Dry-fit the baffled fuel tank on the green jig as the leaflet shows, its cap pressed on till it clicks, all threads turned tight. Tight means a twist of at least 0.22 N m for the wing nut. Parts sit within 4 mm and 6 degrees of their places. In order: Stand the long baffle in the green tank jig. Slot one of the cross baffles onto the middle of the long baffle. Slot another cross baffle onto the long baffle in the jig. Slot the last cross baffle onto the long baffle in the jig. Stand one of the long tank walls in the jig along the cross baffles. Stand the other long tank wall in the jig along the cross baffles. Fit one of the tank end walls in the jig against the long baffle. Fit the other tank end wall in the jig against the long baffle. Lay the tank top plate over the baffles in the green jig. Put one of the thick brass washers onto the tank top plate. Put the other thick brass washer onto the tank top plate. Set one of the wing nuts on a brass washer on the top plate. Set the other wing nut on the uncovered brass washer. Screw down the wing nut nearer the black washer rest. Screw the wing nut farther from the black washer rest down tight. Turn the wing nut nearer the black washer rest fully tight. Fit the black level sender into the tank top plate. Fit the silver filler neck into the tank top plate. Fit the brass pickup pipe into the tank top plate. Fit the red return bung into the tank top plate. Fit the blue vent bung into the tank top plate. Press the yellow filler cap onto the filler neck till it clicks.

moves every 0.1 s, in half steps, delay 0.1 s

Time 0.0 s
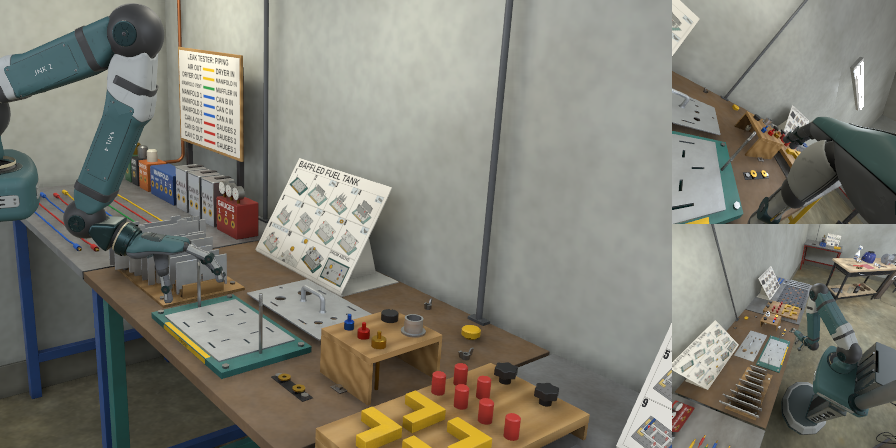C517 R437630570548588497587452487096t515488623i523606624m506606625e415514569

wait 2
Ri501500500
Ri502500500m501500500
Rm502500500
Rm502500500
hold
Ri501500500
hold
Rt500501500i500499500m500499500
R513492498t500511501i500485501m500488500
R534482496t500513501i500485501
R555466491498500501500t500514501i500487500m500488500
R568448489497500502500t500513500i500489500m500488500
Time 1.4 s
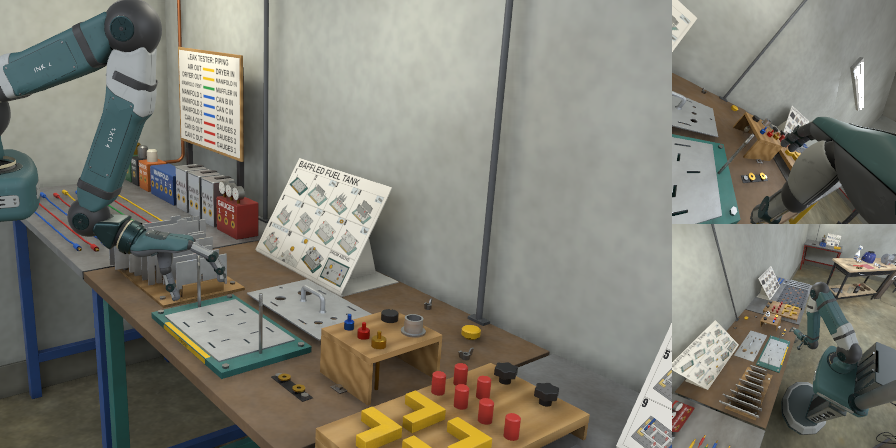C517 R441628570548588497587452487083t515497624i524593626m506597625e414511569

R566428483494500502500t500513500i500488500m500488500
R554410476492500503500t500512500i500488500m500488500
R546402468490500503500t500511500i500488500m500488500
R543404460486500505500t500510500i500488500m500488500
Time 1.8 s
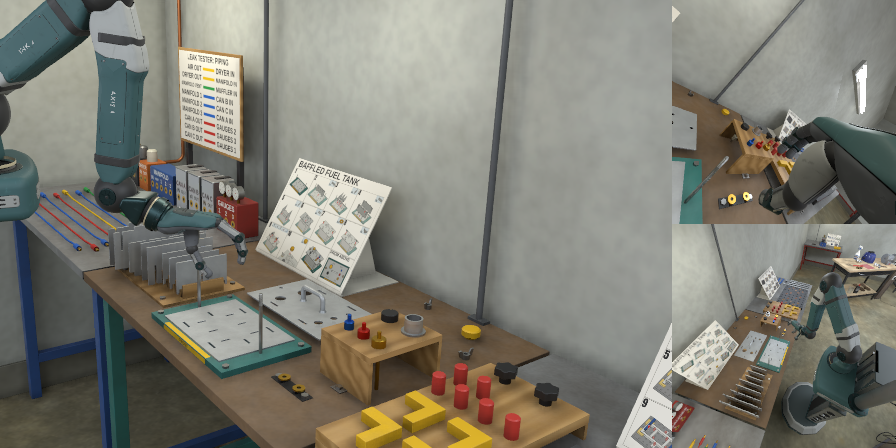C517 R454614566546588494588453489053t515513624i524579625m506582625e401493569

R548412454485500506500t500509500i500488500m500488500
R559422448485502506500t500510500i500487500m500488500
R566430441485502506500t500510500i500494500m500488500
R567436435485502506500t500511500i500495500m500494500
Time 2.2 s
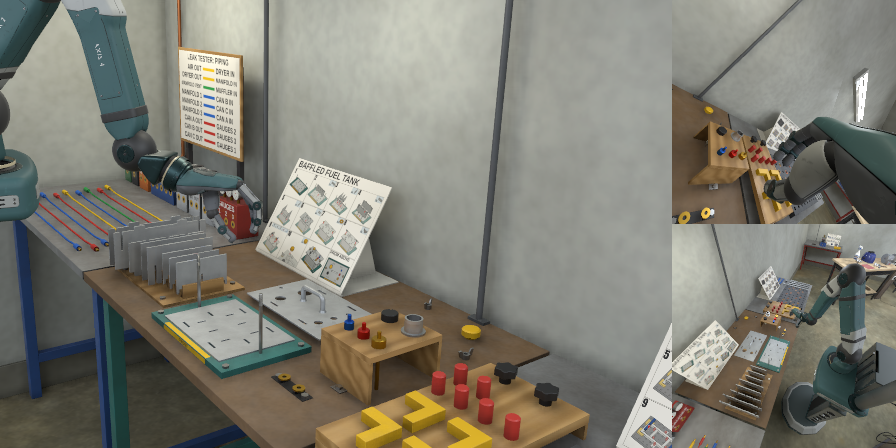C517 R464596557543589485589456493026t515524625i524563626m506567626e384479569

R562440429485502506500t500504500m500495500
R560444423483502507500t500504500
R557448418483502507500t500506498i499496498m500495498
R553454413484502509500t500502500i500500499m500499500
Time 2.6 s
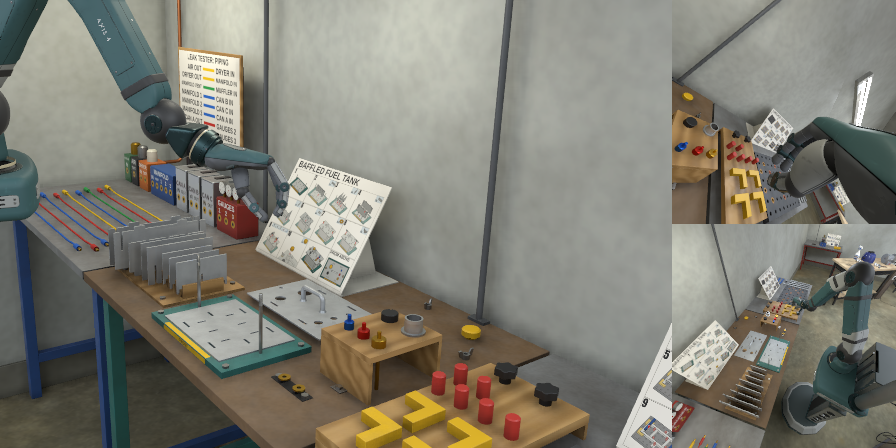C517 R478583542538589474592460497011t515533625i524559626m506559626e379477566

R550460408484502509500i500501500
R545464404483502510500
R539468399483502510500m500501500
R535470397483502507500
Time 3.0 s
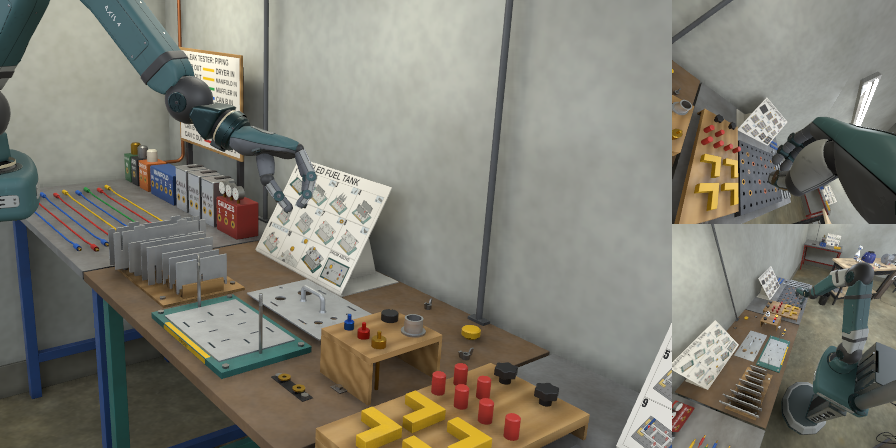C517 R487575525532588464594465499008t515535625i524558625m506558626e382479561

R529476396484502509500
R525480394484502509500
R521482392484502512500
R517482390484502512500
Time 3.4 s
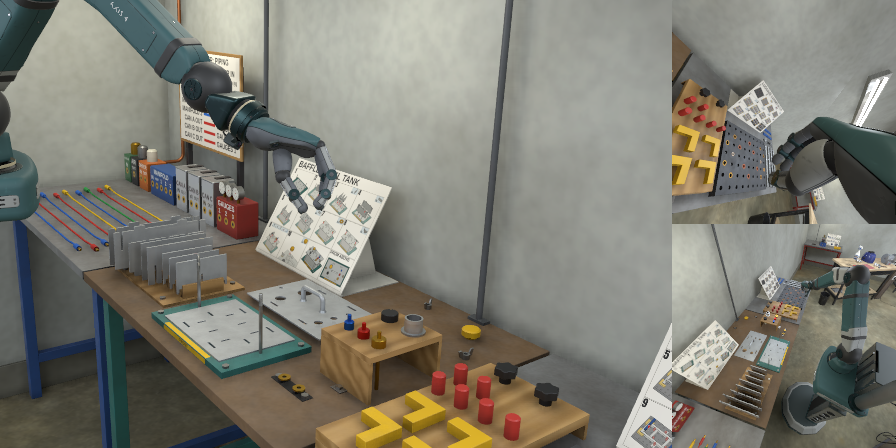C517 R495569500524585452596474502009t515535625i524559625m506558625e386484554

R512486389485502510500
R506488388485502510500
R502492388485502510500
R499494388485502510500
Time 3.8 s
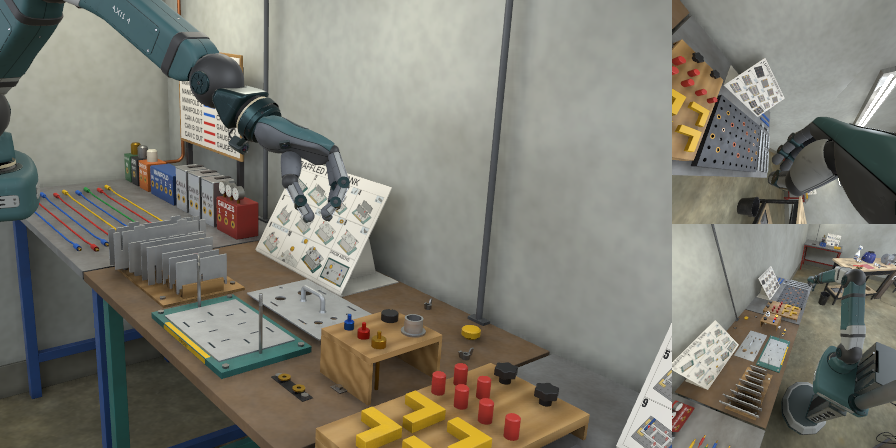C517 R498565477516581443598483503009t515535625i524559625m506558625e391491545

R496494390486502512500
R494494391488502511500
R495496400488502511500
R496498415490500510500
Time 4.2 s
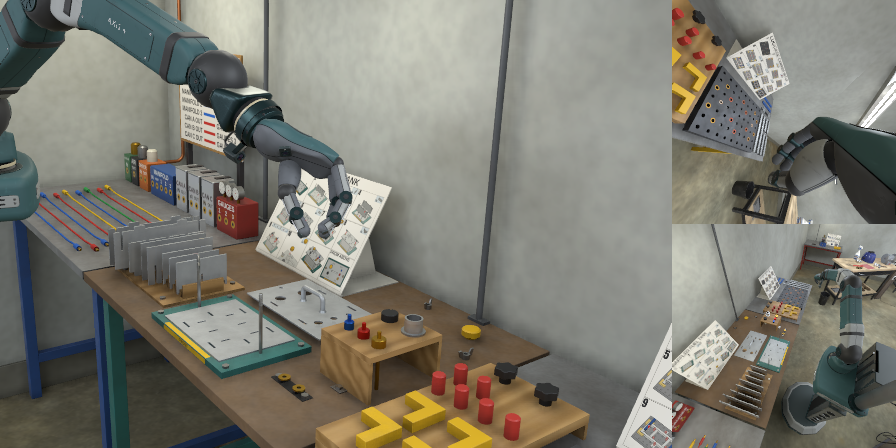C517 R497564453508576436600492502009t515535625i524559625m506558625e395502535

R495498445492500506500
R497498475
hold
hold
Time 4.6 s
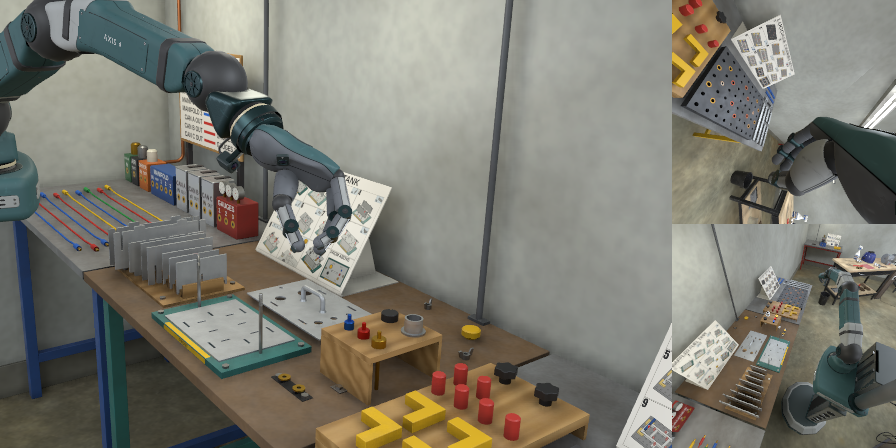C517 R496564441504573432600497503009t515535625i524559625m506558625e397512529

hold
R500500500 B500500502
B500500508
B500500516
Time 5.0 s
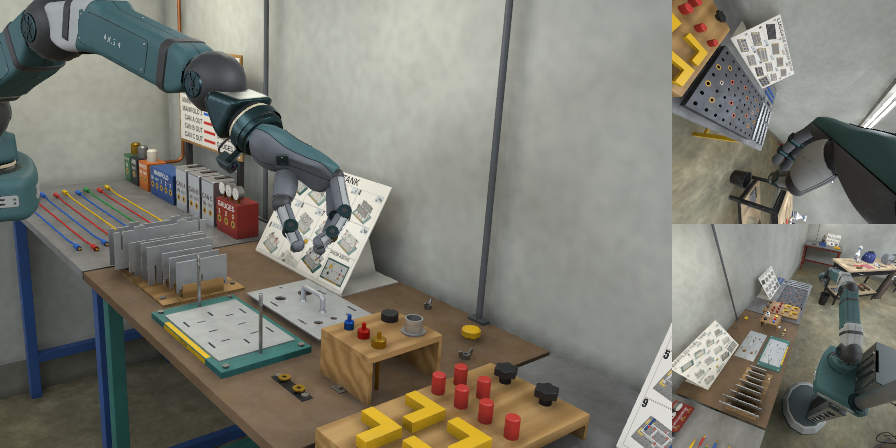C517 R496564441505573432600496503009t515535625i524559625m506558625e397511529

B501500524
R501500502 B501500532
R502500503 B501500540
B501500547
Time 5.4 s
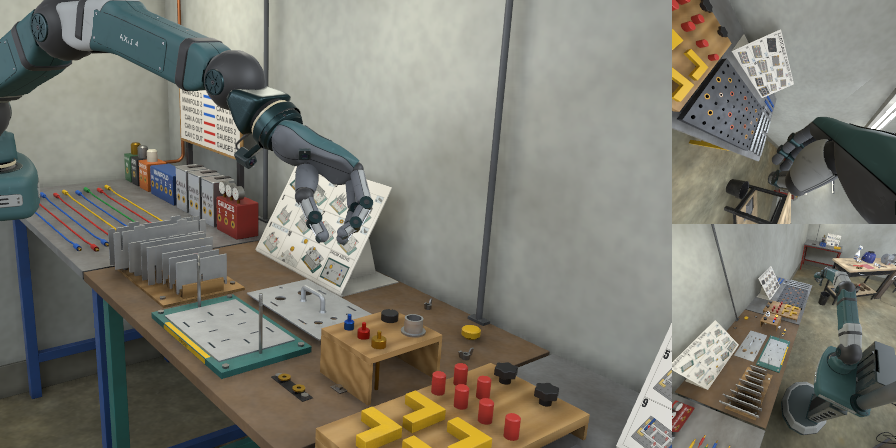C517 R504563452509573432599496509009t515535625i524559625m506558625e400511534

B502500553
R500500503500500500500 B502500559
B502500565
B502500570
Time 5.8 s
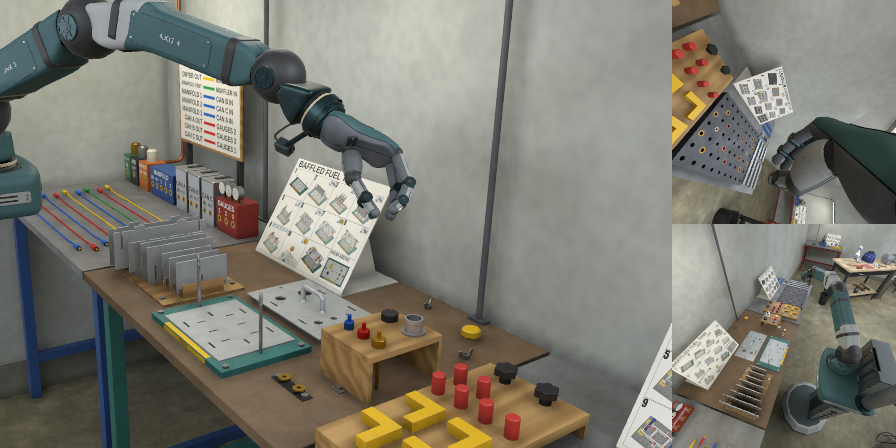C517 R521564482519573435597496525009t515535625i524559625m506558625e405511546

B502500574
B502500578
R501500502 B503500581
B503500584
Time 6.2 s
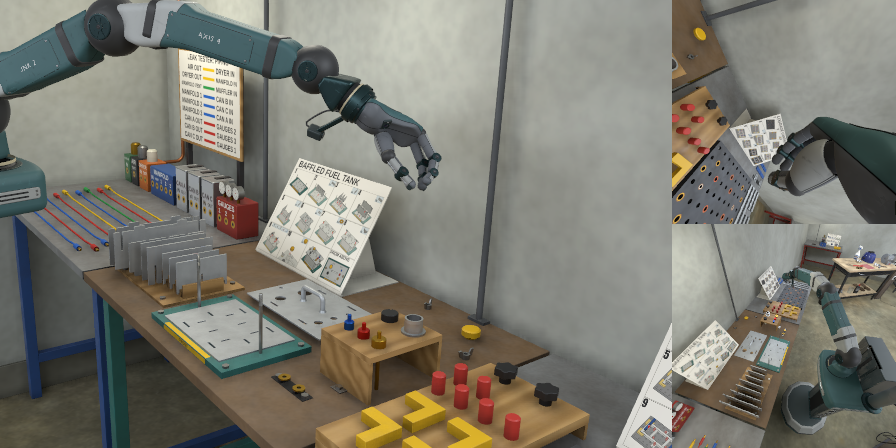C517 R536564526533573440589496545009t515535625i524559625m506558625e409511564

B503500585
B502500586
B502500586
B502500585
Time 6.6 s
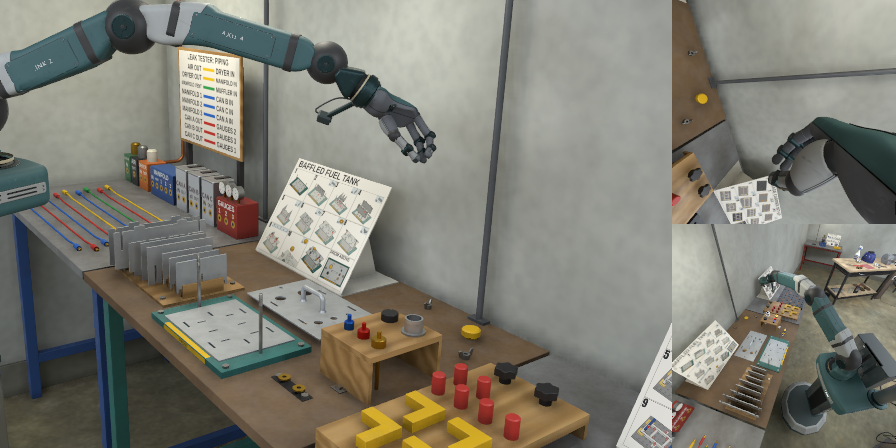C517 R542564581547573450575496566009t515535625i524559625m506558625e409511586

B503500583
B503500581
B503500578
B502500574
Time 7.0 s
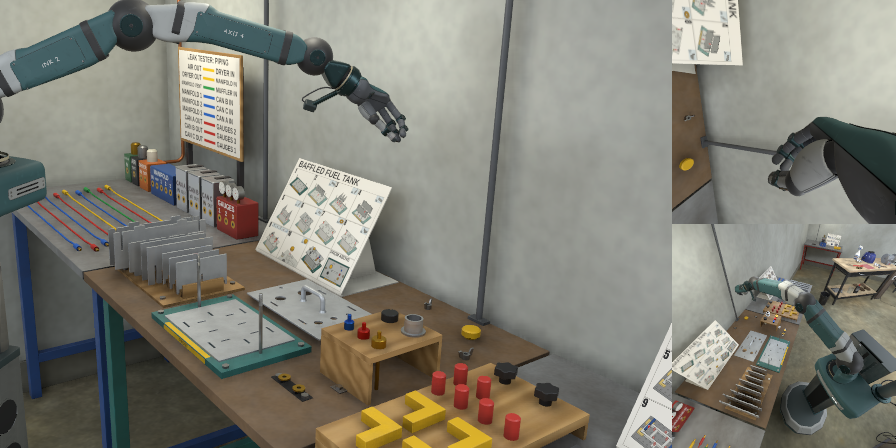C517 R533564634557573463557496582009t515535625i524559625m506558625e404511606

B502500569
B502500565
B502500558
R500500500 B502500552
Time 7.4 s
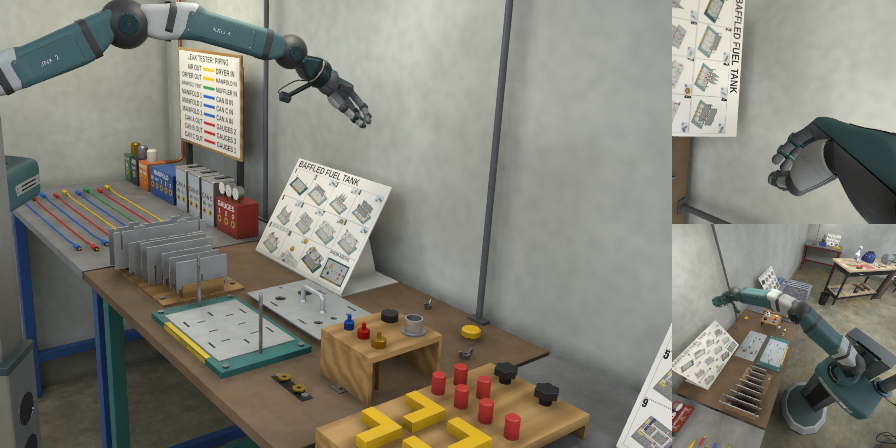C517 R516564676564573476539496592009t515535625i524559625m506558625e396511622

B501500545
B501500539
R500498497 B501500531
B501500523
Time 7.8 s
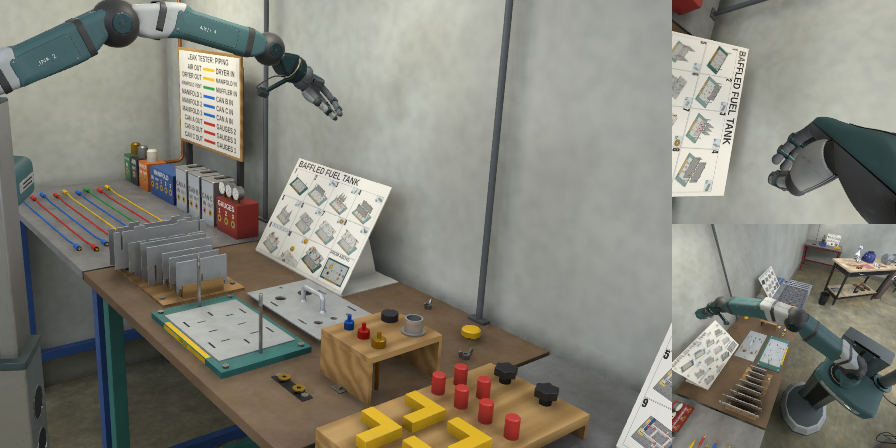C517 R501564701567573485526496597009t515535625i524559625m506558625e388511632

R500500500 B500500515
R502500499
B497500505
B490500511
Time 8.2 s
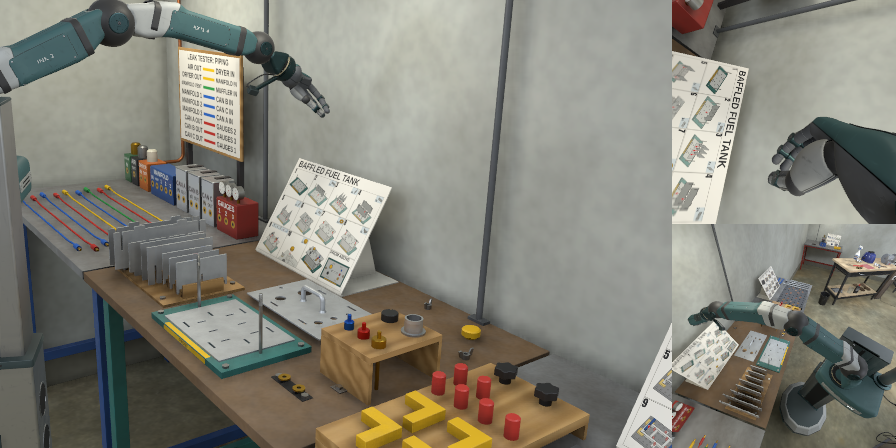C517 R494563709567573488521496598009t515535625i524559625m506558625e385511634

B480500522
R499498496 B471499532
R499498496 B462499542
B455498550
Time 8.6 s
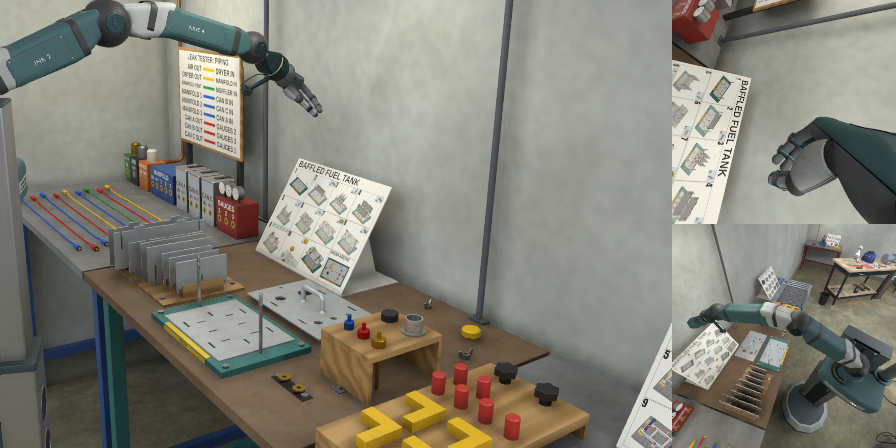C517 R488564712568573492515497599009t515535625i524559625m506558625e384511631

R500500500 B448497557
R499498498 B442497564
R499498498 B436496569
R500498497 B433495575
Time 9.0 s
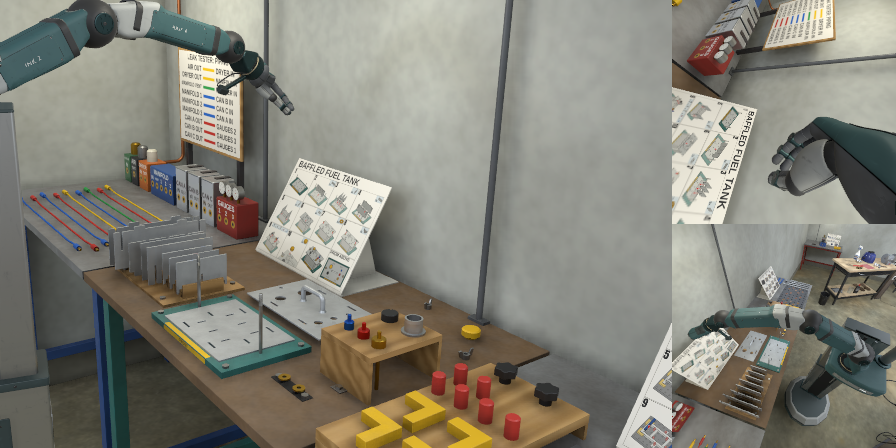C517 R469564716568573503499497600009t515535625i524559625m506559625e380511619

R498502501 B430495579
B429495578
B428495579
B429495578
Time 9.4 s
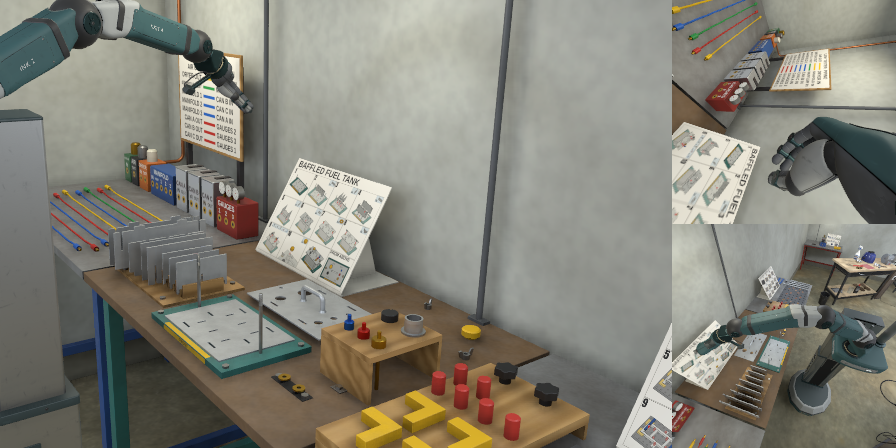C517 R442564717566573519476496597009t515535625i524559625m506558625e378511601

B432495576
B436495572
B439496567
B445496559
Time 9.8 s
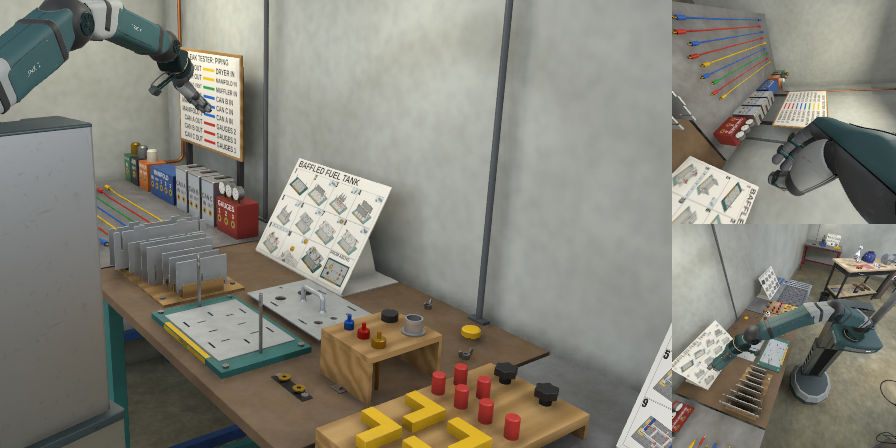C517 R416563711559573534454496589009t515535625i524559625m506559625e380511584

R501500502 B451497554
B459497545
R500502503 B467498535
B476499525
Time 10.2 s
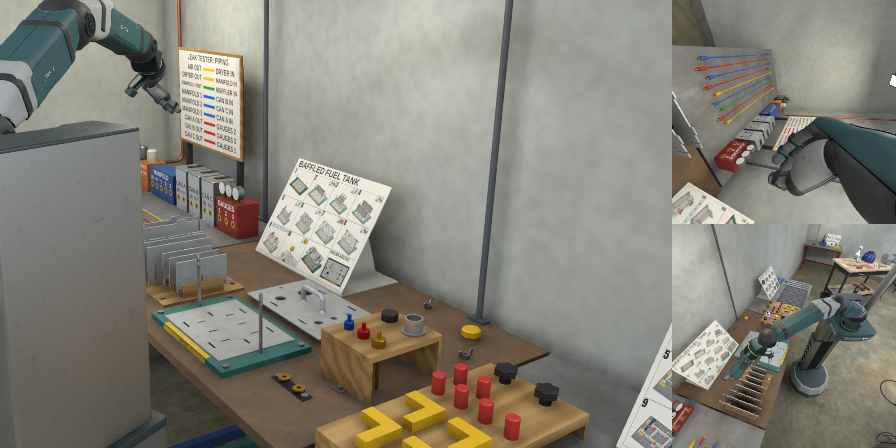C517 R399563703553573543440496580009t515535625i524559625m506558625e384511573

B485499515
R501500502 B494499507
hold
hold
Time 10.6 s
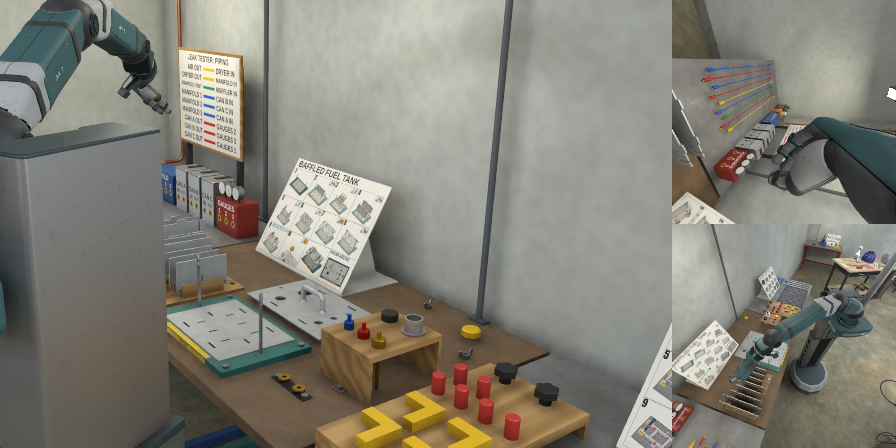C517 R396563700551573545437496577009t515535625i524559625m506559625e386511569

hold
hold
hold
hold
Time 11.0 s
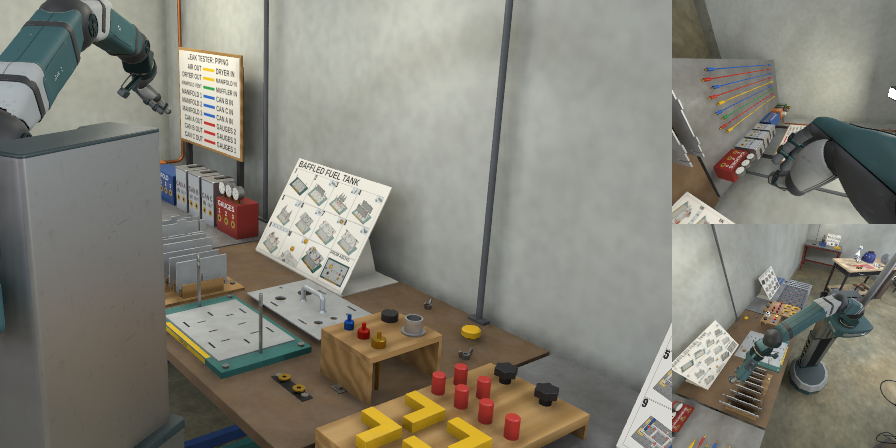C517 R395563701551573545437496577009t515535625i524559625m506559625e386511569

hold
hold
hold
R500502500 B500500500
R500508500e500510500
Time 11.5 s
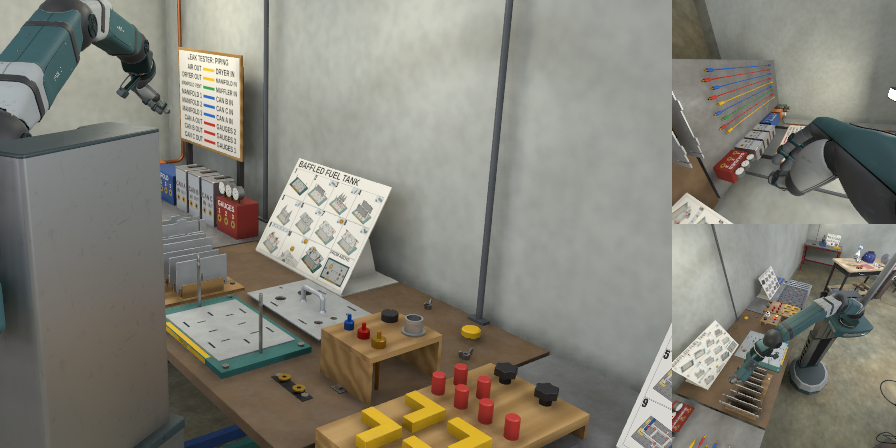C517 R395563701551573545437496577009t515535625i524559625m506559625e386511569

R500520500e500520500
R500530500e500530500
R500538500e500536500
R500546500e500542500
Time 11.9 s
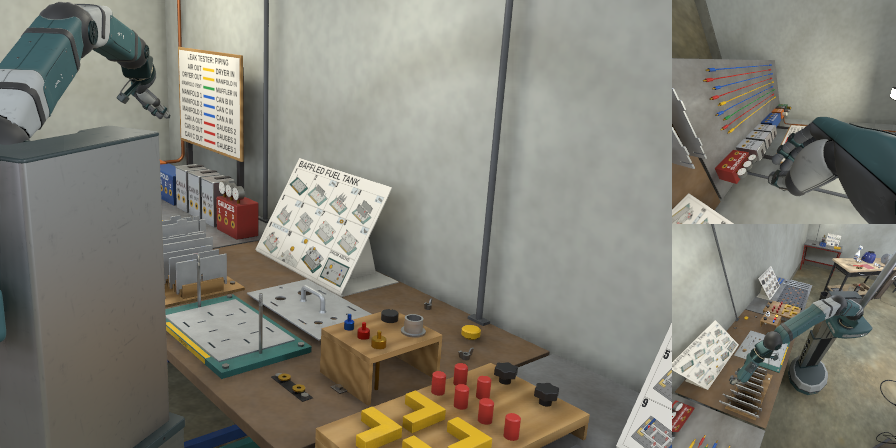C517 R395567701551573545437496577009t515535625i524559625m506559625e386515569

R500550500e500544500
R500546500e500542500
R499542498e500540500
R499540498e500540500
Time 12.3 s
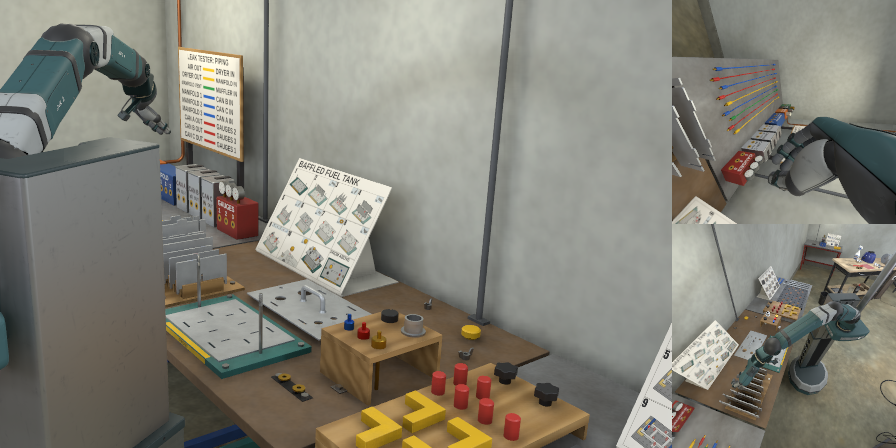C517 R395577701551573545437496577009t515535625i524559625m506559625e386524569

R500542500e500542500
R500540500e500540500
R500538500e500540500
R500540500e500542500
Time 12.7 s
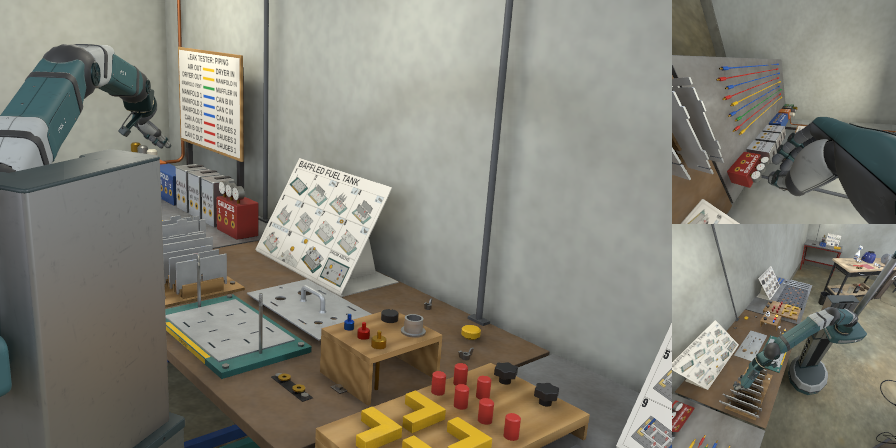C517 R395586701551573545437496577009t515535625i524559625m506559625e386533569

R500540500e500542500
R502542499e500542500
R502544499e500542500
R500542500e500542500
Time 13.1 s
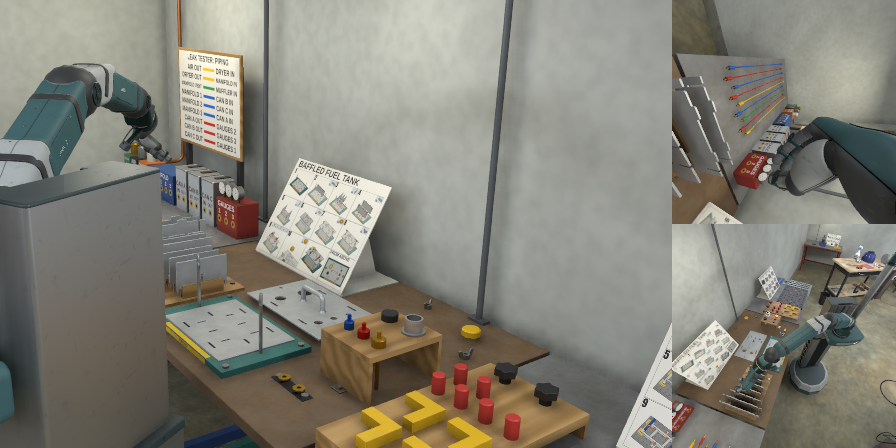C517 R395595701551573545437496577009t515535625i524559625m506559625e386542569

R500538500e500540500
R500540500e500540500
R500540500e500540500
R500538500e500540500
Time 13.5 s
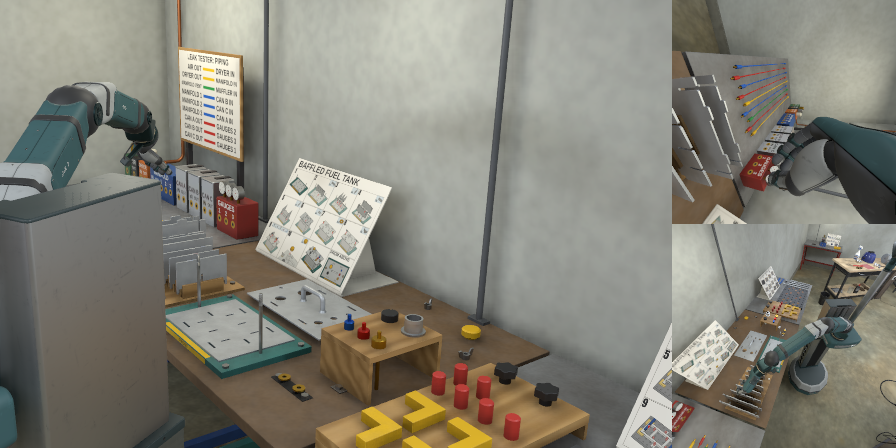C517 R395604701551573545437496577009t515535625i524559625m506559625e386550569

R500538500e500540500
R499540498e500540500
R499542498e500542500
R500542500e500544500
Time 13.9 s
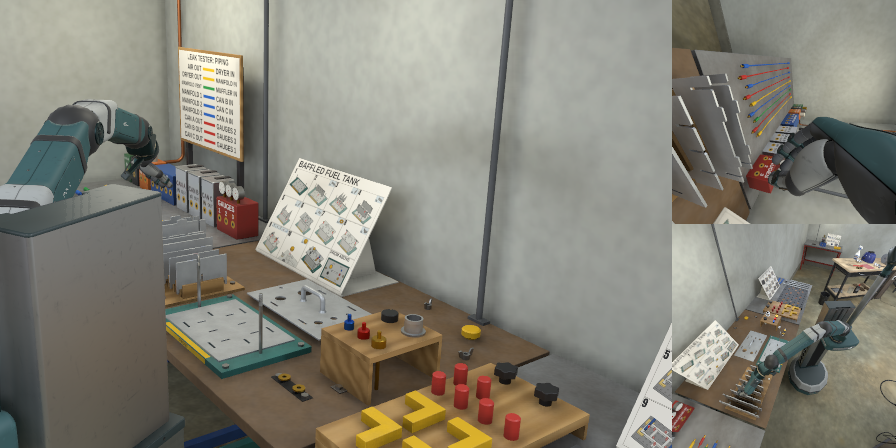C517 R395612701551573545437496577009t515535625i524559625m506559625e386559569

R500540500e500542500
R500532500e500540500
R500522500e499532498
R500512500e500518500
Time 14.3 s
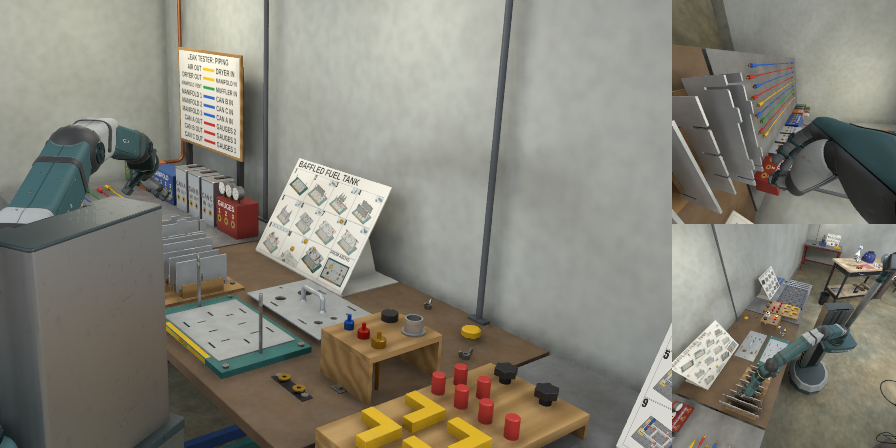C517 R395621701551573545436496577009t515535625i524559625m506559625e386568569

hold
hold
R500530500498500501500
R500558503498502504500
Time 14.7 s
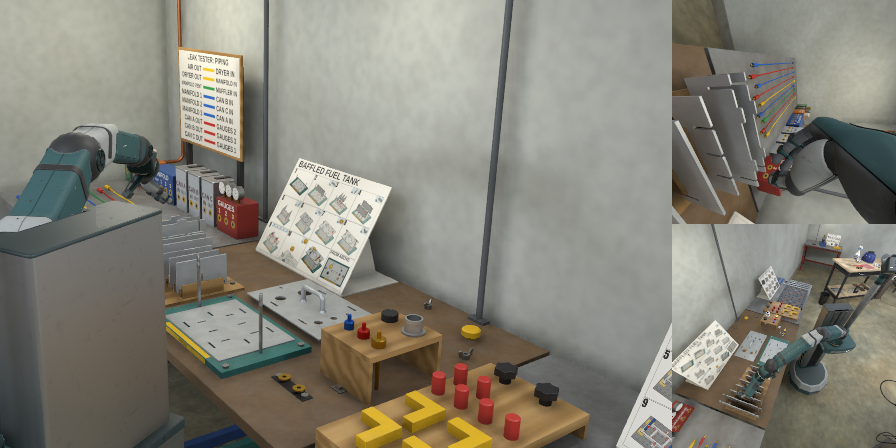C517 R395622701551573545437496577009t515535625i524559625m506559625e386570569

R499568506
R501558504500502503500
R498542501
R498526501498500501500
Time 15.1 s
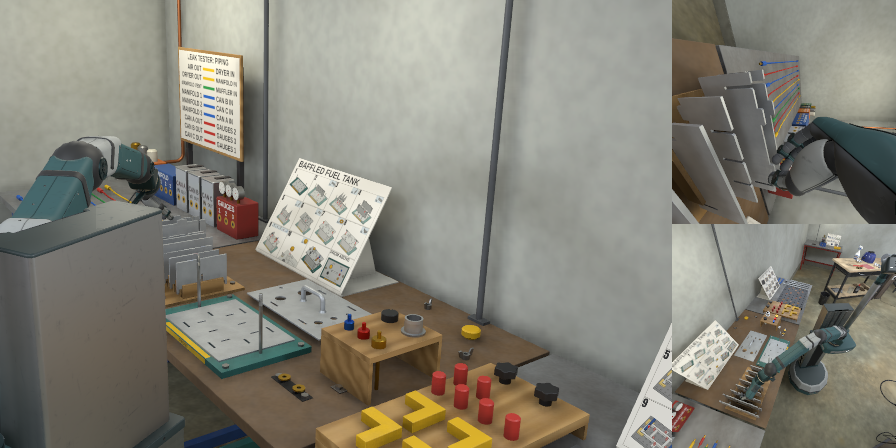C517 R395634701550575544438496578009t515535625i524559625m506559625e386575571

R498518501
R500512500
hold
hold
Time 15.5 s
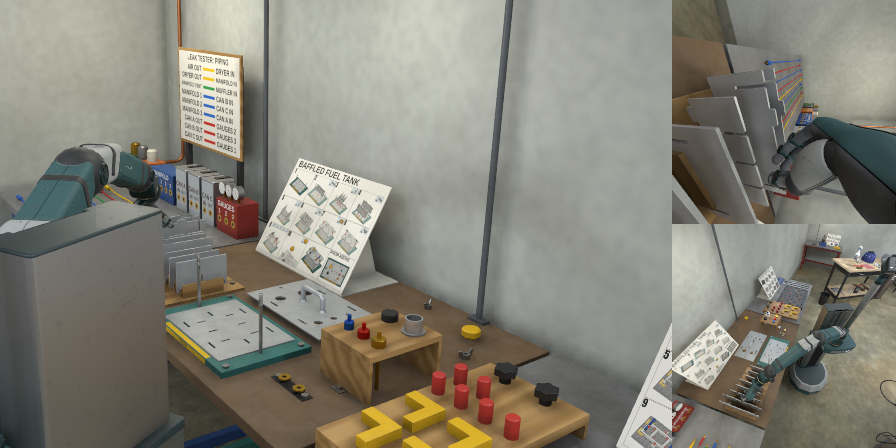C517 R395639702550575543438496578009t515535625i524559625m506559625e386577572

hold
R500520500
R500542500
R500548500
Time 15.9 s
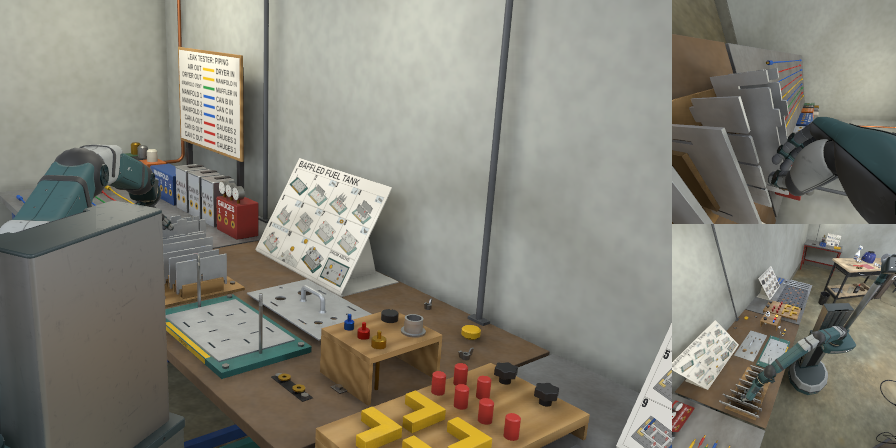C517 R395640702550575543438496578009t515535625i524559625m506559625e386578572

R499540498
R500530497
R500526497
R502516499
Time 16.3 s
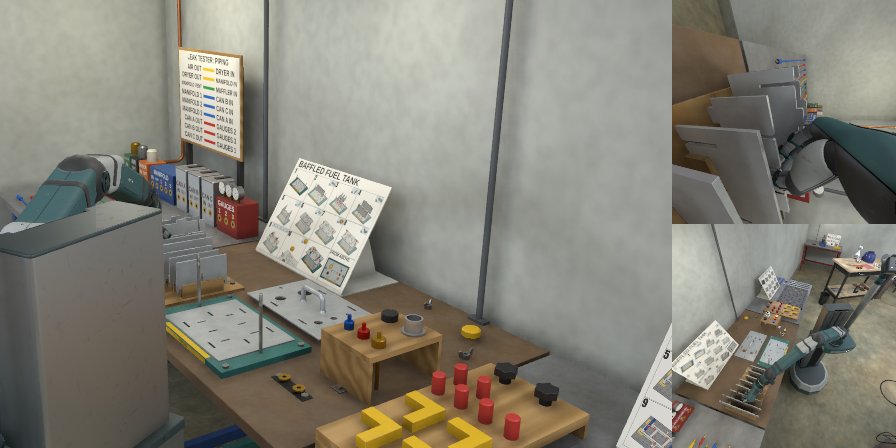C517 R395649701550575543438496578009t515535625i524559625m506558625e386581574

R502512499498500501500
Rm501501500
Rt500506500i500495500m501496500
hold
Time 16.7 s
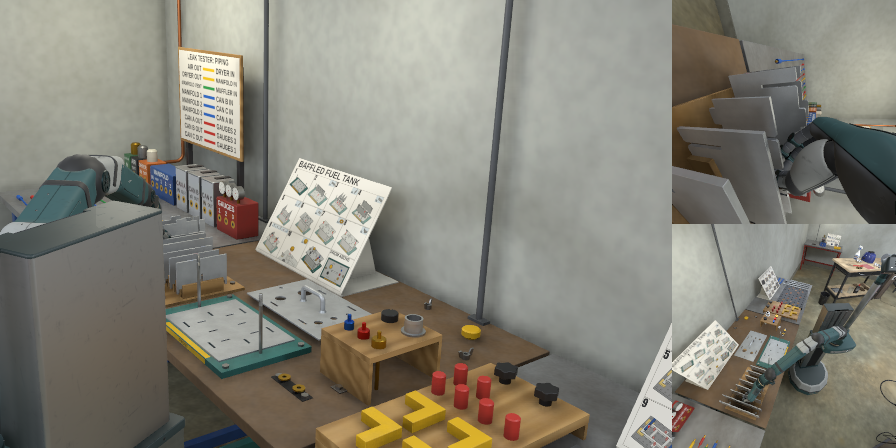C517 R395649701549575544438495579008t515535625i524558625m506556625e386581574

Rt500506500i500495500m500502501
Rt500503499m500499500
Rt501510496i499497498m500496498
Rt502516494i498493497m499492496
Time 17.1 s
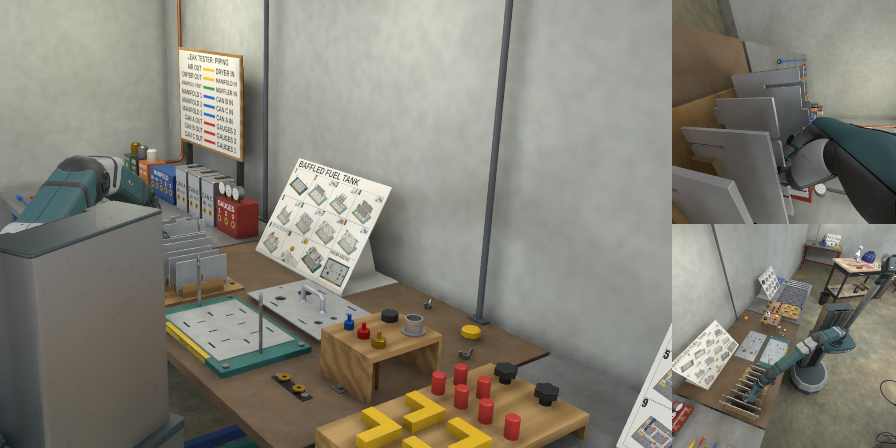C517 R394650701550575543438496578001t515539625i524555626m506554625e386582574

Rt502521491i498491496m499490495
Rt502520492
R501500502500500500500
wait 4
R500488500
R500472500
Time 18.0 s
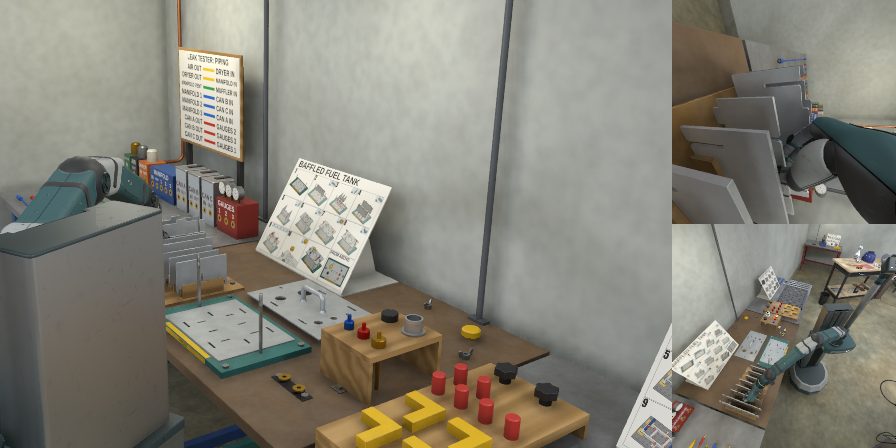C517 R395651701550575543438496579000t515540624i524554625m507554625e386582574

R500454500
R500440497
R499422498
R500406500
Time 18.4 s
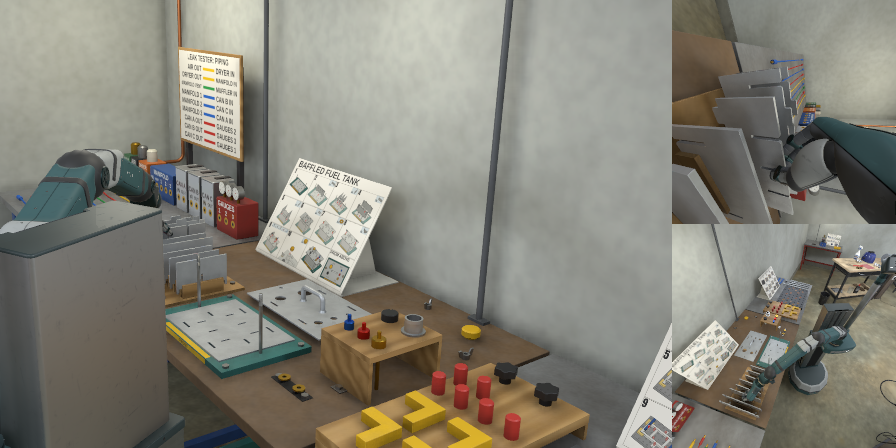C517 R395642701550575543438496579000t516540624i524554625m507554625e386578573

R500394500
R502394499
R502406499
R500426500
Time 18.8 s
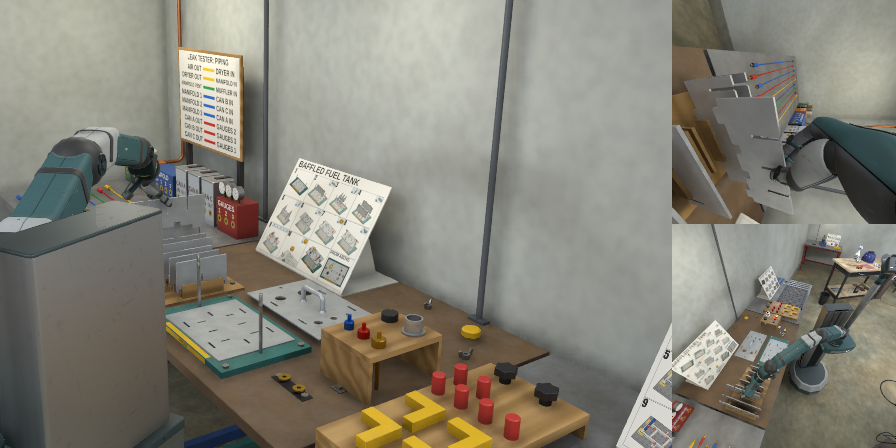C517 R395621701550575543438496579000t516540624i524554625m507554625e386572570

R500458500
R500484500
hold
hold
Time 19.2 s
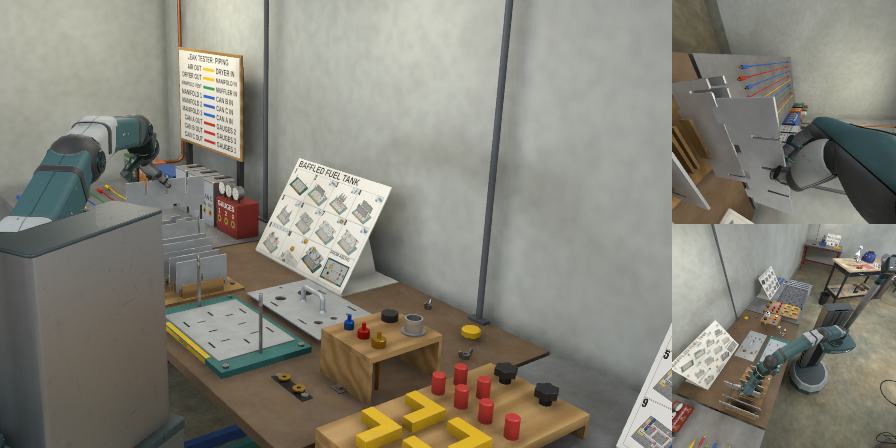C517 R395611701550576543438496579000t516540624i524554625m507554625e386571569

B501500501
B508500508
B521500521
R493500500 B537501536
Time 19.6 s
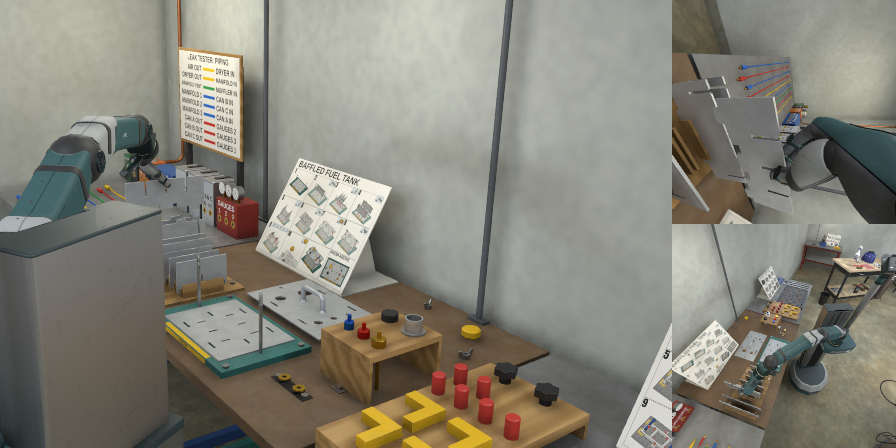C517 R394611701550575543438496578000t516540624i524554625m507554625e385571570

B549502550
R494500499 B556503557
R499498498 B559503559
B558503556
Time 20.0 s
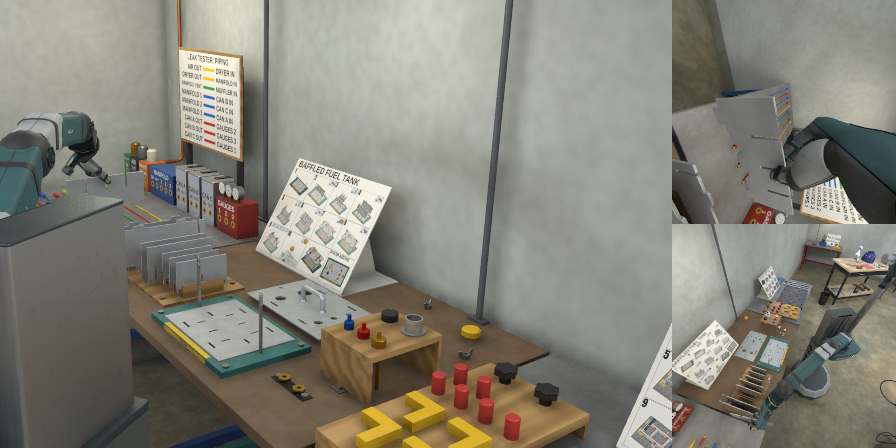C517 R347612706543576549428496569000t516540624i524554625m507554625e356571575

B552503551
B541502541
R504498499 B527501525
R510496500 B513501510
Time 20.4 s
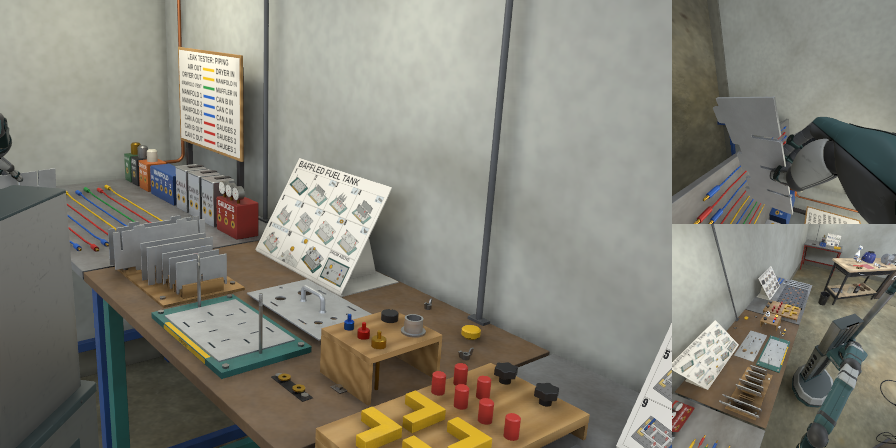C517 R293612704536575555418497558000t516540624i524554625m507554625e323571576

R507498500 B505501497
B507500488
B515500480
B522500473
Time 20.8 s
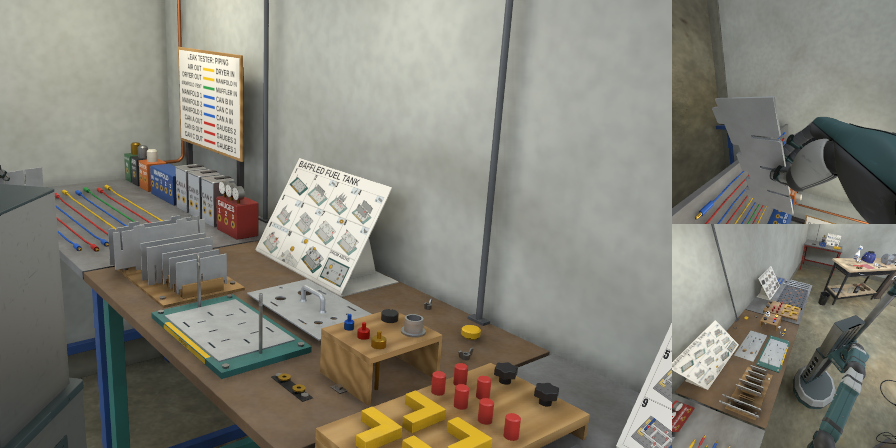C517 R290611705535575555418496557000t516540624i524554625m507554625e319571576

R498500501 B529500465
B534499456
B540499448
Rt501518493m499490495 B545498443
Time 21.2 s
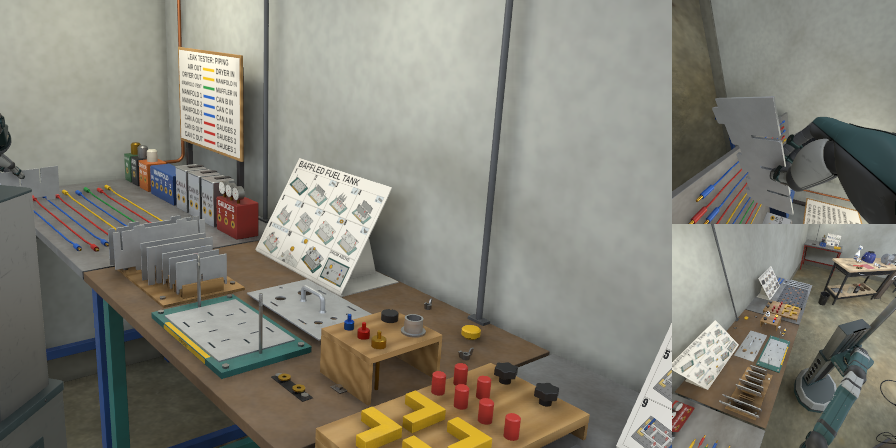C517 R298611712541575552424496565000t516540624i524554625m507554625e315571581

R500500500 B551497438
B555497433
B559496429
R500500500500500500500 B562496424
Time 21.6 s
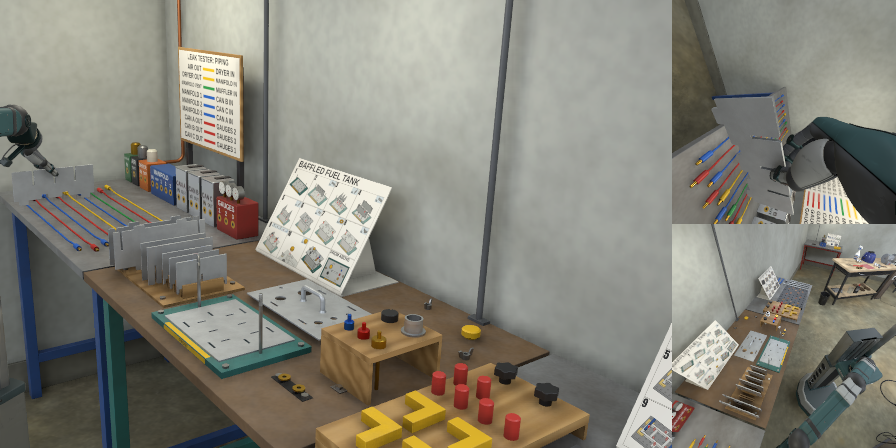C517 R314611722548575545435496576000t516540624i524554625m507553625e310571592

B565495421
B567495418
B569494416
B570494416
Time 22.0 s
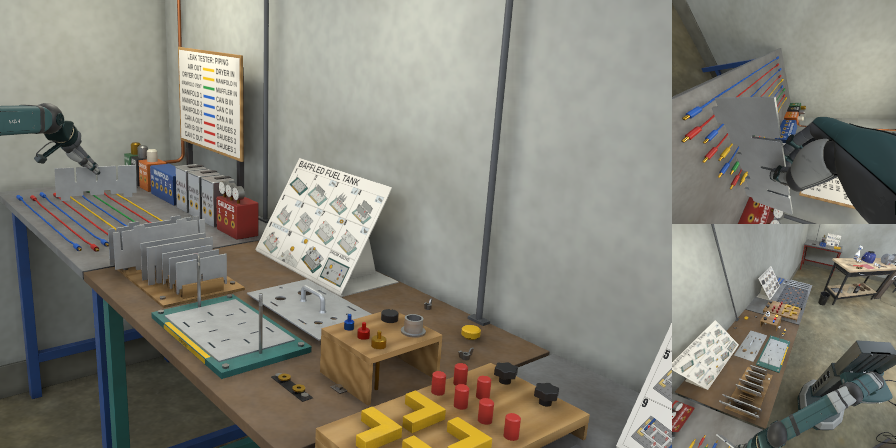C517 R343611733558575531457496590000t516540624i524554625m507553625e306571607

B571494415
B570494416
B570494416
B569494419
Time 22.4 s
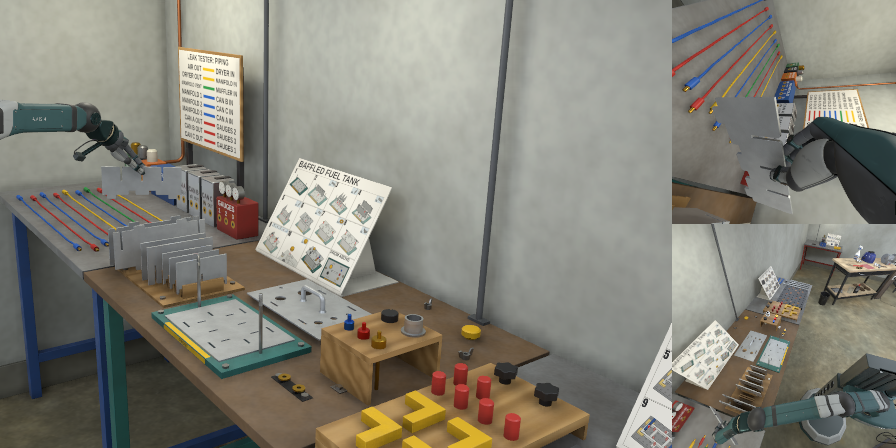C517 R374611737564575515481496598000t516540624i524554625m507553625e306571623

B566495422
B563495425
B561495427
B557496432
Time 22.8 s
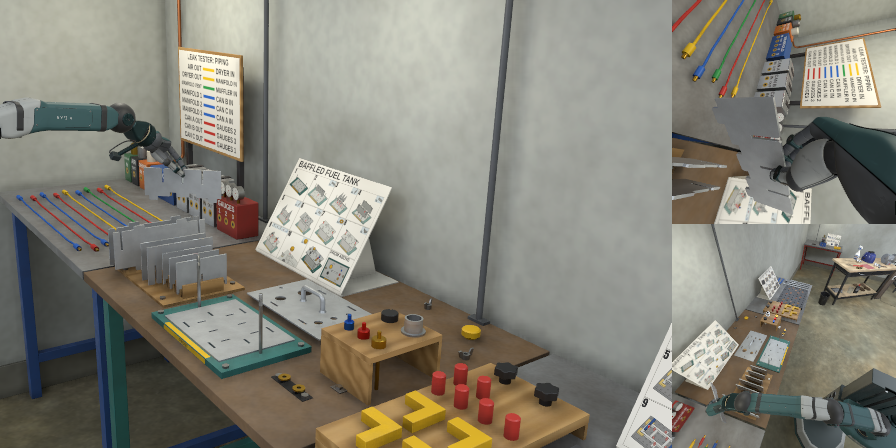C517 R402611733566575500505496600000t516540624i524554625m507553625e309571639

B553496438
R500498500 B548497443
Rm498489494 B543497450
R498498501 B537498456
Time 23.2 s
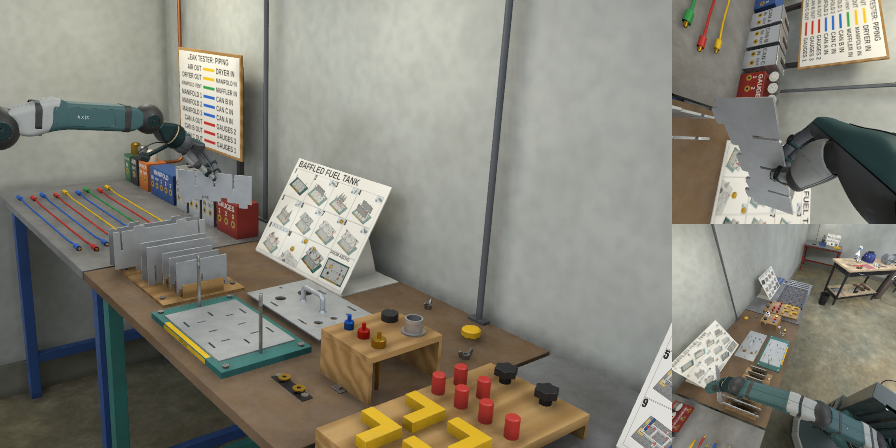C517 R424611725564575487524496597000t516540624i524554625m507553625e315571651

B531498463
B525498471
R499498498 B520499478
B513499487
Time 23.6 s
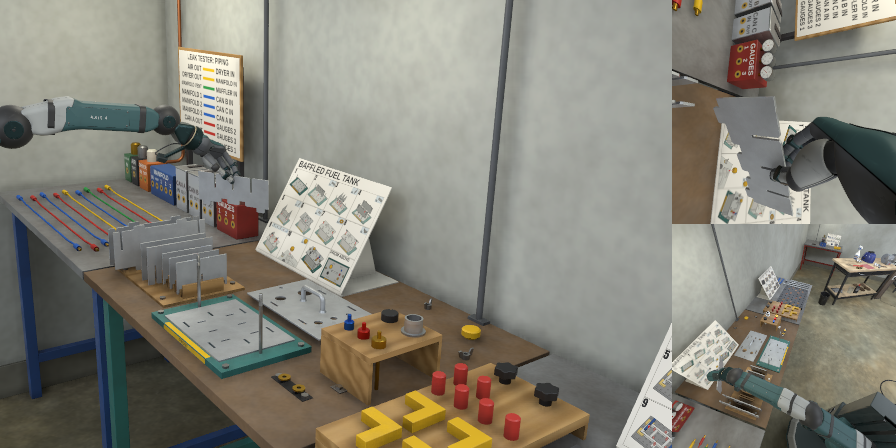C517 R436611718562575480535496594000t515540624i524554625m506553625e319571657

R497498502 B506499493
hold
hold
hold
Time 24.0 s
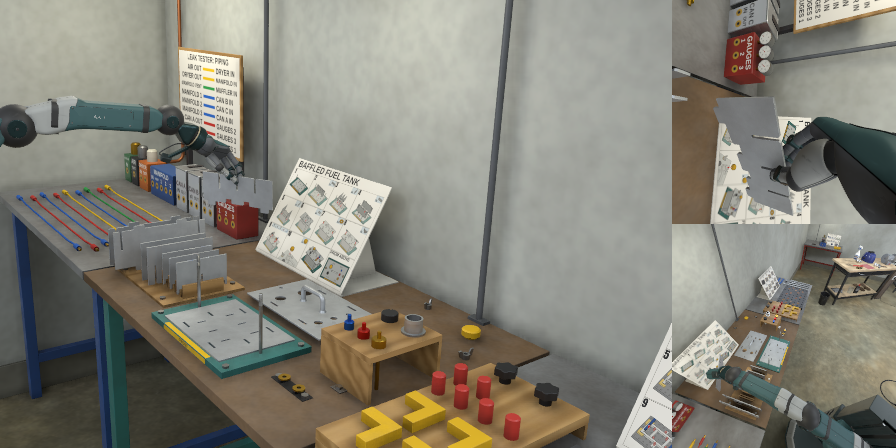C517 R438612719562575478537496593000t515540624i524554625m506553625e320571660

hold
hold
hold
hold
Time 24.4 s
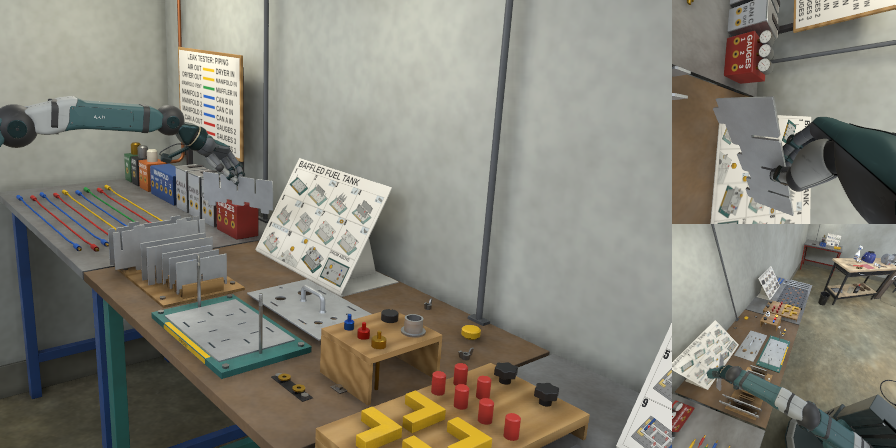C517 R438612718562575478537496593000t515540624i524554625m506553625e320571659

hold
R503500466500504500500 B500500500
R507500431500508500500
R509498405498512501500
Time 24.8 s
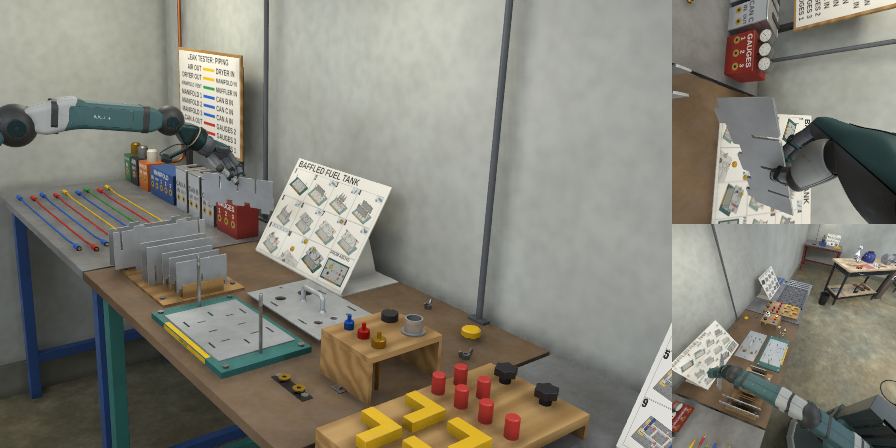C517 R439612715562575477538496592000t515540624i524554625m506553625e320569658

R510500397498514501500
R512502393498514501500
R514502392498514501500
R515502389498514501500
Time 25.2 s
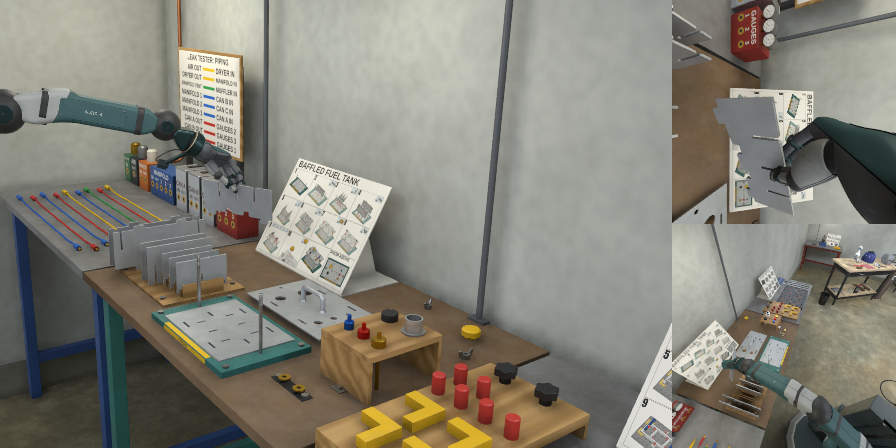C517 R441612694559575471547497588000t515540624i524554625m506553625e318561650

R515502389498516501500
R513500388498516501500
R512502389498516501500
R513500390498516501500
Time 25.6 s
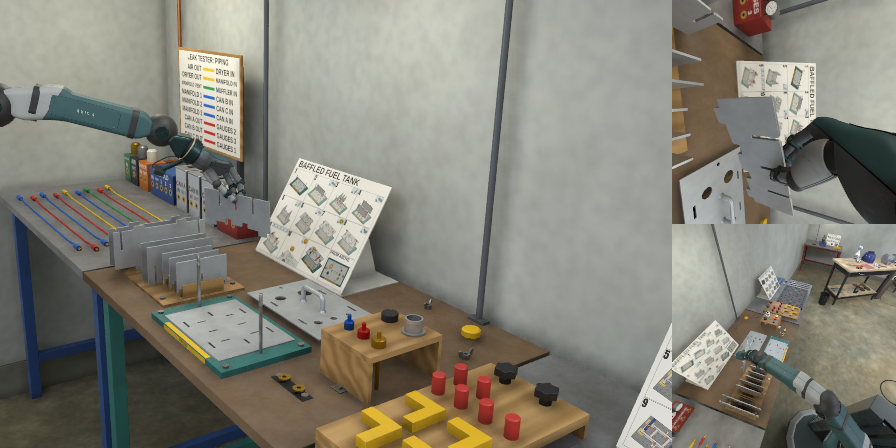C517 R444613671555576464556498583000t515540624i524554625m506553625e317556641

R515502389498516501500
R515502389498514501500
R513502390498514501500
R513502390498516501500
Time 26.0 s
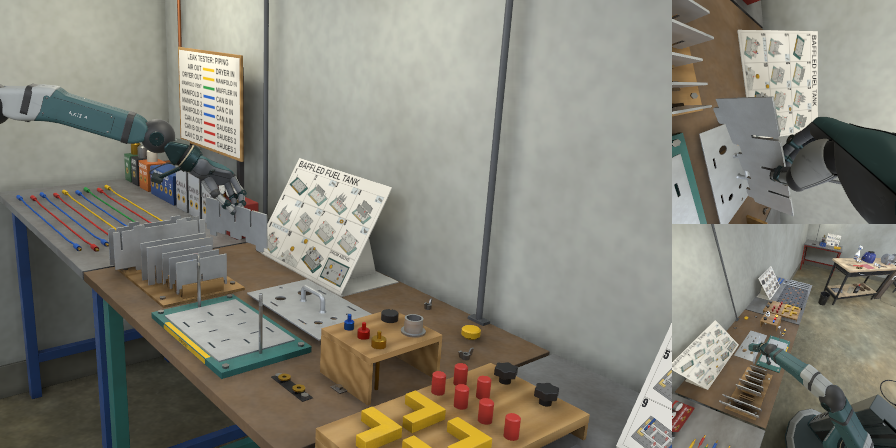C517 R447614648550576458565499576000t515540624i524554625m506553625e318555633

R513502388498516501500
R515502389497516500500
R514504392497514500500
R511520404498514501500
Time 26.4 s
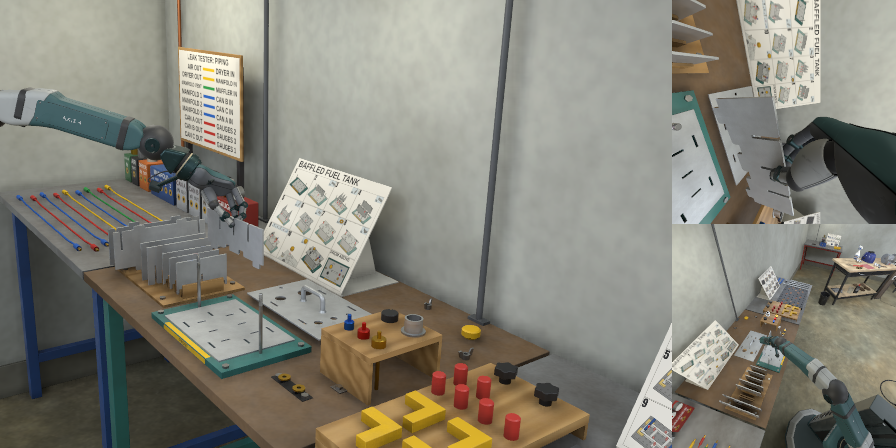C517 R449614625545575452573500568000t515540624i524554625m506553625e320557626

R509542423500510500500
R505574455500506500500
R500594483
R498596497
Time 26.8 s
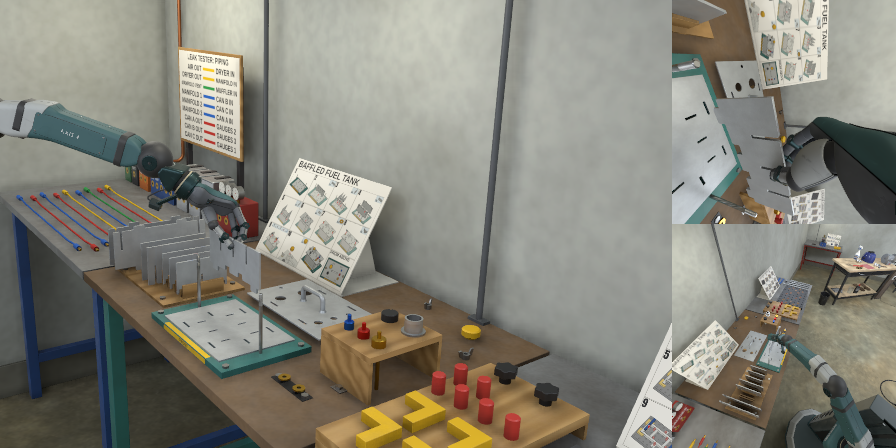C517 R451623609540576448578501563000t515540624i524554625m506553625e323561620

R497584500
R498566501
R500548500
R500528500
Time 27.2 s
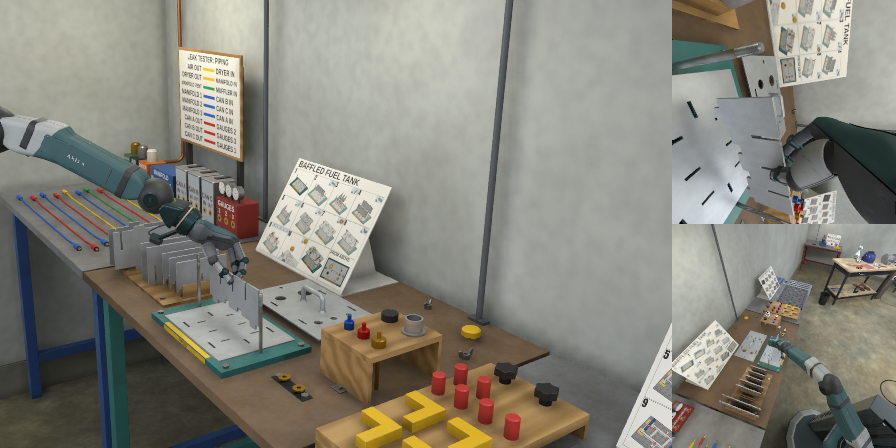C517 R451641609540575448578501562000t515540624i524554625m506553625e327567620

R498512501
R498504501
R498502501
R500502500
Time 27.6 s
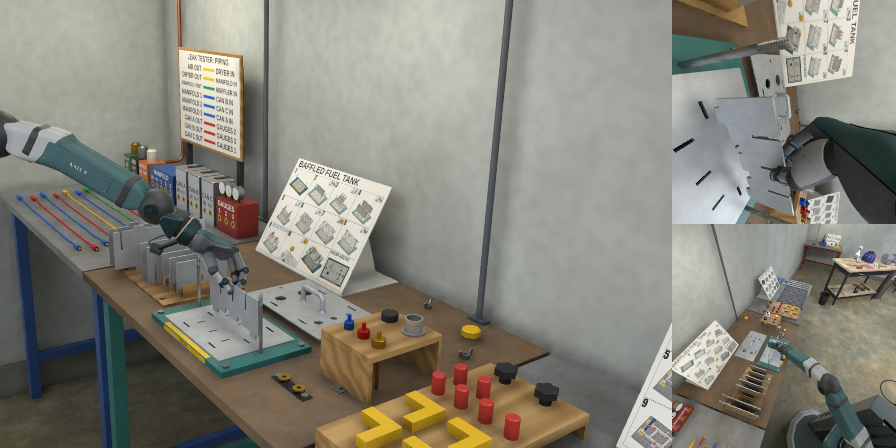C517 R451646609540575448578501562000t515540624i524554625m506553625e328569620

hold
hold
hold
hold
R496500501
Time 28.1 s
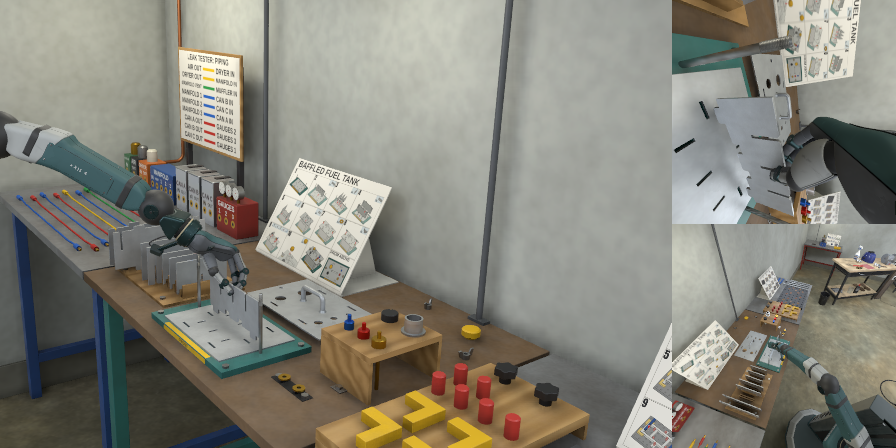C517 R451646609540575448578501562000t515540624i524554625m506553625e328569620

R493500500
R490502500
R490504500
R490502500501500502500
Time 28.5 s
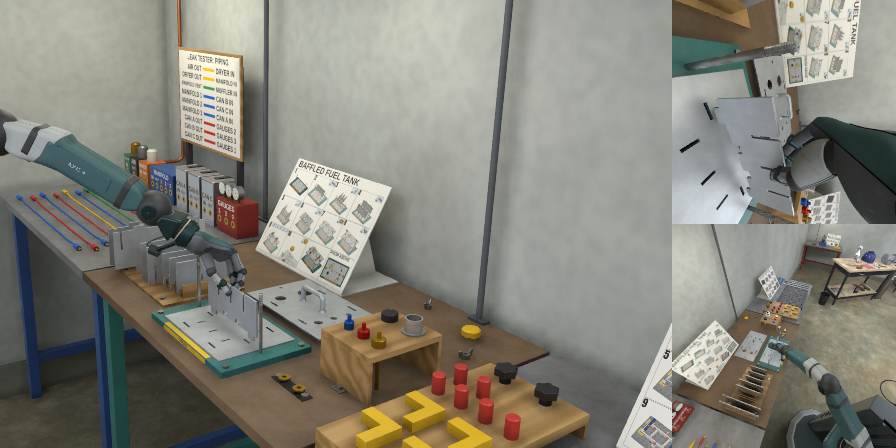C517 R449647609540575448578501562000t515540624i524554625m506553625e327568620

R491502501
hold
hold
hold
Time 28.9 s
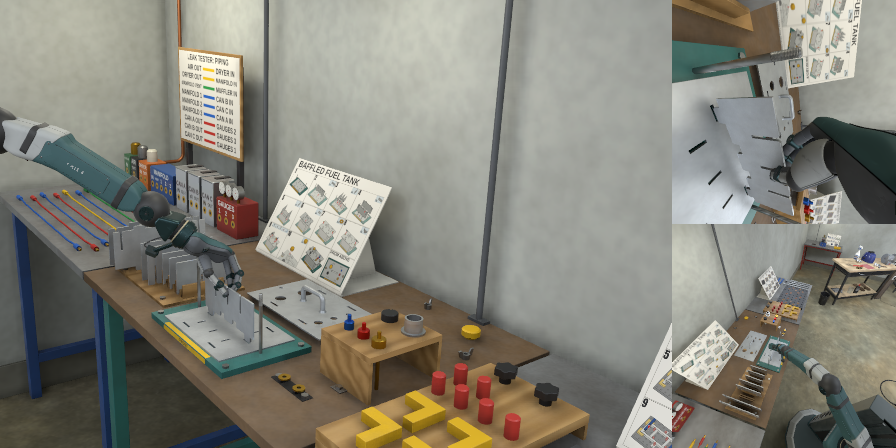C517 R448647609540576448578501562000t515540624i524554625m506553625e327567620

hold
hold
R496498501
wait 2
R498498501
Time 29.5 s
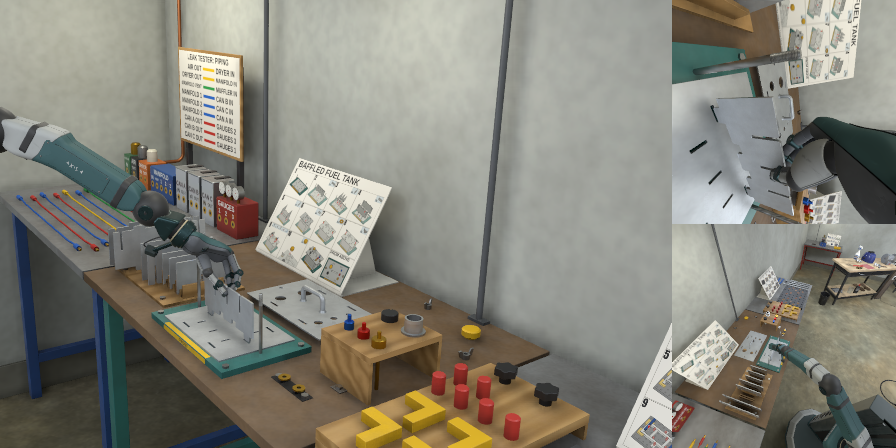C517 R448647609540576448578501562000t515540624i524554625m506553625e326566620

hold
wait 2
R498500501501500502500
hold
R498498501
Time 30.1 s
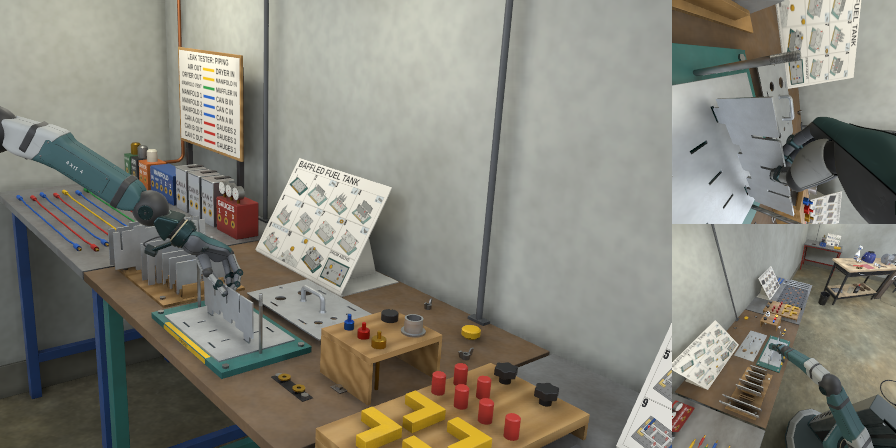C517 R448647610540576448578501562000t515540624i524554625m506553625e326566620

hold
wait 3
R499502498t500518493
R500504500
R500506500
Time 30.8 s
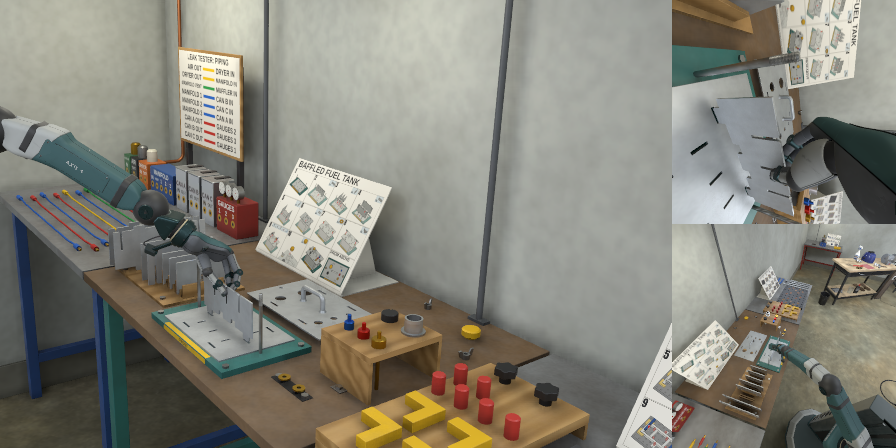C517 R447647610539576449578502562000t515540624i524554625m506553625e326566620

R500506500
hold
hold
hold
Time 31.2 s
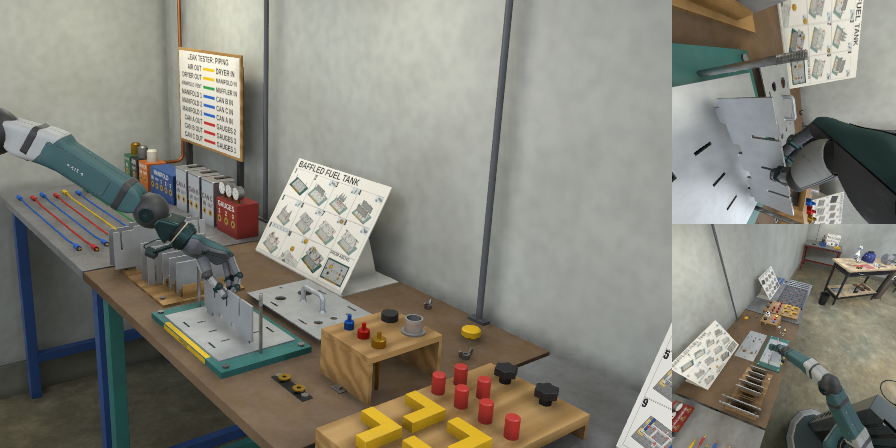C517 R447649610539576449578502562000t515540624i524554625m506553625e327567620

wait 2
R498502501
R498506501
R500508503
R501506502
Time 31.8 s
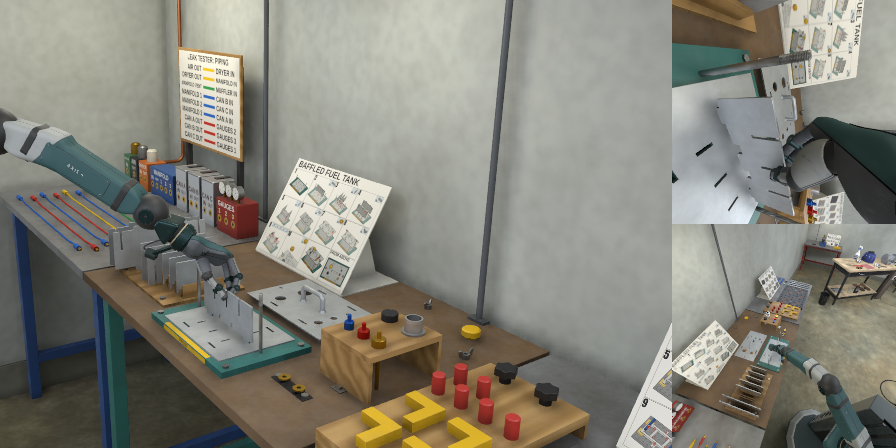C517 R447650610539576449578502562000t515540624i524554625m506553625e327567620

R500506500
hold
R497502500
hold
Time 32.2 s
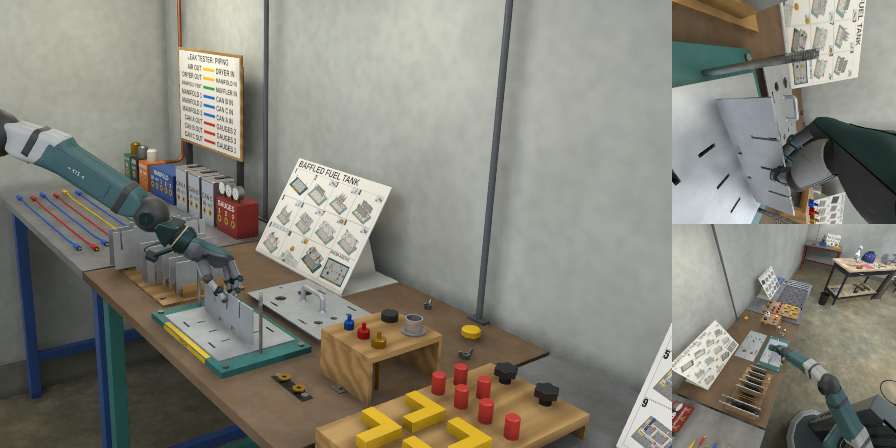C517 R447651610539576449578502562000t515540624i524554625m506553625e327568620

R500500500
hold
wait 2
Rt500513495i498494497m499492495
Rt500505498i499498499m500497498
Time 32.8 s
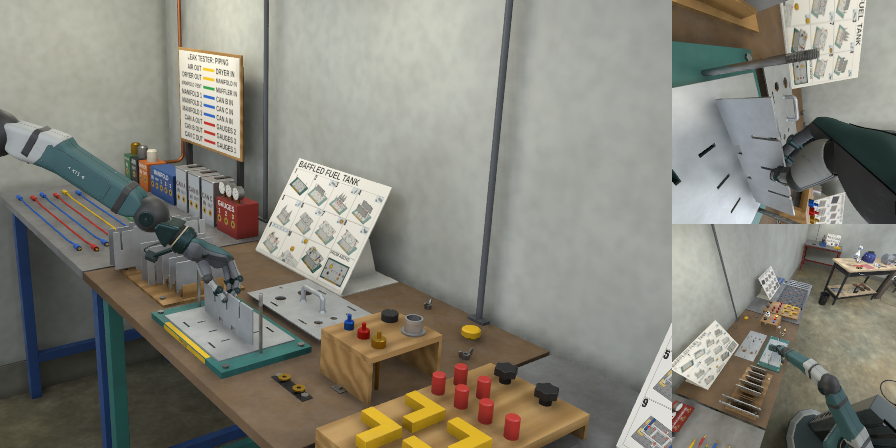C517 R447651610539576449578502562000t515540624i524554625m506553625e327568620

Rt500499500i500501500m500501500
Rt500497500i501503500m500503500
Rt500495500i501505500m500505500
Rt500494500i500507500m500507500
Rt500496500i500504501m500505501
hold
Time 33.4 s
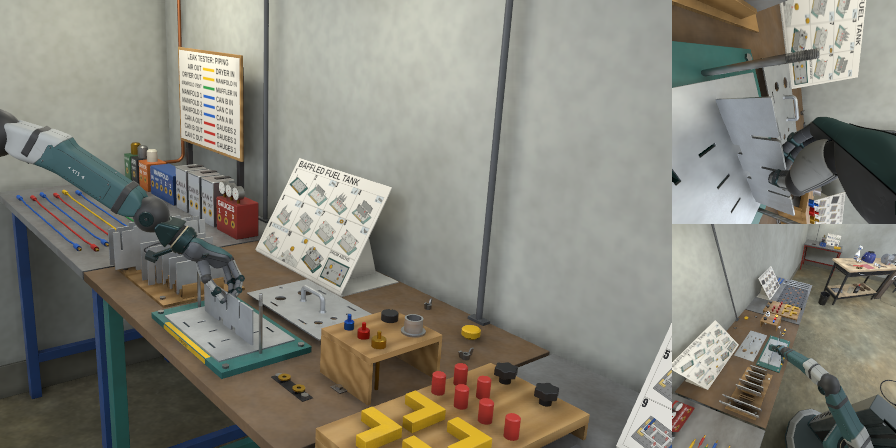C517 R447651610539576449578502562010t515534624i524559625m507559625e327568620

hold
hold
R500498500
R500490500
R500480500
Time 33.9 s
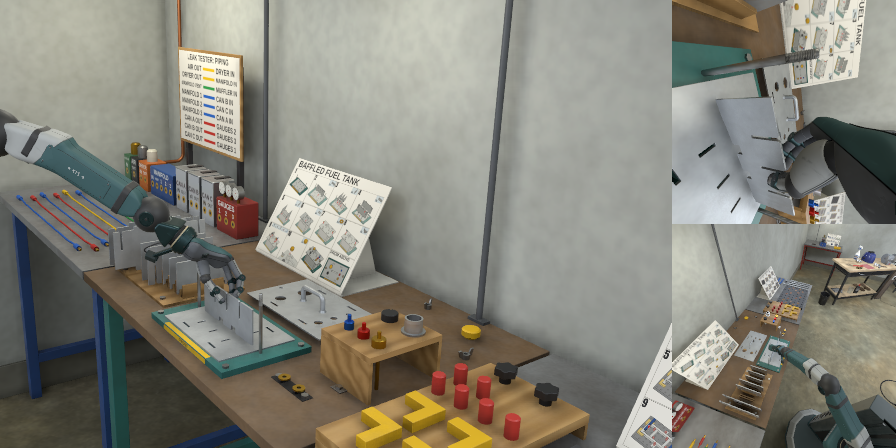C517 R447651610539576449578502562014t515533624i524561626m506561626e327568620

R498470501
R500458500
R500442500
R499428498
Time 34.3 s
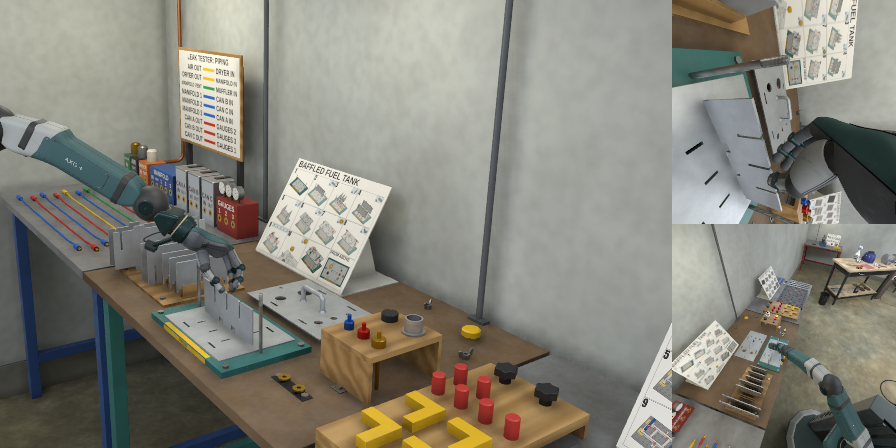C517 R447644610539576449578502562014t515533624i524561626m506561626e326565620

R499424498
R500432500
R500460500
hold
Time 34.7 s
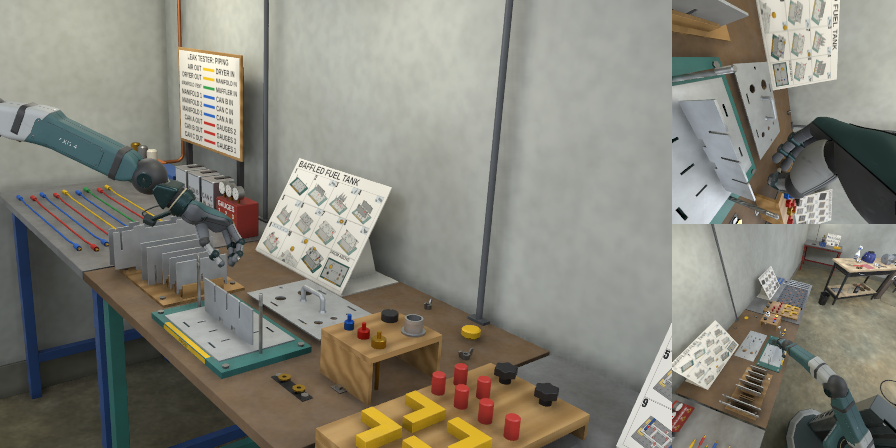C517 R447629610539576449578501562014t515533624i524561626m506561626e322560620

hold
hold
B503500499
B512500495
B524500489
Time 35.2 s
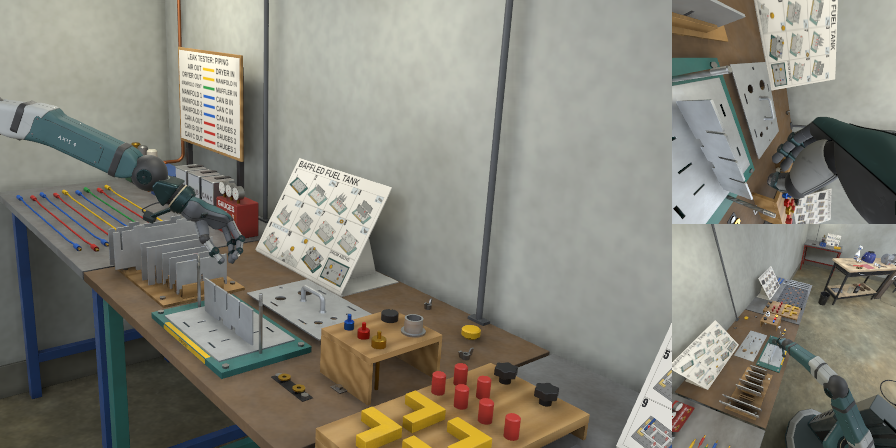C517 R447629610539576449578502562014t515533624i524561626m506561626e322559621

B537499484
B547499480
R500498500 B555499477
B562499474
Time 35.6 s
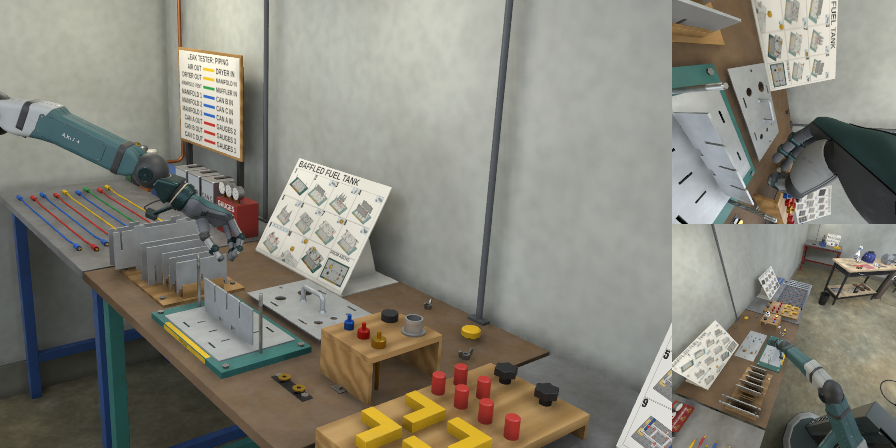C517 R446629615537576447581502559014t515533624i524561626m506561626e322559632

R500500500 B565498471
R500500500 B566498470
B564498472
B558499475
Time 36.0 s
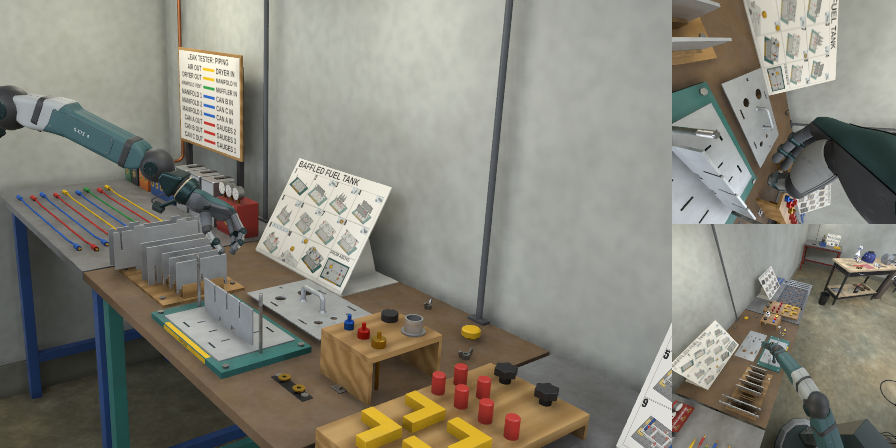C517 R446628626532576444586502551014t515533624i524561626m506561626e322559653

B550499478
B541499482
R500500500 B530499486
R500500500 B517500493
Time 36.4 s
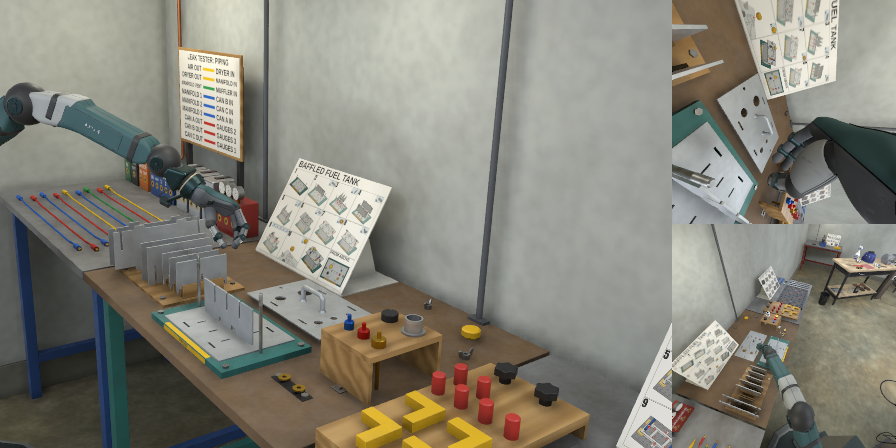C517 R446628635528576442589502546014t515533624i524561626m506561626e324559670

hold
hold
hold
hold
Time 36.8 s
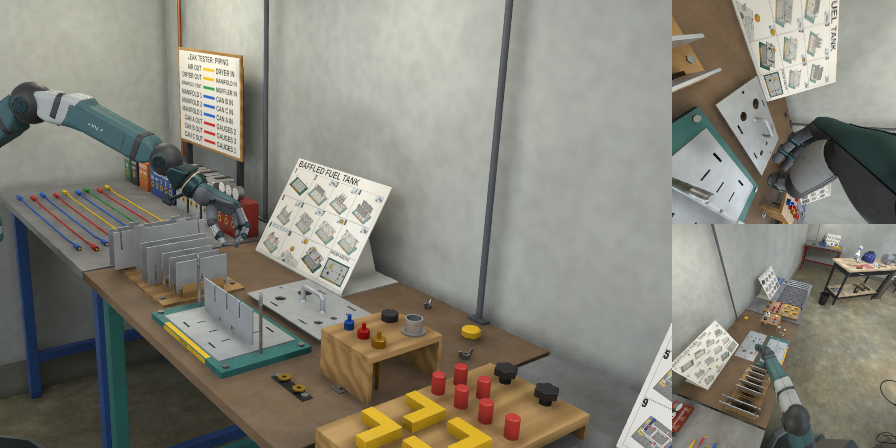C517 R446628637528576442589502545014t515533624i524561626m506561626e325559673

hold
hold
hold
hold
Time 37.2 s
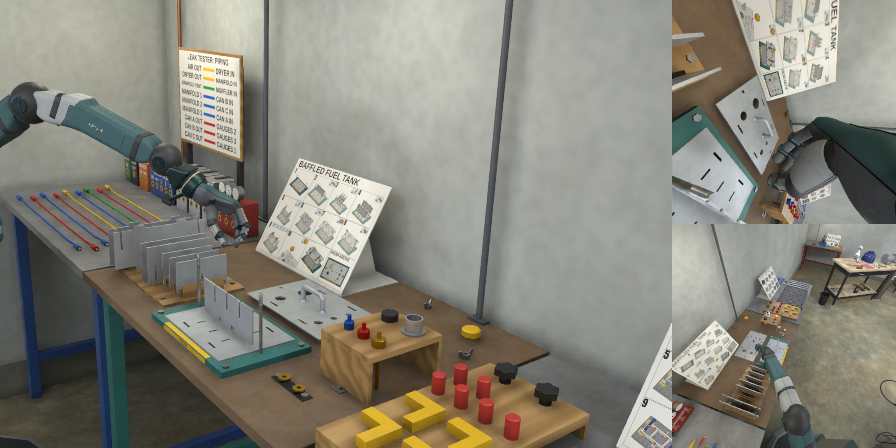C517 R446628637528576442590502545014t515533624i524561626m506561626e325559673

R493498505510510497500
R487498509523518494500
R484498512526522491500
R484498512526522491500
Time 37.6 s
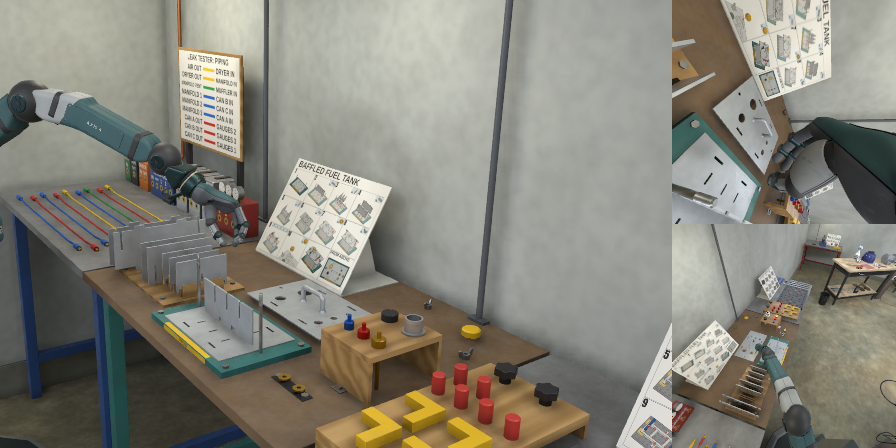C517 R444628638526580446592496539014t515533624i524561626m506561626e324558673

R484500512527522490500
R484498512527522490500
R484498512527522493500
R484498512527522493500
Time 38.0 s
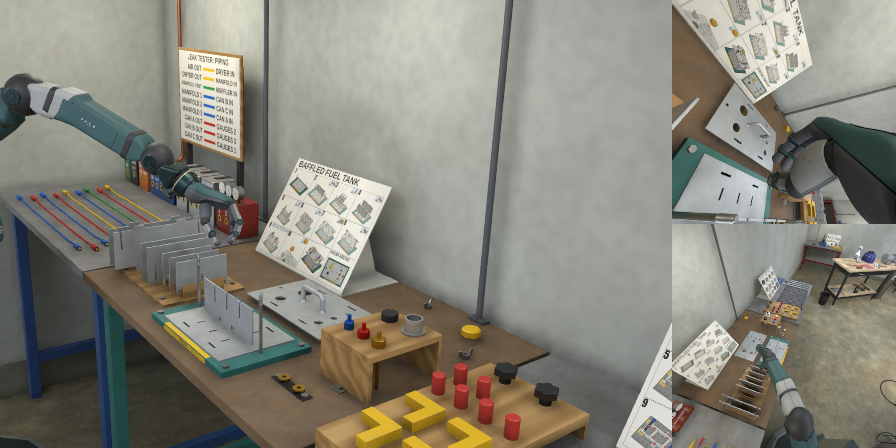C517 R441629641524588459596484521014t515533624i524561626m506561626e321554674

R484500512529522492500
R484500512527522490500
R484498512526520491500
R484500512526520491500
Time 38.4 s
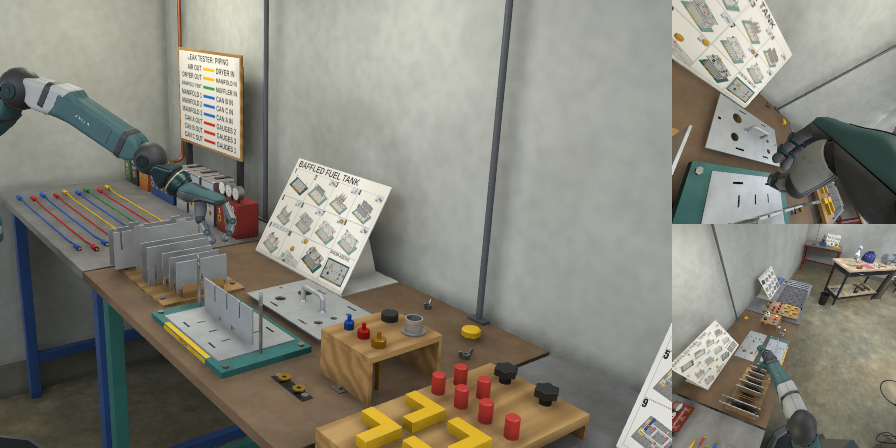C517 R437629644524593473597476501014t515533624i524561626m506561626e318551675

R484500512527522493500
R484500512529522492500
R483500510527522490500
R483500510526520491500
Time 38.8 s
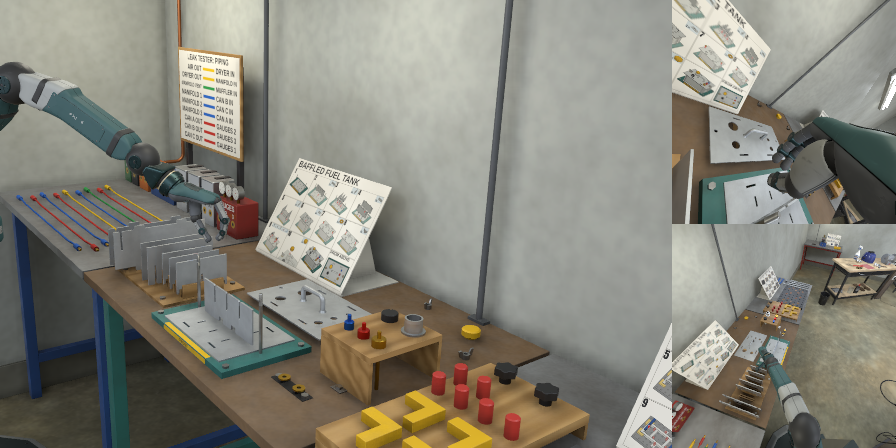C517 R434629647527596488594472481014t515533624i524561626m506561626e315548675

R481502511527520493500
R484500512529520492500
R484500512529520492500
R482502513527520490500
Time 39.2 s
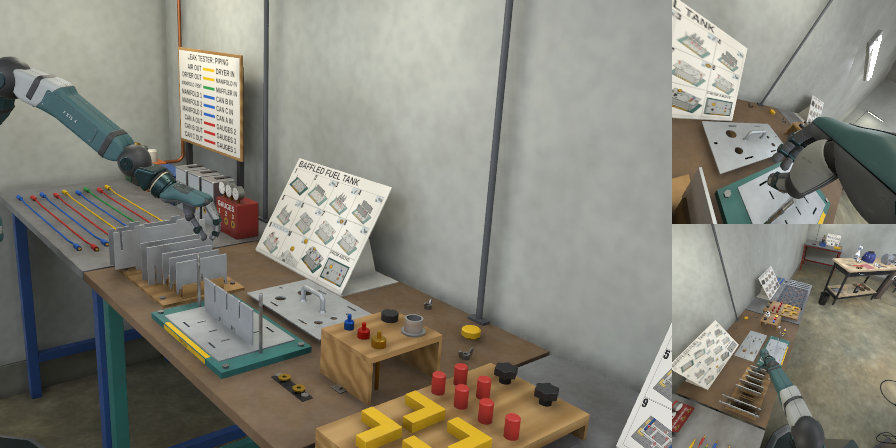C517 R431629650532595503588471461014t515533624i524561626m506561626e312545676

R481502511527520490500
R481502511529520492500
R483504510529520492500
R484504512529520492500
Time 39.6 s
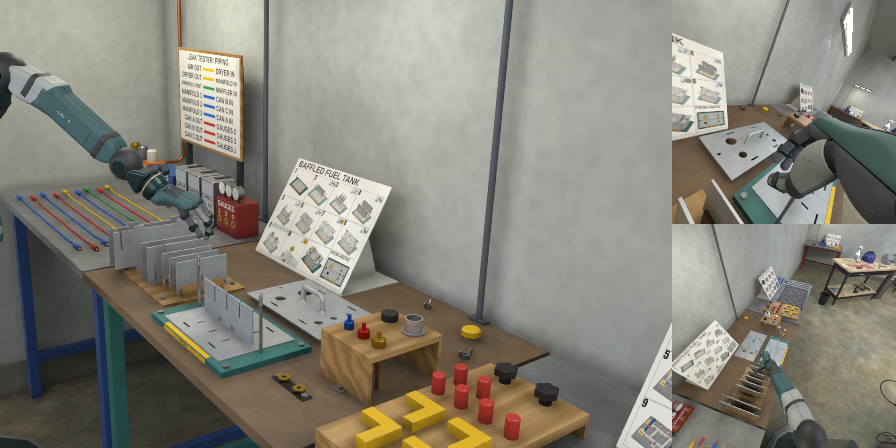C517 R427629653540590517578476443014t515533624i524561626m506561626e310543677

R482506513529520492500
R482506513527520490500
R482508513527520490500
R482514513527518493500
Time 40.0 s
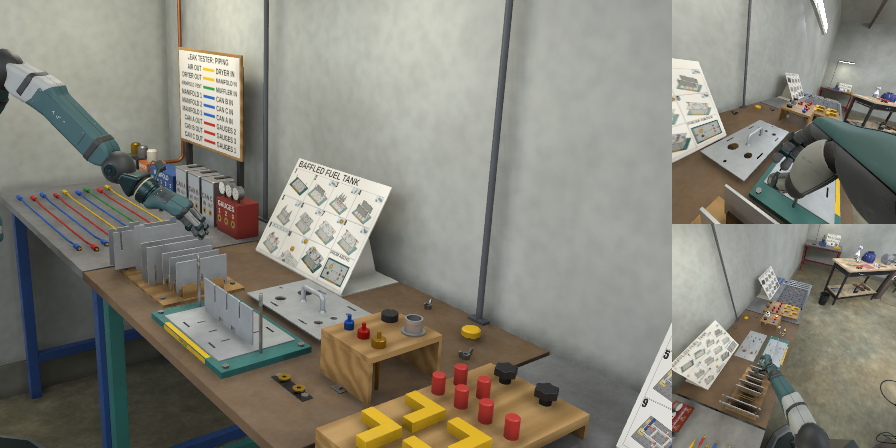C517 R424630655548584527569483429014t515533624i524561626m506561626e307541678

R484524512525516494500
R487534509520514493500
R492534506512508496500
R497528502
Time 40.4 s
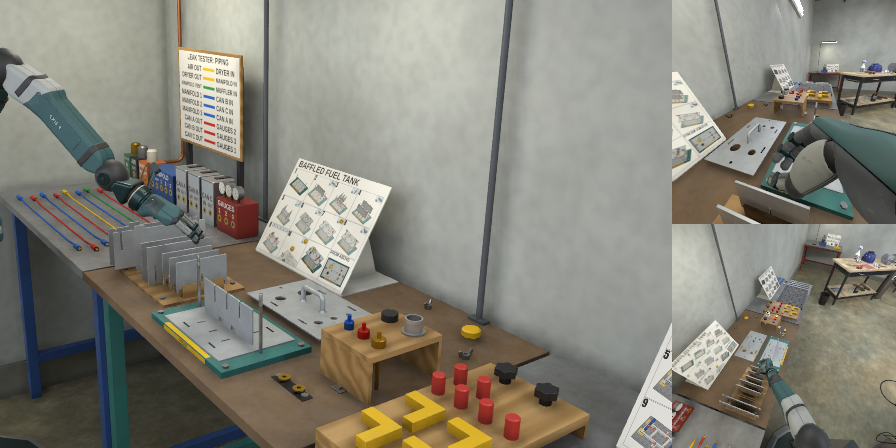C517 R421634658558574536557495418014t515533624i524561626m506561626e308541678

R500518500
R500512500
R500506500
hold
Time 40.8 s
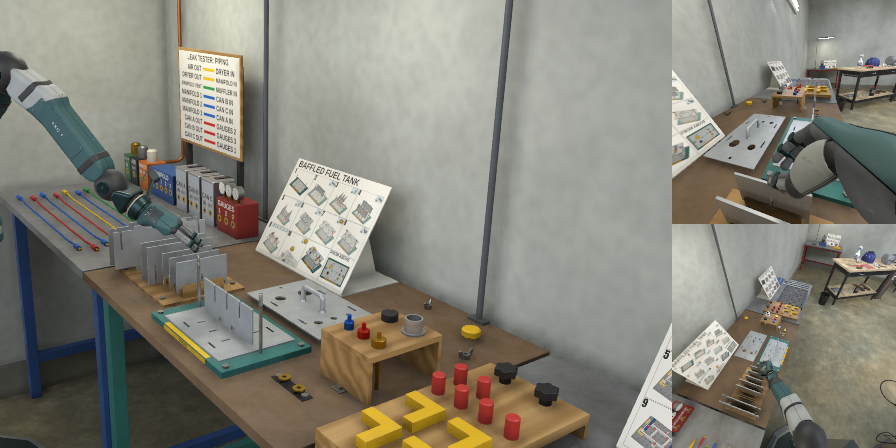C517 R420638659558573537556497417014t515533624i524561626m506561626e310543678

hold
hold
R500520500
R500540500
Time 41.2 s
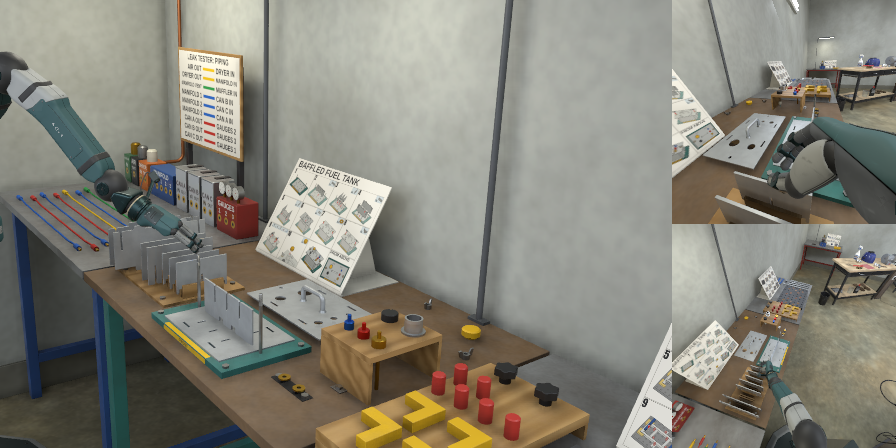C517 R420639659558573537556496417014t515533624i524561626m506561626e310543677

R500546500498500501500
R500538500
R500530500
R500524500500500500500
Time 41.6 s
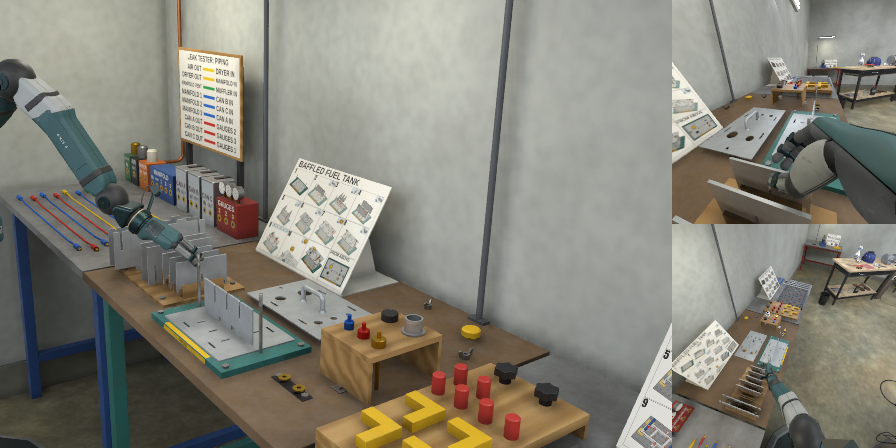C517 R420648659558573536557496418014t515533624i524561626m506561626e314547676

R500516500
hold
hold
Rt500506500i500493500m500494500
hold
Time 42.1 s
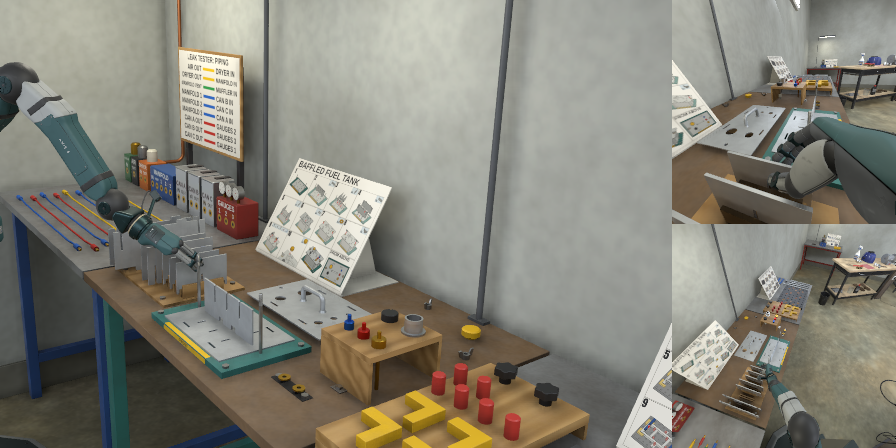C517 R420651659558573536557496418014t515533624i524561626m506561626e316549676

Rt500506500i499493500m500494500
Rt500505500i499494499m500494500
Rt500503499i499496499m500498499
Rt501511496i499494497m499496497
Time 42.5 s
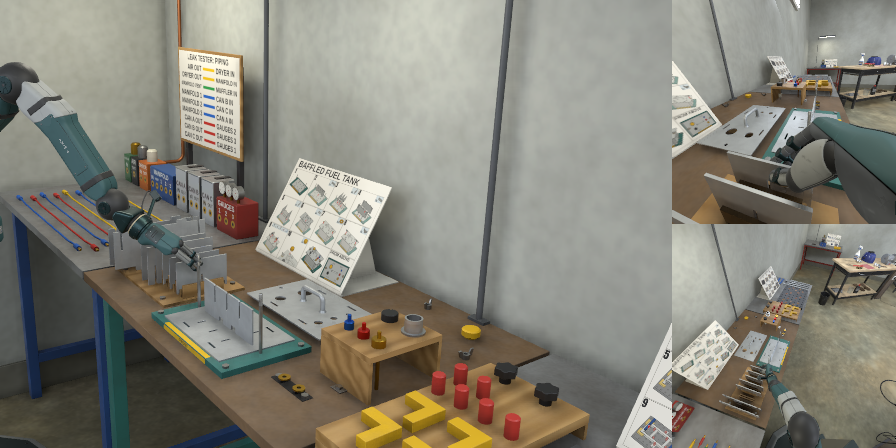C517 R420650659558573536557496418002t515538625i524554626m507554626e316549676

Rt502518492i498492496m499494495
Rt502520492i498491496m499492496
Ri497490496
hold
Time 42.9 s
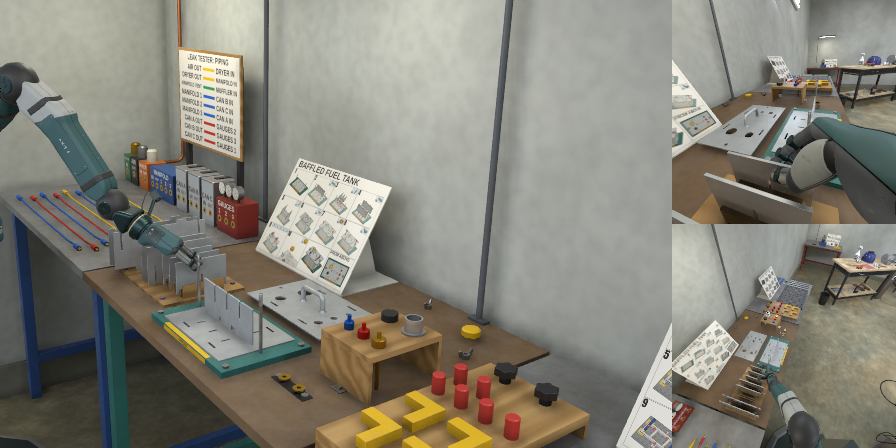C517 R420651659558573536557496418000t515540624i524553626m506554625e316549676

hold
R500486500
R500470500
R500456500
R498444501
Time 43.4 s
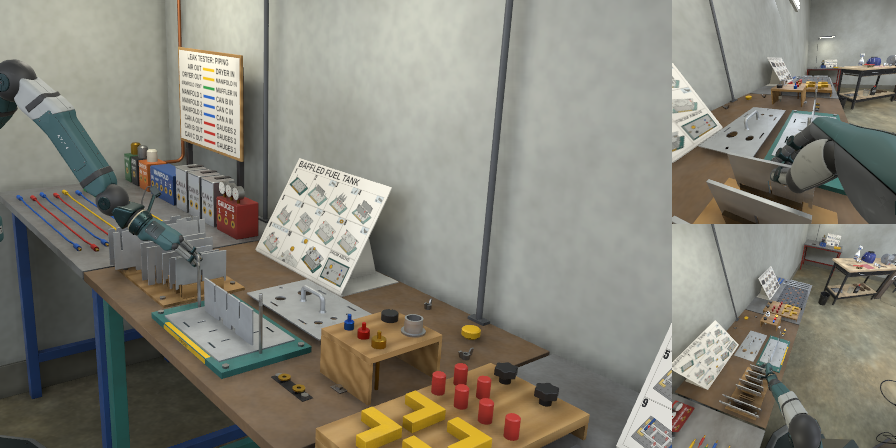C517 R420647659558573536557496418000t515540624i523553626m506554625e315547676

R500422500
R500404500
R500396500
R500396500
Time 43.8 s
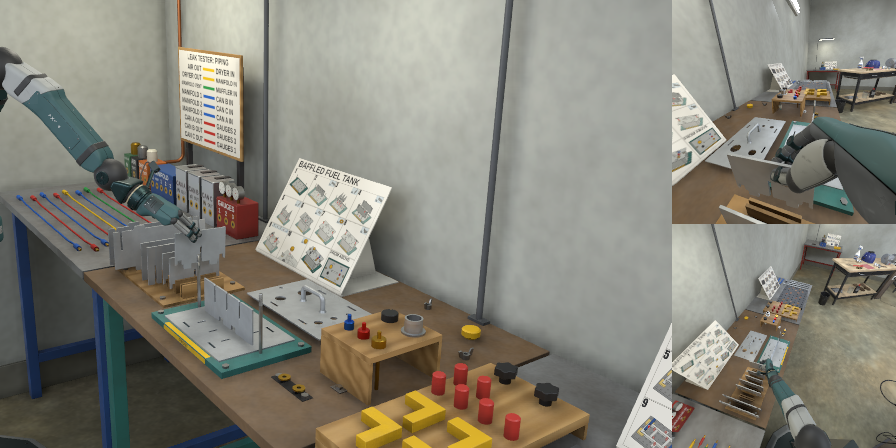C517 R420630659558573536557496418000t515540624i523553626m506554625e307540678

R498408501
R500424503
R501456502
hold
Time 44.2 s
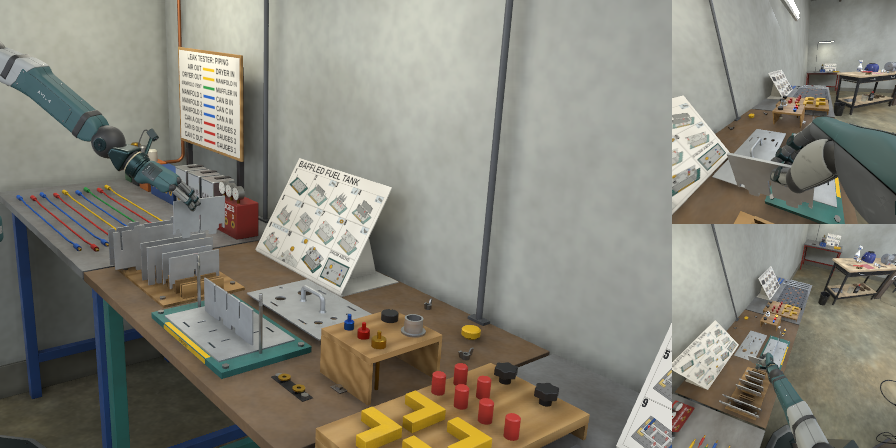C517 R420613659558573536557496418000t515540624i523553626m506554625e297534681

hold
hold
hold
hold
B499500500
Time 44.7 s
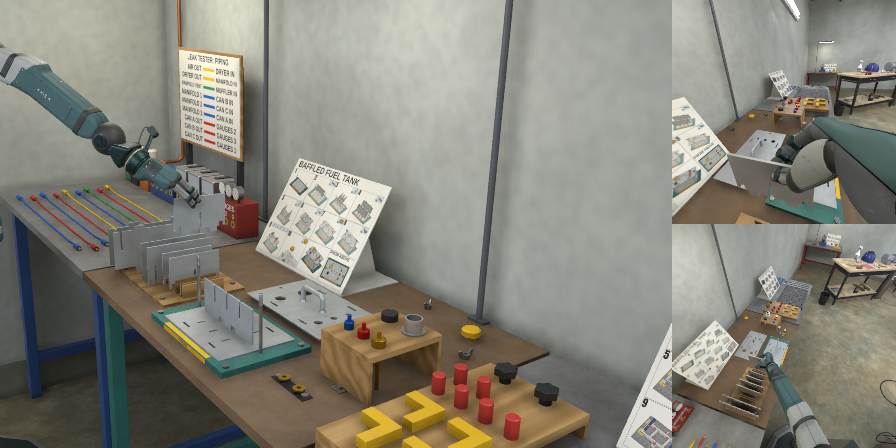C517 R420611659558573536557496418000t515540624i523553626m506554625e297534681

B492500499
B479500496
B463500493
B451500491
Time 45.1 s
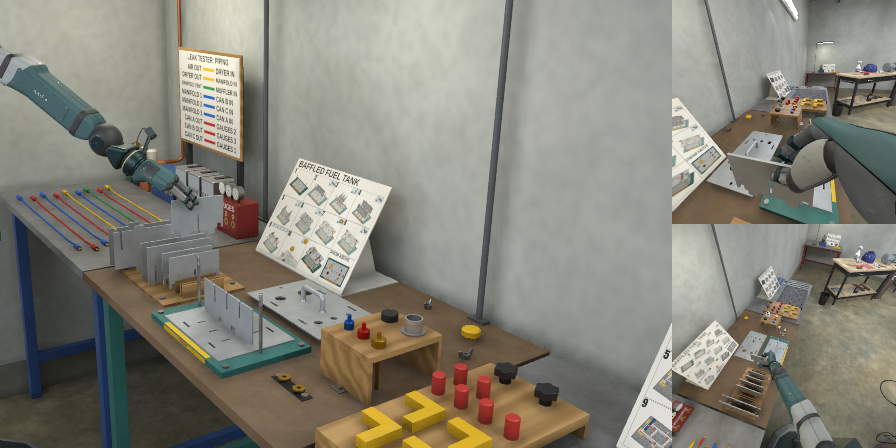C517 R420611652558573536556496417000t515540624i523553626m506554625e296534677

B444500490
B441500489
B443501488
B449501489
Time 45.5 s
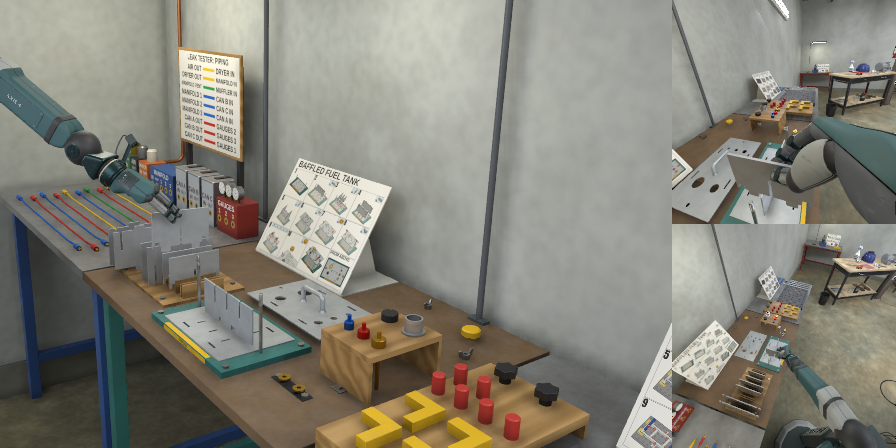C517 R415611623559573534553496416000t515540624i523553626m506554625e293534653

B461500492
B475500497
B489500498
hold
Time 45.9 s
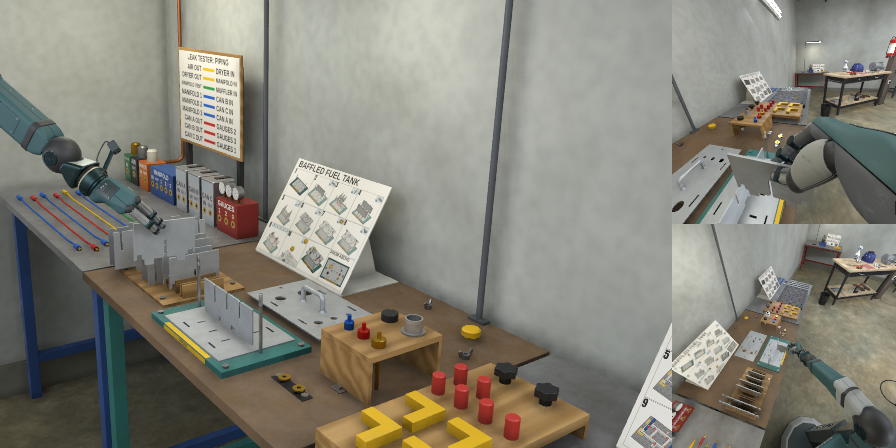C517 R412611605560573533552496415000t515540624i523553626m506554625e290534636

hold
hold
hold
hold
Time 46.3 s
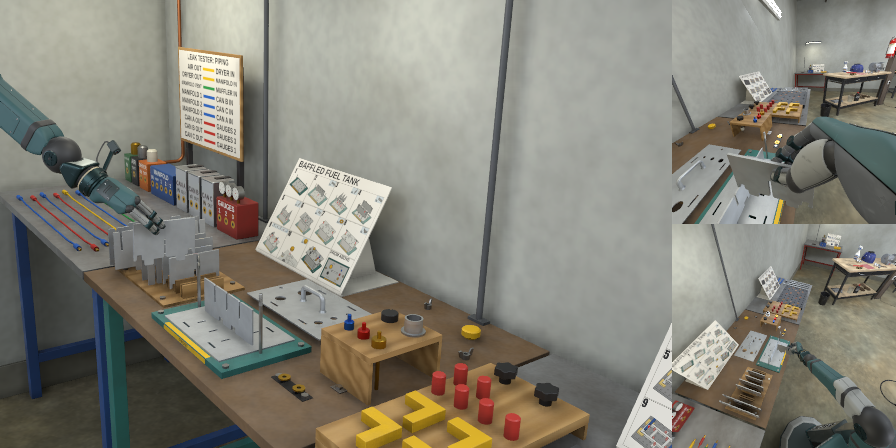C517 R412611605560573533552496414000t515540624i523553626m506554625e289534635

hold
R528502502
R560506502500498497500
R584510501500496497500
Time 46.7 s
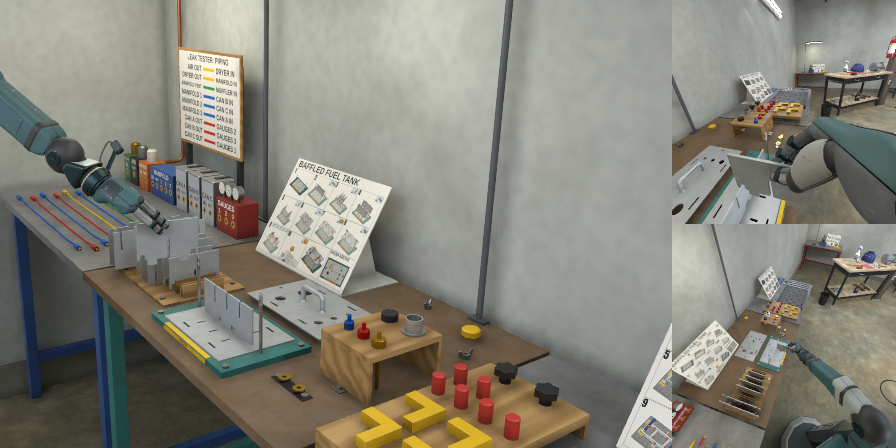C517 R413611605560573533552496415000t515540624i523553626m506554625e291535635

R593510503
R596508503502498496500
R594514502502498496500
R573532502502498496500
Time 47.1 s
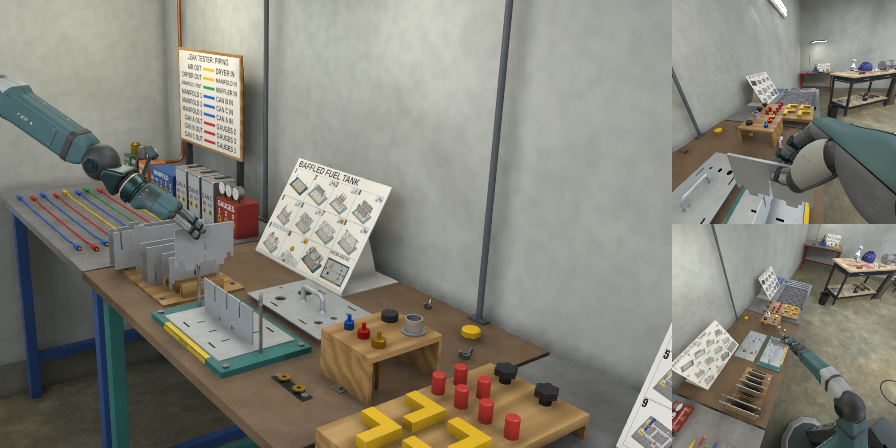C517 R435614606560572536554496416000t515540624i523553626m506554625e305545632

R546550502
R520554501
R506552498
R499540498
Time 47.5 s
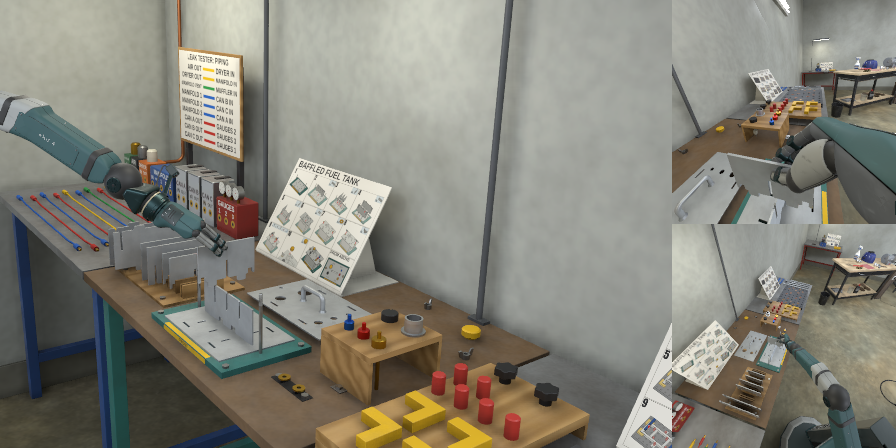C517 R444624606560571536555497416000t515540624i523553626m506554625e315555630

R499526498
R500512500499500498500
R500508500
hold
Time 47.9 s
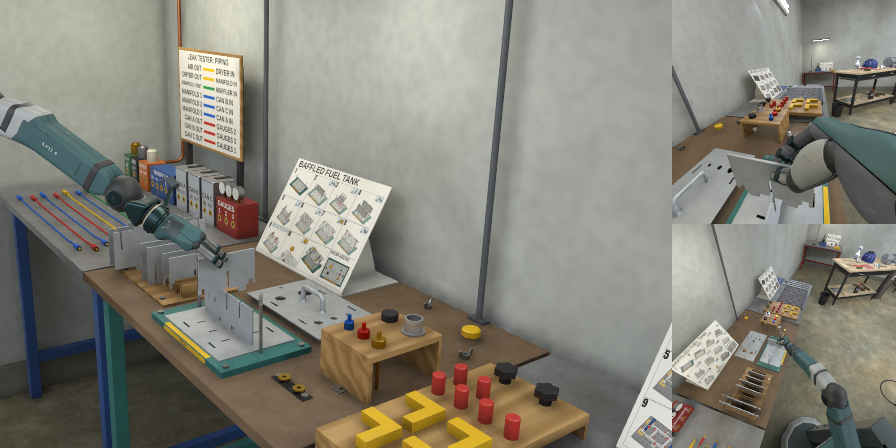C517 R444629606561571536555496416000t515540624i523553626m506554625e317557630

hold
hold
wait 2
R497510500502500499500
R496522501502502499500
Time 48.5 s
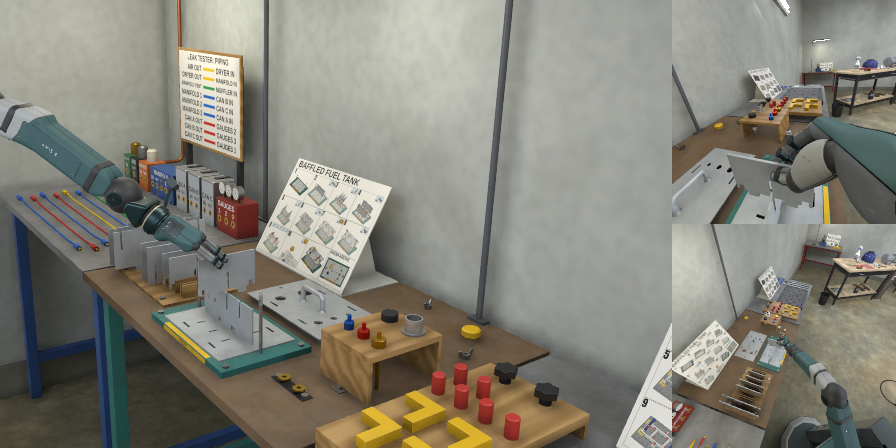C517 R444629606561571536555496416000t515540624i523553626m506554625e317558630

R497530500
R500528500
R500528500
R498528501
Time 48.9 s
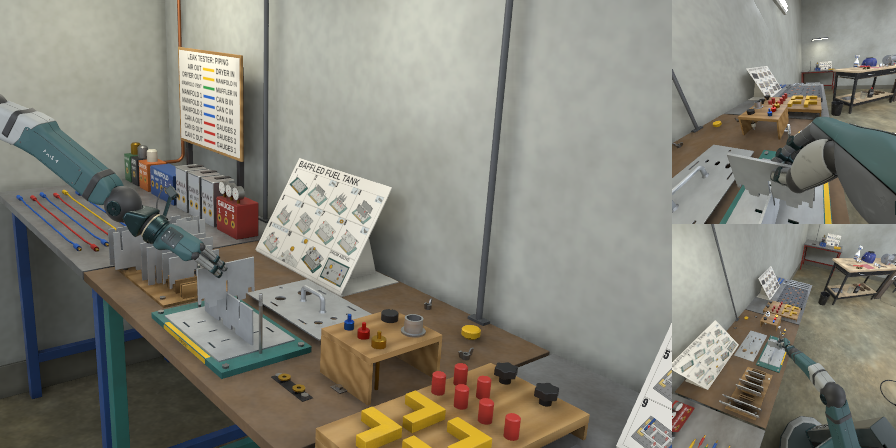C517 R443635606561570536554496416000t515540624i523553626m506554625e318559629

R500528500
R500528500
R500528500
R498526501
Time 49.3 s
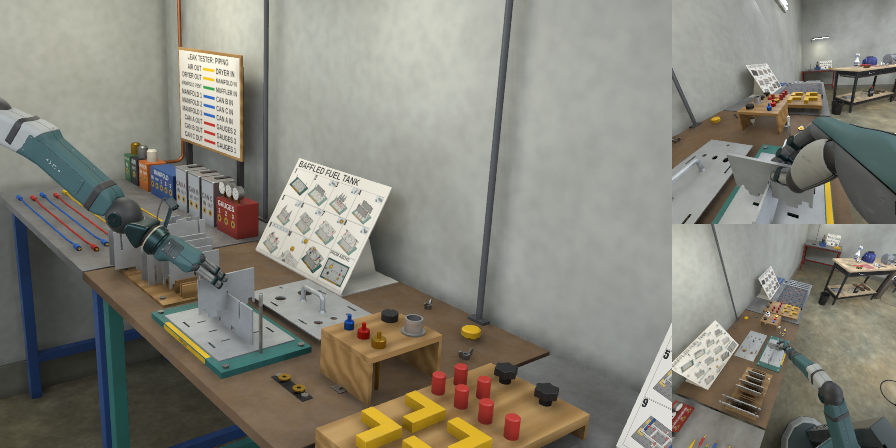C517 R443641606561570536554496416000t515540624i523553626m506554625e320562629

R498522501
R500518500
R500512500
R500506500
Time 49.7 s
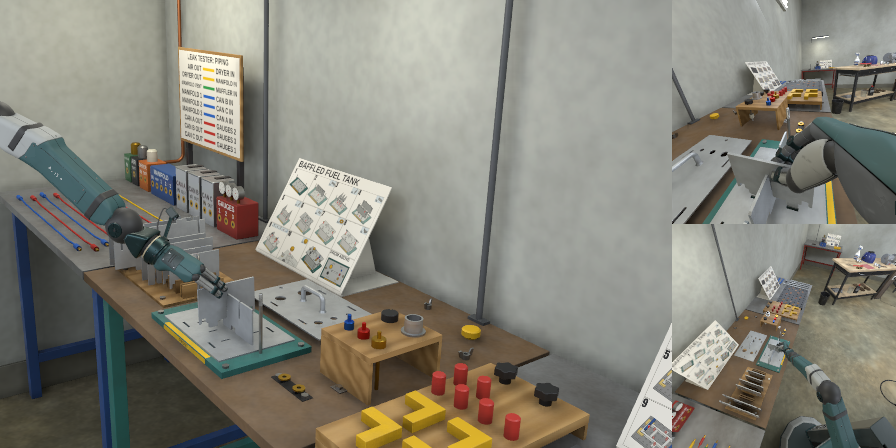C517 R443646606561570536554496416000t515540624i523553626m506554625e322565629

hold
hold
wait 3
R498502501
R498504501
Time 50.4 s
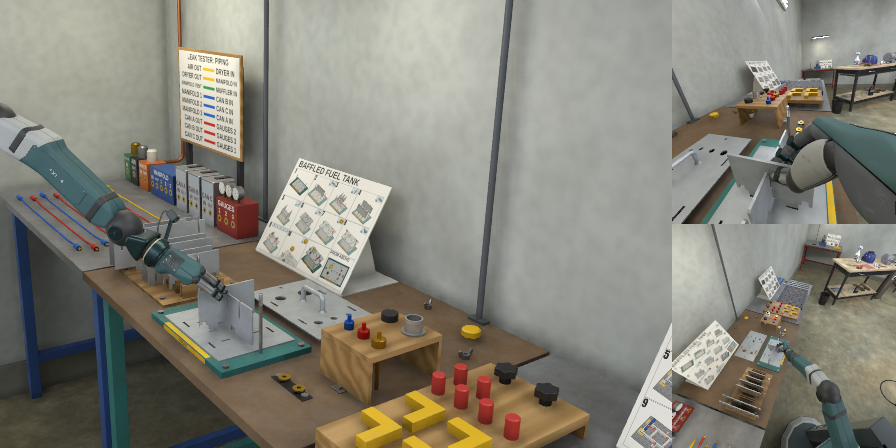C517 R444647606561570536554496416000t515540624i523553626m506554625e322565628

R500506500
R500506500
R500506500t501518492
R498506501
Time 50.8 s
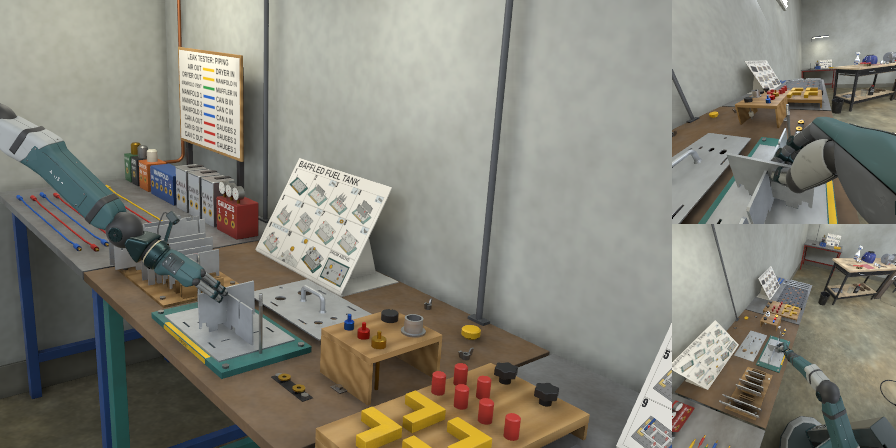C517 R444648606561570536554496416000t515540624i523553626m506554625e323566628

hold
hold
hold
R501502502
R501506502
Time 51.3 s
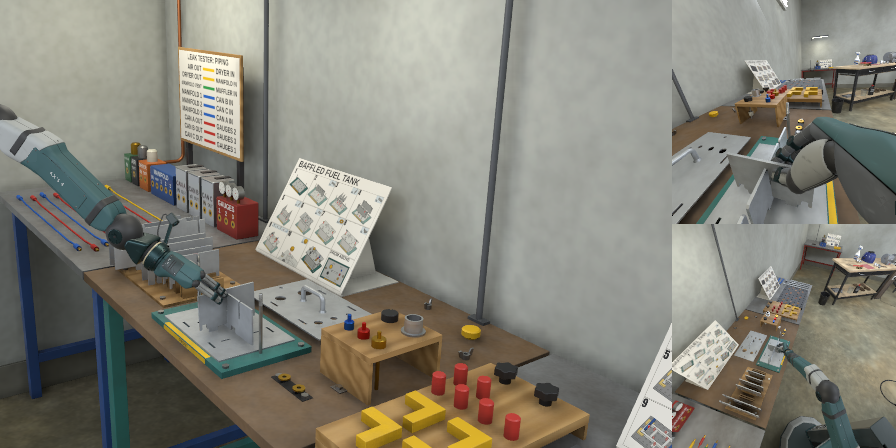C517 R443649606562570536554496416000t514540624i523553626m506554625e323566628

R501508502
R501508502
R501508502
R501506502
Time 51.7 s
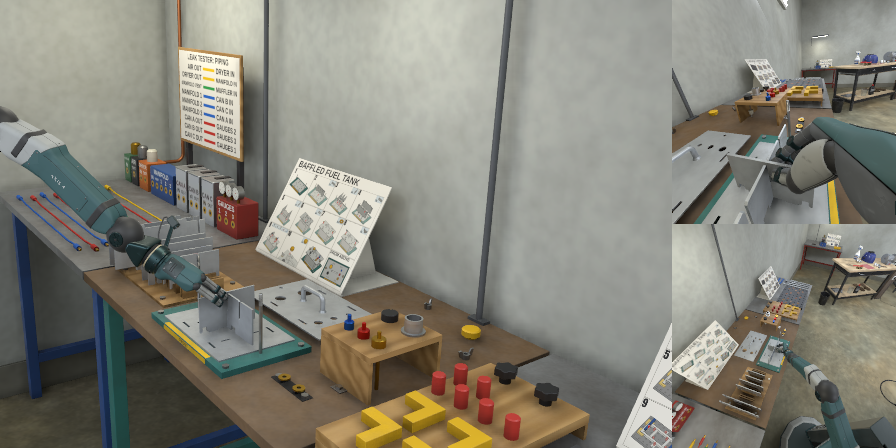C517 R444651606561570536554496416000t514540624i523553625m506554625e323567628

R500504500
R500504500500500500500
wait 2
R498502501
Rt501514495i499492497m500494497
Rt500505499i500497499m500498499
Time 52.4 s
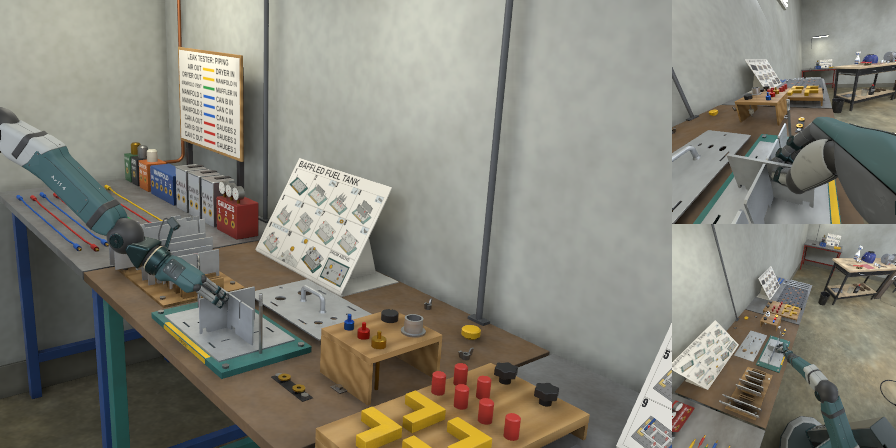C517 R444651606562570536554496416000t514540624i523553626m506554625e324568628

Rt500499500i500501500m500501500
Rt500497500i499503500m500503500
Rt499495500i499505500m500505500
Rt500494500i500507500m500506500
Rt500497500i500505500m500504500
hold
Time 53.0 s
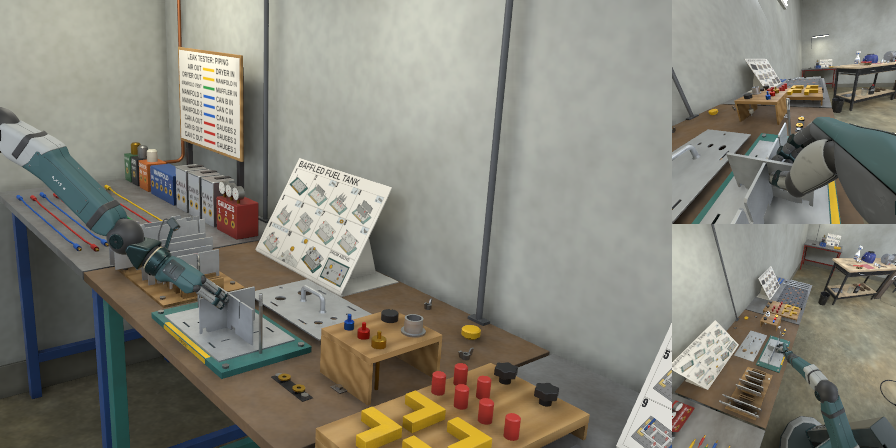C517 R444652606561570537554496416010t514534624i523558626m506559625e324568628

hold
hold
R500496500
R500490500
R500482500
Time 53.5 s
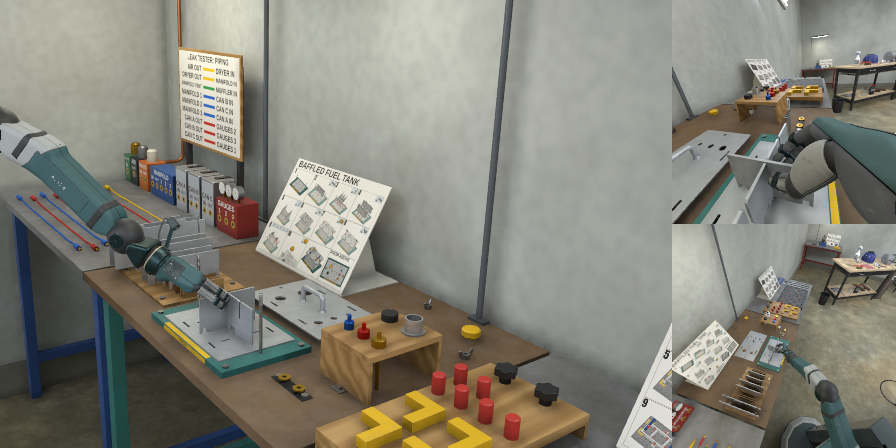C517 R444651606561570537554496416013t515533624i523561626m506561625e324568628

R500470500
R500458500
R500442500
R500426500
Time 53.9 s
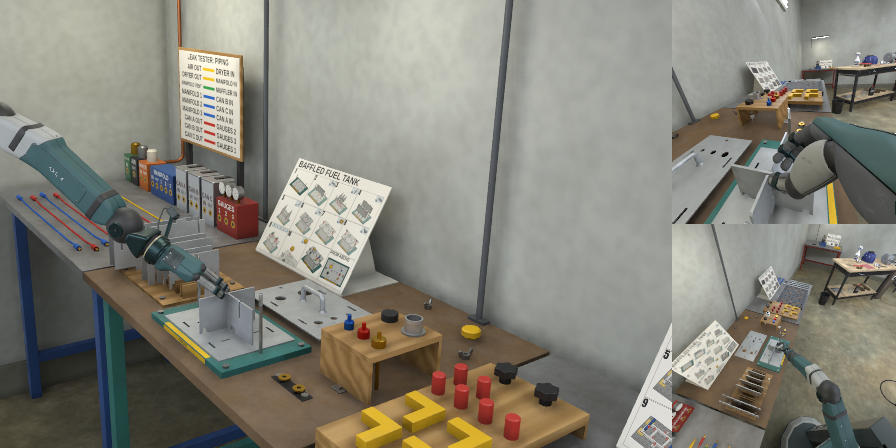C517 R444644606562570536554496416013t515533624i523561626m506561625e322565629

R500422500
R500432500
R500460500
hold
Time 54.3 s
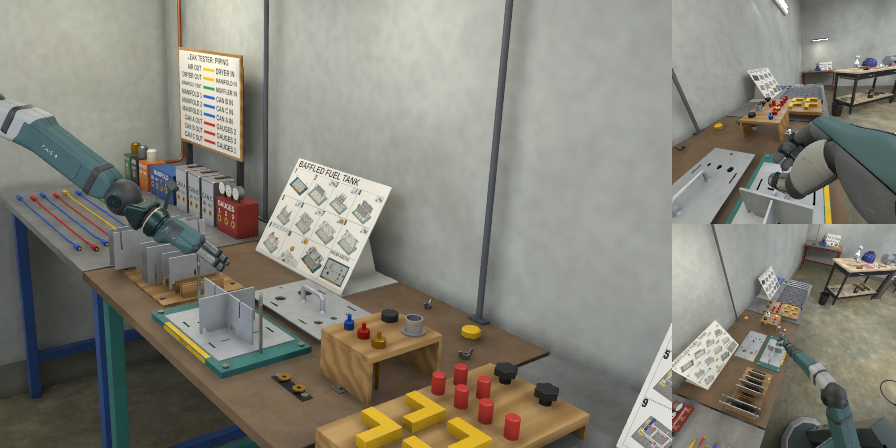C517 R444629606562570536554496416013t515533624i523561626m506561625e317558630

hold
hold
B500500501
B502500509
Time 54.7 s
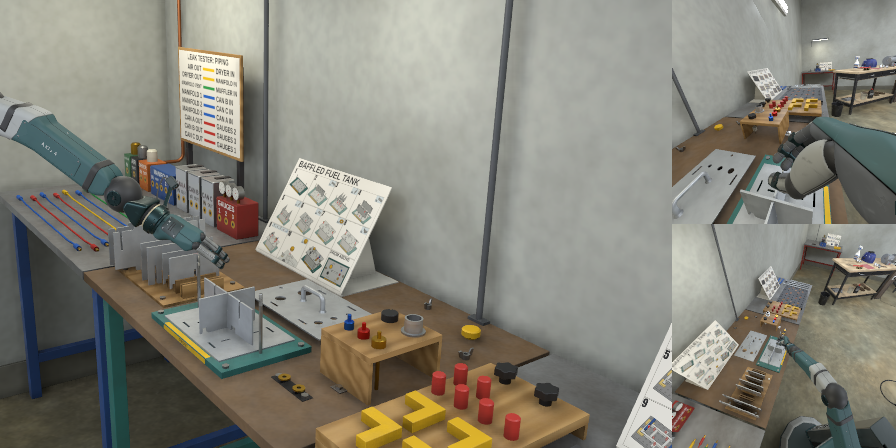C517 R444629606561570536554496416013t515533624i523561626m506561625e317557630

B506500524
R501500504 B511500542
B515501556
R500500503 B517501564
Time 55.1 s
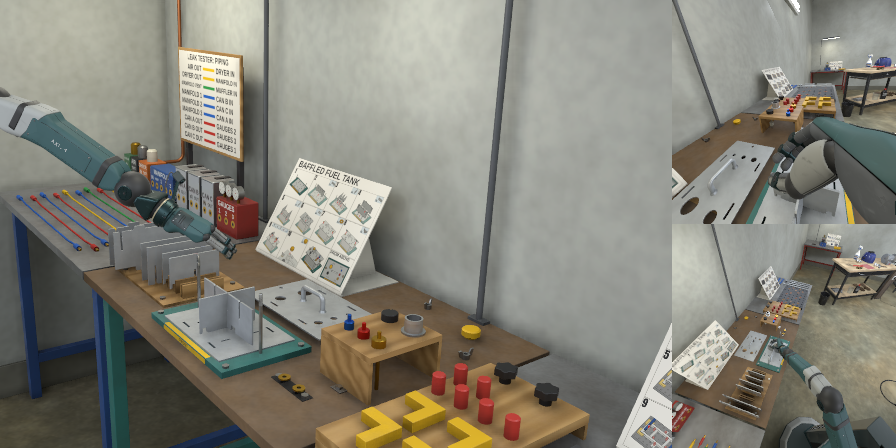C517 R446629626558570542561496421013t515533624i523561626m506561625e317557637

B517501565
B516501560
B513501551
B509500535
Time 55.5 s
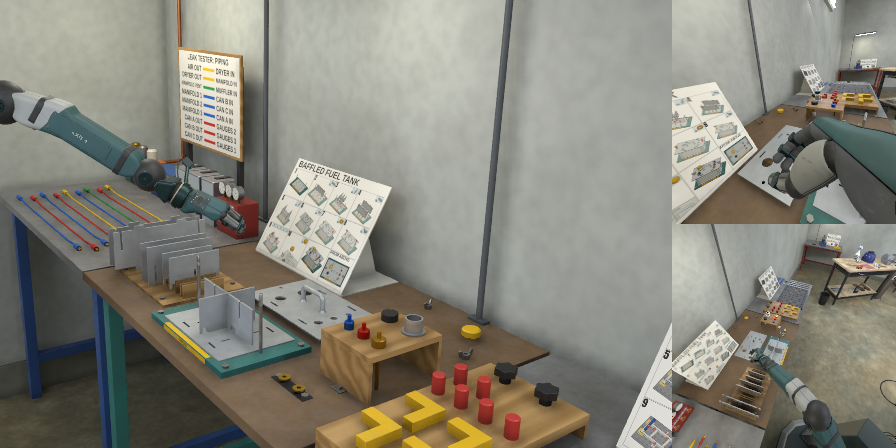C517 R445629665550570551573496432013t515533624i523561626m506561625e316557656

B505500517
R501498494 B508500498
B520500482
B535499467
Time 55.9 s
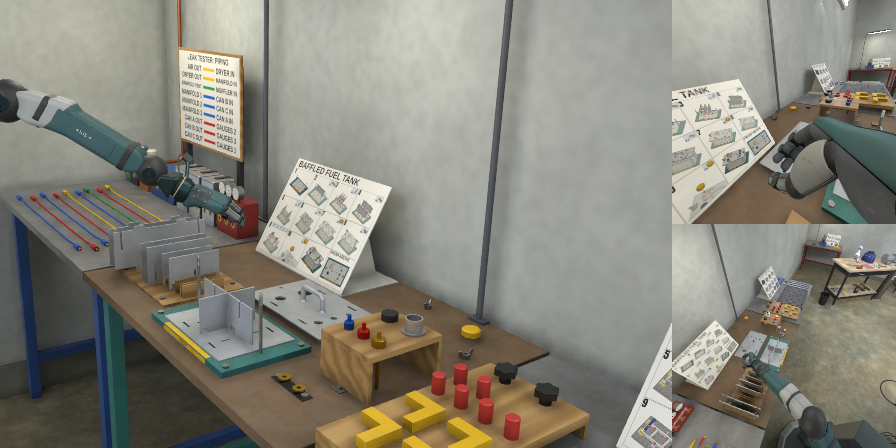C517 R443629679548570553577496436013t515533624i523561626m506561625e315557664

R500500507 B548498457
R500500500 B555498451
B557498451
B552498453
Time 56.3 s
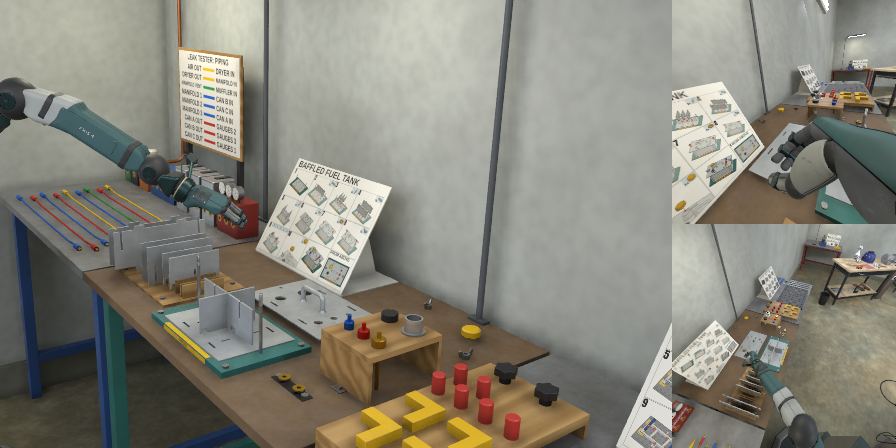C517 R445628675554570547568496427013t515533624i523561626m506561625e316557674

B542498461
B529499474
R499500498 B513500490
R500500503
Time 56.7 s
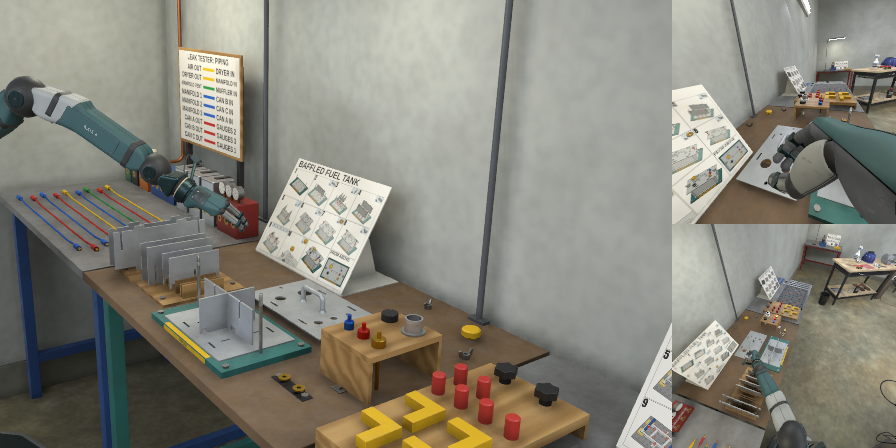C517 R446629672558570541560496420013t515533624i523561626m506561625e317557685

hold
hold
hold
hold
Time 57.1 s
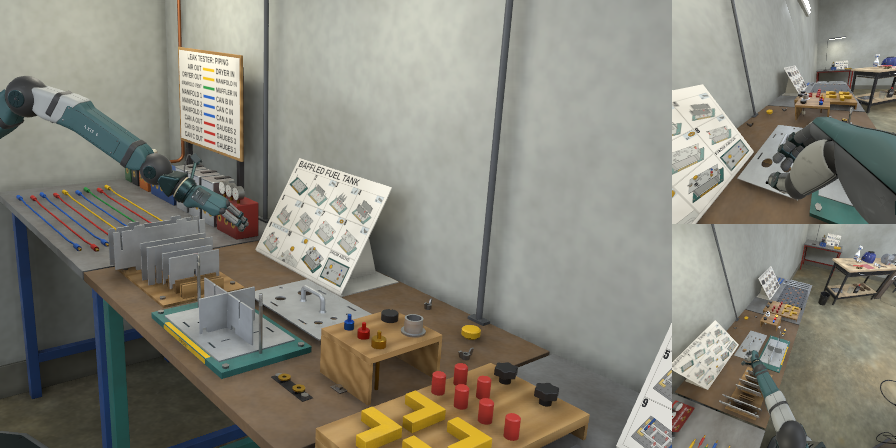C517 R446629672558570541561496421013t515533624i523561626m506561625e317557685

hold
R469500495
R437500491498502501500
R411496485500504503500
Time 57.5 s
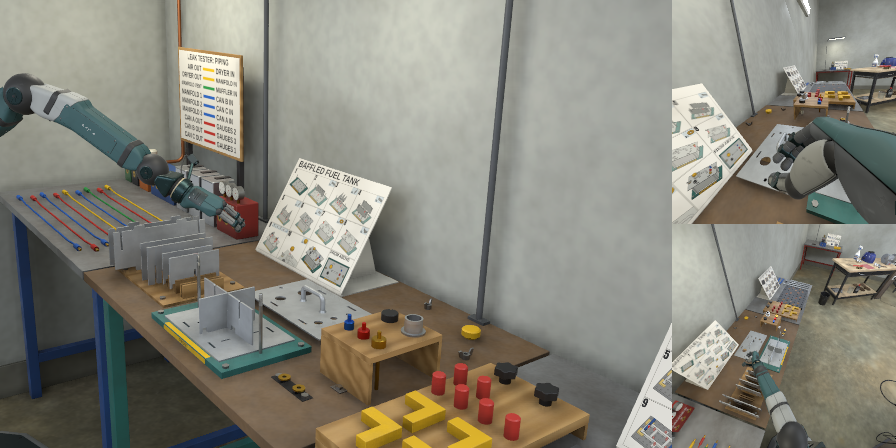C517 R444629672558570541561496421013t515533624i523561626m506561625e316556685

R404500485500504503500
R404506485498504504500
R409512486498504504500
R433524491
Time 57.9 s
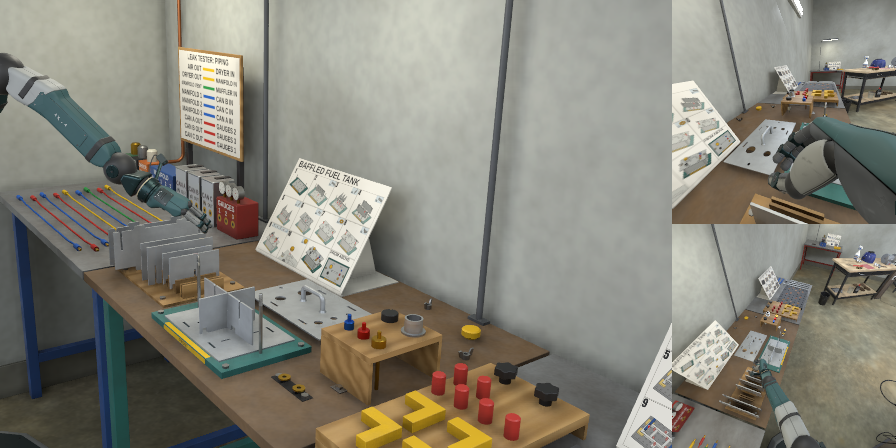C517 R422629668559571538558496419013t515533624i523561626m506561625e305544685

R460538496500502503500
R484538499
R496528498
R499518498
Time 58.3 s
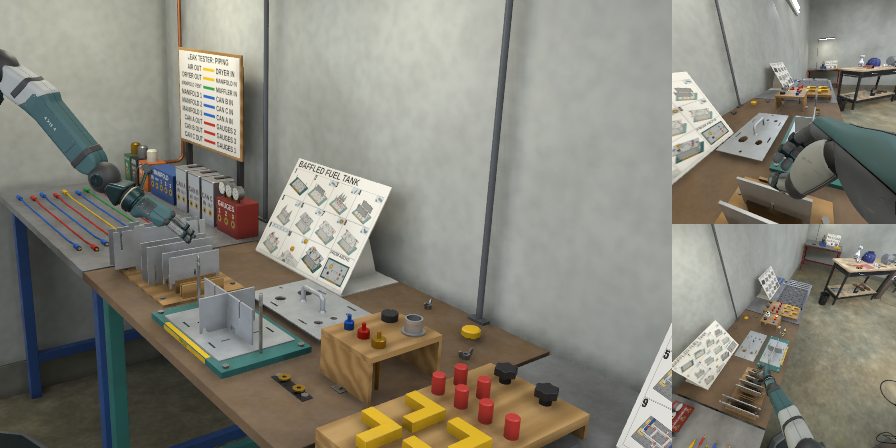C517 R415635667558572537557496418013t515533624i523561626m506561625e302542685

R500512500
hold
hold
hold
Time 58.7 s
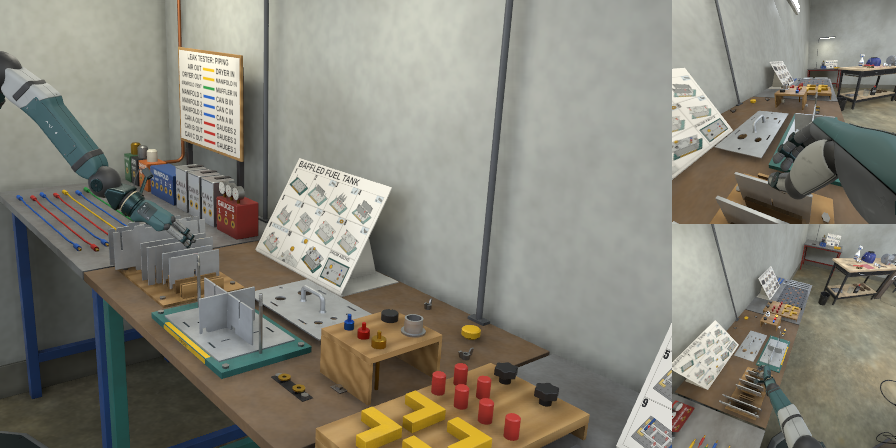C517 R414638667558572537557497418013t515533624i523561626m506561625e303543684

R500516500
R500532500500500497500
R500540500
R500538503
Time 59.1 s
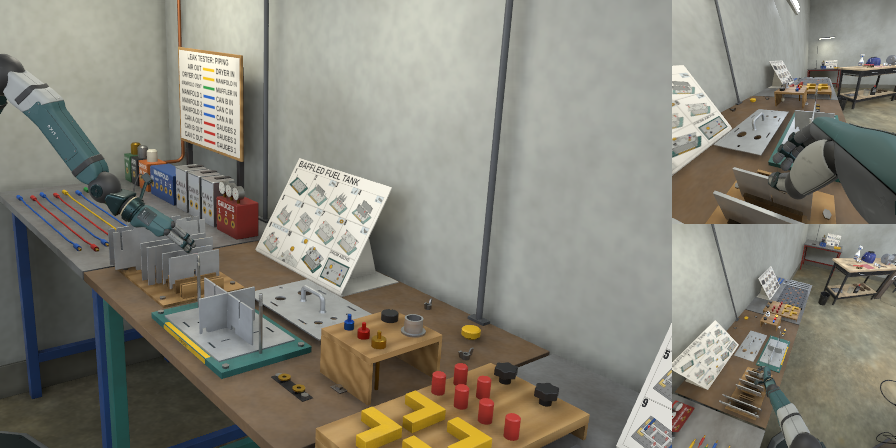C517 R414642667559572537557496418013t515533624i523561626m506561625e305545684

R498532501
R500524500
R500520500
R500518500
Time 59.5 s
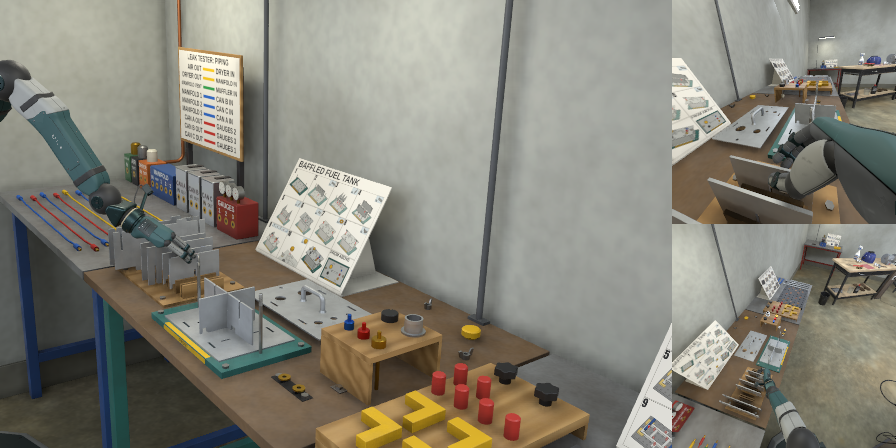C517 R415649667559572537557496418013t515533624i523561626m506561625e309548683

hold
R499504498
hold
Rt500504500i501494500m500496500
hold
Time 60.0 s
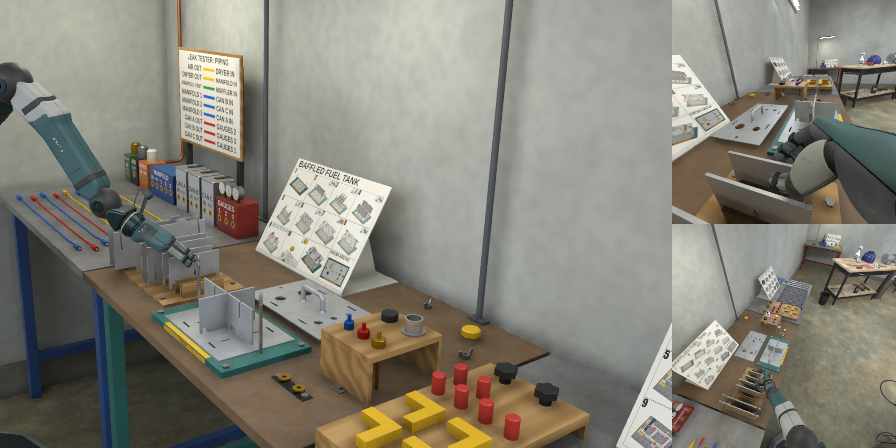C517 R414651667559572537557496418013t515533624i523561626m506561625e310549683

Rt500504500i500494499m500495500
Rt500504500i500494499m500495500
Ri500495500m500495500
Rt500499500i500501500m500495500
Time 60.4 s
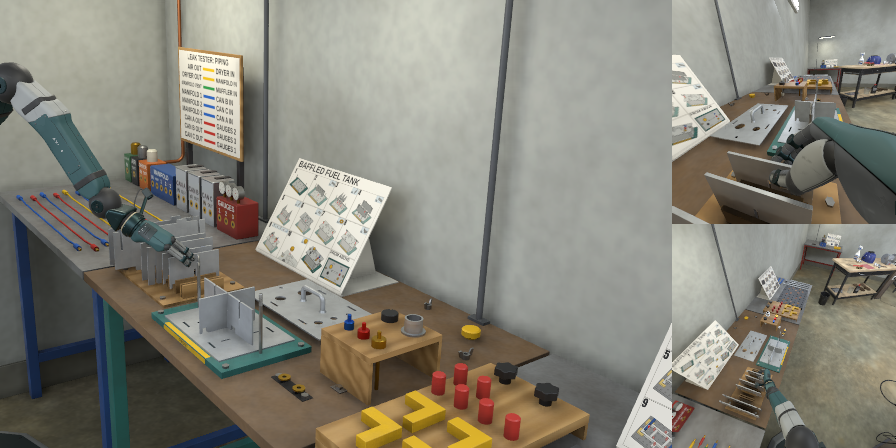C517 R414651667559572537557496418004t515537624i524555625m506556625e310549683

Rt501504499i499498499m500499499
Rt502513495i498495497m500497497
Rt502520492i498492496m499494495
Ri498491497m499492496
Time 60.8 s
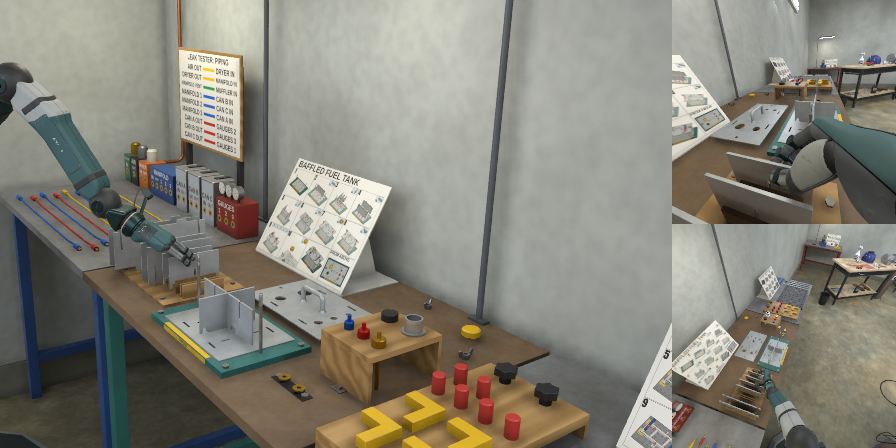C517 R414651667559572537557496418000t515538624i524553625m506554625e310549683

hold
Ri497491496
Ri497491496
hold
hold
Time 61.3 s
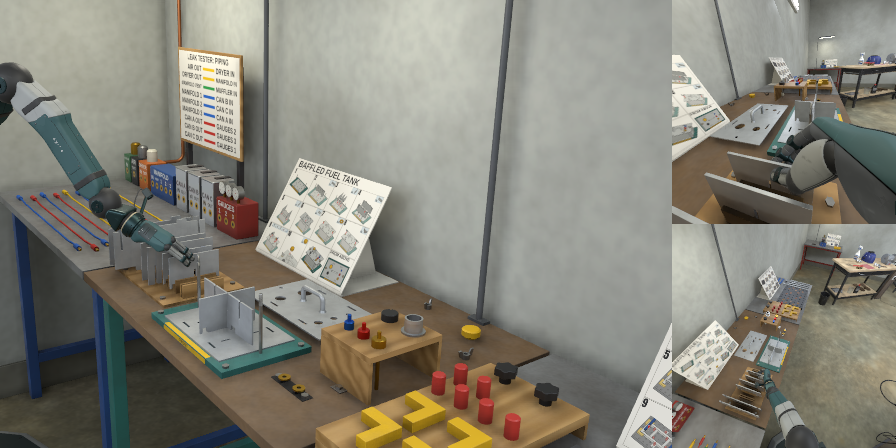C517 R414651667559572537557496418000t515539624i523553625m506553625e310549683

R500486500
R500472500
R500456500
R500442500
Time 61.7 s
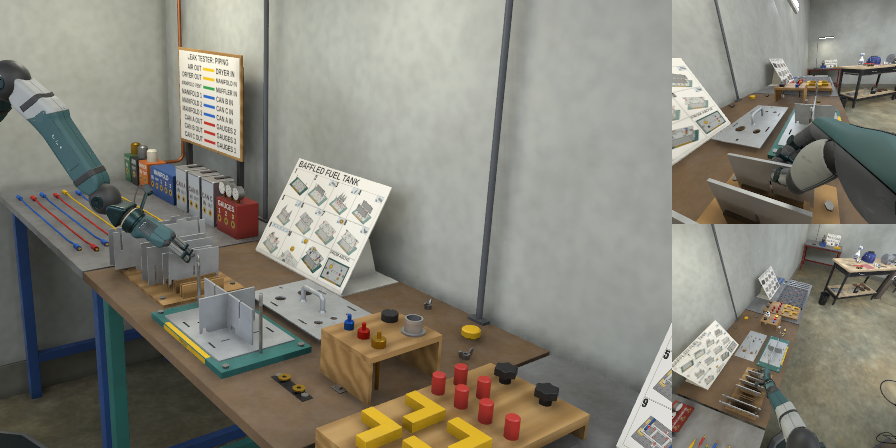C517 R414647667559572537557496418000t515540624i523553625m506553625e308548683

R500422500
R500406500
R500396500
R501394502
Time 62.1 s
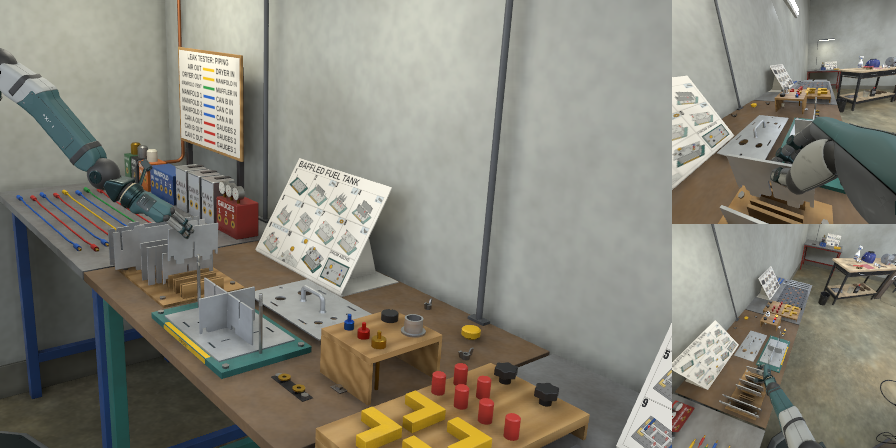C517 R415633667559572537557496418000t515540624i523553625m506553625e300541685

R500408503
R500424503
R500458500
R500484500
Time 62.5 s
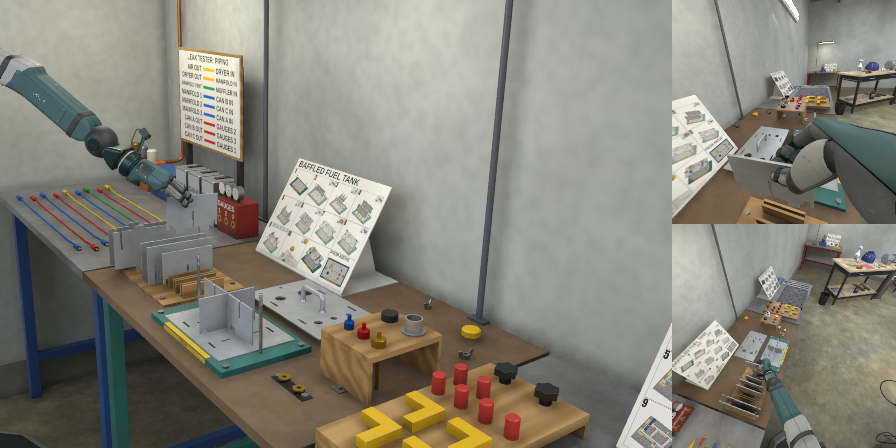C517 R414612667559572537557496418000t515540624i523553625m506553625e291535687

hold
hold
hold
hold
B497500500
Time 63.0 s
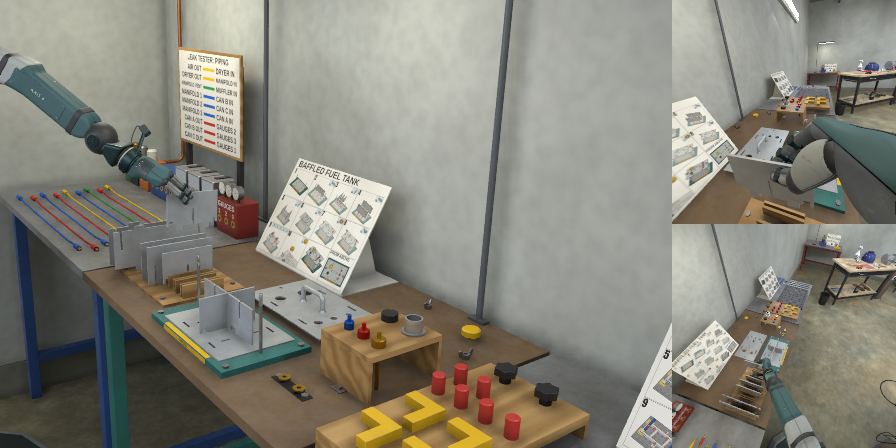C517 R414612667559572537557496418000t515540624i523553625m506553625e290534688

B488500499
B474500497
B460500496
B449500495
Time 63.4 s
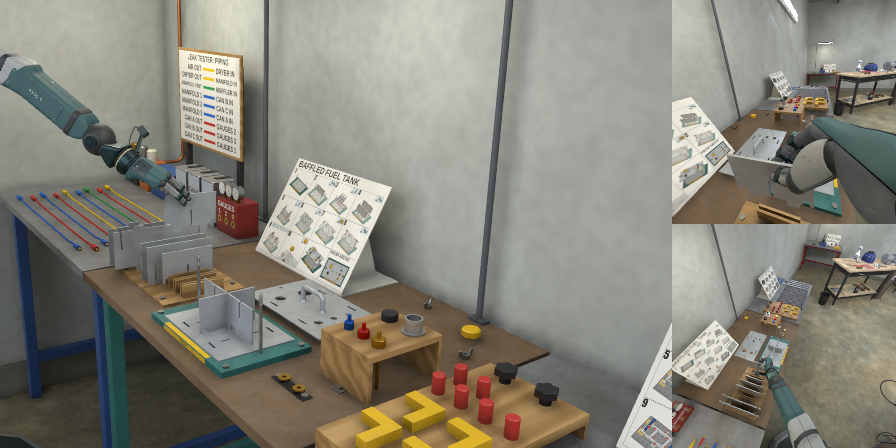C517 R414612661559572537556496417000t515540624i523553625m506553625e290534682

B442500494
B438500493
B436500493
B438500492
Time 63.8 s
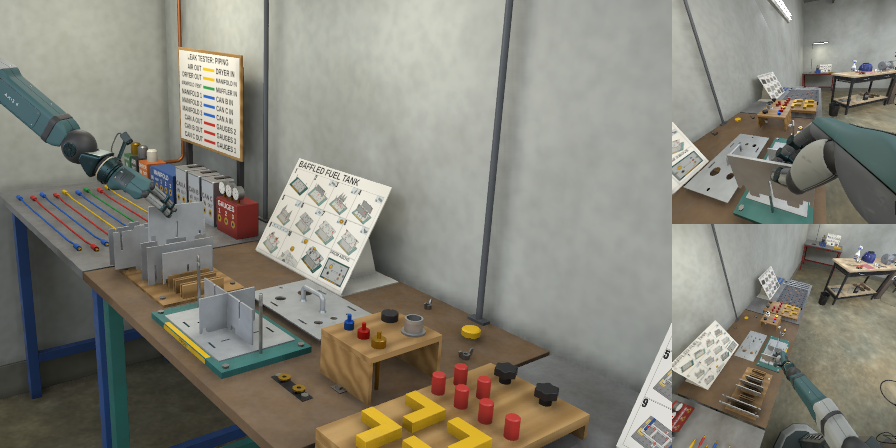C517 R410612635560572536555496416000t515540624i523553625m506553625e287534658

B444500492
B453500493
Rt501516494 B464500495
B477500497
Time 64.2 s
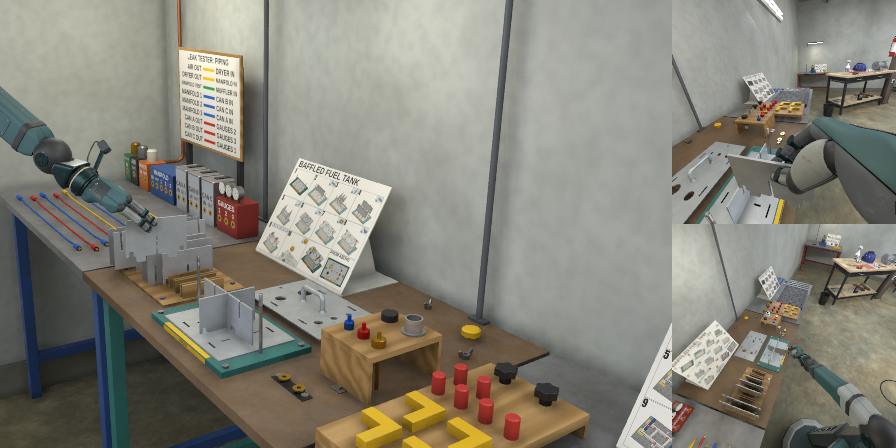C517 R406612607561572535553496415000t515540624i523553625m506553625e283534634

hold
hold
R505500504 B500500500
R531502495
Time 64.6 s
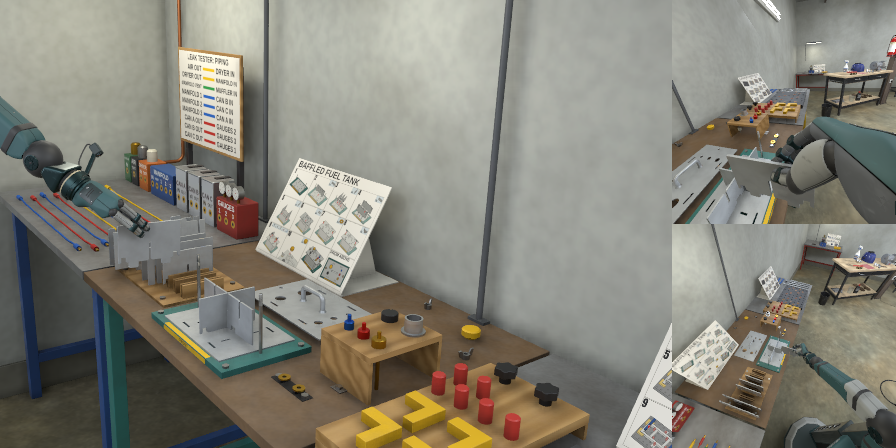C517 R405612601561572534553496415000t514539624i523553625m506553625e282534628

R561504489502500499500
R586508490
R599508491500498497500
R601506487
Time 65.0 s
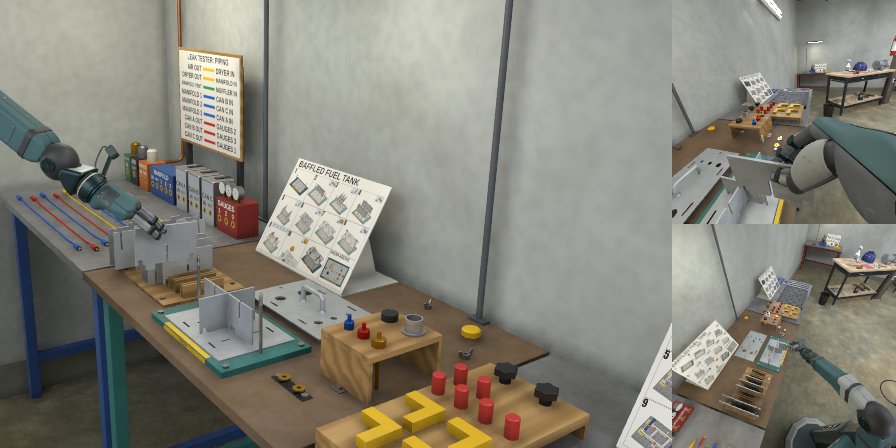C517 R416613600561571535553497415000t514539624i523553625m506553625e291540626

R603506486502500496500
R604506488502500496500
R600510488
R582526488500500497500
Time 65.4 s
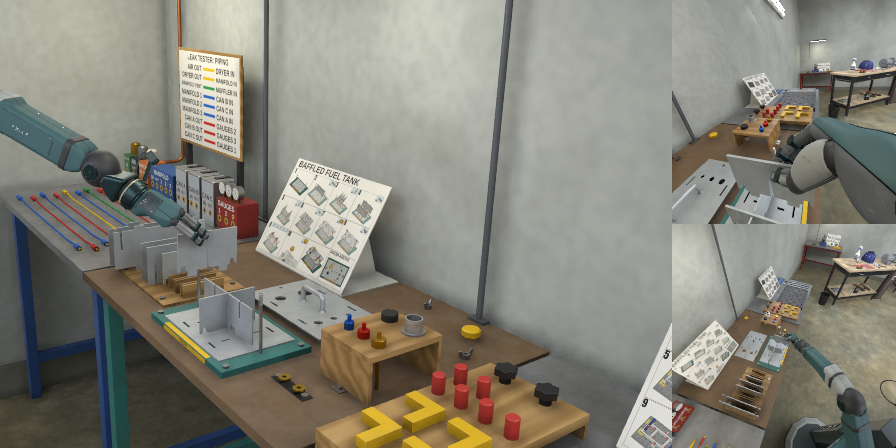C517 R438614597561570537554497416000t514539624i523553625m506553625e307555622

R562542490
R534552493
R512554496
R499542498
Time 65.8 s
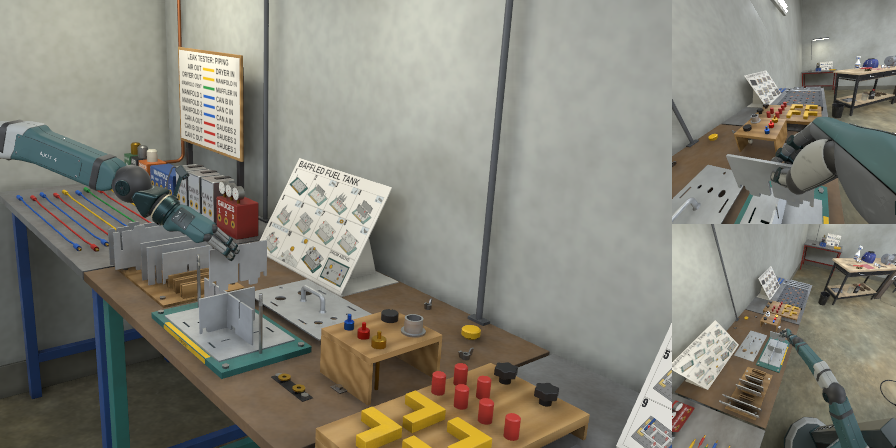C517 R452622595561570537554497416000t514539624i523553625m506553625e318572620

R497530500500500497500
R500516500
R500508500
R500502500
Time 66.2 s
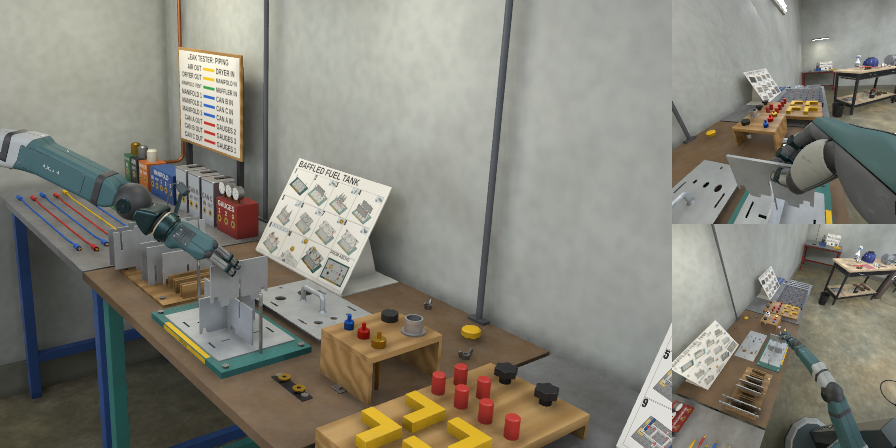C517 R452629595562569537554496416000t514539624i523553625m506553625e319575620

hold
hold
hold
hold
R499510498
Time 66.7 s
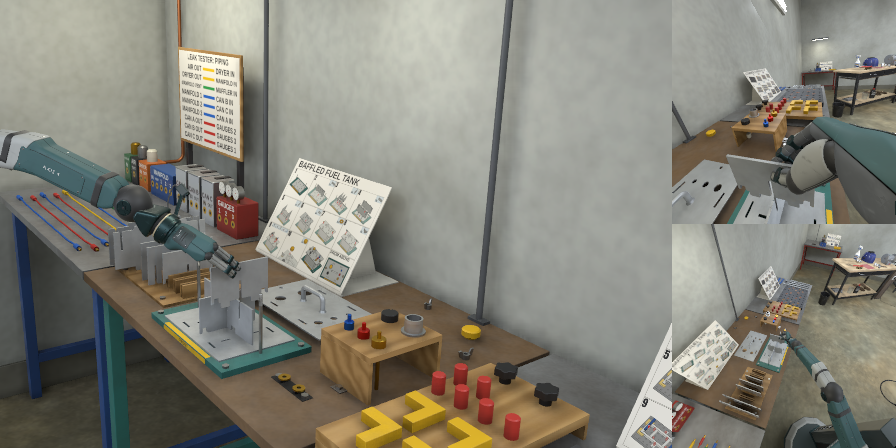C517 R452630595562569537554496416000t514539624i523553625m506553625e319575620

R499522498503502500500
R499528498
R500528500500500500500
R500528500
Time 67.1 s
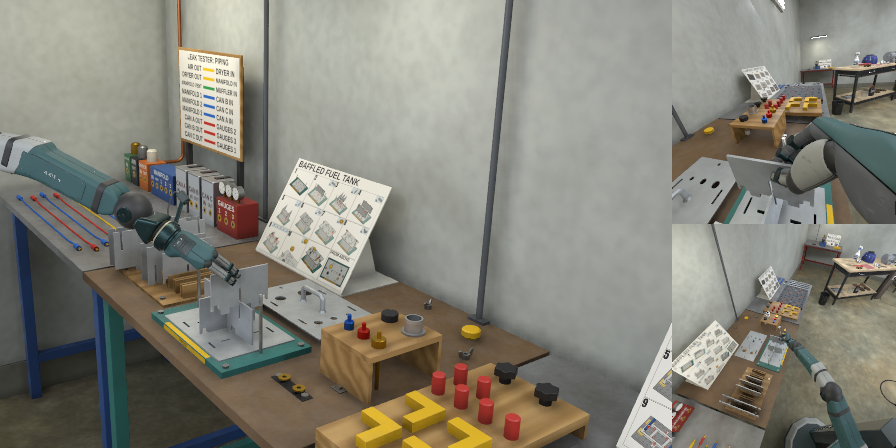C517 R452634595562569537554497416000t514539624i523553625m506553625e320577620

R500526500
R498528501
R498528501
R500526500
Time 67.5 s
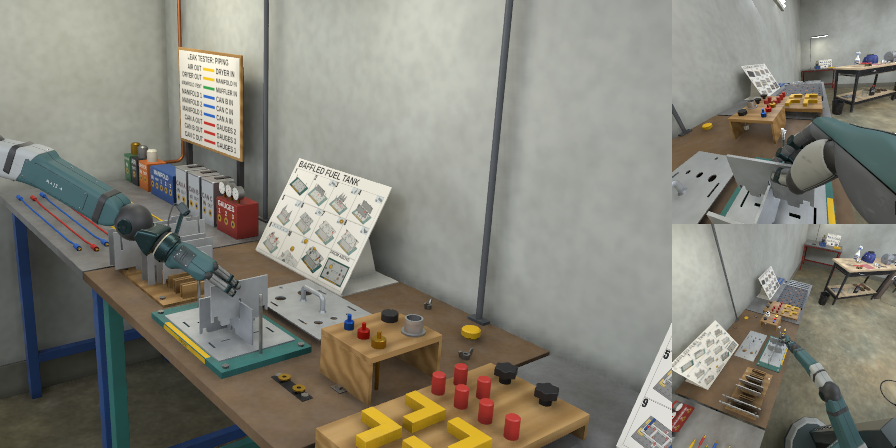C517 R452641595562569537554497416000t514539624i523553625m506553625e321579619

R500526500
R500524500
R500518500
R500510500
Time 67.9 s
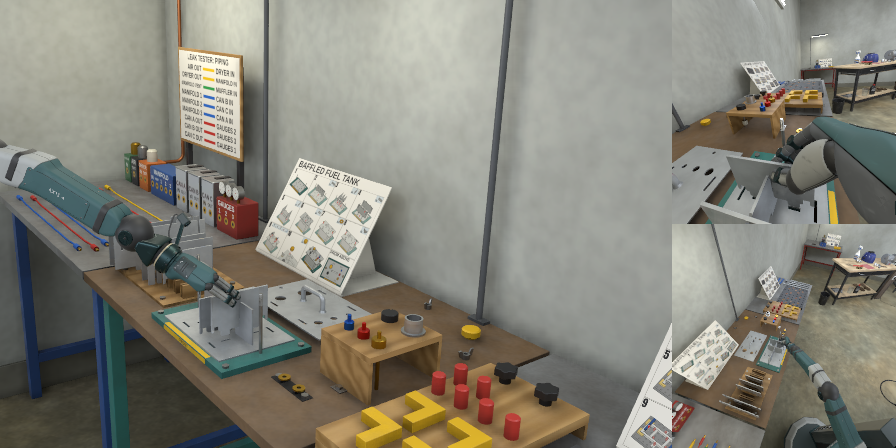C517 R452646595562569537554497416000t514539624i523553625m506553625e322582619

R497506500
hold
hold
hold
hold
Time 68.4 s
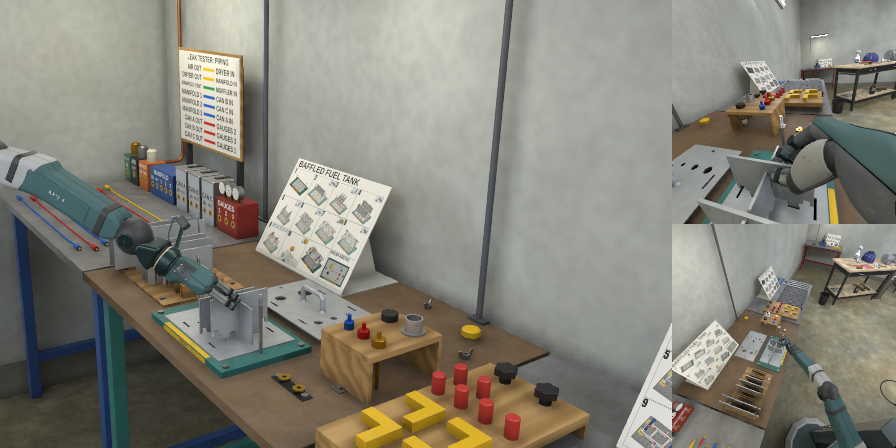C517 R452647595562569537554497416000t514539624i523553625m506553625e322583619

hold
R500502500
R500506500
R500508500
R500508500
hold
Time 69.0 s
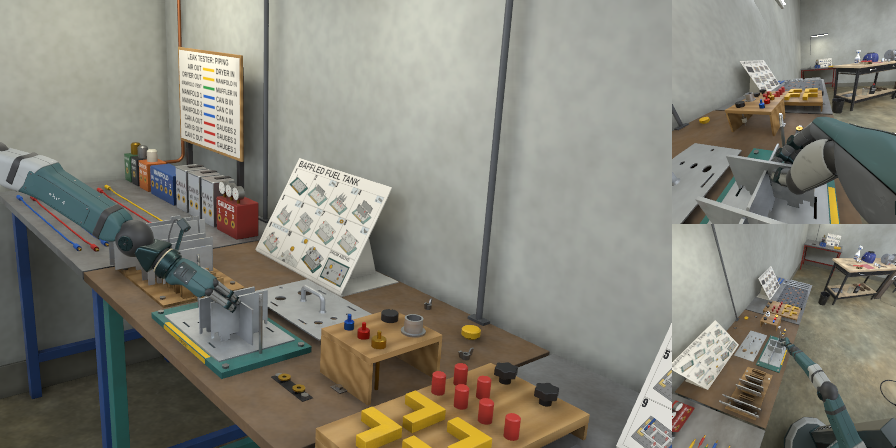C517 R452649595562569537554497416000t514539624i523553625m506553625e322584619

hold
hold
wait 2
R498502501
R498506501
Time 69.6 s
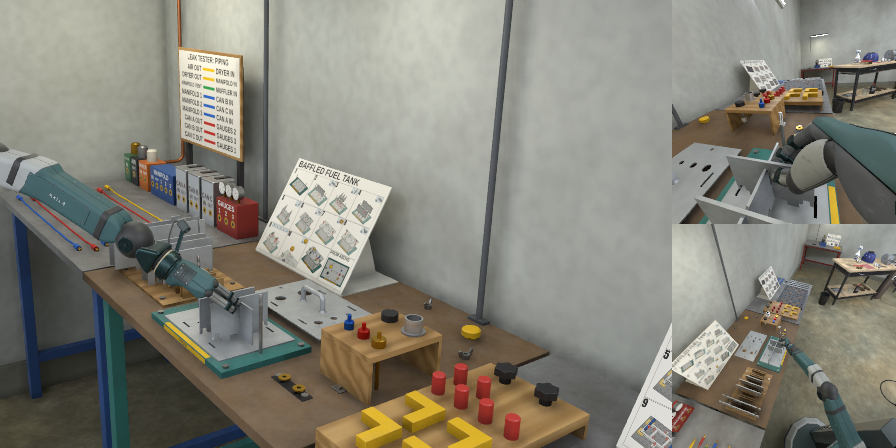C517 R452649595562569537554497416000t514539624i523553625m506553625e322584619

R500508500
R500508500
R500506500
R498504501
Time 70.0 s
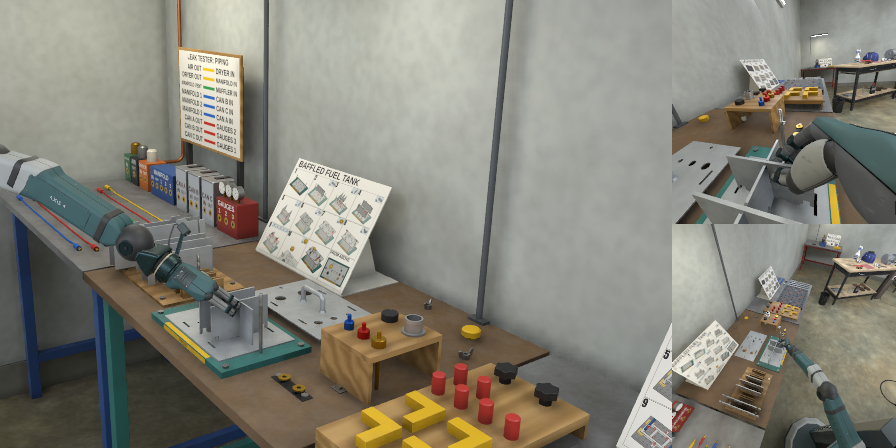C517 R452651595562569537554497416000t514539624i523553625m506553625e322585619

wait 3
Rt501512496i499494498m500494497
Rt500504499i500498499m500498499
Rt500499500i500501500m500501500
Rt500497500i500503500m500503500
Rt500496500i500505500m500505500
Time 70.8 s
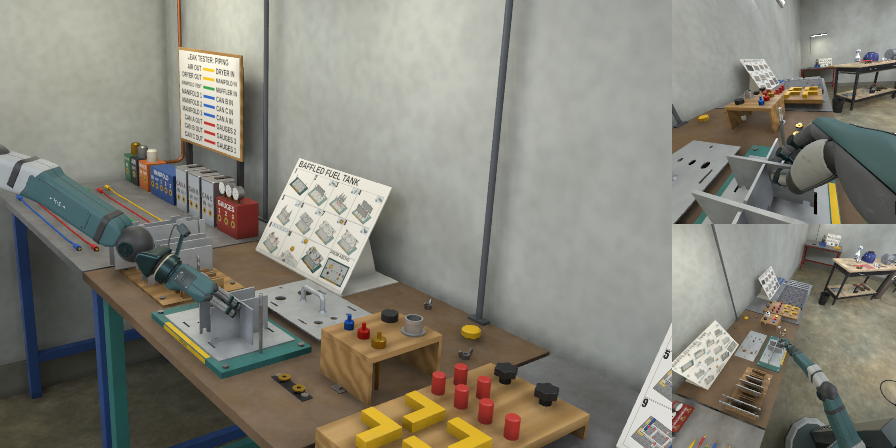C517 R452651595562569537554497416002t514538624i524554625m506555625e323585619

hold
Ri500504500m500503500
Rt501499500m500502500
Rt501499500i500502500
hold
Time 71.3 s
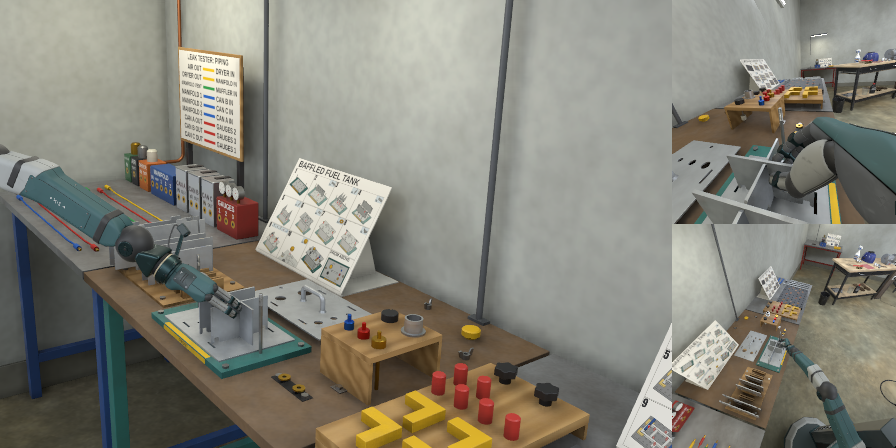C517 R452651595562569537554497416011t515534624i524560625m506560625e323585619

R500498500t500499500
R500490500
R500480500
R500470500
R500460500
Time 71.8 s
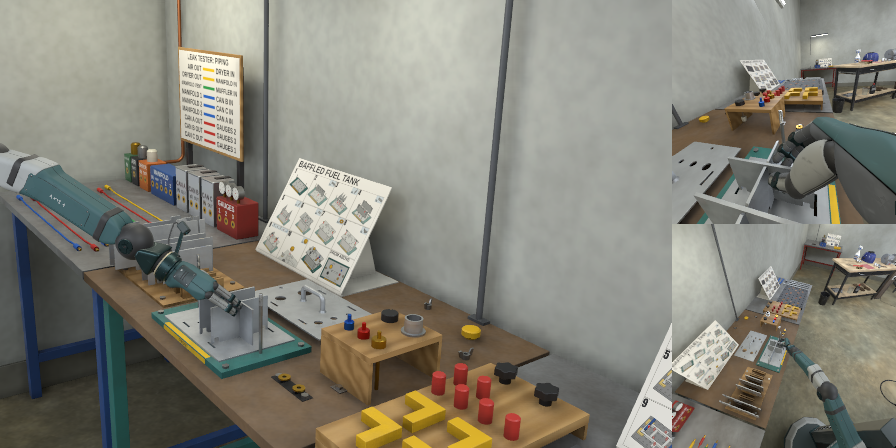C517 R452649595562569537554497416012t515533624i524561625m506560625e322584619

R500442500
R500426500
R498422501
R498432501
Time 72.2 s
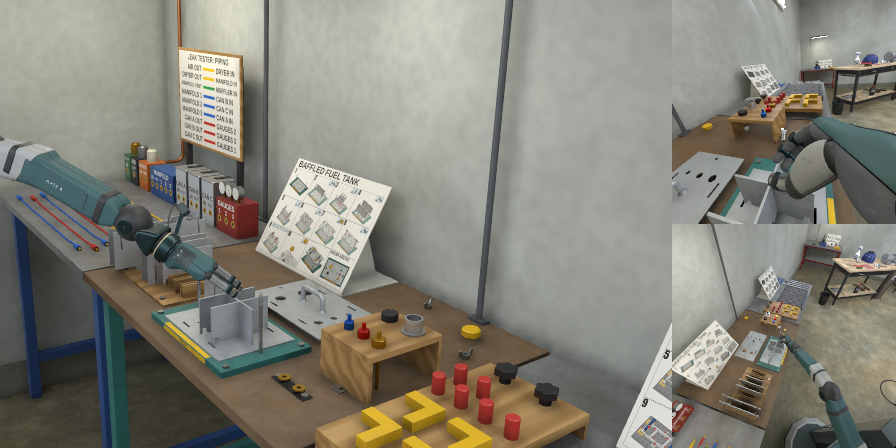C517 R452638595562569537554497416012t515533624i524561625m506560625e320578619

R501460502
R501486502
hold
R500500500
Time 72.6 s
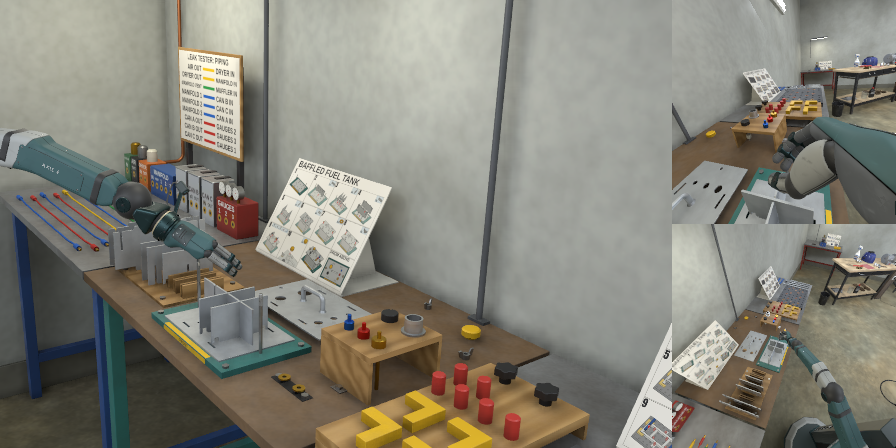C517 R452628595562569537554497416012t515533624i524561625m506560625e319574620

B499500501
B492500505
B479500512
B465499521
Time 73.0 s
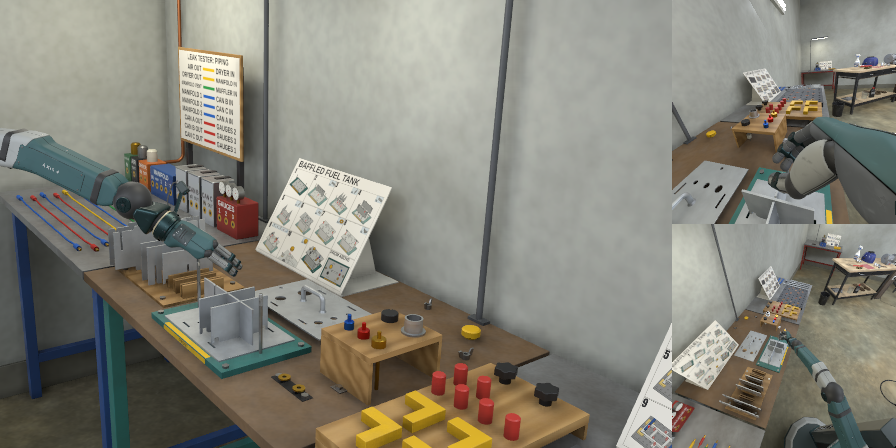C517 R452629596562569537554497416012t515533624i524561625m506560625e319574619

R499500496 B452499529
B444498533
R500500500 B440498535
B440498535
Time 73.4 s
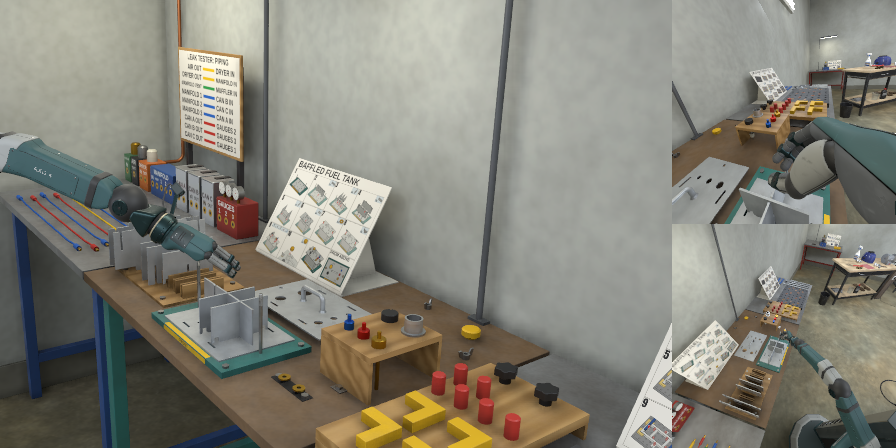C517 R451629593559569542560497420012t515533624i524561625m506560625e316575607

B445498532
B454499528
B465499520
B479500511
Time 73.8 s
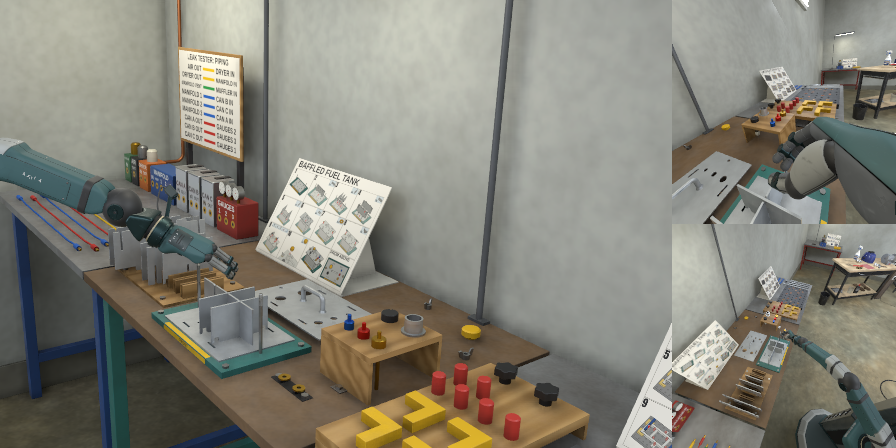C517 R450629591555569548568497427012t515533624i524561625m506560625e315574591

R500500500 B495500503
B508500498
B517500497
B525500495
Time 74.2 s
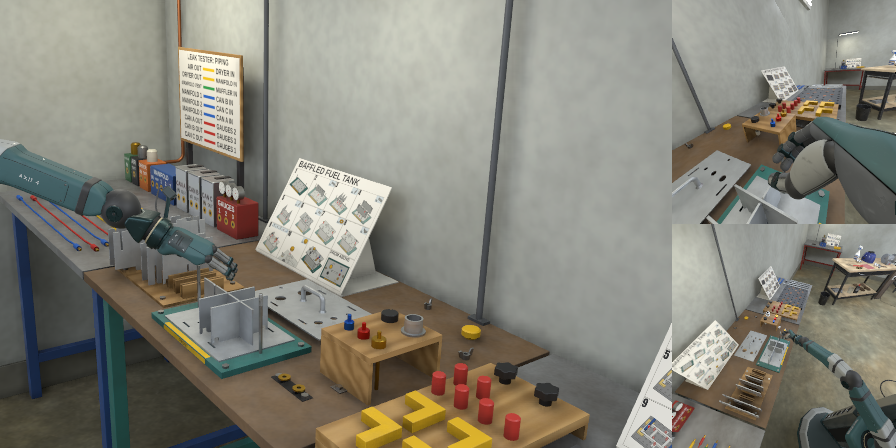C517 R450629590554569549569497428012t515533624i524561625m506560625e315575588

B534500493
B543500491
B550499490
B556499488
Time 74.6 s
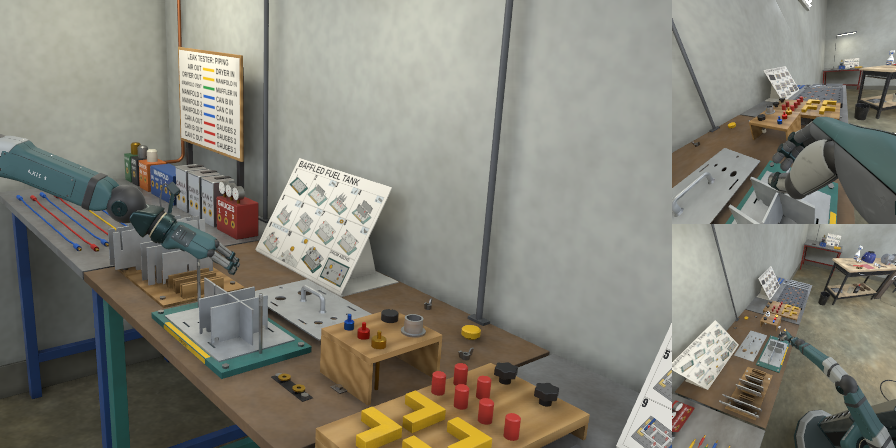C517 R450629600555569548568497427012t515533624i524561625m506560625e315575601

B561499488
B566499487
B569499485
B571499485
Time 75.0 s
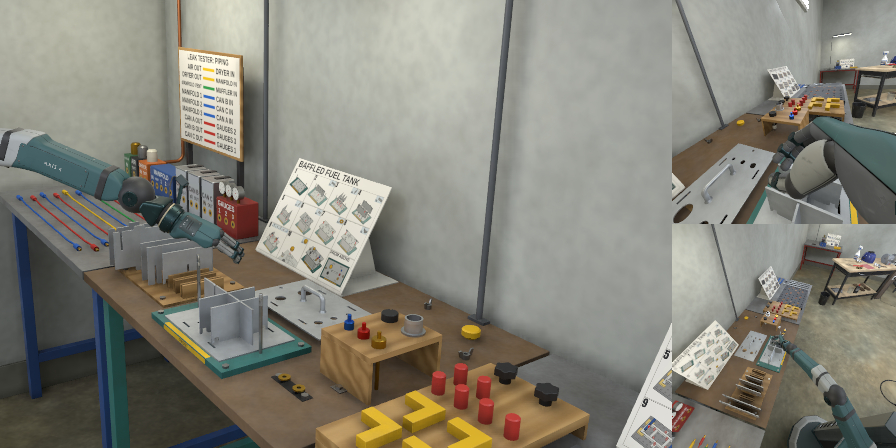C517 R451629617556569545565497424012t515533624i524561625m506560625e315575623

B572499485
B572499485
B570499485
B567499486
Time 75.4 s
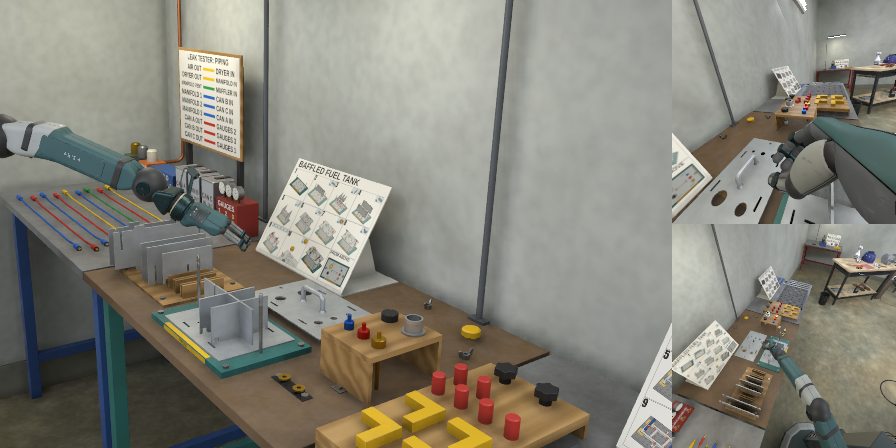C517 R452629638558569543561497421012t515533624i524561625m506560625e317575650

B563499487
B558499488
B551499489
B544499491
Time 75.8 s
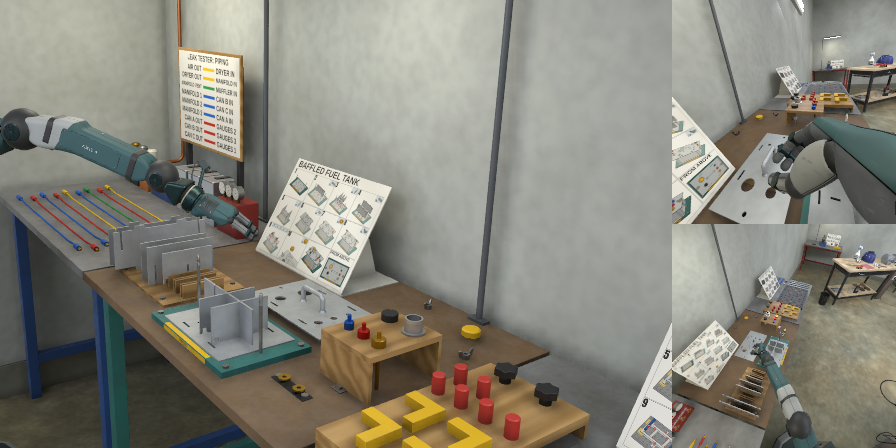C517 R454629656560569540558497419012t515533624i524561625m506560625e320575673

B536500494
B528500495
B519500496
B510500497
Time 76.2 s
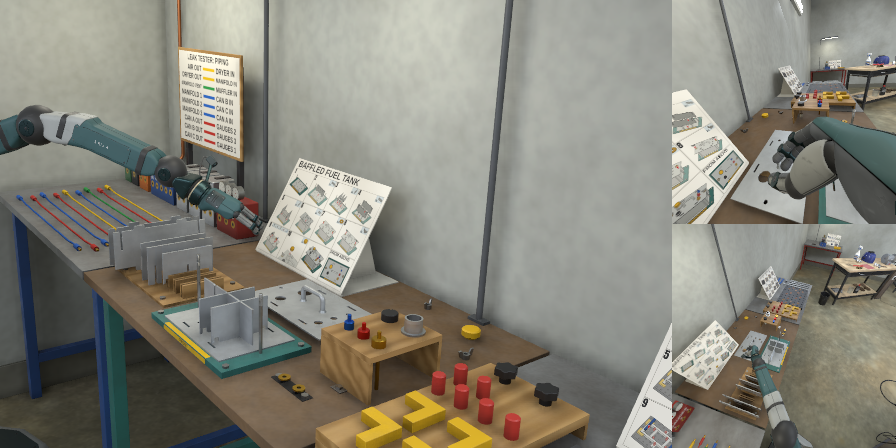C517 R456629666561569539557497418012t515533624i524561625m506560625e322575688

hold
hold
hold
hold
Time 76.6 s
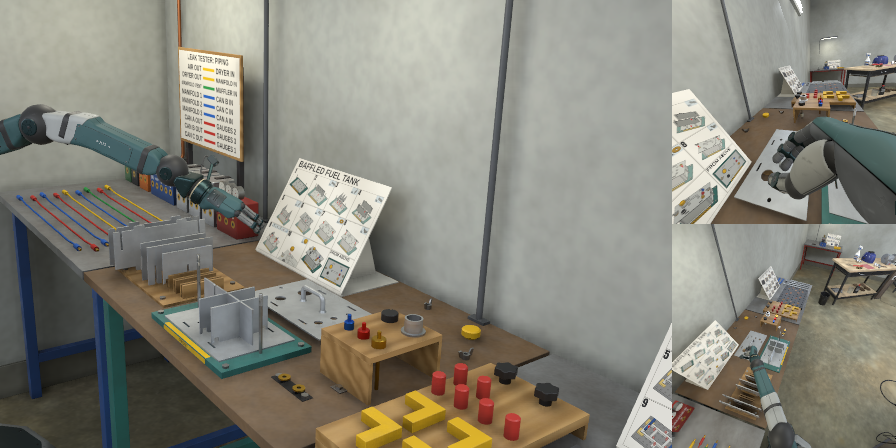C517 R456629669561569539556497417012t515533624i524561625m506560625e322575690

R494500502
R466500504498500501500
R434498507
R408498512497500502500
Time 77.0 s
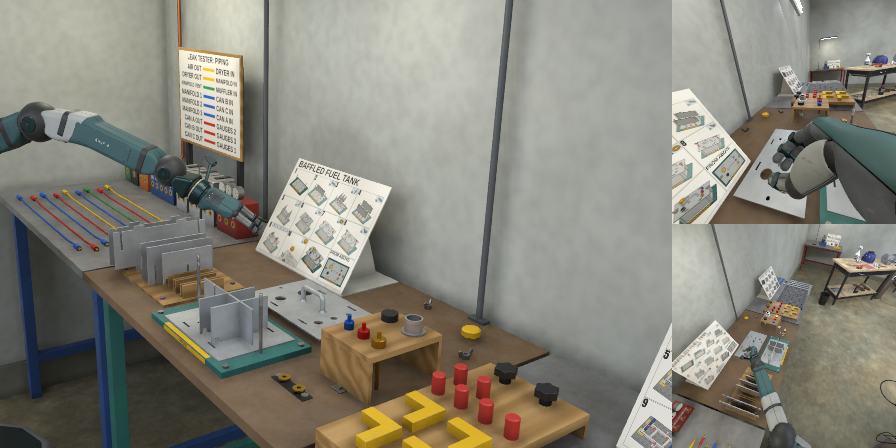C517 R453629669561569539556497417012t515533624i524561625m506560625e320571690

R394500514498498504500
R391502516496498505500
R390502517496498505500
R391504519
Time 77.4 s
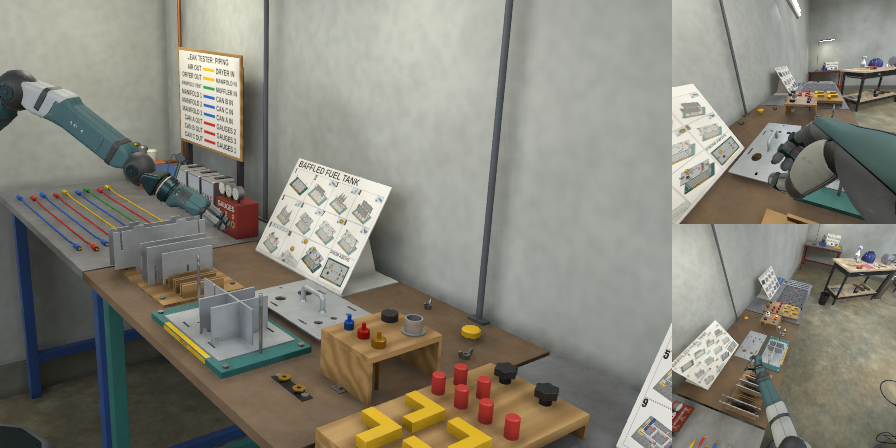C517 R432629671560571537556496417012t515533624i524561625m506560625e308552692

R400508517499500506500
R423524516499498506500
R449538511498498504500
R475540506
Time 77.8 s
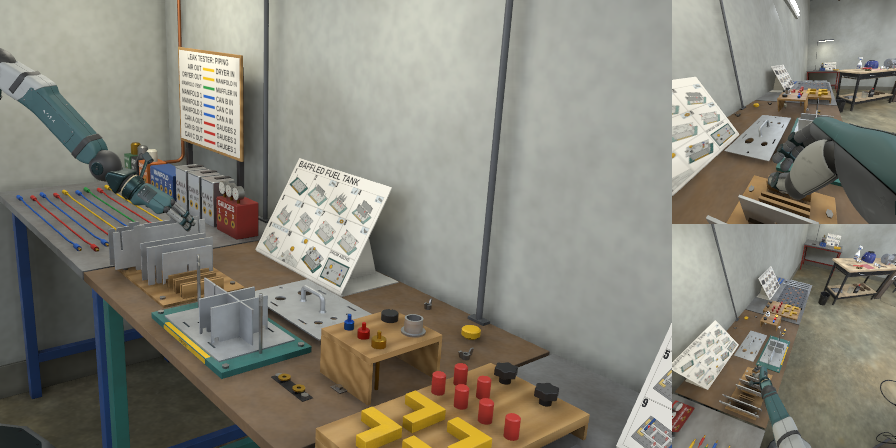C517 R412631674558573536556496418012t515533624i524561625m506560625e296541694

R492532503
R500522500
R501514502
hold
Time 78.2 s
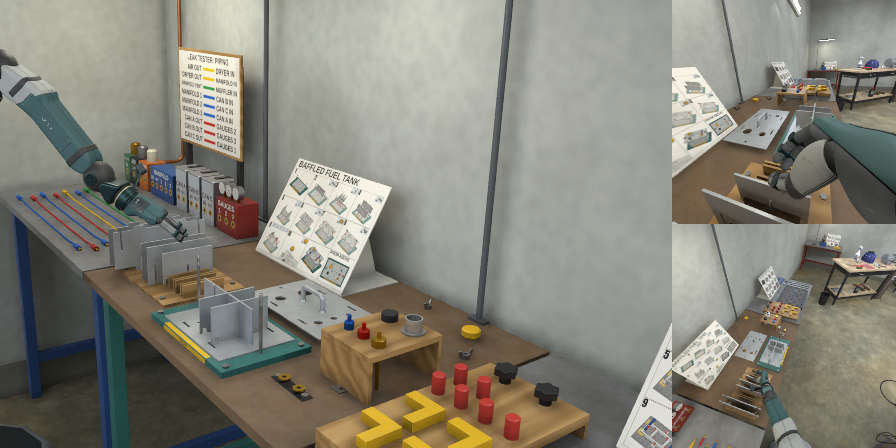C517 R408637675558573536557496418012t515533624i524561625m506560625e297543694

R500500500
hold
hold
R500520500
R500540500
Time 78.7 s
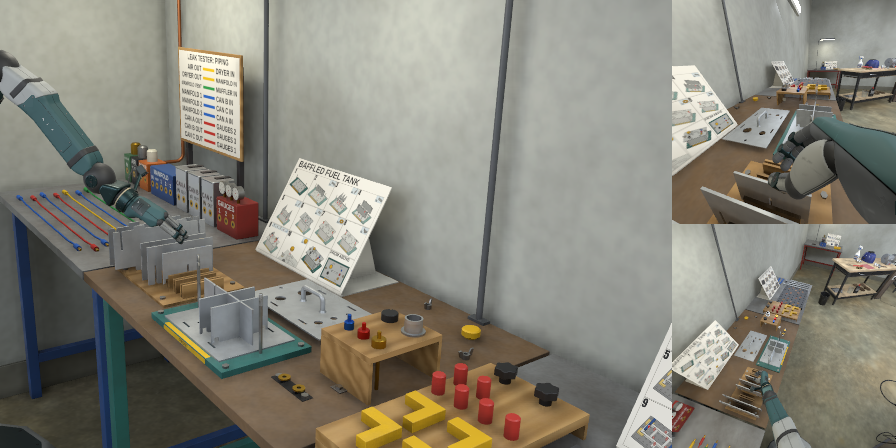C517 R408639675557573536557496418012t515533624i524561625m506560625e298543694

R502546499
R500540500
R498532501
R500524500
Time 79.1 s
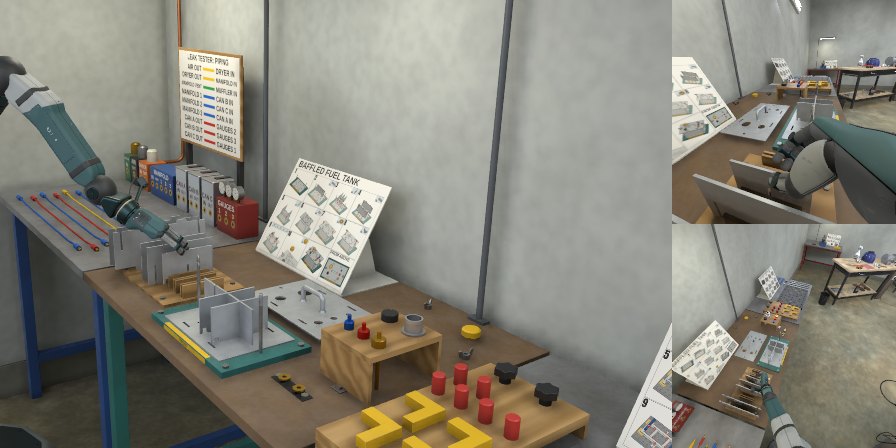C517 R409647675557574536557496418012t515533624i524561625m506560625e302547693

R500516500
hold
hold
Rt500504500i500496500m500496500
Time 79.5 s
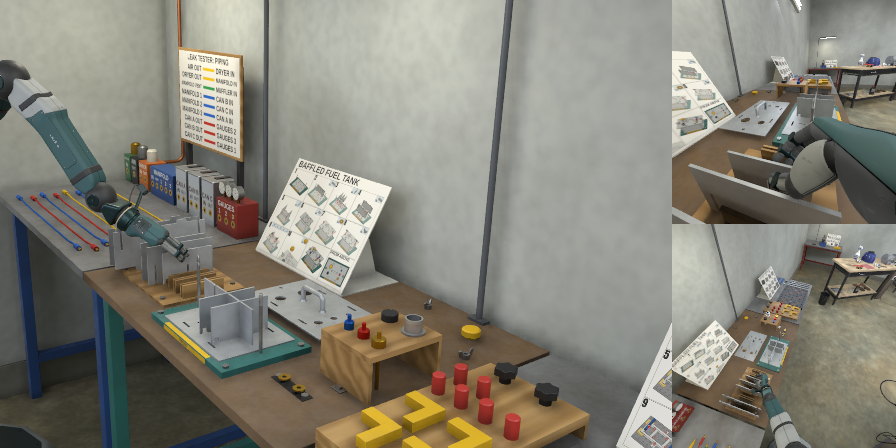C517 R409651675557573536557496418012t515533624i524561625m506560625e304549692

hold
Rt500504500i500495500m500495500
Rt500504500i500495500m500495500
Ri500495500m500495500
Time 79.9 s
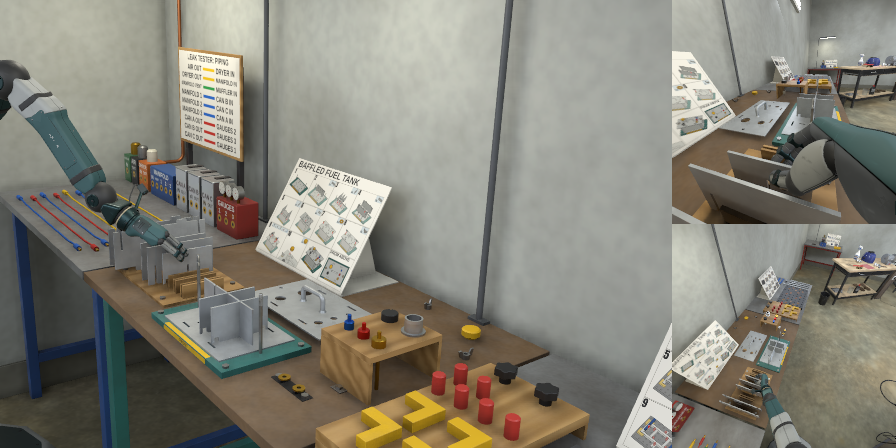C517 R408651675557573536557496418006t515536624i524557625m506557625e304549692

Rt500499500i500495500m501500500
Rt501506498i499498499m500498499
Rt502515494i498496497m499495496
Rt502520492i498493496m499492495
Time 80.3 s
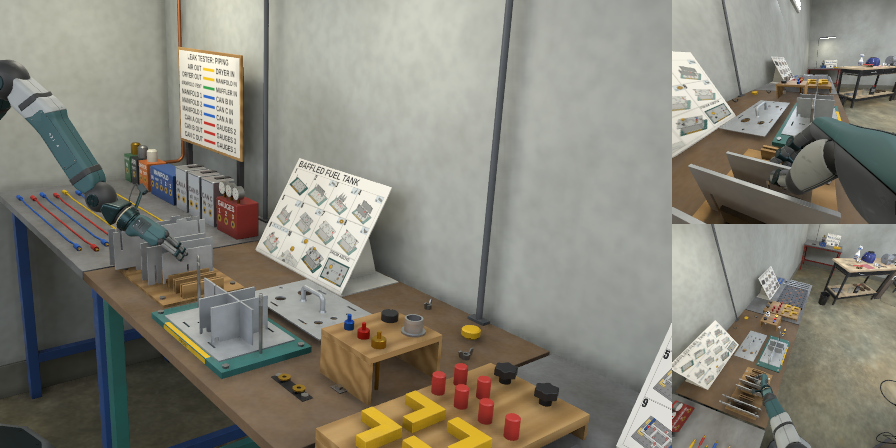C517 R408650675557573536557496418002t515537624i524553626m507554625e304549692

Rm499492496
hold
Ri498492497
hold
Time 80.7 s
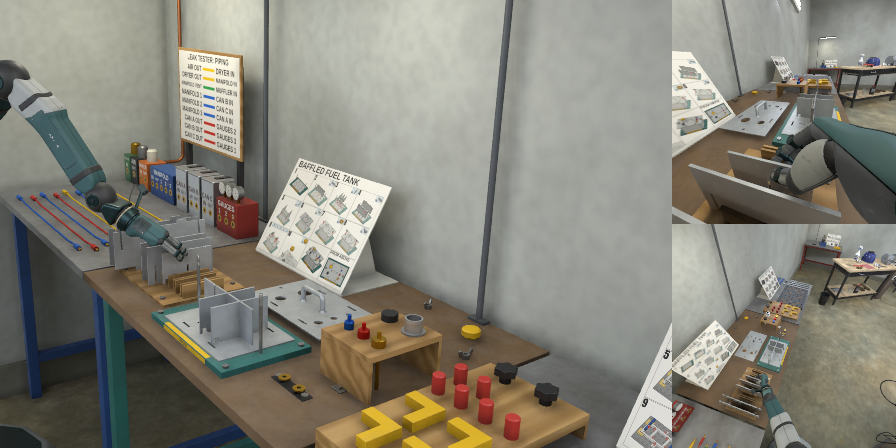C517 R408651675557573536557496418000t515540623i524554625m506554625e304549692

R500496500
R500486500
R500472500
R500456500
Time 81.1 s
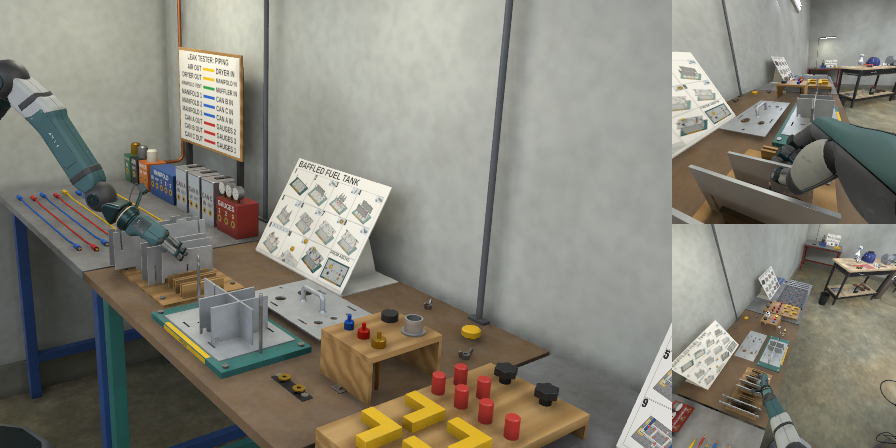C517 R409650675557573536557496418000t515540623i524554625m506553625e304548692

R500444500
R500422500
R500404500
R498394501
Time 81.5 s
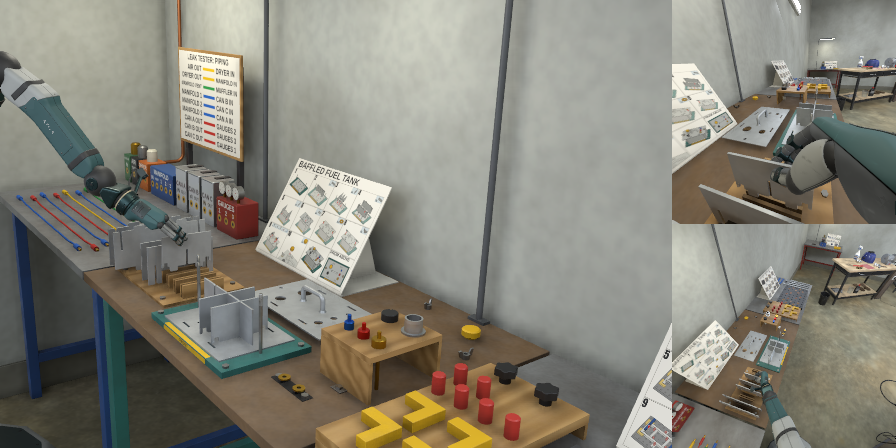C517 R409640675557573536557496418000t515540623i524554625m506553625e297543694

R498396501501500502500
R501408502
R501426502
R500458500
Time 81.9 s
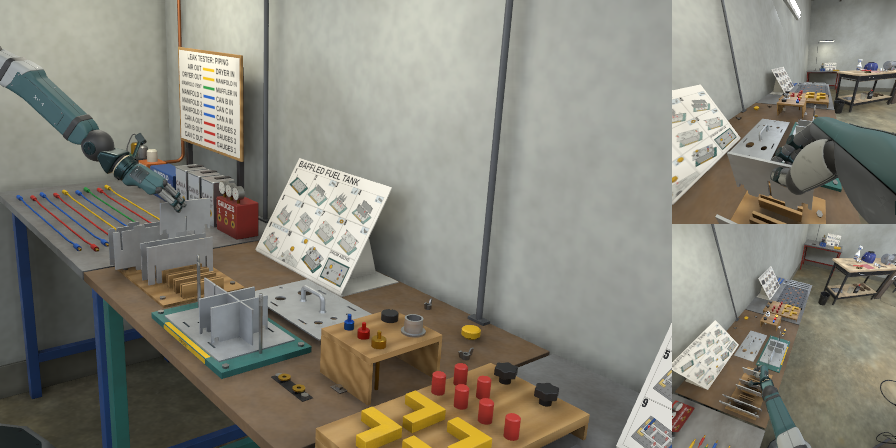C517 R409617675557574536557496418000t515540623i524554625m506553625e287535696

R500484500
hold
hold
Rt501516494i498491496
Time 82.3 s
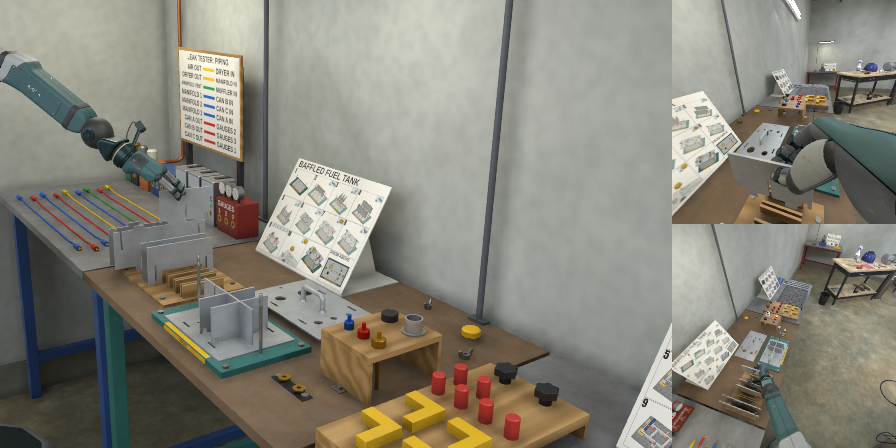C517 R409611675557574536557497418000t515540623i524554625m506553625e285534697

hold
hold
B492500499
B479500497
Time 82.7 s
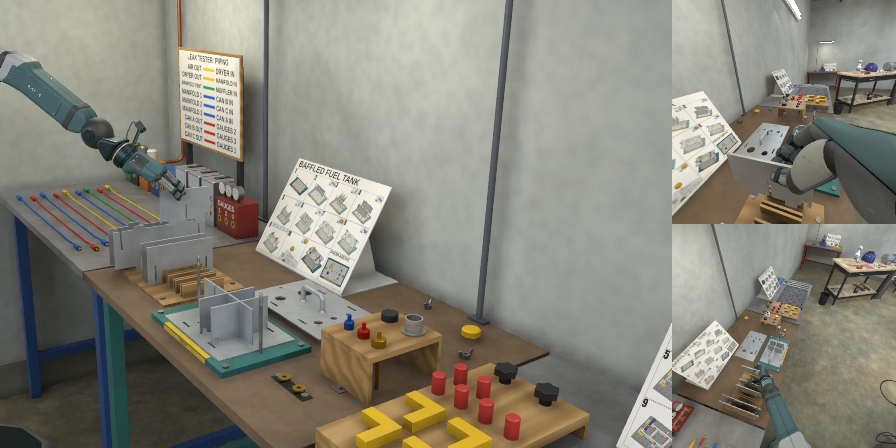C517 R409611675557574536557496418000t514539623i524553625m506553625e285534697

R498498494502500499500 B464500494
B452500491
B444501490
B440501489
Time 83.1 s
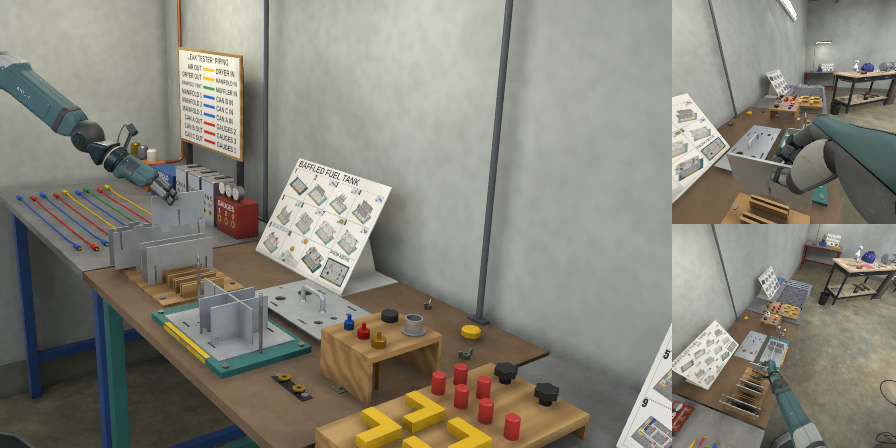C517 R407611662558574535556496417000t514539624i524553625m506553625e283534683

R500500500 B440501490
B445500491
B454500492
B465500493
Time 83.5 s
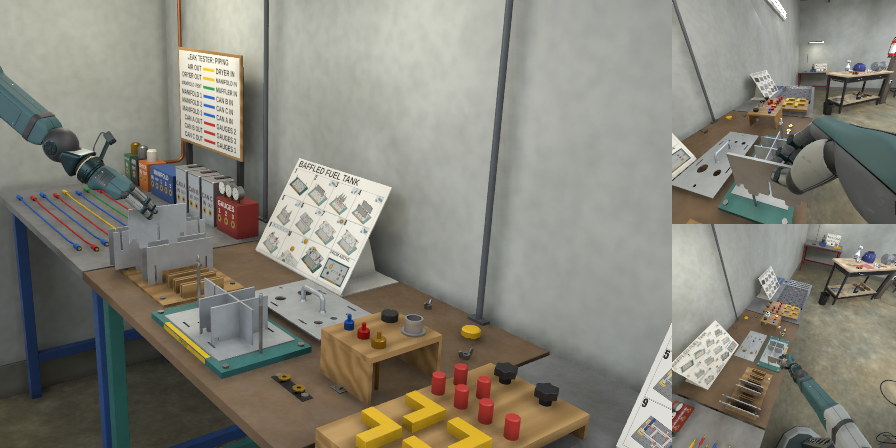C517 R401611629559573534553497415000t514539624i524553625m506553625e279534658

B480500495
hold
hold
hold
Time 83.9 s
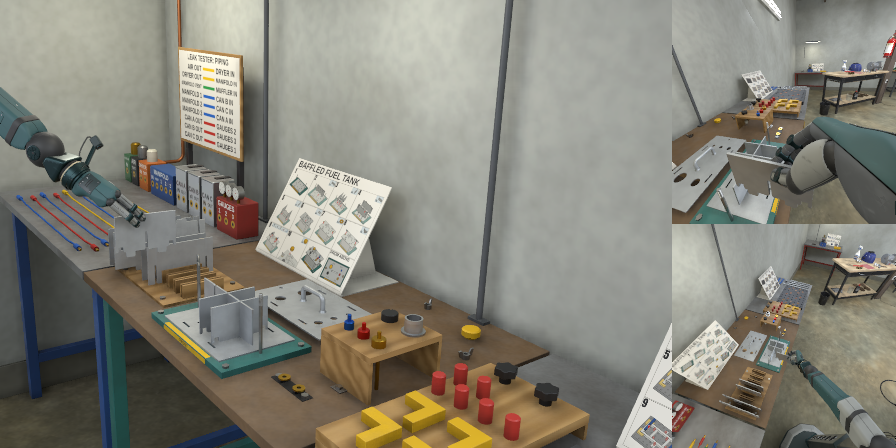C517 R399611617559573533552497414000t514539624i524553625m506553625e277534647

hold
hold
hold
R532502500
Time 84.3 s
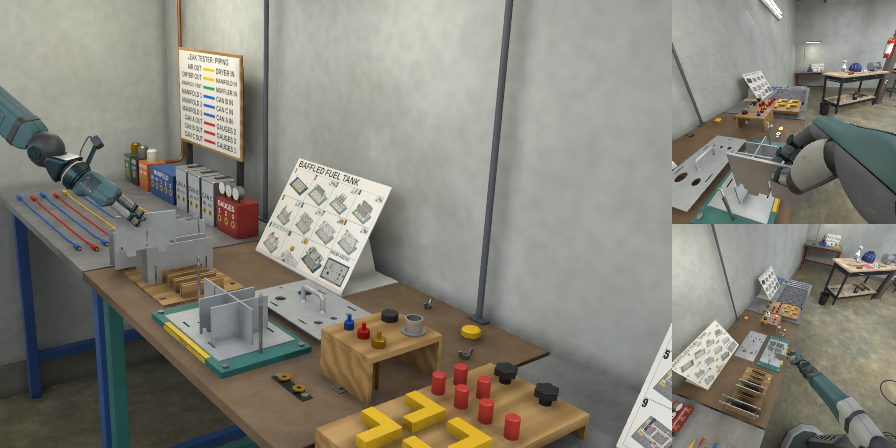C517 R399611618559573533552496414000t514539624i524553625m506553625e277534647

R565504498500498497500
R590510500500498497500
R600508500500496497500
R604506498502498496500
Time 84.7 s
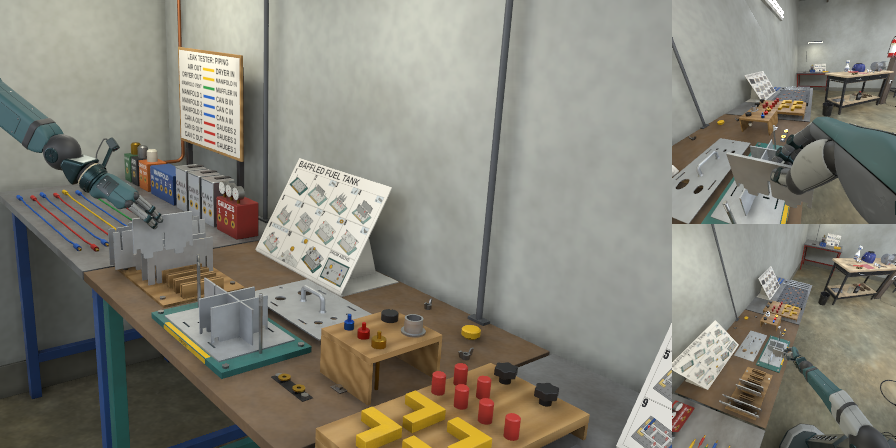C517 R410612618559573534553497415000t514539624i524553625m506553625e285539646

R601510497502498496500
R585528499
R562544498499498496500
R533556498
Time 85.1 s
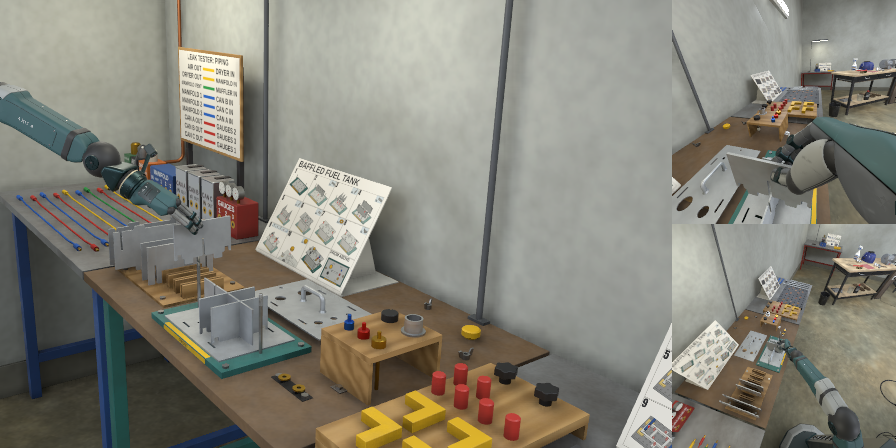C517 R431616617559572536554497416000t514539624i524553625m506553625e301553643

R512558499
R500546500
R497530500
R499516498
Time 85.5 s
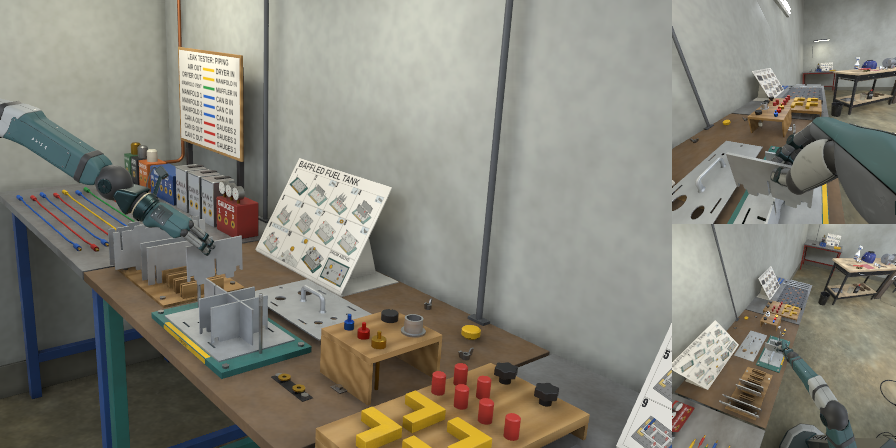C517 R435627617560571536555496417000t514539624i524553625m506553625e306561642

R499508498
hold
R500500500
hold
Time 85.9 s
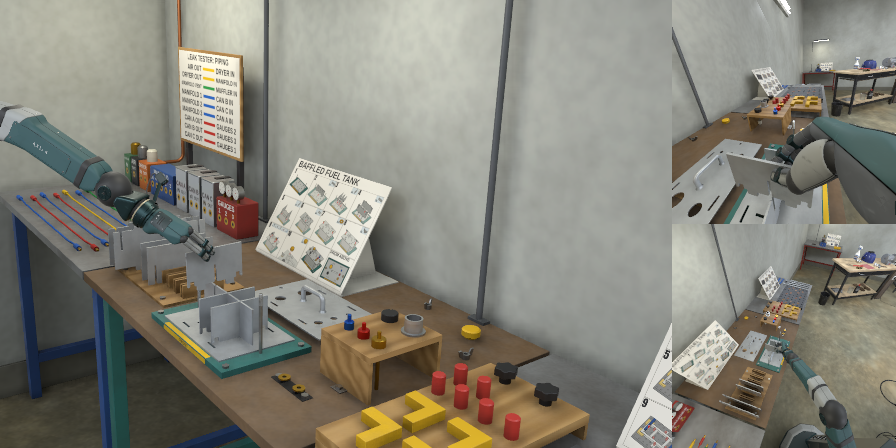C517 R435629617561571536555496416000t514539624i524553625m506553625e307561642

hold
hold
R497510500502502499500
R499522498
R499530498502502499500
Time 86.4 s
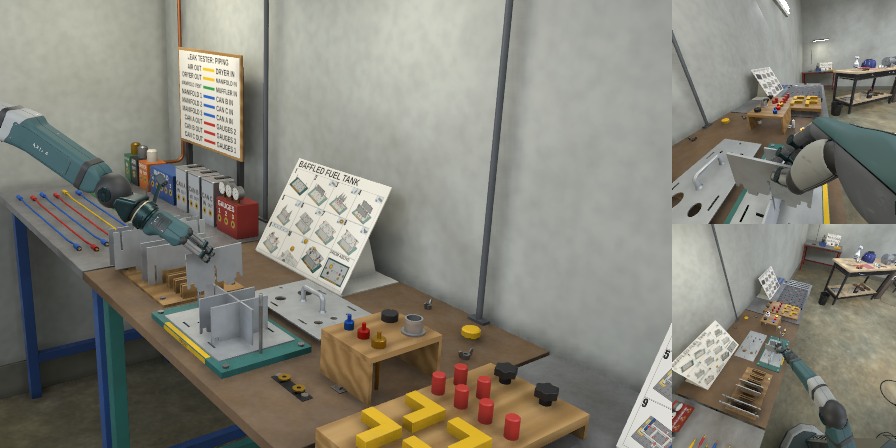C517 R435631617561570536554496416000t514539624i524553625m506553625e307562642

R500528500
R498528501
R498528501
R500528500
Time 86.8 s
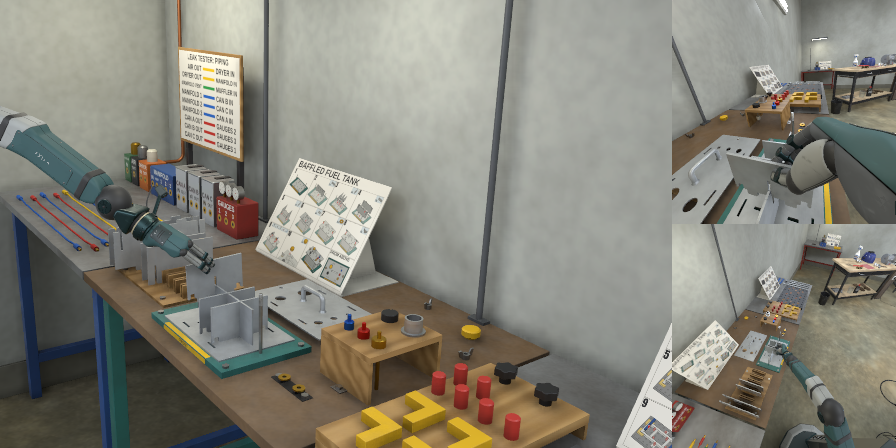C517 R435637617562570536554496416000t514539624i524553625m506553625e309564641

R500526500
R500526500
R500528500
R500524500
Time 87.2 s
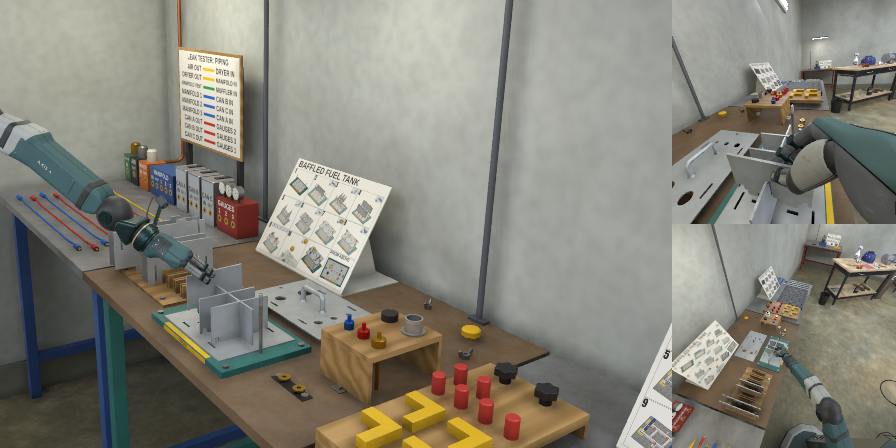C517 R435643617561570536554496416000t514539624i524553625m506553625e310567641

R500518500
R498510501
R498506501
hold
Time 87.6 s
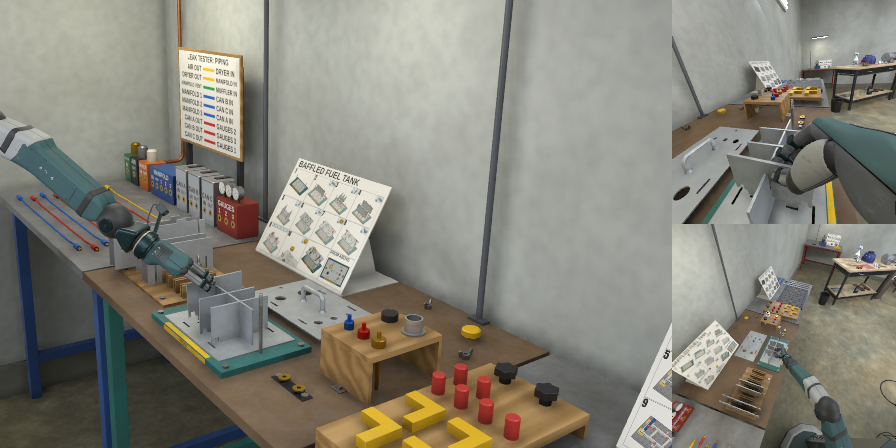C517 R435647617562570536554496416000t514539624i524553625m506553625e312569640

hold
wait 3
R500502500
R500504500
R500506500
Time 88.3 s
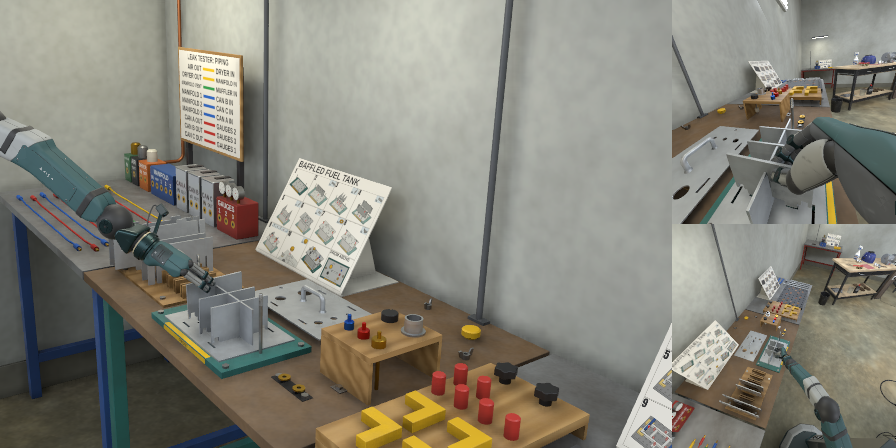C517 R435647617561570536554496416000t514539624i524553625m506553625e312569640

R500506500
R500506500
R500504500
R498502501
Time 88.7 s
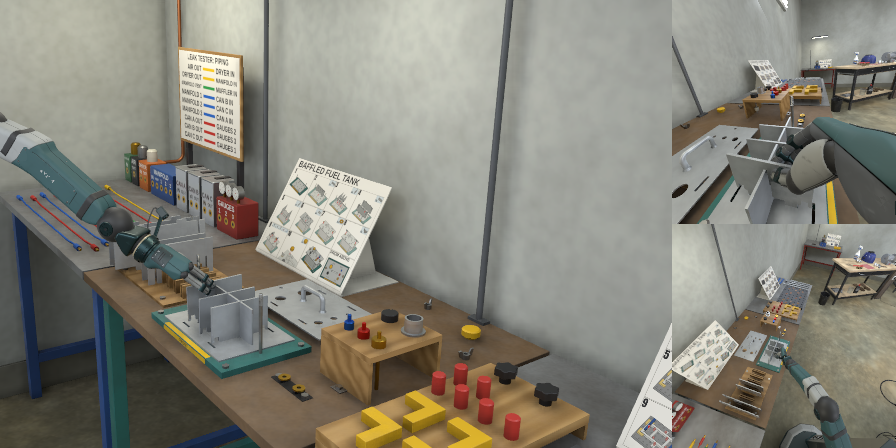C517 R435649617562570536554496416000t514539624i524553625m506553625e312570640

hold
hold
R501500502
hold
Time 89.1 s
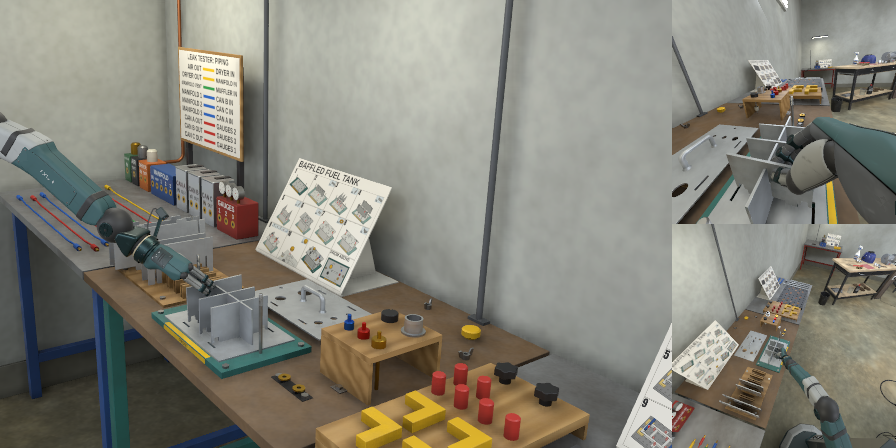C517 R435649617562570536554496416000t514539624i524553625m506553625e312570640

hold
hold
R500502500
R501506502
R501508502
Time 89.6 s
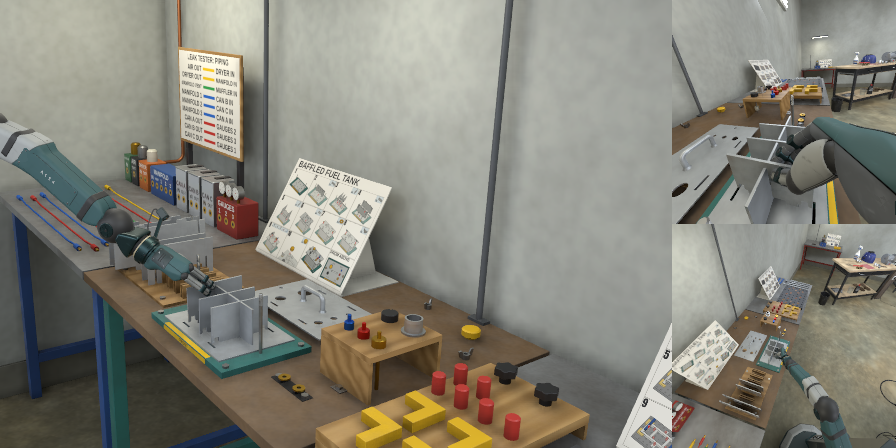C517 R435649617561570536554496416000t514539624i524553625m506553625e312571640

R501508502
R500506500500500500500
R500504500
hold
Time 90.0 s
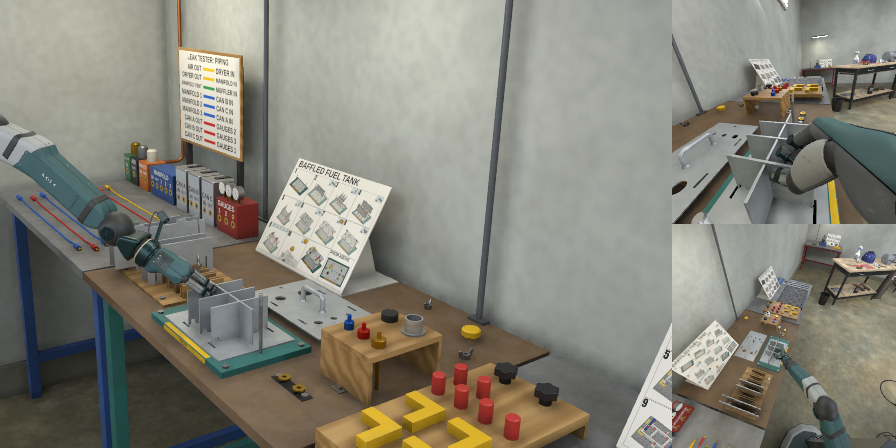C517 R436651617561570536554496416000t514539624i524553625m506553625e313572640

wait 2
Rt501513495i498494497m500494497
Rt500504499i499498499m500498499
Rt500499500i500501500m500501500
Rt500497500i501503500m500503500
Rt500496500i500504500m500504500
Ri500503500
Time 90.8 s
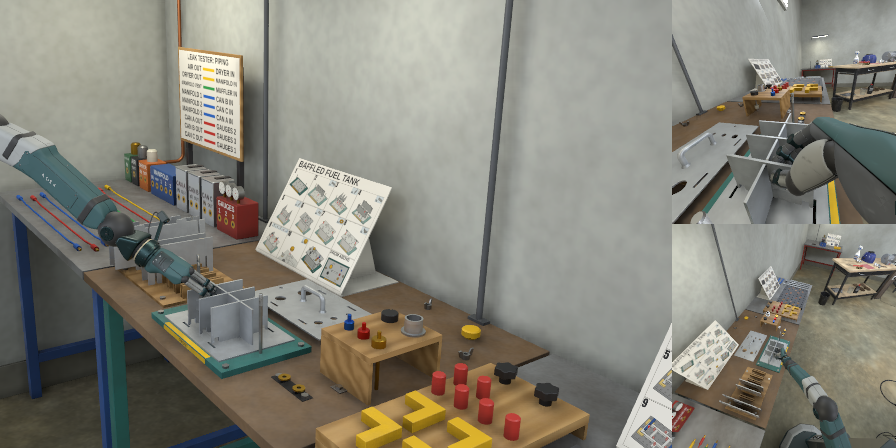C517 R436651617561570536554496416004t514537624i524556625m506556625e313572640

Ri500503500m500503500
Rt500498500i500503500m500503500
hold
Rt501499501
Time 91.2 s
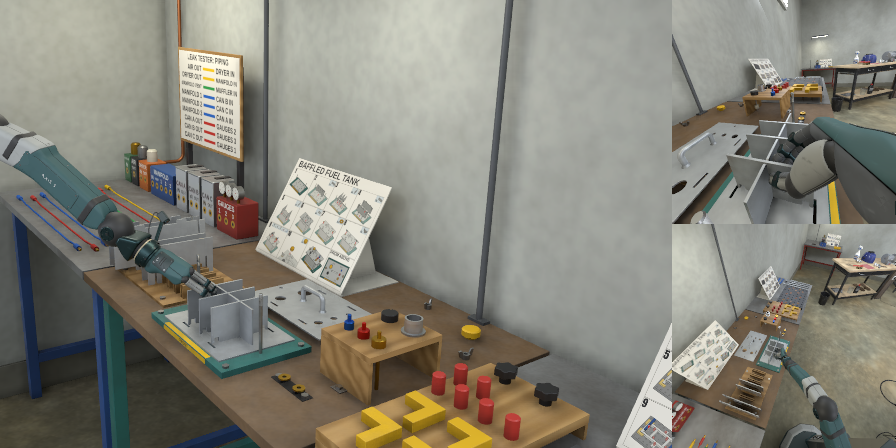C517 R436651617561570536554496416011t514534624i524560625m506560625e313572640

R500498500i500501501
R500490500
R500480500
R498470501
R498462501
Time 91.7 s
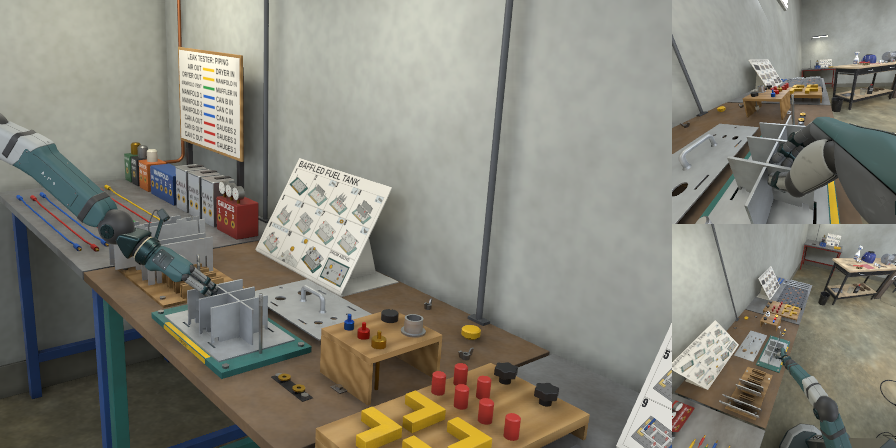C517 R436649617561570536554496416013t515533625i524561626m506561625e312571640

R500442500
R500426500
R500424500t500499500
R500434500
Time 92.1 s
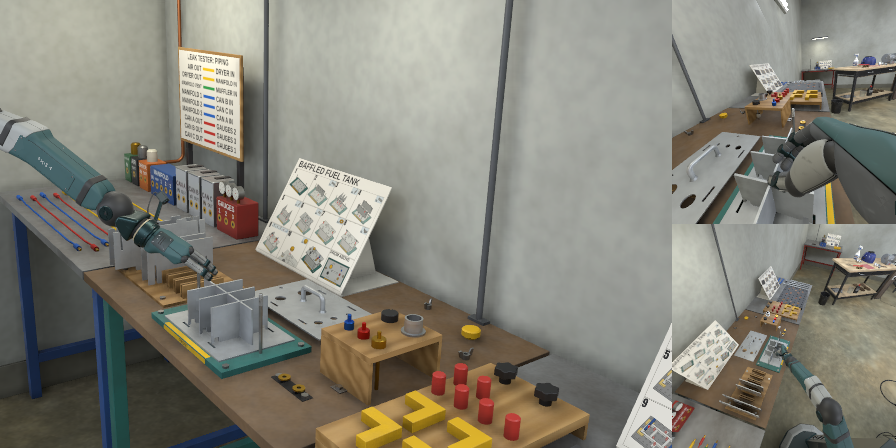C517 R436638617562570536554496416013t515533625i524561626m506561625e309565641

R500460500
hold
hold
R501500502
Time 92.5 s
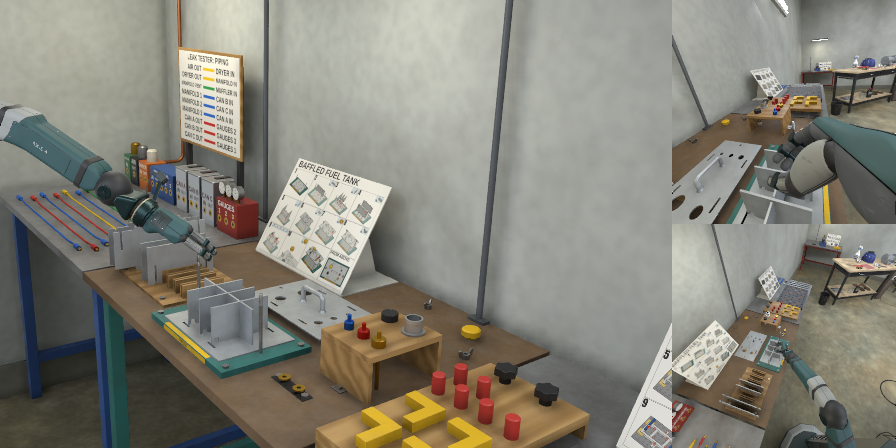C517 R435629617561570536554496416014t515532625i524561626m506561625e307561642

hold
B497500504
B492500511
B485500521
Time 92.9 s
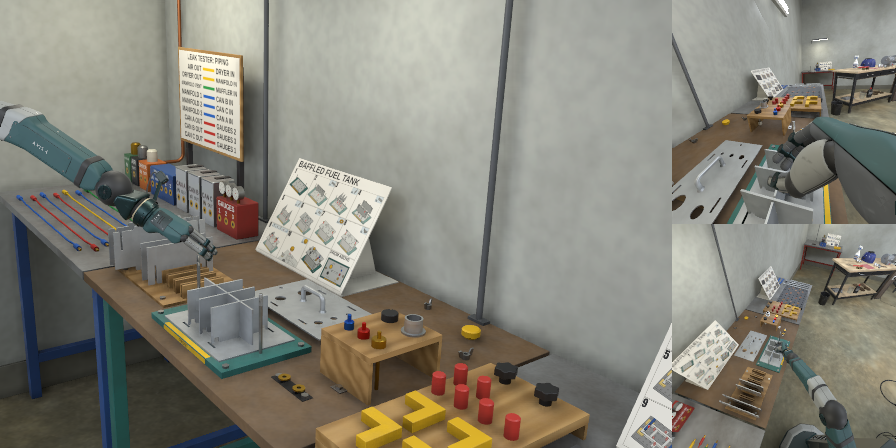C517 R436629618561570537554496416014t515532625i524561626m506561625e307561642

R499500498 B479499530
R500500500 B473499539
R501500502 B468499545
B462498552
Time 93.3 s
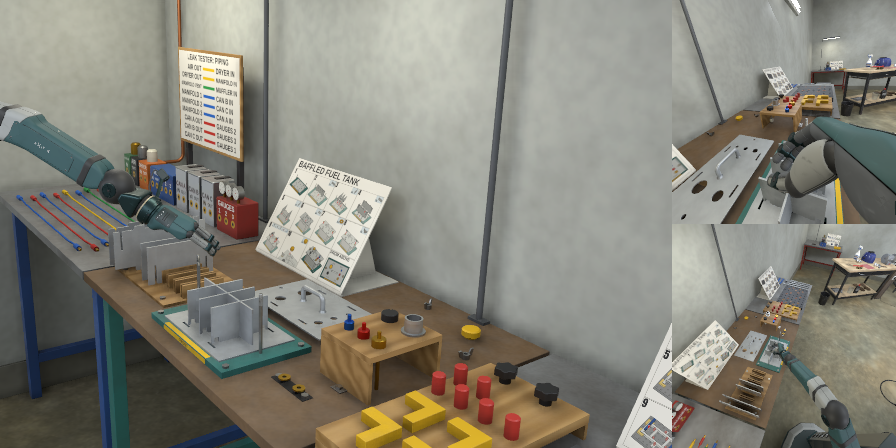C517 R436629627558570542561496421014t515532625i524561626m506561625e306561640

R498500501 B457498561
B453497566
R500500500 B450497572
B447496576
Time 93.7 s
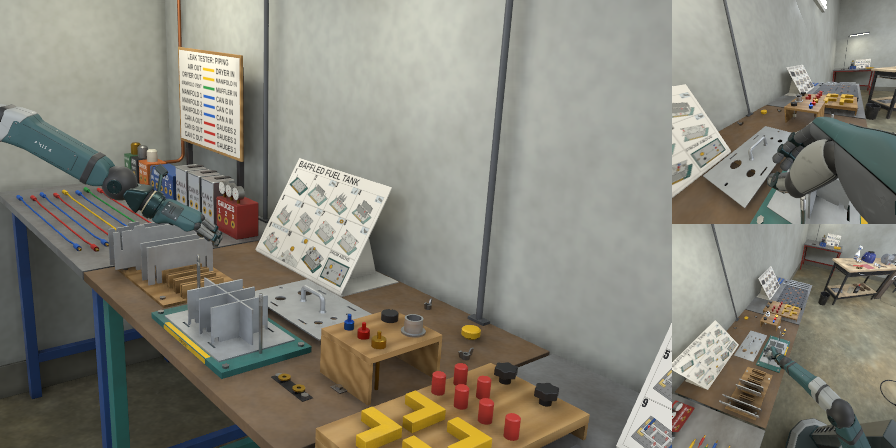C517 R434629645550570551574496433014t515532625i524561626m506561625e303561634

R500500500500500500500 B444496580
B442496582
B441495583
B441495585
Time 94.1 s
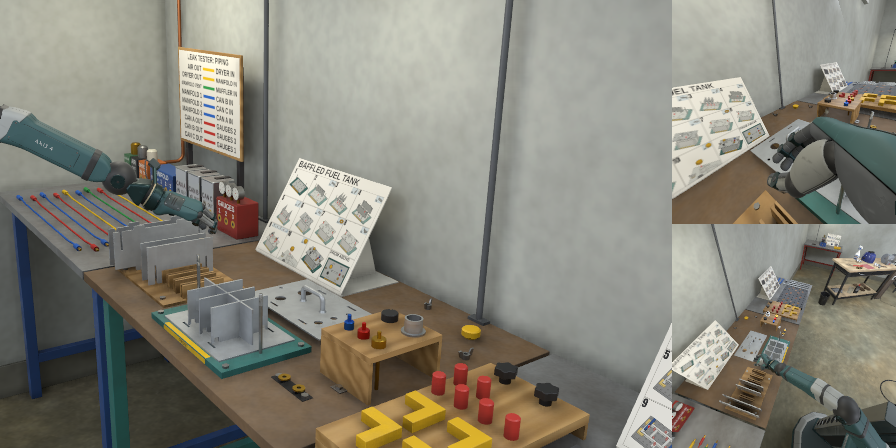C517 R428629664538570560586496449014t515532625i524561626m506561625e302561627

B443495582
B444496580
B445496576
B447496574
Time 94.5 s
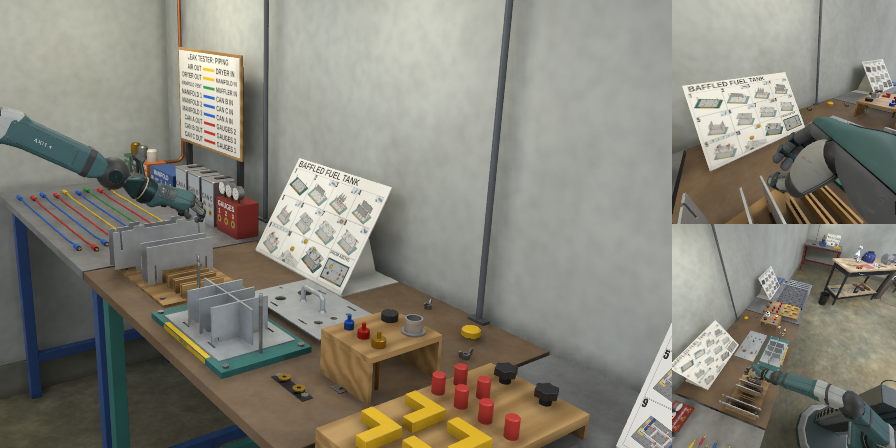C517 R413629689520570569597496475014t515532625i524561626m506561625e302561619

B451496571
B455497564
B460497556
B464498550
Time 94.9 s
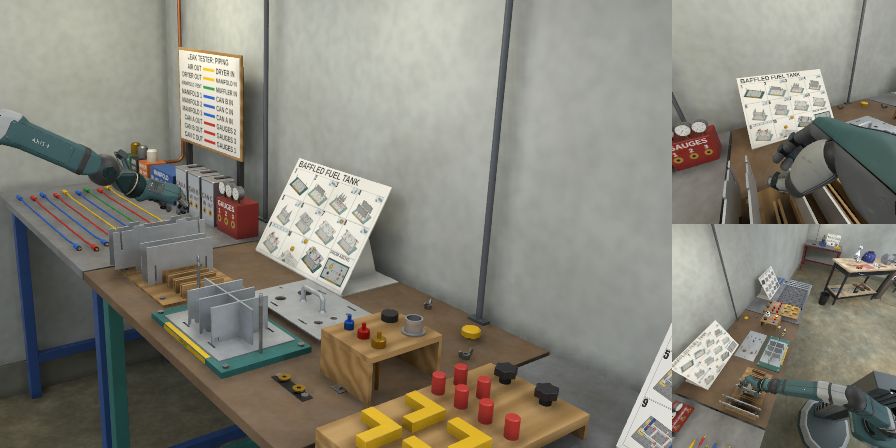C517 R398629704505570571600496496014t515532625i524561626m506561625e304561613

R500500500 B470498543
B476498534
B482499525
R500500500 B488499515
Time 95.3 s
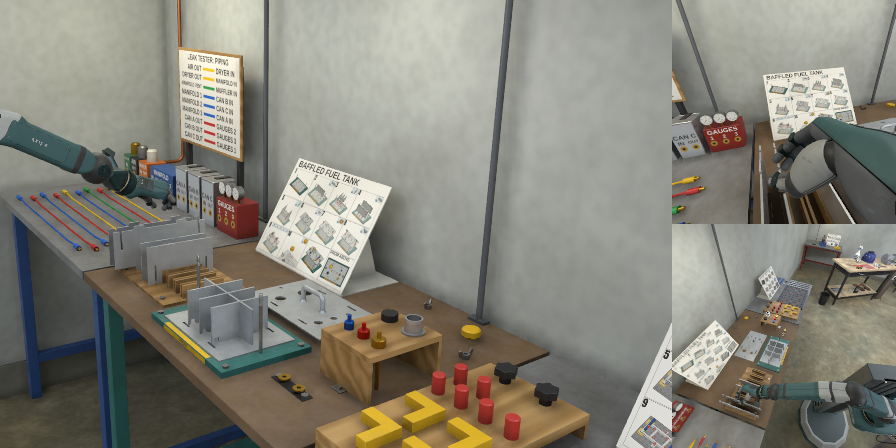C517 R387629712496570571599496509014t515532625i524561626m506561625e306561609

R502500499 B494499508
B496499506
B491499510
B482499516
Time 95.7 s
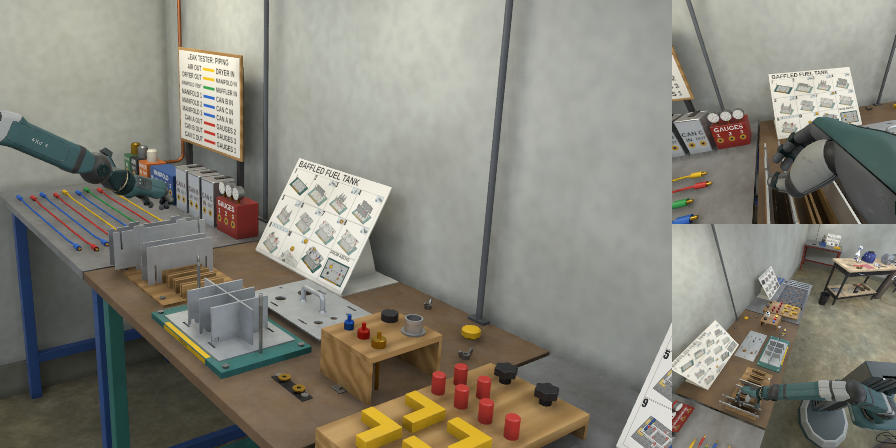C517 R386629712494570571599496512014t515532625i524561626m506561625e307561607

B473499519
B465499521
R500500500 B457498526
B450498531
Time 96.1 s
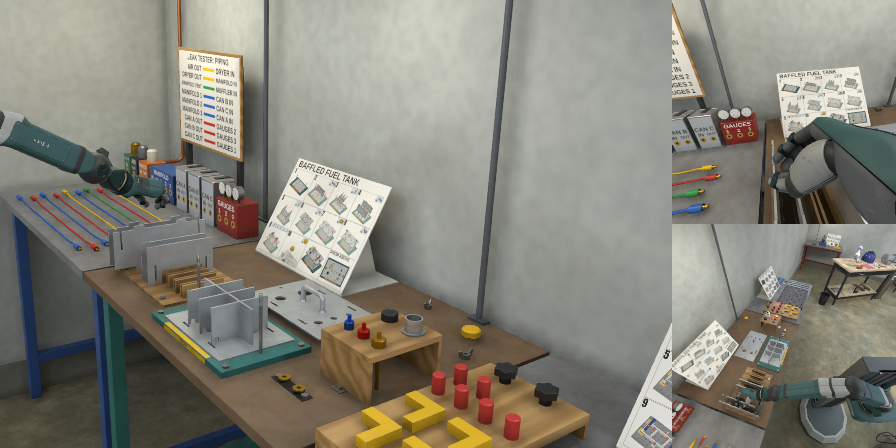C517 R382629714490570571598496517014t515532625i524561626m506561625e311561603

B445498535
B440498539
R498500501 B435498543
B431497546
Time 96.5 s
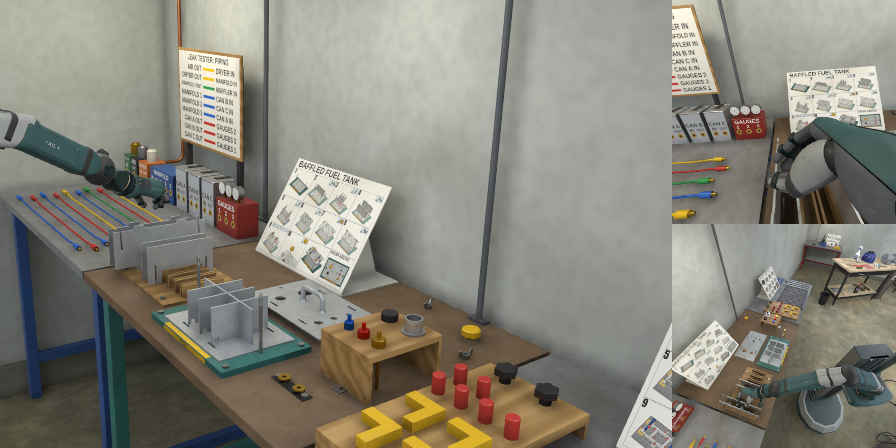C517 R381629712481570569595496530014t515532625i524561626m506561625e323561595

B429497549
R498500501 B428497550
B428497549
B429497550
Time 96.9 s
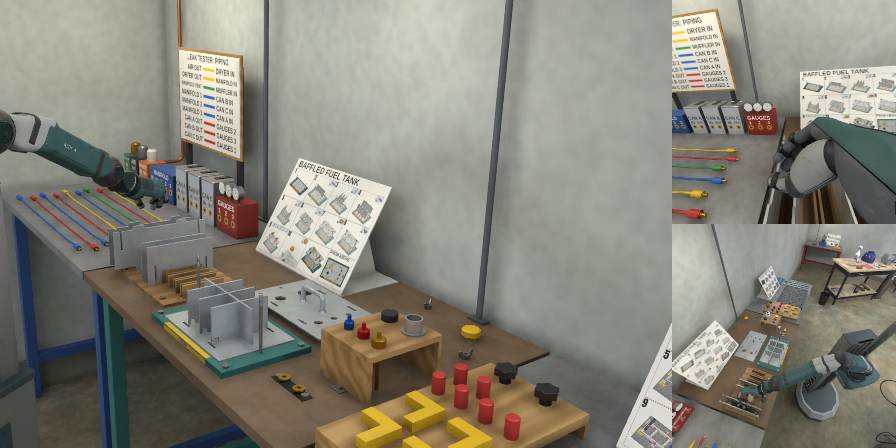C517 R380629711472570566591496542014t515532625i524561626m506561625e341561586

B431497549
B434498547
B437498544
B442498542
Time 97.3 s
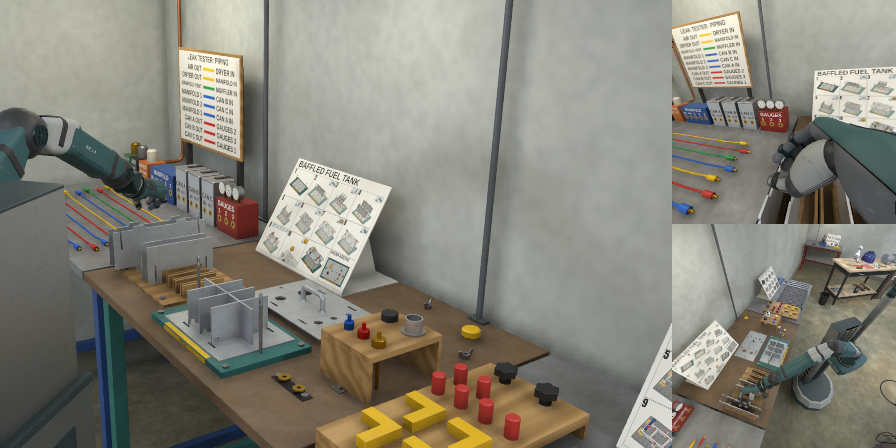C517 R379629708462570560582496557014t515532625i524561626m506561625e359561579

B447498539
B454499533
B462499527
R500500500 B470500522
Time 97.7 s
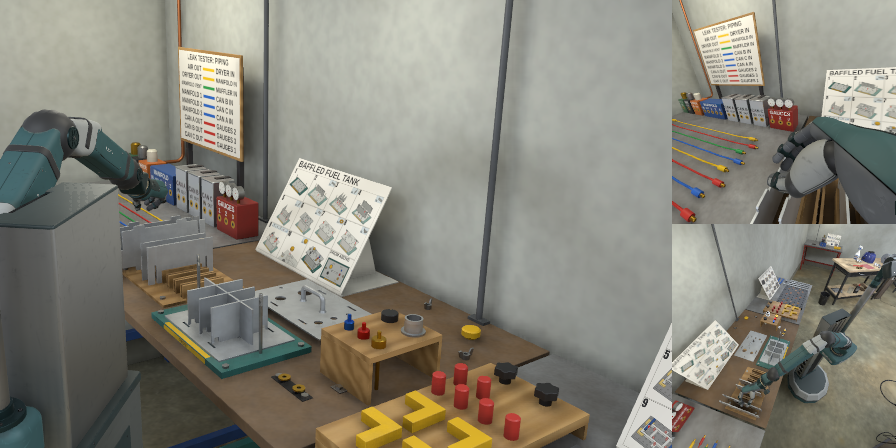C517 R379629707455570555575496566014t515532625i524561626m506561625e373561576

B477500517
R503500500 B485500511
hold
hold
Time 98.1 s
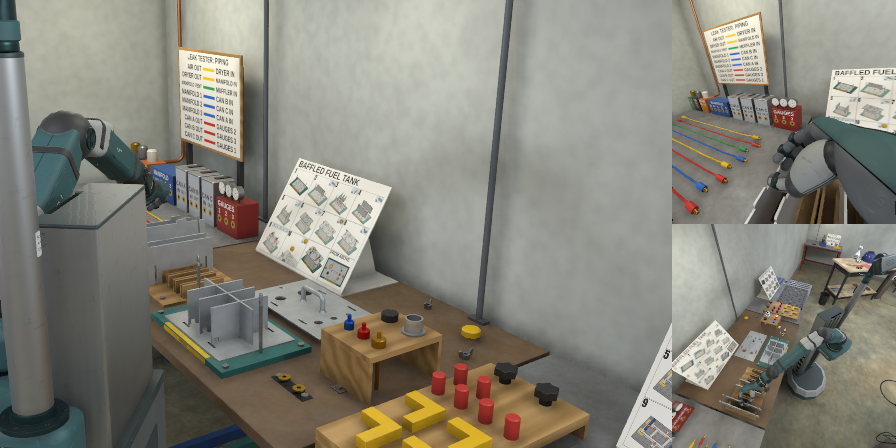C517 R380629706452570553572496569014t515532625i524561626m506561625e380561575

hold
hold
hold
hold
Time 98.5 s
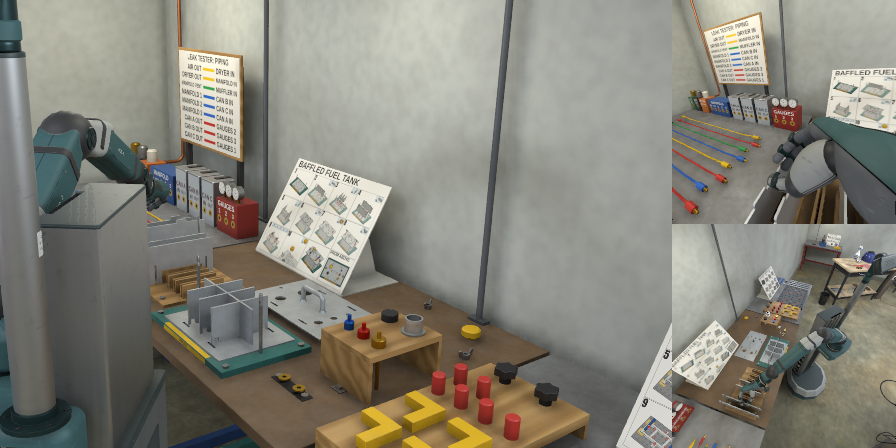C517 R379629706452570553572496569014t515532625i524561626m506561625e380561575

R501498502498492487500 B500500500
R504498502499484474500
R504498502498480470500
R502498503498480470500
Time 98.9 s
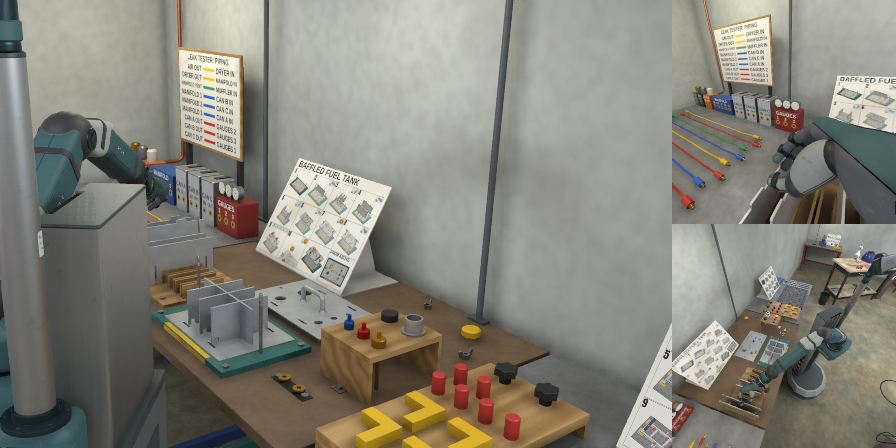C517 R380629706455573551569492572014t515532625i524561626m506561625e381562575

R502498503497480468500
R502498503497480468500
R502496503498480470500
R502496503498480470500
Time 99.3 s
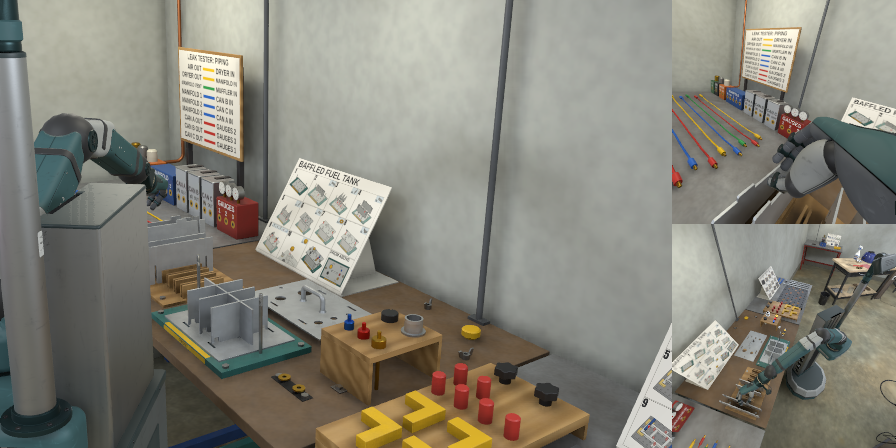C517 R381629707468585543552478583014t515532625i524561626m506561625e381563576

R501498502498480470500
R501500502498480470500
R501500502496480471500
R502500503496480471500
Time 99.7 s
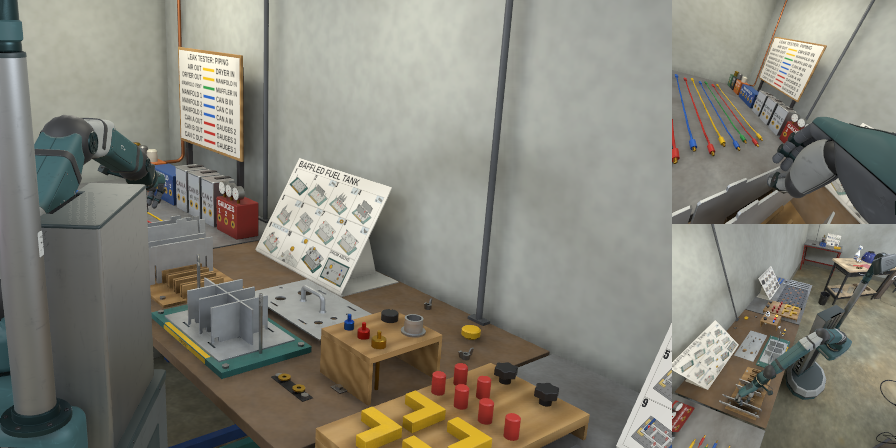C517 R382629707482591537533470589014t515532625i524561626m506561625e381564577

R502498503498480470500
R501500502498478470500
R501498502498478470500
R501500502498480470500
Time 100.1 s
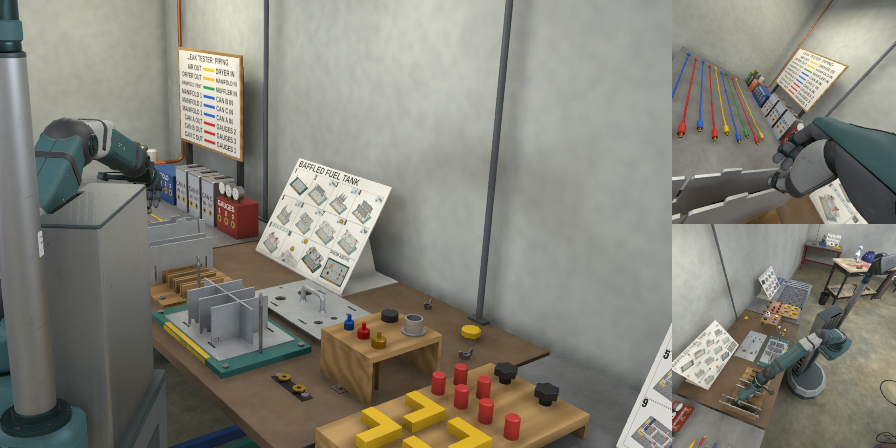C517 R383629707497594534512467594014t515532625i524561626m506561625e380565578

R501500502498480470500
R501500502498480470500
R501500502498480470500
R501502502498478470500
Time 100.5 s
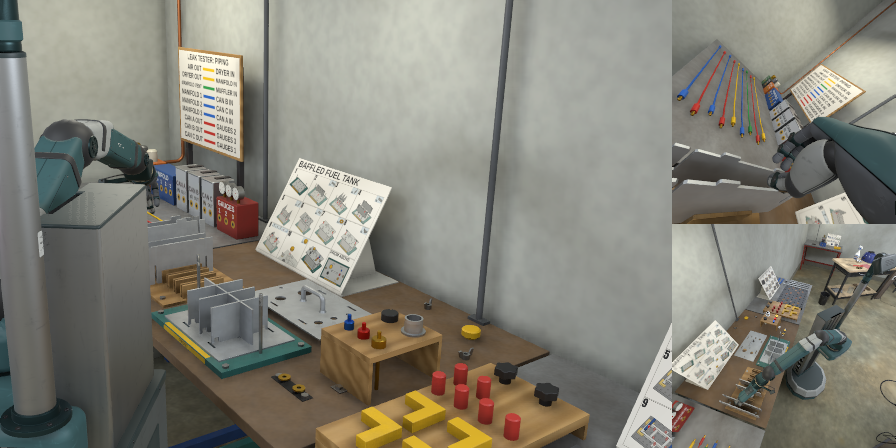C517 R384629708513593533490468594014t515532625i524561626m506561625e380566578

R501502502498478470500
R501502502496480471500
R503502500498480472500
R503504500499478471500
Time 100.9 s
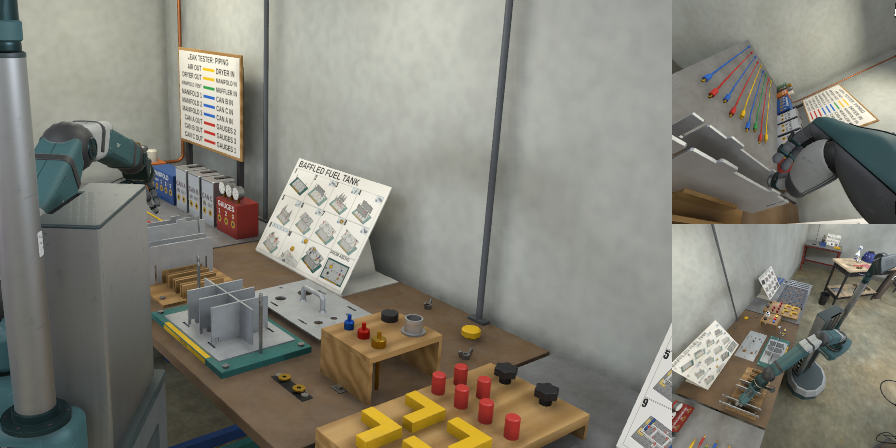C517 R385629708528589535468475591014t515532625i524561626m506561625e379567579

R503504500498478470500
R502504499498478470500
R503504500498478470500
R503506500499480471500
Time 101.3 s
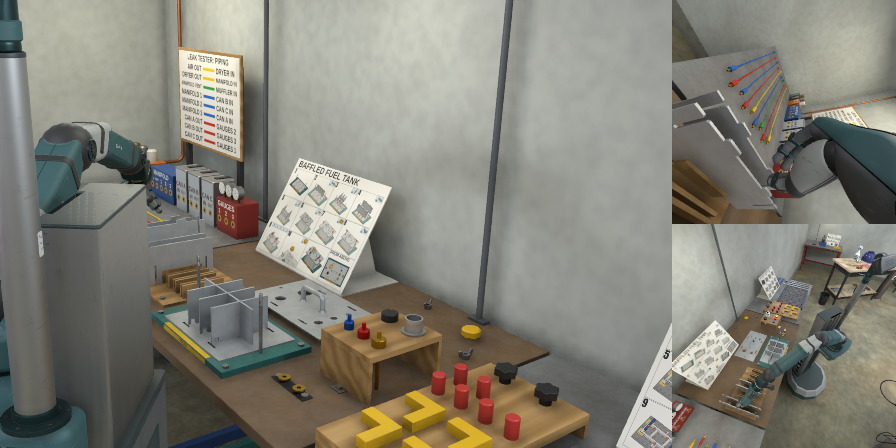C517 R386630709542582539450485585014t515532625i524561626m506561625e379568579

R503512500499484478500
R502516499498490484500
R502514499499494491500
R500510500
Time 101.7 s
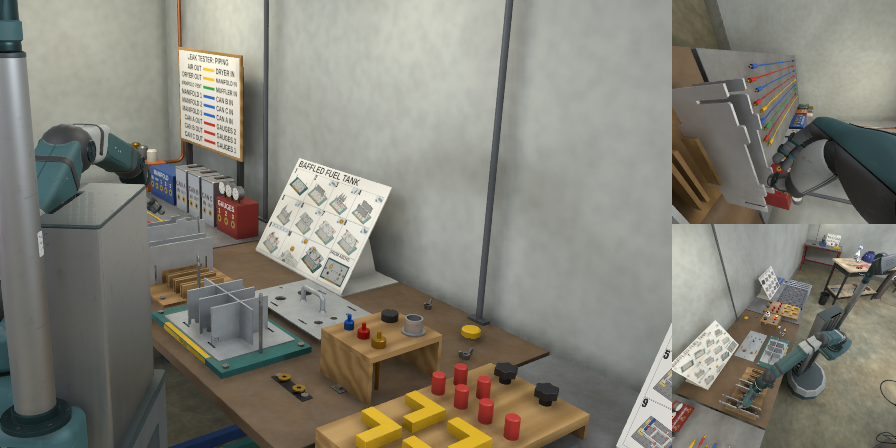C517 R387632709550575544438495578014t515532625i524561626m506561625e378568580

R500506500
hold
hold
hold
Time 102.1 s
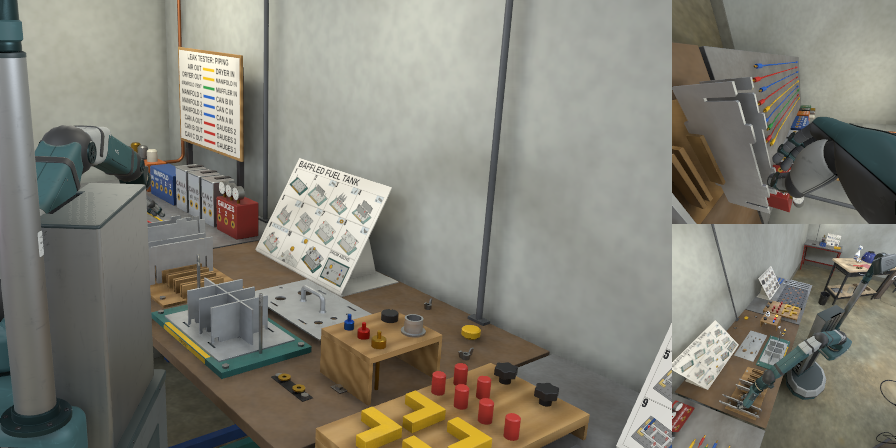C517 R387633709550574544437496578014t515532625i524561626m506561625e378569580

R498520501498502501500
R498540501
R500546503498502501500
R498540501
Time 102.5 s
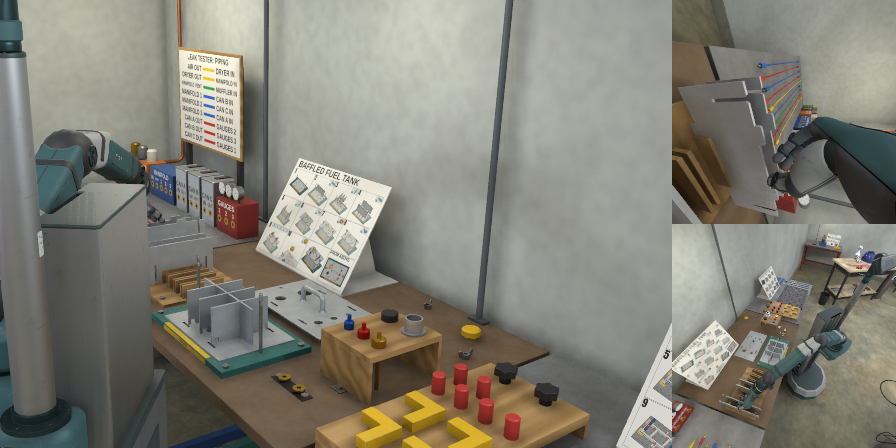C517 R387638709550575543438496578014t515532625i524561626m506561625e378571581

R498532501
R499526498500500500500
R500516500
hold
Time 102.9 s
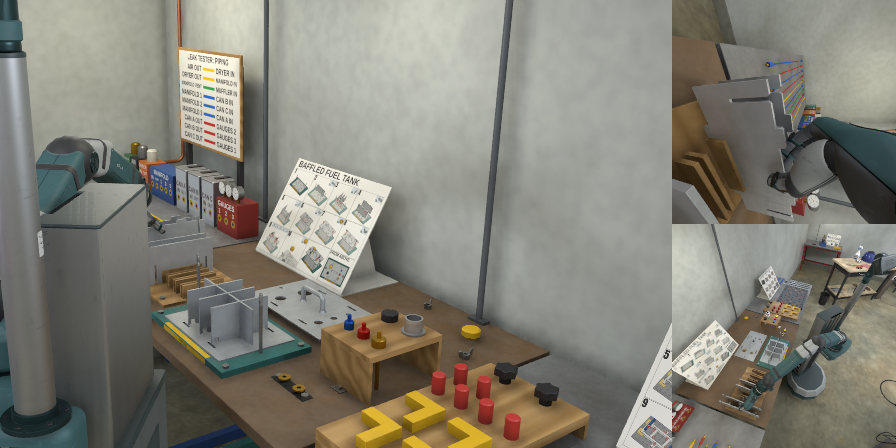C517 R387645709550575543438496578014t515532625i524561626m506561625e378574583

hold
hold
Rt500507500i500494500m500496501
hold
Rt500507499i500493499m500495500
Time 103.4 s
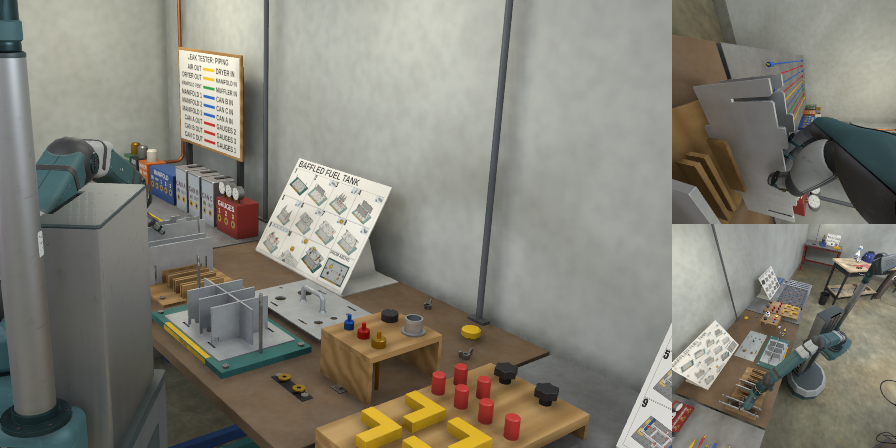C517 R387645709550575543438496578011t515534625i524560626m506560625e378575583

Rt500506499i500493499m500494499
Rt500502500i500499500m500494500
Rt500505499i499498499m500499499
Rt501513495i498495497m500497497
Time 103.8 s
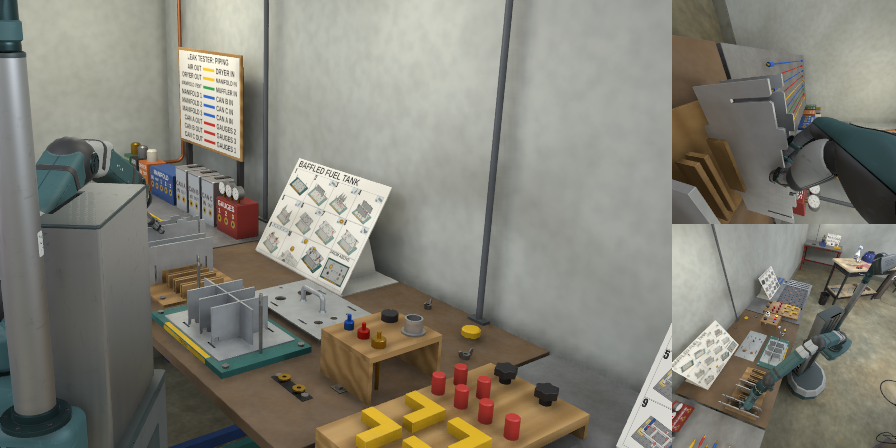C517 R387645709550575543438496578001t515538625i524554626m507554626e378575583

Rt502520492i498492497m499494496
Rt502520491i498490496m499491495
R499492498t502519492
R499478498
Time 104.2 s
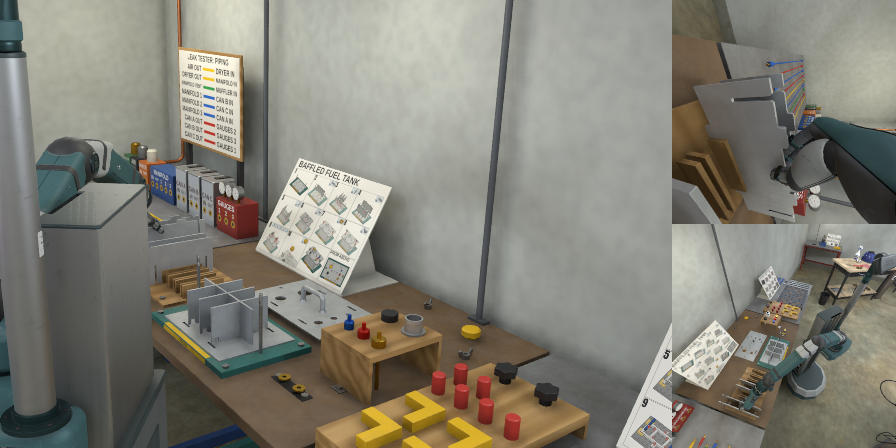C517 R387645709550575543438496578000t515541624i524554625m506555625e378575583

R500460500
R502448499
R500432500
R499412498
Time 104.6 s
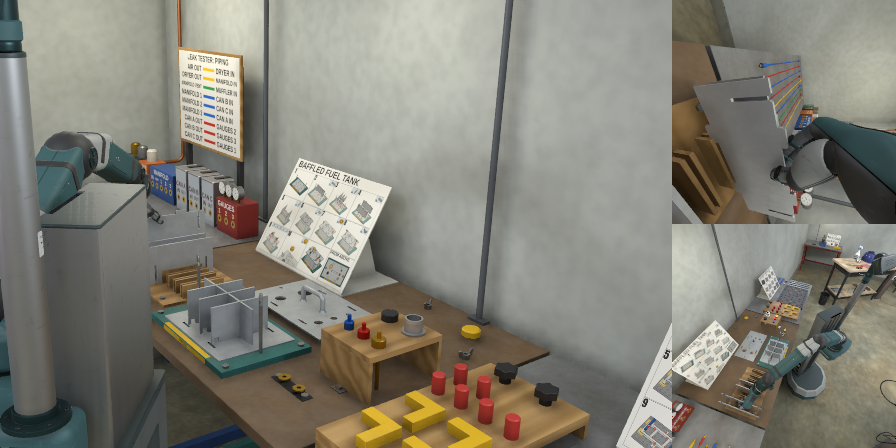C517 R387637709550575543438496578000t515541624i524554625m506555625e378572581

R499398498
R502390499
R502398499
R502414499
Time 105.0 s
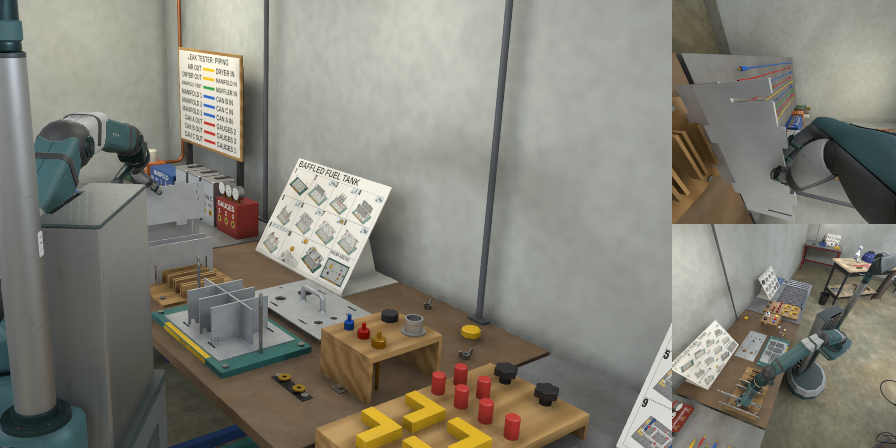C517 R387616709550575543438496578000t515541624i524554625m506555625e378566578

R500440500
R500470500
hold
hold
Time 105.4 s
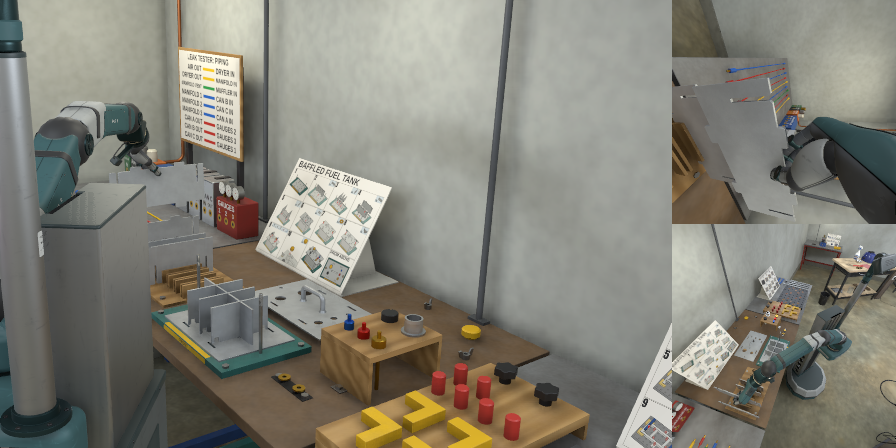C517 R387606709550576543438496578000t515541624i524554625m506555625e378565577

hold
hold
B503500496
B509500490
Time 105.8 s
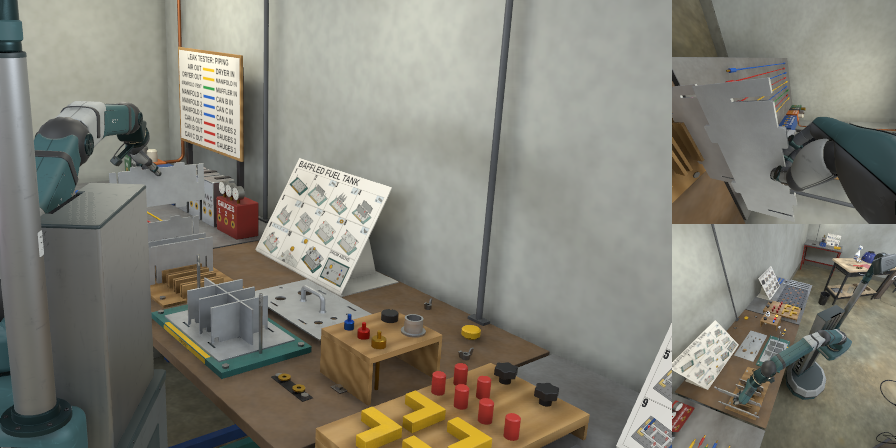C517 R387606709550576543438496578000t515541624i524554625m506555625e378565577

B515500482
B521500475
R502498499 B528499467
B534499460
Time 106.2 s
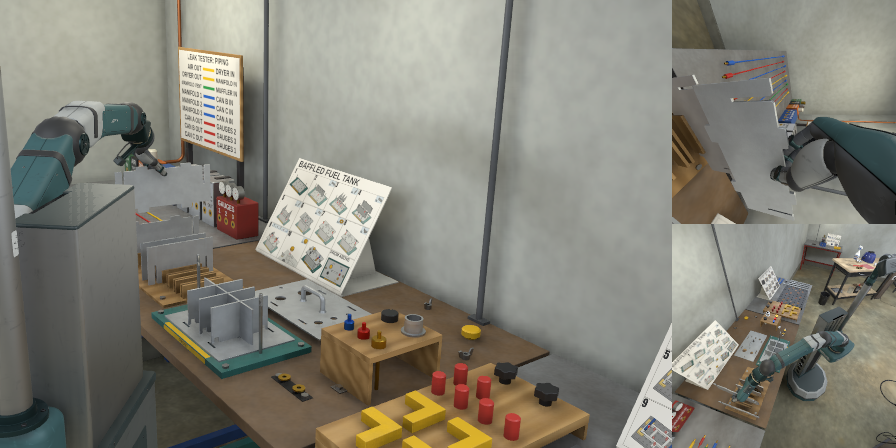C517 R392606709552576540443496582000t515541624i524554625m506555625e376565578

R502498499 B539498454
B544498448
B550497443
B554497438
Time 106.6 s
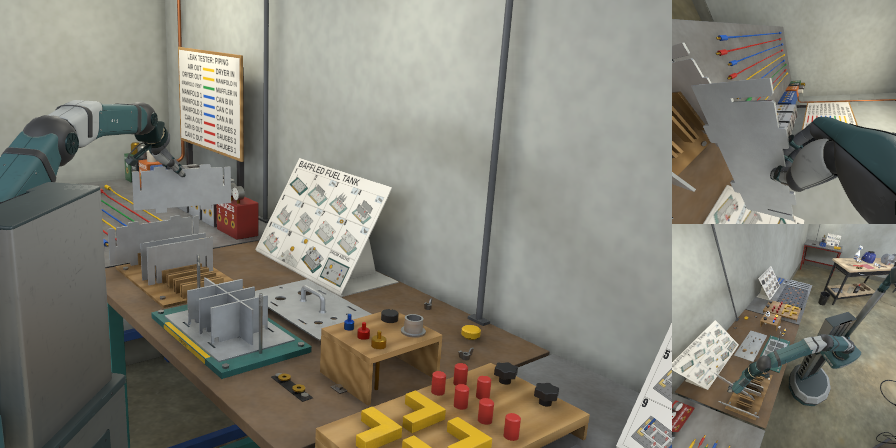C517 R404606708557575532455496589000t515541624i524554625m506555625e370565581

B558496432
R502498499 B562496428
B565496425
B568495421
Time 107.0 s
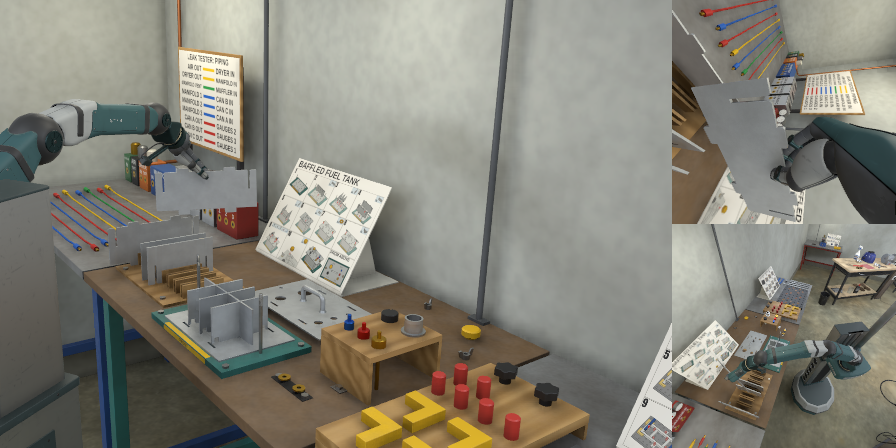C517 R421606704563575519474496597000t515541624i524554625m506555625e361565586

B570495417
B572494416
R498500501500500500500 B573494416
B573494415
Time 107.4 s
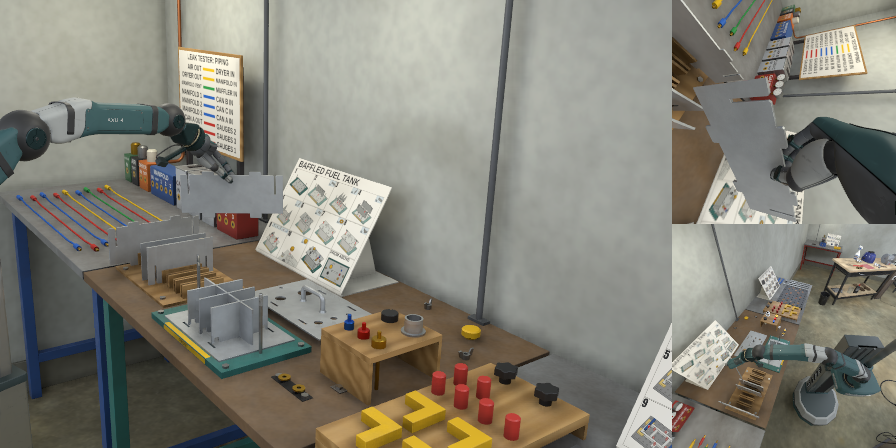C517 R439606694566575503499496600000t515541624i524554625m506555625e352565594

R500498500 B573494416
B573494415
R500498500 B572494417
B570494419
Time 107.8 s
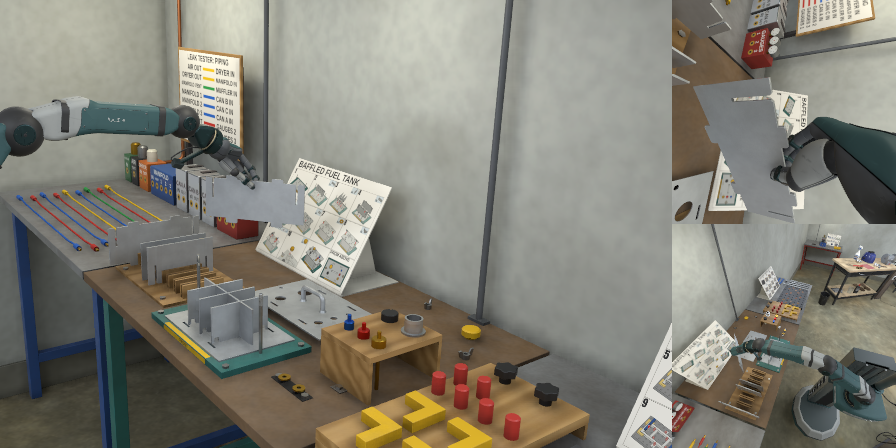C517 R454606681564575487524496597000t515541624i524554625m506555625e345565605

B568494422
B565495426
R500498500 B561495430
B558496433
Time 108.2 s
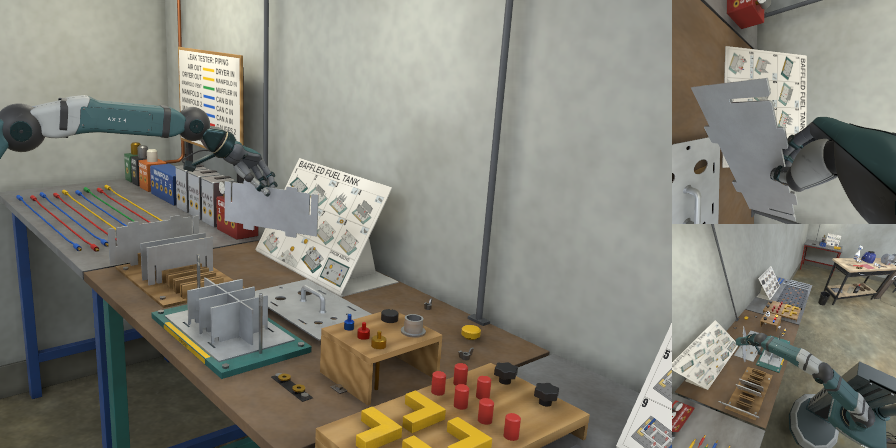C517 R465606665559575472546496589000t515541624i524554625m506555625e341565617

B553496439
B549496444
R499498498 B544497450
B539497458
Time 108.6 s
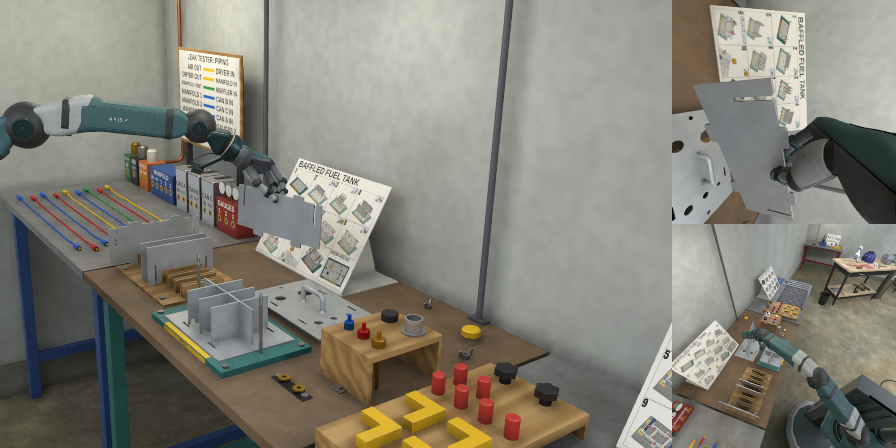C517 R471606650553575462562496579000t515541624i524554625m506555625e341565626

R498498501 B533498465
R500498500 B527498472
B521499481
B515499487
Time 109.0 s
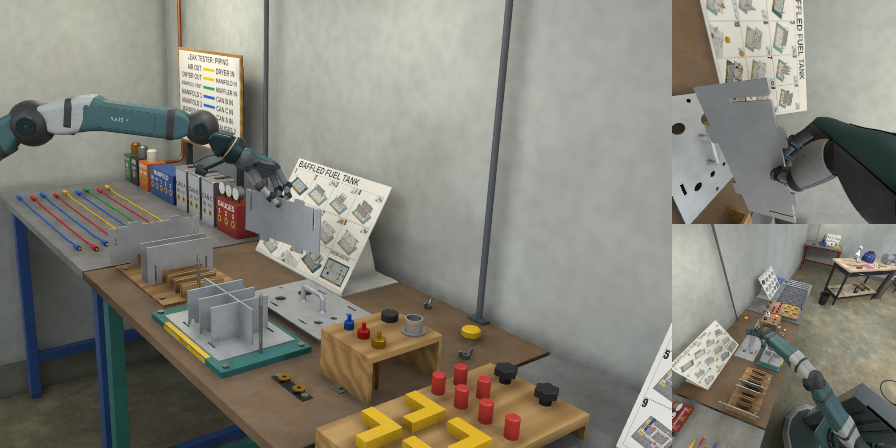C517 R473606642549575457569496572000t515541624i524554625m506555625e341565633

R497496502 B508499494
hold
hold
hold
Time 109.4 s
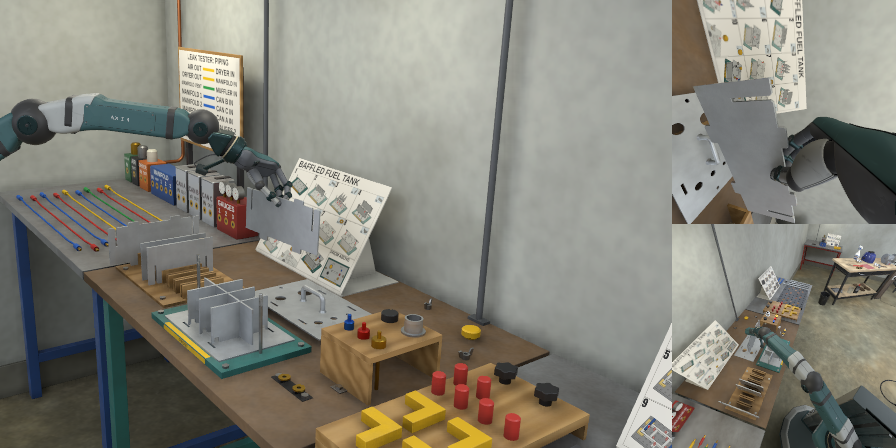C517 R473606643548575456571496571000t515541624i524554625m506555625e341564636

R500500500
hold
hold
hold
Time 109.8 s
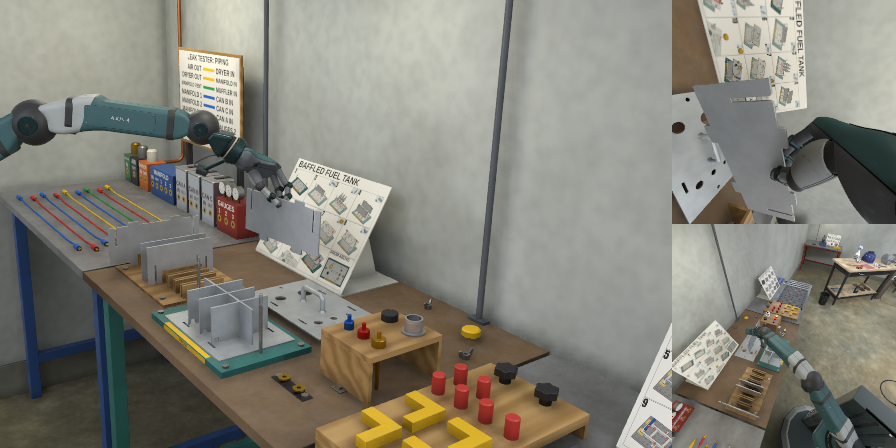C517 R473606642548576455571496570000t515541624i524554625m506555625e341565635

hold
hold
R483502473502504499500 B500500500
R468506444502508499500
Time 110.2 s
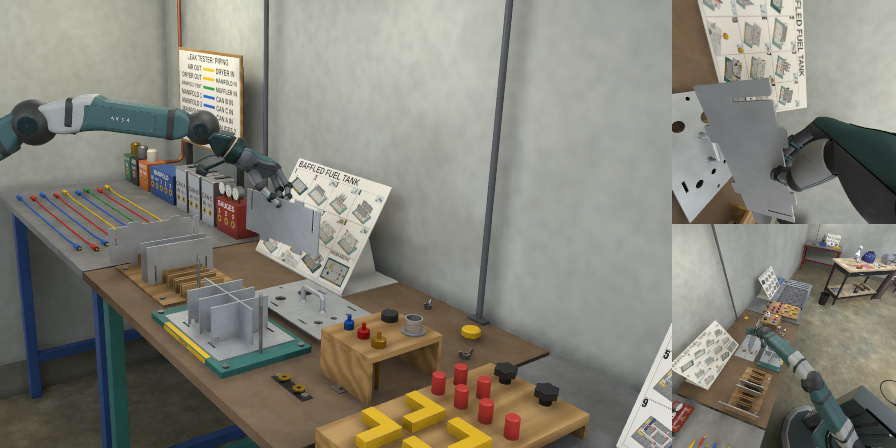C517 R473606641548576455571496570000t515541624i524554625m506555625e341565635

R454508422502512496500
R454516418502514496500
R466544438502510499500
R481572462500506500500
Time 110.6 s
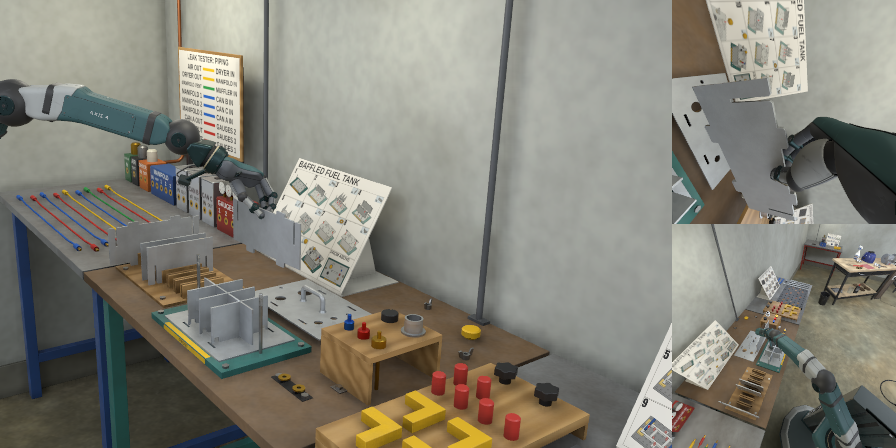C517 R464610625546575452577493564000t515541624i524554625m506555625e333554630

R492594481
R497596492500502500500
R498588497
R497574500
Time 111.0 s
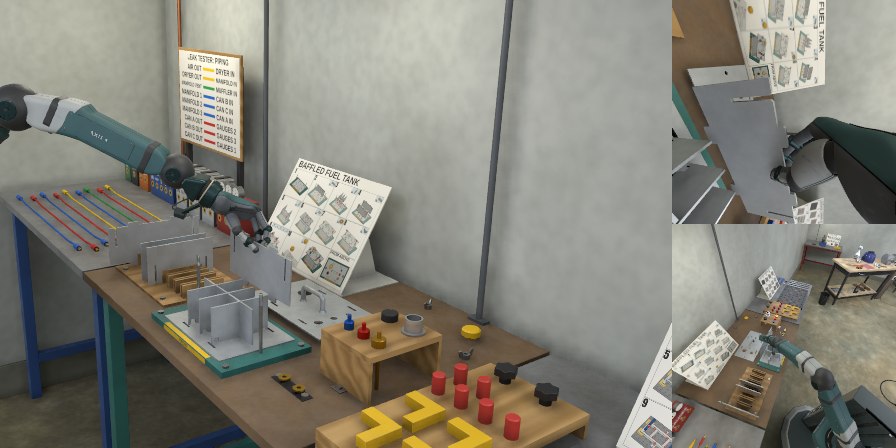C517 R462629622545575452578493562000t515541624i524554625m506555625e335556628

R498556501
R500536500
R498520501
R498508501
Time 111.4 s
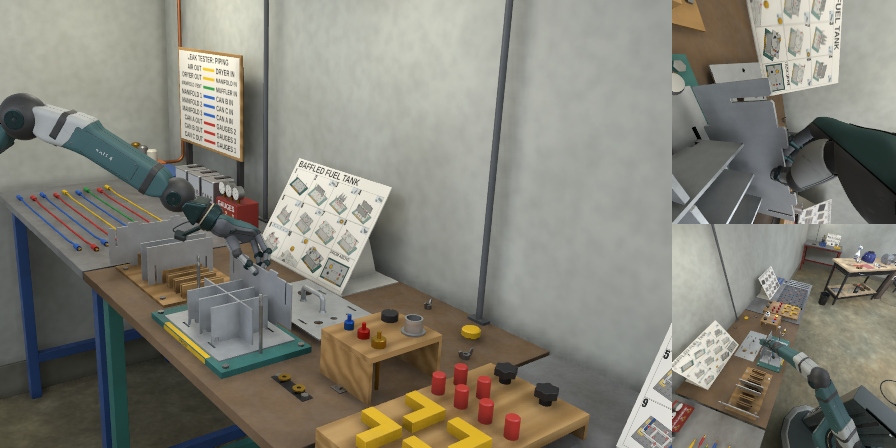C517 R462640622545575452578493562000t515541624i524554625m506555625e339561628

R498504501
hold
R500500500
hold
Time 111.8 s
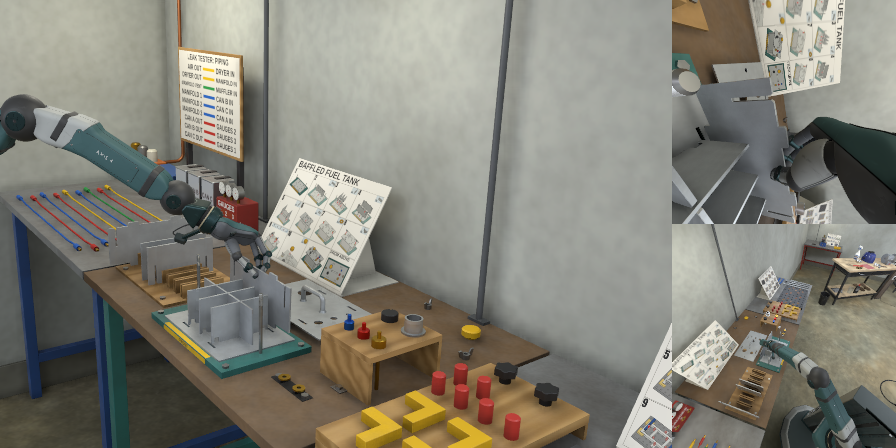C517 R462641622545575452578493562000t515541624i524554625m506555625e339561628

hold
hold
hold
R494500499
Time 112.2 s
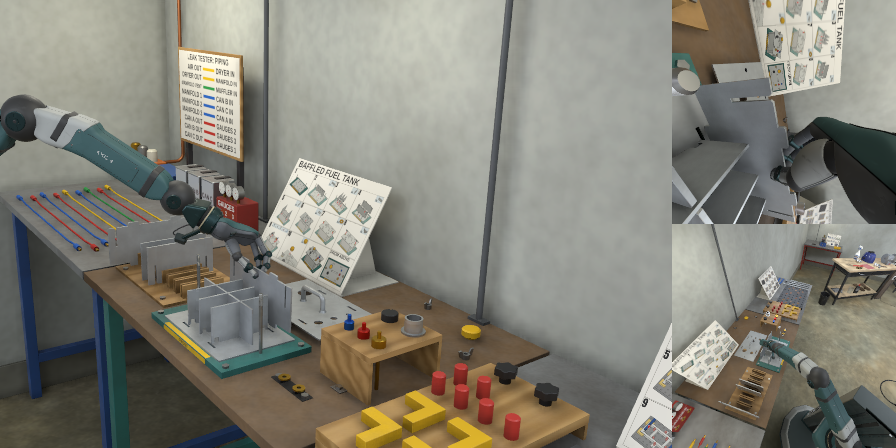C517 R462641622545575452578493562000t515541624i524554625m506555625e339561628

R493502497
R492502496499500498500
R492500496
hold
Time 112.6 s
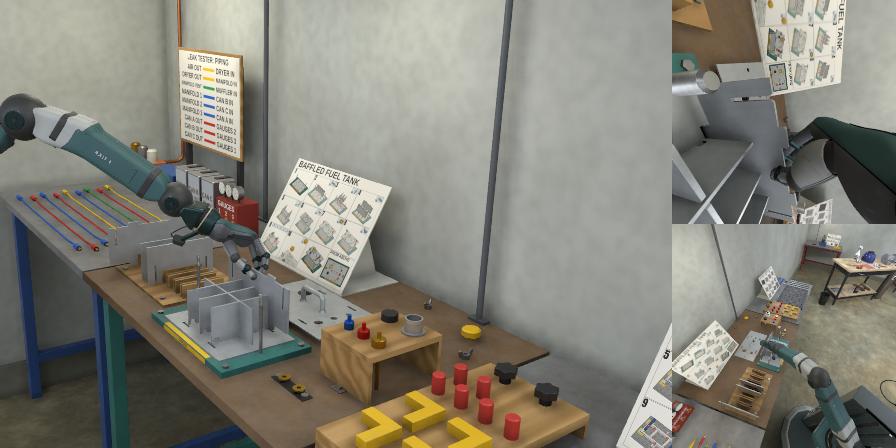C517 R461642622545575451578493562000t515541624i524554625m506555625e339561628

R497498500
Rt502518493i497489496m499492497
hold
hold
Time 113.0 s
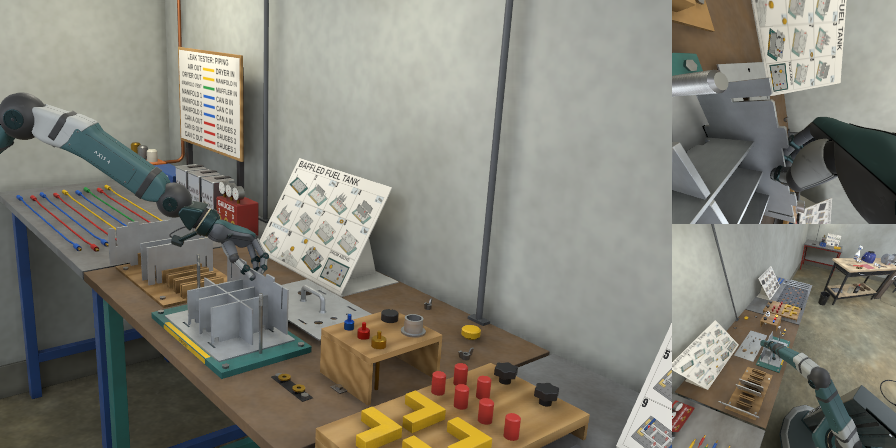C517 R461642622545575451578493562000t515541624i523554626m506555625e338560628

hold
R499498498
R499498498499500498500
hold
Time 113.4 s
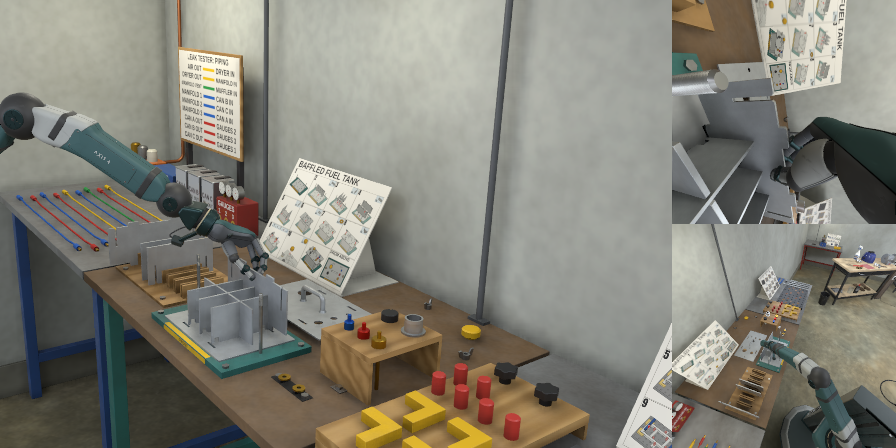C517 R461642621545575451578493562000t515540624i523554626m506555626e338560628

hold
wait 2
R501498502498500501500
R500496503498498501500
hold
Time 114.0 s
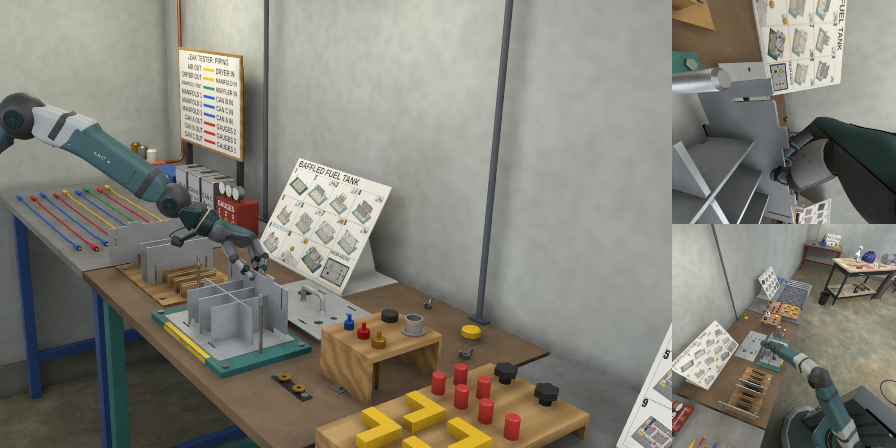C517 R461642621546574451578493562000t515540624i523554626m506555626e338560628

hold
R500498500
hold
hold
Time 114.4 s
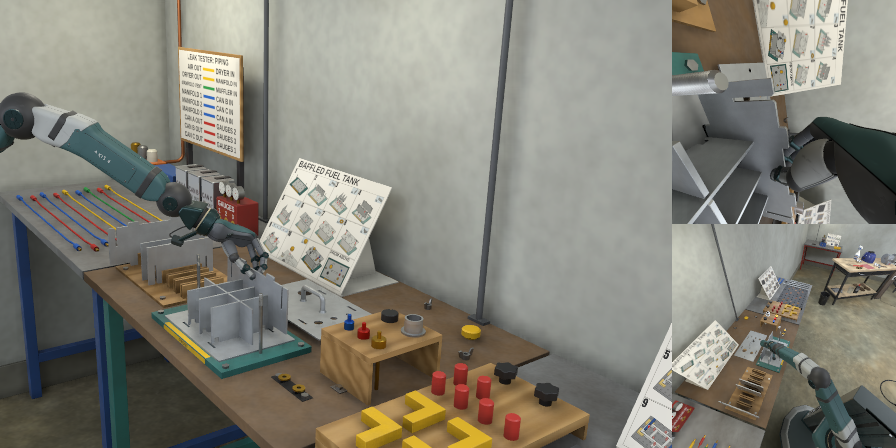C517 R461642622546574451577494563000t515540624i523554626m506555626e338560628

hold
R497500500499498498500
R497500500498498497500
hold
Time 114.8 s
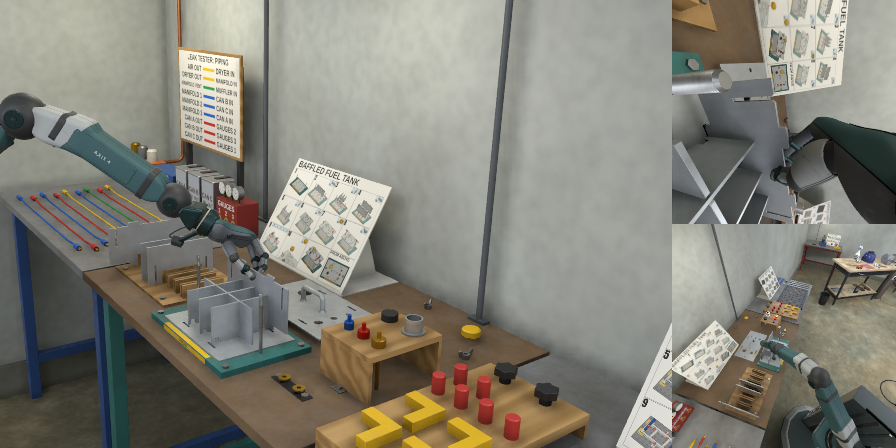C517 R461642622547574451577494563000t515540624i523554626m506555626e338560628

R500498500
hold
hold
hold
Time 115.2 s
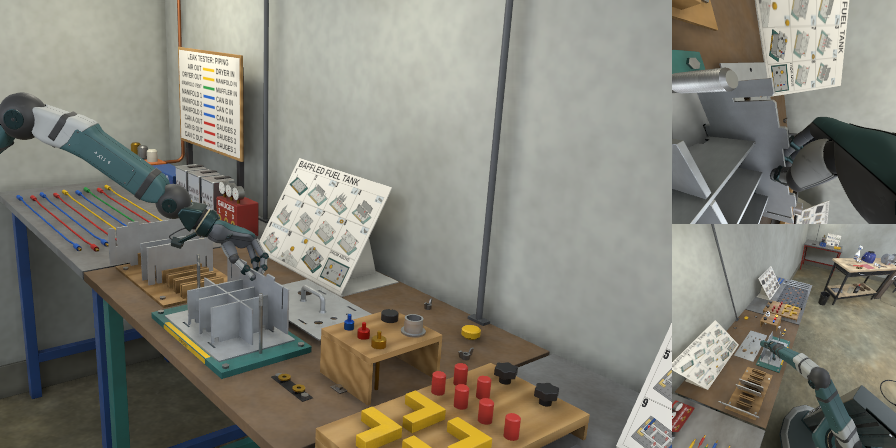C517 R461642622547573451577493564000t515540624i523554626m506555626e338560628

R500500500
R500504500
R498506501
R497504500
R499502498
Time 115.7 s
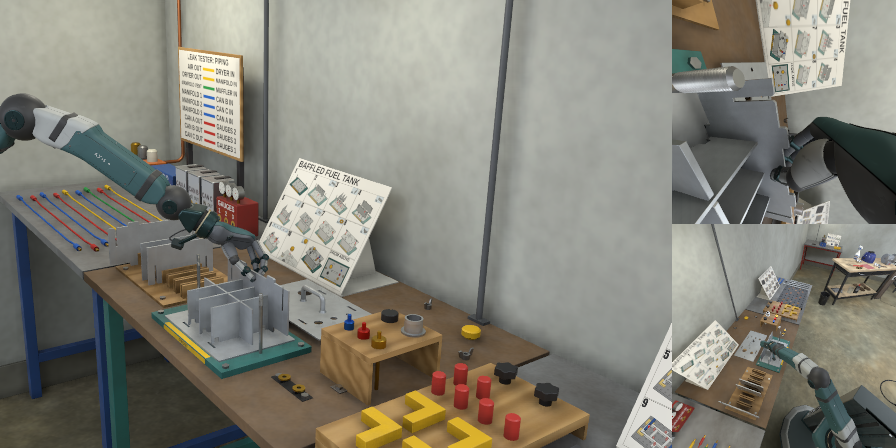C517 R461643622547573451577493564000t515540624i523554626m506555626e339561628

hold
R500498500t501518493m500492496
hold
hold
hold
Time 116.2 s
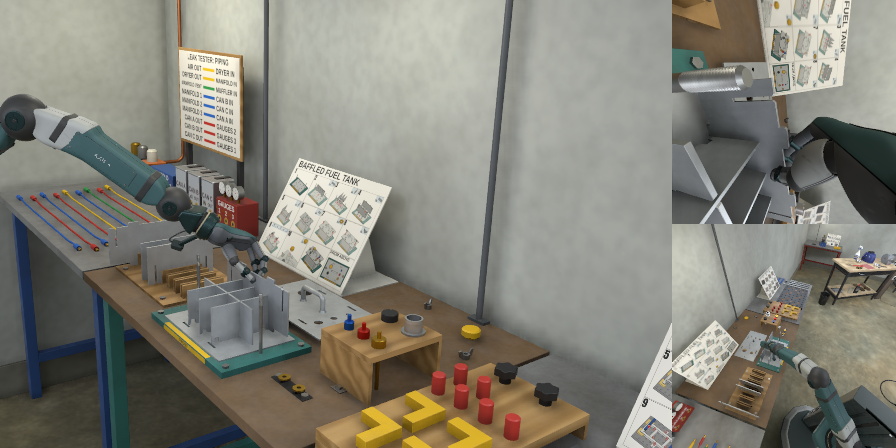C517 R461644622547573451577493564000t515540624i523554626m507554625e339561628

hold
R499502498
R498504497
R497506495
R498506497500500500500
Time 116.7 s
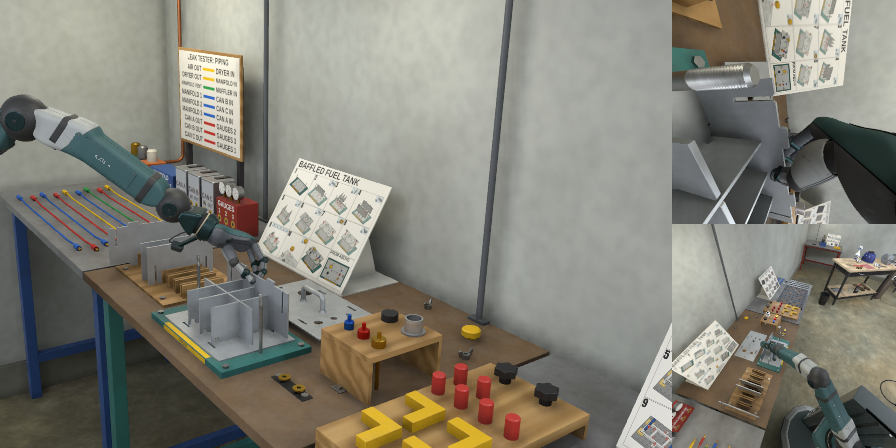C517 R461645621547573450577493563000t515540624i523554626m507554625e339561628

R497506500
R497504500
hold
hold
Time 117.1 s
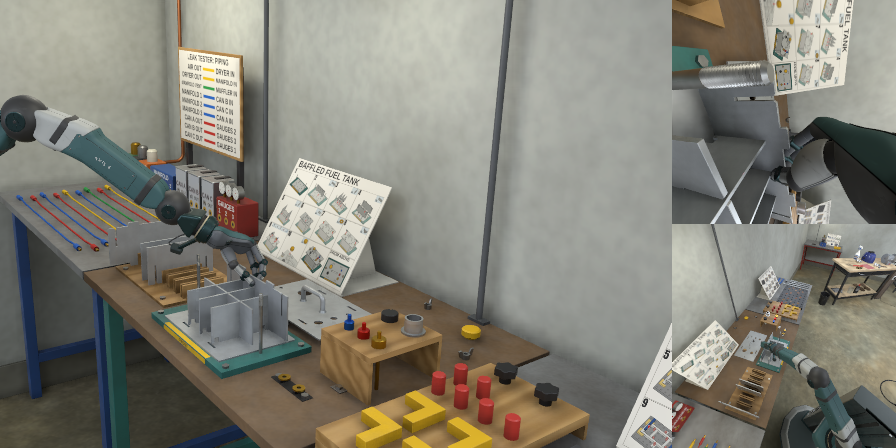C517 R461646621547573450577493563000t514540624i523554626m507554625e339562628

R500502500
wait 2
R500500500
Rt502514495i499492497m499494497
Rt500505499i500497499m500498499
Rt500499500i500501500m500501500
Rt500497500i500503500m500503500
Rt500495500i500505500m500505500
Rt501493500i500506500m500506500
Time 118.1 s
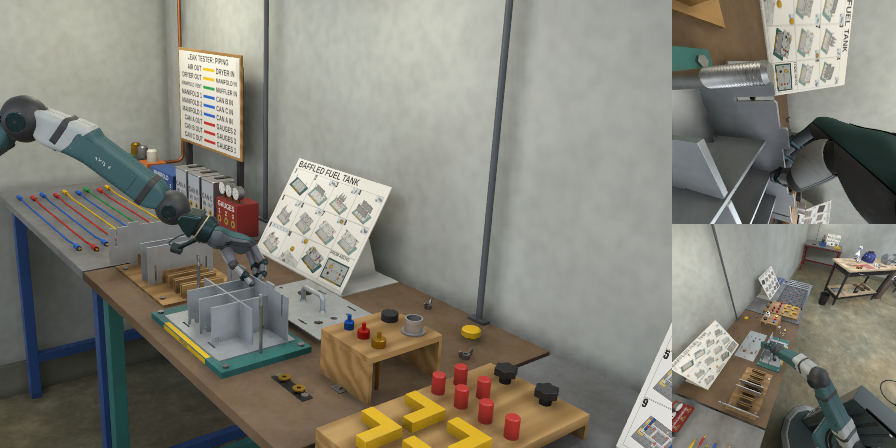C517 R461646621547573450577493563003t514539624i523556626m507556626e339562628

Rt501493500m500504500
Rt502494500i500502500m500501500
Rt502495500
hold
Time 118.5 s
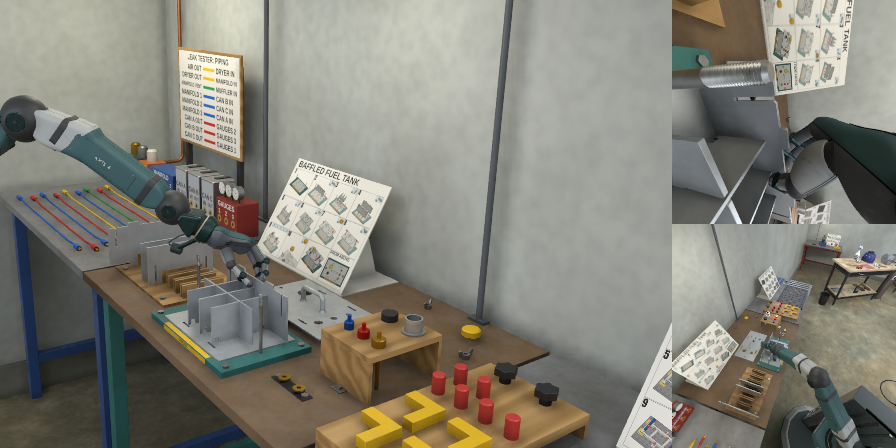C517 R461646621547573450577493563014t514533624i523561626m507562626e339562628

R500500500t503498501
R500494500
R500486500
R500478500t501500500
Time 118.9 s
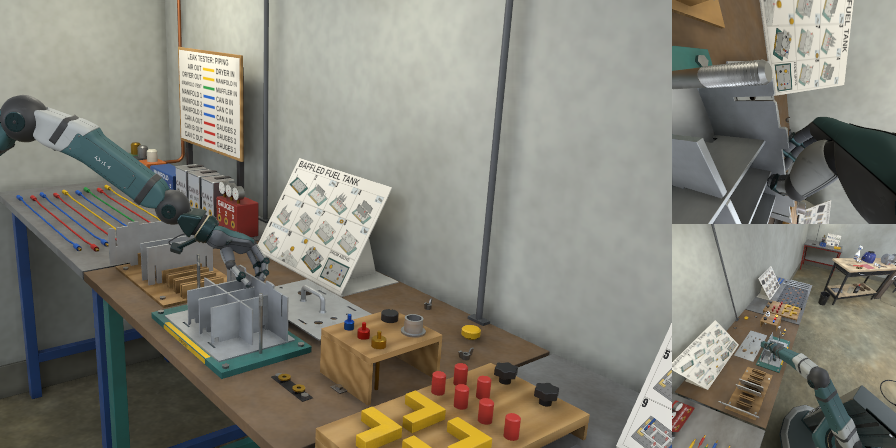C517 R461645621547573450577493563016t515530624i523561626m507561626e339561628

R500470500t499502500
R500456500t499503500
R500446500
R500442500
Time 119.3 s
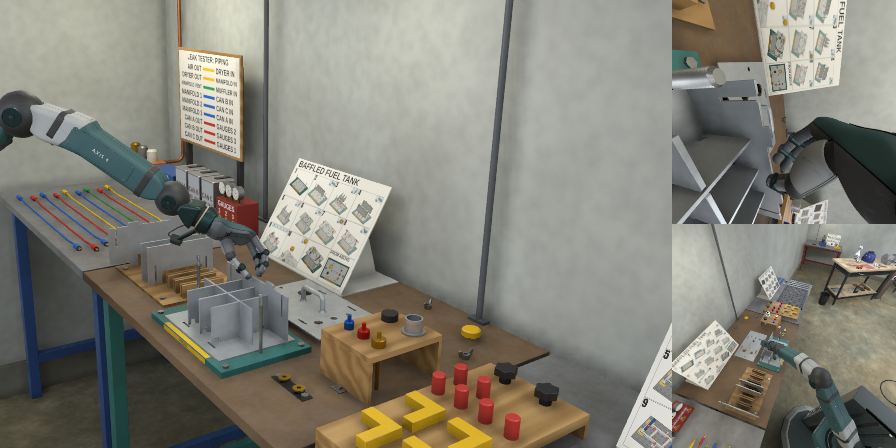C517 R461639621547573450577493563015t516531625i523561626m507561626e337559628

R500446500
R500466500
hold
hold
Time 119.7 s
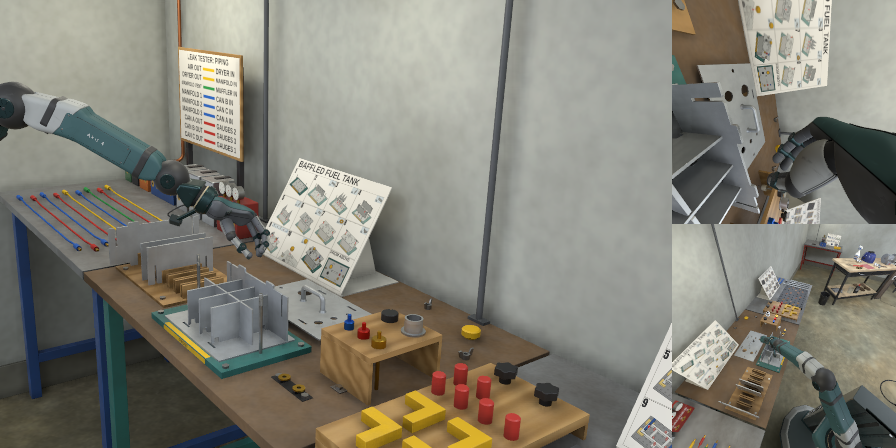C517 R461629621547573450577493563014t516533625i523561626m507561626e334555628

hold
hold
B497500504
B492500510
B485500518
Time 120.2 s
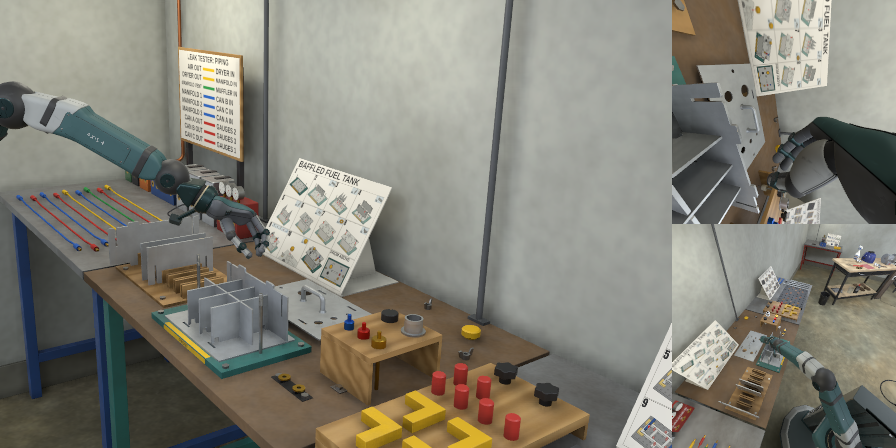C517 R461629622547573450577493564014t516533625i523561626m507561626e334555628

B478500526
R500500500 B472499533
B467499540
B462498546
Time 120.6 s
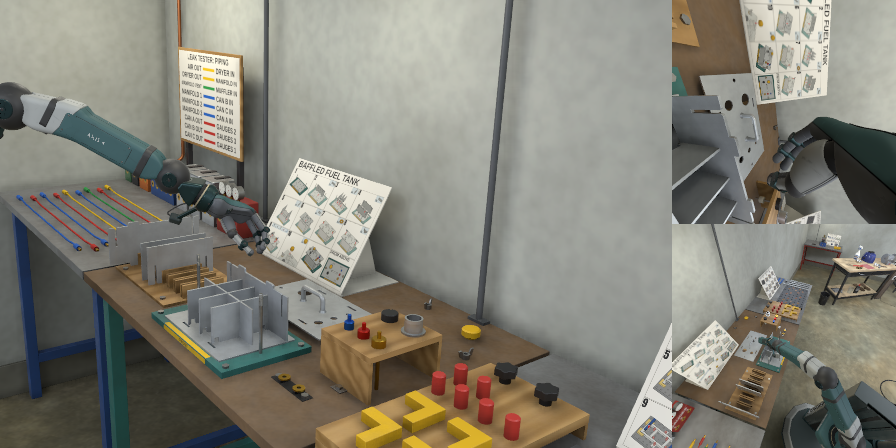C517 R461629627551573454572493569014t516533625i523561626m507561626e334555624

R500500500 B456498552
B451498558
R500500500 B447497563
B443496570
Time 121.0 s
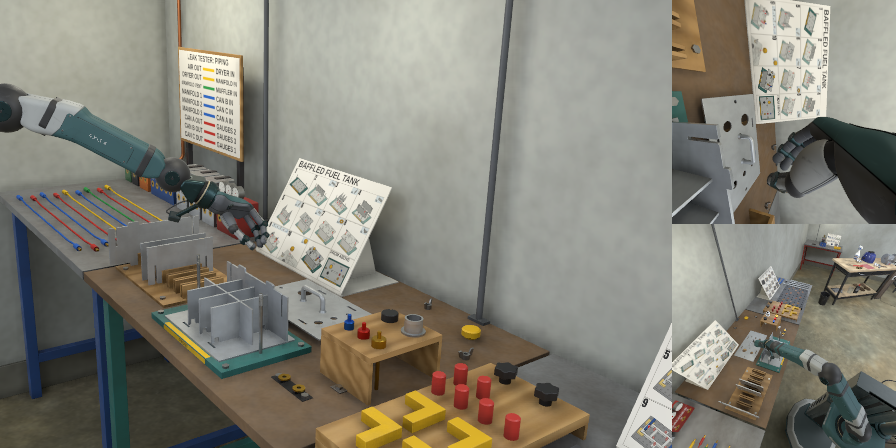C517 R460629638557573462561493579014t516533625i523561626m507561626e335555616

B440496573
R500500500 B436495576
B434495580
B432495582
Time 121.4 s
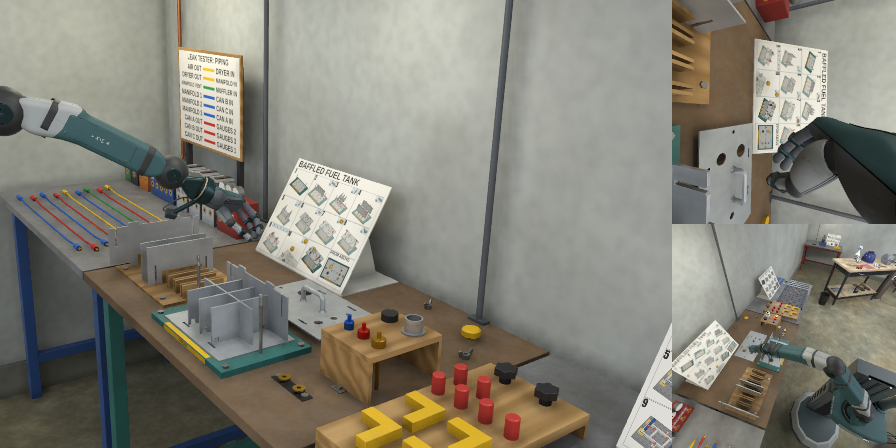C517 R455629653564573476542493590014t516533625i523561626m507561626e338555605

B431494583
B429494585
B429494585
B430494584
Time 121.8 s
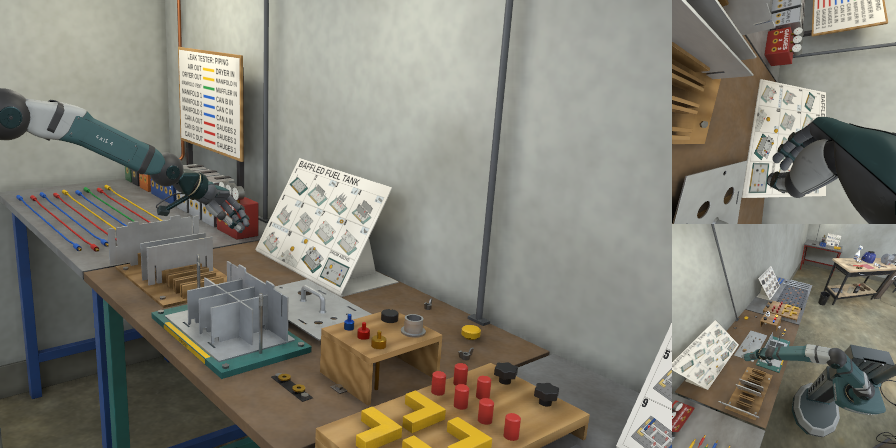C517 R447629668568573490521493597014t516533625i523561626m507561626e345555594

B430494584
B432494581
B434495579
B436495575
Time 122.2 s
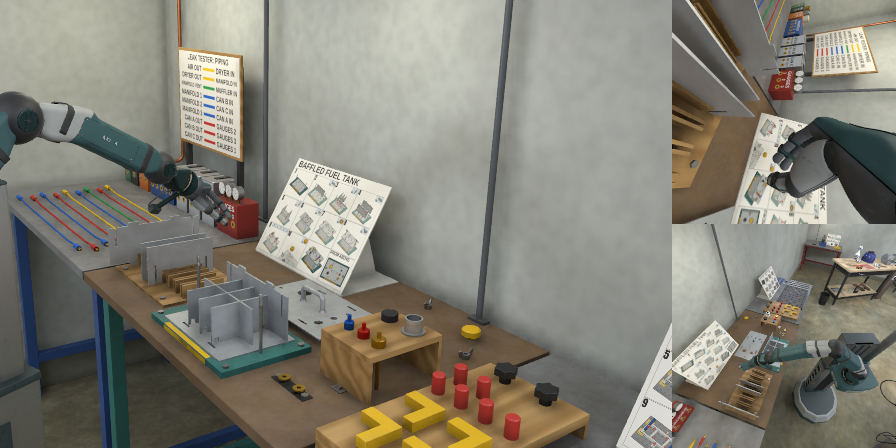C517 R434629683568573510493493600014t516533625i523561626m507561626e355555584

B439495572
B443495569
B447496563
R498500501 B452497556
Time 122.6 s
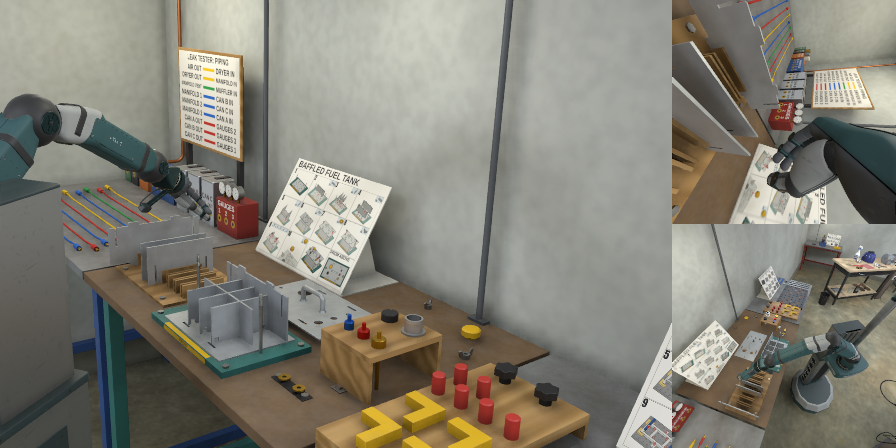C517 R420629691564573524472493596014t516533625i523561626m507561626e365555578

B457497550
B461497545
R498500501 B467498537
R503500500 B473498528
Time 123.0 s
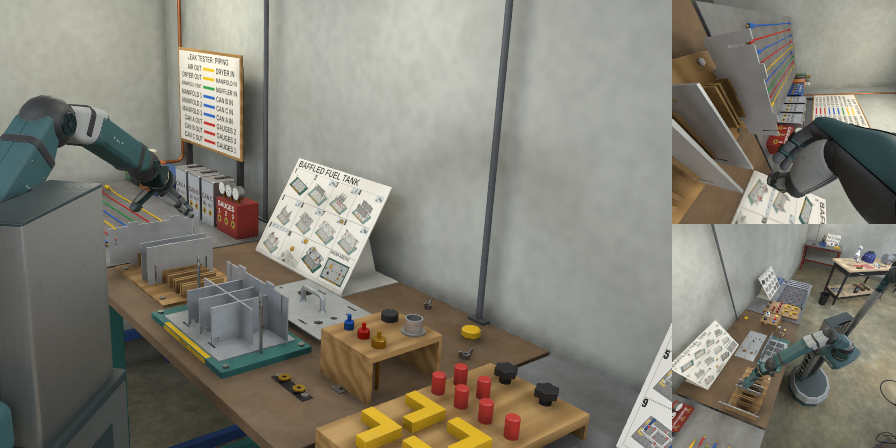C517 R410629696560573533458493590014t516533625i523561626m507561626e373555575

B479499521
B485499514
R502500499 B491499508
hold
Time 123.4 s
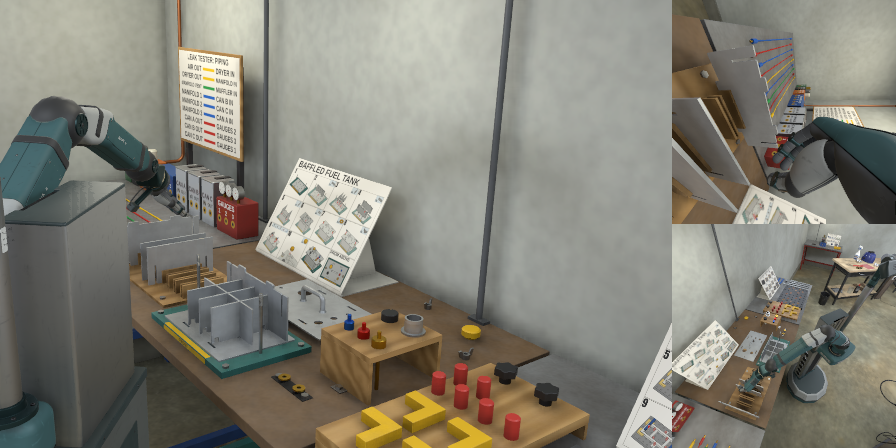C517 R405629698556573539450493586014t516533625i523561626m507561626e378555574

hold
hold
hold
hold
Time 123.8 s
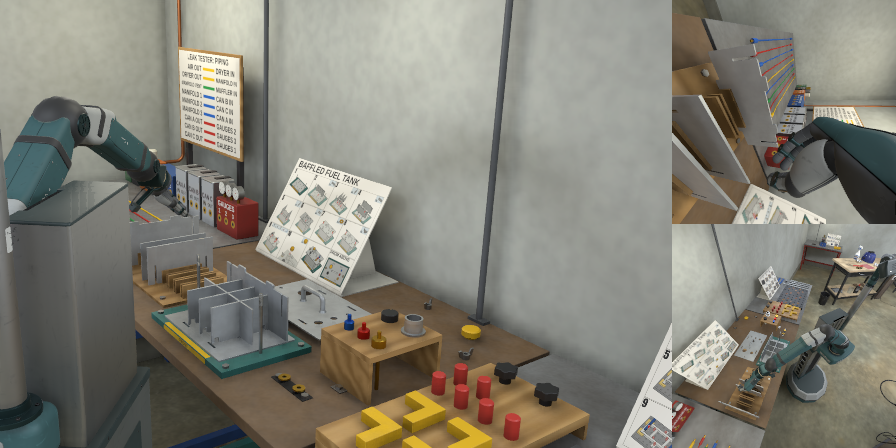C517 R405629697556573539450493586014t516533625i523561626m507561626e379555574

hold
hold
hold
hold
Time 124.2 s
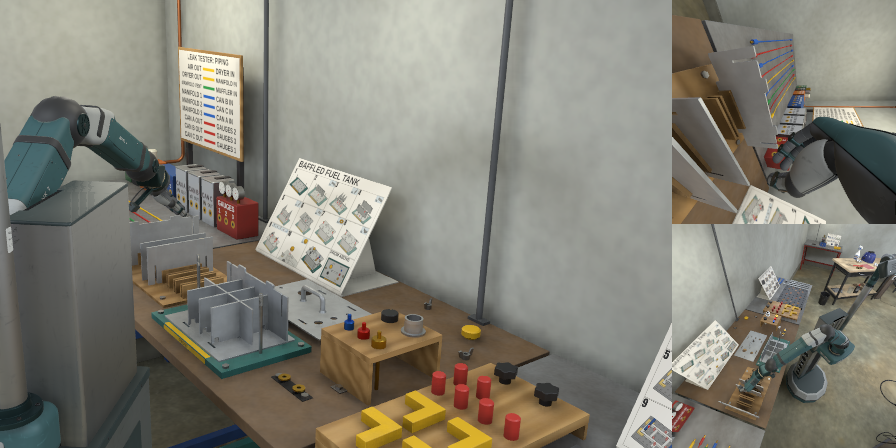C517 R404629698556573539449493586014t516533625i523561626m507561626e378555574

R478500518500496500500 B500500500
R457500536499492498500
R440502550497490500500
R432500556497488500500
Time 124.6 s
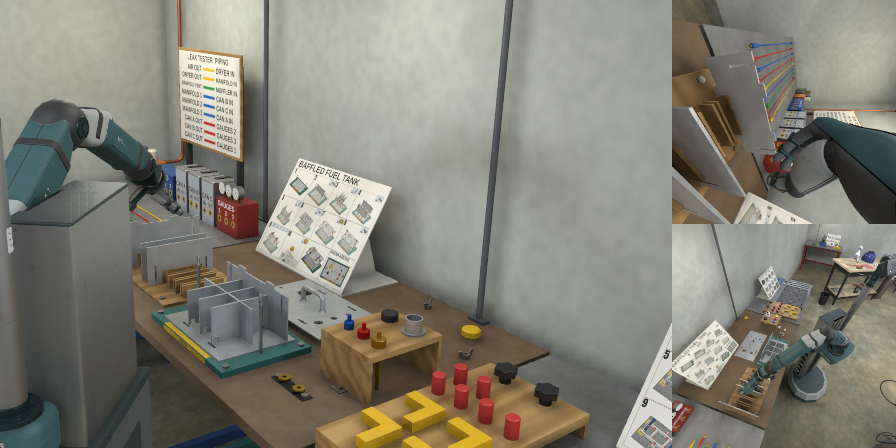C517 R400629701555573540447494584014t516533625i523561626m507561626e377557576

R431500554499488498500
R437502550499490498500
R449508539500492500500
R460512531500494500500
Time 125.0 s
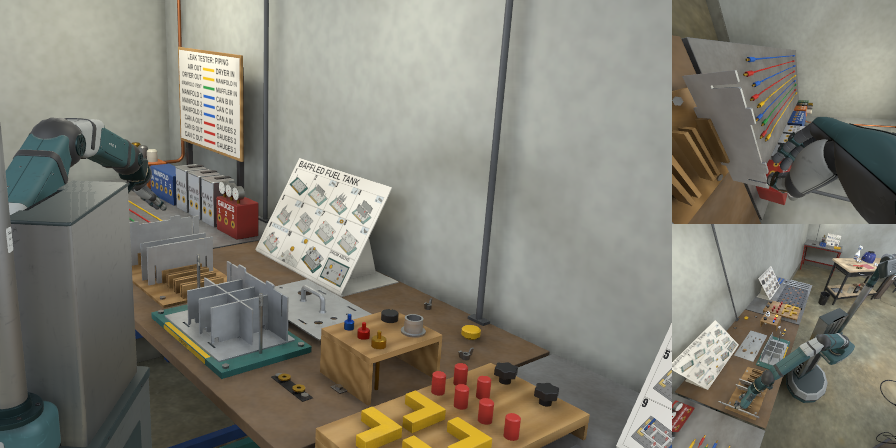C517 R387629713553573543440496580014t516533625i523561626m507561626e372567583

R476514517
R487516506
R496512501
R500508500
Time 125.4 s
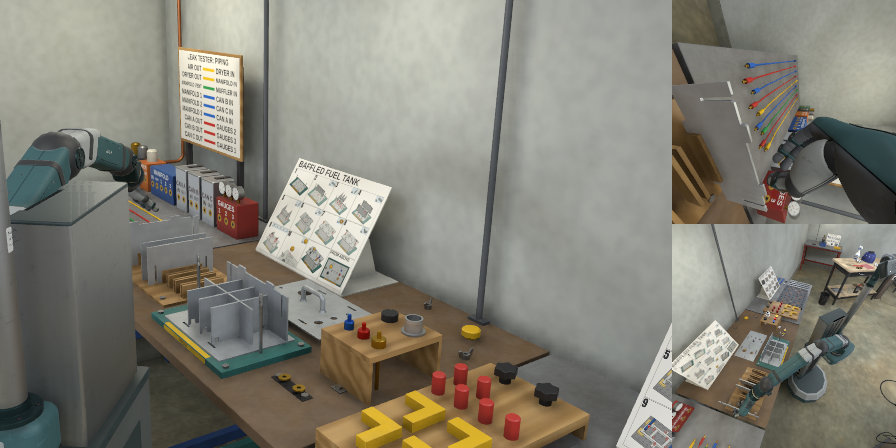C517 R381632717551574544438496578014t516533625i523561626m507561626e371573586

R500504500
R500502500
hold
hold
R498520501
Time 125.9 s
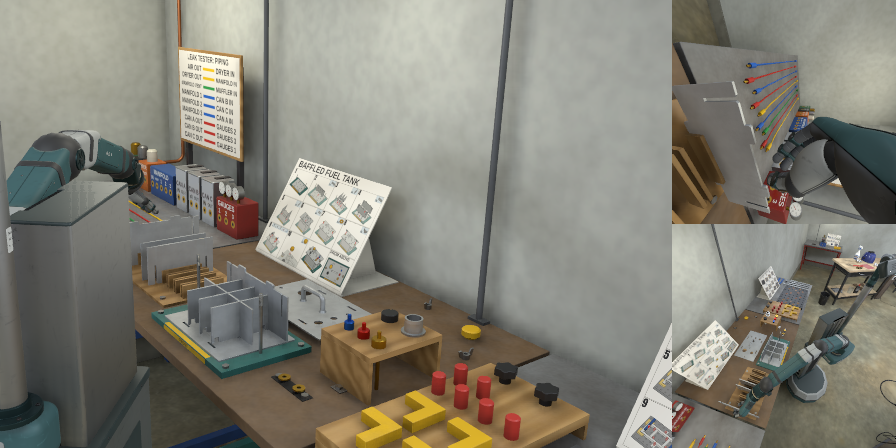C517 R381633717551574544438496578014t516533625i523561626m507561626e370574587

R498540501
R498546501
R500540500
R500534500
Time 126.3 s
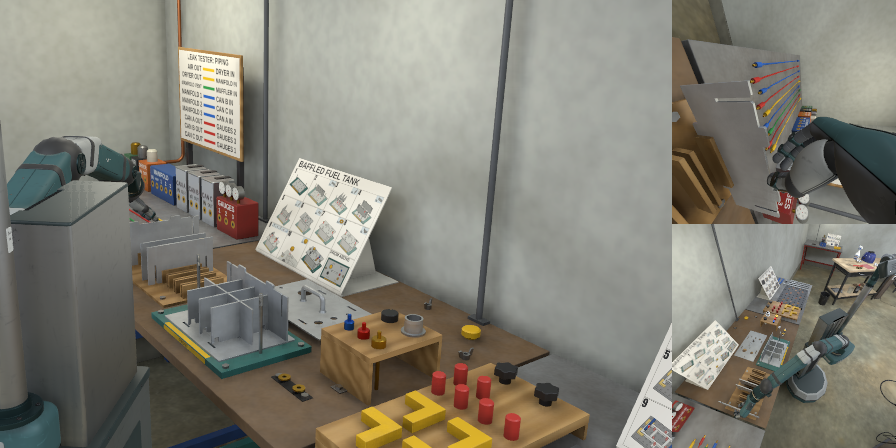C517 R381640717551574544438496578014t516533625i523561626m507561626e370576588

R500526500
R500514500
hold
hold
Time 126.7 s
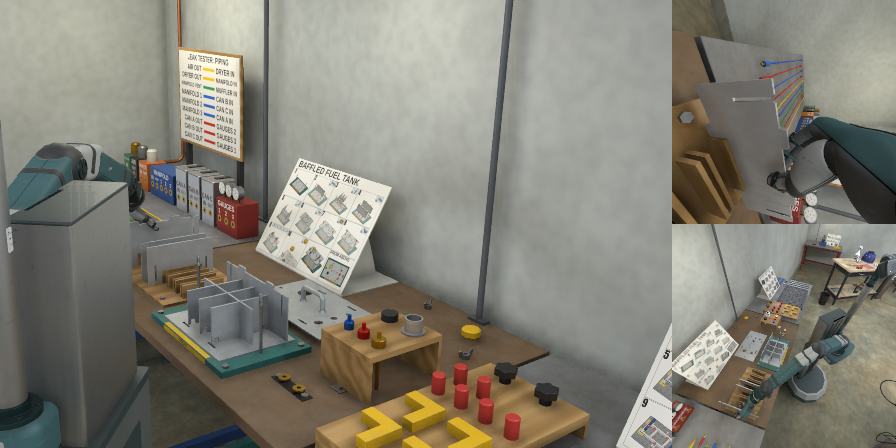C517 R381645717551574544438496578014t516533625i523561626m507561626e371579589

Rt499506500i500494500m499494500
hold
Rt500506499i500493499m500494499
R500500500t500506499i500493499m500494499
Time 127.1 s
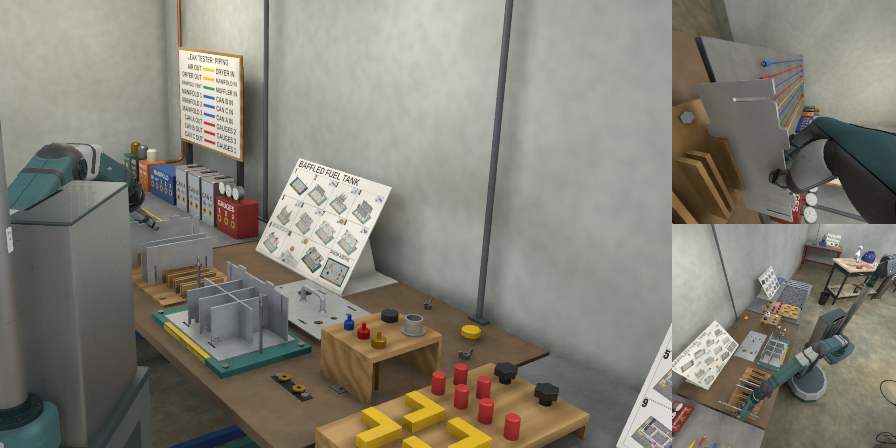C517 R381645717551574544438496578004t515538625i523556626m506556626e371579589

Rt500504499i500498499m500498499
Rt501511496i499496498m499496497
Rt502518493i498493497m499493496
Rt502519492i498491496m499491495
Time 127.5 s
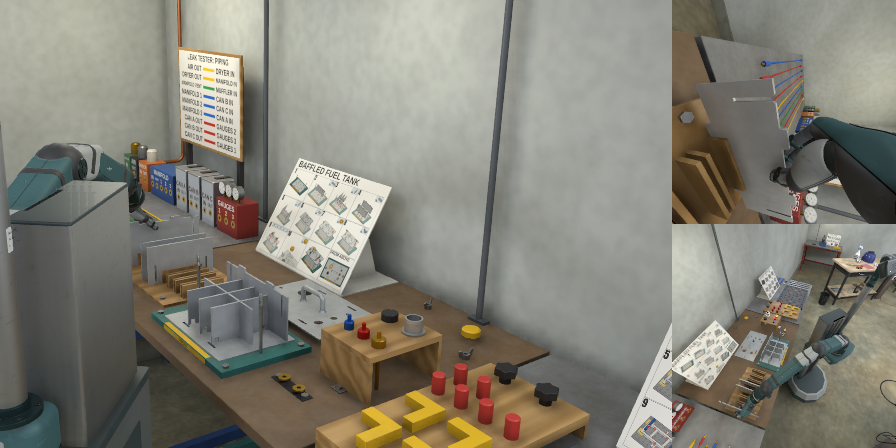C517 R381645717551574544438496578000t515539624i524554625m506555625e371579589

hold
R499492498
R499478498
R498462501
R500448500
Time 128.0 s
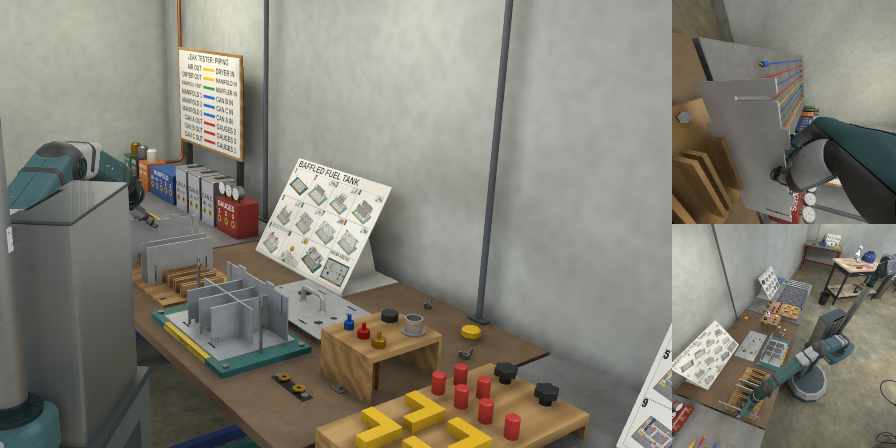C517 R381643717551574544438496578000t515540624i524554625m506554625e370578588

R500430500
R499410498
R499398498
R502392499
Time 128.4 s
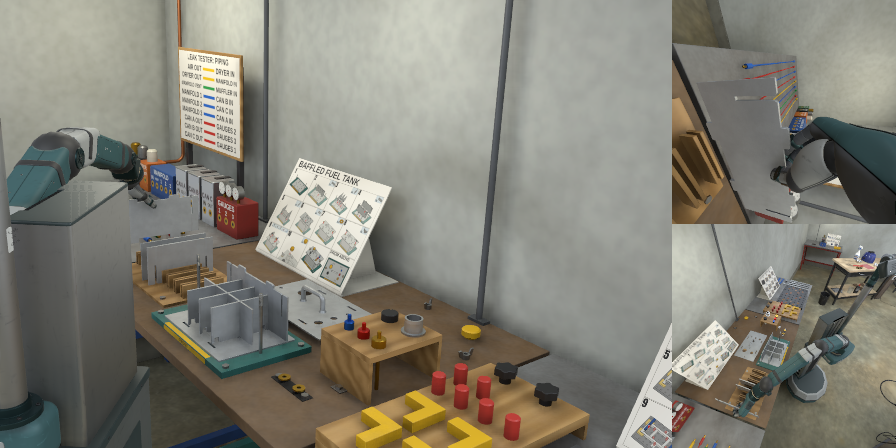C517 R381627717551574544438496578000t515541624i524554625m506554625e370573586

R502398499
R502414499
R499440498
R500470500
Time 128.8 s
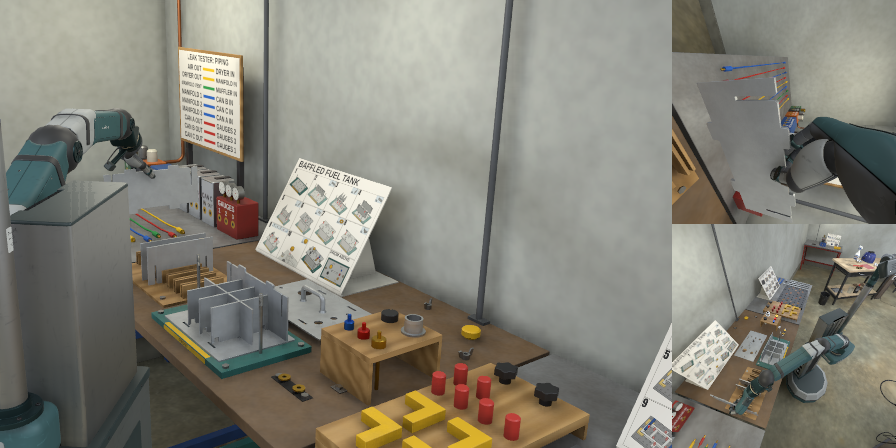C517 R381608717551574544438496578000t515541624i524554625m506554625e370570585

R500492500502500499500
R502500499
hold
hold
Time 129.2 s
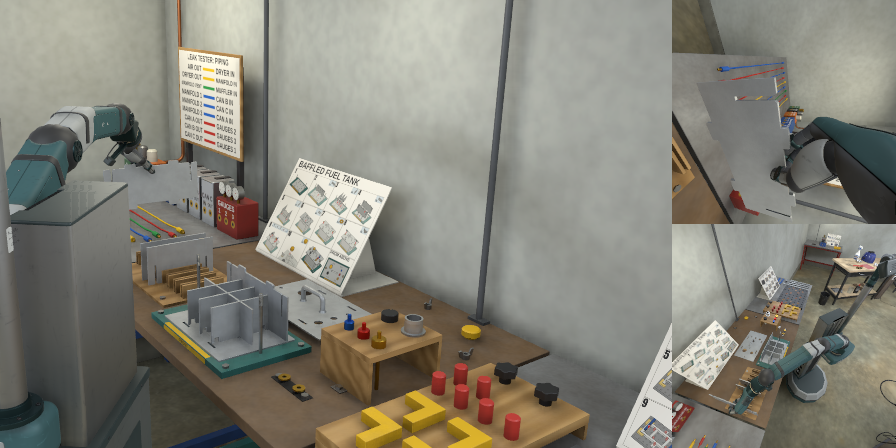C517 R381606717551573545438496578000t515541624i524554625m506554625e370569584

hold
B501500498
B506500493
B513500486
B520500479
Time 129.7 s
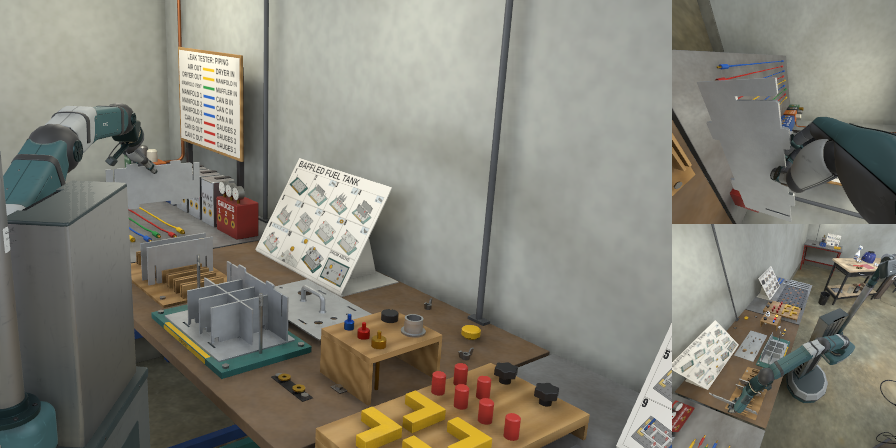C517 R383606717552573544439496579000t515541624i524554625m506554625e370569585

R499498498 B527499473
R502498499 B533499465
B539499459
R500498500 B545498453
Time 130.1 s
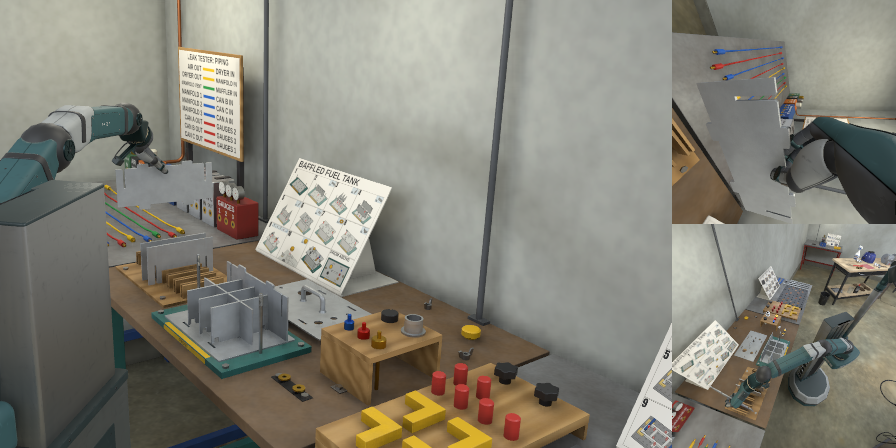C517 R390606717556573539447496585000t515541624i524554625m506554625e366569586

Ri497490496m500491496 B551498445
B555497439
B559497434
R502498499 B564496429
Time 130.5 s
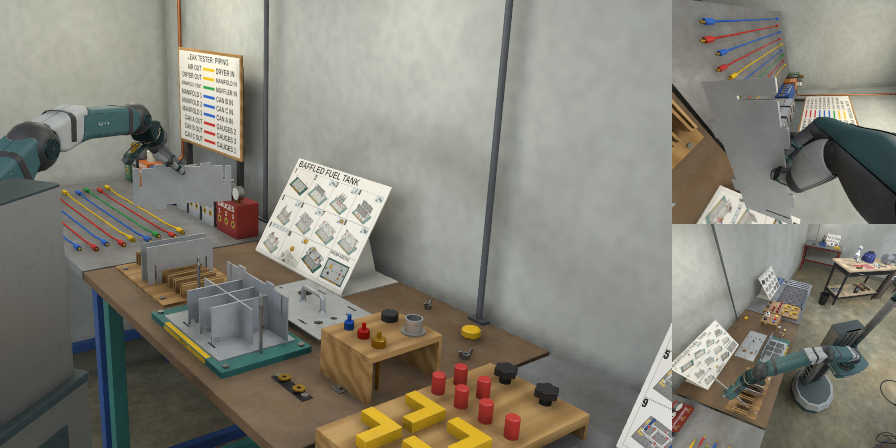C517 R404606716562573529462496592000t515541624i523554625m506554625e358569591

B567496426
B570495422
B572495420
B574494418
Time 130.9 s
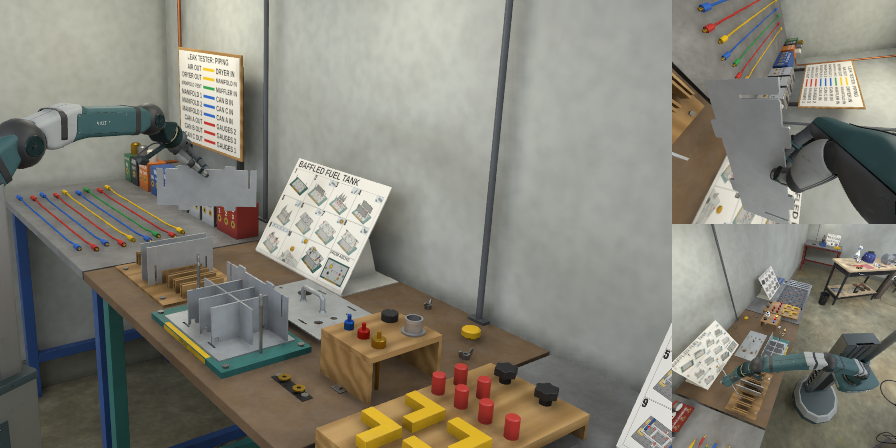C517 R421606710567573514483496598000t515540624i523554625m506554625e348569598

B574494418
B575494418
R502498499 B574494420
B573494420
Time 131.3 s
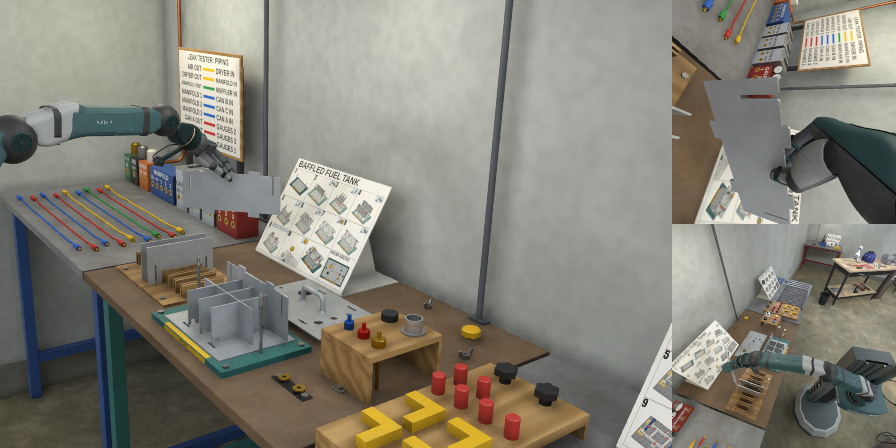C517 R437606700568573498508496600000t515540624i523554625m506554625e340569609

B571494422
R502500499 B570495424
B566495429
B563495432
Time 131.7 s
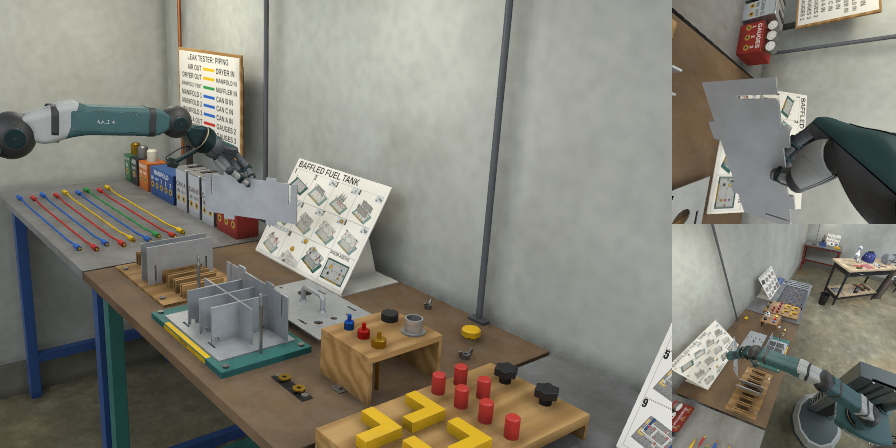C517 R450606688566573482530496595000t515540624i523554625m506554625e335569621

R500498497 B558496436
B554496442
B548497448
B543497455
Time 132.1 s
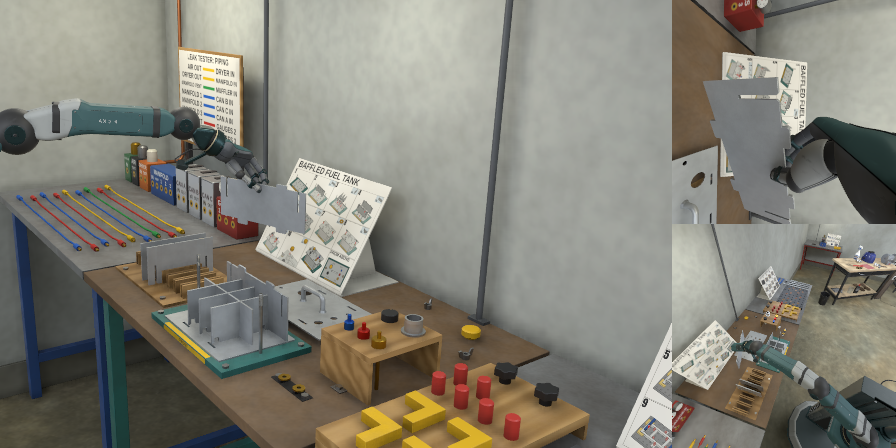C517 R459606674561573470548496587000t515540624i523554625m506554625e332569632

R500498500t501517493i499490496 B537498462
B532498469
R498498504 B525499477
B518499484
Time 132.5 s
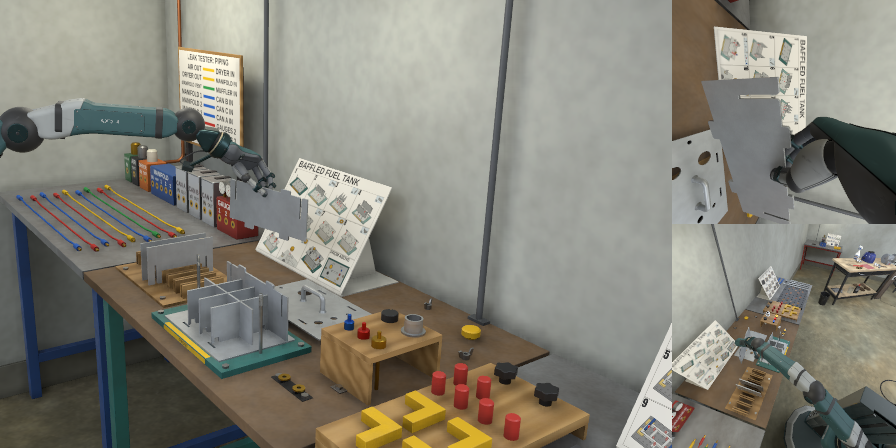C517 R463606665557573463558496581000t515540624i524554625m506554625e332569639

R498498501 B511499491
B503499495
B492499488
B480500470
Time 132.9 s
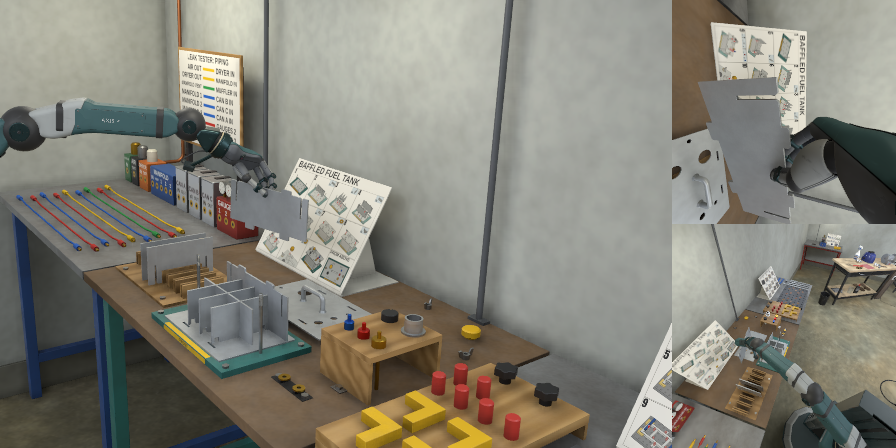C517 R463606666556573462560496580000t515540624i524554625m506554625e332569642

R501496492 B471501451
B469501446
R499498498 B476501458
B489500475
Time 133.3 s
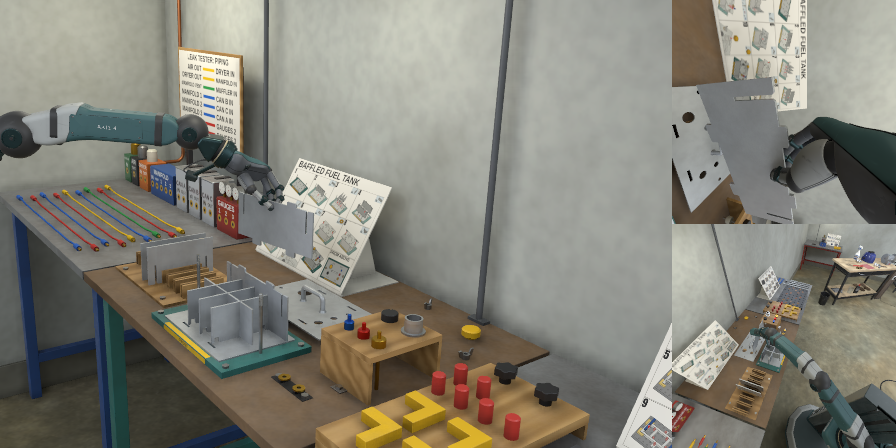C517 R470606632552573456568496573000t515540624i524554625m506554625e336570625

R497498507
R497498510
hold
hold
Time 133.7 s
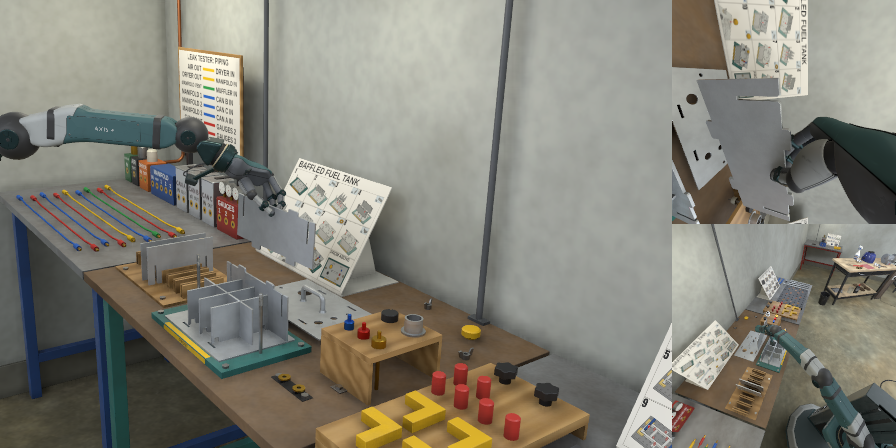C517 R470606625551573454570496571000t515540624i524553625m506554625e337569619

hold
R500498500
hold
hold
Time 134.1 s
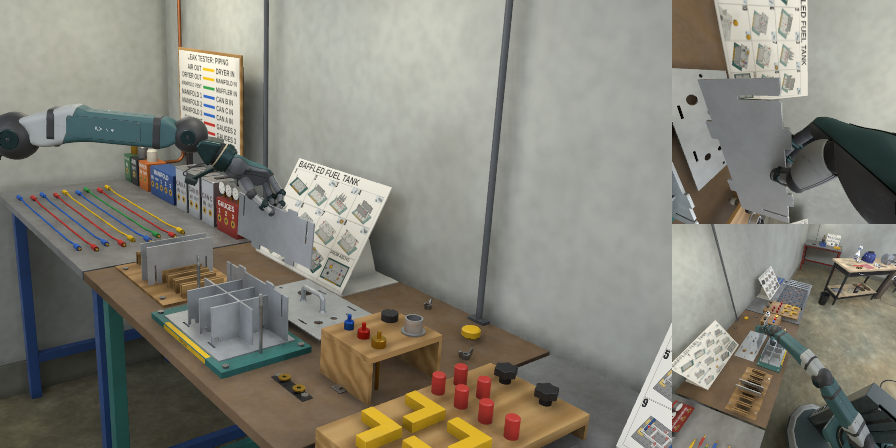C517 R470606626551573455570496571000t515540624i524553625m506554625e337569619

R473500482499502498500
R443502464499504496500
R418502450499506496500
R410504446499506496500
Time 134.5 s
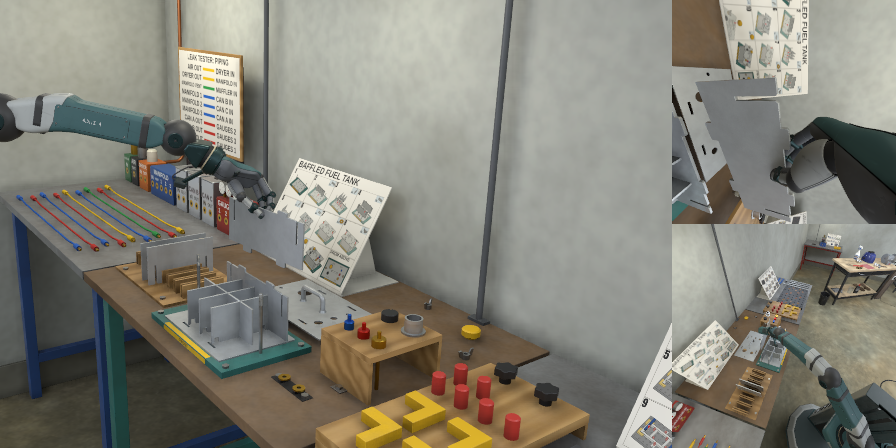C517 R465607622551572454571495571000t515540624i524553625m506554625e332560618

R411508443498506497500
R409508442498508497500
R408506440498508497500
R412510442498508497500
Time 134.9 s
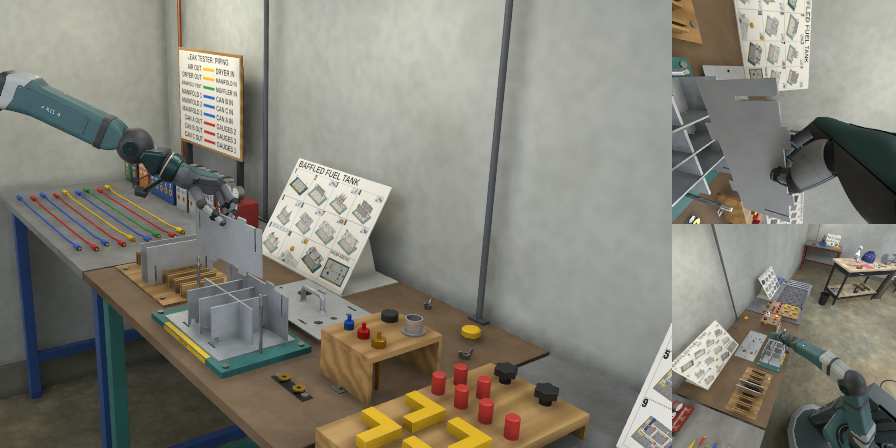C517 R444608609552569450574492567000t515540624i524553625m506554625e316543614

R428530450499508498500
R448556461499506498500
R474582477
R490596490
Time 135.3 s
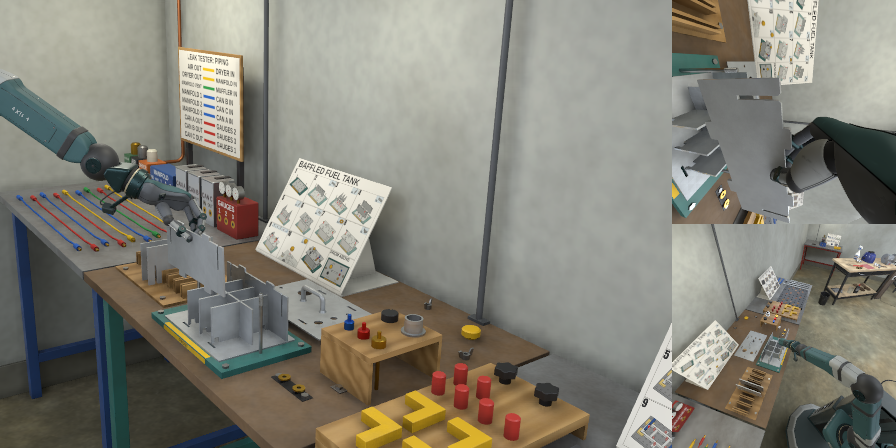C517 R430617600552567447577491563000t515540624i524553625m506554625e306536611

R500592497
R500580500
R500560500
R497544500
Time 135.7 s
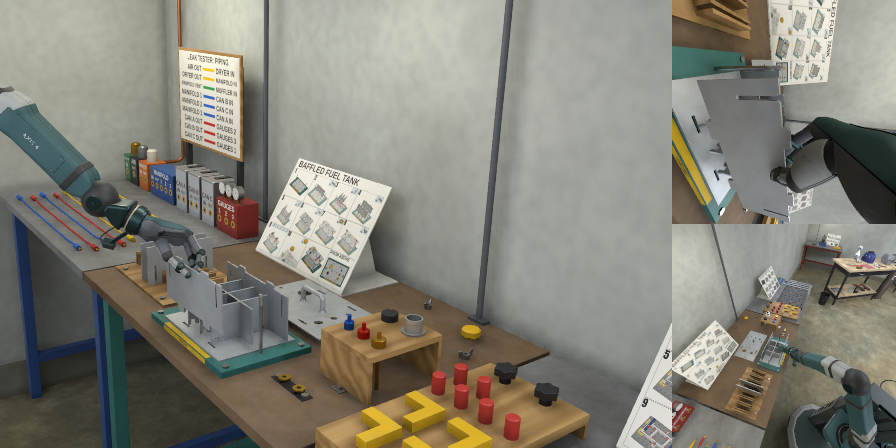C517 R430635600551568447577492563000t515540624i524553625m506554625e314542611

R497524500
R498510501
R500504500
R500504500
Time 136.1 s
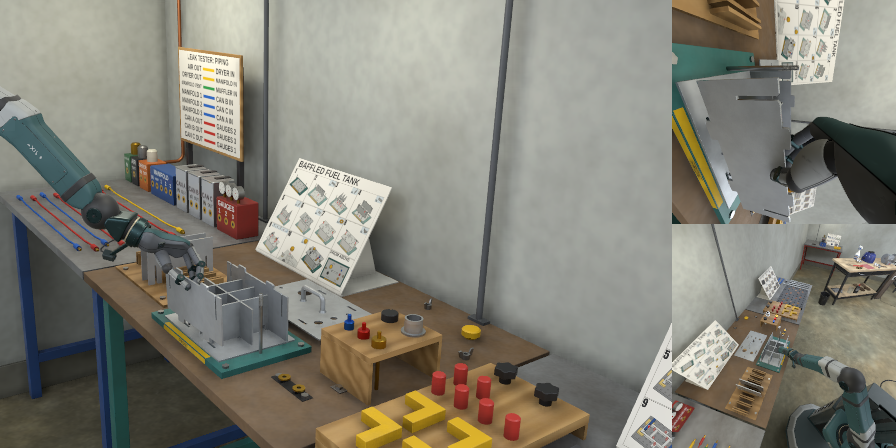C517 R430640600551568447577492563000t515540624i524553625m506554625e317545611

hold
hold
hold
hold
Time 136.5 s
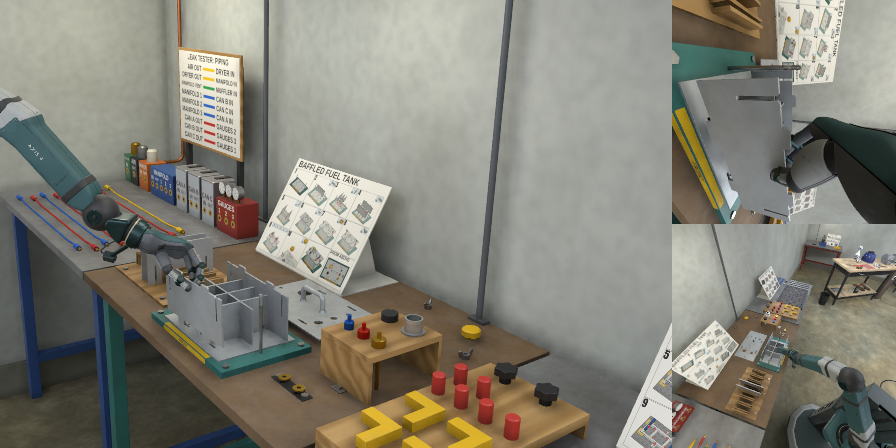C517 R430641600551568447577492563000t515540624i524553625m506554625e318545610

hold
R504500502
R508502504503500500500
R509502506
R508502504
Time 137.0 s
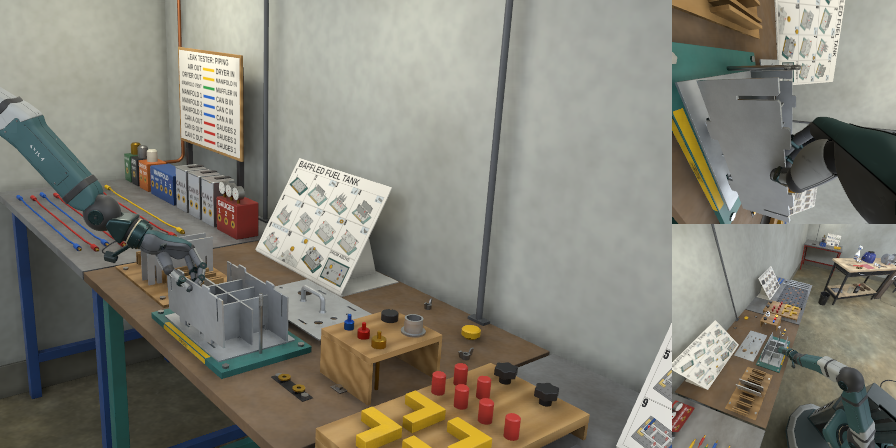C517 R431641600551568447577492563000t515540624i524553625m506554625e319546611

hold
hold
hold
hold
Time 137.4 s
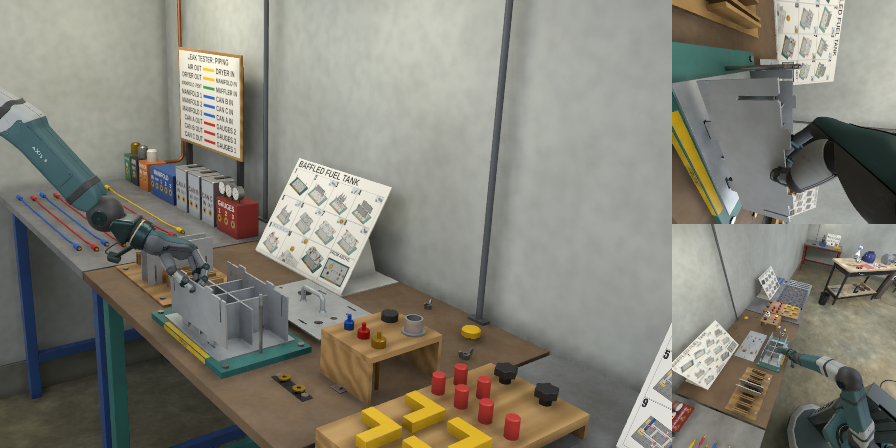C517 R432642601551568447577491563000t515540624i524553625m506554625e319546611

hold
R500496503499500498500
R498496504498498497500
hold
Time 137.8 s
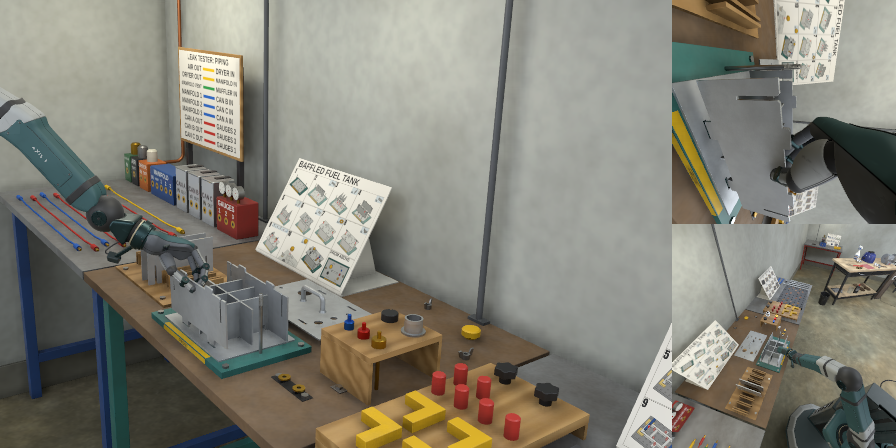C517 R432642601551568447577491563000t515540624i524553625m506554625e319546611

hold
hold
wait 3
R497498500
hold
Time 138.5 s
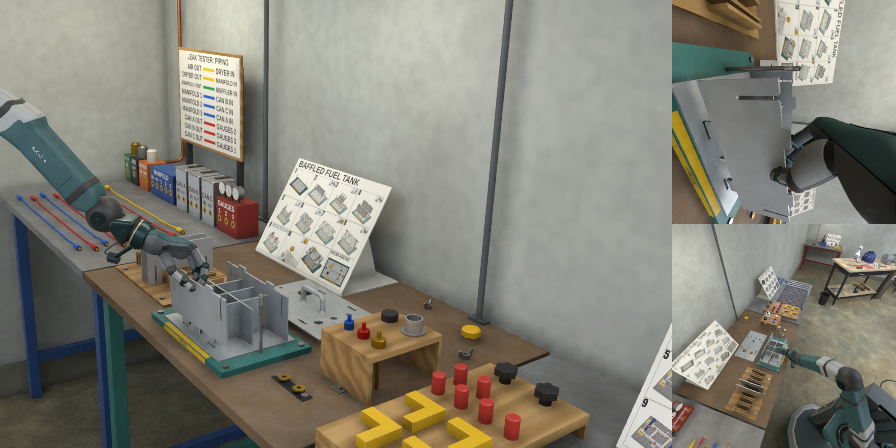C517 R432642601552567447576491564000t515540624i524553625m506554625e319546611

hold
hold
hold
hold
R500502500
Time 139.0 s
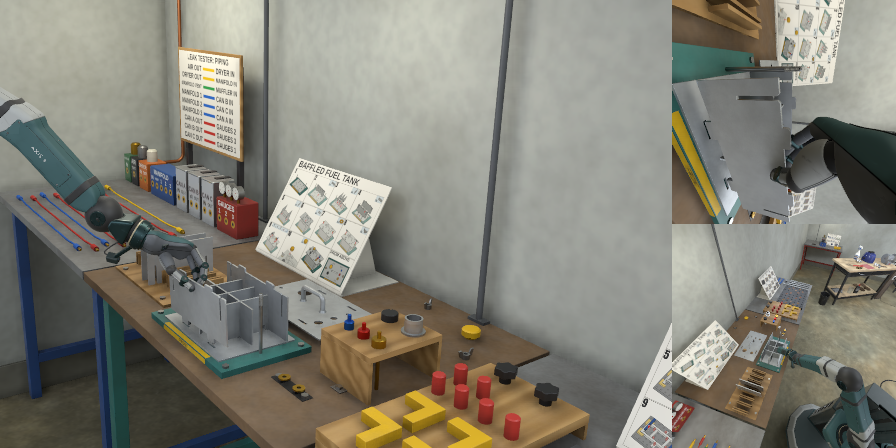C517 R432642601552567447577491564000t515540624i524553625m506554625e319546611

R500506500
R500506500
R500504500
R499502498
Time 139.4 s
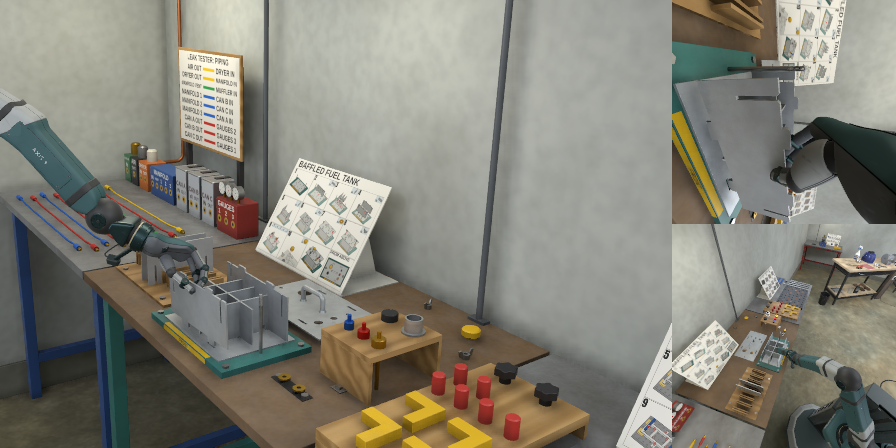C517 R432643601552567447577491564000t515540624i524553625m506554625e320547611

hold
hold
R498498501
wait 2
R500502500
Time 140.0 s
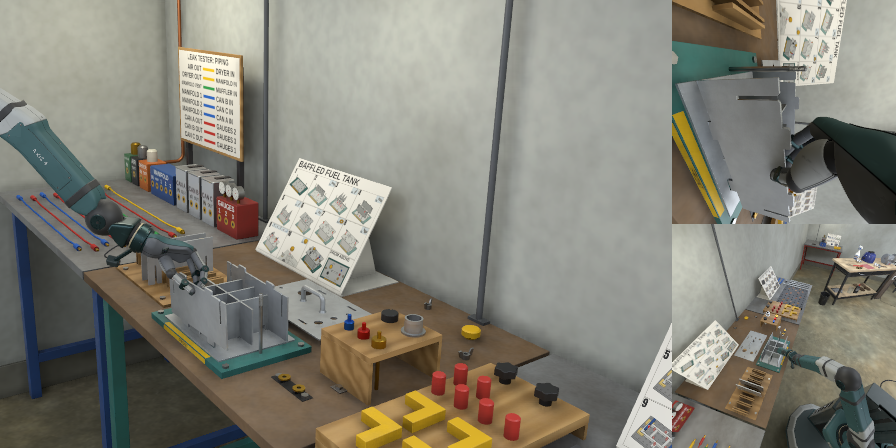C517 R432643601552567447577491564000t515540624i524553625m506554625e320547611

R500504500
hold
hold
Rt502517493i497490496m499491495
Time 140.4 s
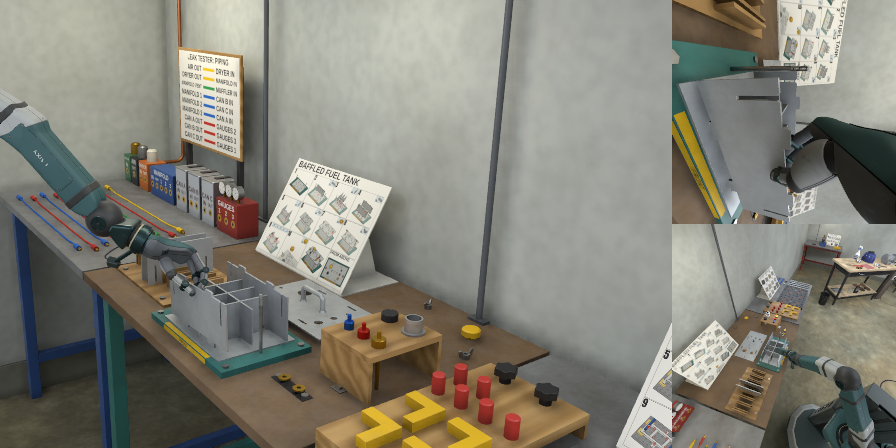C517 R432644601552567447577491564000t515540624i524553625m506554625e320547611

hold
hold
R499500498
R502502496
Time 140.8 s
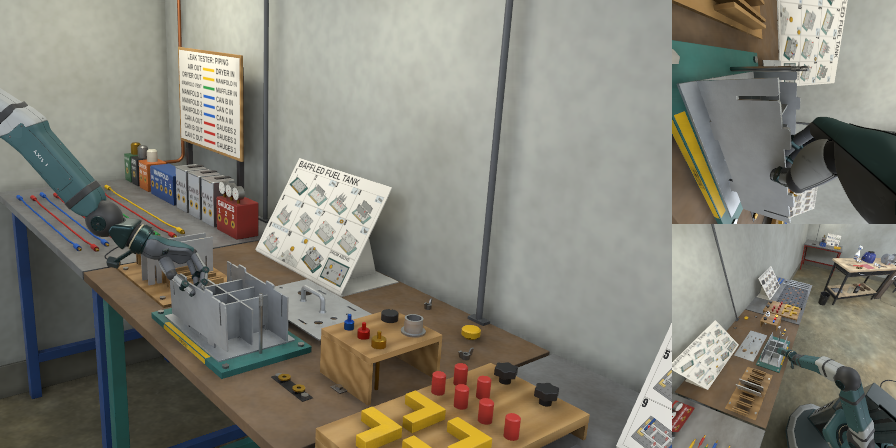C517 R432644601552567447577491564000t515540624i523553625m506554625e320547611

R505506497
R505506497
R500504497500500500500
R499504498
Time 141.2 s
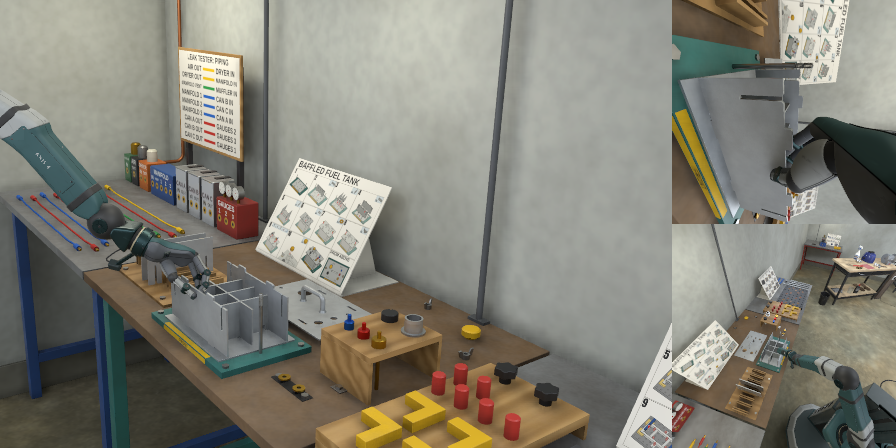C517 R433646600552567447577491564000t515540624i523553625m506554625e322548611

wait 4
Rt502513495i498493497m500493496
Rt501505499i499498499m500498499
Rt500499500i500501500m500501500
R502500499t500497500i500503500m499503500
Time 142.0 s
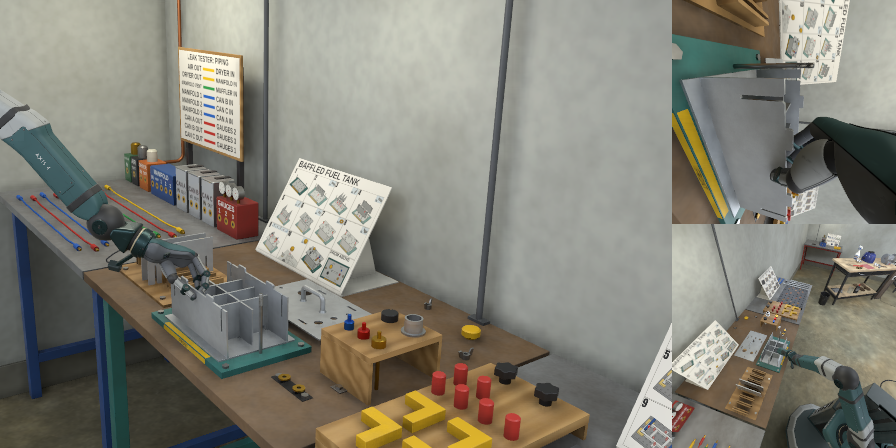C517 R432646600552567447577491563000t515539624i523554625m506554625e322549611

Rt500495500i500505500m500505500
Rt500495500i500506500m500506500
Ri501506500m501504500
Ri501505500
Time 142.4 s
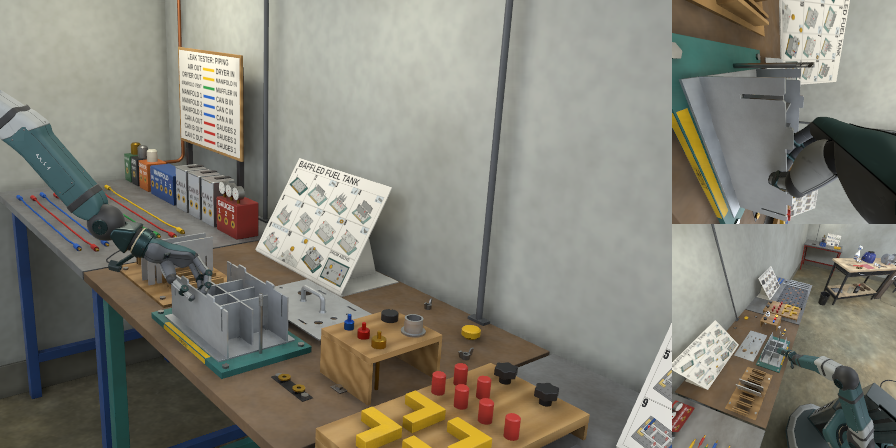C517 R433646600552567447577491563009t515535624i523558625m506559625e322549611

Ri501501500
hold
hold
R500492500
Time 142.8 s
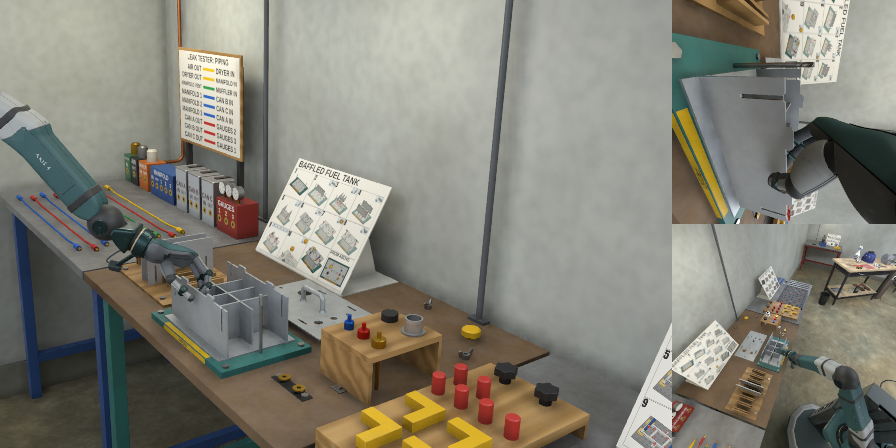C517 R433646600552567447577491563014t515533624i524562625m507561625e322549611

R500484500
R498476501
R498472501
R500460500
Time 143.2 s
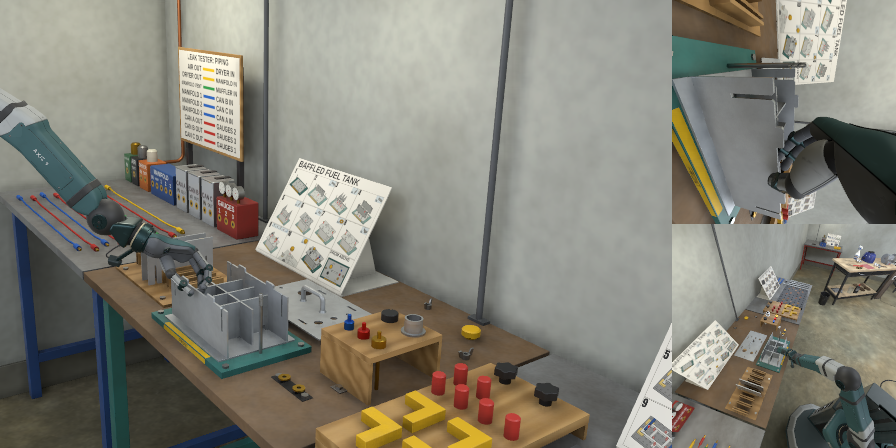C517 R433642600552567447577491564014t515533624i524561625m507561625e320547611

R500448497
R499442498
R500446500
R500466500
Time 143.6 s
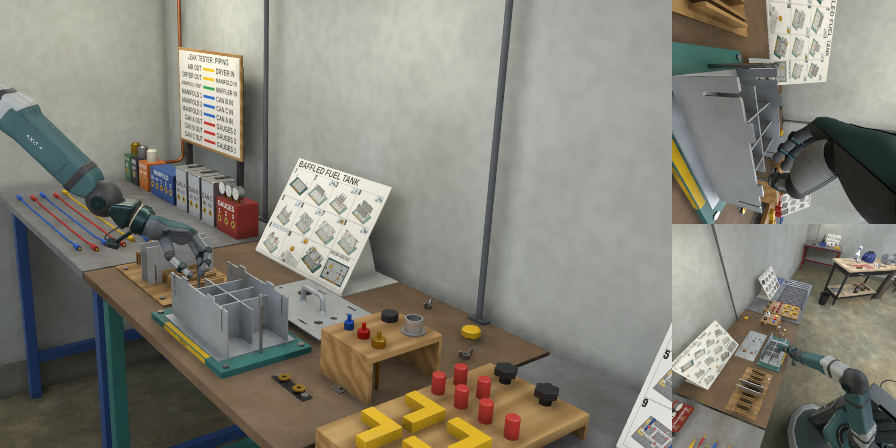C517 R432632600552567447577491563014t515533624i524561625m507561625e316543611

hold
hold
hold
B501500503
B502500513
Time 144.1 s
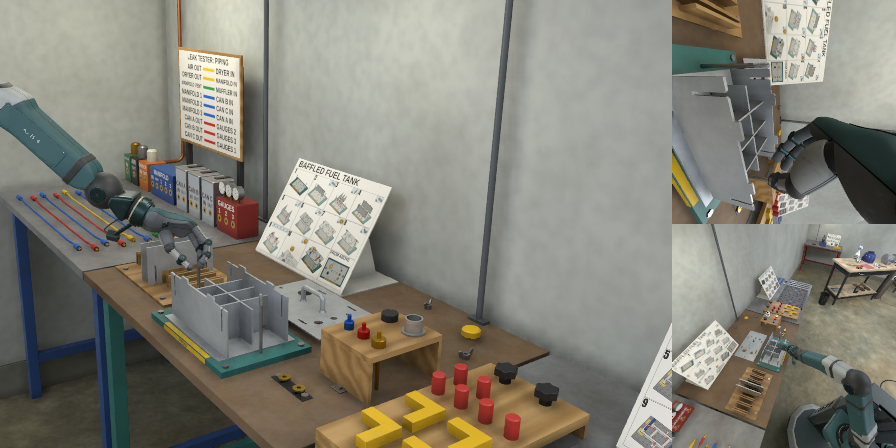C517 R432629600552567447577491563014t515533624i524561625m507561625e313541611

B504500529
R500500503 B507500544
B509500556
R500500503 B510501567
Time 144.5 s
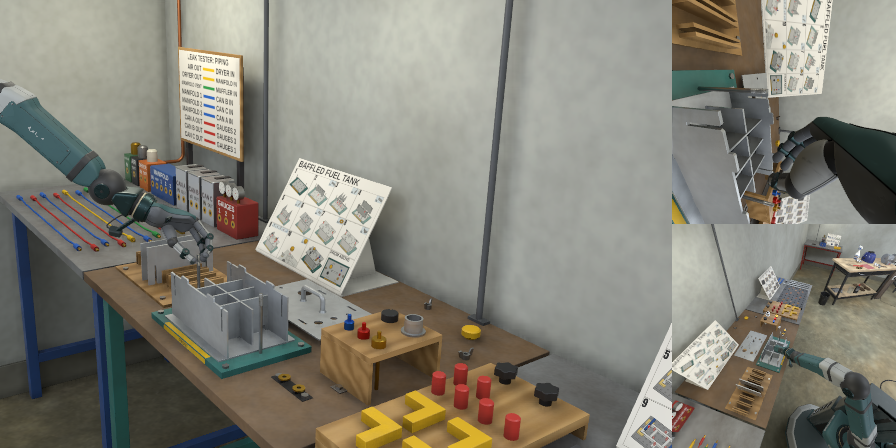C517 R432629614555567451572491569014t515533624i524561625m507561625e312541616

R500498503 B511501574
B512501575
B512501574
B512501571
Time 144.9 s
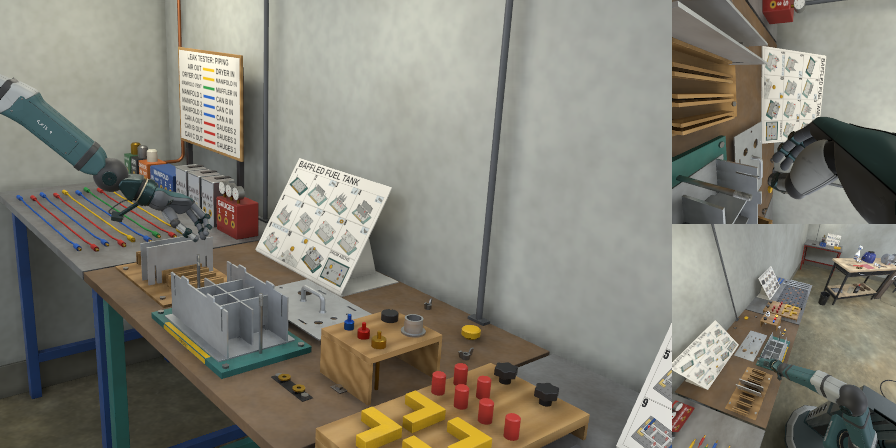C517 R424629653564567463556491582014t515533624i524561625m507561625e307541630

B510501564
B508501554
R502500499 B507500541
B505500526
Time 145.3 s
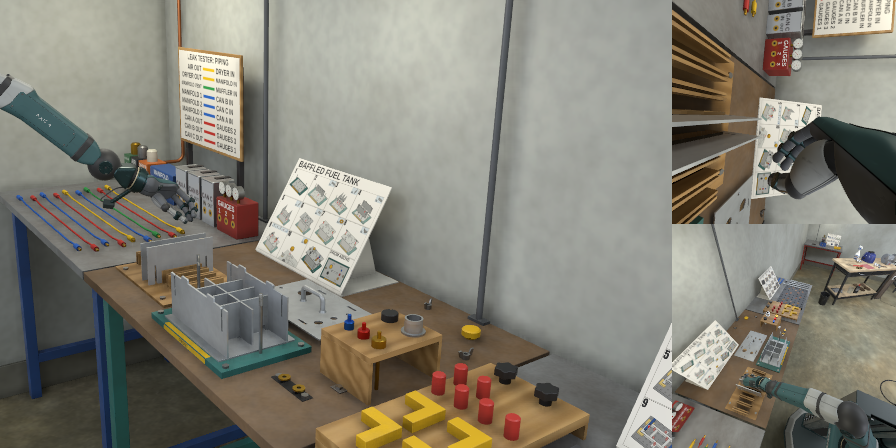C517 R412629683570567475541491591014t515533624i524561625m507561625e299541642

R500500500
R500500497 B505500497
B514500484
B525500473
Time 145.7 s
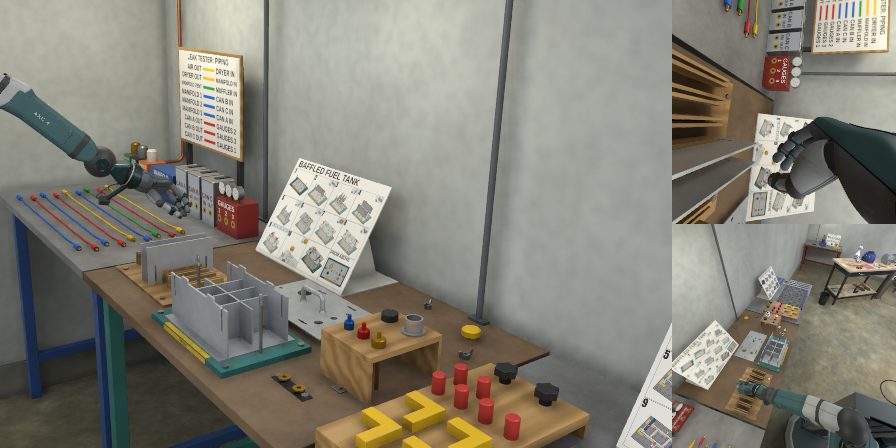C517 R406629693571567479536491593014t515533624i524561625m507561625e297541645

R498500504500500500500 B534499464
B543498455
B551498448
R498500501 B557497442
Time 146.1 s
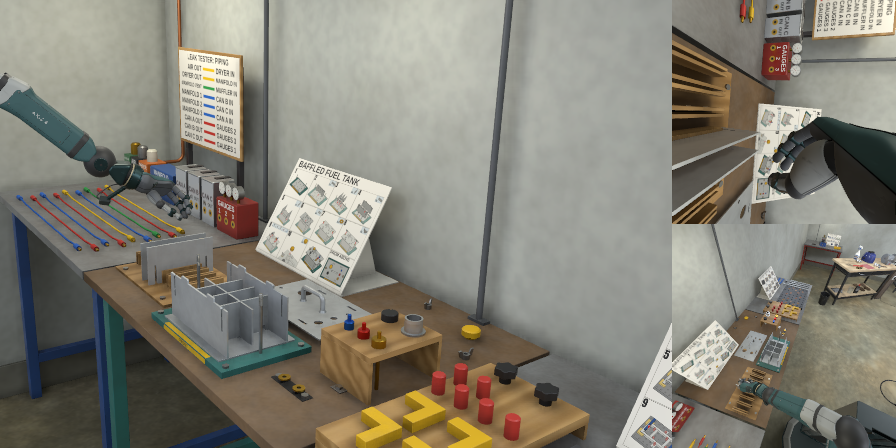C517 R407629689568567472546491588014t515533624i524561625m507561625e294541653

B563497435
B567496430
R501500502500500500500 B570495427
B570495426
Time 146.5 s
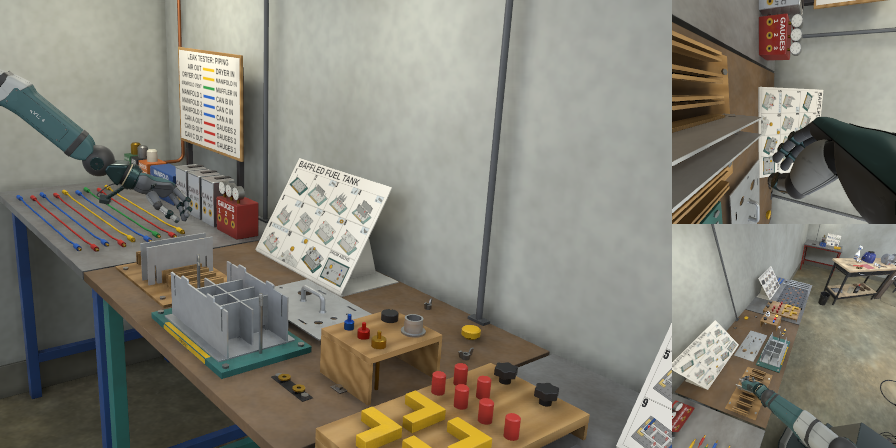C517 R407629684562567459561491579014t515533624i524561625m507561625e289541668

B569495430
B567496432
B563496435
B558496440
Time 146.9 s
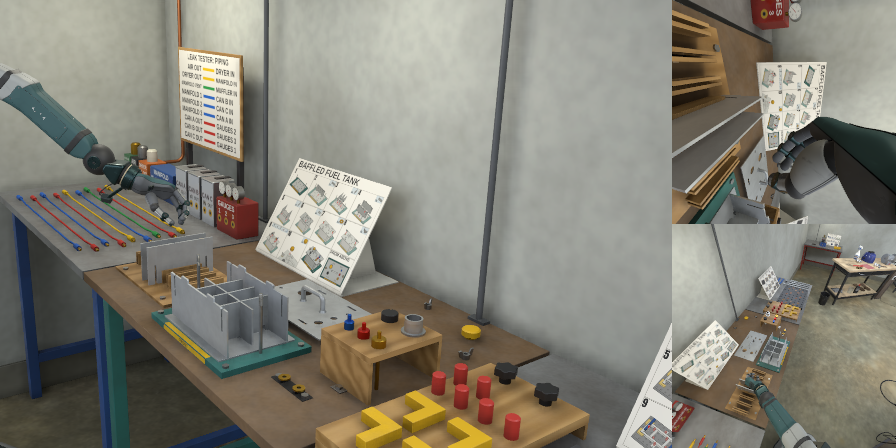C517 R406629676552567447577491563014t515533624i524561625m507561625e287541687

B551497447
B543498456
R500500500 B535498465
B525499474
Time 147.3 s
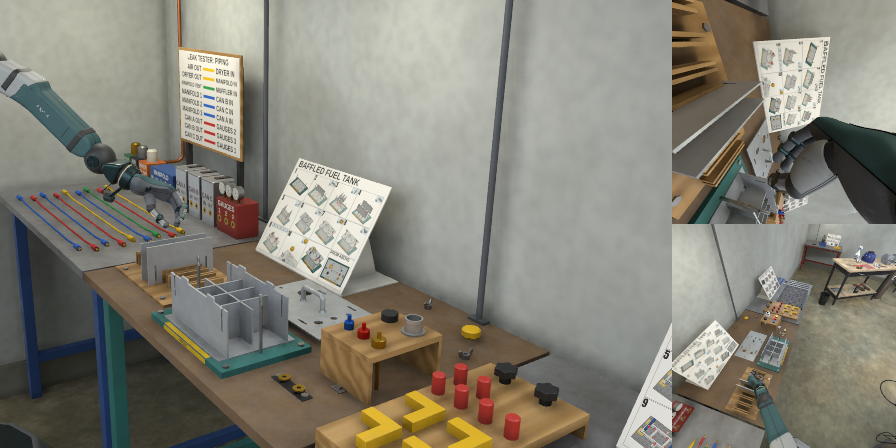C517 R404629672543567439586491550014t515533624i524561625m507561625e288541701

R500500500 B515499486
R500500500
hold
hold
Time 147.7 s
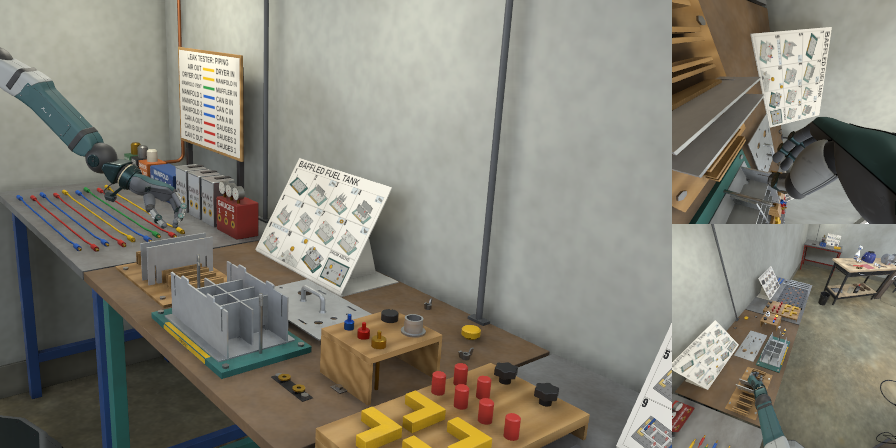C517 R403629671540567437588491546014t515533624i524561625m507561625e289541706

hold
hold
hold
hold
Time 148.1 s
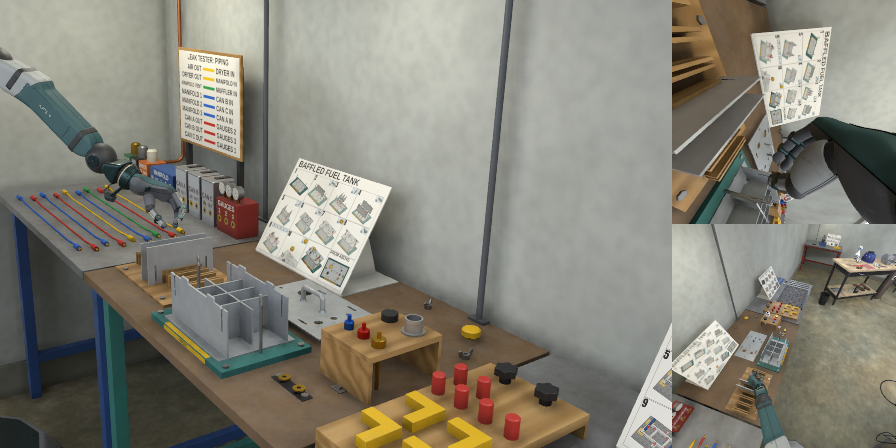C517 R403629671540567437588491546014t515533624i524561625m507561625e289541706

hold
hold
R500498503513508498500 B500500500
R501498504527516496500
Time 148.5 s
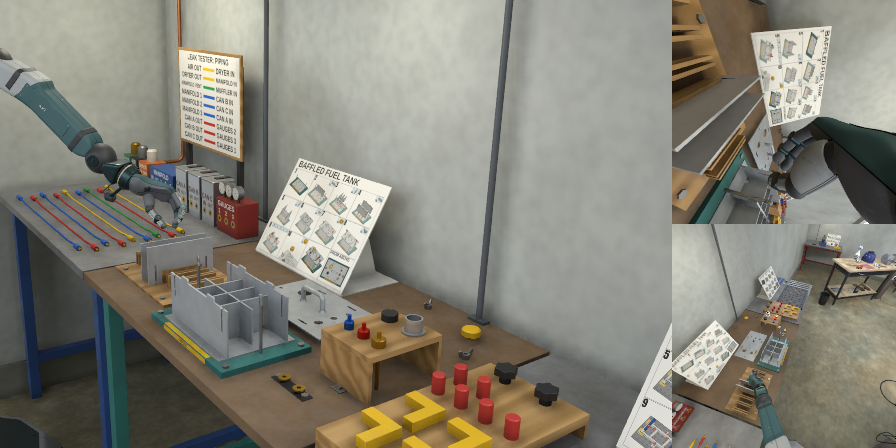C517 R403629670540567437588491546014t515533624i524561625m507561625e289541706

R502498506533518494500
R500498507531518492500
R500498507531518492500
R500498507533520494500
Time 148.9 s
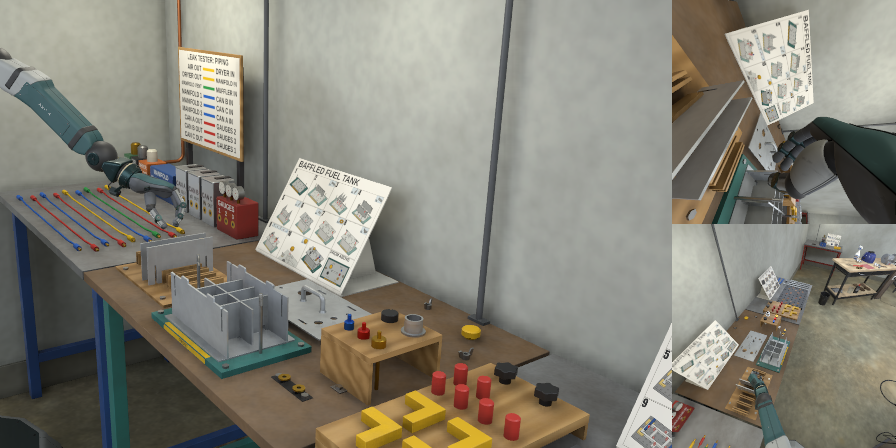C517 R403629672536577447592480534014t515533624i524561625m507561625e289541706

R502498506533520494500
R501498504530518494500
R499498506530518494500
R499498506533520494500
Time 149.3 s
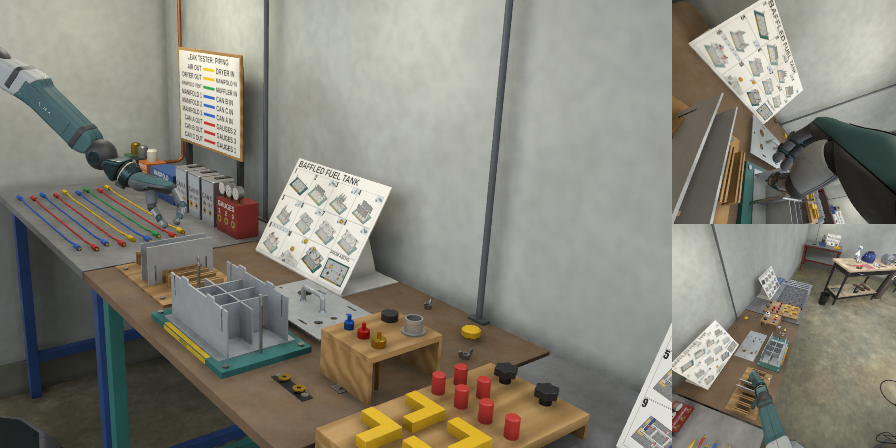C517 R403629674533587463594469512014t515533624i524561625m507561625e289541705

R499500506533520494500
R501500504530520494500
R499500506530520494500
R499500506531520492500
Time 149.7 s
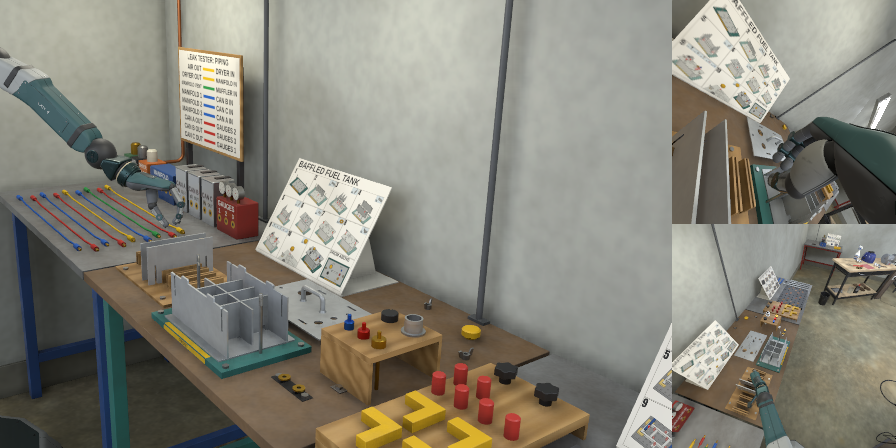C517 R403629676533592479593465491014t515533624i524561625m507561625e288541705

R499500506530520494500
R499500506530520494500
R499500506531520495500
R499502506531520495500
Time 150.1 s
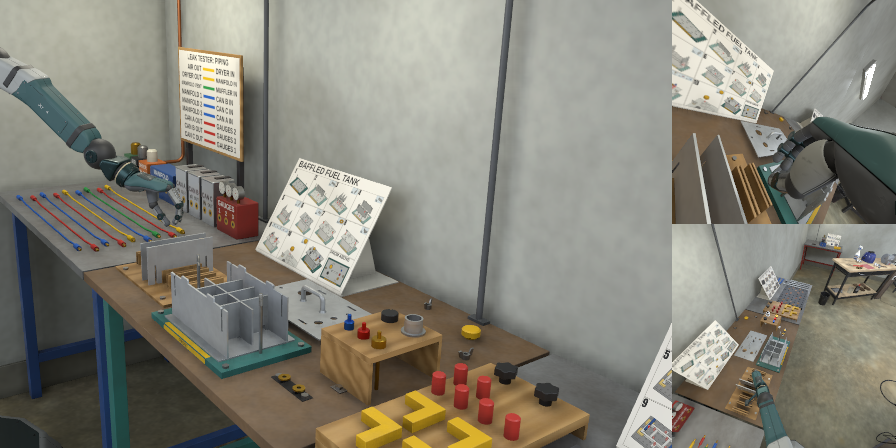C517 R403629677536593495588465469014t515533624i524561625m507561625e288541705

R499502506530520494500
R499504506530520494500
R499502506531520492500
R499504506531522492500
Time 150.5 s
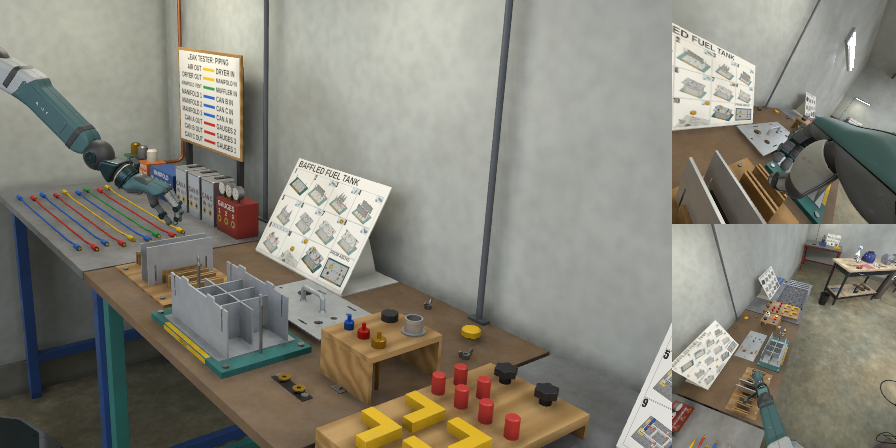C517 R403629679540591510581470449014t515533624i524561625m507561625e288541705

R499504506530520494500
R497504507530520494500
R497506507530520494500
R497508507531520495500
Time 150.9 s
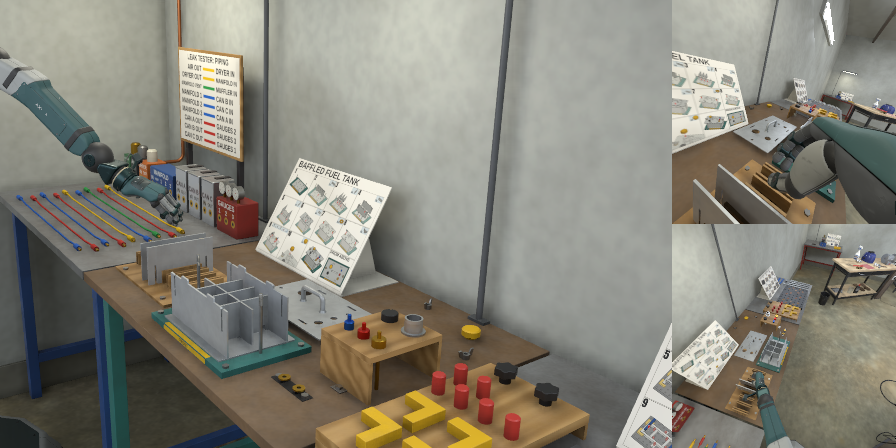C517 R403630681547585524570480432014t515533624i524561625m507561625e288541705

R497514507531520495500
R499518506528520495500
R500522503518512494500
R500524503
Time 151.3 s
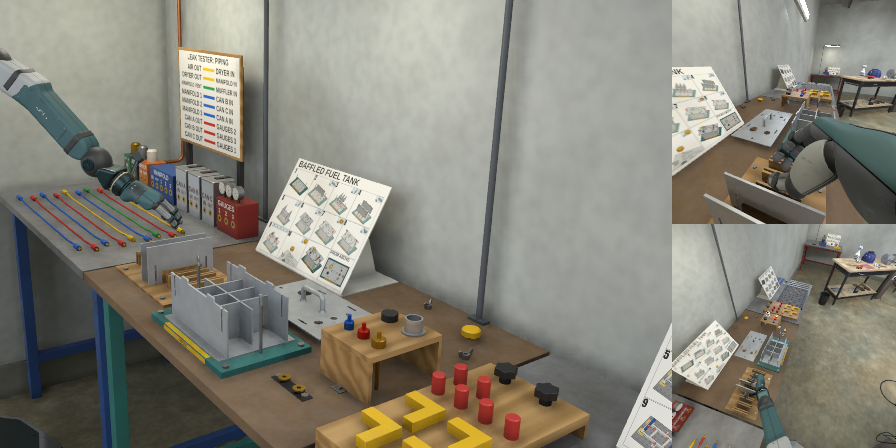C517 R403632683554578533560492420014t515533624i524561625m507561625e289541705

R498520501
R500514500501500502500
hold
R500502500
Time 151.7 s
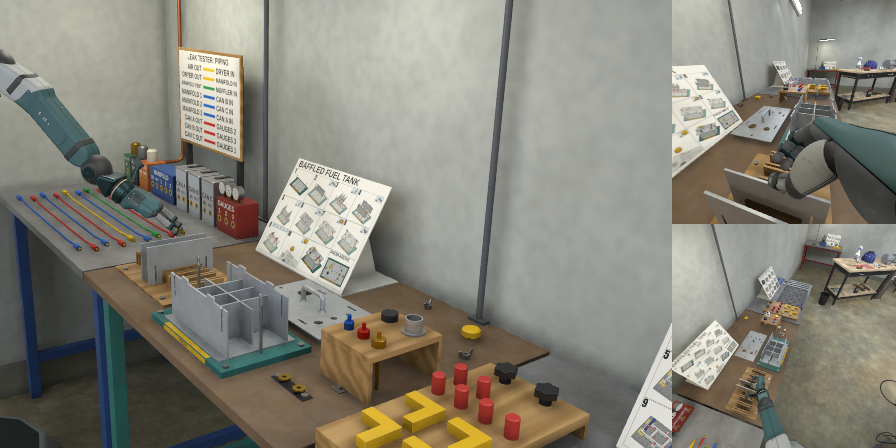C517 R403636683556575535557496418014t515533624i524561625m507561625e291543705

hold
hold
R500520500
R500540500498498501500
R500546500
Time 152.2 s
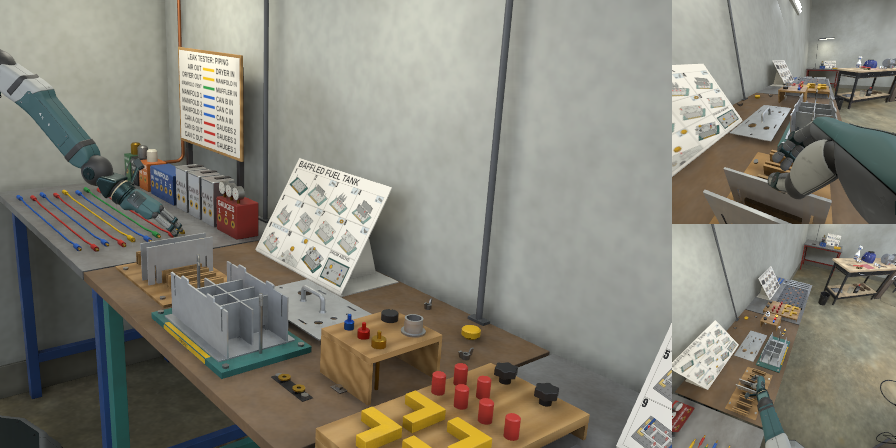C517 R403638683556575535556496418014t515533624i524561625m507561625e292544704

R500538500
R497532500
R500524500
R500516500
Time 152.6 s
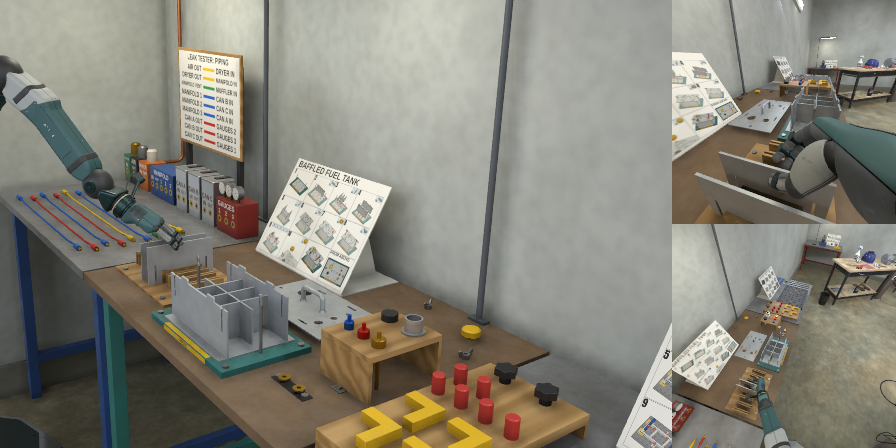C517 R403647683555576535557496418014t515533624i524561625m507561625e296547703

hold
hold
Rt500505500i500497500m500495500
hold
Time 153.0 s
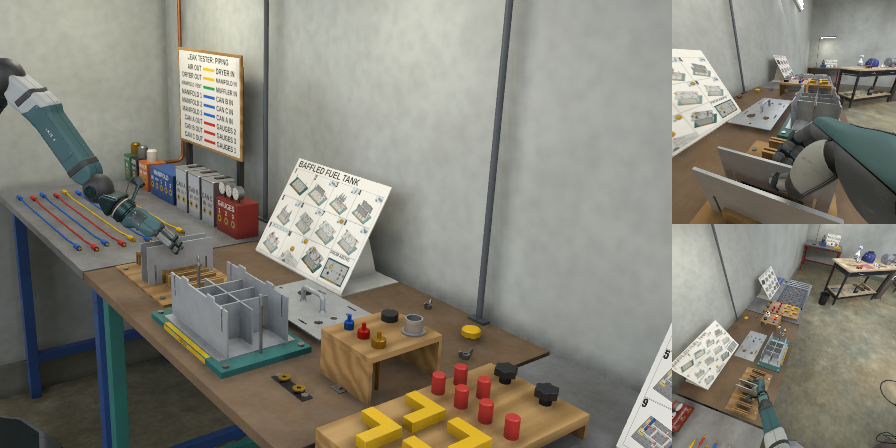C517 R403649683555576535557496418013t515533624i524561625m507561625e297548703

Rt500505500i500496500m500495500
Rt500504500i500496500m500495500
Rt500504500i499496500m500495500
Rt500499500i499496501m500499500
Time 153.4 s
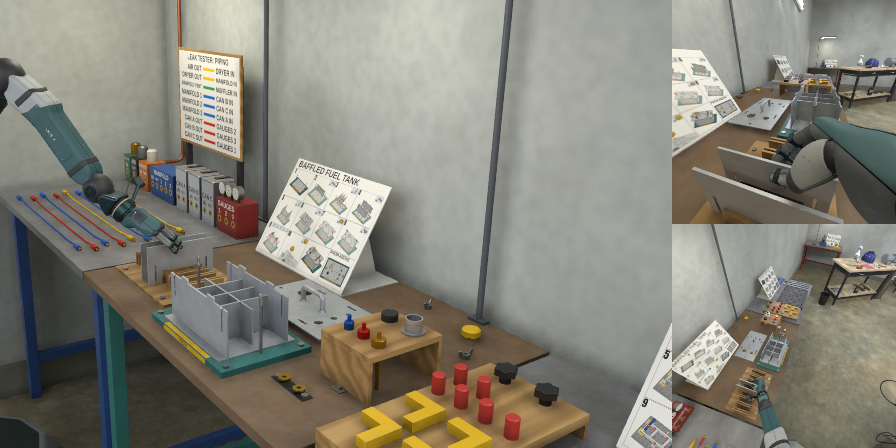C517 R403649683555576535557496418003t515538624i524557625m507555626e297548703

Ri500496500
Rt500503499i500498500m500498499
Rt501511497i499498498m499494498
Rt502519494i498495497m499491496
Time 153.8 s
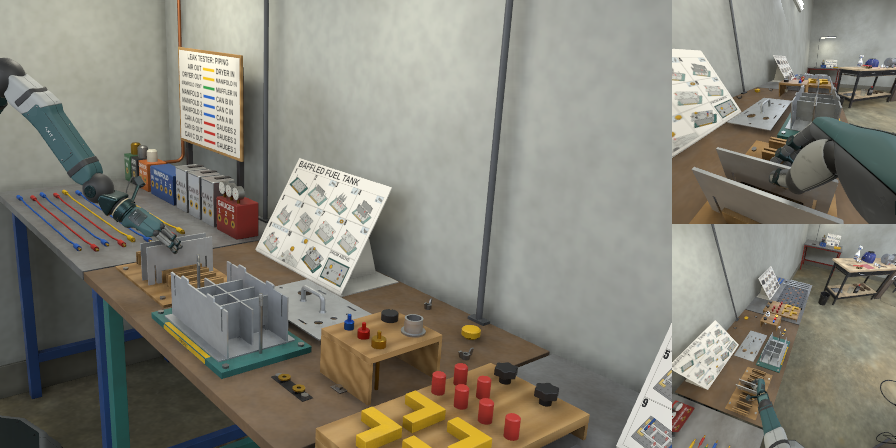C517 R403649683555576535557496418002t515537625i524554626m507554626e297548703

Rt502522492i498492496m499489495
Rt502520492m499489494
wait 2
R500486500
R500470500
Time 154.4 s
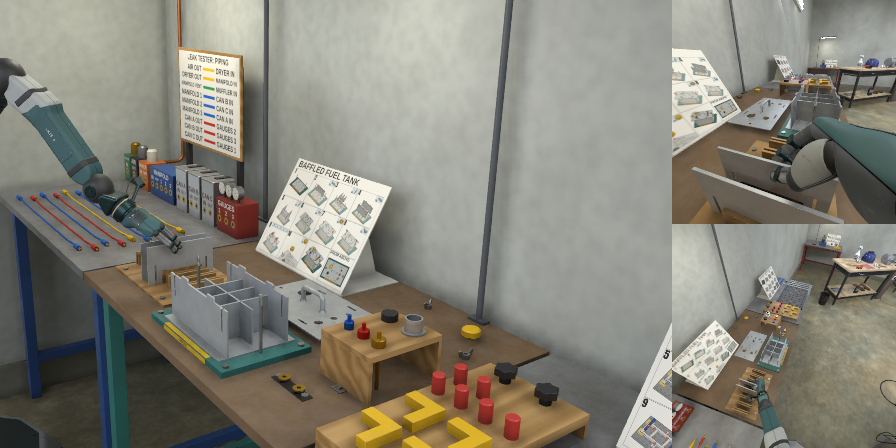C517 R403649683555576535557496418000t515540624i524554625m507554626e297548703

R500454500
R497442500
R498422501
R500404500
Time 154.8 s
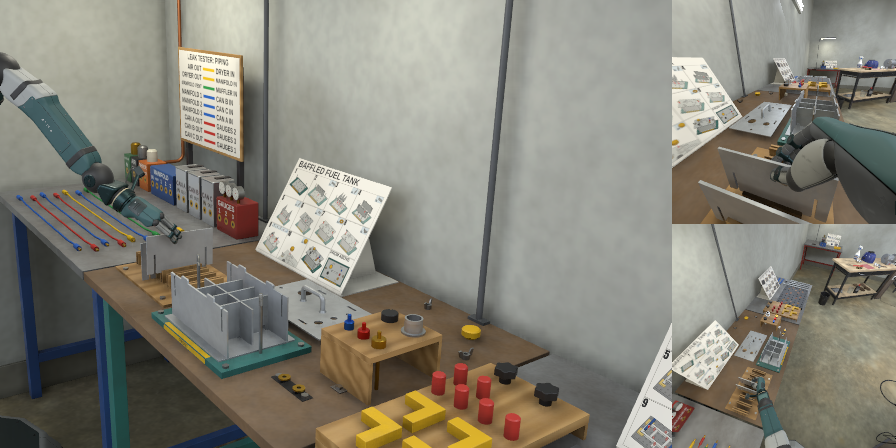C517 R403642683555576535557496418000t515540624i524554625m507553626e293544704

R500394500
R500396500
R501406502
R500426503
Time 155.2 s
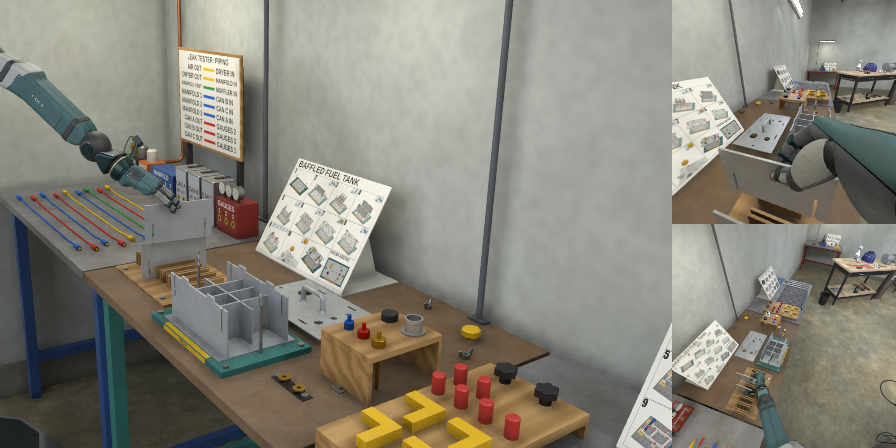C517 R403619683555576535557496418000t515540624i524554625m507553626e283537707

R500456503
R500484500
hold
hold
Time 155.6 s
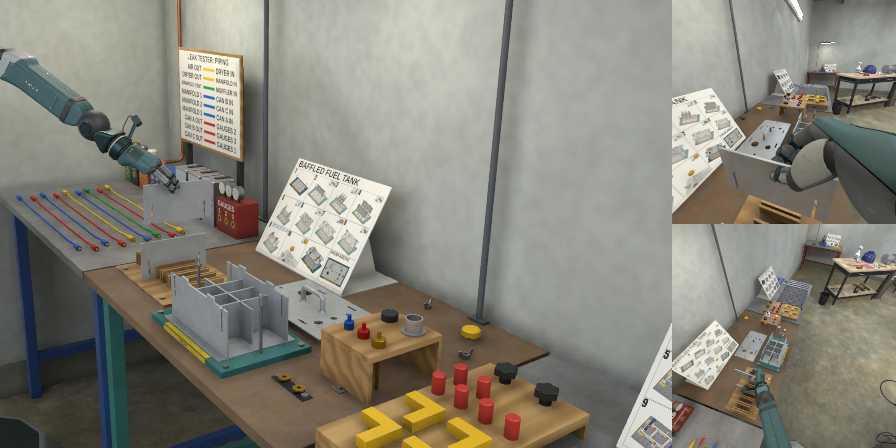C517 R403609683555576535557496418000t515540624i524554625m507553626e279535708

hold
B499500501
B495500506
R500498500 B485500517
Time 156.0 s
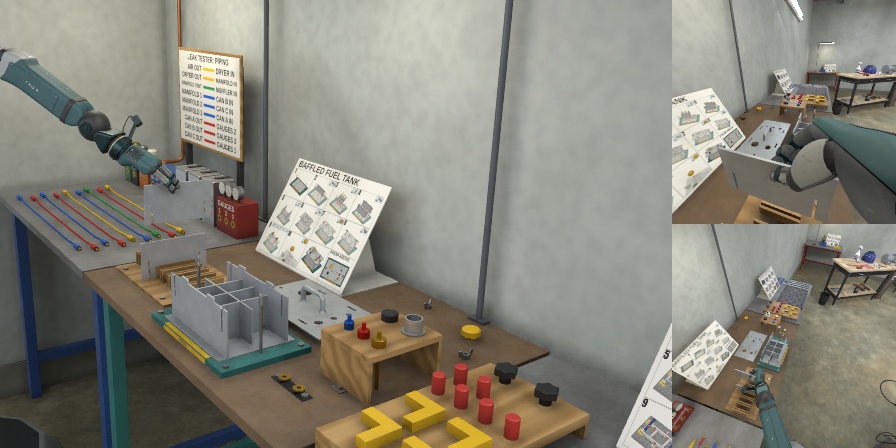C517 R403609683555576535557496418000t515540624i524554625m507553626e279535708

B474499529
R499498498 B463499541
Rm498488493 B454498550
B446497560
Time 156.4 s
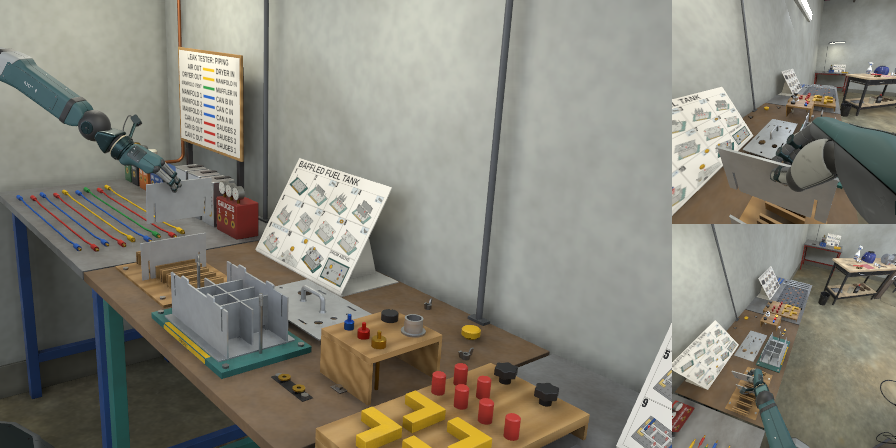C517 R403609687552576539563496423000t515540624i524554625m507553626e277535701

R500500500 B440496567
B435496571
B432496575
R500498500 B431495577
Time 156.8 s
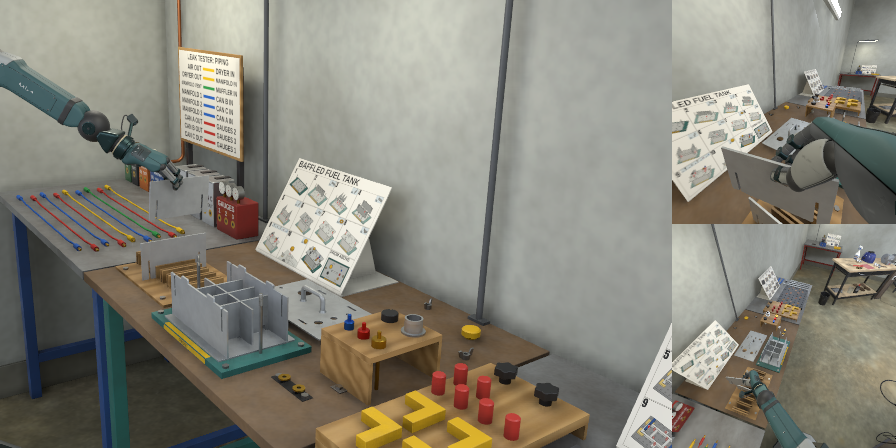C517 R402609695544576549577496437000t515540624i524554625m504553625e276535684

B433495577
B435495573
B440496566
B446497559
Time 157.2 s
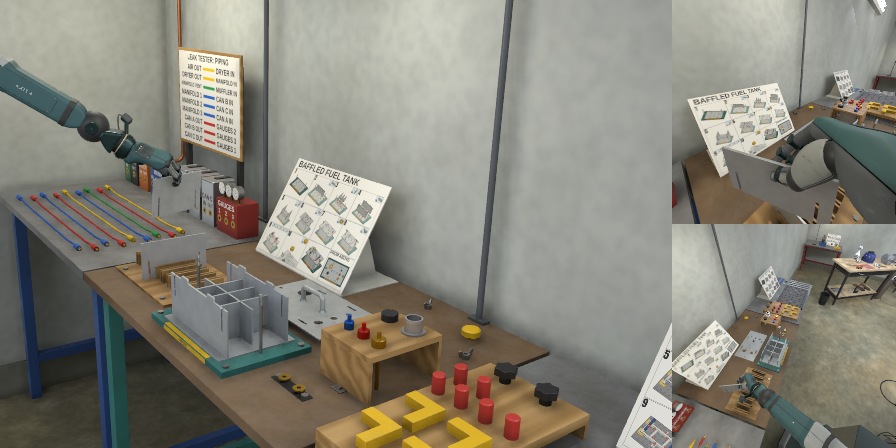C517 R400609703532575557590496456000t514540624i524554625m504553625e279535665

B453497551
B463498542
R500500500 B473499530
B484499517
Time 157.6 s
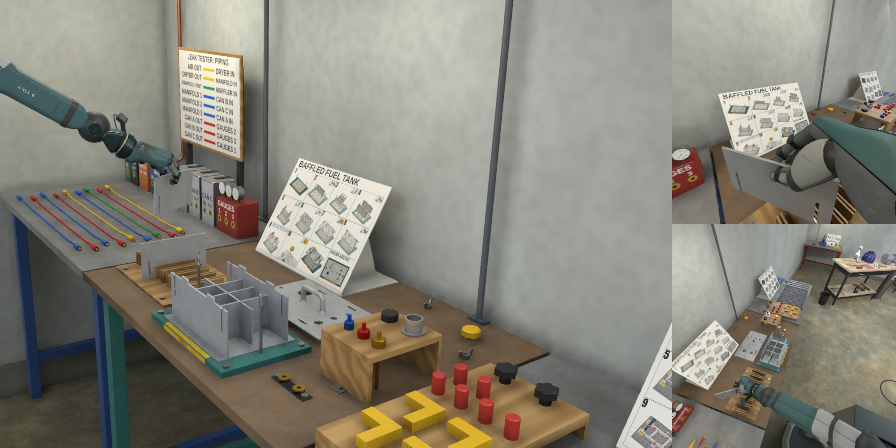C517 R397609708522575562595496470000t514540624i524554625m504553625e283535652

R500498500 B494499506
B499499494
B500499483
Rt501519492m501489494 B499499472
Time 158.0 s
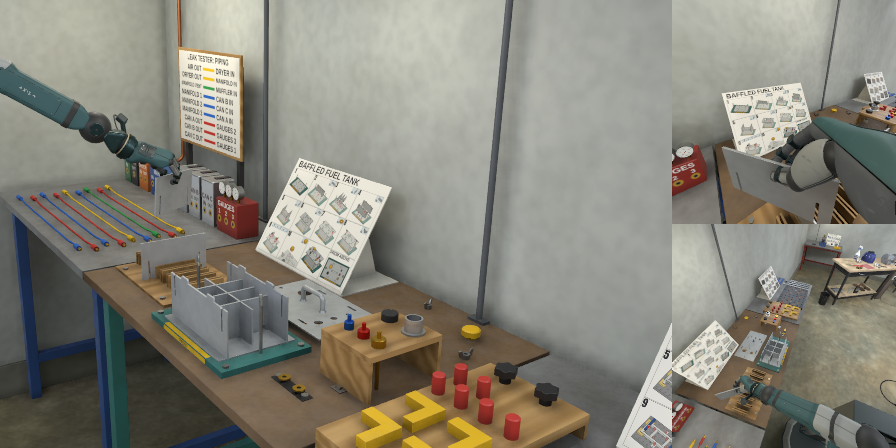C517 R397609707521576562596496472000t514540624i524554625m504553625e285535648

R502500496502500499500 B499499460
B498499450
B497499440
R499498498500500500500 B497499433
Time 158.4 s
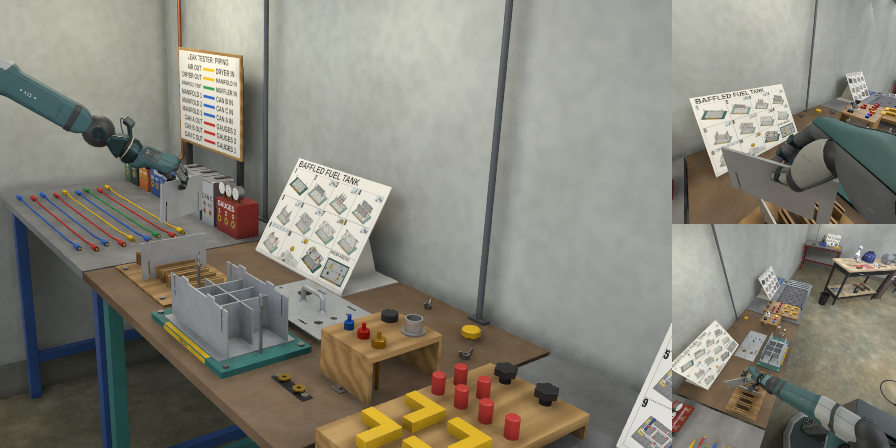C517 R407609691528575559592496461000t514540624i524554625m505553625e288535645

R500498497 B497499426
B497500422
B496500419
B496500419
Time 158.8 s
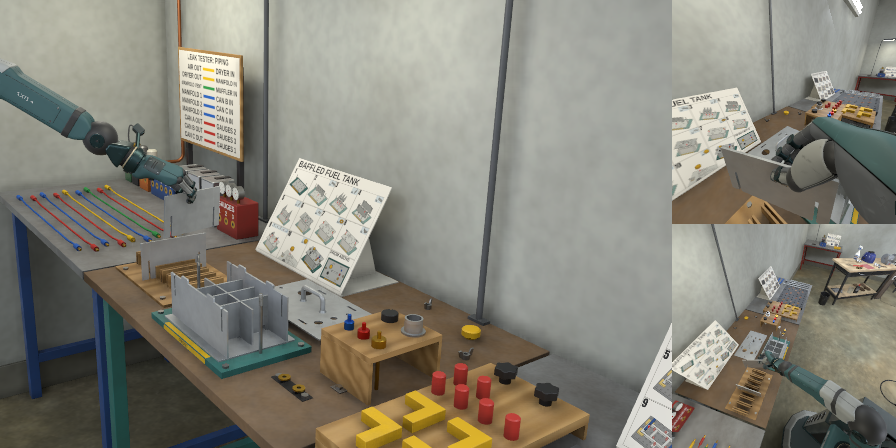C517 R419609656540575552582496443000t514540624i524554625m505553625e294535636

R499498498 B496499420
B496499422
B496499426
B497499432
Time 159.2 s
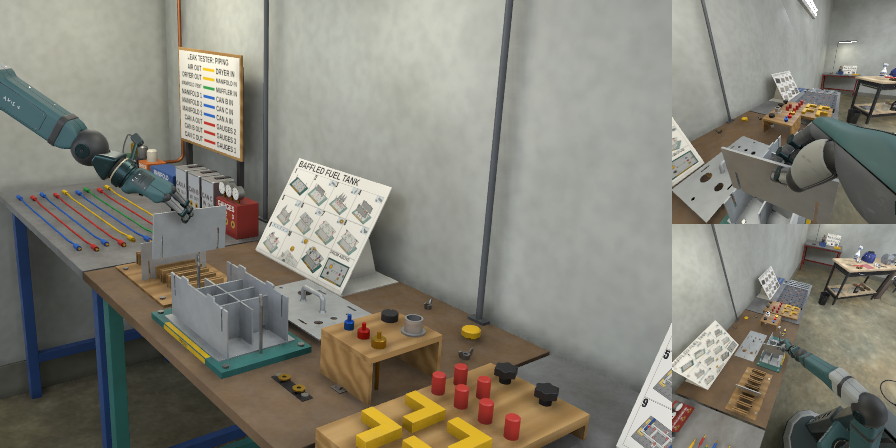C517 R423609617551575541567496426000t514540624i524554625m505553625e297535626

B497499440
R500498503 B497499451
B498499461
B498499472
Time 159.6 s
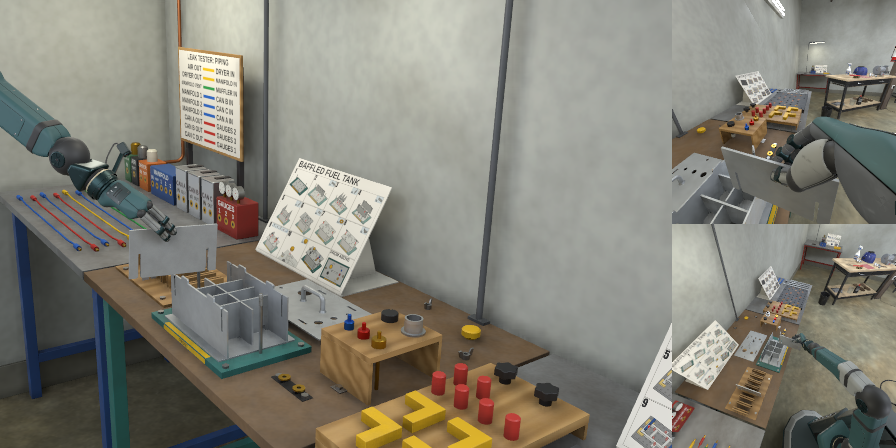C517 R421609586558575532553496415000t514540624i524554625m505553625e298535617

R500500503 B499499484
R500500503
R500498503
hold
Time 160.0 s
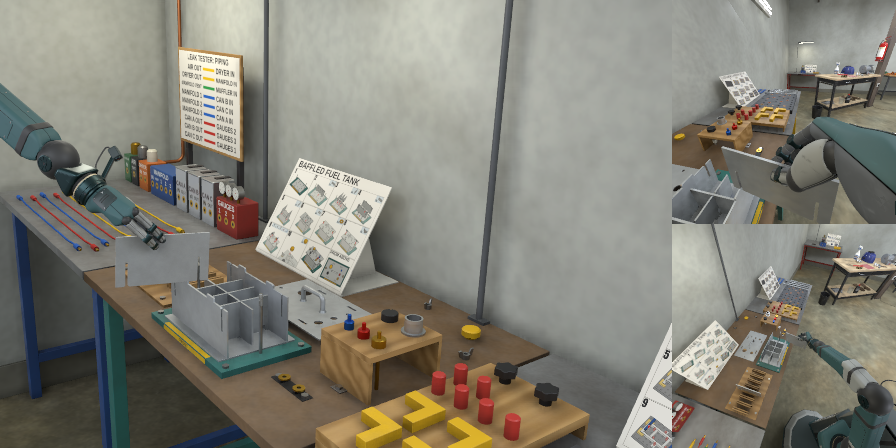C517 R419609576559575528548496412000t514540624i524554625m505553625e298535615

hold
hold
B500500500
B493500508
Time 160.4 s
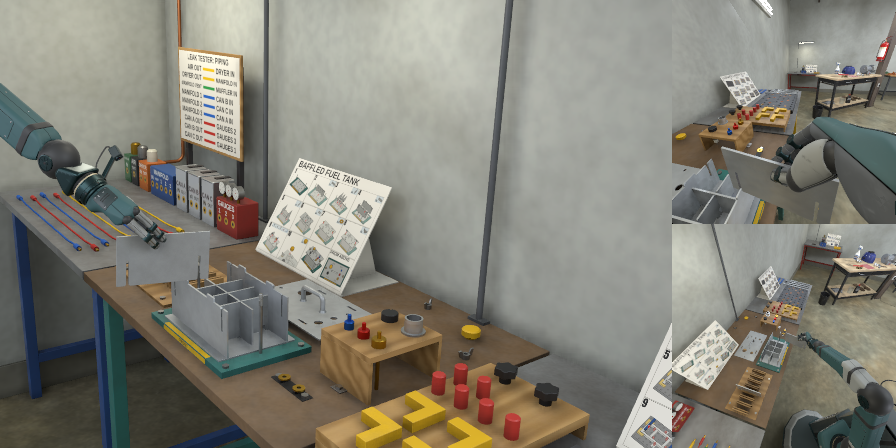C517 R419609577559575529548496412000t514540624i524554625m505553625e298535615

B480500523
R499498498 B468499533
B467500529
B477500518
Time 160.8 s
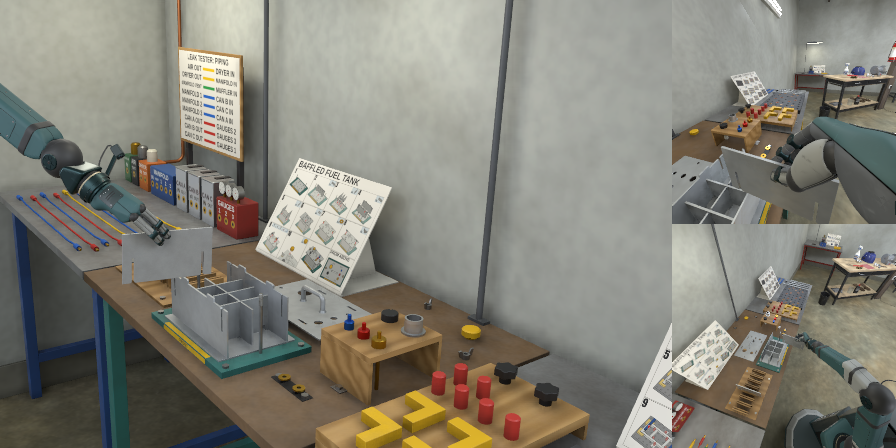C517 R420609582557575533554496416000t514540624i524554625m505553625e296535611

R501500504
hold
hold
hold
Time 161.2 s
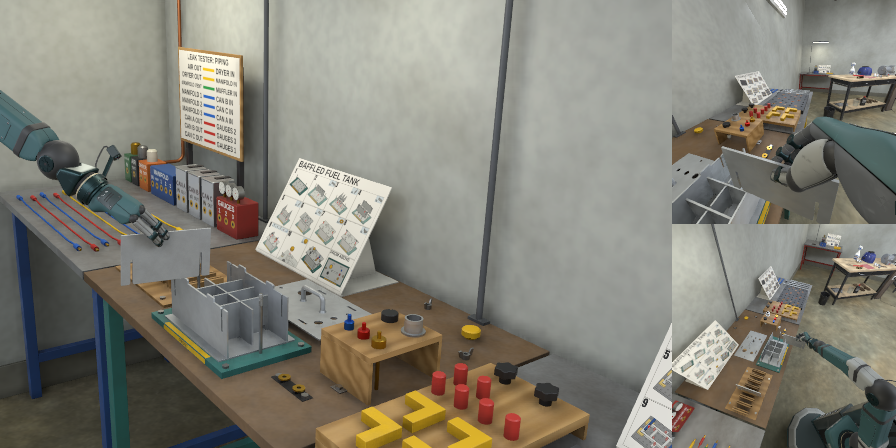C517 R419609581556575534556496418000t514540624i524554625m505553625e295535606

hold
hold
hold
hold
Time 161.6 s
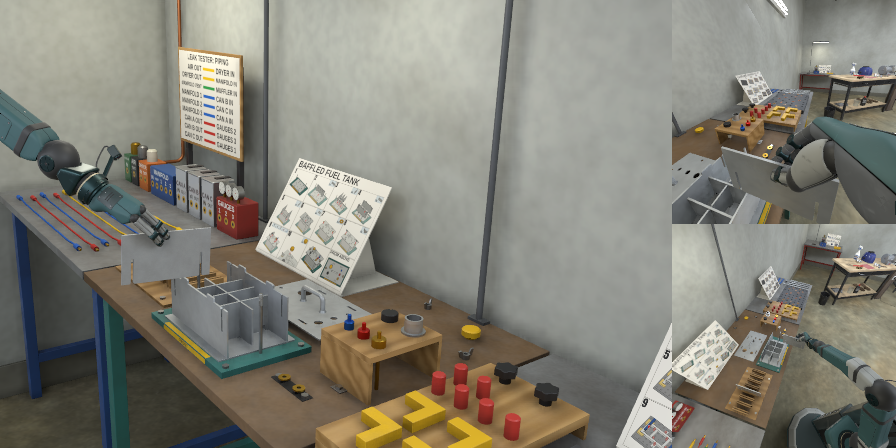C517 R419609581556575535557496418000t514540624i524554625m505553625e295535606

hold
R530502504500498500500
R562504505500496497500
R586510507500496497500
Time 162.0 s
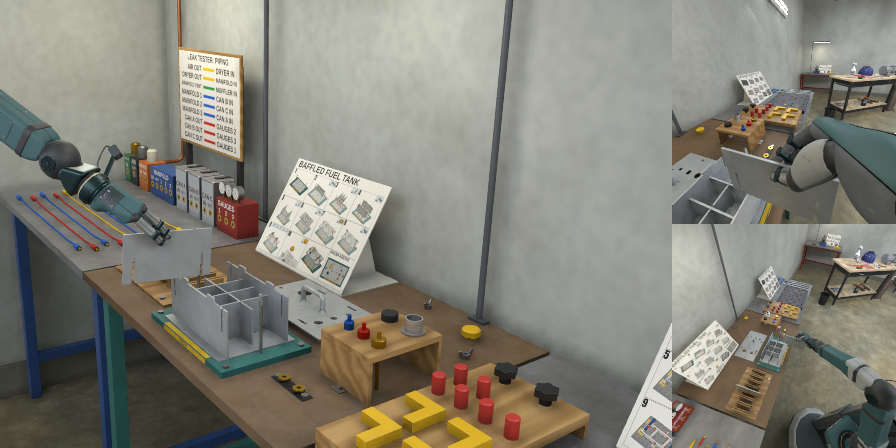C517 R421609582556575535557496418000t514540624i524554625m505553625e297535606

R596508508499496496500
R599508508501496494500
R600508510501496494500
R595508509501496494500
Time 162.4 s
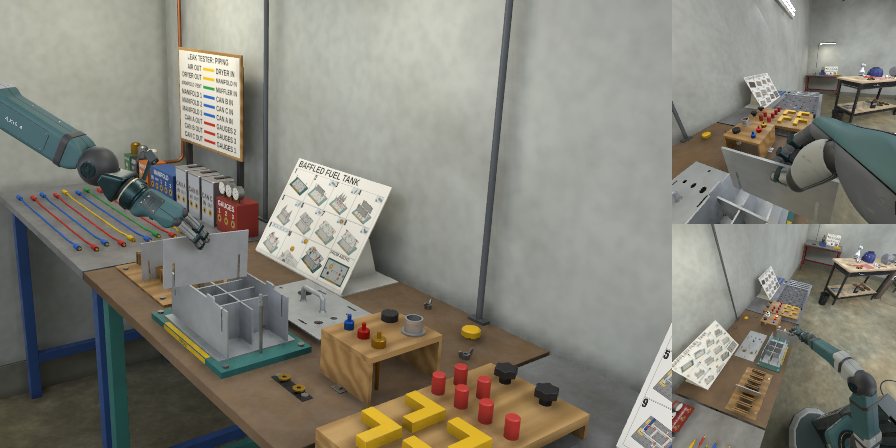C517 R441611583556574537560495420000t514540624i524554625m505553625e312546604

R585508506
R561518503499498496500
R538530502
R518528502
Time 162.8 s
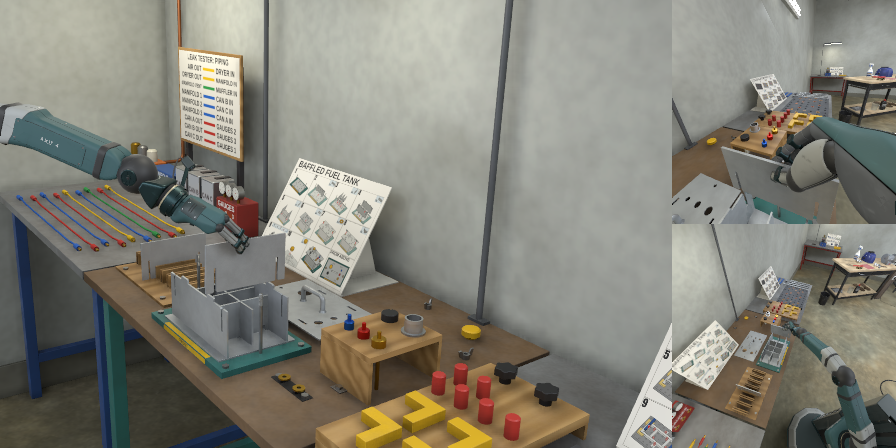C517 R458613585556573538561494421000t514540624i524554625m505553625e325561603

R504518499500500497500
R497512500
R497506500
R500502500t500520492i498491497m500489495
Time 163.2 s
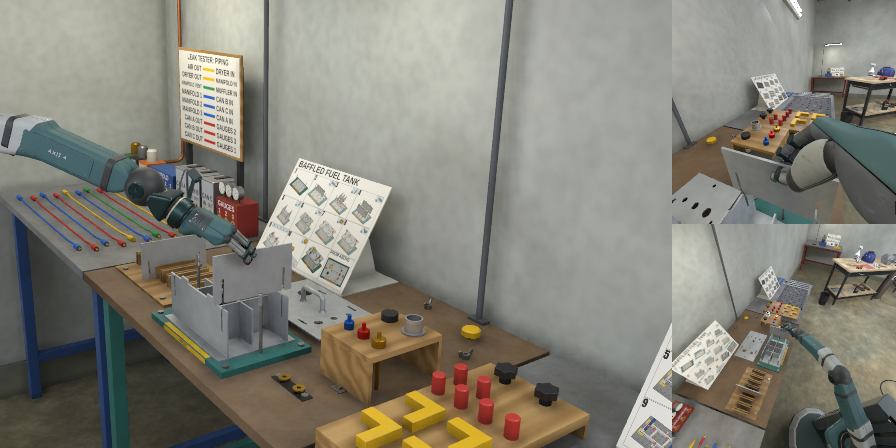C517 R461619585557572538561493421000t514540624i524554625m505553625e327564603

hold
hold
hold
hold
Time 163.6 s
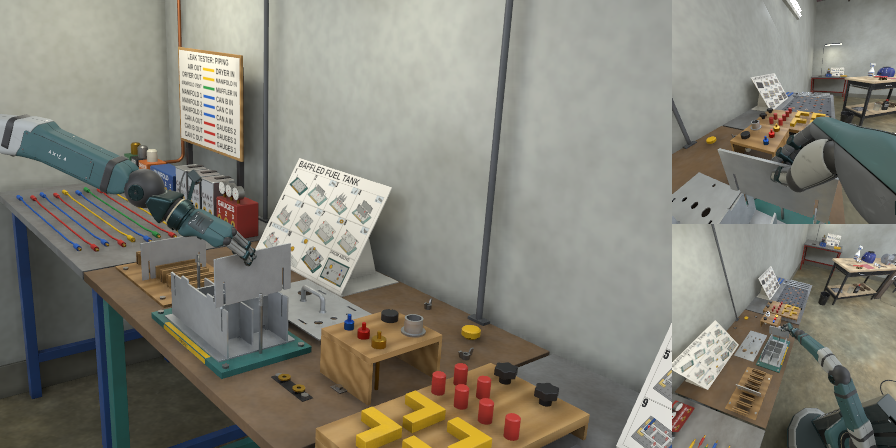C517 R461620585557572538561493421000t514540624i524554625m507553626e327565603

R498498497504504499500
R496496491508506501500
R497496490508506501500
R498498494506504501500
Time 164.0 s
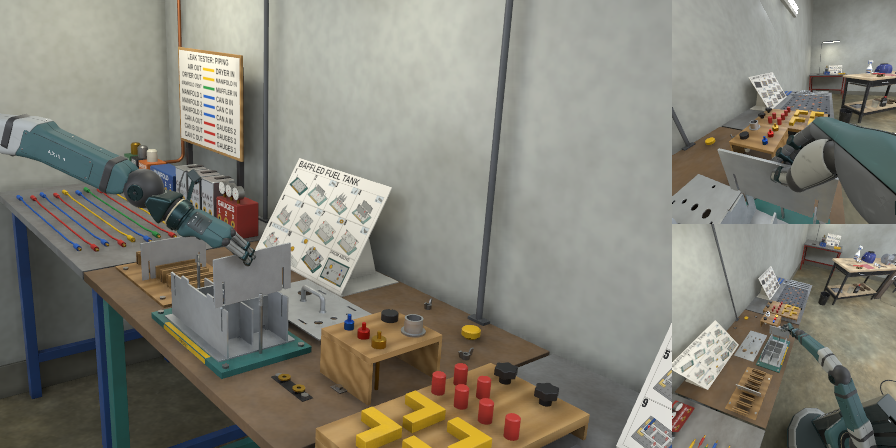C517 R461619584558571539560495420000t514540624i523554625m507553626e327564603

hold
R499498498502502499500
hold
hold
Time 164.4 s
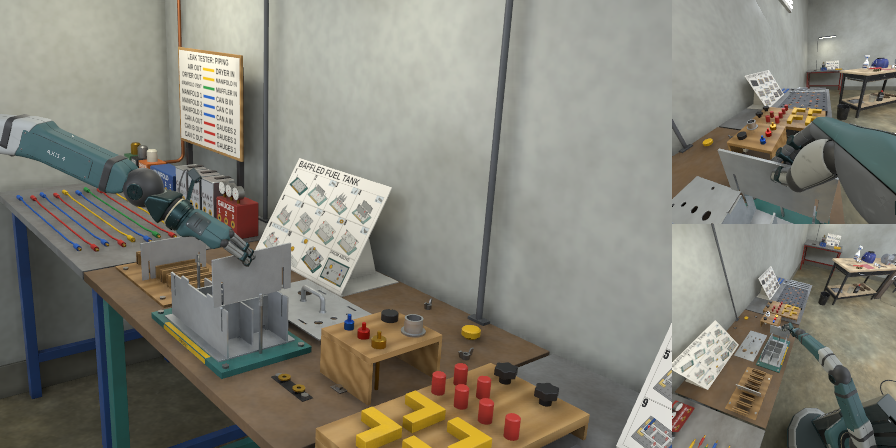C517 R461619583559570540558498418000t514540624i523554625m507553626e327565602

hold
R500510500502500499500
R499522498502502499500
R499530498503502500500
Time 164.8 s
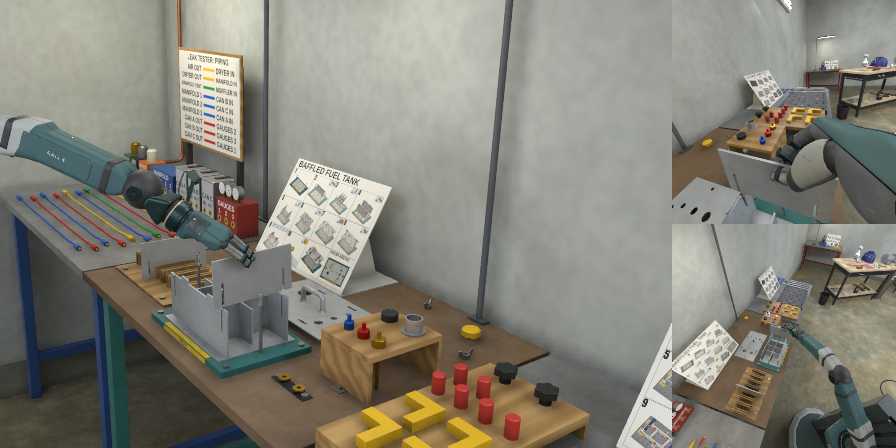C517 R461621583559570540557498418000t514540624i523554625m507553626e327565602

R500528500
R500528503
R500528503
R498528501
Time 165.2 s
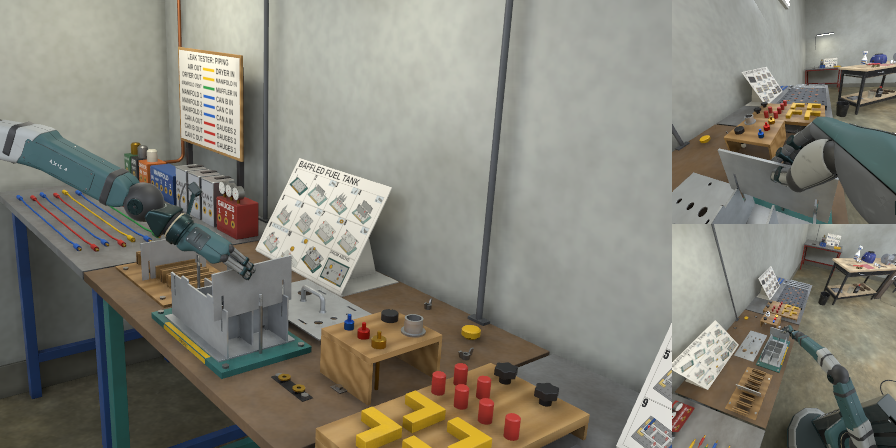C517 R461627583559570540557499418000t514540624i523554625m507553626e328567602

R498528501
R498528501
R501528502
R501528502t501520492m498489494
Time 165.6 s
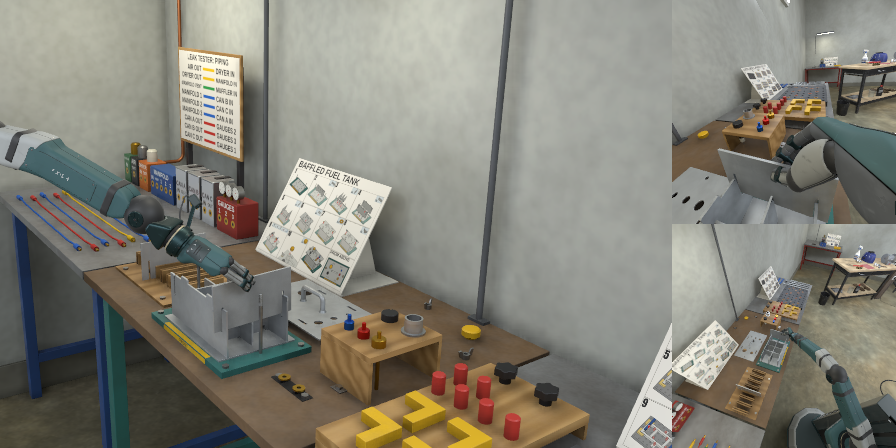C517 R461633583559570540557499418000t514540624i523554625m507553626e330569602

R498528501
R498534501
R502540503
R502548503501500502500
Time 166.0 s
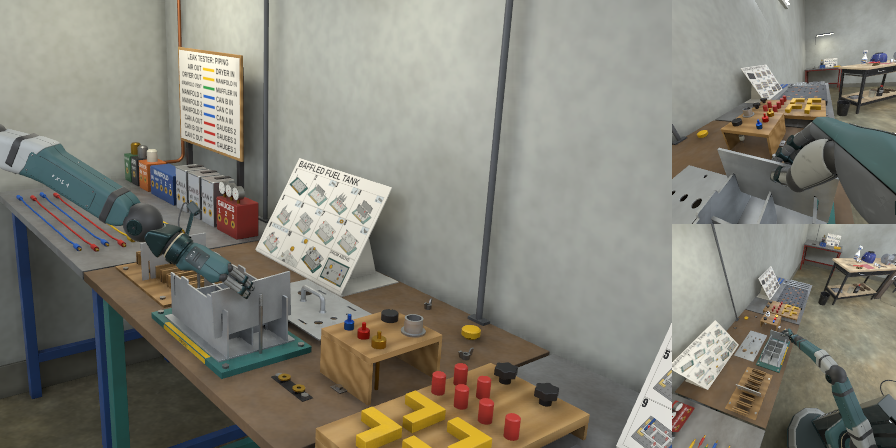C517 R460636583560569540557498418000t515540624i523553625m506553625e330571602

R504542502
R501532502
R500528500
hold
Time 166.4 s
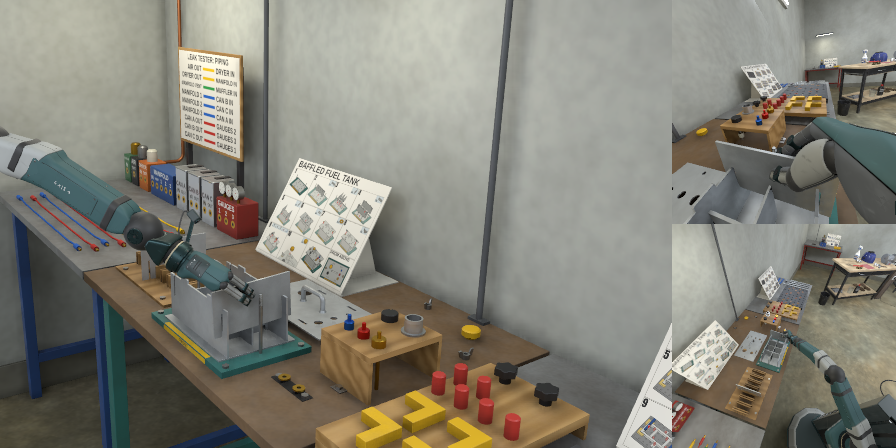C517 R461640584561568540557498418000t516540624i523553625m506553625e331573602

hold
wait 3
R501518502
R501514502t497520492i498493497
R501510502
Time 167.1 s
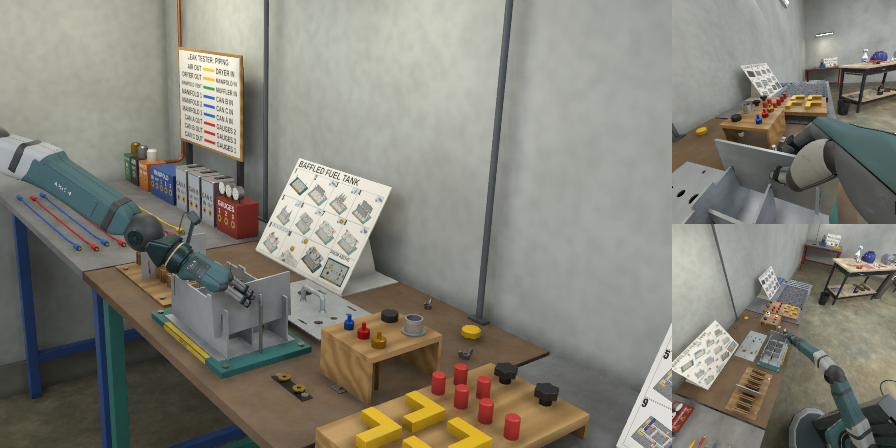C517 R461641584561568540557498418000t516540624i523553625m506553625e332573602

R500508500
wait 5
R500506500
R500502500
R500498500
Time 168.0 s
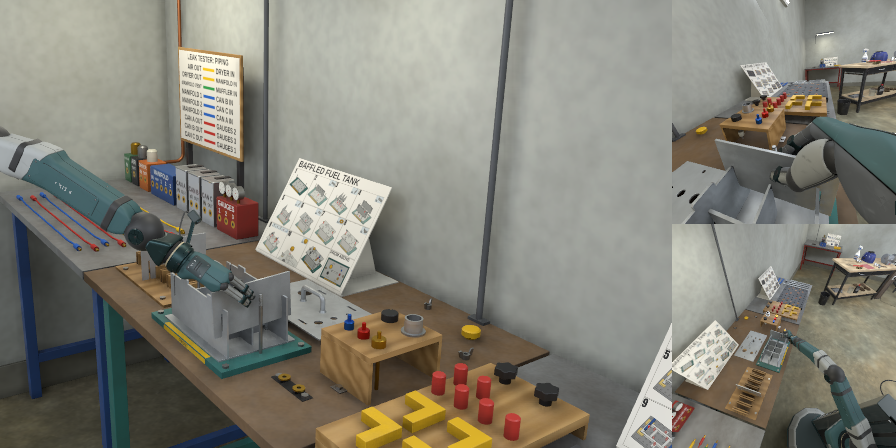C517 R461640584560569540557498418000t515540624i523553625m506553625e331573602

R500496500
R500496500
hold
hold
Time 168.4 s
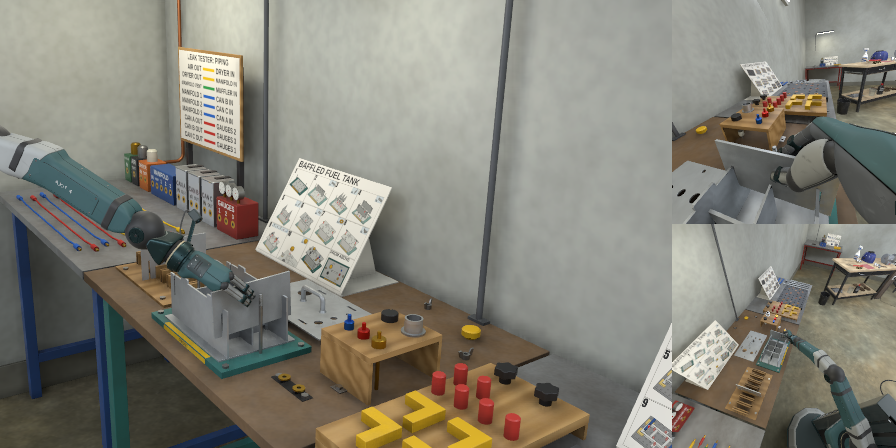C517 R461640584560569540557499418000t515539624i523553625m506553625e331572602

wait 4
R499496498t497520492i499494498
hold
hold
hold
R498498497 B501500500
R499498491 B504500500
R498498487498502501500 B507500499
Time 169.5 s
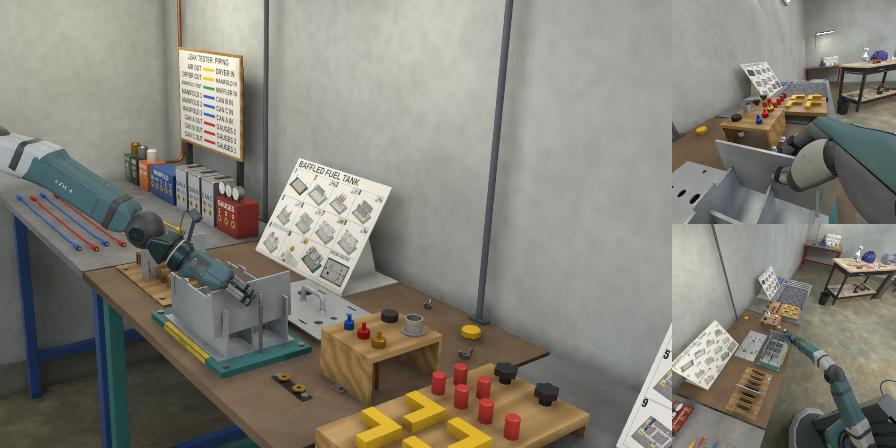C517 R461640584560569540557499418000t514540624i523553625m506553625e331572602

R497498485 B507500498
R496498488 B505500498
hold
hold
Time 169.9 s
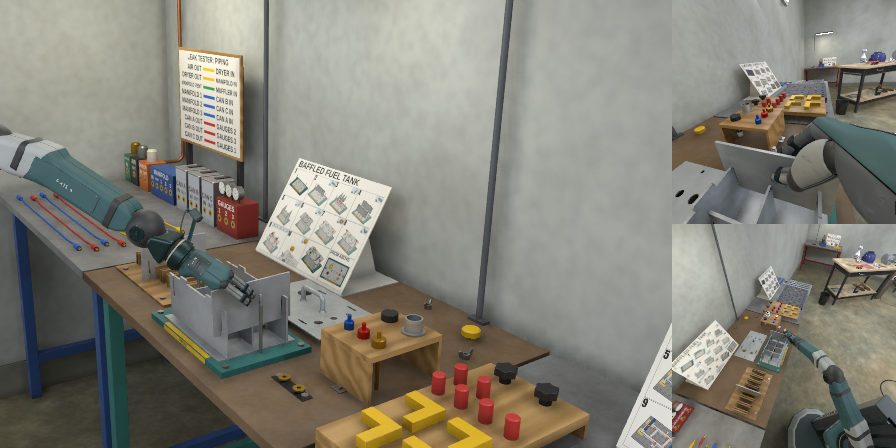C517 R461640584560570539556498417000t514539625i523553625m506553625e331572603

R500498500
hold
hold
R501498502498498501500 B500500500
R502498503496496501500
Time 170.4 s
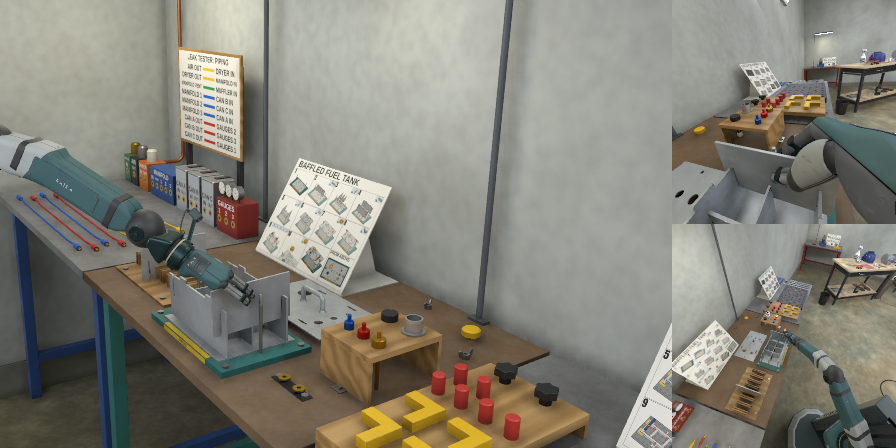C517 R461640584560570539556498417000t513539625i523553625m506553625e331572603

R503500505496496501500
R503500505496496501500
hold
hold
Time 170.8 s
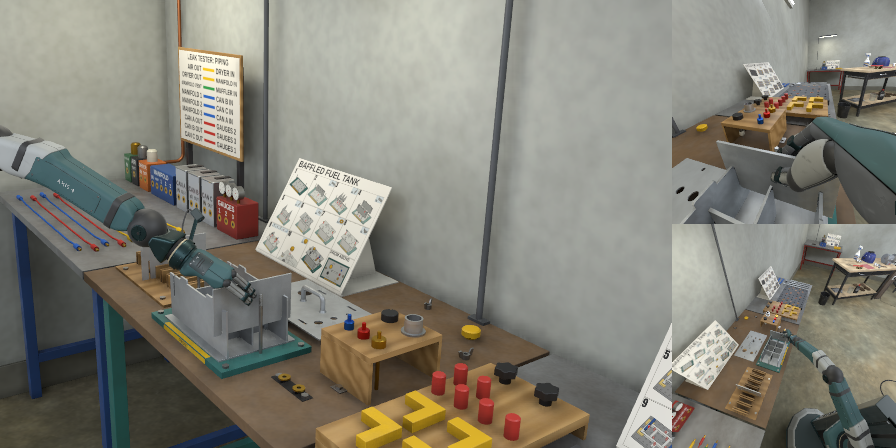C517 R461640584558571539558496419000t514539625i523553625m506553625e332573603

hold
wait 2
R500500503
hold
hold
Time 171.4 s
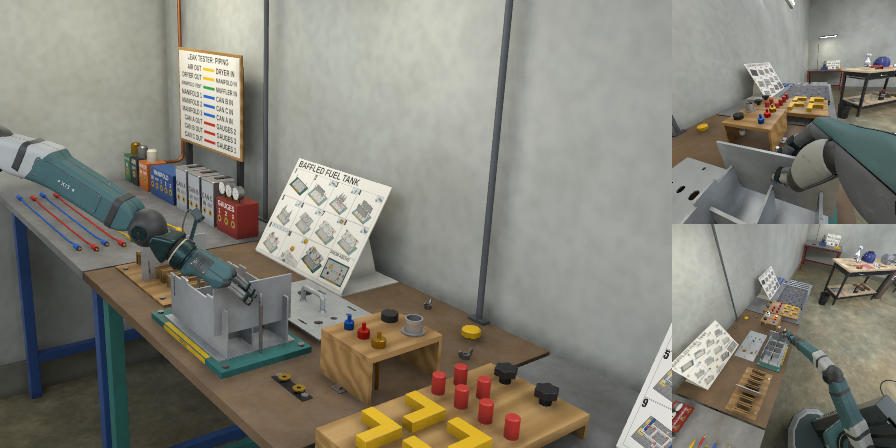C517 R461640585558571539559496419000t514539625i523553625m506553625e332573604

hold
R499498498 B501500500
R498498494 B503500500
R497498490 B506500500
R499498491500500500500 B506500500
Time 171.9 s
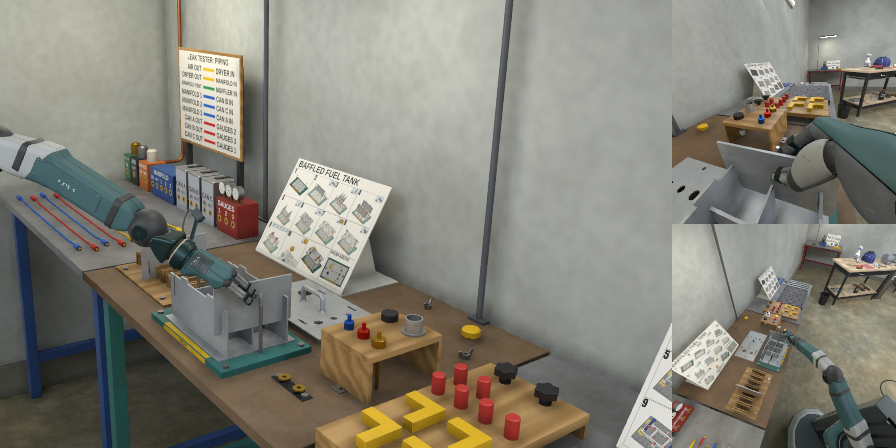C517 R461640585558572539559496419000t514539625i523553625m506553625e332573604

R498500497 B504500499
R498500497500500500500
Rt499520491m500488493
R498498501
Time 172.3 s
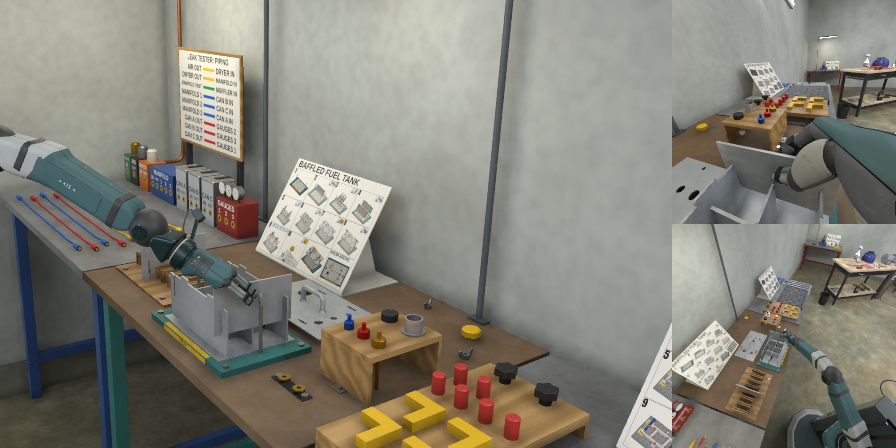C517 R461640585558572538558496419000t513540624i523553625m506553625e332573605

Ri499494497m499489494
Rm497491495
R500498500
hold
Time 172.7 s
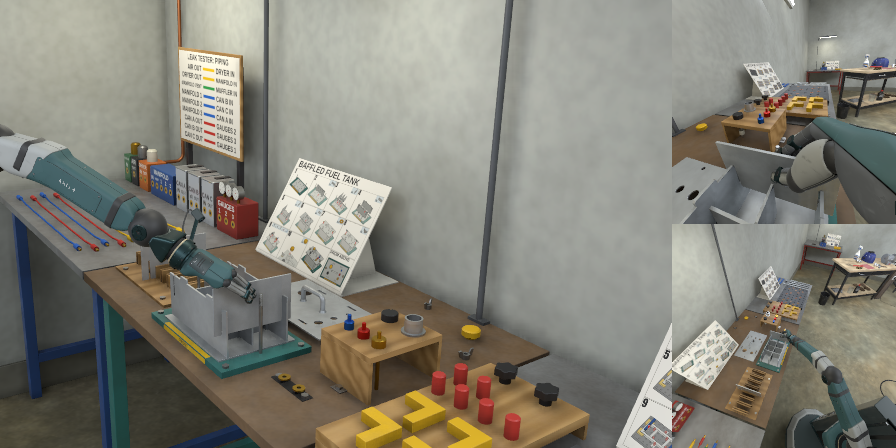C517 R461640585558572538558496419000t514539624i523553625m509553625e332573605

hold
hold
R499502498t500520492m497490495
R499506498502500499500
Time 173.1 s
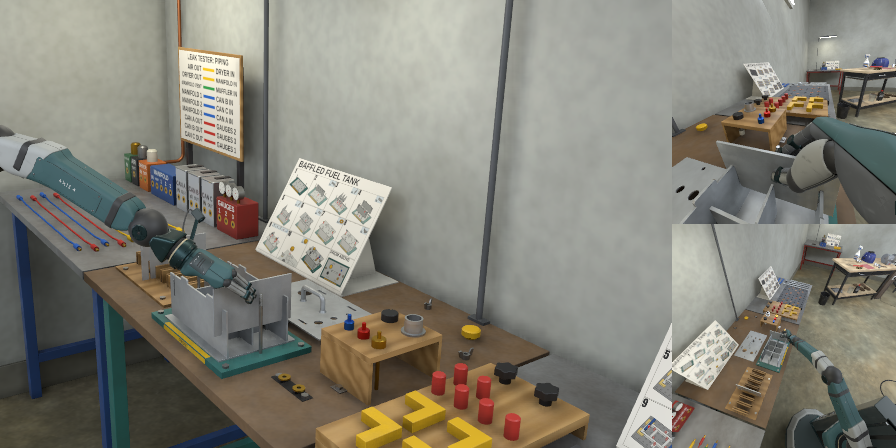C517 R461640585558572538558496419000t514540624i523554625m508553625e332573605

R499510498
R500510500500500497500m498488494
R500508500
R500508500
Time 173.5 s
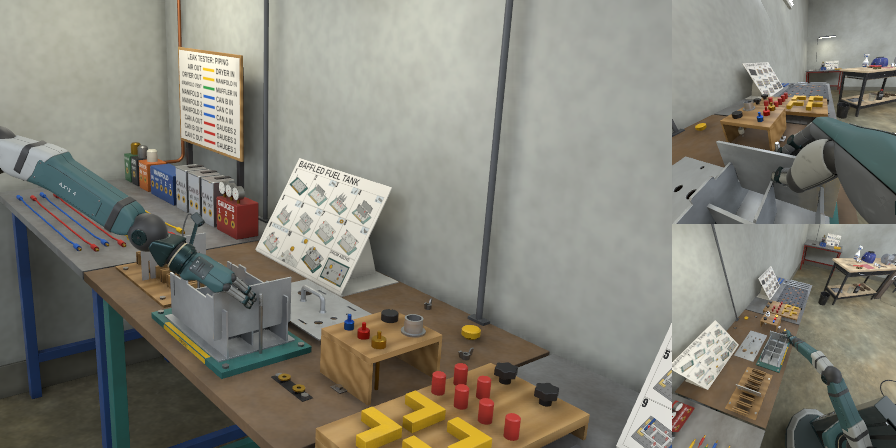C517 R461642585559571538558496418000t513540624i523554625m507553625e332574605

R500508500
R500508500
R498508501
R498510501
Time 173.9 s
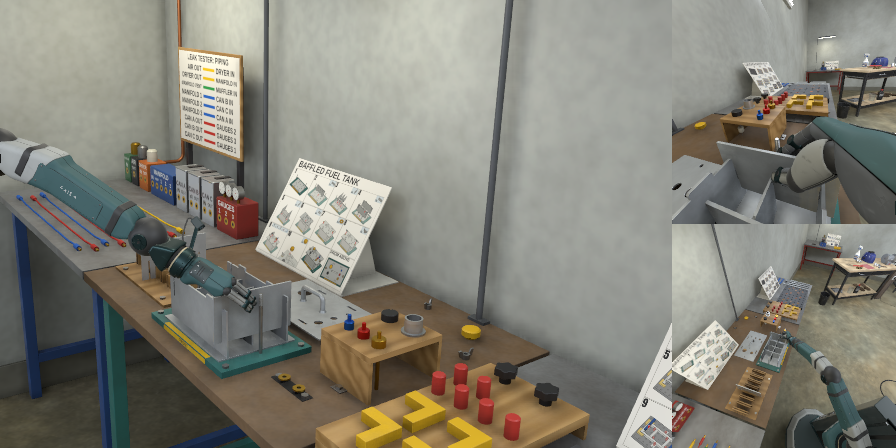C517 R461644585559571538558495418000t513540624i523554625m507553625e333575605

R500510500
R500510500
R499508498t502520492i499494498
R497508500
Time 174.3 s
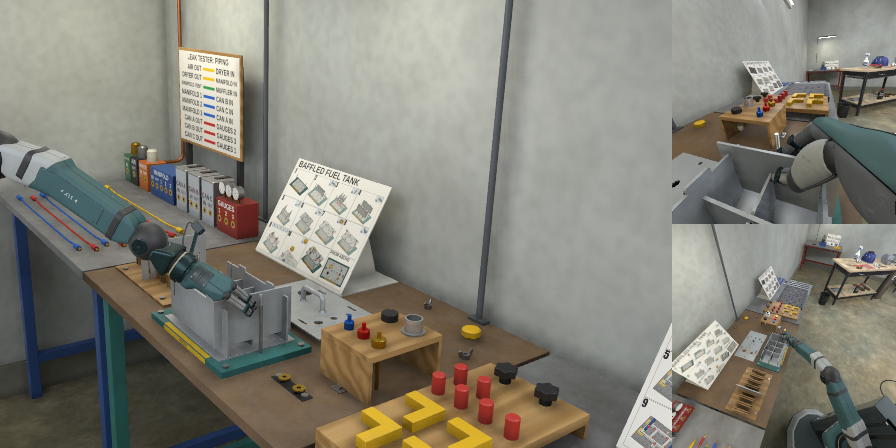C517 R462647585559571538558495418000t513540624i523554625m507553625e333576605

R500508500
R500508500
R500506500
R497506500
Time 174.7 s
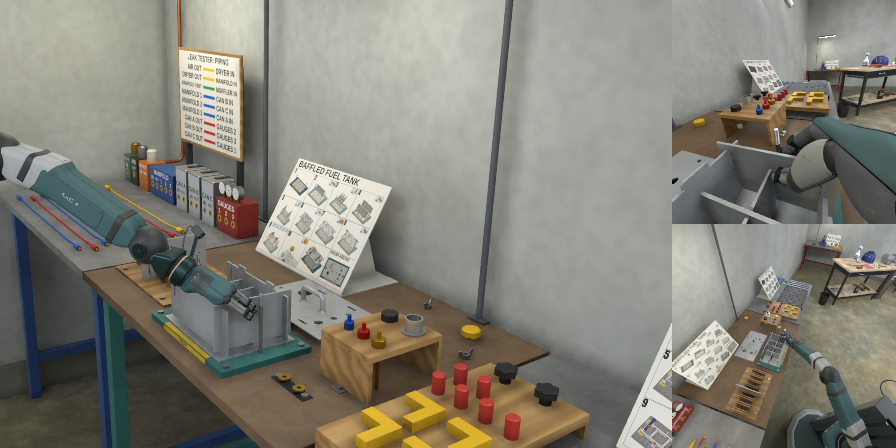C517 R462649585559571538558495418000t514540624i523554625m507553625e334577605

hold
hold
R500498500
hold
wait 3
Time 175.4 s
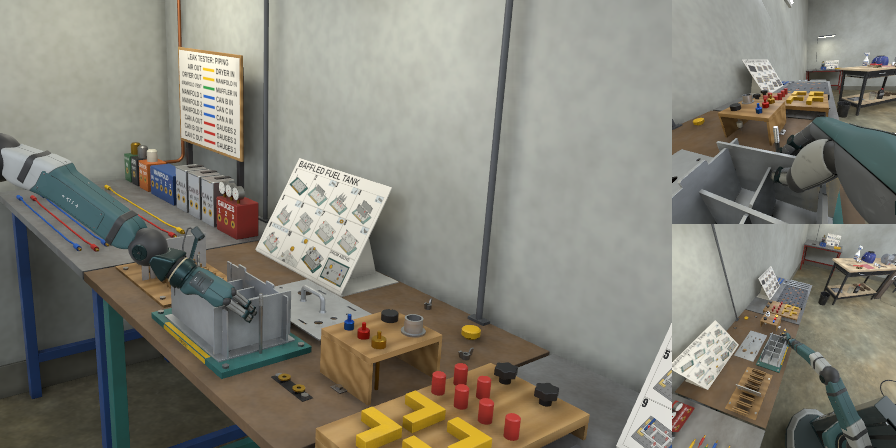C517 R461649585559571538558495418000t514540624i523554625m507553625e334578605

hold
R499498498
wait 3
R499500498
R499502498
R500504500t503521492m499488493
R500506500
hold
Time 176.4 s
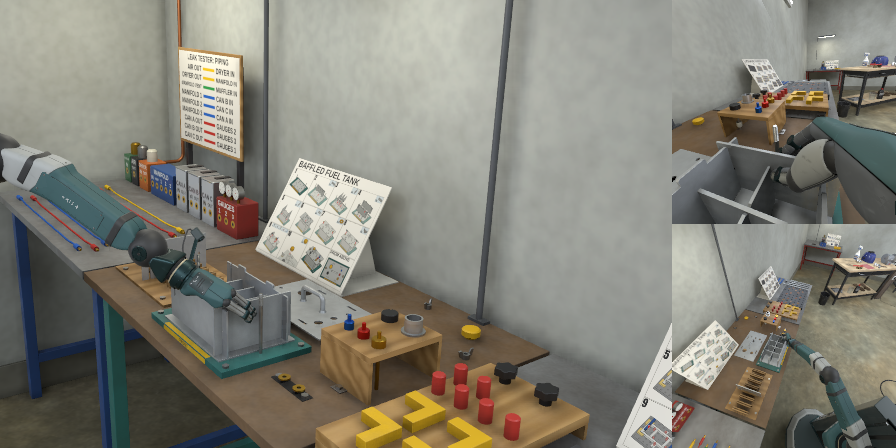C517 R461650585559571538558495418000t514539624i523554625m508553625e334578604

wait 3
Rt501516494i499496498m497491495
Rt500506499i500499500m499497499
Rt500499500i500501500m500501500
Rt500497500i500503500m501503500
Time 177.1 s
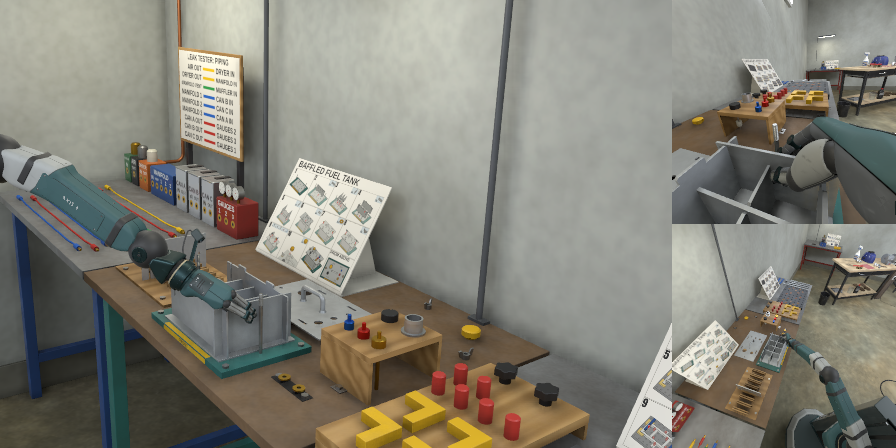C517 R461651585559571538558495418000t514538625i523554625m509553625e334578604

Rt500495499i500505499m501505499
Rt501494499i500507500m500508499
R500500500t501496499i500504500m498506500
Rt500499500i500502501m498503501
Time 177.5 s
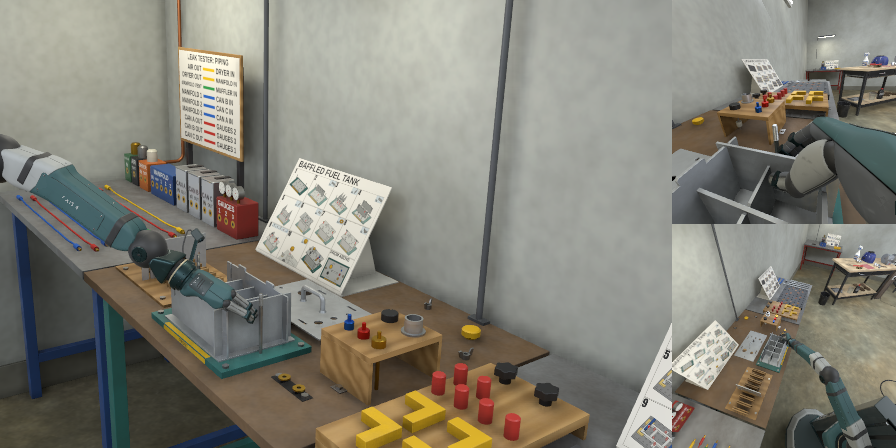C517 R461650585560571538558495418012t515533624i523560625m509560624e334578604

Rm498500501
hold
R500498500m499499500
R500492500
R500482500
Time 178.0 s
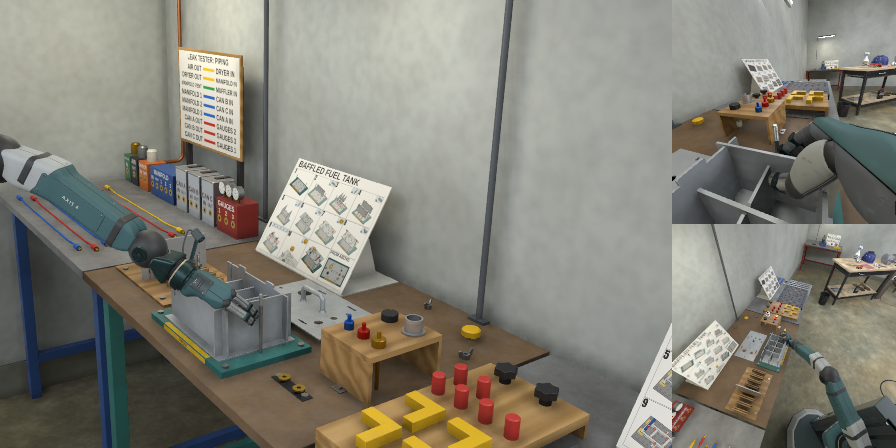C517 R461650585559571538558495418013t515533624i523561626m507561625e334578604

R500470500
R500460500
R500442500
R499428498
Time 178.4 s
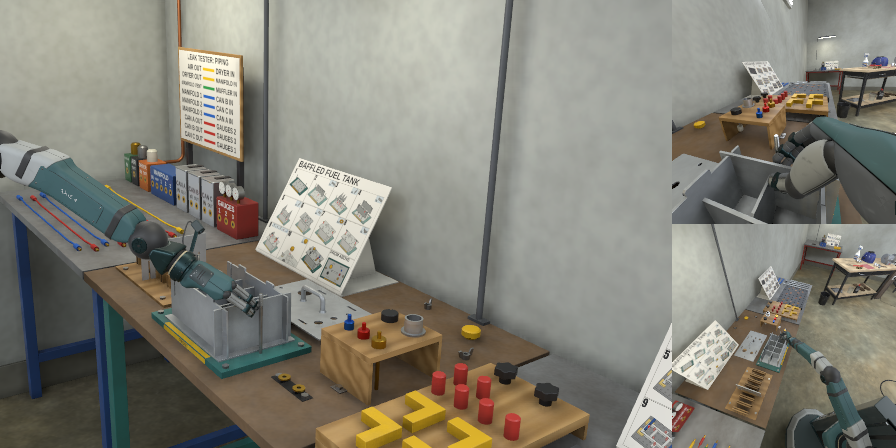C517 R462646585560571538558495418013t515533624i523561626m507561625e333575605

R499424498
R500436500
R501462502
hold
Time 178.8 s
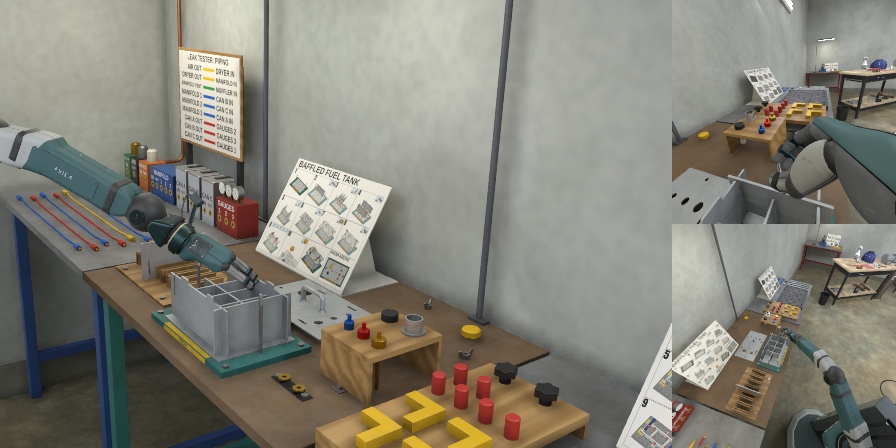C517 R461630584560571538557495418013t515533624i523561626m507561625e330569605

R500498500
hold
hold
hold
hold
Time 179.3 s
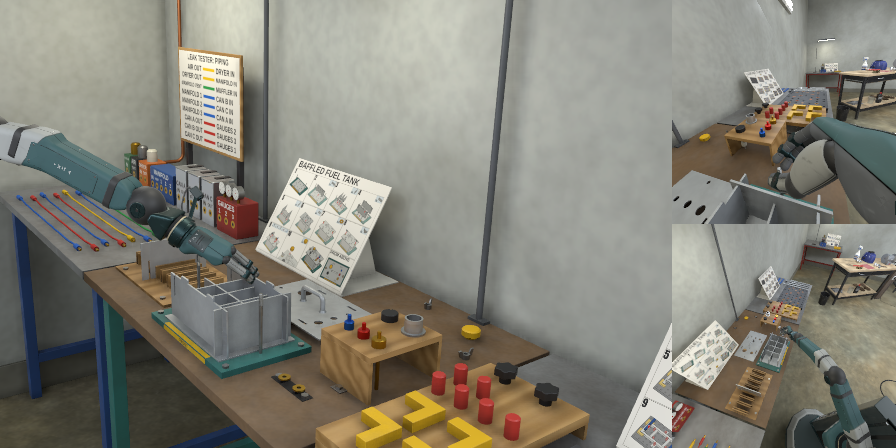C517 R462628585560571538558495418013t515533624i523561626m507561625e330568606

B496500505
B490500515
B482500527
R500500500 B474499537
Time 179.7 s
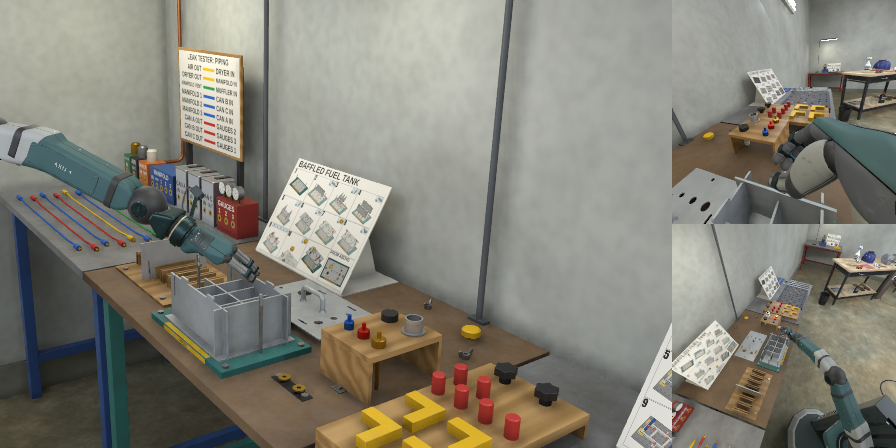C517 R462628587558571539560495420013t515533624i523561626m507561625e329568605

B467499547
R498500501 B461498556
B456497564
R500500503 B451497570
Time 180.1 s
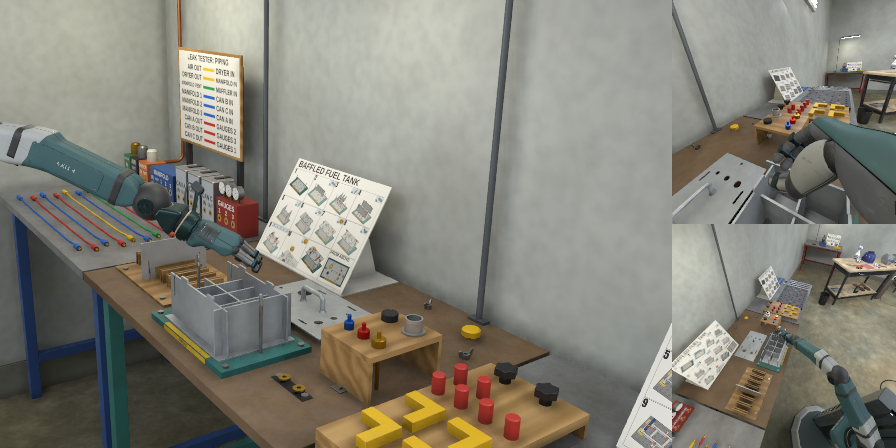C517 R461628604552571548571495430013t515533624i523561626m507561625e328568602

B448496573
B445496578
B443496580
B442496580
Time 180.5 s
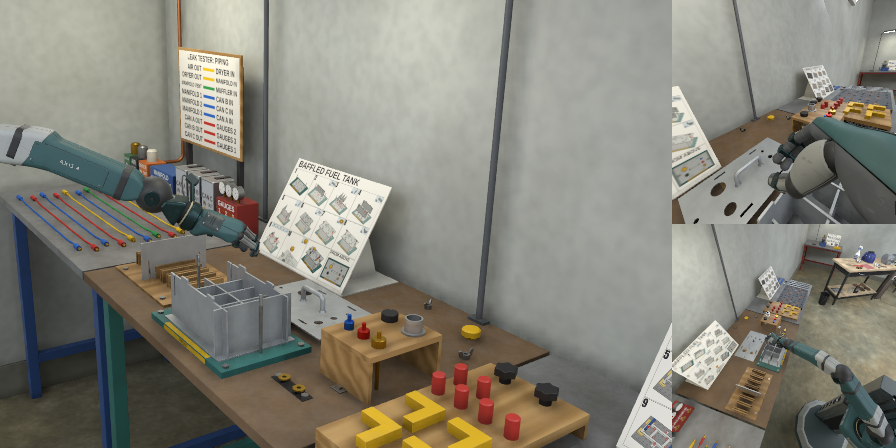C517 R456628627540571558585495447013t515533624i523561626m507561625e327568596

B442495581
B445496579
B448496573
B451496568
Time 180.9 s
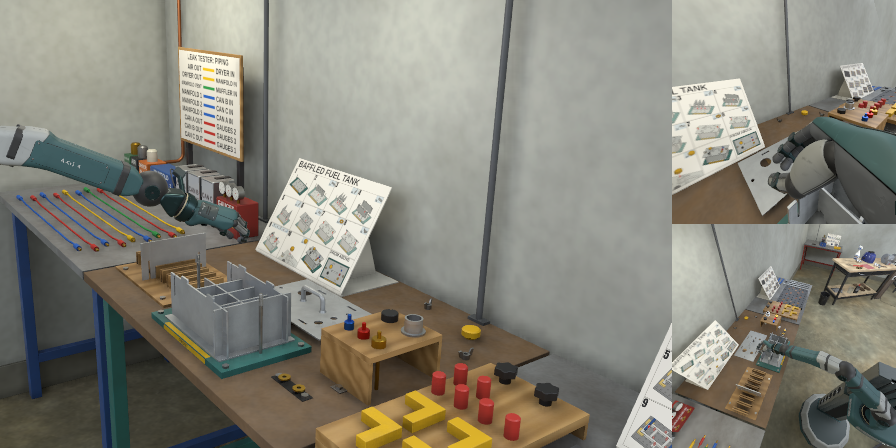C517 R447628648527571565594495466013t515533624i523561626m507561625e327568589

B455497563
B461497554
R500500500 B467498545
B473498536
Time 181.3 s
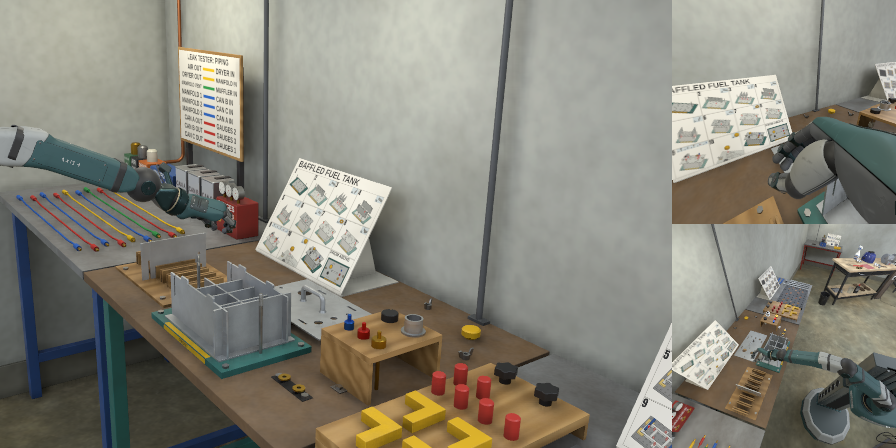C517 R435628664514571569599495484013t515533624i523561626m507561625e328568584

R502500499 B481499525
R500500500 B489499515
R500500500
B504499499
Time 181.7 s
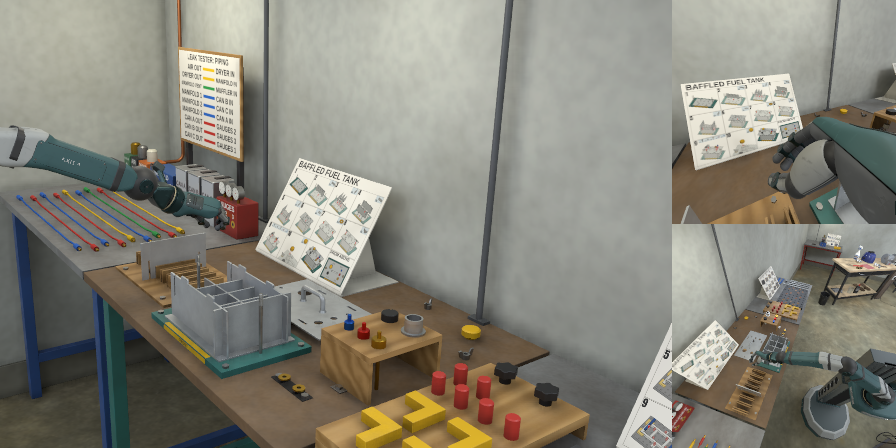C517 R430628670509571570600495492013t515533624i523561626m507561625e330568581

B510499495
B516499492
B521499489
B527499485
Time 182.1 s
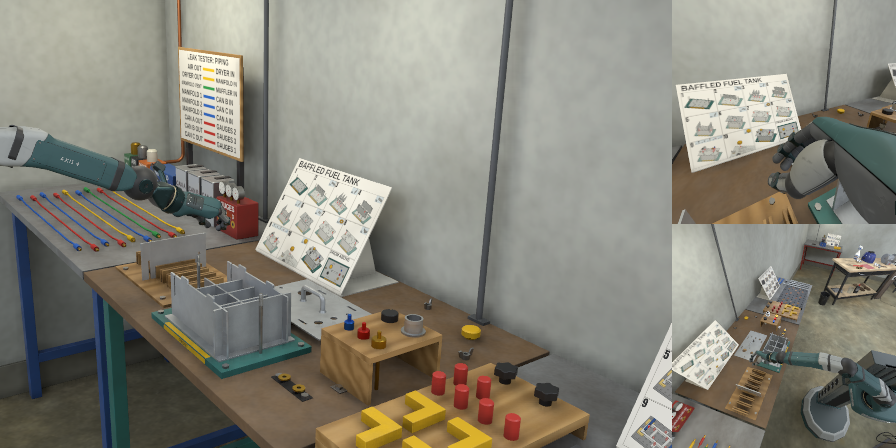C517 R431628669511571570599495489013t515533624i523561626m507561625e328568583

B533499481
B539499477
R502500499 B544499473
B548499469
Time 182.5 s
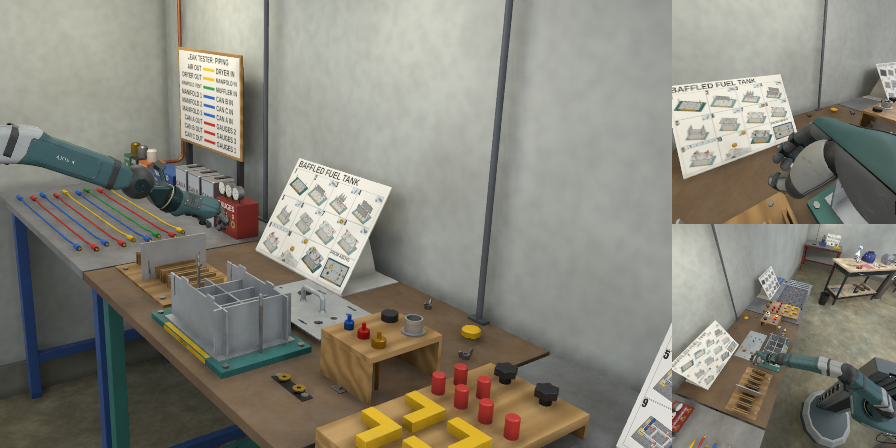C517 R431628669516571569598495483013t515533624i523561626m507561625e323568590

B552498465
B557498461
R500500500500500500500 B561498459
B565498457
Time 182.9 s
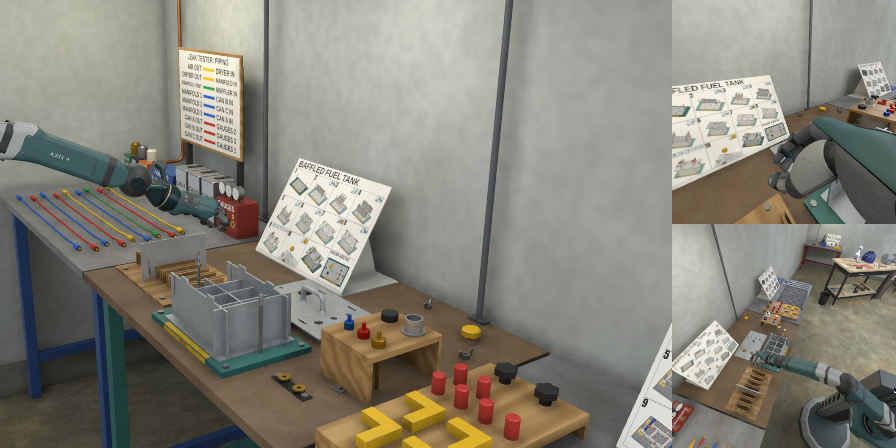C517 R432628669522571567596495473013t515533624i523561626m507561625e316568602

B567497454
B570497451
B572497450
R500500500 B574497449
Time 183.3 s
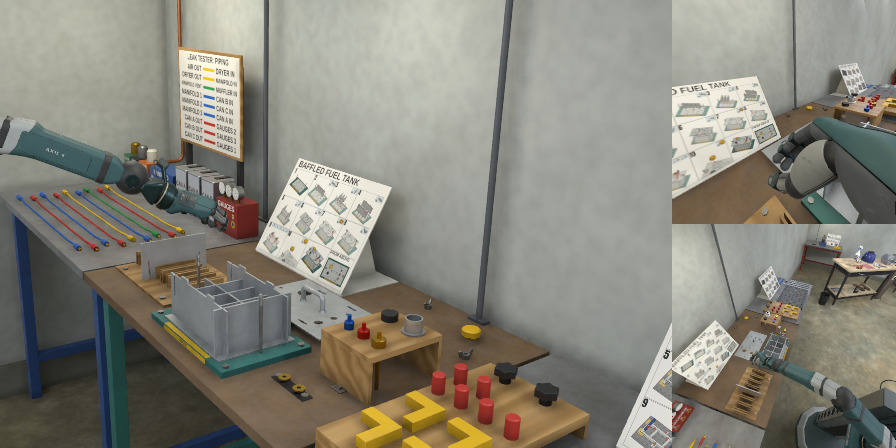C517 R432628669532571563591495458013t515533624i523561626m507561625e309568618

B575496447
B576496446
B576496448
B575496448
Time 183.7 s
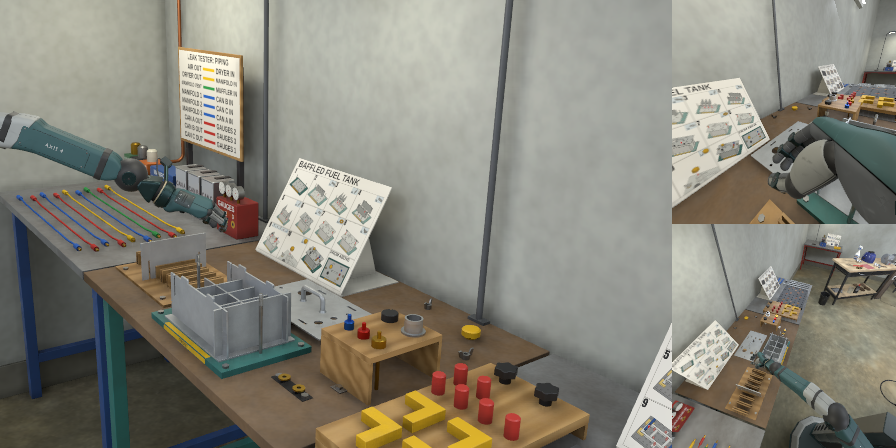C517 R433628668542571557583495445013t515533624i523561626m507561625e303568638

B575496448
B574496449
B572497451
B569497453
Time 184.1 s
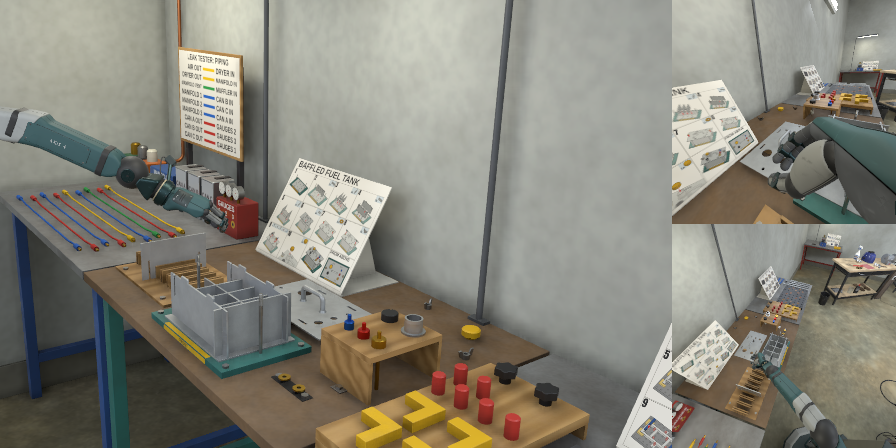C517 R434628667550571549573495432013t515533624i523561626m507561625e301568658

B567497454
B564497456
B561497459
B556498462
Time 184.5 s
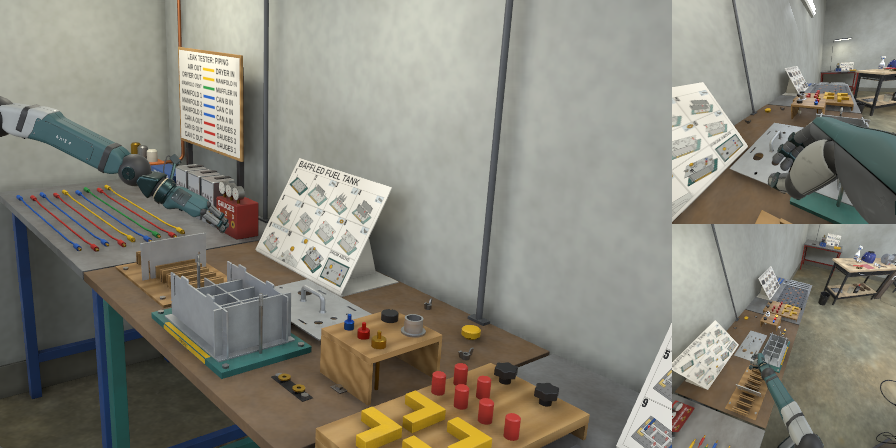C517 R435628667557571542563495423013t515533624i523561626m507561625e302568676

B552498465
R500500500 B548498468
B543498471
B538499476
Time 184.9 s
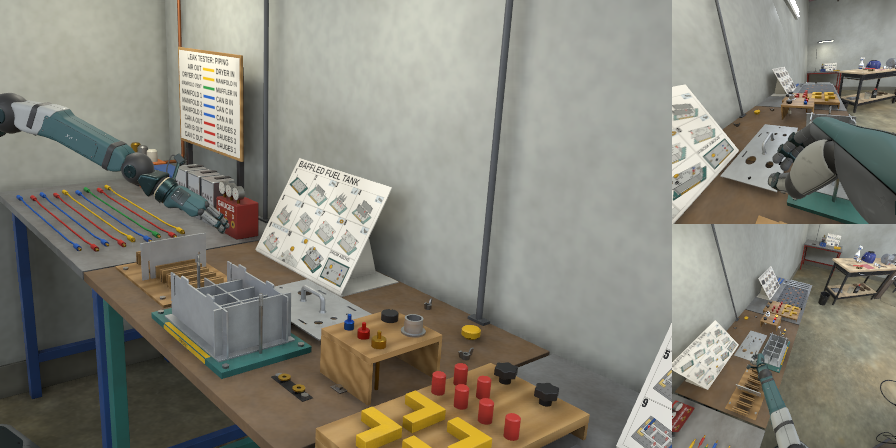C517 R435628666561571536555495416013t515533624i523561626m507561625e304568690

B533499480
R500500500 B527499484
R501500502 B521500488
B515500492
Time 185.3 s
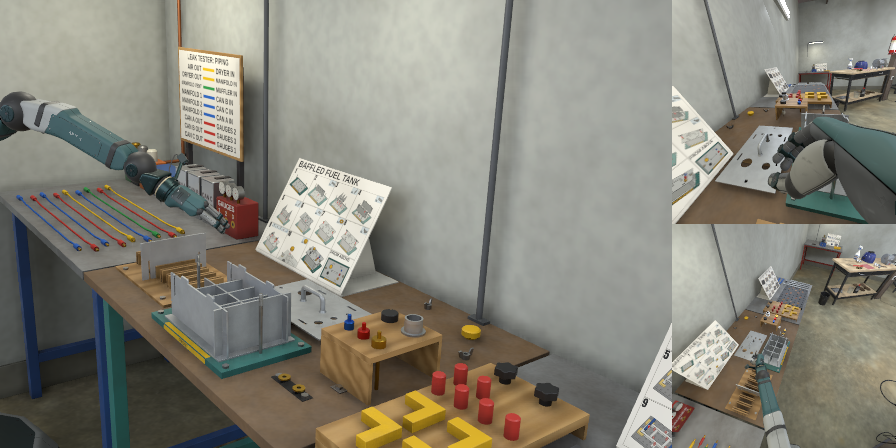C517 R436628666563571532549495413013t515533624i523561626m507561625e306568699

B509500494
hold
hold
hold
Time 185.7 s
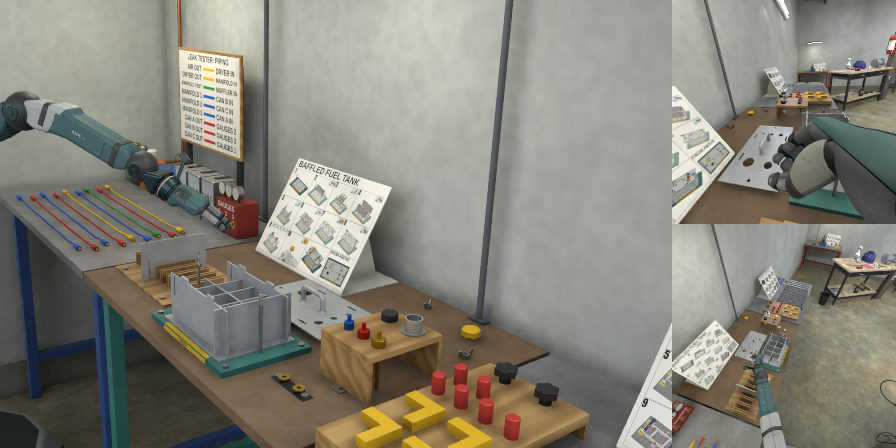C517 R436628668563571531548495413013t515533624i523561626m507561625e307568703

hold
hold
hold
hold
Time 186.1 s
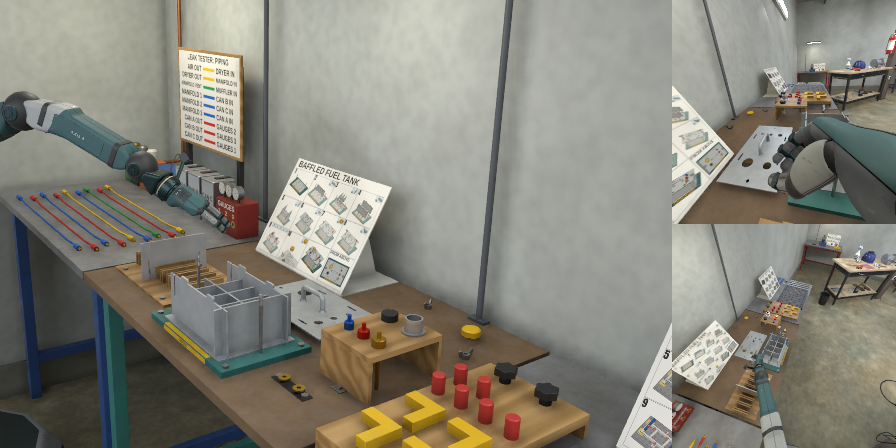C517 R436628667563571531548495412013t515533624i523561626m507561625e307568702

hold
R495500503
R473500517498498501500
R447500533498496504500
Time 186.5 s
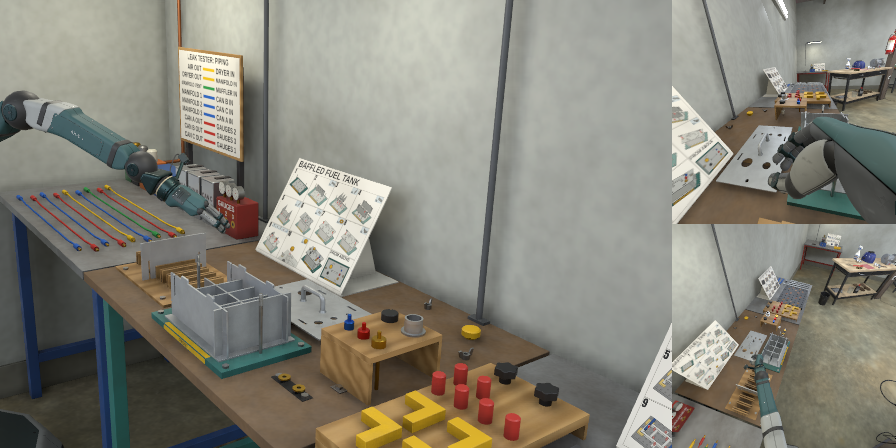C517 R435629667563571531548495413013t515533624i523561626m507561625e307568702

R425498546498496504500
R415500553498494504500
R411502558497494507500
R412502560497492507500
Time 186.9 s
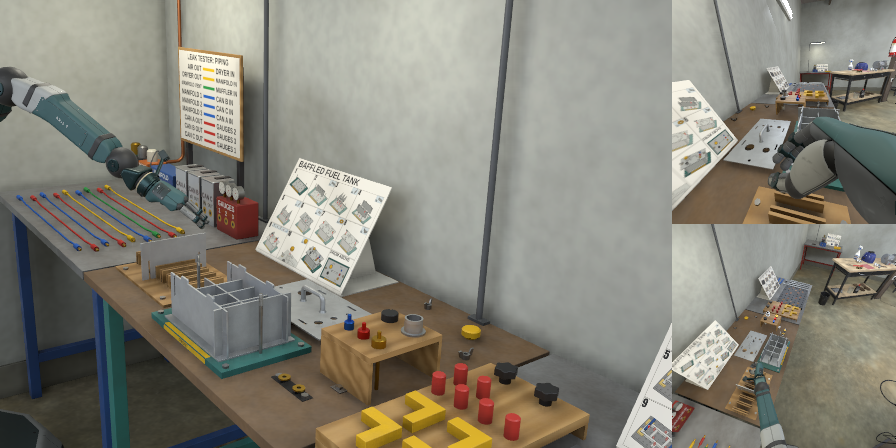C517 R419629677561573532551495414013t515533624i523561626m507561625e298554707

R416502557497492507500
R421506554499492506500
R436516545499494506500
R455526534
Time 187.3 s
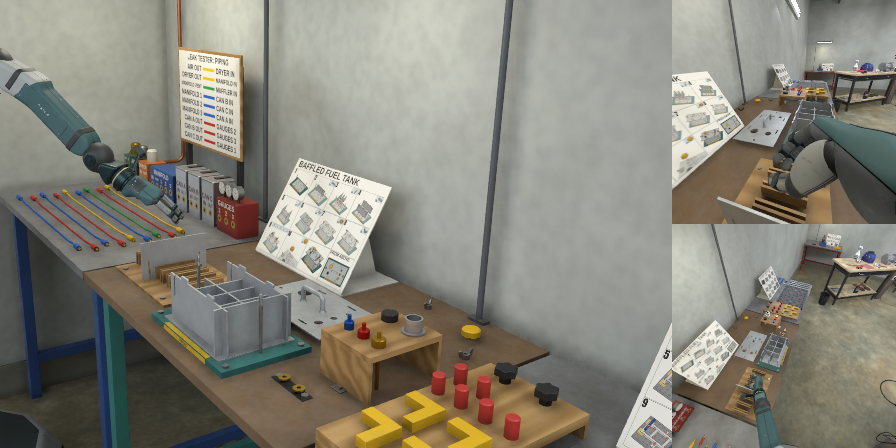C517 R401630688557575533556495417013t515533624i523561626m507561625e287542712

R478530518500498503500
R493528507
R500520503
R501512502
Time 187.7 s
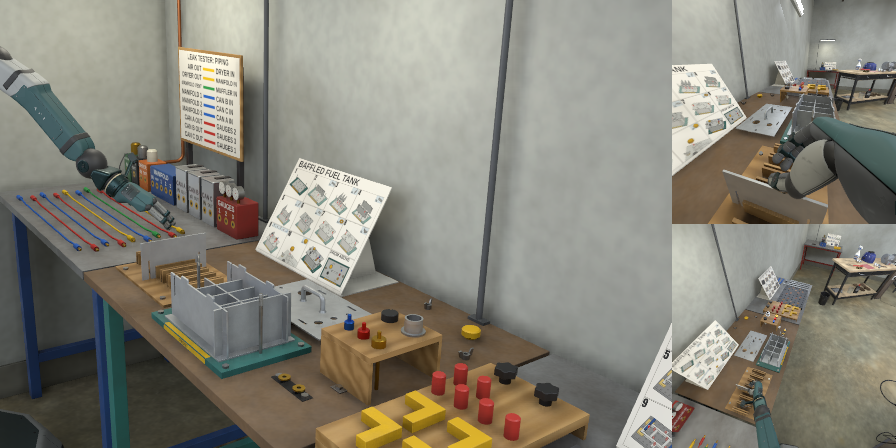C517 R397636691555576534557496418013t515533624i523561626m507561625e285541713

hold
R500500500500500500500
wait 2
R500520503
R501540504
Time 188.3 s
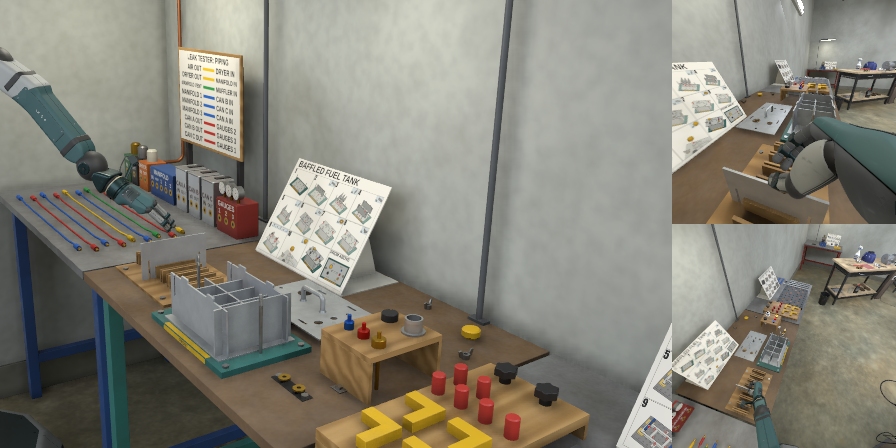C517 R397637691555576534557496418013t515533624i523561626m507561625e286542713

R501546502
R500540500
R498532501
R500524500
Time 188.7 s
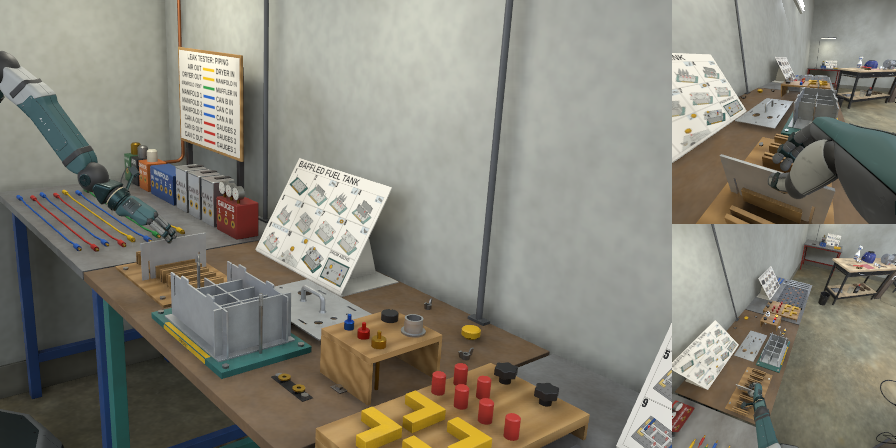C517 R397645691555576534557496418013t515533624i523561626m507561625e291545712

R500516500
hold
hold
Rt501505500i500494500m500495500
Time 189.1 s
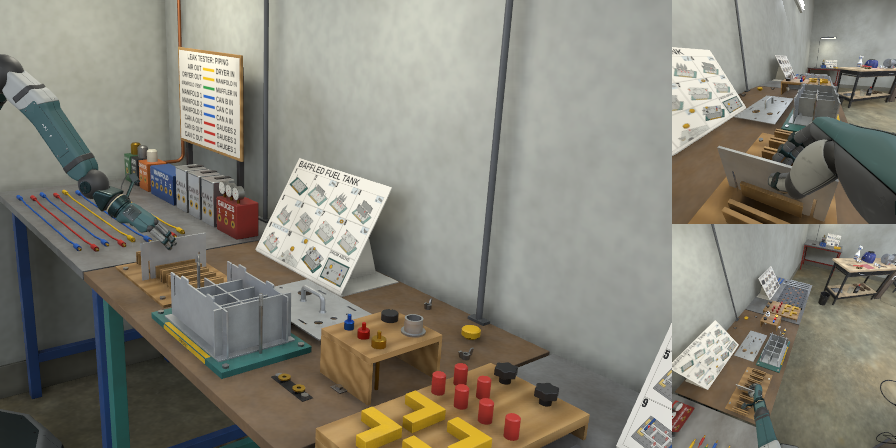C517 R397649692555576534557496418013t515533624i523561626m507561625e292547711

hold
Rt500505500i500494500m500495500
Rt500504500i500494500m500494500
Rt500504500m500495500
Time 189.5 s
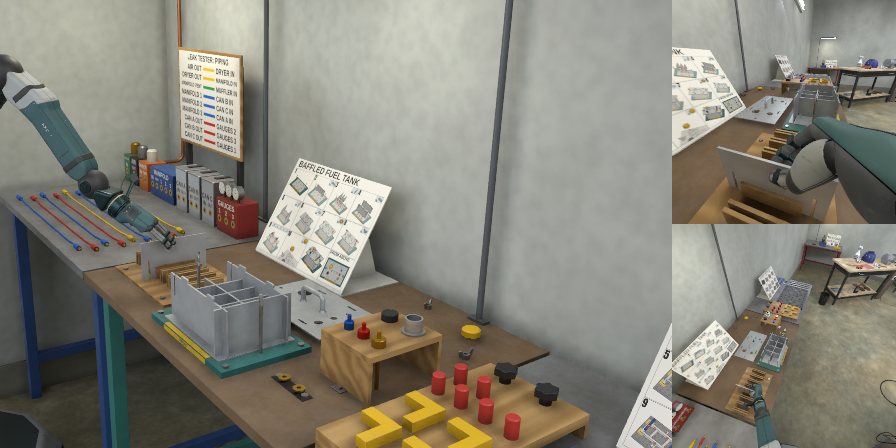C517 R397648692555576534557496418003t515538624i524555626m507555626e292547711

Rt501504498i500497498m500498498
Rt501512496i498495497m499496497
Rt502519492i498492495m499493495
Rt502519492i498491496
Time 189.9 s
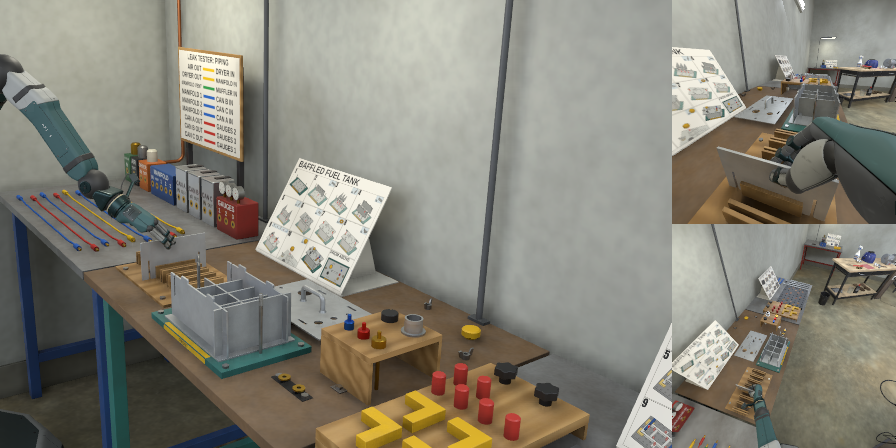C517 R397649692555576534557496418000t515538624i524553626m507554625e292547711

Ri498490496m499491496
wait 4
R501498502
hold
hold
hold
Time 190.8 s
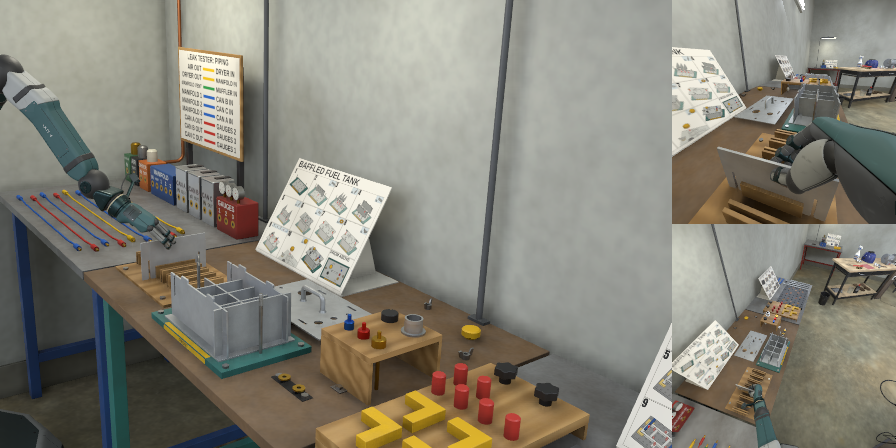C517 R397648692555576535557496418000t515540624i524553625m506553625e293547711

R498486501
R500470500
R500454500
R498442501500500500500
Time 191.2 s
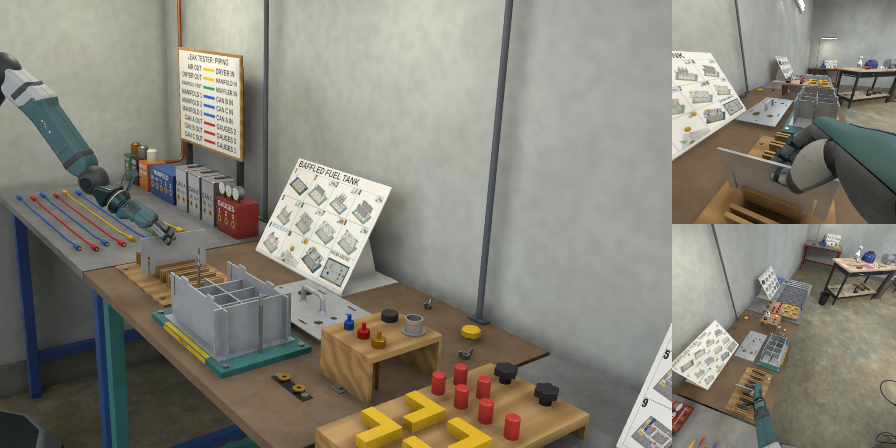C517 R398645692555576534557496418000t515540624i524553625m506553625e291546712

R500422503
R500406503
R500396500
R500396500
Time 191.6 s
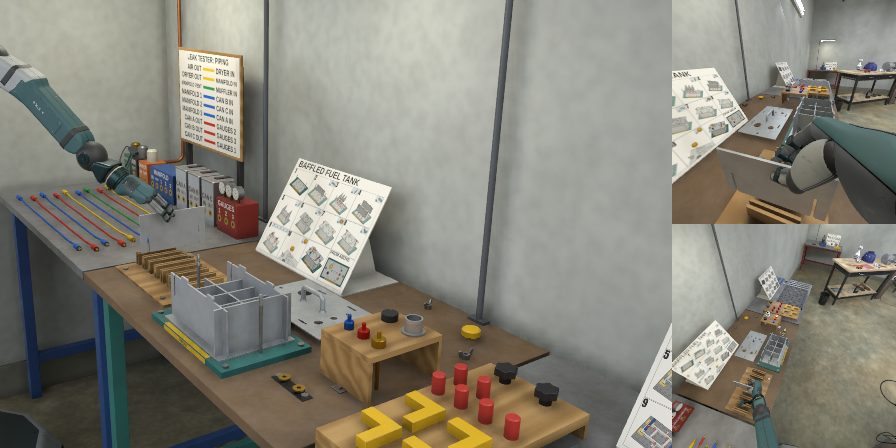C517 R397630692555576535557496418000t515540624i524553625m506553625e283539714

R501406502
R500424503
R500456500
R500484500
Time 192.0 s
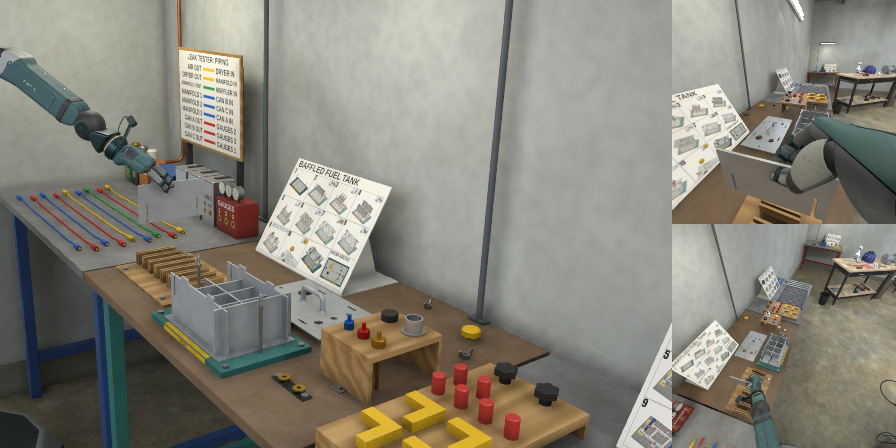C517 R397610692555576534557496418000t515540624i524553625m506553625e274534717

hold
hold
hold
hold
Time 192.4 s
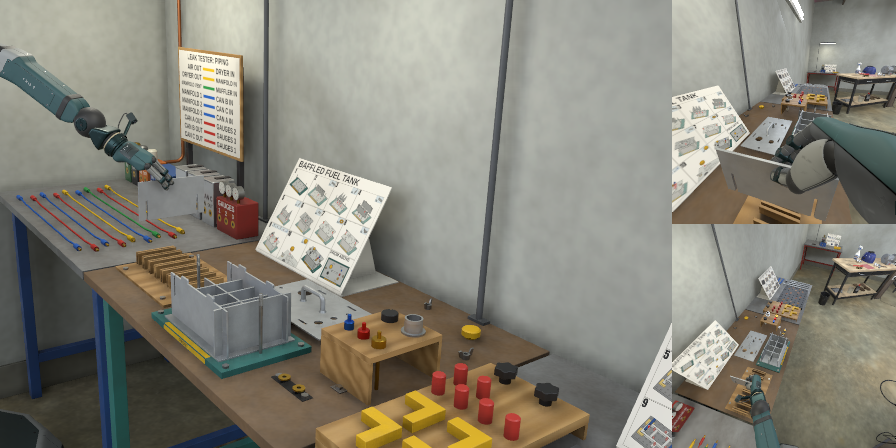C517 R397609692555576534557496418000t515540624i524553625m506553625e274533717

Rt503518493i497489496
hold
R500500500
hold
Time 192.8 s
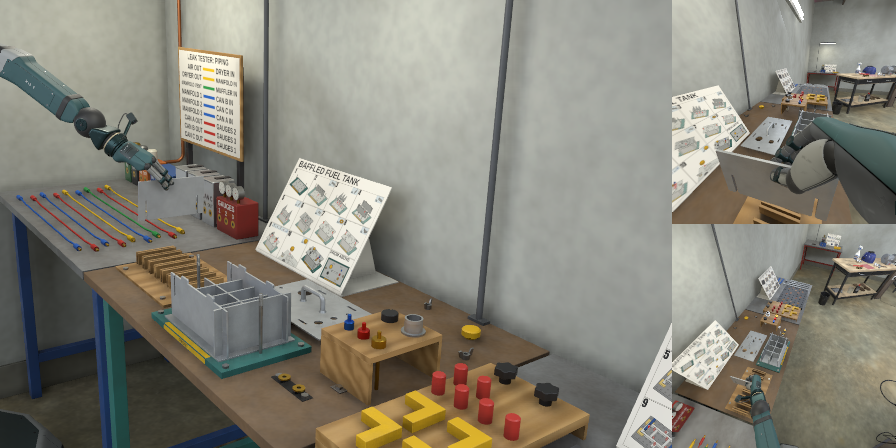C517 R397609692555576535557496418000t515539624i524553626m506553625e274533717

hold
hold
B497500499
B486500497
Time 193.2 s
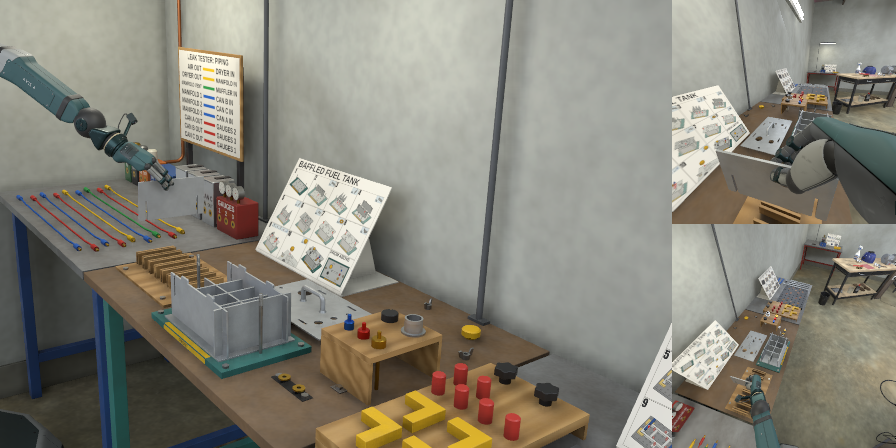C517 R398609692555576534557496418000t515539624i524553626m506553625e274534717

B472500494
B458500491
B448501488
B441501486
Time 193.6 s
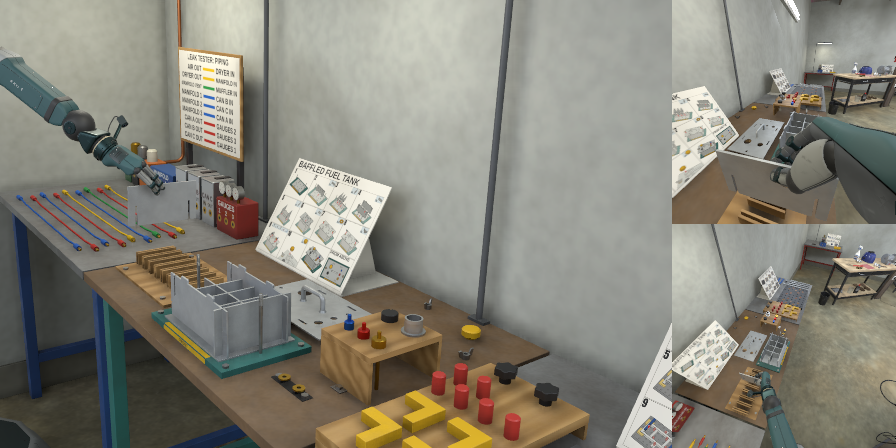C517 R394609676555576533556496417000t515539624i524553626m506553625e271534706

B439501487
B441501488
B446501489
B455500491
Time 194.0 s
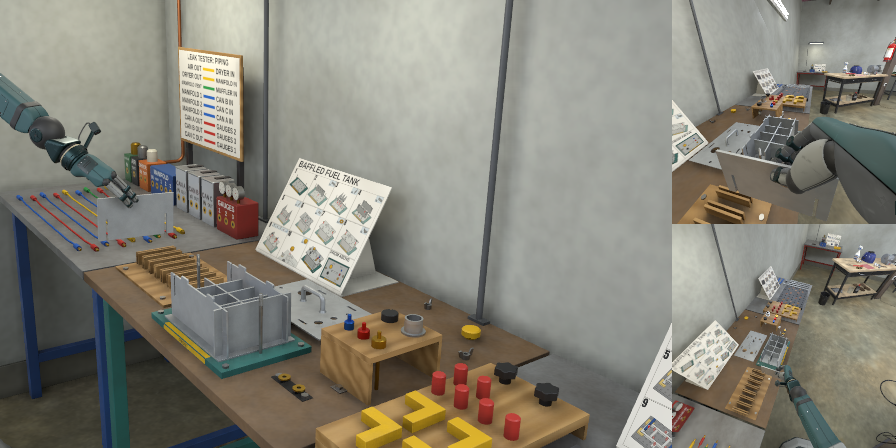C517 R385609645557576531552496415000t515539624i524553626m506553625e264534680

B469500494
B483500496
hold
hold
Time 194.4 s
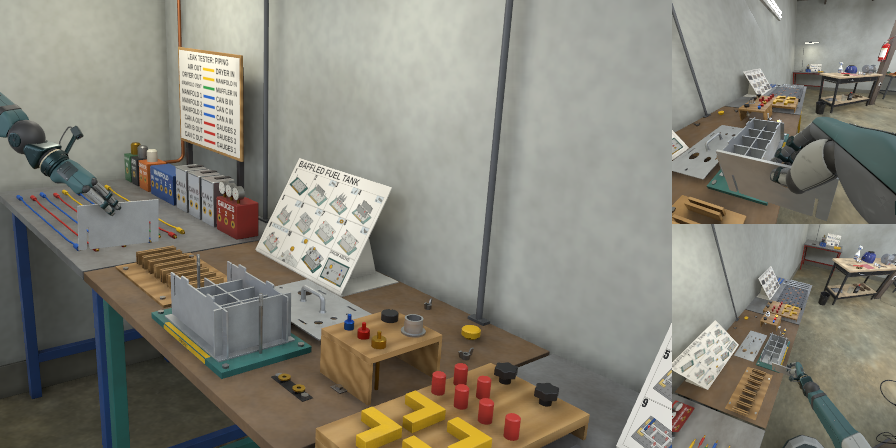C517 R381609631557576530551496414000t515539624i524553626m506553625e260534666

hold
hold
R504500499
R533502498
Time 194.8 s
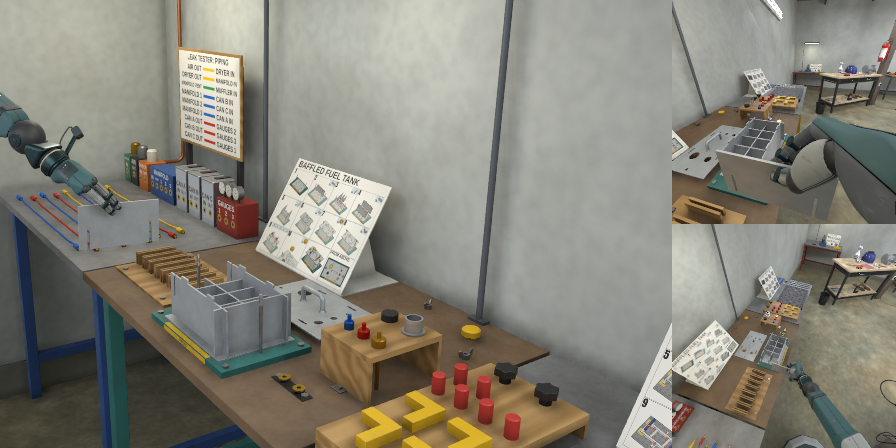C517 R382609632557576530551496414000t515539624i524553626m506553625e260534666

R565504495502498499500
R591506494500498497500
R603506493502498496500
R606504494502498496500
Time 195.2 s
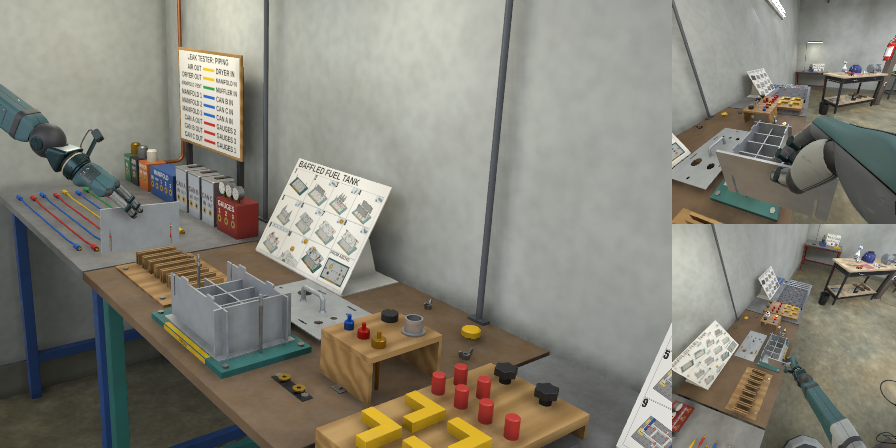C517 R396611631557576532552496415000t515539624i524553626m506553625e269539663

R607506492502498496500
R605506492
R597508492502498496500
R577516494
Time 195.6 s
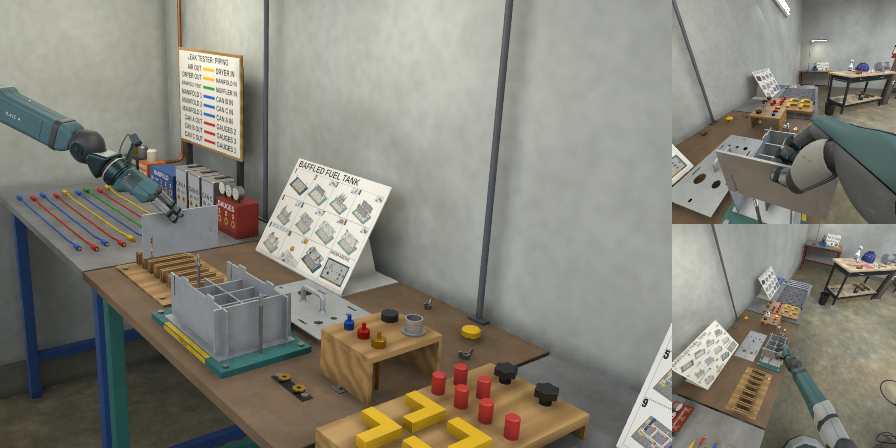C517 R416612629557575534553497416000t515539624i524553626m506553625e286555660

R551526496
R525526497
R507522500
R500514500500500497500
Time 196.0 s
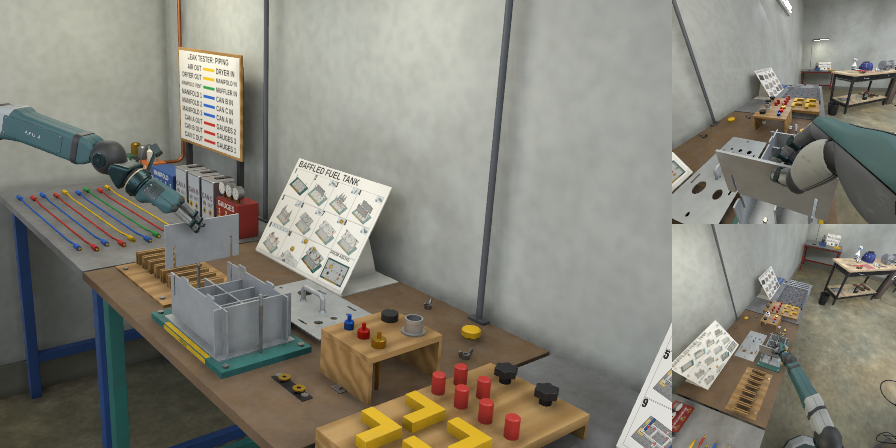C517 R428617629558574535554497416000t515539624i524553626m506553625e296569658

R500508500
hold
Ri497489495m500492496
hold
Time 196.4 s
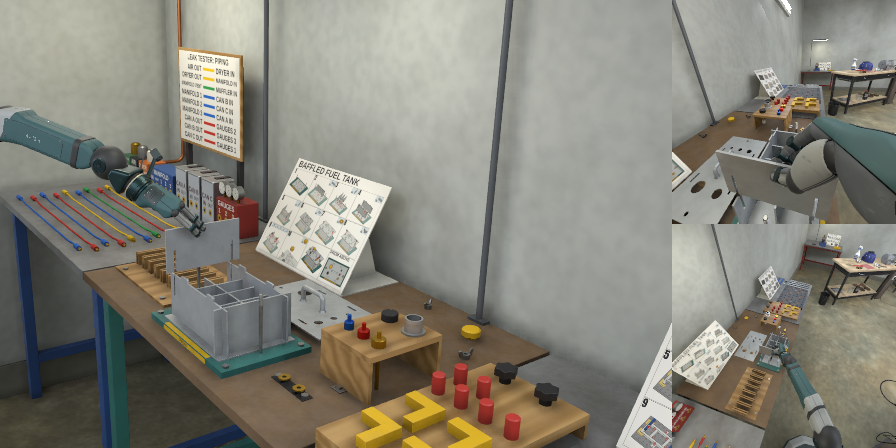C517 R428619629558574534554497416000t515539624i524553626m506553625e296570658

hold
hold
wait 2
R497496500
hold
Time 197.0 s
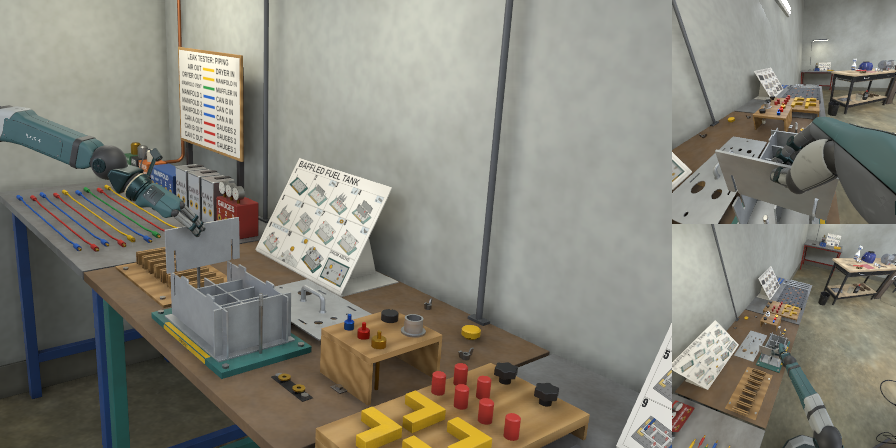C517 R428619629558573534554497416000t515539624i523552625m507553625e296570658

hold
hold
R500512500
R500522500
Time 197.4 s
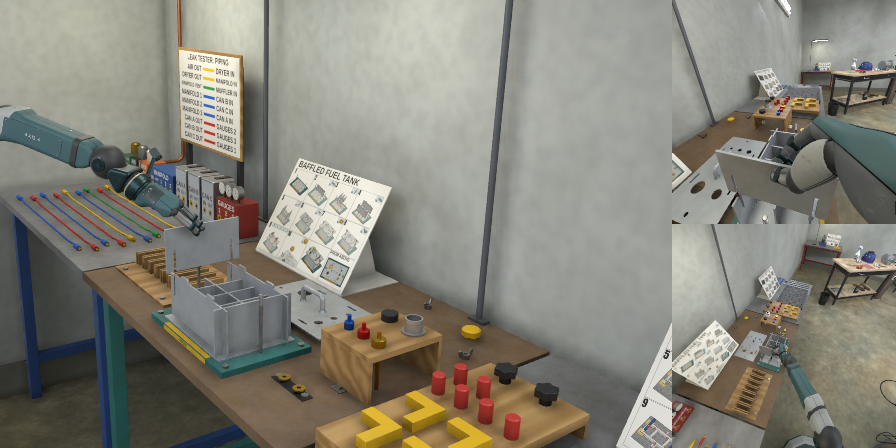C517 R428619628559573534554497416000t515539624i523552625m507553625e296569658

R500528500
R500526500
R500528500
R500528500
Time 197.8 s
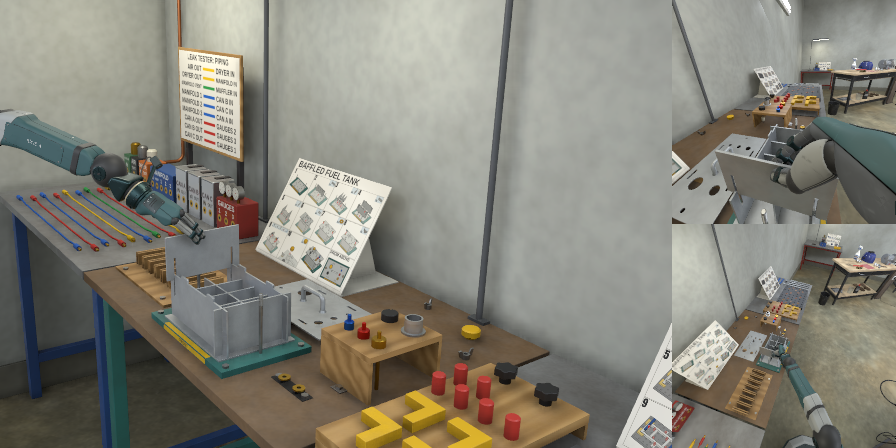C517 R428624628558573534554497416000t515539624i523552625m507553625e297571658

R498526501
R498522501
R498516501
R500510500
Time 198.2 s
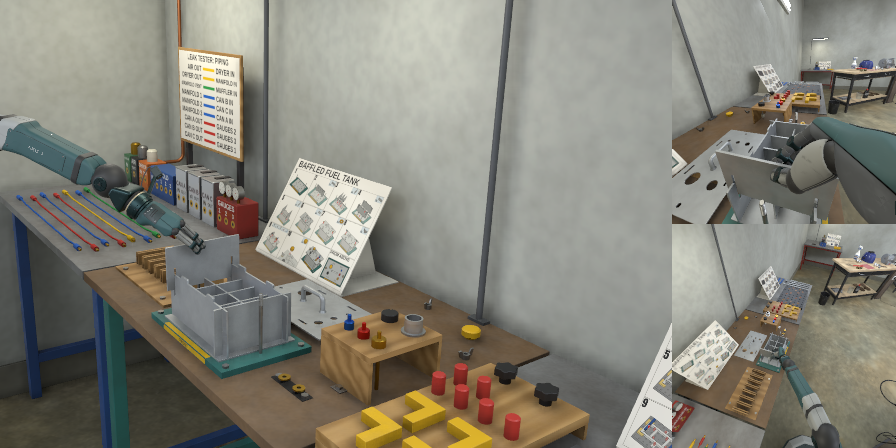C517 R428630628559573534554497416000t515539624i523552625m507553625e298573657

R500504500
hold
hold
R500502500
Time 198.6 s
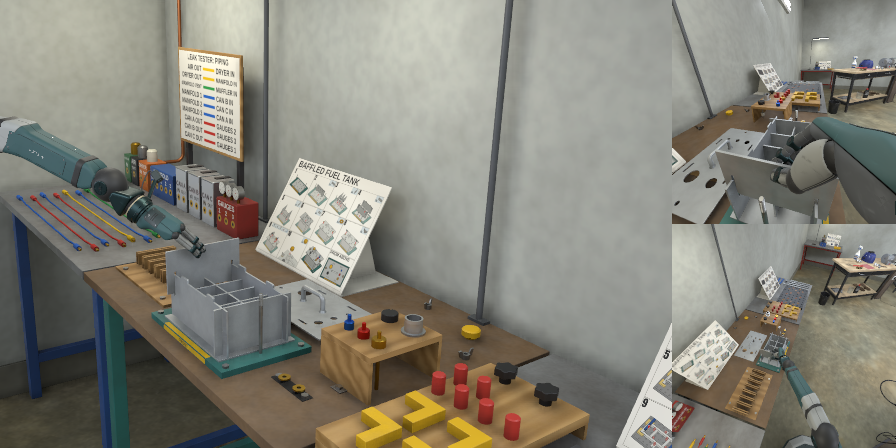C517 R428632628558573534554497416000t515539624i523552625m507553625e298574657

R500506500
R500508500
R498508501
R500510503
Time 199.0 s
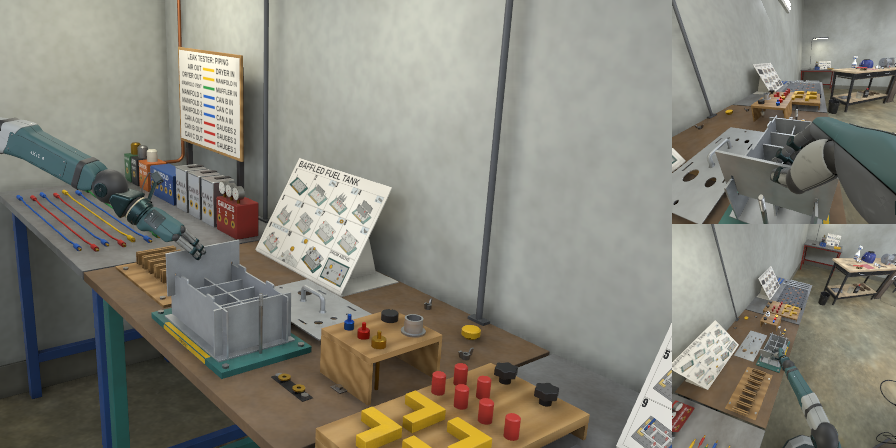C517 R428633628558573534554497416000t515539624i523552625m507553625e298574657

R501510502
R500510500
R500508500498498501500
R500510500
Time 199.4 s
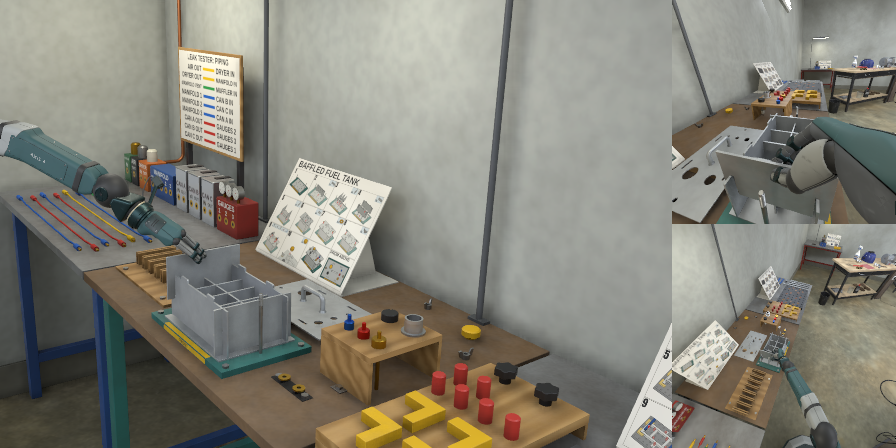C517 R429635629558573534554497416000t515539624i523553625m507553625e299575657

R500510500
R498510501
R498508501499500498500
R500510500
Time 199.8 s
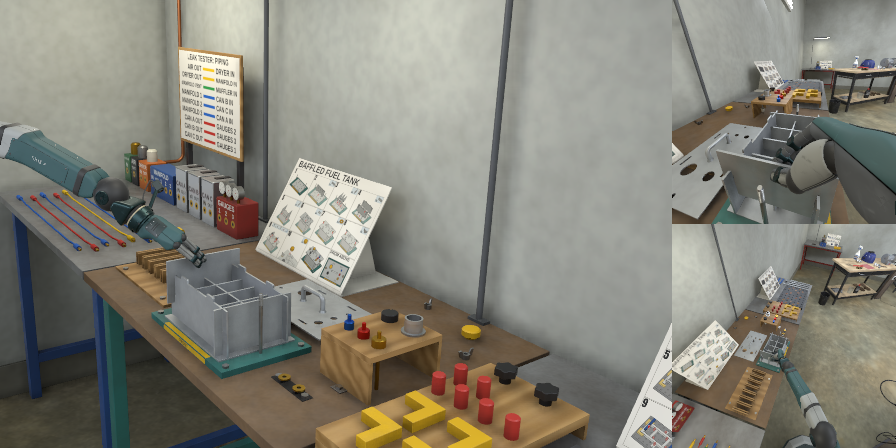C517 R428638629558574534554496416000t515539624i523553625m507553625e299576657

R500510500
R500510500
R500508500
R500510500
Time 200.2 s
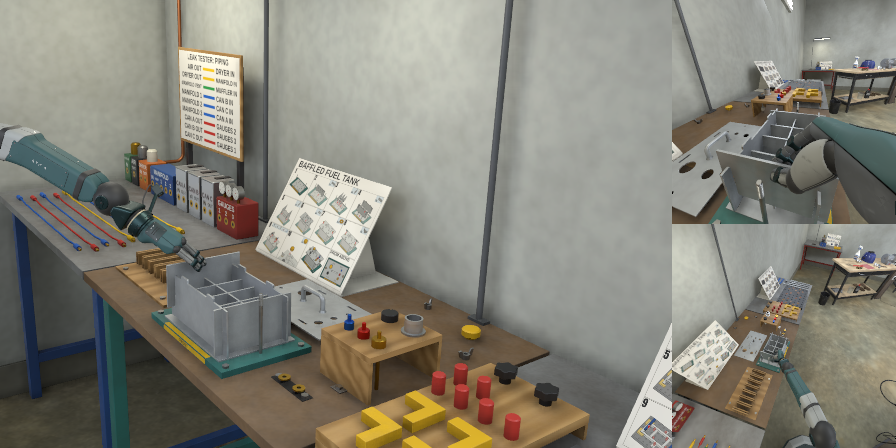C517 R428640629558574534555496416000t515539624i523553625m507553625e300577657

R500510500
R500510500
R500510500
R500510500
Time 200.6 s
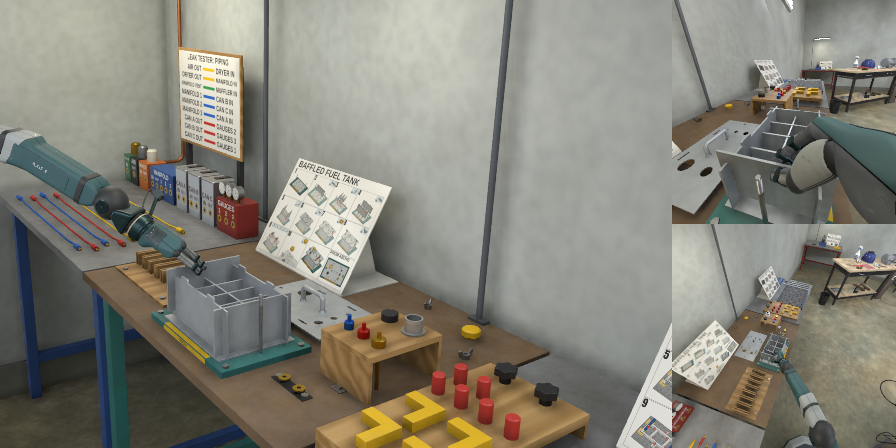C517 R429642629558574534555496416000t515539624i523552625m507553625e300578657

R500510500
R500506500
hold
hold
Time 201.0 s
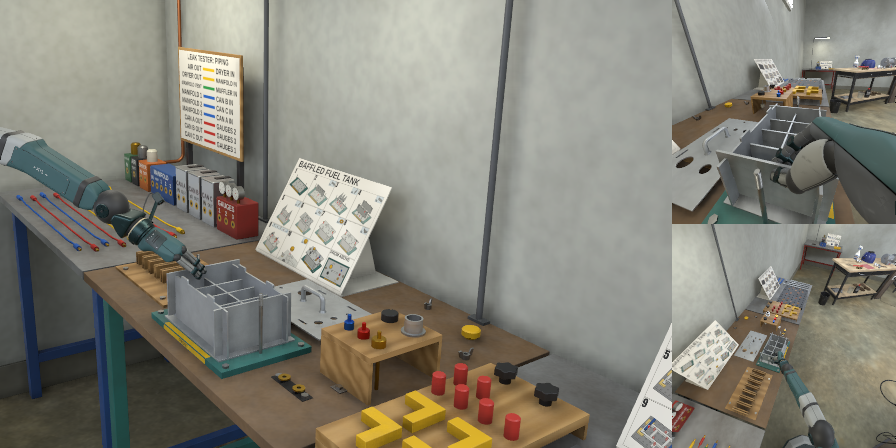C517 R429644629558574534555496416000t515539624i523552625m507553625e300579657

hold
R500500500
R498506501
R498508501
R500508500
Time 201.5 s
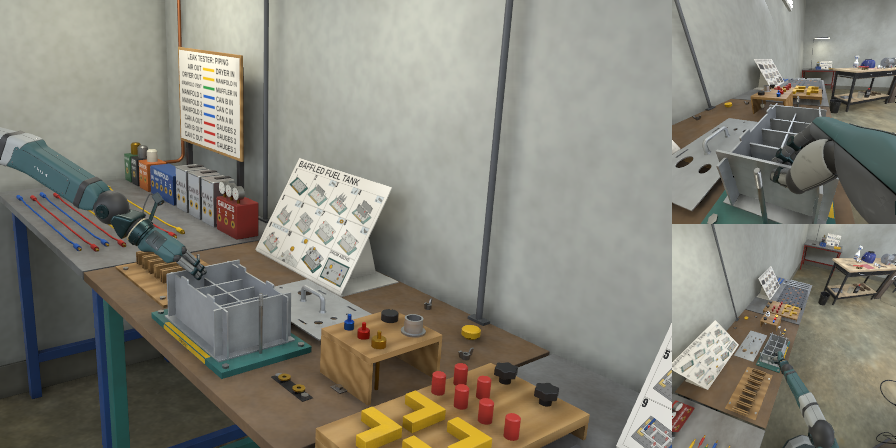C517 R428645629558574534555496416000t515539624i523552625m507553625e300579657

R500504500
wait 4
Rt502514495i499492497m499495497
Rt501505499i500497499m500498499
Rt500499500i500501500m500501500
Rt500497500i500503500m500503500
Rt500495500i500505500m500505500
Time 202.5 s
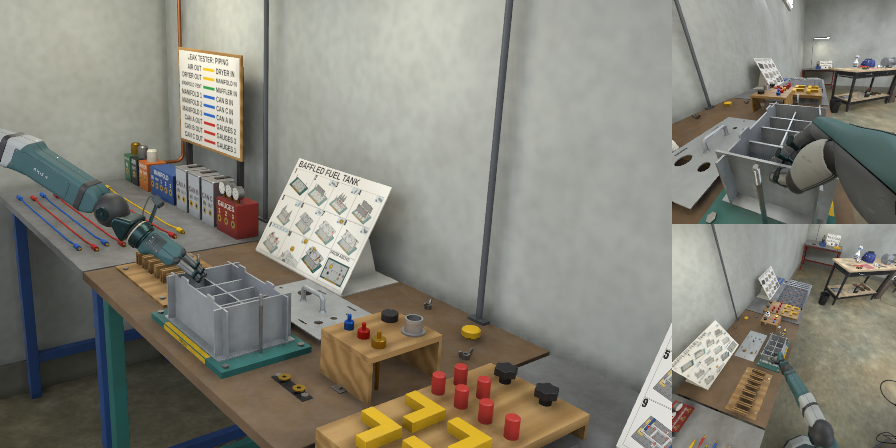C517 R428646628558574534555496416001t515538624i524553626m507554625e301580656

Rt500494500i499507500m500507500
Rt500497500i500505500m500505500
hold
hold
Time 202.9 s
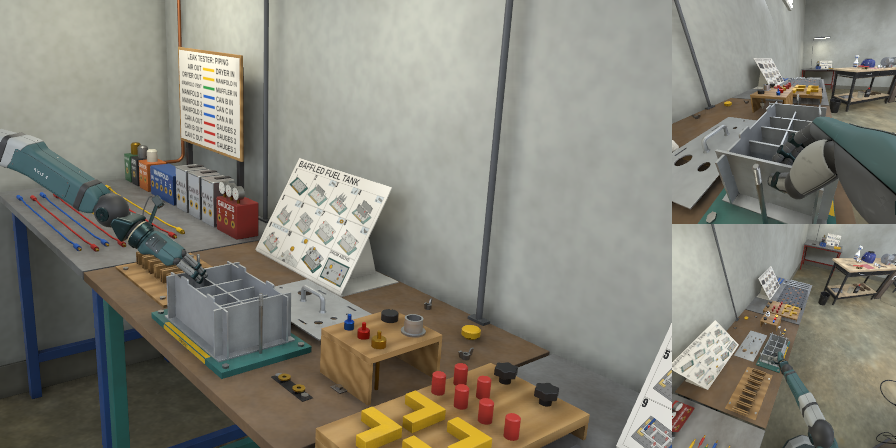C517 R428646629558574534555496416013t515532624i523560626m507561625e301580656

hold
R500498500
R500490500
R498482501
R498476501
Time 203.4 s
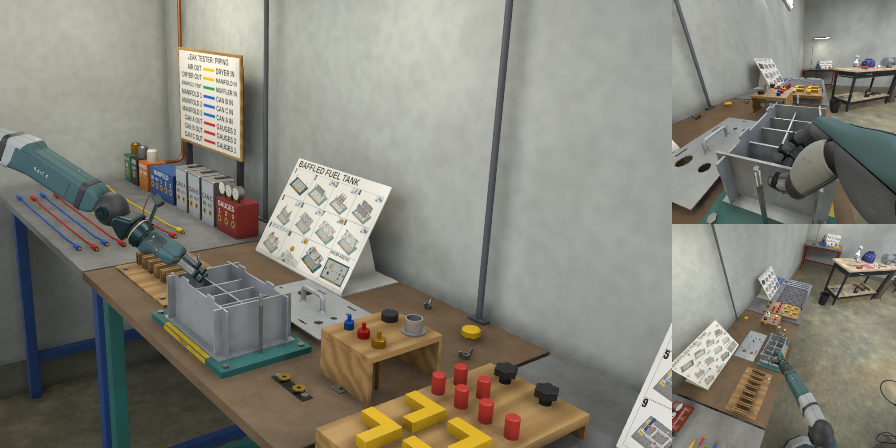C517 R428645629558574534555496416014t515533624i524561626m507561625e300580657

R500470500
R500460500
R500446500
R500440500
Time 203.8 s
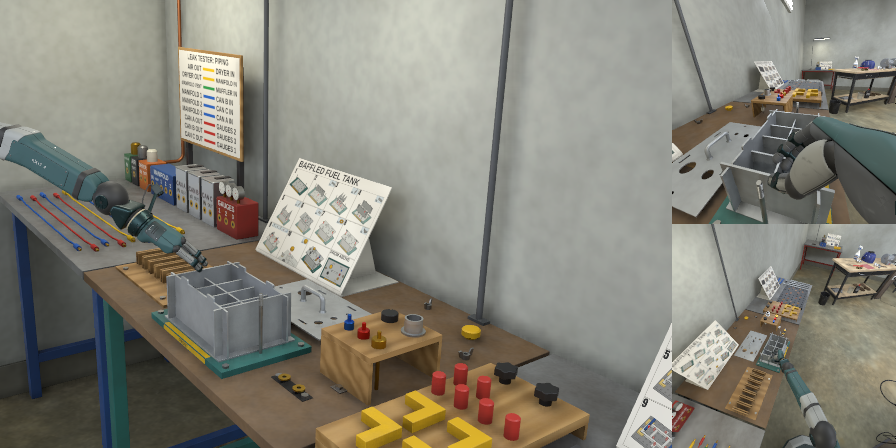C517 R428638629558574534555496416014t515533624i524561626m507561625e299577657

R500446500
R501466502
hold
hold
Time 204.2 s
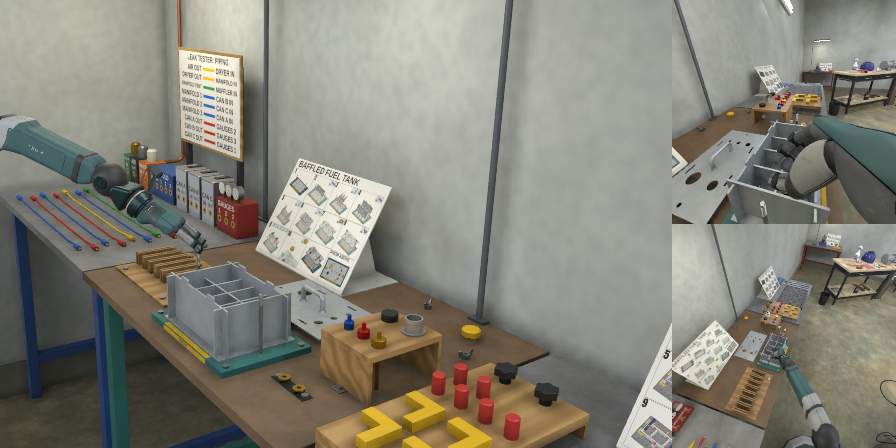C517 R428629629558574534555496416014t515533624i524561626m507561625e298573657

R500500500
hold
B498500501
B495500504
B491500508
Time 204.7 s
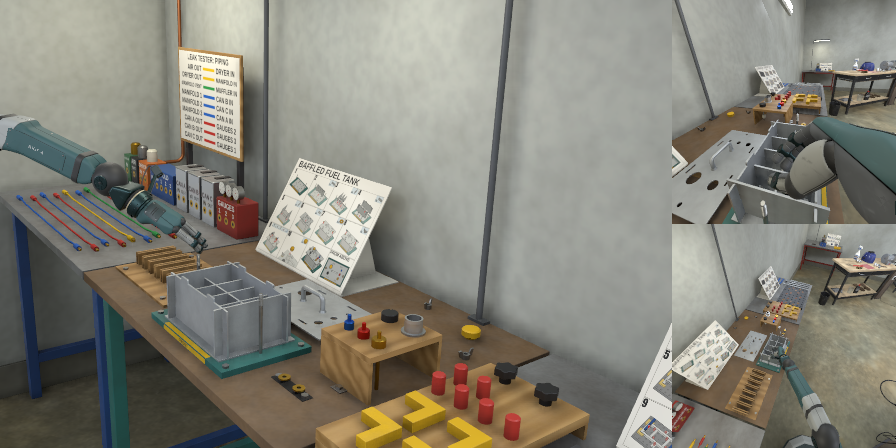C517 R428629629558574534555496416014t515533624i524561626m507561625e298573657

B487500512
B483500515
B480500518
B477500521
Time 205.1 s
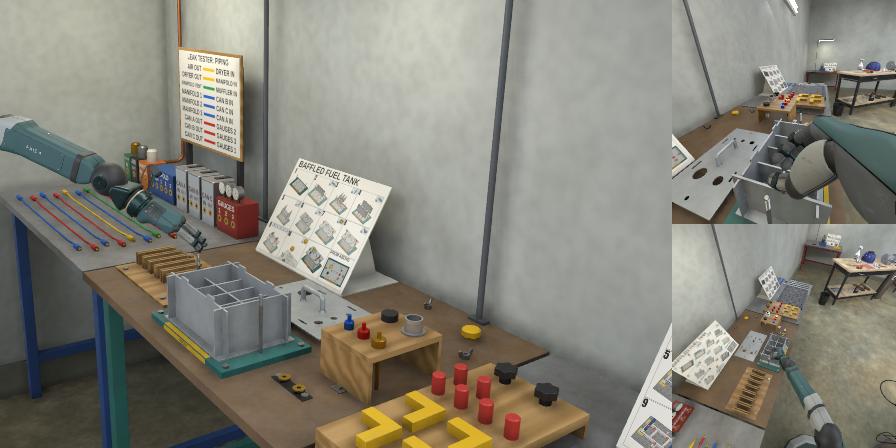C517 R428629631557574536557496418014t515533624i524561626m507561625e296573655

R500500503 B473499524
B469499527
B466499529
B463499532
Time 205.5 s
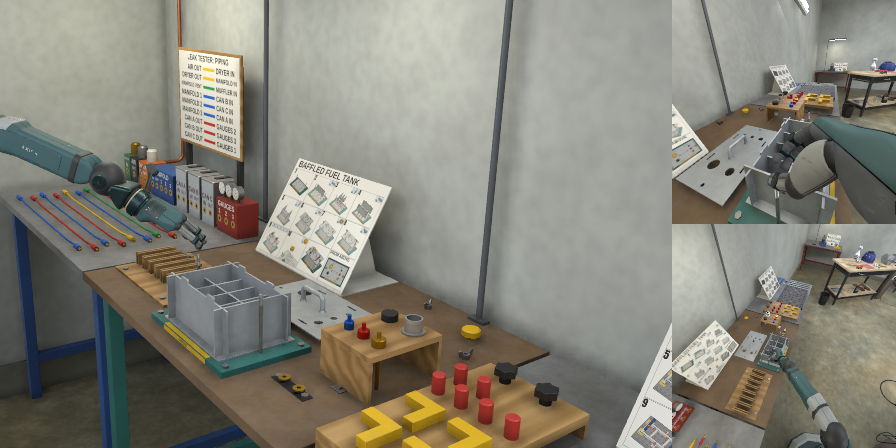C517 R426629635554574541564496423014t515533624i524561626m507561625e293573650

B459499536
R500500500500500500500 B456498539
B453498542
B450498544
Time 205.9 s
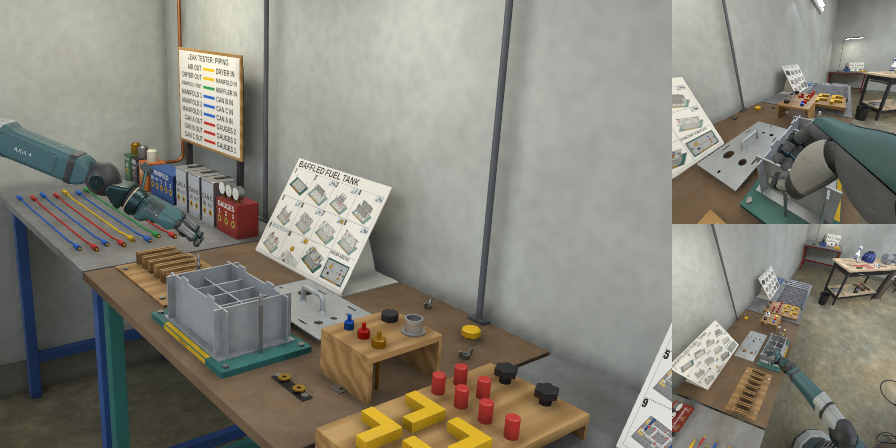C517 R424629642549574546572496431014t515533624i524561626m507561625e290573641

R500500500 B447498546
B445497549
B442497552
B439497552
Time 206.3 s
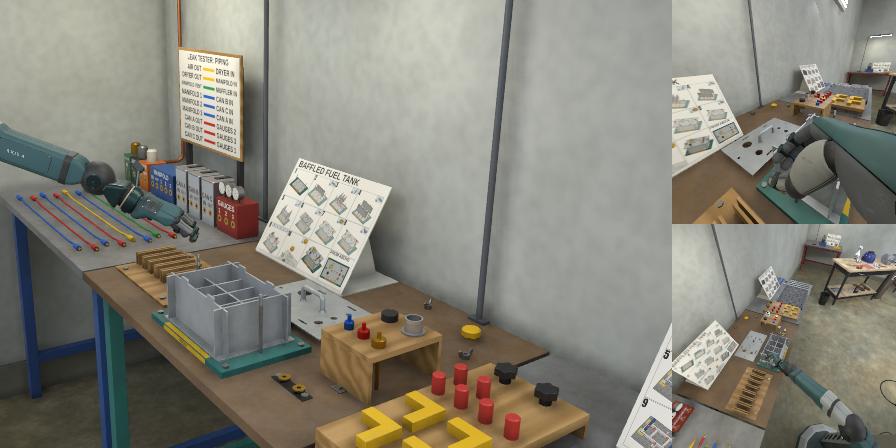C517 R419629649542574553581496442014t515533624i524561626m507561625e287573630

R500500500 B437497554
B435497557
B433496560
B431496562
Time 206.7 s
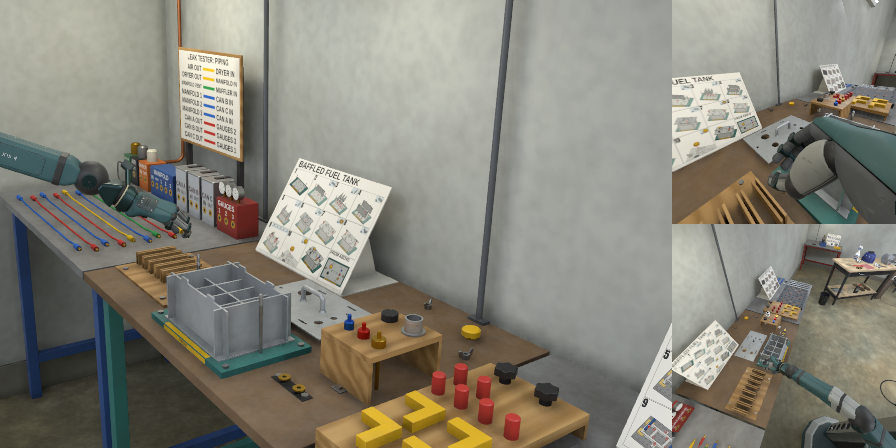C517 R413629655533574559589496456014t515533624i524561626m507561625e285572616

B429496562
R500500500 B427496563
B427495565
B426495566
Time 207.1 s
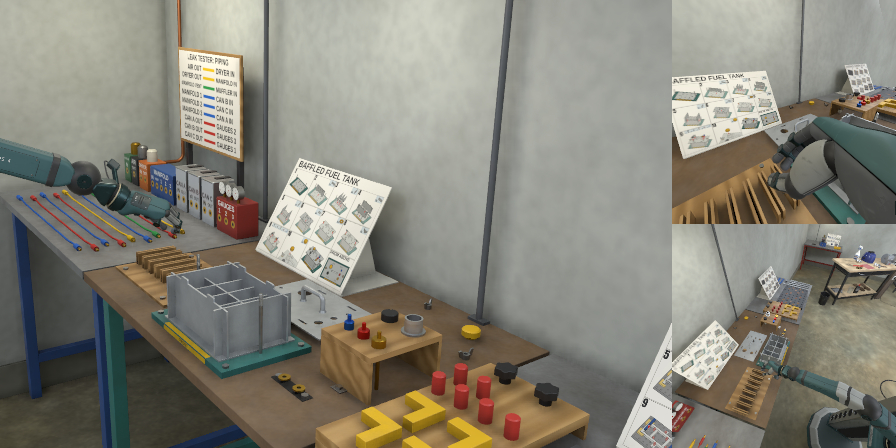C517 R404629662521574564596496473014t515533624i524561626m507561625e286572600

B425495565
B423495566
B422495568
B422495568
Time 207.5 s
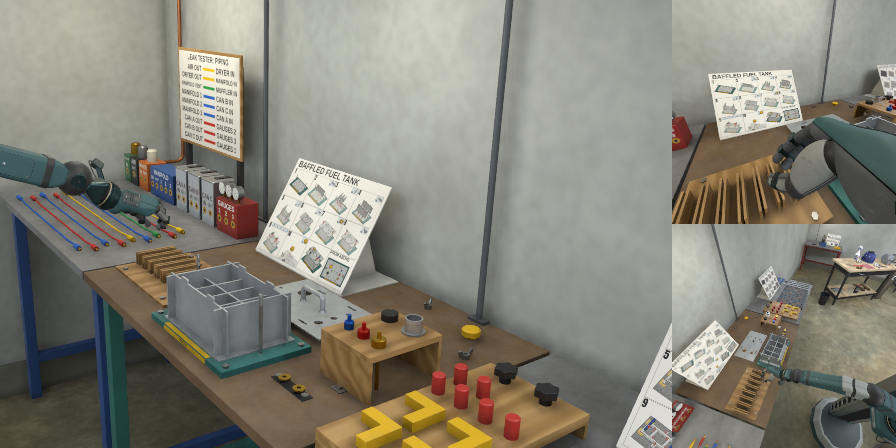C517 R393629668508574567600496493014t515533624i524561626m507561625e291572583

B422494569
B422494569
B422495567
B422495566
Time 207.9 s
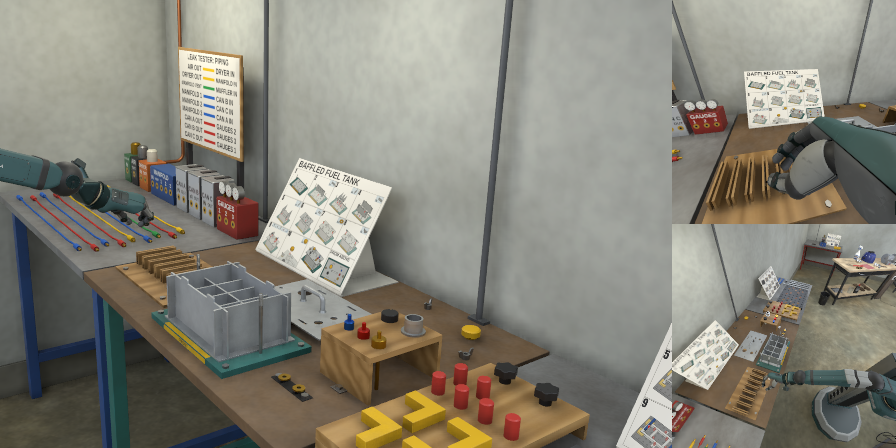C517 R381629671494574567599496514014t515533624i524561626m507561625e298572567

B422494568
B423494568
B424495565
B425495564
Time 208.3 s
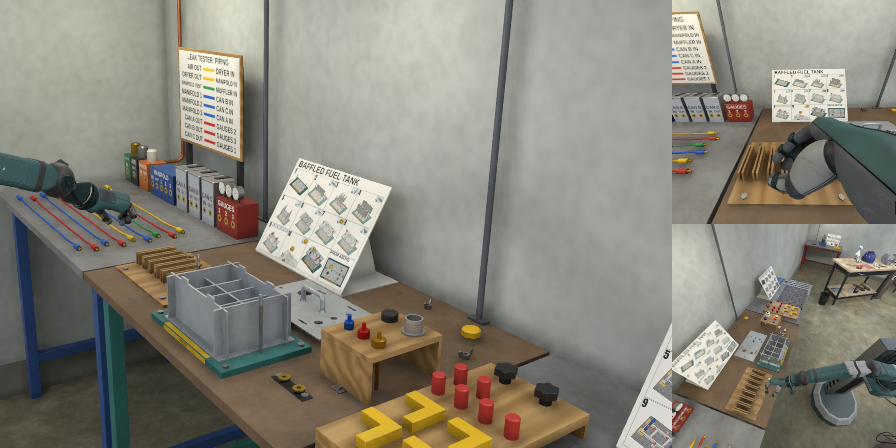C517 R369628672480574565594496534014t515533624i524561626m507561625e309572553

B426495564
B427495563
B429495560
B430496559
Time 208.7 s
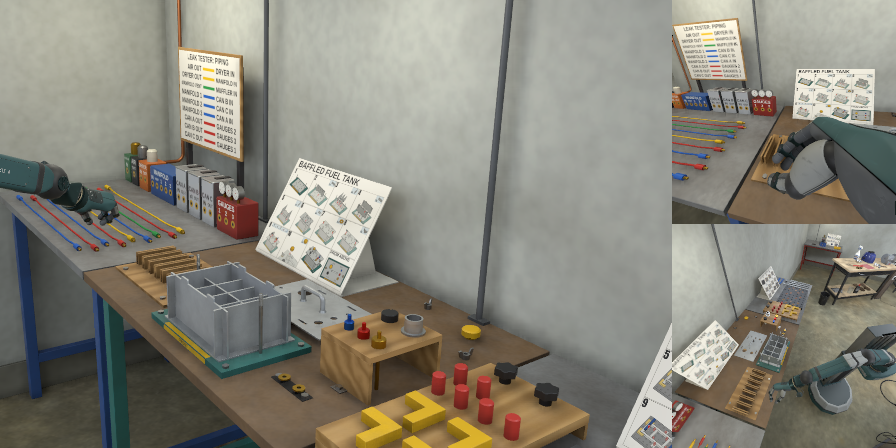C517 R357629670468574559586496552014t515533624i524561626m507561625e322572542

B432496556
B433496555
B435496554
B438497551
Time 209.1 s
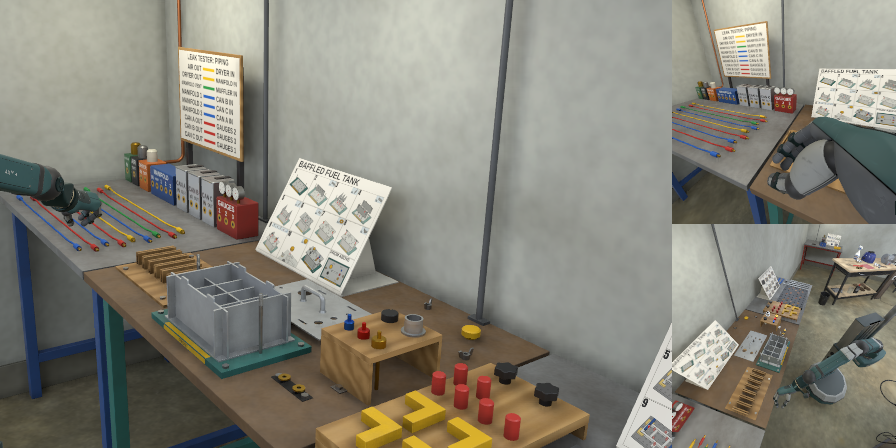C517 R348629667458574553575496566014t515533624i524561626m507561625e336572534

B441497549
B444497547
R500500500 B446498545
B448498542
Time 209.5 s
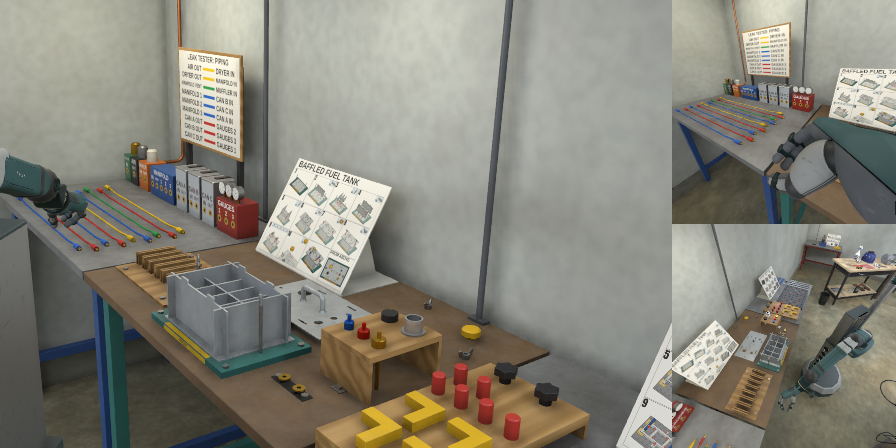C517 R339629663450574545564496577014t515533624i524561626m507561625e349572530

B451498540
B454498538
B457499534
B460499532
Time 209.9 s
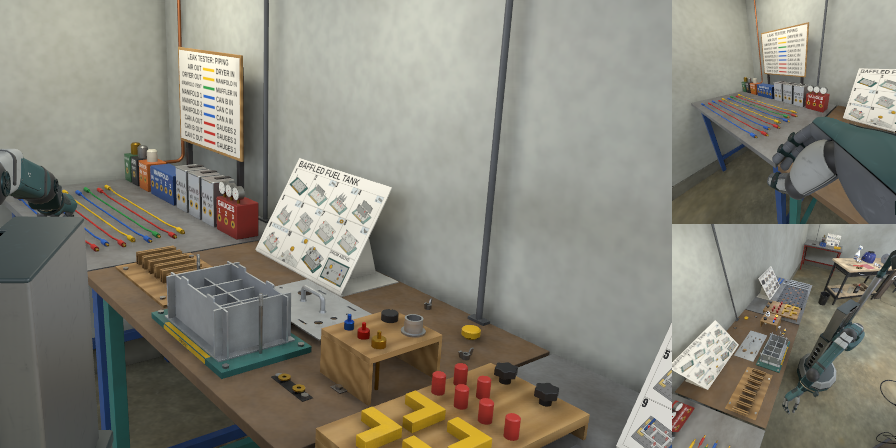C517 R334629658445574539554496584014t515533624i524561626m507561625e361572527

B464499529
B468499527
R500500500 B471500524
B474500521
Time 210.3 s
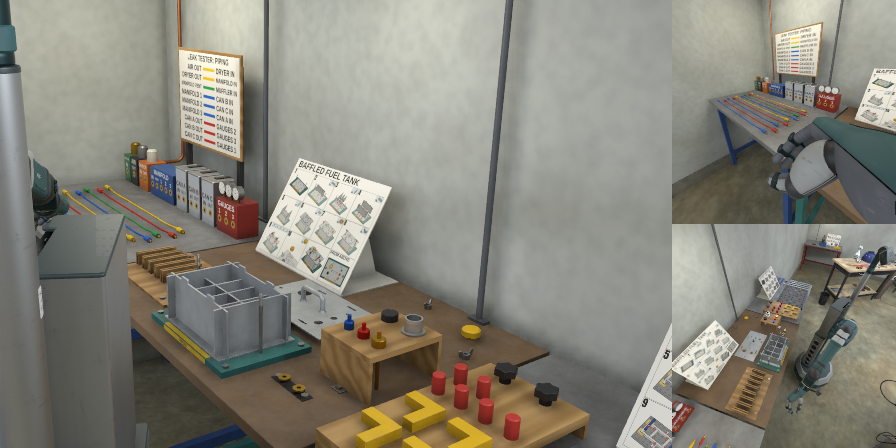C517 R330629655442574534546496589014t515533624i524561626m507561625e369572527

B477500518
R500500500 B481500516
B485500513
B488500512
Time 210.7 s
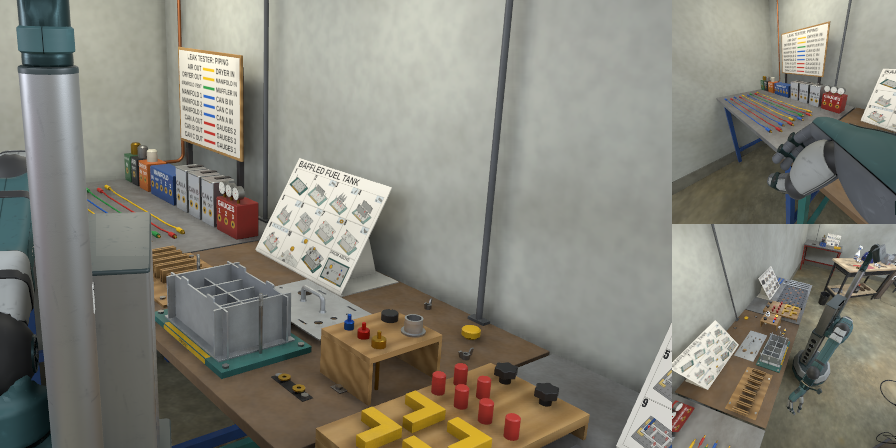C517 R330629653440574531541496591014t515533624i524561626m507561625e375572527

B492500509
B496500506
B499500502
B502500497
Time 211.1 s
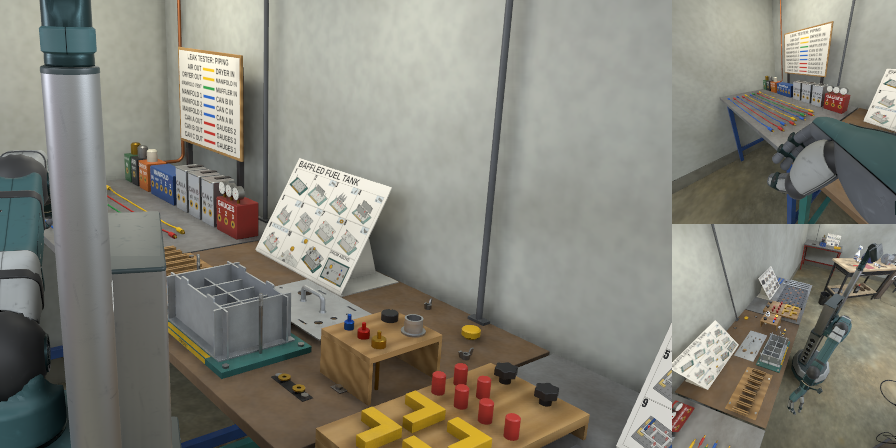C517 R329629652439574530540496592014t515533624i524561626m507561625e377572527

B505500490
B507500484
B509500479
R501500502 B511500473
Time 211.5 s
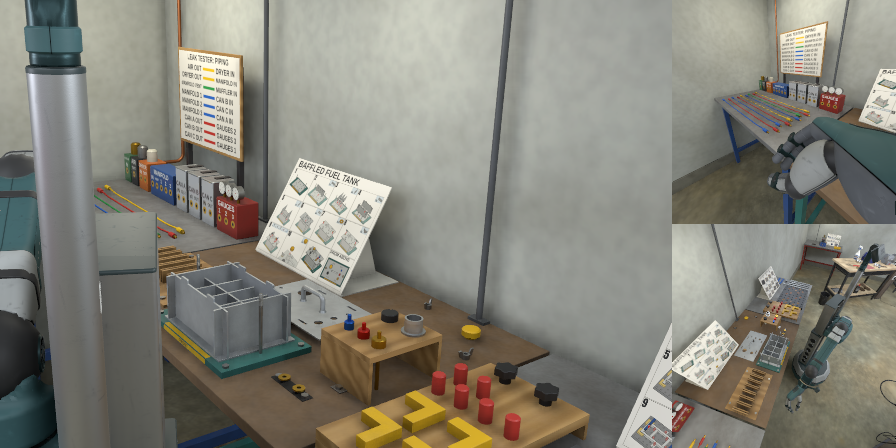C517 R334629655441574532543496590014t515533624i524561626m507561625e378572528

B514500467
B516500462
R500500500 B518500457
R502498499 B519499451
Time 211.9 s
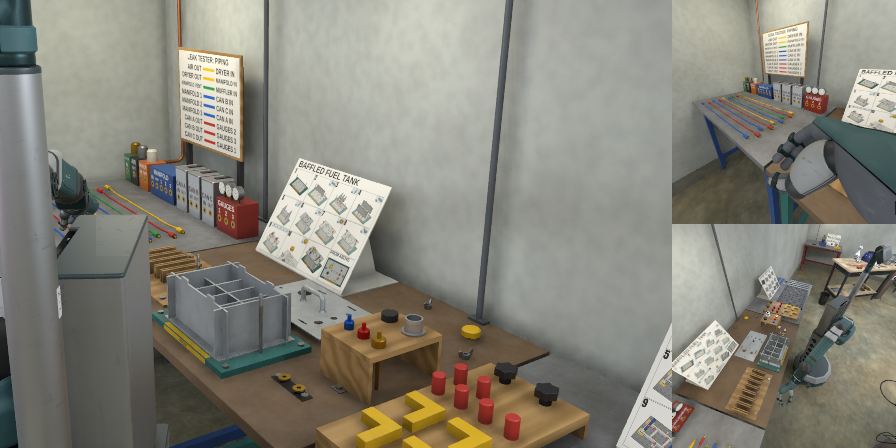C517 R349629661444574538552496585014t515533624i524561626m507561625e379573530

B521499446
B523499443
R500500500 B525499439
B527499433
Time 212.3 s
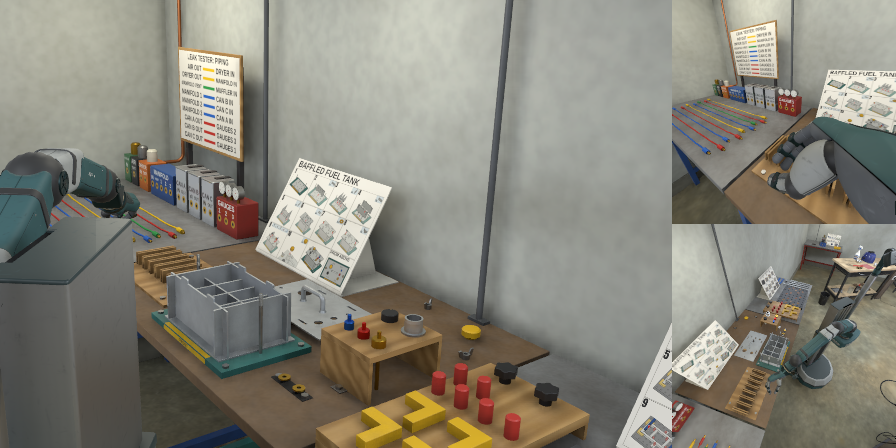C517 R370628666450574545563496577014t515533624i524561626m507561625e382572533

B528498429
B529498426
R503500500 B531498424
R500500500500500500500 B532498422
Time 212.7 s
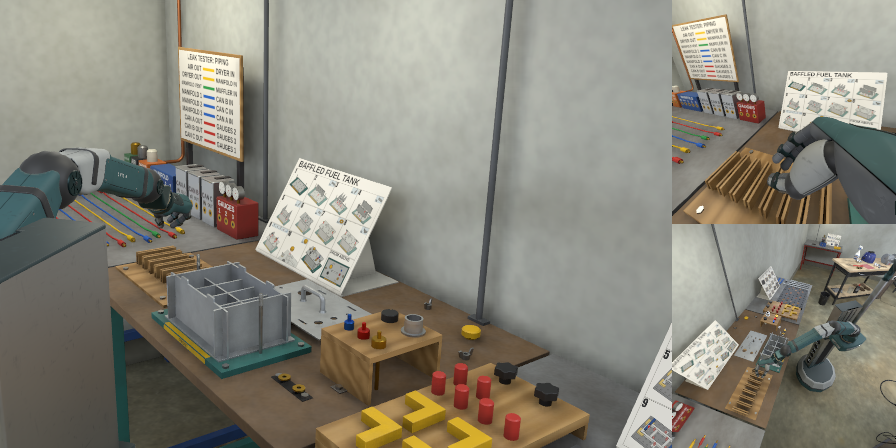C517 R403628669461574555578496562014t515533624i524561626m507561625e386572536

R500500500 B533498418
B533497416
B534497414
B535497414
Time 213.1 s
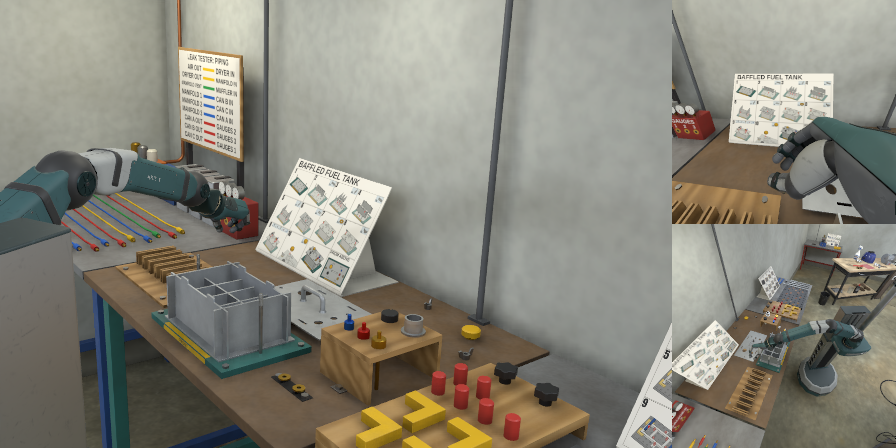C517 R445628662477574563592496539014t515533624i524561626m507561625e392573538

B535497414
B535497412
B535497412
B535497413
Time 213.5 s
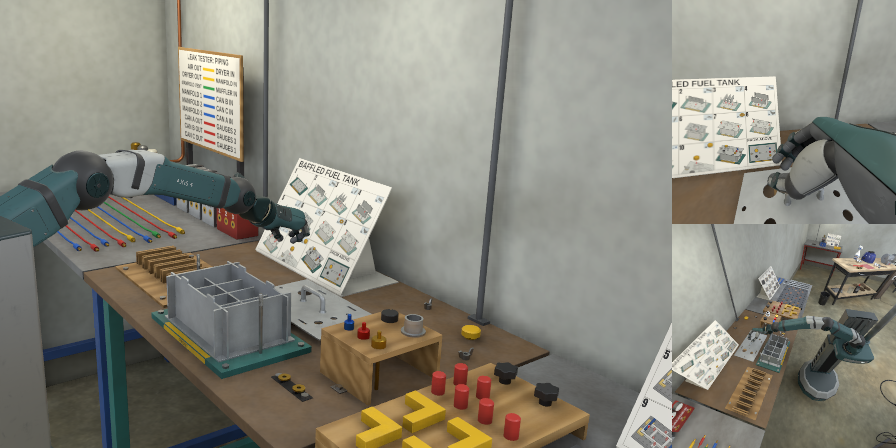C517 R481628645494574567599496514014t515533624i524561626m507561625e399573539

B535497413
R502500499 B535497414
B534497416
B533497418
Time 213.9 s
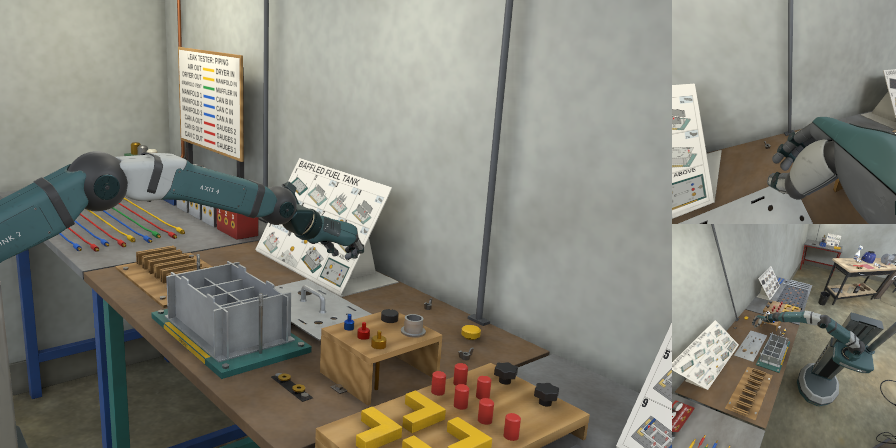C517 R512628620511574566599496488014t515533624i524561626m507561625e405573539

B532497420
B531497423
B530497425
R500500500 B529497429
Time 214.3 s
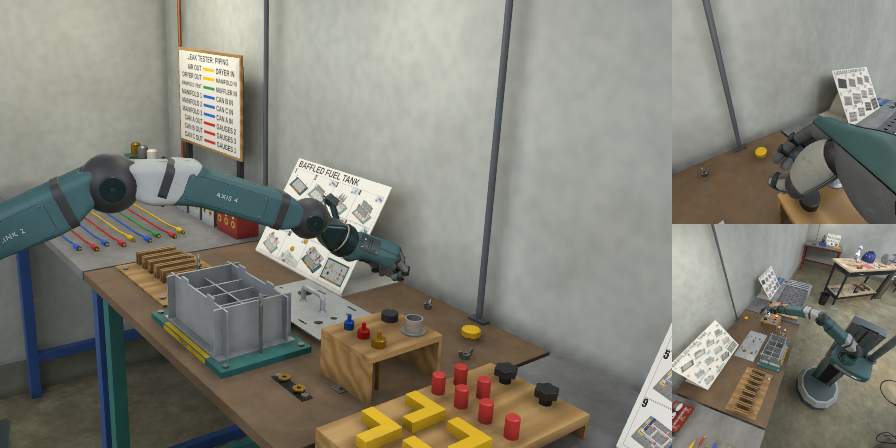C517 R532628594525574563595496468014t515533624i524561626m507561625e411573536

B528497433
B526498438
R500500500 B524498442
R500500500 B522498444
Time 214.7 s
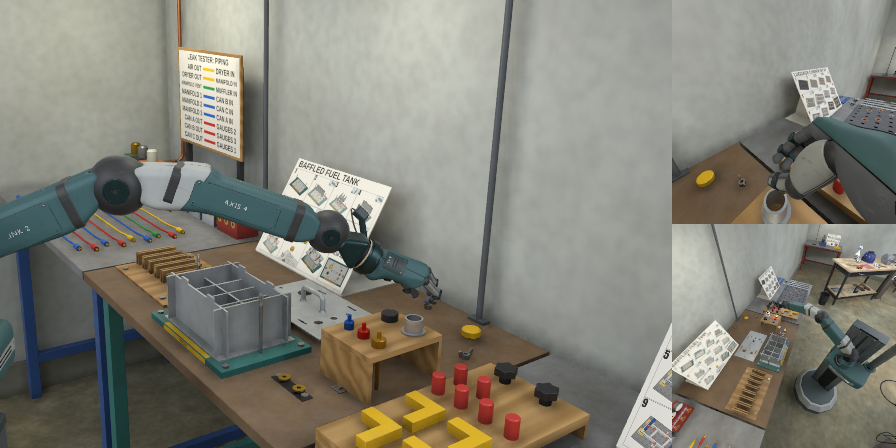C517 R546629565537574556586496449014t515533624i524561626m507561625e416573533

B521498448
B519498454
R498500501 B517498459
B514498464
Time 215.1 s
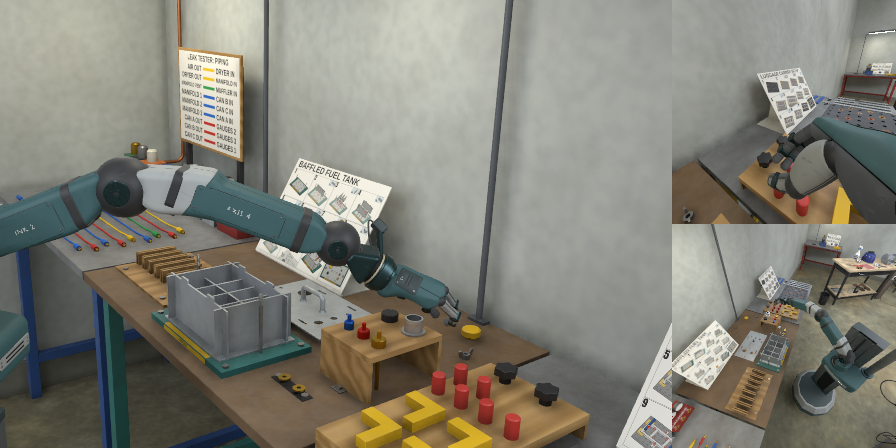C517 R553629540546574549576496435014t515533624i524561626m507561625e419573531

B512499470
R500500500 B510499475
B508499479
B506499484
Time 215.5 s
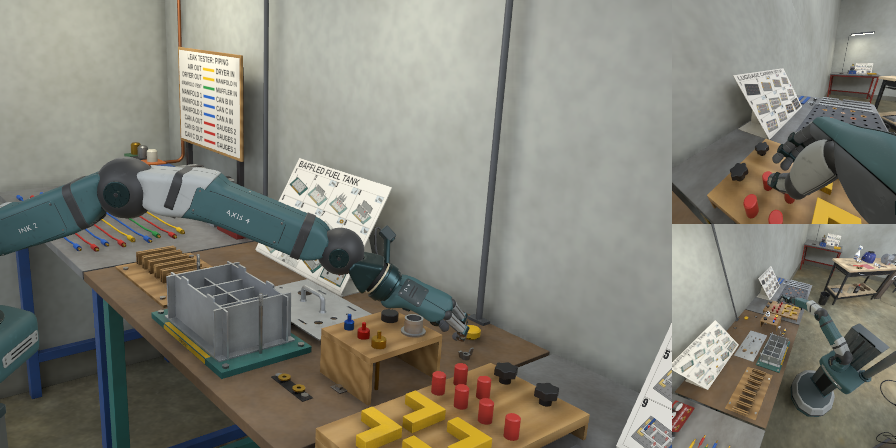C517 R554629527550574545570496429014t515533624i524561626m507561625e420572529

R500500500 B503499490
hold
hold
R498500504498498501500i500501500 B500500500
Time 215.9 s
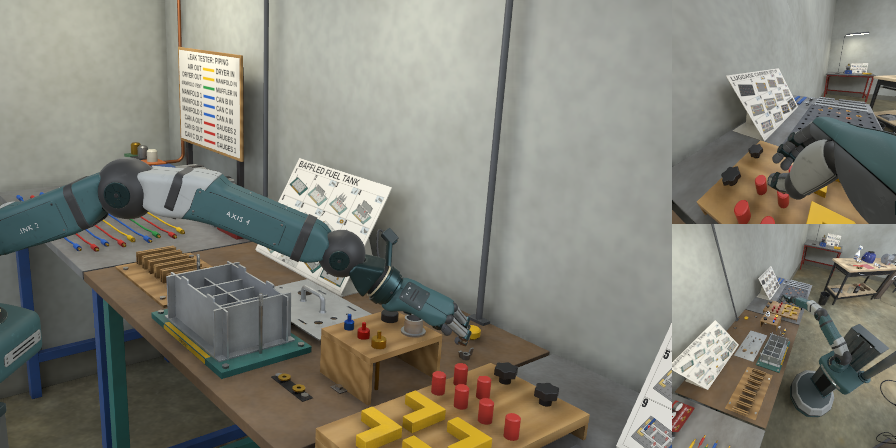C517 R555629524551574544569496428014t515533624i524561626m507561625e421573529

R485498530495492503500
R470498561490484507500t500499500i500501500m500501500
R459496583485478510500i500501500
R454498594483474514500t500498500i500502500m500502500
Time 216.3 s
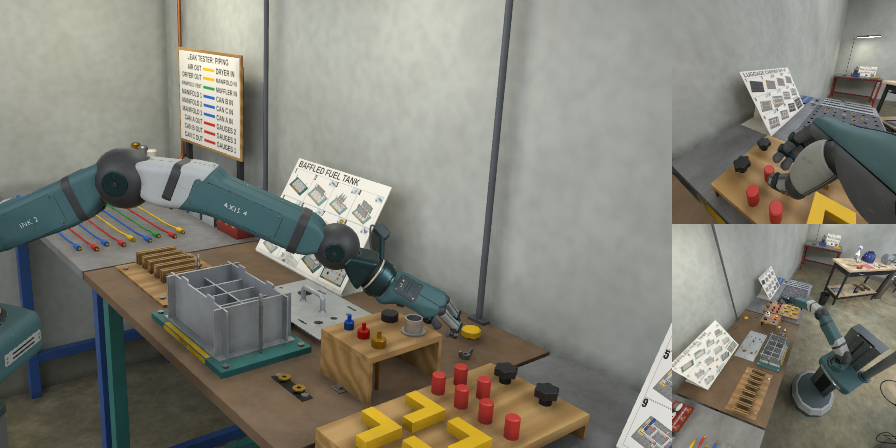C517 R550629533545578544574494433015t515532624i524562626m507562625e419569531

R453498597483472514500
R453496600482472513500t500498500
R451496601484470512500m500501500
R453498600484470512500i500501500m500501500
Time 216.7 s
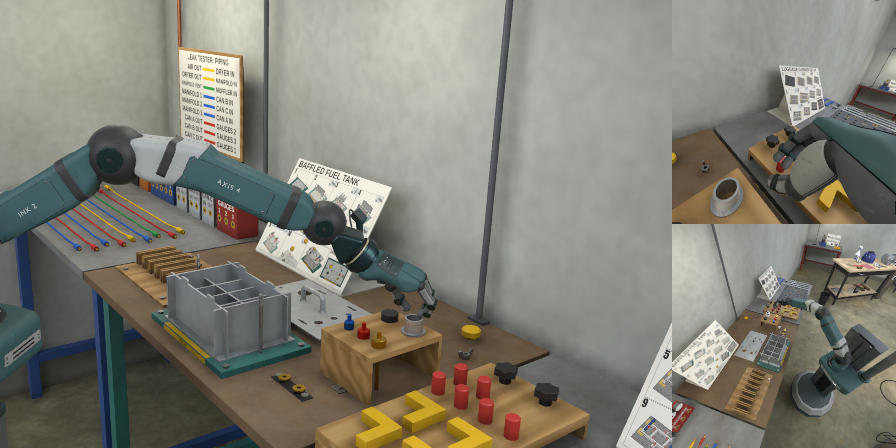C517 R541629550531586541585494448018t515530624i524563626m507563625e414561538

R453500600484468512500t500499500m500501500
R453498600483468510500t500498500i500502500m500502500
R453498600484468509500
R455498598484468509500i500502500
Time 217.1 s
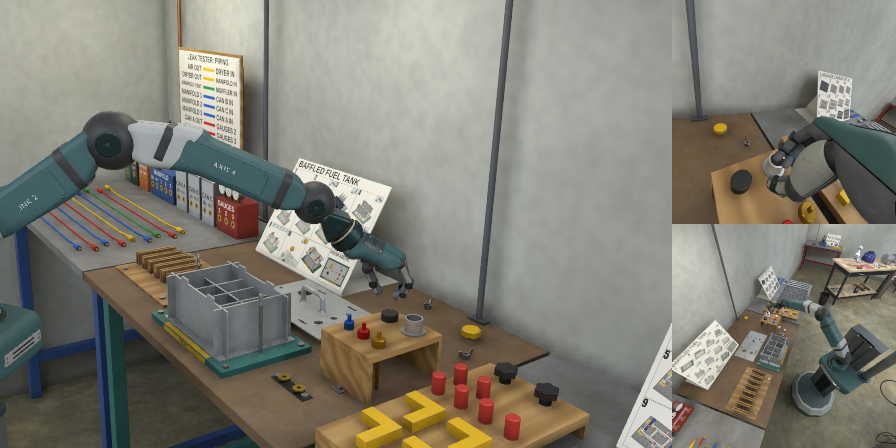C517 R529629572514593534596496472022t515529624i524565626m507565625e410556546

R455498596484468509500i500501500
R455498596484468509500t501499500i500501500m500501500
R453500597484468509500
R455500596486468508500t500498500i500501500m500502500
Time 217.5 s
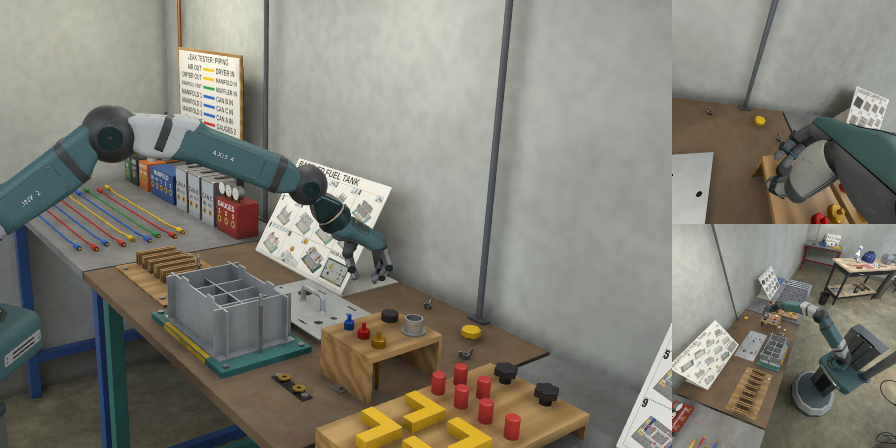C517 R519628592501597524600500496024t515528624i524566626m507566625e408555553

R454500594486468508500i500501500
R453500592486468508500t500498500i500502500
R456498593485468506500m500501500
R456498593486468505500m500501500
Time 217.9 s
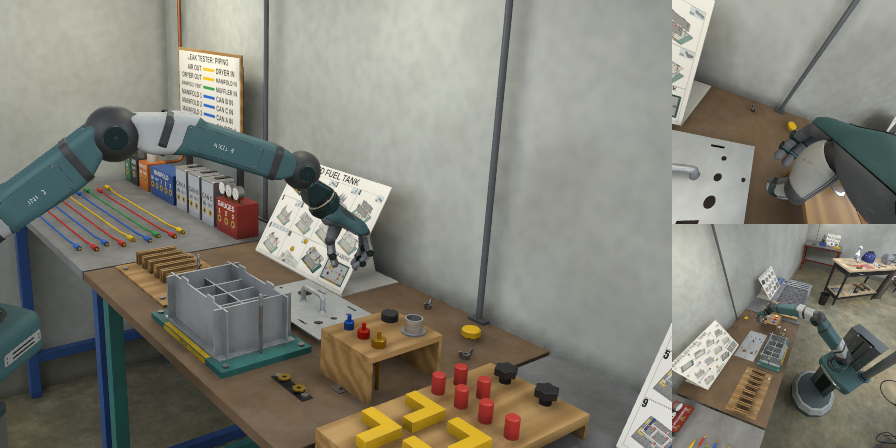C517 R509629610491599512598506519027t515526624i524568626m507568625e406556561

R453500592486466505500t500499500i500501500
R453500592486466505500i500501500m500501500
R454502591486466505500t500499500m500501500
R454508591486468505500t500498500i500501500m500502500
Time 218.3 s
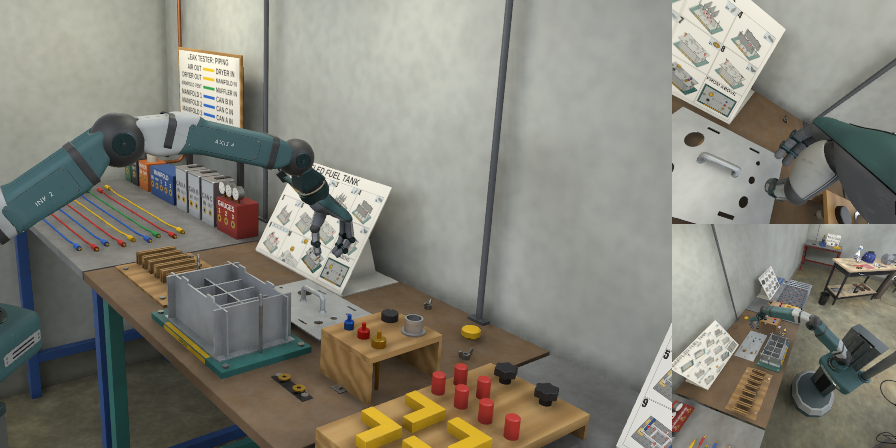C517 R500629629487599499590513541029t515525624i524569626m507569625e406561570

R457526585488470504500
R462544574490474503500t500499500
R476558546494484502500
R489560520
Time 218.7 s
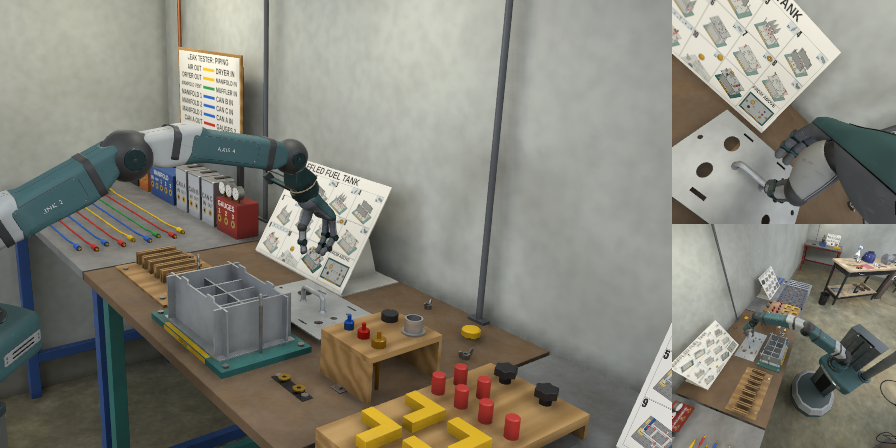C517 R492634643485598489580519557032t515523624i524570626m507571625e406570579

R496550505
R498534501500500500500
R500520500
R500512500
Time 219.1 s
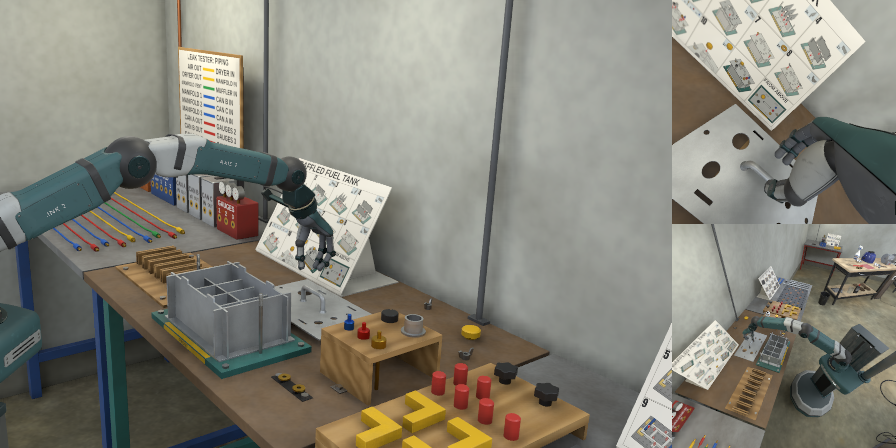C517 R491644645485598487579520559032t515523624i524570626m507571625e407573581

hold
hold
hold
R504524495
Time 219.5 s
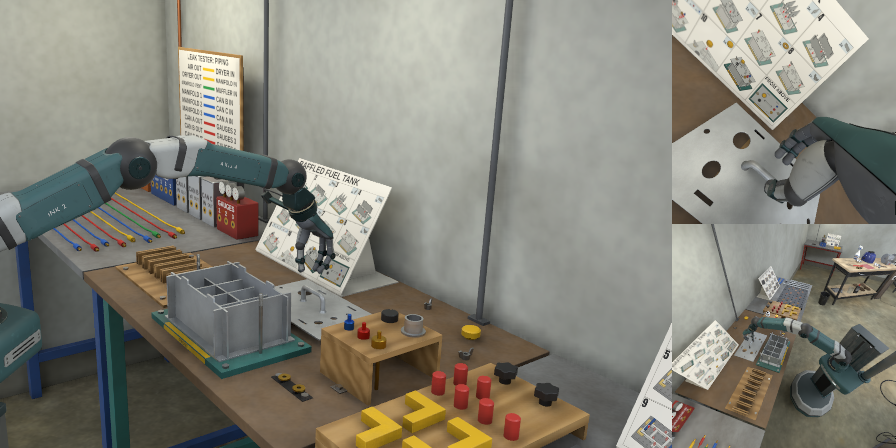C517 R491646645485598487579520559032t515523624i524570626m507571625e407574581

R507546490500502500500
R509554489
R507546490
R506538491
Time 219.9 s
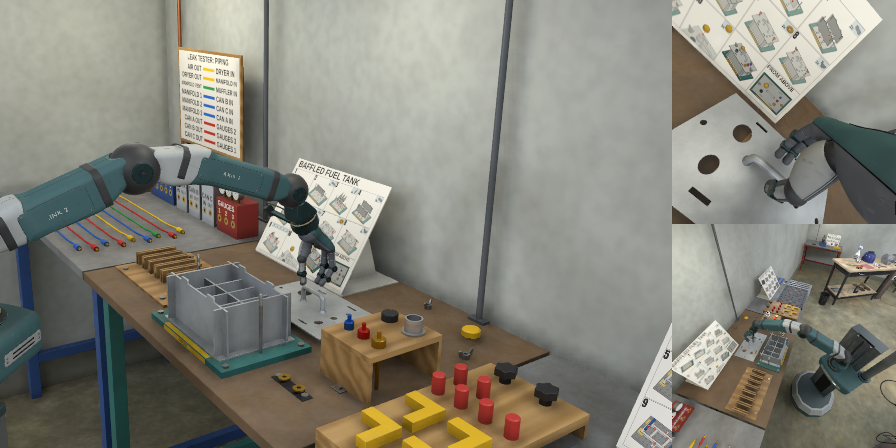C517 R492654644485598487579520558032t515523624i524570626m507571625e409576581

R505528494
R503516498
R502506499
hold
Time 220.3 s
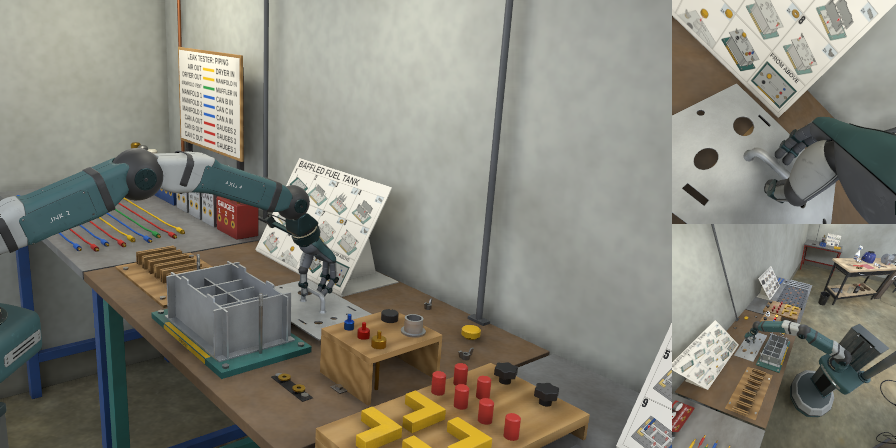C517 R493659643485598487579520558032t515523624i524570626m507571625e410579581

Rt500505500i500494500m500495500
hold
Ri500494500m500495500
Rt500504500i500494500m500495500
Ri500494500m500495500
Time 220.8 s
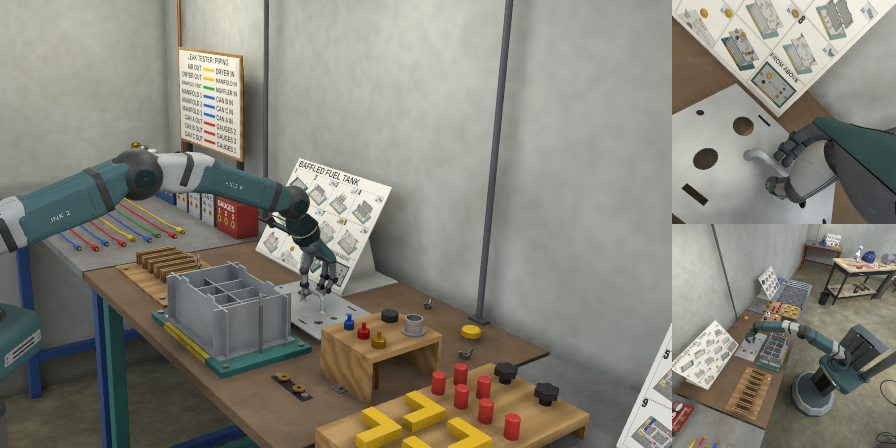C517 R493659643485598487579520558022t515528624i524564626m507566625e410579581

Rt500504500i500494500m500495500
Rt500504500i500494500m500495500
Rt500504500i500494499m500495500
R499500498500500500500t500504500i500499499m500495500
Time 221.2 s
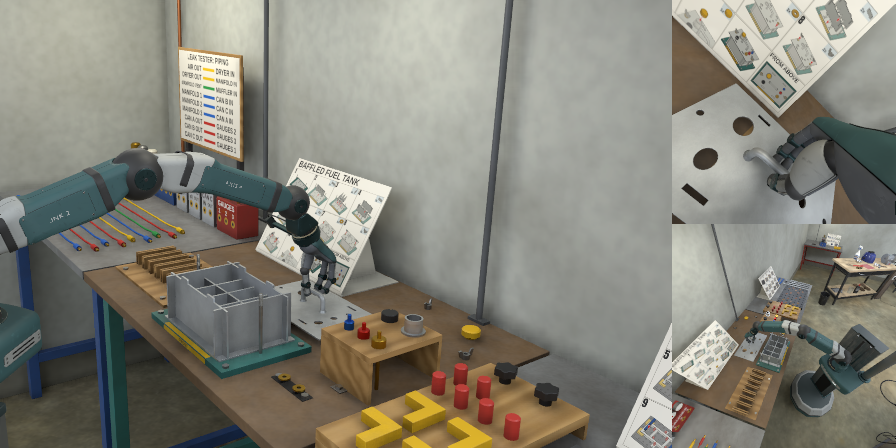C517 R493659643485598487579520558012t515532624i524558626m507560625e410579581

Rt500504500m500499500
Rt501506498i499494498m499497498
Rt501513495i498489497m499493496
Rt502519493i497486496m499490495
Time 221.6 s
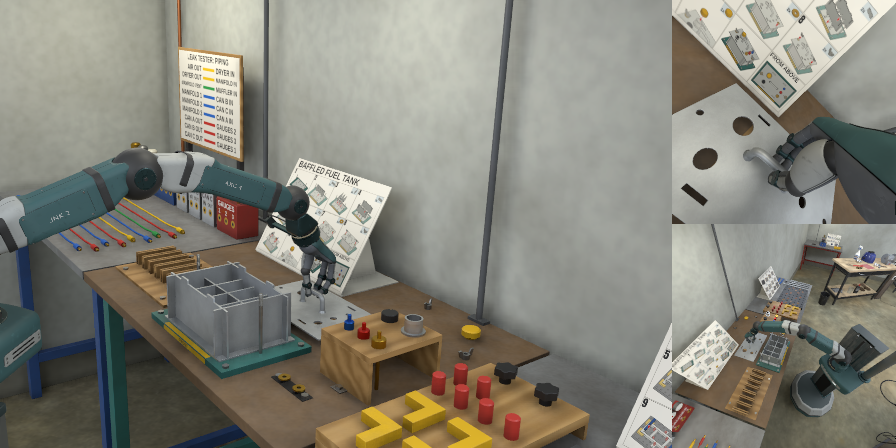C517 R493660642485598487579520558007t515535624i525557626m506558625e410579581

hold
Rt502519493m499491496
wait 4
R500496500
hold
hold
R500488500
R500480500
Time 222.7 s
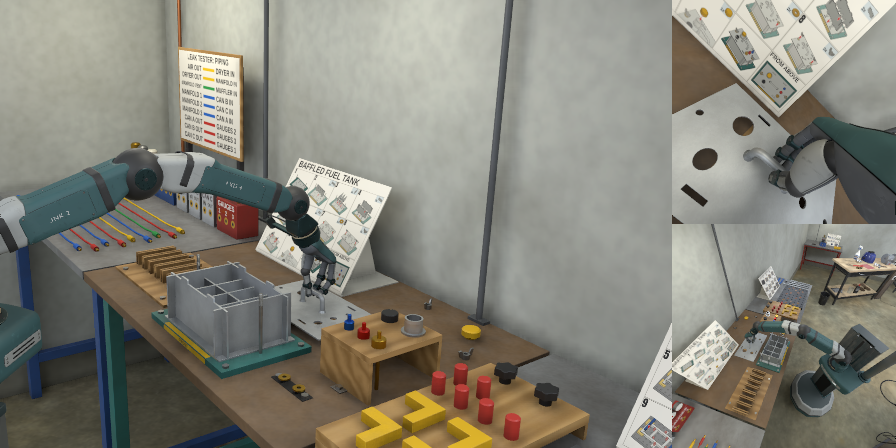C517 R493660643485598487579520558005t515536624i524555626m506556625e410579581

R500476500
R500474500
R500462500
R500450500
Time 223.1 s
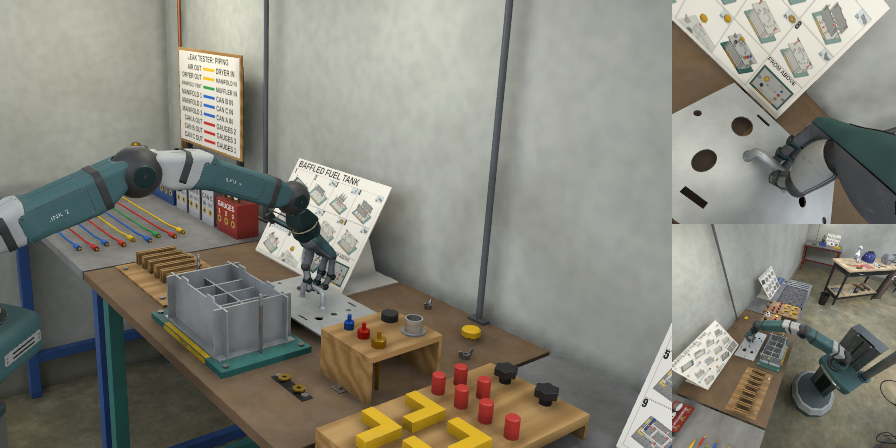C517 R493656643485598487579520558005t515536624i524555626m506556625e410578581

R499438498
R499428498
R500422500
R500422500
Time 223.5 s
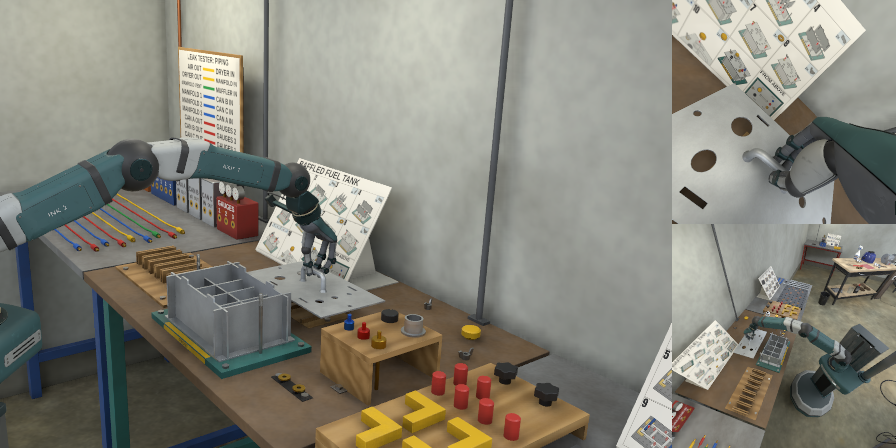C517 R494645643485598487579519558005t515536624i524555626m506556625e408574580

R499424498
R499422498
R499426498
R498436501
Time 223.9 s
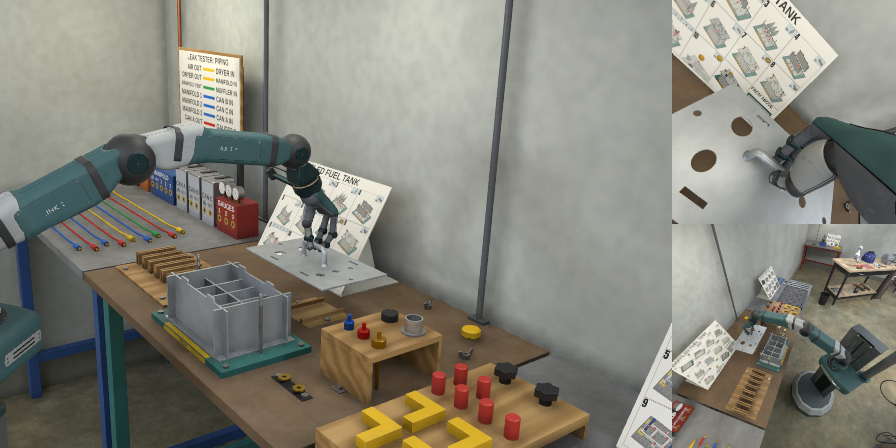C517 R494631643485598487579519558005t515536624i524555626m506556625e407571579

R498460501
R499482498
hold
hold
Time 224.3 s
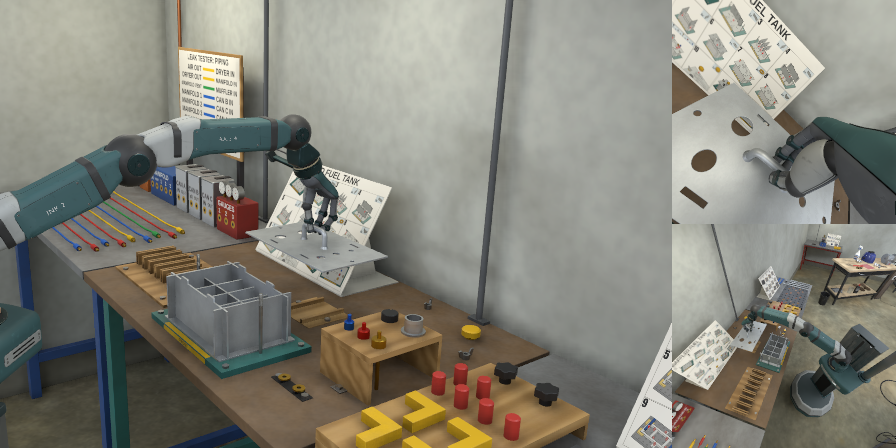C517 R493621643485598487579520558005t515536624i524555626m506556625e407572580

hold
hold
hold
hold
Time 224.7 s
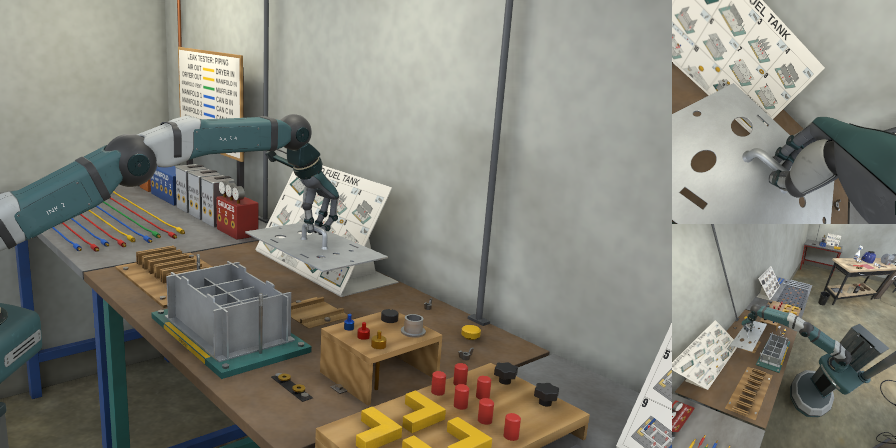C517 R494621642485598487579520558005t515536624i524555626m506556625e407572580

R497498500t501519493i497488495
hold
hold
hold
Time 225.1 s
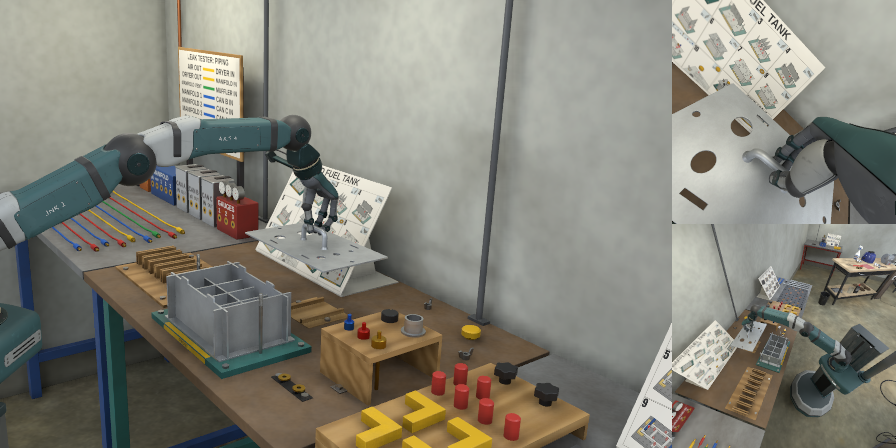C517 R493621643485598487579520558005t514536624i524554626m506556625e407572580

R477496482500502500500
R453496465
R436490452502502499500
R434492451502502499500
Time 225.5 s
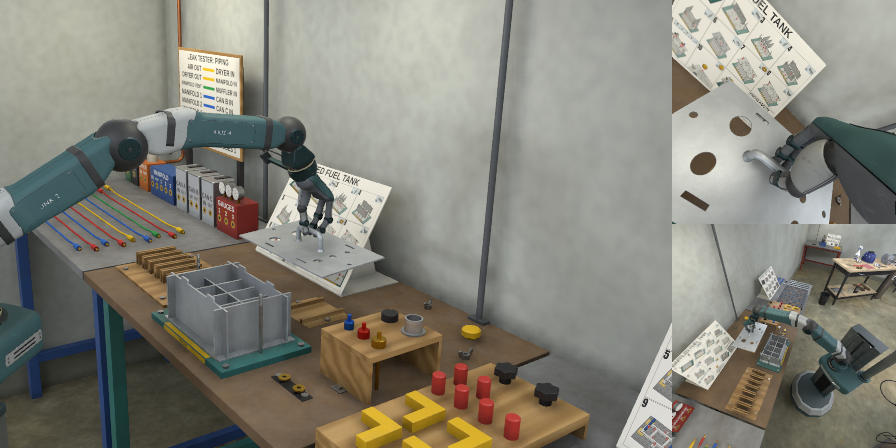C517 R489621639485598487580520557005t514536624i524554626m506557625e402561576

R436496452501504502500
R438496454
R436494452500502500500t503519493m500490495
R436494452500502500500
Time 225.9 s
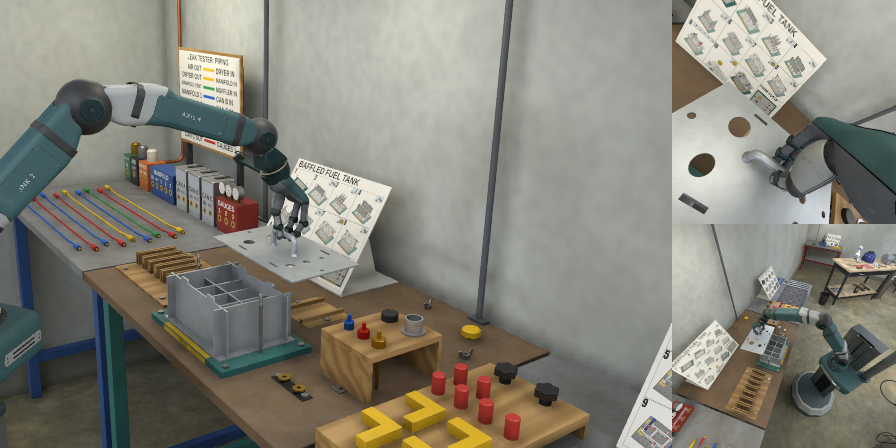C517 R475621629485598489581519556005t514536624i524554626m506557625e390545567

R438494454
R438494454501502502500
R438496454501504502500
R440496454
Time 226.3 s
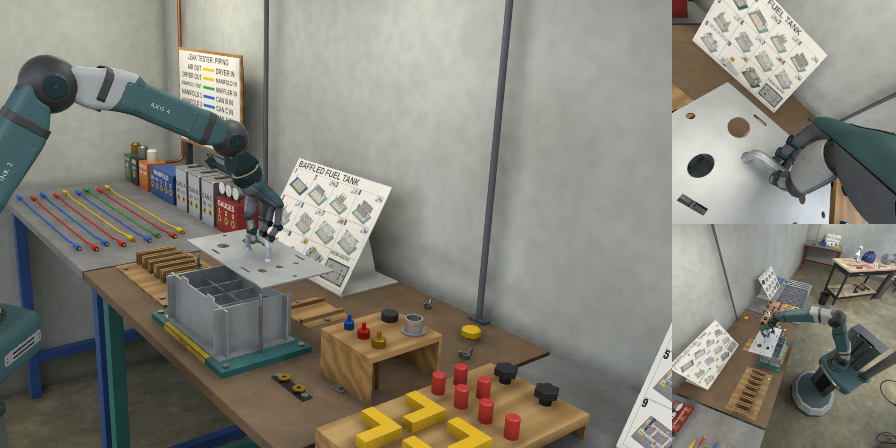C517 R462621619485598490582518555005t514536624i524554626m506557625e378535559

R447500459
R457504467498502501500
R473510480
R490514493t504519493i496488495
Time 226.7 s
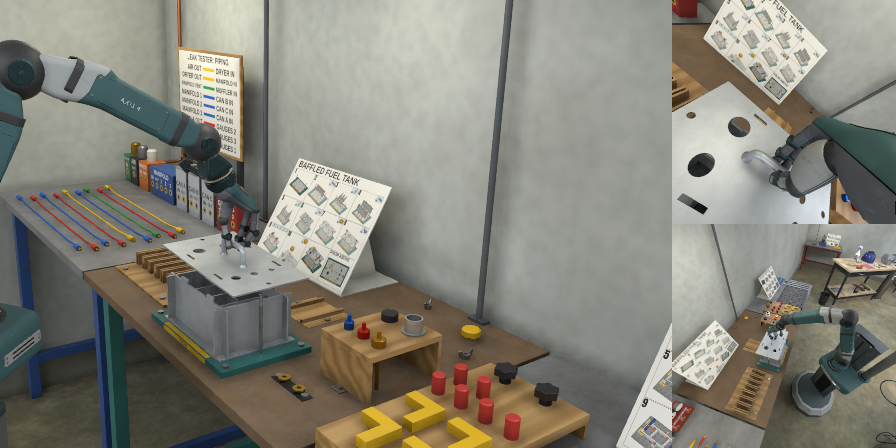C517 R450622611485598491583518553005t514536624i524554626m506557625e369530553

R500512500
R501506502500500500500
hold
hold
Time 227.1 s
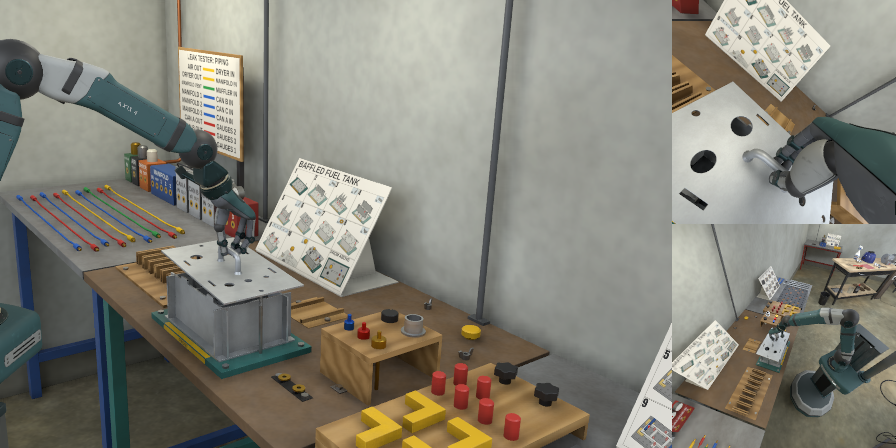C517 R449625610484598491583518553005t515535624i523554626m506556625e369530553

hold
hold
hold
R503496500
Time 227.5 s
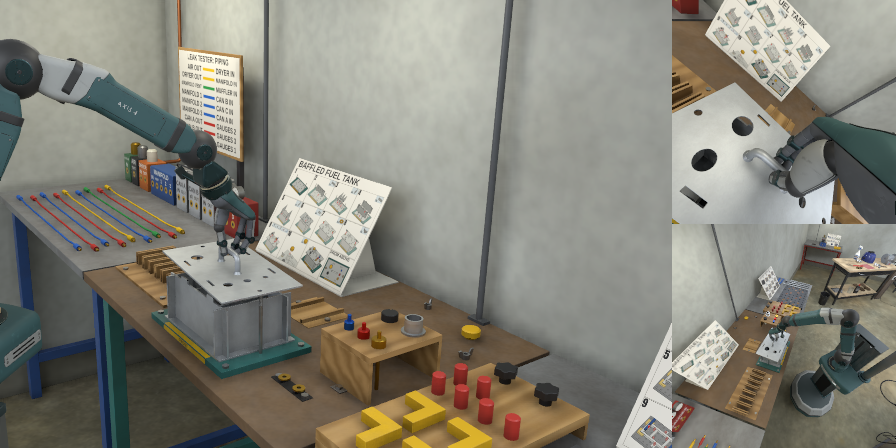C517 R449625610485598491583518553005t515535624i523554626m506556625e369530553

R506496501
hold
hold
hold
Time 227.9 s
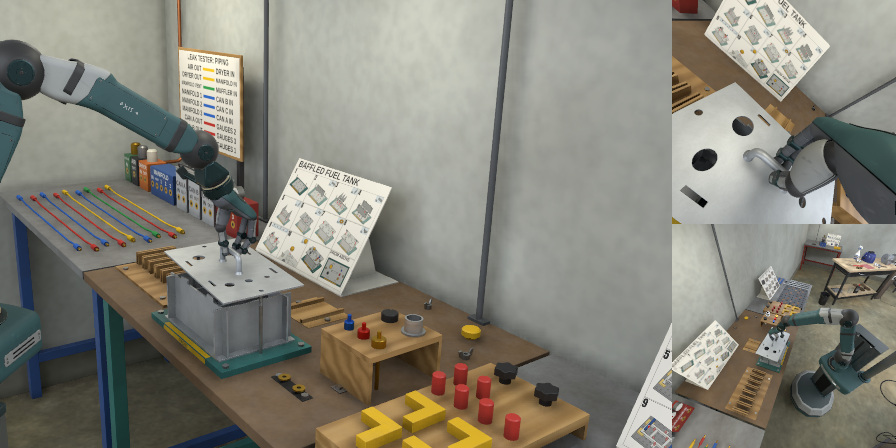C517 R450625610485598491583518553005t515535624i523554626m506556625e369530553

R500498500
R500502500
R500504500
R500504500
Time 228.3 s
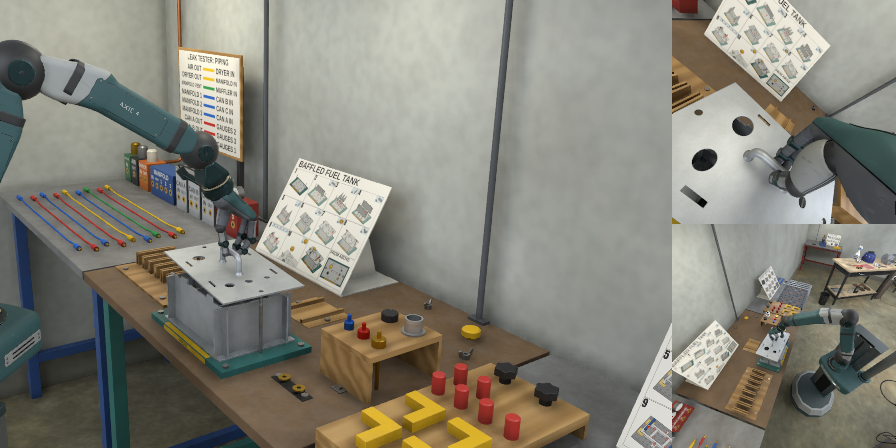C517 R450625610485598491583518553005t515535624i523554626m506556625e370530553

hold
hold
hold
R496496498
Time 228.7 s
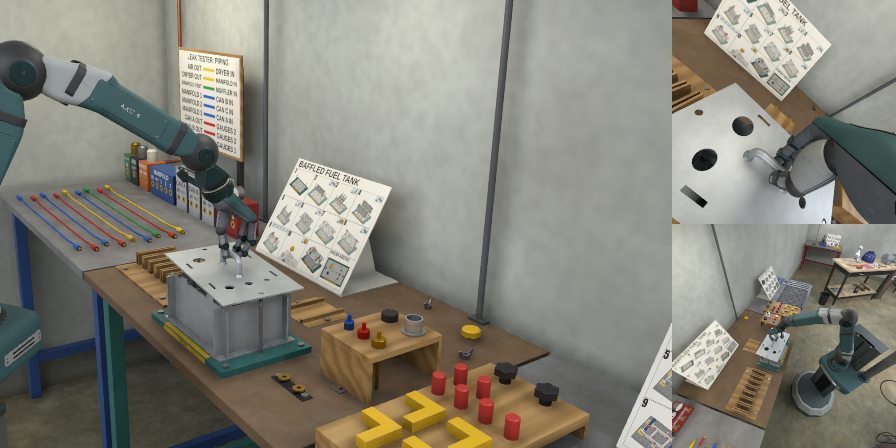C517 R450627610485598491583518553005t515535624i523554626m506556625e370530553

R495496496
R493496497t502519493i499488496m499492496
R495496496
R495496496
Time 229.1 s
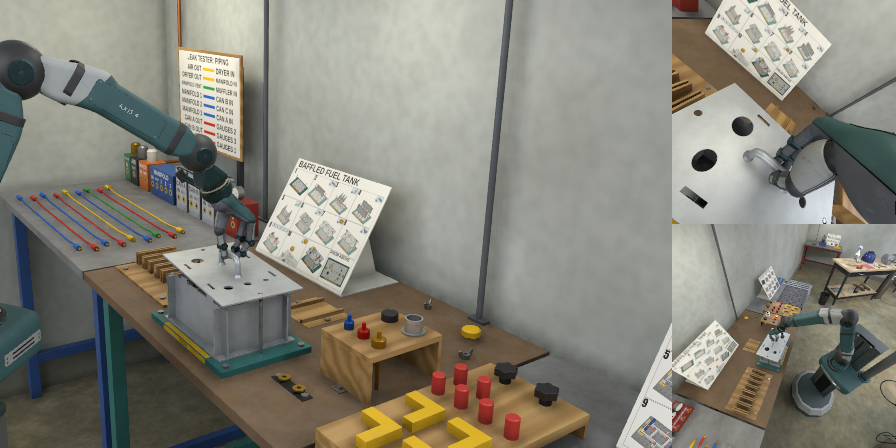C517 R449627610485598491583518553005t515535624i523555626m506556625e369530553

R495496496
R496496498
hold
hold
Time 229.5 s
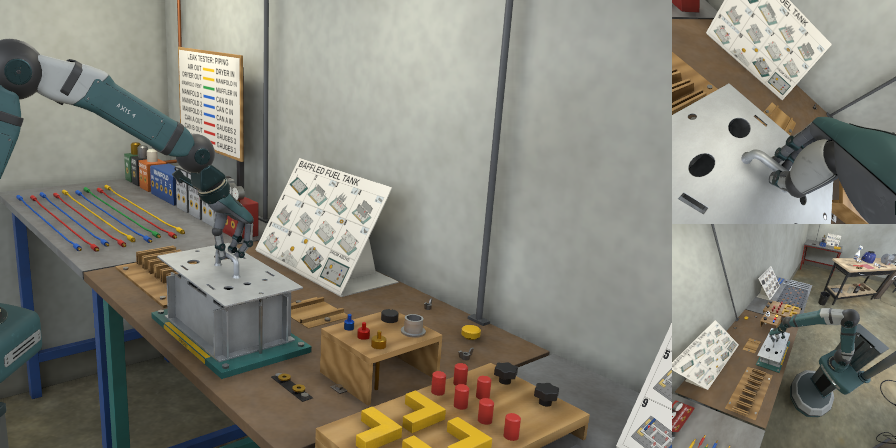C517 R448627609485598491583518553005t514535624i525554626m506557625e369529552

R502498499
R502502499
R500504500
R500504500
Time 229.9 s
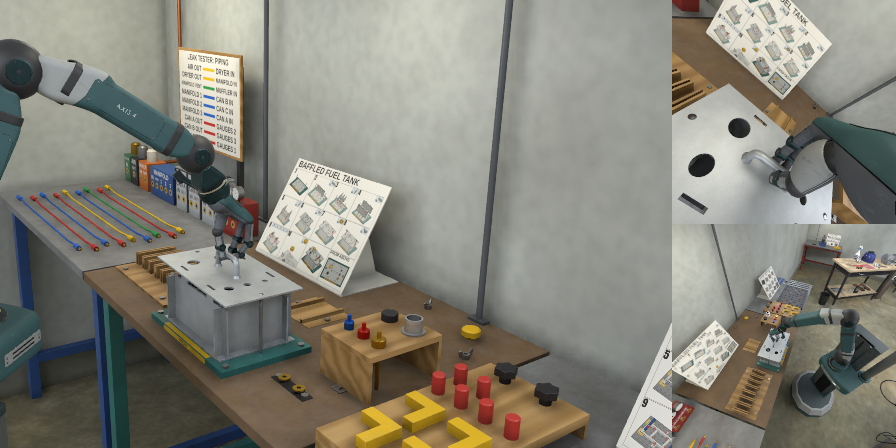C517 R449627609485598491583518553005t514535624i525554626m506557625e369530553

R500504500i496488494m500491495
R500504500
hold
R499498498
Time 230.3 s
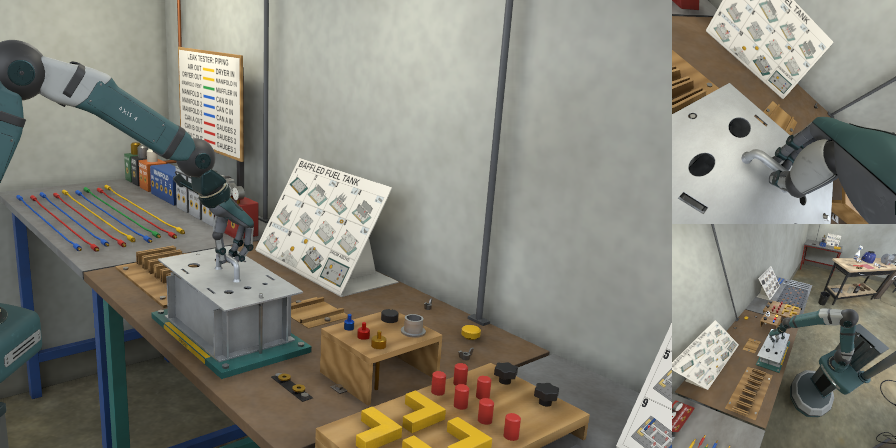C517 R449629609485598491583518553005t514535624i525554626m506556625e370530553

hold
hold
hold
R500498500
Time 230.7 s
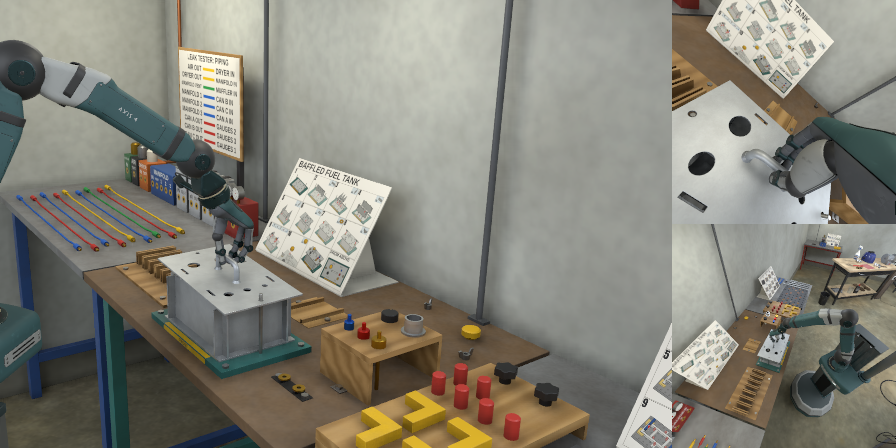C517 R449629609485598491583518553005t514535624i524554625m507556625e370530553

R500502500t504519493m499491496
R500504500
R500506500
R499506498
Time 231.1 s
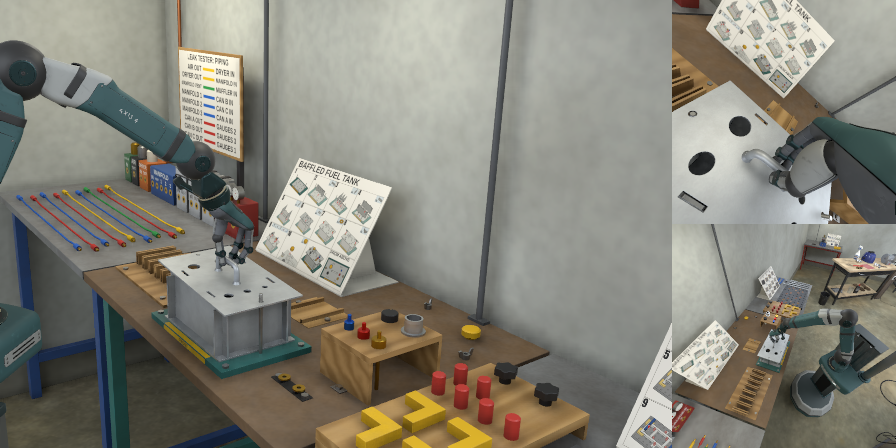C517 R449630609485598491583518553005t515535624i524554625m506557625e370530553

R499506498
R499504498
R500506500
R500504500
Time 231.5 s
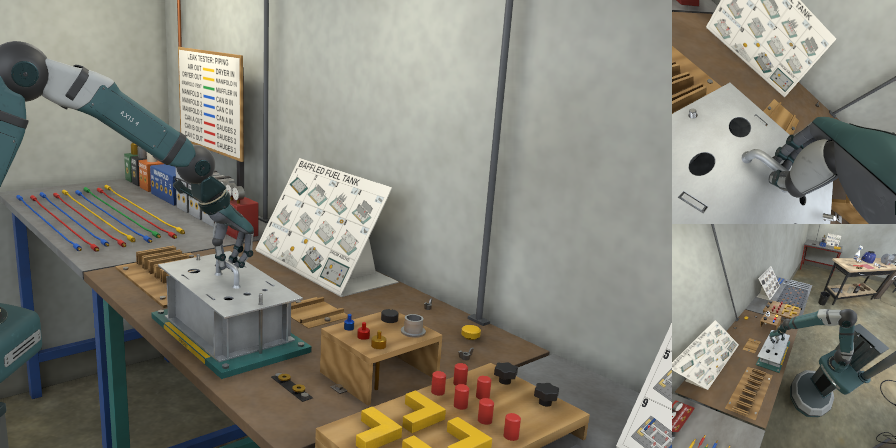C517 R449632609485598491583518553005t515535624i525554625m506556625e371530554

R500504500
R499502498
hold
hold
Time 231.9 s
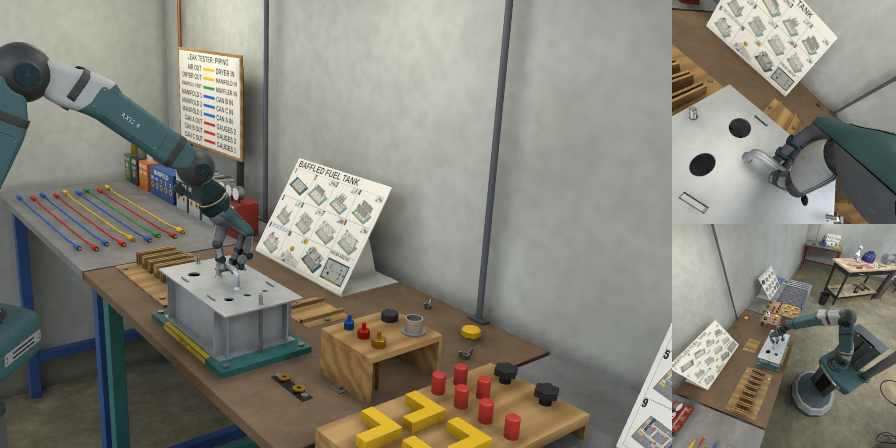C517 R449634609485598491583518553004t515536624i524554625m506556625e371531554

R500496500
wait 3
R500500500t502517494i497490497m500493497
Rt501507498i499496499m500497499
Rt500499500i500501500m500501500
Rt500497500i500503499m499503500
Rt500496500i500505500m500505500
Rt500490500i501511499m500511500
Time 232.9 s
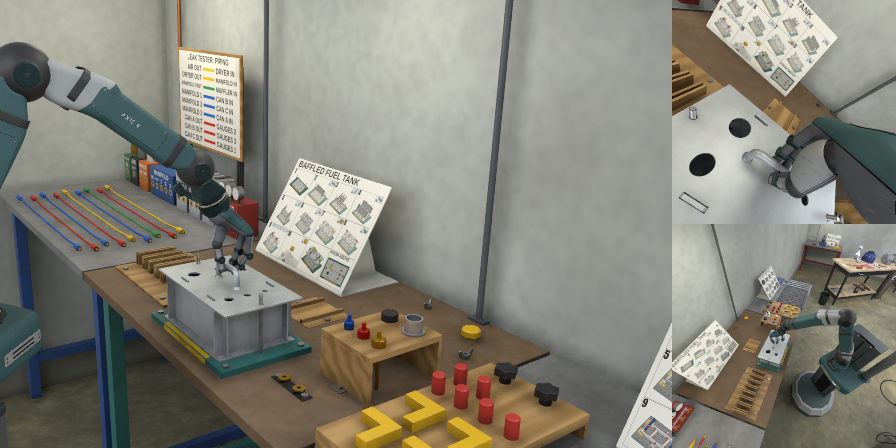C517 R449634609485598491583518553008t515534624i524555626m506557625e371531554

Rt500492500i500512500m500509500
Rt500496500i499508500
hold
hold
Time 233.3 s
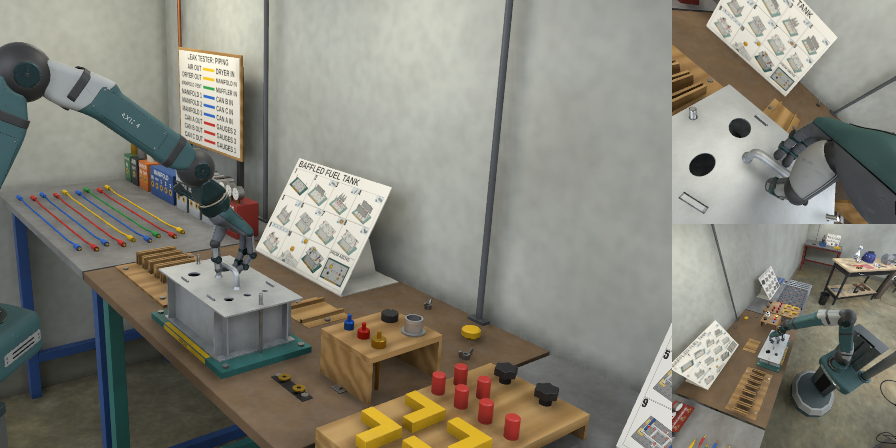C517 R449634609485598491583518553027t515526624i524567625m506567625e371531554

hold
R499492498
R499484498
R500474500
R500468500
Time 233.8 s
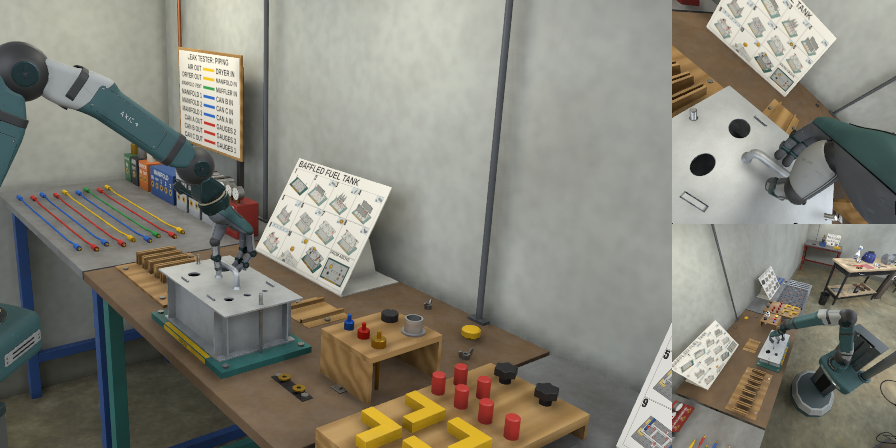C517 R448632609485598491583518553027t515526624i524568625m506568625e371530554

R500460500
R500456500
R500470500
hold
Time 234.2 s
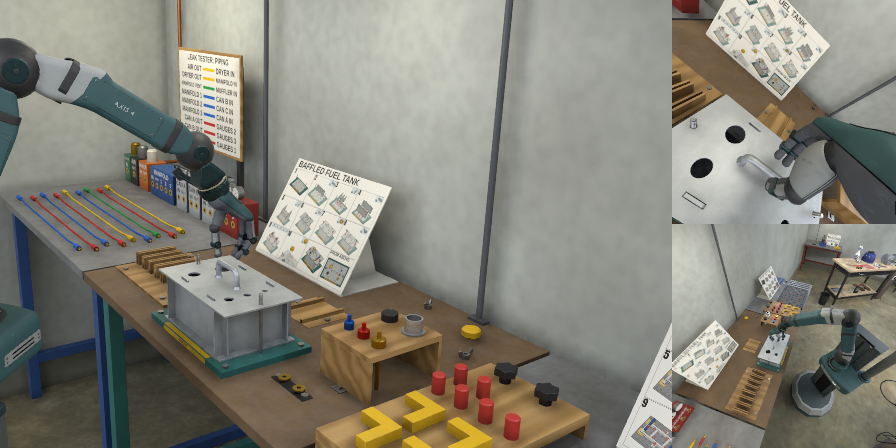C517 R448625609485598491583518553027t515526624i524568625m506568625e368529552

hold
R500500500
hold
Rt500498501i500504501m500498499
Rt500487502i498515502m499486489
Rt500474501i495527501m499476471
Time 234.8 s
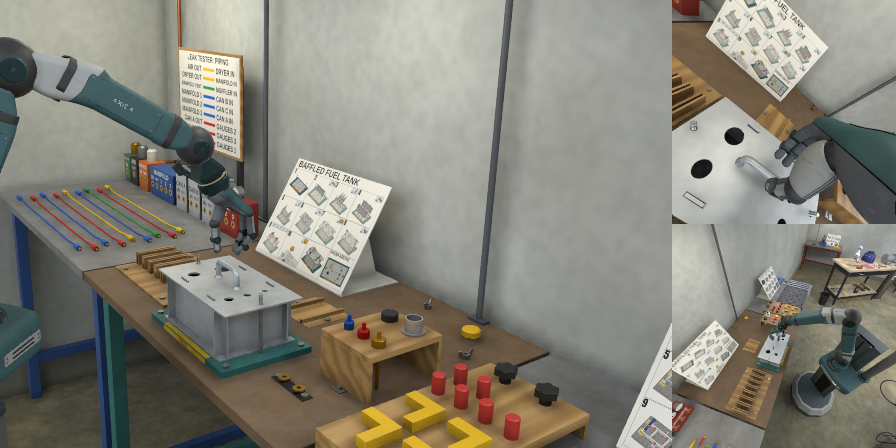C517 R448623609485598491583518553029t515525625i524570626m506566624e367529551

Rt500470499i495530498m500481463
Rt500474497i494522496m501492465
Rm501498481
Rm501498492
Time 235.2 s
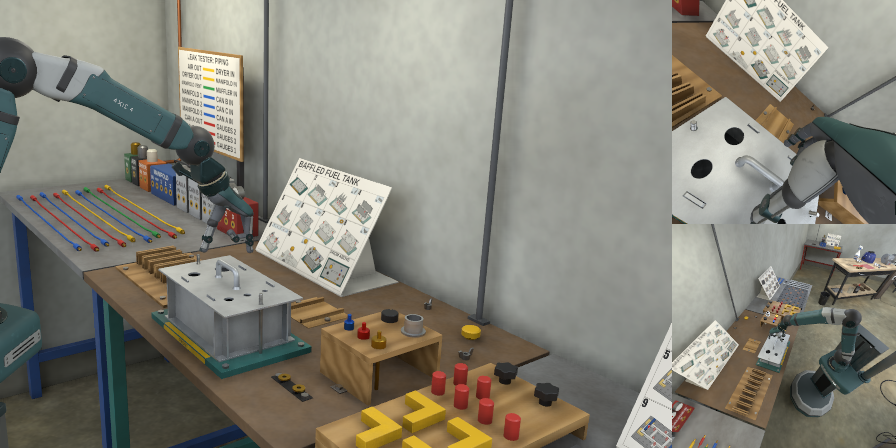C517 R448623609485598491583518553067t515491624i517603624m506544581e367529551

Rm500500495
hold
Rm500501498
hold
hold
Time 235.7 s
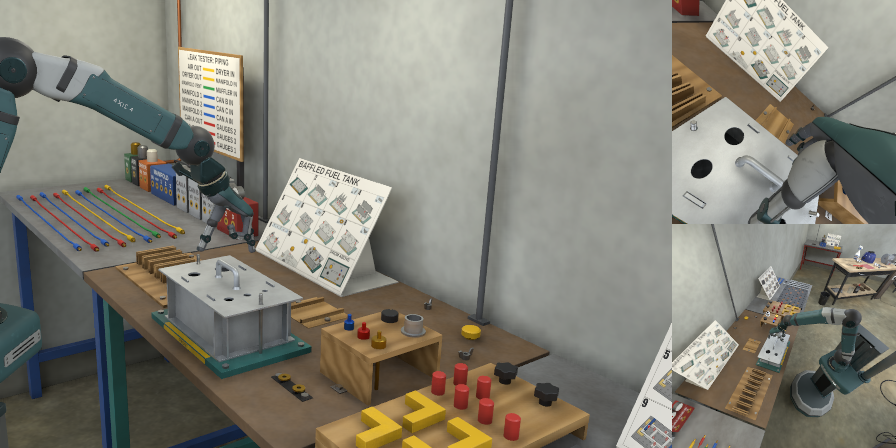C517 R448623609485598491583518553072t515488623i516605624m506544574e367529551

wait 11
R516502471504514499500t500501501i499495502
R532504441509528499500t500506502i499488503m500500499
R538504426512534496500t500505501i499491501m499500500
R538504422511534495500t500511501i500490500m499500500
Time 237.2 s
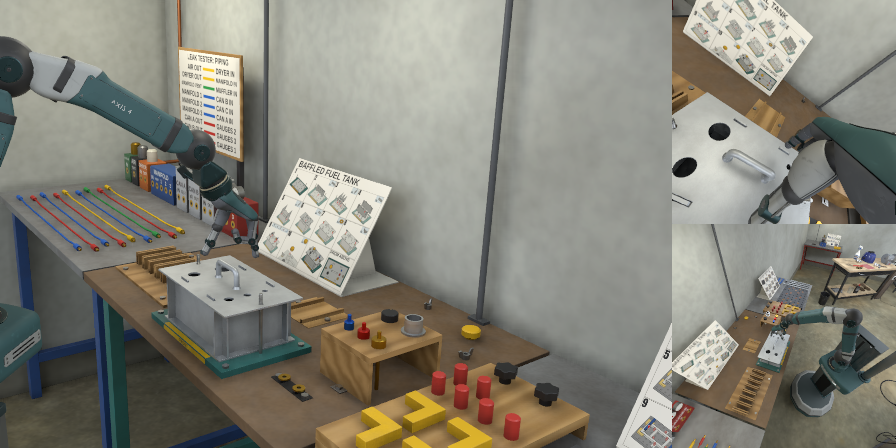C517 R452623603485599495588516545068t515489623i515600625m506544574e367528550

R541504419511534495500t500512500i500498499m500500501
R543506418511534495500i500495497m501500500
R541508417511534495500i500495495
R541506417511536495500t500501497i500491488
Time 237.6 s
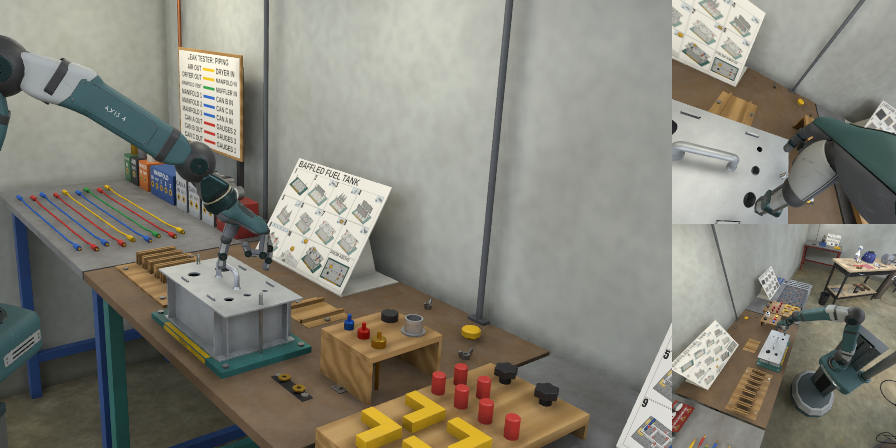C517 R461624586489599509598509520048t515504625i515589624m506544574e366528545

R543506415511536495500t500506492
R545506414511534492500t501511484i501492488
R544506413511534492500t501510484i502491493
R541508412511534492500t501510489i502492496
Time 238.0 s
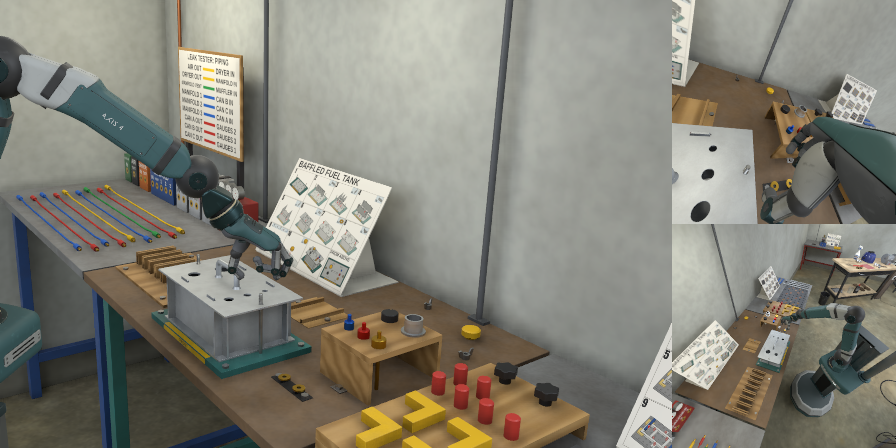C517 R469625572496598518600505498036t516511617i515580612m507544574e368528542

R539526416510532493500t501510496i501494499
R534548427510528493500t500506499i500495500
R522578452t500502500i500496500
R509598479500506497500
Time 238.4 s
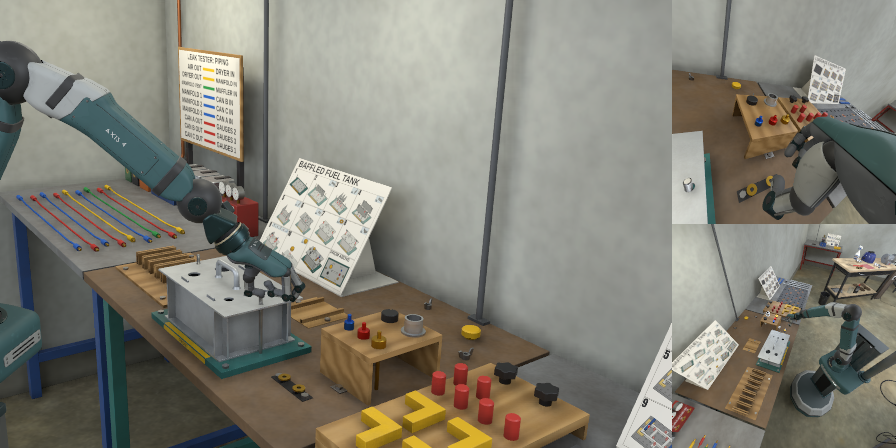C517 R478633555506596527596501473019t517523606i517570608m507544574e374530539

R503604493t500501500
R499598496t500500499i500499500
R498582497t500504498i501495498m500500498
R499562498t500501500i500498500m499500500
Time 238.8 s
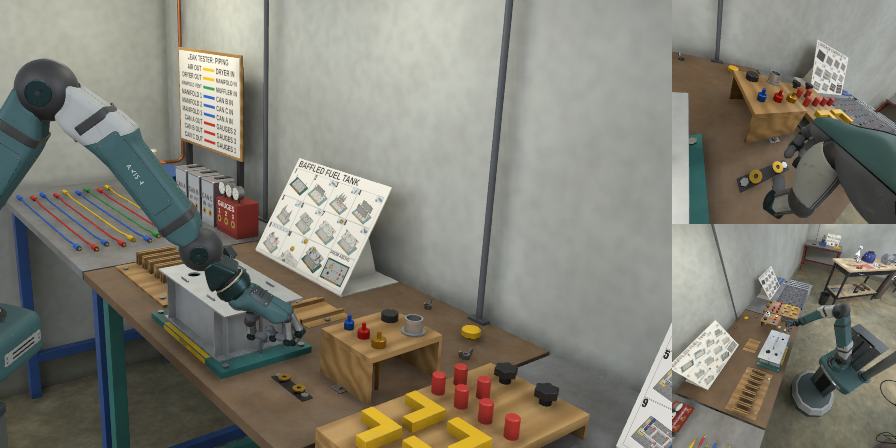C517 R478654553507596526596501473017t517524606i517568608m507544574e387536540

R500540500t501505499i501496498m500500498
R500524500t500500501i499503501m500500501
R500512500
R500508500
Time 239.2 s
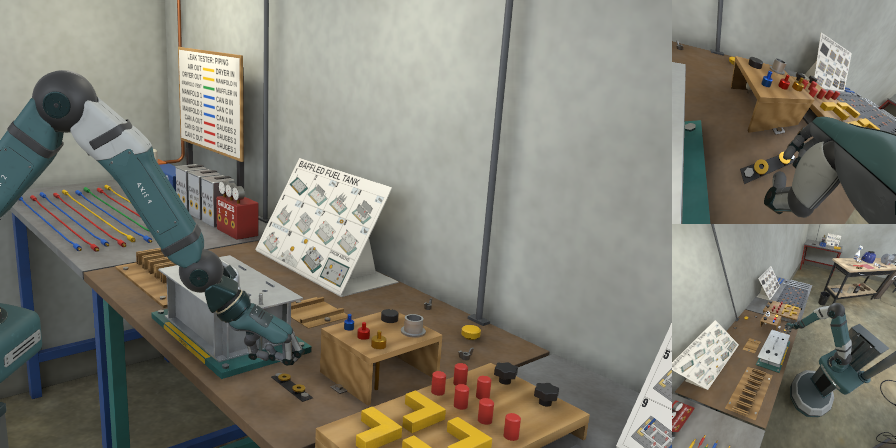C517 R478661553507596526596500473013t517527606i517566607m506543573e394540540

hold
R500502500
hold
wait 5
R509508513500498500500
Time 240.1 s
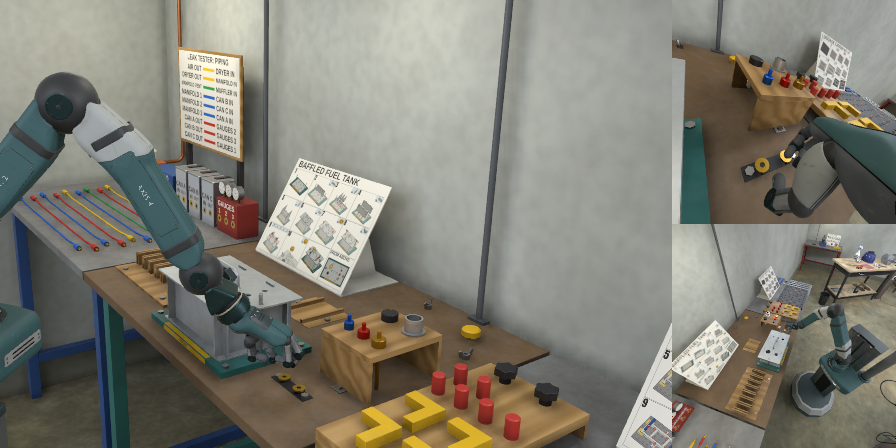C517 R478662553507596526596500473015t517526606i517568608m506544574e395541540

R516518523500496500500
R520528525500496500500
R516530518500496500500
R508526511
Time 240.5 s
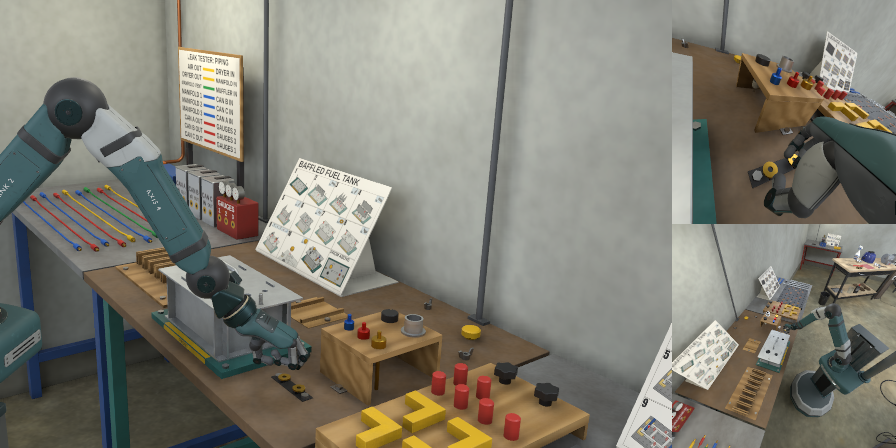C517 R481666557507596527597500475015t517526606i517568608m506544574e398544542

R503522505
R501520502
R500516500
hold
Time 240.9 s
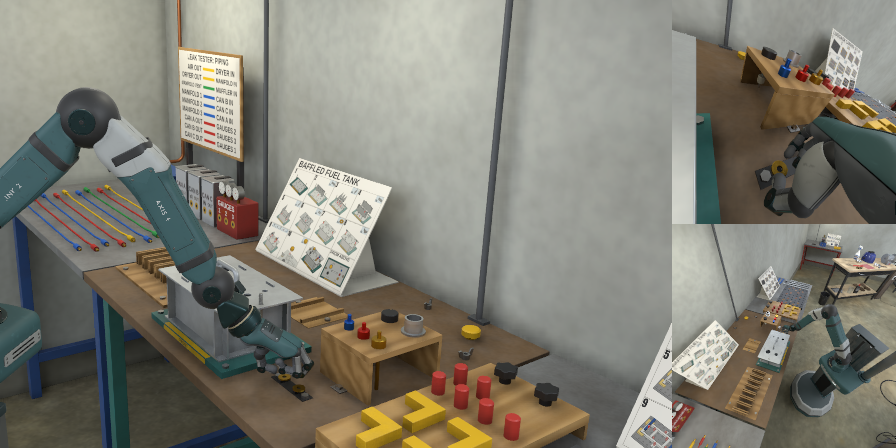C517 R482671558506596527597500476015t517526606i517568608m506544574e402547543

hold
hold
R500500500t501505500i501495500
hold
Ri501495500
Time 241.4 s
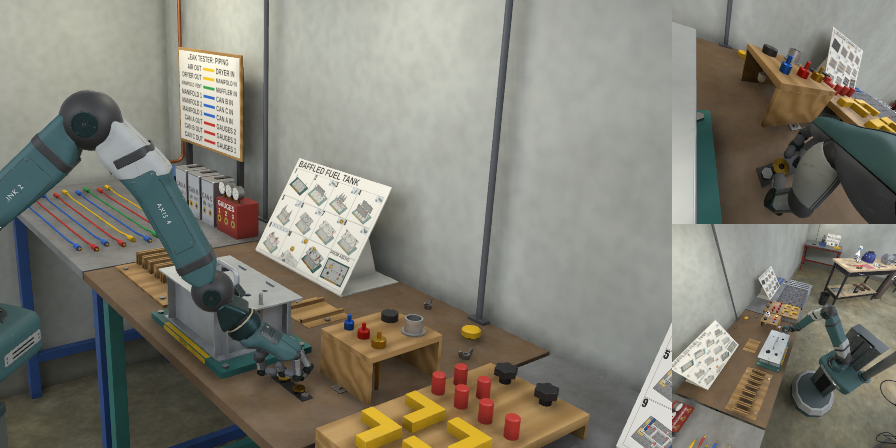C517 R482672558506596527597500476014t517526606i517567608m506544574e403548543

Rt500502500i500495500
Rt500498500i500499500
Rt500500499i500497498m500500498
Rt500502498m500500497
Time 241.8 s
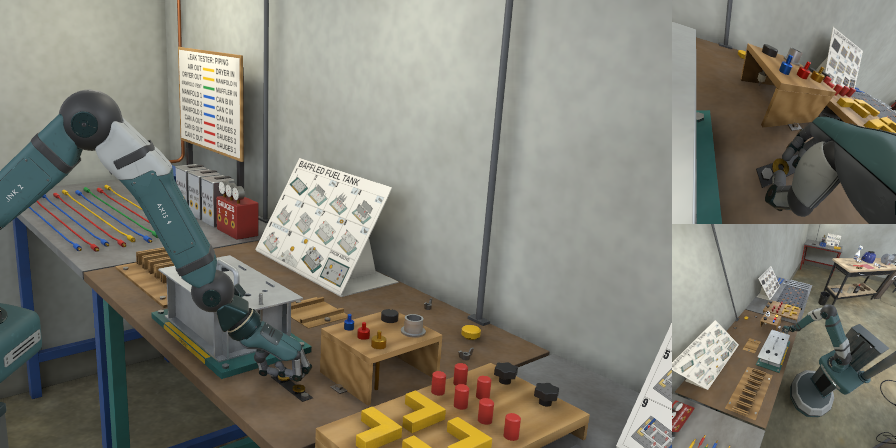C517 R482672558506596527597500476009t517529607i518563608m506543574e403548543

Rt500504499i500496499m500500497
Rm500500497
Ri501496499m500500497
Rm500500497
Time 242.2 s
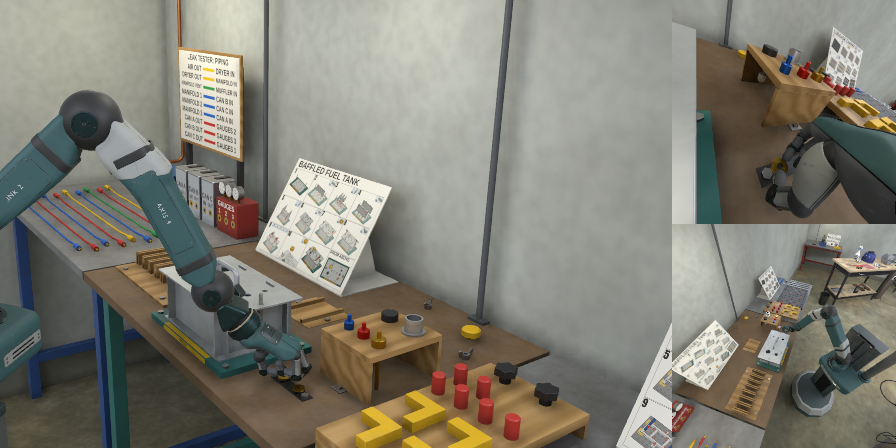C517 R482672558506596527597500476009t517529606i518562608m506544571e403548543

R500500500m500500497
R500498500
R500494500m500500497
R500492500
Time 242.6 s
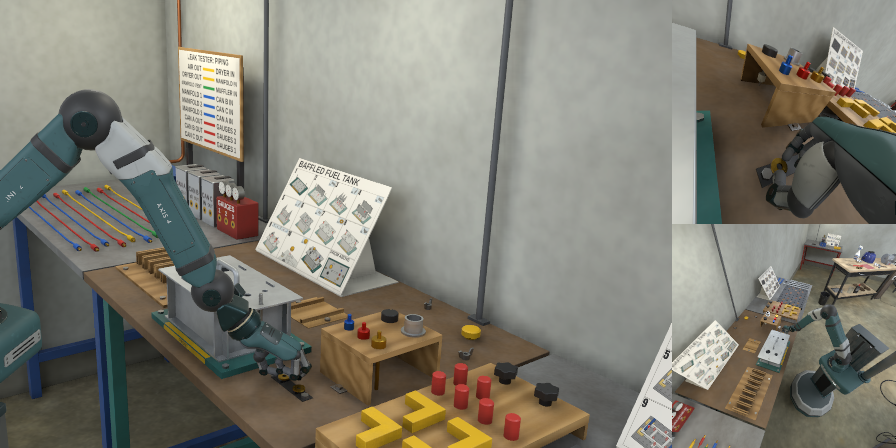C517 R482672558506596527597500476008t517530607i518562608m506544567e403548543

R500484500
R500470500
R500446500
R500420500
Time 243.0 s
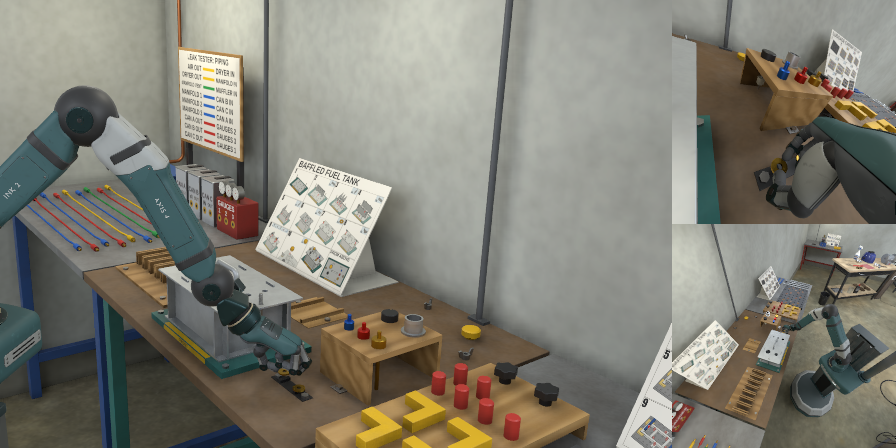C517 R482668558506596527597500476008t517530607i518562608m506544565e400546542

R500402500
R500394500
R501388502
R500388503
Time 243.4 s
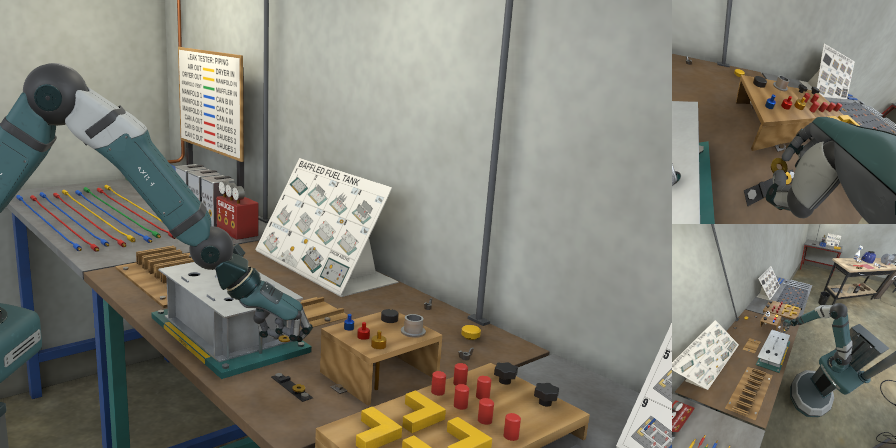C517 R482649558507596527597500476008t517530607i518562608m506544565e388537541

R487402519500496500500
R466430549500490500500
R450458575500484500500
R442484588500480500500
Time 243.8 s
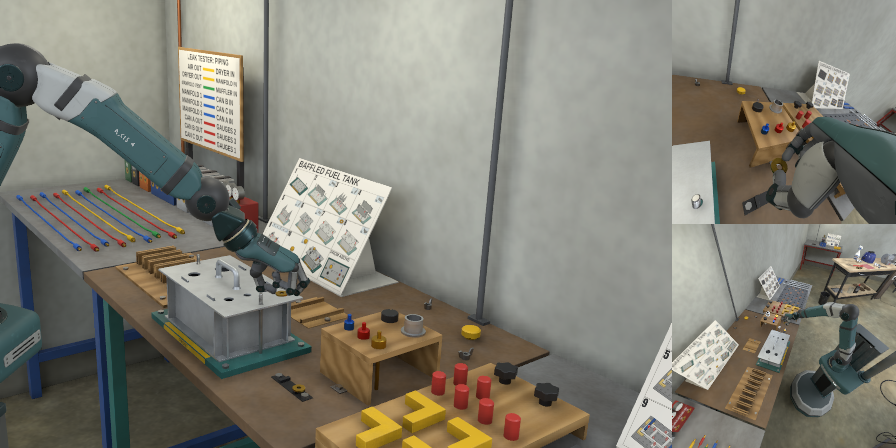C517 R479629563506596527598500479008t517530607i518562608m506544565e374530541

R438498596500476500500
R435502598500476503500
R435500598501476502500
R435500598501476502500
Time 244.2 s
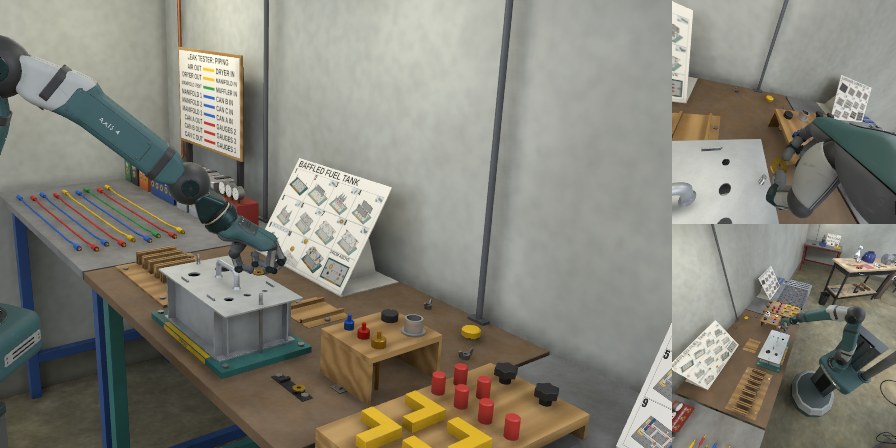C517 R466626581502596527600500495008t517530607i518562608m506544565e366528543

R434500601500474500500
R433502602500474500500
R433502602501474502500
R433502602501474502500
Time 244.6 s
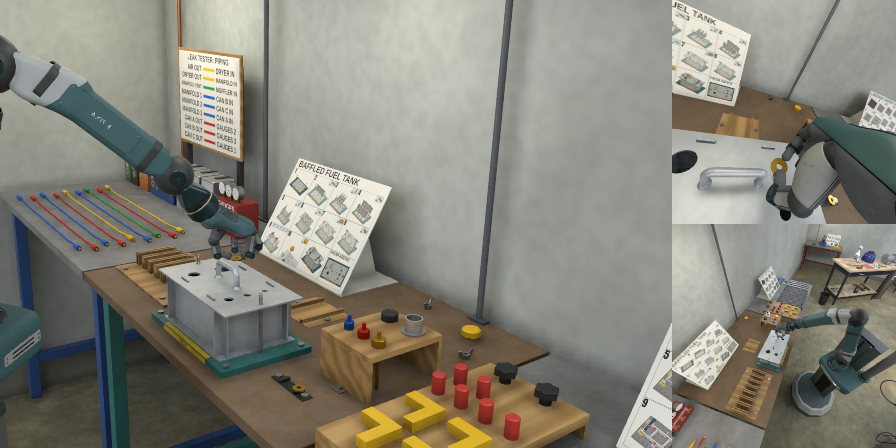C517 R453626600497596527599500513008t517530607i518562608m506544565e362527546

R433500602502474499500
R433500602502474499500
R433502599501474502500
R433506596501476502500
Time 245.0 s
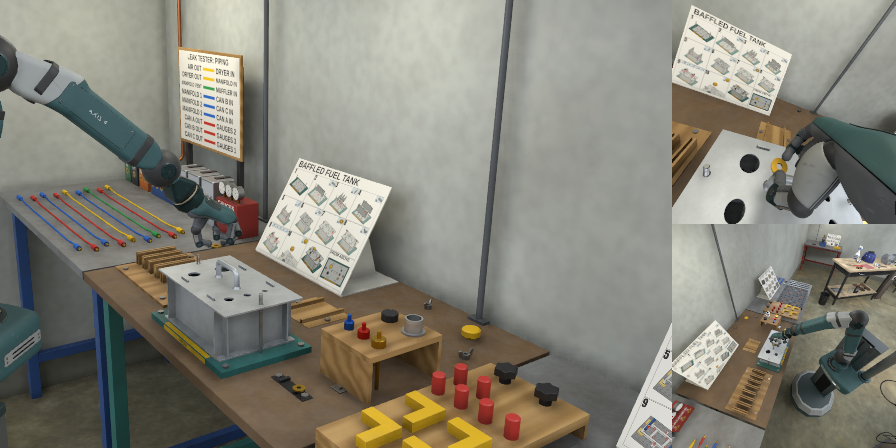C517 R439626620492596526595500532008t517530607i518562608m506544565e360527549

R445518581501480502500
R462538557503486500500
R479546532
R489540515
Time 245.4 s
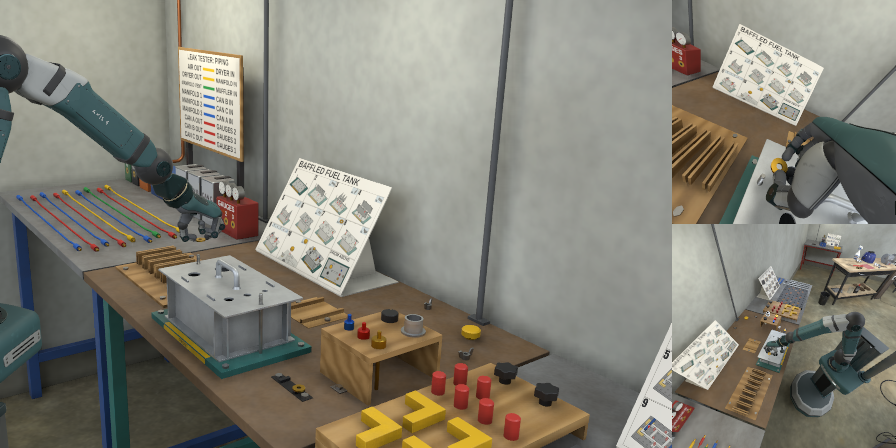C517 R429630635488596524589500545008t517530607i518562608m506544565e362528555

R495526503500498500500
R497516500
R498508501
hold
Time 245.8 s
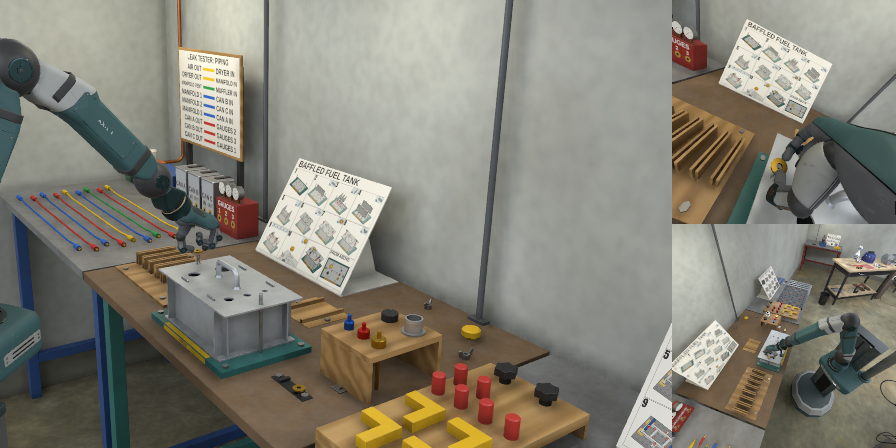C517 R428636637488596524589500546008t517530607i518562608m506544565e365530558

R500500500
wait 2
R502500499
R504502495
hold
R500500497500500500500
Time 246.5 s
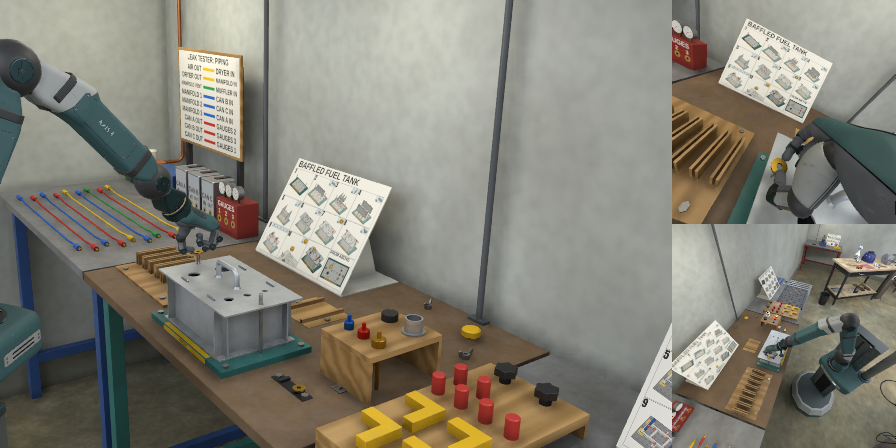C517 R428637637488596524589500546008t517530607i518562608m506544565e365530559

R500500500
hold
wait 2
R500504500
R500508500
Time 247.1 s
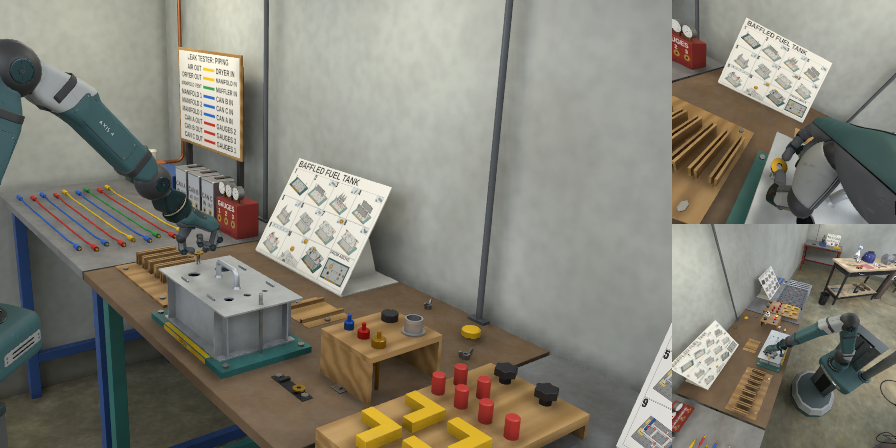C517 R428637636488596524589500546008t517530607i518562608m506544565e365530559

R500512500
R500516500
R500518500
R500518500
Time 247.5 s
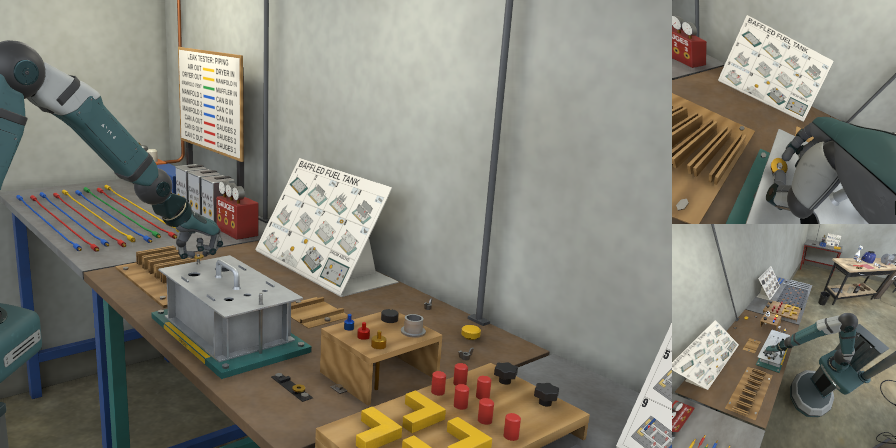C517 R428640636488596524589500546008t517530607i518562608m506544565e366531560

R500516500
R500512500
R502508499
hold
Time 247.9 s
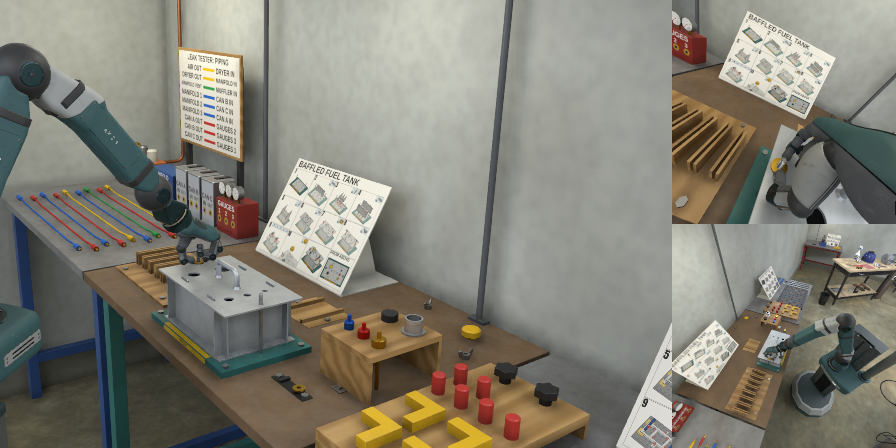C517 R428643636488596524589500546008t517530607i518562608m506544565e368531562

R500500500
hold
Rt501502499i500497499m500501500
Rt500501500i500499500m500501500
Rt500499500i500501500m500499500
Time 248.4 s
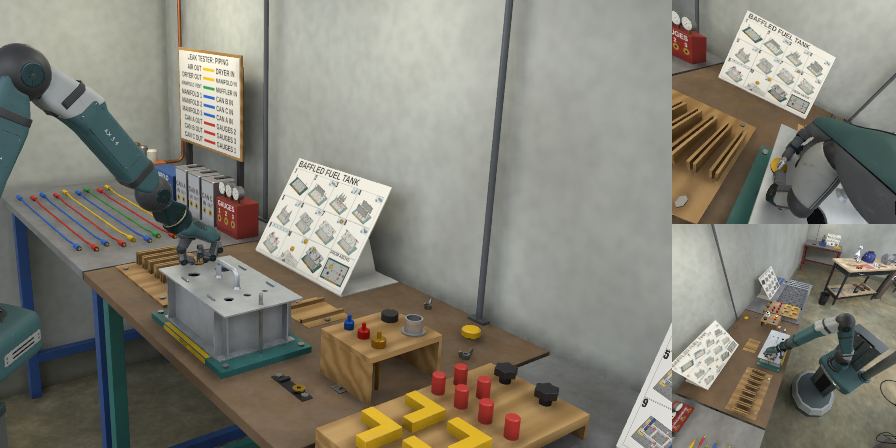C517 R428643636488596524589500546008t518530607i518562608m506544565e368532562

Rt499496500i500503500m500499500
Ri500504500
Rt500498500i500504500m500500504
Ri499502499m500500506
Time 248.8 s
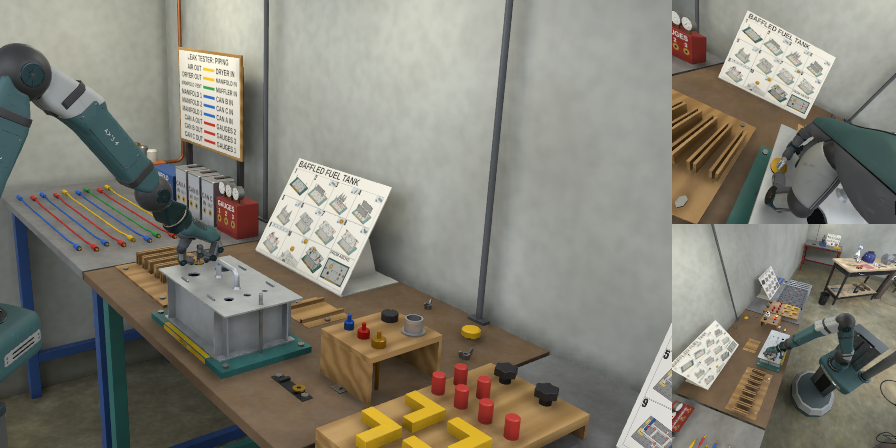C517 R428643636488596524589500546011t517527607i518564608m506543565e368532562

Rm500500506
R500498500m500500505
R500484500t500500499m500500504
R500468500
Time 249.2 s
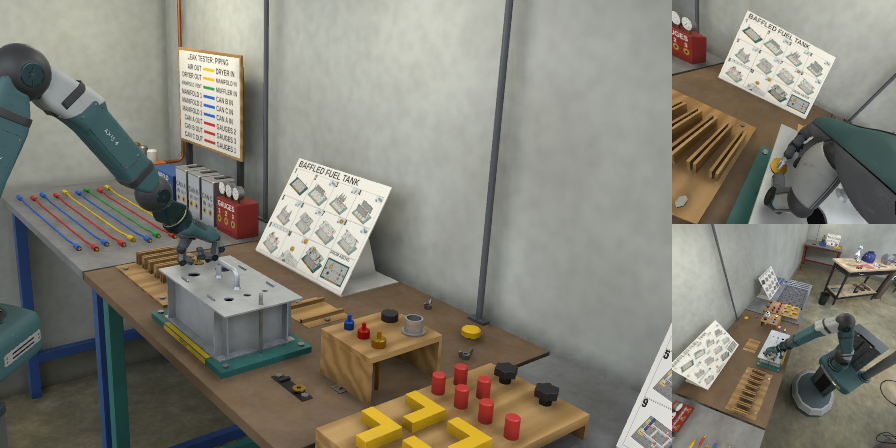C517 R428643636488596524589500546014t517526607i517567607m506543571e368532562

R499454498
R500448500
R500464500
R500486500
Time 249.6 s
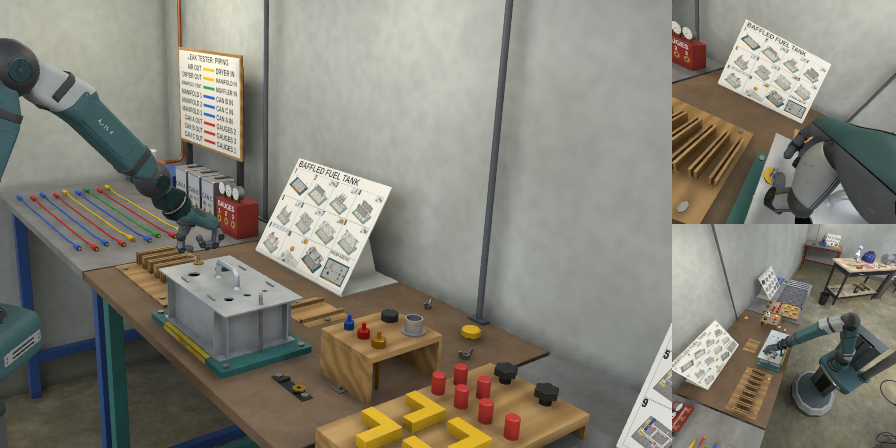C517 R428635636488596524589500546014t517526606i517567607m506543574e364529557

hold
hold
R508476487500502500500
R520456469497504500500
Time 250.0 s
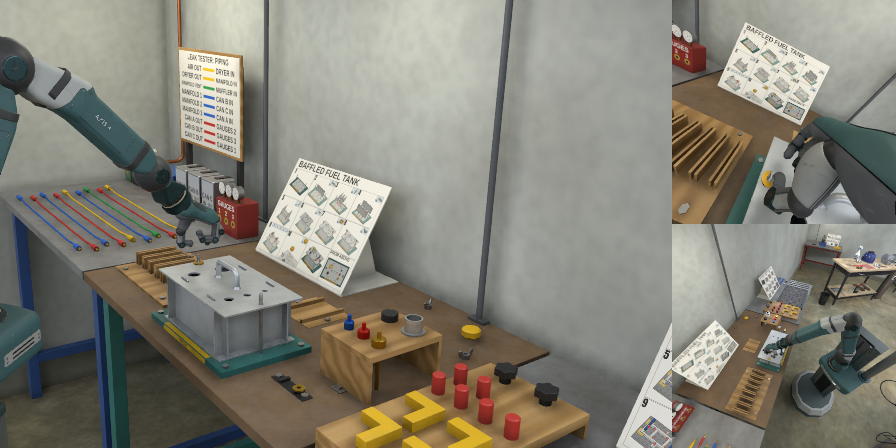C517 R428633636488596524589500546014t517526606i517567607m506543574e363529557

R537464442496508498500
R552486421495512496500
R561498410492514496500
R563500406492514496500
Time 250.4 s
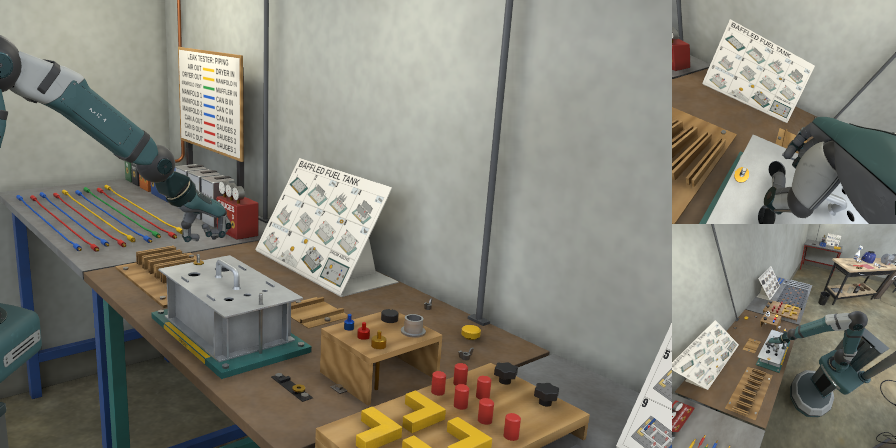C517 R435626626491597522591499540014t517526606i517567607m506543574e360527551

R564500403492514496500
R564502403490516497500
R564502400490516497500
R564500400490516497500i500501500
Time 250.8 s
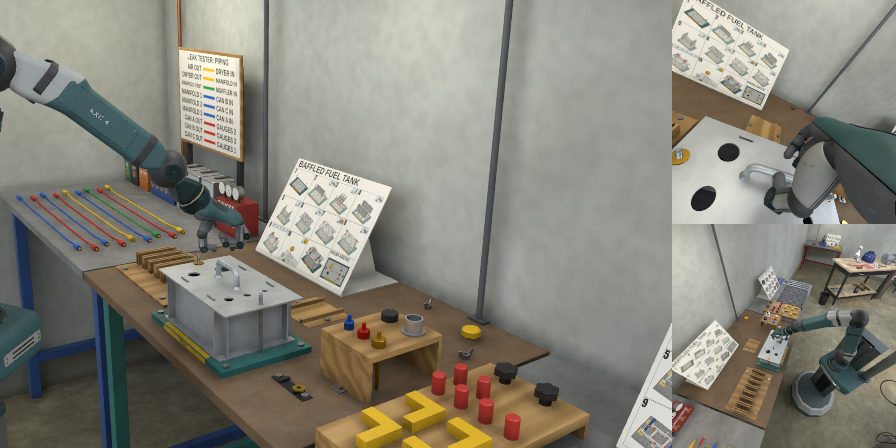C517 R448626607495598518595499530014t517526606i517567607m506543574e361527547

R564500400490514497500
R564502400490514497500
R564502400492514499500
R564502400492514499500
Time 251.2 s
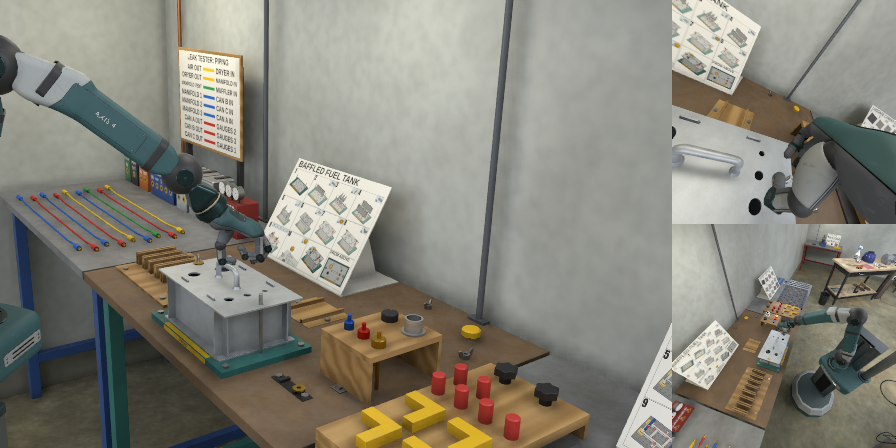C517 R459626589498599513598499522014t517526606i517568608m506543574e365527544

R564500403492512499500
R563500402490512500500
R564500400490512500500
R564504400492510499500
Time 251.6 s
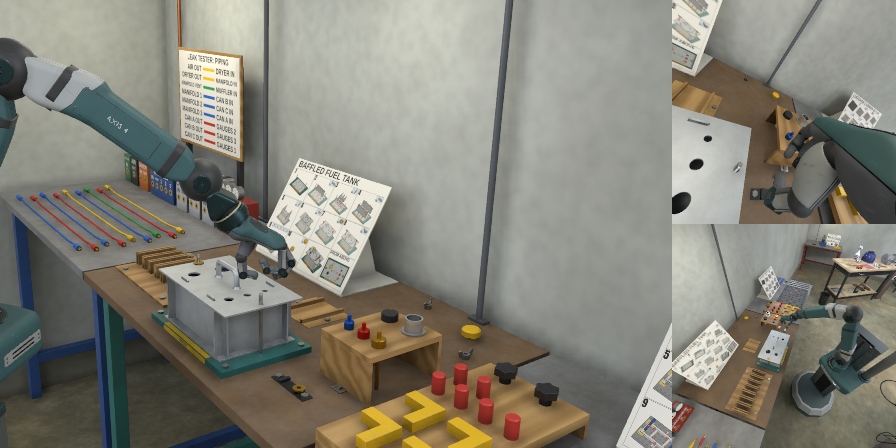C517 R473626568499600507599500511014t517526606i517568608m506543574e371529542

R560514406492510499500
R553530413493508500500
R534564441
R516594471497502500500
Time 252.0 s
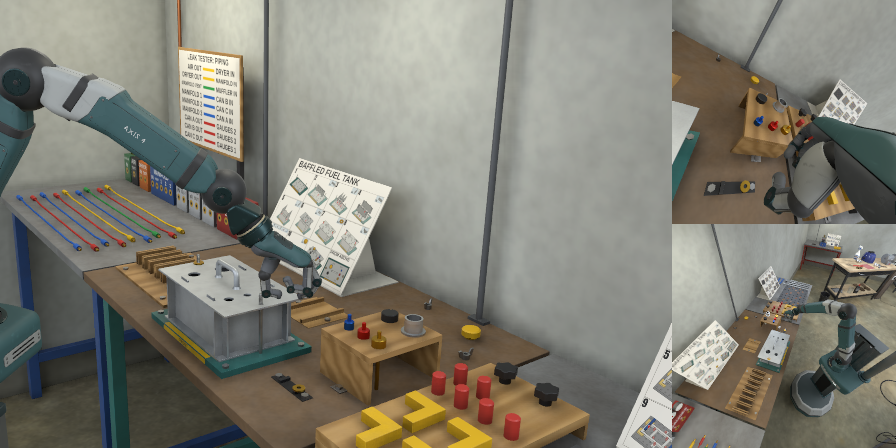C517 R486629549499600501600501504014t517526606i517568608m506543574e381533539

R503606490
R499600496
R499582498
R499564498
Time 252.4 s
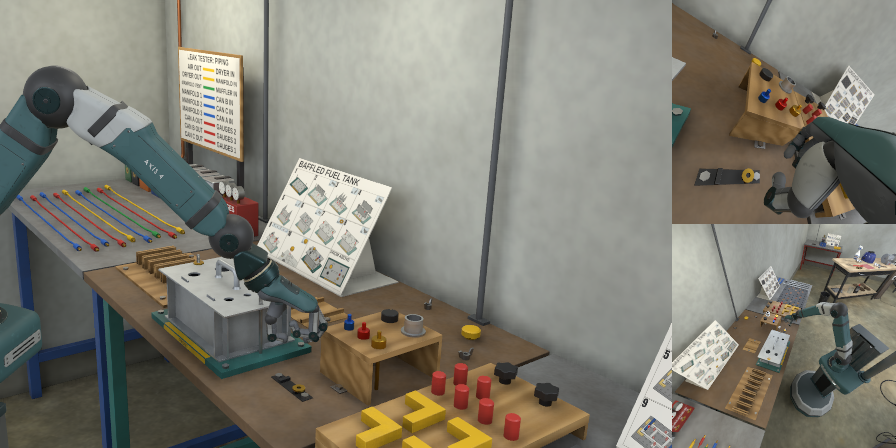C517 R488650545499600500600501503014t517526606i517568608m506543574e393539538

R500542500
R500526500
R500514500
R500508500
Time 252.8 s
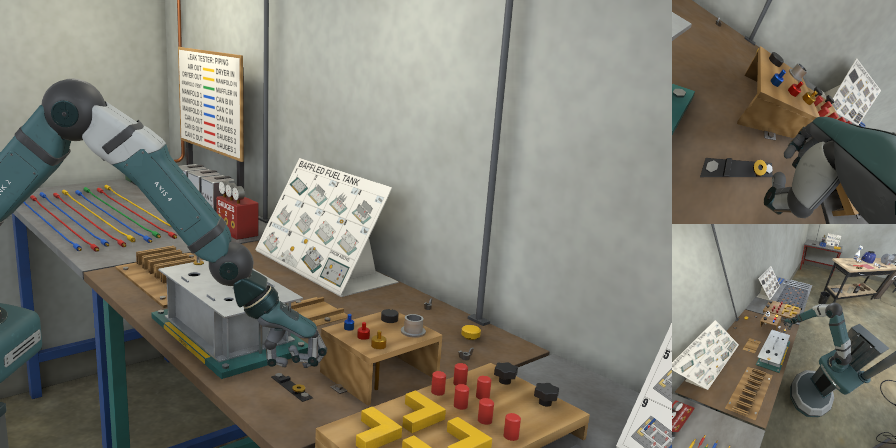C517 R488660545499600500600501503014t517526606i517568608m506543574e398544538

R500504500
hold
hold
hold
R505514507500498500500
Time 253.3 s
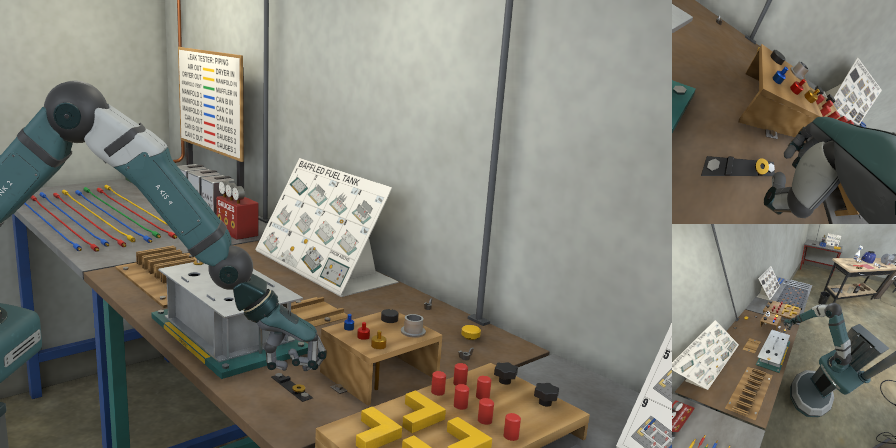C517 R488661545500600500600500503014t517526606i517568608m506543574e399544538

R509528513
R511534512500498500500
R507534510
R505528507
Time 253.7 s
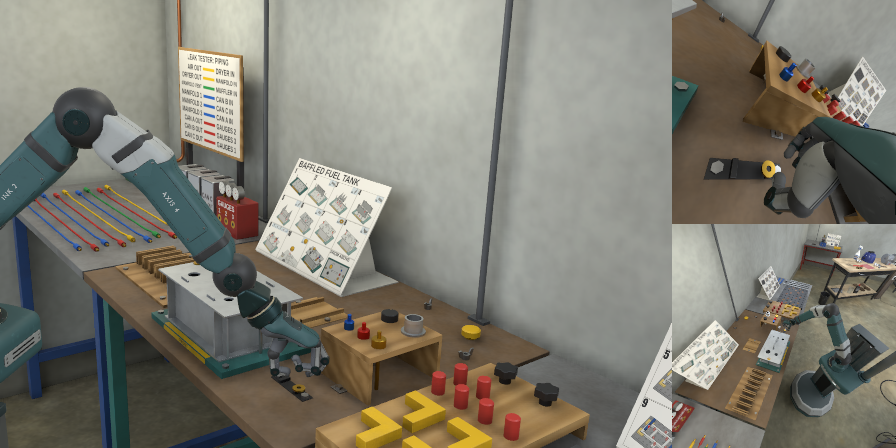C517 R489666547499600500600501504014t517526606i517568608m506543574e402547539

R502524503
R498518501
R497514500
R500508500
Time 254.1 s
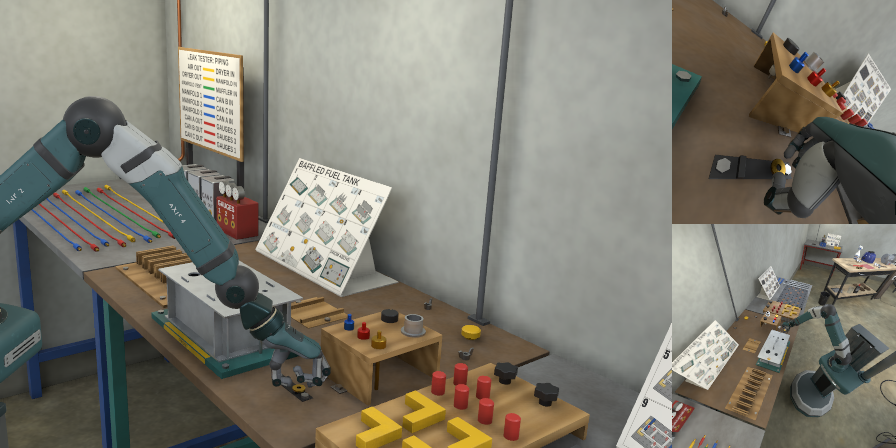C517 R490671548499600500600501505014t517526606i517568608m506543574e405550540

hold
hold
Rt500505500i500495500
hold
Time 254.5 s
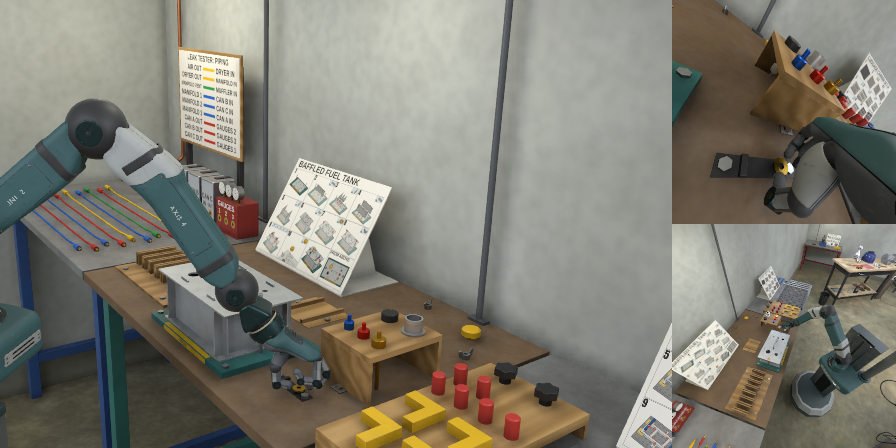C517 R490672548500600500600500505014t517527606i517568608m506543574e406551540

Ri500495500
Ri500495500
Rt500498499i500499499
Rt500501498i501497498m500500498
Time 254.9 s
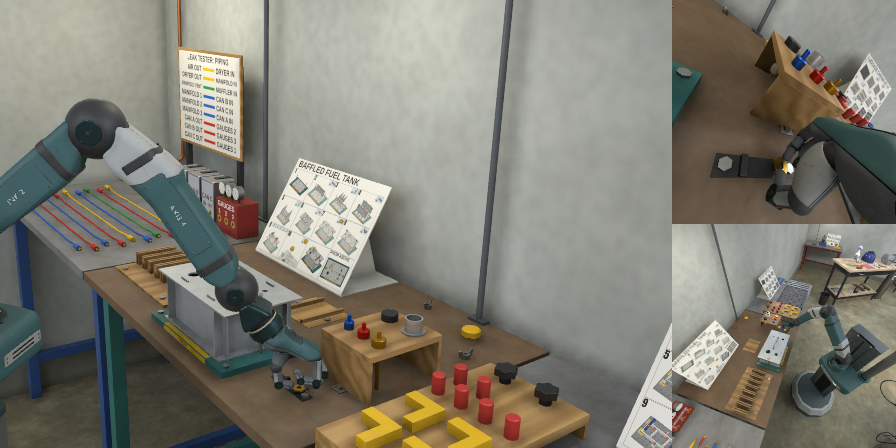C517 R490672548500600500600500505008t517530607i518563608m506543574e406551540

Rm500500497
Rt500503499i500497499m500500497
Ri500496499m500500497
Rm500500497
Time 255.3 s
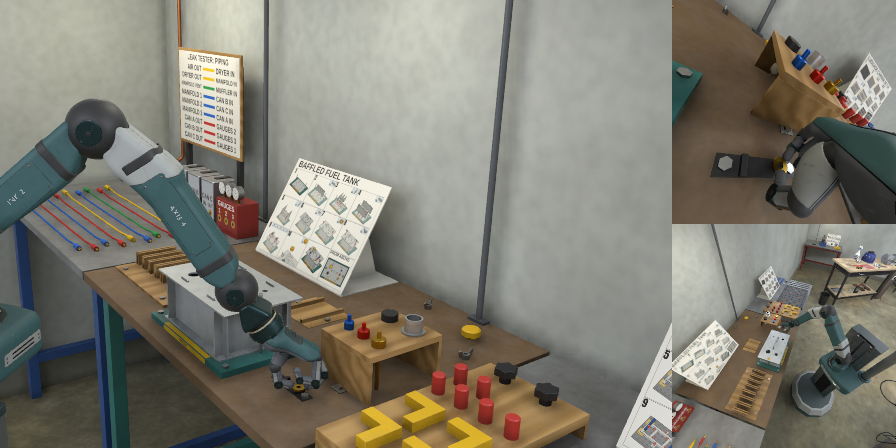C517 R490672548500600500600500505008t518530606i518563608m506543571e406551540

Rt500502499m500500497
hold
R500498500m500500497
hold
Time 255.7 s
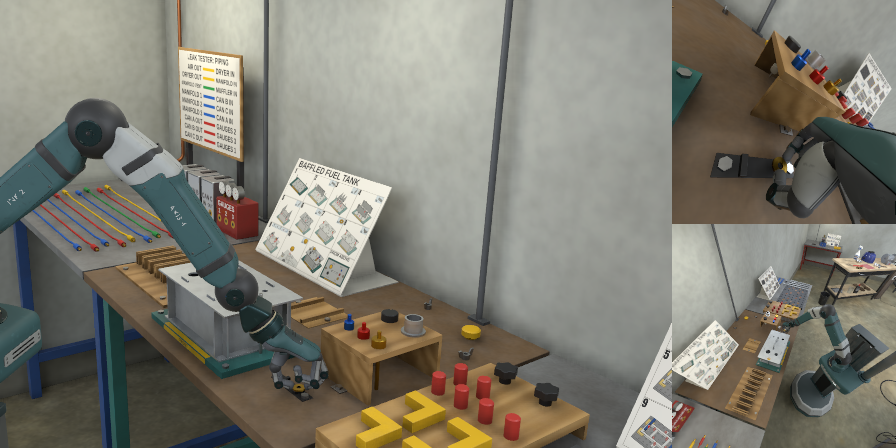C517 R490672548500600500600500505008t518530606i518563608m507543568e406551540

R500496500
Rm500501499
R500496500
R500496500
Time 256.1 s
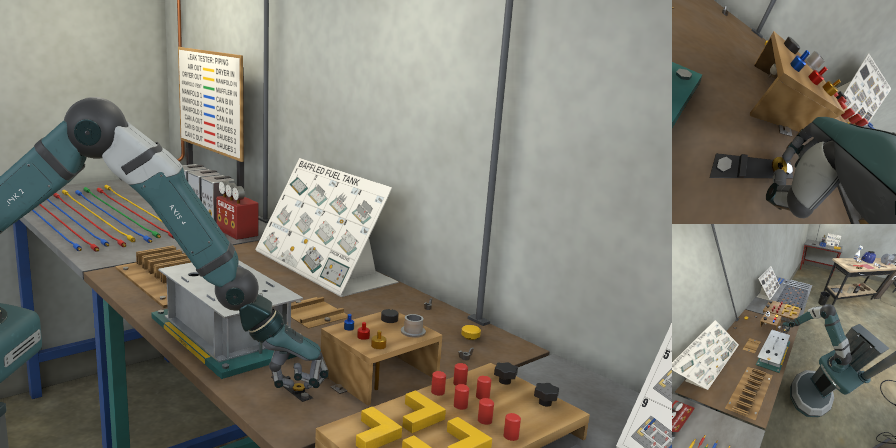C517 R490671548500600500600500505008t518530606i518563608m507544565e406551540

R500490500
R500482500
R500462500
R498440501
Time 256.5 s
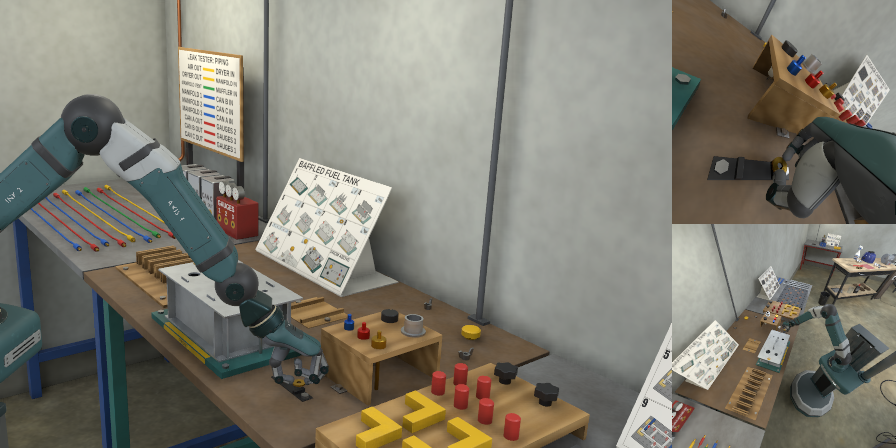C517 R490668548500600500600500505008t518530606i518563608m507544565e404549539

R498416501
R500400500
R500392500
R498394504500498500500
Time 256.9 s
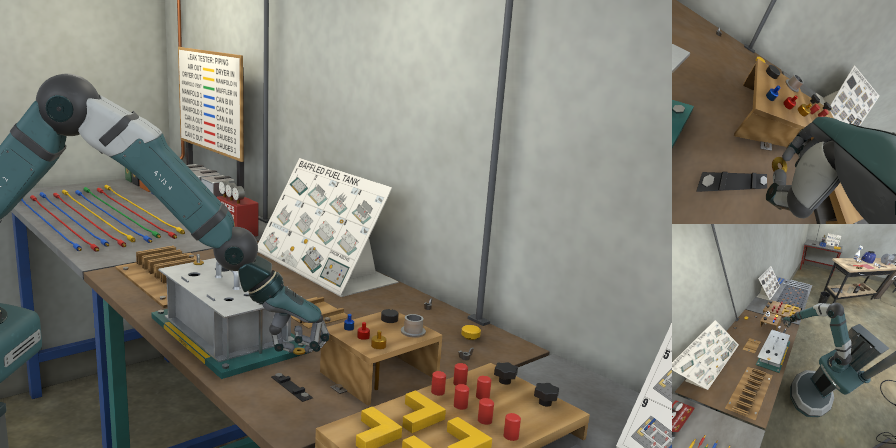C517 R490650548500600500600500505008t518530606i518563608m507544565e396542539

R482410527500494500500
R465434554500488500500
R451466576498484501500
R445488588500480500500
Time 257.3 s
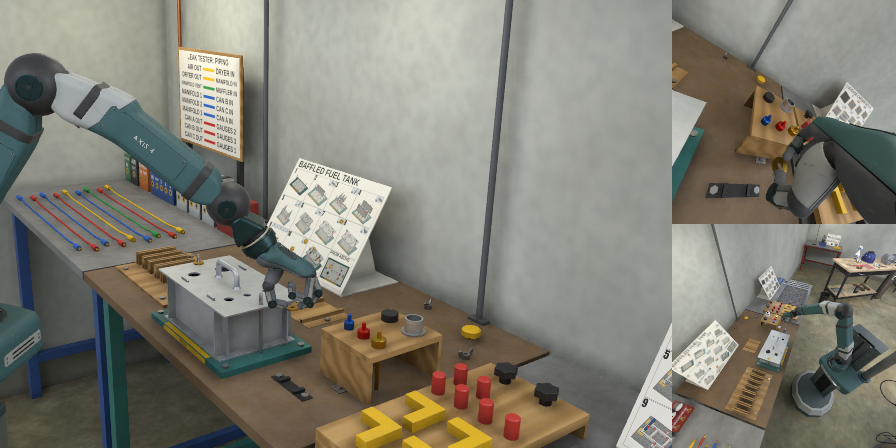C517 R485633555501600500599499510008t518530606i518563608m507544565e384534540

R443500592501480502500
R444502591501480502500
R451504579501482502500
R460508565500486500500
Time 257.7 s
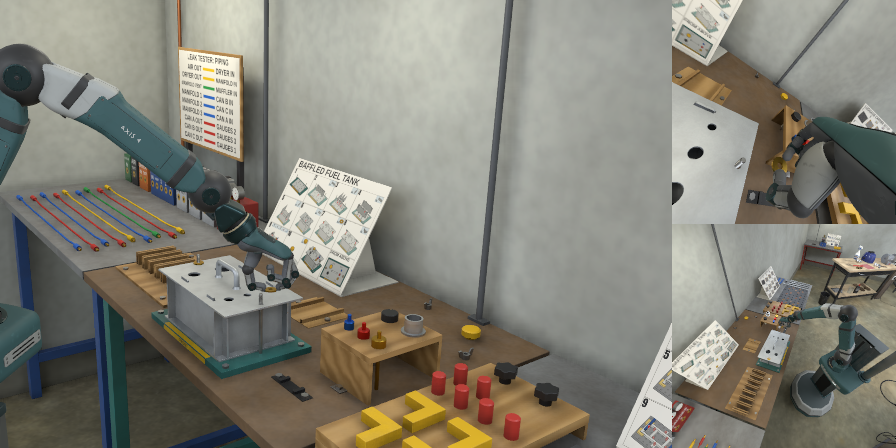C517 R473633573500600500597500525008t518530606i518563608m507544565e376531544

R474514543500490500500
R487518524
R495516511
R498510504501500502500
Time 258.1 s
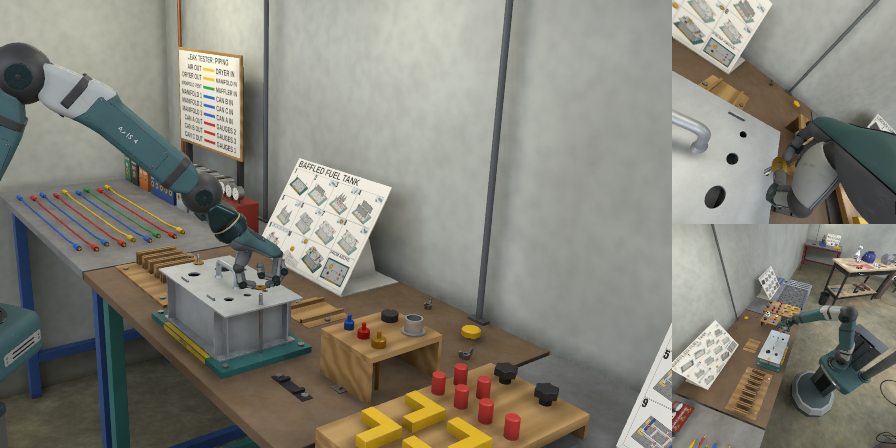C517 R469636580500600500595500531008t518530606i518563608m507544565e375531546

hold
R501502502
hold
R500500500
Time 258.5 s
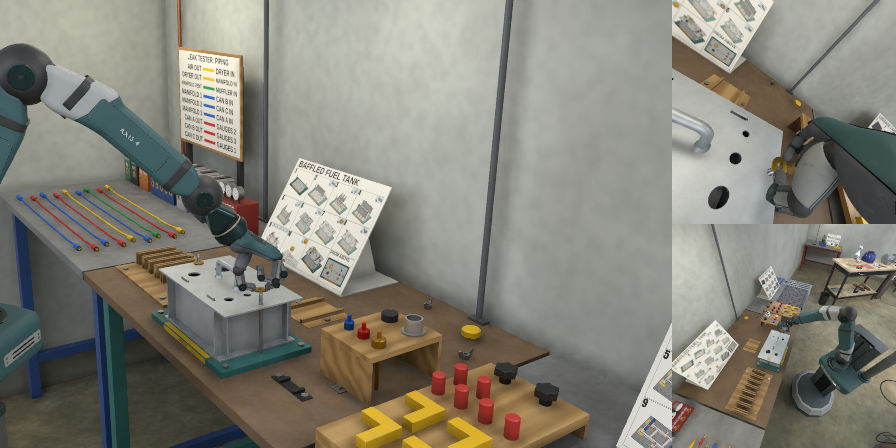C517 R469637581500600500595500531008t518530606i518563608m507544565e375531547

hold
hold
R502502496504504499500
R504504495507508500500
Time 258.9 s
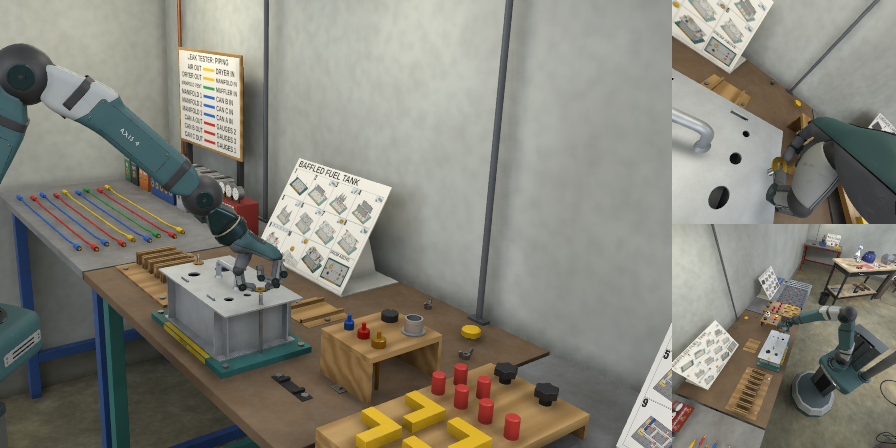C517 R469637581500600500595500530008t518530606i518563608m507544565e375531547

R502502496504506499500
hold
hold
R500504500
R500510500
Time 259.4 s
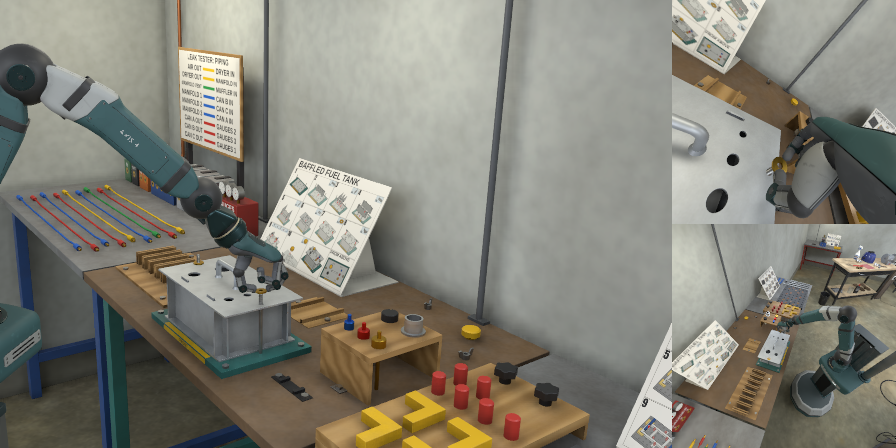C517 R469637580500600503596499527008t518530606i518563608m507544565e376531546

R500514500
R500516500
R500518500
R500520500
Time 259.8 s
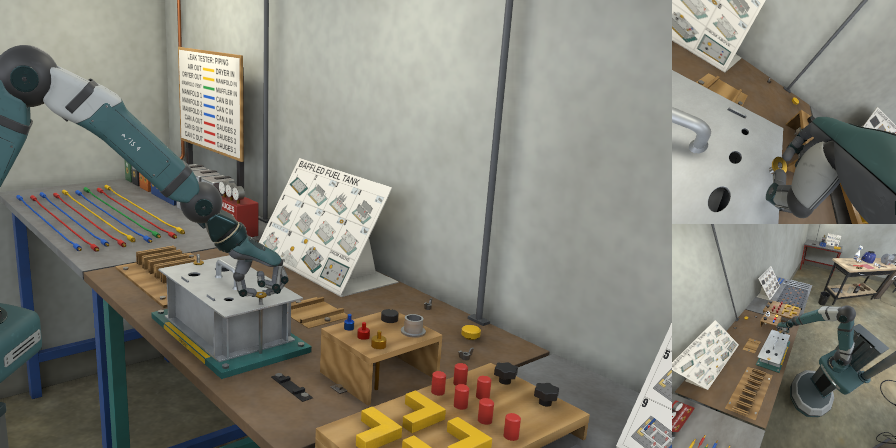C517 R469639580500600503596499527008t518530606i518563608m507544565e377532547

R500516500
R500514500
hold
hold
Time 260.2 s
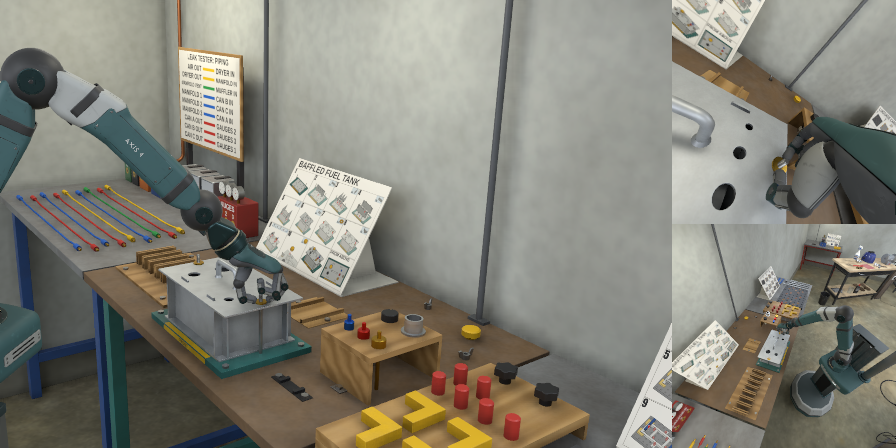C517 R469643580500600503596499527008t518530606i518563608m507544565e379533547

hold
Rt499501499i501497498
Ri500499500
Rt500499500i500501500
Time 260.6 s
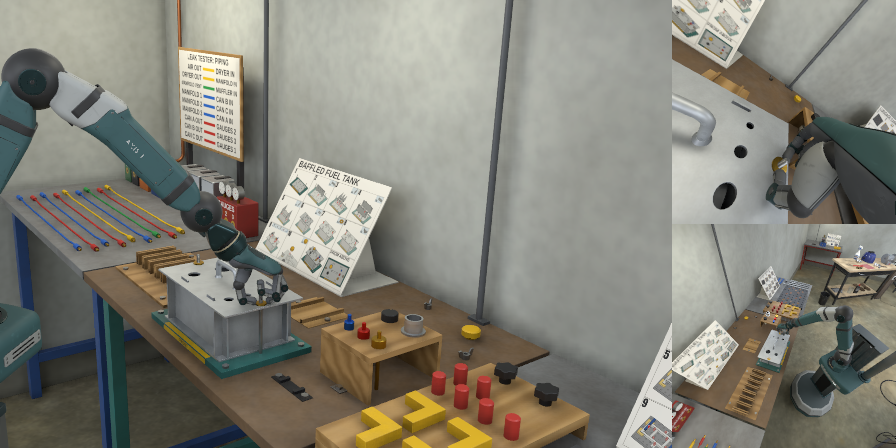C517 R469644580500600503596499527008t518530606i518563608m507544565e379533548

Rt500496500i499503500
Ri499504500
Rm500499504
R500498500i500502500m500500506
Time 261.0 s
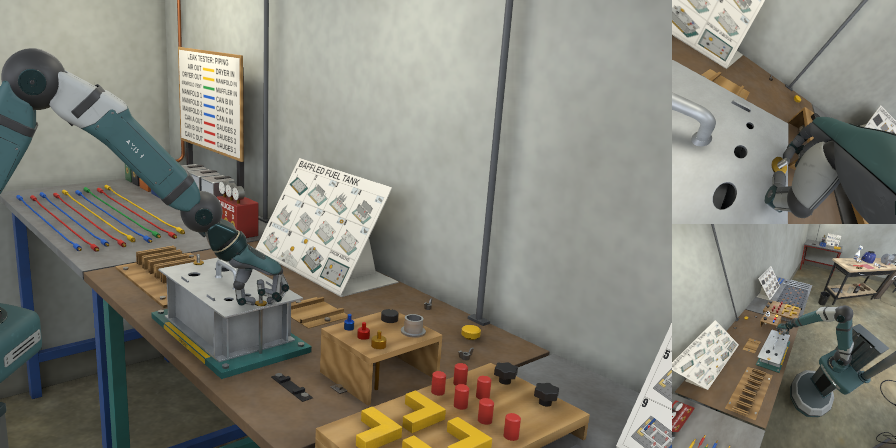C517 R469644580500600503596499527013t517527606i517565608m507544565e379533548

R500484500m500500506
R500468500m500500505
R497454500
R500448500m500500502
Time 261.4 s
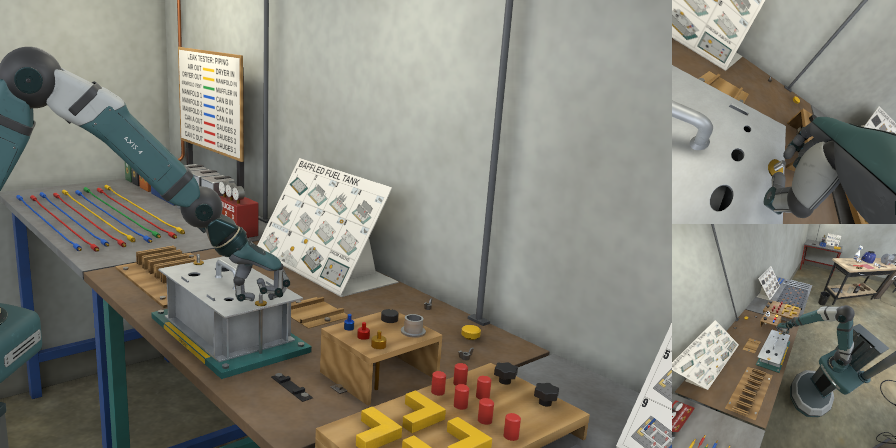C517 R469640580500600503596499527014t518526606i517567608m507544572e377532547

R500464500
hold
hold
hold
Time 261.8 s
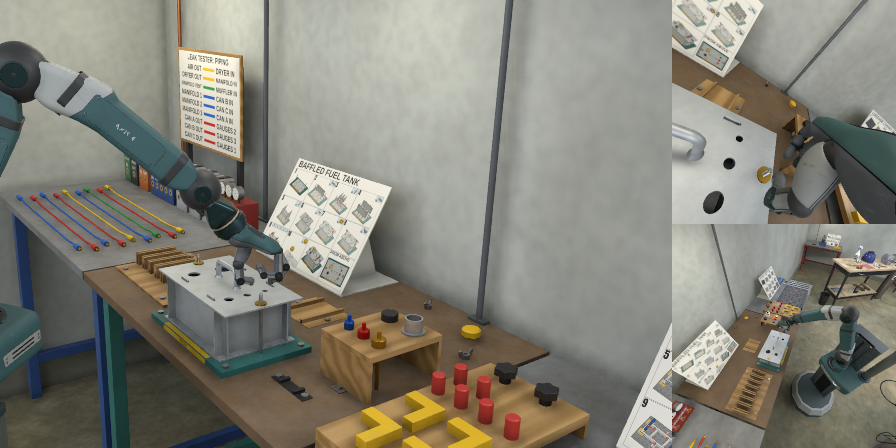C517 R469633580500600503596499527014t518526606i517567608m507544574e373530546

Rt500500501i500501502
Rt500494509i498508510
Rt500482517i497523517
Rt500471516i498530513
Rt499471507i501524504
Rt498479500i501513499
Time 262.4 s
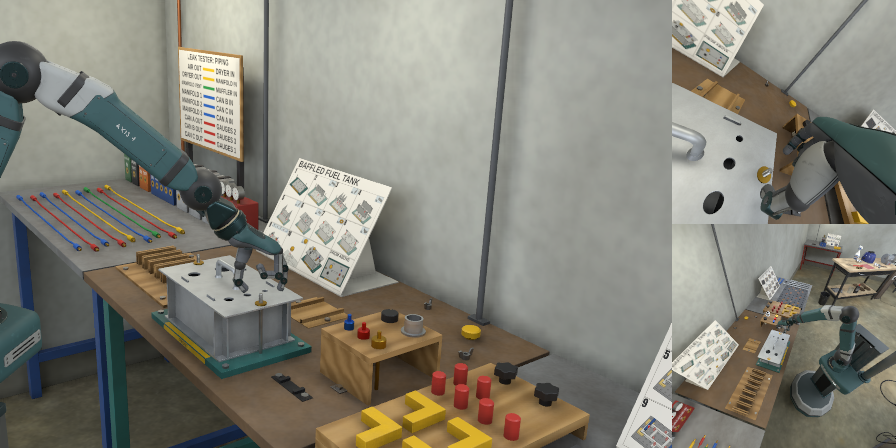C517 R469633580500600503596499527044t518509623i514591625m506544574e373530546

Rt498489498i501507498
hold
hold
R500482500
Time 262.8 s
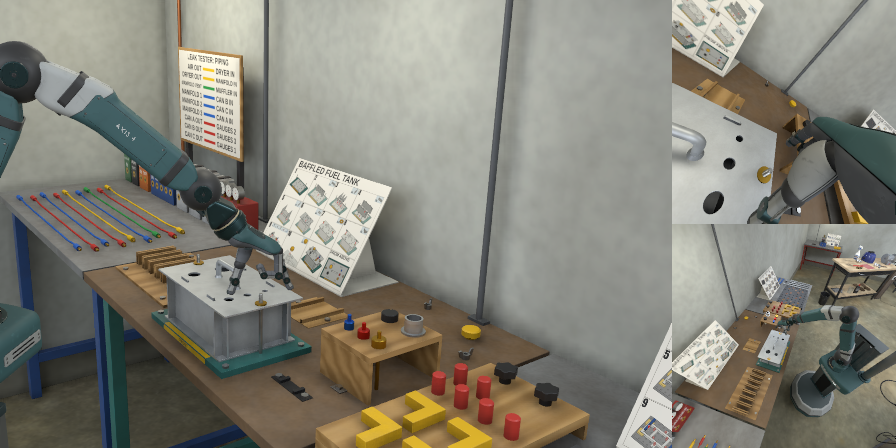C517 R469633580500600503596499527071t516488623i515604624m506544574e373530546

R500466500
R500460500
R500466500
R500478500
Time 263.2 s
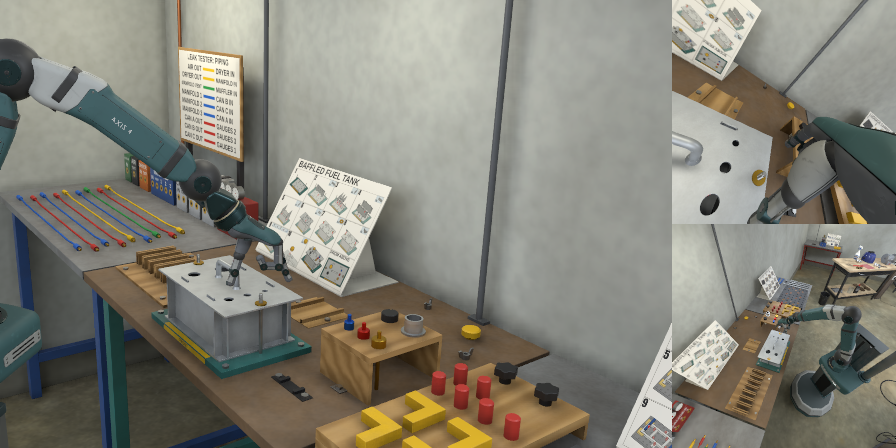C517 R469628580501600503596499527070t515487623i516602625m506544574e371529545

R500492500
hold
hold
hold
B499500499
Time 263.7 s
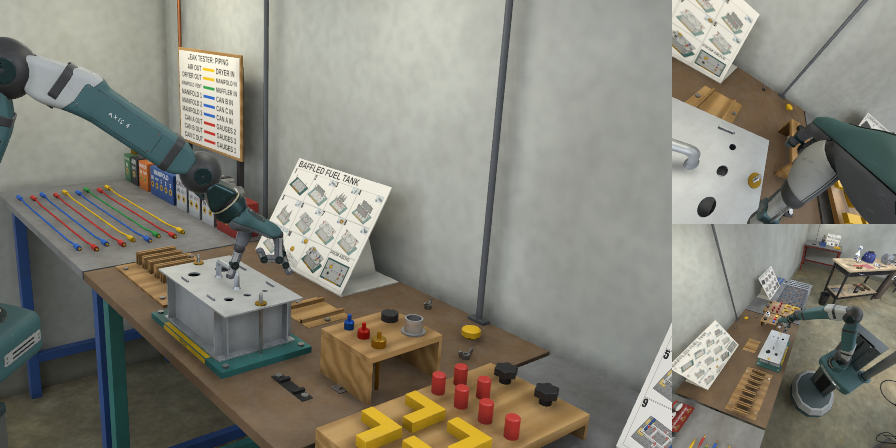C517 R469625580500600503596499527070t515487623i516602625m506544574e369528544

B493500493
B481500482
B467501469
R500498493501502502500 B455502457
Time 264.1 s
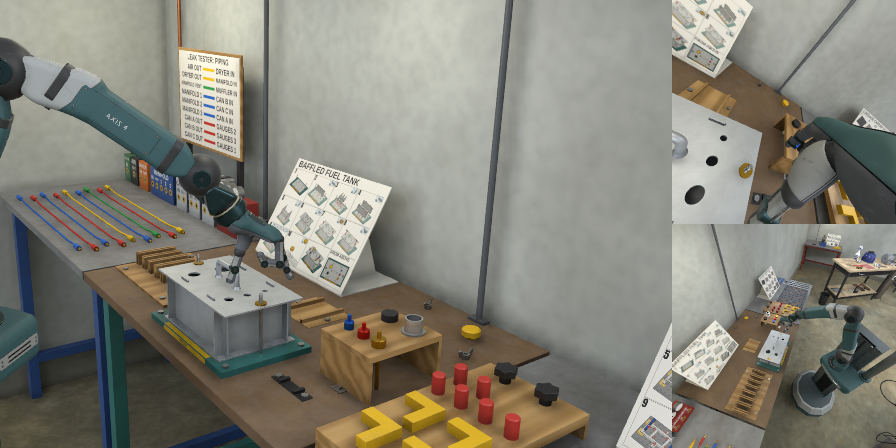C517 R470625571500600502597499524070t515487623i516602625m506544574e369528540

B446503448
B439503443
R500498500 B436503442
R499498498 B437503442
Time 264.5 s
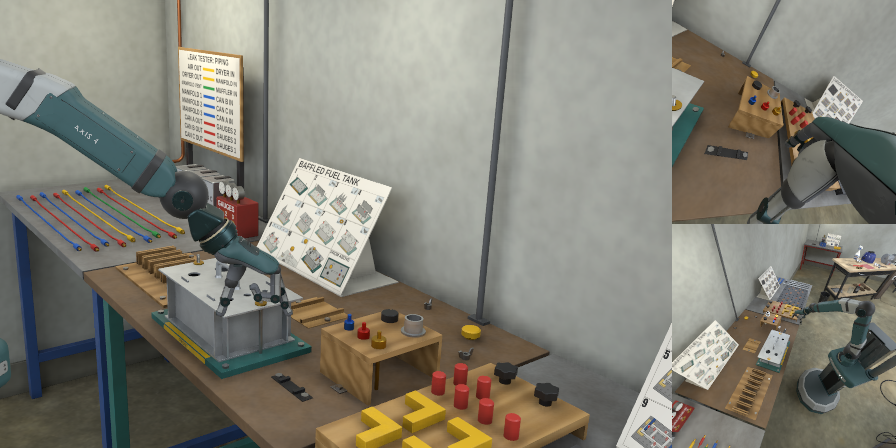C517 R471625527500600503600500507070t515487623i516602625m506544574e367529515

R500500500 B441503444
B448503450
B458502461
B471501474
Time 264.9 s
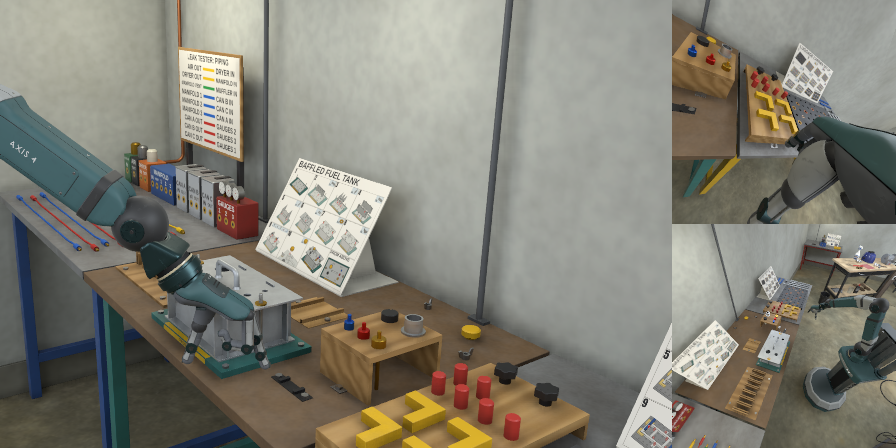C517 R465625483501600503600500491070t515487623i516602625m506544574e361529486

R501500504 B485501487
B498500493
B510500489
B522500477
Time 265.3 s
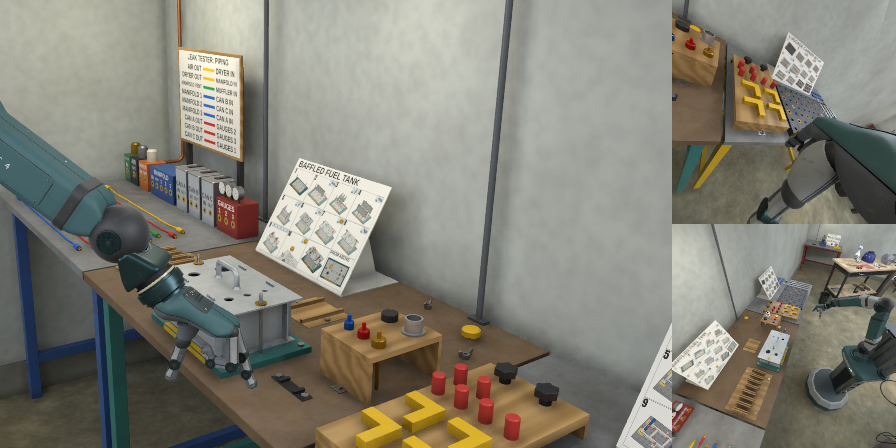C517 R463625473501600503599500488070t515487623i516602625m506544574e357529478

B532499464
B541499452
B550498443
R502500499 B557497436
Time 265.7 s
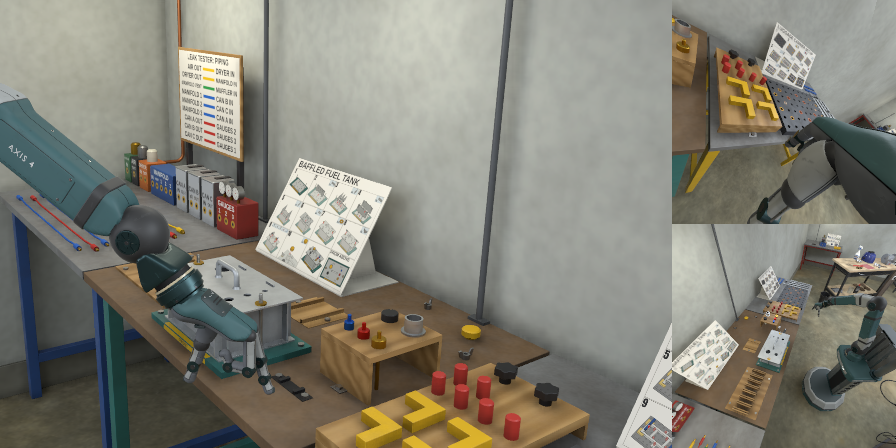C517 R471625470501600503597500477070t515487623i516602625m506544574e365529485

R502502499 B563496430
B566496427
B569495424
B569495423
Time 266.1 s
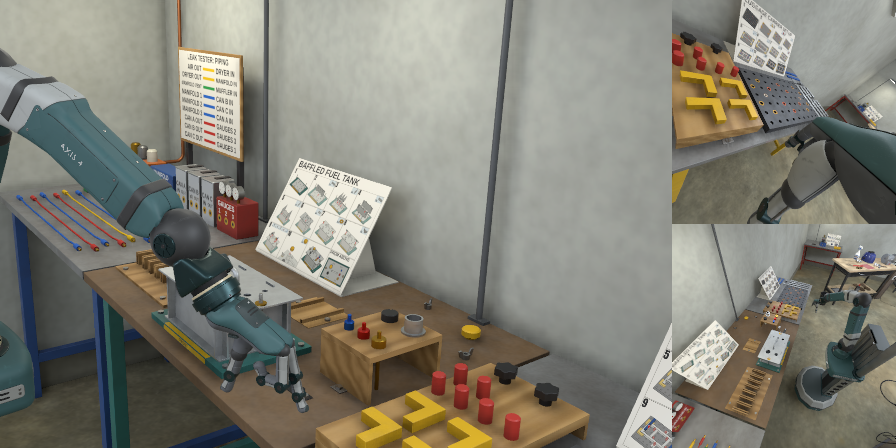C517 R484625462502600502591500457070t515487623i516602625m506544574e382529498

B569495425
B566495429
B561496434
B554496441
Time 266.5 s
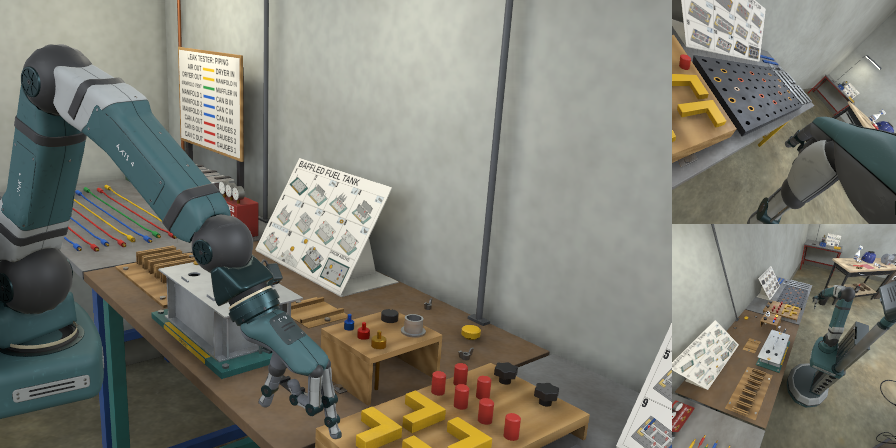C517 R494625451502600502580500441070t515487623i516602625m506544574e405529507

B547497450
B539498460
R501500502 B528499471
B518499481
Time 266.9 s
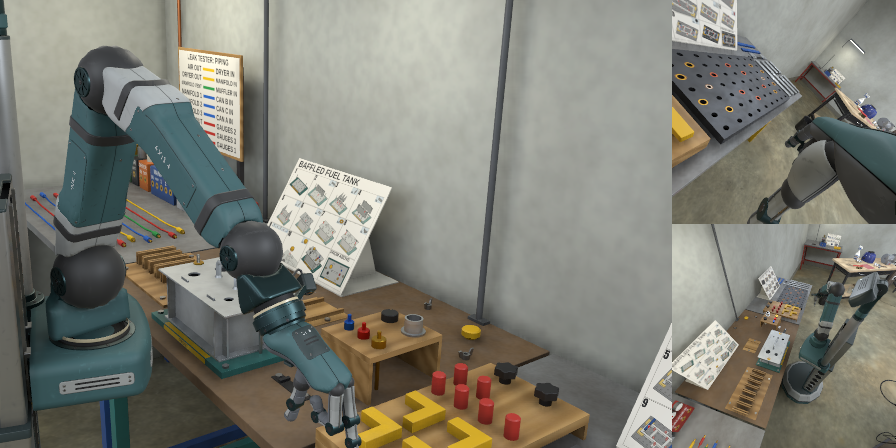C517 R502625441502600502569500428070t515487623i516602625m506544574e422529511

R497498500 B508499492
hold
R498498501
hold
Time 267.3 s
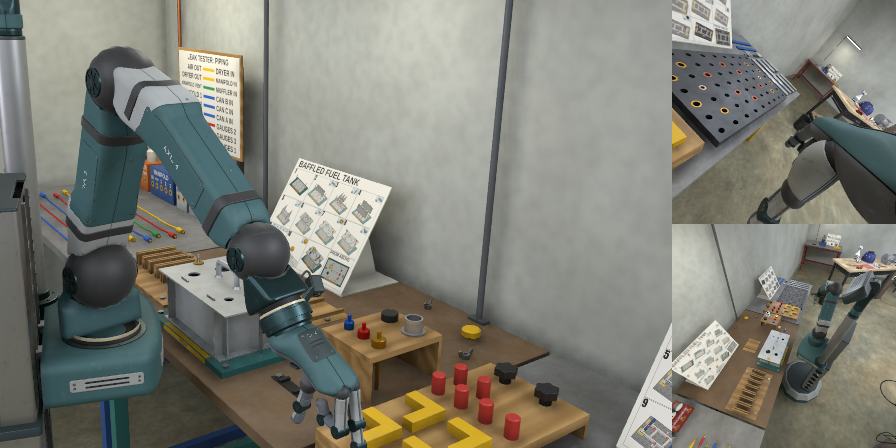C517 R503625440502600502568500427070t515487623i516602625m506544574e426529511

hold
R530502518502494499500t500502500i500503499 B500500500
R561504538502488499500t500501500i499500500
R581506555502484496500t500503501i500501500
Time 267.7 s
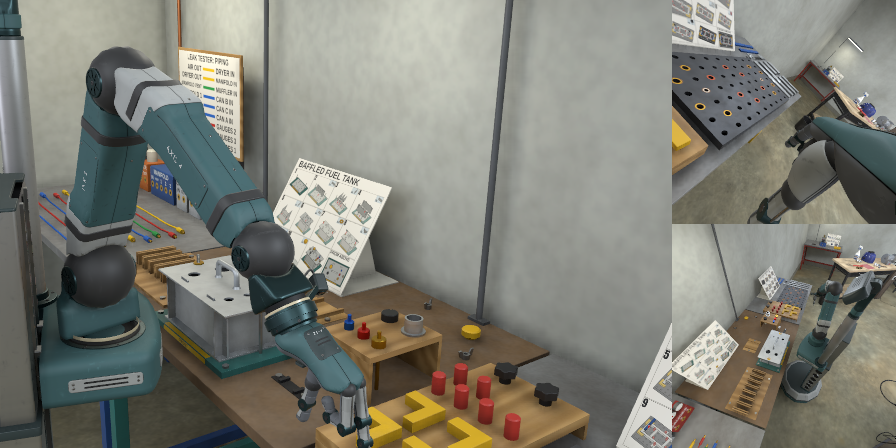C517 R507625442503600502570500429069t516489623i516602625m506544574e426529511

R587506563502484496500t500505501i500499500
R587506571502484496500t500504501i500499500
R588506575503484498500t500504500i500498500
R584506580503484498500t500505501i500499500
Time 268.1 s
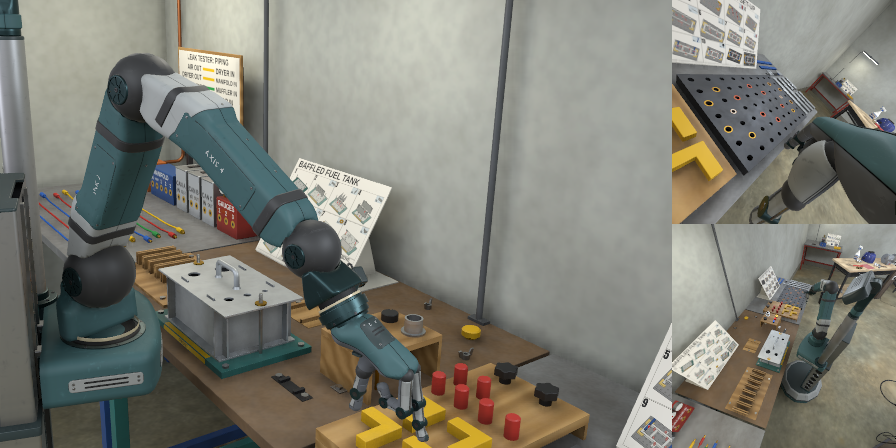C517 R525627455504600504578499437062t516493624i515597626m506544574e433531511

R580506585502484496500t500503500i500501499
R575506589502484496500
R572506591503484498500t500502500
R570504592503484498500t499502500
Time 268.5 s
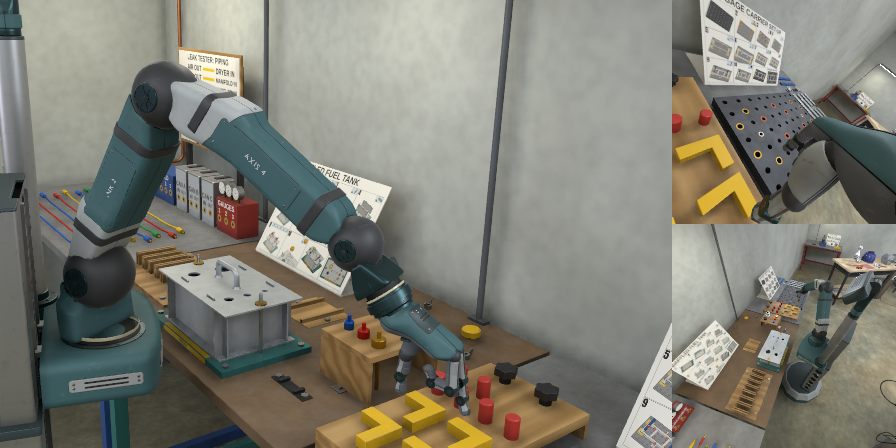C517 R541628472505600507585499447057t516497624i516593627m506544574e441533513

R566506596503484498500t499503500
R561506599503484498500
R557506602505484497500t500502500i500506498
R553504602505486497500t500506501i499502500m500500498
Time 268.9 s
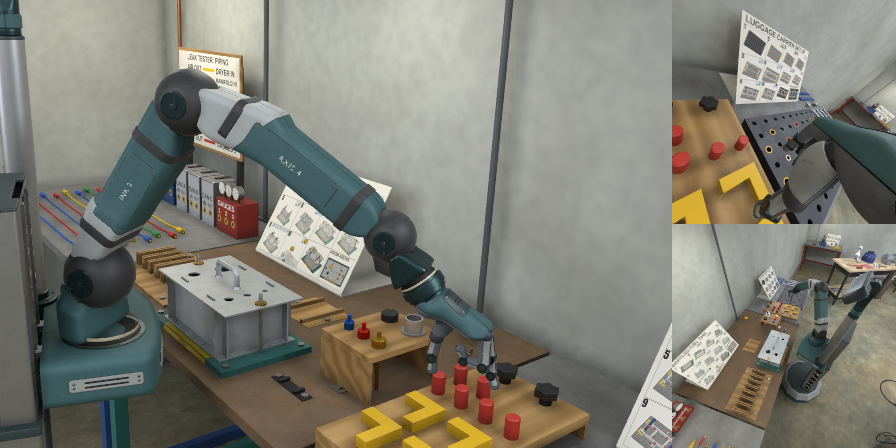C517 R555629491505599510591499458054t515500624i516593627m506544574e448536517

R550504605503486498500t500504500i499498498m500500501
R545506605503484498500i500496499
R542506608503484498500t500502499i500495498
R536506609503486498500t500503500i500502500m499500500
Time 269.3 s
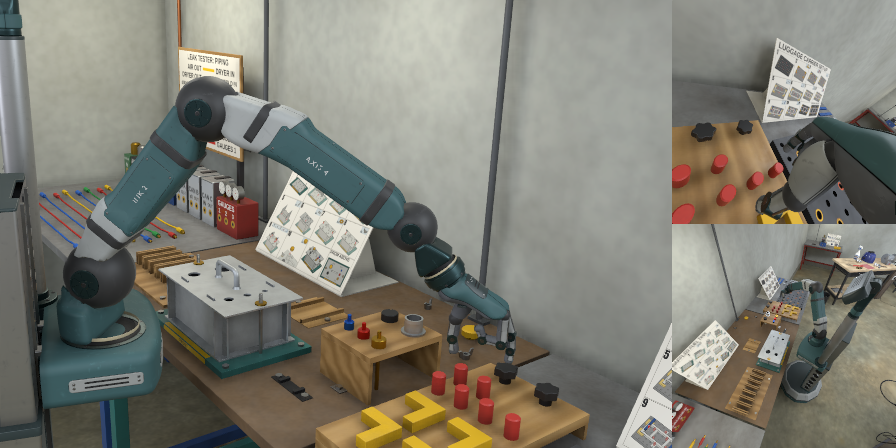C517 R565630513505599513595499468048t515504625i515590626m506544574e454539522

R532504610503486498500t500507500i500498500m500500497
R527504611503486498500t500501500m500500499
R524504610504486499500t500504500i500493500m500500499
R521506613504486499500t500500499i500497500m500500502
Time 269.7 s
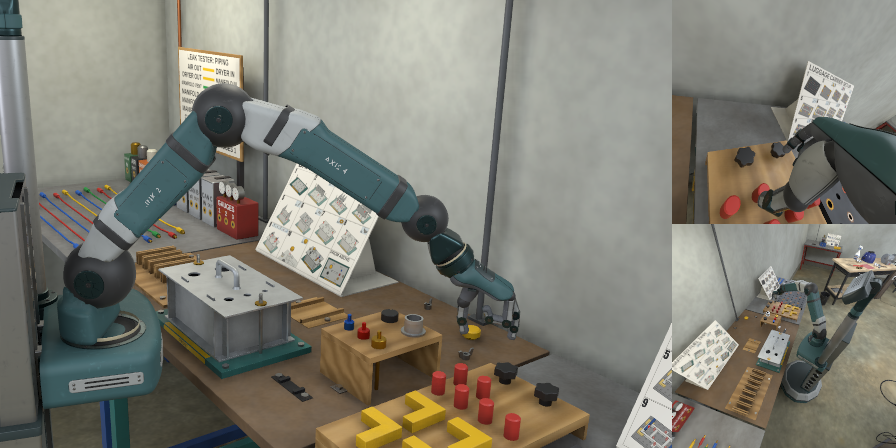C517 R571631532505599515597499477042t515509625i515589626m506544573e459542529

R517504613504486499500t500502500i500497500
R512506614504486499500i500500499m500500501
R507504613503486498500t500505500i500496500m500500498
R503506615504486499500t500501500i500499500m500500499
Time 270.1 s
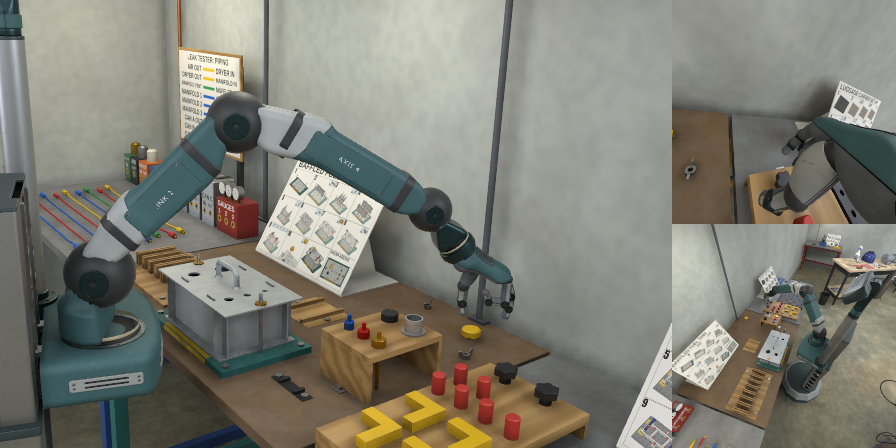C517 R575632558503598519599499489039t515511624i515584625m506544574e463546537

R501504615504486499500t500505500i500495500m500500499
R497504613504486499500t500501500i500497500m500500501
R494504612504486499500t500503500i500496500
R488506611503486500500t500501500
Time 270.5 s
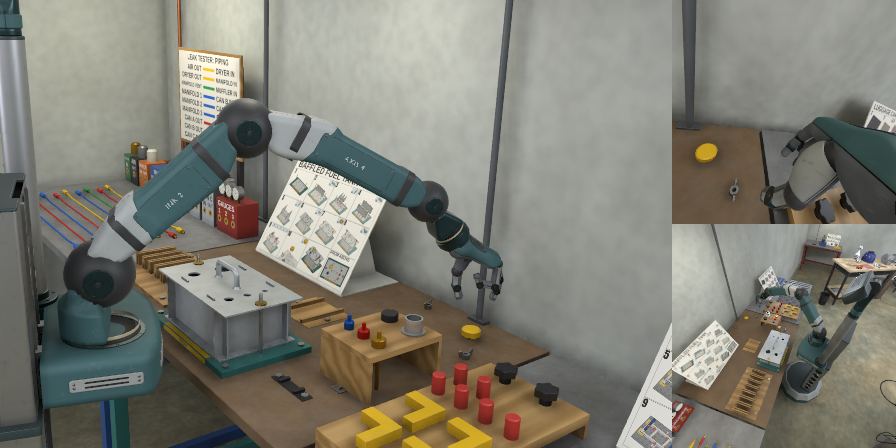C517 R575633582501598521600499499033t515514624i515580626m506544573e466550545

R485504614503486500500t500503500i500496500
R481504612504486499500t500502500i500498500
R477504612504486499500t500504500i500496500
R473504610504488499500t500502500i500498500
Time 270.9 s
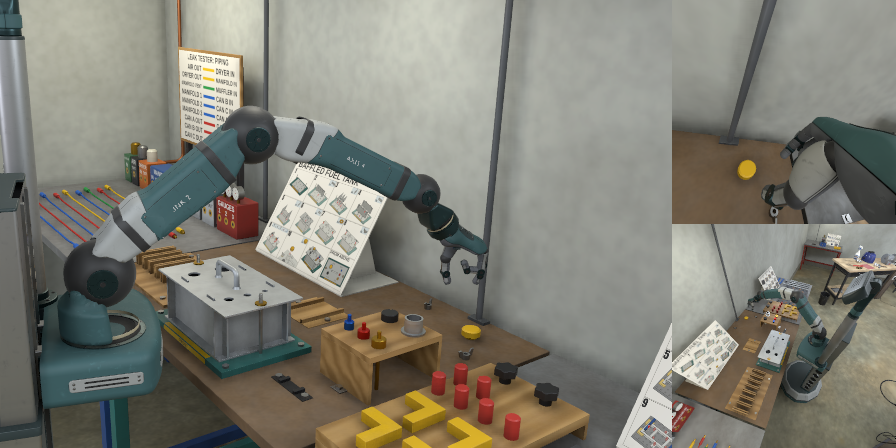C517 R571634605498597523600500509029t515517624i515577626m506544574e467554554

R470504610503488500500t500503500i500495500
R466504608503486500500i500498500
R466504608503488500500t500504499i500495499
R472508606506488501500t500502500i500499500
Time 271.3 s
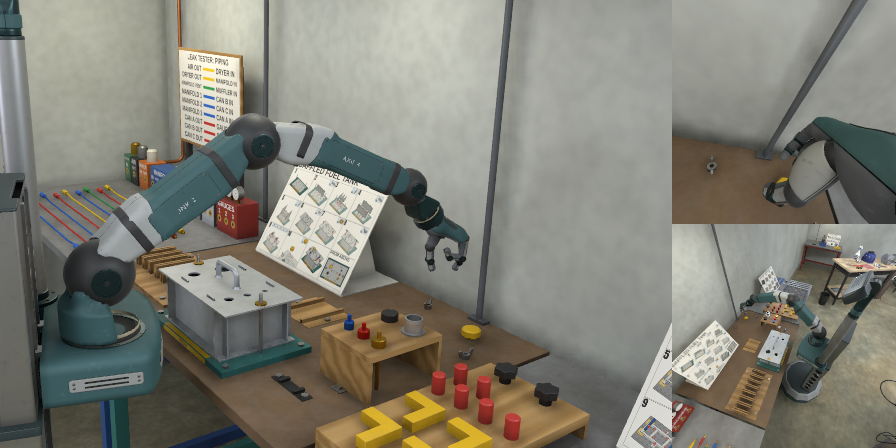C517 R565635628495597525598500519024t515520624i515573626m506544574e467558563

R480518600503490500500t500503500i500496500
R493548573503494500500t500501500i500500501
R502578545503498500500t500503500i500496499
R503586522t500500501i500501500
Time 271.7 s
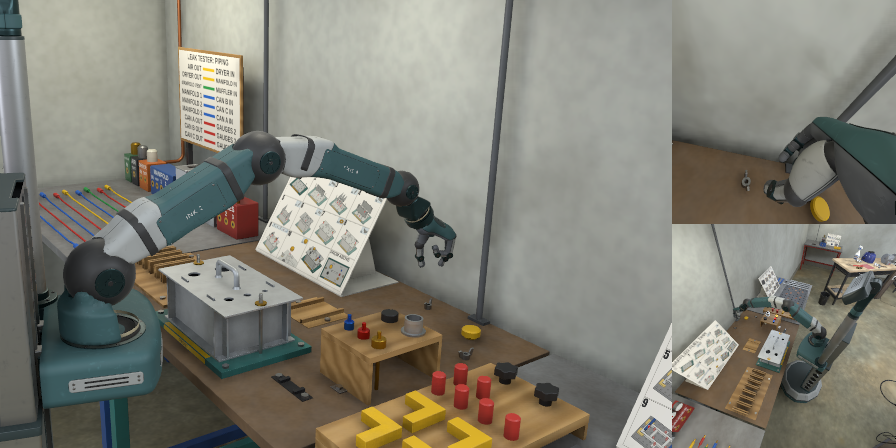C517 R562640645493596526597500525020t515522624i515570626m506544574e468567572

R500574507
R498554501t500499500
R499536498
R502522499
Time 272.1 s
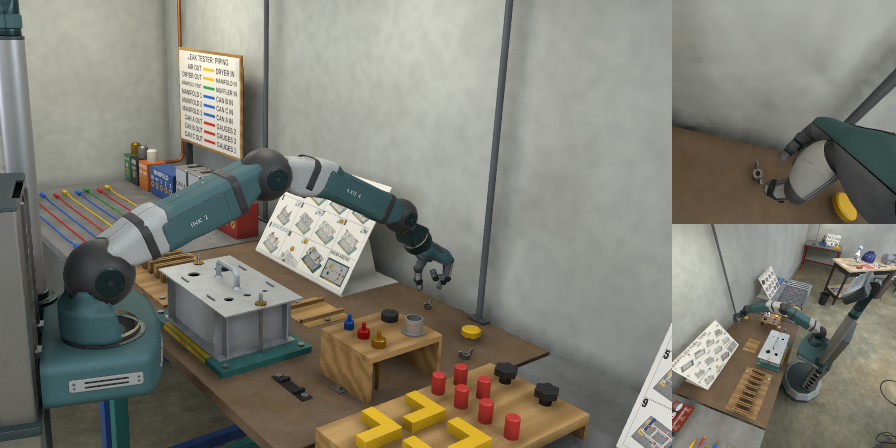C517 R562655648493596527597500525020t515523625i515571626m506544574e471576575

R502512499
hold
R499500498
hold
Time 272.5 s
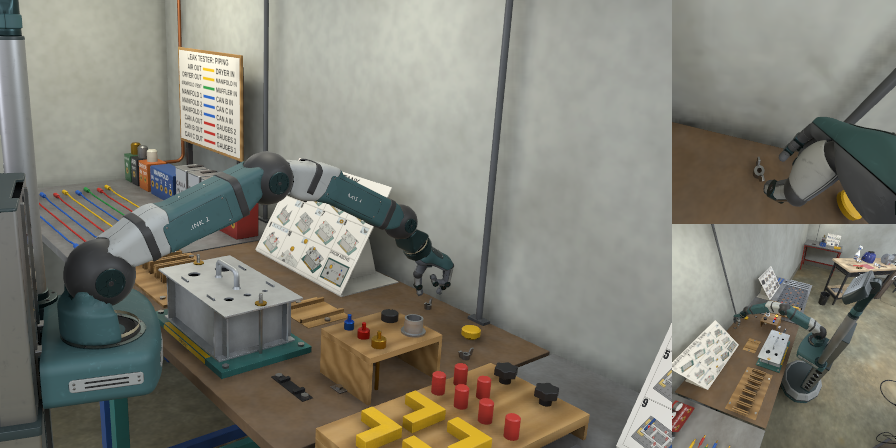C517 R562659647493596527597500525020t515523624i515571626m506544574e472577575

hold
hold
R502512513500498500500
R503524525500496500500
R504534529500496500500
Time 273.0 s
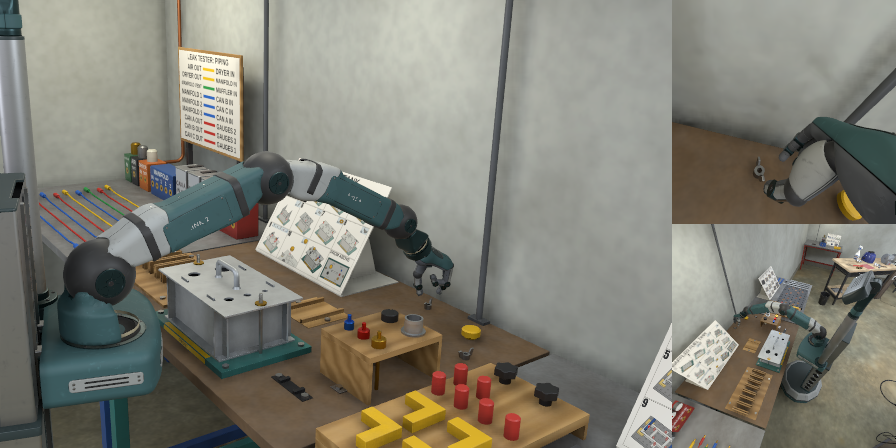C517 R563659648493596527597500526020t515523624i515571626m506544574e472578576

R503532525500496500500
R500528514
R499524506
R500520500
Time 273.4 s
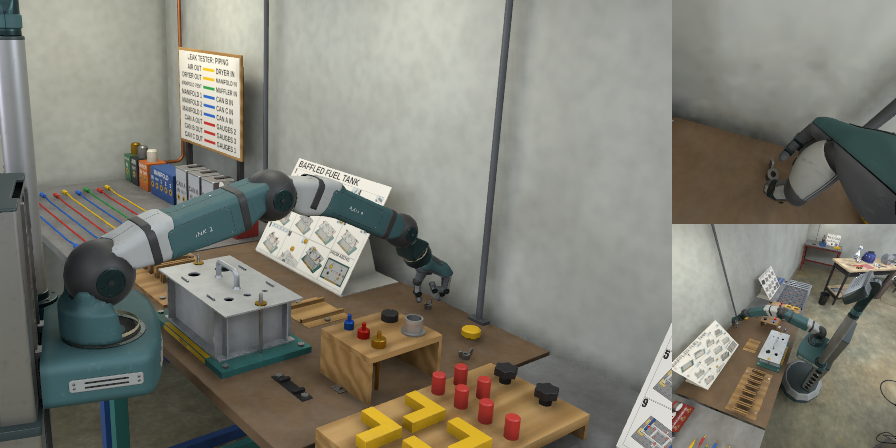C517 R563665653492596526596500528020t515523624i515571626m506544574e473587579

R500516500
hold
R500504500
hold
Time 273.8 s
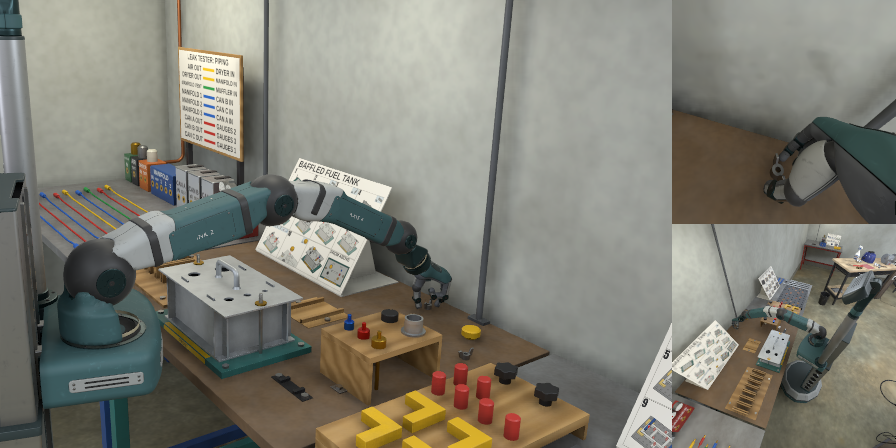C517 R563669653492596526596500528020t515523624i515571626m506544574e474589579

Rt500505500i500494500
hold
Rt500505500i500494500
Rt500504500i500494500
Rt500504500i500494500
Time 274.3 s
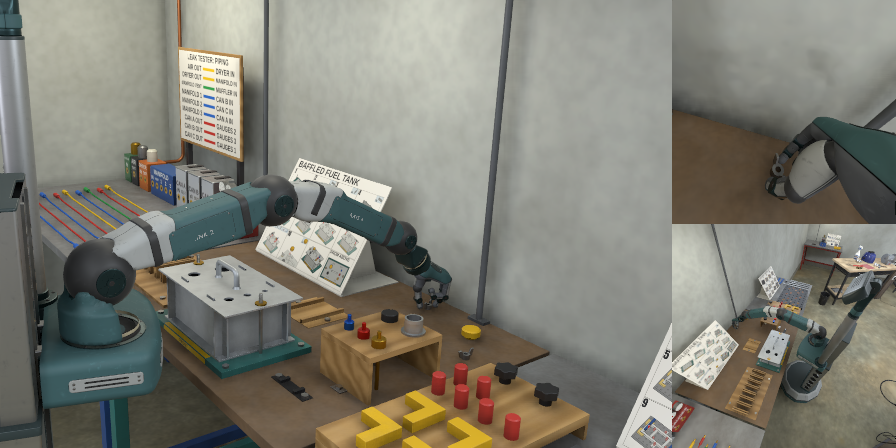C517 R563670653492596526596500528013t515527624i516566626m506544574e474589579

Rt499504500i500493500
Rt500504500i501493500
Rt500501500i501496499
Rt501506498i501492497m500500499
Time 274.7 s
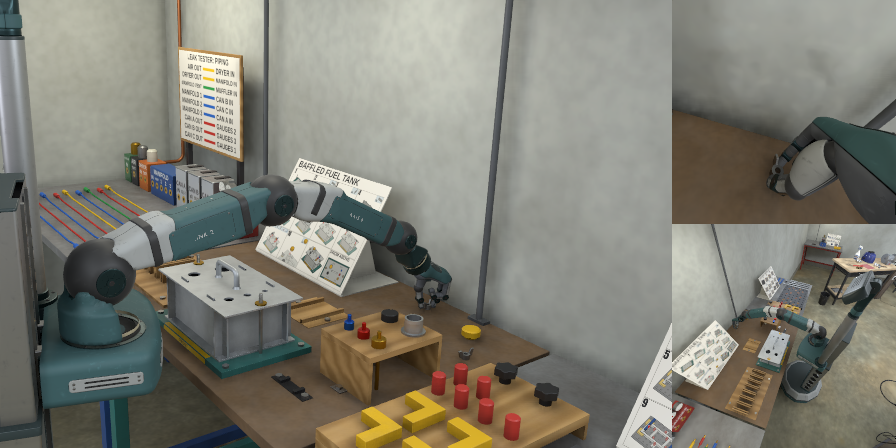C517 R563669653492596526596500528007t515530625i516560627m506544574e474589579

Rt501512496i502488495m500500497
Rt501514495i502488495
Rt501512497i502490497m500500497
Rt501507498i501494498m500500497
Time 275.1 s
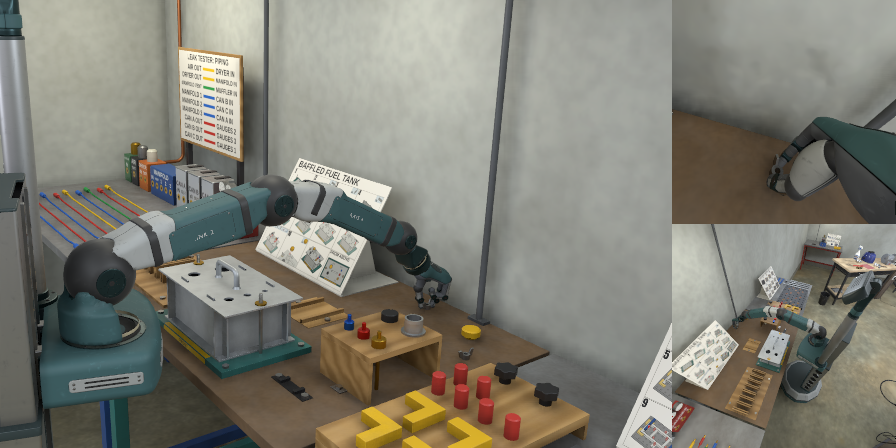C517 R563670653492596526596500528005t515531624i516558625m506544572e474589579

Rt500505499i500495498m500500497
Rm500500497
R500492500m500500497
R500482500m500500497
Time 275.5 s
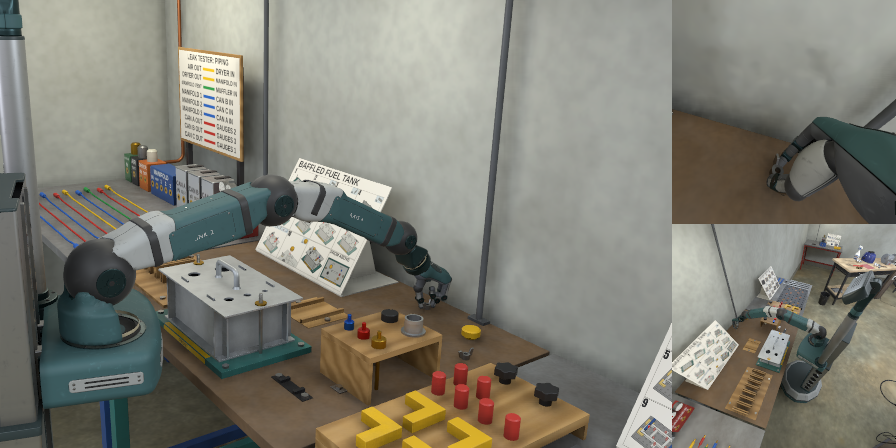C517 R563670653492596526596500528006t515531624i516559625m506544568e474589579

R499470498
R499460498
R502442499
R502424499
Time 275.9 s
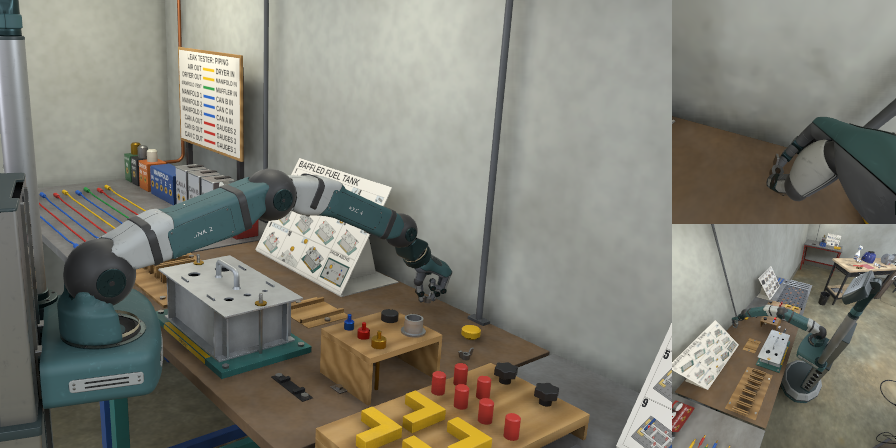C517 R563664653492596527596500528006t515531624i516559625m506544565e473585579

R500404500
R500392500
R486396498
R462410495500496500500
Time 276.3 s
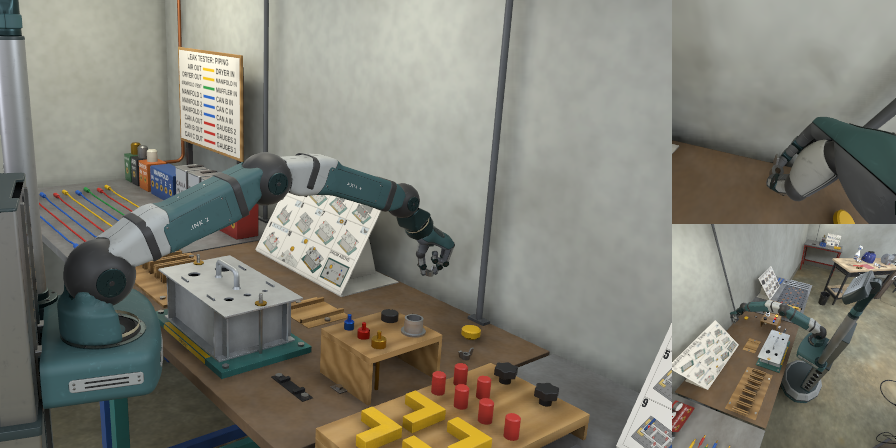C517 R563645653492596527596500528006t515531624i516559625m506544565e471577577

R431438493500494500500
R407470490498492501500t501507498i501494498
R393492488498492501500t501509498i501492498m500501499
R388500487498490501500t501510497i501491497m500501498
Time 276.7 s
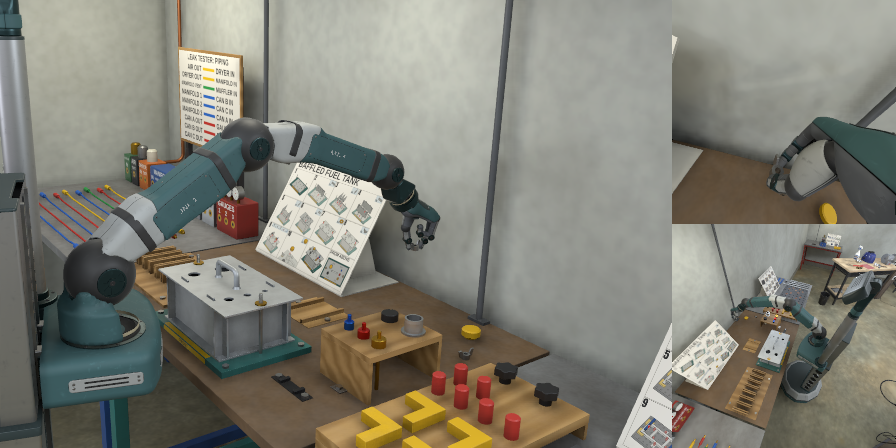C517 R553632652492596527595499530006t515531624i516559625m506544565e461559573

R388502487498490501500t502511497i502489497
R386502488498490501500t501512497i502488496
R386502488498488501500i502487496m500500499
R386500488498488501500
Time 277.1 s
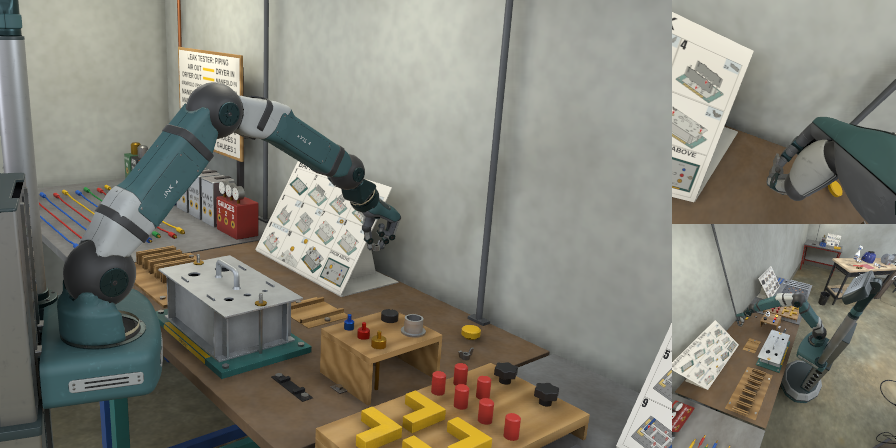C517 R527632648490596526593499538006t516532624i516559626m506545564e448544567

R387500489498488501500t501512496
R387502489500486503500
R385502491498486501500
R385502491498484501500
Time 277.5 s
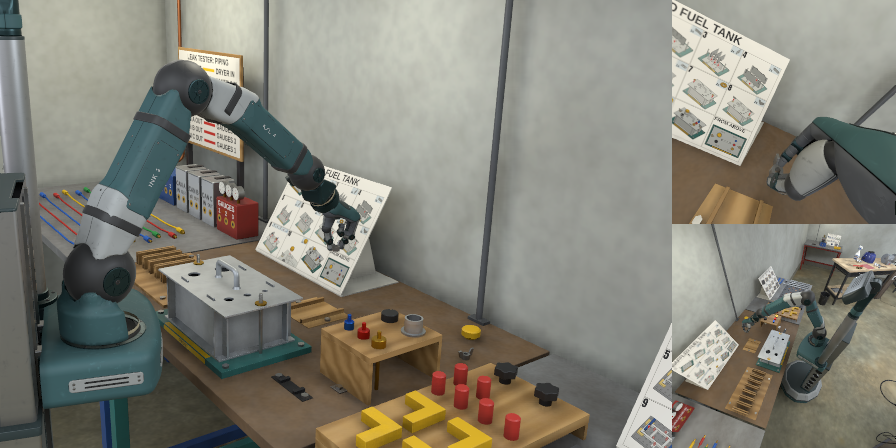C517 R506632646488596525589499545005t516532624i516558626m507545563e435535561

R385500491498484501500
R385500491501484502500
R385500491501482502500
R385502491498480501500
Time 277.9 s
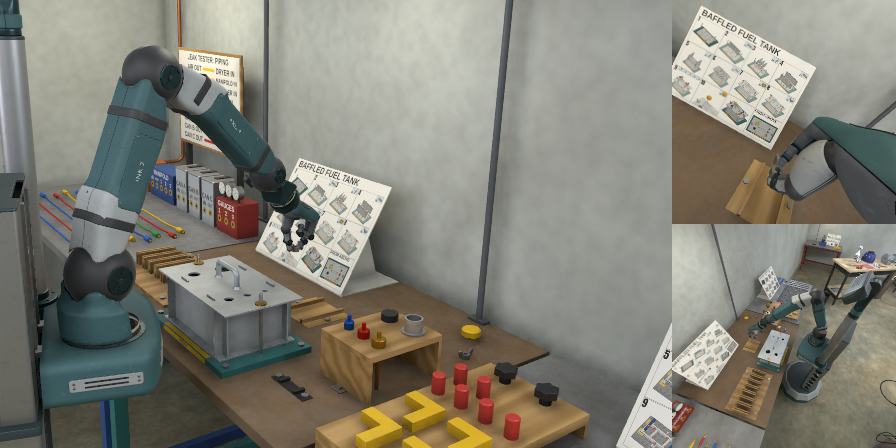C517 R480632642485596523583499556005t516532624i516559626m507545563e424530554

R384502492498478501500
R381500491500478503500
R383500490500478503500
R385500491500476503500
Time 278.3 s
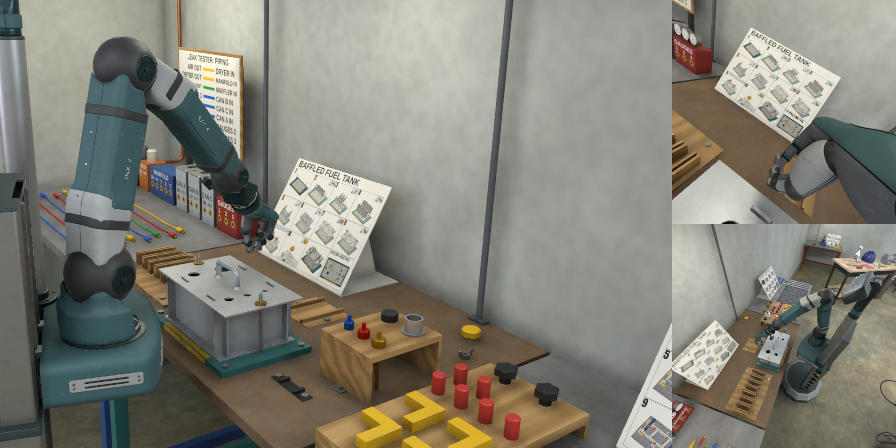C517 R457632639482596520574499568005t516532624i516559626m507545563e415526546

R397502492498478501500
R412500494501480502500
R429500497501484502500
R443500499500488503500
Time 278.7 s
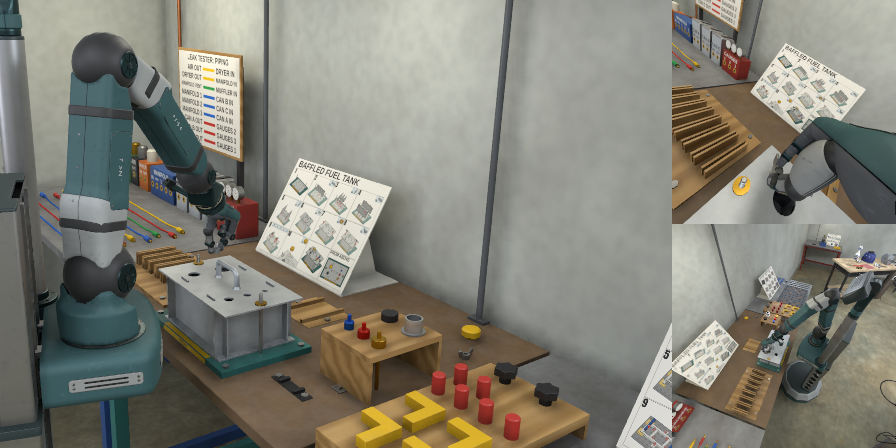C517 R436632637479596517562499578005t516532624i516559626m507545563e410525540

R460500502498492501500t501510497i502489496
R478500501t500509498i501491497
R493500500500498500500t500505499i501495498
Rm500500501
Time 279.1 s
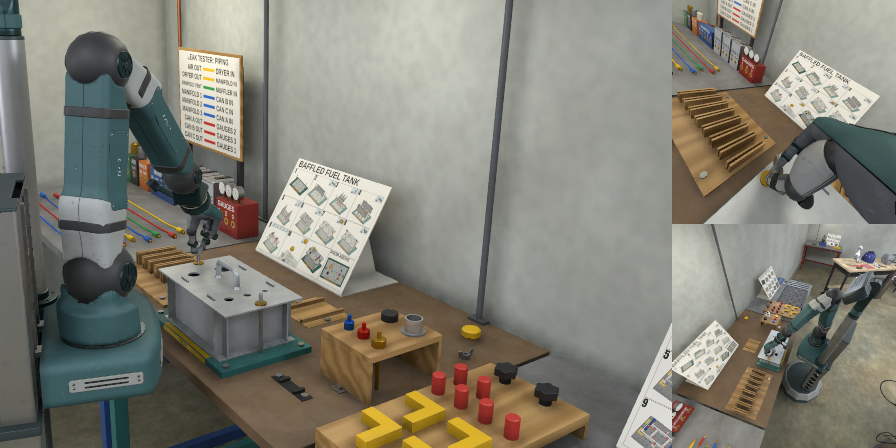C517 R428632636478596516557500582006t516531624i516559626m507545563e409525538

hold
Rm500499502
hold
R500500503500498500500
R497504507498494497500
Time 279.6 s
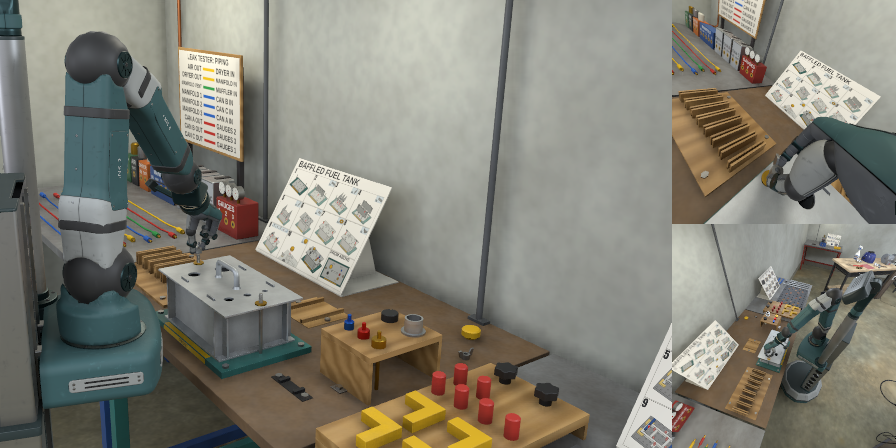C517 R428632636478596516557500582006t516531624i516559625m507544565e409525538

R497504507498494497500
hold
hold
hold
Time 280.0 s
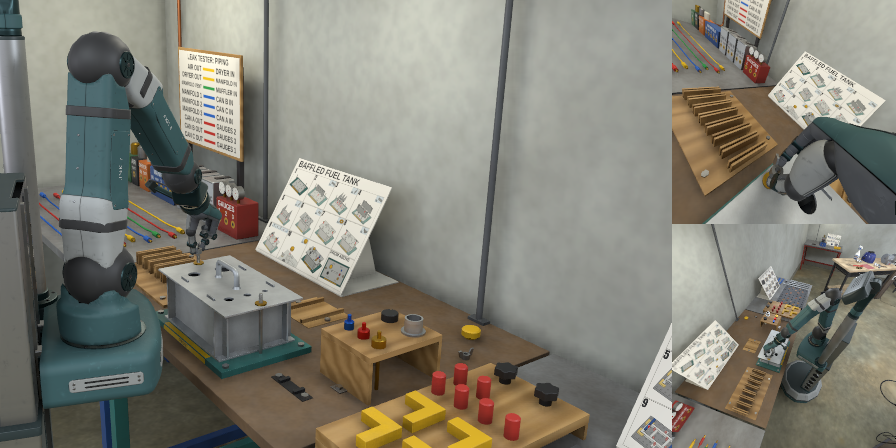C517 R428633637479597514555500584006t516531624i516559625m507544565e409525540

hold
hold
R502500499
hold
hold
hold
R502500499
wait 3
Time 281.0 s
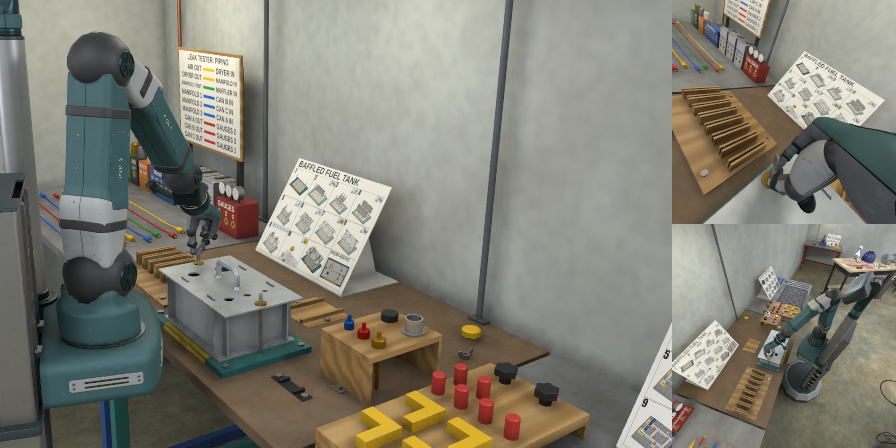C517 R428633637479597514555500584006t516531624i516559625m507544565e409525540

hold
R500502500
R500508500
R500512500
R502512499
R502510499
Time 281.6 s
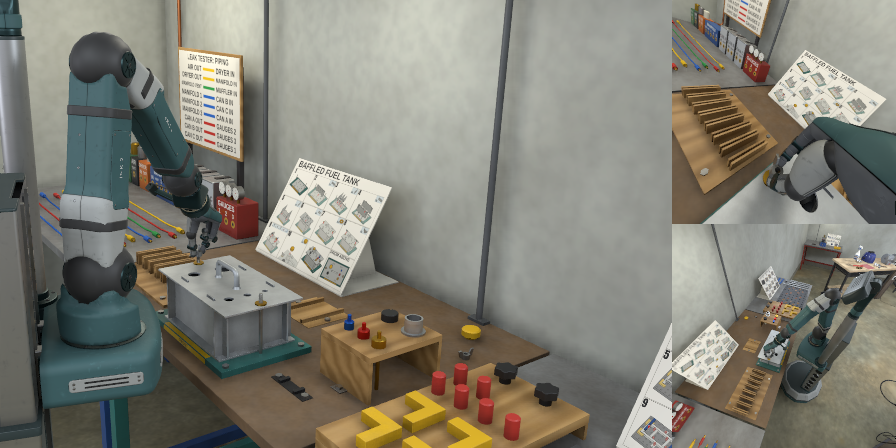C517 R428635637479597514555500584006t516531624i516559625m507544565e410525541

R499510498
R500512500
R502510499
R502506499
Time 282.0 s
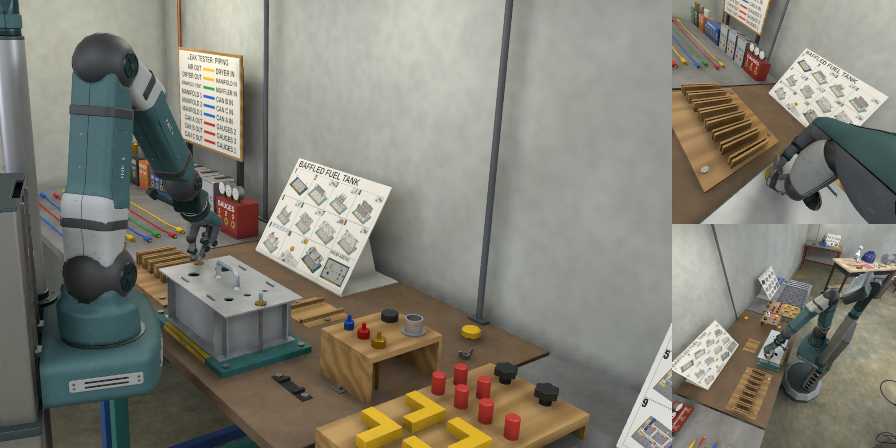C517 R428637637479597514555500584006t516531624i516559625m507544565e410525543

hold
Rt500507498i501493498
Rt500509498i501492498m500501499
Rt500506499i501494499
Rt500501500i500499500m500499500
Rt500498500i500502500m500499501
Rt500496500i500504500
Rt499494500i499507500m500500501
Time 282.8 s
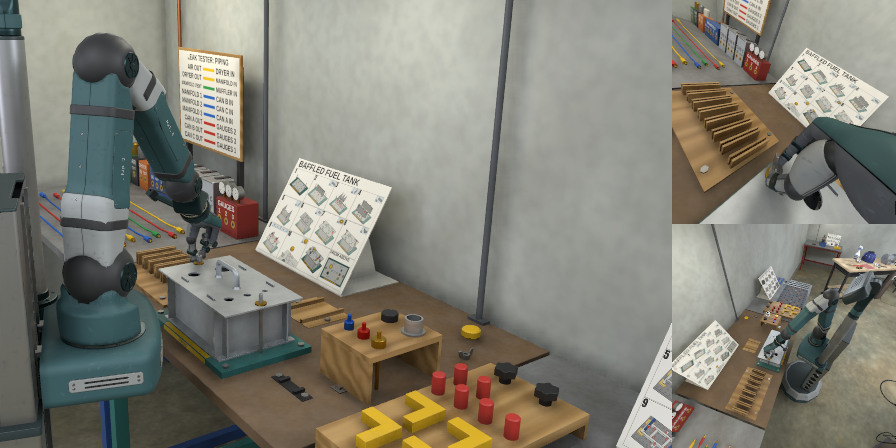C517 R428637637479597514555500584008t517530624i516561626m507544565e410525543

Ri499507500m500501503
Rt499498500m500500504
hold
R500496500t499501500m500500502
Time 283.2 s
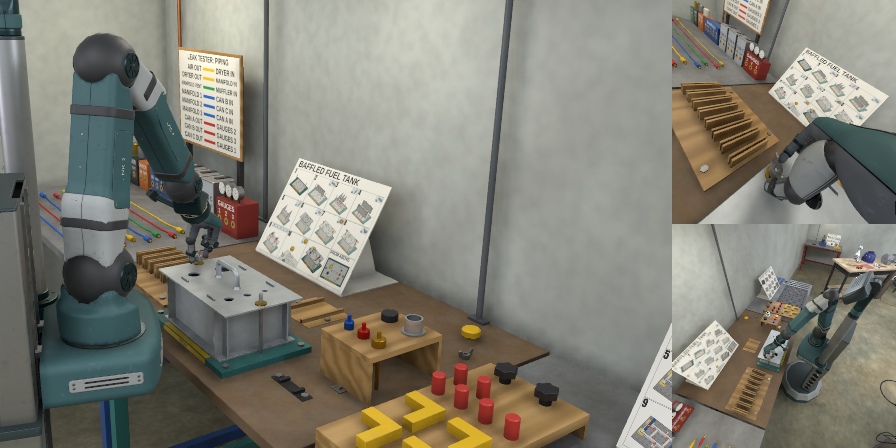C517 R428638637479597514555500584016t516525624i515568626m507544568e410525543

R500484500i500499500m500500502
R500472500m500500502
R500460500m500500502
R500458500m500500502
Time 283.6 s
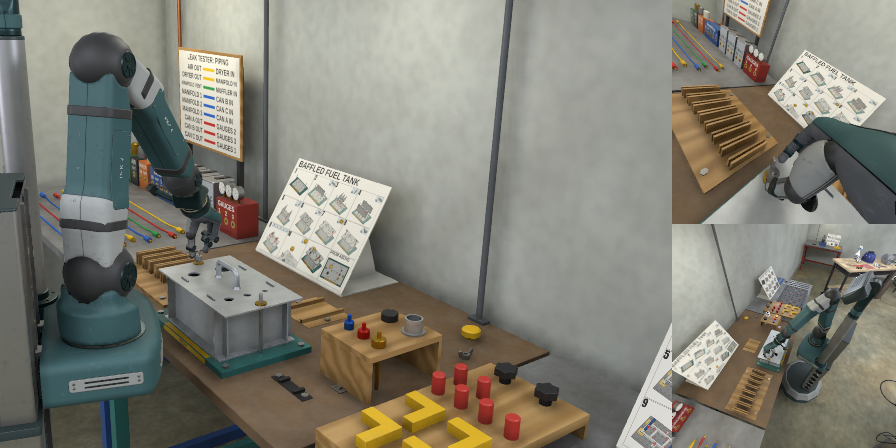C517 R428635637479597514555500584015t515526624i515568626m507544570e410525541

R500474500m500500502
Rm499500502
Rm499500502
R500500500
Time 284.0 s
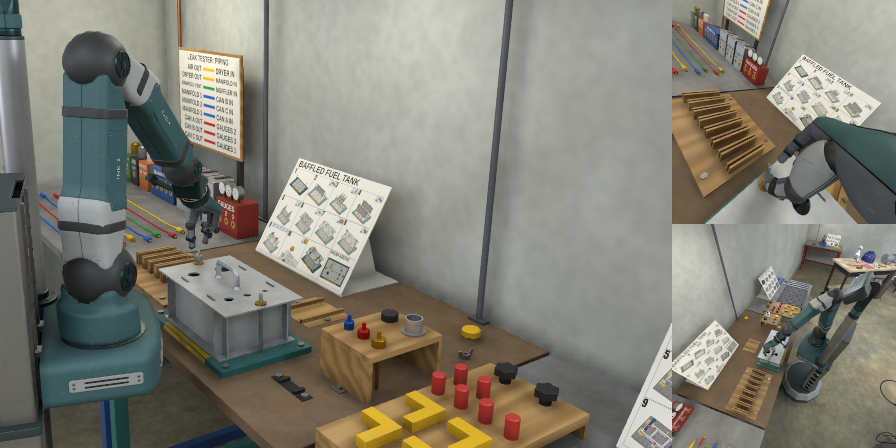C517 R428629637479597514555500584015t515526624i515568626m506544573e409525537

R510500500500502500500m500500501
R540500508500508500500
R570500516500516500500t500499500i500501500
R593502517500522500500
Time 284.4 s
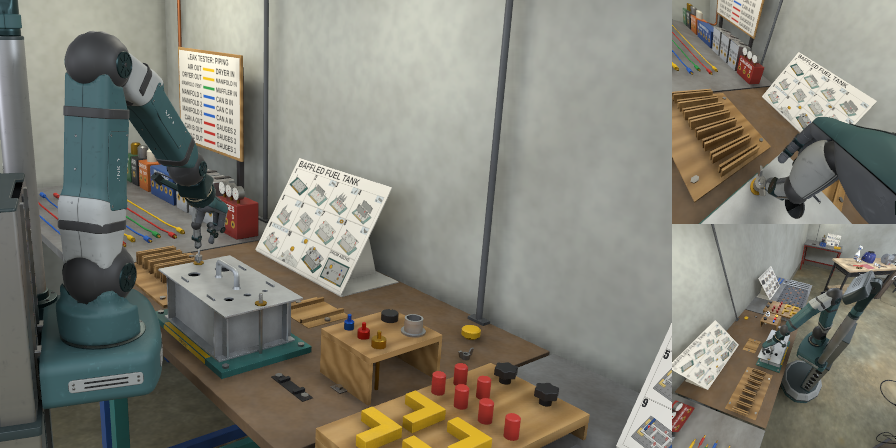C517 R431629638480597514557500582015t515526624i515568626m506543574e409525538

R602502513500524500500
R608502507500524500500
R613502501502524499500
R615500497502524499500
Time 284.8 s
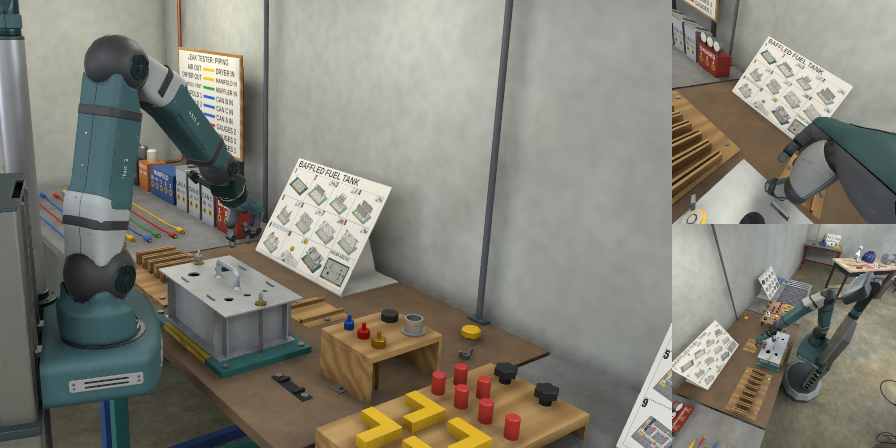C517 R454629641481597518571501570016t515525624i516569626m506544574e414526545

R613500491502522499500
R613502483499522498500
R613502479500522500500t500499500i500501500
R612502475502522499500
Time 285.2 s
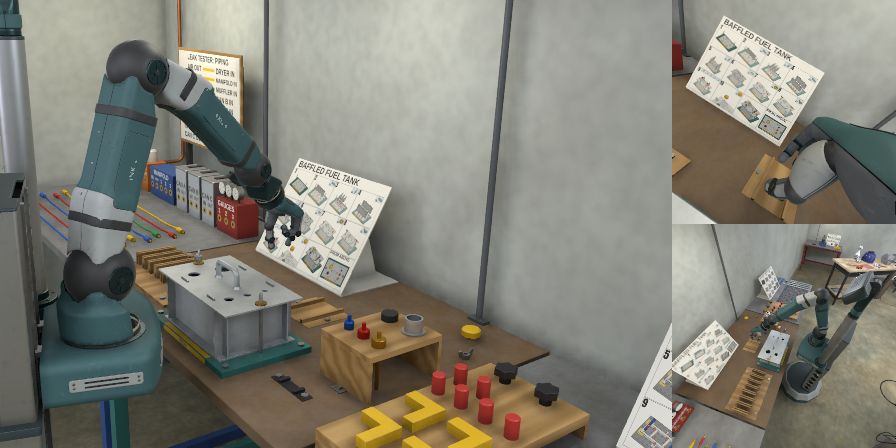C517 R477630640485597521581501558016t515525624i516569626m506544574e421528550

R611500470502522499500
R609500464502522499500
R608502458500522500500
R605502455500520500500
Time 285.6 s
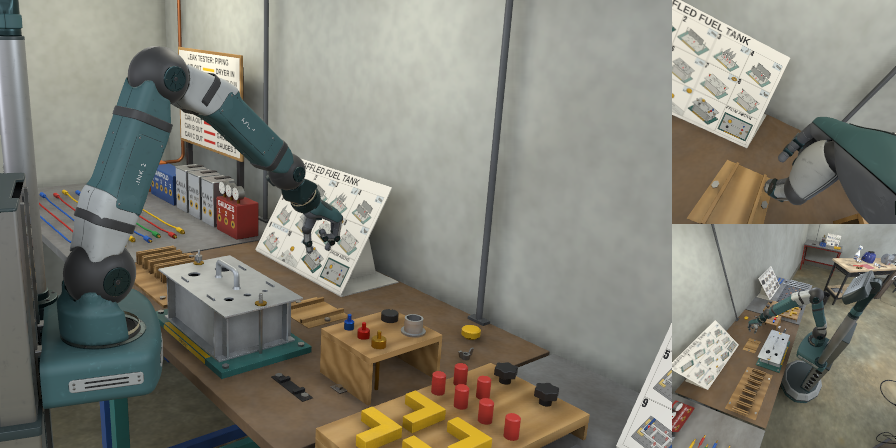C517 R499630634488596524590500544018t515524624i516569626m506544574e429530553

R603502451500520497500
R601500445502520499500
R599500442500520500500t500499500i499501500
R596500439500520500500
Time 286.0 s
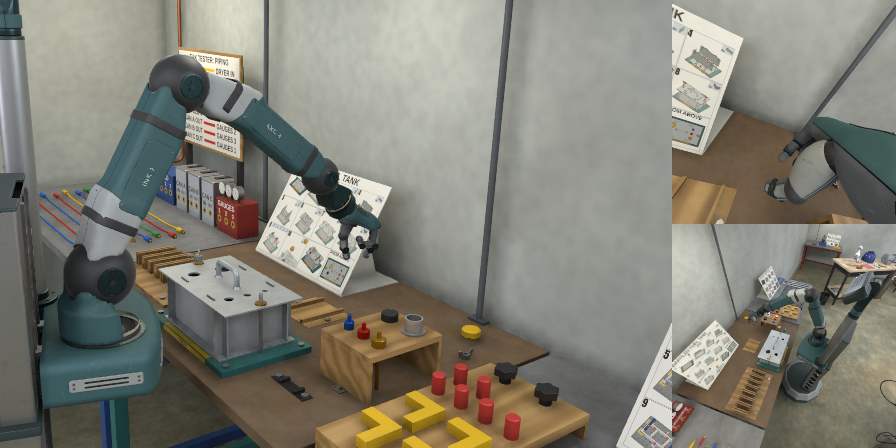C517 R520630625492596525595500530018t515524624i516569626m506544574e437533554

R592502437502520499500
R589502432502520499500
R587502429500518500500
R584502425499518498500
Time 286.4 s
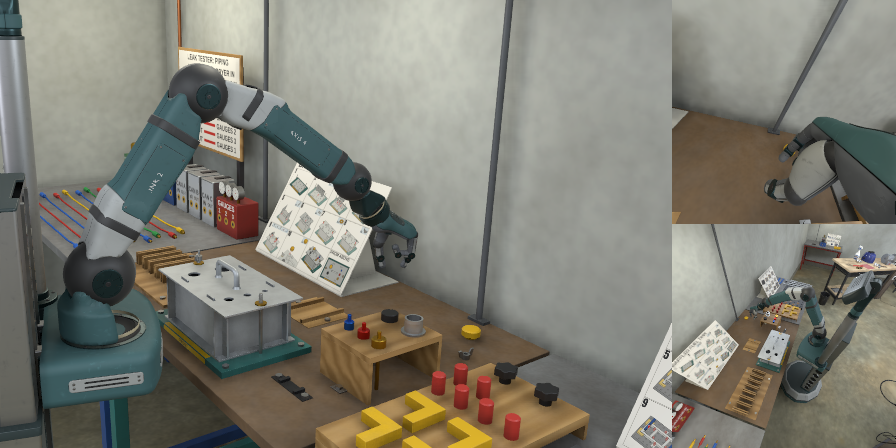C517 R539630612495596527599501516019t515523624i515570626m506544574e445537553

R582502422500518497500
R578500420502518499500
R577500418500518500500t500499500i500501500
R575502420500518500500
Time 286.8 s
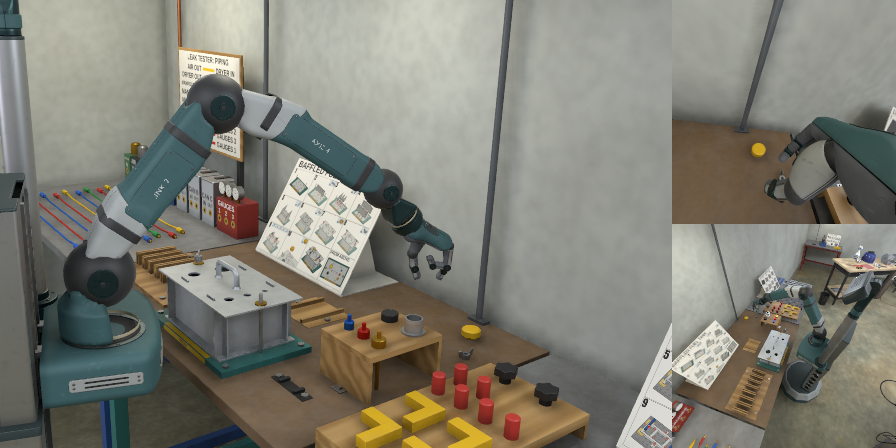C517 R556630597499596527600500503019t515523624i515570626m506544574e453541549

R571512427502516499500
R563540448500512497500
R550568470499506498500
R527588486
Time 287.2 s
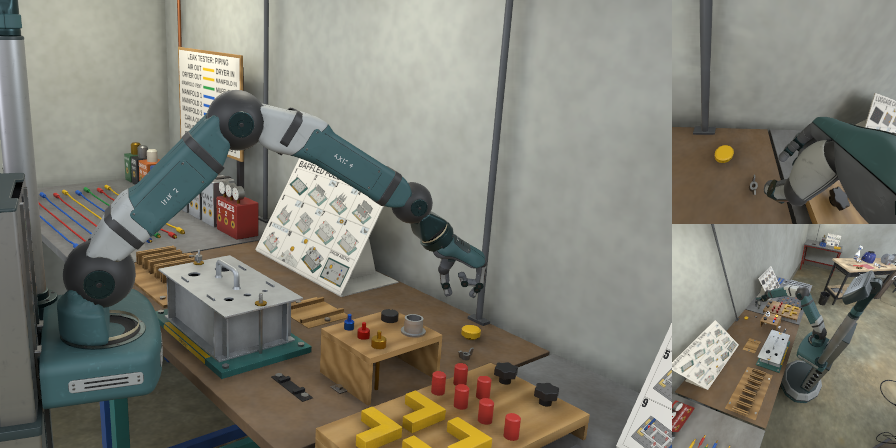C517 R570636584502596528600500493020t515523624i515571626m506544574e462547546

R508592494500502500500
R500580497
R499562498
R499542498
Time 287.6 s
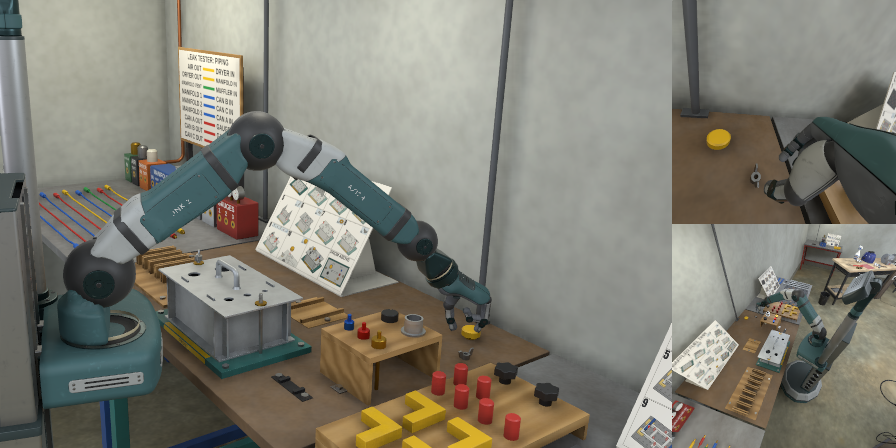C517 R572652583502596527600501492020t515523624i515571626m506544574e470555548

R499526498
R500516500
R500510500
hold
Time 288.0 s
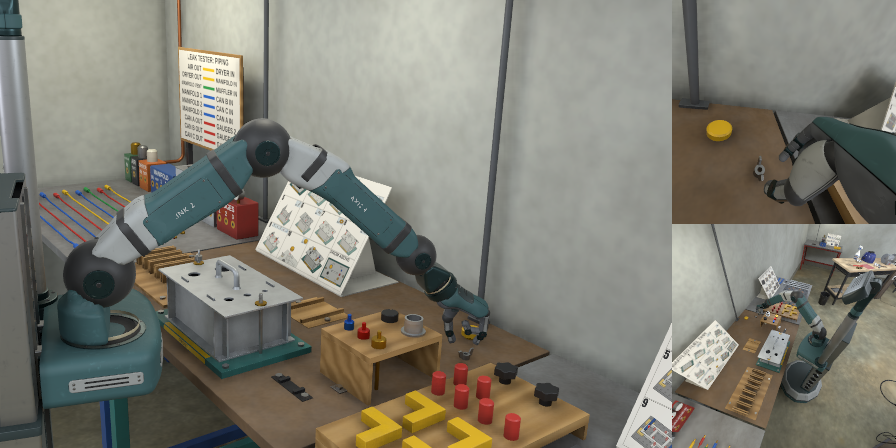C517 R572659583502596527600500492020t515523624i515571626m506544574e473558548

hold
hold
R505510511500498500500
R512522524500496500500
R513530525
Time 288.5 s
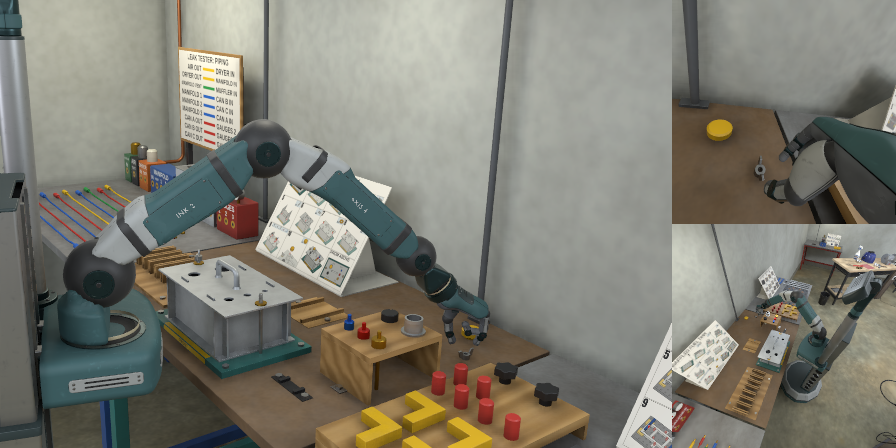C517 R572660584502596527600500492020t515523624i515571626m506544574e473559549

R509530520500498500500
R505526511
R503524505
R501520502
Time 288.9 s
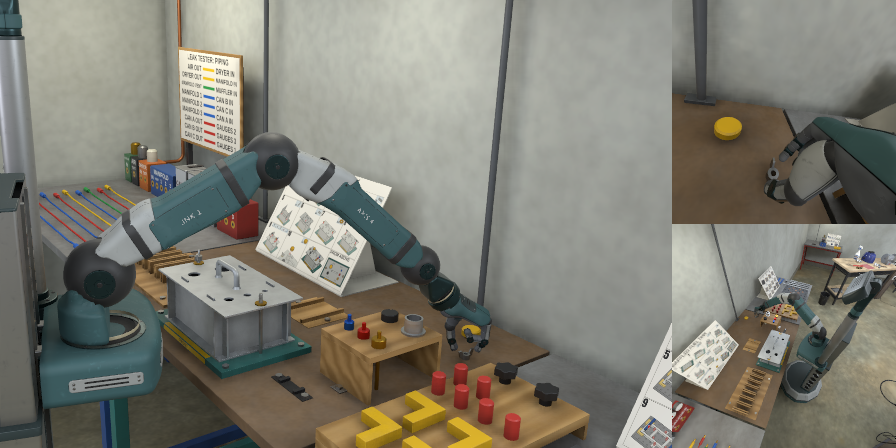C517 R574666588501596527600501494020t515523624i515571626m506544574e476565551

R500516500
hold
hold
hold
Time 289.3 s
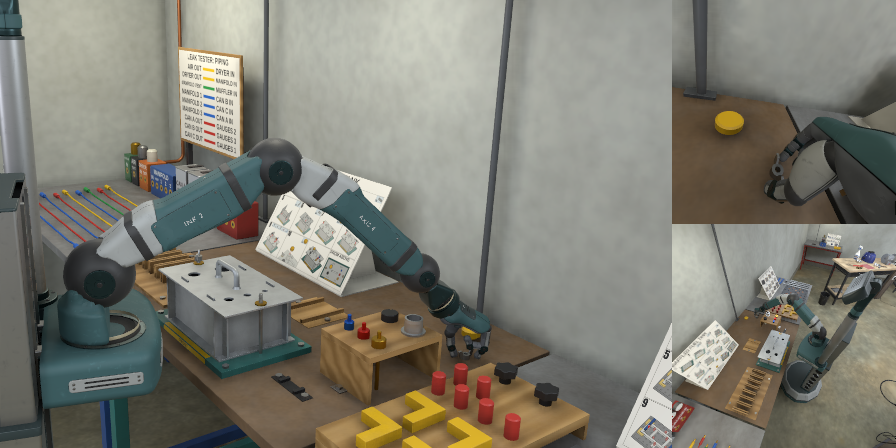C517 R575669588501596527600500494020t515523624i515571626m506544574e478567552

Rt500506500i500493499
hold
Ri500493500
Rt500505500i500495500
Rt500504500i500495500
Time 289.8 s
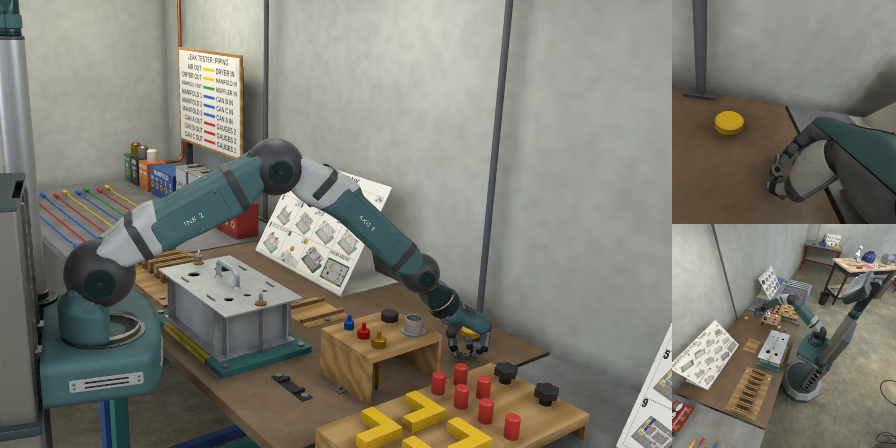C517 R575669588501596527600500494011t515528624i515565625m506544574e477567552

Rt500504500i501494500
Ri500497500
Rt501504499i501496499
Rt501509497i501492497m500500497
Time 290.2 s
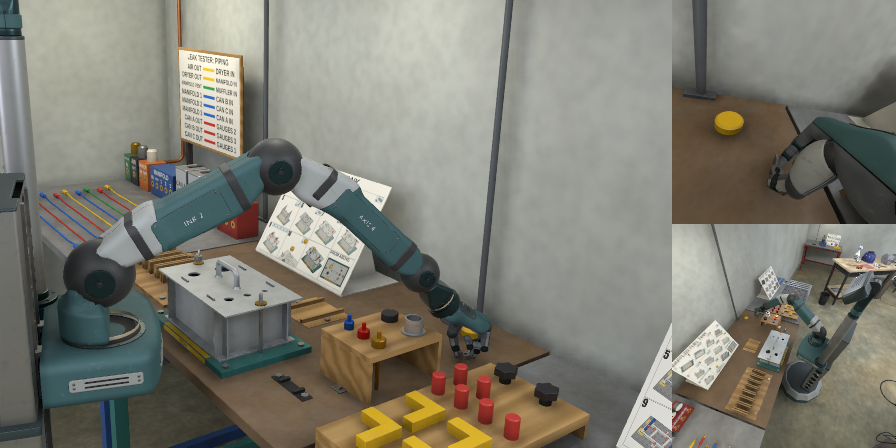C517 R575669588501596527600500494007t515531625i516561626m506544574e477567551

Rt501512496i502489496
Rm500500497
Rt501512497i502488496m500500497
Rt501508498i501492497m500500497
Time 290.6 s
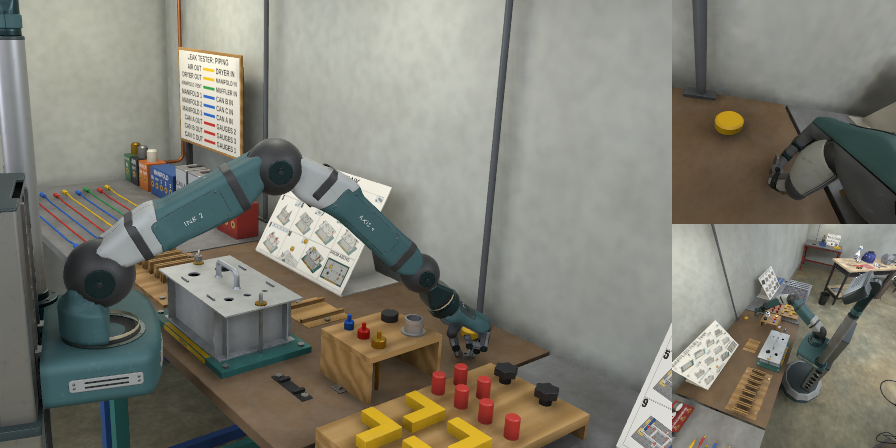C517 R575669588501596527600500494005t515532624i516559625m506544571e477567552

Rt500506499i500494498m500500497
Rm500500497
R500494500m500500497
R500482500
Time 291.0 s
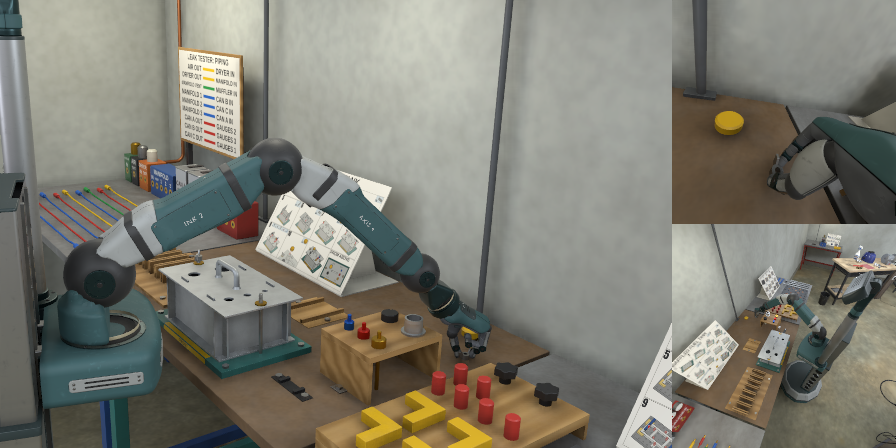C517 R575669588501596527600500494006t515532625i516560625m506544568e477567552

R500470500
R500460500
R493446497
R484428494
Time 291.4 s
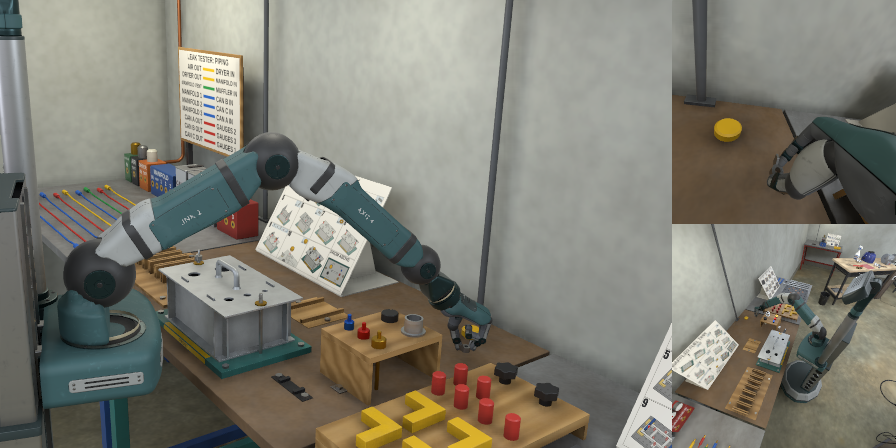C517 R575664588501596528600500494006t515532625i516560625m506544566e476564551

R467414489
R444414481500500500500t501508498
R429420477i501493498m500501499
R425422474t501509497i501491497m500501498
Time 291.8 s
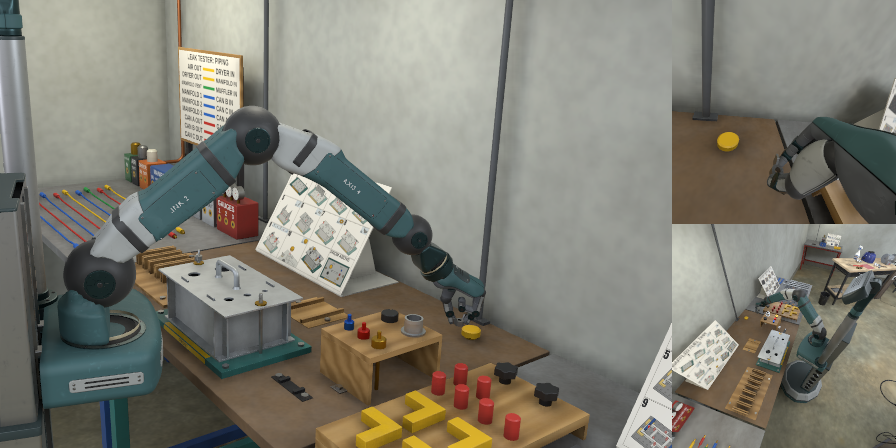C517 R568647586502596528600500494005t515532625i516560625m506544566e466551548

R425424474t501511497i501490497
R425424474t502512497i502489497m500500498
R429430477t501513496i502487496
R440440481
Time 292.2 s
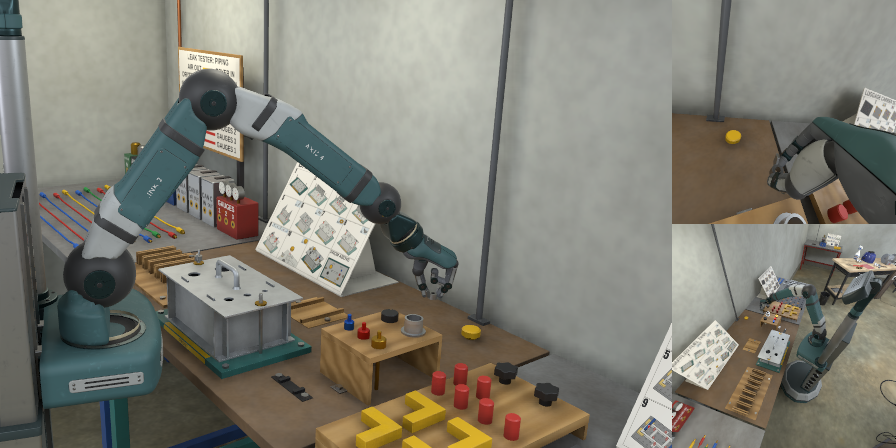C517 R552631580503596528600499494005t515533624i516560626m506545564e449537543

R459460487t501513496
R481482494500500503500
Rt501511497i502488496
Rt501506498i501492497
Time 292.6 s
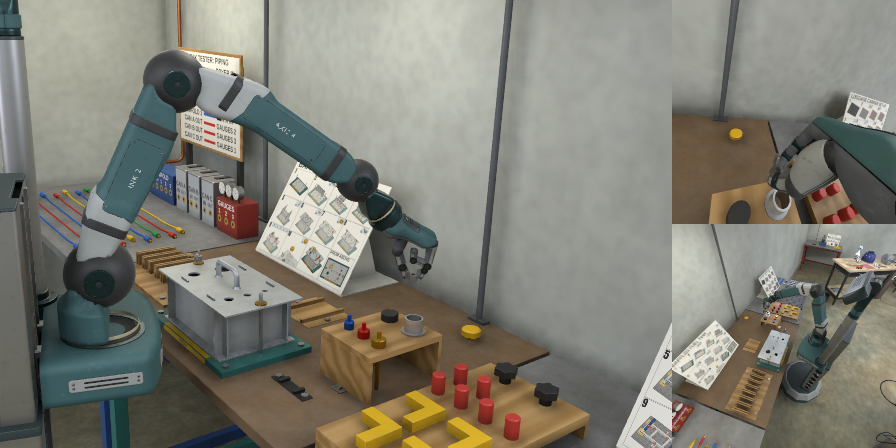C517 R543622577502596527600500494005t515533624i516560626m506545563e438531539

R500500500500500500500t501505499i501494498m500500501
hold
hold
Rt501507498m500500501 B497500498
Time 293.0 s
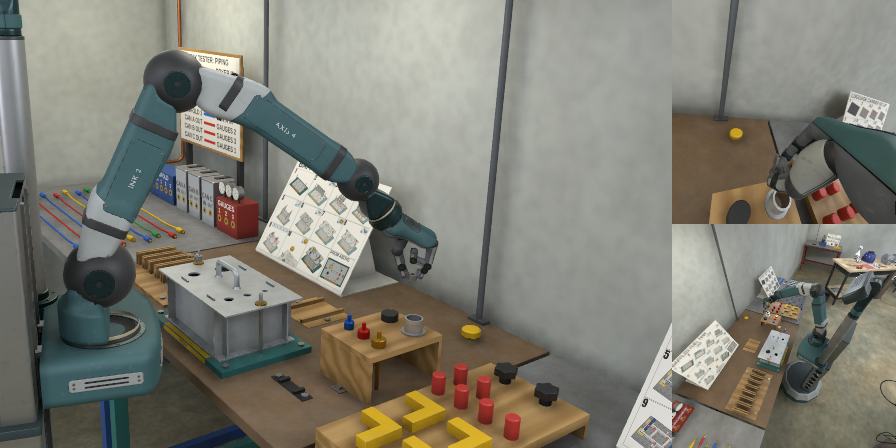C517 R543622577502596527600500494006t515532625i516560625m506545564e438531539

B487500493
B473500486
B459501479
B449501473
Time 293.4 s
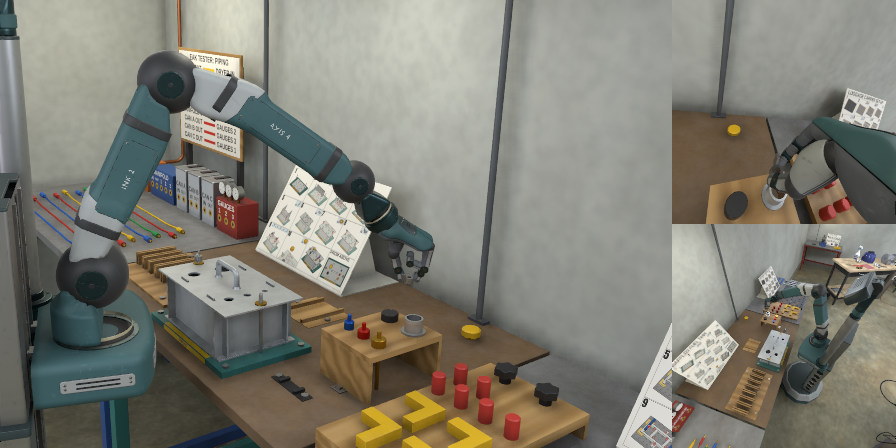C517 R540623573502596527600500492006t516532624i516560625m506545564e434531537

R499498498 B442502471
B438502469
B438502469
B442502471
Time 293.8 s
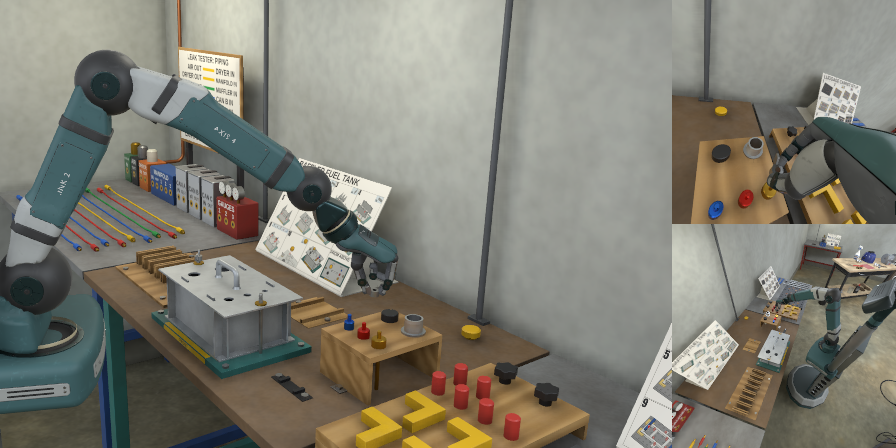C517 R520622553505596527599500483006t516532624i516560625m506545564e412531526

B450501474
B460501481
B473500487
R501502502 B488500494
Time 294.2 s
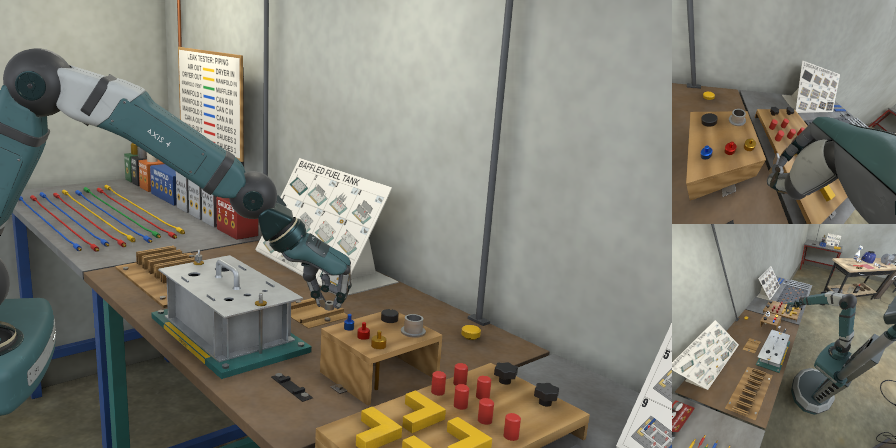C517 R501622537507596527597500476006t516532624i516560625m506545564e392531518

hold
hold
R502500499
hold
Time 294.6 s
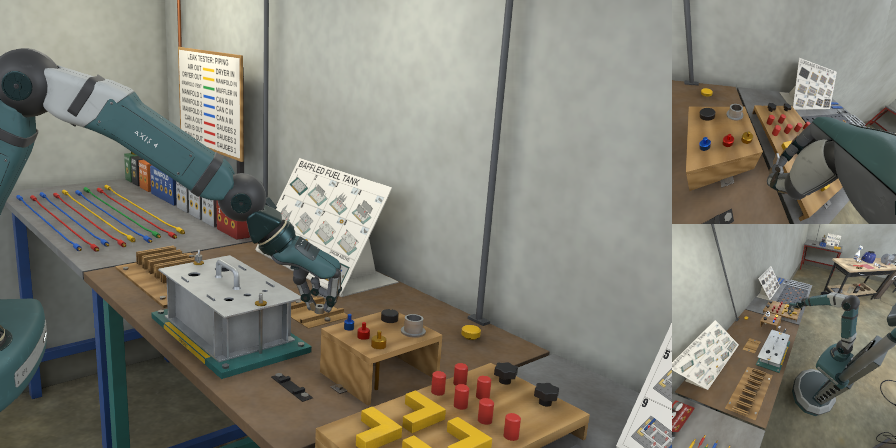C517 R499623535507596527597500475006t516532624i516560625m506545564e389531517

hold
hold
hold
R494500509500498500500
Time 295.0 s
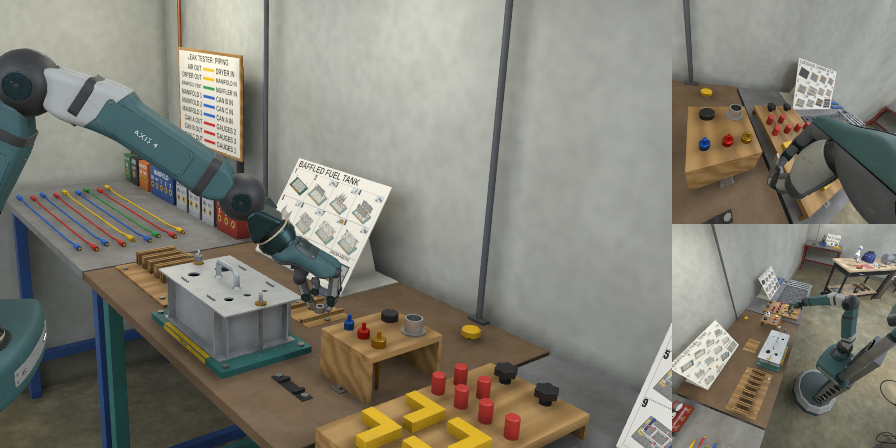C517 R499622535507596527597500475006t516532624i516560625m506545564e389531517

R487500519500496500500
R481500528500494500500
R475498537500492500500
R466500556500488500500
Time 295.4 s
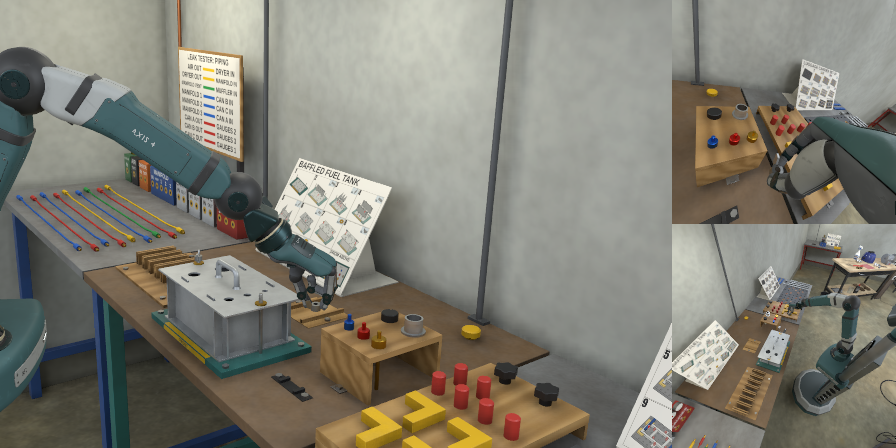C517 R496622538506596527597500477006t516532624i516560625m506545564e387530518

R456500573500484500500
R447498587500480500500
R441500593500478500500t500507498i501493498
R441500596501478502500t500508498i501491498
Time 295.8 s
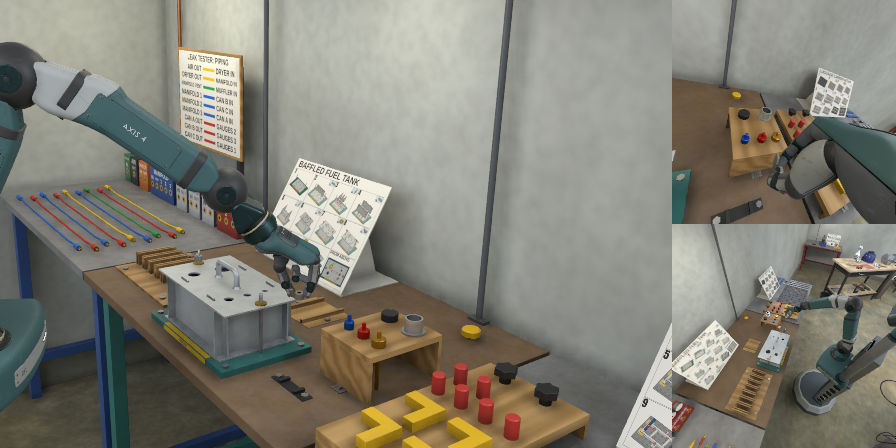C517 R489622549504596527599500486006t516532624i516560625m506545564e382529520

R439500597501478502500t500509497i502490497m500500499
R441502596501478502500t501510497i502489496
R444508591500478500500t501512497i502488496
R460526568500484500500t501514496i502487495m500500499
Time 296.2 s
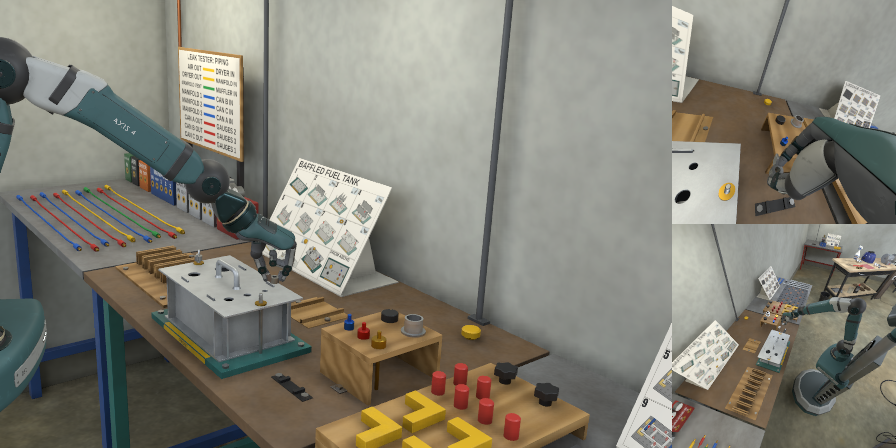C517 R477622569499596527600500502005t515532624i516560626m506545564e377528523

R476542542501490502500i502487496
R488542521
R494530509t501509497i501491497
R497518502t501506499i501494498
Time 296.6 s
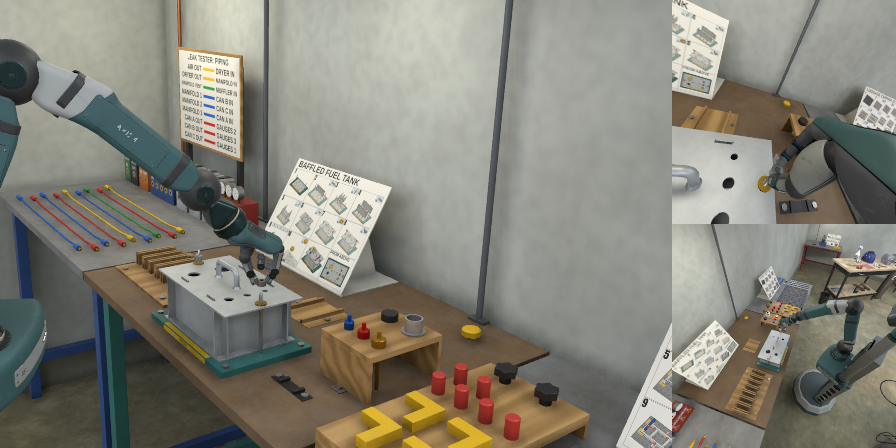C517 R469630580496596527599500513005t515532624i516559626m506545563e379528526

R498510501m500500501
hold
Ri500494498m500500502
hold
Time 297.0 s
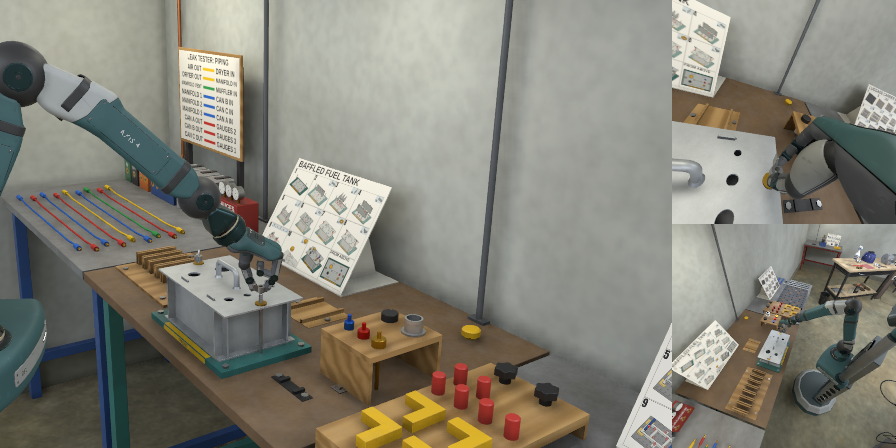C517 R469632581496596527599500513006t515532625i516560626m507545563e381529527

hold
R502500499496494498500
R502502499494490495500
R500502500495492496500
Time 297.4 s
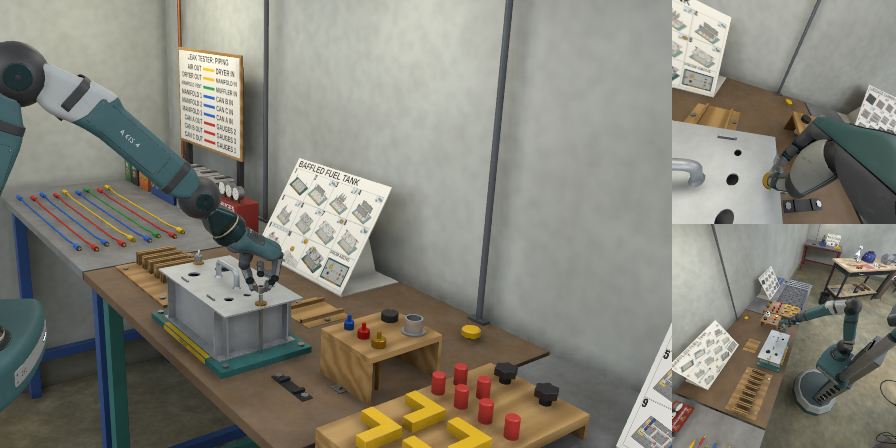C517 R469632581496597526599500514006t515532625i516560625m507545565e381529527

R500500500
hold
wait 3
R498500501
R498498501500498500500
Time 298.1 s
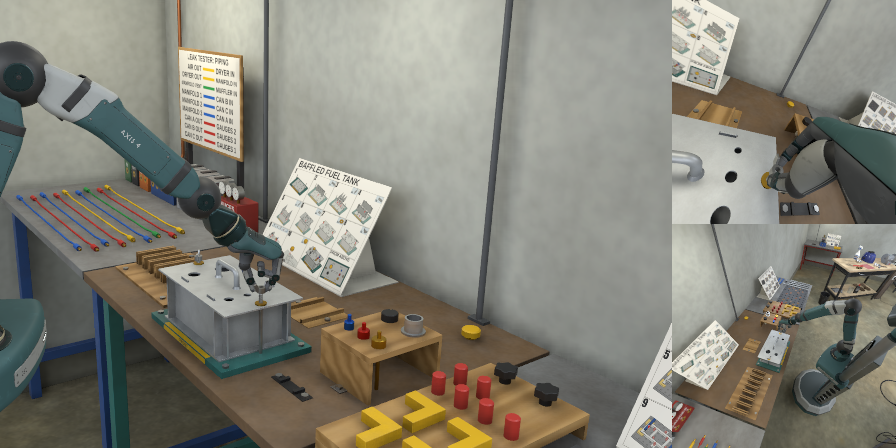C517 R469633581497597524598499518006t515532625i516560625m507545565e381529527

hold
hold
R500500500500500500500
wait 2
R500502500
R500506500
R500508500
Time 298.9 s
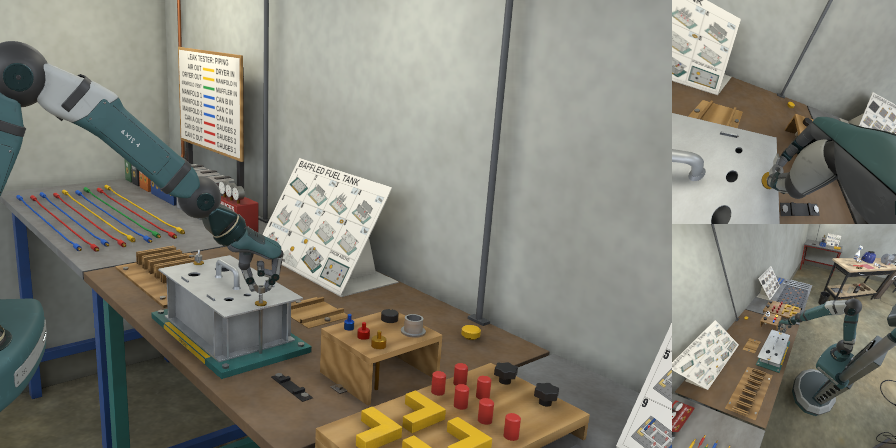C517 R469632581497597523598499518006t515532625i516560625m507545565e381529527

R500510500
R499512498
R499512498
R500510500
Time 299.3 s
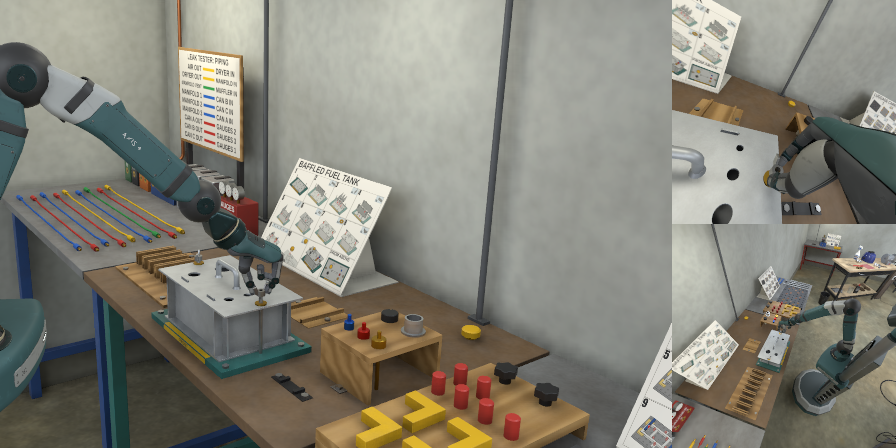C517 R469634581497597523598499518006t515532625i516560625m507545565e382530528

R500510500
R500508500
R500506500
hold
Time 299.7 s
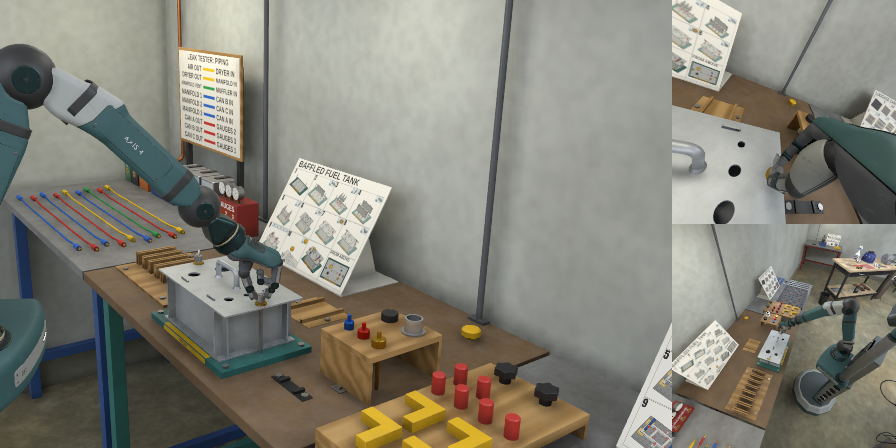C517 R469637581497597523598499518006t515532625i516560625m507545565e383530528

hold
Rt501504499i501496499
Rt500501500i500499500
Rt500498500i500502500
Rt500496500i500504500
Rt500493500i500507500m500500501
Rm500499505
Rt500497500m500500504
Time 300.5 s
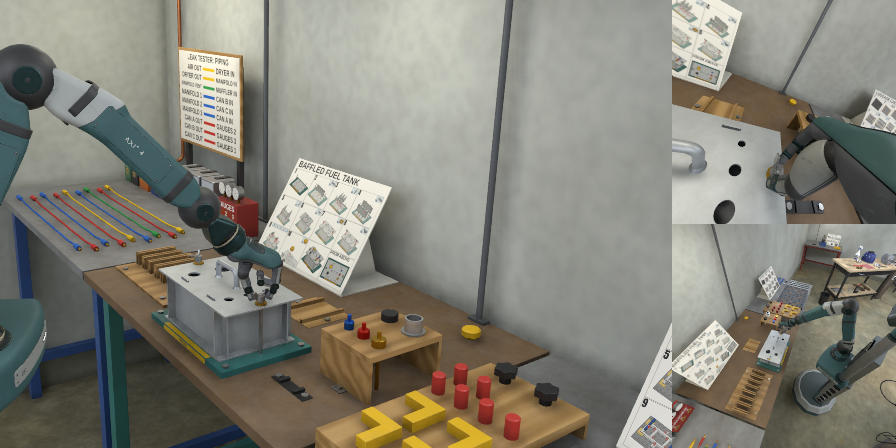C517 R469637581497597523598499518012t515528625i516565626m507545565e383530529

Rm500501504
Rm500501503
hold
R500494500t500501500m500500502
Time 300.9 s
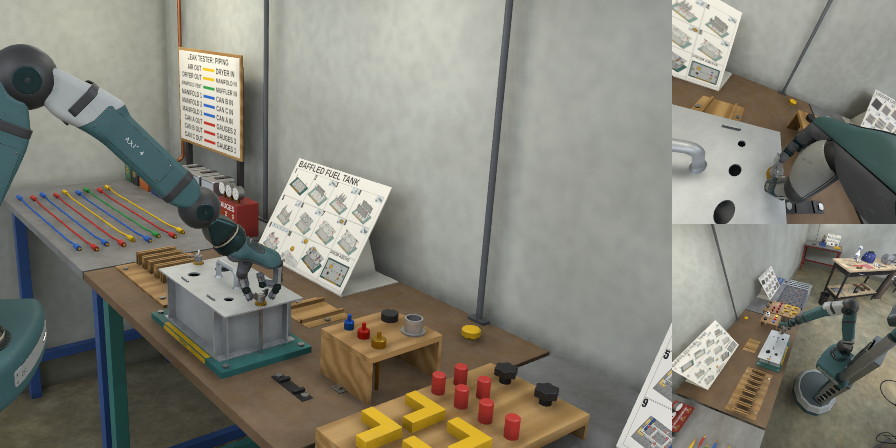C517 R469637581497597523598499518017t515525625i516568626m507545570e383530529

R500482500
R500470500m500500501
R500460500m500499501
R500460500
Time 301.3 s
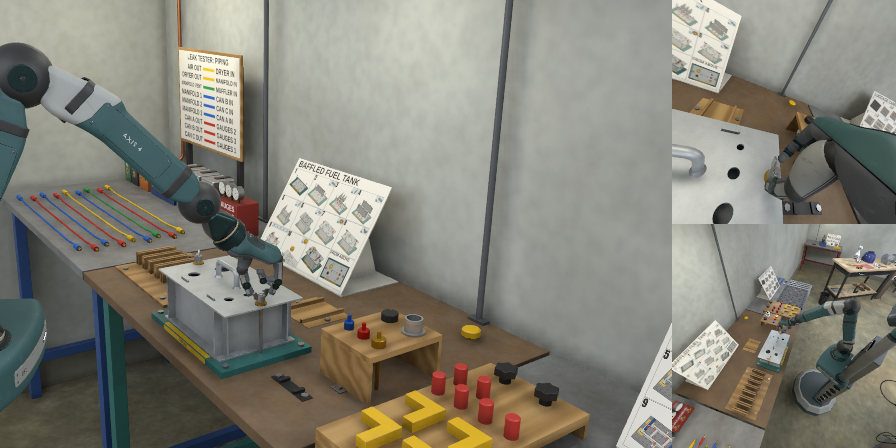C517 R469634581497597523598498518016t515526625i516568626m507545572e381529528

R500476500m500499501
Rm500499501
hold
hold
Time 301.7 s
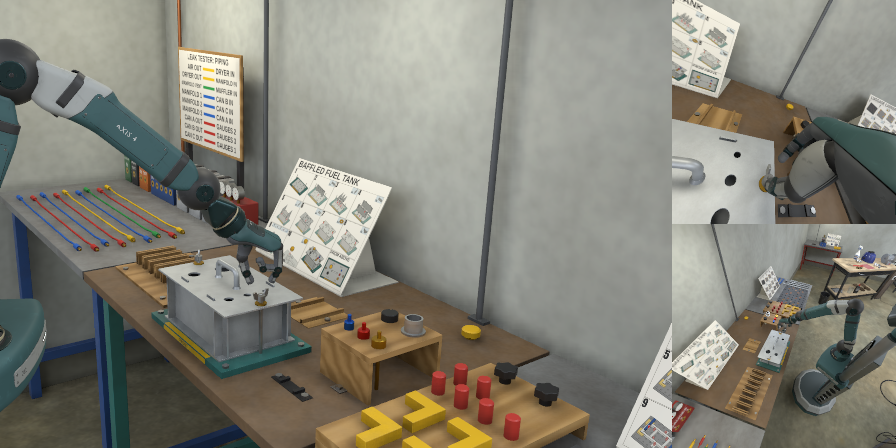C517 R469629581497597523598499518015t515526625i516568626m507543574e379528526

Rt502501500i499502500m499500501
Rt523511498i500514500m499501512
Rt544530487i500542494m497521541
Rt547548471i504561480m497570547
Rt526558459i507554474m497602516
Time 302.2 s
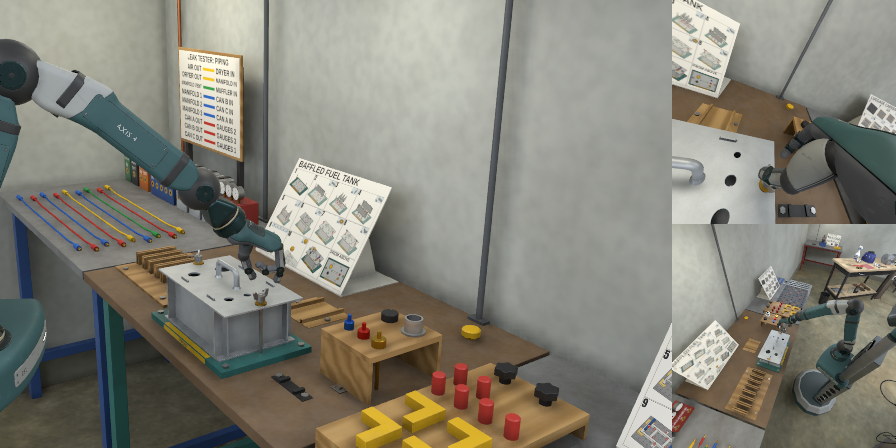C517 R469629581497597523598499518014t530532624i515578626m506543583e379528526

Rt496552460i509532478m501582489
Rt485532476i508513489
Rt492510492i504502498
Rt497497504i497483515m500486509
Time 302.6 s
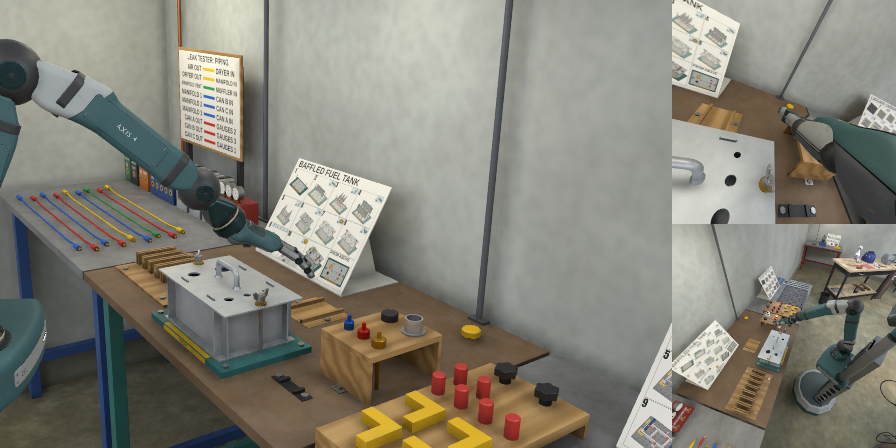C517 R469629581497597523598499518028t561601576i524641599m504646609e379528526

Rt496482512i491452528m499441518
Rt486469513i493423524m501406490
Rt474458505i497428510m502419456
Rt471461495i500453498m500459452
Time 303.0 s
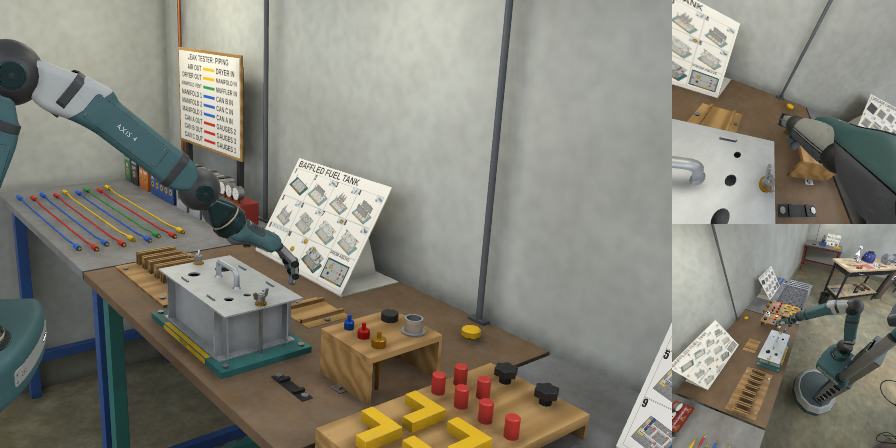C517 R469629581497597523598499518000t552586587i518595627m506585623e379528526

Rt479473494i499487497m500490475
Rt488485495i500498499m501498493
Rt493495497i500496499m500499497
R498500501498496497500t497498498i500497499
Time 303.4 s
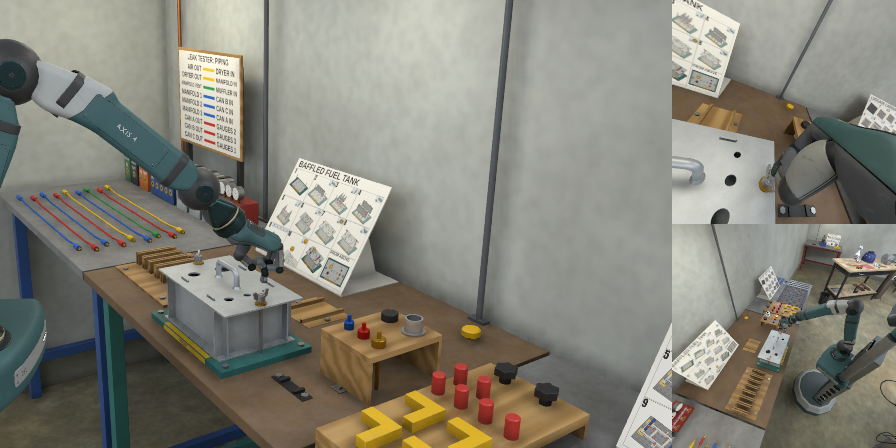C517 R469629581497597523598499518000t525546584i517552626m506544577e379528526

R495500503495488489500t499499498m500500499
R492498506492480481500t499500498
R487498506491476477500t499500499
R489500508491476477500
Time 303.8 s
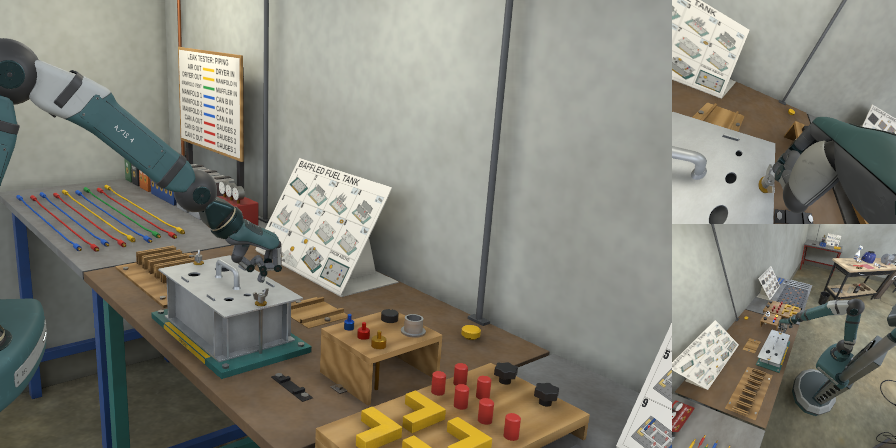C517 R468629581502598520596492527000t522544581i517548625m506543575e378528526

R489502508489478478500
R489502508491478480500
R489504508492482481500i500499500
R492508506494486485500
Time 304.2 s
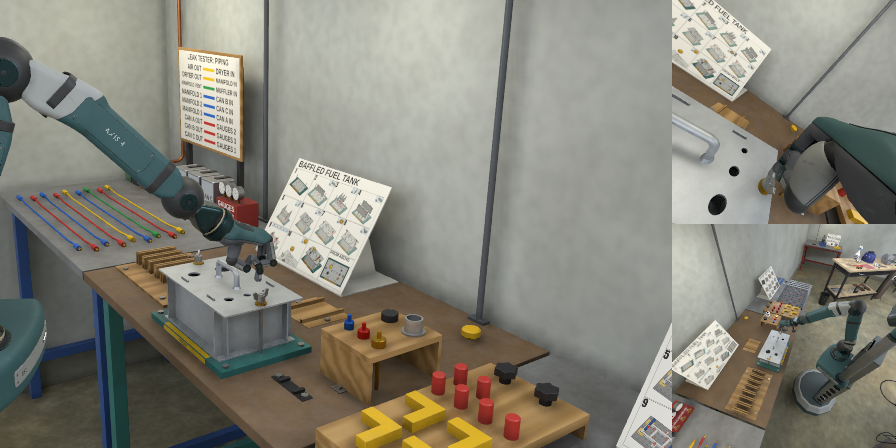C517 R466629583516598514588480543000t521544580i517548625m506543575e375527525

R497508502
R498506501
hold
hold
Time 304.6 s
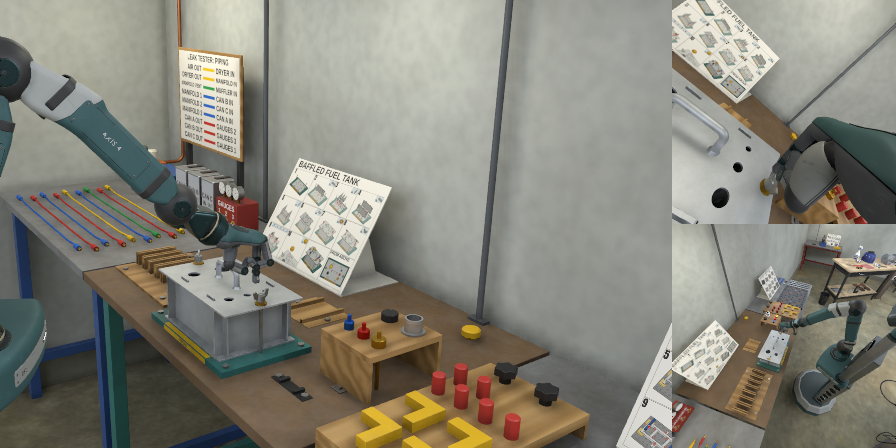C517 R466630583521597513583475549000t521544580i517548624m506543575e376527526

hold
R500512500
R498524501
R500528503
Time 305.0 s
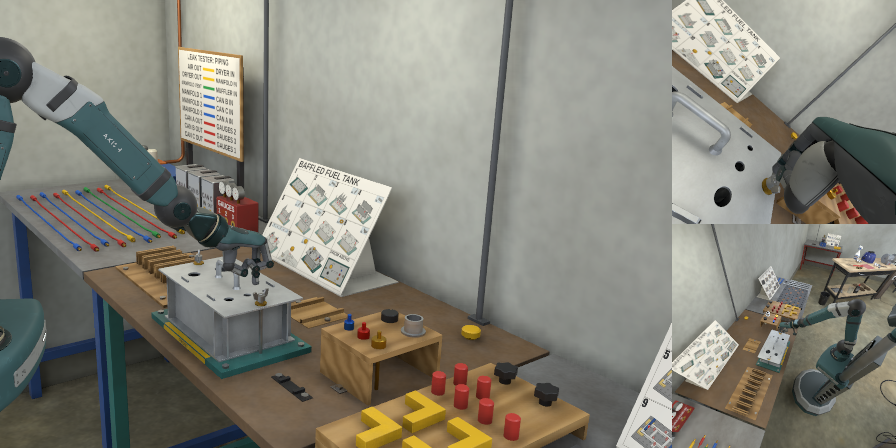C517 R465632583521597513584475549000t521544580i517548624m506543575e376528526

R501522502
R508514504
R516506508
R522500507
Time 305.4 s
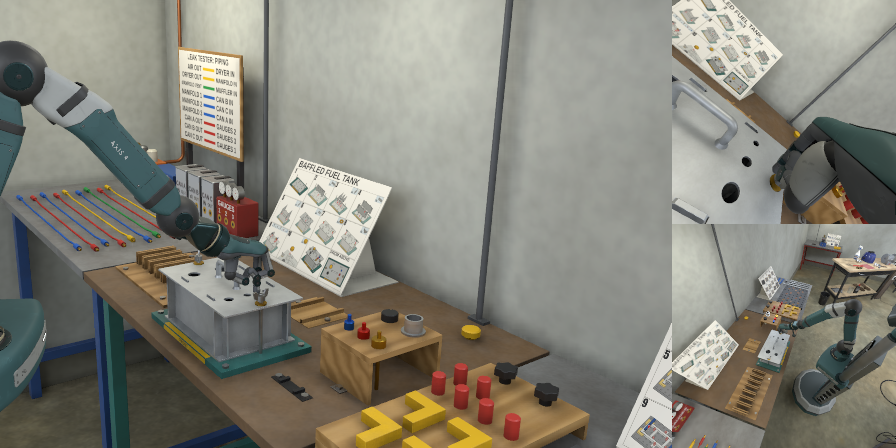C517 R466636584521597513583475549000t521544580i517548624m506543575e380529528

R522500499500502500500
R521500492500504500500
R520500486500504500500
R516500481500504500500i500502501
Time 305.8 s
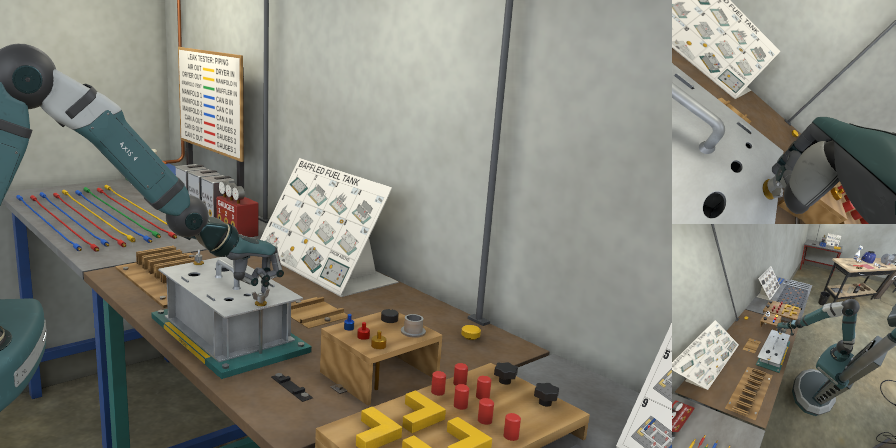C517 R471636584521597512584476548000t521544580i518546624m506543575e382530529

R511500477500504500500
R506500474500504500500
R499500474500504500500i499502501
R493500476500504500500
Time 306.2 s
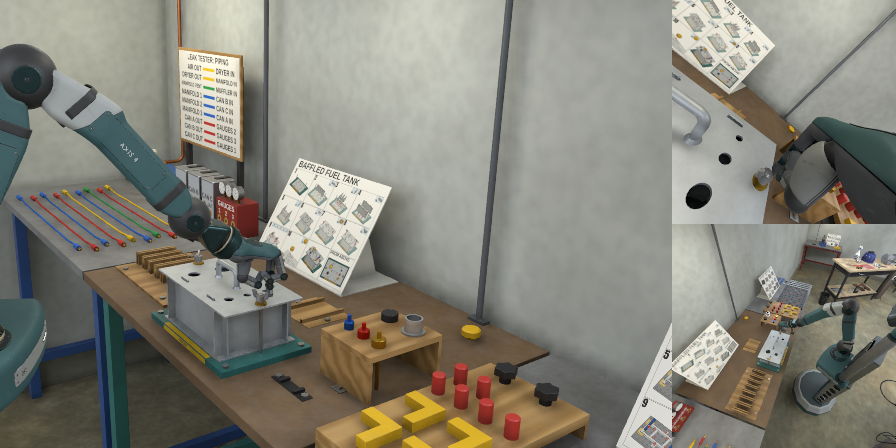C517 R473636580522597511586476545000t521544580i518548625m506543575e383530529

R487500478
R483500483i500499500
R479500488500500500500i500499500
R477498495
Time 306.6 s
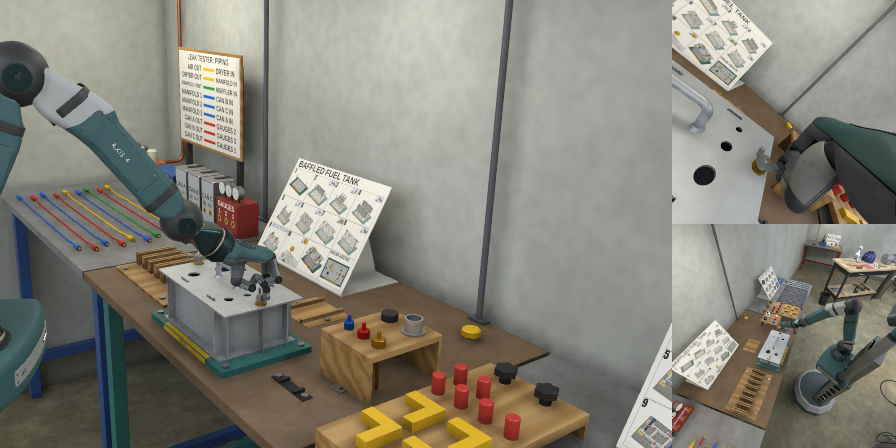C517 R470636576522597511587475544000t521544580i516553626m506543575e381529527

R476500500500498500500i500496499
R477500506500496500500i500496499
R479500512500494500500i501492498
R483500517500494500500i501494498
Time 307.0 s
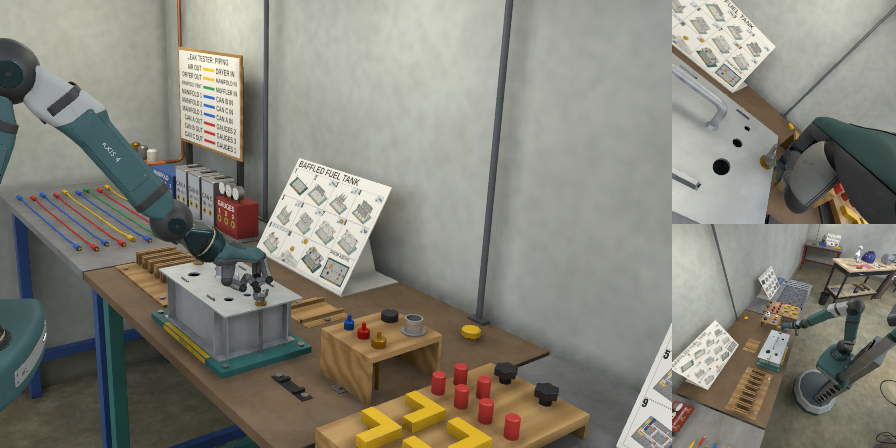C517 R465636576522597512586475545000t521544580i516552626m506543575e378528526

R488500521500494500500i501494498
R495500523i501495498
R501500526500496500500i500497499
R507500524500496500500
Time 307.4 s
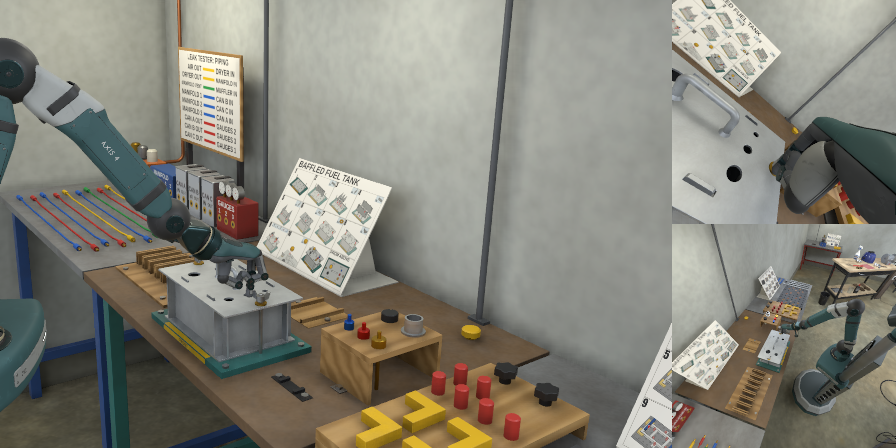C517 R463636580521597512584475548000t521544580i518544623m506543575e377528526

R512500524
R517500517
R521500512i499503501
R523500505500502500500
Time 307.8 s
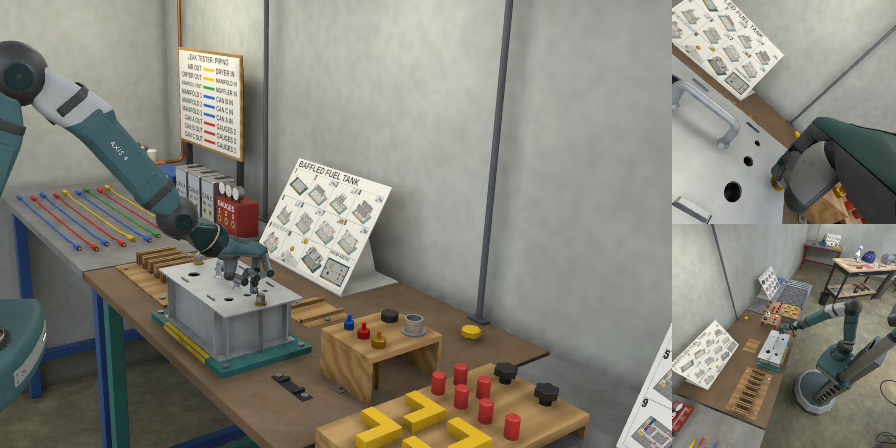C517 R466636584521597513583475550000t521544580i518543623m506543575e380529528

R524500500
R524500493500504500500i499505502
R521500488500504500500
R516500481500504500500i499506502
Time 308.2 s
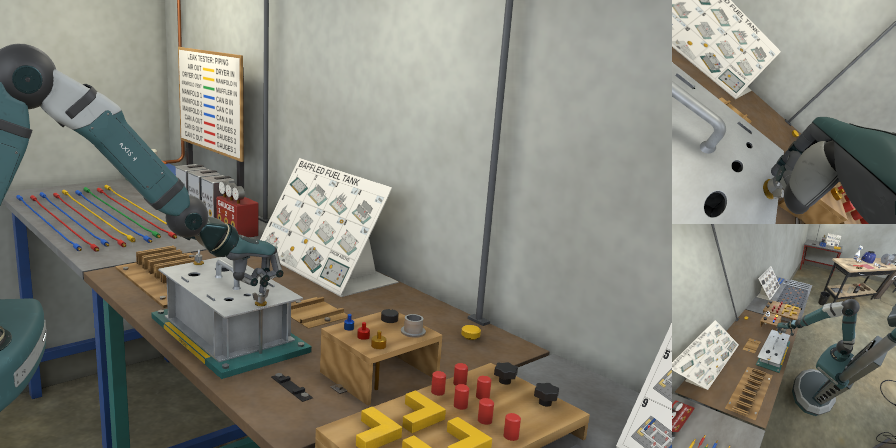C517 R471636584521597512584476548000t521544580i518544623m506543575e382530530

R513500476500506500500i499507502
R507502475i499507502
R500502476500504500500
R493500476500504500500i499506502
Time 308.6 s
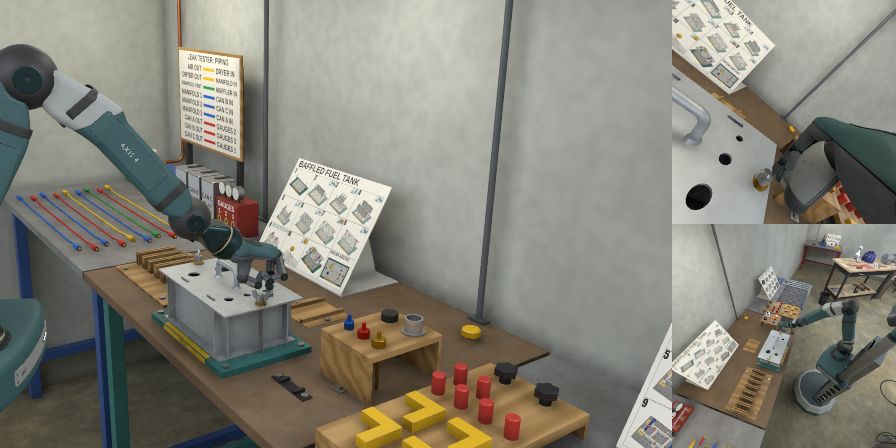C517 R473636580522597511586476545000t521544580i517549625m506543575e383530529

R488500476i499504501
R483500480i499501500
R478500486i499500500
R475500493i500499500
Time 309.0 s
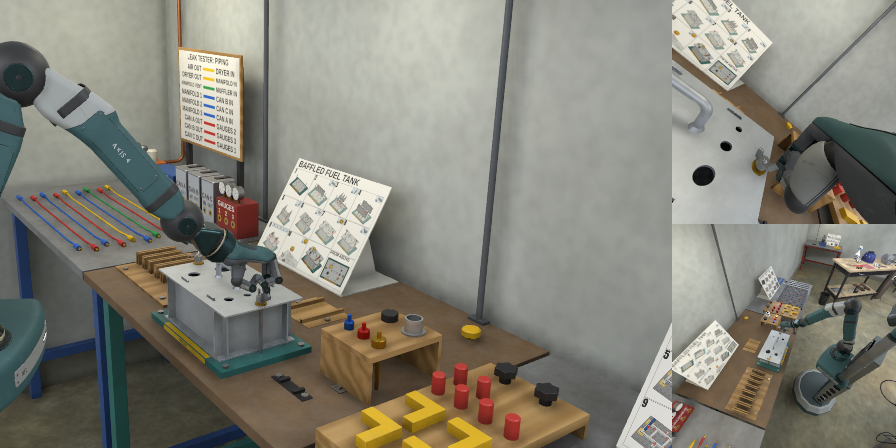C517 R470636576522597511587476544000t521544580i516553626m506543575e381529527

R476500500500498500500i500498499
R477500506500496500500i501495498
R479500512500496500500i501493498
R484498519500494500500
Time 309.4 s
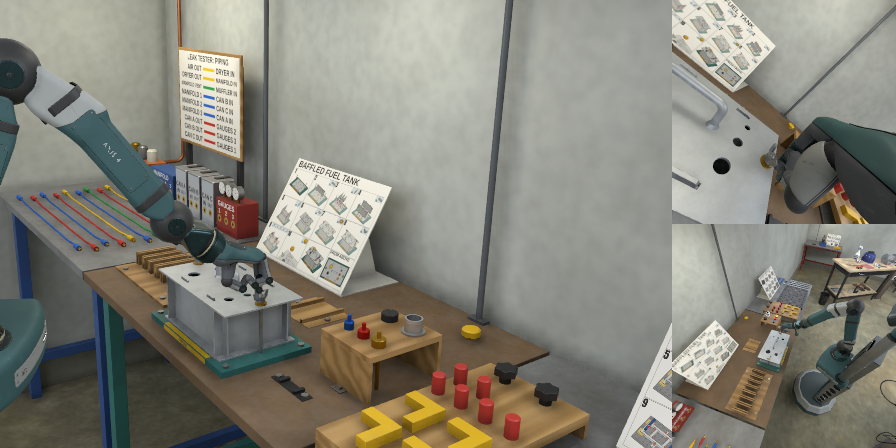C517 R465636576522597511586475545000t521544580i516553626m506543575e378528526

R489498523500494500500i501494498
R497500524500496500500i501495498
R502500520500496500500i500496499
R503500515i500499500
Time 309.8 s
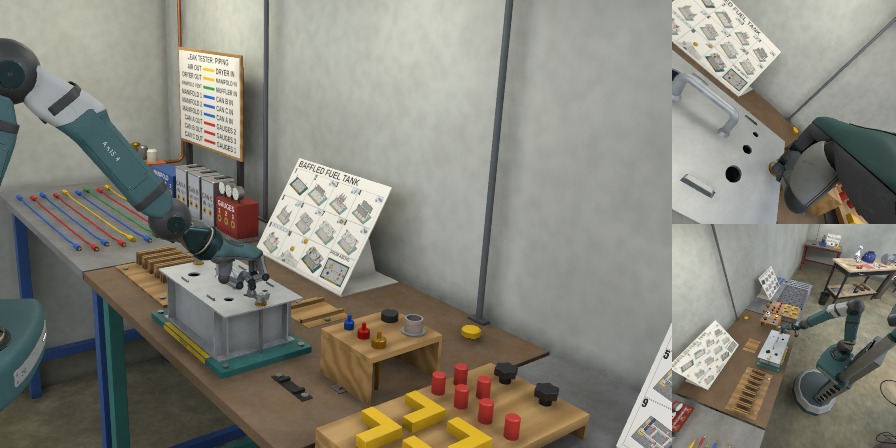C517 R464636580521597512584475548000t521544580i518546623m506543575e378528527

R500500507i500499500
Ri500501500
Ri499503501
R501500502i499502500
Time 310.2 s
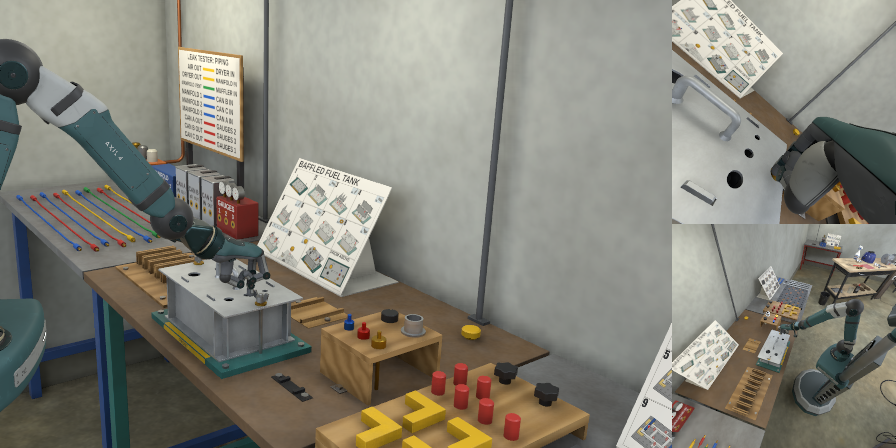C517 R464636581521597512584475549000t521544580i518544623m506543575e378528527

R504500509500498500500
R507500517
R513500518i499506502
R519500513
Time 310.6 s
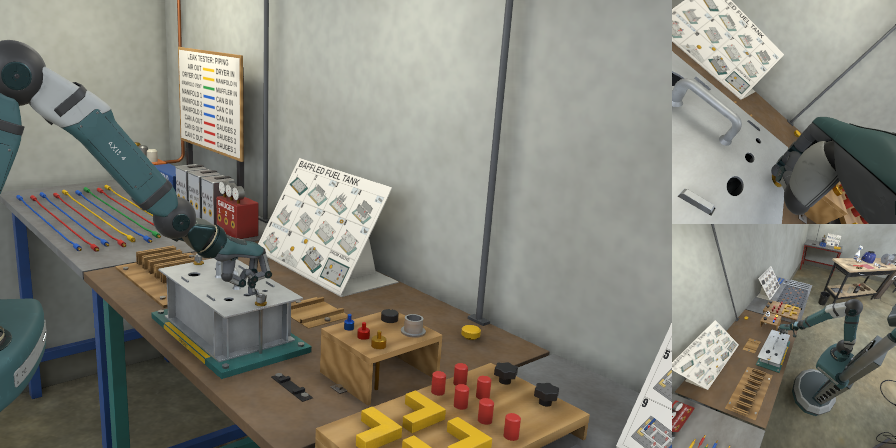C517 R465636584521597512583476550000t521543580i518544623m506543575e379529528

R523500505
R524502500500502500500i499504501
R524502493500504500500i499505501
R524500488502504499500
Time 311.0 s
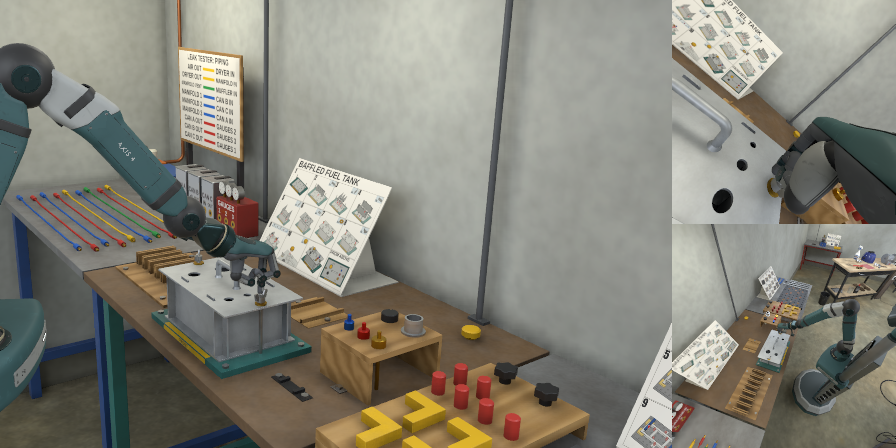C517 R469636585521597512584476549000t521544580i518545623m506543575e382530530

R517500483502506499500
R512500479500506500500
R507500475i499506502
R500500473500504500500i499506502
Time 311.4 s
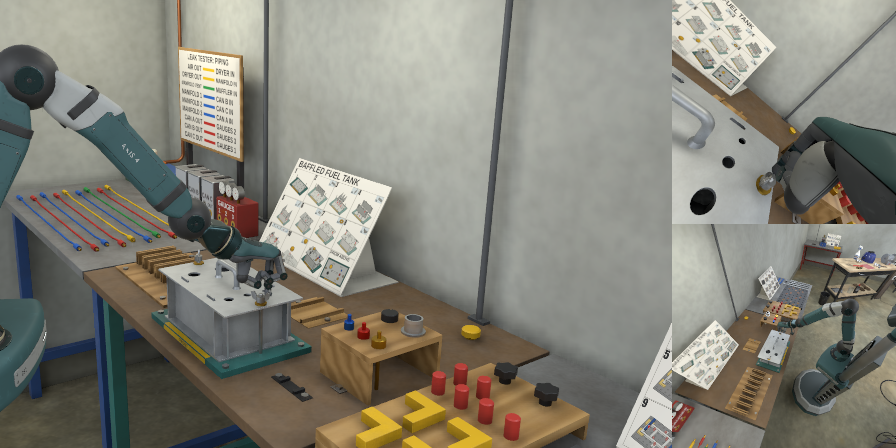C517 R473636581522597512585475546000t521544580i517546624m506543575e383530529

R493500473500504500500i499506502
R488500476i499502501
R483500483i499501500
R478500486i500501500
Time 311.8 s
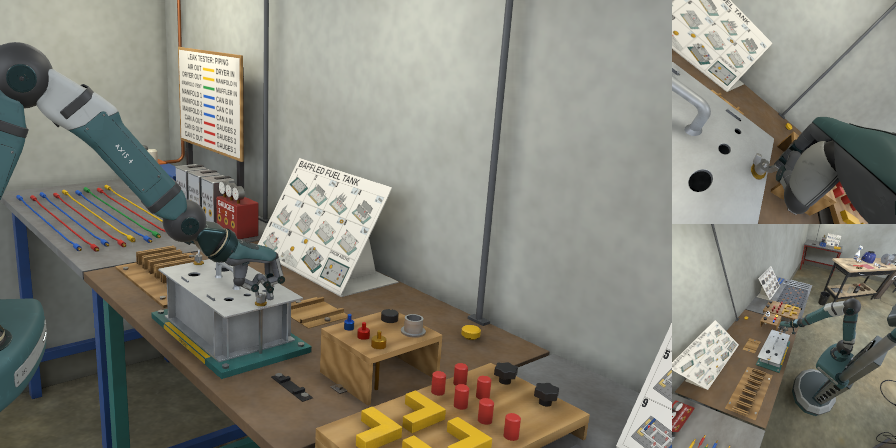C517 R471636577522597511586475544000t521544580i516554626m506543575e382529527

R477500492i500498499
R477500499500498500500i500495499
R477500506500496500500i501494499
R478500511500496500500i501493498
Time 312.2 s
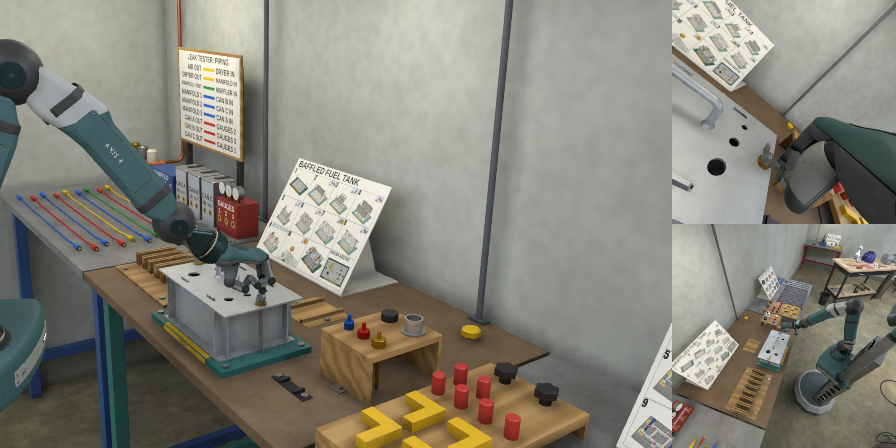C517 R467636576522597511586475544000t521544580i516556627m506543575e379528526

R483500517500494500500
R486500522500494500500i501493498
R493500525500494500500i500497499
R500500524i500498499
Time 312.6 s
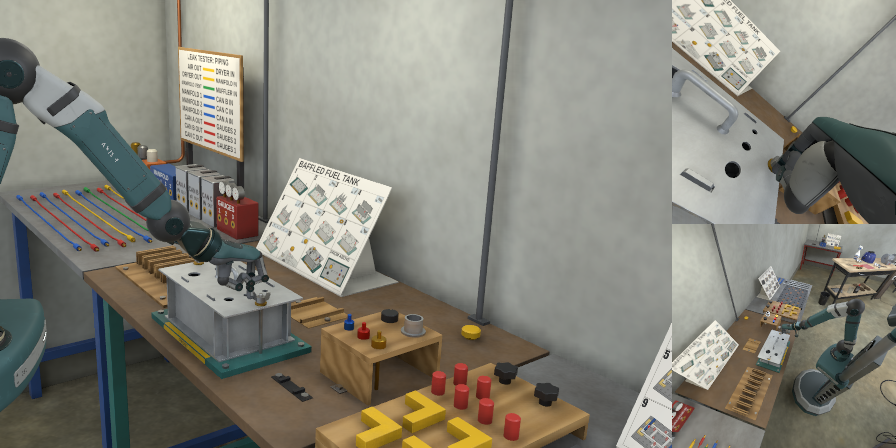C517 R463637579522597512584475548000t521544580i517546624m506543575e377528526

R506500525500496500500
R511500522
R516500518i499503501
R519500513i499504502
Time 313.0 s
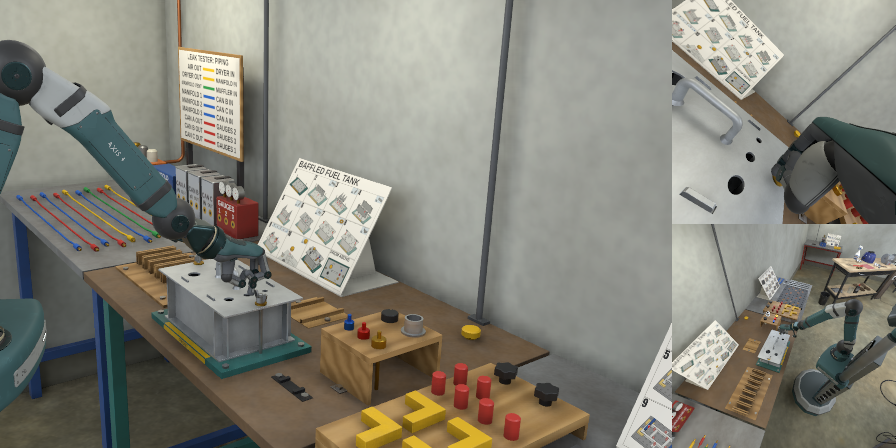C517 R465637584522597513583475550000t521544580i518543622m506543575e379529528

R523502508500502500500i499505502
R526502501
R525500494500504500500i499506502
R521500488500504500500
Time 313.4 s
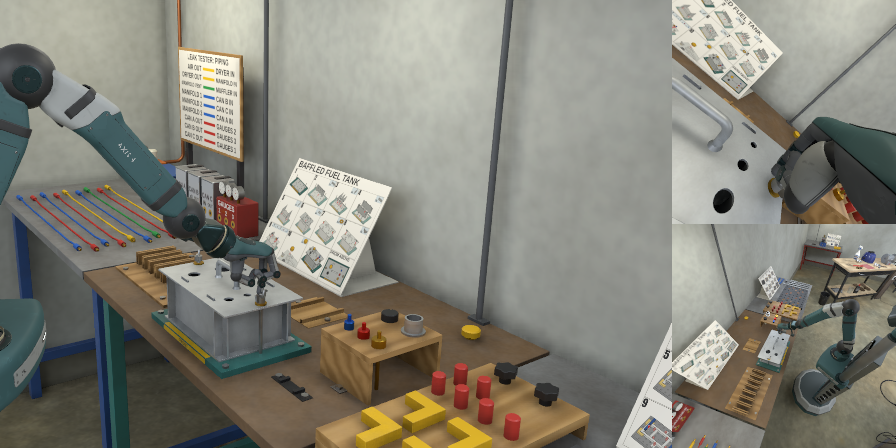C517 R469637585521597512583475549000t521544580i518543623m506543575e382530530

R517500483500506500500i499506502
R514500478i499505501
R507500475500506500500i499505501
R501500474i499505501
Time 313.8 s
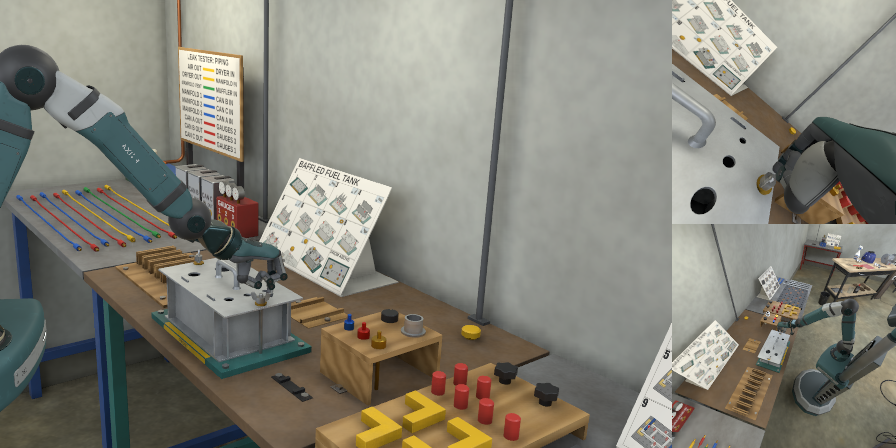C517 R473637581522597512585475546000t521544580i517549624m506543575e384530529

R494500475500504500500i500498499
R488502476i501495499
R484500482500502500500i501492498
R481500487i501492497
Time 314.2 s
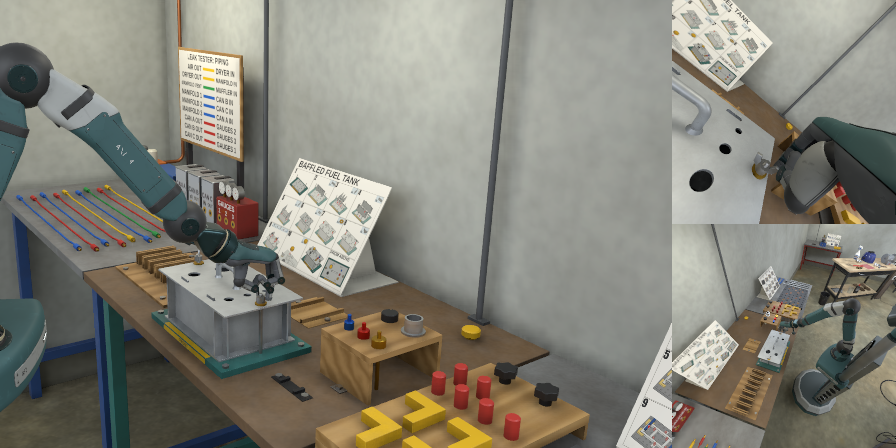C517 R471637577522597511586475544000t521544580i517551625m506543575e382530528

R477500492i501492497
R476500497500498500500i501492497
R476500505500496500500i501496498
R478500511498494501500i501495498
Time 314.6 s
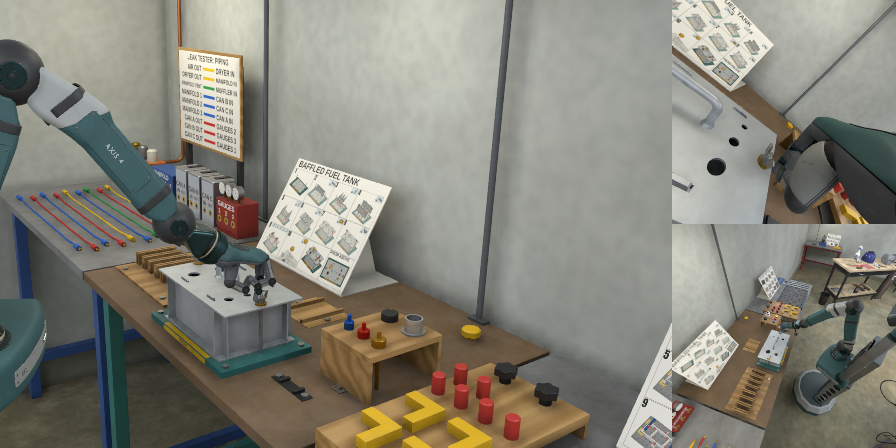C517 R467637576522597512586475544000t521544580i518545623m506543575e379528526

R483500517500494500500i501495498
R488500521500494500500i501496498
R495500523
R502500523500496500500i499505503
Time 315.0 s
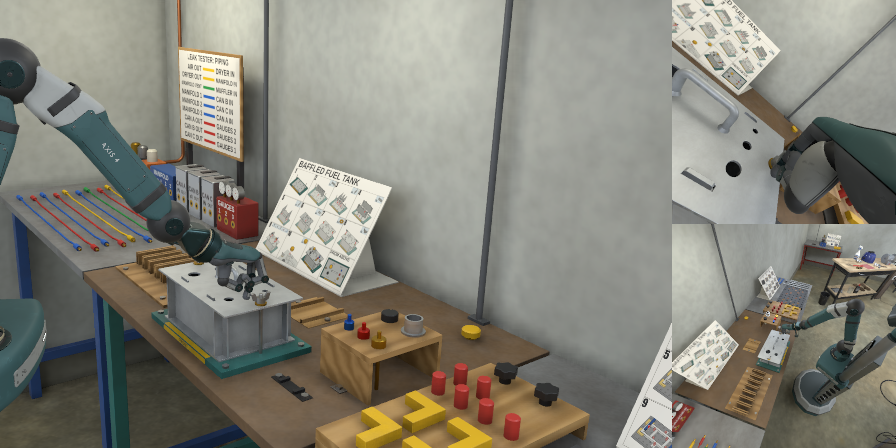C517 R463637579522597512584475548000t521544580i519539620m506543575e378528526

R508500521i498508504
R510500517500498500500
R506500513i499503501
hold
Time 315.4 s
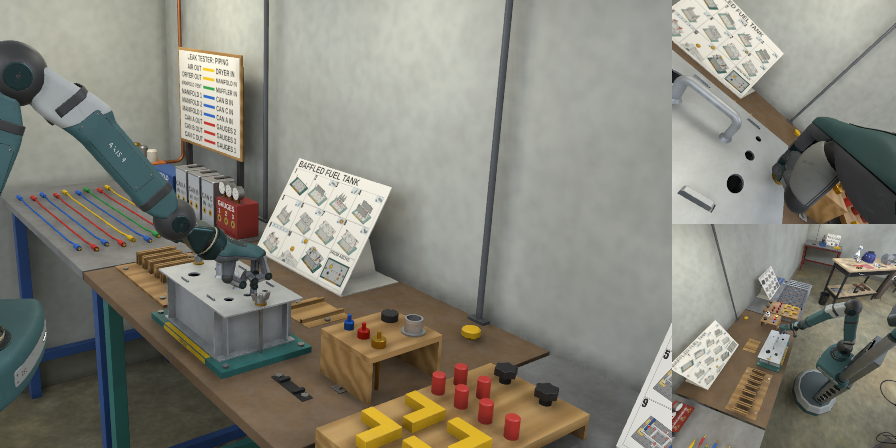C517 R465637583521597512583475549000t521544580i517547624m506543575e379529528

R500500500
hold
R499500498
R495500493
R492498489
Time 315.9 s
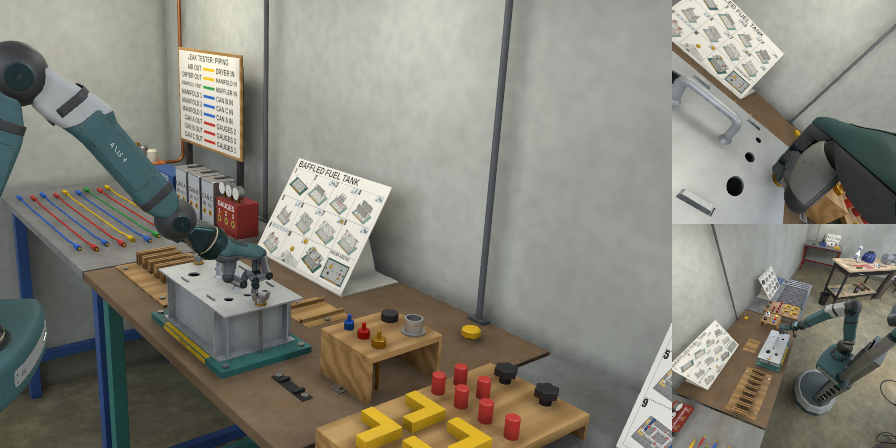C517 R465637583521597512583475549000t521544580i517548624m506543575e380529528

R494490487500502500500
R495482489
R498474494
R500470497
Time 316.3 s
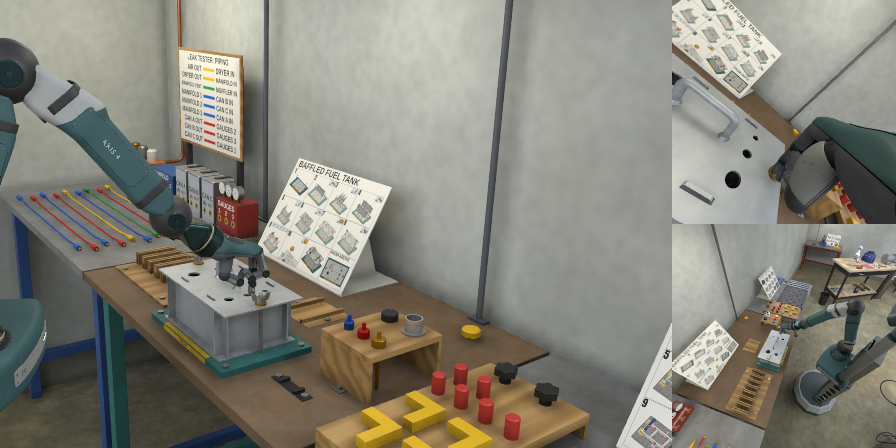C517 R464634581522597512584475549000t521544580i517548624m506543575e377528527

R500480500
R500492500
hold
hold
R489476513500496500500
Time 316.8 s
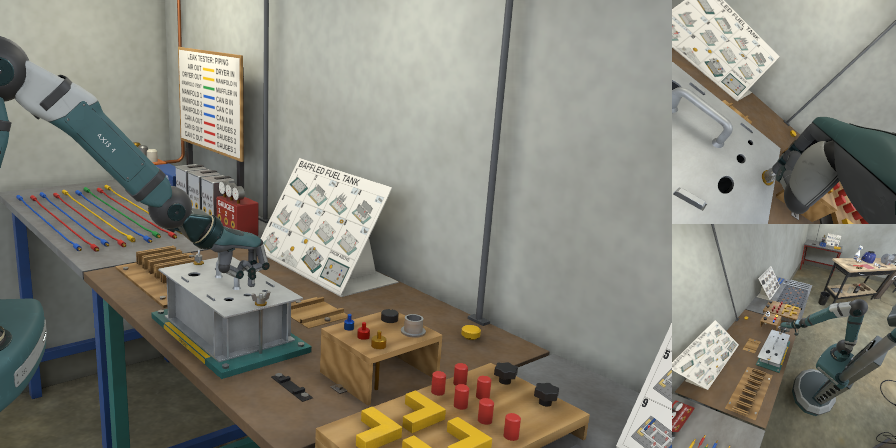C517 R464631581521597512584475549000t521544580i517548624m506543575e374527525

R478456531500492500500
R459464556500484500500
R444488577500478500500
R435498588500476500500
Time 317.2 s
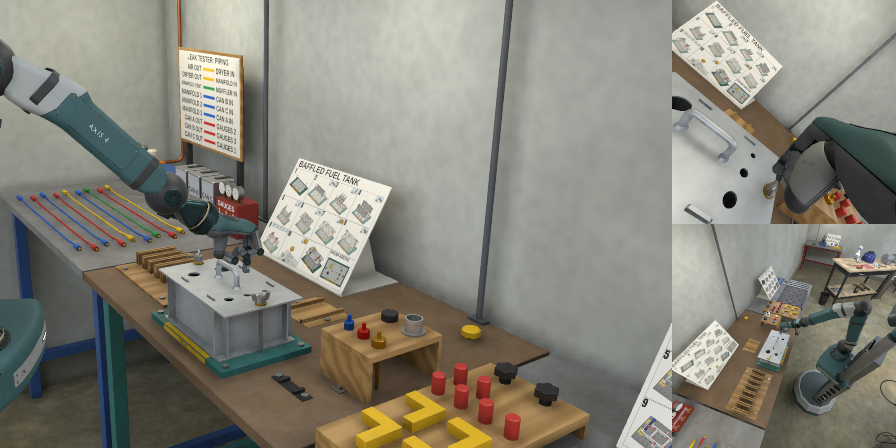C517 R459625587521597513581475554000t521544580i517548624m506543575e370526523

R431500593501476502500
R431500593501476502500
R431502593501474502500
R430502594500474500500
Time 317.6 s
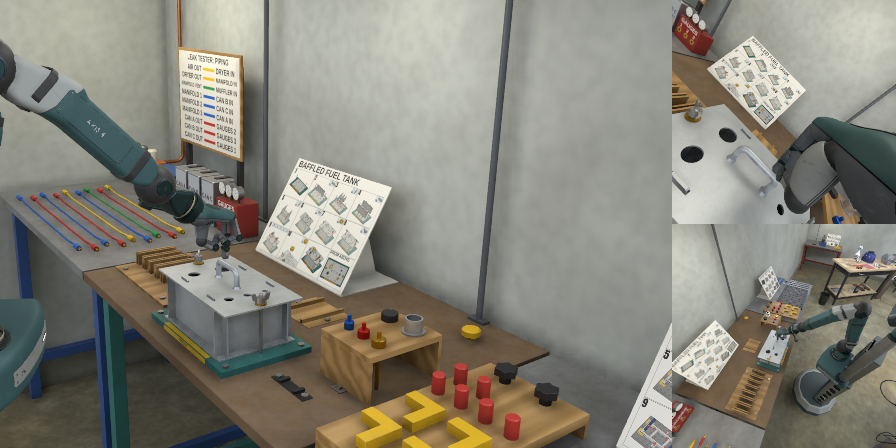C517 R448625603518597516572475565000t521544580i517548624m506543575e369526527

R428500593501476502500
R428500593503478500500
R432502587503478500500
R443508575500482500500
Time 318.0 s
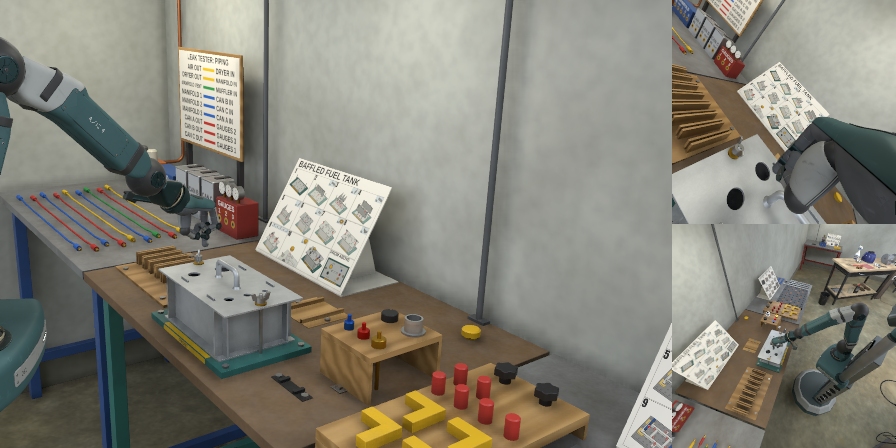C517 R434625621515597519559476577000t521544580i517548624m506543575e369527532

R454514560501486502500
R471522535501492502500
R486524515
R495518503
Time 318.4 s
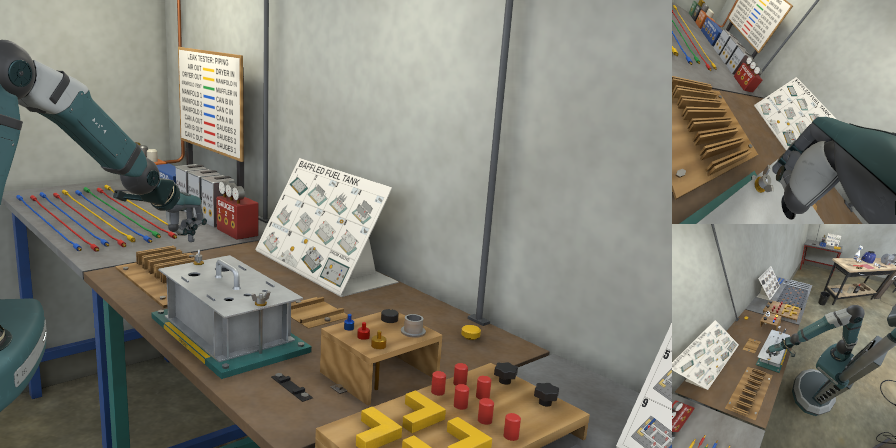C517 R423628636513597521549476584000t521544580i517548624m506543575e370529539

R497510500
hold
hold
R500500500
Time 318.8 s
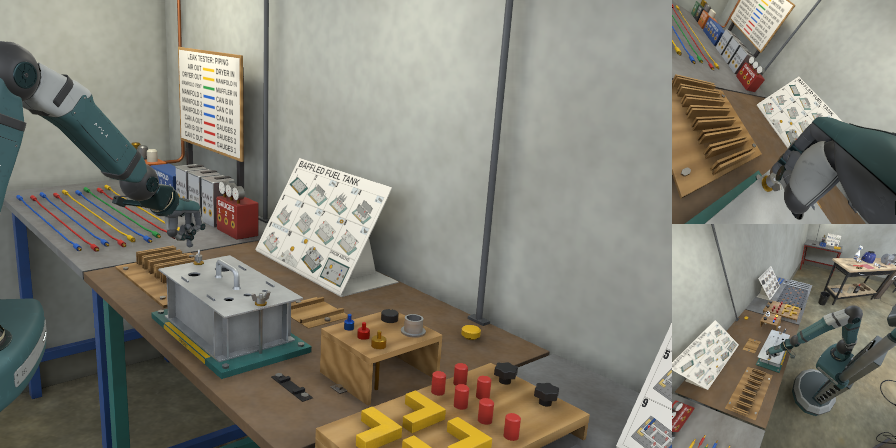C517 R423630636512597521549476584000t521544580i517548624m506543575e371530540

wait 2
R502512499
R502522499
R503526500
R501524502
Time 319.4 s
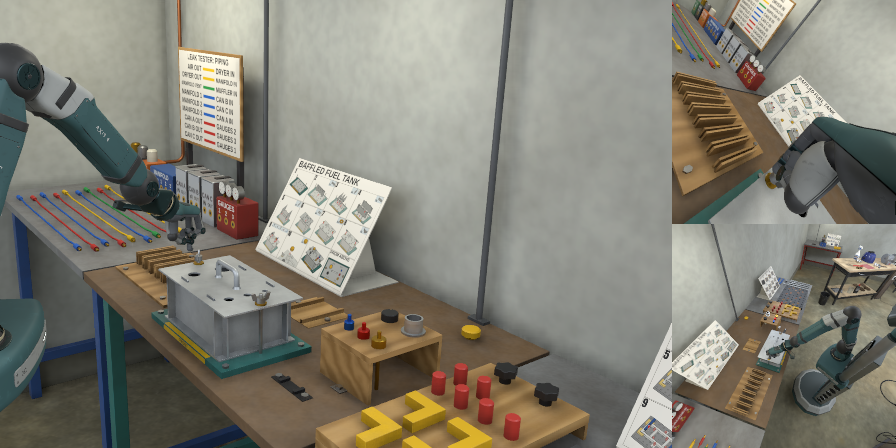C517 R423633636512597521549476584000t521544580i517548624m506543575e372531542

R501514509
R504504517
R509500520
R514500517
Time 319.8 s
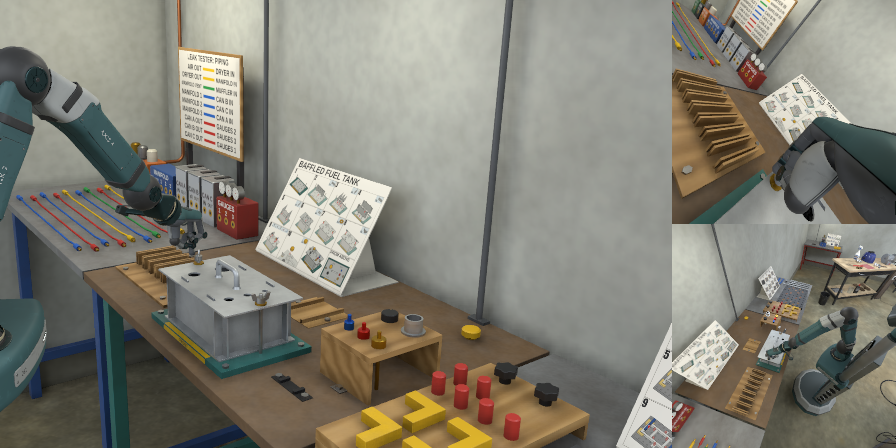C517 R424636639512597521549476584000t521544580i517548624m506543575e374532545

R520500511500502500500
R522500504i500499500
R523500498502504499500i500499500
R524500493502504499500i500502501
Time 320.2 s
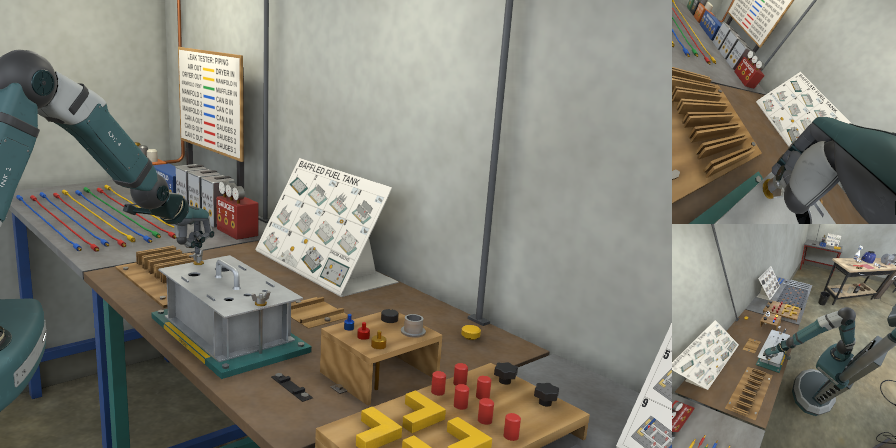C517 R428636641513597521550476583000t521544580i518545623m506543575e375533547

R521500488500504500500i499505502
R519500482500504500500
R514500478500504500500i499503501
R507500475500504500500
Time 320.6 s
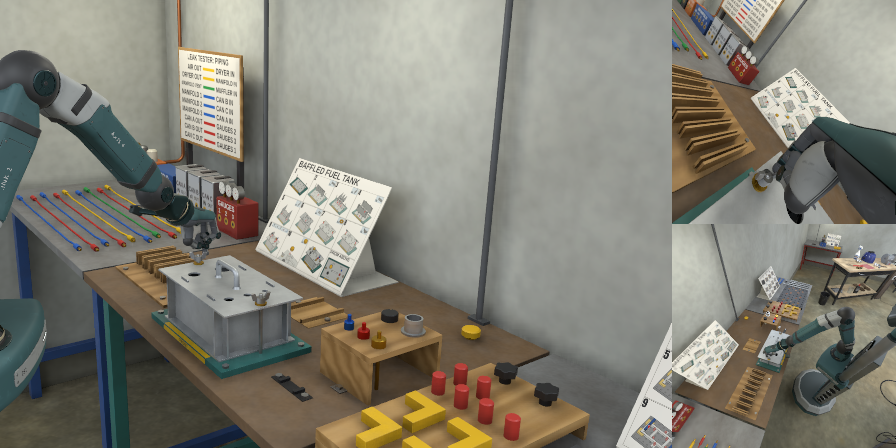C517 R432636638514597521553475581000t521544580i517549625m506543575e377533546

R501500474
R495500476
R489500478i500498499
R484500482
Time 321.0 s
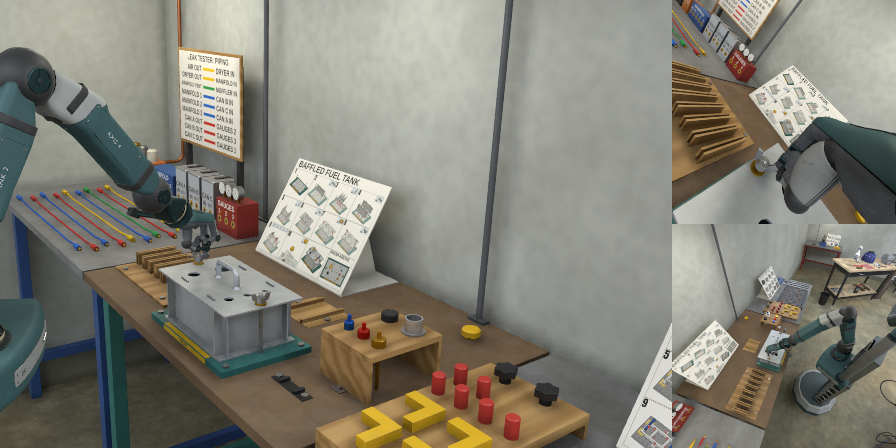C517 R431636633514597521554475580000t521544580i517552626m506543575e376532544

R481500487500498500500i500498499
R477500492i501492498
R476500497500496500500i501494498
R476500505500496500500i501494498
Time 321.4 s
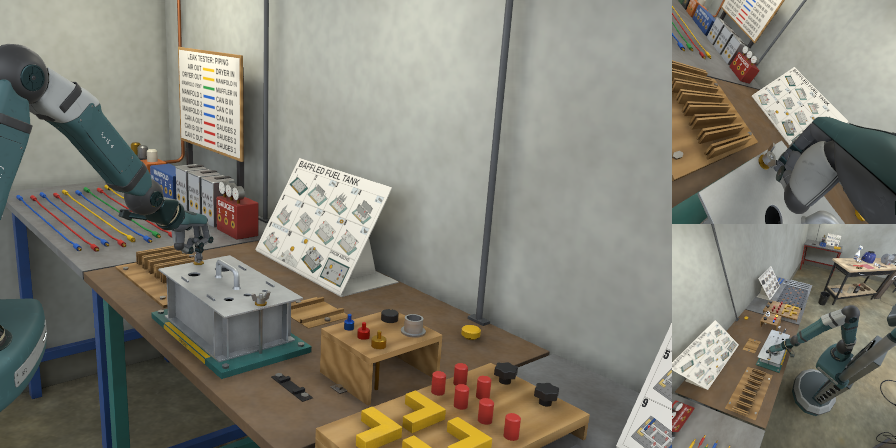C517 R427636631514597521553475581000t521544580i517551625m506543575e374531542

R478500511500494500500i501496499
R482500516i500500501
R485498520498496501500i500499500
R490498524500496500500i500498499
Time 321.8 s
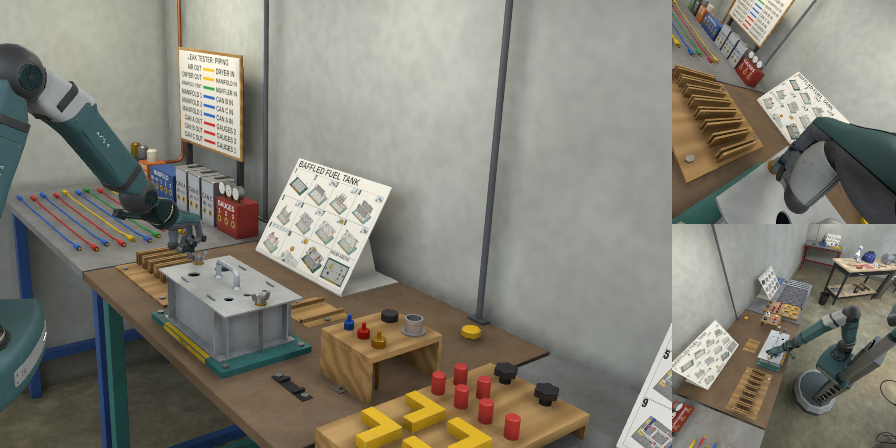C517 R424636633513597521550475583000t521544580i517547624m506543575e373531542

R499500526
R505502524500498500500
R511500522i499503501
R516500518500500500500i499505502
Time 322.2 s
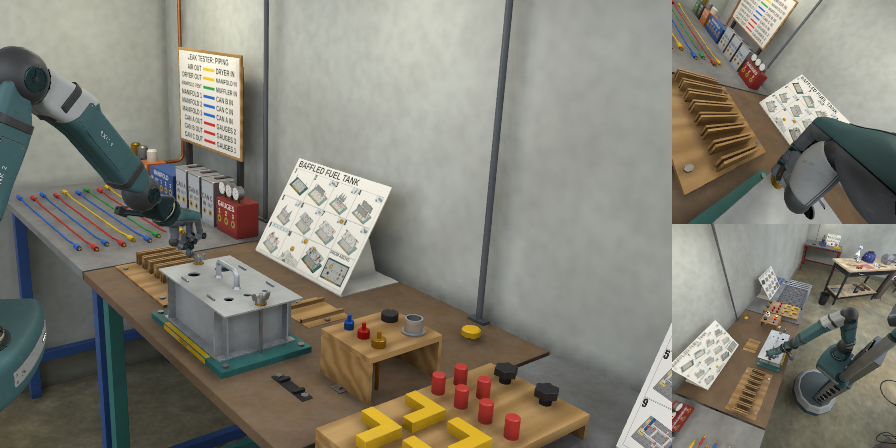C517 R423636638513597521549475584000t521544580i518543622m506543575e374532545

R519500513500502500500
R523500508500504500500i499506502
R524500503i499506502
R524500495500504500500i499506502
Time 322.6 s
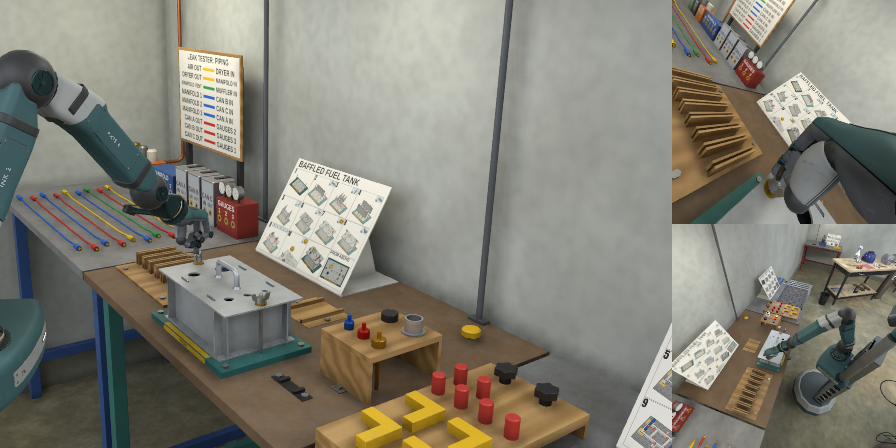C517 R427636641513597521550476583000t521544580i518543623m506543575e375533547

R522500489500506500500i499507502
R521500485
R517502478502504499500i499506502
R510500476502504499500i500498499
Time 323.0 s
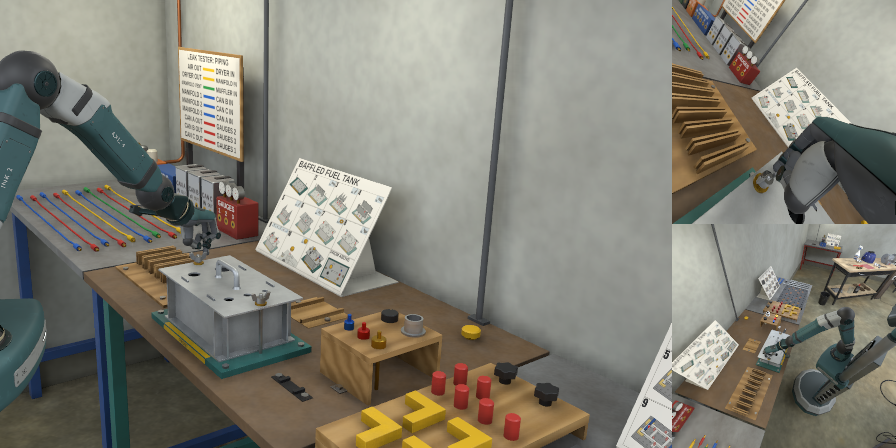C517 R431636639513597520552476582000t521544580i517551625m506543575e377534547

R501500474500504500500i501494498
R497500475i501492497
R491500477i501491497
R485500479i501491497
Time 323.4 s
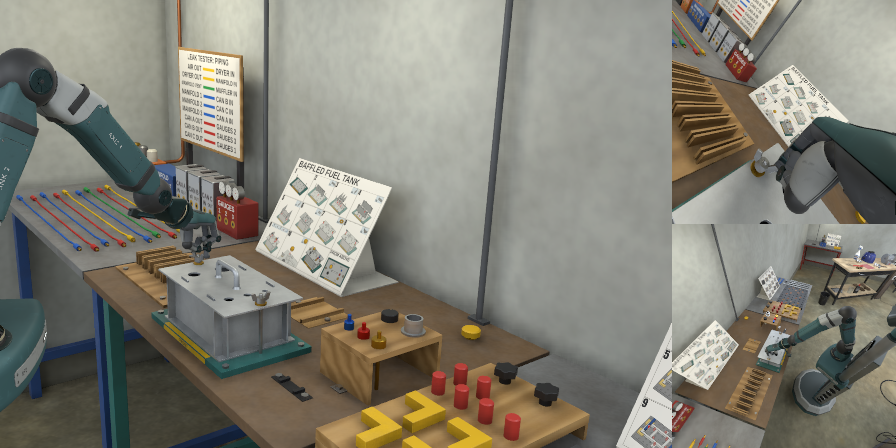C517 R432636634514597521554475580000t521544580i517550625m506543575e376532544

R481500484500498500500i501492497
R479498491i501496498
R477500499498496501500i501495498
R476500505498496501500
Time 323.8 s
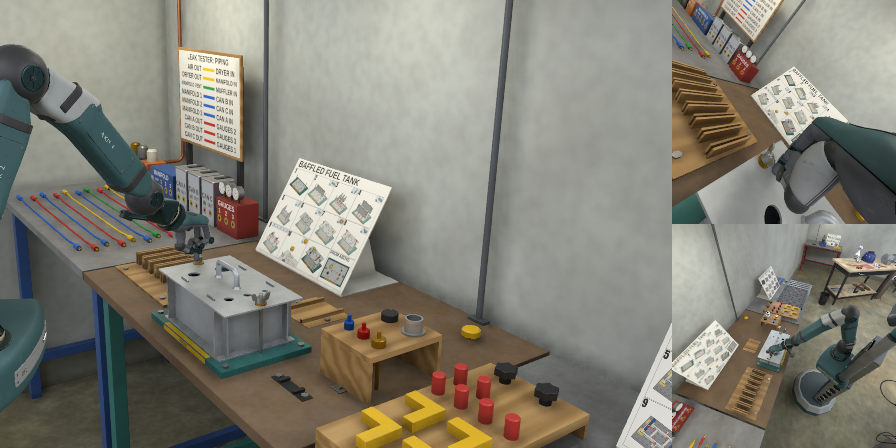C517 R428636631514597521553475581000t521544580i518544622m506543575e374531542

R479500512500494500500i501496498
R483500514i501495498
R491500511
Ri499501501
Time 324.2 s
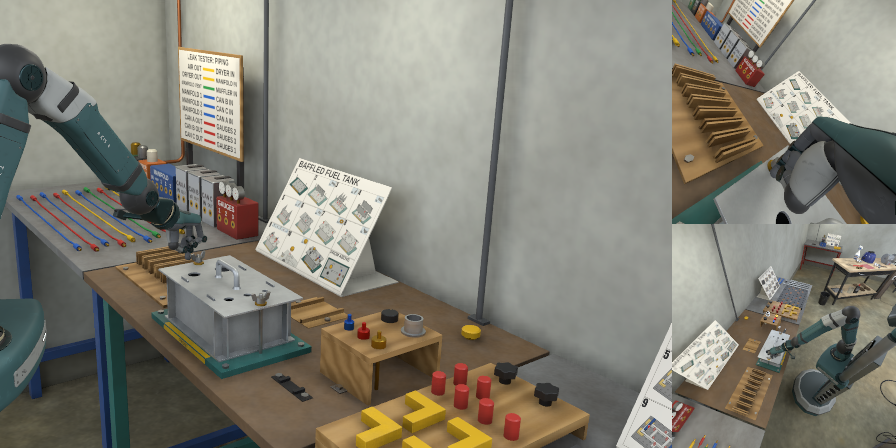C517 R424636633513597521551475583000t521544580i519539620m506543575e373531542

Ri499507503
Ri499507503
Ri498508503
R497500510500498500500i498509504
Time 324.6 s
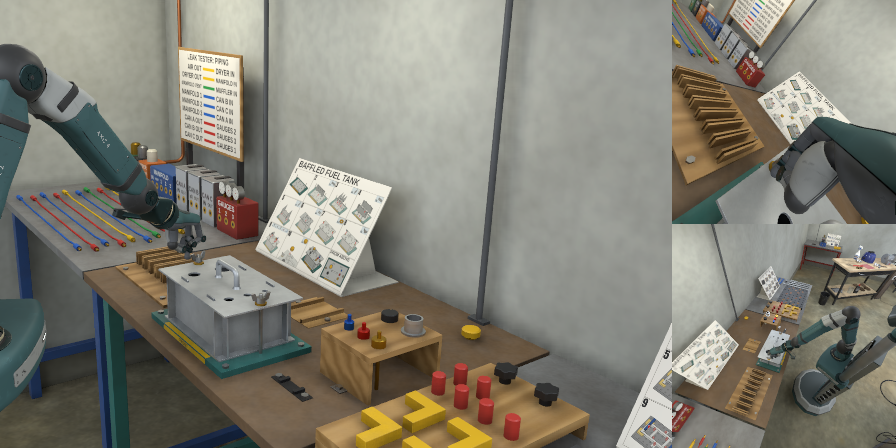C517 R424636633513597521550475583000t521544580i519540621m506543575e373531542

R493500517500496500500i498510504
R497500524i498510504
R502502523500498500500i499504501
R507500520i500499500
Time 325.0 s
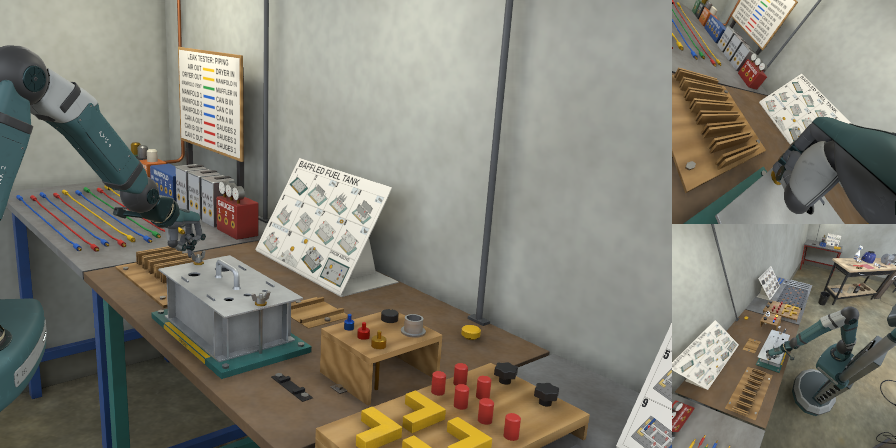C517 R423636637512597521549475584000t521544580i517550625m506543575e373532544

R513498518i500498499
R518500514500502500500
R521500509i500499500
R524500503500504500500
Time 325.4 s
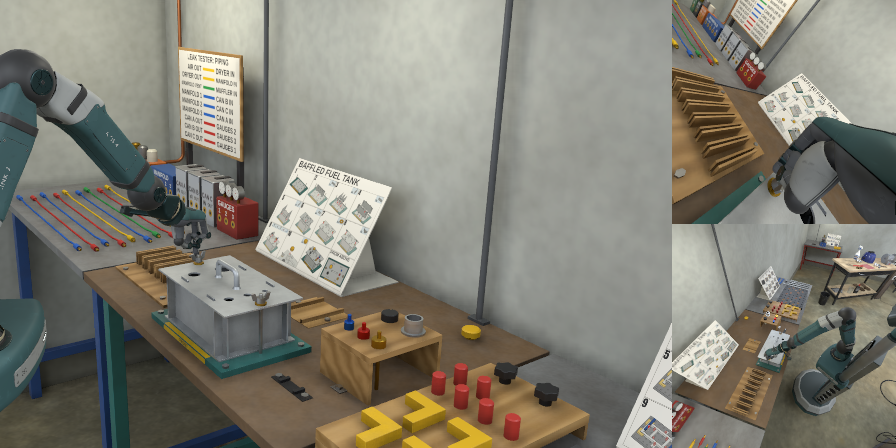C517 R426636640512597521549476583000t521544580i517548624m506543575e375533547

R524500495500504500500i500499500
R520500491500504500500
R520500486500504500500
R516500481500504500500
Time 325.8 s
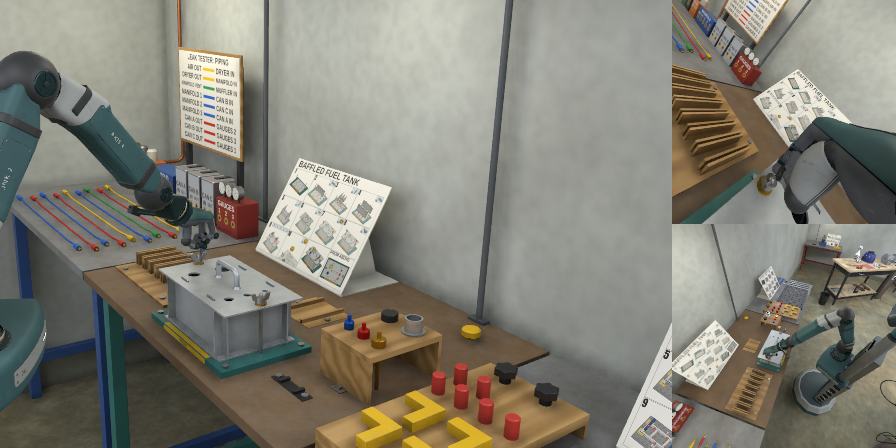C517 R430636640513597521552476582000t521544580i517547624m506543575e377534547

R513500476500504500500i500501500
R504500475
R499500474500502500500
R493500476i500502501
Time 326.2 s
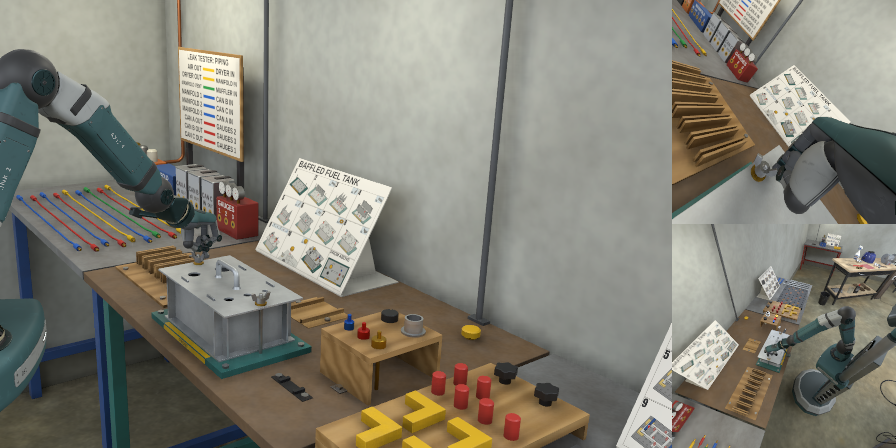C517 R432636635514597520554476581000t521544580i517547624m506543575e377533545

R488500479i500501500
R483500483i500501500
R479500488500498500500
R477500495500496500500i499501500
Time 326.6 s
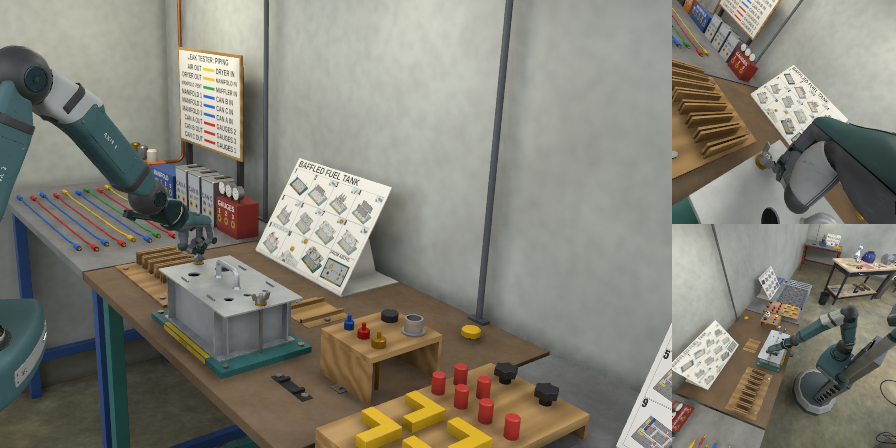C517 R429636631514597521554475581000t521544580i517548624m506543575e375532543

R476500500500496500500i499502501
R477500509500494500500
R479500515
R484500519500496500500
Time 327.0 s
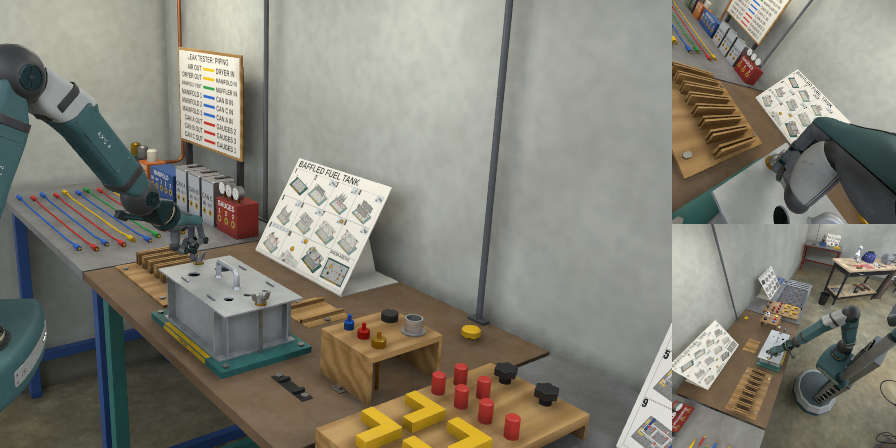C517 R425637632513597521551475582000t521544580i517549625m506543575e373531542

R488500521500496500500i500499500
R493500525500496500500
R499500526
R506500523
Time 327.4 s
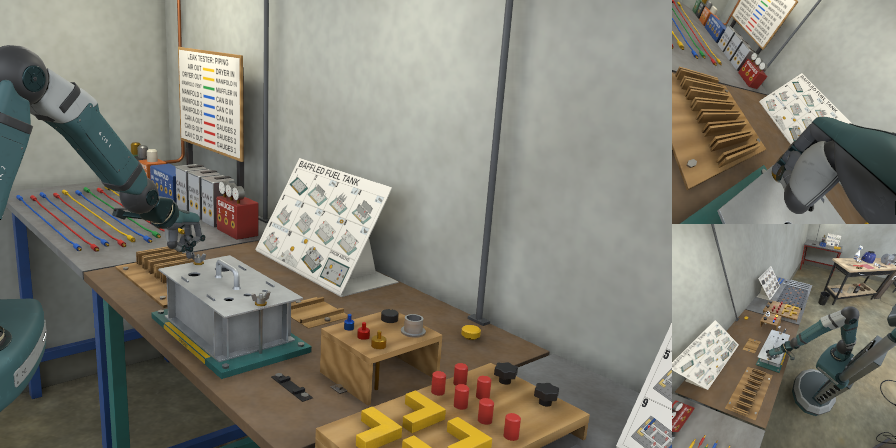C517 R423637636512597521549475584000t521544580i517546624m506543575e373532544

R512498521i499503501
R517498517
R522500514502502499500
R525500507500504500500i499506502
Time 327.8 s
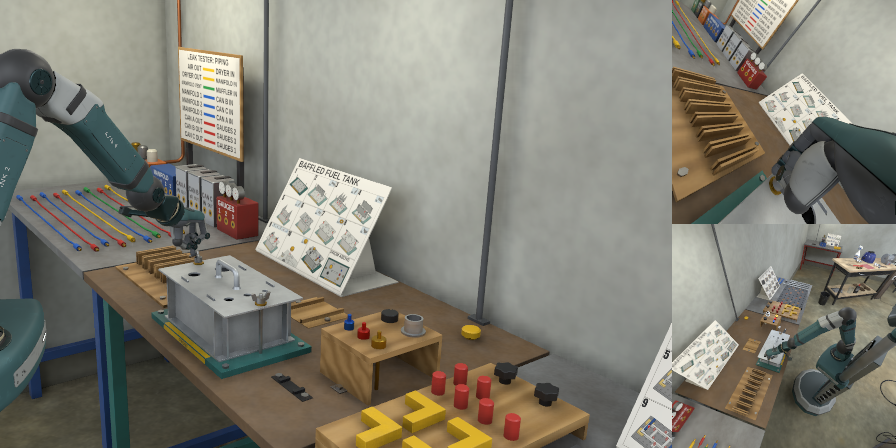C517 R425637640512597521549476584000t521544580i518545624m506543575e375533547

R526500499500504500500
R523500491500504500500i499505502
R521500488500504500500
R517500483500504500500i499503501
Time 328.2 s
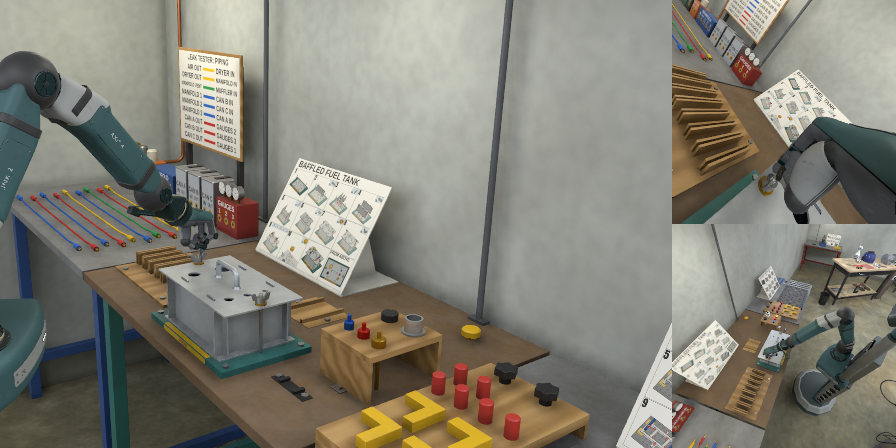C517 R429637640513597521551475582000t521544580i517548625m506543575e377534548

R514500478500504500500
R506500474500504500500
R501502474i500499500
R495500476
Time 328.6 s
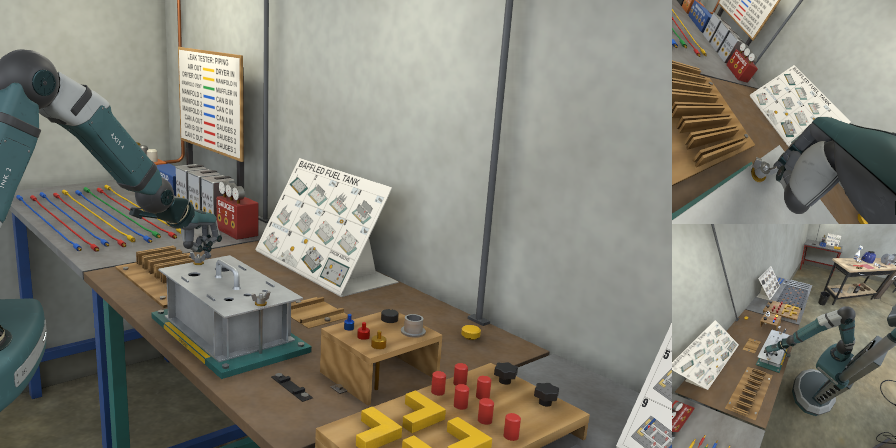C517 R432637635514597520554475581000t521544580i516553626m506543575e377533546

R489500478
R484500482i500498499
R480500485500498500500i501495498
R477500492500496500500i501493498
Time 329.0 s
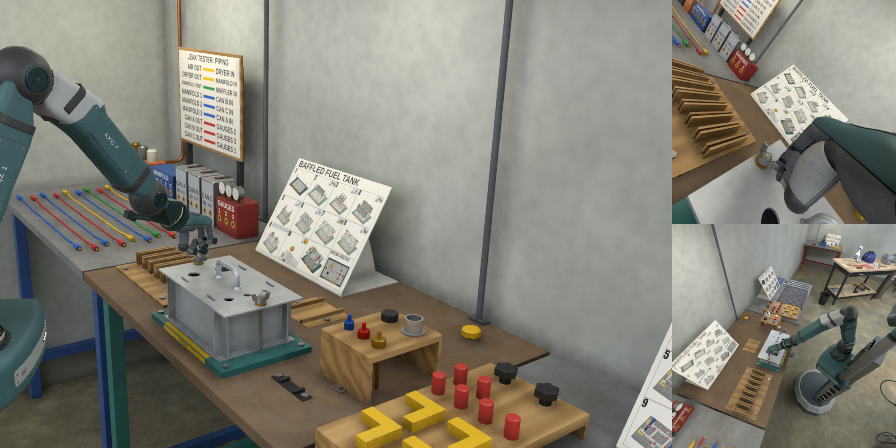C517 R430637632514597520554475581000t521544580i516553626m506543575e375532543

R476500500500496500500
R477500506500496500500
R478500511500496500500i501495498
R482500516500496500500
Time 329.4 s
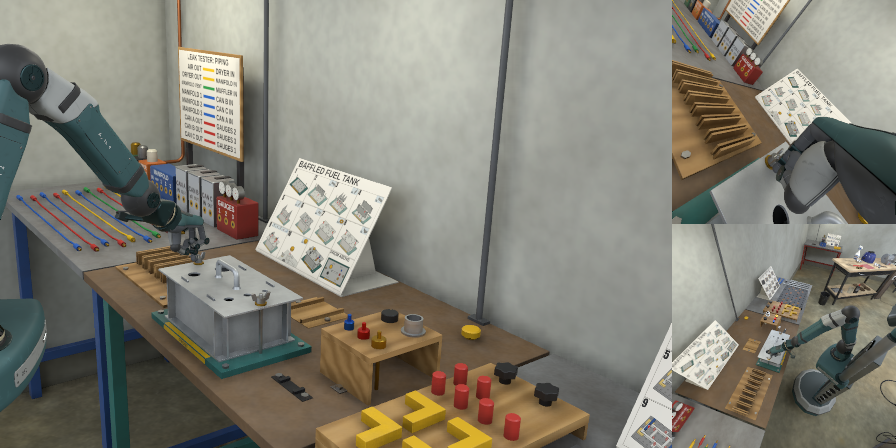C517 R426637631513597521552475582000t521544580i517549625m506543575e373531542

R488498521500496500500i500498499
R495500523
R499500523500498500500
R500500514
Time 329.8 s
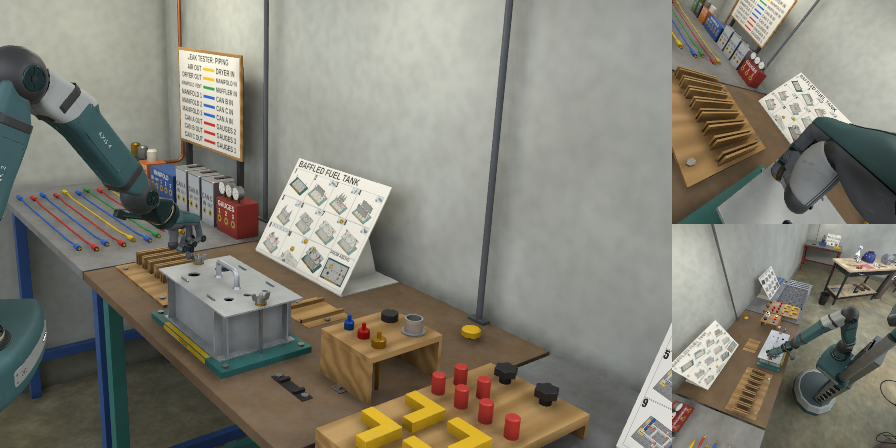C517 R423637636513597521549475583000t521544580i518544623m506543575e373532544

Ri499502501
Ri499503501
hold
R501500502i499504501
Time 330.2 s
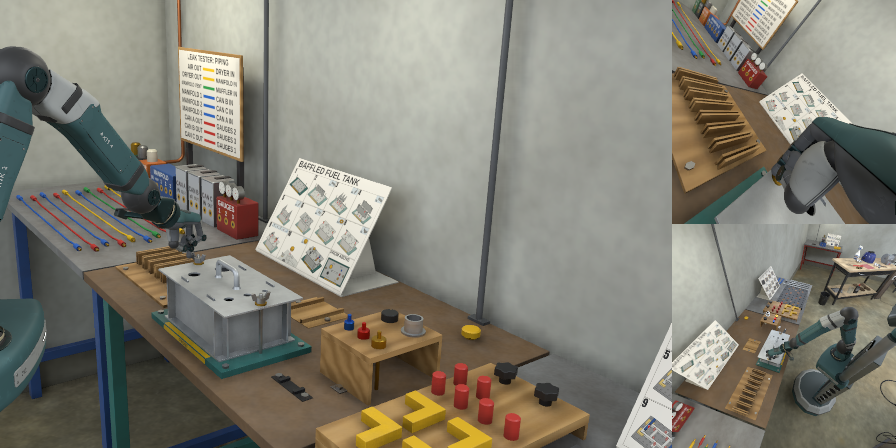C517 R423637637512597521549475584000t521544580i518544623m506543575e374532545

R503500505
R506498508i499505502
R509498509i499506502
R510500507i499506502
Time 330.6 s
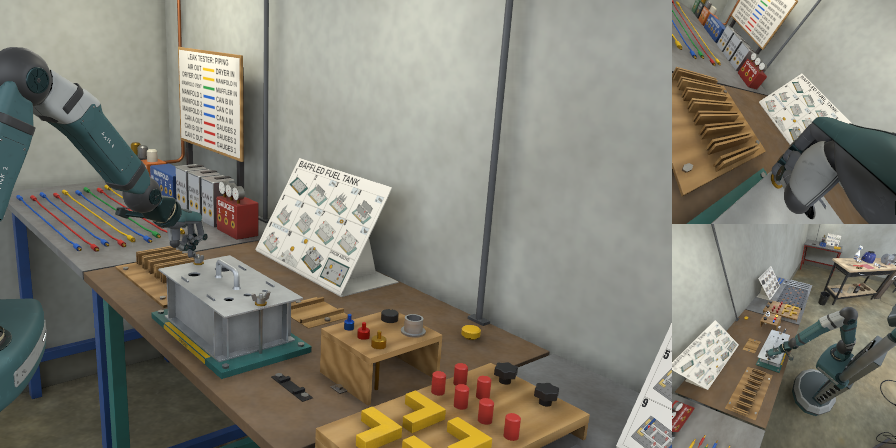C517 R424637638513597521549475584000t521544580i518544623m506543575e374532545

R511500509i499506502
R513500508i498508503
R512500506500502500500
R512500504i499506502
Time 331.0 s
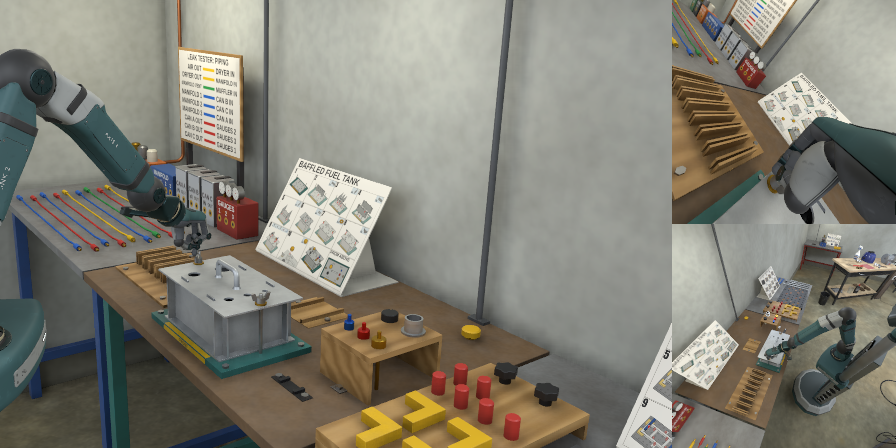C517 R426637639513597521549475583000t521544580i517547624m506543575e375533546

R513500501500502500500
R514500500
R515500497500502500500i500498499
R513500494500504500500i499502500
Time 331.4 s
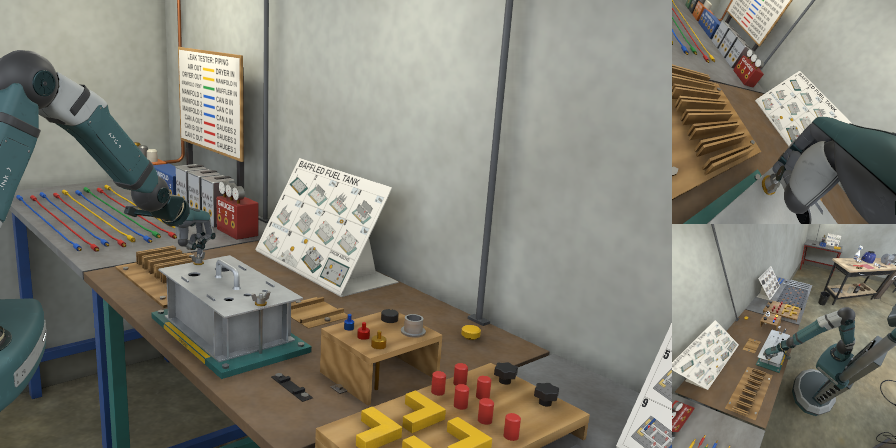C517 R428637640513597521550475583000t521544580i517548624m506543575e376534547

R511502492i501496498
R510502490i500500501
R511500487500502500500i501493498
R507500485i501493497
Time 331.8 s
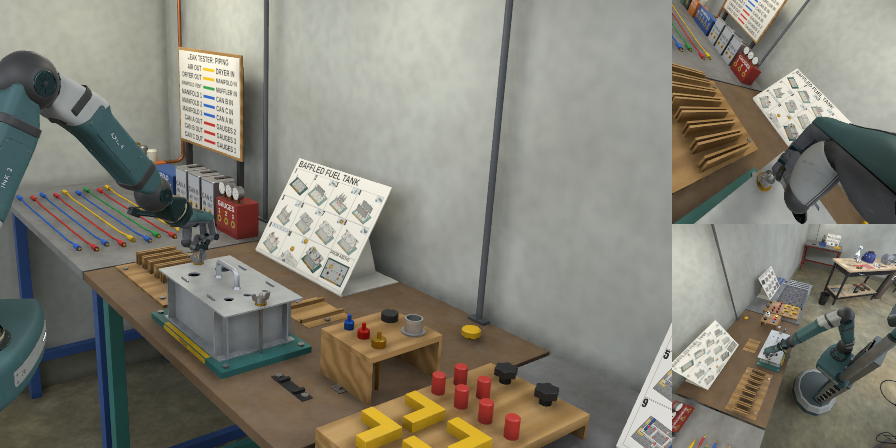C517 R430637639513597521552475582000t521544580i517547624m506543575e377534547

R504502485500502500500
R502500486500502500500i501494497
R501500484
R498500484
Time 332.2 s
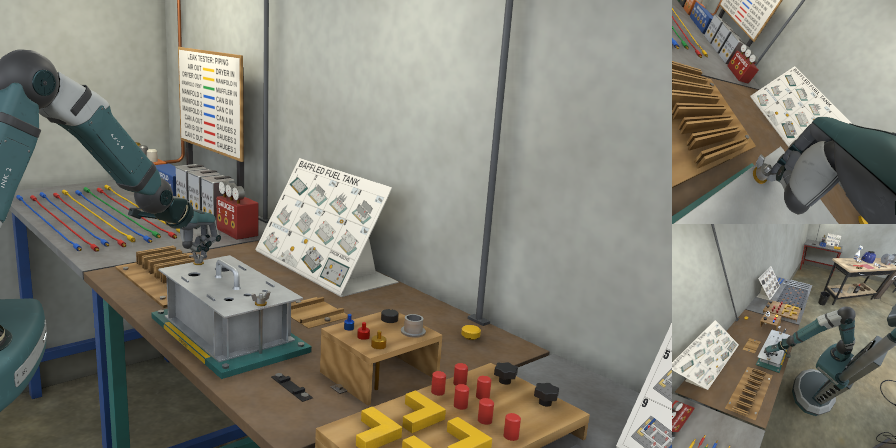C517 R431637637514597521553475581000t521544580i518544623m506543575e377533546

R494500485i501494497
R492500486
R492500489i501493497
R490502490
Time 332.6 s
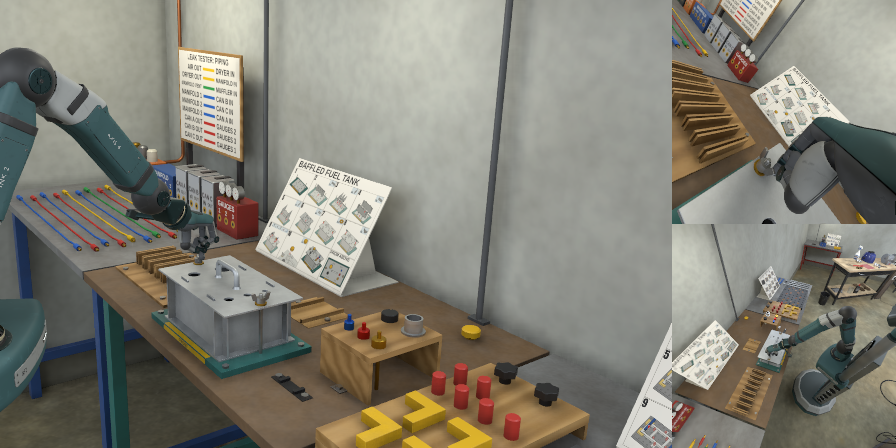C517 R431637634514597521553475581000t521544580i518543622m506543575e376532544

R489502491i501493497
R487500492
R485500493i501494497
R485500496500498500500i500492496
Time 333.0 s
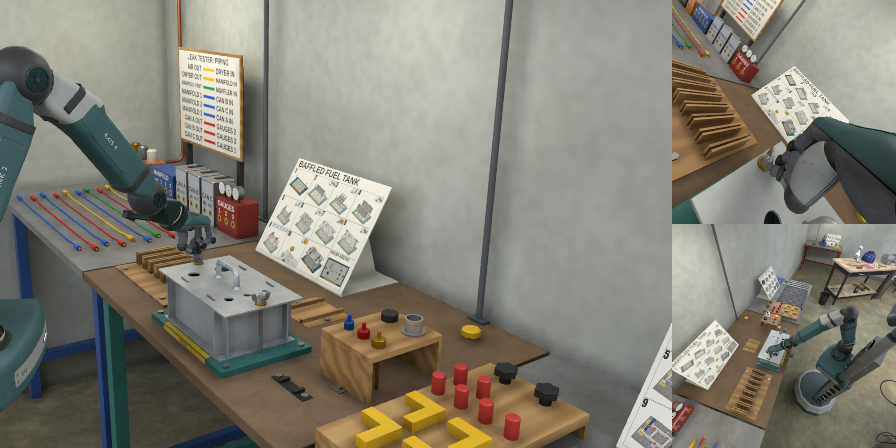C517 R429637632514597521553475581000t521544580i520540621m506543575e375532543

R484500499i500493496
R484500502500498500500i501496498
R488502504500498500500i499502501
R489500505500498500500i499507503
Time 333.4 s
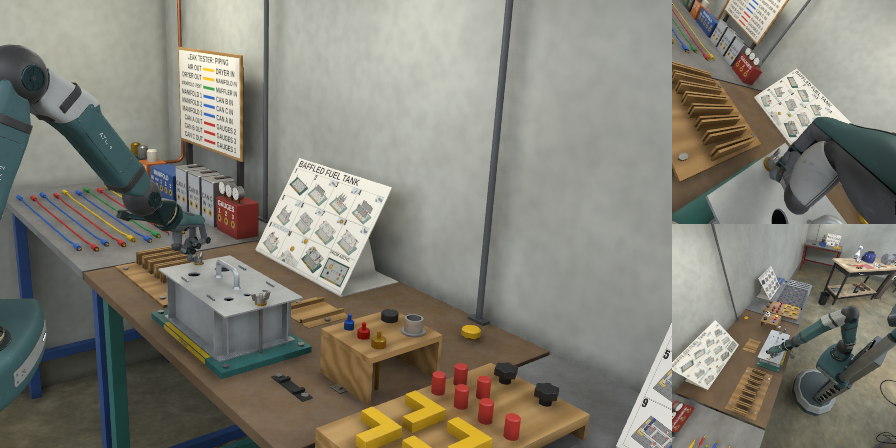C517 R426637632513597521552475582000t521544580i519536619m506543575e374531543

R490500507500498500500i498509504
R491500509500498500500i498509504
R494500512500498500500i498510504
R496500512500498500500i499508503
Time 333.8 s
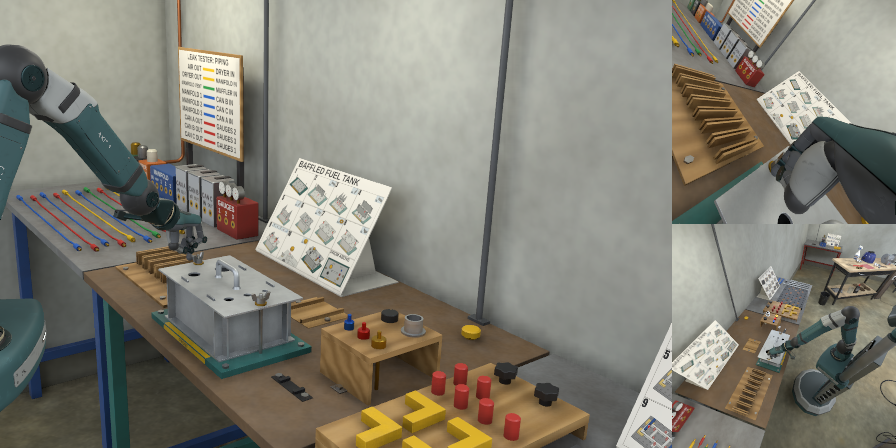C517 R424637634513597522551475583000t521544580i518545623m506543575e373531543

R495500511500498500500i499503501
R498500511i500499500
R499500513500498500500
R501500512
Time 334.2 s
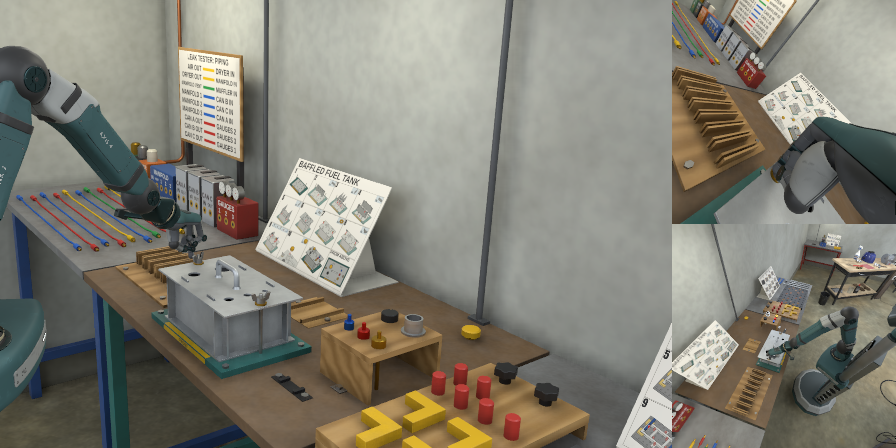C517 R424637636513597522550475583000t521544580i517548625m506543575e374532544

R504500509
R507500510
R509502509
R507500507
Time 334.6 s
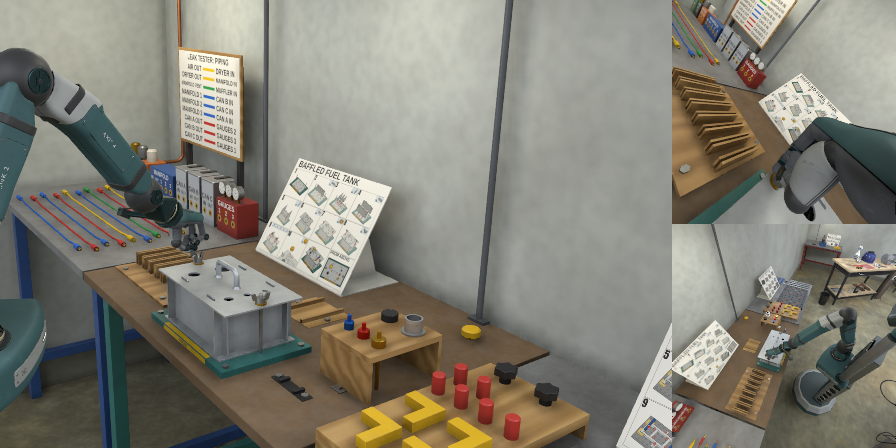C517 R424637638513597522549475583000t521544580i517548624m506543575e374533546

R509498506500500500500
R511498505500502500500
R511500502
R513500501500502500500
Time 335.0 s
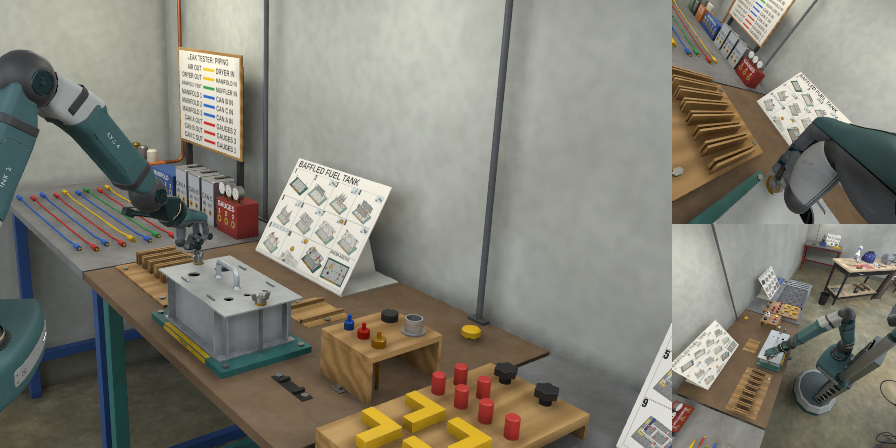C517 R427637640513597521550475583000t521544580i517548624m506543575e375533547

R512500499500502500500
R510500497
hold
Ri499503501
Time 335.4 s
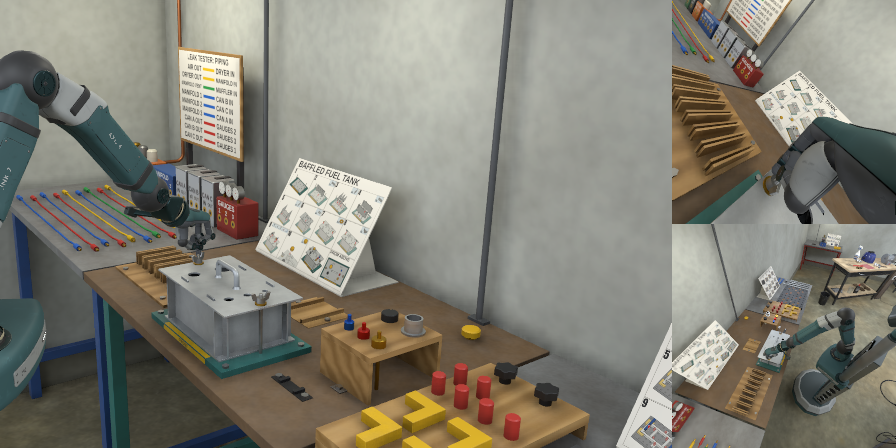C517 R428637640513597521551475583000t521544580i518545624m506543575e376534547

Ri499504501
R505500497
R508500494i499505502
R511500492500502500500i499505502
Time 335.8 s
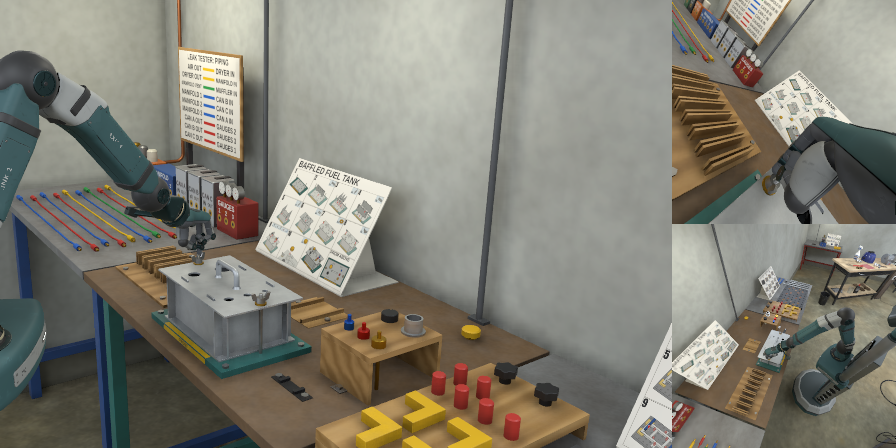C517 R428637640513597521551475583000t521544580i518546624m506543575e376534547

R515500490i499505502
R516500488500502500500
R515500487500504500500
R513500484
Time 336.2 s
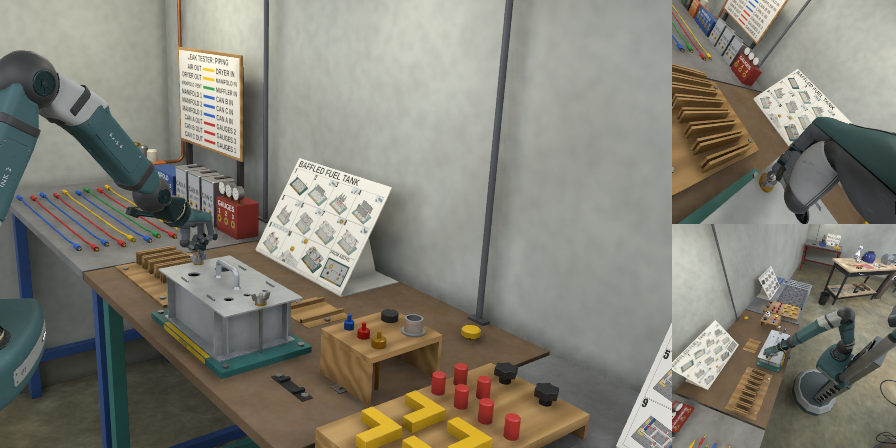C517 R429637639513597521552475582000t521544580i518547624m506543575e376534547

R513502481
R511502480
R508500480500502500500
R505500479i499498499
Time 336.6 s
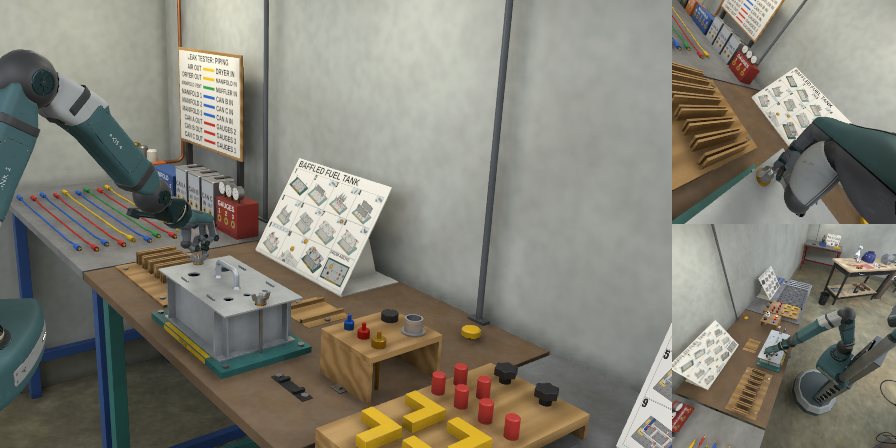C517 R430637637514597521553475581000t521544580i517554626m506543575e376533546

R504502478
R503502476
R503498498500500500500i500492498
Ri500490497
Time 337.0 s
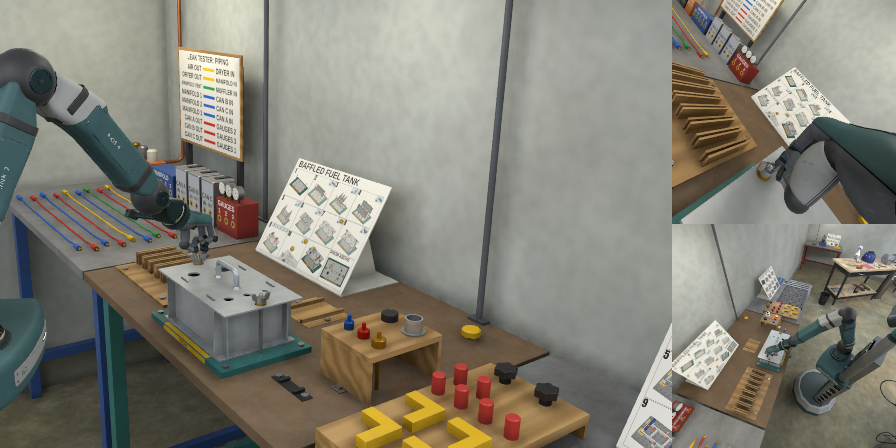C517 R430637636514597521553475581000t521544580i516558627m506543575e376533545

Ri500491497
Ri501490497
R500498490i501490497
Ri502489496
Ri502488496
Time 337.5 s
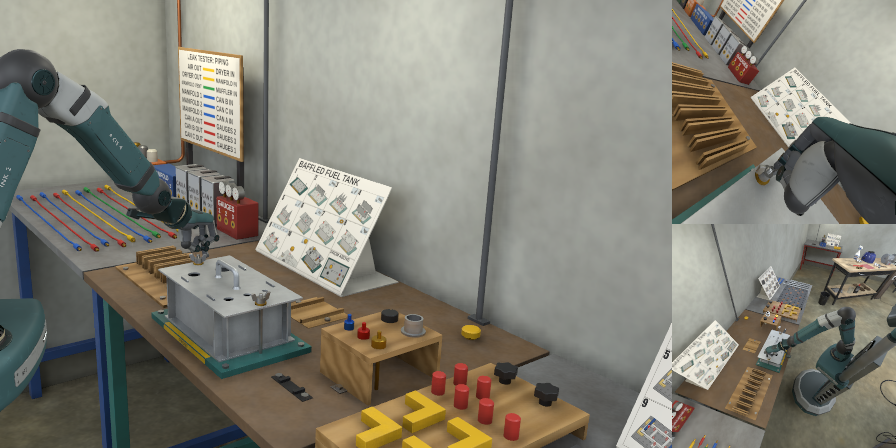C517 R430637637514597521553474581000t521544580i516553626m506543575e376533546

R498498487
R498498484i502485495
Ri502485495
R501500484
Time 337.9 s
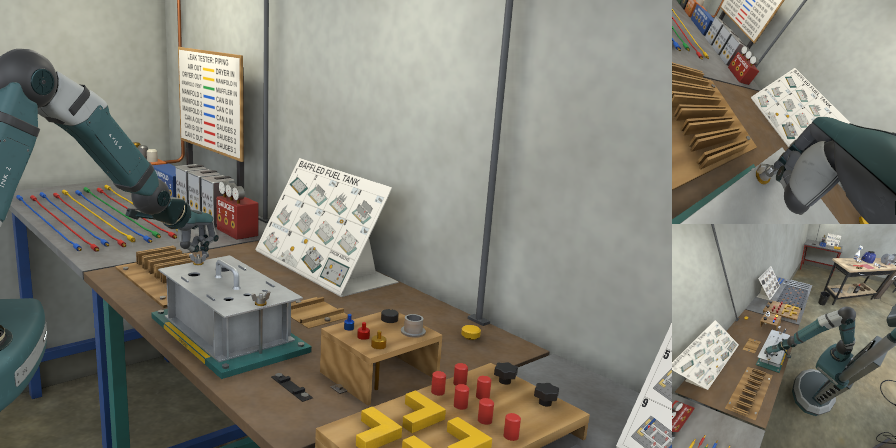C517 R430637637514597522553474581000t521544580i516554626m506543575e376533545

Ri503484494
Ri503483494
Ri503482494
Ri502481493
Ri503480492
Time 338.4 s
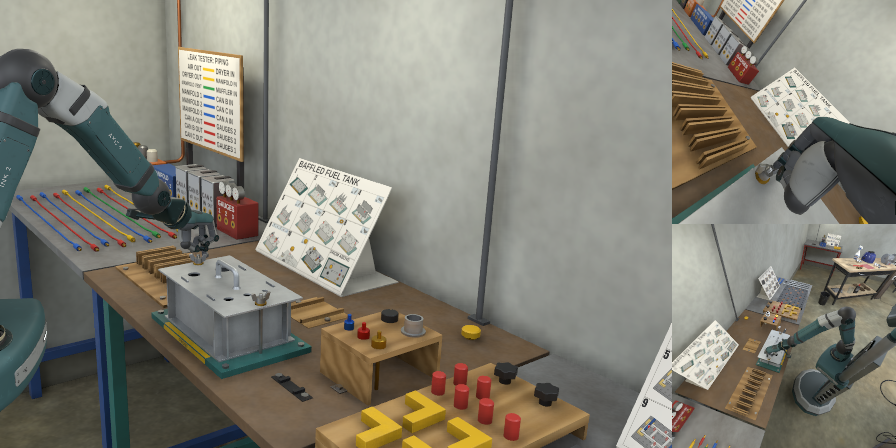C517 R430637637514597522553474581000t521544580i518553626m506543575e376533545

Ri500480492
R496500488i499479491
R499498478i504478491
R500500473i504478491
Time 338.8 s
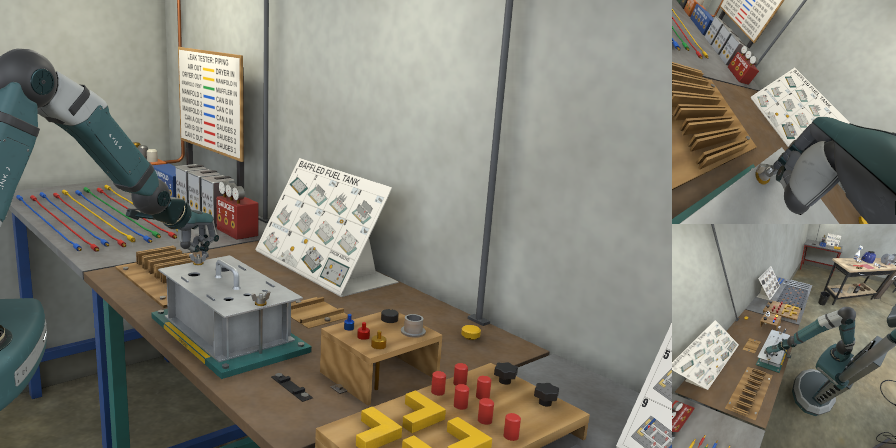C517 R430637637514597522553474581000t521544580i517553626m506543575e376533545

R500500476498502501500i505477491
Ri506476490
Ri506474489
Ri507474488
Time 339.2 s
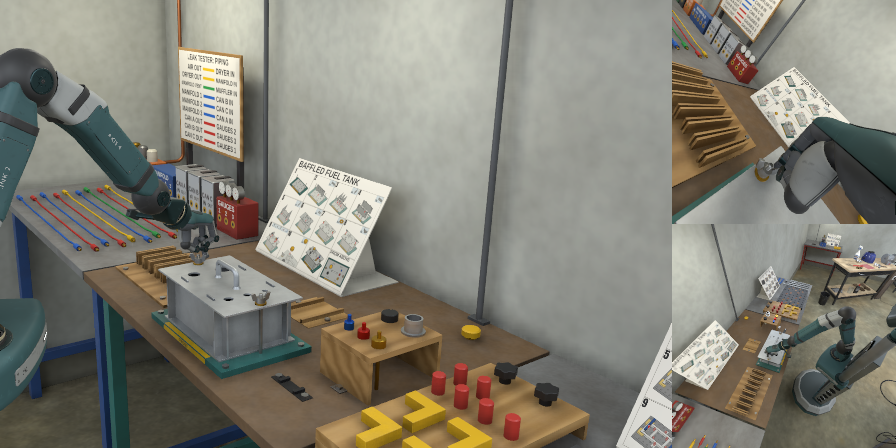C517 R431637636514597521553474581000t521544580i516553626m506543575e376533545

hold
Ri507473488
Ri507474488
Ri507473487
R499500481i508472487
R498500494500500500500i508472486
R498498504i508471486
R497498502498500501500i508472486
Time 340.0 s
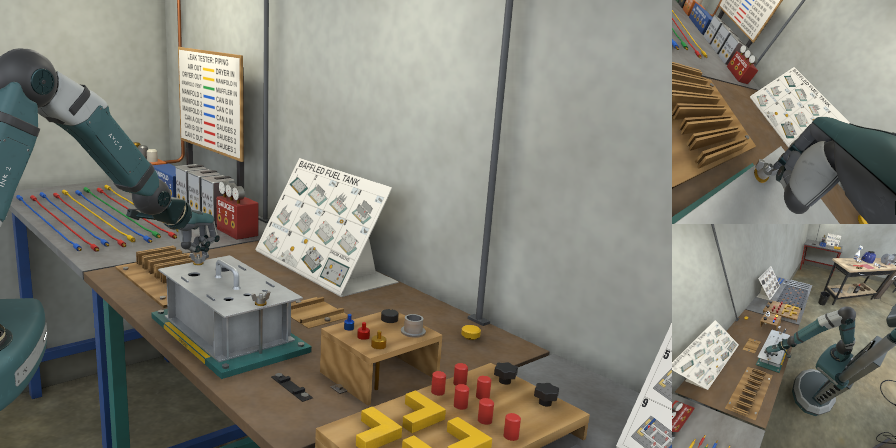C517 R431637637514597522553474581000t521544580i517550625m506543575e376533545

R495498496498500501500
R493498493i508477486
R491498491i507477487
R490498493i507478487
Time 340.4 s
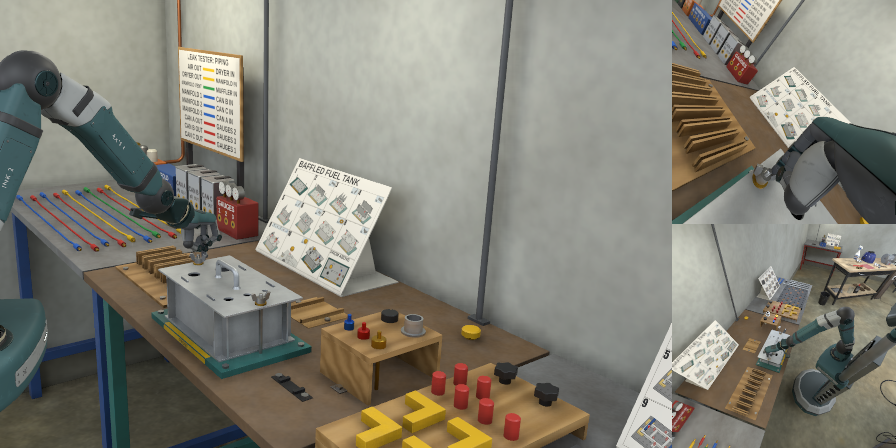C517 R432637638514597522553474581000t521544580i518543623m506543575e377533546

R487498495498498501500i507479488
R483496497496496501500
R483490497
R487482499i506481489
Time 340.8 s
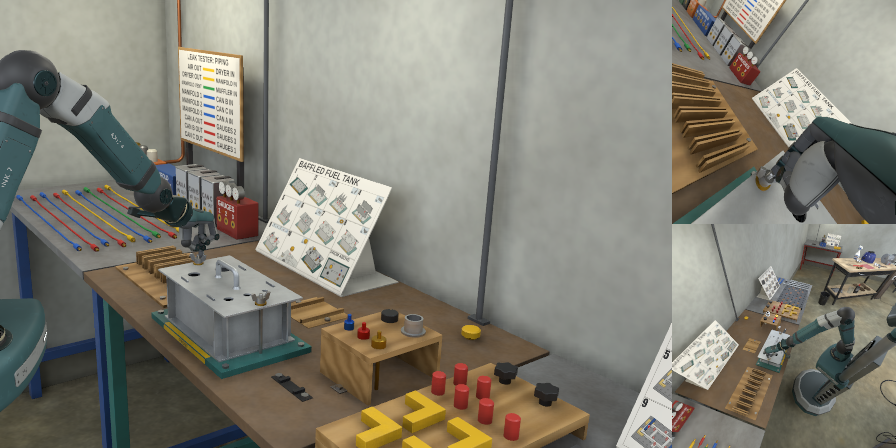C517 R430637639513597521552475582000t521543581i518542622m506543575e376533547

R487470499500498500500i506482490
R489468495i505485491
R499480498i500501501
R503492500i499507503
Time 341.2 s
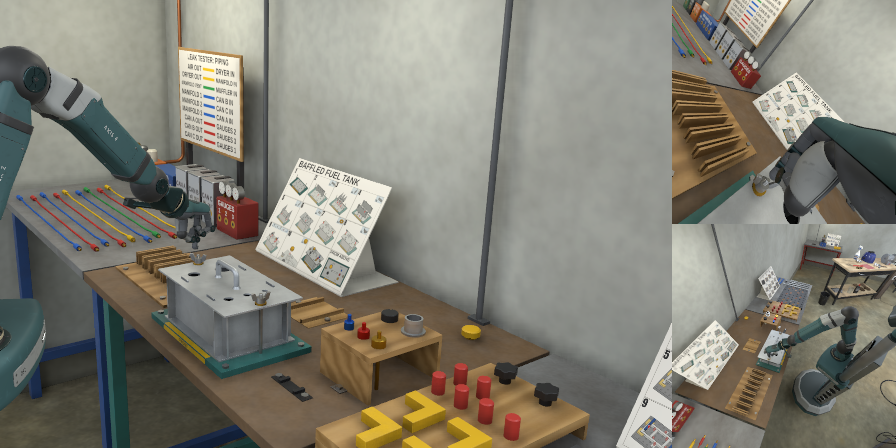C517 R428631638513597521551475583000t521542581i520535619m506543575e374532544

Ri499507503
Ri499503501
R502496496500502500500i499503501
R510476483500504500500
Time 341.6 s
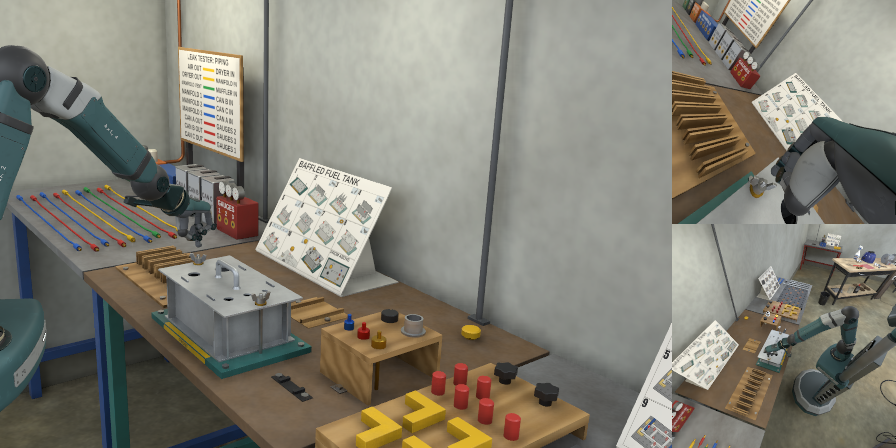C517 R429631638513597521551476583000t521543581i518543623m506543575e374532543

R521462463500508500500
R538470436500514500500
R550488415500518500500
R558498405500522500500
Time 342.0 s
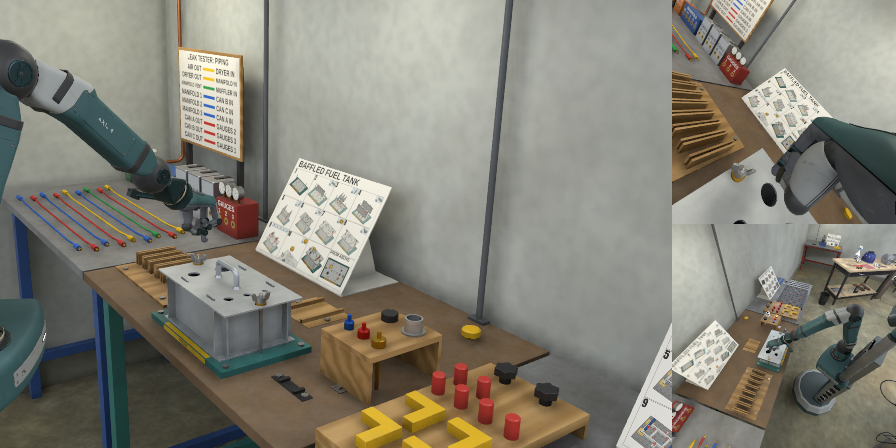C517 R434625629514597520557475578000t521543581i518544623m506543575e372529537

R558500402500522500500
R560500401500524500500
R561500400498524501500
R561500400497524500500
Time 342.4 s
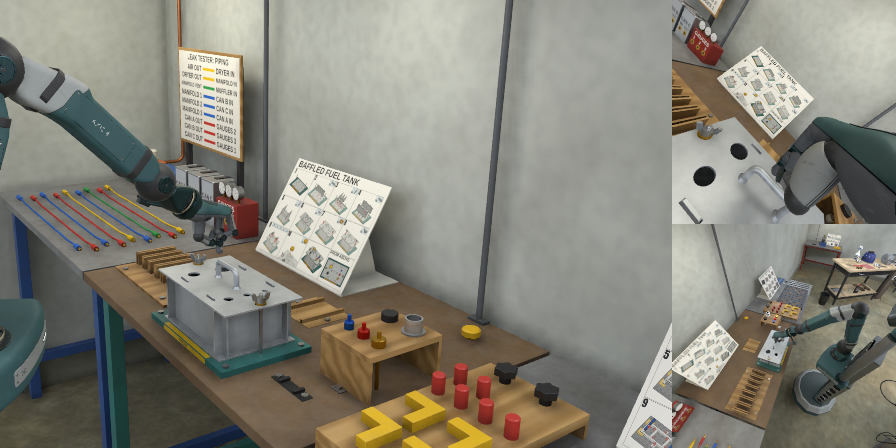C517 R446625609517597518569475568000t521543581i518544623m506543575e370527529

R561500400499524498500
R561502400499526498500
R557504408500524500500
R548512422499520498500
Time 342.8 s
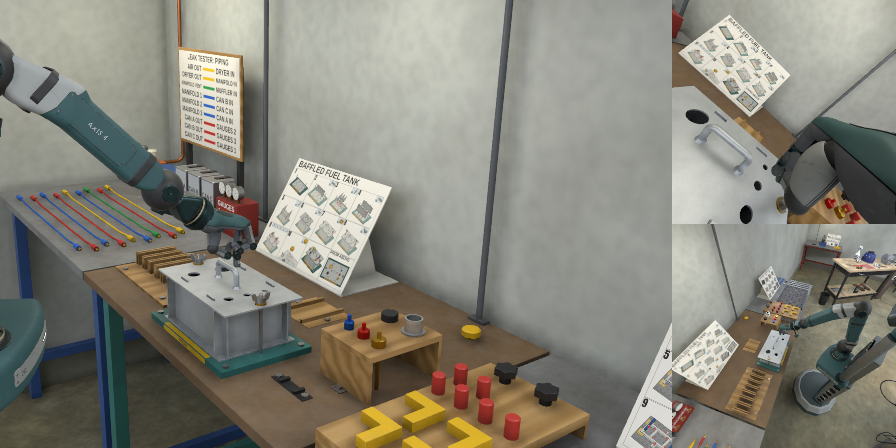C517 R458625589520597515580475554000t521543581i518544623m506543575e369526524

R536522443497514500500
R521528468
R510526486
R503518493
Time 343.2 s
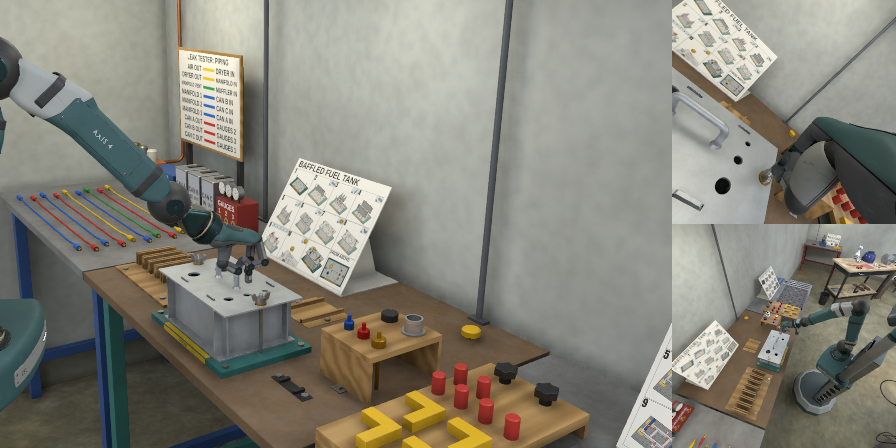C517 R463630580521597512584476548000t521543581i518544623m506543575e372526524

R500510497
hold
hold
hold
R501510502
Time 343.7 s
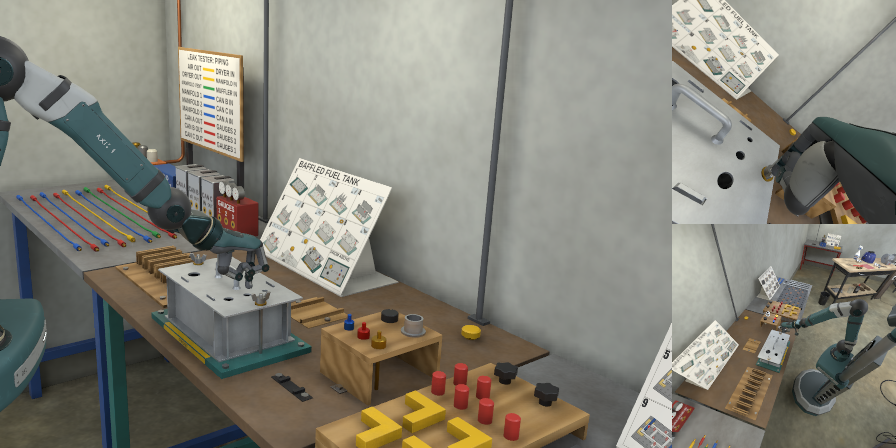C517 R464631579521597512584476548000t521543581i518544623m506543575e374527525

R502522506
R501526504
R500522503502500499500
R500520507500498500500
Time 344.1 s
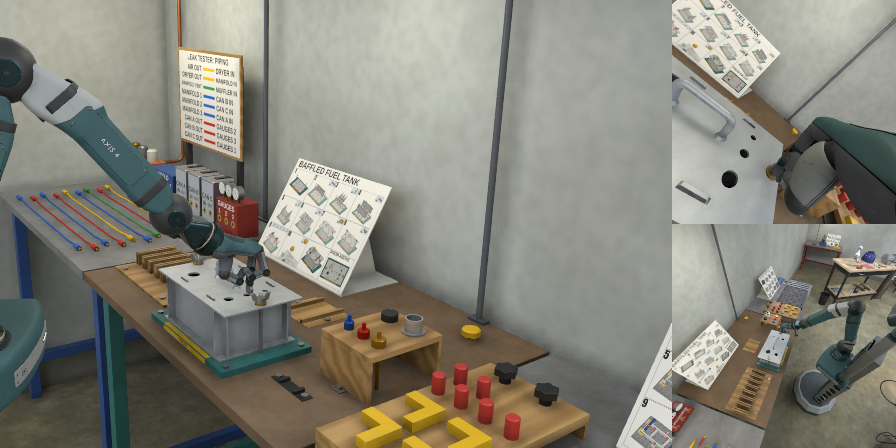C517 R464634580521597512584475548000t521543581i518543623m506543575e377528526

R504520512i499503501
Ri499504502
R502520506i499506502
hold
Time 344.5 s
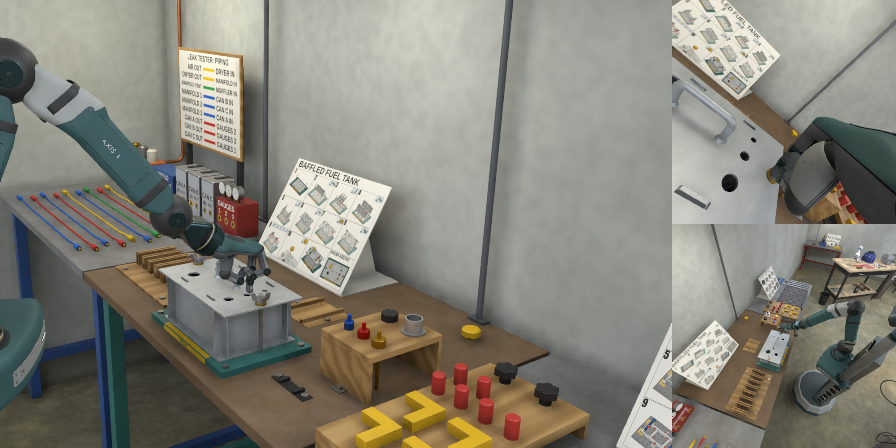C517 R464634581522597513584474548000t521543581i518542622m506543575e377528527

Ri498511504
Ri498512504
R503520508i498513504
R508520511
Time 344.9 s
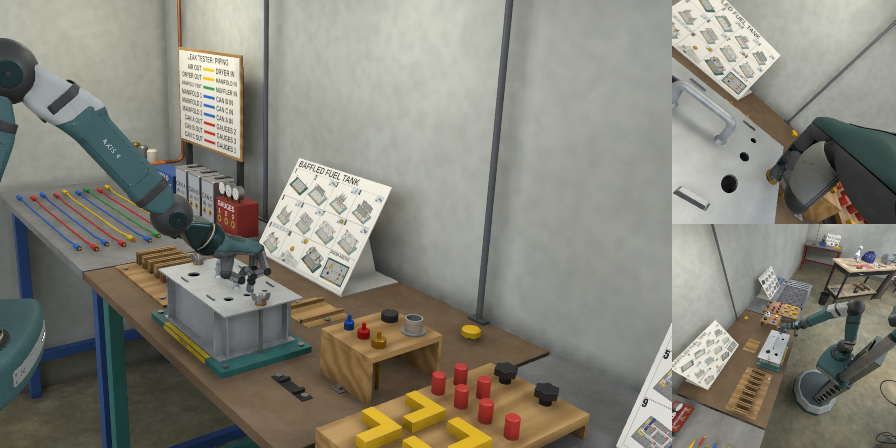C517 R464634581522597513584474548000t521544580i518542622m506543575e377528527

R514520512i498510503
R514520510i498511504
R517520507i498513504
R518520504i498515505
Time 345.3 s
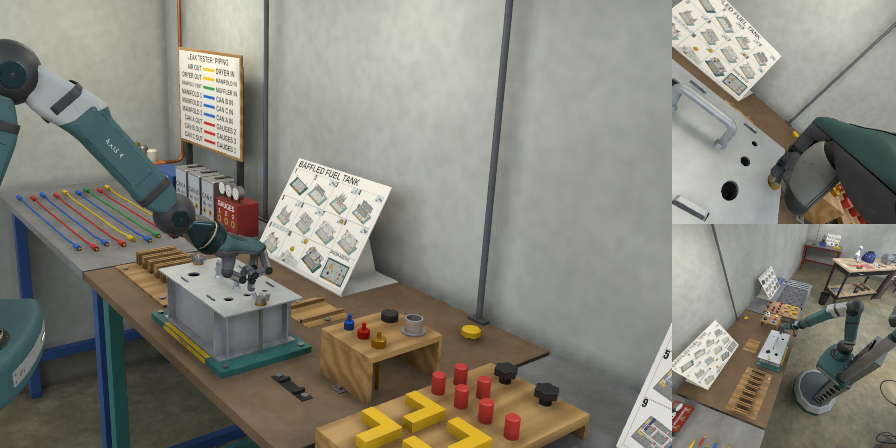C517 R465634583522597513584475549000t521543581i519540622m506543575e379529528

R517520503i497518506
R516520501i496522508
R519520499500502500500i496524509
R519518496i495528510
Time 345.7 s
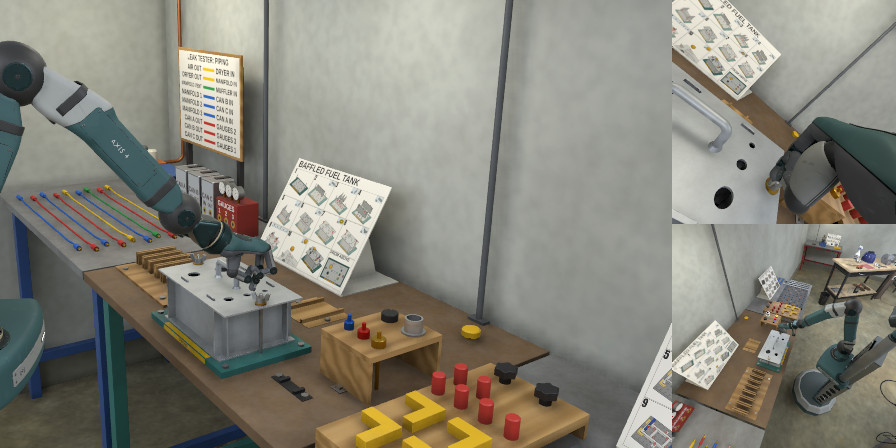C517 R467635584521597513584475549000t521544580i520534618m506543575e380529529

R518518494i495529510
R514506495499502498500i500502501
R506498491i501492498
R505498489502502499500i501491498
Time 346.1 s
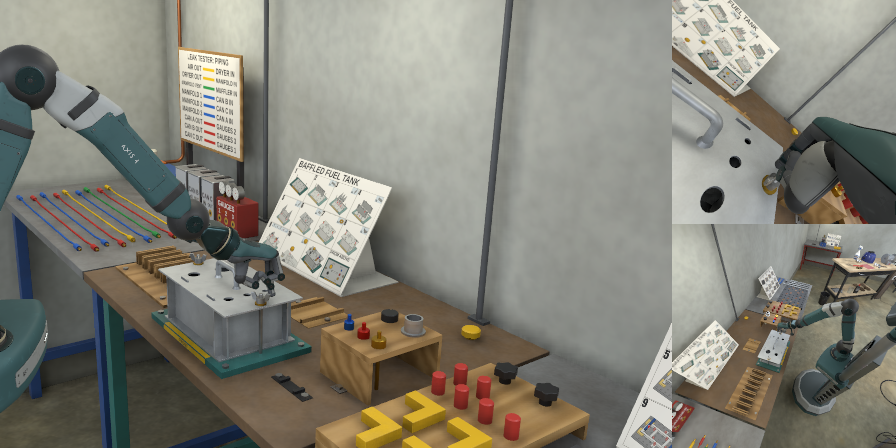C517 R471637583521597512585476547000t521544580i516557627m506543575e383530529

R506500491
R502500489500502500500
R501500487500502500500i500499500
R500500486500502500500
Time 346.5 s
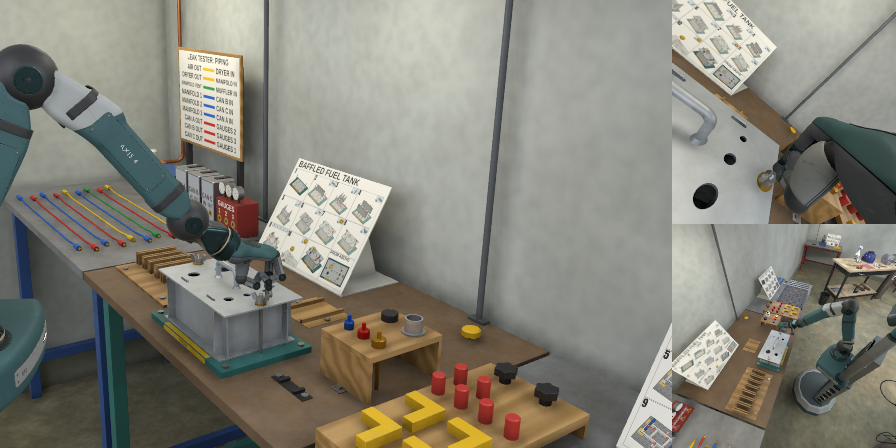C517 R472637581522597512585475546000t521544580i517549625m506543575e383530529

R498500484500502500500i500498499
R497500485500502500500
R495500486
R492500486500502500500i500499500
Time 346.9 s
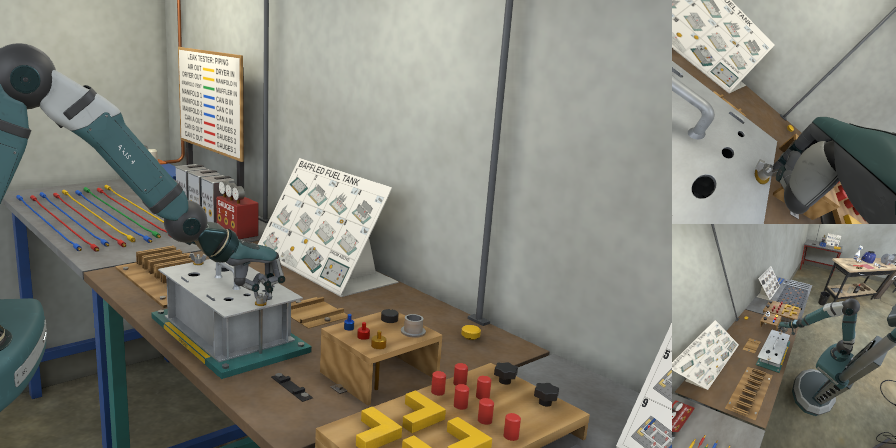C517 R472637579522597512586475545000t521544580i517551625m506543575e383530528

R491500487i500497499
R487500489i501496499
R487500492i501494498
R487500495
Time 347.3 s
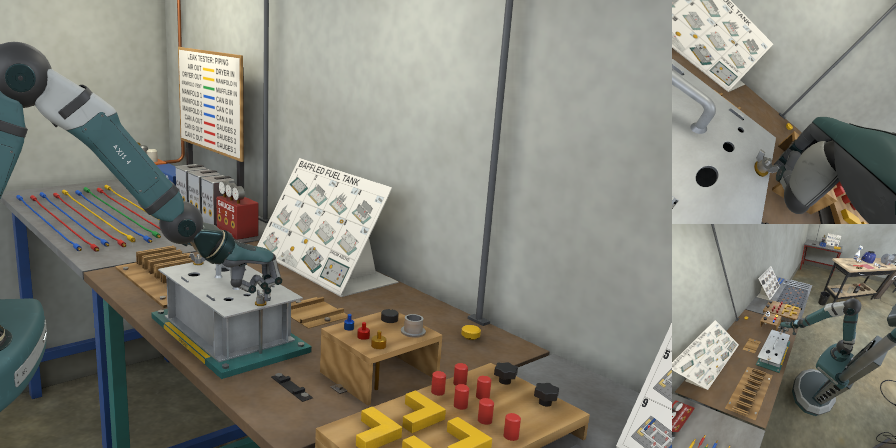C517 R470637577523597512586475544000t521544580i516554626m506543575e381529527

R485500496i501492498
R486500498498498501500i501491497
R486500500i502490497
R485500503500498500500i502489497
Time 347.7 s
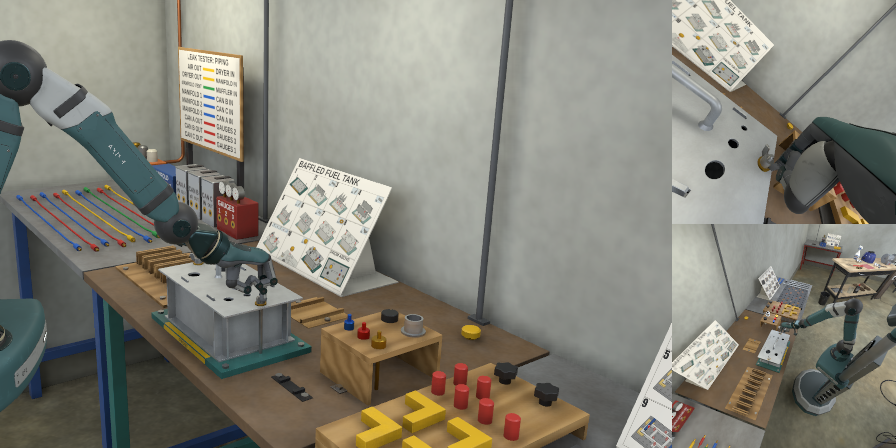C517 R468637576522597511586475544000t521544580i516555626m506543575e380529526

R485500506500498500500i502488496
R484500509500496500500
R485500510i502487495
R498500501500500500500i502489496
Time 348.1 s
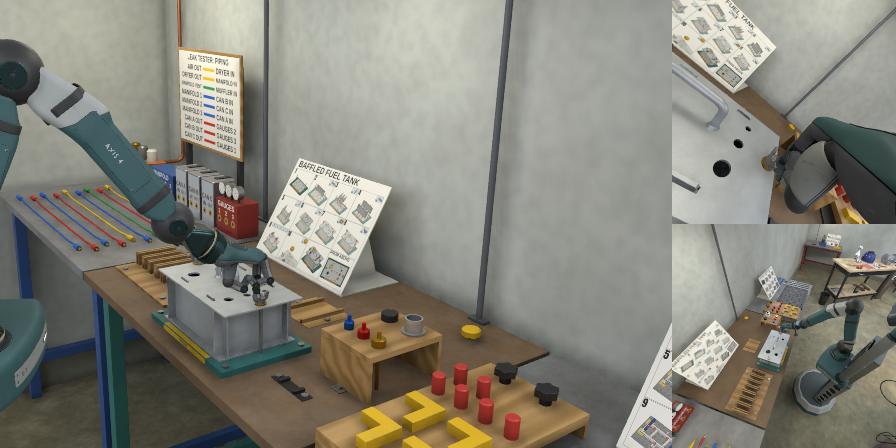C517 R466637577522597512585475546000t521544580i517550625m506543575e379528526

hold
Ri502490496
hold
hold
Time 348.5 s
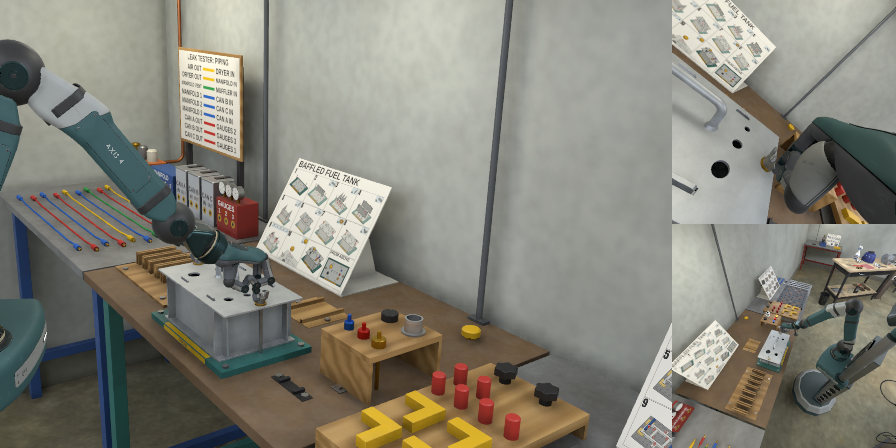C517 R467637577523597512585474545000t521544580i518546624m506543575e379528526

Ri501492497
hold
R491500504
R489498505i501493497
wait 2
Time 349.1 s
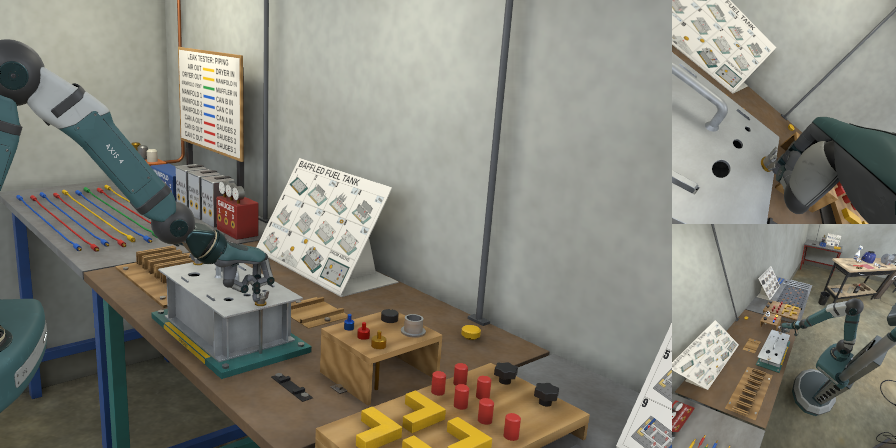C517 R466637577522597512585475545000t521544580i517548625m506543575e379528526

R492500506
hold
hold
R491498509500498500500
R490498510
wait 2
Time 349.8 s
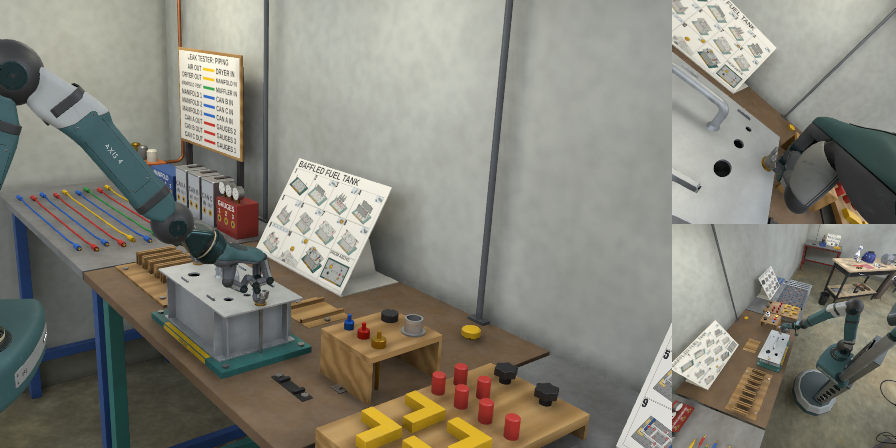C517 R466637577522597512585474546000t521544580i517549625m506543575e379528526

Ri502489496
hold
Ri502488495
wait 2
R498500504500500500500i502488495
R506500498i502487495
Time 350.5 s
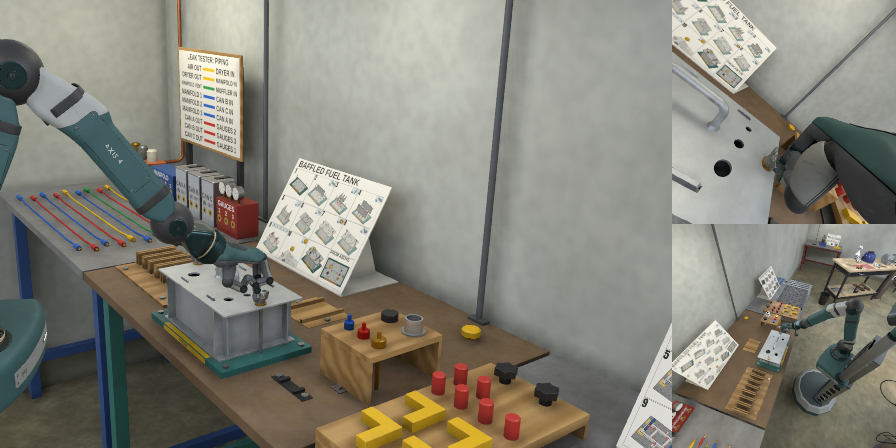C517 R466637577522597512585474546000t521544580i517549625m506543575e379528526

R503498498497500500500
R500498497
R498500497500500500500
Ri502492496
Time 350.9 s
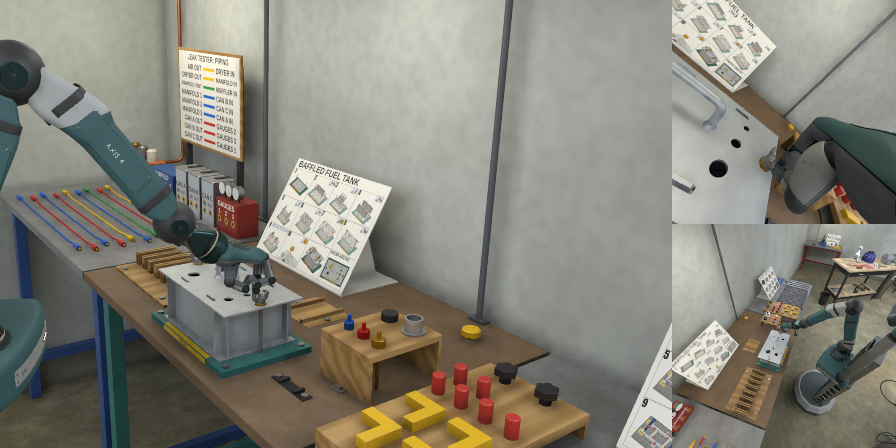C517 R467637576523597511585475546000t521544580i518543623m506543575e379528526

Ri501495498
R499498498i501495498
R503498498501502502500i501497499
R508498497i501496498
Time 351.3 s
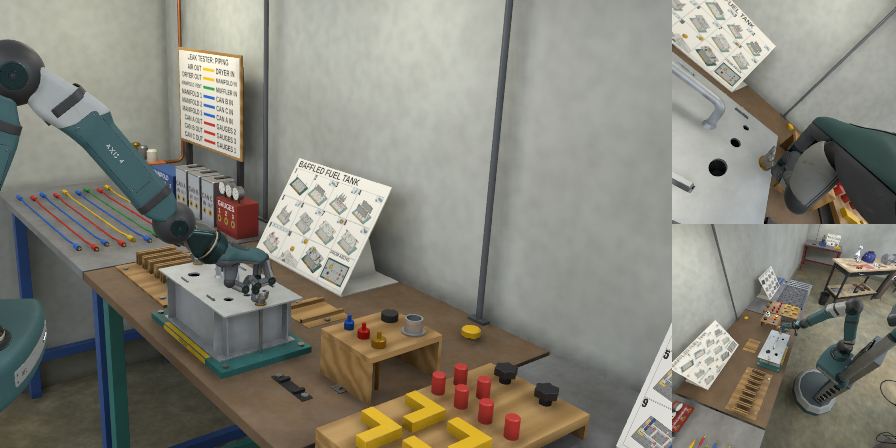C517 R467637576523597511585475545000t521544580i518542623m506543575e379528526

R512492499500502503500
R510482500i499502501
R506470501
R503468500i499504502
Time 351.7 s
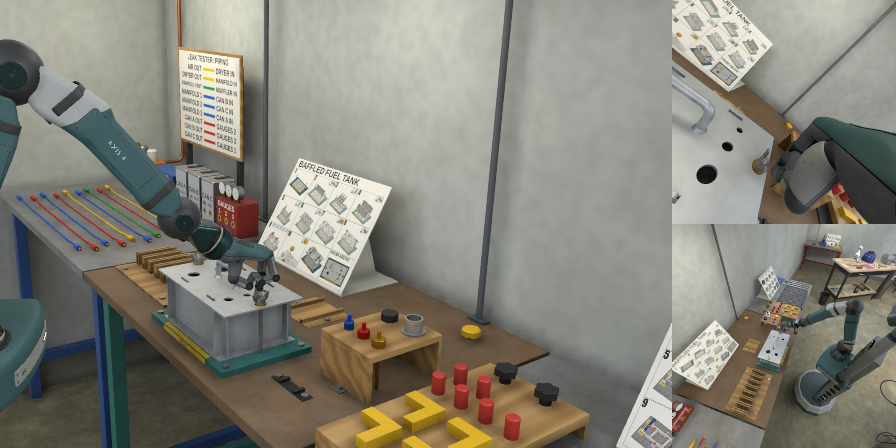C517 R469634576521597511587476544000t521544580i518542622m506543575e379528526

R500478500i499504501
hold
R500500500i500502501
R501500502
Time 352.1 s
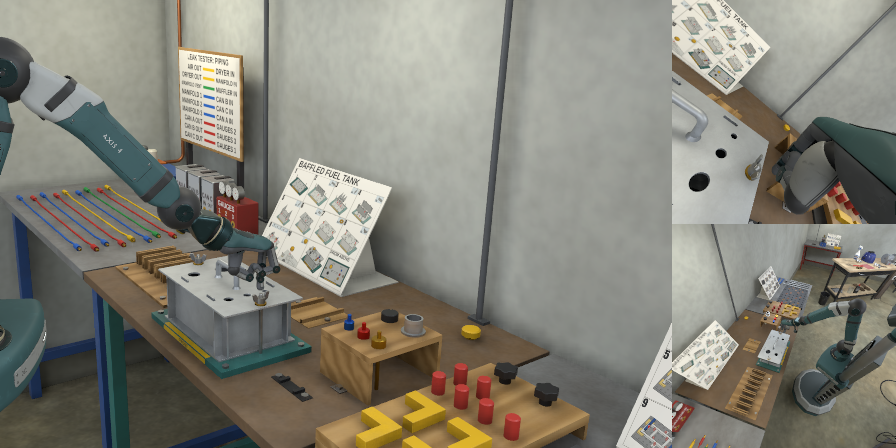C517 R469631576522597511587476544000t521544580i518545623m506543575e376527525

hold
Rt500500508i499510503
Rt498492529i497528505
Rt496469542i498540503
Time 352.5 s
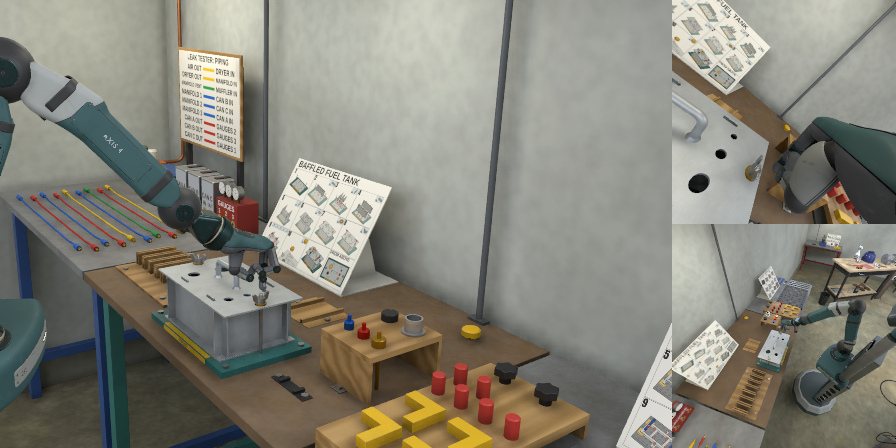C517 R469631576522597511587476544000t521544585i517552626m506543575e376528525

Rt495451533i499544498
Rt496453514i500534495
Rt499473501
Rt500488498
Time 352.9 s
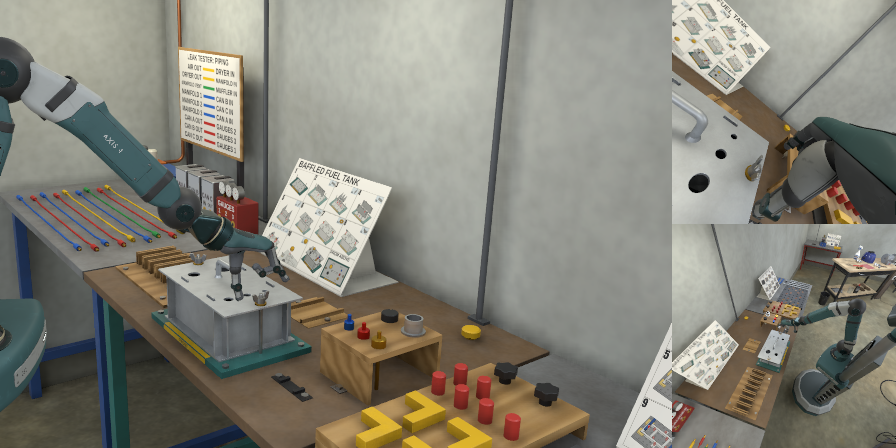C517 R469631576522597511587476544056t516500625i515597626m506544575e376528525

Rt500496499
hold
R504500499i500499500
R534500500503508505500t500509503i500491503m500500499
R567500501507516510500t500504501i500496501
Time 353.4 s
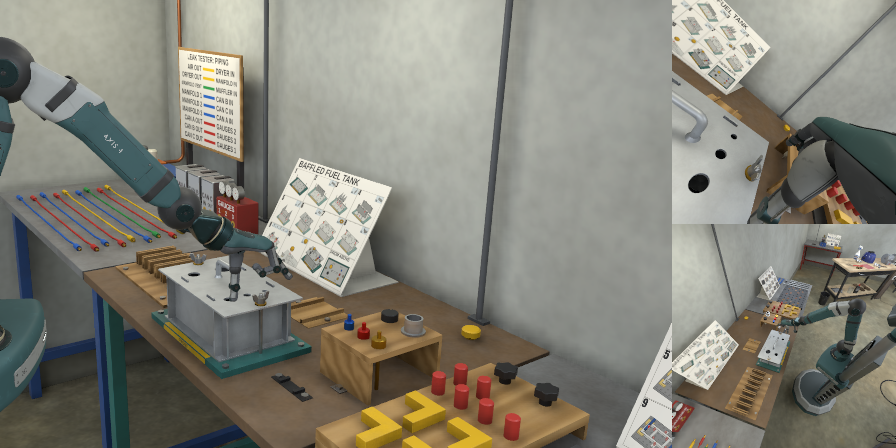C517 R469631576522597511587476544072t515488623i515605624m506544575e377528525

R594500502510522515500t500504501i500497500
R606500498510524515500t500509500i500493499
R611500497512526514500t500507501i500495501
R613500496512526514500t500516501i500486501m500500497
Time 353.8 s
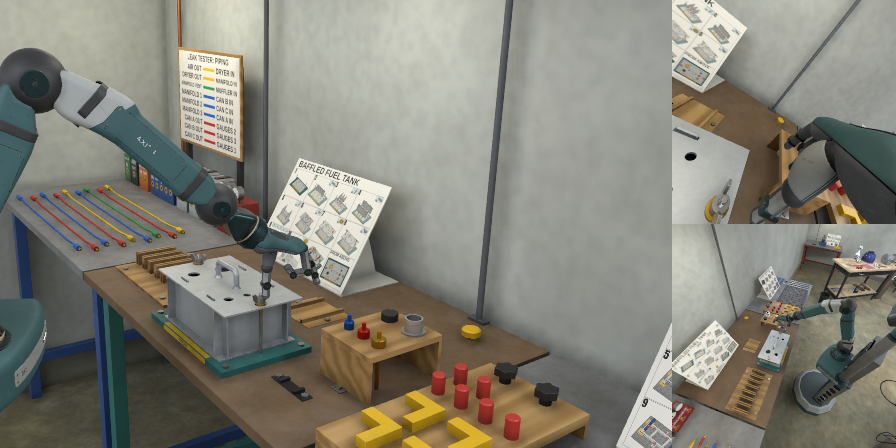C517 R484631577515598514593481532062t516494625i515597626m506544574e389532529

R614500498512524514500t500505499i500497499m500500501
R613500496512524514500t500498500i500502500m500500501
R608500497512524514500t500510499i500490499m500500499
R604500495511522512500t500507499i500491499m500500501
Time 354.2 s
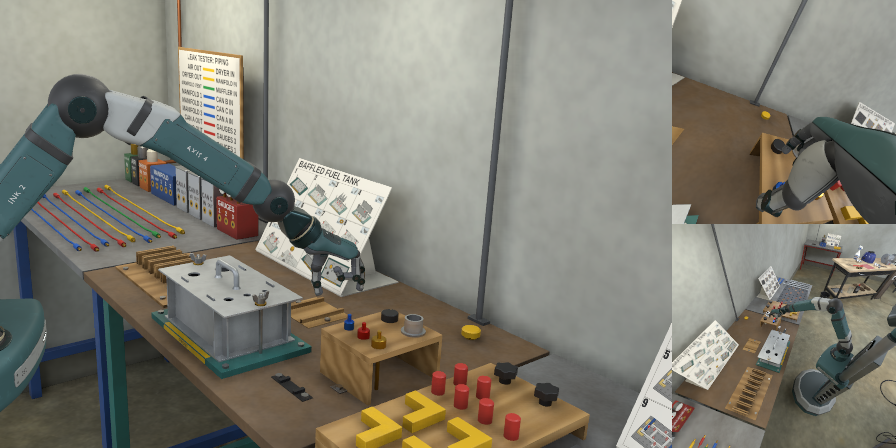C517 R510631577506598521599492511046t516505625i515589626m506543574e405542532

R589506498509518509500i500494499
R569512497507514507500t500497499i500498499
R539516497t500507500i501487499m500500499
R516520498503504500500t500504500i500497500m501500500
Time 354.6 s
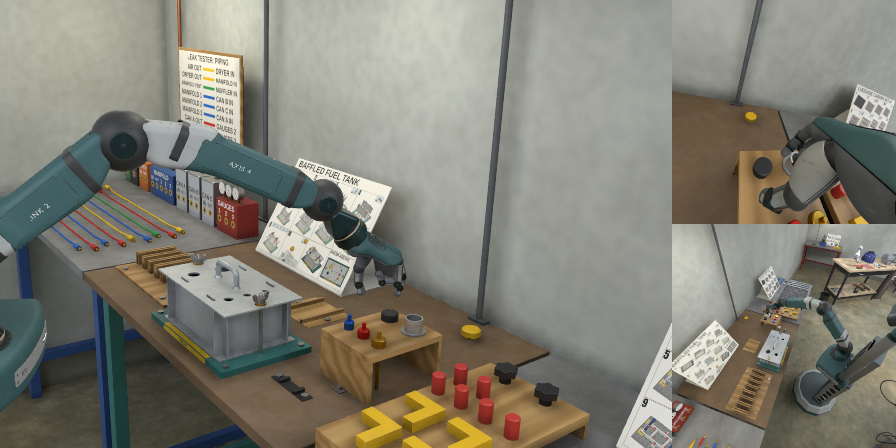C517 R529632577501596527600500497035t516512624i515580625m506543574e419556534

R503516498t499505500m501500500
R502510499t499501500m500500501
hold
R500500500
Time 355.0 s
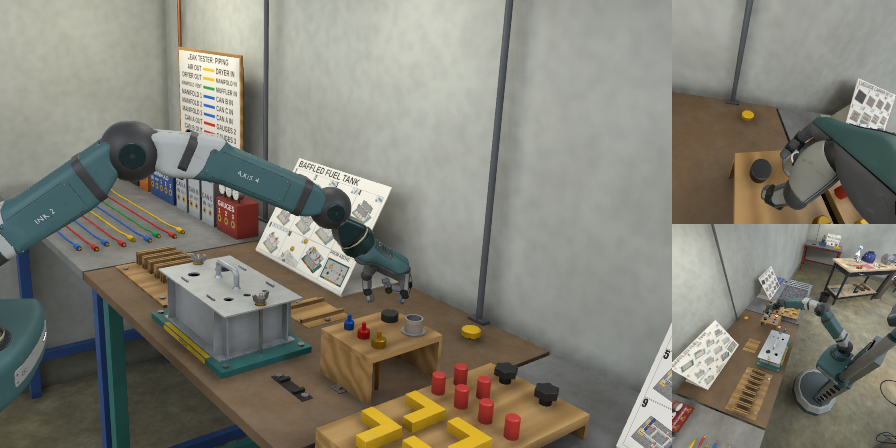C517 R531636577501596528600500495029t515516624i515576625m507543574e421559535

hold
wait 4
R500500497
hold
hold
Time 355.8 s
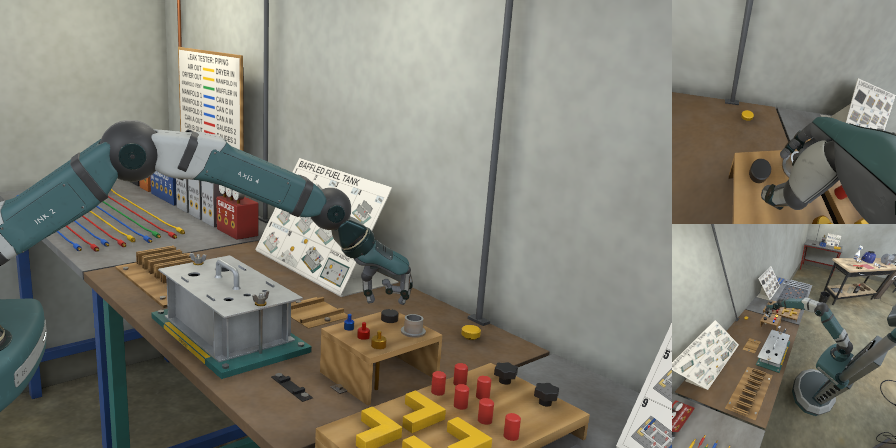C517 R531636577501596528600500495029t515516624i515577625m506543575e421559535

hold
R505510511500498500500
R511520522
R511530526500496500500
R509530520
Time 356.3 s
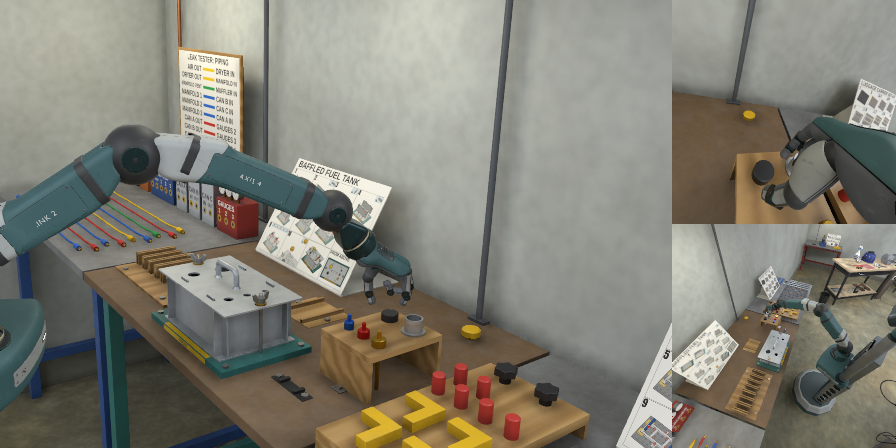C517 R532638579501596528600500496029t515516624i515577625m506543575e422561536

R505526511
R502522503
R500520500
R499516498
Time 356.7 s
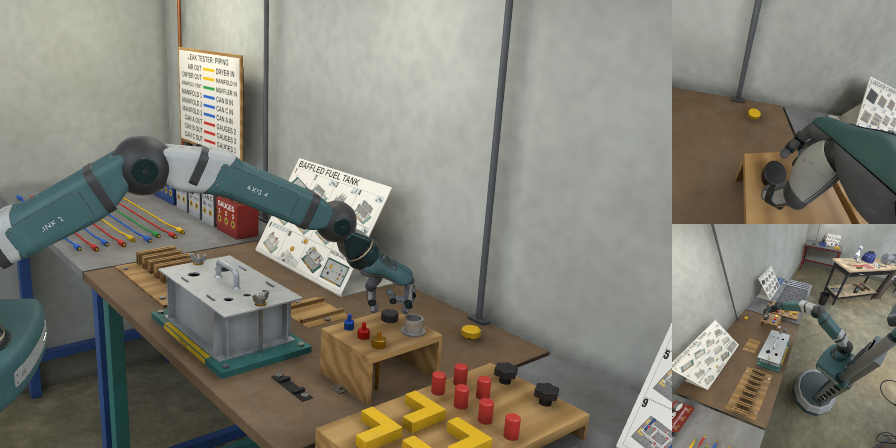C517 R533643582501596527600500498029t515516624i515577625m506543575e425565537

hold
R500502500
hold
Rt500505500i499495500
hold
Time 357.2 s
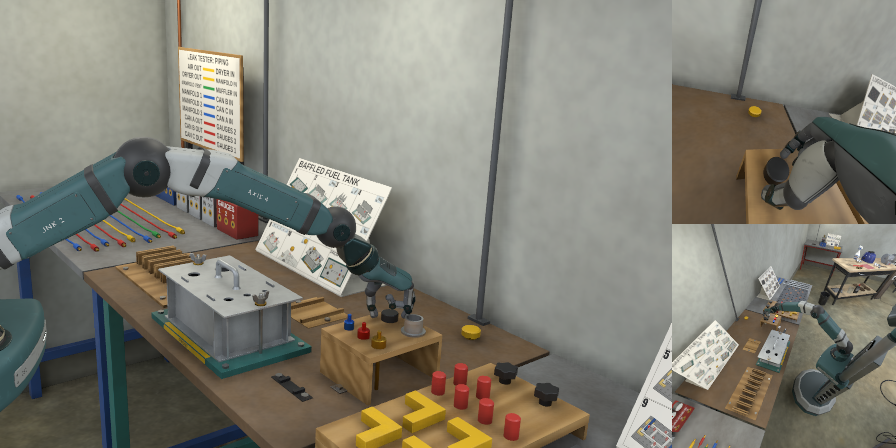C517 R533645581501596528600500497029t515516624i515577625m506543575e425566538

Rt500505500i500495500
Rt500505500i500495500
Rt500504500i500495500
Rt500504500i500495500
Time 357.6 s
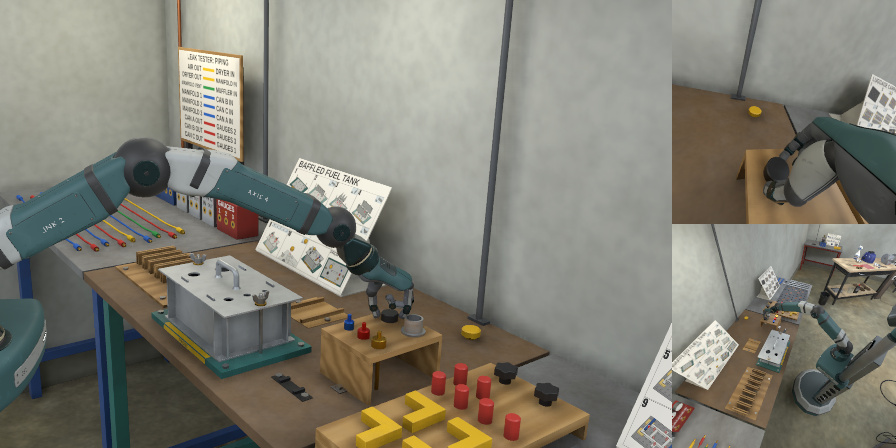C517 R533645582501596528600500497020t515522624i515571625m506543575e425566538

Rt500502499i500497499
Rt500508498i501492498m500500498
Rt501514496i502486496m500500497
Rt501516496i502485496m500500497
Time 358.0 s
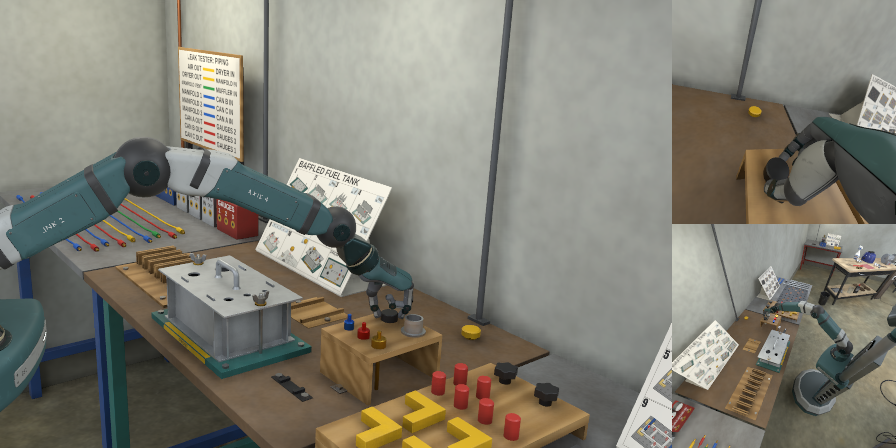C517 R533645581501596528600500497018t515523624i515569625m506543574e425566538

Ri502485496m500500497
Rm500500497
Rt502515497m500500497
Rm500500497
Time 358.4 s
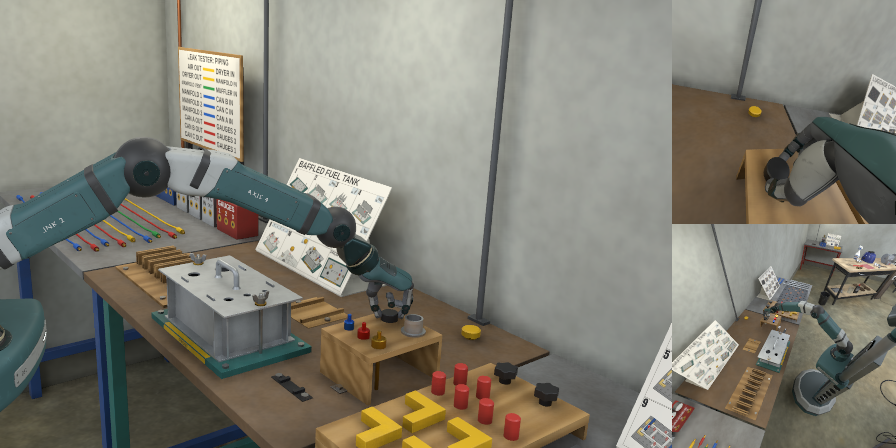C517 R533645582501596528600500497016t515525624i515568625m506543570e425566538

hold
R500494500m500500497
R500482500
R500474500m500500497
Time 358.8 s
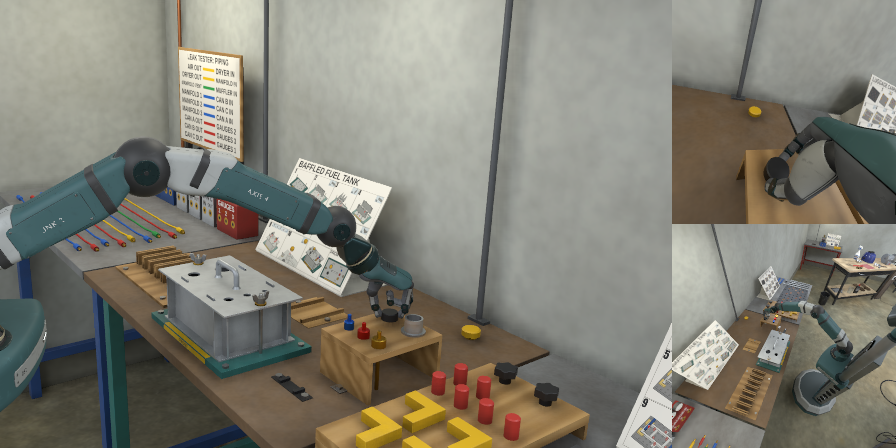C517 R533645582501596528600500497016t515525624i515568625m506544566e425566538

R499470498
R499472498
R500472500m500501499
R500470500
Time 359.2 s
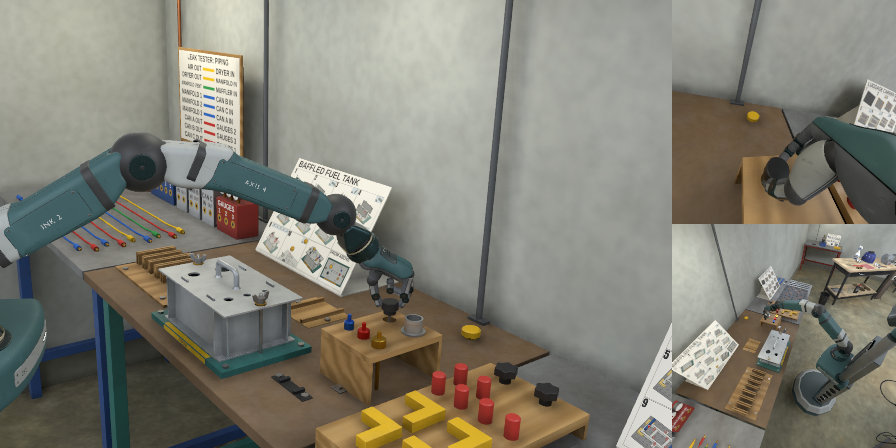C517 R533639581501596528600500497016t515525624i515568625m506544564e424563537

R500466500
R500456500
R500440500
R500420500
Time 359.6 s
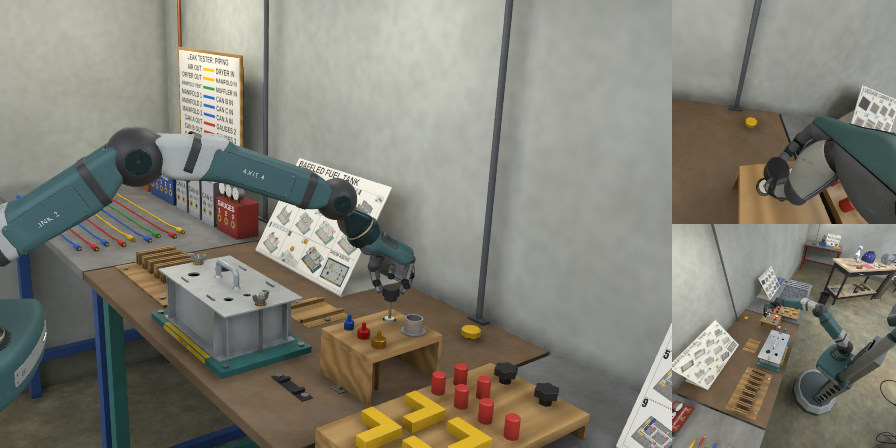C517 R533631581501596528600500497017t515525624i515568625m506544563e422561537

R500400500
R490398503500498500500
R471408508500496500500
R445434519500494500500
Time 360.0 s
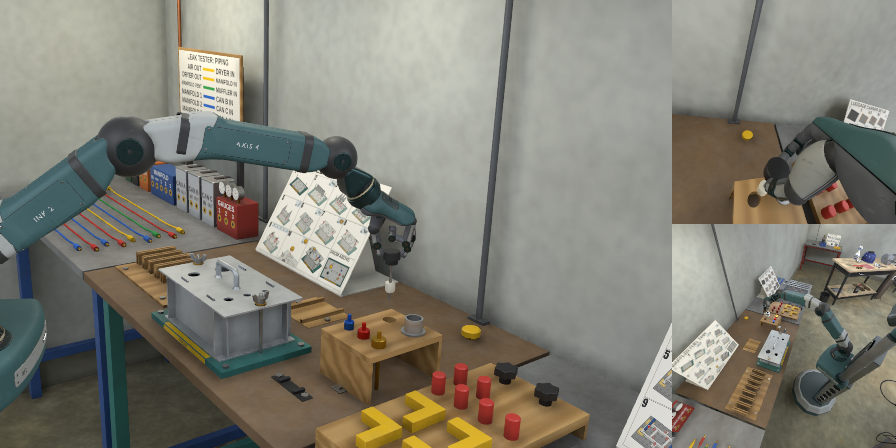C517 R532611582501596527600500498017t515525624i515568625m506545563e419557536

R416466530500492500500
R399492537500488500500
R395500538498488501500
R395500538500486503500
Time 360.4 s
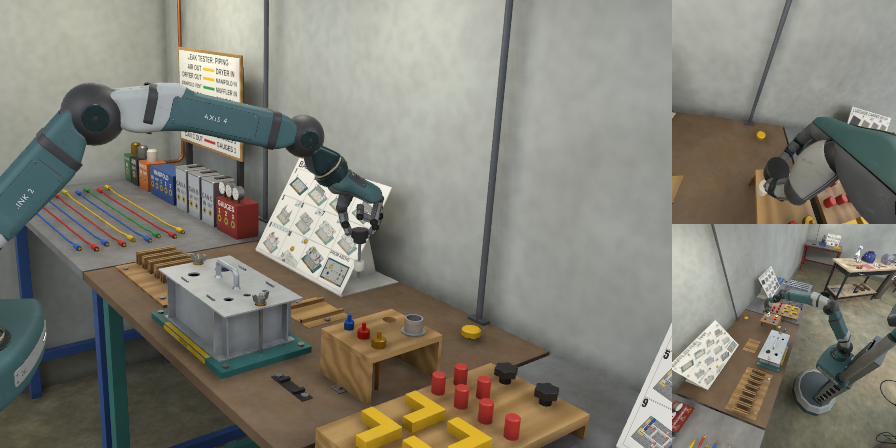C517 R514604588500596528600499505017t515525624i515568625m506545563e407544535

R395500538500486503500
R395498538500486500500
R393500539500486500500
R392500542500484503500
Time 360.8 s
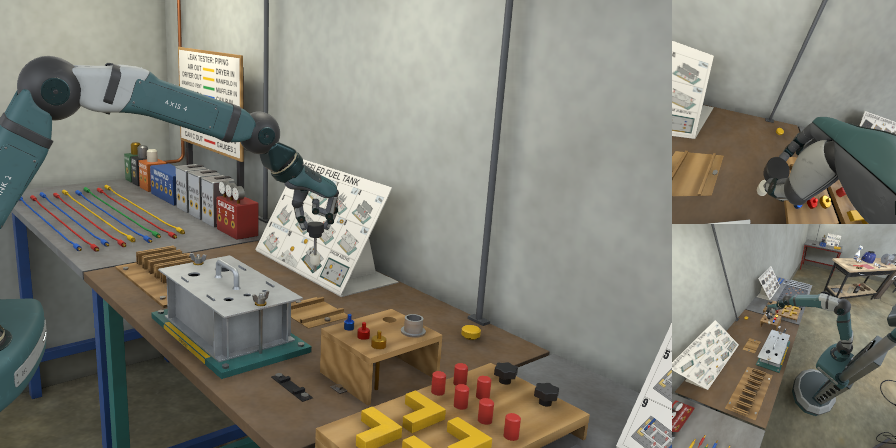C517 R492604595497596527599499515017t515525624i515568625m506545563e392534533

R392500542500484503500
R394500541498482501500
R394500541498482501500
R392498542500480503500
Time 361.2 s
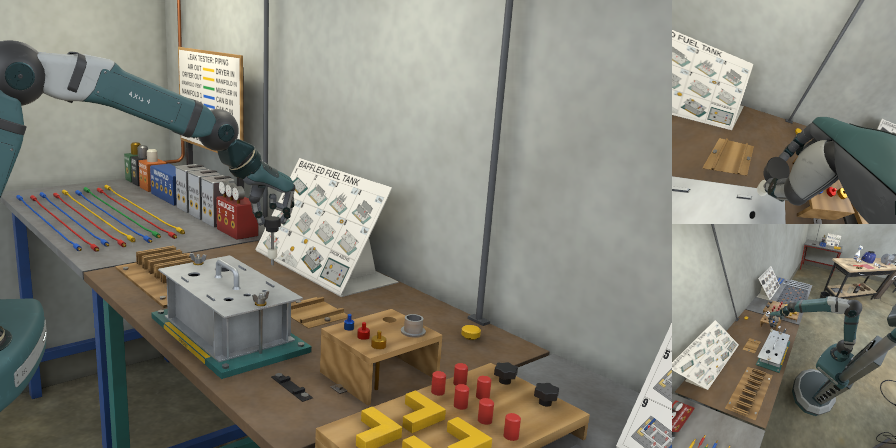C517 R470604603493596526596499527017t515525624i515568625m506545563e379529530

R391498543501480502500
R392498542501480502500
R392500542501478502500
R395504542498478501500
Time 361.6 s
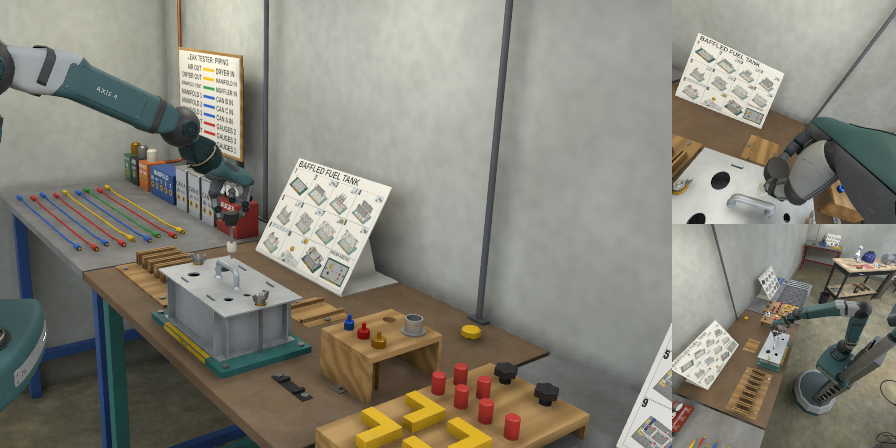C517 R448604611490596525592499540017t515525624i515568625m506545563e368526526

R397508541500478503500
R418524533501482502500
R452544522501490502500
R479552512
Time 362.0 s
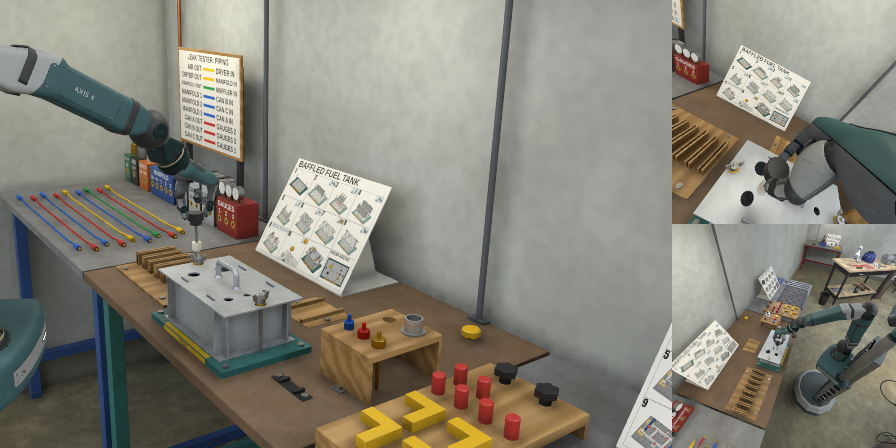C517 R430607617487596523586499552017t515525624i515568625m506545563e363525523

R493542507
R497526502
R498512501
R500506500
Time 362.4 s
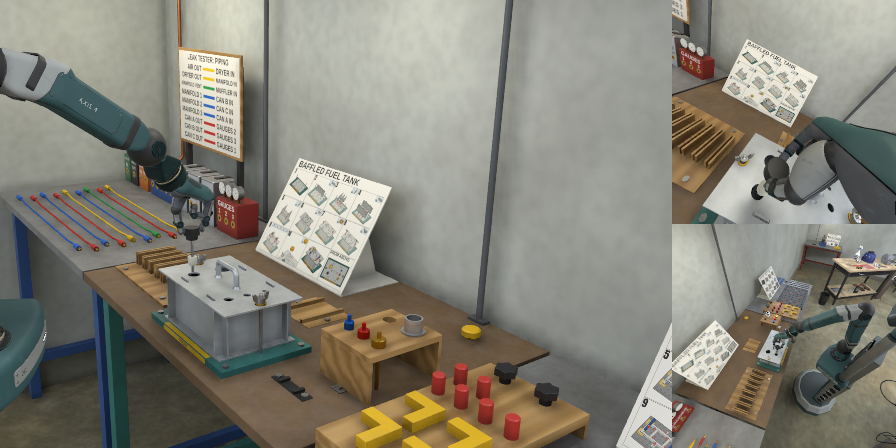C517 R428616618485596523585500553017t515525624i515568625m506545563e365526526

R500502500
hold
hold
R502514503500498500500
R503530505
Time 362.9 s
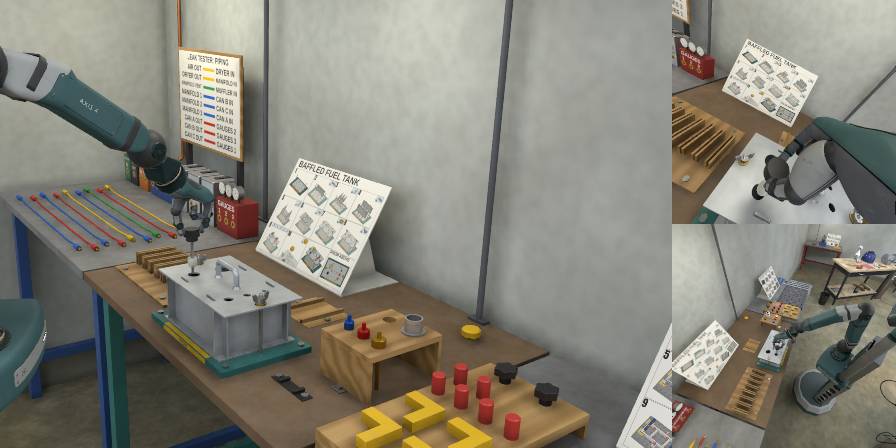C517 R428616618485596523585500553017t515525624i515568625m506545563e365526526

R502540503
R501540502500500500500
R500538500
R500538500
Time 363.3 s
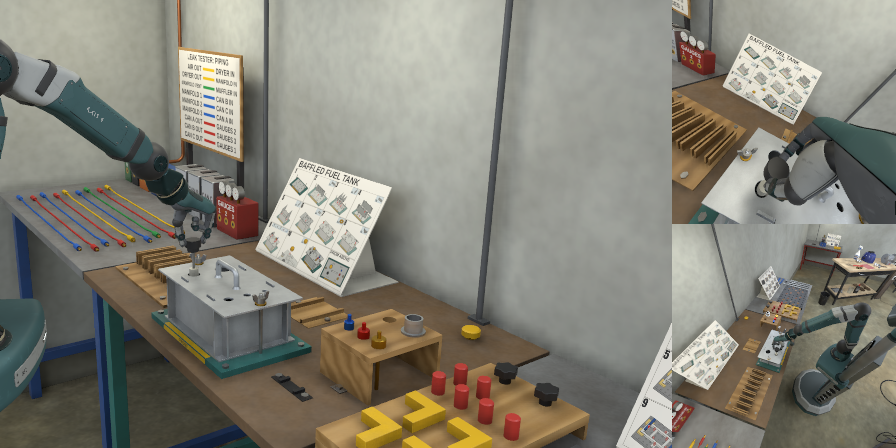C517 R428623619486596523584500554017t515525624i515568625m506545563e368527530

R500540500
R499538498
R502530499
R502522499
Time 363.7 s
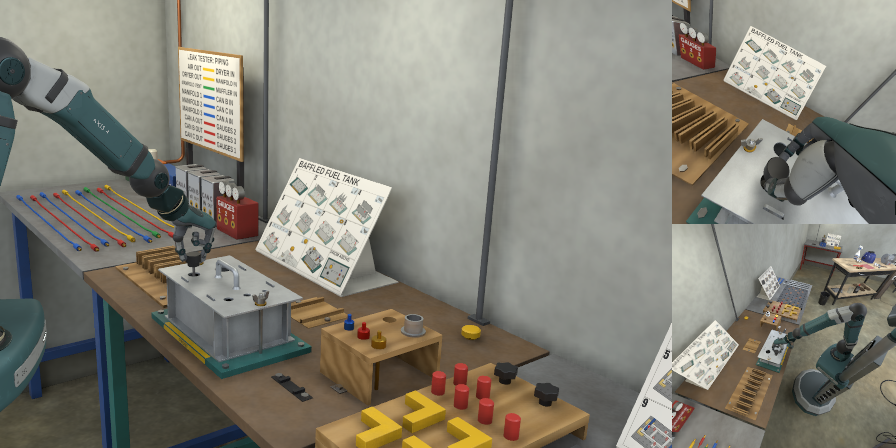C517 R428632619485596523584500554017t515525624i515568625m506545563e371528534

R500514500
R499508498
hold
hold
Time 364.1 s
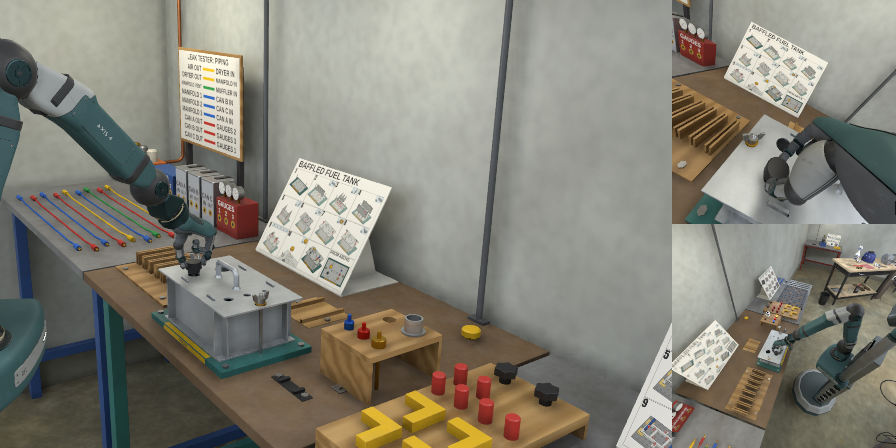C517 R428635619486596523584500554017t515525624i515568625m506545563e372529535

hold
R500500500
R500504500
R500506500
R500506500
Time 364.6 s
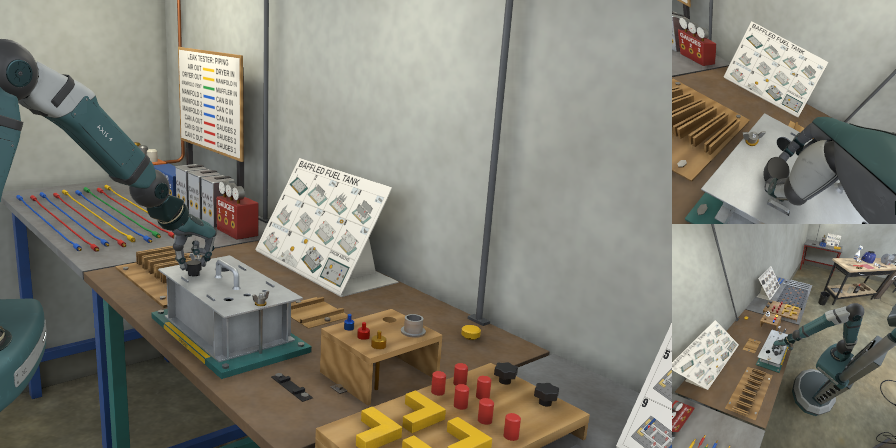C517 R428636619486596523584500554017t515525624i515568625m506545563e372529536

R500506500
R500510500
R500510500
R500508500
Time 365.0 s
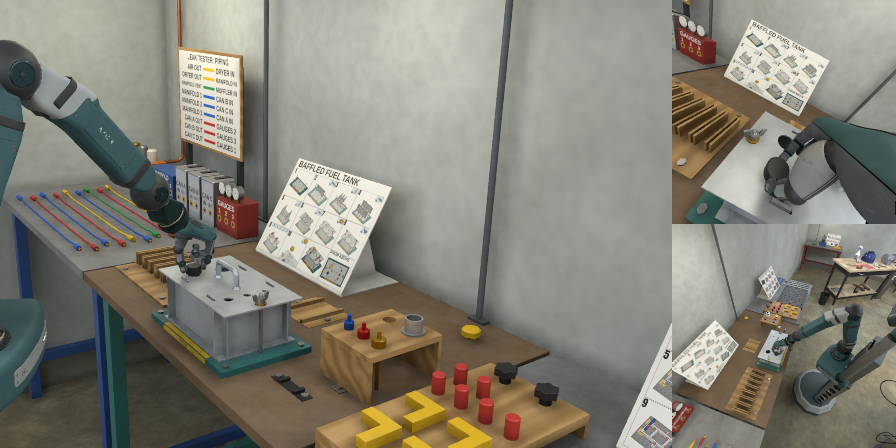C517 R428638619486596523584500554017t515525624i515568625m506545563e373529537

R500506500
hold
hold
Rt501511497i502489497
Rt500504499i500496499
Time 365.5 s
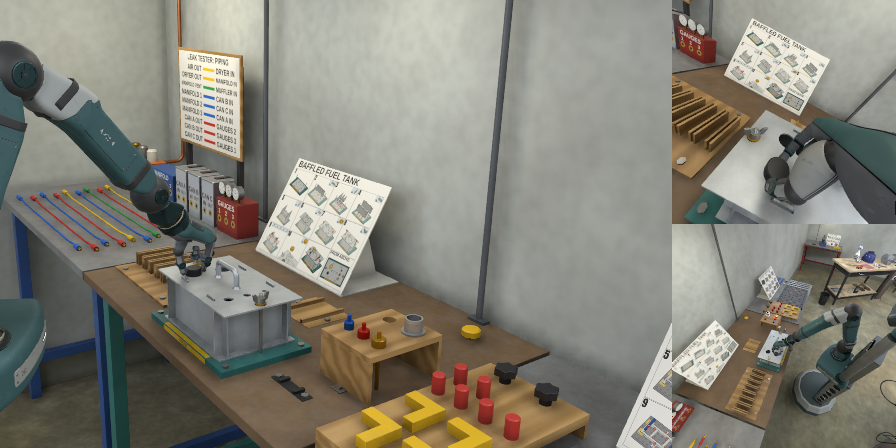C517 R428639619486596523584500554017t515525624i515568625m506545563e374529537

Rt500499500i500501500
Rt500497500i500503500
Rt500497500i500503500
hold
R500498500m500499502
R500486500t500499500m500499506
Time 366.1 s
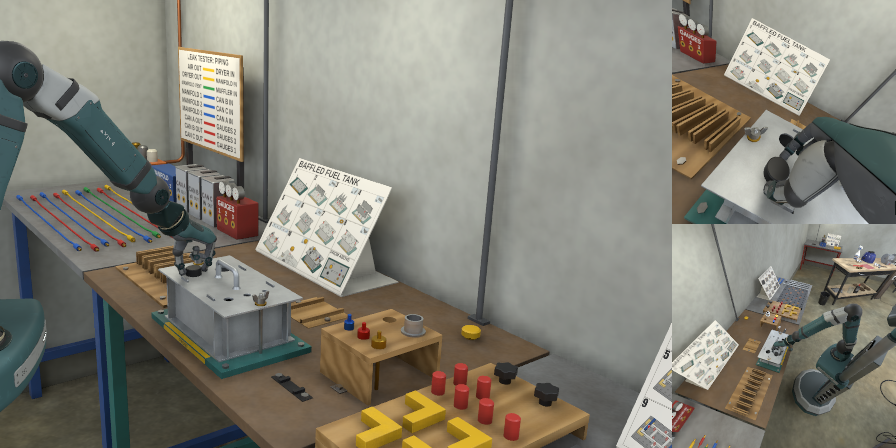C517 R428639619486596523584500554022t515521624i515572625m506545563e374530537

R502472499
R500460497i500501500m500500506
R499454498m500500505
R500470500m500500504
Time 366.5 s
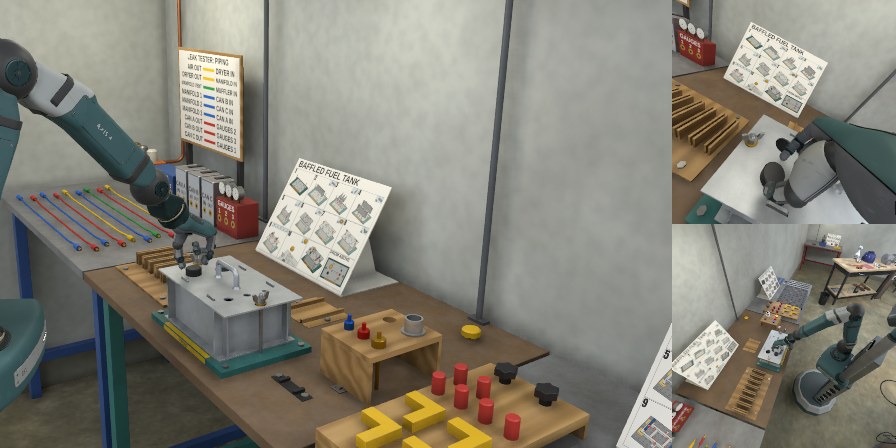C517 R428634619486596523584500554023t515521624i515573625m506543570e372528535

R500488500
Rm500500502
hold
R503498498
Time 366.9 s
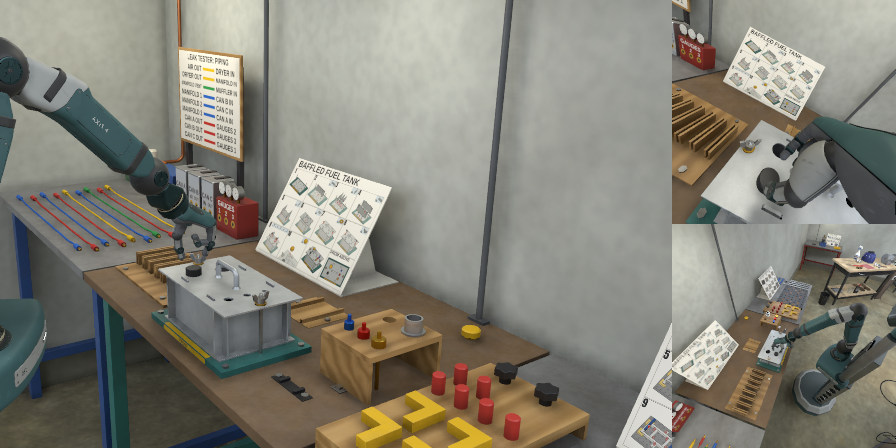C517 R428630619486596523584500554023t515521624i515574625m506543574e370528532

R522486489500504500500
R544476479500510500500t500499500
R571482465500518500500
R590494454500522500500i500501500
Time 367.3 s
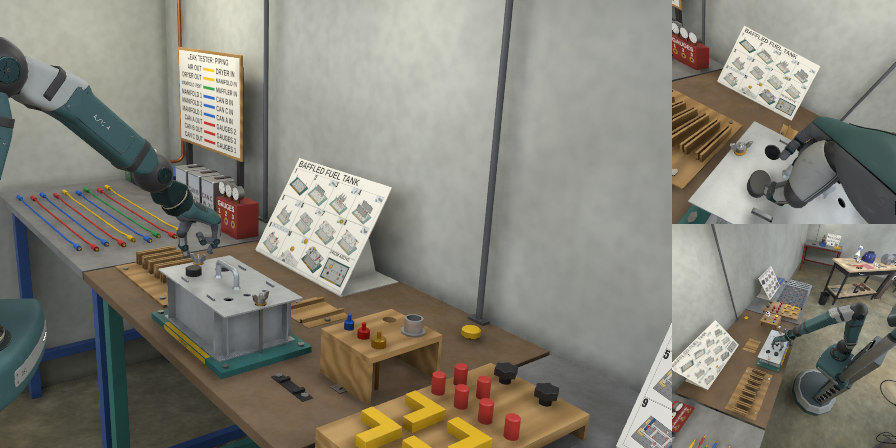C517 R433627617487596523586500551023t515520624i515574625m506543574e370527531

R600500451500522500500
R599500449500522500500t500499500
R599500447500522500500
R601502445499522498500
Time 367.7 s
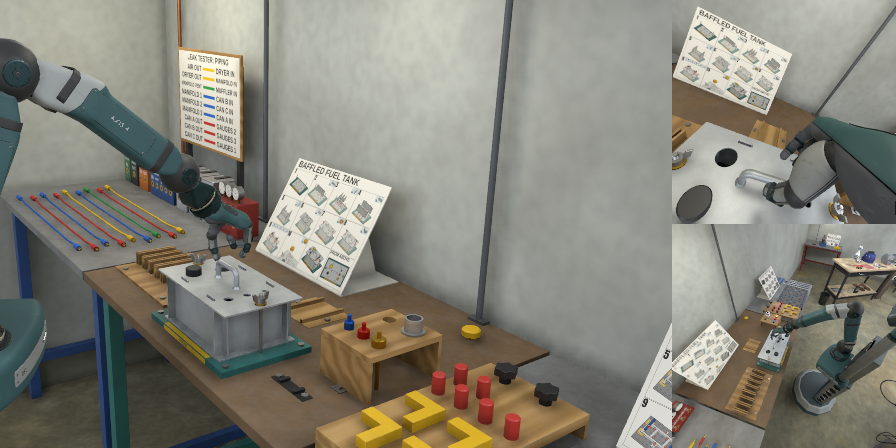C517 R449626609489596525592500538024t515520624i515574625m506543574e376529532

R604500446499520498500
R604500446499520498500t500499500i500501500
R601500445500520497500
R601502445500518497500
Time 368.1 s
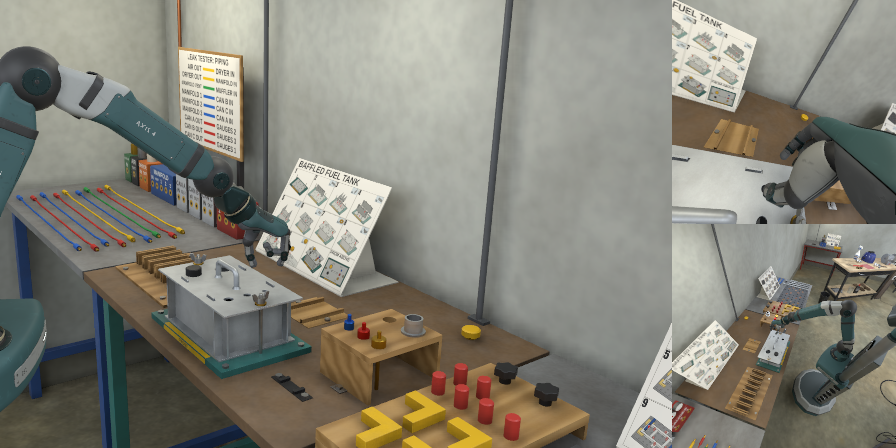C517 R470626599493596526597501524025t515519624i515575625m506543574e385532533

R601502445499518498500
R601500445500518500500t500499500i500501500
R599500447500516500500
R599500447499514498500
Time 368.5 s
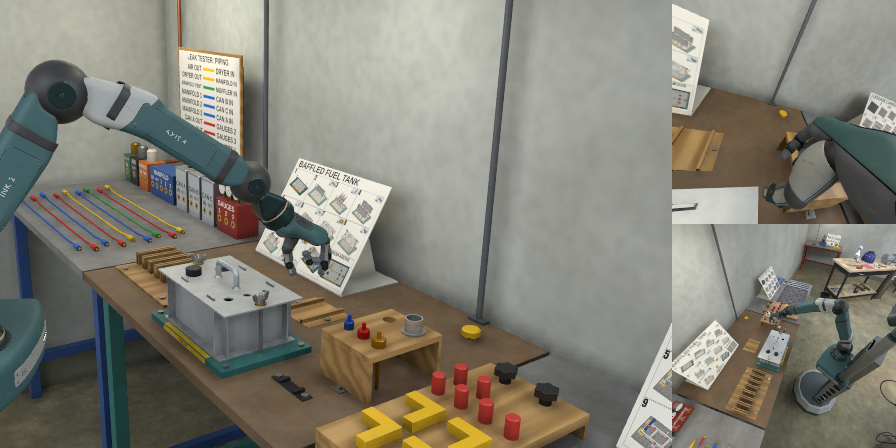C517 R494626587497596527600501509026t514518624i515576625m506543575e396537533

R599500447500514497500
R599500447500514497500t501499500
R598500448502514499500
R598502448500514500500i500501500
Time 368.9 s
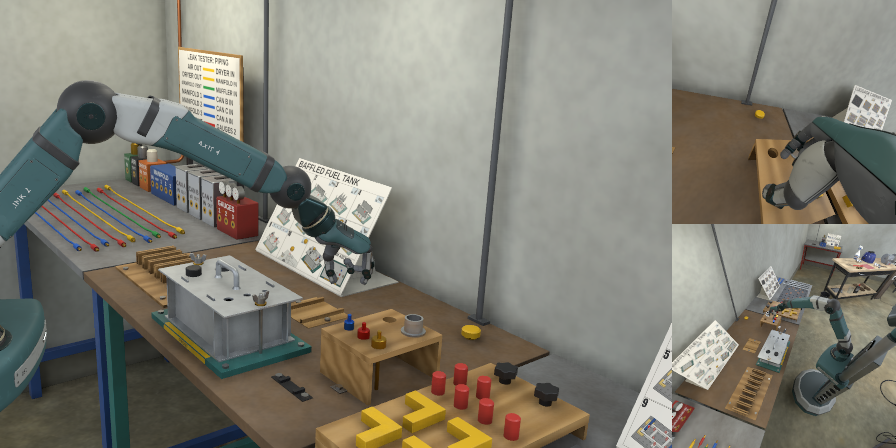C517 R512626578500596527600500500027t514518624i515576625m506543575e408544532

R596502449499512498500t500499500
R590504454500510497500
R569516463500508497500
R548528474500506497500
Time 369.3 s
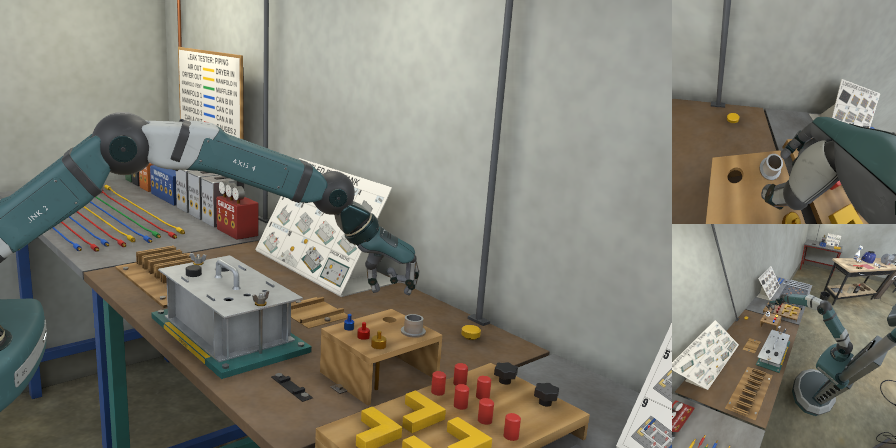C517 R534627567502596527599501490028t515517624i515577625m506543575e421557531

R524530485
R510526493
R500518497500500500500
R500510500
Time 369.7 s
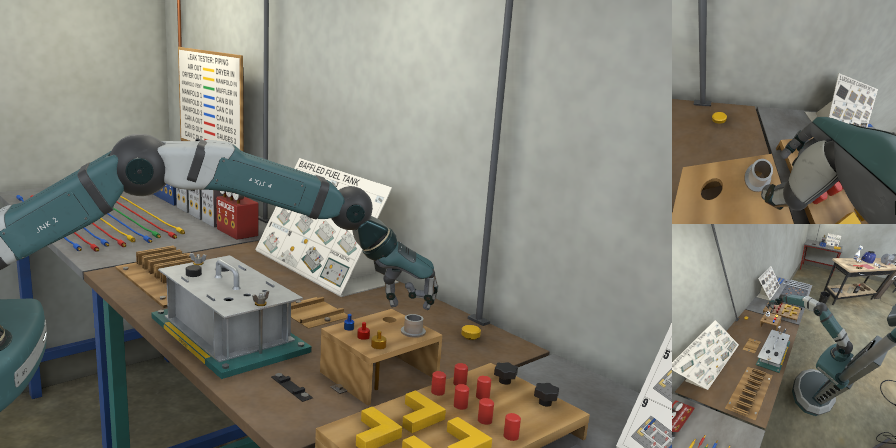C517 R541632563504596527599500487029t515517624i515577625m506543575e426563530

R500504500
hold
hold
hold
R507512510
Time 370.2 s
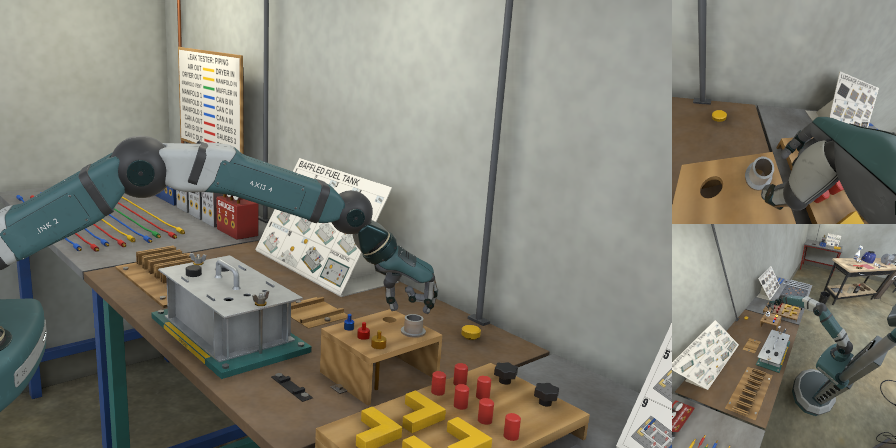C517 R541634563503596527599500487029t515517624i515577625m506543575e426564530

R511524519500498500500
R512532521
R510530517500498500500
R504526509
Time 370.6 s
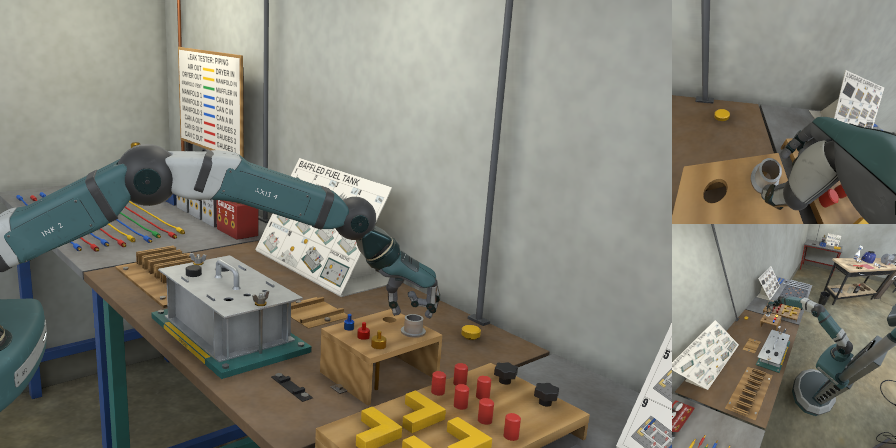C517 R543637566503596527599500488029t515517624i515577625m506543575e428568532

R502522503
R500518500
R500514500
R500508500
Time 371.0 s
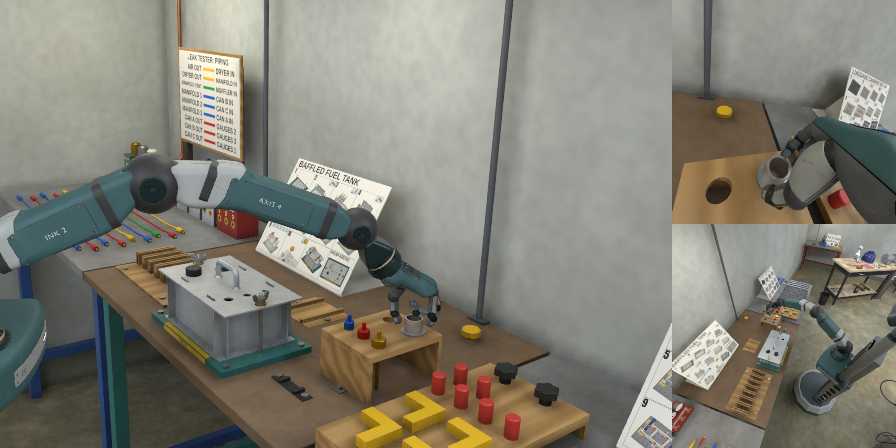C517 R544643567503596527599500489029t515517624i515577625m506543575e430571532

hold
hold
Rt500505500i500495500
hold
Rt500505500i500495500
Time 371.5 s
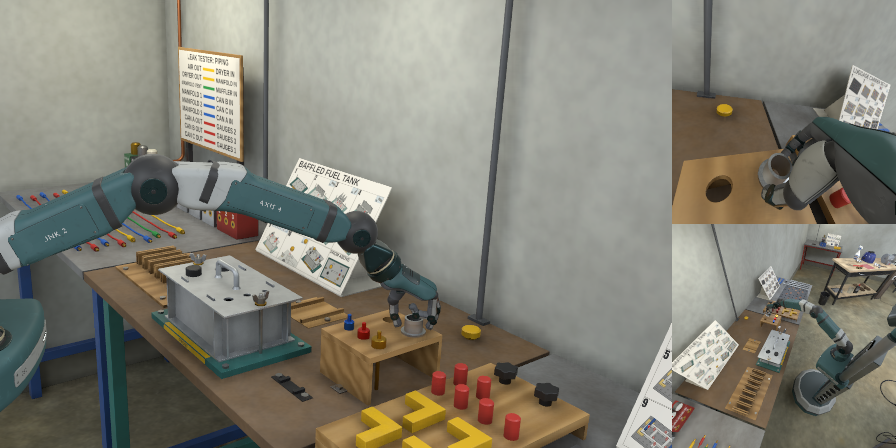C517 R544644567503596527599500489027t515518624i515576625m506543575e430572532

Rt500504500i500496500
Rt500503500i500496500
Rt500503500i500496500
Rt500501500i500498500
Rt500507499i501493499m500500498
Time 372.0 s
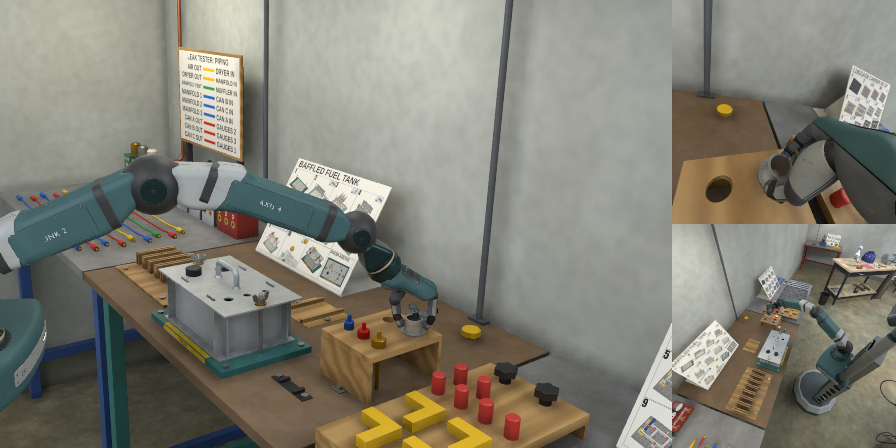C517 R544644567503596527599500489019t515523624i515570625m506543574e430572532

Rt501513497i502487497m500500497
Rt501515496i502485496m500500497
Rt501516496i502484496m500500497
Rm500500497
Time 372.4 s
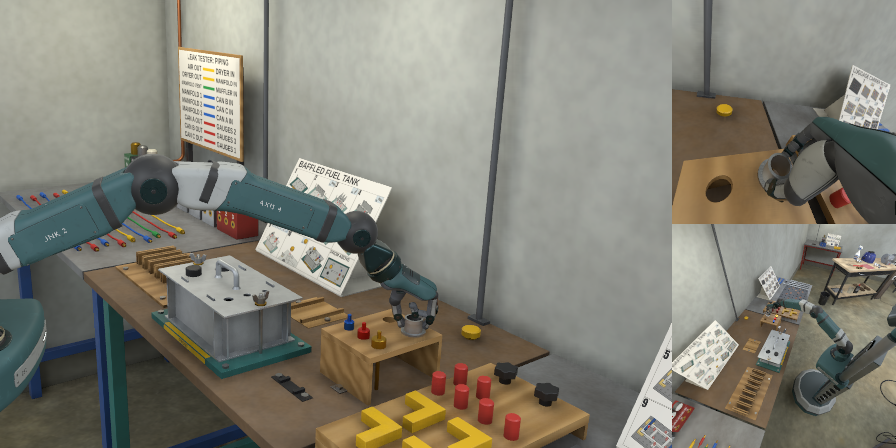C517 R544644567503596527599500489017t515524624i515569625m507543572e430572532

Rm500500497
Rm500500497
hold
Rm500500497
R500490500
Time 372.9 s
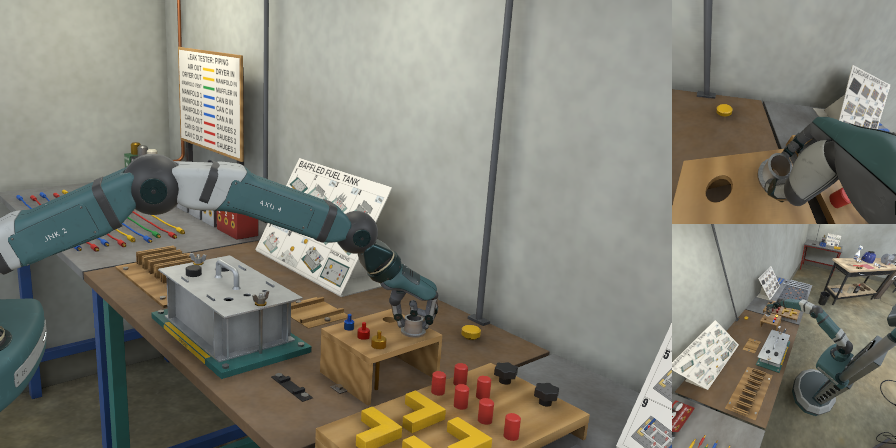C517 R544644567503596527599500489017t515524624i515569625m507543567e430572532

R500478500m500500497
R500470500
R500466500
R498452501m500501499
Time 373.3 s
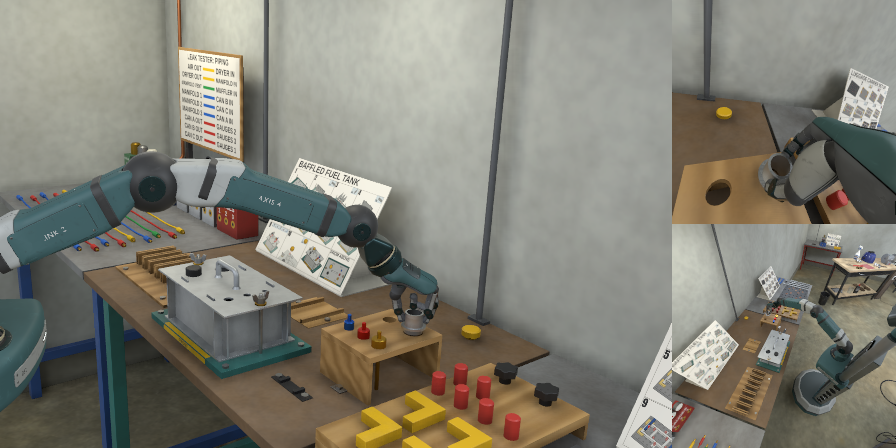C517 R544640567503596527599500489017t515524624i515569625m507543564e429570532

R493438505
R467444519500496500500
R438460537500492500500
R417478552500488500500
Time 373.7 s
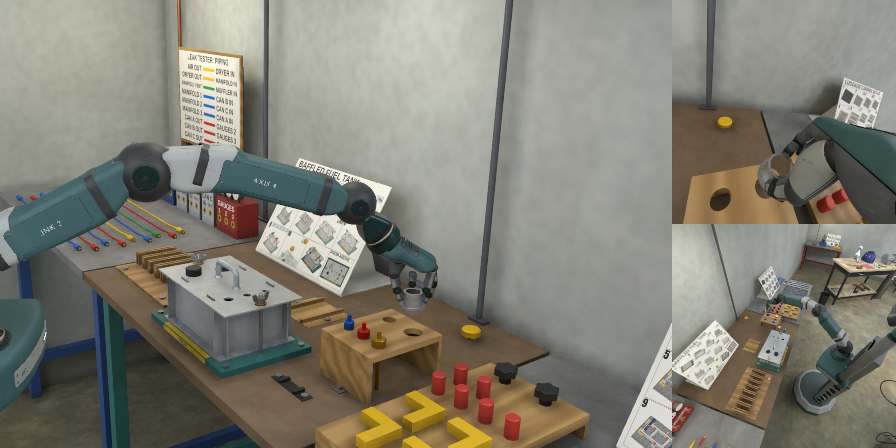C517 R541630569503596528599500490017t515524624i515569625m507544563e426565532

R409492555500486500500
R407498556498486501500
R407498556500486503500
R407500559501486502500
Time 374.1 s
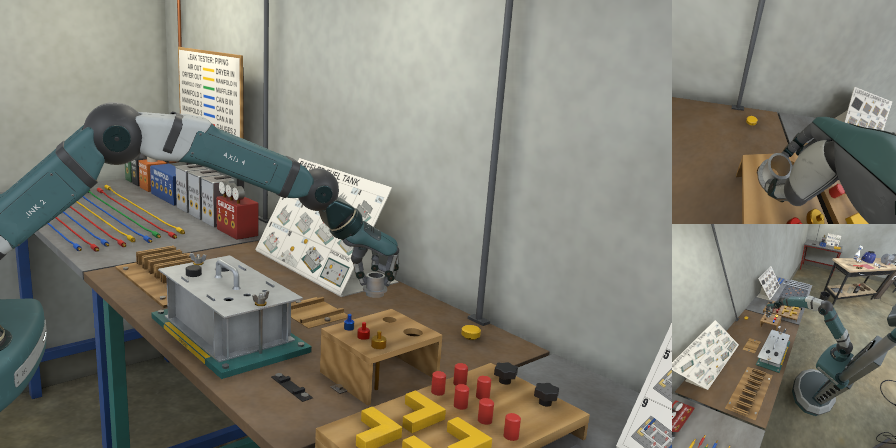C517 R523627580501596527600499499017t515524624i515569625m507544563e414550534

R407500559500486500500
R406500562500484500500
R405500563500484503500
R405500563500482503500
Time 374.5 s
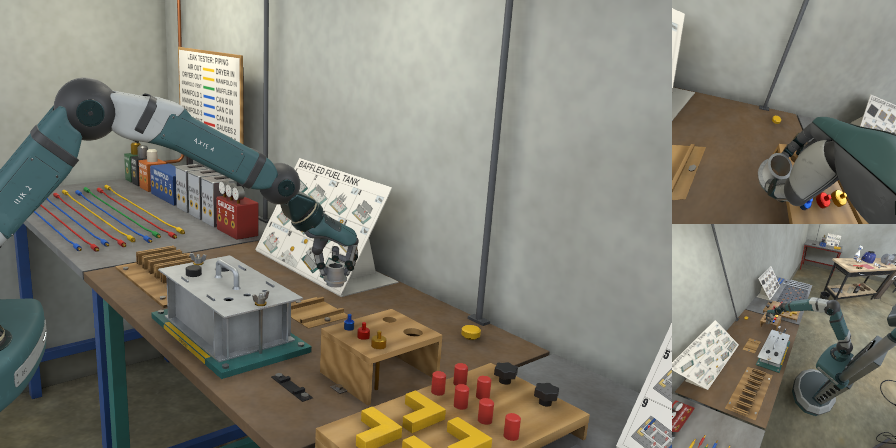C517 R503627592498596528600499510017t515524624i515569625m507544563e403542536

R406498562500482500500t503515497m500501500
R405498560500482500500
R405498560500482503500
R406500562500482503500
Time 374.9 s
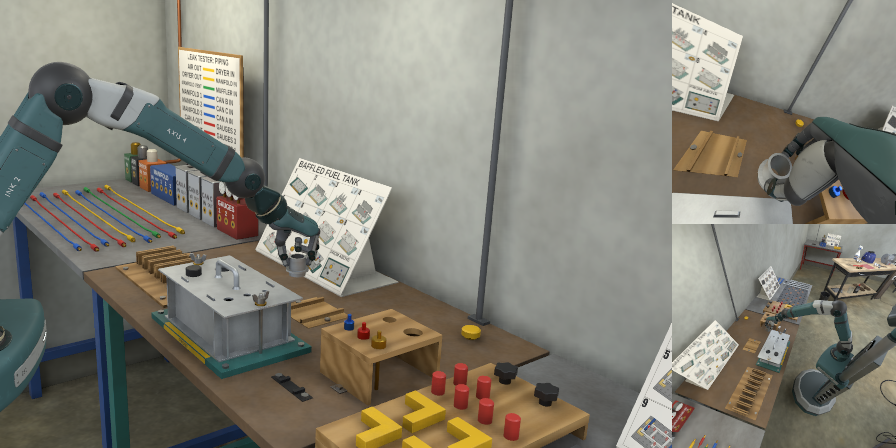C517 R483627604495596527597499522018t516524624i515569625m507545563e393536538

R405500563501480502500
R404500561500480500500
R405498560500480500500t500516496
R408498560501480502500
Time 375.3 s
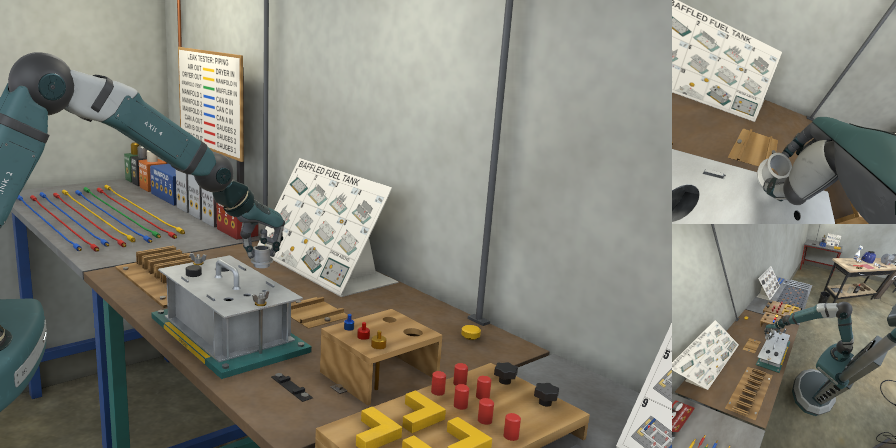C517 R463627616491596526593499536018t517524624i515569625m507545563e385533539

R413502557501480502500
R428514547498484501500
R449526531500488500500
R472530520
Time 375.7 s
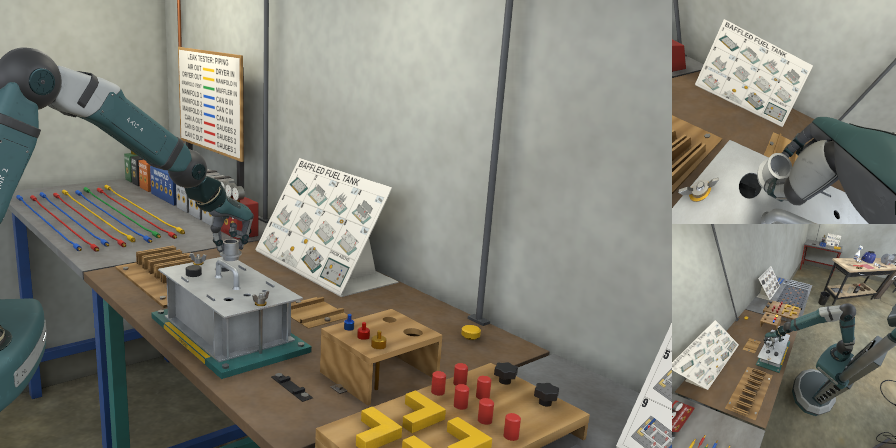C517 R446628627487596524588500548018t516524624i515569625m507545563e380532541

R489526508
R497516502501500502500
R498508501
R498504501
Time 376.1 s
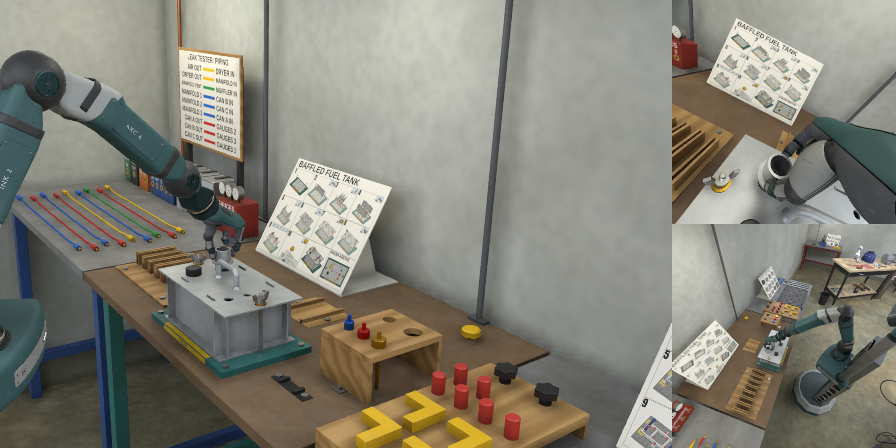C517 R443633629487596524586500550018t516524624i515569625m507545563e380533543

R500502500
hold
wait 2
R502502499
R500502497499498498500
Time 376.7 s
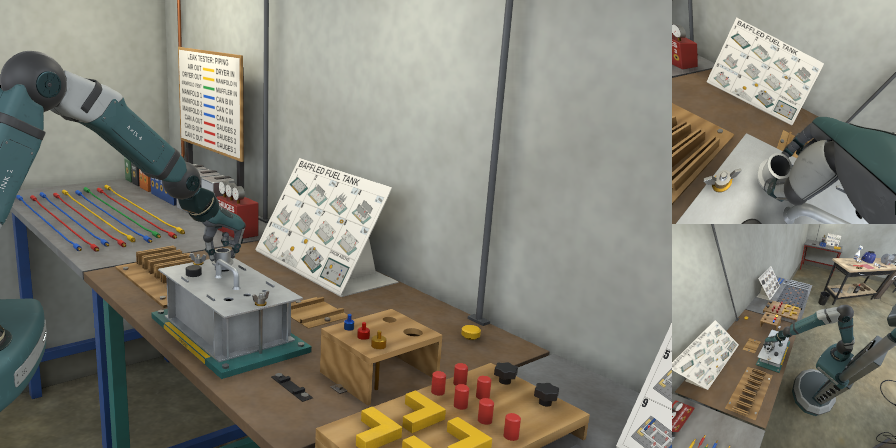C517 R443634629486596524586500550018t516524624i515569625m507545563e380533544

hold
R500498500500500500500
hold
hold
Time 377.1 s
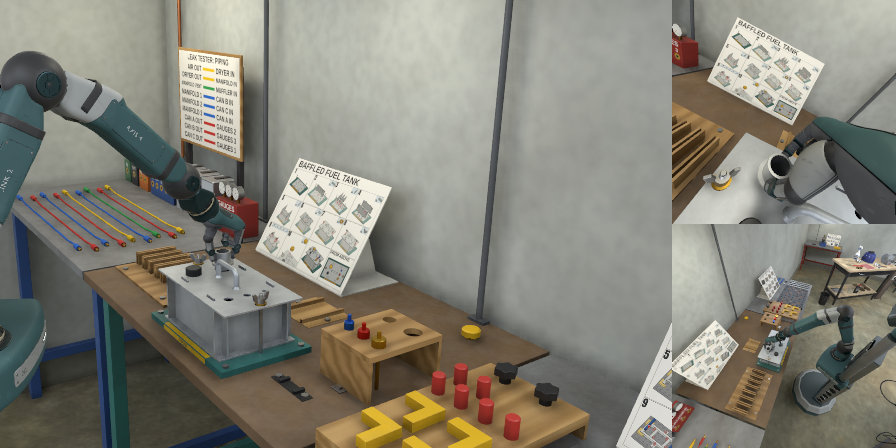C517 R443634629487596524586499551018t516524624i515569625m507545563e381534544

hold
hold
R500498500502500499500
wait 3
R500502500
R500504500
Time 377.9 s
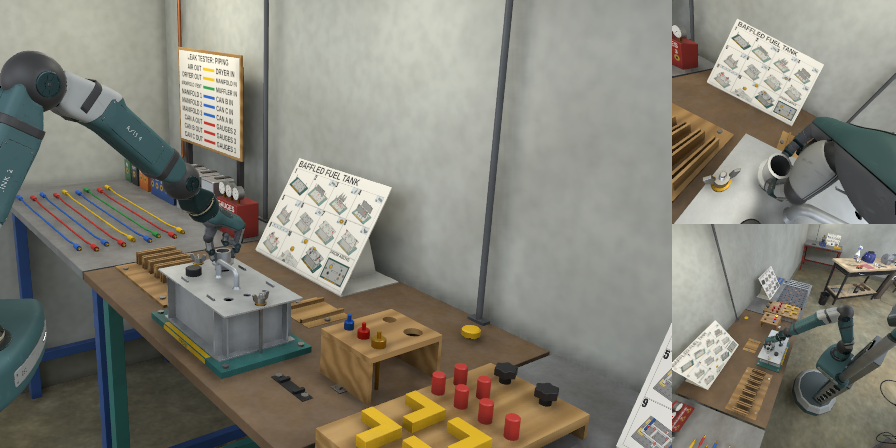C517 R443634629487596524586499551018t516524624i515569625m507545563e380533544

R500506500
R499506498
R499508498
R500508500
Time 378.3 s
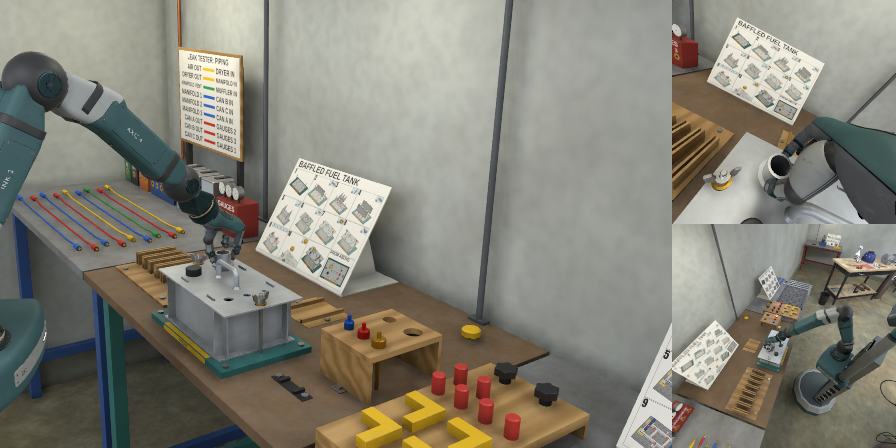C517 R443635629487596524586499551018t516524624i515569625m507545563e381534544

R500510500
R500508500
hold
R500502500
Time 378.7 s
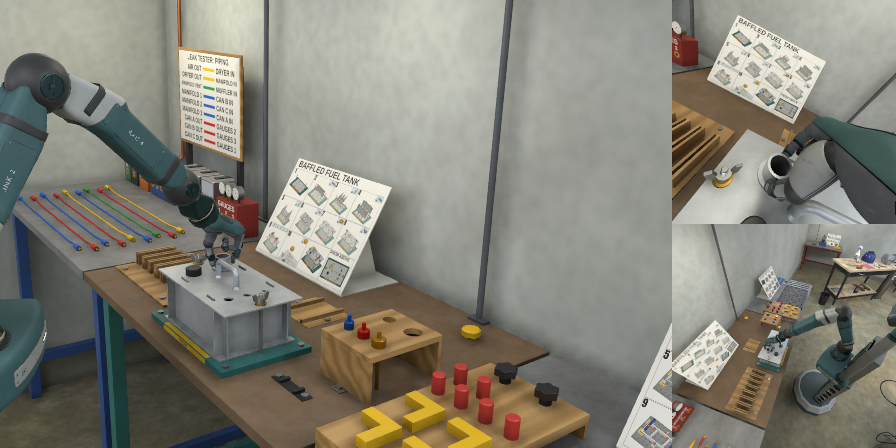C517 R443637629487596524586499551018t516524624i515569625m507545563e381534545

R500500500
hold
hold
Rt501508498i501492498
Rt501500500i500499500
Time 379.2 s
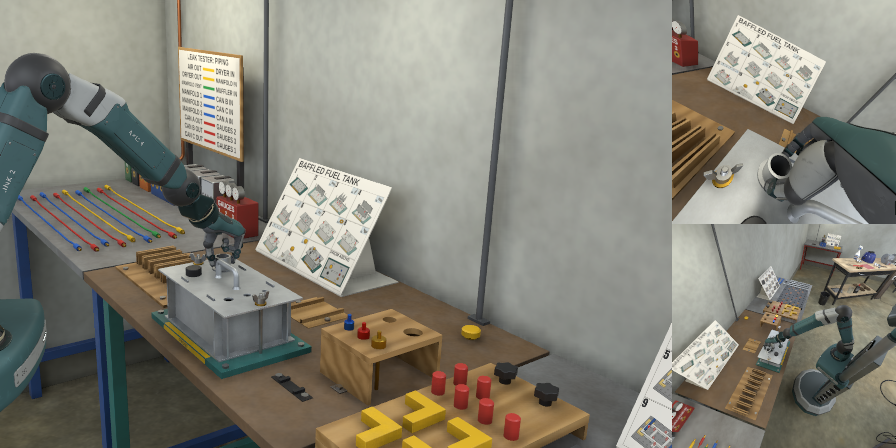C517 R443637629487596524586499551018t516524624i515569625m507545563e382534545

Rt500498500i500502500
Rt500496500i500504500
hold
hold
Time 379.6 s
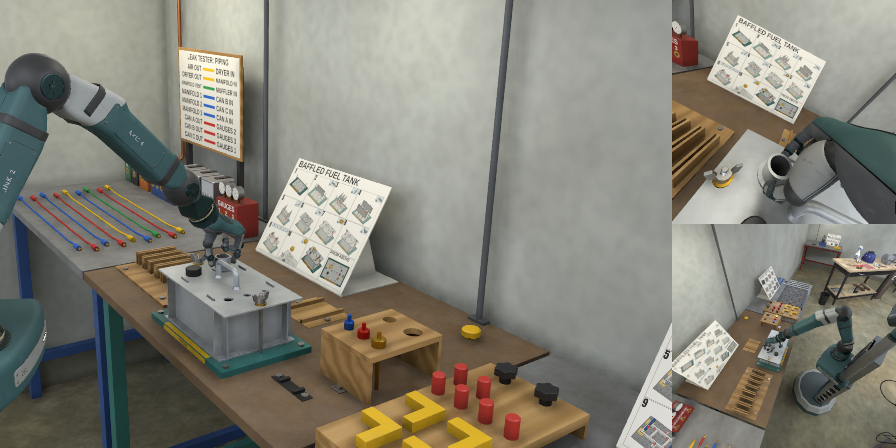C517 R443637629487596524586499551023t516521624i515572625m507545563e382534545

Ri500501500m500499505
Rm500500506
R500494500t499500500m500500506
R500480500m500500506
R499466498m500499505
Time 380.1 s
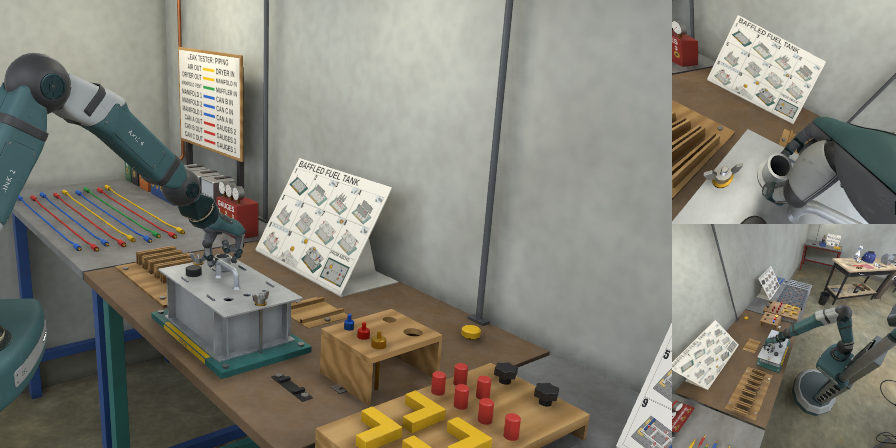C517 R443637629487596524586499551025t516520624i515573625m507545569e381534545

R499454498
R500460500
hold
R500496500
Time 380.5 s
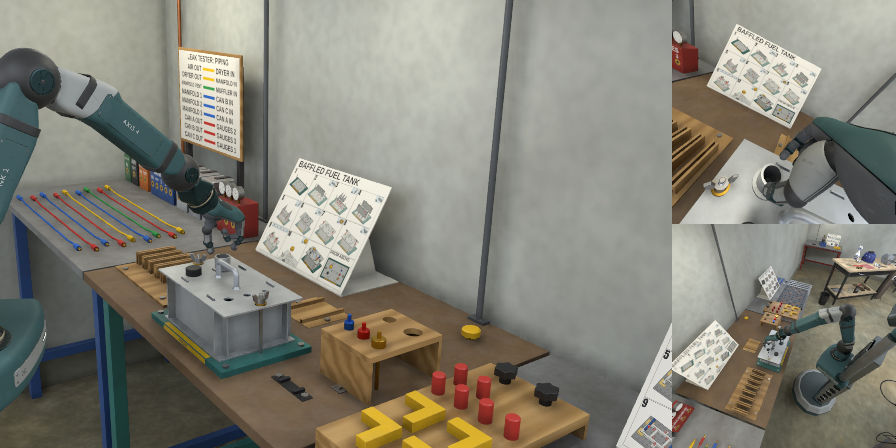C517 R443629629487596524586499551024t515520624i515574625m507544574e379532542

hold
hold
R521494481499504498500
R543488457496508498500
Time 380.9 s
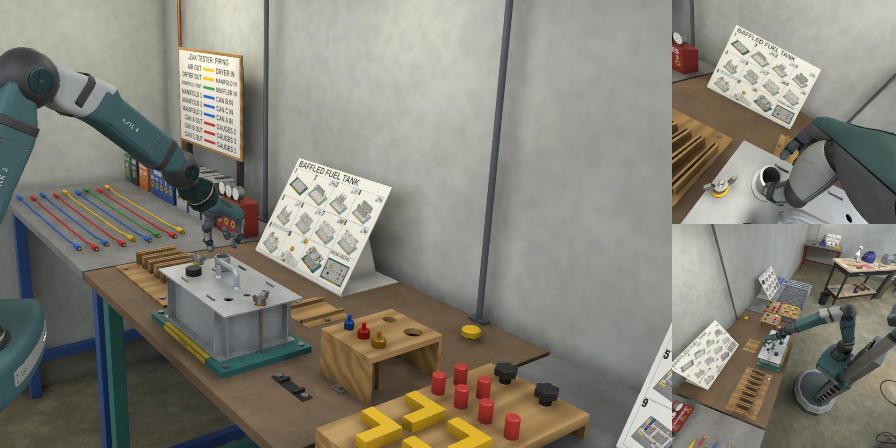C517 R443628629487596524586499551024t515520624i515574625m507544574e379532541

R562490439495510496500
R572494429494510495500
R578500423492512496500
R579500422492512496500
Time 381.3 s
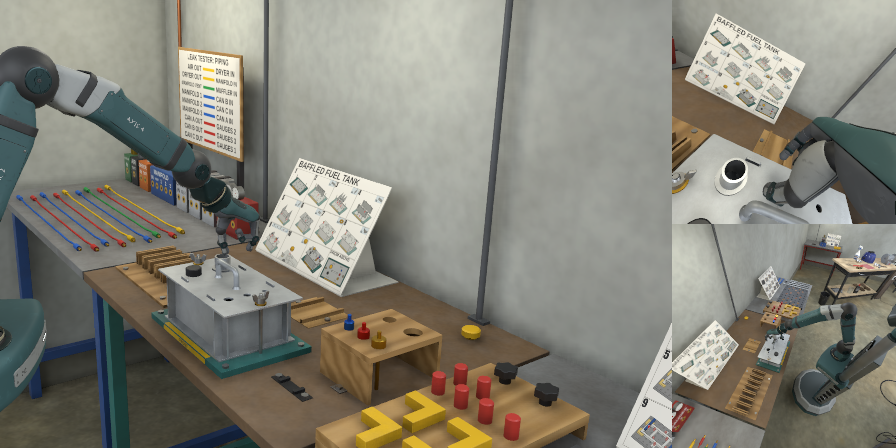C517 R452626620490597522589498546024t515520624i515574625m507544574e380531538

R579500422492512496500
R581500420493512497500
R581500420493512497500
R581500420492510496500
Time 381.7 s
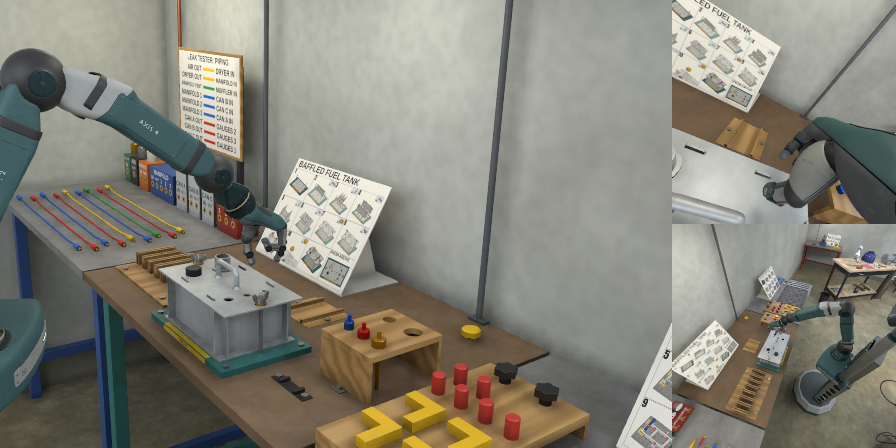C517 R470627602495598517593498537024t515520624i515574625m507544574e385532535

R580500419492510496500
R580500419493510497500
R580500419492510499500
R581500420492510499500
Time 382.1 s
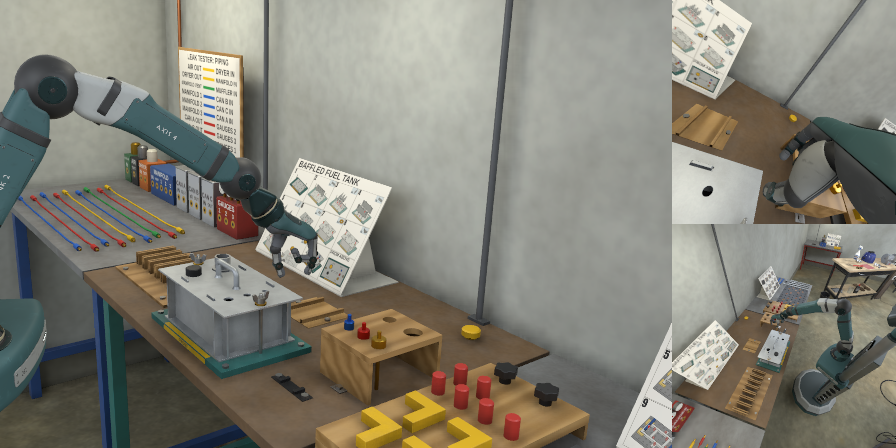C517 R487627586498599512595498530024t515520624i515574625m507544574e392534532

R580500419493508497500
R578500420493508497500
R578498420492508499500
R579500422492506499500
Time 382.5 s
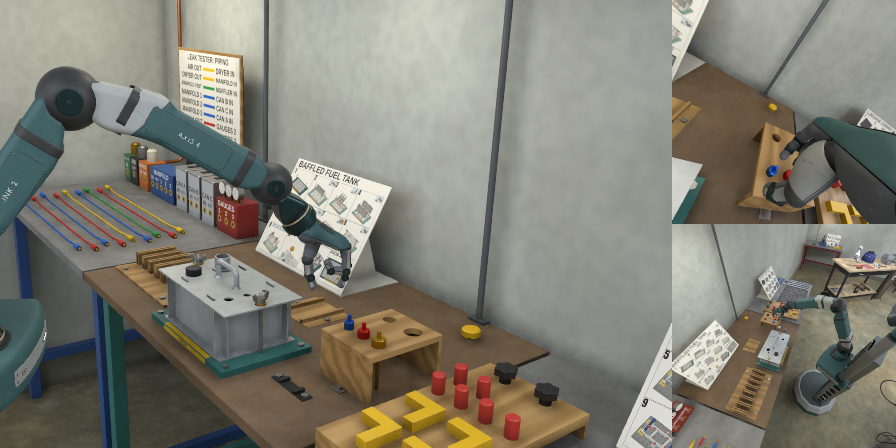C517 R502627572499600508597499524024t515520624i515574625m507544574e400539529

R576502424492506499500
R571504427494506499500
R556518443494504499500
R537530462496502498500
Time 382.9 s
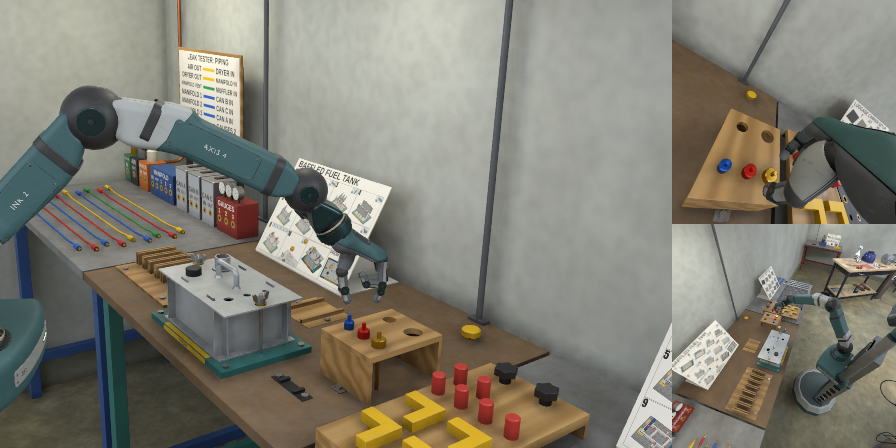C517 R519627554499600502598500519024t515520624i515574625m507544574e411545526

R518532480
R504526492
R499518498
R500510500
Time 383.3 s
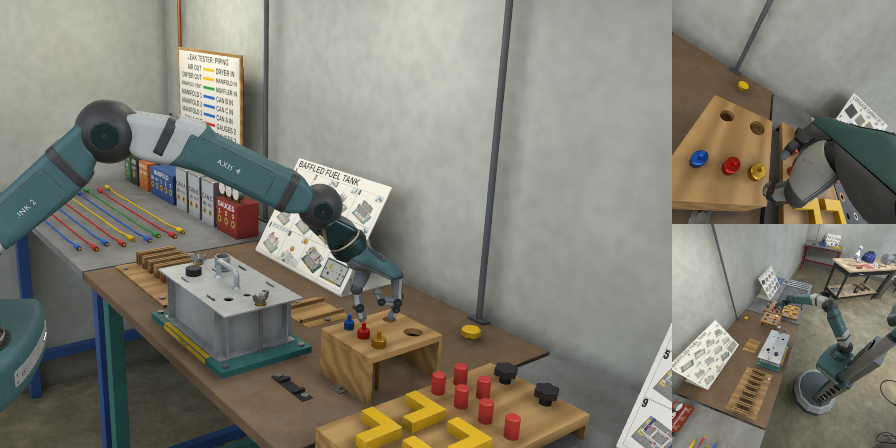C517 R524633549500600500598500518024t515520624i515574625m507544574e415549525

R500504500
hold
hold
R505514507
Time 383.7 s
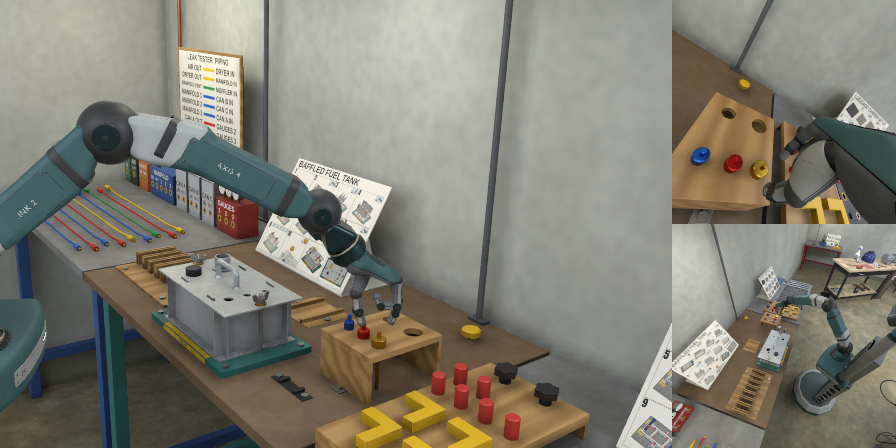C517 R524635549500600500598500518024t515520624i515574625m507544574e416550525

R509528513500498500500
R509536513
R507536510
R503528505
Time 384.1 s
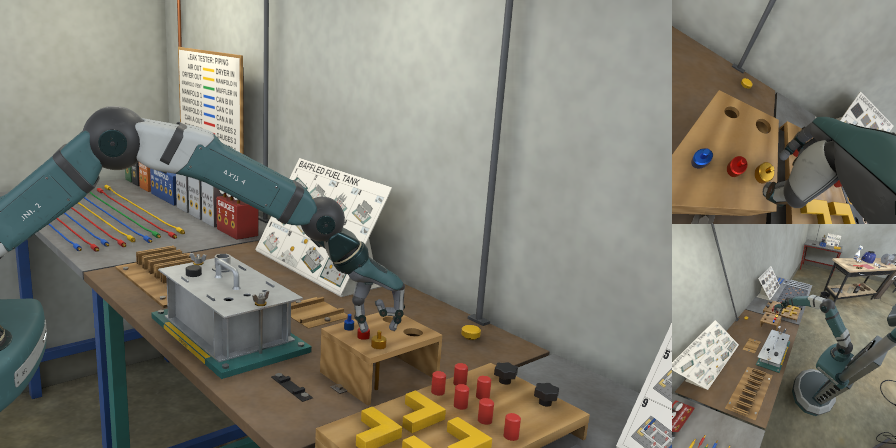C517 R526639551500600500598500519024t515520624i515574625m507544574e418553526

R501524502
R500518500
R500514500
hold
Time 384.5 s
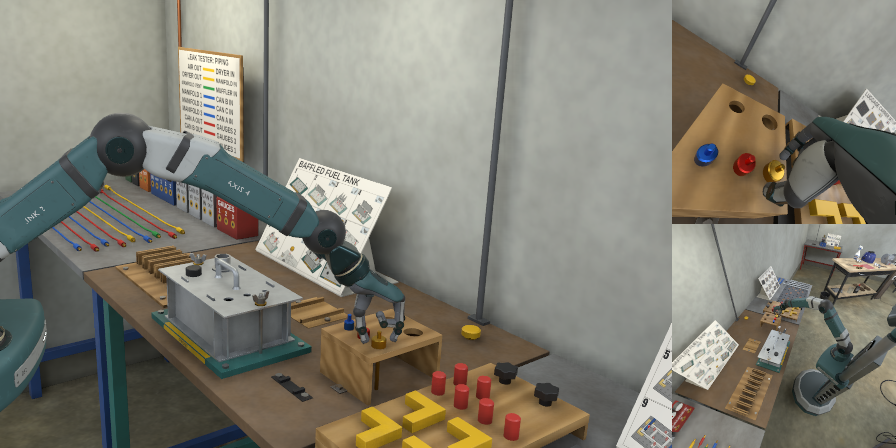C517 R526644552500600500598500519024t515520624i515574625m507544574e420555527

hold
Rt500505500i500495500
hold
Rt500505500i500495500
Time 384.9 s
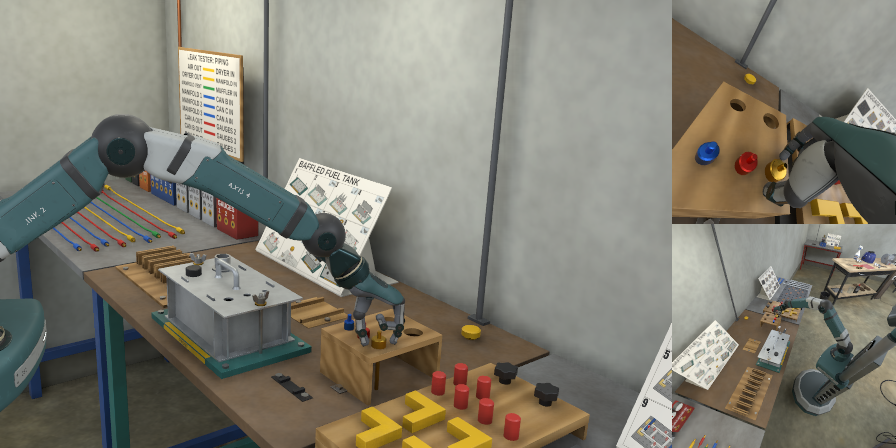C517 R526645552500600500598500519023t515521624i515573625m507544574e420555527

Rt500504500i500495500
Rt500504500i500495500
Rt500504500i500495500
Rt500502499i500497499
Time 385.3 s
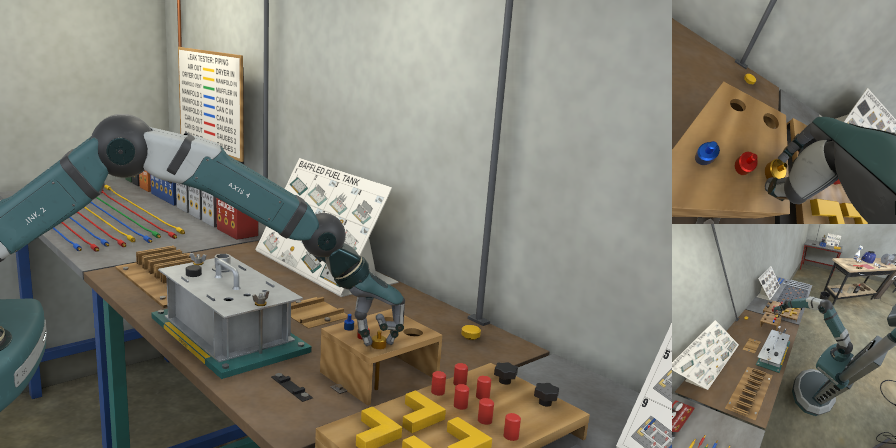C517 R526645552500600500598500519014t515526624i515566626m507544574e420555527

Rt501508498i501491497m500500499
Rt501514496i502486495m500500497
Rt501516496i502485496
Ri502486496m500500497
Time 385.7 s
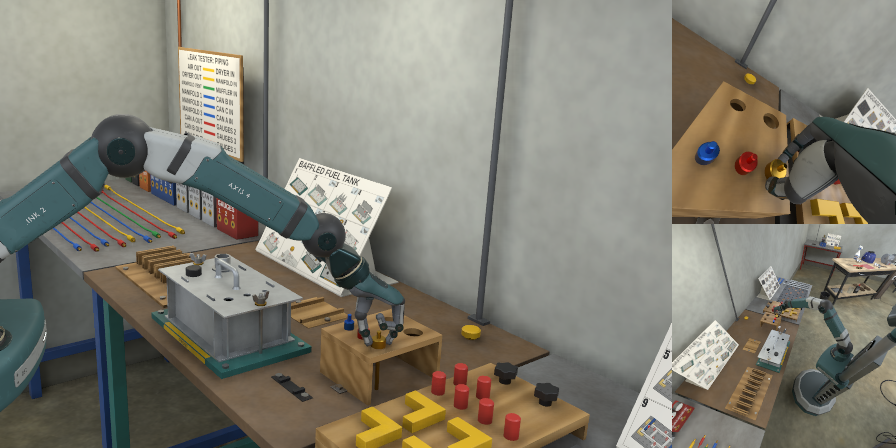C517 R526646552500600500598500519013t515527624i515564625m507544572e420555527

Rm500500497
Rm500500497
Rm500500497
hold
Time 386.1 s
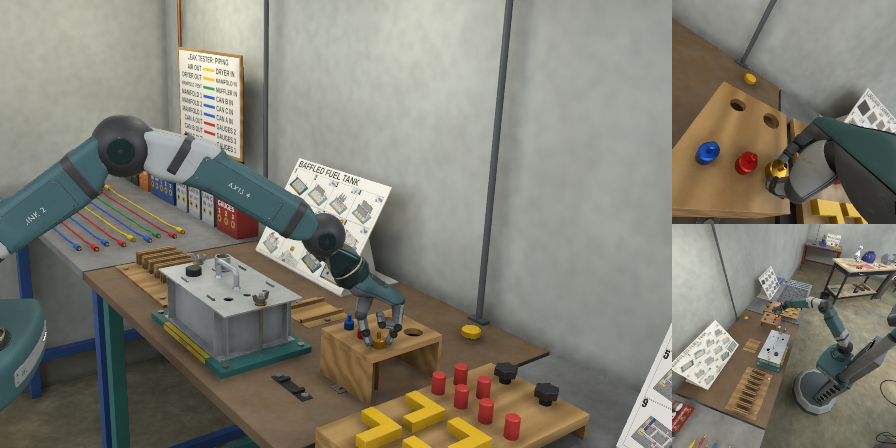C517 R526646552500600500598500519012t515527624i515564625m507544568e420555527

Rm500500497
R500490500
R500478500m500500497
R498470501
R500470500
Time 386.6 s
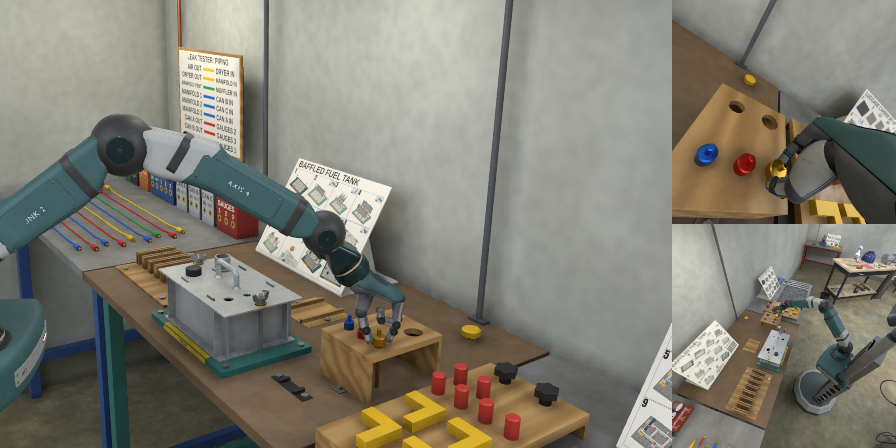C517 R526644552500600500598500519012t515527624i515564625m507544565e420554527

R500470500m500501499
R499472498
R500470500
R500468500
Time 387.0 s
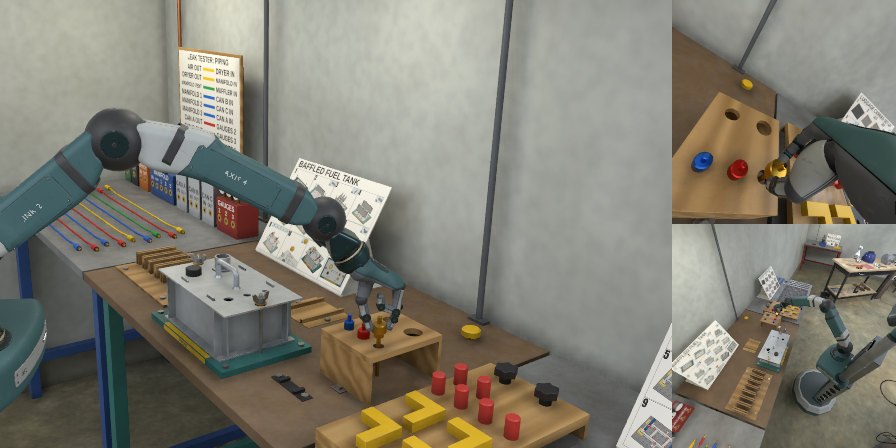C517 R526638552500600500598500519012t515527624i515564625m507545563e418552526

R500456500
R500440500
R500418500
R497404502
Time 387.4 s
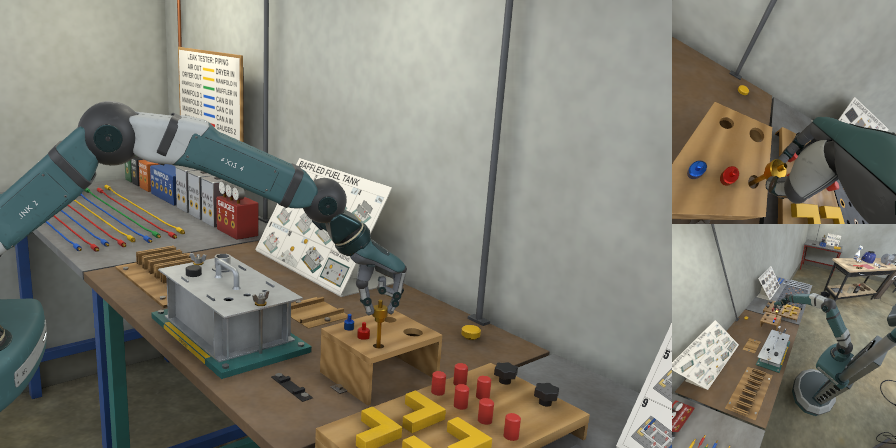C517 R526628552500600500598500519013t515527624i515564625m507545563e415550526

R475412510500496500500
R450430523498494501500
R422460536500492500500
R408486543500490500500
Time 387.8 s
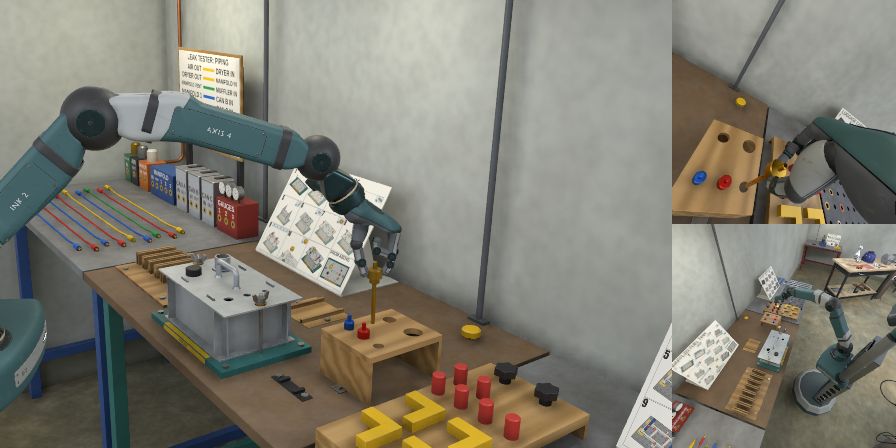C517 R521611554500600500598500521012t515527624i515564625m507545563e408543526

R400498546498488501500
R400500549500486503500
R400500549500486503500
R400500546500486500500
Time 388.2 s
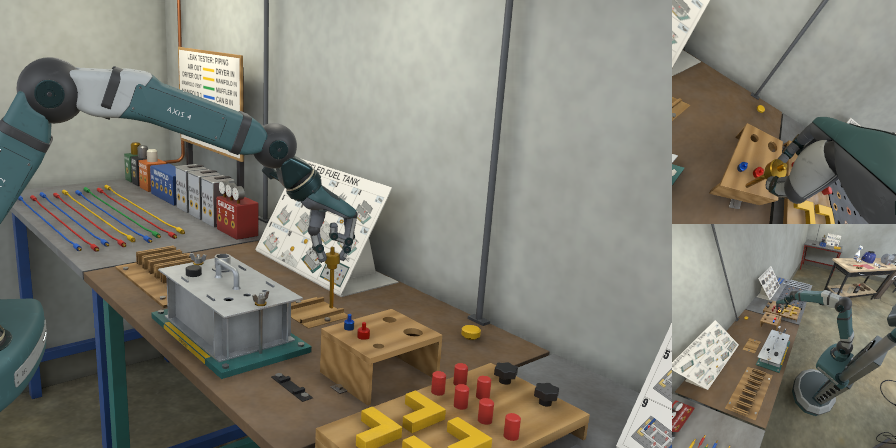C517 R501609563500600500595500530012t515527624i515564625m507545563e393534526

R400500549500484500500
R397500551500482503500
R398500553500482503500
R399500552501482502500
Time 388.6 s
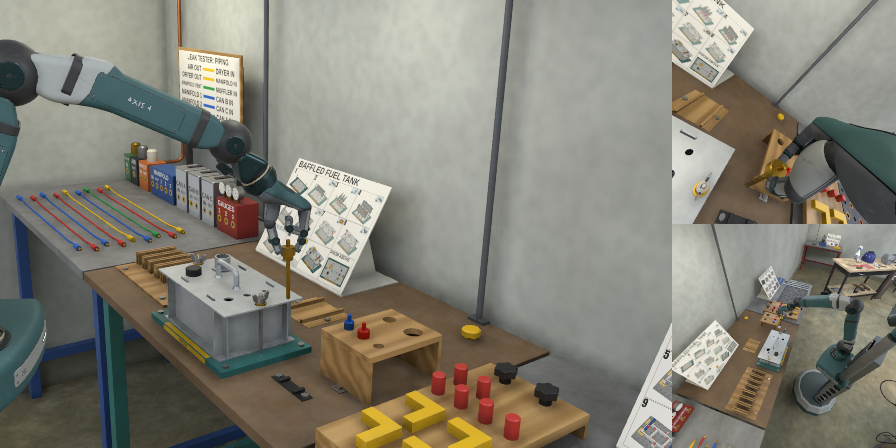C517 R480609572501600500591499541012t515527624i515564625m507545563e378528524

R400498549501482502500
R406500547500482503500
R423510540500484503500
R443522531501488502500
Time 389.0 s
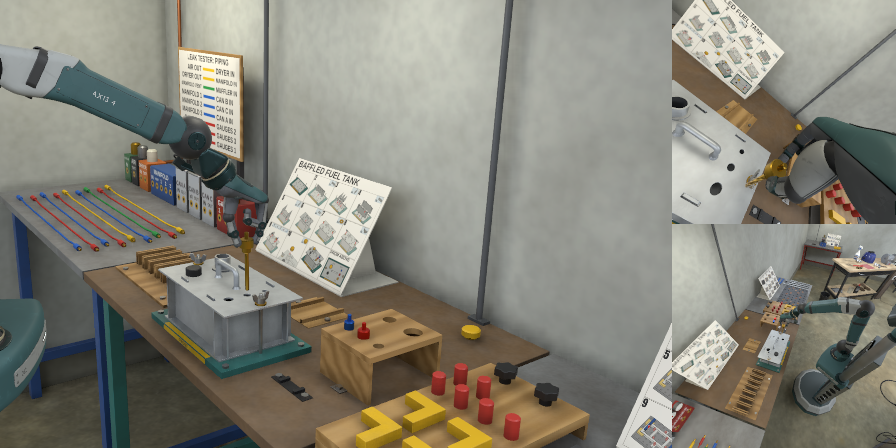C517 R460609582501600500585500552012t515527624i515564625m507545563e366525521

R468526520
R488524511500496500500
R498518504
R500510503
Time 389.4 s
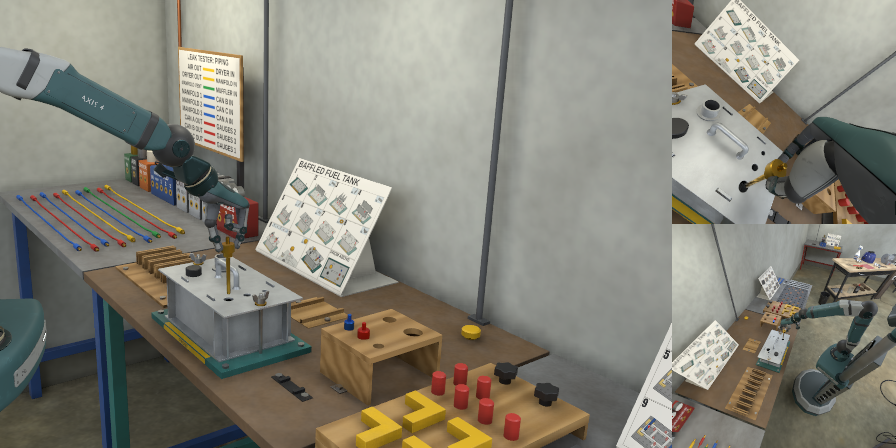C517 R452614586500600500582500557012t515527624i515564625m507545563e364525520

hold
hold
hold
R499516498
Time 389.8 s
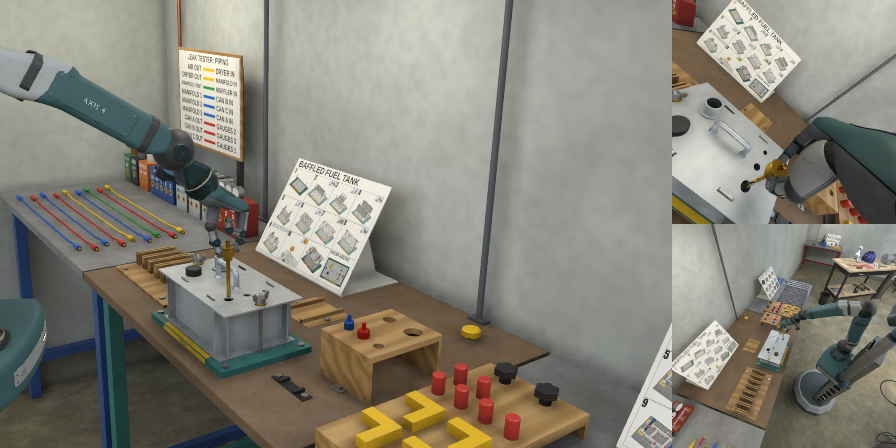C517 R452615586500600500582500558012t515527624i515564625m507545563e365525521

R499532498
R500540500
R500540500
R500542500
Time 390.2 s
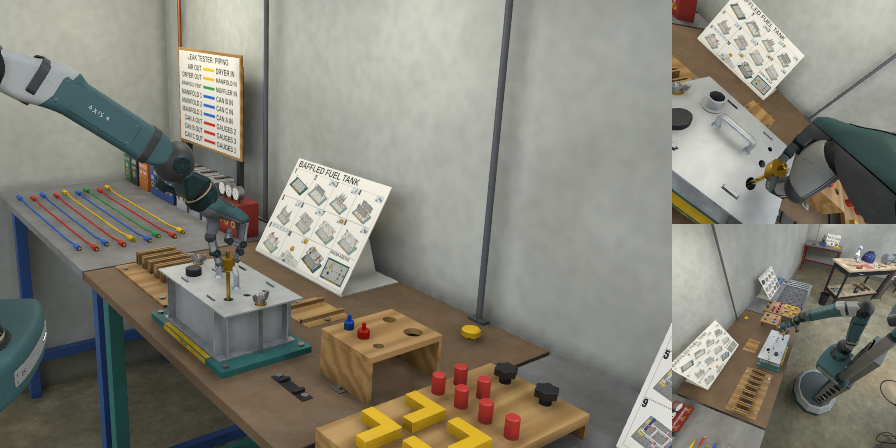C517 R452622586500600500582500558012t515527624i515564625m507545563e367525522

R500540500
R500540500
R499538498
R499530498
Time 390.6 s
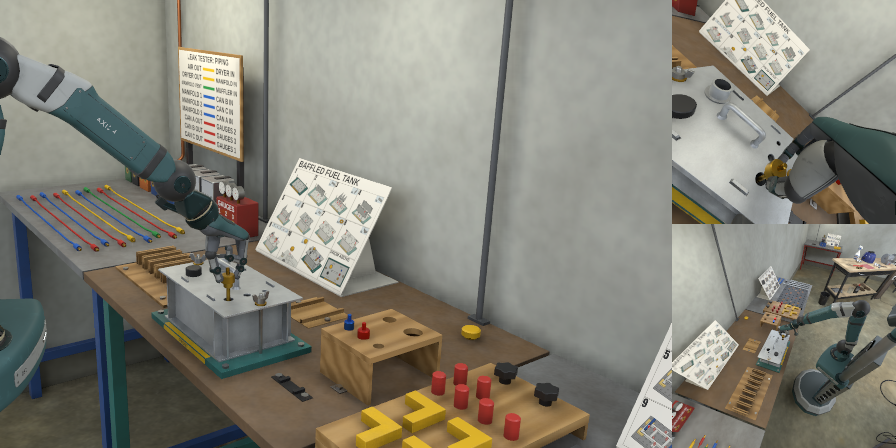C517 R452630586500600500582500558012t515527624i515564625m507545563e371526525

R500520500
R500512500
R499508498
hold
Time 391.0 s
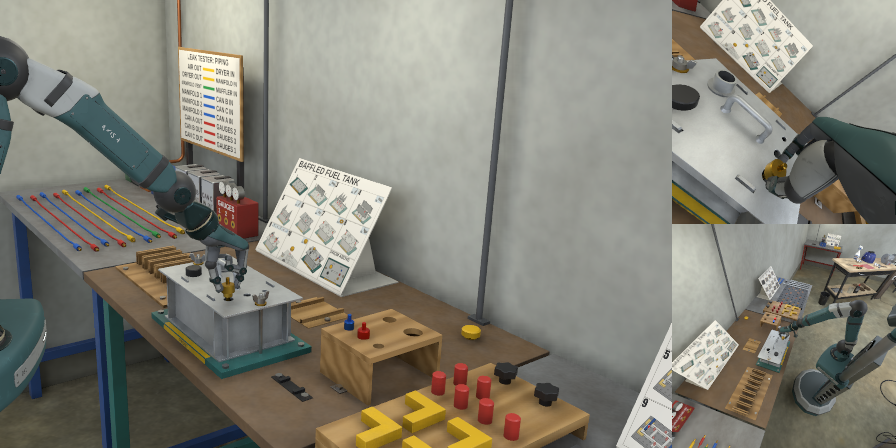C517 R452635586500600500582500558012t515527624i515564625m507545563e374527527

R500500500
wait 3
R500500500
R500504500
R500506500
R500506500t500515496
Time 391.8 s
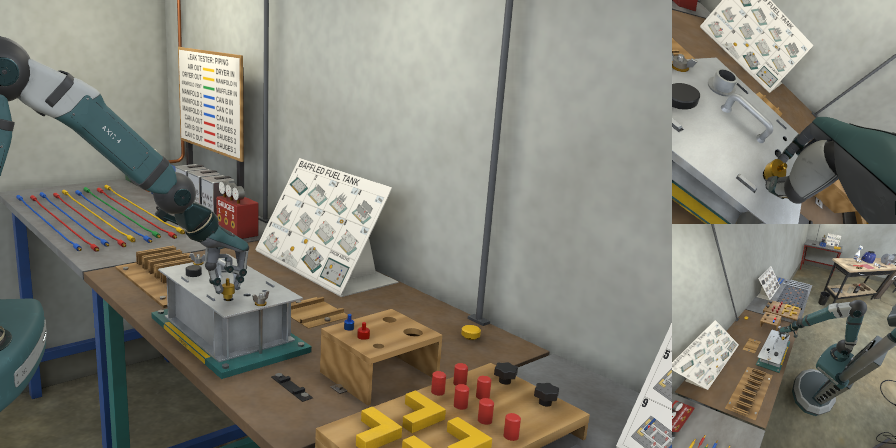C517 R452635586500600500582500558012t515527624i515564625m507545563e374527527

R499508498
R499510498
R500510500
R500508500
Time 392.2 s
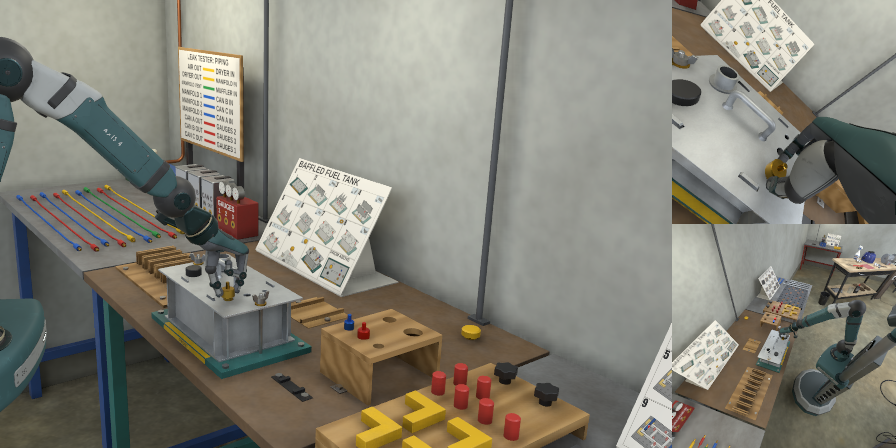C517 R452637586500600500582500558012t515528624i515565625m507545563e375528528

R500506500
hold
hold
hold
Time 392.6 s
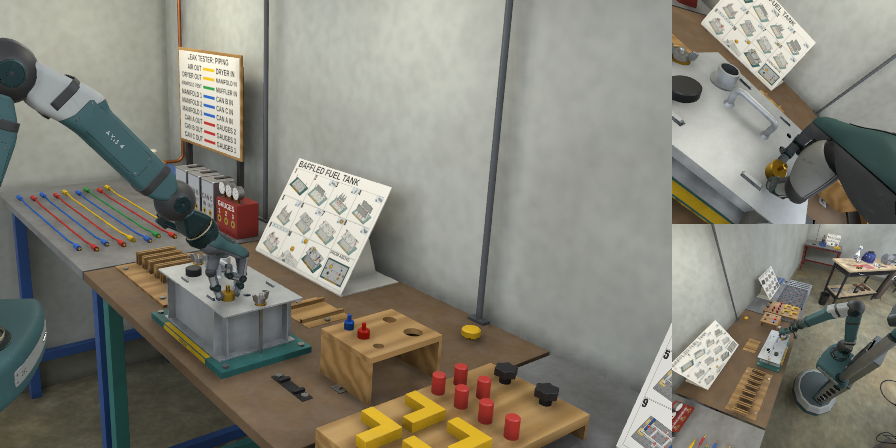C517 R452639586500600500582500558012t514528624i515564625m507545563e376528528

Rt500508498i501493498
Rt499500500i500499500
Rt500498500i500502500
Rt500496500i500503500
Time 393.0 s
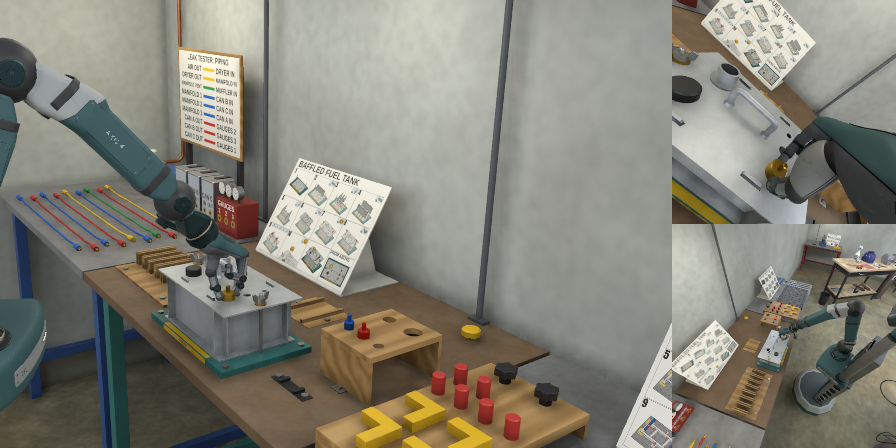C517 R452639586500600500582500558013t514527624i515565625m507545563e376528528

hold
Rt500499500
Rt501500500i500501500m500499505
Ri500501500m500498507
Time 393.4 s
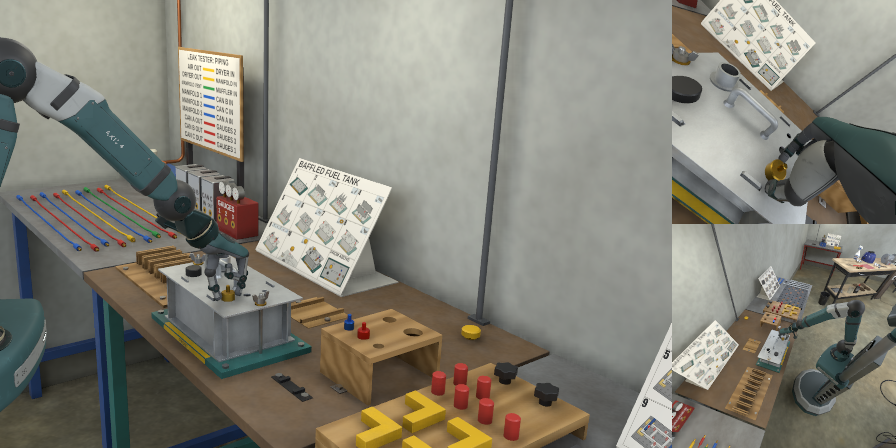C517 R452639586500600500582500558018t514524624i515568625m507545563e376528528

R500494500m499498508
R500480500i500501500m499500506
R499466498
R499454498m500500502
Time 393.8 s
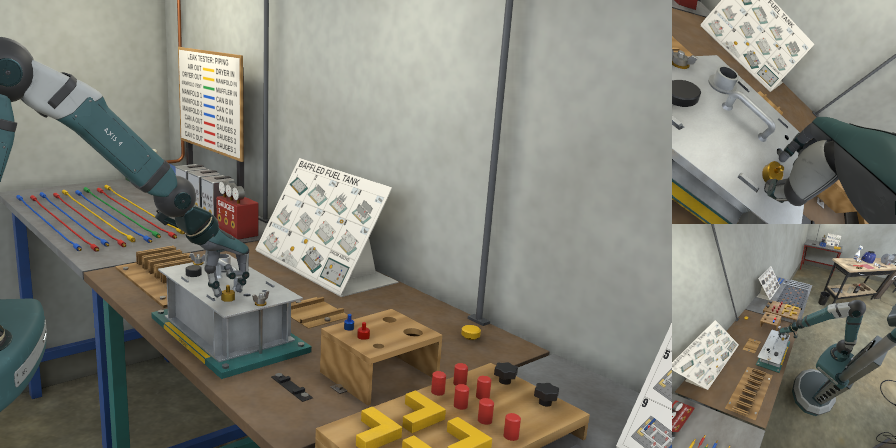C517 R452636586500600500582500558018t515524624i515570625m506543572e375528528

R500460500m500500502
R500480500
Rm500501501
hold
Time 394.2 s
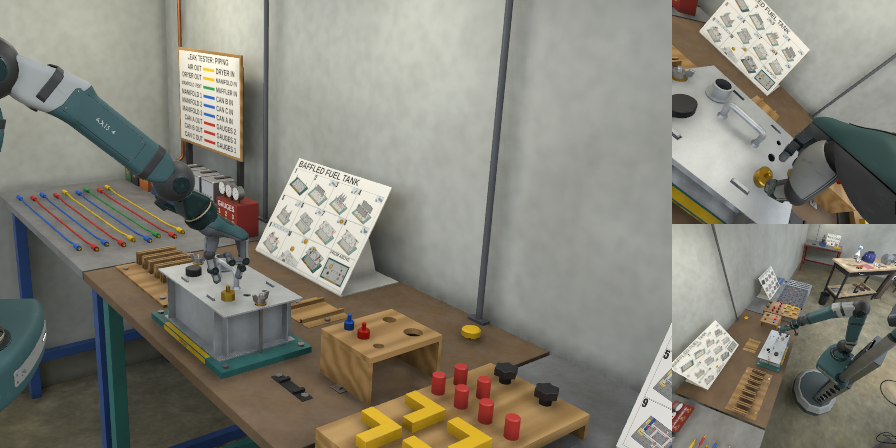C517 R452630586500600500582500558018t515524624i515570625m506543574e371526525

hold
hold
hold
R501500502
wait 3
R527500486506514501500
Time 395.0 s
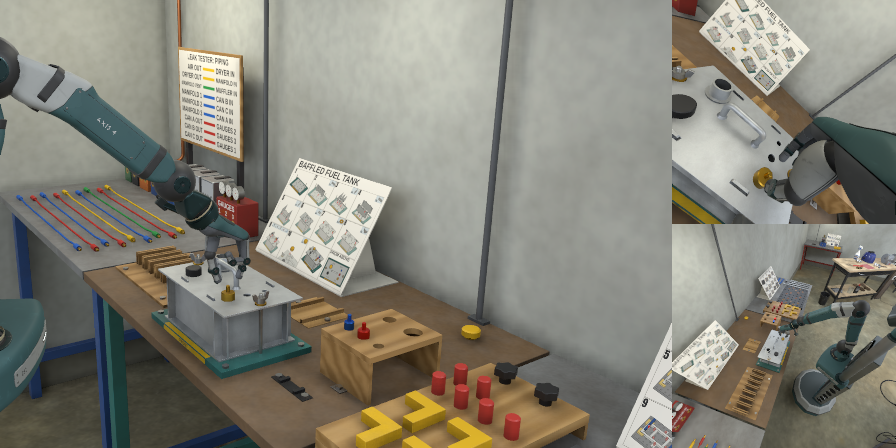C517 R452630586500600500582500558018t515524624i515570625m506544574e371526525

R555500471510528503500
R571502462512534504500
R574502460512534504500
R575500457514534502500
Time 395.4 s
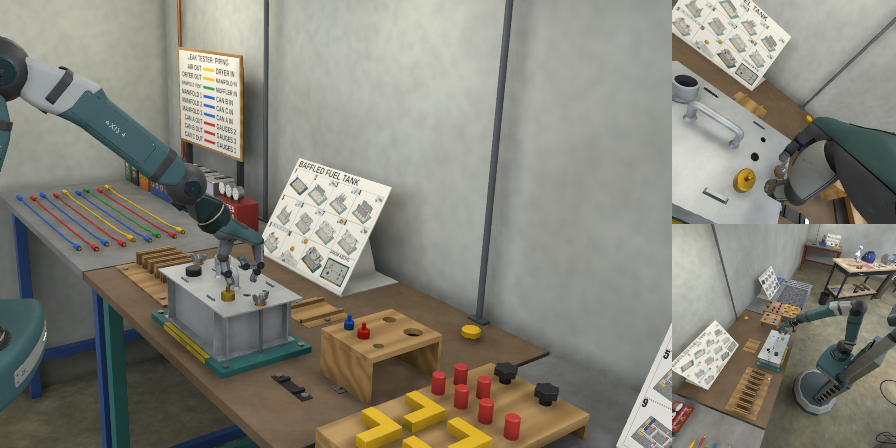C517 R461630582499600506590499544018t515524624i515570625m506544574e375527526

R578500454514534502500t500499500
R580500453514534502500
R581500452516534501500
R581500452514532500500
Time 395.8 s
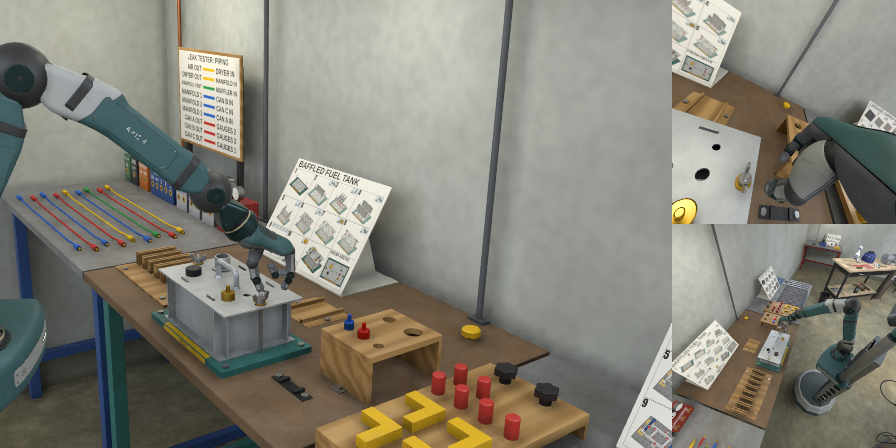C517 R477630574499599517598498520019t515523624i515570625m506544574e383530526

R583500451514532500500i500501500
R585502450516532501500
R585502450517532500500
R585502450517532500500
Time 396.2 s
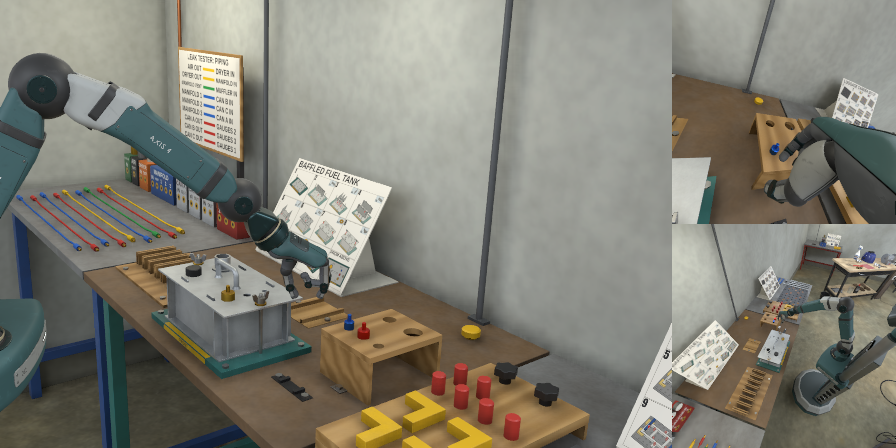C517 R494630565503596527600498496020t515523624i515571625m506544574e393534526

R583502451516530498500t500499500
R569514459513524498500
R550524470510518497500
R527528483506510498500
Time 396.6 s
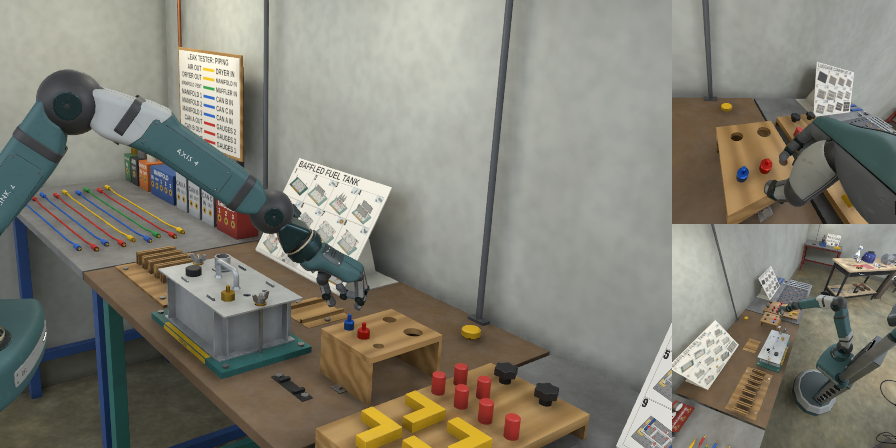C517 R511631556509592537597500475020t515523624i515571625m506544574e403539525

R510524493
R500516497
R498510497
hold
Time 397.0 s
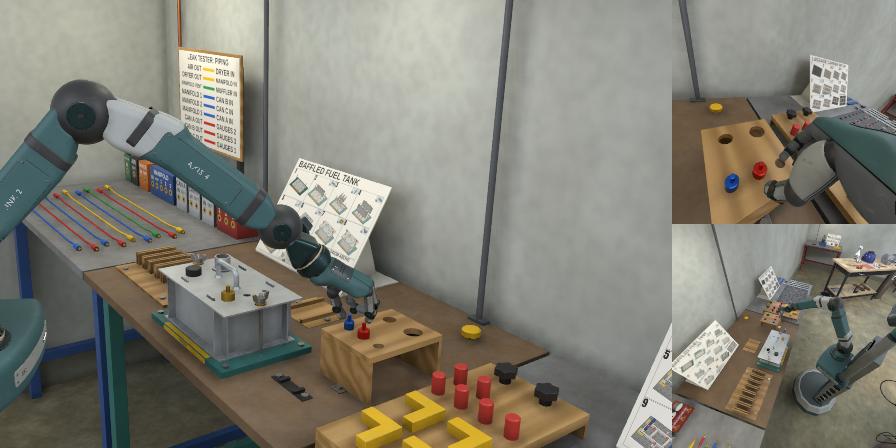C517 R515636554512591539596500471020t515522624i515571625m506544574e407542524

hold
R500500500
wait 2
R511508512500498500500
R520516525500496500500
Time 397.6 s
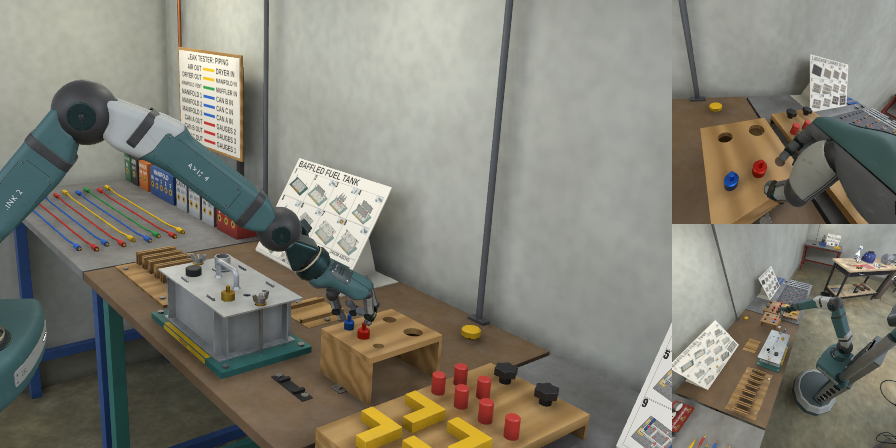C517 R515637554512591539596500471020t515522624i515571625m506544574e407542524

R524522530500496500500
R519524526
R512524516
R505524507
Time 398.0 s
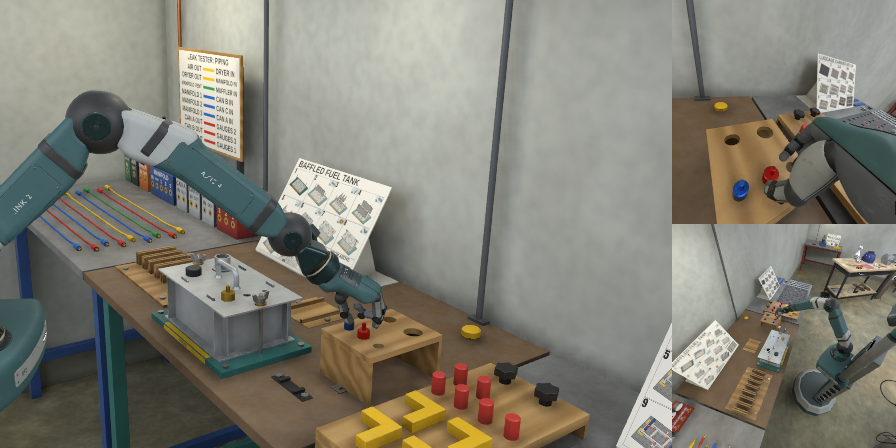C517 R519641559511591539596500473020t515522624i515571625m506544574e412547527

R500522500500500500500
R500518500
R500510500
hold
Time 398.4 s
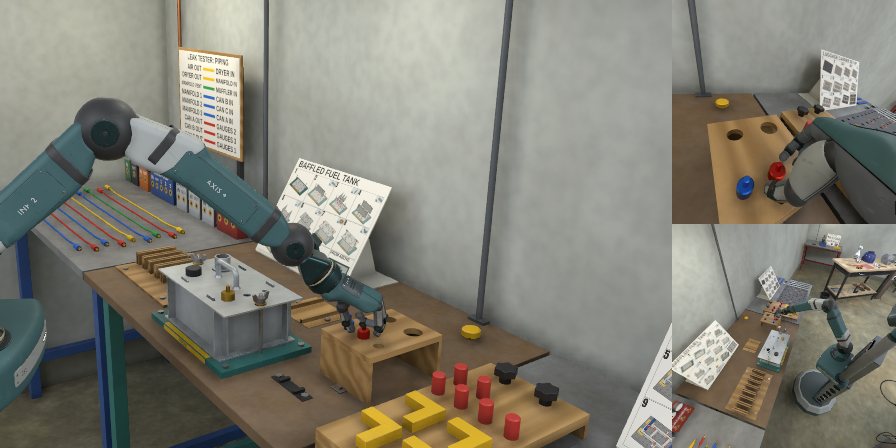C517 R519645560510591539596500473020t515522624i515571625m506544574e414549528

hold
Rt500505500i500495500
hold
Ri500495500
Rt500504500i500494500
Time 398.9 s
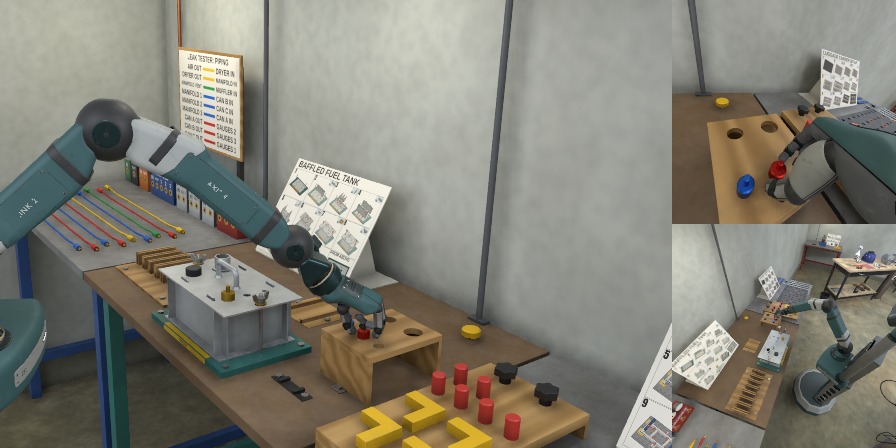C517 R519646560511591539596500473015t515526624i515568626m506544574e414549528

Ri500495500
Rt500504500i500494500
Rt500502500i500496499
Rt501507498i501492497m500500498
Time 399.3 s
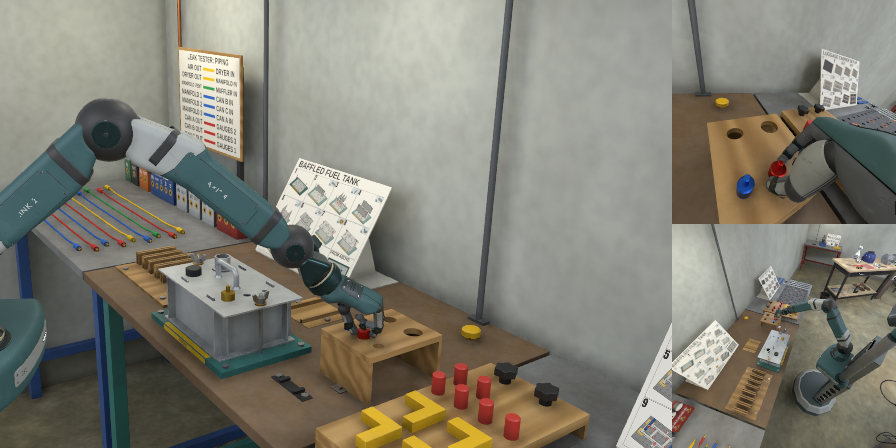C517 R519646560511591539596500473011t515528624i515564626m506544574e414549528

Rt501512497i502488496m500500497
Rt501513496i502488496m500500497
Rt501514496i502487496m500500497
Rm500500497
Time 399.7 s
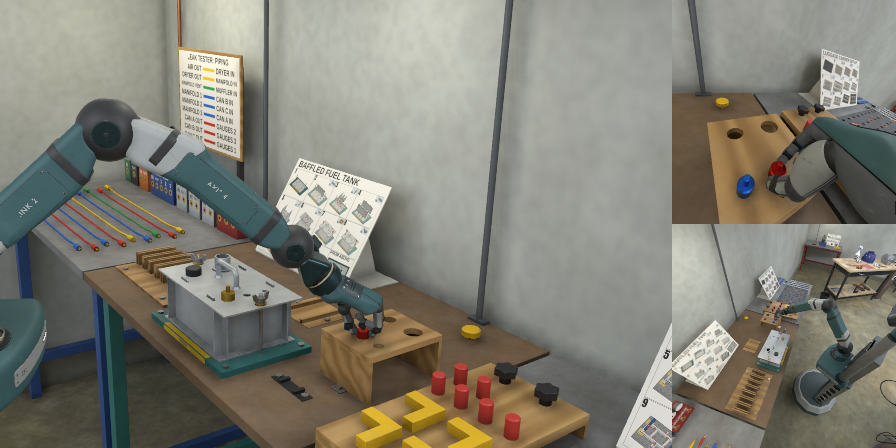C517 R519646560511591539596500473009t515529624i515562625m506544572e414549528

Rm500500497
Rm500500497
hold
R500498500m500500497
R500488500
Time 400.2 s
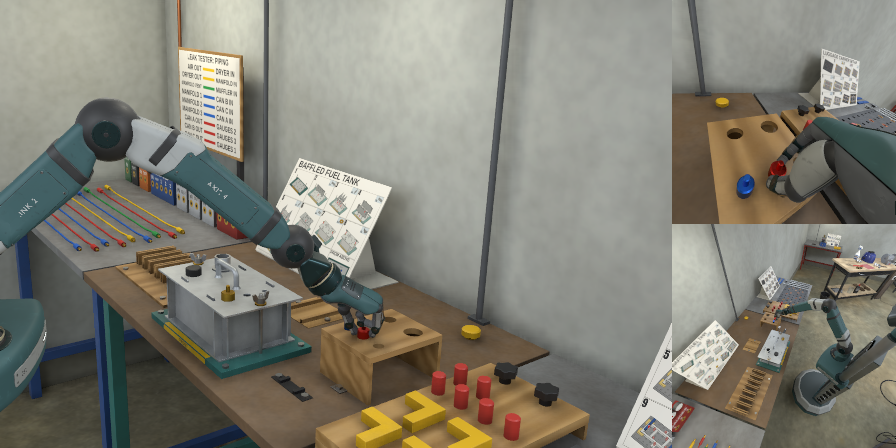C517 R519646560511591539596500473009t515529624i515562625m506544567e414549528

R500478500m500500497
R499470498
R499466498
R500452500m500501498
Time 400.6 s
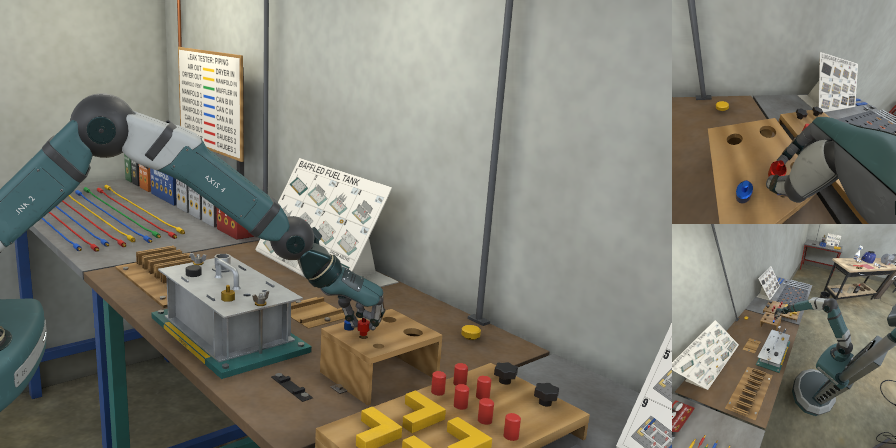C517 R519641560511591539596500473009t515529624i515562625m507544564e413548527

R495440503500498500500
R470442516500496500500
R443454531500492500500
R422474543500488500500
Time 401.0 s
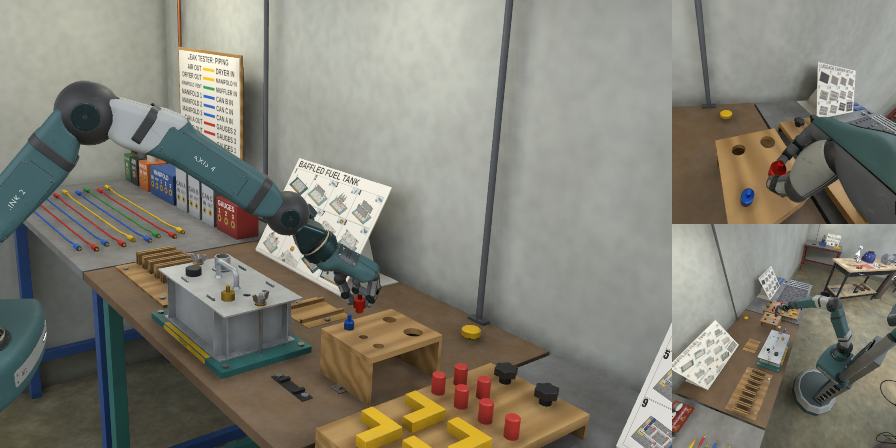C517 R515630562510591540597500475010t515529624i515562625m507545562e407543527

R413490550500486500500
R407500552500486500500
R407500552501486502500
R408500553500484503500
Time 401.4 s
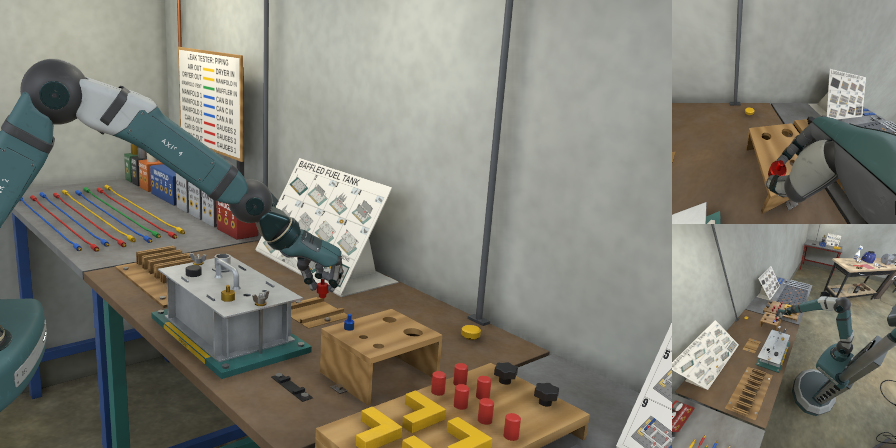C517 R497628572507591540599499484010t515529624i515562625m507545562e395535527

R409500555498482501500
R406500554500482500500
R406500554501482502500
R408500553501482502500
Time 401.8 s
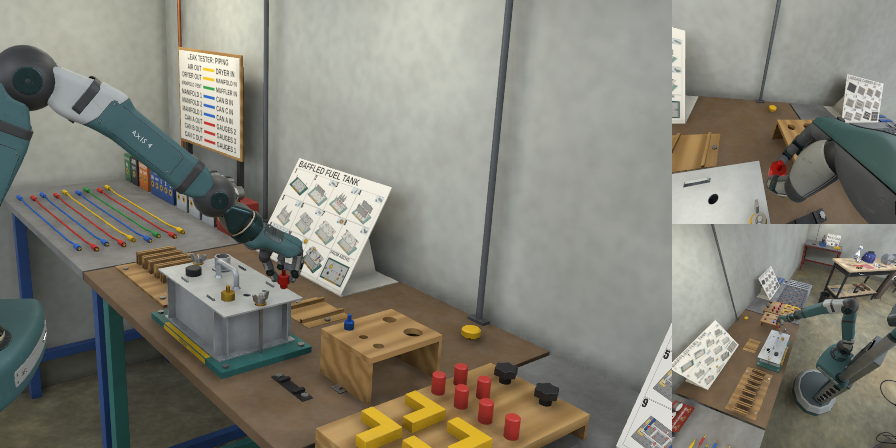C517 R480628581503592540600499495010t515529624i515562625m507545562e384530527

R418504551501482502500
R437518540501486502500
R460532526501492502500
R480532514501496502500
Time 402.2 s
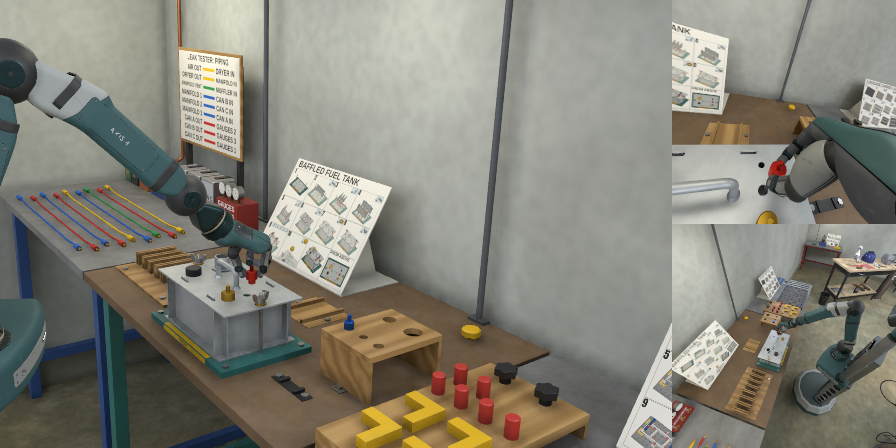C517 R463630590498591540600499507010t515529624i515562625m507545562e377528527

R493526507
R498516504
R500508500
hold
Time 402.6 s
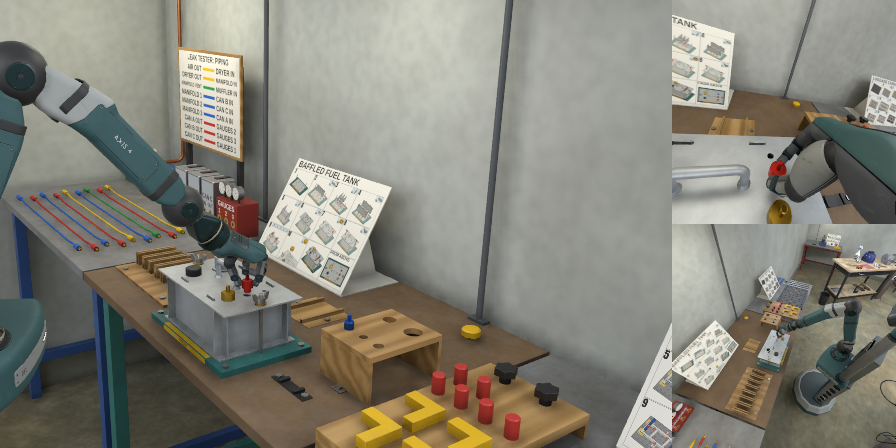C517 R461635592497591541600500508010t515529624i515562625m507545562e379529529

R500500500
hold
R500500500
hold
hold
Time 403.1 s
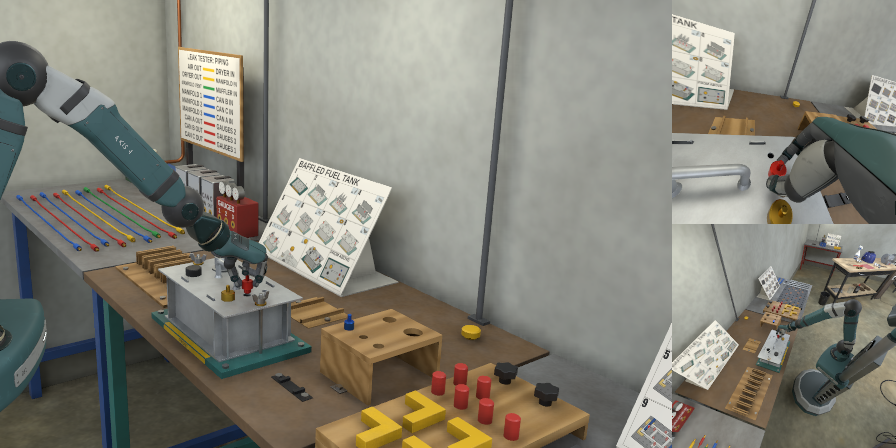C517 R461635592497591541600500508010t515529624i515562625m507545562e380529530

R500502500
R499504498499498498500
hold
R500500500
hold
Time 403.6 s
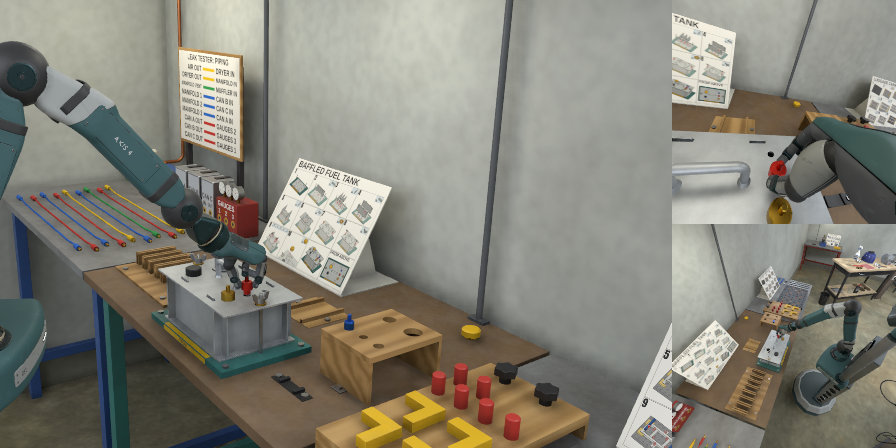C517 R461636592497592540600499509010t515529624i515562625m507545562e380529530

hold
hold
hold
R498498501498498501500
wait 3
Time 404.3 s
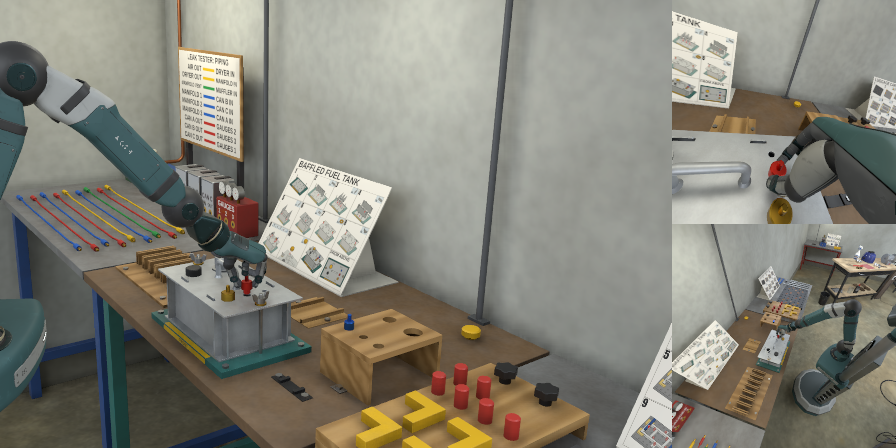C517 R461636592496592539600500510010t515529624i515562625m507545562e380529530

hold
R500504500
R500506500
R500508500
R499508498
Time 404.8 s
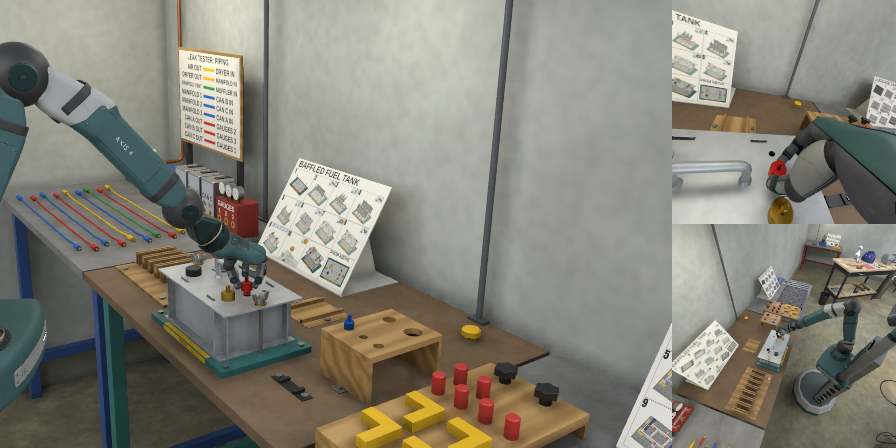C517 R461636592496592539600500510010t515529624i515562625m507545562e380529530

R499508498
R502510499
R502510499
R500508500
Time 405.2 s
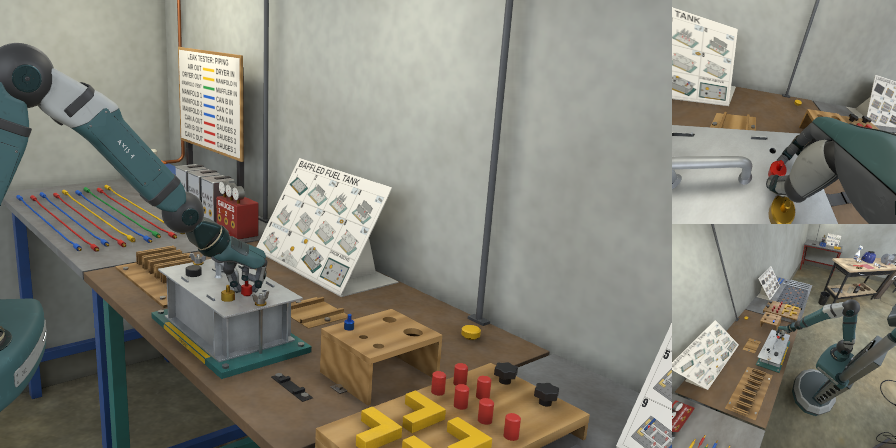C517 R461638592496592539600500510010t515529624i515562625m507545562e381530531

hold
hold
hold
Rt500507498i501494498
Rt500499500i500499500
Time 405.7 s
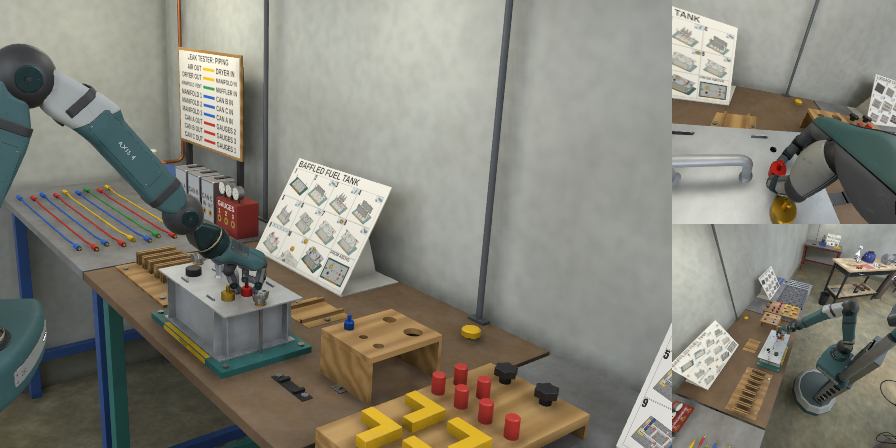C517 R461639592496592539600500509010t515529624i515562625m507545562e382530531

Rt500498500i500502500
Rt500496500i500503500
hold
Rt500498500
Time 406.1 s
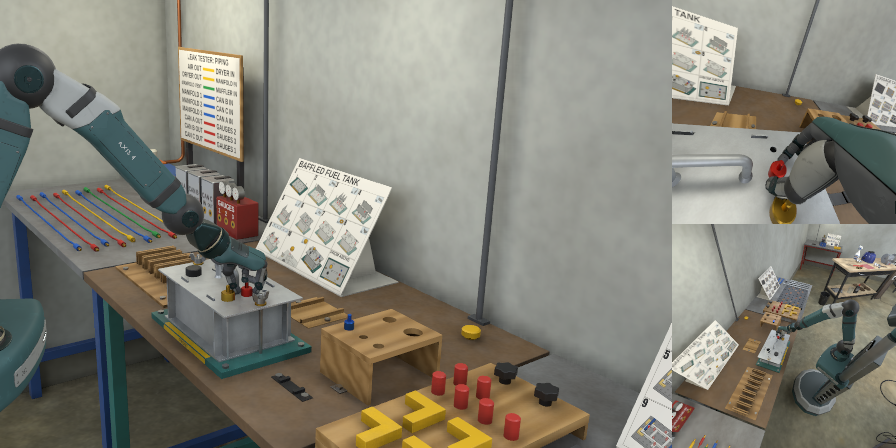C517 R461639592496592539600500509014t515526624i515565625m507545562e382530531

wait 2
R500494500t500499500
R500482500
R500466500t500501500i500501500m500499503
R502454499t500501500m500498507
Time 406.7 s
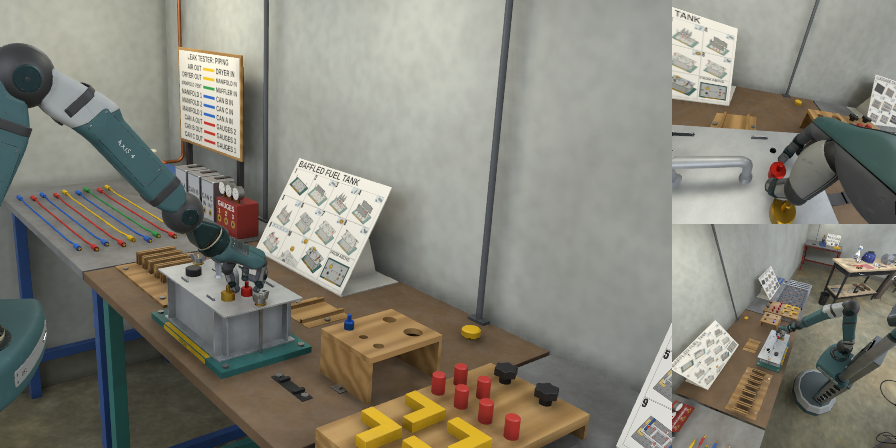C517 R461638592496592539600500510016t515525624i515566625m507545562e381530530

R502460499i500501500m500499508
R500478500i500501500m500500506
Rm500500505
hold
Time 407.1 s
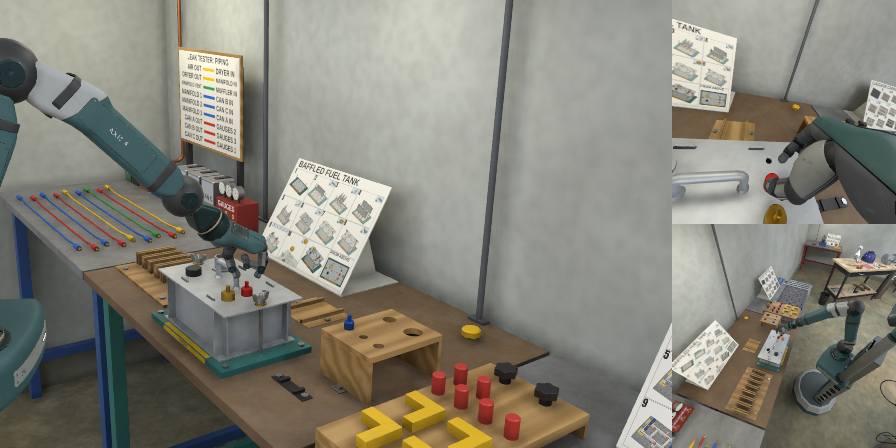C517 R461630592497592539600500509015t515526624i515568625m507543570e377528528

hold
R524492485499504498500m500500502
R551486471497508500500t500499500
R574488460494510499500
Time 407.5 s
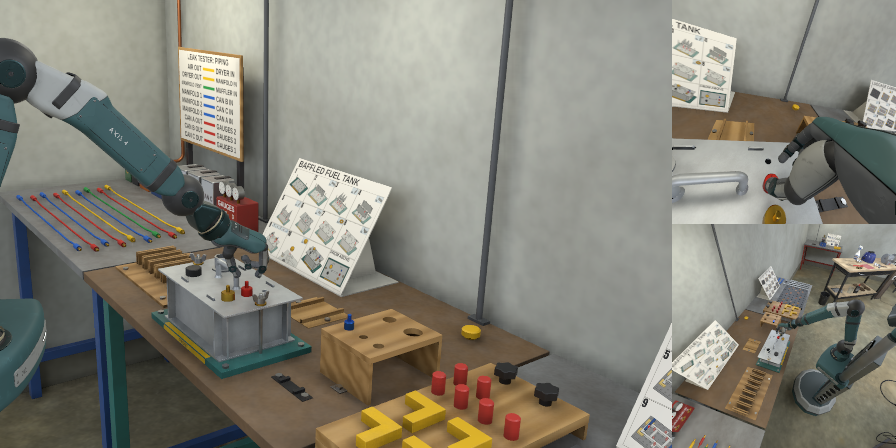C517 R462630591497592539600499509015t515526624i515568625m507543573e377528528

R586496451493510500500i500501500
R594500446493510500500
R597500443492510499500
R597500443492510499500
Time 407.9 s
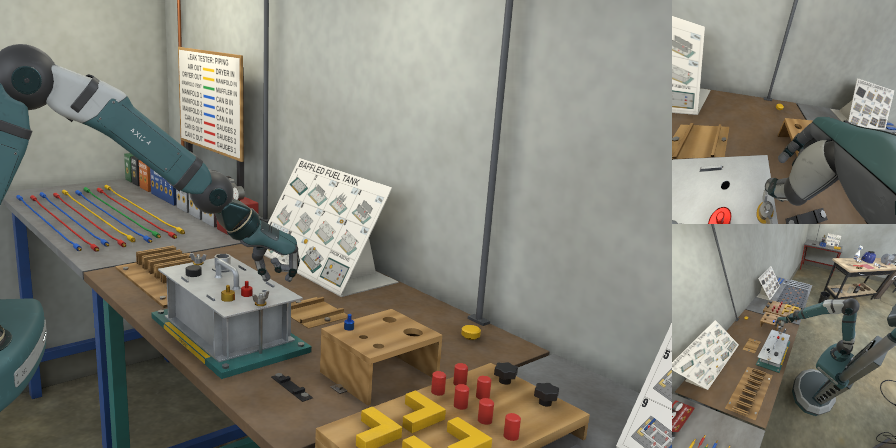C517 R479628582500594535600500501016t515525624i515569625m507543575e385531528

R595500444493510500500
R591500445494508499500
R585502447494506499500
R568516457494504499500
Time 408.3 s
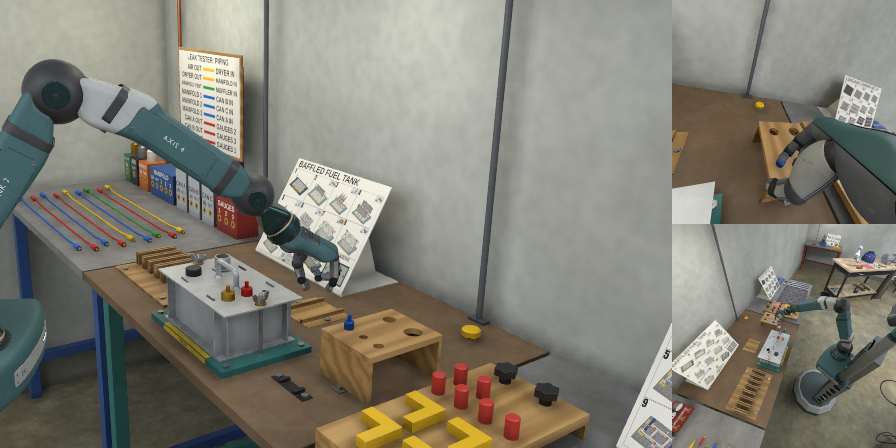C517 R499628571501595530600500495016t515525624i515569625m507543575e397536528

R548528471497504500500
R523530484
R507526493
R500518497
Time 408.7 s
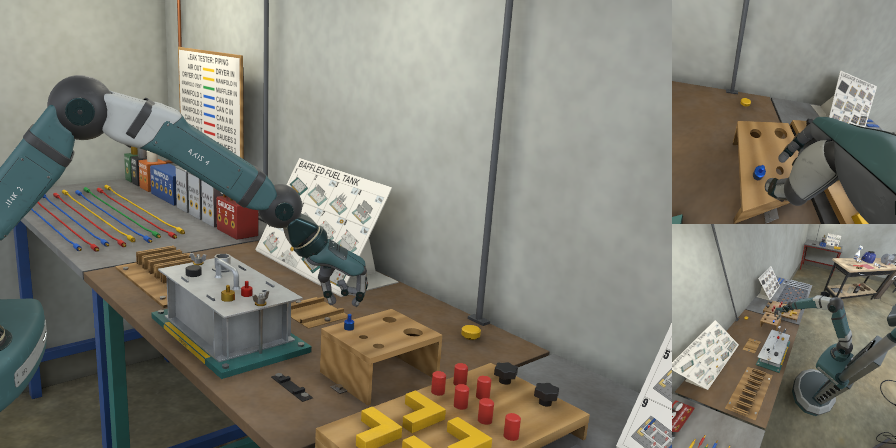C517 R510632565502596528600501492016t515525624i515569625m507543575e405541528

R502510499
hold
hold
hold
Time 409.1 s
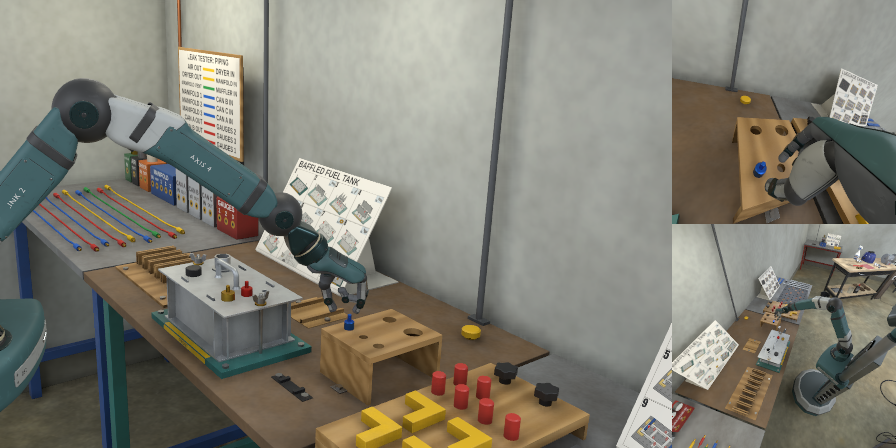C517 R510636564502596528600500492016t515525624i515569625m507543575e406542528

hold
R505510511500498500500
R512520524500496500500
R514528527500496500500
R512530521
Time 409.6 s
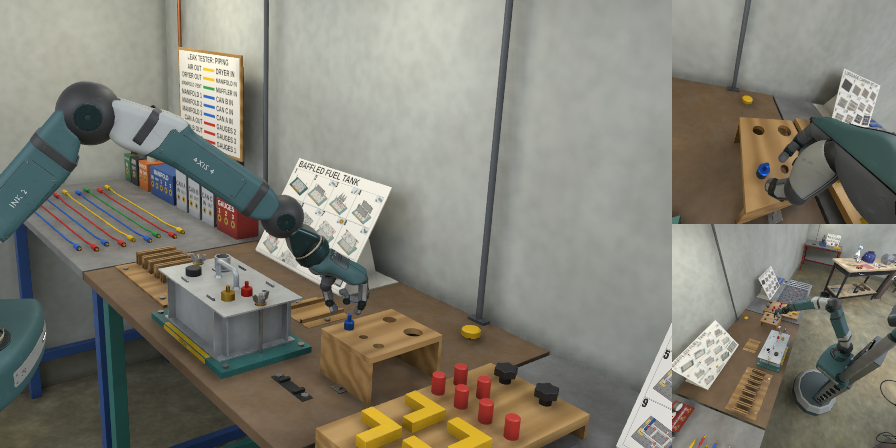C517 R511638567502596528600500493016t515525624i515569625m507543575e408544529

R508526511500498500500
R502524503
R500520500
R498516501
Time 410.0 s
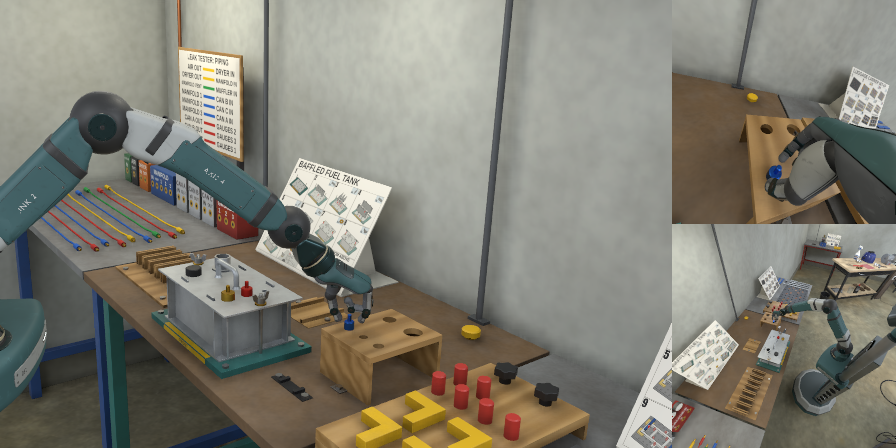C517 R513643569501596527600500495016t515525624i515569625m507543575e411547531

R500508500
hold
R499500498
Rt500504501i500495500
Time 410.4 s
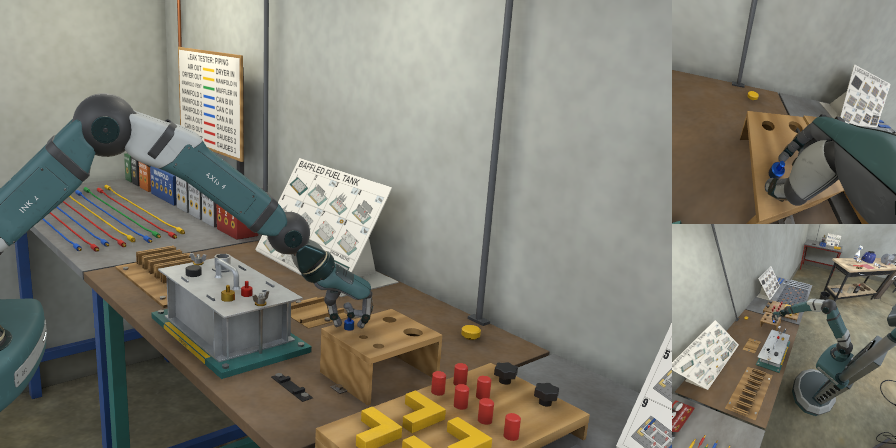C517 R513646569501596527600500495016t515525624i515569625m507543575e412548531

R500500500
Rt500504500i500495500
Rt500506500i500494500
Ri500494500
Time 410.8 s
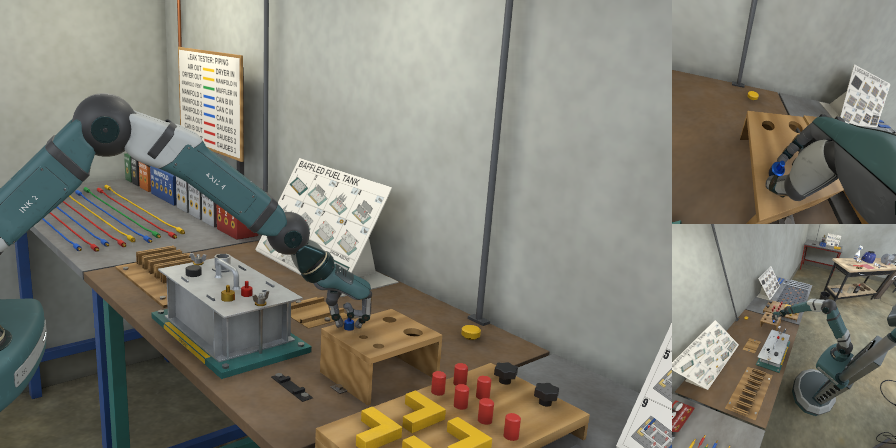C517 R513646569501596527600500495010t515529625i515564626m507543575e412548531

Rt500502500i500496500
Rt500505498i501494498m500500499
Rt501510496i502490496m500500497
Rt501514495i502487495
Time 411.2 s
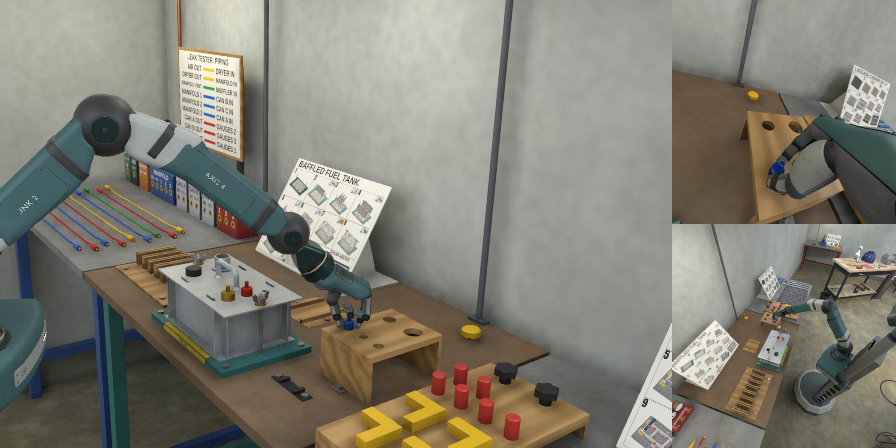C517 R513646569501596527600500495007t515531625i515561626m507543574e412548531

Rm500500497
Rm500500497
Rm500500497
Rm500500497
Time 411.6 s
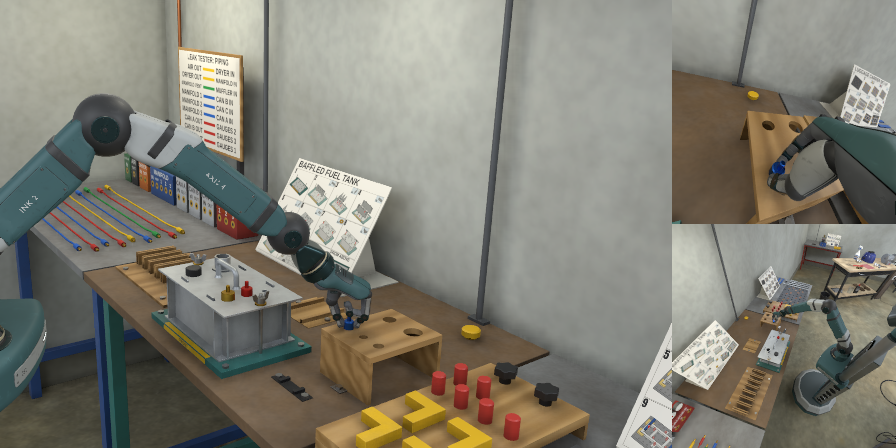C517 R513646569501596527600500495006t515532624i515561625m507543571e412548531

hold
Rm500500497
R500494500
R500484500m500500497
R500474500
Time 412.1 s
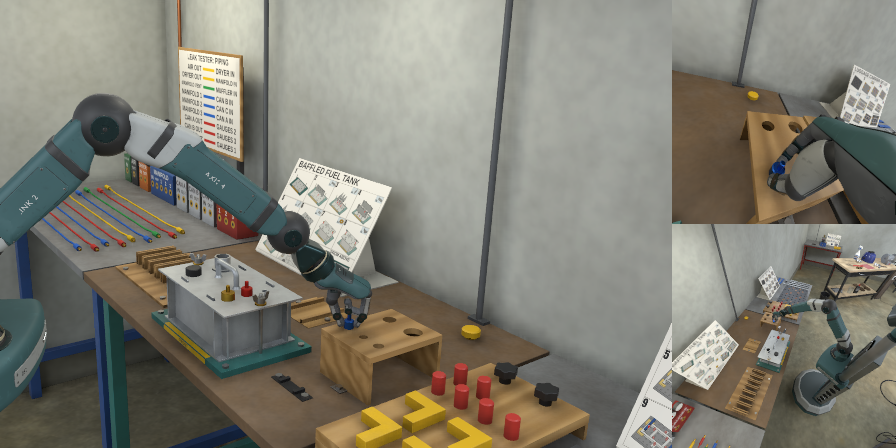C517 R513645569501596527600500495006t515532624i515561625m507544566e412548531

R500468500m500501498
R497458502
R493444505
R471446518500496500500
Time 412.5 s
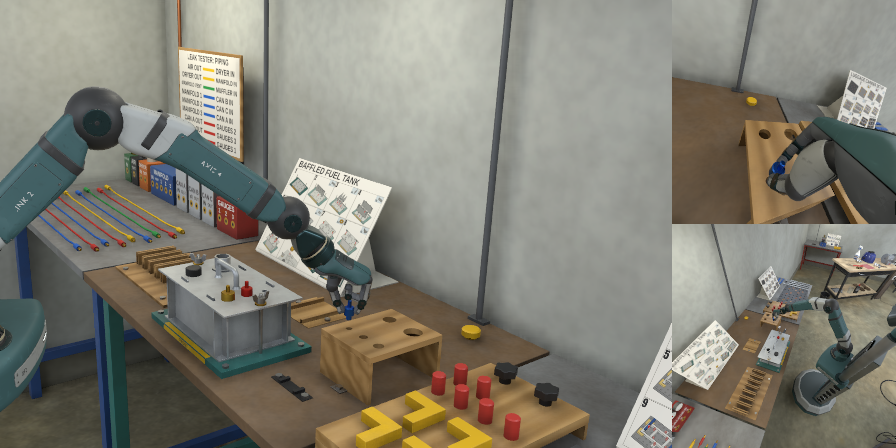C517 R513639570501596528600500495006t515532624i515561625m507544564e409545531

R442466539500490500500
R419486552500486500500
R411496558500484500500
R410498559500482500500
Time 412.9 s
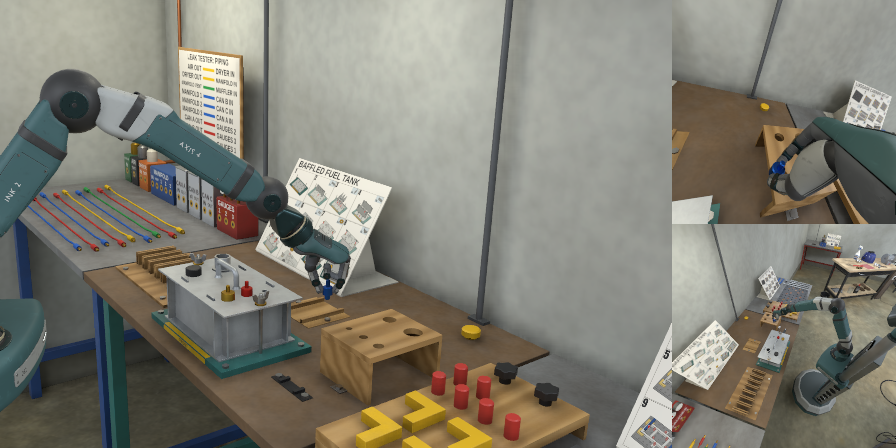C517 R500631578500596528600500502006t515532624i515561625m507545564e401539531

R411500561498482501500
R411500561500482503500
R414500561501484502500
R423502554501484502500
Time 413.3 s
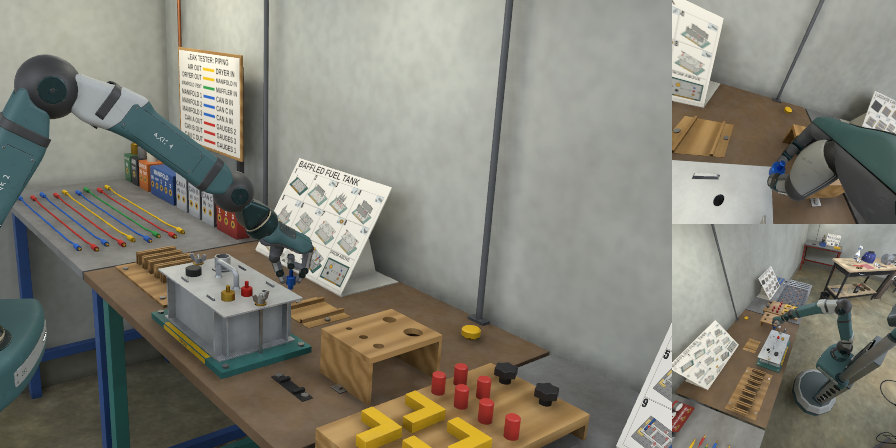C517 R481631590496596527599500515006t515532624i515561625m507545564e391534532

R436508545500486500500
R456514531500490500500
R476518517
R491518509
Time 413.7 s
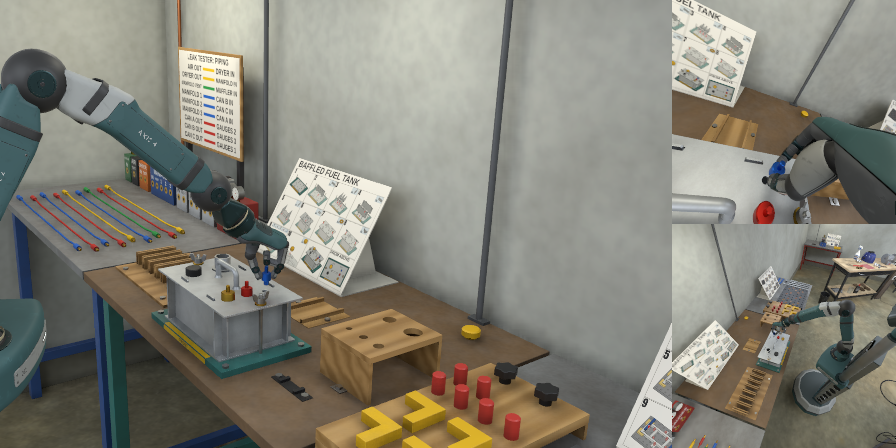C517 R470633597494596527597499523006t515532624i515561625m507545564e385532533

R498514504
hold
hold
hold
R500500500
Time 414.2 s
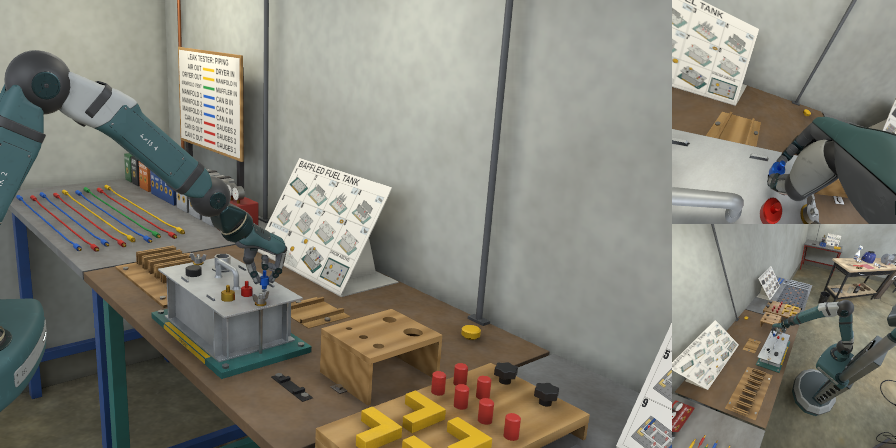C517 R469635598494596527597500524006t515532624i515561625m507545564e386533535

hold
hold
R500502500499498498500
R500504503498496497500t502513497m500501499
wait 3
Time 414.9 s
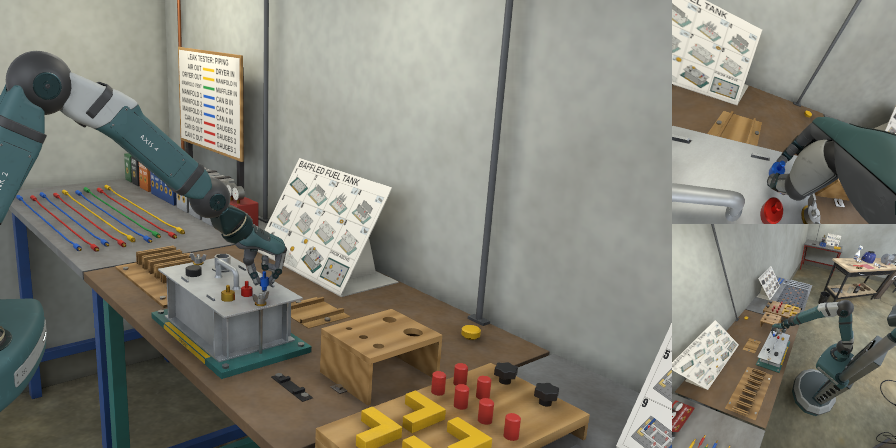C517 R469636598494596526597499525007t515532624i515561625m507545563e387533535

hold
R502498499499498498500
hold
hold
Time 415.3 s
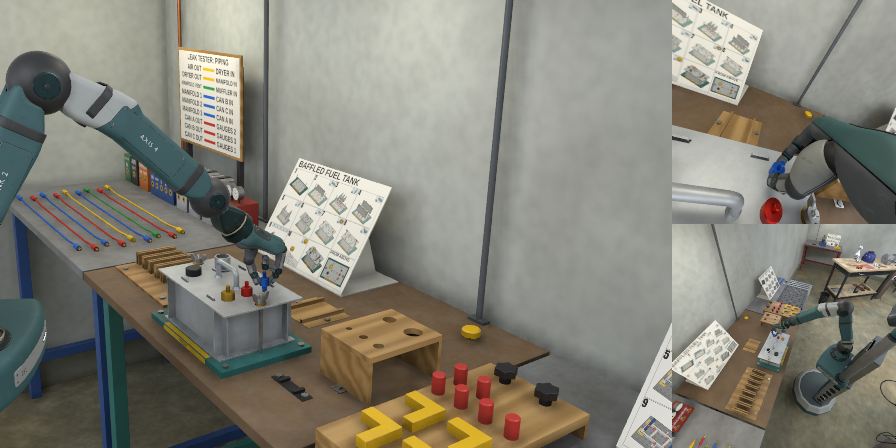C517 R469636598495597526597498526007t515532624i515561625m507546563e387533535

hold
R500502500
R500504500
R500506500
R500506500
R500508500
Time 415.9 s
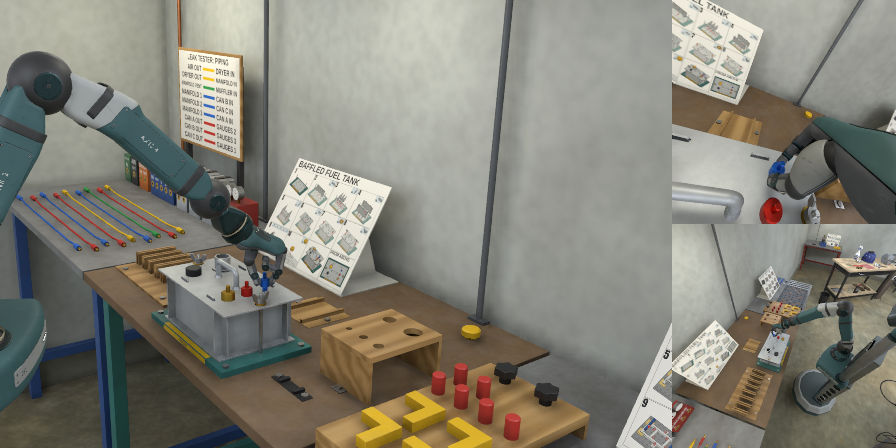C517 R469636598495597525596498526007t515532624i515561625m507546563e387533535

R500510500
R500510500
R499510498
hold
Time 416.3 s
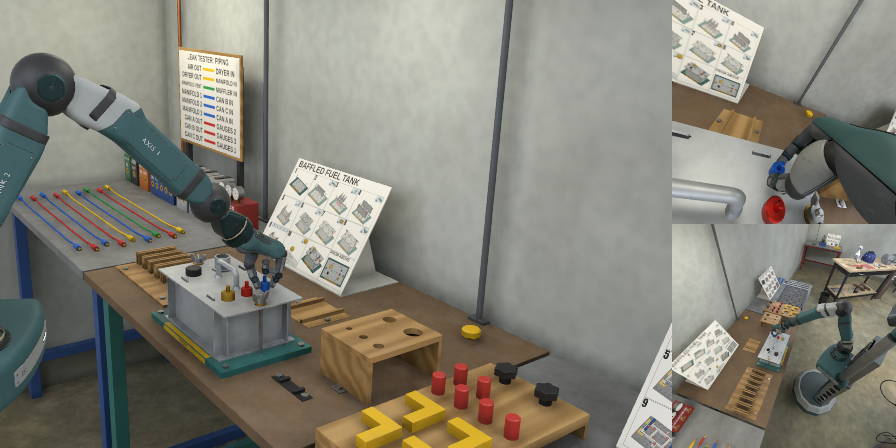C517 R469638598495597525596498526007t515532624i515561625m507546563e388534536

R500502500
hold
hold
hold
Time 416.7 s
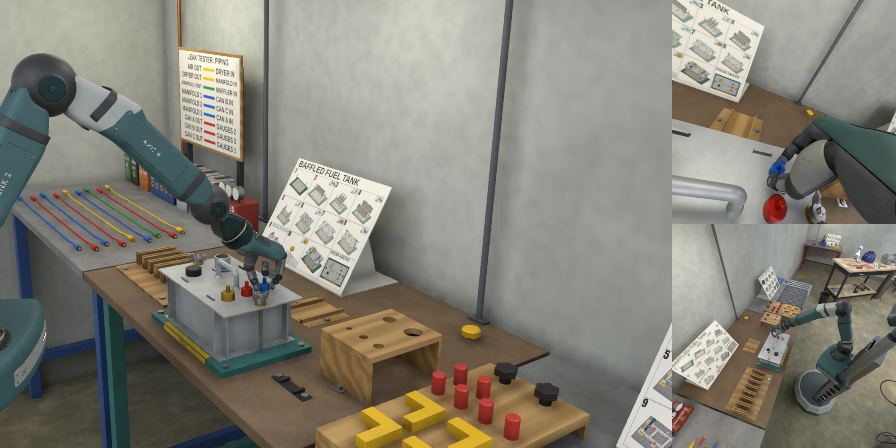C517 R469639598495597525596498526007t515532624i515561625m507546563e388534536

Rt501507498i501494498
Rt500501500i500499500
Rt500498500i500502500
Rt500496500i500503500
hold
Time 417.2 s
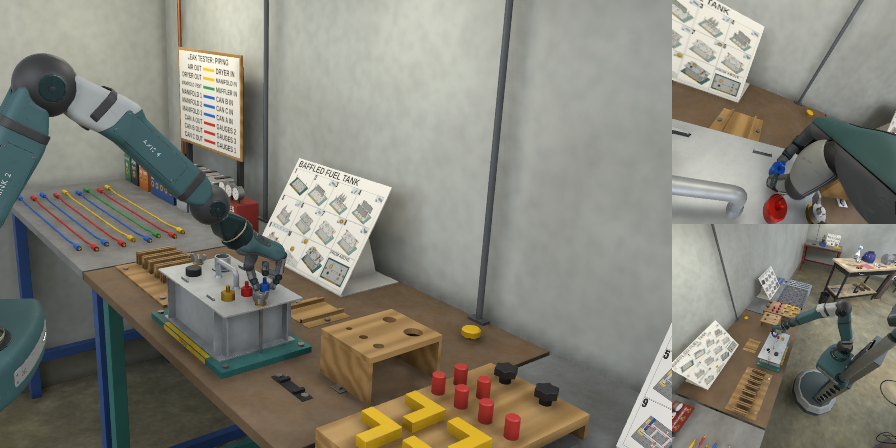C517 R469639598495597525596498526009t515530625i515563626m507546563e388534536

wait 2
Rt500499500
R500494500t500499500
R500480500
R500466500i500501500m500500502
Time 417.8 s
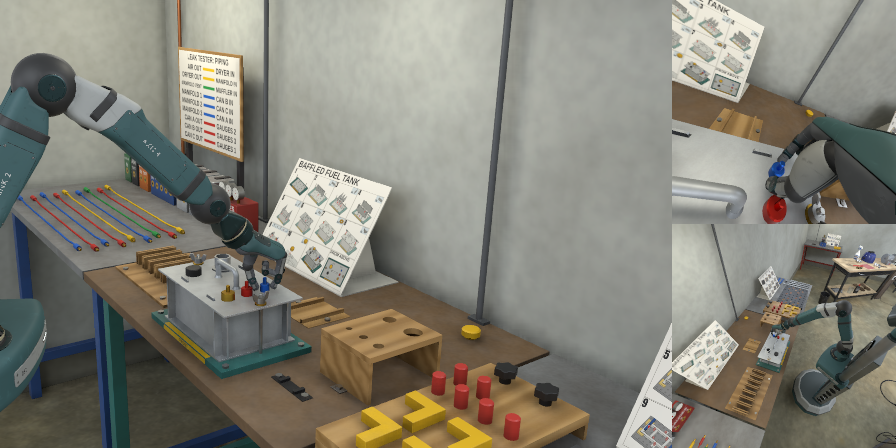C517 R469638598495597525596498526013t515527624i515565625m507546563e388534536

R499454498m500498507
R500460500t500501500m499499504
R500480500m499499506
Rm499501504
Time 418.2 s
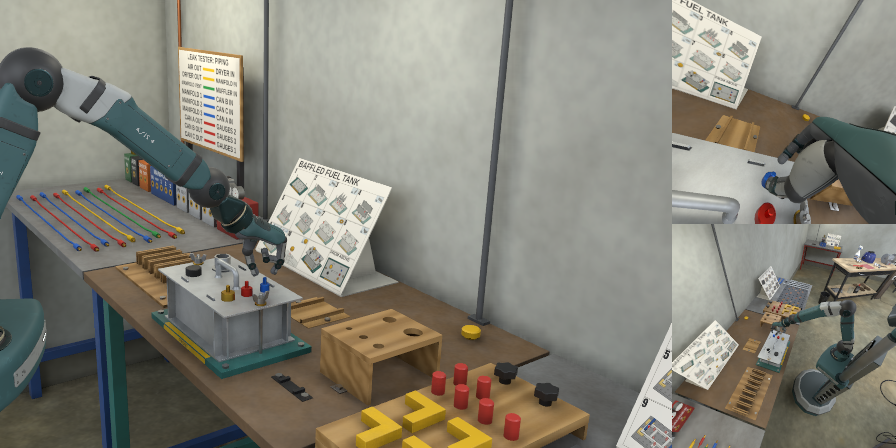C517 R469630598495597525596498526013t515527624i515566625m506544568e384532533

R500500500
Rm500500502
R500490500m500500502
R500472500
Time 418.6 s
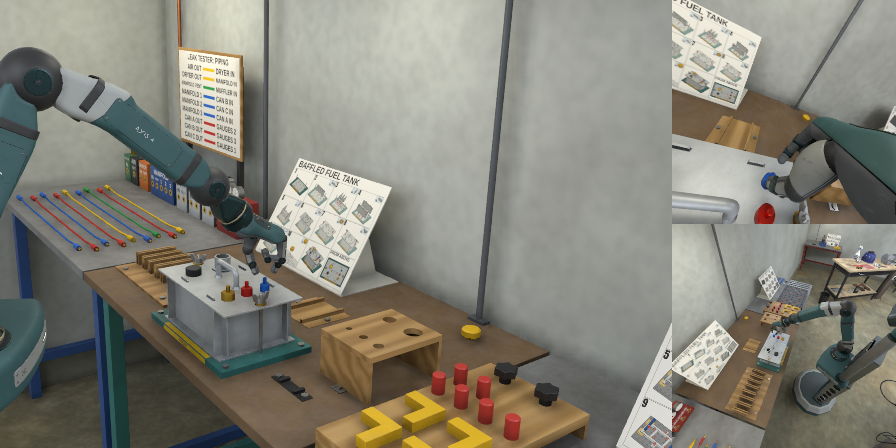C517 R469630598495597525596498526012t515528624i515566626m506544572e384531533

R500466500m500500502
hold
R500496500
hold
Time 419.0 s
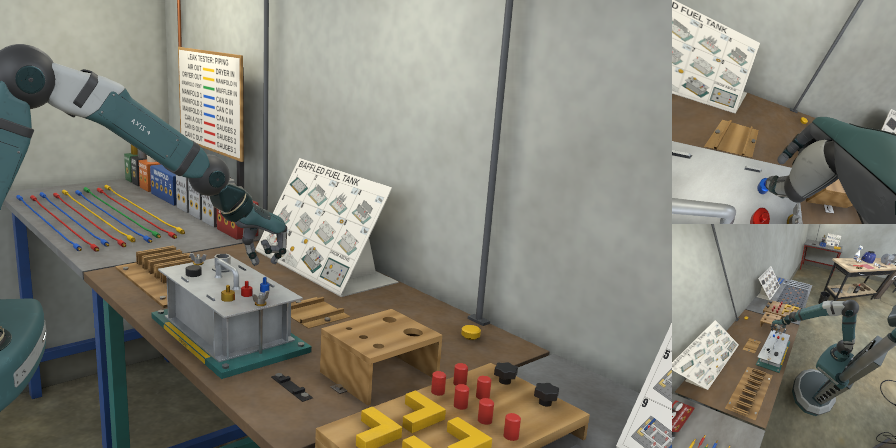C517 R469625598495597525596498526012t515528624i515566626m506544574e382530532

hold
B503500499
B513500497
B528500494
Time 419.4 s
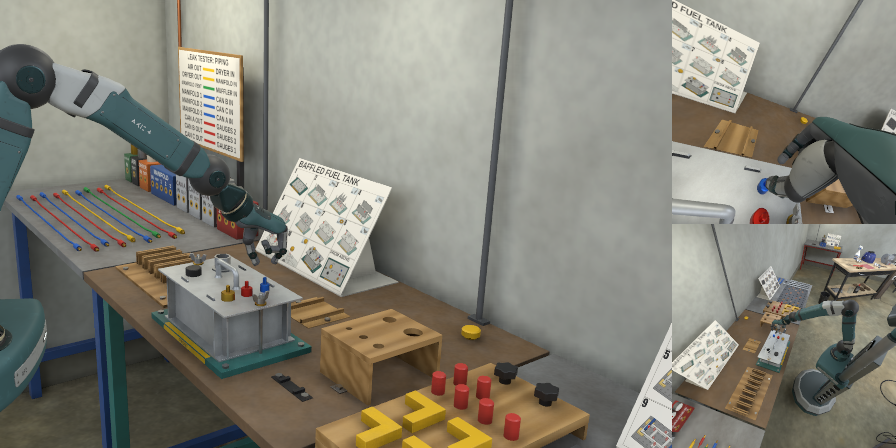C517 R469625598495597525596498526012t515528624i515566626m506544574e382530532

B542500492
B552500490
B559499488
B562499487
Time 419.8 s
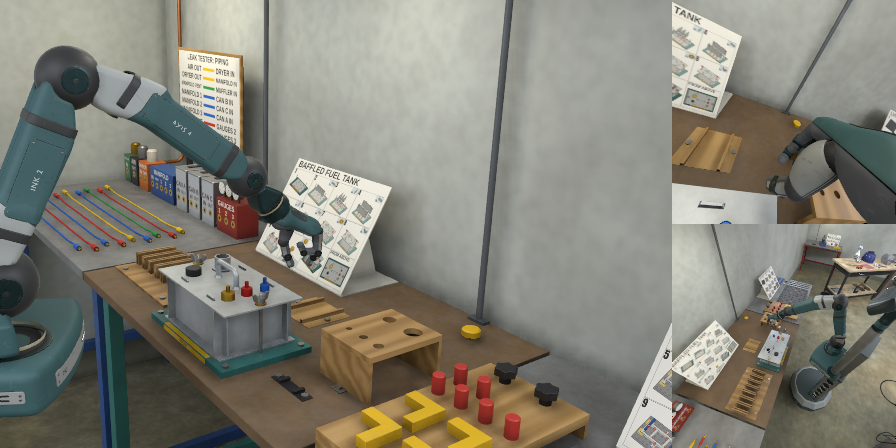C517 R490625597496597525597498524012t515528624i515566626m506544574e399530533

B561499488
B556500489
B548500490
B536500492
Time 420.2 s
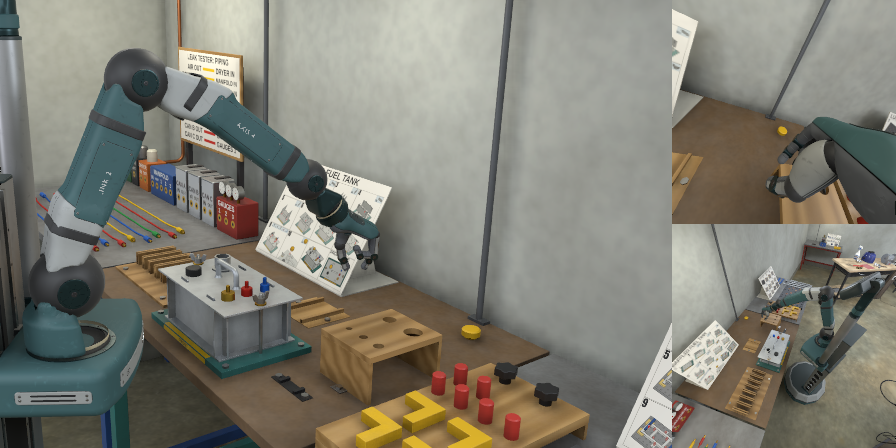C517 R518625595496597526598498520012t515528624i515566626m506544574e424530534

B522500494
hold
hold
hold
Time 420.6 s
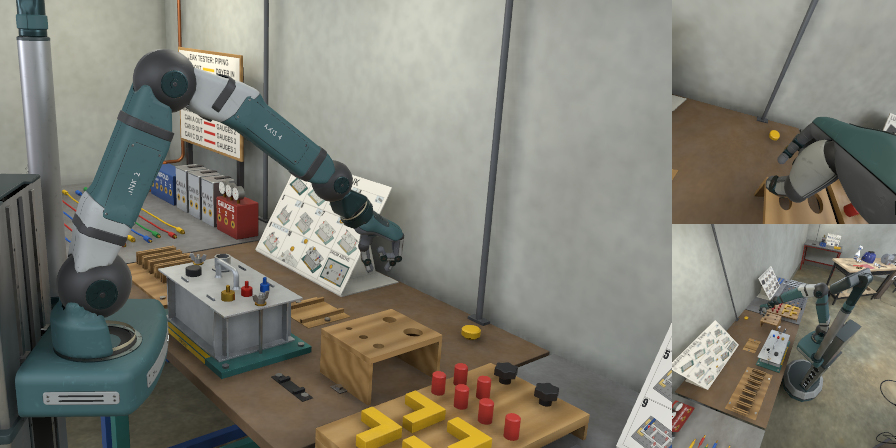C517 R527625594497597526598498519012t515528624i515566626m506544574e435530534

hold
hold
hold
R526510506503504500500t500498500i500502500
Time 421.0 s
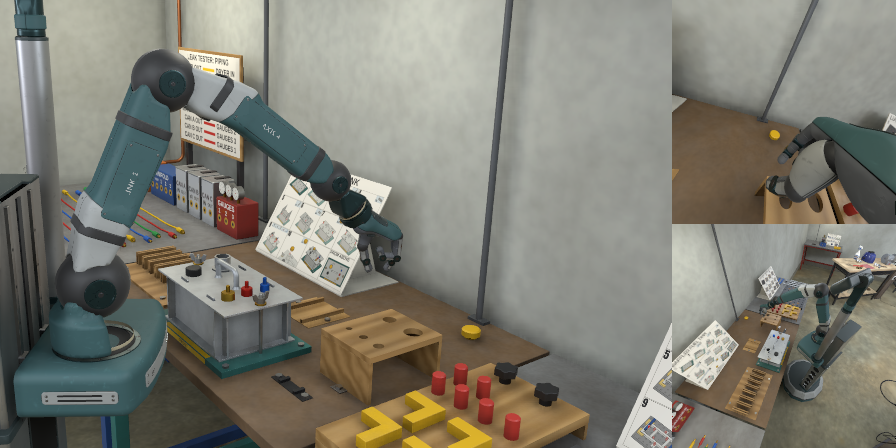C517 R527625594497597526598498519012t515528624i515566626m506544574e435530534

R558522513506508501500t500495500i500505500
R583532520506512501500t500495500
R591534521508514501500t500495500i500505500
R593534520508514501500t500495500i500504500
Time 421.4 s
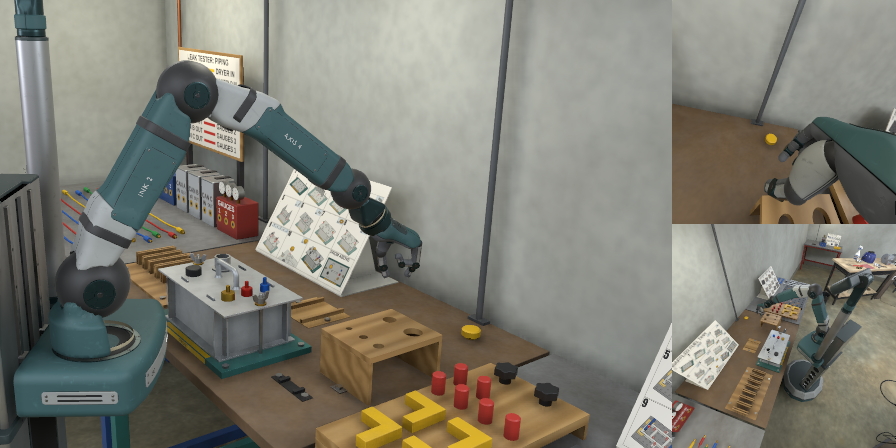C517 R539630597497596529599499513019t515524624i516570626m506544574e444535538

R593536520509514499500t500495500i499505500
R595536521509512499500t500495500i499505500
R595536521509512499500t500495500i500505500
R595536521510514500500t500495500i500504500
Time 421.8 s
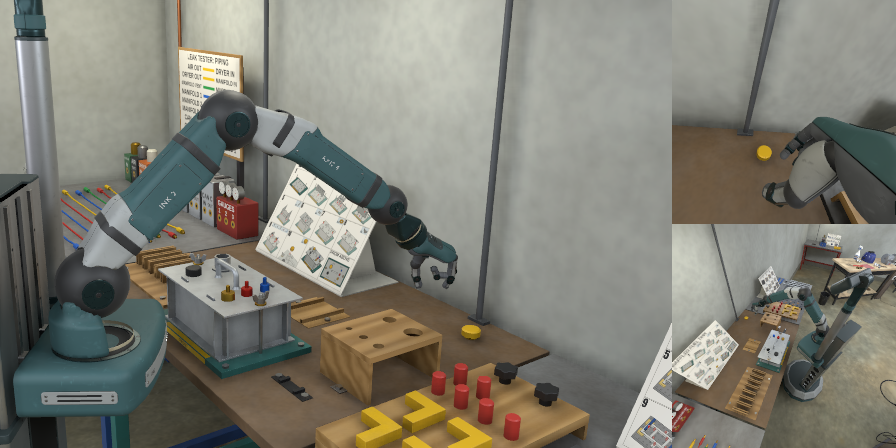C517 R559637602499594534600500503028t515518624i515576626m506544574e459547545

R592538518510514500500t500495500i500504500
R576550514507510500500
R554562511506506498500
R530564504
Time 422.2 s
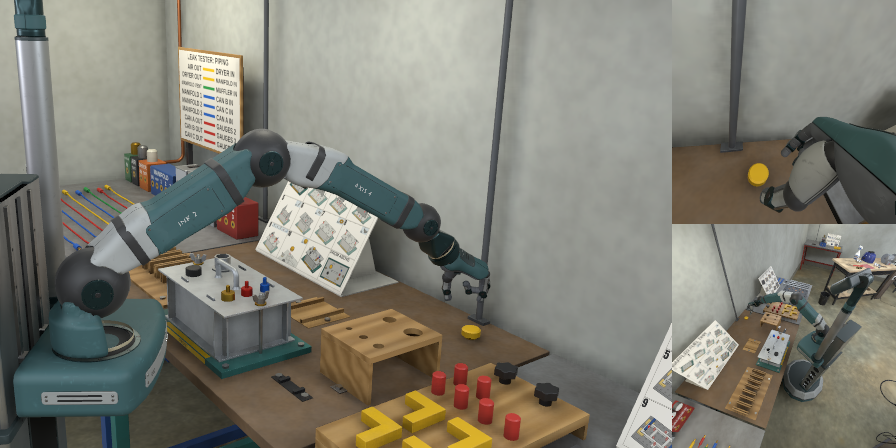C517 R576647607501592539600501495035t515513624i515581626m506544574e472563549

R512554499
R503538498
R502524499
R502514499
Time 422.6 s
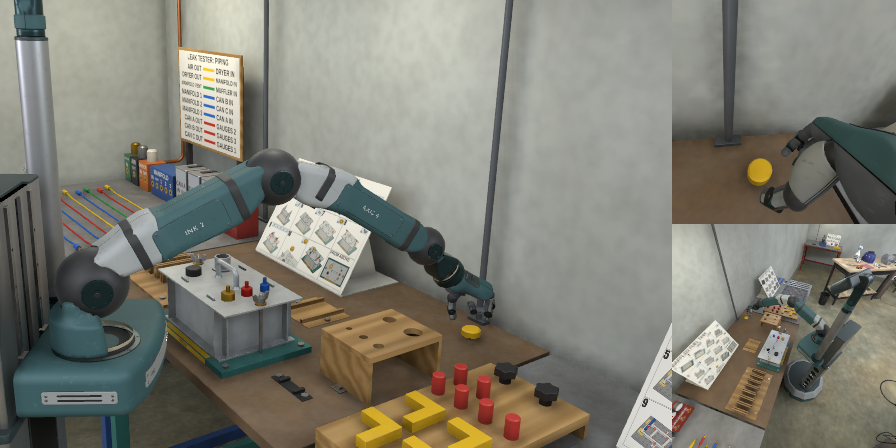C517 R579657607502592540600500494035t515512624i515581626m506544574e477571551

R500508497
hold
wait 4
R498498501
hold
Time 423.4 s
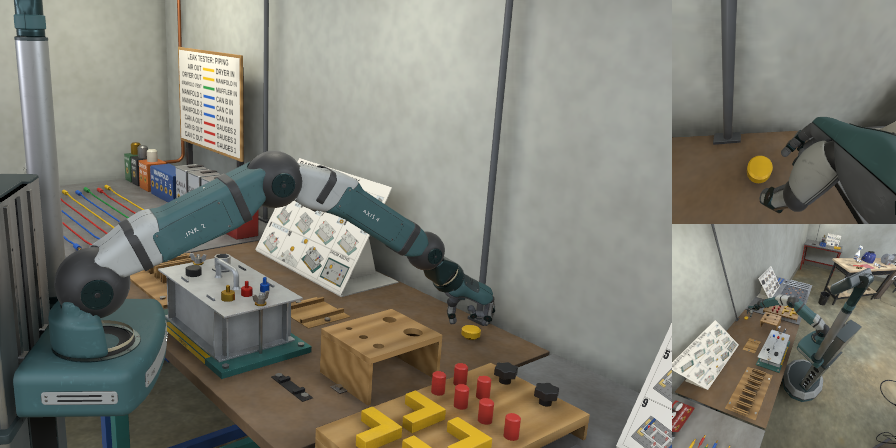C517 R579659607502592540600500494035t515512624i515581626m506544574e477572551

hold
hold
R508508514
R514516530500498500500
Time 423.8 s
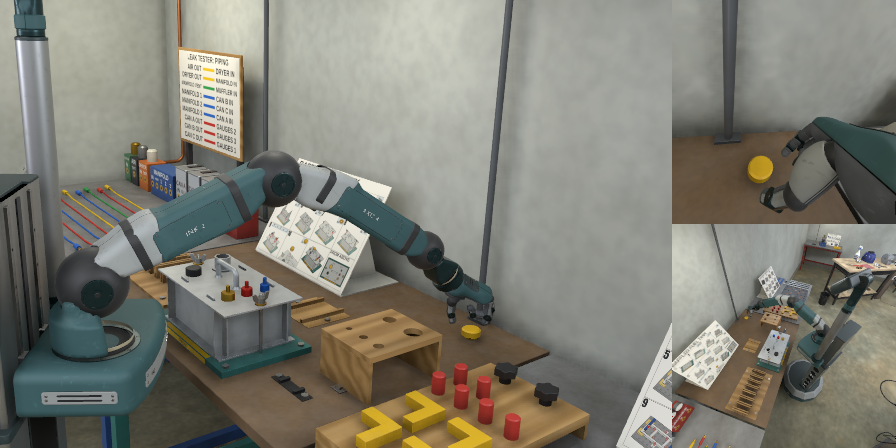C517 R579659607502591540600500494035t515512624i515581626m506544574e477572551

R514526534500496500500
R512526528
R506526515
R502524506
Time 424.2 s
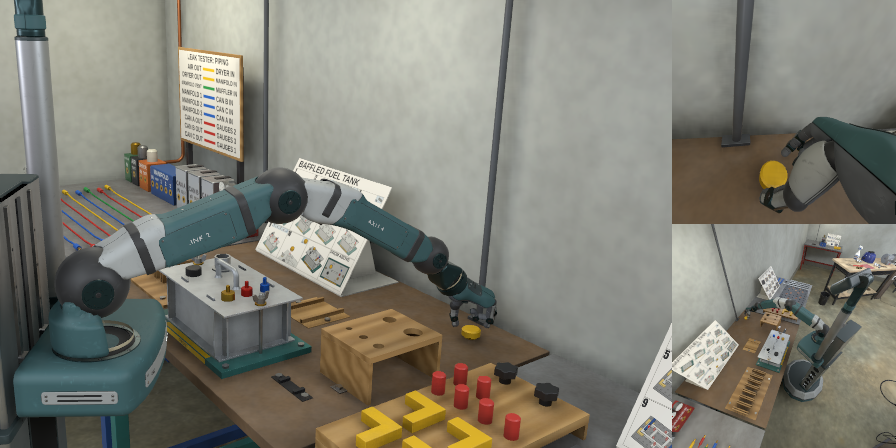C517 R582664613501591540600500496035t515512624i515581626m506544574e479580554

R501520502
R500516500
hold
hold
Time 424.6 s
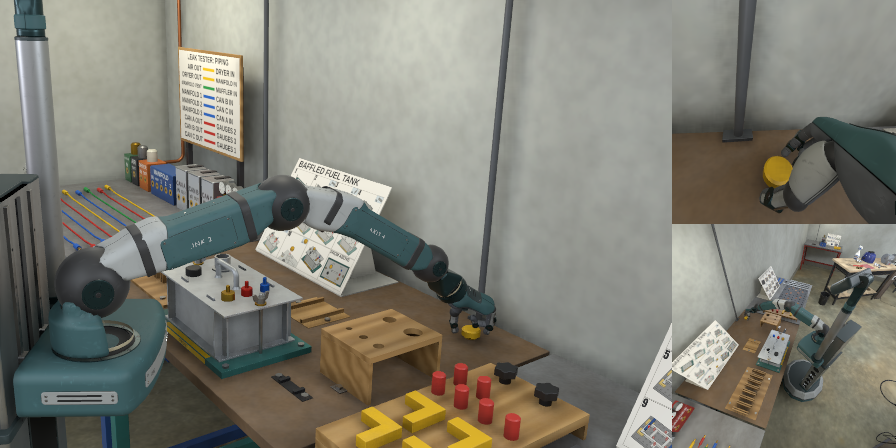C517 R582668614501591541600500496035t515512624i515581626m506544574e480584555

hold
Rt500506500i500495500
hold
Rt500506500i500495500
Rt500504500i500495500
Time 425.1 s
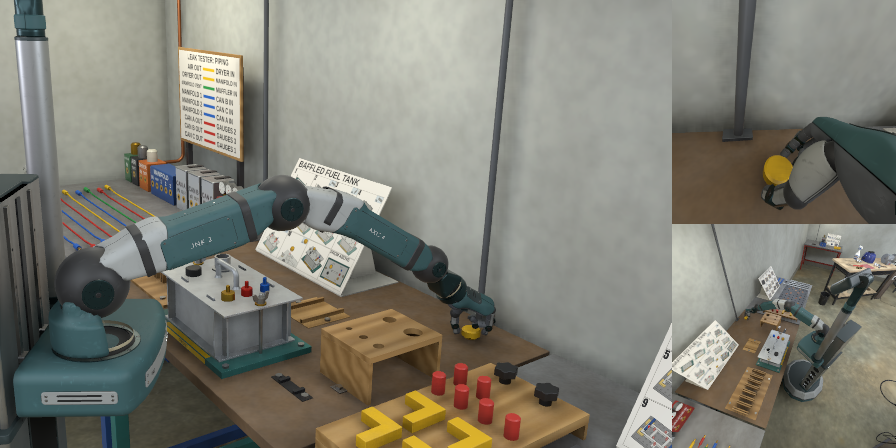C517 R582668614502591541600500496029t515517624i515577626m506544574e480584555

Rt500504500i500494500
Rt500504500i500494500
Rt500501500i500498500
Rt501507498i501492498m500500499
Rt501514497i502485496m500500497
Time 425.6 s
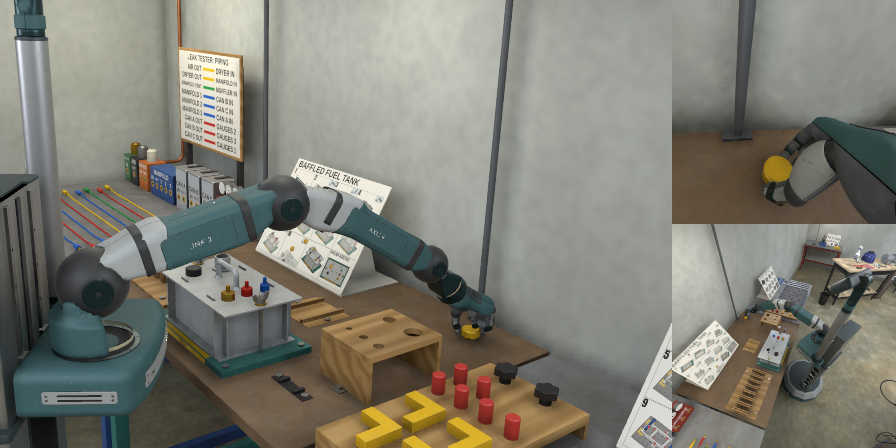C517 R582668614502591541600500496024t515520625i515573626m506544574e480584555

Rt501519496i502482495
R500500500m500500497
Rt502519496i502483496m500500497
Rm500500497
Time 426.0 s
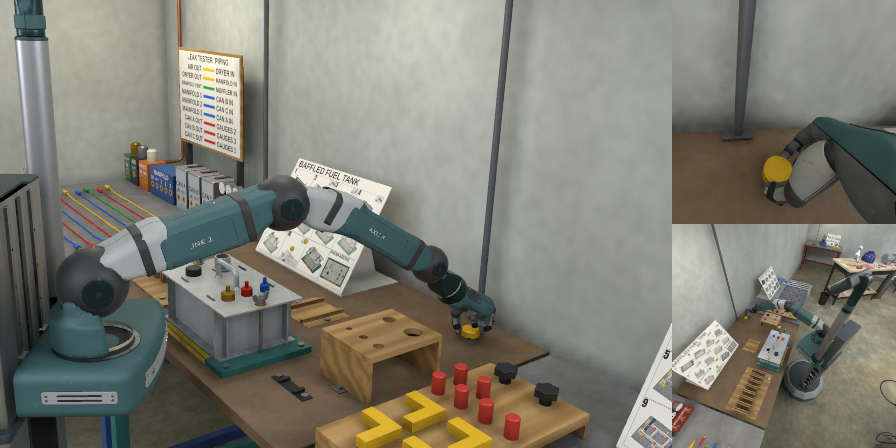C517 R582668614502591541600500496022t515521624i515571625m506544571e480584555

Rm500500497
hold
R500494500m500500497
R500484500
R500472500m500500497
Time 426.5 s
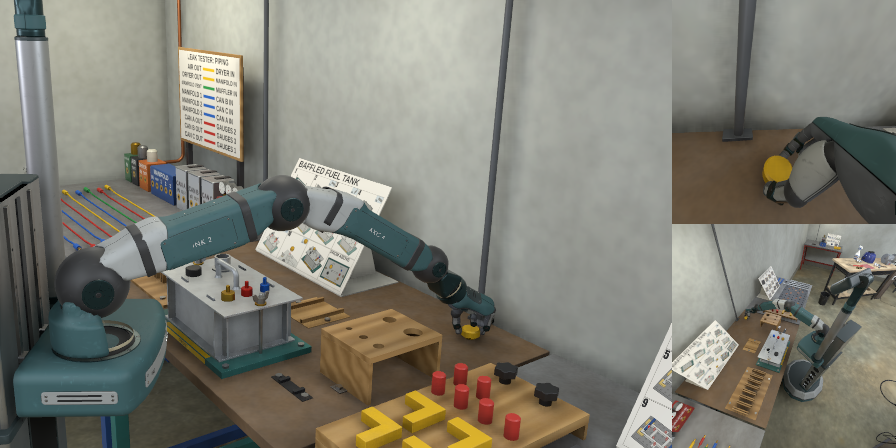C517 R582668614502591541600500496022t515521624i516571625m506544567e480584555

R499464498
R500450500
R500432500m500501498
R500412500
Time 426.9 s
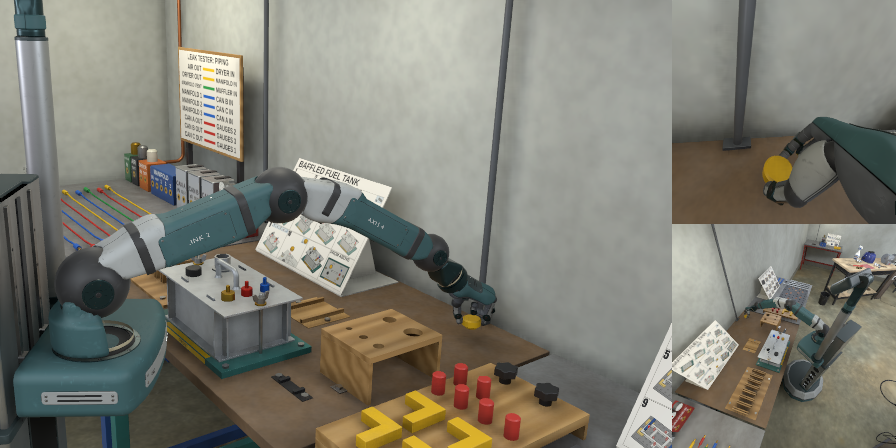C517 R582660614502591541600500496022t515521624i516571625m506544564e479579554

R500400500
R496394501
R484396502500498500500
R457416506498496501500
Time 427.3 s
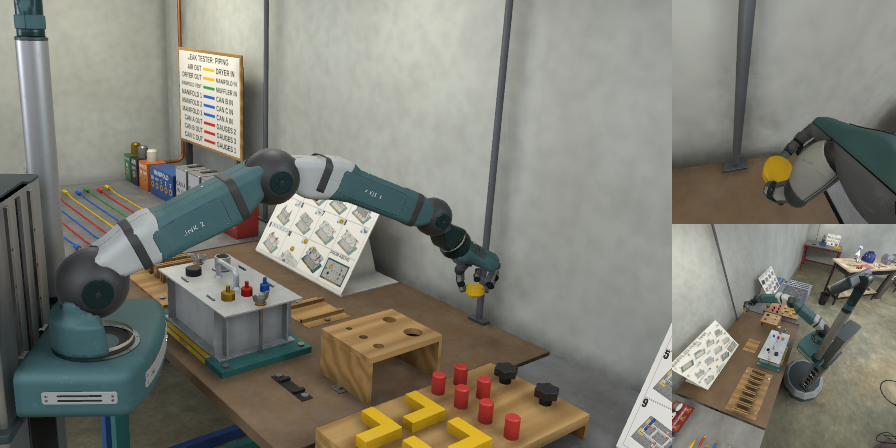C517 R582640614502591541600500496022t515521624i516571625m506545562e475570552

R424452510498494501500
R400482512500492500500
R392496513500490500500
R392500513498490501500
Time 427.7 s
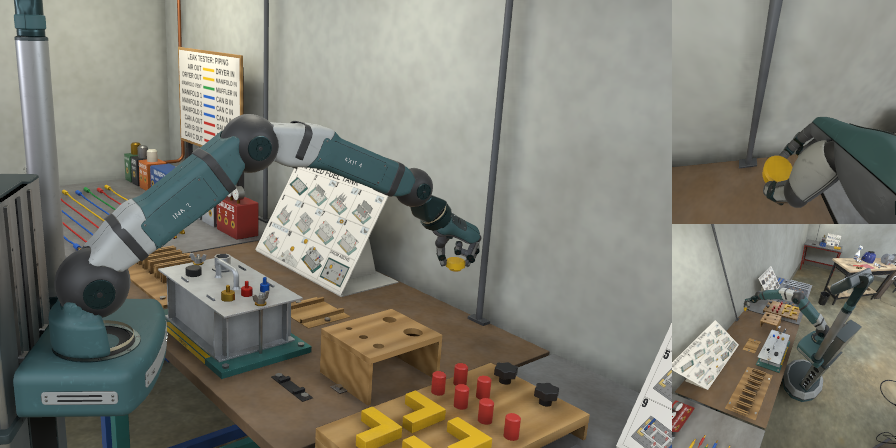C517 R570629615500591541600500500022t515521624i516571625m506545562e465555550

R391502516498488501500
R390502514498488501500
R390502514498488501500
R391500516500488503500
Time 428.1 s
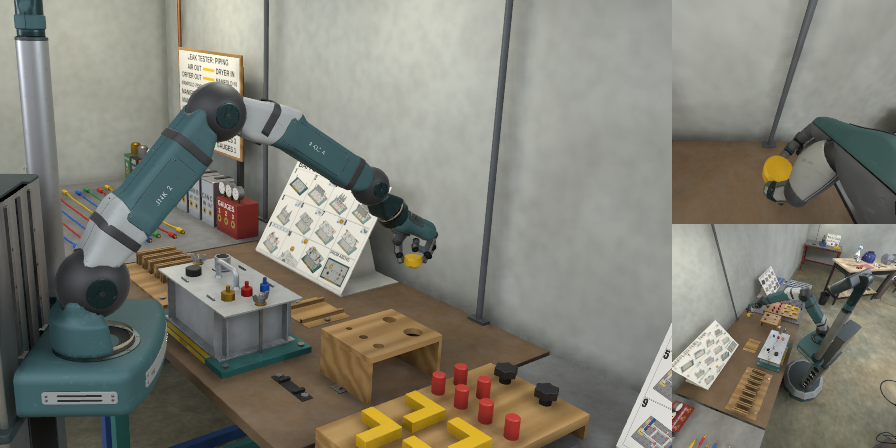C517 R545629618497591541600499508022t515521624i516571625m506545562e452543548

R390500517500486503500
R390502517498486501500
R390502517500484500500
R390500517500484500500
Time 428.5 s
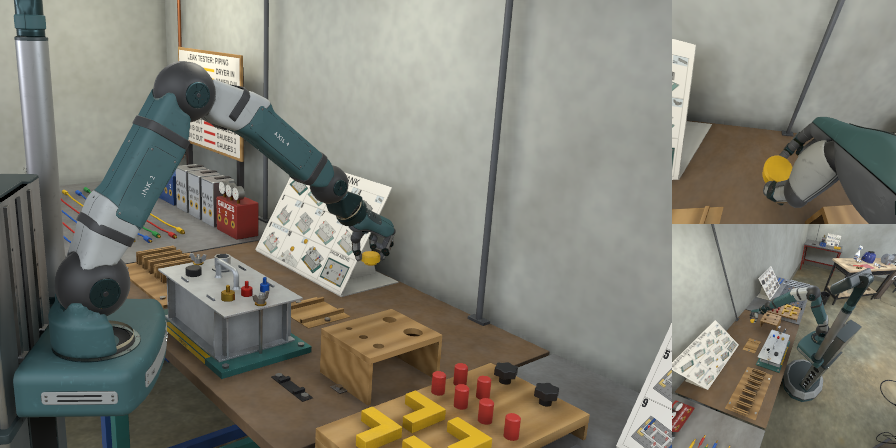C517 R522629620493591540598500518022t515521624i516571625m506545562e440535544

R390500517498484501500
R390502517500482503500
R388502518500482503500
R388500518498480501500
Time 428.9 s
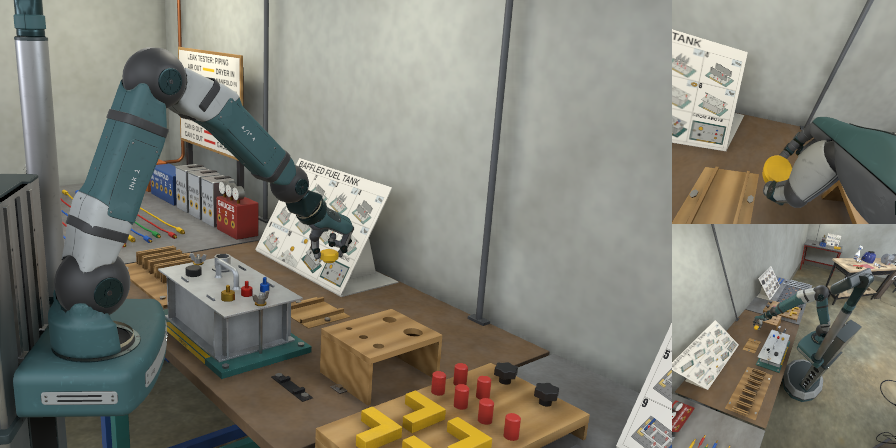C517 R499629623489591539596499529022t515521624i516571625m506545562e429530540

R388500518500478500500
R388500518500478500500
R387502517500478503500
R388502518500478503500
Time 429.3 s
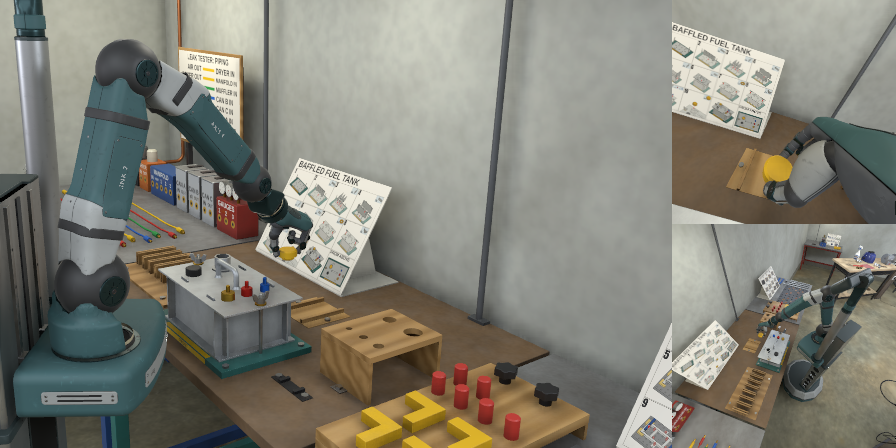C517 R479629625484592537591499541022t515521624i516571625m506545562e420527536

R391500519501478502500
R400500517501478502500
R414500514498480501500
R432500511498484501500
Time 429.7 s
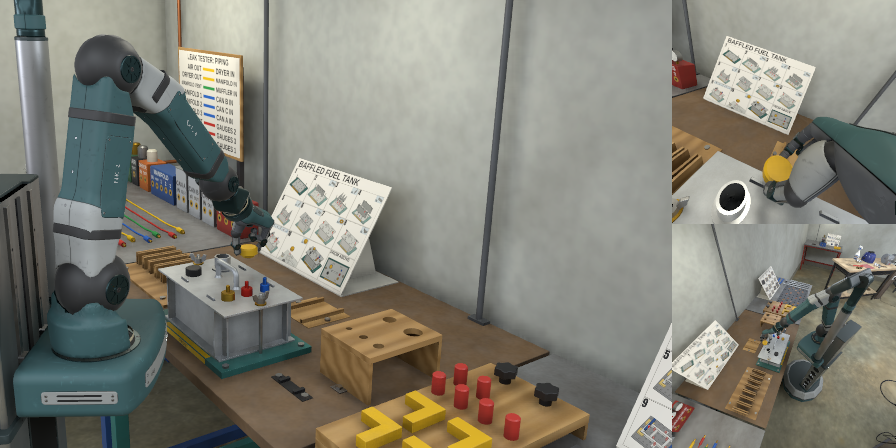C517 R457629628478591534583500555022t515521624i516571625m506545562e414526532

R446500511501488502500t503518496
R461498508501492502500
hold
R492500503
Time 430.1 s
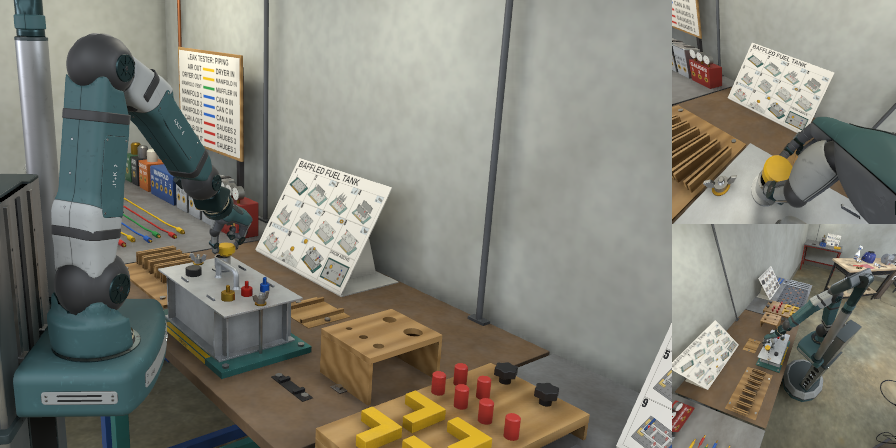C517 R444629629474592531577500564022t516521624i516571625m506545562e412525530

hold
R498500501
hold
hold
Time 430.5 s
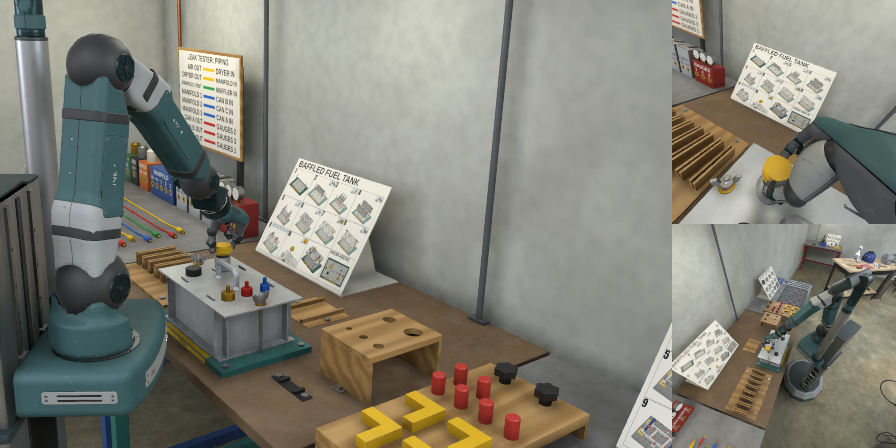C517 R443629630474591531577500564022t516521624i516571625m506545562e412525530

R499500498
R499500498499498498500
R499500498
hold
hold
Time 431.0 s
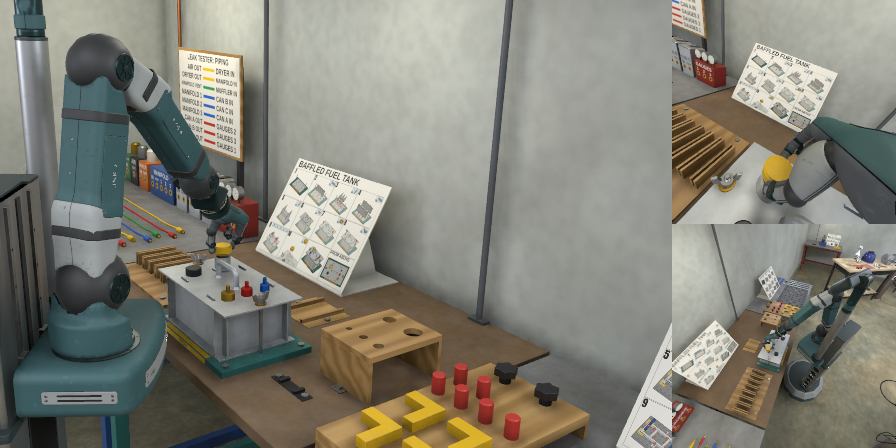C517 R443629630474592530576500565022t516521624i516571625m506545562e412525530

R500502500
R500504500
R499506498
R499506498
R500506500
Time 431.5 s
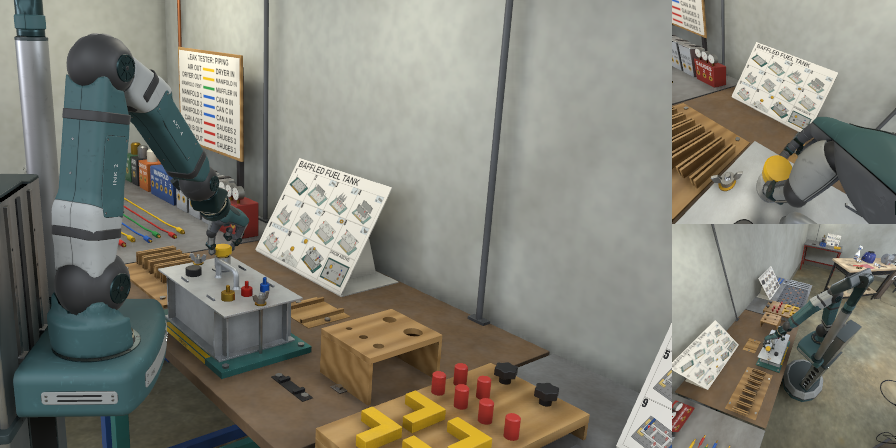C517 R443630629474592530576500565022t516521624i516571625m506545562e412525531

R500508500
R500508500
R500506500
R500504500
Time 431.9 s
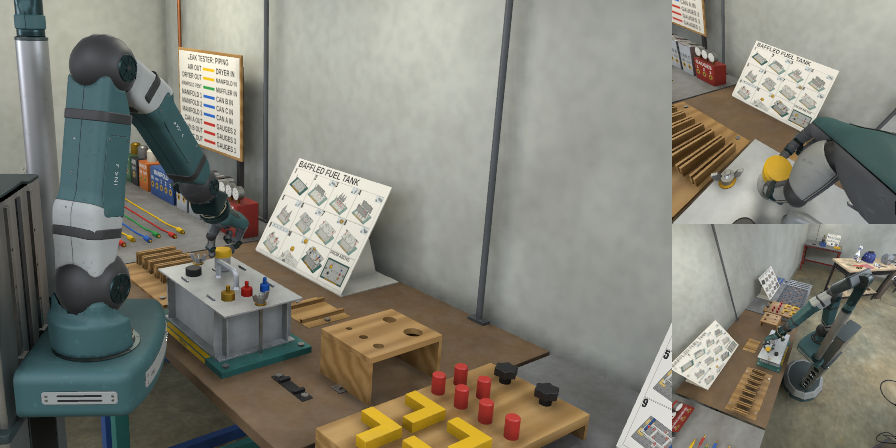C517 R443632630474592530576500565022t516521624i516571625m506545562e413525532

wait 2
R500506500
R500510500
R500512500
R500514500
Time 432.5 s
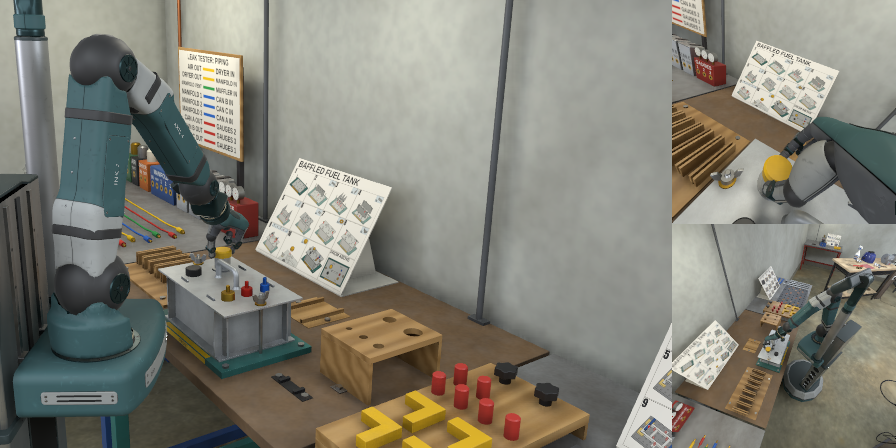C517 R443632630474592531576500565022t516521624i516571625m506545562e413526532

hold
hold
R500512500t500518496
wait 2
R500506500
R500502500t499514497i501487497
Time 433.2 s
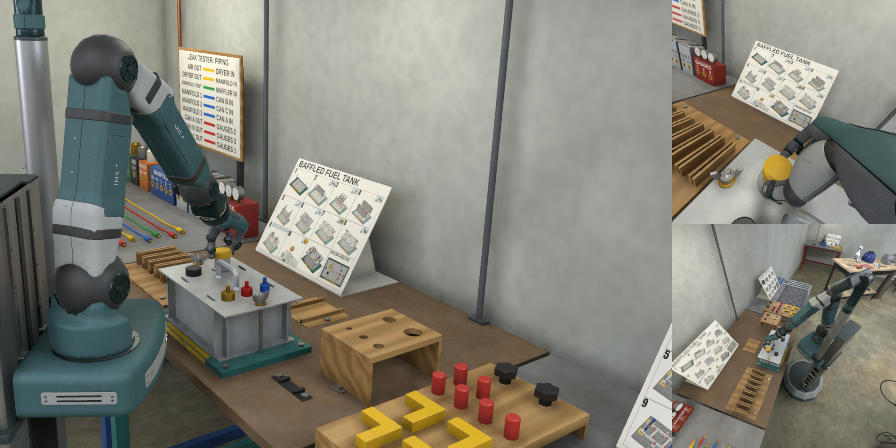C517 R443633629474592531576500565022t517521624i516571625m506545562e413526533

R500502500t500505499i500495499
Rt500499500i500501500
Rt501497500i501503500
Rt500495500i500505500
Rt500494500i500506500m500499505
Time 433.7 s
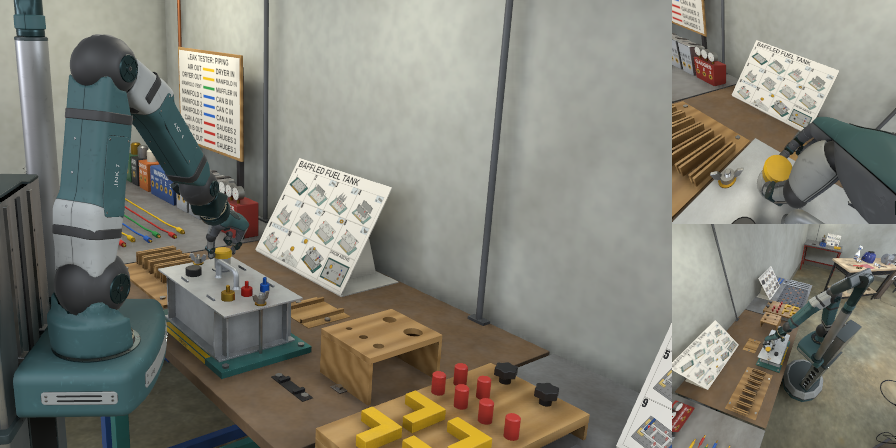C517 R443633629474592530576500565025t517519624i516573625m506545562e413526532

Rt499496500m500498507
Rm500499508
R500496500t499500500m500500506
R500486500m500500505
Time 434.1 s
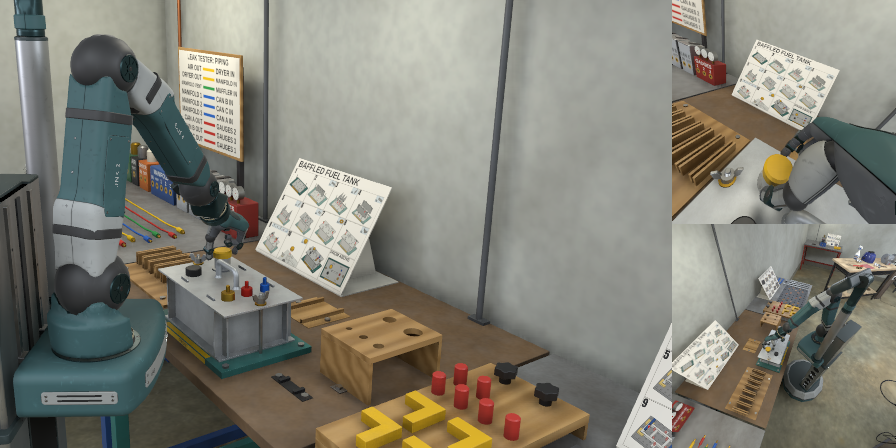C517 R443633629474592530576500565032t516514624i516579625m506543569e413526533

R500470500
R500452500
R499440498
R499434498
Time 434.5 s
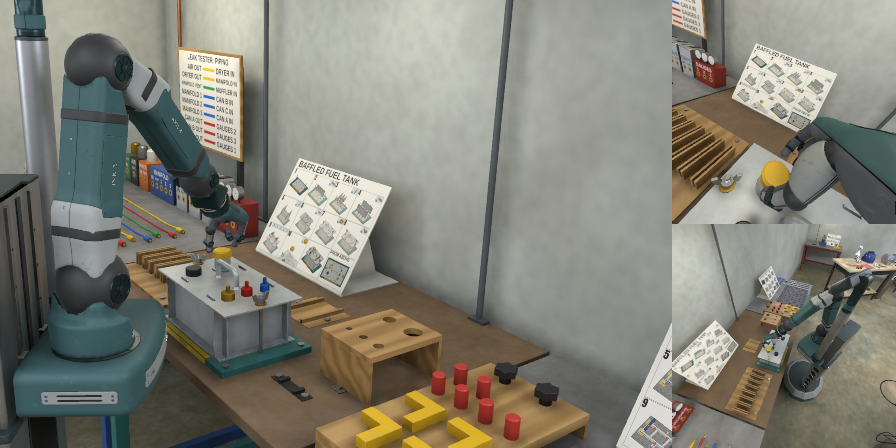C517 R443627630474592530576500565032t515514624i516579625m506543574e411525528

R500440500
R500464500
R500488500
hold
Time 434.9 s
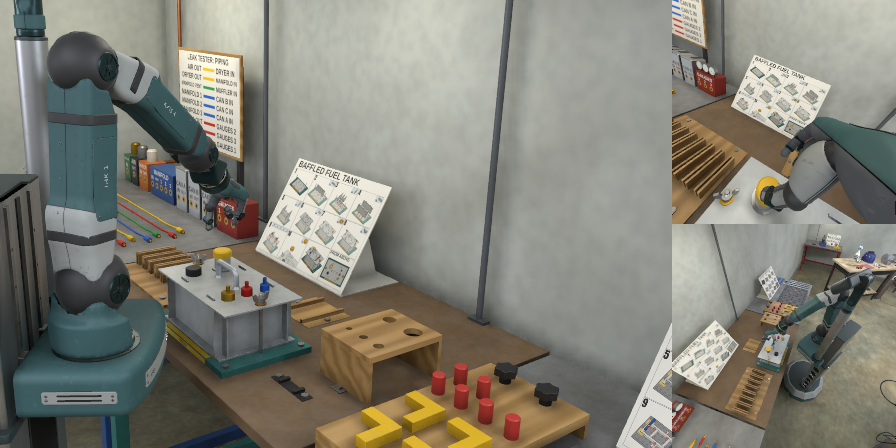C517 R443615629474592530576500565032t515514624i516579625m506543574e408524521

hold
hold
hold
hold
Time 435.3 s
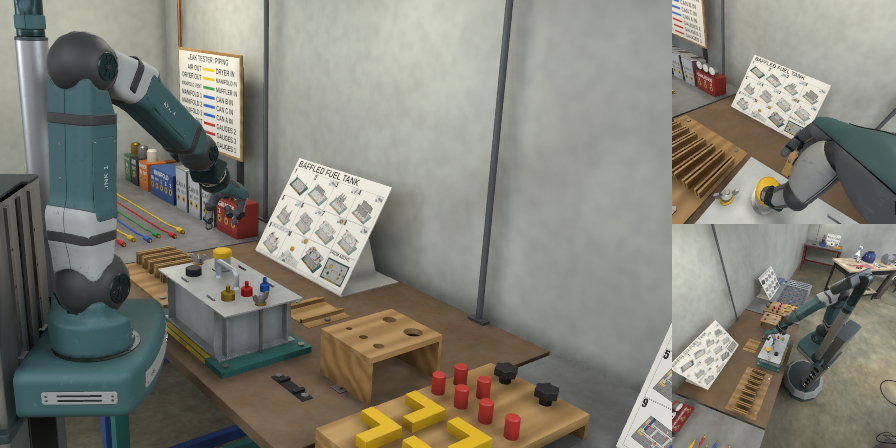C517 R443615629474592530576500565032t515514624i516579625m506543574e408524521

hold
hold
hold
hold
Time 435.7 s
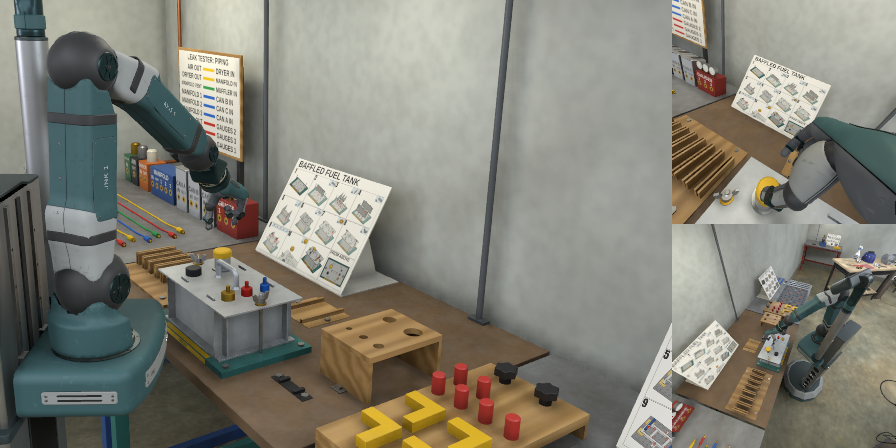C517 R443615629474592530576500565032t515514624i516579625m506543574e408524521

done
